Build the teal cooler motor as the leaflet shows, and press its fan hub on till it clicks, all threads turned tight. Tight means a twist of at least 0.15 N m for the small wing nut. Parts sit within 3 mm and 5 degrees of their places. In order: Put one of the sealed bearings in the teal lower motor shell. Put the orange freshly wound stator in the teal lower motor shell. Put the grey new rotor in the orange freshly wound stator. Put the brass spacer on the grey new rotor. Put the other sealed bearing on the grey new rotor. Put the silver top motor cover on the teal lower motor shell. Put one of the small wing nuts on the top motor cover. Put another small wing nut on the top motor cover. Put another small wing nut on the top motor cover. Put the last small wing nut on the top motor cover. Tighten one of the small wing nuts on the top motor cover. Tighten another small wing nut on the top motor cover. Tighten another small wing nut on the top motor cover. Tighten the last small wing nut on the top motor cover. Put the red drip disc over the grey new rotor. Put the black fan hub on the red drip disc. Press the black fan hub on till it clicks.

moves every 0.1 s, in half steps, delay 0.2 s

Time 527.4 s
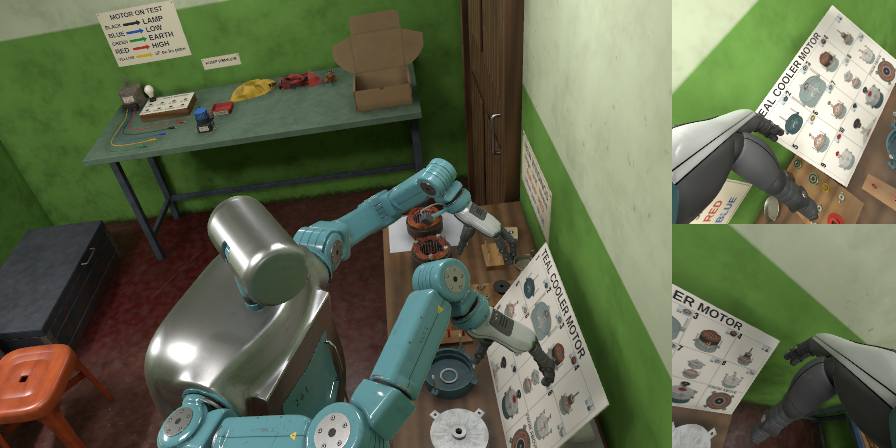C538 R538708404500600500591500459096t515488623i521606624m504606625e472680358 L545732499500600500409500541096t515512623i521394624m504394625e488730552

hold
B500502501
B498508503
B496516507
B495524510
B493531513
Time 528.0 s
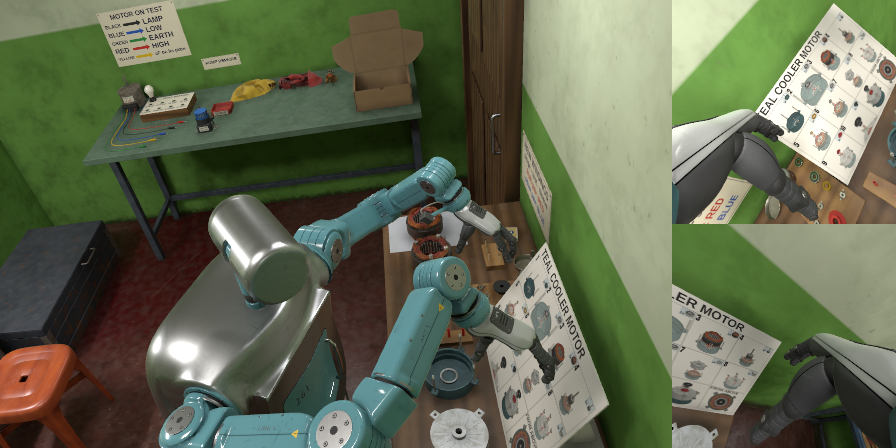C538 R539708408500600500592500460096t515488623i521606624m504606625e473680362 L545732504500600500408500540096t515512623i521394624m504394625e487730556

B491538516
B489544519
B488550521
B487555523
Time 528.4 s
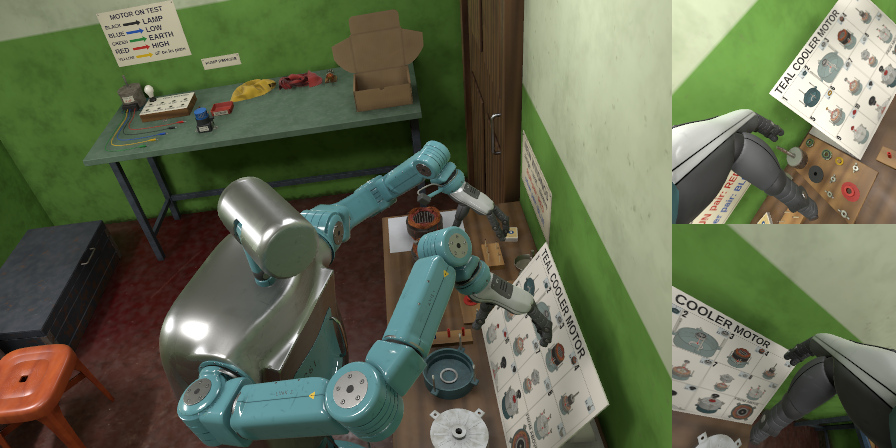C538 R543708431500600500594500465096t515488623i521606624m504606625e480680381 L545732527500600500406500535096t515512623i521394624m504394625e485730576

B486559525
B485563527
B484565528
B484567528
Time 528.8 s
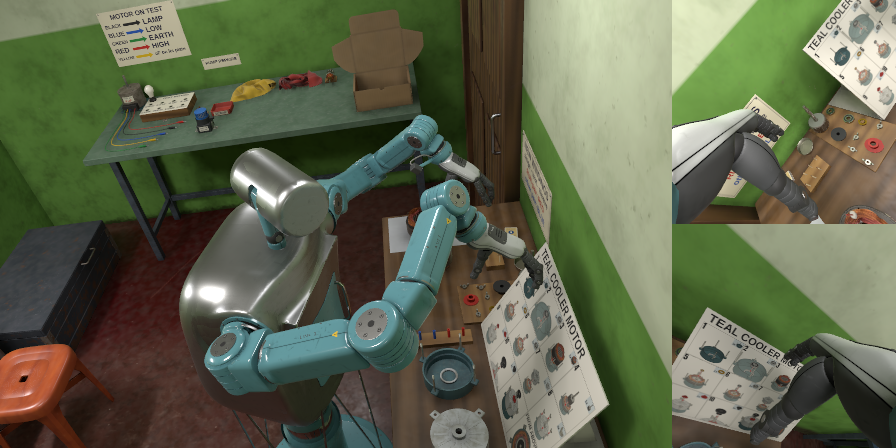C538 R549709467500600500596500472096t515488623i521606624m504606625e489680413 L543732563500600500404500528096t515512623i521394624m504394625e479730607

B483568529
B483567529
B484566528
B485564527
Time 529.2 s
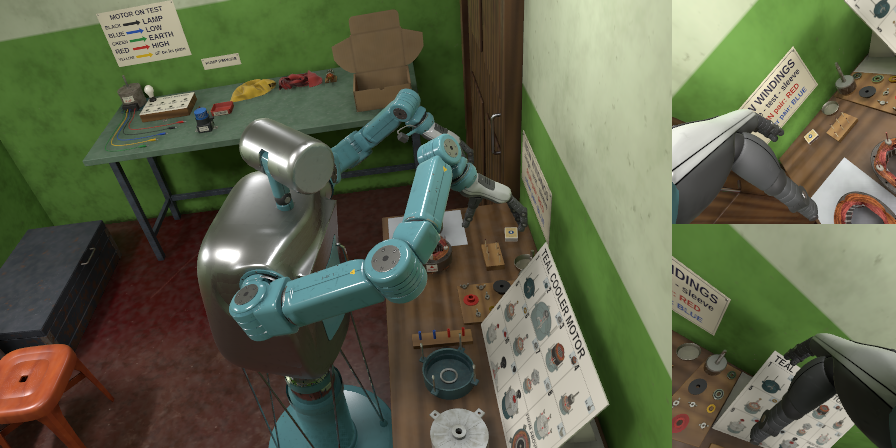C538 R551709510500600500598500481096t515488623i521606624m504606625e496680450 L537732605500600500402500519096t515512623i521394624m504394625e469730643

B485562526
B486558525
B487553523
B488548520
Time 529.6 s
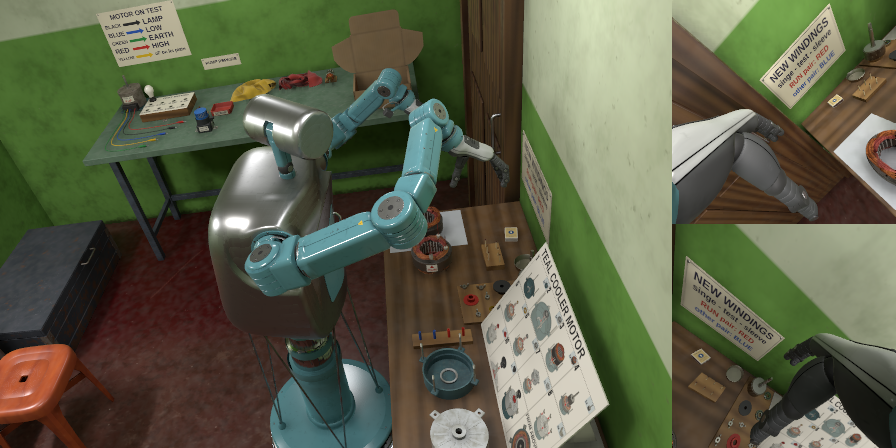C538 R549708549500600500599500489096t515488623i521606624m504606625e500680485 L528732643500600500401500511096t515512623i521394624m504394625e457730675

B490543518
B492536515
B494529512
B495521509
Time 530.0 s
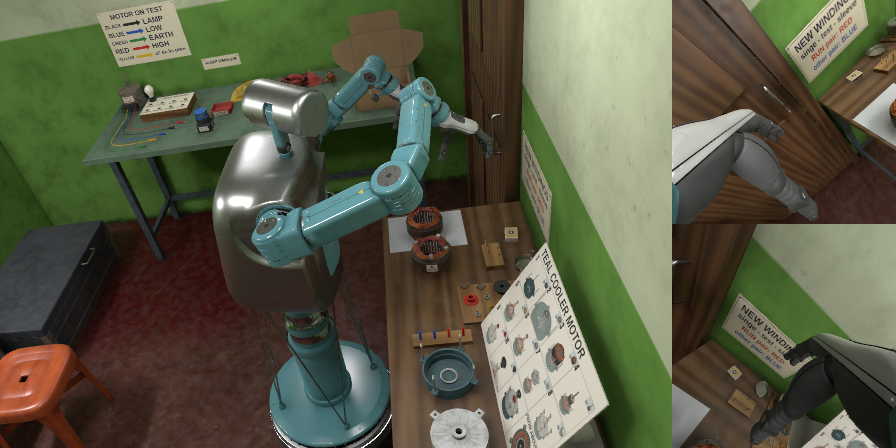C538 R546708576500600500600500494096t515488623i521606624m504606625e501680510 L520732669500600500400500506096t515512623i521394624m504394625e447730697

B497514506
B498506503
hold
hold
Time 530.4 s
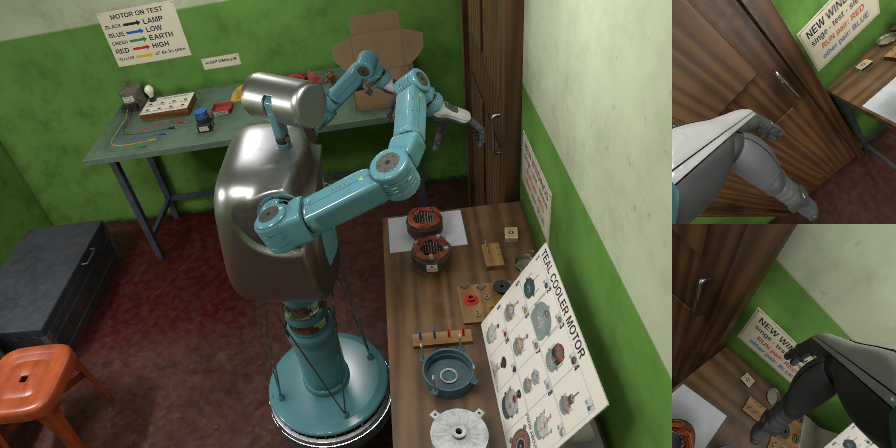C538 R545708586500600500600500496096t515488623i521606624m504606625e501680518 L516732677500600500400500504096t515512623i521394624m504394625e443730704

hold
hold
hold
R498490499e504516508 L498490499e500492500
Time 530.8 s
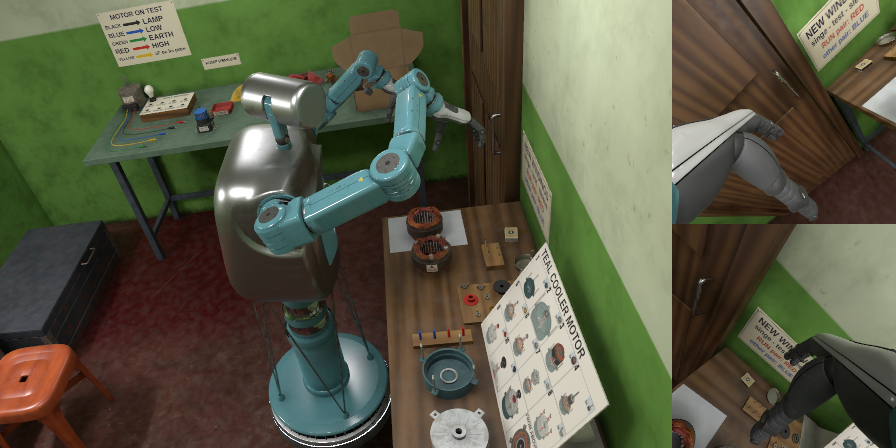C538 R545708585500600500600500496096t515488623i521606624m504606625e501680518 L516732677500600500400500504096t515512623i521394624m504394625e443730704

R497474500e506530519 L498476499e497476500
R497462500e503530527 L499464502e494462501
R500464500e498528530 L499464502e494458501
R503478500e497532532 L500474500e496468499
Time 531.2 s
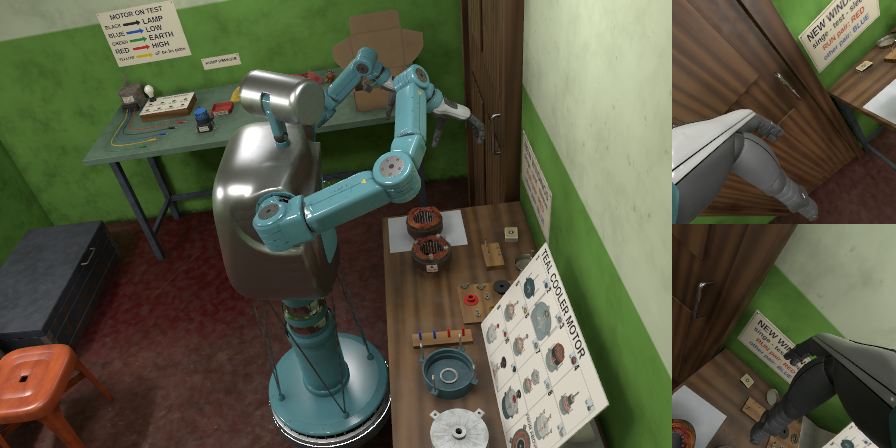C538 R545703585500600500600500496096t515488623i521606624m504606625e502684521 L516727677500600500400500504096t515512623i521394624m504394625e443725704

Re498536528 L503490500
R503502500 L503500500
hold
hold
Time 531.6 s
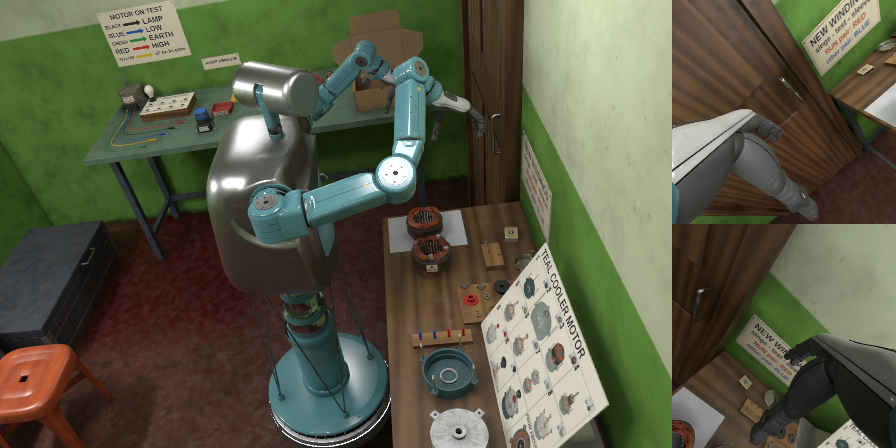C538 R545701585500600500600500496096t515488623i521606624m504606625e501690526 L516725677500600500400500504096t515512623i521394624m504394625e442721704

hold
R501508491500502500500t500501500i500499500m500499500
R505520479500504500500t500506501i500494501m500493500e504504473
R508536461500508500500t500511501i500489501m500488500e507502449
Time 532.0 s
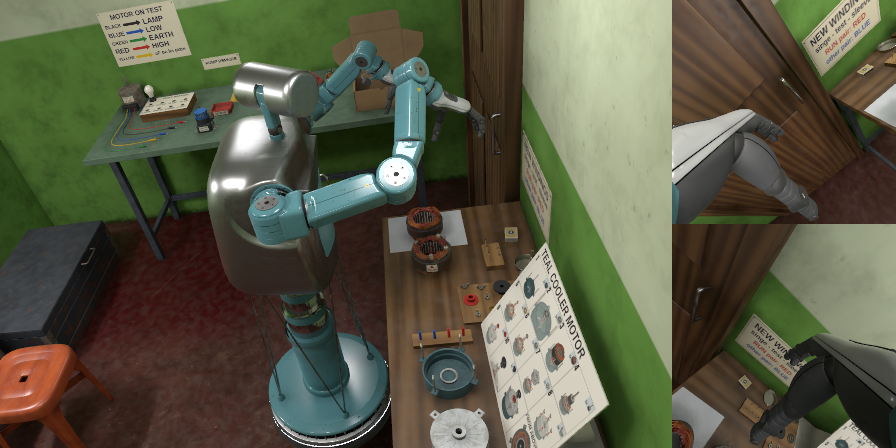C538 R545701585500600500600500496096t515488623i521605624m504606625e501690526 L516724677500600500400500504096t515512623i521394624m504394625e443721704

R510550448500510500500t500514501i500486501m500488500e506506433
R514564434500512500500t500513500i500488500m500488500e503506419
R516572425500514500500t500512500i500489500m500488500e497502410
R515578420500516500500t500512500i500489500m500488500e493498412
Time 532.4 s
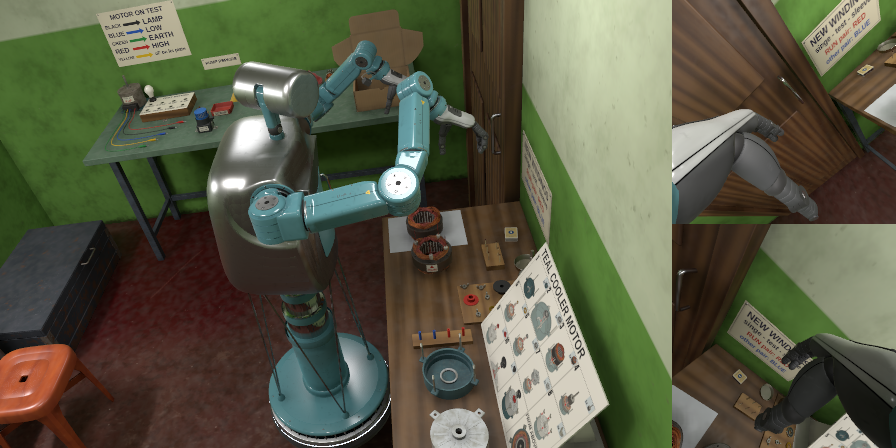C538 R547711575501600500599499489074t515502624i521591626m504593625e502691513 L516724677500600500400500504096t515512623i521394624m504394625e442721704

R516578418500516500500t500513500i500488500m500488500e489504419
R518578419500516503500t500505500i500498500m500499500e488524430
R518578419500516503500t501519498i500489499m500495499e485538438
R518578419500516500500t500501500i500497500m500496500
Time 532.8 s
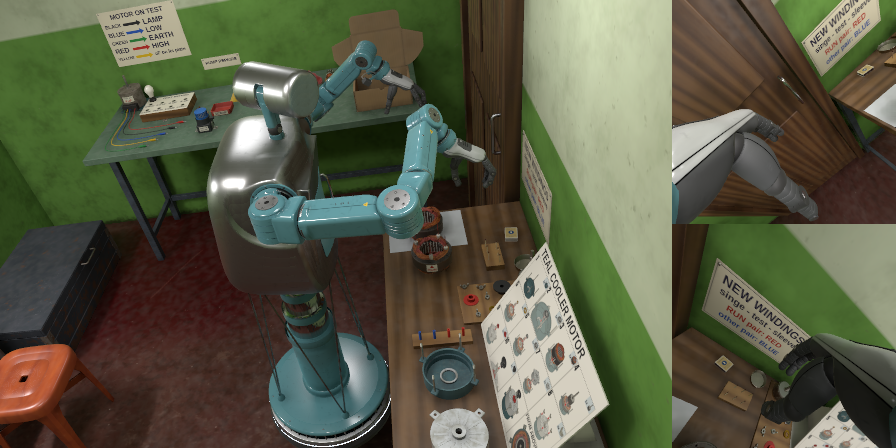C538 R551728558500600500597500478049t515516624i521578626m504580625e500693496 L516724677500600500400500504096t515512623i521394624m504394625e442721704

R518576419500516500500t500507499i500493499m500495499
R515578420500516500500t499495500i500501500m500497500
R516578421500516500500t500497500
R516578421498516499500
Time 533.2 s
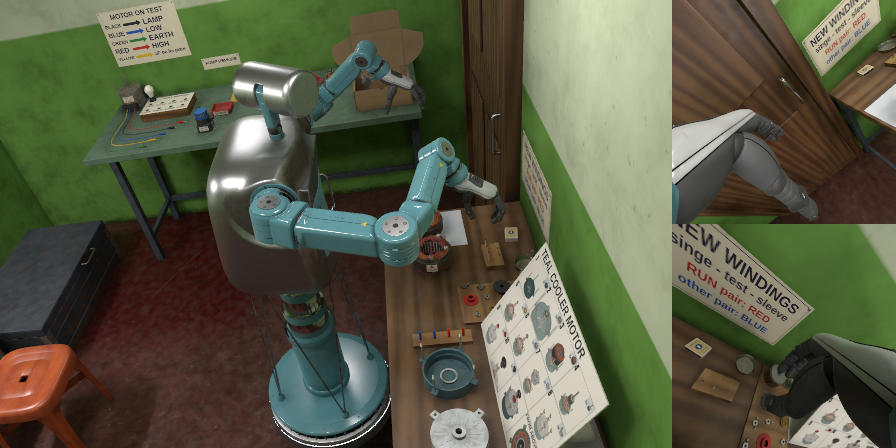C538 R554744541500600500594500466037t515522624i521573625m504576625e496703484 L516724677500600500400500504096t515512623i521394624m504394625e442721704

R518578419498516499500
R518578419500516500500i500501500
R516576421500514500500
R513568429500514500500
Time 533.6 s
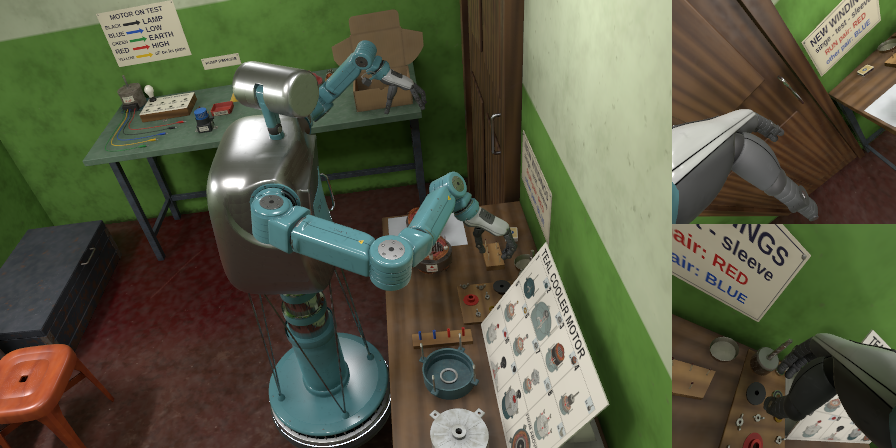C538 R558761524500600500590500456041t515519624i521575625m504575625e491711476 L516724677500600500400500504096t515512623i521394624m504394625e442721704

R511558439500512500500
R508542457498508499500
R507528473498506499500
R504514488
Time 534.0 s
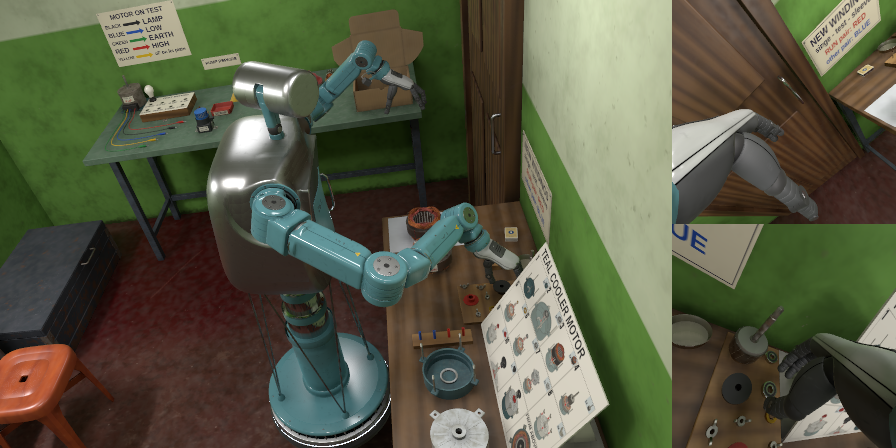C538 R560773511500600500586500449042t515519624i521575625m504575625e487716472 L516724677500600500400500504096t515512623i521394624m504394625e442721704

R501504496
hold
R500498500
hold
hold
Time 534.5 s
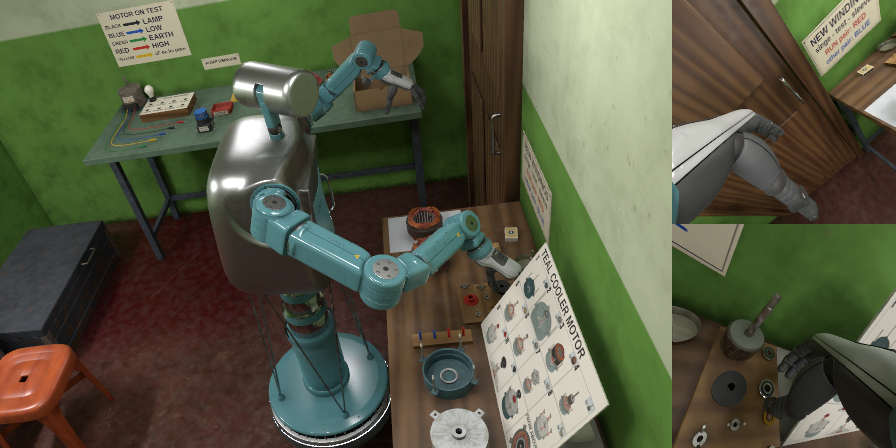C538 R560775509500600500585500447042t515519624i521575625m504575625e486717472 L516724677500600500400500504096t515512623i521394624m504394625e442721704

hold
R502506497
R505514493
R507526493
R507532493
R503532495
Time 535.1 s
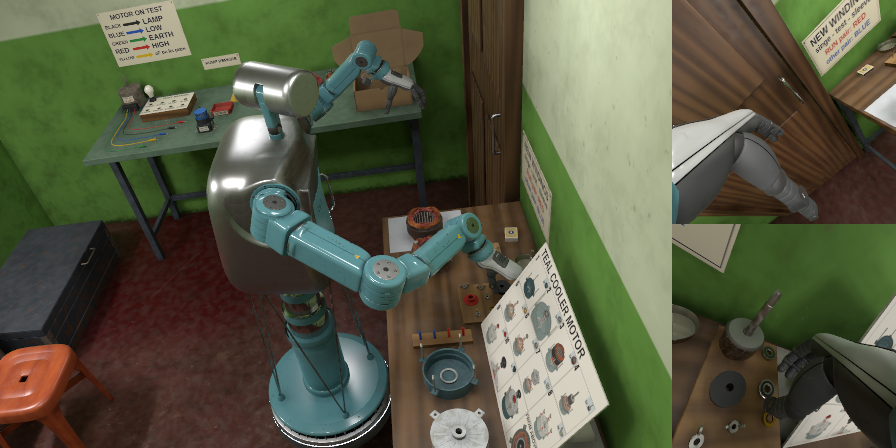C538 R561777508500600499585500447042t515519624i521575625m504575625e486718473 L516724677500600500400500504096t515512623i521394624m504394625e442721704

R502530497
R501528498501498498500
R500528500e500506503
R500520500
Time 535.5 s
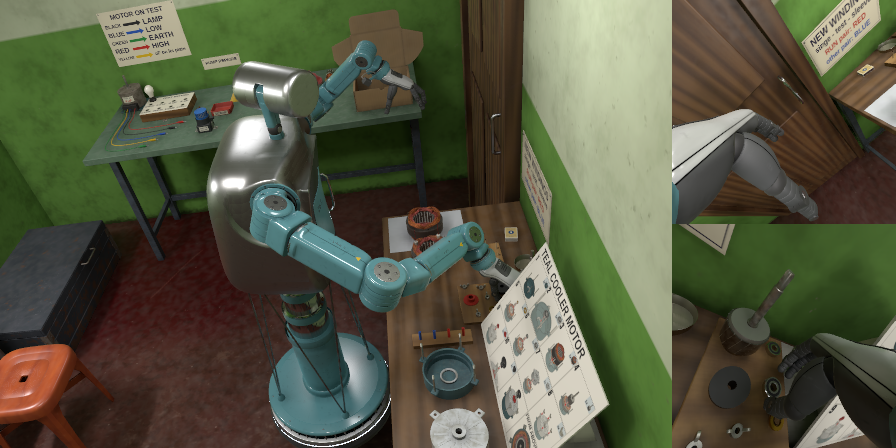C538 R562784508500600500585500448042t515519624i521575625m504575625e486721474 L516724677500600500400500504096t515512623i521394624m504394625e442721704

R502512501
R500508500
hold
hold
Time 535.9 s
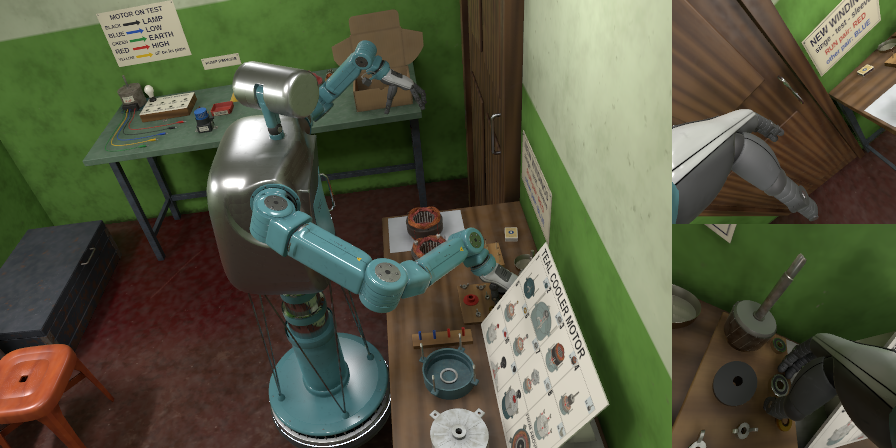C538 R562787508501600500585500448042t515519624i521575625m504575625e486721474 L516724677500600500400500504096t515512623i521394624m504394625e442721704

hold
Rt500499501
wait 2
R498504499
R498502499t500502500i500498500m500498500
Rt500505500i500496500m500496500
Ri500496500
Rt500505499i500496500m500496500
Rt500506499i500496500m500496500
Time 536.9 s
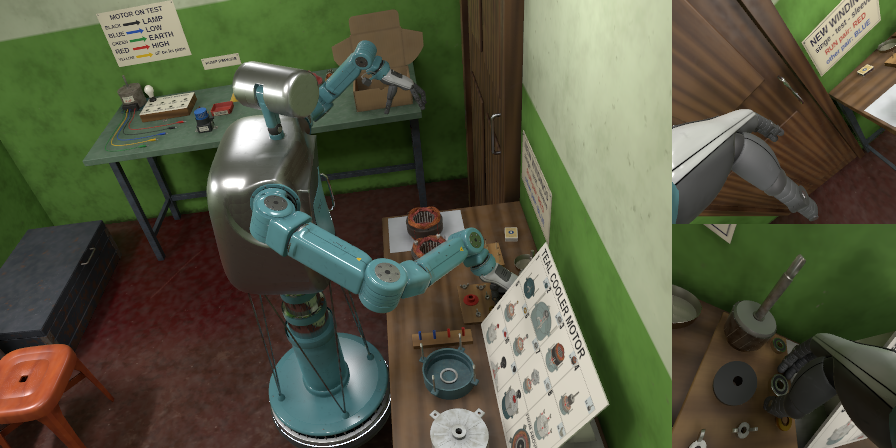C538 R562786508500600500585500448038t515520625i521573625m504573625e486721474 L516724677500600500400500504096t515512623i521394624m504394625e442721704

Ri500496500m500496500
Rt500503500i500496500m500496500
Rt500498500i500496500m500496500
R500502500t500499500i500501500m500501500
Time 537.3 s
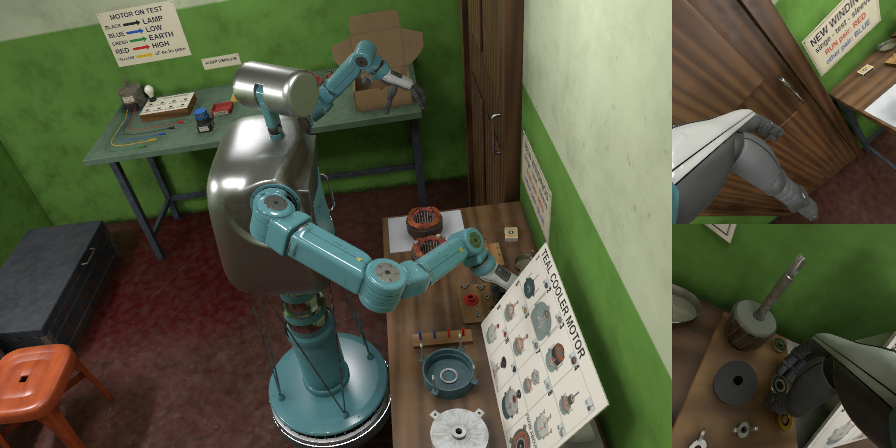C538 R562786508500600500585500448029t515525624i521569625m504569625e486721474 L516724677500600500400500504096t515512623i521394624m504394625e442721704

Rt500504500i500498500m500500499
Rt500510498i500496499m500499499
Rt501512497i500494498m500497499
hold
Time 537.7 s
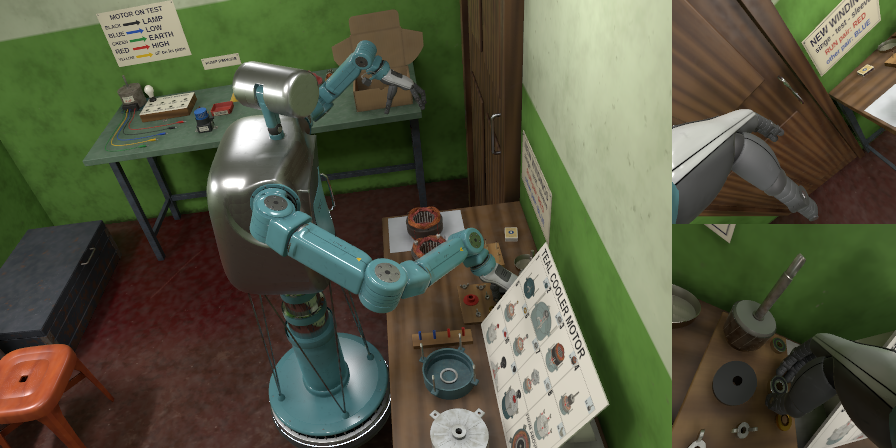C538 R562786508500600500585500448027t515525624i521567625m504568625e486721474 L516724677500600500400500504096t515512623i521394624m504394625e442721704

R500498500t501510498i499493498m500495499
R499490502
R498474506500502500500t500508499i499494499m500496499
R494456513t500507499i500496500
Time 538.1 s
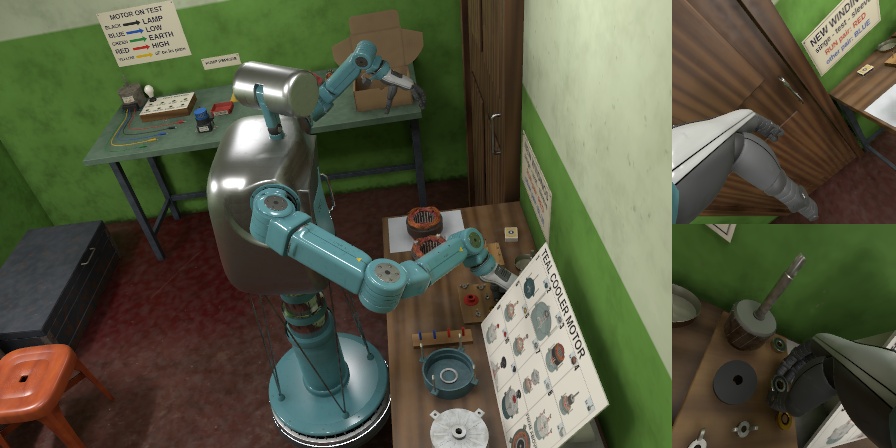C538 R562786508500600500585500448026t516527624i521567625m504567625e486721474 L516724677500600500400500504096t515512623i521394624m504394625e442721704

R487438522500504500500
R477426525
R465422519500504500500t500508498i500495498
R453424508502506501500t500509498i500494498e494464474
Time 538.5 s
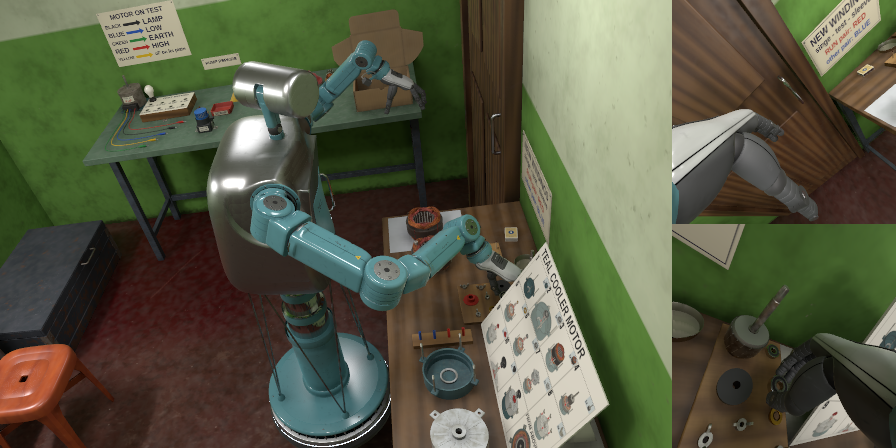C538 R559774512501600500584499446026t515526624i521567626m504567625e486717473 L516724677500600500400500504096t515512623i521394624m504394625e442721704

R443432487t500510497
R437444465499504502500t500511497
R434460444499506502500
R436472428499506502500i499494499m500496499
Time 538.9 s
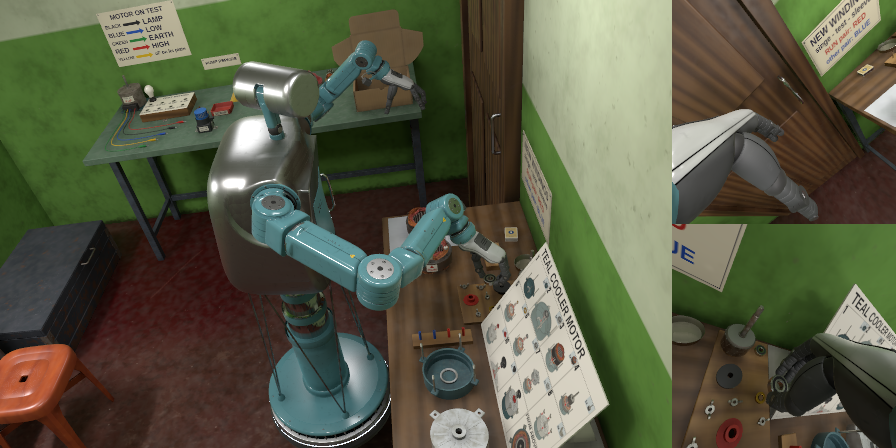C538 R548760510501600500582499443026t515526624i521566625m504567625e482711465 L516724677500600500400500504096t515512623i521394624m504394625e442721704

R438484417500506503500
R445492412502506501500
R446502410500506500500
R448508410
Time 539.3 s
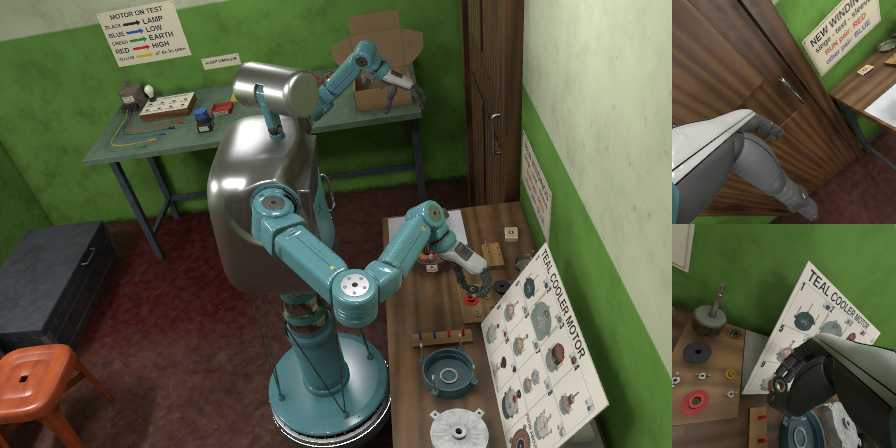C538 R535756493500600500580500440026t515527624i521567625m504567625e468707451 L516724677500600500400500504096t515512623i521394624m504394625e442721704

R452520412499504502500
R453532413500506503500
R457546418499506502500
R460554425500506500500
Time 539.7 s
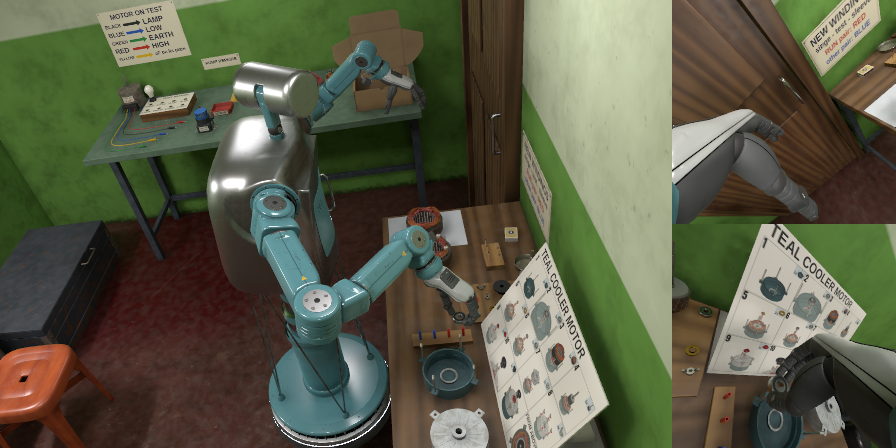C538 R524760475500600500578500437026t515527624i521567625m504567625e450704442 L516724677500600500400500504096t515512623i521394624m504394625e442721704

R465556439
R471552450500504500500
R480542466
R488528479500502500500
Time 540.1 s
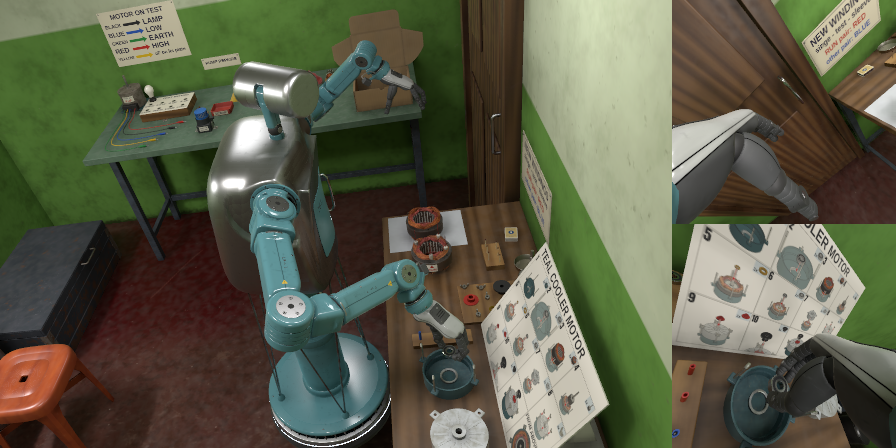C538 R517771462500600500576500434026t515527624i521567625m504567625e438702439 L516724677500600500400500504096t515512623i521394624m504394625e442721704

R494514491
hold
hold
R500500500
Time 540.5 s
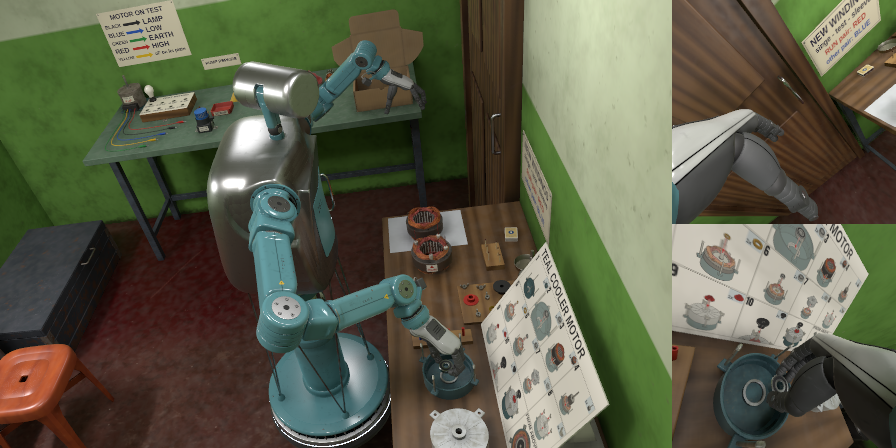C538 R515775459500600500575500434026t515527624i521567625m504567625e437702439 L516724677500600500400500504096t515512623i521394624m504394625e442721704

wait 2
R502508504
R504520508
R506534512
R507540515
R505538511e523512506
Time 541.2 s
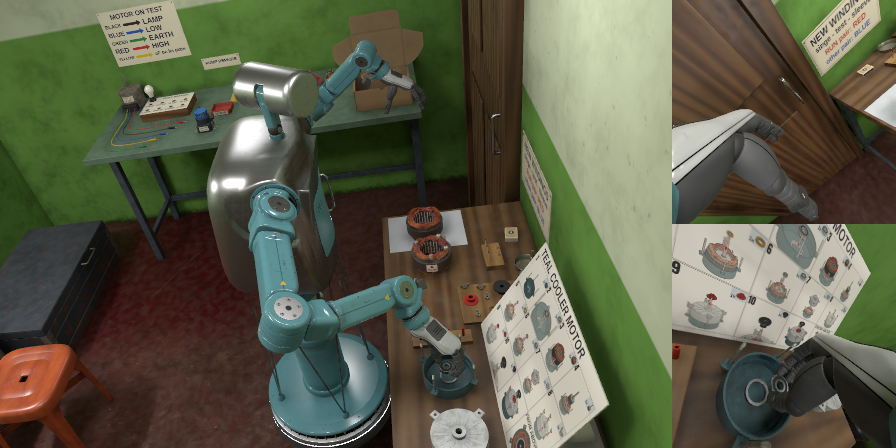C538 R515778460500600500575500434026t515527624i521567625m504567625e439704439 L516724677500600500400500504096t515512623i521394624m504394625e442721704

R501534506498500499500
R502522501
R500516500
hold
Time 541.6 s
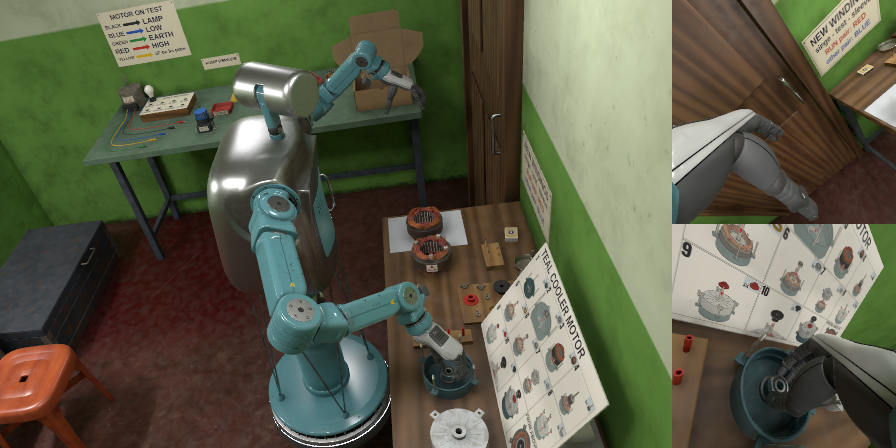C538 R516785462500600500575500434026t515527624i521567625m504567625e442707440 L516724677500600500400500504096t515512623i521394624m504394625e442721704

hold
Rt500507498i500495498m501497499
Rt500503500i500498500m500499500
Rt500499500i500501500m500501500
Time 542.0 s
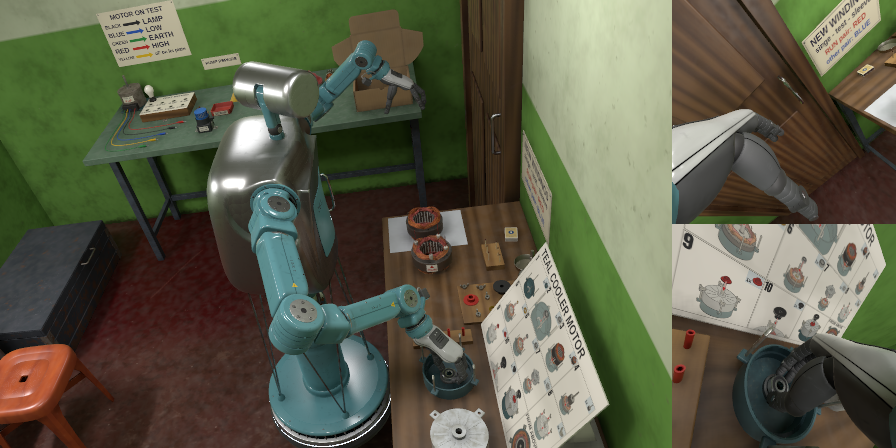C538 R516786462500600499575499434025t515527624i521567625m504567625e443707441 L516724677500600500400500504096t515512623i521394624m504394625e442721704

Rt500499500i500502500m500502500
R500502500t500499500i500502500m500503500
Rt500498500i500503500m500503501
R500502500m500503501
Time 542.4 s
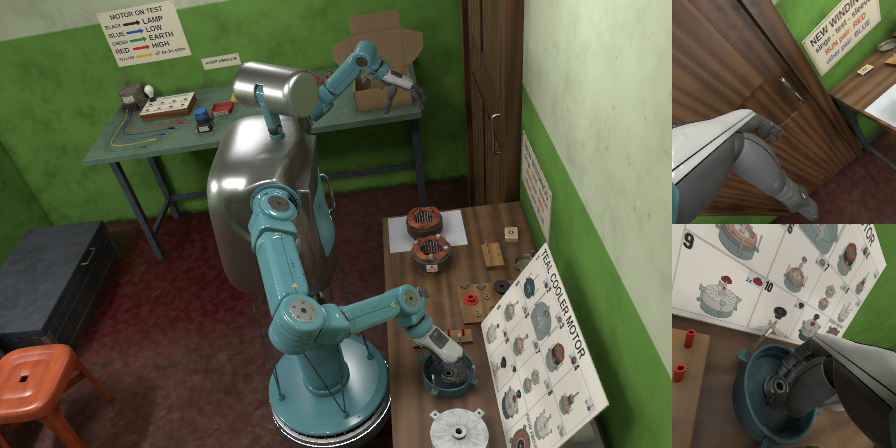C538 R516786462500600499575499434029t515524624i521568625m504568624e443707441 L516724677500600500400500504096t515512623i521394624m504394625e442721704

Rm500504501
hold
R500496500m499504501
R500488500m499504501
R501484498i500501500m500502501
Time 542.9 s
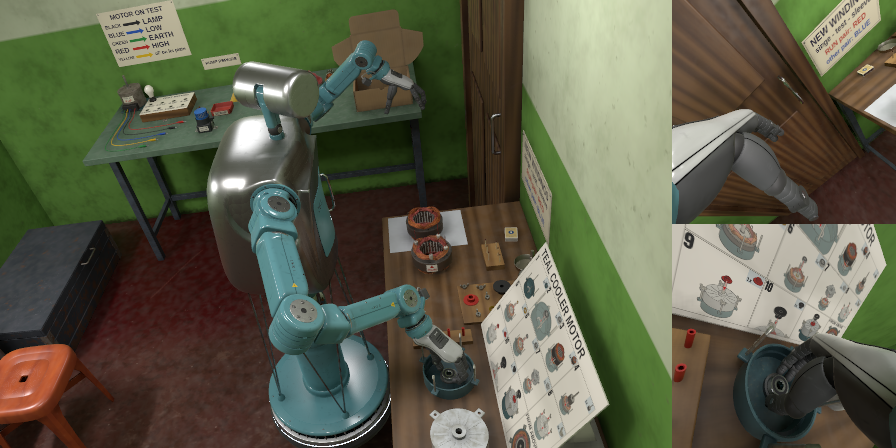C538 R516786462500600499575499434033t515523624i521571625m504571625e443707440 L516724677500600500400500504096t515512623i521394624m504394625e442721704

R500484500m501499500
R500490500m501499500
hold
hold
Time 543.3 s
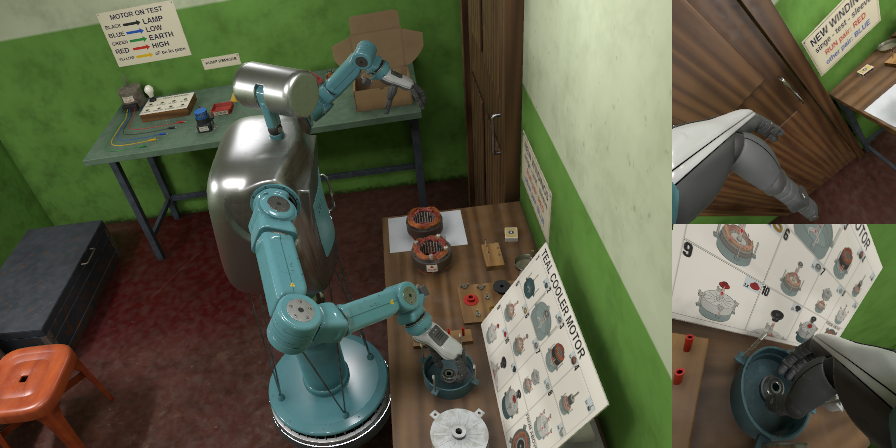C538 R516783462500600500575500434034t515522624i521571625m504572625e442706440 L516724677500600500400500504096t515512623i521394624m504394625e442721704

Rt500502500i500497500m500497500
Rt500508500i500491500m500492500
Rt500511500i500488500m500488500
Rt500508500i500492500m500492500
Rt501511498i500493498m500496499
Rt500499500i500497500m500498500
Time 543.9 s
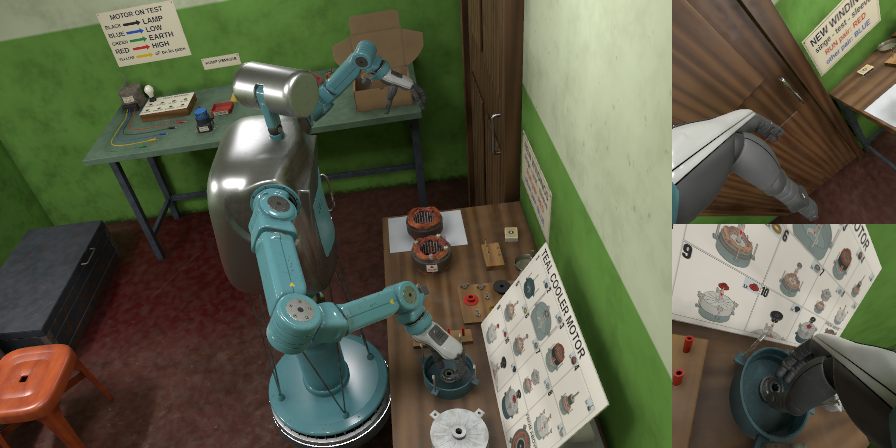C538 R516783462500600500575500434018t515530624i521562626m504563625e442706440 L516724677500600500400500504096t515512623i521394624m504394625e442721704

Rt500501500i500499500m500499500
Rt501512496i500491497m500495498
Rt500500501i500499500m500498500
Rt500503499i500497499m500498499
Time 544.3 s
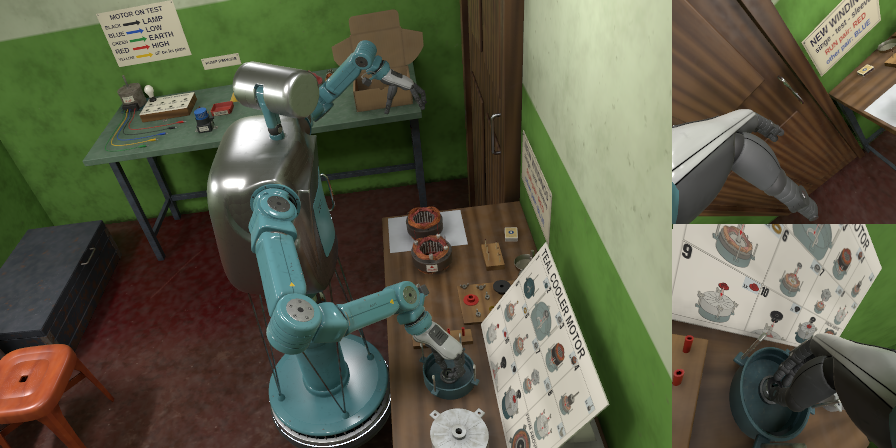C538 R516783462500600500575500434008t515536623i521557625m504560625e442706440 L516724677500600500400500504096t515512623i521394624m504394625e442721704

Rt501511496i499493498m500496499
Rt500498501i500503501m500500501
hold
R500502500
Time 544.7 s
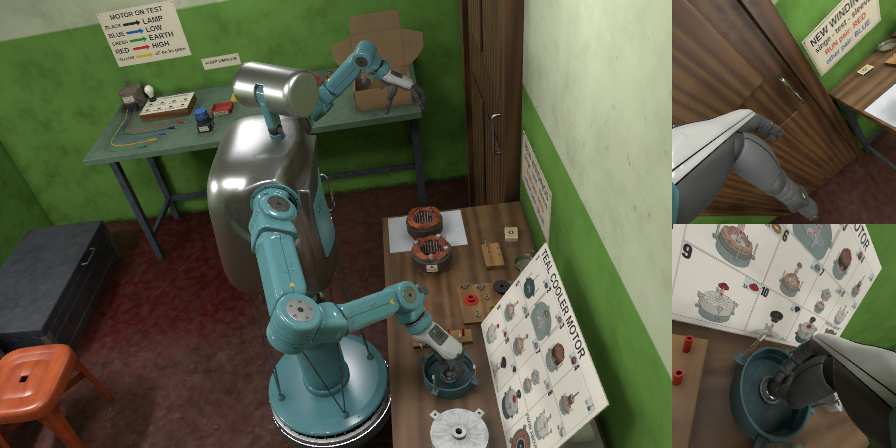C538 R516783462500600500575500434000t516542622i520553624m504556624e442706440 L516724677500600500400500504096t515512623i521394624m504394625e442721704

R500506500
R500512500
R500514500t500499500
R499520502m500501500
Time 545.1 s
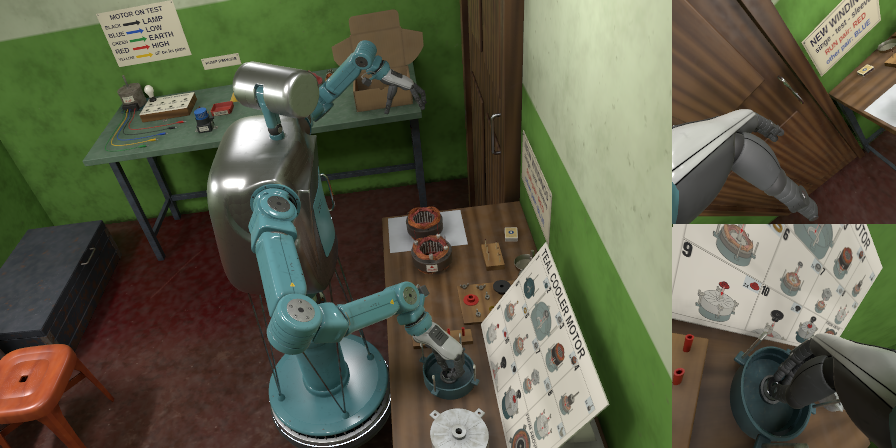C538 R516784462501600499575499434007t515536624i521558625m504557625e442706440 L516724677500600500400500504096t515512623i521394624m504394625e442721704

R497524500502500501500
R497528500m500502501
R497524500m500502501
R497524500i500502501m500502501
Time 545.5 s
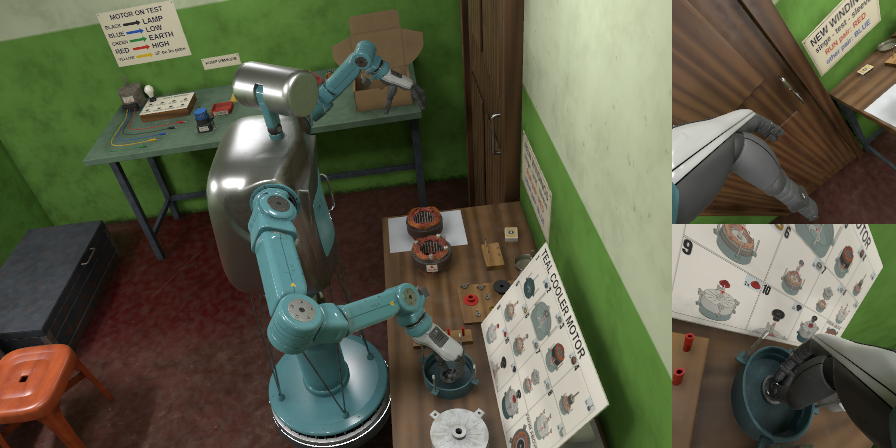C538 R517785462501600500575499434007t515536624i521557625m504557625e442706440 L516724677500600500400500504096t515512623i521394624m504394625e442721704

hold
R496524499t500498501i501501501
Ri501502501
hold
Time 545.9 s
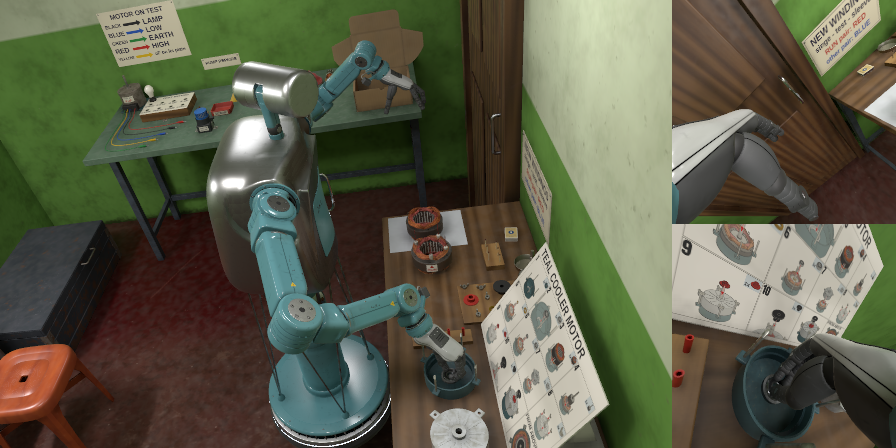C538 R517785462502600500575499434007t515536624i521558625m504558625e442707440 L516724677500600500400500504096t515512623i521394624m504394625e442721704

hold
hold
Rt500497501
hold
hold
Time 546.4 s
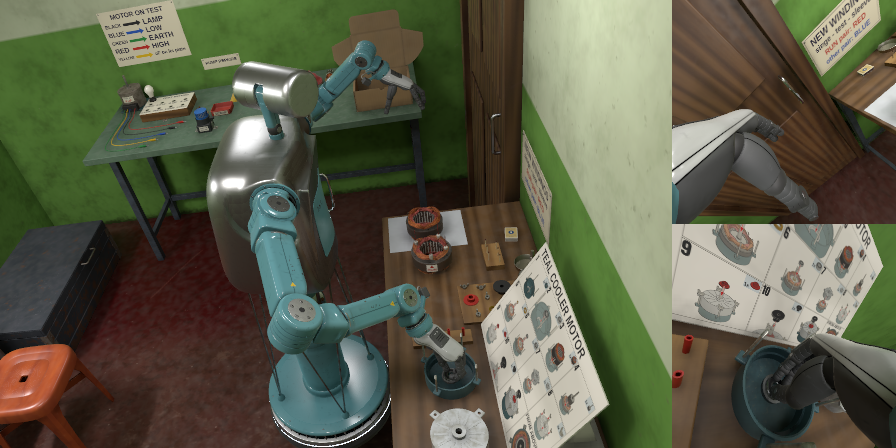C538 R517785462502600500575499434007t515536624i521558626m504559625e442707440 L516724677500600500400500504096t515512623i521394624m504394625e442721704

Ri500503500
Rt500496502
hold
Rt500495502
Ri499500500
Rt500493502i500498500
Ri500498500
Rt500492502
Ri500499500
Rt500491501
Rt499490501m499500500
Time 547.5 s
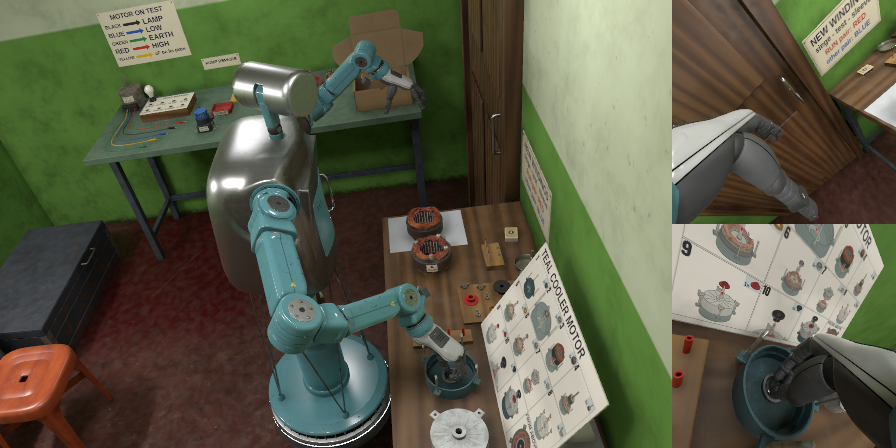C538 R517785462501600500575499434006t515538624i521558625m504559625e442707440 L516724677500600500400500504096t515512623i521394624m504394625e442721704

hold
Ri500501500
Rt500491502
Rm500501501
Rt500497501i499500500m501500500
Rt501504499i500497499m501499500
Rt501509497i500494498m501497499
Rt501510497i500493498
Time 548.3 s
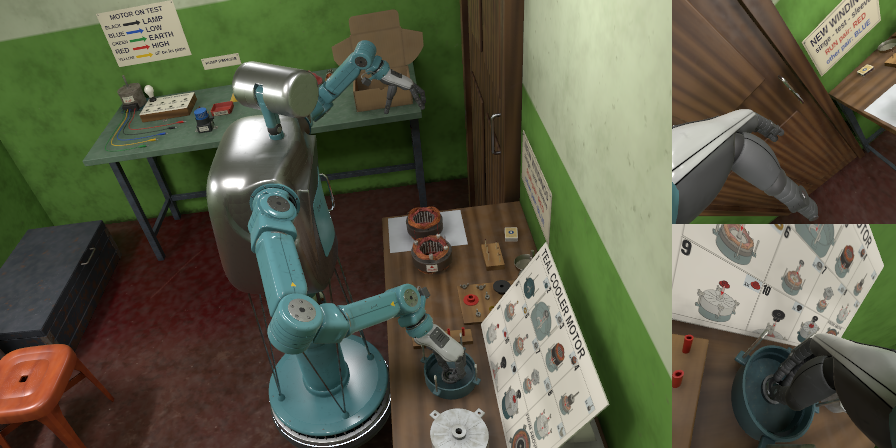C538 R517785462501600500575499434007t515536624i521557625m504558625e442707440 L516724677500600500400500504096t515512623i521394624m504394625e442721704

hold
hold
Rt501502500i500501500m500501501
Rt500499501i500502501m500502501
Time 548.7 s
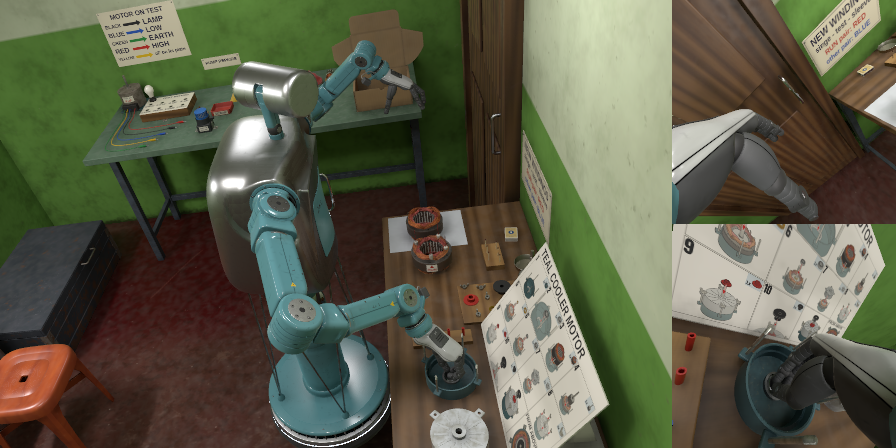C538 R517785462501600500575499434000t515541622i521552623m505555624e442707440 L516724677500600500400500504096t515512623i521394624m504394625e442721704

hold
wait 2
Rt500498501
Rt500496501i500503501
Rt500495501m500502501
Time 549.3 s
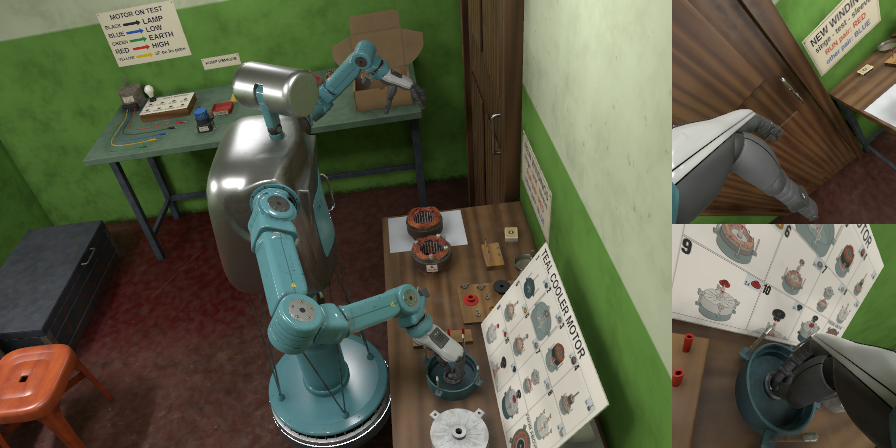C538 R517785462502600500575499434000t515541622i521553624m505555624e442707440 L516724677500600500400500504096t515512623i521394624m504394625e442721704

Ri500504501
hold
Rt500501500i500502501
Rt500498502i501507503m499504503
Rt500497502i501508503m499505503
Ri501510503m499506503
Rt500496501i501511503m500506503
Ri501511504m500507504
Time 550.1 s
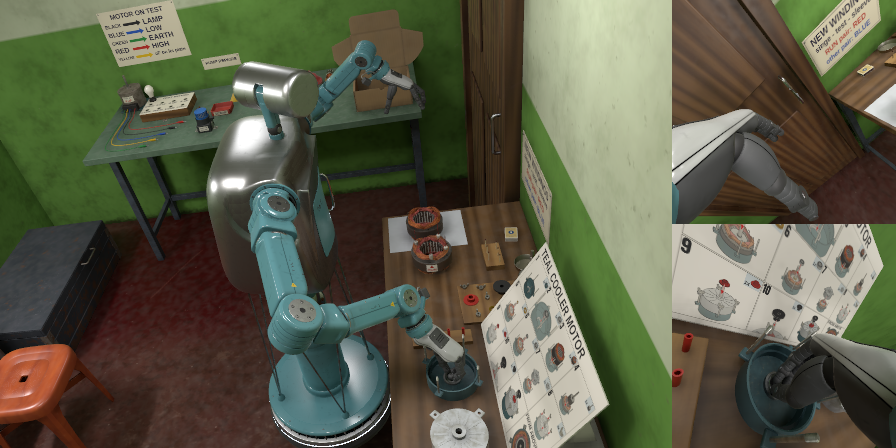C538 R517785462502600500575498434003t515536624i521553624m504555624e442707440 L516724677500600500400500504096t515512623i521394624m504394625e442721704

Rt500499500i501511504
Rt500501500i501511504
Ri500511503m499506503
Ri500511503
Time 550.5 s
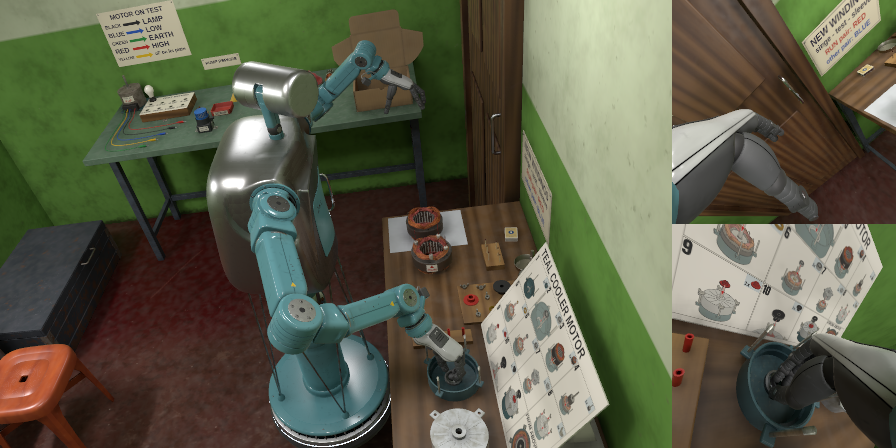C538 R517785462502600499575498434008t515534625i521556625m504558625e442707440 L516724677500600500400500504096t515512623i521394624m504394625e442721704

hold
Ri501511502
Rm500503502
hold
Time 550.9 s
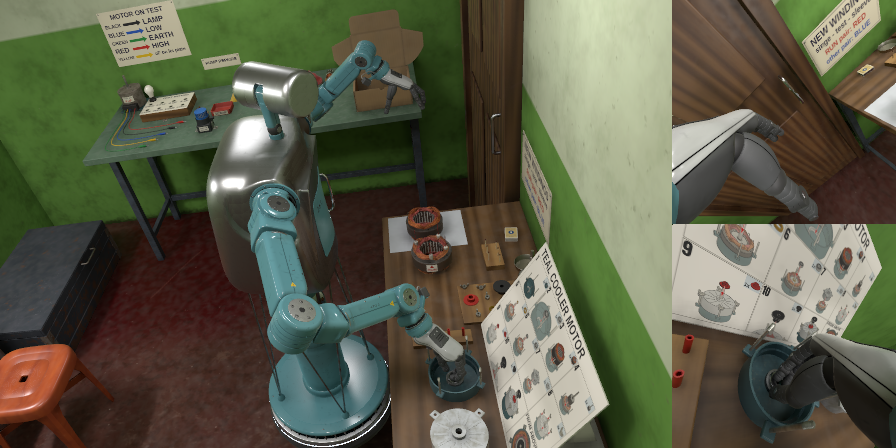C538 R517785462503600499575498434010t515535625i521559626m504560626e442707440 L516724677500600500400500504096t515512623i521394624m504394625e442721704

Rm500502502
Ri501508502
Rm500501502
Ri501506501
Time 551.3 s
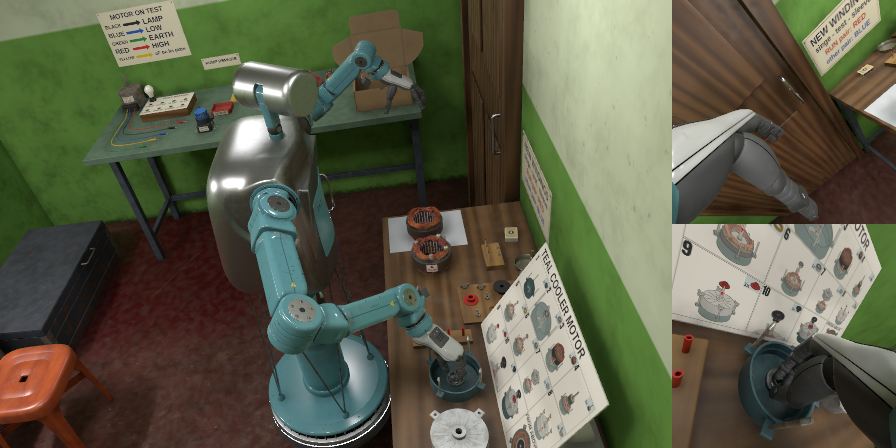C538 R517785462503600499575497434011t515535625i521560626m504561626e442707440 L516724677500600500400500504096t515512623i521394624m504394625e442721704

Rm500500501
hold
Ri500505501
Ri500504502m500501502
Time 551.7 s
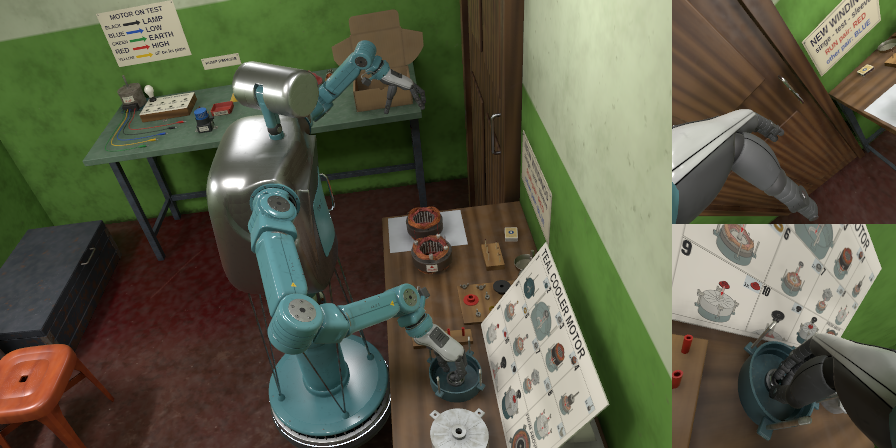C538 R517785461503600499575497434010t515535625i522561625m504559625e442707440 L516724677500600500400500504096t515512623i521394624m504394625e442721704

hold
Rm500501502
R492522501i500504501m500501501
R492516501i500503501
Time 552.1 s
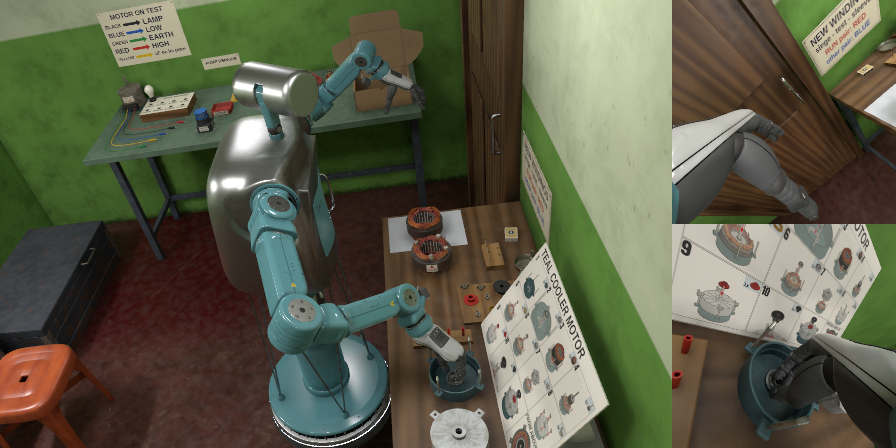C538 R517785461503600499575497434009t515535625i521560626m504559626e442707440 L516724677500600500400500504096t515512623i521394624m504394625e442721704

R490506503
R489488505
R488466514500498503500i500501500
R486444530500496500500i500497499m500499499
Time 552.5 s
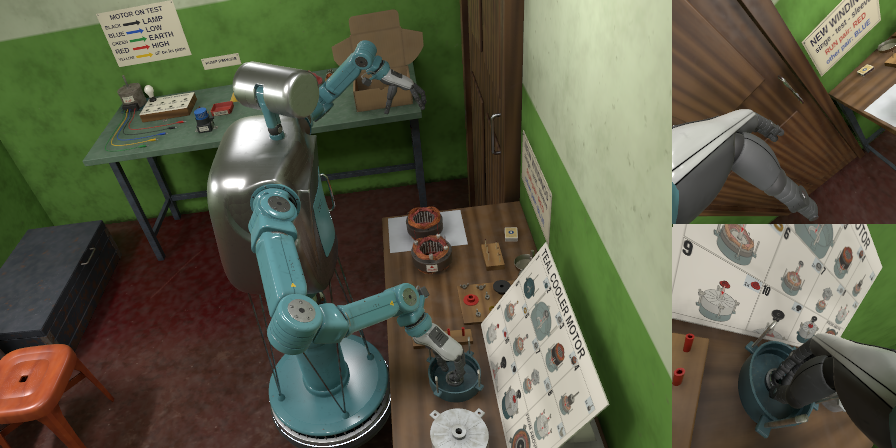C538 R516784462501600500575499434011t515535625i521563627m504560627e441706440 L516724677500600500400500504096t515512623i521394624m504394625e443721704

R484440550500494500500i500496499
R482446571502490501500m500499499
R485452587502488501500i500498499
R487460601499488502500
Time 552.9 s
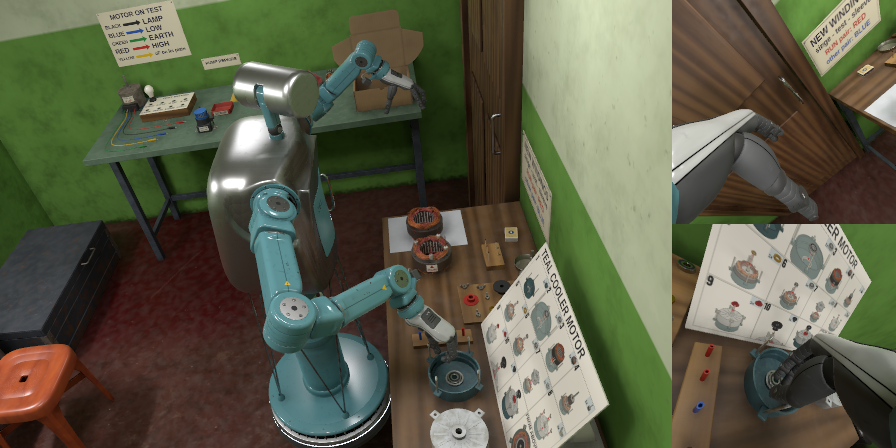C538 R513772472501600500578499437009t515535625i521559626m504559626e440704440 L516724677500600500400500504096t515512623i521394624m504394625e442721704

R493464607499488502500
R496468610502488501500e582522533
R499470609502488501500e590520542
R501474610500488500500e597524554
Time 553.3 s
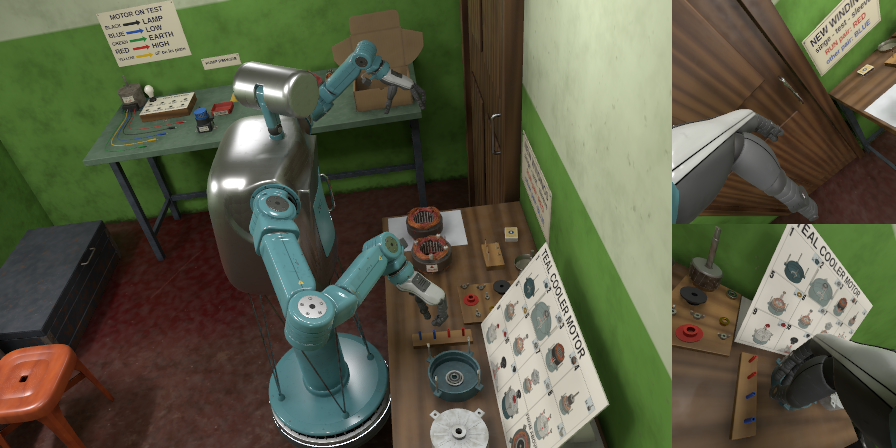C538 R511764493500600500583500444008t515535625i521558625m504559626e453708444 L516724677500600500400500504096t515512623i521394624m504394625e442721704

R502476612500488500500e599526567
R504476613500488500500e598522576
R504478613500488500500e598500586
R504482613502488501500e595472591
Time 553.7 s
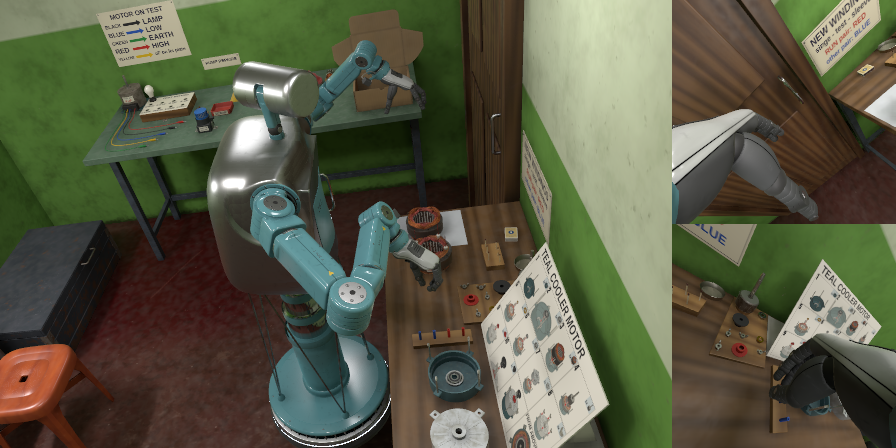C538 R511759517501600500588499452008t515535625i521558625m504559626e474713457 L516724677500600500400500504096t515512623i521394624m504394625e442721704

R505482611502488501500e586452600
R505484611500488500500e577442603
R505486614500488500500e565434609
R505490614500488500500e551432615
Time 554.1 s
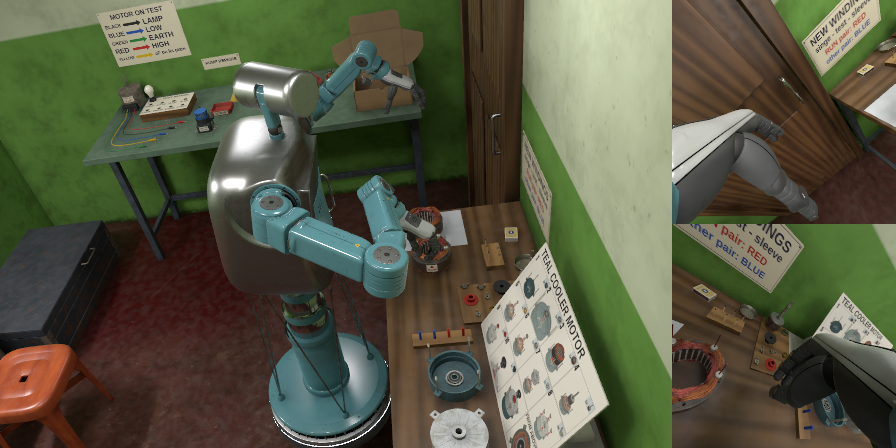C538 R512755537500600500591500458008t515535625i521558625m504559626e489708472 L516724677500600500400500504096t515512623i521394624m504394625e443721704

R507492612502488501500e537434611
R508498613502488501500e524458608
R508502613502488501500e515488604
R507508612500486500500e507508601
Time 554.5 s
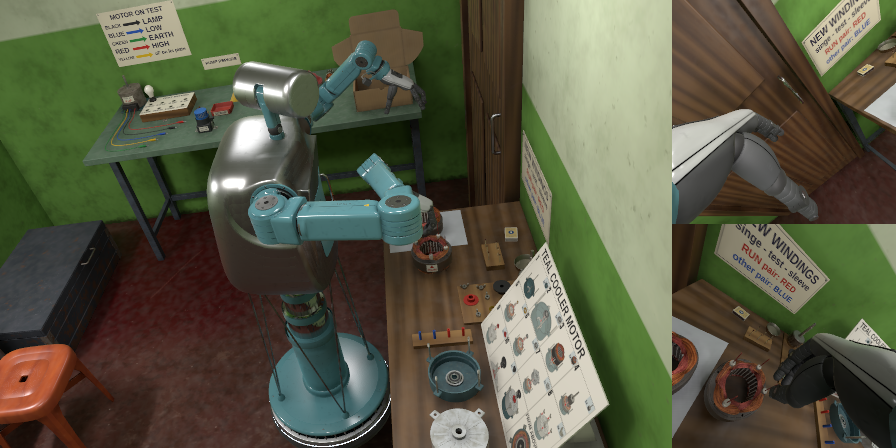C538 R514754564500600500594500467008t515535625i521558625m504559626e501692502 L516724677500600500400500504096t515512623i521394624m504394625e442721704

R507518608501486498500e500530593
R508532603501488498500e494560581
R507544591503488500500e487582567
R507552571503490500500e483586549
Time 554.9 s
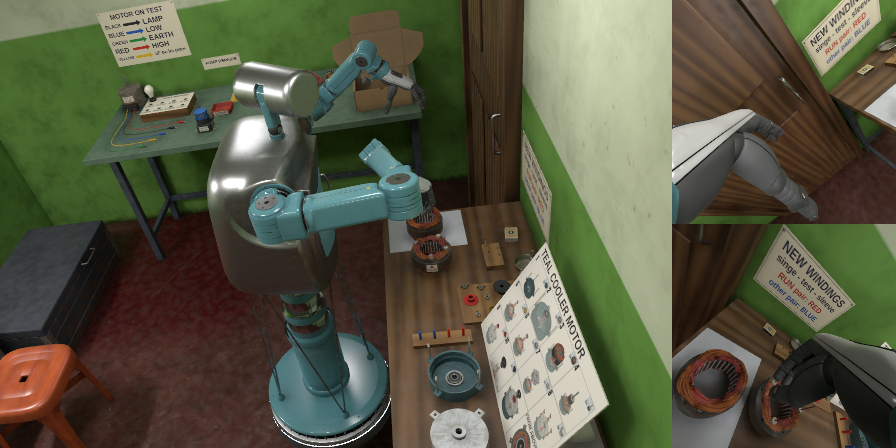C538 R516757587500600499597500476008t515535625i521558625m504559626e502698522 L516724677500600500400500504096t515512623i521394624m504394625e442721704

R505548548501492498500e481574533
R503540527501494498500e484560516
R501528513e489542505
Re494522501
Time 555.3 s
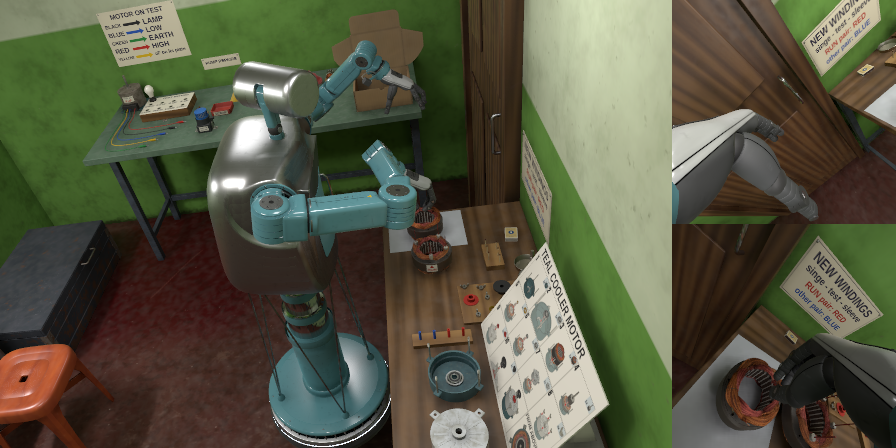C538 R517767598500600500598500482008t515535625i521558625m504559626e498713530 L516724677500600500400500504096t515512623i521394624m504394625e442721704

R502504501500498500500
hold
R500502500500500500500
hold
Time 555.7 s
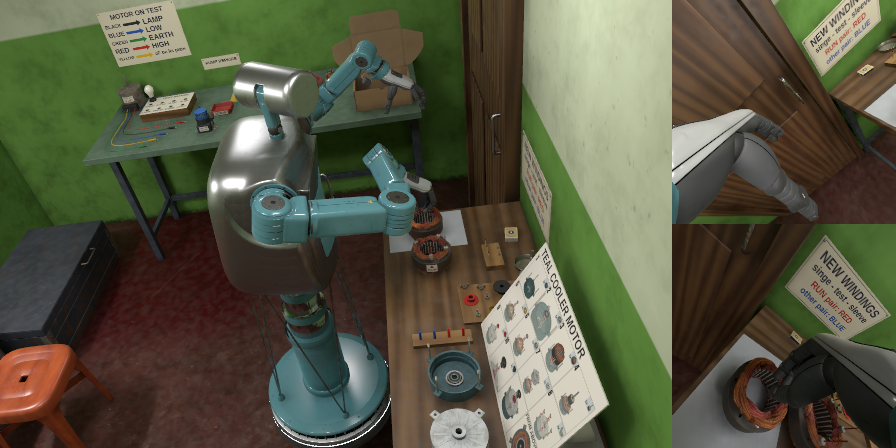C538 R517768599500600500599500483008t515535625i521558625m504559626e498716530 L516724677500600500400500504096t515512623i521394624m504394625e443721704

R498500499t500493501i500510501m500503500
Rt499472502i501533500m499521502
Rt498449495i500552493m499548496
Rt499441485i500559482m500559488
Rt498454481i499541482m501548484
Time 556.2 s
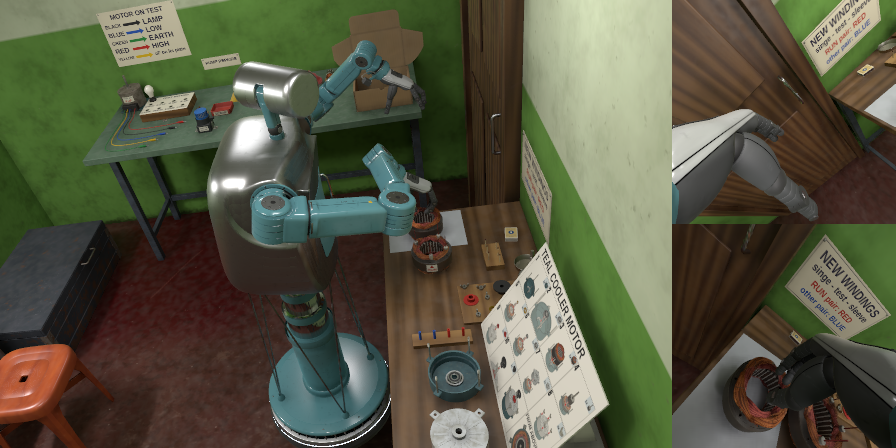C538 R517768599500600500598500483057t514511627i522587626m503579627e498716530 L516724677500600500400500504096t515512623i521394624m504394625e442721704

Rt501473483i499522486
Rm500514491
Ri500503498
Rt501502502i500499501m500497502
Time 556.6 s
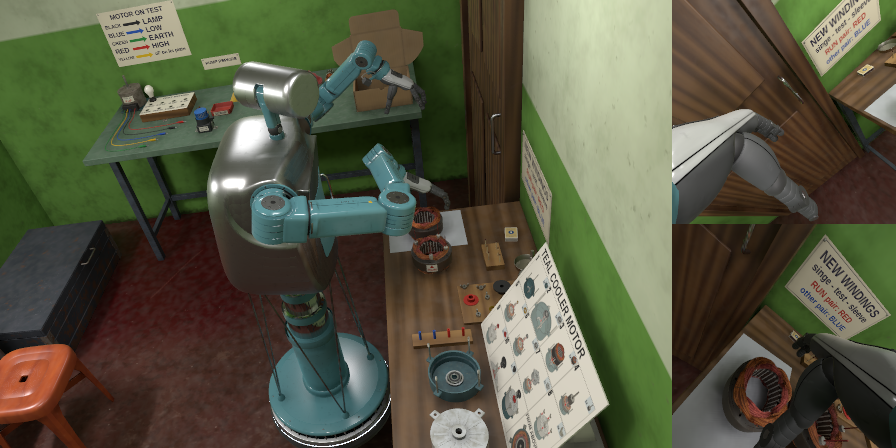C538 R517768599500600500598500483096t514465608i521629607m504627611e498716530 L516724677500600500400500504096t515512623i521394624m504394625e442721704

R502502501t501509508i500493507
R502504501500498500500t500510508i500489509m500494504
R500506503t500504503i500495504m500495504
R503508502500498500500t500501501i500495504m500496504
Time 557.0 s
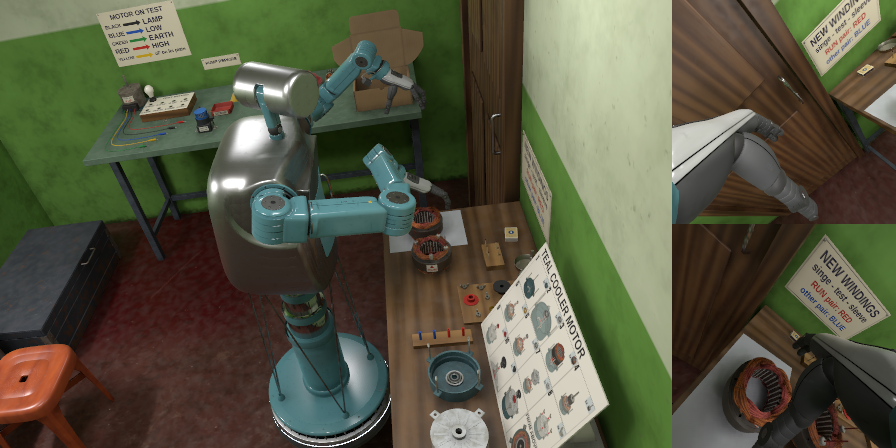C538 R517769599500600500599500483096t515471613i521624612m504624613e498716530 L516724677500600500400500504096t515512623i521394624m504394625e442721704

R503510502500496500500m500496504
R503510502t500501500m500498502e496516499
R503514502500498500500t500502501e491524499
R502522501500498500500t500500499i500498500m500499500e491526499
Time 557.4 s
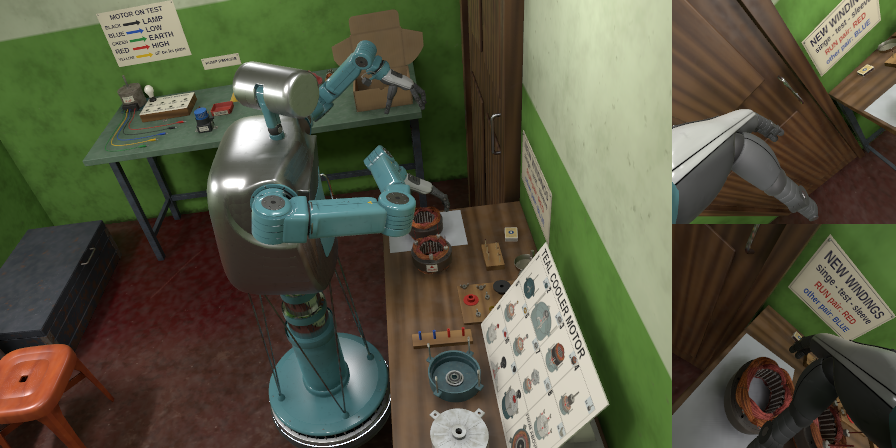C538 R518771599500600500599500485096t515472614i521619616m504620617e497718530 L516724677500600500400500504096t515512623i521394624m504394625e442721704

R500530503t500500501i501500500e488532499
R502536501e484540498
R500538500i500501500e484536498
R500538500e484534498
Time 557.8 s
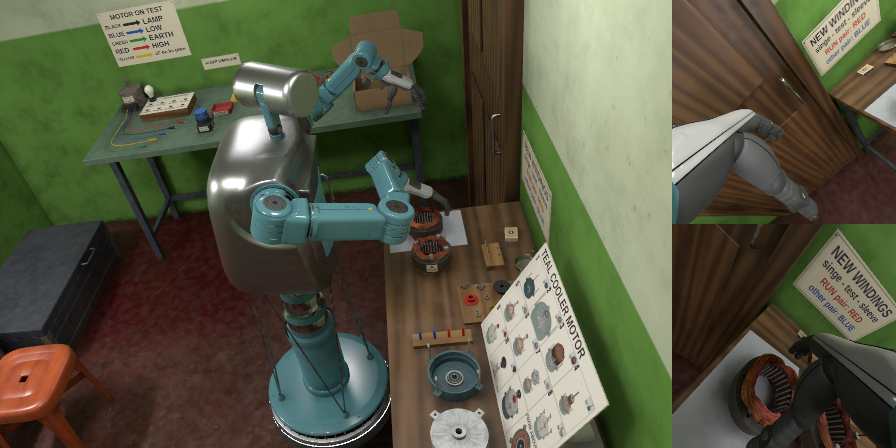C538 R518776600500600500599500486096t516475616i522619616m504619617e495724530 L516724677500600500400500504096t515512623i521394624m504394625e442721704

R500532500e486530500
R500522500t500500499e488524499
R500512500e494514498
R500504500
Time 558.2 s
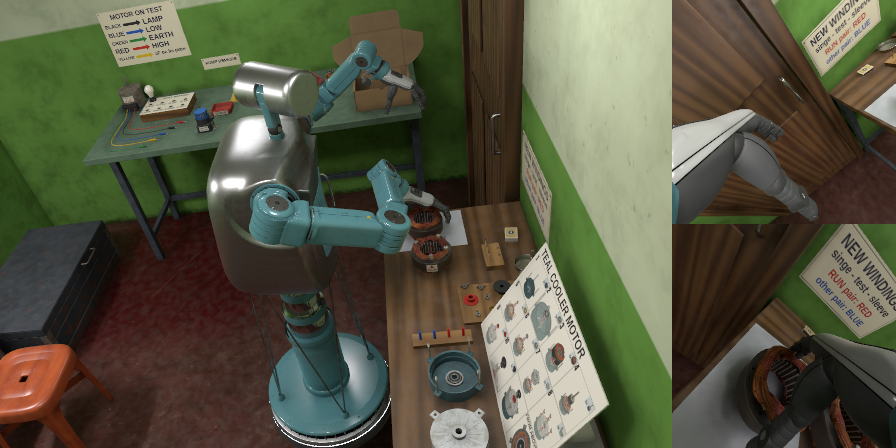C538 R518783600500600500599500486096t516475616i521619616m504619617e492730530 L516724677500600500400500504096t515512623i521394624m504394625e442721704

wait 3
Rt500503503i500494504m500496504
Rt500505503m500496503
Ri500494504m500495503
Ri500493504m500494504
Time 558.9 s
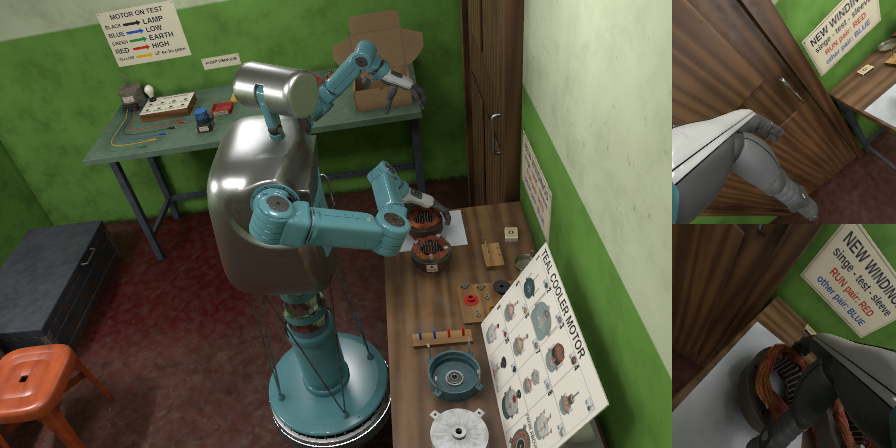C538 R518783600500600500599500486096t515476616i521616618m504617619e492731530 L516724677500600500400500504096t515512623i521394624m504394625e443721704

Rt500500501i500498501m500495503
Rt500496498m500495503
Rm500494503
Rm500494502
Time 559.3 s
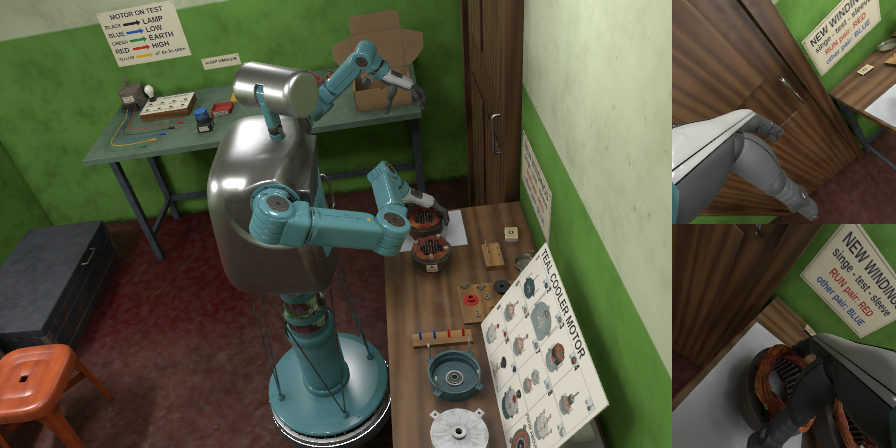C538 R518783600500600500599500486096t516479618i521613621m504611623e492731530 L516724677500600500400500504096t515512623i521394624m504394625e443721704

Rt500500499i500498501m500499500
Rt500515506i500488504m500494500
Rt501533509i499476506m500488501
Rt502547507i499466505m500481501
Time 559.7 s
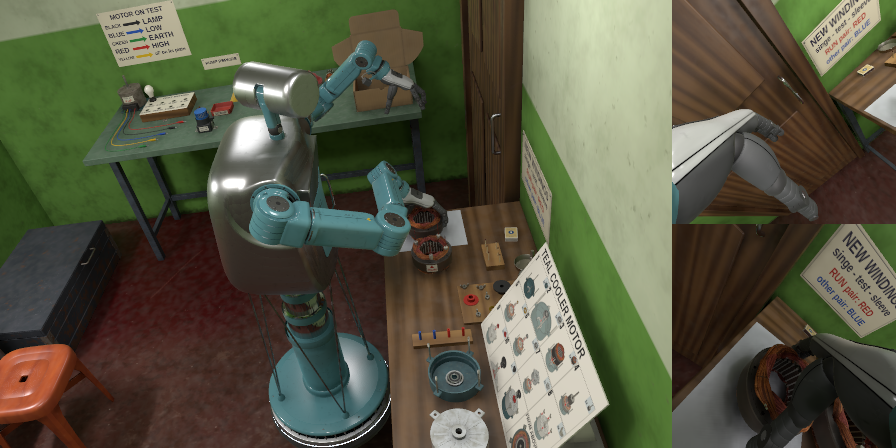C538 R518783600500600500599500486096t516476616i521612621m504608624e492731530 L516724677500600500400500504096t515512623i521394624m504394625e443721704

Rm500481501
Rt502541503i499469504m500480501
hold
hold
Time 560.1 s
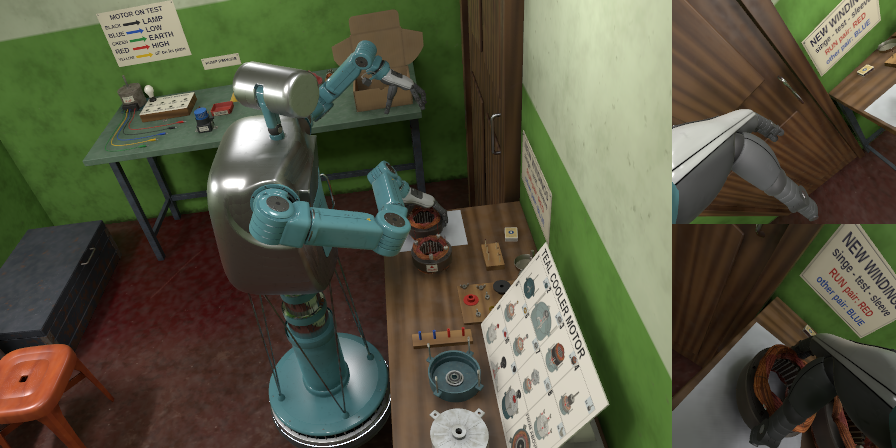C538 R518783600501600500599500486096t516486621i521606622m504606625e492731530 L516724677500600500400500504096t515512623i521394624m504394625e443721704

hold
hold
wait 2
Rt500539502i499468505m501479501
hold
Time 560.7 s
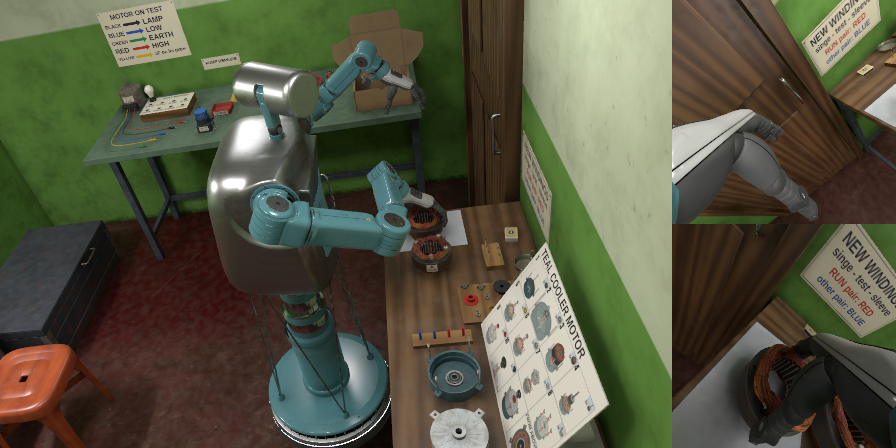C538 R518783600500600500599500486096t516487622i521608622m504607624e492731530 L516724677500600500400500504096t515512623i521394624m504394625e443721704

hold
Rt499537502i499465505m501477501
Rt499536502i499466506
hold
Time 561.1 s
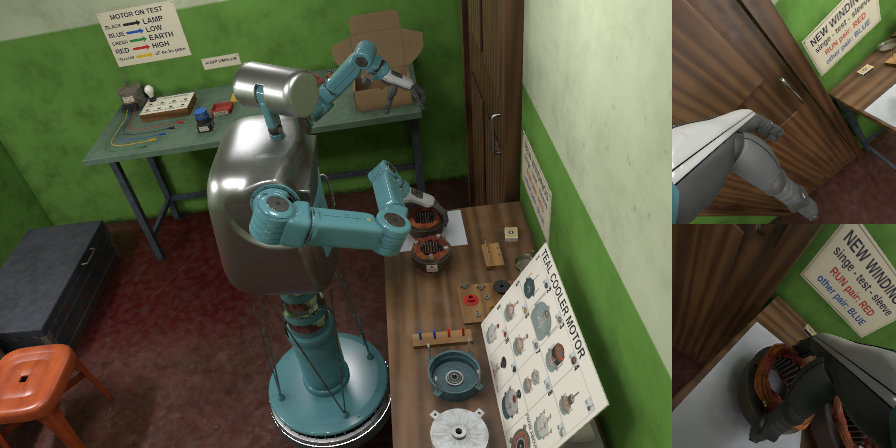C538 R518783600499600500599501486096t516488623i521610621m504609624e492731530 L516724677500600500400500504096t515512623i521394624m504394625e443721704

hold
R494502501
R494498501t499535502i499464506m501475502
R496490502t498535502i499463506
R497478500
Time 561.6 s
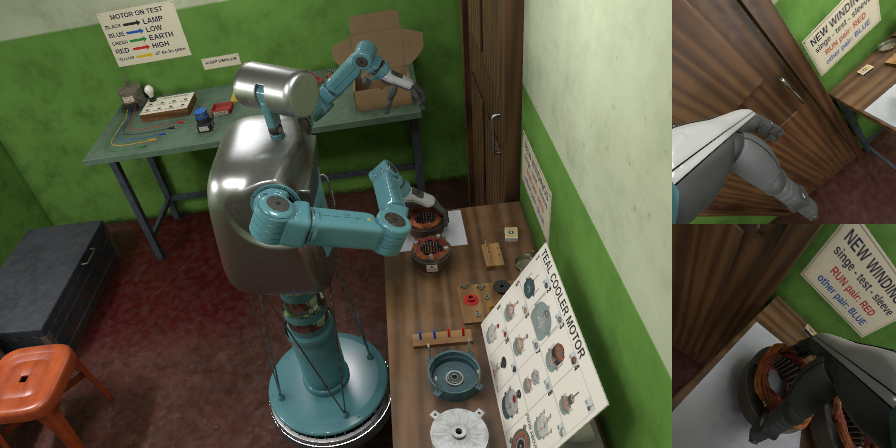C538 R518783600498600500599502486096t516488623i522611621m504609624e492731530 L517724677500600500400500504096t515512623i521394624m504394625e443721704

R499456502501504496500
R504430501501510496500
R506396499501514498500e520448514
R505384493500518500500e529420511
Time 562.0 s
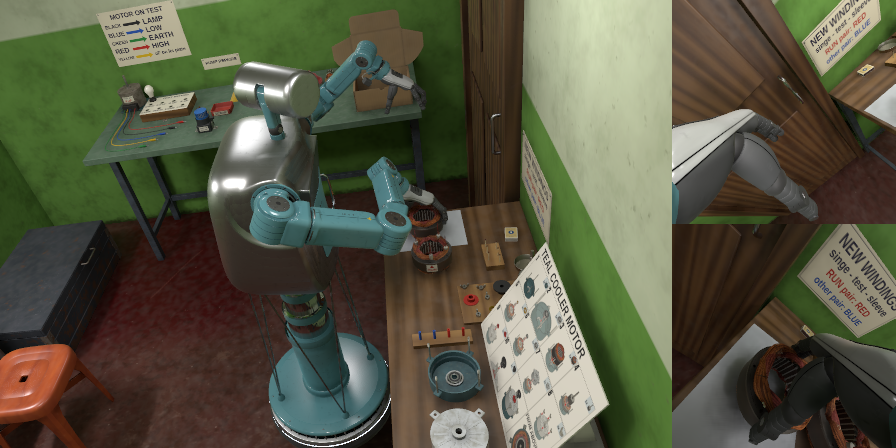C538 R518777600499600500599501483096t516487623i522610621m505609625e493729530 L517724677500600500400500504096t515512623i521394624m504394625e443721704

R504384481500520497500t498534502i498463505m500475501e535402503
R503392465498524499500e532396489
R503402443498524499500e528398471
R500412427500524500500e523400450
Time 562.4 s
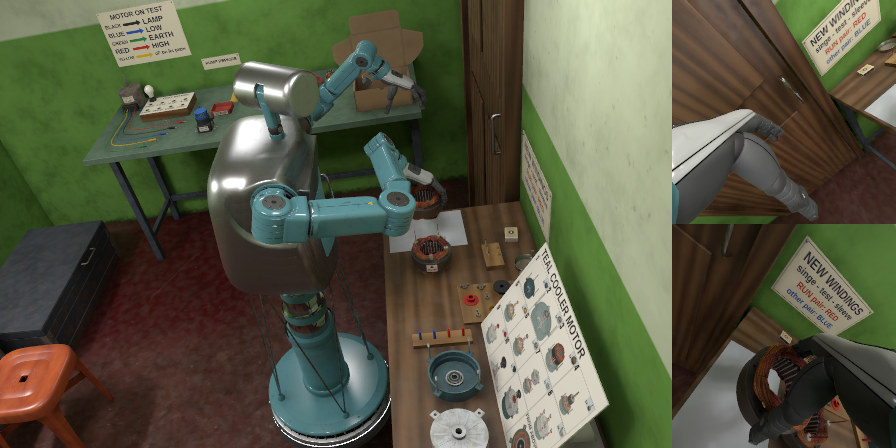C538 R519756596500600500595500469096t516487622i522610621m505609625e499712530 L517724677500600500400500504096t515512623i521394624m504394625e443721704

R497430410500524500500e517406434
R497444400500526500500e509408425
R497456393497526500500e500412417
R498464388497526500500e490412417
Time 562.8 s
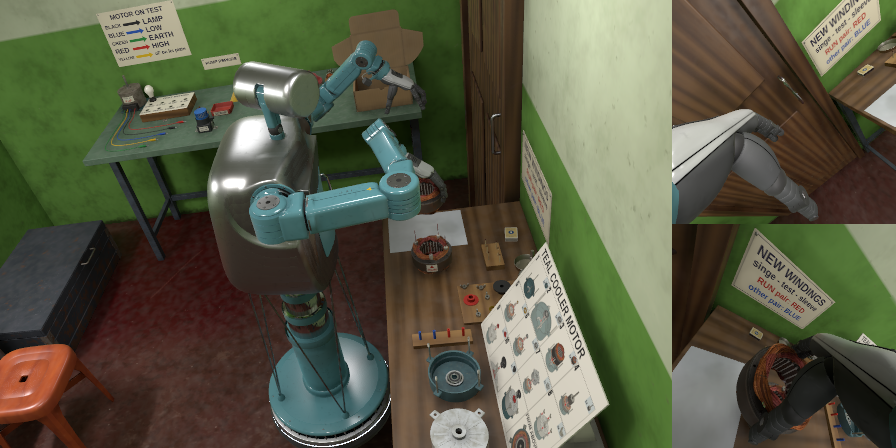C538 R518742579500600501588500453096t516487622i522610621m504609625e502693518 L517724677500600500400500504096t515512623i521394624m504394625e442721704

R496472387500526500500t497533502i499462505m501474501e480414417
R496478387500526500500e471416416 Le500502500
R496482387499524502500t501542501i499467505m500480501e460416421
R497486386497524500500e458438417
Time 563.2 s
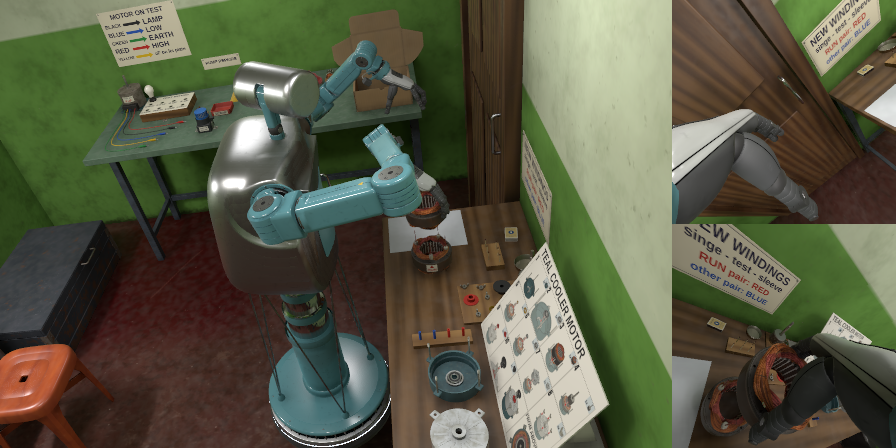C538 R517738556500600501578500438096t516487622i522610622m505609625e499676500 L517724677500600500400500504096t515512623i521394624m504394625e443721704

R497488386498526499500e460470418
R498494388500526500500e460494411
R498496388500524500500e455500412
R498498388497524500500
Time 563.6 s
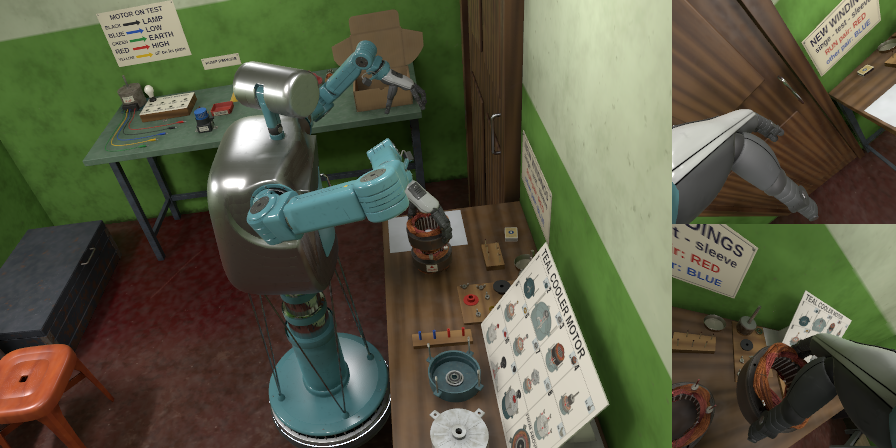C538 R517738532500600501566501425096t518488623i522611621m504610625e490669482 L517724677500600500400500504096t515512623i521394624m504394625e443722704

R498502388497524500500
R501506391498524499500
R501510391498524499500e442520430
R500514392498524499500t498541501m500478501e440522436
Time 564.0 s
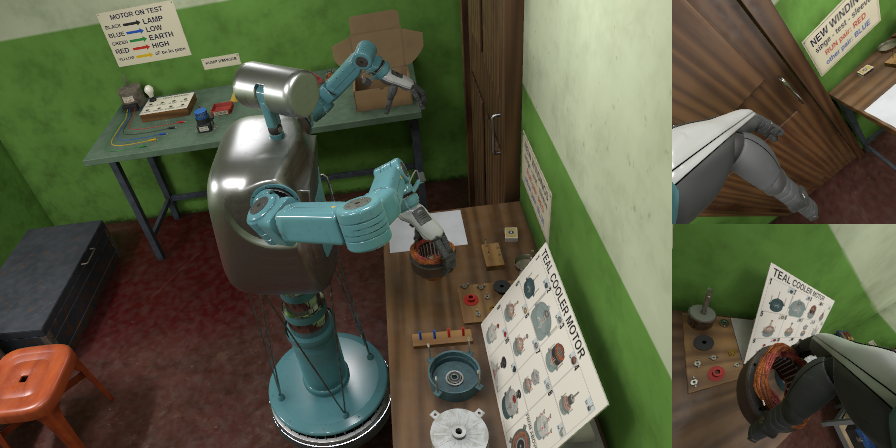C538 R517741508500600501552501415096t518488623i522611621m504610625e480673464 L517724677500600500400500504096t515512623i521394624m504394625e443722704

R500516395498524499500
R500520395498524499500
R500526395497524500500
R500530400499524502500
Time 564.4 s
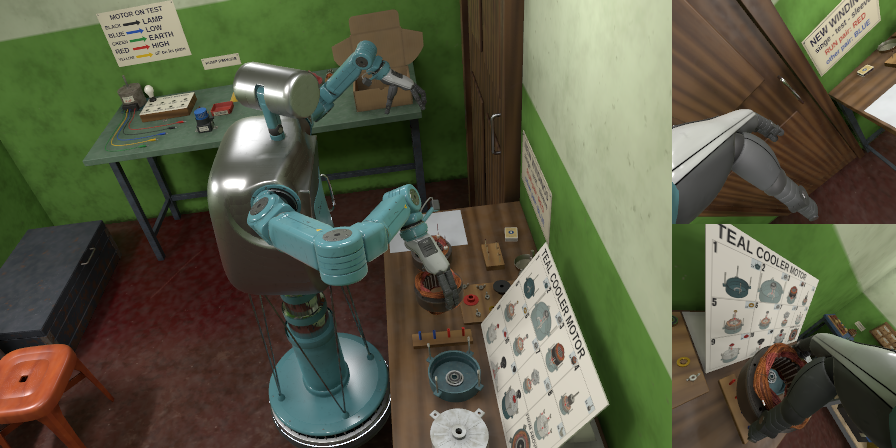C538 R517746486500600501536501407096t518488623i522611621m504610625e467680451 L517724677500600500400500504096t515512623i521394624m504394625e443722704

R499528411500522500500t497541501
R499522426498518499500
R498514447498512499500
R500504466498508499500
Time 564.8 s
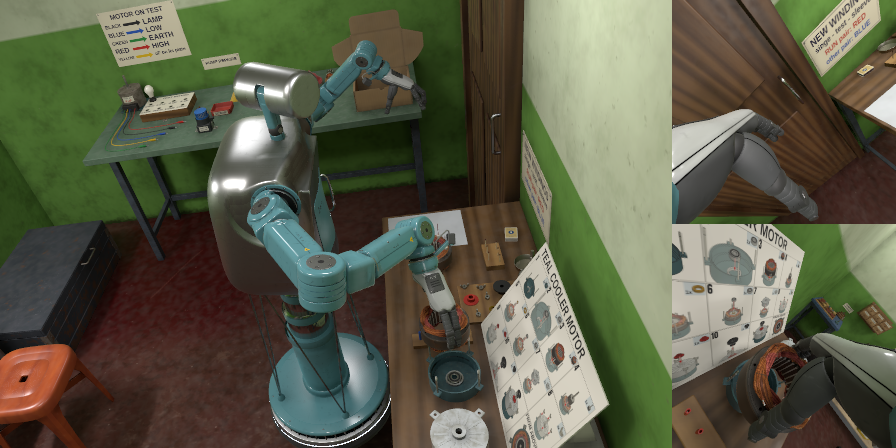C538 R516754466499600501521501402096t517488623i522611621m504610624e458686445 L517724677500600500400500504096t515512623i521394624m504394625e443722704

R499496484498504499500
hold
hold
hold
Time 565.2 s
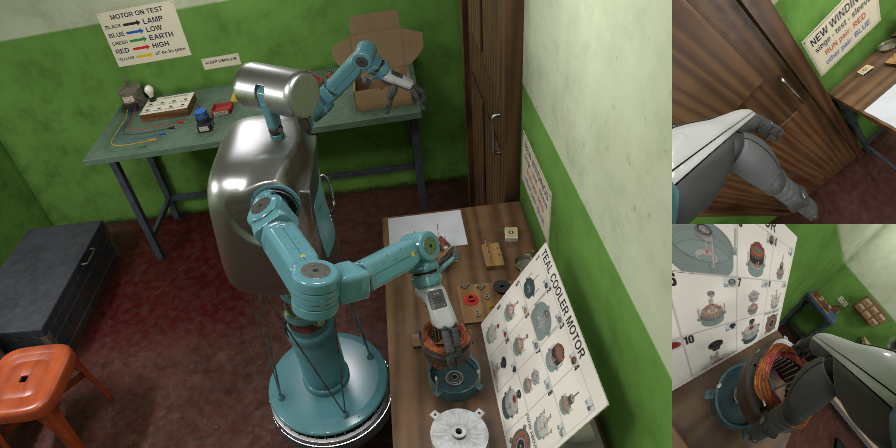C538 R516756461500600501517501402096t517488623i522611621m504610624e456688444 L517724677500600500400500504096t515512623i521394624m504394625e443722704

R500490503
hold
hold
Rt497540501i499465506
hold
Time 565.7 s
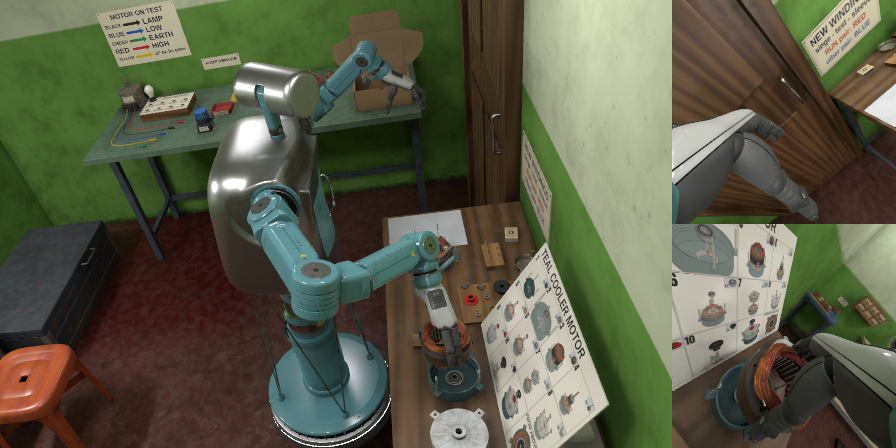C538 R516756461500600500518500402096t517488623i522611621m504610624e456688444 L517724677500600500400500504096t515512623i521394624m504394625e443722704

hold
hold
R499488502
R499486502
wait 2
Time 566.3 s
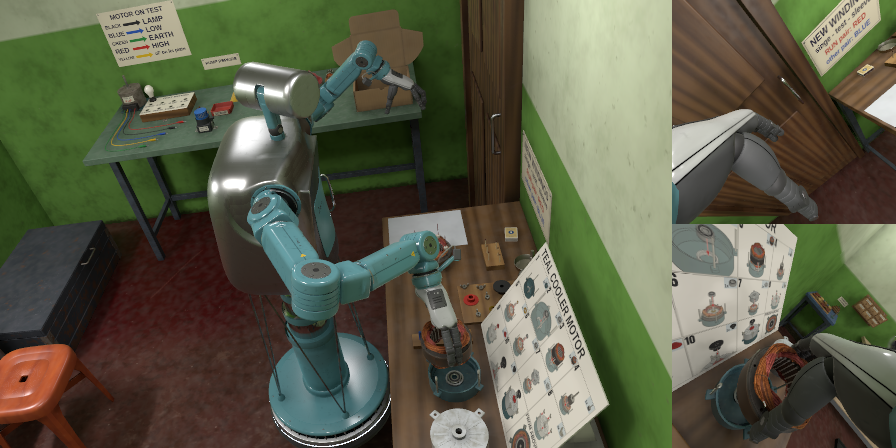C538 R516756462500600500518500402096t516488623i522611621m504610624e456688444 L517724677500600500400500504096t515512623i521394624m504394625e443722704

hold
R499488502
R499484502
R500482500498504499500
R503482500498508499500
R506486499500508500500
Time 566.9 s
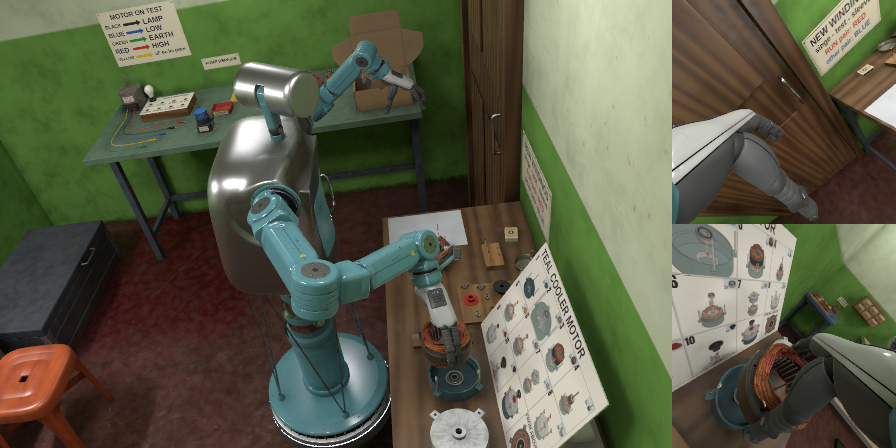C538 R516755461500600500517500401096t516488623i522611621m504610624e456688444 L517724677500600500400500504096t515512623i521394624m504394625e443722704

R508486499500508500500
R508488499500510500500e514490508
R508488499497510500500e516490509
R506490499497508500500e513492506
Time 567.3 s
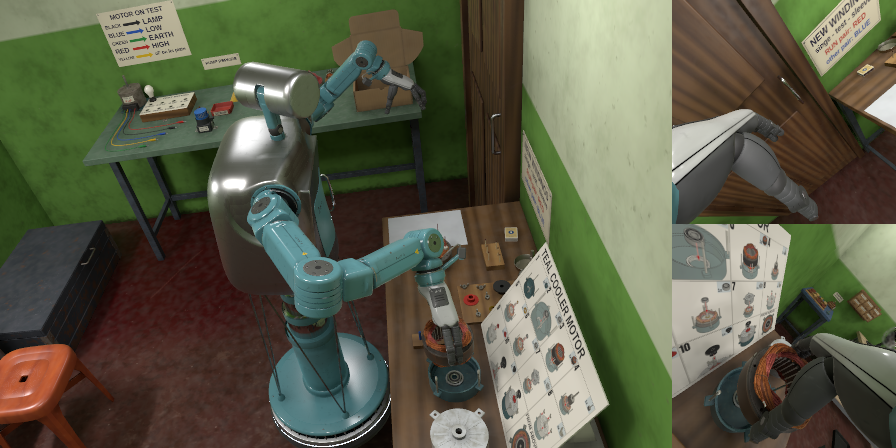C538 R518755461500600500510500401096t516488623i522611621m505610624e458687445 L517724677500600500400500504096t515512623i521394624m504394625e443721704

R503494500e507498505
R501492498500502500500e503498502
R500490500t499539501e502498501
Re500496500
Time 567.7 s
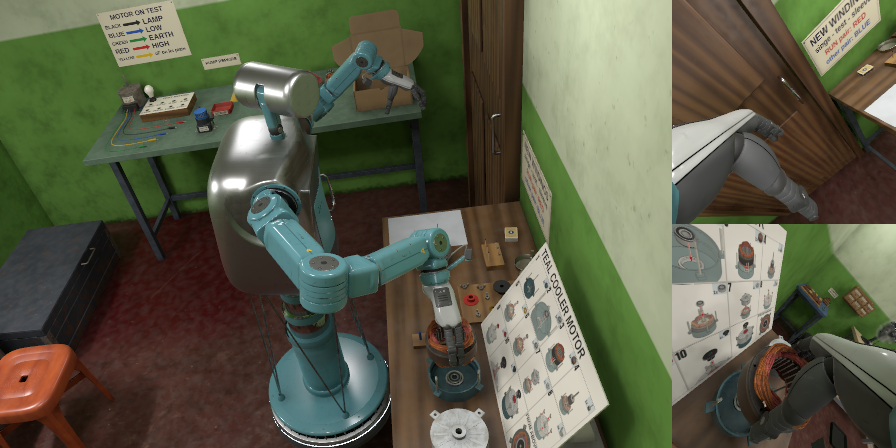C538 R519755460500600500506500400096t516488623i522611621m505610624e460686446 L517724677500600500400500504096t515512623i521394624m504394625e443721704

hold
hold
R499498502501500498500
R499508502501498498500
R497524500504498498500
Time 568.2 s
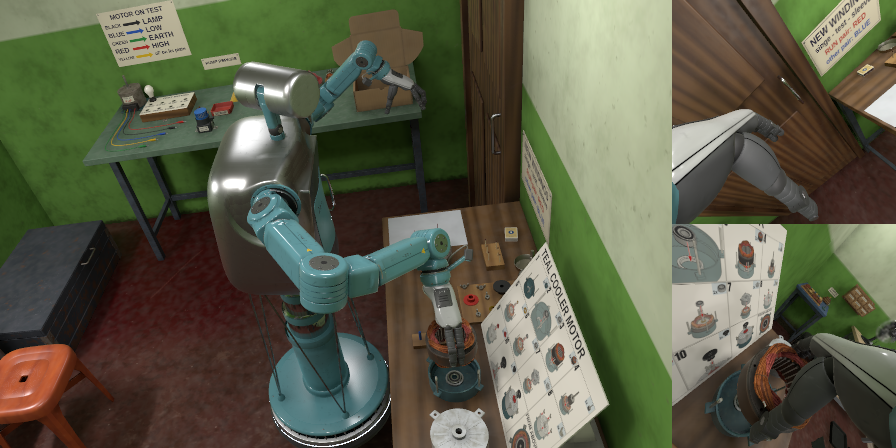C538 R519755460500600500506500400096t516488623i522611621m505610624e460686446 L517724677500600500400500504096t515512623i521394624m504394625e443722704

R497534500504496498500
R499542502504498498500
R500546500
R499542502
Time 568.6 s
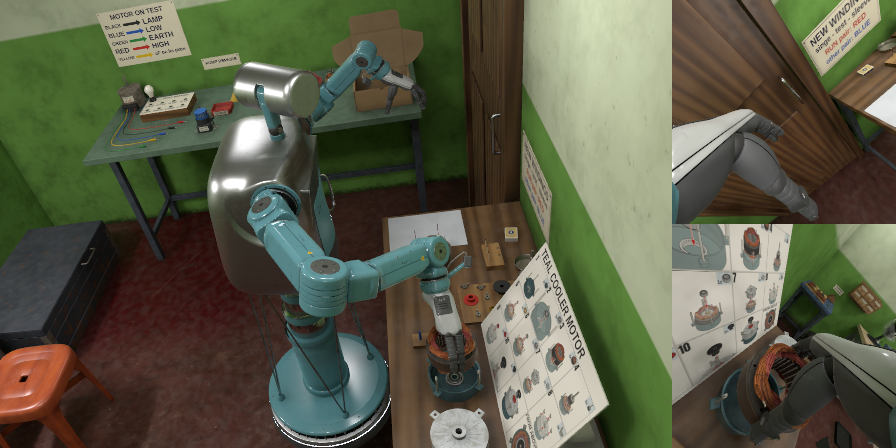C538 R519763460501600503508503400096t516488623i522611621m505610624e460689446 L517724677500600500400500504096t515512623i521394624m504394625e443722704

R499534502
R499524502t501541501i498466506
R499516502
R499508502
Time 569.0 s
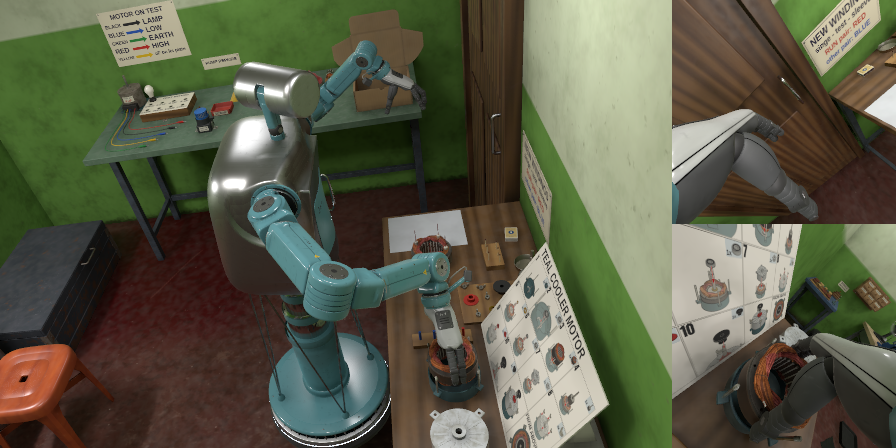C538 R519773460501600504508503400096t516488623i522611621m505610624e463693447 L517724677500600500400500504096t515512623i521394624m504394625e443722704

R499500502
R500494500
hold
hold
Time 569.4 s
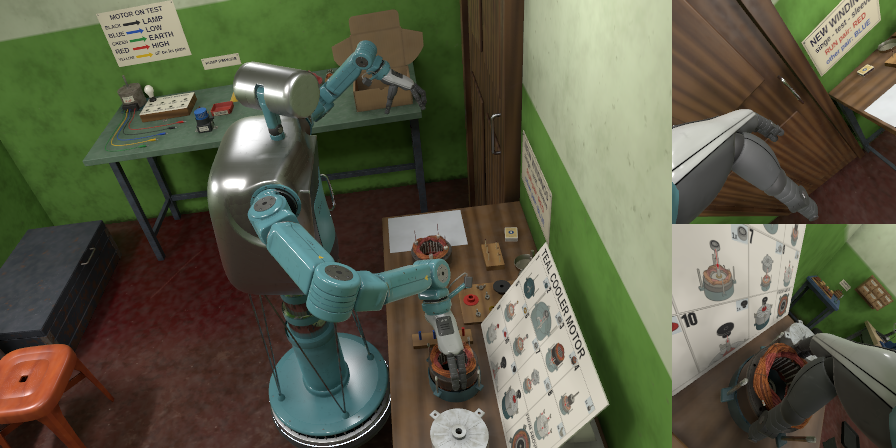C538 R519777460501600504508504400096t518488623i521611621m504610624e463694447 L517724677500600500400500504096t515512623i521394624m504394625e443721704

hold
Rt498541501i499466506m501479501
R498492503
R498496503
R499500502
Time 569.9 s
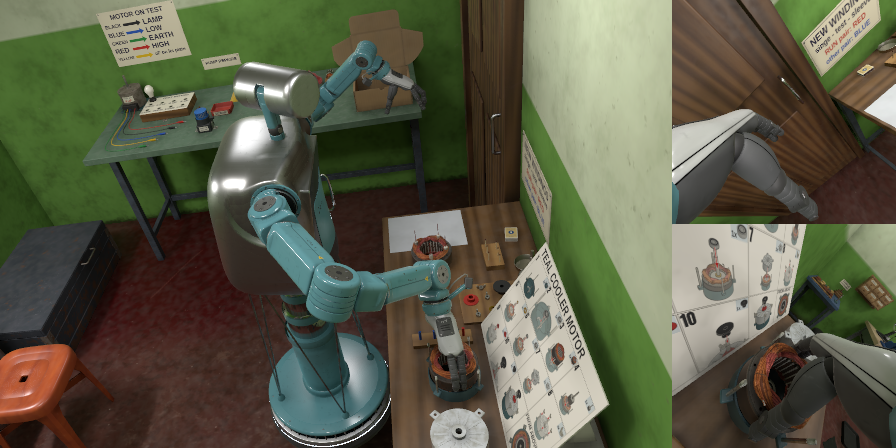C538 R519777460501600504508504400096t517488623i522611621m504610624e463694447 L517724677500600500400500504096t515512623i521394624m504394625e443722704

R500504503e502514501
R500506503e500516500
R500500500e498512499
R500496500e498506499
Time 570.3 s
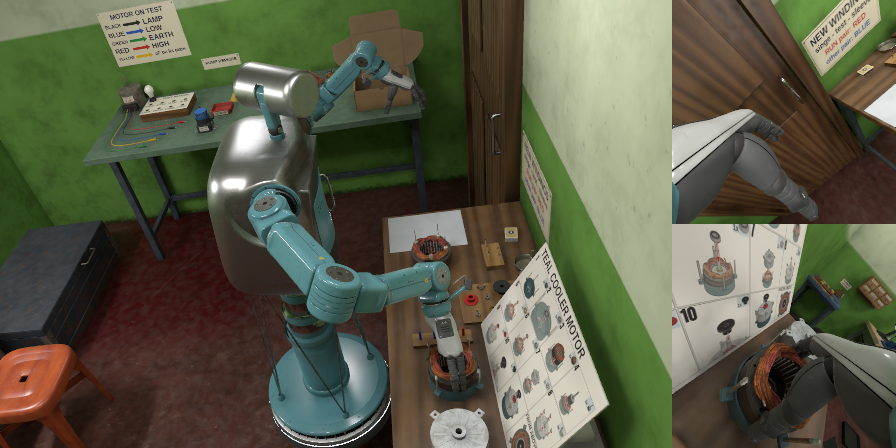C538 R519779460501600504508504400096t517488623i522611621m505610624e464697447 L517724677500600500400500504096t515512623i521394624m504394625e443722704

Rt498541501i499466506
hold
hold
R499504502t500532503i499475506m500484502
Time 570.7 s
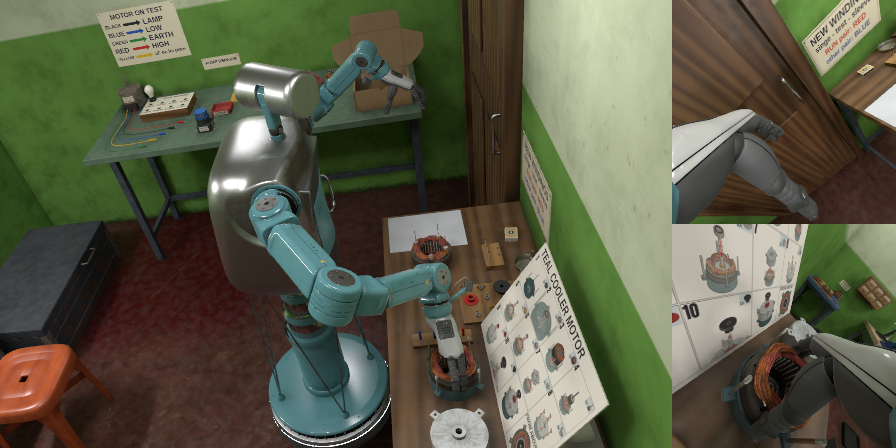C538 R519780460501600502508502400096t516488623i522611621m504610624e464698448 L516724677500600500400500504096t515512623i521394624m504394625e443722704

Rt499510502i500492503m500495501
R497502500504498501500t500499500i500501500m500501500
Rt500499500i500501500m500501500
Rt500499500i499501499m500502499
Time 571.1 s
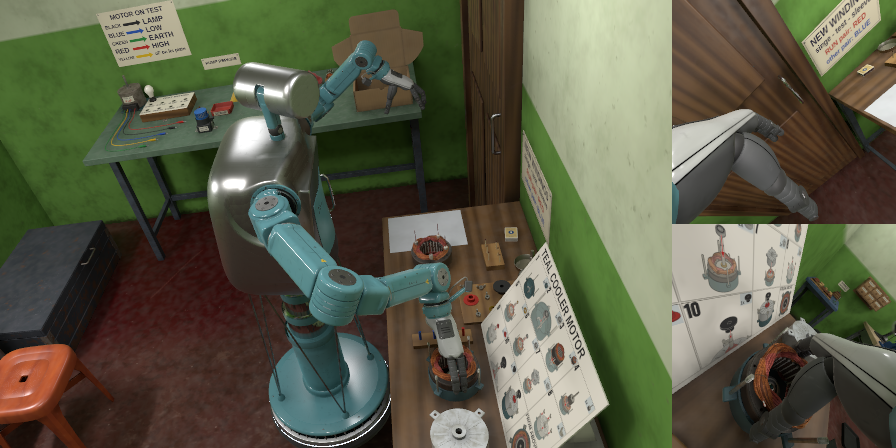C538 R519780461501600502508502400096t516487622i523613620m504611623e464698448 L516724677500600500400500504096t515512623i521394624m504394625e443722704

Rt500499500i499501499m500502499
Rt500496499i499504496m500505496
Rt498489494i499510492m500509493
Rt497489493m500509493
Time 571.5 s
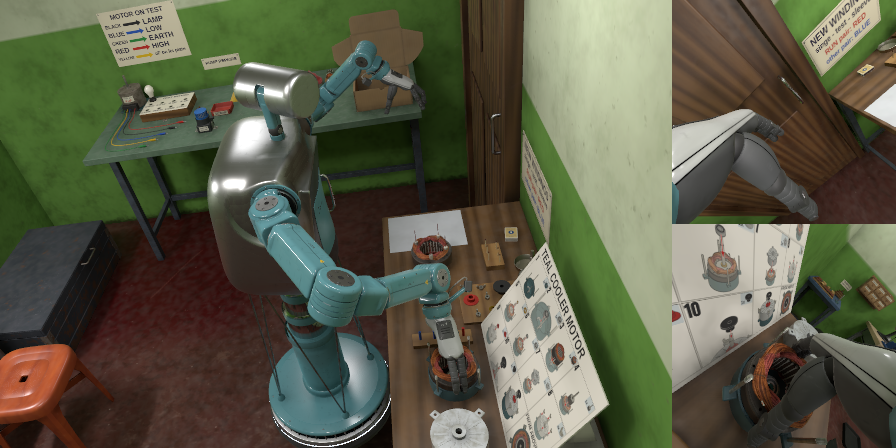C538 R519780461501600503509503400096t517483622i522615619m504614622e463698447 L516724677500600500400500504096t515512623i521394624m504394625e443722704

Rt498492494i500504497m500503497
Rt500500499i500498502m500497502
Rt502503502i500495504m500495504
Rt501504502i500495504
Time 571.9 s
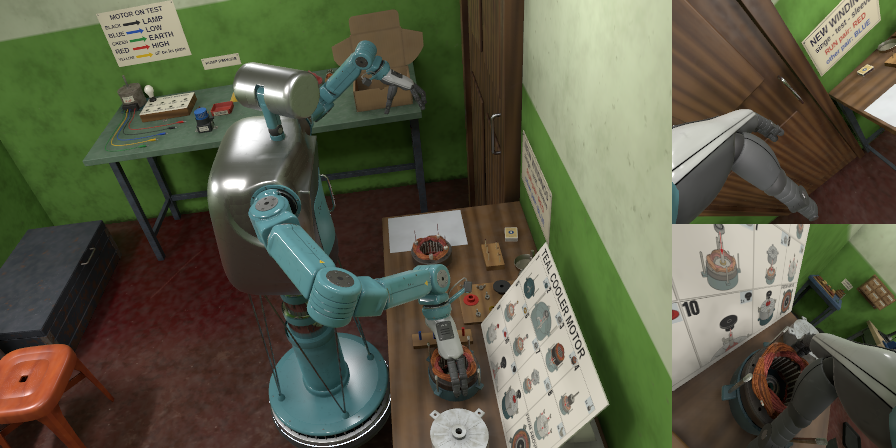C538 R519781461501600504509504400096t515474615i521622613m504620617e463698447 L516724677500600500400500504096t515512623i521394624m504394625e443722704

Ri500495503m500498501
Ri500497502
hold
Ri500499501
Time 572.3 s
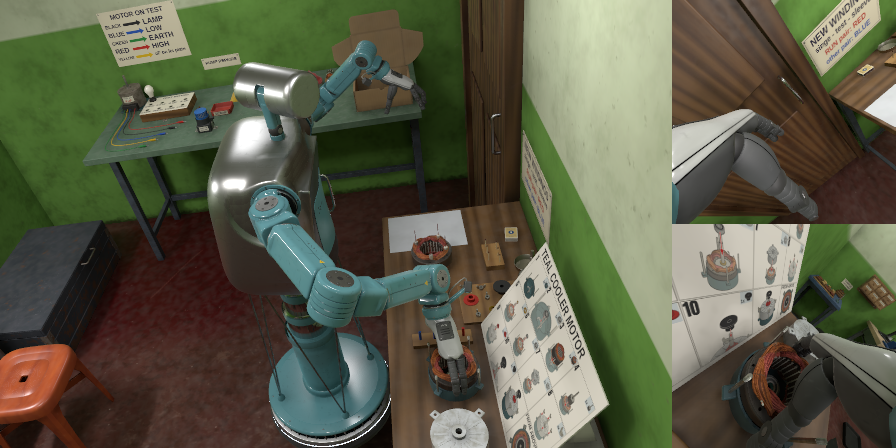C538 R519781461501600504509504400096t516478617i521617618m504616619e463698447 L516724677500600500400500504096t515512623i521394624m504394625e443722704

Rt501500500
R500498500t499500500
R500490500t499500500
R500480500
R500458500
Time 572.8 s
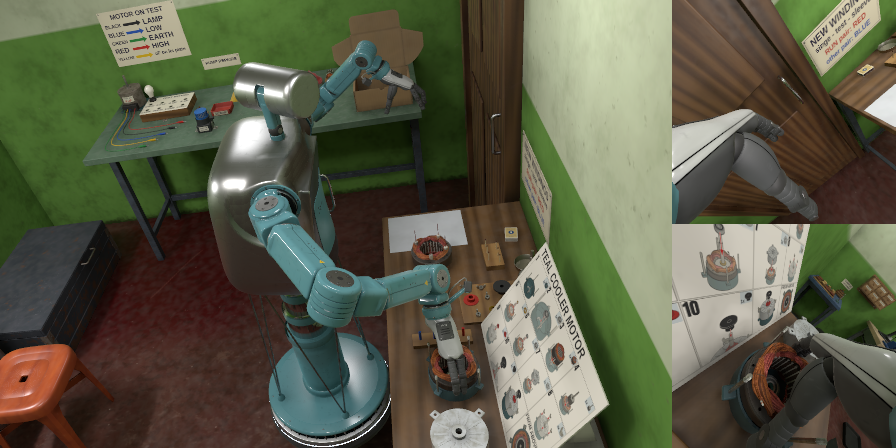C538 R519780461501600504509504400096t515478618i521616618m504616619e463697447 L516724677500600500400500504096t515512623i521394624m504394625e443722704

R502442501
R500444500
R500458500
R500476500
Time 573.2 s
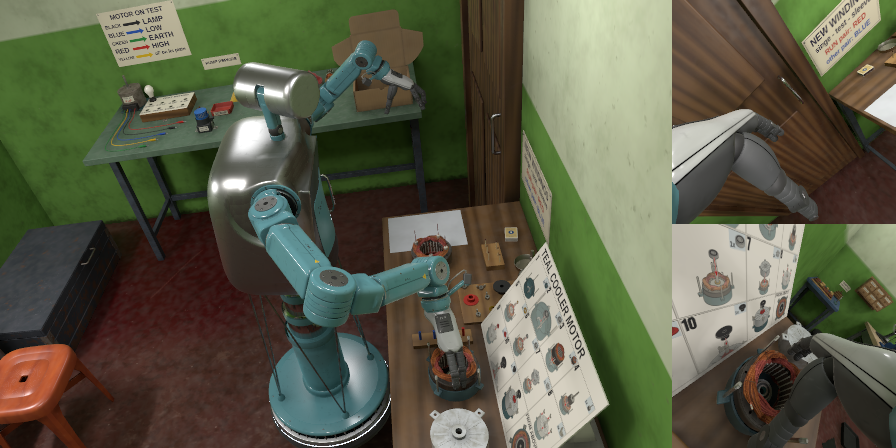C538 R519771461502600504509504400096t515478618i521616618m504616619e460695446 L516724677500600500400500504096t515512623i521394624m504394625e443722704

hold
R500498500
hold
hold
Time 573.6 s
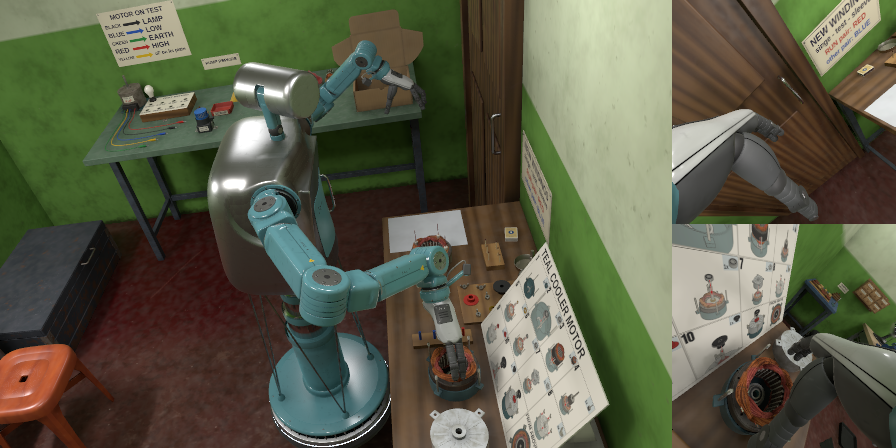C538 R519767461501600504509504400096t515478618i521616618m504616619e459694445 L516724677500600500400500504096t515512623i521394624m504394625e443722704

hold
hold
R501502498
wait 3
Rm500499500
Rt500502502i498497502m500483502
Rt501505504i496494504m500448491
Rt501509505i495491505m501433467
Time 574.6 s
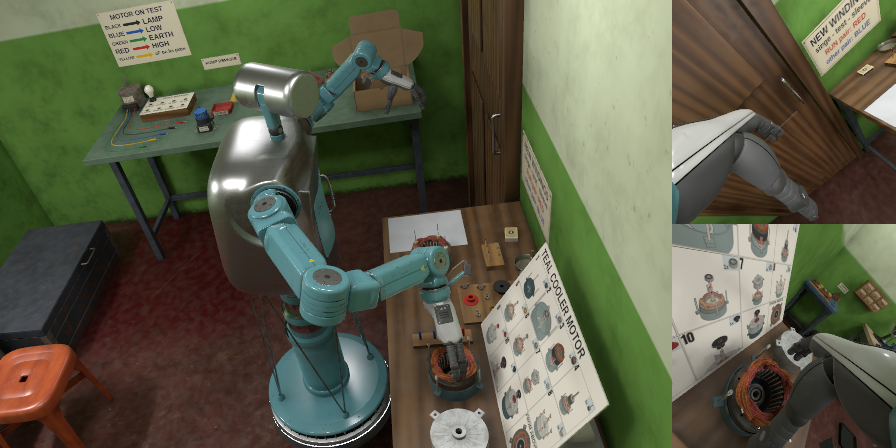C538 R519767460501600504509504400096t515478618i521616618m504615619e459694445 L516724677500600500400500504096t515512623i521394624m504394625e443722704

Ri496492504m502449458
Rt500506502m502476467
Rm501494486
Rm501498493
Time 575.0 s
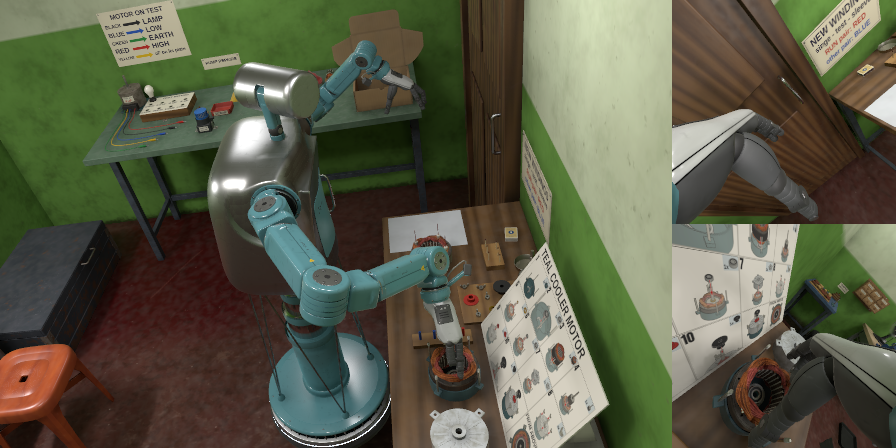C538 R519767460501600504509504400076t515486622i516607623m505547586e459694445 L516724677500600500400500504096t515512623i521394624m504394625e443722704

Rm500499495
R500498503500500497500t500511502i500495502
R503496510502500494500t500515501i500489502
R509492521502500490500t500516498i500489501
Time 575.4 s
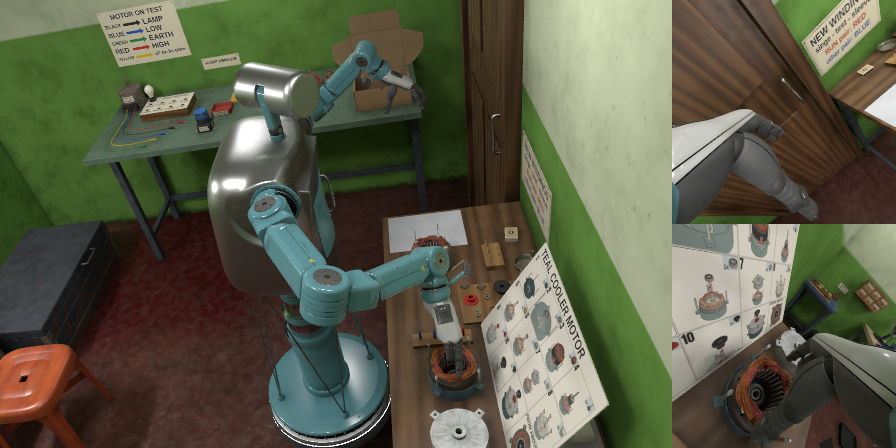C538 R519767460501600504509504400072t515488623i516606624m506544575e459694445 L516724677500600500400500504096t515512623i521394624m504394625e443722704

R515488535503498482500t500512493i500488499e507494505
R520484548504496476500t500511486i500489492e510494507
R525484559506496470500t501510485i500487485e513496506
R528488564506496467500t501510489i501489484
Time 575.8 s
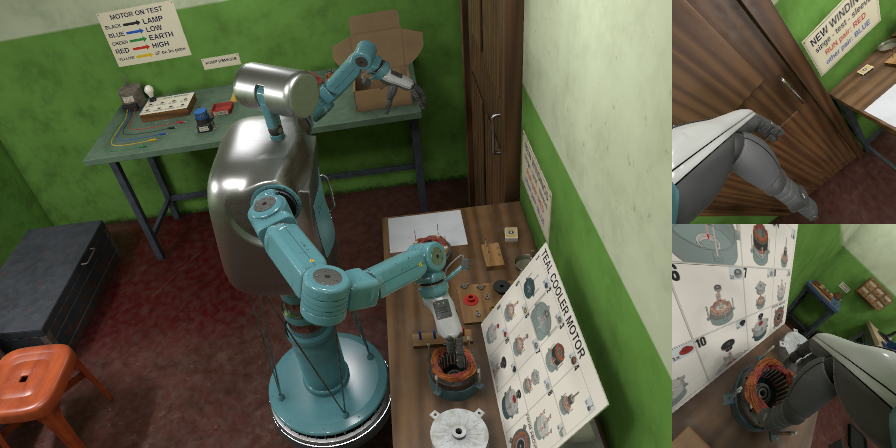C538 R522765466511599505510504401045t516507620i516591625m506543574e460693446 L516724677500600500400500504096t515512623i521394624m504394625e442721704

R532488566507496466500t501512494i501490489
R532490566507496466500i501490496
R530492565506496467500t500505498i501494497m500500499
R533494565506494467500t500498500i500498500m500501500
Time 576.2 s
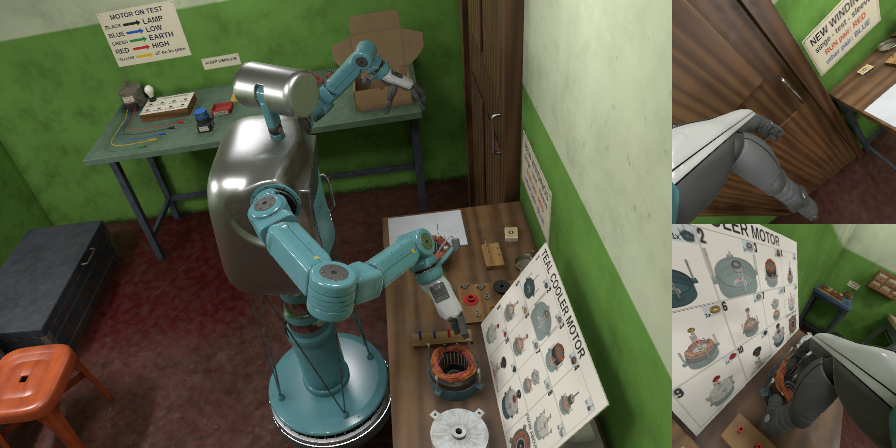C538 R529762479534594510514506401024t517521607i517576608m506543574e465694448 L516724677500600500400500504096t515512623i521394624m504394625e443721704

R536494564507494466500t500499500i500498500m501500500
R536496564507496466500m500500501e533534526
R537496563507496466500t500501500e527550524
R538498561506496467500t501511497i502490496m500500498e525560527
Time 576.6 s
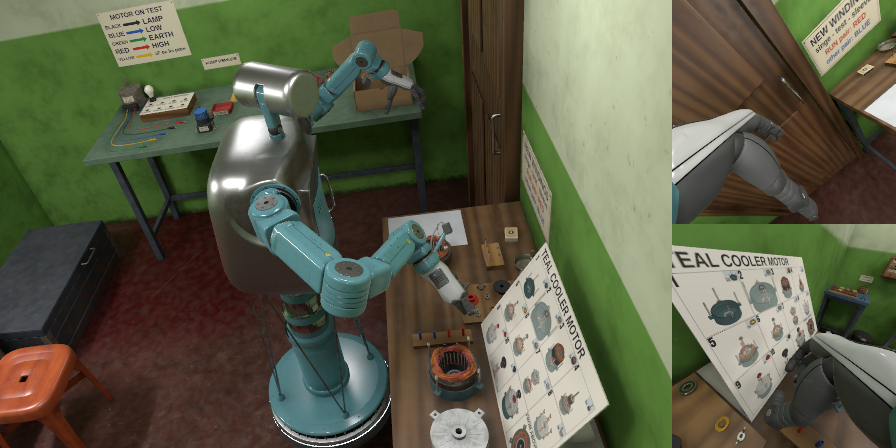C538 R537760493555582516519506402020t517522607i517571607m506544574e472699453 L516724677500600500400500504096t515512623i521394624m504394625e443721704

R541498560506496467500t500502500i500500501m500500499e521568529
R543498560507496466500i500502501e516576533
R545500558507496466500i499505502m500500501e511578537
R547500555507496466500e507576539
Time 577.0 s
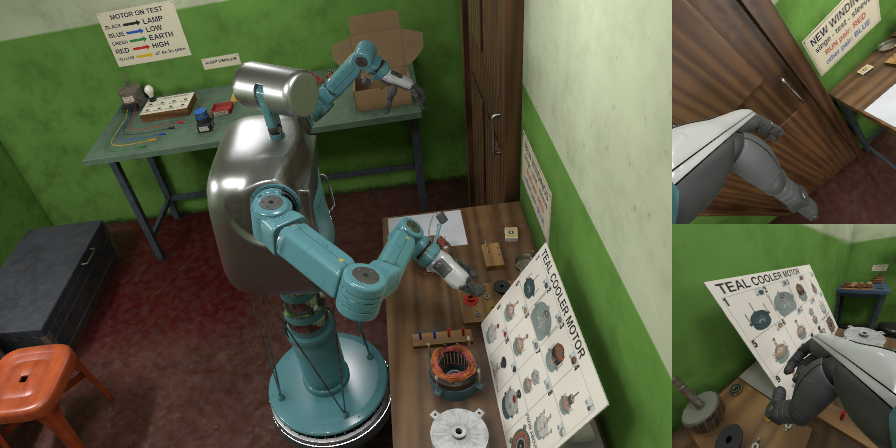C538 R546759506572566521523505403012t517528605i518566607m506544573e477713460 L516724677500600500400500504096t515512623i521394624m504394625e443721704

R550502550507494466500t500499500e502574543
R555504544507494466500e496574544
R559506534507496466500e488576545
R558508521506496467500e482574543
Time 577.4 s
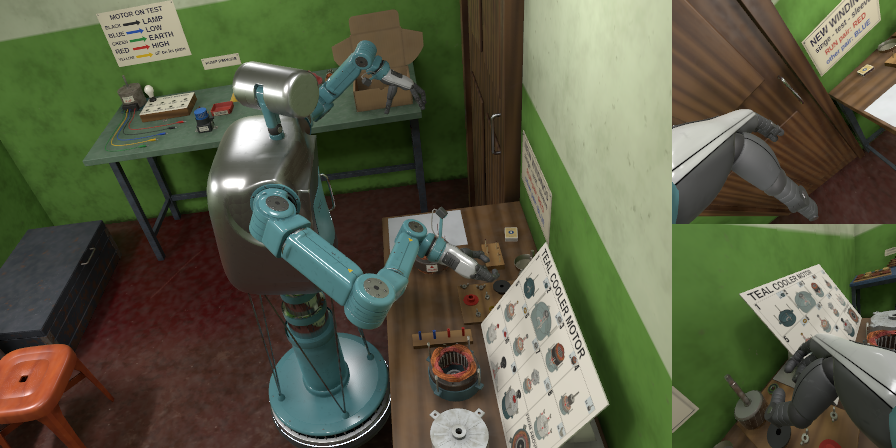C538 R557758518585546526527504404017t517525606i517569608m506544574e478728468 L516724677500600500400500504096t515512623i521394624m504394625e443721704

R554510506504496471500e475568539
R544510497503496478500e473556532
R530508492502498484500e476542524
R516504492502498490500e484526513
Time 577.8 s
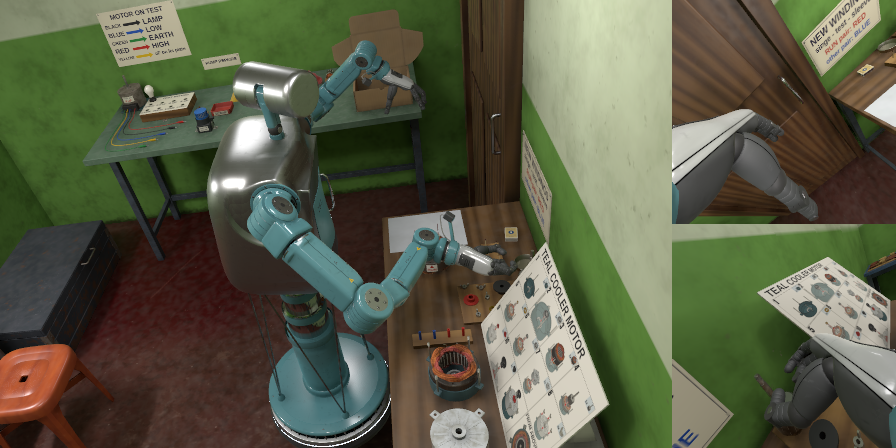C538 R569759521592526529530501405017t517525606i517569608m506544574e473742477 L516724677500600500400500504096t515512623i521394624m504394625e443721704

hold
hold
R500500500
hold
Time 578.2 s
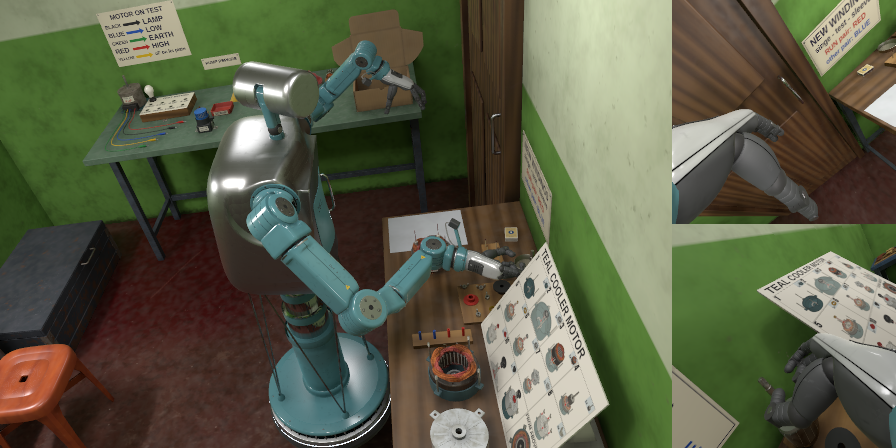C538 R572760520593520531531501405017t517525606i517569608m506544574e471746478 L516724677500600500400500504096t515512623i521394624m504394625e443722704

hold
R506504502
R512508504
R521514505497500500500e506508523
R529518508e507512532
R530516509e507514535
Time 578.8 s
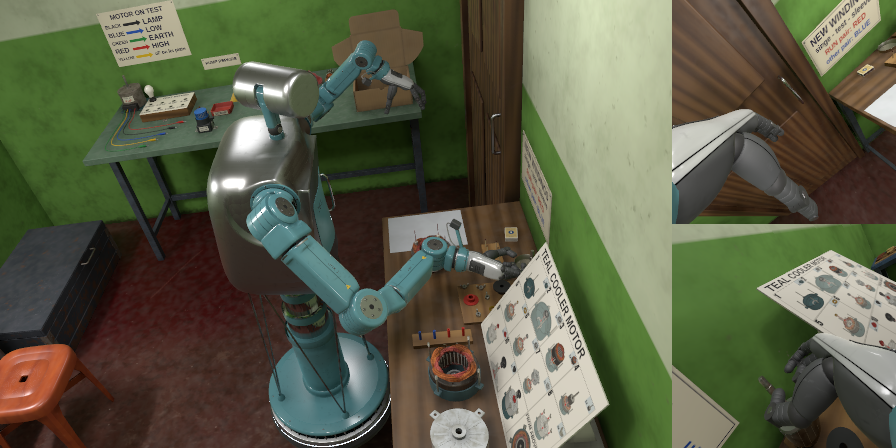C538 R574761521593520531531500405017t517525606i517569608m506544574e472746481 L516724677500600500400500504096t515512623i521394624m504394625e443721704

R529510511e507514535
R523506509e504512530
R515504506e501510523
R508502503
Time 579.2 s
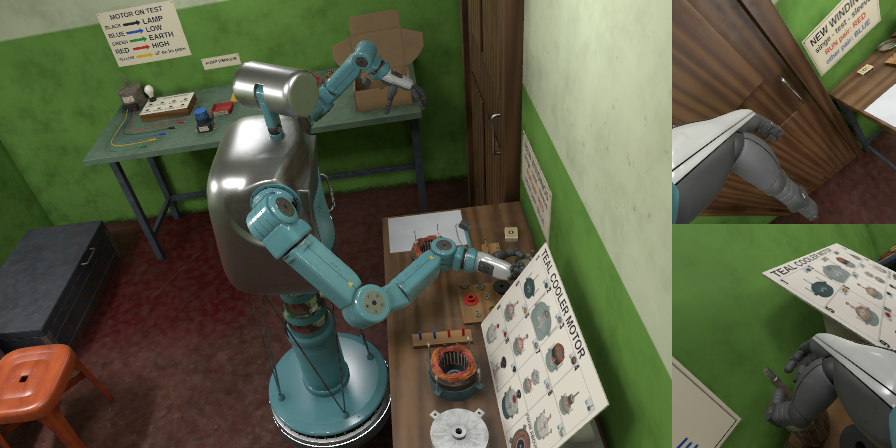C538 R580764523593521531531499405017t517525606i517569608m506544574e473749488 L516724677500600500400500504096t515512623i521394624m504394625e443721704

hold
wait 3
R498500499
Rt500503500i500497500e495508504
R498502499t501505500i501495500
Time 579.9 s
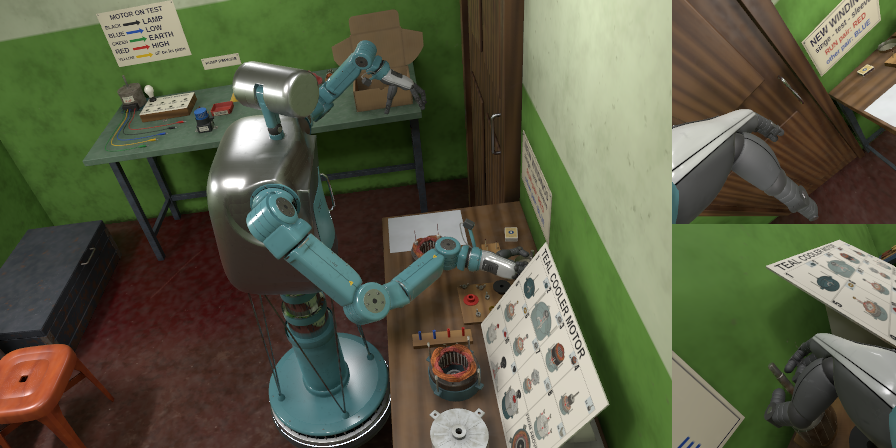C538 R581764523593521531531499405017t517525606i517569608m506544574e473750489 L516724677500600500400500504096t515512623i521394624m504394625e443721704

hold
Ri501495500
Ri500495500
Rt500501500i500495500
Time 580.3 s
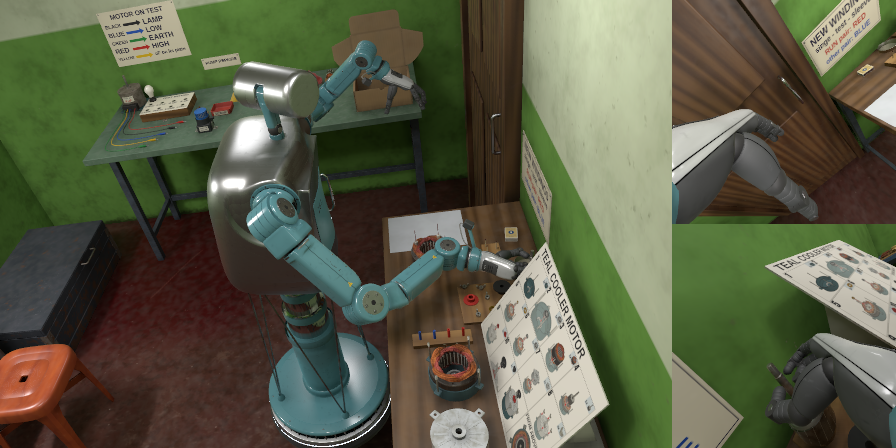C538 R581764523593521530531499405011t518529606i518565608m506544574e472751490 L516724677500600500400500504096t515512623i521394624m504394625e443721704

Rt500502500i500495500
Rt500503500i501495500
Rt500504500i501495500
Rt500504500i500500499
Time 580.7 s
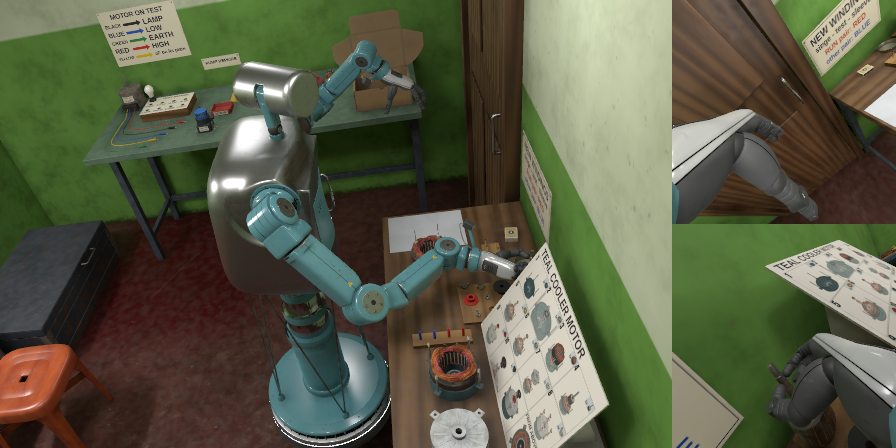C538 R581764523593521531531499405006t518531606i518559608m506544574e472751490 L516724677500600500400500504096t515512623i521394624m504394625e443721704

Rt500504500i500501500
Rt500502500
Rt501507496i502490495m500500499
Rt502515490i504481488m500500497
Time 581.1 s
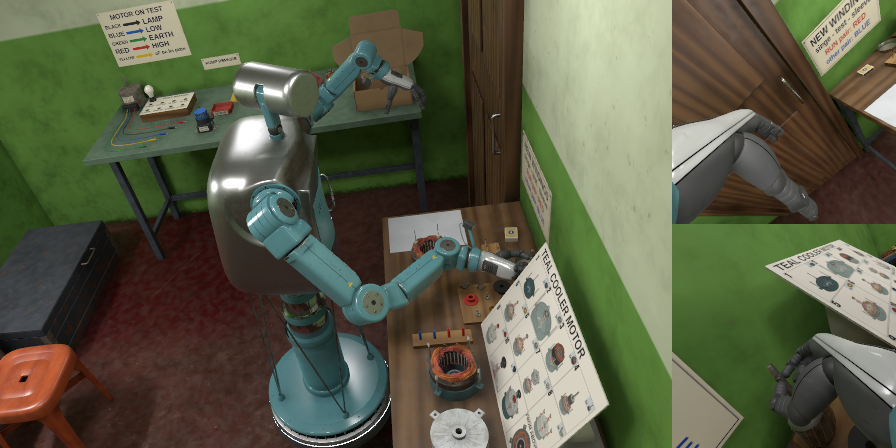C538 R581764523593521531531499405000t518536606i519558608m506544574e472751490 L516724677500600500400500504096t515512623i521394624m504394625e443721704

Rt503522484i505476482
Rm500500497
Rt503524484i505476482m500500497
Rt503520487i505478485m500500497
Rt502517490i504482488m500500497
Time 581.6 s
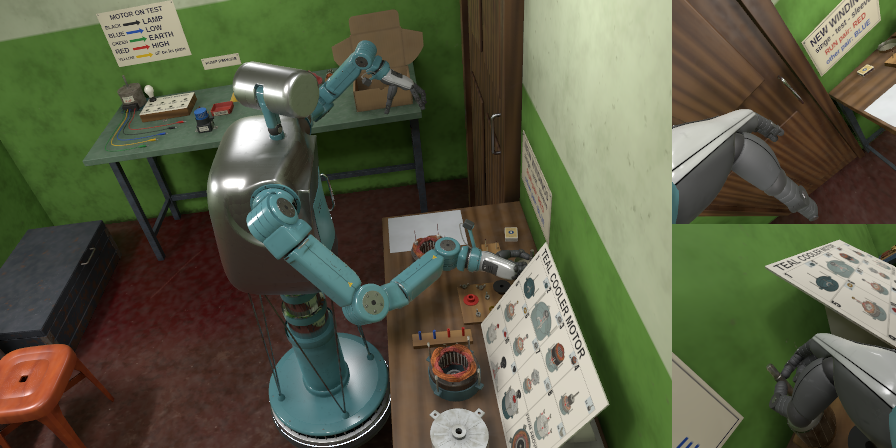C538 R581764523593521531531499405000t518535606i519557609m506544570e472751489 L516724677500600500400500504096t515512623i521394624m504394625e443721704

Rt502513492i503485490m500500497
Rt502511493i503487491m500500497
Rm500500497
Rt502514492i503485490m500500497
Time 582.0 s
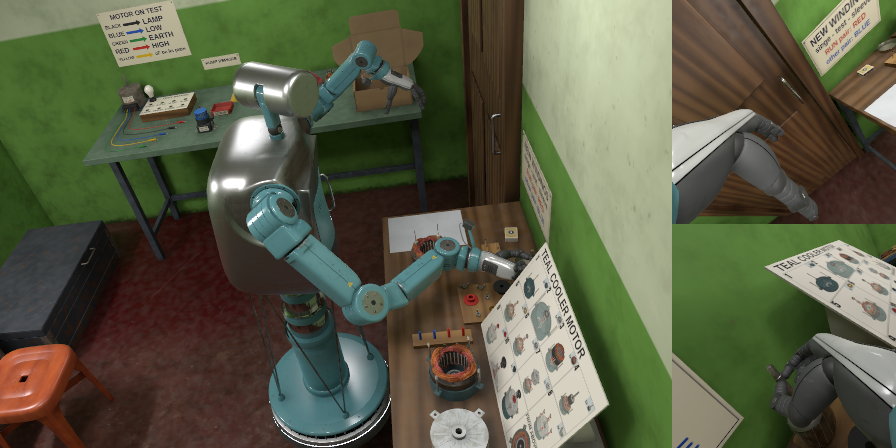C538 R581764523593521531531499405000t517535607i518557609m506544566e472751489 L516724677500600500400500504096t515512623i521394624m504394625e443721704

Rt502516490i504483488
Rt502519488i504481486m500501498
Ri504481486
R499498502t503521486i505479484
R499494502t502519488i504480486e497504505
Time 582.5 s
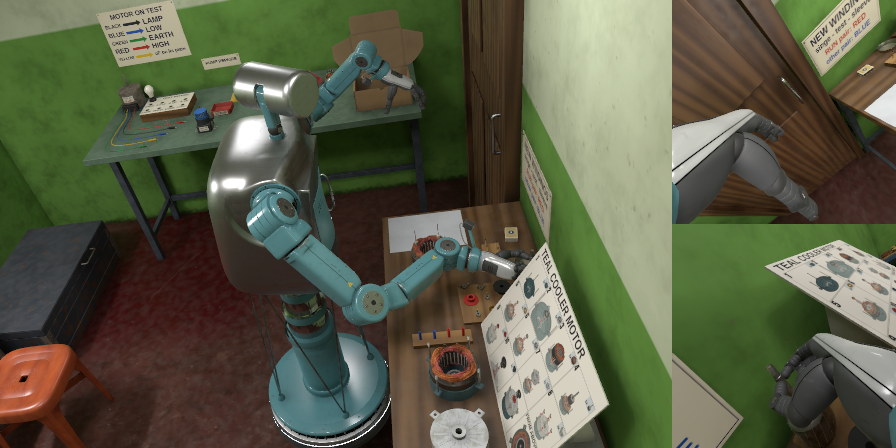C538 R581764523593521531531499405001t518535606i519556609m507545563e472751489 L516724677500600500400500504096t515512623i521394624m504394625e443722704

R500488500i505480485e494506508
R500478500t503522485i505478483e495506507
R500468500t504524483i506477480e497506505
R500462500e495508507
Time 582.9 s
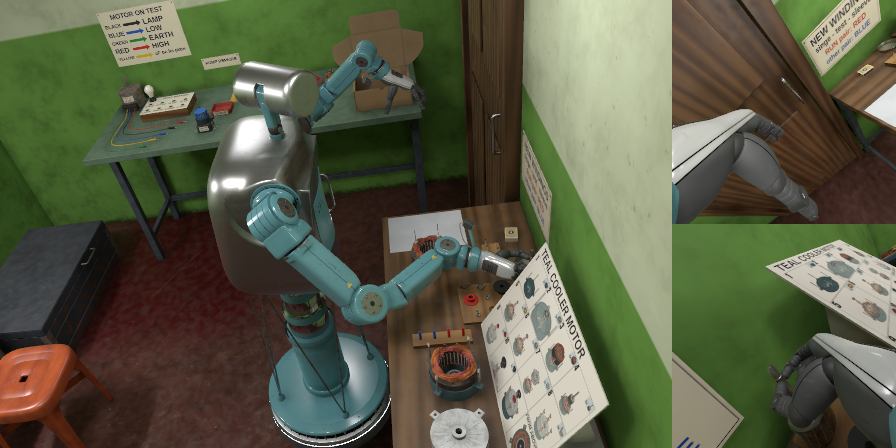C538 R581763523593521531532500405000t516535607i518556609m507545563e471752491 L517724677500600500400500504096t515512623i521394624m504394625e443721704

R500466500e495508511
R498470499e496506509
R498478499e498504506
Re500502503
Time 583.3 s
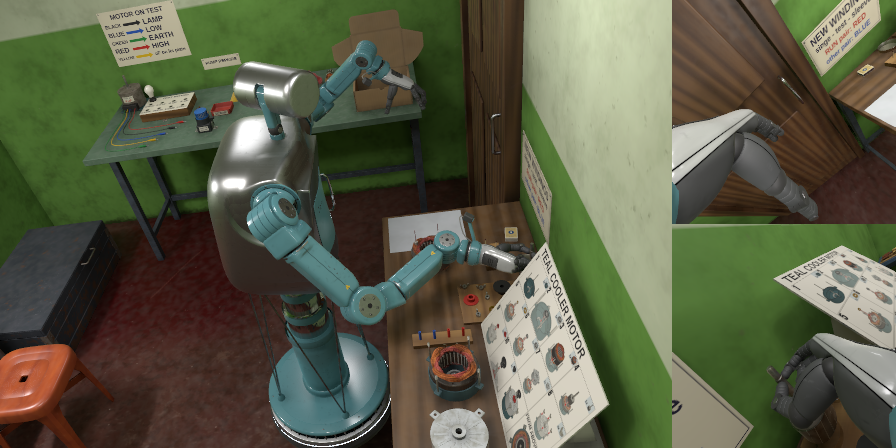C538 R581757523593521531531500405000t516535607i518556609m506545563e470753492 L517724677500600500400500504096t515512623i521394624m504394625e443721704

hold
hold
hold
hold
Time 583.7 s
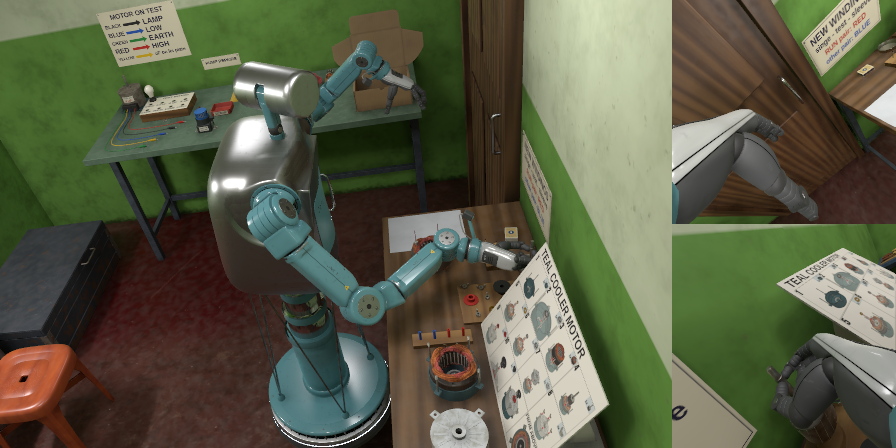C538 R581756523593521531531500405000t516535607i518556609m506545563e470754492 L517724677500600500400500504096t515512623i521394624m504394625e443721704

R497496500
hold
hold
hold
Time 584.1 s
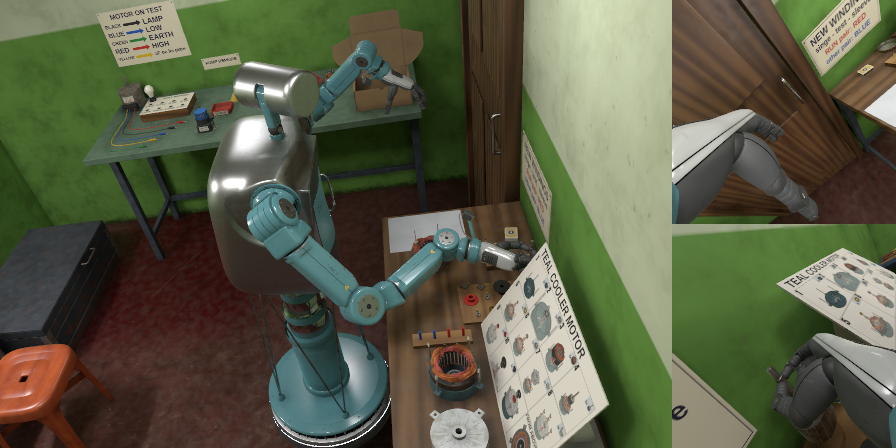C538 R581756523593521531531500405000t516535607i518556609m506545563e470754492 L517724677500600500400500504096t515512623i521394624m504394625e443721704

R496492502499502502500
R492486504499504502500
R485478507500506500500
R478472507500508500500
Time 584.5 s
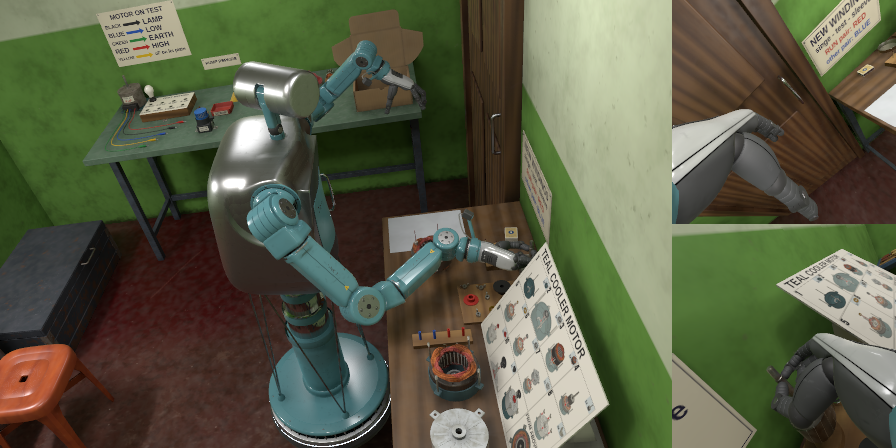C538 R581755523593521529530500405000t516535607i518556609m506545563e470754493 L517724677500600500400500504096t515512623i521394624m504394625e443721704

R466466503500514500500
R458458497500518500500
R448454490500520500500e492506504
R441454483499524502500e492506501
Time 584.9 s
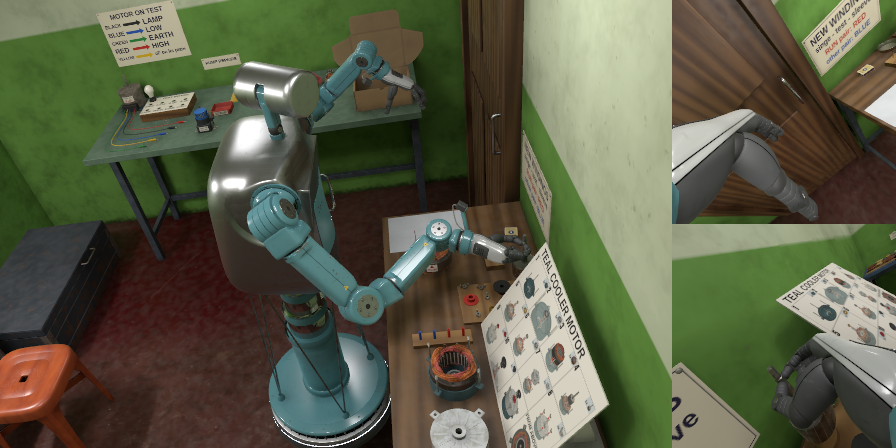C538 R574749523596521521521500402000t516535607i518556609m507545563e468756495 L517724677500600500400500504096t515512623i521394624m504394625e443721704

R437458471497526500500e487508501
R436462460498528499500e483510496
R435468450500528500500e481508489
R438474442500528500500e478510489
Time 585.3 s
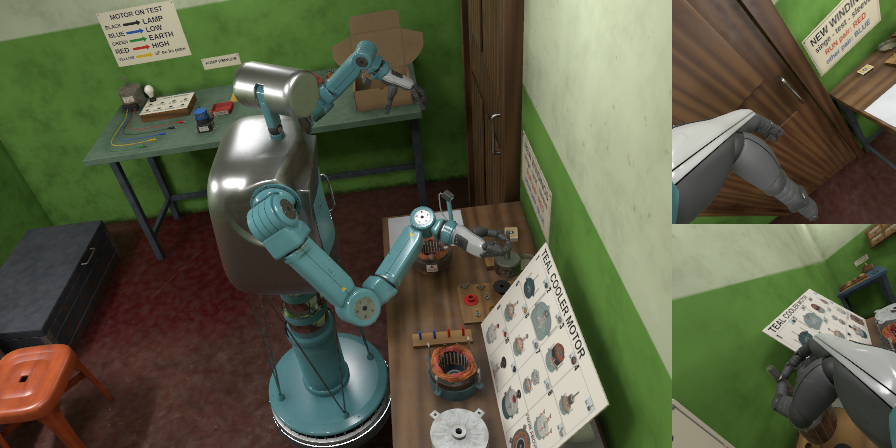C538 R562741517598521503504499400000t516535607i518556609m507545563e466757495 L517724677500600500400500504096t515512623i521394624m504394625e443721704

R442480437500528500500e466520503
R444486434499528502500e457530519
R445488432497528500500t506524483e457526516
R446490430498528499500e460522516
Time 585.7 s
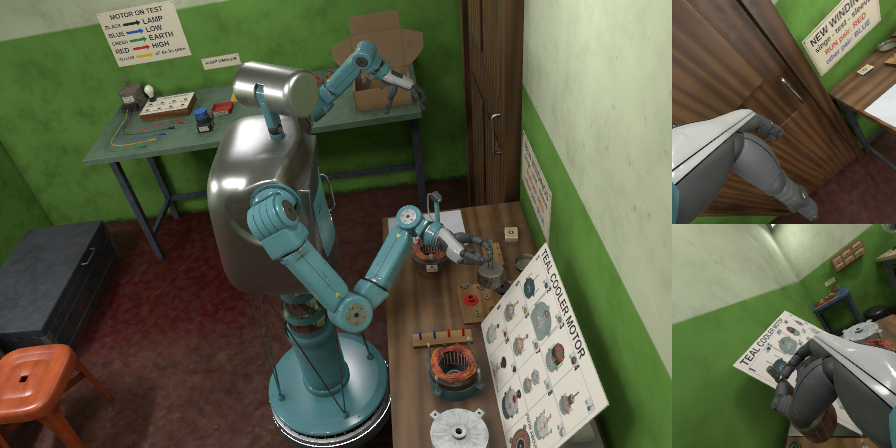C538 R549737503596521485484500401000t516535607i518556609m506545563e459761495 L517724677500600500400500504096t515512623i521394624m504394625e443722704

R447492429500528500500e462520520
R449496427499528502500e465518519
R451496427500528500500e472510502
R454498426500528500500e477506498
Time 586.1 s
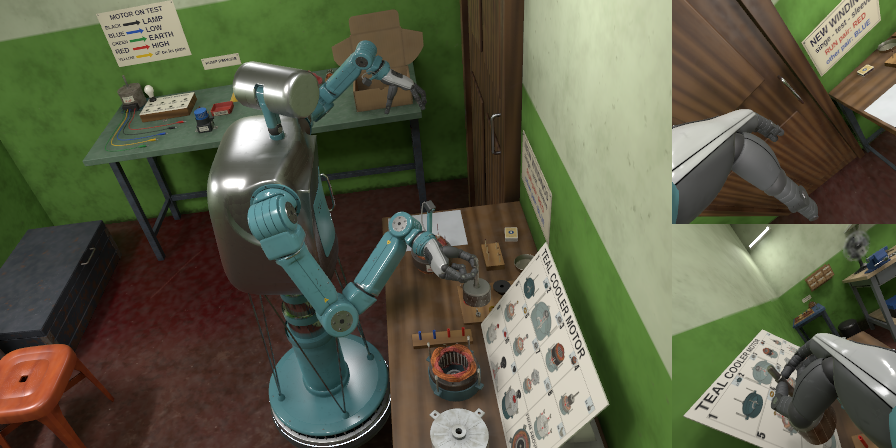C538 R540736490592521468467500405000t516535607i518556609m506545563e452765498 L516724677500600500400500504096t515512623i521394624m504394625e443722704

R454500426498528499500e477508506
R456504427499528502500
R461506434500526500500
R465506441500524500500
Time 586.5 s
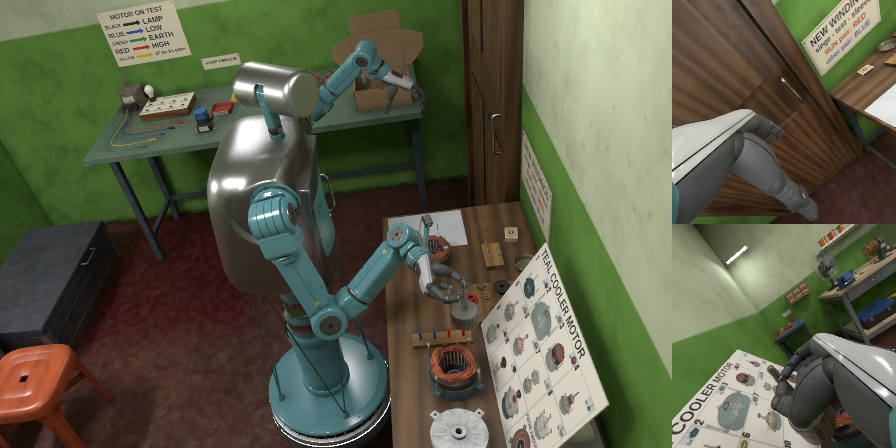C538 R528737471583521448447499415000t516535607i518556609m506545563e445767498 L516724677500600500400500504096t515512623i521394624m504394625e443722704

R471506450500520500500
R476506461500516500500
R482504473500510500500
R490502483499506502500e495502507
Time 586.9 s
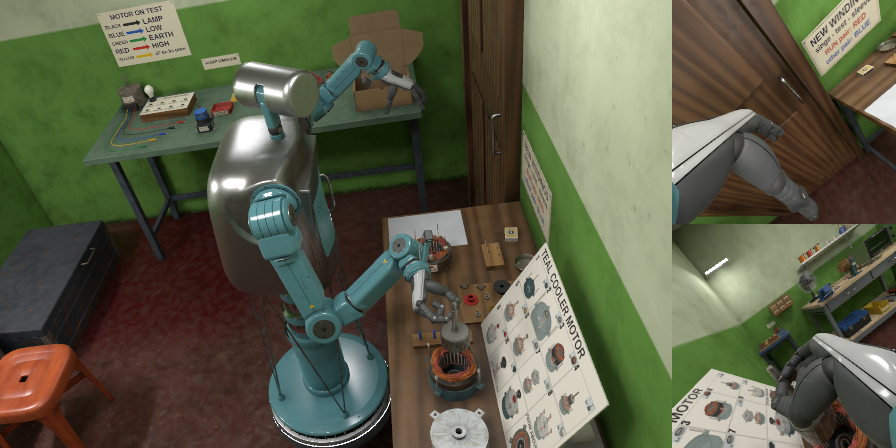C538 R522739460575521437436500424000t516535607i518556609m506545563e443767496 L517724677500600500400500504096t515512623i521394624m504394625e443722704

R496500492499504502500
hold
hold
hold
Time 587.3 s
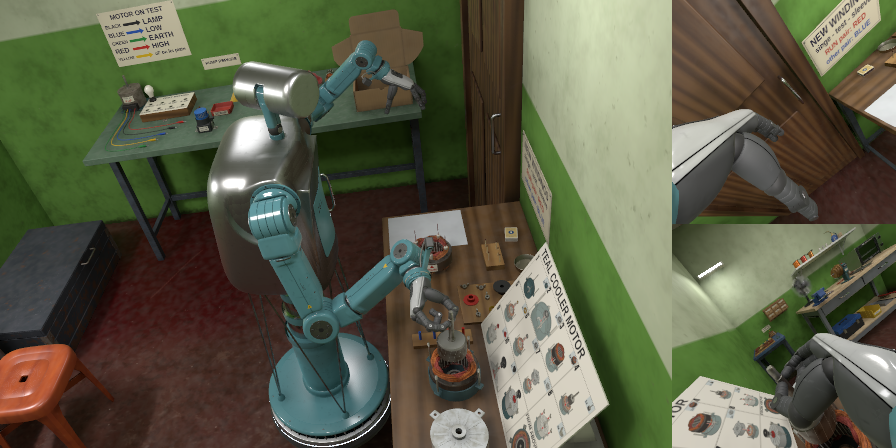C538 R521740457573521434433499426000t516535607i518556609m506545563e442768497 L517724677500600500400500504096t515512623i521394624m504394625e443721704

hold
R498504503
R499514504503500500500
R498526506
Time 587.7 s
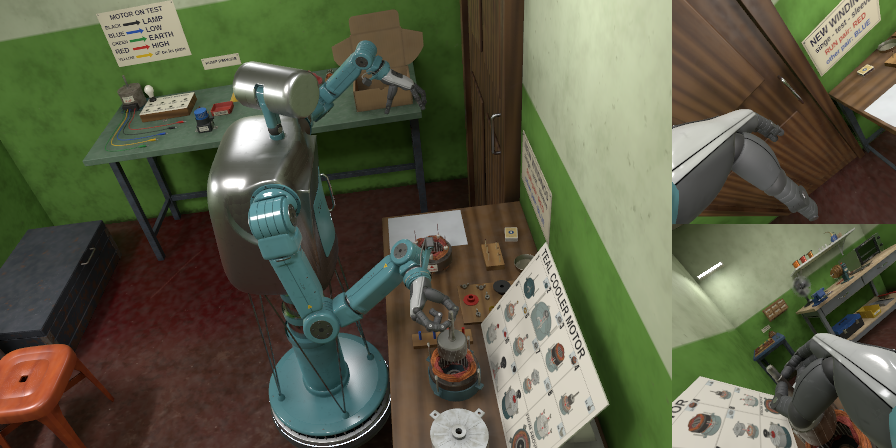C538 R521741457573521434433499426000t516535607i518556609m506545563e441768497 L517724677500600500400500504096t515512623i521394624m504394625e443721704

R500532507
R498532506t507524483
R498528506
R499522504
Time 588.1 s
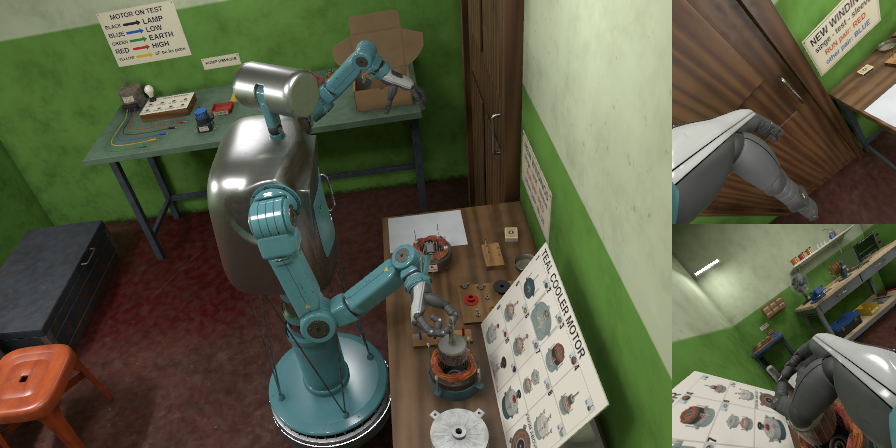C538 R521748458573521435433500426000t516535607i518556609m506545563e439769499 L517724677500600500400500504096t515512623i521394624m504394625e443721704

R499518502
R499510502
R499506502
R499504502
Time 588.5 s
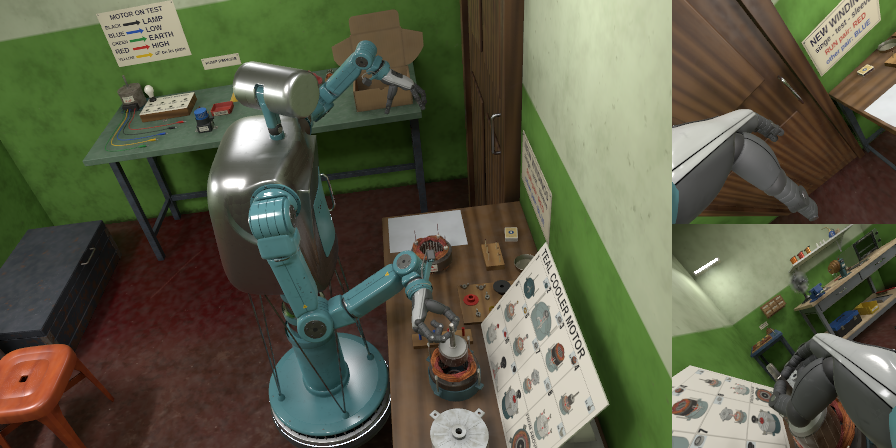C538 R521752459573521435433500426000t519535607i519555608m507545563e437769500 L516724677500600500400500504096t515512623i521394624m504394625e443721704

hold
hold
R502494501
R502486501e506498492
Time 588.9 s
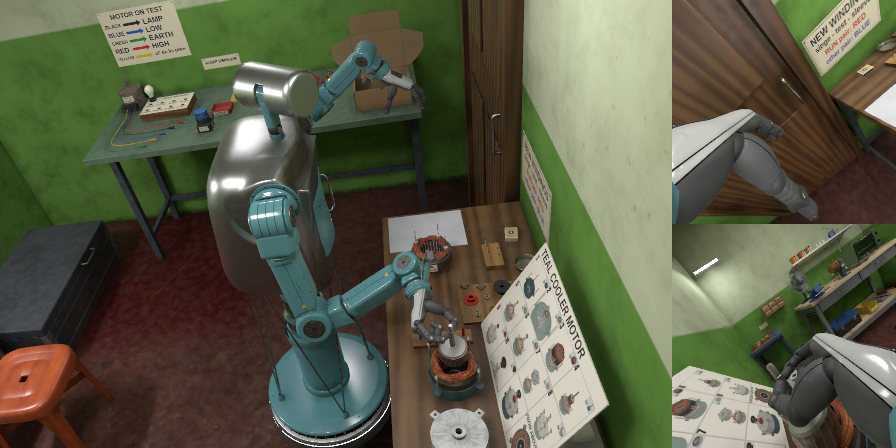C538 R520752459573521435433500426000t520535607i519555608m507545563e437769500 L516724677500600500400500504096t515512623i521394624m504394625e443721704

R502470501500500500500
R500456500
R497452500
R497456500
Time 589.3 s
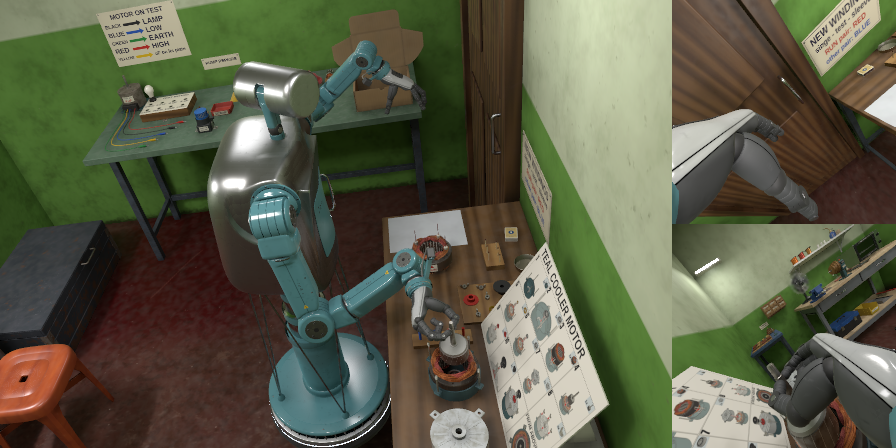C538 R521748459573521435433499426000t520535607i519555608m507545563e439768499 L517724677500600500400500504096t515512623i521394624m504394625e443721704

R500464500
R500472500
R499484502
hold
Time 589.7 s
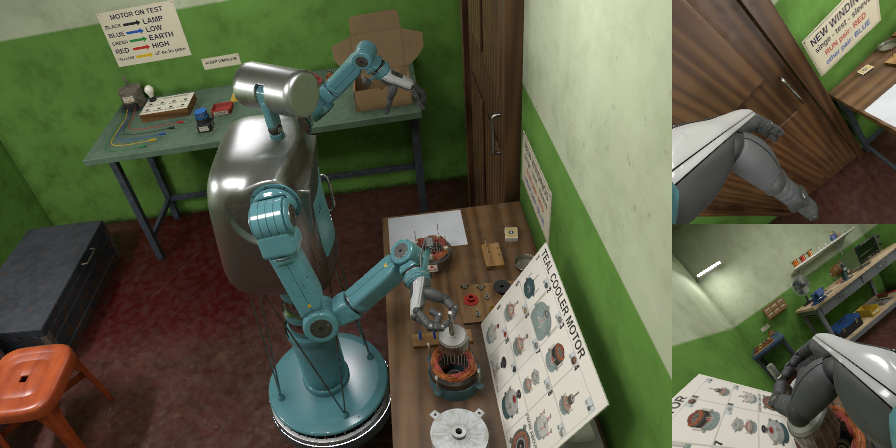C538 R521741459573521435433499426000t520535607i519555608m507545563e442768499 L517724677500600500400500504096t515512623i521394624m504394625e443721704

hold
hold
hold
hold
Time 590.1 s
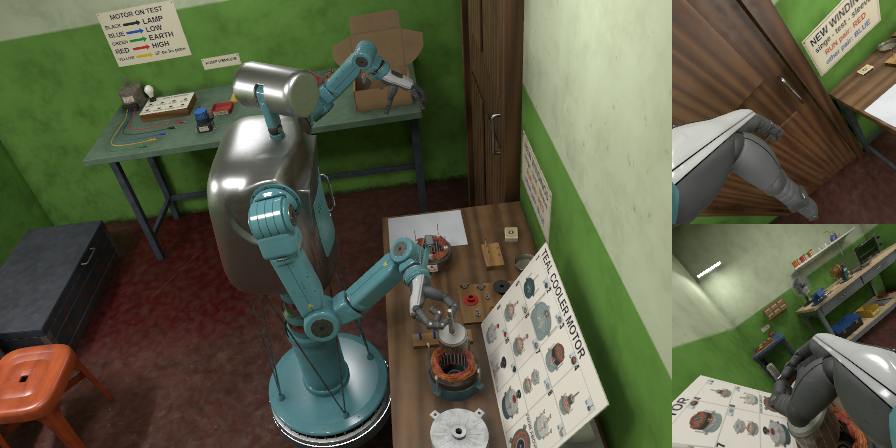C538 R521740459573521435433499426000t520535607i519555608m507545563e442768499 L517724677500600500400500504096t515512623i521394624m504394625e443721704

hold
R497504498t503523483
R497512493
R496524488
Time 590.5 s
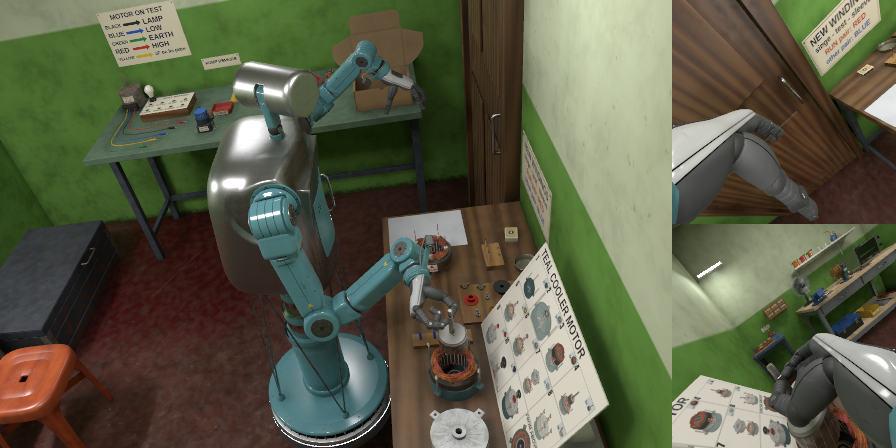C538 R521741459573521435433499426000t520535607i519555608m507545563e442768499 L517724677500600500400500504096t515512623i521394624m504394625e443721704

R494532484e479502488
R494534484e479502488
R496530488e483500493
R497524493e487500498
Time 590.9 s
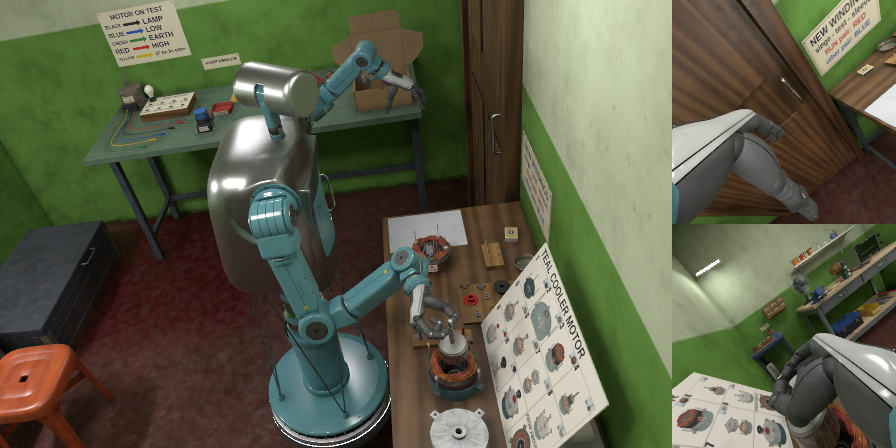C538 R520747455573521435433499426000t519535607i519555608m507545563e438768497 L517724677500600500400500504096t515512623i521394624m504394625e443722704

R498518499e493502500
R499514502
R499508502
R499502502
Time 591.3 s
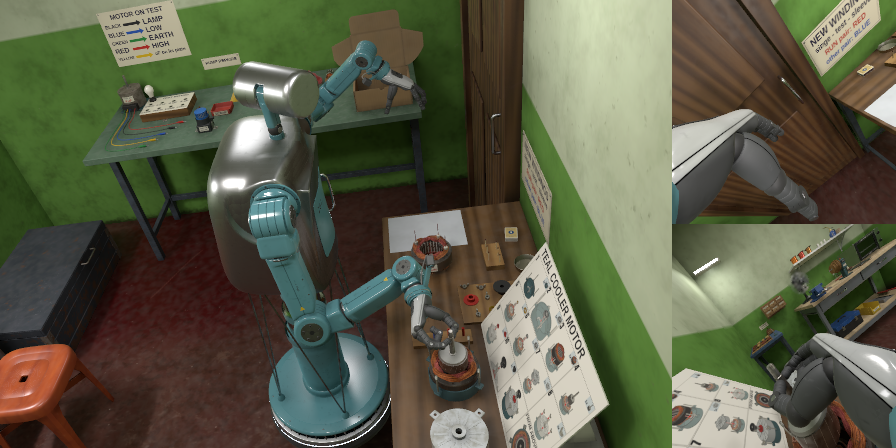C538 R520752455573521435433499426000t519535607i519555608m507545563e436769497 L516724677500600500400500504096t515512623i521394624m504394625e443722704

hold
hold
R499500504497500500500
R498504506494500501500
R499510509492500501500
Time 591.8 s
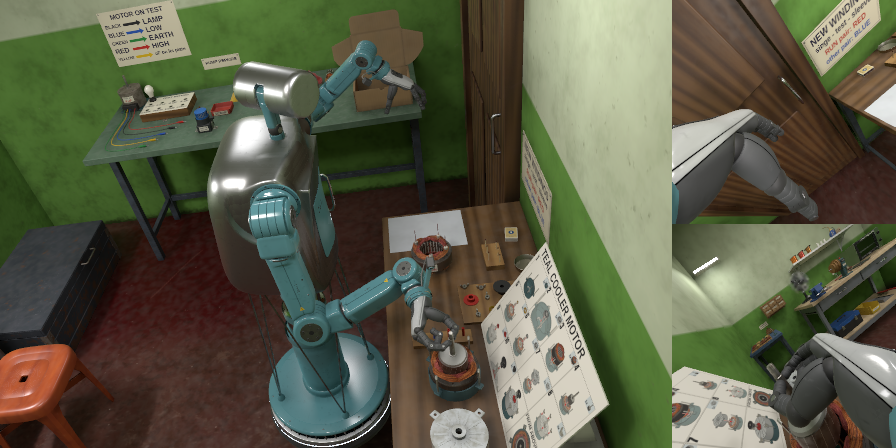C538 R520753455573521435433499426000t519535607i519555608m507545563e435769497 L517724677500600500400500504096t515512623i521394624m504394625e443721704

R500514510489500502500t502523483
R502520511489500502500
R500522510490500500500
R498524506
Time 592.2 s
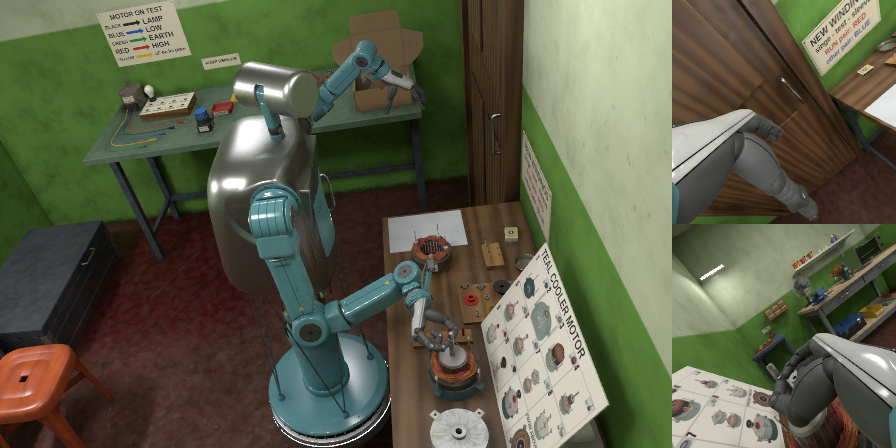C538 R520756456573517433433493426000t519535607i519555608m507545563e434769497 L516724677500600500400500504096t515512623i521394624m504394625e443721704

R498522503
R499518502
R500514500
R500512500
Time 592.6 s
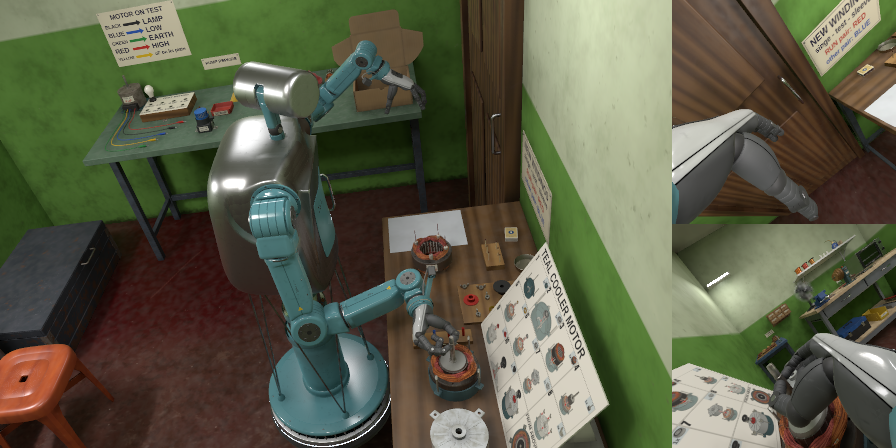C538 R520762457573514433433490426000t519535607i519555608m507545563e433769498 L516724677500600500400500504096t515512623i521394624m504394625e443721704

R499512502
R499516502
R500504500 L500500500
R498504499
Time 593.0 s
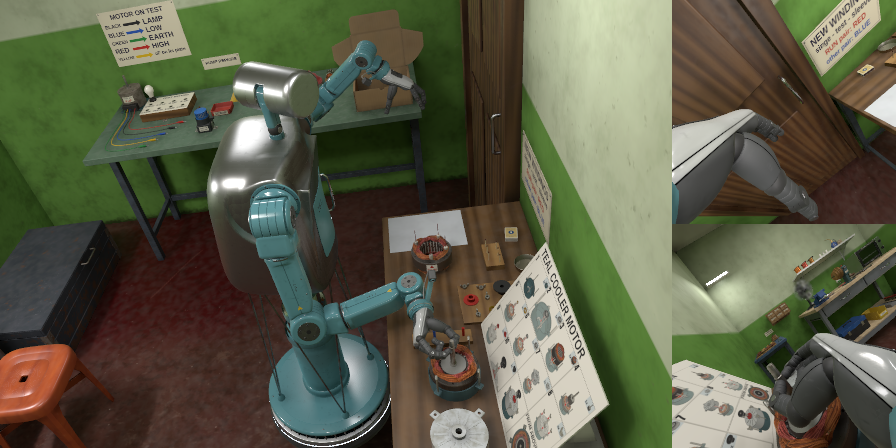C538 R520765457573514433433490426000t519535606i519555608m507545563e433769498 L516724677500600500400500504096t515512623i521394624m504394625e443722704

hold
R500504500
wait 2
R500506500t501513493i503487492
Rt500499500i500499500
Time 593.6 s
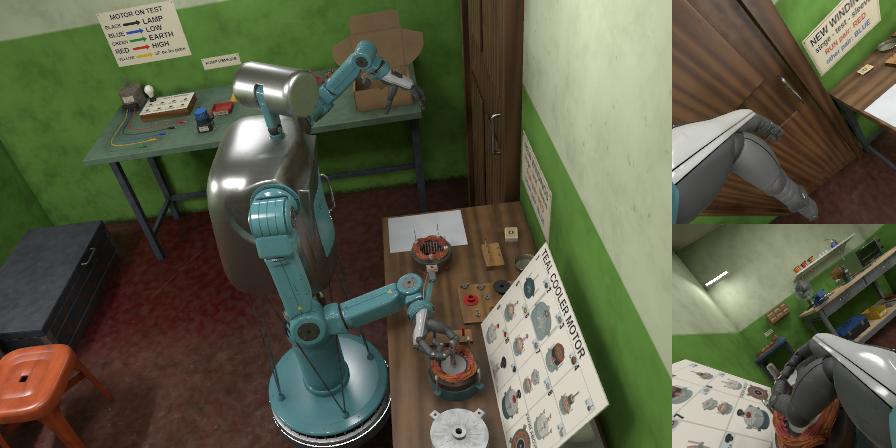C538 R520765457573514433433491426000t520535607i519555608m507545563e433769498 L516724677500600500400500504096t515512623i521394624m504394625e443722704

Ri500501500
Rt500498500i500502500
Rt500498500i500502500
Rt500497500i500503500
Rt499492501i499510499m500499504
Rt497489500m500498507
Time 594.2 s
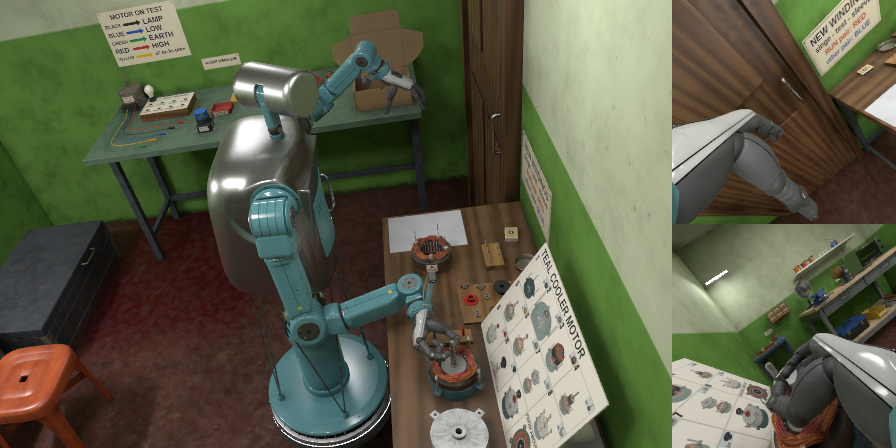C538 R520766457572515433433491426004t520532607i518558609m507545563e433769499 L516724677500600500400500504096t515512623i521394624m504394625e443722704

Rt497492500m500499509
Rt498499499
R500498500t500503499m500501505
R500494500t500503500
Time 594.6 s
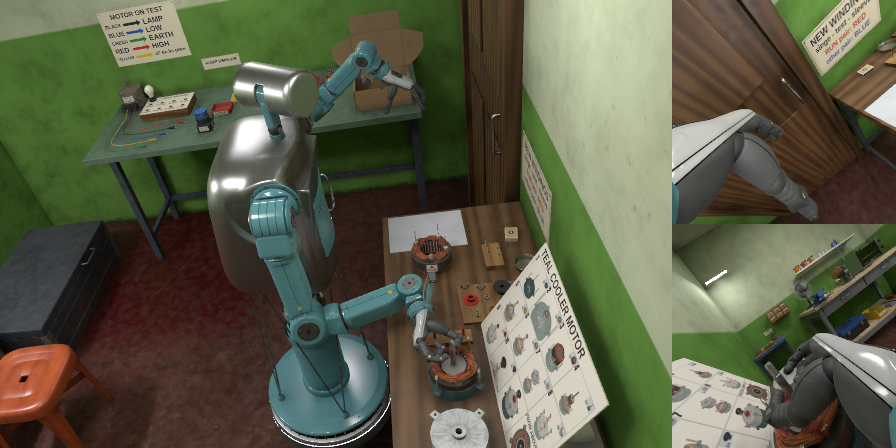C538 R520766457572515433433491426017t517523607i518567608m507543571e433769499 L516724677500600500400500504096t515512623i521394624m504394625e443721704

R500484500t500502500
R500472500
R500468500
R500472500e504496491
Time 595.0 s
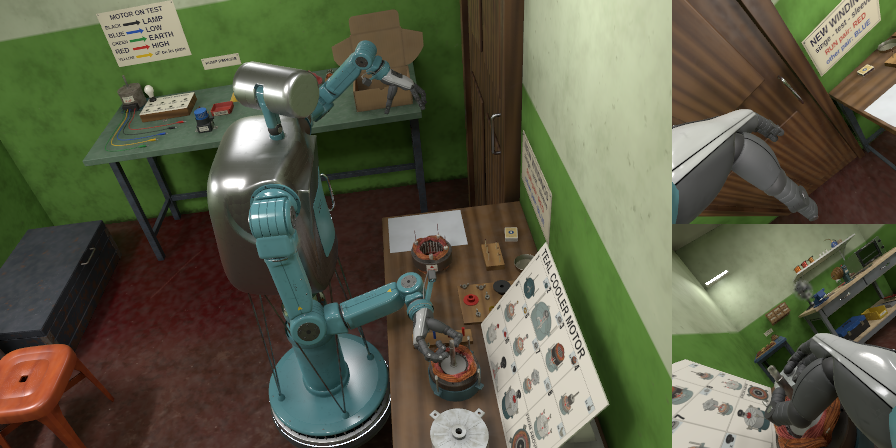C538 R520762457572515433433491426015t517526606i518567608m507544574e433769498 L516724677500600500400500504096t515512623i521394624m504394625e443721704

R500482500
R500492500
R500498500
hold
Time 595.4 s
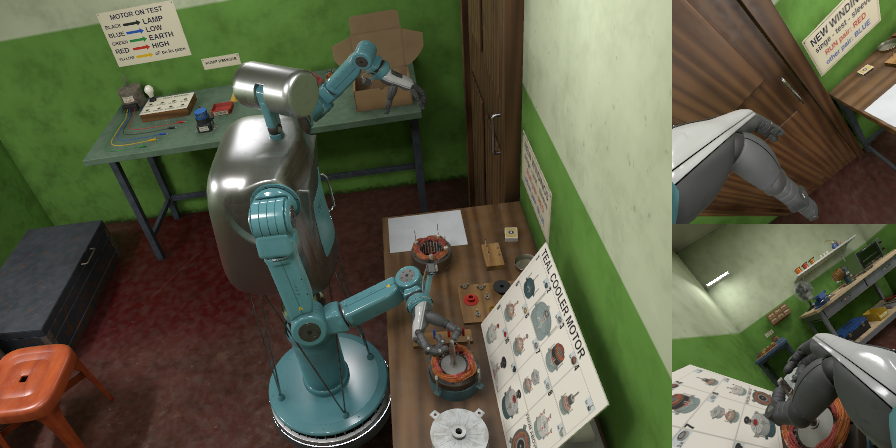C538 R520758457572515433433491426014t517526606i518567608m507544574e433769497 L516724677500600500400500504096t515512623i521394624m504394625e443721704

hold
Rt500499501i499502502m500500501
Rt501494509i499509511m499500512
Rt500481517i500523517m498510532
Rt500469516i502531514m498539547
Rt501468508i504525506m498560538
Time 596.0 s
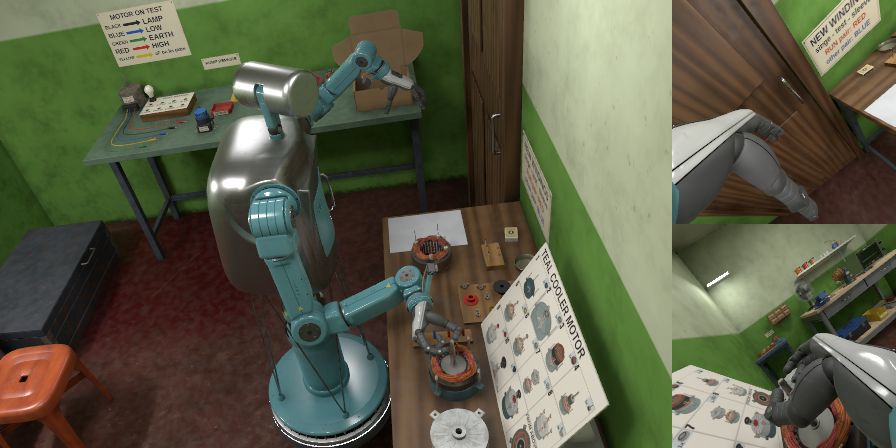C538 R520758457572515433433491426026t518520615i516577619m506544587e434769497 L516724677500600500400500504096t515512623i521394624m504394625e443721704

Rt499480501i504513501m499546520
Rt498490498i503507499m500527502
Rm500512500
hold
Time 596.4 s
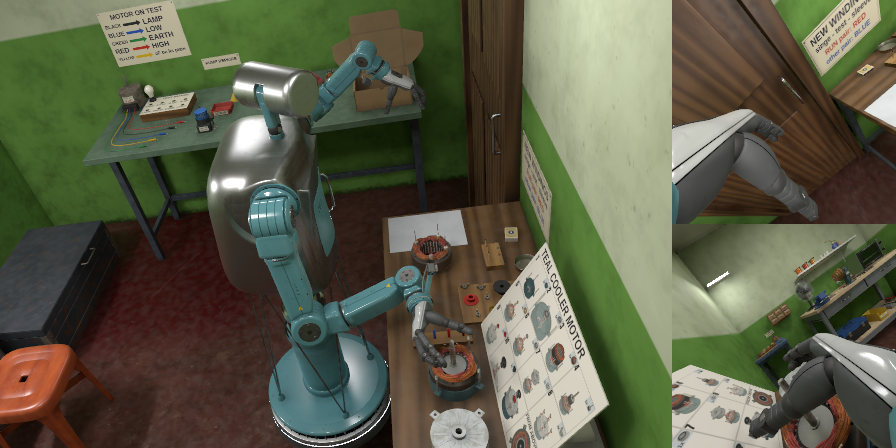C538 R520758457572515433433491426096t517490624i521604625m504598625e433769497 L516724677500600500400500504096t515512623i521394624m504394625e443721704

Rt499499500
Rt499506502i500499501m500498500
R500494503498496503500t499513501i500493501m500492499
R501488506496492509500t500516501i500488501m500489500
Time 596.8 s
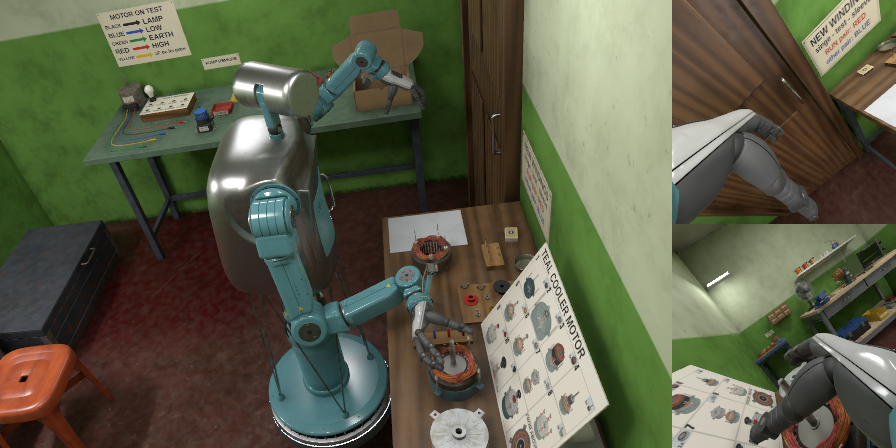C538 R520758457572515433433491426096t515488623i521605624m504606626e433769497 L516724677500600500400500504096t515512623i521394624m504394625e443721704

R505480511496484517500i500486501m500488500
R509476521494476523500t500510500i500488500m500487500
R514476532491468530500t500512500i500489500m500488500
R517478542489462536500t500513500i500489500m500488500
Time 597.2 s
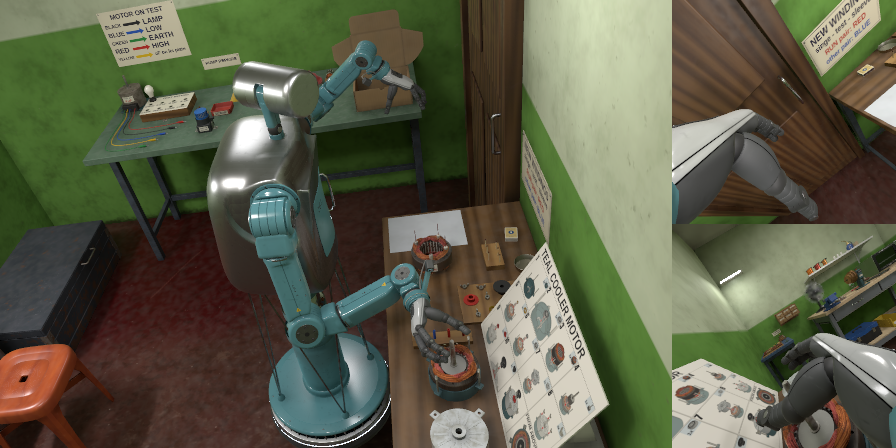C538 R521755460577521440443481420071t515505624i521590626m504592625e431768494 L516724677500600500400500504096t515512623i521394624m504394625e443721704

R523484548490460539500t500511500i500489500m500488500e488490462
R525492552488460541500t500510500i500488500m500488500
R526498553488460541500t500506499i500495499m500497499
R526504553490458539500t500498500i500498500m500499500
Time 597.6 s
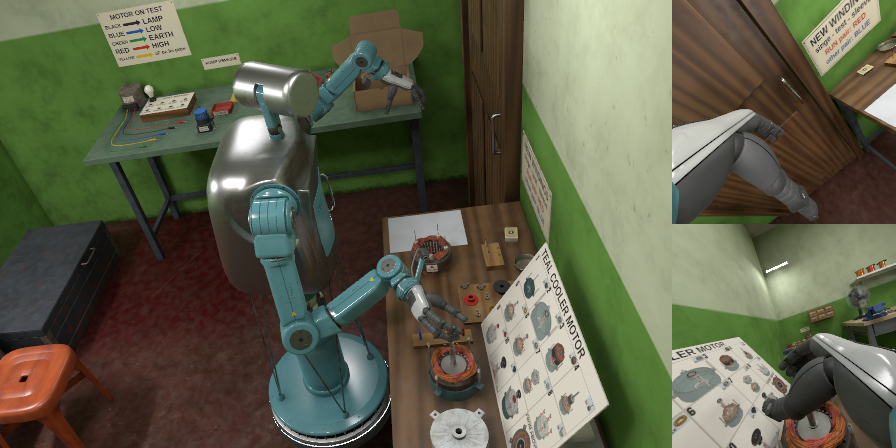C538 R526752470583540461475463410043t515518625i521577626m504577625e428766487 L516724677500600500400500504096t515512623i521394624m504394625e443722704

R526506553490458539500t500501500i500497500m500497500
R528508551490460539500t501511498i500491499m500495499e523482465
R528510551490460539500t500501500i500499500m500499500
R529514550490460539500t500503500i500497500m500499500
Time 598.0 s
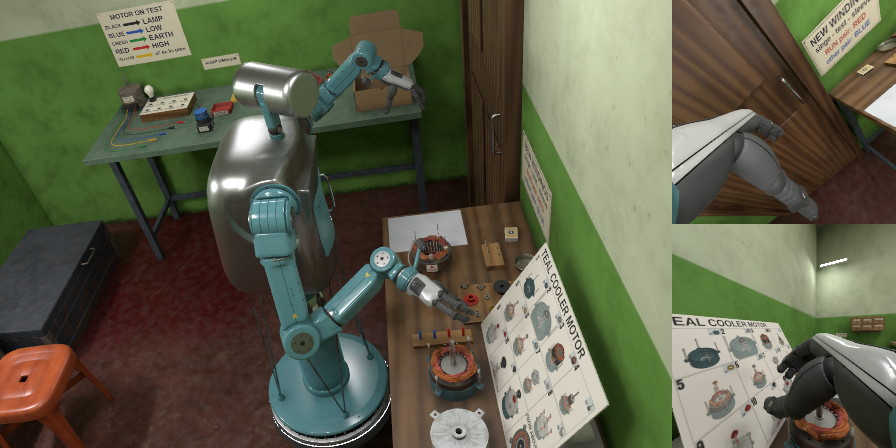C538 R531754482577561481514455412035t515522624i521571625m504573625e431764481 L516724677500600500400500504096t515512623i521394624m504394625e443721704

R529514550490460539500t499496501i500503501
R530516551490458542500i500501500
R530520551490458542500
R531522549490460539500e559476485
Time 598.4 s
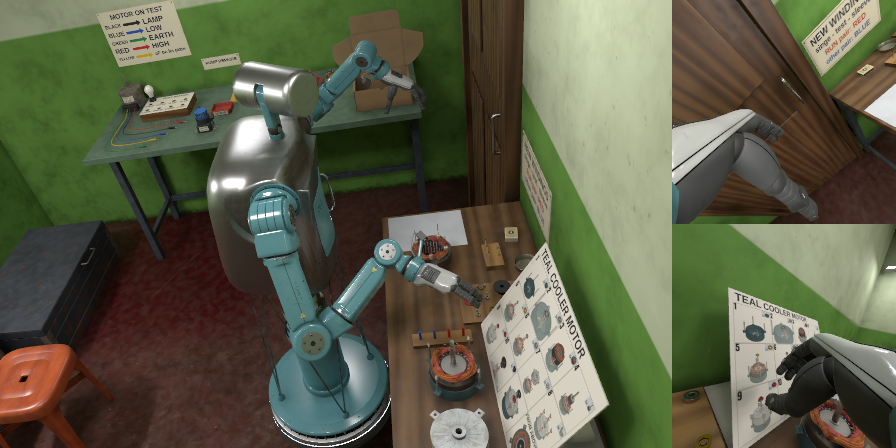C538 R537758493560580495551458425034t515523624i521571626m504572625e440760477 L516724677500600500400500504096t515512623i521394624m504394625e443721704

R533524547490460539500
R532528545491460540500
R533532540491458540500
R530536534490460539500
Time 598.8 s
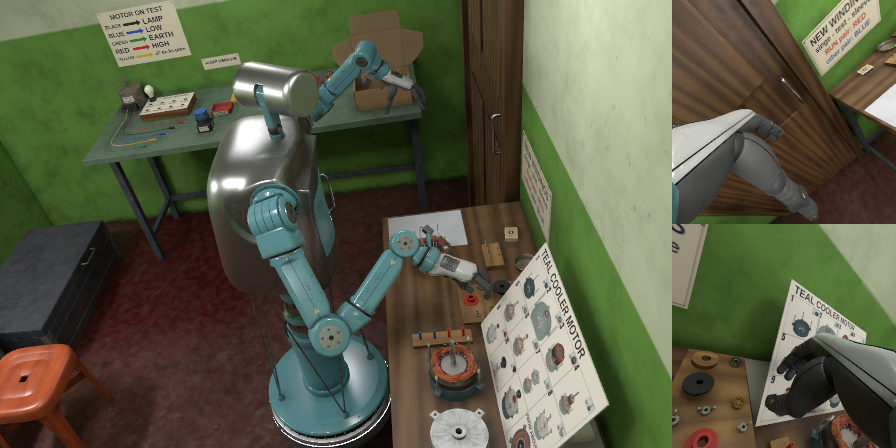C538 R542763502538593502577470444034t515522624i521571625m504572625e449756475 L516724677500600500400500504096t515512623i521394624m504394625e443721704

R527538521492464536500
R522536511493468531500
R516526502494476523500
R510516497497484515500
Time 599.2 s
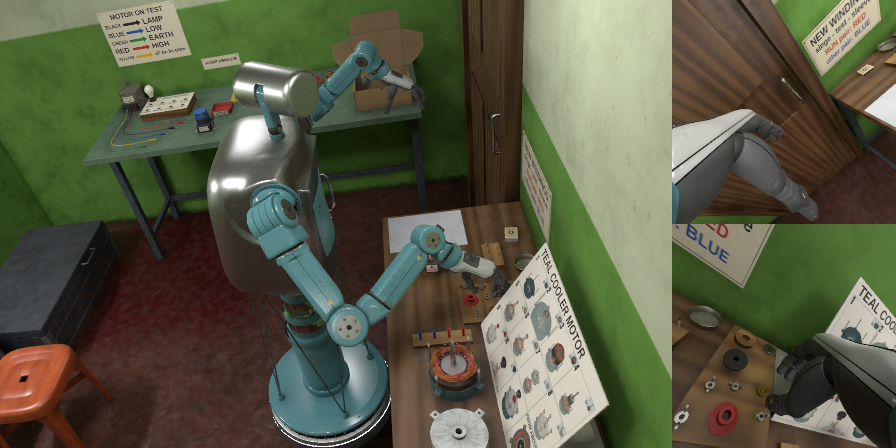C538 R547772509507600502596493472034t515522624i521571625m504572625e463750476 L516724677500600500400500504096t515512623i521394624m504394625e443721704

R503510495500492507500
R501504496500496503500
hold
R500500500
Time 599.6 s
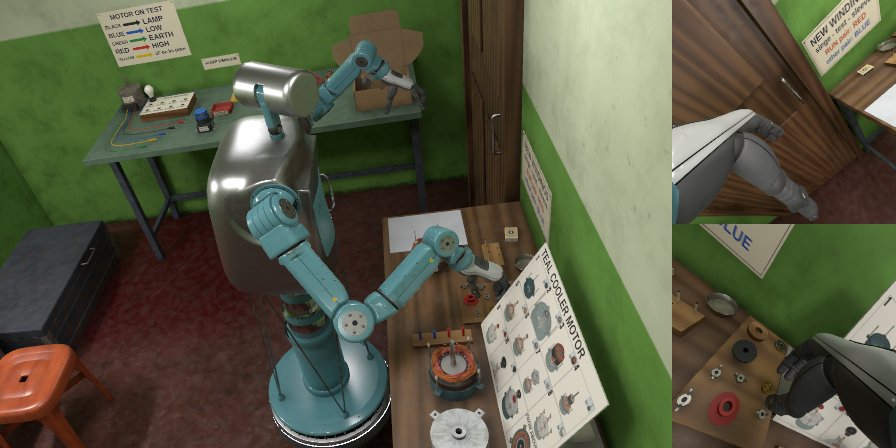C538 R548774508500600501598500480034t515522624i521571625m504572625e465748476 L516724677500600500400500504096t515512623i521394624m504394625e443721704

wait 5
R500502500
hold
hold
hold
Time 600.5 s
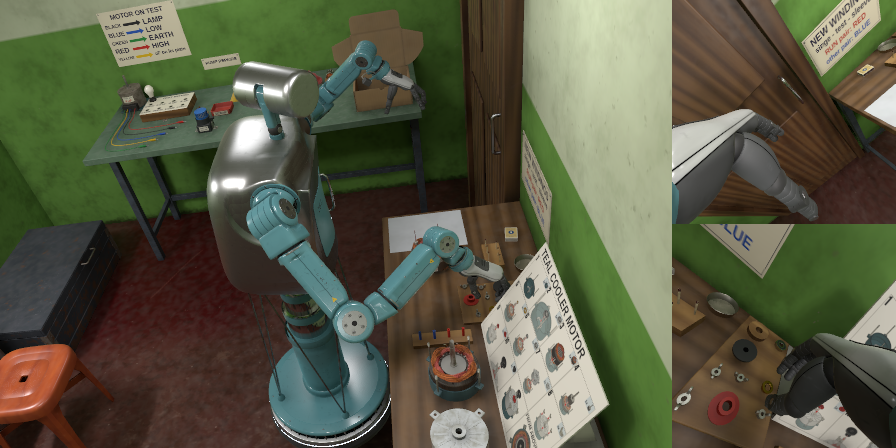C538 R548775508500600501598500480034t515522624i521571625m504572625e465749476 L516724677500600500400500504096t515512623i521394624m504394625e443721704

R506508499
R511518498497500500500
R512528496
R511534498
R508538499
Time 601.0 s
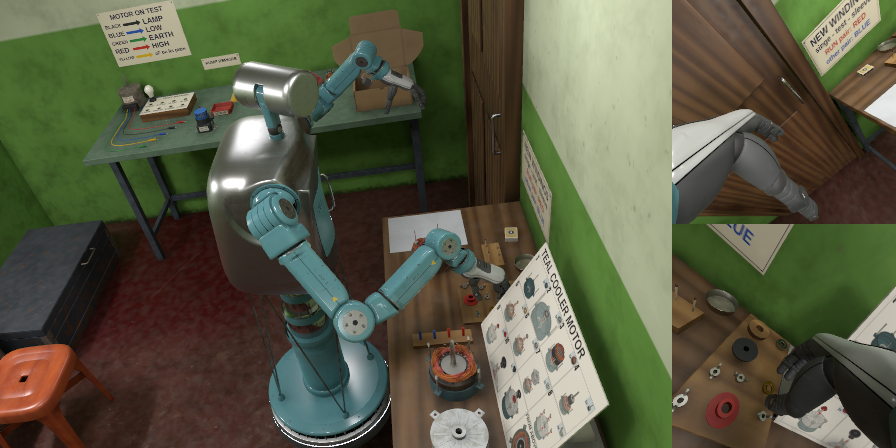C538 R550778507500600499598500480034t515522624i521571625m504572625e465749477 L516724677500600500400500504096t515512623i521394624m504394625e443721704

R503534500
R500526500
R500516500
R500508500
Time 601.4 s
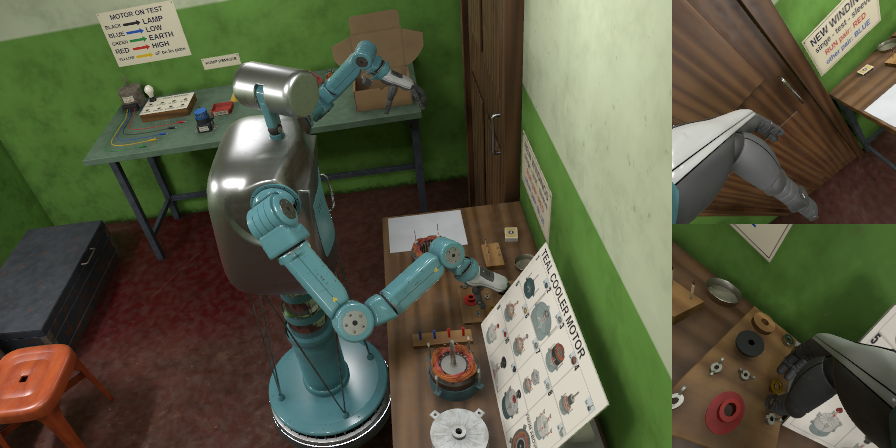C538 R551785507500600499598500480034t515522624i521571625m504572625e464751478 L516724677500600500400500504096t515512623i521394624m504394625e443721704

hold
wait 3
Rt500505500i500496500m500496500
hold
Rt500505500i500496500m500496500
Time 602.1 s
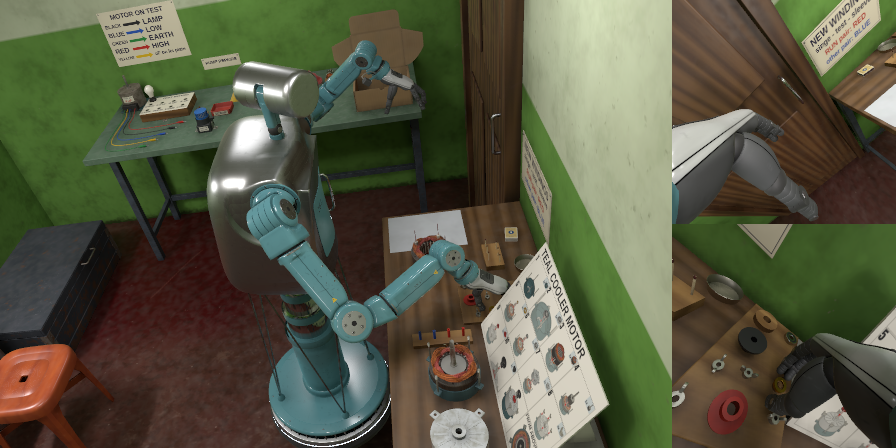C538 R551786507500600499598500480034t515522624i521571625m504572625e464751478 L516724677500600500400500504096t515512623i521394624m504394625e443721704

Rt500505500i500495500m500496500
Rt500504500m500496500
Rt500504500i500495500m500496500
Rt500504500i500495500m500496500
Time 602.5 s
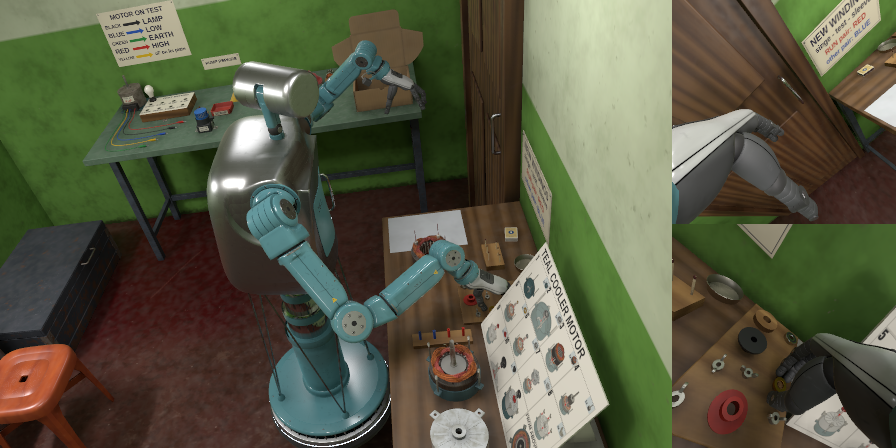C538 R551786507500600499598500480023t515529624i521566625m504567625e464751478 L516724677500600500400500504096t515512623i521394624m504394625e443721704

Rt500504500i500495500m500496500
Rt500499500i500501500m500498500
Rt500504499i500498499m500500499
Rt501509497i500496498m500499499
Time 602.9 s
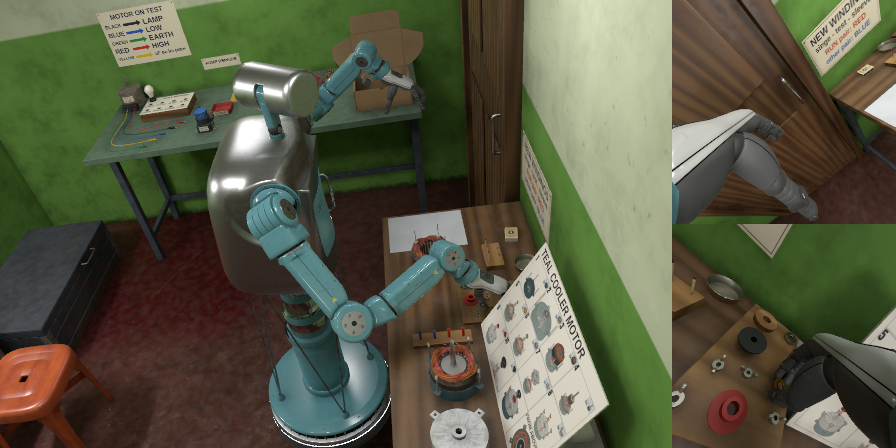C538 R551786507500600499598500480016t515531625i521561626m504563625e464751478 L516724677500600500400500504096t515512623i521394624m504394625e443721704

Rt501508498
Rt500506498
R500496500m501497499
R499490502
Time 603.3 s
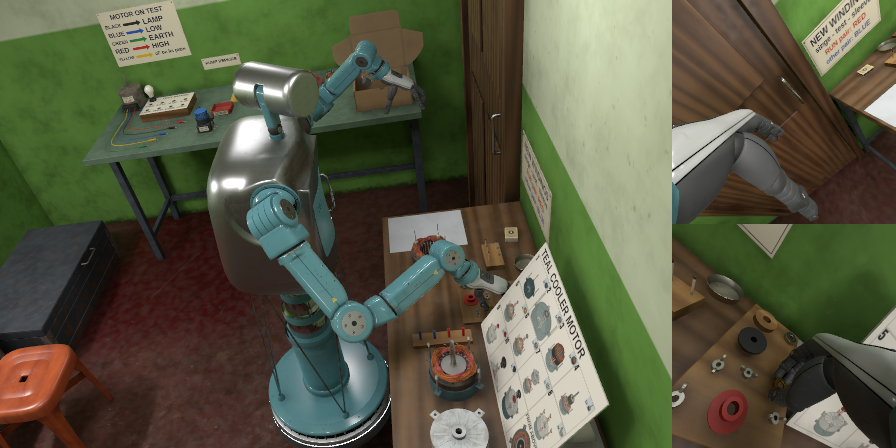C538 R551786507500600499598500480015t515532624i521561625m504564625e464751478 L516724677500600500400500504096t515512623i521394624m504394625e443721704

R495480504500502500500
R484468506500506500500
R469452505500510500500t501506499
R455440498500514500500e494492481
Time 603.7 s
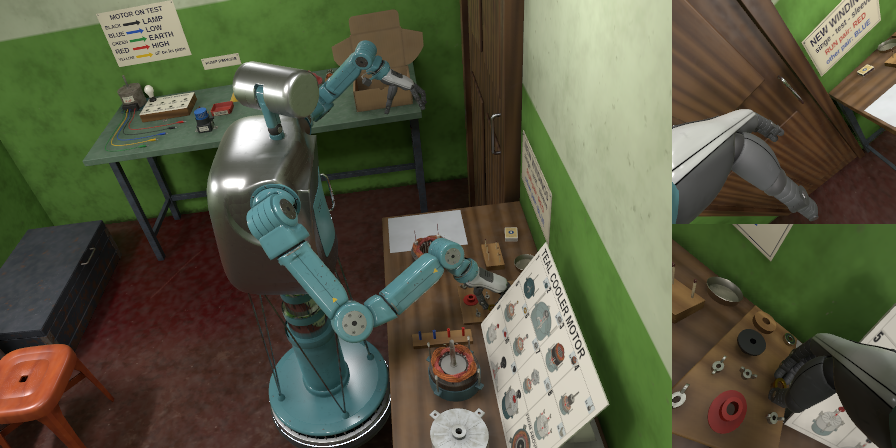C538 R550783508500600499598500479015t515532624i521561625m504563625e464751478 L516724677500600500400500504096t515512623i521394624m504394625e443721704

R445432484500518500500
R442430464500520500500t501508498i499496499
R441430444500520503500
R446434428500522503500
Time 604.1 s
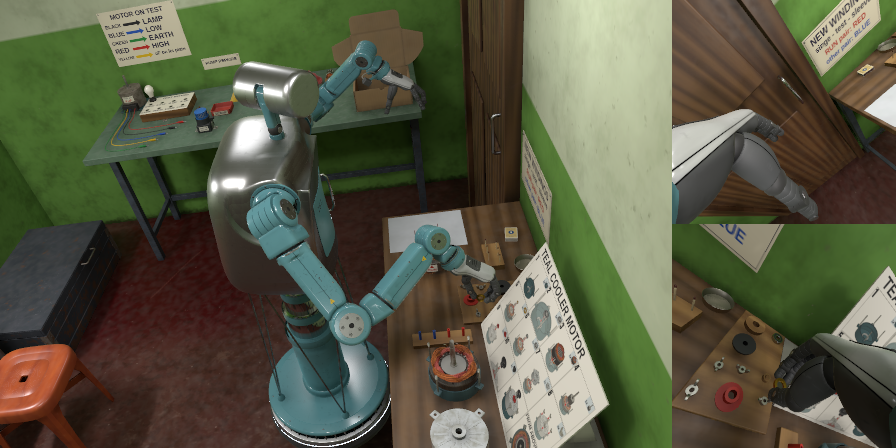C538 R541770506501600500595499468015t515532624i521561625m505563625e461749473 L516724677500600500400500504096t515512623i521394624m504394625e443721704

R452442415499522502500
R457448408499522502500
R461452402500522500500
R464460399500522500500
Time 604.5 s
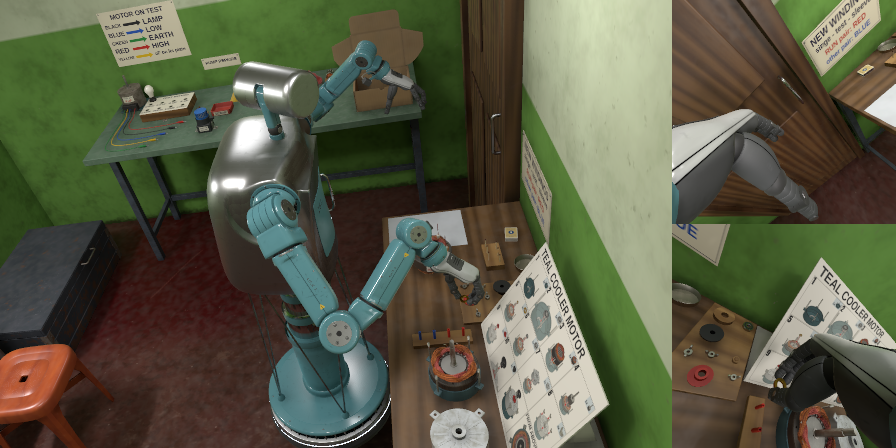C538 R530757491500600499589499454015t515532624i521561625m504563625e455744463 L516724677500600500400500504096t515512623i521394624m504394625e443722704

R466468395499522502500e450454443
R470478403499520502500e447446443
R475488414499518502500e451460458
R481498433500514500500
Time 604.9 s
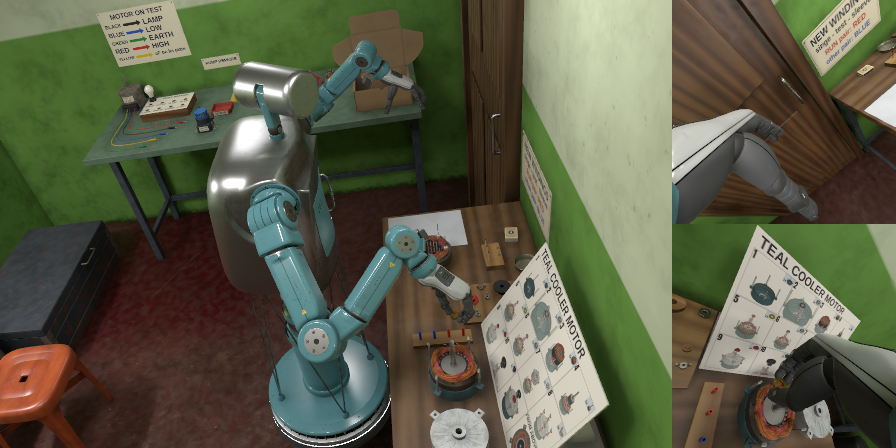C538 R522749469500600499580500441015t515532624i521561625m504563625e445735452 L516724677500600500400500504096t515512623i521394624m504394625e443721704

R489504453500510500500
R494504474
hold
hold
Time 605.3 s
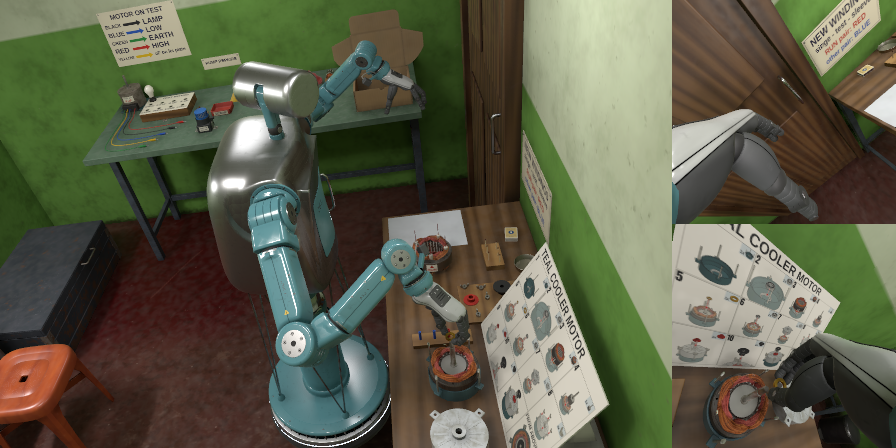C538 R518749457500600500575500434015t515532624i521561625m504563625e439733449 L516724677500600500400500504096t515512623i521394624m504394625e443721704

R500502500
hold
hold
hold
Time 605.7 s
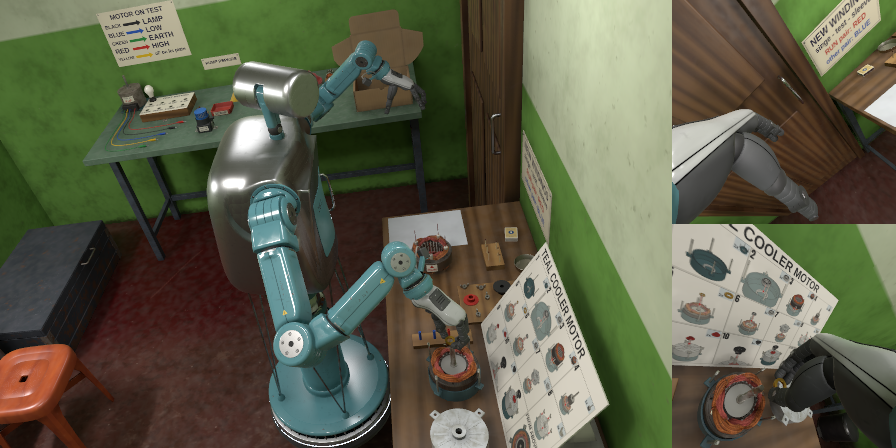C538 R518749456500600500575500434015t515532624i521561625m504563625e438733449 L516724677500600500400500504096t515512623i521394624m504394625e443721704

R501504506
R502508511
R505514518
R505518521
R504520515
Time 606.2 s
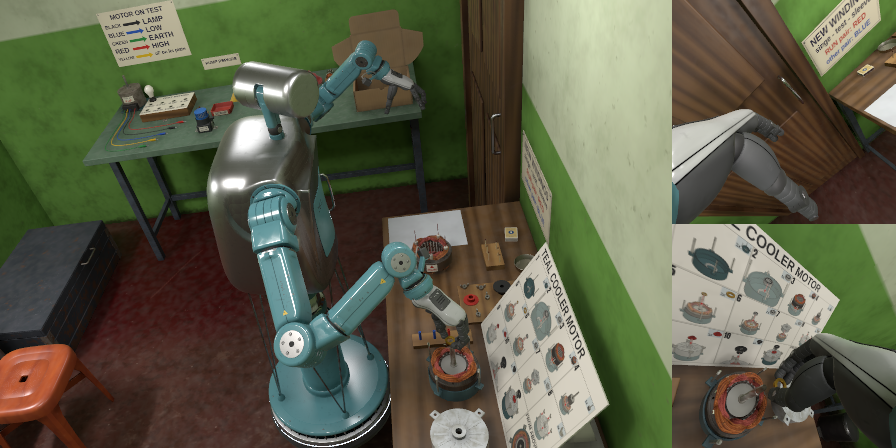C538 R519750458500600500575500433015t515532624i521561625m504563625e439734450 L516724677500600500400500504096t515512623i521394624m504394625e443721704

R501518508
R499514504
R500510503501500498500
hold
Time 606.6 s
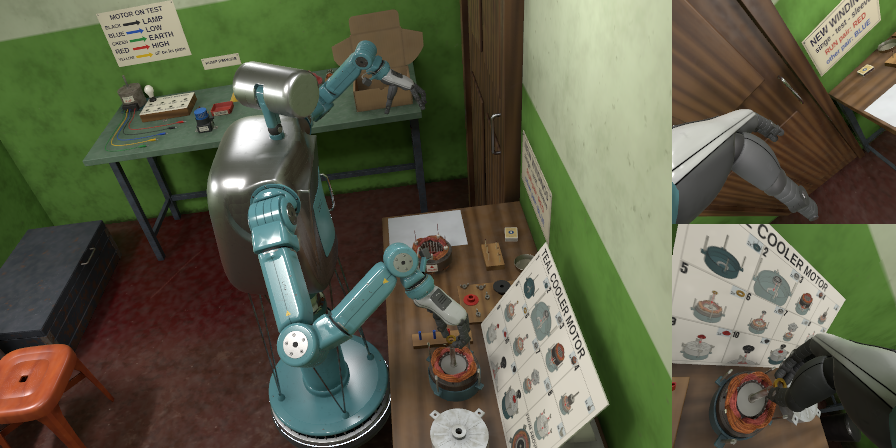C538 R519754460500600500575500433015t515532624i521561625m504563625e439736451 L516724677500600500400500504096t515512623i521394624m504394625e443721704

hold
hold
R500506500
R500514500
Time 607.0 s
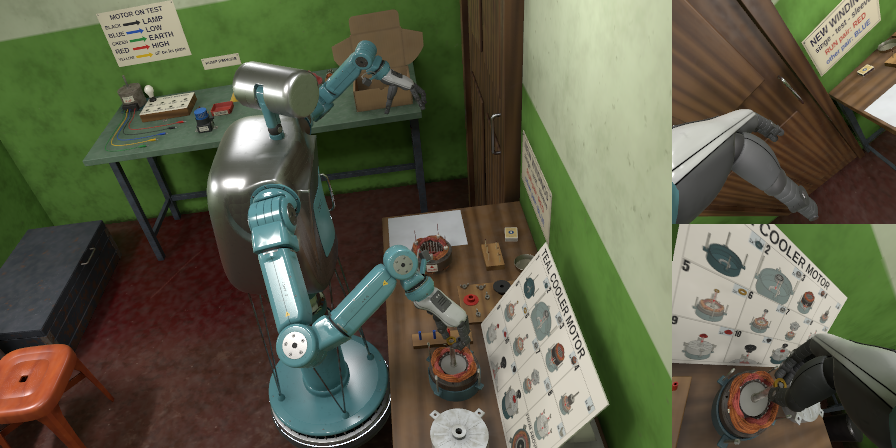C538 R519755461500600500575500433015t515532624i521561625m504563625e439736451 L516724677500600500400500504096t515512623i521394624m504394625e443721704

R498520499
R498524499
R500528500
R500536500
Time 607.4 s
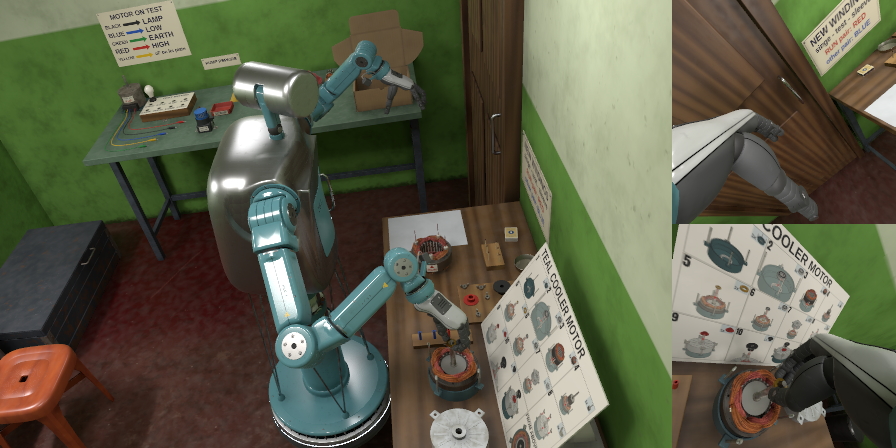C538 R519758461500600500575500433015t515532624i521561625m504563625e437738452 L516724677500600500400500504096t515512623i521394624m504394625e443721704

R500544500
R500550500
R500546500
R500538500
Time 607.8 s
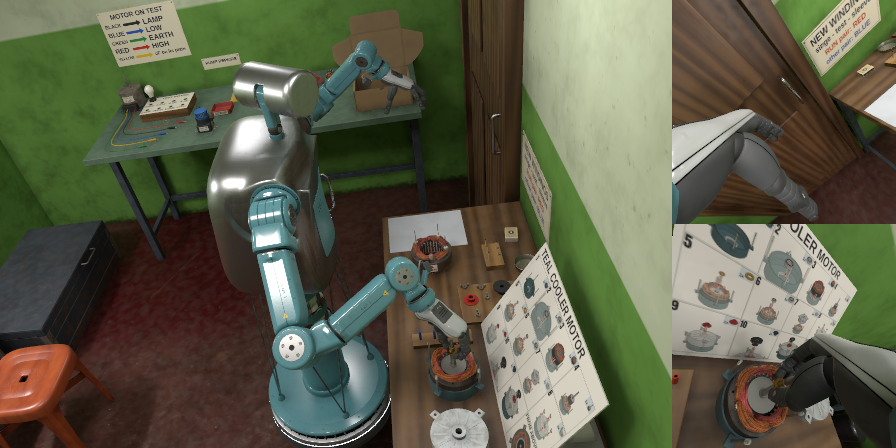C538 R519766461500600500575500434015t515532624i521561625m504563625e434741453 L516724677500600500400500504096t515512623i521394624m504394625e443721704

R500526500
R500516500
R500508500
hold
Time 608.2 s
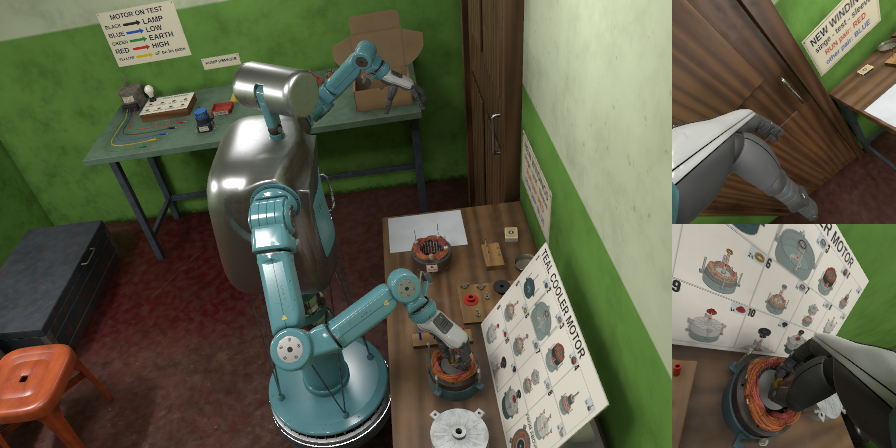C538 R519773461500600500575500434015t516532624i521561625m504563625e433742455 L516724677500600500400500504096t515512623i521394624m504394625e443721704

hold
Rt500505498i500497499m500497499
Rt500502500i500499500m500499500
Rt500499500i500501500m500501500
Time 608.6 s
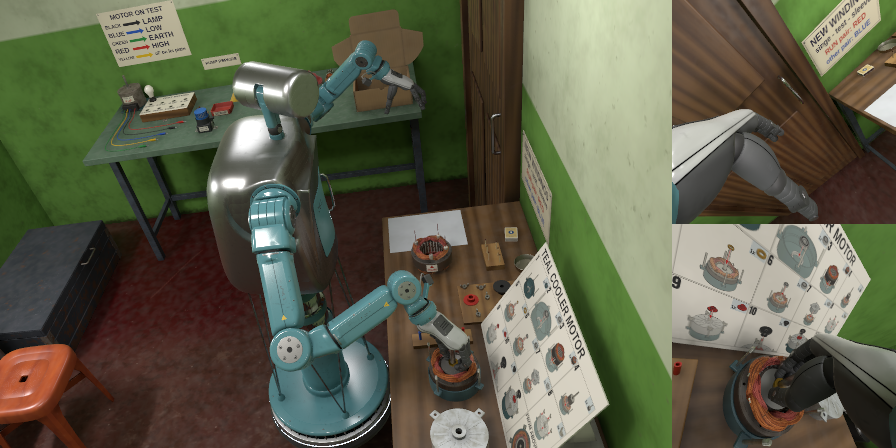C538 R519774461500600500575500433015t516532624i521561625m504563625e432743455 L516724677500600500400500504096t515512623i521394624m504394625e443721704

Rt500499500i500501500m500502500
Rt500498500i500502500m500502500
Rt500497500i500502500m500503500
Rt500496500i500503500m500504500
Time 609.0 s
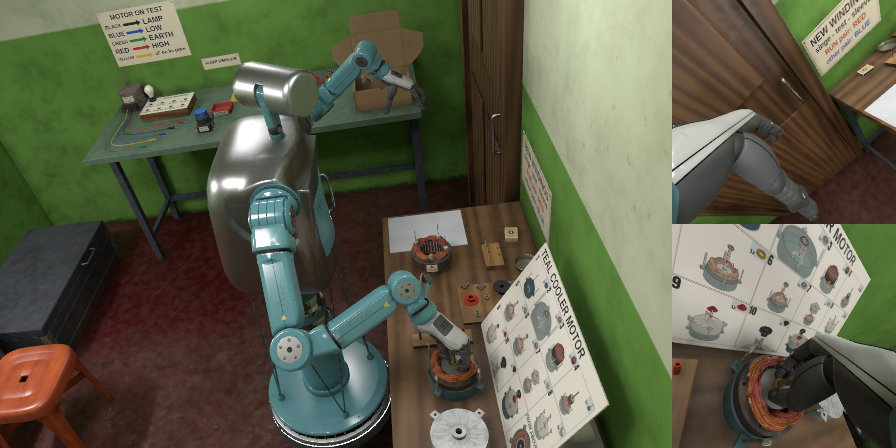C538 R519774461500600500575500433018t515531624i521563625m504564625e432743455 L516724677500600500400500504096t515512623i521394624m504394625e443721704

Rt500497500m500504500
Rt500499500m500504500
Rm500504501
Rm500504501
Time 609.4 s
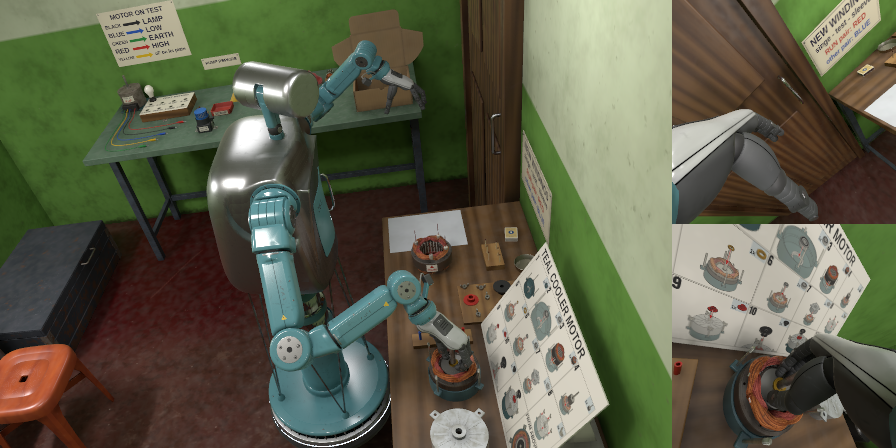C538 R519774461500600500575500433024t515527624i521566625m504566624e432743455 L516724677500600500400500504096t515512623i521394624m504394625e443721704

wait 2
R500496500m500503501
R500488500
R500472500t500499500m500501500
R502456501m500497500e515482489
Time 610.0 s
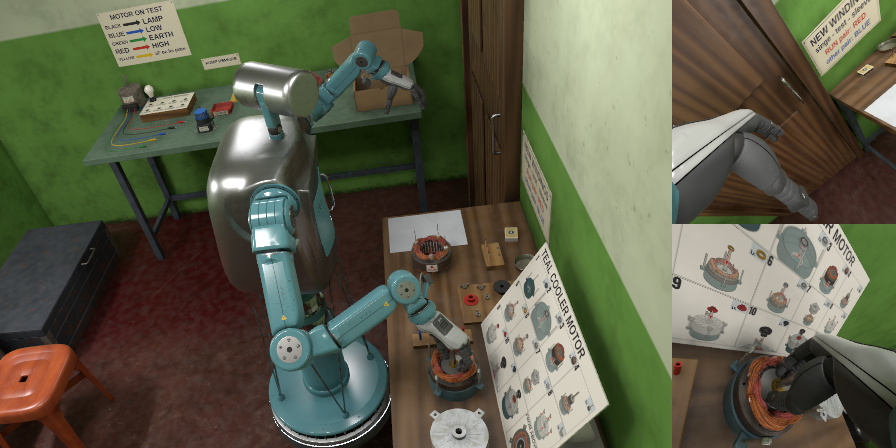C538 R519773461500600500575500433026t515528624i521566625m504570625e433742455 L516724677500600500400500504096t515512623i521394624m504394625e443721704

R507438505i500501500e528478488
R514426512500502500500t500496500i500504500m500501500e545478492
R524424524t500491500i500509500m500507500
R534428541500504500500t500492500
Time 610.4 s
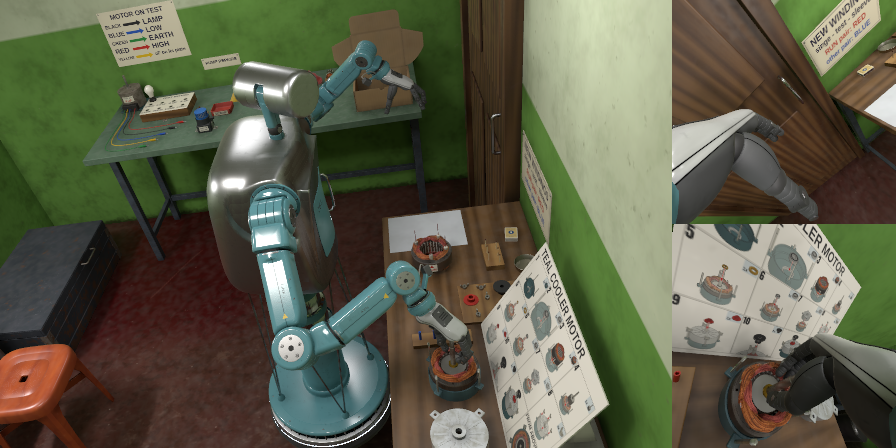C538 R520763461501600500575500433026t515527624i521567625m504568625e438738453 L516724677500600500400500504096t515512623i521394624m504394625e443721704

R542442562502504501500e595488525
R547458579500506500500e598486535
R548478592500506500500e593484541
R548492602500504500500e586464531
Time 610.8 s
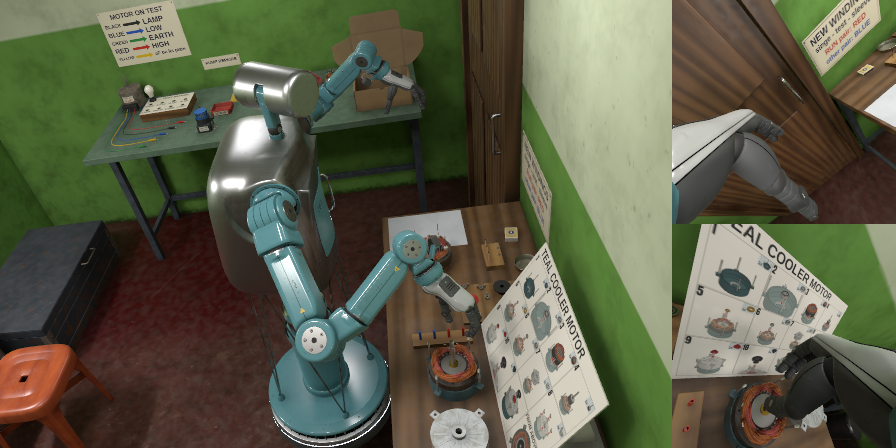C538 R527749471500600500572500431041t515519624i521575625m504575626e456736457 L516724677500600500400500504096t515512623i521394624m504394625e443721704

R547506604500504500500e579452526
R545514600500506500500e575456536
R549522598e571476555
R554528594501504498500e565496570
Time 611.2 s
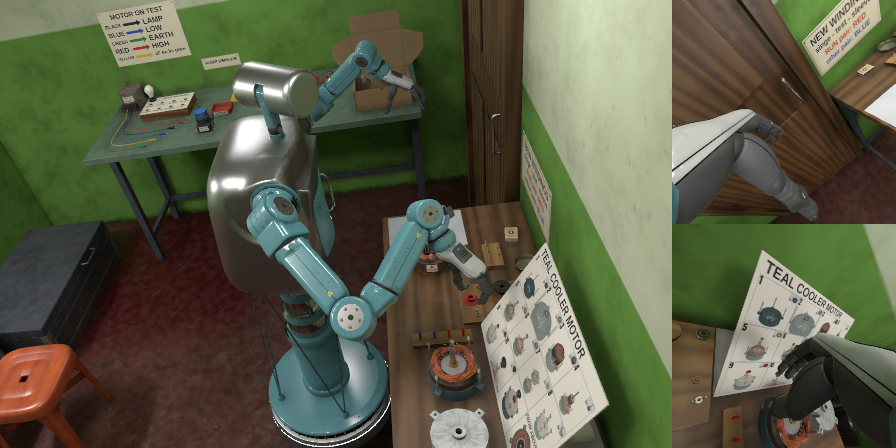C538 R538748492500600499570500428042t515518624i521575625m504575626e474728464 L516724677500600500400500504096t515512623i521394624m504394625e443721704

R562536585501506498500e555506578
R570542571
R575548546500504500500
R580556522500506500500
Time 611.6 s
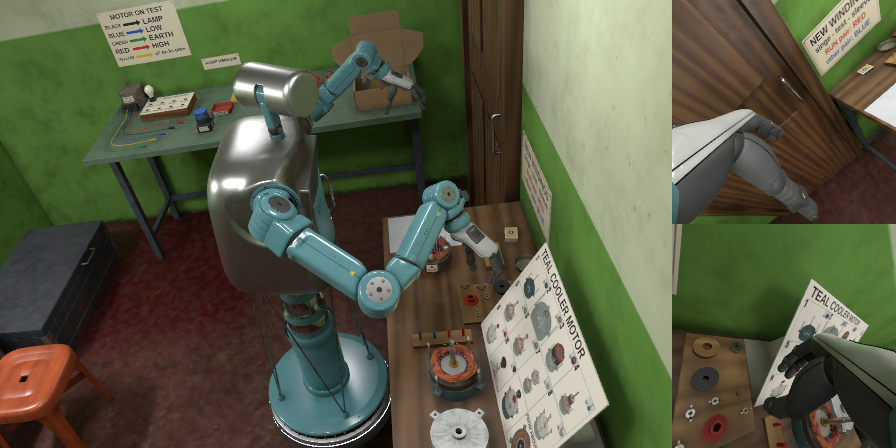C538 R550755511500600500567500425042t515518624i521575625m504575626e486728480 L516724677500600500400500504096t515512623i521394624m504394625e443721704

R582560494501506498500
R580560470501504498500
R568554455501504498500
R555544453
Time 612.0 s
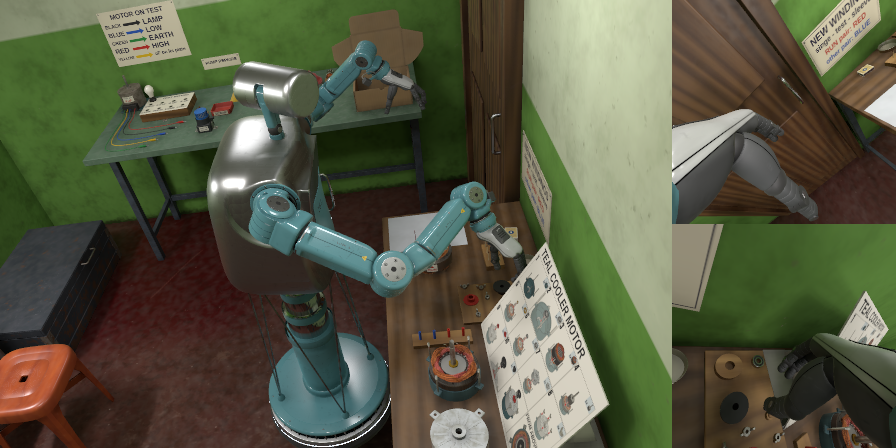C538 R566766514499600500564500423042t515518624i521575625m504575626e492727492 L516724677500600500400500504096t515512623i521394624m504394625e443721704

R540532460500502497500
R525522471
R512512484
R505504493
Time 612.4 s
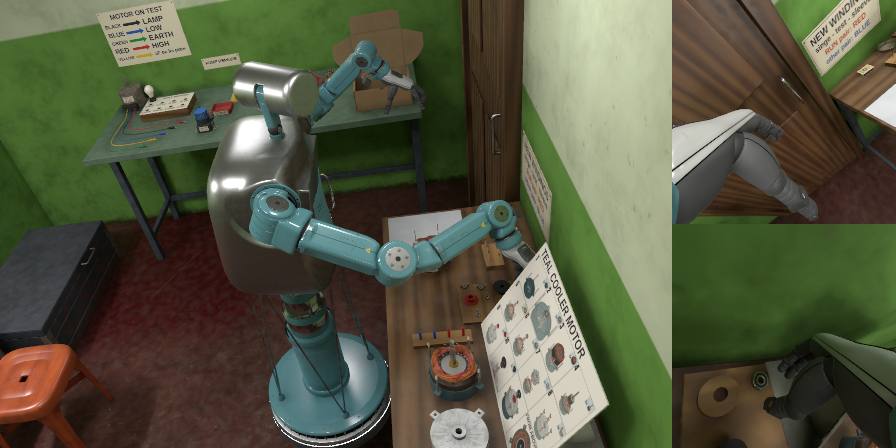C538 R577774505500600500562500421042t515518624i521575625m504575626e494726496 L516724677500600500400500504096t515512623i521394624m504394625e443721704

hold
R500500500
hold
hold
R503508502
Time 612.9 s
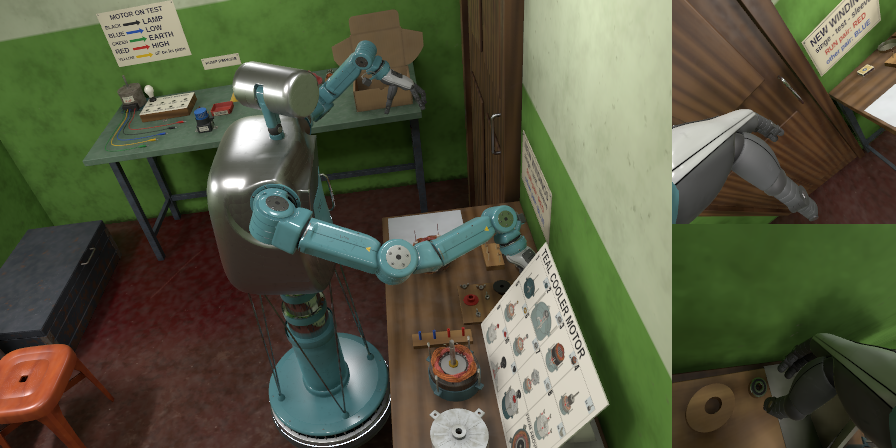C538 R578775504500600500562499422042t515518624i521575625m504575626e494726496 L516724677500600500400500504096t515512623i521394624m504394625e443721704

R509518504502500501500
R513530506
R513536506
R509540504
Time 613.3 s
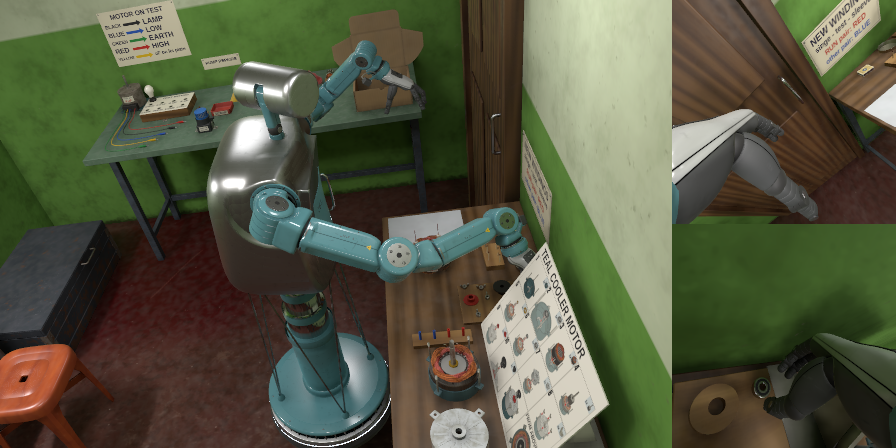C538 R579778505500600500562500422042t515518624i521575625m504575626e495725499 L516724677500600500400500504096t515512623i521394624m504394625e443721704

R504536501
R500528500
R500518500
R500510500
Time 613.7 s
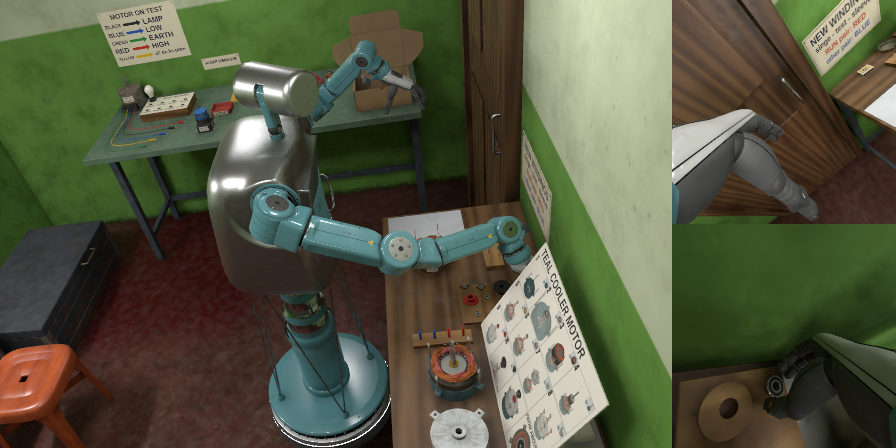C538 R581786506500600500562500422042t515518624i521575625m504575626e495726504 L516724677500600500400500504096t515512623i521394624m504394625e443721704

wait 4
R500502500
Rt500503500i500498500m500498500
Rt500505500i500496500m500495500
hold
Rt500505500i500496500m500495500
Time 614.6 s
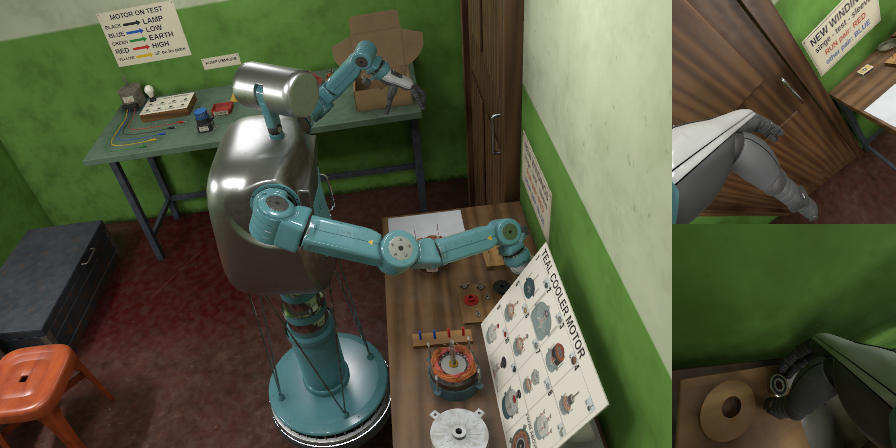C538 R581786505500600500562500422040t515519624i521574625m504574625e495726505 L516724677500600500400500504096t515512623i521394624m504394625e443721704

Rt500504500i500495500m500495500
Rt500504500m500495500
Rt500505500i500495500m500495500
Rt500505500i500495500m500498500
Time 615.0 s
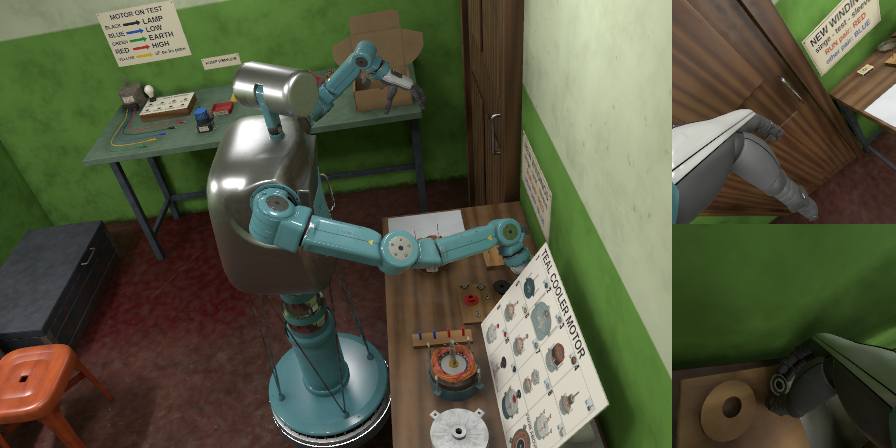C538 R581786506500600500562500422031t515523625i521569625m504568625e495726505 L516724677500600500400500504096t515512623i521394624m504394625e443721704

R498502499t500501500i500495500m500501500
Rt500504499i500499499m500498499
Rt501509498i500497499m500496499
Rt501514497i500494498m500495499
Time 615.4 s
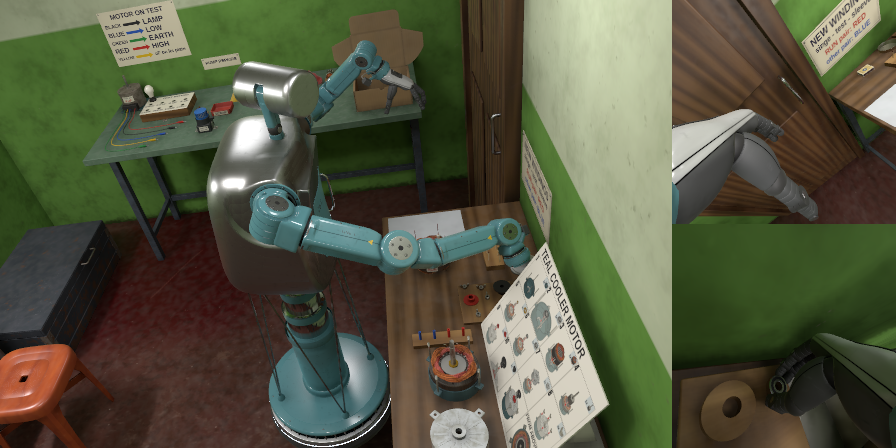C538 R581786506500600500562500422028t515523625i521566626m504567626e495726505 L516724677500600500400500504096t515512623i521394624m504394625e443721704

Rt501514497
R500496500500502500500i499492498m500495498
R500490500
R495472504500502500500
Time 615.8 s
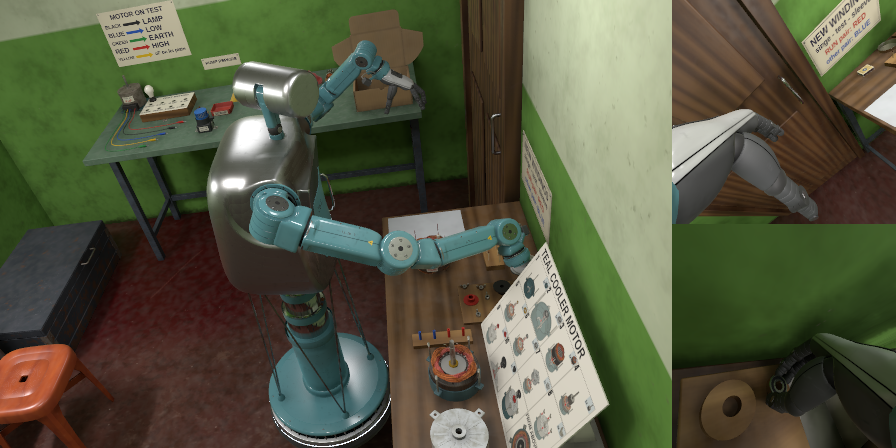C538 R581786506500600500562500422026t515525624i521566625m504565626e495726505 L516724677500600500400500504096t515512623i521394624m504394625e443721704

R489456509500502500500
R480438518500504500500e499490470
R472426526500506500500e501486471
R461420534500508500500e501488474
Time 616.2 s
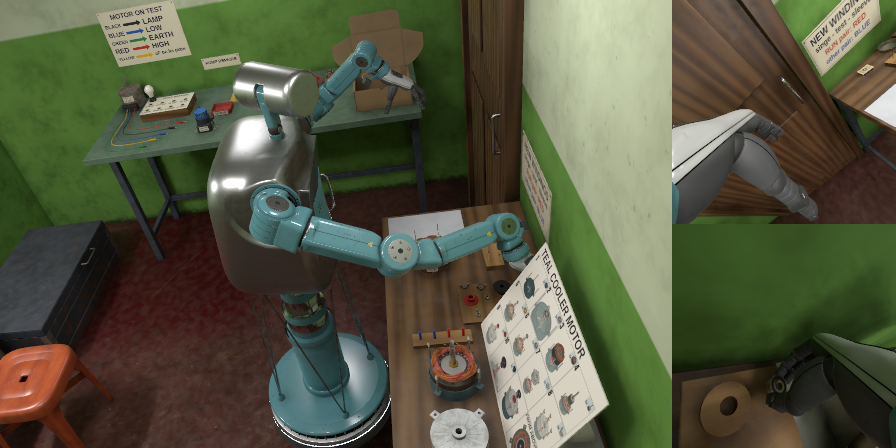C538 R579780507500600500561500420025t515525625i521566625m504565625e495726500 L516724677500600500400500504096t515512623i521394624m504394625e443721704

R449420538499510502500
R439424531499510502500
R431428518502510501500
R427440495502510501500e488494455
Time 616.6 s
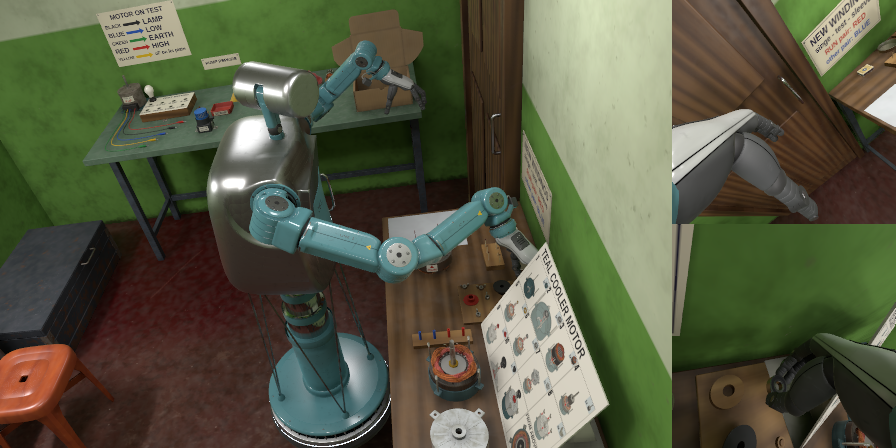C538 R570763514500600500556500417025t515525625i521566625m504565625e494724495 L516724677500600500400500504096t515512623i521394624m504394625e443721704

R428450477500510500500e490450424
R429462452499510502500e484424401
R428472432499510504500e471426399
R433482418502510504500e458440404
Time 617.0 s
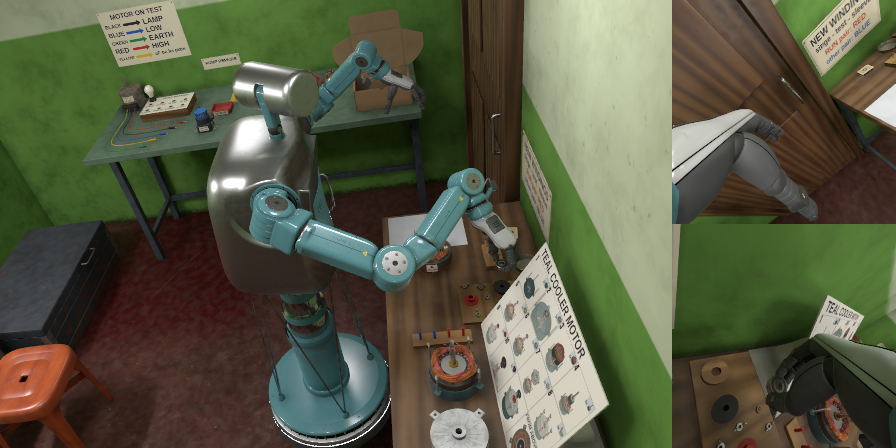C538 R556751512502600500550499413025t515525625i521566625m504565625e491716480 L516724677500600500400500504096t515512623i521394624m504394625e443721704

R438486410500510503500e447442409
R441490407500510503500e439444416
R444490406502510501500e434454427
R445492408502510501500e428474435
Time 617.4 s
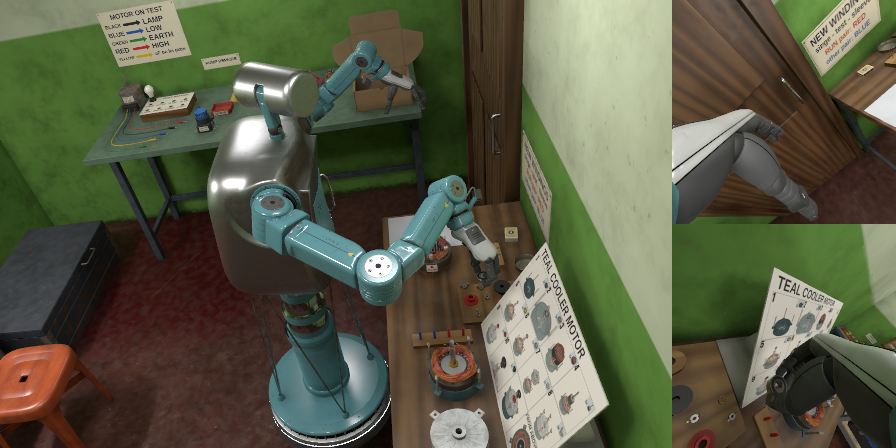C538 R542748495500600500544500410025t515525625i521566625m504565625e481704461 L516724677500600500400500504096t515512623i521394624m504394625e443722704

R445494408500510500500e425486443
R441500410499510502500e422488448
R440502411499510502500t500513497
R446504420500508500500
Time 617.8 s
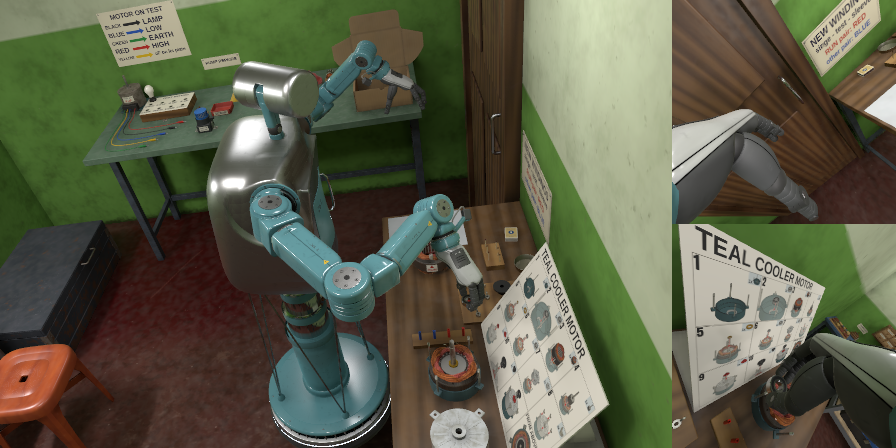C538 R530746476501600500537500407025t515525625i521566625m504565625e464700448 L516724677500600500400500504096t515512623i521394624m504394625e443722704

R454504433500508500500
R466506451
R477506469499504502500
R487504484
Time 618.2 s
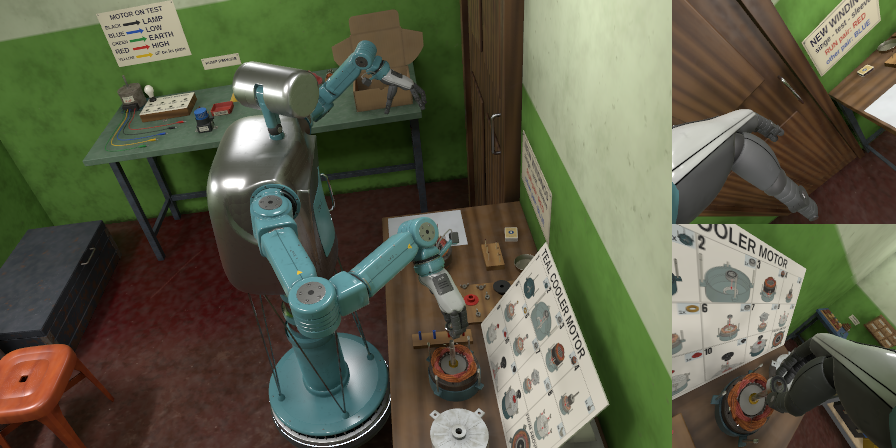C538 R519747460500600500532500405025t515525625i521566625m504565625e450699442 L516724677500600500400500504096t515512623i521394624m504394625e443722704

hold
hold
hold
hold
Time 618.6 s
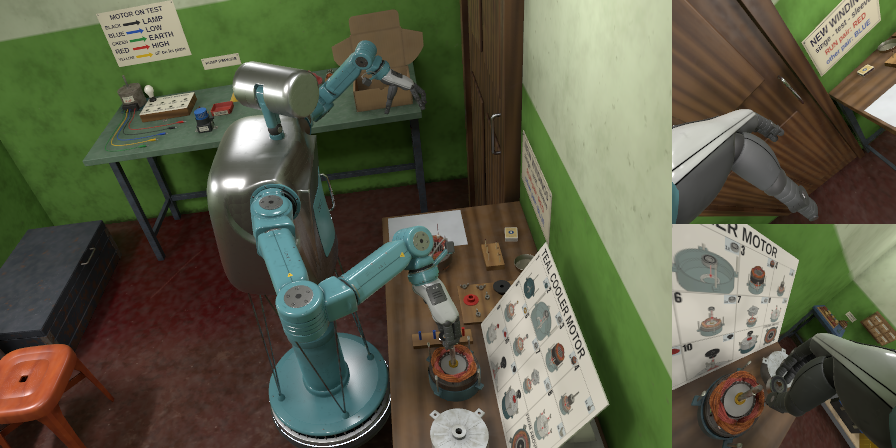C538 R516748457500600500531500405025t515525625i521566625m504565625e448698441 L516724677500600500400500504096t515512623i521394624m504394625e443721704

R504504501
R508510503
R511516508
R513518509501500498500
R511518508
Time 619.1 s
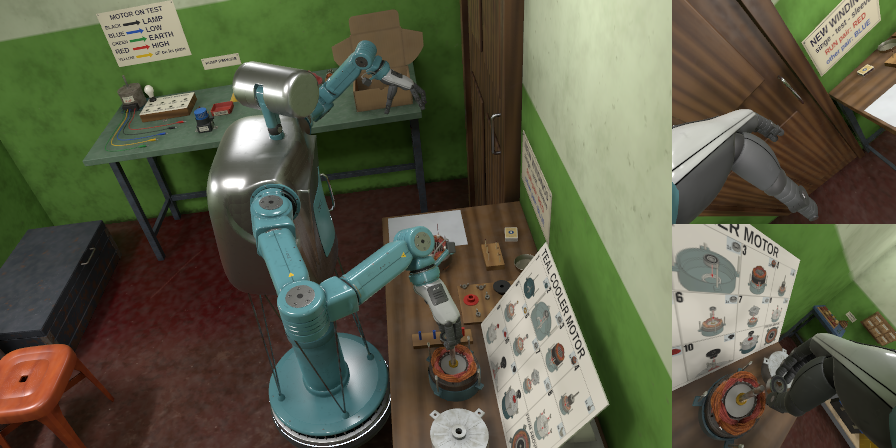C538 R517749458500600500531500405025t515525625i521566625m504565625e449699441 L516724677500600500400500504096t515512623i521394624m504394625e443721704

R507516505
R502512501
R500508500
R500504500
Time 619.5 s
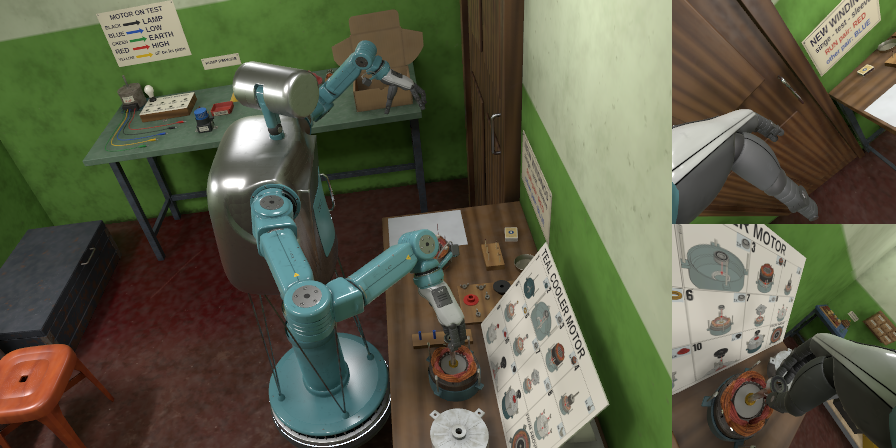C538 R519753459500600500531500405025t515525625i521566625m504565625e451700442 L516724677500600500400500504096t515512623i521394624m504394625e443721704

hold
hold
R500508500
R500514500
R500522500
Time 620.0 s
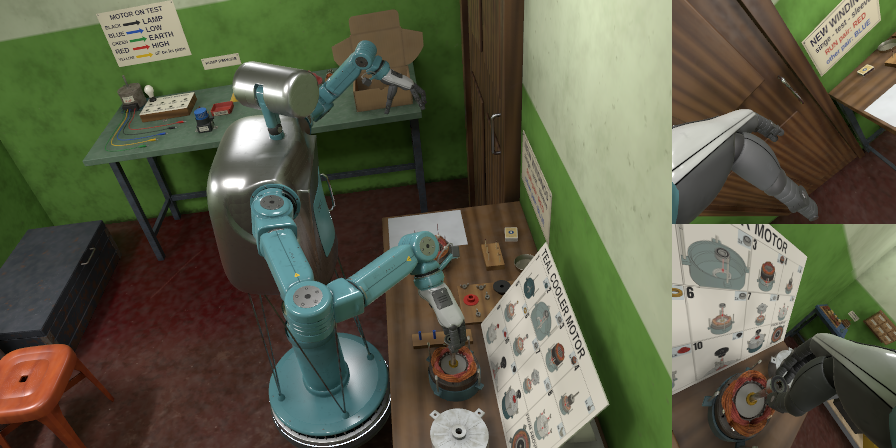C538 R519754459501600500531500405025t515525625i521566625m504565625e451701442 L516724677500600500400500504096t515512623i521394624m504394625e443721704

R500528500
R500528500
R500522500
R500512500t502508498i500497499m500498500
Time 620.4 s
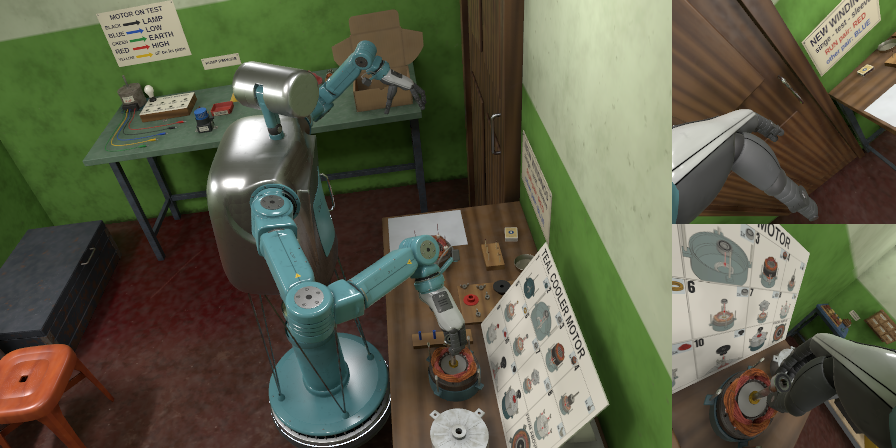C538 R519758459500600501531500405015t514531623i520561624m504562624e451702442 L516724677500600500400500504096t515512623i521394624m504394625e443722704

R500508497m500498500
Rt501505499i500497500
Rt500502500i500498500
R500500500t500504499i500498500m500499500
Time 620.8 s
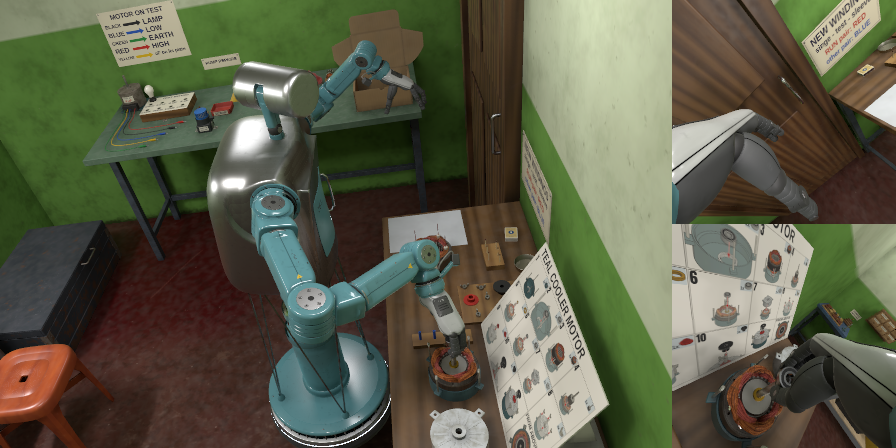C538 R519760459500600500531500405009t516535623i520558624m504559624e451702442 L516724677500600500400500504096t515512623i521394624m504394625e443721704

hold
Rt500503499i500499500
Rt499499501i500501501m500501501
hold
Rm500500501
Rt501502499i500499499m500499499
Rt501501499i500500499m500500499
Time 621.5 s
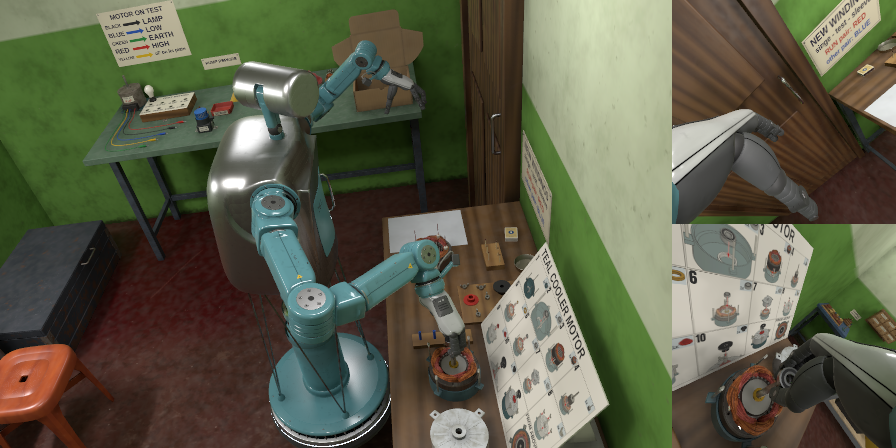C538 R519760459500600500531500405010t515533623i521559624m504558624e451702442 L516724677500600500400500504096t515512623i521394624m504394625e443721704

Rt501500499i500501499m500502499
Rt500498500i500503500m500503500
Rt500497500i500504500m500504500
Rt500489501i500510501m500511501
Rt500487501i500510501m500511501
Rt500488501
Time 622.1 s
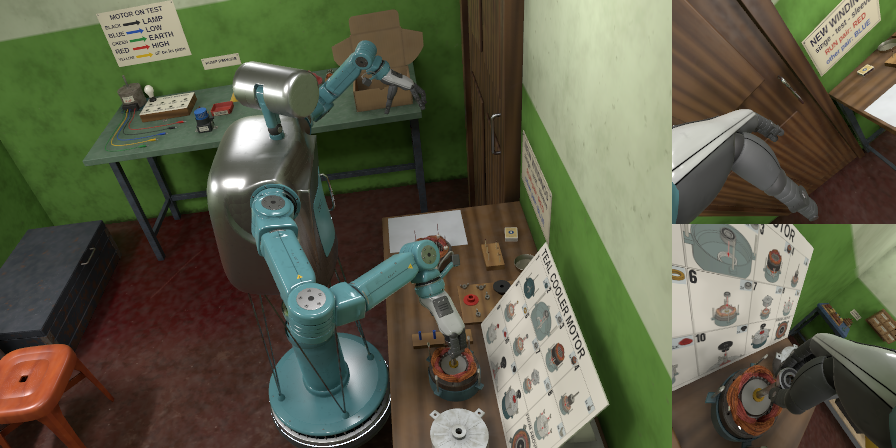C538 R519760459500600500531500405016t515531623i521562624m504562624e451702442 L516724677500600500400500504096t515512623i521394624m504394625e443721704

Rt500496501i500504501m500504501
hold
Rt500502500i501502500
R500498500
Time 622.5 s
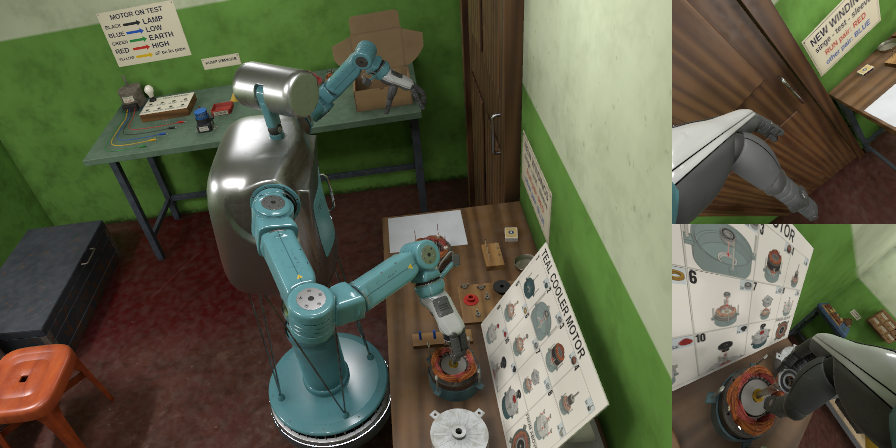C538 R519760459500600500531500405038t515520625i521572625m504573625e451702442 L516724677500600500400500504096t515512623i521394624m504394625e443721704

R500492500
R500484503
R499478504
R499480504
R500482503
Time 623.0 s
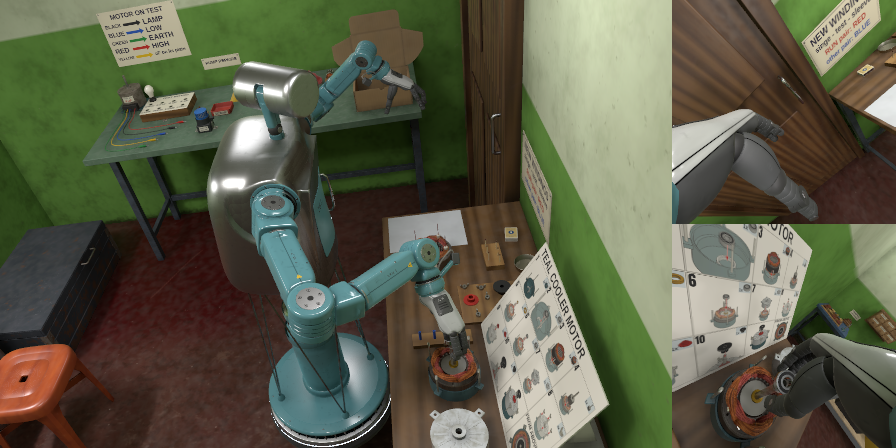C538 R519758459500600500531500405037t515521624i522573625m504573625e451702442 L516724677500600500400500504096t515512623i521394624m504394625e443721704

R502488501
R502494501
hold
hold
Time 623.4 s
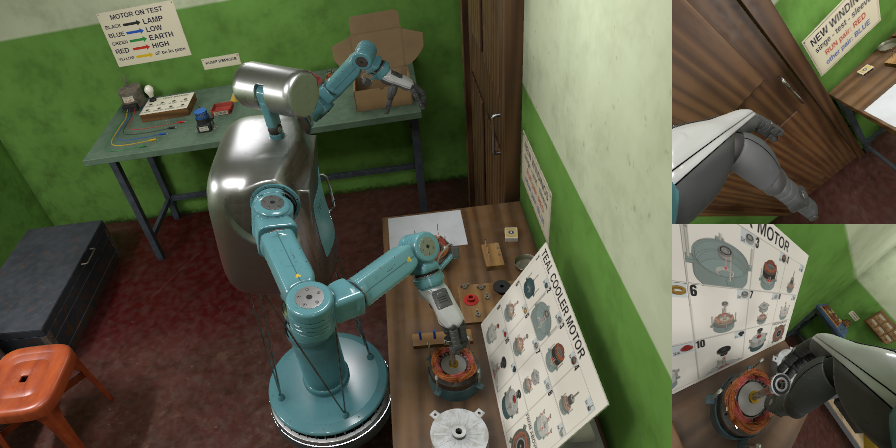C538 R519754460500600500531500405037t515521624i522573625m504573625e451701442 L516724677500600500400500504096t515512623i521394624m504394625e443721704

Rt500506500i500496500m500494500
Rt500511500i500490501m500489500
Ri500489501
Rt500501500i500499500m500499500
Rt501516495i499493497m500497498
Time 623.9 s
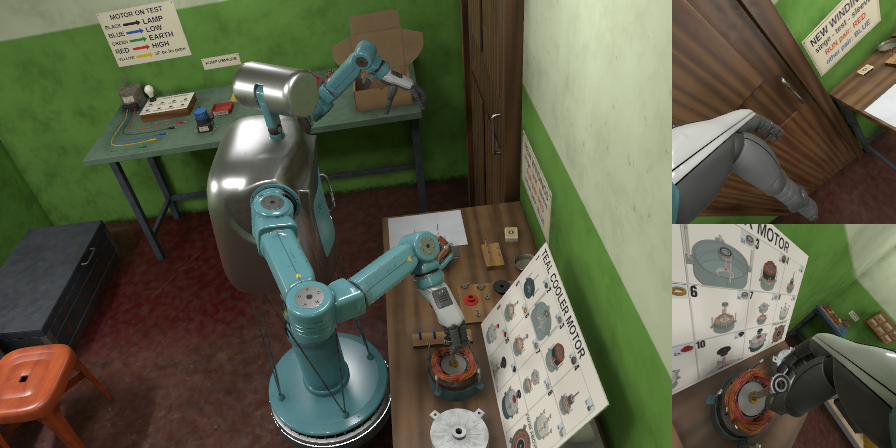C538 R520754460500600500531500405027t515526625i522568626m504567626e451701442 L516724677500600500400500504096t515512623i521394624m504394625e443721704

Rt503532487i499481492m500488495
Rt504537483i499476490m501485494
hold
Rt502514494i498488496m500496499
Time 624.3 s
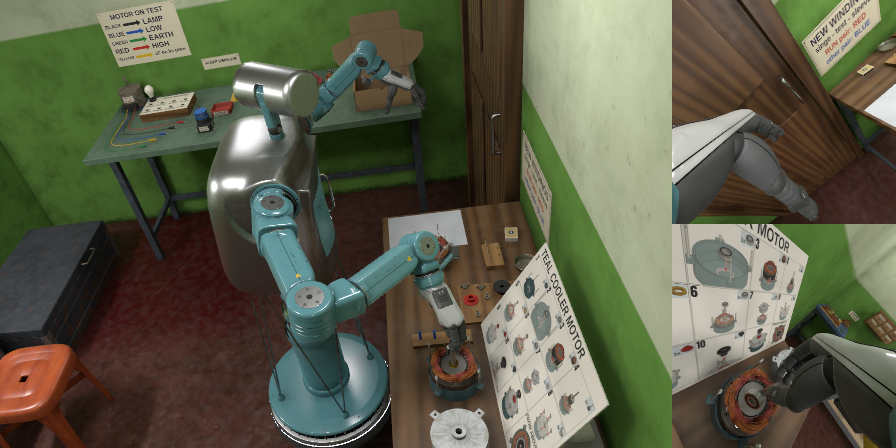C538 R520754460500600500531500405000t516546619i521555622m504558623e451701442 L516724677500600500400500504096t515512623i521394624m504394625e443721704

Rt499482507i499506503m499508504
R500502500
R500508500i500505502
R498518499t500487504m500503501
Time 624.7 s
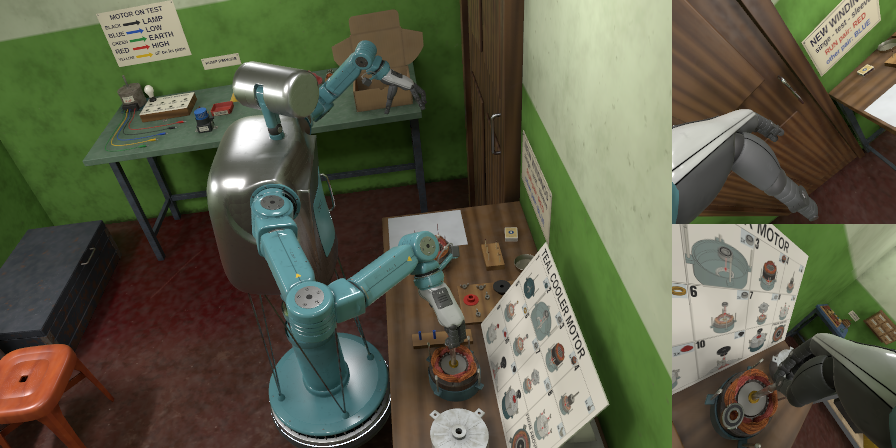C538 R520754460501600500531500405000t515546620i521558624m504556623e451701442 L516724677500600500400500504096t515512623i521394624m504394625e443721704

R500518500t500496501
R500518500t500499500
R500520500
R500522500
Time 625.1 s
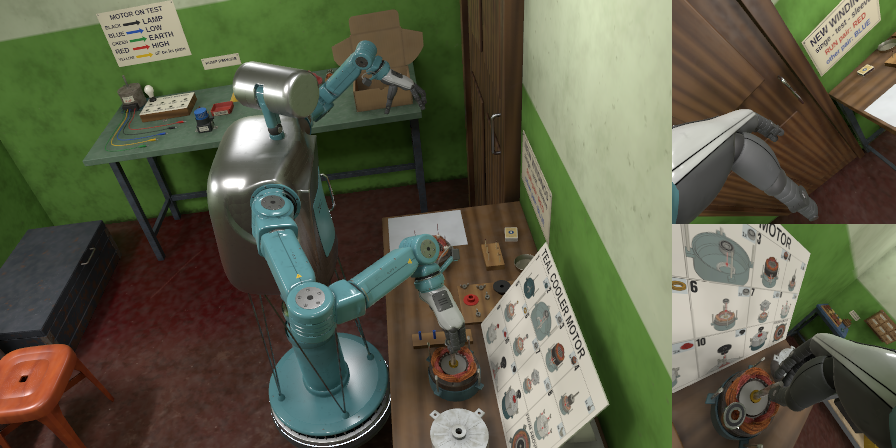C538 R519757460500600500531500405015t515531625i521562625m504561625e451702442 L516724677500600500400500504096t515512623i521394624m504394625e443721704

R500522500
R500522500
R500522500
R500522500
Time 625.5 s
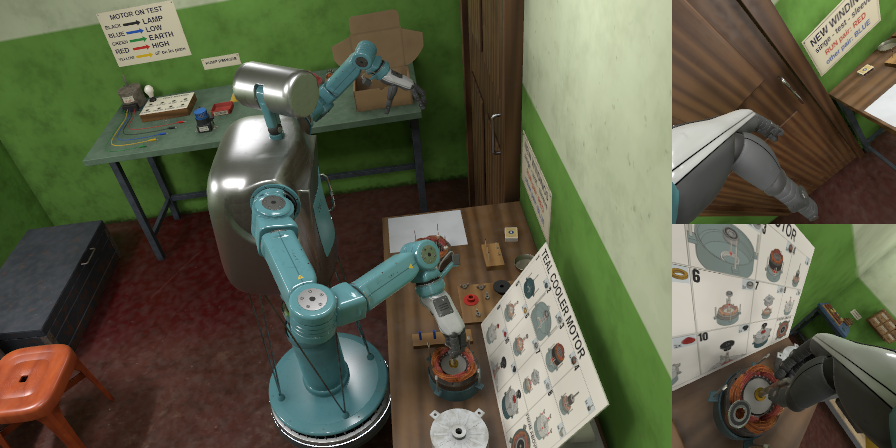C538 R520761460500600500531500405015t515532624i521562625m504561625e452703443 L516724677500600500400500504096t515512623i521394624m504394625e443721704

R500520500
R500520500e506496502
R500520500e506496502
R500520500e503504502
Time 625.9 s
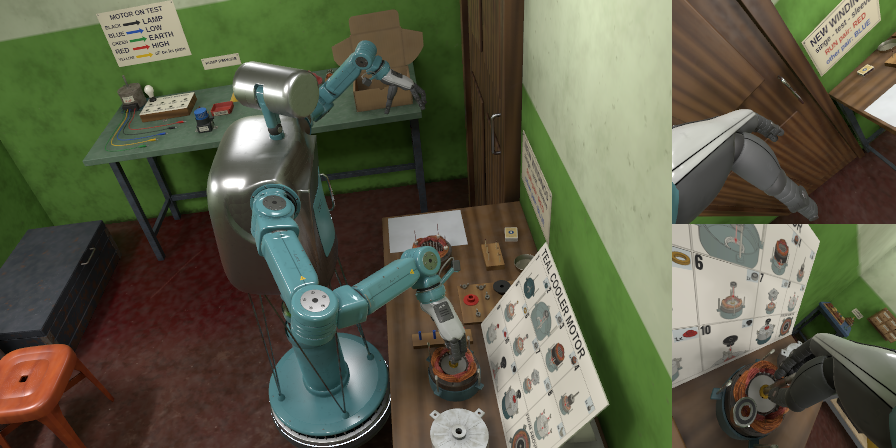C538 R519766460500600500531500405015t515532624i521562625m504561625e452704443 L516724677500600500400500504096t515512623i521394624m504394625e443722704

R500522500
R500520500
R500516500
R500510500
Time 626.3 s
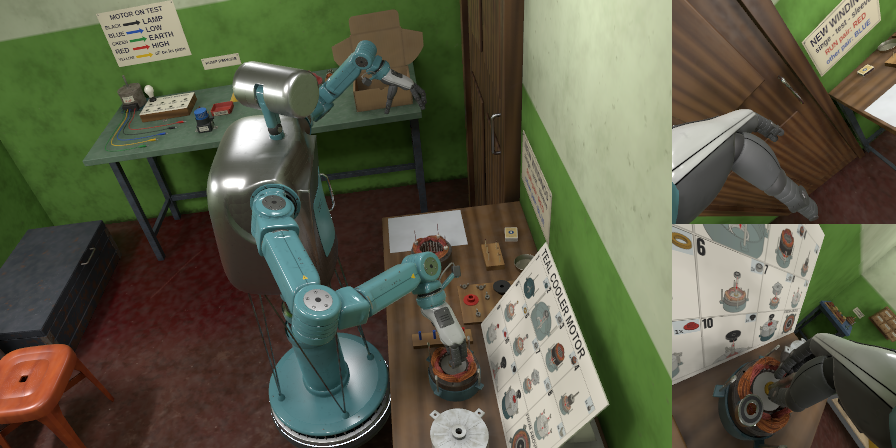C538 R520770460500600500531500405015t515532624i521562625m504561625e453705443 L516724677500600500400500504096t515512623i521394624m504394625e443721704

hold
hold
hold
Rt500495500i500505500m500506500
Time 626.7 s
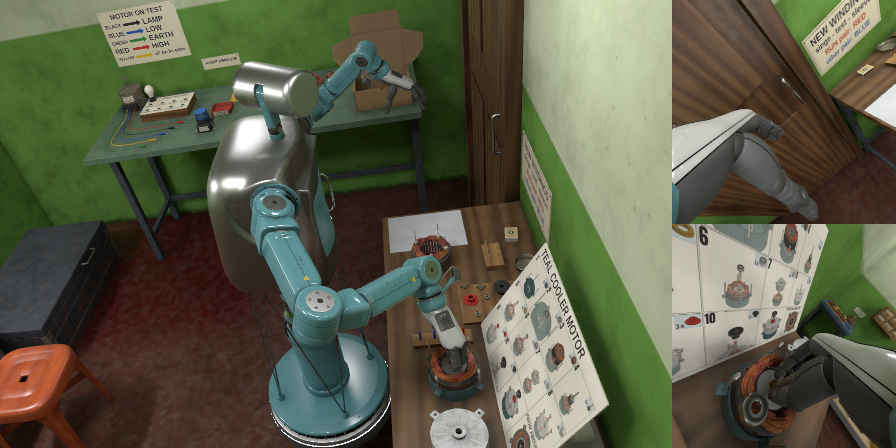C538 R520772460500600500531500405015t515532624i521562625m504561625e453706444 L516724677500600500400500504096t515512623i521394624m504394625e443721704

Rt500494500i500506500
Rt500495500
hold
hold
hold
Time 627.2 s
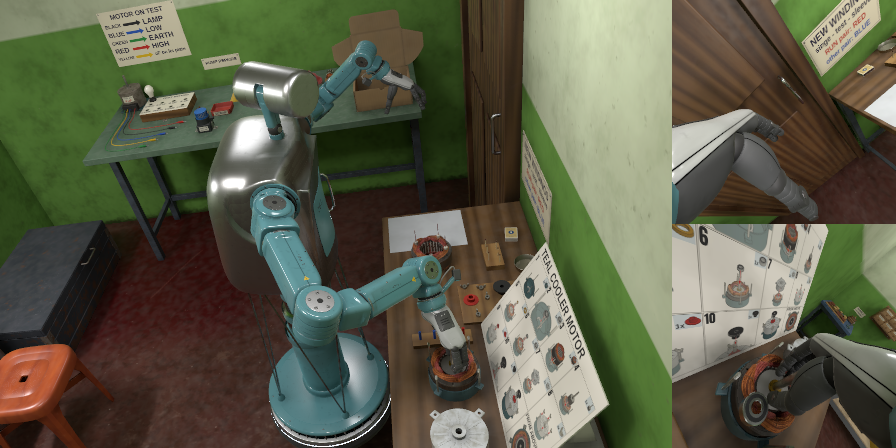C538 R520772460500600500531500405026t515527624i521567625m504567625e453706443 L516724677500600500400500504096t515512623i521394624m504394625e443721704

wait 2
R500494500
R500486500
R500472500
R499458502
R500440503500496500500
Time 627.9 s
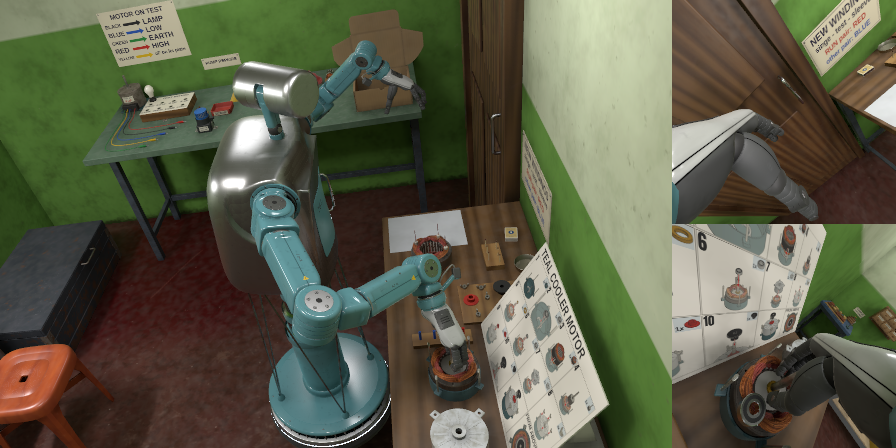C538 R519769460500600500531500405026t515527624i521567625m504567625e453705443 L516724677500600500400500504096t515512623i521394624m504394625e443721704

R500428507500492500500t500497500i500502500m500503500
R499428519500482500500t500492500i500508500m500508500
R500442534500472500500
R499472546500462500500
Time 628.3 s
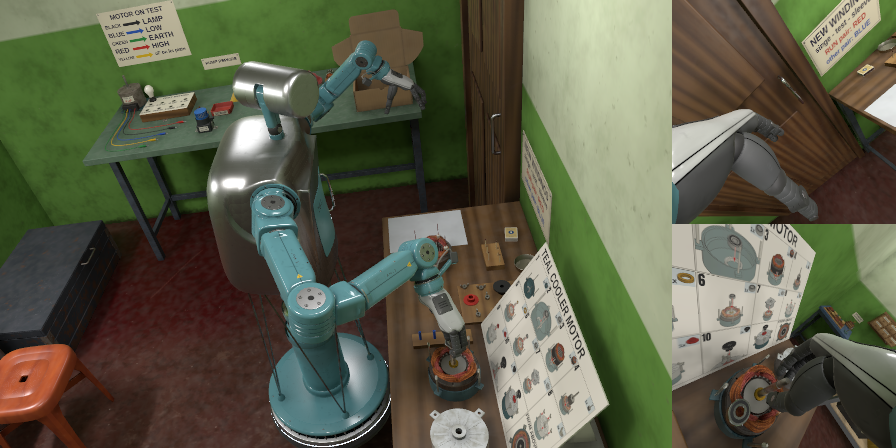C538 R519755462501600500537500407031t515524624i521570626m504570625e451701442 L516724677500600500400500504096t515512623i521394624m504394625e443721704

R499500550499454502500
R498526538499454502500
R498542523502460501500
R499540504503470500500
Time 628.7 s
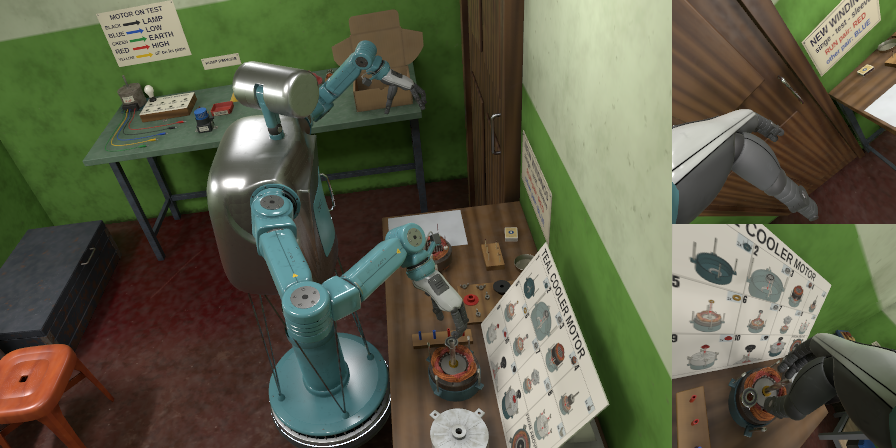C538 R519754471500600499563500422042t515519624i521575626m504575625e449701441 L516724677500600500400500504096t515512623i521394624m504394625e443721704

R499528492501480498500
R500514490500490500500
hold
R500500500
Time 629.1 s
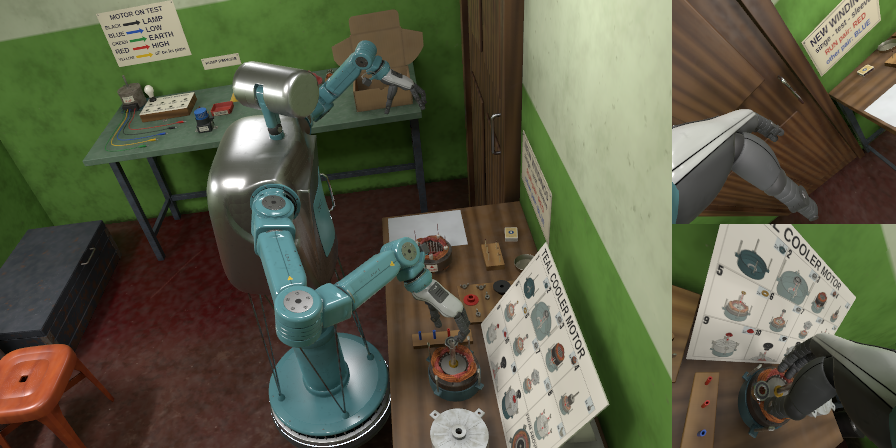C538 R519760471500600500575500434042t515519624i521575626m504575625e444701440 L516724677500600500400500504096t515512623i521394624m504394625e443721704

hold
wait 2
R503508502
R504518505
R504530505
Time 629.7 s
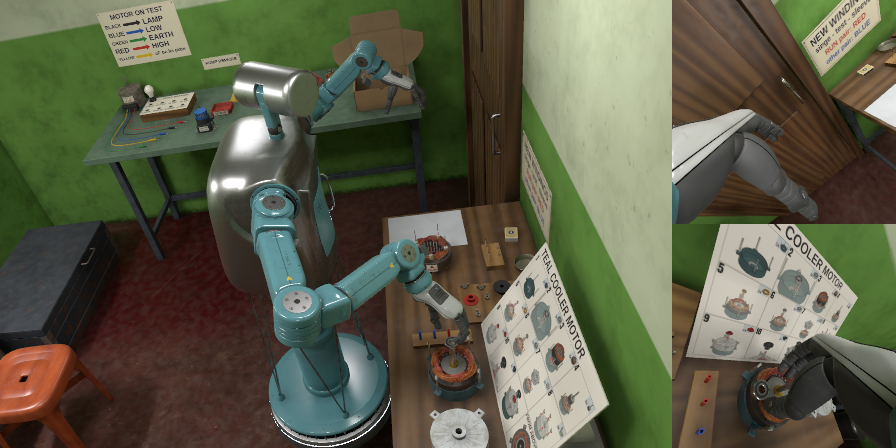C538 R519760471500600500575500434042t515519624i521575626m504575625e445701440 L516724677500600500400500504096t515512623i521394624m504394625e443721704

R504536505498502499500
R502538504
R502534501
R500526500
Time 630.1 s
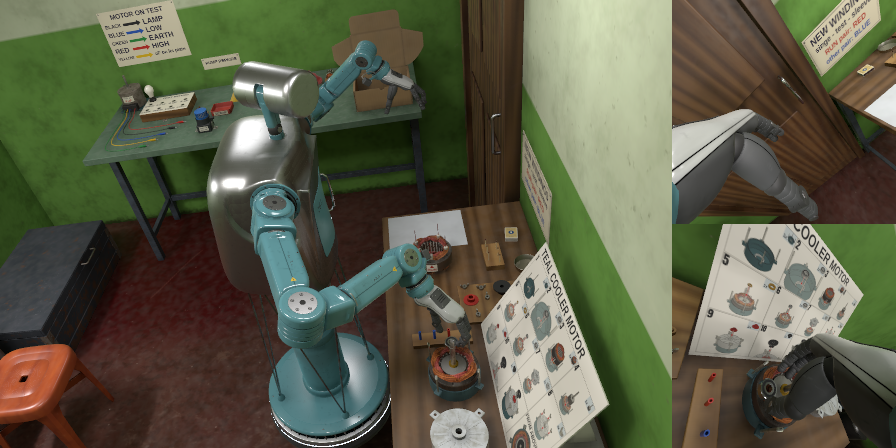C538 R520766472500600500574500433042t515519624i521575626m504575625e447704441 L516724677500600500400500504096t515512623i521394624m504394625e443721704

R500516500
R500508500
hold
hold
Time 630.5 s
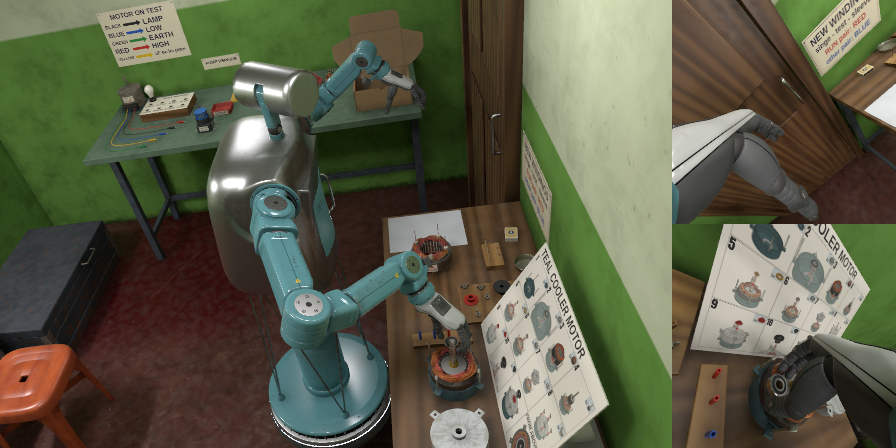C538 R520771472500600500574500433042t515519624i521575625m504575625e448705442 L516724677500600500400500504096t515512623i521394624m504394625e443721704

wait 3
R498500499t500503500i500497500m500497500
Rt500506500i500495500m500495500
hold
Rt500505500i500495500m500495500
Rt500504500i500495500m500495500
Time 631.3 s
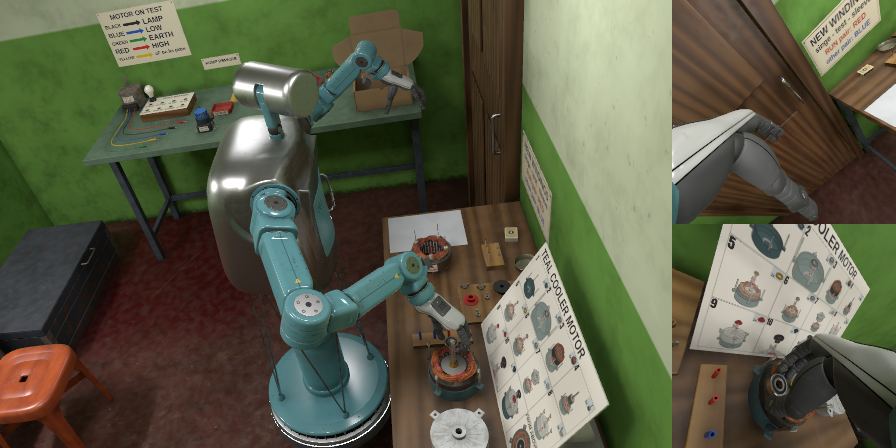C538 R520771472500600500574500433035t515522624i521572625m504572625e447705441 L516724677500600500400500504096t515512623i521394624m504394625e443721704

Rt500504500i500495500m500495500
Rt500499500i500497500m500495500
Rt500502499m500500499
Rt501507498i500495499m500499499
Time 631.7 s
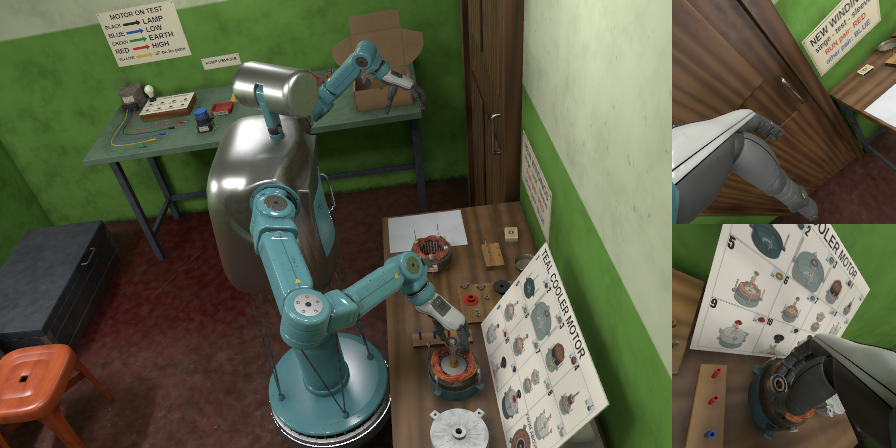C538 R520771472500600500574500433028t515525625i521569626m504567625e447705441 L516724677500600500400500504096t515512623i521394624m504394625e443721704

Rt501513497i500493498m500499499
Rm500497499
R500496503t501512498i499492498m500496499
R500490503t501511498e503490500
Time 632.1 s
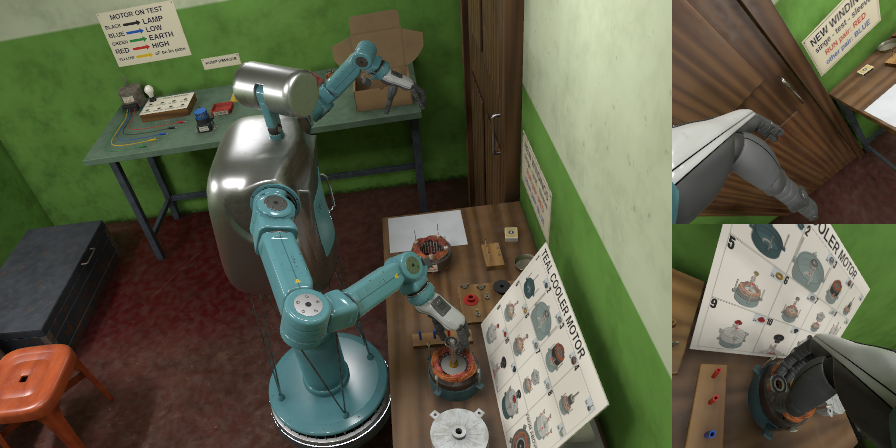C538 R520771472500600500574500433026t515527624i522568626m504567625e447705441 L516724677500600500400500504096t515512623i521394624m504394625e443721704

R501474508
R499456512
R497438508
R496424495
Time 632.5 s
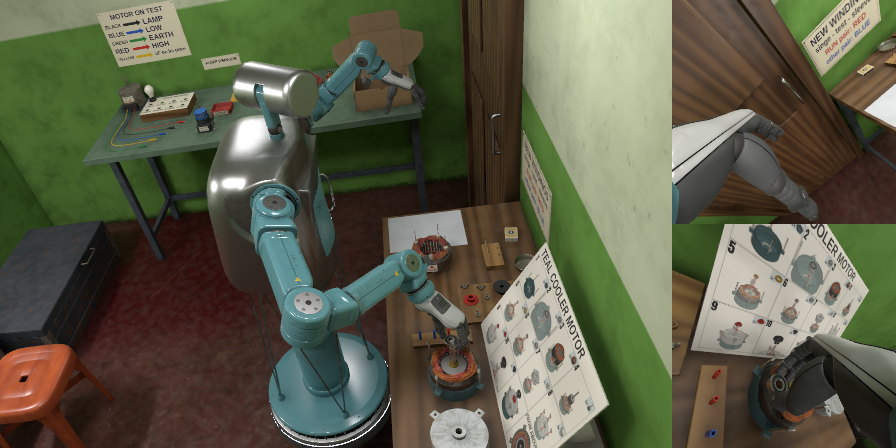C538 R520767473500600500574500433026t515527624i521568625m504567625e448703441 L516724677500600500400500504096t515512623i521394624m504394625e443721704

R495424472
R495434452
R496454436
R497472434
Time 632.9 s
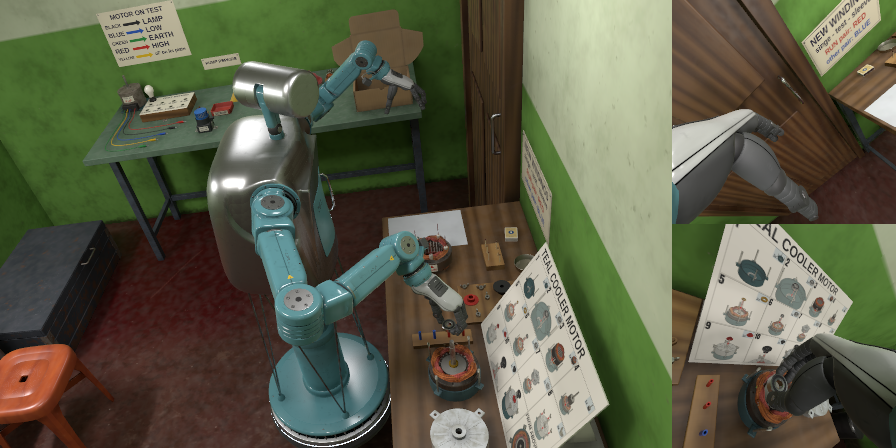C538 R519753470500600500574500433026t515527624i521568625m504567625e442698440 L516724677500600500400500504096t515512623i521394624m504394625e443721704

R496490446
R498498462
R499502480
hold
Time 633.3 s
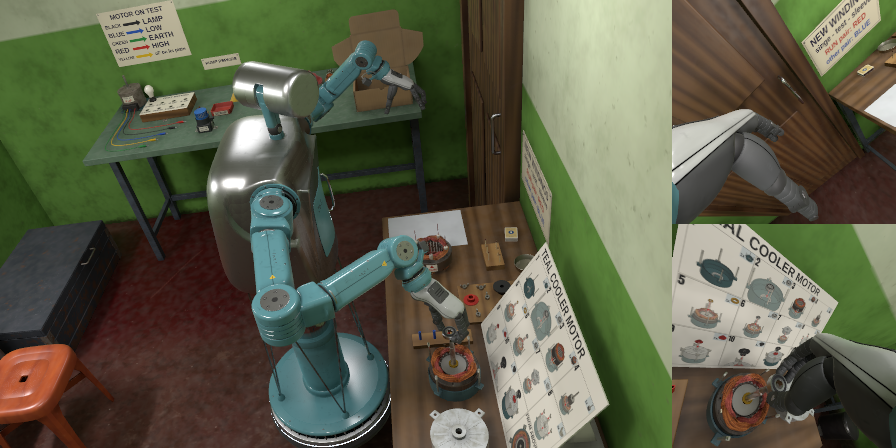C538 R518748458500600500574500433026t515527624i521568625m504567625e435696438 L516724677500600500400500504096t515512623i521394624m504394625e443721704

hold
hold
hold
R501504506
R503508510
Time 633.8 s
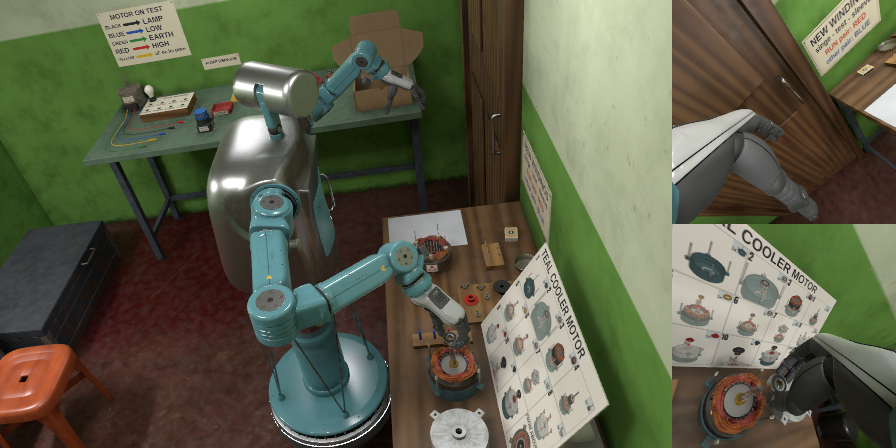C538 R518748456500600500574500433026t515527624i521568625m504567625e434696438 L516724677500600500400500504096t515512623i521394624m504394625e443721704

R502514514
R503518517
R502520514
R503518507
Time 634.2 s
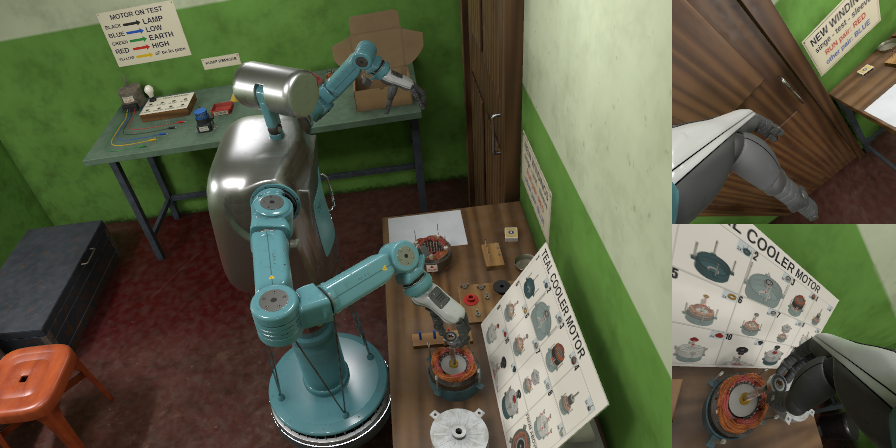C538 R519750459500600500574500433026t515527624i521568625m504567625e436697439 L516724677500600500400500504096t515512623i521394624m504394625e443721704

R500514503
R502508501
R502504501
hold
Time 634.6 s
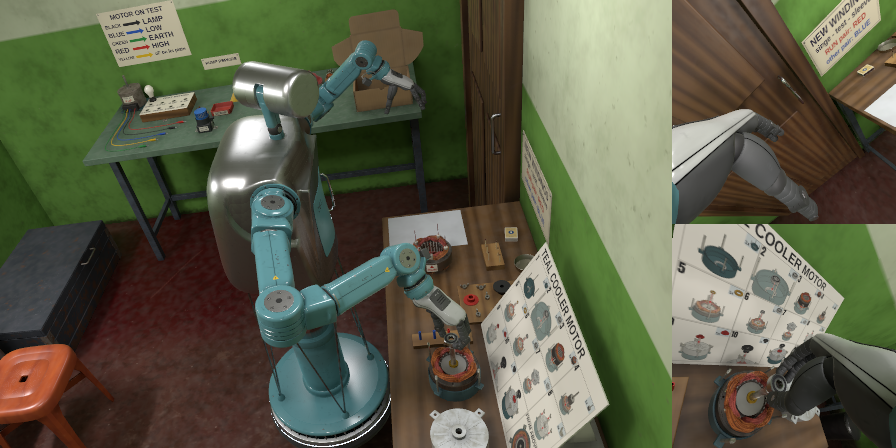C538 R519753460500600500574500433026t515527624i521568625m504567625e438698439 L516724677500600500400500504096t515512623i521394624m504394625e443721704

hold
R500508500
R500516500
R498522499502500501500
R498528499
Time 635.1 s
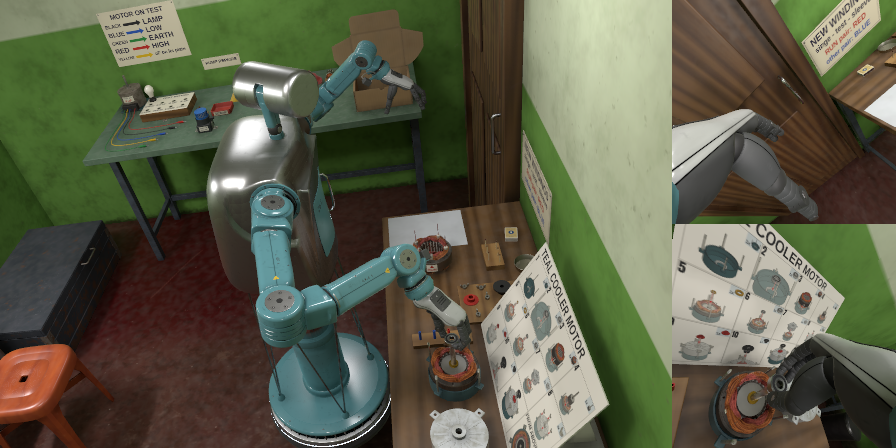C538 R519754460501600500574499433025t515527624i521568625m504566625e438698439 L516724677500600500400500504096t515512623i521394624m504394625e443721704

R498526499
R500516500t500510497i500493498m501496499
Rt499502499i500497499m500499500
Rt498498501i500500501m500500501
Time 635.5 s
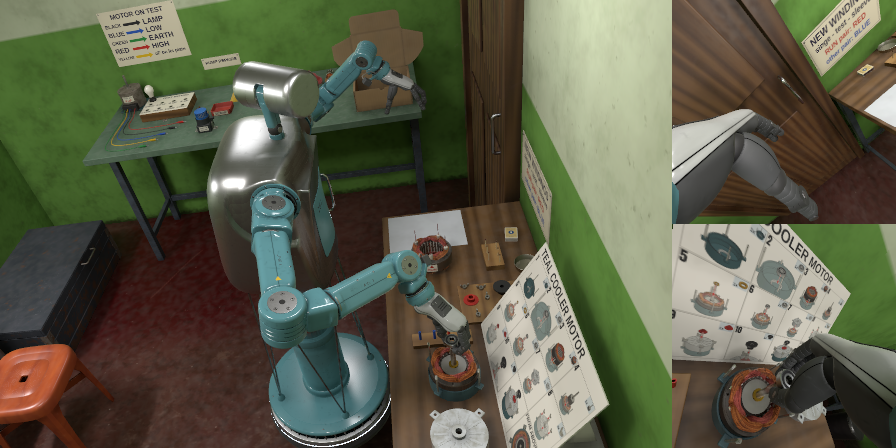C538 R519759460500600500574500433013t516535623i521562624m504563624e438699439 L516724677500600500400500504096t515512623i521394624m504394625e443721704

hold
hold
Rt501502500i500499500m500498500
Rt501503499i500498499
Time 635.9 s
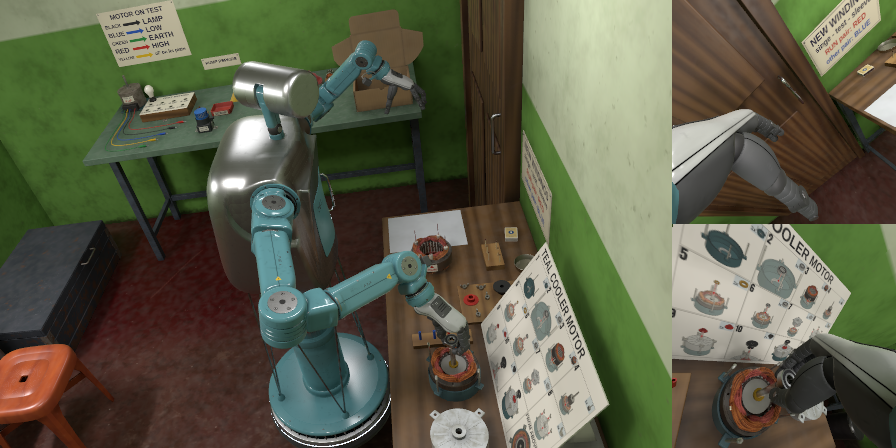C538 R519759460500600500574500433015t515533624i521562625m504562625e438699439 L516724677500600500400500504096t515512623i521394624m504394625e443721704

hold
R500496500m500499500
R500490500t500502500
R500482500
R500476500t500504500i500497500m500499500
R501472498t500505499m500497499
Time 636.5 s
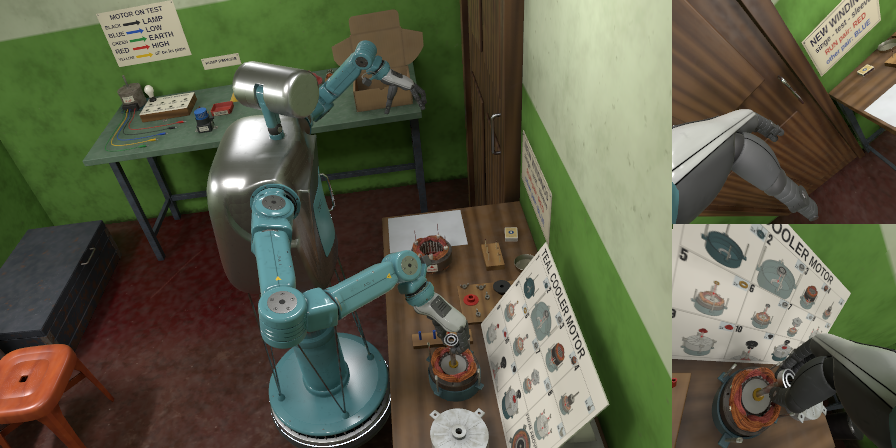C538 R519758460500600500574501433013t515533623i521561624m504561625e438699439 L516724677500600500400500504096t515512623i521394624m504394625e443721704

R500476500t501504499
R500488500
Rt501502500i500498500m500499500
R500500500t500500502i500498501m500496501
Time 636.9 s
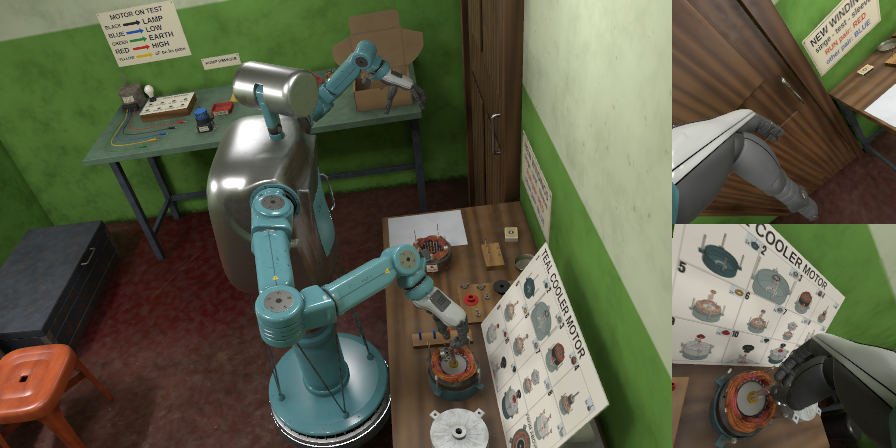C538 R519753460500600500574500433007t515537623i521558624m504560625e437698439 L516724677500600500400500504096t515512623i521394624m504394625e443721704

hold
Rt499501501i500497500m500496500
Rt500505500i500495500m500494500
Ri500495500
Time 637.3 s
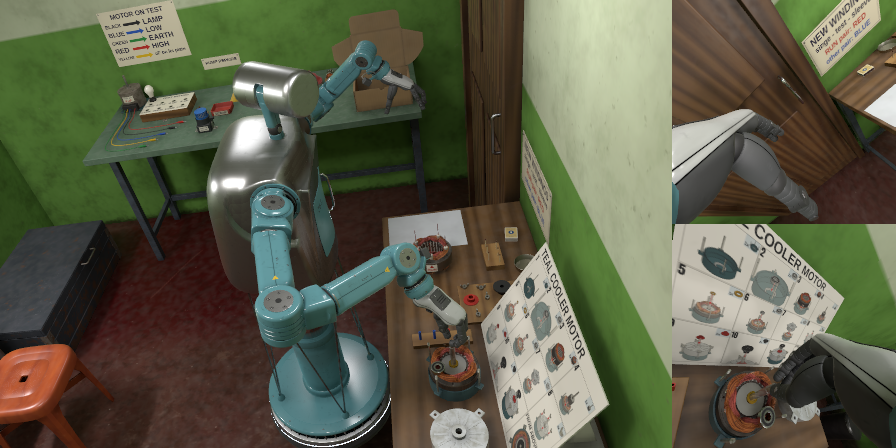C538 R519753460500600500574500433005t516537624i521557625m504557626e437698439 L516724677500600500400500504096t515512623i521394624m504394625e443721704

Rt500505500i500496500
Rt500505499i500497499m500498499
R500498500t501516494i499490496m501495497
R500494500t503524490i499484493m501492496
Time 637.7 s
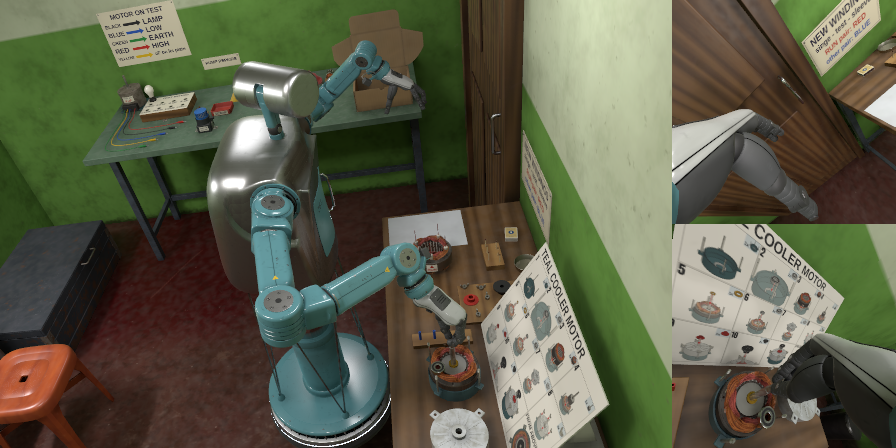C538 R519753460500600500574500433000t515542625i521553626m504551625e437698439 L516724677500600500400500504096t515512623i521394624m504394625e443721704

R498488499t502515494i499490496m500495498
R493482495t501505498i498495498m500499500
R489482492t500500499i497500500m500501500
R482486487t500490500i501508501m500511501
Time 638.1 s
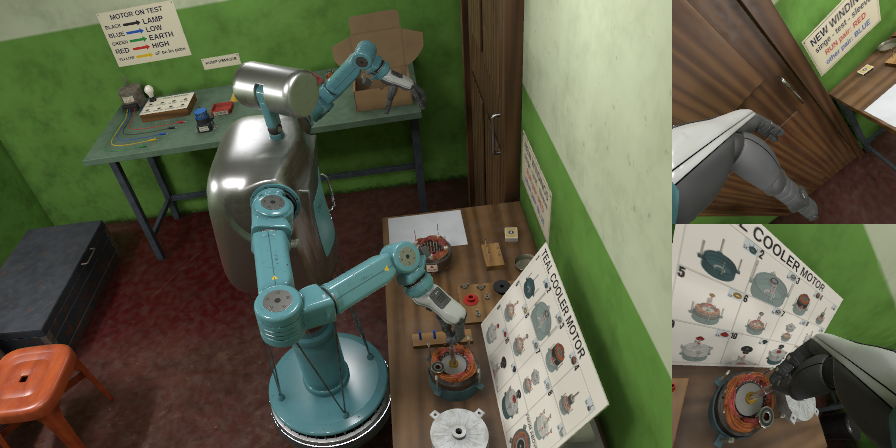C538 R519751460500600500574500433000t515546624i524550625m504549625e437697439 L516724677500600500400500504096t515512623i521394624m504394625e443721704

R476494486t500479500i501519501m500521501
R471502482t500475501i500523501m500524501
R471512482i499518500m500517500
R474520482
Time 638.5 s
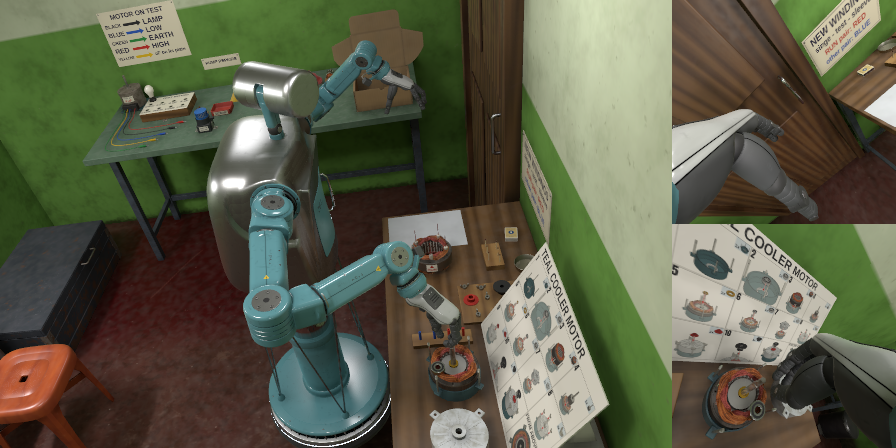C538 R514749457500600500574500433025t514528624i523567626m504567626e430695438 L516724677500600500400500504096t515512623i521394624m504394625e443721704

R475526483i499503499
R479530485t501499500
R482530490t501500500
R487530494500498500500
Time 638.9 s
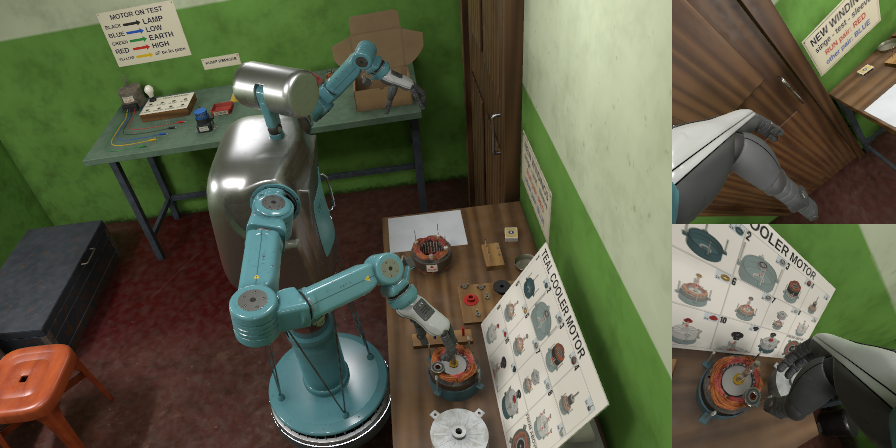C538 R509754453500600500574500433043t514518624i522575626m504576626e424694438 L516724677500600500400500504096t515512623i521394624m504394625e443721704

R493524495
R495518497
R500510497
hold
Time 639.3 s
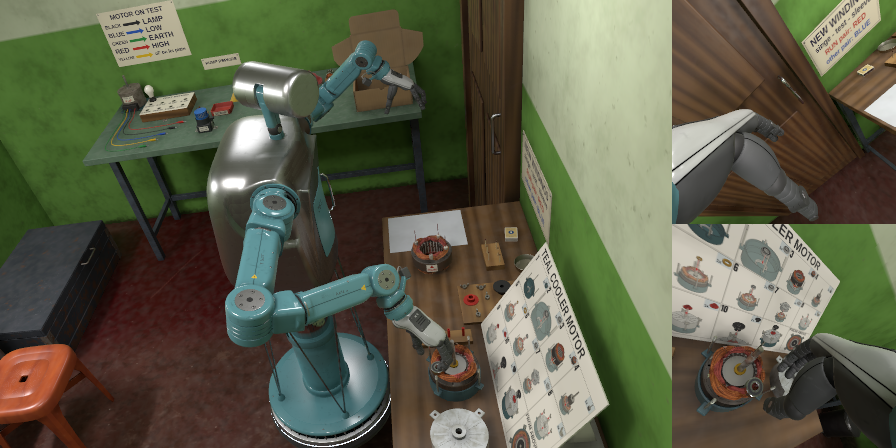C538 R507759452500600500575500434043t515518624i521576625m504576626e423694438 L516724677500600500400500504096t515512623i521394624m504394625e443721704

hold
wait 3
R502506504
R506512509
R511520515
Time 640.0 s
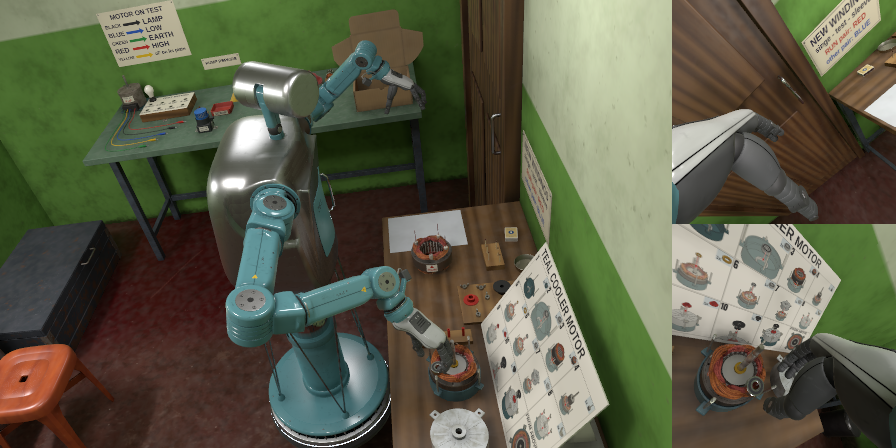C538 R507760452500600500575500434043t515518624i521576625m504576626e423694438 L516724677500600500400500504096t515512623i521394624m504394625e443721704

R513528516
R511530512498502499500
R504530508
R500528503
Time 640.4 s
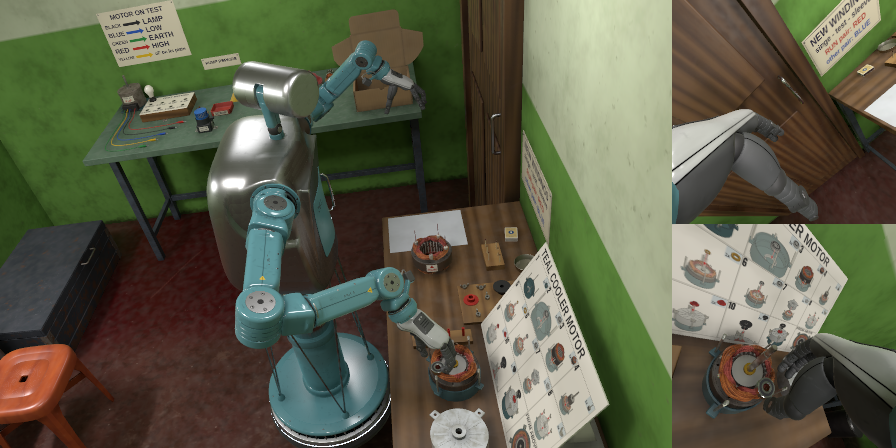C538 R509765455500600500575500433043t515518624i521576625m504576626e428696438 L516724677500600500400500504096t515512623i521394624m504394625e443721704

R502526501
R500520500
R500514500
R500508500
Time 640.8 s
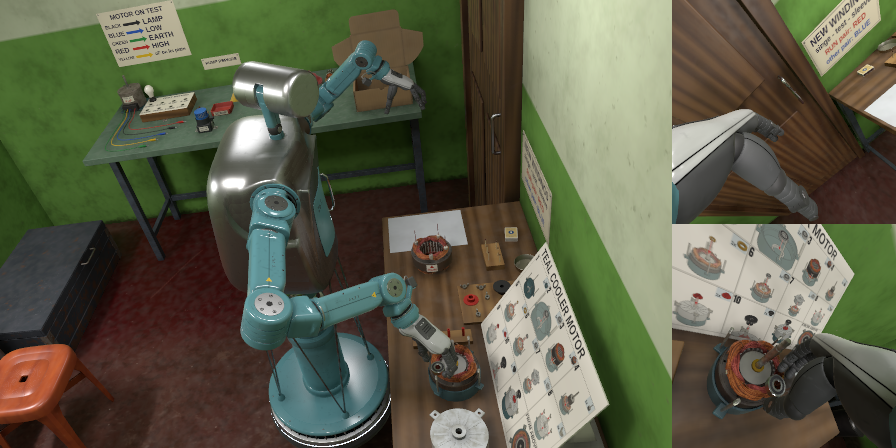C538 R509770456500600500574499433043t515518624i521576625m504576626e430698438 L516724677500600500400500504096t515512623i521394624m504394625e443721704

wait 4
R500502500
R500500500t500503500i500497500m500497500
Rt500505500i500495500m500495500
Rt500505500i500495500
Rt500505500i500495500m500495500
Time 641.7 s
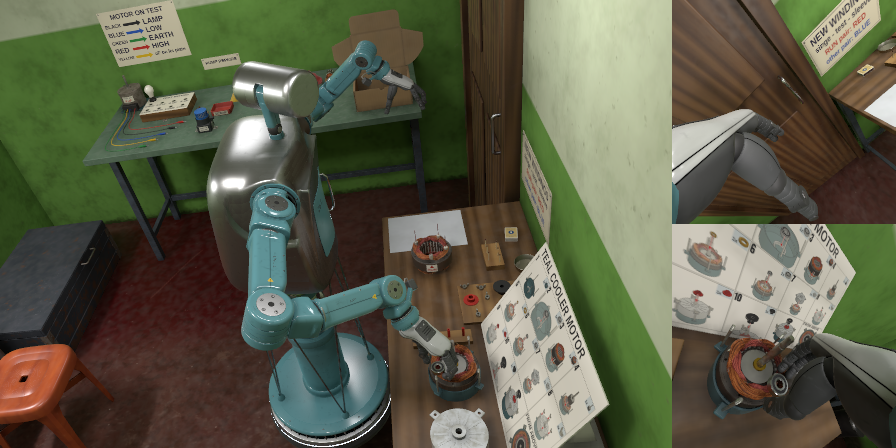C538 R510771455501600499574499433040t515519624i521574625m504574625e430698438 L516724677500600500400500504096t515512623i521394624m504394625e443721704

Rt500504500i500495500m500495500
Rt500504500i500495500m500495500
Rt500505500i500494500m500495500
Rt500501500i500498500m500499500
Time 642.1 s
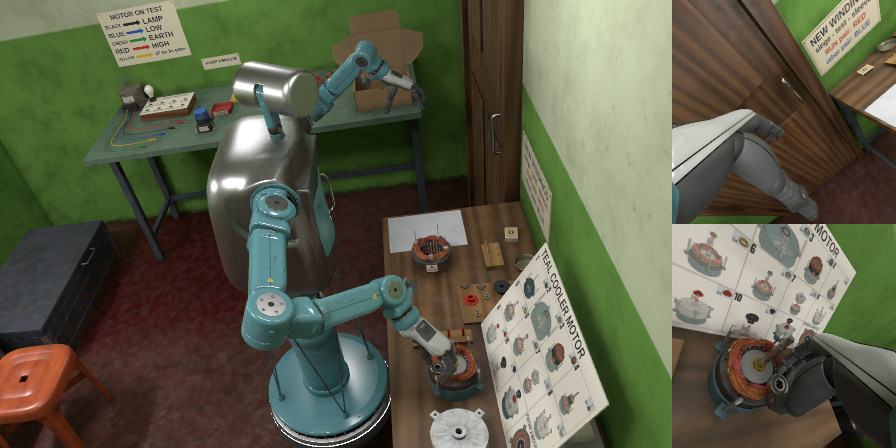C538 R510771455501600500574499433029t515525625i521569626m504568625e430698438 L516724677500600500400500504096t515512623i521394624m504394625e443721704

Rt500506499i500497499
Rt501511497i499494498m500498499
R500500500t501513497i499493498
R500496500t501512497m500497499
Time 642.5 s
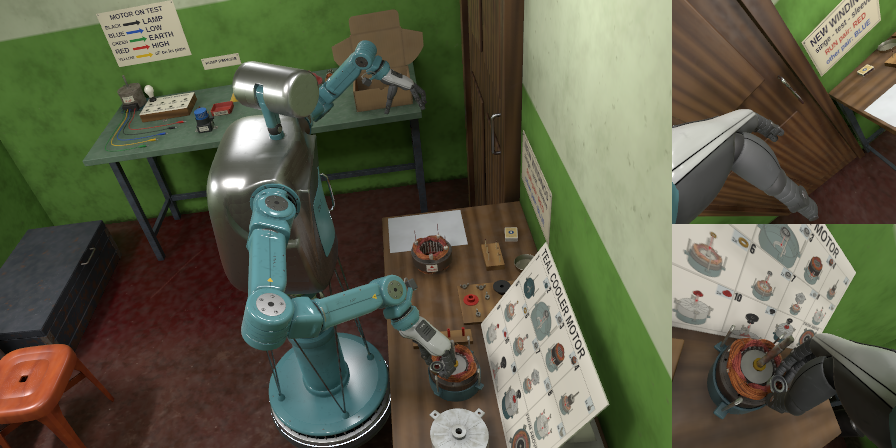C538 R510771456501600500574499433027t515526625i521567626m504567625e430698438 L516724677500600500400500504096t515512623i521394624m504394625e443721704

R501486498t501512497i500491498m500495498
R506468492t501510497i500492498
R512452486t500508498i500493498m500496499
R519436487
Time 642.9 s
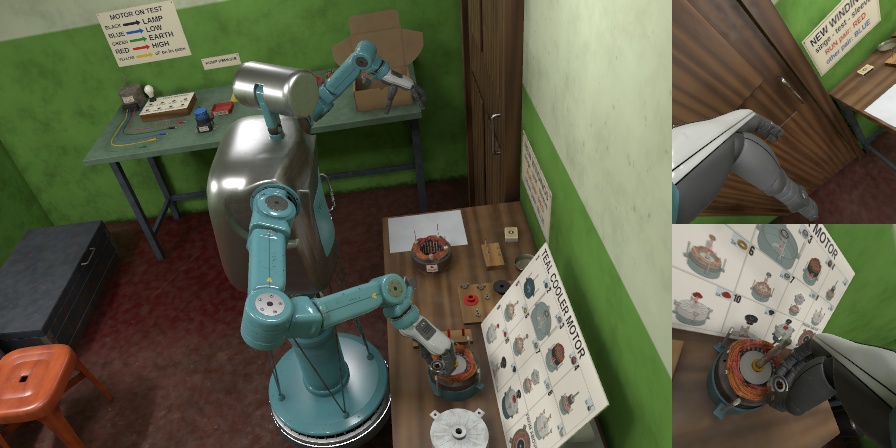C538 R510768455501600500574499433025t515526624i521567626m504567625e429697438 L516724677500600500400500504096t515512623i521394624m504394625e443721704

R529424491t500509498
R529428501i499495499
R526440511
R519460518
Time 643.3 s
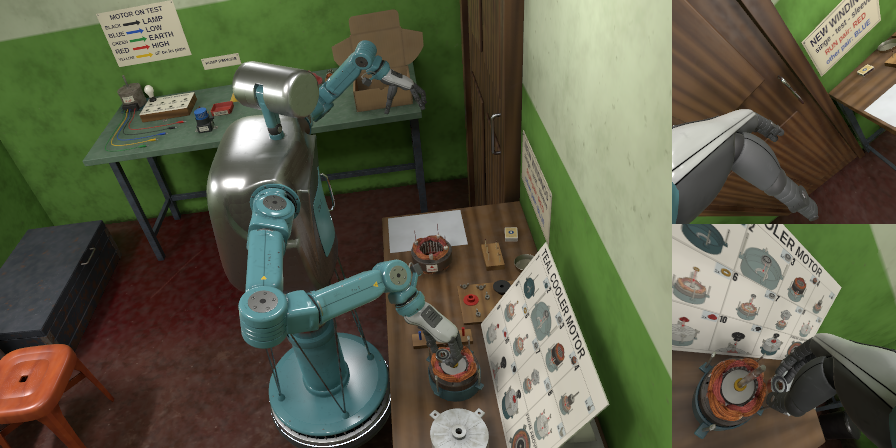C538 R515754453501600500574499433026t515526624i521566625m504566625e430696438 L516724677500600500400500504096t515512623i521394624m504394625e443721704

R512478521t501511498i500493499m501496499
R505490513
Ri500493498
hold
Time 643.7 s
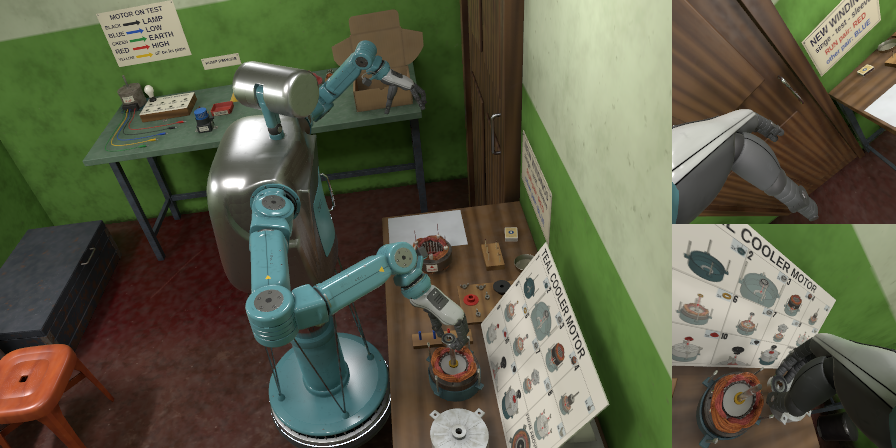C538 R518748457500600500574499433026t515526624i521567626m504567626e434696438 L516724677500600500400500504096t515512623i521394624m504394625e443721704

hold
Rt501509498i499494499
hold
hold
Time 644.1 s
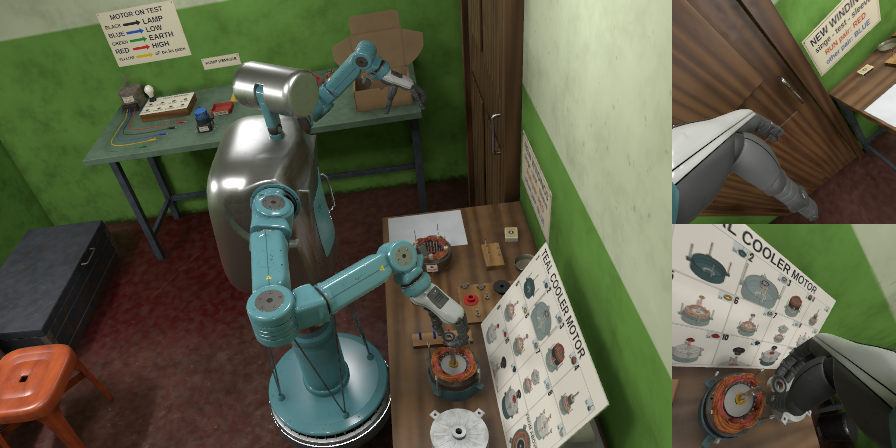C538 R518748457501600500574499433026t515526624i521566625m504566626e434696438 L516724677500600500400500504096t515512623i521394624m504394625e443721704

R502504504
R504510508
R506516512500500503500
R505518513
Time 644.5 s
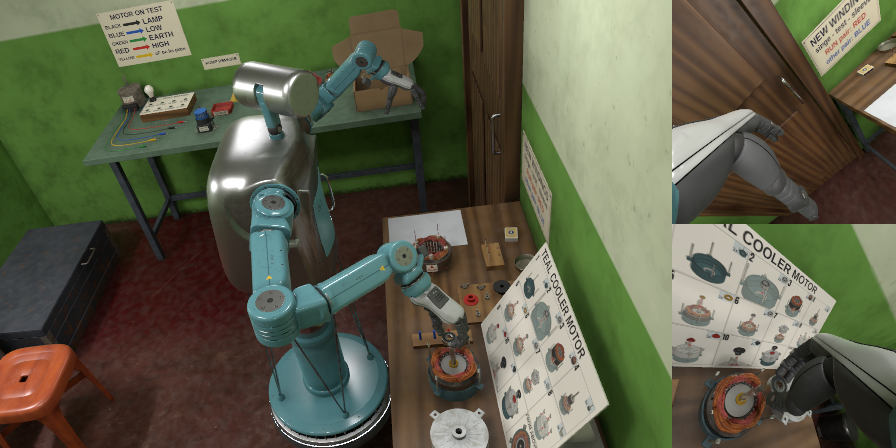C538 R518749457501600500574499433026t515526625i521566626m504566626e435697438 L516724677500600500400500504096t515512623i521394624m504394625e443721704

R506516512
R504510508
R502506504
R500502503
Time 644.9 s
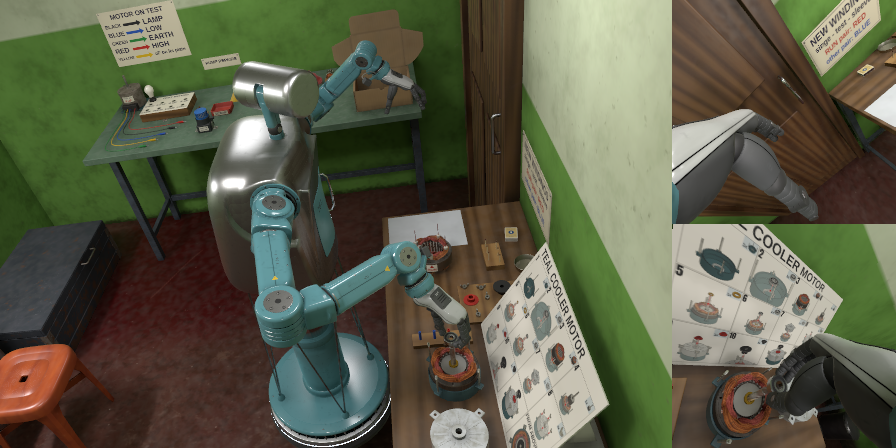C538 R519752460499600500574500433026t515526625i521566626m504566626e438698439 L516724677500600500400500504096t515512623i521394624m504394625e443721704

hold
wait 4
R501502498
R500504497
R498506499
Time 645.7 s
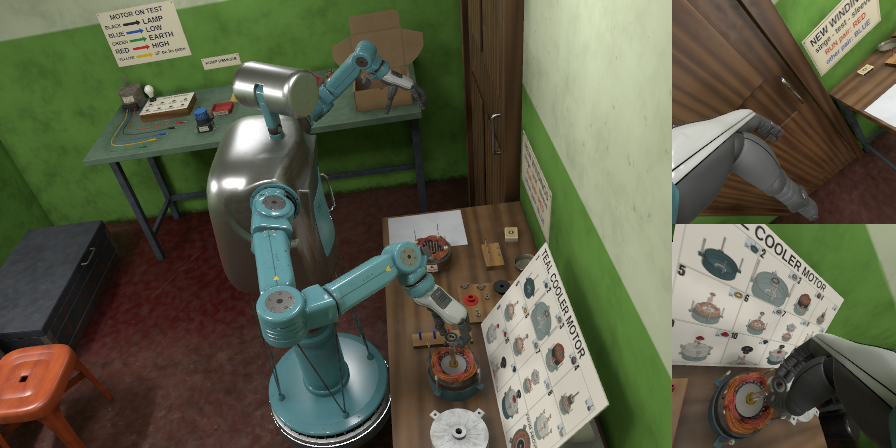C538 R519752460499600500574500433026t515526625i521566626m504566626e438698439 L516724677500600500400500504096t515512623i521394624m504394625e443721704

R500508500
R500508500
hold
Rt502510498i500494498
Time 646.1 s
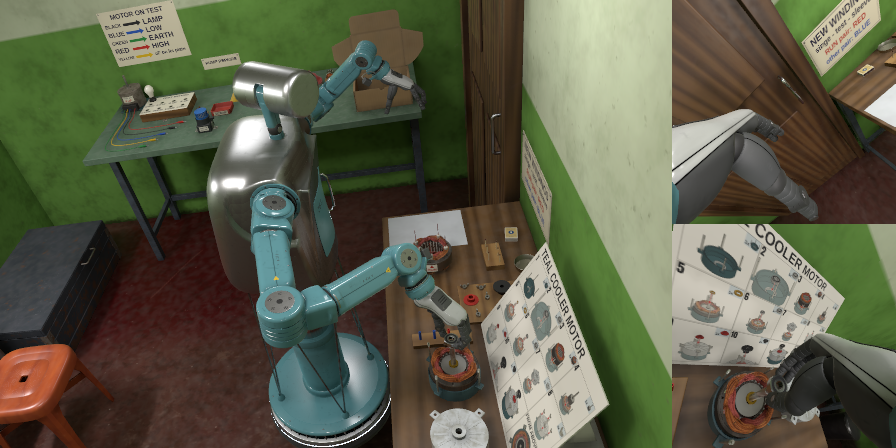C538 R519753460499600500574500433026t515526625i521566626m504566626e438698439 L516724677500600500400500504096t515512623i521394624m504394625e443721704

Rt502511498i500493498
Rt502513497i500492498m500496498
hold
hold
R500504500
R502506501
hold
R500506500
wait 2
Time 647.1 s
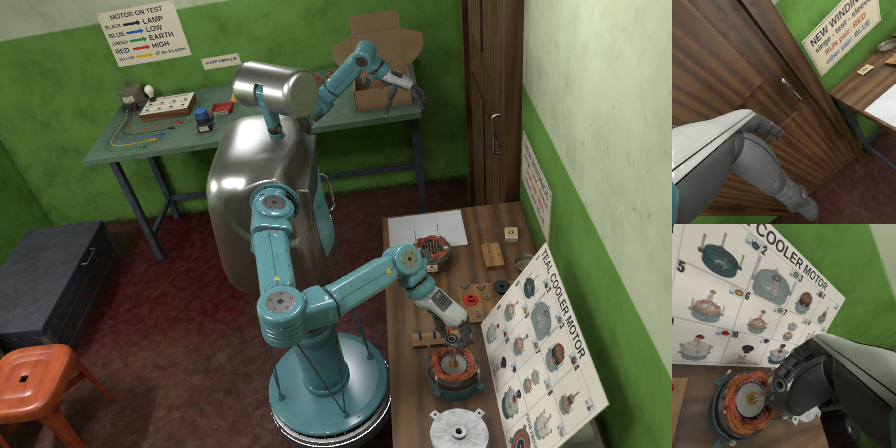C538 R519754460500600500574500433025t515526624i521566626m504566625e438698439 L516724677500600500400500504096t515512623i521394624m504394625e443721704

R500500500
R500494500
hold
R501496498t501509498i500494498m500497499
Rt501510498m500496499
Rt501512497i499493498
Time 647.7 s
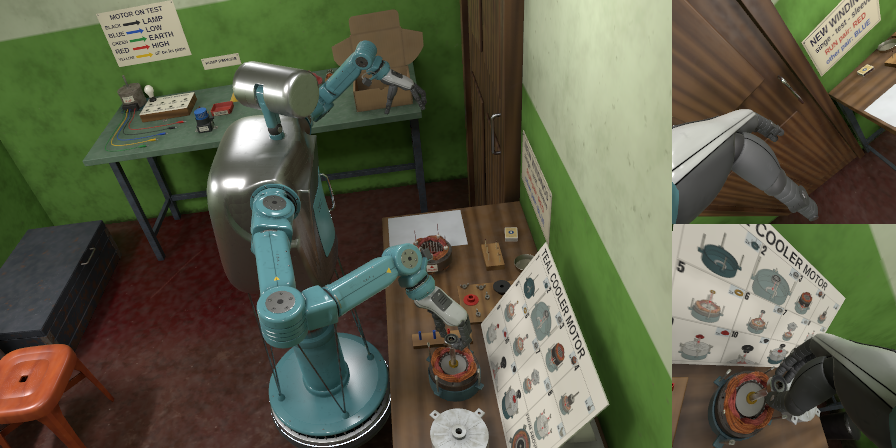C538 R519753460499600500574501433026t516526624i522566626m504566625e438698439 L516724677500600500400500504096t515512623i521394624m504394625e443721704

R501500498t501513497i499492498
R501504498
R500506500
R499508502t501509498i500494499m500497499
Rt501510498
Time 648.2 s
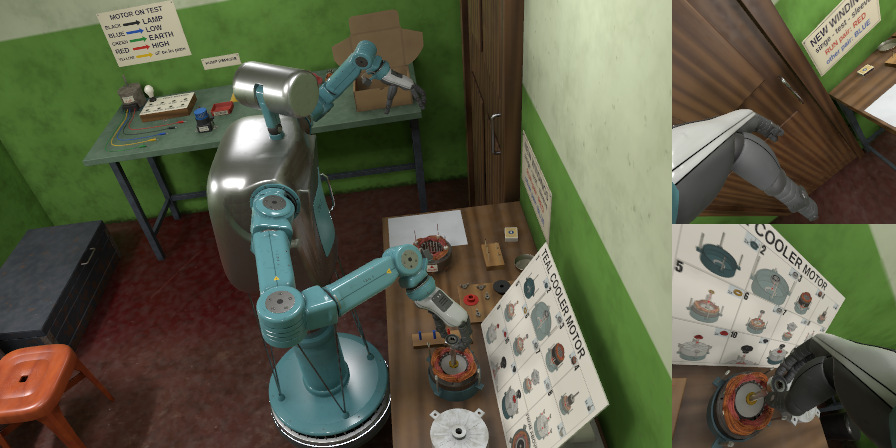C538 R520754459500600500574500433025t515526624i521566625m504566625e438698439 L516724677500600500400500504096t515512623i521394624m504394625e443721704

Rt501511498i499493498m500496499
Rt501512497i499492498
Rt501513497
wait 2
Rt502521494i499487496m501493498
Rt503531489i499480493m501490496
R499508502t503533488m501489496
R499510502t503533487i499479492
R499512502
R500512500
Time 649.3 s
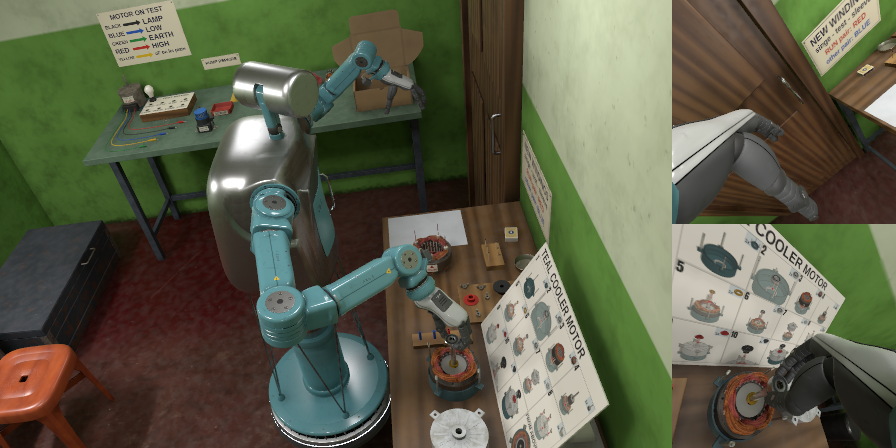C538 R520754460500600500574500433024t515527624i521565625m504565625e438699439 L516724677500600500400500504096t515512623i521394624m504394625e443721704

hold
R498512499
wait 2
Rt505542480i499472488m501485494
Rt505544478i499471487m501484493
R498516499
R498518499
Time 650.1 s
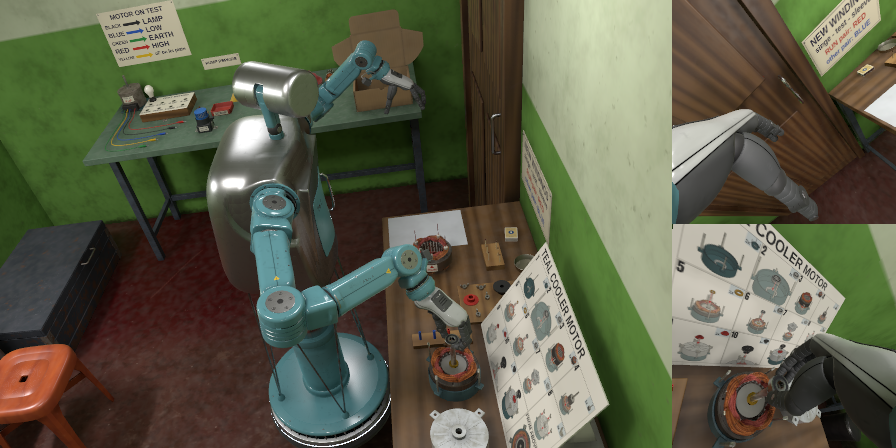C538 R520754460500600500574500433023t515527624i519565625m504565625e438699439 L516724677500600500400500504096t515512623i521394624m504394625e443721704

hold
R497518500
hold
hold
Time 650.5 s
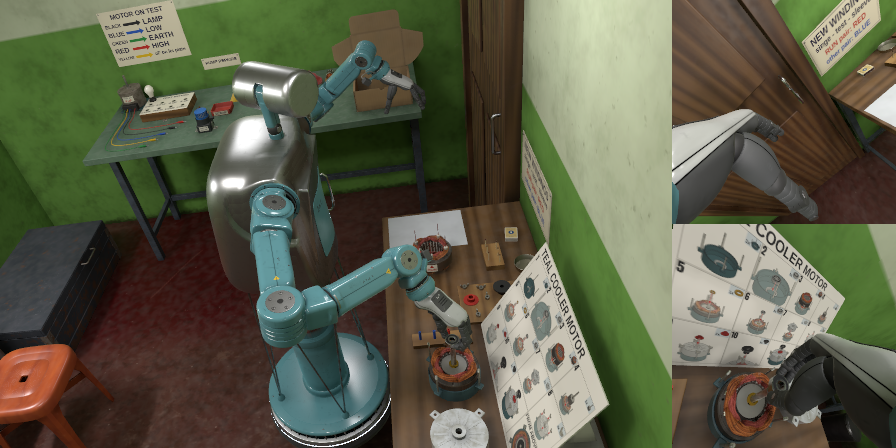C538 R520754460501600499574499433023t515527624i520565625m504565625e438699439 L516724677500600500400500504096t515512623i521394624m504394625e443721704

R497520500
R497522500
hold
hold
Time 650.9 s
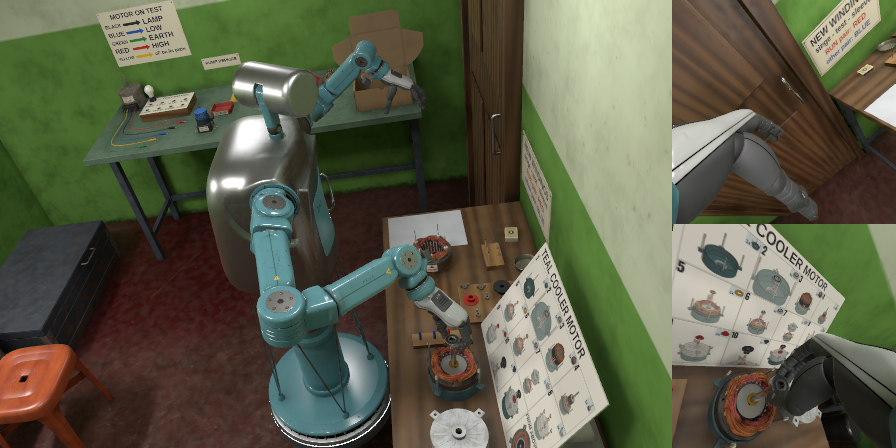C538 R520754460501600499574499433023t515527624i520565625m504565624e438699439 L516724677500600500400500504096t515512623i521394624m504394625e443721704

hold
R497512498t503539482i500475489m501487495
R497504498t502533487i500479492m500489496
R498498499t501529489i501482494m500491497
R497492500t501527491i502483495
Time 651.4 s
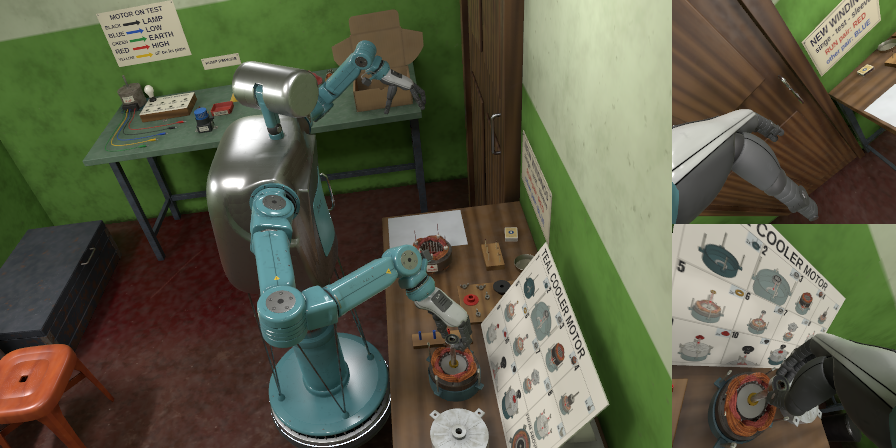C538 R520754460500600499574499433023t515527624i519565625m504565624e438699439 L516724677500600500400500504096t515512623i521394624m504394625e443721704

R499490502t501524492i501485495m501492497
Rt501520494i499487496m501493498
Rt501522493m501492497
Rt502521494i498488496
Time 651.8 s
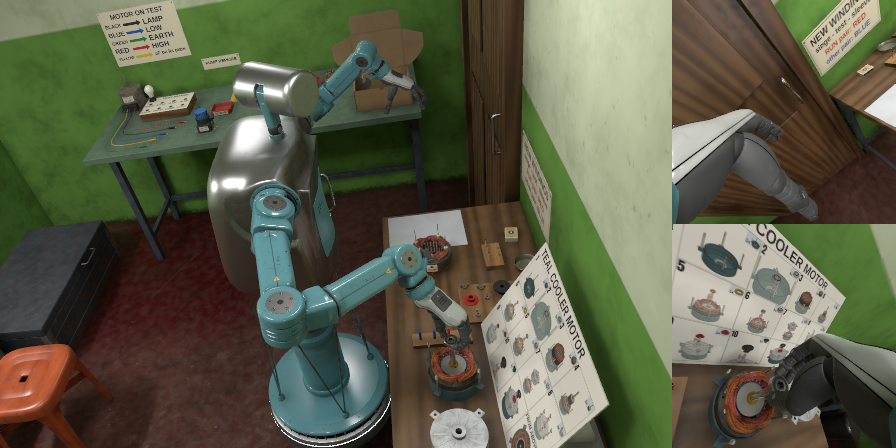C538 R519754460499600500574501433023t514527624i523564625m503566625e438699439 L517724677500600500400500504096t515512623i521394624m504394625e443721704

Rt502520494i499489497
Rt502517495i499491497m501493497
Rt502514497i499493498m501494498
hold
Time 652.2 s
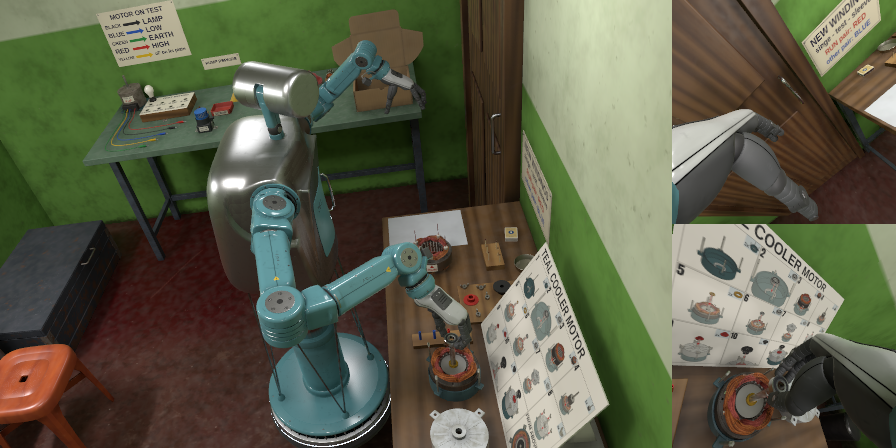C538 R520752460500600500574500433024t514527624i522565625m503566625e438698439 L516724677500600500400500504096t515512623i521394624m504394625e443721704

hold
hold
R500502500
hold
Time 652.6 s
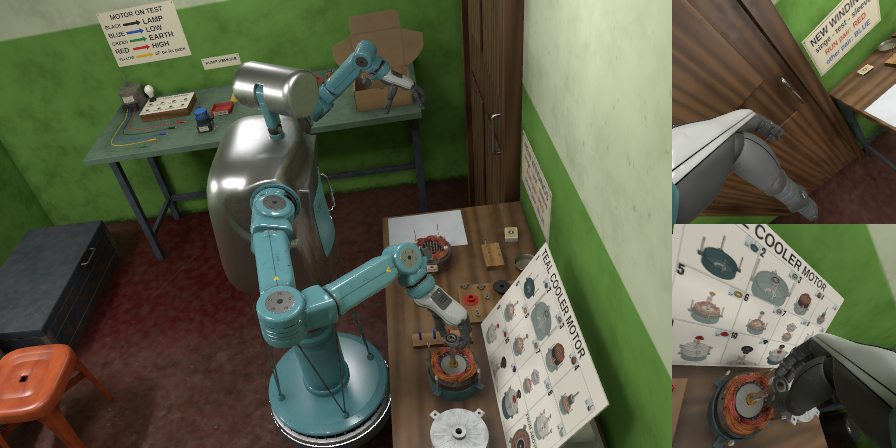C538 R519753460499600500574500433025t514526625i522565625m504567625e438698439 L516724677500600500400500504096t515512623i521394624m504394625e443721704

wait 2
R501500498
R500500497
R500500497
Rt503514496
R500502500
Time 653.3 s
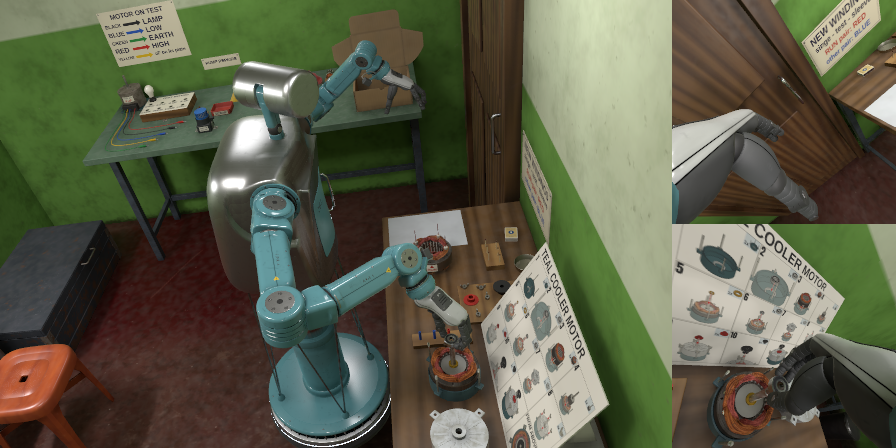C538 R519753459499600500574500433025t514526625i522565625m504567625e438698439 L516724677500600500400500504096t515512623i521394624m504394625e443721704

R500506500
R500508500
R500506500
R500506500
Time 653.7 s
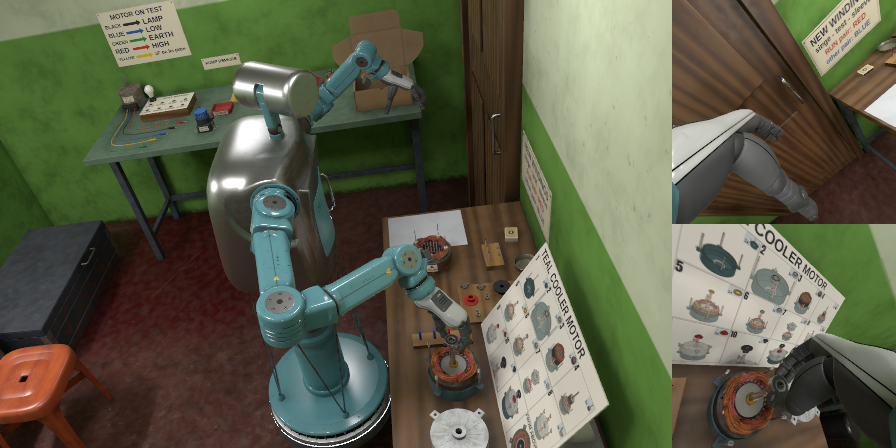C538 R519754459499600500574500433025t516526624i522565625m504566625e438698439 L516724677500600500400500504096t515512623i521394624m504394625e443721704

R500508500
Rt501516496i499491498
Rt501518495i499490497m501493497
Rt501519495i499489497
hold
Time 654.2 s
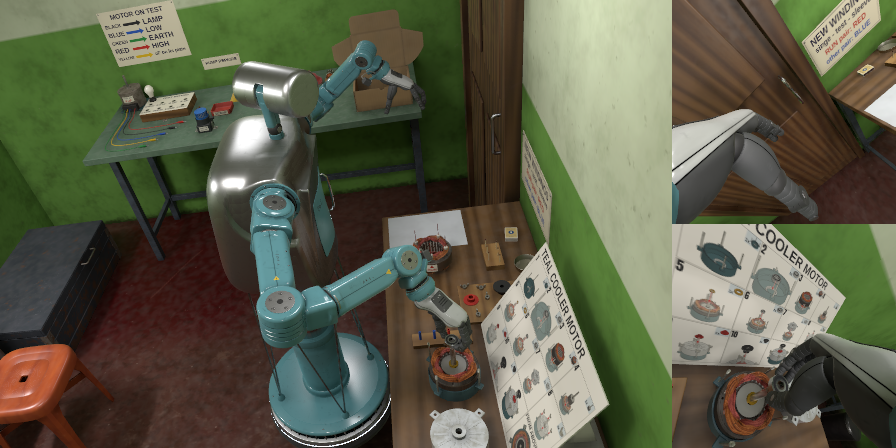C538 R520754459500600500574500433024t516526624i522565625m504566625e438699439 L516724677500600500400500504096t515512623i521394624m504394625e443721704

hold
R498500499t502528490i498484494m500490496
R500496500500500500500t503532488i498481493m500488496
R499496502499500494500i498480493
R499496504497500490500t502525492i499485495m501490497
hold
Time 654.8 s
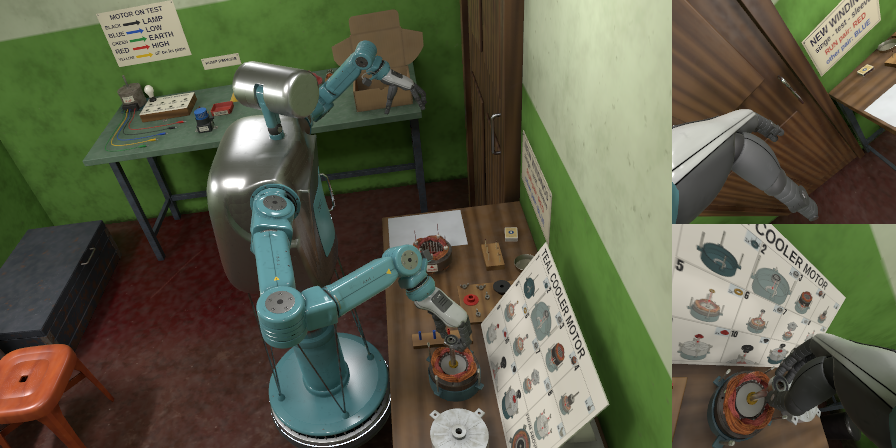C538 R520754460501600500574499433023t516527624i521565625m503566625e437698439 L517724677500600500400500504096t515512623i521394624m504394625e443721704

R499498502500500497500t502528490i499483494m502490496
R500502500t502531488i499481493m501488495
R500504500t502532488i498480493m501488495
R500506500t502529489i498482494m501489495
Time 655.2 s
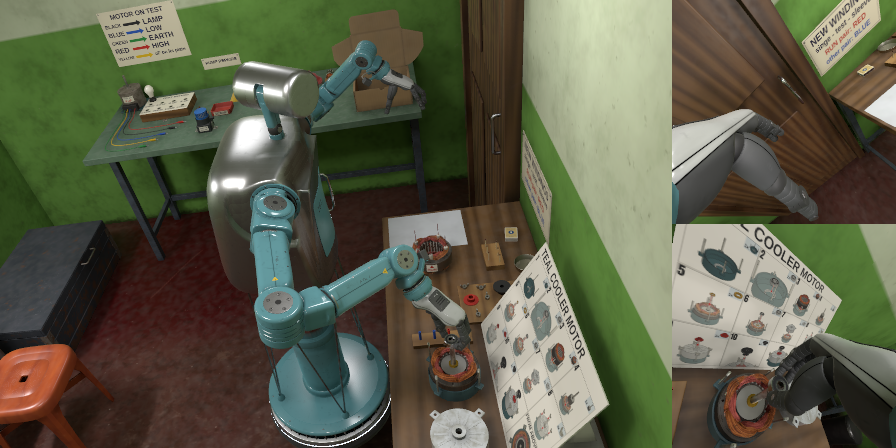C538 R519754460504600499574496433023t516527624i522565625m504566625e436698439 L516724677500600500400500504096t515512623i521394624m504394625e443721704

R500508500t501523493i498487496m501491497
Rt502526491i499485495m501490496
Rt502529490i499482494m501489496
Rt503532487i499480492m501488495
hold
Ri498481493
R500508500t503532488
hold
R500508500502500504500
R500508500503500510500
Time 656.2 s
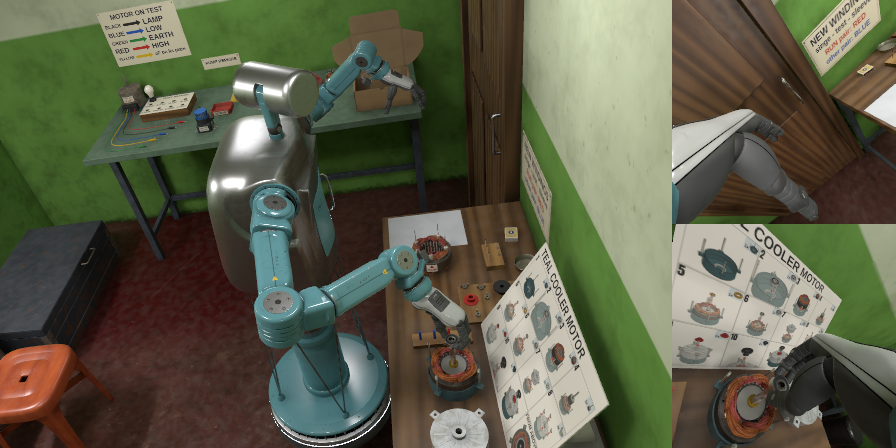C538 R520754460504600499574496433023t515527624i522564625m503566625e437698439 L516724677500600500400500504096t515512623i521394624m504394625e443721704

R500508500500500507500
R499508502492498501500
R498508503490498493500
R496508502496500488500
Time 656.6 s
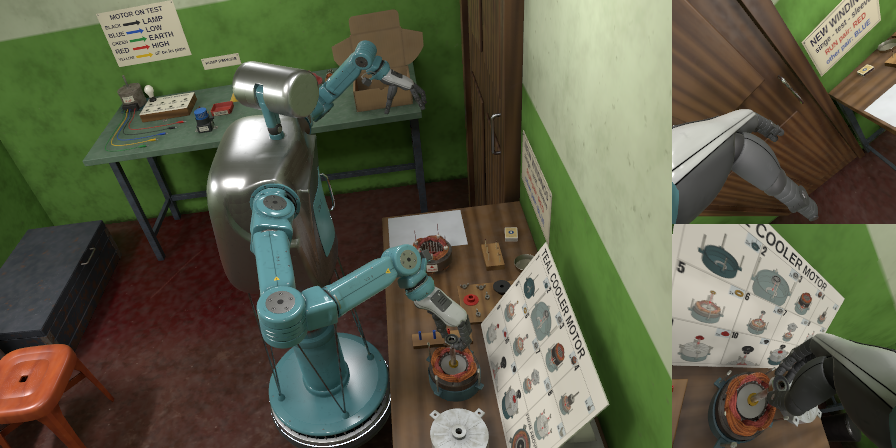C538 R520754460502600497574497433023t515527624i522564625m503566625e438699439 L516724677500600500400500504096t515512623i521394624m504394625e443721704

R497508498507500490500
R498506496516500499500
R500506497514500508500
R503508500504500515500
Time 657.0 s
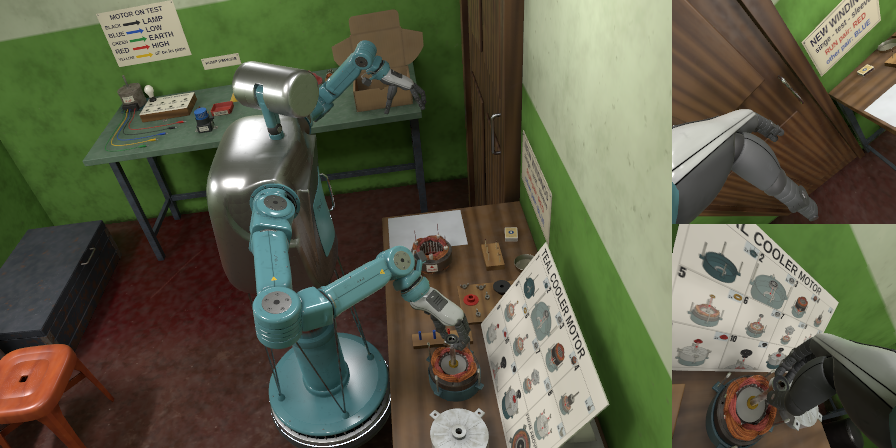C538 R519754460507600500574494433023t515527624i522564625m503566625e435698438 L516724677500600500400500504096t515512623i521394624m504394625e443721704

R502508501496500512500
R499508502494500501500
R497506500495500494500
hold
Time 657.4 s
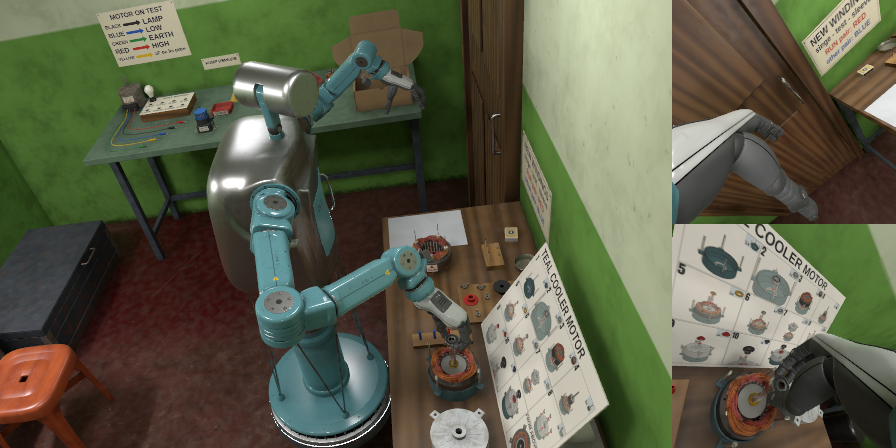C538 R520754460502600500574498433023t515527624i522564625m503566625e437699439 L516724677500600500400500504096t515512623i521394624m504394625e443721704

hold
hold
R500502500
R500498500
R499496502
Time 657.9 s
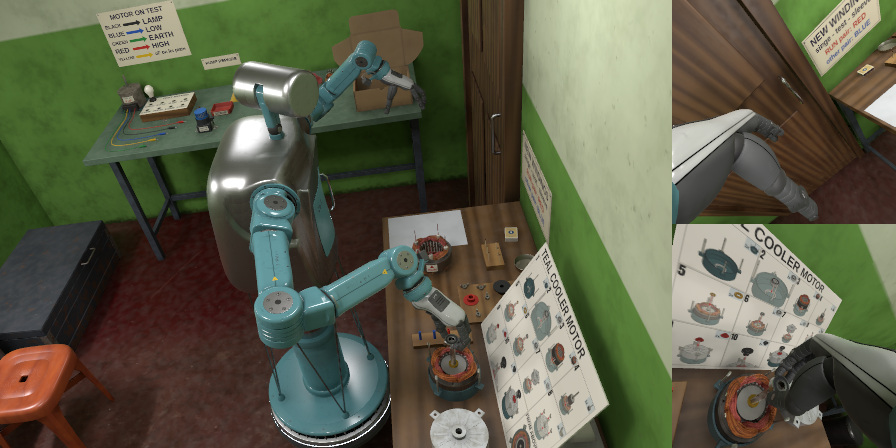C538 R520754460504600499574496433023t515527624i522564625m503566625e437699439 L516724677500600500400500504096t515512623i521394624m504394625e443721704

R498494503t501525491i498485495m502490496
Rt501523493i498487496m502490497
R500496503t501526491i498485495m501489496
R500500503t502529489i499482493m501488495
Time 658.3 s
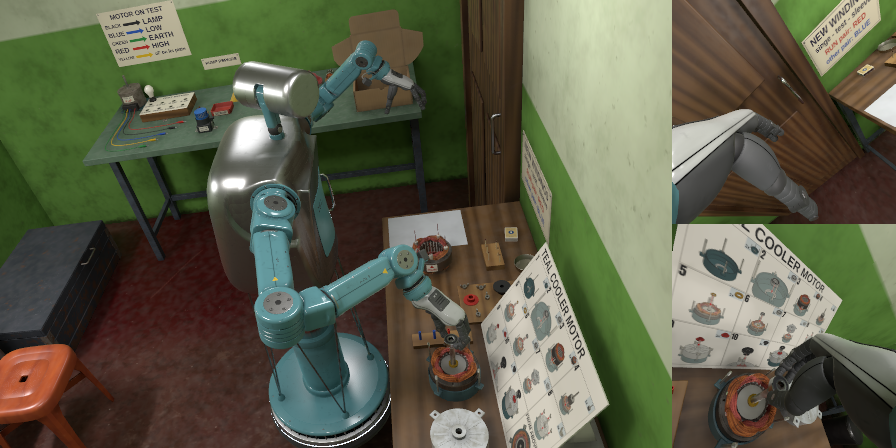C538 R519754460504600499574496433023t515527624i522565625m504566625e437698439 L516724677500600500400500504096t515512623i521394624m504394625e443721704

R500504503t503532487i499480492m501487494
R500506500
R500508500t503529489i498483494m501488495
Rt502524492i498486495m501489496
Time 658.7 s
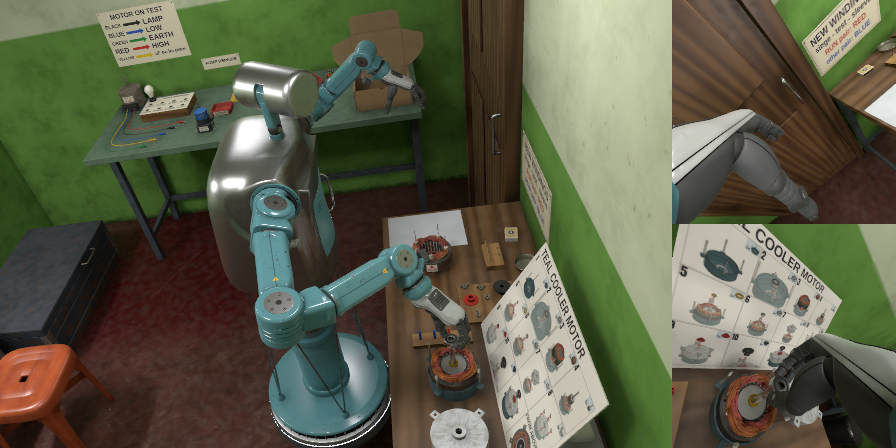C538 R520754461504600499574496433023t515527624i522564625m504566625e437699439 L516724677500600500400500504096t515512623i521394624m504394625e443721704

Rt503527491i498484495m501488496
Rt503530489i499482494
R497508500t504532488i499481493m501487495
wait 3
R500502500
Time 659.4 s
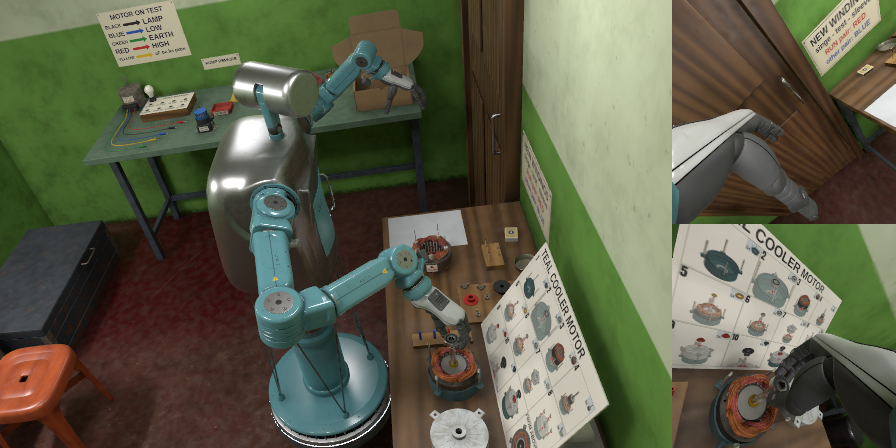C538 R520754461505600498574496433023t515528624i522564625m504567625e437699439 L516724677500600500400500504096t515512623i521394624m504394625e443721704

R500498500
R500496500
R498494499t503525492i499485495m501489496
R500494497t503523493i499487496
Rt503526491i498485495
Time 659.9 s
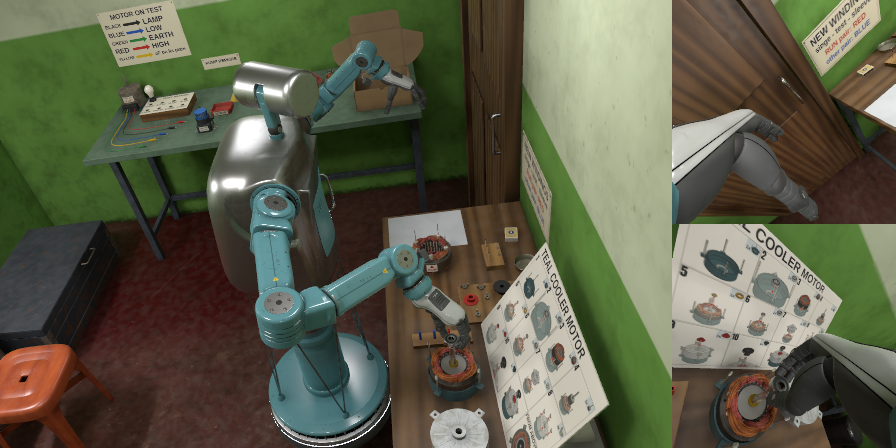C538 R519754461504600499574496433023t515527624i522564625m504567625e437699439 L516724677500600500400500504096t515512623i521394624m504394625e443721704

R502496497t503529489i498483494m500488495
Rt504532488i498480493m500487495
R501500498
R500504500
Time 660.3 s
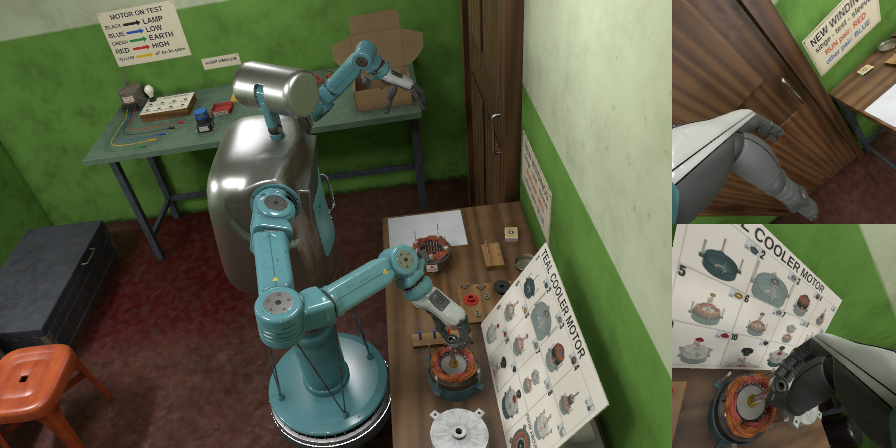C538 R520754460504600499574496433023t515527624i521564625m503566625e437698439 L516724677500600500400500504096t515512623i521394624m504394625e443721704

R497508500i499481493
R497508500t503526491i499485495m502489496
R498508499t503525492i499486495
Rt503528490i499484494
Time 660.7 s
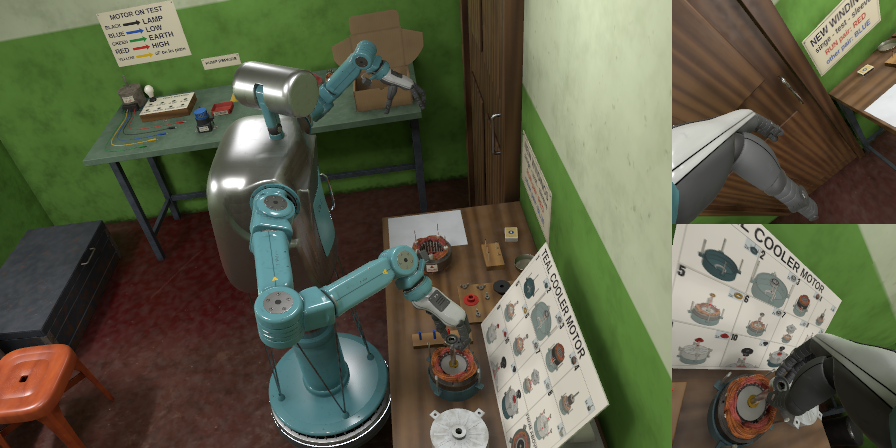C538 R520754460505600499574496433023t515527624i521564625m504566625e437699439 L516724677500600500400500504096t515512623i521394624m504394625e443721704

Rt503531488i499482493m501488495
Rt503532487i499481493m501487495
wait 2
R500512500t505542480i499474489m501483493
R500516500t505544478i499473488
R497520500i499472487m501482492
R497526500
R498524499t504542478i500477490m500479491
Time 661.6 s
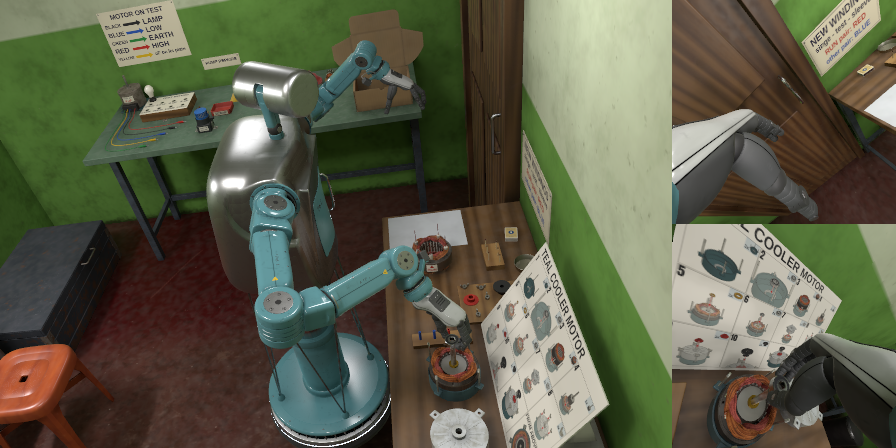C538 R520754460505600498574495433022t515528624i520564625m505566625e437699439 L516724677500600500400500504096t515512623i521394624m504394625e443721704

R494516498t502527484i500482491m499488496
Ri500479490
Rt502526485i498477489m500493498
Rt502527484i498476489m500493498
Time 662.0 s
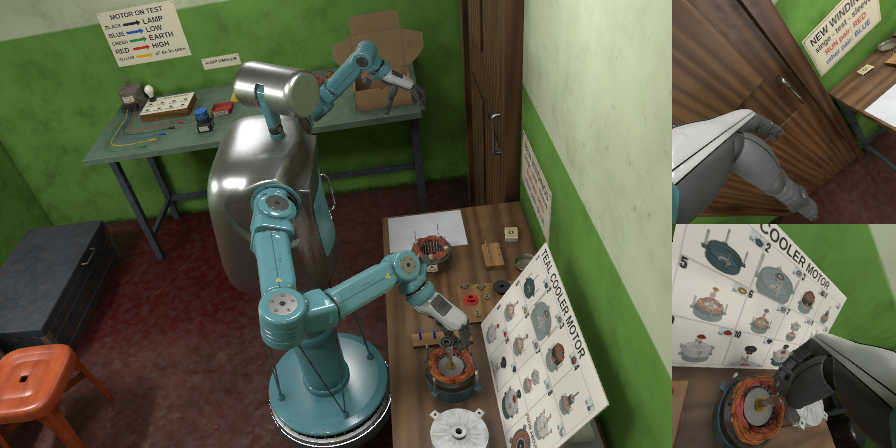C538 R520758460504600499574496433000t519548618i521555622m505552621e437700439 L517724677500600500400500504096t515512623i521394624m504394625e443721704

Rt503527483i499475487m500493497
Rt503528482i498473486m500492497
Ri497472486
R494502498t503528482
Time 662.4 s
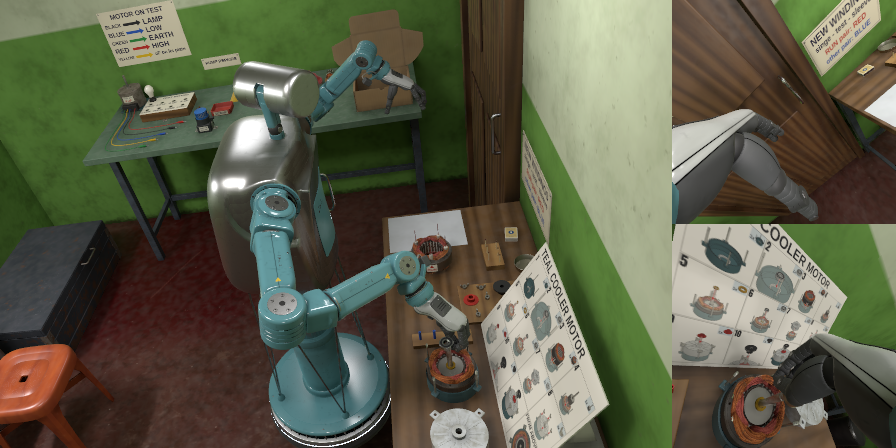C538 R520758460504600499574496433000t518549619i521556624m503550621e437700439 L517724677500600500400500504096t515512623i521394624m504394625e443721704

Rt502523486i498476488m501495497
Rt499501498i499495496m500508501
Rt498474505i500517501m500523504
Rt497465505i500523501m500528504
Rt496465504i500523501m501524502
Rt498477501i500513500
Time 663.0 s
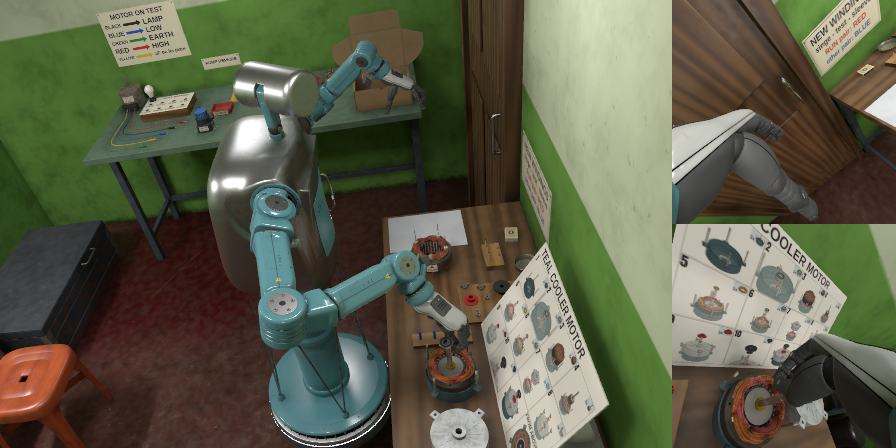C538 R520758460504600499574496433008t518540622i521562625m503563624e437700439 L517724677500600500400500504096t515512623i521394624m504394625e443721704

Rt500492500m501505500
Rt500499500
Rt500502500
hold
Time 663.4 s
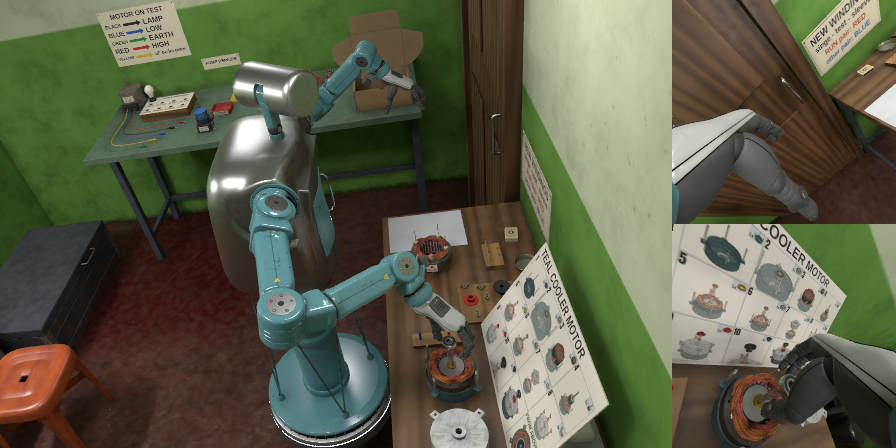C538 R519759460504600499574496433054t515511624i521580625m504580625e437700439 L516724677500600500400500504096t515512623i521394624m504394625e443721704

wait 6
R500498500
hold
hold
hold
R500490500
R497480500
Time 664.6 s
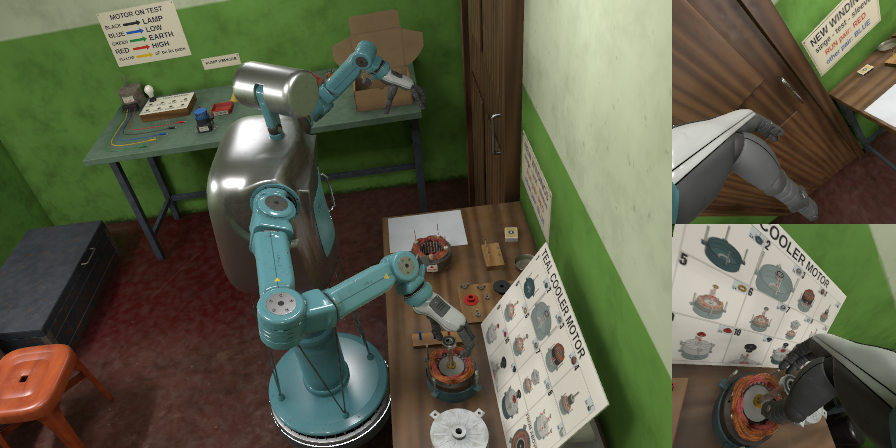C538 R520758460504600499574496433053t515513624i521580625m504581625e437699439 L516724677500600500400500504096t515512623i521394624m504394625e443721704

R494470498500500503500
R492466497501500506500
R494466498503500507500
R496474499503500507500
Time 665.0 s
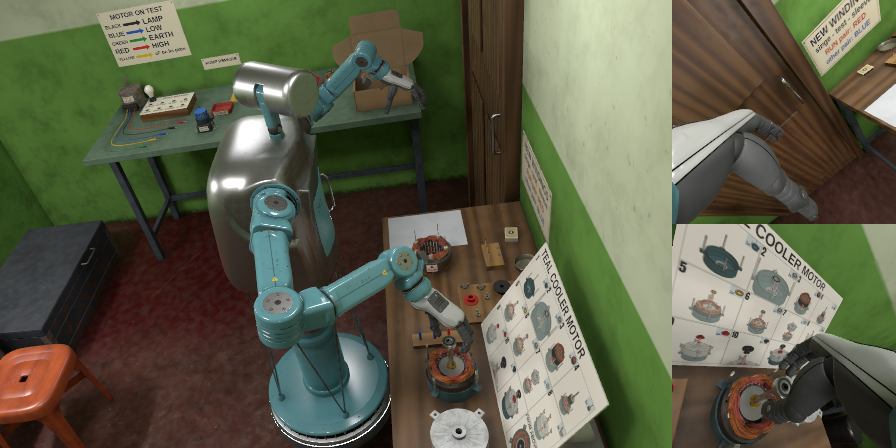C538 R519753460502600499574498433053t515513624i521580625m504581625e436698439 L516724677500600500400500504096t515512623i521394624m504394625e443721704

R497486500
hold
R500500500
hold
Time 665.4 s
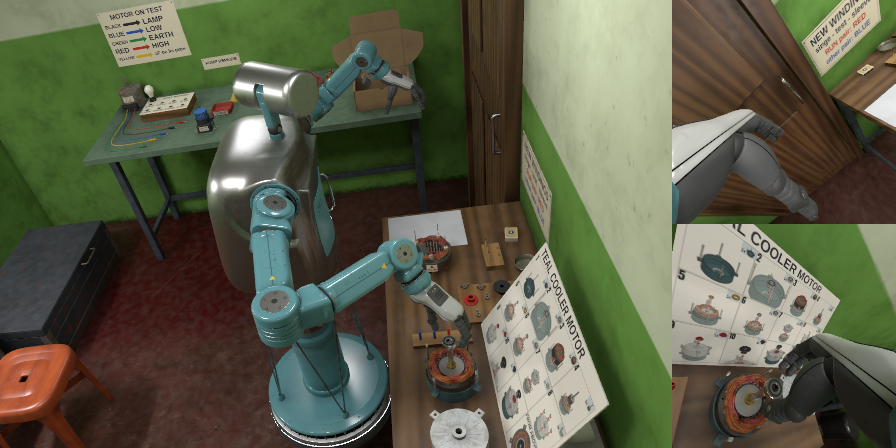C538 R518749460499600500574501433053t515513624i521580625m504581625e436697439 L516724677500600500400500504096t515512623i521394624m504394625e443721704

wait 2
Rt500506500i500494500m500494500
Rt500511500i500489500m500489500
R498500499t500512500i500488500m500488500
Rt500511500i500488500m500488500
Rt500510500i500488500m500488500
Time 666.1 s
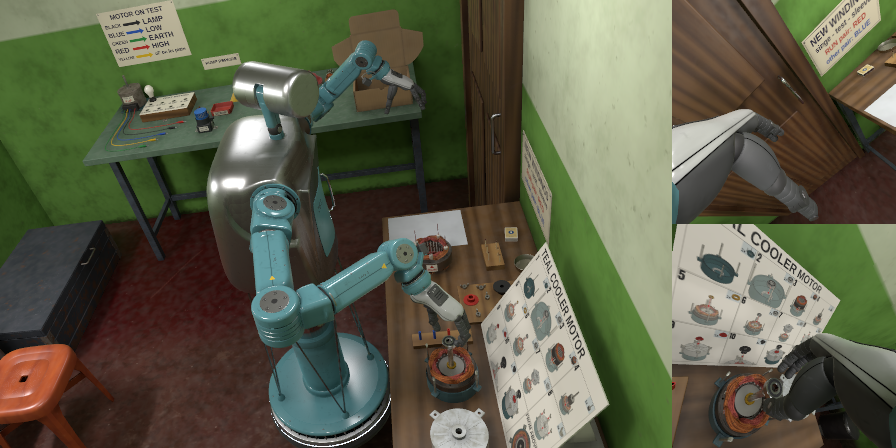C538 R518749460499600500574501433035t515521624i521571625m504571625e436697439 L516724677500600500400500504096t515512623i521394624m504394625e443721704

Rt500510500i500495500m500495500
Rt500503500i500494500m500494500
Rt500503500i500497500
Rt500502499i500497499m500498499
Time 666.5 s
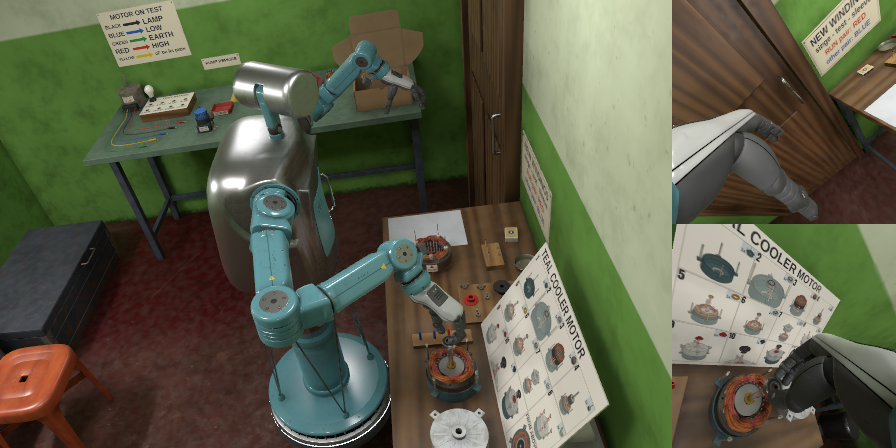C538 R518749460499600500574501433015t515532624i521561626m504562626e436697439 L516724677500600500400500504096t515512623i521394624m504394625e443721704

Rt501512496i499492497m500496498
R500502500t500501500i500499500m500499500
R500506500t500506498i500496499m500497499
R500510500t501510497i500493498m500496499
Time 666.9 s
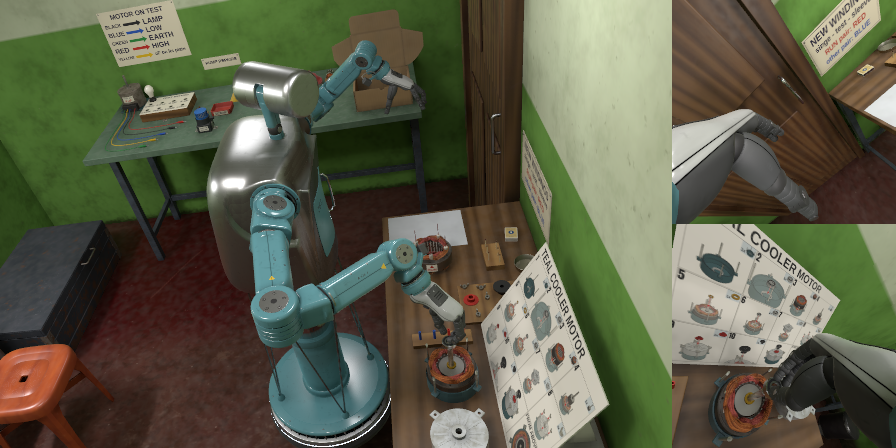C538 R518749460499600500574501433003t516538622i521555624m504557624e436697439 L516724677500600500400500504096t515512623i521394624m504394625e443721704

R502514501t500498502i500503501m500501501
R500516500t499495502m500503501
R500516500
R498520499t499494501i500505501
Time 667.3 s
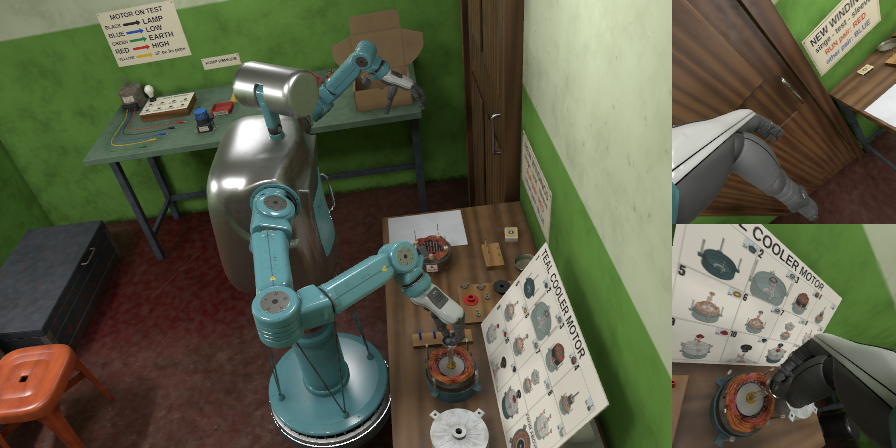C538 R518751460500600500574500433001t516539623i521555624m504556624e436698439 L516724677500600500400500504096t515512623i521394624m504394625e443721704

R498524499m500503501
R498524499t500494502i500506502m500504502
Rt500494502i501507502m500505503
Rt500493502i501508503m500506504
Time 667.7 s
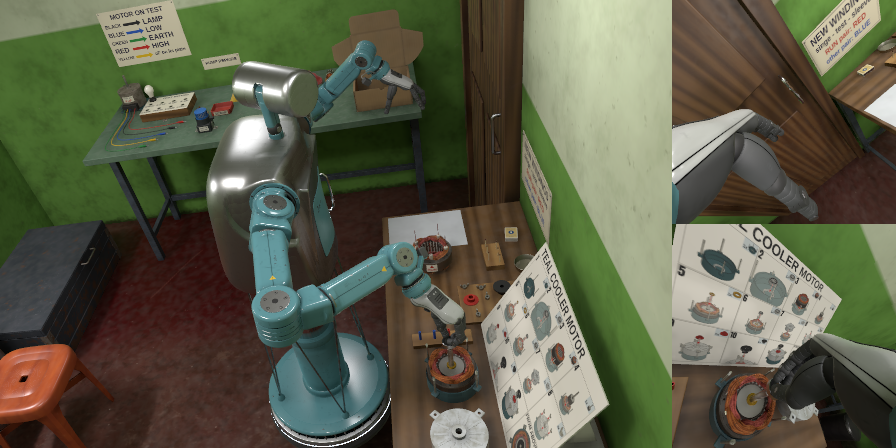C538 R518752460501600500574499433003t515538623i521554624m504556623e436698439 L516724677500600500400500504096t515512623i521394624m504394625e443721704

Ri501509503m500507504
Ri501510503m499507504
hold
Rm499506503
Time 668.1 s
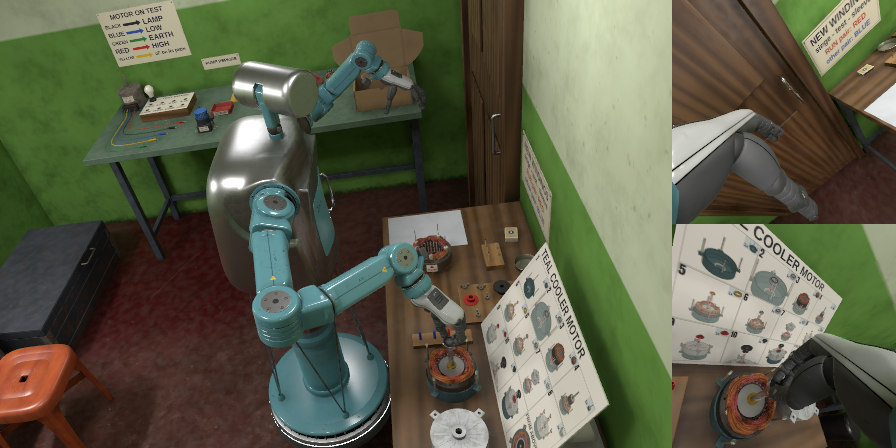C538 R518752460501600500574499433010t515533625i521558625m504557624e436698439 L516724677500600500400500504096t515512623i521394624m504394625e443722704

hold
Rt499502500i500500501
R497508500t499503500i500499500m500505503
R498502499i500497499
R498494499t500504499i499496499
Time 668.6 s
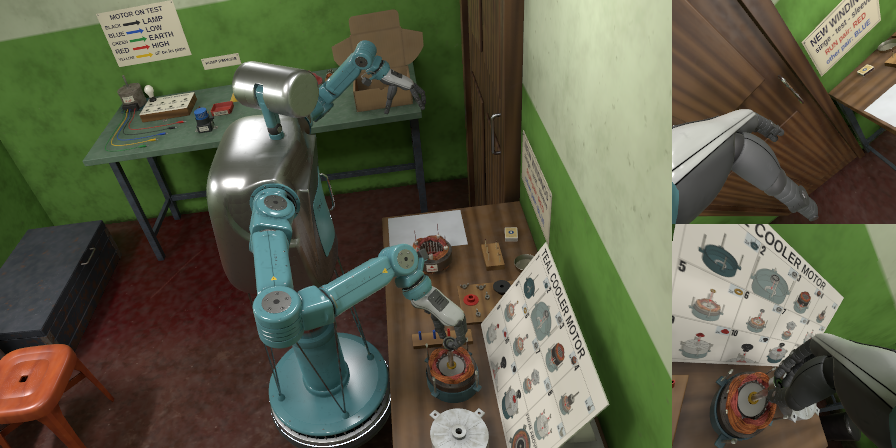C538 R518753460500600500574500433016t515531625i522564627m504559625e436698439 L516724677500600500400500504096t515512623i521394624m504394625e443721704

R498486499i499496499
R498480499t500503499i499497499
R500480500i500498499m500497498
R500488500m500496498
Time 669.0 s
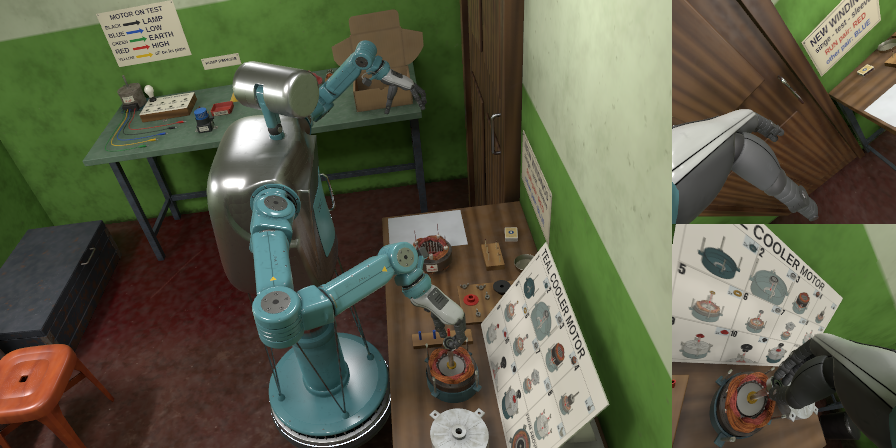C538 R518751460499600500574501433012t515535625i521560626m504564628e436698439 L516724677500600500400500504096t515512623i521394624m504394625e443721704

Rm500496498
R500498500
hold
hold
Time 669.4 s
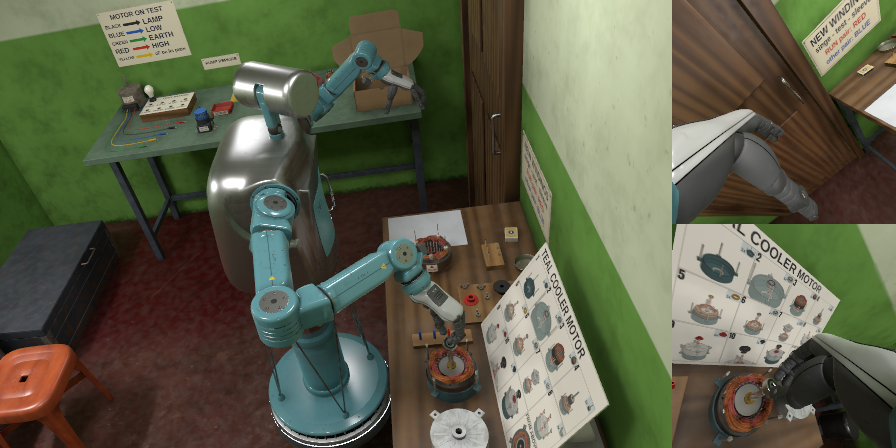C538 R518749460499600500574501433009t515535624i521559625m504560626e436697439 L516724677500600500400500504096t515512623i521394624m504394625e443721704

Rt500499500
R501502498504500501500t500493500i500506500m500506500
R502504497509500504500t500488500i500512500m500511500
R503506492517500507500t500484500i500516500m500516500
R505506493523500509500t500486500i500514500m500513500
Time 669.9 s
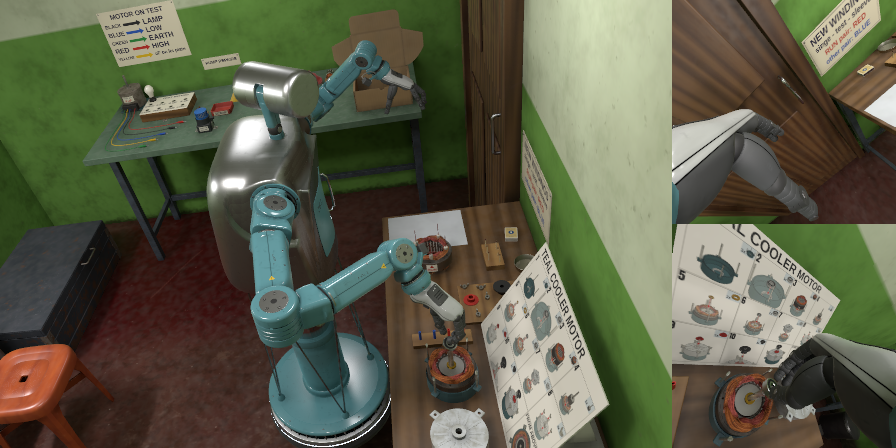C538 R518749460499600502574502433015t515532625i521561625m504562625e435697438 L516724677500600500400500504096t515512623i521394624m504394625e443721704

R506506492526500508500i500508500
R504506491525500510500
R504506491525500510500
R505506493523500509500
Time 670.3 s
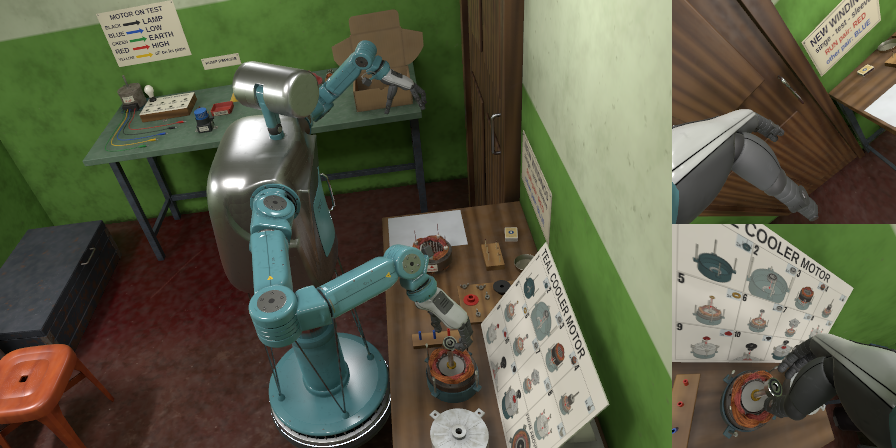C538 R518750459493598519574518435045t515517625i521577625m504577626e435697438 L516724677500600500400500504096t515512623i521394624m504394625e443721704

R503506495520500507500
R502506497514500505500
R500504497508500503500
hold
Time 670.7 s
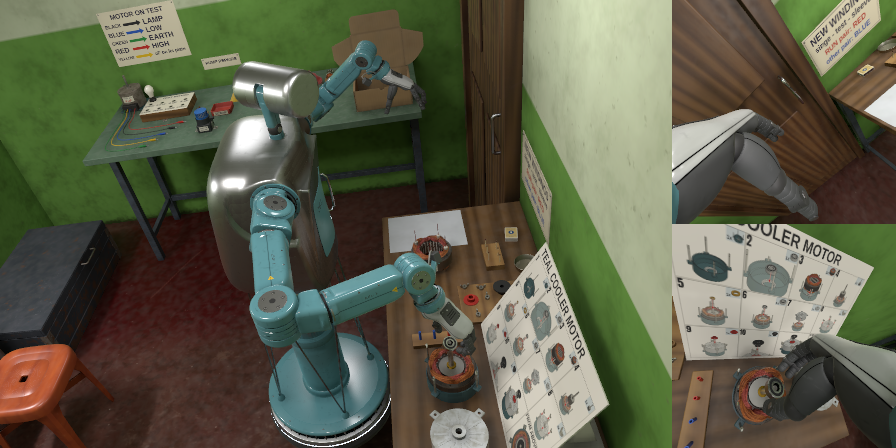C538 R519751458487593534572532439046t515516625i521577625m504577626e436697439 L516724677500600500400500504096t515512623i521394624m504394625e443721704

hold
R500500500
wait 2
R500504500t500502500i500499500m500499500
R500508500500500503500
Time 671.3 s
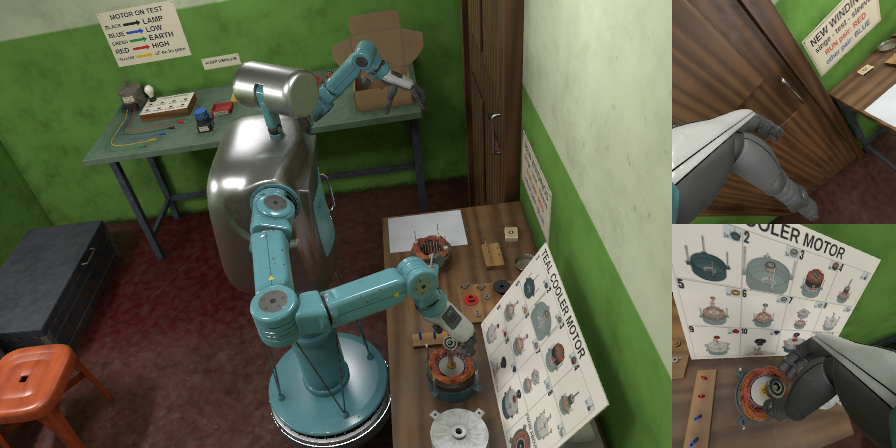C538 R519752458486592536572534440046t515516625i521577625m504577626e436697439 L516724677500600500400500504096t515512623i521394624m504394625e443721704

R500512503501500506500
R500512503501500506500
R499512502501498506500
R499510502
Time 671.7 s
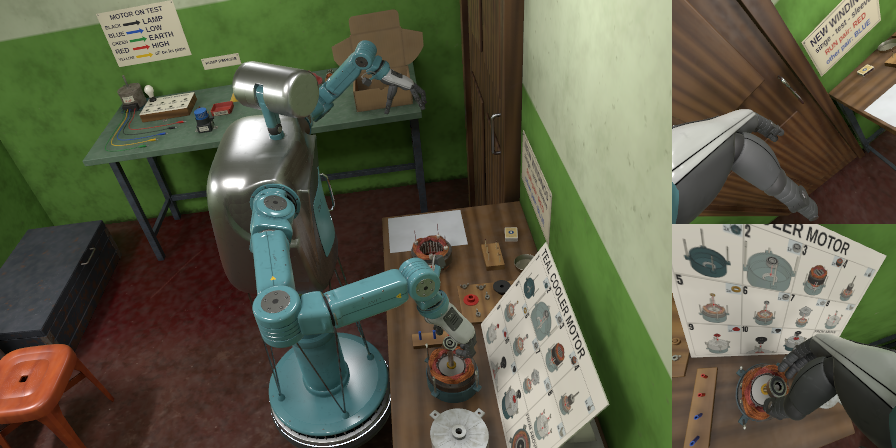C538 R519754458484592536571536440043t515518625i521576625m504576625e437698439 L516724677500600500400500504096t515512623i521394624m504394625e443721704

hold
hold
hold
Rt500505500i500495500m500495500
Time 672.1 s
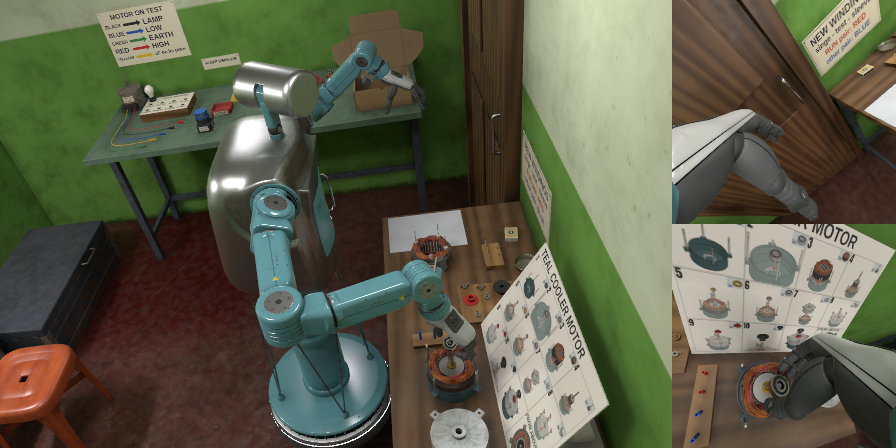C538 R519755458482591536571538441043t515518625i521576625m504576625e438698439 L516724677500600500400500504096t515512623i521394624m504394625e443721704

hold
Rt500505500m500495500
Rt500505500i500495500m500494500
Rt500504500m500495500
Rt500505500i500496500m500494500
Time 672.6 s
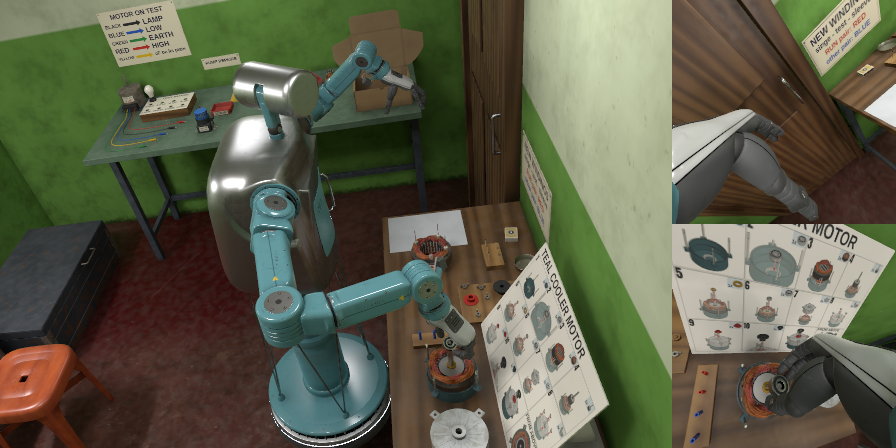C538 R519755458482591536571538441032t515523625i521571625m504570626e438698439 L516724677500600500400500504096t515512623i521394624m504394625e443721704

Rt500505500i500495500m500500499
Rt500500499
Rt500504499i500499500m500497499
Rt501511497i500495498m501493499
Rt501513497i500495498m501494499
Rt501513497i500493498
Rt501514497m500494498
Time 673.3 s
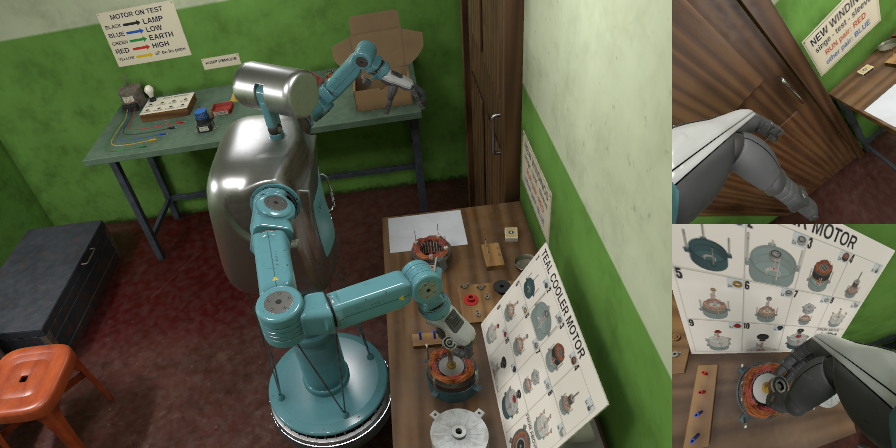C538 R519755458482591536571538440025t515527624i522566625m504567626e438698439 L516724677500600500400500504096t515512623i521394624m504394625e443721704

Rt501513497i499493498
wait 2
R500500500496500499500
R499500502489500495500
R498500503486500492500
R498500503482500490500
R499502504480500491500
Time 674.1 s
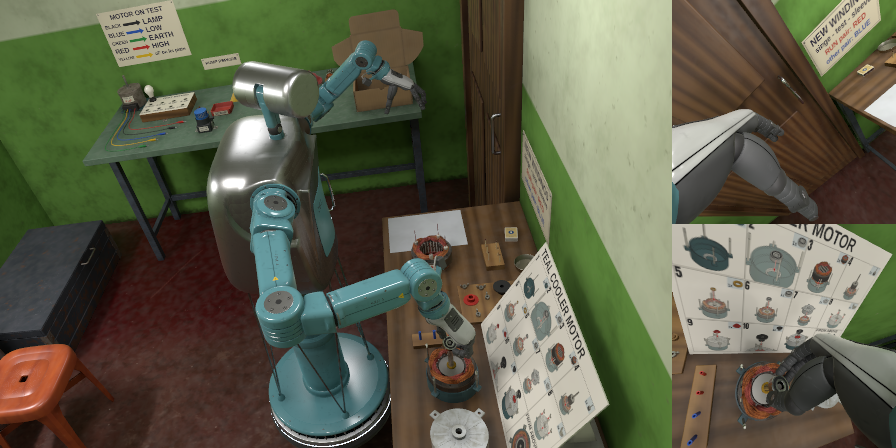C538 R519755459484594532572533439025t515527624i521566625m504567626e437698439 L516724677500600500400500504096t515512623i521394624m504394625e443721704

R498502506478502489500
R497504505479500488500t500514496m500493497
R497506505481500489500t501516496i500492498
R498506503480500491500t501517495i500490497m501492497
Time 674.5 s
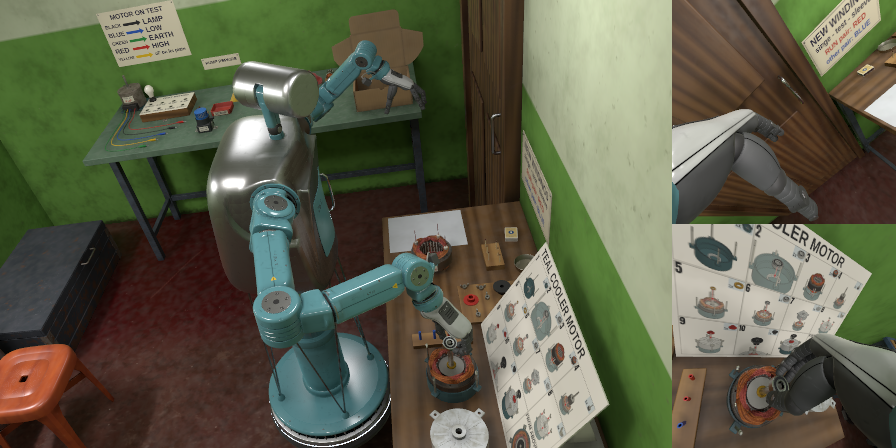C538 R518755459491598518573518435025t515527624i521566625m504567626e436698439 L516724677500600500400500504096t515512623i521394624m504394625e443721704

R498508503481500492500t501518495
R498508503483500493500
R498510503486500495500m500491497
R499510502492500497500
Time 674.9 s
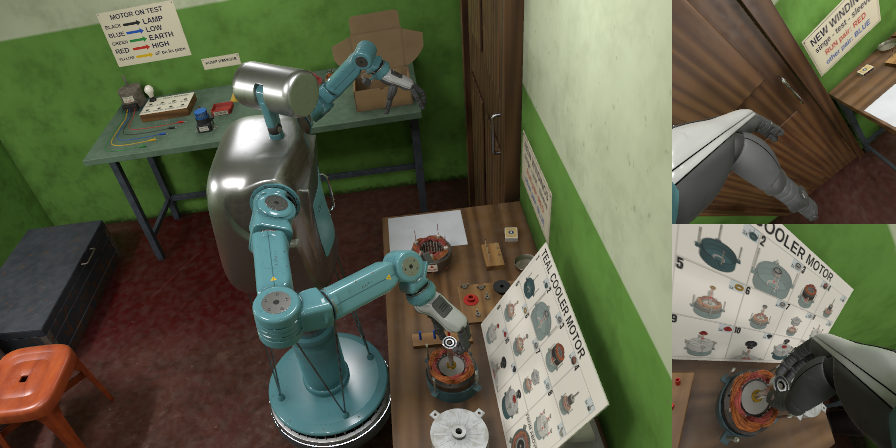C538 R518755459498600504574504433024t516527624i521566625m504567625e436699439 L516724677500600500400500504096t515512623i521394624m504394625e443721704

hold
hold
hold
hold
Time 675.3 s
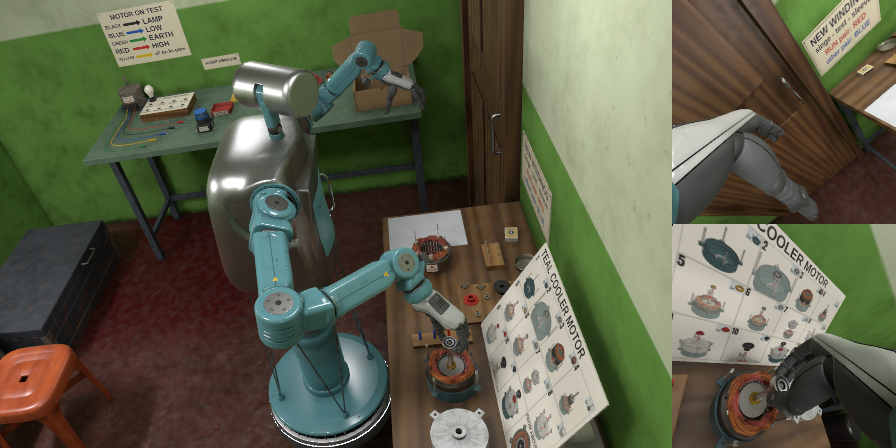C538 R518756459501600499574499433024t516527624i521565625m503567625e437699439 L516724677500600500400500504096t515512623i521394624m504394625e443721704

R498504499
R498502499t500513497i499493499m501493498
Rt500505499i500498499m500498499
Rt500499500i500501500m500501500
Rt500499500m500501500
Rt500498500i500502500m500502500
Rt500498500i500502500m500502500
Rt500495500i500505500m500505500
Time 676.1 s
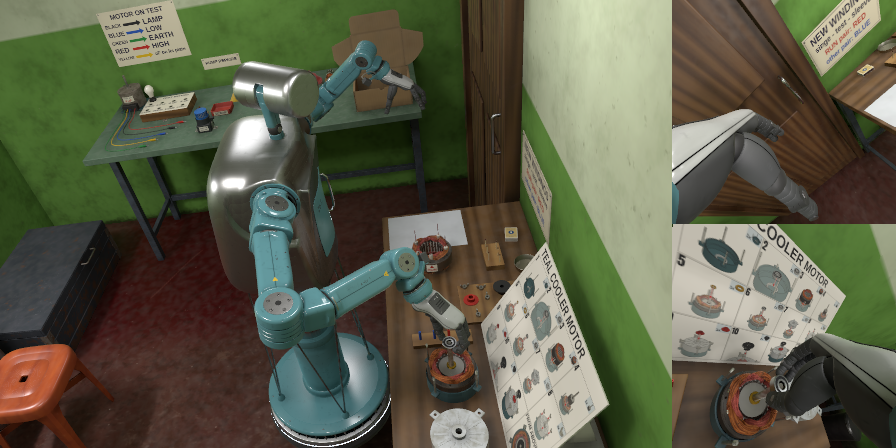C538 R518756459500600499574499433028t516525624i522567625m503569626e436699439 L516724677500600500400500504096t515512623i521394624m504394625e443721704

Ri500505500m500504500
hold
Rm501500500
R500498500
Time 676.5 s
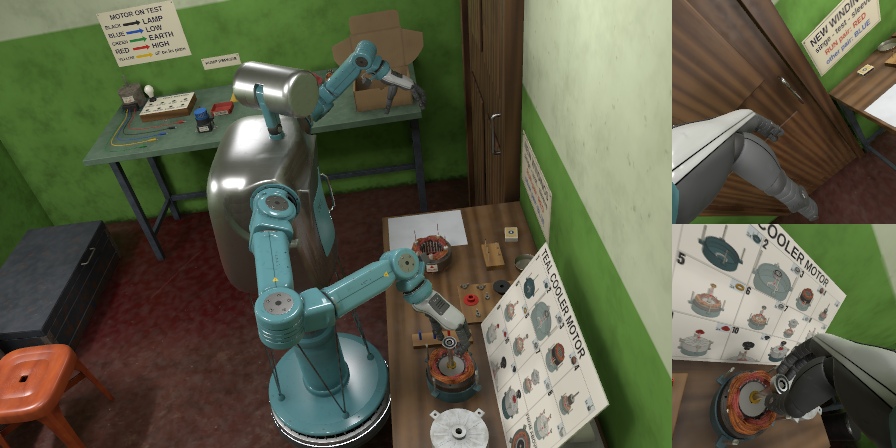C538 R518756459500600499574500433037t516521624i522572625m503573626e436699439 L516724677500600500400500504096t515512623i521394624m504394625e443721704

R500494500i500500501
R500490500
R500484500
R497482500
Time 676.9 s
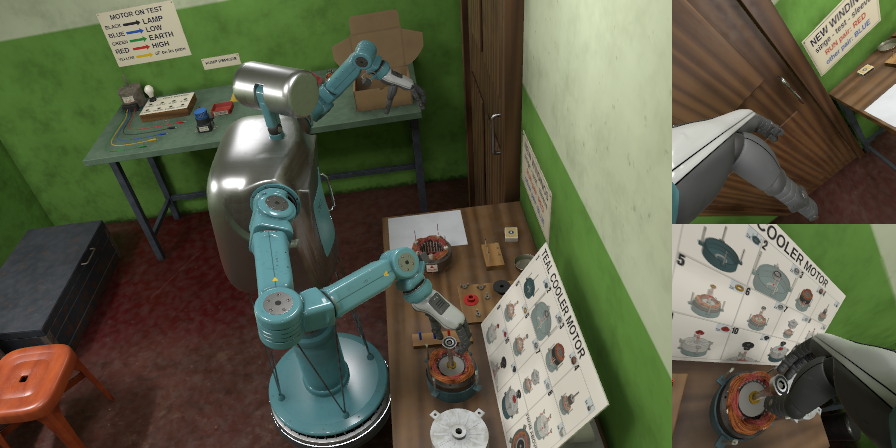C538 R518755459500600499574499433038t516520624i522573626m504573626e436699439 L516724677500600500400500504096t515512623i521394624m504394625e443721704

R497482500502500501500
R499486502
hold
R500498500
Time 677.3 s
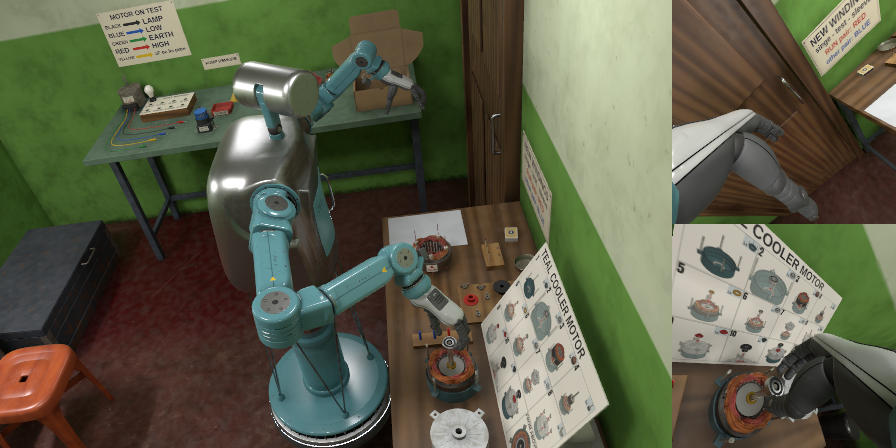C538 R518751459500600500574500433038t516520624i522573626m504573626e436698439 L516724677500600500400500504096t515512623i521394624m504394625e443721704

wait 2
Rt499506500i500493500m500494500
Rt499511500i500487500m500488500
Rt500512500i500486500m500487500
Rt500511500i500493500m500494500
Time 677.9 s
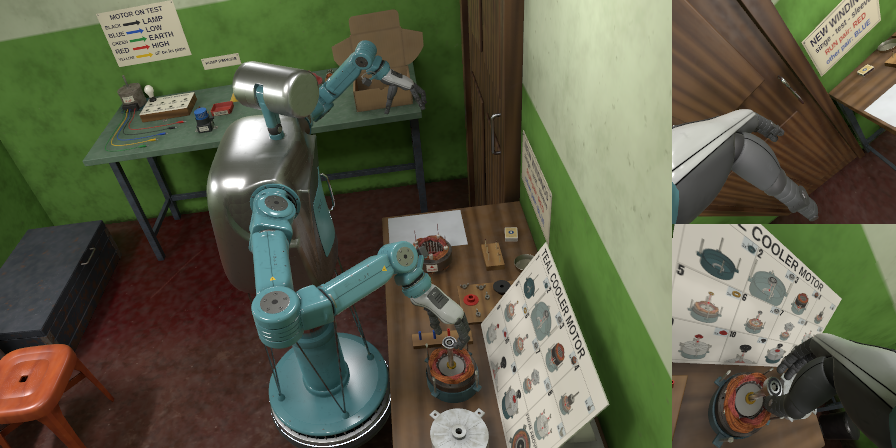C538 R518751459500600500574500433032t515523624i522570626m504570626e436698439 L516724677500600500400500504096t515512623i521394624m504394625e443721704

Rt500504500i499495499m500495499
Rt500504500
Rt500504498i499495498m500496499
Rt500502500i500499500m500499500
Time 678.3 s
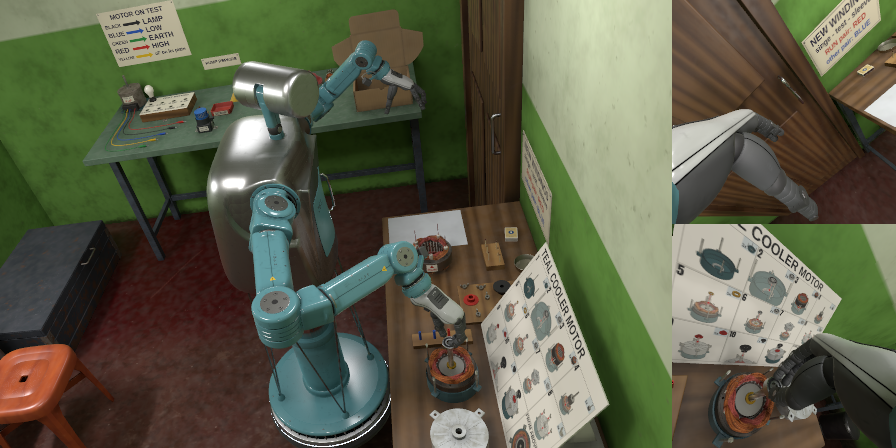C538 R518751459500600500574500433011t515534625i521559626m504560625e436698439 L516724677500600500400500504096t515512623i521394624m504394625e443721704

R500502500t500505498i500497499m500499499
R500506500t501510497i500494498m500498499
R500510500t500499501i500501501m500500501
R500514500
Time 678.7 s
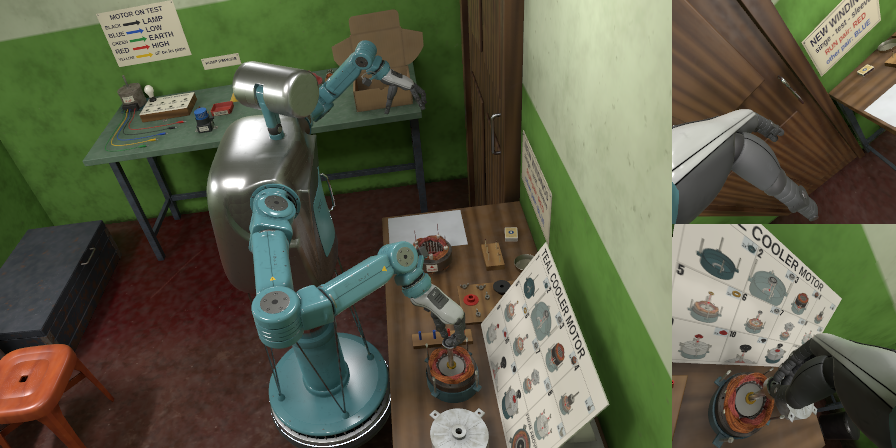C538 R518752459500600500574500433001t515540623i521554624m504557624e436698439 L516724677500600500400500504096t515512623i521394624m504394625e443721704

R500518500m500501501
R499524502t500495501
R497526500t500495501i500502500
R497530500t499495501i501503500
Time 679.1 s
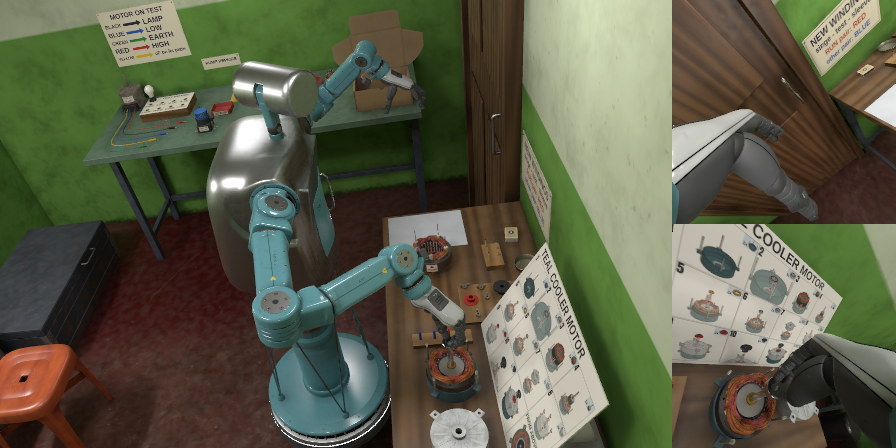C538 R518753459501600500574499433002t515539624i521555625m504557625e436698439 L516724677500600500400500504096t515512623i521394624m504394625e443721704

R497530500t499495501m500502501
Rt499495501i501505501m500503502
hold
Rt499495501i500506502m499504503
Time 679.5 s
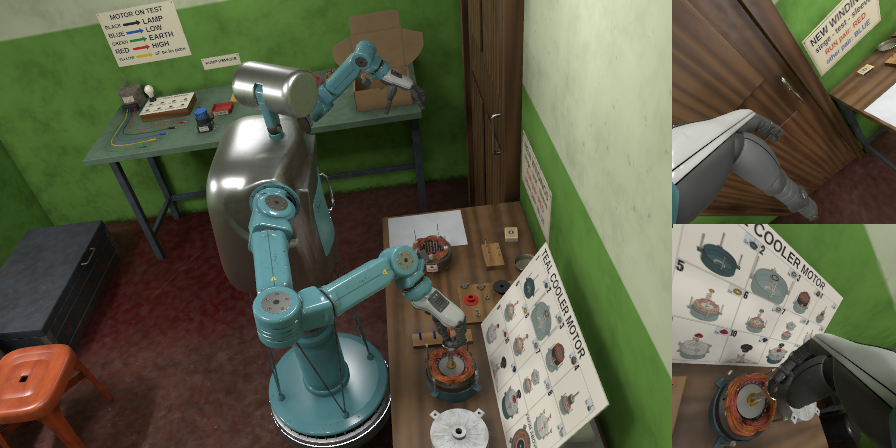C538 R518754459501600499574499433003t515537624i521555624m504556623e436699439 L516724677500600500400500504096t515512623i521394624m504394625e443722704

Rt499497501
Rt500502500i500502501m500502502
Rt501507498i500498499m501500500
Rt501509497i500497499m500499500
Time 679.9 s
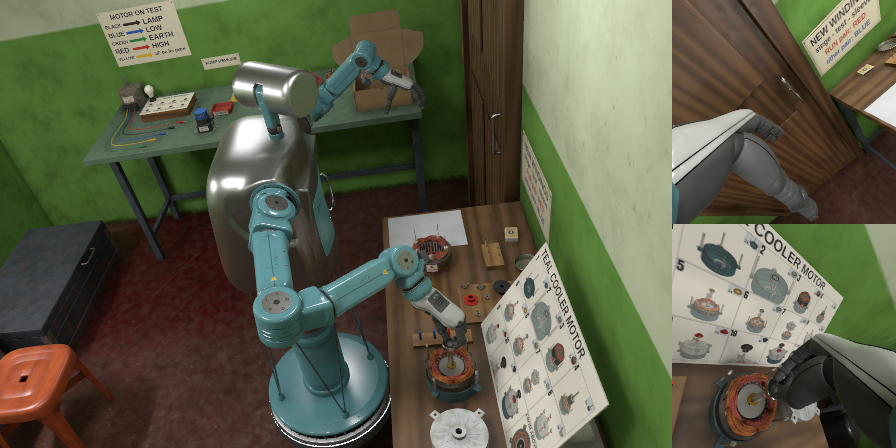C538 R518754459501600499574499433004t515537624i521555624m504556624e436699439 L516724677500600500400500504096t515512623i521394624m504394625e443721704

R496514499t501507498
R496502499t500503499i500500501m500501501
R497494500
R497486500t500502499
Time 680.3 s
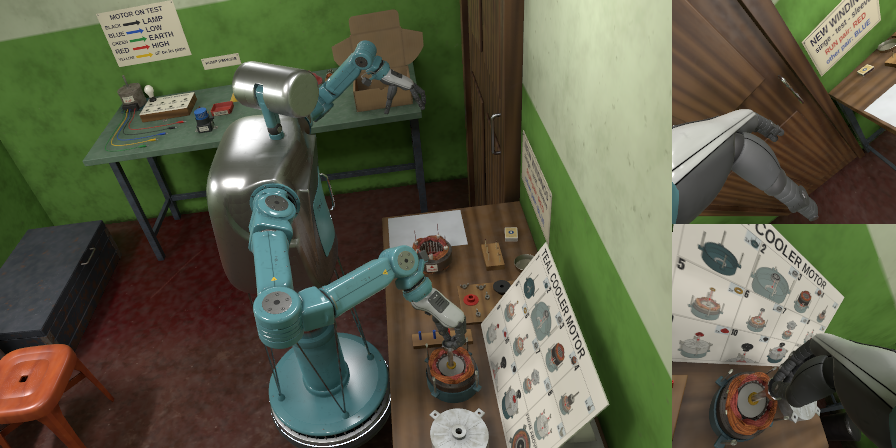C538 R518754459500600500574500433000t516542622i521554624m504555623e436699439 L516724677500600500400500504096t515512623i521394624m504394625e443722704

R500486500t500498500i500503500m500503501
R500494500t500489502i500509501m500509502
Rt499483502i500514501m500513501
Rt499484502
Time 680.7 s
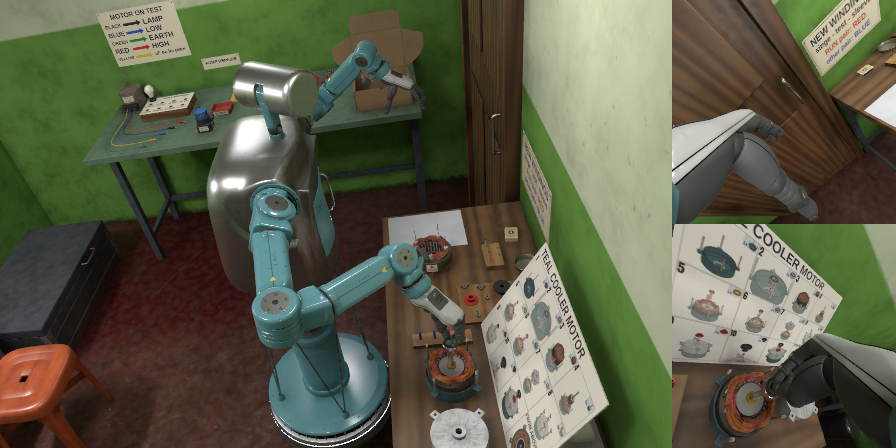C538 R518752460500600500574500433003t516540623i521557624m504559625e436698439 L516724677500600500400500504096t515512623i521394624m504394625e443721704

Ri500507500
Rt500496500
hold
hold
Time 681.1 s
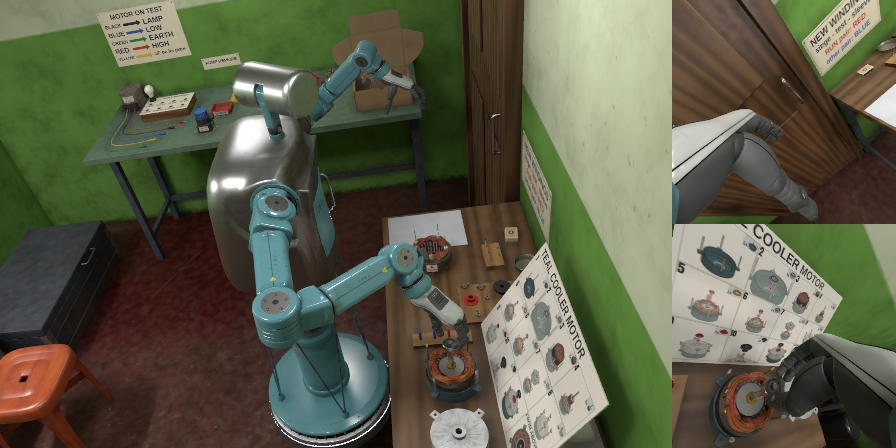C538 R518752460500600500574500433029t515525624i521569625m504569625e436698439 L516724677500600500400500504096t515512623i521394624m504394625e443721704

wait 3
Rt500505500i500496500m500496500
hold
Ri500496500m500496500
Rt500504500i500496500m500495500
Rt500503500i500496500
Rt500503500i500496500m500496500
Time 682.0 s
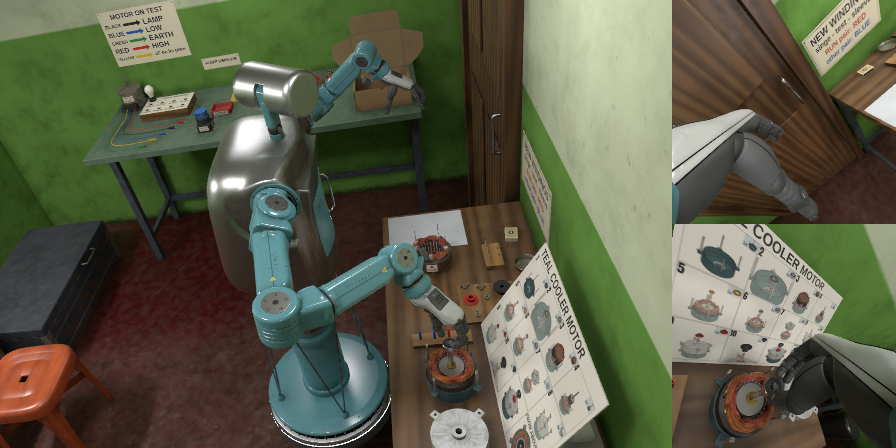C538 R518752460500600500574500433021t515529624i521565625m504565625e436698439 L516724677500600500400500504096t515512623i521394624m504394625e443721704

Rt500499500i500499500m499500500
Rt501508498i500495498m500497499
Rt500501500i500498500m500499500
Rt500505499i500497499m500498499
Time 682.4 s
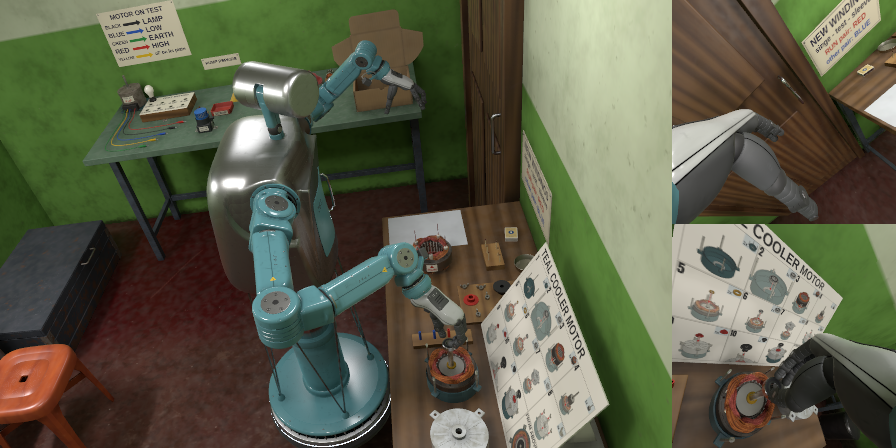C538 R518752460500600500574500433014t515532624i521561625m504561625e436698439 L516724677500600500400500504096t515512623i521394624m504394625e443721704

Rt501512496i500492498m500496499
Rt500499501i500501501m500500501
R500502500t500502500i500499500m500499500
R500504500t499492503i500505502m500502501
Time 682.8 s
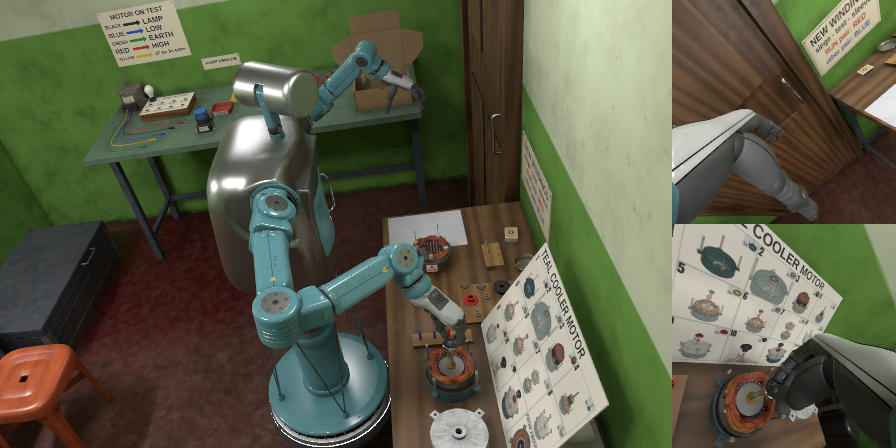C538 R518752460500600500574500433000t516541622i521555624m504558624e436698439 L516724677500600500400500504096t515512623i521394624m504394625e443721704

R500510500
R500514500
R500514500
R499518502
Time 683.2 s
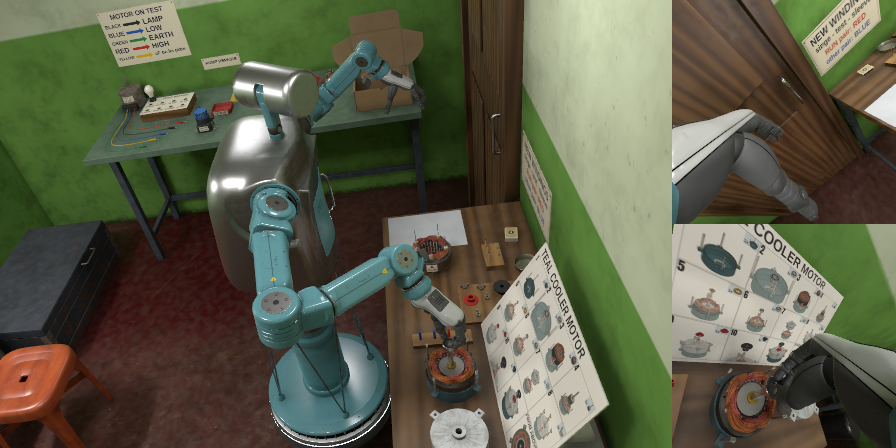C538 R518753459500600500574500433010t515534625i521559625m504559625e436698439 L516724677500600500400500504096t515512623i521394624m504394625e443721704

R497522500
R496526502i500502500m500502501
R496530502
R496532502
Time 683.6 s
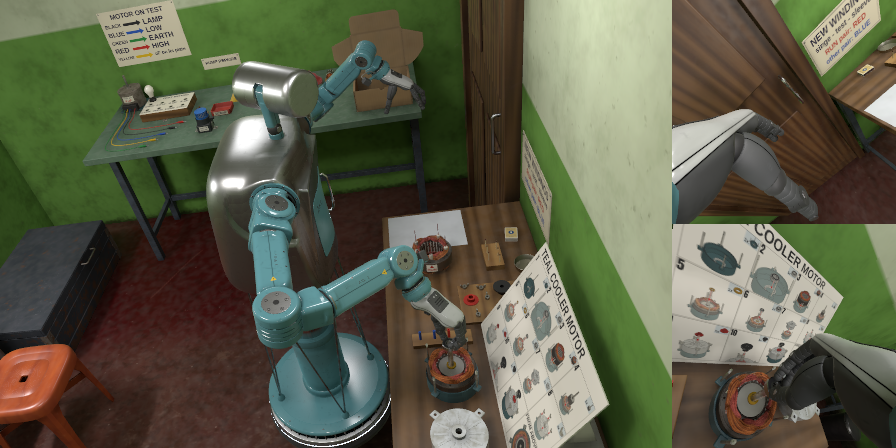C538 R518754459501600499574499433010t515534625i521558625m504559624e436699439 L516724677500600500400500504096t515512623i521394624m504394625e443721704

R497530500i501502501m500502502
hold
Rm500503502
Rt501500500i500503501m500503502
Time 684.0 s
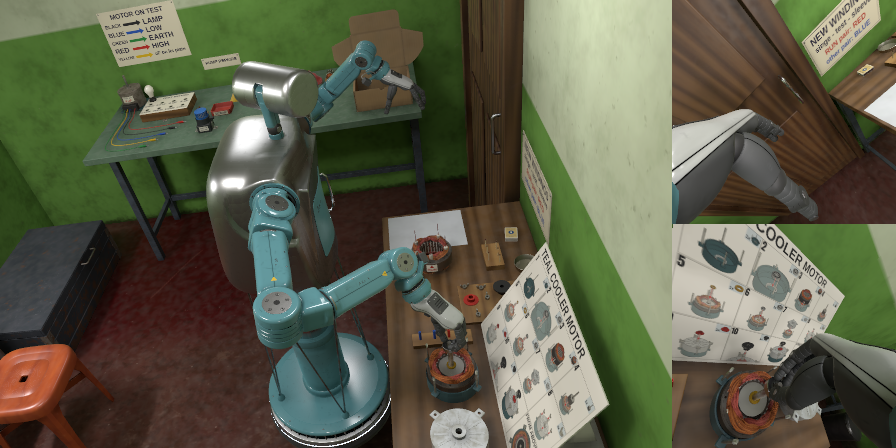C538 R518755459501600499574499433010t515534624i521559625m504559624e436699439 L516724677500600500400500504096t515512623i521394624m504394625e443722704

hold
hold
R496526502t501499500m500503502
R497530500
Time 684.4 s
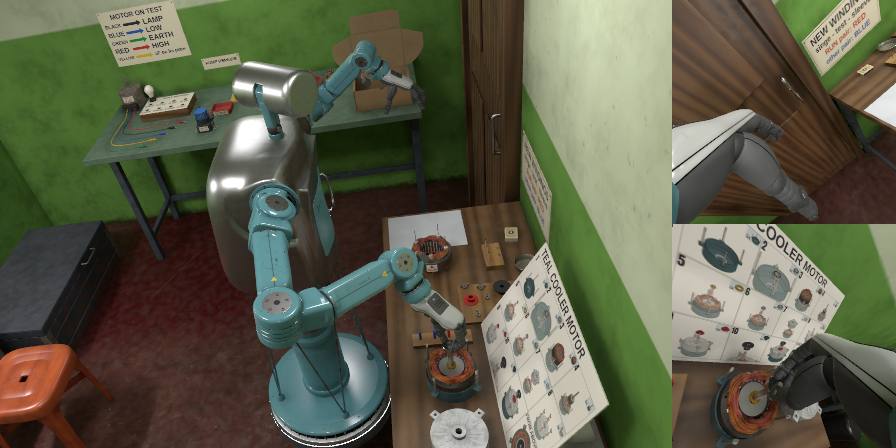C538 R518756460501600499574499433010t515534624i521560625m504559625e436699439 L516724677500600500400500504096t515512623i521394624m504394625e443721704

R497534500
R497538500m500503503
R496536502t501498501
R497534500
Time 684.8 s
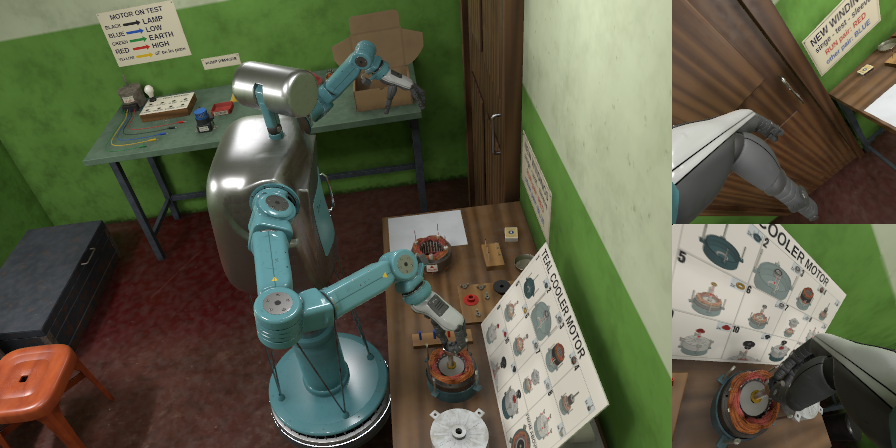C538 R518758460501600499574499433010t515535624i521560625m504560625e436699439 L516724677500600500400500504096t515512623i521394624m504394625e443721704

hold
hold
Rt501497501m500504502
hold
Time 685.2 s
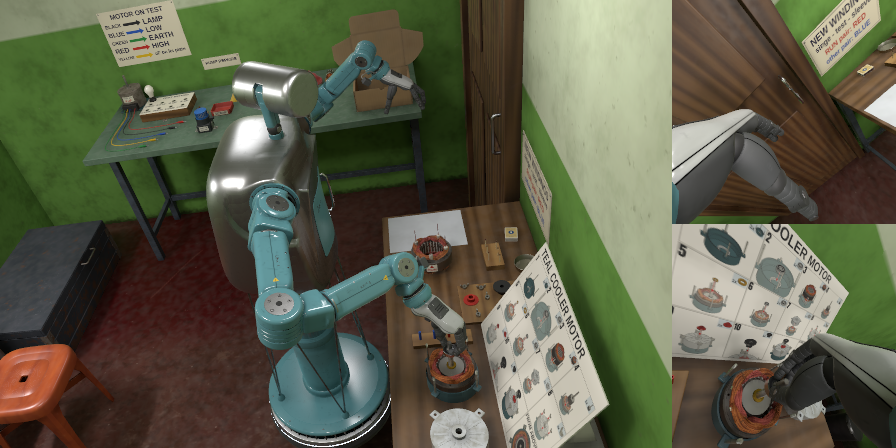C538 R518759459501600499574499433010t515535624i521560625m504559625e436700439 L516724677500600500400500504096t515512623i521394624m504394625e443721704

hold
R496530502i500502501m500505502
R496536502
R497544500
R497548500
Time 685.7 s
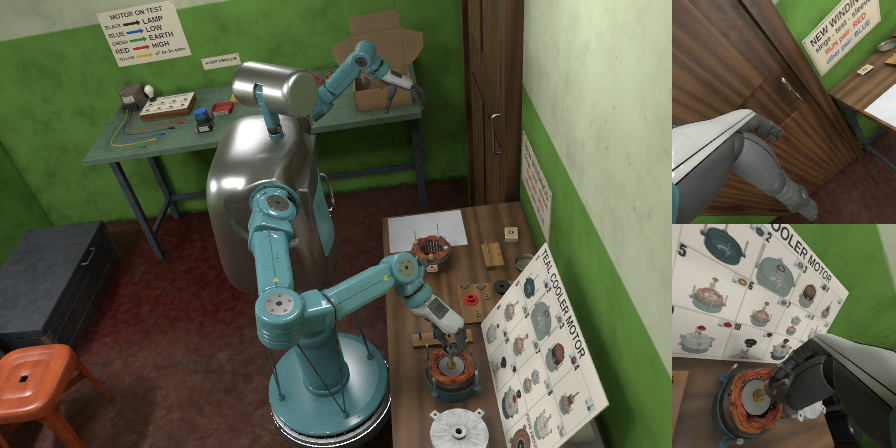C538 R518760460501600499574499433010t515535624i521560626m504559625e437700439 L516724677500600500400500504096t515512623i521394624m504394625e443721704

R497548500t501496501
R497548500
R497548500
R496548502m499505502
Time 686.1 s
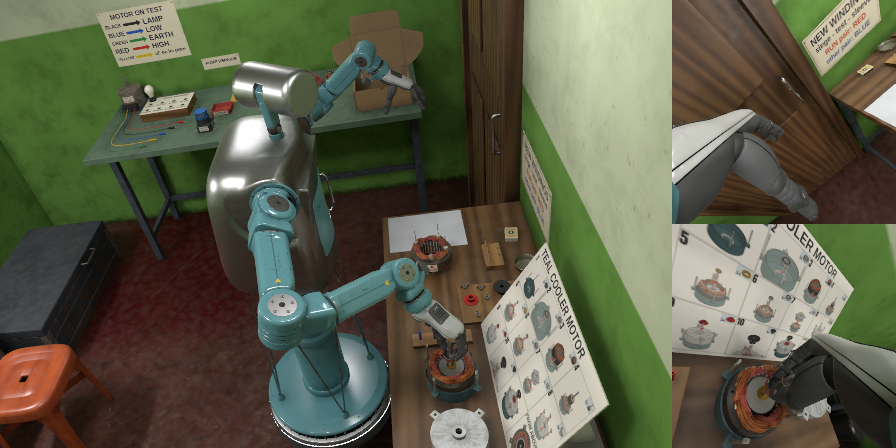C538 R518765459501600499574499433010t515535624i521560626m504559625e437701439 L516724677500600500400500504096t515512623i521394624m504394625e443721704

R496546502t501496501
R497542500t501495501
R496538499m500505503
R496534499i501502500m500506503
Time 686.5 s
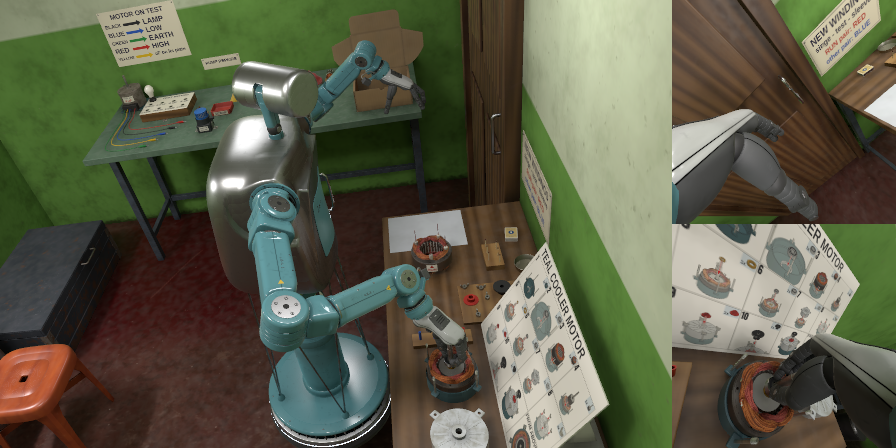C538 R518769460501600499574499433010t515535624i521560626m504559625e438703439 L516724677500600500400500504096t515512623i521394624m504394625e443721704

Rt501495502
hold
hold
Ri500502501
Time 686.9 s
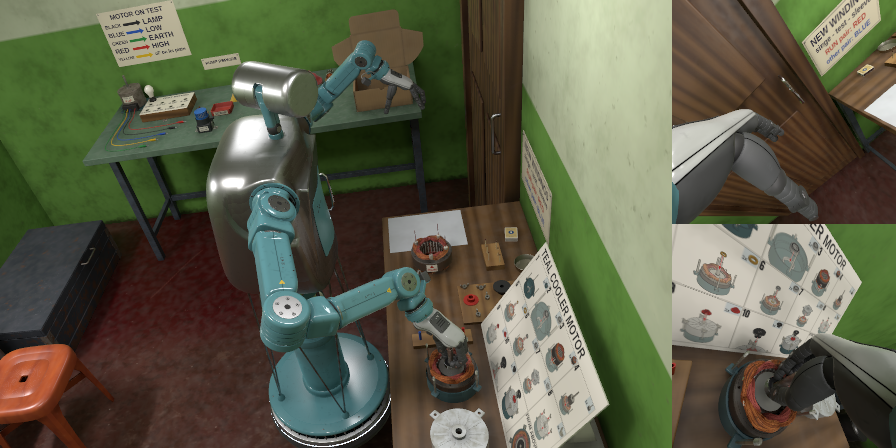C538 R518770459501600499574498433011t515534624i521559625m504559625e438703439 L516724677500600500400500504096t515512623i521394624m504394625e443721704

R496526502m500507504
R496518502
R497504500m500508504
R500480500i500502501
R501452498t500498499i500504500m500510502
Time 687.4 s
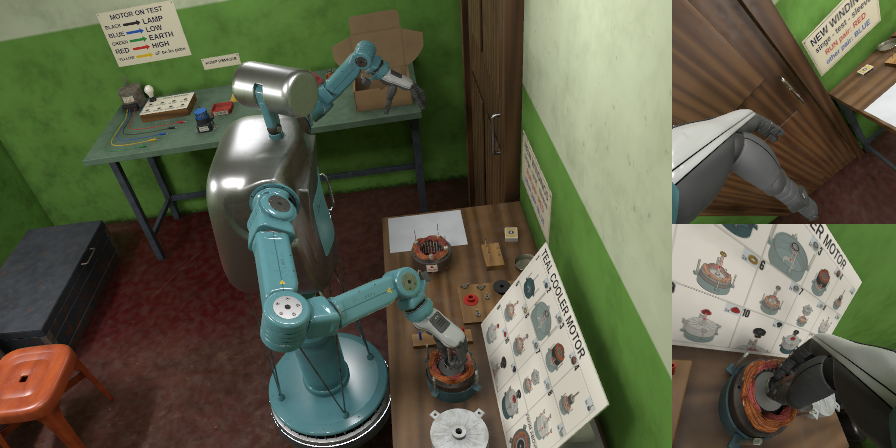C538 R518770459501600499574499433013t516532625i521560625m504560625e438703439 L516724677500600500400500504096t515512623i521394624m504394625e443722704

R501426498t499495499i500508500m500508499
R500418500t499490498i500512499m500508497
R500432503
R500454500
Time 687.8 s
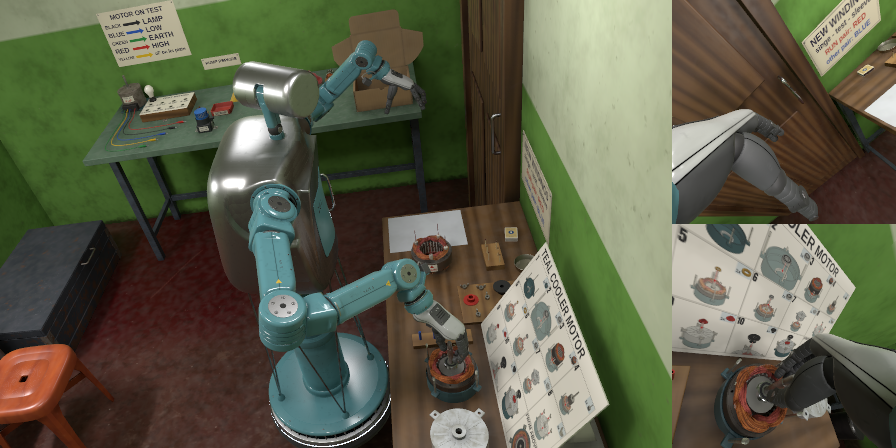C538 R518759459500600500574500433026t515527625i521566626m504570627e436699439 L516724677500600500400500504096t515512623i521394624m504394625e443721704

R500478500t500497500
hold
R500500500
hold
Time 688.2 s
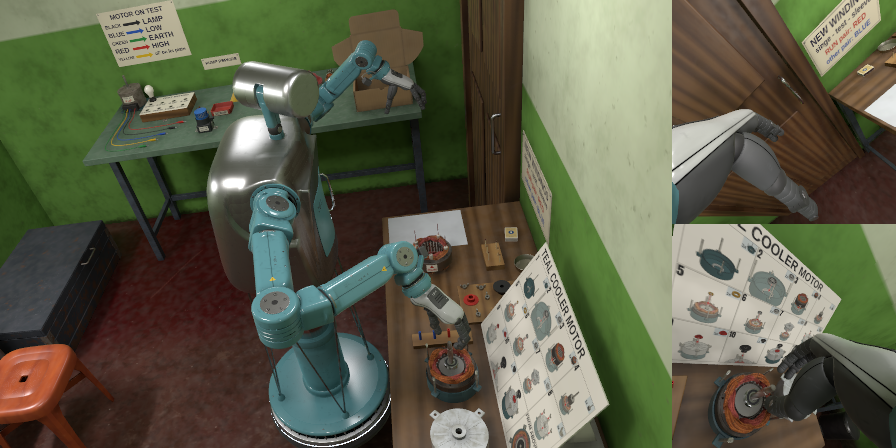C538 R518751459500600500574500433040t515520624i521574625m504575625e436698439 L516724677500600500400500504096t515512623i521394624m504394625e443721704

hold
R501496498
R501494496500498500500
R500492486500492500500
R499494470500486500500t500498500i500502500m500502500
R499502453500480500500
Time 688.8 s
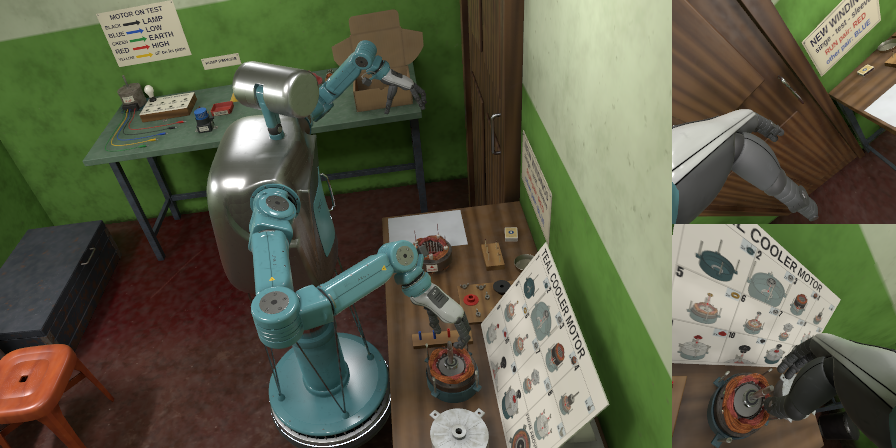C538 R518750459500600500575500434040t515519624i521574625m504575625e434697438 L516724677500600500400500504096t515512623i521394624m504394625e443721704

R498512440500474500500
R497522432500468500500
R497530427500466500500
R497536424500466500500
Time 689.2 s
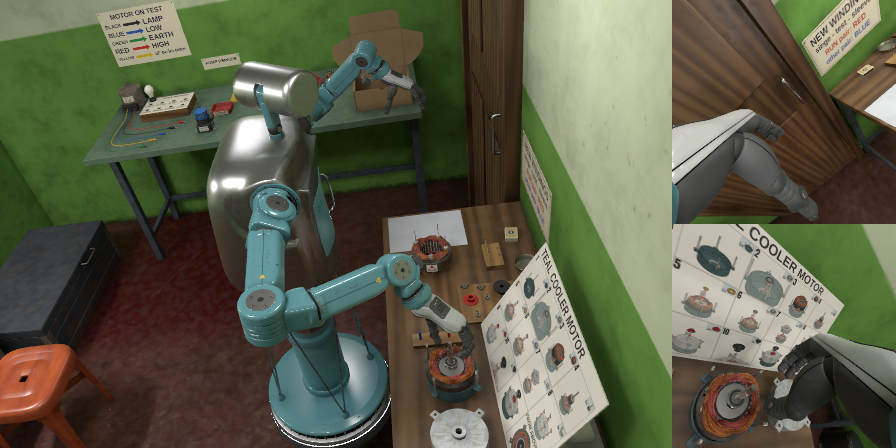C538 R517751448499600500585501447044t515517624i521576625m504576625e426693438 L516724677500600500400500504096t515512623i521394624m504394625e443721704

R499536426500466500500
R496540429500466500500
R498542433501466498500
R498542440498468499500
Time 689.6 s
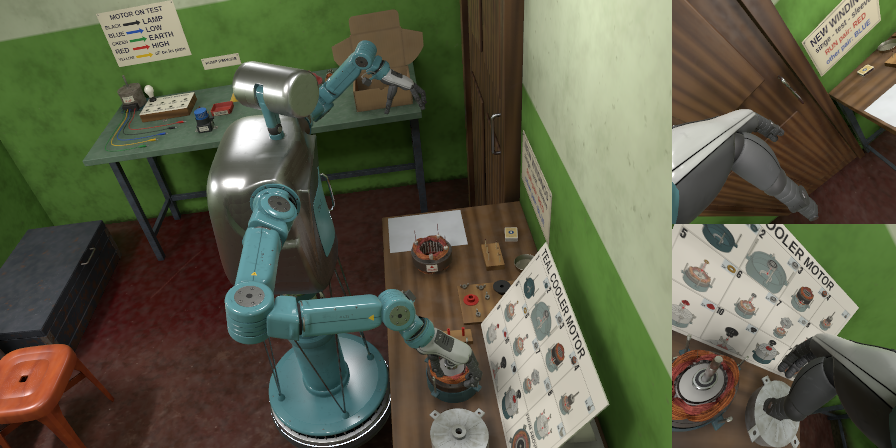C538 R517758433499600500595501469044t515517624i521576625m504577625e424692438 L516724677500600500400500504096t515512623i521394624m504394625e443721704

R499536450498474499500
R499528467500480500500
R499520480500486500500
R501510491
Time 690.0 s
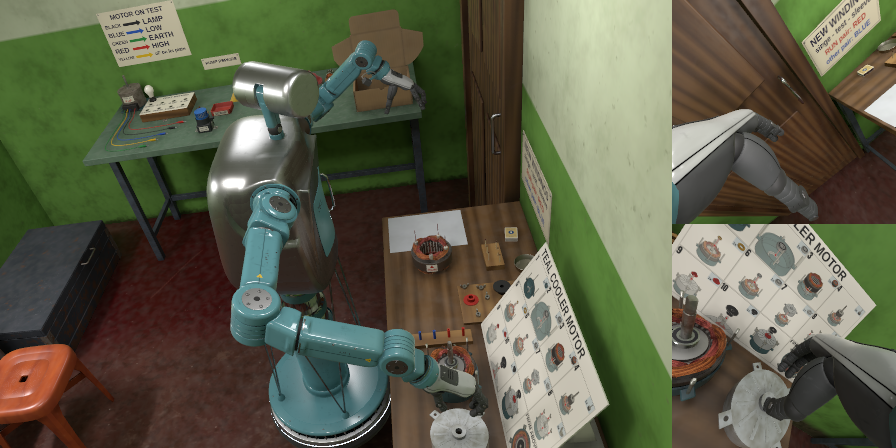C538 R516766421499600500599501489044t515517624i521576625m504577625e427695438 L516724677500600500400500504096t515512623i521394624m504394625e443721704

R500504497
hold
hold
hold
R498508499498500499500
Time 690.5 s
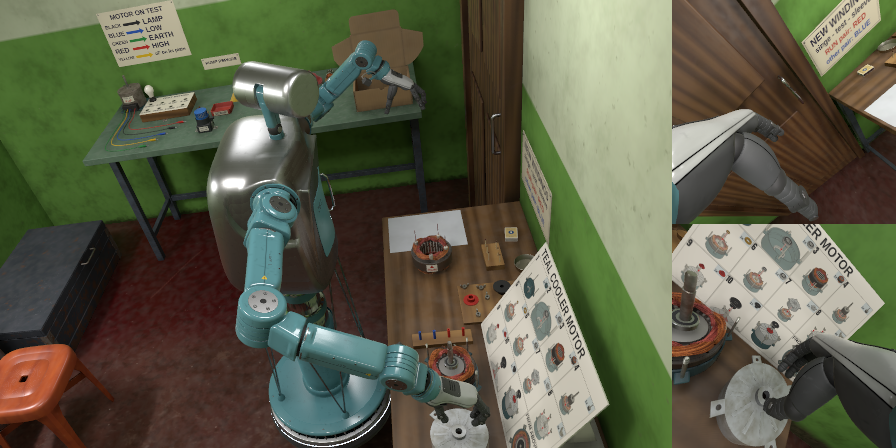C538 R516768419499600500600501494044t515517624i521576625m504577625e428696438 L516724677500600500400500504096t515512623i521394624m504394625e443721704

R495516497
R492526497
R492532497
R497534498
R498532499
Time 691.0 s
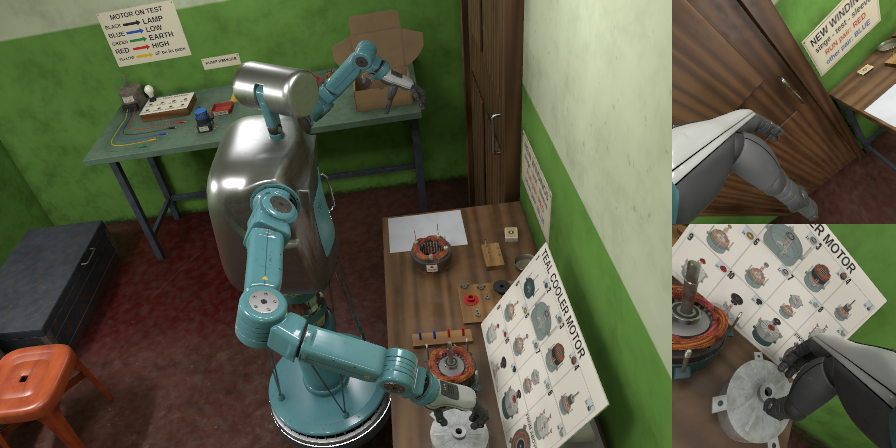C538 R515772419500600499600500494044t515517624i521576625m504577625e428696438 L516724677500600500400500504096t515512623i521394624m504394625e443721704

R500524500
R500516500
R500508500
R500504500
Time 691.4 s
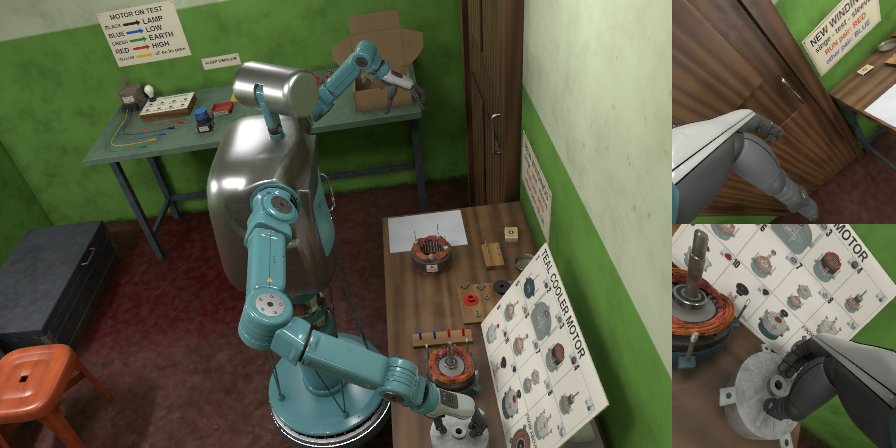C538 R515777419500600500600500494044t515517624i521576625m504577625e429698438 L516724677500600500400500504096t515512623i521394624m504394625e443721704

Rt501500500
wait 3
R500502500t501503500i500498500m500497500
Rt500505500i500496500m500495500
hold
Rt500504500i500496500m500495500
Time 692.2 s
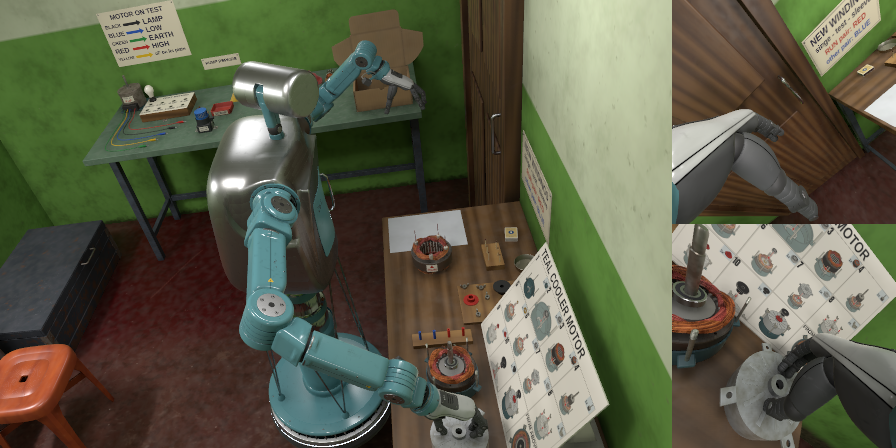C538 R515778419500600499600500494042t515518624i521575625m504575625e430698438 L516724677500600500400500504096t515512623i521394624m504394625e443721704

Rt500504500i500496500m500495500
Rt500504500i500496500m500495500
Rt500504500i500496500m500495500
Rt500505500i500496500m500499500
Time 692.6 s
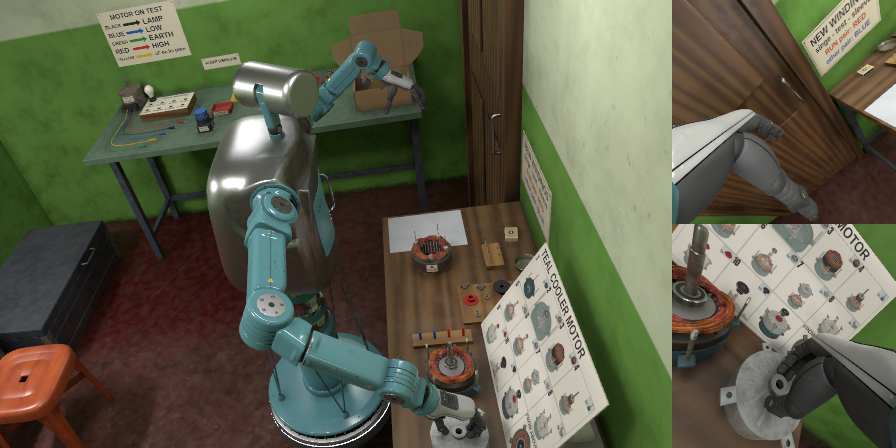C538 R515778419500600499600500494033t515521624i521570625m504569625e430698438 L516724677500600500400500504096t515512623i521394624m504394625e443721704

Rt500505500i500496500
Rt500505500i500501500m500501500
Rt500505500
Rt500505500
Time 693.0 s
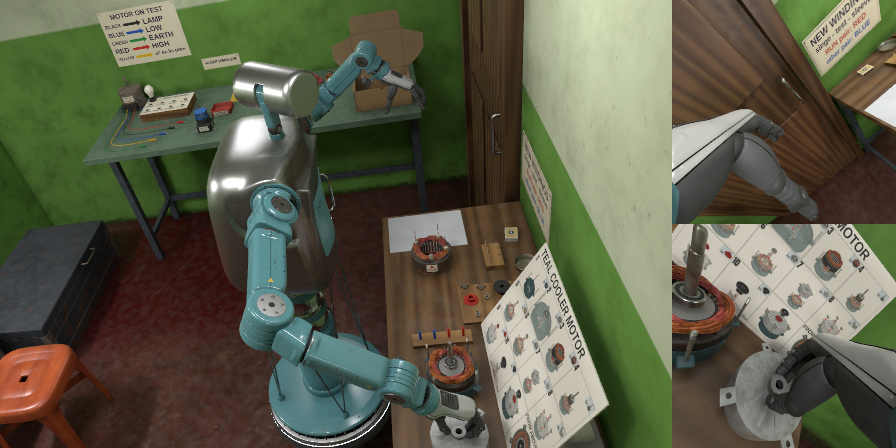C538 R515778419500600499600500494027t515525624i521567625m504567625e430698438 L516724677500600500400500504096t515512623i521394624m504394625e443721704

Rt500506500
Rt500504499i500498500m500498499
Rt501509498i499494499m500496499
Rt501514496i499491498m500494498
Rt501516495i499490497m500494498
R500498500t501517495m500494498
R502490501
R502474504
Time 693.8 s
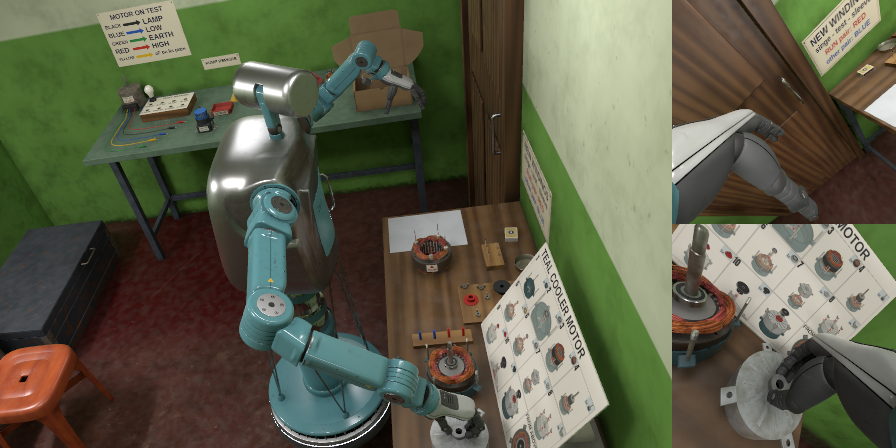C538 R515778419499600500600500494023t515529624i521567625m504567625e430698438 L516724677500600500400500504096t515512623i521394624m504394625e443721704

R504454508
R507434515500498497500
R511418522501494498500
R514408532500494500500
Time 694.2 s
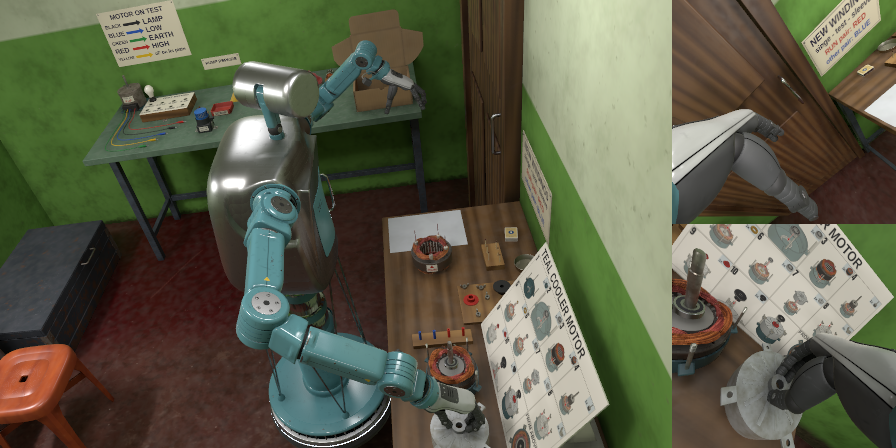C538 R516770420500600499600500494023t515529624i521567625m504567625e427695438 L516724677500600500400500504096t515512623i521394624m504394625e443721704

R517406542500494500500
R519410550500494500500
R520416558500494500500
R522428567500494500500
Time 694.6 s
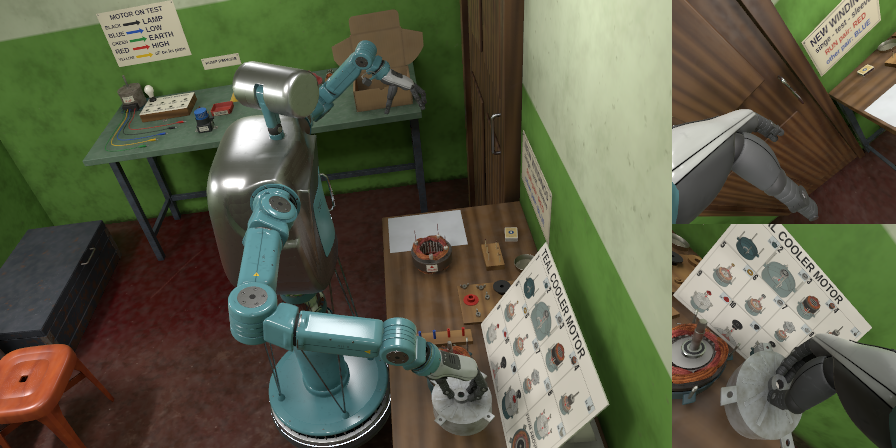C538 R519751428500600499600500499023t515529624i521567625m504567625e425692438 L516724677500600500400500504096t515512623i521394624m504394625e443721704

R520440573500494500500
R517460573502494501500
R513476565502494501500
R509490550
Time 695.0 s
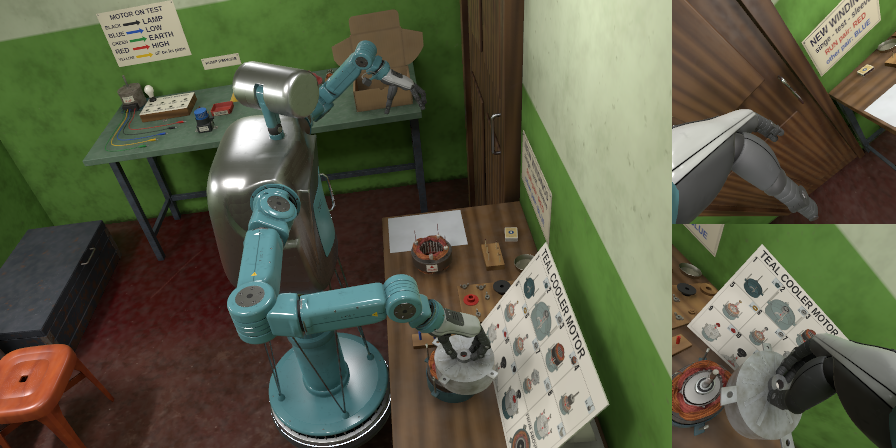C538 R523739443500600499600500503023t515529624i521567625m504567625e427692438 L516724677500600500400500504096t515512623i521394624m504394625e443721704

R505498535501498498500
R502502518
hold
hold
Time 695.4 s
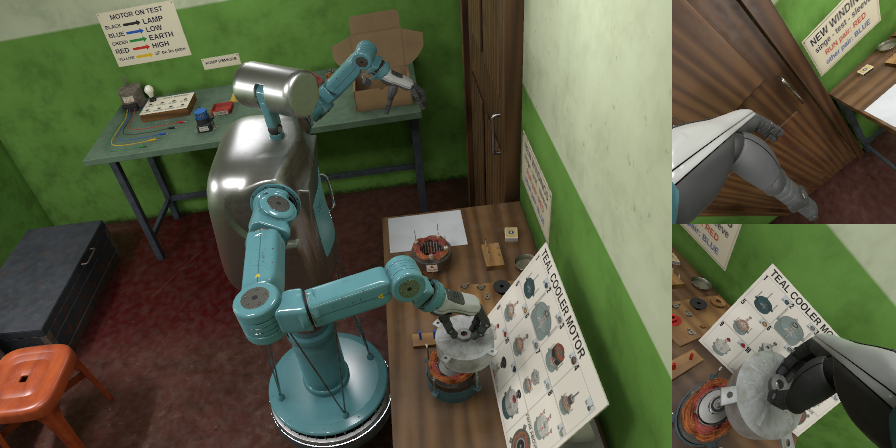C538 R524738451500600500600500505023t515529624i521567625m504567625e429693438 L516724677500600500400500504096t515512623i521394624m504394625e443721704

hold
hold
R493500507
R487502515498498499500
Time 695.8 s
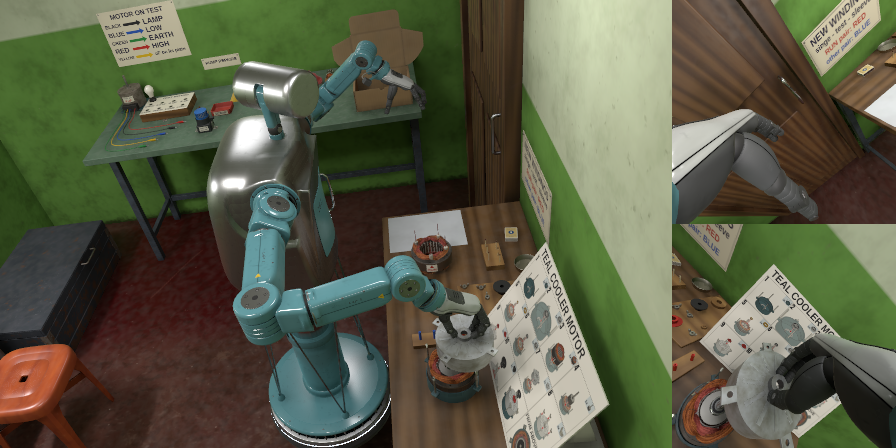C538 R524738451500600500600500505023t515529624i521567625m504567625e429693438 L516724677500600500400500504096t515512623i521394624m504394625e443721704

R477506525497498500500
R471510531497500500500
R473518532497500500500
R476524527e481496499
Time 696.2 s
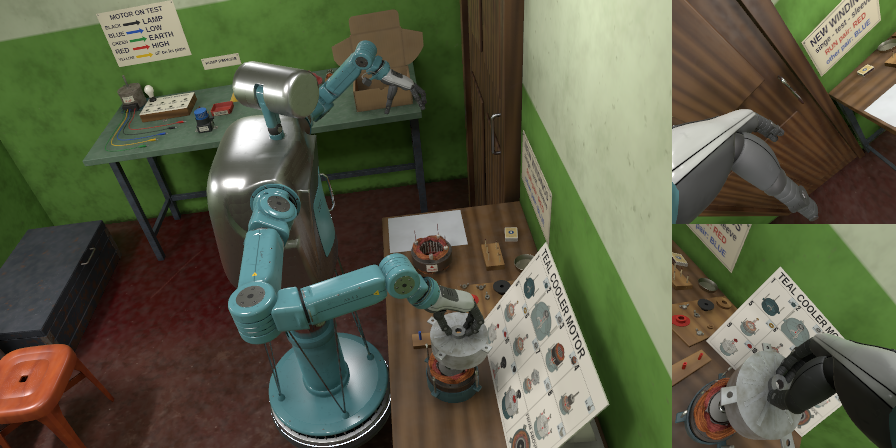C538 R520740455500600498600500506023t515529624i521567625m504567625e425692438 L516724677500600500400500504096t515512623i521394624m504394625e443721704

R485534518e488502499
R493540507e496504499
R498542503
R499538502
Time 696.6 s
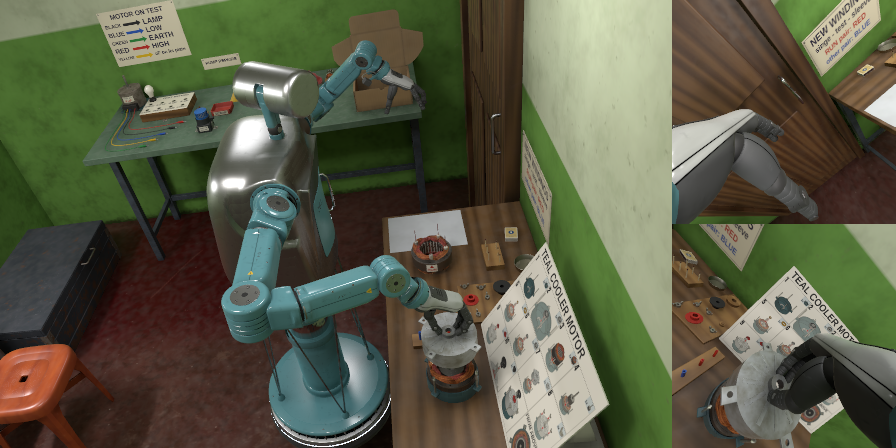C538 R517747459500600498600500506023t515529624i521567625m504567625e423691438 L516724677500600500400500504096t515512623i521394624m504394625e443721704

R500534500
R498534499
R498534499
R499534502t500515495
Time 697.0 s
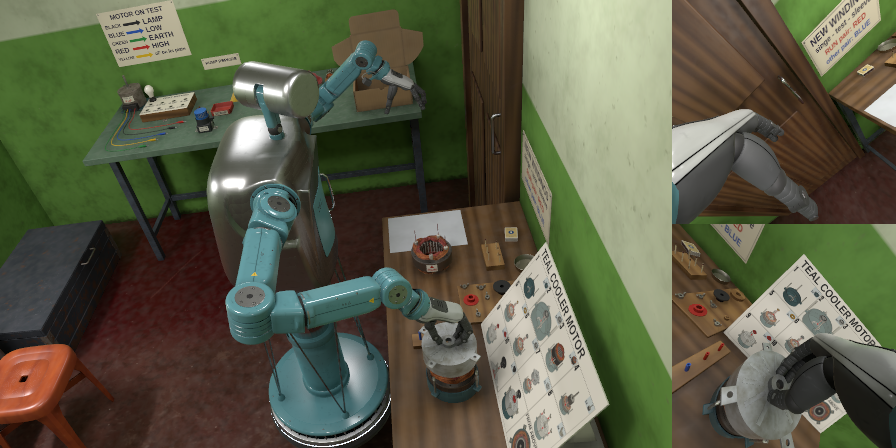C538 R517754459500600498600500506023t515529624i521567625m504567625e424692438 L516724677500600500400500504096t515512623i521394624m504394625e443721704

R499530502
R499528502
R500522500
R500518500
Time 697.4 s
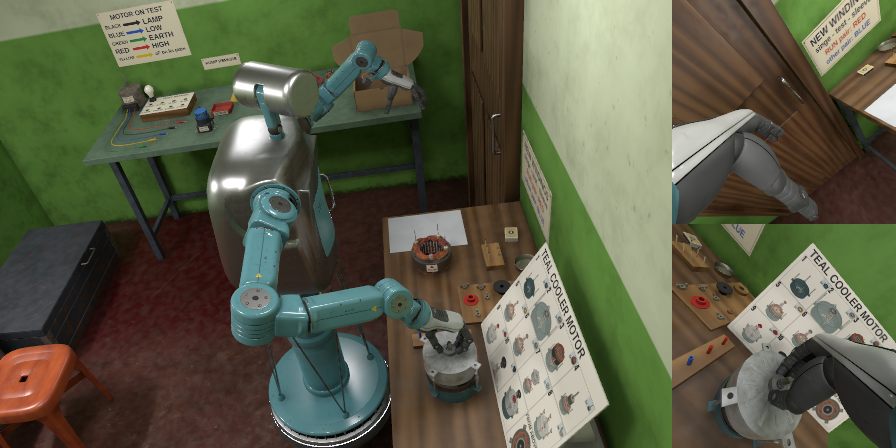C538 R517762459500600498600500506023t514529624i521567625m504567625e426694438 L516724677500600500400500504096t515512623i521394624m504394625e443721704

R500512500
R500506500
R499504502
hold
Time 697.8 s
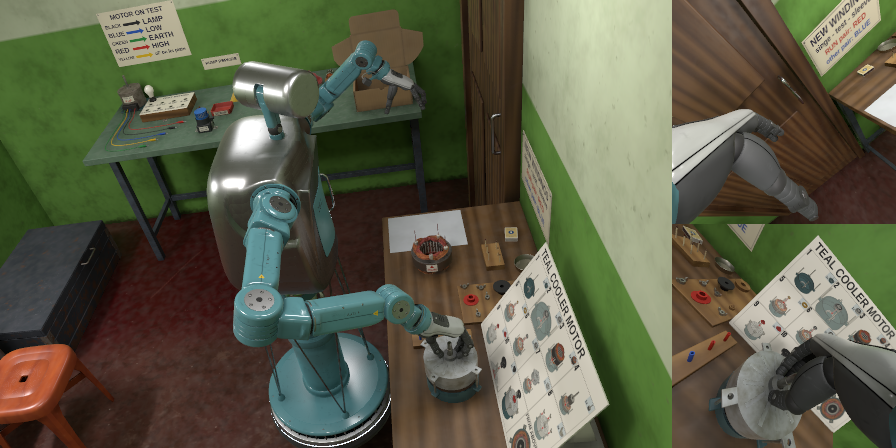C538 R517765459500600498600500506023t514529624i521567625m504567625e427694438 L516724677500600500400500504096t515512623i521394624m504394625e443721704

hold
hold
R499504502
R500504500
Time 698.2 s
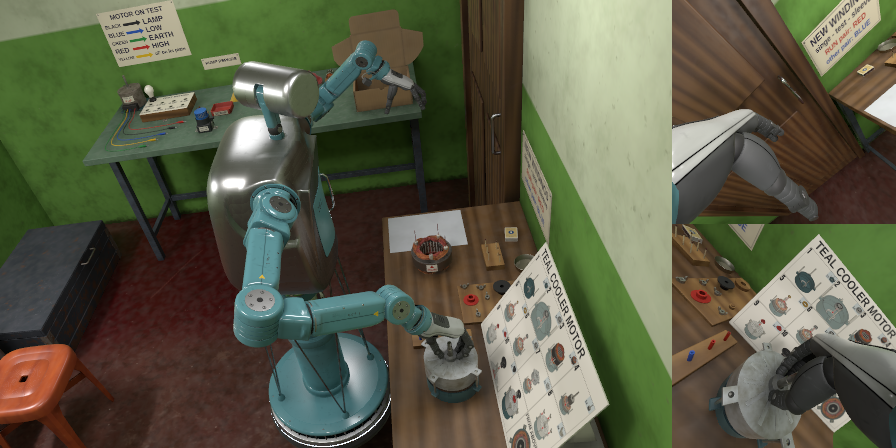C538 R517766459500600498600500506023t514530624i521567625m503568625e427695438 L517724677500600500400500504096t515512623i521394624m504394625e443721704

R500508500
R499510502
R499510502
R498508499
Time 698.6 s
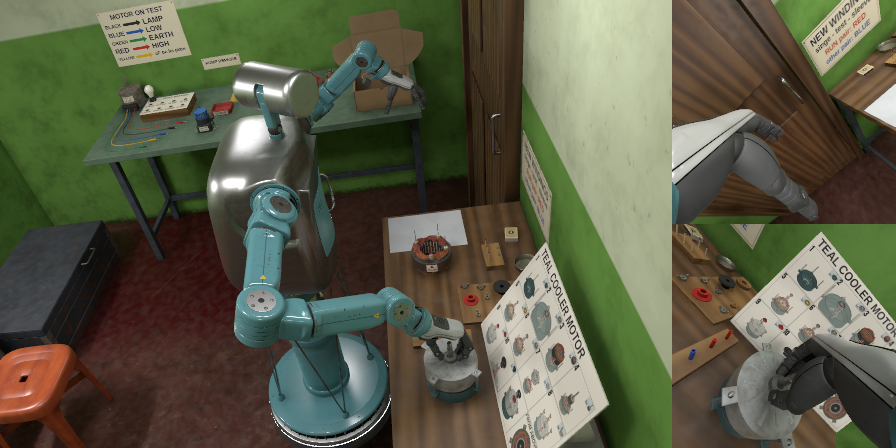C538 R517768459500600498600500506023t514530624i521567625m503568625e427695438 L516724677500600500400500504096t515512623i521394624m504394625e443721704

hold
hold
R500502500
hold
hold
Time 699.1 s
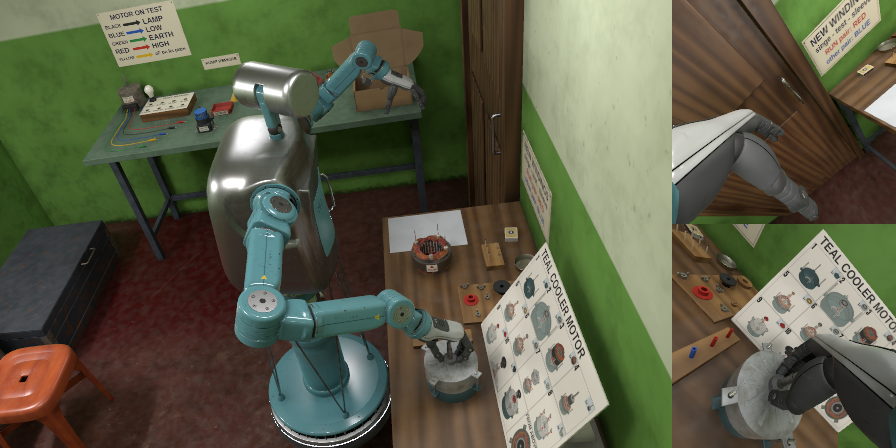C538 R517768459500600498600500506024t514529624i521568625m503568625e427695438 L516724677500600500400500504096t515512623i521394624m504394625e443721704

Rt501507498i500495499m500496499
Rt500501500i500499500m500499500
Rt500499500i500501500m500501500
Rt500499500i500502500m500502500
Rt500498500i500502500m500503500
Rt500497500i500503500m500503500
Rt501492500i500506500m500506500
Rt501491500i500508500m501505500
Rt501491500i500507500m501505499
Rt501493501i500506501m501503500
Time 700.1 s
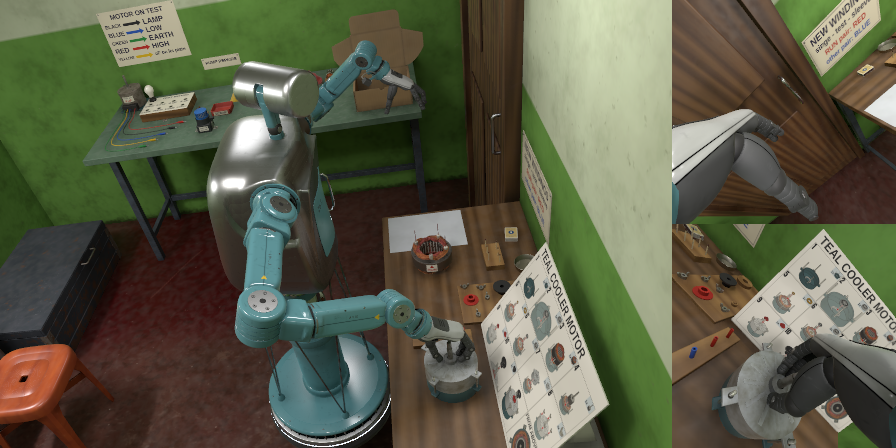C538 R517769459500600498600500506036t514523624i521574625m503574625e428695438 L516724677500600500400500504096t515512623i521394624m504394625e443721704

R500498500m501500500
R500488500t501500500i500501500m500501500
R500468500498500499500t501512498i500494499m500497499
R500444500t501523496i500486498m500494499
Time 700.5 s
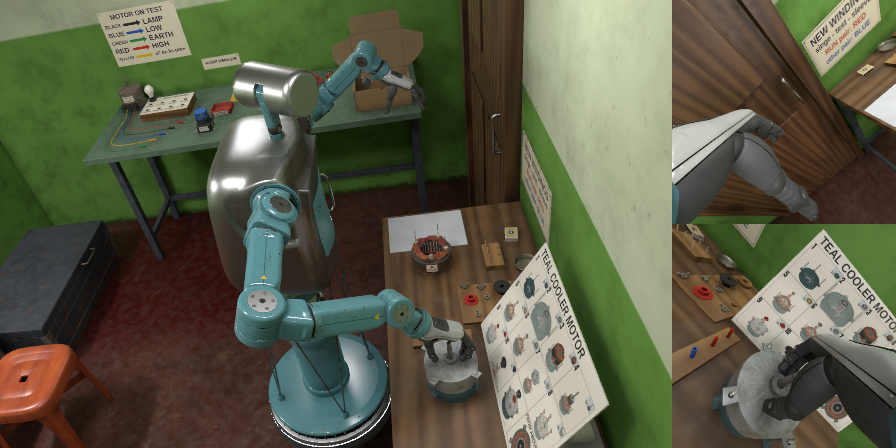C538 R517768459500600498600500506046t515516625i521579626m505576625e427695438 L516724677500600500400500504096t515512623i521394624m504394625e443721704

R500436500t499501500i500499500m500499500
R500442500t499499501i500499501m500500501
R500462500t499489502i500504501
hold
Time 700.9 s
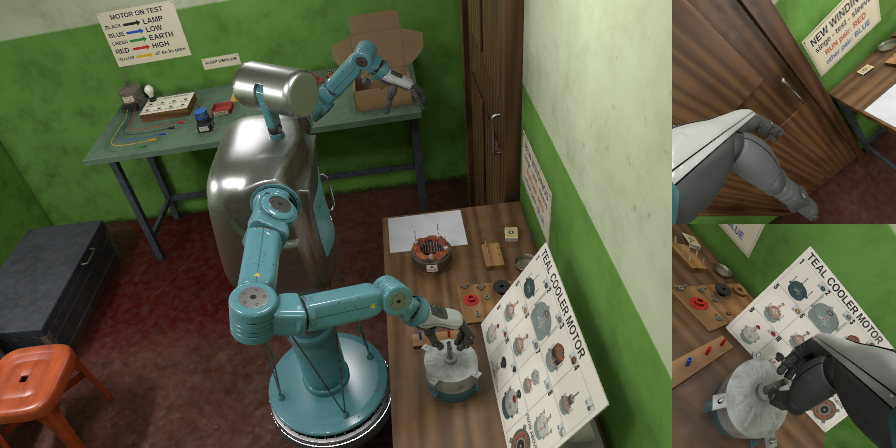C538 R517756459501600497600499506032t515526624i521573625m504573625e424692438 L516724677500600500400500504096t515512623i521394624m504394625e443721704

hold
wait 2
Rt500499500i500501500m500499500
Rt500492501i499509501m500491496
Rt500481501i497521501m500478479
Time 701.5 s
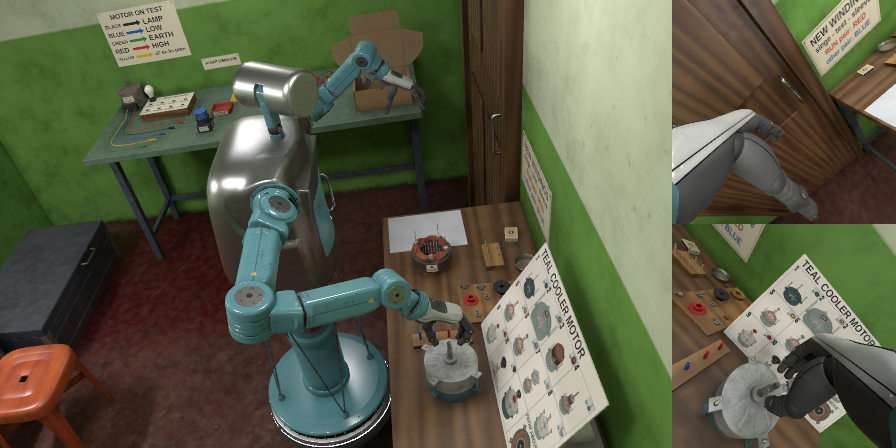C538 R517754459501600497600499506038t515521624i521574625m504574625e424692438 L516724677500600500400500504096t515512623i521394624m504394625e443721704

Rt500472499i495527499m501472460
Rt500474498i495523497m502480456
hold
Rm501498490
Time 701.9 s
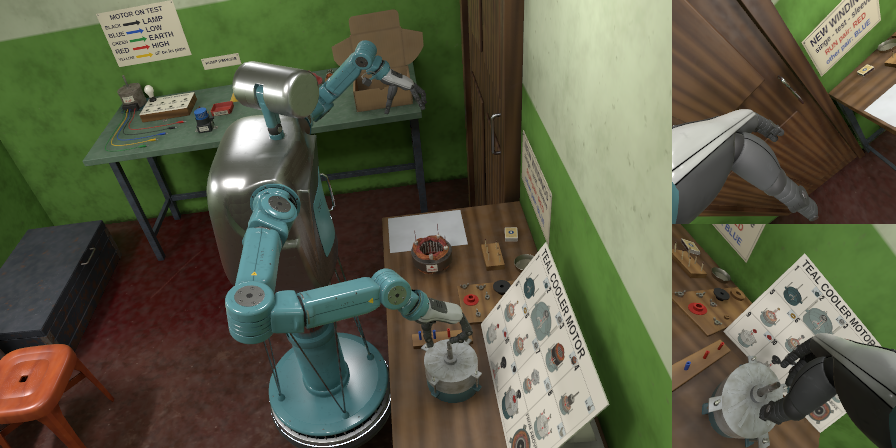C538 R517754459501600497600500506058t515499625i517597626m505547596e424692438 L516724677500600500400500504096t515512623i521394624m504394625e443721704

Rm500500496
Rt501499500
R500500503t501510501i500495501
R503502507500498500500t500516502i500490502
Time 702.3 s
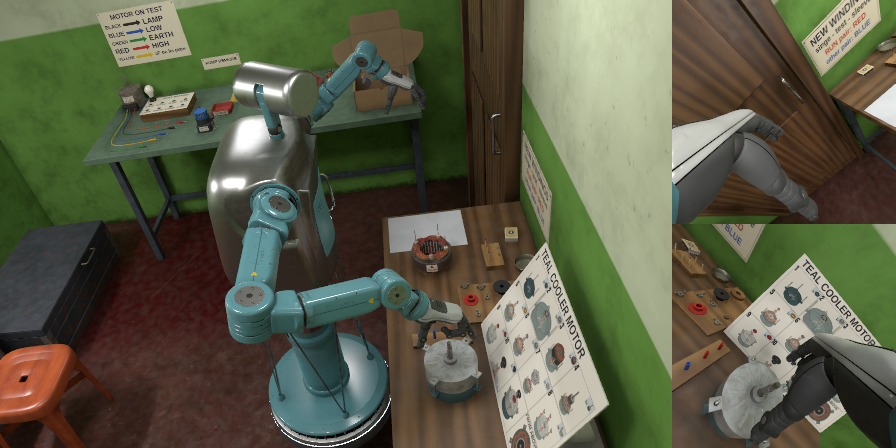C538 R517754459501600497600500506072t515488623i515605624m506544575e424692438 L516724677500600500400500504096t515512623i521394624m504394625e443721704

R505504513500496500500t500513501i500489501
R508508520500494500500t500509501i500487496
R510512527500492500500t500504500i500489492
R513514534503490500500i500488485
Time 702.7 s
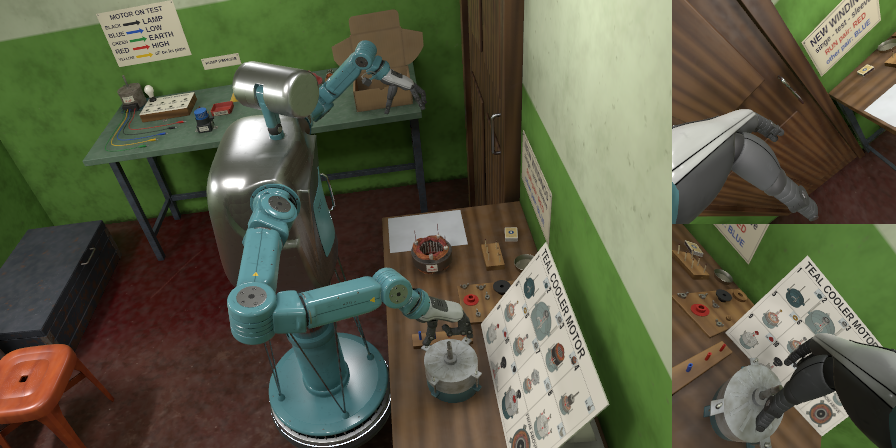C538 R518755462501600497600500508051t515502626i515592625m506544575e426693438 L516724677500600500400500504096t515512623i521394624m504394625e443721704

R515514538503488500500i501489485
R515514538501488498500t500503494i501490490
R516516536500490500500t500509488i501490496
R515516535500490500500t501511483i501495500
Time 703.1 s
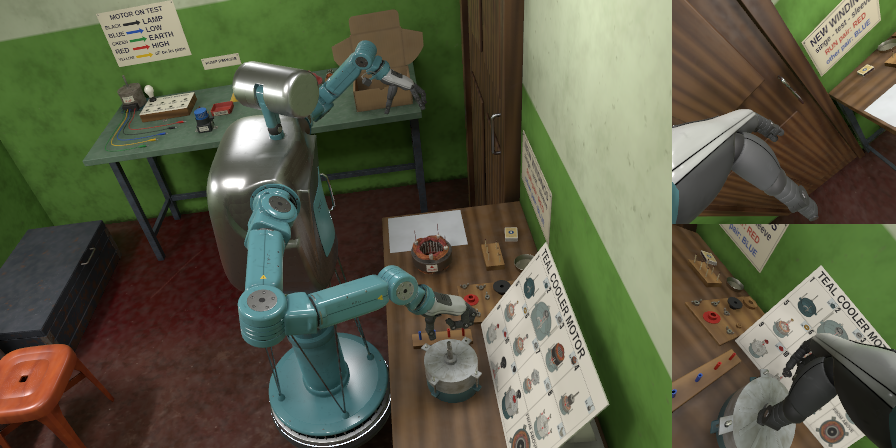C538 R521758469501600498599499516041t515505624i516576608m506544575e430696438 L516724677500600500400500504096t515512623i521394624m504394625e443721704

R516516536501488498500t501510486i501495500
R516516536501488498500t501509492i501495500
R516518536501490498500t501509497
R516518536500490500500t501508500i500499500
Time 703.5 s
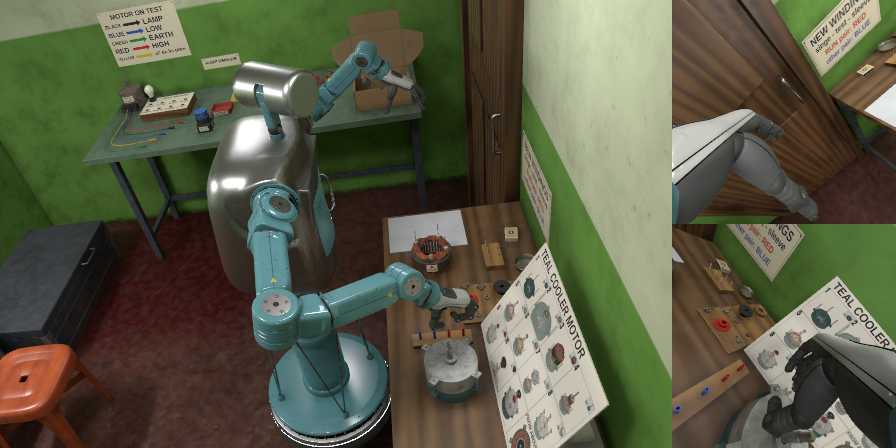C538 R524761477502600499597498524024t516518607i517569608m506544575e436700439 L516724677500600500400500504096t515512623i521394624m504394625e443721704

R517518534500488500500t500505499i501494498m500500498
R517516534501488498500t500497500i500499500m500500499
R517518534501490498500t500501499e529512508
R519518533501490498500t500503500m500500501
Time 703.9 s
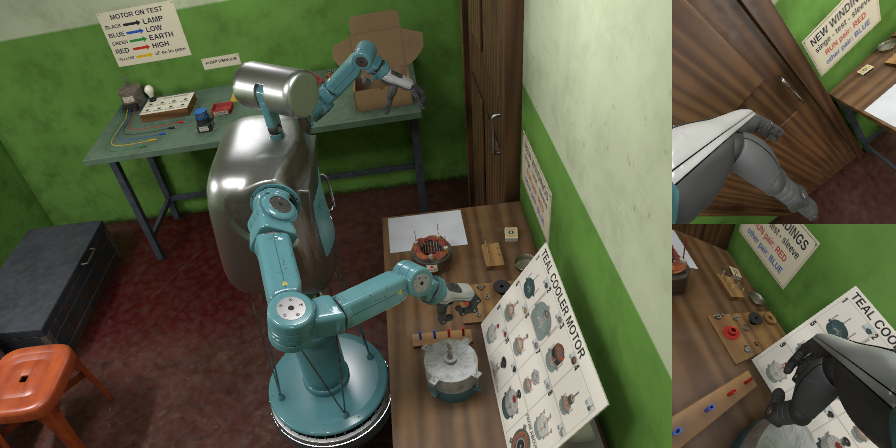C538 R528765484502600499595498532014t517525606i518564607m506544573e442705440 L516724677500600500400500504096t515512623i521394624m504394625e443721704

R521518532501488498500t500504500
R521520532500488500500t500504499i500495498m501500500
R520520531500488500500t501501500i499500500m500500501
R521520529501490498500i500501500
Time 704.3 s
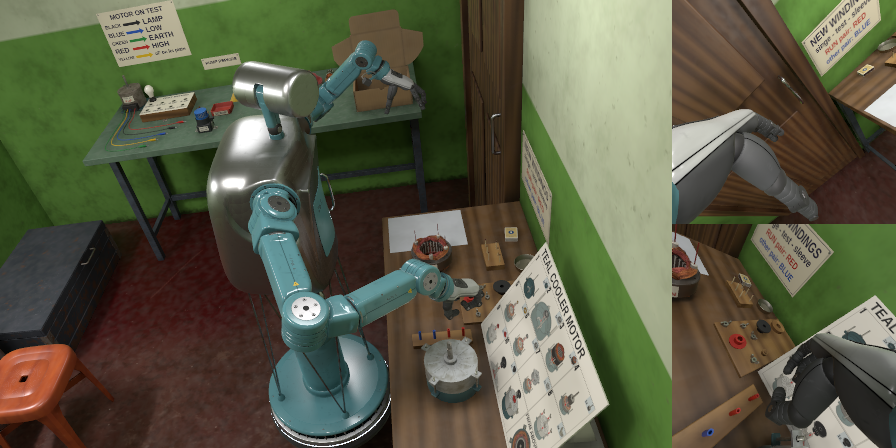C538 R532769491503600500592497539012t517527606i518565607m506544574e449708442 L516724677500600500400500504096t515512623i521394624m504394625e443721704

R522520528501490498500
R525522527501490498500
R527522524501488498500m500500499
R527524521501488498500
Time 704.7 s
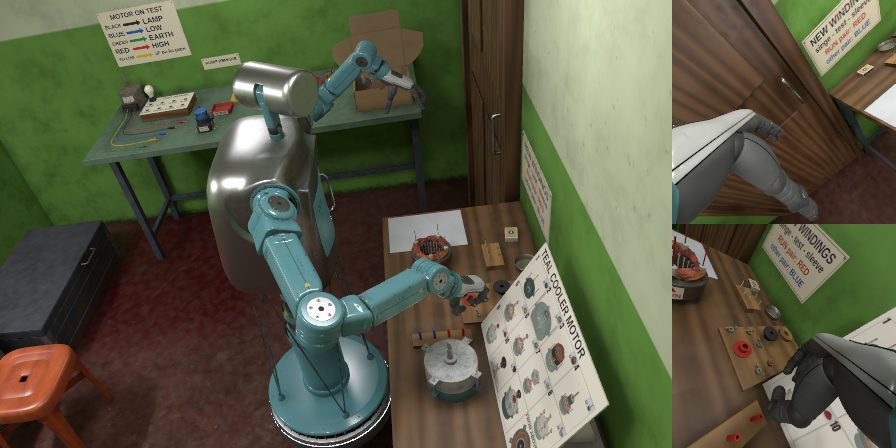C538 R537773497504600501589496546012t518528606i518566607m506544575e455712446 L516724677500600500400500504096t515512623i521394624m504394625e443721704

R527522517501490498500
R524520512500492500500
R519516508500494500500
R514512505500494500500
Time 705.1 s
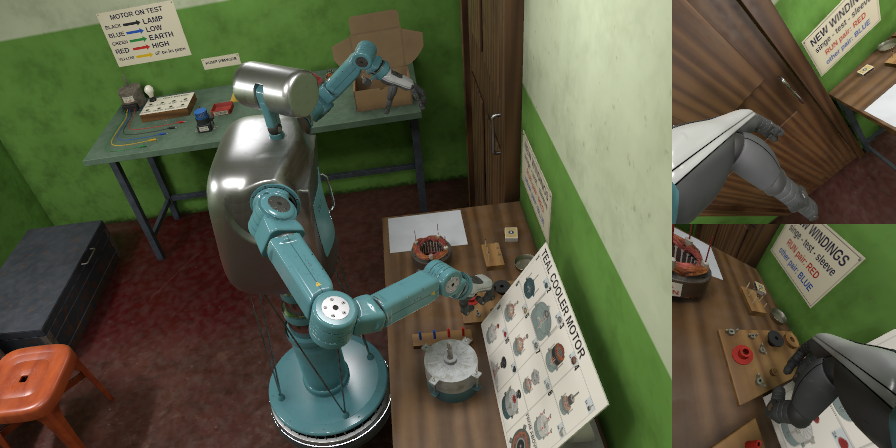C538 R542778500504600502585496552012t518528606i518566607m506544574e459715448 L516724677500600500400500504096t515512623i521394624m504394625e443721704

R508508503
hold
hold
hold
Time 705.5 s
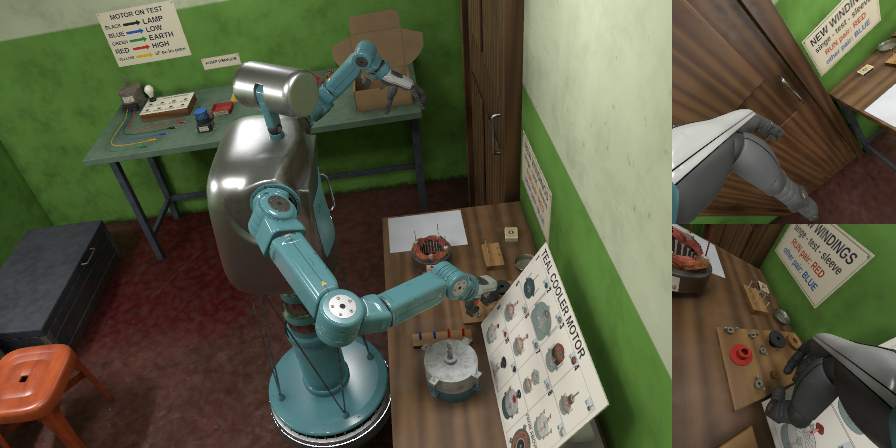C538 R544780501504600502583496555012t518528606i518566607m506544574e462717451 L516724677500600500400500504096t515512623i521394624m504394625e443721704

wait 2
R497508505
R493516510
R490528515
R488536516503502500500
R492538511
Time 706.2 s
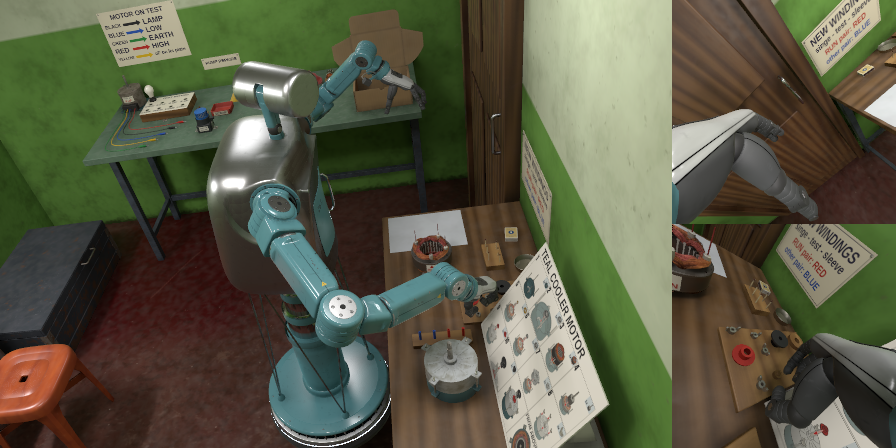C538 R543782503504600502583496555012t518528606i518566607m506544574e462719451 L516724677500600500400500504096t515512623i521394624m504394625e443721704

R497536505
R500528500
R500520500
hold
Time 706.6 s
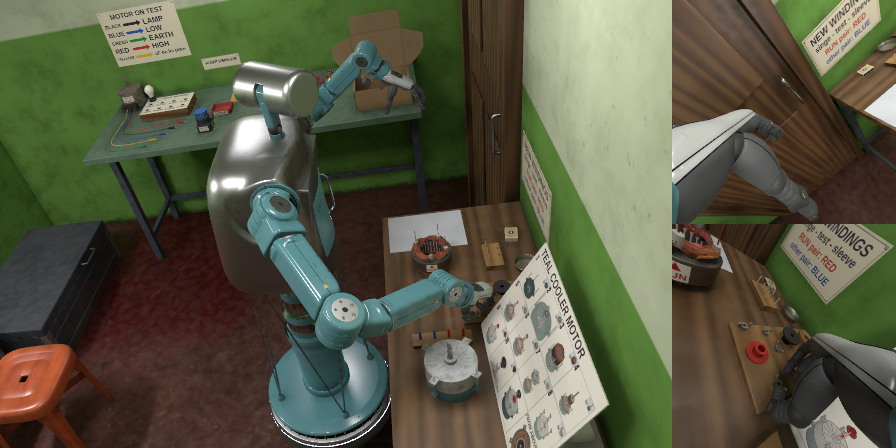C538 R542790505504600503584495554012t518528606i518566607m506544574e462722452 L516724677500600500400500504096t515512623i521394624m504394625e443721704

hold
hold
R500502500t499500500
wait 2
Rt500505501i500495501
hold
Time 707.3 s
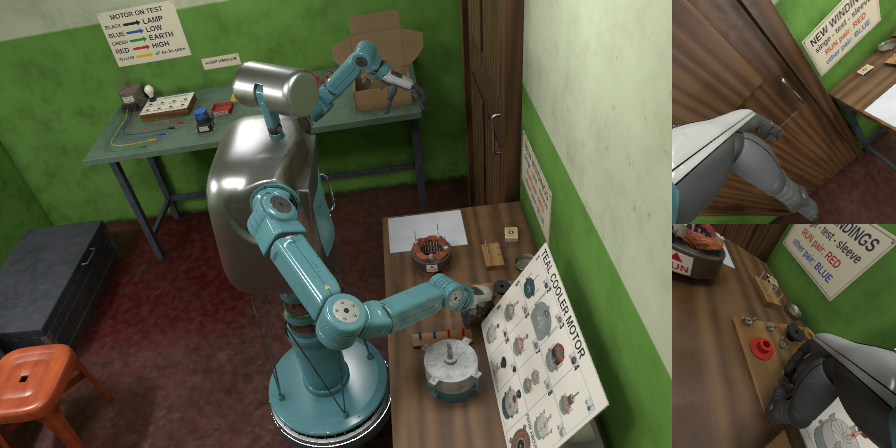C538 R542791505504600503584495554012t517528606i518566607m506544574e462722453 L516724677500600500400500504096t515512623i521394624m504394625e443721704

Ri500495500
Ri501494499
Ri501494500
Rt500501500
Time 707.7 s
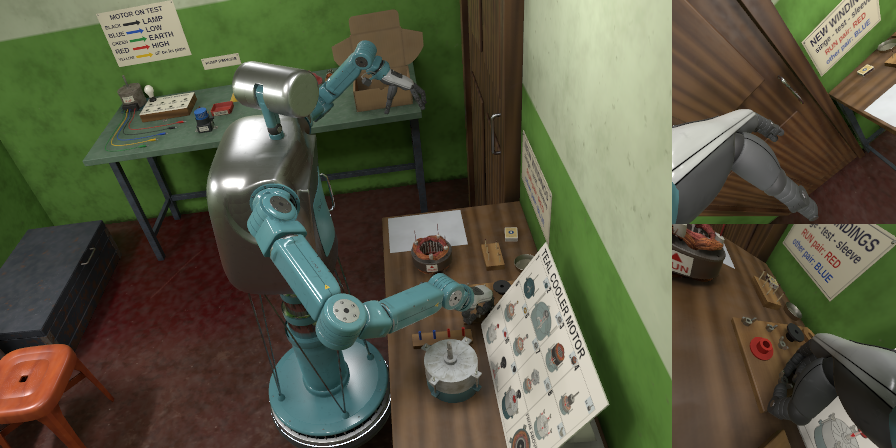C538 R542791505504600503584495554005t517533606i518561608m506544574e462722453 L516724677500600500400500504096t515512623i521394624m504394625e443721704

Rt500499500i500500499
Rt500500499i500499498m500500499
Rt500502498i500498498m500500497
hold
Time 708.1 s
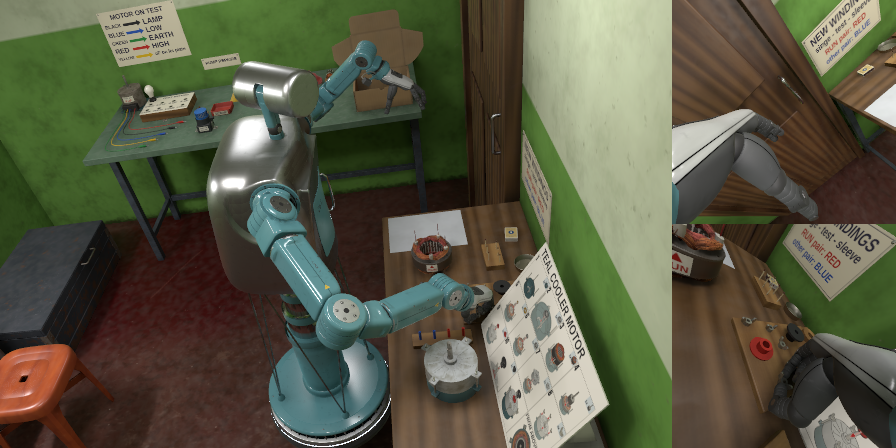C538 R542791505504600503584495554003t517533606i519558607m506544574e462722453 L516724677500600500400500504096t515512623i521394624m504394625e443721704

Ri501497499m500500497
R500496500t500501500i500498500m500500497
R500488500500498500500t500500501m500500497
R500478497500494500500
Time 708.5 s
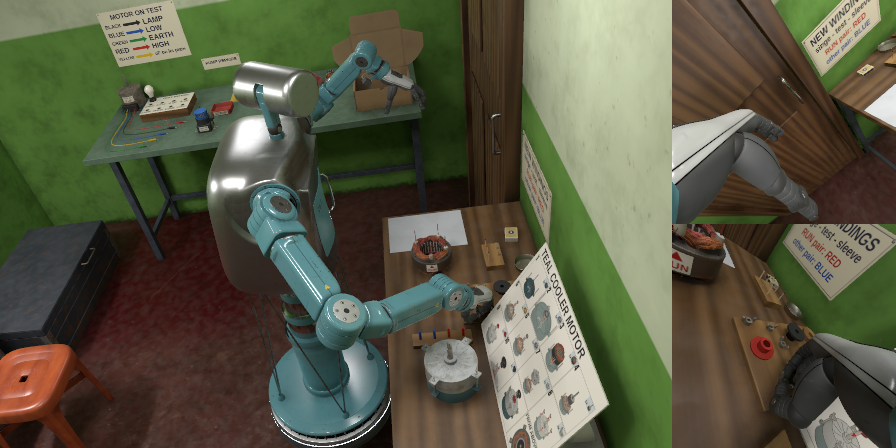C538 R542791505504600503584495554002t517534605i519557607m506544570e462722453 L516724677500600500400500504096t515512623i521394624m504394625e443721704

R493464493500486500500
R483448486500476500500
R470436474500464500500
R454432461499452502500
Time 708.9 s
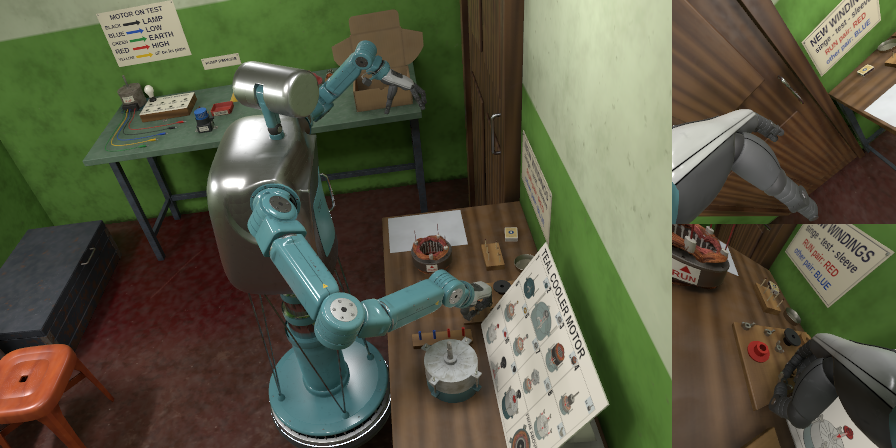C538 R541786504504600503580495560002t517533606i518557608m506544568e462720451 L516724677500600500400500504096t515512623i521394624m504394625e443721704

R441438449499444502500
R430448436500440500500t501502499i501497499
R424458427502438501500t501503499i501496499m500500499
R422468420502438501500
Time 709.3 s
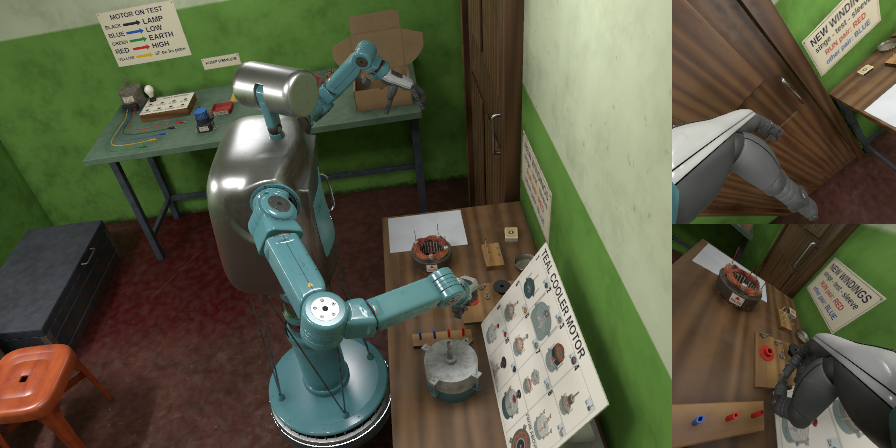C538 R529771493503600503550496587002t518533606i518557608m506544568e452711444 L516724677500600500400500504096t515512623i521394624m504394625e443721704

R425478415500436503500t500504498i500496498m500501498
R430486409500436503500i500496498m500501498
R440490401500438503500
R453494396499438502500m500500499e515496503
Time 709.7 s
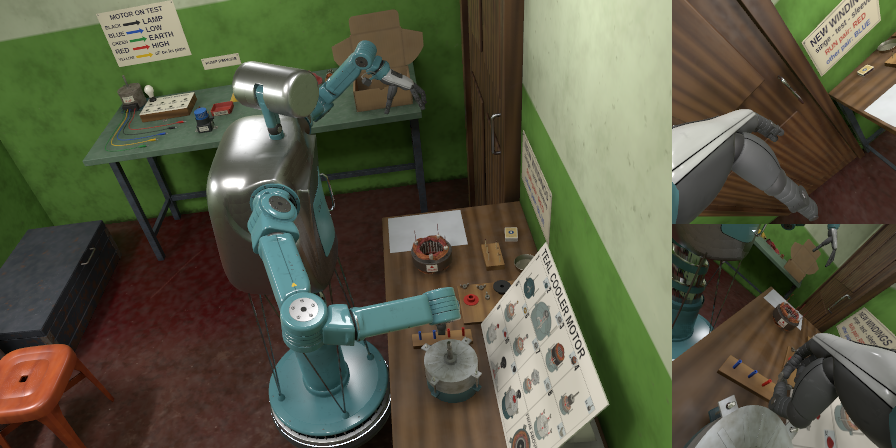C538 R513766476501600505507495600002t518534606i518557608m506544566e446707441 L516724677500600500400500504096t515512623i521394624m504394625e443721704

R471498399499442502500
R490500410498448503500
R501502430498458503500
R507502451498470503500
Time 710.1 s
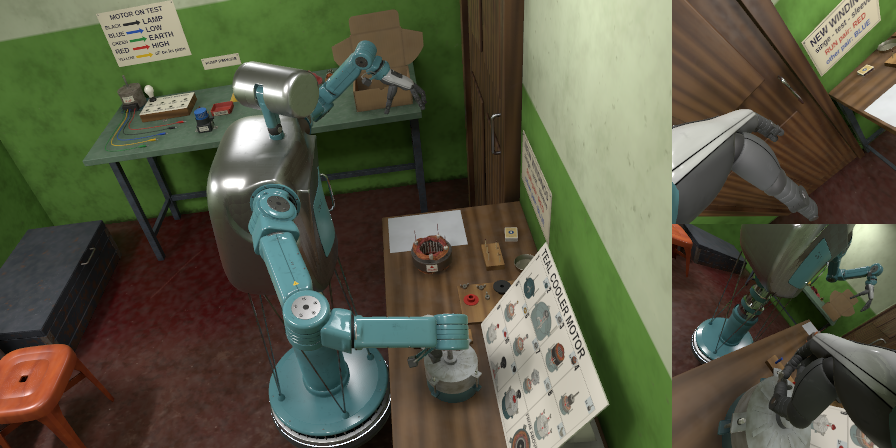C538 R506764456499600506466494594002t518534606i518557608m506544565e451707443 L516724677500600500400500504096t515512623i521394624m504394625e443722704

R506502470497484500500
R504502488497494500500
hold
hold
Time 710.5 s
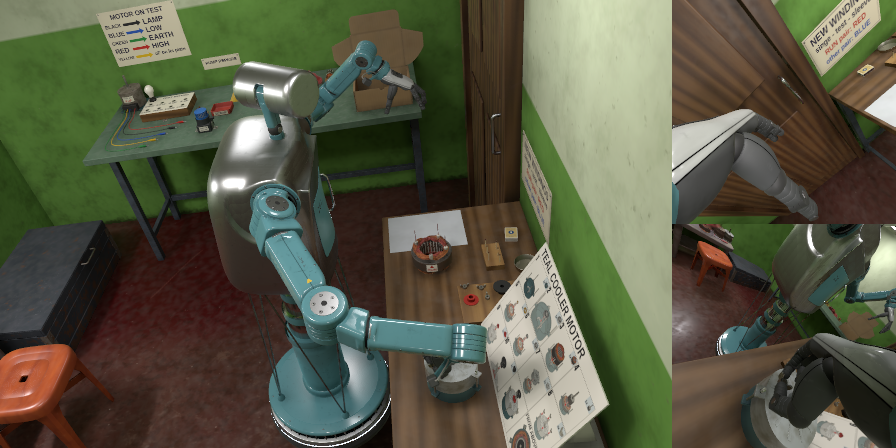C538 R507765449498600505453495588002t518534606i518557608m506544565e457709446 L516724677500600500400500504096t515512623i521394624m504394625e443721704

hold
hold
R500504497
R498510496
R496518495497500500500
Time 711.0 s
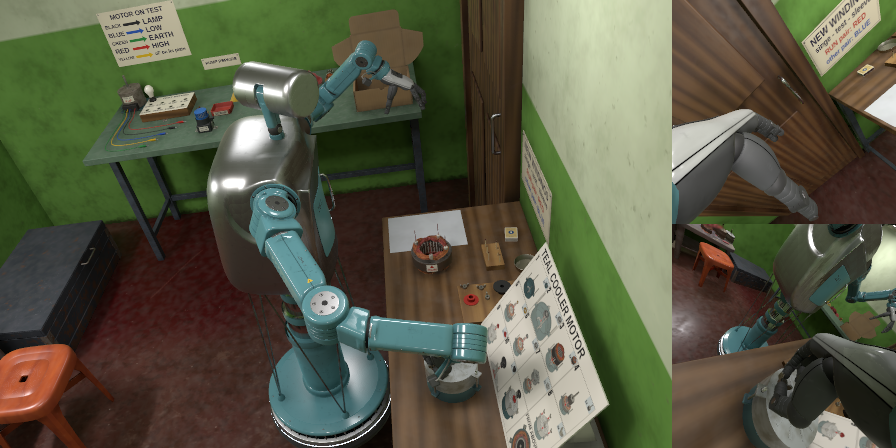C538 R507765449498600505453495588002t518534606i518557608m506544565e458709446 L516724677500600500400500504096t515512623i521394624m504394625e443721704

R495522494
R495522494
R496520495
R498518499
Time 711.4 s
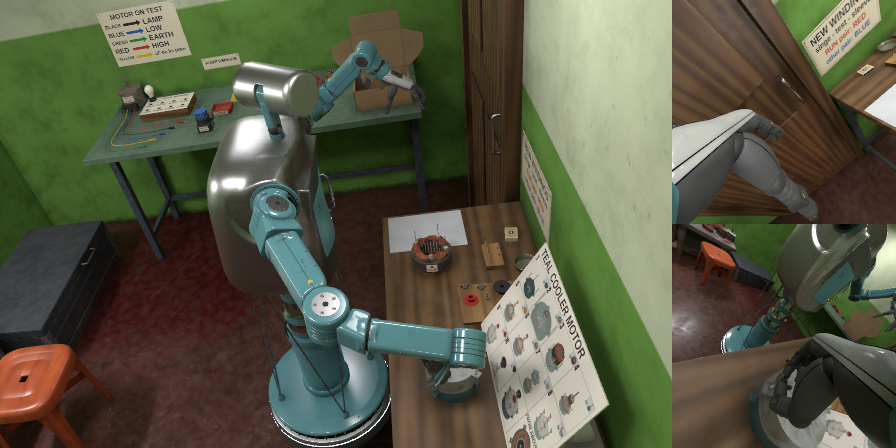C538 R506769447498600503453496588002t518534606i518557608m506544565e457710446 L516724677500600500400500504096t515512623i521394624m504394625e443721704

R500514500
R500512500
R500508500t500503499i501495497m500500499
R499504502
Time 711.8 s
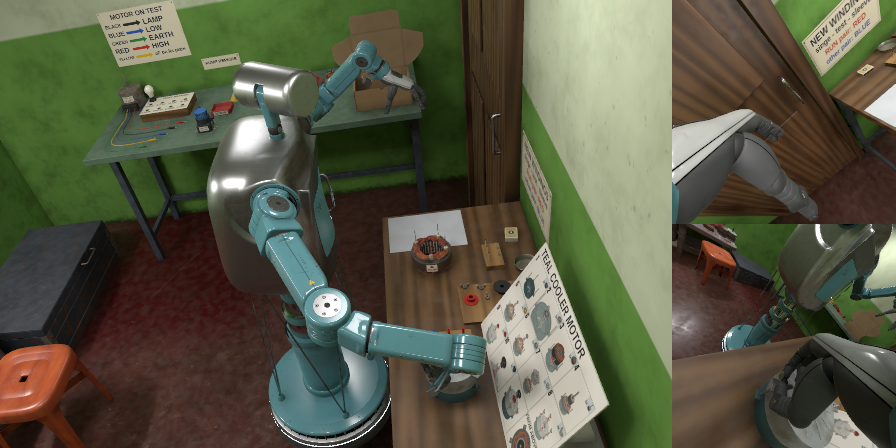C538 R506772447498600503453496588002t518534606i518556608m506544565e458711447 L516724677500600500400500504096t515512623i521394624m504394625e443721704

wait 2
Rt500502499i500498499
Rt500501500i500500501
Rt500499500i500501500
Rt500498500i500502500
Rt500497499i500503499
Rt500497500i500503500
Rt499494500i499507500m500499504
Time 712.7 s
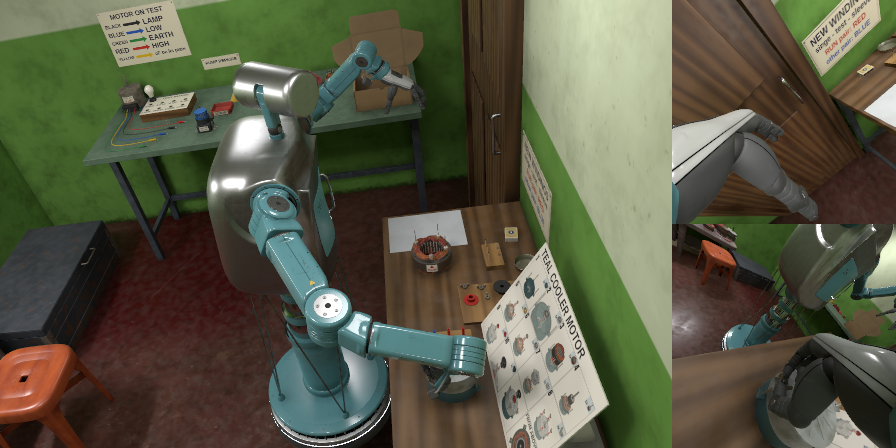C538 R506773447498600503453496588004t518532607i519558608m506544564e458711447 L516724677500600500400500504096t515512623i521394624m504394625e443721704

Rm500500506
Rt499498500m500499507
Rt500502500m500500506
hold
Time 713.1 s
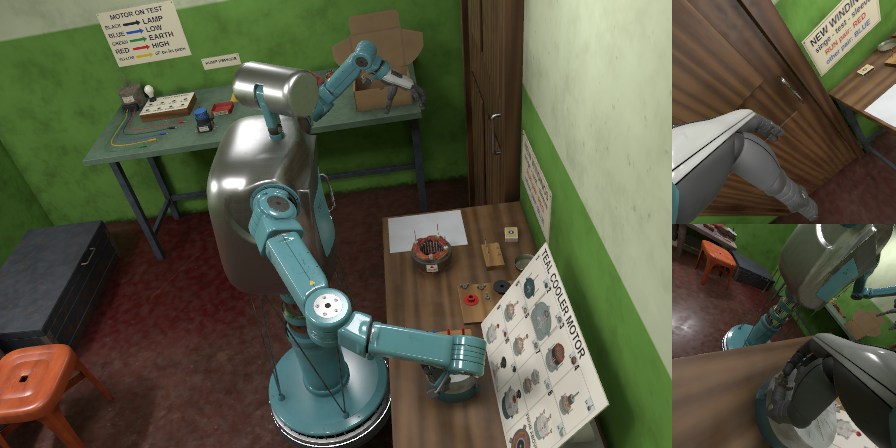C538 R506773447498600503453496588013t517526607i518564608m506544569e458711447 L516724677500600500400500504096t515512623i521394624m504394625e443721704

Rm500500503
hold
hold
R500494500
R499486502
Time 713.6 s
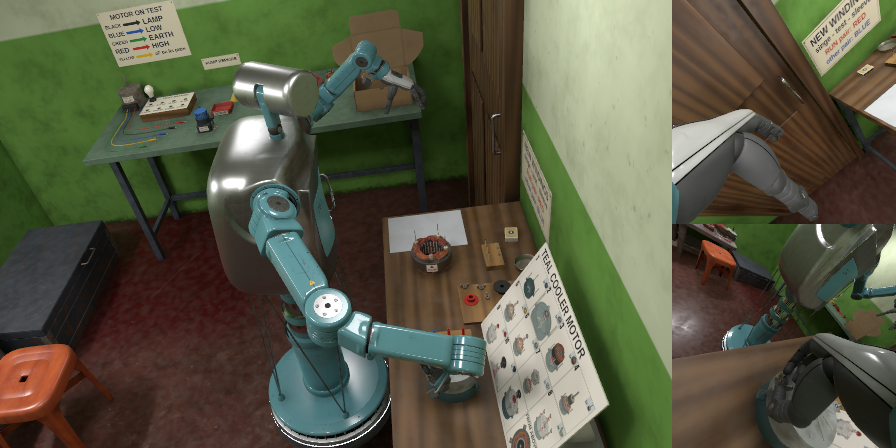C538 R506773447498600503453496588011t517528607i518565608m506543574e458711447 L516724677500600500400500504096t515512623i521394624m504394625e443721704

R495476511500504500500
R493468524500510500500t500499500i500501500
R489462546500516500500
R492462567500522500500
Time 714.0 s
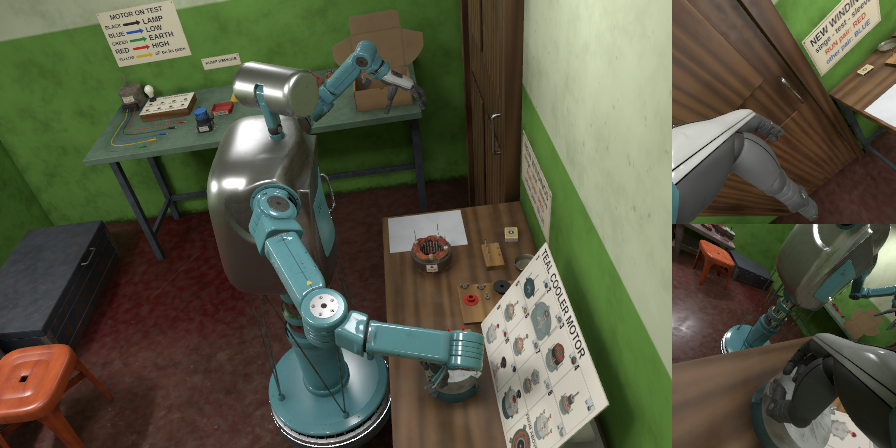C538 R505768450498600503456496590011t517528607i518565608m506543574e455709445 L516724677500600500400500504096t515512623i521394624m504394625e443721704

R499474588502530501500
R512486601503534500500e475484490
R524500608503536500500
R536508606503536500500
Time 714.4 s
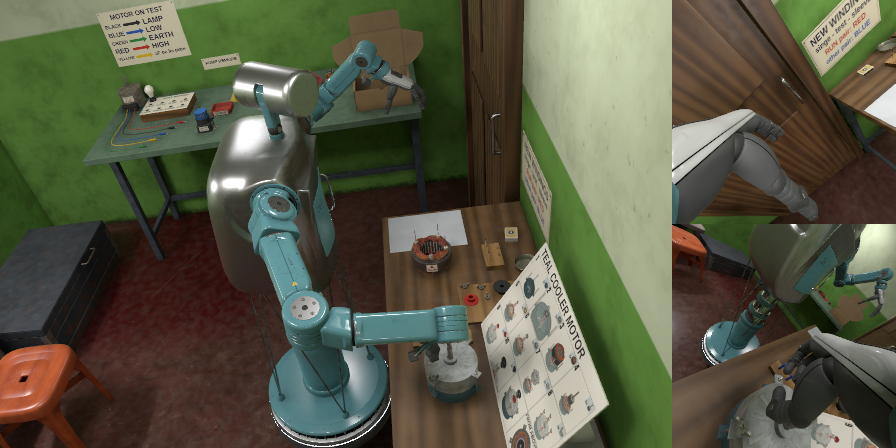C538 R505762467498600503474497597012t517528607i518566608m506543574e447706442 L516724677500600500400500504096t515512623i521394624m504394625e443721704

R544518604503536500500
R551522602501536498500
R556526601500536500500
R557528599500536500500
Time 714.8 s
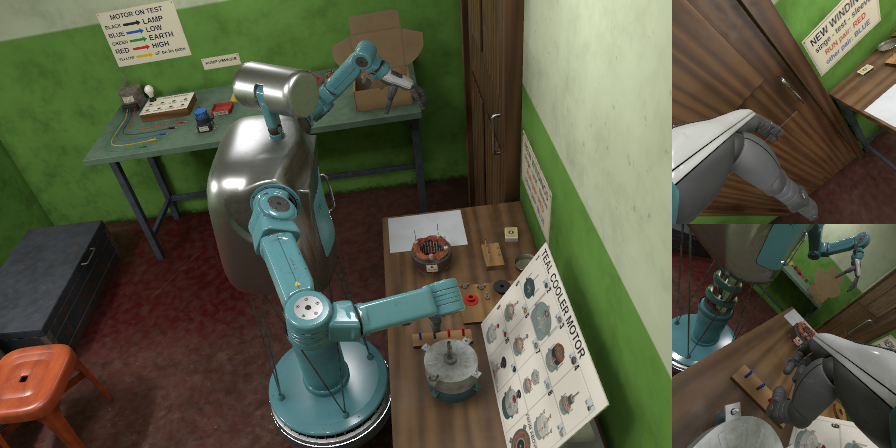C538 R514765488499600504500496600012t517528607i518566608m506543574e451708443 L516724677500600500400500504096t515512623i521394624m504394625e443721704

R560532596501536498500
R561534594501538498500e550526533
R564536594501538498500e556524539
R564534589501536498500
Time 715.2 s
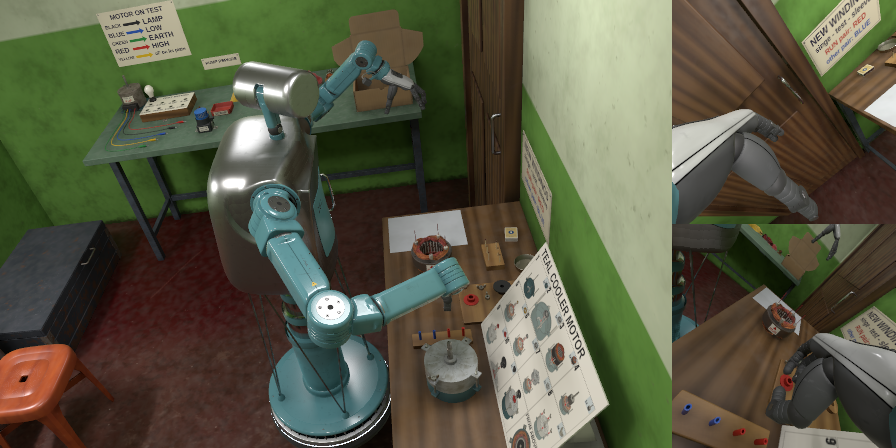C538 R526772508500600504526496597012t517528607i518566608m506543574e461715449 L516724677500600500400500504096t515512623i521394624m504394625e443721704

R558532580501532498500
R552528566500526497500
R539522549500520497500
R527514531500514497500
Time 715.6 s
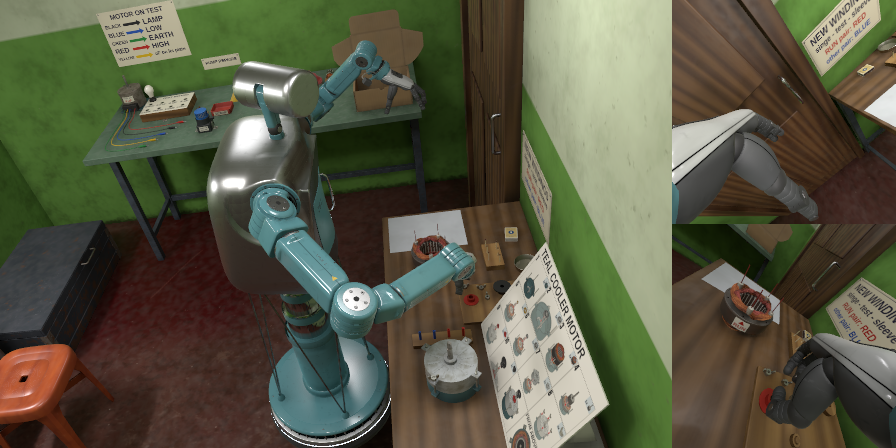C538 R538778524501600504547496588012t517528607i518566608m506543574e472720458 L516724677500600500400500504096t515512623i521394624m504394625e443721704

R513508516
hold
hold
R500500500500500500500
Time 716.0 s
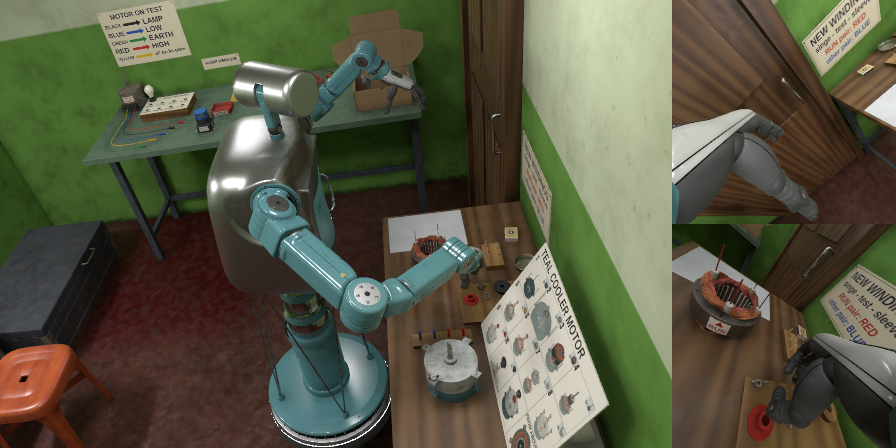C538 R541780529502600504552496585012t517528607i518566608m506543574e475721461 L516724677500600500400500504096t515512623i521394624m504394625e443721704

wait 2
R496504502
R489512505
R484522508500502500500
R483526510
R485528507
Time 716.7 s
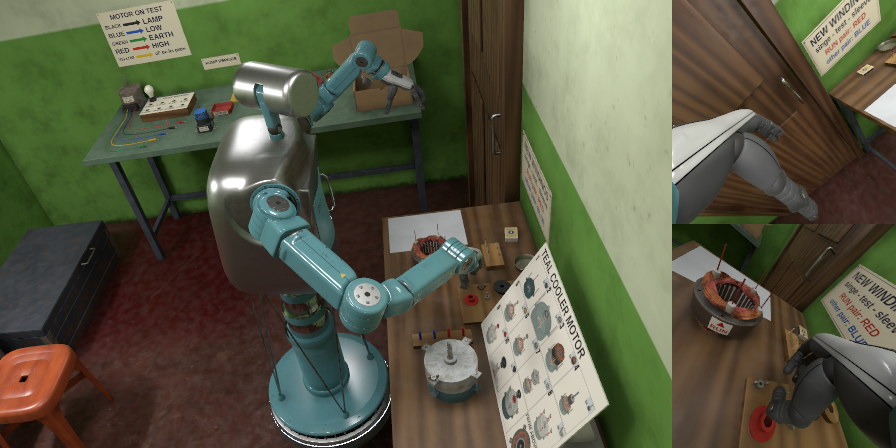C538 R540782529502600504552496585012t517528607i518566608m506543574e474722461 L516724677500600500400500504096t515512623i521394624m504394625e443721704

R492528504
R496530502
R499526502
R500520500
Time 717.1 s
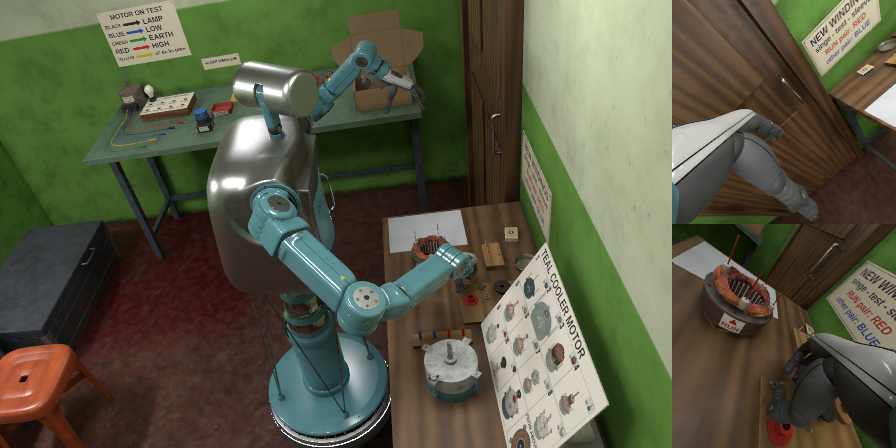C538 R538787531502600504553496585012t517528607i518566608m506543574e473725462 L516724677500600500400500504096t515512623i521394624m504394625e443721704

R500516500
hold
hold
hold
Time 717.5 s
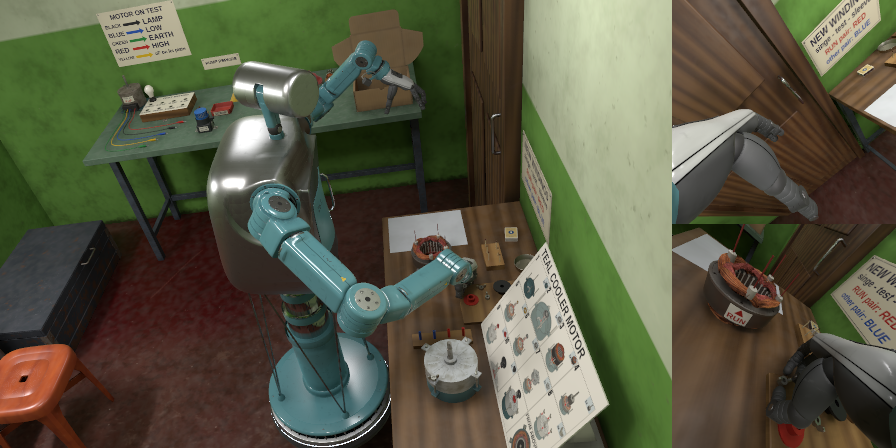C538 R538791531502600504553496585012t517528606i518566608m506543574e473726463 L516724677500600500400500504096t515512623i521394624m504394625e443721704

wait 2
R500500500
Rt500503501i500497500
Rt500505500i500495500
Ri500495500
R500500500i501495500
Ri501495500
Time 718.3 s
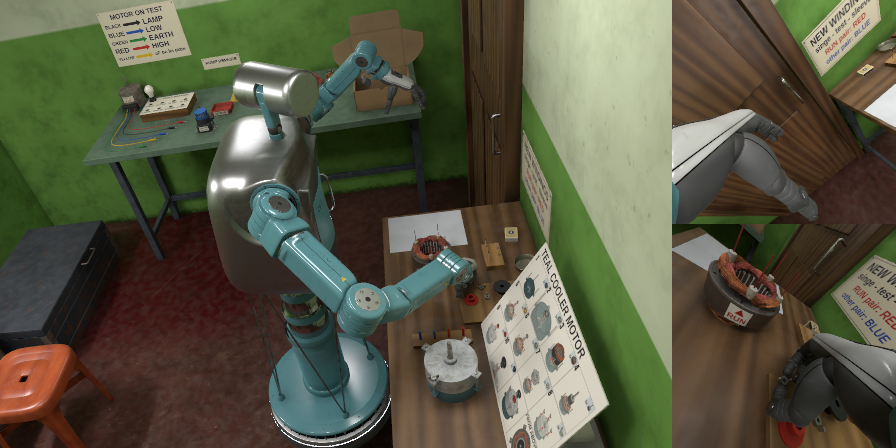C538 R538791531502600504553496585006t517531606i518562608m506543574e473726463 L516724677500600500400500504096t515512623i521394624m504394625e443721704

Rt501501500i501495500
Rt500502500i500495500
Rt500499500i500499499
Rt500501499i500498498m500500498
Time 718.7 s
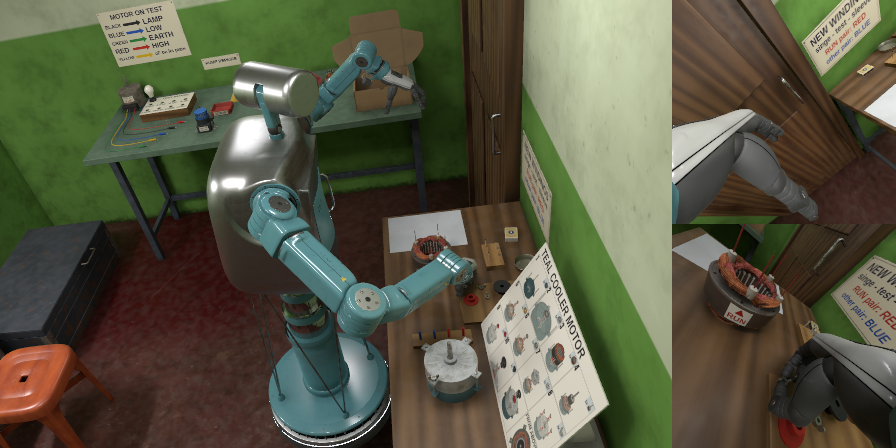C538 R538791531502600504553496585003t518533607i519557609m506543574e473726463 L516724677500600500400500504096t515512623i521394624m504394625e443721704

Rt501502498i501497498m500500497
Rt501504498m500500497
R500498500m500500497
R500494500t500503499i501496498m500500497
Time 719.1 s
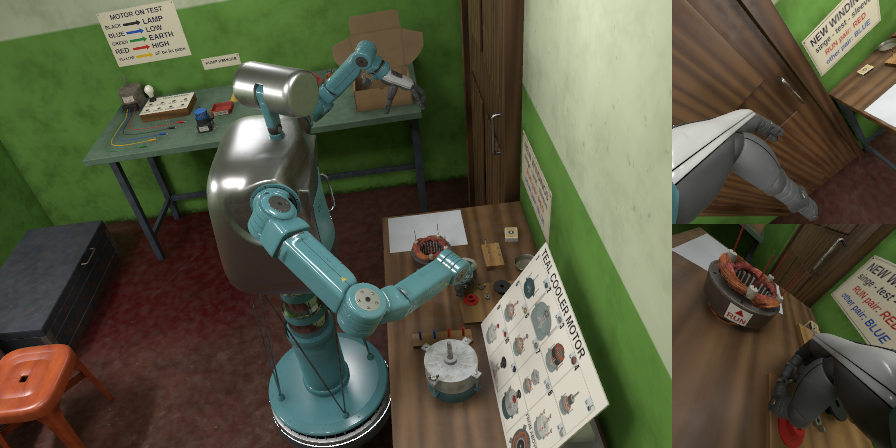C538 R538791531502600504553496585002t518534606i519557608m506543572e473726463 L516724677500600500400500504096t515512623i521394624m504394625e443721704

R500486497i500496498m500500497
R500478493m500500497
R498468482
R497458469m500500497e488472475
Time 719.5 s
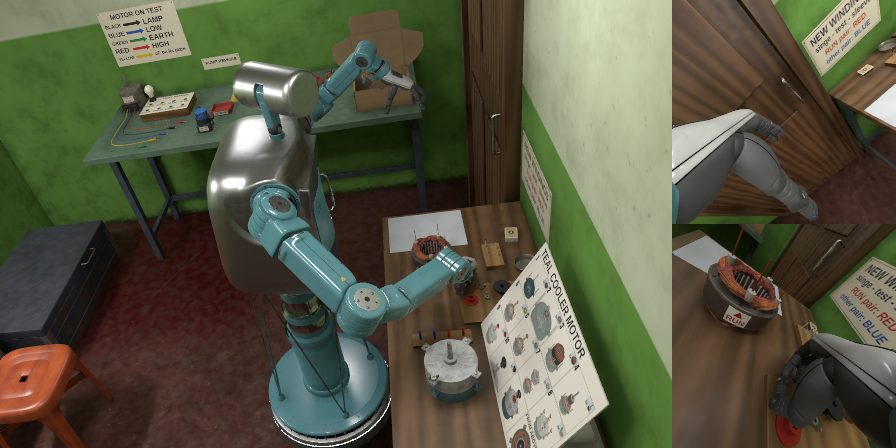C538 R538788530502600504553496585001t518534606i518557608m507543568e473725462 L516724677500600500400500504096t515512623i521394624m504394625e443721704

R498450447e480464466
R498448430
R495450416m500501498
R493454409500500500500
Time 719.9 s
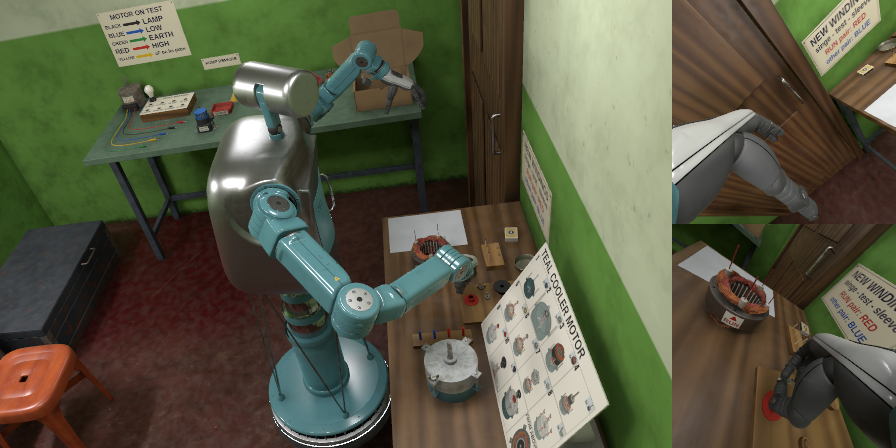C538 R537779520502600504553496585001t518534606i518557608m507543565e468719455 L516724677500600500400500504096t515512623i521394624m504394625e443721704

R495458406
R495462403
R496466402
R494468401
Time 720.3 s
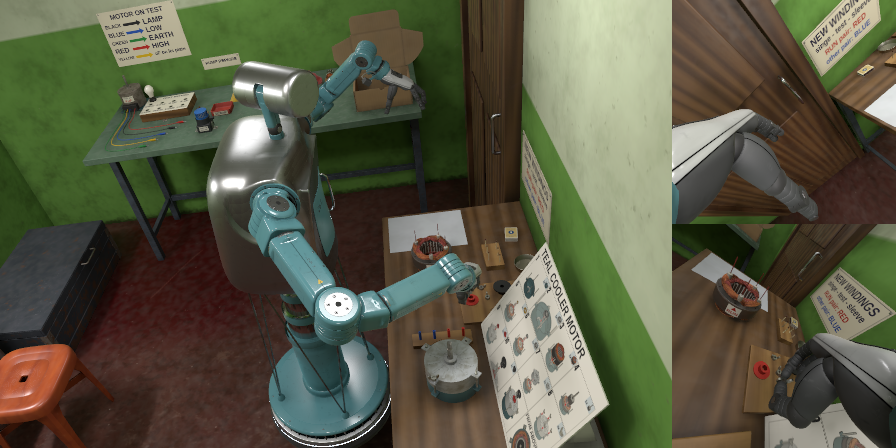C538 R536769501503600504553495585002t518534606i518557608m507544564e460713448 L516724677500600500400500504096t515512623i521394624m504394625e443721704

R494470401
R495472399
R495476399e485480490
R494480398
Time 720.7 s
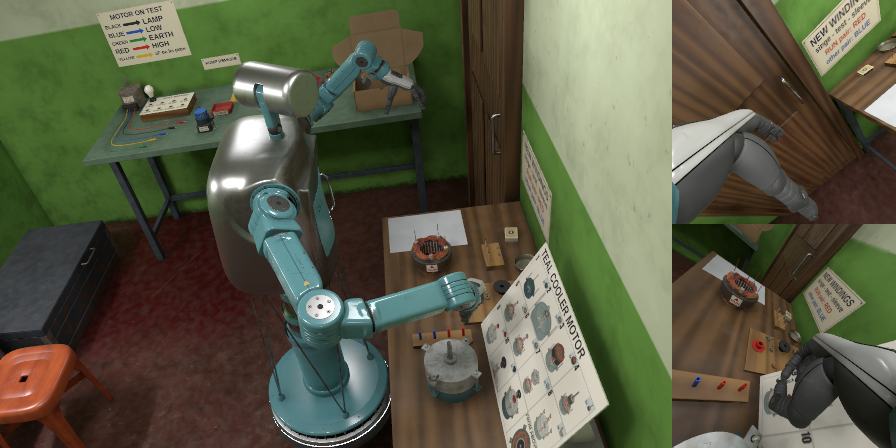C538 R534763480503600504553495585002t518534606i518557608m507544564e453709444 L516724677500600500400500504096t515512623i521394624m504394625e443721704

R495490399
R496500402
R495510416
R496516433
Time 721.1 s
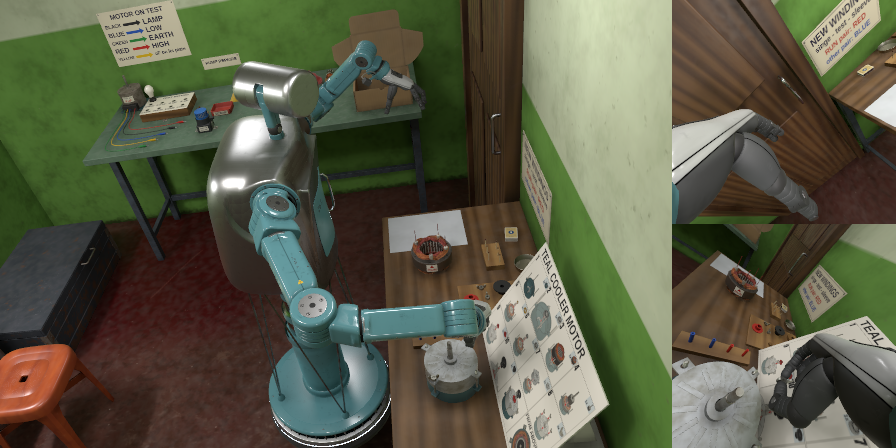C538 R533761458502600504553495585002t518534606i518557608m507544564e453707444 L516724677500600500400500504096t515512623i521394624m504394625e443721704

R498520454
R498518472
R499512487
hold
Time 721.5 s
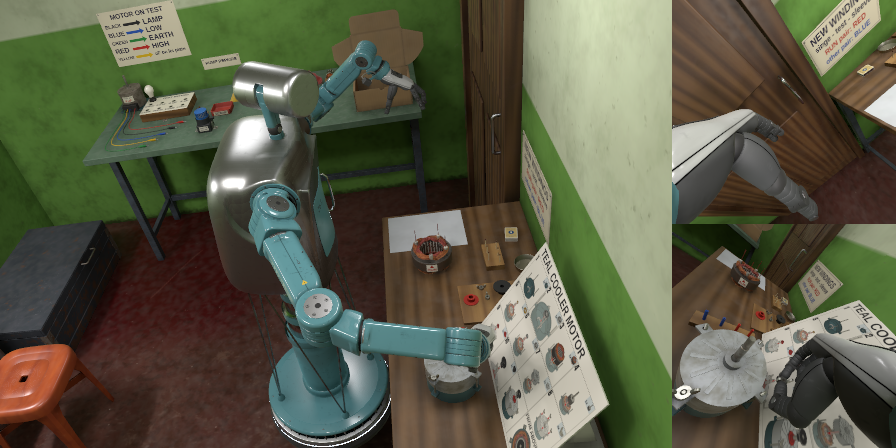C538 R532764448502600504553495585002t518534606i518557608m507544564e455709445 L516724677500600500400500504096t515512623i521394624m504394625e443721704

hold
Rt499502499
hold
hold
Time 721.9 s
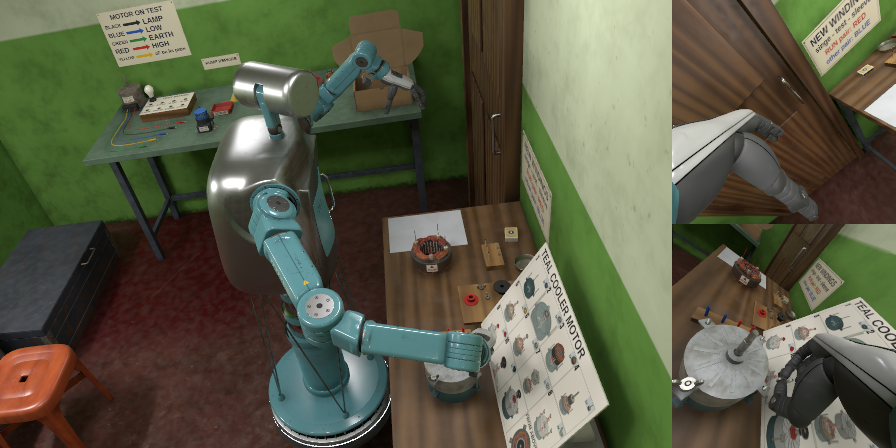C538 R532765447502600504553495585002t518534606i518557608m507544564e455709445 L516724677500600500400500504096t515512623i521394624m504394625e443721704

R498504499
R497510500
R494516501
R492520501
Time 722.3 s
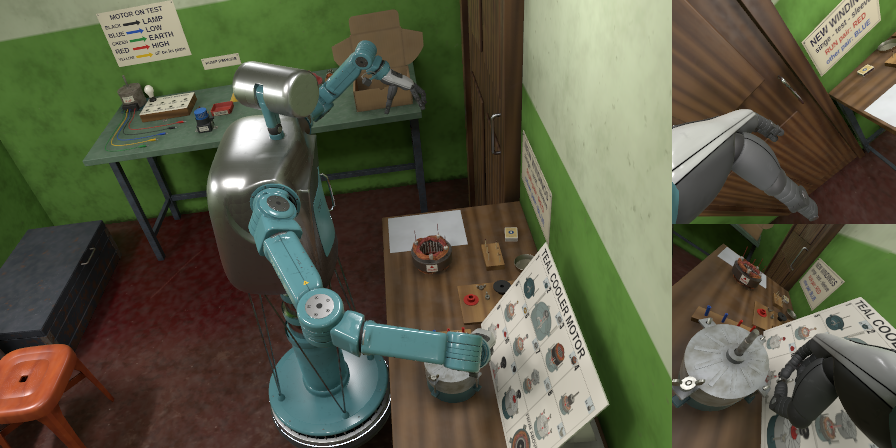C538 R532766447502600504553496585002t517534606i518557608m507544564e455709445 L516724677500600500400500504096t515512623i521394624m504394625e443721704

R493522500
R494520501
R499518502
R500514500
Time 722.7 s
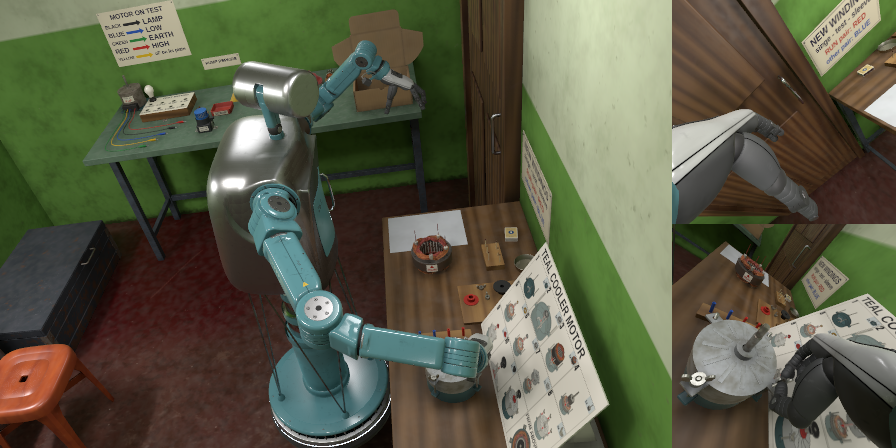C538 R531770447502600504553495585002t517534606i518557608m507544564e454711445 L516724677500600500400500504096t515512623i521394624m504394625e443721704

R500512500
R500508500
hold
hold
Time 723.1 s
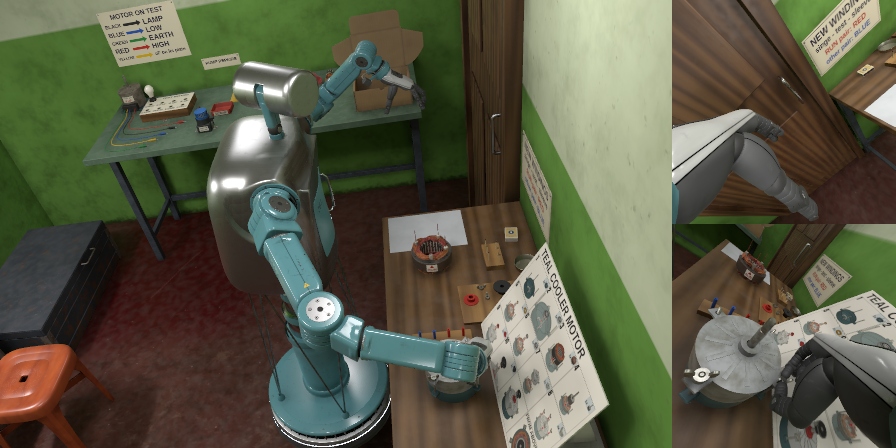C538 R531772448502600504553495585002t517534606i518557608m507544564e454712445 L516724677500600500400500504096t515512623i521394624m504394625e443721704

hold
Rt500501499i501498499
Rt500500501i500499500
Rt500499500i500501500
Rt500498500i500502500
Rt500497500i500502500
Rt500496500i500503500
Rt500495500i499506499m500499504
Rt500498500m500500506
Rm500500506
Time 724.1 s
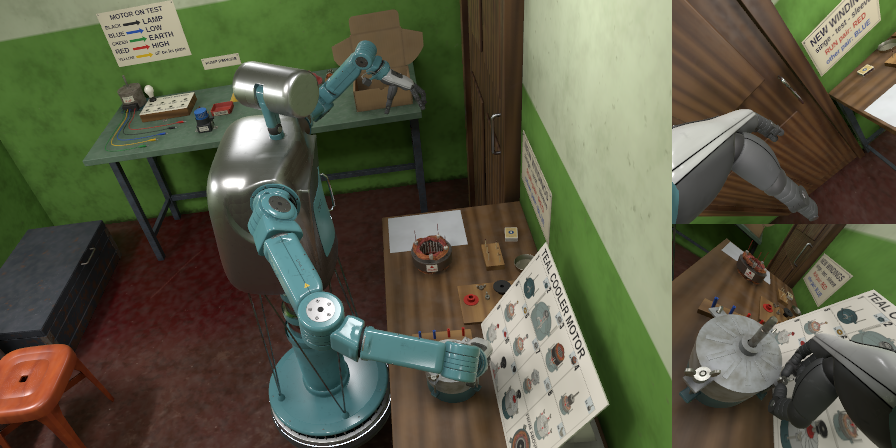C538 R531773447502600504553496585007t517530606i518561608m507544564e454712445 L516724677500600500400500504096t515512623i521394624m504394625e443721704

Rm500500506
hold
Rm500500503
hold
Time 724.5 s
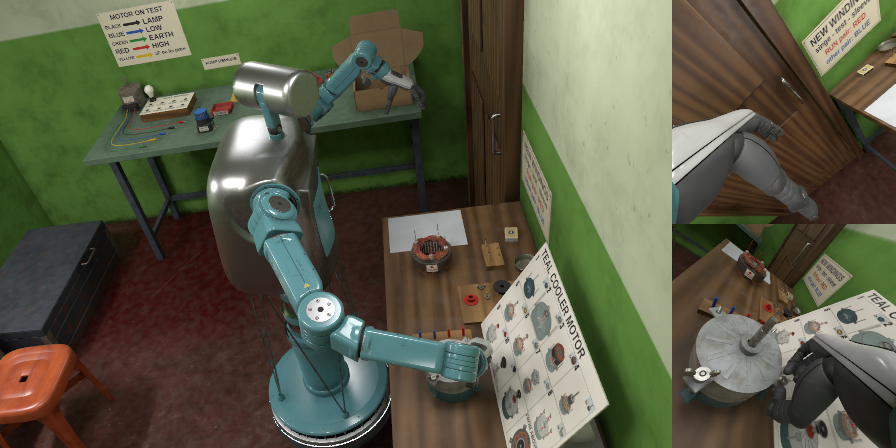C538 R531773447502600504553496585011t517529606i518565607m507544572e454712445 L516724677500600500400500504096t515512623i521394624m504394625e443721704

Rm500500501
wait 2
R500494500
R500488500
R503476510500508500500
R506466523500516500500t500499500i500501500
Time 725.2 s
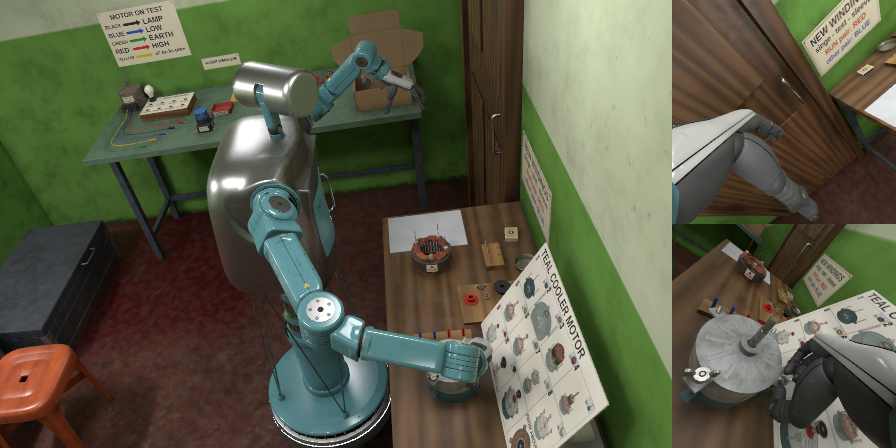C538 R531772448502600504553496585011t517529606i518565607m507544574e454711445 L516724677500600500400500504096t515512623i521394624m504394625e443721704

R509460546500530500500
R516458565500542500500
R518466581500552500500
R522472591500556500500e480474491
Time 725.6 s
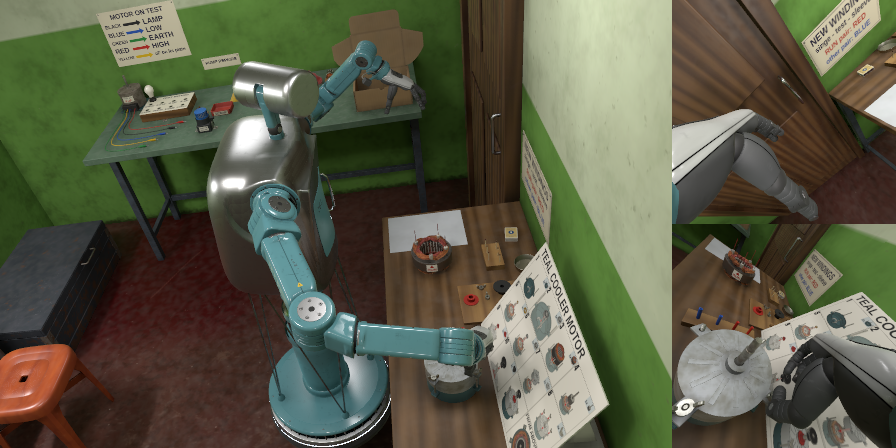C538 R532765454503600503566496575012t517528606i518566607m507544574e447707442 L516724677500600500400500504096t515512623i521394624m504394625e443721704

R521480595501556498500
R521486595503556500500
R521494598503556500500
R525500601501560498500e553534522
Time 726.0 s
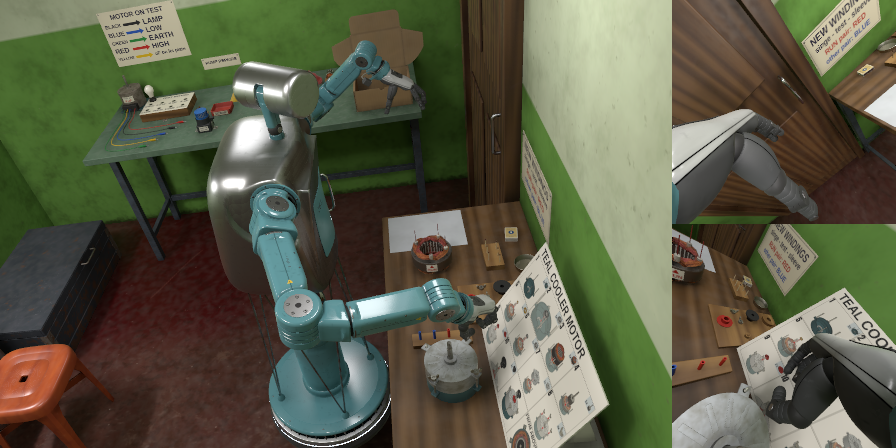C538 R537759472504600501589496545012t517528606i518566607m507544574e446704441 L516724677500600500400500504096t515512623i521394624m504394625e443721704

R526506602501562498500e571550538
R527518600501566498500e587556554
R525532596501568498500
R524548588498568499500
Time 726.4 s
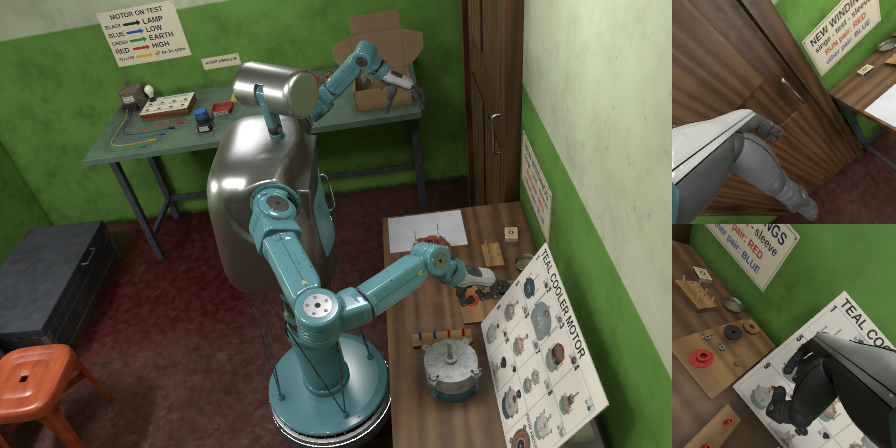C538 R542760494504600500600496504012t517528606i518566607m507544574e461713448 L516724677500600500400500504096t515512623i521394624m504394625e443721704

R519560574498564499500
R512566555498556499500
R509562536500546500500
R505550521500532500500
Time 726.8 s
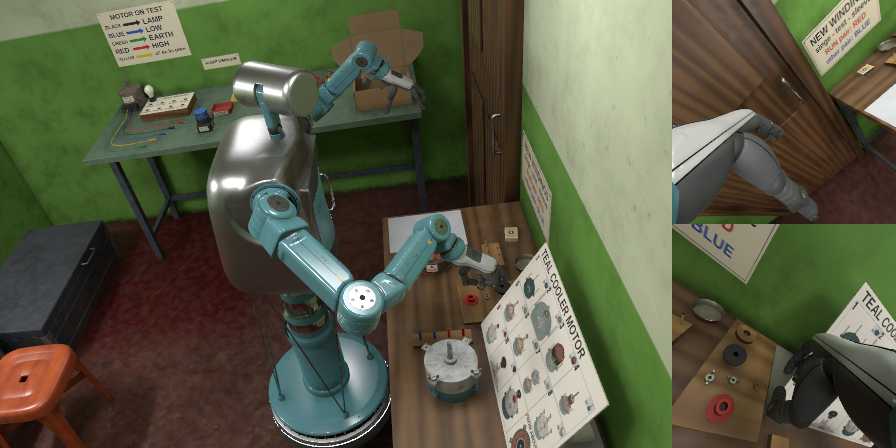C538 R546770511504600498591496458012t517528606i518566607m507544574e477726466 L517724677500600500400500504096t515512623i521394624m504394625e443721704

R501532508500520500500
R500516503
R500504500
hold
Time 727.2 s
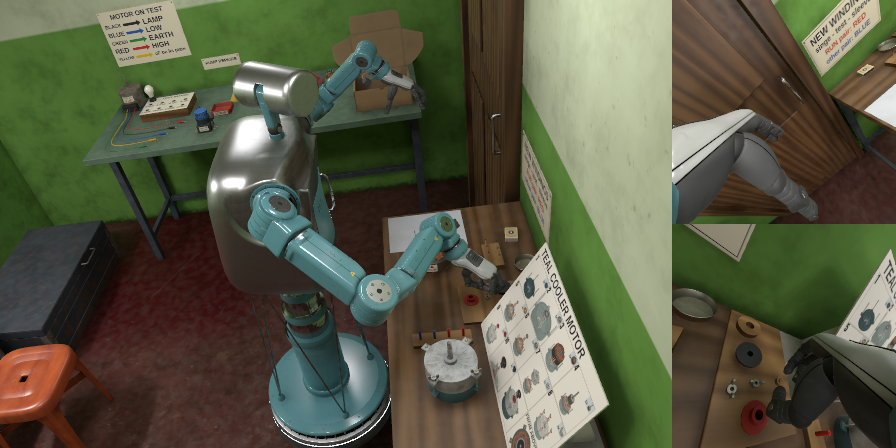C538 R547780515503600497580496440012t517528606i518566607m507544574e480731473 L516724677500600500400500504096t515512623i521394624m504394625e443721704

hold
hold
R504506505
R508512510
R510520514e510504514
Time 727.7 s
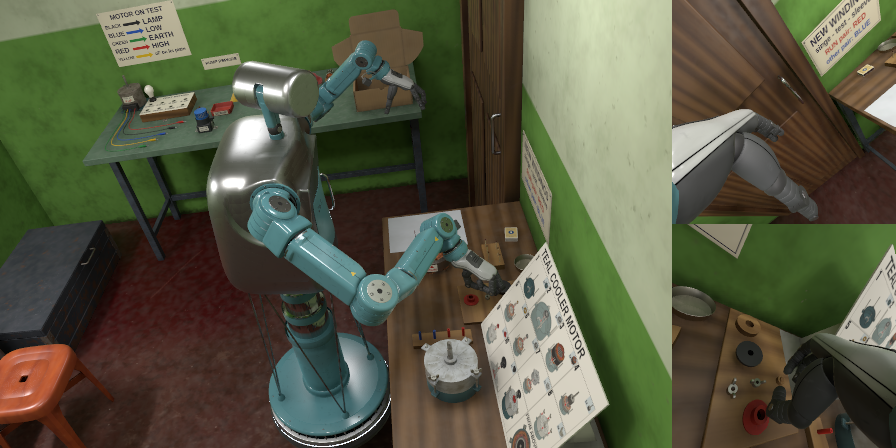C538 R547780515503600497580496440012t517528606i518566607m507544574e480731474 L516724677500600500400500504096t515512623i521394624m504394625e443721704

R510526517e509506519
R510530514e505510518
R506530509e501510513
R502530504
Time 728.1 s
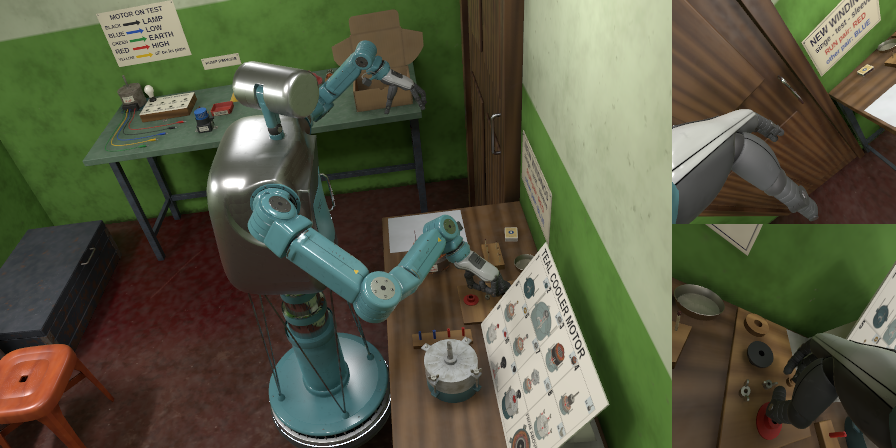C538 R550785518503600497580496440012t517528606i518566607m507544574e481732477 L516724677500600500400500504096t515512623i521394624m504394625e443721704

R500526500
R500520500
R500514500
hold
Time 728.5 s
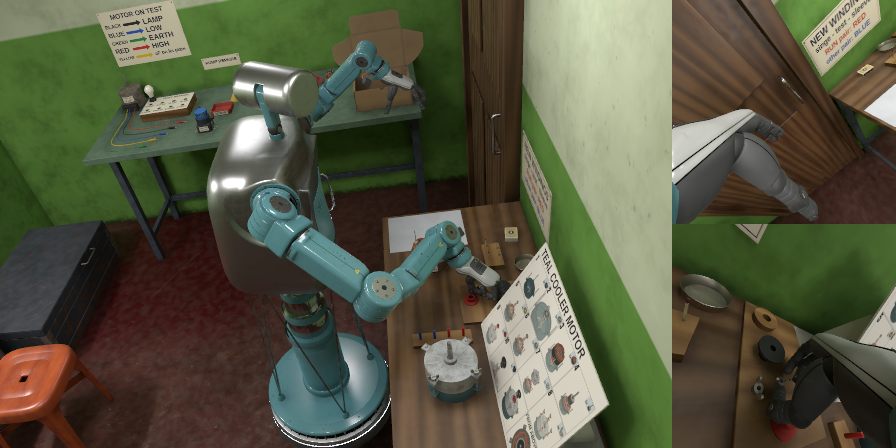C538 R550791518503600497580496440012t517528606i518566607m507544574e481734479 L516724677500600500400500504096t515512623i521394624m504394625e443721704

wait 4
Rt500504501i500496501
hold
Ri501495500
Rt501503500i501495500
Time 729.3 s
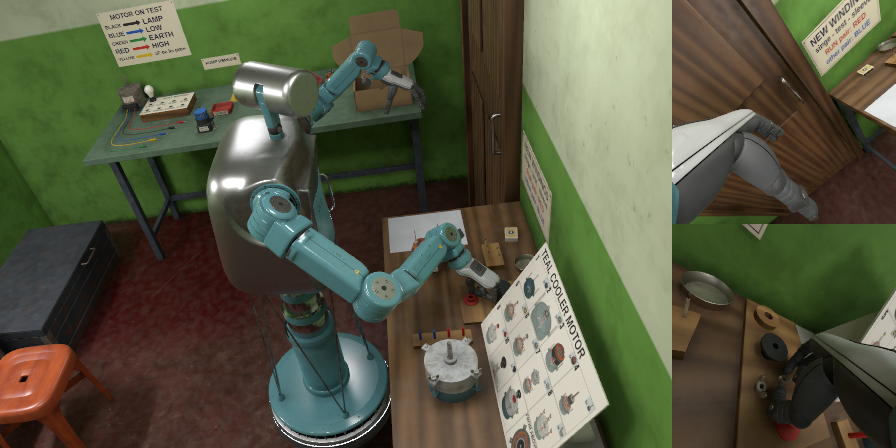C538 R550791519503600497580496440010t517529606i517565608m507544574e481735479 L516724677500600500400500504096t515512623i521394624m504394625e443721704

Ri501495500
Ri500495500
Rt500502500i500495500
Rt500499500i500499500
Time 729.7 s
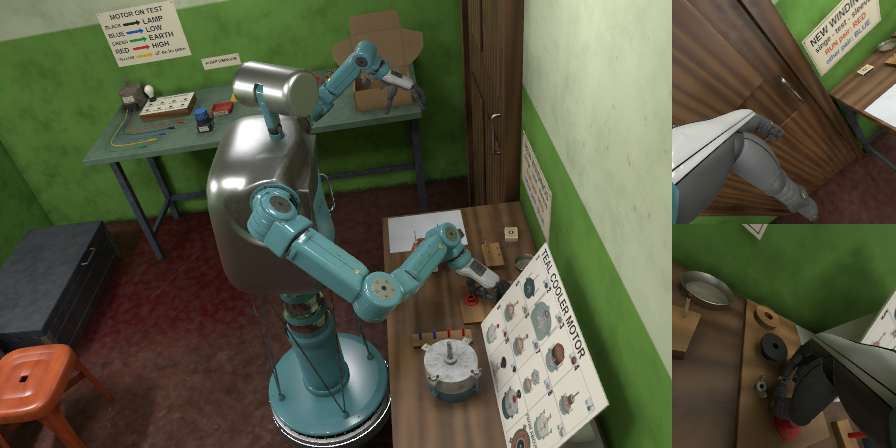C538 R550791518503600497580496440003t518533606i519559608m507544574e481735479 L516724677500600500400500504096t515512623i521394624m504394625e443721704

Rt500501499i500498499m500500498
Rt500502498i500498498m500500497
Rt501504498i501496498m500500497
R500498500m500500497
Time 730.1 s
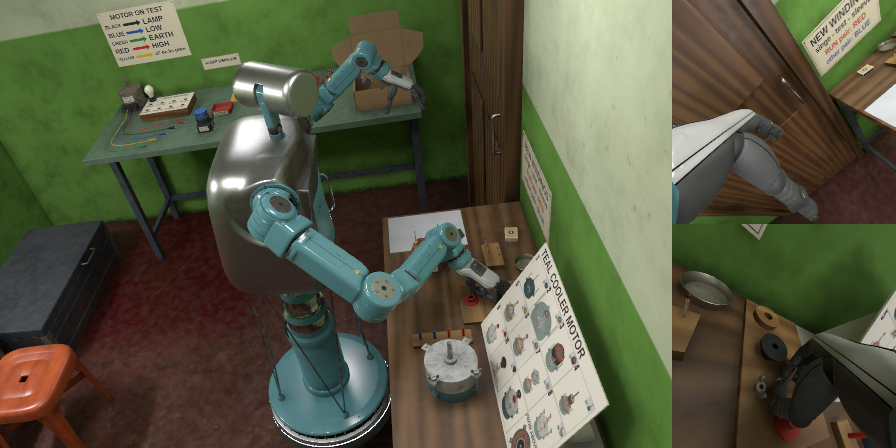C538 R550791518503600497580496440002t518533606i518557608m507544572e481735479 L516724677500600500400500504096t515512623i521394624m504394625e443721704

R498490499t500502500m500500497
R497482498501502498500m500500497
R488472489501506498500m500500497
R476462478500510500500
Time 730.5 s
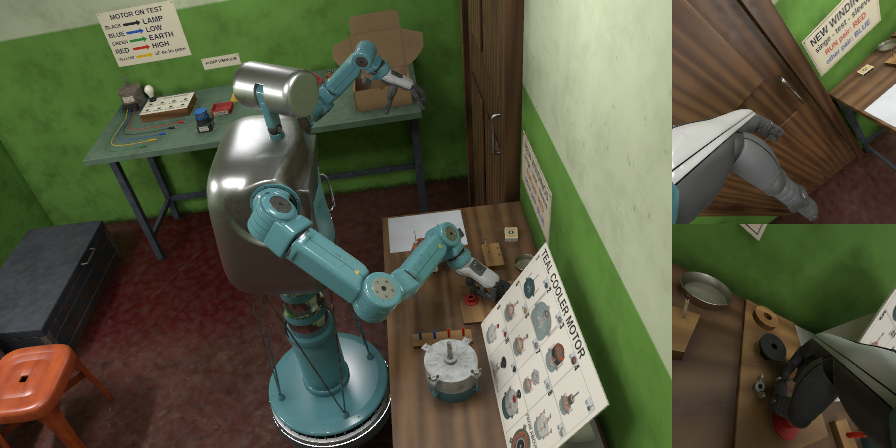C538 R549789518504600498580496440002t518534606i519557608m507544569e481734478 L516724677500600500400500504096t515512623i521394624m504394625e443721704

R460454467499514502500m500500497
R446448455499520502500
R434448444500524500500e471480448
R427452437500524500500e464478443
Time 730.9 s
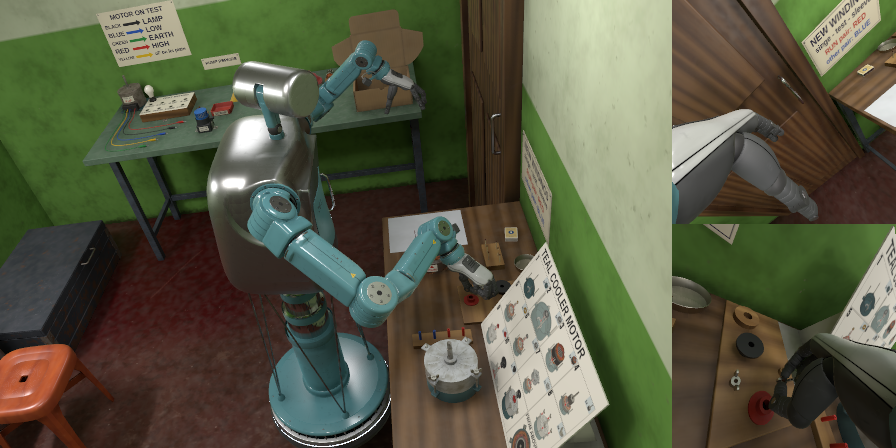C538 R542780512503600497573495432002t518534606i519557608m507544565e477732471 L516724677500600500400500504096t515512623i521394624m504394625e443721704

R425456433499526502500e459478444
R425458430499526502500e455476446
R426460428499526502500
R425466425499526502500
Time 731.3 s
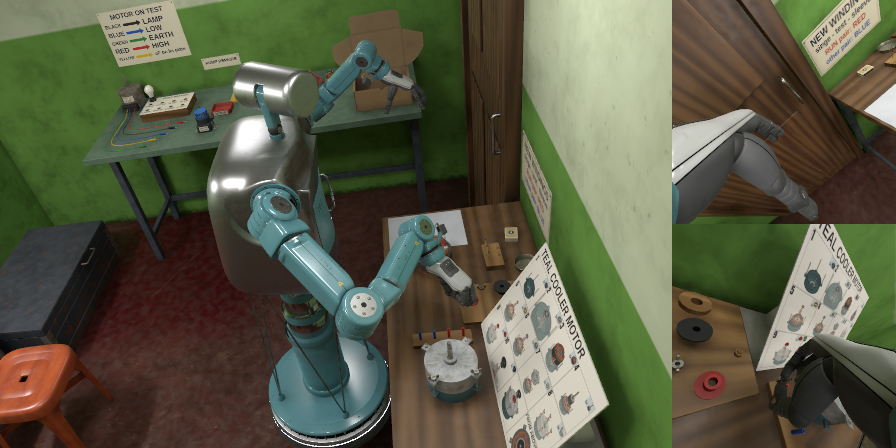C538 R526770498503600496560495420002t518534606i519557608m507544565e469727459 L516724677500600500400500504096t515512623i521394624m504394625e443721704

R429472420499526502500
R431480417500526500500e430454446
R440488419500526500500e431450452
R453496425500522503500
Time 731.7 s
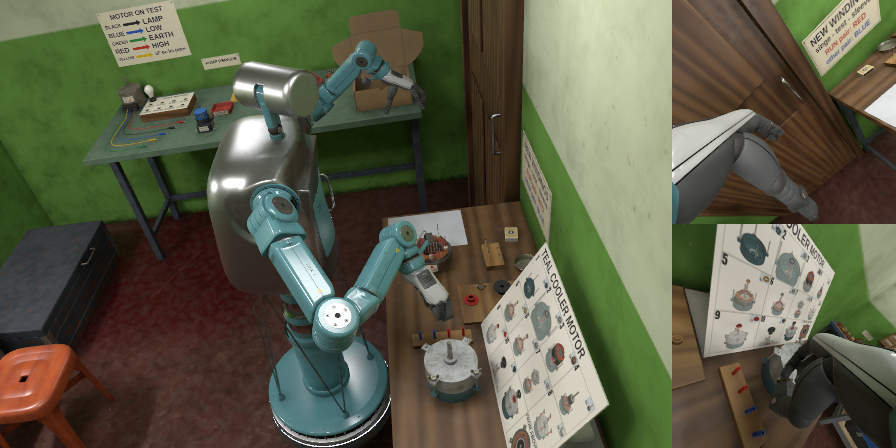C538 R511764482503600496544495411002t518534606i519557608m507544565e455720448 L516724677500600500400500504096t515512623i521394624m504394625e443722704

R468502441500516503500
R479506456499512502500
R490506473
R497504490500504500500
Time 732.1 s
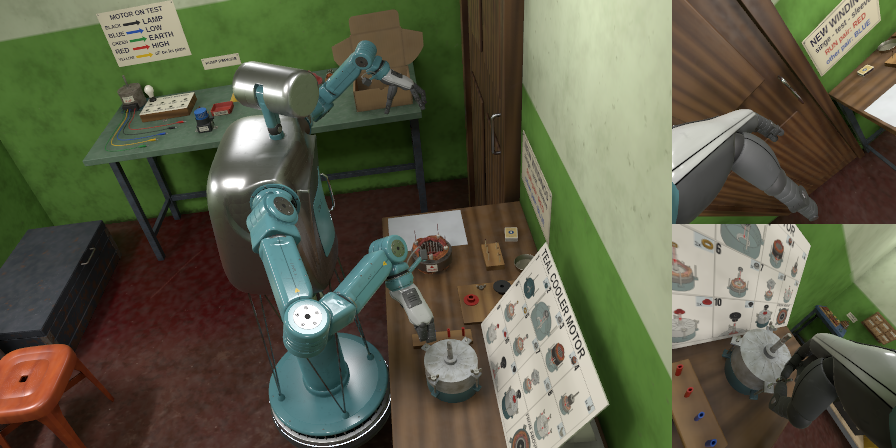C538 R504764470501600496534496406002t518534606i519557608m507544565e446713443 L516724677500600500400500504096t515512623i521394624m504394625e443722704

hold
R500500500
hold
hold
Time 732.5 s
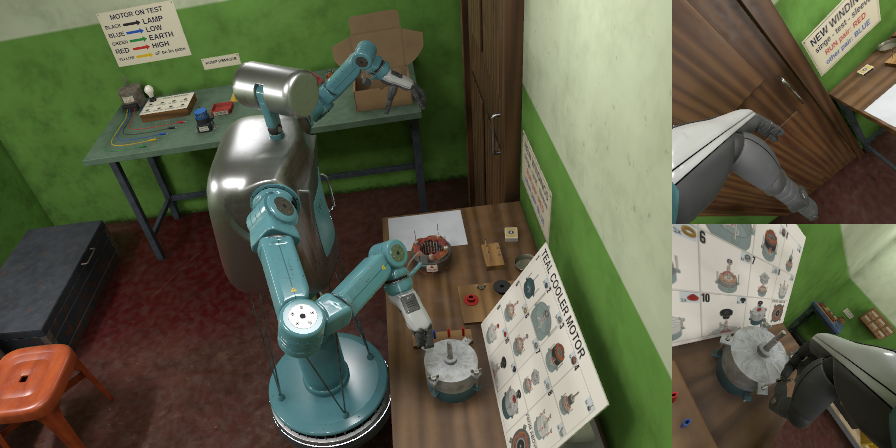C538 R503765468501600496531496405002t518534606i519557608m507544565e444711442 L516724677500600500400500504096t515512623i521394624m504394625e443721704

hold
R503504502
R504510505
R505518506
R505522506
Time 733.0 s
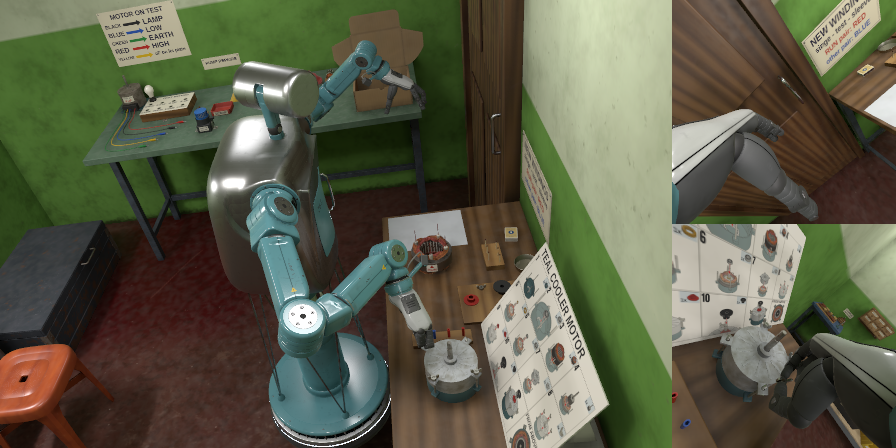C538 R503766468501600496531495405002t518534606i519557608m507544565e444712442 L516724677500600500400500504096t515512623i521394624m504394625e443721704

R505522506
R503520502
R502518501
R502514501
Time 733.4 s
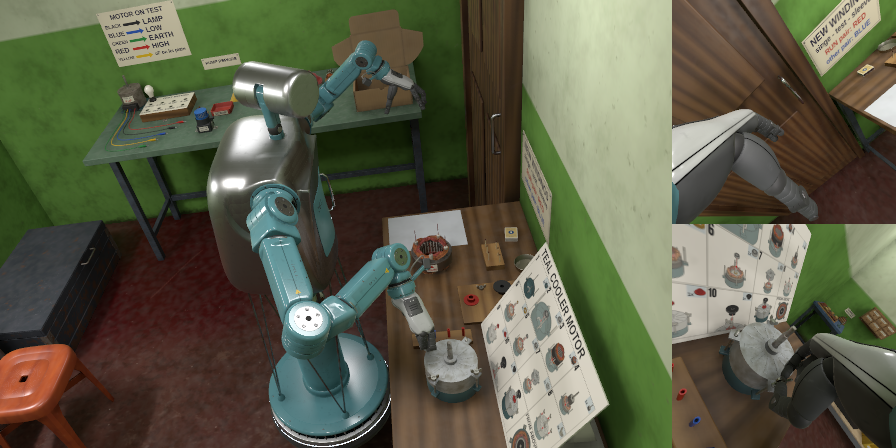C538 R504770469501600496531495405002t518534606i519557608m507544565e446715443 L516724677500600500400500504096t515512623i521394624m504394625e443721704

R500512500t500503498i500497499m500501500
R500508500
hold
hold
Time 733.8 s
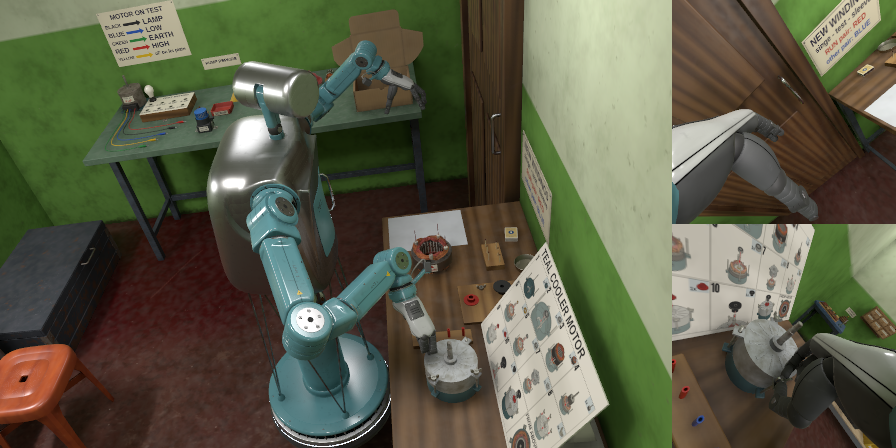C538 R504773469501600496531495405002t518534606i518557608m507544565e446716443 L516724677500600500400500504096t515512623i521394624m504394625e443721704

hold
Rt500501499i500498499
Rt500500501i500499500
Rt500499500i500501500
Rt500498500i500502500
Rt500497501i500503500
Rt500496501i500503500
Rt500495501i499506500m500499503
Rt500498500m500499506
Rm500500506
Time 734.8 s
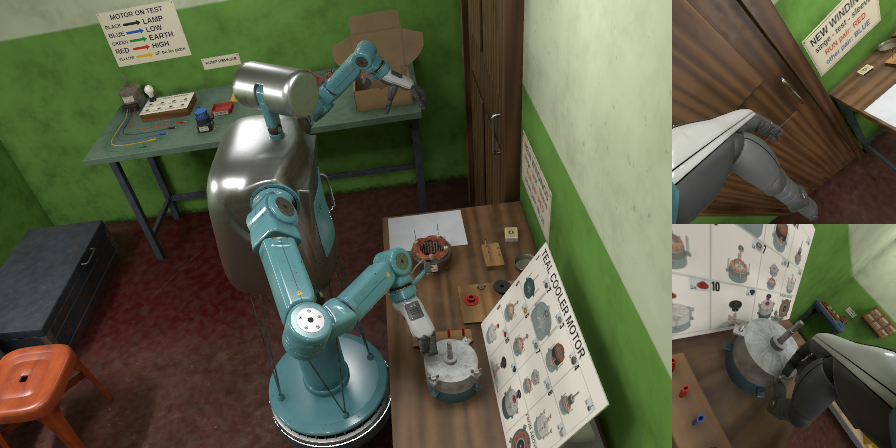C538 R504773469501600496531495405009t518530607i518562608m507544565e446716443 L516724677500600500400500504096t515512623i521394624m504394625e443721704

R500500500m500500506
hold
hold
R500494500m499500501
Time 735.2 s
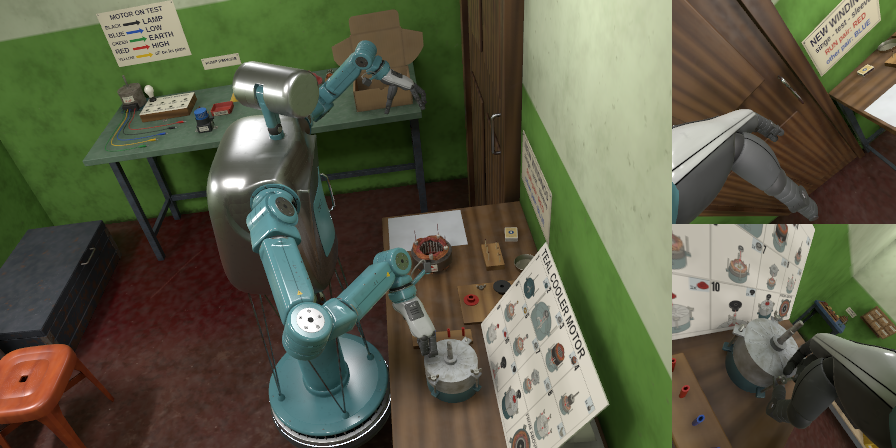C538 R504773469501600496531495405011t518529607i517565608m507544573e446716443 L516724677500600500400500504096t515512623i521394624m504394625e443721704

R502488501
R508480510m500500501
R516478523t500499500m500500501
R529482542
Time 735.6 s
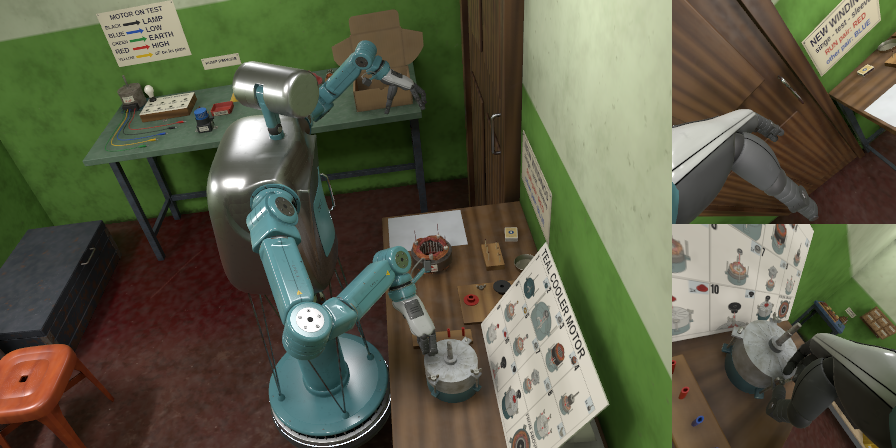C538 R505770470501600496531495405011t518529607i517566608m506544574e447716444 L516724677500600500400500504096t515512623i521394624m504394625e443721704

R539488559e571512531
R549500576e596488541
R558510585e607480553
R562518590e602490567
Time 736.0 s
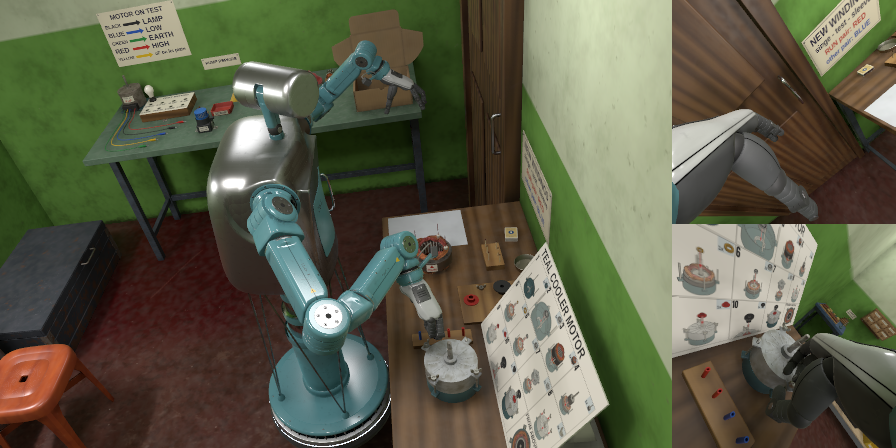C538 R512768482501600496531495405011t518528607i517566608m506543574e461718450 L516724677500600500400500504096t515512623i521394624m504394625e443721704

R562522593500498500500e591502576
R559524593e582502582
R559524593e578490584
R560524591e573478591
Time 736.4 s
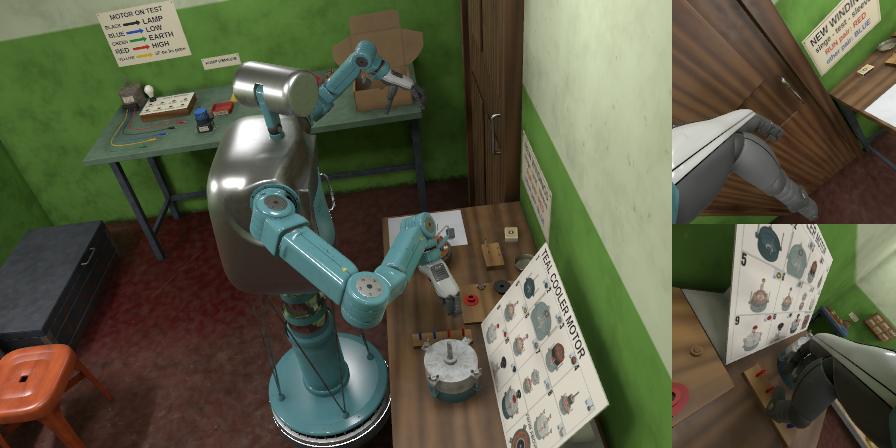C538 R525773501501600495532495405012t518528607i517566608m506543574e481717465 L516724677500600500400500504096t515512623i521394624m504394625e443721704

R560524589e562482593
R554522580e545496585
R545520568e530508575
R533514550
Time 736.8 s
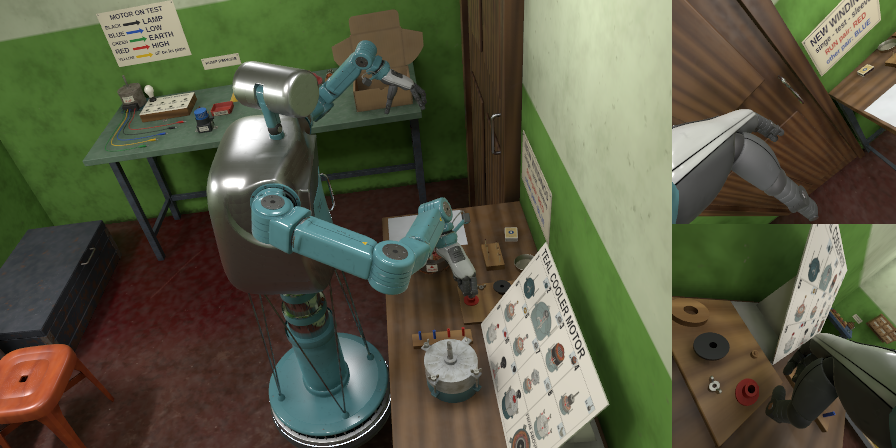C538 R538778519501600495532495405012t518528607i517566608m506543574e494714484 L516724677500600500400500504096t515512623i521394624m504394625e443721704

R521510532
R510504514
hold
R500500500
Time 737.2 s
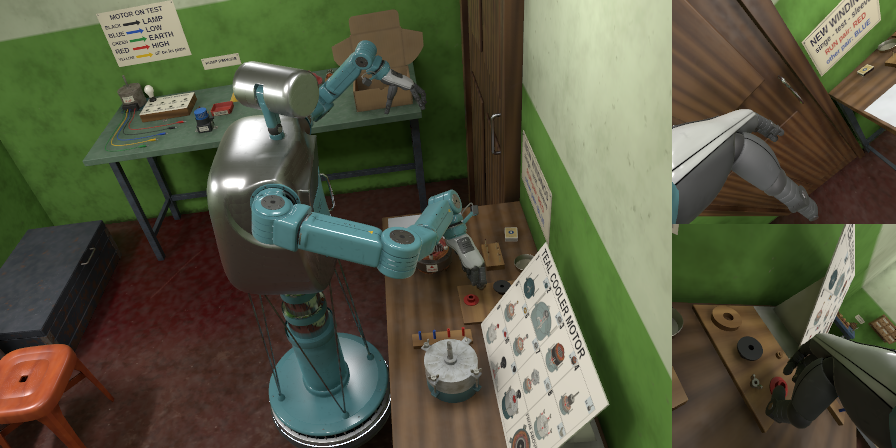C538 R543780526501600495532495405012t518528607i517566608m506543574e497716493 L516724677500600500400500504096t515512623i521394624m504394625e443721704

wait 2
R504506501
R510512502
R517522504
R520528507501500498500
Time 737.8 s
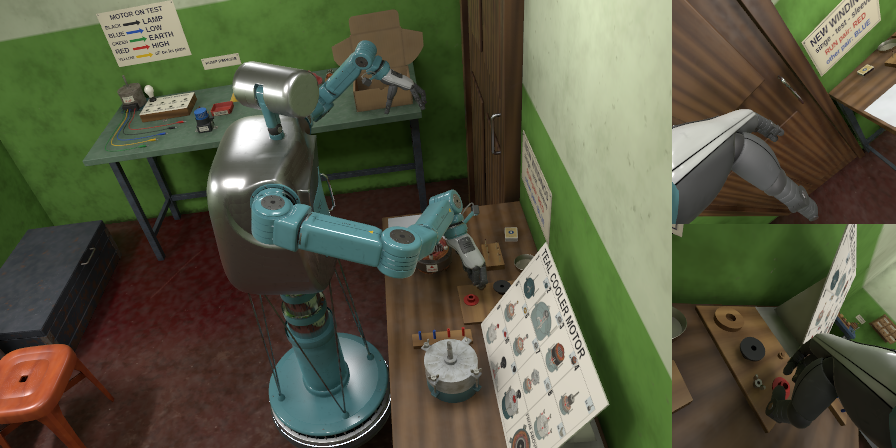C538 R544781527501600495532495405012t518528607i517566608m506543574e497716494 L516724677500600500400500504096t515512623i521394624m504394625e443722704

R515530506
R509528504
R503528502
R500526500
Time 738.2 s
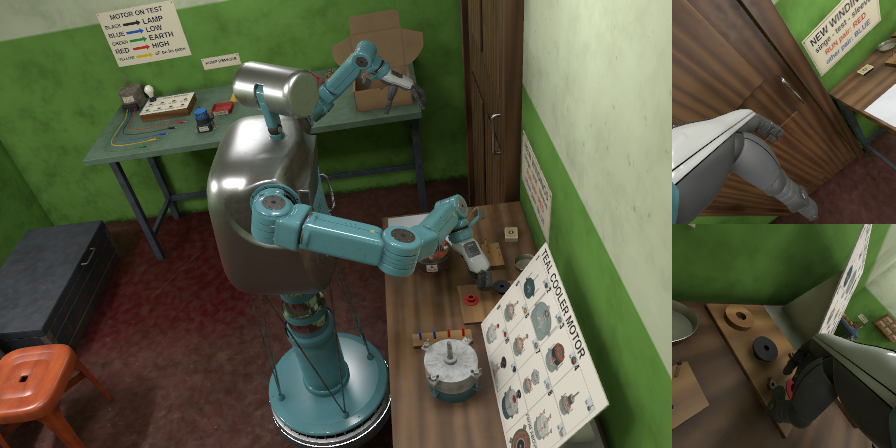C538 R547787528502600496532495405012t518528607i517566608m506543574e497719498 L516724677500600500400500504096t515512623i521394624m504394625e443722704

R500520500
R500514500
R500508500
hold
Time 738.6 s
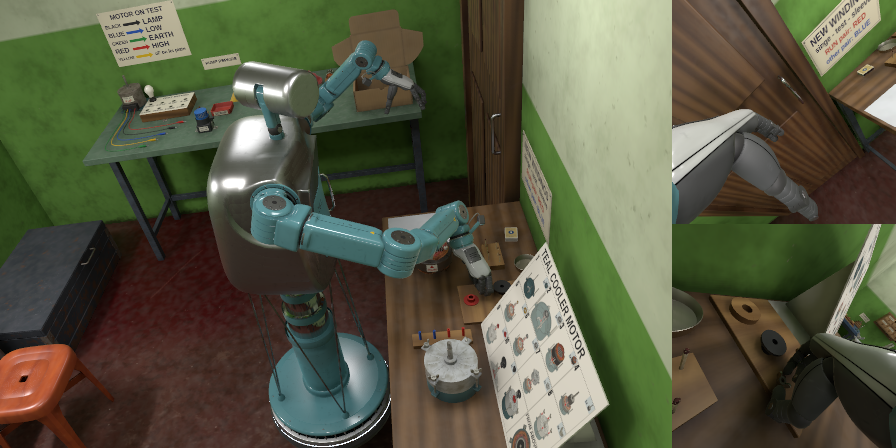C538 R547791528502600496532495405011t518528606i517566608m506543574e496721499 L516724677500600500400500504096t515512623i521394624m504394625e443721704

hold
Ri500501499
Rt500499500
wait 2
Rt500499501
hold
Rt500504501i500496500
hold
Ri500496501
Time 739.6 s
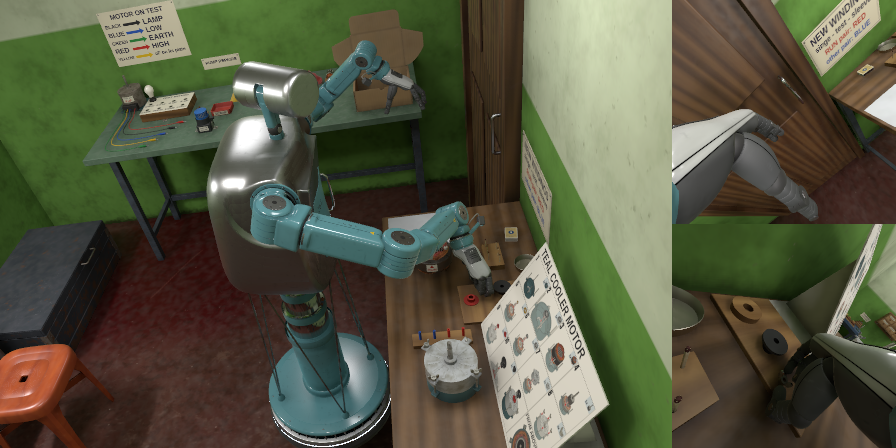C538 R547791528502600496532496405012t517528606i517567607m506544574e496722499 L516724677500600500400500504096t515512623i521394624m504394625e443722704

Rt500503500i500495500
hold
Ri500495500
Rt500502500i500495500
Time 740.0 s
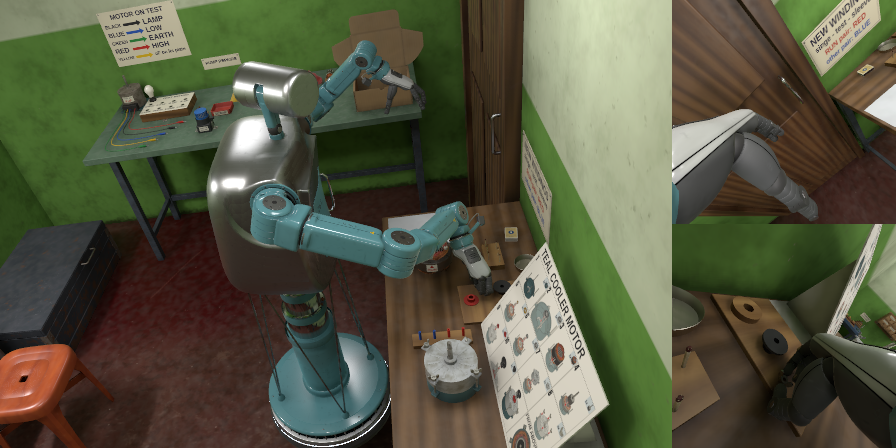C538 R547791528502600496532496405007t517532606i518562608m506544574e496722499 L516724677500600500400500504096t515512623i521394624m504394625e443722704

hold
Rt500499500i500499500
Rt501501499i501498498m500500498
Rt501502499m500500497
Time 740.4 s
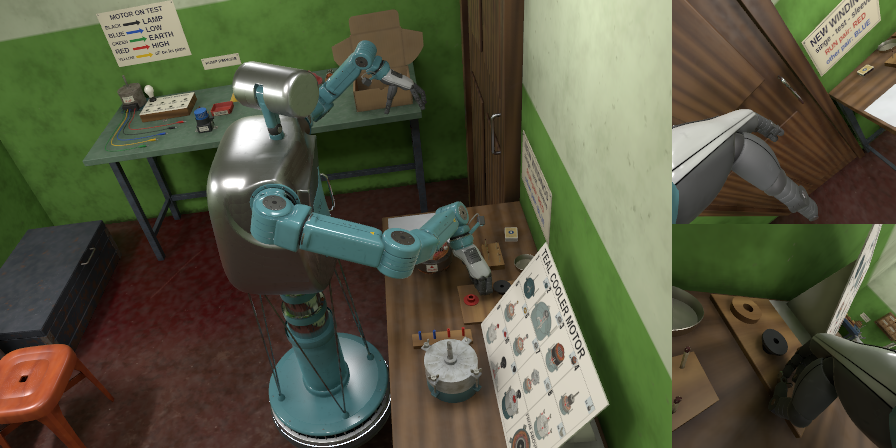C538 R547791528502600496532495405002t517533606i518558608m506544574e496722499 L516724677500600500400500504096t515512623i521394624m504394625e443722704

Rt501503499i501497499m500500497
R500500500m500500497
R500498500m500500497
R501492498i500496499m500500497
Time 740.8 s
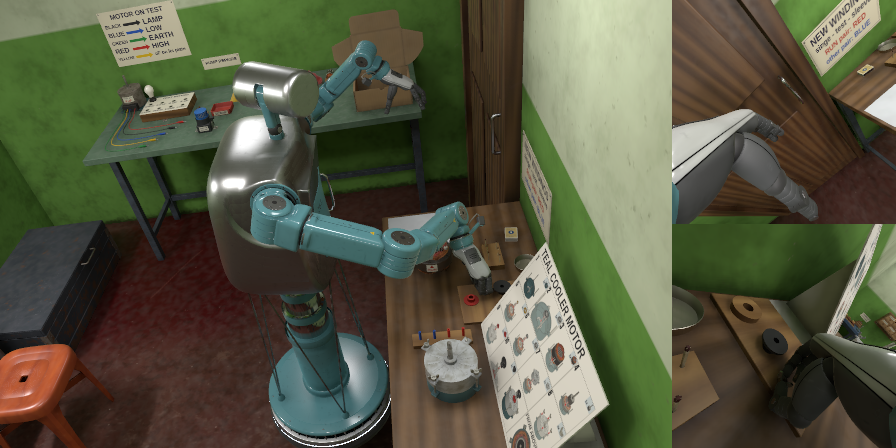C538 R547791528502600496532496405002t518534605i519558607m506544571e496722499 L516724677500600500400500504096t515512623i521394624m504394625e443722704

R500484497m500500497
R496476488500498500500
R493468475500496500500t500502499m500500497e499474463
R487458456500492500500
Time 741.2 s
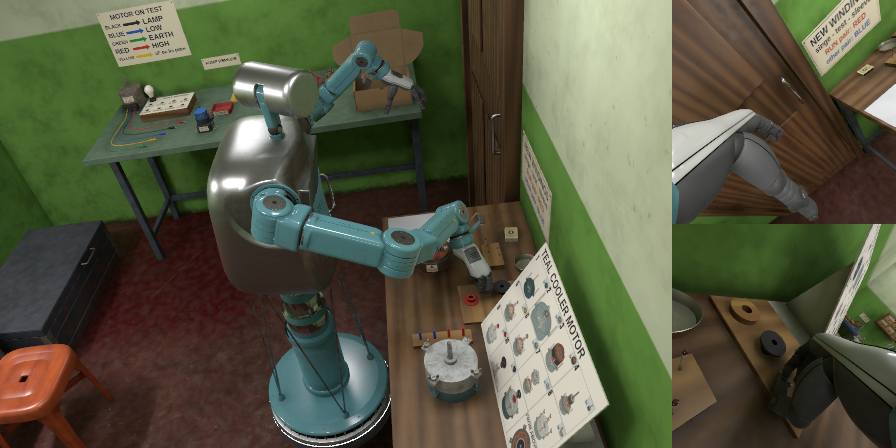C538 R547789527502600496532495405001t518534606i519557608m506544568e496720497 L516724677500600500400500504096t515512623i521394624m504394625e443722704

R481452440500490500500
R476452427499488502500
R473454417499486502500
R471456413500486500500e456460406
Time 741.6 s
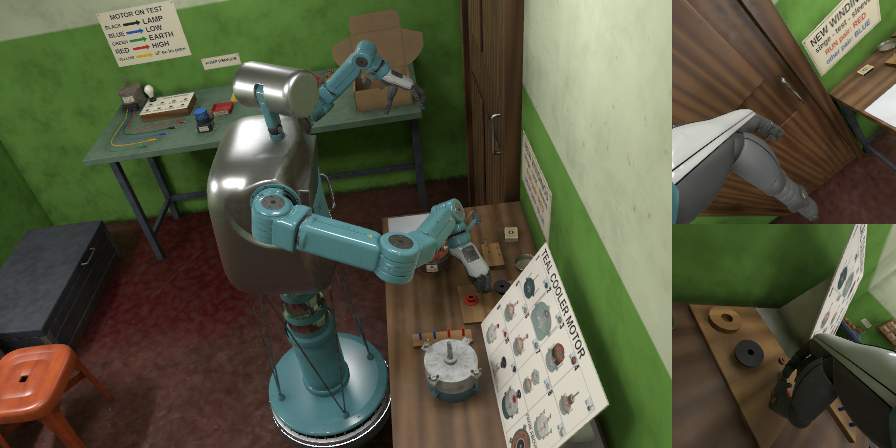C538 R544780517503600496538495407001t518534606i518557608m506544565e493714482 L516724677500600500400500504096t515512623i521394624m504394625e443722704

R470460410502486501500
R470462410500486503500
R470464410499484502500
R471468409500484500500
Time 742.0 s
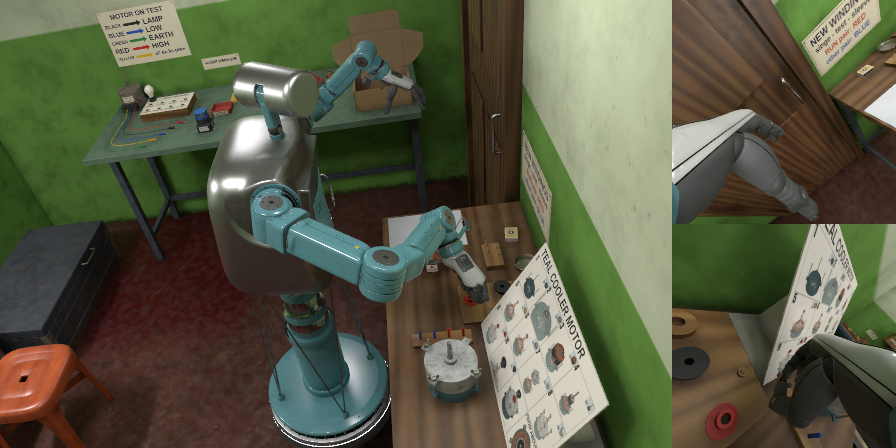C538 R538771499503600497547496412001t518534606i518557608m506544565e482706463 L516724677500600500400500504096t515512623i521394624m504394625e443722704

R470474408500486500500e418474432
R471482413500488500500e420476444
R475490424500488500500
R480500442500490500500
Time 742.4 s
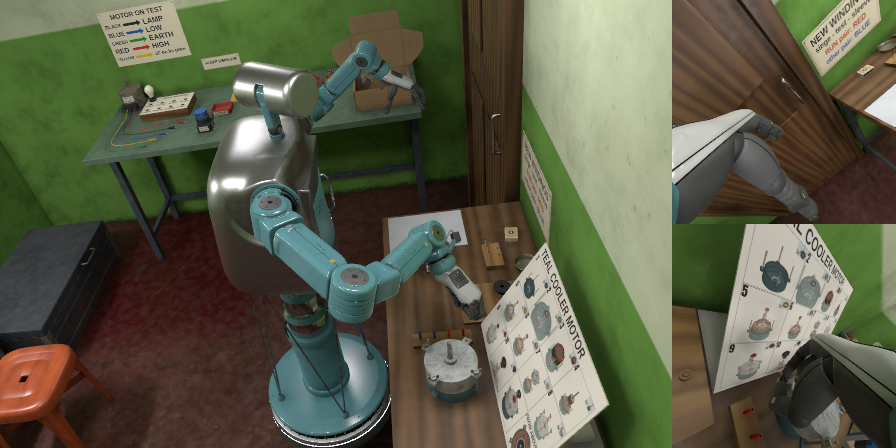C538 R531765480503600497556495418001t518534606i518557608m506544565e465701449 L516724677500600500400500504096t515512623i521394624m504394625e443721704

R488504462
R493506478499496502500
hold
R500500497500500500500
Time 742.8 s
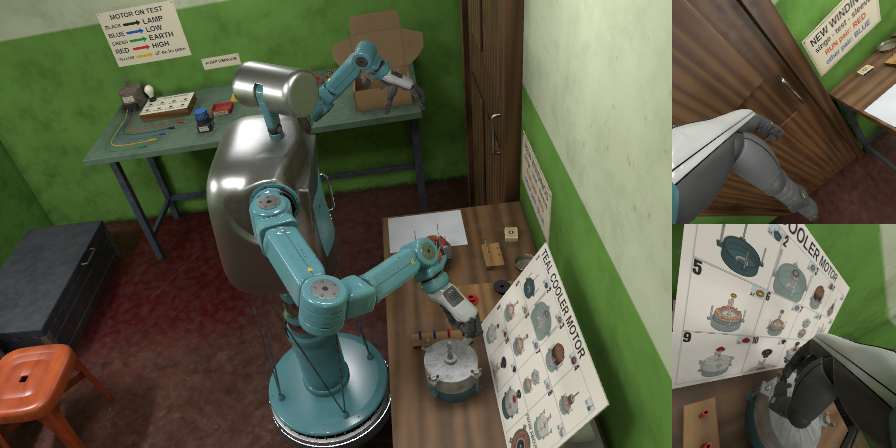C538 R528765469503600497561496421001t518534606i518557608m506544565e456700444 L516724677500600500400500504096t515512623i521394624m504394625e443721704

R500500500
hold
hold
R500504503
R502510504
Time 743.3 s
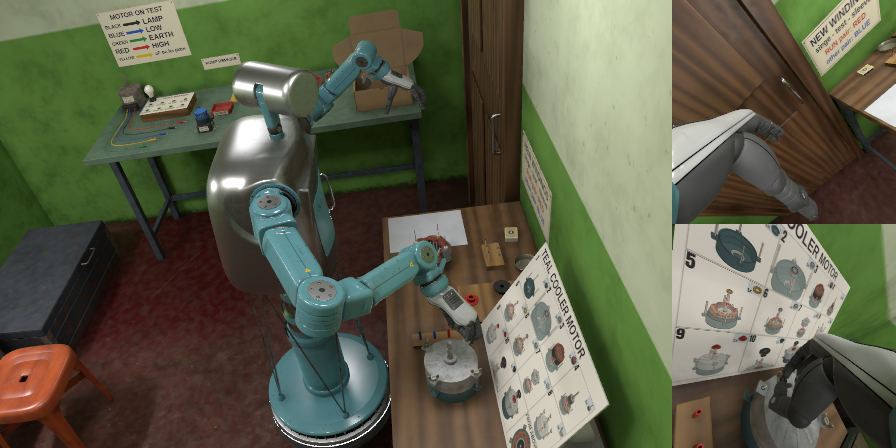C538 R527765469503600497562496421001t518534606i518557608m506544565e456700444 L516724677500600500400500504096t515512623i521394624m504394625e443721704

R504516508
R504522508
R503522507
R502520504
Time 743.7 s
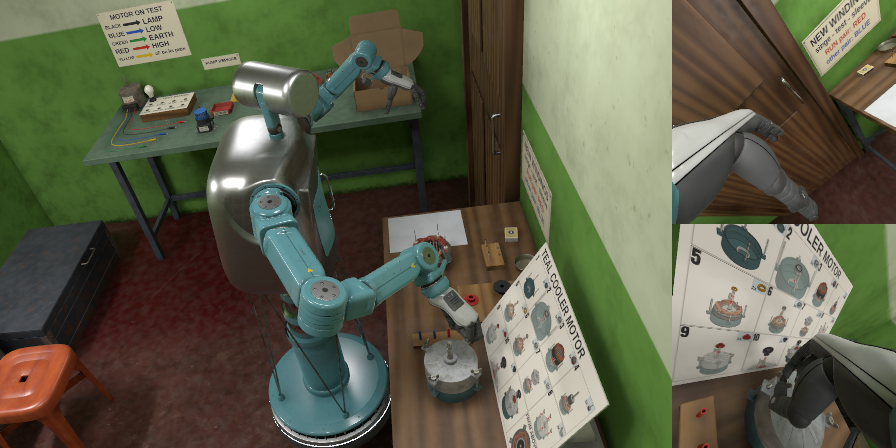C538 R528768470503600497562496421001t518534606i518557608m506544565e457701445 L516724677500600500400500504096t515512623i521394624m504394625e443721704

R500516503
R502514501
R500512500
R500508500
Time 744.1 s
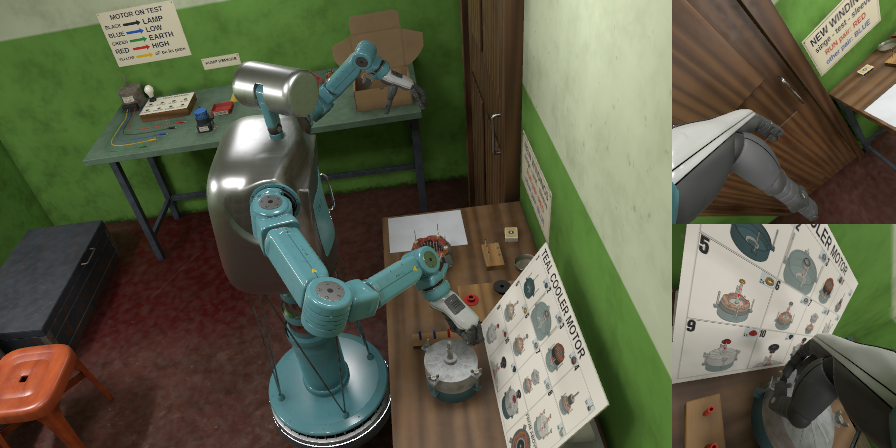C538 R528772471503600497562496421001t518534606i518557608m506544565e459703445 L516724677500600500400500504096t515512623i521394624m504394625e443721704

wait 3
Rt499501500i500498499
Rt500500501i500499500
Rt500499500i500501500
Rt500498500i500502500
Rt500497500i500502500
Rt500496500i500503500
Rt500496500i499507499m500500503
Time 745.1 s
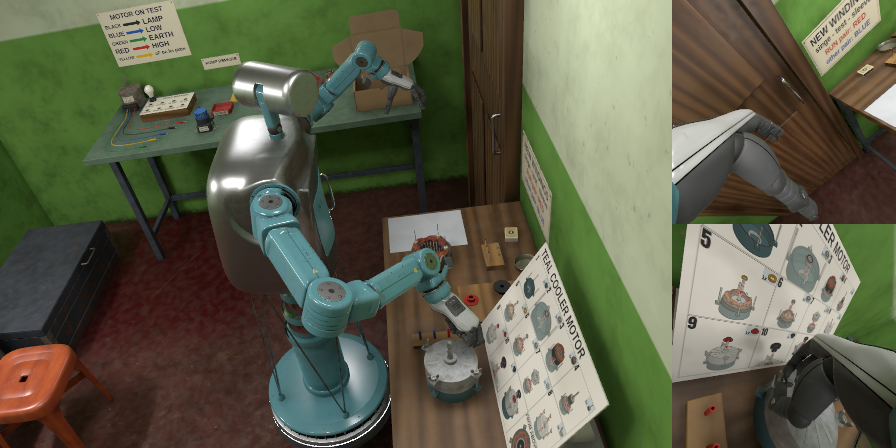C538 R528773471503600497562496421004t518533606i518559608m506544565e459703446 L516724677500600500400500504096t515512623i521394624m504394625e443721704

Rt500498500i499505499m500500506
Rm500500506
Rm500500505
Rm500500504
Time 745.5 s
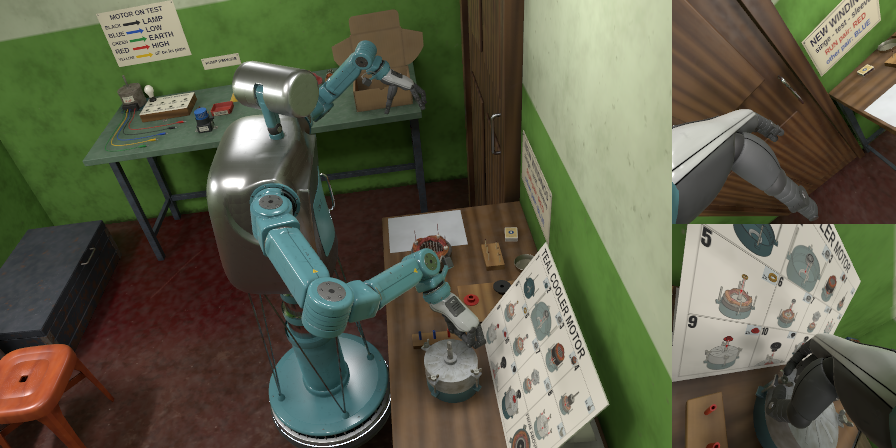C538 R528773471503600497562496421010t518529606i517565607m506543569e459703446 L516724677500600500400500504096t515512623i521394624m504394625e443721704

Rm500500502
Rm500500502
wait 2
R500494500
R500488500500498500500
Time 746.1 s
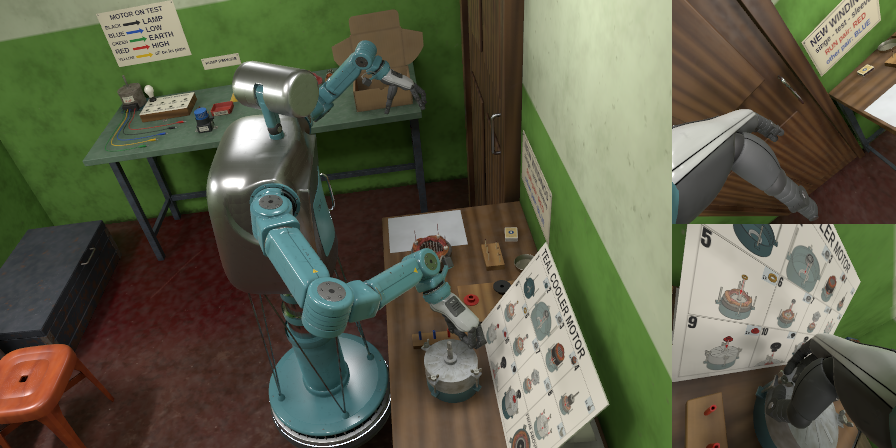C538 R528773471503600497562496421010t518529606i517565607m506543574e459703446 L516724677500600500400500504096t515512623i521394624m504394625e443721704

R500482500500492500500
R500478500500482500500t499503500i500497500
R500476500500468500500t500502500i501498500
R498478499500454500500t501509497i502492497m500500498
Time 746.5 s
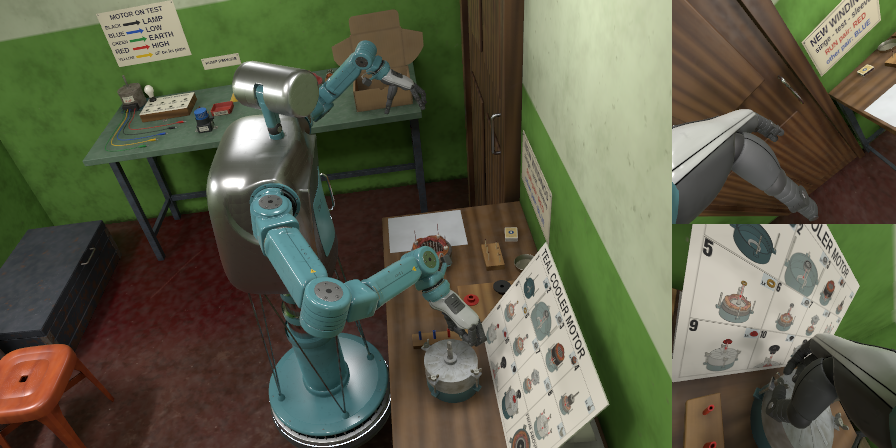C538 R528769471503600497567496425010t518529606i517565608m506543574e457702444 L516724677500600500400500504096t515512623i521394624m504394625e443721704

R498486499500444500500t500502500i500499500m500501500
R500492500500436500500t501506497i501493497m500500498
R500496500500432500500t499497502i499501502m500500501
R500496500501430498500t500500499i500497500m500499500
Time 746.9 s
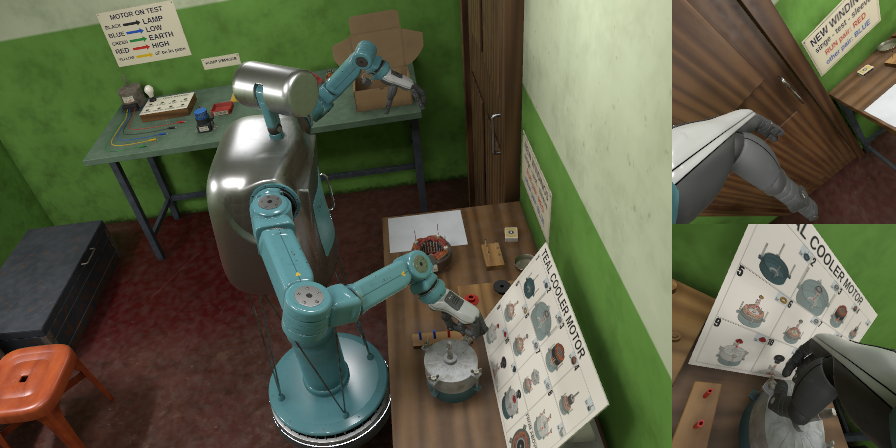C538 R528766471504600498590496456002t518535605i518560606m506544573e446699441 L516724677500600500400500504096t515512623i521394624m504394625e443721704

R500496500501430498500t499497502i499503502m500500501
R501496498500430500500
R501496498500432500500
R503496500500434500500t500499501
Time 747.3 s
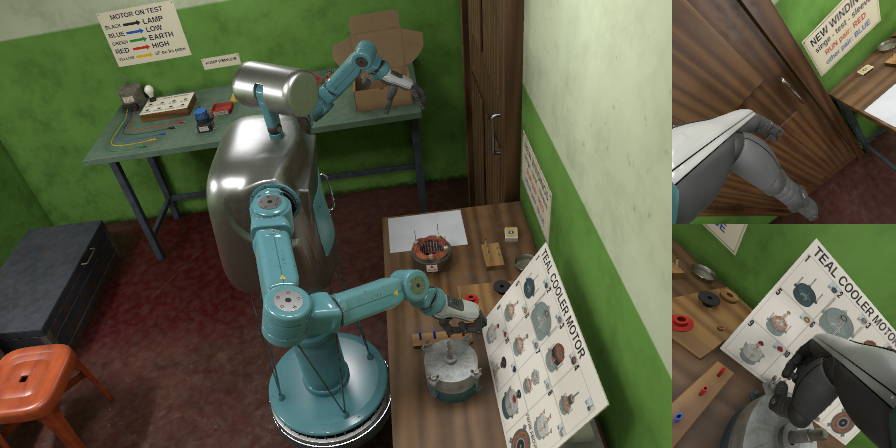C538 R528765471504600500600496505003t517534606i518560607m506543574e439698439 L516724677500600500400500504096t515512623i521394624m504394625e443721704

R502498501500434500500
R500500503500432500500
R500502503500432500500e533498506
R502502504500430500500
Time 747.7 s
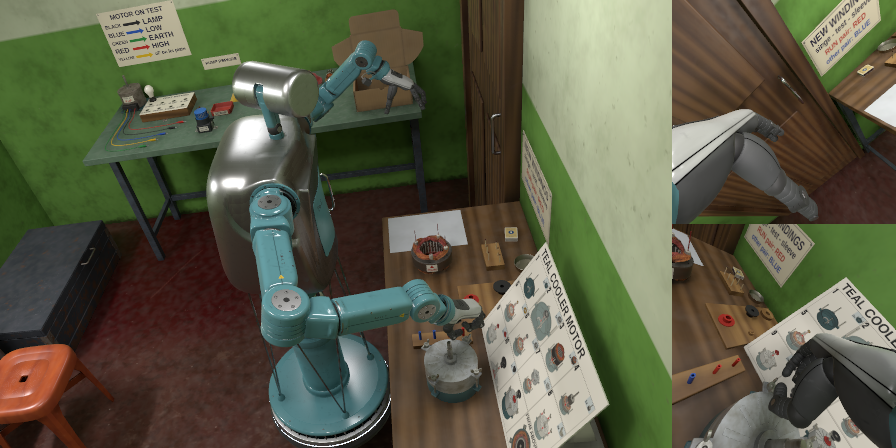C538 R528765470503600502587496550005t517533606i518561608m506543574e440698439 L516724677500600500400500504096t515512623i521394624m504394625e443721704

R503502502501430498500
R502504504503430500500
R500504503500430500500
R500504503500430500500
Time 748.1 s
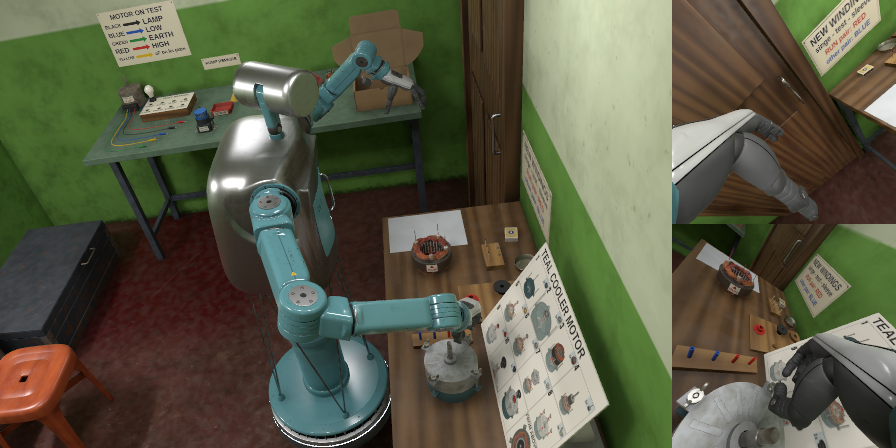C538 R529765471502600504552495585005t517533606i518561608m506543574e450699442 L516724677500600500400500504096t515512623i521394624m504394625e443721704

R502504501500436500500
R502504501500444500500e560504530
R502502501498458499500
R502500501498472499500
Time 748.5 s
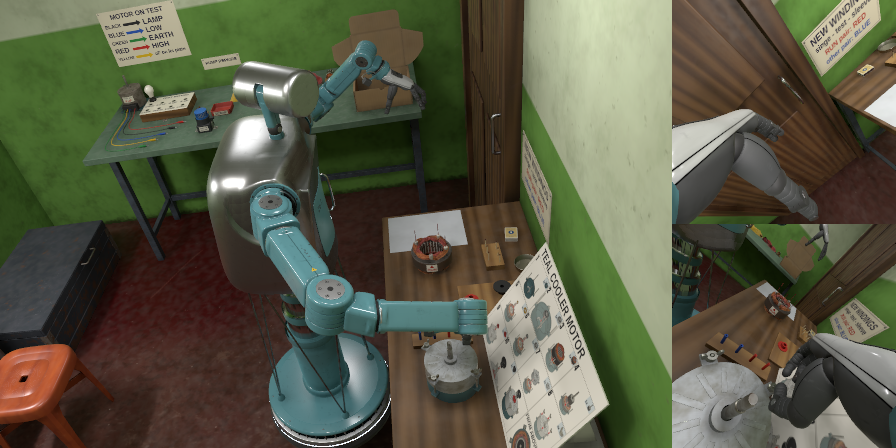C538 R529766471500600505509495599005t517533606i518561608m506543574e463702447 L516724677500600500400500504096t515512623i521394624m504394625e443721704

R500502500499486502500
hold
R500500500
hold
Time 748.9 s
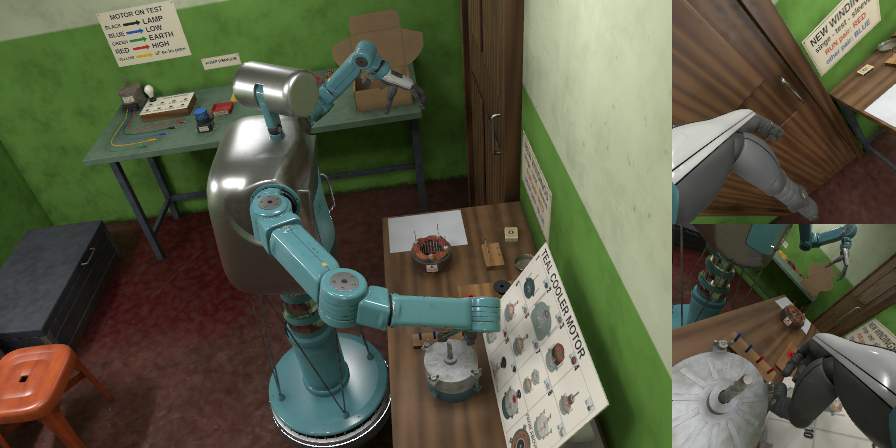C538 R529766472499600505496495600005t517533606i518561608m506543574e467702450 L516724677500600500400500504096t515512623i521394624m504394625e443721704

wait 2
R500506500
R497514500498500499500
R497518500
R498520499
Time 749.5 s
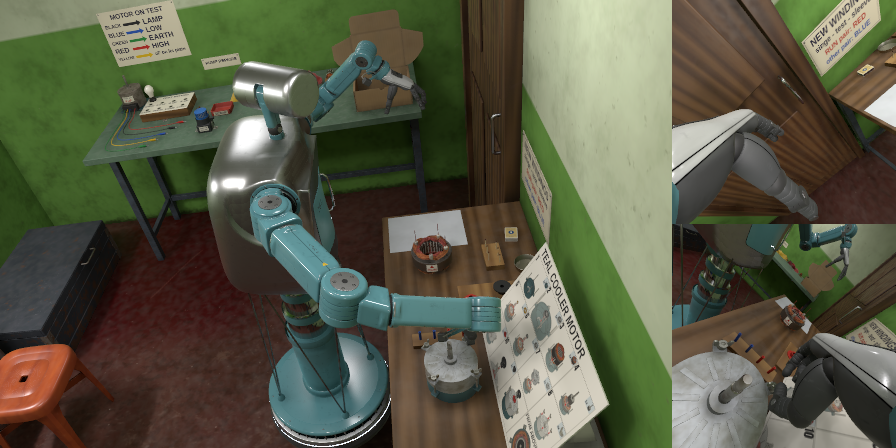C538 R529767472499600505496495600005t517533606i518561608m506543574e467702450 L516724677500600500400500504096t515512623i521394624m504394625e443722704

R500518500
R500516500500508500500
R501508498500548500500
R500504497500590500500
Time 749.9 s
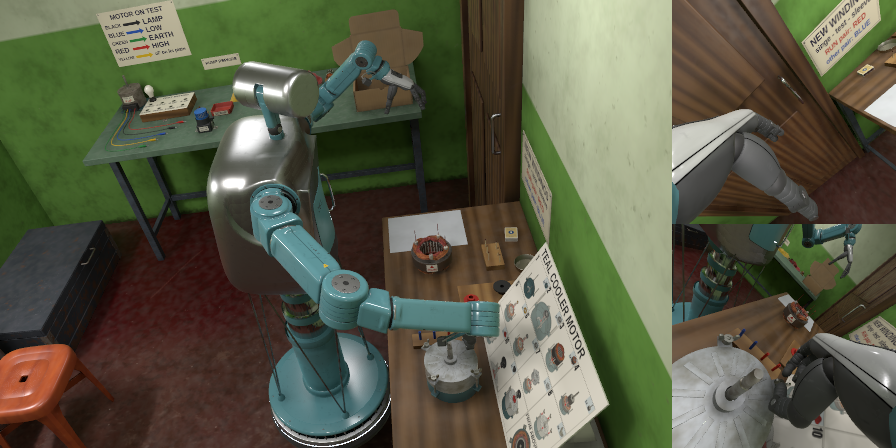C538 R529771472500600504497496600005t517533606i518561608m506543574e467704450 L516724677500600500400500504096t515512623i521394624m504394625e443722704

R497500498501604498500
R497498498501600498500e417476466
R498498499500588500500
R500498500501574498500
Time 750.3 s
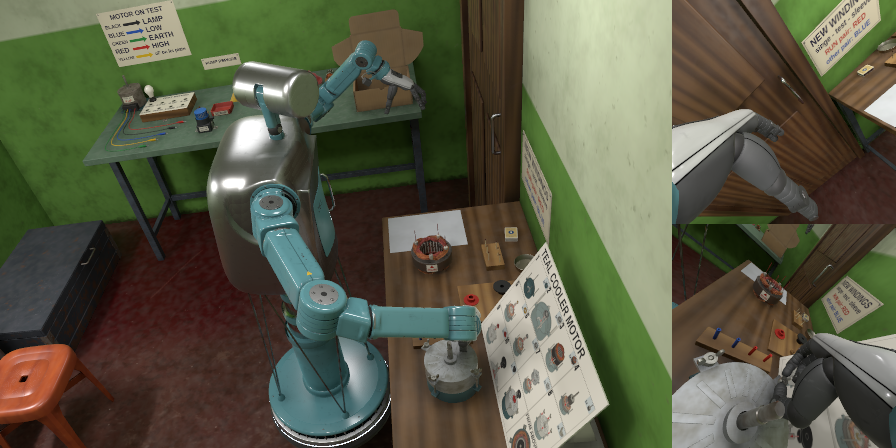C538 R529772471502600503553496585005t517533607i518561608m506543574e450701442 L516724677500600500400500504096t515512623i521394624m504394625e443721704

R500498500501564498500i500499500
R500498500501560498500
R499500502500558500500
R497500500500558500500t501501499
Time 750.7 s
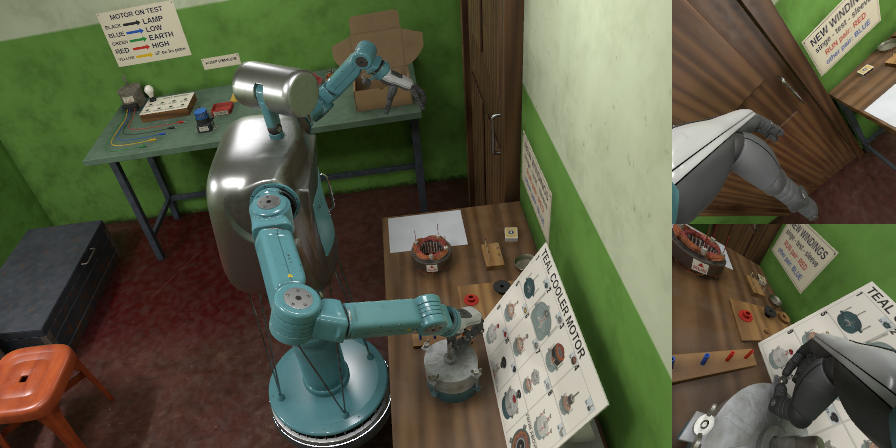C538 R529772471503600501588496547006t517532607i518562608m506543574e442698440 L516724677500600500400500504096t515512623i521394624m504394625e443721704

R498500499500560500500
R500500497500562500500
R501500498500568500500t501502499
R500500497498586499500
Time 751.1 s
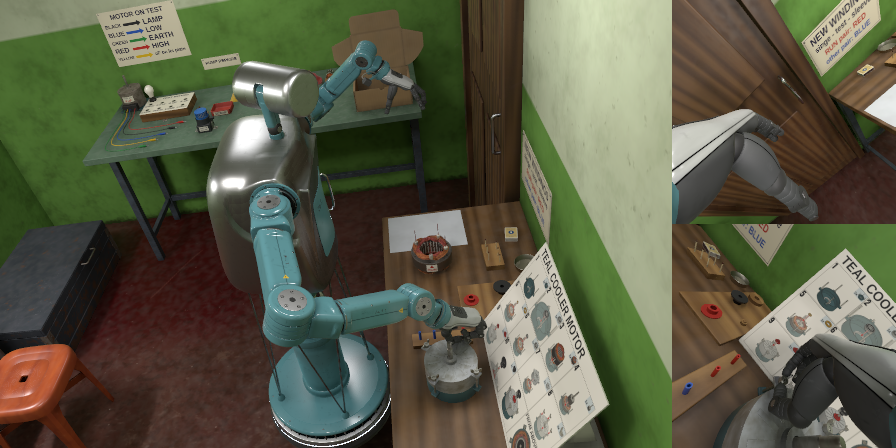C538 R528772471503600500600497507006t517532606i518562608m506543574e441699439 L516724677500600500400500504096t515512623i521394624m504394625e443721704

R498500499500604497500i500498499
R498498499500614497500e586516531
R498500499500618500500
R498500499500620500500t500500501e602516553
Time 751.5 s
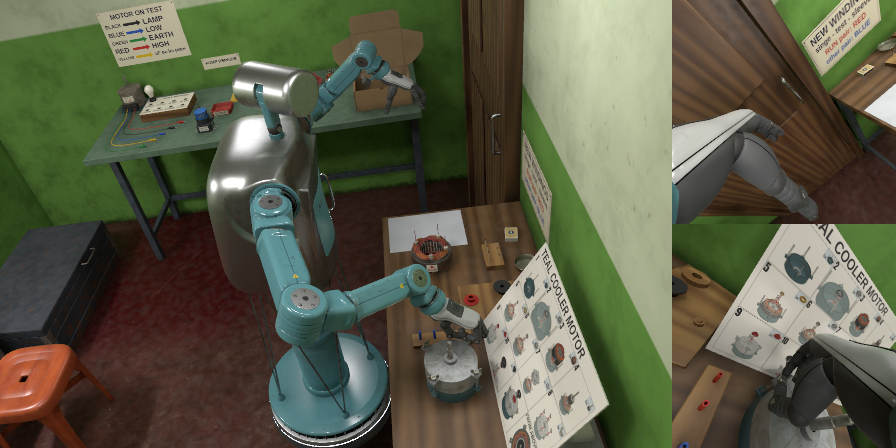C538 R528772471503600498584496446004t518533606i518562608m506543574e453702443 L516724677500600500400500504096t515512623i521394624m504394625e443721704

R497500500500622500500
R499498502499622502500
R498500503499610502500
R498500503499566502500e539510535
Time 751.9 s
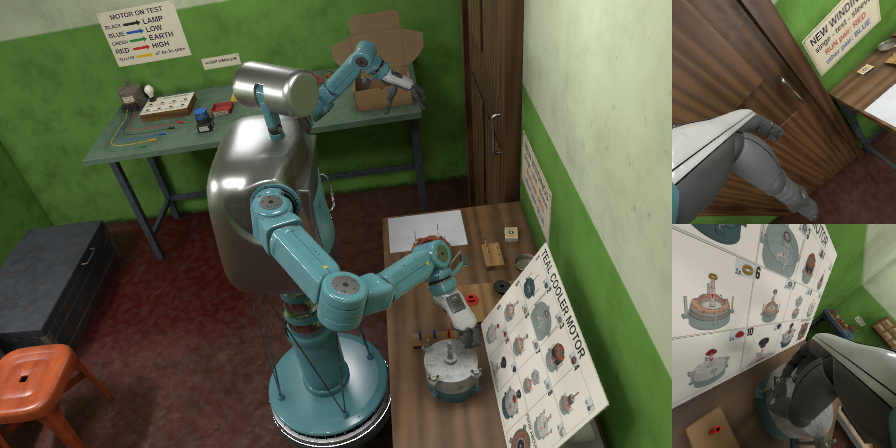C538 R528772471501600496513496401004t518533607i518561608m506543574e472706454 L517724677500600500400500504096t515512623i521394624m504394625e443721704

Rt499500499
hold
R498500499498500499500i500500499
hold
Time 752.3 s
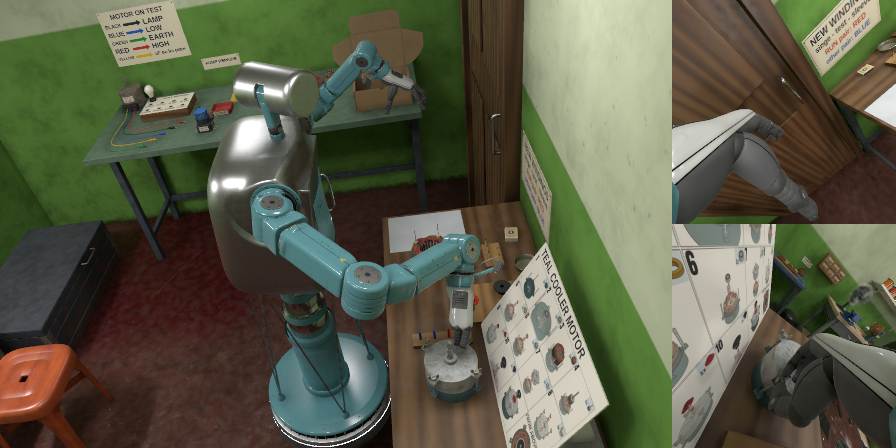C538 R528772471498600496473496404004t518533606i518561608m506543574e477707459 L517724677500600500400500504096t515512623i521394624m504394625e443722704

Rt500500501i500501500
hold
R500496500500470500500i500500501
R501492498500424500500
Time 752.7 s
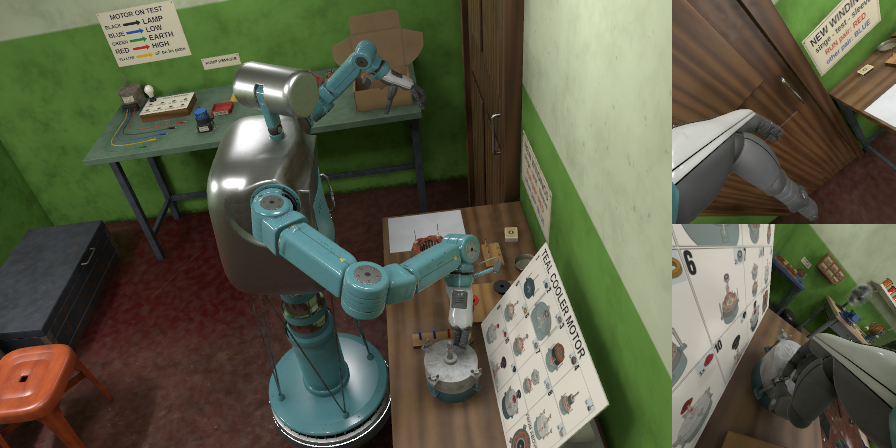C538 R528772471499600496473495404004t517533607i518561607m506543574e477708459 L516724677500600500400500504096t515512623i521394624m504394625e443722704

R500490497500392500500
R500490497500382500500e414470437
R501488498502380501500e402472441
R501488498502380501500e393476447
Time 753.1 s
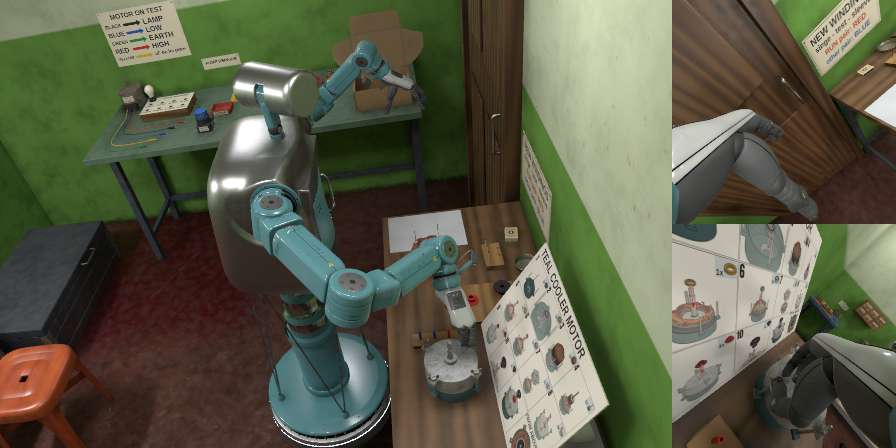C538 R528770471501600495538495408004t517533607i518561608m506543574e465703449 L516724677500600500400500504096t515512623i521394624m504394625e443722704

R501492498501382498500e395482458
R501496498501386498500e410486471
R503498500501398498500
R504500498503418500500
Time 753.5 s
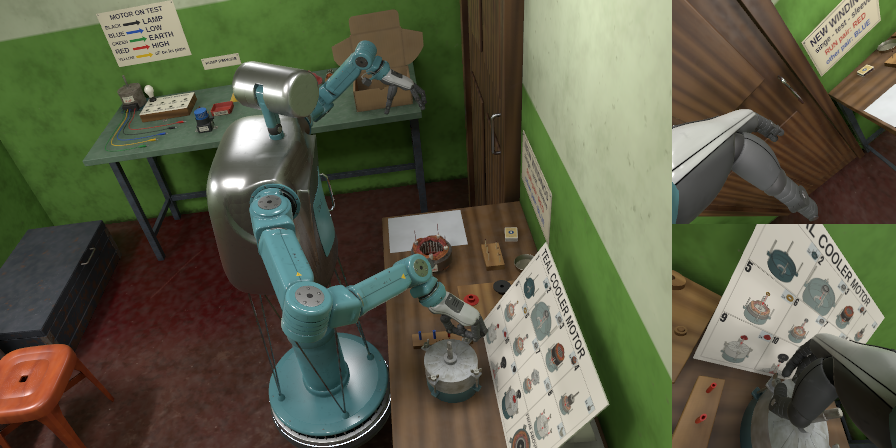C538 R528769471503600498595496468004t517533607i518561608m506543574e445699440 L516724677500600500400500504096t515512623i521394624m504394625e443722704

R504500498503432500500
R502498497500436500500
R501498498500438500500
R503500500500438500500
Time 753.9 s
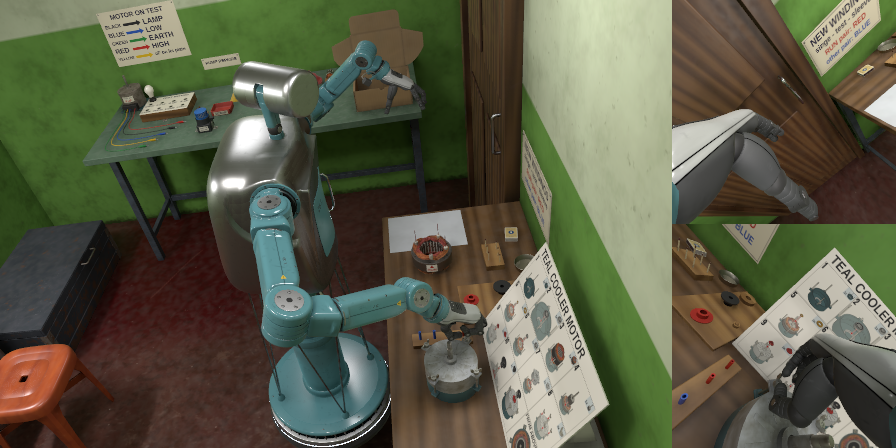C538 R528769471504600500599496516004t517533607i518561608m506543574e440698439 L516724677500600500400500504096t515512623i521394624m504394625e443722704

R502500501500436500500
R502500501500434500500
R502500501500424500500
R502500504501410498500
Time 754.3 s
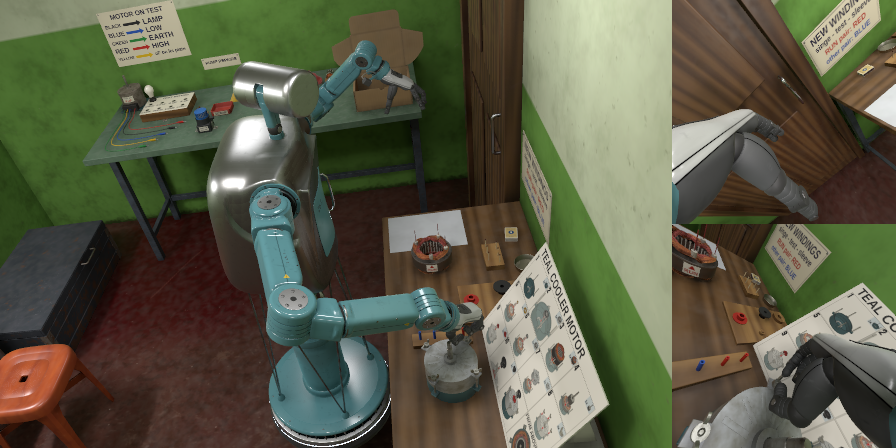C538 R529768470503600502579497562004t517533607i518561608m506543574e443699440 L516724677500600500400500504096t515512623i521394624m504394625e443721704

R501500506503398500500
R501500506500388500500
R502506504500404500500
R500518503500446500500
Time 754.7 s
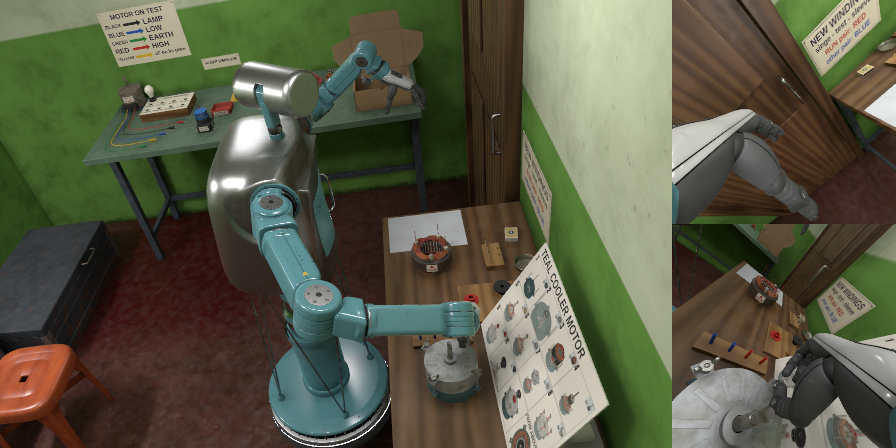C538 R529768471501600504520496598004t517533607i518561608m506543574e459703446 L516724677500600500400500504096t515512623i521394624m504394625e443721704

R498524499499504502500
R498516496497564500500e443488467
R498504496498600499500e405476450
R497498498500606500500
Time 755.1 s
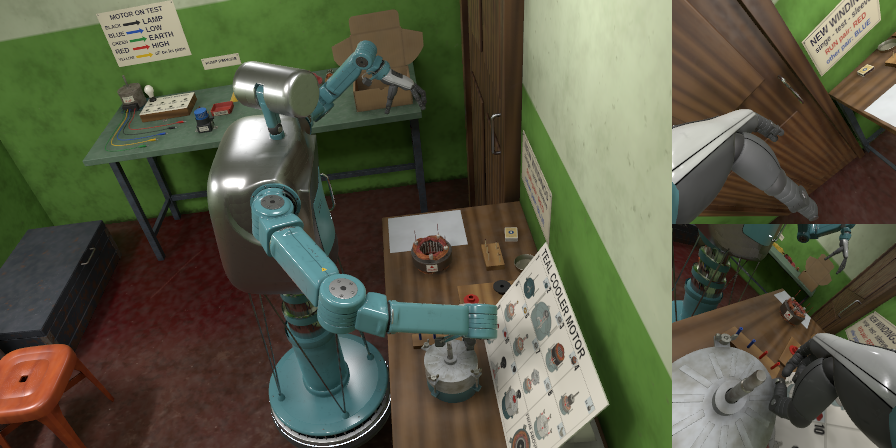C538 R529772471501600504516496599004t517533607i518561608m506543574e461704447 L517724677500600500400500504096t515512623i521394624m504394625e443721704

R498498499500600500500
R500500500501586498500t501500499
R500498500502570497500
R497498500501562498500t502500499
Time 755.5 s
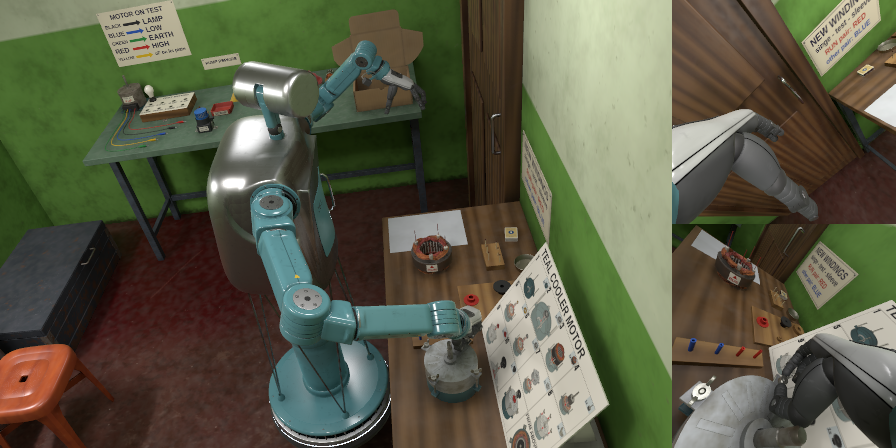C538 R529772471502600502576497565005t517533607i518561608m506543574e445700440 L516724677500600500400500504096t515512623i521394624m504394625e443722704

R499498502501560498500
R499498502500560500500
R500498500500562500500i500499499
R500500500500562500500
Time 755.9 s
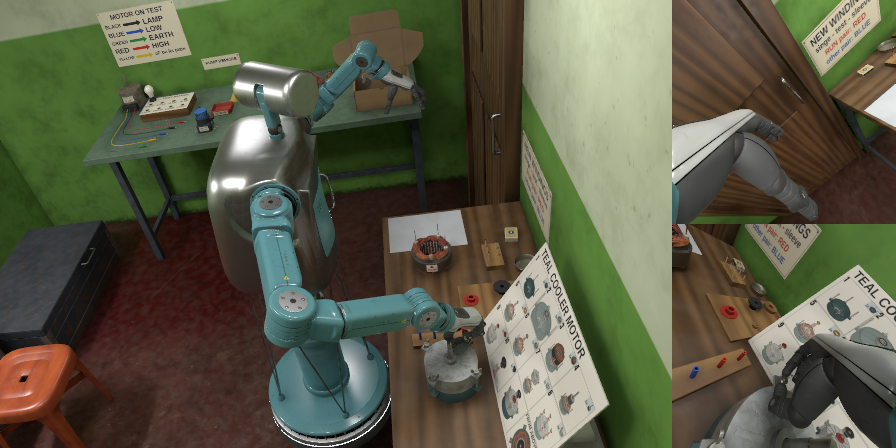C538 R528772471504600501596496527005t518532606i518562608m506543574e440699439 L516724677500600500400500504096t515512623i521394624m504394625e443722704

R500500500501566498500e513500502
R498498499501582498500
R498498499498598499500t501501500
R500498500498612499500t500501500e582512526
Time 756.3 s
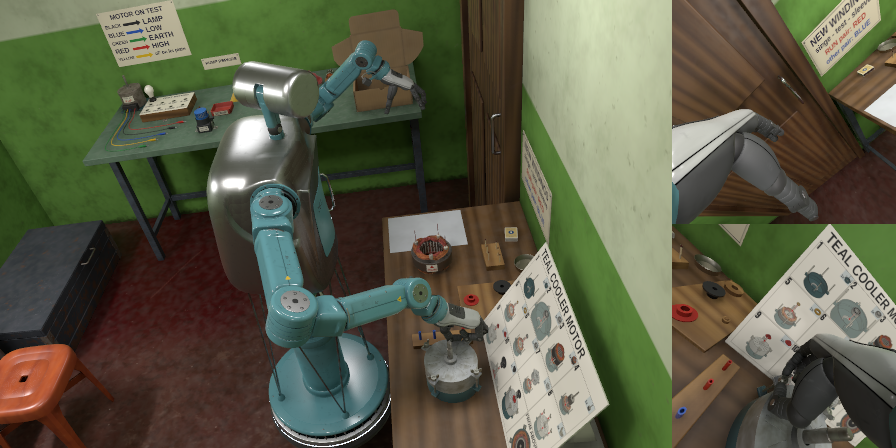C538 R528772471503600499597496478006t518532606i518562608m506543574e444700440 L516724677500600500400500504096t515512623i521394624m504394625e443721704

R500498500500618500500i500498499
R498498499500620500500
R497498500499622502500
R497500500497622500500e588522562
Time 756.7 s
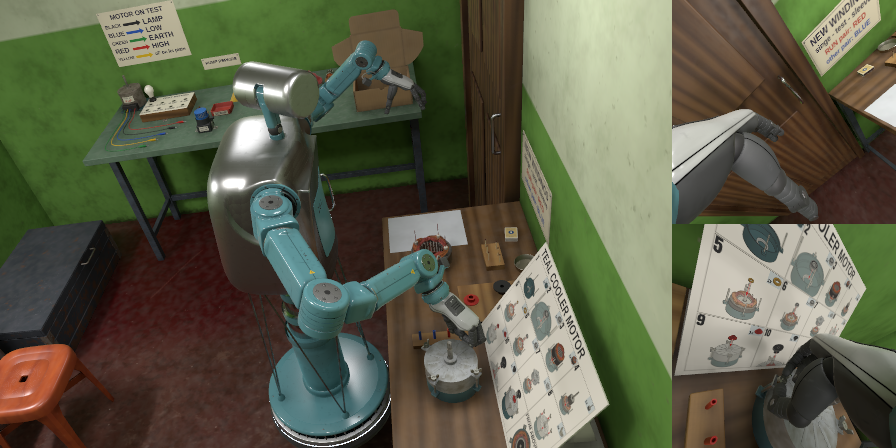C538 R528772471502600497550496414005t518532606i518561608m506543574e462704447 L517724677500600500400500504096t515512623i521394624m504394625e443722704

R498500503497618500500t499501500
R498498503499580502500
R499498502499534502500
hold
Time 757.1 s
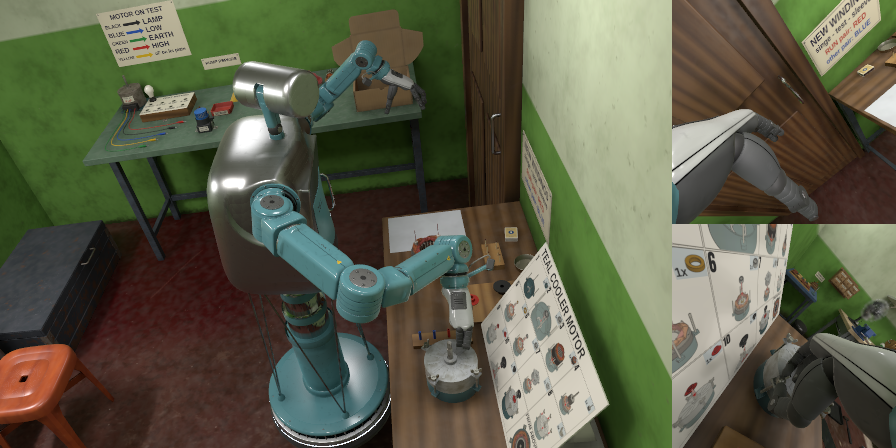C538 R528772471499600496476496403004t517533606i518561608m506543574e477708458 L517724677500600500400500504096t515512623i521394624m504394625e443721704

hold
Ri500499499
R498498499500482500500
R500494497501438498500
R500488497501400498500e440468446
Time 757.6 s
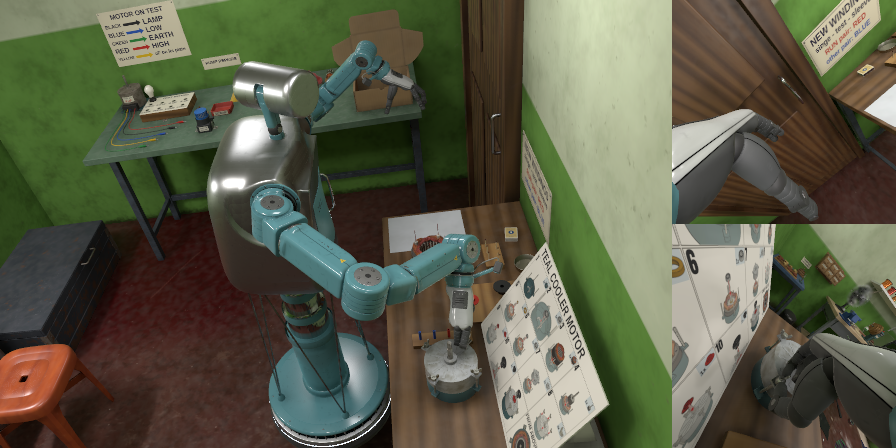C538 R528772471498600496474495404004t517533606i518561608m506543574e477708458 L517724677500600500400500504096t515512623i521394624m504394625e443722704

R500488497500384500500
R501490498500380500500i500501501
R501490498500380500500
R501490498500382500500
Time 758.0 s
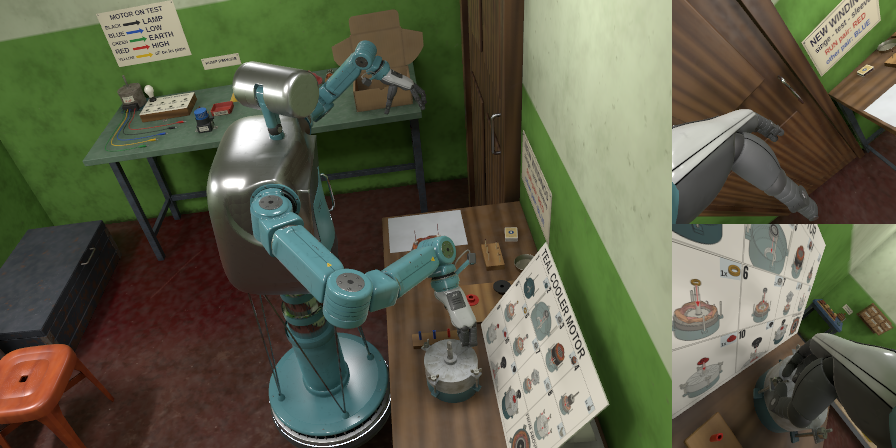C538 R528770471501600496543496410004t517533606i518560607m506543574e461703447 L516724677500600500400500504096t515512623i521394624m504394625e443722704

R501492498501386498500
R503496500503394500500
R503498500503410500500
R504498498501426498500
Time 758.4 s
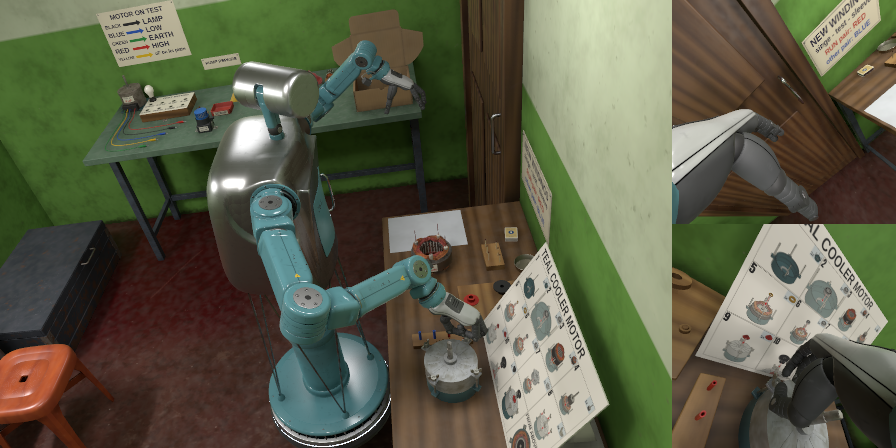C538 R528769471503600498596496471004t517533606i518561608m506543574e443700440 L516724677500600500400500504096t515512623i521394624m504394625e443722704

R502500497501434498500
R502500497500436500500
R504500498500436500500
R503500500500436500500e524496504
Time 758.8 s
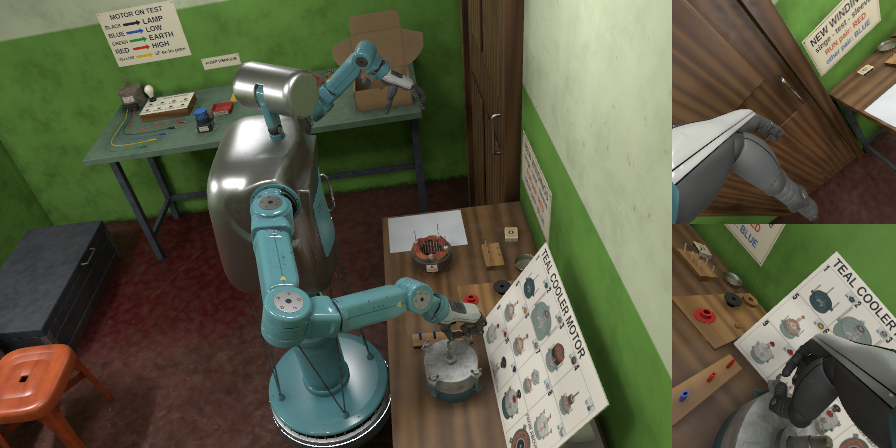C538 R528769471504600500598496519004t517533606i518561608m506543574e439699439 L516724677500600500400500504096t515512623i521394624m504394625e443722704

R502500501500436500500
R502498501500428500500
R499502504502414501500
R501500506503400500500
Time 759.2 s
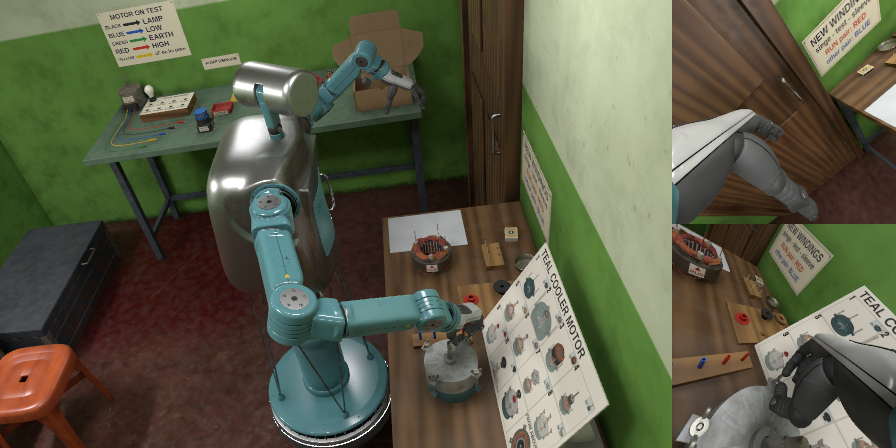C538 R529768470503600502576497565004t517533606i518561608m506543574e446699440 L516724677500600500400500504096t515512623i521394624m504394625e443721704

R501500506501390498500
R501502506500396500500
R500516503500436500500
R500524500499492502500
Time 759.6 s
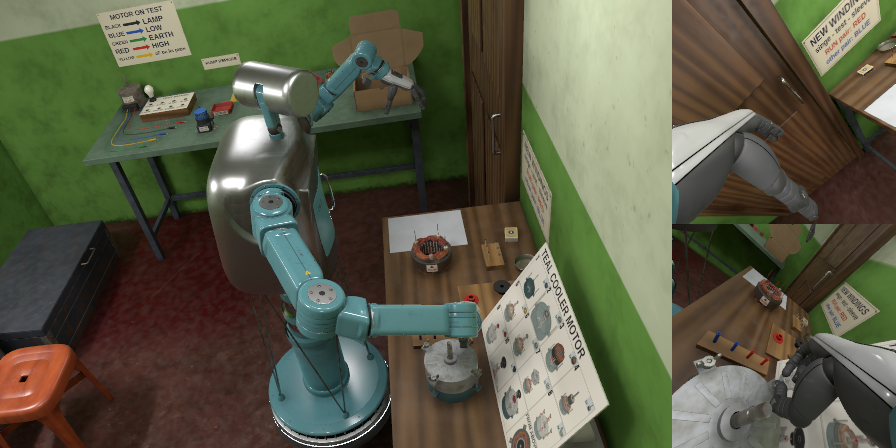C538 R529769471501600505514495599004t517533606i518561608m506543574e463704448 L516724677500600500400500504096t515512623i521394624m504394625e443721704

R498518496497554500500
R498506496497594500500
R497500498500606500500t501499500
R498500499501602498500
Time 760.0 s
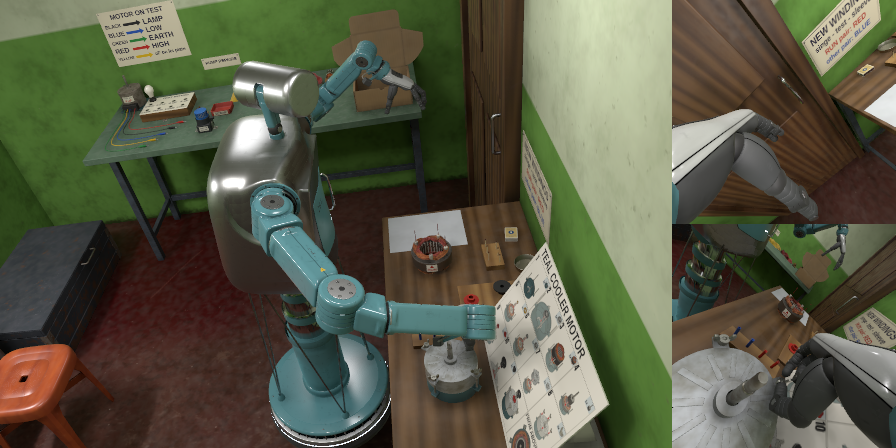C538 R529772471501600504522496598004t517533606i518561608m506543574e457704445 L517724677500600500400500504096t515512623i521394624m504394625e443721704

R497500500501588498500
R497498500501572498500
R499498502501564498500
R499498502501560498500i500499499
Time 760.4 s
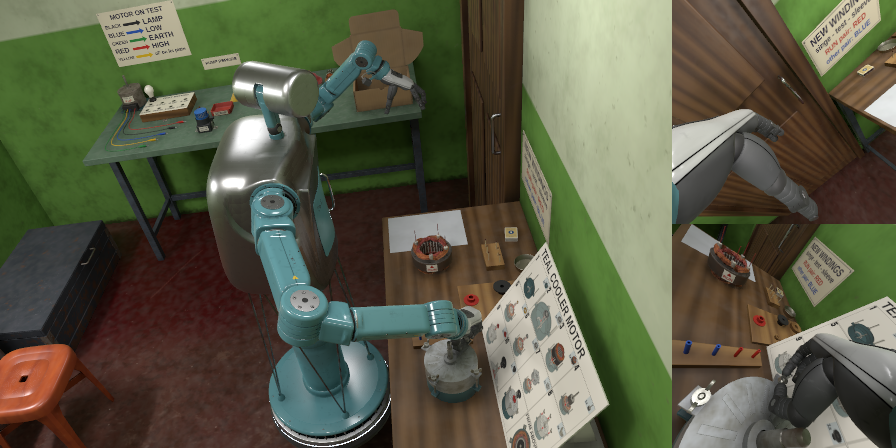C538 R529772471503600502578497562005t517532606i518562608m506543574e443701440 L516724677500600500400500504096t515512623i521394624m504394625e443721704

R499498502501560498500
R500500500500562500500
R500500500500562500500t501501500i500498499e507494500
R500498500500564500500
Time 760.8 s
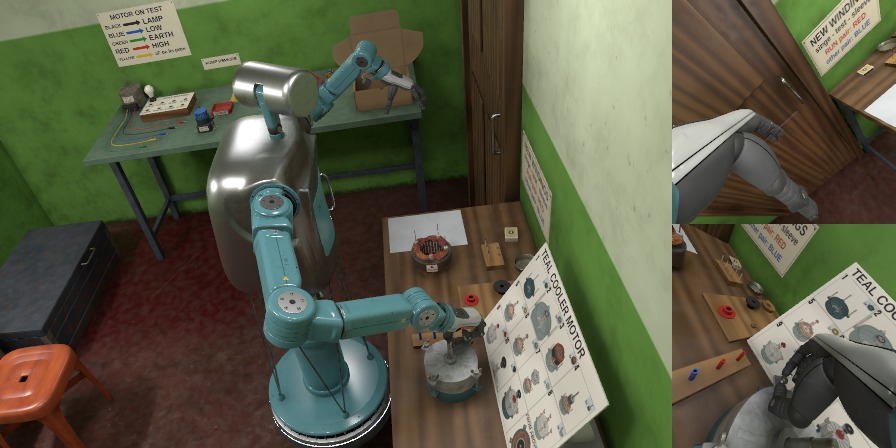C538 R528772471504600501597496524006t517532607i518562608m506543574e440700439 L516724677500600500400500504096t515512623i521394624m504394625e443721704

R501498498498578499500
R498498499498596499500t501502499i500498499
R498498499500610497500i500498499
R498498499501616498500e592516536
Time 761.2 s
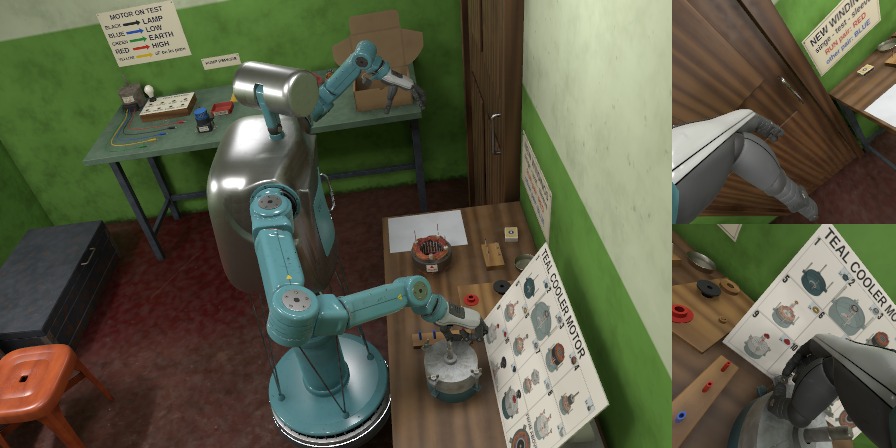C538 R528772471503600498596497473006t518532607i518562608m506543574e447701441 L516724677500600500400500504096t515512623i521394624m504394625e443721704

R498498499500620500500
R499498502497622500500t500501500i500498499
R499500502497620500500
R499500502500620500500t499501500e577522561
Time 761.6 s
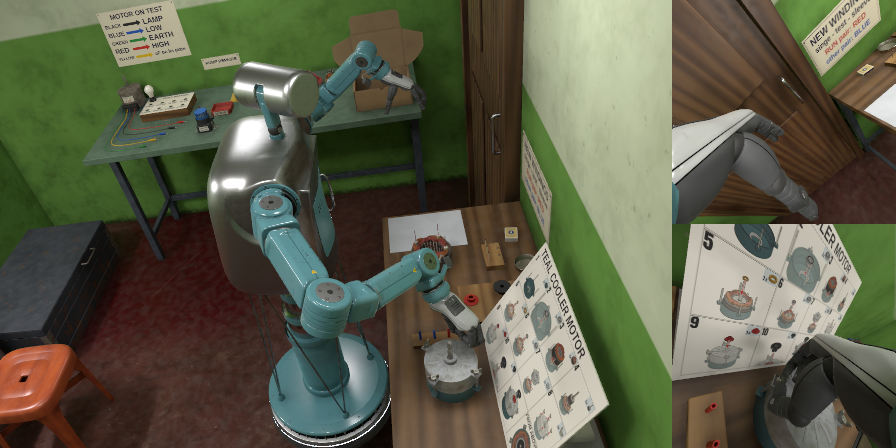C538 R528772471502600497544496410004t518533606i518561608m506543574e466705450 L516724677500600500400500504096t515512623i521394624m504394625e443722704

R498498503500590500500
R499498502499544502500
hold
Rt500499500
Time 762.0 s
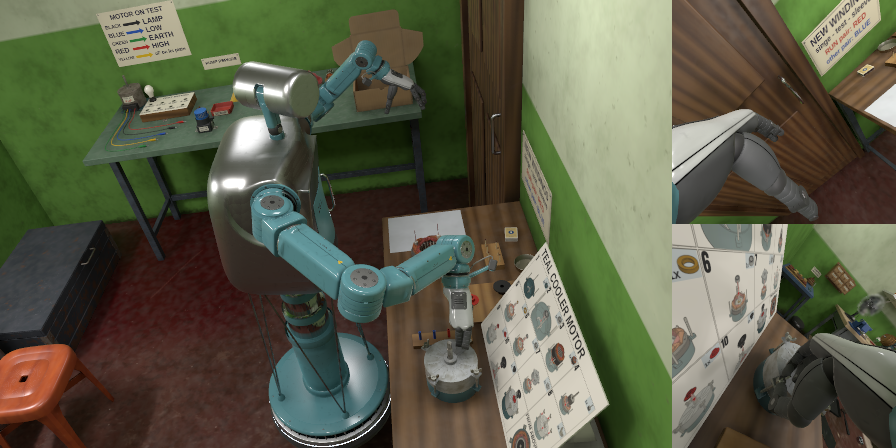C538 R528772471499600496475496403004t517533606i518561608m506543574e477708459 L517724677500600500400500504096t515512623i521394624m504394625e443722704

hold
R498498499500488500500
R498494499500448500500i500499499
R500490497500406500500
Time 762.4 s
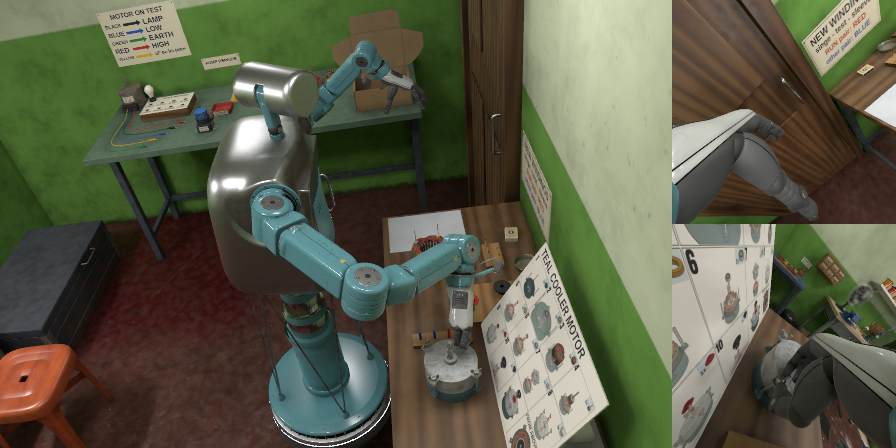C538 R528772471498600496474496404004t517533607i518561608m506543574e477708458 L517724677500600500400500504096t515512623i521394624m504394625e443722704

R500488497500384500500i500501500e422468438
R501488498501380498500e409466438
R501490498503380500500
R501490498500382500500
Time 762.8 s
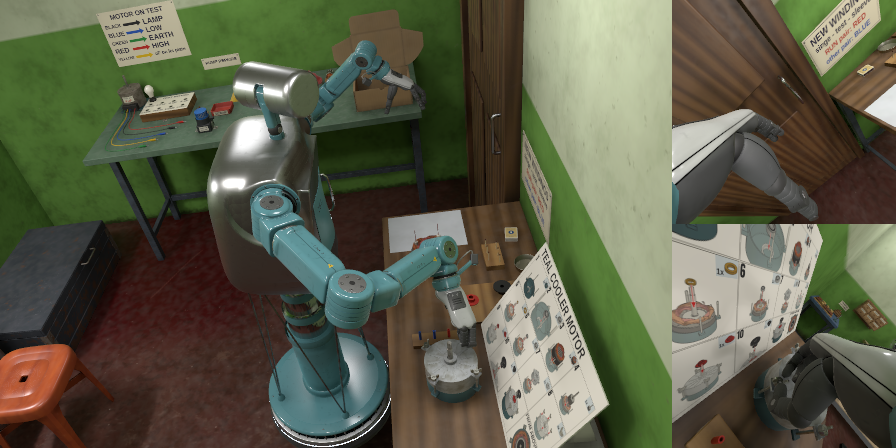C538 R528770471501600496539496408004t517533607i518560607m506543574e462703447 L516724677500600500400500504096t515512623i521394624m504394625e443722704

R501494498500386500500
R501498498501390498500
R501500498503406500500
R501500498503424500500
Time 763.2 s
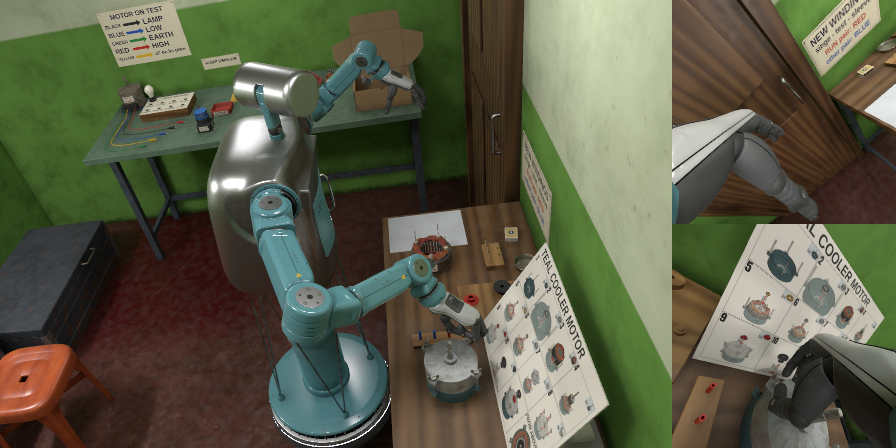C538 R528769471503600498595496468005t517533607i518561607m506543574e443700440 L516724677500600500400500504096t515512623i521394624m504394625e443722704

R504500498503434500500
R504500498501436498500
R504498498498436499500
R503498500498436499500
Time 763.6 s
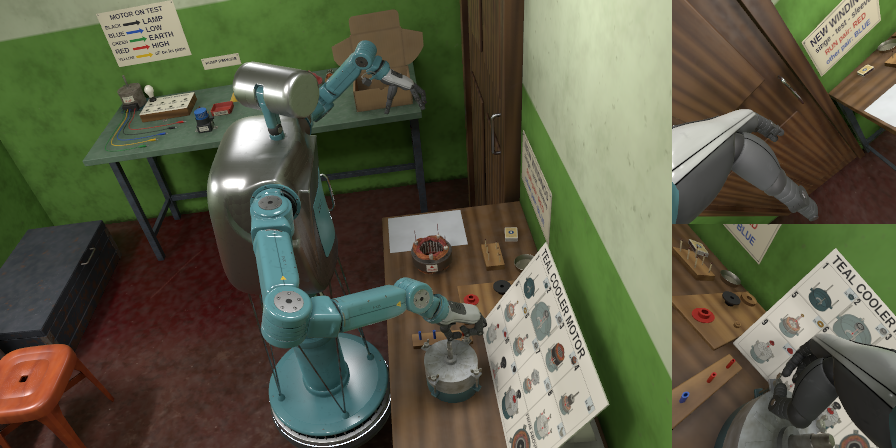C538 R528769471504600501597496522005t517533607i518561607m506543574e439699439 L516724677500600500400500504096t515512623i521394624m504394625e443722704

R502500501500436500500
R500500503500430500500
R500500503502416501500
R502500504502404501500
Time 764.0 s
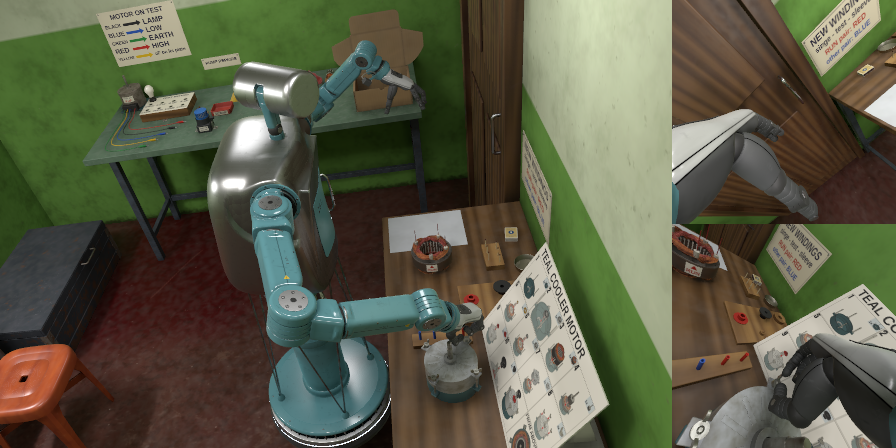C538 R529769470503600502578496563005t517533607i518561607m506543574e445700440 L516724677500600500400500504096t515512623i521394624m504394625e443722704

R501500506500392500500
R501502506501392498500e599516550
R500512503500428500500
R500522500500478500500
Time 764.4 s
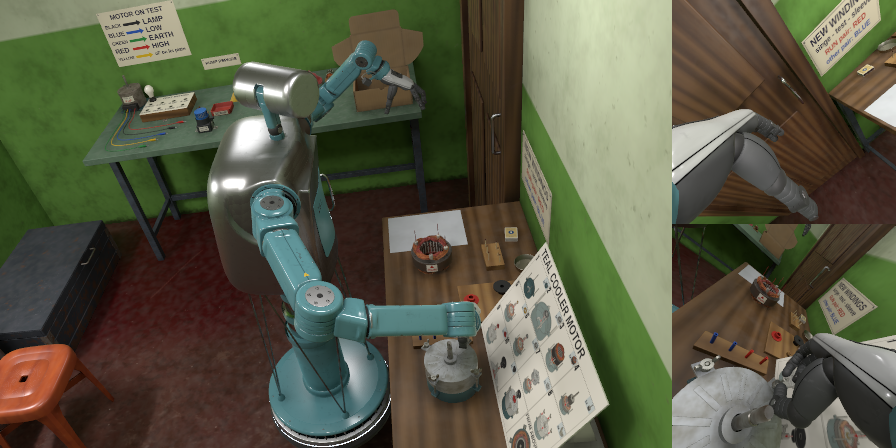C538 R529769471501600504518496598005t517533607i518561607m506543574e462704447 L516724677500600500400500504096t515512623i521394624m504394625e443722704

R497522498497542500500
R500508497497590500500
R498500496500606500500
R497498498500602500500
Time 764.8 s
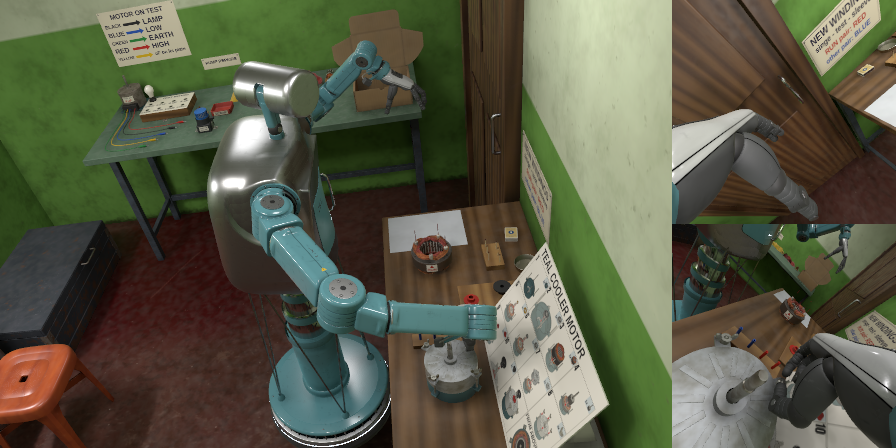C538 R529772471501600504518496598005t517532607i518561607m506543574e458704445 L517724677500600500400500504096t515512623i521394624m504394625e443722704

R498500499501592498500
R500498500501576498500t501501500
R497498500501564498500
R499498502501560498500
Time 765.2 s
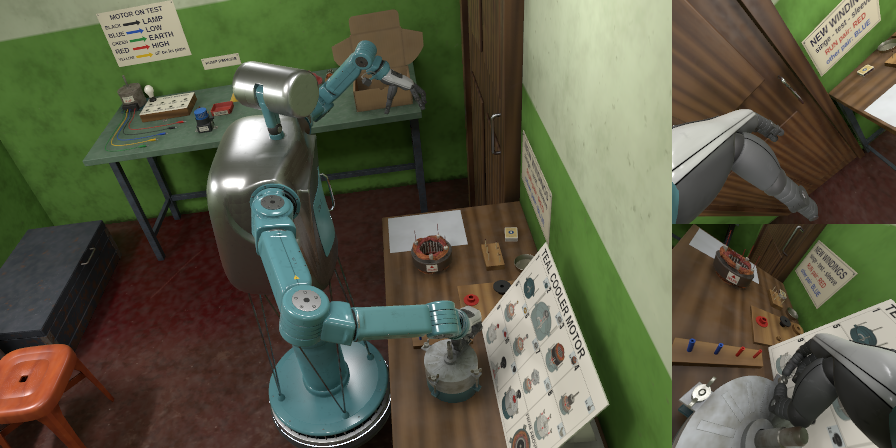C538 R529772471503600502577497564005t517532606i518561607m506543574e444701440 L516724677500600500400500504096t515512623i521394624m504394625e443722704

R499500502501560498500
R499500502500562500500i500499500
R498500499500562500500t502501499e503494500
R500498500501562498500
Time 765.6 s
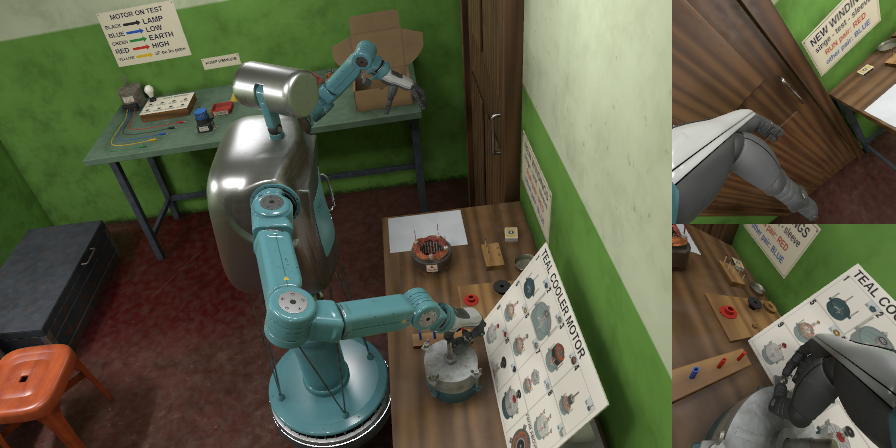C538 R528772471504600501596496526005t517533607i518562608m506543574e440700439 L516724677500600500400500504096t515512623i521394624m504394625e443722704

R501498498498574499500
R498500499500594500500
R500500500501608498500i500498500
R500500500500616497500e591520534
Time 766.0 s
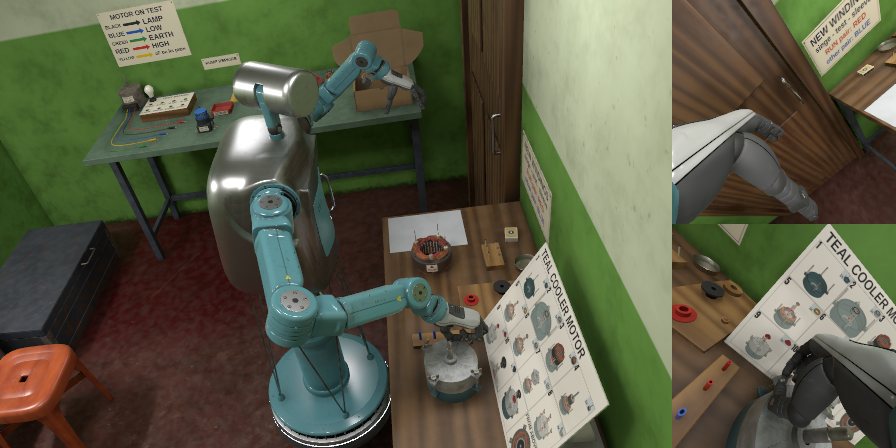C538 R528772471503600498597497476005t519533606i518562608m506543574e446701441 L516724677500600500400500504096t515512623i521394624m504394625e443721704

R498500499498620499500t499500500
R498500499499620502500e601518554
R497500500500620503500
R498500503499620502500
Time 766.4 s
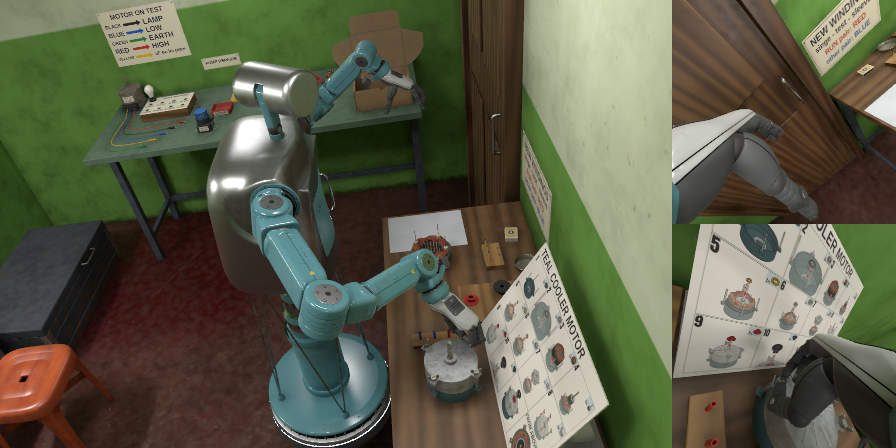C538 R528772471503600497548496412004t518533606i518561608m506543574e465705449 L516724677500600500400500504096t515512623i521394624m504394625e443722704

R498500503499598502500
R496500502499554502500i500500499
R497500500
hold
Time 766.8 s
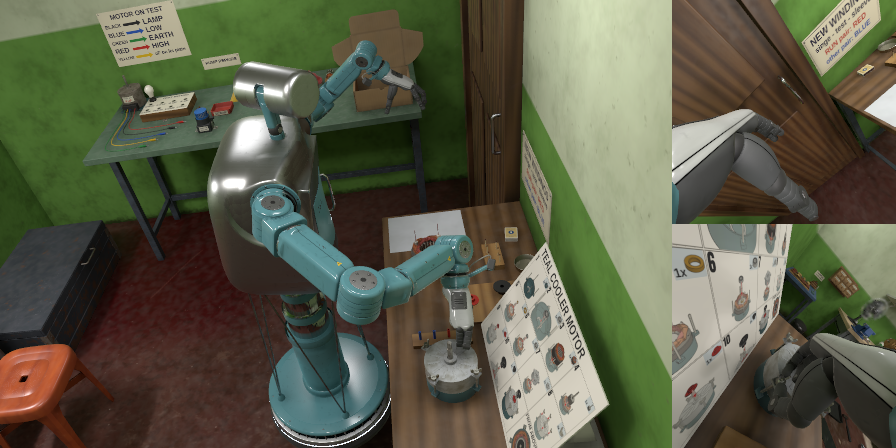C538 R528772471499600496475496403004t518533606i518561608m506543574e477710459 L517724677500600500400500504096t515512623i521394624m504394625e443722704

Ri499500499
R500498500498494499500
R501496498500456500500e479482478
R500490497500412500500
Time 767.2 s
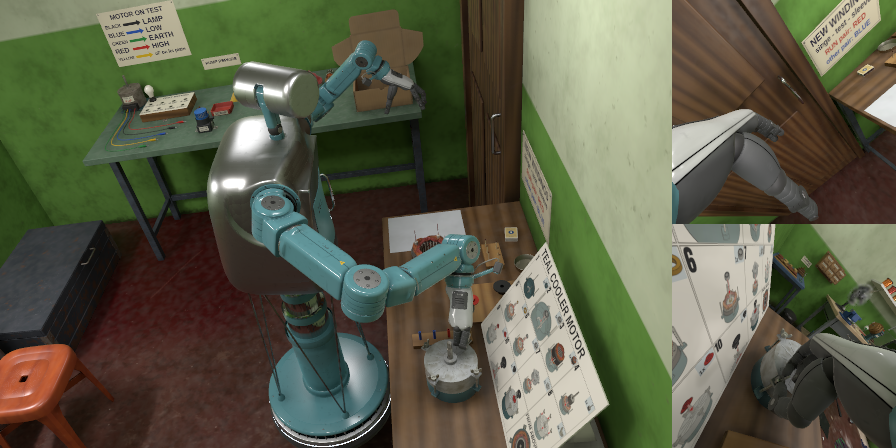C538 R528772471498600496473496404004t518533606i518561608m506543574e477710459 L516724677500600500400500504096t515512623i521394624m504394625e443722704

R500488497501386498500
R500490497501380498500i500500501
R501490498500380500500
R501488498500382500500e395472451
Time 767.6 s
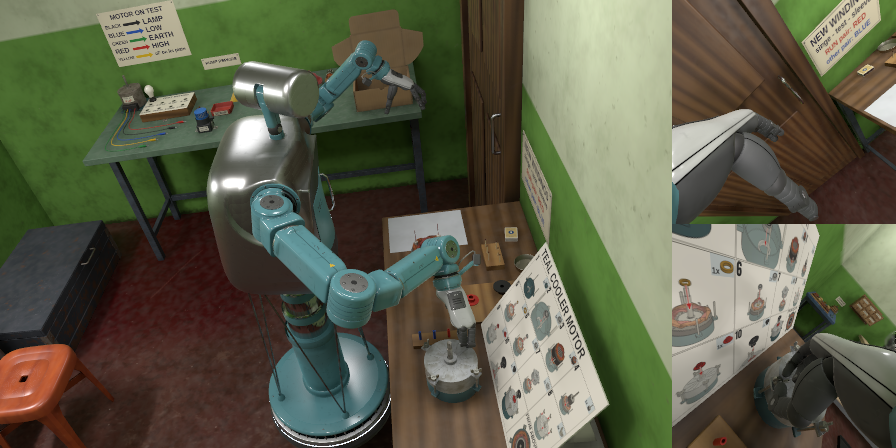C538 R528770471501600496535496406004t518533606i518561607m506543574e463704448 L516724677500600500400500504096t515512623i521394624m504394625e443722704

R501492498500384500500e402474463
R503496500503388500500e418480474
R503500500503404500500
R504498498501422498500
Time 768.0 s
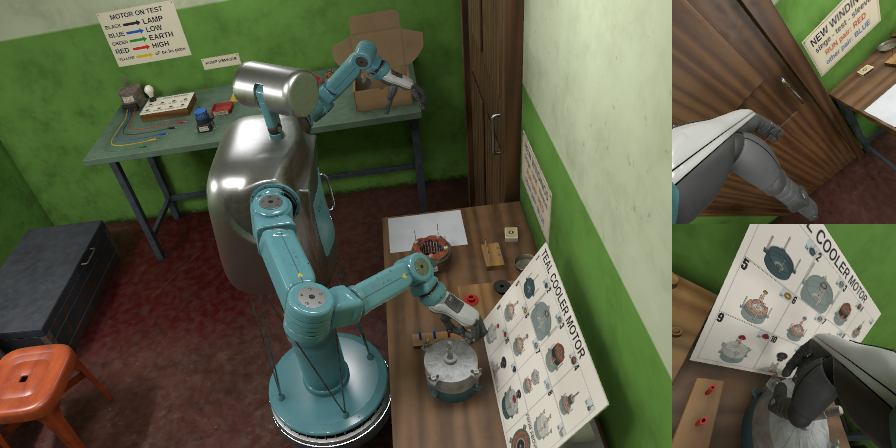C538 R528769471503600497593496464004t518533606i518561608m506543574e444700440 L516724677500600500400500504096t515512623i521394624m504394625e443722704

R502498497501432498500
R502500497501436498500
R504500498500436500500
R503500500500436500500
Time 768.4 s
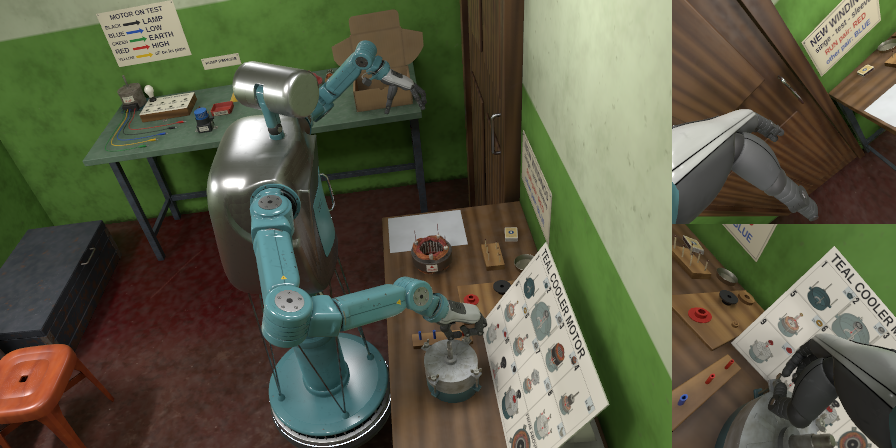C538 R528769471504600500598496520004t518533606i518561608m506543574e439699439 L516724677500600500400500504096t515512623i521394624m504394625e443722704

R503498502500436500500
R500500503500432500500
R500500503500418500500
R500500503502406501500
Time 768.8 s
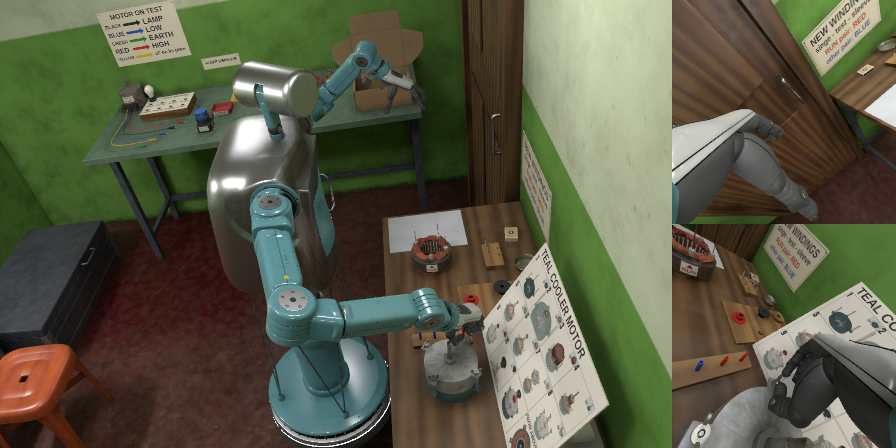C538 R529769471503600502579496561004t518533606i518561608m506543574e444700440 L516724677500600500400500504096t515512623i521394624m504394625e443722704

R502500504502394501500
R501500506501388498500
R499510504501418498500
R499522502500466500500
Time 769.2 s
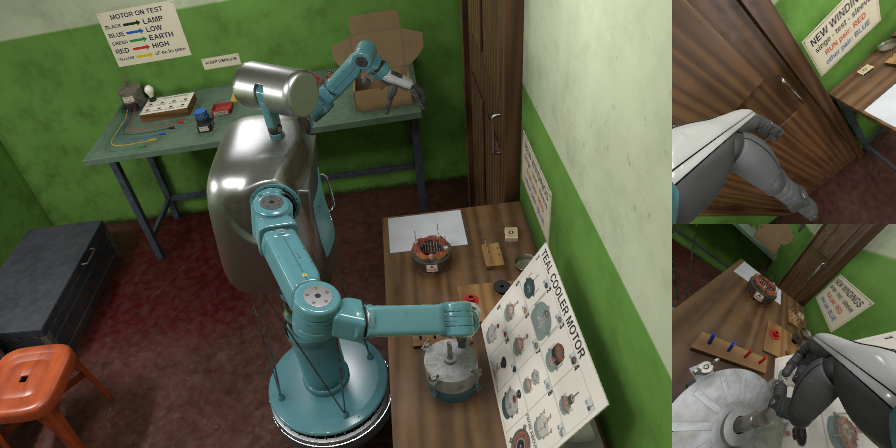C538 R529769471501600504522496597004t518533606i518561608m506543574e461704447 L516724677500600500400500504096t515512623i521394624m504394625e443722704

R500522497497530500500
R501512496497584500500e427482458
R498502496499606502500
R497498498500604500500
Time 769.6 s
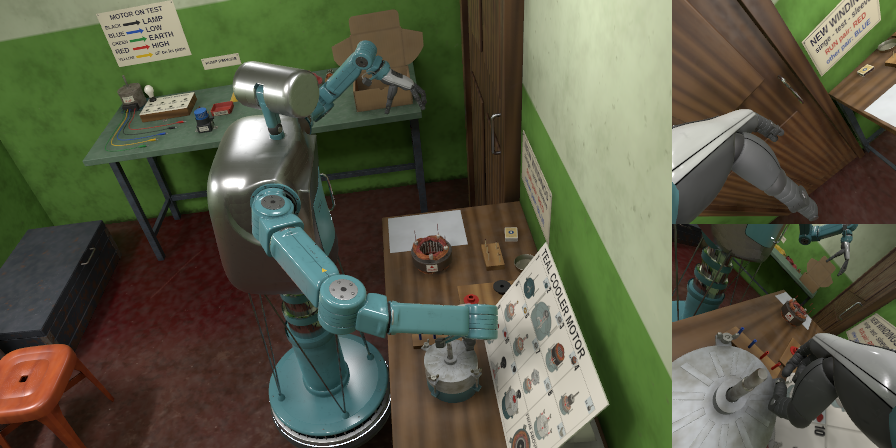C538 R529772471501600504514496599004t518533606i518561608m506543574e459705446 L517724677500600500400500504096t515512623i521394624m504394625e443722704

R497500500501594498500
R497498500501580498500
R497498500501568498500i500500499
R499498502501560498500
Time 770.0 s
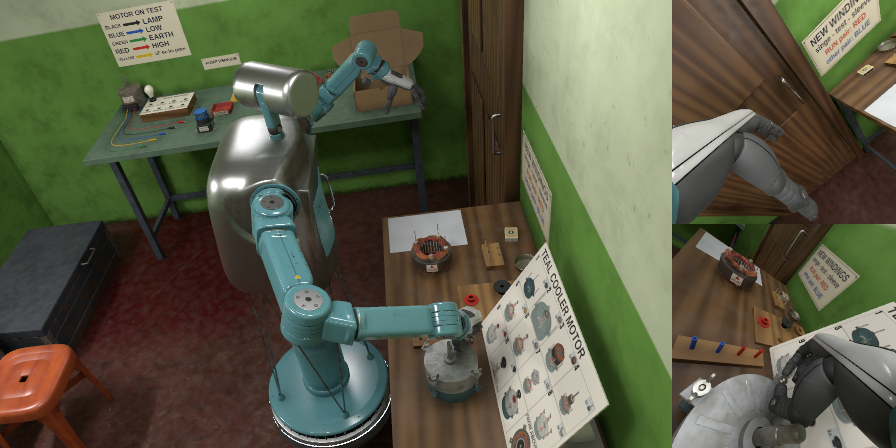C538 R529773471502600502575497566005t517533606i518561608m506543574e444701440 L516724677500600500400500504096t515512623i521394624m504394625e443722704

R499498502501560498500i500499499
R499498502501560498500
R500498500501562498500
R500498500500562500500t501501500
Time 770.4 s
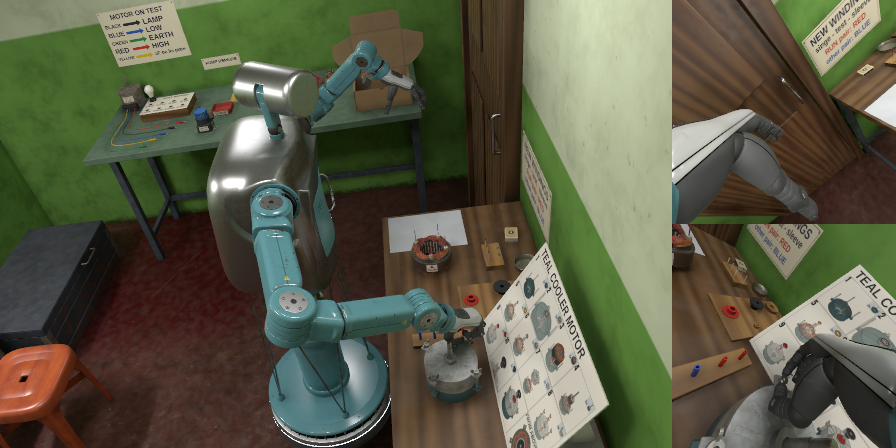C538 R528772471503600501596497528005t517532606i518562608m506543574e440700439 L516724677500600500400500504096t515512623i521394624m504394625e443722704

R500498500500572500500i500498499e525500506
R500498500498590499500
R500498500498604499500
R498498499500614497500i500498499
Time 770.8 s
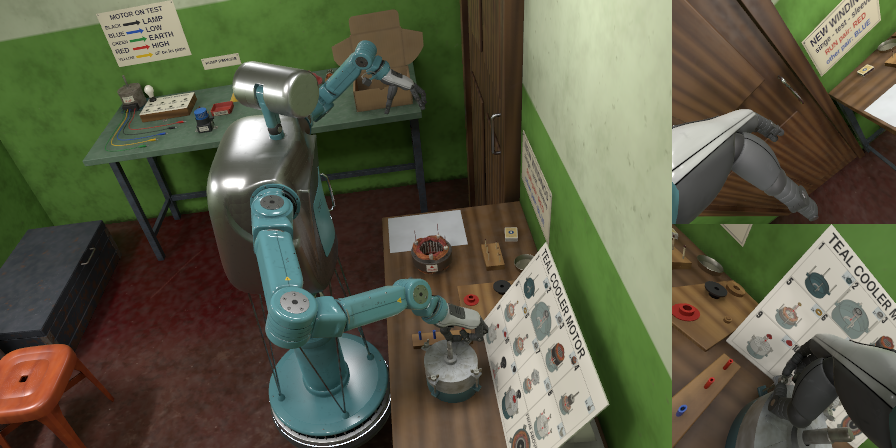C538 R528772471503600499598497480005t518533606i518562608m506543574e445700440 L516724677500600500400500504096t515512623i521394624m504394625e443721704

R498498499501620498500i500498499
R498498499500622500500i500498499e601522554
R497500500499620502500i500498499
R499498502497620500500
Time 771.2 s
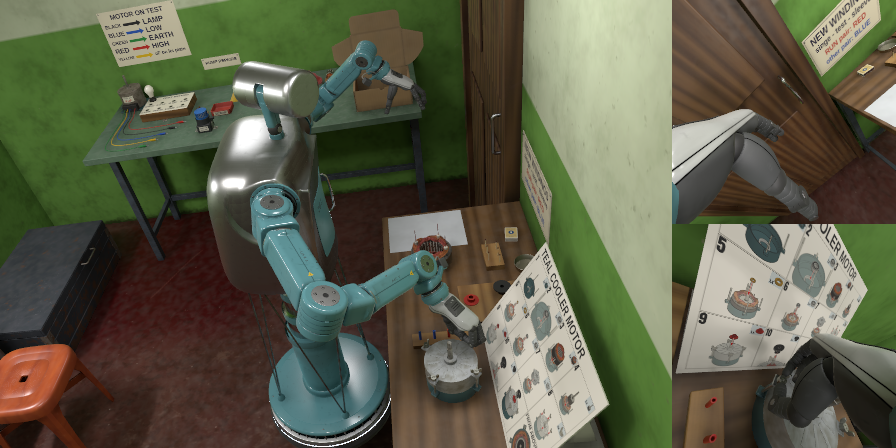C538 R528772471502600497552496414005t518533607i518561608m506543574e464705448 L516724677500600500400500504096t515512623i521394624m504394625e443721704

R498498503499606502500e566520556
R498498503499562502500t500501500
Ri500499499
hold
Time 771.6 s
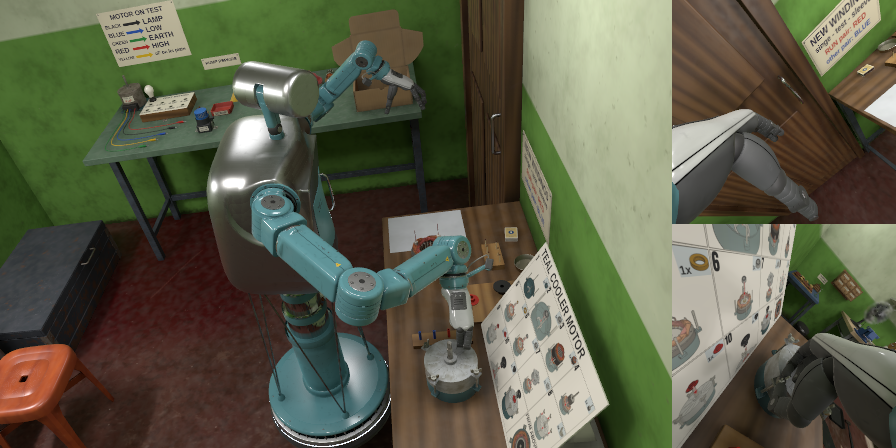C538 R528772471499600496476496403004t518533606i518561608m506543574e477709459 L517724677500600500400500504096t515512623i521394624m504394625e443721704

R498500499500500500500
Rt500499500
R500498500500498500500
R500496500500466500500
R500492497498420499500
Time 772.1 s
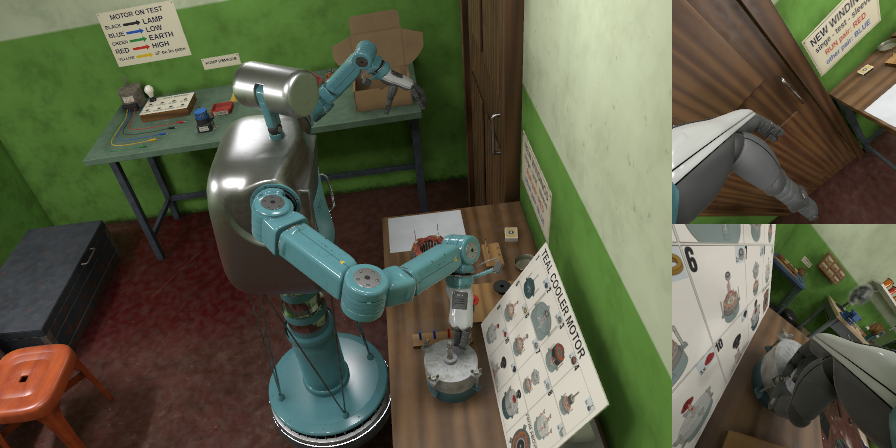C538 R528772471498600496473496404004t518533607i518561608m506543574e477709459 L516724677500600500400500504096t515512623i521394624m504394625e443722704

R500488497500390497500i500500499
R500488497500382500500i500501500
R501488498502380501500i500501501e404468442
R501490498502380501500e395470448
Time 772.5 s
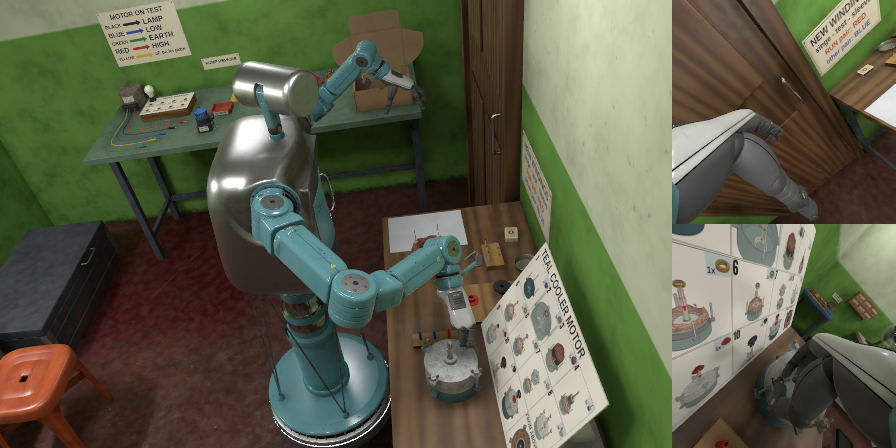C538 R528771471501600496531495405005t518532607i518560607m506543574e464705449 L516724677500600500400500504096t515512623i521394624m504394625e443722704

R501492498501384498500e401472460
R501496498501388498500
R503498500503400500500
R503500500503418500500
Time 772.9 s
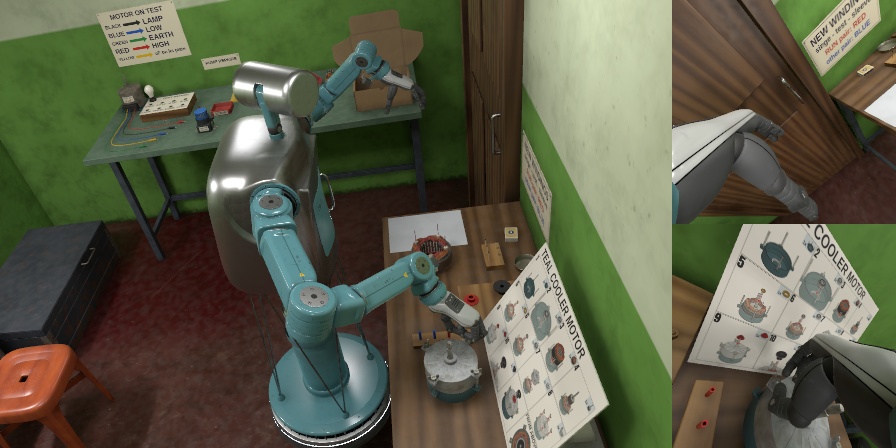C538 R528769471503600497592496460005t518532607i518561608m506543574e445700440 L516724677500600500400500504096t515512623i521394624m504394625e443722704

R503500500501430498500
R502500497500434500500
R502500497500436500500
R503500500500436500500
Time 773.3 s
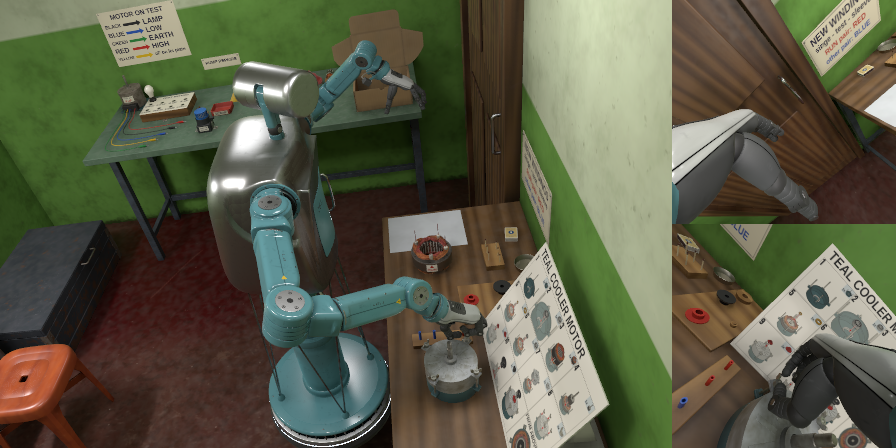C538 R528769471504600500598496518005t518532607i518561608m506543574e440699439 L516724677500600500400500504096t515512623i521394624m504394625e443722704

R502500501501436498500
R502500501500434500500
R502498501500422500500
R502498504500408500500
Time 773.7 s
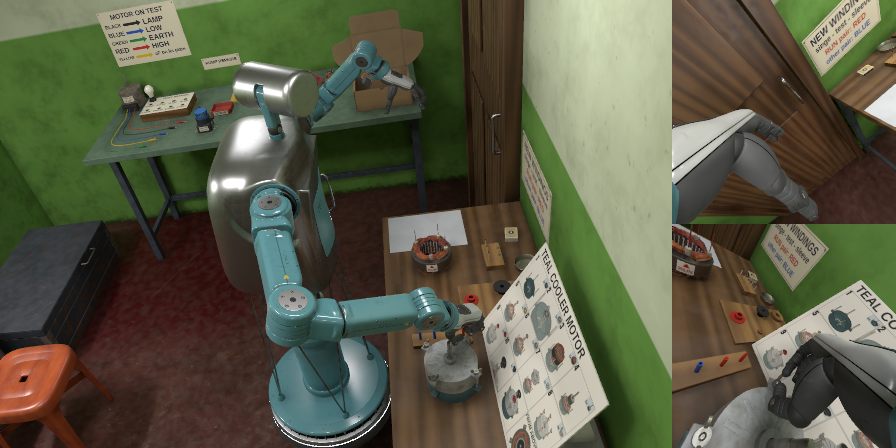C538 R529769470503600502581496559005t518532607i518561608m506543574e444699440 L516724677500600500400500504096t515512623i521394624m504394625e443722704

R501500506501396498500
R501500506500386500500
R500508503500410500500
R500520503500456500500
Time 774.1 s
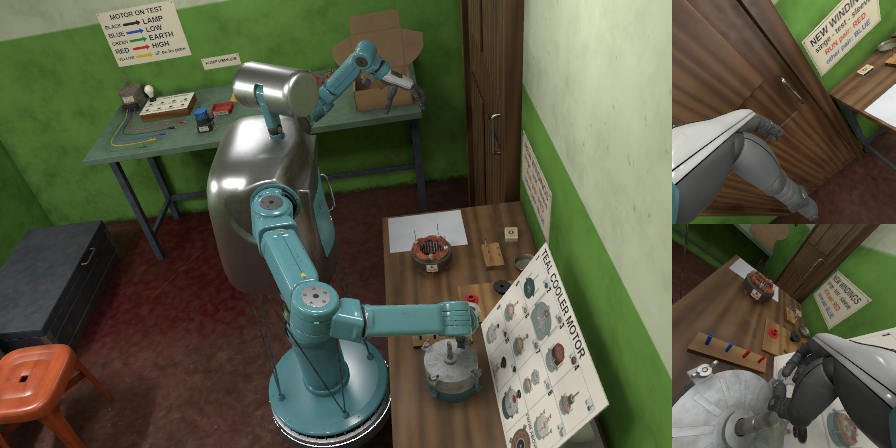C538 R529769471502600504526496596005t518532607i518561608m506543574e460704446 L516724677500600500400500504096t515512623i521394624m504394625e443722704

R498524499499518502500
R498514496499576502500
R498502496500604500500
R497498498500604500500t500501500
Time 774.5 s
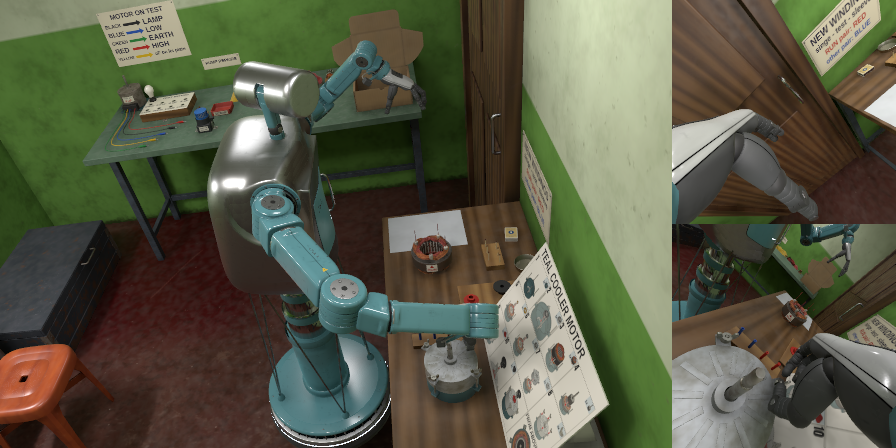C538 R529772472500600504511496599005t518532607i518561608m506543574e460706446 L517724677500600500400500504096t515512623i521394624m504394625e443722704

R498498499500596500500e426472473
R498500499500582497500
R499498502500568497500t500501499
R499498502501562498500
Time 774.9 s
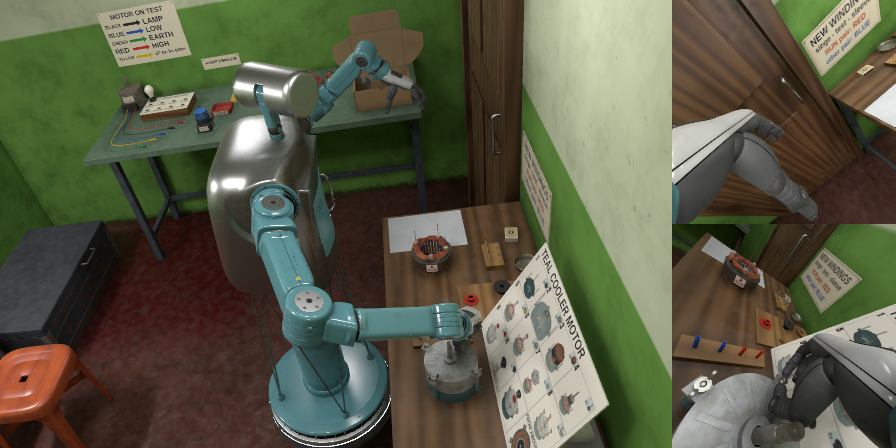C538 R529773471502600502573497568005t517532607i518561608m506543574e445701440 L516724677500600500400500504096t515512623i521394624m504394625e443722704

R499498502503560500500
R499498502501560498500t501501499
R500500500500562500500i500499499
R500500500500564500500
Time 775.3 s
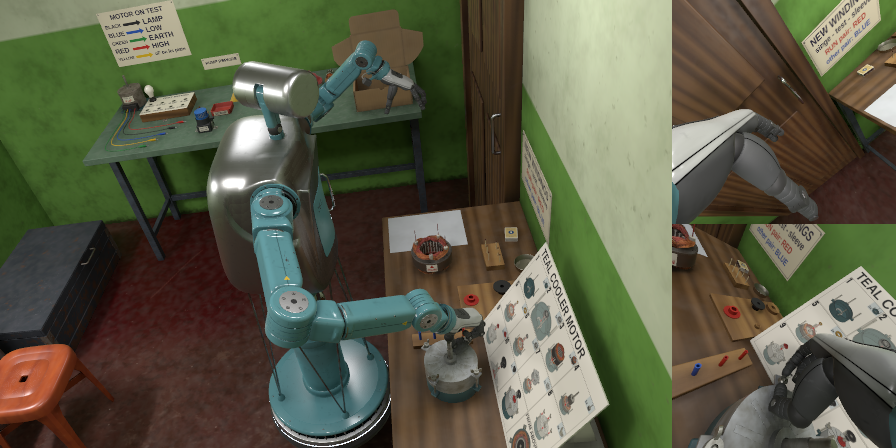C538 R528773471503600501595496530005t517532606i518562608m506543574e440700439 L516724677500600500400500504096t515512623i521394624m504394625e443722704

R500498500500568500500
R498498499500584497500e537504509
R500498500500602497500t501501500
R500498500498614499500
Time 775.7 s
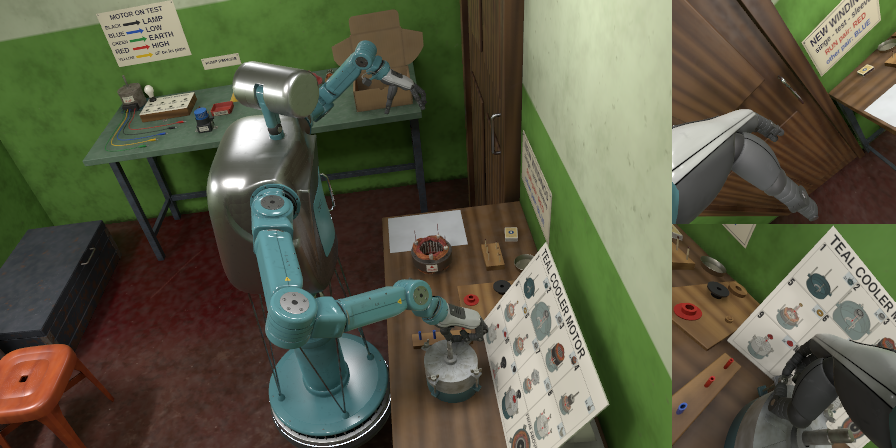C538 R528773471503600499599497483005t518533606i518562608m506543574e444701440 L516724677500600500400500504096t515512623i521394624m504394625e443722704

R498498499500618500500i500498499
R498498499500620500500
R497498500500622500500e595524560
R498500503499622502500t500501500
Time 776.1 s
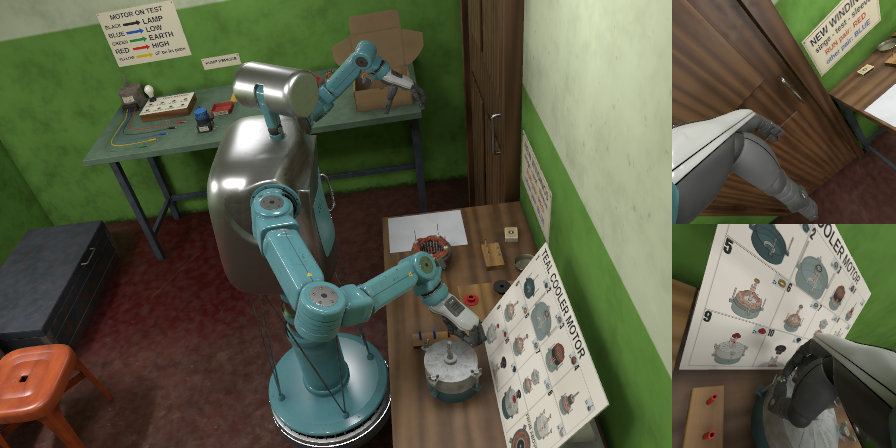C538 R528772471502600497556496417005t518533606i518561608m506543574e462706448 L516724677500600500400500504096t515512623i521394624m504394625e443722704

R498500503499612502500
R498500503499572502500
hold
hold
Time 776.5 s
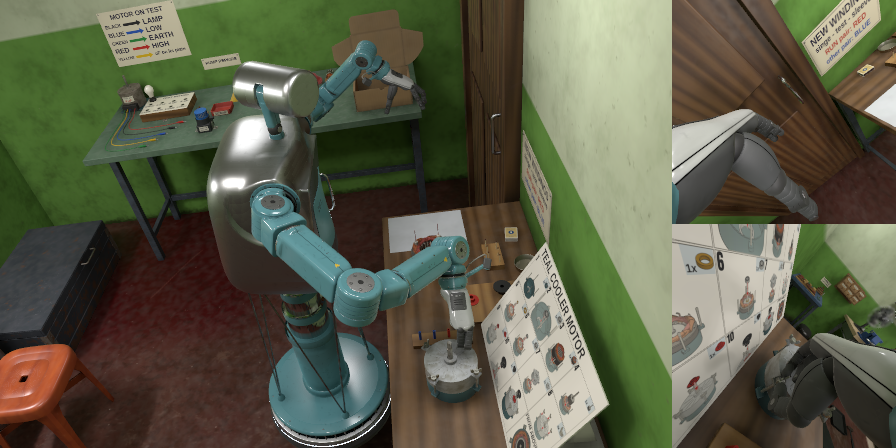C538 R528772471499600496478496403004t518533606i518561608m506543574e476710458 L517724677500600500400500504096t515512623i521394624m504394625e443722704

R498498499t500499500
hold
R500498500498498499500
R501496498498462499500e482484480
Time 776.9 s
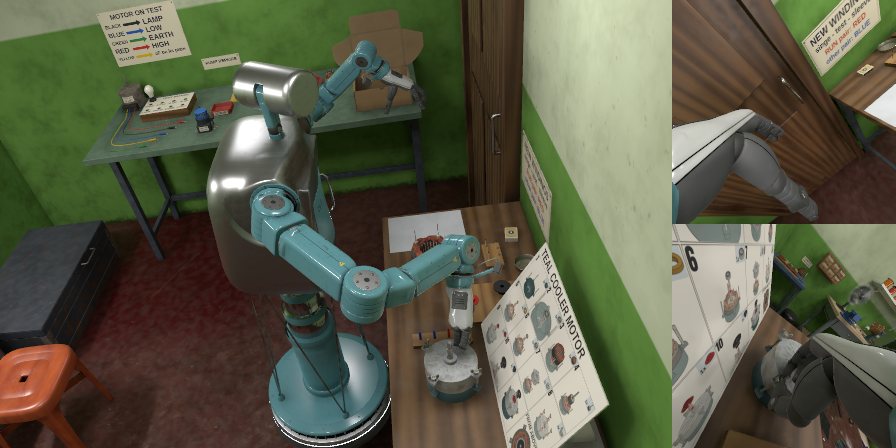C538 R528772471498600496473496404004t518533606i518561608m506543574e476711459 L516724677500600500400500504096t515512623i521394624m504394625e443722704

R500490497500416500500
R500488497502388501500
R500490497500380500500i500501500
R501490498500380500500
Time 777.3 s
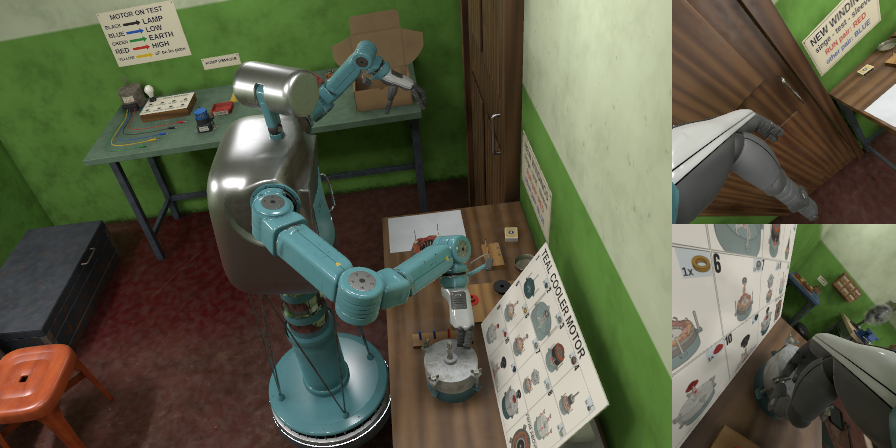C538 R528772471500600495501495400005t518532606i518560607m506543574e472708455 L517724677500600500400500504096t515512623i521394624m504394625e443722704

R501488498500380500500
R501492498503384500500
R501498498503388500500
R503500500503402500500
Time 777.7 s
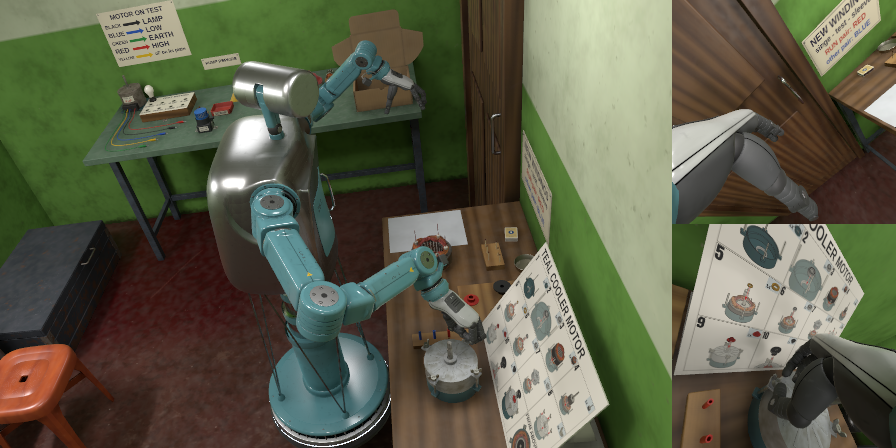C538 R528769471503600497583496444005t518532606i518561607m506543574e448702441 L516724677500600500400500504096t515512623i521394624m504394625e443722704

R503498500501420498500
R503498500501432498500
R502500497501436498500
R502500497500436500500
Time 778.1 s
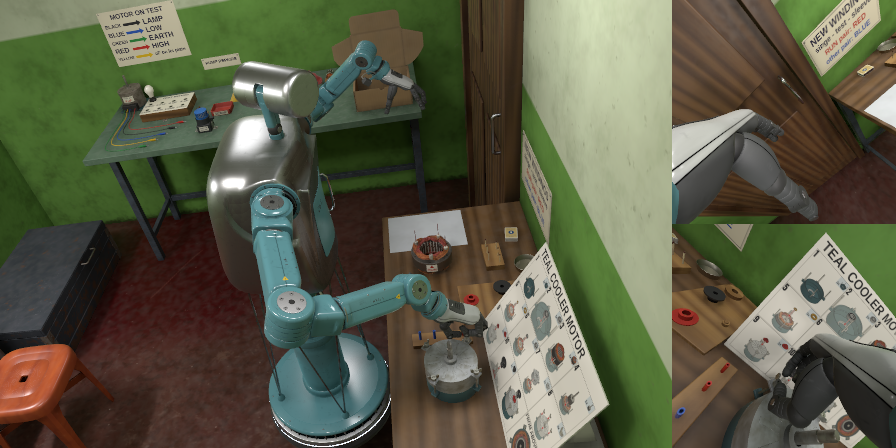C538 R528769471504600500600496507005t518532606i518561607m506543574e439699439 L516724677500600500400500504096t515512623i521394624m504394625e443722704

R503500500500436500500
R503500502500436500500e528498505
R502500501500432500500
R502498501500420500500
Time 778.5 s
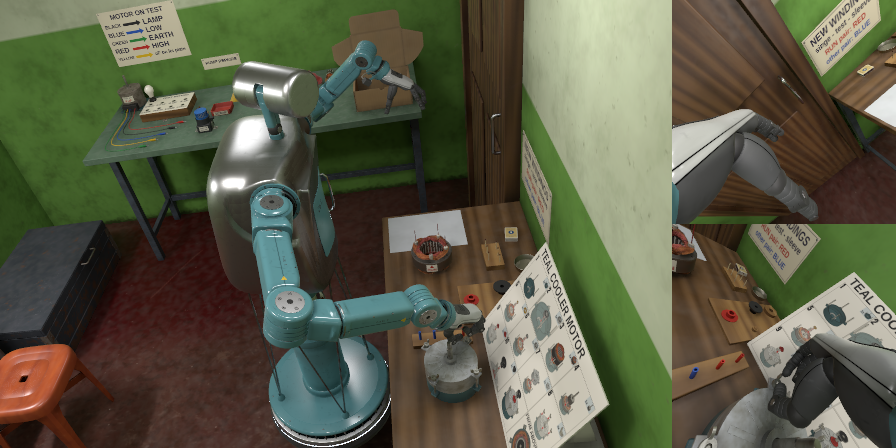C538 R529769471503600502586496550005t518532606i518561607m506543574e442699440 L516724677500600500400500504096t515512623i521394624m504394625e443722704

R499500504502406501500
R501500506503394500500
R502500504501388498500
R500510503500416500500
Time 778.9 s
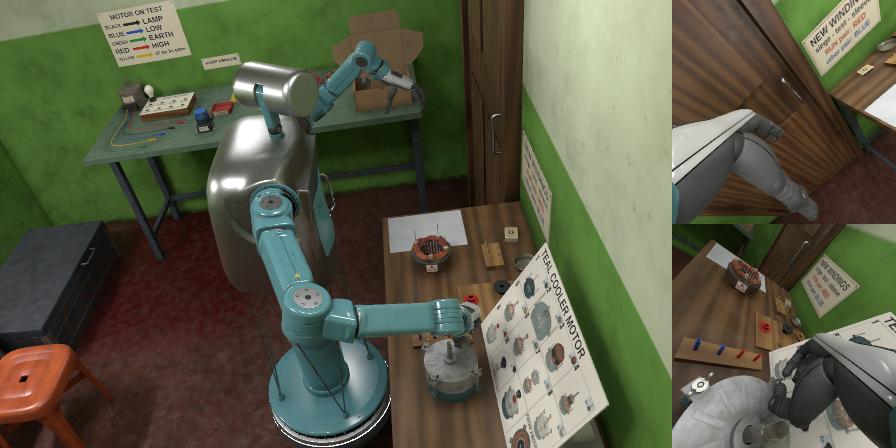C538 R529769471502600504543496590005t518532606i518561607m506543574e456703444 L516724677500600500400500504096t515512623i521394624m504394625e443722704

R500522503
R498522499497524500500
R498512496497578500500
R498502496500604500500
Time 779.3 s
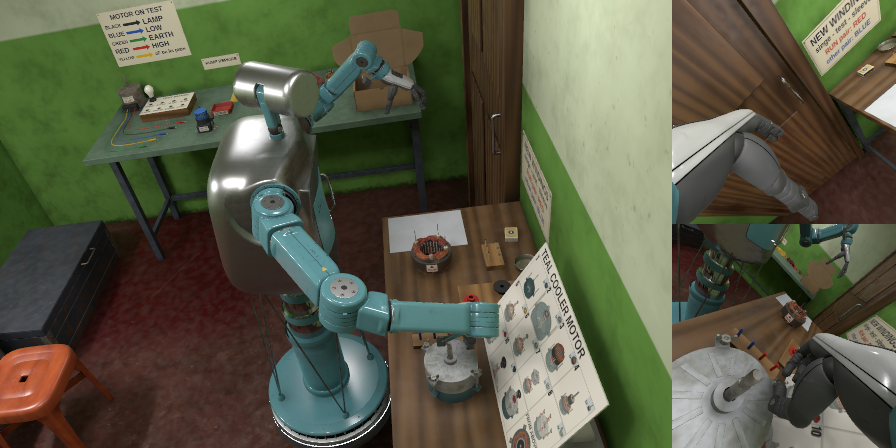C538 R529771472500600505497495600005t518532606i518561607m506543574e466706450 L517724677500600500400500504096t515512623i521394624m504394625e443722704

R498500499501604498500
R497500500501596498500t500501500
R497498500501580498500i500500501
R497498500501568498500
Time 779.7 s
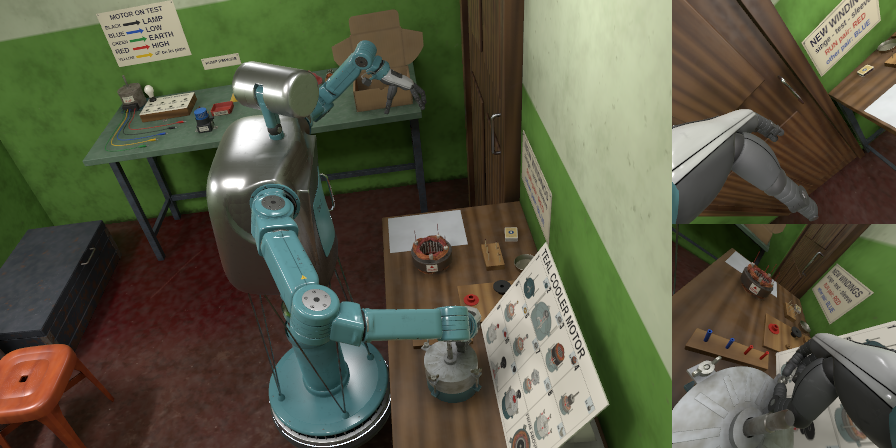C538 R529773471502600502563497578005t518532606i518561607m506543574e447702441 L516724677500600500400500504096t515512623i521394624m504394625e443722704

R500498500501562498500
R500500500500560500500
R499500502500560500500i500499500
R497500500500562500500e498496499
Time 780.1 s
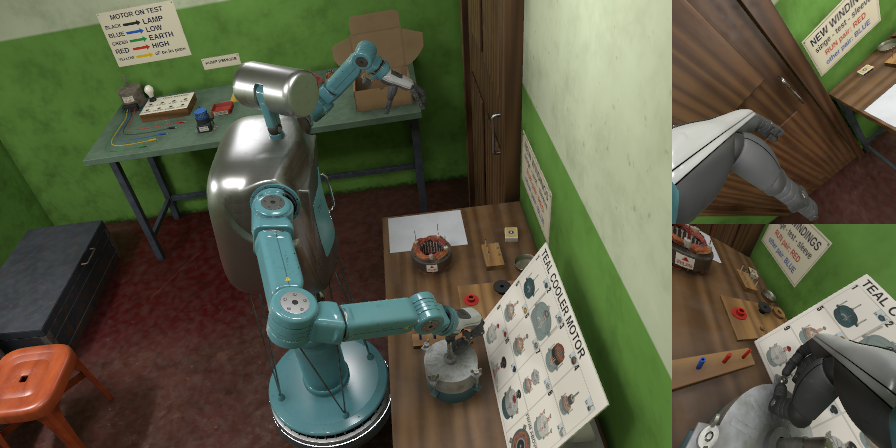C538 R529773471504600501592496539005t517532607i518562608m506543574e441700439 L516724677500600500400500504096t515512623i521394624m504394625e443722704

R500500500501562498500
R501498498501570498500i500498499
R500500497500588500500t501501499
R500500500500604500500e565514519
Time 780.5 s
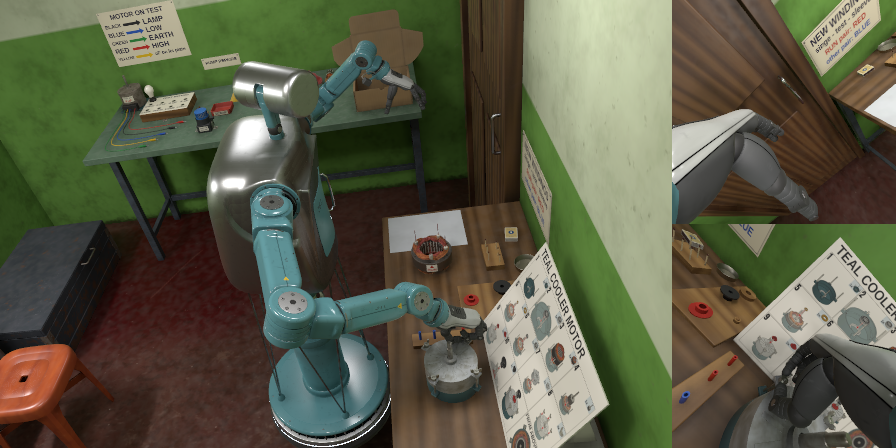C538 R528773471504600500600496496005t517532607i518562609m506543574e442701440 L516724677500600500400500504096t515512623i521394624m504394625e443722704

R500498500498614499500
R498498499498618499500
R498498499498620499500e598524552
R497498500500622500500i499499499
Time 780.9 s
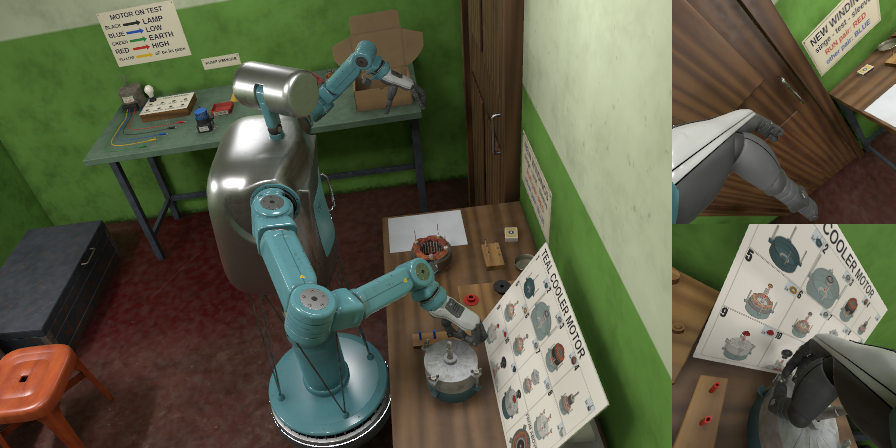C538 R528773471503600497571496429005t518533606i518561608m506543574e458705445 L516724677500600500400500504096t515512623i521394624m504394625e443722704

R499498502499622502500
R498500503499610502500e567522557
R498500503499566502500t500501500
hold
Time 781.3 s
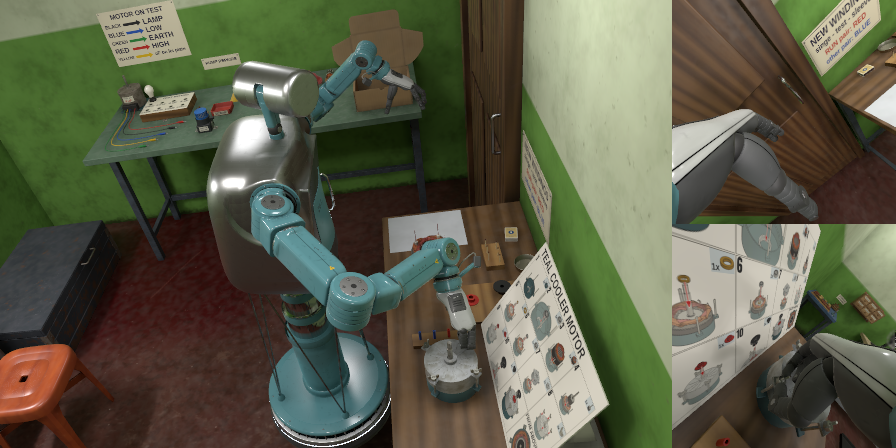C538 R528773471500600496492496400004t518533606i518561608m506543574e475710457 L516724677500600500400500504096t515512623i521394624m504394625e443722704

Rt500500501
R498498499498500499500
hold
hold
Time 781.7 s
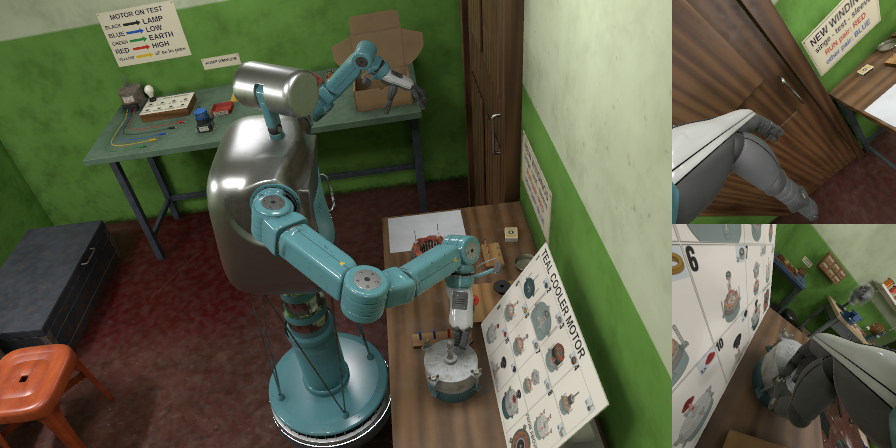C538 R528773471498600496473496404004t518533606i518561608m506543574e477710459 L516724677500600500400500504096t515512623i521394624m504394625e443722704

R498496499500470500500
R500492497500424500500
R501488498500392500500i500500499
R500490497500382500500
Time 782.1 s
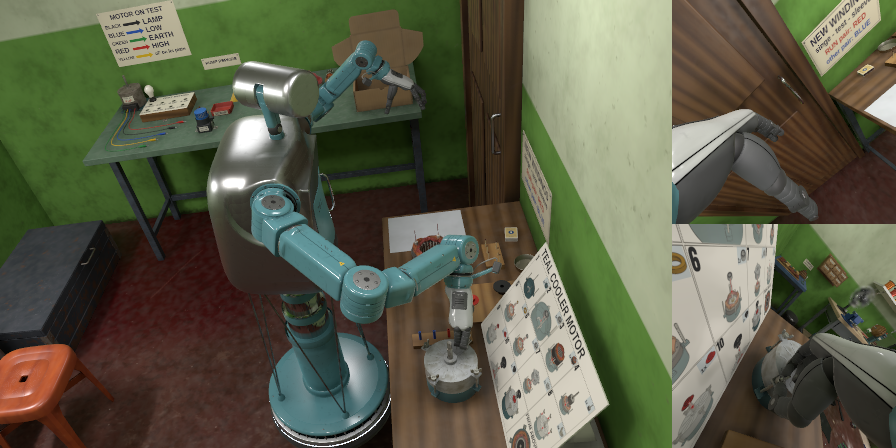C538 R528772471499600496488496401004t518533607i518561608m506543574e473709455 L517724677500600500400500504096t515512623i521394624m504394625e443722704

R501490498500380500500i500501500e405466440
R501488498502380501500
R501490498502382501500i500500501
R501496498501386498500
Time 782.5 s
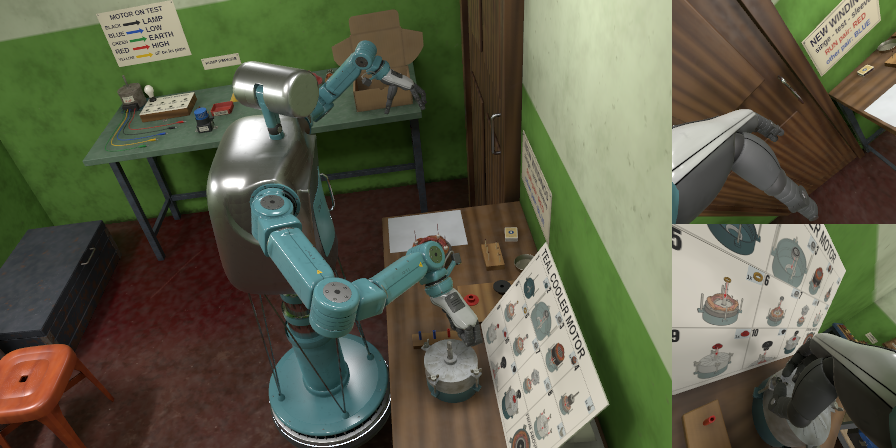C538 R528770471502600496566496425004t518533607i518561607m506543574e454703443 L516724677500600500400500504096t515512623i521394624m504394625e443722704

R501500498501398498500
R501500498503416500500
R503500500503430500500
R503500500501436498500
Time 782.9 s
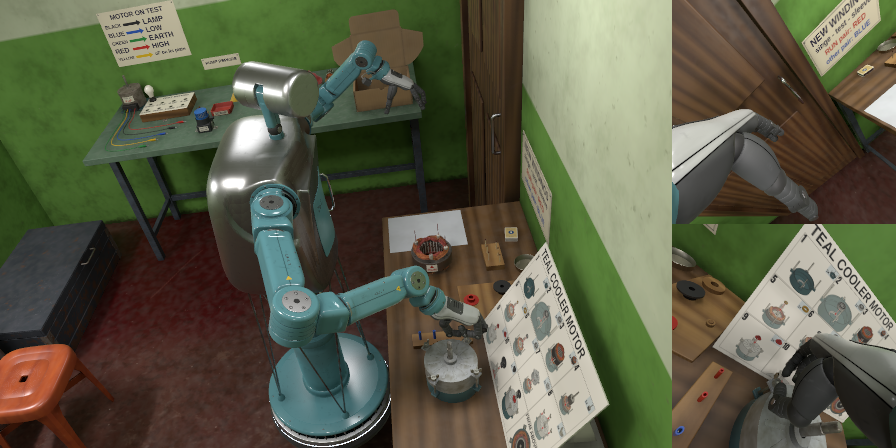C538 R528769471504600499600496493004t518533607i518561608m506543574e440700439 L516724677500600500400500504096t515512623i521394624m504394625e443722704

R504500498500436500500
R504500498500436500500
R503498500500436500500
R500500503500436500500
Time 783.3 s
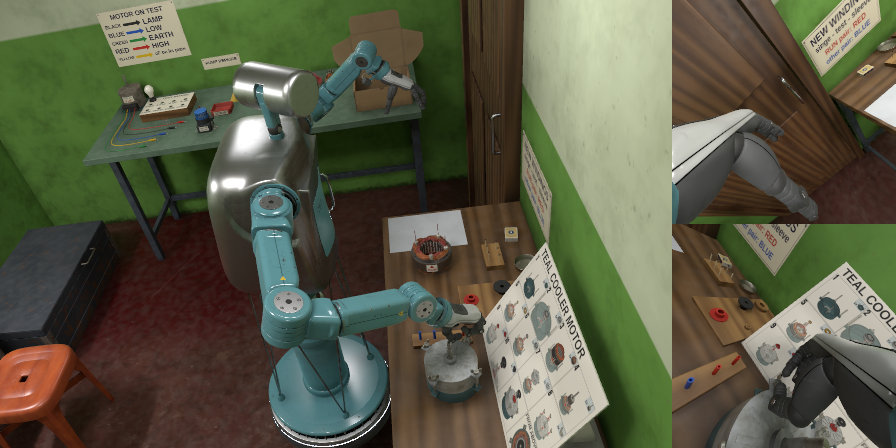C538 R528769471504600501594496533004t518533607i518561608m506543574e440699439 L516724677500600500400500504096t515512623i521394624m504394625e443722704

R500500503500424500500
R500500503500408500500
R502500504501396498500e583516532
R501500506501386498500
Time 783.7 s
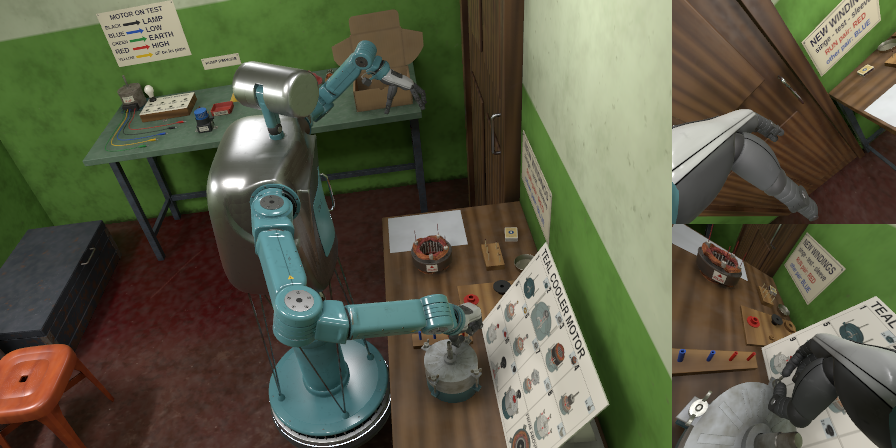C538 R529769471502600502562497579004t518533607i518561608m506543574e450702442 L516724677500600500400500504096t515512623i521394624m504394625e443722704

R501504506500408500500
R500520503499452502500
R498524499499512502500
R498514496499570502500
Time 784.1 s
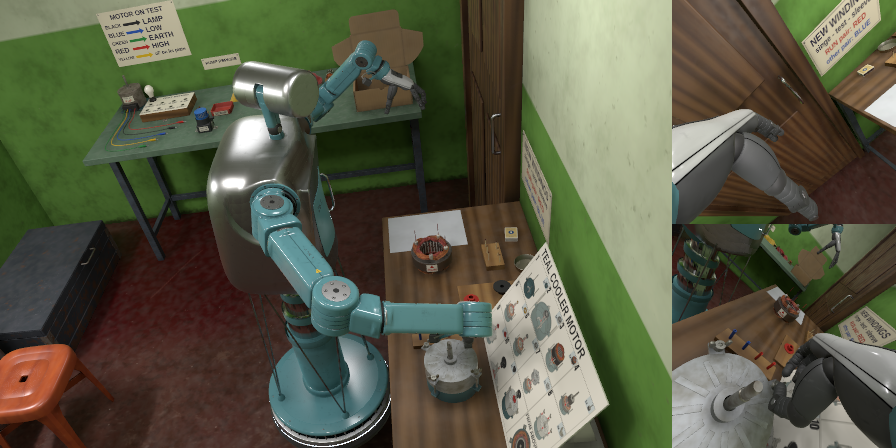C538 R529770472501600505499495600004t518533607i518561608m506543574e466706450 L517724677500600500400500504096t515512623i521394624m504394625e443722704

R498504496500600500500e411476452
R498500499500604500500
R498500499500598500500t501500499
R498498499500584497500
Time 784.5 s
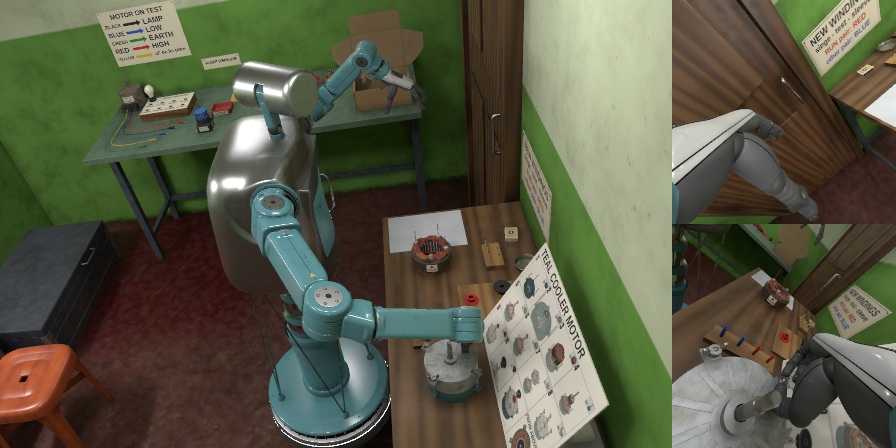C538 R529773471502600503545496589004t517533607i518561608m506543574e451703442 L516724677500600500400500504096t515512623i521394624m504394625e443722704

R497498500500568497500
R499498502501560498500
R499500502503558500500
R499500502501560498500i500499499
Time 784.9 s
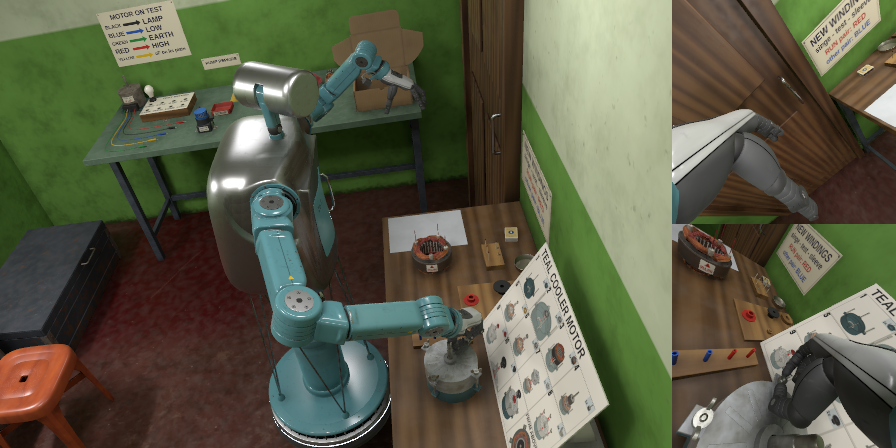C538 R529773471503600501586497551005t518533606i518562608m506543574e442700440 L516724677500600500400500504096t515512623i521394624m504394625e443722704

R499498502500562500500
R500498500500562500500
R500498500500566500500
R498498499498582499500
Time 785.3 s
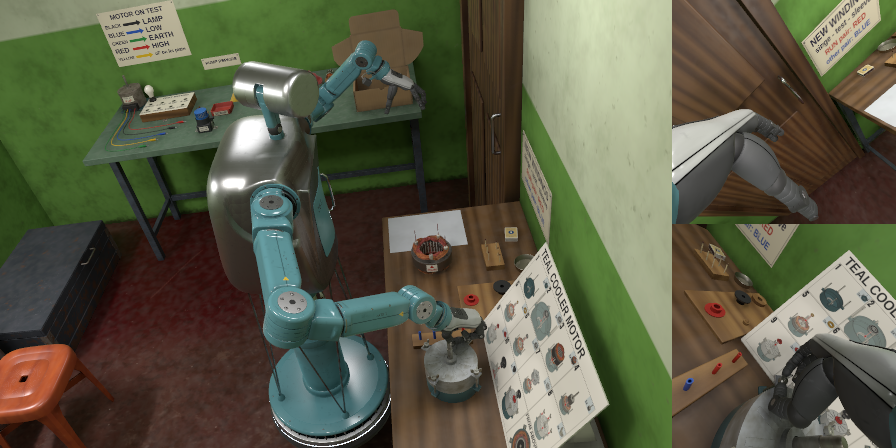C538 R528773471503600500599497511005t518533606i518562608m506543574e441700439 L516724677500600500400500504096t515512623i521394624m504394625e443722704

R500498500498598499500e556510515
R500498500500612497500
R500498500500618497500
R498498499500620500500
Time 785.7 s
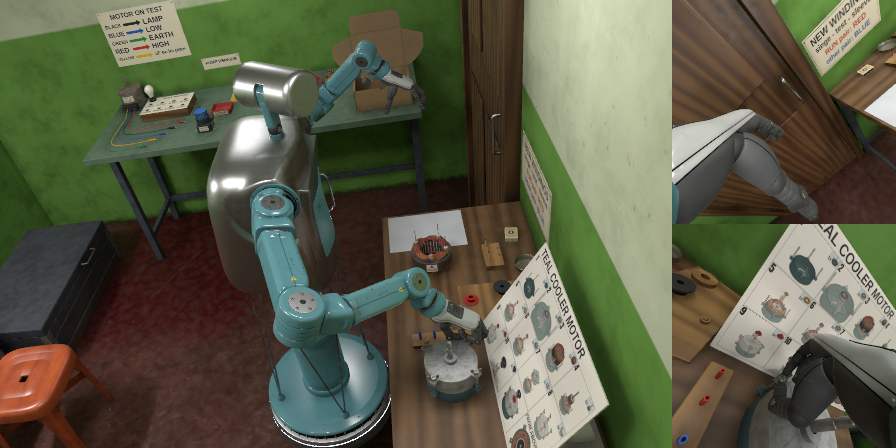C538 R528773471503600498587496451005t518532606i518562608m506543574e451703443 L516724677500600500400500504096t515512623i521394624m504394625e443722704

R497500500499620502500t500501500i500498498
R497500500499622502500e588524562
R498500503499618502500
R498498503499582502500
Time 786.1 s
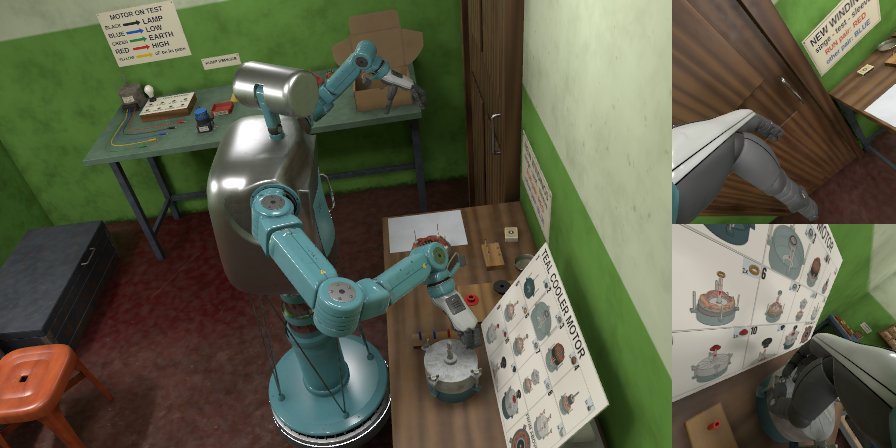C538 R528773471501600496520496402005t518533606i518561608m506543574e470709453 L516724677500600500400500504096t515512623i521394624m504394625e443722704

Ri500499499
R498498499500506500500
hold
R500498500i500499500
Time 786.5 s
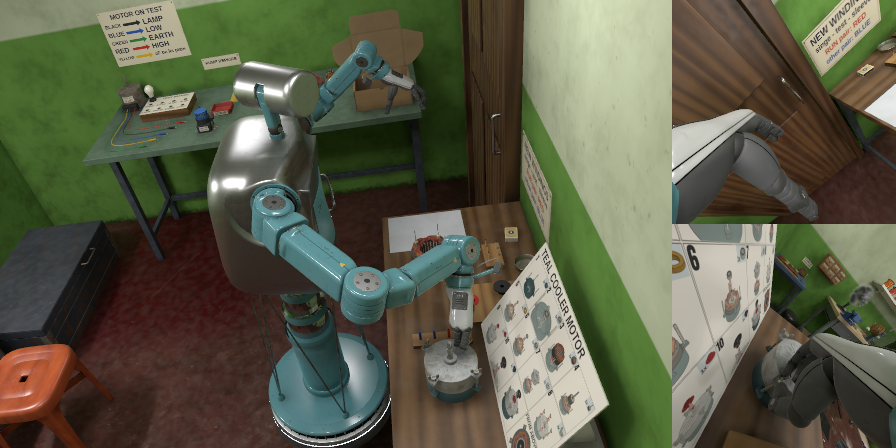C538 R528773471498600496473496404004t518533606i518561607m506543574e476711459 L517724677500600500400500504096t515512623i521394624m504394625e443722704

R500498500498482499500
R501494498498438499500
R500490497500400500500e442470447
R500488497502384501500e422464438
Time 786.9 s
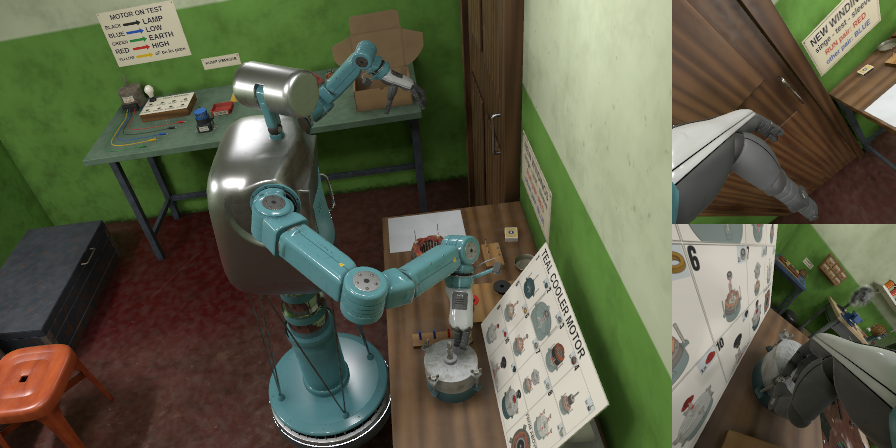C538 R528772471499600496483495402004t518533606i518561608m506543574e474710456 L517724677500600500400500504096t515512623i521394624m504394625e443722704

R500488500502380501500i500501500e406468439
R501490498500380500500e397472445
R501490498501382498500t500499500e399470456
R501494498503386500500
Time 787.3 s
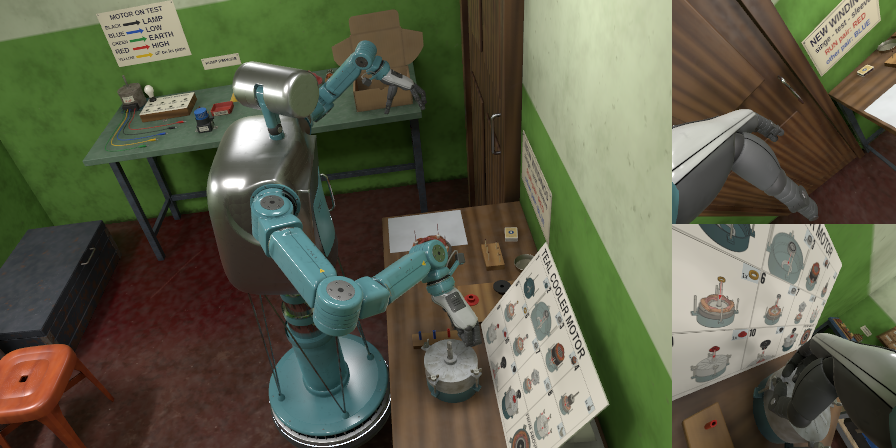C538 R528770471502600496561496421004t518533606i518561607m506543574e456703444 L516724677500600500400500504096t515512623i521394624m504394625e443722704

R501498498503394500500
R501500498501410498500
R503500500501426498500
R503500500503434500500
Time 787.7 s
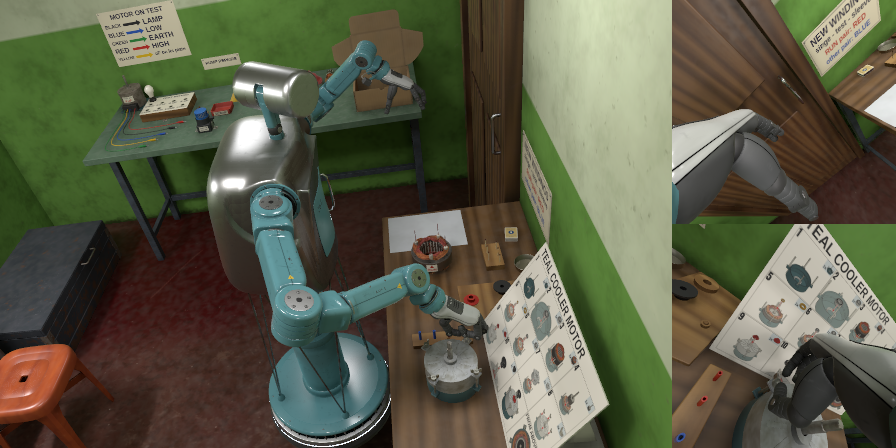C538 R528769471503600499599496488005t518533606i518561608m506543574e441699439 L516724677500600500400500504096t515512623i521394624m504394625e443722704

R504500498502436501500
R504498498500438500500
R503498500498436499500
R502500501500436500500
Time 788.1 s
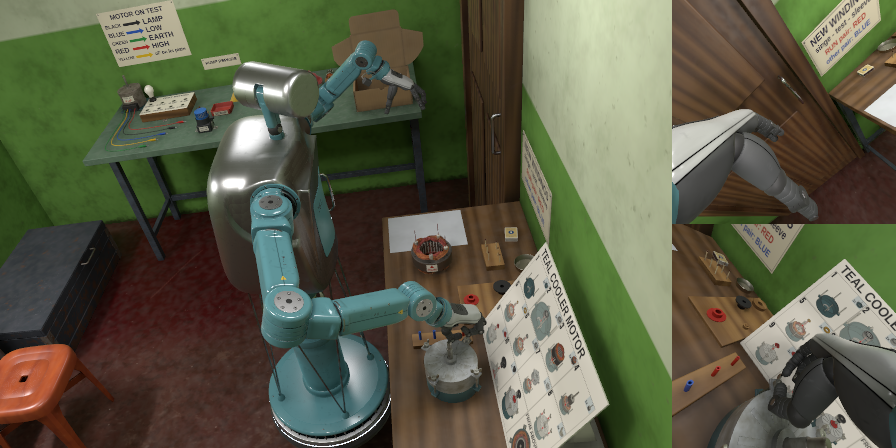C538 R528769471503600501595497530005t518533606i518561608m506543574e440699439 L516724677500600500400500504096t515512623i521394624m504394625e443722704

R502500501500428500500
R502500504501412498500e553526518
R501500506501400498500
R499502504502390501500
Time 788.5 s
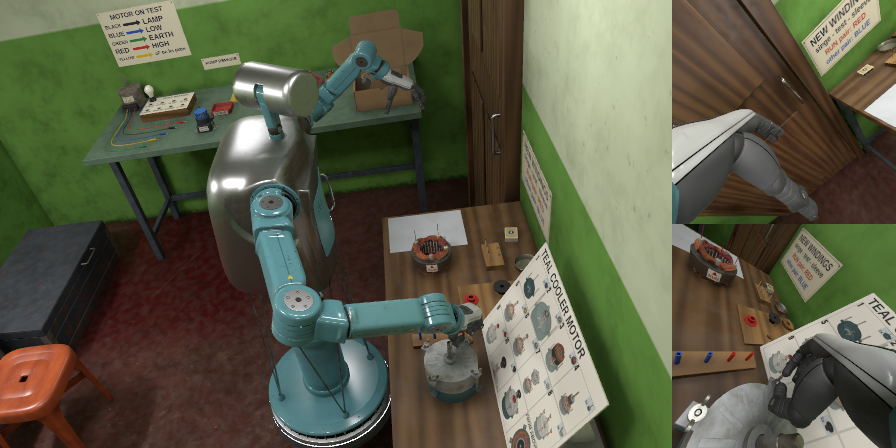C538 R529769471503600502566497575005t518533606i518561608m506543574e448702441 L516724677500600500400500504096t515512623i521394624m504394625e443722704

R500504503500396500500
R500514503500436500500
R499522502t500504500i500496500
R498518499t500505500i500495500
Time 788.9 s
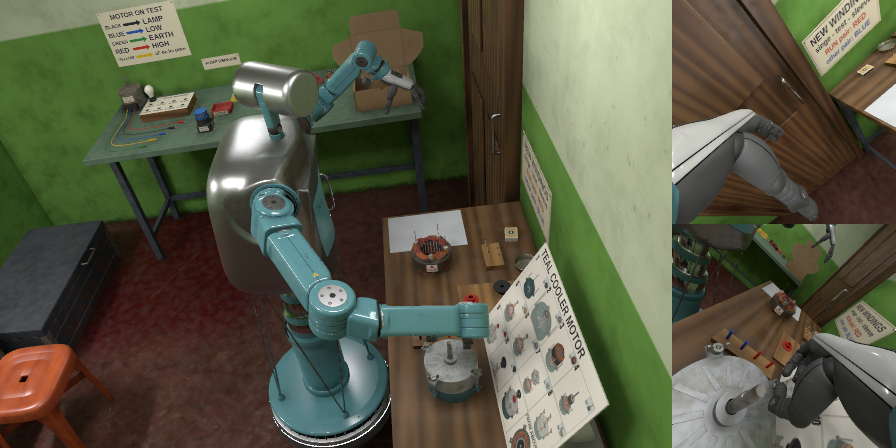C538 R529770472501600505500495600005t518533606i518561608m506543574e465708450 L517724677500600500400500504096t515512623i521394624m504394625e443722704

Rt500501500
Rt500498500i500495500
Rt501501499i501498499
Rt501506497i501495497m500500497
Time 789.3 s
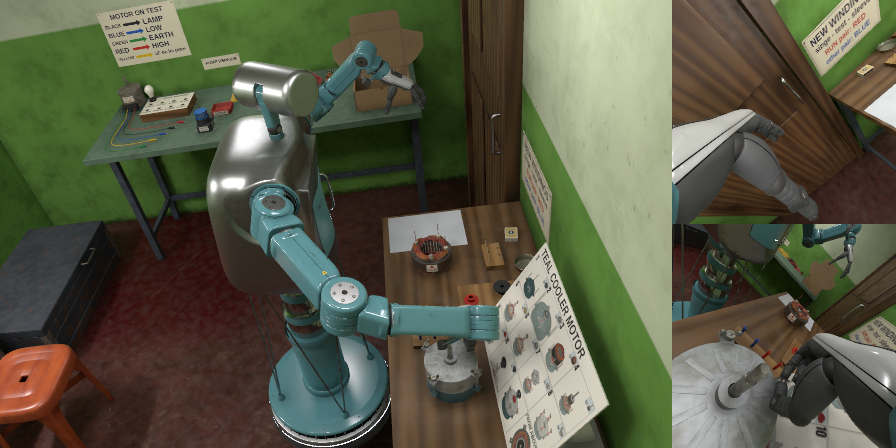C538 R529772471500600505496495600001t517534606i518558608m506543574e466709450 L516724677500600500400500504096t515512623i521394624m504394625e443722704

Rt501511495i501492495
Ri501492495m500500497
R498502499500514500500t501511495i502490495m500500497
R500502497500558500500m500500497
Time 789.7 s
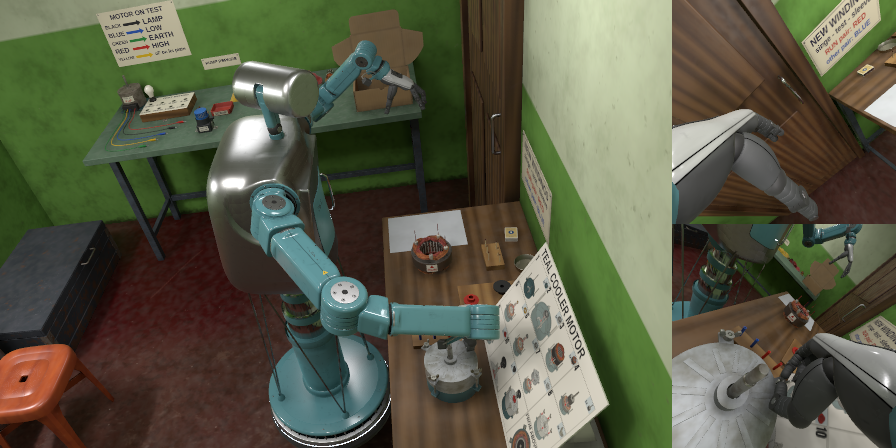C538 R529772472500600505496495600001t518534606i518557608m506543571e466709450 L516724677500600500400500504096t515512623i521394624m504394625e443722704

R500502497499596502500i502490494m500500497e410476451
R498502496500608500500m500500497
R498504496500602500500
R498504496500588500500m500500497
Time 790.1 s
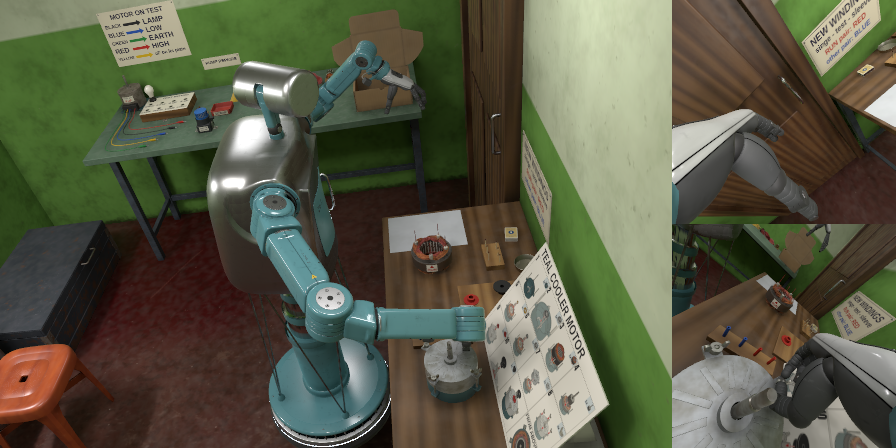C538 R529772471502600503541496591001t517534606i518557608m507543568e452705443 L516724677500600500400500504096t515512623i521394624m504394625e443722704

R497502498501574498500
R497502498501566498500
R497502498501562498500m500501498
R494504498500562500500
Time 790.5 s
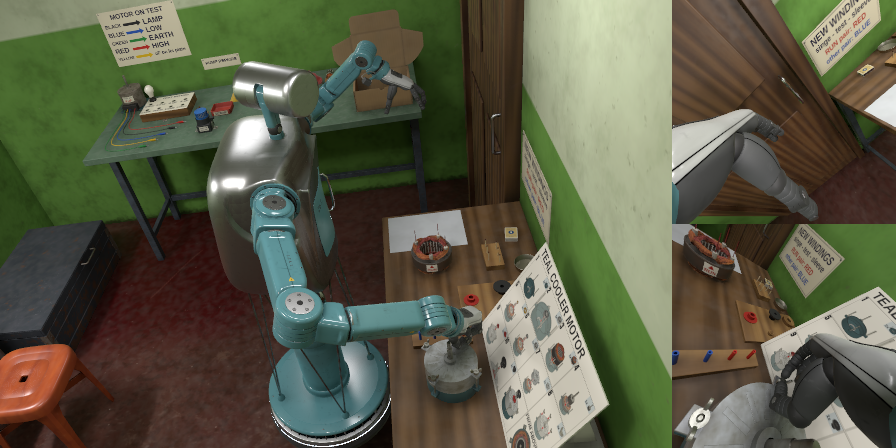C538 R529772471504600501585496553001t517535606i518558608m507544565e442701440 L516724677500600500400500504096t515512623i521394624m504394625e443722704

R494504498502562501500
R496504499502562501500
R496504499500564500500
R494504498500582500500
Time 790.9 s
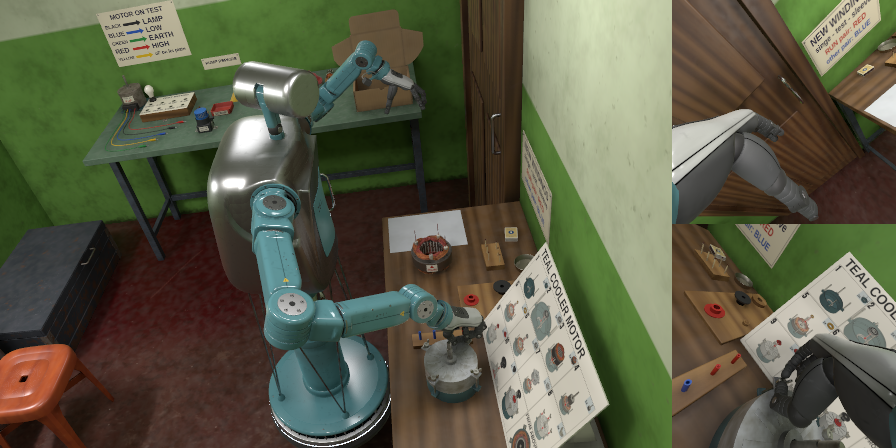C538 R529772471504600500599496512001t517535606i518558608m507544563e441702439 L517724677500600500400500504096t515512623i521394624m504394625e443722704

R494504498500602500500
R496502499498616499500e575528526
R496502499498620499500
R494502501498612499500
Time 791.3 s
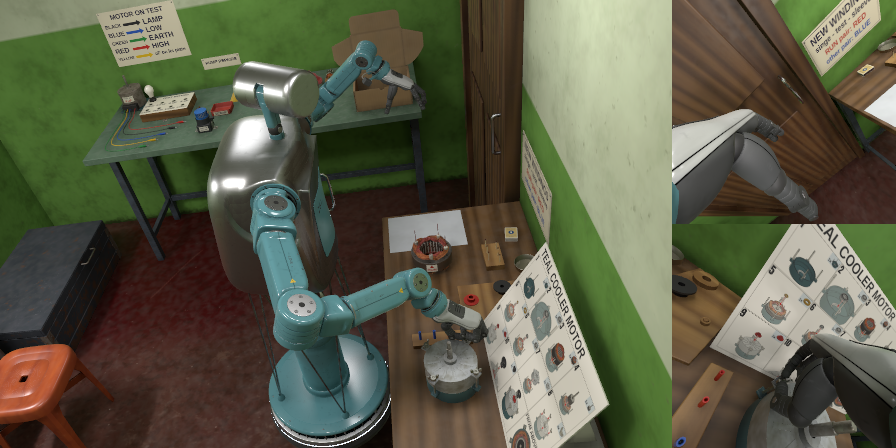C538 R529772471503600498588497452001t517535606i518558608m507545563e450706443 L516724677500600500400500504096t515512623i521394624m504394625e443722704

R494502501498600499500
R494502501500580500500e560520540
R494502501499562502500
R494502501499538502500
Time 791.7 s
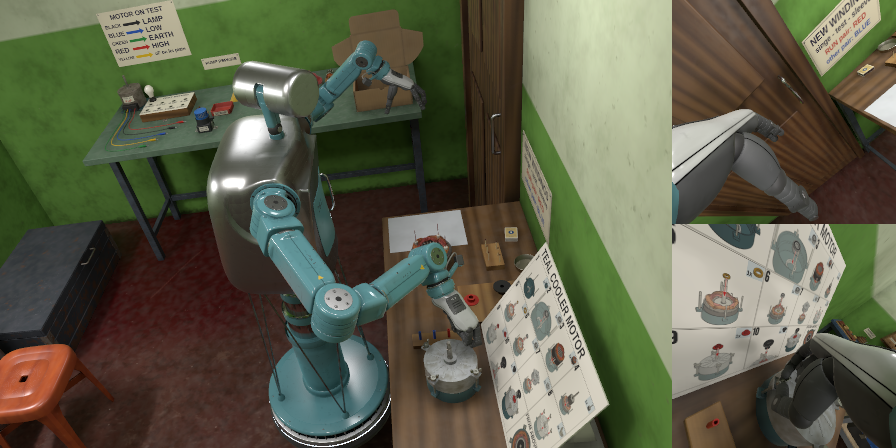C538 R528772471501600496531496405002t515535606i518558608m507545563e466712451 L517724677500600500400500504096t515512623i521394624m504394625e443722704

R494502501500518500500
hold
hold
R494502501499514502500
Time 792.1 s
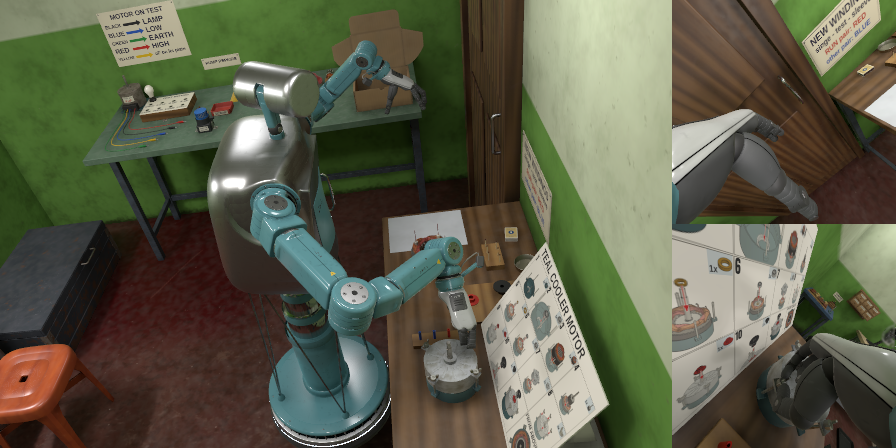C538 R528772471500600496509496400002t513535606i518558608m507545563e469713454 L517724677500600500400500504096t515512623i521394624m504394625e443722704

R493502503499524502500
R493502503500526500500
R493502503500522500500
hold
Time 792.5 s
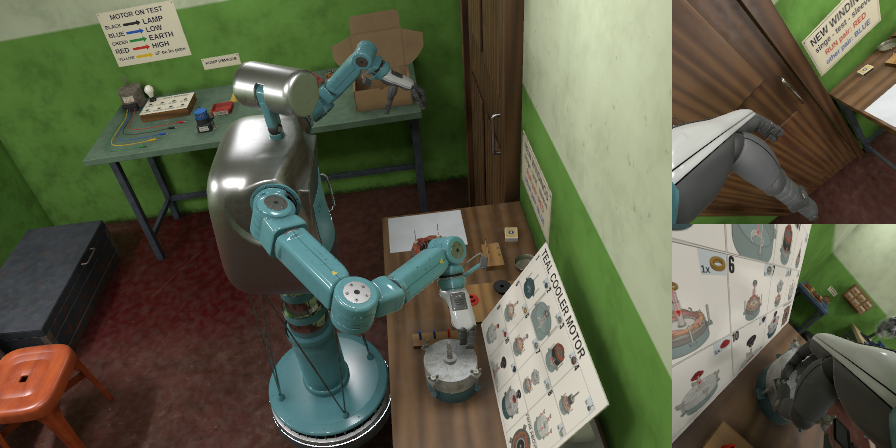C538 R528772471500600496498496400002t513535606i519558608m507545563e472714456 L517724677500600500400500504096t515512623i521394624m504394625e443722704

hold
R494502501500486500500
R494502501500470500500t505508496i501492496m500500502
R494502501500460500500t505502499i500499499m500500506
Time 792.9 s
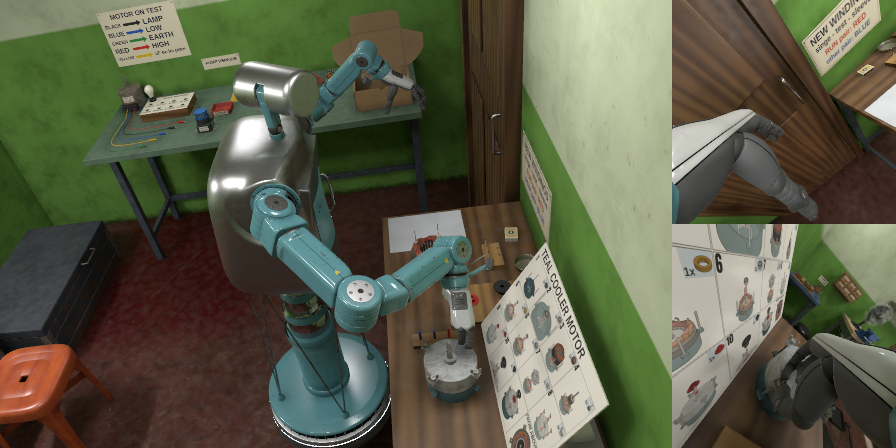C538 R528772471499600496493496400002t513535606i519558608m507545563e472714456 L517724677500600500400500504096t515512623i521394624m504394625e443722704

R494502501500458500500t504498500i499504500m500501508
R497502500500458500500t503497500i499505500m500499509
R497502500500462500500t502496501i499505501
R500500500500476500500t501498500e485486487
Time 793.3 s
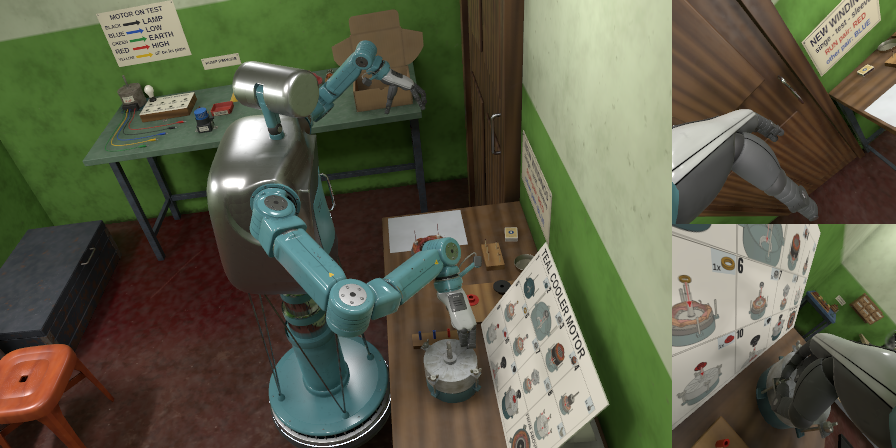C538 R528772471501600496520496402003t517534606i518559607m507545570e466713452 L517724677500600500400500504096t515512623i521394624m504394625e443722704

Ri500501500
Ri500499500
hold
hold
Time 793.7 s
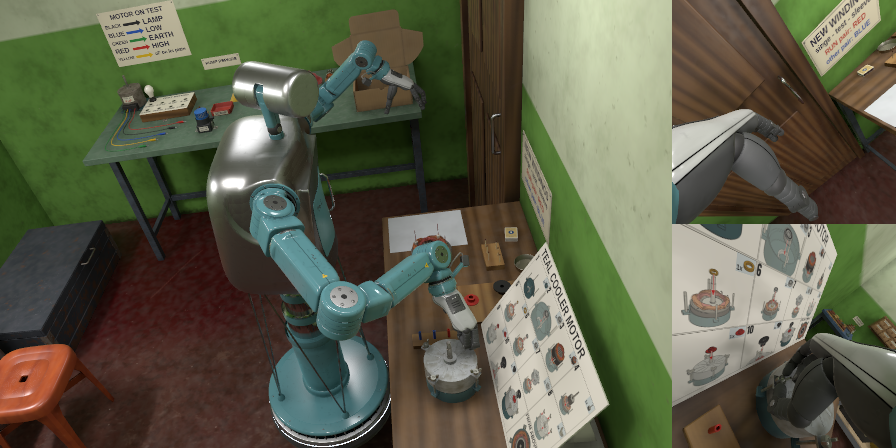C538 R528773471501600496534496406007t518531606i518563608m507543574e464711450 L516724677500600500400500504096t515512623i521394624m504394625e443722704

R500494500
R500486500500498500500
R498476499500490500500
R498468496500480500500
R496460495500466500500t500502500i501497499m500500499
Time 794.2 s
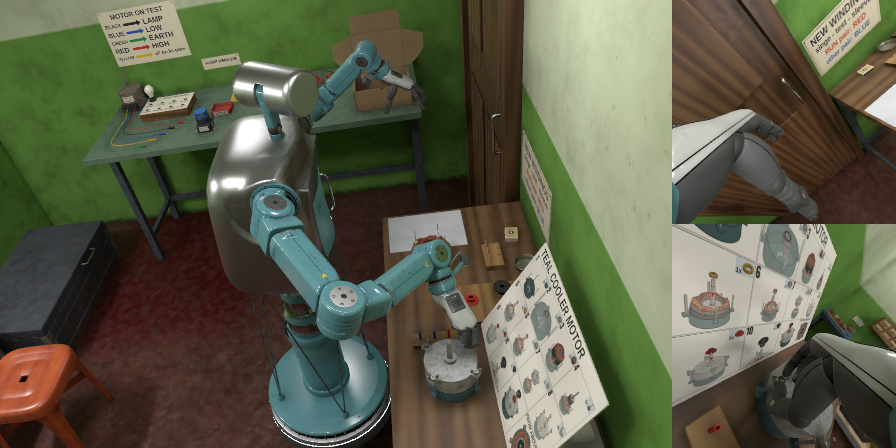C538 R528771471501600496535496407006t518531606i518562608m507543574e463710449 L516724677500600500400500504096t515512623i521394624m504394625e443722704

R493456493500454500500i500499500m499500500
R489454488500444500500i501497499
R485458482500436500500i500501500m500500501
R482464477500432500500
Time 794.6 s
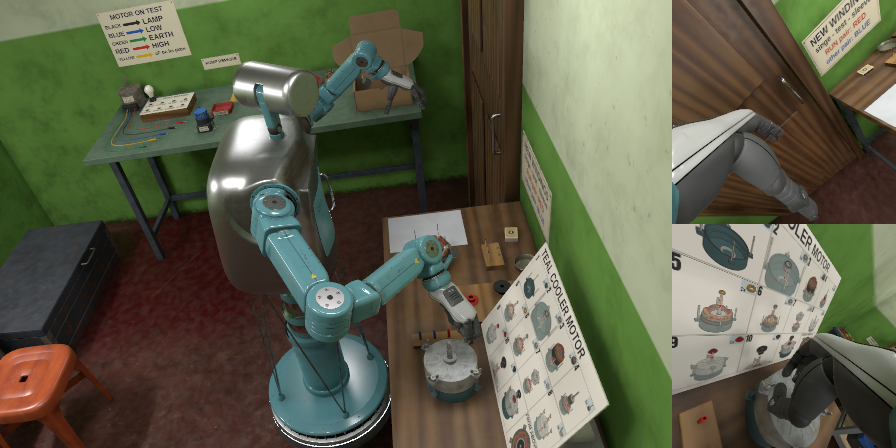C538 R527762470502600496559496419004t518533606i518561608m506543574e453704443 L516724677500600500400500504096t515512623i521394624m504394625e443722704

R478468472501432498500t499499500
R475472470503432500500
R473476469502432501500
R471482468500432500500
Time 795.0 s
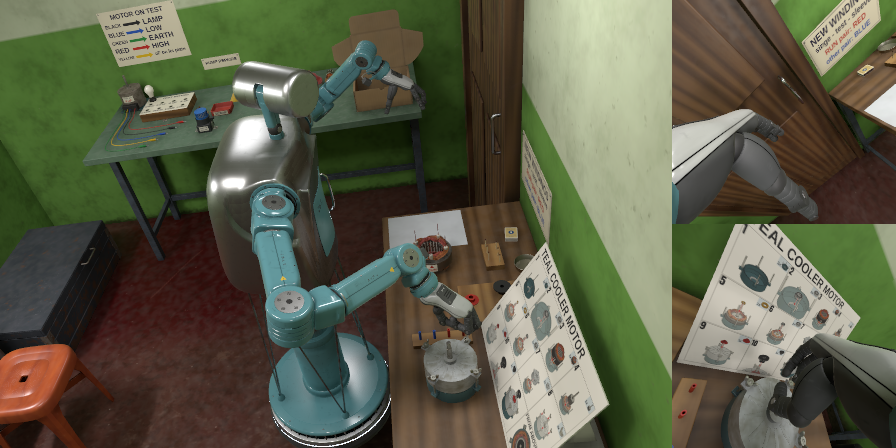C538 R523755465504600498590495456004t518533606i518561608m506543575e434697438 L516724677500600500400500504096t515512623i521394624m504394625e443722704

R471488465500432500500
R471494465500434500500
R472500463500434500500e470500501
R474508464500434500500e489504502
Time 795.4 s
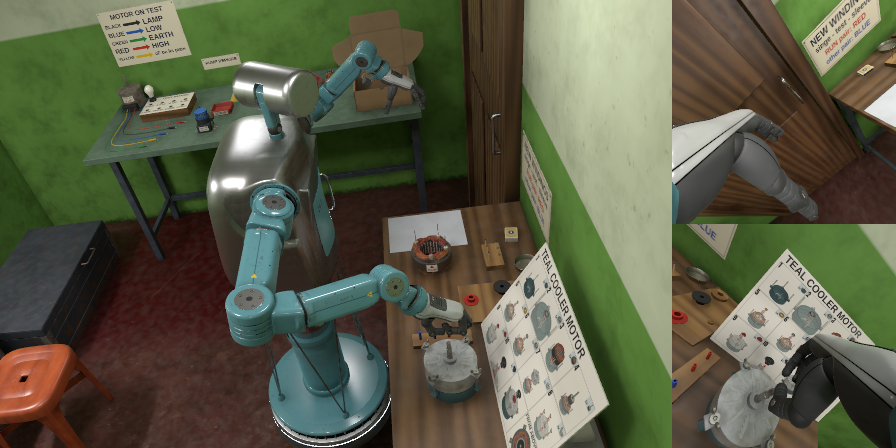C538 R516752458504600500600496503005t517533606i518562608m506543575e420692438 L516724677500600500400500504096t515512623i521394624m504394625e443722704

R474516467500432500500e503506500
R475524473500430500500e520510497
R479528478501430498500
R484534481501430498500
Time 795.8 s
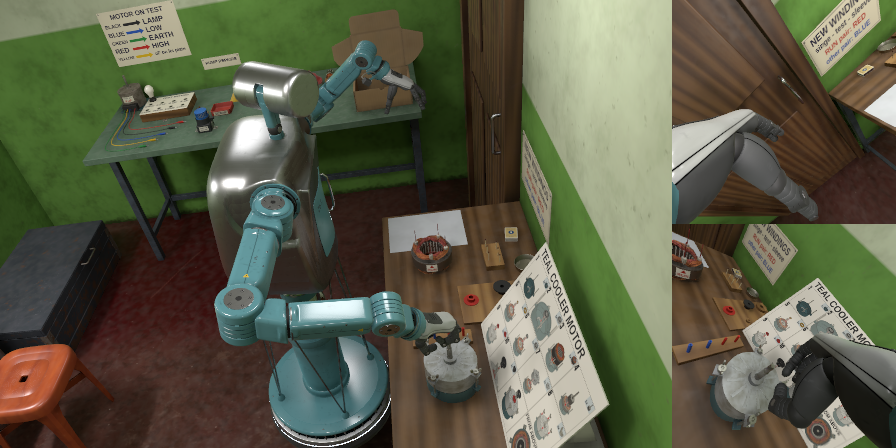C538 R511754450503600501587496548005t517533606i518562608m506543575e420694438 L516724677500600500400500504096t515512623i521394624m504394625e443722704

R486540485500432500500
R492540490500438500500
R495536494500446500500
R497528498499460502500
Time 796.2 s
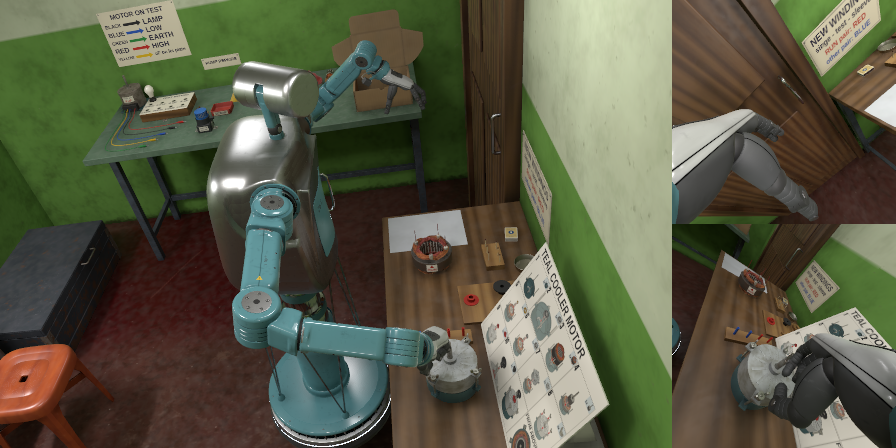C538 R507761447503600504554495584005t517533606i518562608m506543575e431697438 L516724677500600500400500504096t515512623i521394624m504394625e443722704

R498520499497474500500
R500510500498488499500
R500502500500496500500
R500500500
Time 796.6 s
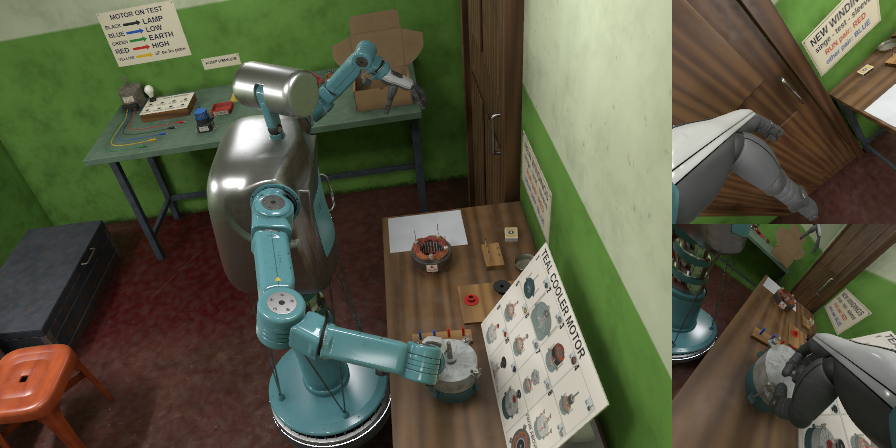C538 R507766446502600504531495595005t517533606i518562608m506543575e437699439 L516724677500600500400500504096t515512623i521394624m504394625e443722704

hold
hold
R500506500
R500512500
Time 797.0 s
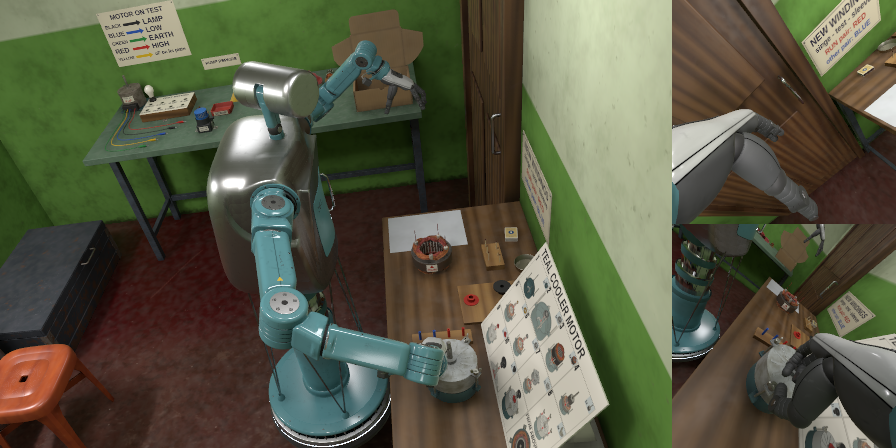C538 R507766446502600505530495595005t517533606i518562608m506543575e438699439 L516724677500600500400500504096t515512623i521394624m504394625e443722704

R500518500
R500520500499500502500
R500518500
R500514500498508499500
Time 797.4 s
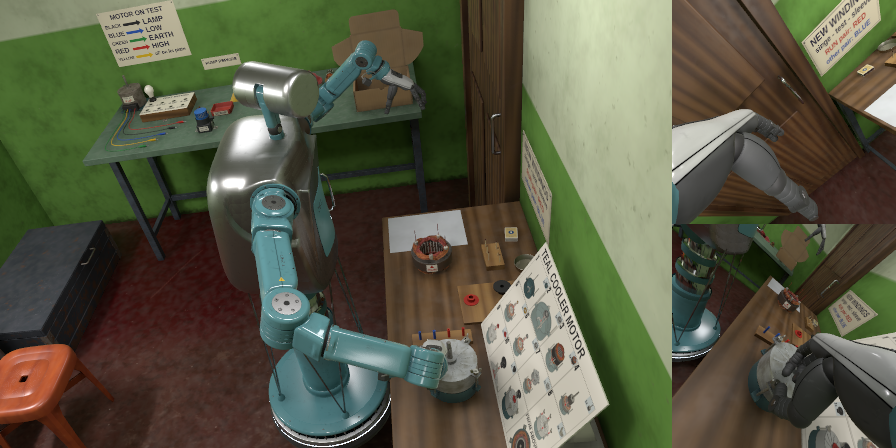C538 R507770446501600504530496595005t517533606i518562608m506543575e439700439 L516724677500600500400500504096t515512623i521394624m504394625e443722704

R498508499498548499500
R497504498500590500500
R497498498500600500500
R498498499501592498500
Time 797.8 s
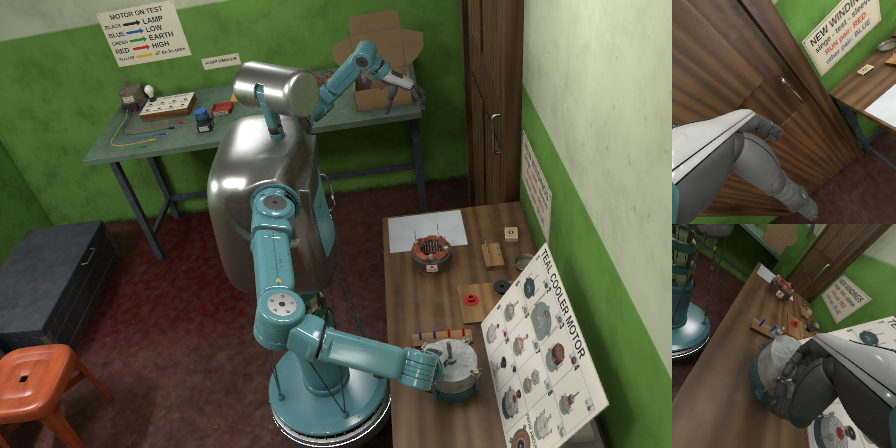C538 R507772446502600503559497581005t517533606i518562608m506543575e431698438 L517724677500600500400500504096t515512623i521394624m504394625e443722704

R501498498501582498500
R500498500501568498500
R500498500501554498500t501501500
R500500500500548500500t501501501i499499500
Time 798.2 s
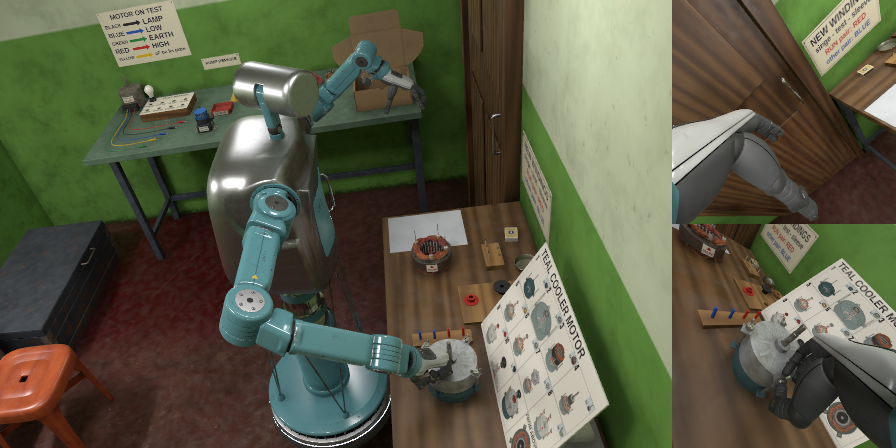C538 R506772446503600501594497534005t517532606i518562608m506543575e419692438 L516724677500600500400500504096t515512623i521394624m504394625e443722704

R500500500500546500500
R500500500500548500500e487504501
R500500500500554500500
R500500500500560500500e491528499
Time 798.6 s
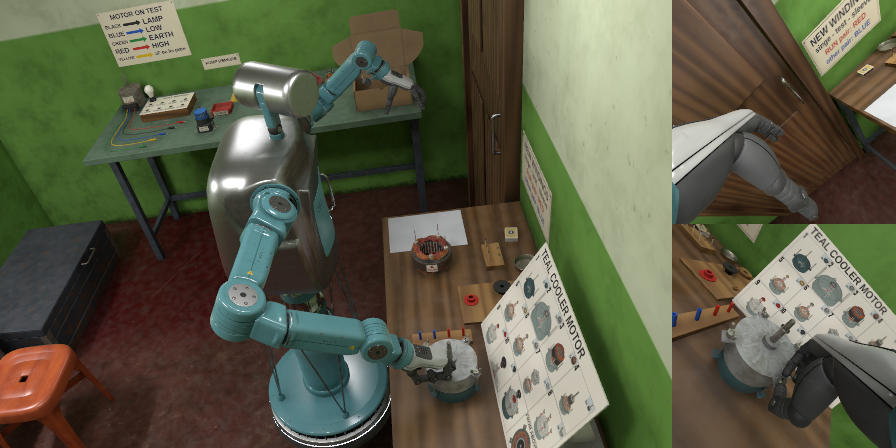C538 R506772446503600500600497501005t517533607i518561608m506543575e417690439 L516724677500600500400500504096t515512623i521394624m504394625e443722704

R500500500500564500500
R501500498498572499500e517526497 Le501500498
R501500498500592500500t501501499
R501500498500610500500
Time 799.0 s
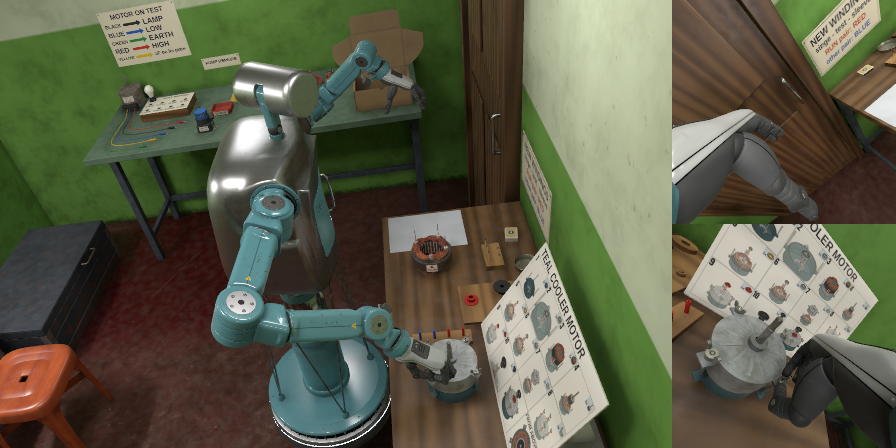C538 R506772446503600498590497457005t517533607i518561608m506543575e418695439 L516724677500600500400500504096t515512623i521394624m504394625e443722704

R500500500498618499500
R499500502498620499500
R502500501500622500500
R502500501500622503500t501502499e611512527
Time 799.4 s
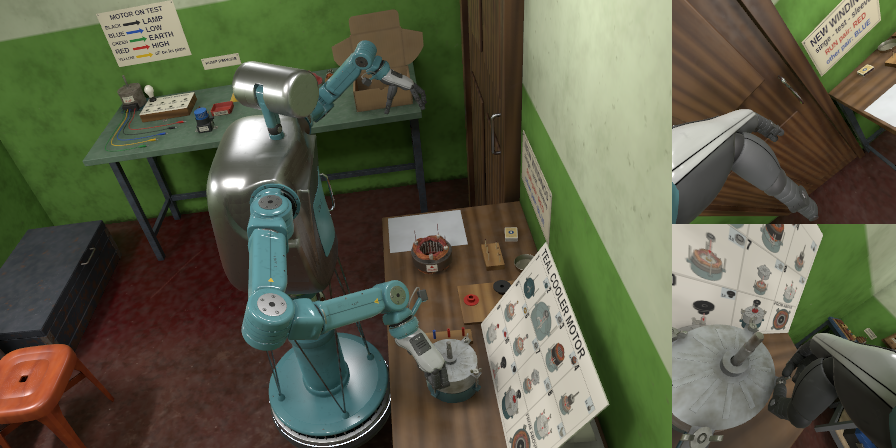C538 R506772446502600496530496405005t518532607i518561608m506543575e436699439 L516724677500600500400500504096t515512623i521394624m504394625e443722704

R500502503500622503500
R500500503499606502500
R499502504500564503500t501503498
R500502503502524501500
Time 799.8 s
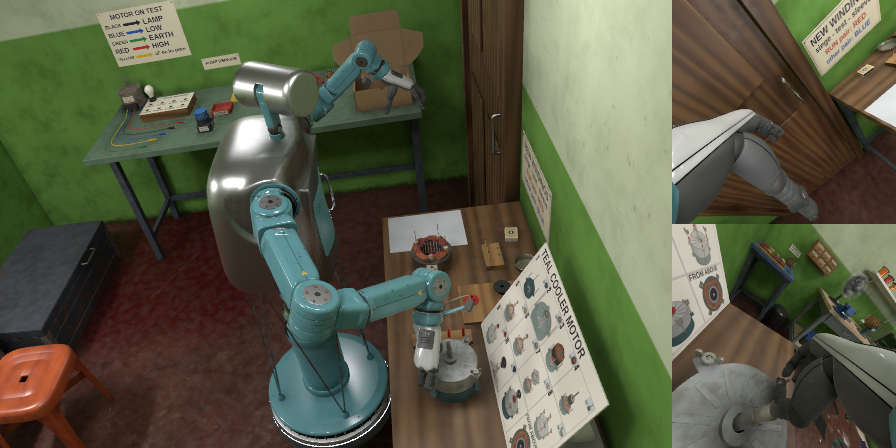C538 R506772446499600496450495413006t518532607i518561608m506543575e456702444 L517724677500600500400500504096t515512623i521394624m504394625e443722704

hold
hold
R500496497502452501500t501503499
R500492497502404501500
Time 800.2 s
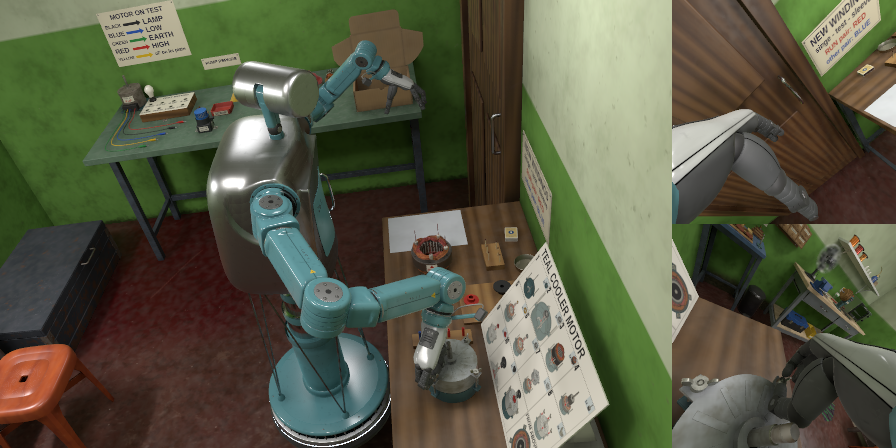C538 R506772446498600496442495419005t518532606i518561608m506543575e458702445 L516724677500600500400500504096t515512623i521394624m504394625e443722704

R498488496501382498500
R498488499501380498500
R500488500500380500500t499499500
R500490500500380500500t499498501
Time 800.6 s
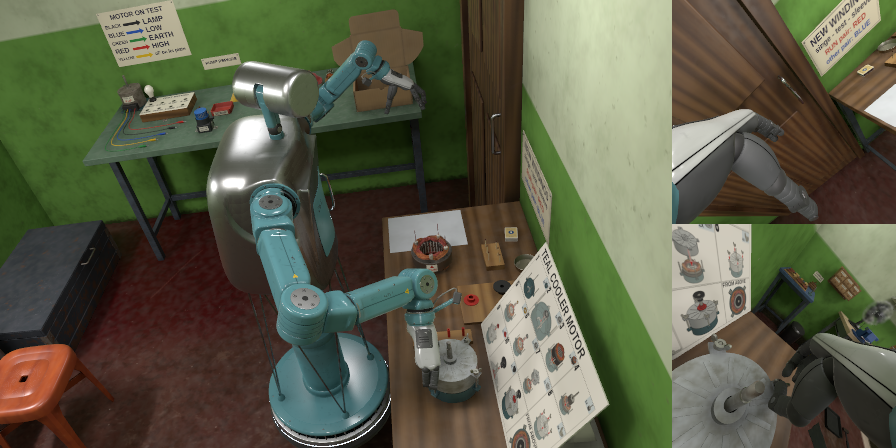C538 R506770446501600496513496401002t519535605i518561608m506543575e441700439 L516724677500600500400500504096t515512623i521394624m504394625e443722704

R500494500500380500500e383482496
R500498500502382501500
R503500500503400500500
R502496497502422497500
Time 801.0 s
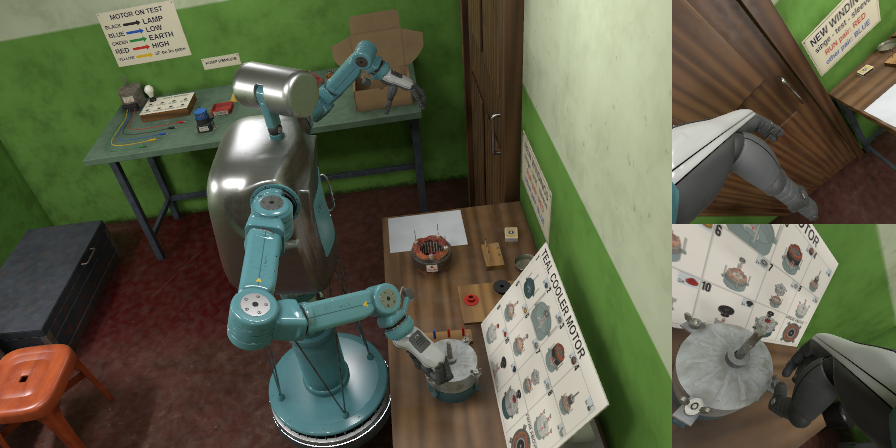C538 R506769446502600497583497445004t518533606i518561608m506543575e419696438 L516724677500600500400500504096t515512623i521394624m504394625e443722704

R501498498501432498500e486470502
R501500498501438498500e504466501
R501500498501444498500
R503500500500448500500
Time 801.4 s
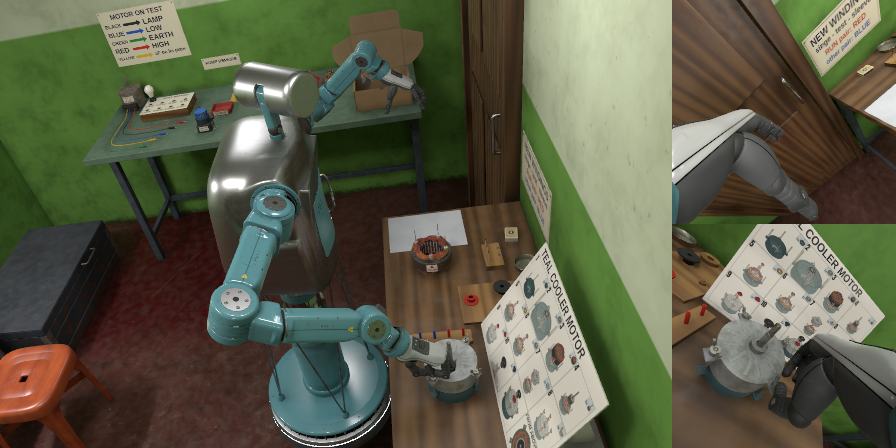C538 R506768446503600500600497494004t518533606i518561608m506543575e415690439 L516724677500600500400500504096t515512623i521394624m504394625e443722704

R503498500500450500500
R502500501500450500500
R502500501500442500500
R500502503500428500500
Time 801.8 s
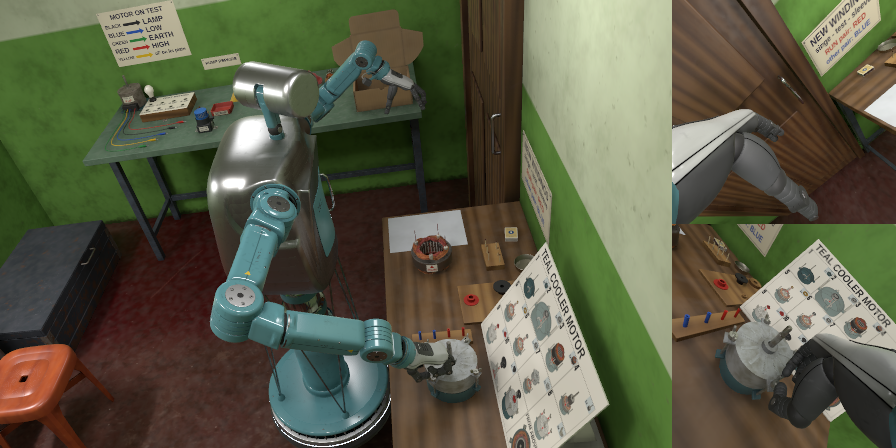C538 R506768445503600501595496530004t518533606i518561608m506543575e418691439 L516724677500600500400500504096t515512623i521394624m504394625e443722704

R500500503501416498500
R502500504501404498500
R502500504500392500500
R500508503500416500500
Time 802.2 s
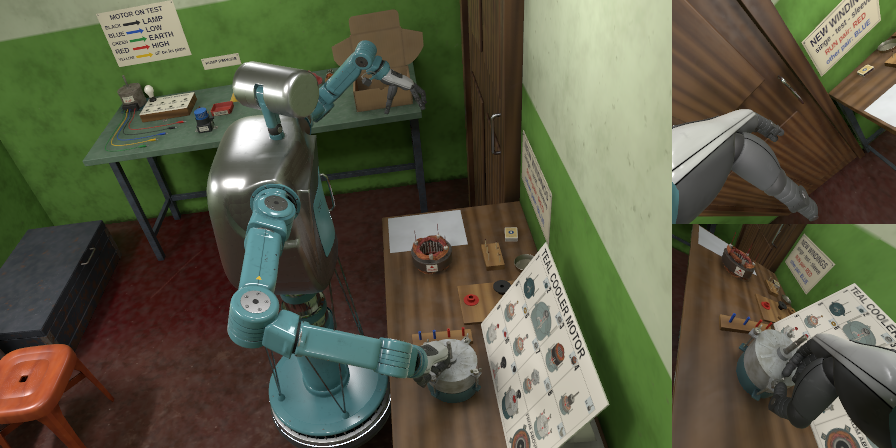C538 R506768446503600503564496577004t518533606i518561608m506543575e428697438 L516724677500600500400500504096t515512623i521394624m504394625e443722704

R500522500
R498522499499524502500
R498512499499578502500
R497502498500600500500
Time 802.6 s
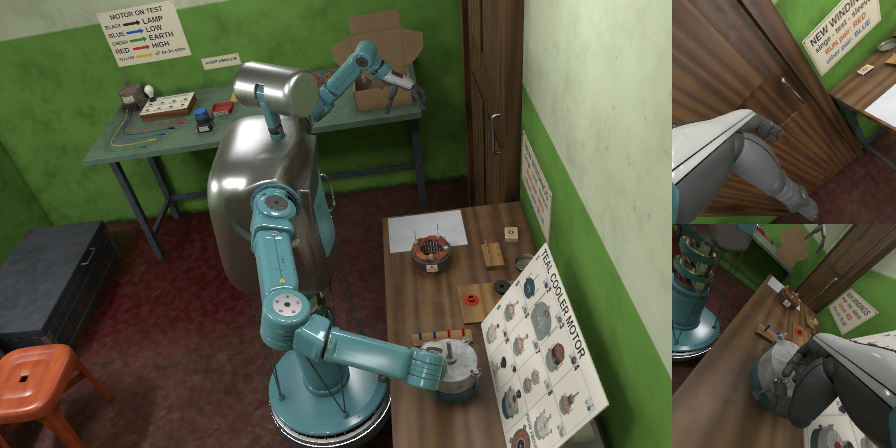C538 R507772446502600504538496592004t518533606i518561608m506543575e437700439 L517724677500600500400500504096t515512623i521394624m504394625e443722704

R497500498498596499500
R498500499498588499500
R500498500501572498500e457480502
R500498500501556498500
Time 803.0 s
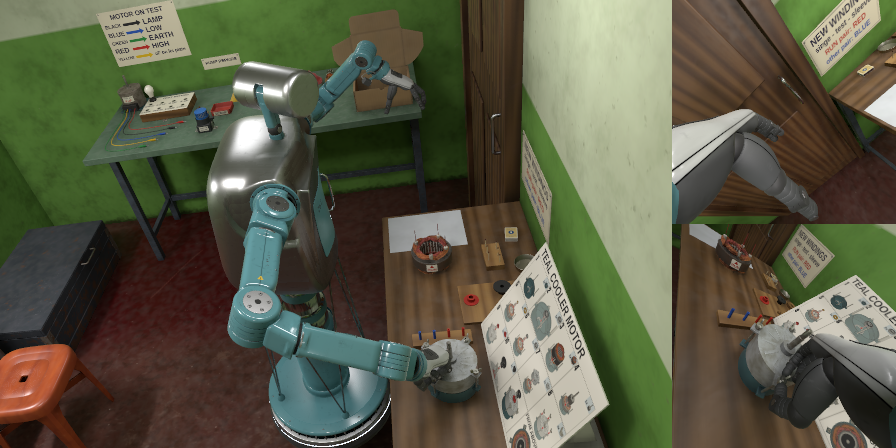C538 R506772446503600501588497548004t517533606i518561608m506543575e422693438 L516724677500600500400500504096t515512623i521394624m504394625e443722704

R500498500501548498500
R499500502500546500500t501500500
R499500502500546500500
R499500502500552500500e490508500
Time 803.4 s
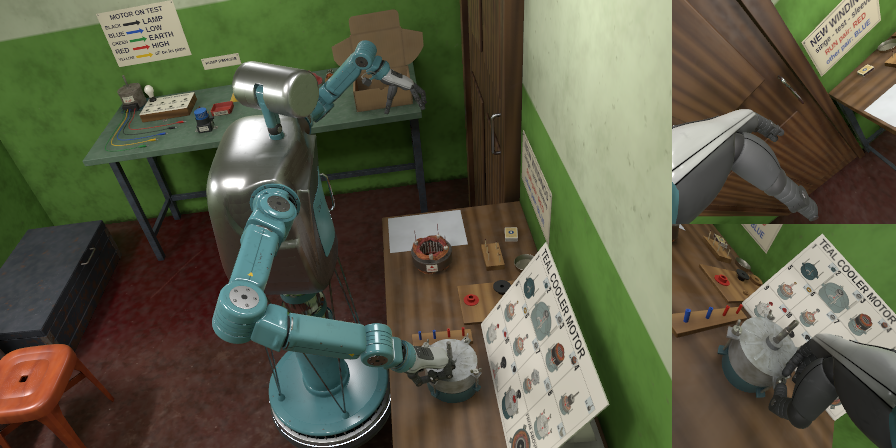C538 R506772446503600500599497513005t517533607i518561608m506543575e418690439 L516724677500600500400500504096t515512623i521394624m504394625e443722704

R500500500500558500500e488522499
R501498498500562497500e496530499
R501498498498566499500i500499499
R501500498500582500500
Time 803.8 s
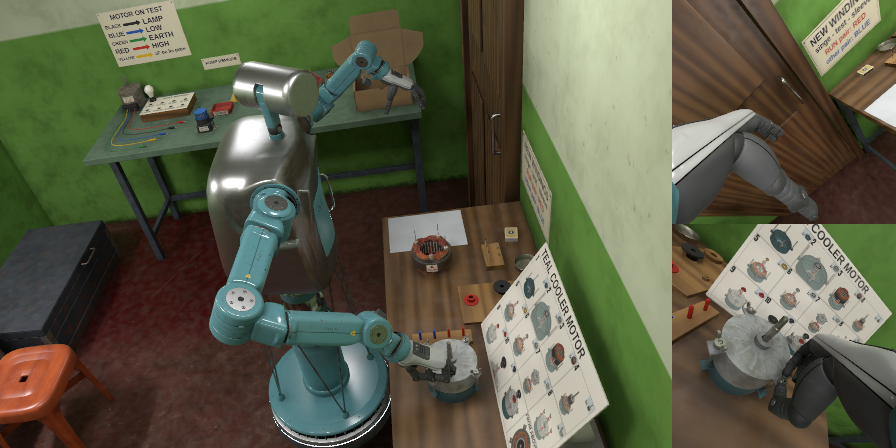C538 R506772446503600499596497473005t517532607i518561608m506543575e416694439 L516724677500600500400500504096t515512623i521394624m504394625e443722704

R500500500500604500500
R500498500500618500500t501501499
R500498500498622499500e613522506
R500500500498620499500
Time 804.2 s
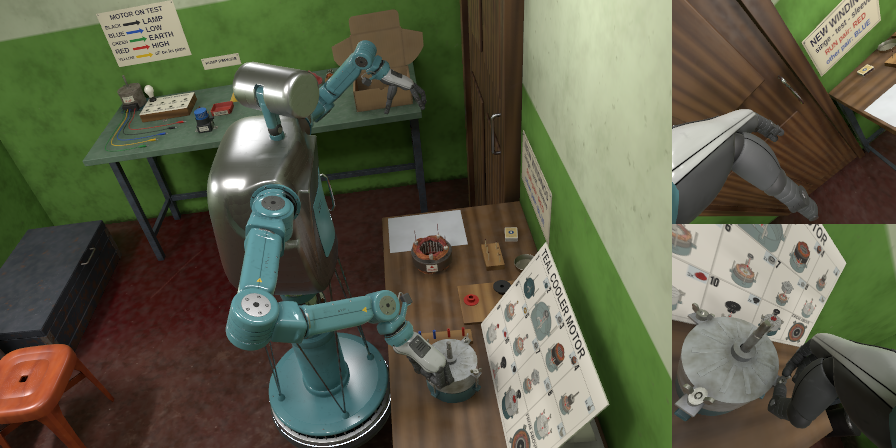C538 R506772446502600497557497418005t518532607i518561608m506543575e428698438 L516724677500600500400500504096t515512623i521394624m504394625e443722704

R502498501499620502500
R500500503500622503500t501502499e606512530
R500500503500618503500i500500501
R500500503500582503500
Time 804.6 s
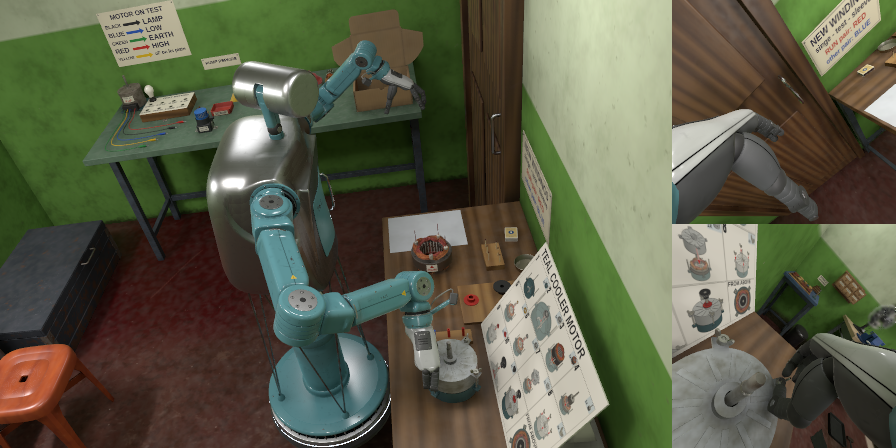C538 R505772446500600496475496403005t518532607i518561607m506543575e451701442 L516724677500600500400500504096t515512623i521394624m504394625e443722704

R500502503502538501500t500503499
hold
R500500500
hold
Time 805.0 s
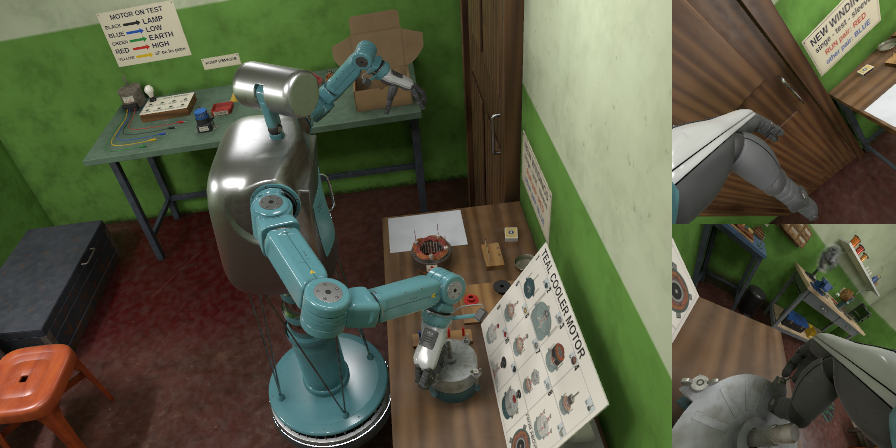C538 R506772446498600496441496419005t517533607i518561608m506543575e458703445 L516724677500600500400500504096t515512623i521394624m504394625e443722704

R498498499500482500500
R500494497500438500500t501502499
R500490497500400500500
R500488497500382500500
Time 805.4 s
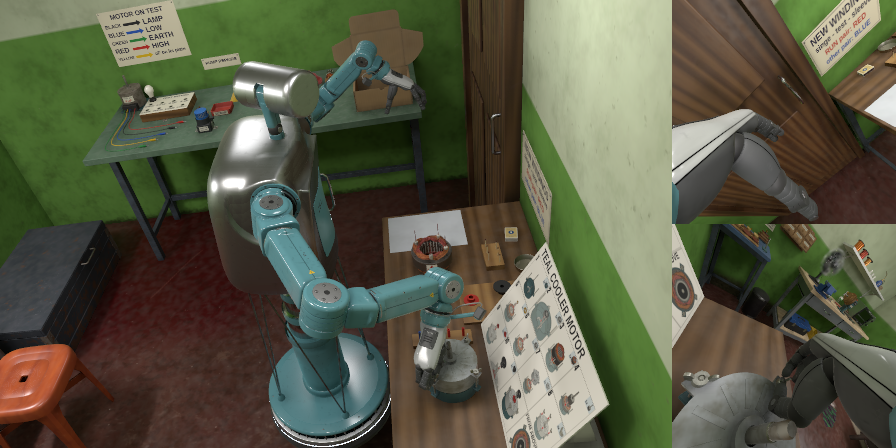C538 R506771446498600496458496410004t518533607i518561608m506543575e455702444 L517724677500600500400500504096t515512623i521394624m504394625e443722704

R498490499502380501500
R500490500502380501500t500499500
R500492500501380498500
R501494498501380498500t499498501
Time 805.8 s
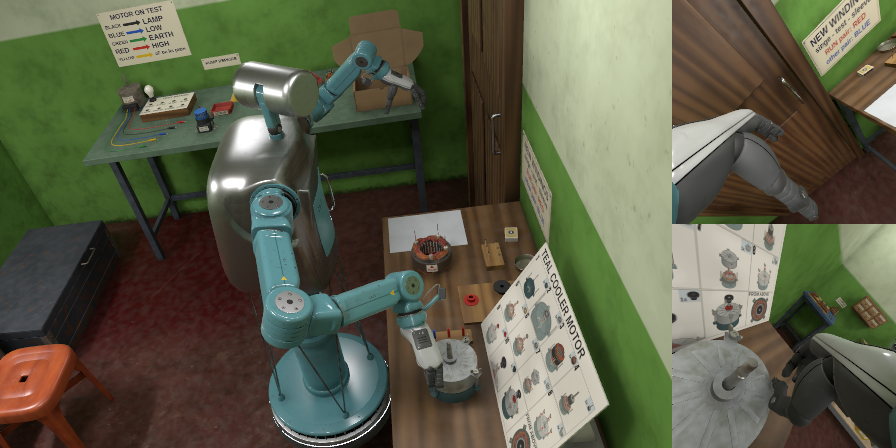C538 R506769446501600496540496409003t518534606i518561608m506543575e433698438 L516724677500600500400500504096t515512623i521394624m504394625e443722704

R501498498501388498500
R501500498501408498500
R501500498503426500500
R501500498503434500500e496470502
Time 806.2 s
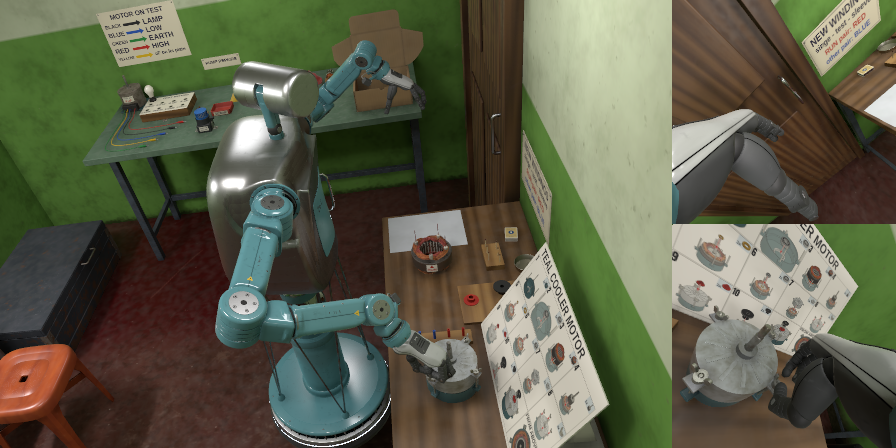C538 R506769446503600498593496464004t517533606i518561608m506543575e416694439 L516724677500600500400500504096t515512623i521394624m504394625e443722704

R503498500501440498500
R501500498498446499500
R503500500500450500500
R503500500500452500500
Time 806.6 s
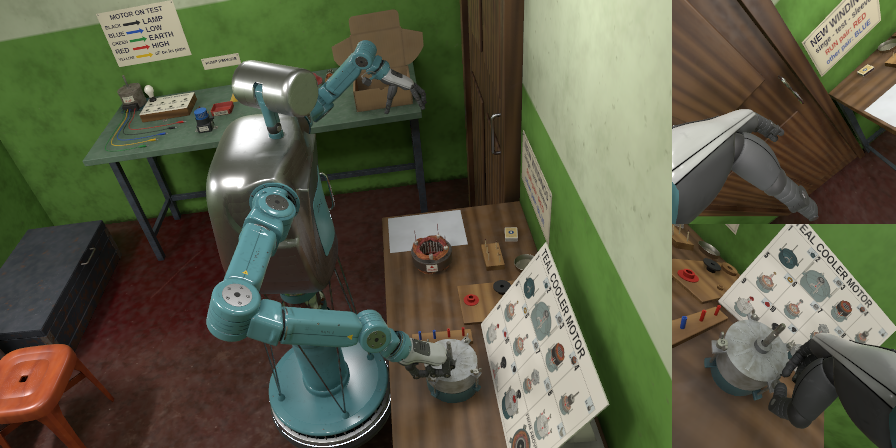C538 R506768446504600500600496506005t517533607i518561608m506543575e416689439 L516724677500600500400500504096t515512623i521394624m504394625e443722704

R502500501500450500500
R499500502500440500500
R500500503500426500500
R503498502501414498500
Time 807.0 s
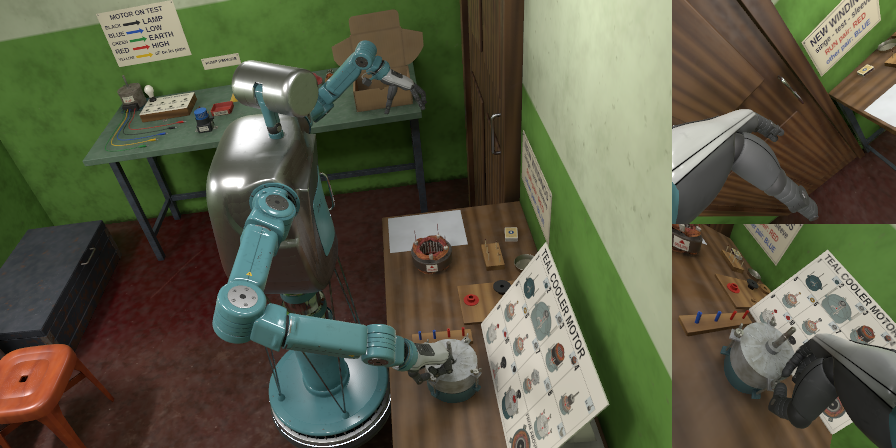C538 R506769446503600501593497537005t517533607i518561608m506543575e418691438 L516724677500600500400500504096t515512623i521394624m504394625e443722704

R503500502501400498500
R502502504500394500500
R500512503500426500500
R499524502499474502500
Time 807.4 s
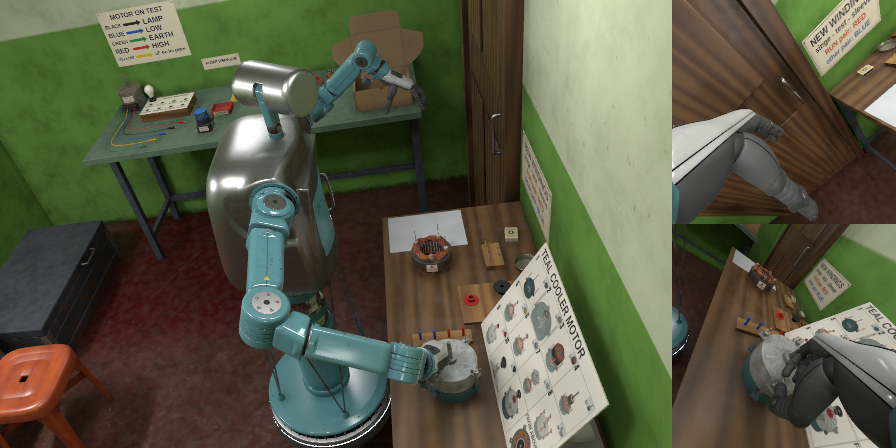C538 R507769446502600504544496590005t517533607i518561608m506543575e434698438 L516724677500600500400500504096t515512623i521394624m504394625e443722704

R498520499499536502500
R498510499499586502500
R497500498500600500500
R497498498500594500500
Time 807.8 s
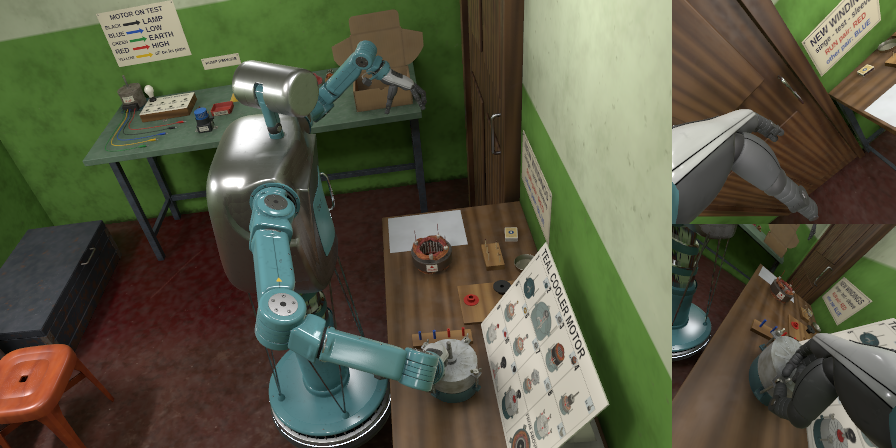C538 R507772446502600503557497582005t517533607i518561608m506543575e432698438 L517724677500600500400500504096t515512623i521394624m504394625e443722704

R498500499500584500500t501500500
R498500499500570497500i500500499e459480503
R498498499500554497500
R500498500501546498500
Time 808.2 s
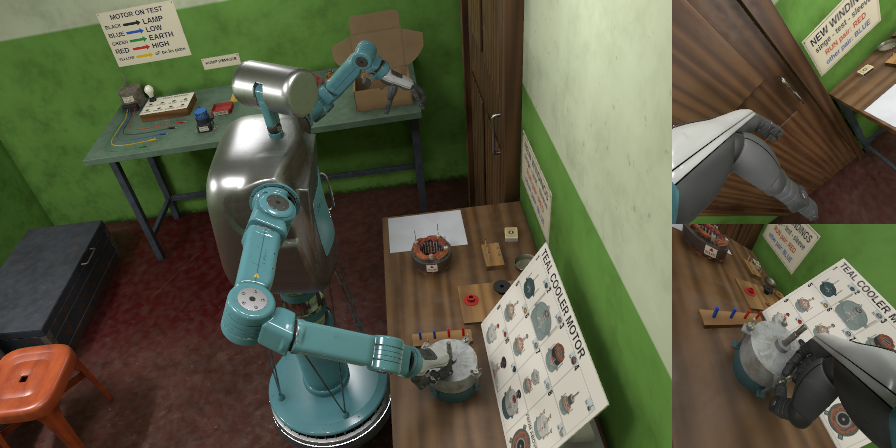C538 R506772446503600501594497535005t517532607i518561608m506543575e420692438 L516724677500600500400500504096t515512623i521394624m504394625e443722704

R500498500501546498500
R499500502500546500500t501501499e490498500
R499500502500550500500e490514500
R500498500500558500500i500499499e488524499
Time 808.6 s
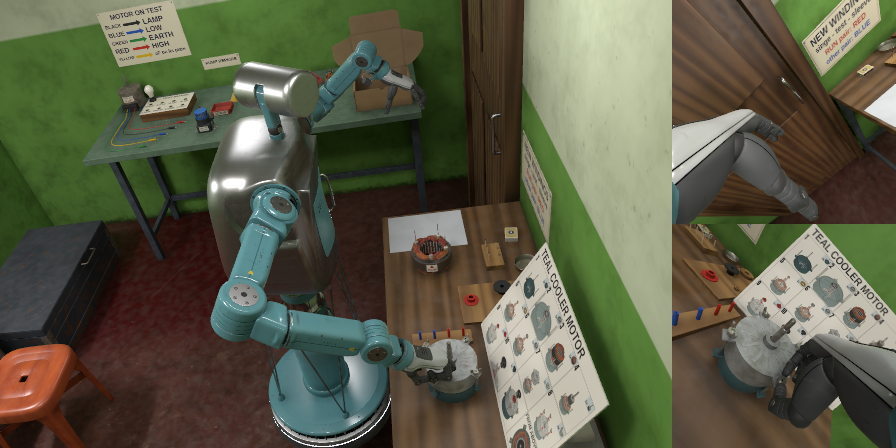C538 R506772446503600500600497503006t517532607i518562608m506543575e418690439 L516724677500600500400500504096t515512623i521394624m504394625e443722704

R500498500500562500500
R503498500500566497500e510528500 Le500500500
R500500500498584499500i500498500
R500498500500606500500
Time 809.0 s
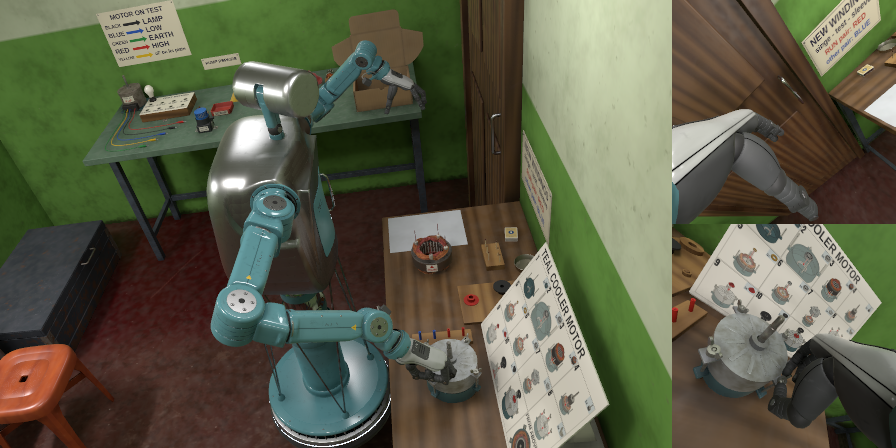C538 R506772446503600498592497461005t518532606i518562607m506543575e417695439 L516724677500600500400500504096t515512623i521394624m504394625e443722704

R500498500500618500500
R502500501500622500500t500502500
R502500501500622500500
R499500502499620502500i500500499e612512525
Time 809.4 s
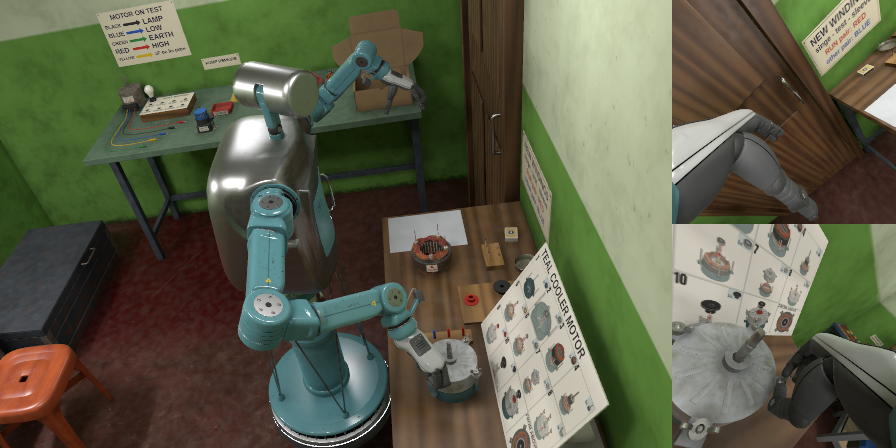C538 R506772446502600497536496407005t518532606i518560608m506543575e435699438 L516724677500600500400500504096t515512623i521394624m504394625e443722704

R499500502500620503500i500501500
R500500503500616503500
R500502503500578503500t501503499
R499502502500534503500
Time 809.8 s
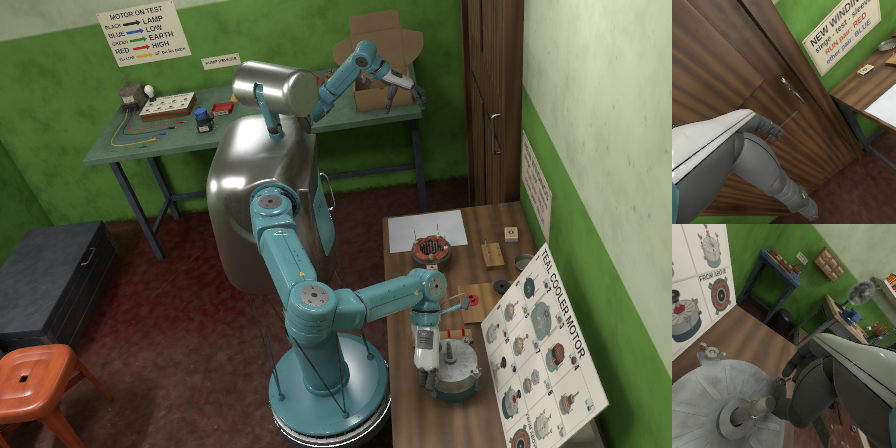C538 R506772446500600496463496407005t517532607i518561608m506543575e451701442 L516724677500600500400500504096t515512623i521394624m504394625e443722704

Rt501503499
hold
R500502500t501503498
R500500500500478500500
R500496497501434498500
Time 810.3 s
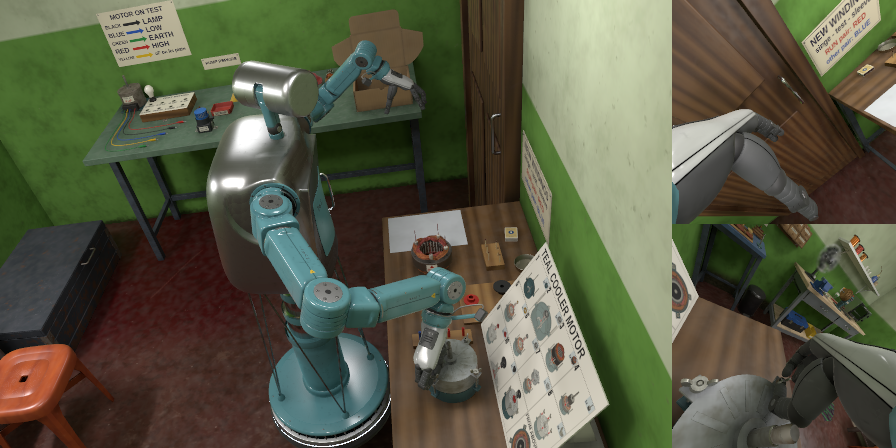C538 R506772446497600496442496419005t517533607i518561608m506543575e458703445 L516724677500600500400500504096t515512623i521394624m504394625e443722704

R498490496503398500500t501502498
R498486499502382501500
R500488500500380500500
R500490500500380500500t500499501
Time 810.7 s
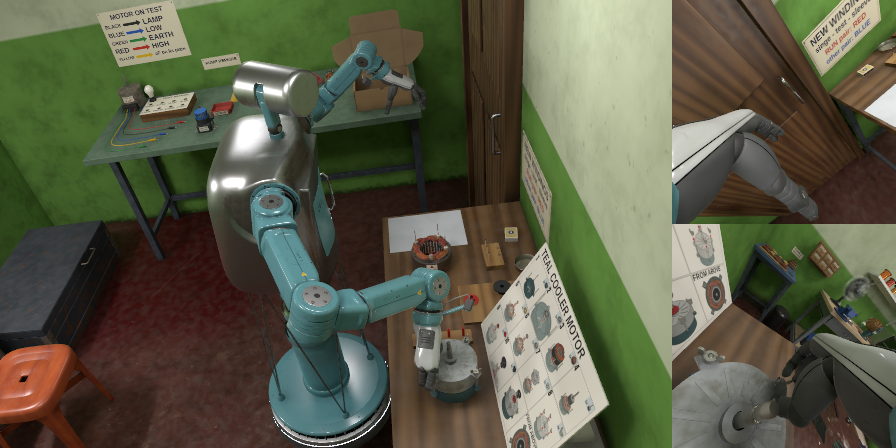C538 R506771446499600496489496401003t518534606i518561608m506543575e445700440 L516724677500600500400500504096t515512623i521394624m504394625e443722704

R501492498500378500500e378480492
R501494498501378498500t499498501e386484498
R500498500501388498500
R500498500501410498500
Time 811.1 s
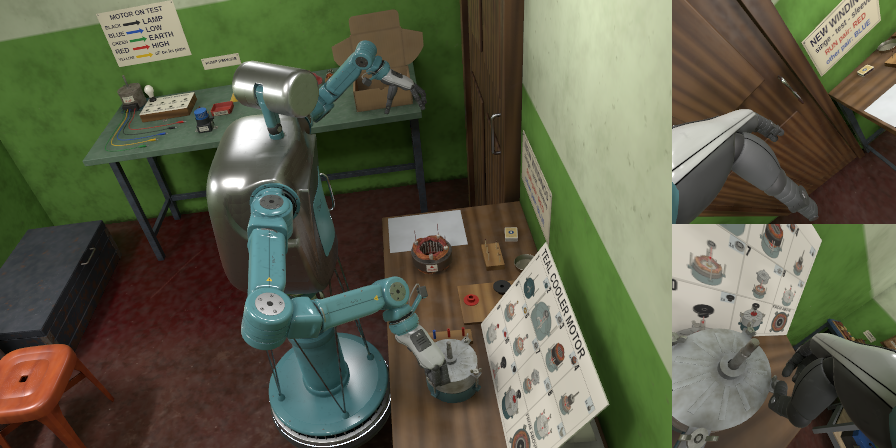C538 R506769446501600497569497427003t518534606i518561608m506543575e422696438 L516724677500600500400500504096t515512623i521394624m504394625e443722704

R501498498501428498500e479474505
R503498500503434500500e499466502
R503500500503440500500
R504498498501446498500
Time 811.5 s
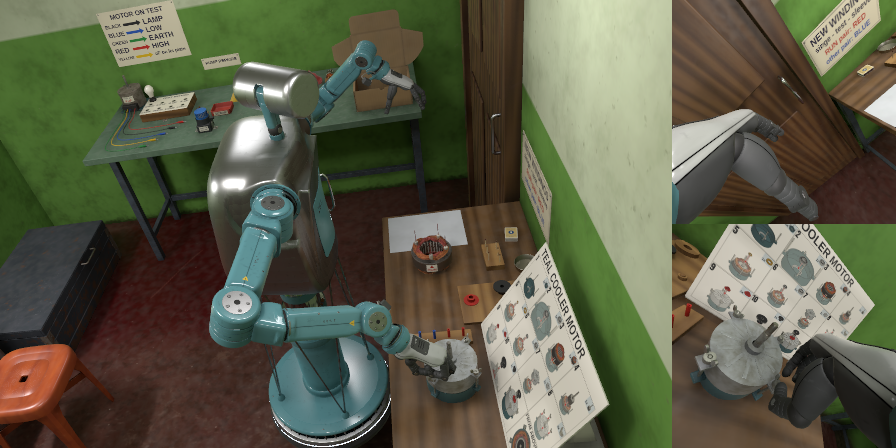C538 R506769446503600499598497482004t517533606i518561608m506543575e415691439 L516724677500600500400500504096t515512623i521394624m504394625e443722704

R501500498498450499500
R502500501498450499500
R502500501500448500500
R500500503502436501500
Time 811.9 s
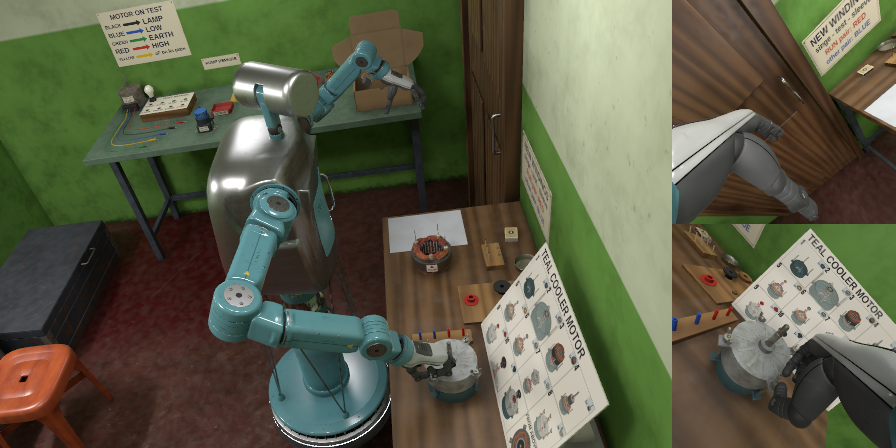C538 R506769445503600500598497520004t517533606i518561608m506543575e417691439 L516724677500600500400500504096t515512623i521394624m504394625e443722704

R500500503502422501500
R502498504501412498500
R502500504501398498500
R500504503500398500500
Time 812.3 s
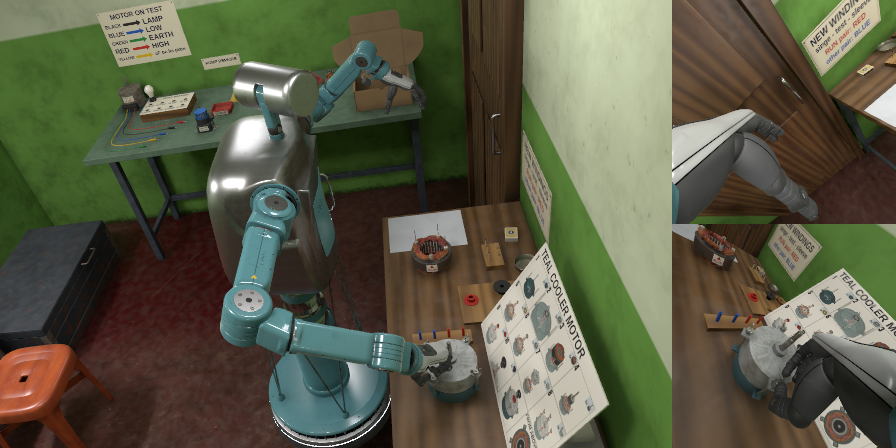C538 R506769446502600502577497563004t517533606i518561608m506543575e426696438 L516724677500600500400500504096t515512623i521394624m504394625e443722704

R502514501500432500500
R500524500500484500500
R498520499499548502500
R497508498499592502500
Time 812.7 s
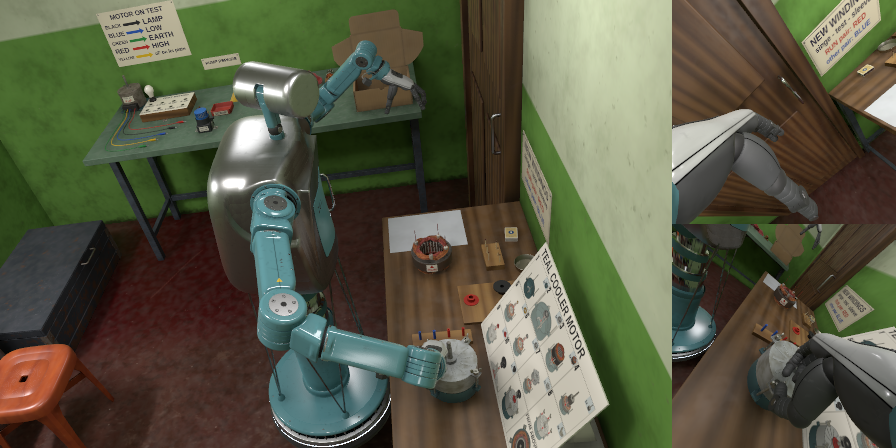C538 R507770446502600504531495595004t517533606i518561608m506543575e438701439 L517724677500600500400500504096t515512623i521394624m504394625e443722704

R497498498498600499500
R497498498498592499500
R498500499500582500500t501500501
R500498500501566498500
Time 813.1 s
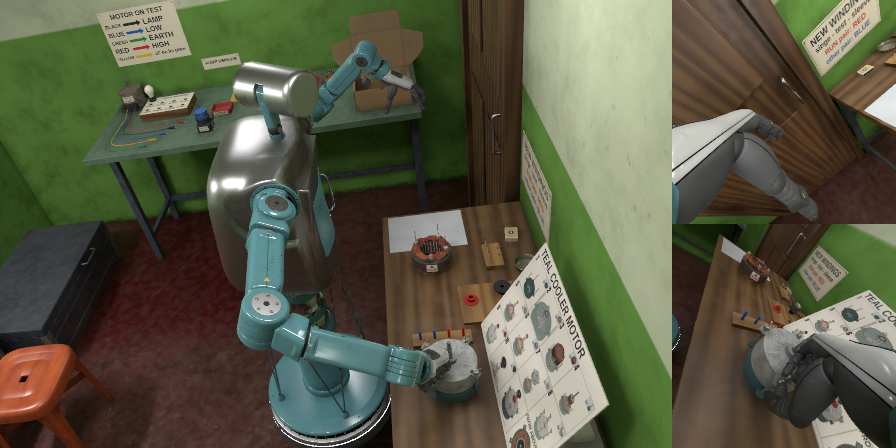C538 R506772446503600502578497562005t517533606i518562608m506543575e423694438 L516724677500600500400500504096t515512623i521394624m504394625e443722704

R500498500500552497500e479484502
R499500502501548498500
R499500502501548498500
R499500502500548500500i500499500e490500500
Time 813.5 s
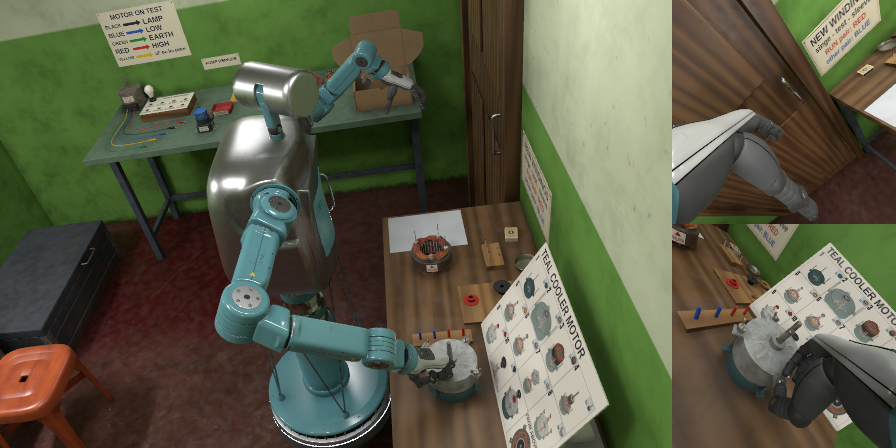C538 R506772446503600500598497521005t518533607i518562608m506543575e418690439 L516724677500600500400500504096t515512623i521394624m504394625e443722704

R500500500500552500500e486516500
R500498500500560500500
R500500500500564500500t501501499i500499499e501528498
R501498498500570500500 Le496494502
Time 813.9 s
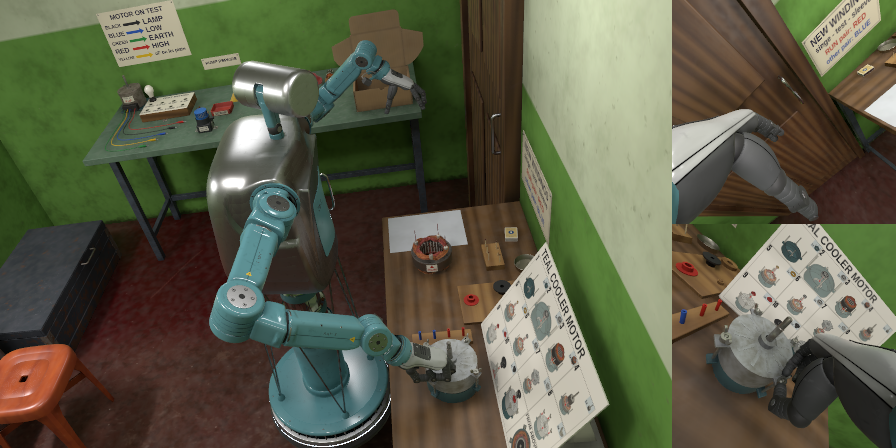C538 R506772446503600499599497486005t517532607i518561608m506543575e417692439 L516724677500600500400500504096t515512623i521394624m504394625e443722704

R501498498500590500500
R500498500498610499500
R502500501498620499500
R502500501498622499500
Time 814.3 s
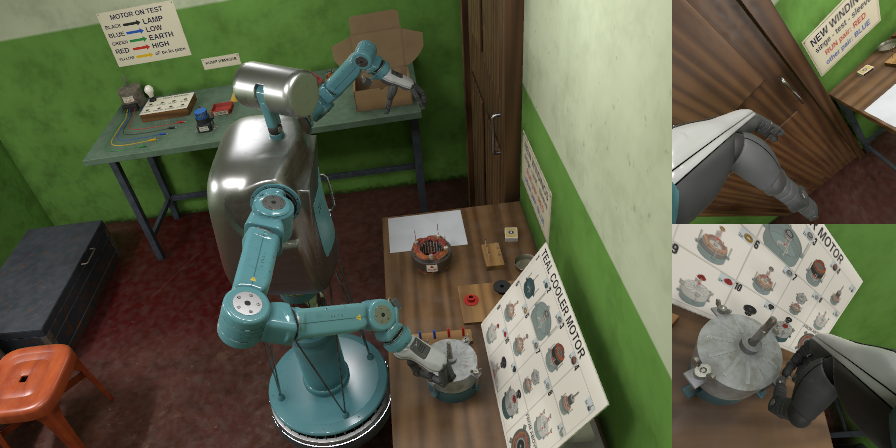C538 R506772446502600498575497434005t518532607i518561608m506543575e425697438 L516724677500600500400500504096t515512623i521394624m504394625e442721704

R499500502500622500500e614520519
R499500502499620502500
R502498501500620503500t500502499i500501500
R500500503500608503500
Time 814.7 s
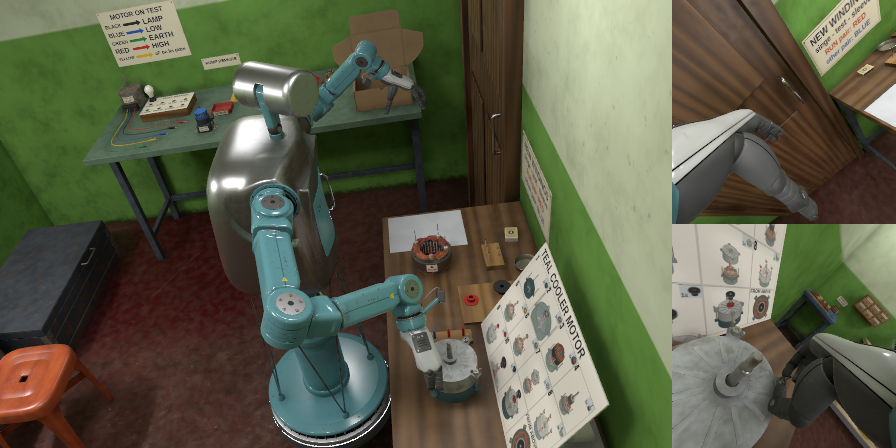C538 R505772446501600496498496400005t518532607i518561607m506543575e448701441 L516724677500600500400500504096t515512623i521394624m504394625e443721704

R500502503500564503500e545504519
R499502502502524501500
Rt501502499
R500500500
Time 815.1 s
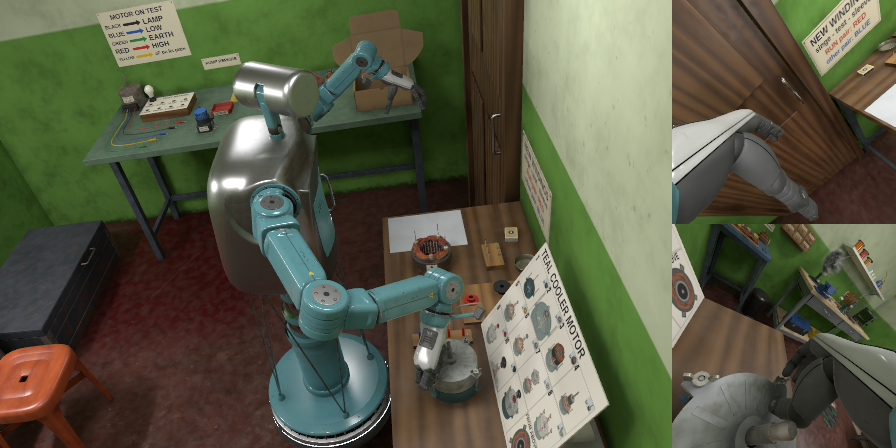C538 R506772446498600496442495419005t517532607i518562607m506543575e458703445 L517724677500600500400500504096t515512623i521394624m504394625e443721704

R500500500500498500500
R501498498500466500500t501503499
R500494497500420500500
R500488497500390500500
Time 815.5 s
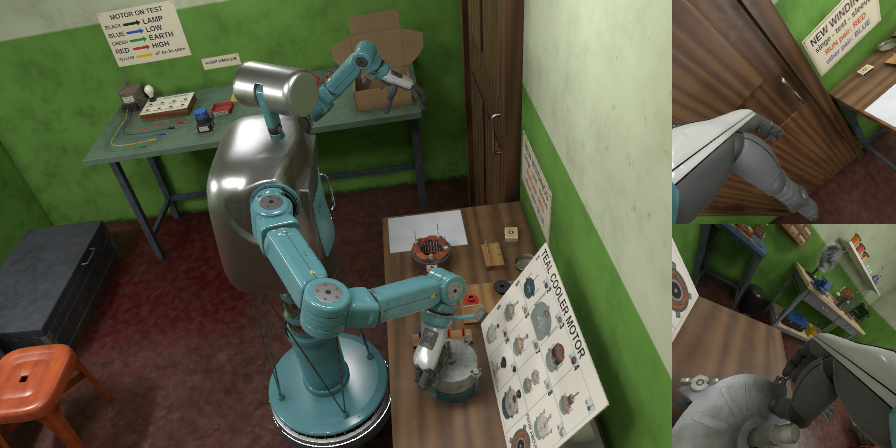C538 R506772446498600496444496417005t517532606i518562607m506543575e456702444 L517724677500600500400500504096t515512623i521394624m504394625e443721704

R498486499500380500500
R500488497502380501500t500500499
R501490498502380501500t500498500
R500492500501380498500t500498501
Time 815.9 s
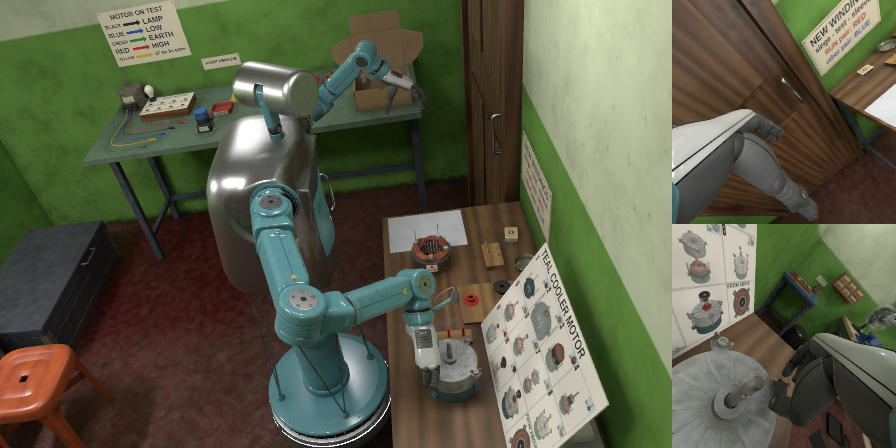C538 R506770446501600496518496402003t518535606i518562607m506543575e437699439 L516724677500600500400500504096t515512623i521394624m504394625e443721704

R500496500501380498500e395482500
R500500500501396498500
R501500498501416498500e461478507
R501500498501430498500e488468504
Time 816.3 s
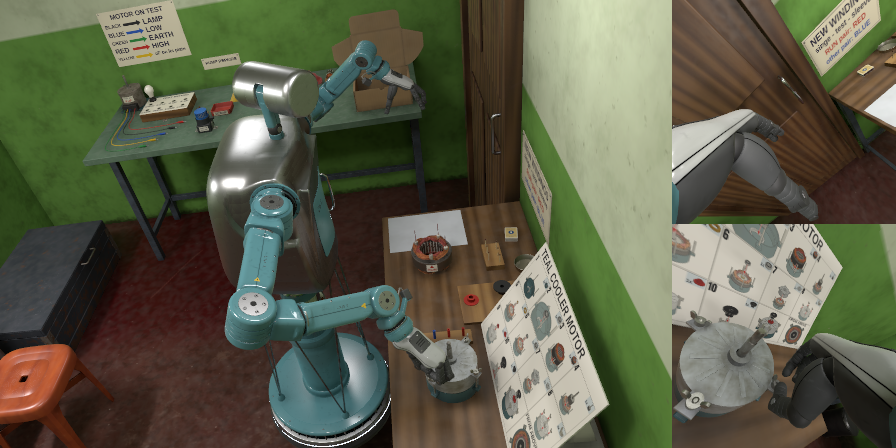C538 R506769446502600497586497448005t518533606i518562607m506543575e417695439 L516724677500600500400500504096t515512623i521394624m504394625e443721704

R501500498503436500500
R501498498501442498500e512474501
R504498498498448499500
R503500500500452500500
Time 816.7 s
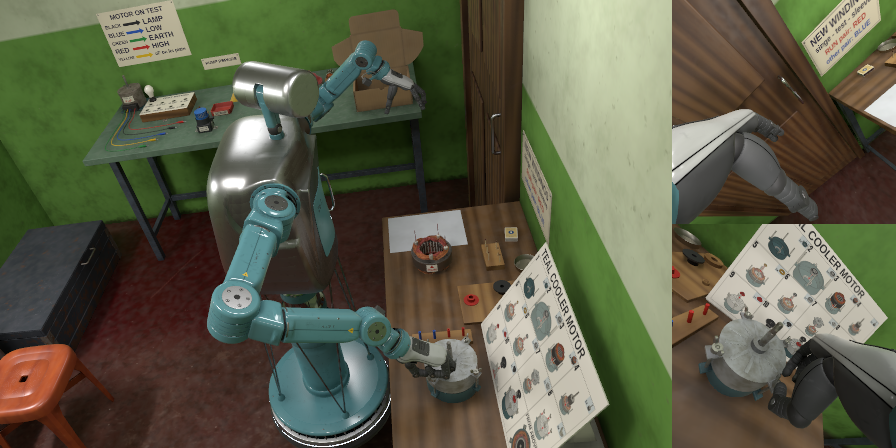C538 R506769446503600500600497496005t518533606i518562607m506543575e416689439 L516724677500600500400500504096t515512623i521394624m504394625e443721704

R502500501500452500500
R500500503500446500500
R500502503500434500500
R502500504501420498500
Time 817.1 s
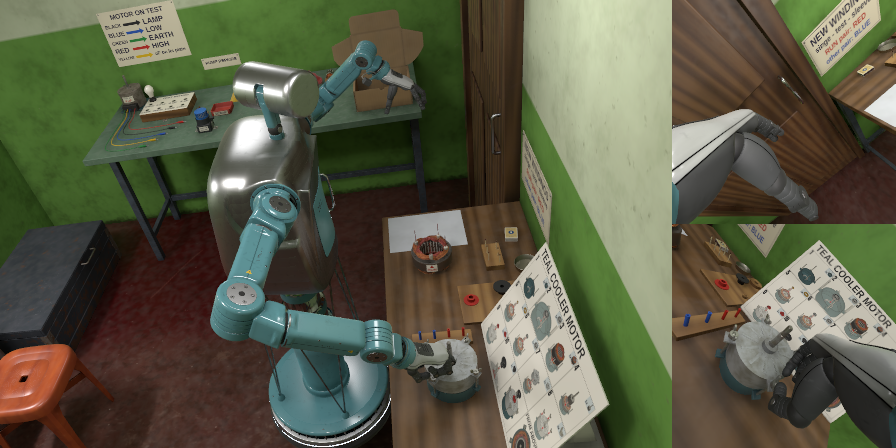C538 R506769445503600501595497531005t518533606i518562607m506543575e419691438 L516724677500600500400500504096t515512623i521394624m504394625e443721704

R503498502501410498500
R502498501500396500500
R500504503500402500500
R500518503500442500500
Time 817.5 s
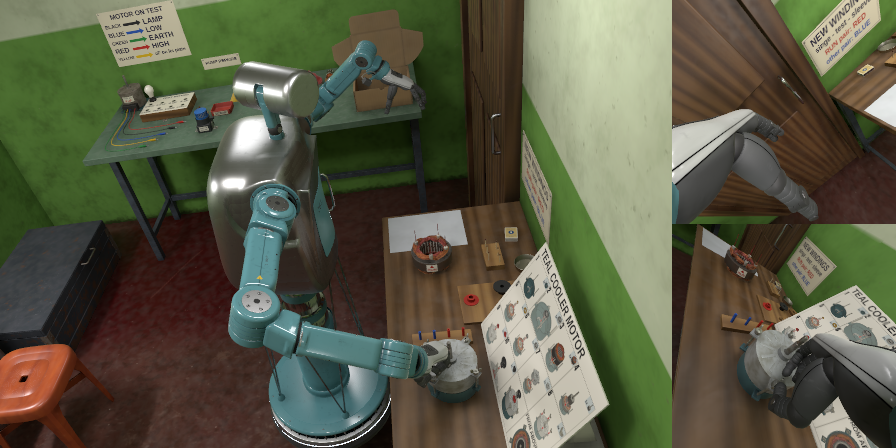C538 R507769446503600503562496578005t518533606i518562607m506543575e431698438 L516724677500600500400500504096t515512623i521394624m504394625e443721704

R499524502499498502500
R497518498499560502500
R498506496499596502500
R497500498500598500500
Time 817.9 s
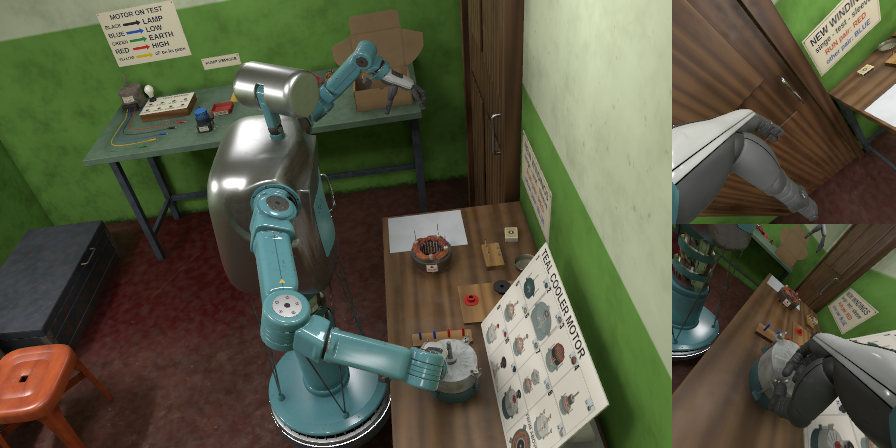C538 R507772446502600504540496592005t518533606i518562607m506543575e434700438 L517724677500600500400500504096t515512623i521394624m504394625e443721704

R498500499500590500500i500499500
R498500499500578500500e453476501
R499498502500562497500
R500498500500550497500
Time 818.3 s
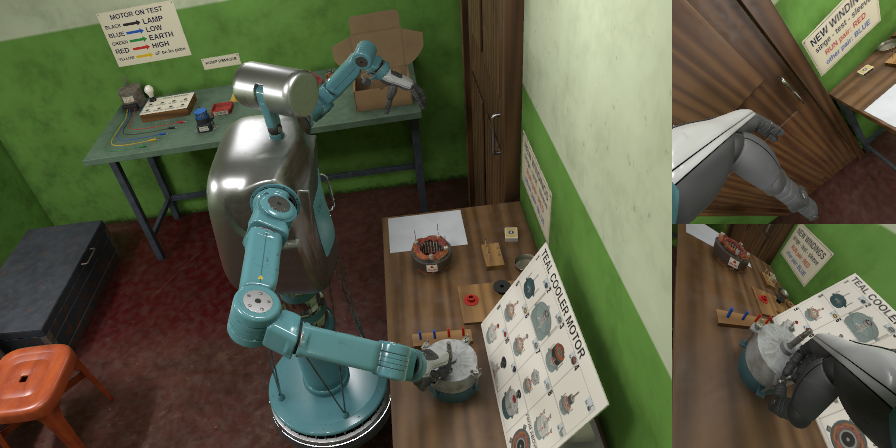C538 R506772446502600501588497547005t518533606i518562607m506543575e421693438 L516724677500600500400500504096t515512623i521394624m504394625e443721704

R499498502501546498500
R499498502503546500500i500499500
R499500502502548501500e490506500
R500500500500552500500
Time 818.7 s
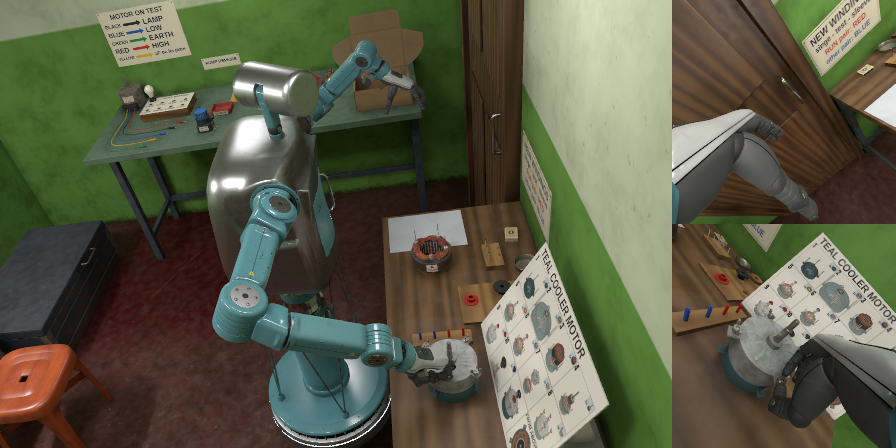C538 R506772446504600500599496512005t518532607i518562608m506543575e418689439 L516724677500600500400500504096t515512623i521394624m504394625e443721704

R501498498498558499500e491528499
R500500500498562499500t500501499
R501498498500570500500e515528496
R500500500500590500500
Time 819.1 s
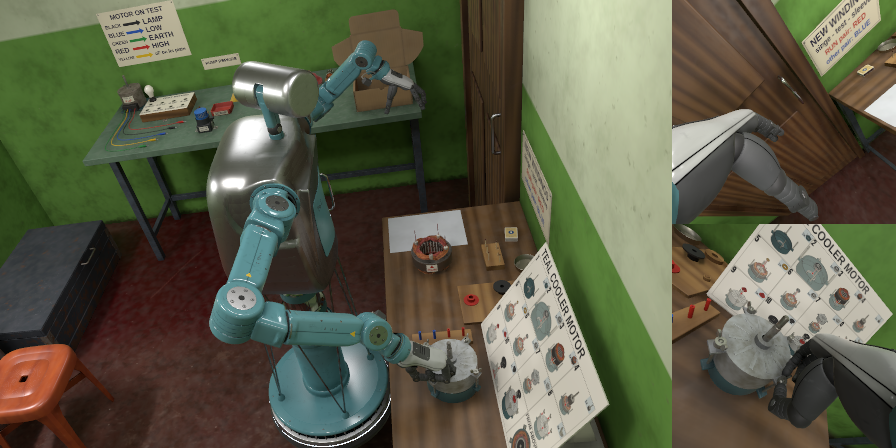C538 R506772446503600499597497474005t517532607i518561608m506543575e417694439 L516724677500600500400500504096t515512623i521394624m504394625e443722704

R500500500500610500500
R500498500498620499500t501501500
R500498500500622500500e620514511
R500500500499622502500t501502500
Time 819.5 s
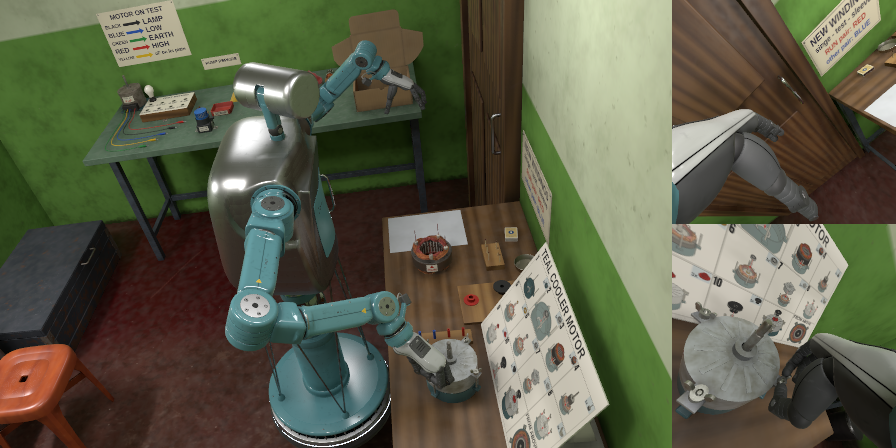C538 R506772446502600497559497419005t517532606i518561608m506543575e430699438 L516724677500600500400500504096t515512623i521394624m504394625e443722704

R502500501499620502500
R500502503499620502500t501503499
R500502503500608503500
R500502503500564503500t501503498
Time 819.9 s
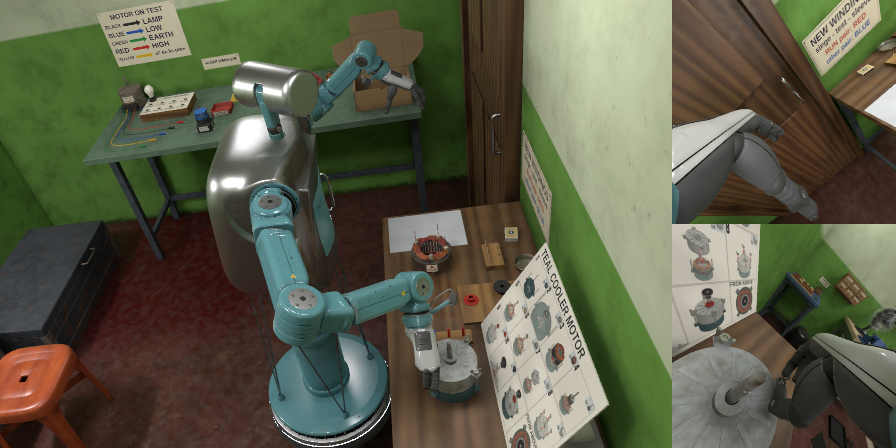C538 R506772446500600496477496403005t517532607i518561608m506543575e452702443 L516724677500600500400500504096t515512623i521394624m504394625e443721704

R499502502502524501500
Re504494501
hold
Rt501502499
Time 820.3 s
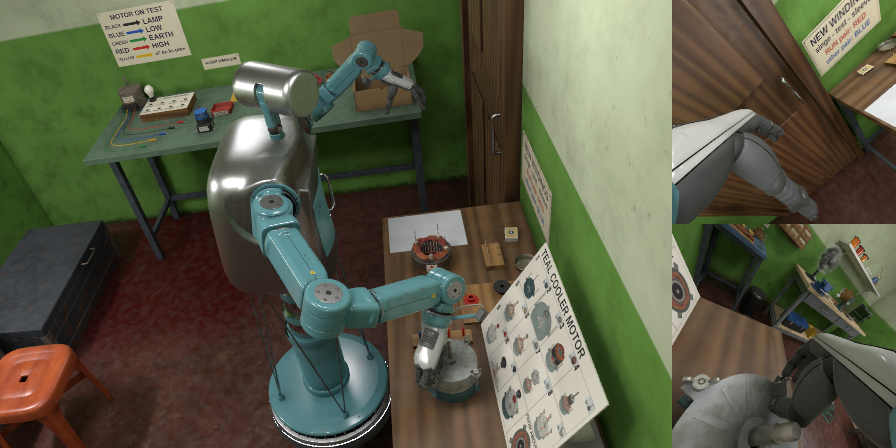C538 R506772446498600496441496419004t517533606i518561608m506543575e458703445 L516724677500600500400500504096t515512623i521394624m504394625e443722704

R500500500500498500500
R500496497500466500500
R500492497502420501500
R500488497503390500500
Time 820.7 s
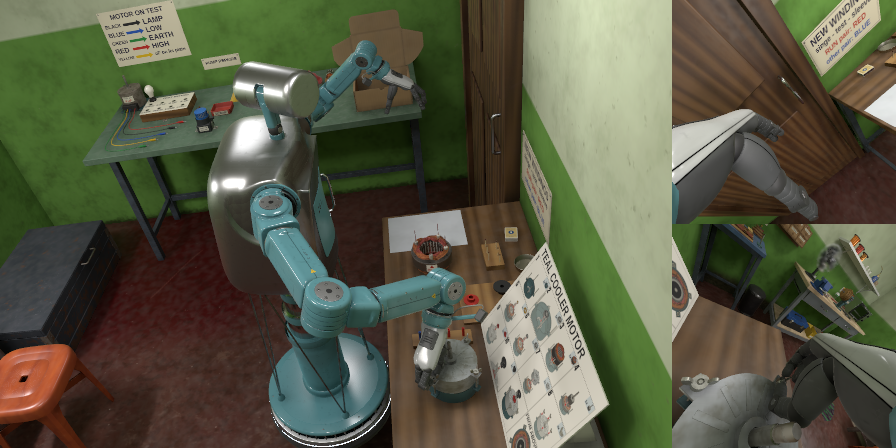C538 R506772446498600496444495417004t518533606i518561608m506543575e457702444 L516724677500600500400500504096t515512623i521394624m504394625e443722704

R498488499501380498500
R500490500500380500500t500499500
R500490500500380500500
R501492498501380498500t499498501
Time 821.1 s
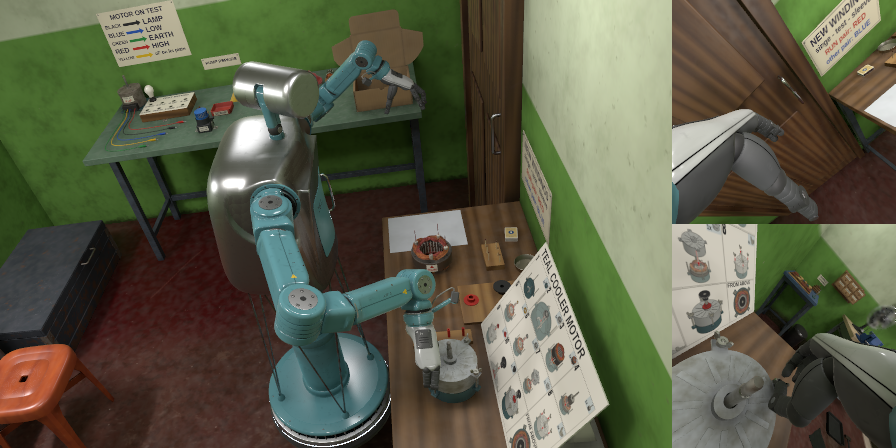C538 R506770446501600496518496402003t518534606i518561608m506543575e437699439 L516724677500600500400500504096t515512623i521394624m504394625e443722704

R501496498501380498500
R500498500501396498500
R501500498501418498500
R501500498503430500500e485476504
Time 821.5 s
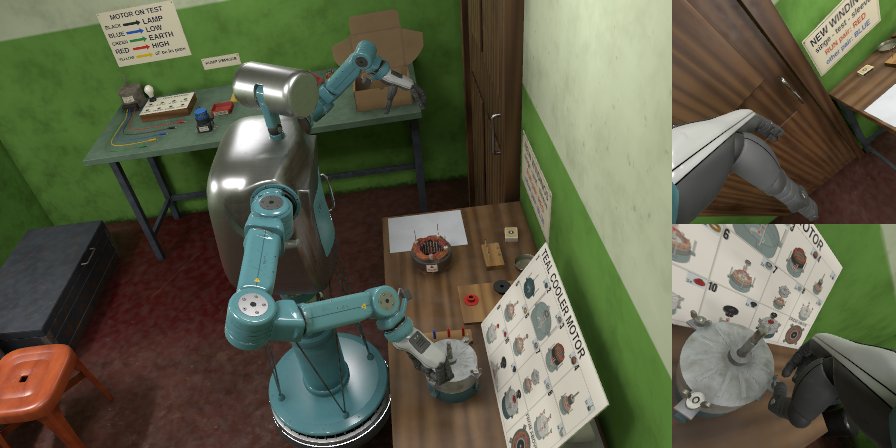C538 R506769446503600497586496449004t518533606i518561608m506543575e417695439 L516724677500600500400500504096t515512623i521394624m504394625e443722704

R501500498502436501500e502468501
R501498498500442500500
R503498500500448497500
R503500500501450498500
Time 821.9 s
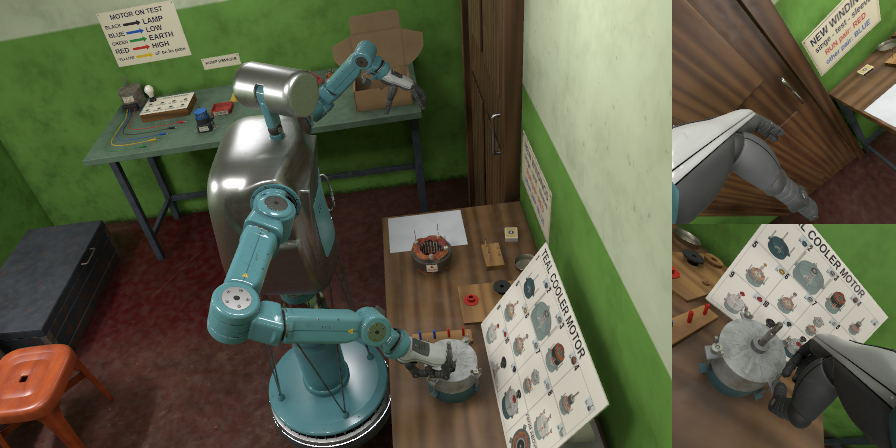C538 R506769446503600500600497496005t517533607i518561608m506543575e416690439 L516724677500600500400500504096t515512623i521394624m504394625e443722704

R502502501500450500500
R502500501500444500500
R500500503500432500500
R502498504500420500500
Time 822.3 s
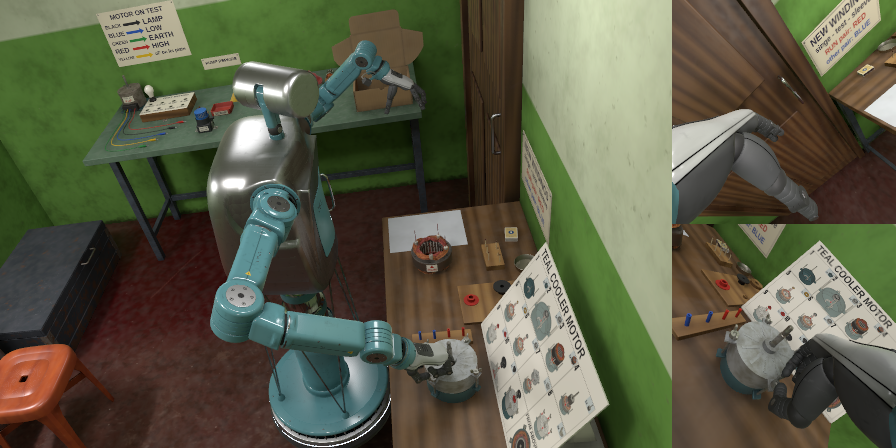C538 R506769446503600501595496531005t517533607i518561608m506543575e419692438 L516724677500600500400500504096t515512623i521394624m504394625e443722704

R502500504500408500500
R503500502500394500500
R502506501500406500500
R499518502500446500500
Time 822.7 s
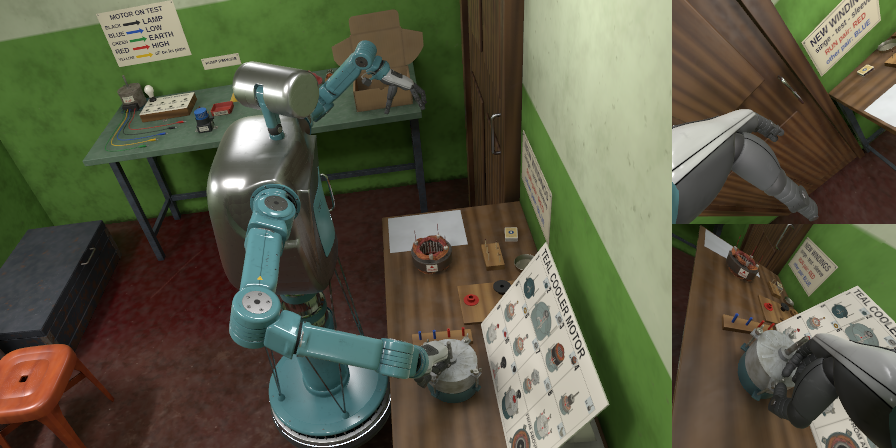C538 R507769446502600503561496580005t517533607i518561608m506543575e432698438 L516724677500600500400500504096t515512623i521394624m504394625e443722704

R497524500500504500500
R497516498499564502500
R498504496499598502500
R498498499500598500500
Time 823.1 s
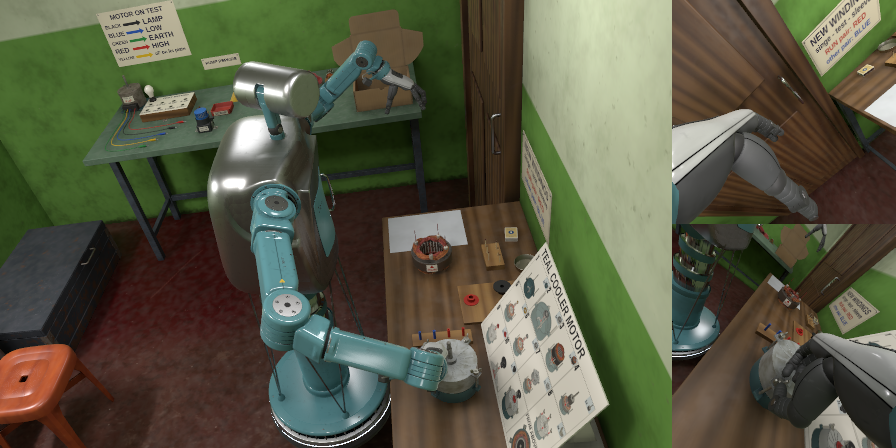C538 R507772446502600504541496591005t517533607i518561608m506543575e434699438 L517724677500600500400500504096t515512623i521394624m504394625e443722704

R498500499501590498500
R498500499501576498500i500500499
R500498500500560497500t501501500e472482502
R500498500500550500500
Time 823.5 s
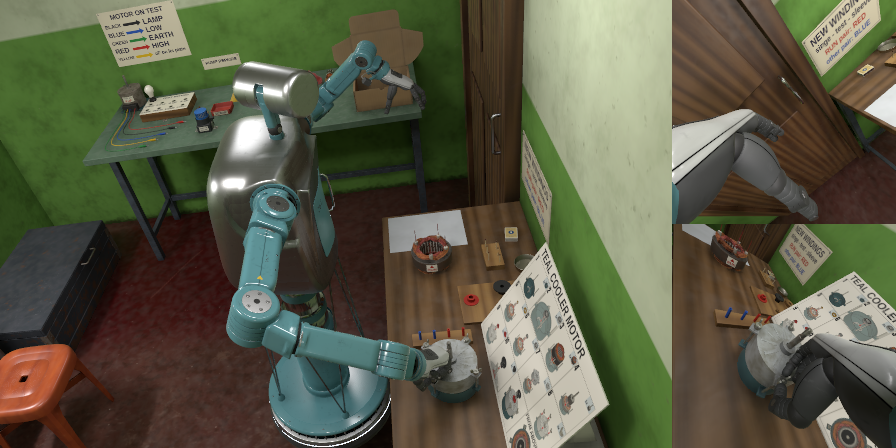C538 R506772446503600502589497545005t517532607i518561608m506543575e421692438 L516724677500600500400500504096t515512623i521394624m504394625e443722704

R500498500500546500500
R499500502500546500500i500500501
R499500502501548498500t500501499e487508501
R500500500501554498500
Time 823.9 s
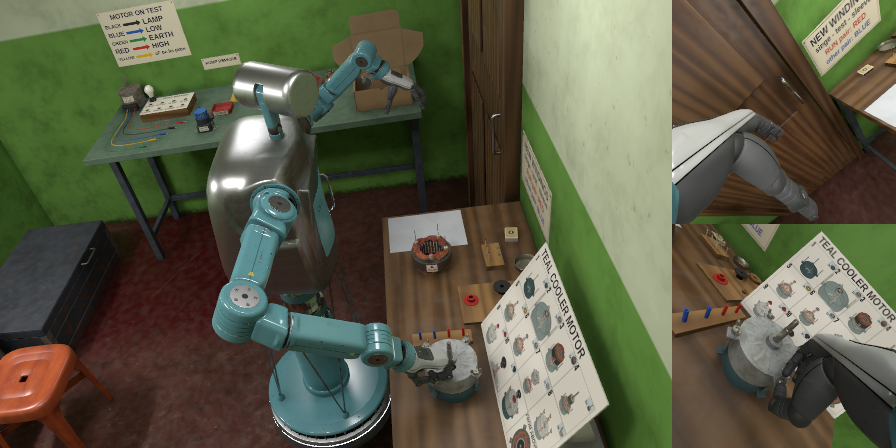C538 R506772446503600500599497511005t518532607i518561607m506543575e418690439 L516724677500600500400500504096t515512623i521394624m504394625e443722704

R501500498500560500500e494528498
R501500498500564500500i500500499e502532497
R501498498500574500500
R500500500500596500500
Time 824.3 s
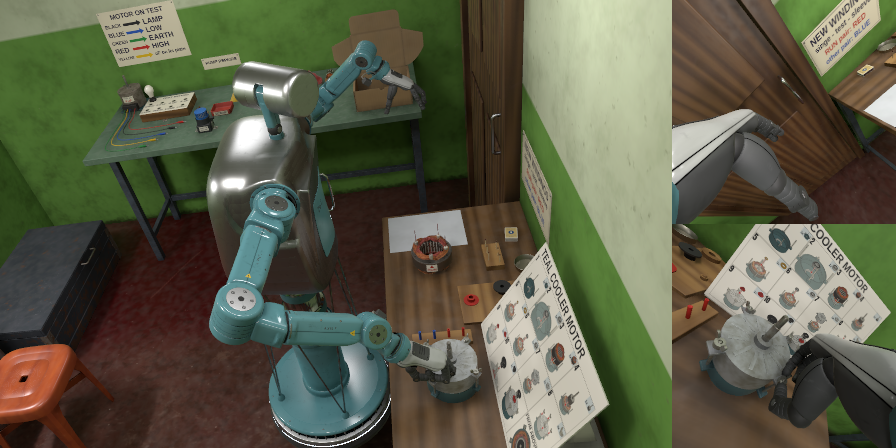C538 R506772446503600499596497472005t517533606i518562608m506543575e417695439 L516724677500600500400500504096t515512623i521394624m504394625e443722704

R500500500500614500500t501501500
R500498500498620499500i499499500
R500498500499620502500e618516512
R500500503499620502500t502501499i500499500
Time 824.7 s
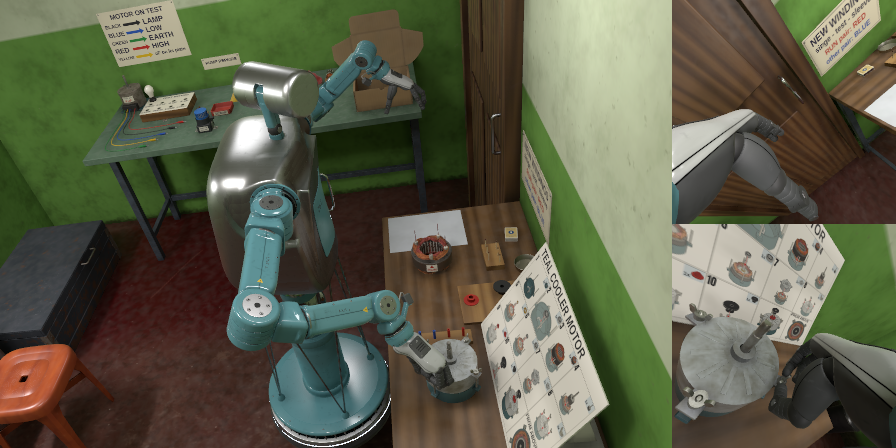C538 R506772446503600498555497417005t517532606i518562608m506543575e432698438 L516724677500600500400500504096t515512623i521394624m504394625e443722704

R500500503499622502500
R500502503500622503500t502502499e599508533
R500502503500600503500
R500500503500554503500t501503499
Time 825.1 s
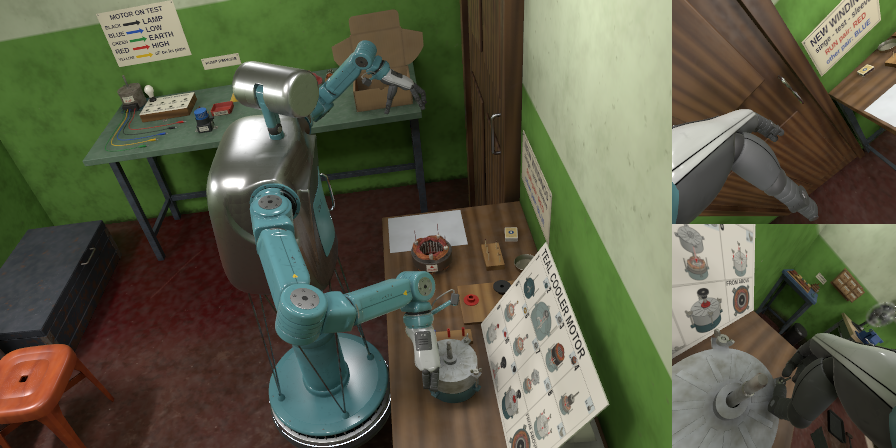C538 R505772446500600496473496404006t518532607i518561608m506543575e454701443 L516724677500600500400500504096t515512623i521394624m504394625e443722704

R499500502502518501500
hold
hold
R500496497502452501500t500502499
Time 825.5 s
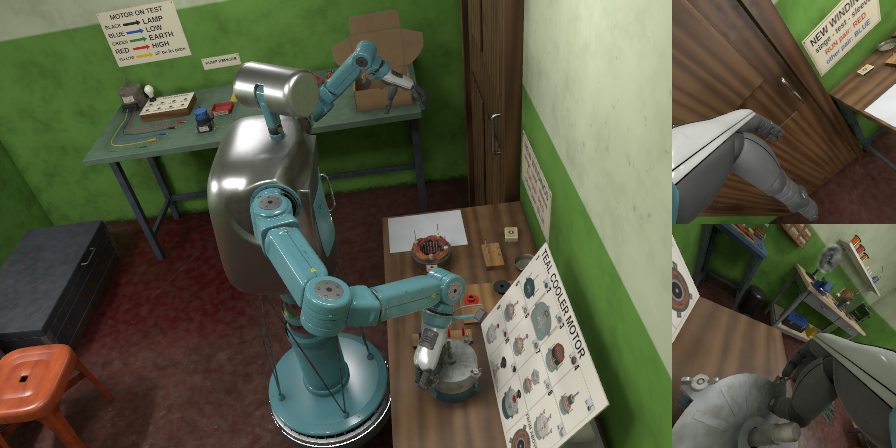C538 R506772446498600496442496419005t518532607i518561608m506543575e458701445 L516724677500600500400500504096t515512623i521394624m504394625e443722704

R500492497502404501500
R498488499500382500500
R498488499500380500500
R501490498500380500500t500499500
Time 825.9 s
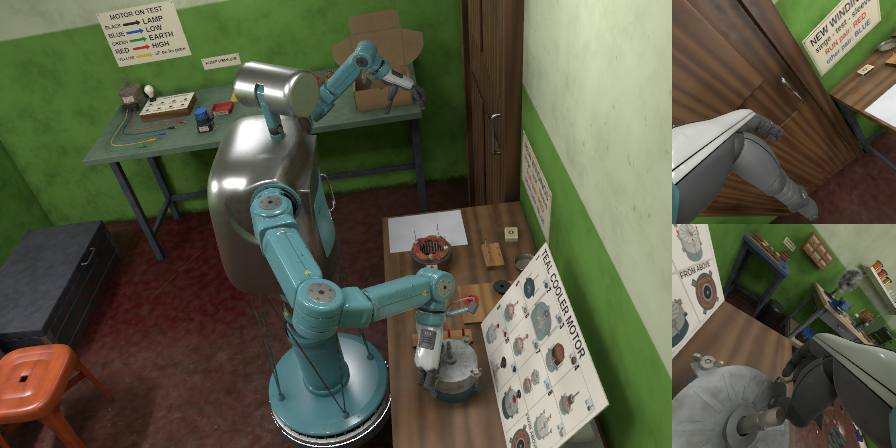C538 R506771446499600496481496402004t518534606i518561608m506543575e447700441 L516724677500600500400500504096t515512623i521394624m504394625e443722704

R500492500501380498500
R500494500503380500500
R500498500503384500500
R501500498501402498500
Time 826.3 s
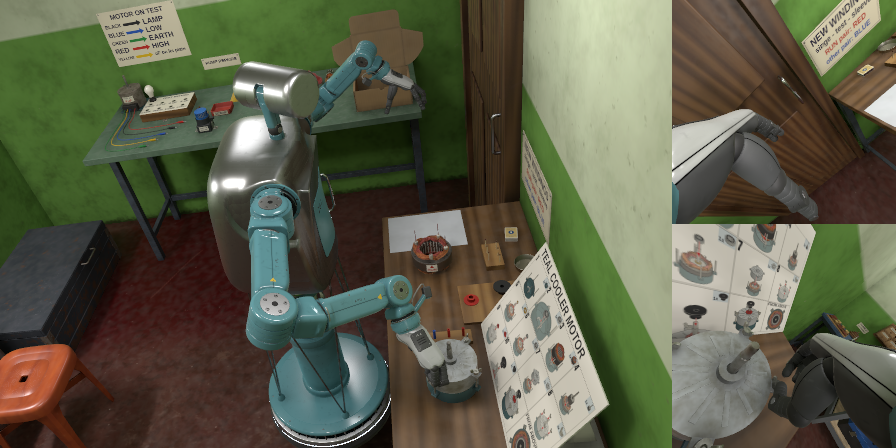C538 R506769446502600496554496416004t518534606i518561608m506543575e429698438 L516724677500600500400500504096t515512623i521394624m504394625e443722704

R502500497501422498500
R501498498501434498500e490474503
R501498498501438498500e506464502
R501500498500444500500
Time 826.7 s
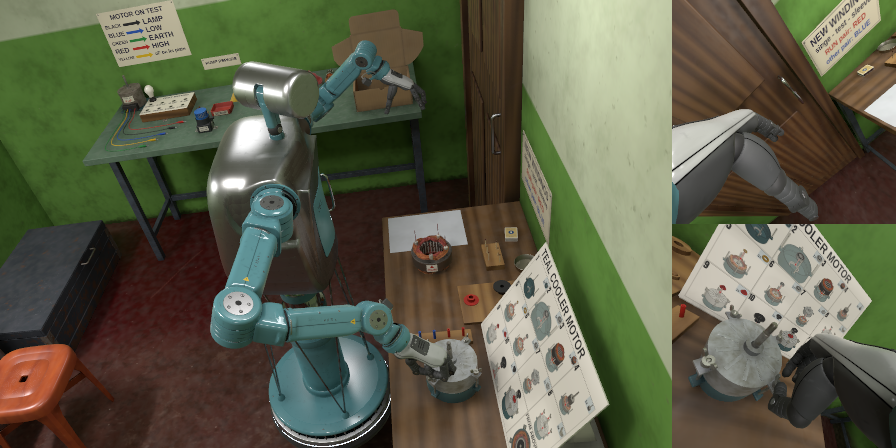C538 R506769446503600499597497478004t518533606i518561608m506543575e415693439 L516724677500600500400500504096t515512623i521394624m504394625e443722704

R504500498500448500500
R503498500501450498500
R499502502500450500500
R500502503500442500500
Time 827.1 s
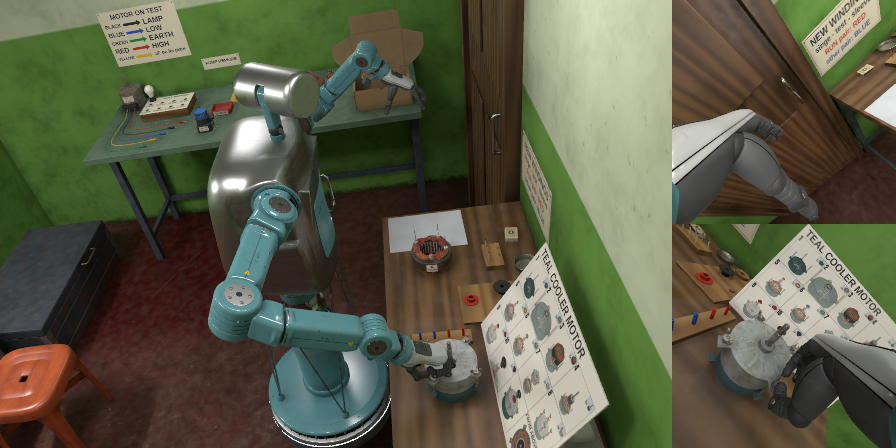C538 R506769445503600500599496517004t518533606i518561608m506543575e417690439 L517724677500600500400500504096t515512623i521394624m504394625e443722704

R503500502500428500500
R502498504501416498500
R500500503500404500500
R500500503500392500500
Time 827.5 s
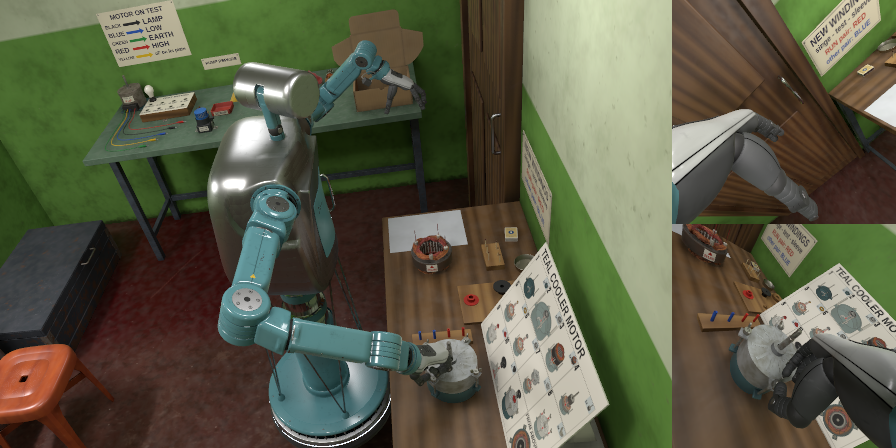C538 R507769446503600502581496558004t518533606i518561608m506543575e424695438 L516724677500600500400500504096t515512623i521394624m504394625e443722704

R500510503500416500500
R502522501
R498522499499524502500
R498512499499580502500
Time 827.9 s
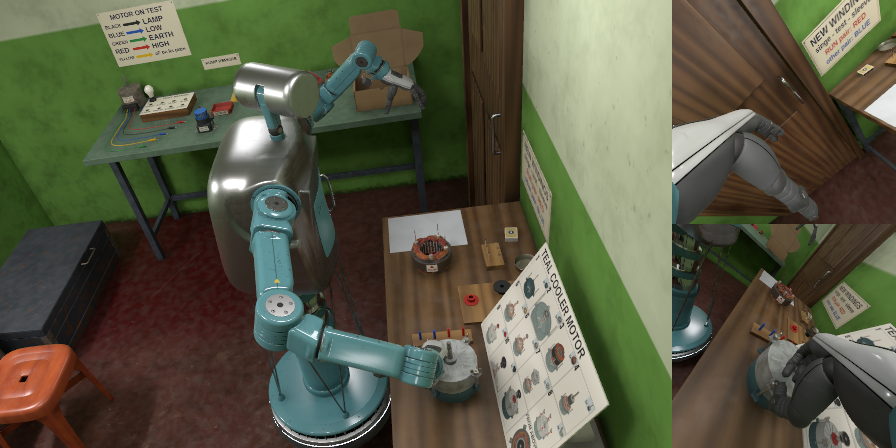C538 R507770446502600504532495595004t518533606i518561608m506543575e438701439 L517724677500600500400500504096t515512623i521394624m504394625e443722704

R497502498500600500500
R497500498500596500500
R498500499500586500500
R498500499500572497500e457478502
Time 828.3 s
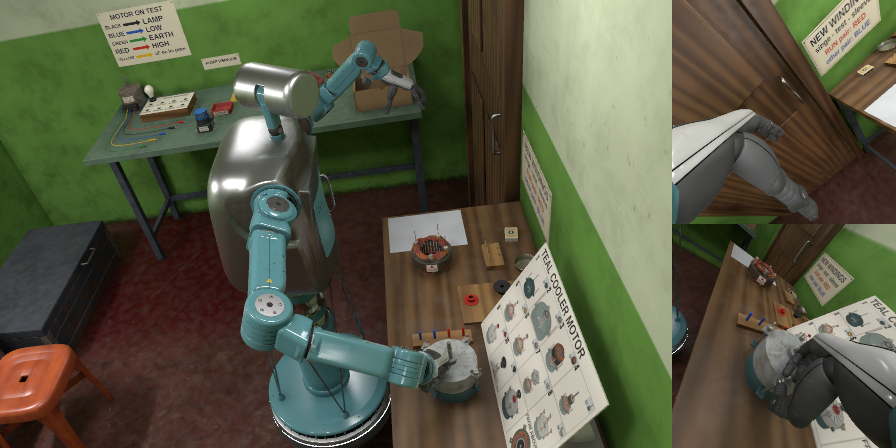C538 R507772446502600502574497567004t518533606i518561608m506543575e425695438 L516724677500600500400500504096t515512623i521394624m504394625e443722704

R500498500500558497500t500500501
R500498500501548498500
R499500502502546501500
R499500502500546500500
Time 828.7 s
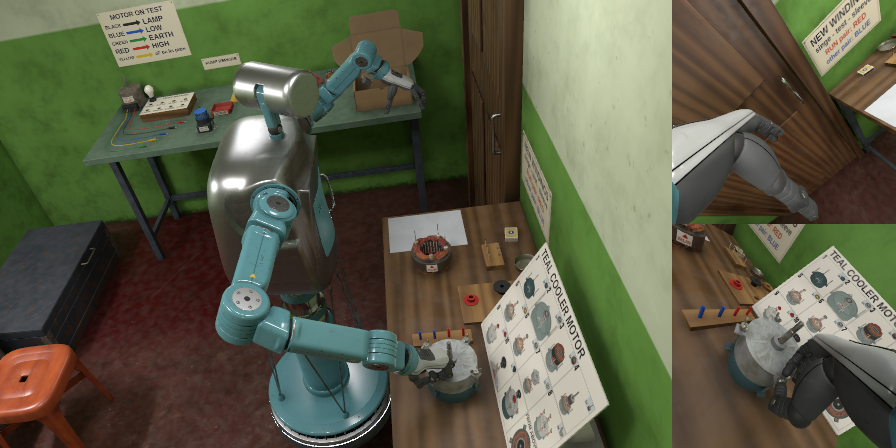C538 R506772446504600500597496524005t518533606i518561608m506543575e419691438 L516724677500600500400500504096t515512623i521394624m504394625e443722704

R499500502500550500500e490510500
R500500500501558498500e488524499
R501500498501564498500e494528498
R501500498498566499500
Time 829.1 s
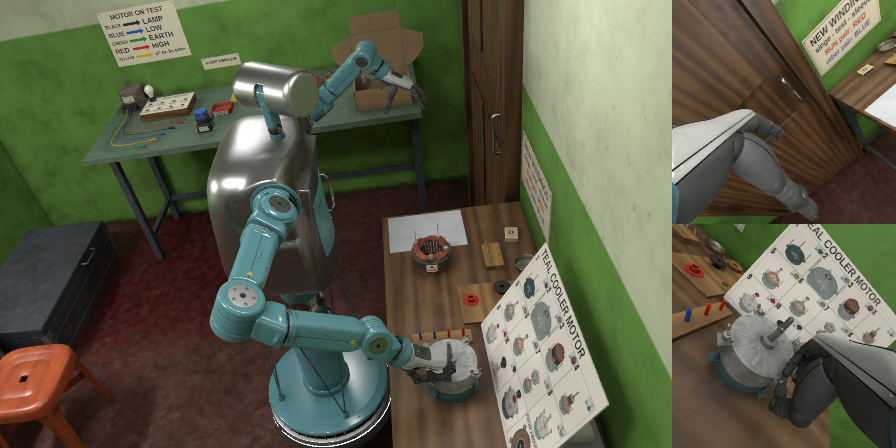C538 R506773446503600500599497490005t517533607i518561608m506543575e416692439 L516724677500600500400500504096t515512623i521394624m504394625e443722704

R500500500500582500500t501500499
R500500500500604500500
R500500500500616500500t501501499
R500498500498620499500
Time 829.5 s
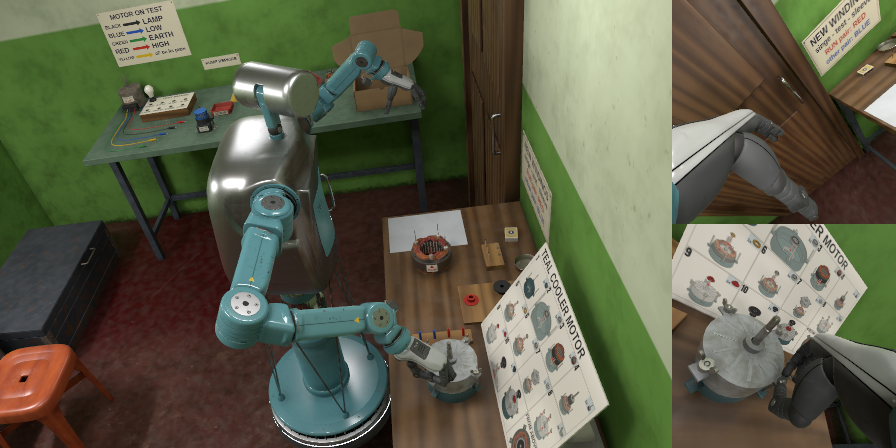C538 R506773446503600498580497440005t517532607i518561608m506543575e423697438 L516724677500600500400500504096t515512623i521394624m504394625e443722704

R500500500499622502500e621516516
R500500503499622502500
R502498501499620502500
R500502503502618501500
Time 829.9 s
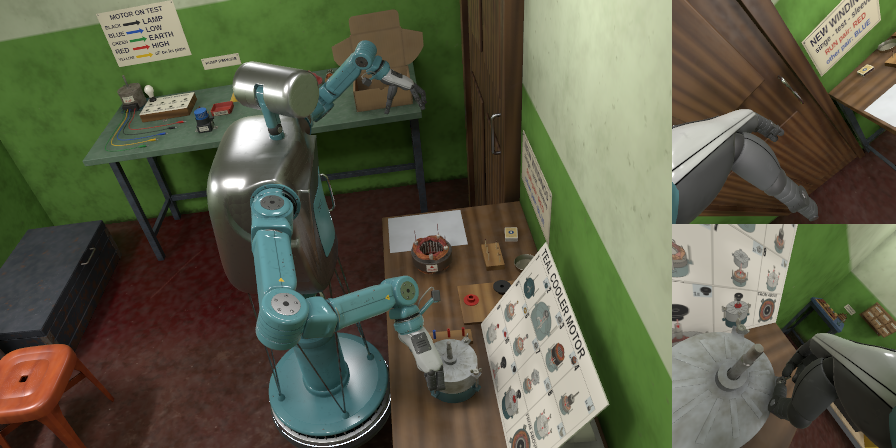C538 R506772446501600496507496400005t518532606i518561608m506543575e446700441 L516724677500600500400500504096t515512623i521394624m504394625e443722704

R500502503502582501500
R500500503500538503500t501502499
hold
hold
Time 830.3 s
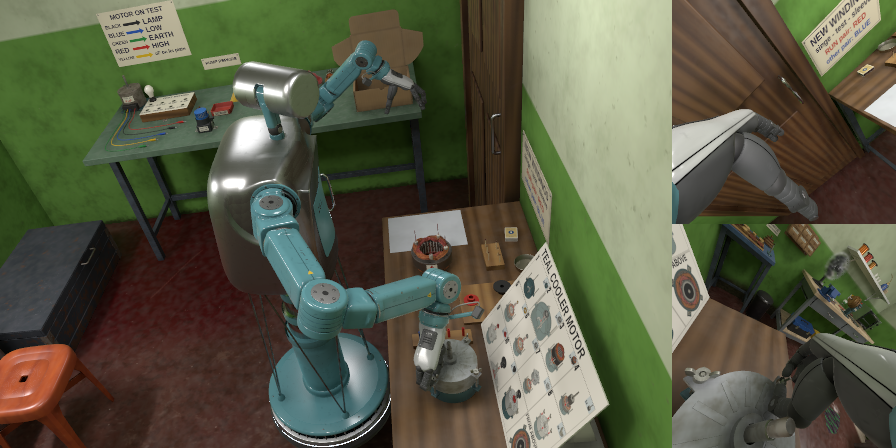C538 R506772446498600496443496418005t517532607i518561608m506543575e458703445 L517724677500600500400500504096t515512623i521394624m504394625e443722704

hold
R500496497501452498500t500502499
R500492497501404498500
R497488498500382500500t500502499
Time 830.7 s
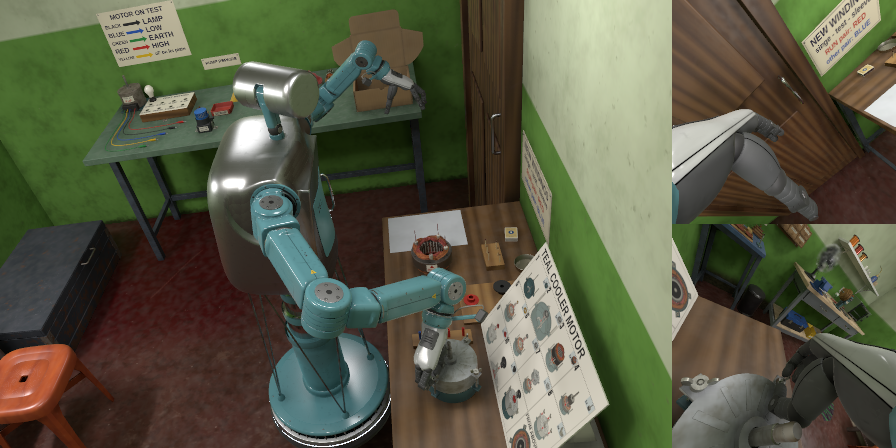C538 R506772446497600496444495417005t518532606i518561608m506543575e456702444 L516724677500600500400500504096t515512623i521394624m504394625e443722704

R498490499502380501500t500501500
R501490498502380501500t500499500
R501490498500380500500t500499501
R500492500501380498500
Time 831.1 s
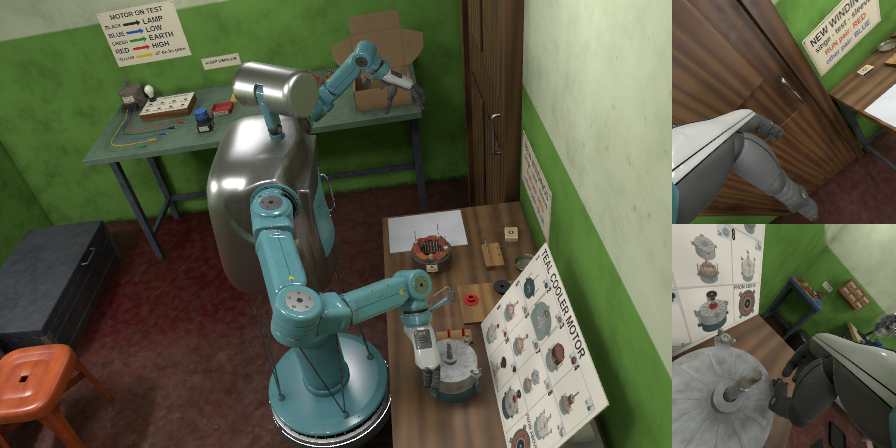C538 R506770446500600496524496403003t518534606i518561608m506543575e435699438 L516724677500600500400500504096t515512623i521394624m504394625e443722704

R500498500501384498500e401484501
R501500498501402498500
R502500497501422498500e469478505
R501500498503434500500e493466503
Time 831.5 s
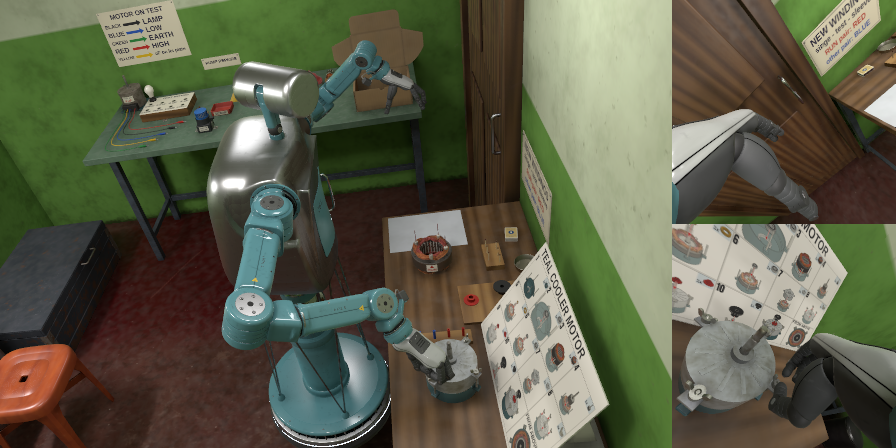C538 R506769446503600497588496453004t518533607i518561608m506543575e416695439 L516724677500600500400500504096t515512623i521394624m504394625e443722704

R501498498503438500500e509466501
R503500500500444500500
R504500498498450499500
R503500500500450500500
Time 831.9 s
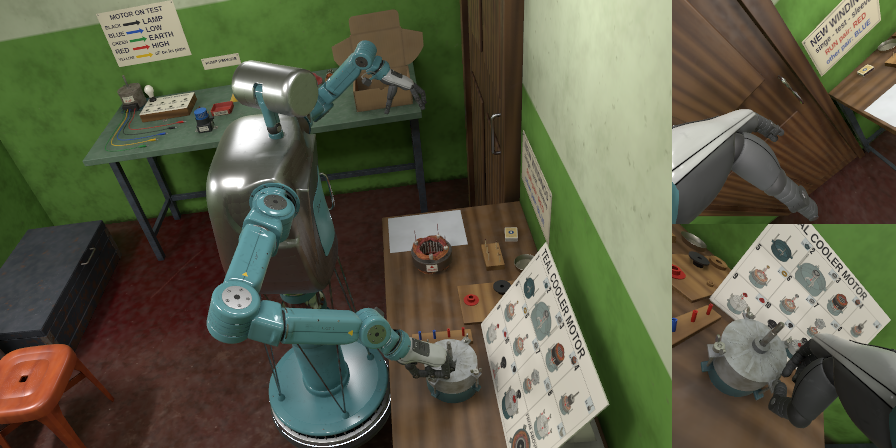C538 R506769446503600500600497499004t518533607i518561608m506543575e416689439 L516724677500600500400500504096t515512623i521394624m504394625e443722704

R500500500500450500500
R500500503500444500500
R500500503500430500500
R502500504501418498500
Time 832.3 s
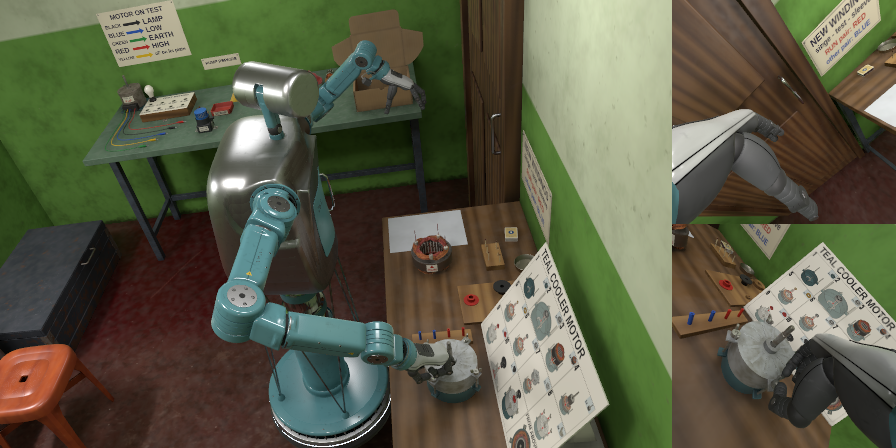C538 R506769445503600501594497534004t518533607i518561608m506543575e419692438 L516724677500600500400500504096t515512623i521394624m504394625e443722704

R502500504501406498500
R500500503500392500500
R500508503500412500500
R502522501500456500500
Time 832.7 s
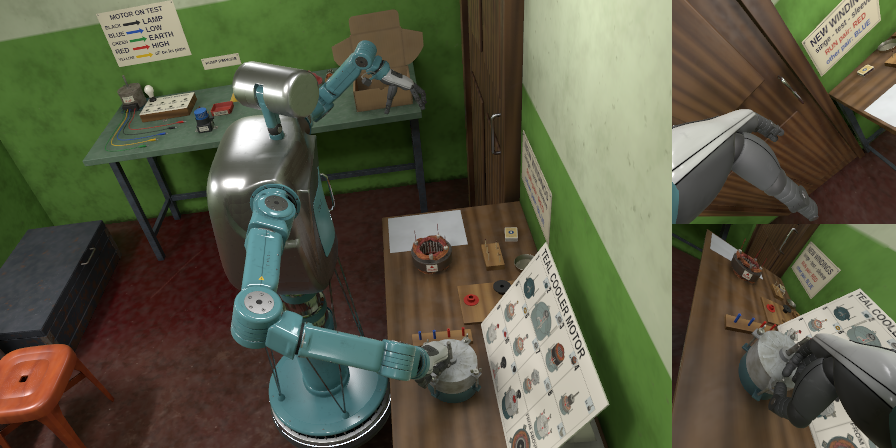C538 R507769446503600503557496582004t518533607i518561608m506543575e433698438 L516724677500600500400500504096t515512623i521394624m504394625e443722704

R498524499499518502500
R497512498499576502500
R497502498500600500500
R497500500500596500500
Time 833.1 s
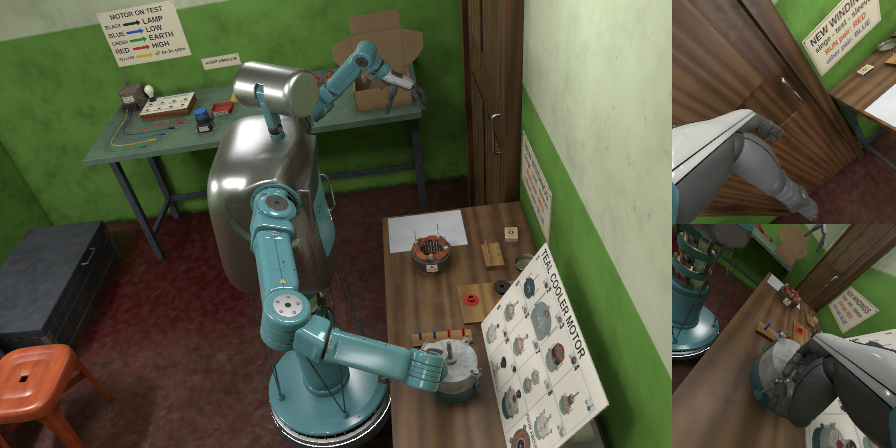C538 R507772446502600503544496590004t518533607i518561608m506543575e433699438 L517724677500600500400500504096t515512623i521394624m504394625e443722704

R498500499500586500500
R498500499500574500500e457478502
R498498499501558498500
R500498500501548498500
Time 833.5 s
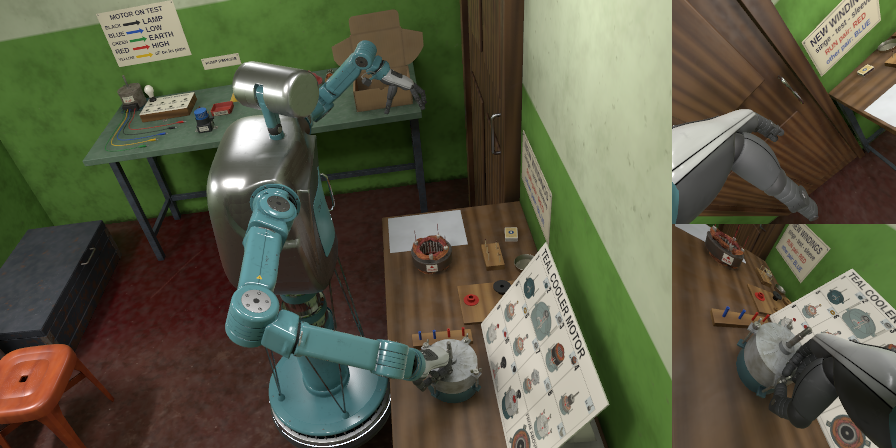C538 R506773446502600501590497543004t517533607i518561608m506543575e421693438 L516724677500600500400500504096t515512623i521394624m504394625e443722704

R499498502500546500500
R499498502500546500500t501500499e492496501
R499500502501548498500
R500500500501554498500e488522499
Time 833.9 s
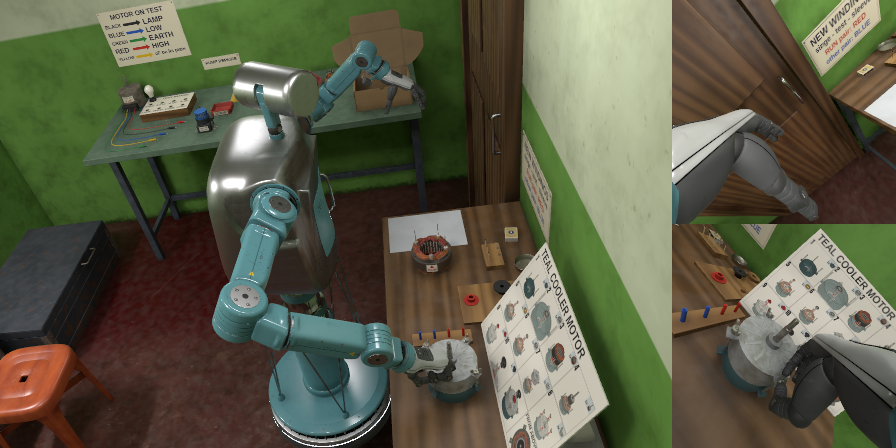C538 R506773446503600500600497509005t517533607i518562608m506543575e418690439 L516724677500600500400500504096t515512623i521394624m504394625e443722704

R500498500498562499500t501500500
R503498500498564499500e505530496
R502500501500578500500
R500498500500600500500
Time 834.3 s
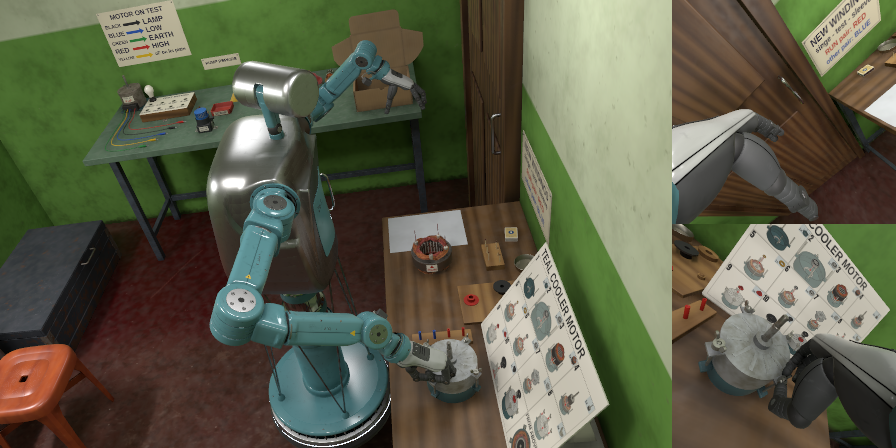C538 R506773446503600499595496470005t518533606i518562608m506543575e417695439 L516724677500600500400500504096t515512623i521394624m504394625e443722704

R500498500498616499500
R500500500498620499500
R500500500499622502500e620512514
R499500502500622503500
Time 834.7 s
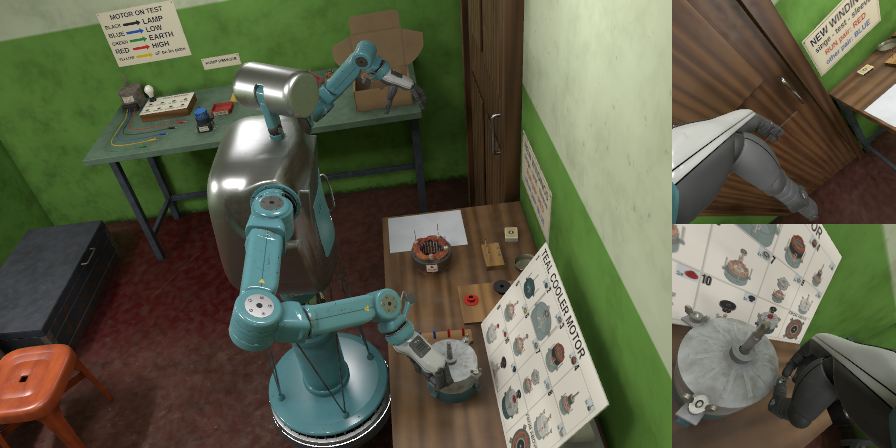C538 R506772446503600497552496415005t518532607i518561608m506543575e433699438 L516724677500600500400500504096t515512623i521394624m504394625e443722704

R500500503499622502500
R500502503500620503500
R500502503500590503500t501502499e565506526
R500500503500546503500
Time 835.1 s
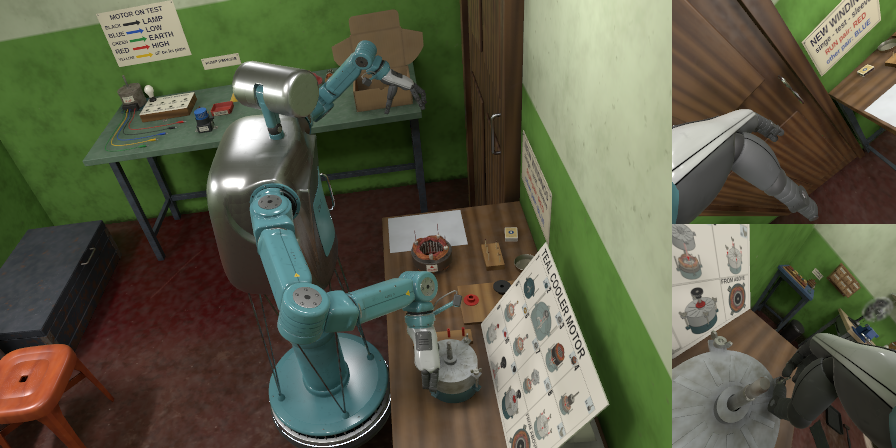C538 R506772446500600496469496405005t518532607i518561608m506543575e454702443 L516724677500600500400500504096t515512623i521394624m504394625e443722704

R499500502
hold
Rt501502499
R499500502502488501500
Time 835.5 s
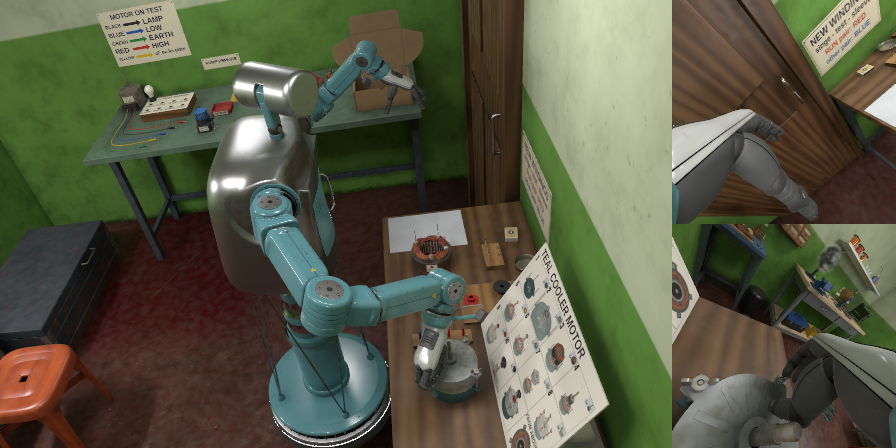C538 R506772446498600496441495419005t517532607i518561608m506543575e459701445 L516724677500600500400500504096t515512623i521394624m504394625e443722704

R498496499502448501500
R500492497501406498500t501502499
R500488497501384498500
R498488499500380500500t499500500
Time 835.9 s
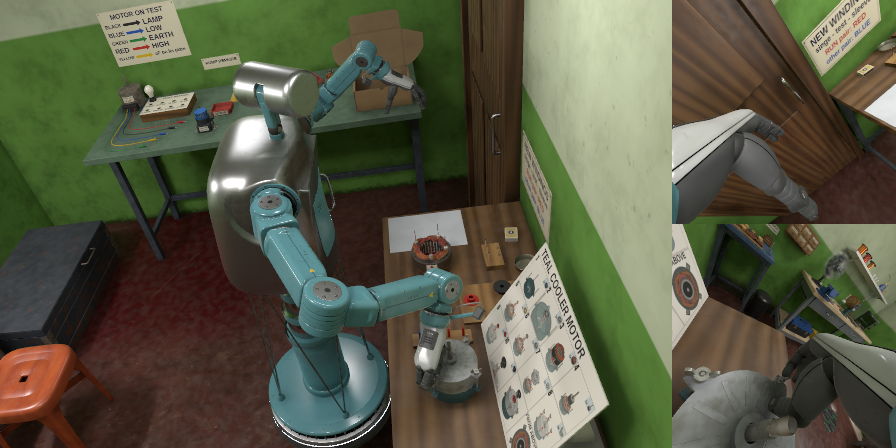C538 R506772446498600496463496407004t518533606i518561608m506543575e452700442 L517724677500600500400500504096t515512623i521394624m504394625e443722704

R500490500500382500500t499499501
R500492500500382500500
R501494498501380498500
R501498498501384498500
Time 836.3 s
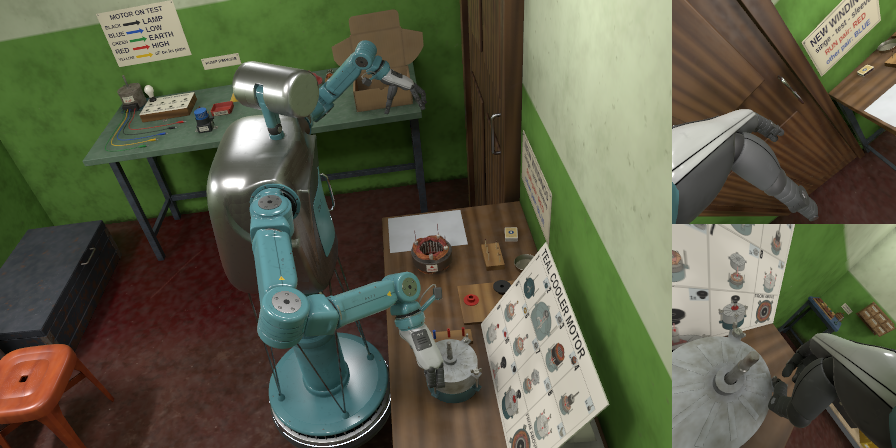C538 R506770446501600496546496411004t518534606i518561608m506543575e429698438 L516724677500600500400500504096t515512623i521394624m504394625e443722704

R501498498501404498500
R501498498501424498500
R501500498503434500500e492474501 Le500502500
R501500496502438501500
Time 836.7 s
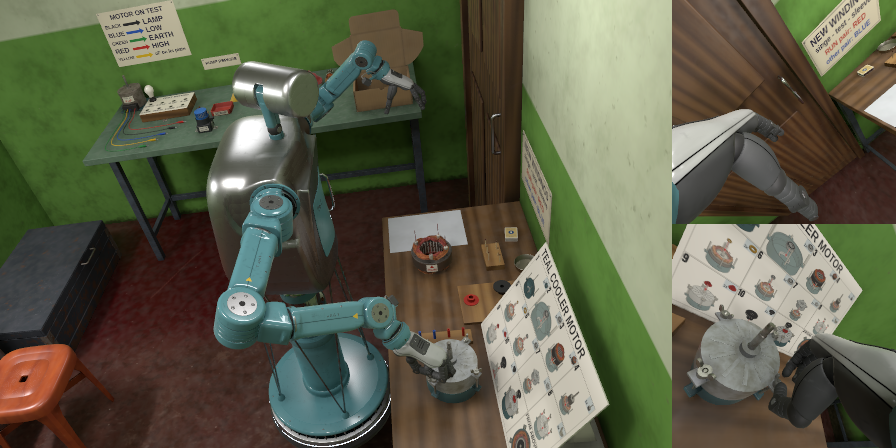C538 R506769446503600498594496467004t518533607i518561608m506543575e415694439 L516724677500600500400500504096t515512623i521394624m504394625e443722704

R502500497500444500500e510478500
R504498498500448497500
R502500501500450500500
R502500501500450500500
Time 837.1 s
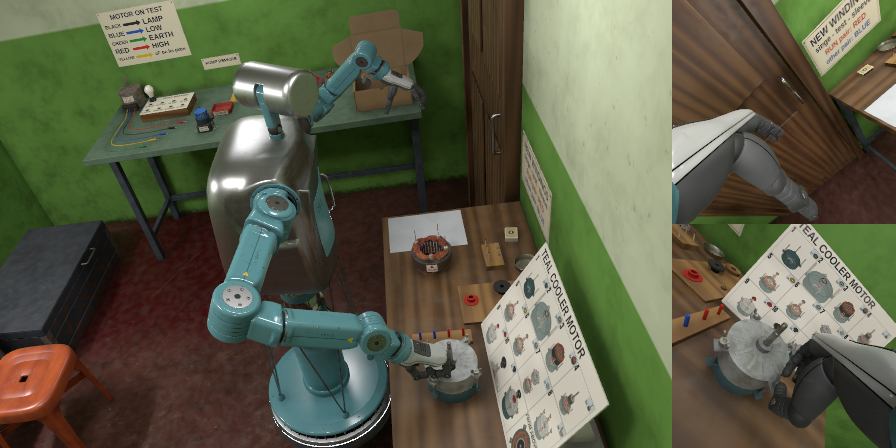C538 R506769445503600500600497509004t518533607i518561608m506543575e417690439 L516724677500600500400500504096t515512623i521394624m504394625e443722704

R500502503500440500500
R500500503500426500500
R502500504500416500500
R503500502501402498500
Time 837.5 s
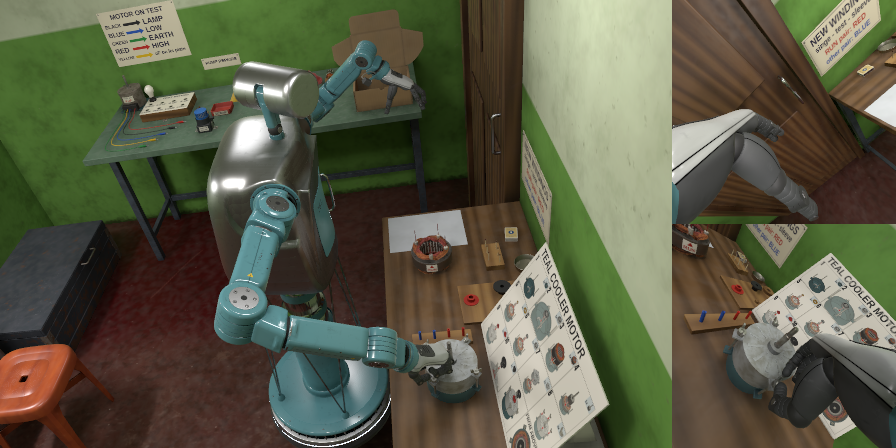C538 R506769446503600501588497547004t518533607i518561608m506543575e422694438 L516724677500600500400500504096t515512623i521394624m504394625e443722704

R503500502500392500500
R500510503500420500500
R499524502t500502500i500499500
R497522500t500505500i500495500
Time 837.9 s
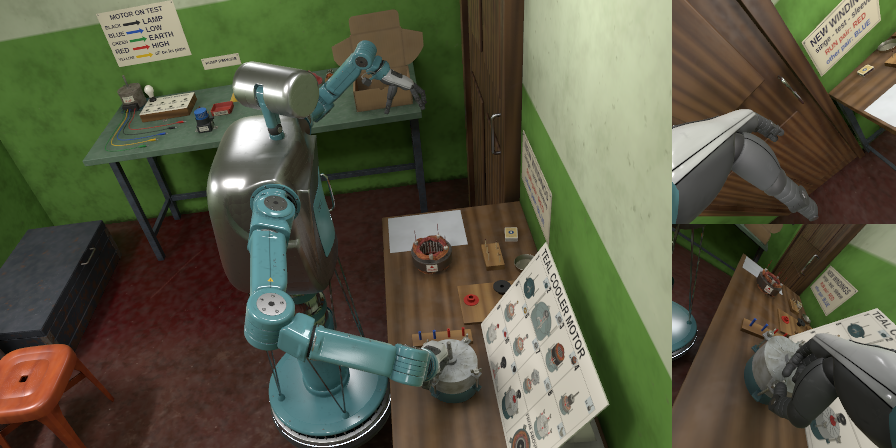C538 R507769446502600504538496593004t518533607i518561608m506543575e437700439 L516724677500600500400500504096t515512623i521394624m504394625e443722704

Rt500503500
R500502500500500500500t501499500i501495500
Rt501500499i500499499
Rt501505497i501496497m500500498
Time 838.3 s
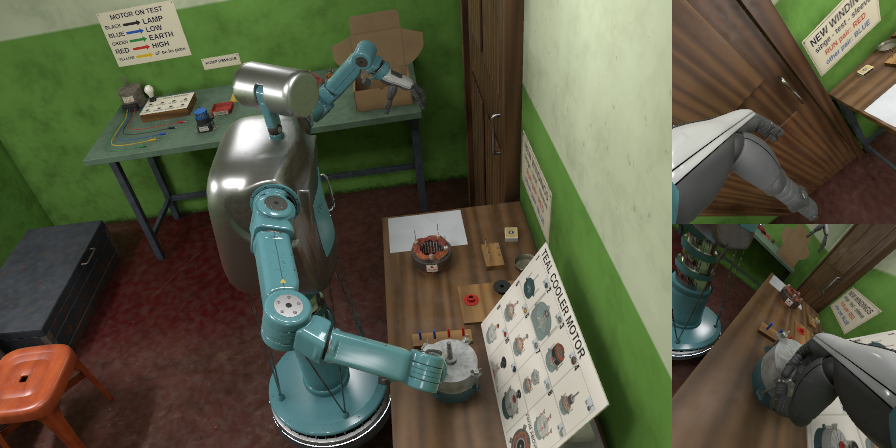C538 R507772446501600504531496595001t517535607i518558608m506543575e439701439 L516724677500600500400500504096t515512623i521394624m504394625e443722704

Rt501510495i501493495m500500497
Rt502511495i502491495m500500497
R500502500500502500500i502490495m500500497
R500502500500540500500m500500497
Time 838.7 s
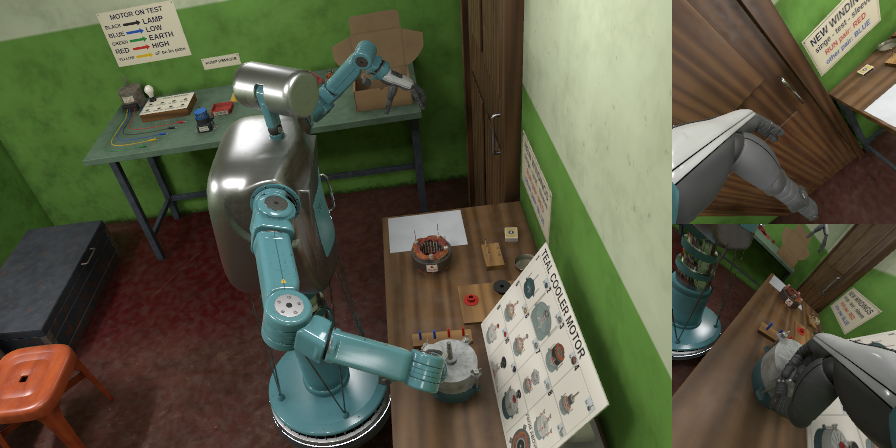C538 R507772446502600504531496595001t517535606i518558608m507543572e439701439 L516724677500600500400500504096t515512623i521394624m504394625e443722704

R498502499499586502500t501511495m500500497
R498502499500602500500m500500497
R497502498500592500500
R497504498500582500500m500500497
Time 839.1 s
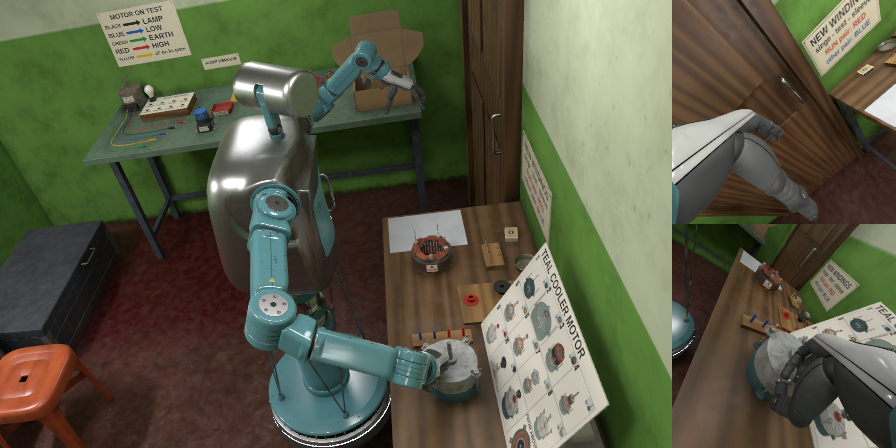C538 R507772446502600502570497571001t517535606i519558608m507543569e427697438 L516724677500600500400500504096t515512623i521394624m504394625e443722704

R497504498501570498500
R498502499501556498500m500500497
R498502499500548500500
R498502499500546500500
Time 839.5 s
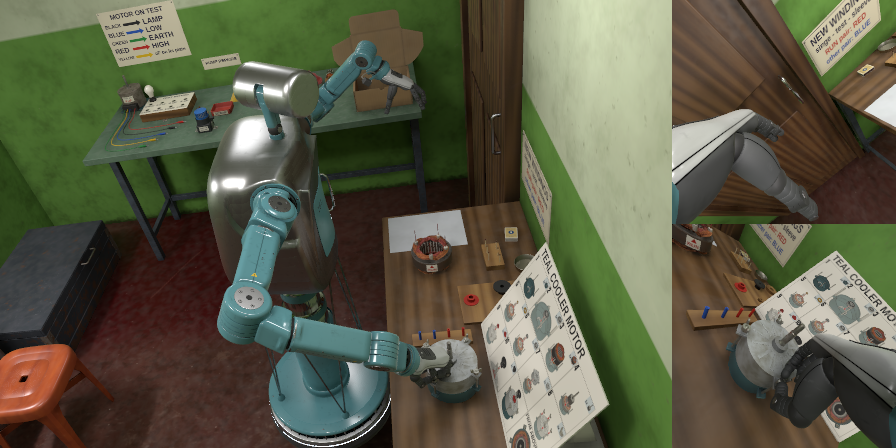C538 R507772446504600501596496529001t517535606i519558608m507543565e420691438 L516724677500600500400500504096t515512623i521394624m504394625e443722704

R497502500501544498500i502489494m500501498e487498501
R497504500501546498500
R497504500502556501500e488522499
R497504500502564501500
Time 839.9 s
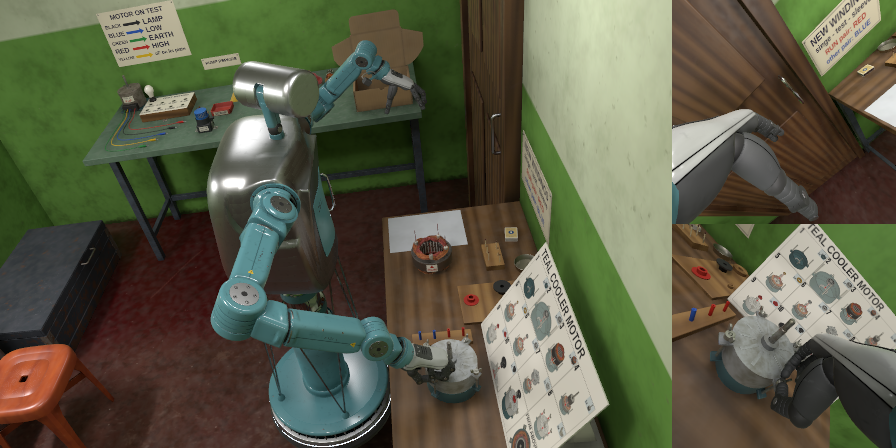C538 R506772446504600500600496497001t516535606i519558608m507544563e418690439 L516724677500600500400500504096t515512623i521394624m504394625e443722704

R498504499500570500500e506528499 Le503500500
R497504500498580499500
R497504500500602500500
R497504500500618500500
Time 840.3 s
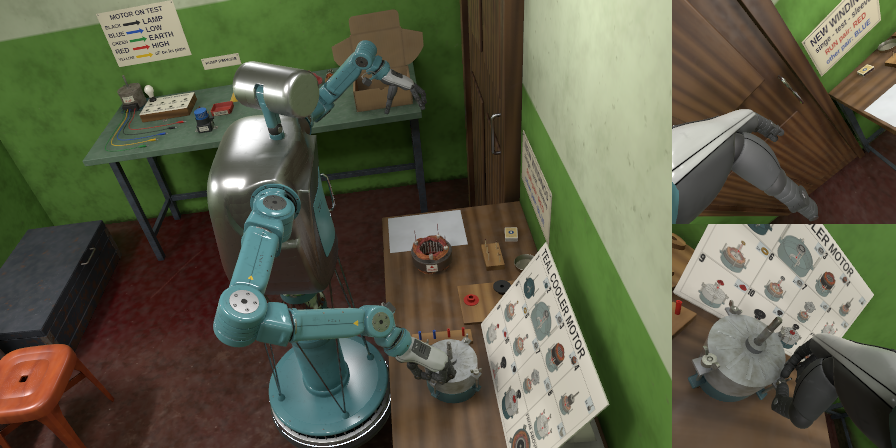C538 R506772446503600498587496450001t515535606i519558608m507544563e419695438 L516724677500600500400500504096t515512623i521394624m504394625e443722704

R497504500500624500500
R497504500498618499500t506511494m500501500
R496502502497606500500t506511494
R496502502499588502500e577512520
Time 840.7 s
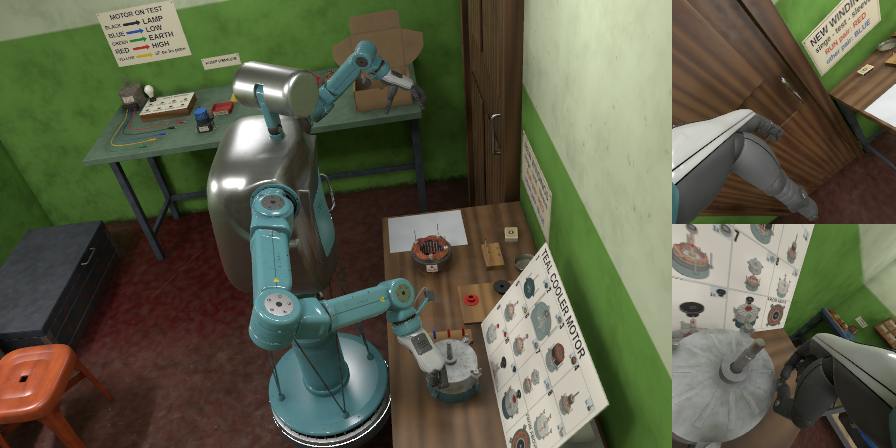C538 R506772446501600497521497402001t512535606i519558608m507545563e439700439 L516724677500600500400500504096t515512623i521394624m504394625e443722704

R496502502499570502500
R496502502499548502500
R496502502500524500500
hold
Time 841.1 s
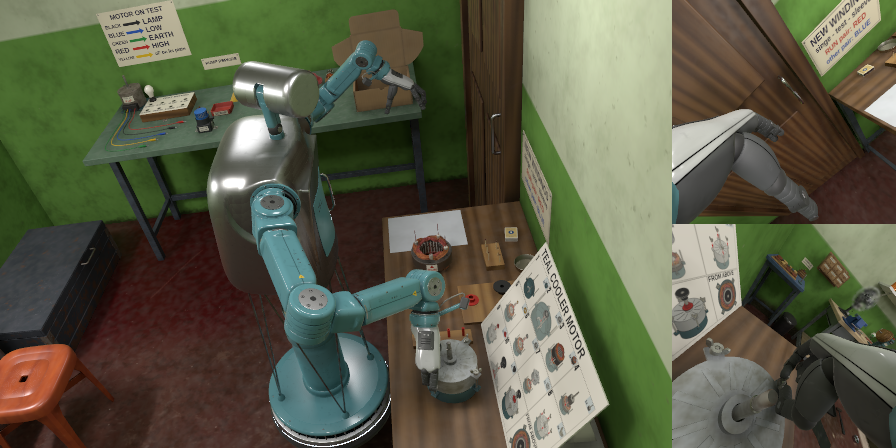C538 R506772446499600496472496404001t510535606i520557608m507545563e452703443 L517724677500600500400500504096t515512623i521394624m504394625e443722704

R496502502500504500500
hold
R498502503502500501500
R496502502502488501500t508508496i500493496m500499502
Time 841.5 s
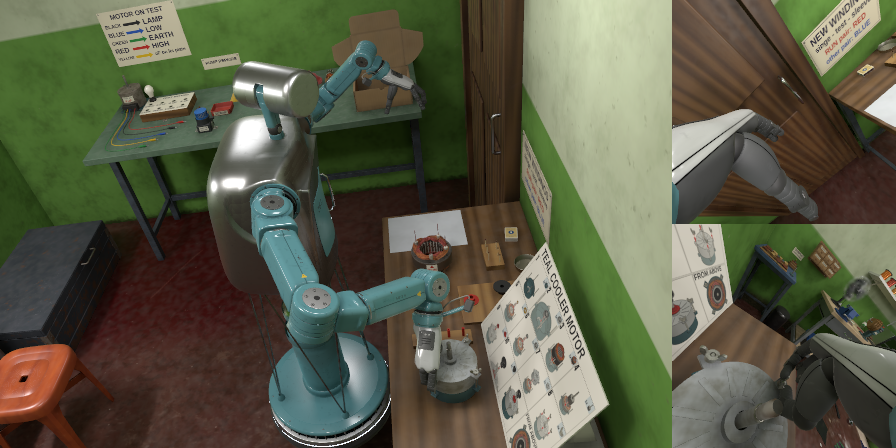C538 R506772446499600496469496405001t509535606i520557608m507545563e452703443 L516724677500600500400500504096t515512623i521394624m504394625e443722704

R496502502500472500500t507502498i500499498m500499506
R496502502500462500500t506498501i499504500m500498508
R496502502500460500500t507497501i499505500m500500507
R497500500500460500500t508496501i499505501m500500506
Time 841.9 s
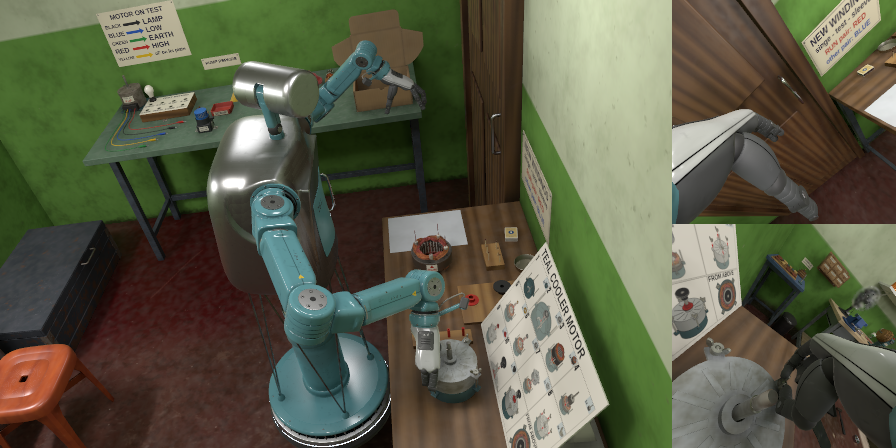C538 R506772446500600496482496402001t511535606i519558607m507544566e450702442 L517724677500600500400500504096t515512623i521394624m504394625e443722704

R498500499499462502500t508496501i498505501
R498500499500474500500t506497500i498504501
Rt505498500
Ri500499500
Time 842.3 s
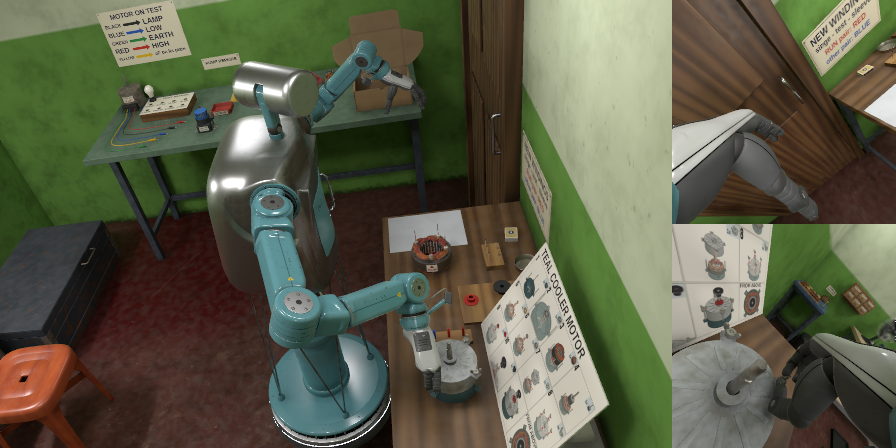C538 R505772446500600496511496401008t519531607i518563608m507544574e442701440 L516724677500600500400500504096t515512623i521394624m504394625e443722704

R503500500t501500500
Rt500501500
R501498498t499502500
R500492500
R500486500500496500500t499503499
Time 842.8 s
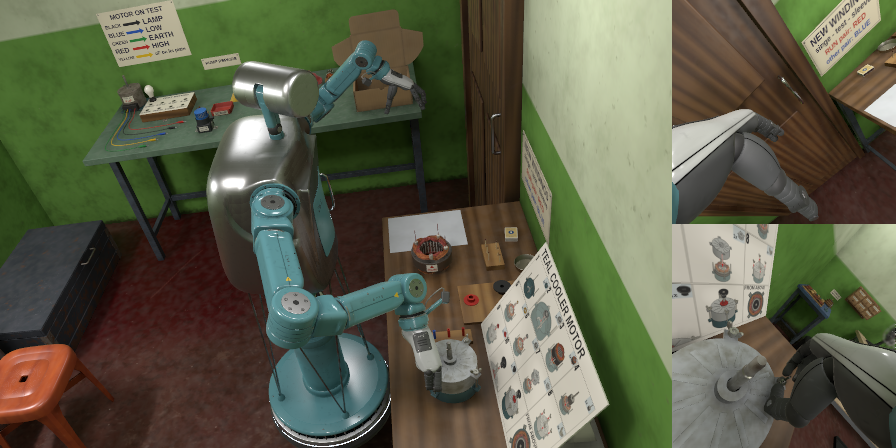C538 R506772446501600496512496401009t520529607i518563608m507544574e442701440 L516724677500600500400500504096t515512623i521394624m504394625e443722704

R503478500500488500500t499503499
R506474499500478500500i500498499
R508474499500464500500t499504498i501496498m500500499
R512478501500452500500t499504498i501495498m500500497
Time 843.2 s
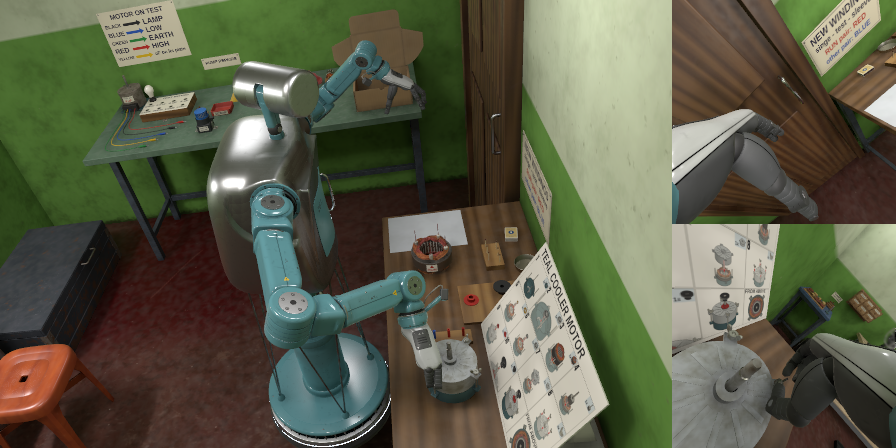C538 R506769446501600496518496402007t519531607i518563608m507544574e439700439 L516724677500600500400500504096t515512623i521394624m504394625e443722704

R516484502500442500500t499500500i500500501m500500501
R520490502500438500500
R520492502500436500500m500500502
R522494501500434500500i500501500
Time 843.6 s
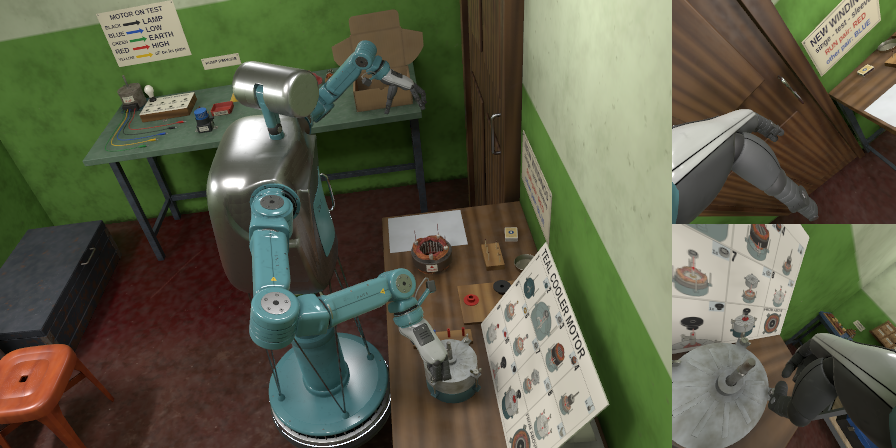C538 R509765446502600496551496414003t518534605i518560607m507544573e430697438 L516724677500600500400500504096t515512623i521394624m504394625e443722704

R522494501500434500500
R523496502500434500500
R523498502500434500500
R523500502502434501500
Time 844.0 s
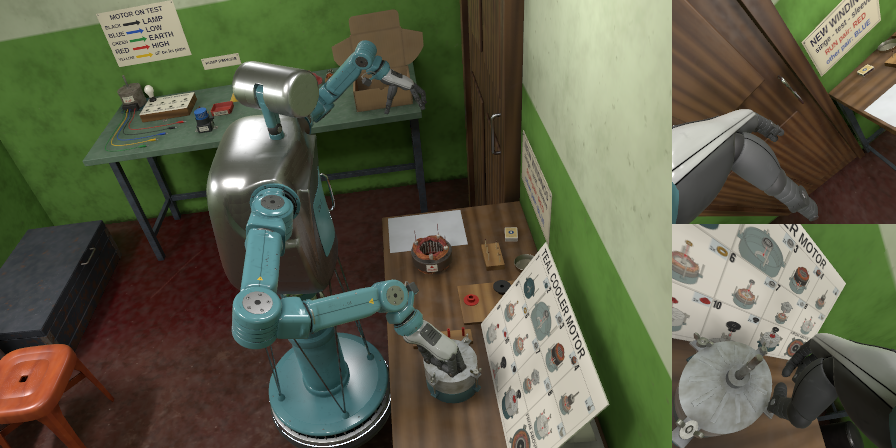C538 R513764446503600497585496447005t518533606i518561608m507544574e424695438 L516724677500600500400500504096t515512623i521394624m504394625e443722704

R523498502503434500500
R524498500501434498500
R524500500498434499500
R523500502498434499500
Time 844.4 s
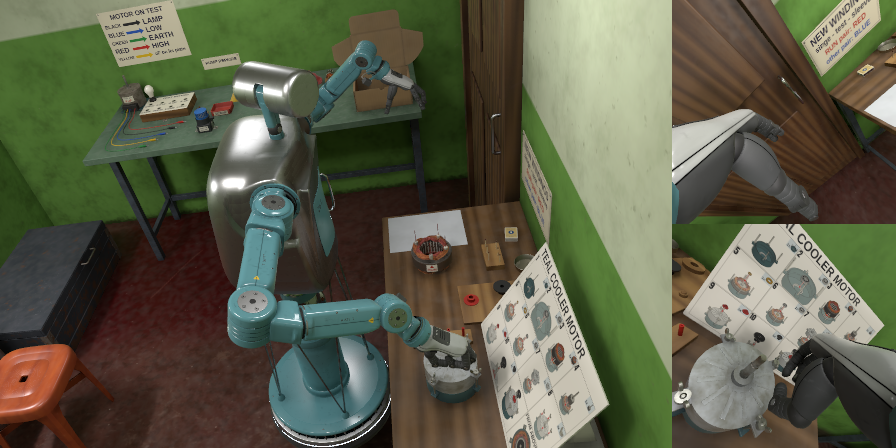C538 R518763447503600500600497492005t518533606i518561608m507544574e425695438 L516724677500600500400500504096t515512623i521394624m504394625e443722704

R523500502500434500500
R523500502500434500500
R524502504500434500500
R524506504501432498500e572512512
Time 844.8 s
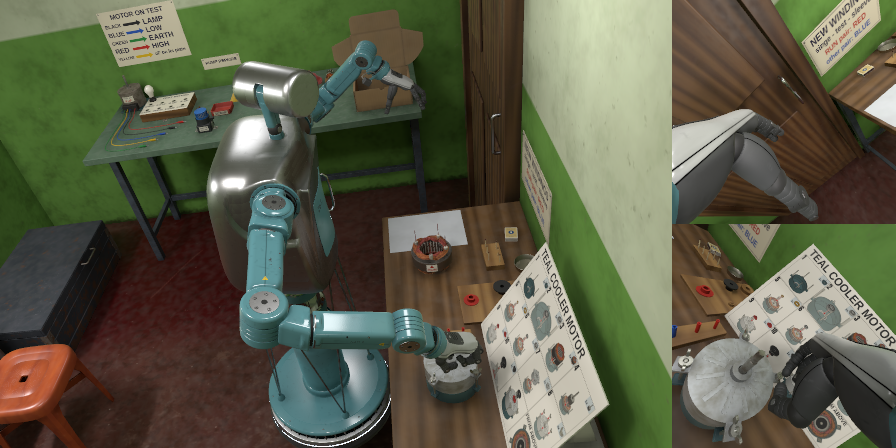C538 R523763447503600501593497538005t518533606i518561608m507544574e433698438 L516724677500600500400500504096t515512623i521394624m504394625e443722704

R522506503501432498500
R520506502500438500500
R516510502500446500500
R512510501500456500500
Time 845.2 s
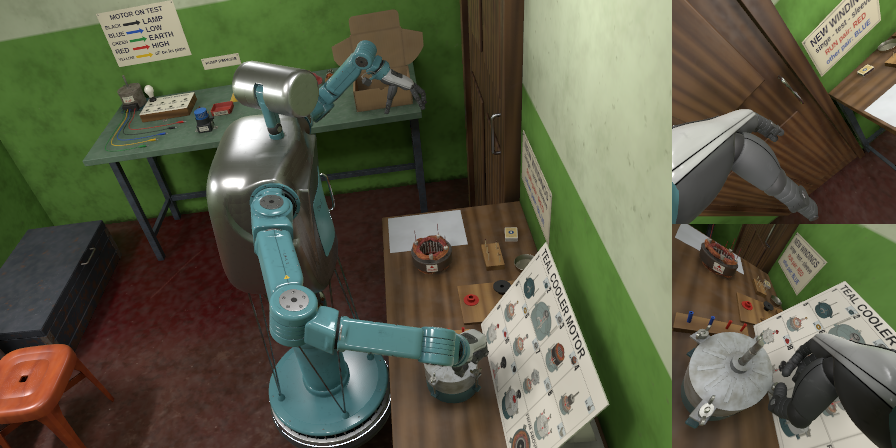C538 R528764447503600503565496576005t518533606i518561608m507544574e449701442 L516724677500600500400500504096t515512623i521394624m504394625e443722704

R507508500498468499500
R504506501497480500500
hold
hold
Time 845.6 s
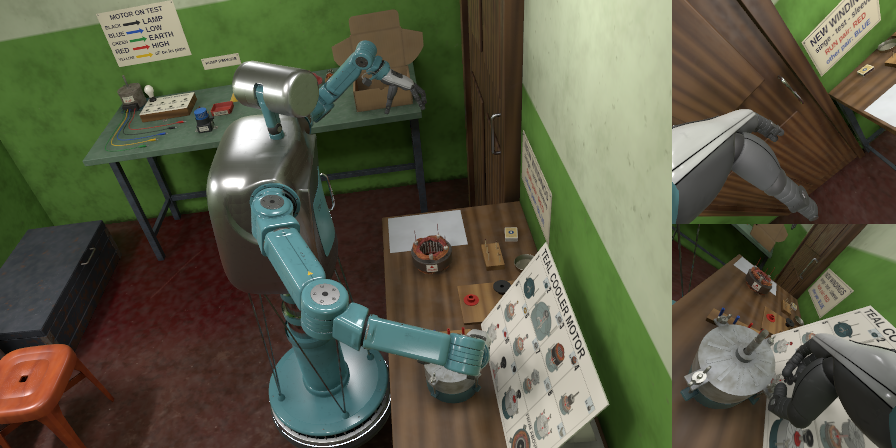C538 R530766448502600504540495591005t518533606i518561608m507544574e459704446 L516724677500600500400500504096t515512623i521394624m504394625e443722704

hold
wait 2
R500506497
R498512496503500500500
R498518499
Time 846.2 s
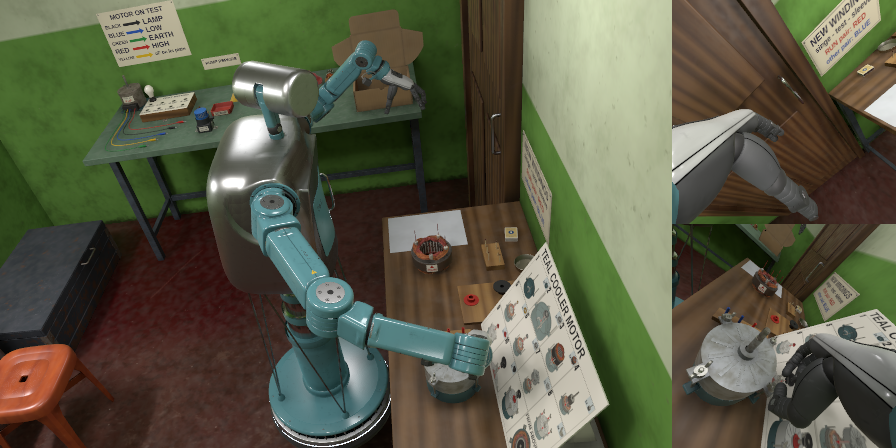C538 R530766448502600503539496592005t518533606i518561608m507544574e460704446 L516724677500600500400500504096t515512623i521394624m504394625e443722704

R498520499
R498520499
R500514500500508500500
R501508498500544500500
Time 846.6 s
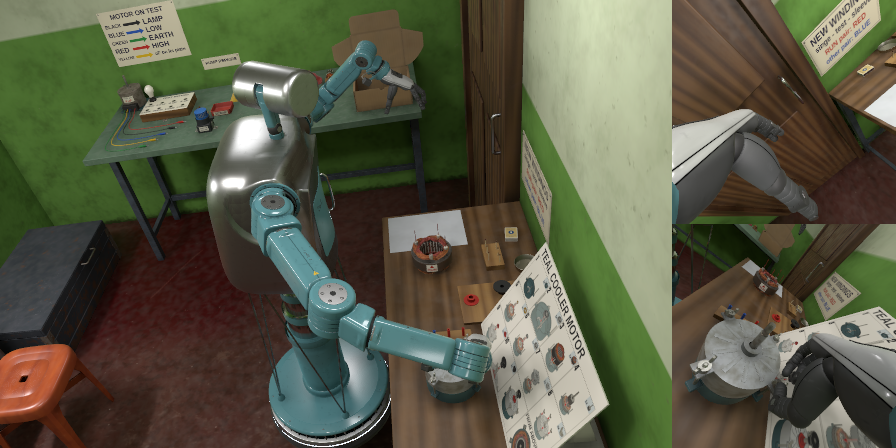C538 R530770447502600505539495592005t518533606i518561608m507544574e461706447 L516724677500600500400500504096t515512623i521394624m504394625e443722704

R498504496500582500500e410472458
R495498497500592500500
R496498499501582498500
R500500500500572500500
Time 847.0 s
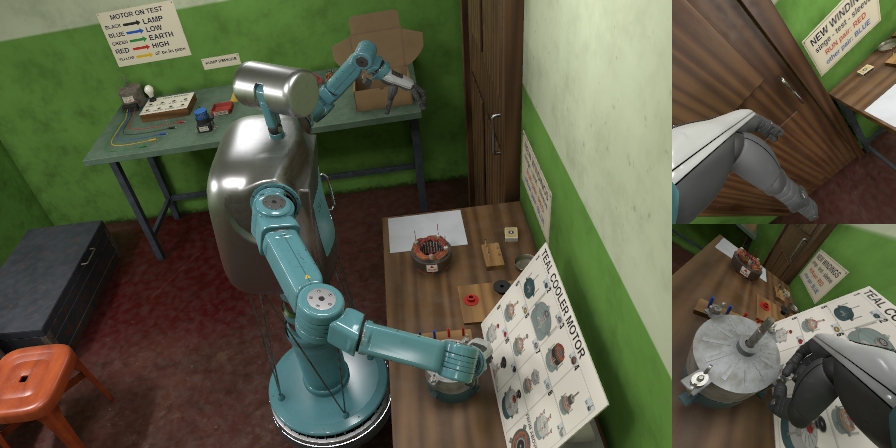C538 R530772446503600503570496571005t518533606i518562608m507544574e447702441 L516724677500600500400500504096t515512623i521394624m504394625e443722704

R498500499500566500500
R498500499501562498500
R497500500501560498500
R497500500500558500500i499499500
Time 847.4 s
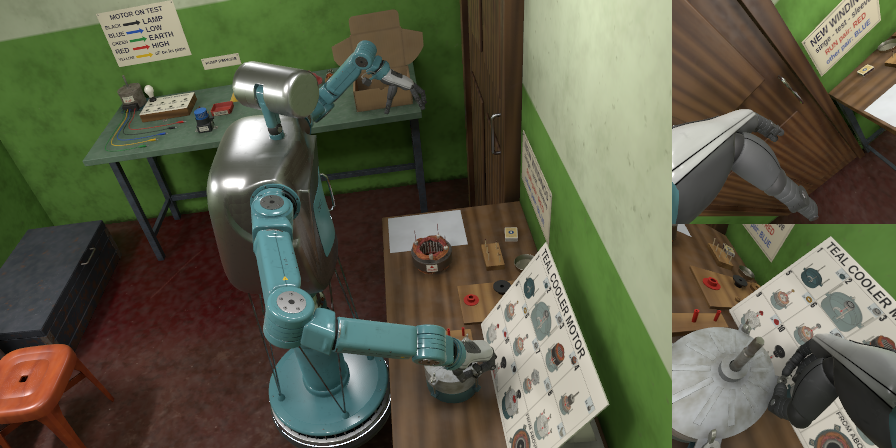C538 R530772447504600501596496528005t518532606i518562608m507544574e438699439 L516724677500600500400500504096t515512623i521394624m504394625e443722704

R498500499500558500500
R498500499500564500500i500498499
R498500499500572500500
R500500497500576497500
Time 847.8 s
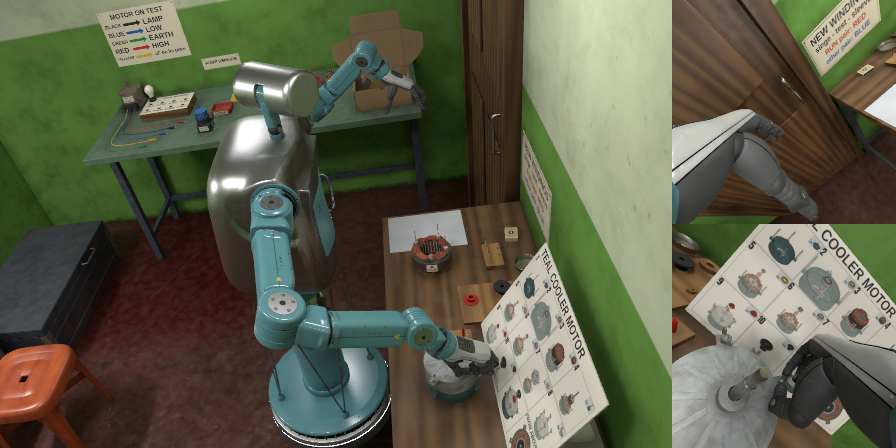C538 R529772447504600500599496486006t518532606i518562608m507544574e436699439 L516724677500600500400500504096t515512623i521394624m504394625e443722704

R500500500500588497500
R500500500500606500500i500498499e575510519
R499498502500618500500
R499498502498620499500i500498500
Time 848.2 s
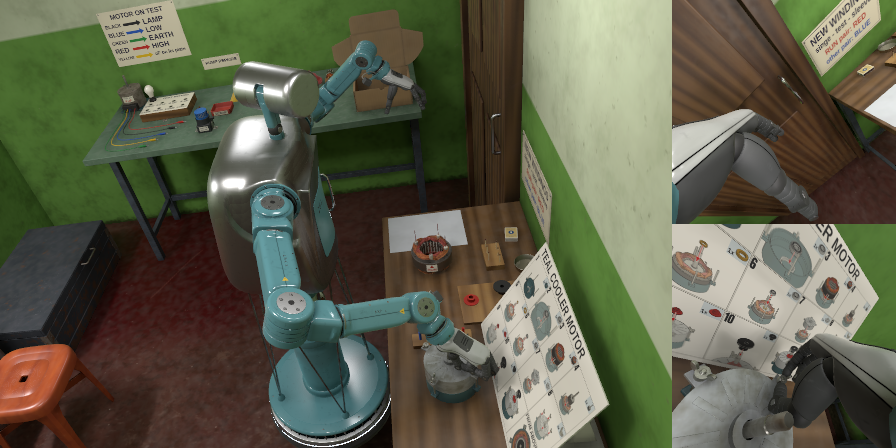C538 R529772447504600497574496433005t518532606i518561608m507544574e446701441 L516724677500600500400500504096t515512623i521394624m504394625e443722704

R499500502499620502500e602518550
R499500502499620502500
R499500504499622502500t500501500
R499500504500618500500i500501500
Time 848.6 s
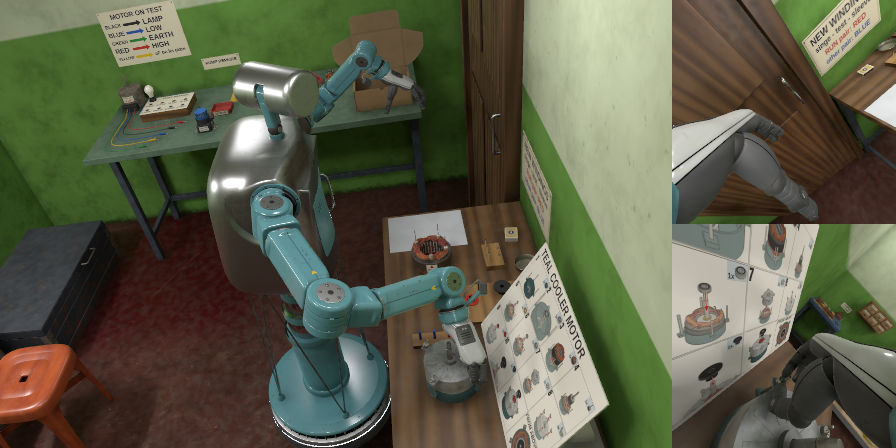C538 R529772447500600496498496400005t517532606i518560608m507544574e466705450 L516724677500600500400500504096t515512623i521394624m504394625e443722704

R499500504500580500500
R499500502499534502500
hold
hold
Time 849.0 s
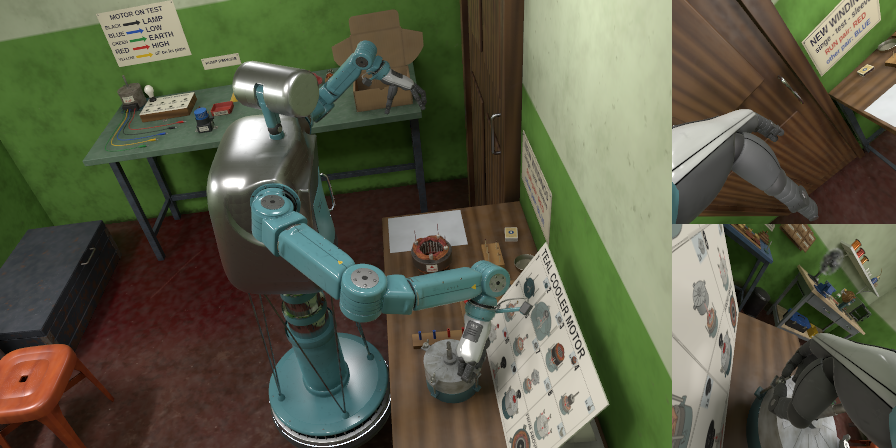C538 R529772448497600496435495424005t517533606i518561608m507544574e478709459 L517724677500600500400500504096t515512623i521394624m504394625e443722704

Ri499500500
R500498500501482498500e492488487
R500494497501438498500
R498490496500398500500
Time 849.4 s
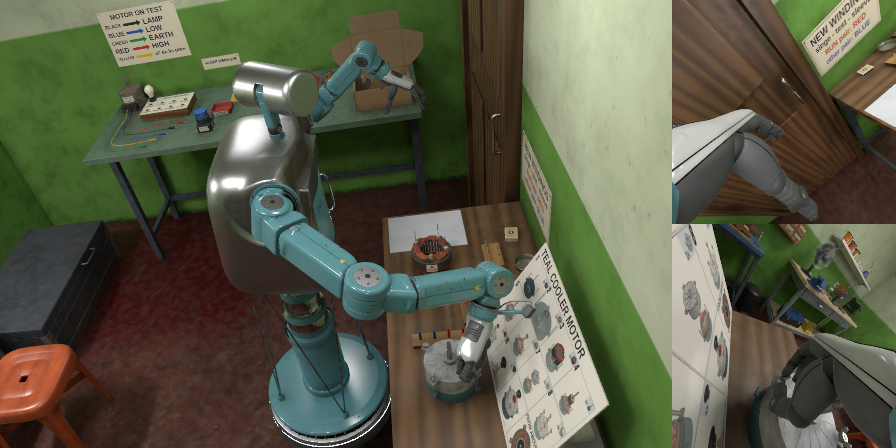C538 R529772448497600496435495424005t517533606i518561608m507544574e477708459 L516724677500600500400500504096t515512623i521394624m504394625e443722704

R498490496500382500500
R500490497500382500500
R501490498500382500500
R501490498501380498500
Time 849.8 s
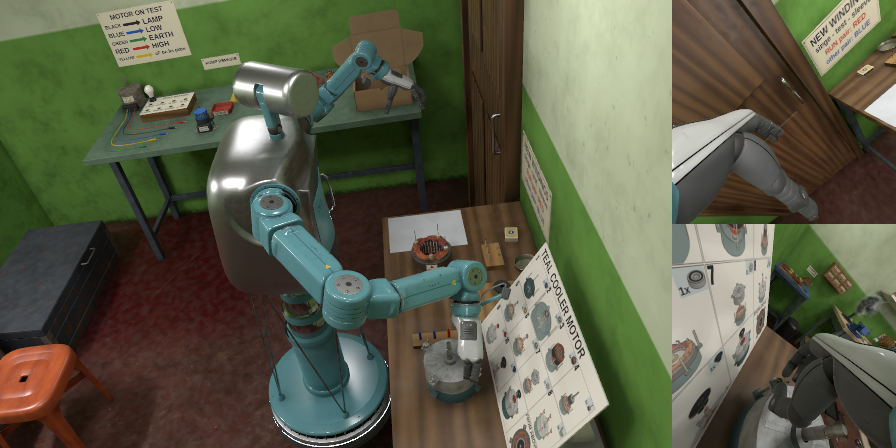C538 R529770447500600495501495400004t517533606i518561608m507544574e461703447 L516724677500600500400500504096t515512623i521394624m504394625e443722704

R498494499503380500500
R500498497500388500500
R502498497501404498500
R504500498503418500500
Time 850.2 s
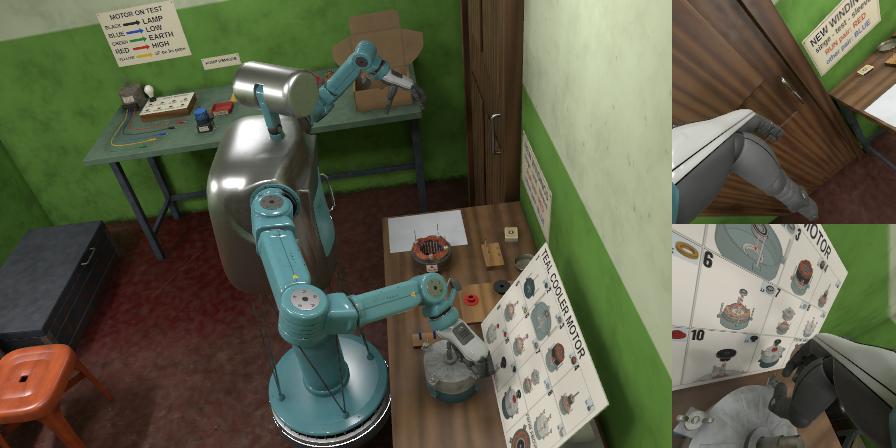C538 R529768447503600497576496435004t517533606i518561608m507544574e441700439 L516724677500600500400500504096t515512623i521394624m504394625e443722704

R504500498503426500500
R502500497501432498500
R502498497501438498500
R502500497500440500500
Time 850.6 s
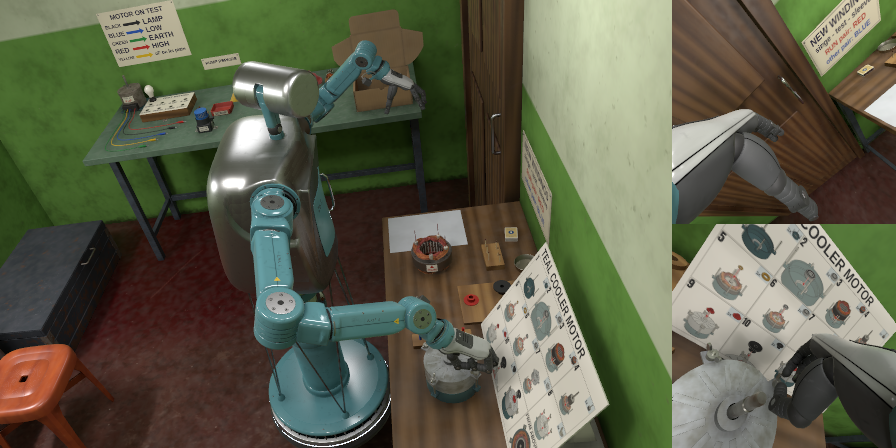C538 R529769447504600500599496488004t517533606i518561608m507544574e435699438 L516724677500600500400500504096t515512623i521394624m504394625e443722704

R503500500500438500500
R502500501500434500500
R502500501500432500500e539504508
R502500504501428498500
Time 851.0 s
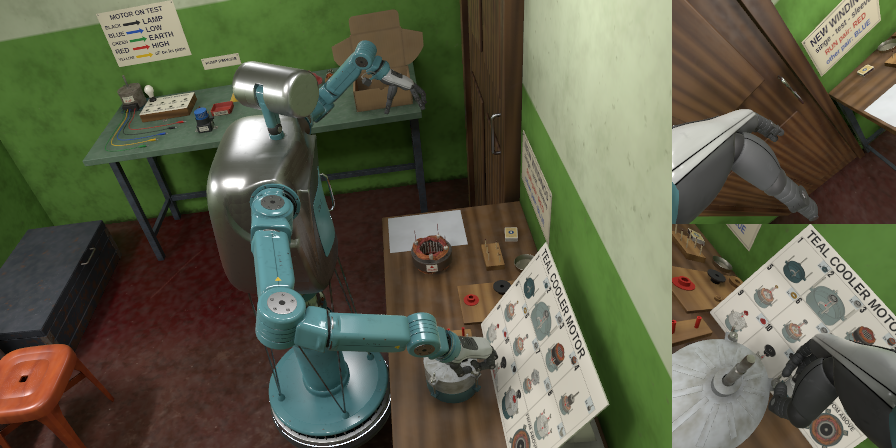C538 R530768446504600502595496532004t517533606i518561608m507544574e439700439 L516724677500600500400500504096t515512623i521394624m504394625e443722704

R505498503501416498500
R502500504500400500500
R502508504500418500500
R500522503500458500500
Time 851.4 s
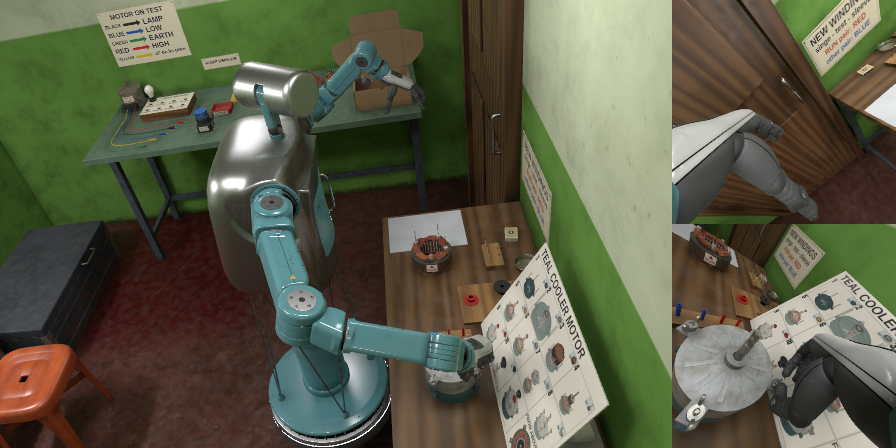C538 R530768447503600504563495577004t517533606i518561608m507544574e454703443 L516724677500600500400500504096t515512623i521394624m504394625e443722704

R498524499497514500500
R497512498497568500500
R497502498500592500500
R496498499501586498500
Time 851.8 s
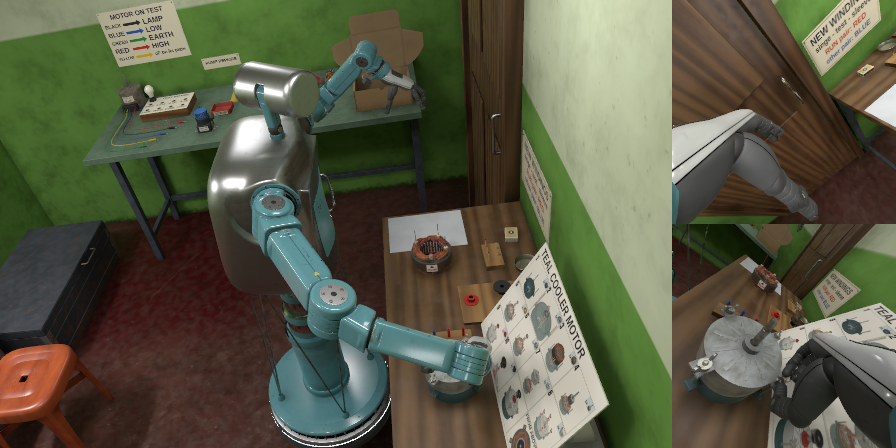C538 R530772447502600504550496586004t517533606i518561608m507544574e454704443 L517724677500600500400500504096t515512623i521394624m504394625e443722704

R498500499500576500500
R498500499500570500500i500499500
R498500499501566498500
R498498499501560498500
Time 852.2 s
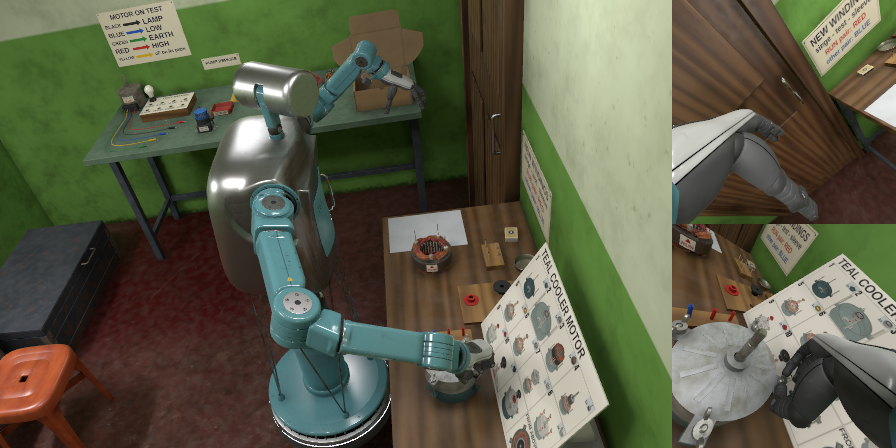C538 R530772447503600502590497543005t517533606i518561608m507544574e440700439 L516724677500600500400500504096t515512623i521394624m504394625e443722704

R500498500501558498500
R500500500500558500500i500499499
R497500500500562500500
R498500499500568500500
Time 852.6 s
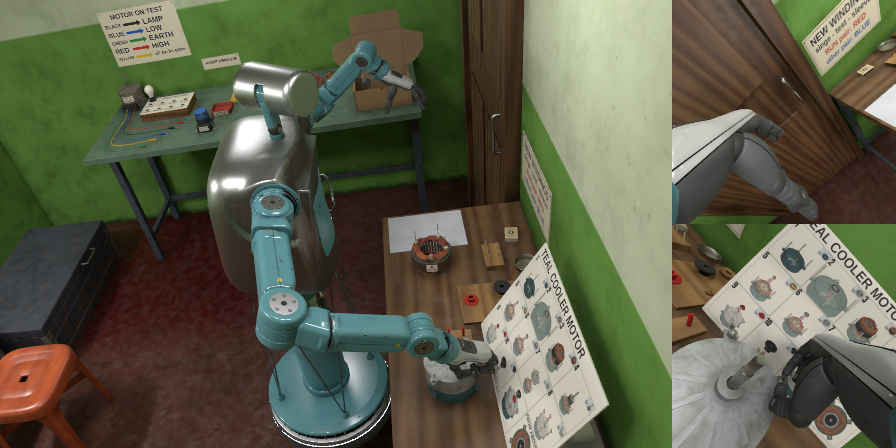C538 R529772447504600500600496501005t517533606i518561608m507544574e436699439 L516724677500600500400500504096t515512623i521394624m504394625e443722704

R500498500500572497500
R500498500498582499500t501500500
R500498500498600499500e567510516
R500500500500614500500
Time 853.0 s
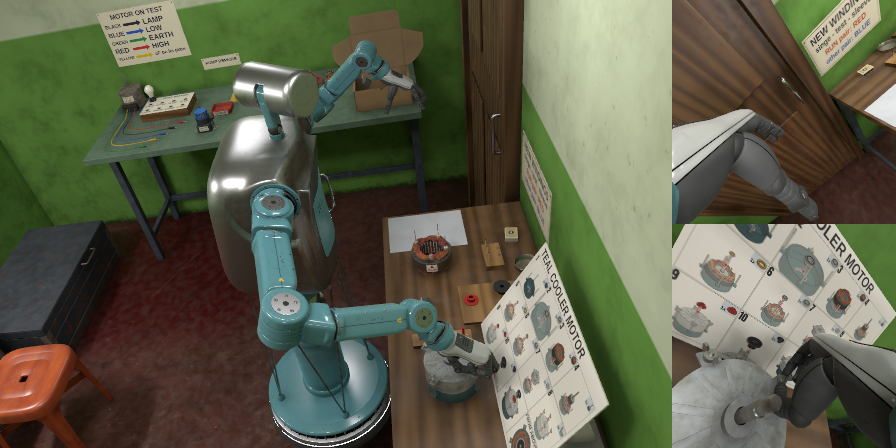C538 R529772447504600498589496454005t517533606i518562608m507544574e440701439 L516724677500600500400500504096t515512623i521394624m504394625e443722704

R500498500498620499500i500499499
R499500502500622500500e603518545
R499500502500622500500t500501500
R500498503499620502500
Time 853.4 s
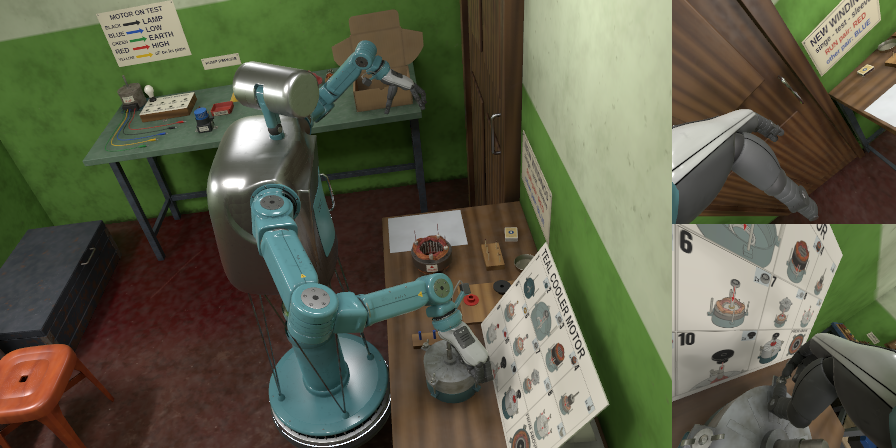C538 R529772447502600496528495404005t518532607i518561608m507544574e459704446 L516724677500600500400500504096t515512623i521394624m504394625e443722704

R500500503499620502500e586518565
R499500504502600501500t500502499
R499500504500554500500
R499502502500516500500i500500501
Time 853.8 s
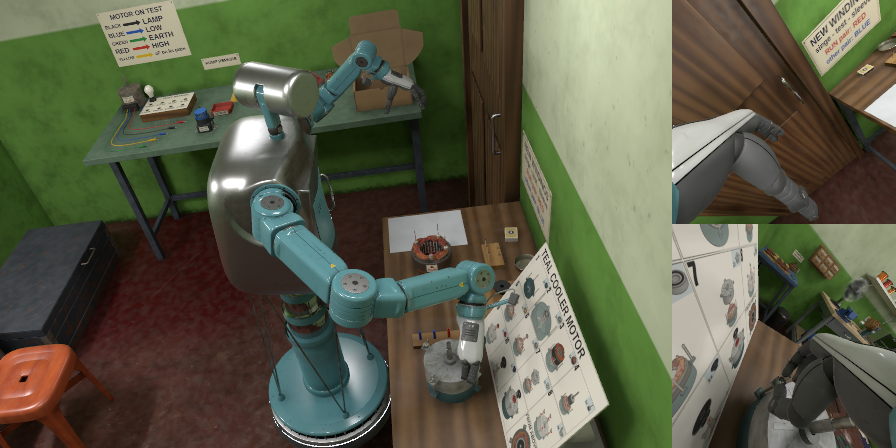C538 R529772447498600496446495416006t517532607i518561607m507544574e476708458 L516724677500600500400500504096t515512623i521394624m504394625e443722704

hold
hold
R500496497500452500500
R500492497500404500500t501500500
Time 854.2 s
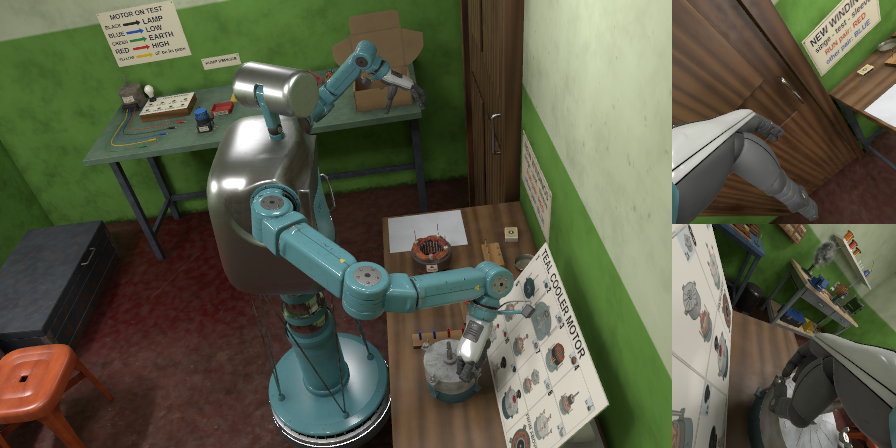C538 R529772448497600496435495425004t517533606i518561608m507544574e478708459 L516724677500600500400500504096t515512623i521394624m504394625e443722704

R497488498500382500500
R498488499500380500500t500499500e412468441
R500488497500380500500
R501490498502382501500
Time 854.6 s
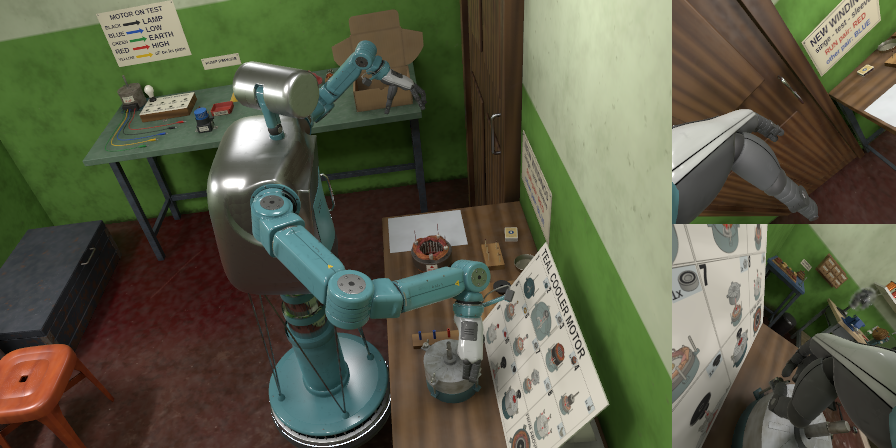C538 R529770447500600495494495400004t518533606i518561608m507544574e462703447 L516724677500600500400500504096t515512623i521394624m504394625e443722704

R500494497502382501500
R501498498501384498500
R501498498501398498500
R501498498503414500500
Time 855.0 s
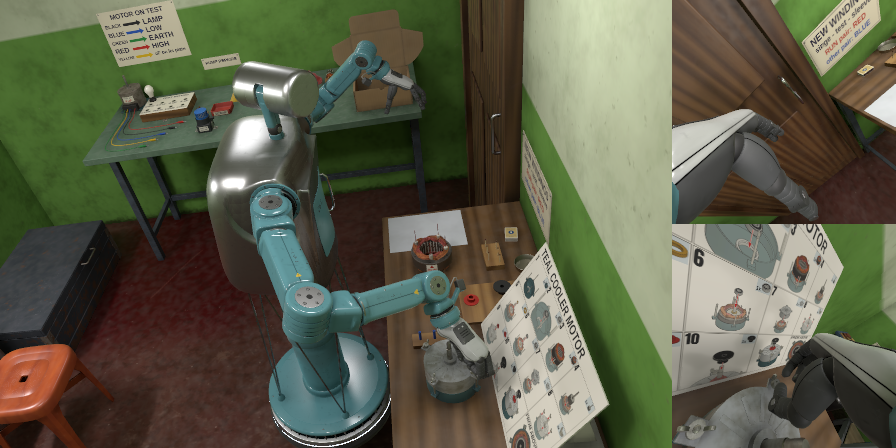C538 R529769447503600496572496430005t517533606i518561608m507544574e442700440 L516724677500600500400500504096t515512623i521394624m504394625e443722704

R502500497503424500500
R502500497501430498500
R502500497501436498500
R504500498500440500500
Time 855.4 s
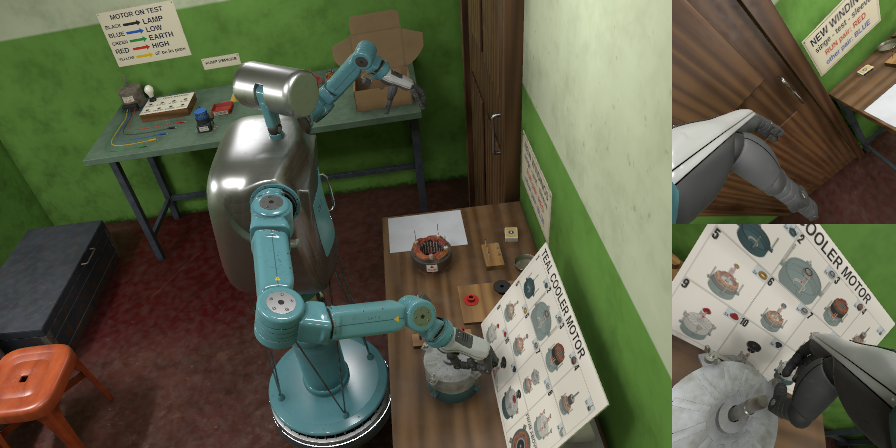C538 R529769447504600500599496485005t517533606i518561608m507544574e435698438 L516724677500600500400500504096t515512623i521394624m504394625e443722704

R503500500500440500500
R502500501500436500500
R502500501500432500500
R503498502500428500500
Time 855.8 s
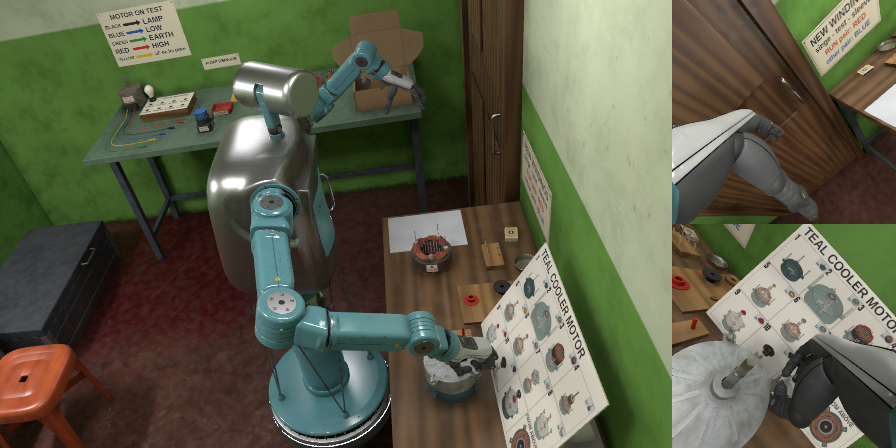C538 R529769446504600501596496528005t517533606i518561608m507544574e438699439 L516724677500600500400500504096t515512623i521394624m504394625e443722704

R502500504501420498500
R502500504501404498500
R502506504500408500500
R502518504500446500500
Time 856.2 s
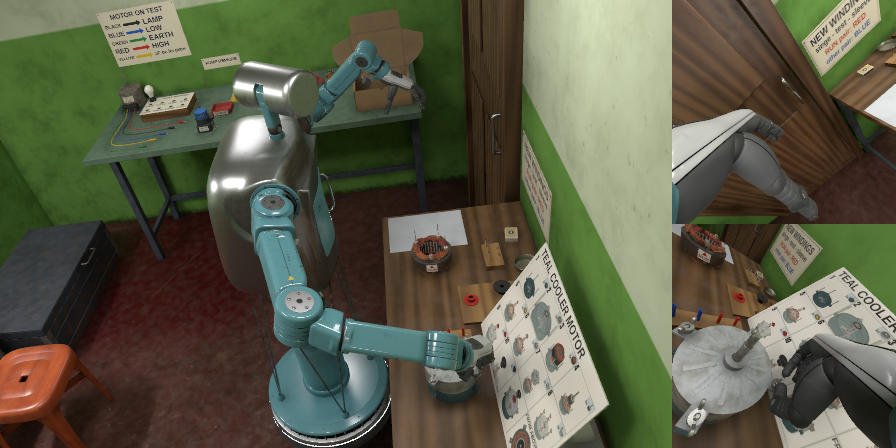C538 R530768447503600503573496568005t517533606i518561608m507544574e447702441 L516724677500600500400500504096t515512623i521394624m504394625e443722704

R500524500499498502500
R498516496497554500500e442484471
R496504495497588500500
R494500498500590500500
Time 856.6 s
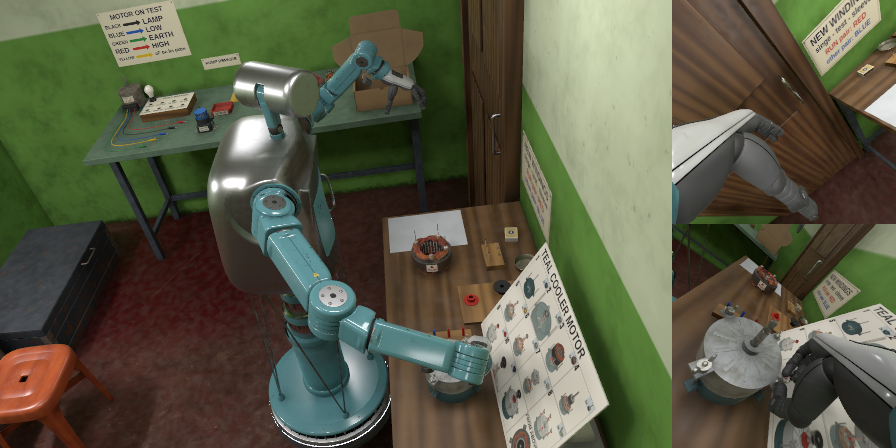C538 R530771447502600505542495590005t517533606i518561608m507544574e459707446 L517724677500600500400500504096t515512623i521394624m504394625e443722704

R498498499501578498500
R498500499501572498500i500499499
R498498499500566497500
R497498500501560498500
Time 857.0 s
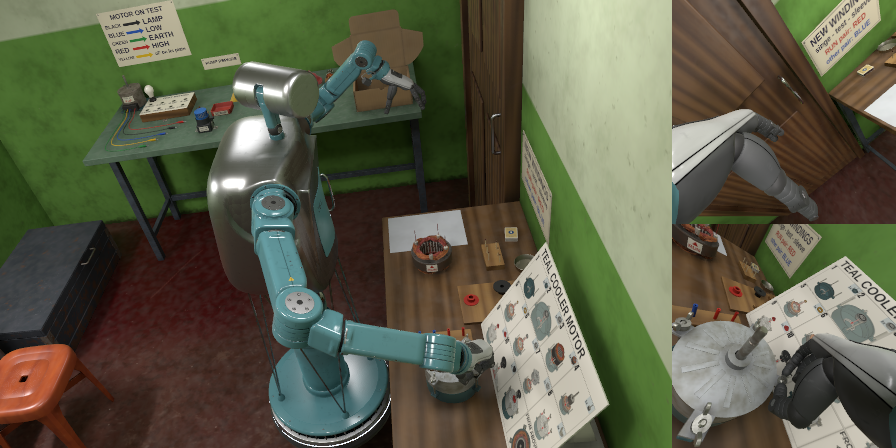C538 R530772447503600502589496546005t517532606i518562608m507544574e440701439 L516724677500600500400500504096t515512623i521394624m504394625e443722704

R499498502501558498500
R500500500500558500500
R498500499500560500500
R498500499500566500500t501501500
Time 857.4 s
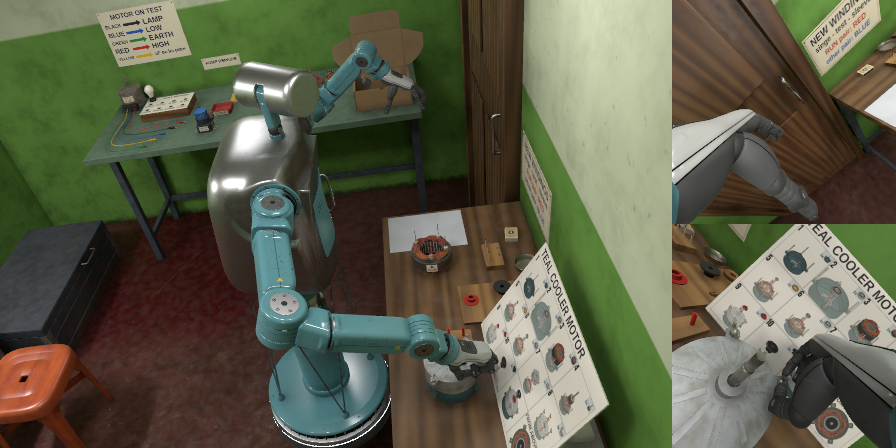C538 R529772447504600500600496505006t517532606i518562608m507544574e436699439 L516724677500600500400500504096t515512623i521394624m504394625e443722704

R500498500500572500500
R500498500500580497500i500498499
R500498500500596497500e555508512
R500498500500610500500
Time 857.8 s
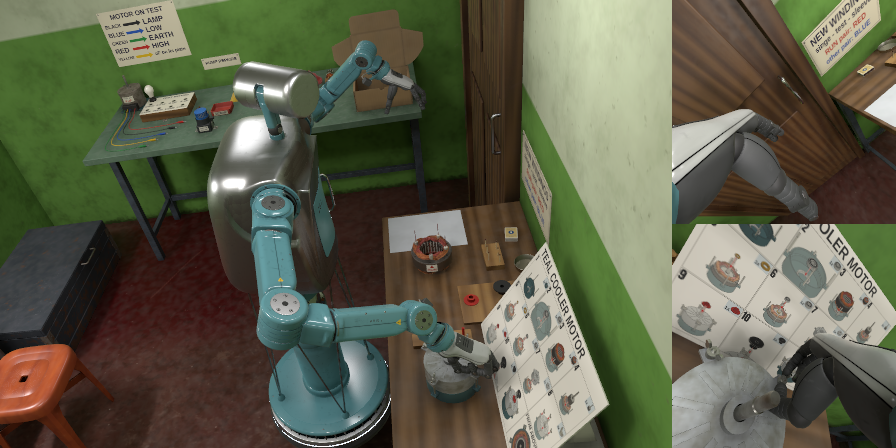C538 R529772447503600498591496458005t518533606i518562608m507544574e440701439 L516724677500600500400500504096t515512623i521394624m504394625e443722704

R500498500500618500500
R499500502500620500500
R498500503499622502500e601518551
R499500504499622502500t500501500i500499499
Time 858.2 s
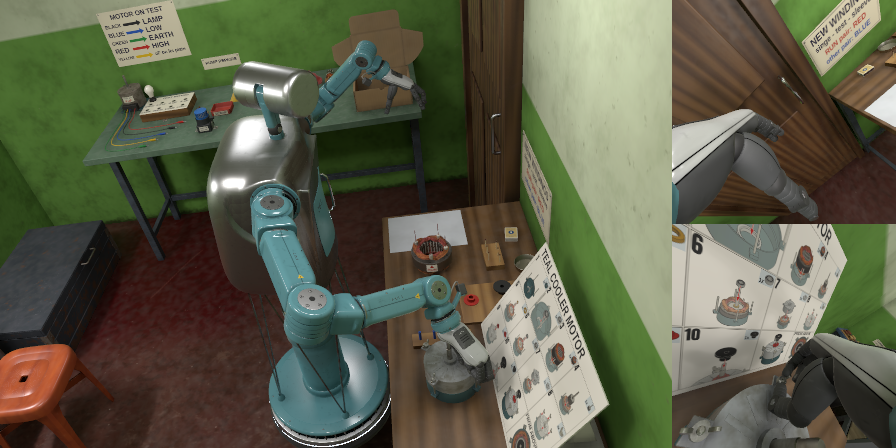C538 R529772447502600496534496406005t518532607i518561608m507544574e457704445 L516724677500600500400500504096t515512623i521394624m504394625e443722704

R500498503499620502500e590516563
R500500503499610502500
R500498503500568500500
R499500502500524500500
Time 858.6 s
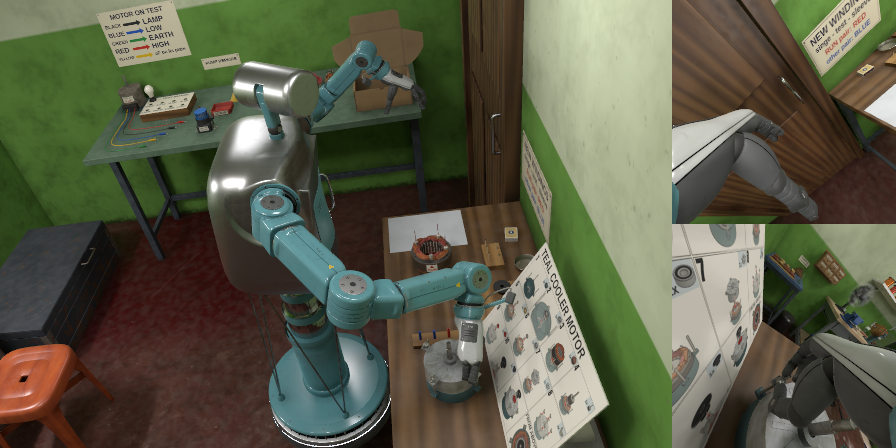C538 R529772447498600496451495413005t517532607i518561608m507544574e476708457 L516724677500600500400500504096t515512623i521394624m504394625e443722704

Rt500501499
hold
hold
R500496500500470500500
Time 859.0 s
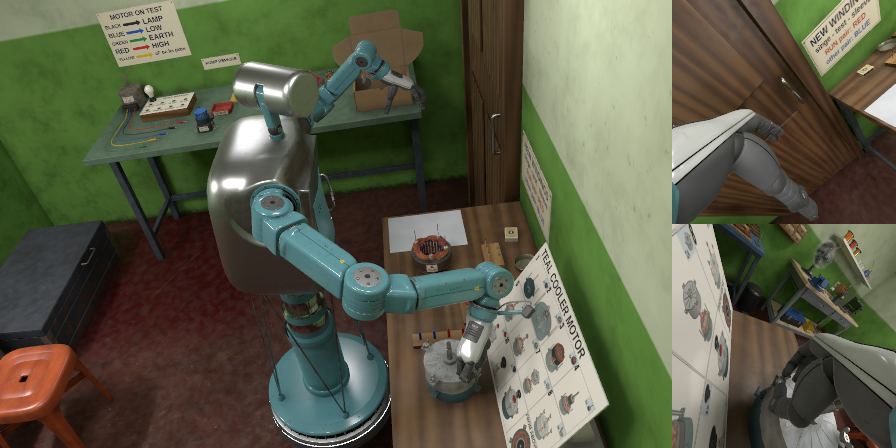C538 R529772448497600496435495424005t517533606i518561608m507544574e478709459 L516724677500600500400500504096t515512623i521394624m504394625e443722704

R500492497500424500500t501501500
R500488497500392500500t501500500e428470439
R497488498500382500500i500501500e416466438
R498490499502380501500t500499500
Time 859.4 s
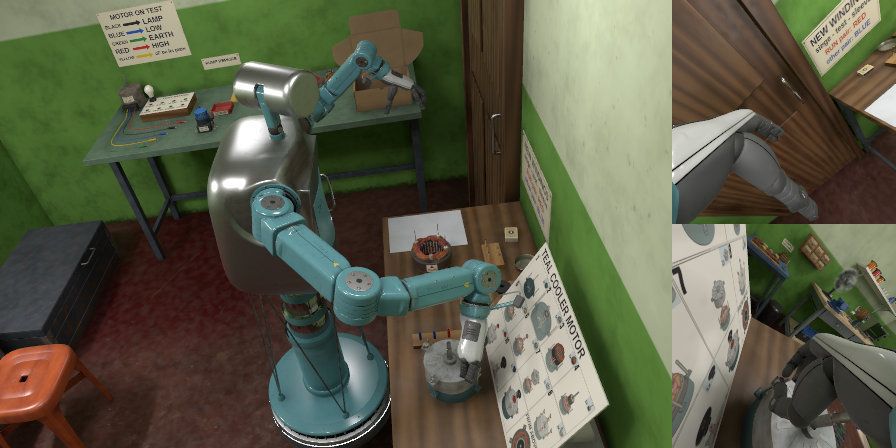C538 R529771447499600495475495403004t518533606i518560607m507544574e469706452 L516724677500600500400500504096t515512623i521394624m504394625e443722704

R501490498502380501500i500501501
R501492498501382498500
R500496497501382498500
R500498497501392498500
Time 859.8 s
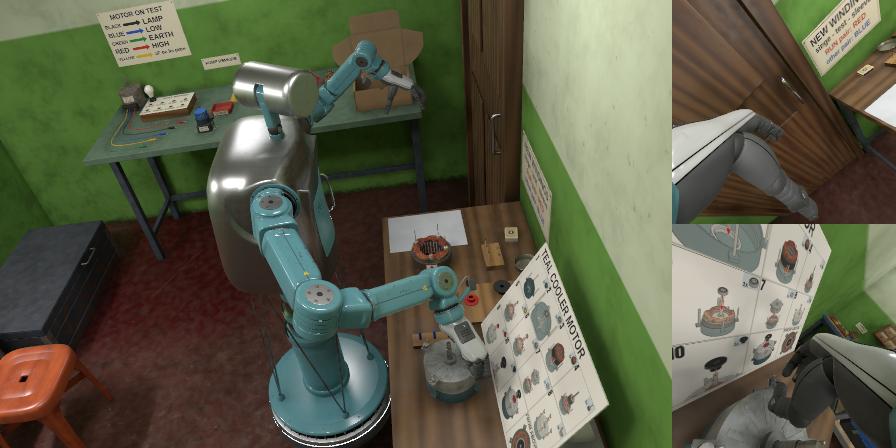C538 R529769447502600496557495418005t518533606i518561608m507544574e449701441 L516724677500600500400500504096t515512623i521394624m504394625e443722704

R502498497501408498500
R504500498503420500500
R504500498502428501500
R502500497500434500500
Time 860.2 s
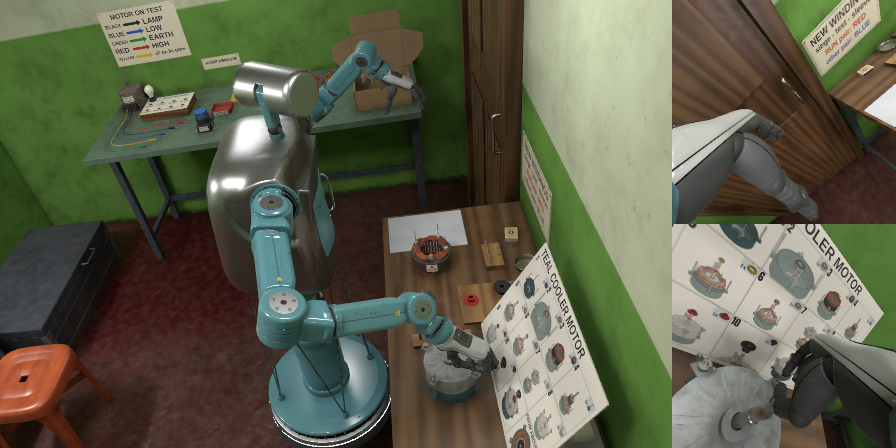C538 R529769447504600499596496474005t518533606i518561608m507544574e436699439 L516724677500600500400500504096t515512623i521394624m504394625e443722704

R501500498500438500500
R503500500501440498500
R503500500501438498500
R502500501500434500500
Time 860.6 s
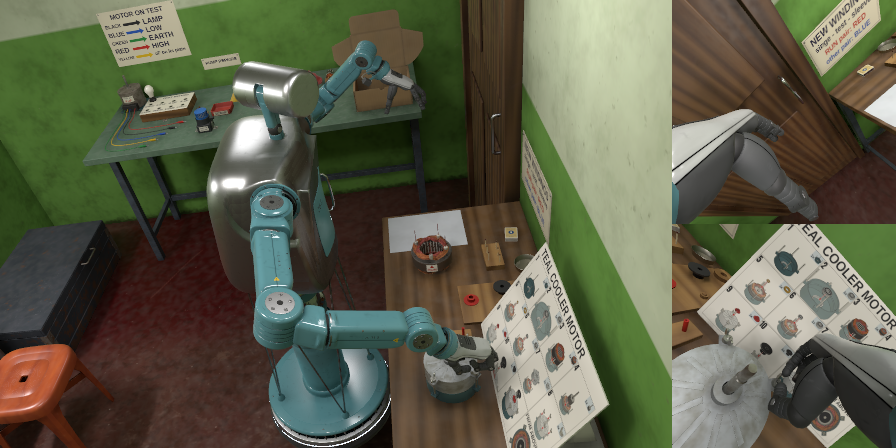C538 R529769446504600501598496519005t518533606i518561608m507544574e436699439 L516724677500600500400500504096t515512623i521394624m504394625e443722704

R503498502500430500500
R502498504500426500500
R502500504500410500500
R502502504500400500500
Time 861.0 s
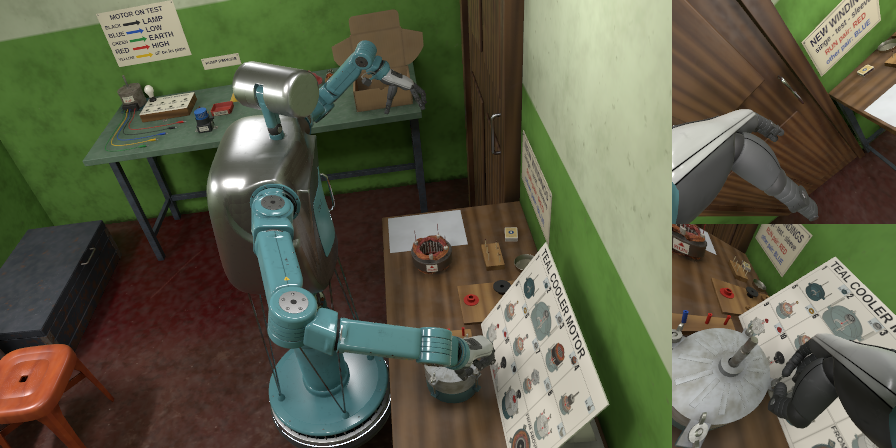C538 R530768447503600503578496563005t518533606i518561608m507544574e445701440 L516724677500600500400500504096t515512623i521394624m504394625e443722704

R502514504501428498500
R499524502500474500500
R497520498499534502500e465492483
R498508496497580500500e413474461
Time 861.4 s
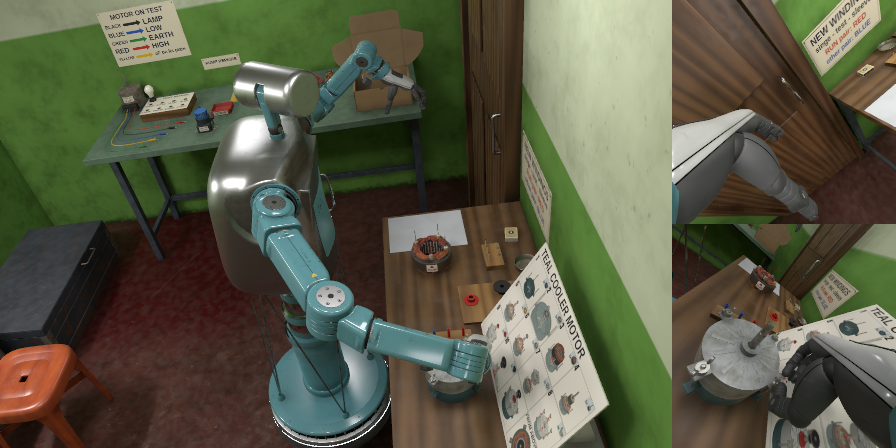C538 R530771447502600505540495592005t518533606i518561608m507544574e460707447 L517724677500600500400500504096t515512623i521394624m504394625e443722704

R497502498500592500500e406468463
R497498500501582498500
R498500499500574500500
R498500499498568499500
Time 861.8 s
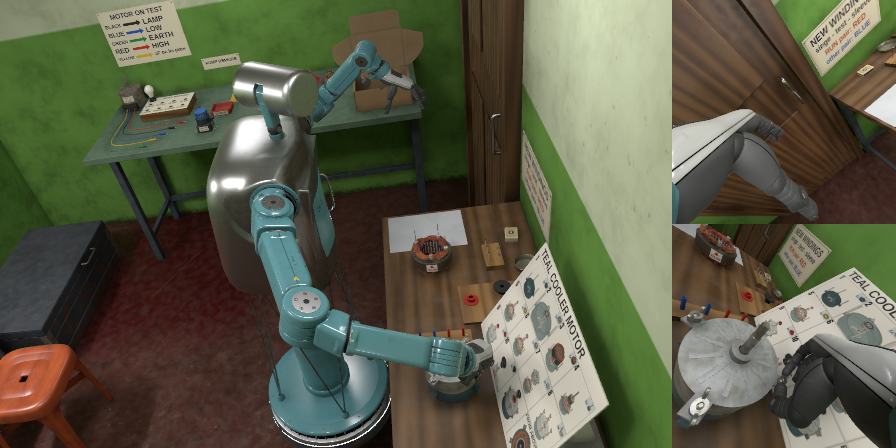C538 R530772447503600503583496556005t517532606i518562608m507544574e444701440 L516724677500600500400500504096t515512623i521394624m504394625e443722704

R498498499500562497500i500499499
R499498502501560498500
R499500502503558500500t500501500
R500500500501558498500
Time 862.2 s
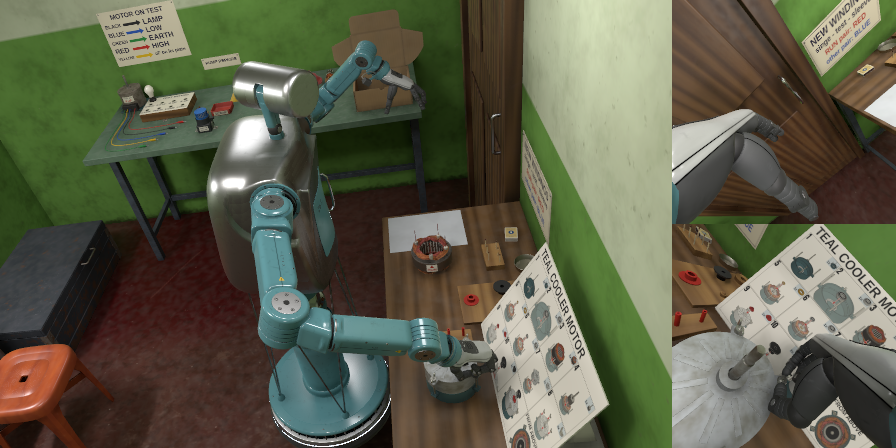C538 R529772447504600500599496513006t517532606i518562608m507544574e437699439 L516724677500600500400500504096t515512623i521394624m504394625e443722704

R498498499500564500500i500498499
R498498499500570500500
R500498500498574499500
R500498500498588499500
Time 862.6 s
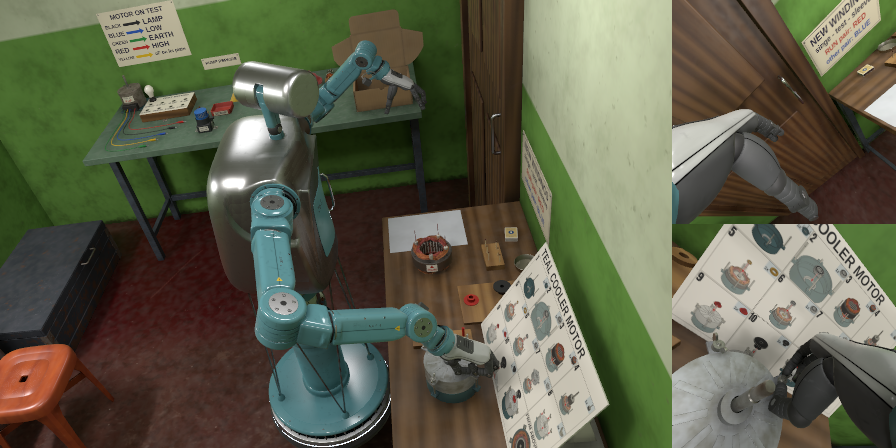C538 R529772447504600499595496469005t517533606i518562608m507544574e437699439 L516724677500600500400500504096t515512623i521394624m504394625e443722704

R500498500498606499500
R499498502500618500500i500498499e592516528
R499498502500620500500
R499498502498620499500t501500500
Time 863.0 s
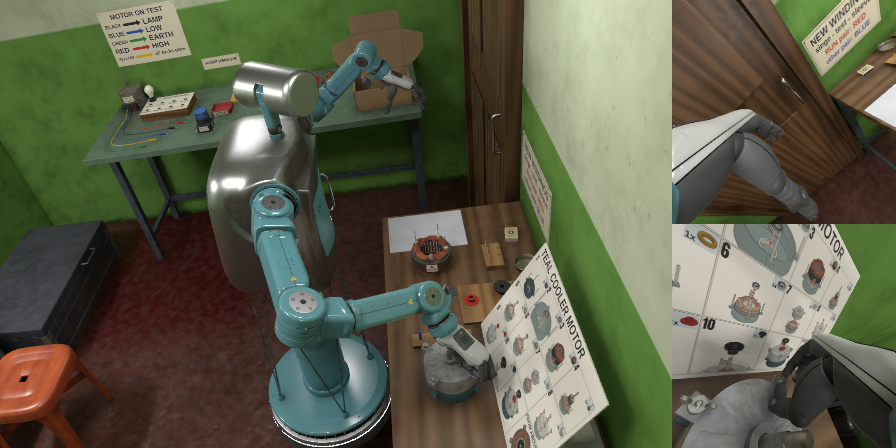C538 R529772447502600497551496414005t517533606i518561608m507544574e451703442 L516724677500600500400500504096t515512623i521394624m504394625e443722704

R499500502498620499500e596520555
R500500503499622502500
R500498503500620503500
R499500504502586501500e559512549
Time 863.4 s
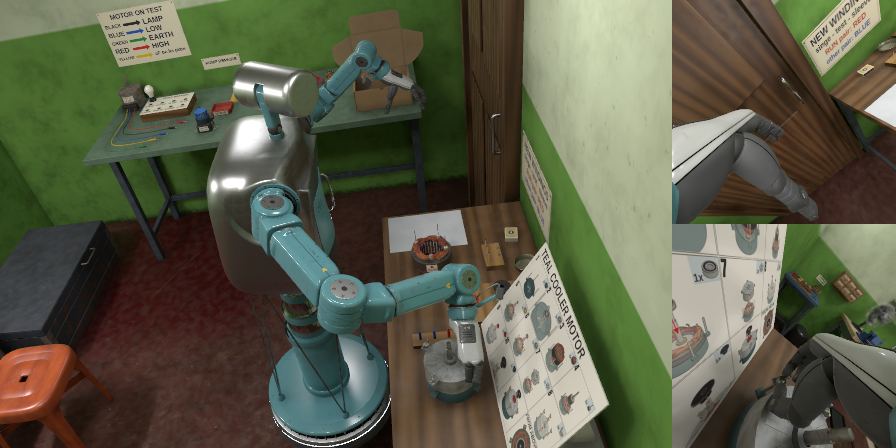C538 R529772447499600495468495405005t518532607i518561608m507544574e470707453 L516724677500600500400500504096t515512623i521394624m504394625e443722704

R499500502500538500500
R500498500t500501500
hold
R500498500500500500500
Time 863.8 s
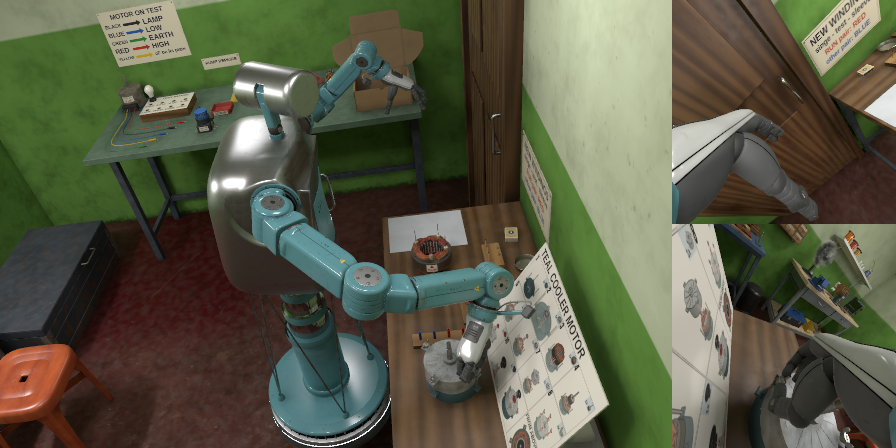C538 R529772448497600496435495424005t518532606i518561608m507544574e478708459 L516724677500600500400500504096t515512623i521394624m504394625e443722704

R500498500500486500500i500499499
R500494497500444500500
R500490497500402500500
R497488498500384500500i500501500
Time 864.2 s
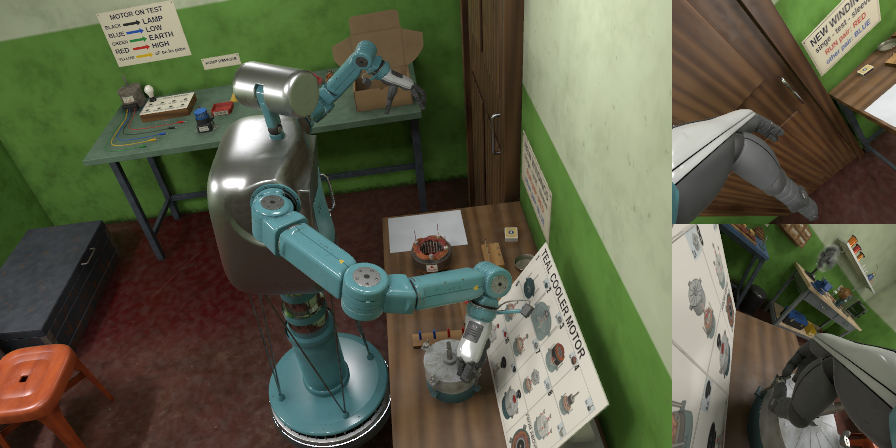C538 R529772447498600496448495415004t518533607i518560607m507544574e475708456 L517724677500600500400500504096t515512623i521394624m504394625e443722704

R498488499500380500500
R500490497500380500500i500501501e399472446
R501490498500380500500e397472455
R501494498503382500500e398478465
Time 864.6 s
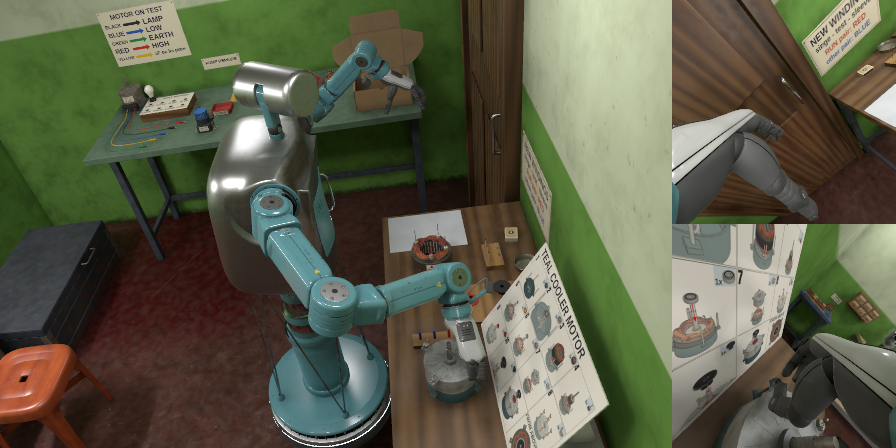C538 R529769447501600495530495405004t518533607i518561607m507544574e456703444 L516724677500600500400500504096t515512623i521394624m504394625e443722704

R501498498503386500500t500499500
R501500498501402498500
R501500498501418498500
R501500498502426501500
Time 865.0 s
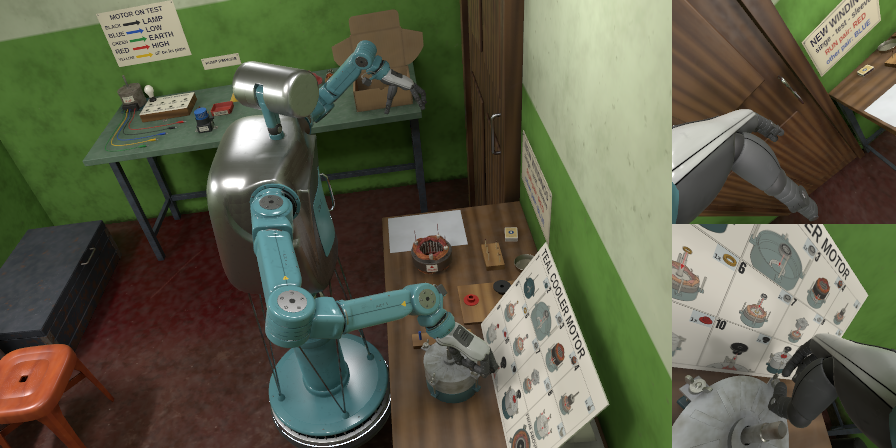C538 R529769447504600497589495456005t518533606i518561608m507544574e438699439 L516724677500600500400500504096t515512623i521394624m504394625e443722704

R502500497500432500500
R502500497501436498500
R502500497501440498500
R503500500500440500500
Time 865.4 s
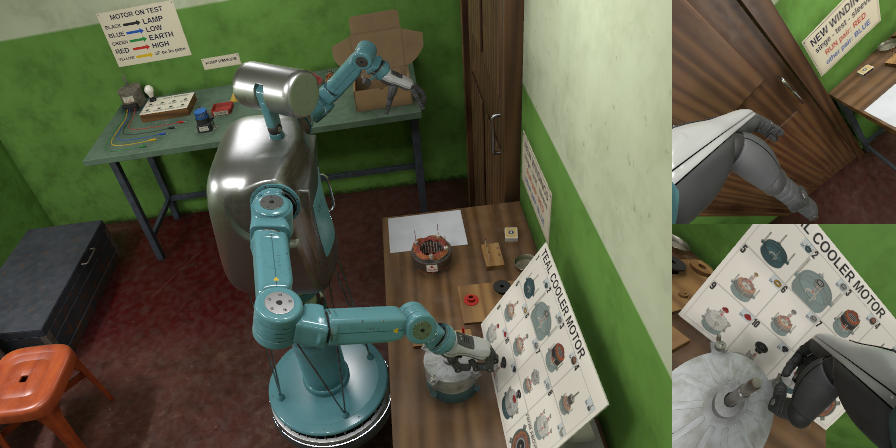C538 R529769447504600500600496504005t518533606i518561608m507544574e435698438 L516724677500600500400500504096t515512623i521394624m504394625e443722704

R502500501500434500500
R503500502500430500500
R503498502500428500500
R502498504500418500500
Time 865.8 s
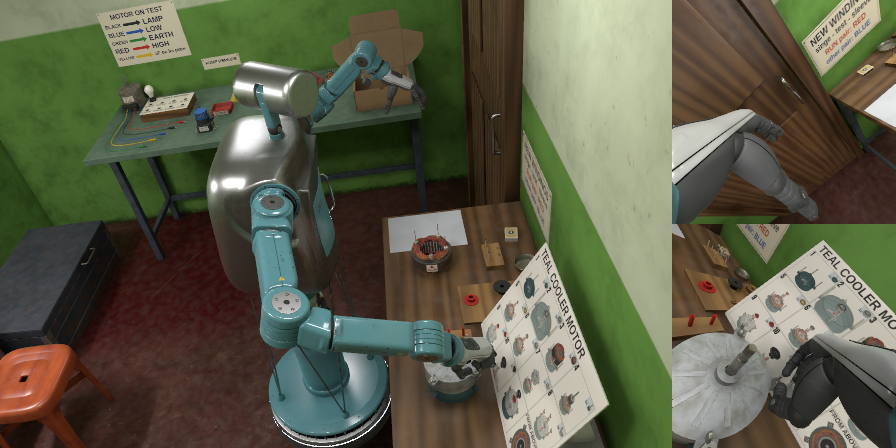C538 R530769446504600502588496547005t518533606i518561608m507544574e441700439 L516724677500600500400500504096t515512623i521394624m504394625e443722704

R502500504500402500500
R502508504501414498500
R500520503500454500500
R498524499499510502500
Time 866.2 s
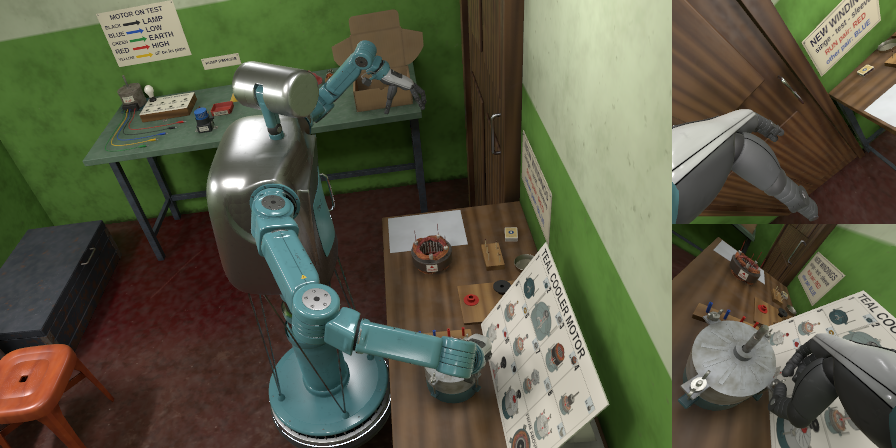C538 R530769447502600505544495589005t518533606i518561608m507544574e458705445 L517724677500600500400500504096t515512623i521394624m504394625e443722704

R498514496499564502500
R497504498500590500500e408468460
R497498500498586499500
R498498499498576499500
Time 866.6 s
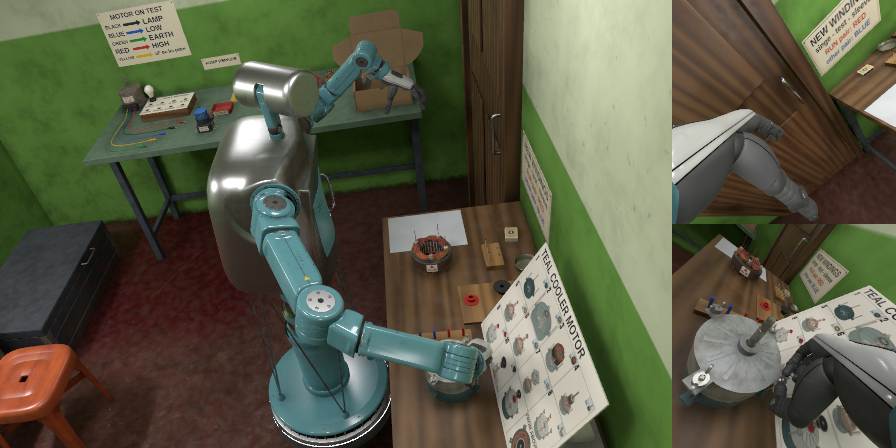C538 R530772447502600503570496571005t518533606i518561608m507544574e449704442 L516724677500600500400500504096t515512623i521394624m504394625e443722704

R498500499501570498500
R498500499501566498500t500501500
R497498500501560498500i500499499
R499498502501558498500
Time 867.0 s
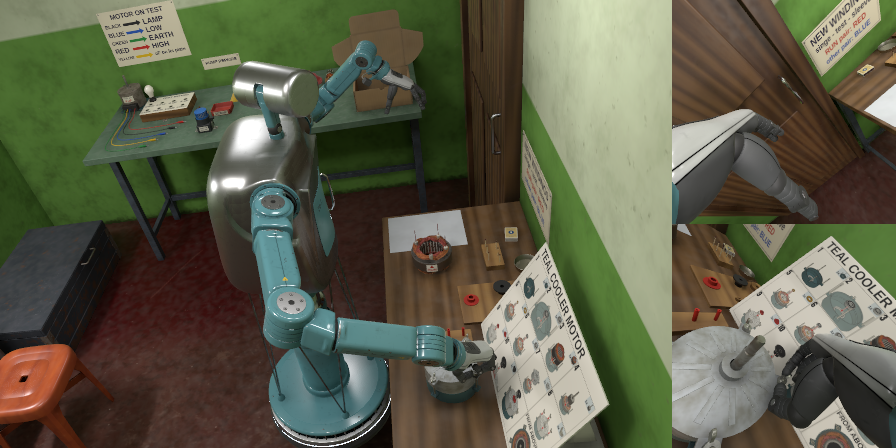C538 R530772447504600501596496528005t518532607i518562608m507544574e439700439 L516724677500600500400500504096t515512623i521394624m504394625e443722704

R500500500500558500500
R500500500500562500500
R498498499500568500500
R498498499500572497500t501500499i500498499
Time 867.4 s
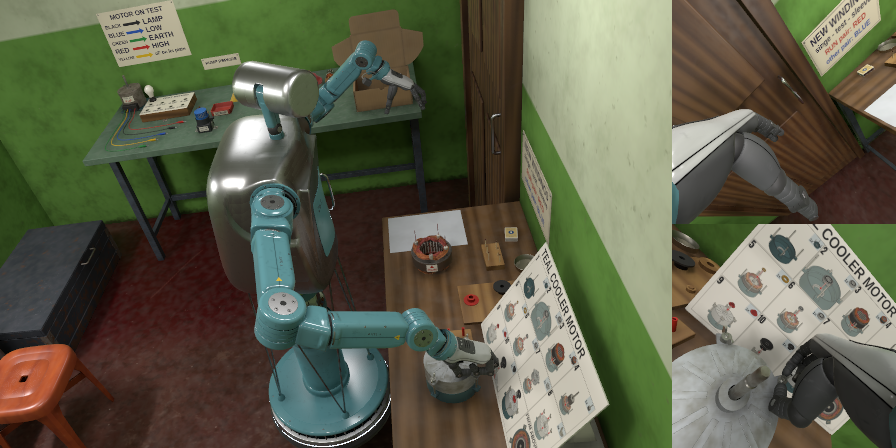C538 R529772447504600499599496486005t517533607i518562608m507544574e436699439 L516724677500600500400500504096t515512623i521394624m504394625e443722704

R500498500500580497500
R500498500500598500500
R500498500500614500500e586516524
R499498502498620499500i500498499
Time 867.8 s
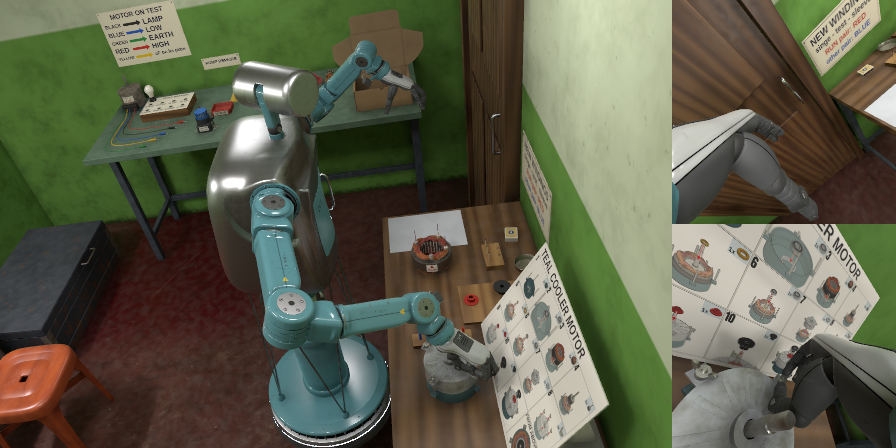C538 R529772447503600497574496433005t518532606i518561608m507544574e444702440 L516724677500600500400500504096t515512623i521394624m504394625e443722704

R499498502498622499500t500501500
R499498502499622502500e601518554
R500498503500620503500
R500498503499620502500t500501500
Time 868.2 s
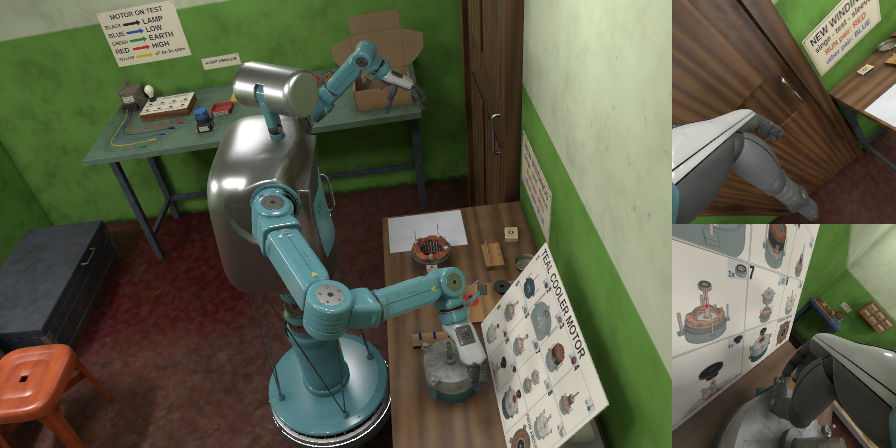C538 R529772447500600496497496400005t518532606i518560608m507544574e464706448 L516724677500600500400500504096t515512623i521394624m504394625e443722704

R500500503500602500500t500501500
R500500503500558500500e537506534
Ri500499499
hold
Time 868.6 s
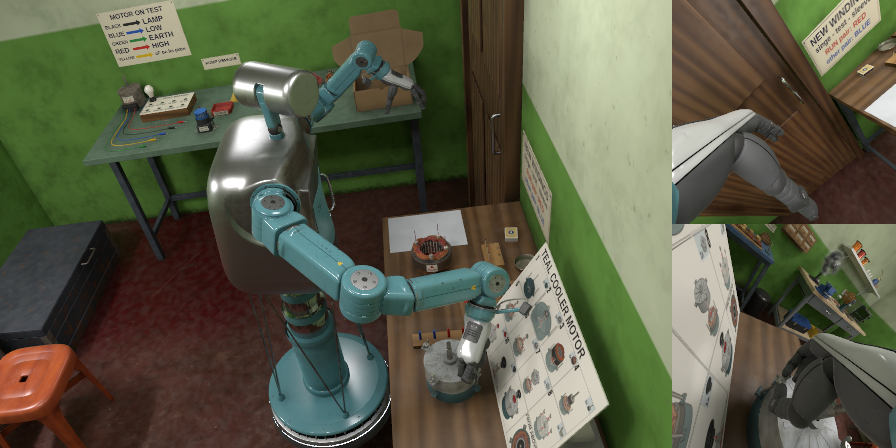C538 R529772448497600497435496424005t517533606i518561608m507544574e477709459 L517724677500600500400500504096t515512623i521394624m504394625e443722704

hold
R498494499500452500500
R500490497500404500500
R498488496500382500500
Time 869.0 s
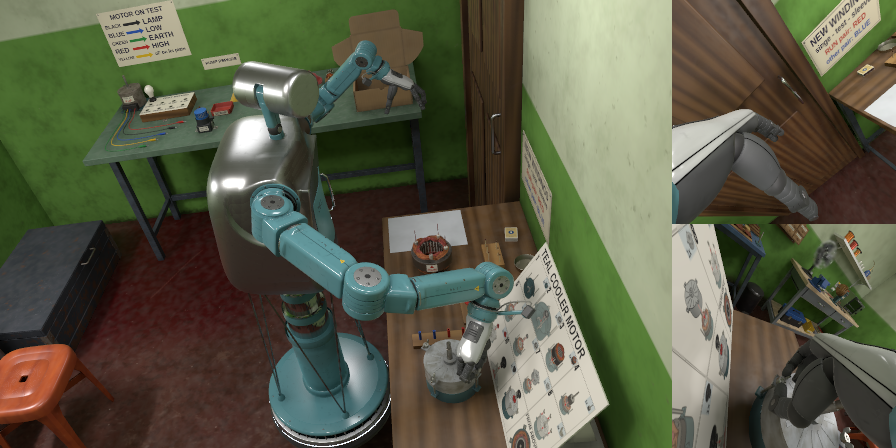C538 R529772447497600496444495417004t517533606i518561608m507544574e475708457 L517724677500600500400500504096t515512623i521394624m504394625e443722704

R497490498500382500500i500501500e411470439
R498490499500382500500
R500490500500380500500
R501494498502380501500
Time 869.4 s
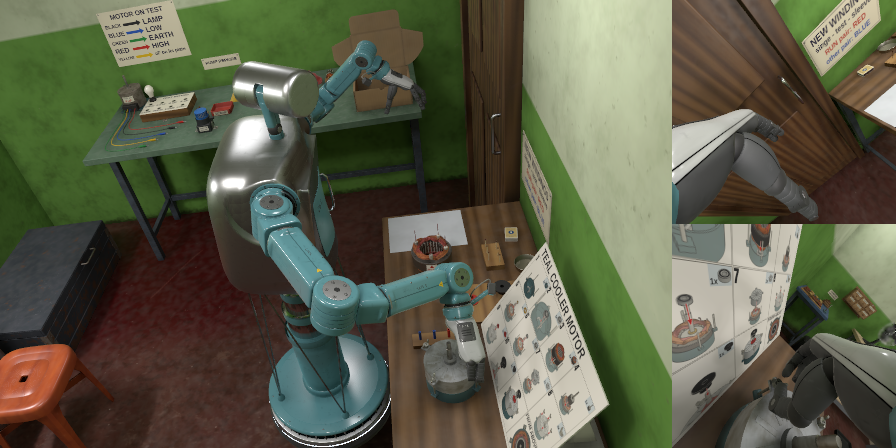C538 R529770447501600495526495403004t517533606i518561607m507544574e457703445 L516724677500600500400500504096t515512623i521394624m504394625e443722704

R500498497502384501500
R502498497501398498500t500499500
R502498497501414498500
R502500497503424500500
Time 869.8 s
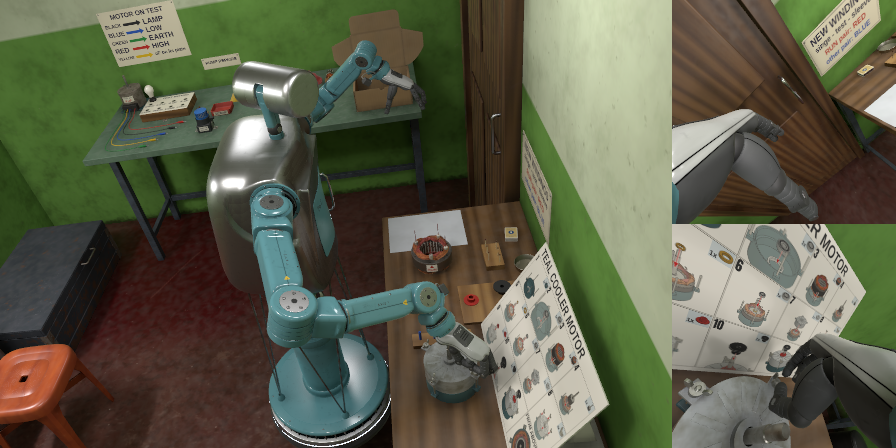C538 R529769447503600497588496453004t517533606i518561607m507544574e439699439 L516724677500600500400500504096t515512623i521394624m504394625e443722704

R502500497503432500500
R502500497501436498500
R503500500500440500500
R503500500500440500500
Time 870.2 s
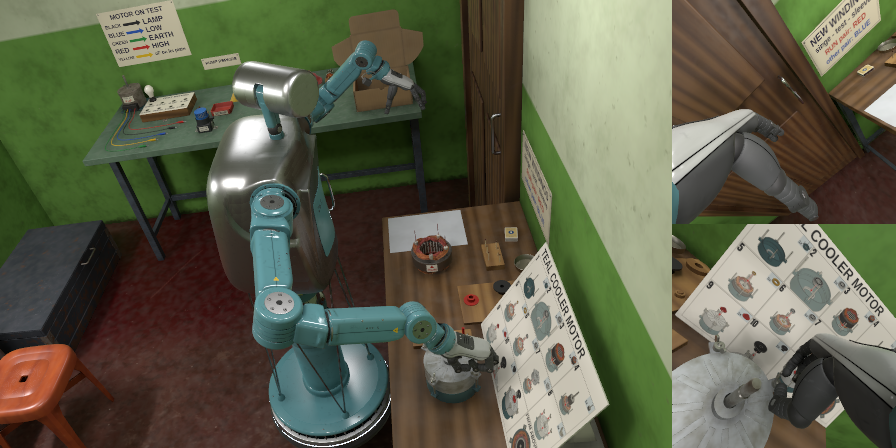C538 R529769447504600500600496502005t517533606i518561607m507544574e435698438 L516724677500600500400500504096t515512623i521394624m504394625e443722704

R502500501500436500500
R502500501500432500500
R503498502501428498500
R503500502501420498500
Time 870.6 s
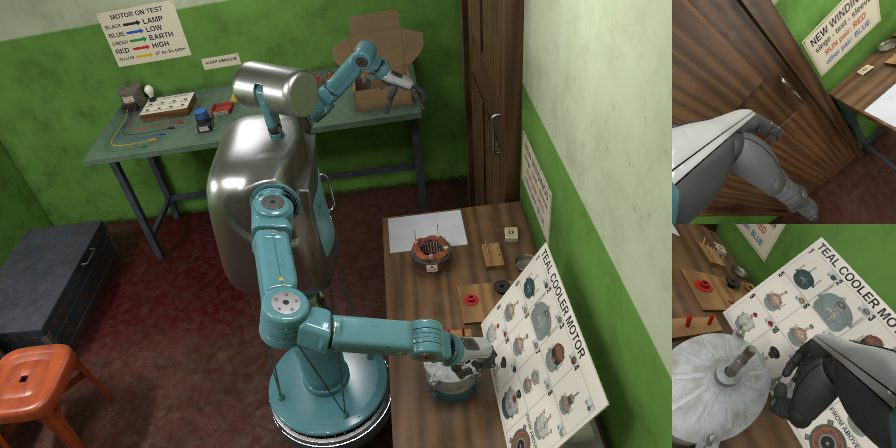C538 R530769446503600502589496545005t517533606i518561607m507544574e440700439 L516724677500600500400500504096t515512623i521394624m504394625e443722704

R502500504500404500500
R502504504500408500500
R502516504500446500500
R500524500500498500500
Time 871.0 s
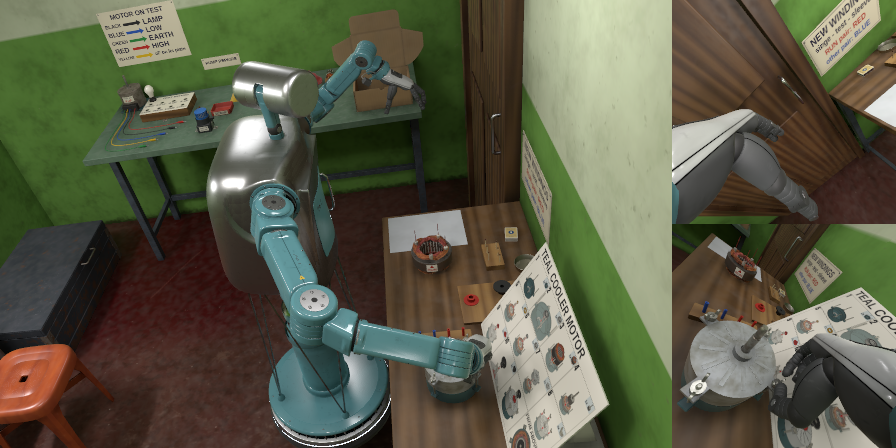C538 R530769447502600505546495589005t517533606i518561607m507544574e457705445 L516724677500600500400500504096t515512623i521394624m504394625e443722704

R497518498497554500500e442484471
R496506495497588500500
R496498499500590500500
R497498498501578498500
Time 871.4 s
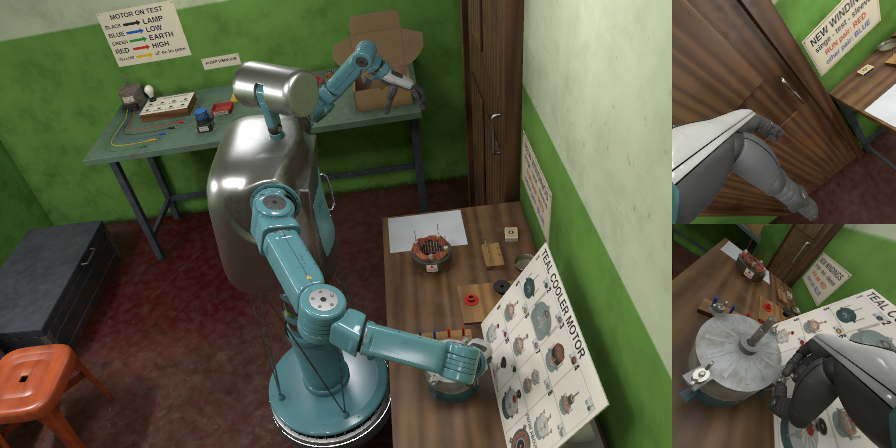C538 R530772447503600503568496574005t517533606i518562607m507544574e450704442 L516724677500600500400500504096t515512623i521394624m504394625e443722704

R498500499501570498500i500499500
R498500499501566498500
R498500499500562500500
R498500499500558500500
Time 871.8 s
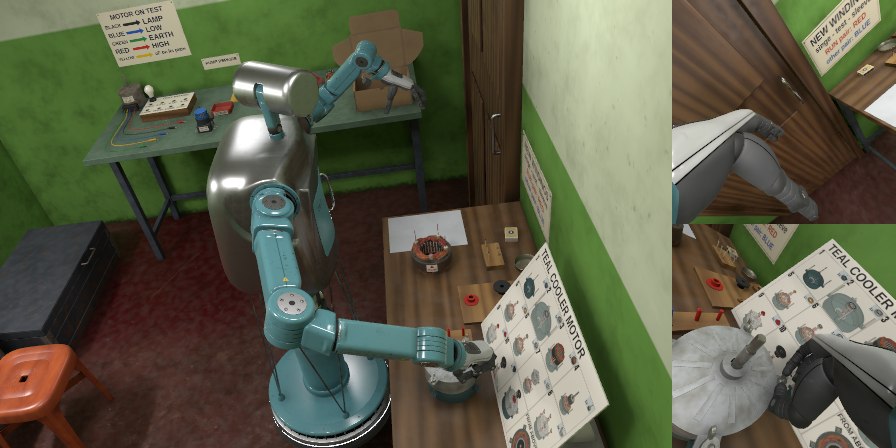C538 R530772447504600501595496530006t517532606i518562608m507544574e439700439 L516724677500600500400500504096t515512623i521394624m504394625e443722704

R498500499500558500500i500498500
R497500500501560498500
R498500499501566498500
R498500499500572500500
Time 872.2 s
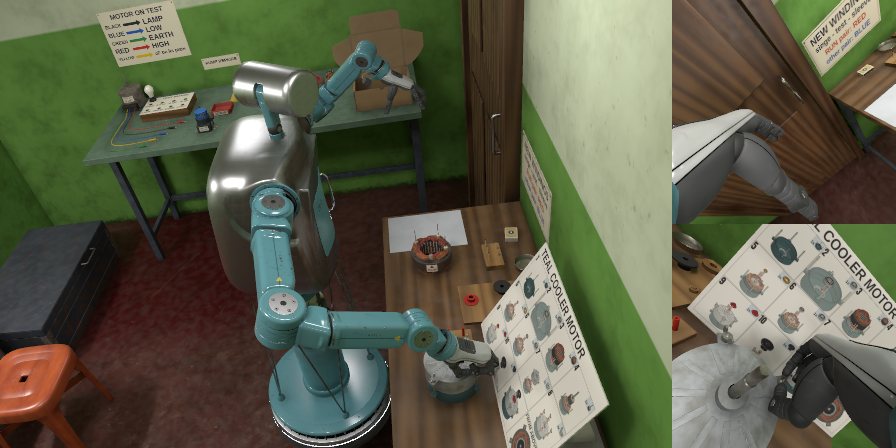C538 R529772447504600500599496488006t517532606i518562608m507544574e436699439 L516724677500600500400500504096t515512623i521394624m504394625e443722704

R500500500500578500500
R500500500498594499500e555512512
R498500499498612499500
R500500500498620499500
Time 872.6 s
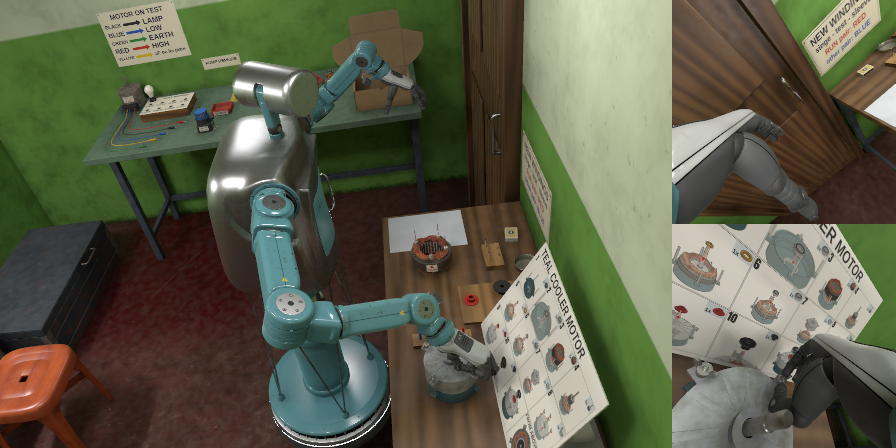C538 R529772447503600497577496436005t517532606i518561608m507544574e443701440 L516724677500600500400500504096t515512623i521394624m504394625e443722704

R499500502500620500500e602518543
R498500503500620500500
R499498502500620500500t501501500
R499500504499620502500e587520564
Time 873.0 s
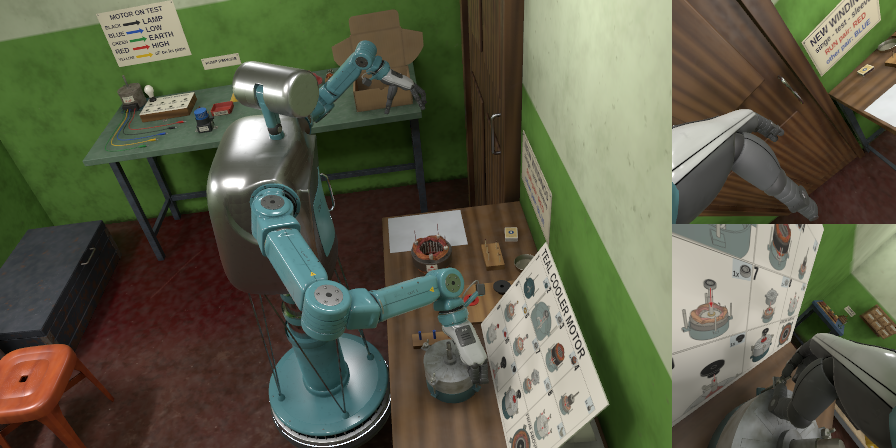C538 R529772447501600495502495400005t517532606i518560608m507544574e463705448 L516724677500600500400500504096t515512623i521394624m504394625e443722704

R499500504499610502500
R500500503499568502500
R499500502500524500500i499500499
hold
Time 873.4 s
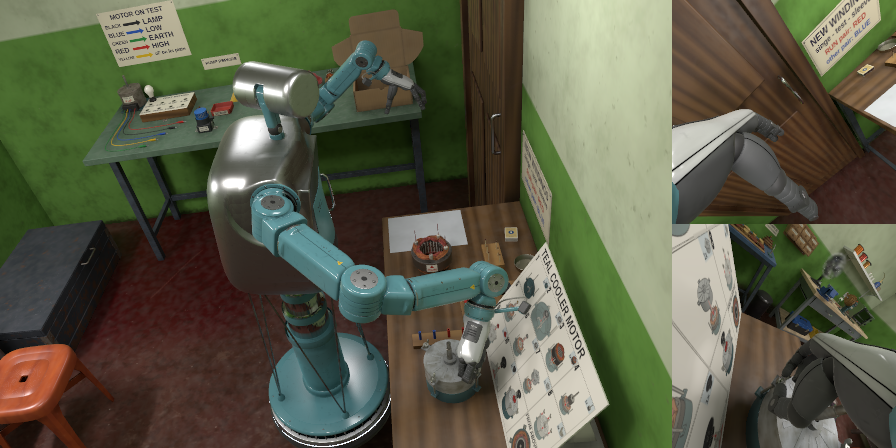C538 R529772448497600496435495424005t518533607i518561608m507544574e477709459 L517724677500600500400500504096t515512623i521394624m504394625e443722704

hold
R500500500500492500500
R500496497500452500500
R500490497500408500500
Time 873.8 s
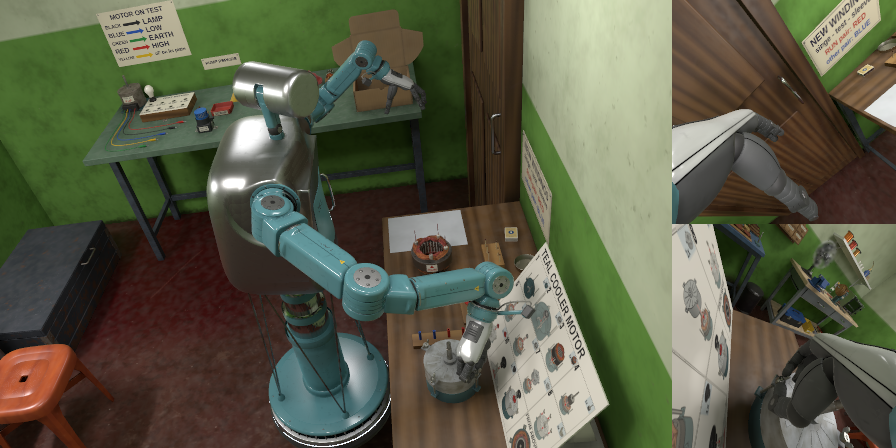C538 R529772448497600496436495423005t518533606i518561608m507544574e477709459 L516724677500600500400500504096t515512623i521394624m504394625e443722704

R498488496500386500500e420470436
R500488497500380500500i500500501e409468438
R500490497500380500500e400472444
R500490500502380501500e392476451
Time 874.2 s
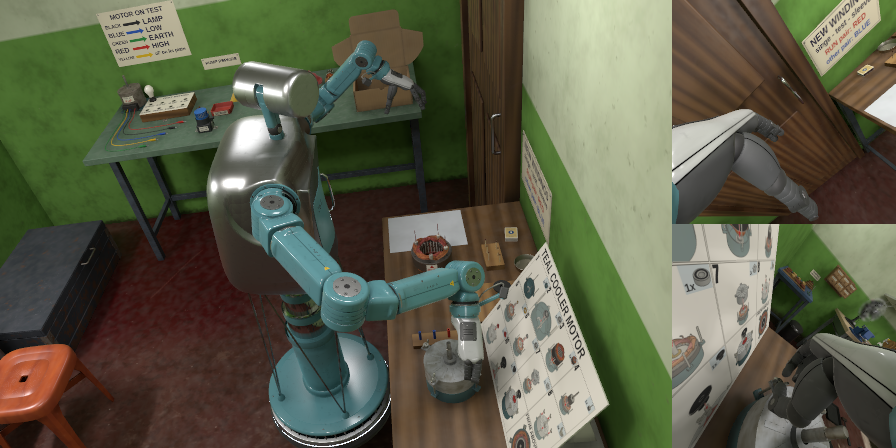C538 R529770447500600495505495400005t518533606i518561608m507544574e462704447 L516724677500600500400500504096t515512623i521394624m504394625e443722704

R500494500503382500500e399478463
R501498498501384498500i500500499
R502498497501398498500
R501500496501414498500
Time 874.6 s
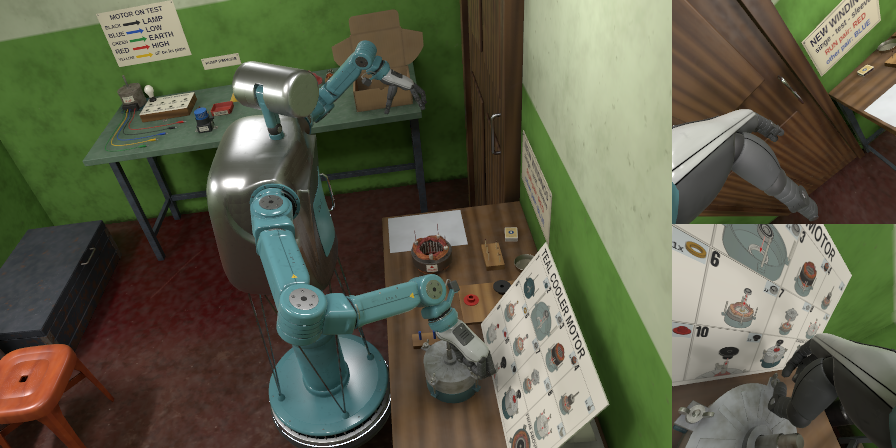C538 R529769447503600497579496438004t518533606i518561608m507544574e442700440 L516724677500600500400500504096t515512623i521394624m504394625e443722704

R502500497503424500500
R502500497500432500500
R504498498500436500500
R503500500500440500500
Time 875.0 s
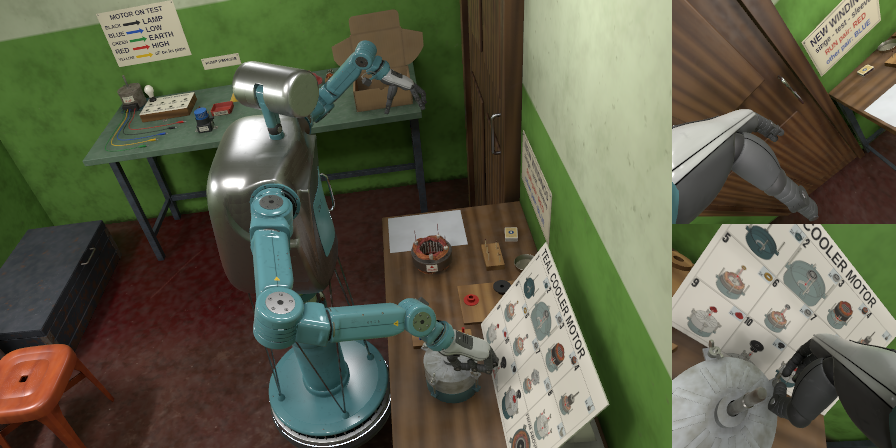C538 R529769447504600500599496491004t518533606i518561607m507544574e435698438 L516724677500600500400500504096t515512623i521394624m504394625e443722704

R503500500501440498500
R502500501500436500500
R502500501500432500500
R503500502500428500500
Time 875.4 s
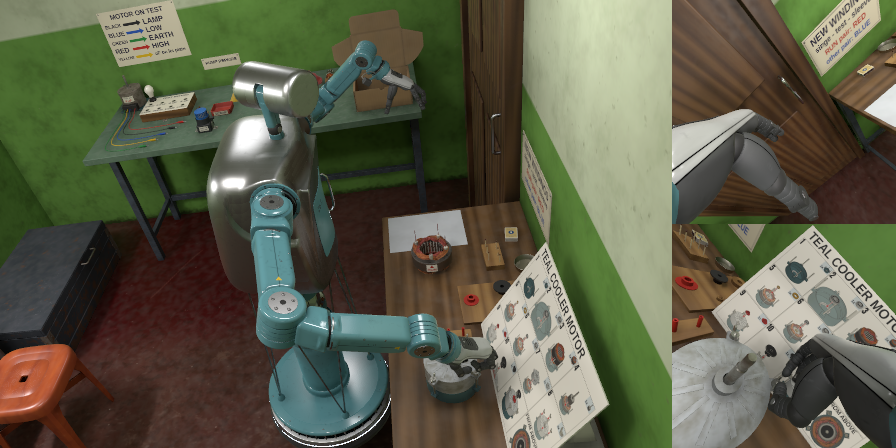C538 R529769446504600501594496534004t518533606i518561607m507544574e438699439 L516724677500600500400500504096t515512623i521394624m504394625e443722704

R503500502501420498500
R502500504500404500500
R502504504500408500500
R500518503500446500500
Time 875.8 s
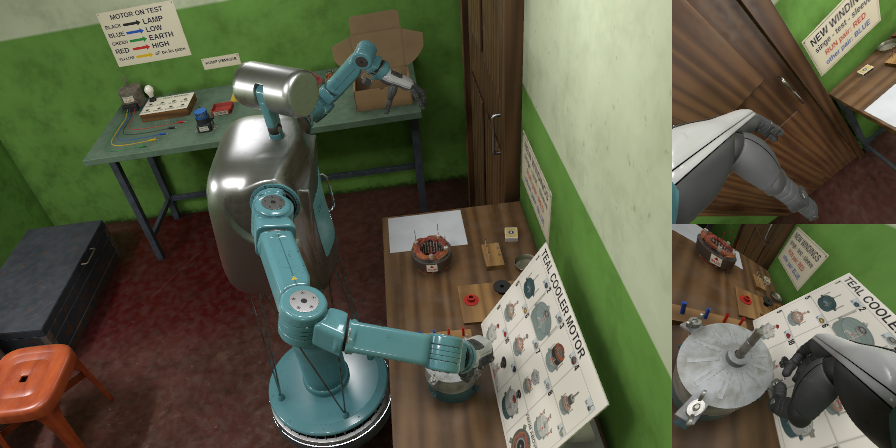C538 R530769447503600504560495580004t518533606i518561607m507544574e452703443 L516724677500600500400500504096t515512623i521394624m504394625e443722704

R499524502500498500500
R497516498499554502500
R496504495499588502500
R497498498500590500500
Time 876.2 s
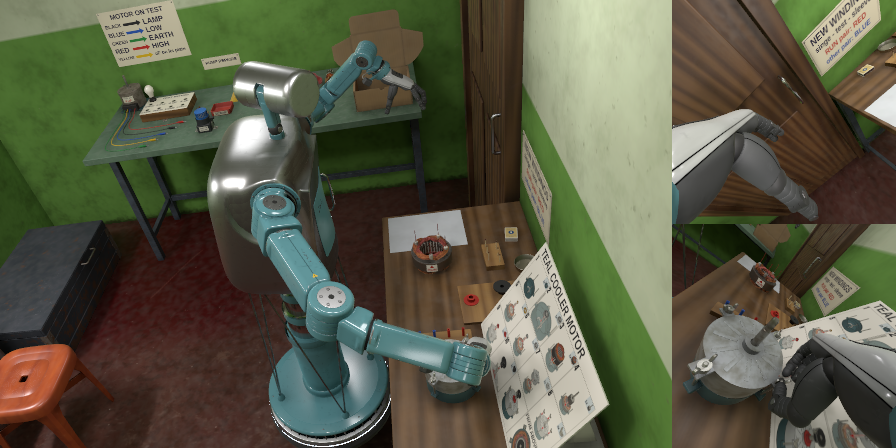C538 R530772447502600504554495584004t518533606i518561607m507544574e455706444 L517724677500600500400500504096t515512623i521394624m504394625e443722704

R498500499500578497500
R498500499498570499500
R498500499500566500500
R498500499501560498500
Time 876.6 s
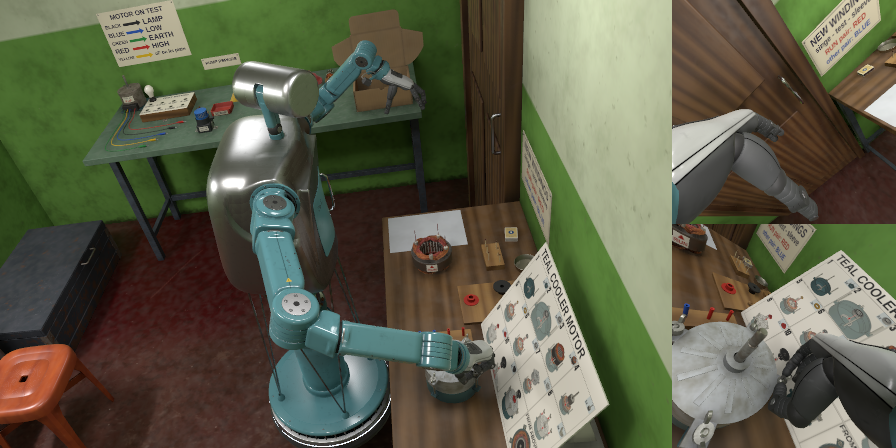C538 R530773447504600501591496541005t518533606i518562608m507544574e440701439 L516724677500600500400500504096t515512623i521394624m504394625e443722704

R500500500501556498500
R500500500501556498500
R497500500500560500500i500499501
R497500500500566500500t499500500
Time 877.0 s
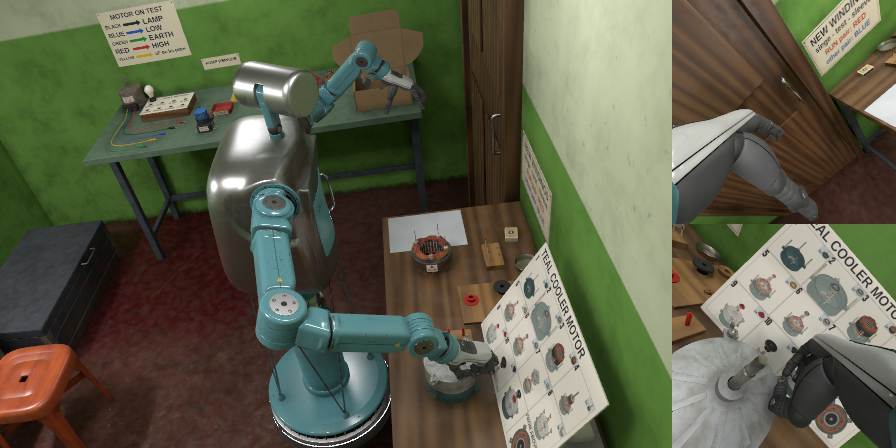C538 R529773447504600500600496500005t518533606i518562608m507544574e436700439 L516724677500600500400500504096t515512623i521394624m504394625e443722704

R500500500500572500500
R501500498501576498500e531504505
R500500497501592498500i500499499
R500498500498610499500i500499499
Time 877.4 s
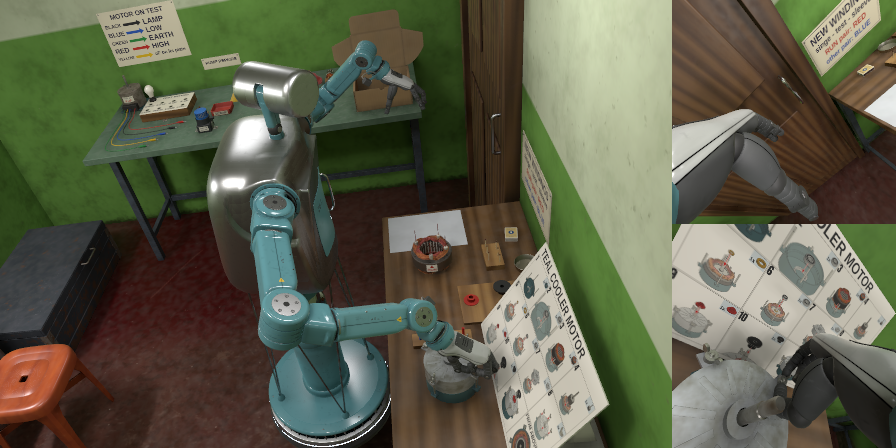C538 R529773447504600498588496452005t517533607i518561609m507544574e439701439 L516724677500600500400500504096t515512623i521394624m504394625e443722704

R499500502499620502500t501500500i500499499
R499500502500620500500e600522541
R499500502500620500500
R499498502499620502500e596518558
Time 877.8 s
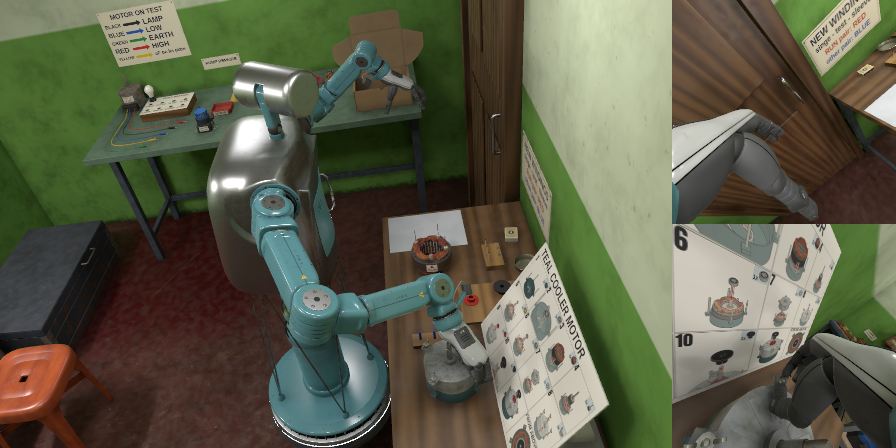C538 R529773447502600496526496403005t517532607i518561608m507544574e457705445 L516724677500600500400500504096t515512623i521394624m504394625e443722704

R500500503499622502500
R502500504499612502500t501501499
R499500504499572502500i500500499
R499500502500528500500
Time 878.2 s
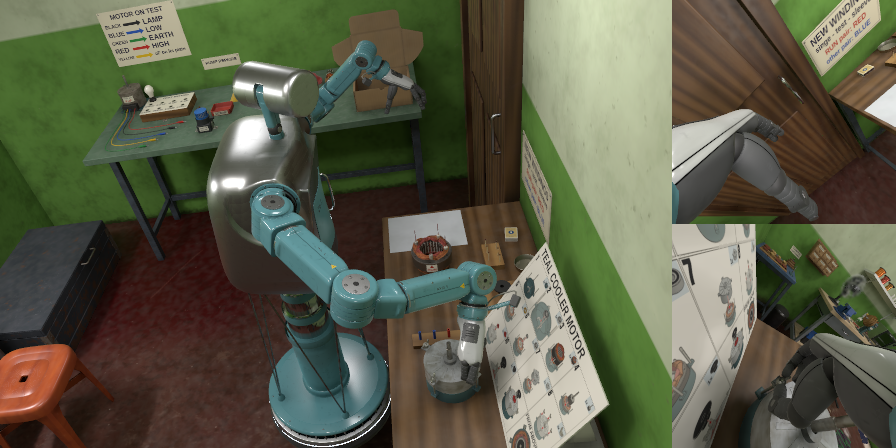C538 R529772447498600496444495417005t517532607i518561608m507544574e475709457 L516724677500600500400500504096t515512623i521394624m504394625e443722704

hold
Rt500501500
hold
R500498500500474500500e487486484
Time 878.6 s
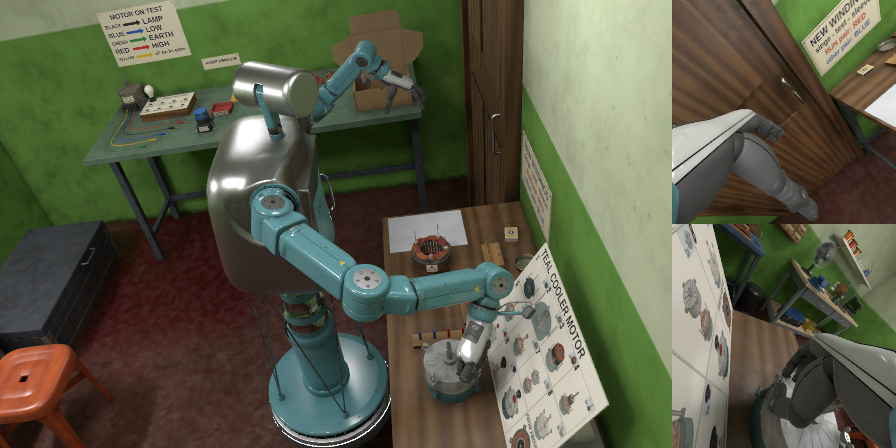C538 R529772448497600496434495425005t518532606i518561607m507544574e477710459 L516724677500600500400500504096t515512623i521394624m504394625e443722704

R500492497500428500500i500500501
R498490496500394500500
R497488498500382500500
R498490499500380500500
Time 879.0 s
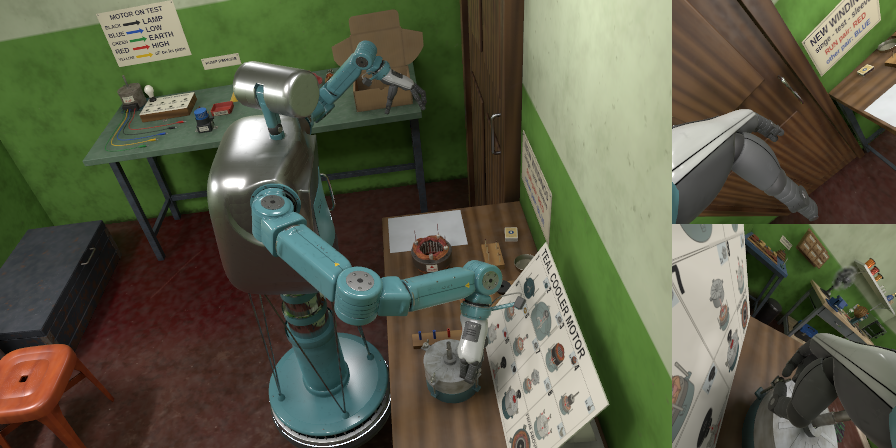C538 R529771447499600495473495404004t518533606i518561608m507544574e469707452 L516724677500600500400500504096t515512623i521394624m504394625e443722704

R501490498502380501500
R501492498502382501500
R500496497501382498500
R501498498501390498500
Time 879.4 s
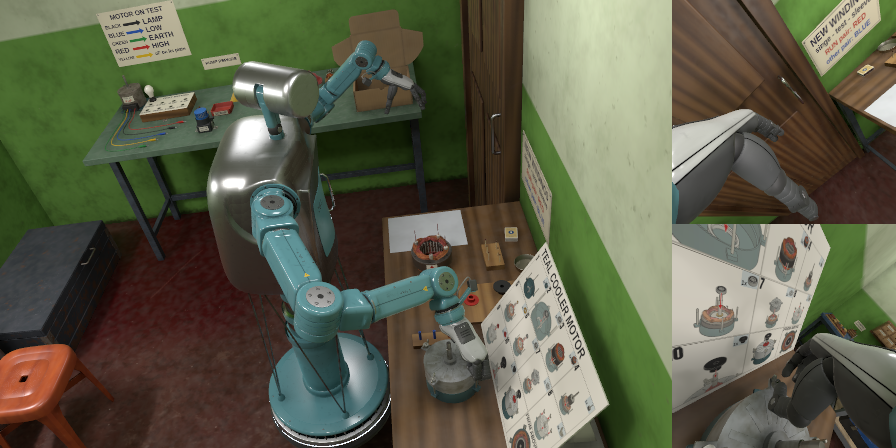C538 R529769447502600496555496417004t518533606i518561608m507544574e449702442 L516724677500600500400500504096t515512623i521394624m504394625e443722704

R501498498501406498500
R504500498503420500500
R502500497503428500500
R502498497501434498500
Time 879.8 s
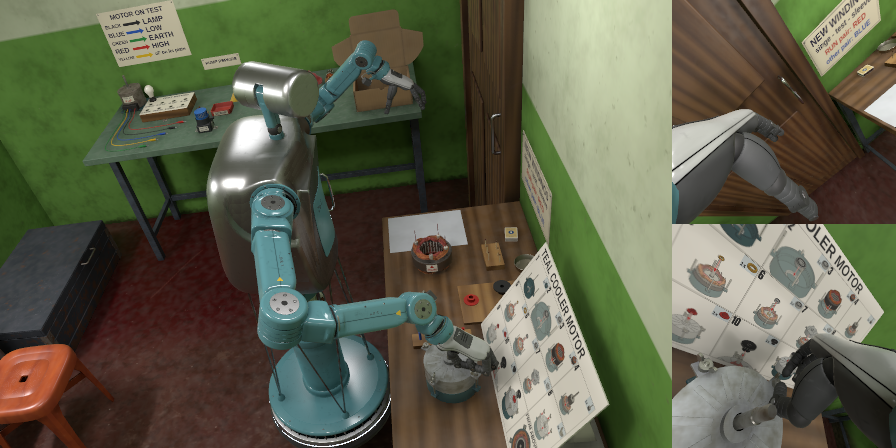C538 R529769447504600499596496473004t518533606i518561608m507544574e436699439 L516724677500600500400500504096t515512623i521394624m504394625e443722704

R502498497498438499500
R503500500500440500500
R503502500500438500500
R502500501500434500500e534504504
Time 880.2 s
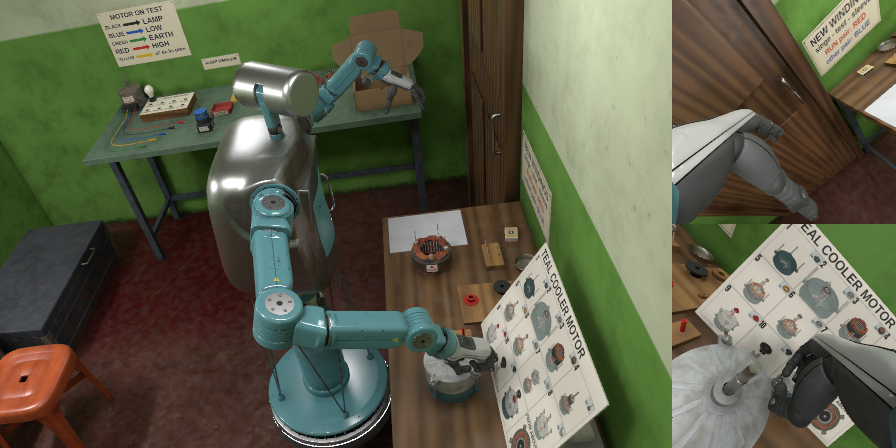C538 R529769446504600501598496517004t518533606i518561608m507544574e436699439 L516724677500600500400500504096t515512623i521394624m504394625e443722704

R502498501500430500500 Le496494502
R505496503501426498500
R502500504500412500500
R502502504500400500500
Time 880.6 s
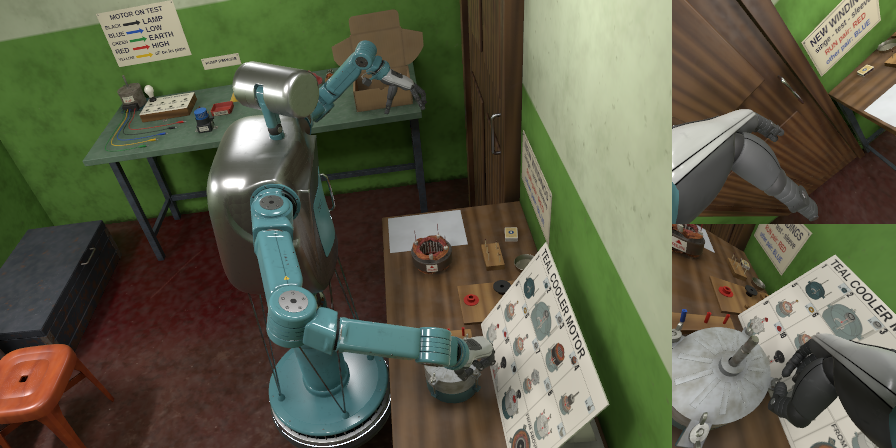C538 R530769446503600503579496562004t518533606i518561608m507544574e445700440 L516724677500600500400500504096t515512623i521394624m504394625e443721704

R502512504500424500500
R500524503500468500500
R497522498499528502500
R498510496499576502500
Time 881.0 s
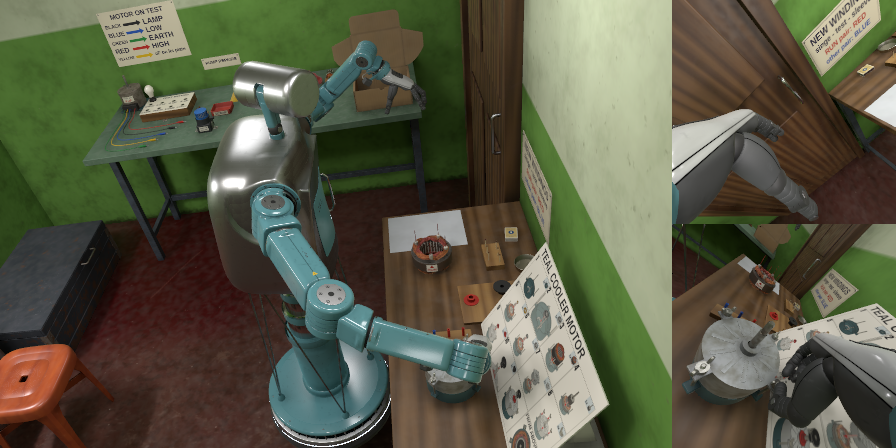C538 R530771447502600505539495592004t518533606i518561608m507544574e460706447 L517724677500600500400500504096t515512623i521394624m504394625e443721704

R497500498500592500500
R497498500501584498500
R498500499500576497500t500499500i500500499
R498500499498570499500
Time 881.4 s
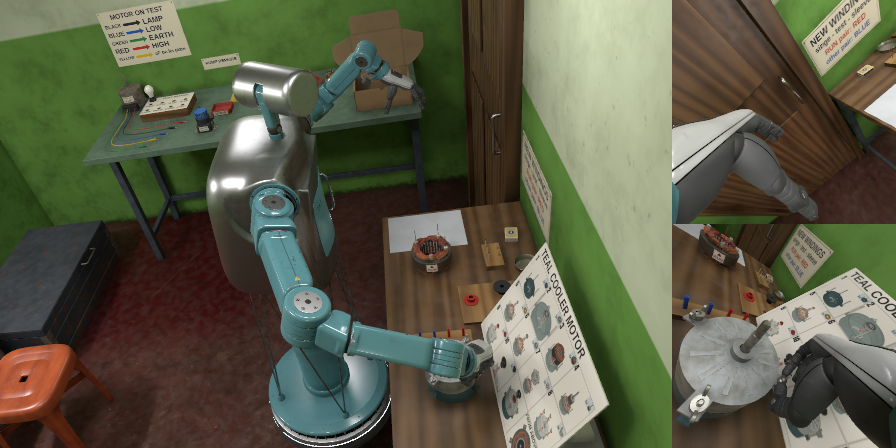C538 R530773447503600503582496557004t518533606i518561608m507544574e444702440 L516724677500600500400500504096t515512623i521394624m504394625e443721704

R497498500501562498500
R499498502501558498500
R500498500501556498500
R500498500501556498500i500499499
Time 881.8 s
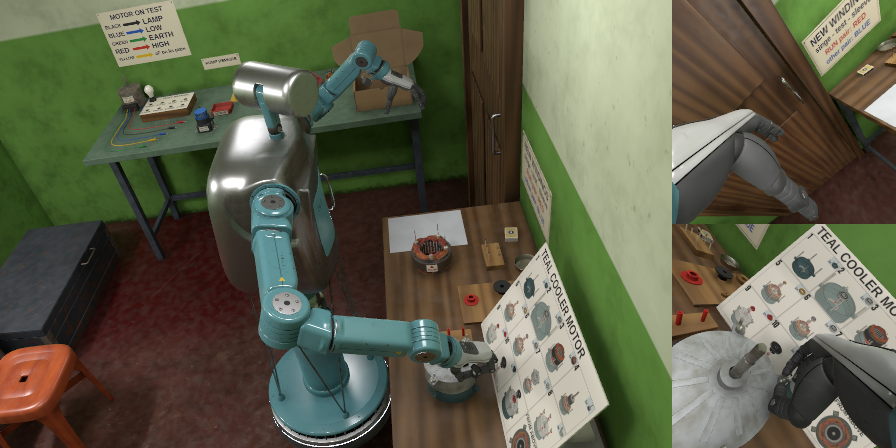C538 R529773447504600500599496515006t518532606i518562608m507544574e437699439 L516724677500600500400500504096t515512623i521394624m504394625e443722704

R497500500500562500500t500501500
R498498499500570500500i500498499
R501498498500574500500i500499499
R500498500498584499500t500502499i500497499
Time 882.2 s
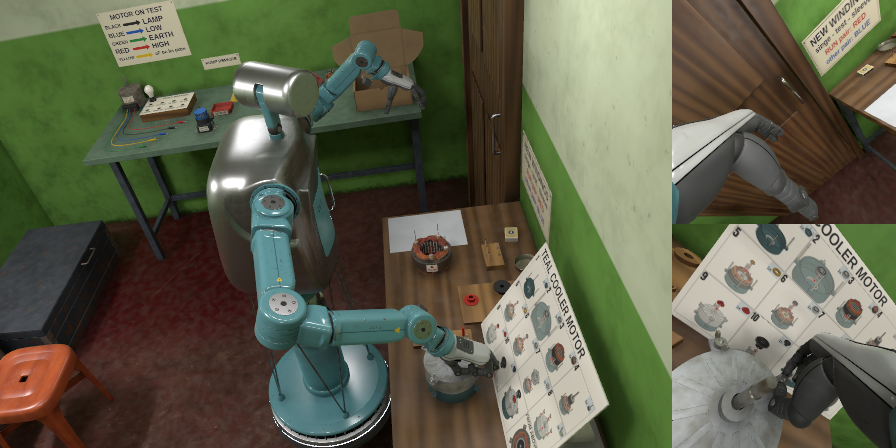C538 R529773447504600499596496471006t517533606i518562608m507544574e437700439 L516724677500600500400500504096t515512623i521394624m504394625e443721704

R500498500498602499500t501504498i501496498m500500497
R500498500500614497500t501505498i501495498e585518525
R499498502500620500500m500500497
R500498503500622500500t500503499m500500497e604518546
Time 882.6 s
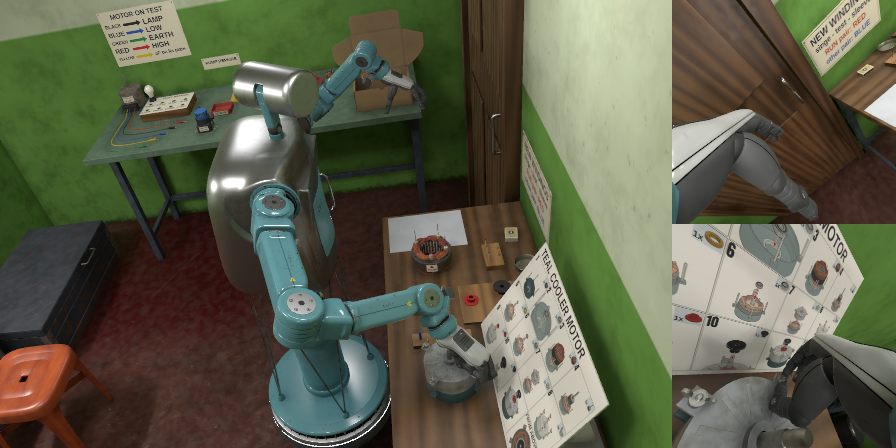C538 R529773447503600496555496417003t518534605i518560607m507544572e449703442 L516724677500600500400500504096t515512623i521394624m504394625e443721704

R500498503500622500500t500502499i500498499m500500497
R500496503499620502500i500499499m500500497
R500498503499620502500t500501500m500500497e585518567
R500498503499594502500t501501500i500500499m500500499
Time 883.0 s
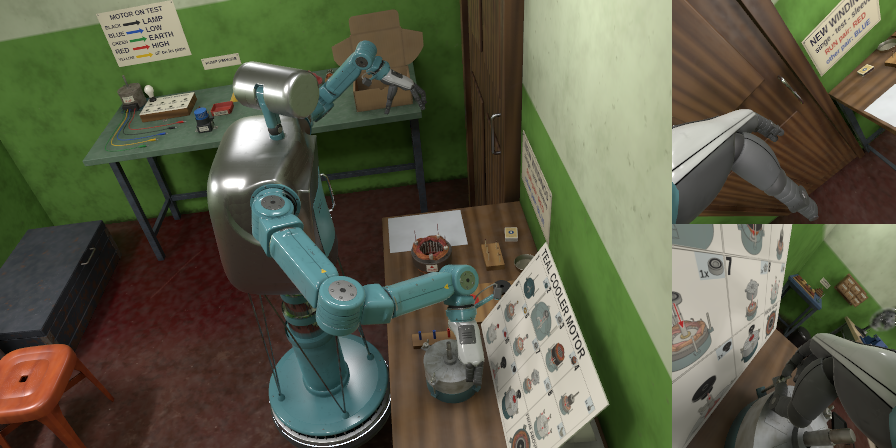C538 R529773447499600495472495404003t517534606i518560608m507544568e469708452 L517724677500600500400500504096t515512623i521394624m504394625e443722704

R499498502500548500500t501500500m500500501
R499498502500514500500m500500503
hold
R500498500m500500503
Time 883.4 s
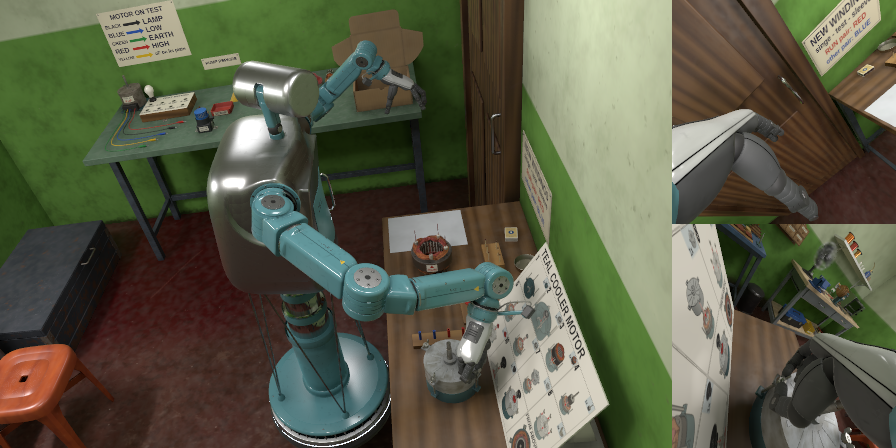C538 R529773448497600496435495425004t518534606i518561608m507544568e477710459 L516724677500600500400500504096t515512623i521394624m504394625e443721704

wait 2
Ri500500499
R500496500m499500501
hold
Ri500499500
R500498500
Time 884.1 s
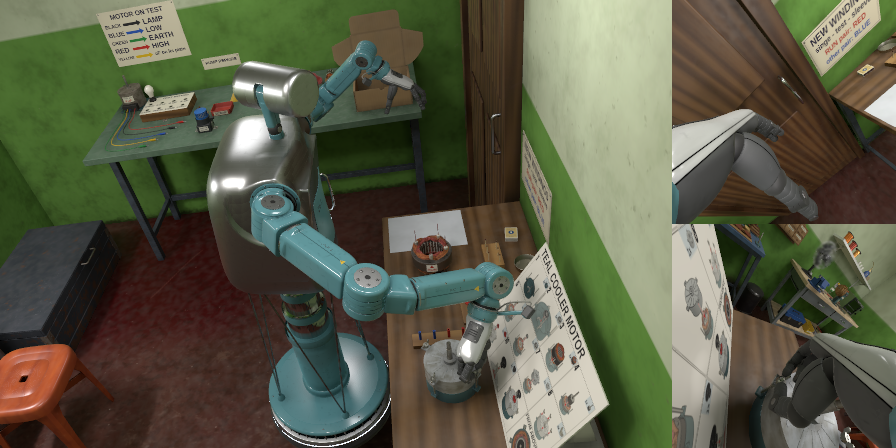C538 R529772448497600496435495424005t518533607i518561607m506544572e477709459 L516724677500600500400500504096t515512623i521394624m504394625e443721704

Rt500502499
R500498500500492500500m500500499
R500494497500452500500
R498490496500410500500t500501499
R497490498501386498500t500499500m500500502
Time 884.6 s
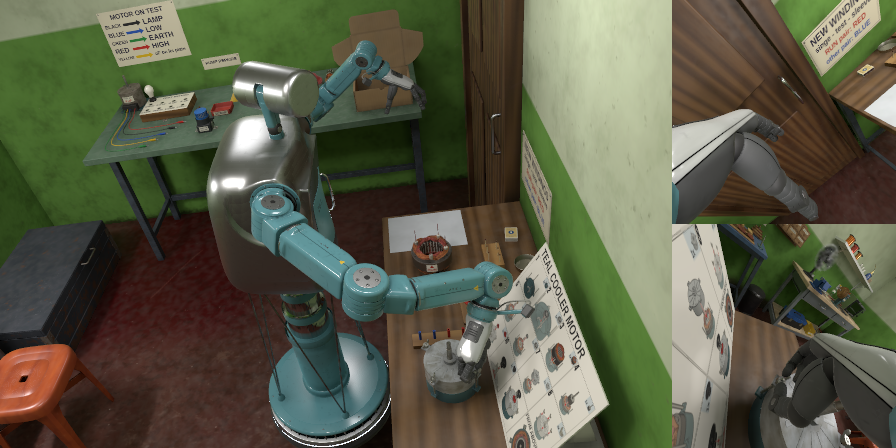C538 R529772447497600495446495416004t517534606i518561608m506544571e475709457 L517724677500600500400500504096t515512623i521394624m504394625e443721704

R498490499503380500500e407472437
R501490498502380501500e404468445
R501490498500382500500m500500502
R500494500500382500500
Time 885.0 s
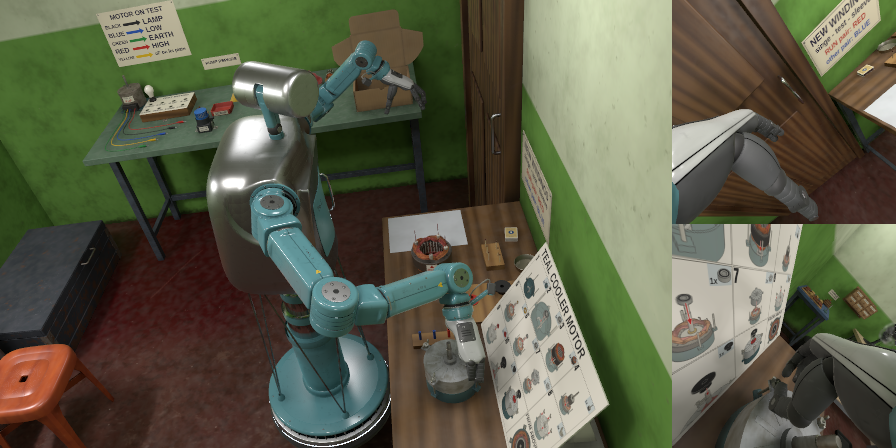C538 R529770447501600495526495404004t517533606i518561608m506543573e457703445 L516724677500600500400500504096t515512623i521394624m504394625e443722704

R498498499500384500500
R501498498501398498500
R502498497503414500500
R504500498503424500500
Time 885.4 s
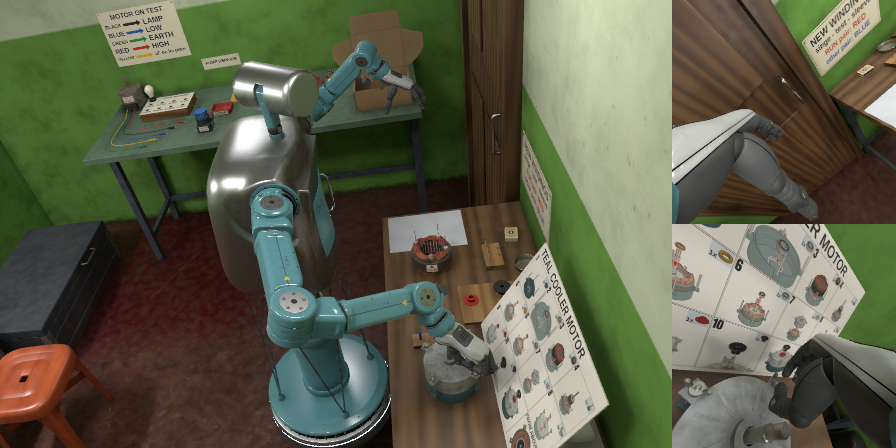C538 R529769447504600497588495453004t517533606i518561608m506543574e439699439 L516724677500600500400500504096t515512623i521394624m504394625e443722704

R504500498503430500500
R502500497501436498500
R502500497500440500500
R503500500500440500500
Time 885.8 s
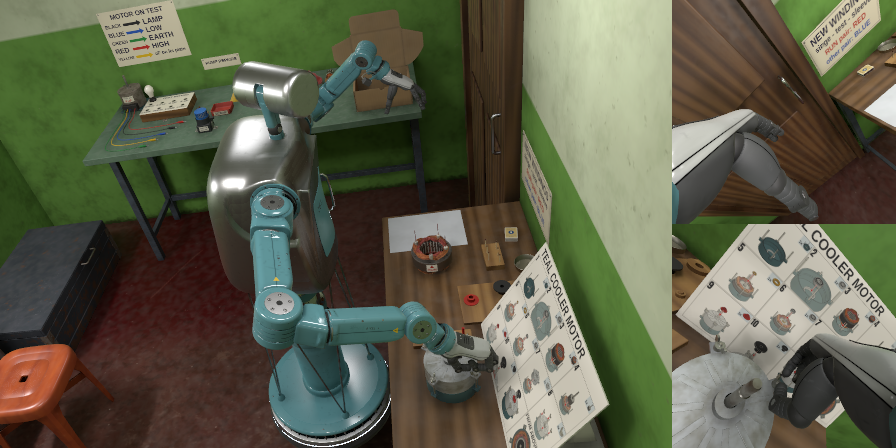C538 R529769447504600501600496502004t517533606i518561608m506543574e435699438 L516724677500600500400500504096t515512623i521394624m504394625e443722704

R502500501500436500500
R502500501500432500500
R502500504500428500500
R504498505501420498500
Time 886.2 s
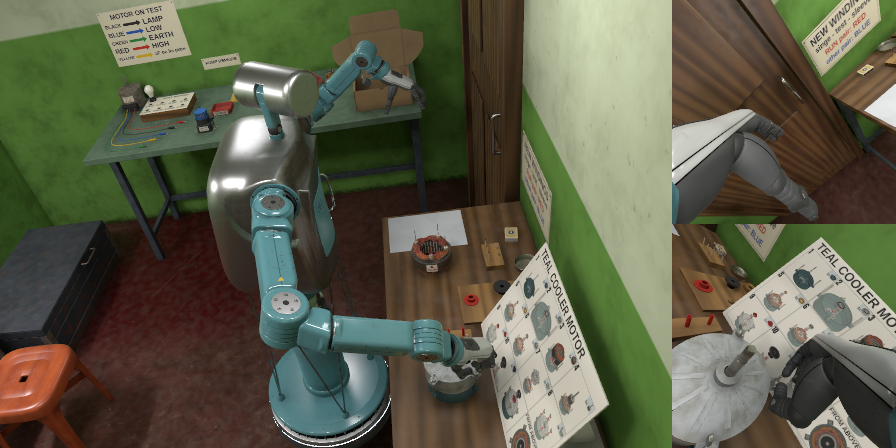C538 R529769446503600502589496545004t517533606i518561608m506543574e440700439 L516724677500600500400500504096t515512623i521394624m504394625e443722704

R503500502501404498500
R503504502501408498500
R500518503500446500500
R499524502t500504500i500495500
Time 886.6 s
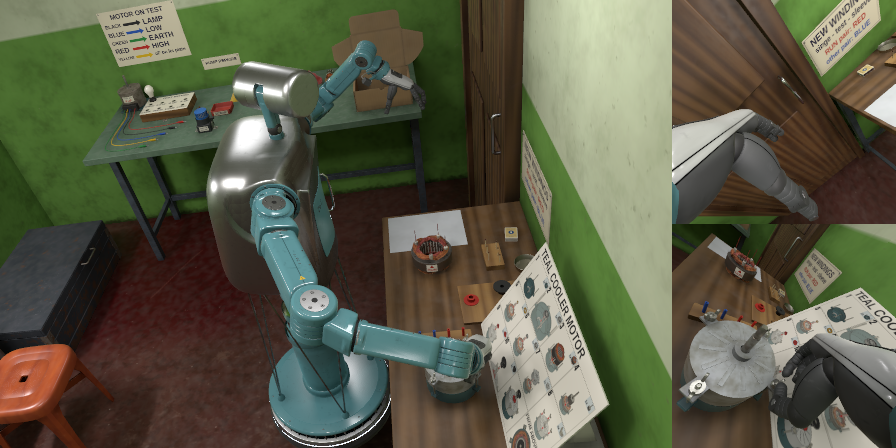C538 R530769447503600505546494589004t517533606i518561608m506543574e457706445 L516724677500600500400500504096t515512623i521394624m504394625e443722704

Rt500505500
Ri500495500
R501502498t500499500i500498499
Rt501502498i501496497m500500499
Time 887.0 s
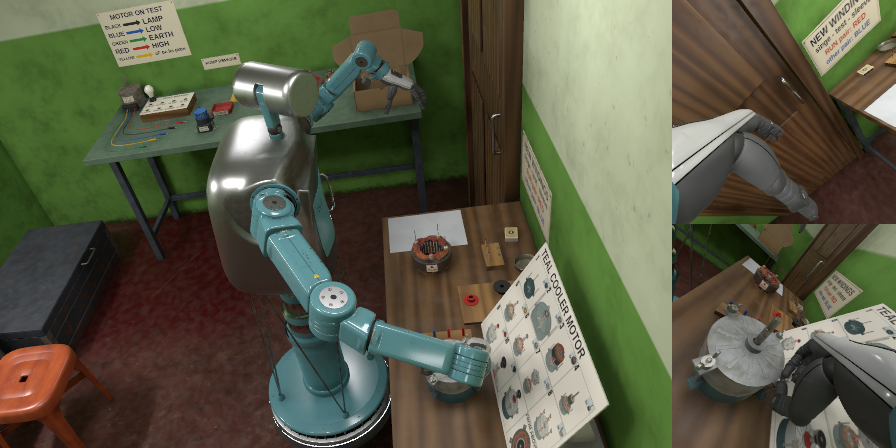C538 R530772447502600505539495592000t517535607i518558609m506543574e460708447 L516724677500600500400500504096t515512623i521394624m504394625e443722704

Rm500500498
R500502497500514500500i501496498m500500497
R500502497500554500500t500503498i501495498e439478469
R498502496500586500500t500504498m500500497
R495502497500590500500t500505498i501495498
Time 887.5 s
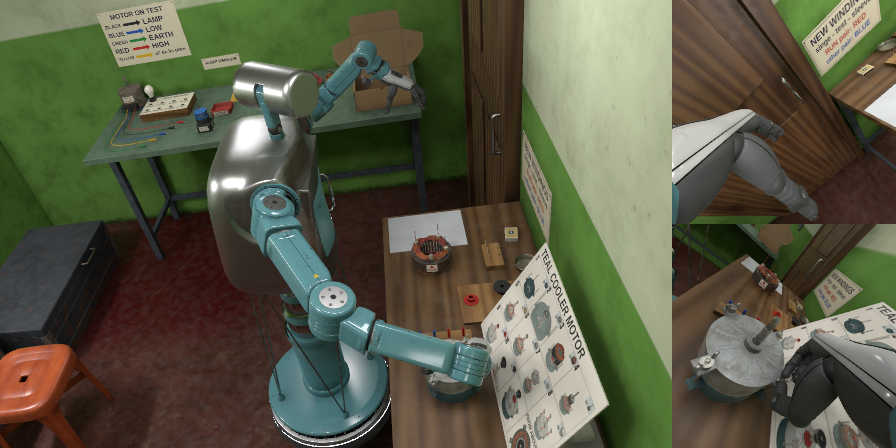C538 R530772447502600504546495588001t518535606i519558608m506543572e455706444 L516724677500600500400500504096t515512623i521394624m504394625e443722704

R495502497500582500500i501494497m500500497
R497502498500576500500t501506498i501493497
R497502498501568498500t501506497m500501498
R496502499501560498500t501507497i501492496m500501498
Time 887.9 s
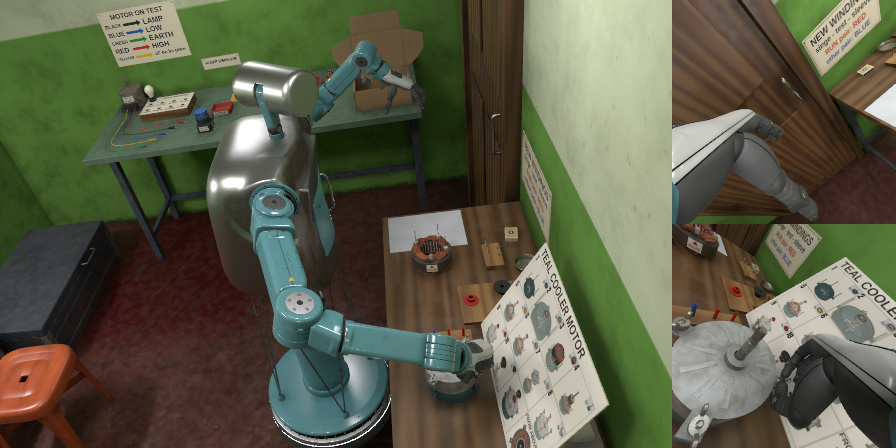C538 R530772447504600501589496546000t517535606i519558608m506543569e440701439 L516724677500600500400500504096t515512623i521394624m504394625e443722704

R497502500503558500500m500501498
R497502500502558501500
R496502502500562500500t501509496i501491495m500500498
R498502503500568500500
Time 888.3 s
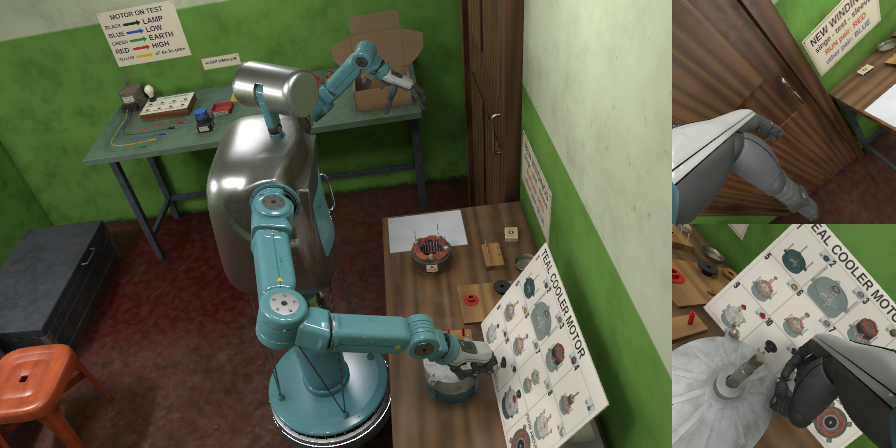C538 R529772446504600500600496503001t517535606i519558608m506544566e436699439 L516724677500600500400500504096t515512623i521394624m504394625e443722704

R499502502500570500500t502510495i502489494m500500498
R499502502500580500500
R498502503500598500500
R498502503498612499500e586516524
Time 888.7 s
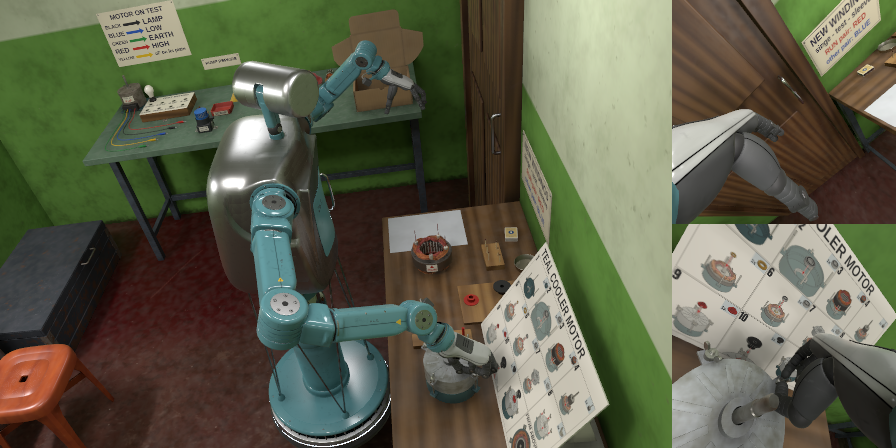C538 R529772446504600498590496456001t517535606i518558608m506544564e440701439 L516724677500600500400500504096t515512623i521394624m504394625e443721704

R499502504498618499500
R499502504499612502500
R499502504500598503500m500501499
R499502504500580503500
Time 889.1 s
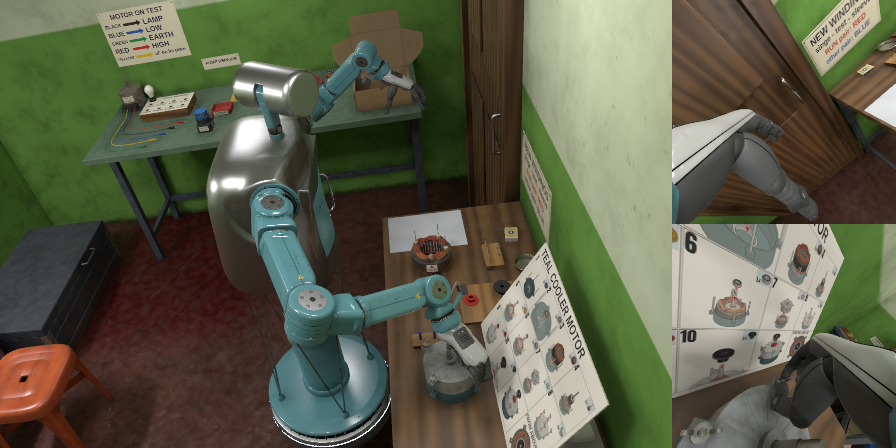C538 R529772447503600496533495406001t515535606i518558608m506544564e457705445 L516724677500600500400500504096t515512623i521394624m504394625e443722704

R499502504499562502500
R497502505499542502500
hold
hold
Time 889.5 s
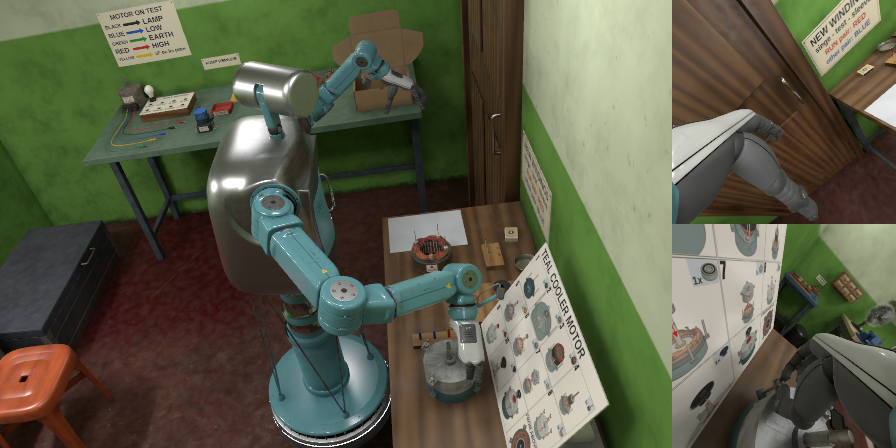C538 R529772447500600495485495401002t513535606i518558608m506545563e466707450 L516724677500600500400500504096t515512623i521394624m504394625e443722704

R497502505502502501500
hold
R497502505500500503500
R498502503500486503500t506508496i502492495m500499502
R498502503502470501500t506502499i501499498m500498507
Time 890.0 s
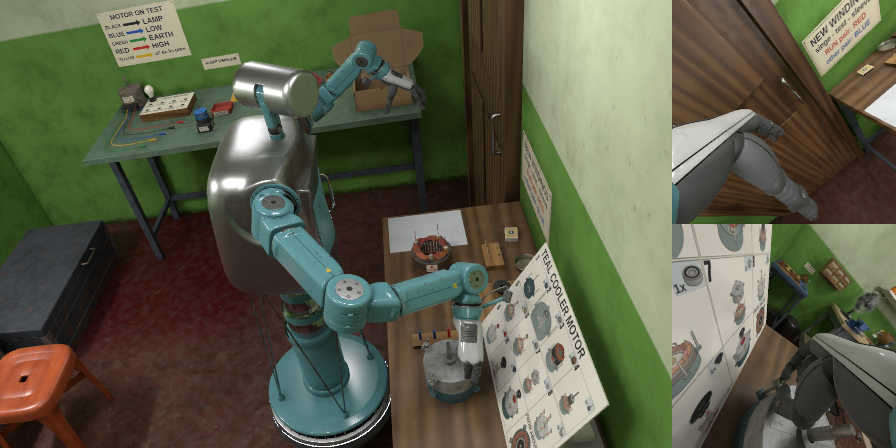C538 R529772447500600495476495403002t512535606i518558608m506545563e468708452 L516724677500600500400500504096t515512623i521394624m504394625e443722704

R498502503500460500500t505498500i500504499m500500508
R499502502500458500500t504497501m500500506
R499500502500460500500t504496501i499504500m500500506
R500500500502462501500m500499504
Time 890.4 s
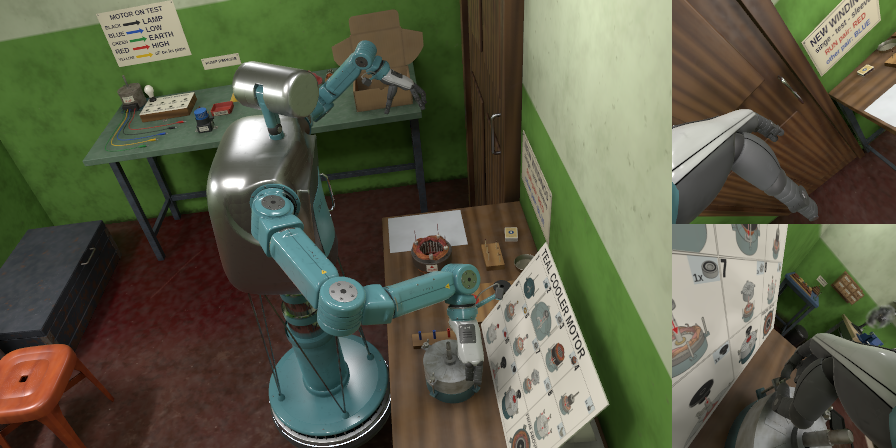C538 R529772447500600495498495400003t516534606i519560607m506544570e462707448 L516724677500600500400500504096t515512623i521394624m504394625e443722704

R500500500502476501500t500499500m500500502
Rm500500501
Ri500499500
R500502500500500500500
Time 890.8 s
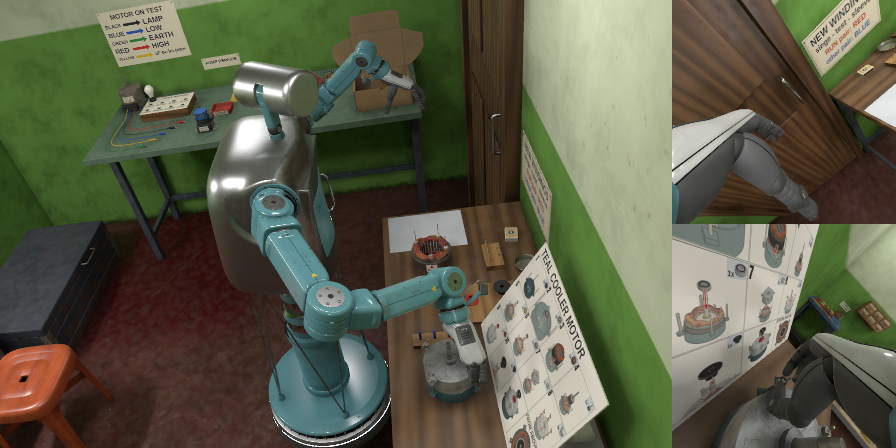C538 R529772447501600496520495402007t518531607i518563608m506544574e458706446 L516724677500600500400500504096t515512623i521394624m504394625e443722704

hold
R498498499
R500492500
R500482500500494500500
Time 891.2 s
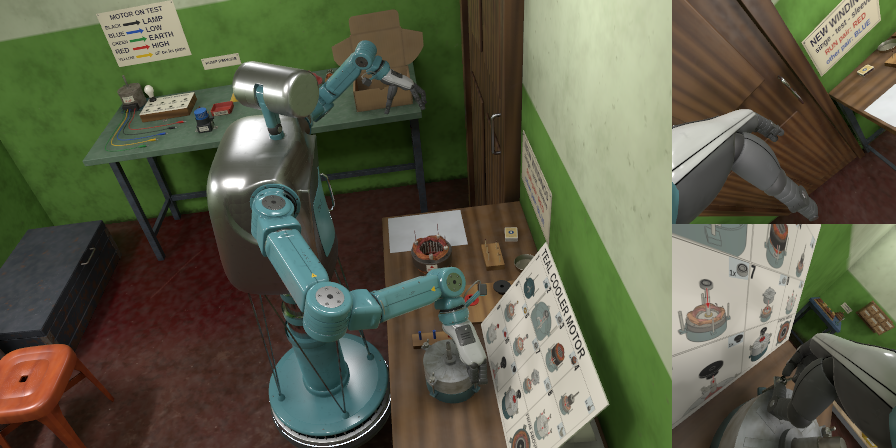C538 R529772447501600495520495402007t518531607i518562608m506543574e458706446 L516724677500600500400500504096t515512623i521394624m504394625e443722704

R500474500500486500500
R500468500500476500500t500501499i500499500
R499462502500462500500t500504499i500497499m500500498
R497460500500450500500t500501500i500499500m500501500
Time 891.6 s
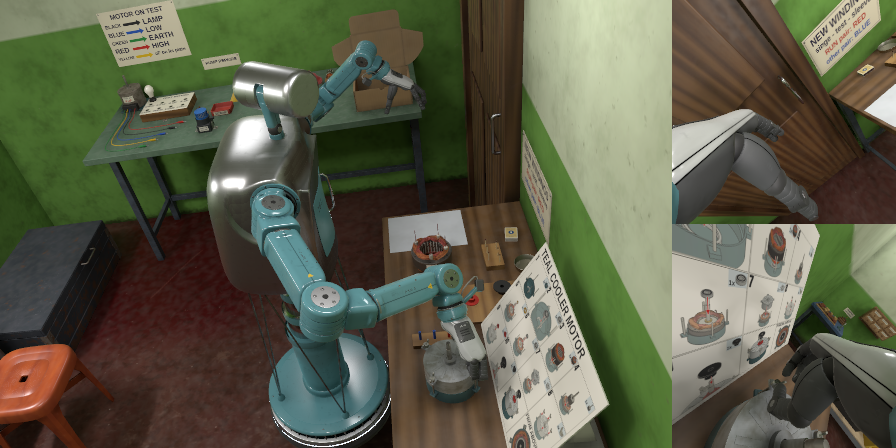C538 R529767447502600496529495404007t518531606i518562608m506543574e455704444 L516724677500600500400500504096t515512623i521394624m504394625e443722704

R496462502500440500500t500504499i500497499m500500499
R495464504500434500500t500499501i500501501m500500501
R494464505500434500500t500499500
R490466508500434500500
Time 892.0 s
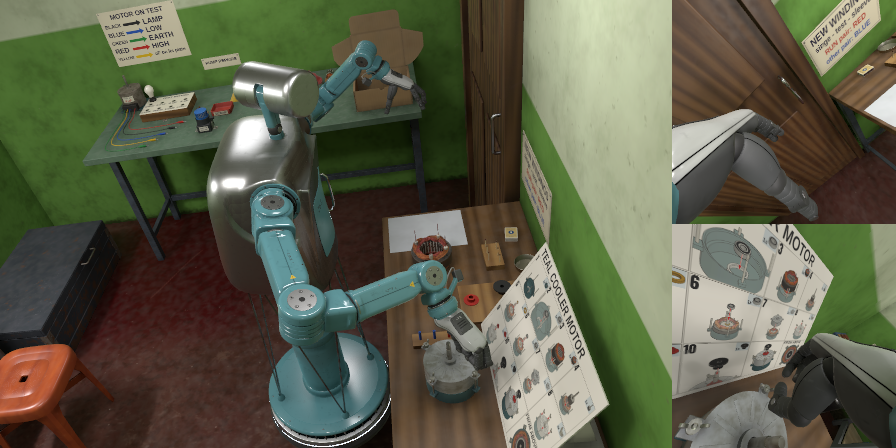C538 R528759448503600496565495424002t518534606i518560607m506544573e443700440 L516724677500600500400500504096t515512623i521394624m504394625e443722704

R488468511501432498500
R485472514501432498500
R482476515500434500500
R480480518500434500500
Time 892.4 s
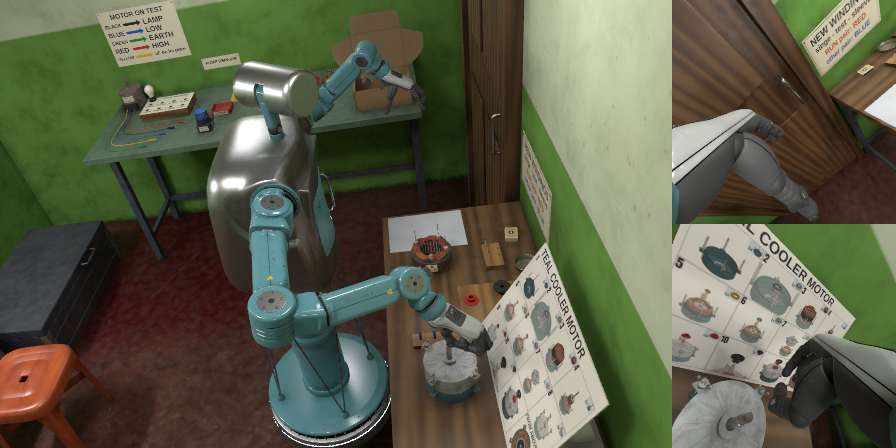C538 R526753450505600498593495463005t518533606i518561608m506543574e431696438 L516724677500600500400500504096t515512623i521394624m504394625e443722704

R478486521500432500500
R475492522500432500500
R475496522500432500500
R474502523500432500500
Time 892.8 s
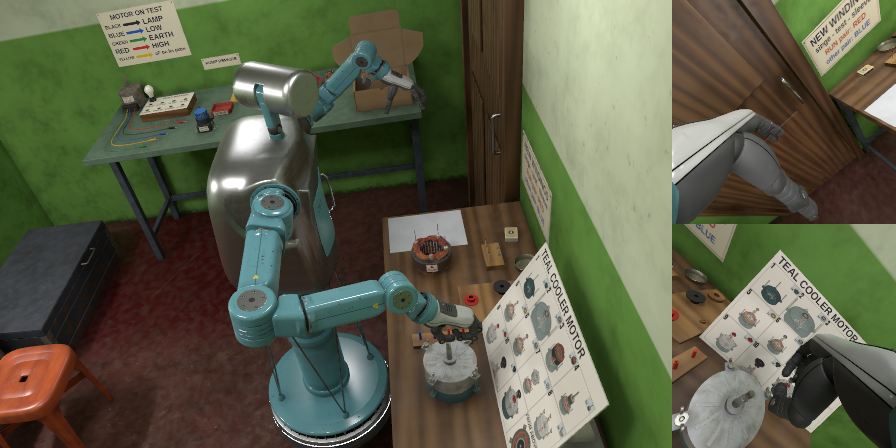C538 R521749454505600500599495511005t518533606i518561608m506543574e424694438 L516724677500600500400500504096t515512623i521394624m504394625e443722704

R476508524500432503500
R476512524500432503500
R476514524500432500500
R477518523500432500500
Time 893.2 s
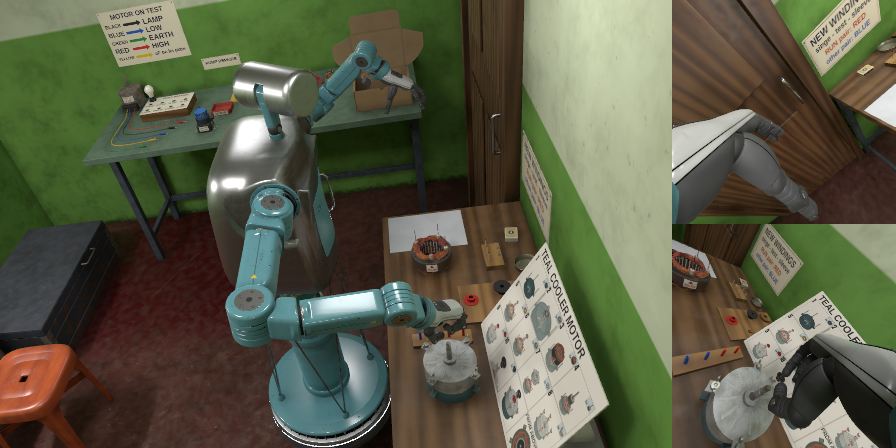C538 R516750459504600503583495556005t518533606i518561608m506543574e425694438 L516724677500600500400500504096t515512623i521394624m504394625e443722704

R478520521500432500500
R479520522500432500500
R481522521500434500500
R482524519500434500500e549508503
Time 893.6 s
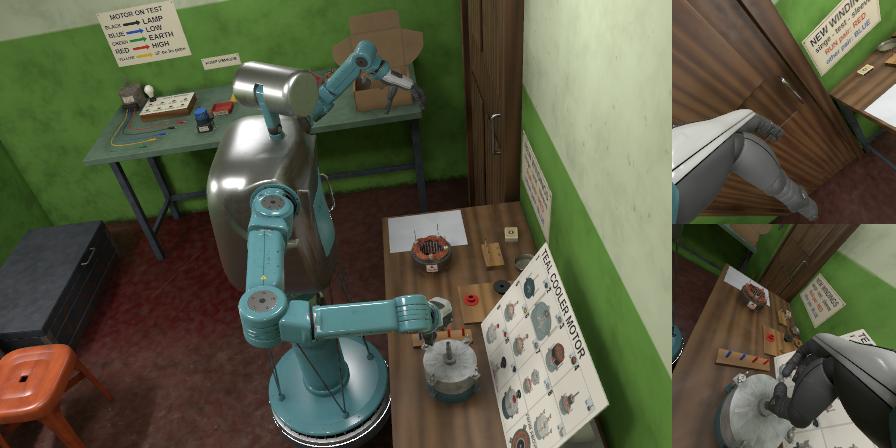C538 R511754464502600504547495588005t518533606i518561608m506543574e432696438 L516724677500600500400500504096t515512623i521394624m504394625e443722704

R481526516500434500500
R484526516500432500500
R484530516499432502500
R489528512499438502500
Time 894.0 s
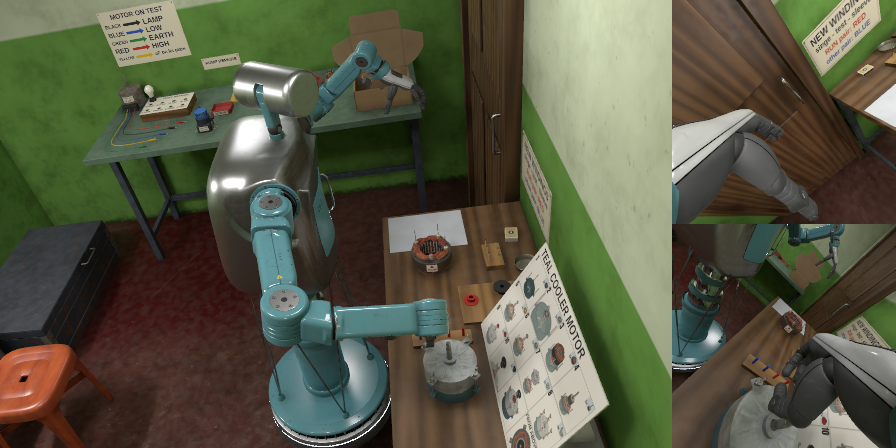C538 R507760468500600505501495600005t518533606i518561608m506543574e442698440 L516724677500600500400500504096t515512623i521394624m504394625e443722704

R491526509500446500500
R494522505500456500500
R497516505500470500500
R499508502498482499500
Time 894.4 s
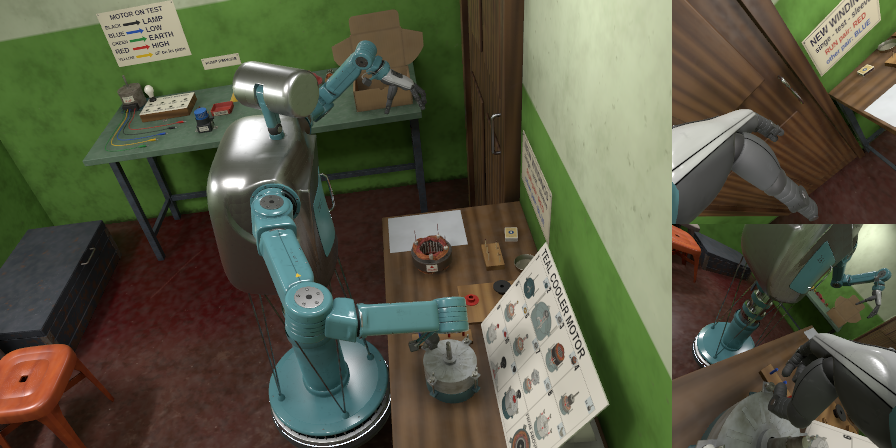C538 R505765470498600505462494592005t518533606i518561608m506543574e452701442 L516724677500600500400500504096t515512623i521394624m504394625e443722704

hold
R500500500
hold
hold
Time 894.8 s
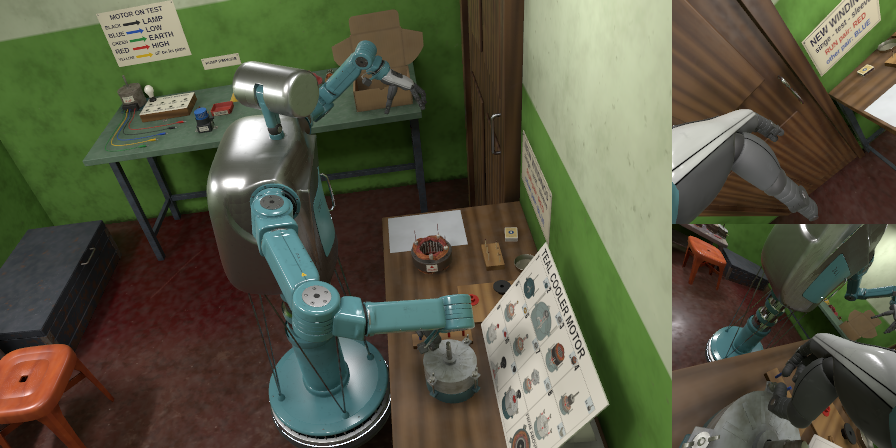C538 R505766470498600504454495589005t518533606i518561608m506543574e453702443 L516724677500600500400500504096t515512623i521394624m504394625e443722704

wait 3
R500502500
hold
R500502500
hold
hold
R500506503e504494501
R499512504
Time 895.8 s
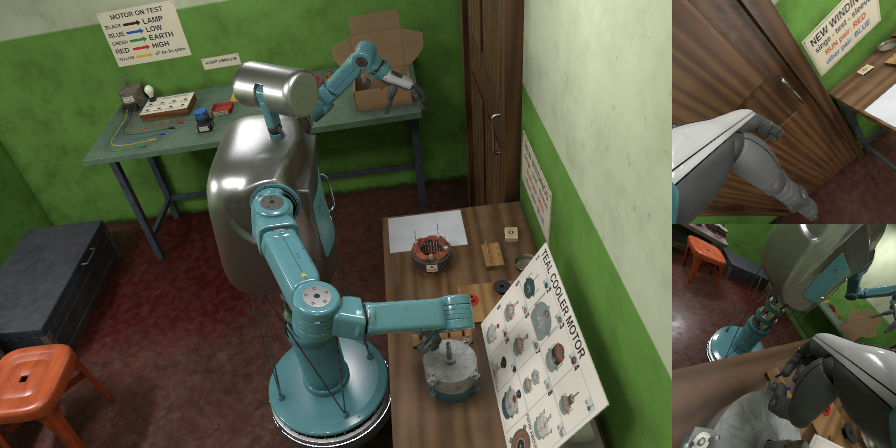C538 R505766470498600504454495589005t518533606i518561608m506543574e453702443 L516724677500600500400500504096t515512623i521394624m504394625e443722704

R500518503
R499520502
R500518500
R500514500499508502500
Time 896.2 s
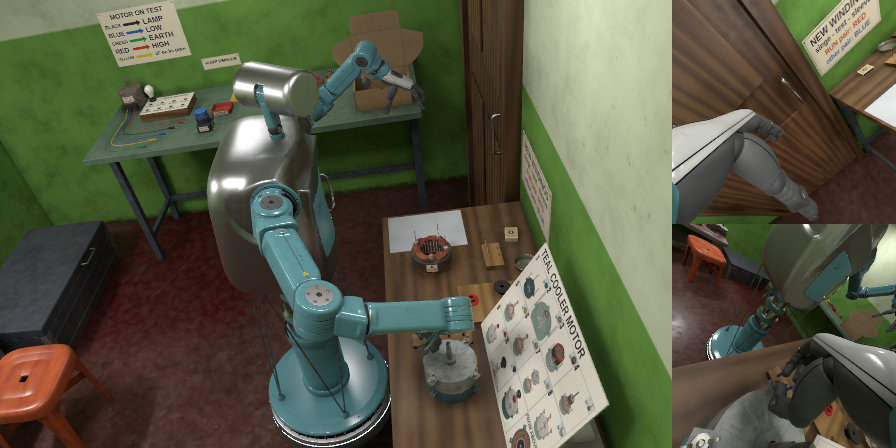C538 R505770471498600504454495589005t518533606i518561608m506543574e454702443 L516724677500600500400500504096t515512623i521394624m504394625e443722704

R501510498499548502500
R501504498500592500500
R499500494501614498500
R498498496501618498500
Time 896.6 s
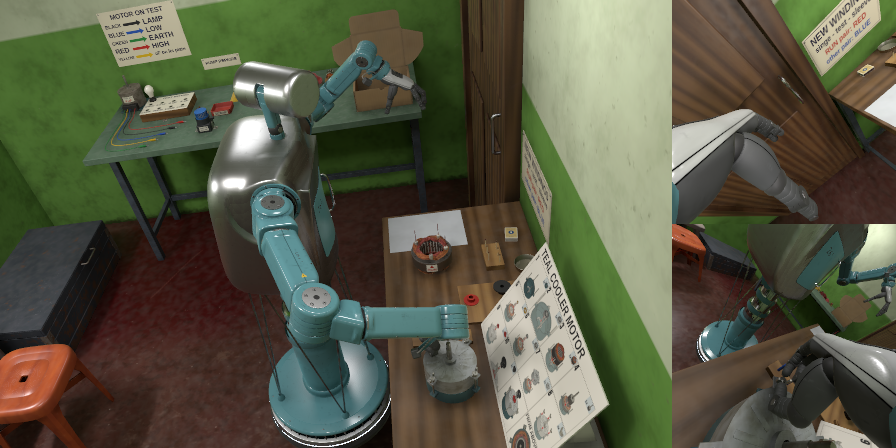C538 R505772470499600504485496599005t518533606i518561608m506543574e447702441 L517724677500600500400500504096t515512623i521394624m504394625e443722704

R500498497500612500500
R500498497500606500500
R498498499501592498500
R498498499502572497500i500499499
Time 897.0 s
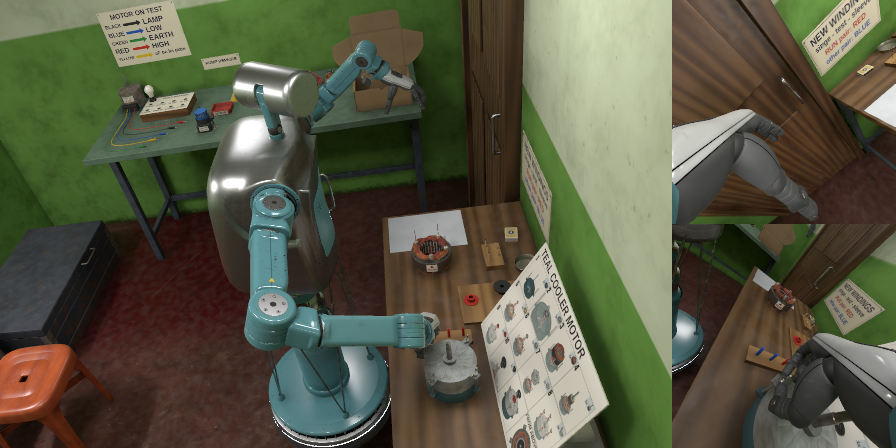C538 R505772469501600503561497579005t517532606i518562608m506543574e428697438 L516724677500600500400500504096t515512623i521394624m504394625e443722704

R498498499501558498500
R498498499500552500500t501501501
R498498499500552500500t500501500e483498500
R498500499500554500500
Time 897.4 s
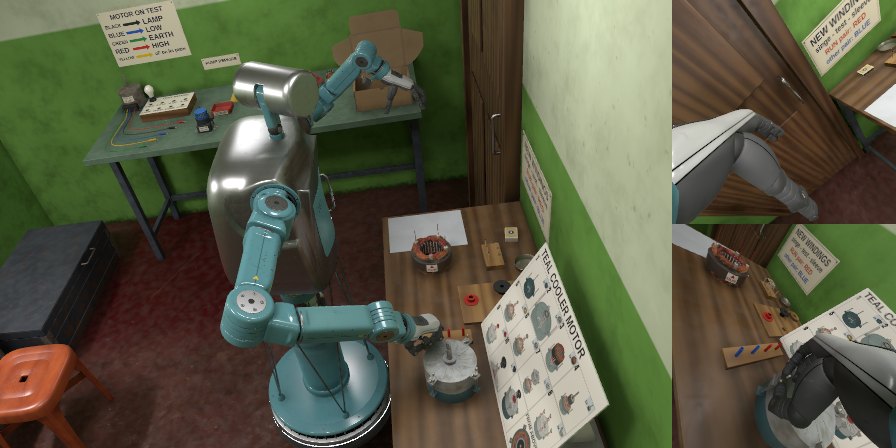C538 R505772469503600502590496544005t518532606i518562608m506543574e420694438 L516724677500600500400500504096t515512623i521394624m504394625e443722704

R498500499501556498500e487514501 Le500498500
R500498497501558498500
R500498497500558500500e503520500 Le500498500
R500500497500572500500i499498499
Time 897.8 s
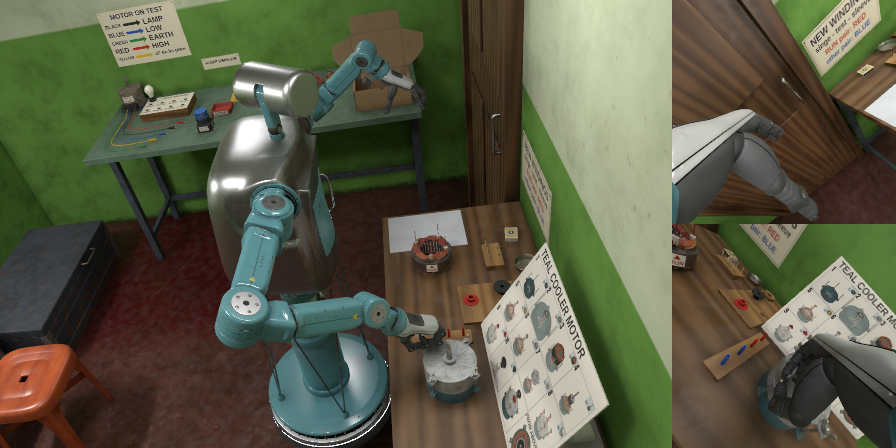C538 R504772469504600501600496506005t517533606i518562608m506543574e418696438 L516724677500600500400500504096t515512623i521394624m504394625e443721704

R498500499500590500500
R498498499498606499500i500498499
R498498499498616499500
R497500500498620499500t500499500
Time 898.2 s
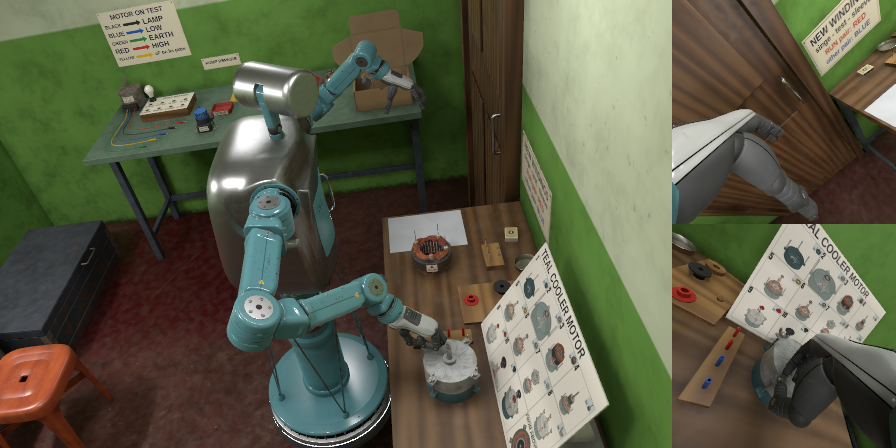C538 R504772469503600498585496448004t517533606i518561608m506543574e429698438 L516724677500600500400500504096t515512623i521394624m504394625e443721704

R497500500500620500500e637502535
R496498502499594502500
R497496500497550500500
hold
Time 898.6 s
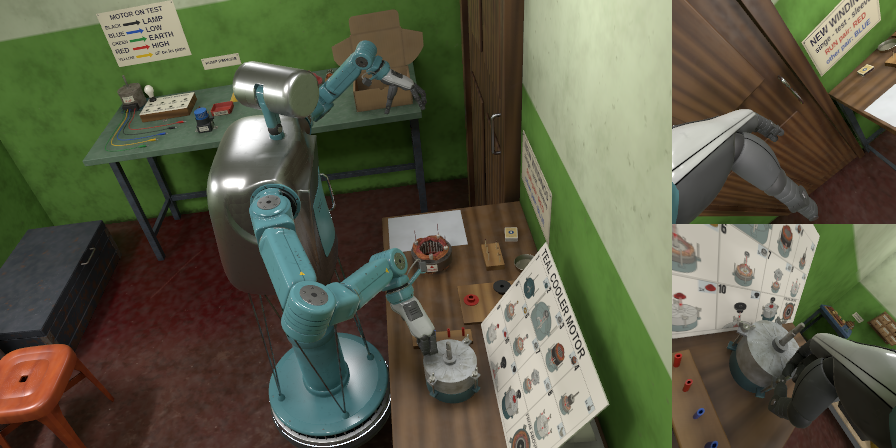C538 R504772469502600496523496403005t517533606i518561608m506543574e455699443 L517724677500600500400500504096t515512623i521394624m504394625e443721704

hold
hold
hold
R500496497500452500500
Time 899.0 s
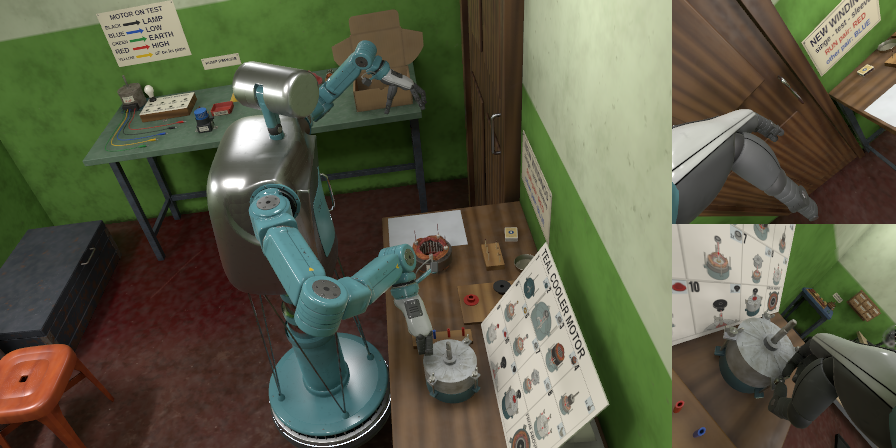C538 R504772469501600495516495401005t517533606i518561608m506543574e456700444 L516724677500600500400500504096t515512623i521394624m504394625e443721704

R502492497500404500500
R500488497500382500500i499500500
R501488498500380500500i500501500
R503488500501382498500
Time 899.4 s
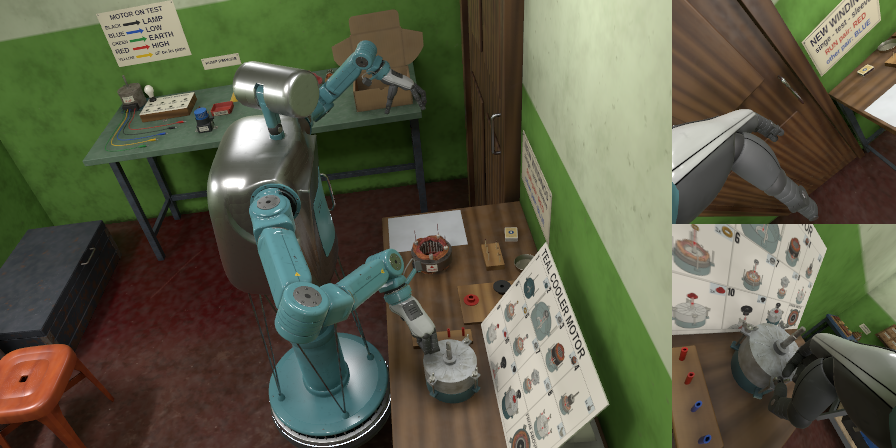C538 R504771469502600497564496423004t517533606i518560607m506543574e440699439 L516724677500600500400500504096t515512623i521394624m504394625e443721704

R503488500501386498500
R503490500501404498500
R504494498502426497500e472476502 Le500500500
R504498498501438498500
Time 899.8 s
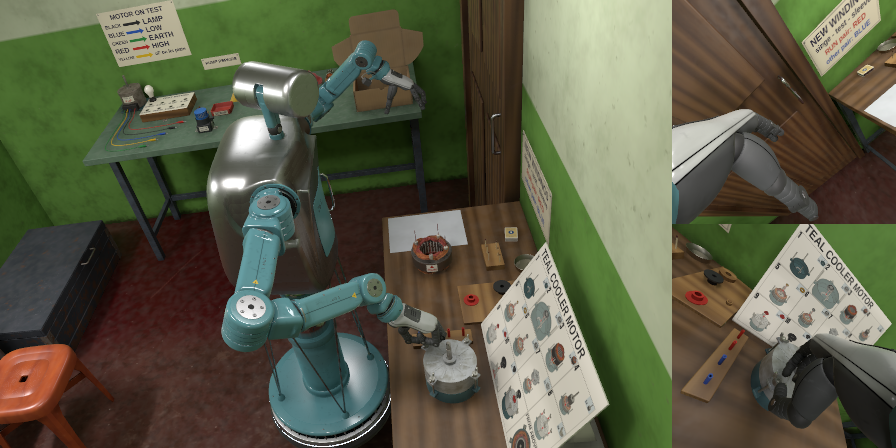C538 R504769469503600499600497491005t517533606i518561607m506543574e418697438 L516724677500600500400500504096t515512623i521394624m504394625e443721704

R503500500501442498500e507474500 Le500500500
R503498500501442498500
R503500500500444500500
R503498502500444500500
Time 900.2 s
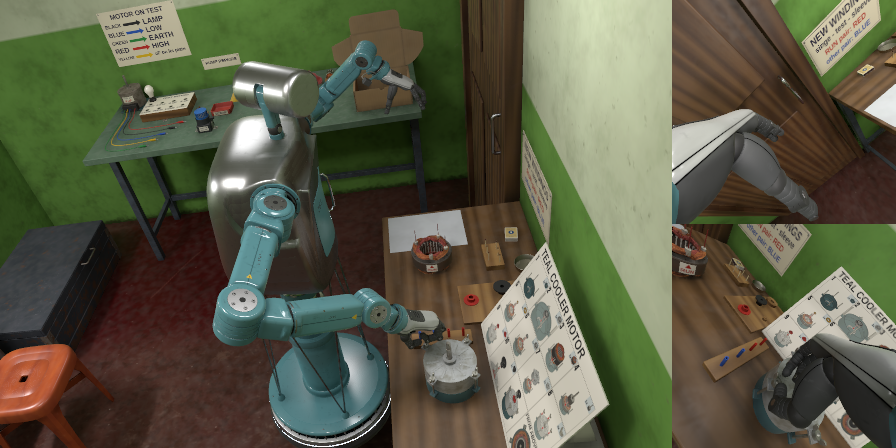C538 R505769469503600502594496533005t517533606i518561607m506543574e418692438 L516724677500600500400500504096t515512623i521394624m504394625e443722704

R500500503500444500500
R500500503501434498500
R500500503500416500500
R502500504500400500500
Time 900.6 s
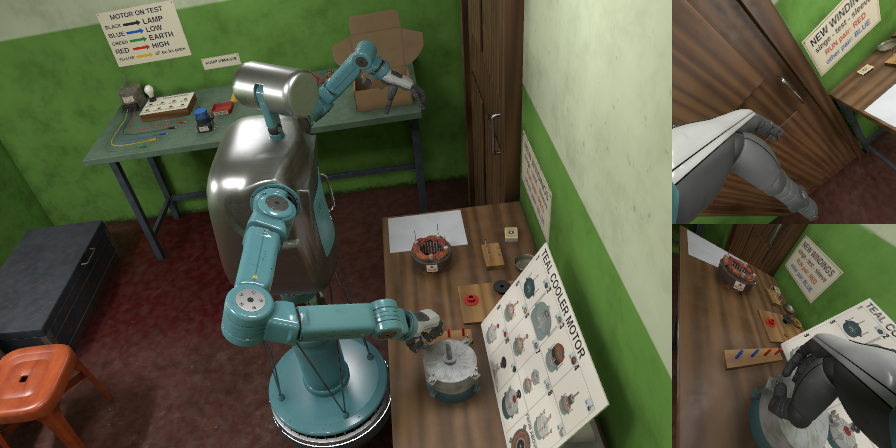C538 R505769469503600503573496569005t517533606i518561607m506543574e423694438 L516724677500600500400500504096t515512623i521394624m504394625e443721704

R501500506500388500500
R501500506501382498500
R499500504500380500500
R498502503499390502500e599524530
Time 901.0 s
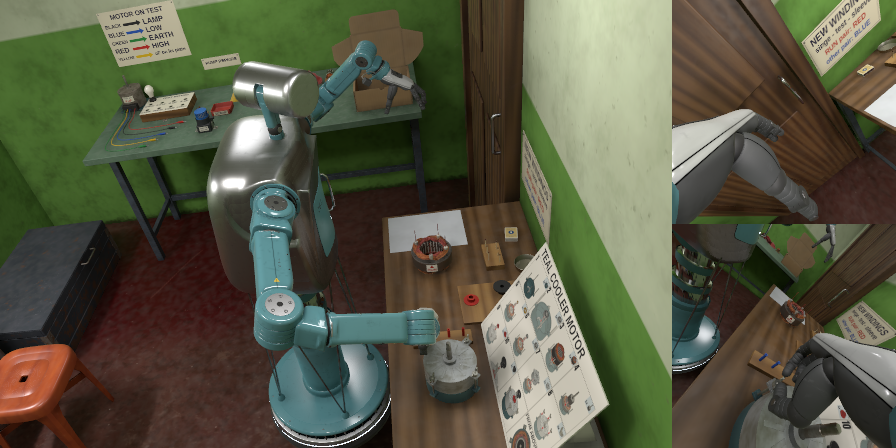C538 R505768470500600505504495600005t517533606i518561607m506543574e441701439 L516724677500600500400500504096t515512623i521394624m504394625e443721704

R499514502499432502500
R501524498497486500500
R498522496497548500500
R499508494497594500500
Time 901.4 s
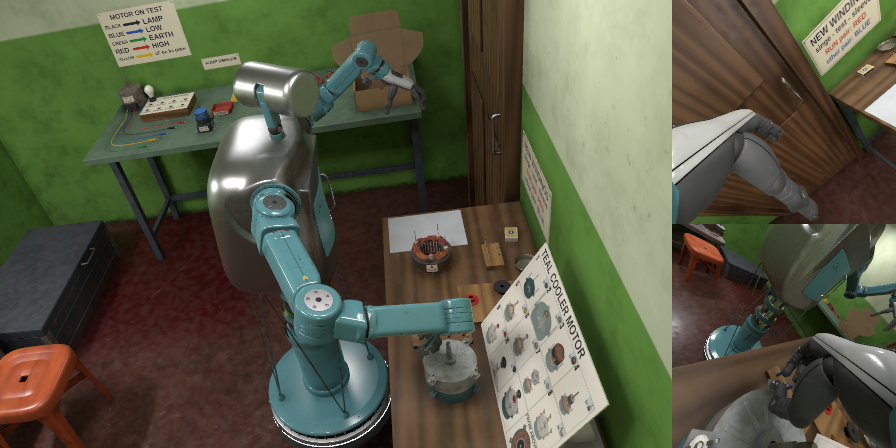C538 R505771471498600505457495590005t517533606i518561607m506543574e453705444 L517724677500600500400500504096t515512623i521394624m504394625e443721704

R500500497500618500500
R500498497501620498500
R498498496501612498500t501501500
R498500496500602500500
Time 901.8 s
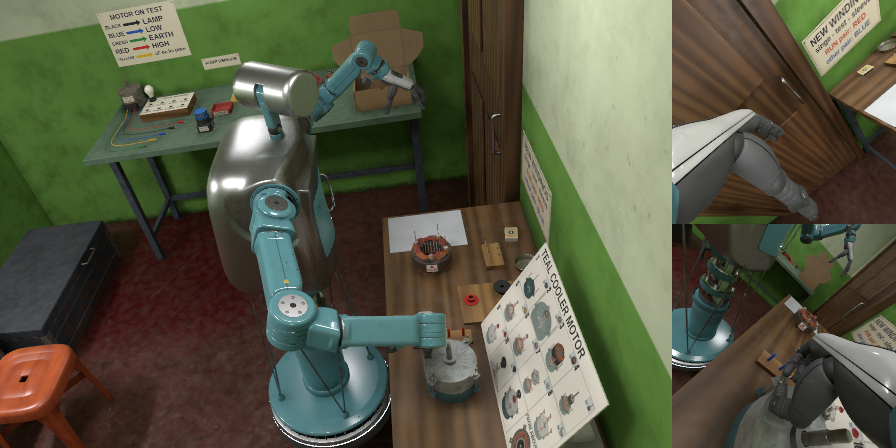C538 R505772470501600504529496596005t517532606i518561607m506543574e436700439 L516724677500600500400500504096t515512623i521394624m504394625e443721704

R500500497500586500500i500499500
R498498499501568498500i500499501
R498498499501556498500
R498500499501550498500
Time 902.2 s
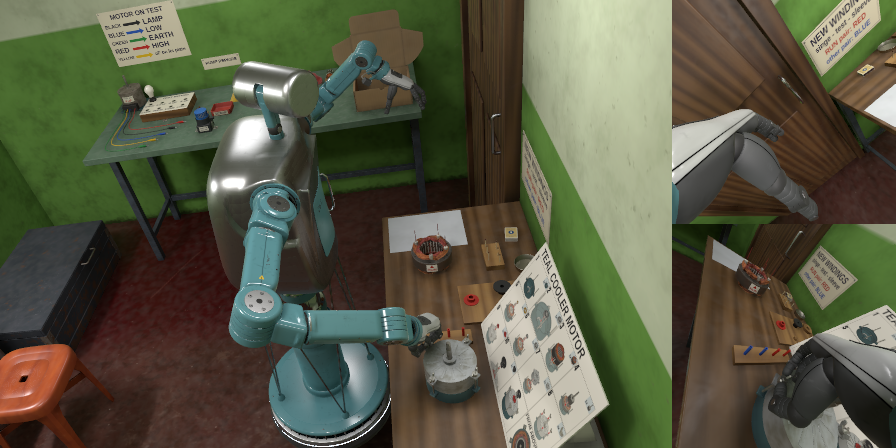C538 R505772469503600503579496561005t518533606i518562608m506543574e423694438 L516724677500600500400500504096t515512623i521394624m504394625e443721704

R498500499501550498500
R498500499500552500500e487504501
R498500499500554500500
R500500497500554500500i500498499e491520499
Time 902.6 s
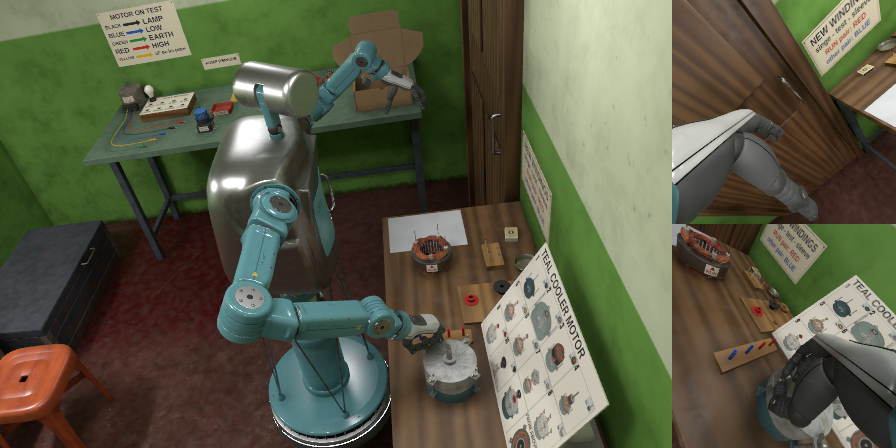C538 R505772469504600501596496529005t518533606i518562609m506543574e420692438 L516724677500600500400500504096t515512623i521394624m504394625e443721704

R500500497501554498500
R500502497500566500500e513524499 Le501500498
R498502499500590500500
R500498500498608499500
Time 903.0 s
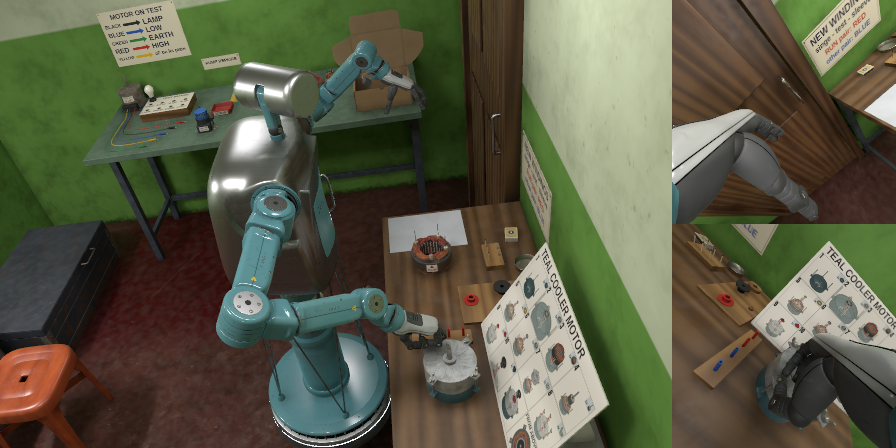C538 R504772469504600500599496487004t518533606i518561608m506543574e420696438 L516724677500600500400500504096t515512623i521394624m504394625e443722704

R497500500498616499500
R497500500500620500500
R496500499500622500500i499499499e632516532
R496498499497604500500
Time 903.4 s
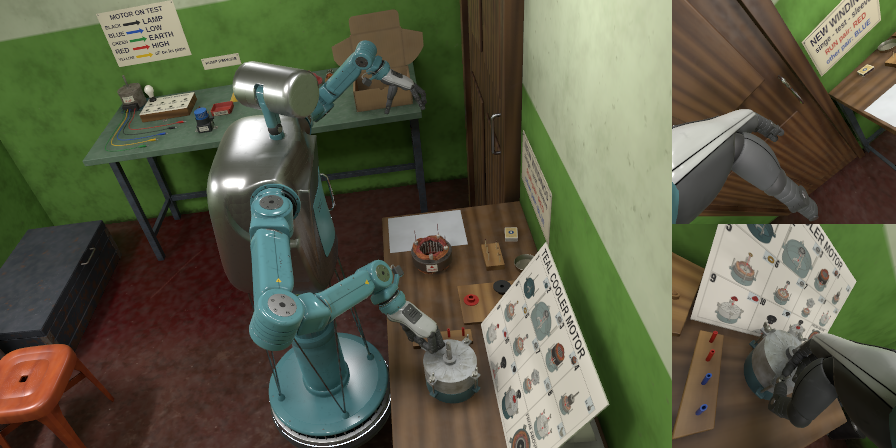C538 R504772469503600497560496420004t518533606i518561608m506543574e441701440 L517724677500600500400500504096t515512623i521394624m504394625e443722704

R497496500497558500500
hold
hold
hold
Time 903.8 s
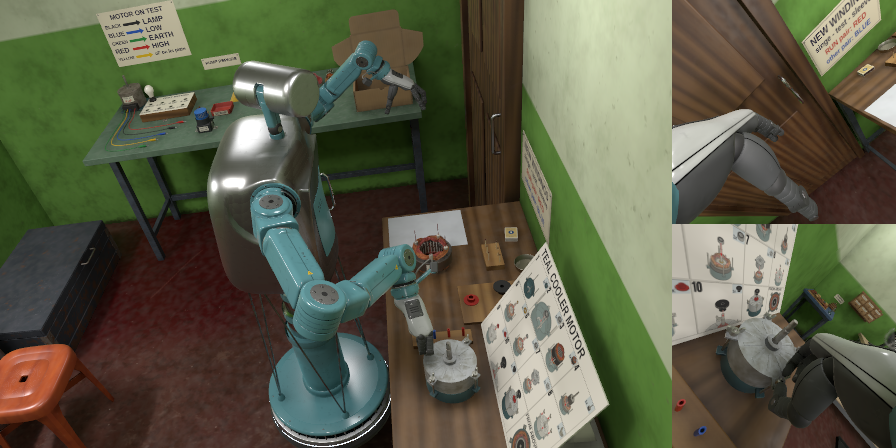C538 R504772469501600496516496401004t518533606i518561608m506543574e455702444 L517724677500600500400500504096t515512623i521394624m504394625e443722704

R500500500
R500500500500486500500
R500496497500444500500
R501490496500404500500
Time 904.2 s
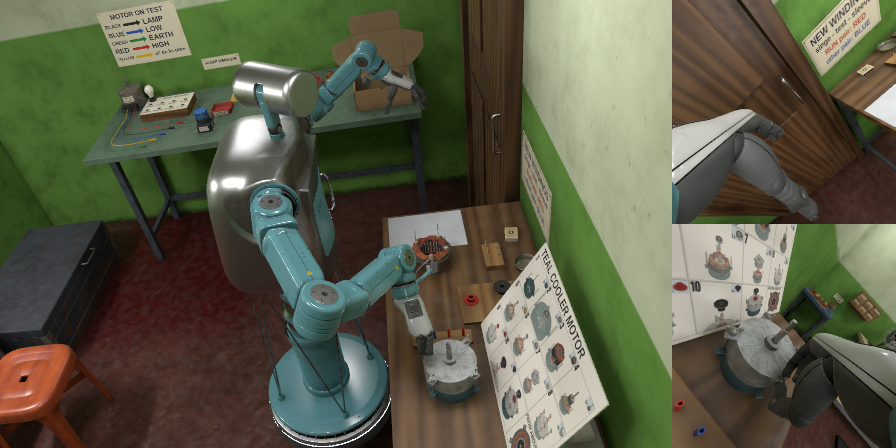C538 R504772469501600496520496402004t518533606i518561608m506543574e454702443 L517724677500600500400500504096t515512623i521394624m504394625e443722704

R501488498500384500500i500501500
R503488500500380500500
R503488500501382498500
R503488500501390498500
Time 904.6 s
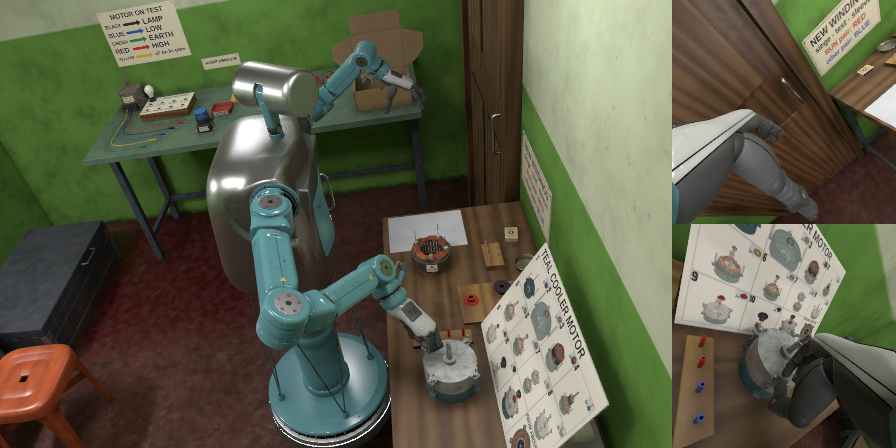C538 R504770469503600498581497442004t518533606i518561607m506543574e431698438 L516724677500600500400500504096t515512623i521394624m504394625e443722704

R503492500502410497500
R504496498502430497500e474478502 Le499500502
R504498498501442498500
R501498498500444500500e506480502
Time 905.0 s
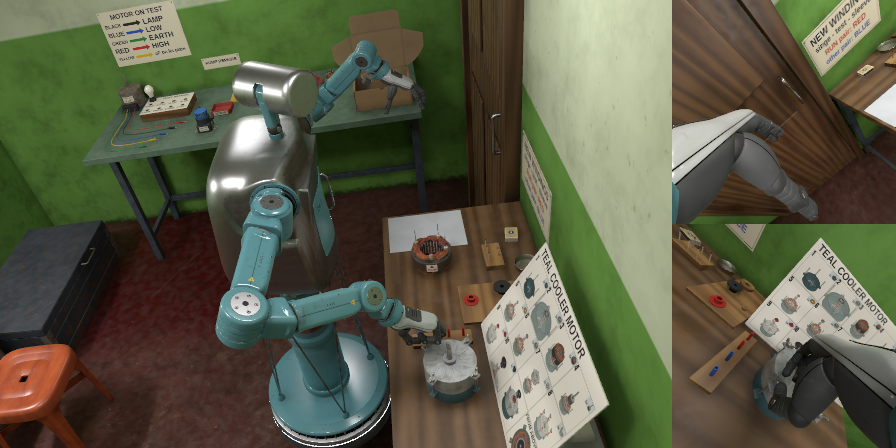C538 R505769469504600501600496504004t518533606i518561607m506543574e418694438 L516724677500600500400500504096t515512623i521394624m504394625e443722704

R503498500501446498500
R503500500501446498500
R502500501500446500500
R500500503500444500500
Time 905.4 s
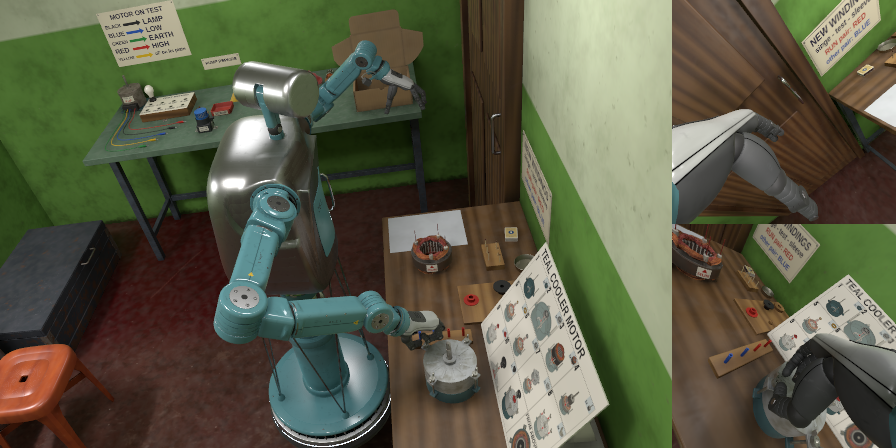C538 R505769469504600502591496542004t518533606i518561607m506543574e420692438 L516724677500600500400500504096t515512623i521394624m504394625e443722704

R502500504500436500500
R502500504500418500500
R502498504500402500500
R501498506501390498500
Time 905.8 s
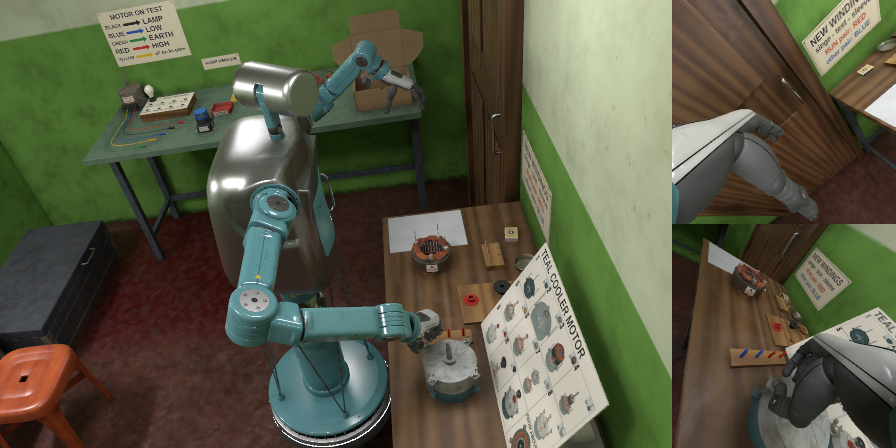C538 R505769469502600503562496579004t518533606i518561607m506543574e426696438 L516724677500600500400500504096t515512623i521394624m504394625e443722704

R499500504501384498500
R499500504500380500500
R498502503499388502500e599528530
R499514502497428500500
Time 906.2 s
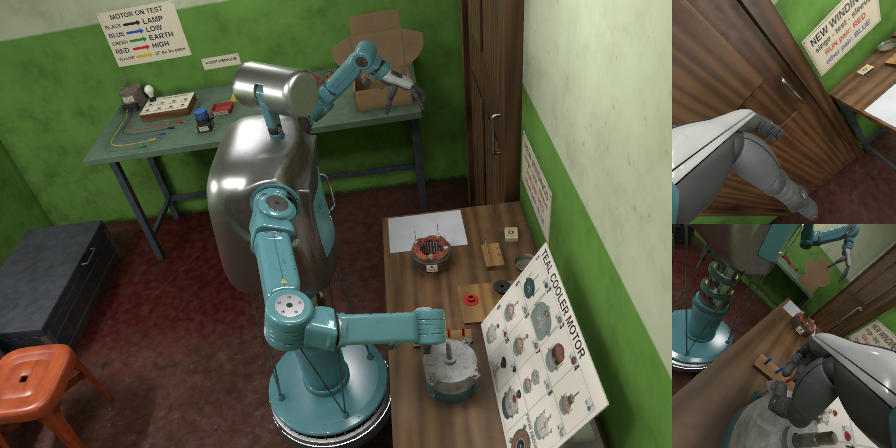C538 R505768470500600506485495599004t518533606i518561607m506543574e445704441 L516724677500600500400500504096t515512623i521394624m504394625e443722704

R500524500497478500500
R500522497497542500500
R501510496499592502500
R499502494500616500500
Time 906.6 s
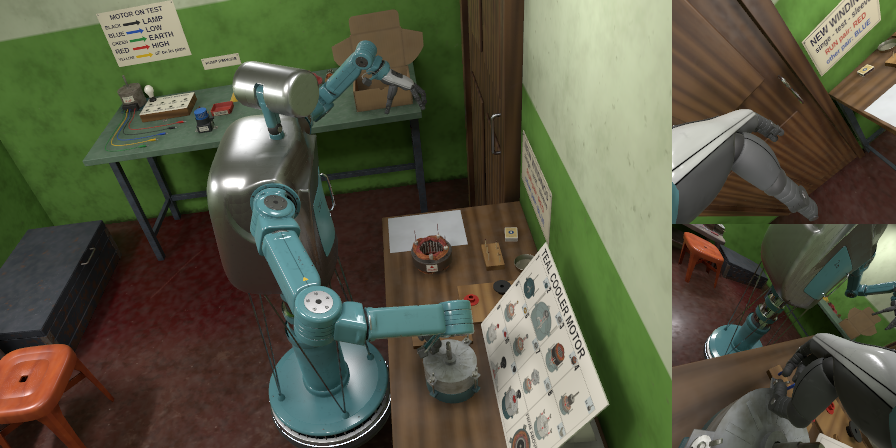C538 R505772471498600504466495594004t518533606i518561607m506543574e451706443 L517724677500600500400500504096t515512623i521394624m504394625e443722704

R498500496500620500500
R498500496500612500500t500499500
R497500498500604500500
R497500498500588497500
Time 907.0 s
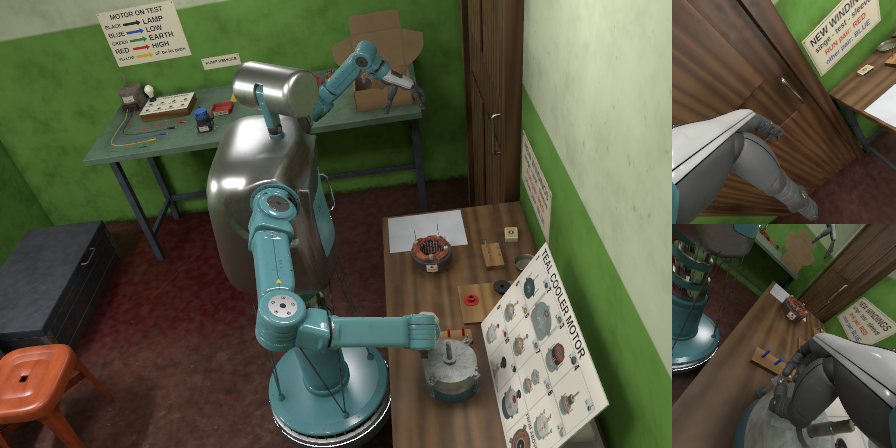C538 R505772470501600504545496589005t517533606i518562607m506543574e432699438 L516724677500600500400500504096t515512623i521394624m504394625e443722704

R498498499500570497500t501500501
R500498500501556498500
R501498498501550498500t501502500i500498500
R498498499501550498500t500504498i500496498m500500498e480494501
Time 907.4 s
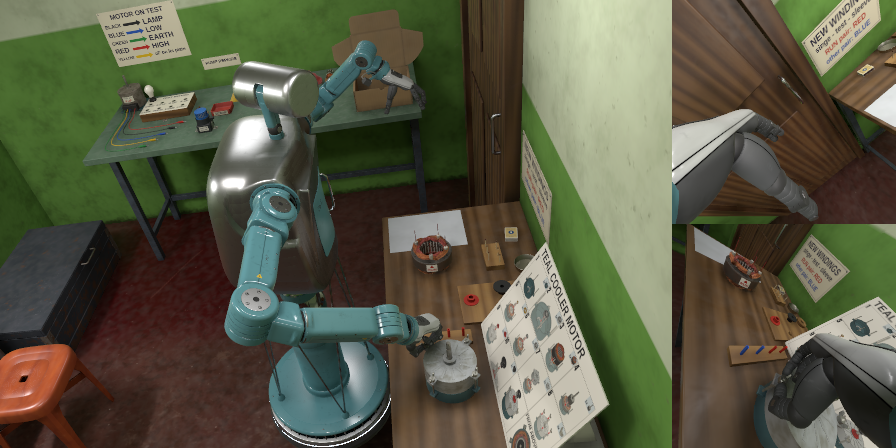C538 R505772469503600502584496554006t518532607i518562608m506543574e423692438 L516724677500600500400500504096t515512623i521394624m504394625e443722704

R498498499500550500500m500500497
R498500499500552500500m500500497e486512500
R498498499501554498500m500500497
R498498499501556498500i500497499m500500497e496518499 Le501500498
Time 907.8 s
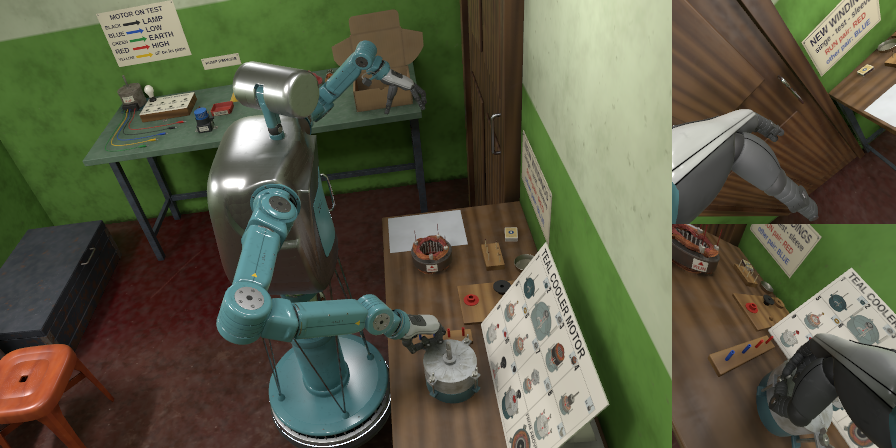C538 R505772469504600501598496521003t518535605i518561608m506544571e420693438 L517724677500600500400500504096t515512623i521394624m504394625e443722704

R498498499500560500500m500500497
R498498499500578500500m500500497
R498500499500596500500t500500501
R497500500501610498500i500498499
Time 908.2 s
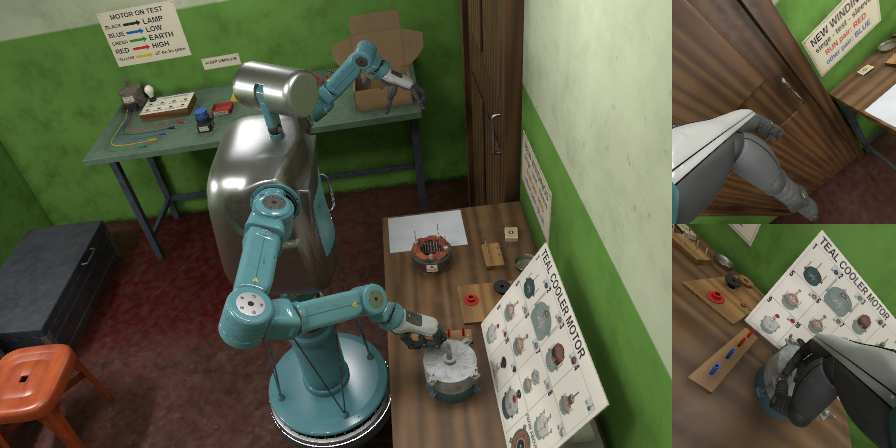C538 R504772469504600499597496475002t518536605i518561608m506544568e422696438 L516724677500600500400500504096t515512623i521394624m504394625e443722704

R497498500498618499500t500499501m500500501e621526512
R497498500497620500500i500500499m500500502
R497498500497614500500m500500503
R496500502499578502500m500500503
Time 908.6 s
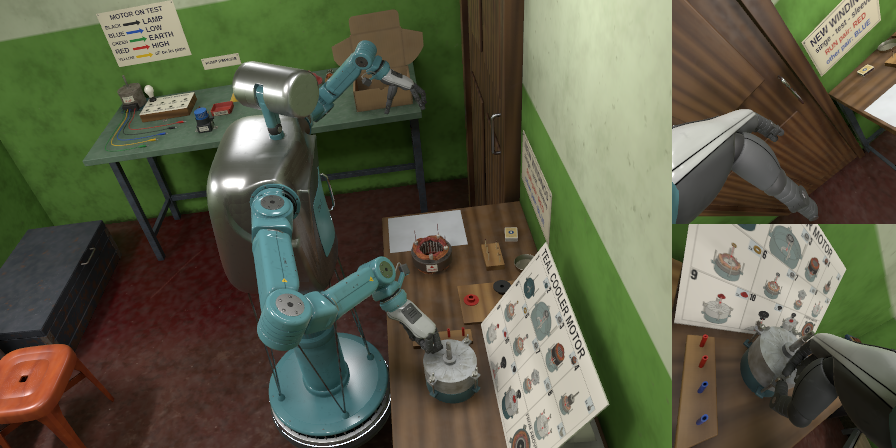C538 R504772469503600497549496413003t517534606i518560608m506544568e445702441 L516724677500600500400500504096t515512623i521394624m504394625e443722704

Ri500499500
Ri500499500m500500502
R498500499500500500500
hold
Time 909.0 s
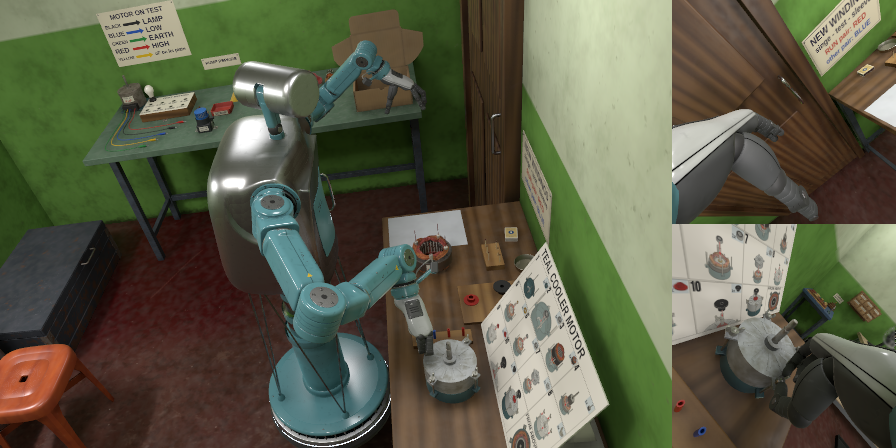C538 R504772469501600495516495401003t517534606i518561608m506543571e454704444 L516724677500600500400500504096t515512623i521394624m504394625e443722704

R500498500500478500500m500500501
R500494497500434500500
R501490496500398500500t501500500
R502488497500382500500t500499500i500501500m500500502
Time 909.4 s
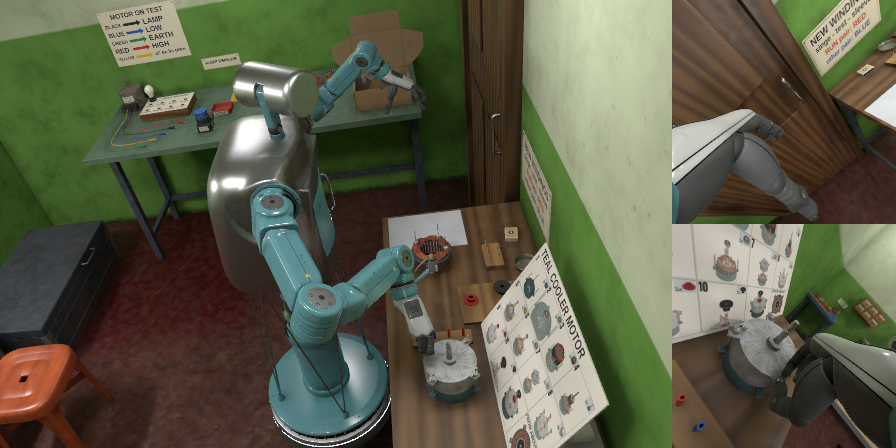C538 R504772469502600496536495407003t517534606i518561608m506543572e449703442 L517724677500600500400500504096t515512623i521394624m504394625e443722704

R503488500500380500500
R502490501501384498500m500500502
R503490500501394498500t500499500
R503492500501416498500i500499500
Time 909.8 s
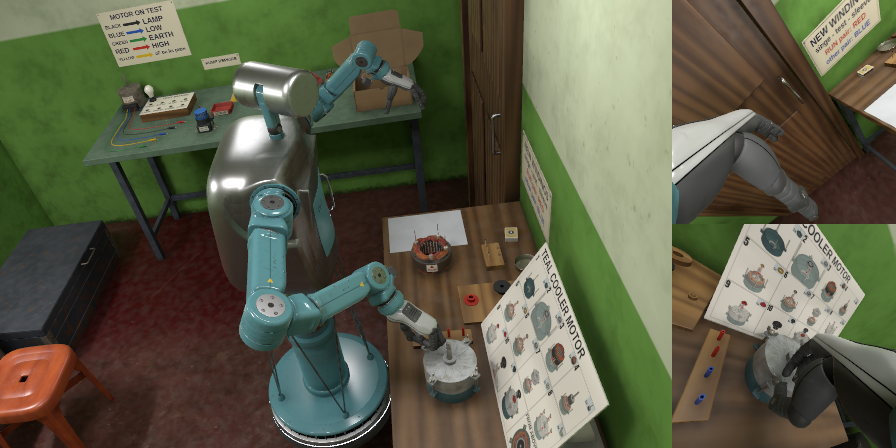C538 R504770469503600498593496464004t518533606i518562608m506543574e424697438 L516724677500600500400500504096t515512623i521394624m504394625e443722704

R504494498502434497500e482476502 Le500502500
R503498500503444500500
R501500498500446500500e509478501
R503498500501446498500
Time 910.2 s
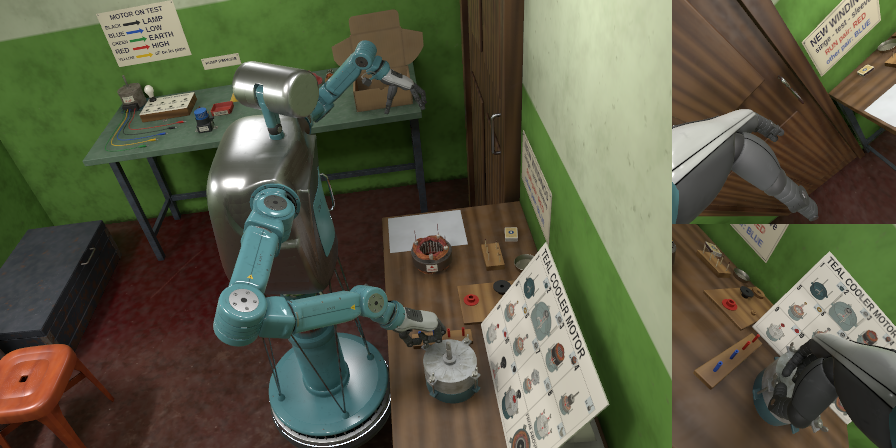C538 R504769469504600501599496515004t518533606i518561608m506543574e418692439 L516724677500600500400500504096t515512623i521394624m504394625e443722704

R503500500500448500500
R503500502500448500500
R500500503500448500500
R500500503501440498500
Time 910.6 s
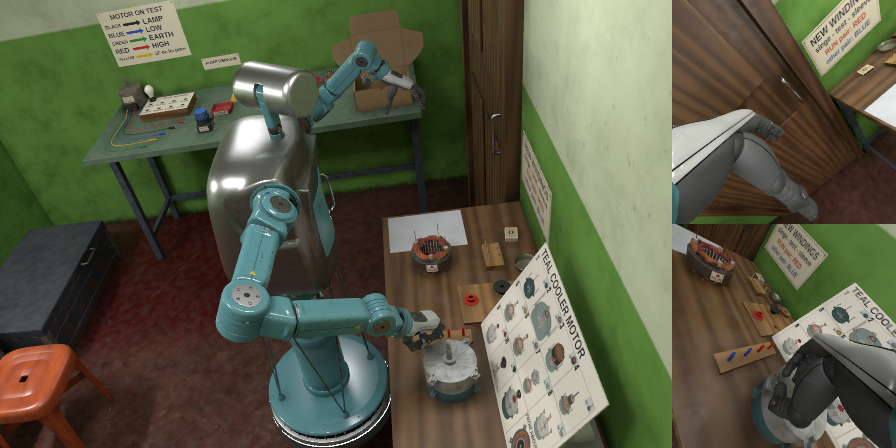C538 R505769469503600502586496551004t518533606i518561608m507543574e421691438 L516724677500600500400500504096t515512623i521394624m504394625e443722704

R500500503500422500500
R502500504500404500500
R504498505500390500500
R501500506500384500500
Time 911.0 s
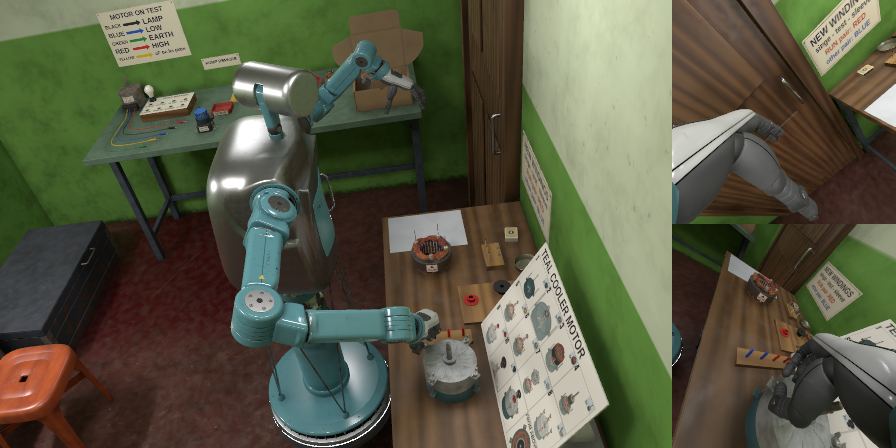C538 R505769470502600504548496588004t518533606i518561608m507543574e430697438 L516724677500600500400500504096t515512623i521394624m504394625e443722704

R499500504500380500500
R498502503500384500500e599534530
R499512502499422502500
R500524500496474502500
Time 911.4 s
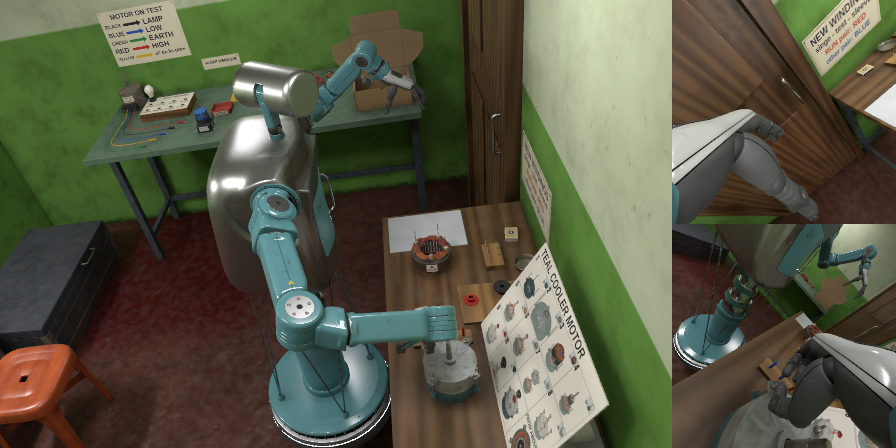C538 R505769471499600506467494594004t518533606i518561608m507543574e449706442 L516724677500600500400500504096t515512623i521394624m504394625e443722704

R500522497497538500500
R499510494498588499500
R499502494500614500500
R498500496500620500500
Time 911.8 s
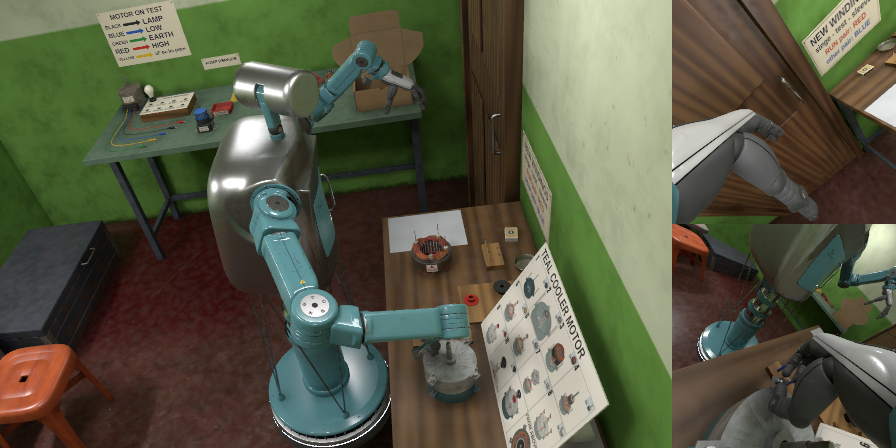C538 R505772470499600504483495598005t517533606i518561608m507543574e446706441 L517724677500600500400500504096t515512623i521394624m504394625e443722704

R498500496500614500500
R498500496500604500500
R498500496501590498500
R498498499501570498500
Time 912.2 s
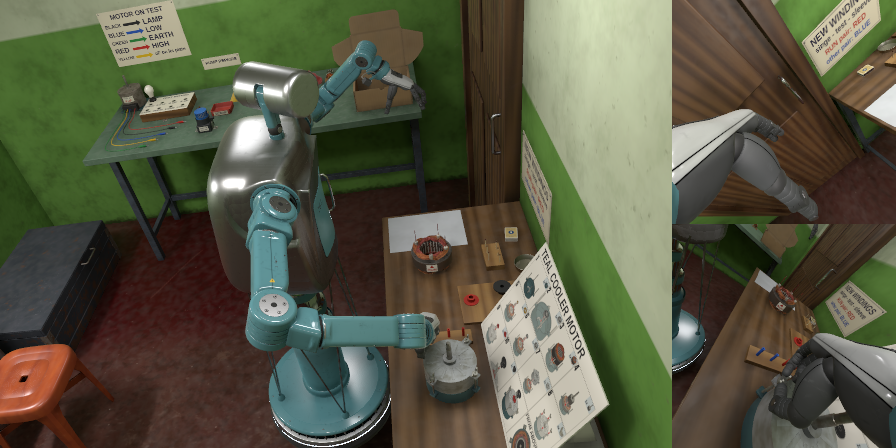C538 R505772470502600503559497581005t517533606i518561608m507543574e429697438 L516724677500600500400500504096t515512623i521394624m504394625e443722704

R498498499501556498500
R500500500501550498500i500499499
R498500499501548498500
R498500499500548500500e487500501
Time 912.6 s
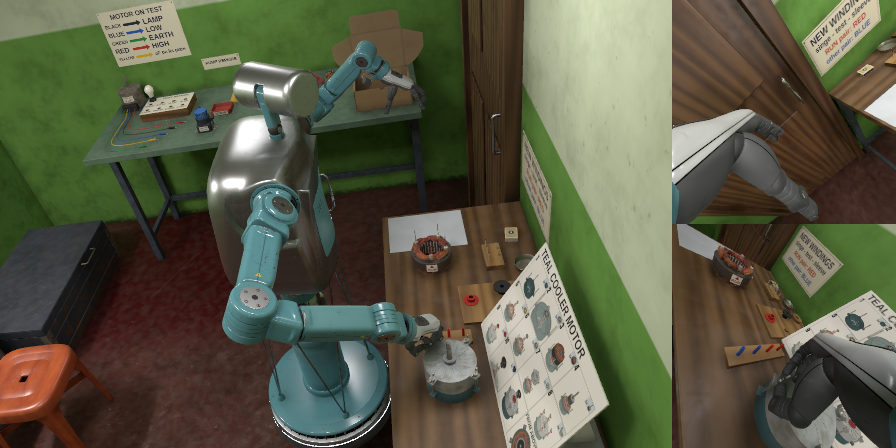C538 R505772469503600502588496548005t518533606i518562608m506543574e422691438 L516724677500600500400500504096t515512623i521394624m504394625e443722704

R498498499500550500500
R498498499500552500500
R500500497500552500500e494518501 Le501500498
R501500498501552498500i500498499
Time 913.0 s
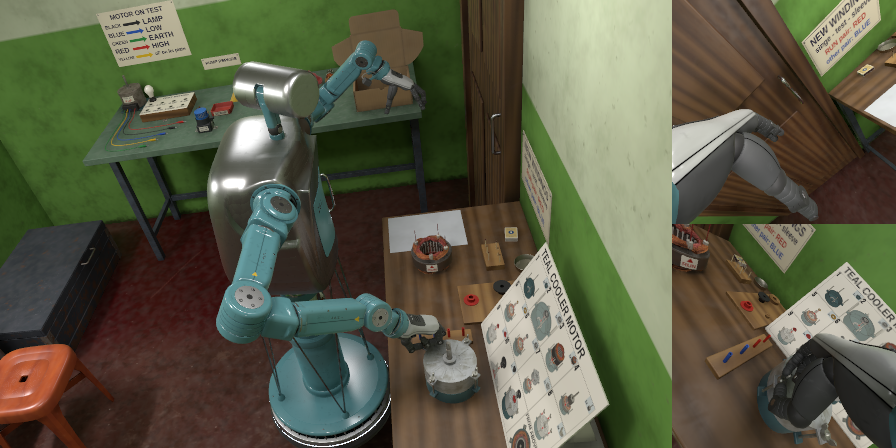C538 R504772469504600501599496514005t518532606i518562608m506543574e420692438 L516724677500600500400500504096t515512623i521394624m504394625e443722704

R500500500500570500500
R498500499500598500500
R498498499498616499500
R497498498498620499500e614538512
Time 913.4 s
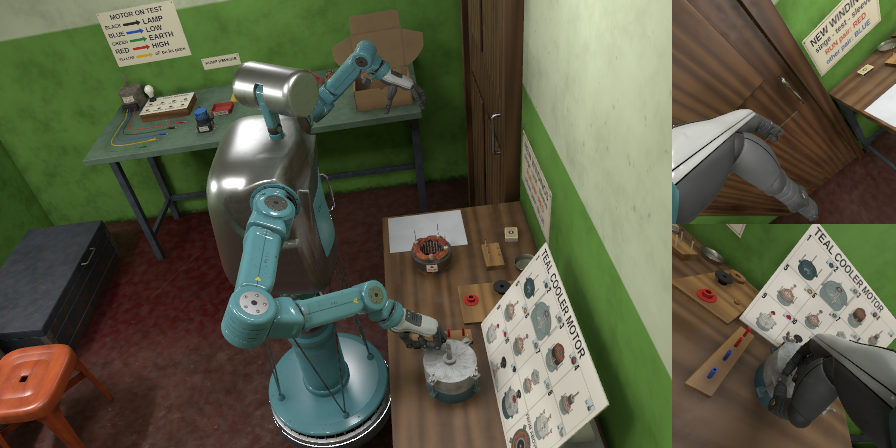C538 R504772469503600499593497464005t518532606i518561608m506543574e425697438 L516724677500600500400500504096t515512623i521394624m504394625e443722704

R496500499498620499500
R496498499497620500500
R496500502499588502500
R497500500499540502500
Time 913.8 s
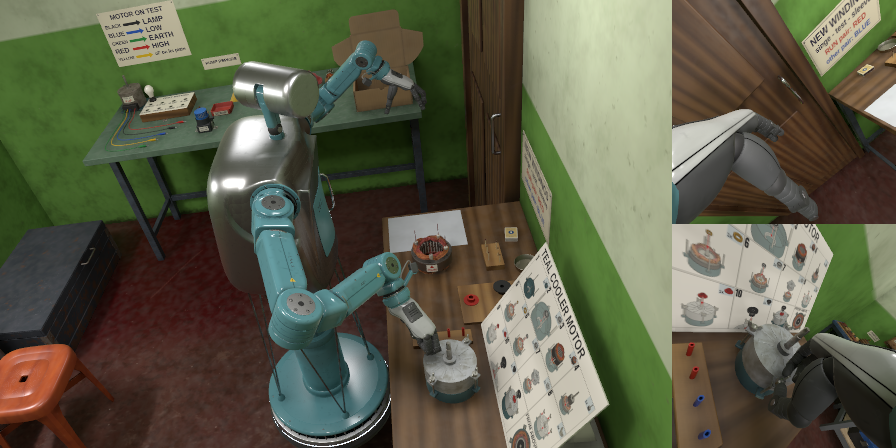C538 R504772469502600496533496406005t518532606i518561608m506543574e449704442 L516724677500600500400500504096t515512623i521394624m504394625e443722704

hold
hold
hold
hold
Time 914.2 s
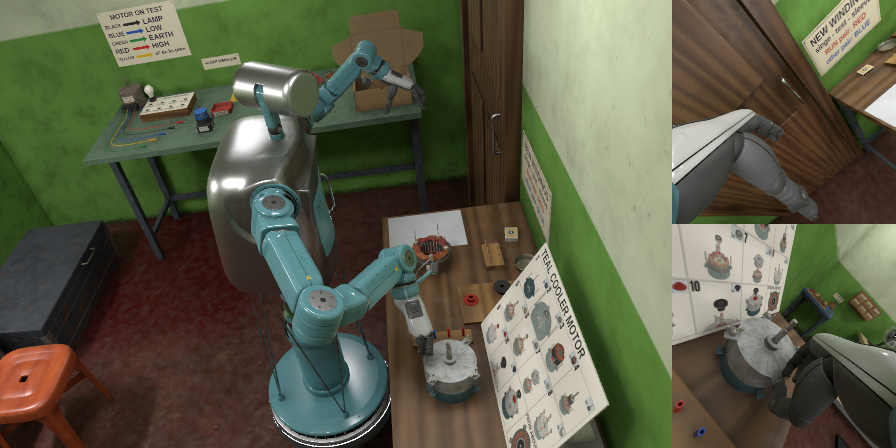C538 R504772469501600496516496401005t518532606i518561608m506543574e454706444 L516724677500600500400500504096t515512623i521394624m504394625e443722704

R498496499500452500500
R501490498500404500500
R501486498500382500500
R501488498501380498500i500501500
R503488500501380498500
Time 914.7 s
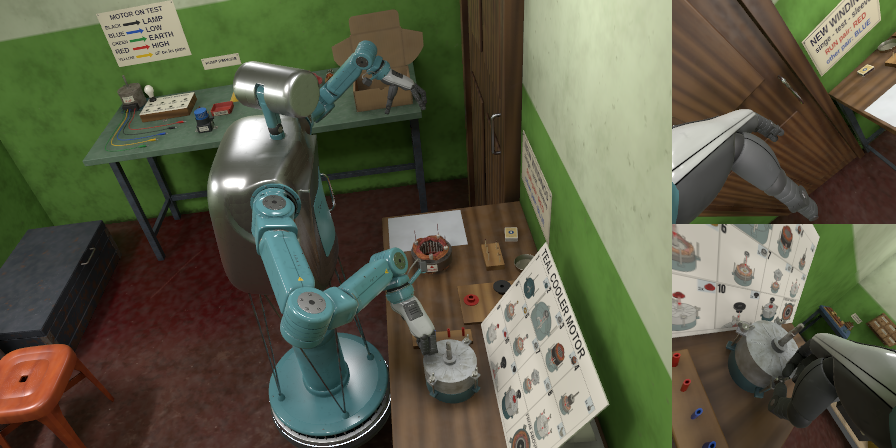C538 R504771469502600496556496417005t518532606i518561607m506543574e439701439 L516724677500600500400500504096t515512623i521394624m504394625e443722704

R503488500501384498500
R503490500501406498500
R504494498501430496500e473474503 Le500500500
R504496498501442498500
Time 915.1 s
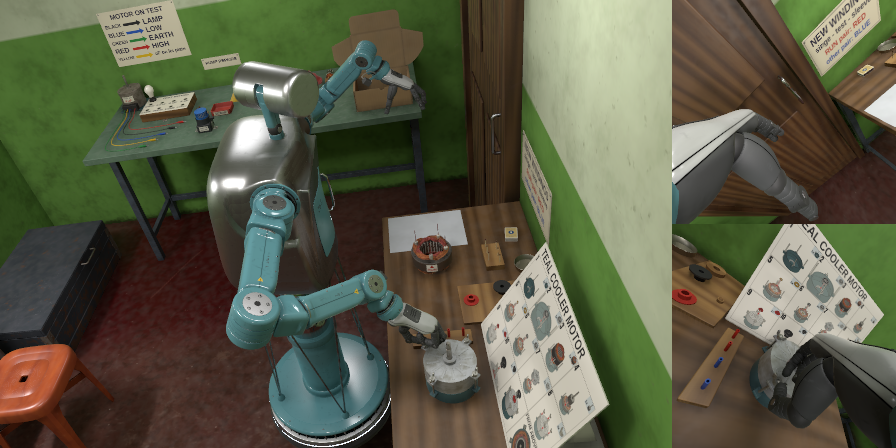C538 R504770469503600499597497476005t518533606i518561607m506543574e422695438 L516724677500600500400500504096t515512623i521394624m504394625e443722704

R501498498500446500500
R503498500501446498500
R503500500501448498500
R503500500500448500500
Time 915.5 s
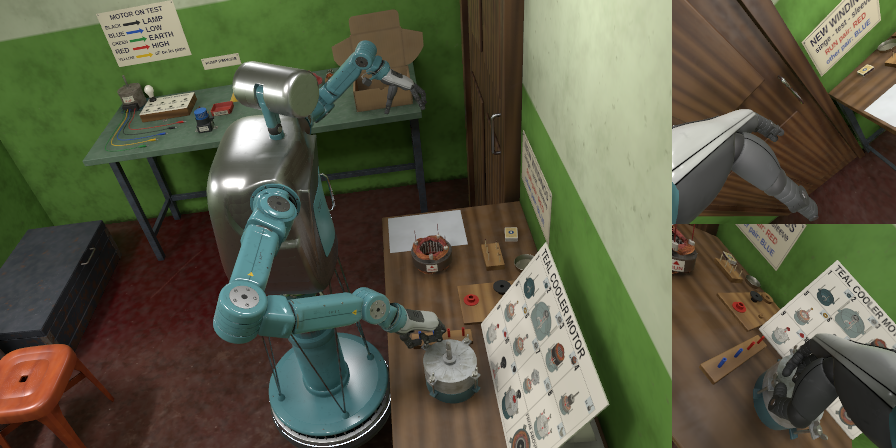C538 R505769469504600501597496526005t518533606i518562607m506543574e419691438 L516724677500600500400500504096t515512623i521394624m504394625e443722704

R500500503500448500500
R502500504500446500500
R500500503500430500500
R502500504500410500500
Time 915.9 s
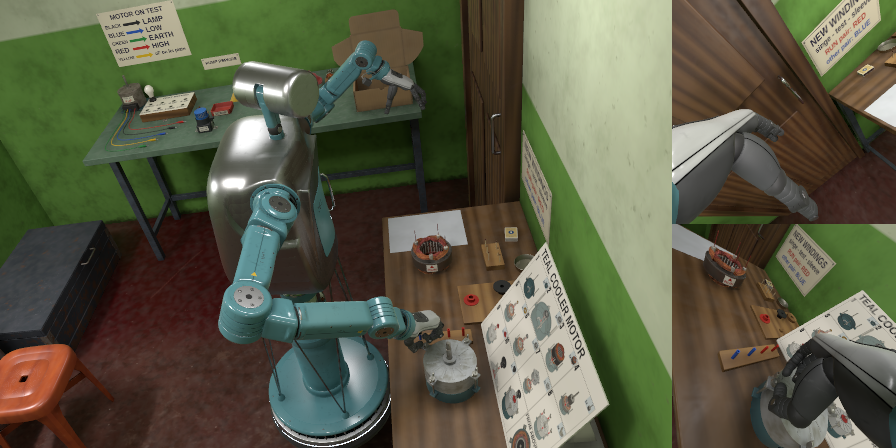C538 R505769469503600503581496559005t518533606i518562607m506543574e423693438 L516724677500600500400500504096t515512623i521394624m504394625e443722704

R501500506501394498500
R501500506500386500500
R499500504500382500500
R499500504500380500500
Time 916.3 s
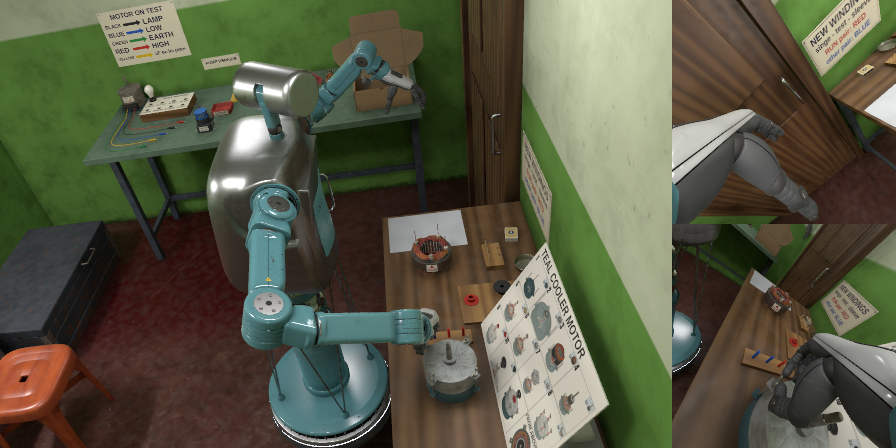C538 R505769470501600505527495596005t518533606i518562607m506543574e437701439 L516724677500600500400500504096t515512623i521394624m504394625e443722704

R499508502499404502500
R500520500497450500500
R500524497497512500500
R500514497499570502500
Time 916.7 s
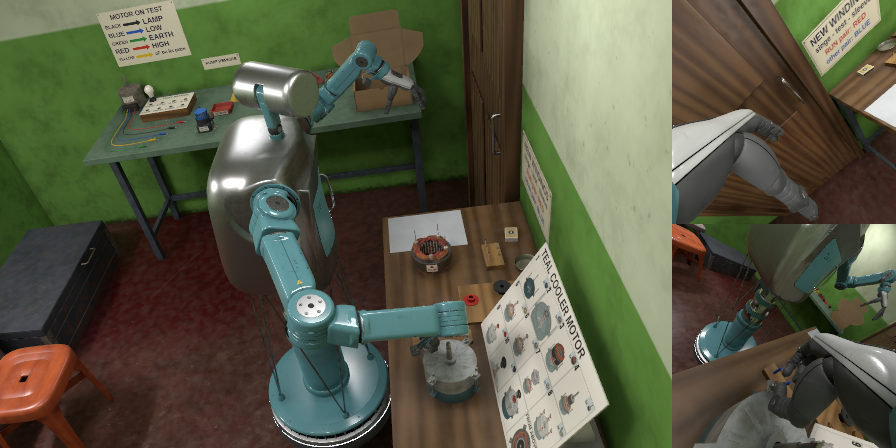C538 R505769471498600505460494591005t518533606i518562607m506543574e451707443 L517724677500600500400500504096t515512623i521394624m504394625e443722704

R499504494499606502500
R498500496500620500500
R498500496500618500500
R498500496500610500500
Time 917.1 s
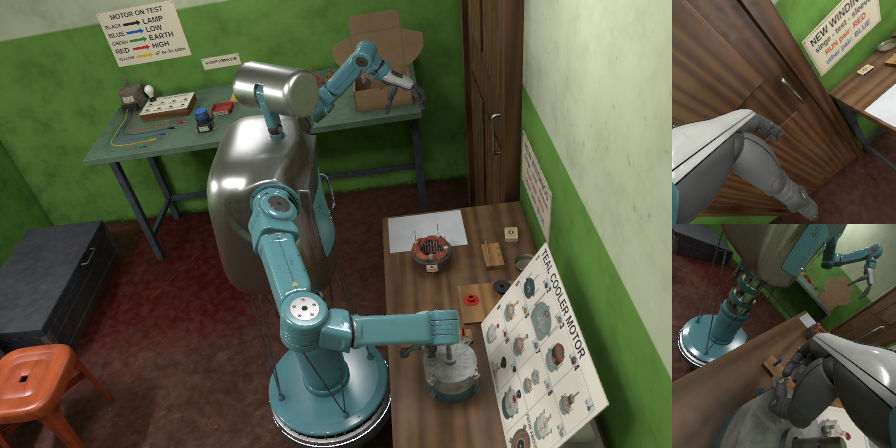C538 R505772470499600504506496600005t517533606i518562607m506543574e438703439 L516724677500600500400500504096t515512623i521394624m504394625e443722704

R498500496500598497500i500499500
R498498499500578497500
R498498499501560498500
R501500498501550498500i500498500e480486501
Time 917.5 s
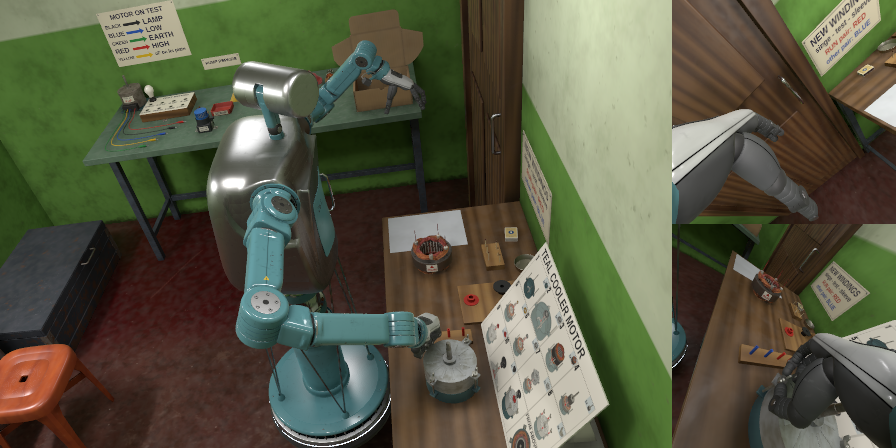C538 R505772469503600503572496569005t517533606i518562608m506543574e425693438 L516724677500600500400500504096t515512623i521394624m504394625e443722704

R500500497501548498500 Le496494502
R497498500501546498500
R497500500500548500500
R500500500500552500500e488514499
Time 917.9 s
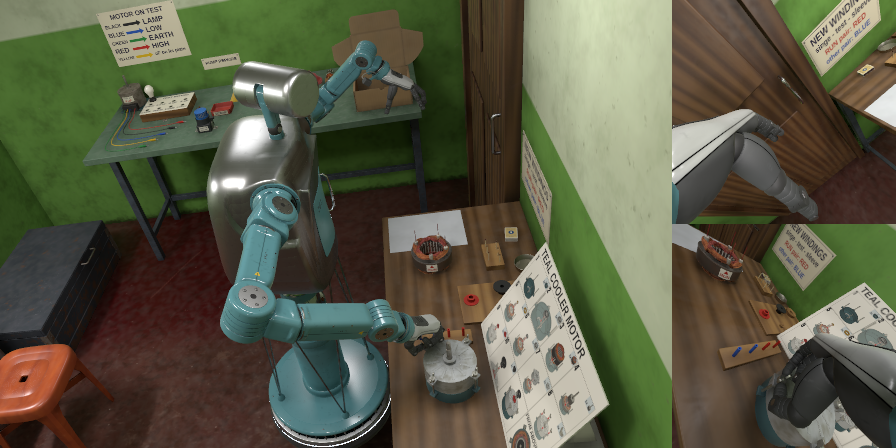C538 R505772469504600502592496539005t518533606i518561608m506543574e421690438 L516724677500600500400500504096t515512623i521394624m504394625e443721704

R498500499500554500500i500498499
R500500497501552498500e497522498
R498500499500562500500
R498500499500584500500
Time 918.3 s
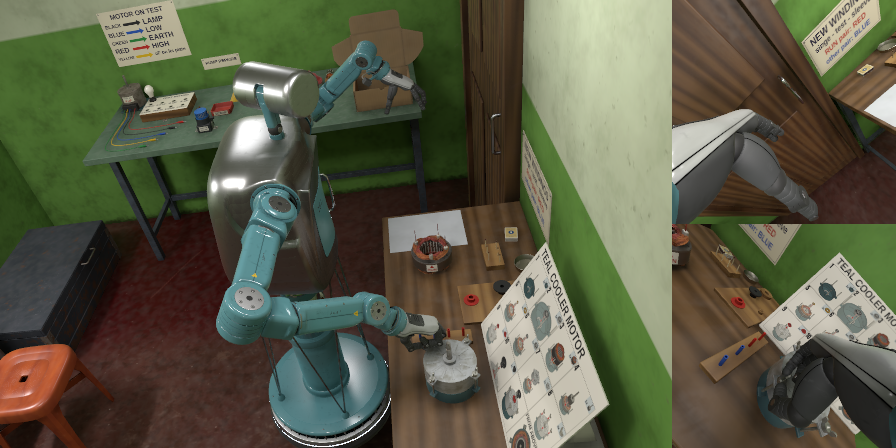C538 R505772469504600500600496504005t518532606i518562608m506543574e420693438 L516724677500600500400500504096t515512623i521394624m504394625e443722704

R498500499500604500500
R498500499501614498500
R497500500498620499500i500499499e621540516
R496500499497622500500
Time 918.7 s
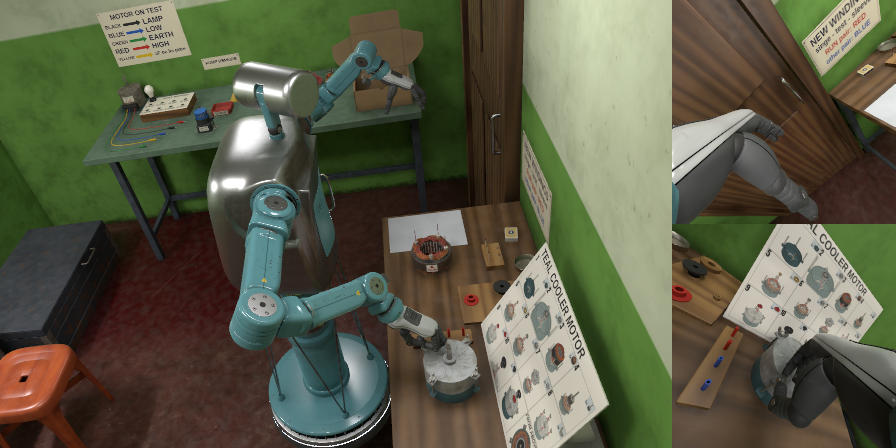C538 R504772469504600498583496444005t518533606i518561608m506543574e433700438 L516724677500600500400500504096t515512623i521394624m504394625e443722704

R497498500497606500500
R496498502499562502500
R497498500499522502500
hold
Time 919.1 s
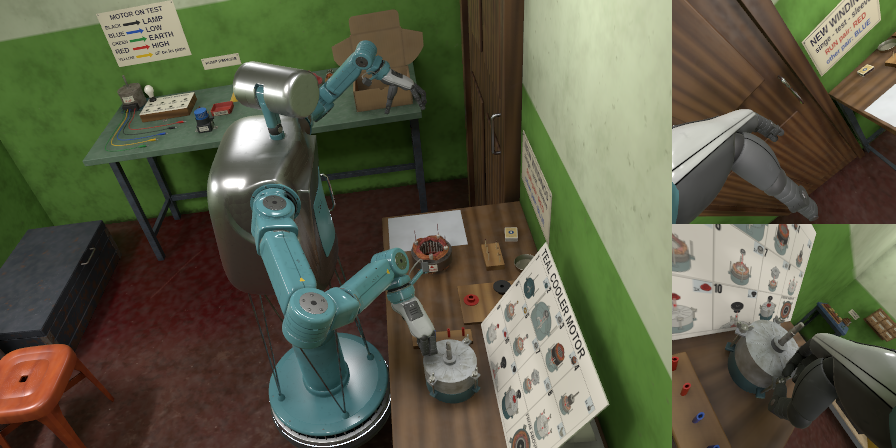C538 R504772470502600496520496402005t518532606i518561608m506543574e453706443 L517724677500600500400500504096t515512623i521394624m504394625e443722704

hold
hold
R500496497500452500500
R501490496500404500500
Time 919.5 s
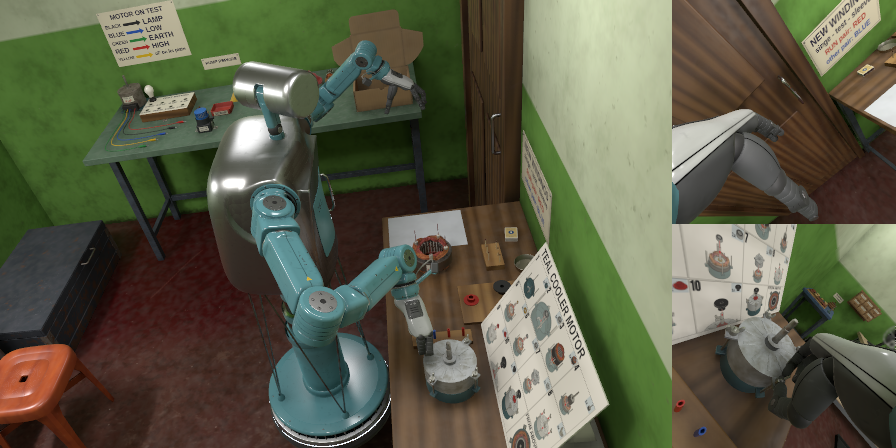C538 R504772469501600496516495401005t518532606i518561608m506543574e454706444 L516724677500600500400500504096t515512623i521394624m504394625e443722704

R500488497500382500500i500501500
R501488498501380498500
R503488500501380498500
R502488501501384498500
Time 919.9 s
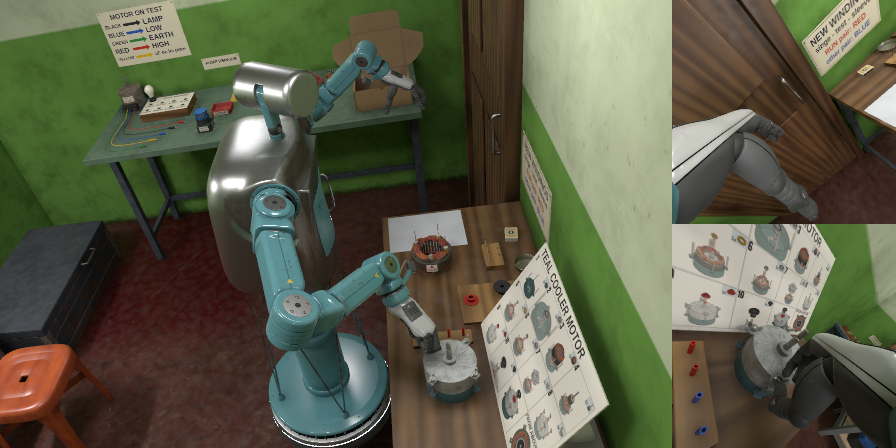C538 R504771469502600497564496423004t518532606i518560607m506543574e439701439 L516724677500600500400500504096t515512623i521394624m504394625e443722704

R503490500501406498500
R504494498501428498500e473472503
R504498498501442498500e496474502
R501500498501446498500e504472501
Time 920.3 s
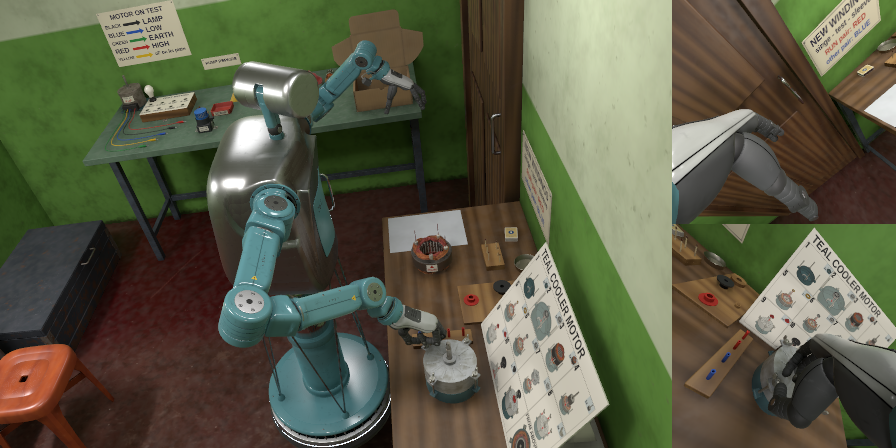C538 R504769469504600500600496497005t518533606i518561607m506543574e419692438 L516724677500600500400500504096t515512623i521394624m504394625e443722704

R502498501501448498500
R503500500500448500500
R503500500500450500500
R502500501500450500500
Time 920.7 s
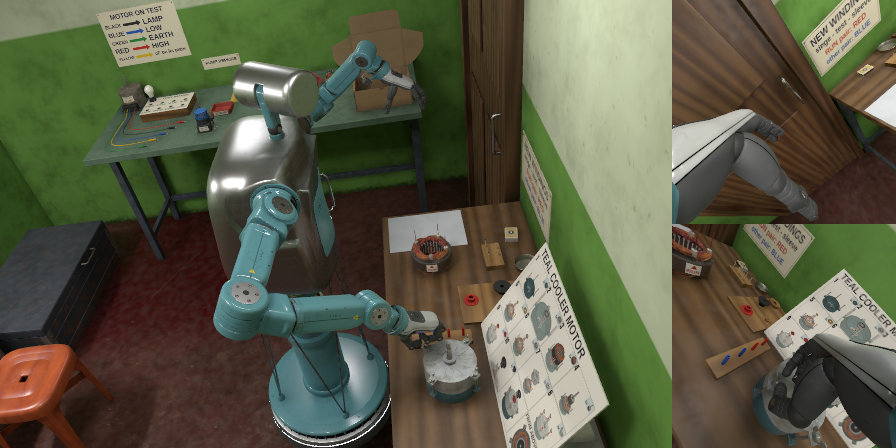C538 R505769469504600502594496535005t518533606i518561607m506543574e421689438 L516724677500600500400500504096t515512623i521394624m504394625e443722704

R500498503501450498500
R499500504500436500500
R502500504500412500500
R504500505500394500500
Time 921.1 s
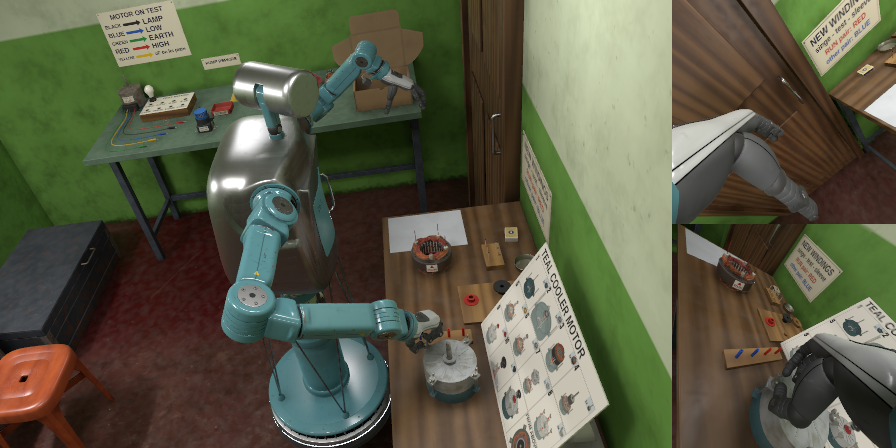C538 R505769469503600503575496566005t518533606i518561607m506543574e425693438 L516724677500600500400500504096t515512623i521394624m504394625e443722704

R501500506500384500500
R498500503500380500500
R498500503500380500500
R499506502499402502500
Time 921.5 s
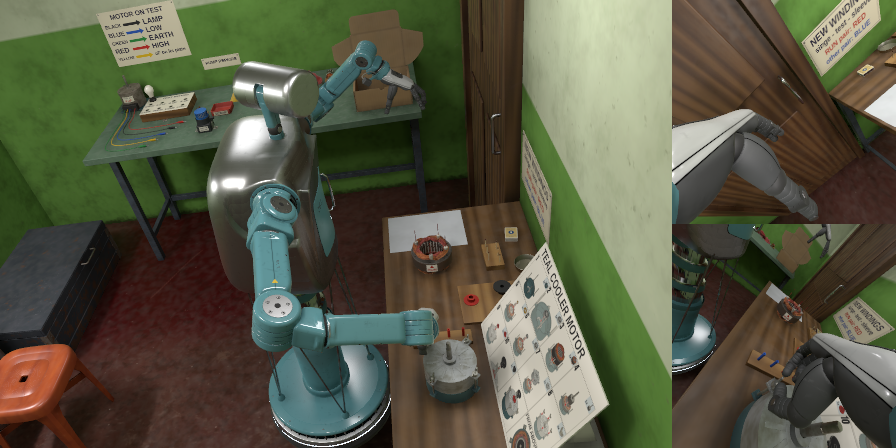C538 R505769470500600505508495600005t518533606i518561607m506543574e442705440 L516724677500600500400500504096t515512623i521394624m504394625e443722704

R500520500497446500500
R501524498497504500500
R500516497499566502500
R500504497499604502500
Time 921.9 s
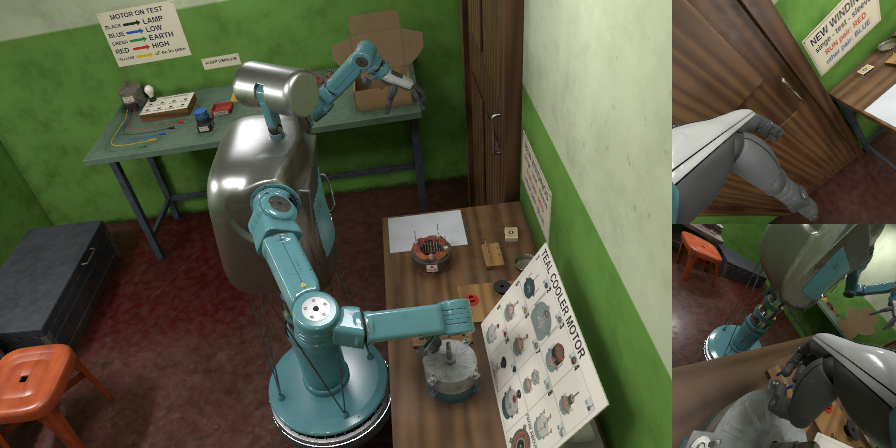C538 R505771471498600505455495589005t518533606i518561607m506543574e452711444 L517724677500600500400500504096t515512623i521394624m504394625e443722704

R498500496500618500500
R498500496500618500500
R498500496500612500500
R498500496500602500500
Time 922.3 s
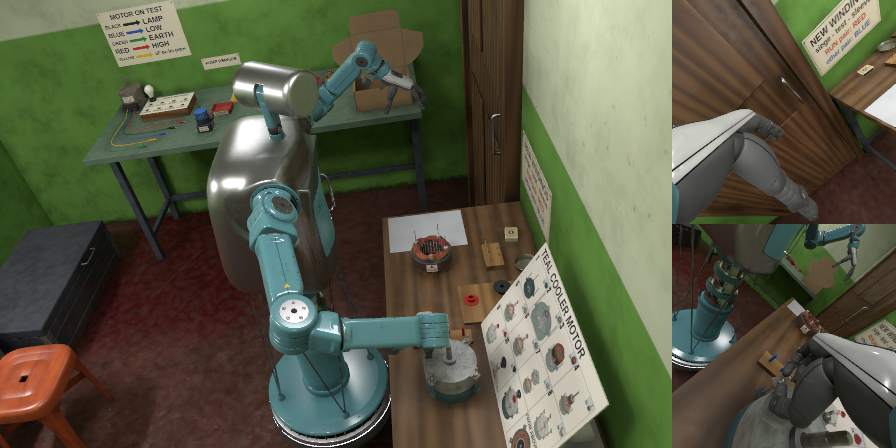C538 R505772470500600504525496597005t517533606i518561607m506543574e434701439 L516724677500600500400500504096t515512623i521394624m504394625e443722704

R500498497500580497500
R498498499500558497500
R498498499501548498500i500499500
R500500500501546498500i500498500e484488501
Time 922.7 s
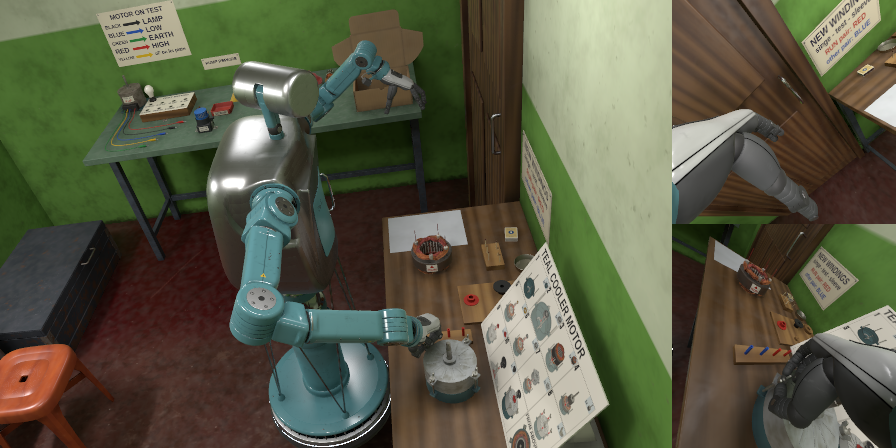C538 R505772469503600502578496562005t517533606i518562608m506543574e425691438 L516724677500600500400500504096t515512623i521394624m504394625e443722704

R500500500501544498500
R498500499500546500500i500498500
R498500499502550501500e484512498
R498500499500552500500
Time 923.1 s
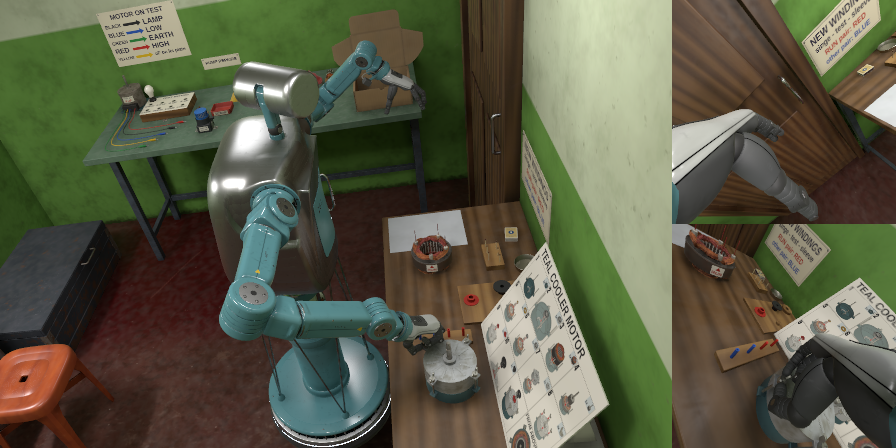C538 R505772469504600501594496534005t518532606i518562608m506543574e422689438 L516724677500600500400500504096t515512623i521394624m504394625e443722704

R500500497501552498500e494524498
R500500497500556500500
R498500499500576500500i500498499
R498500499500600500500
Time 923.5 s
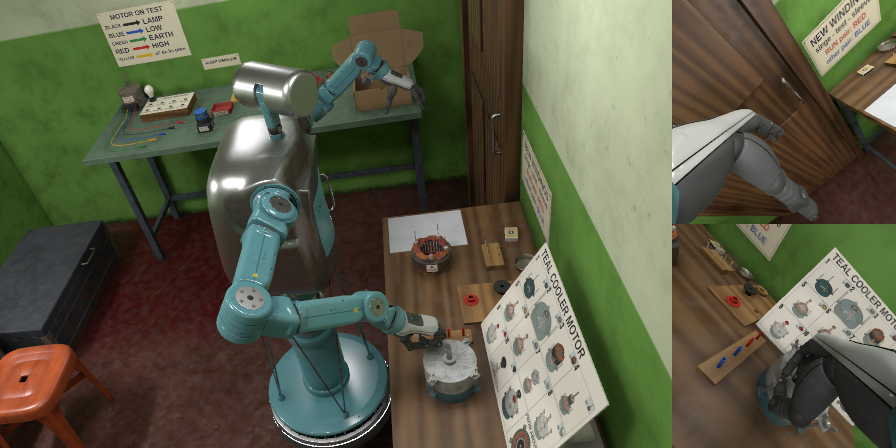C538 R505772469504600500600496498005t518532606i518561608m506543574e421694438 L516724677500600500400500504096t515512623i521394624m504394625e443722704

R498500499500614500500
R497500500498620499500
R496500499498620499500e619546525
R494500501499616502500
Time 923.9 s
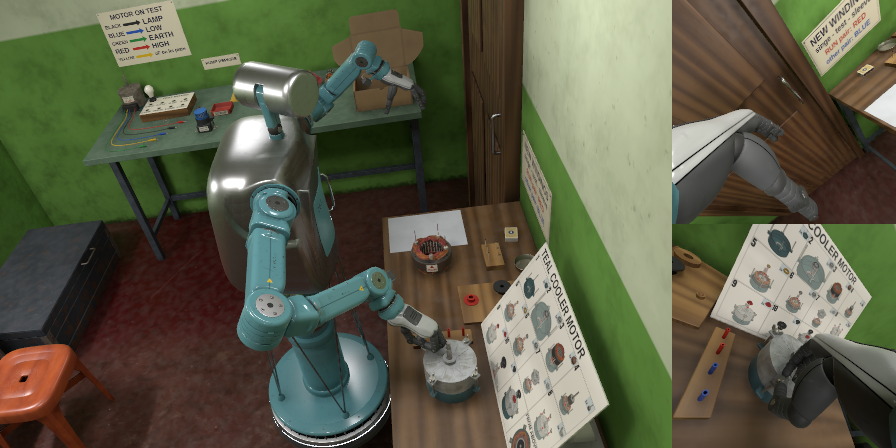C538 R504772469503600498574496433004t518533606i518561608m506543574e438702439 L516724677500600500400500504096t515512623i521394624m504394625e443722704

R496498502499578502500
R496500502499532502500
hold
R498500499
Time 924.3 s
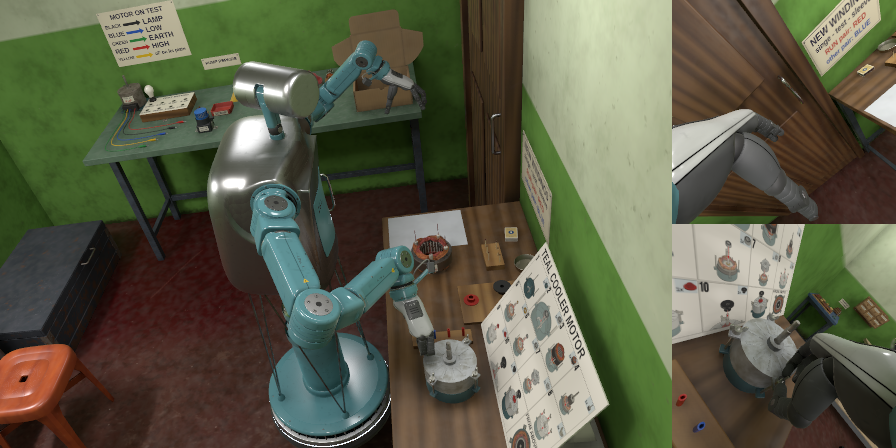C538 R504772469502600496517496402005t518532606i518561608m506543574e453708444 L517724677500600500400500504096t515512623i521394624m504394625e443722704

R500500500
hold
R500496500500466500500i499500500
R501492498500420500500
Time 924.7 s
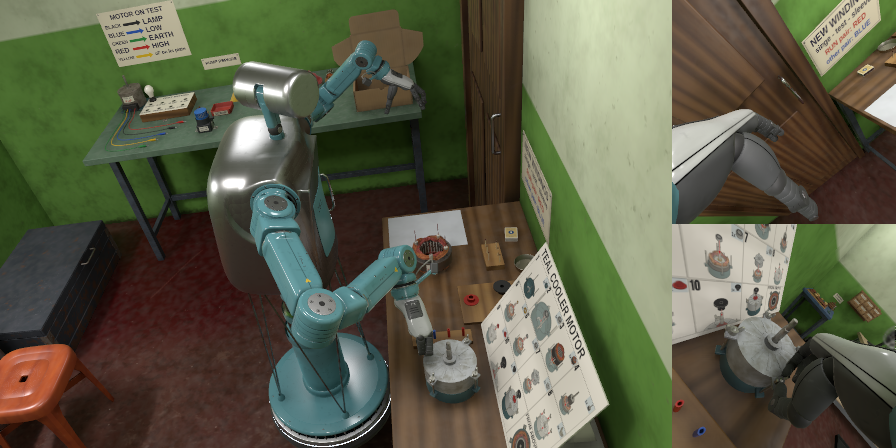C538 R504772469501600496516495401004t518532606i518560608m506543574e453708444 L516724677500600500400500504096t515512623i521394624m504394625e443722704

R501490496500390500500
R502488497501380498500i500501500
R503488500501380498500
R502490501500382500500
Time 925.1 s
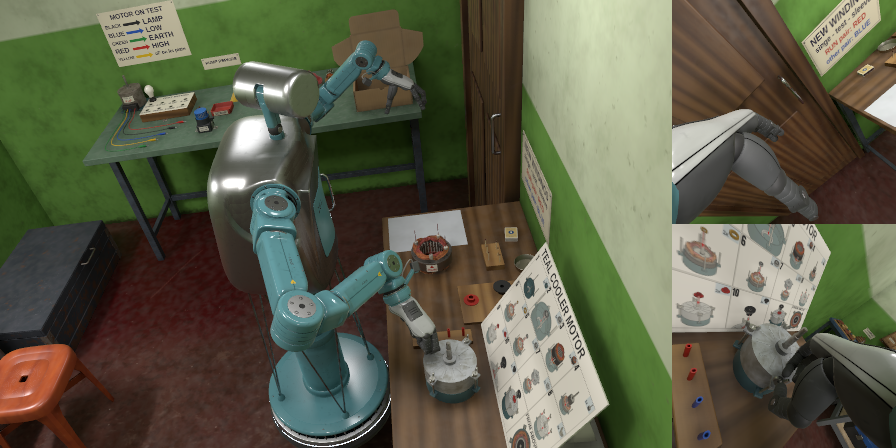C538 R504771469503600497567496426004t518533606i518561608m506543574e434700438 L516724677500600500400500504096t515512623i521394624m504394625e443722704

R501490498501400498500
R504492498502424497500e468466504
R504496498501442498500e492466501
R503500500500448500500
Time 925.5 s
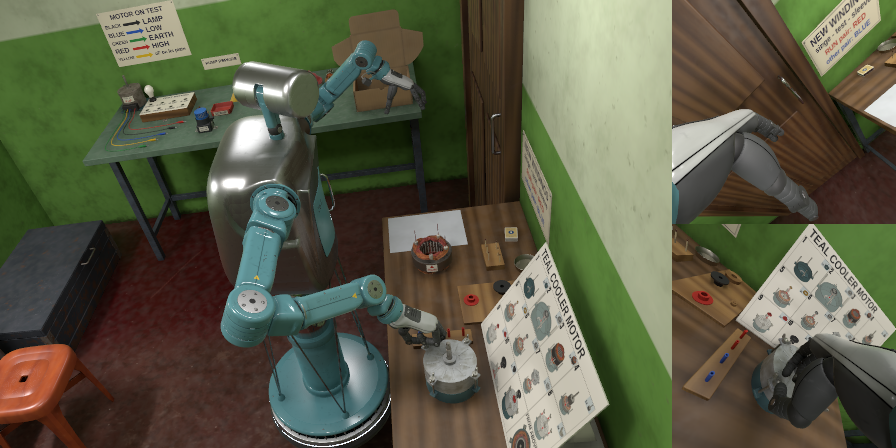C538 R504769469504600500600496493005t518533606i518561608m506543574e419692438 L516724677500600500400500504096t515512623i521394624m504394625e443722704

R503500500500448500500e516476502
R503500500501450498500
R500500500500452500500
R502500501500454500500
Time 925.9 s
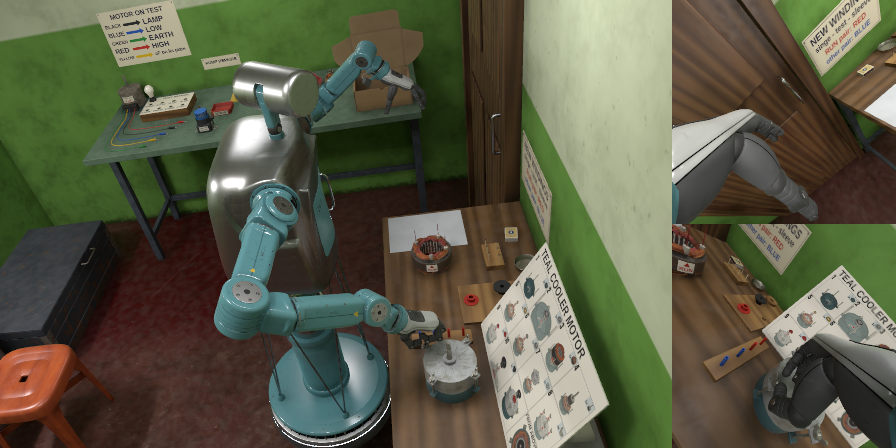C538 R505769469504600501596496527005t518533606i518561608m506543574e421688439 L516724677500600500400500504096t515512623i521394624m504394625e443722704

R500500503500454500500
R500500503501452498500
R500500503502432501500
R502500504500408500500
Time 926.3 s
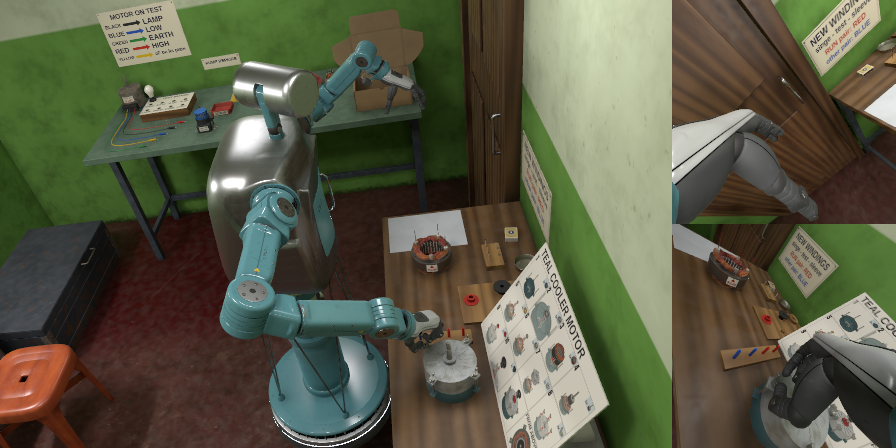C538 R505769469503600502582496557005t518533606i518561608m506543574e423689438 L516724677500600500400500504096t515512623i521394624m504394625e443722704

R502500504500392500500
R499500504500384500500
R499500504500380500500
R498502503499380502500
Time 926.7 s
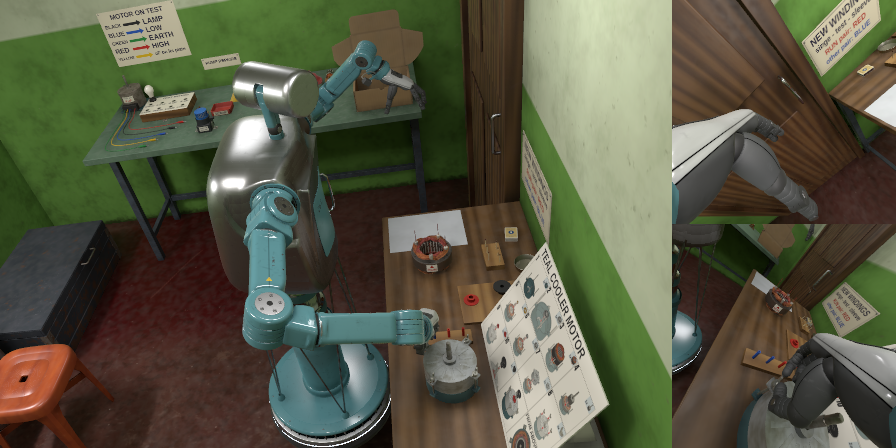C538 R505769470501600505525495597005t518533606i518561608m506543574e437703439 L516724677500600500400500504096t515512623i521394624m504394625e443722704

R499510502499410502500
R500522500497456500500
R500522497497518500500
R500514497497576500500
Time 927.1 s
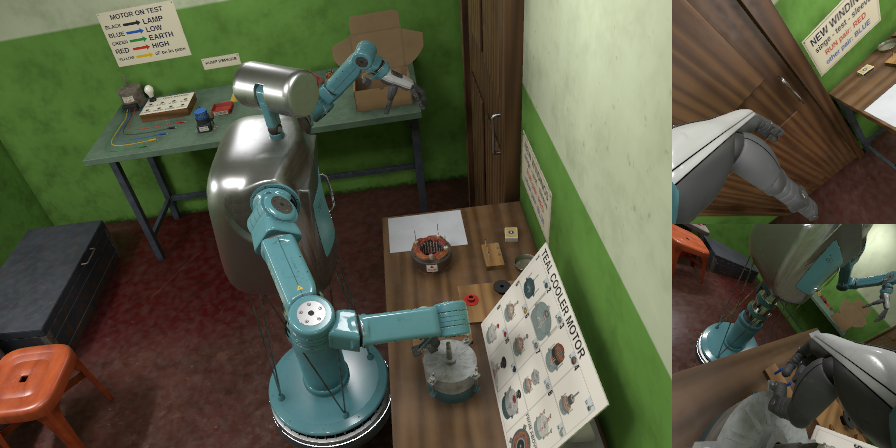C538 R505770471498600505456494590005t518533606i518561608m506543574e452713445 L517724677500600500400500504096t515512623i521394624m504394625e443722704

R501504496499610502500
R501500496500620500500
R498498496500616500500
R498498496501608498500
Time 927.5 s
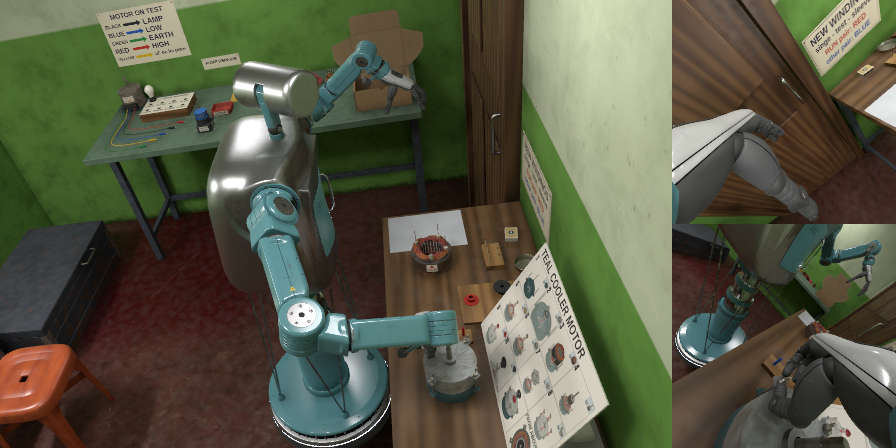C538 R505773470500600504508496600005t517533606i518561608m506543574e437705439 L516724677500600500400500504096t515512623i521394624m504394625e443722704

R498500496501596498500e443434494
R497500498501574498500i500499500
R498498499500554497500
R498500499500546500500
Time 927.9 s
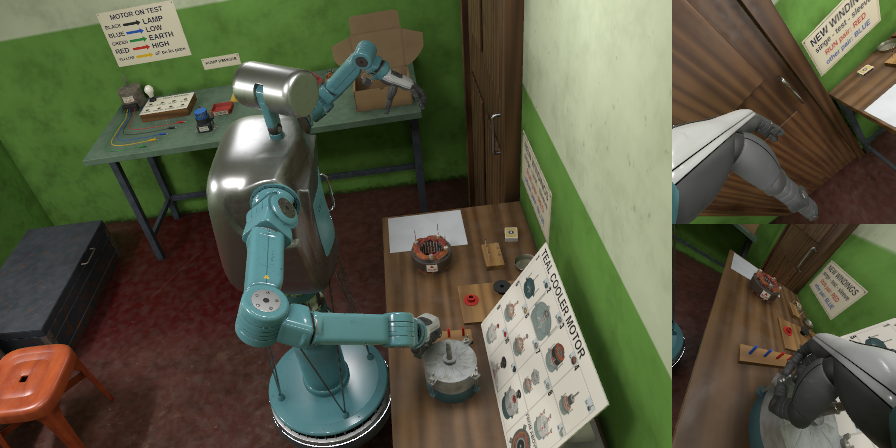C538 R505773469502600503573496569005t517533606i518562608m506543574e426692438 L516724677500600500400500504096t515512623i521394624m504394625e443722704

R500500500500544500500
R500500500500542500500i500498499e490488500
R497500500501544498500
R498500499501548498500e481512499
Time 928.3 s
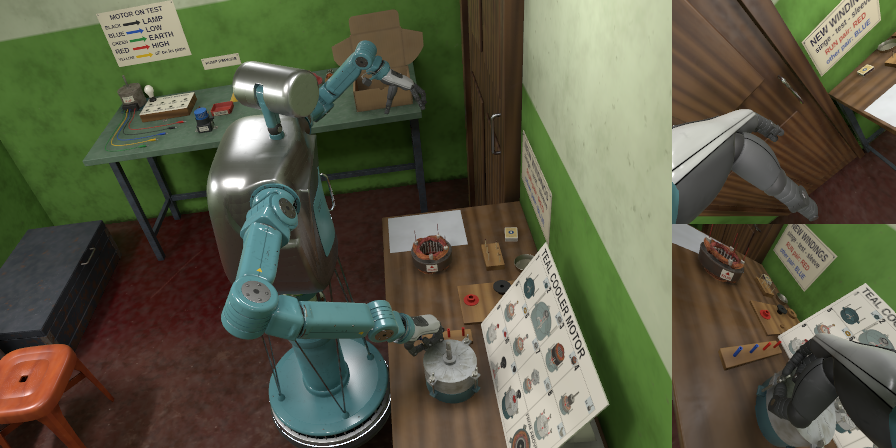C538 R505773469504600502591496541005t518532606i518562608m506543574e424688438 L516724677500600500400500504096t515512623i521394624m504394625e443722704

R498498499500550500500
R500498497500550500500i500498499e491526499
R500500497500552500500
R500500500500572500500
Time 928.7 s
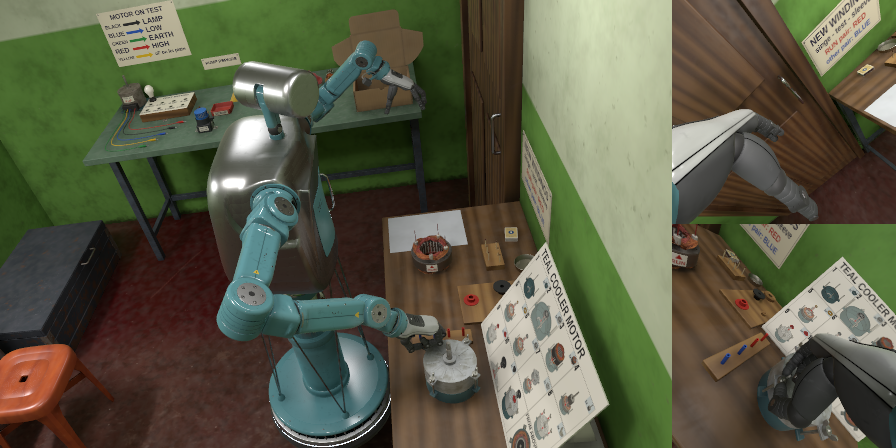C538 R505773469504600501599496513005t518532606i518562608m506543574e421690438 L516724677500600500400500504096t515512623i521394624m504394625e443722704

R497500500500596500500i500498499
R498498499500612497500i500498499
R497498498498618499500
R496500499500622500500e615558525
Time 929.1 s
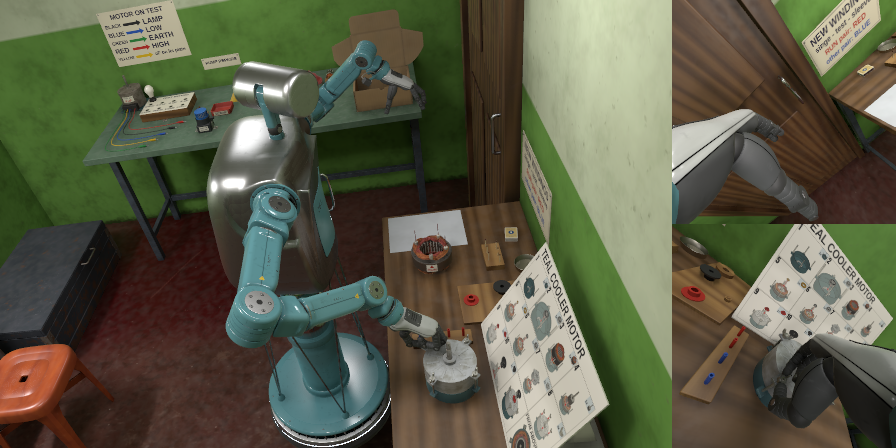C538 R504773469504600499589496454005t518532606i518561608m506543574e430699438 L516724677500600500400500504096t515512623i521394624m504394625e443722704

R496500502499620502500
R496498502497586500500
R497498500497540500500
R497498498499510502500
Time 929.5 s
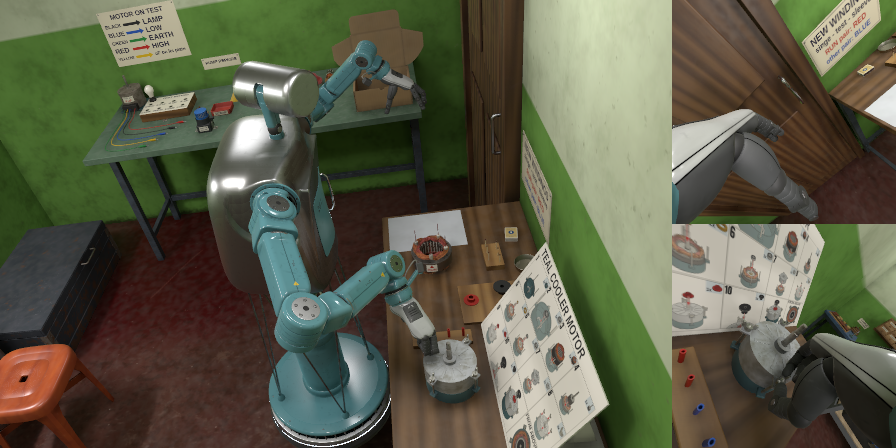C538 R504773470502600496525496403005t518533606i518561608m506543574e451709443 L517724677500600500400500504096t515512623i521394624m504394625e443722704

hold
hold
hold
R500496500500452500500
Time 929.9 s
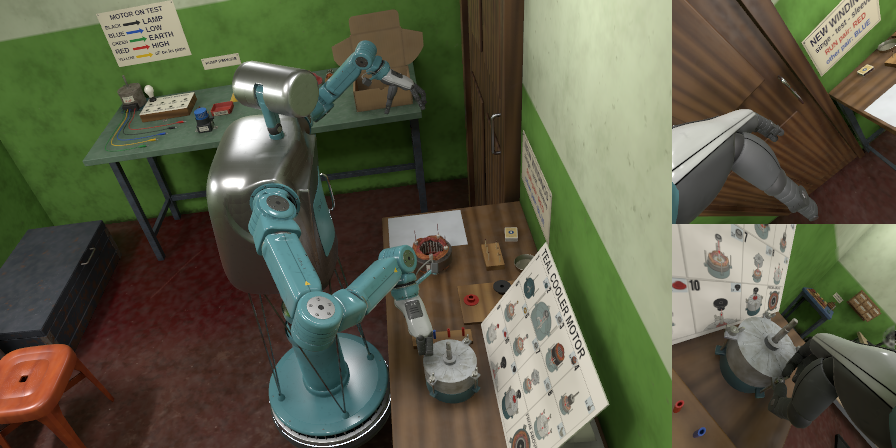C538 R504772469501600495516495401004t518532606i518561608m506543574e452710444 L516724677500600500400500504096t515512623i521394624m504394625e443722704

R501492498500404500500i500499500
R500488497500382500500i500501500
R501488498501380498500
R503488500501380498500i500501500
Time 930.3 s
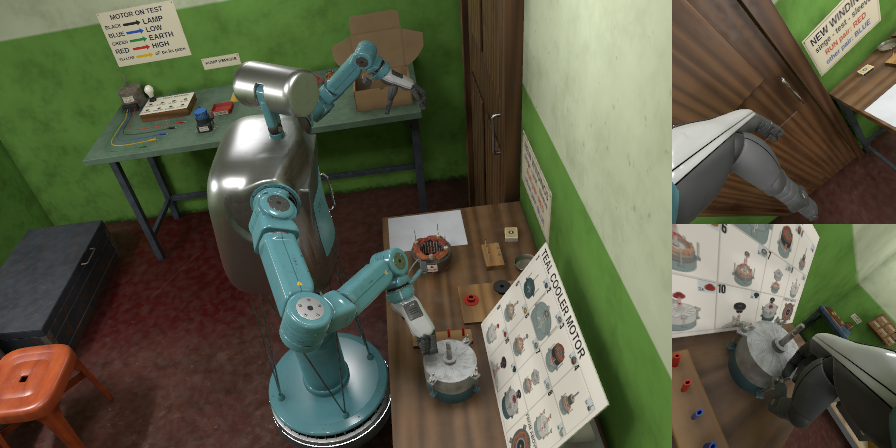C538 R504771469502600496555496417004t518533606i518560607m506543574e438703439 L516724677500600500400500504096t515512623i521394624m504394625e443722704

R503490500500384500500
R501490498501406498500
R503494500502430497500
R503498500501444498500e498476503
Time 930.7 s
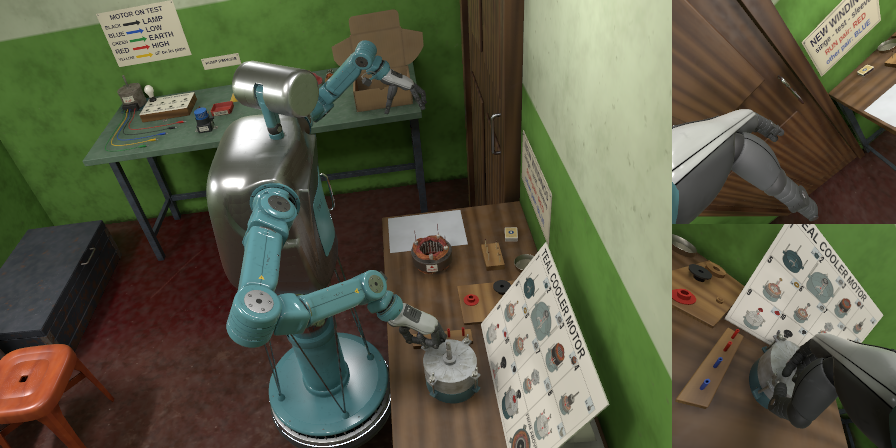C538 R504770469503600499599497484004t518533606i518561607m506543574e421691438 L516724677500600500400500504096t515512623i521394624m504394625e443722704

R503500500500448500500
R501500498500450500500e516474502
R503498500501452498500
R503500500500454500500
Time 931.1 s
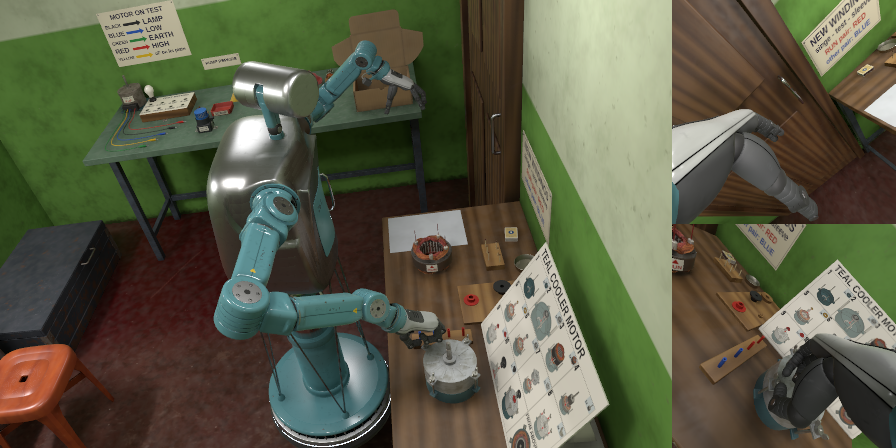C538 R505769469504600501597496525004t518533606i518561607m506543574e421687439 L516724677500600500400500504096t515512623i521394624m504394625e443722704

R502500501500456500500
R500500503500454500500
R500500503500452500500
R500500503500430500500
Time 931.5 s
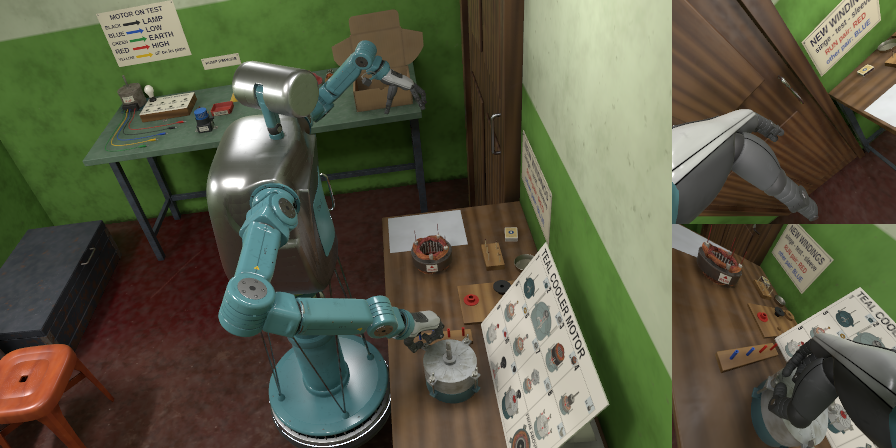C538 R505769469503600502584496554004t518533606i518561607m506543574e424689438 L516724677500600500400500504096t515512623i521394624m504394625e443722704

R500500503500404500500
R501500506502386501500
R501500506500380500500
R499500504500380500500
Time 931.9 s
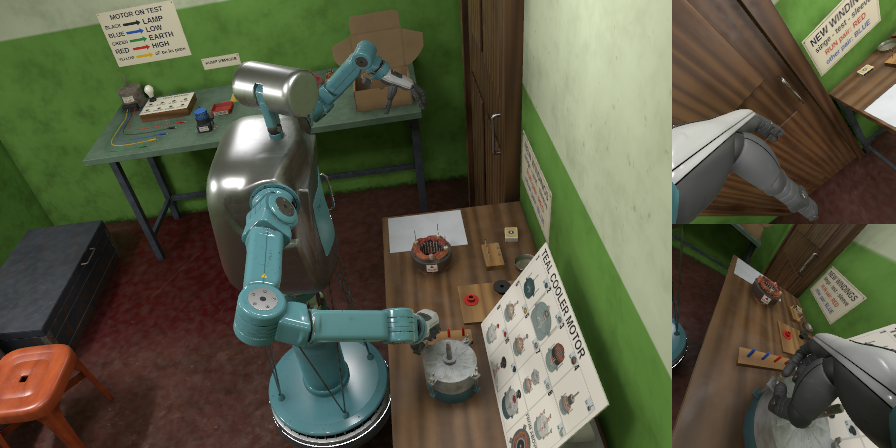C538 R505769470502600504542496591005t518533606i518561607m506543574e433700438 L516724677500600500400500504096t515512623i521394624m504394625e443722704

R499502502499384502500
R499512502497418500500
R500524500497466500500
R500522497497530500500
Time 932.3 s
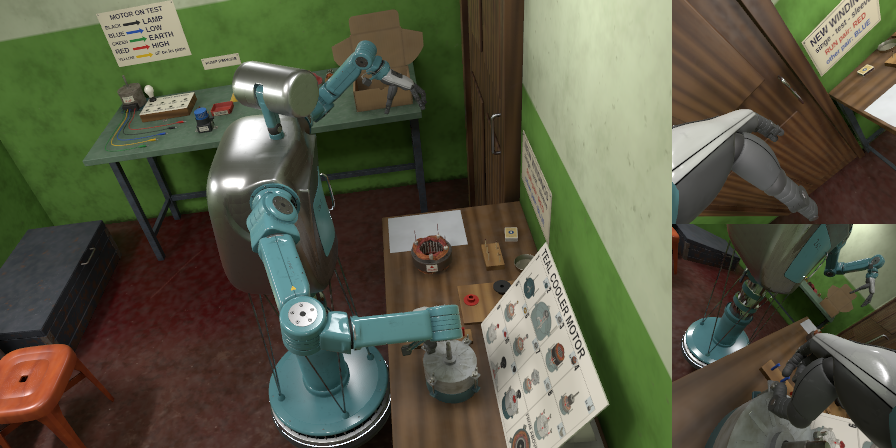C538 R505769471498600506462494592005t518533606i518561607m506543574e451713444 L516724677500600500400500504096t515512623i521394624m504394625e443722704

R501510496499584502500
R501502496499614502500
R500500497500620500500
R498498496500616500500
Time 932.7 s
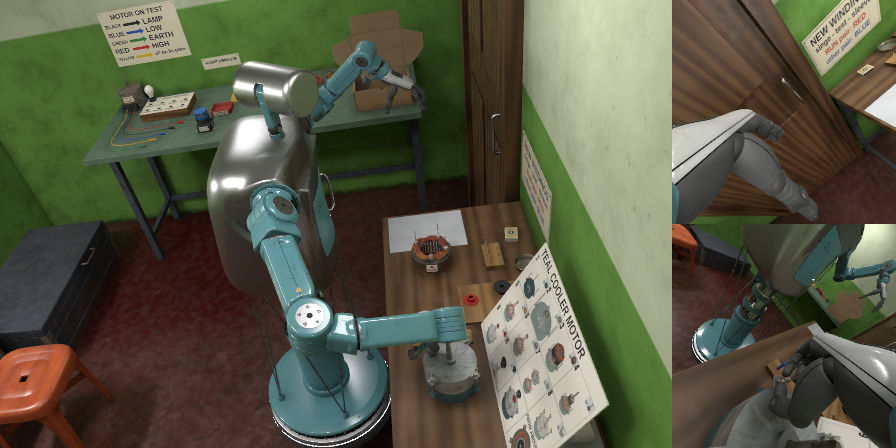C538 R505773470499600505491495599005t517533606i518561607m506543574e441709441 L517724677500600500400500504096t515512623i521394624m504394625e443722704

R498500496498612499500
R498500496500594497500e449436496
R498498499501568498500
R500498497501550498500i500499500
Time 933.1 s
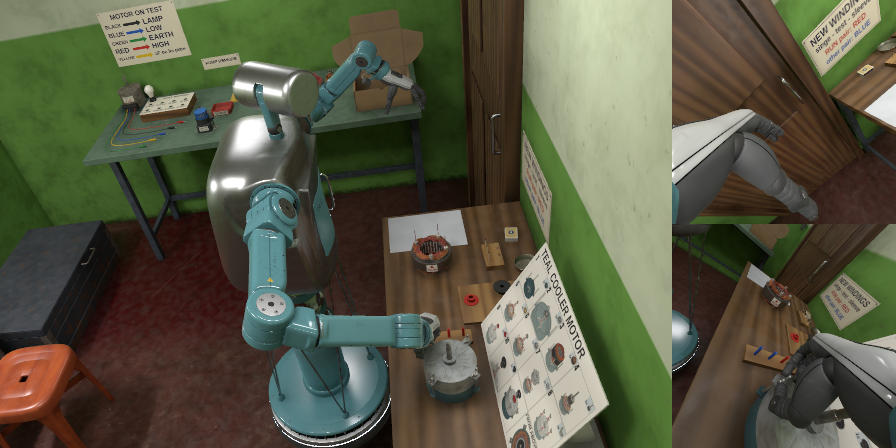C538 R505773470502600502565497576005t517533606i518561608m506543574e427693438 L516724677500600500400500504096t515512623i521394624m504394625e443722704

R498500499501544498500
R498500499501542498500
R498500499500540500500
R498500499502542501500
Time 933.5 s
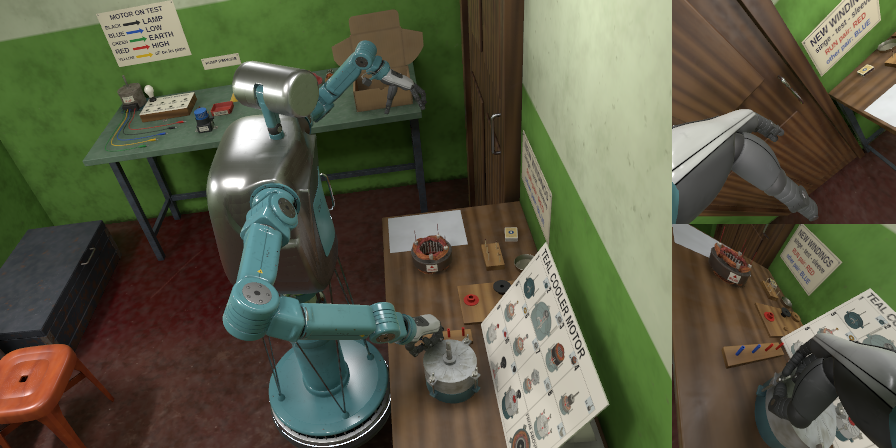C538 R505773469504600502588496547005t518533606i518562608m506543574e424688438 L516724677500600500400500504096t515512623i521394624m504394625e443722704

R498500499500548500500e486514500
R498500499500550500500
R501500498501550498500e490526498
R500500497501552498500i500498500
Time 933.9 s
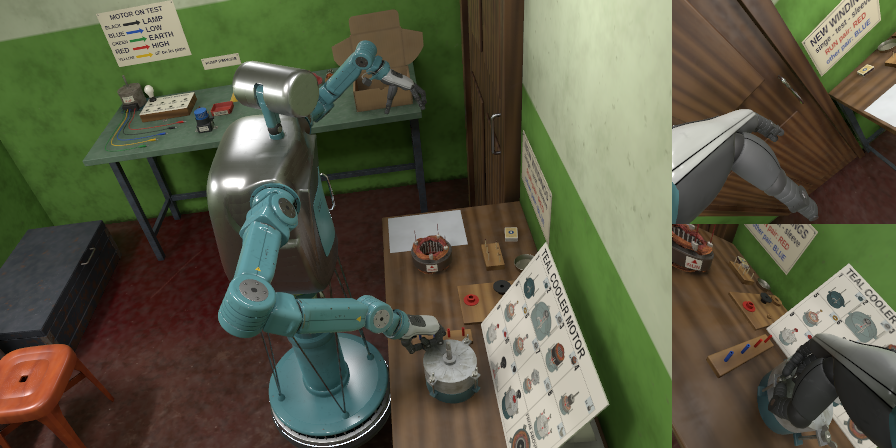C538 R505773469504600501598496517005t518533606i518562608m506543574e422690438 L516724677500600500400500504096t515512623i521394624m504394625e443722704

R498500499500572500500
R497500500500598500500
R499500502500616500500
R498500499498622499500e606564513
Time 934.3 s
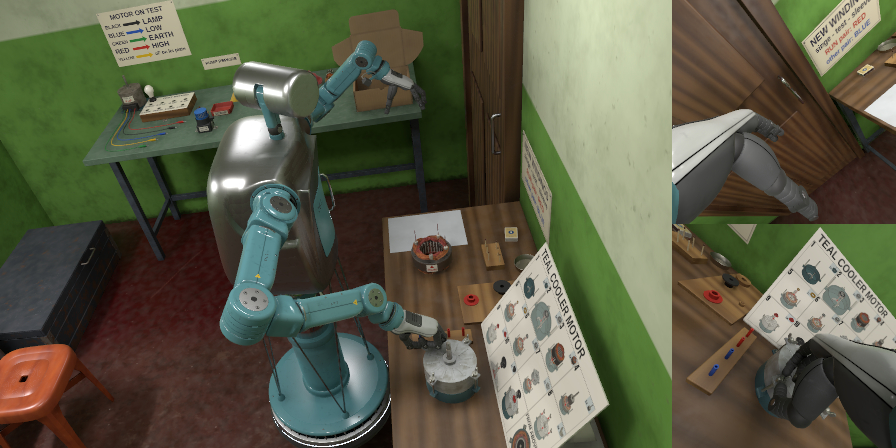C538 R504773469504600499596496471005t518533606i518561608m506543574e426696438 L516724677500600500400500504096t515512623i521394624m504394625e443722704

R496500499497622500500i499499499
R496500499499618502500
R496500502499582502500e575534529
hold
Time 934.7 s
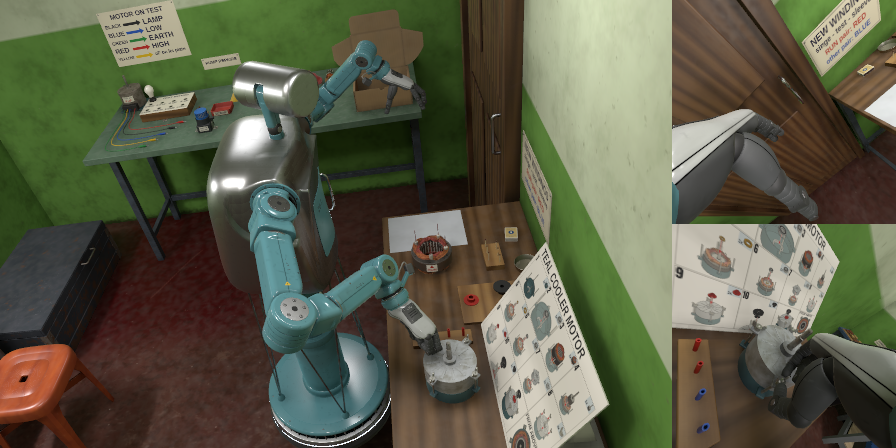C538 R504773469503600496541496409005t518532606i518560608m506543574e448709442 L516724677500600500400500504096t515512623i521394624m504394625e443722704

hold
hold
Ri499500499
hold
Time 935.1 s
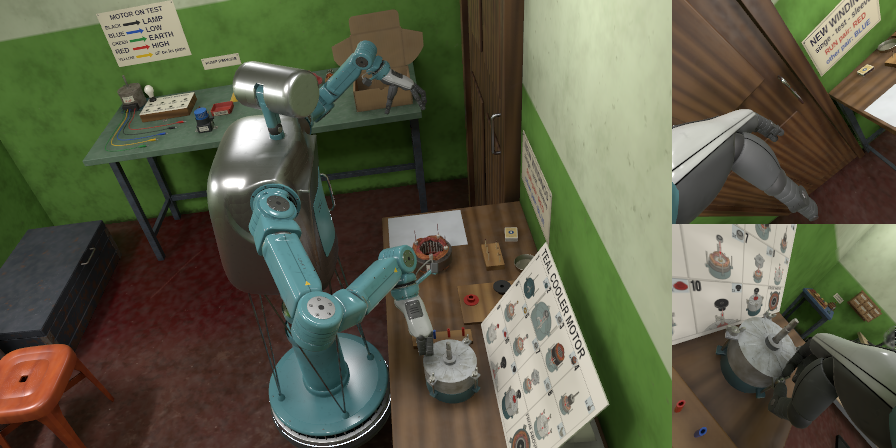C538 R504773469501600495516495401004t518533606i518561608m506543574e452710444 L516724677500600500400500504096t515512623i521394624m504394625e443722704

R498498499500472500500
R500492497500426500500
R501488496500392500500
R502488497500380500500i500500501
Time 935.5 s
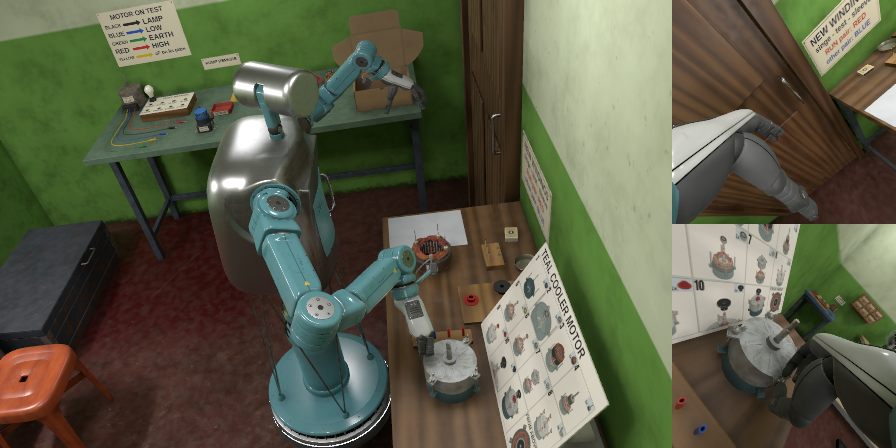C538 R504772469502600496530495405005t518533606i518561607m506543574e446707441 L517724677500600500400500504096t515512623i521394624m504394625e443722704

R503488500500380500500
R502488501503382500500
R503490500503398500500
R504492498502424497500
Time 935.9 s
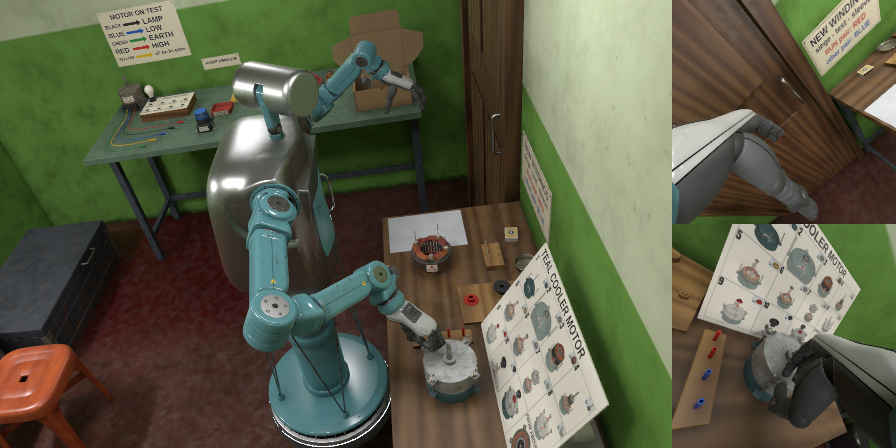C538 R504770469503600498591496459005t518533606i518561608m506543574e424694438 L516724677500600500400500504096t515512623i521394624m504394625e443722704

R504496498502442497500e486472502
R501500498501448498500
R500500500500450500500
R503498500500452500500
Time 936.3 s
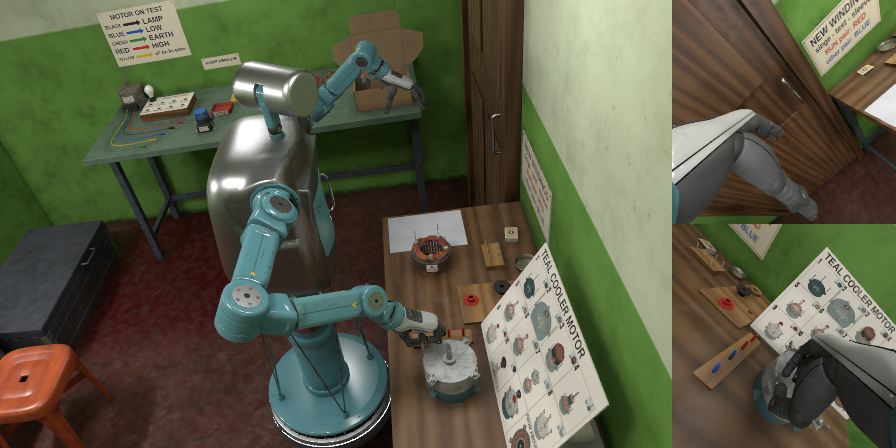C538 R505769469504600501599496511005t518533606i518561608m506543574e420689439 L516724677500600500400500504096t515512623i521394624m504394625e443722704

R503500500500452500500
R502500501500452500500
R500500503500452500500
R500500503500452500500
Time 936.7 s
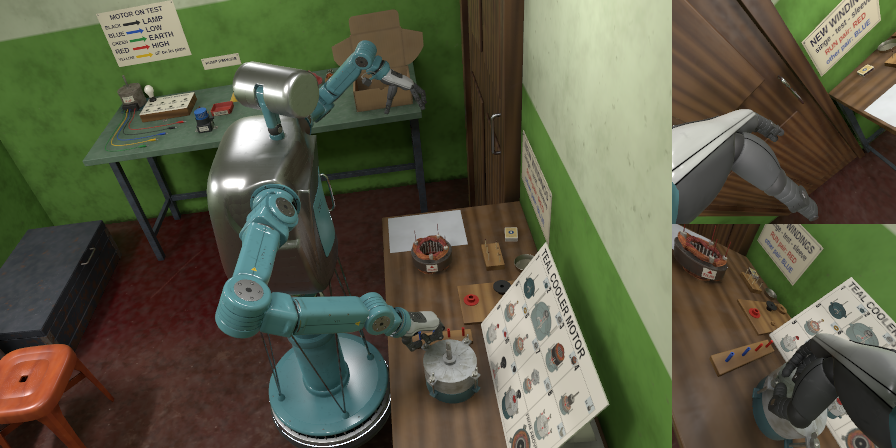C538 R505769469504600502589496544005t518533606i518561608m506543574e422689438 L516724677500600500400500504096t515512623i521394624m504394625e443722704

R500502503500438500500
R502500504500414500500
R504498505501394498500
R502500504501384498500
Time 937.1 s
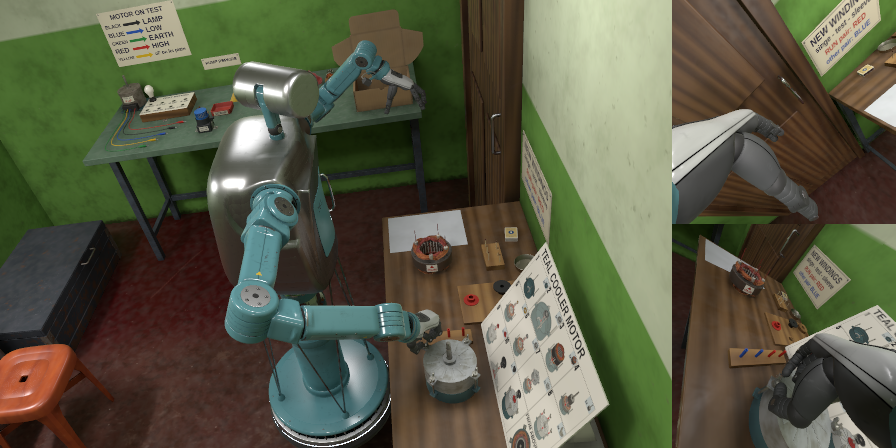C538 R505769469502600503564496577005t518533606i518561608m506543574e428695438 L516724677500600500400500504096t515512623i521394624m504394625e443722704

R499502504500380500500
R498500503499380502500
R499506502497402500500
R500520500497446500500
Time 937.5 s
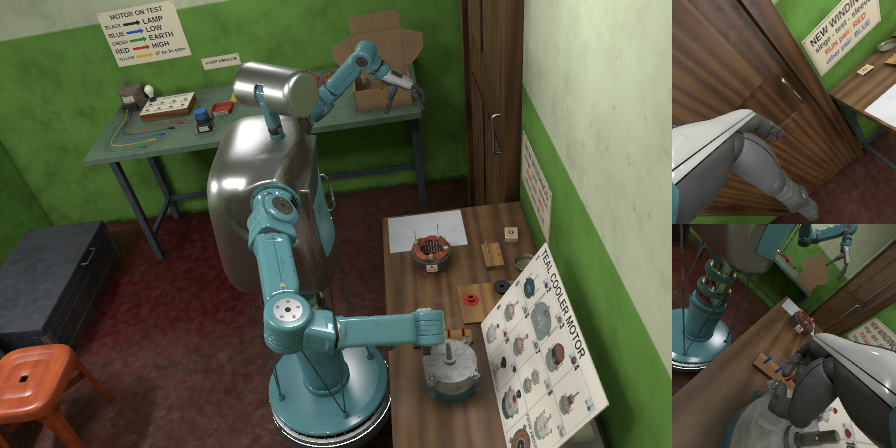C538 R505769471500600506487494599005t518533606i518561608m506543574e446709442 L516724677500600500400500504096t515512623i521394624m504394625e443722704

R498524499t500505500i501494500e520506509
R498516499
Rt500502500
Rt500500499i500498498
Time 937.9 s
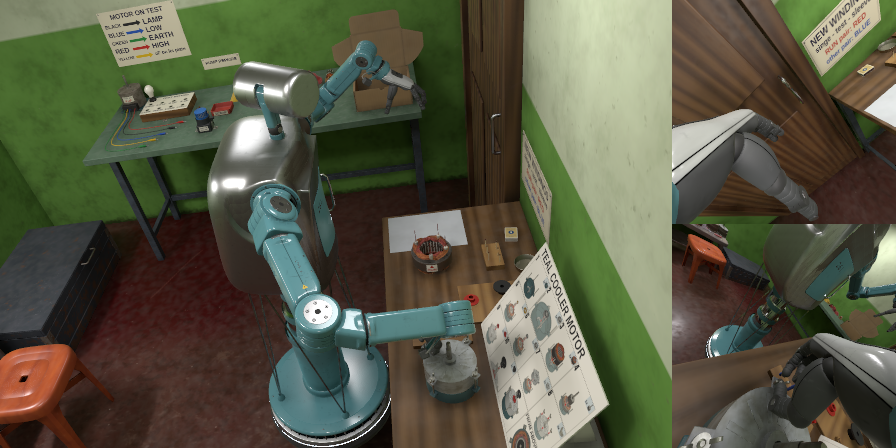C538 R505772470498600505454495589002t518534606i518558609m506543574e453712445 L516724677500600500400500504096t515512623i521394624m504394625e443722704

Rt501504497i501495496m500500498
Rt501509495i501491494m500500497
R500502500500522500500t501510495i502490494m500500497
R501502498500566500500m500500497
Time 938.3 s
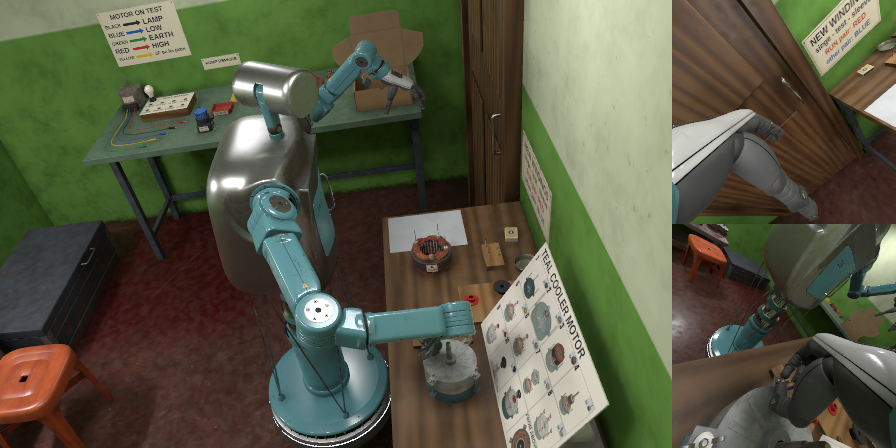C538 R505772471498600504454495589001t518534606i519557608m507543574e453712445 L516724677500600500400500504096t515512623i521394624m504394625e443722704

R501502498500604500500m500500497
R501502496500620500500m500500497
R499502494500618500500m500500497
R499502494500610500500
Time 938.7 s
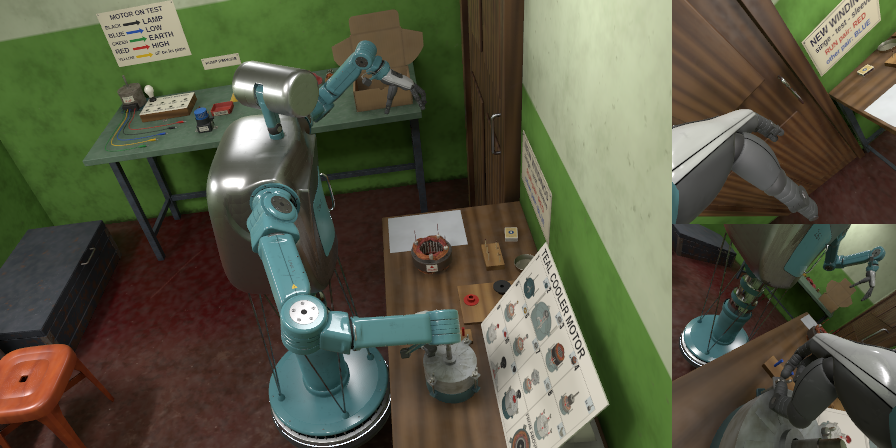C538 R505772470500600505504495600001t518534606i519557608m507543569e438704439 L516724677500600500400500504096t515512623i521394624m504394625e443722704

R499504494500600500500m500500497
R498502496500580500500
R498502496503558500500m500500497
R498502496503548500500
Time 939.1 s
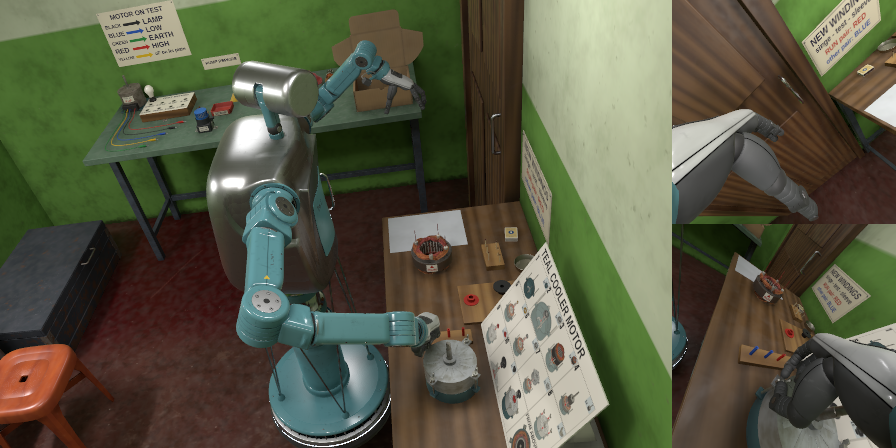C538 R505772470503600503571496570001t518535606i519557608m507543566e426692438 L516724677500600500400500504096t515512623i521394624m504394625e443722704

R498502496500544500500e489488502
R497502498500544500500m500501499
R497502498500544500500
R497504498500546500500
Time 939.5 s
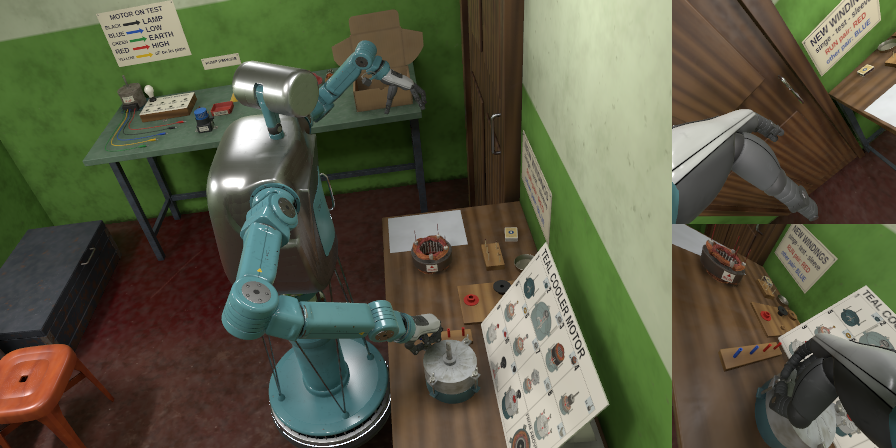C538 R505772470504600502590496543001t518535606i519557608m507543564e423689438 L516724677500600500400500504096t515512623i521394624m504394625e443722704

R495502497500548500500
R495502497500550500500
R497502498500550500500
R495504497500566500500
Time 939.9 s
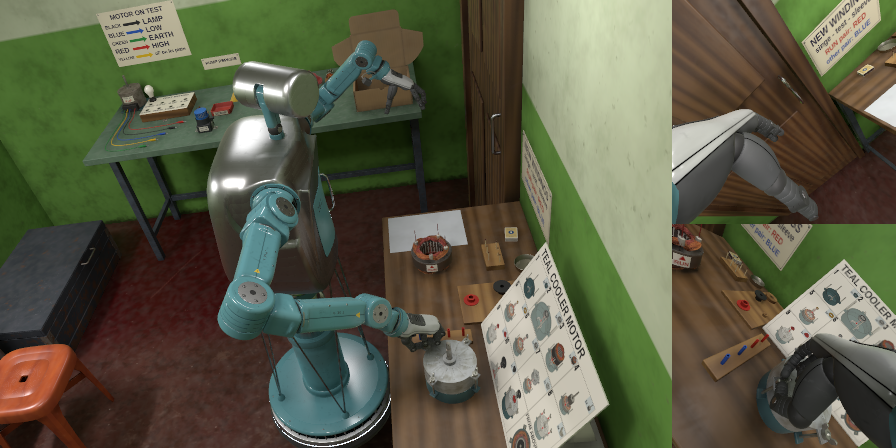C538 R505772470504600500599496512001t517535606i519558608m507544563e422690438 L516724677500600500400500504096t515512623i521394624m504394625e443722704

R495504497500594500500
R495502497501606498500
R496502499501600498500
R496502499498584499500
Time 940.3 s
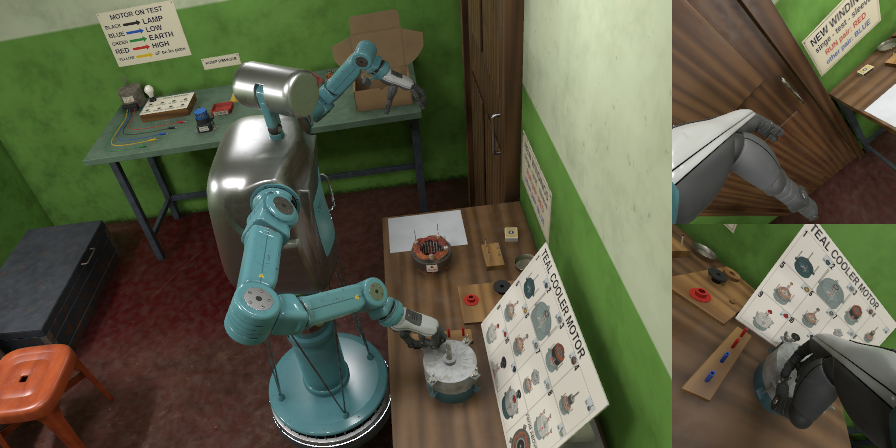C538 R505772469504600498591496459002t515535606i519558608m507544563e429697438 L516724677500600500400500504096t515512623i521394624m504394625e443722704

R496502499497566500500
R494502498499544502500
R495502497500522500500
hold
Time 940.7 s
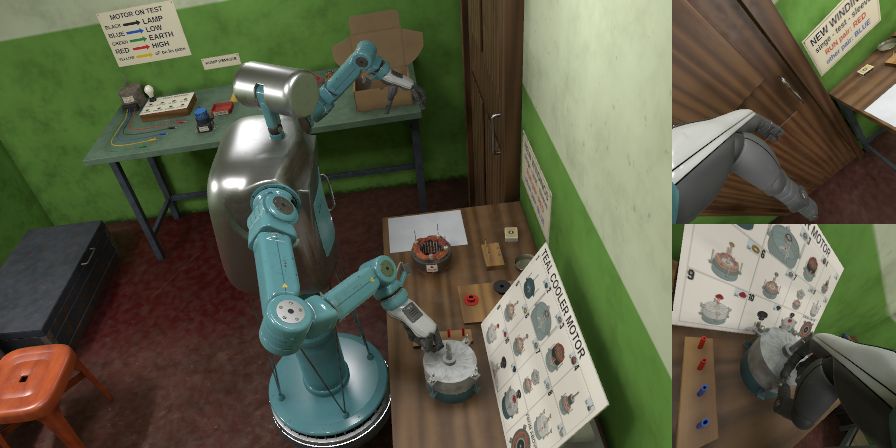C538 R505772470503600496558495418001t512535606i520558608m507544563e440707440 L517724677500600500400500504096t515512623i521394624m504394625e443722704

hold
hold
R495502497500486500500t507510496i501488494m500501500
R495502497500470500500t507507497i501492495m500500502
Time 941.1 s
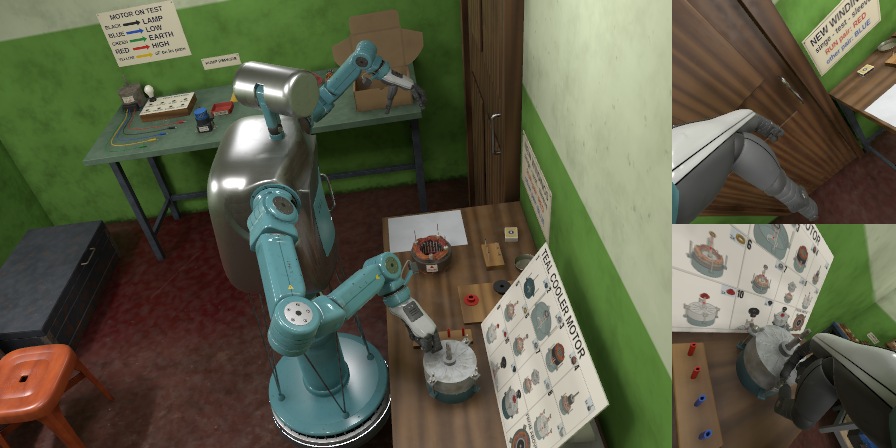C538 R505772469503600496554495416001t512535606i520558608m507544563e441708440 L517724677500600500400500504096t515512623i521394624m504394625e443722704

R495502497500462500500t506501499i499499498m500500506
R495502497499460502500t505497501i499504500m500497509
R497502498500460500500t505497501i499505500m500499508
R497500498500462500500t505496501i499505500m500500506
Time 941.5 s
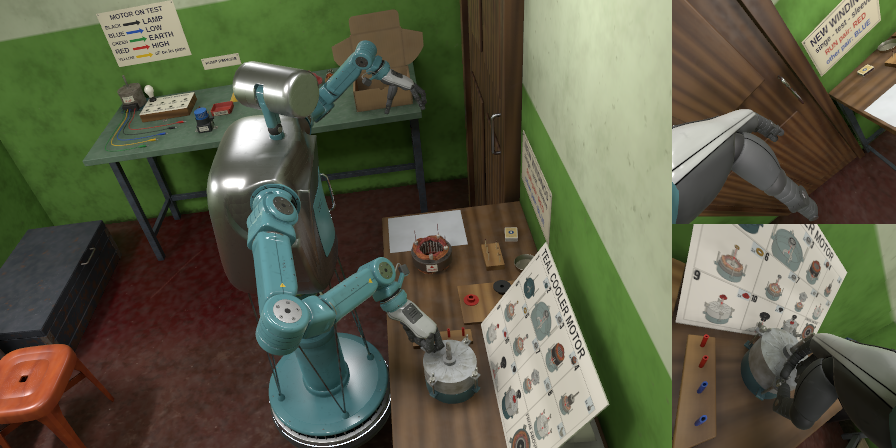C538 R505772469504600497573495432001t514535605i519558607m507544568e434703439 L516724677500600500400500504096t515512623i521394624m504394625e443722704

R498492499500476500500i498504500
R500480500t500499500i499501500
R502460501t499500500
R500440500i500499500
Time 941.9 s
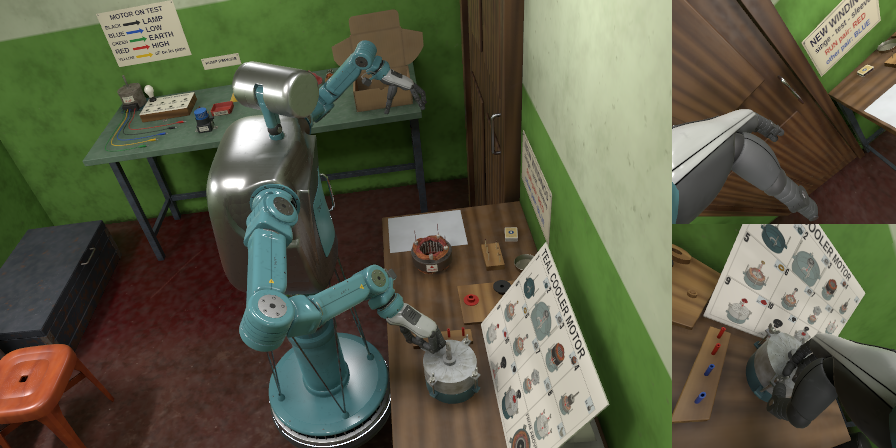C538 R504771469504600497584495446008t519531606i518563608m507544574e430698438 L516724677500600500400500504096t515512623i521394624m504394625e443722704

R500424500i500499500
R500420500
R500434500
R500454500
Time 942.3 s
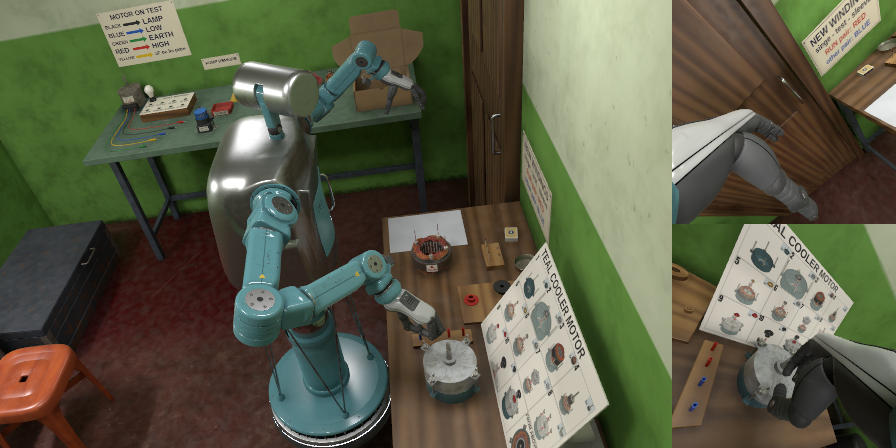C538 R504756469504600497584495446007t518531606i518563608m507544574e426693438 L516724677500600500400500504096t515512623i521394624m504394625e443722704

R500476500
hold
hold
hold
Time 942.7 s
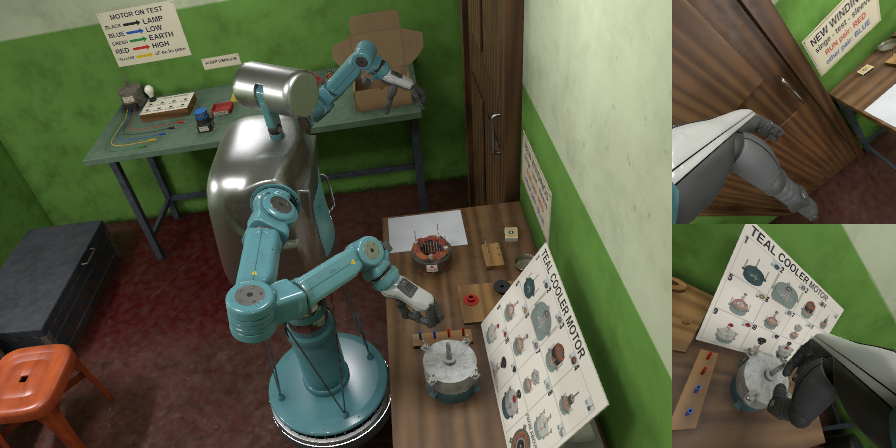C538 R504750469504600497584495446007t518531606i518562608m507544574e424691438 L516724677500600500400500504096t515512623i521394624m504394625e443722704

Rt500500501i500501502
Rt500494508i499510511m499501511
Rt501478517i501525517m498510532
Rt499464516i504537514m499539547
Rt500467510i504530506m501560539
Rt498477501i505515500m502547520
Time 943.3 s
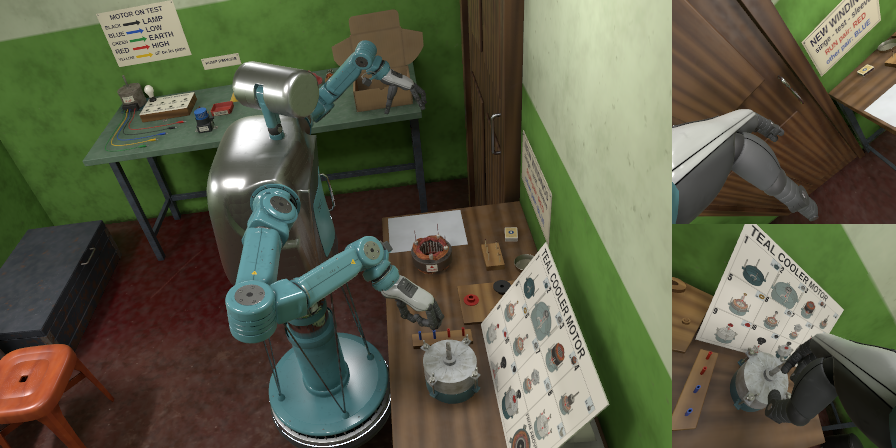C538 R504750469504600497584495446043t518512622i518587625m505552606e424691438 L516724677500600500400500504096t515512623i521394624m504394625e443722704

Rt498488498i504507498m501528503
Rm500512499
hold
Ri500501500
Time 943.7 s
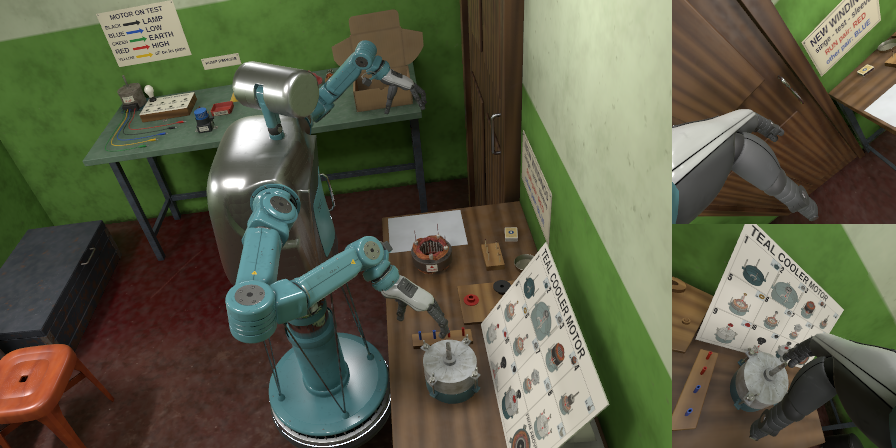C538 R504750469504600497584495446096t516489623i524605624m506603625e424691438 L516724677500600500400500504096t515512623i521394624m504394625e443722704

R502498501t500507501i500494501m500496500
R504496505t500513501i500488501m500490500
R508496510t500516501i500488501m500487500
R513496519502502501500t500513500i500492499m500488500
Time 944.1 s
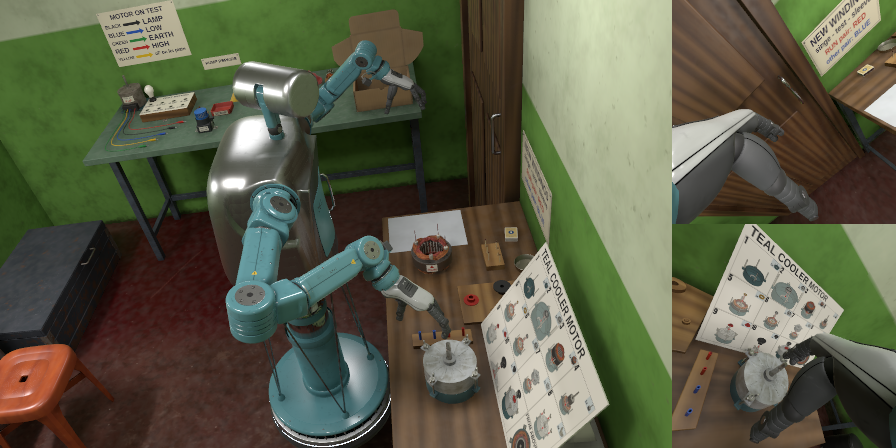C538 R504750469504600497584495445092t516494624i524600626m506602625e425692438 L516724677500600500400500504096t515512623i521394624m504394625e443722704

R519500528t499513500i500492499m500488500
R525506537500504500500t499514500i500489500m500488500
R531512544500504500500t500514500i500488500m500488500e567542508
R533516547502504501500t500505500i500488500m500488500e571540513
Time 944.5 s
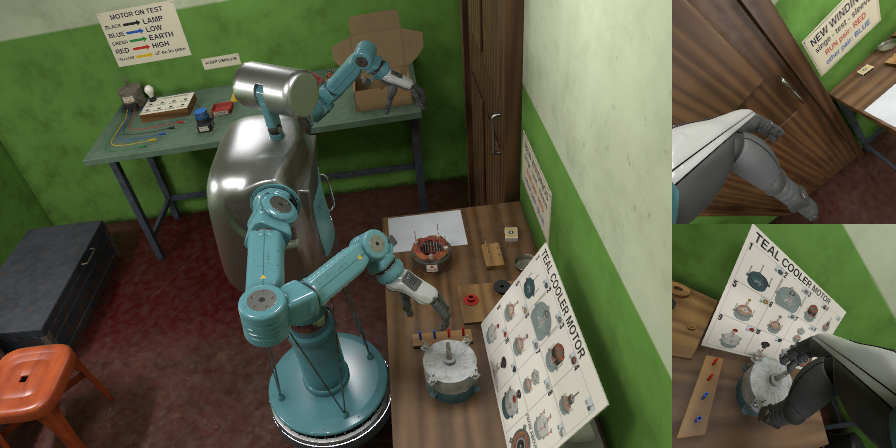C538 R508750475504600498583496444061t515511624i524587625m506586625e433698438 L516724677500600500400500504096t515512623i521394624m504394625e443722704

R533520547502504501500t500503500i500490500m500495500
R531526546t500502500i500495500m500495500
R531526546500504500500i500497500m500497500
R529526545500504500500t500499500m500499500
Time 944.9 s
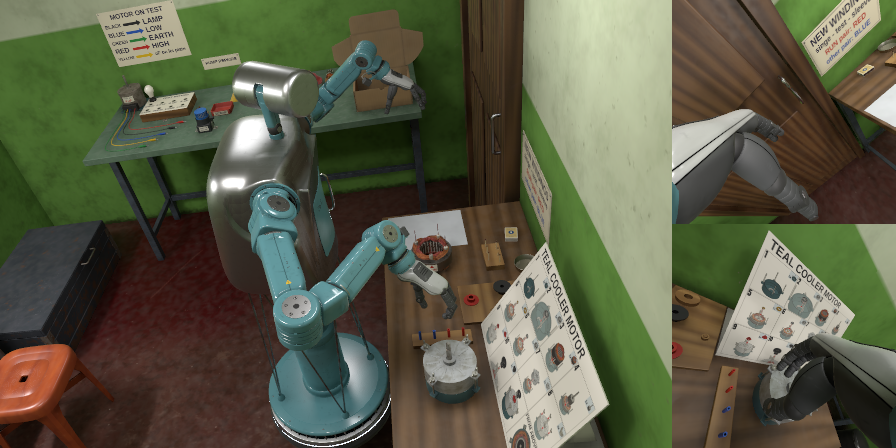C538 R515754485503600499581497442043t515518624i524574625m506576625e448706442 L516724677500600500400500504096t515512623i521394624m504394625e443722704

R529528545502504501500t501506499i500495499m500497499
R529530545502504501500t500501500i500499500m500499500
R531530546500504500500t500505500i500498500m500497500
R531528544500504500500t500499501i500502501m500500501
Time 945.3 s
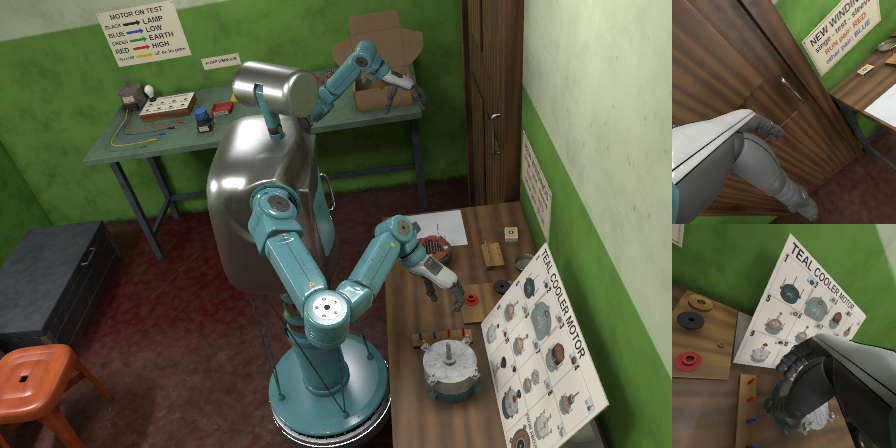C538 R521760494502600499579498439036t516521624i524571625m506573625e460714448 L516724677500600500400500504096t515512623i521394624m504394625e443722704

R531528544500504500500t500499500i500501500e548524539
R529530545502504501500
R531530544502504501500
R529530542500504500500
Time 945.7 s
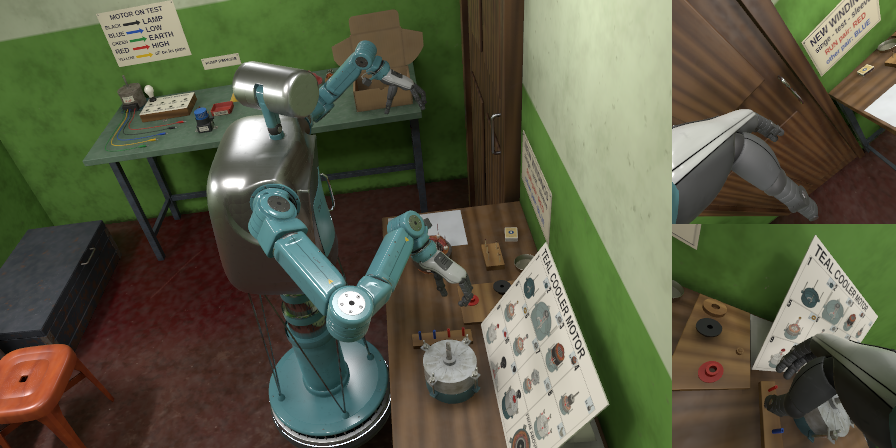C538 R528766503501600500577499437037t515521624i524573625m506573626e470720457 L516724677500600500400500504096t515512623i521394624m504394625e443722704

R528530544500504500500
R526526540502504501500
R521522532502504501500
R516516523
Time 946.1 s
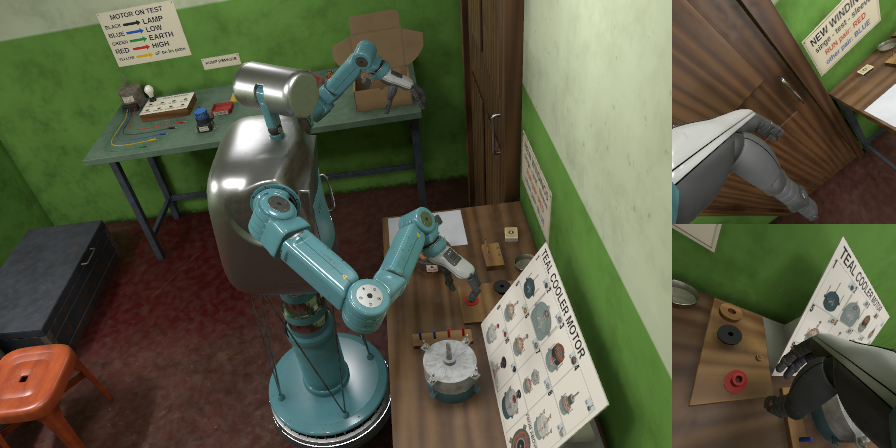C538 R534772512500600500575500434038t515520624i524573625m506573626e477725466 L516724677500600500400500504096t515512623i521394624m504394625e443722704

R510512514
R505506506
hold
hold
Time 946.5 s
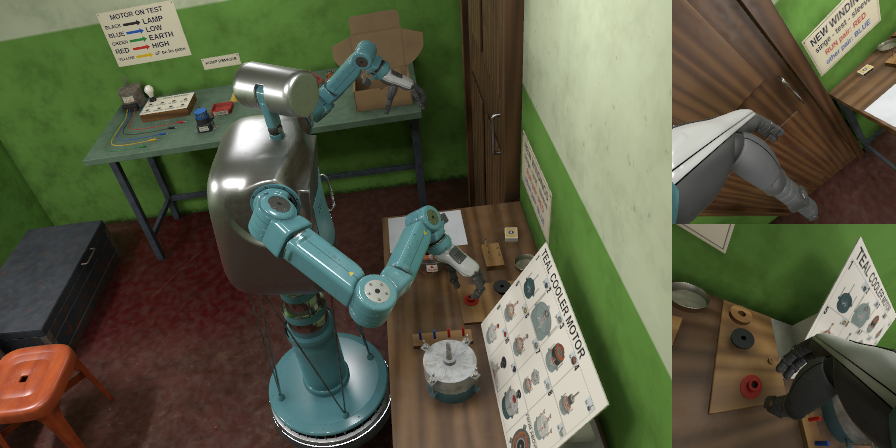C538 R536775516500600500575500434038t515520624i524573625m506573626e479727469 L516724677500600500400500504096t515512623i521394624m504394625e443722704

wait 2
R505506506
R510516510
R514526515
R516534516499502502500
R511536512
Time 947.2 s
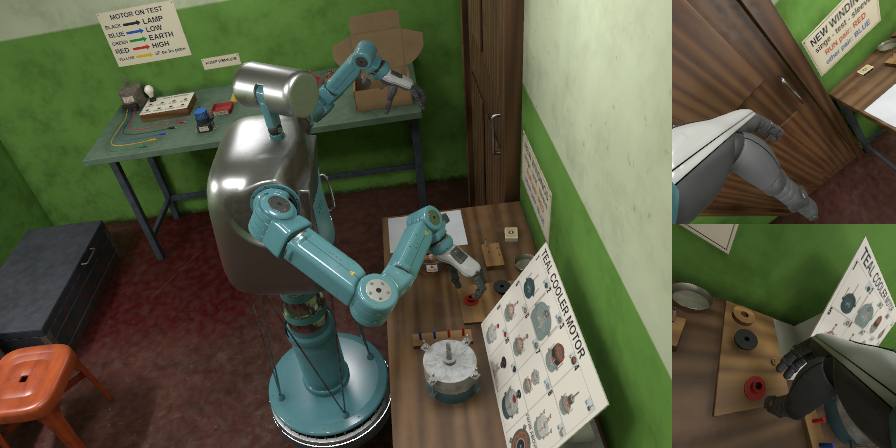C538 R538777517500600500575500434038t515520624i524573625m506573626e480729472 L516724677500600500400500504096t515512623i521394624m504394625e443722704

R505534506500500500500e500508510
R500528500e496504502
R500518500
R500510500
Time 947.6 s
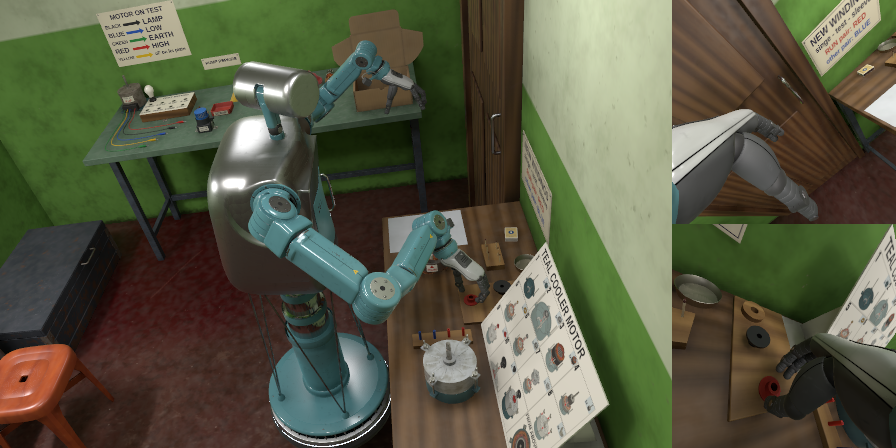C538 R540784519499600500574500433038t515520624i524573625m506573626e481731475 L516724677500600500400500504096t515512623i521394624m504394625e443722704

hold
hold
hold
hold
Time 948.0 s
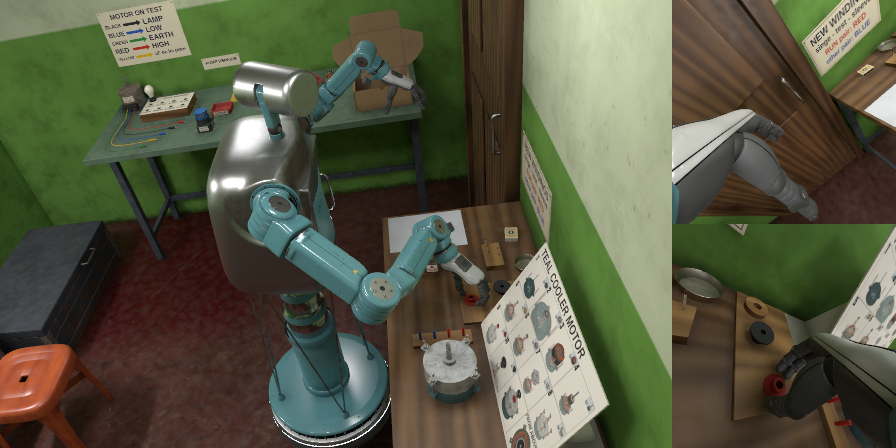C538 R540786519500600500574500433038t515520624i524573625m506573626e480731475 L516724677500600500400500504096t515512623i521394624m504394625e443722704

Rt500505500i500495500m500495500
hold
Ri500495500m500494500
Rt500504500i500495500m501494500
Rt500503500i500495500m501494500
Rt500503500i500495500m500494500
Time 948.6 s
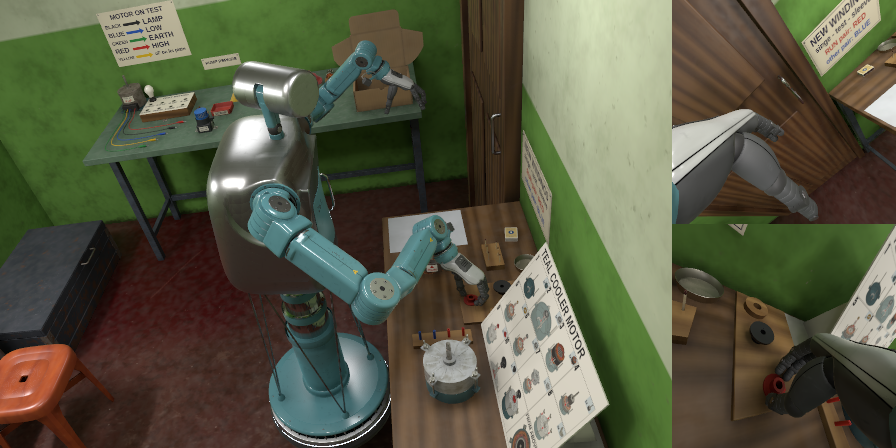C538 R540786519500600500574500433029t515525624i524568625m506568626e480731475 L516724677500600500400500504096t515512623i521394624m504394625e443722704

Rt500499500i500495500m500499499
Ri500495500
Ri500495500m500500499
Ri500495500
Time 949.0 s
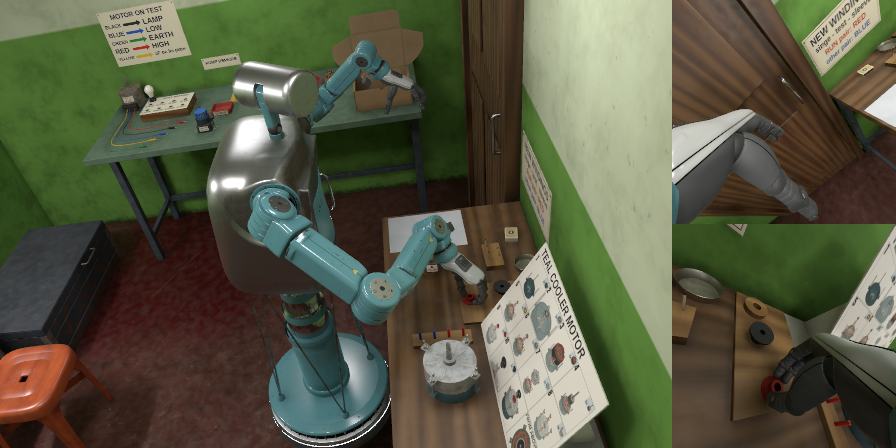C538 R540786519500600500574500433022t515526624i524562625m507564626e480731475 L516724677500600500400500504096t515512623i521394624m504394625e443722704

Ri500495500
Ri500495500
Ri500494500
Rt500505499i500499499m500498499
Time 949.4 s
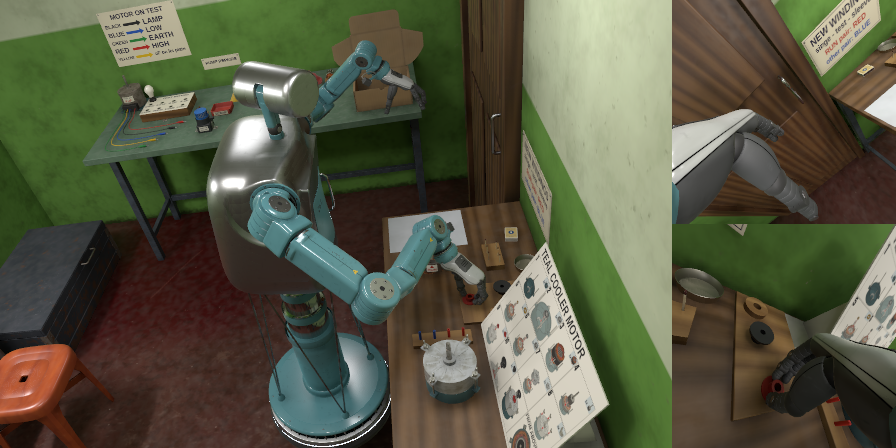C538 R540786519500600500574500433021t515525624i524556626m507564625e480731475 L516724677500600500400500504096t515512623i521394624m504394625e443722704

Rt501510498i499498498m500497499
Rt501514497i499498497m500495498
R500498500t501508499i499497499m500498500
R500494500t501502500
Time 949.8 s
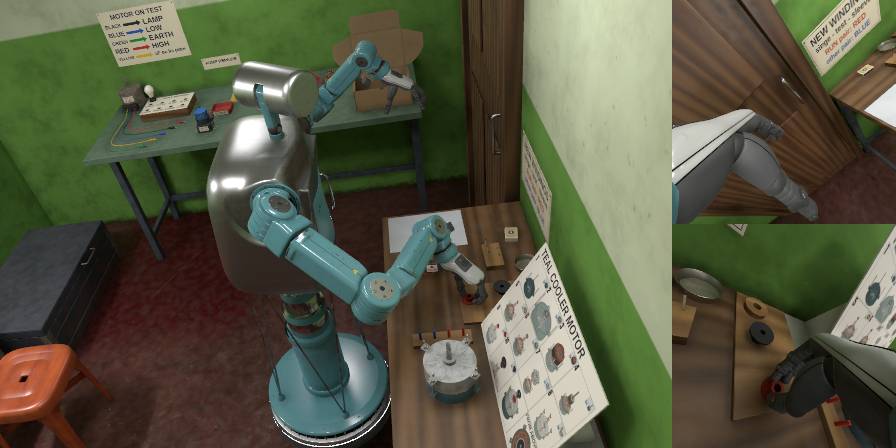C538 R540786519500600500574500433017t515527624i524556625m507562624e480731475 L516724677500600500400500504096t515512623i521394624m504394625e443722704

R497484493500502500500t501502500i498494499
R494472484500504500500
R489458468500506500500t502503499i499496498
R483448451500508500500
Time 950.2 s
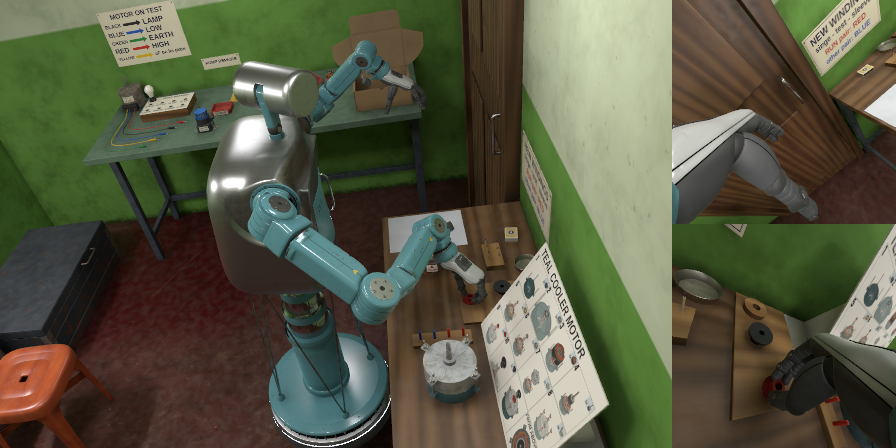C538 R539784518500600500574500433016t515528624i524556626m507561624e480730473 L516724677500600500400500504096t515512623i521394624m504394625e443722704

R476442437500510500500
R471442426500512500500e470462442
R470442420500514500500i499496499
R468442417499514502500t501505499
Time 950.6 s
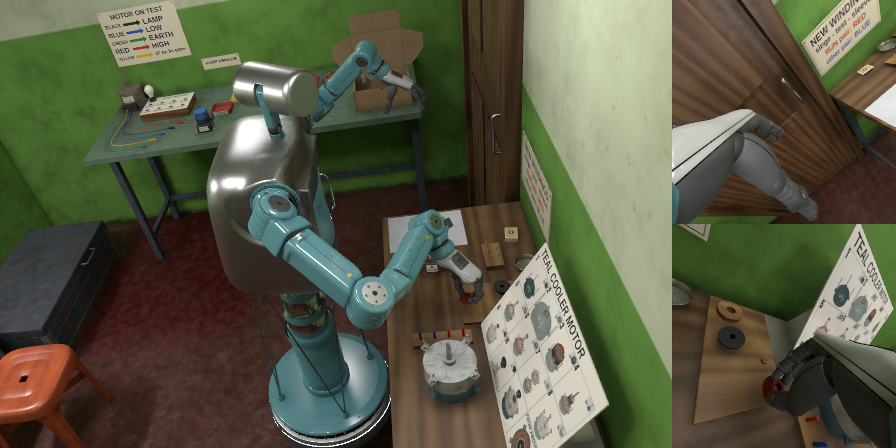C538 R535773507500600500570500428016t515527624i524556625m507561624e475724463 L516724677500600500400500504096t515512623i521394624m504394625e443722704

R468444417499514502500t501506499i499495499m500499500
R468446414500514500500t501505500
R468448414500512500500t501503500i499496499m500501500
R468450414500512500500
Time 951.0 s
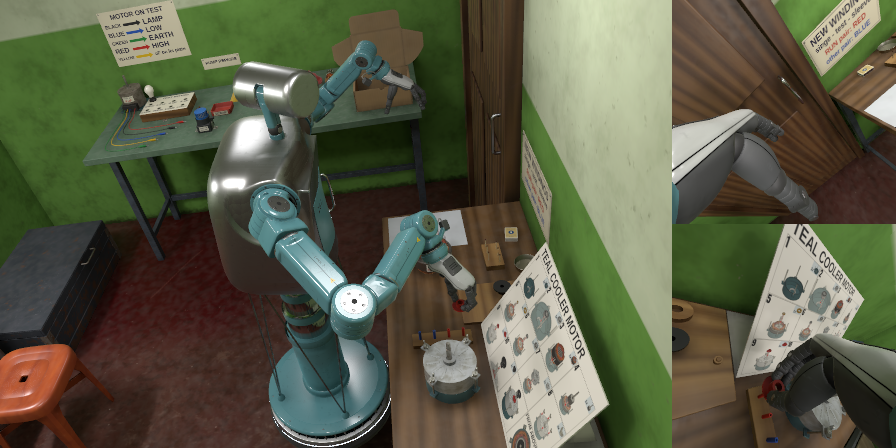C538 R528761490500600500562500422016t515528624i524556626m507560625e465716452 L516724677500600500400500504096t515512623i521394624m504394625e443722704

R468454414499514502500t501504499m500501500
R467458411499514502500t501503499
R469466415500512500500
R471478426500512500500
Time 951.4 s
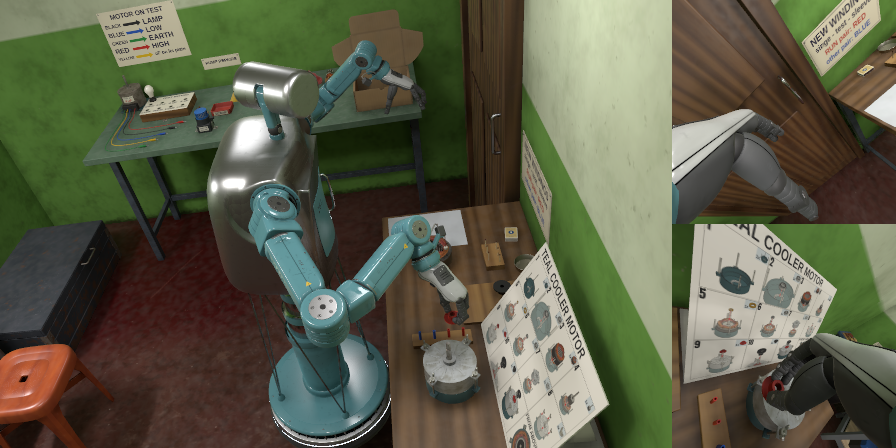C538 R521751472500600500554500416016t515527624i524556626m507561625e451707443 L516724677500600500400500504096t515512623i521394624m504394625e443722704

R477488442500510500500t501505499i499494498m500498500
R486496461
R492500477500504500500
R497502490
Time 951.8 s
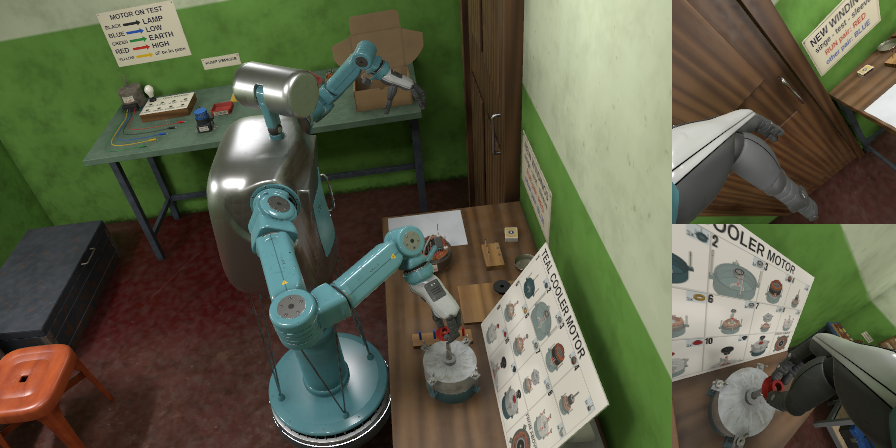C538 R516746458500600500548500412016t515527624i524555626m507560625e441702440 L516724677500600500400500504096t515512623i521394624m504394625e443722704

hold
hold
hold
hold
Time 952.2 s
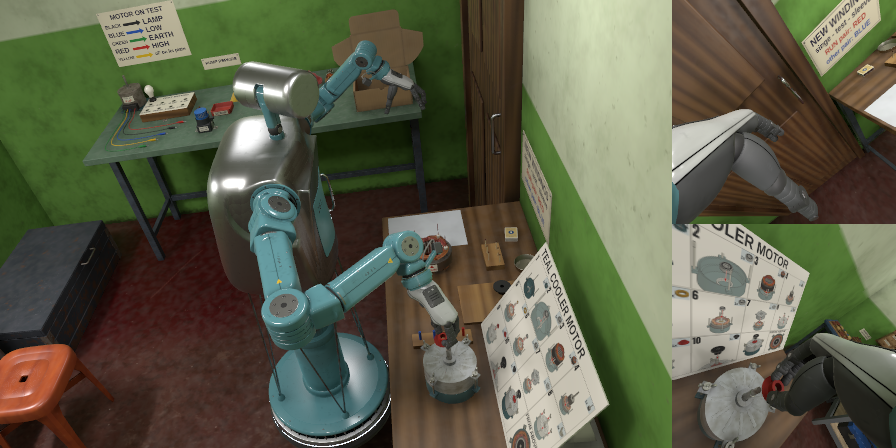C538 R515747456500600500547500412015t515527624i524555626m507559625e440701439 L516724677500600500400500504096t515512623i521394624m504394625e443722704

R503506502
R508512506
R512518511
R512522511497500500500
R509522509
R505520503
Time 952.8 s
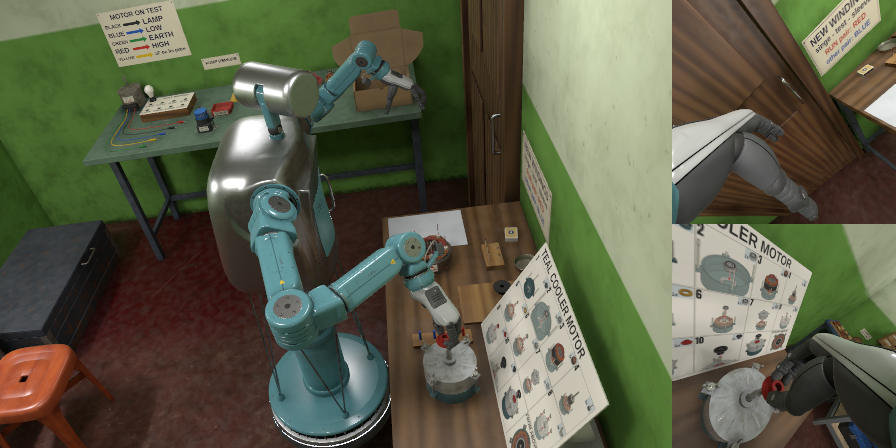C538 R517749457500600500547500412015t515527624i524555626m507559625e443704440 L516724677500600500400500504096t515512623i521394624m504394625e443722704

R502514501
R500510500
hold
hold
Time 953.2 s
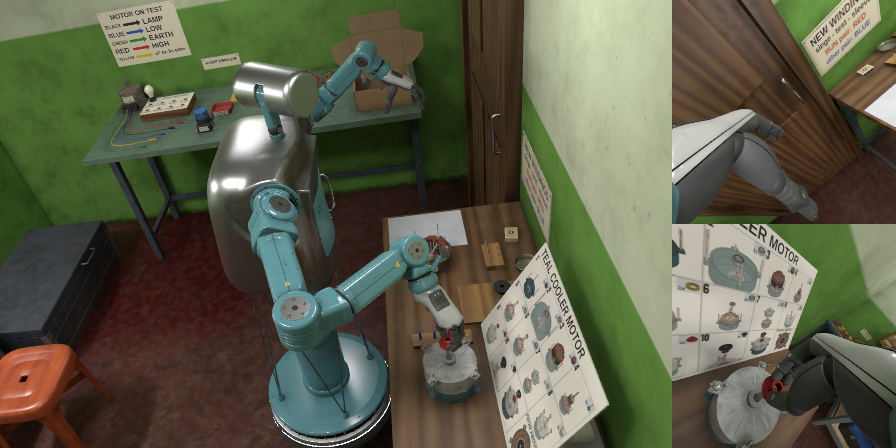C538 R518753458500600499547499412015t515527624i524555626m507559625e444705441 L516724677500600500400500504096t515512623i521394624m504394625e443722704

hold
R500506500
R500512500e498494499
R500516500
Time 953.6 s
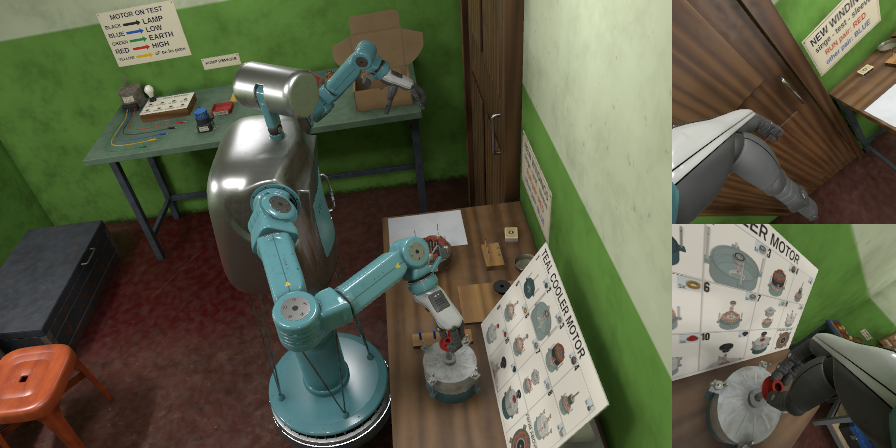C538 R518754458500600499547499412015t515527624i524555626m507559625e444705441 L516724677500600500400500504096t515512623i521394624m504394625e443722704

R500518500
R500522500
R500518500
R500514500
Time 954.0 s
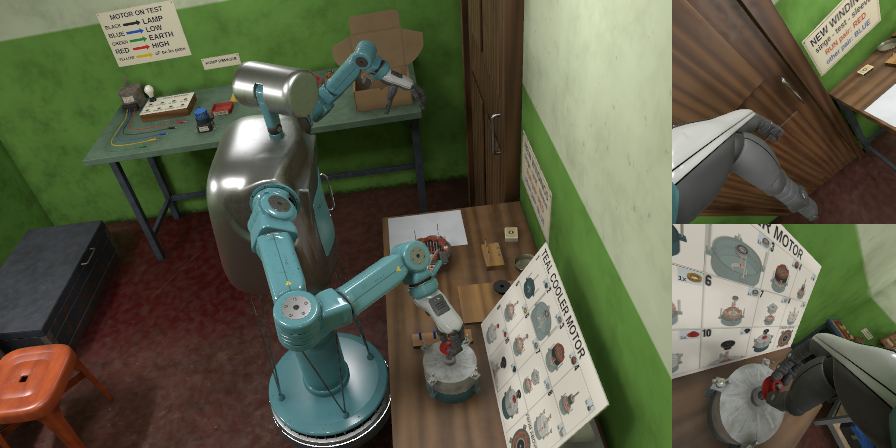C538 R518758458500600499547499412015t515527624i524555626m507559625e444705441 L516724677500600500400500504096t515512623i521394624m504394625e443722704

R500510500
hold
hold
hold
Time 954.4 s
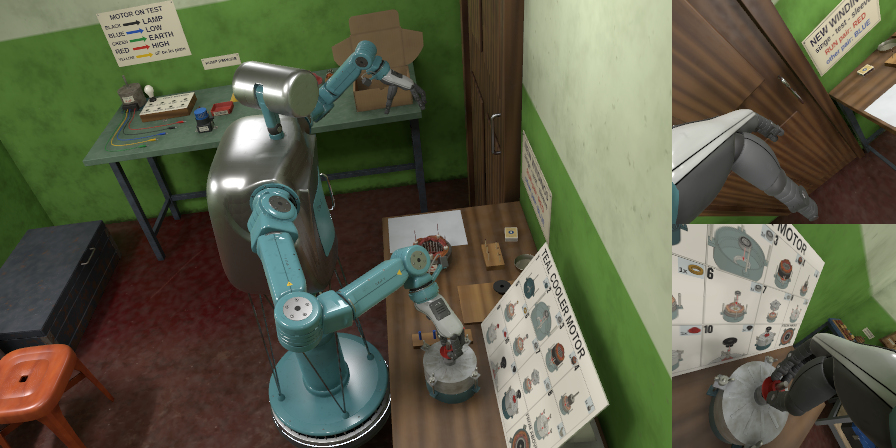C538 R518760458500600499547499412015t515527624i524555626m507559625e444706441 L516724677500600500400500504096t515512623i521394624m504394625e443722704

R500508500
R500518500
R500524500
R500524500
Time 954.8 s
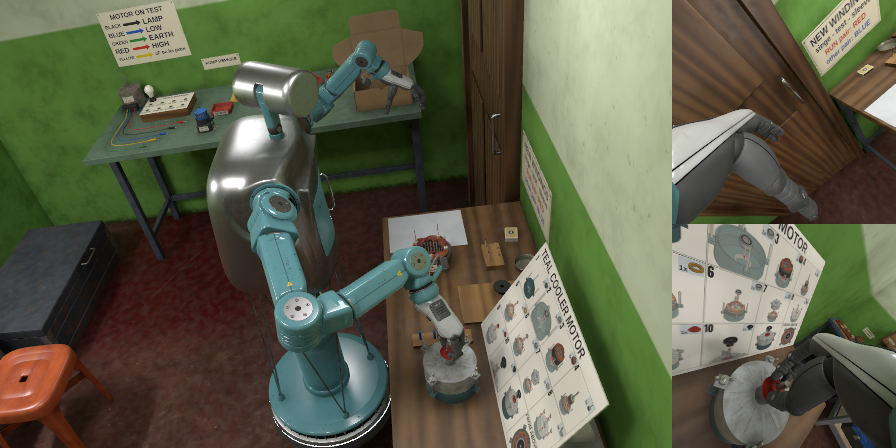C538 R518762458500600499547499412015t515527624i524555626m507559625e444706441 L516724677500600500400500504096t515512623i521394624m504394625e443722704

R500520500
R500514500
R500506500t502506499
hold
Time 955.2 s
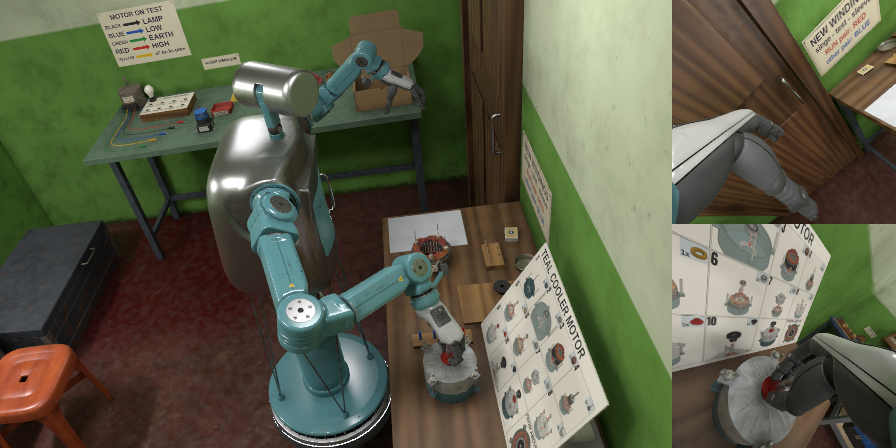C538 R518765458500600499547499412015t515527624i524555626m507559625e445707441 L516724677500600500400500504096t515512623i521394624m504394625e443722704

Rt503508499
Ri498494498m500499499
Rt503510498
Rt503510498i498493498m500498499
Rt503511497i498492497
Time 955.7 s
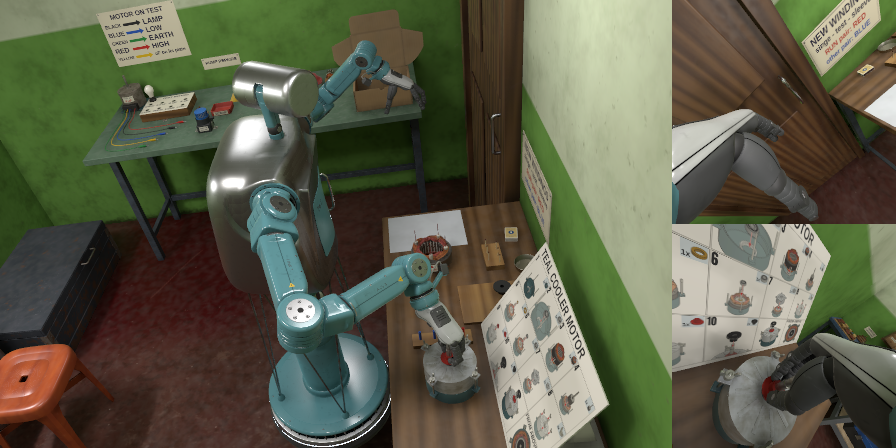C538 R518765458500600499547499412015t515528624i524555626m507559624e445707441 L516724677500600500400500504096t515512623i521394624m504394625e443722704

Rt501506499i499496499m500499500
Rt500499500i500501500m500501500
hold
Rt500498500i500502500m500502500
Rt500498500i500503500m500503500
Rt500497500i500504500m500504500
Rt500495500i501513500m500507501
Ri501517499m500506501
Ri500518499m500505501
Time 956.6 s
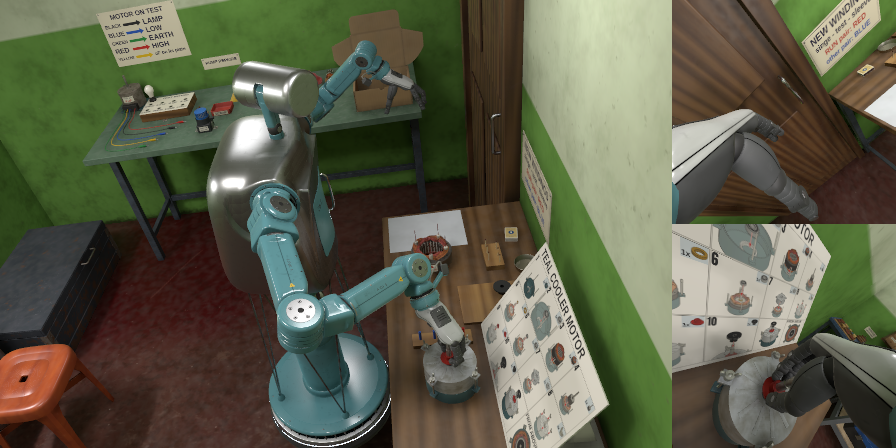C538 R518765458500600499547499412021t515524625i523557625m507563624e445707441 L516724677500600500400500504096t515512623i521394624m504394625e443722704

Rt500499500i500507500
Ri500499501
Ri500495501
hold
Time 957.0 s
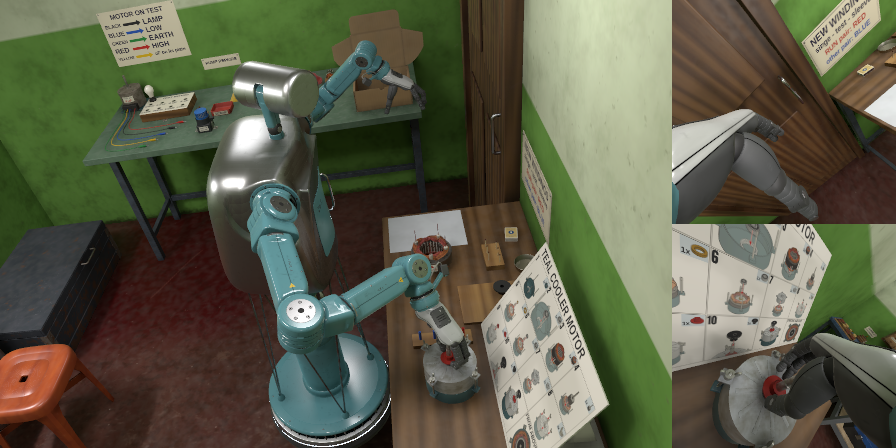C538 R518766458500600499547499412036t515521624i524574625m507569625e445707441 L516724677500600500400500504096t515512623i521394624m504394625e443722704

Rt500501500
hold
hold
hold
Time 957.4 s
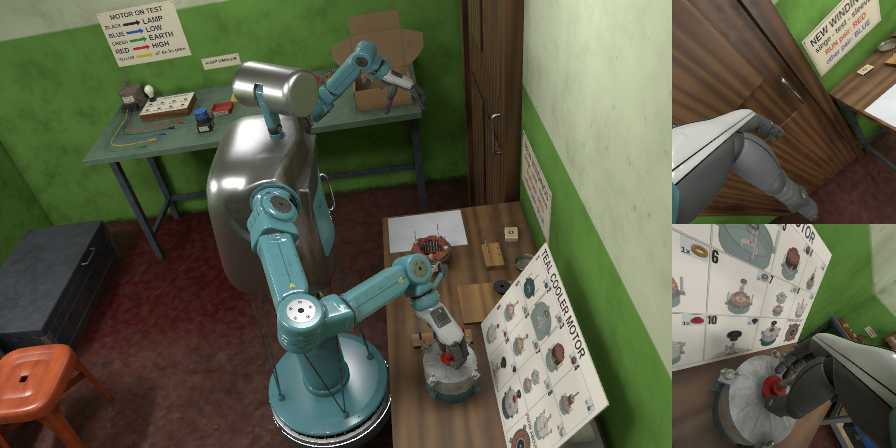C538 R518766458500600499547499412033t515521624i524569625m507569625e445707441 L516724677500600500400500504096t515512623i521394624m504394625e443722704

R500494500
R500486500
R500472500
R502458501t500502500
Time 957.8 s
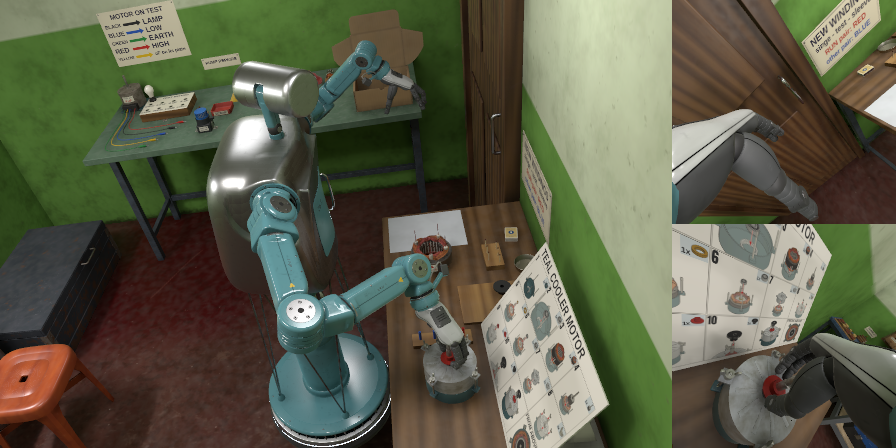C538 R518765458500600499547499412033t515521624i524569625m507569625e444707441 L516724677500600500400500504096t515512623i521394624m504394625e443722704

R503446510t500503500
R509442521t500499500i500504500m500504500
R519450543t500492500i500509500m500510500
R526466560t500488500i500513500m500513500
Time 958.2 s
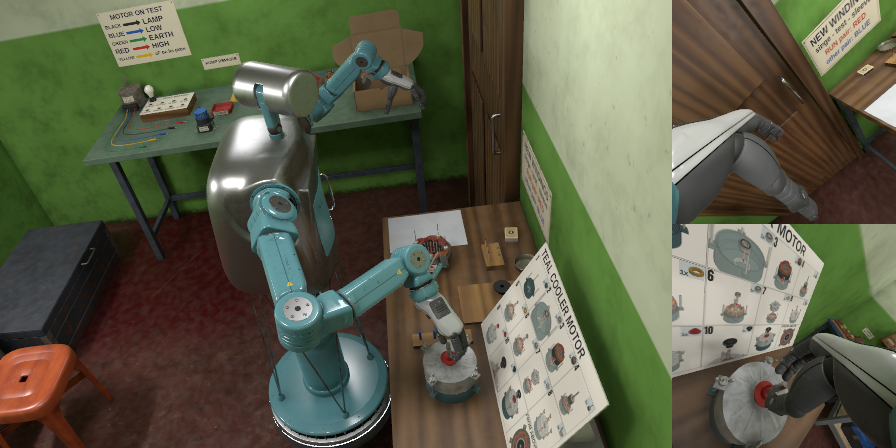C538 R518757458500600499547499412031t515523625i524569625m507569625e445705441 L516724677500600500400500504096t515512623i521394624m504394625e443722704

R535488579
R542506593m500506500e587534547
R545518600500498500500e588530555
R547524599e586514558
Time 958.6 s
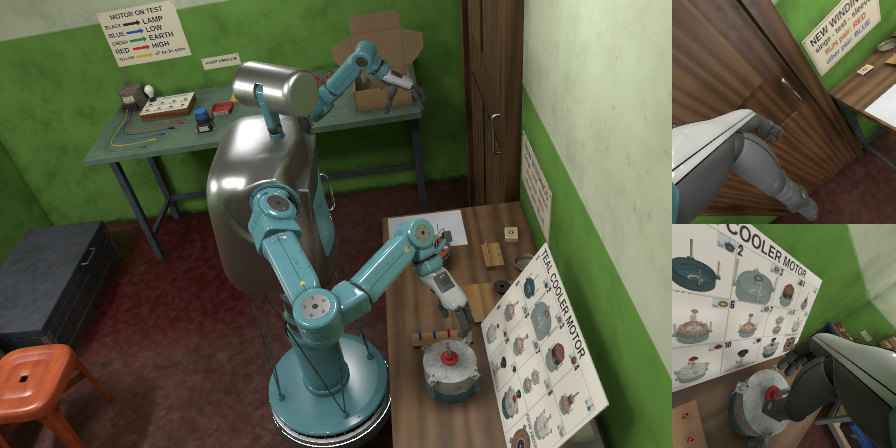C538 R524750473500600499547500412054t515513625i524582626m507582625e461711448 L516724677500600500400500504096t515512623i521394624m504394625e443722704

R549530598e584498564
R550534596e579486565
R551536595e574478569
R552540590e569480576
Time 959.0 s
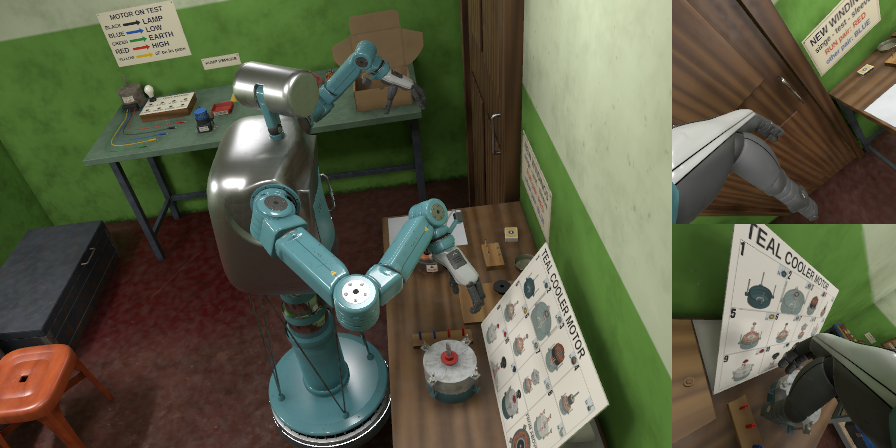C538 R534755493500600499547499412056t515511625i524583625m507583625e479712461 L516724677500600500400500504096t515512623i521394624m504394625e443722704

R556542584e560494581
R558544577
R556544566
R549540552
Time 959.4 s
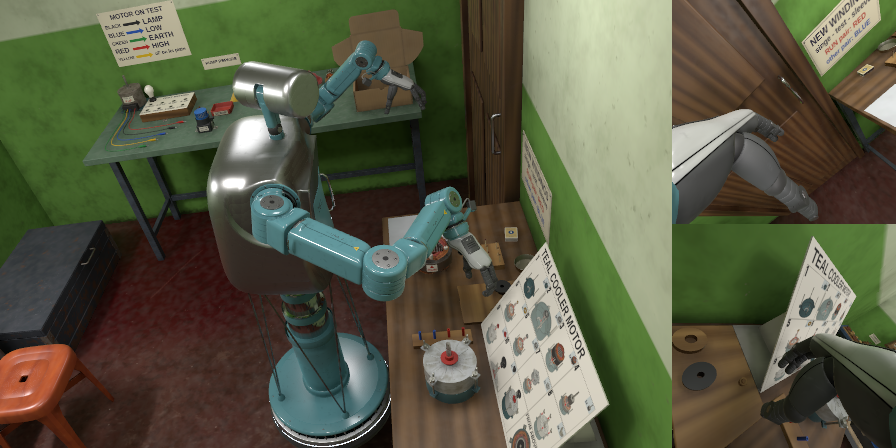C538 R546764512500600499547499412057t515511625i524583625m507583625e492710478 L516724677500600500400500504096t515512623i521394624m504394625e443722704

R539532532
R526522518
R514512508
hold
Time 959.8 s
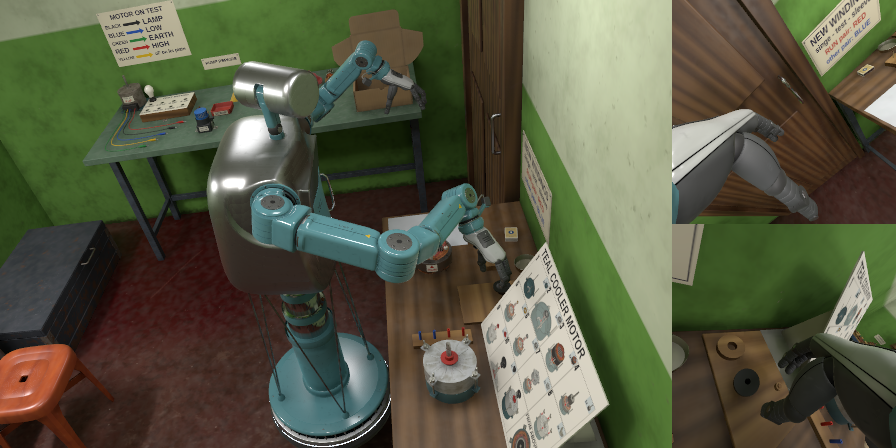C538 R555772521499600499547499412057t515511625i524583625m507583625e496714490 L516724677500600500400500504096t515512623i521394624m504394625e443722704

hold
hold
hold
R506506502
R514516505
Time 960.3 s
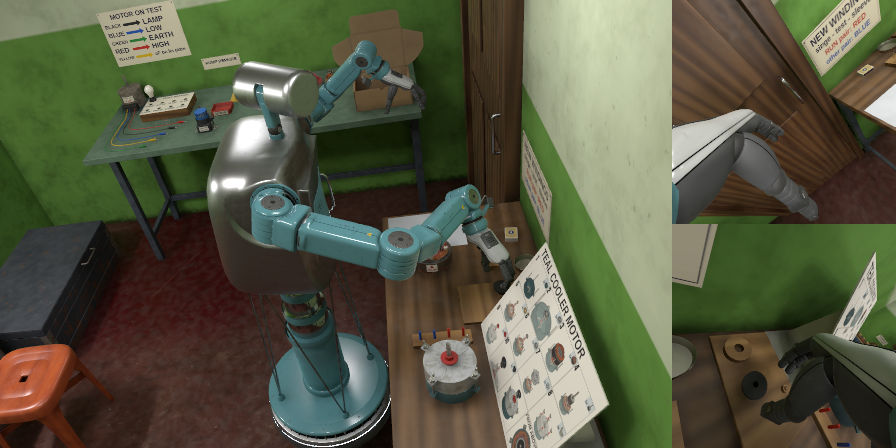C538 R557772522500600499548499412057t515511625i524583625m507583625e496714490 L516724677500600500400500504096t515512623i521394624m504394625e443722704

R519528508502500501500
R519534508503500500500
R513536506
R508534503
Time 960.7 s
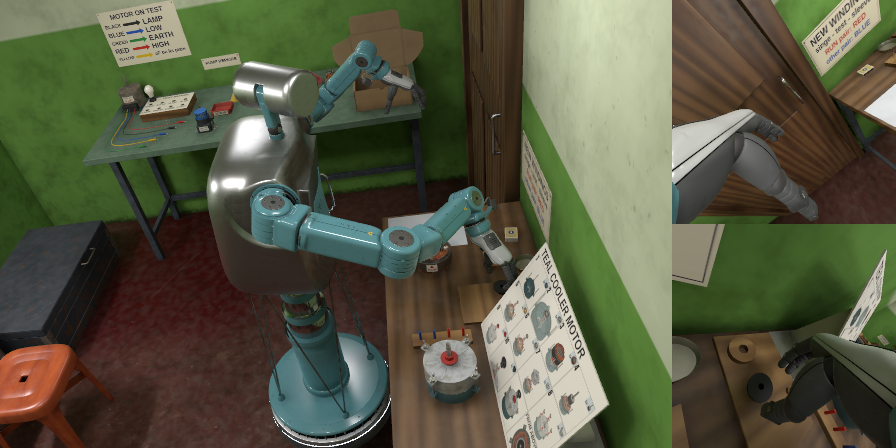C538 R559777523499600500547500412057t515511625i524583625m507583625e497716494 L516724677500600500400500504096t515512623i521394624m504394625e443722704

R502528501
R500518500
R500510500
hold
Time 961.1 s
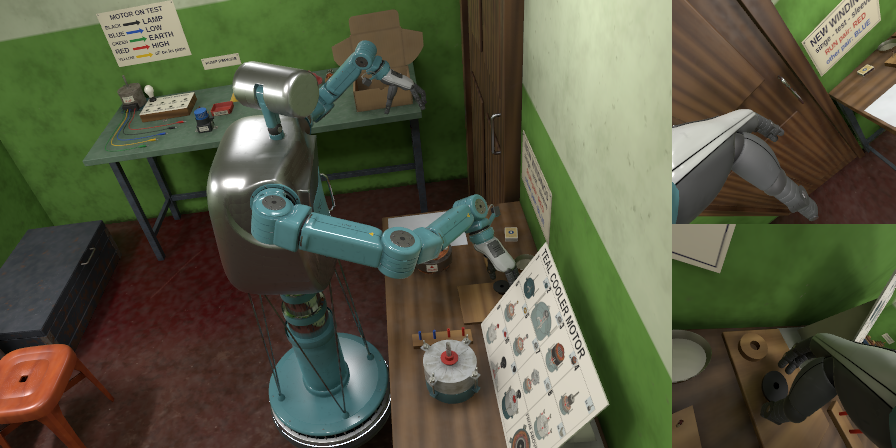C538 R561783523500600500547500412057t515511625i524583625m507583625e496719497 L516724677500600500400500504096t515512623i521394624m504394625e443722704

hold
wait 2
Rt500506500i500495500m500495500
hold
Rt500506500i500495500m500495500
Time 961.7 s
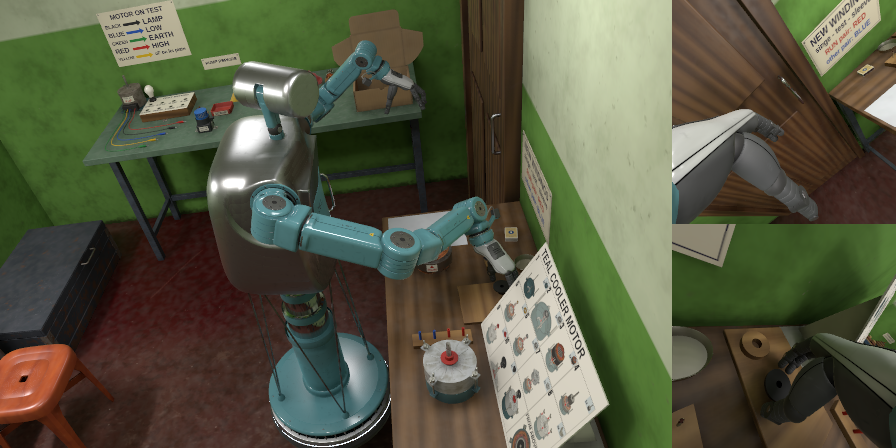C538 R561784523500600501547500412055t515512625i524582626m507582625e496720497 L516724677500600500400500504096t515512623i521394624m504394625e443722704

Rt500505500i500495500m500495500
Rt500504500i500495500m500495500
Rt500504500i500495500m500495500
Rt500501500i500499500m500499500
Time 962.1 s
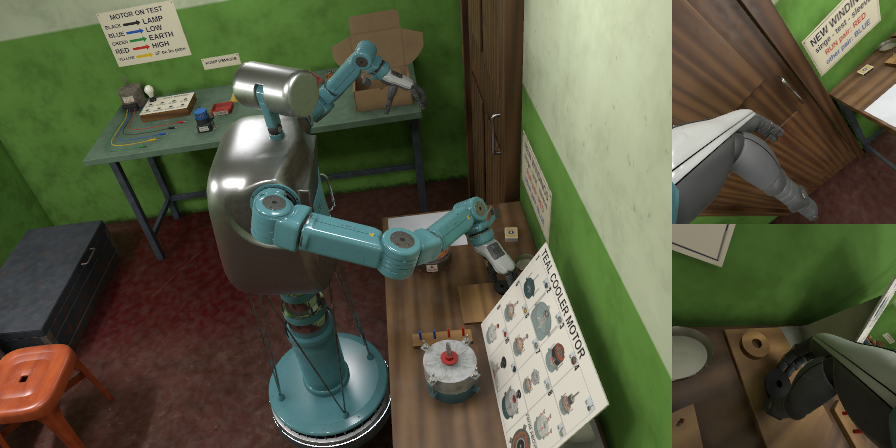C538 R561784523500600501547500412043t515518625i524575626m507576625e496720497 L516724677500600500400500504096t515512623i521394624m504394625e443722704

Rt500505499i500498499m500499499
Rt501510498i499497499m500497499
Rt501511498i499496499m500496499
R500496500i499495499m499495499
R500492500i500494500m499494499
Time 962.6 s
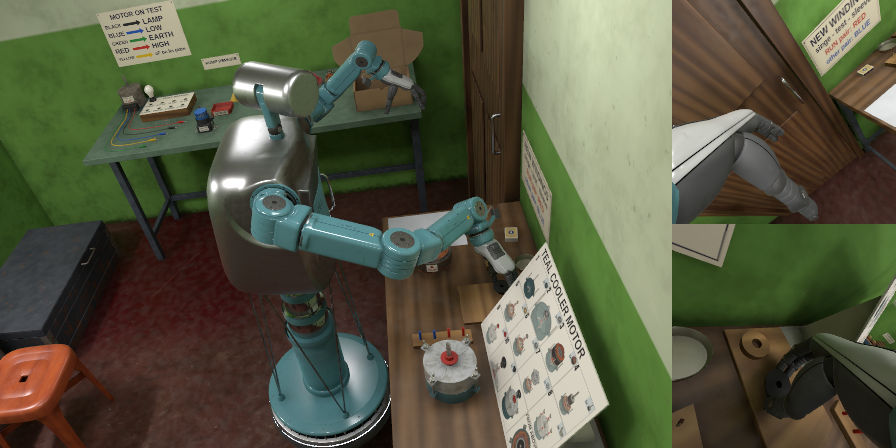C538 R561784523500600501547500412041t515519624i524575625m507575625e496720497 L516724677500600500400500504096t515512623i521394624m504394625e443722704

R494480498e502484490
R486468492m500495499
R476452486
R464440475
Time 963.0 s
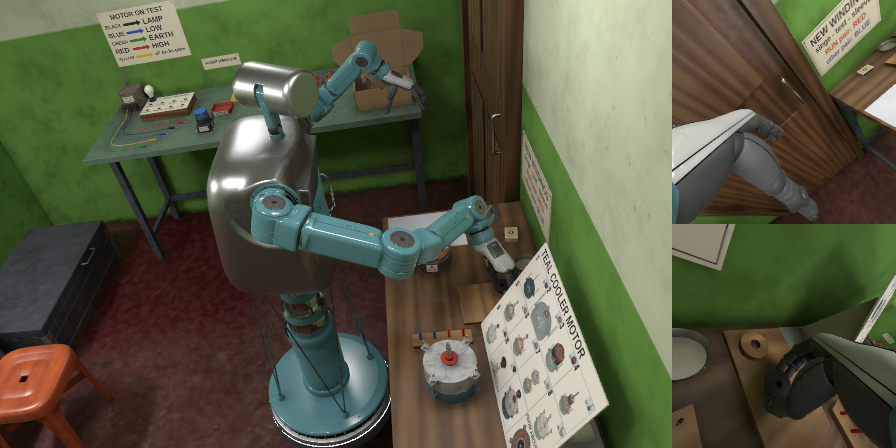C538 R560781523500600501548500412040t515520624i524574626m506575625e496717494 L516724677500600500400500504096t515512623i521394624m504394625e443722704

R456432459
R448432446
R444436434e467464418
R444442426
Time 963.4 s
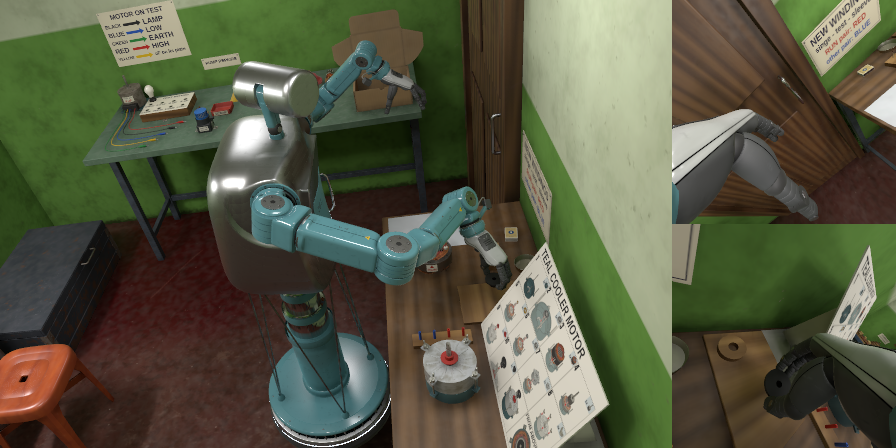C538 R554770518501600501548500412040t515520624i524574626m506575625e494713485 L516724677500600500400500504096t515512623i521394624m504394625e443722704

R444448419
R445454415
R446458413
R447462412
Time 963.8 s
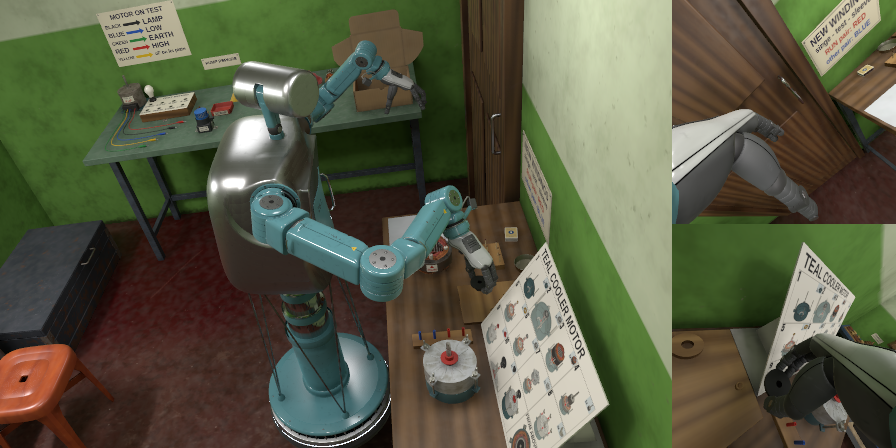C538 R540756501501600501548500412040t515520624i524574626m506575625e482706463 L516724677500600500400500504096t515512623i521394624m504394625e443722704

R448464410
R450468408e416472438
R450472408e412472445
R451476407
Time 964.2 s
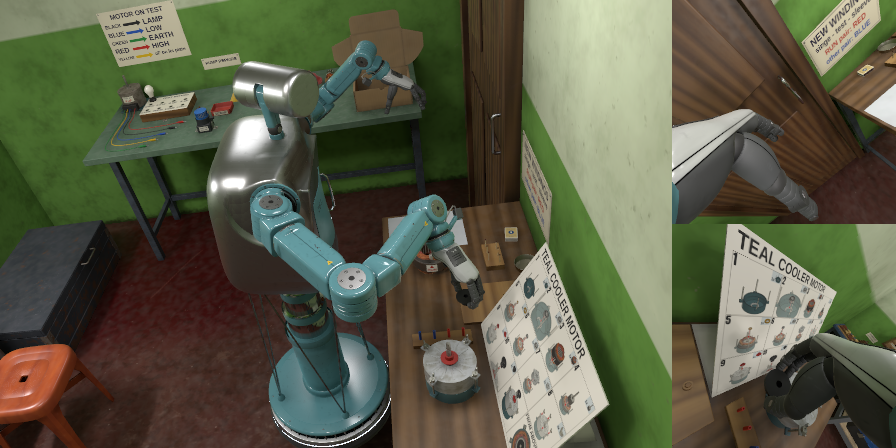C538 R529749483501600501548500412040t515520624i524574626m506575625e465701449 L516724677500600500400500504096t515512623i521394624m504394625e443722704

R453482411
R460488421
R469494439
R478498458
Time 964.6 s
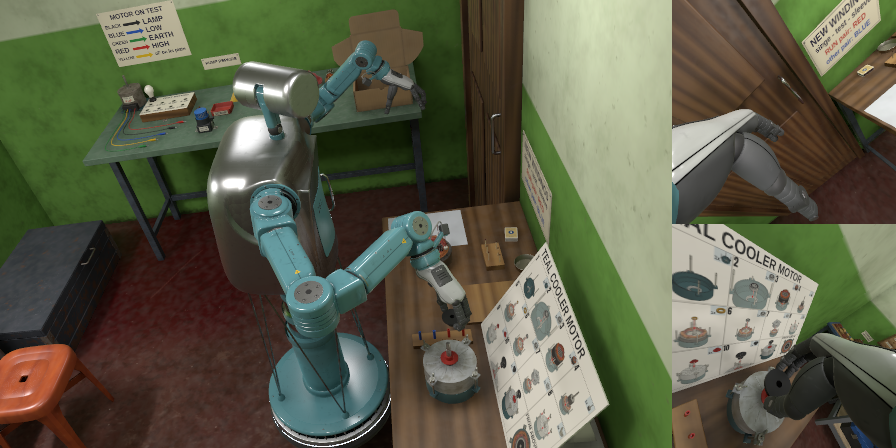C538 R519744464500600501548500412040t515520624i524574626m506575625e446697441 L516724677500600500400500504096t515512623i521394624m504394625e443722704

R488500475
R495502489
Rt499509499i499494499
hold
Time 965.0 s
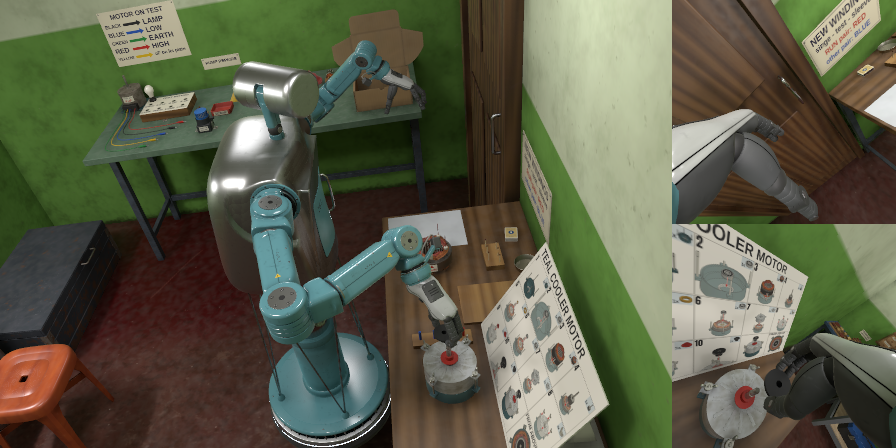C538 R515744456500600501548500412040t515520624i524574626m506575625e440696439 L516724677500600500400500504096t515512623i521394624m504394625e443722704

hold
hold
R502506504
R506512509
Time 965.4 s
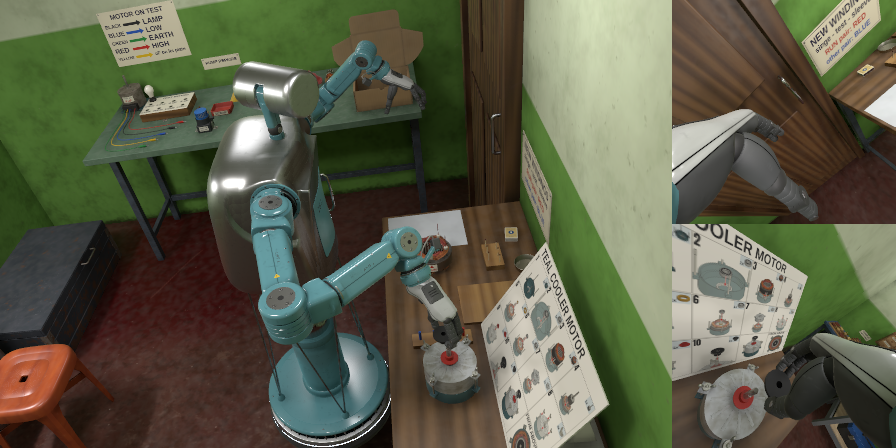C538 R515744456500600501547500412040t514519624i524574626m506575625e440697439 L516724677500600500400500504096t515512623i521394624m504394625e443722704

R509520511t502510498i499495499m501495499
R510524514
R506524509
R504520505
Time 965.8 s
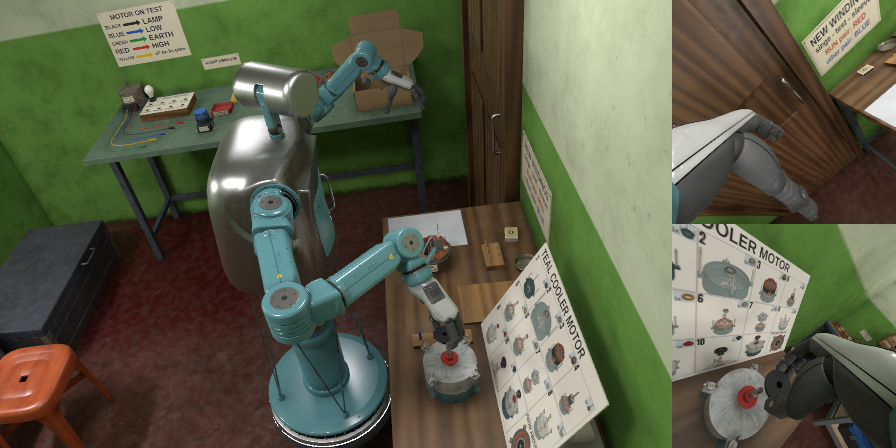C538 R516747458500600500547500412040t514519624i524574626m507575625e443698440 L516724677500600500400500504096t515512623i521394624m504394625e443722704

R502516501
R502510501
R500506500
hold
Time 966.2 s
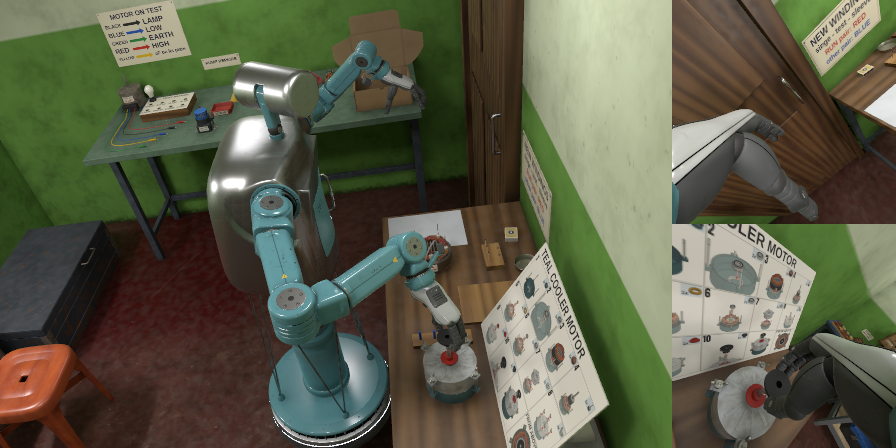C538 R517751459500600500547500412040t515519624i524574626m507575625e444699440 L516724677500600500400500504096t515512623i521394624m504394625e443722704

hold
hold
R499504502
R499508502
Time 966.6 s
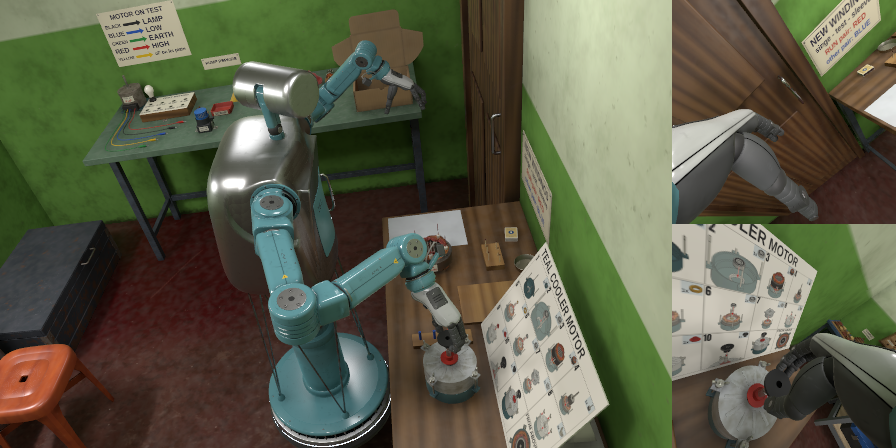C538 R517751459500600500547500412040t515519624i524574626m507575625e444699440 L516724677500600500400500504096t515512623i521394624m504394625e443722704

R500514500
R500516500
R500514500
R500508500
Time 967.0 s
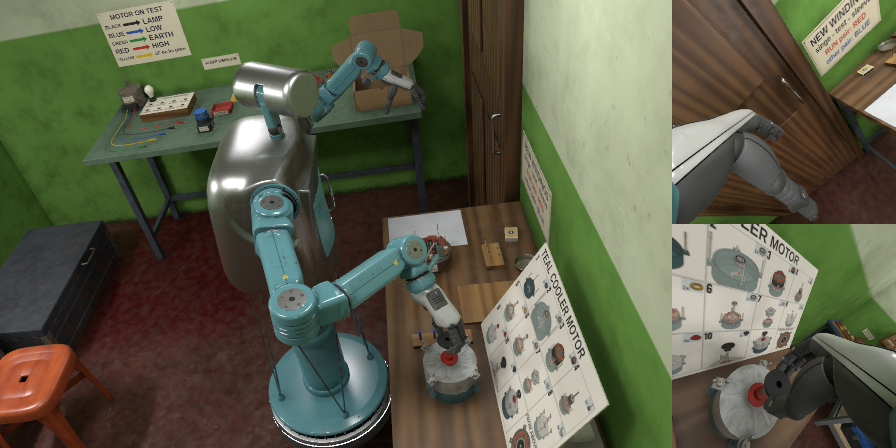C538 R517753459500600500547500412040t515519624i524574626m507575625e444699440 L516724677500600500400500504096t515512623i521394624m504394625e443722704

R500504500
hold
hold
Rt500505499i500497499m500498499
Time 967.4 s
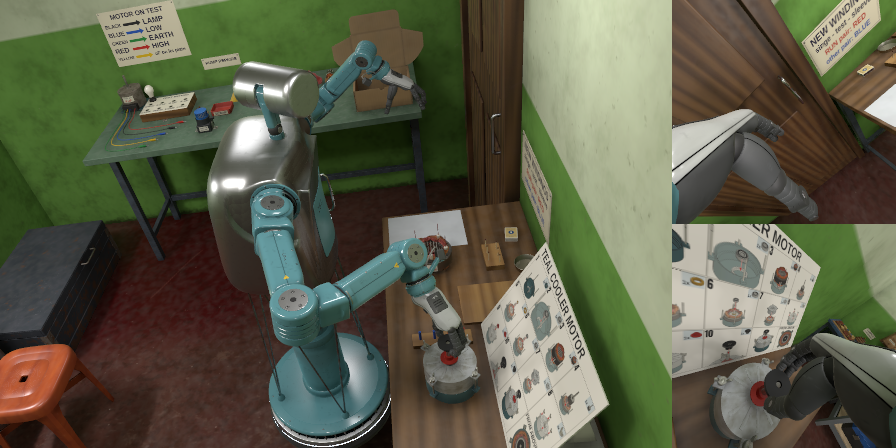C538 R517755459500600500547500412040t515519624i524574626m507575625e444699440 L516724677500600500400500504096t515512623i521394624m504394625e443722704

Rt500499500i500499500m500499500
Ri500501500m500501500
Rt500499500i500502500m500502500
Rt500498500i500503500m500503500
Rt500497500i500503500m500503500
Rt500496500i500505500m500504500
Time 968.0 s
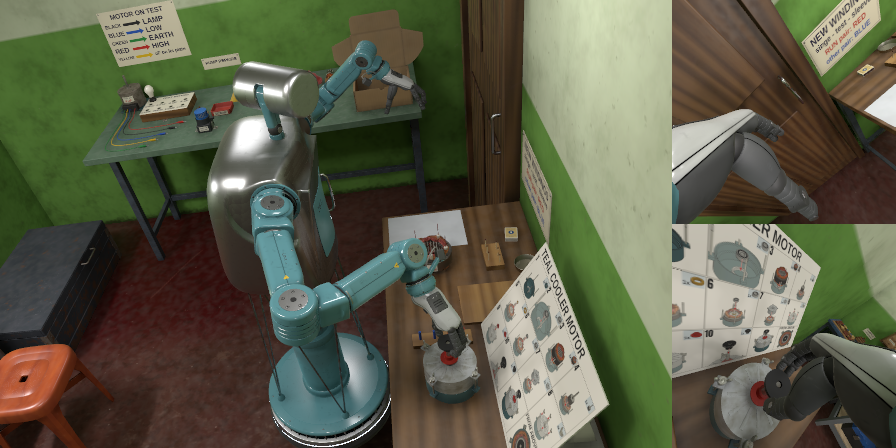C538 R517755459500600500547500412045t515517624i524577625m507577625e444699440 L516724677500600500400500504096t515512623i521394624m504394625e443722704

hold
Ri500502500m499502500
hold
R500496500
R500488500
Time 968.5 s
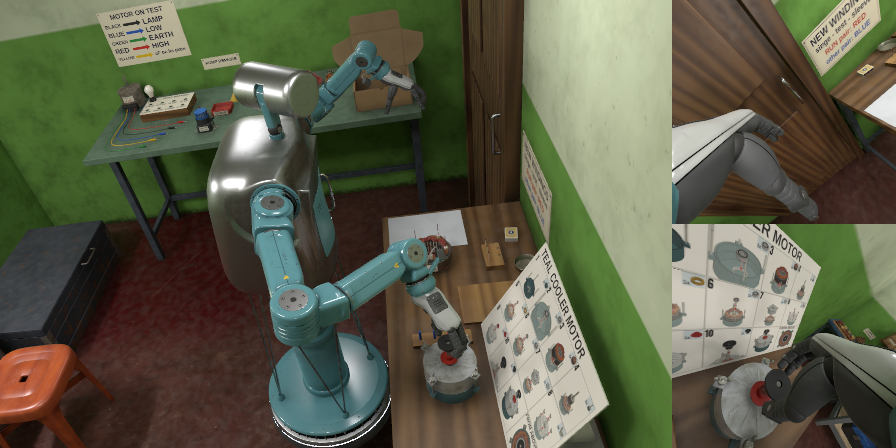C538 R517755459500600501547500412052t515513624i524580625m507581625e444699440 L516724677500600500400500504096t515512623i521394624m504394625e443722704

R500482500
R499480502
R502484501
hold
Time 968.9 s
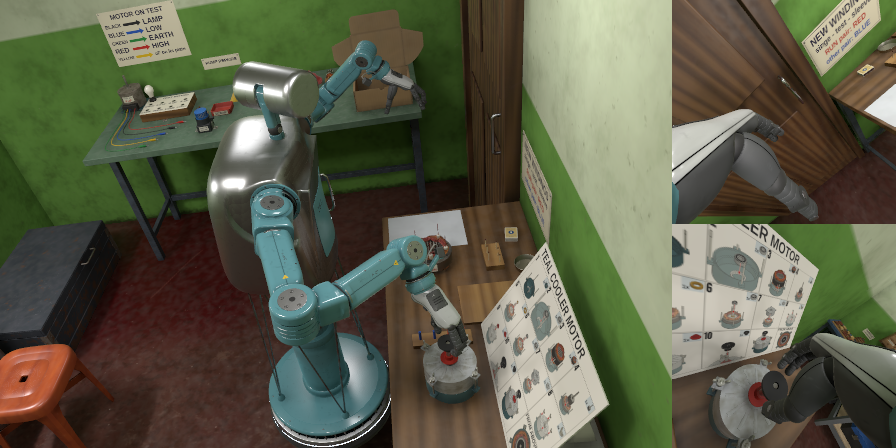C538 R517752459500600501548500412052t515513624i524580625m506581625e444699440 L516724677500600500400500504096t515512623i521394624m504394625e443722704

R500498500
hold
Rt500506500i500494500m500494500
Rt500512500i500489500m500489500
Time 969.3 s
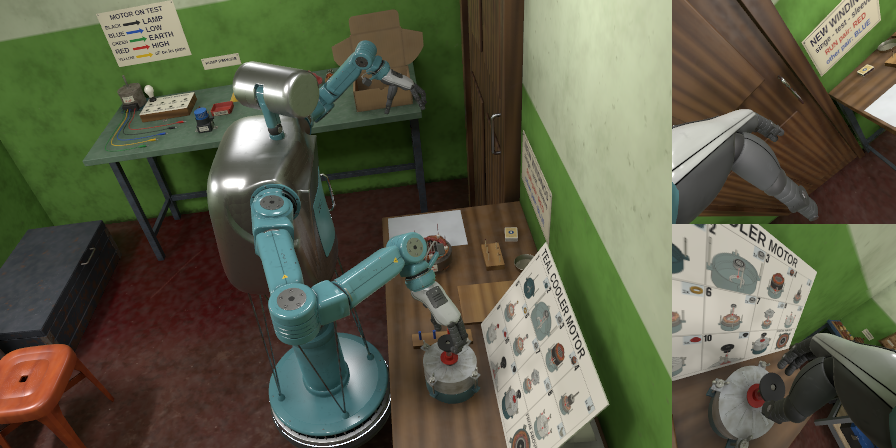C538 R517751459500600501547500412052t515513624i524580625m506581625e444699440 L516724677500600500400500504096t515512623i521394624m504394625e443722704

Rt500512500i500488500m500488500
Rt500511500i500487500m500488500
Rt500509500i500494500m500495500
Rt500503500i500495500m500495500
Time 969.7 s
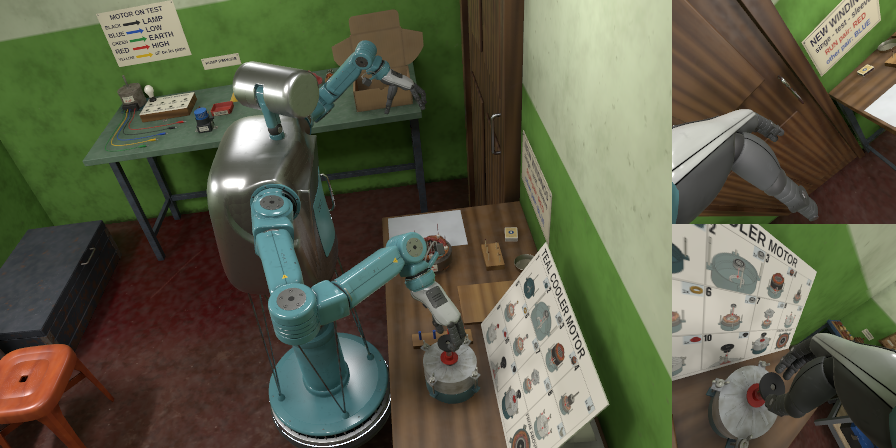C538 R517751459500600501547500412028t515525624i524568626m506568626e444699440 L516724677500600500400500504096t515512623i521394624m504394625e443722704

Rt500503500m500497500
Rt501502499i500496499m500497499
Rt501511497i499493498m500494498
Rt500501500i500499500m500499500
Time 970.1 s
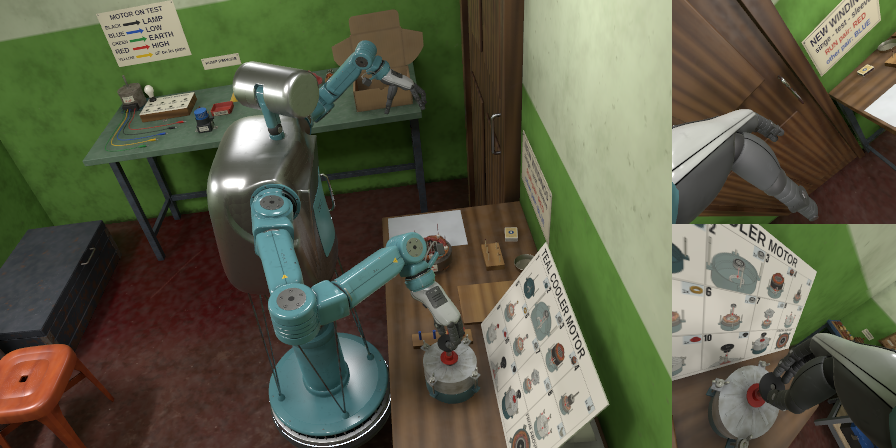C538 R517751459500600501547500412018t515530624i524563626m506563625e444699440 L516724677500600500400500504096t515512623i521394624m504394625e443722704

Rt500505499i499498499m500497499
R500504500t500496502i500503501m500502501
R500508500t500497501
R500512500
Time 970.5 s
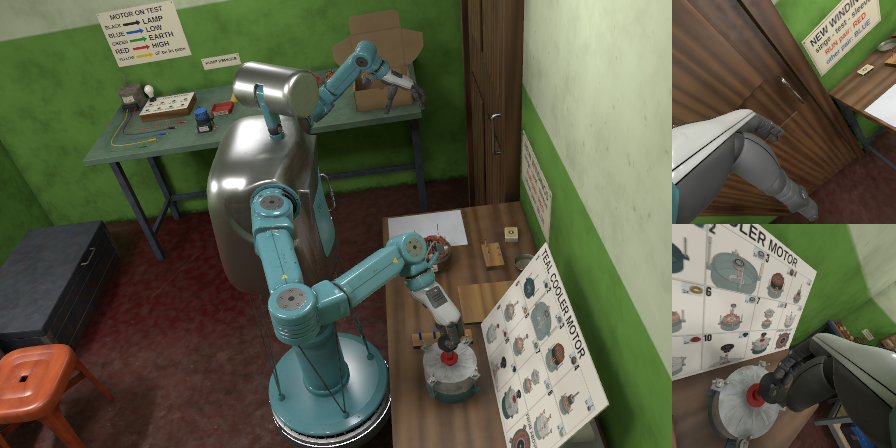C538 R517751459500600501547500412010t515535623i523559624m506560624e444699440 L516724677500600500400500504096t515512623i521394624m504394625e443722704

R500514500
R500516500
R500522500499500502500i500501500
R500528500i501502500
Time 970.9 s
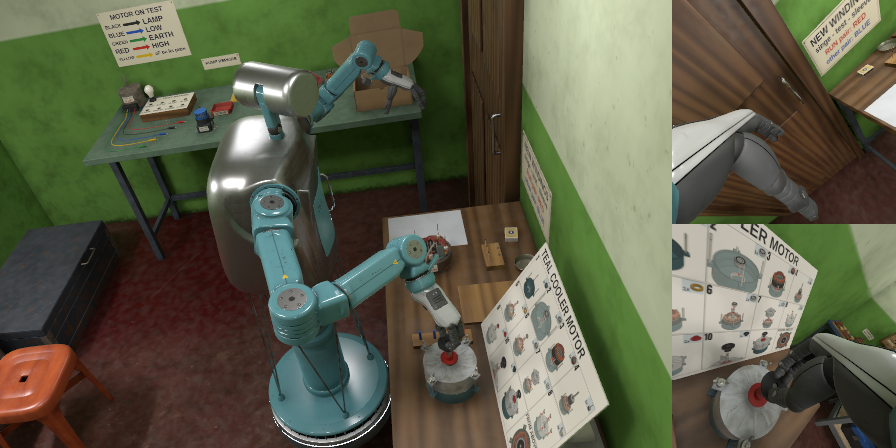C538 R517752459501600500547500412015t515532624i523561625m506562625e444699440 L516724677500600500400500504096t515512623i521394624m504394625e443722704

R498532499
R498534499m501502501
R498534499
Rt500502500i500501501m500500501
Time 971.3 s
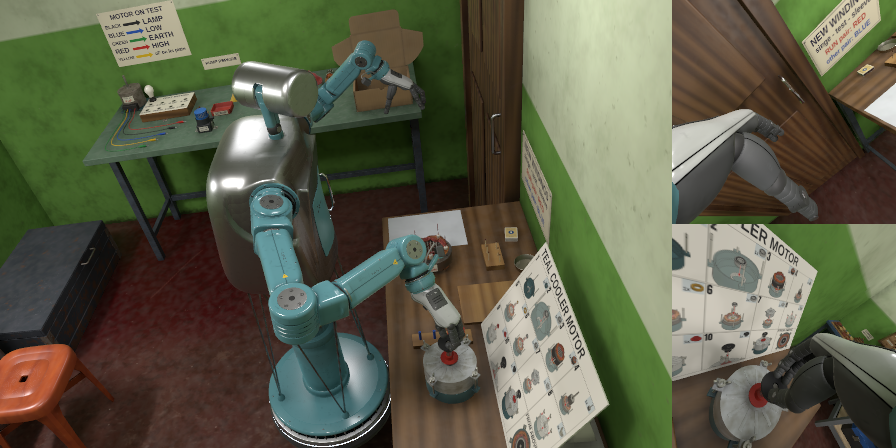C538 R517753459501600500547499412015t515531624i524561625m506561624e444699440 L516724677500600500400500504096t515512623i521394624m504394625e443722704

Rt501506499i499499500m500498500
Rt501511497i499497499m500496499
hold
Rt502510497
Rt502508498
Rm500501500
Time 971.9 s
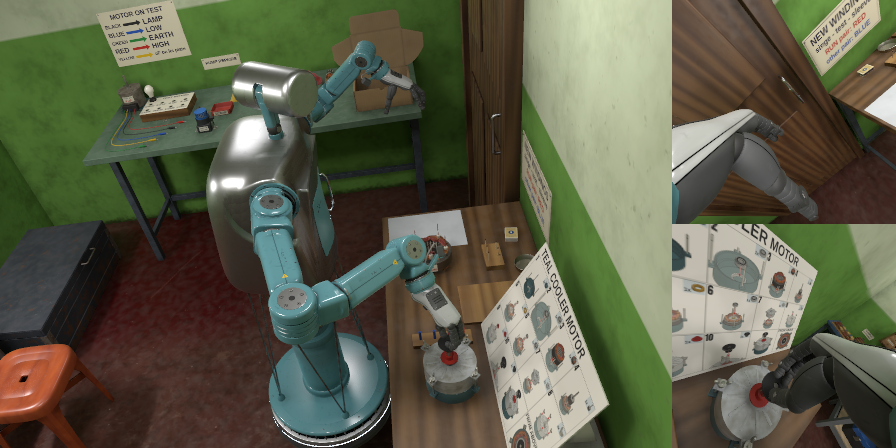C538 R517753459502600500547499412012t514533623i523561624m506558624e444699440 L516724677500600500400500504096t515512623i521394624m504394625e443722704

R498526496i500497500
R498520496
R498510496
R498502499
R497494500t500502500
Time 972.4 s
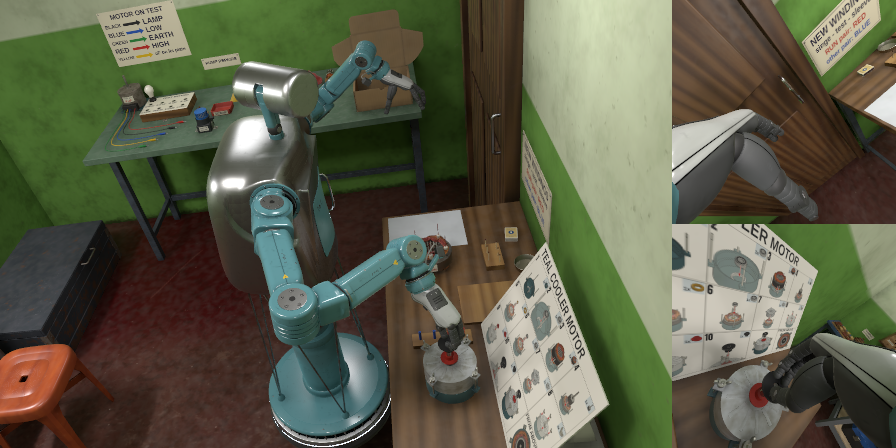C538 R517753459501600500547500412006t516538622i523558624m506559623e444699440 L516724677500600500400500504096t515512623i521394624m504394625e443722704

R499490502t499489503i501508502m500506502
R500490500t499483503i501513501m500512502
Rt499479502i501517501m500517502
R500500500t500480500i500517500m500518500
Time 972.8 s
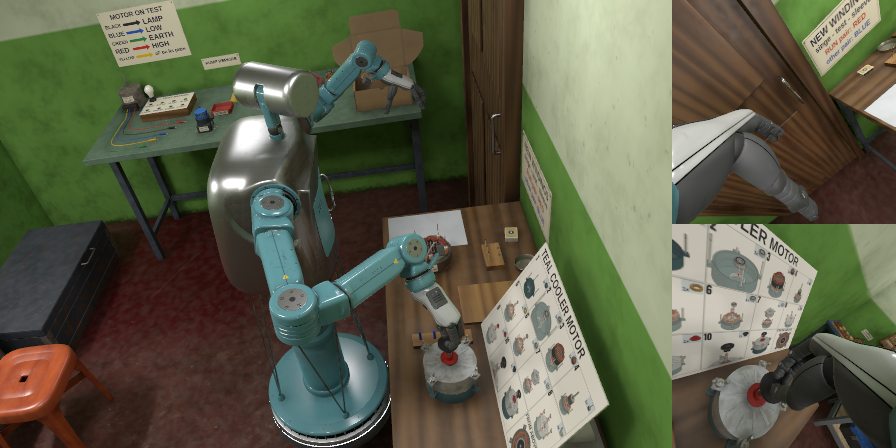C538 R517751459500600500547500412017t515532624i524565626m507564625e444699440 L516724677500600500400500504096t515512623i521394624m504394625e443722704

Rm500512500
hold
Rt500497500
hold
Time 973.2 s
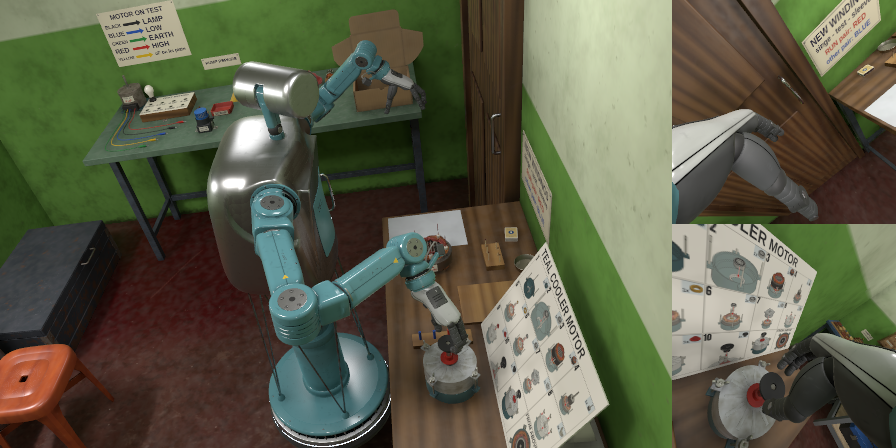C538 R517751459500600500547500412053t515513624i524581626m507581625e444699440 L516724677500600500400500504096t515512623i521394624m504394625e443722704

R500502500
R500508500
R500516500
R500520500
R500518500
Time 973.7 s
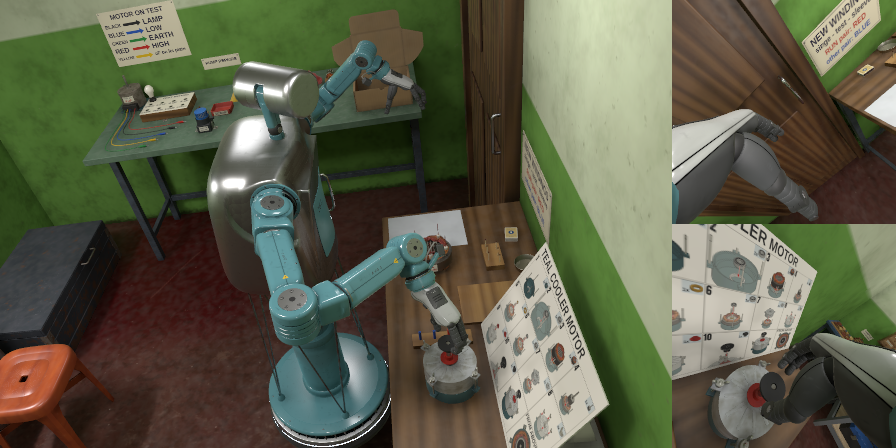C538 R517752459500600500548500412054t515512624i524581625m507581625e444699440 L516724677500600500400500504096t515512623i521394624m504394625e443722704

R500512500
hold
hold
hold
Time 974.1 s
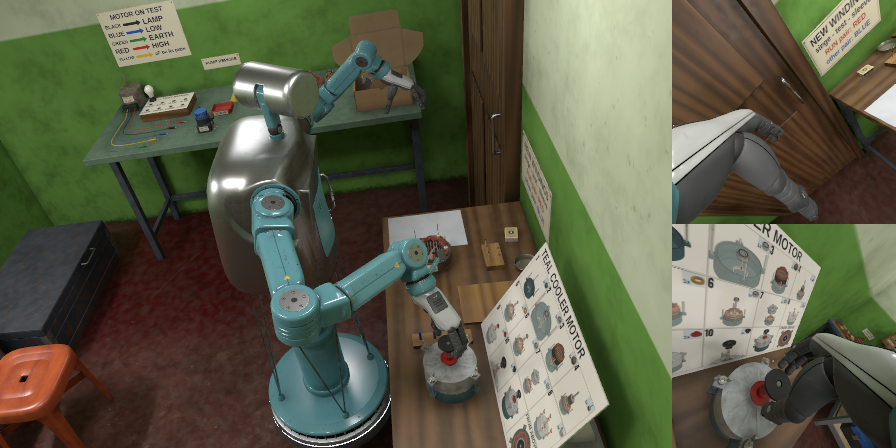C538 R517755459500600500547500412054t515512624i524581625m507581625e444700440 L516724677500600500400500504096t515512623i521394624m504394625e443722704

Rt500506500i500495500m500495500
hold
Ri500495500m500495500
Rt500504500i500495500m500495500
Rt500504500i500495500m500499500
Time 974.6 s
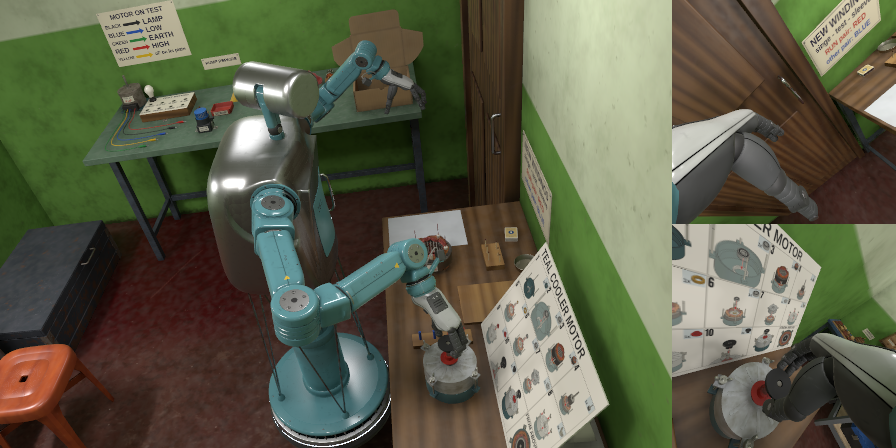C538 R517755459500600500547500412044t515517624i524576626m507577626e444700440 L516724677500600500400500504096t515512623i521394624m504394625e443722704

Ri500495500
Rt500502500i500499500m500498500
Rt501506499i499497499m500495499
Rt501507499
Rt501509499i499495499m500494499
R500498500
R500496500
R500496500
R500496500
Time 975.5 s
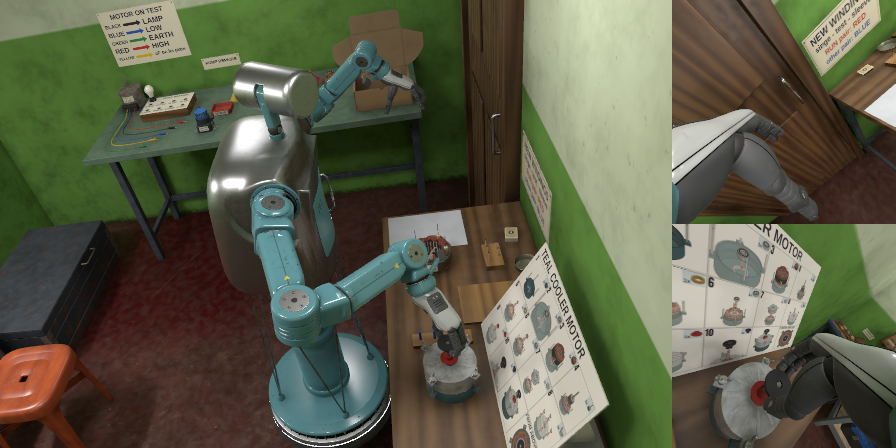C538 R517755459500600500548500412041t515519624i524574625m507574626e444700440 L516724677500600500400500504096t515512623i521394624m504394625e443722704

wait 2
R502500501t500504499i500498499m500498499
Rt499500500i500500499m500499500
R500496500t500499500i500501500m500501500
R497486500t500498500i500502500m500502500
R492472497t500498500i500503501m500503500
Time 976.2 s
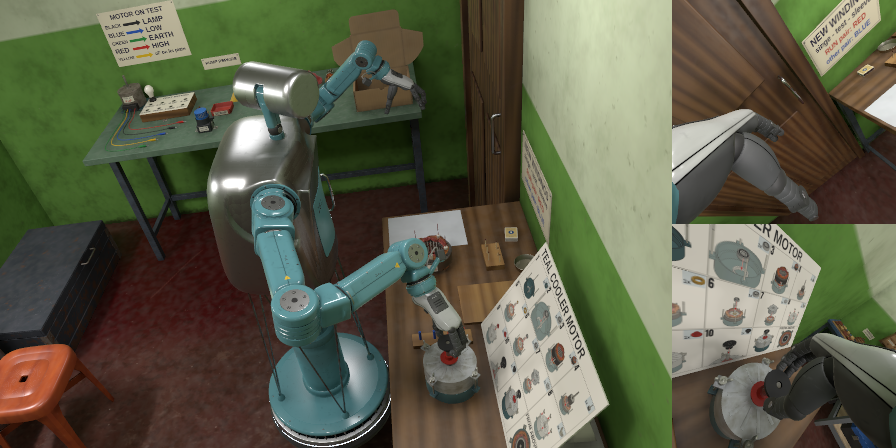C538 R517755459500600500547500412043t515517625i524575625m507575626e444700440 L516724677500600500400500504096t515512623i521394624m504394625e443722704

R485458494t500497500i500503500m500503500
R468448487t500493500i500507500m500508500
R451444483m500506499
R438452476t500496500
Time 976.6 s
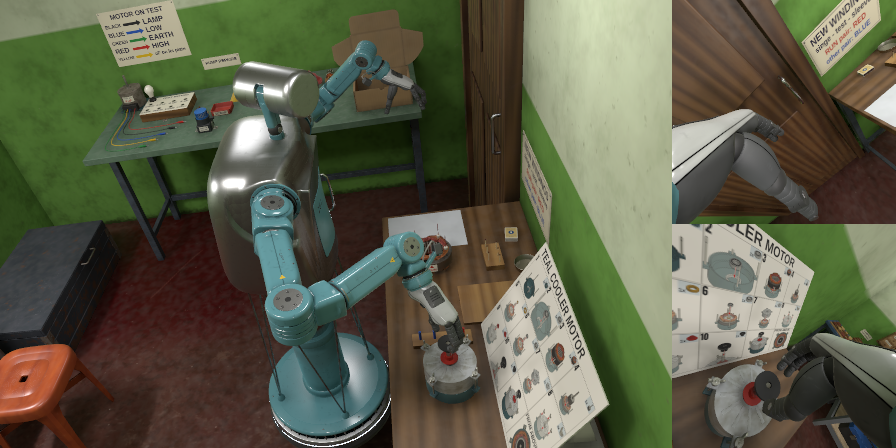C538 R514747458500600500548500412050t515514625i524579625m507579626e440698439 L517724677500600500400500504096t515512623i521394624m504394625e443722704

R437462475i500502500
R449476479
R466486486
R483494493
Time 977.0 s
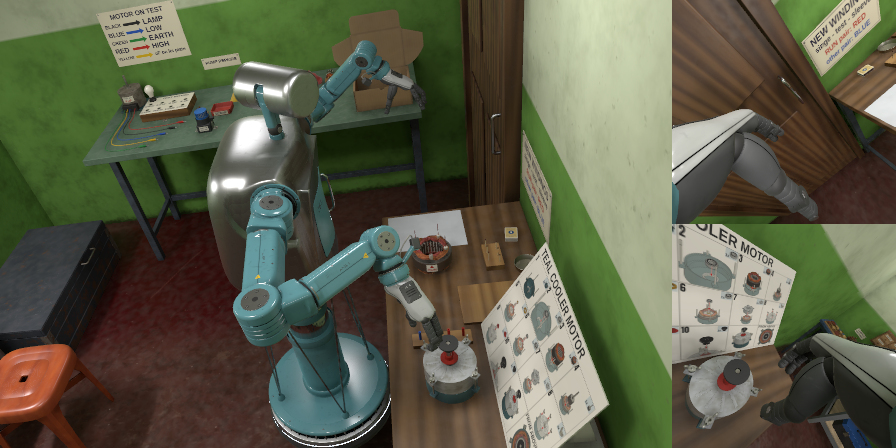C538 R501739453500600500547500412058t515510625i524583625m507583625e426694438 L516724677500600500400500504096t515512623i521394624m504394625e443722704

hold
hold
hold
hold
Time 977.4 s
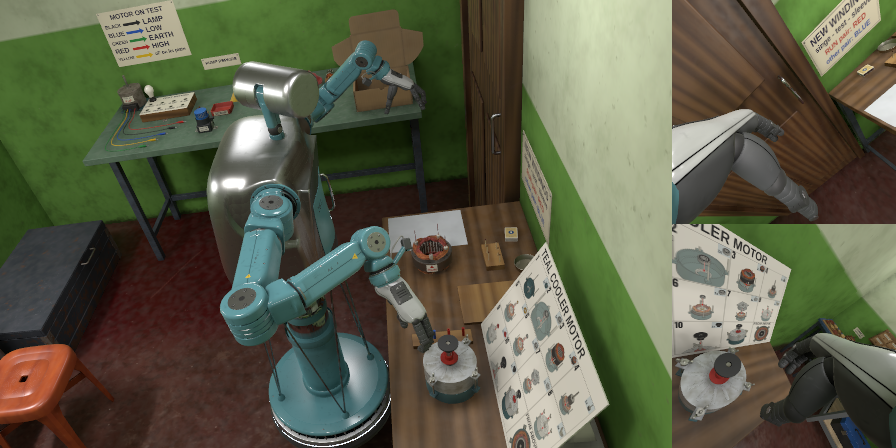C538 R499738452500600500548500412058t515510625i524583625m507583625e423693438 L516724677500600500400500504096t515512623i521394624m504394625e443722704

hold
hold
hold
hold
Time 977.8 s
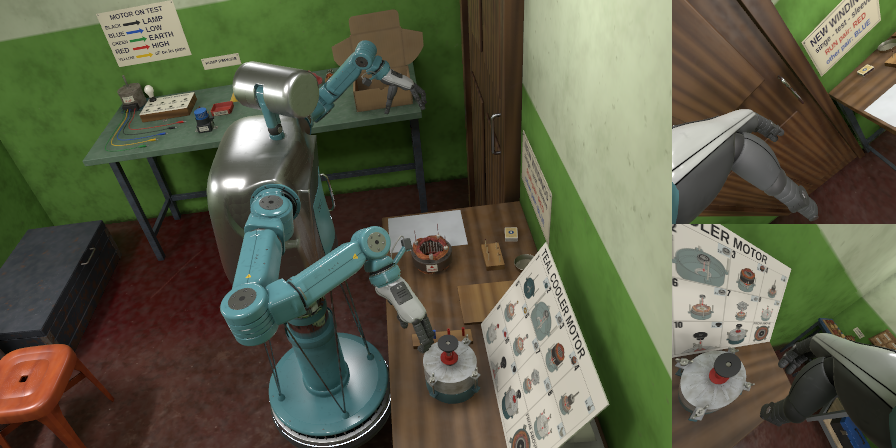C538 R499738452500600500547500412058t515510625i524583625m507583625e423693438 L516724677500600500400500504096t515512623i521394624m504394625e443722704

hold
hold
hold
hold
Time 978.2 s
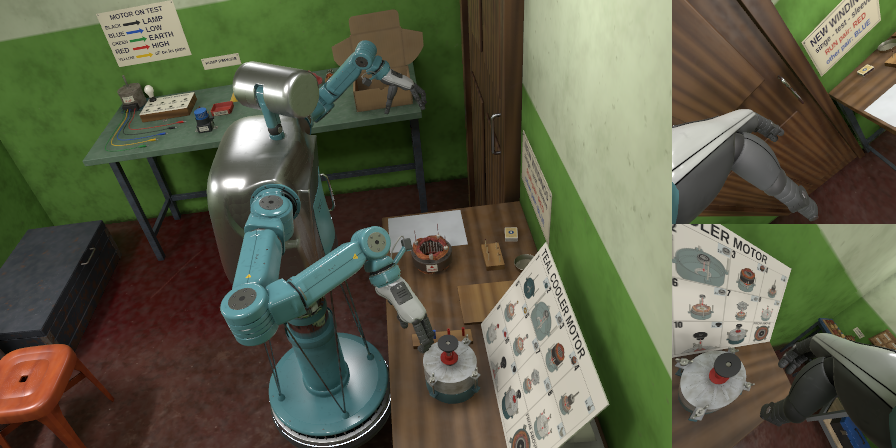C538 R499738452500600500547500412058t515510625i524583625m507583625e423693438 L516724677500600500400500504096t515512623i521394624m504394625e443722704

done
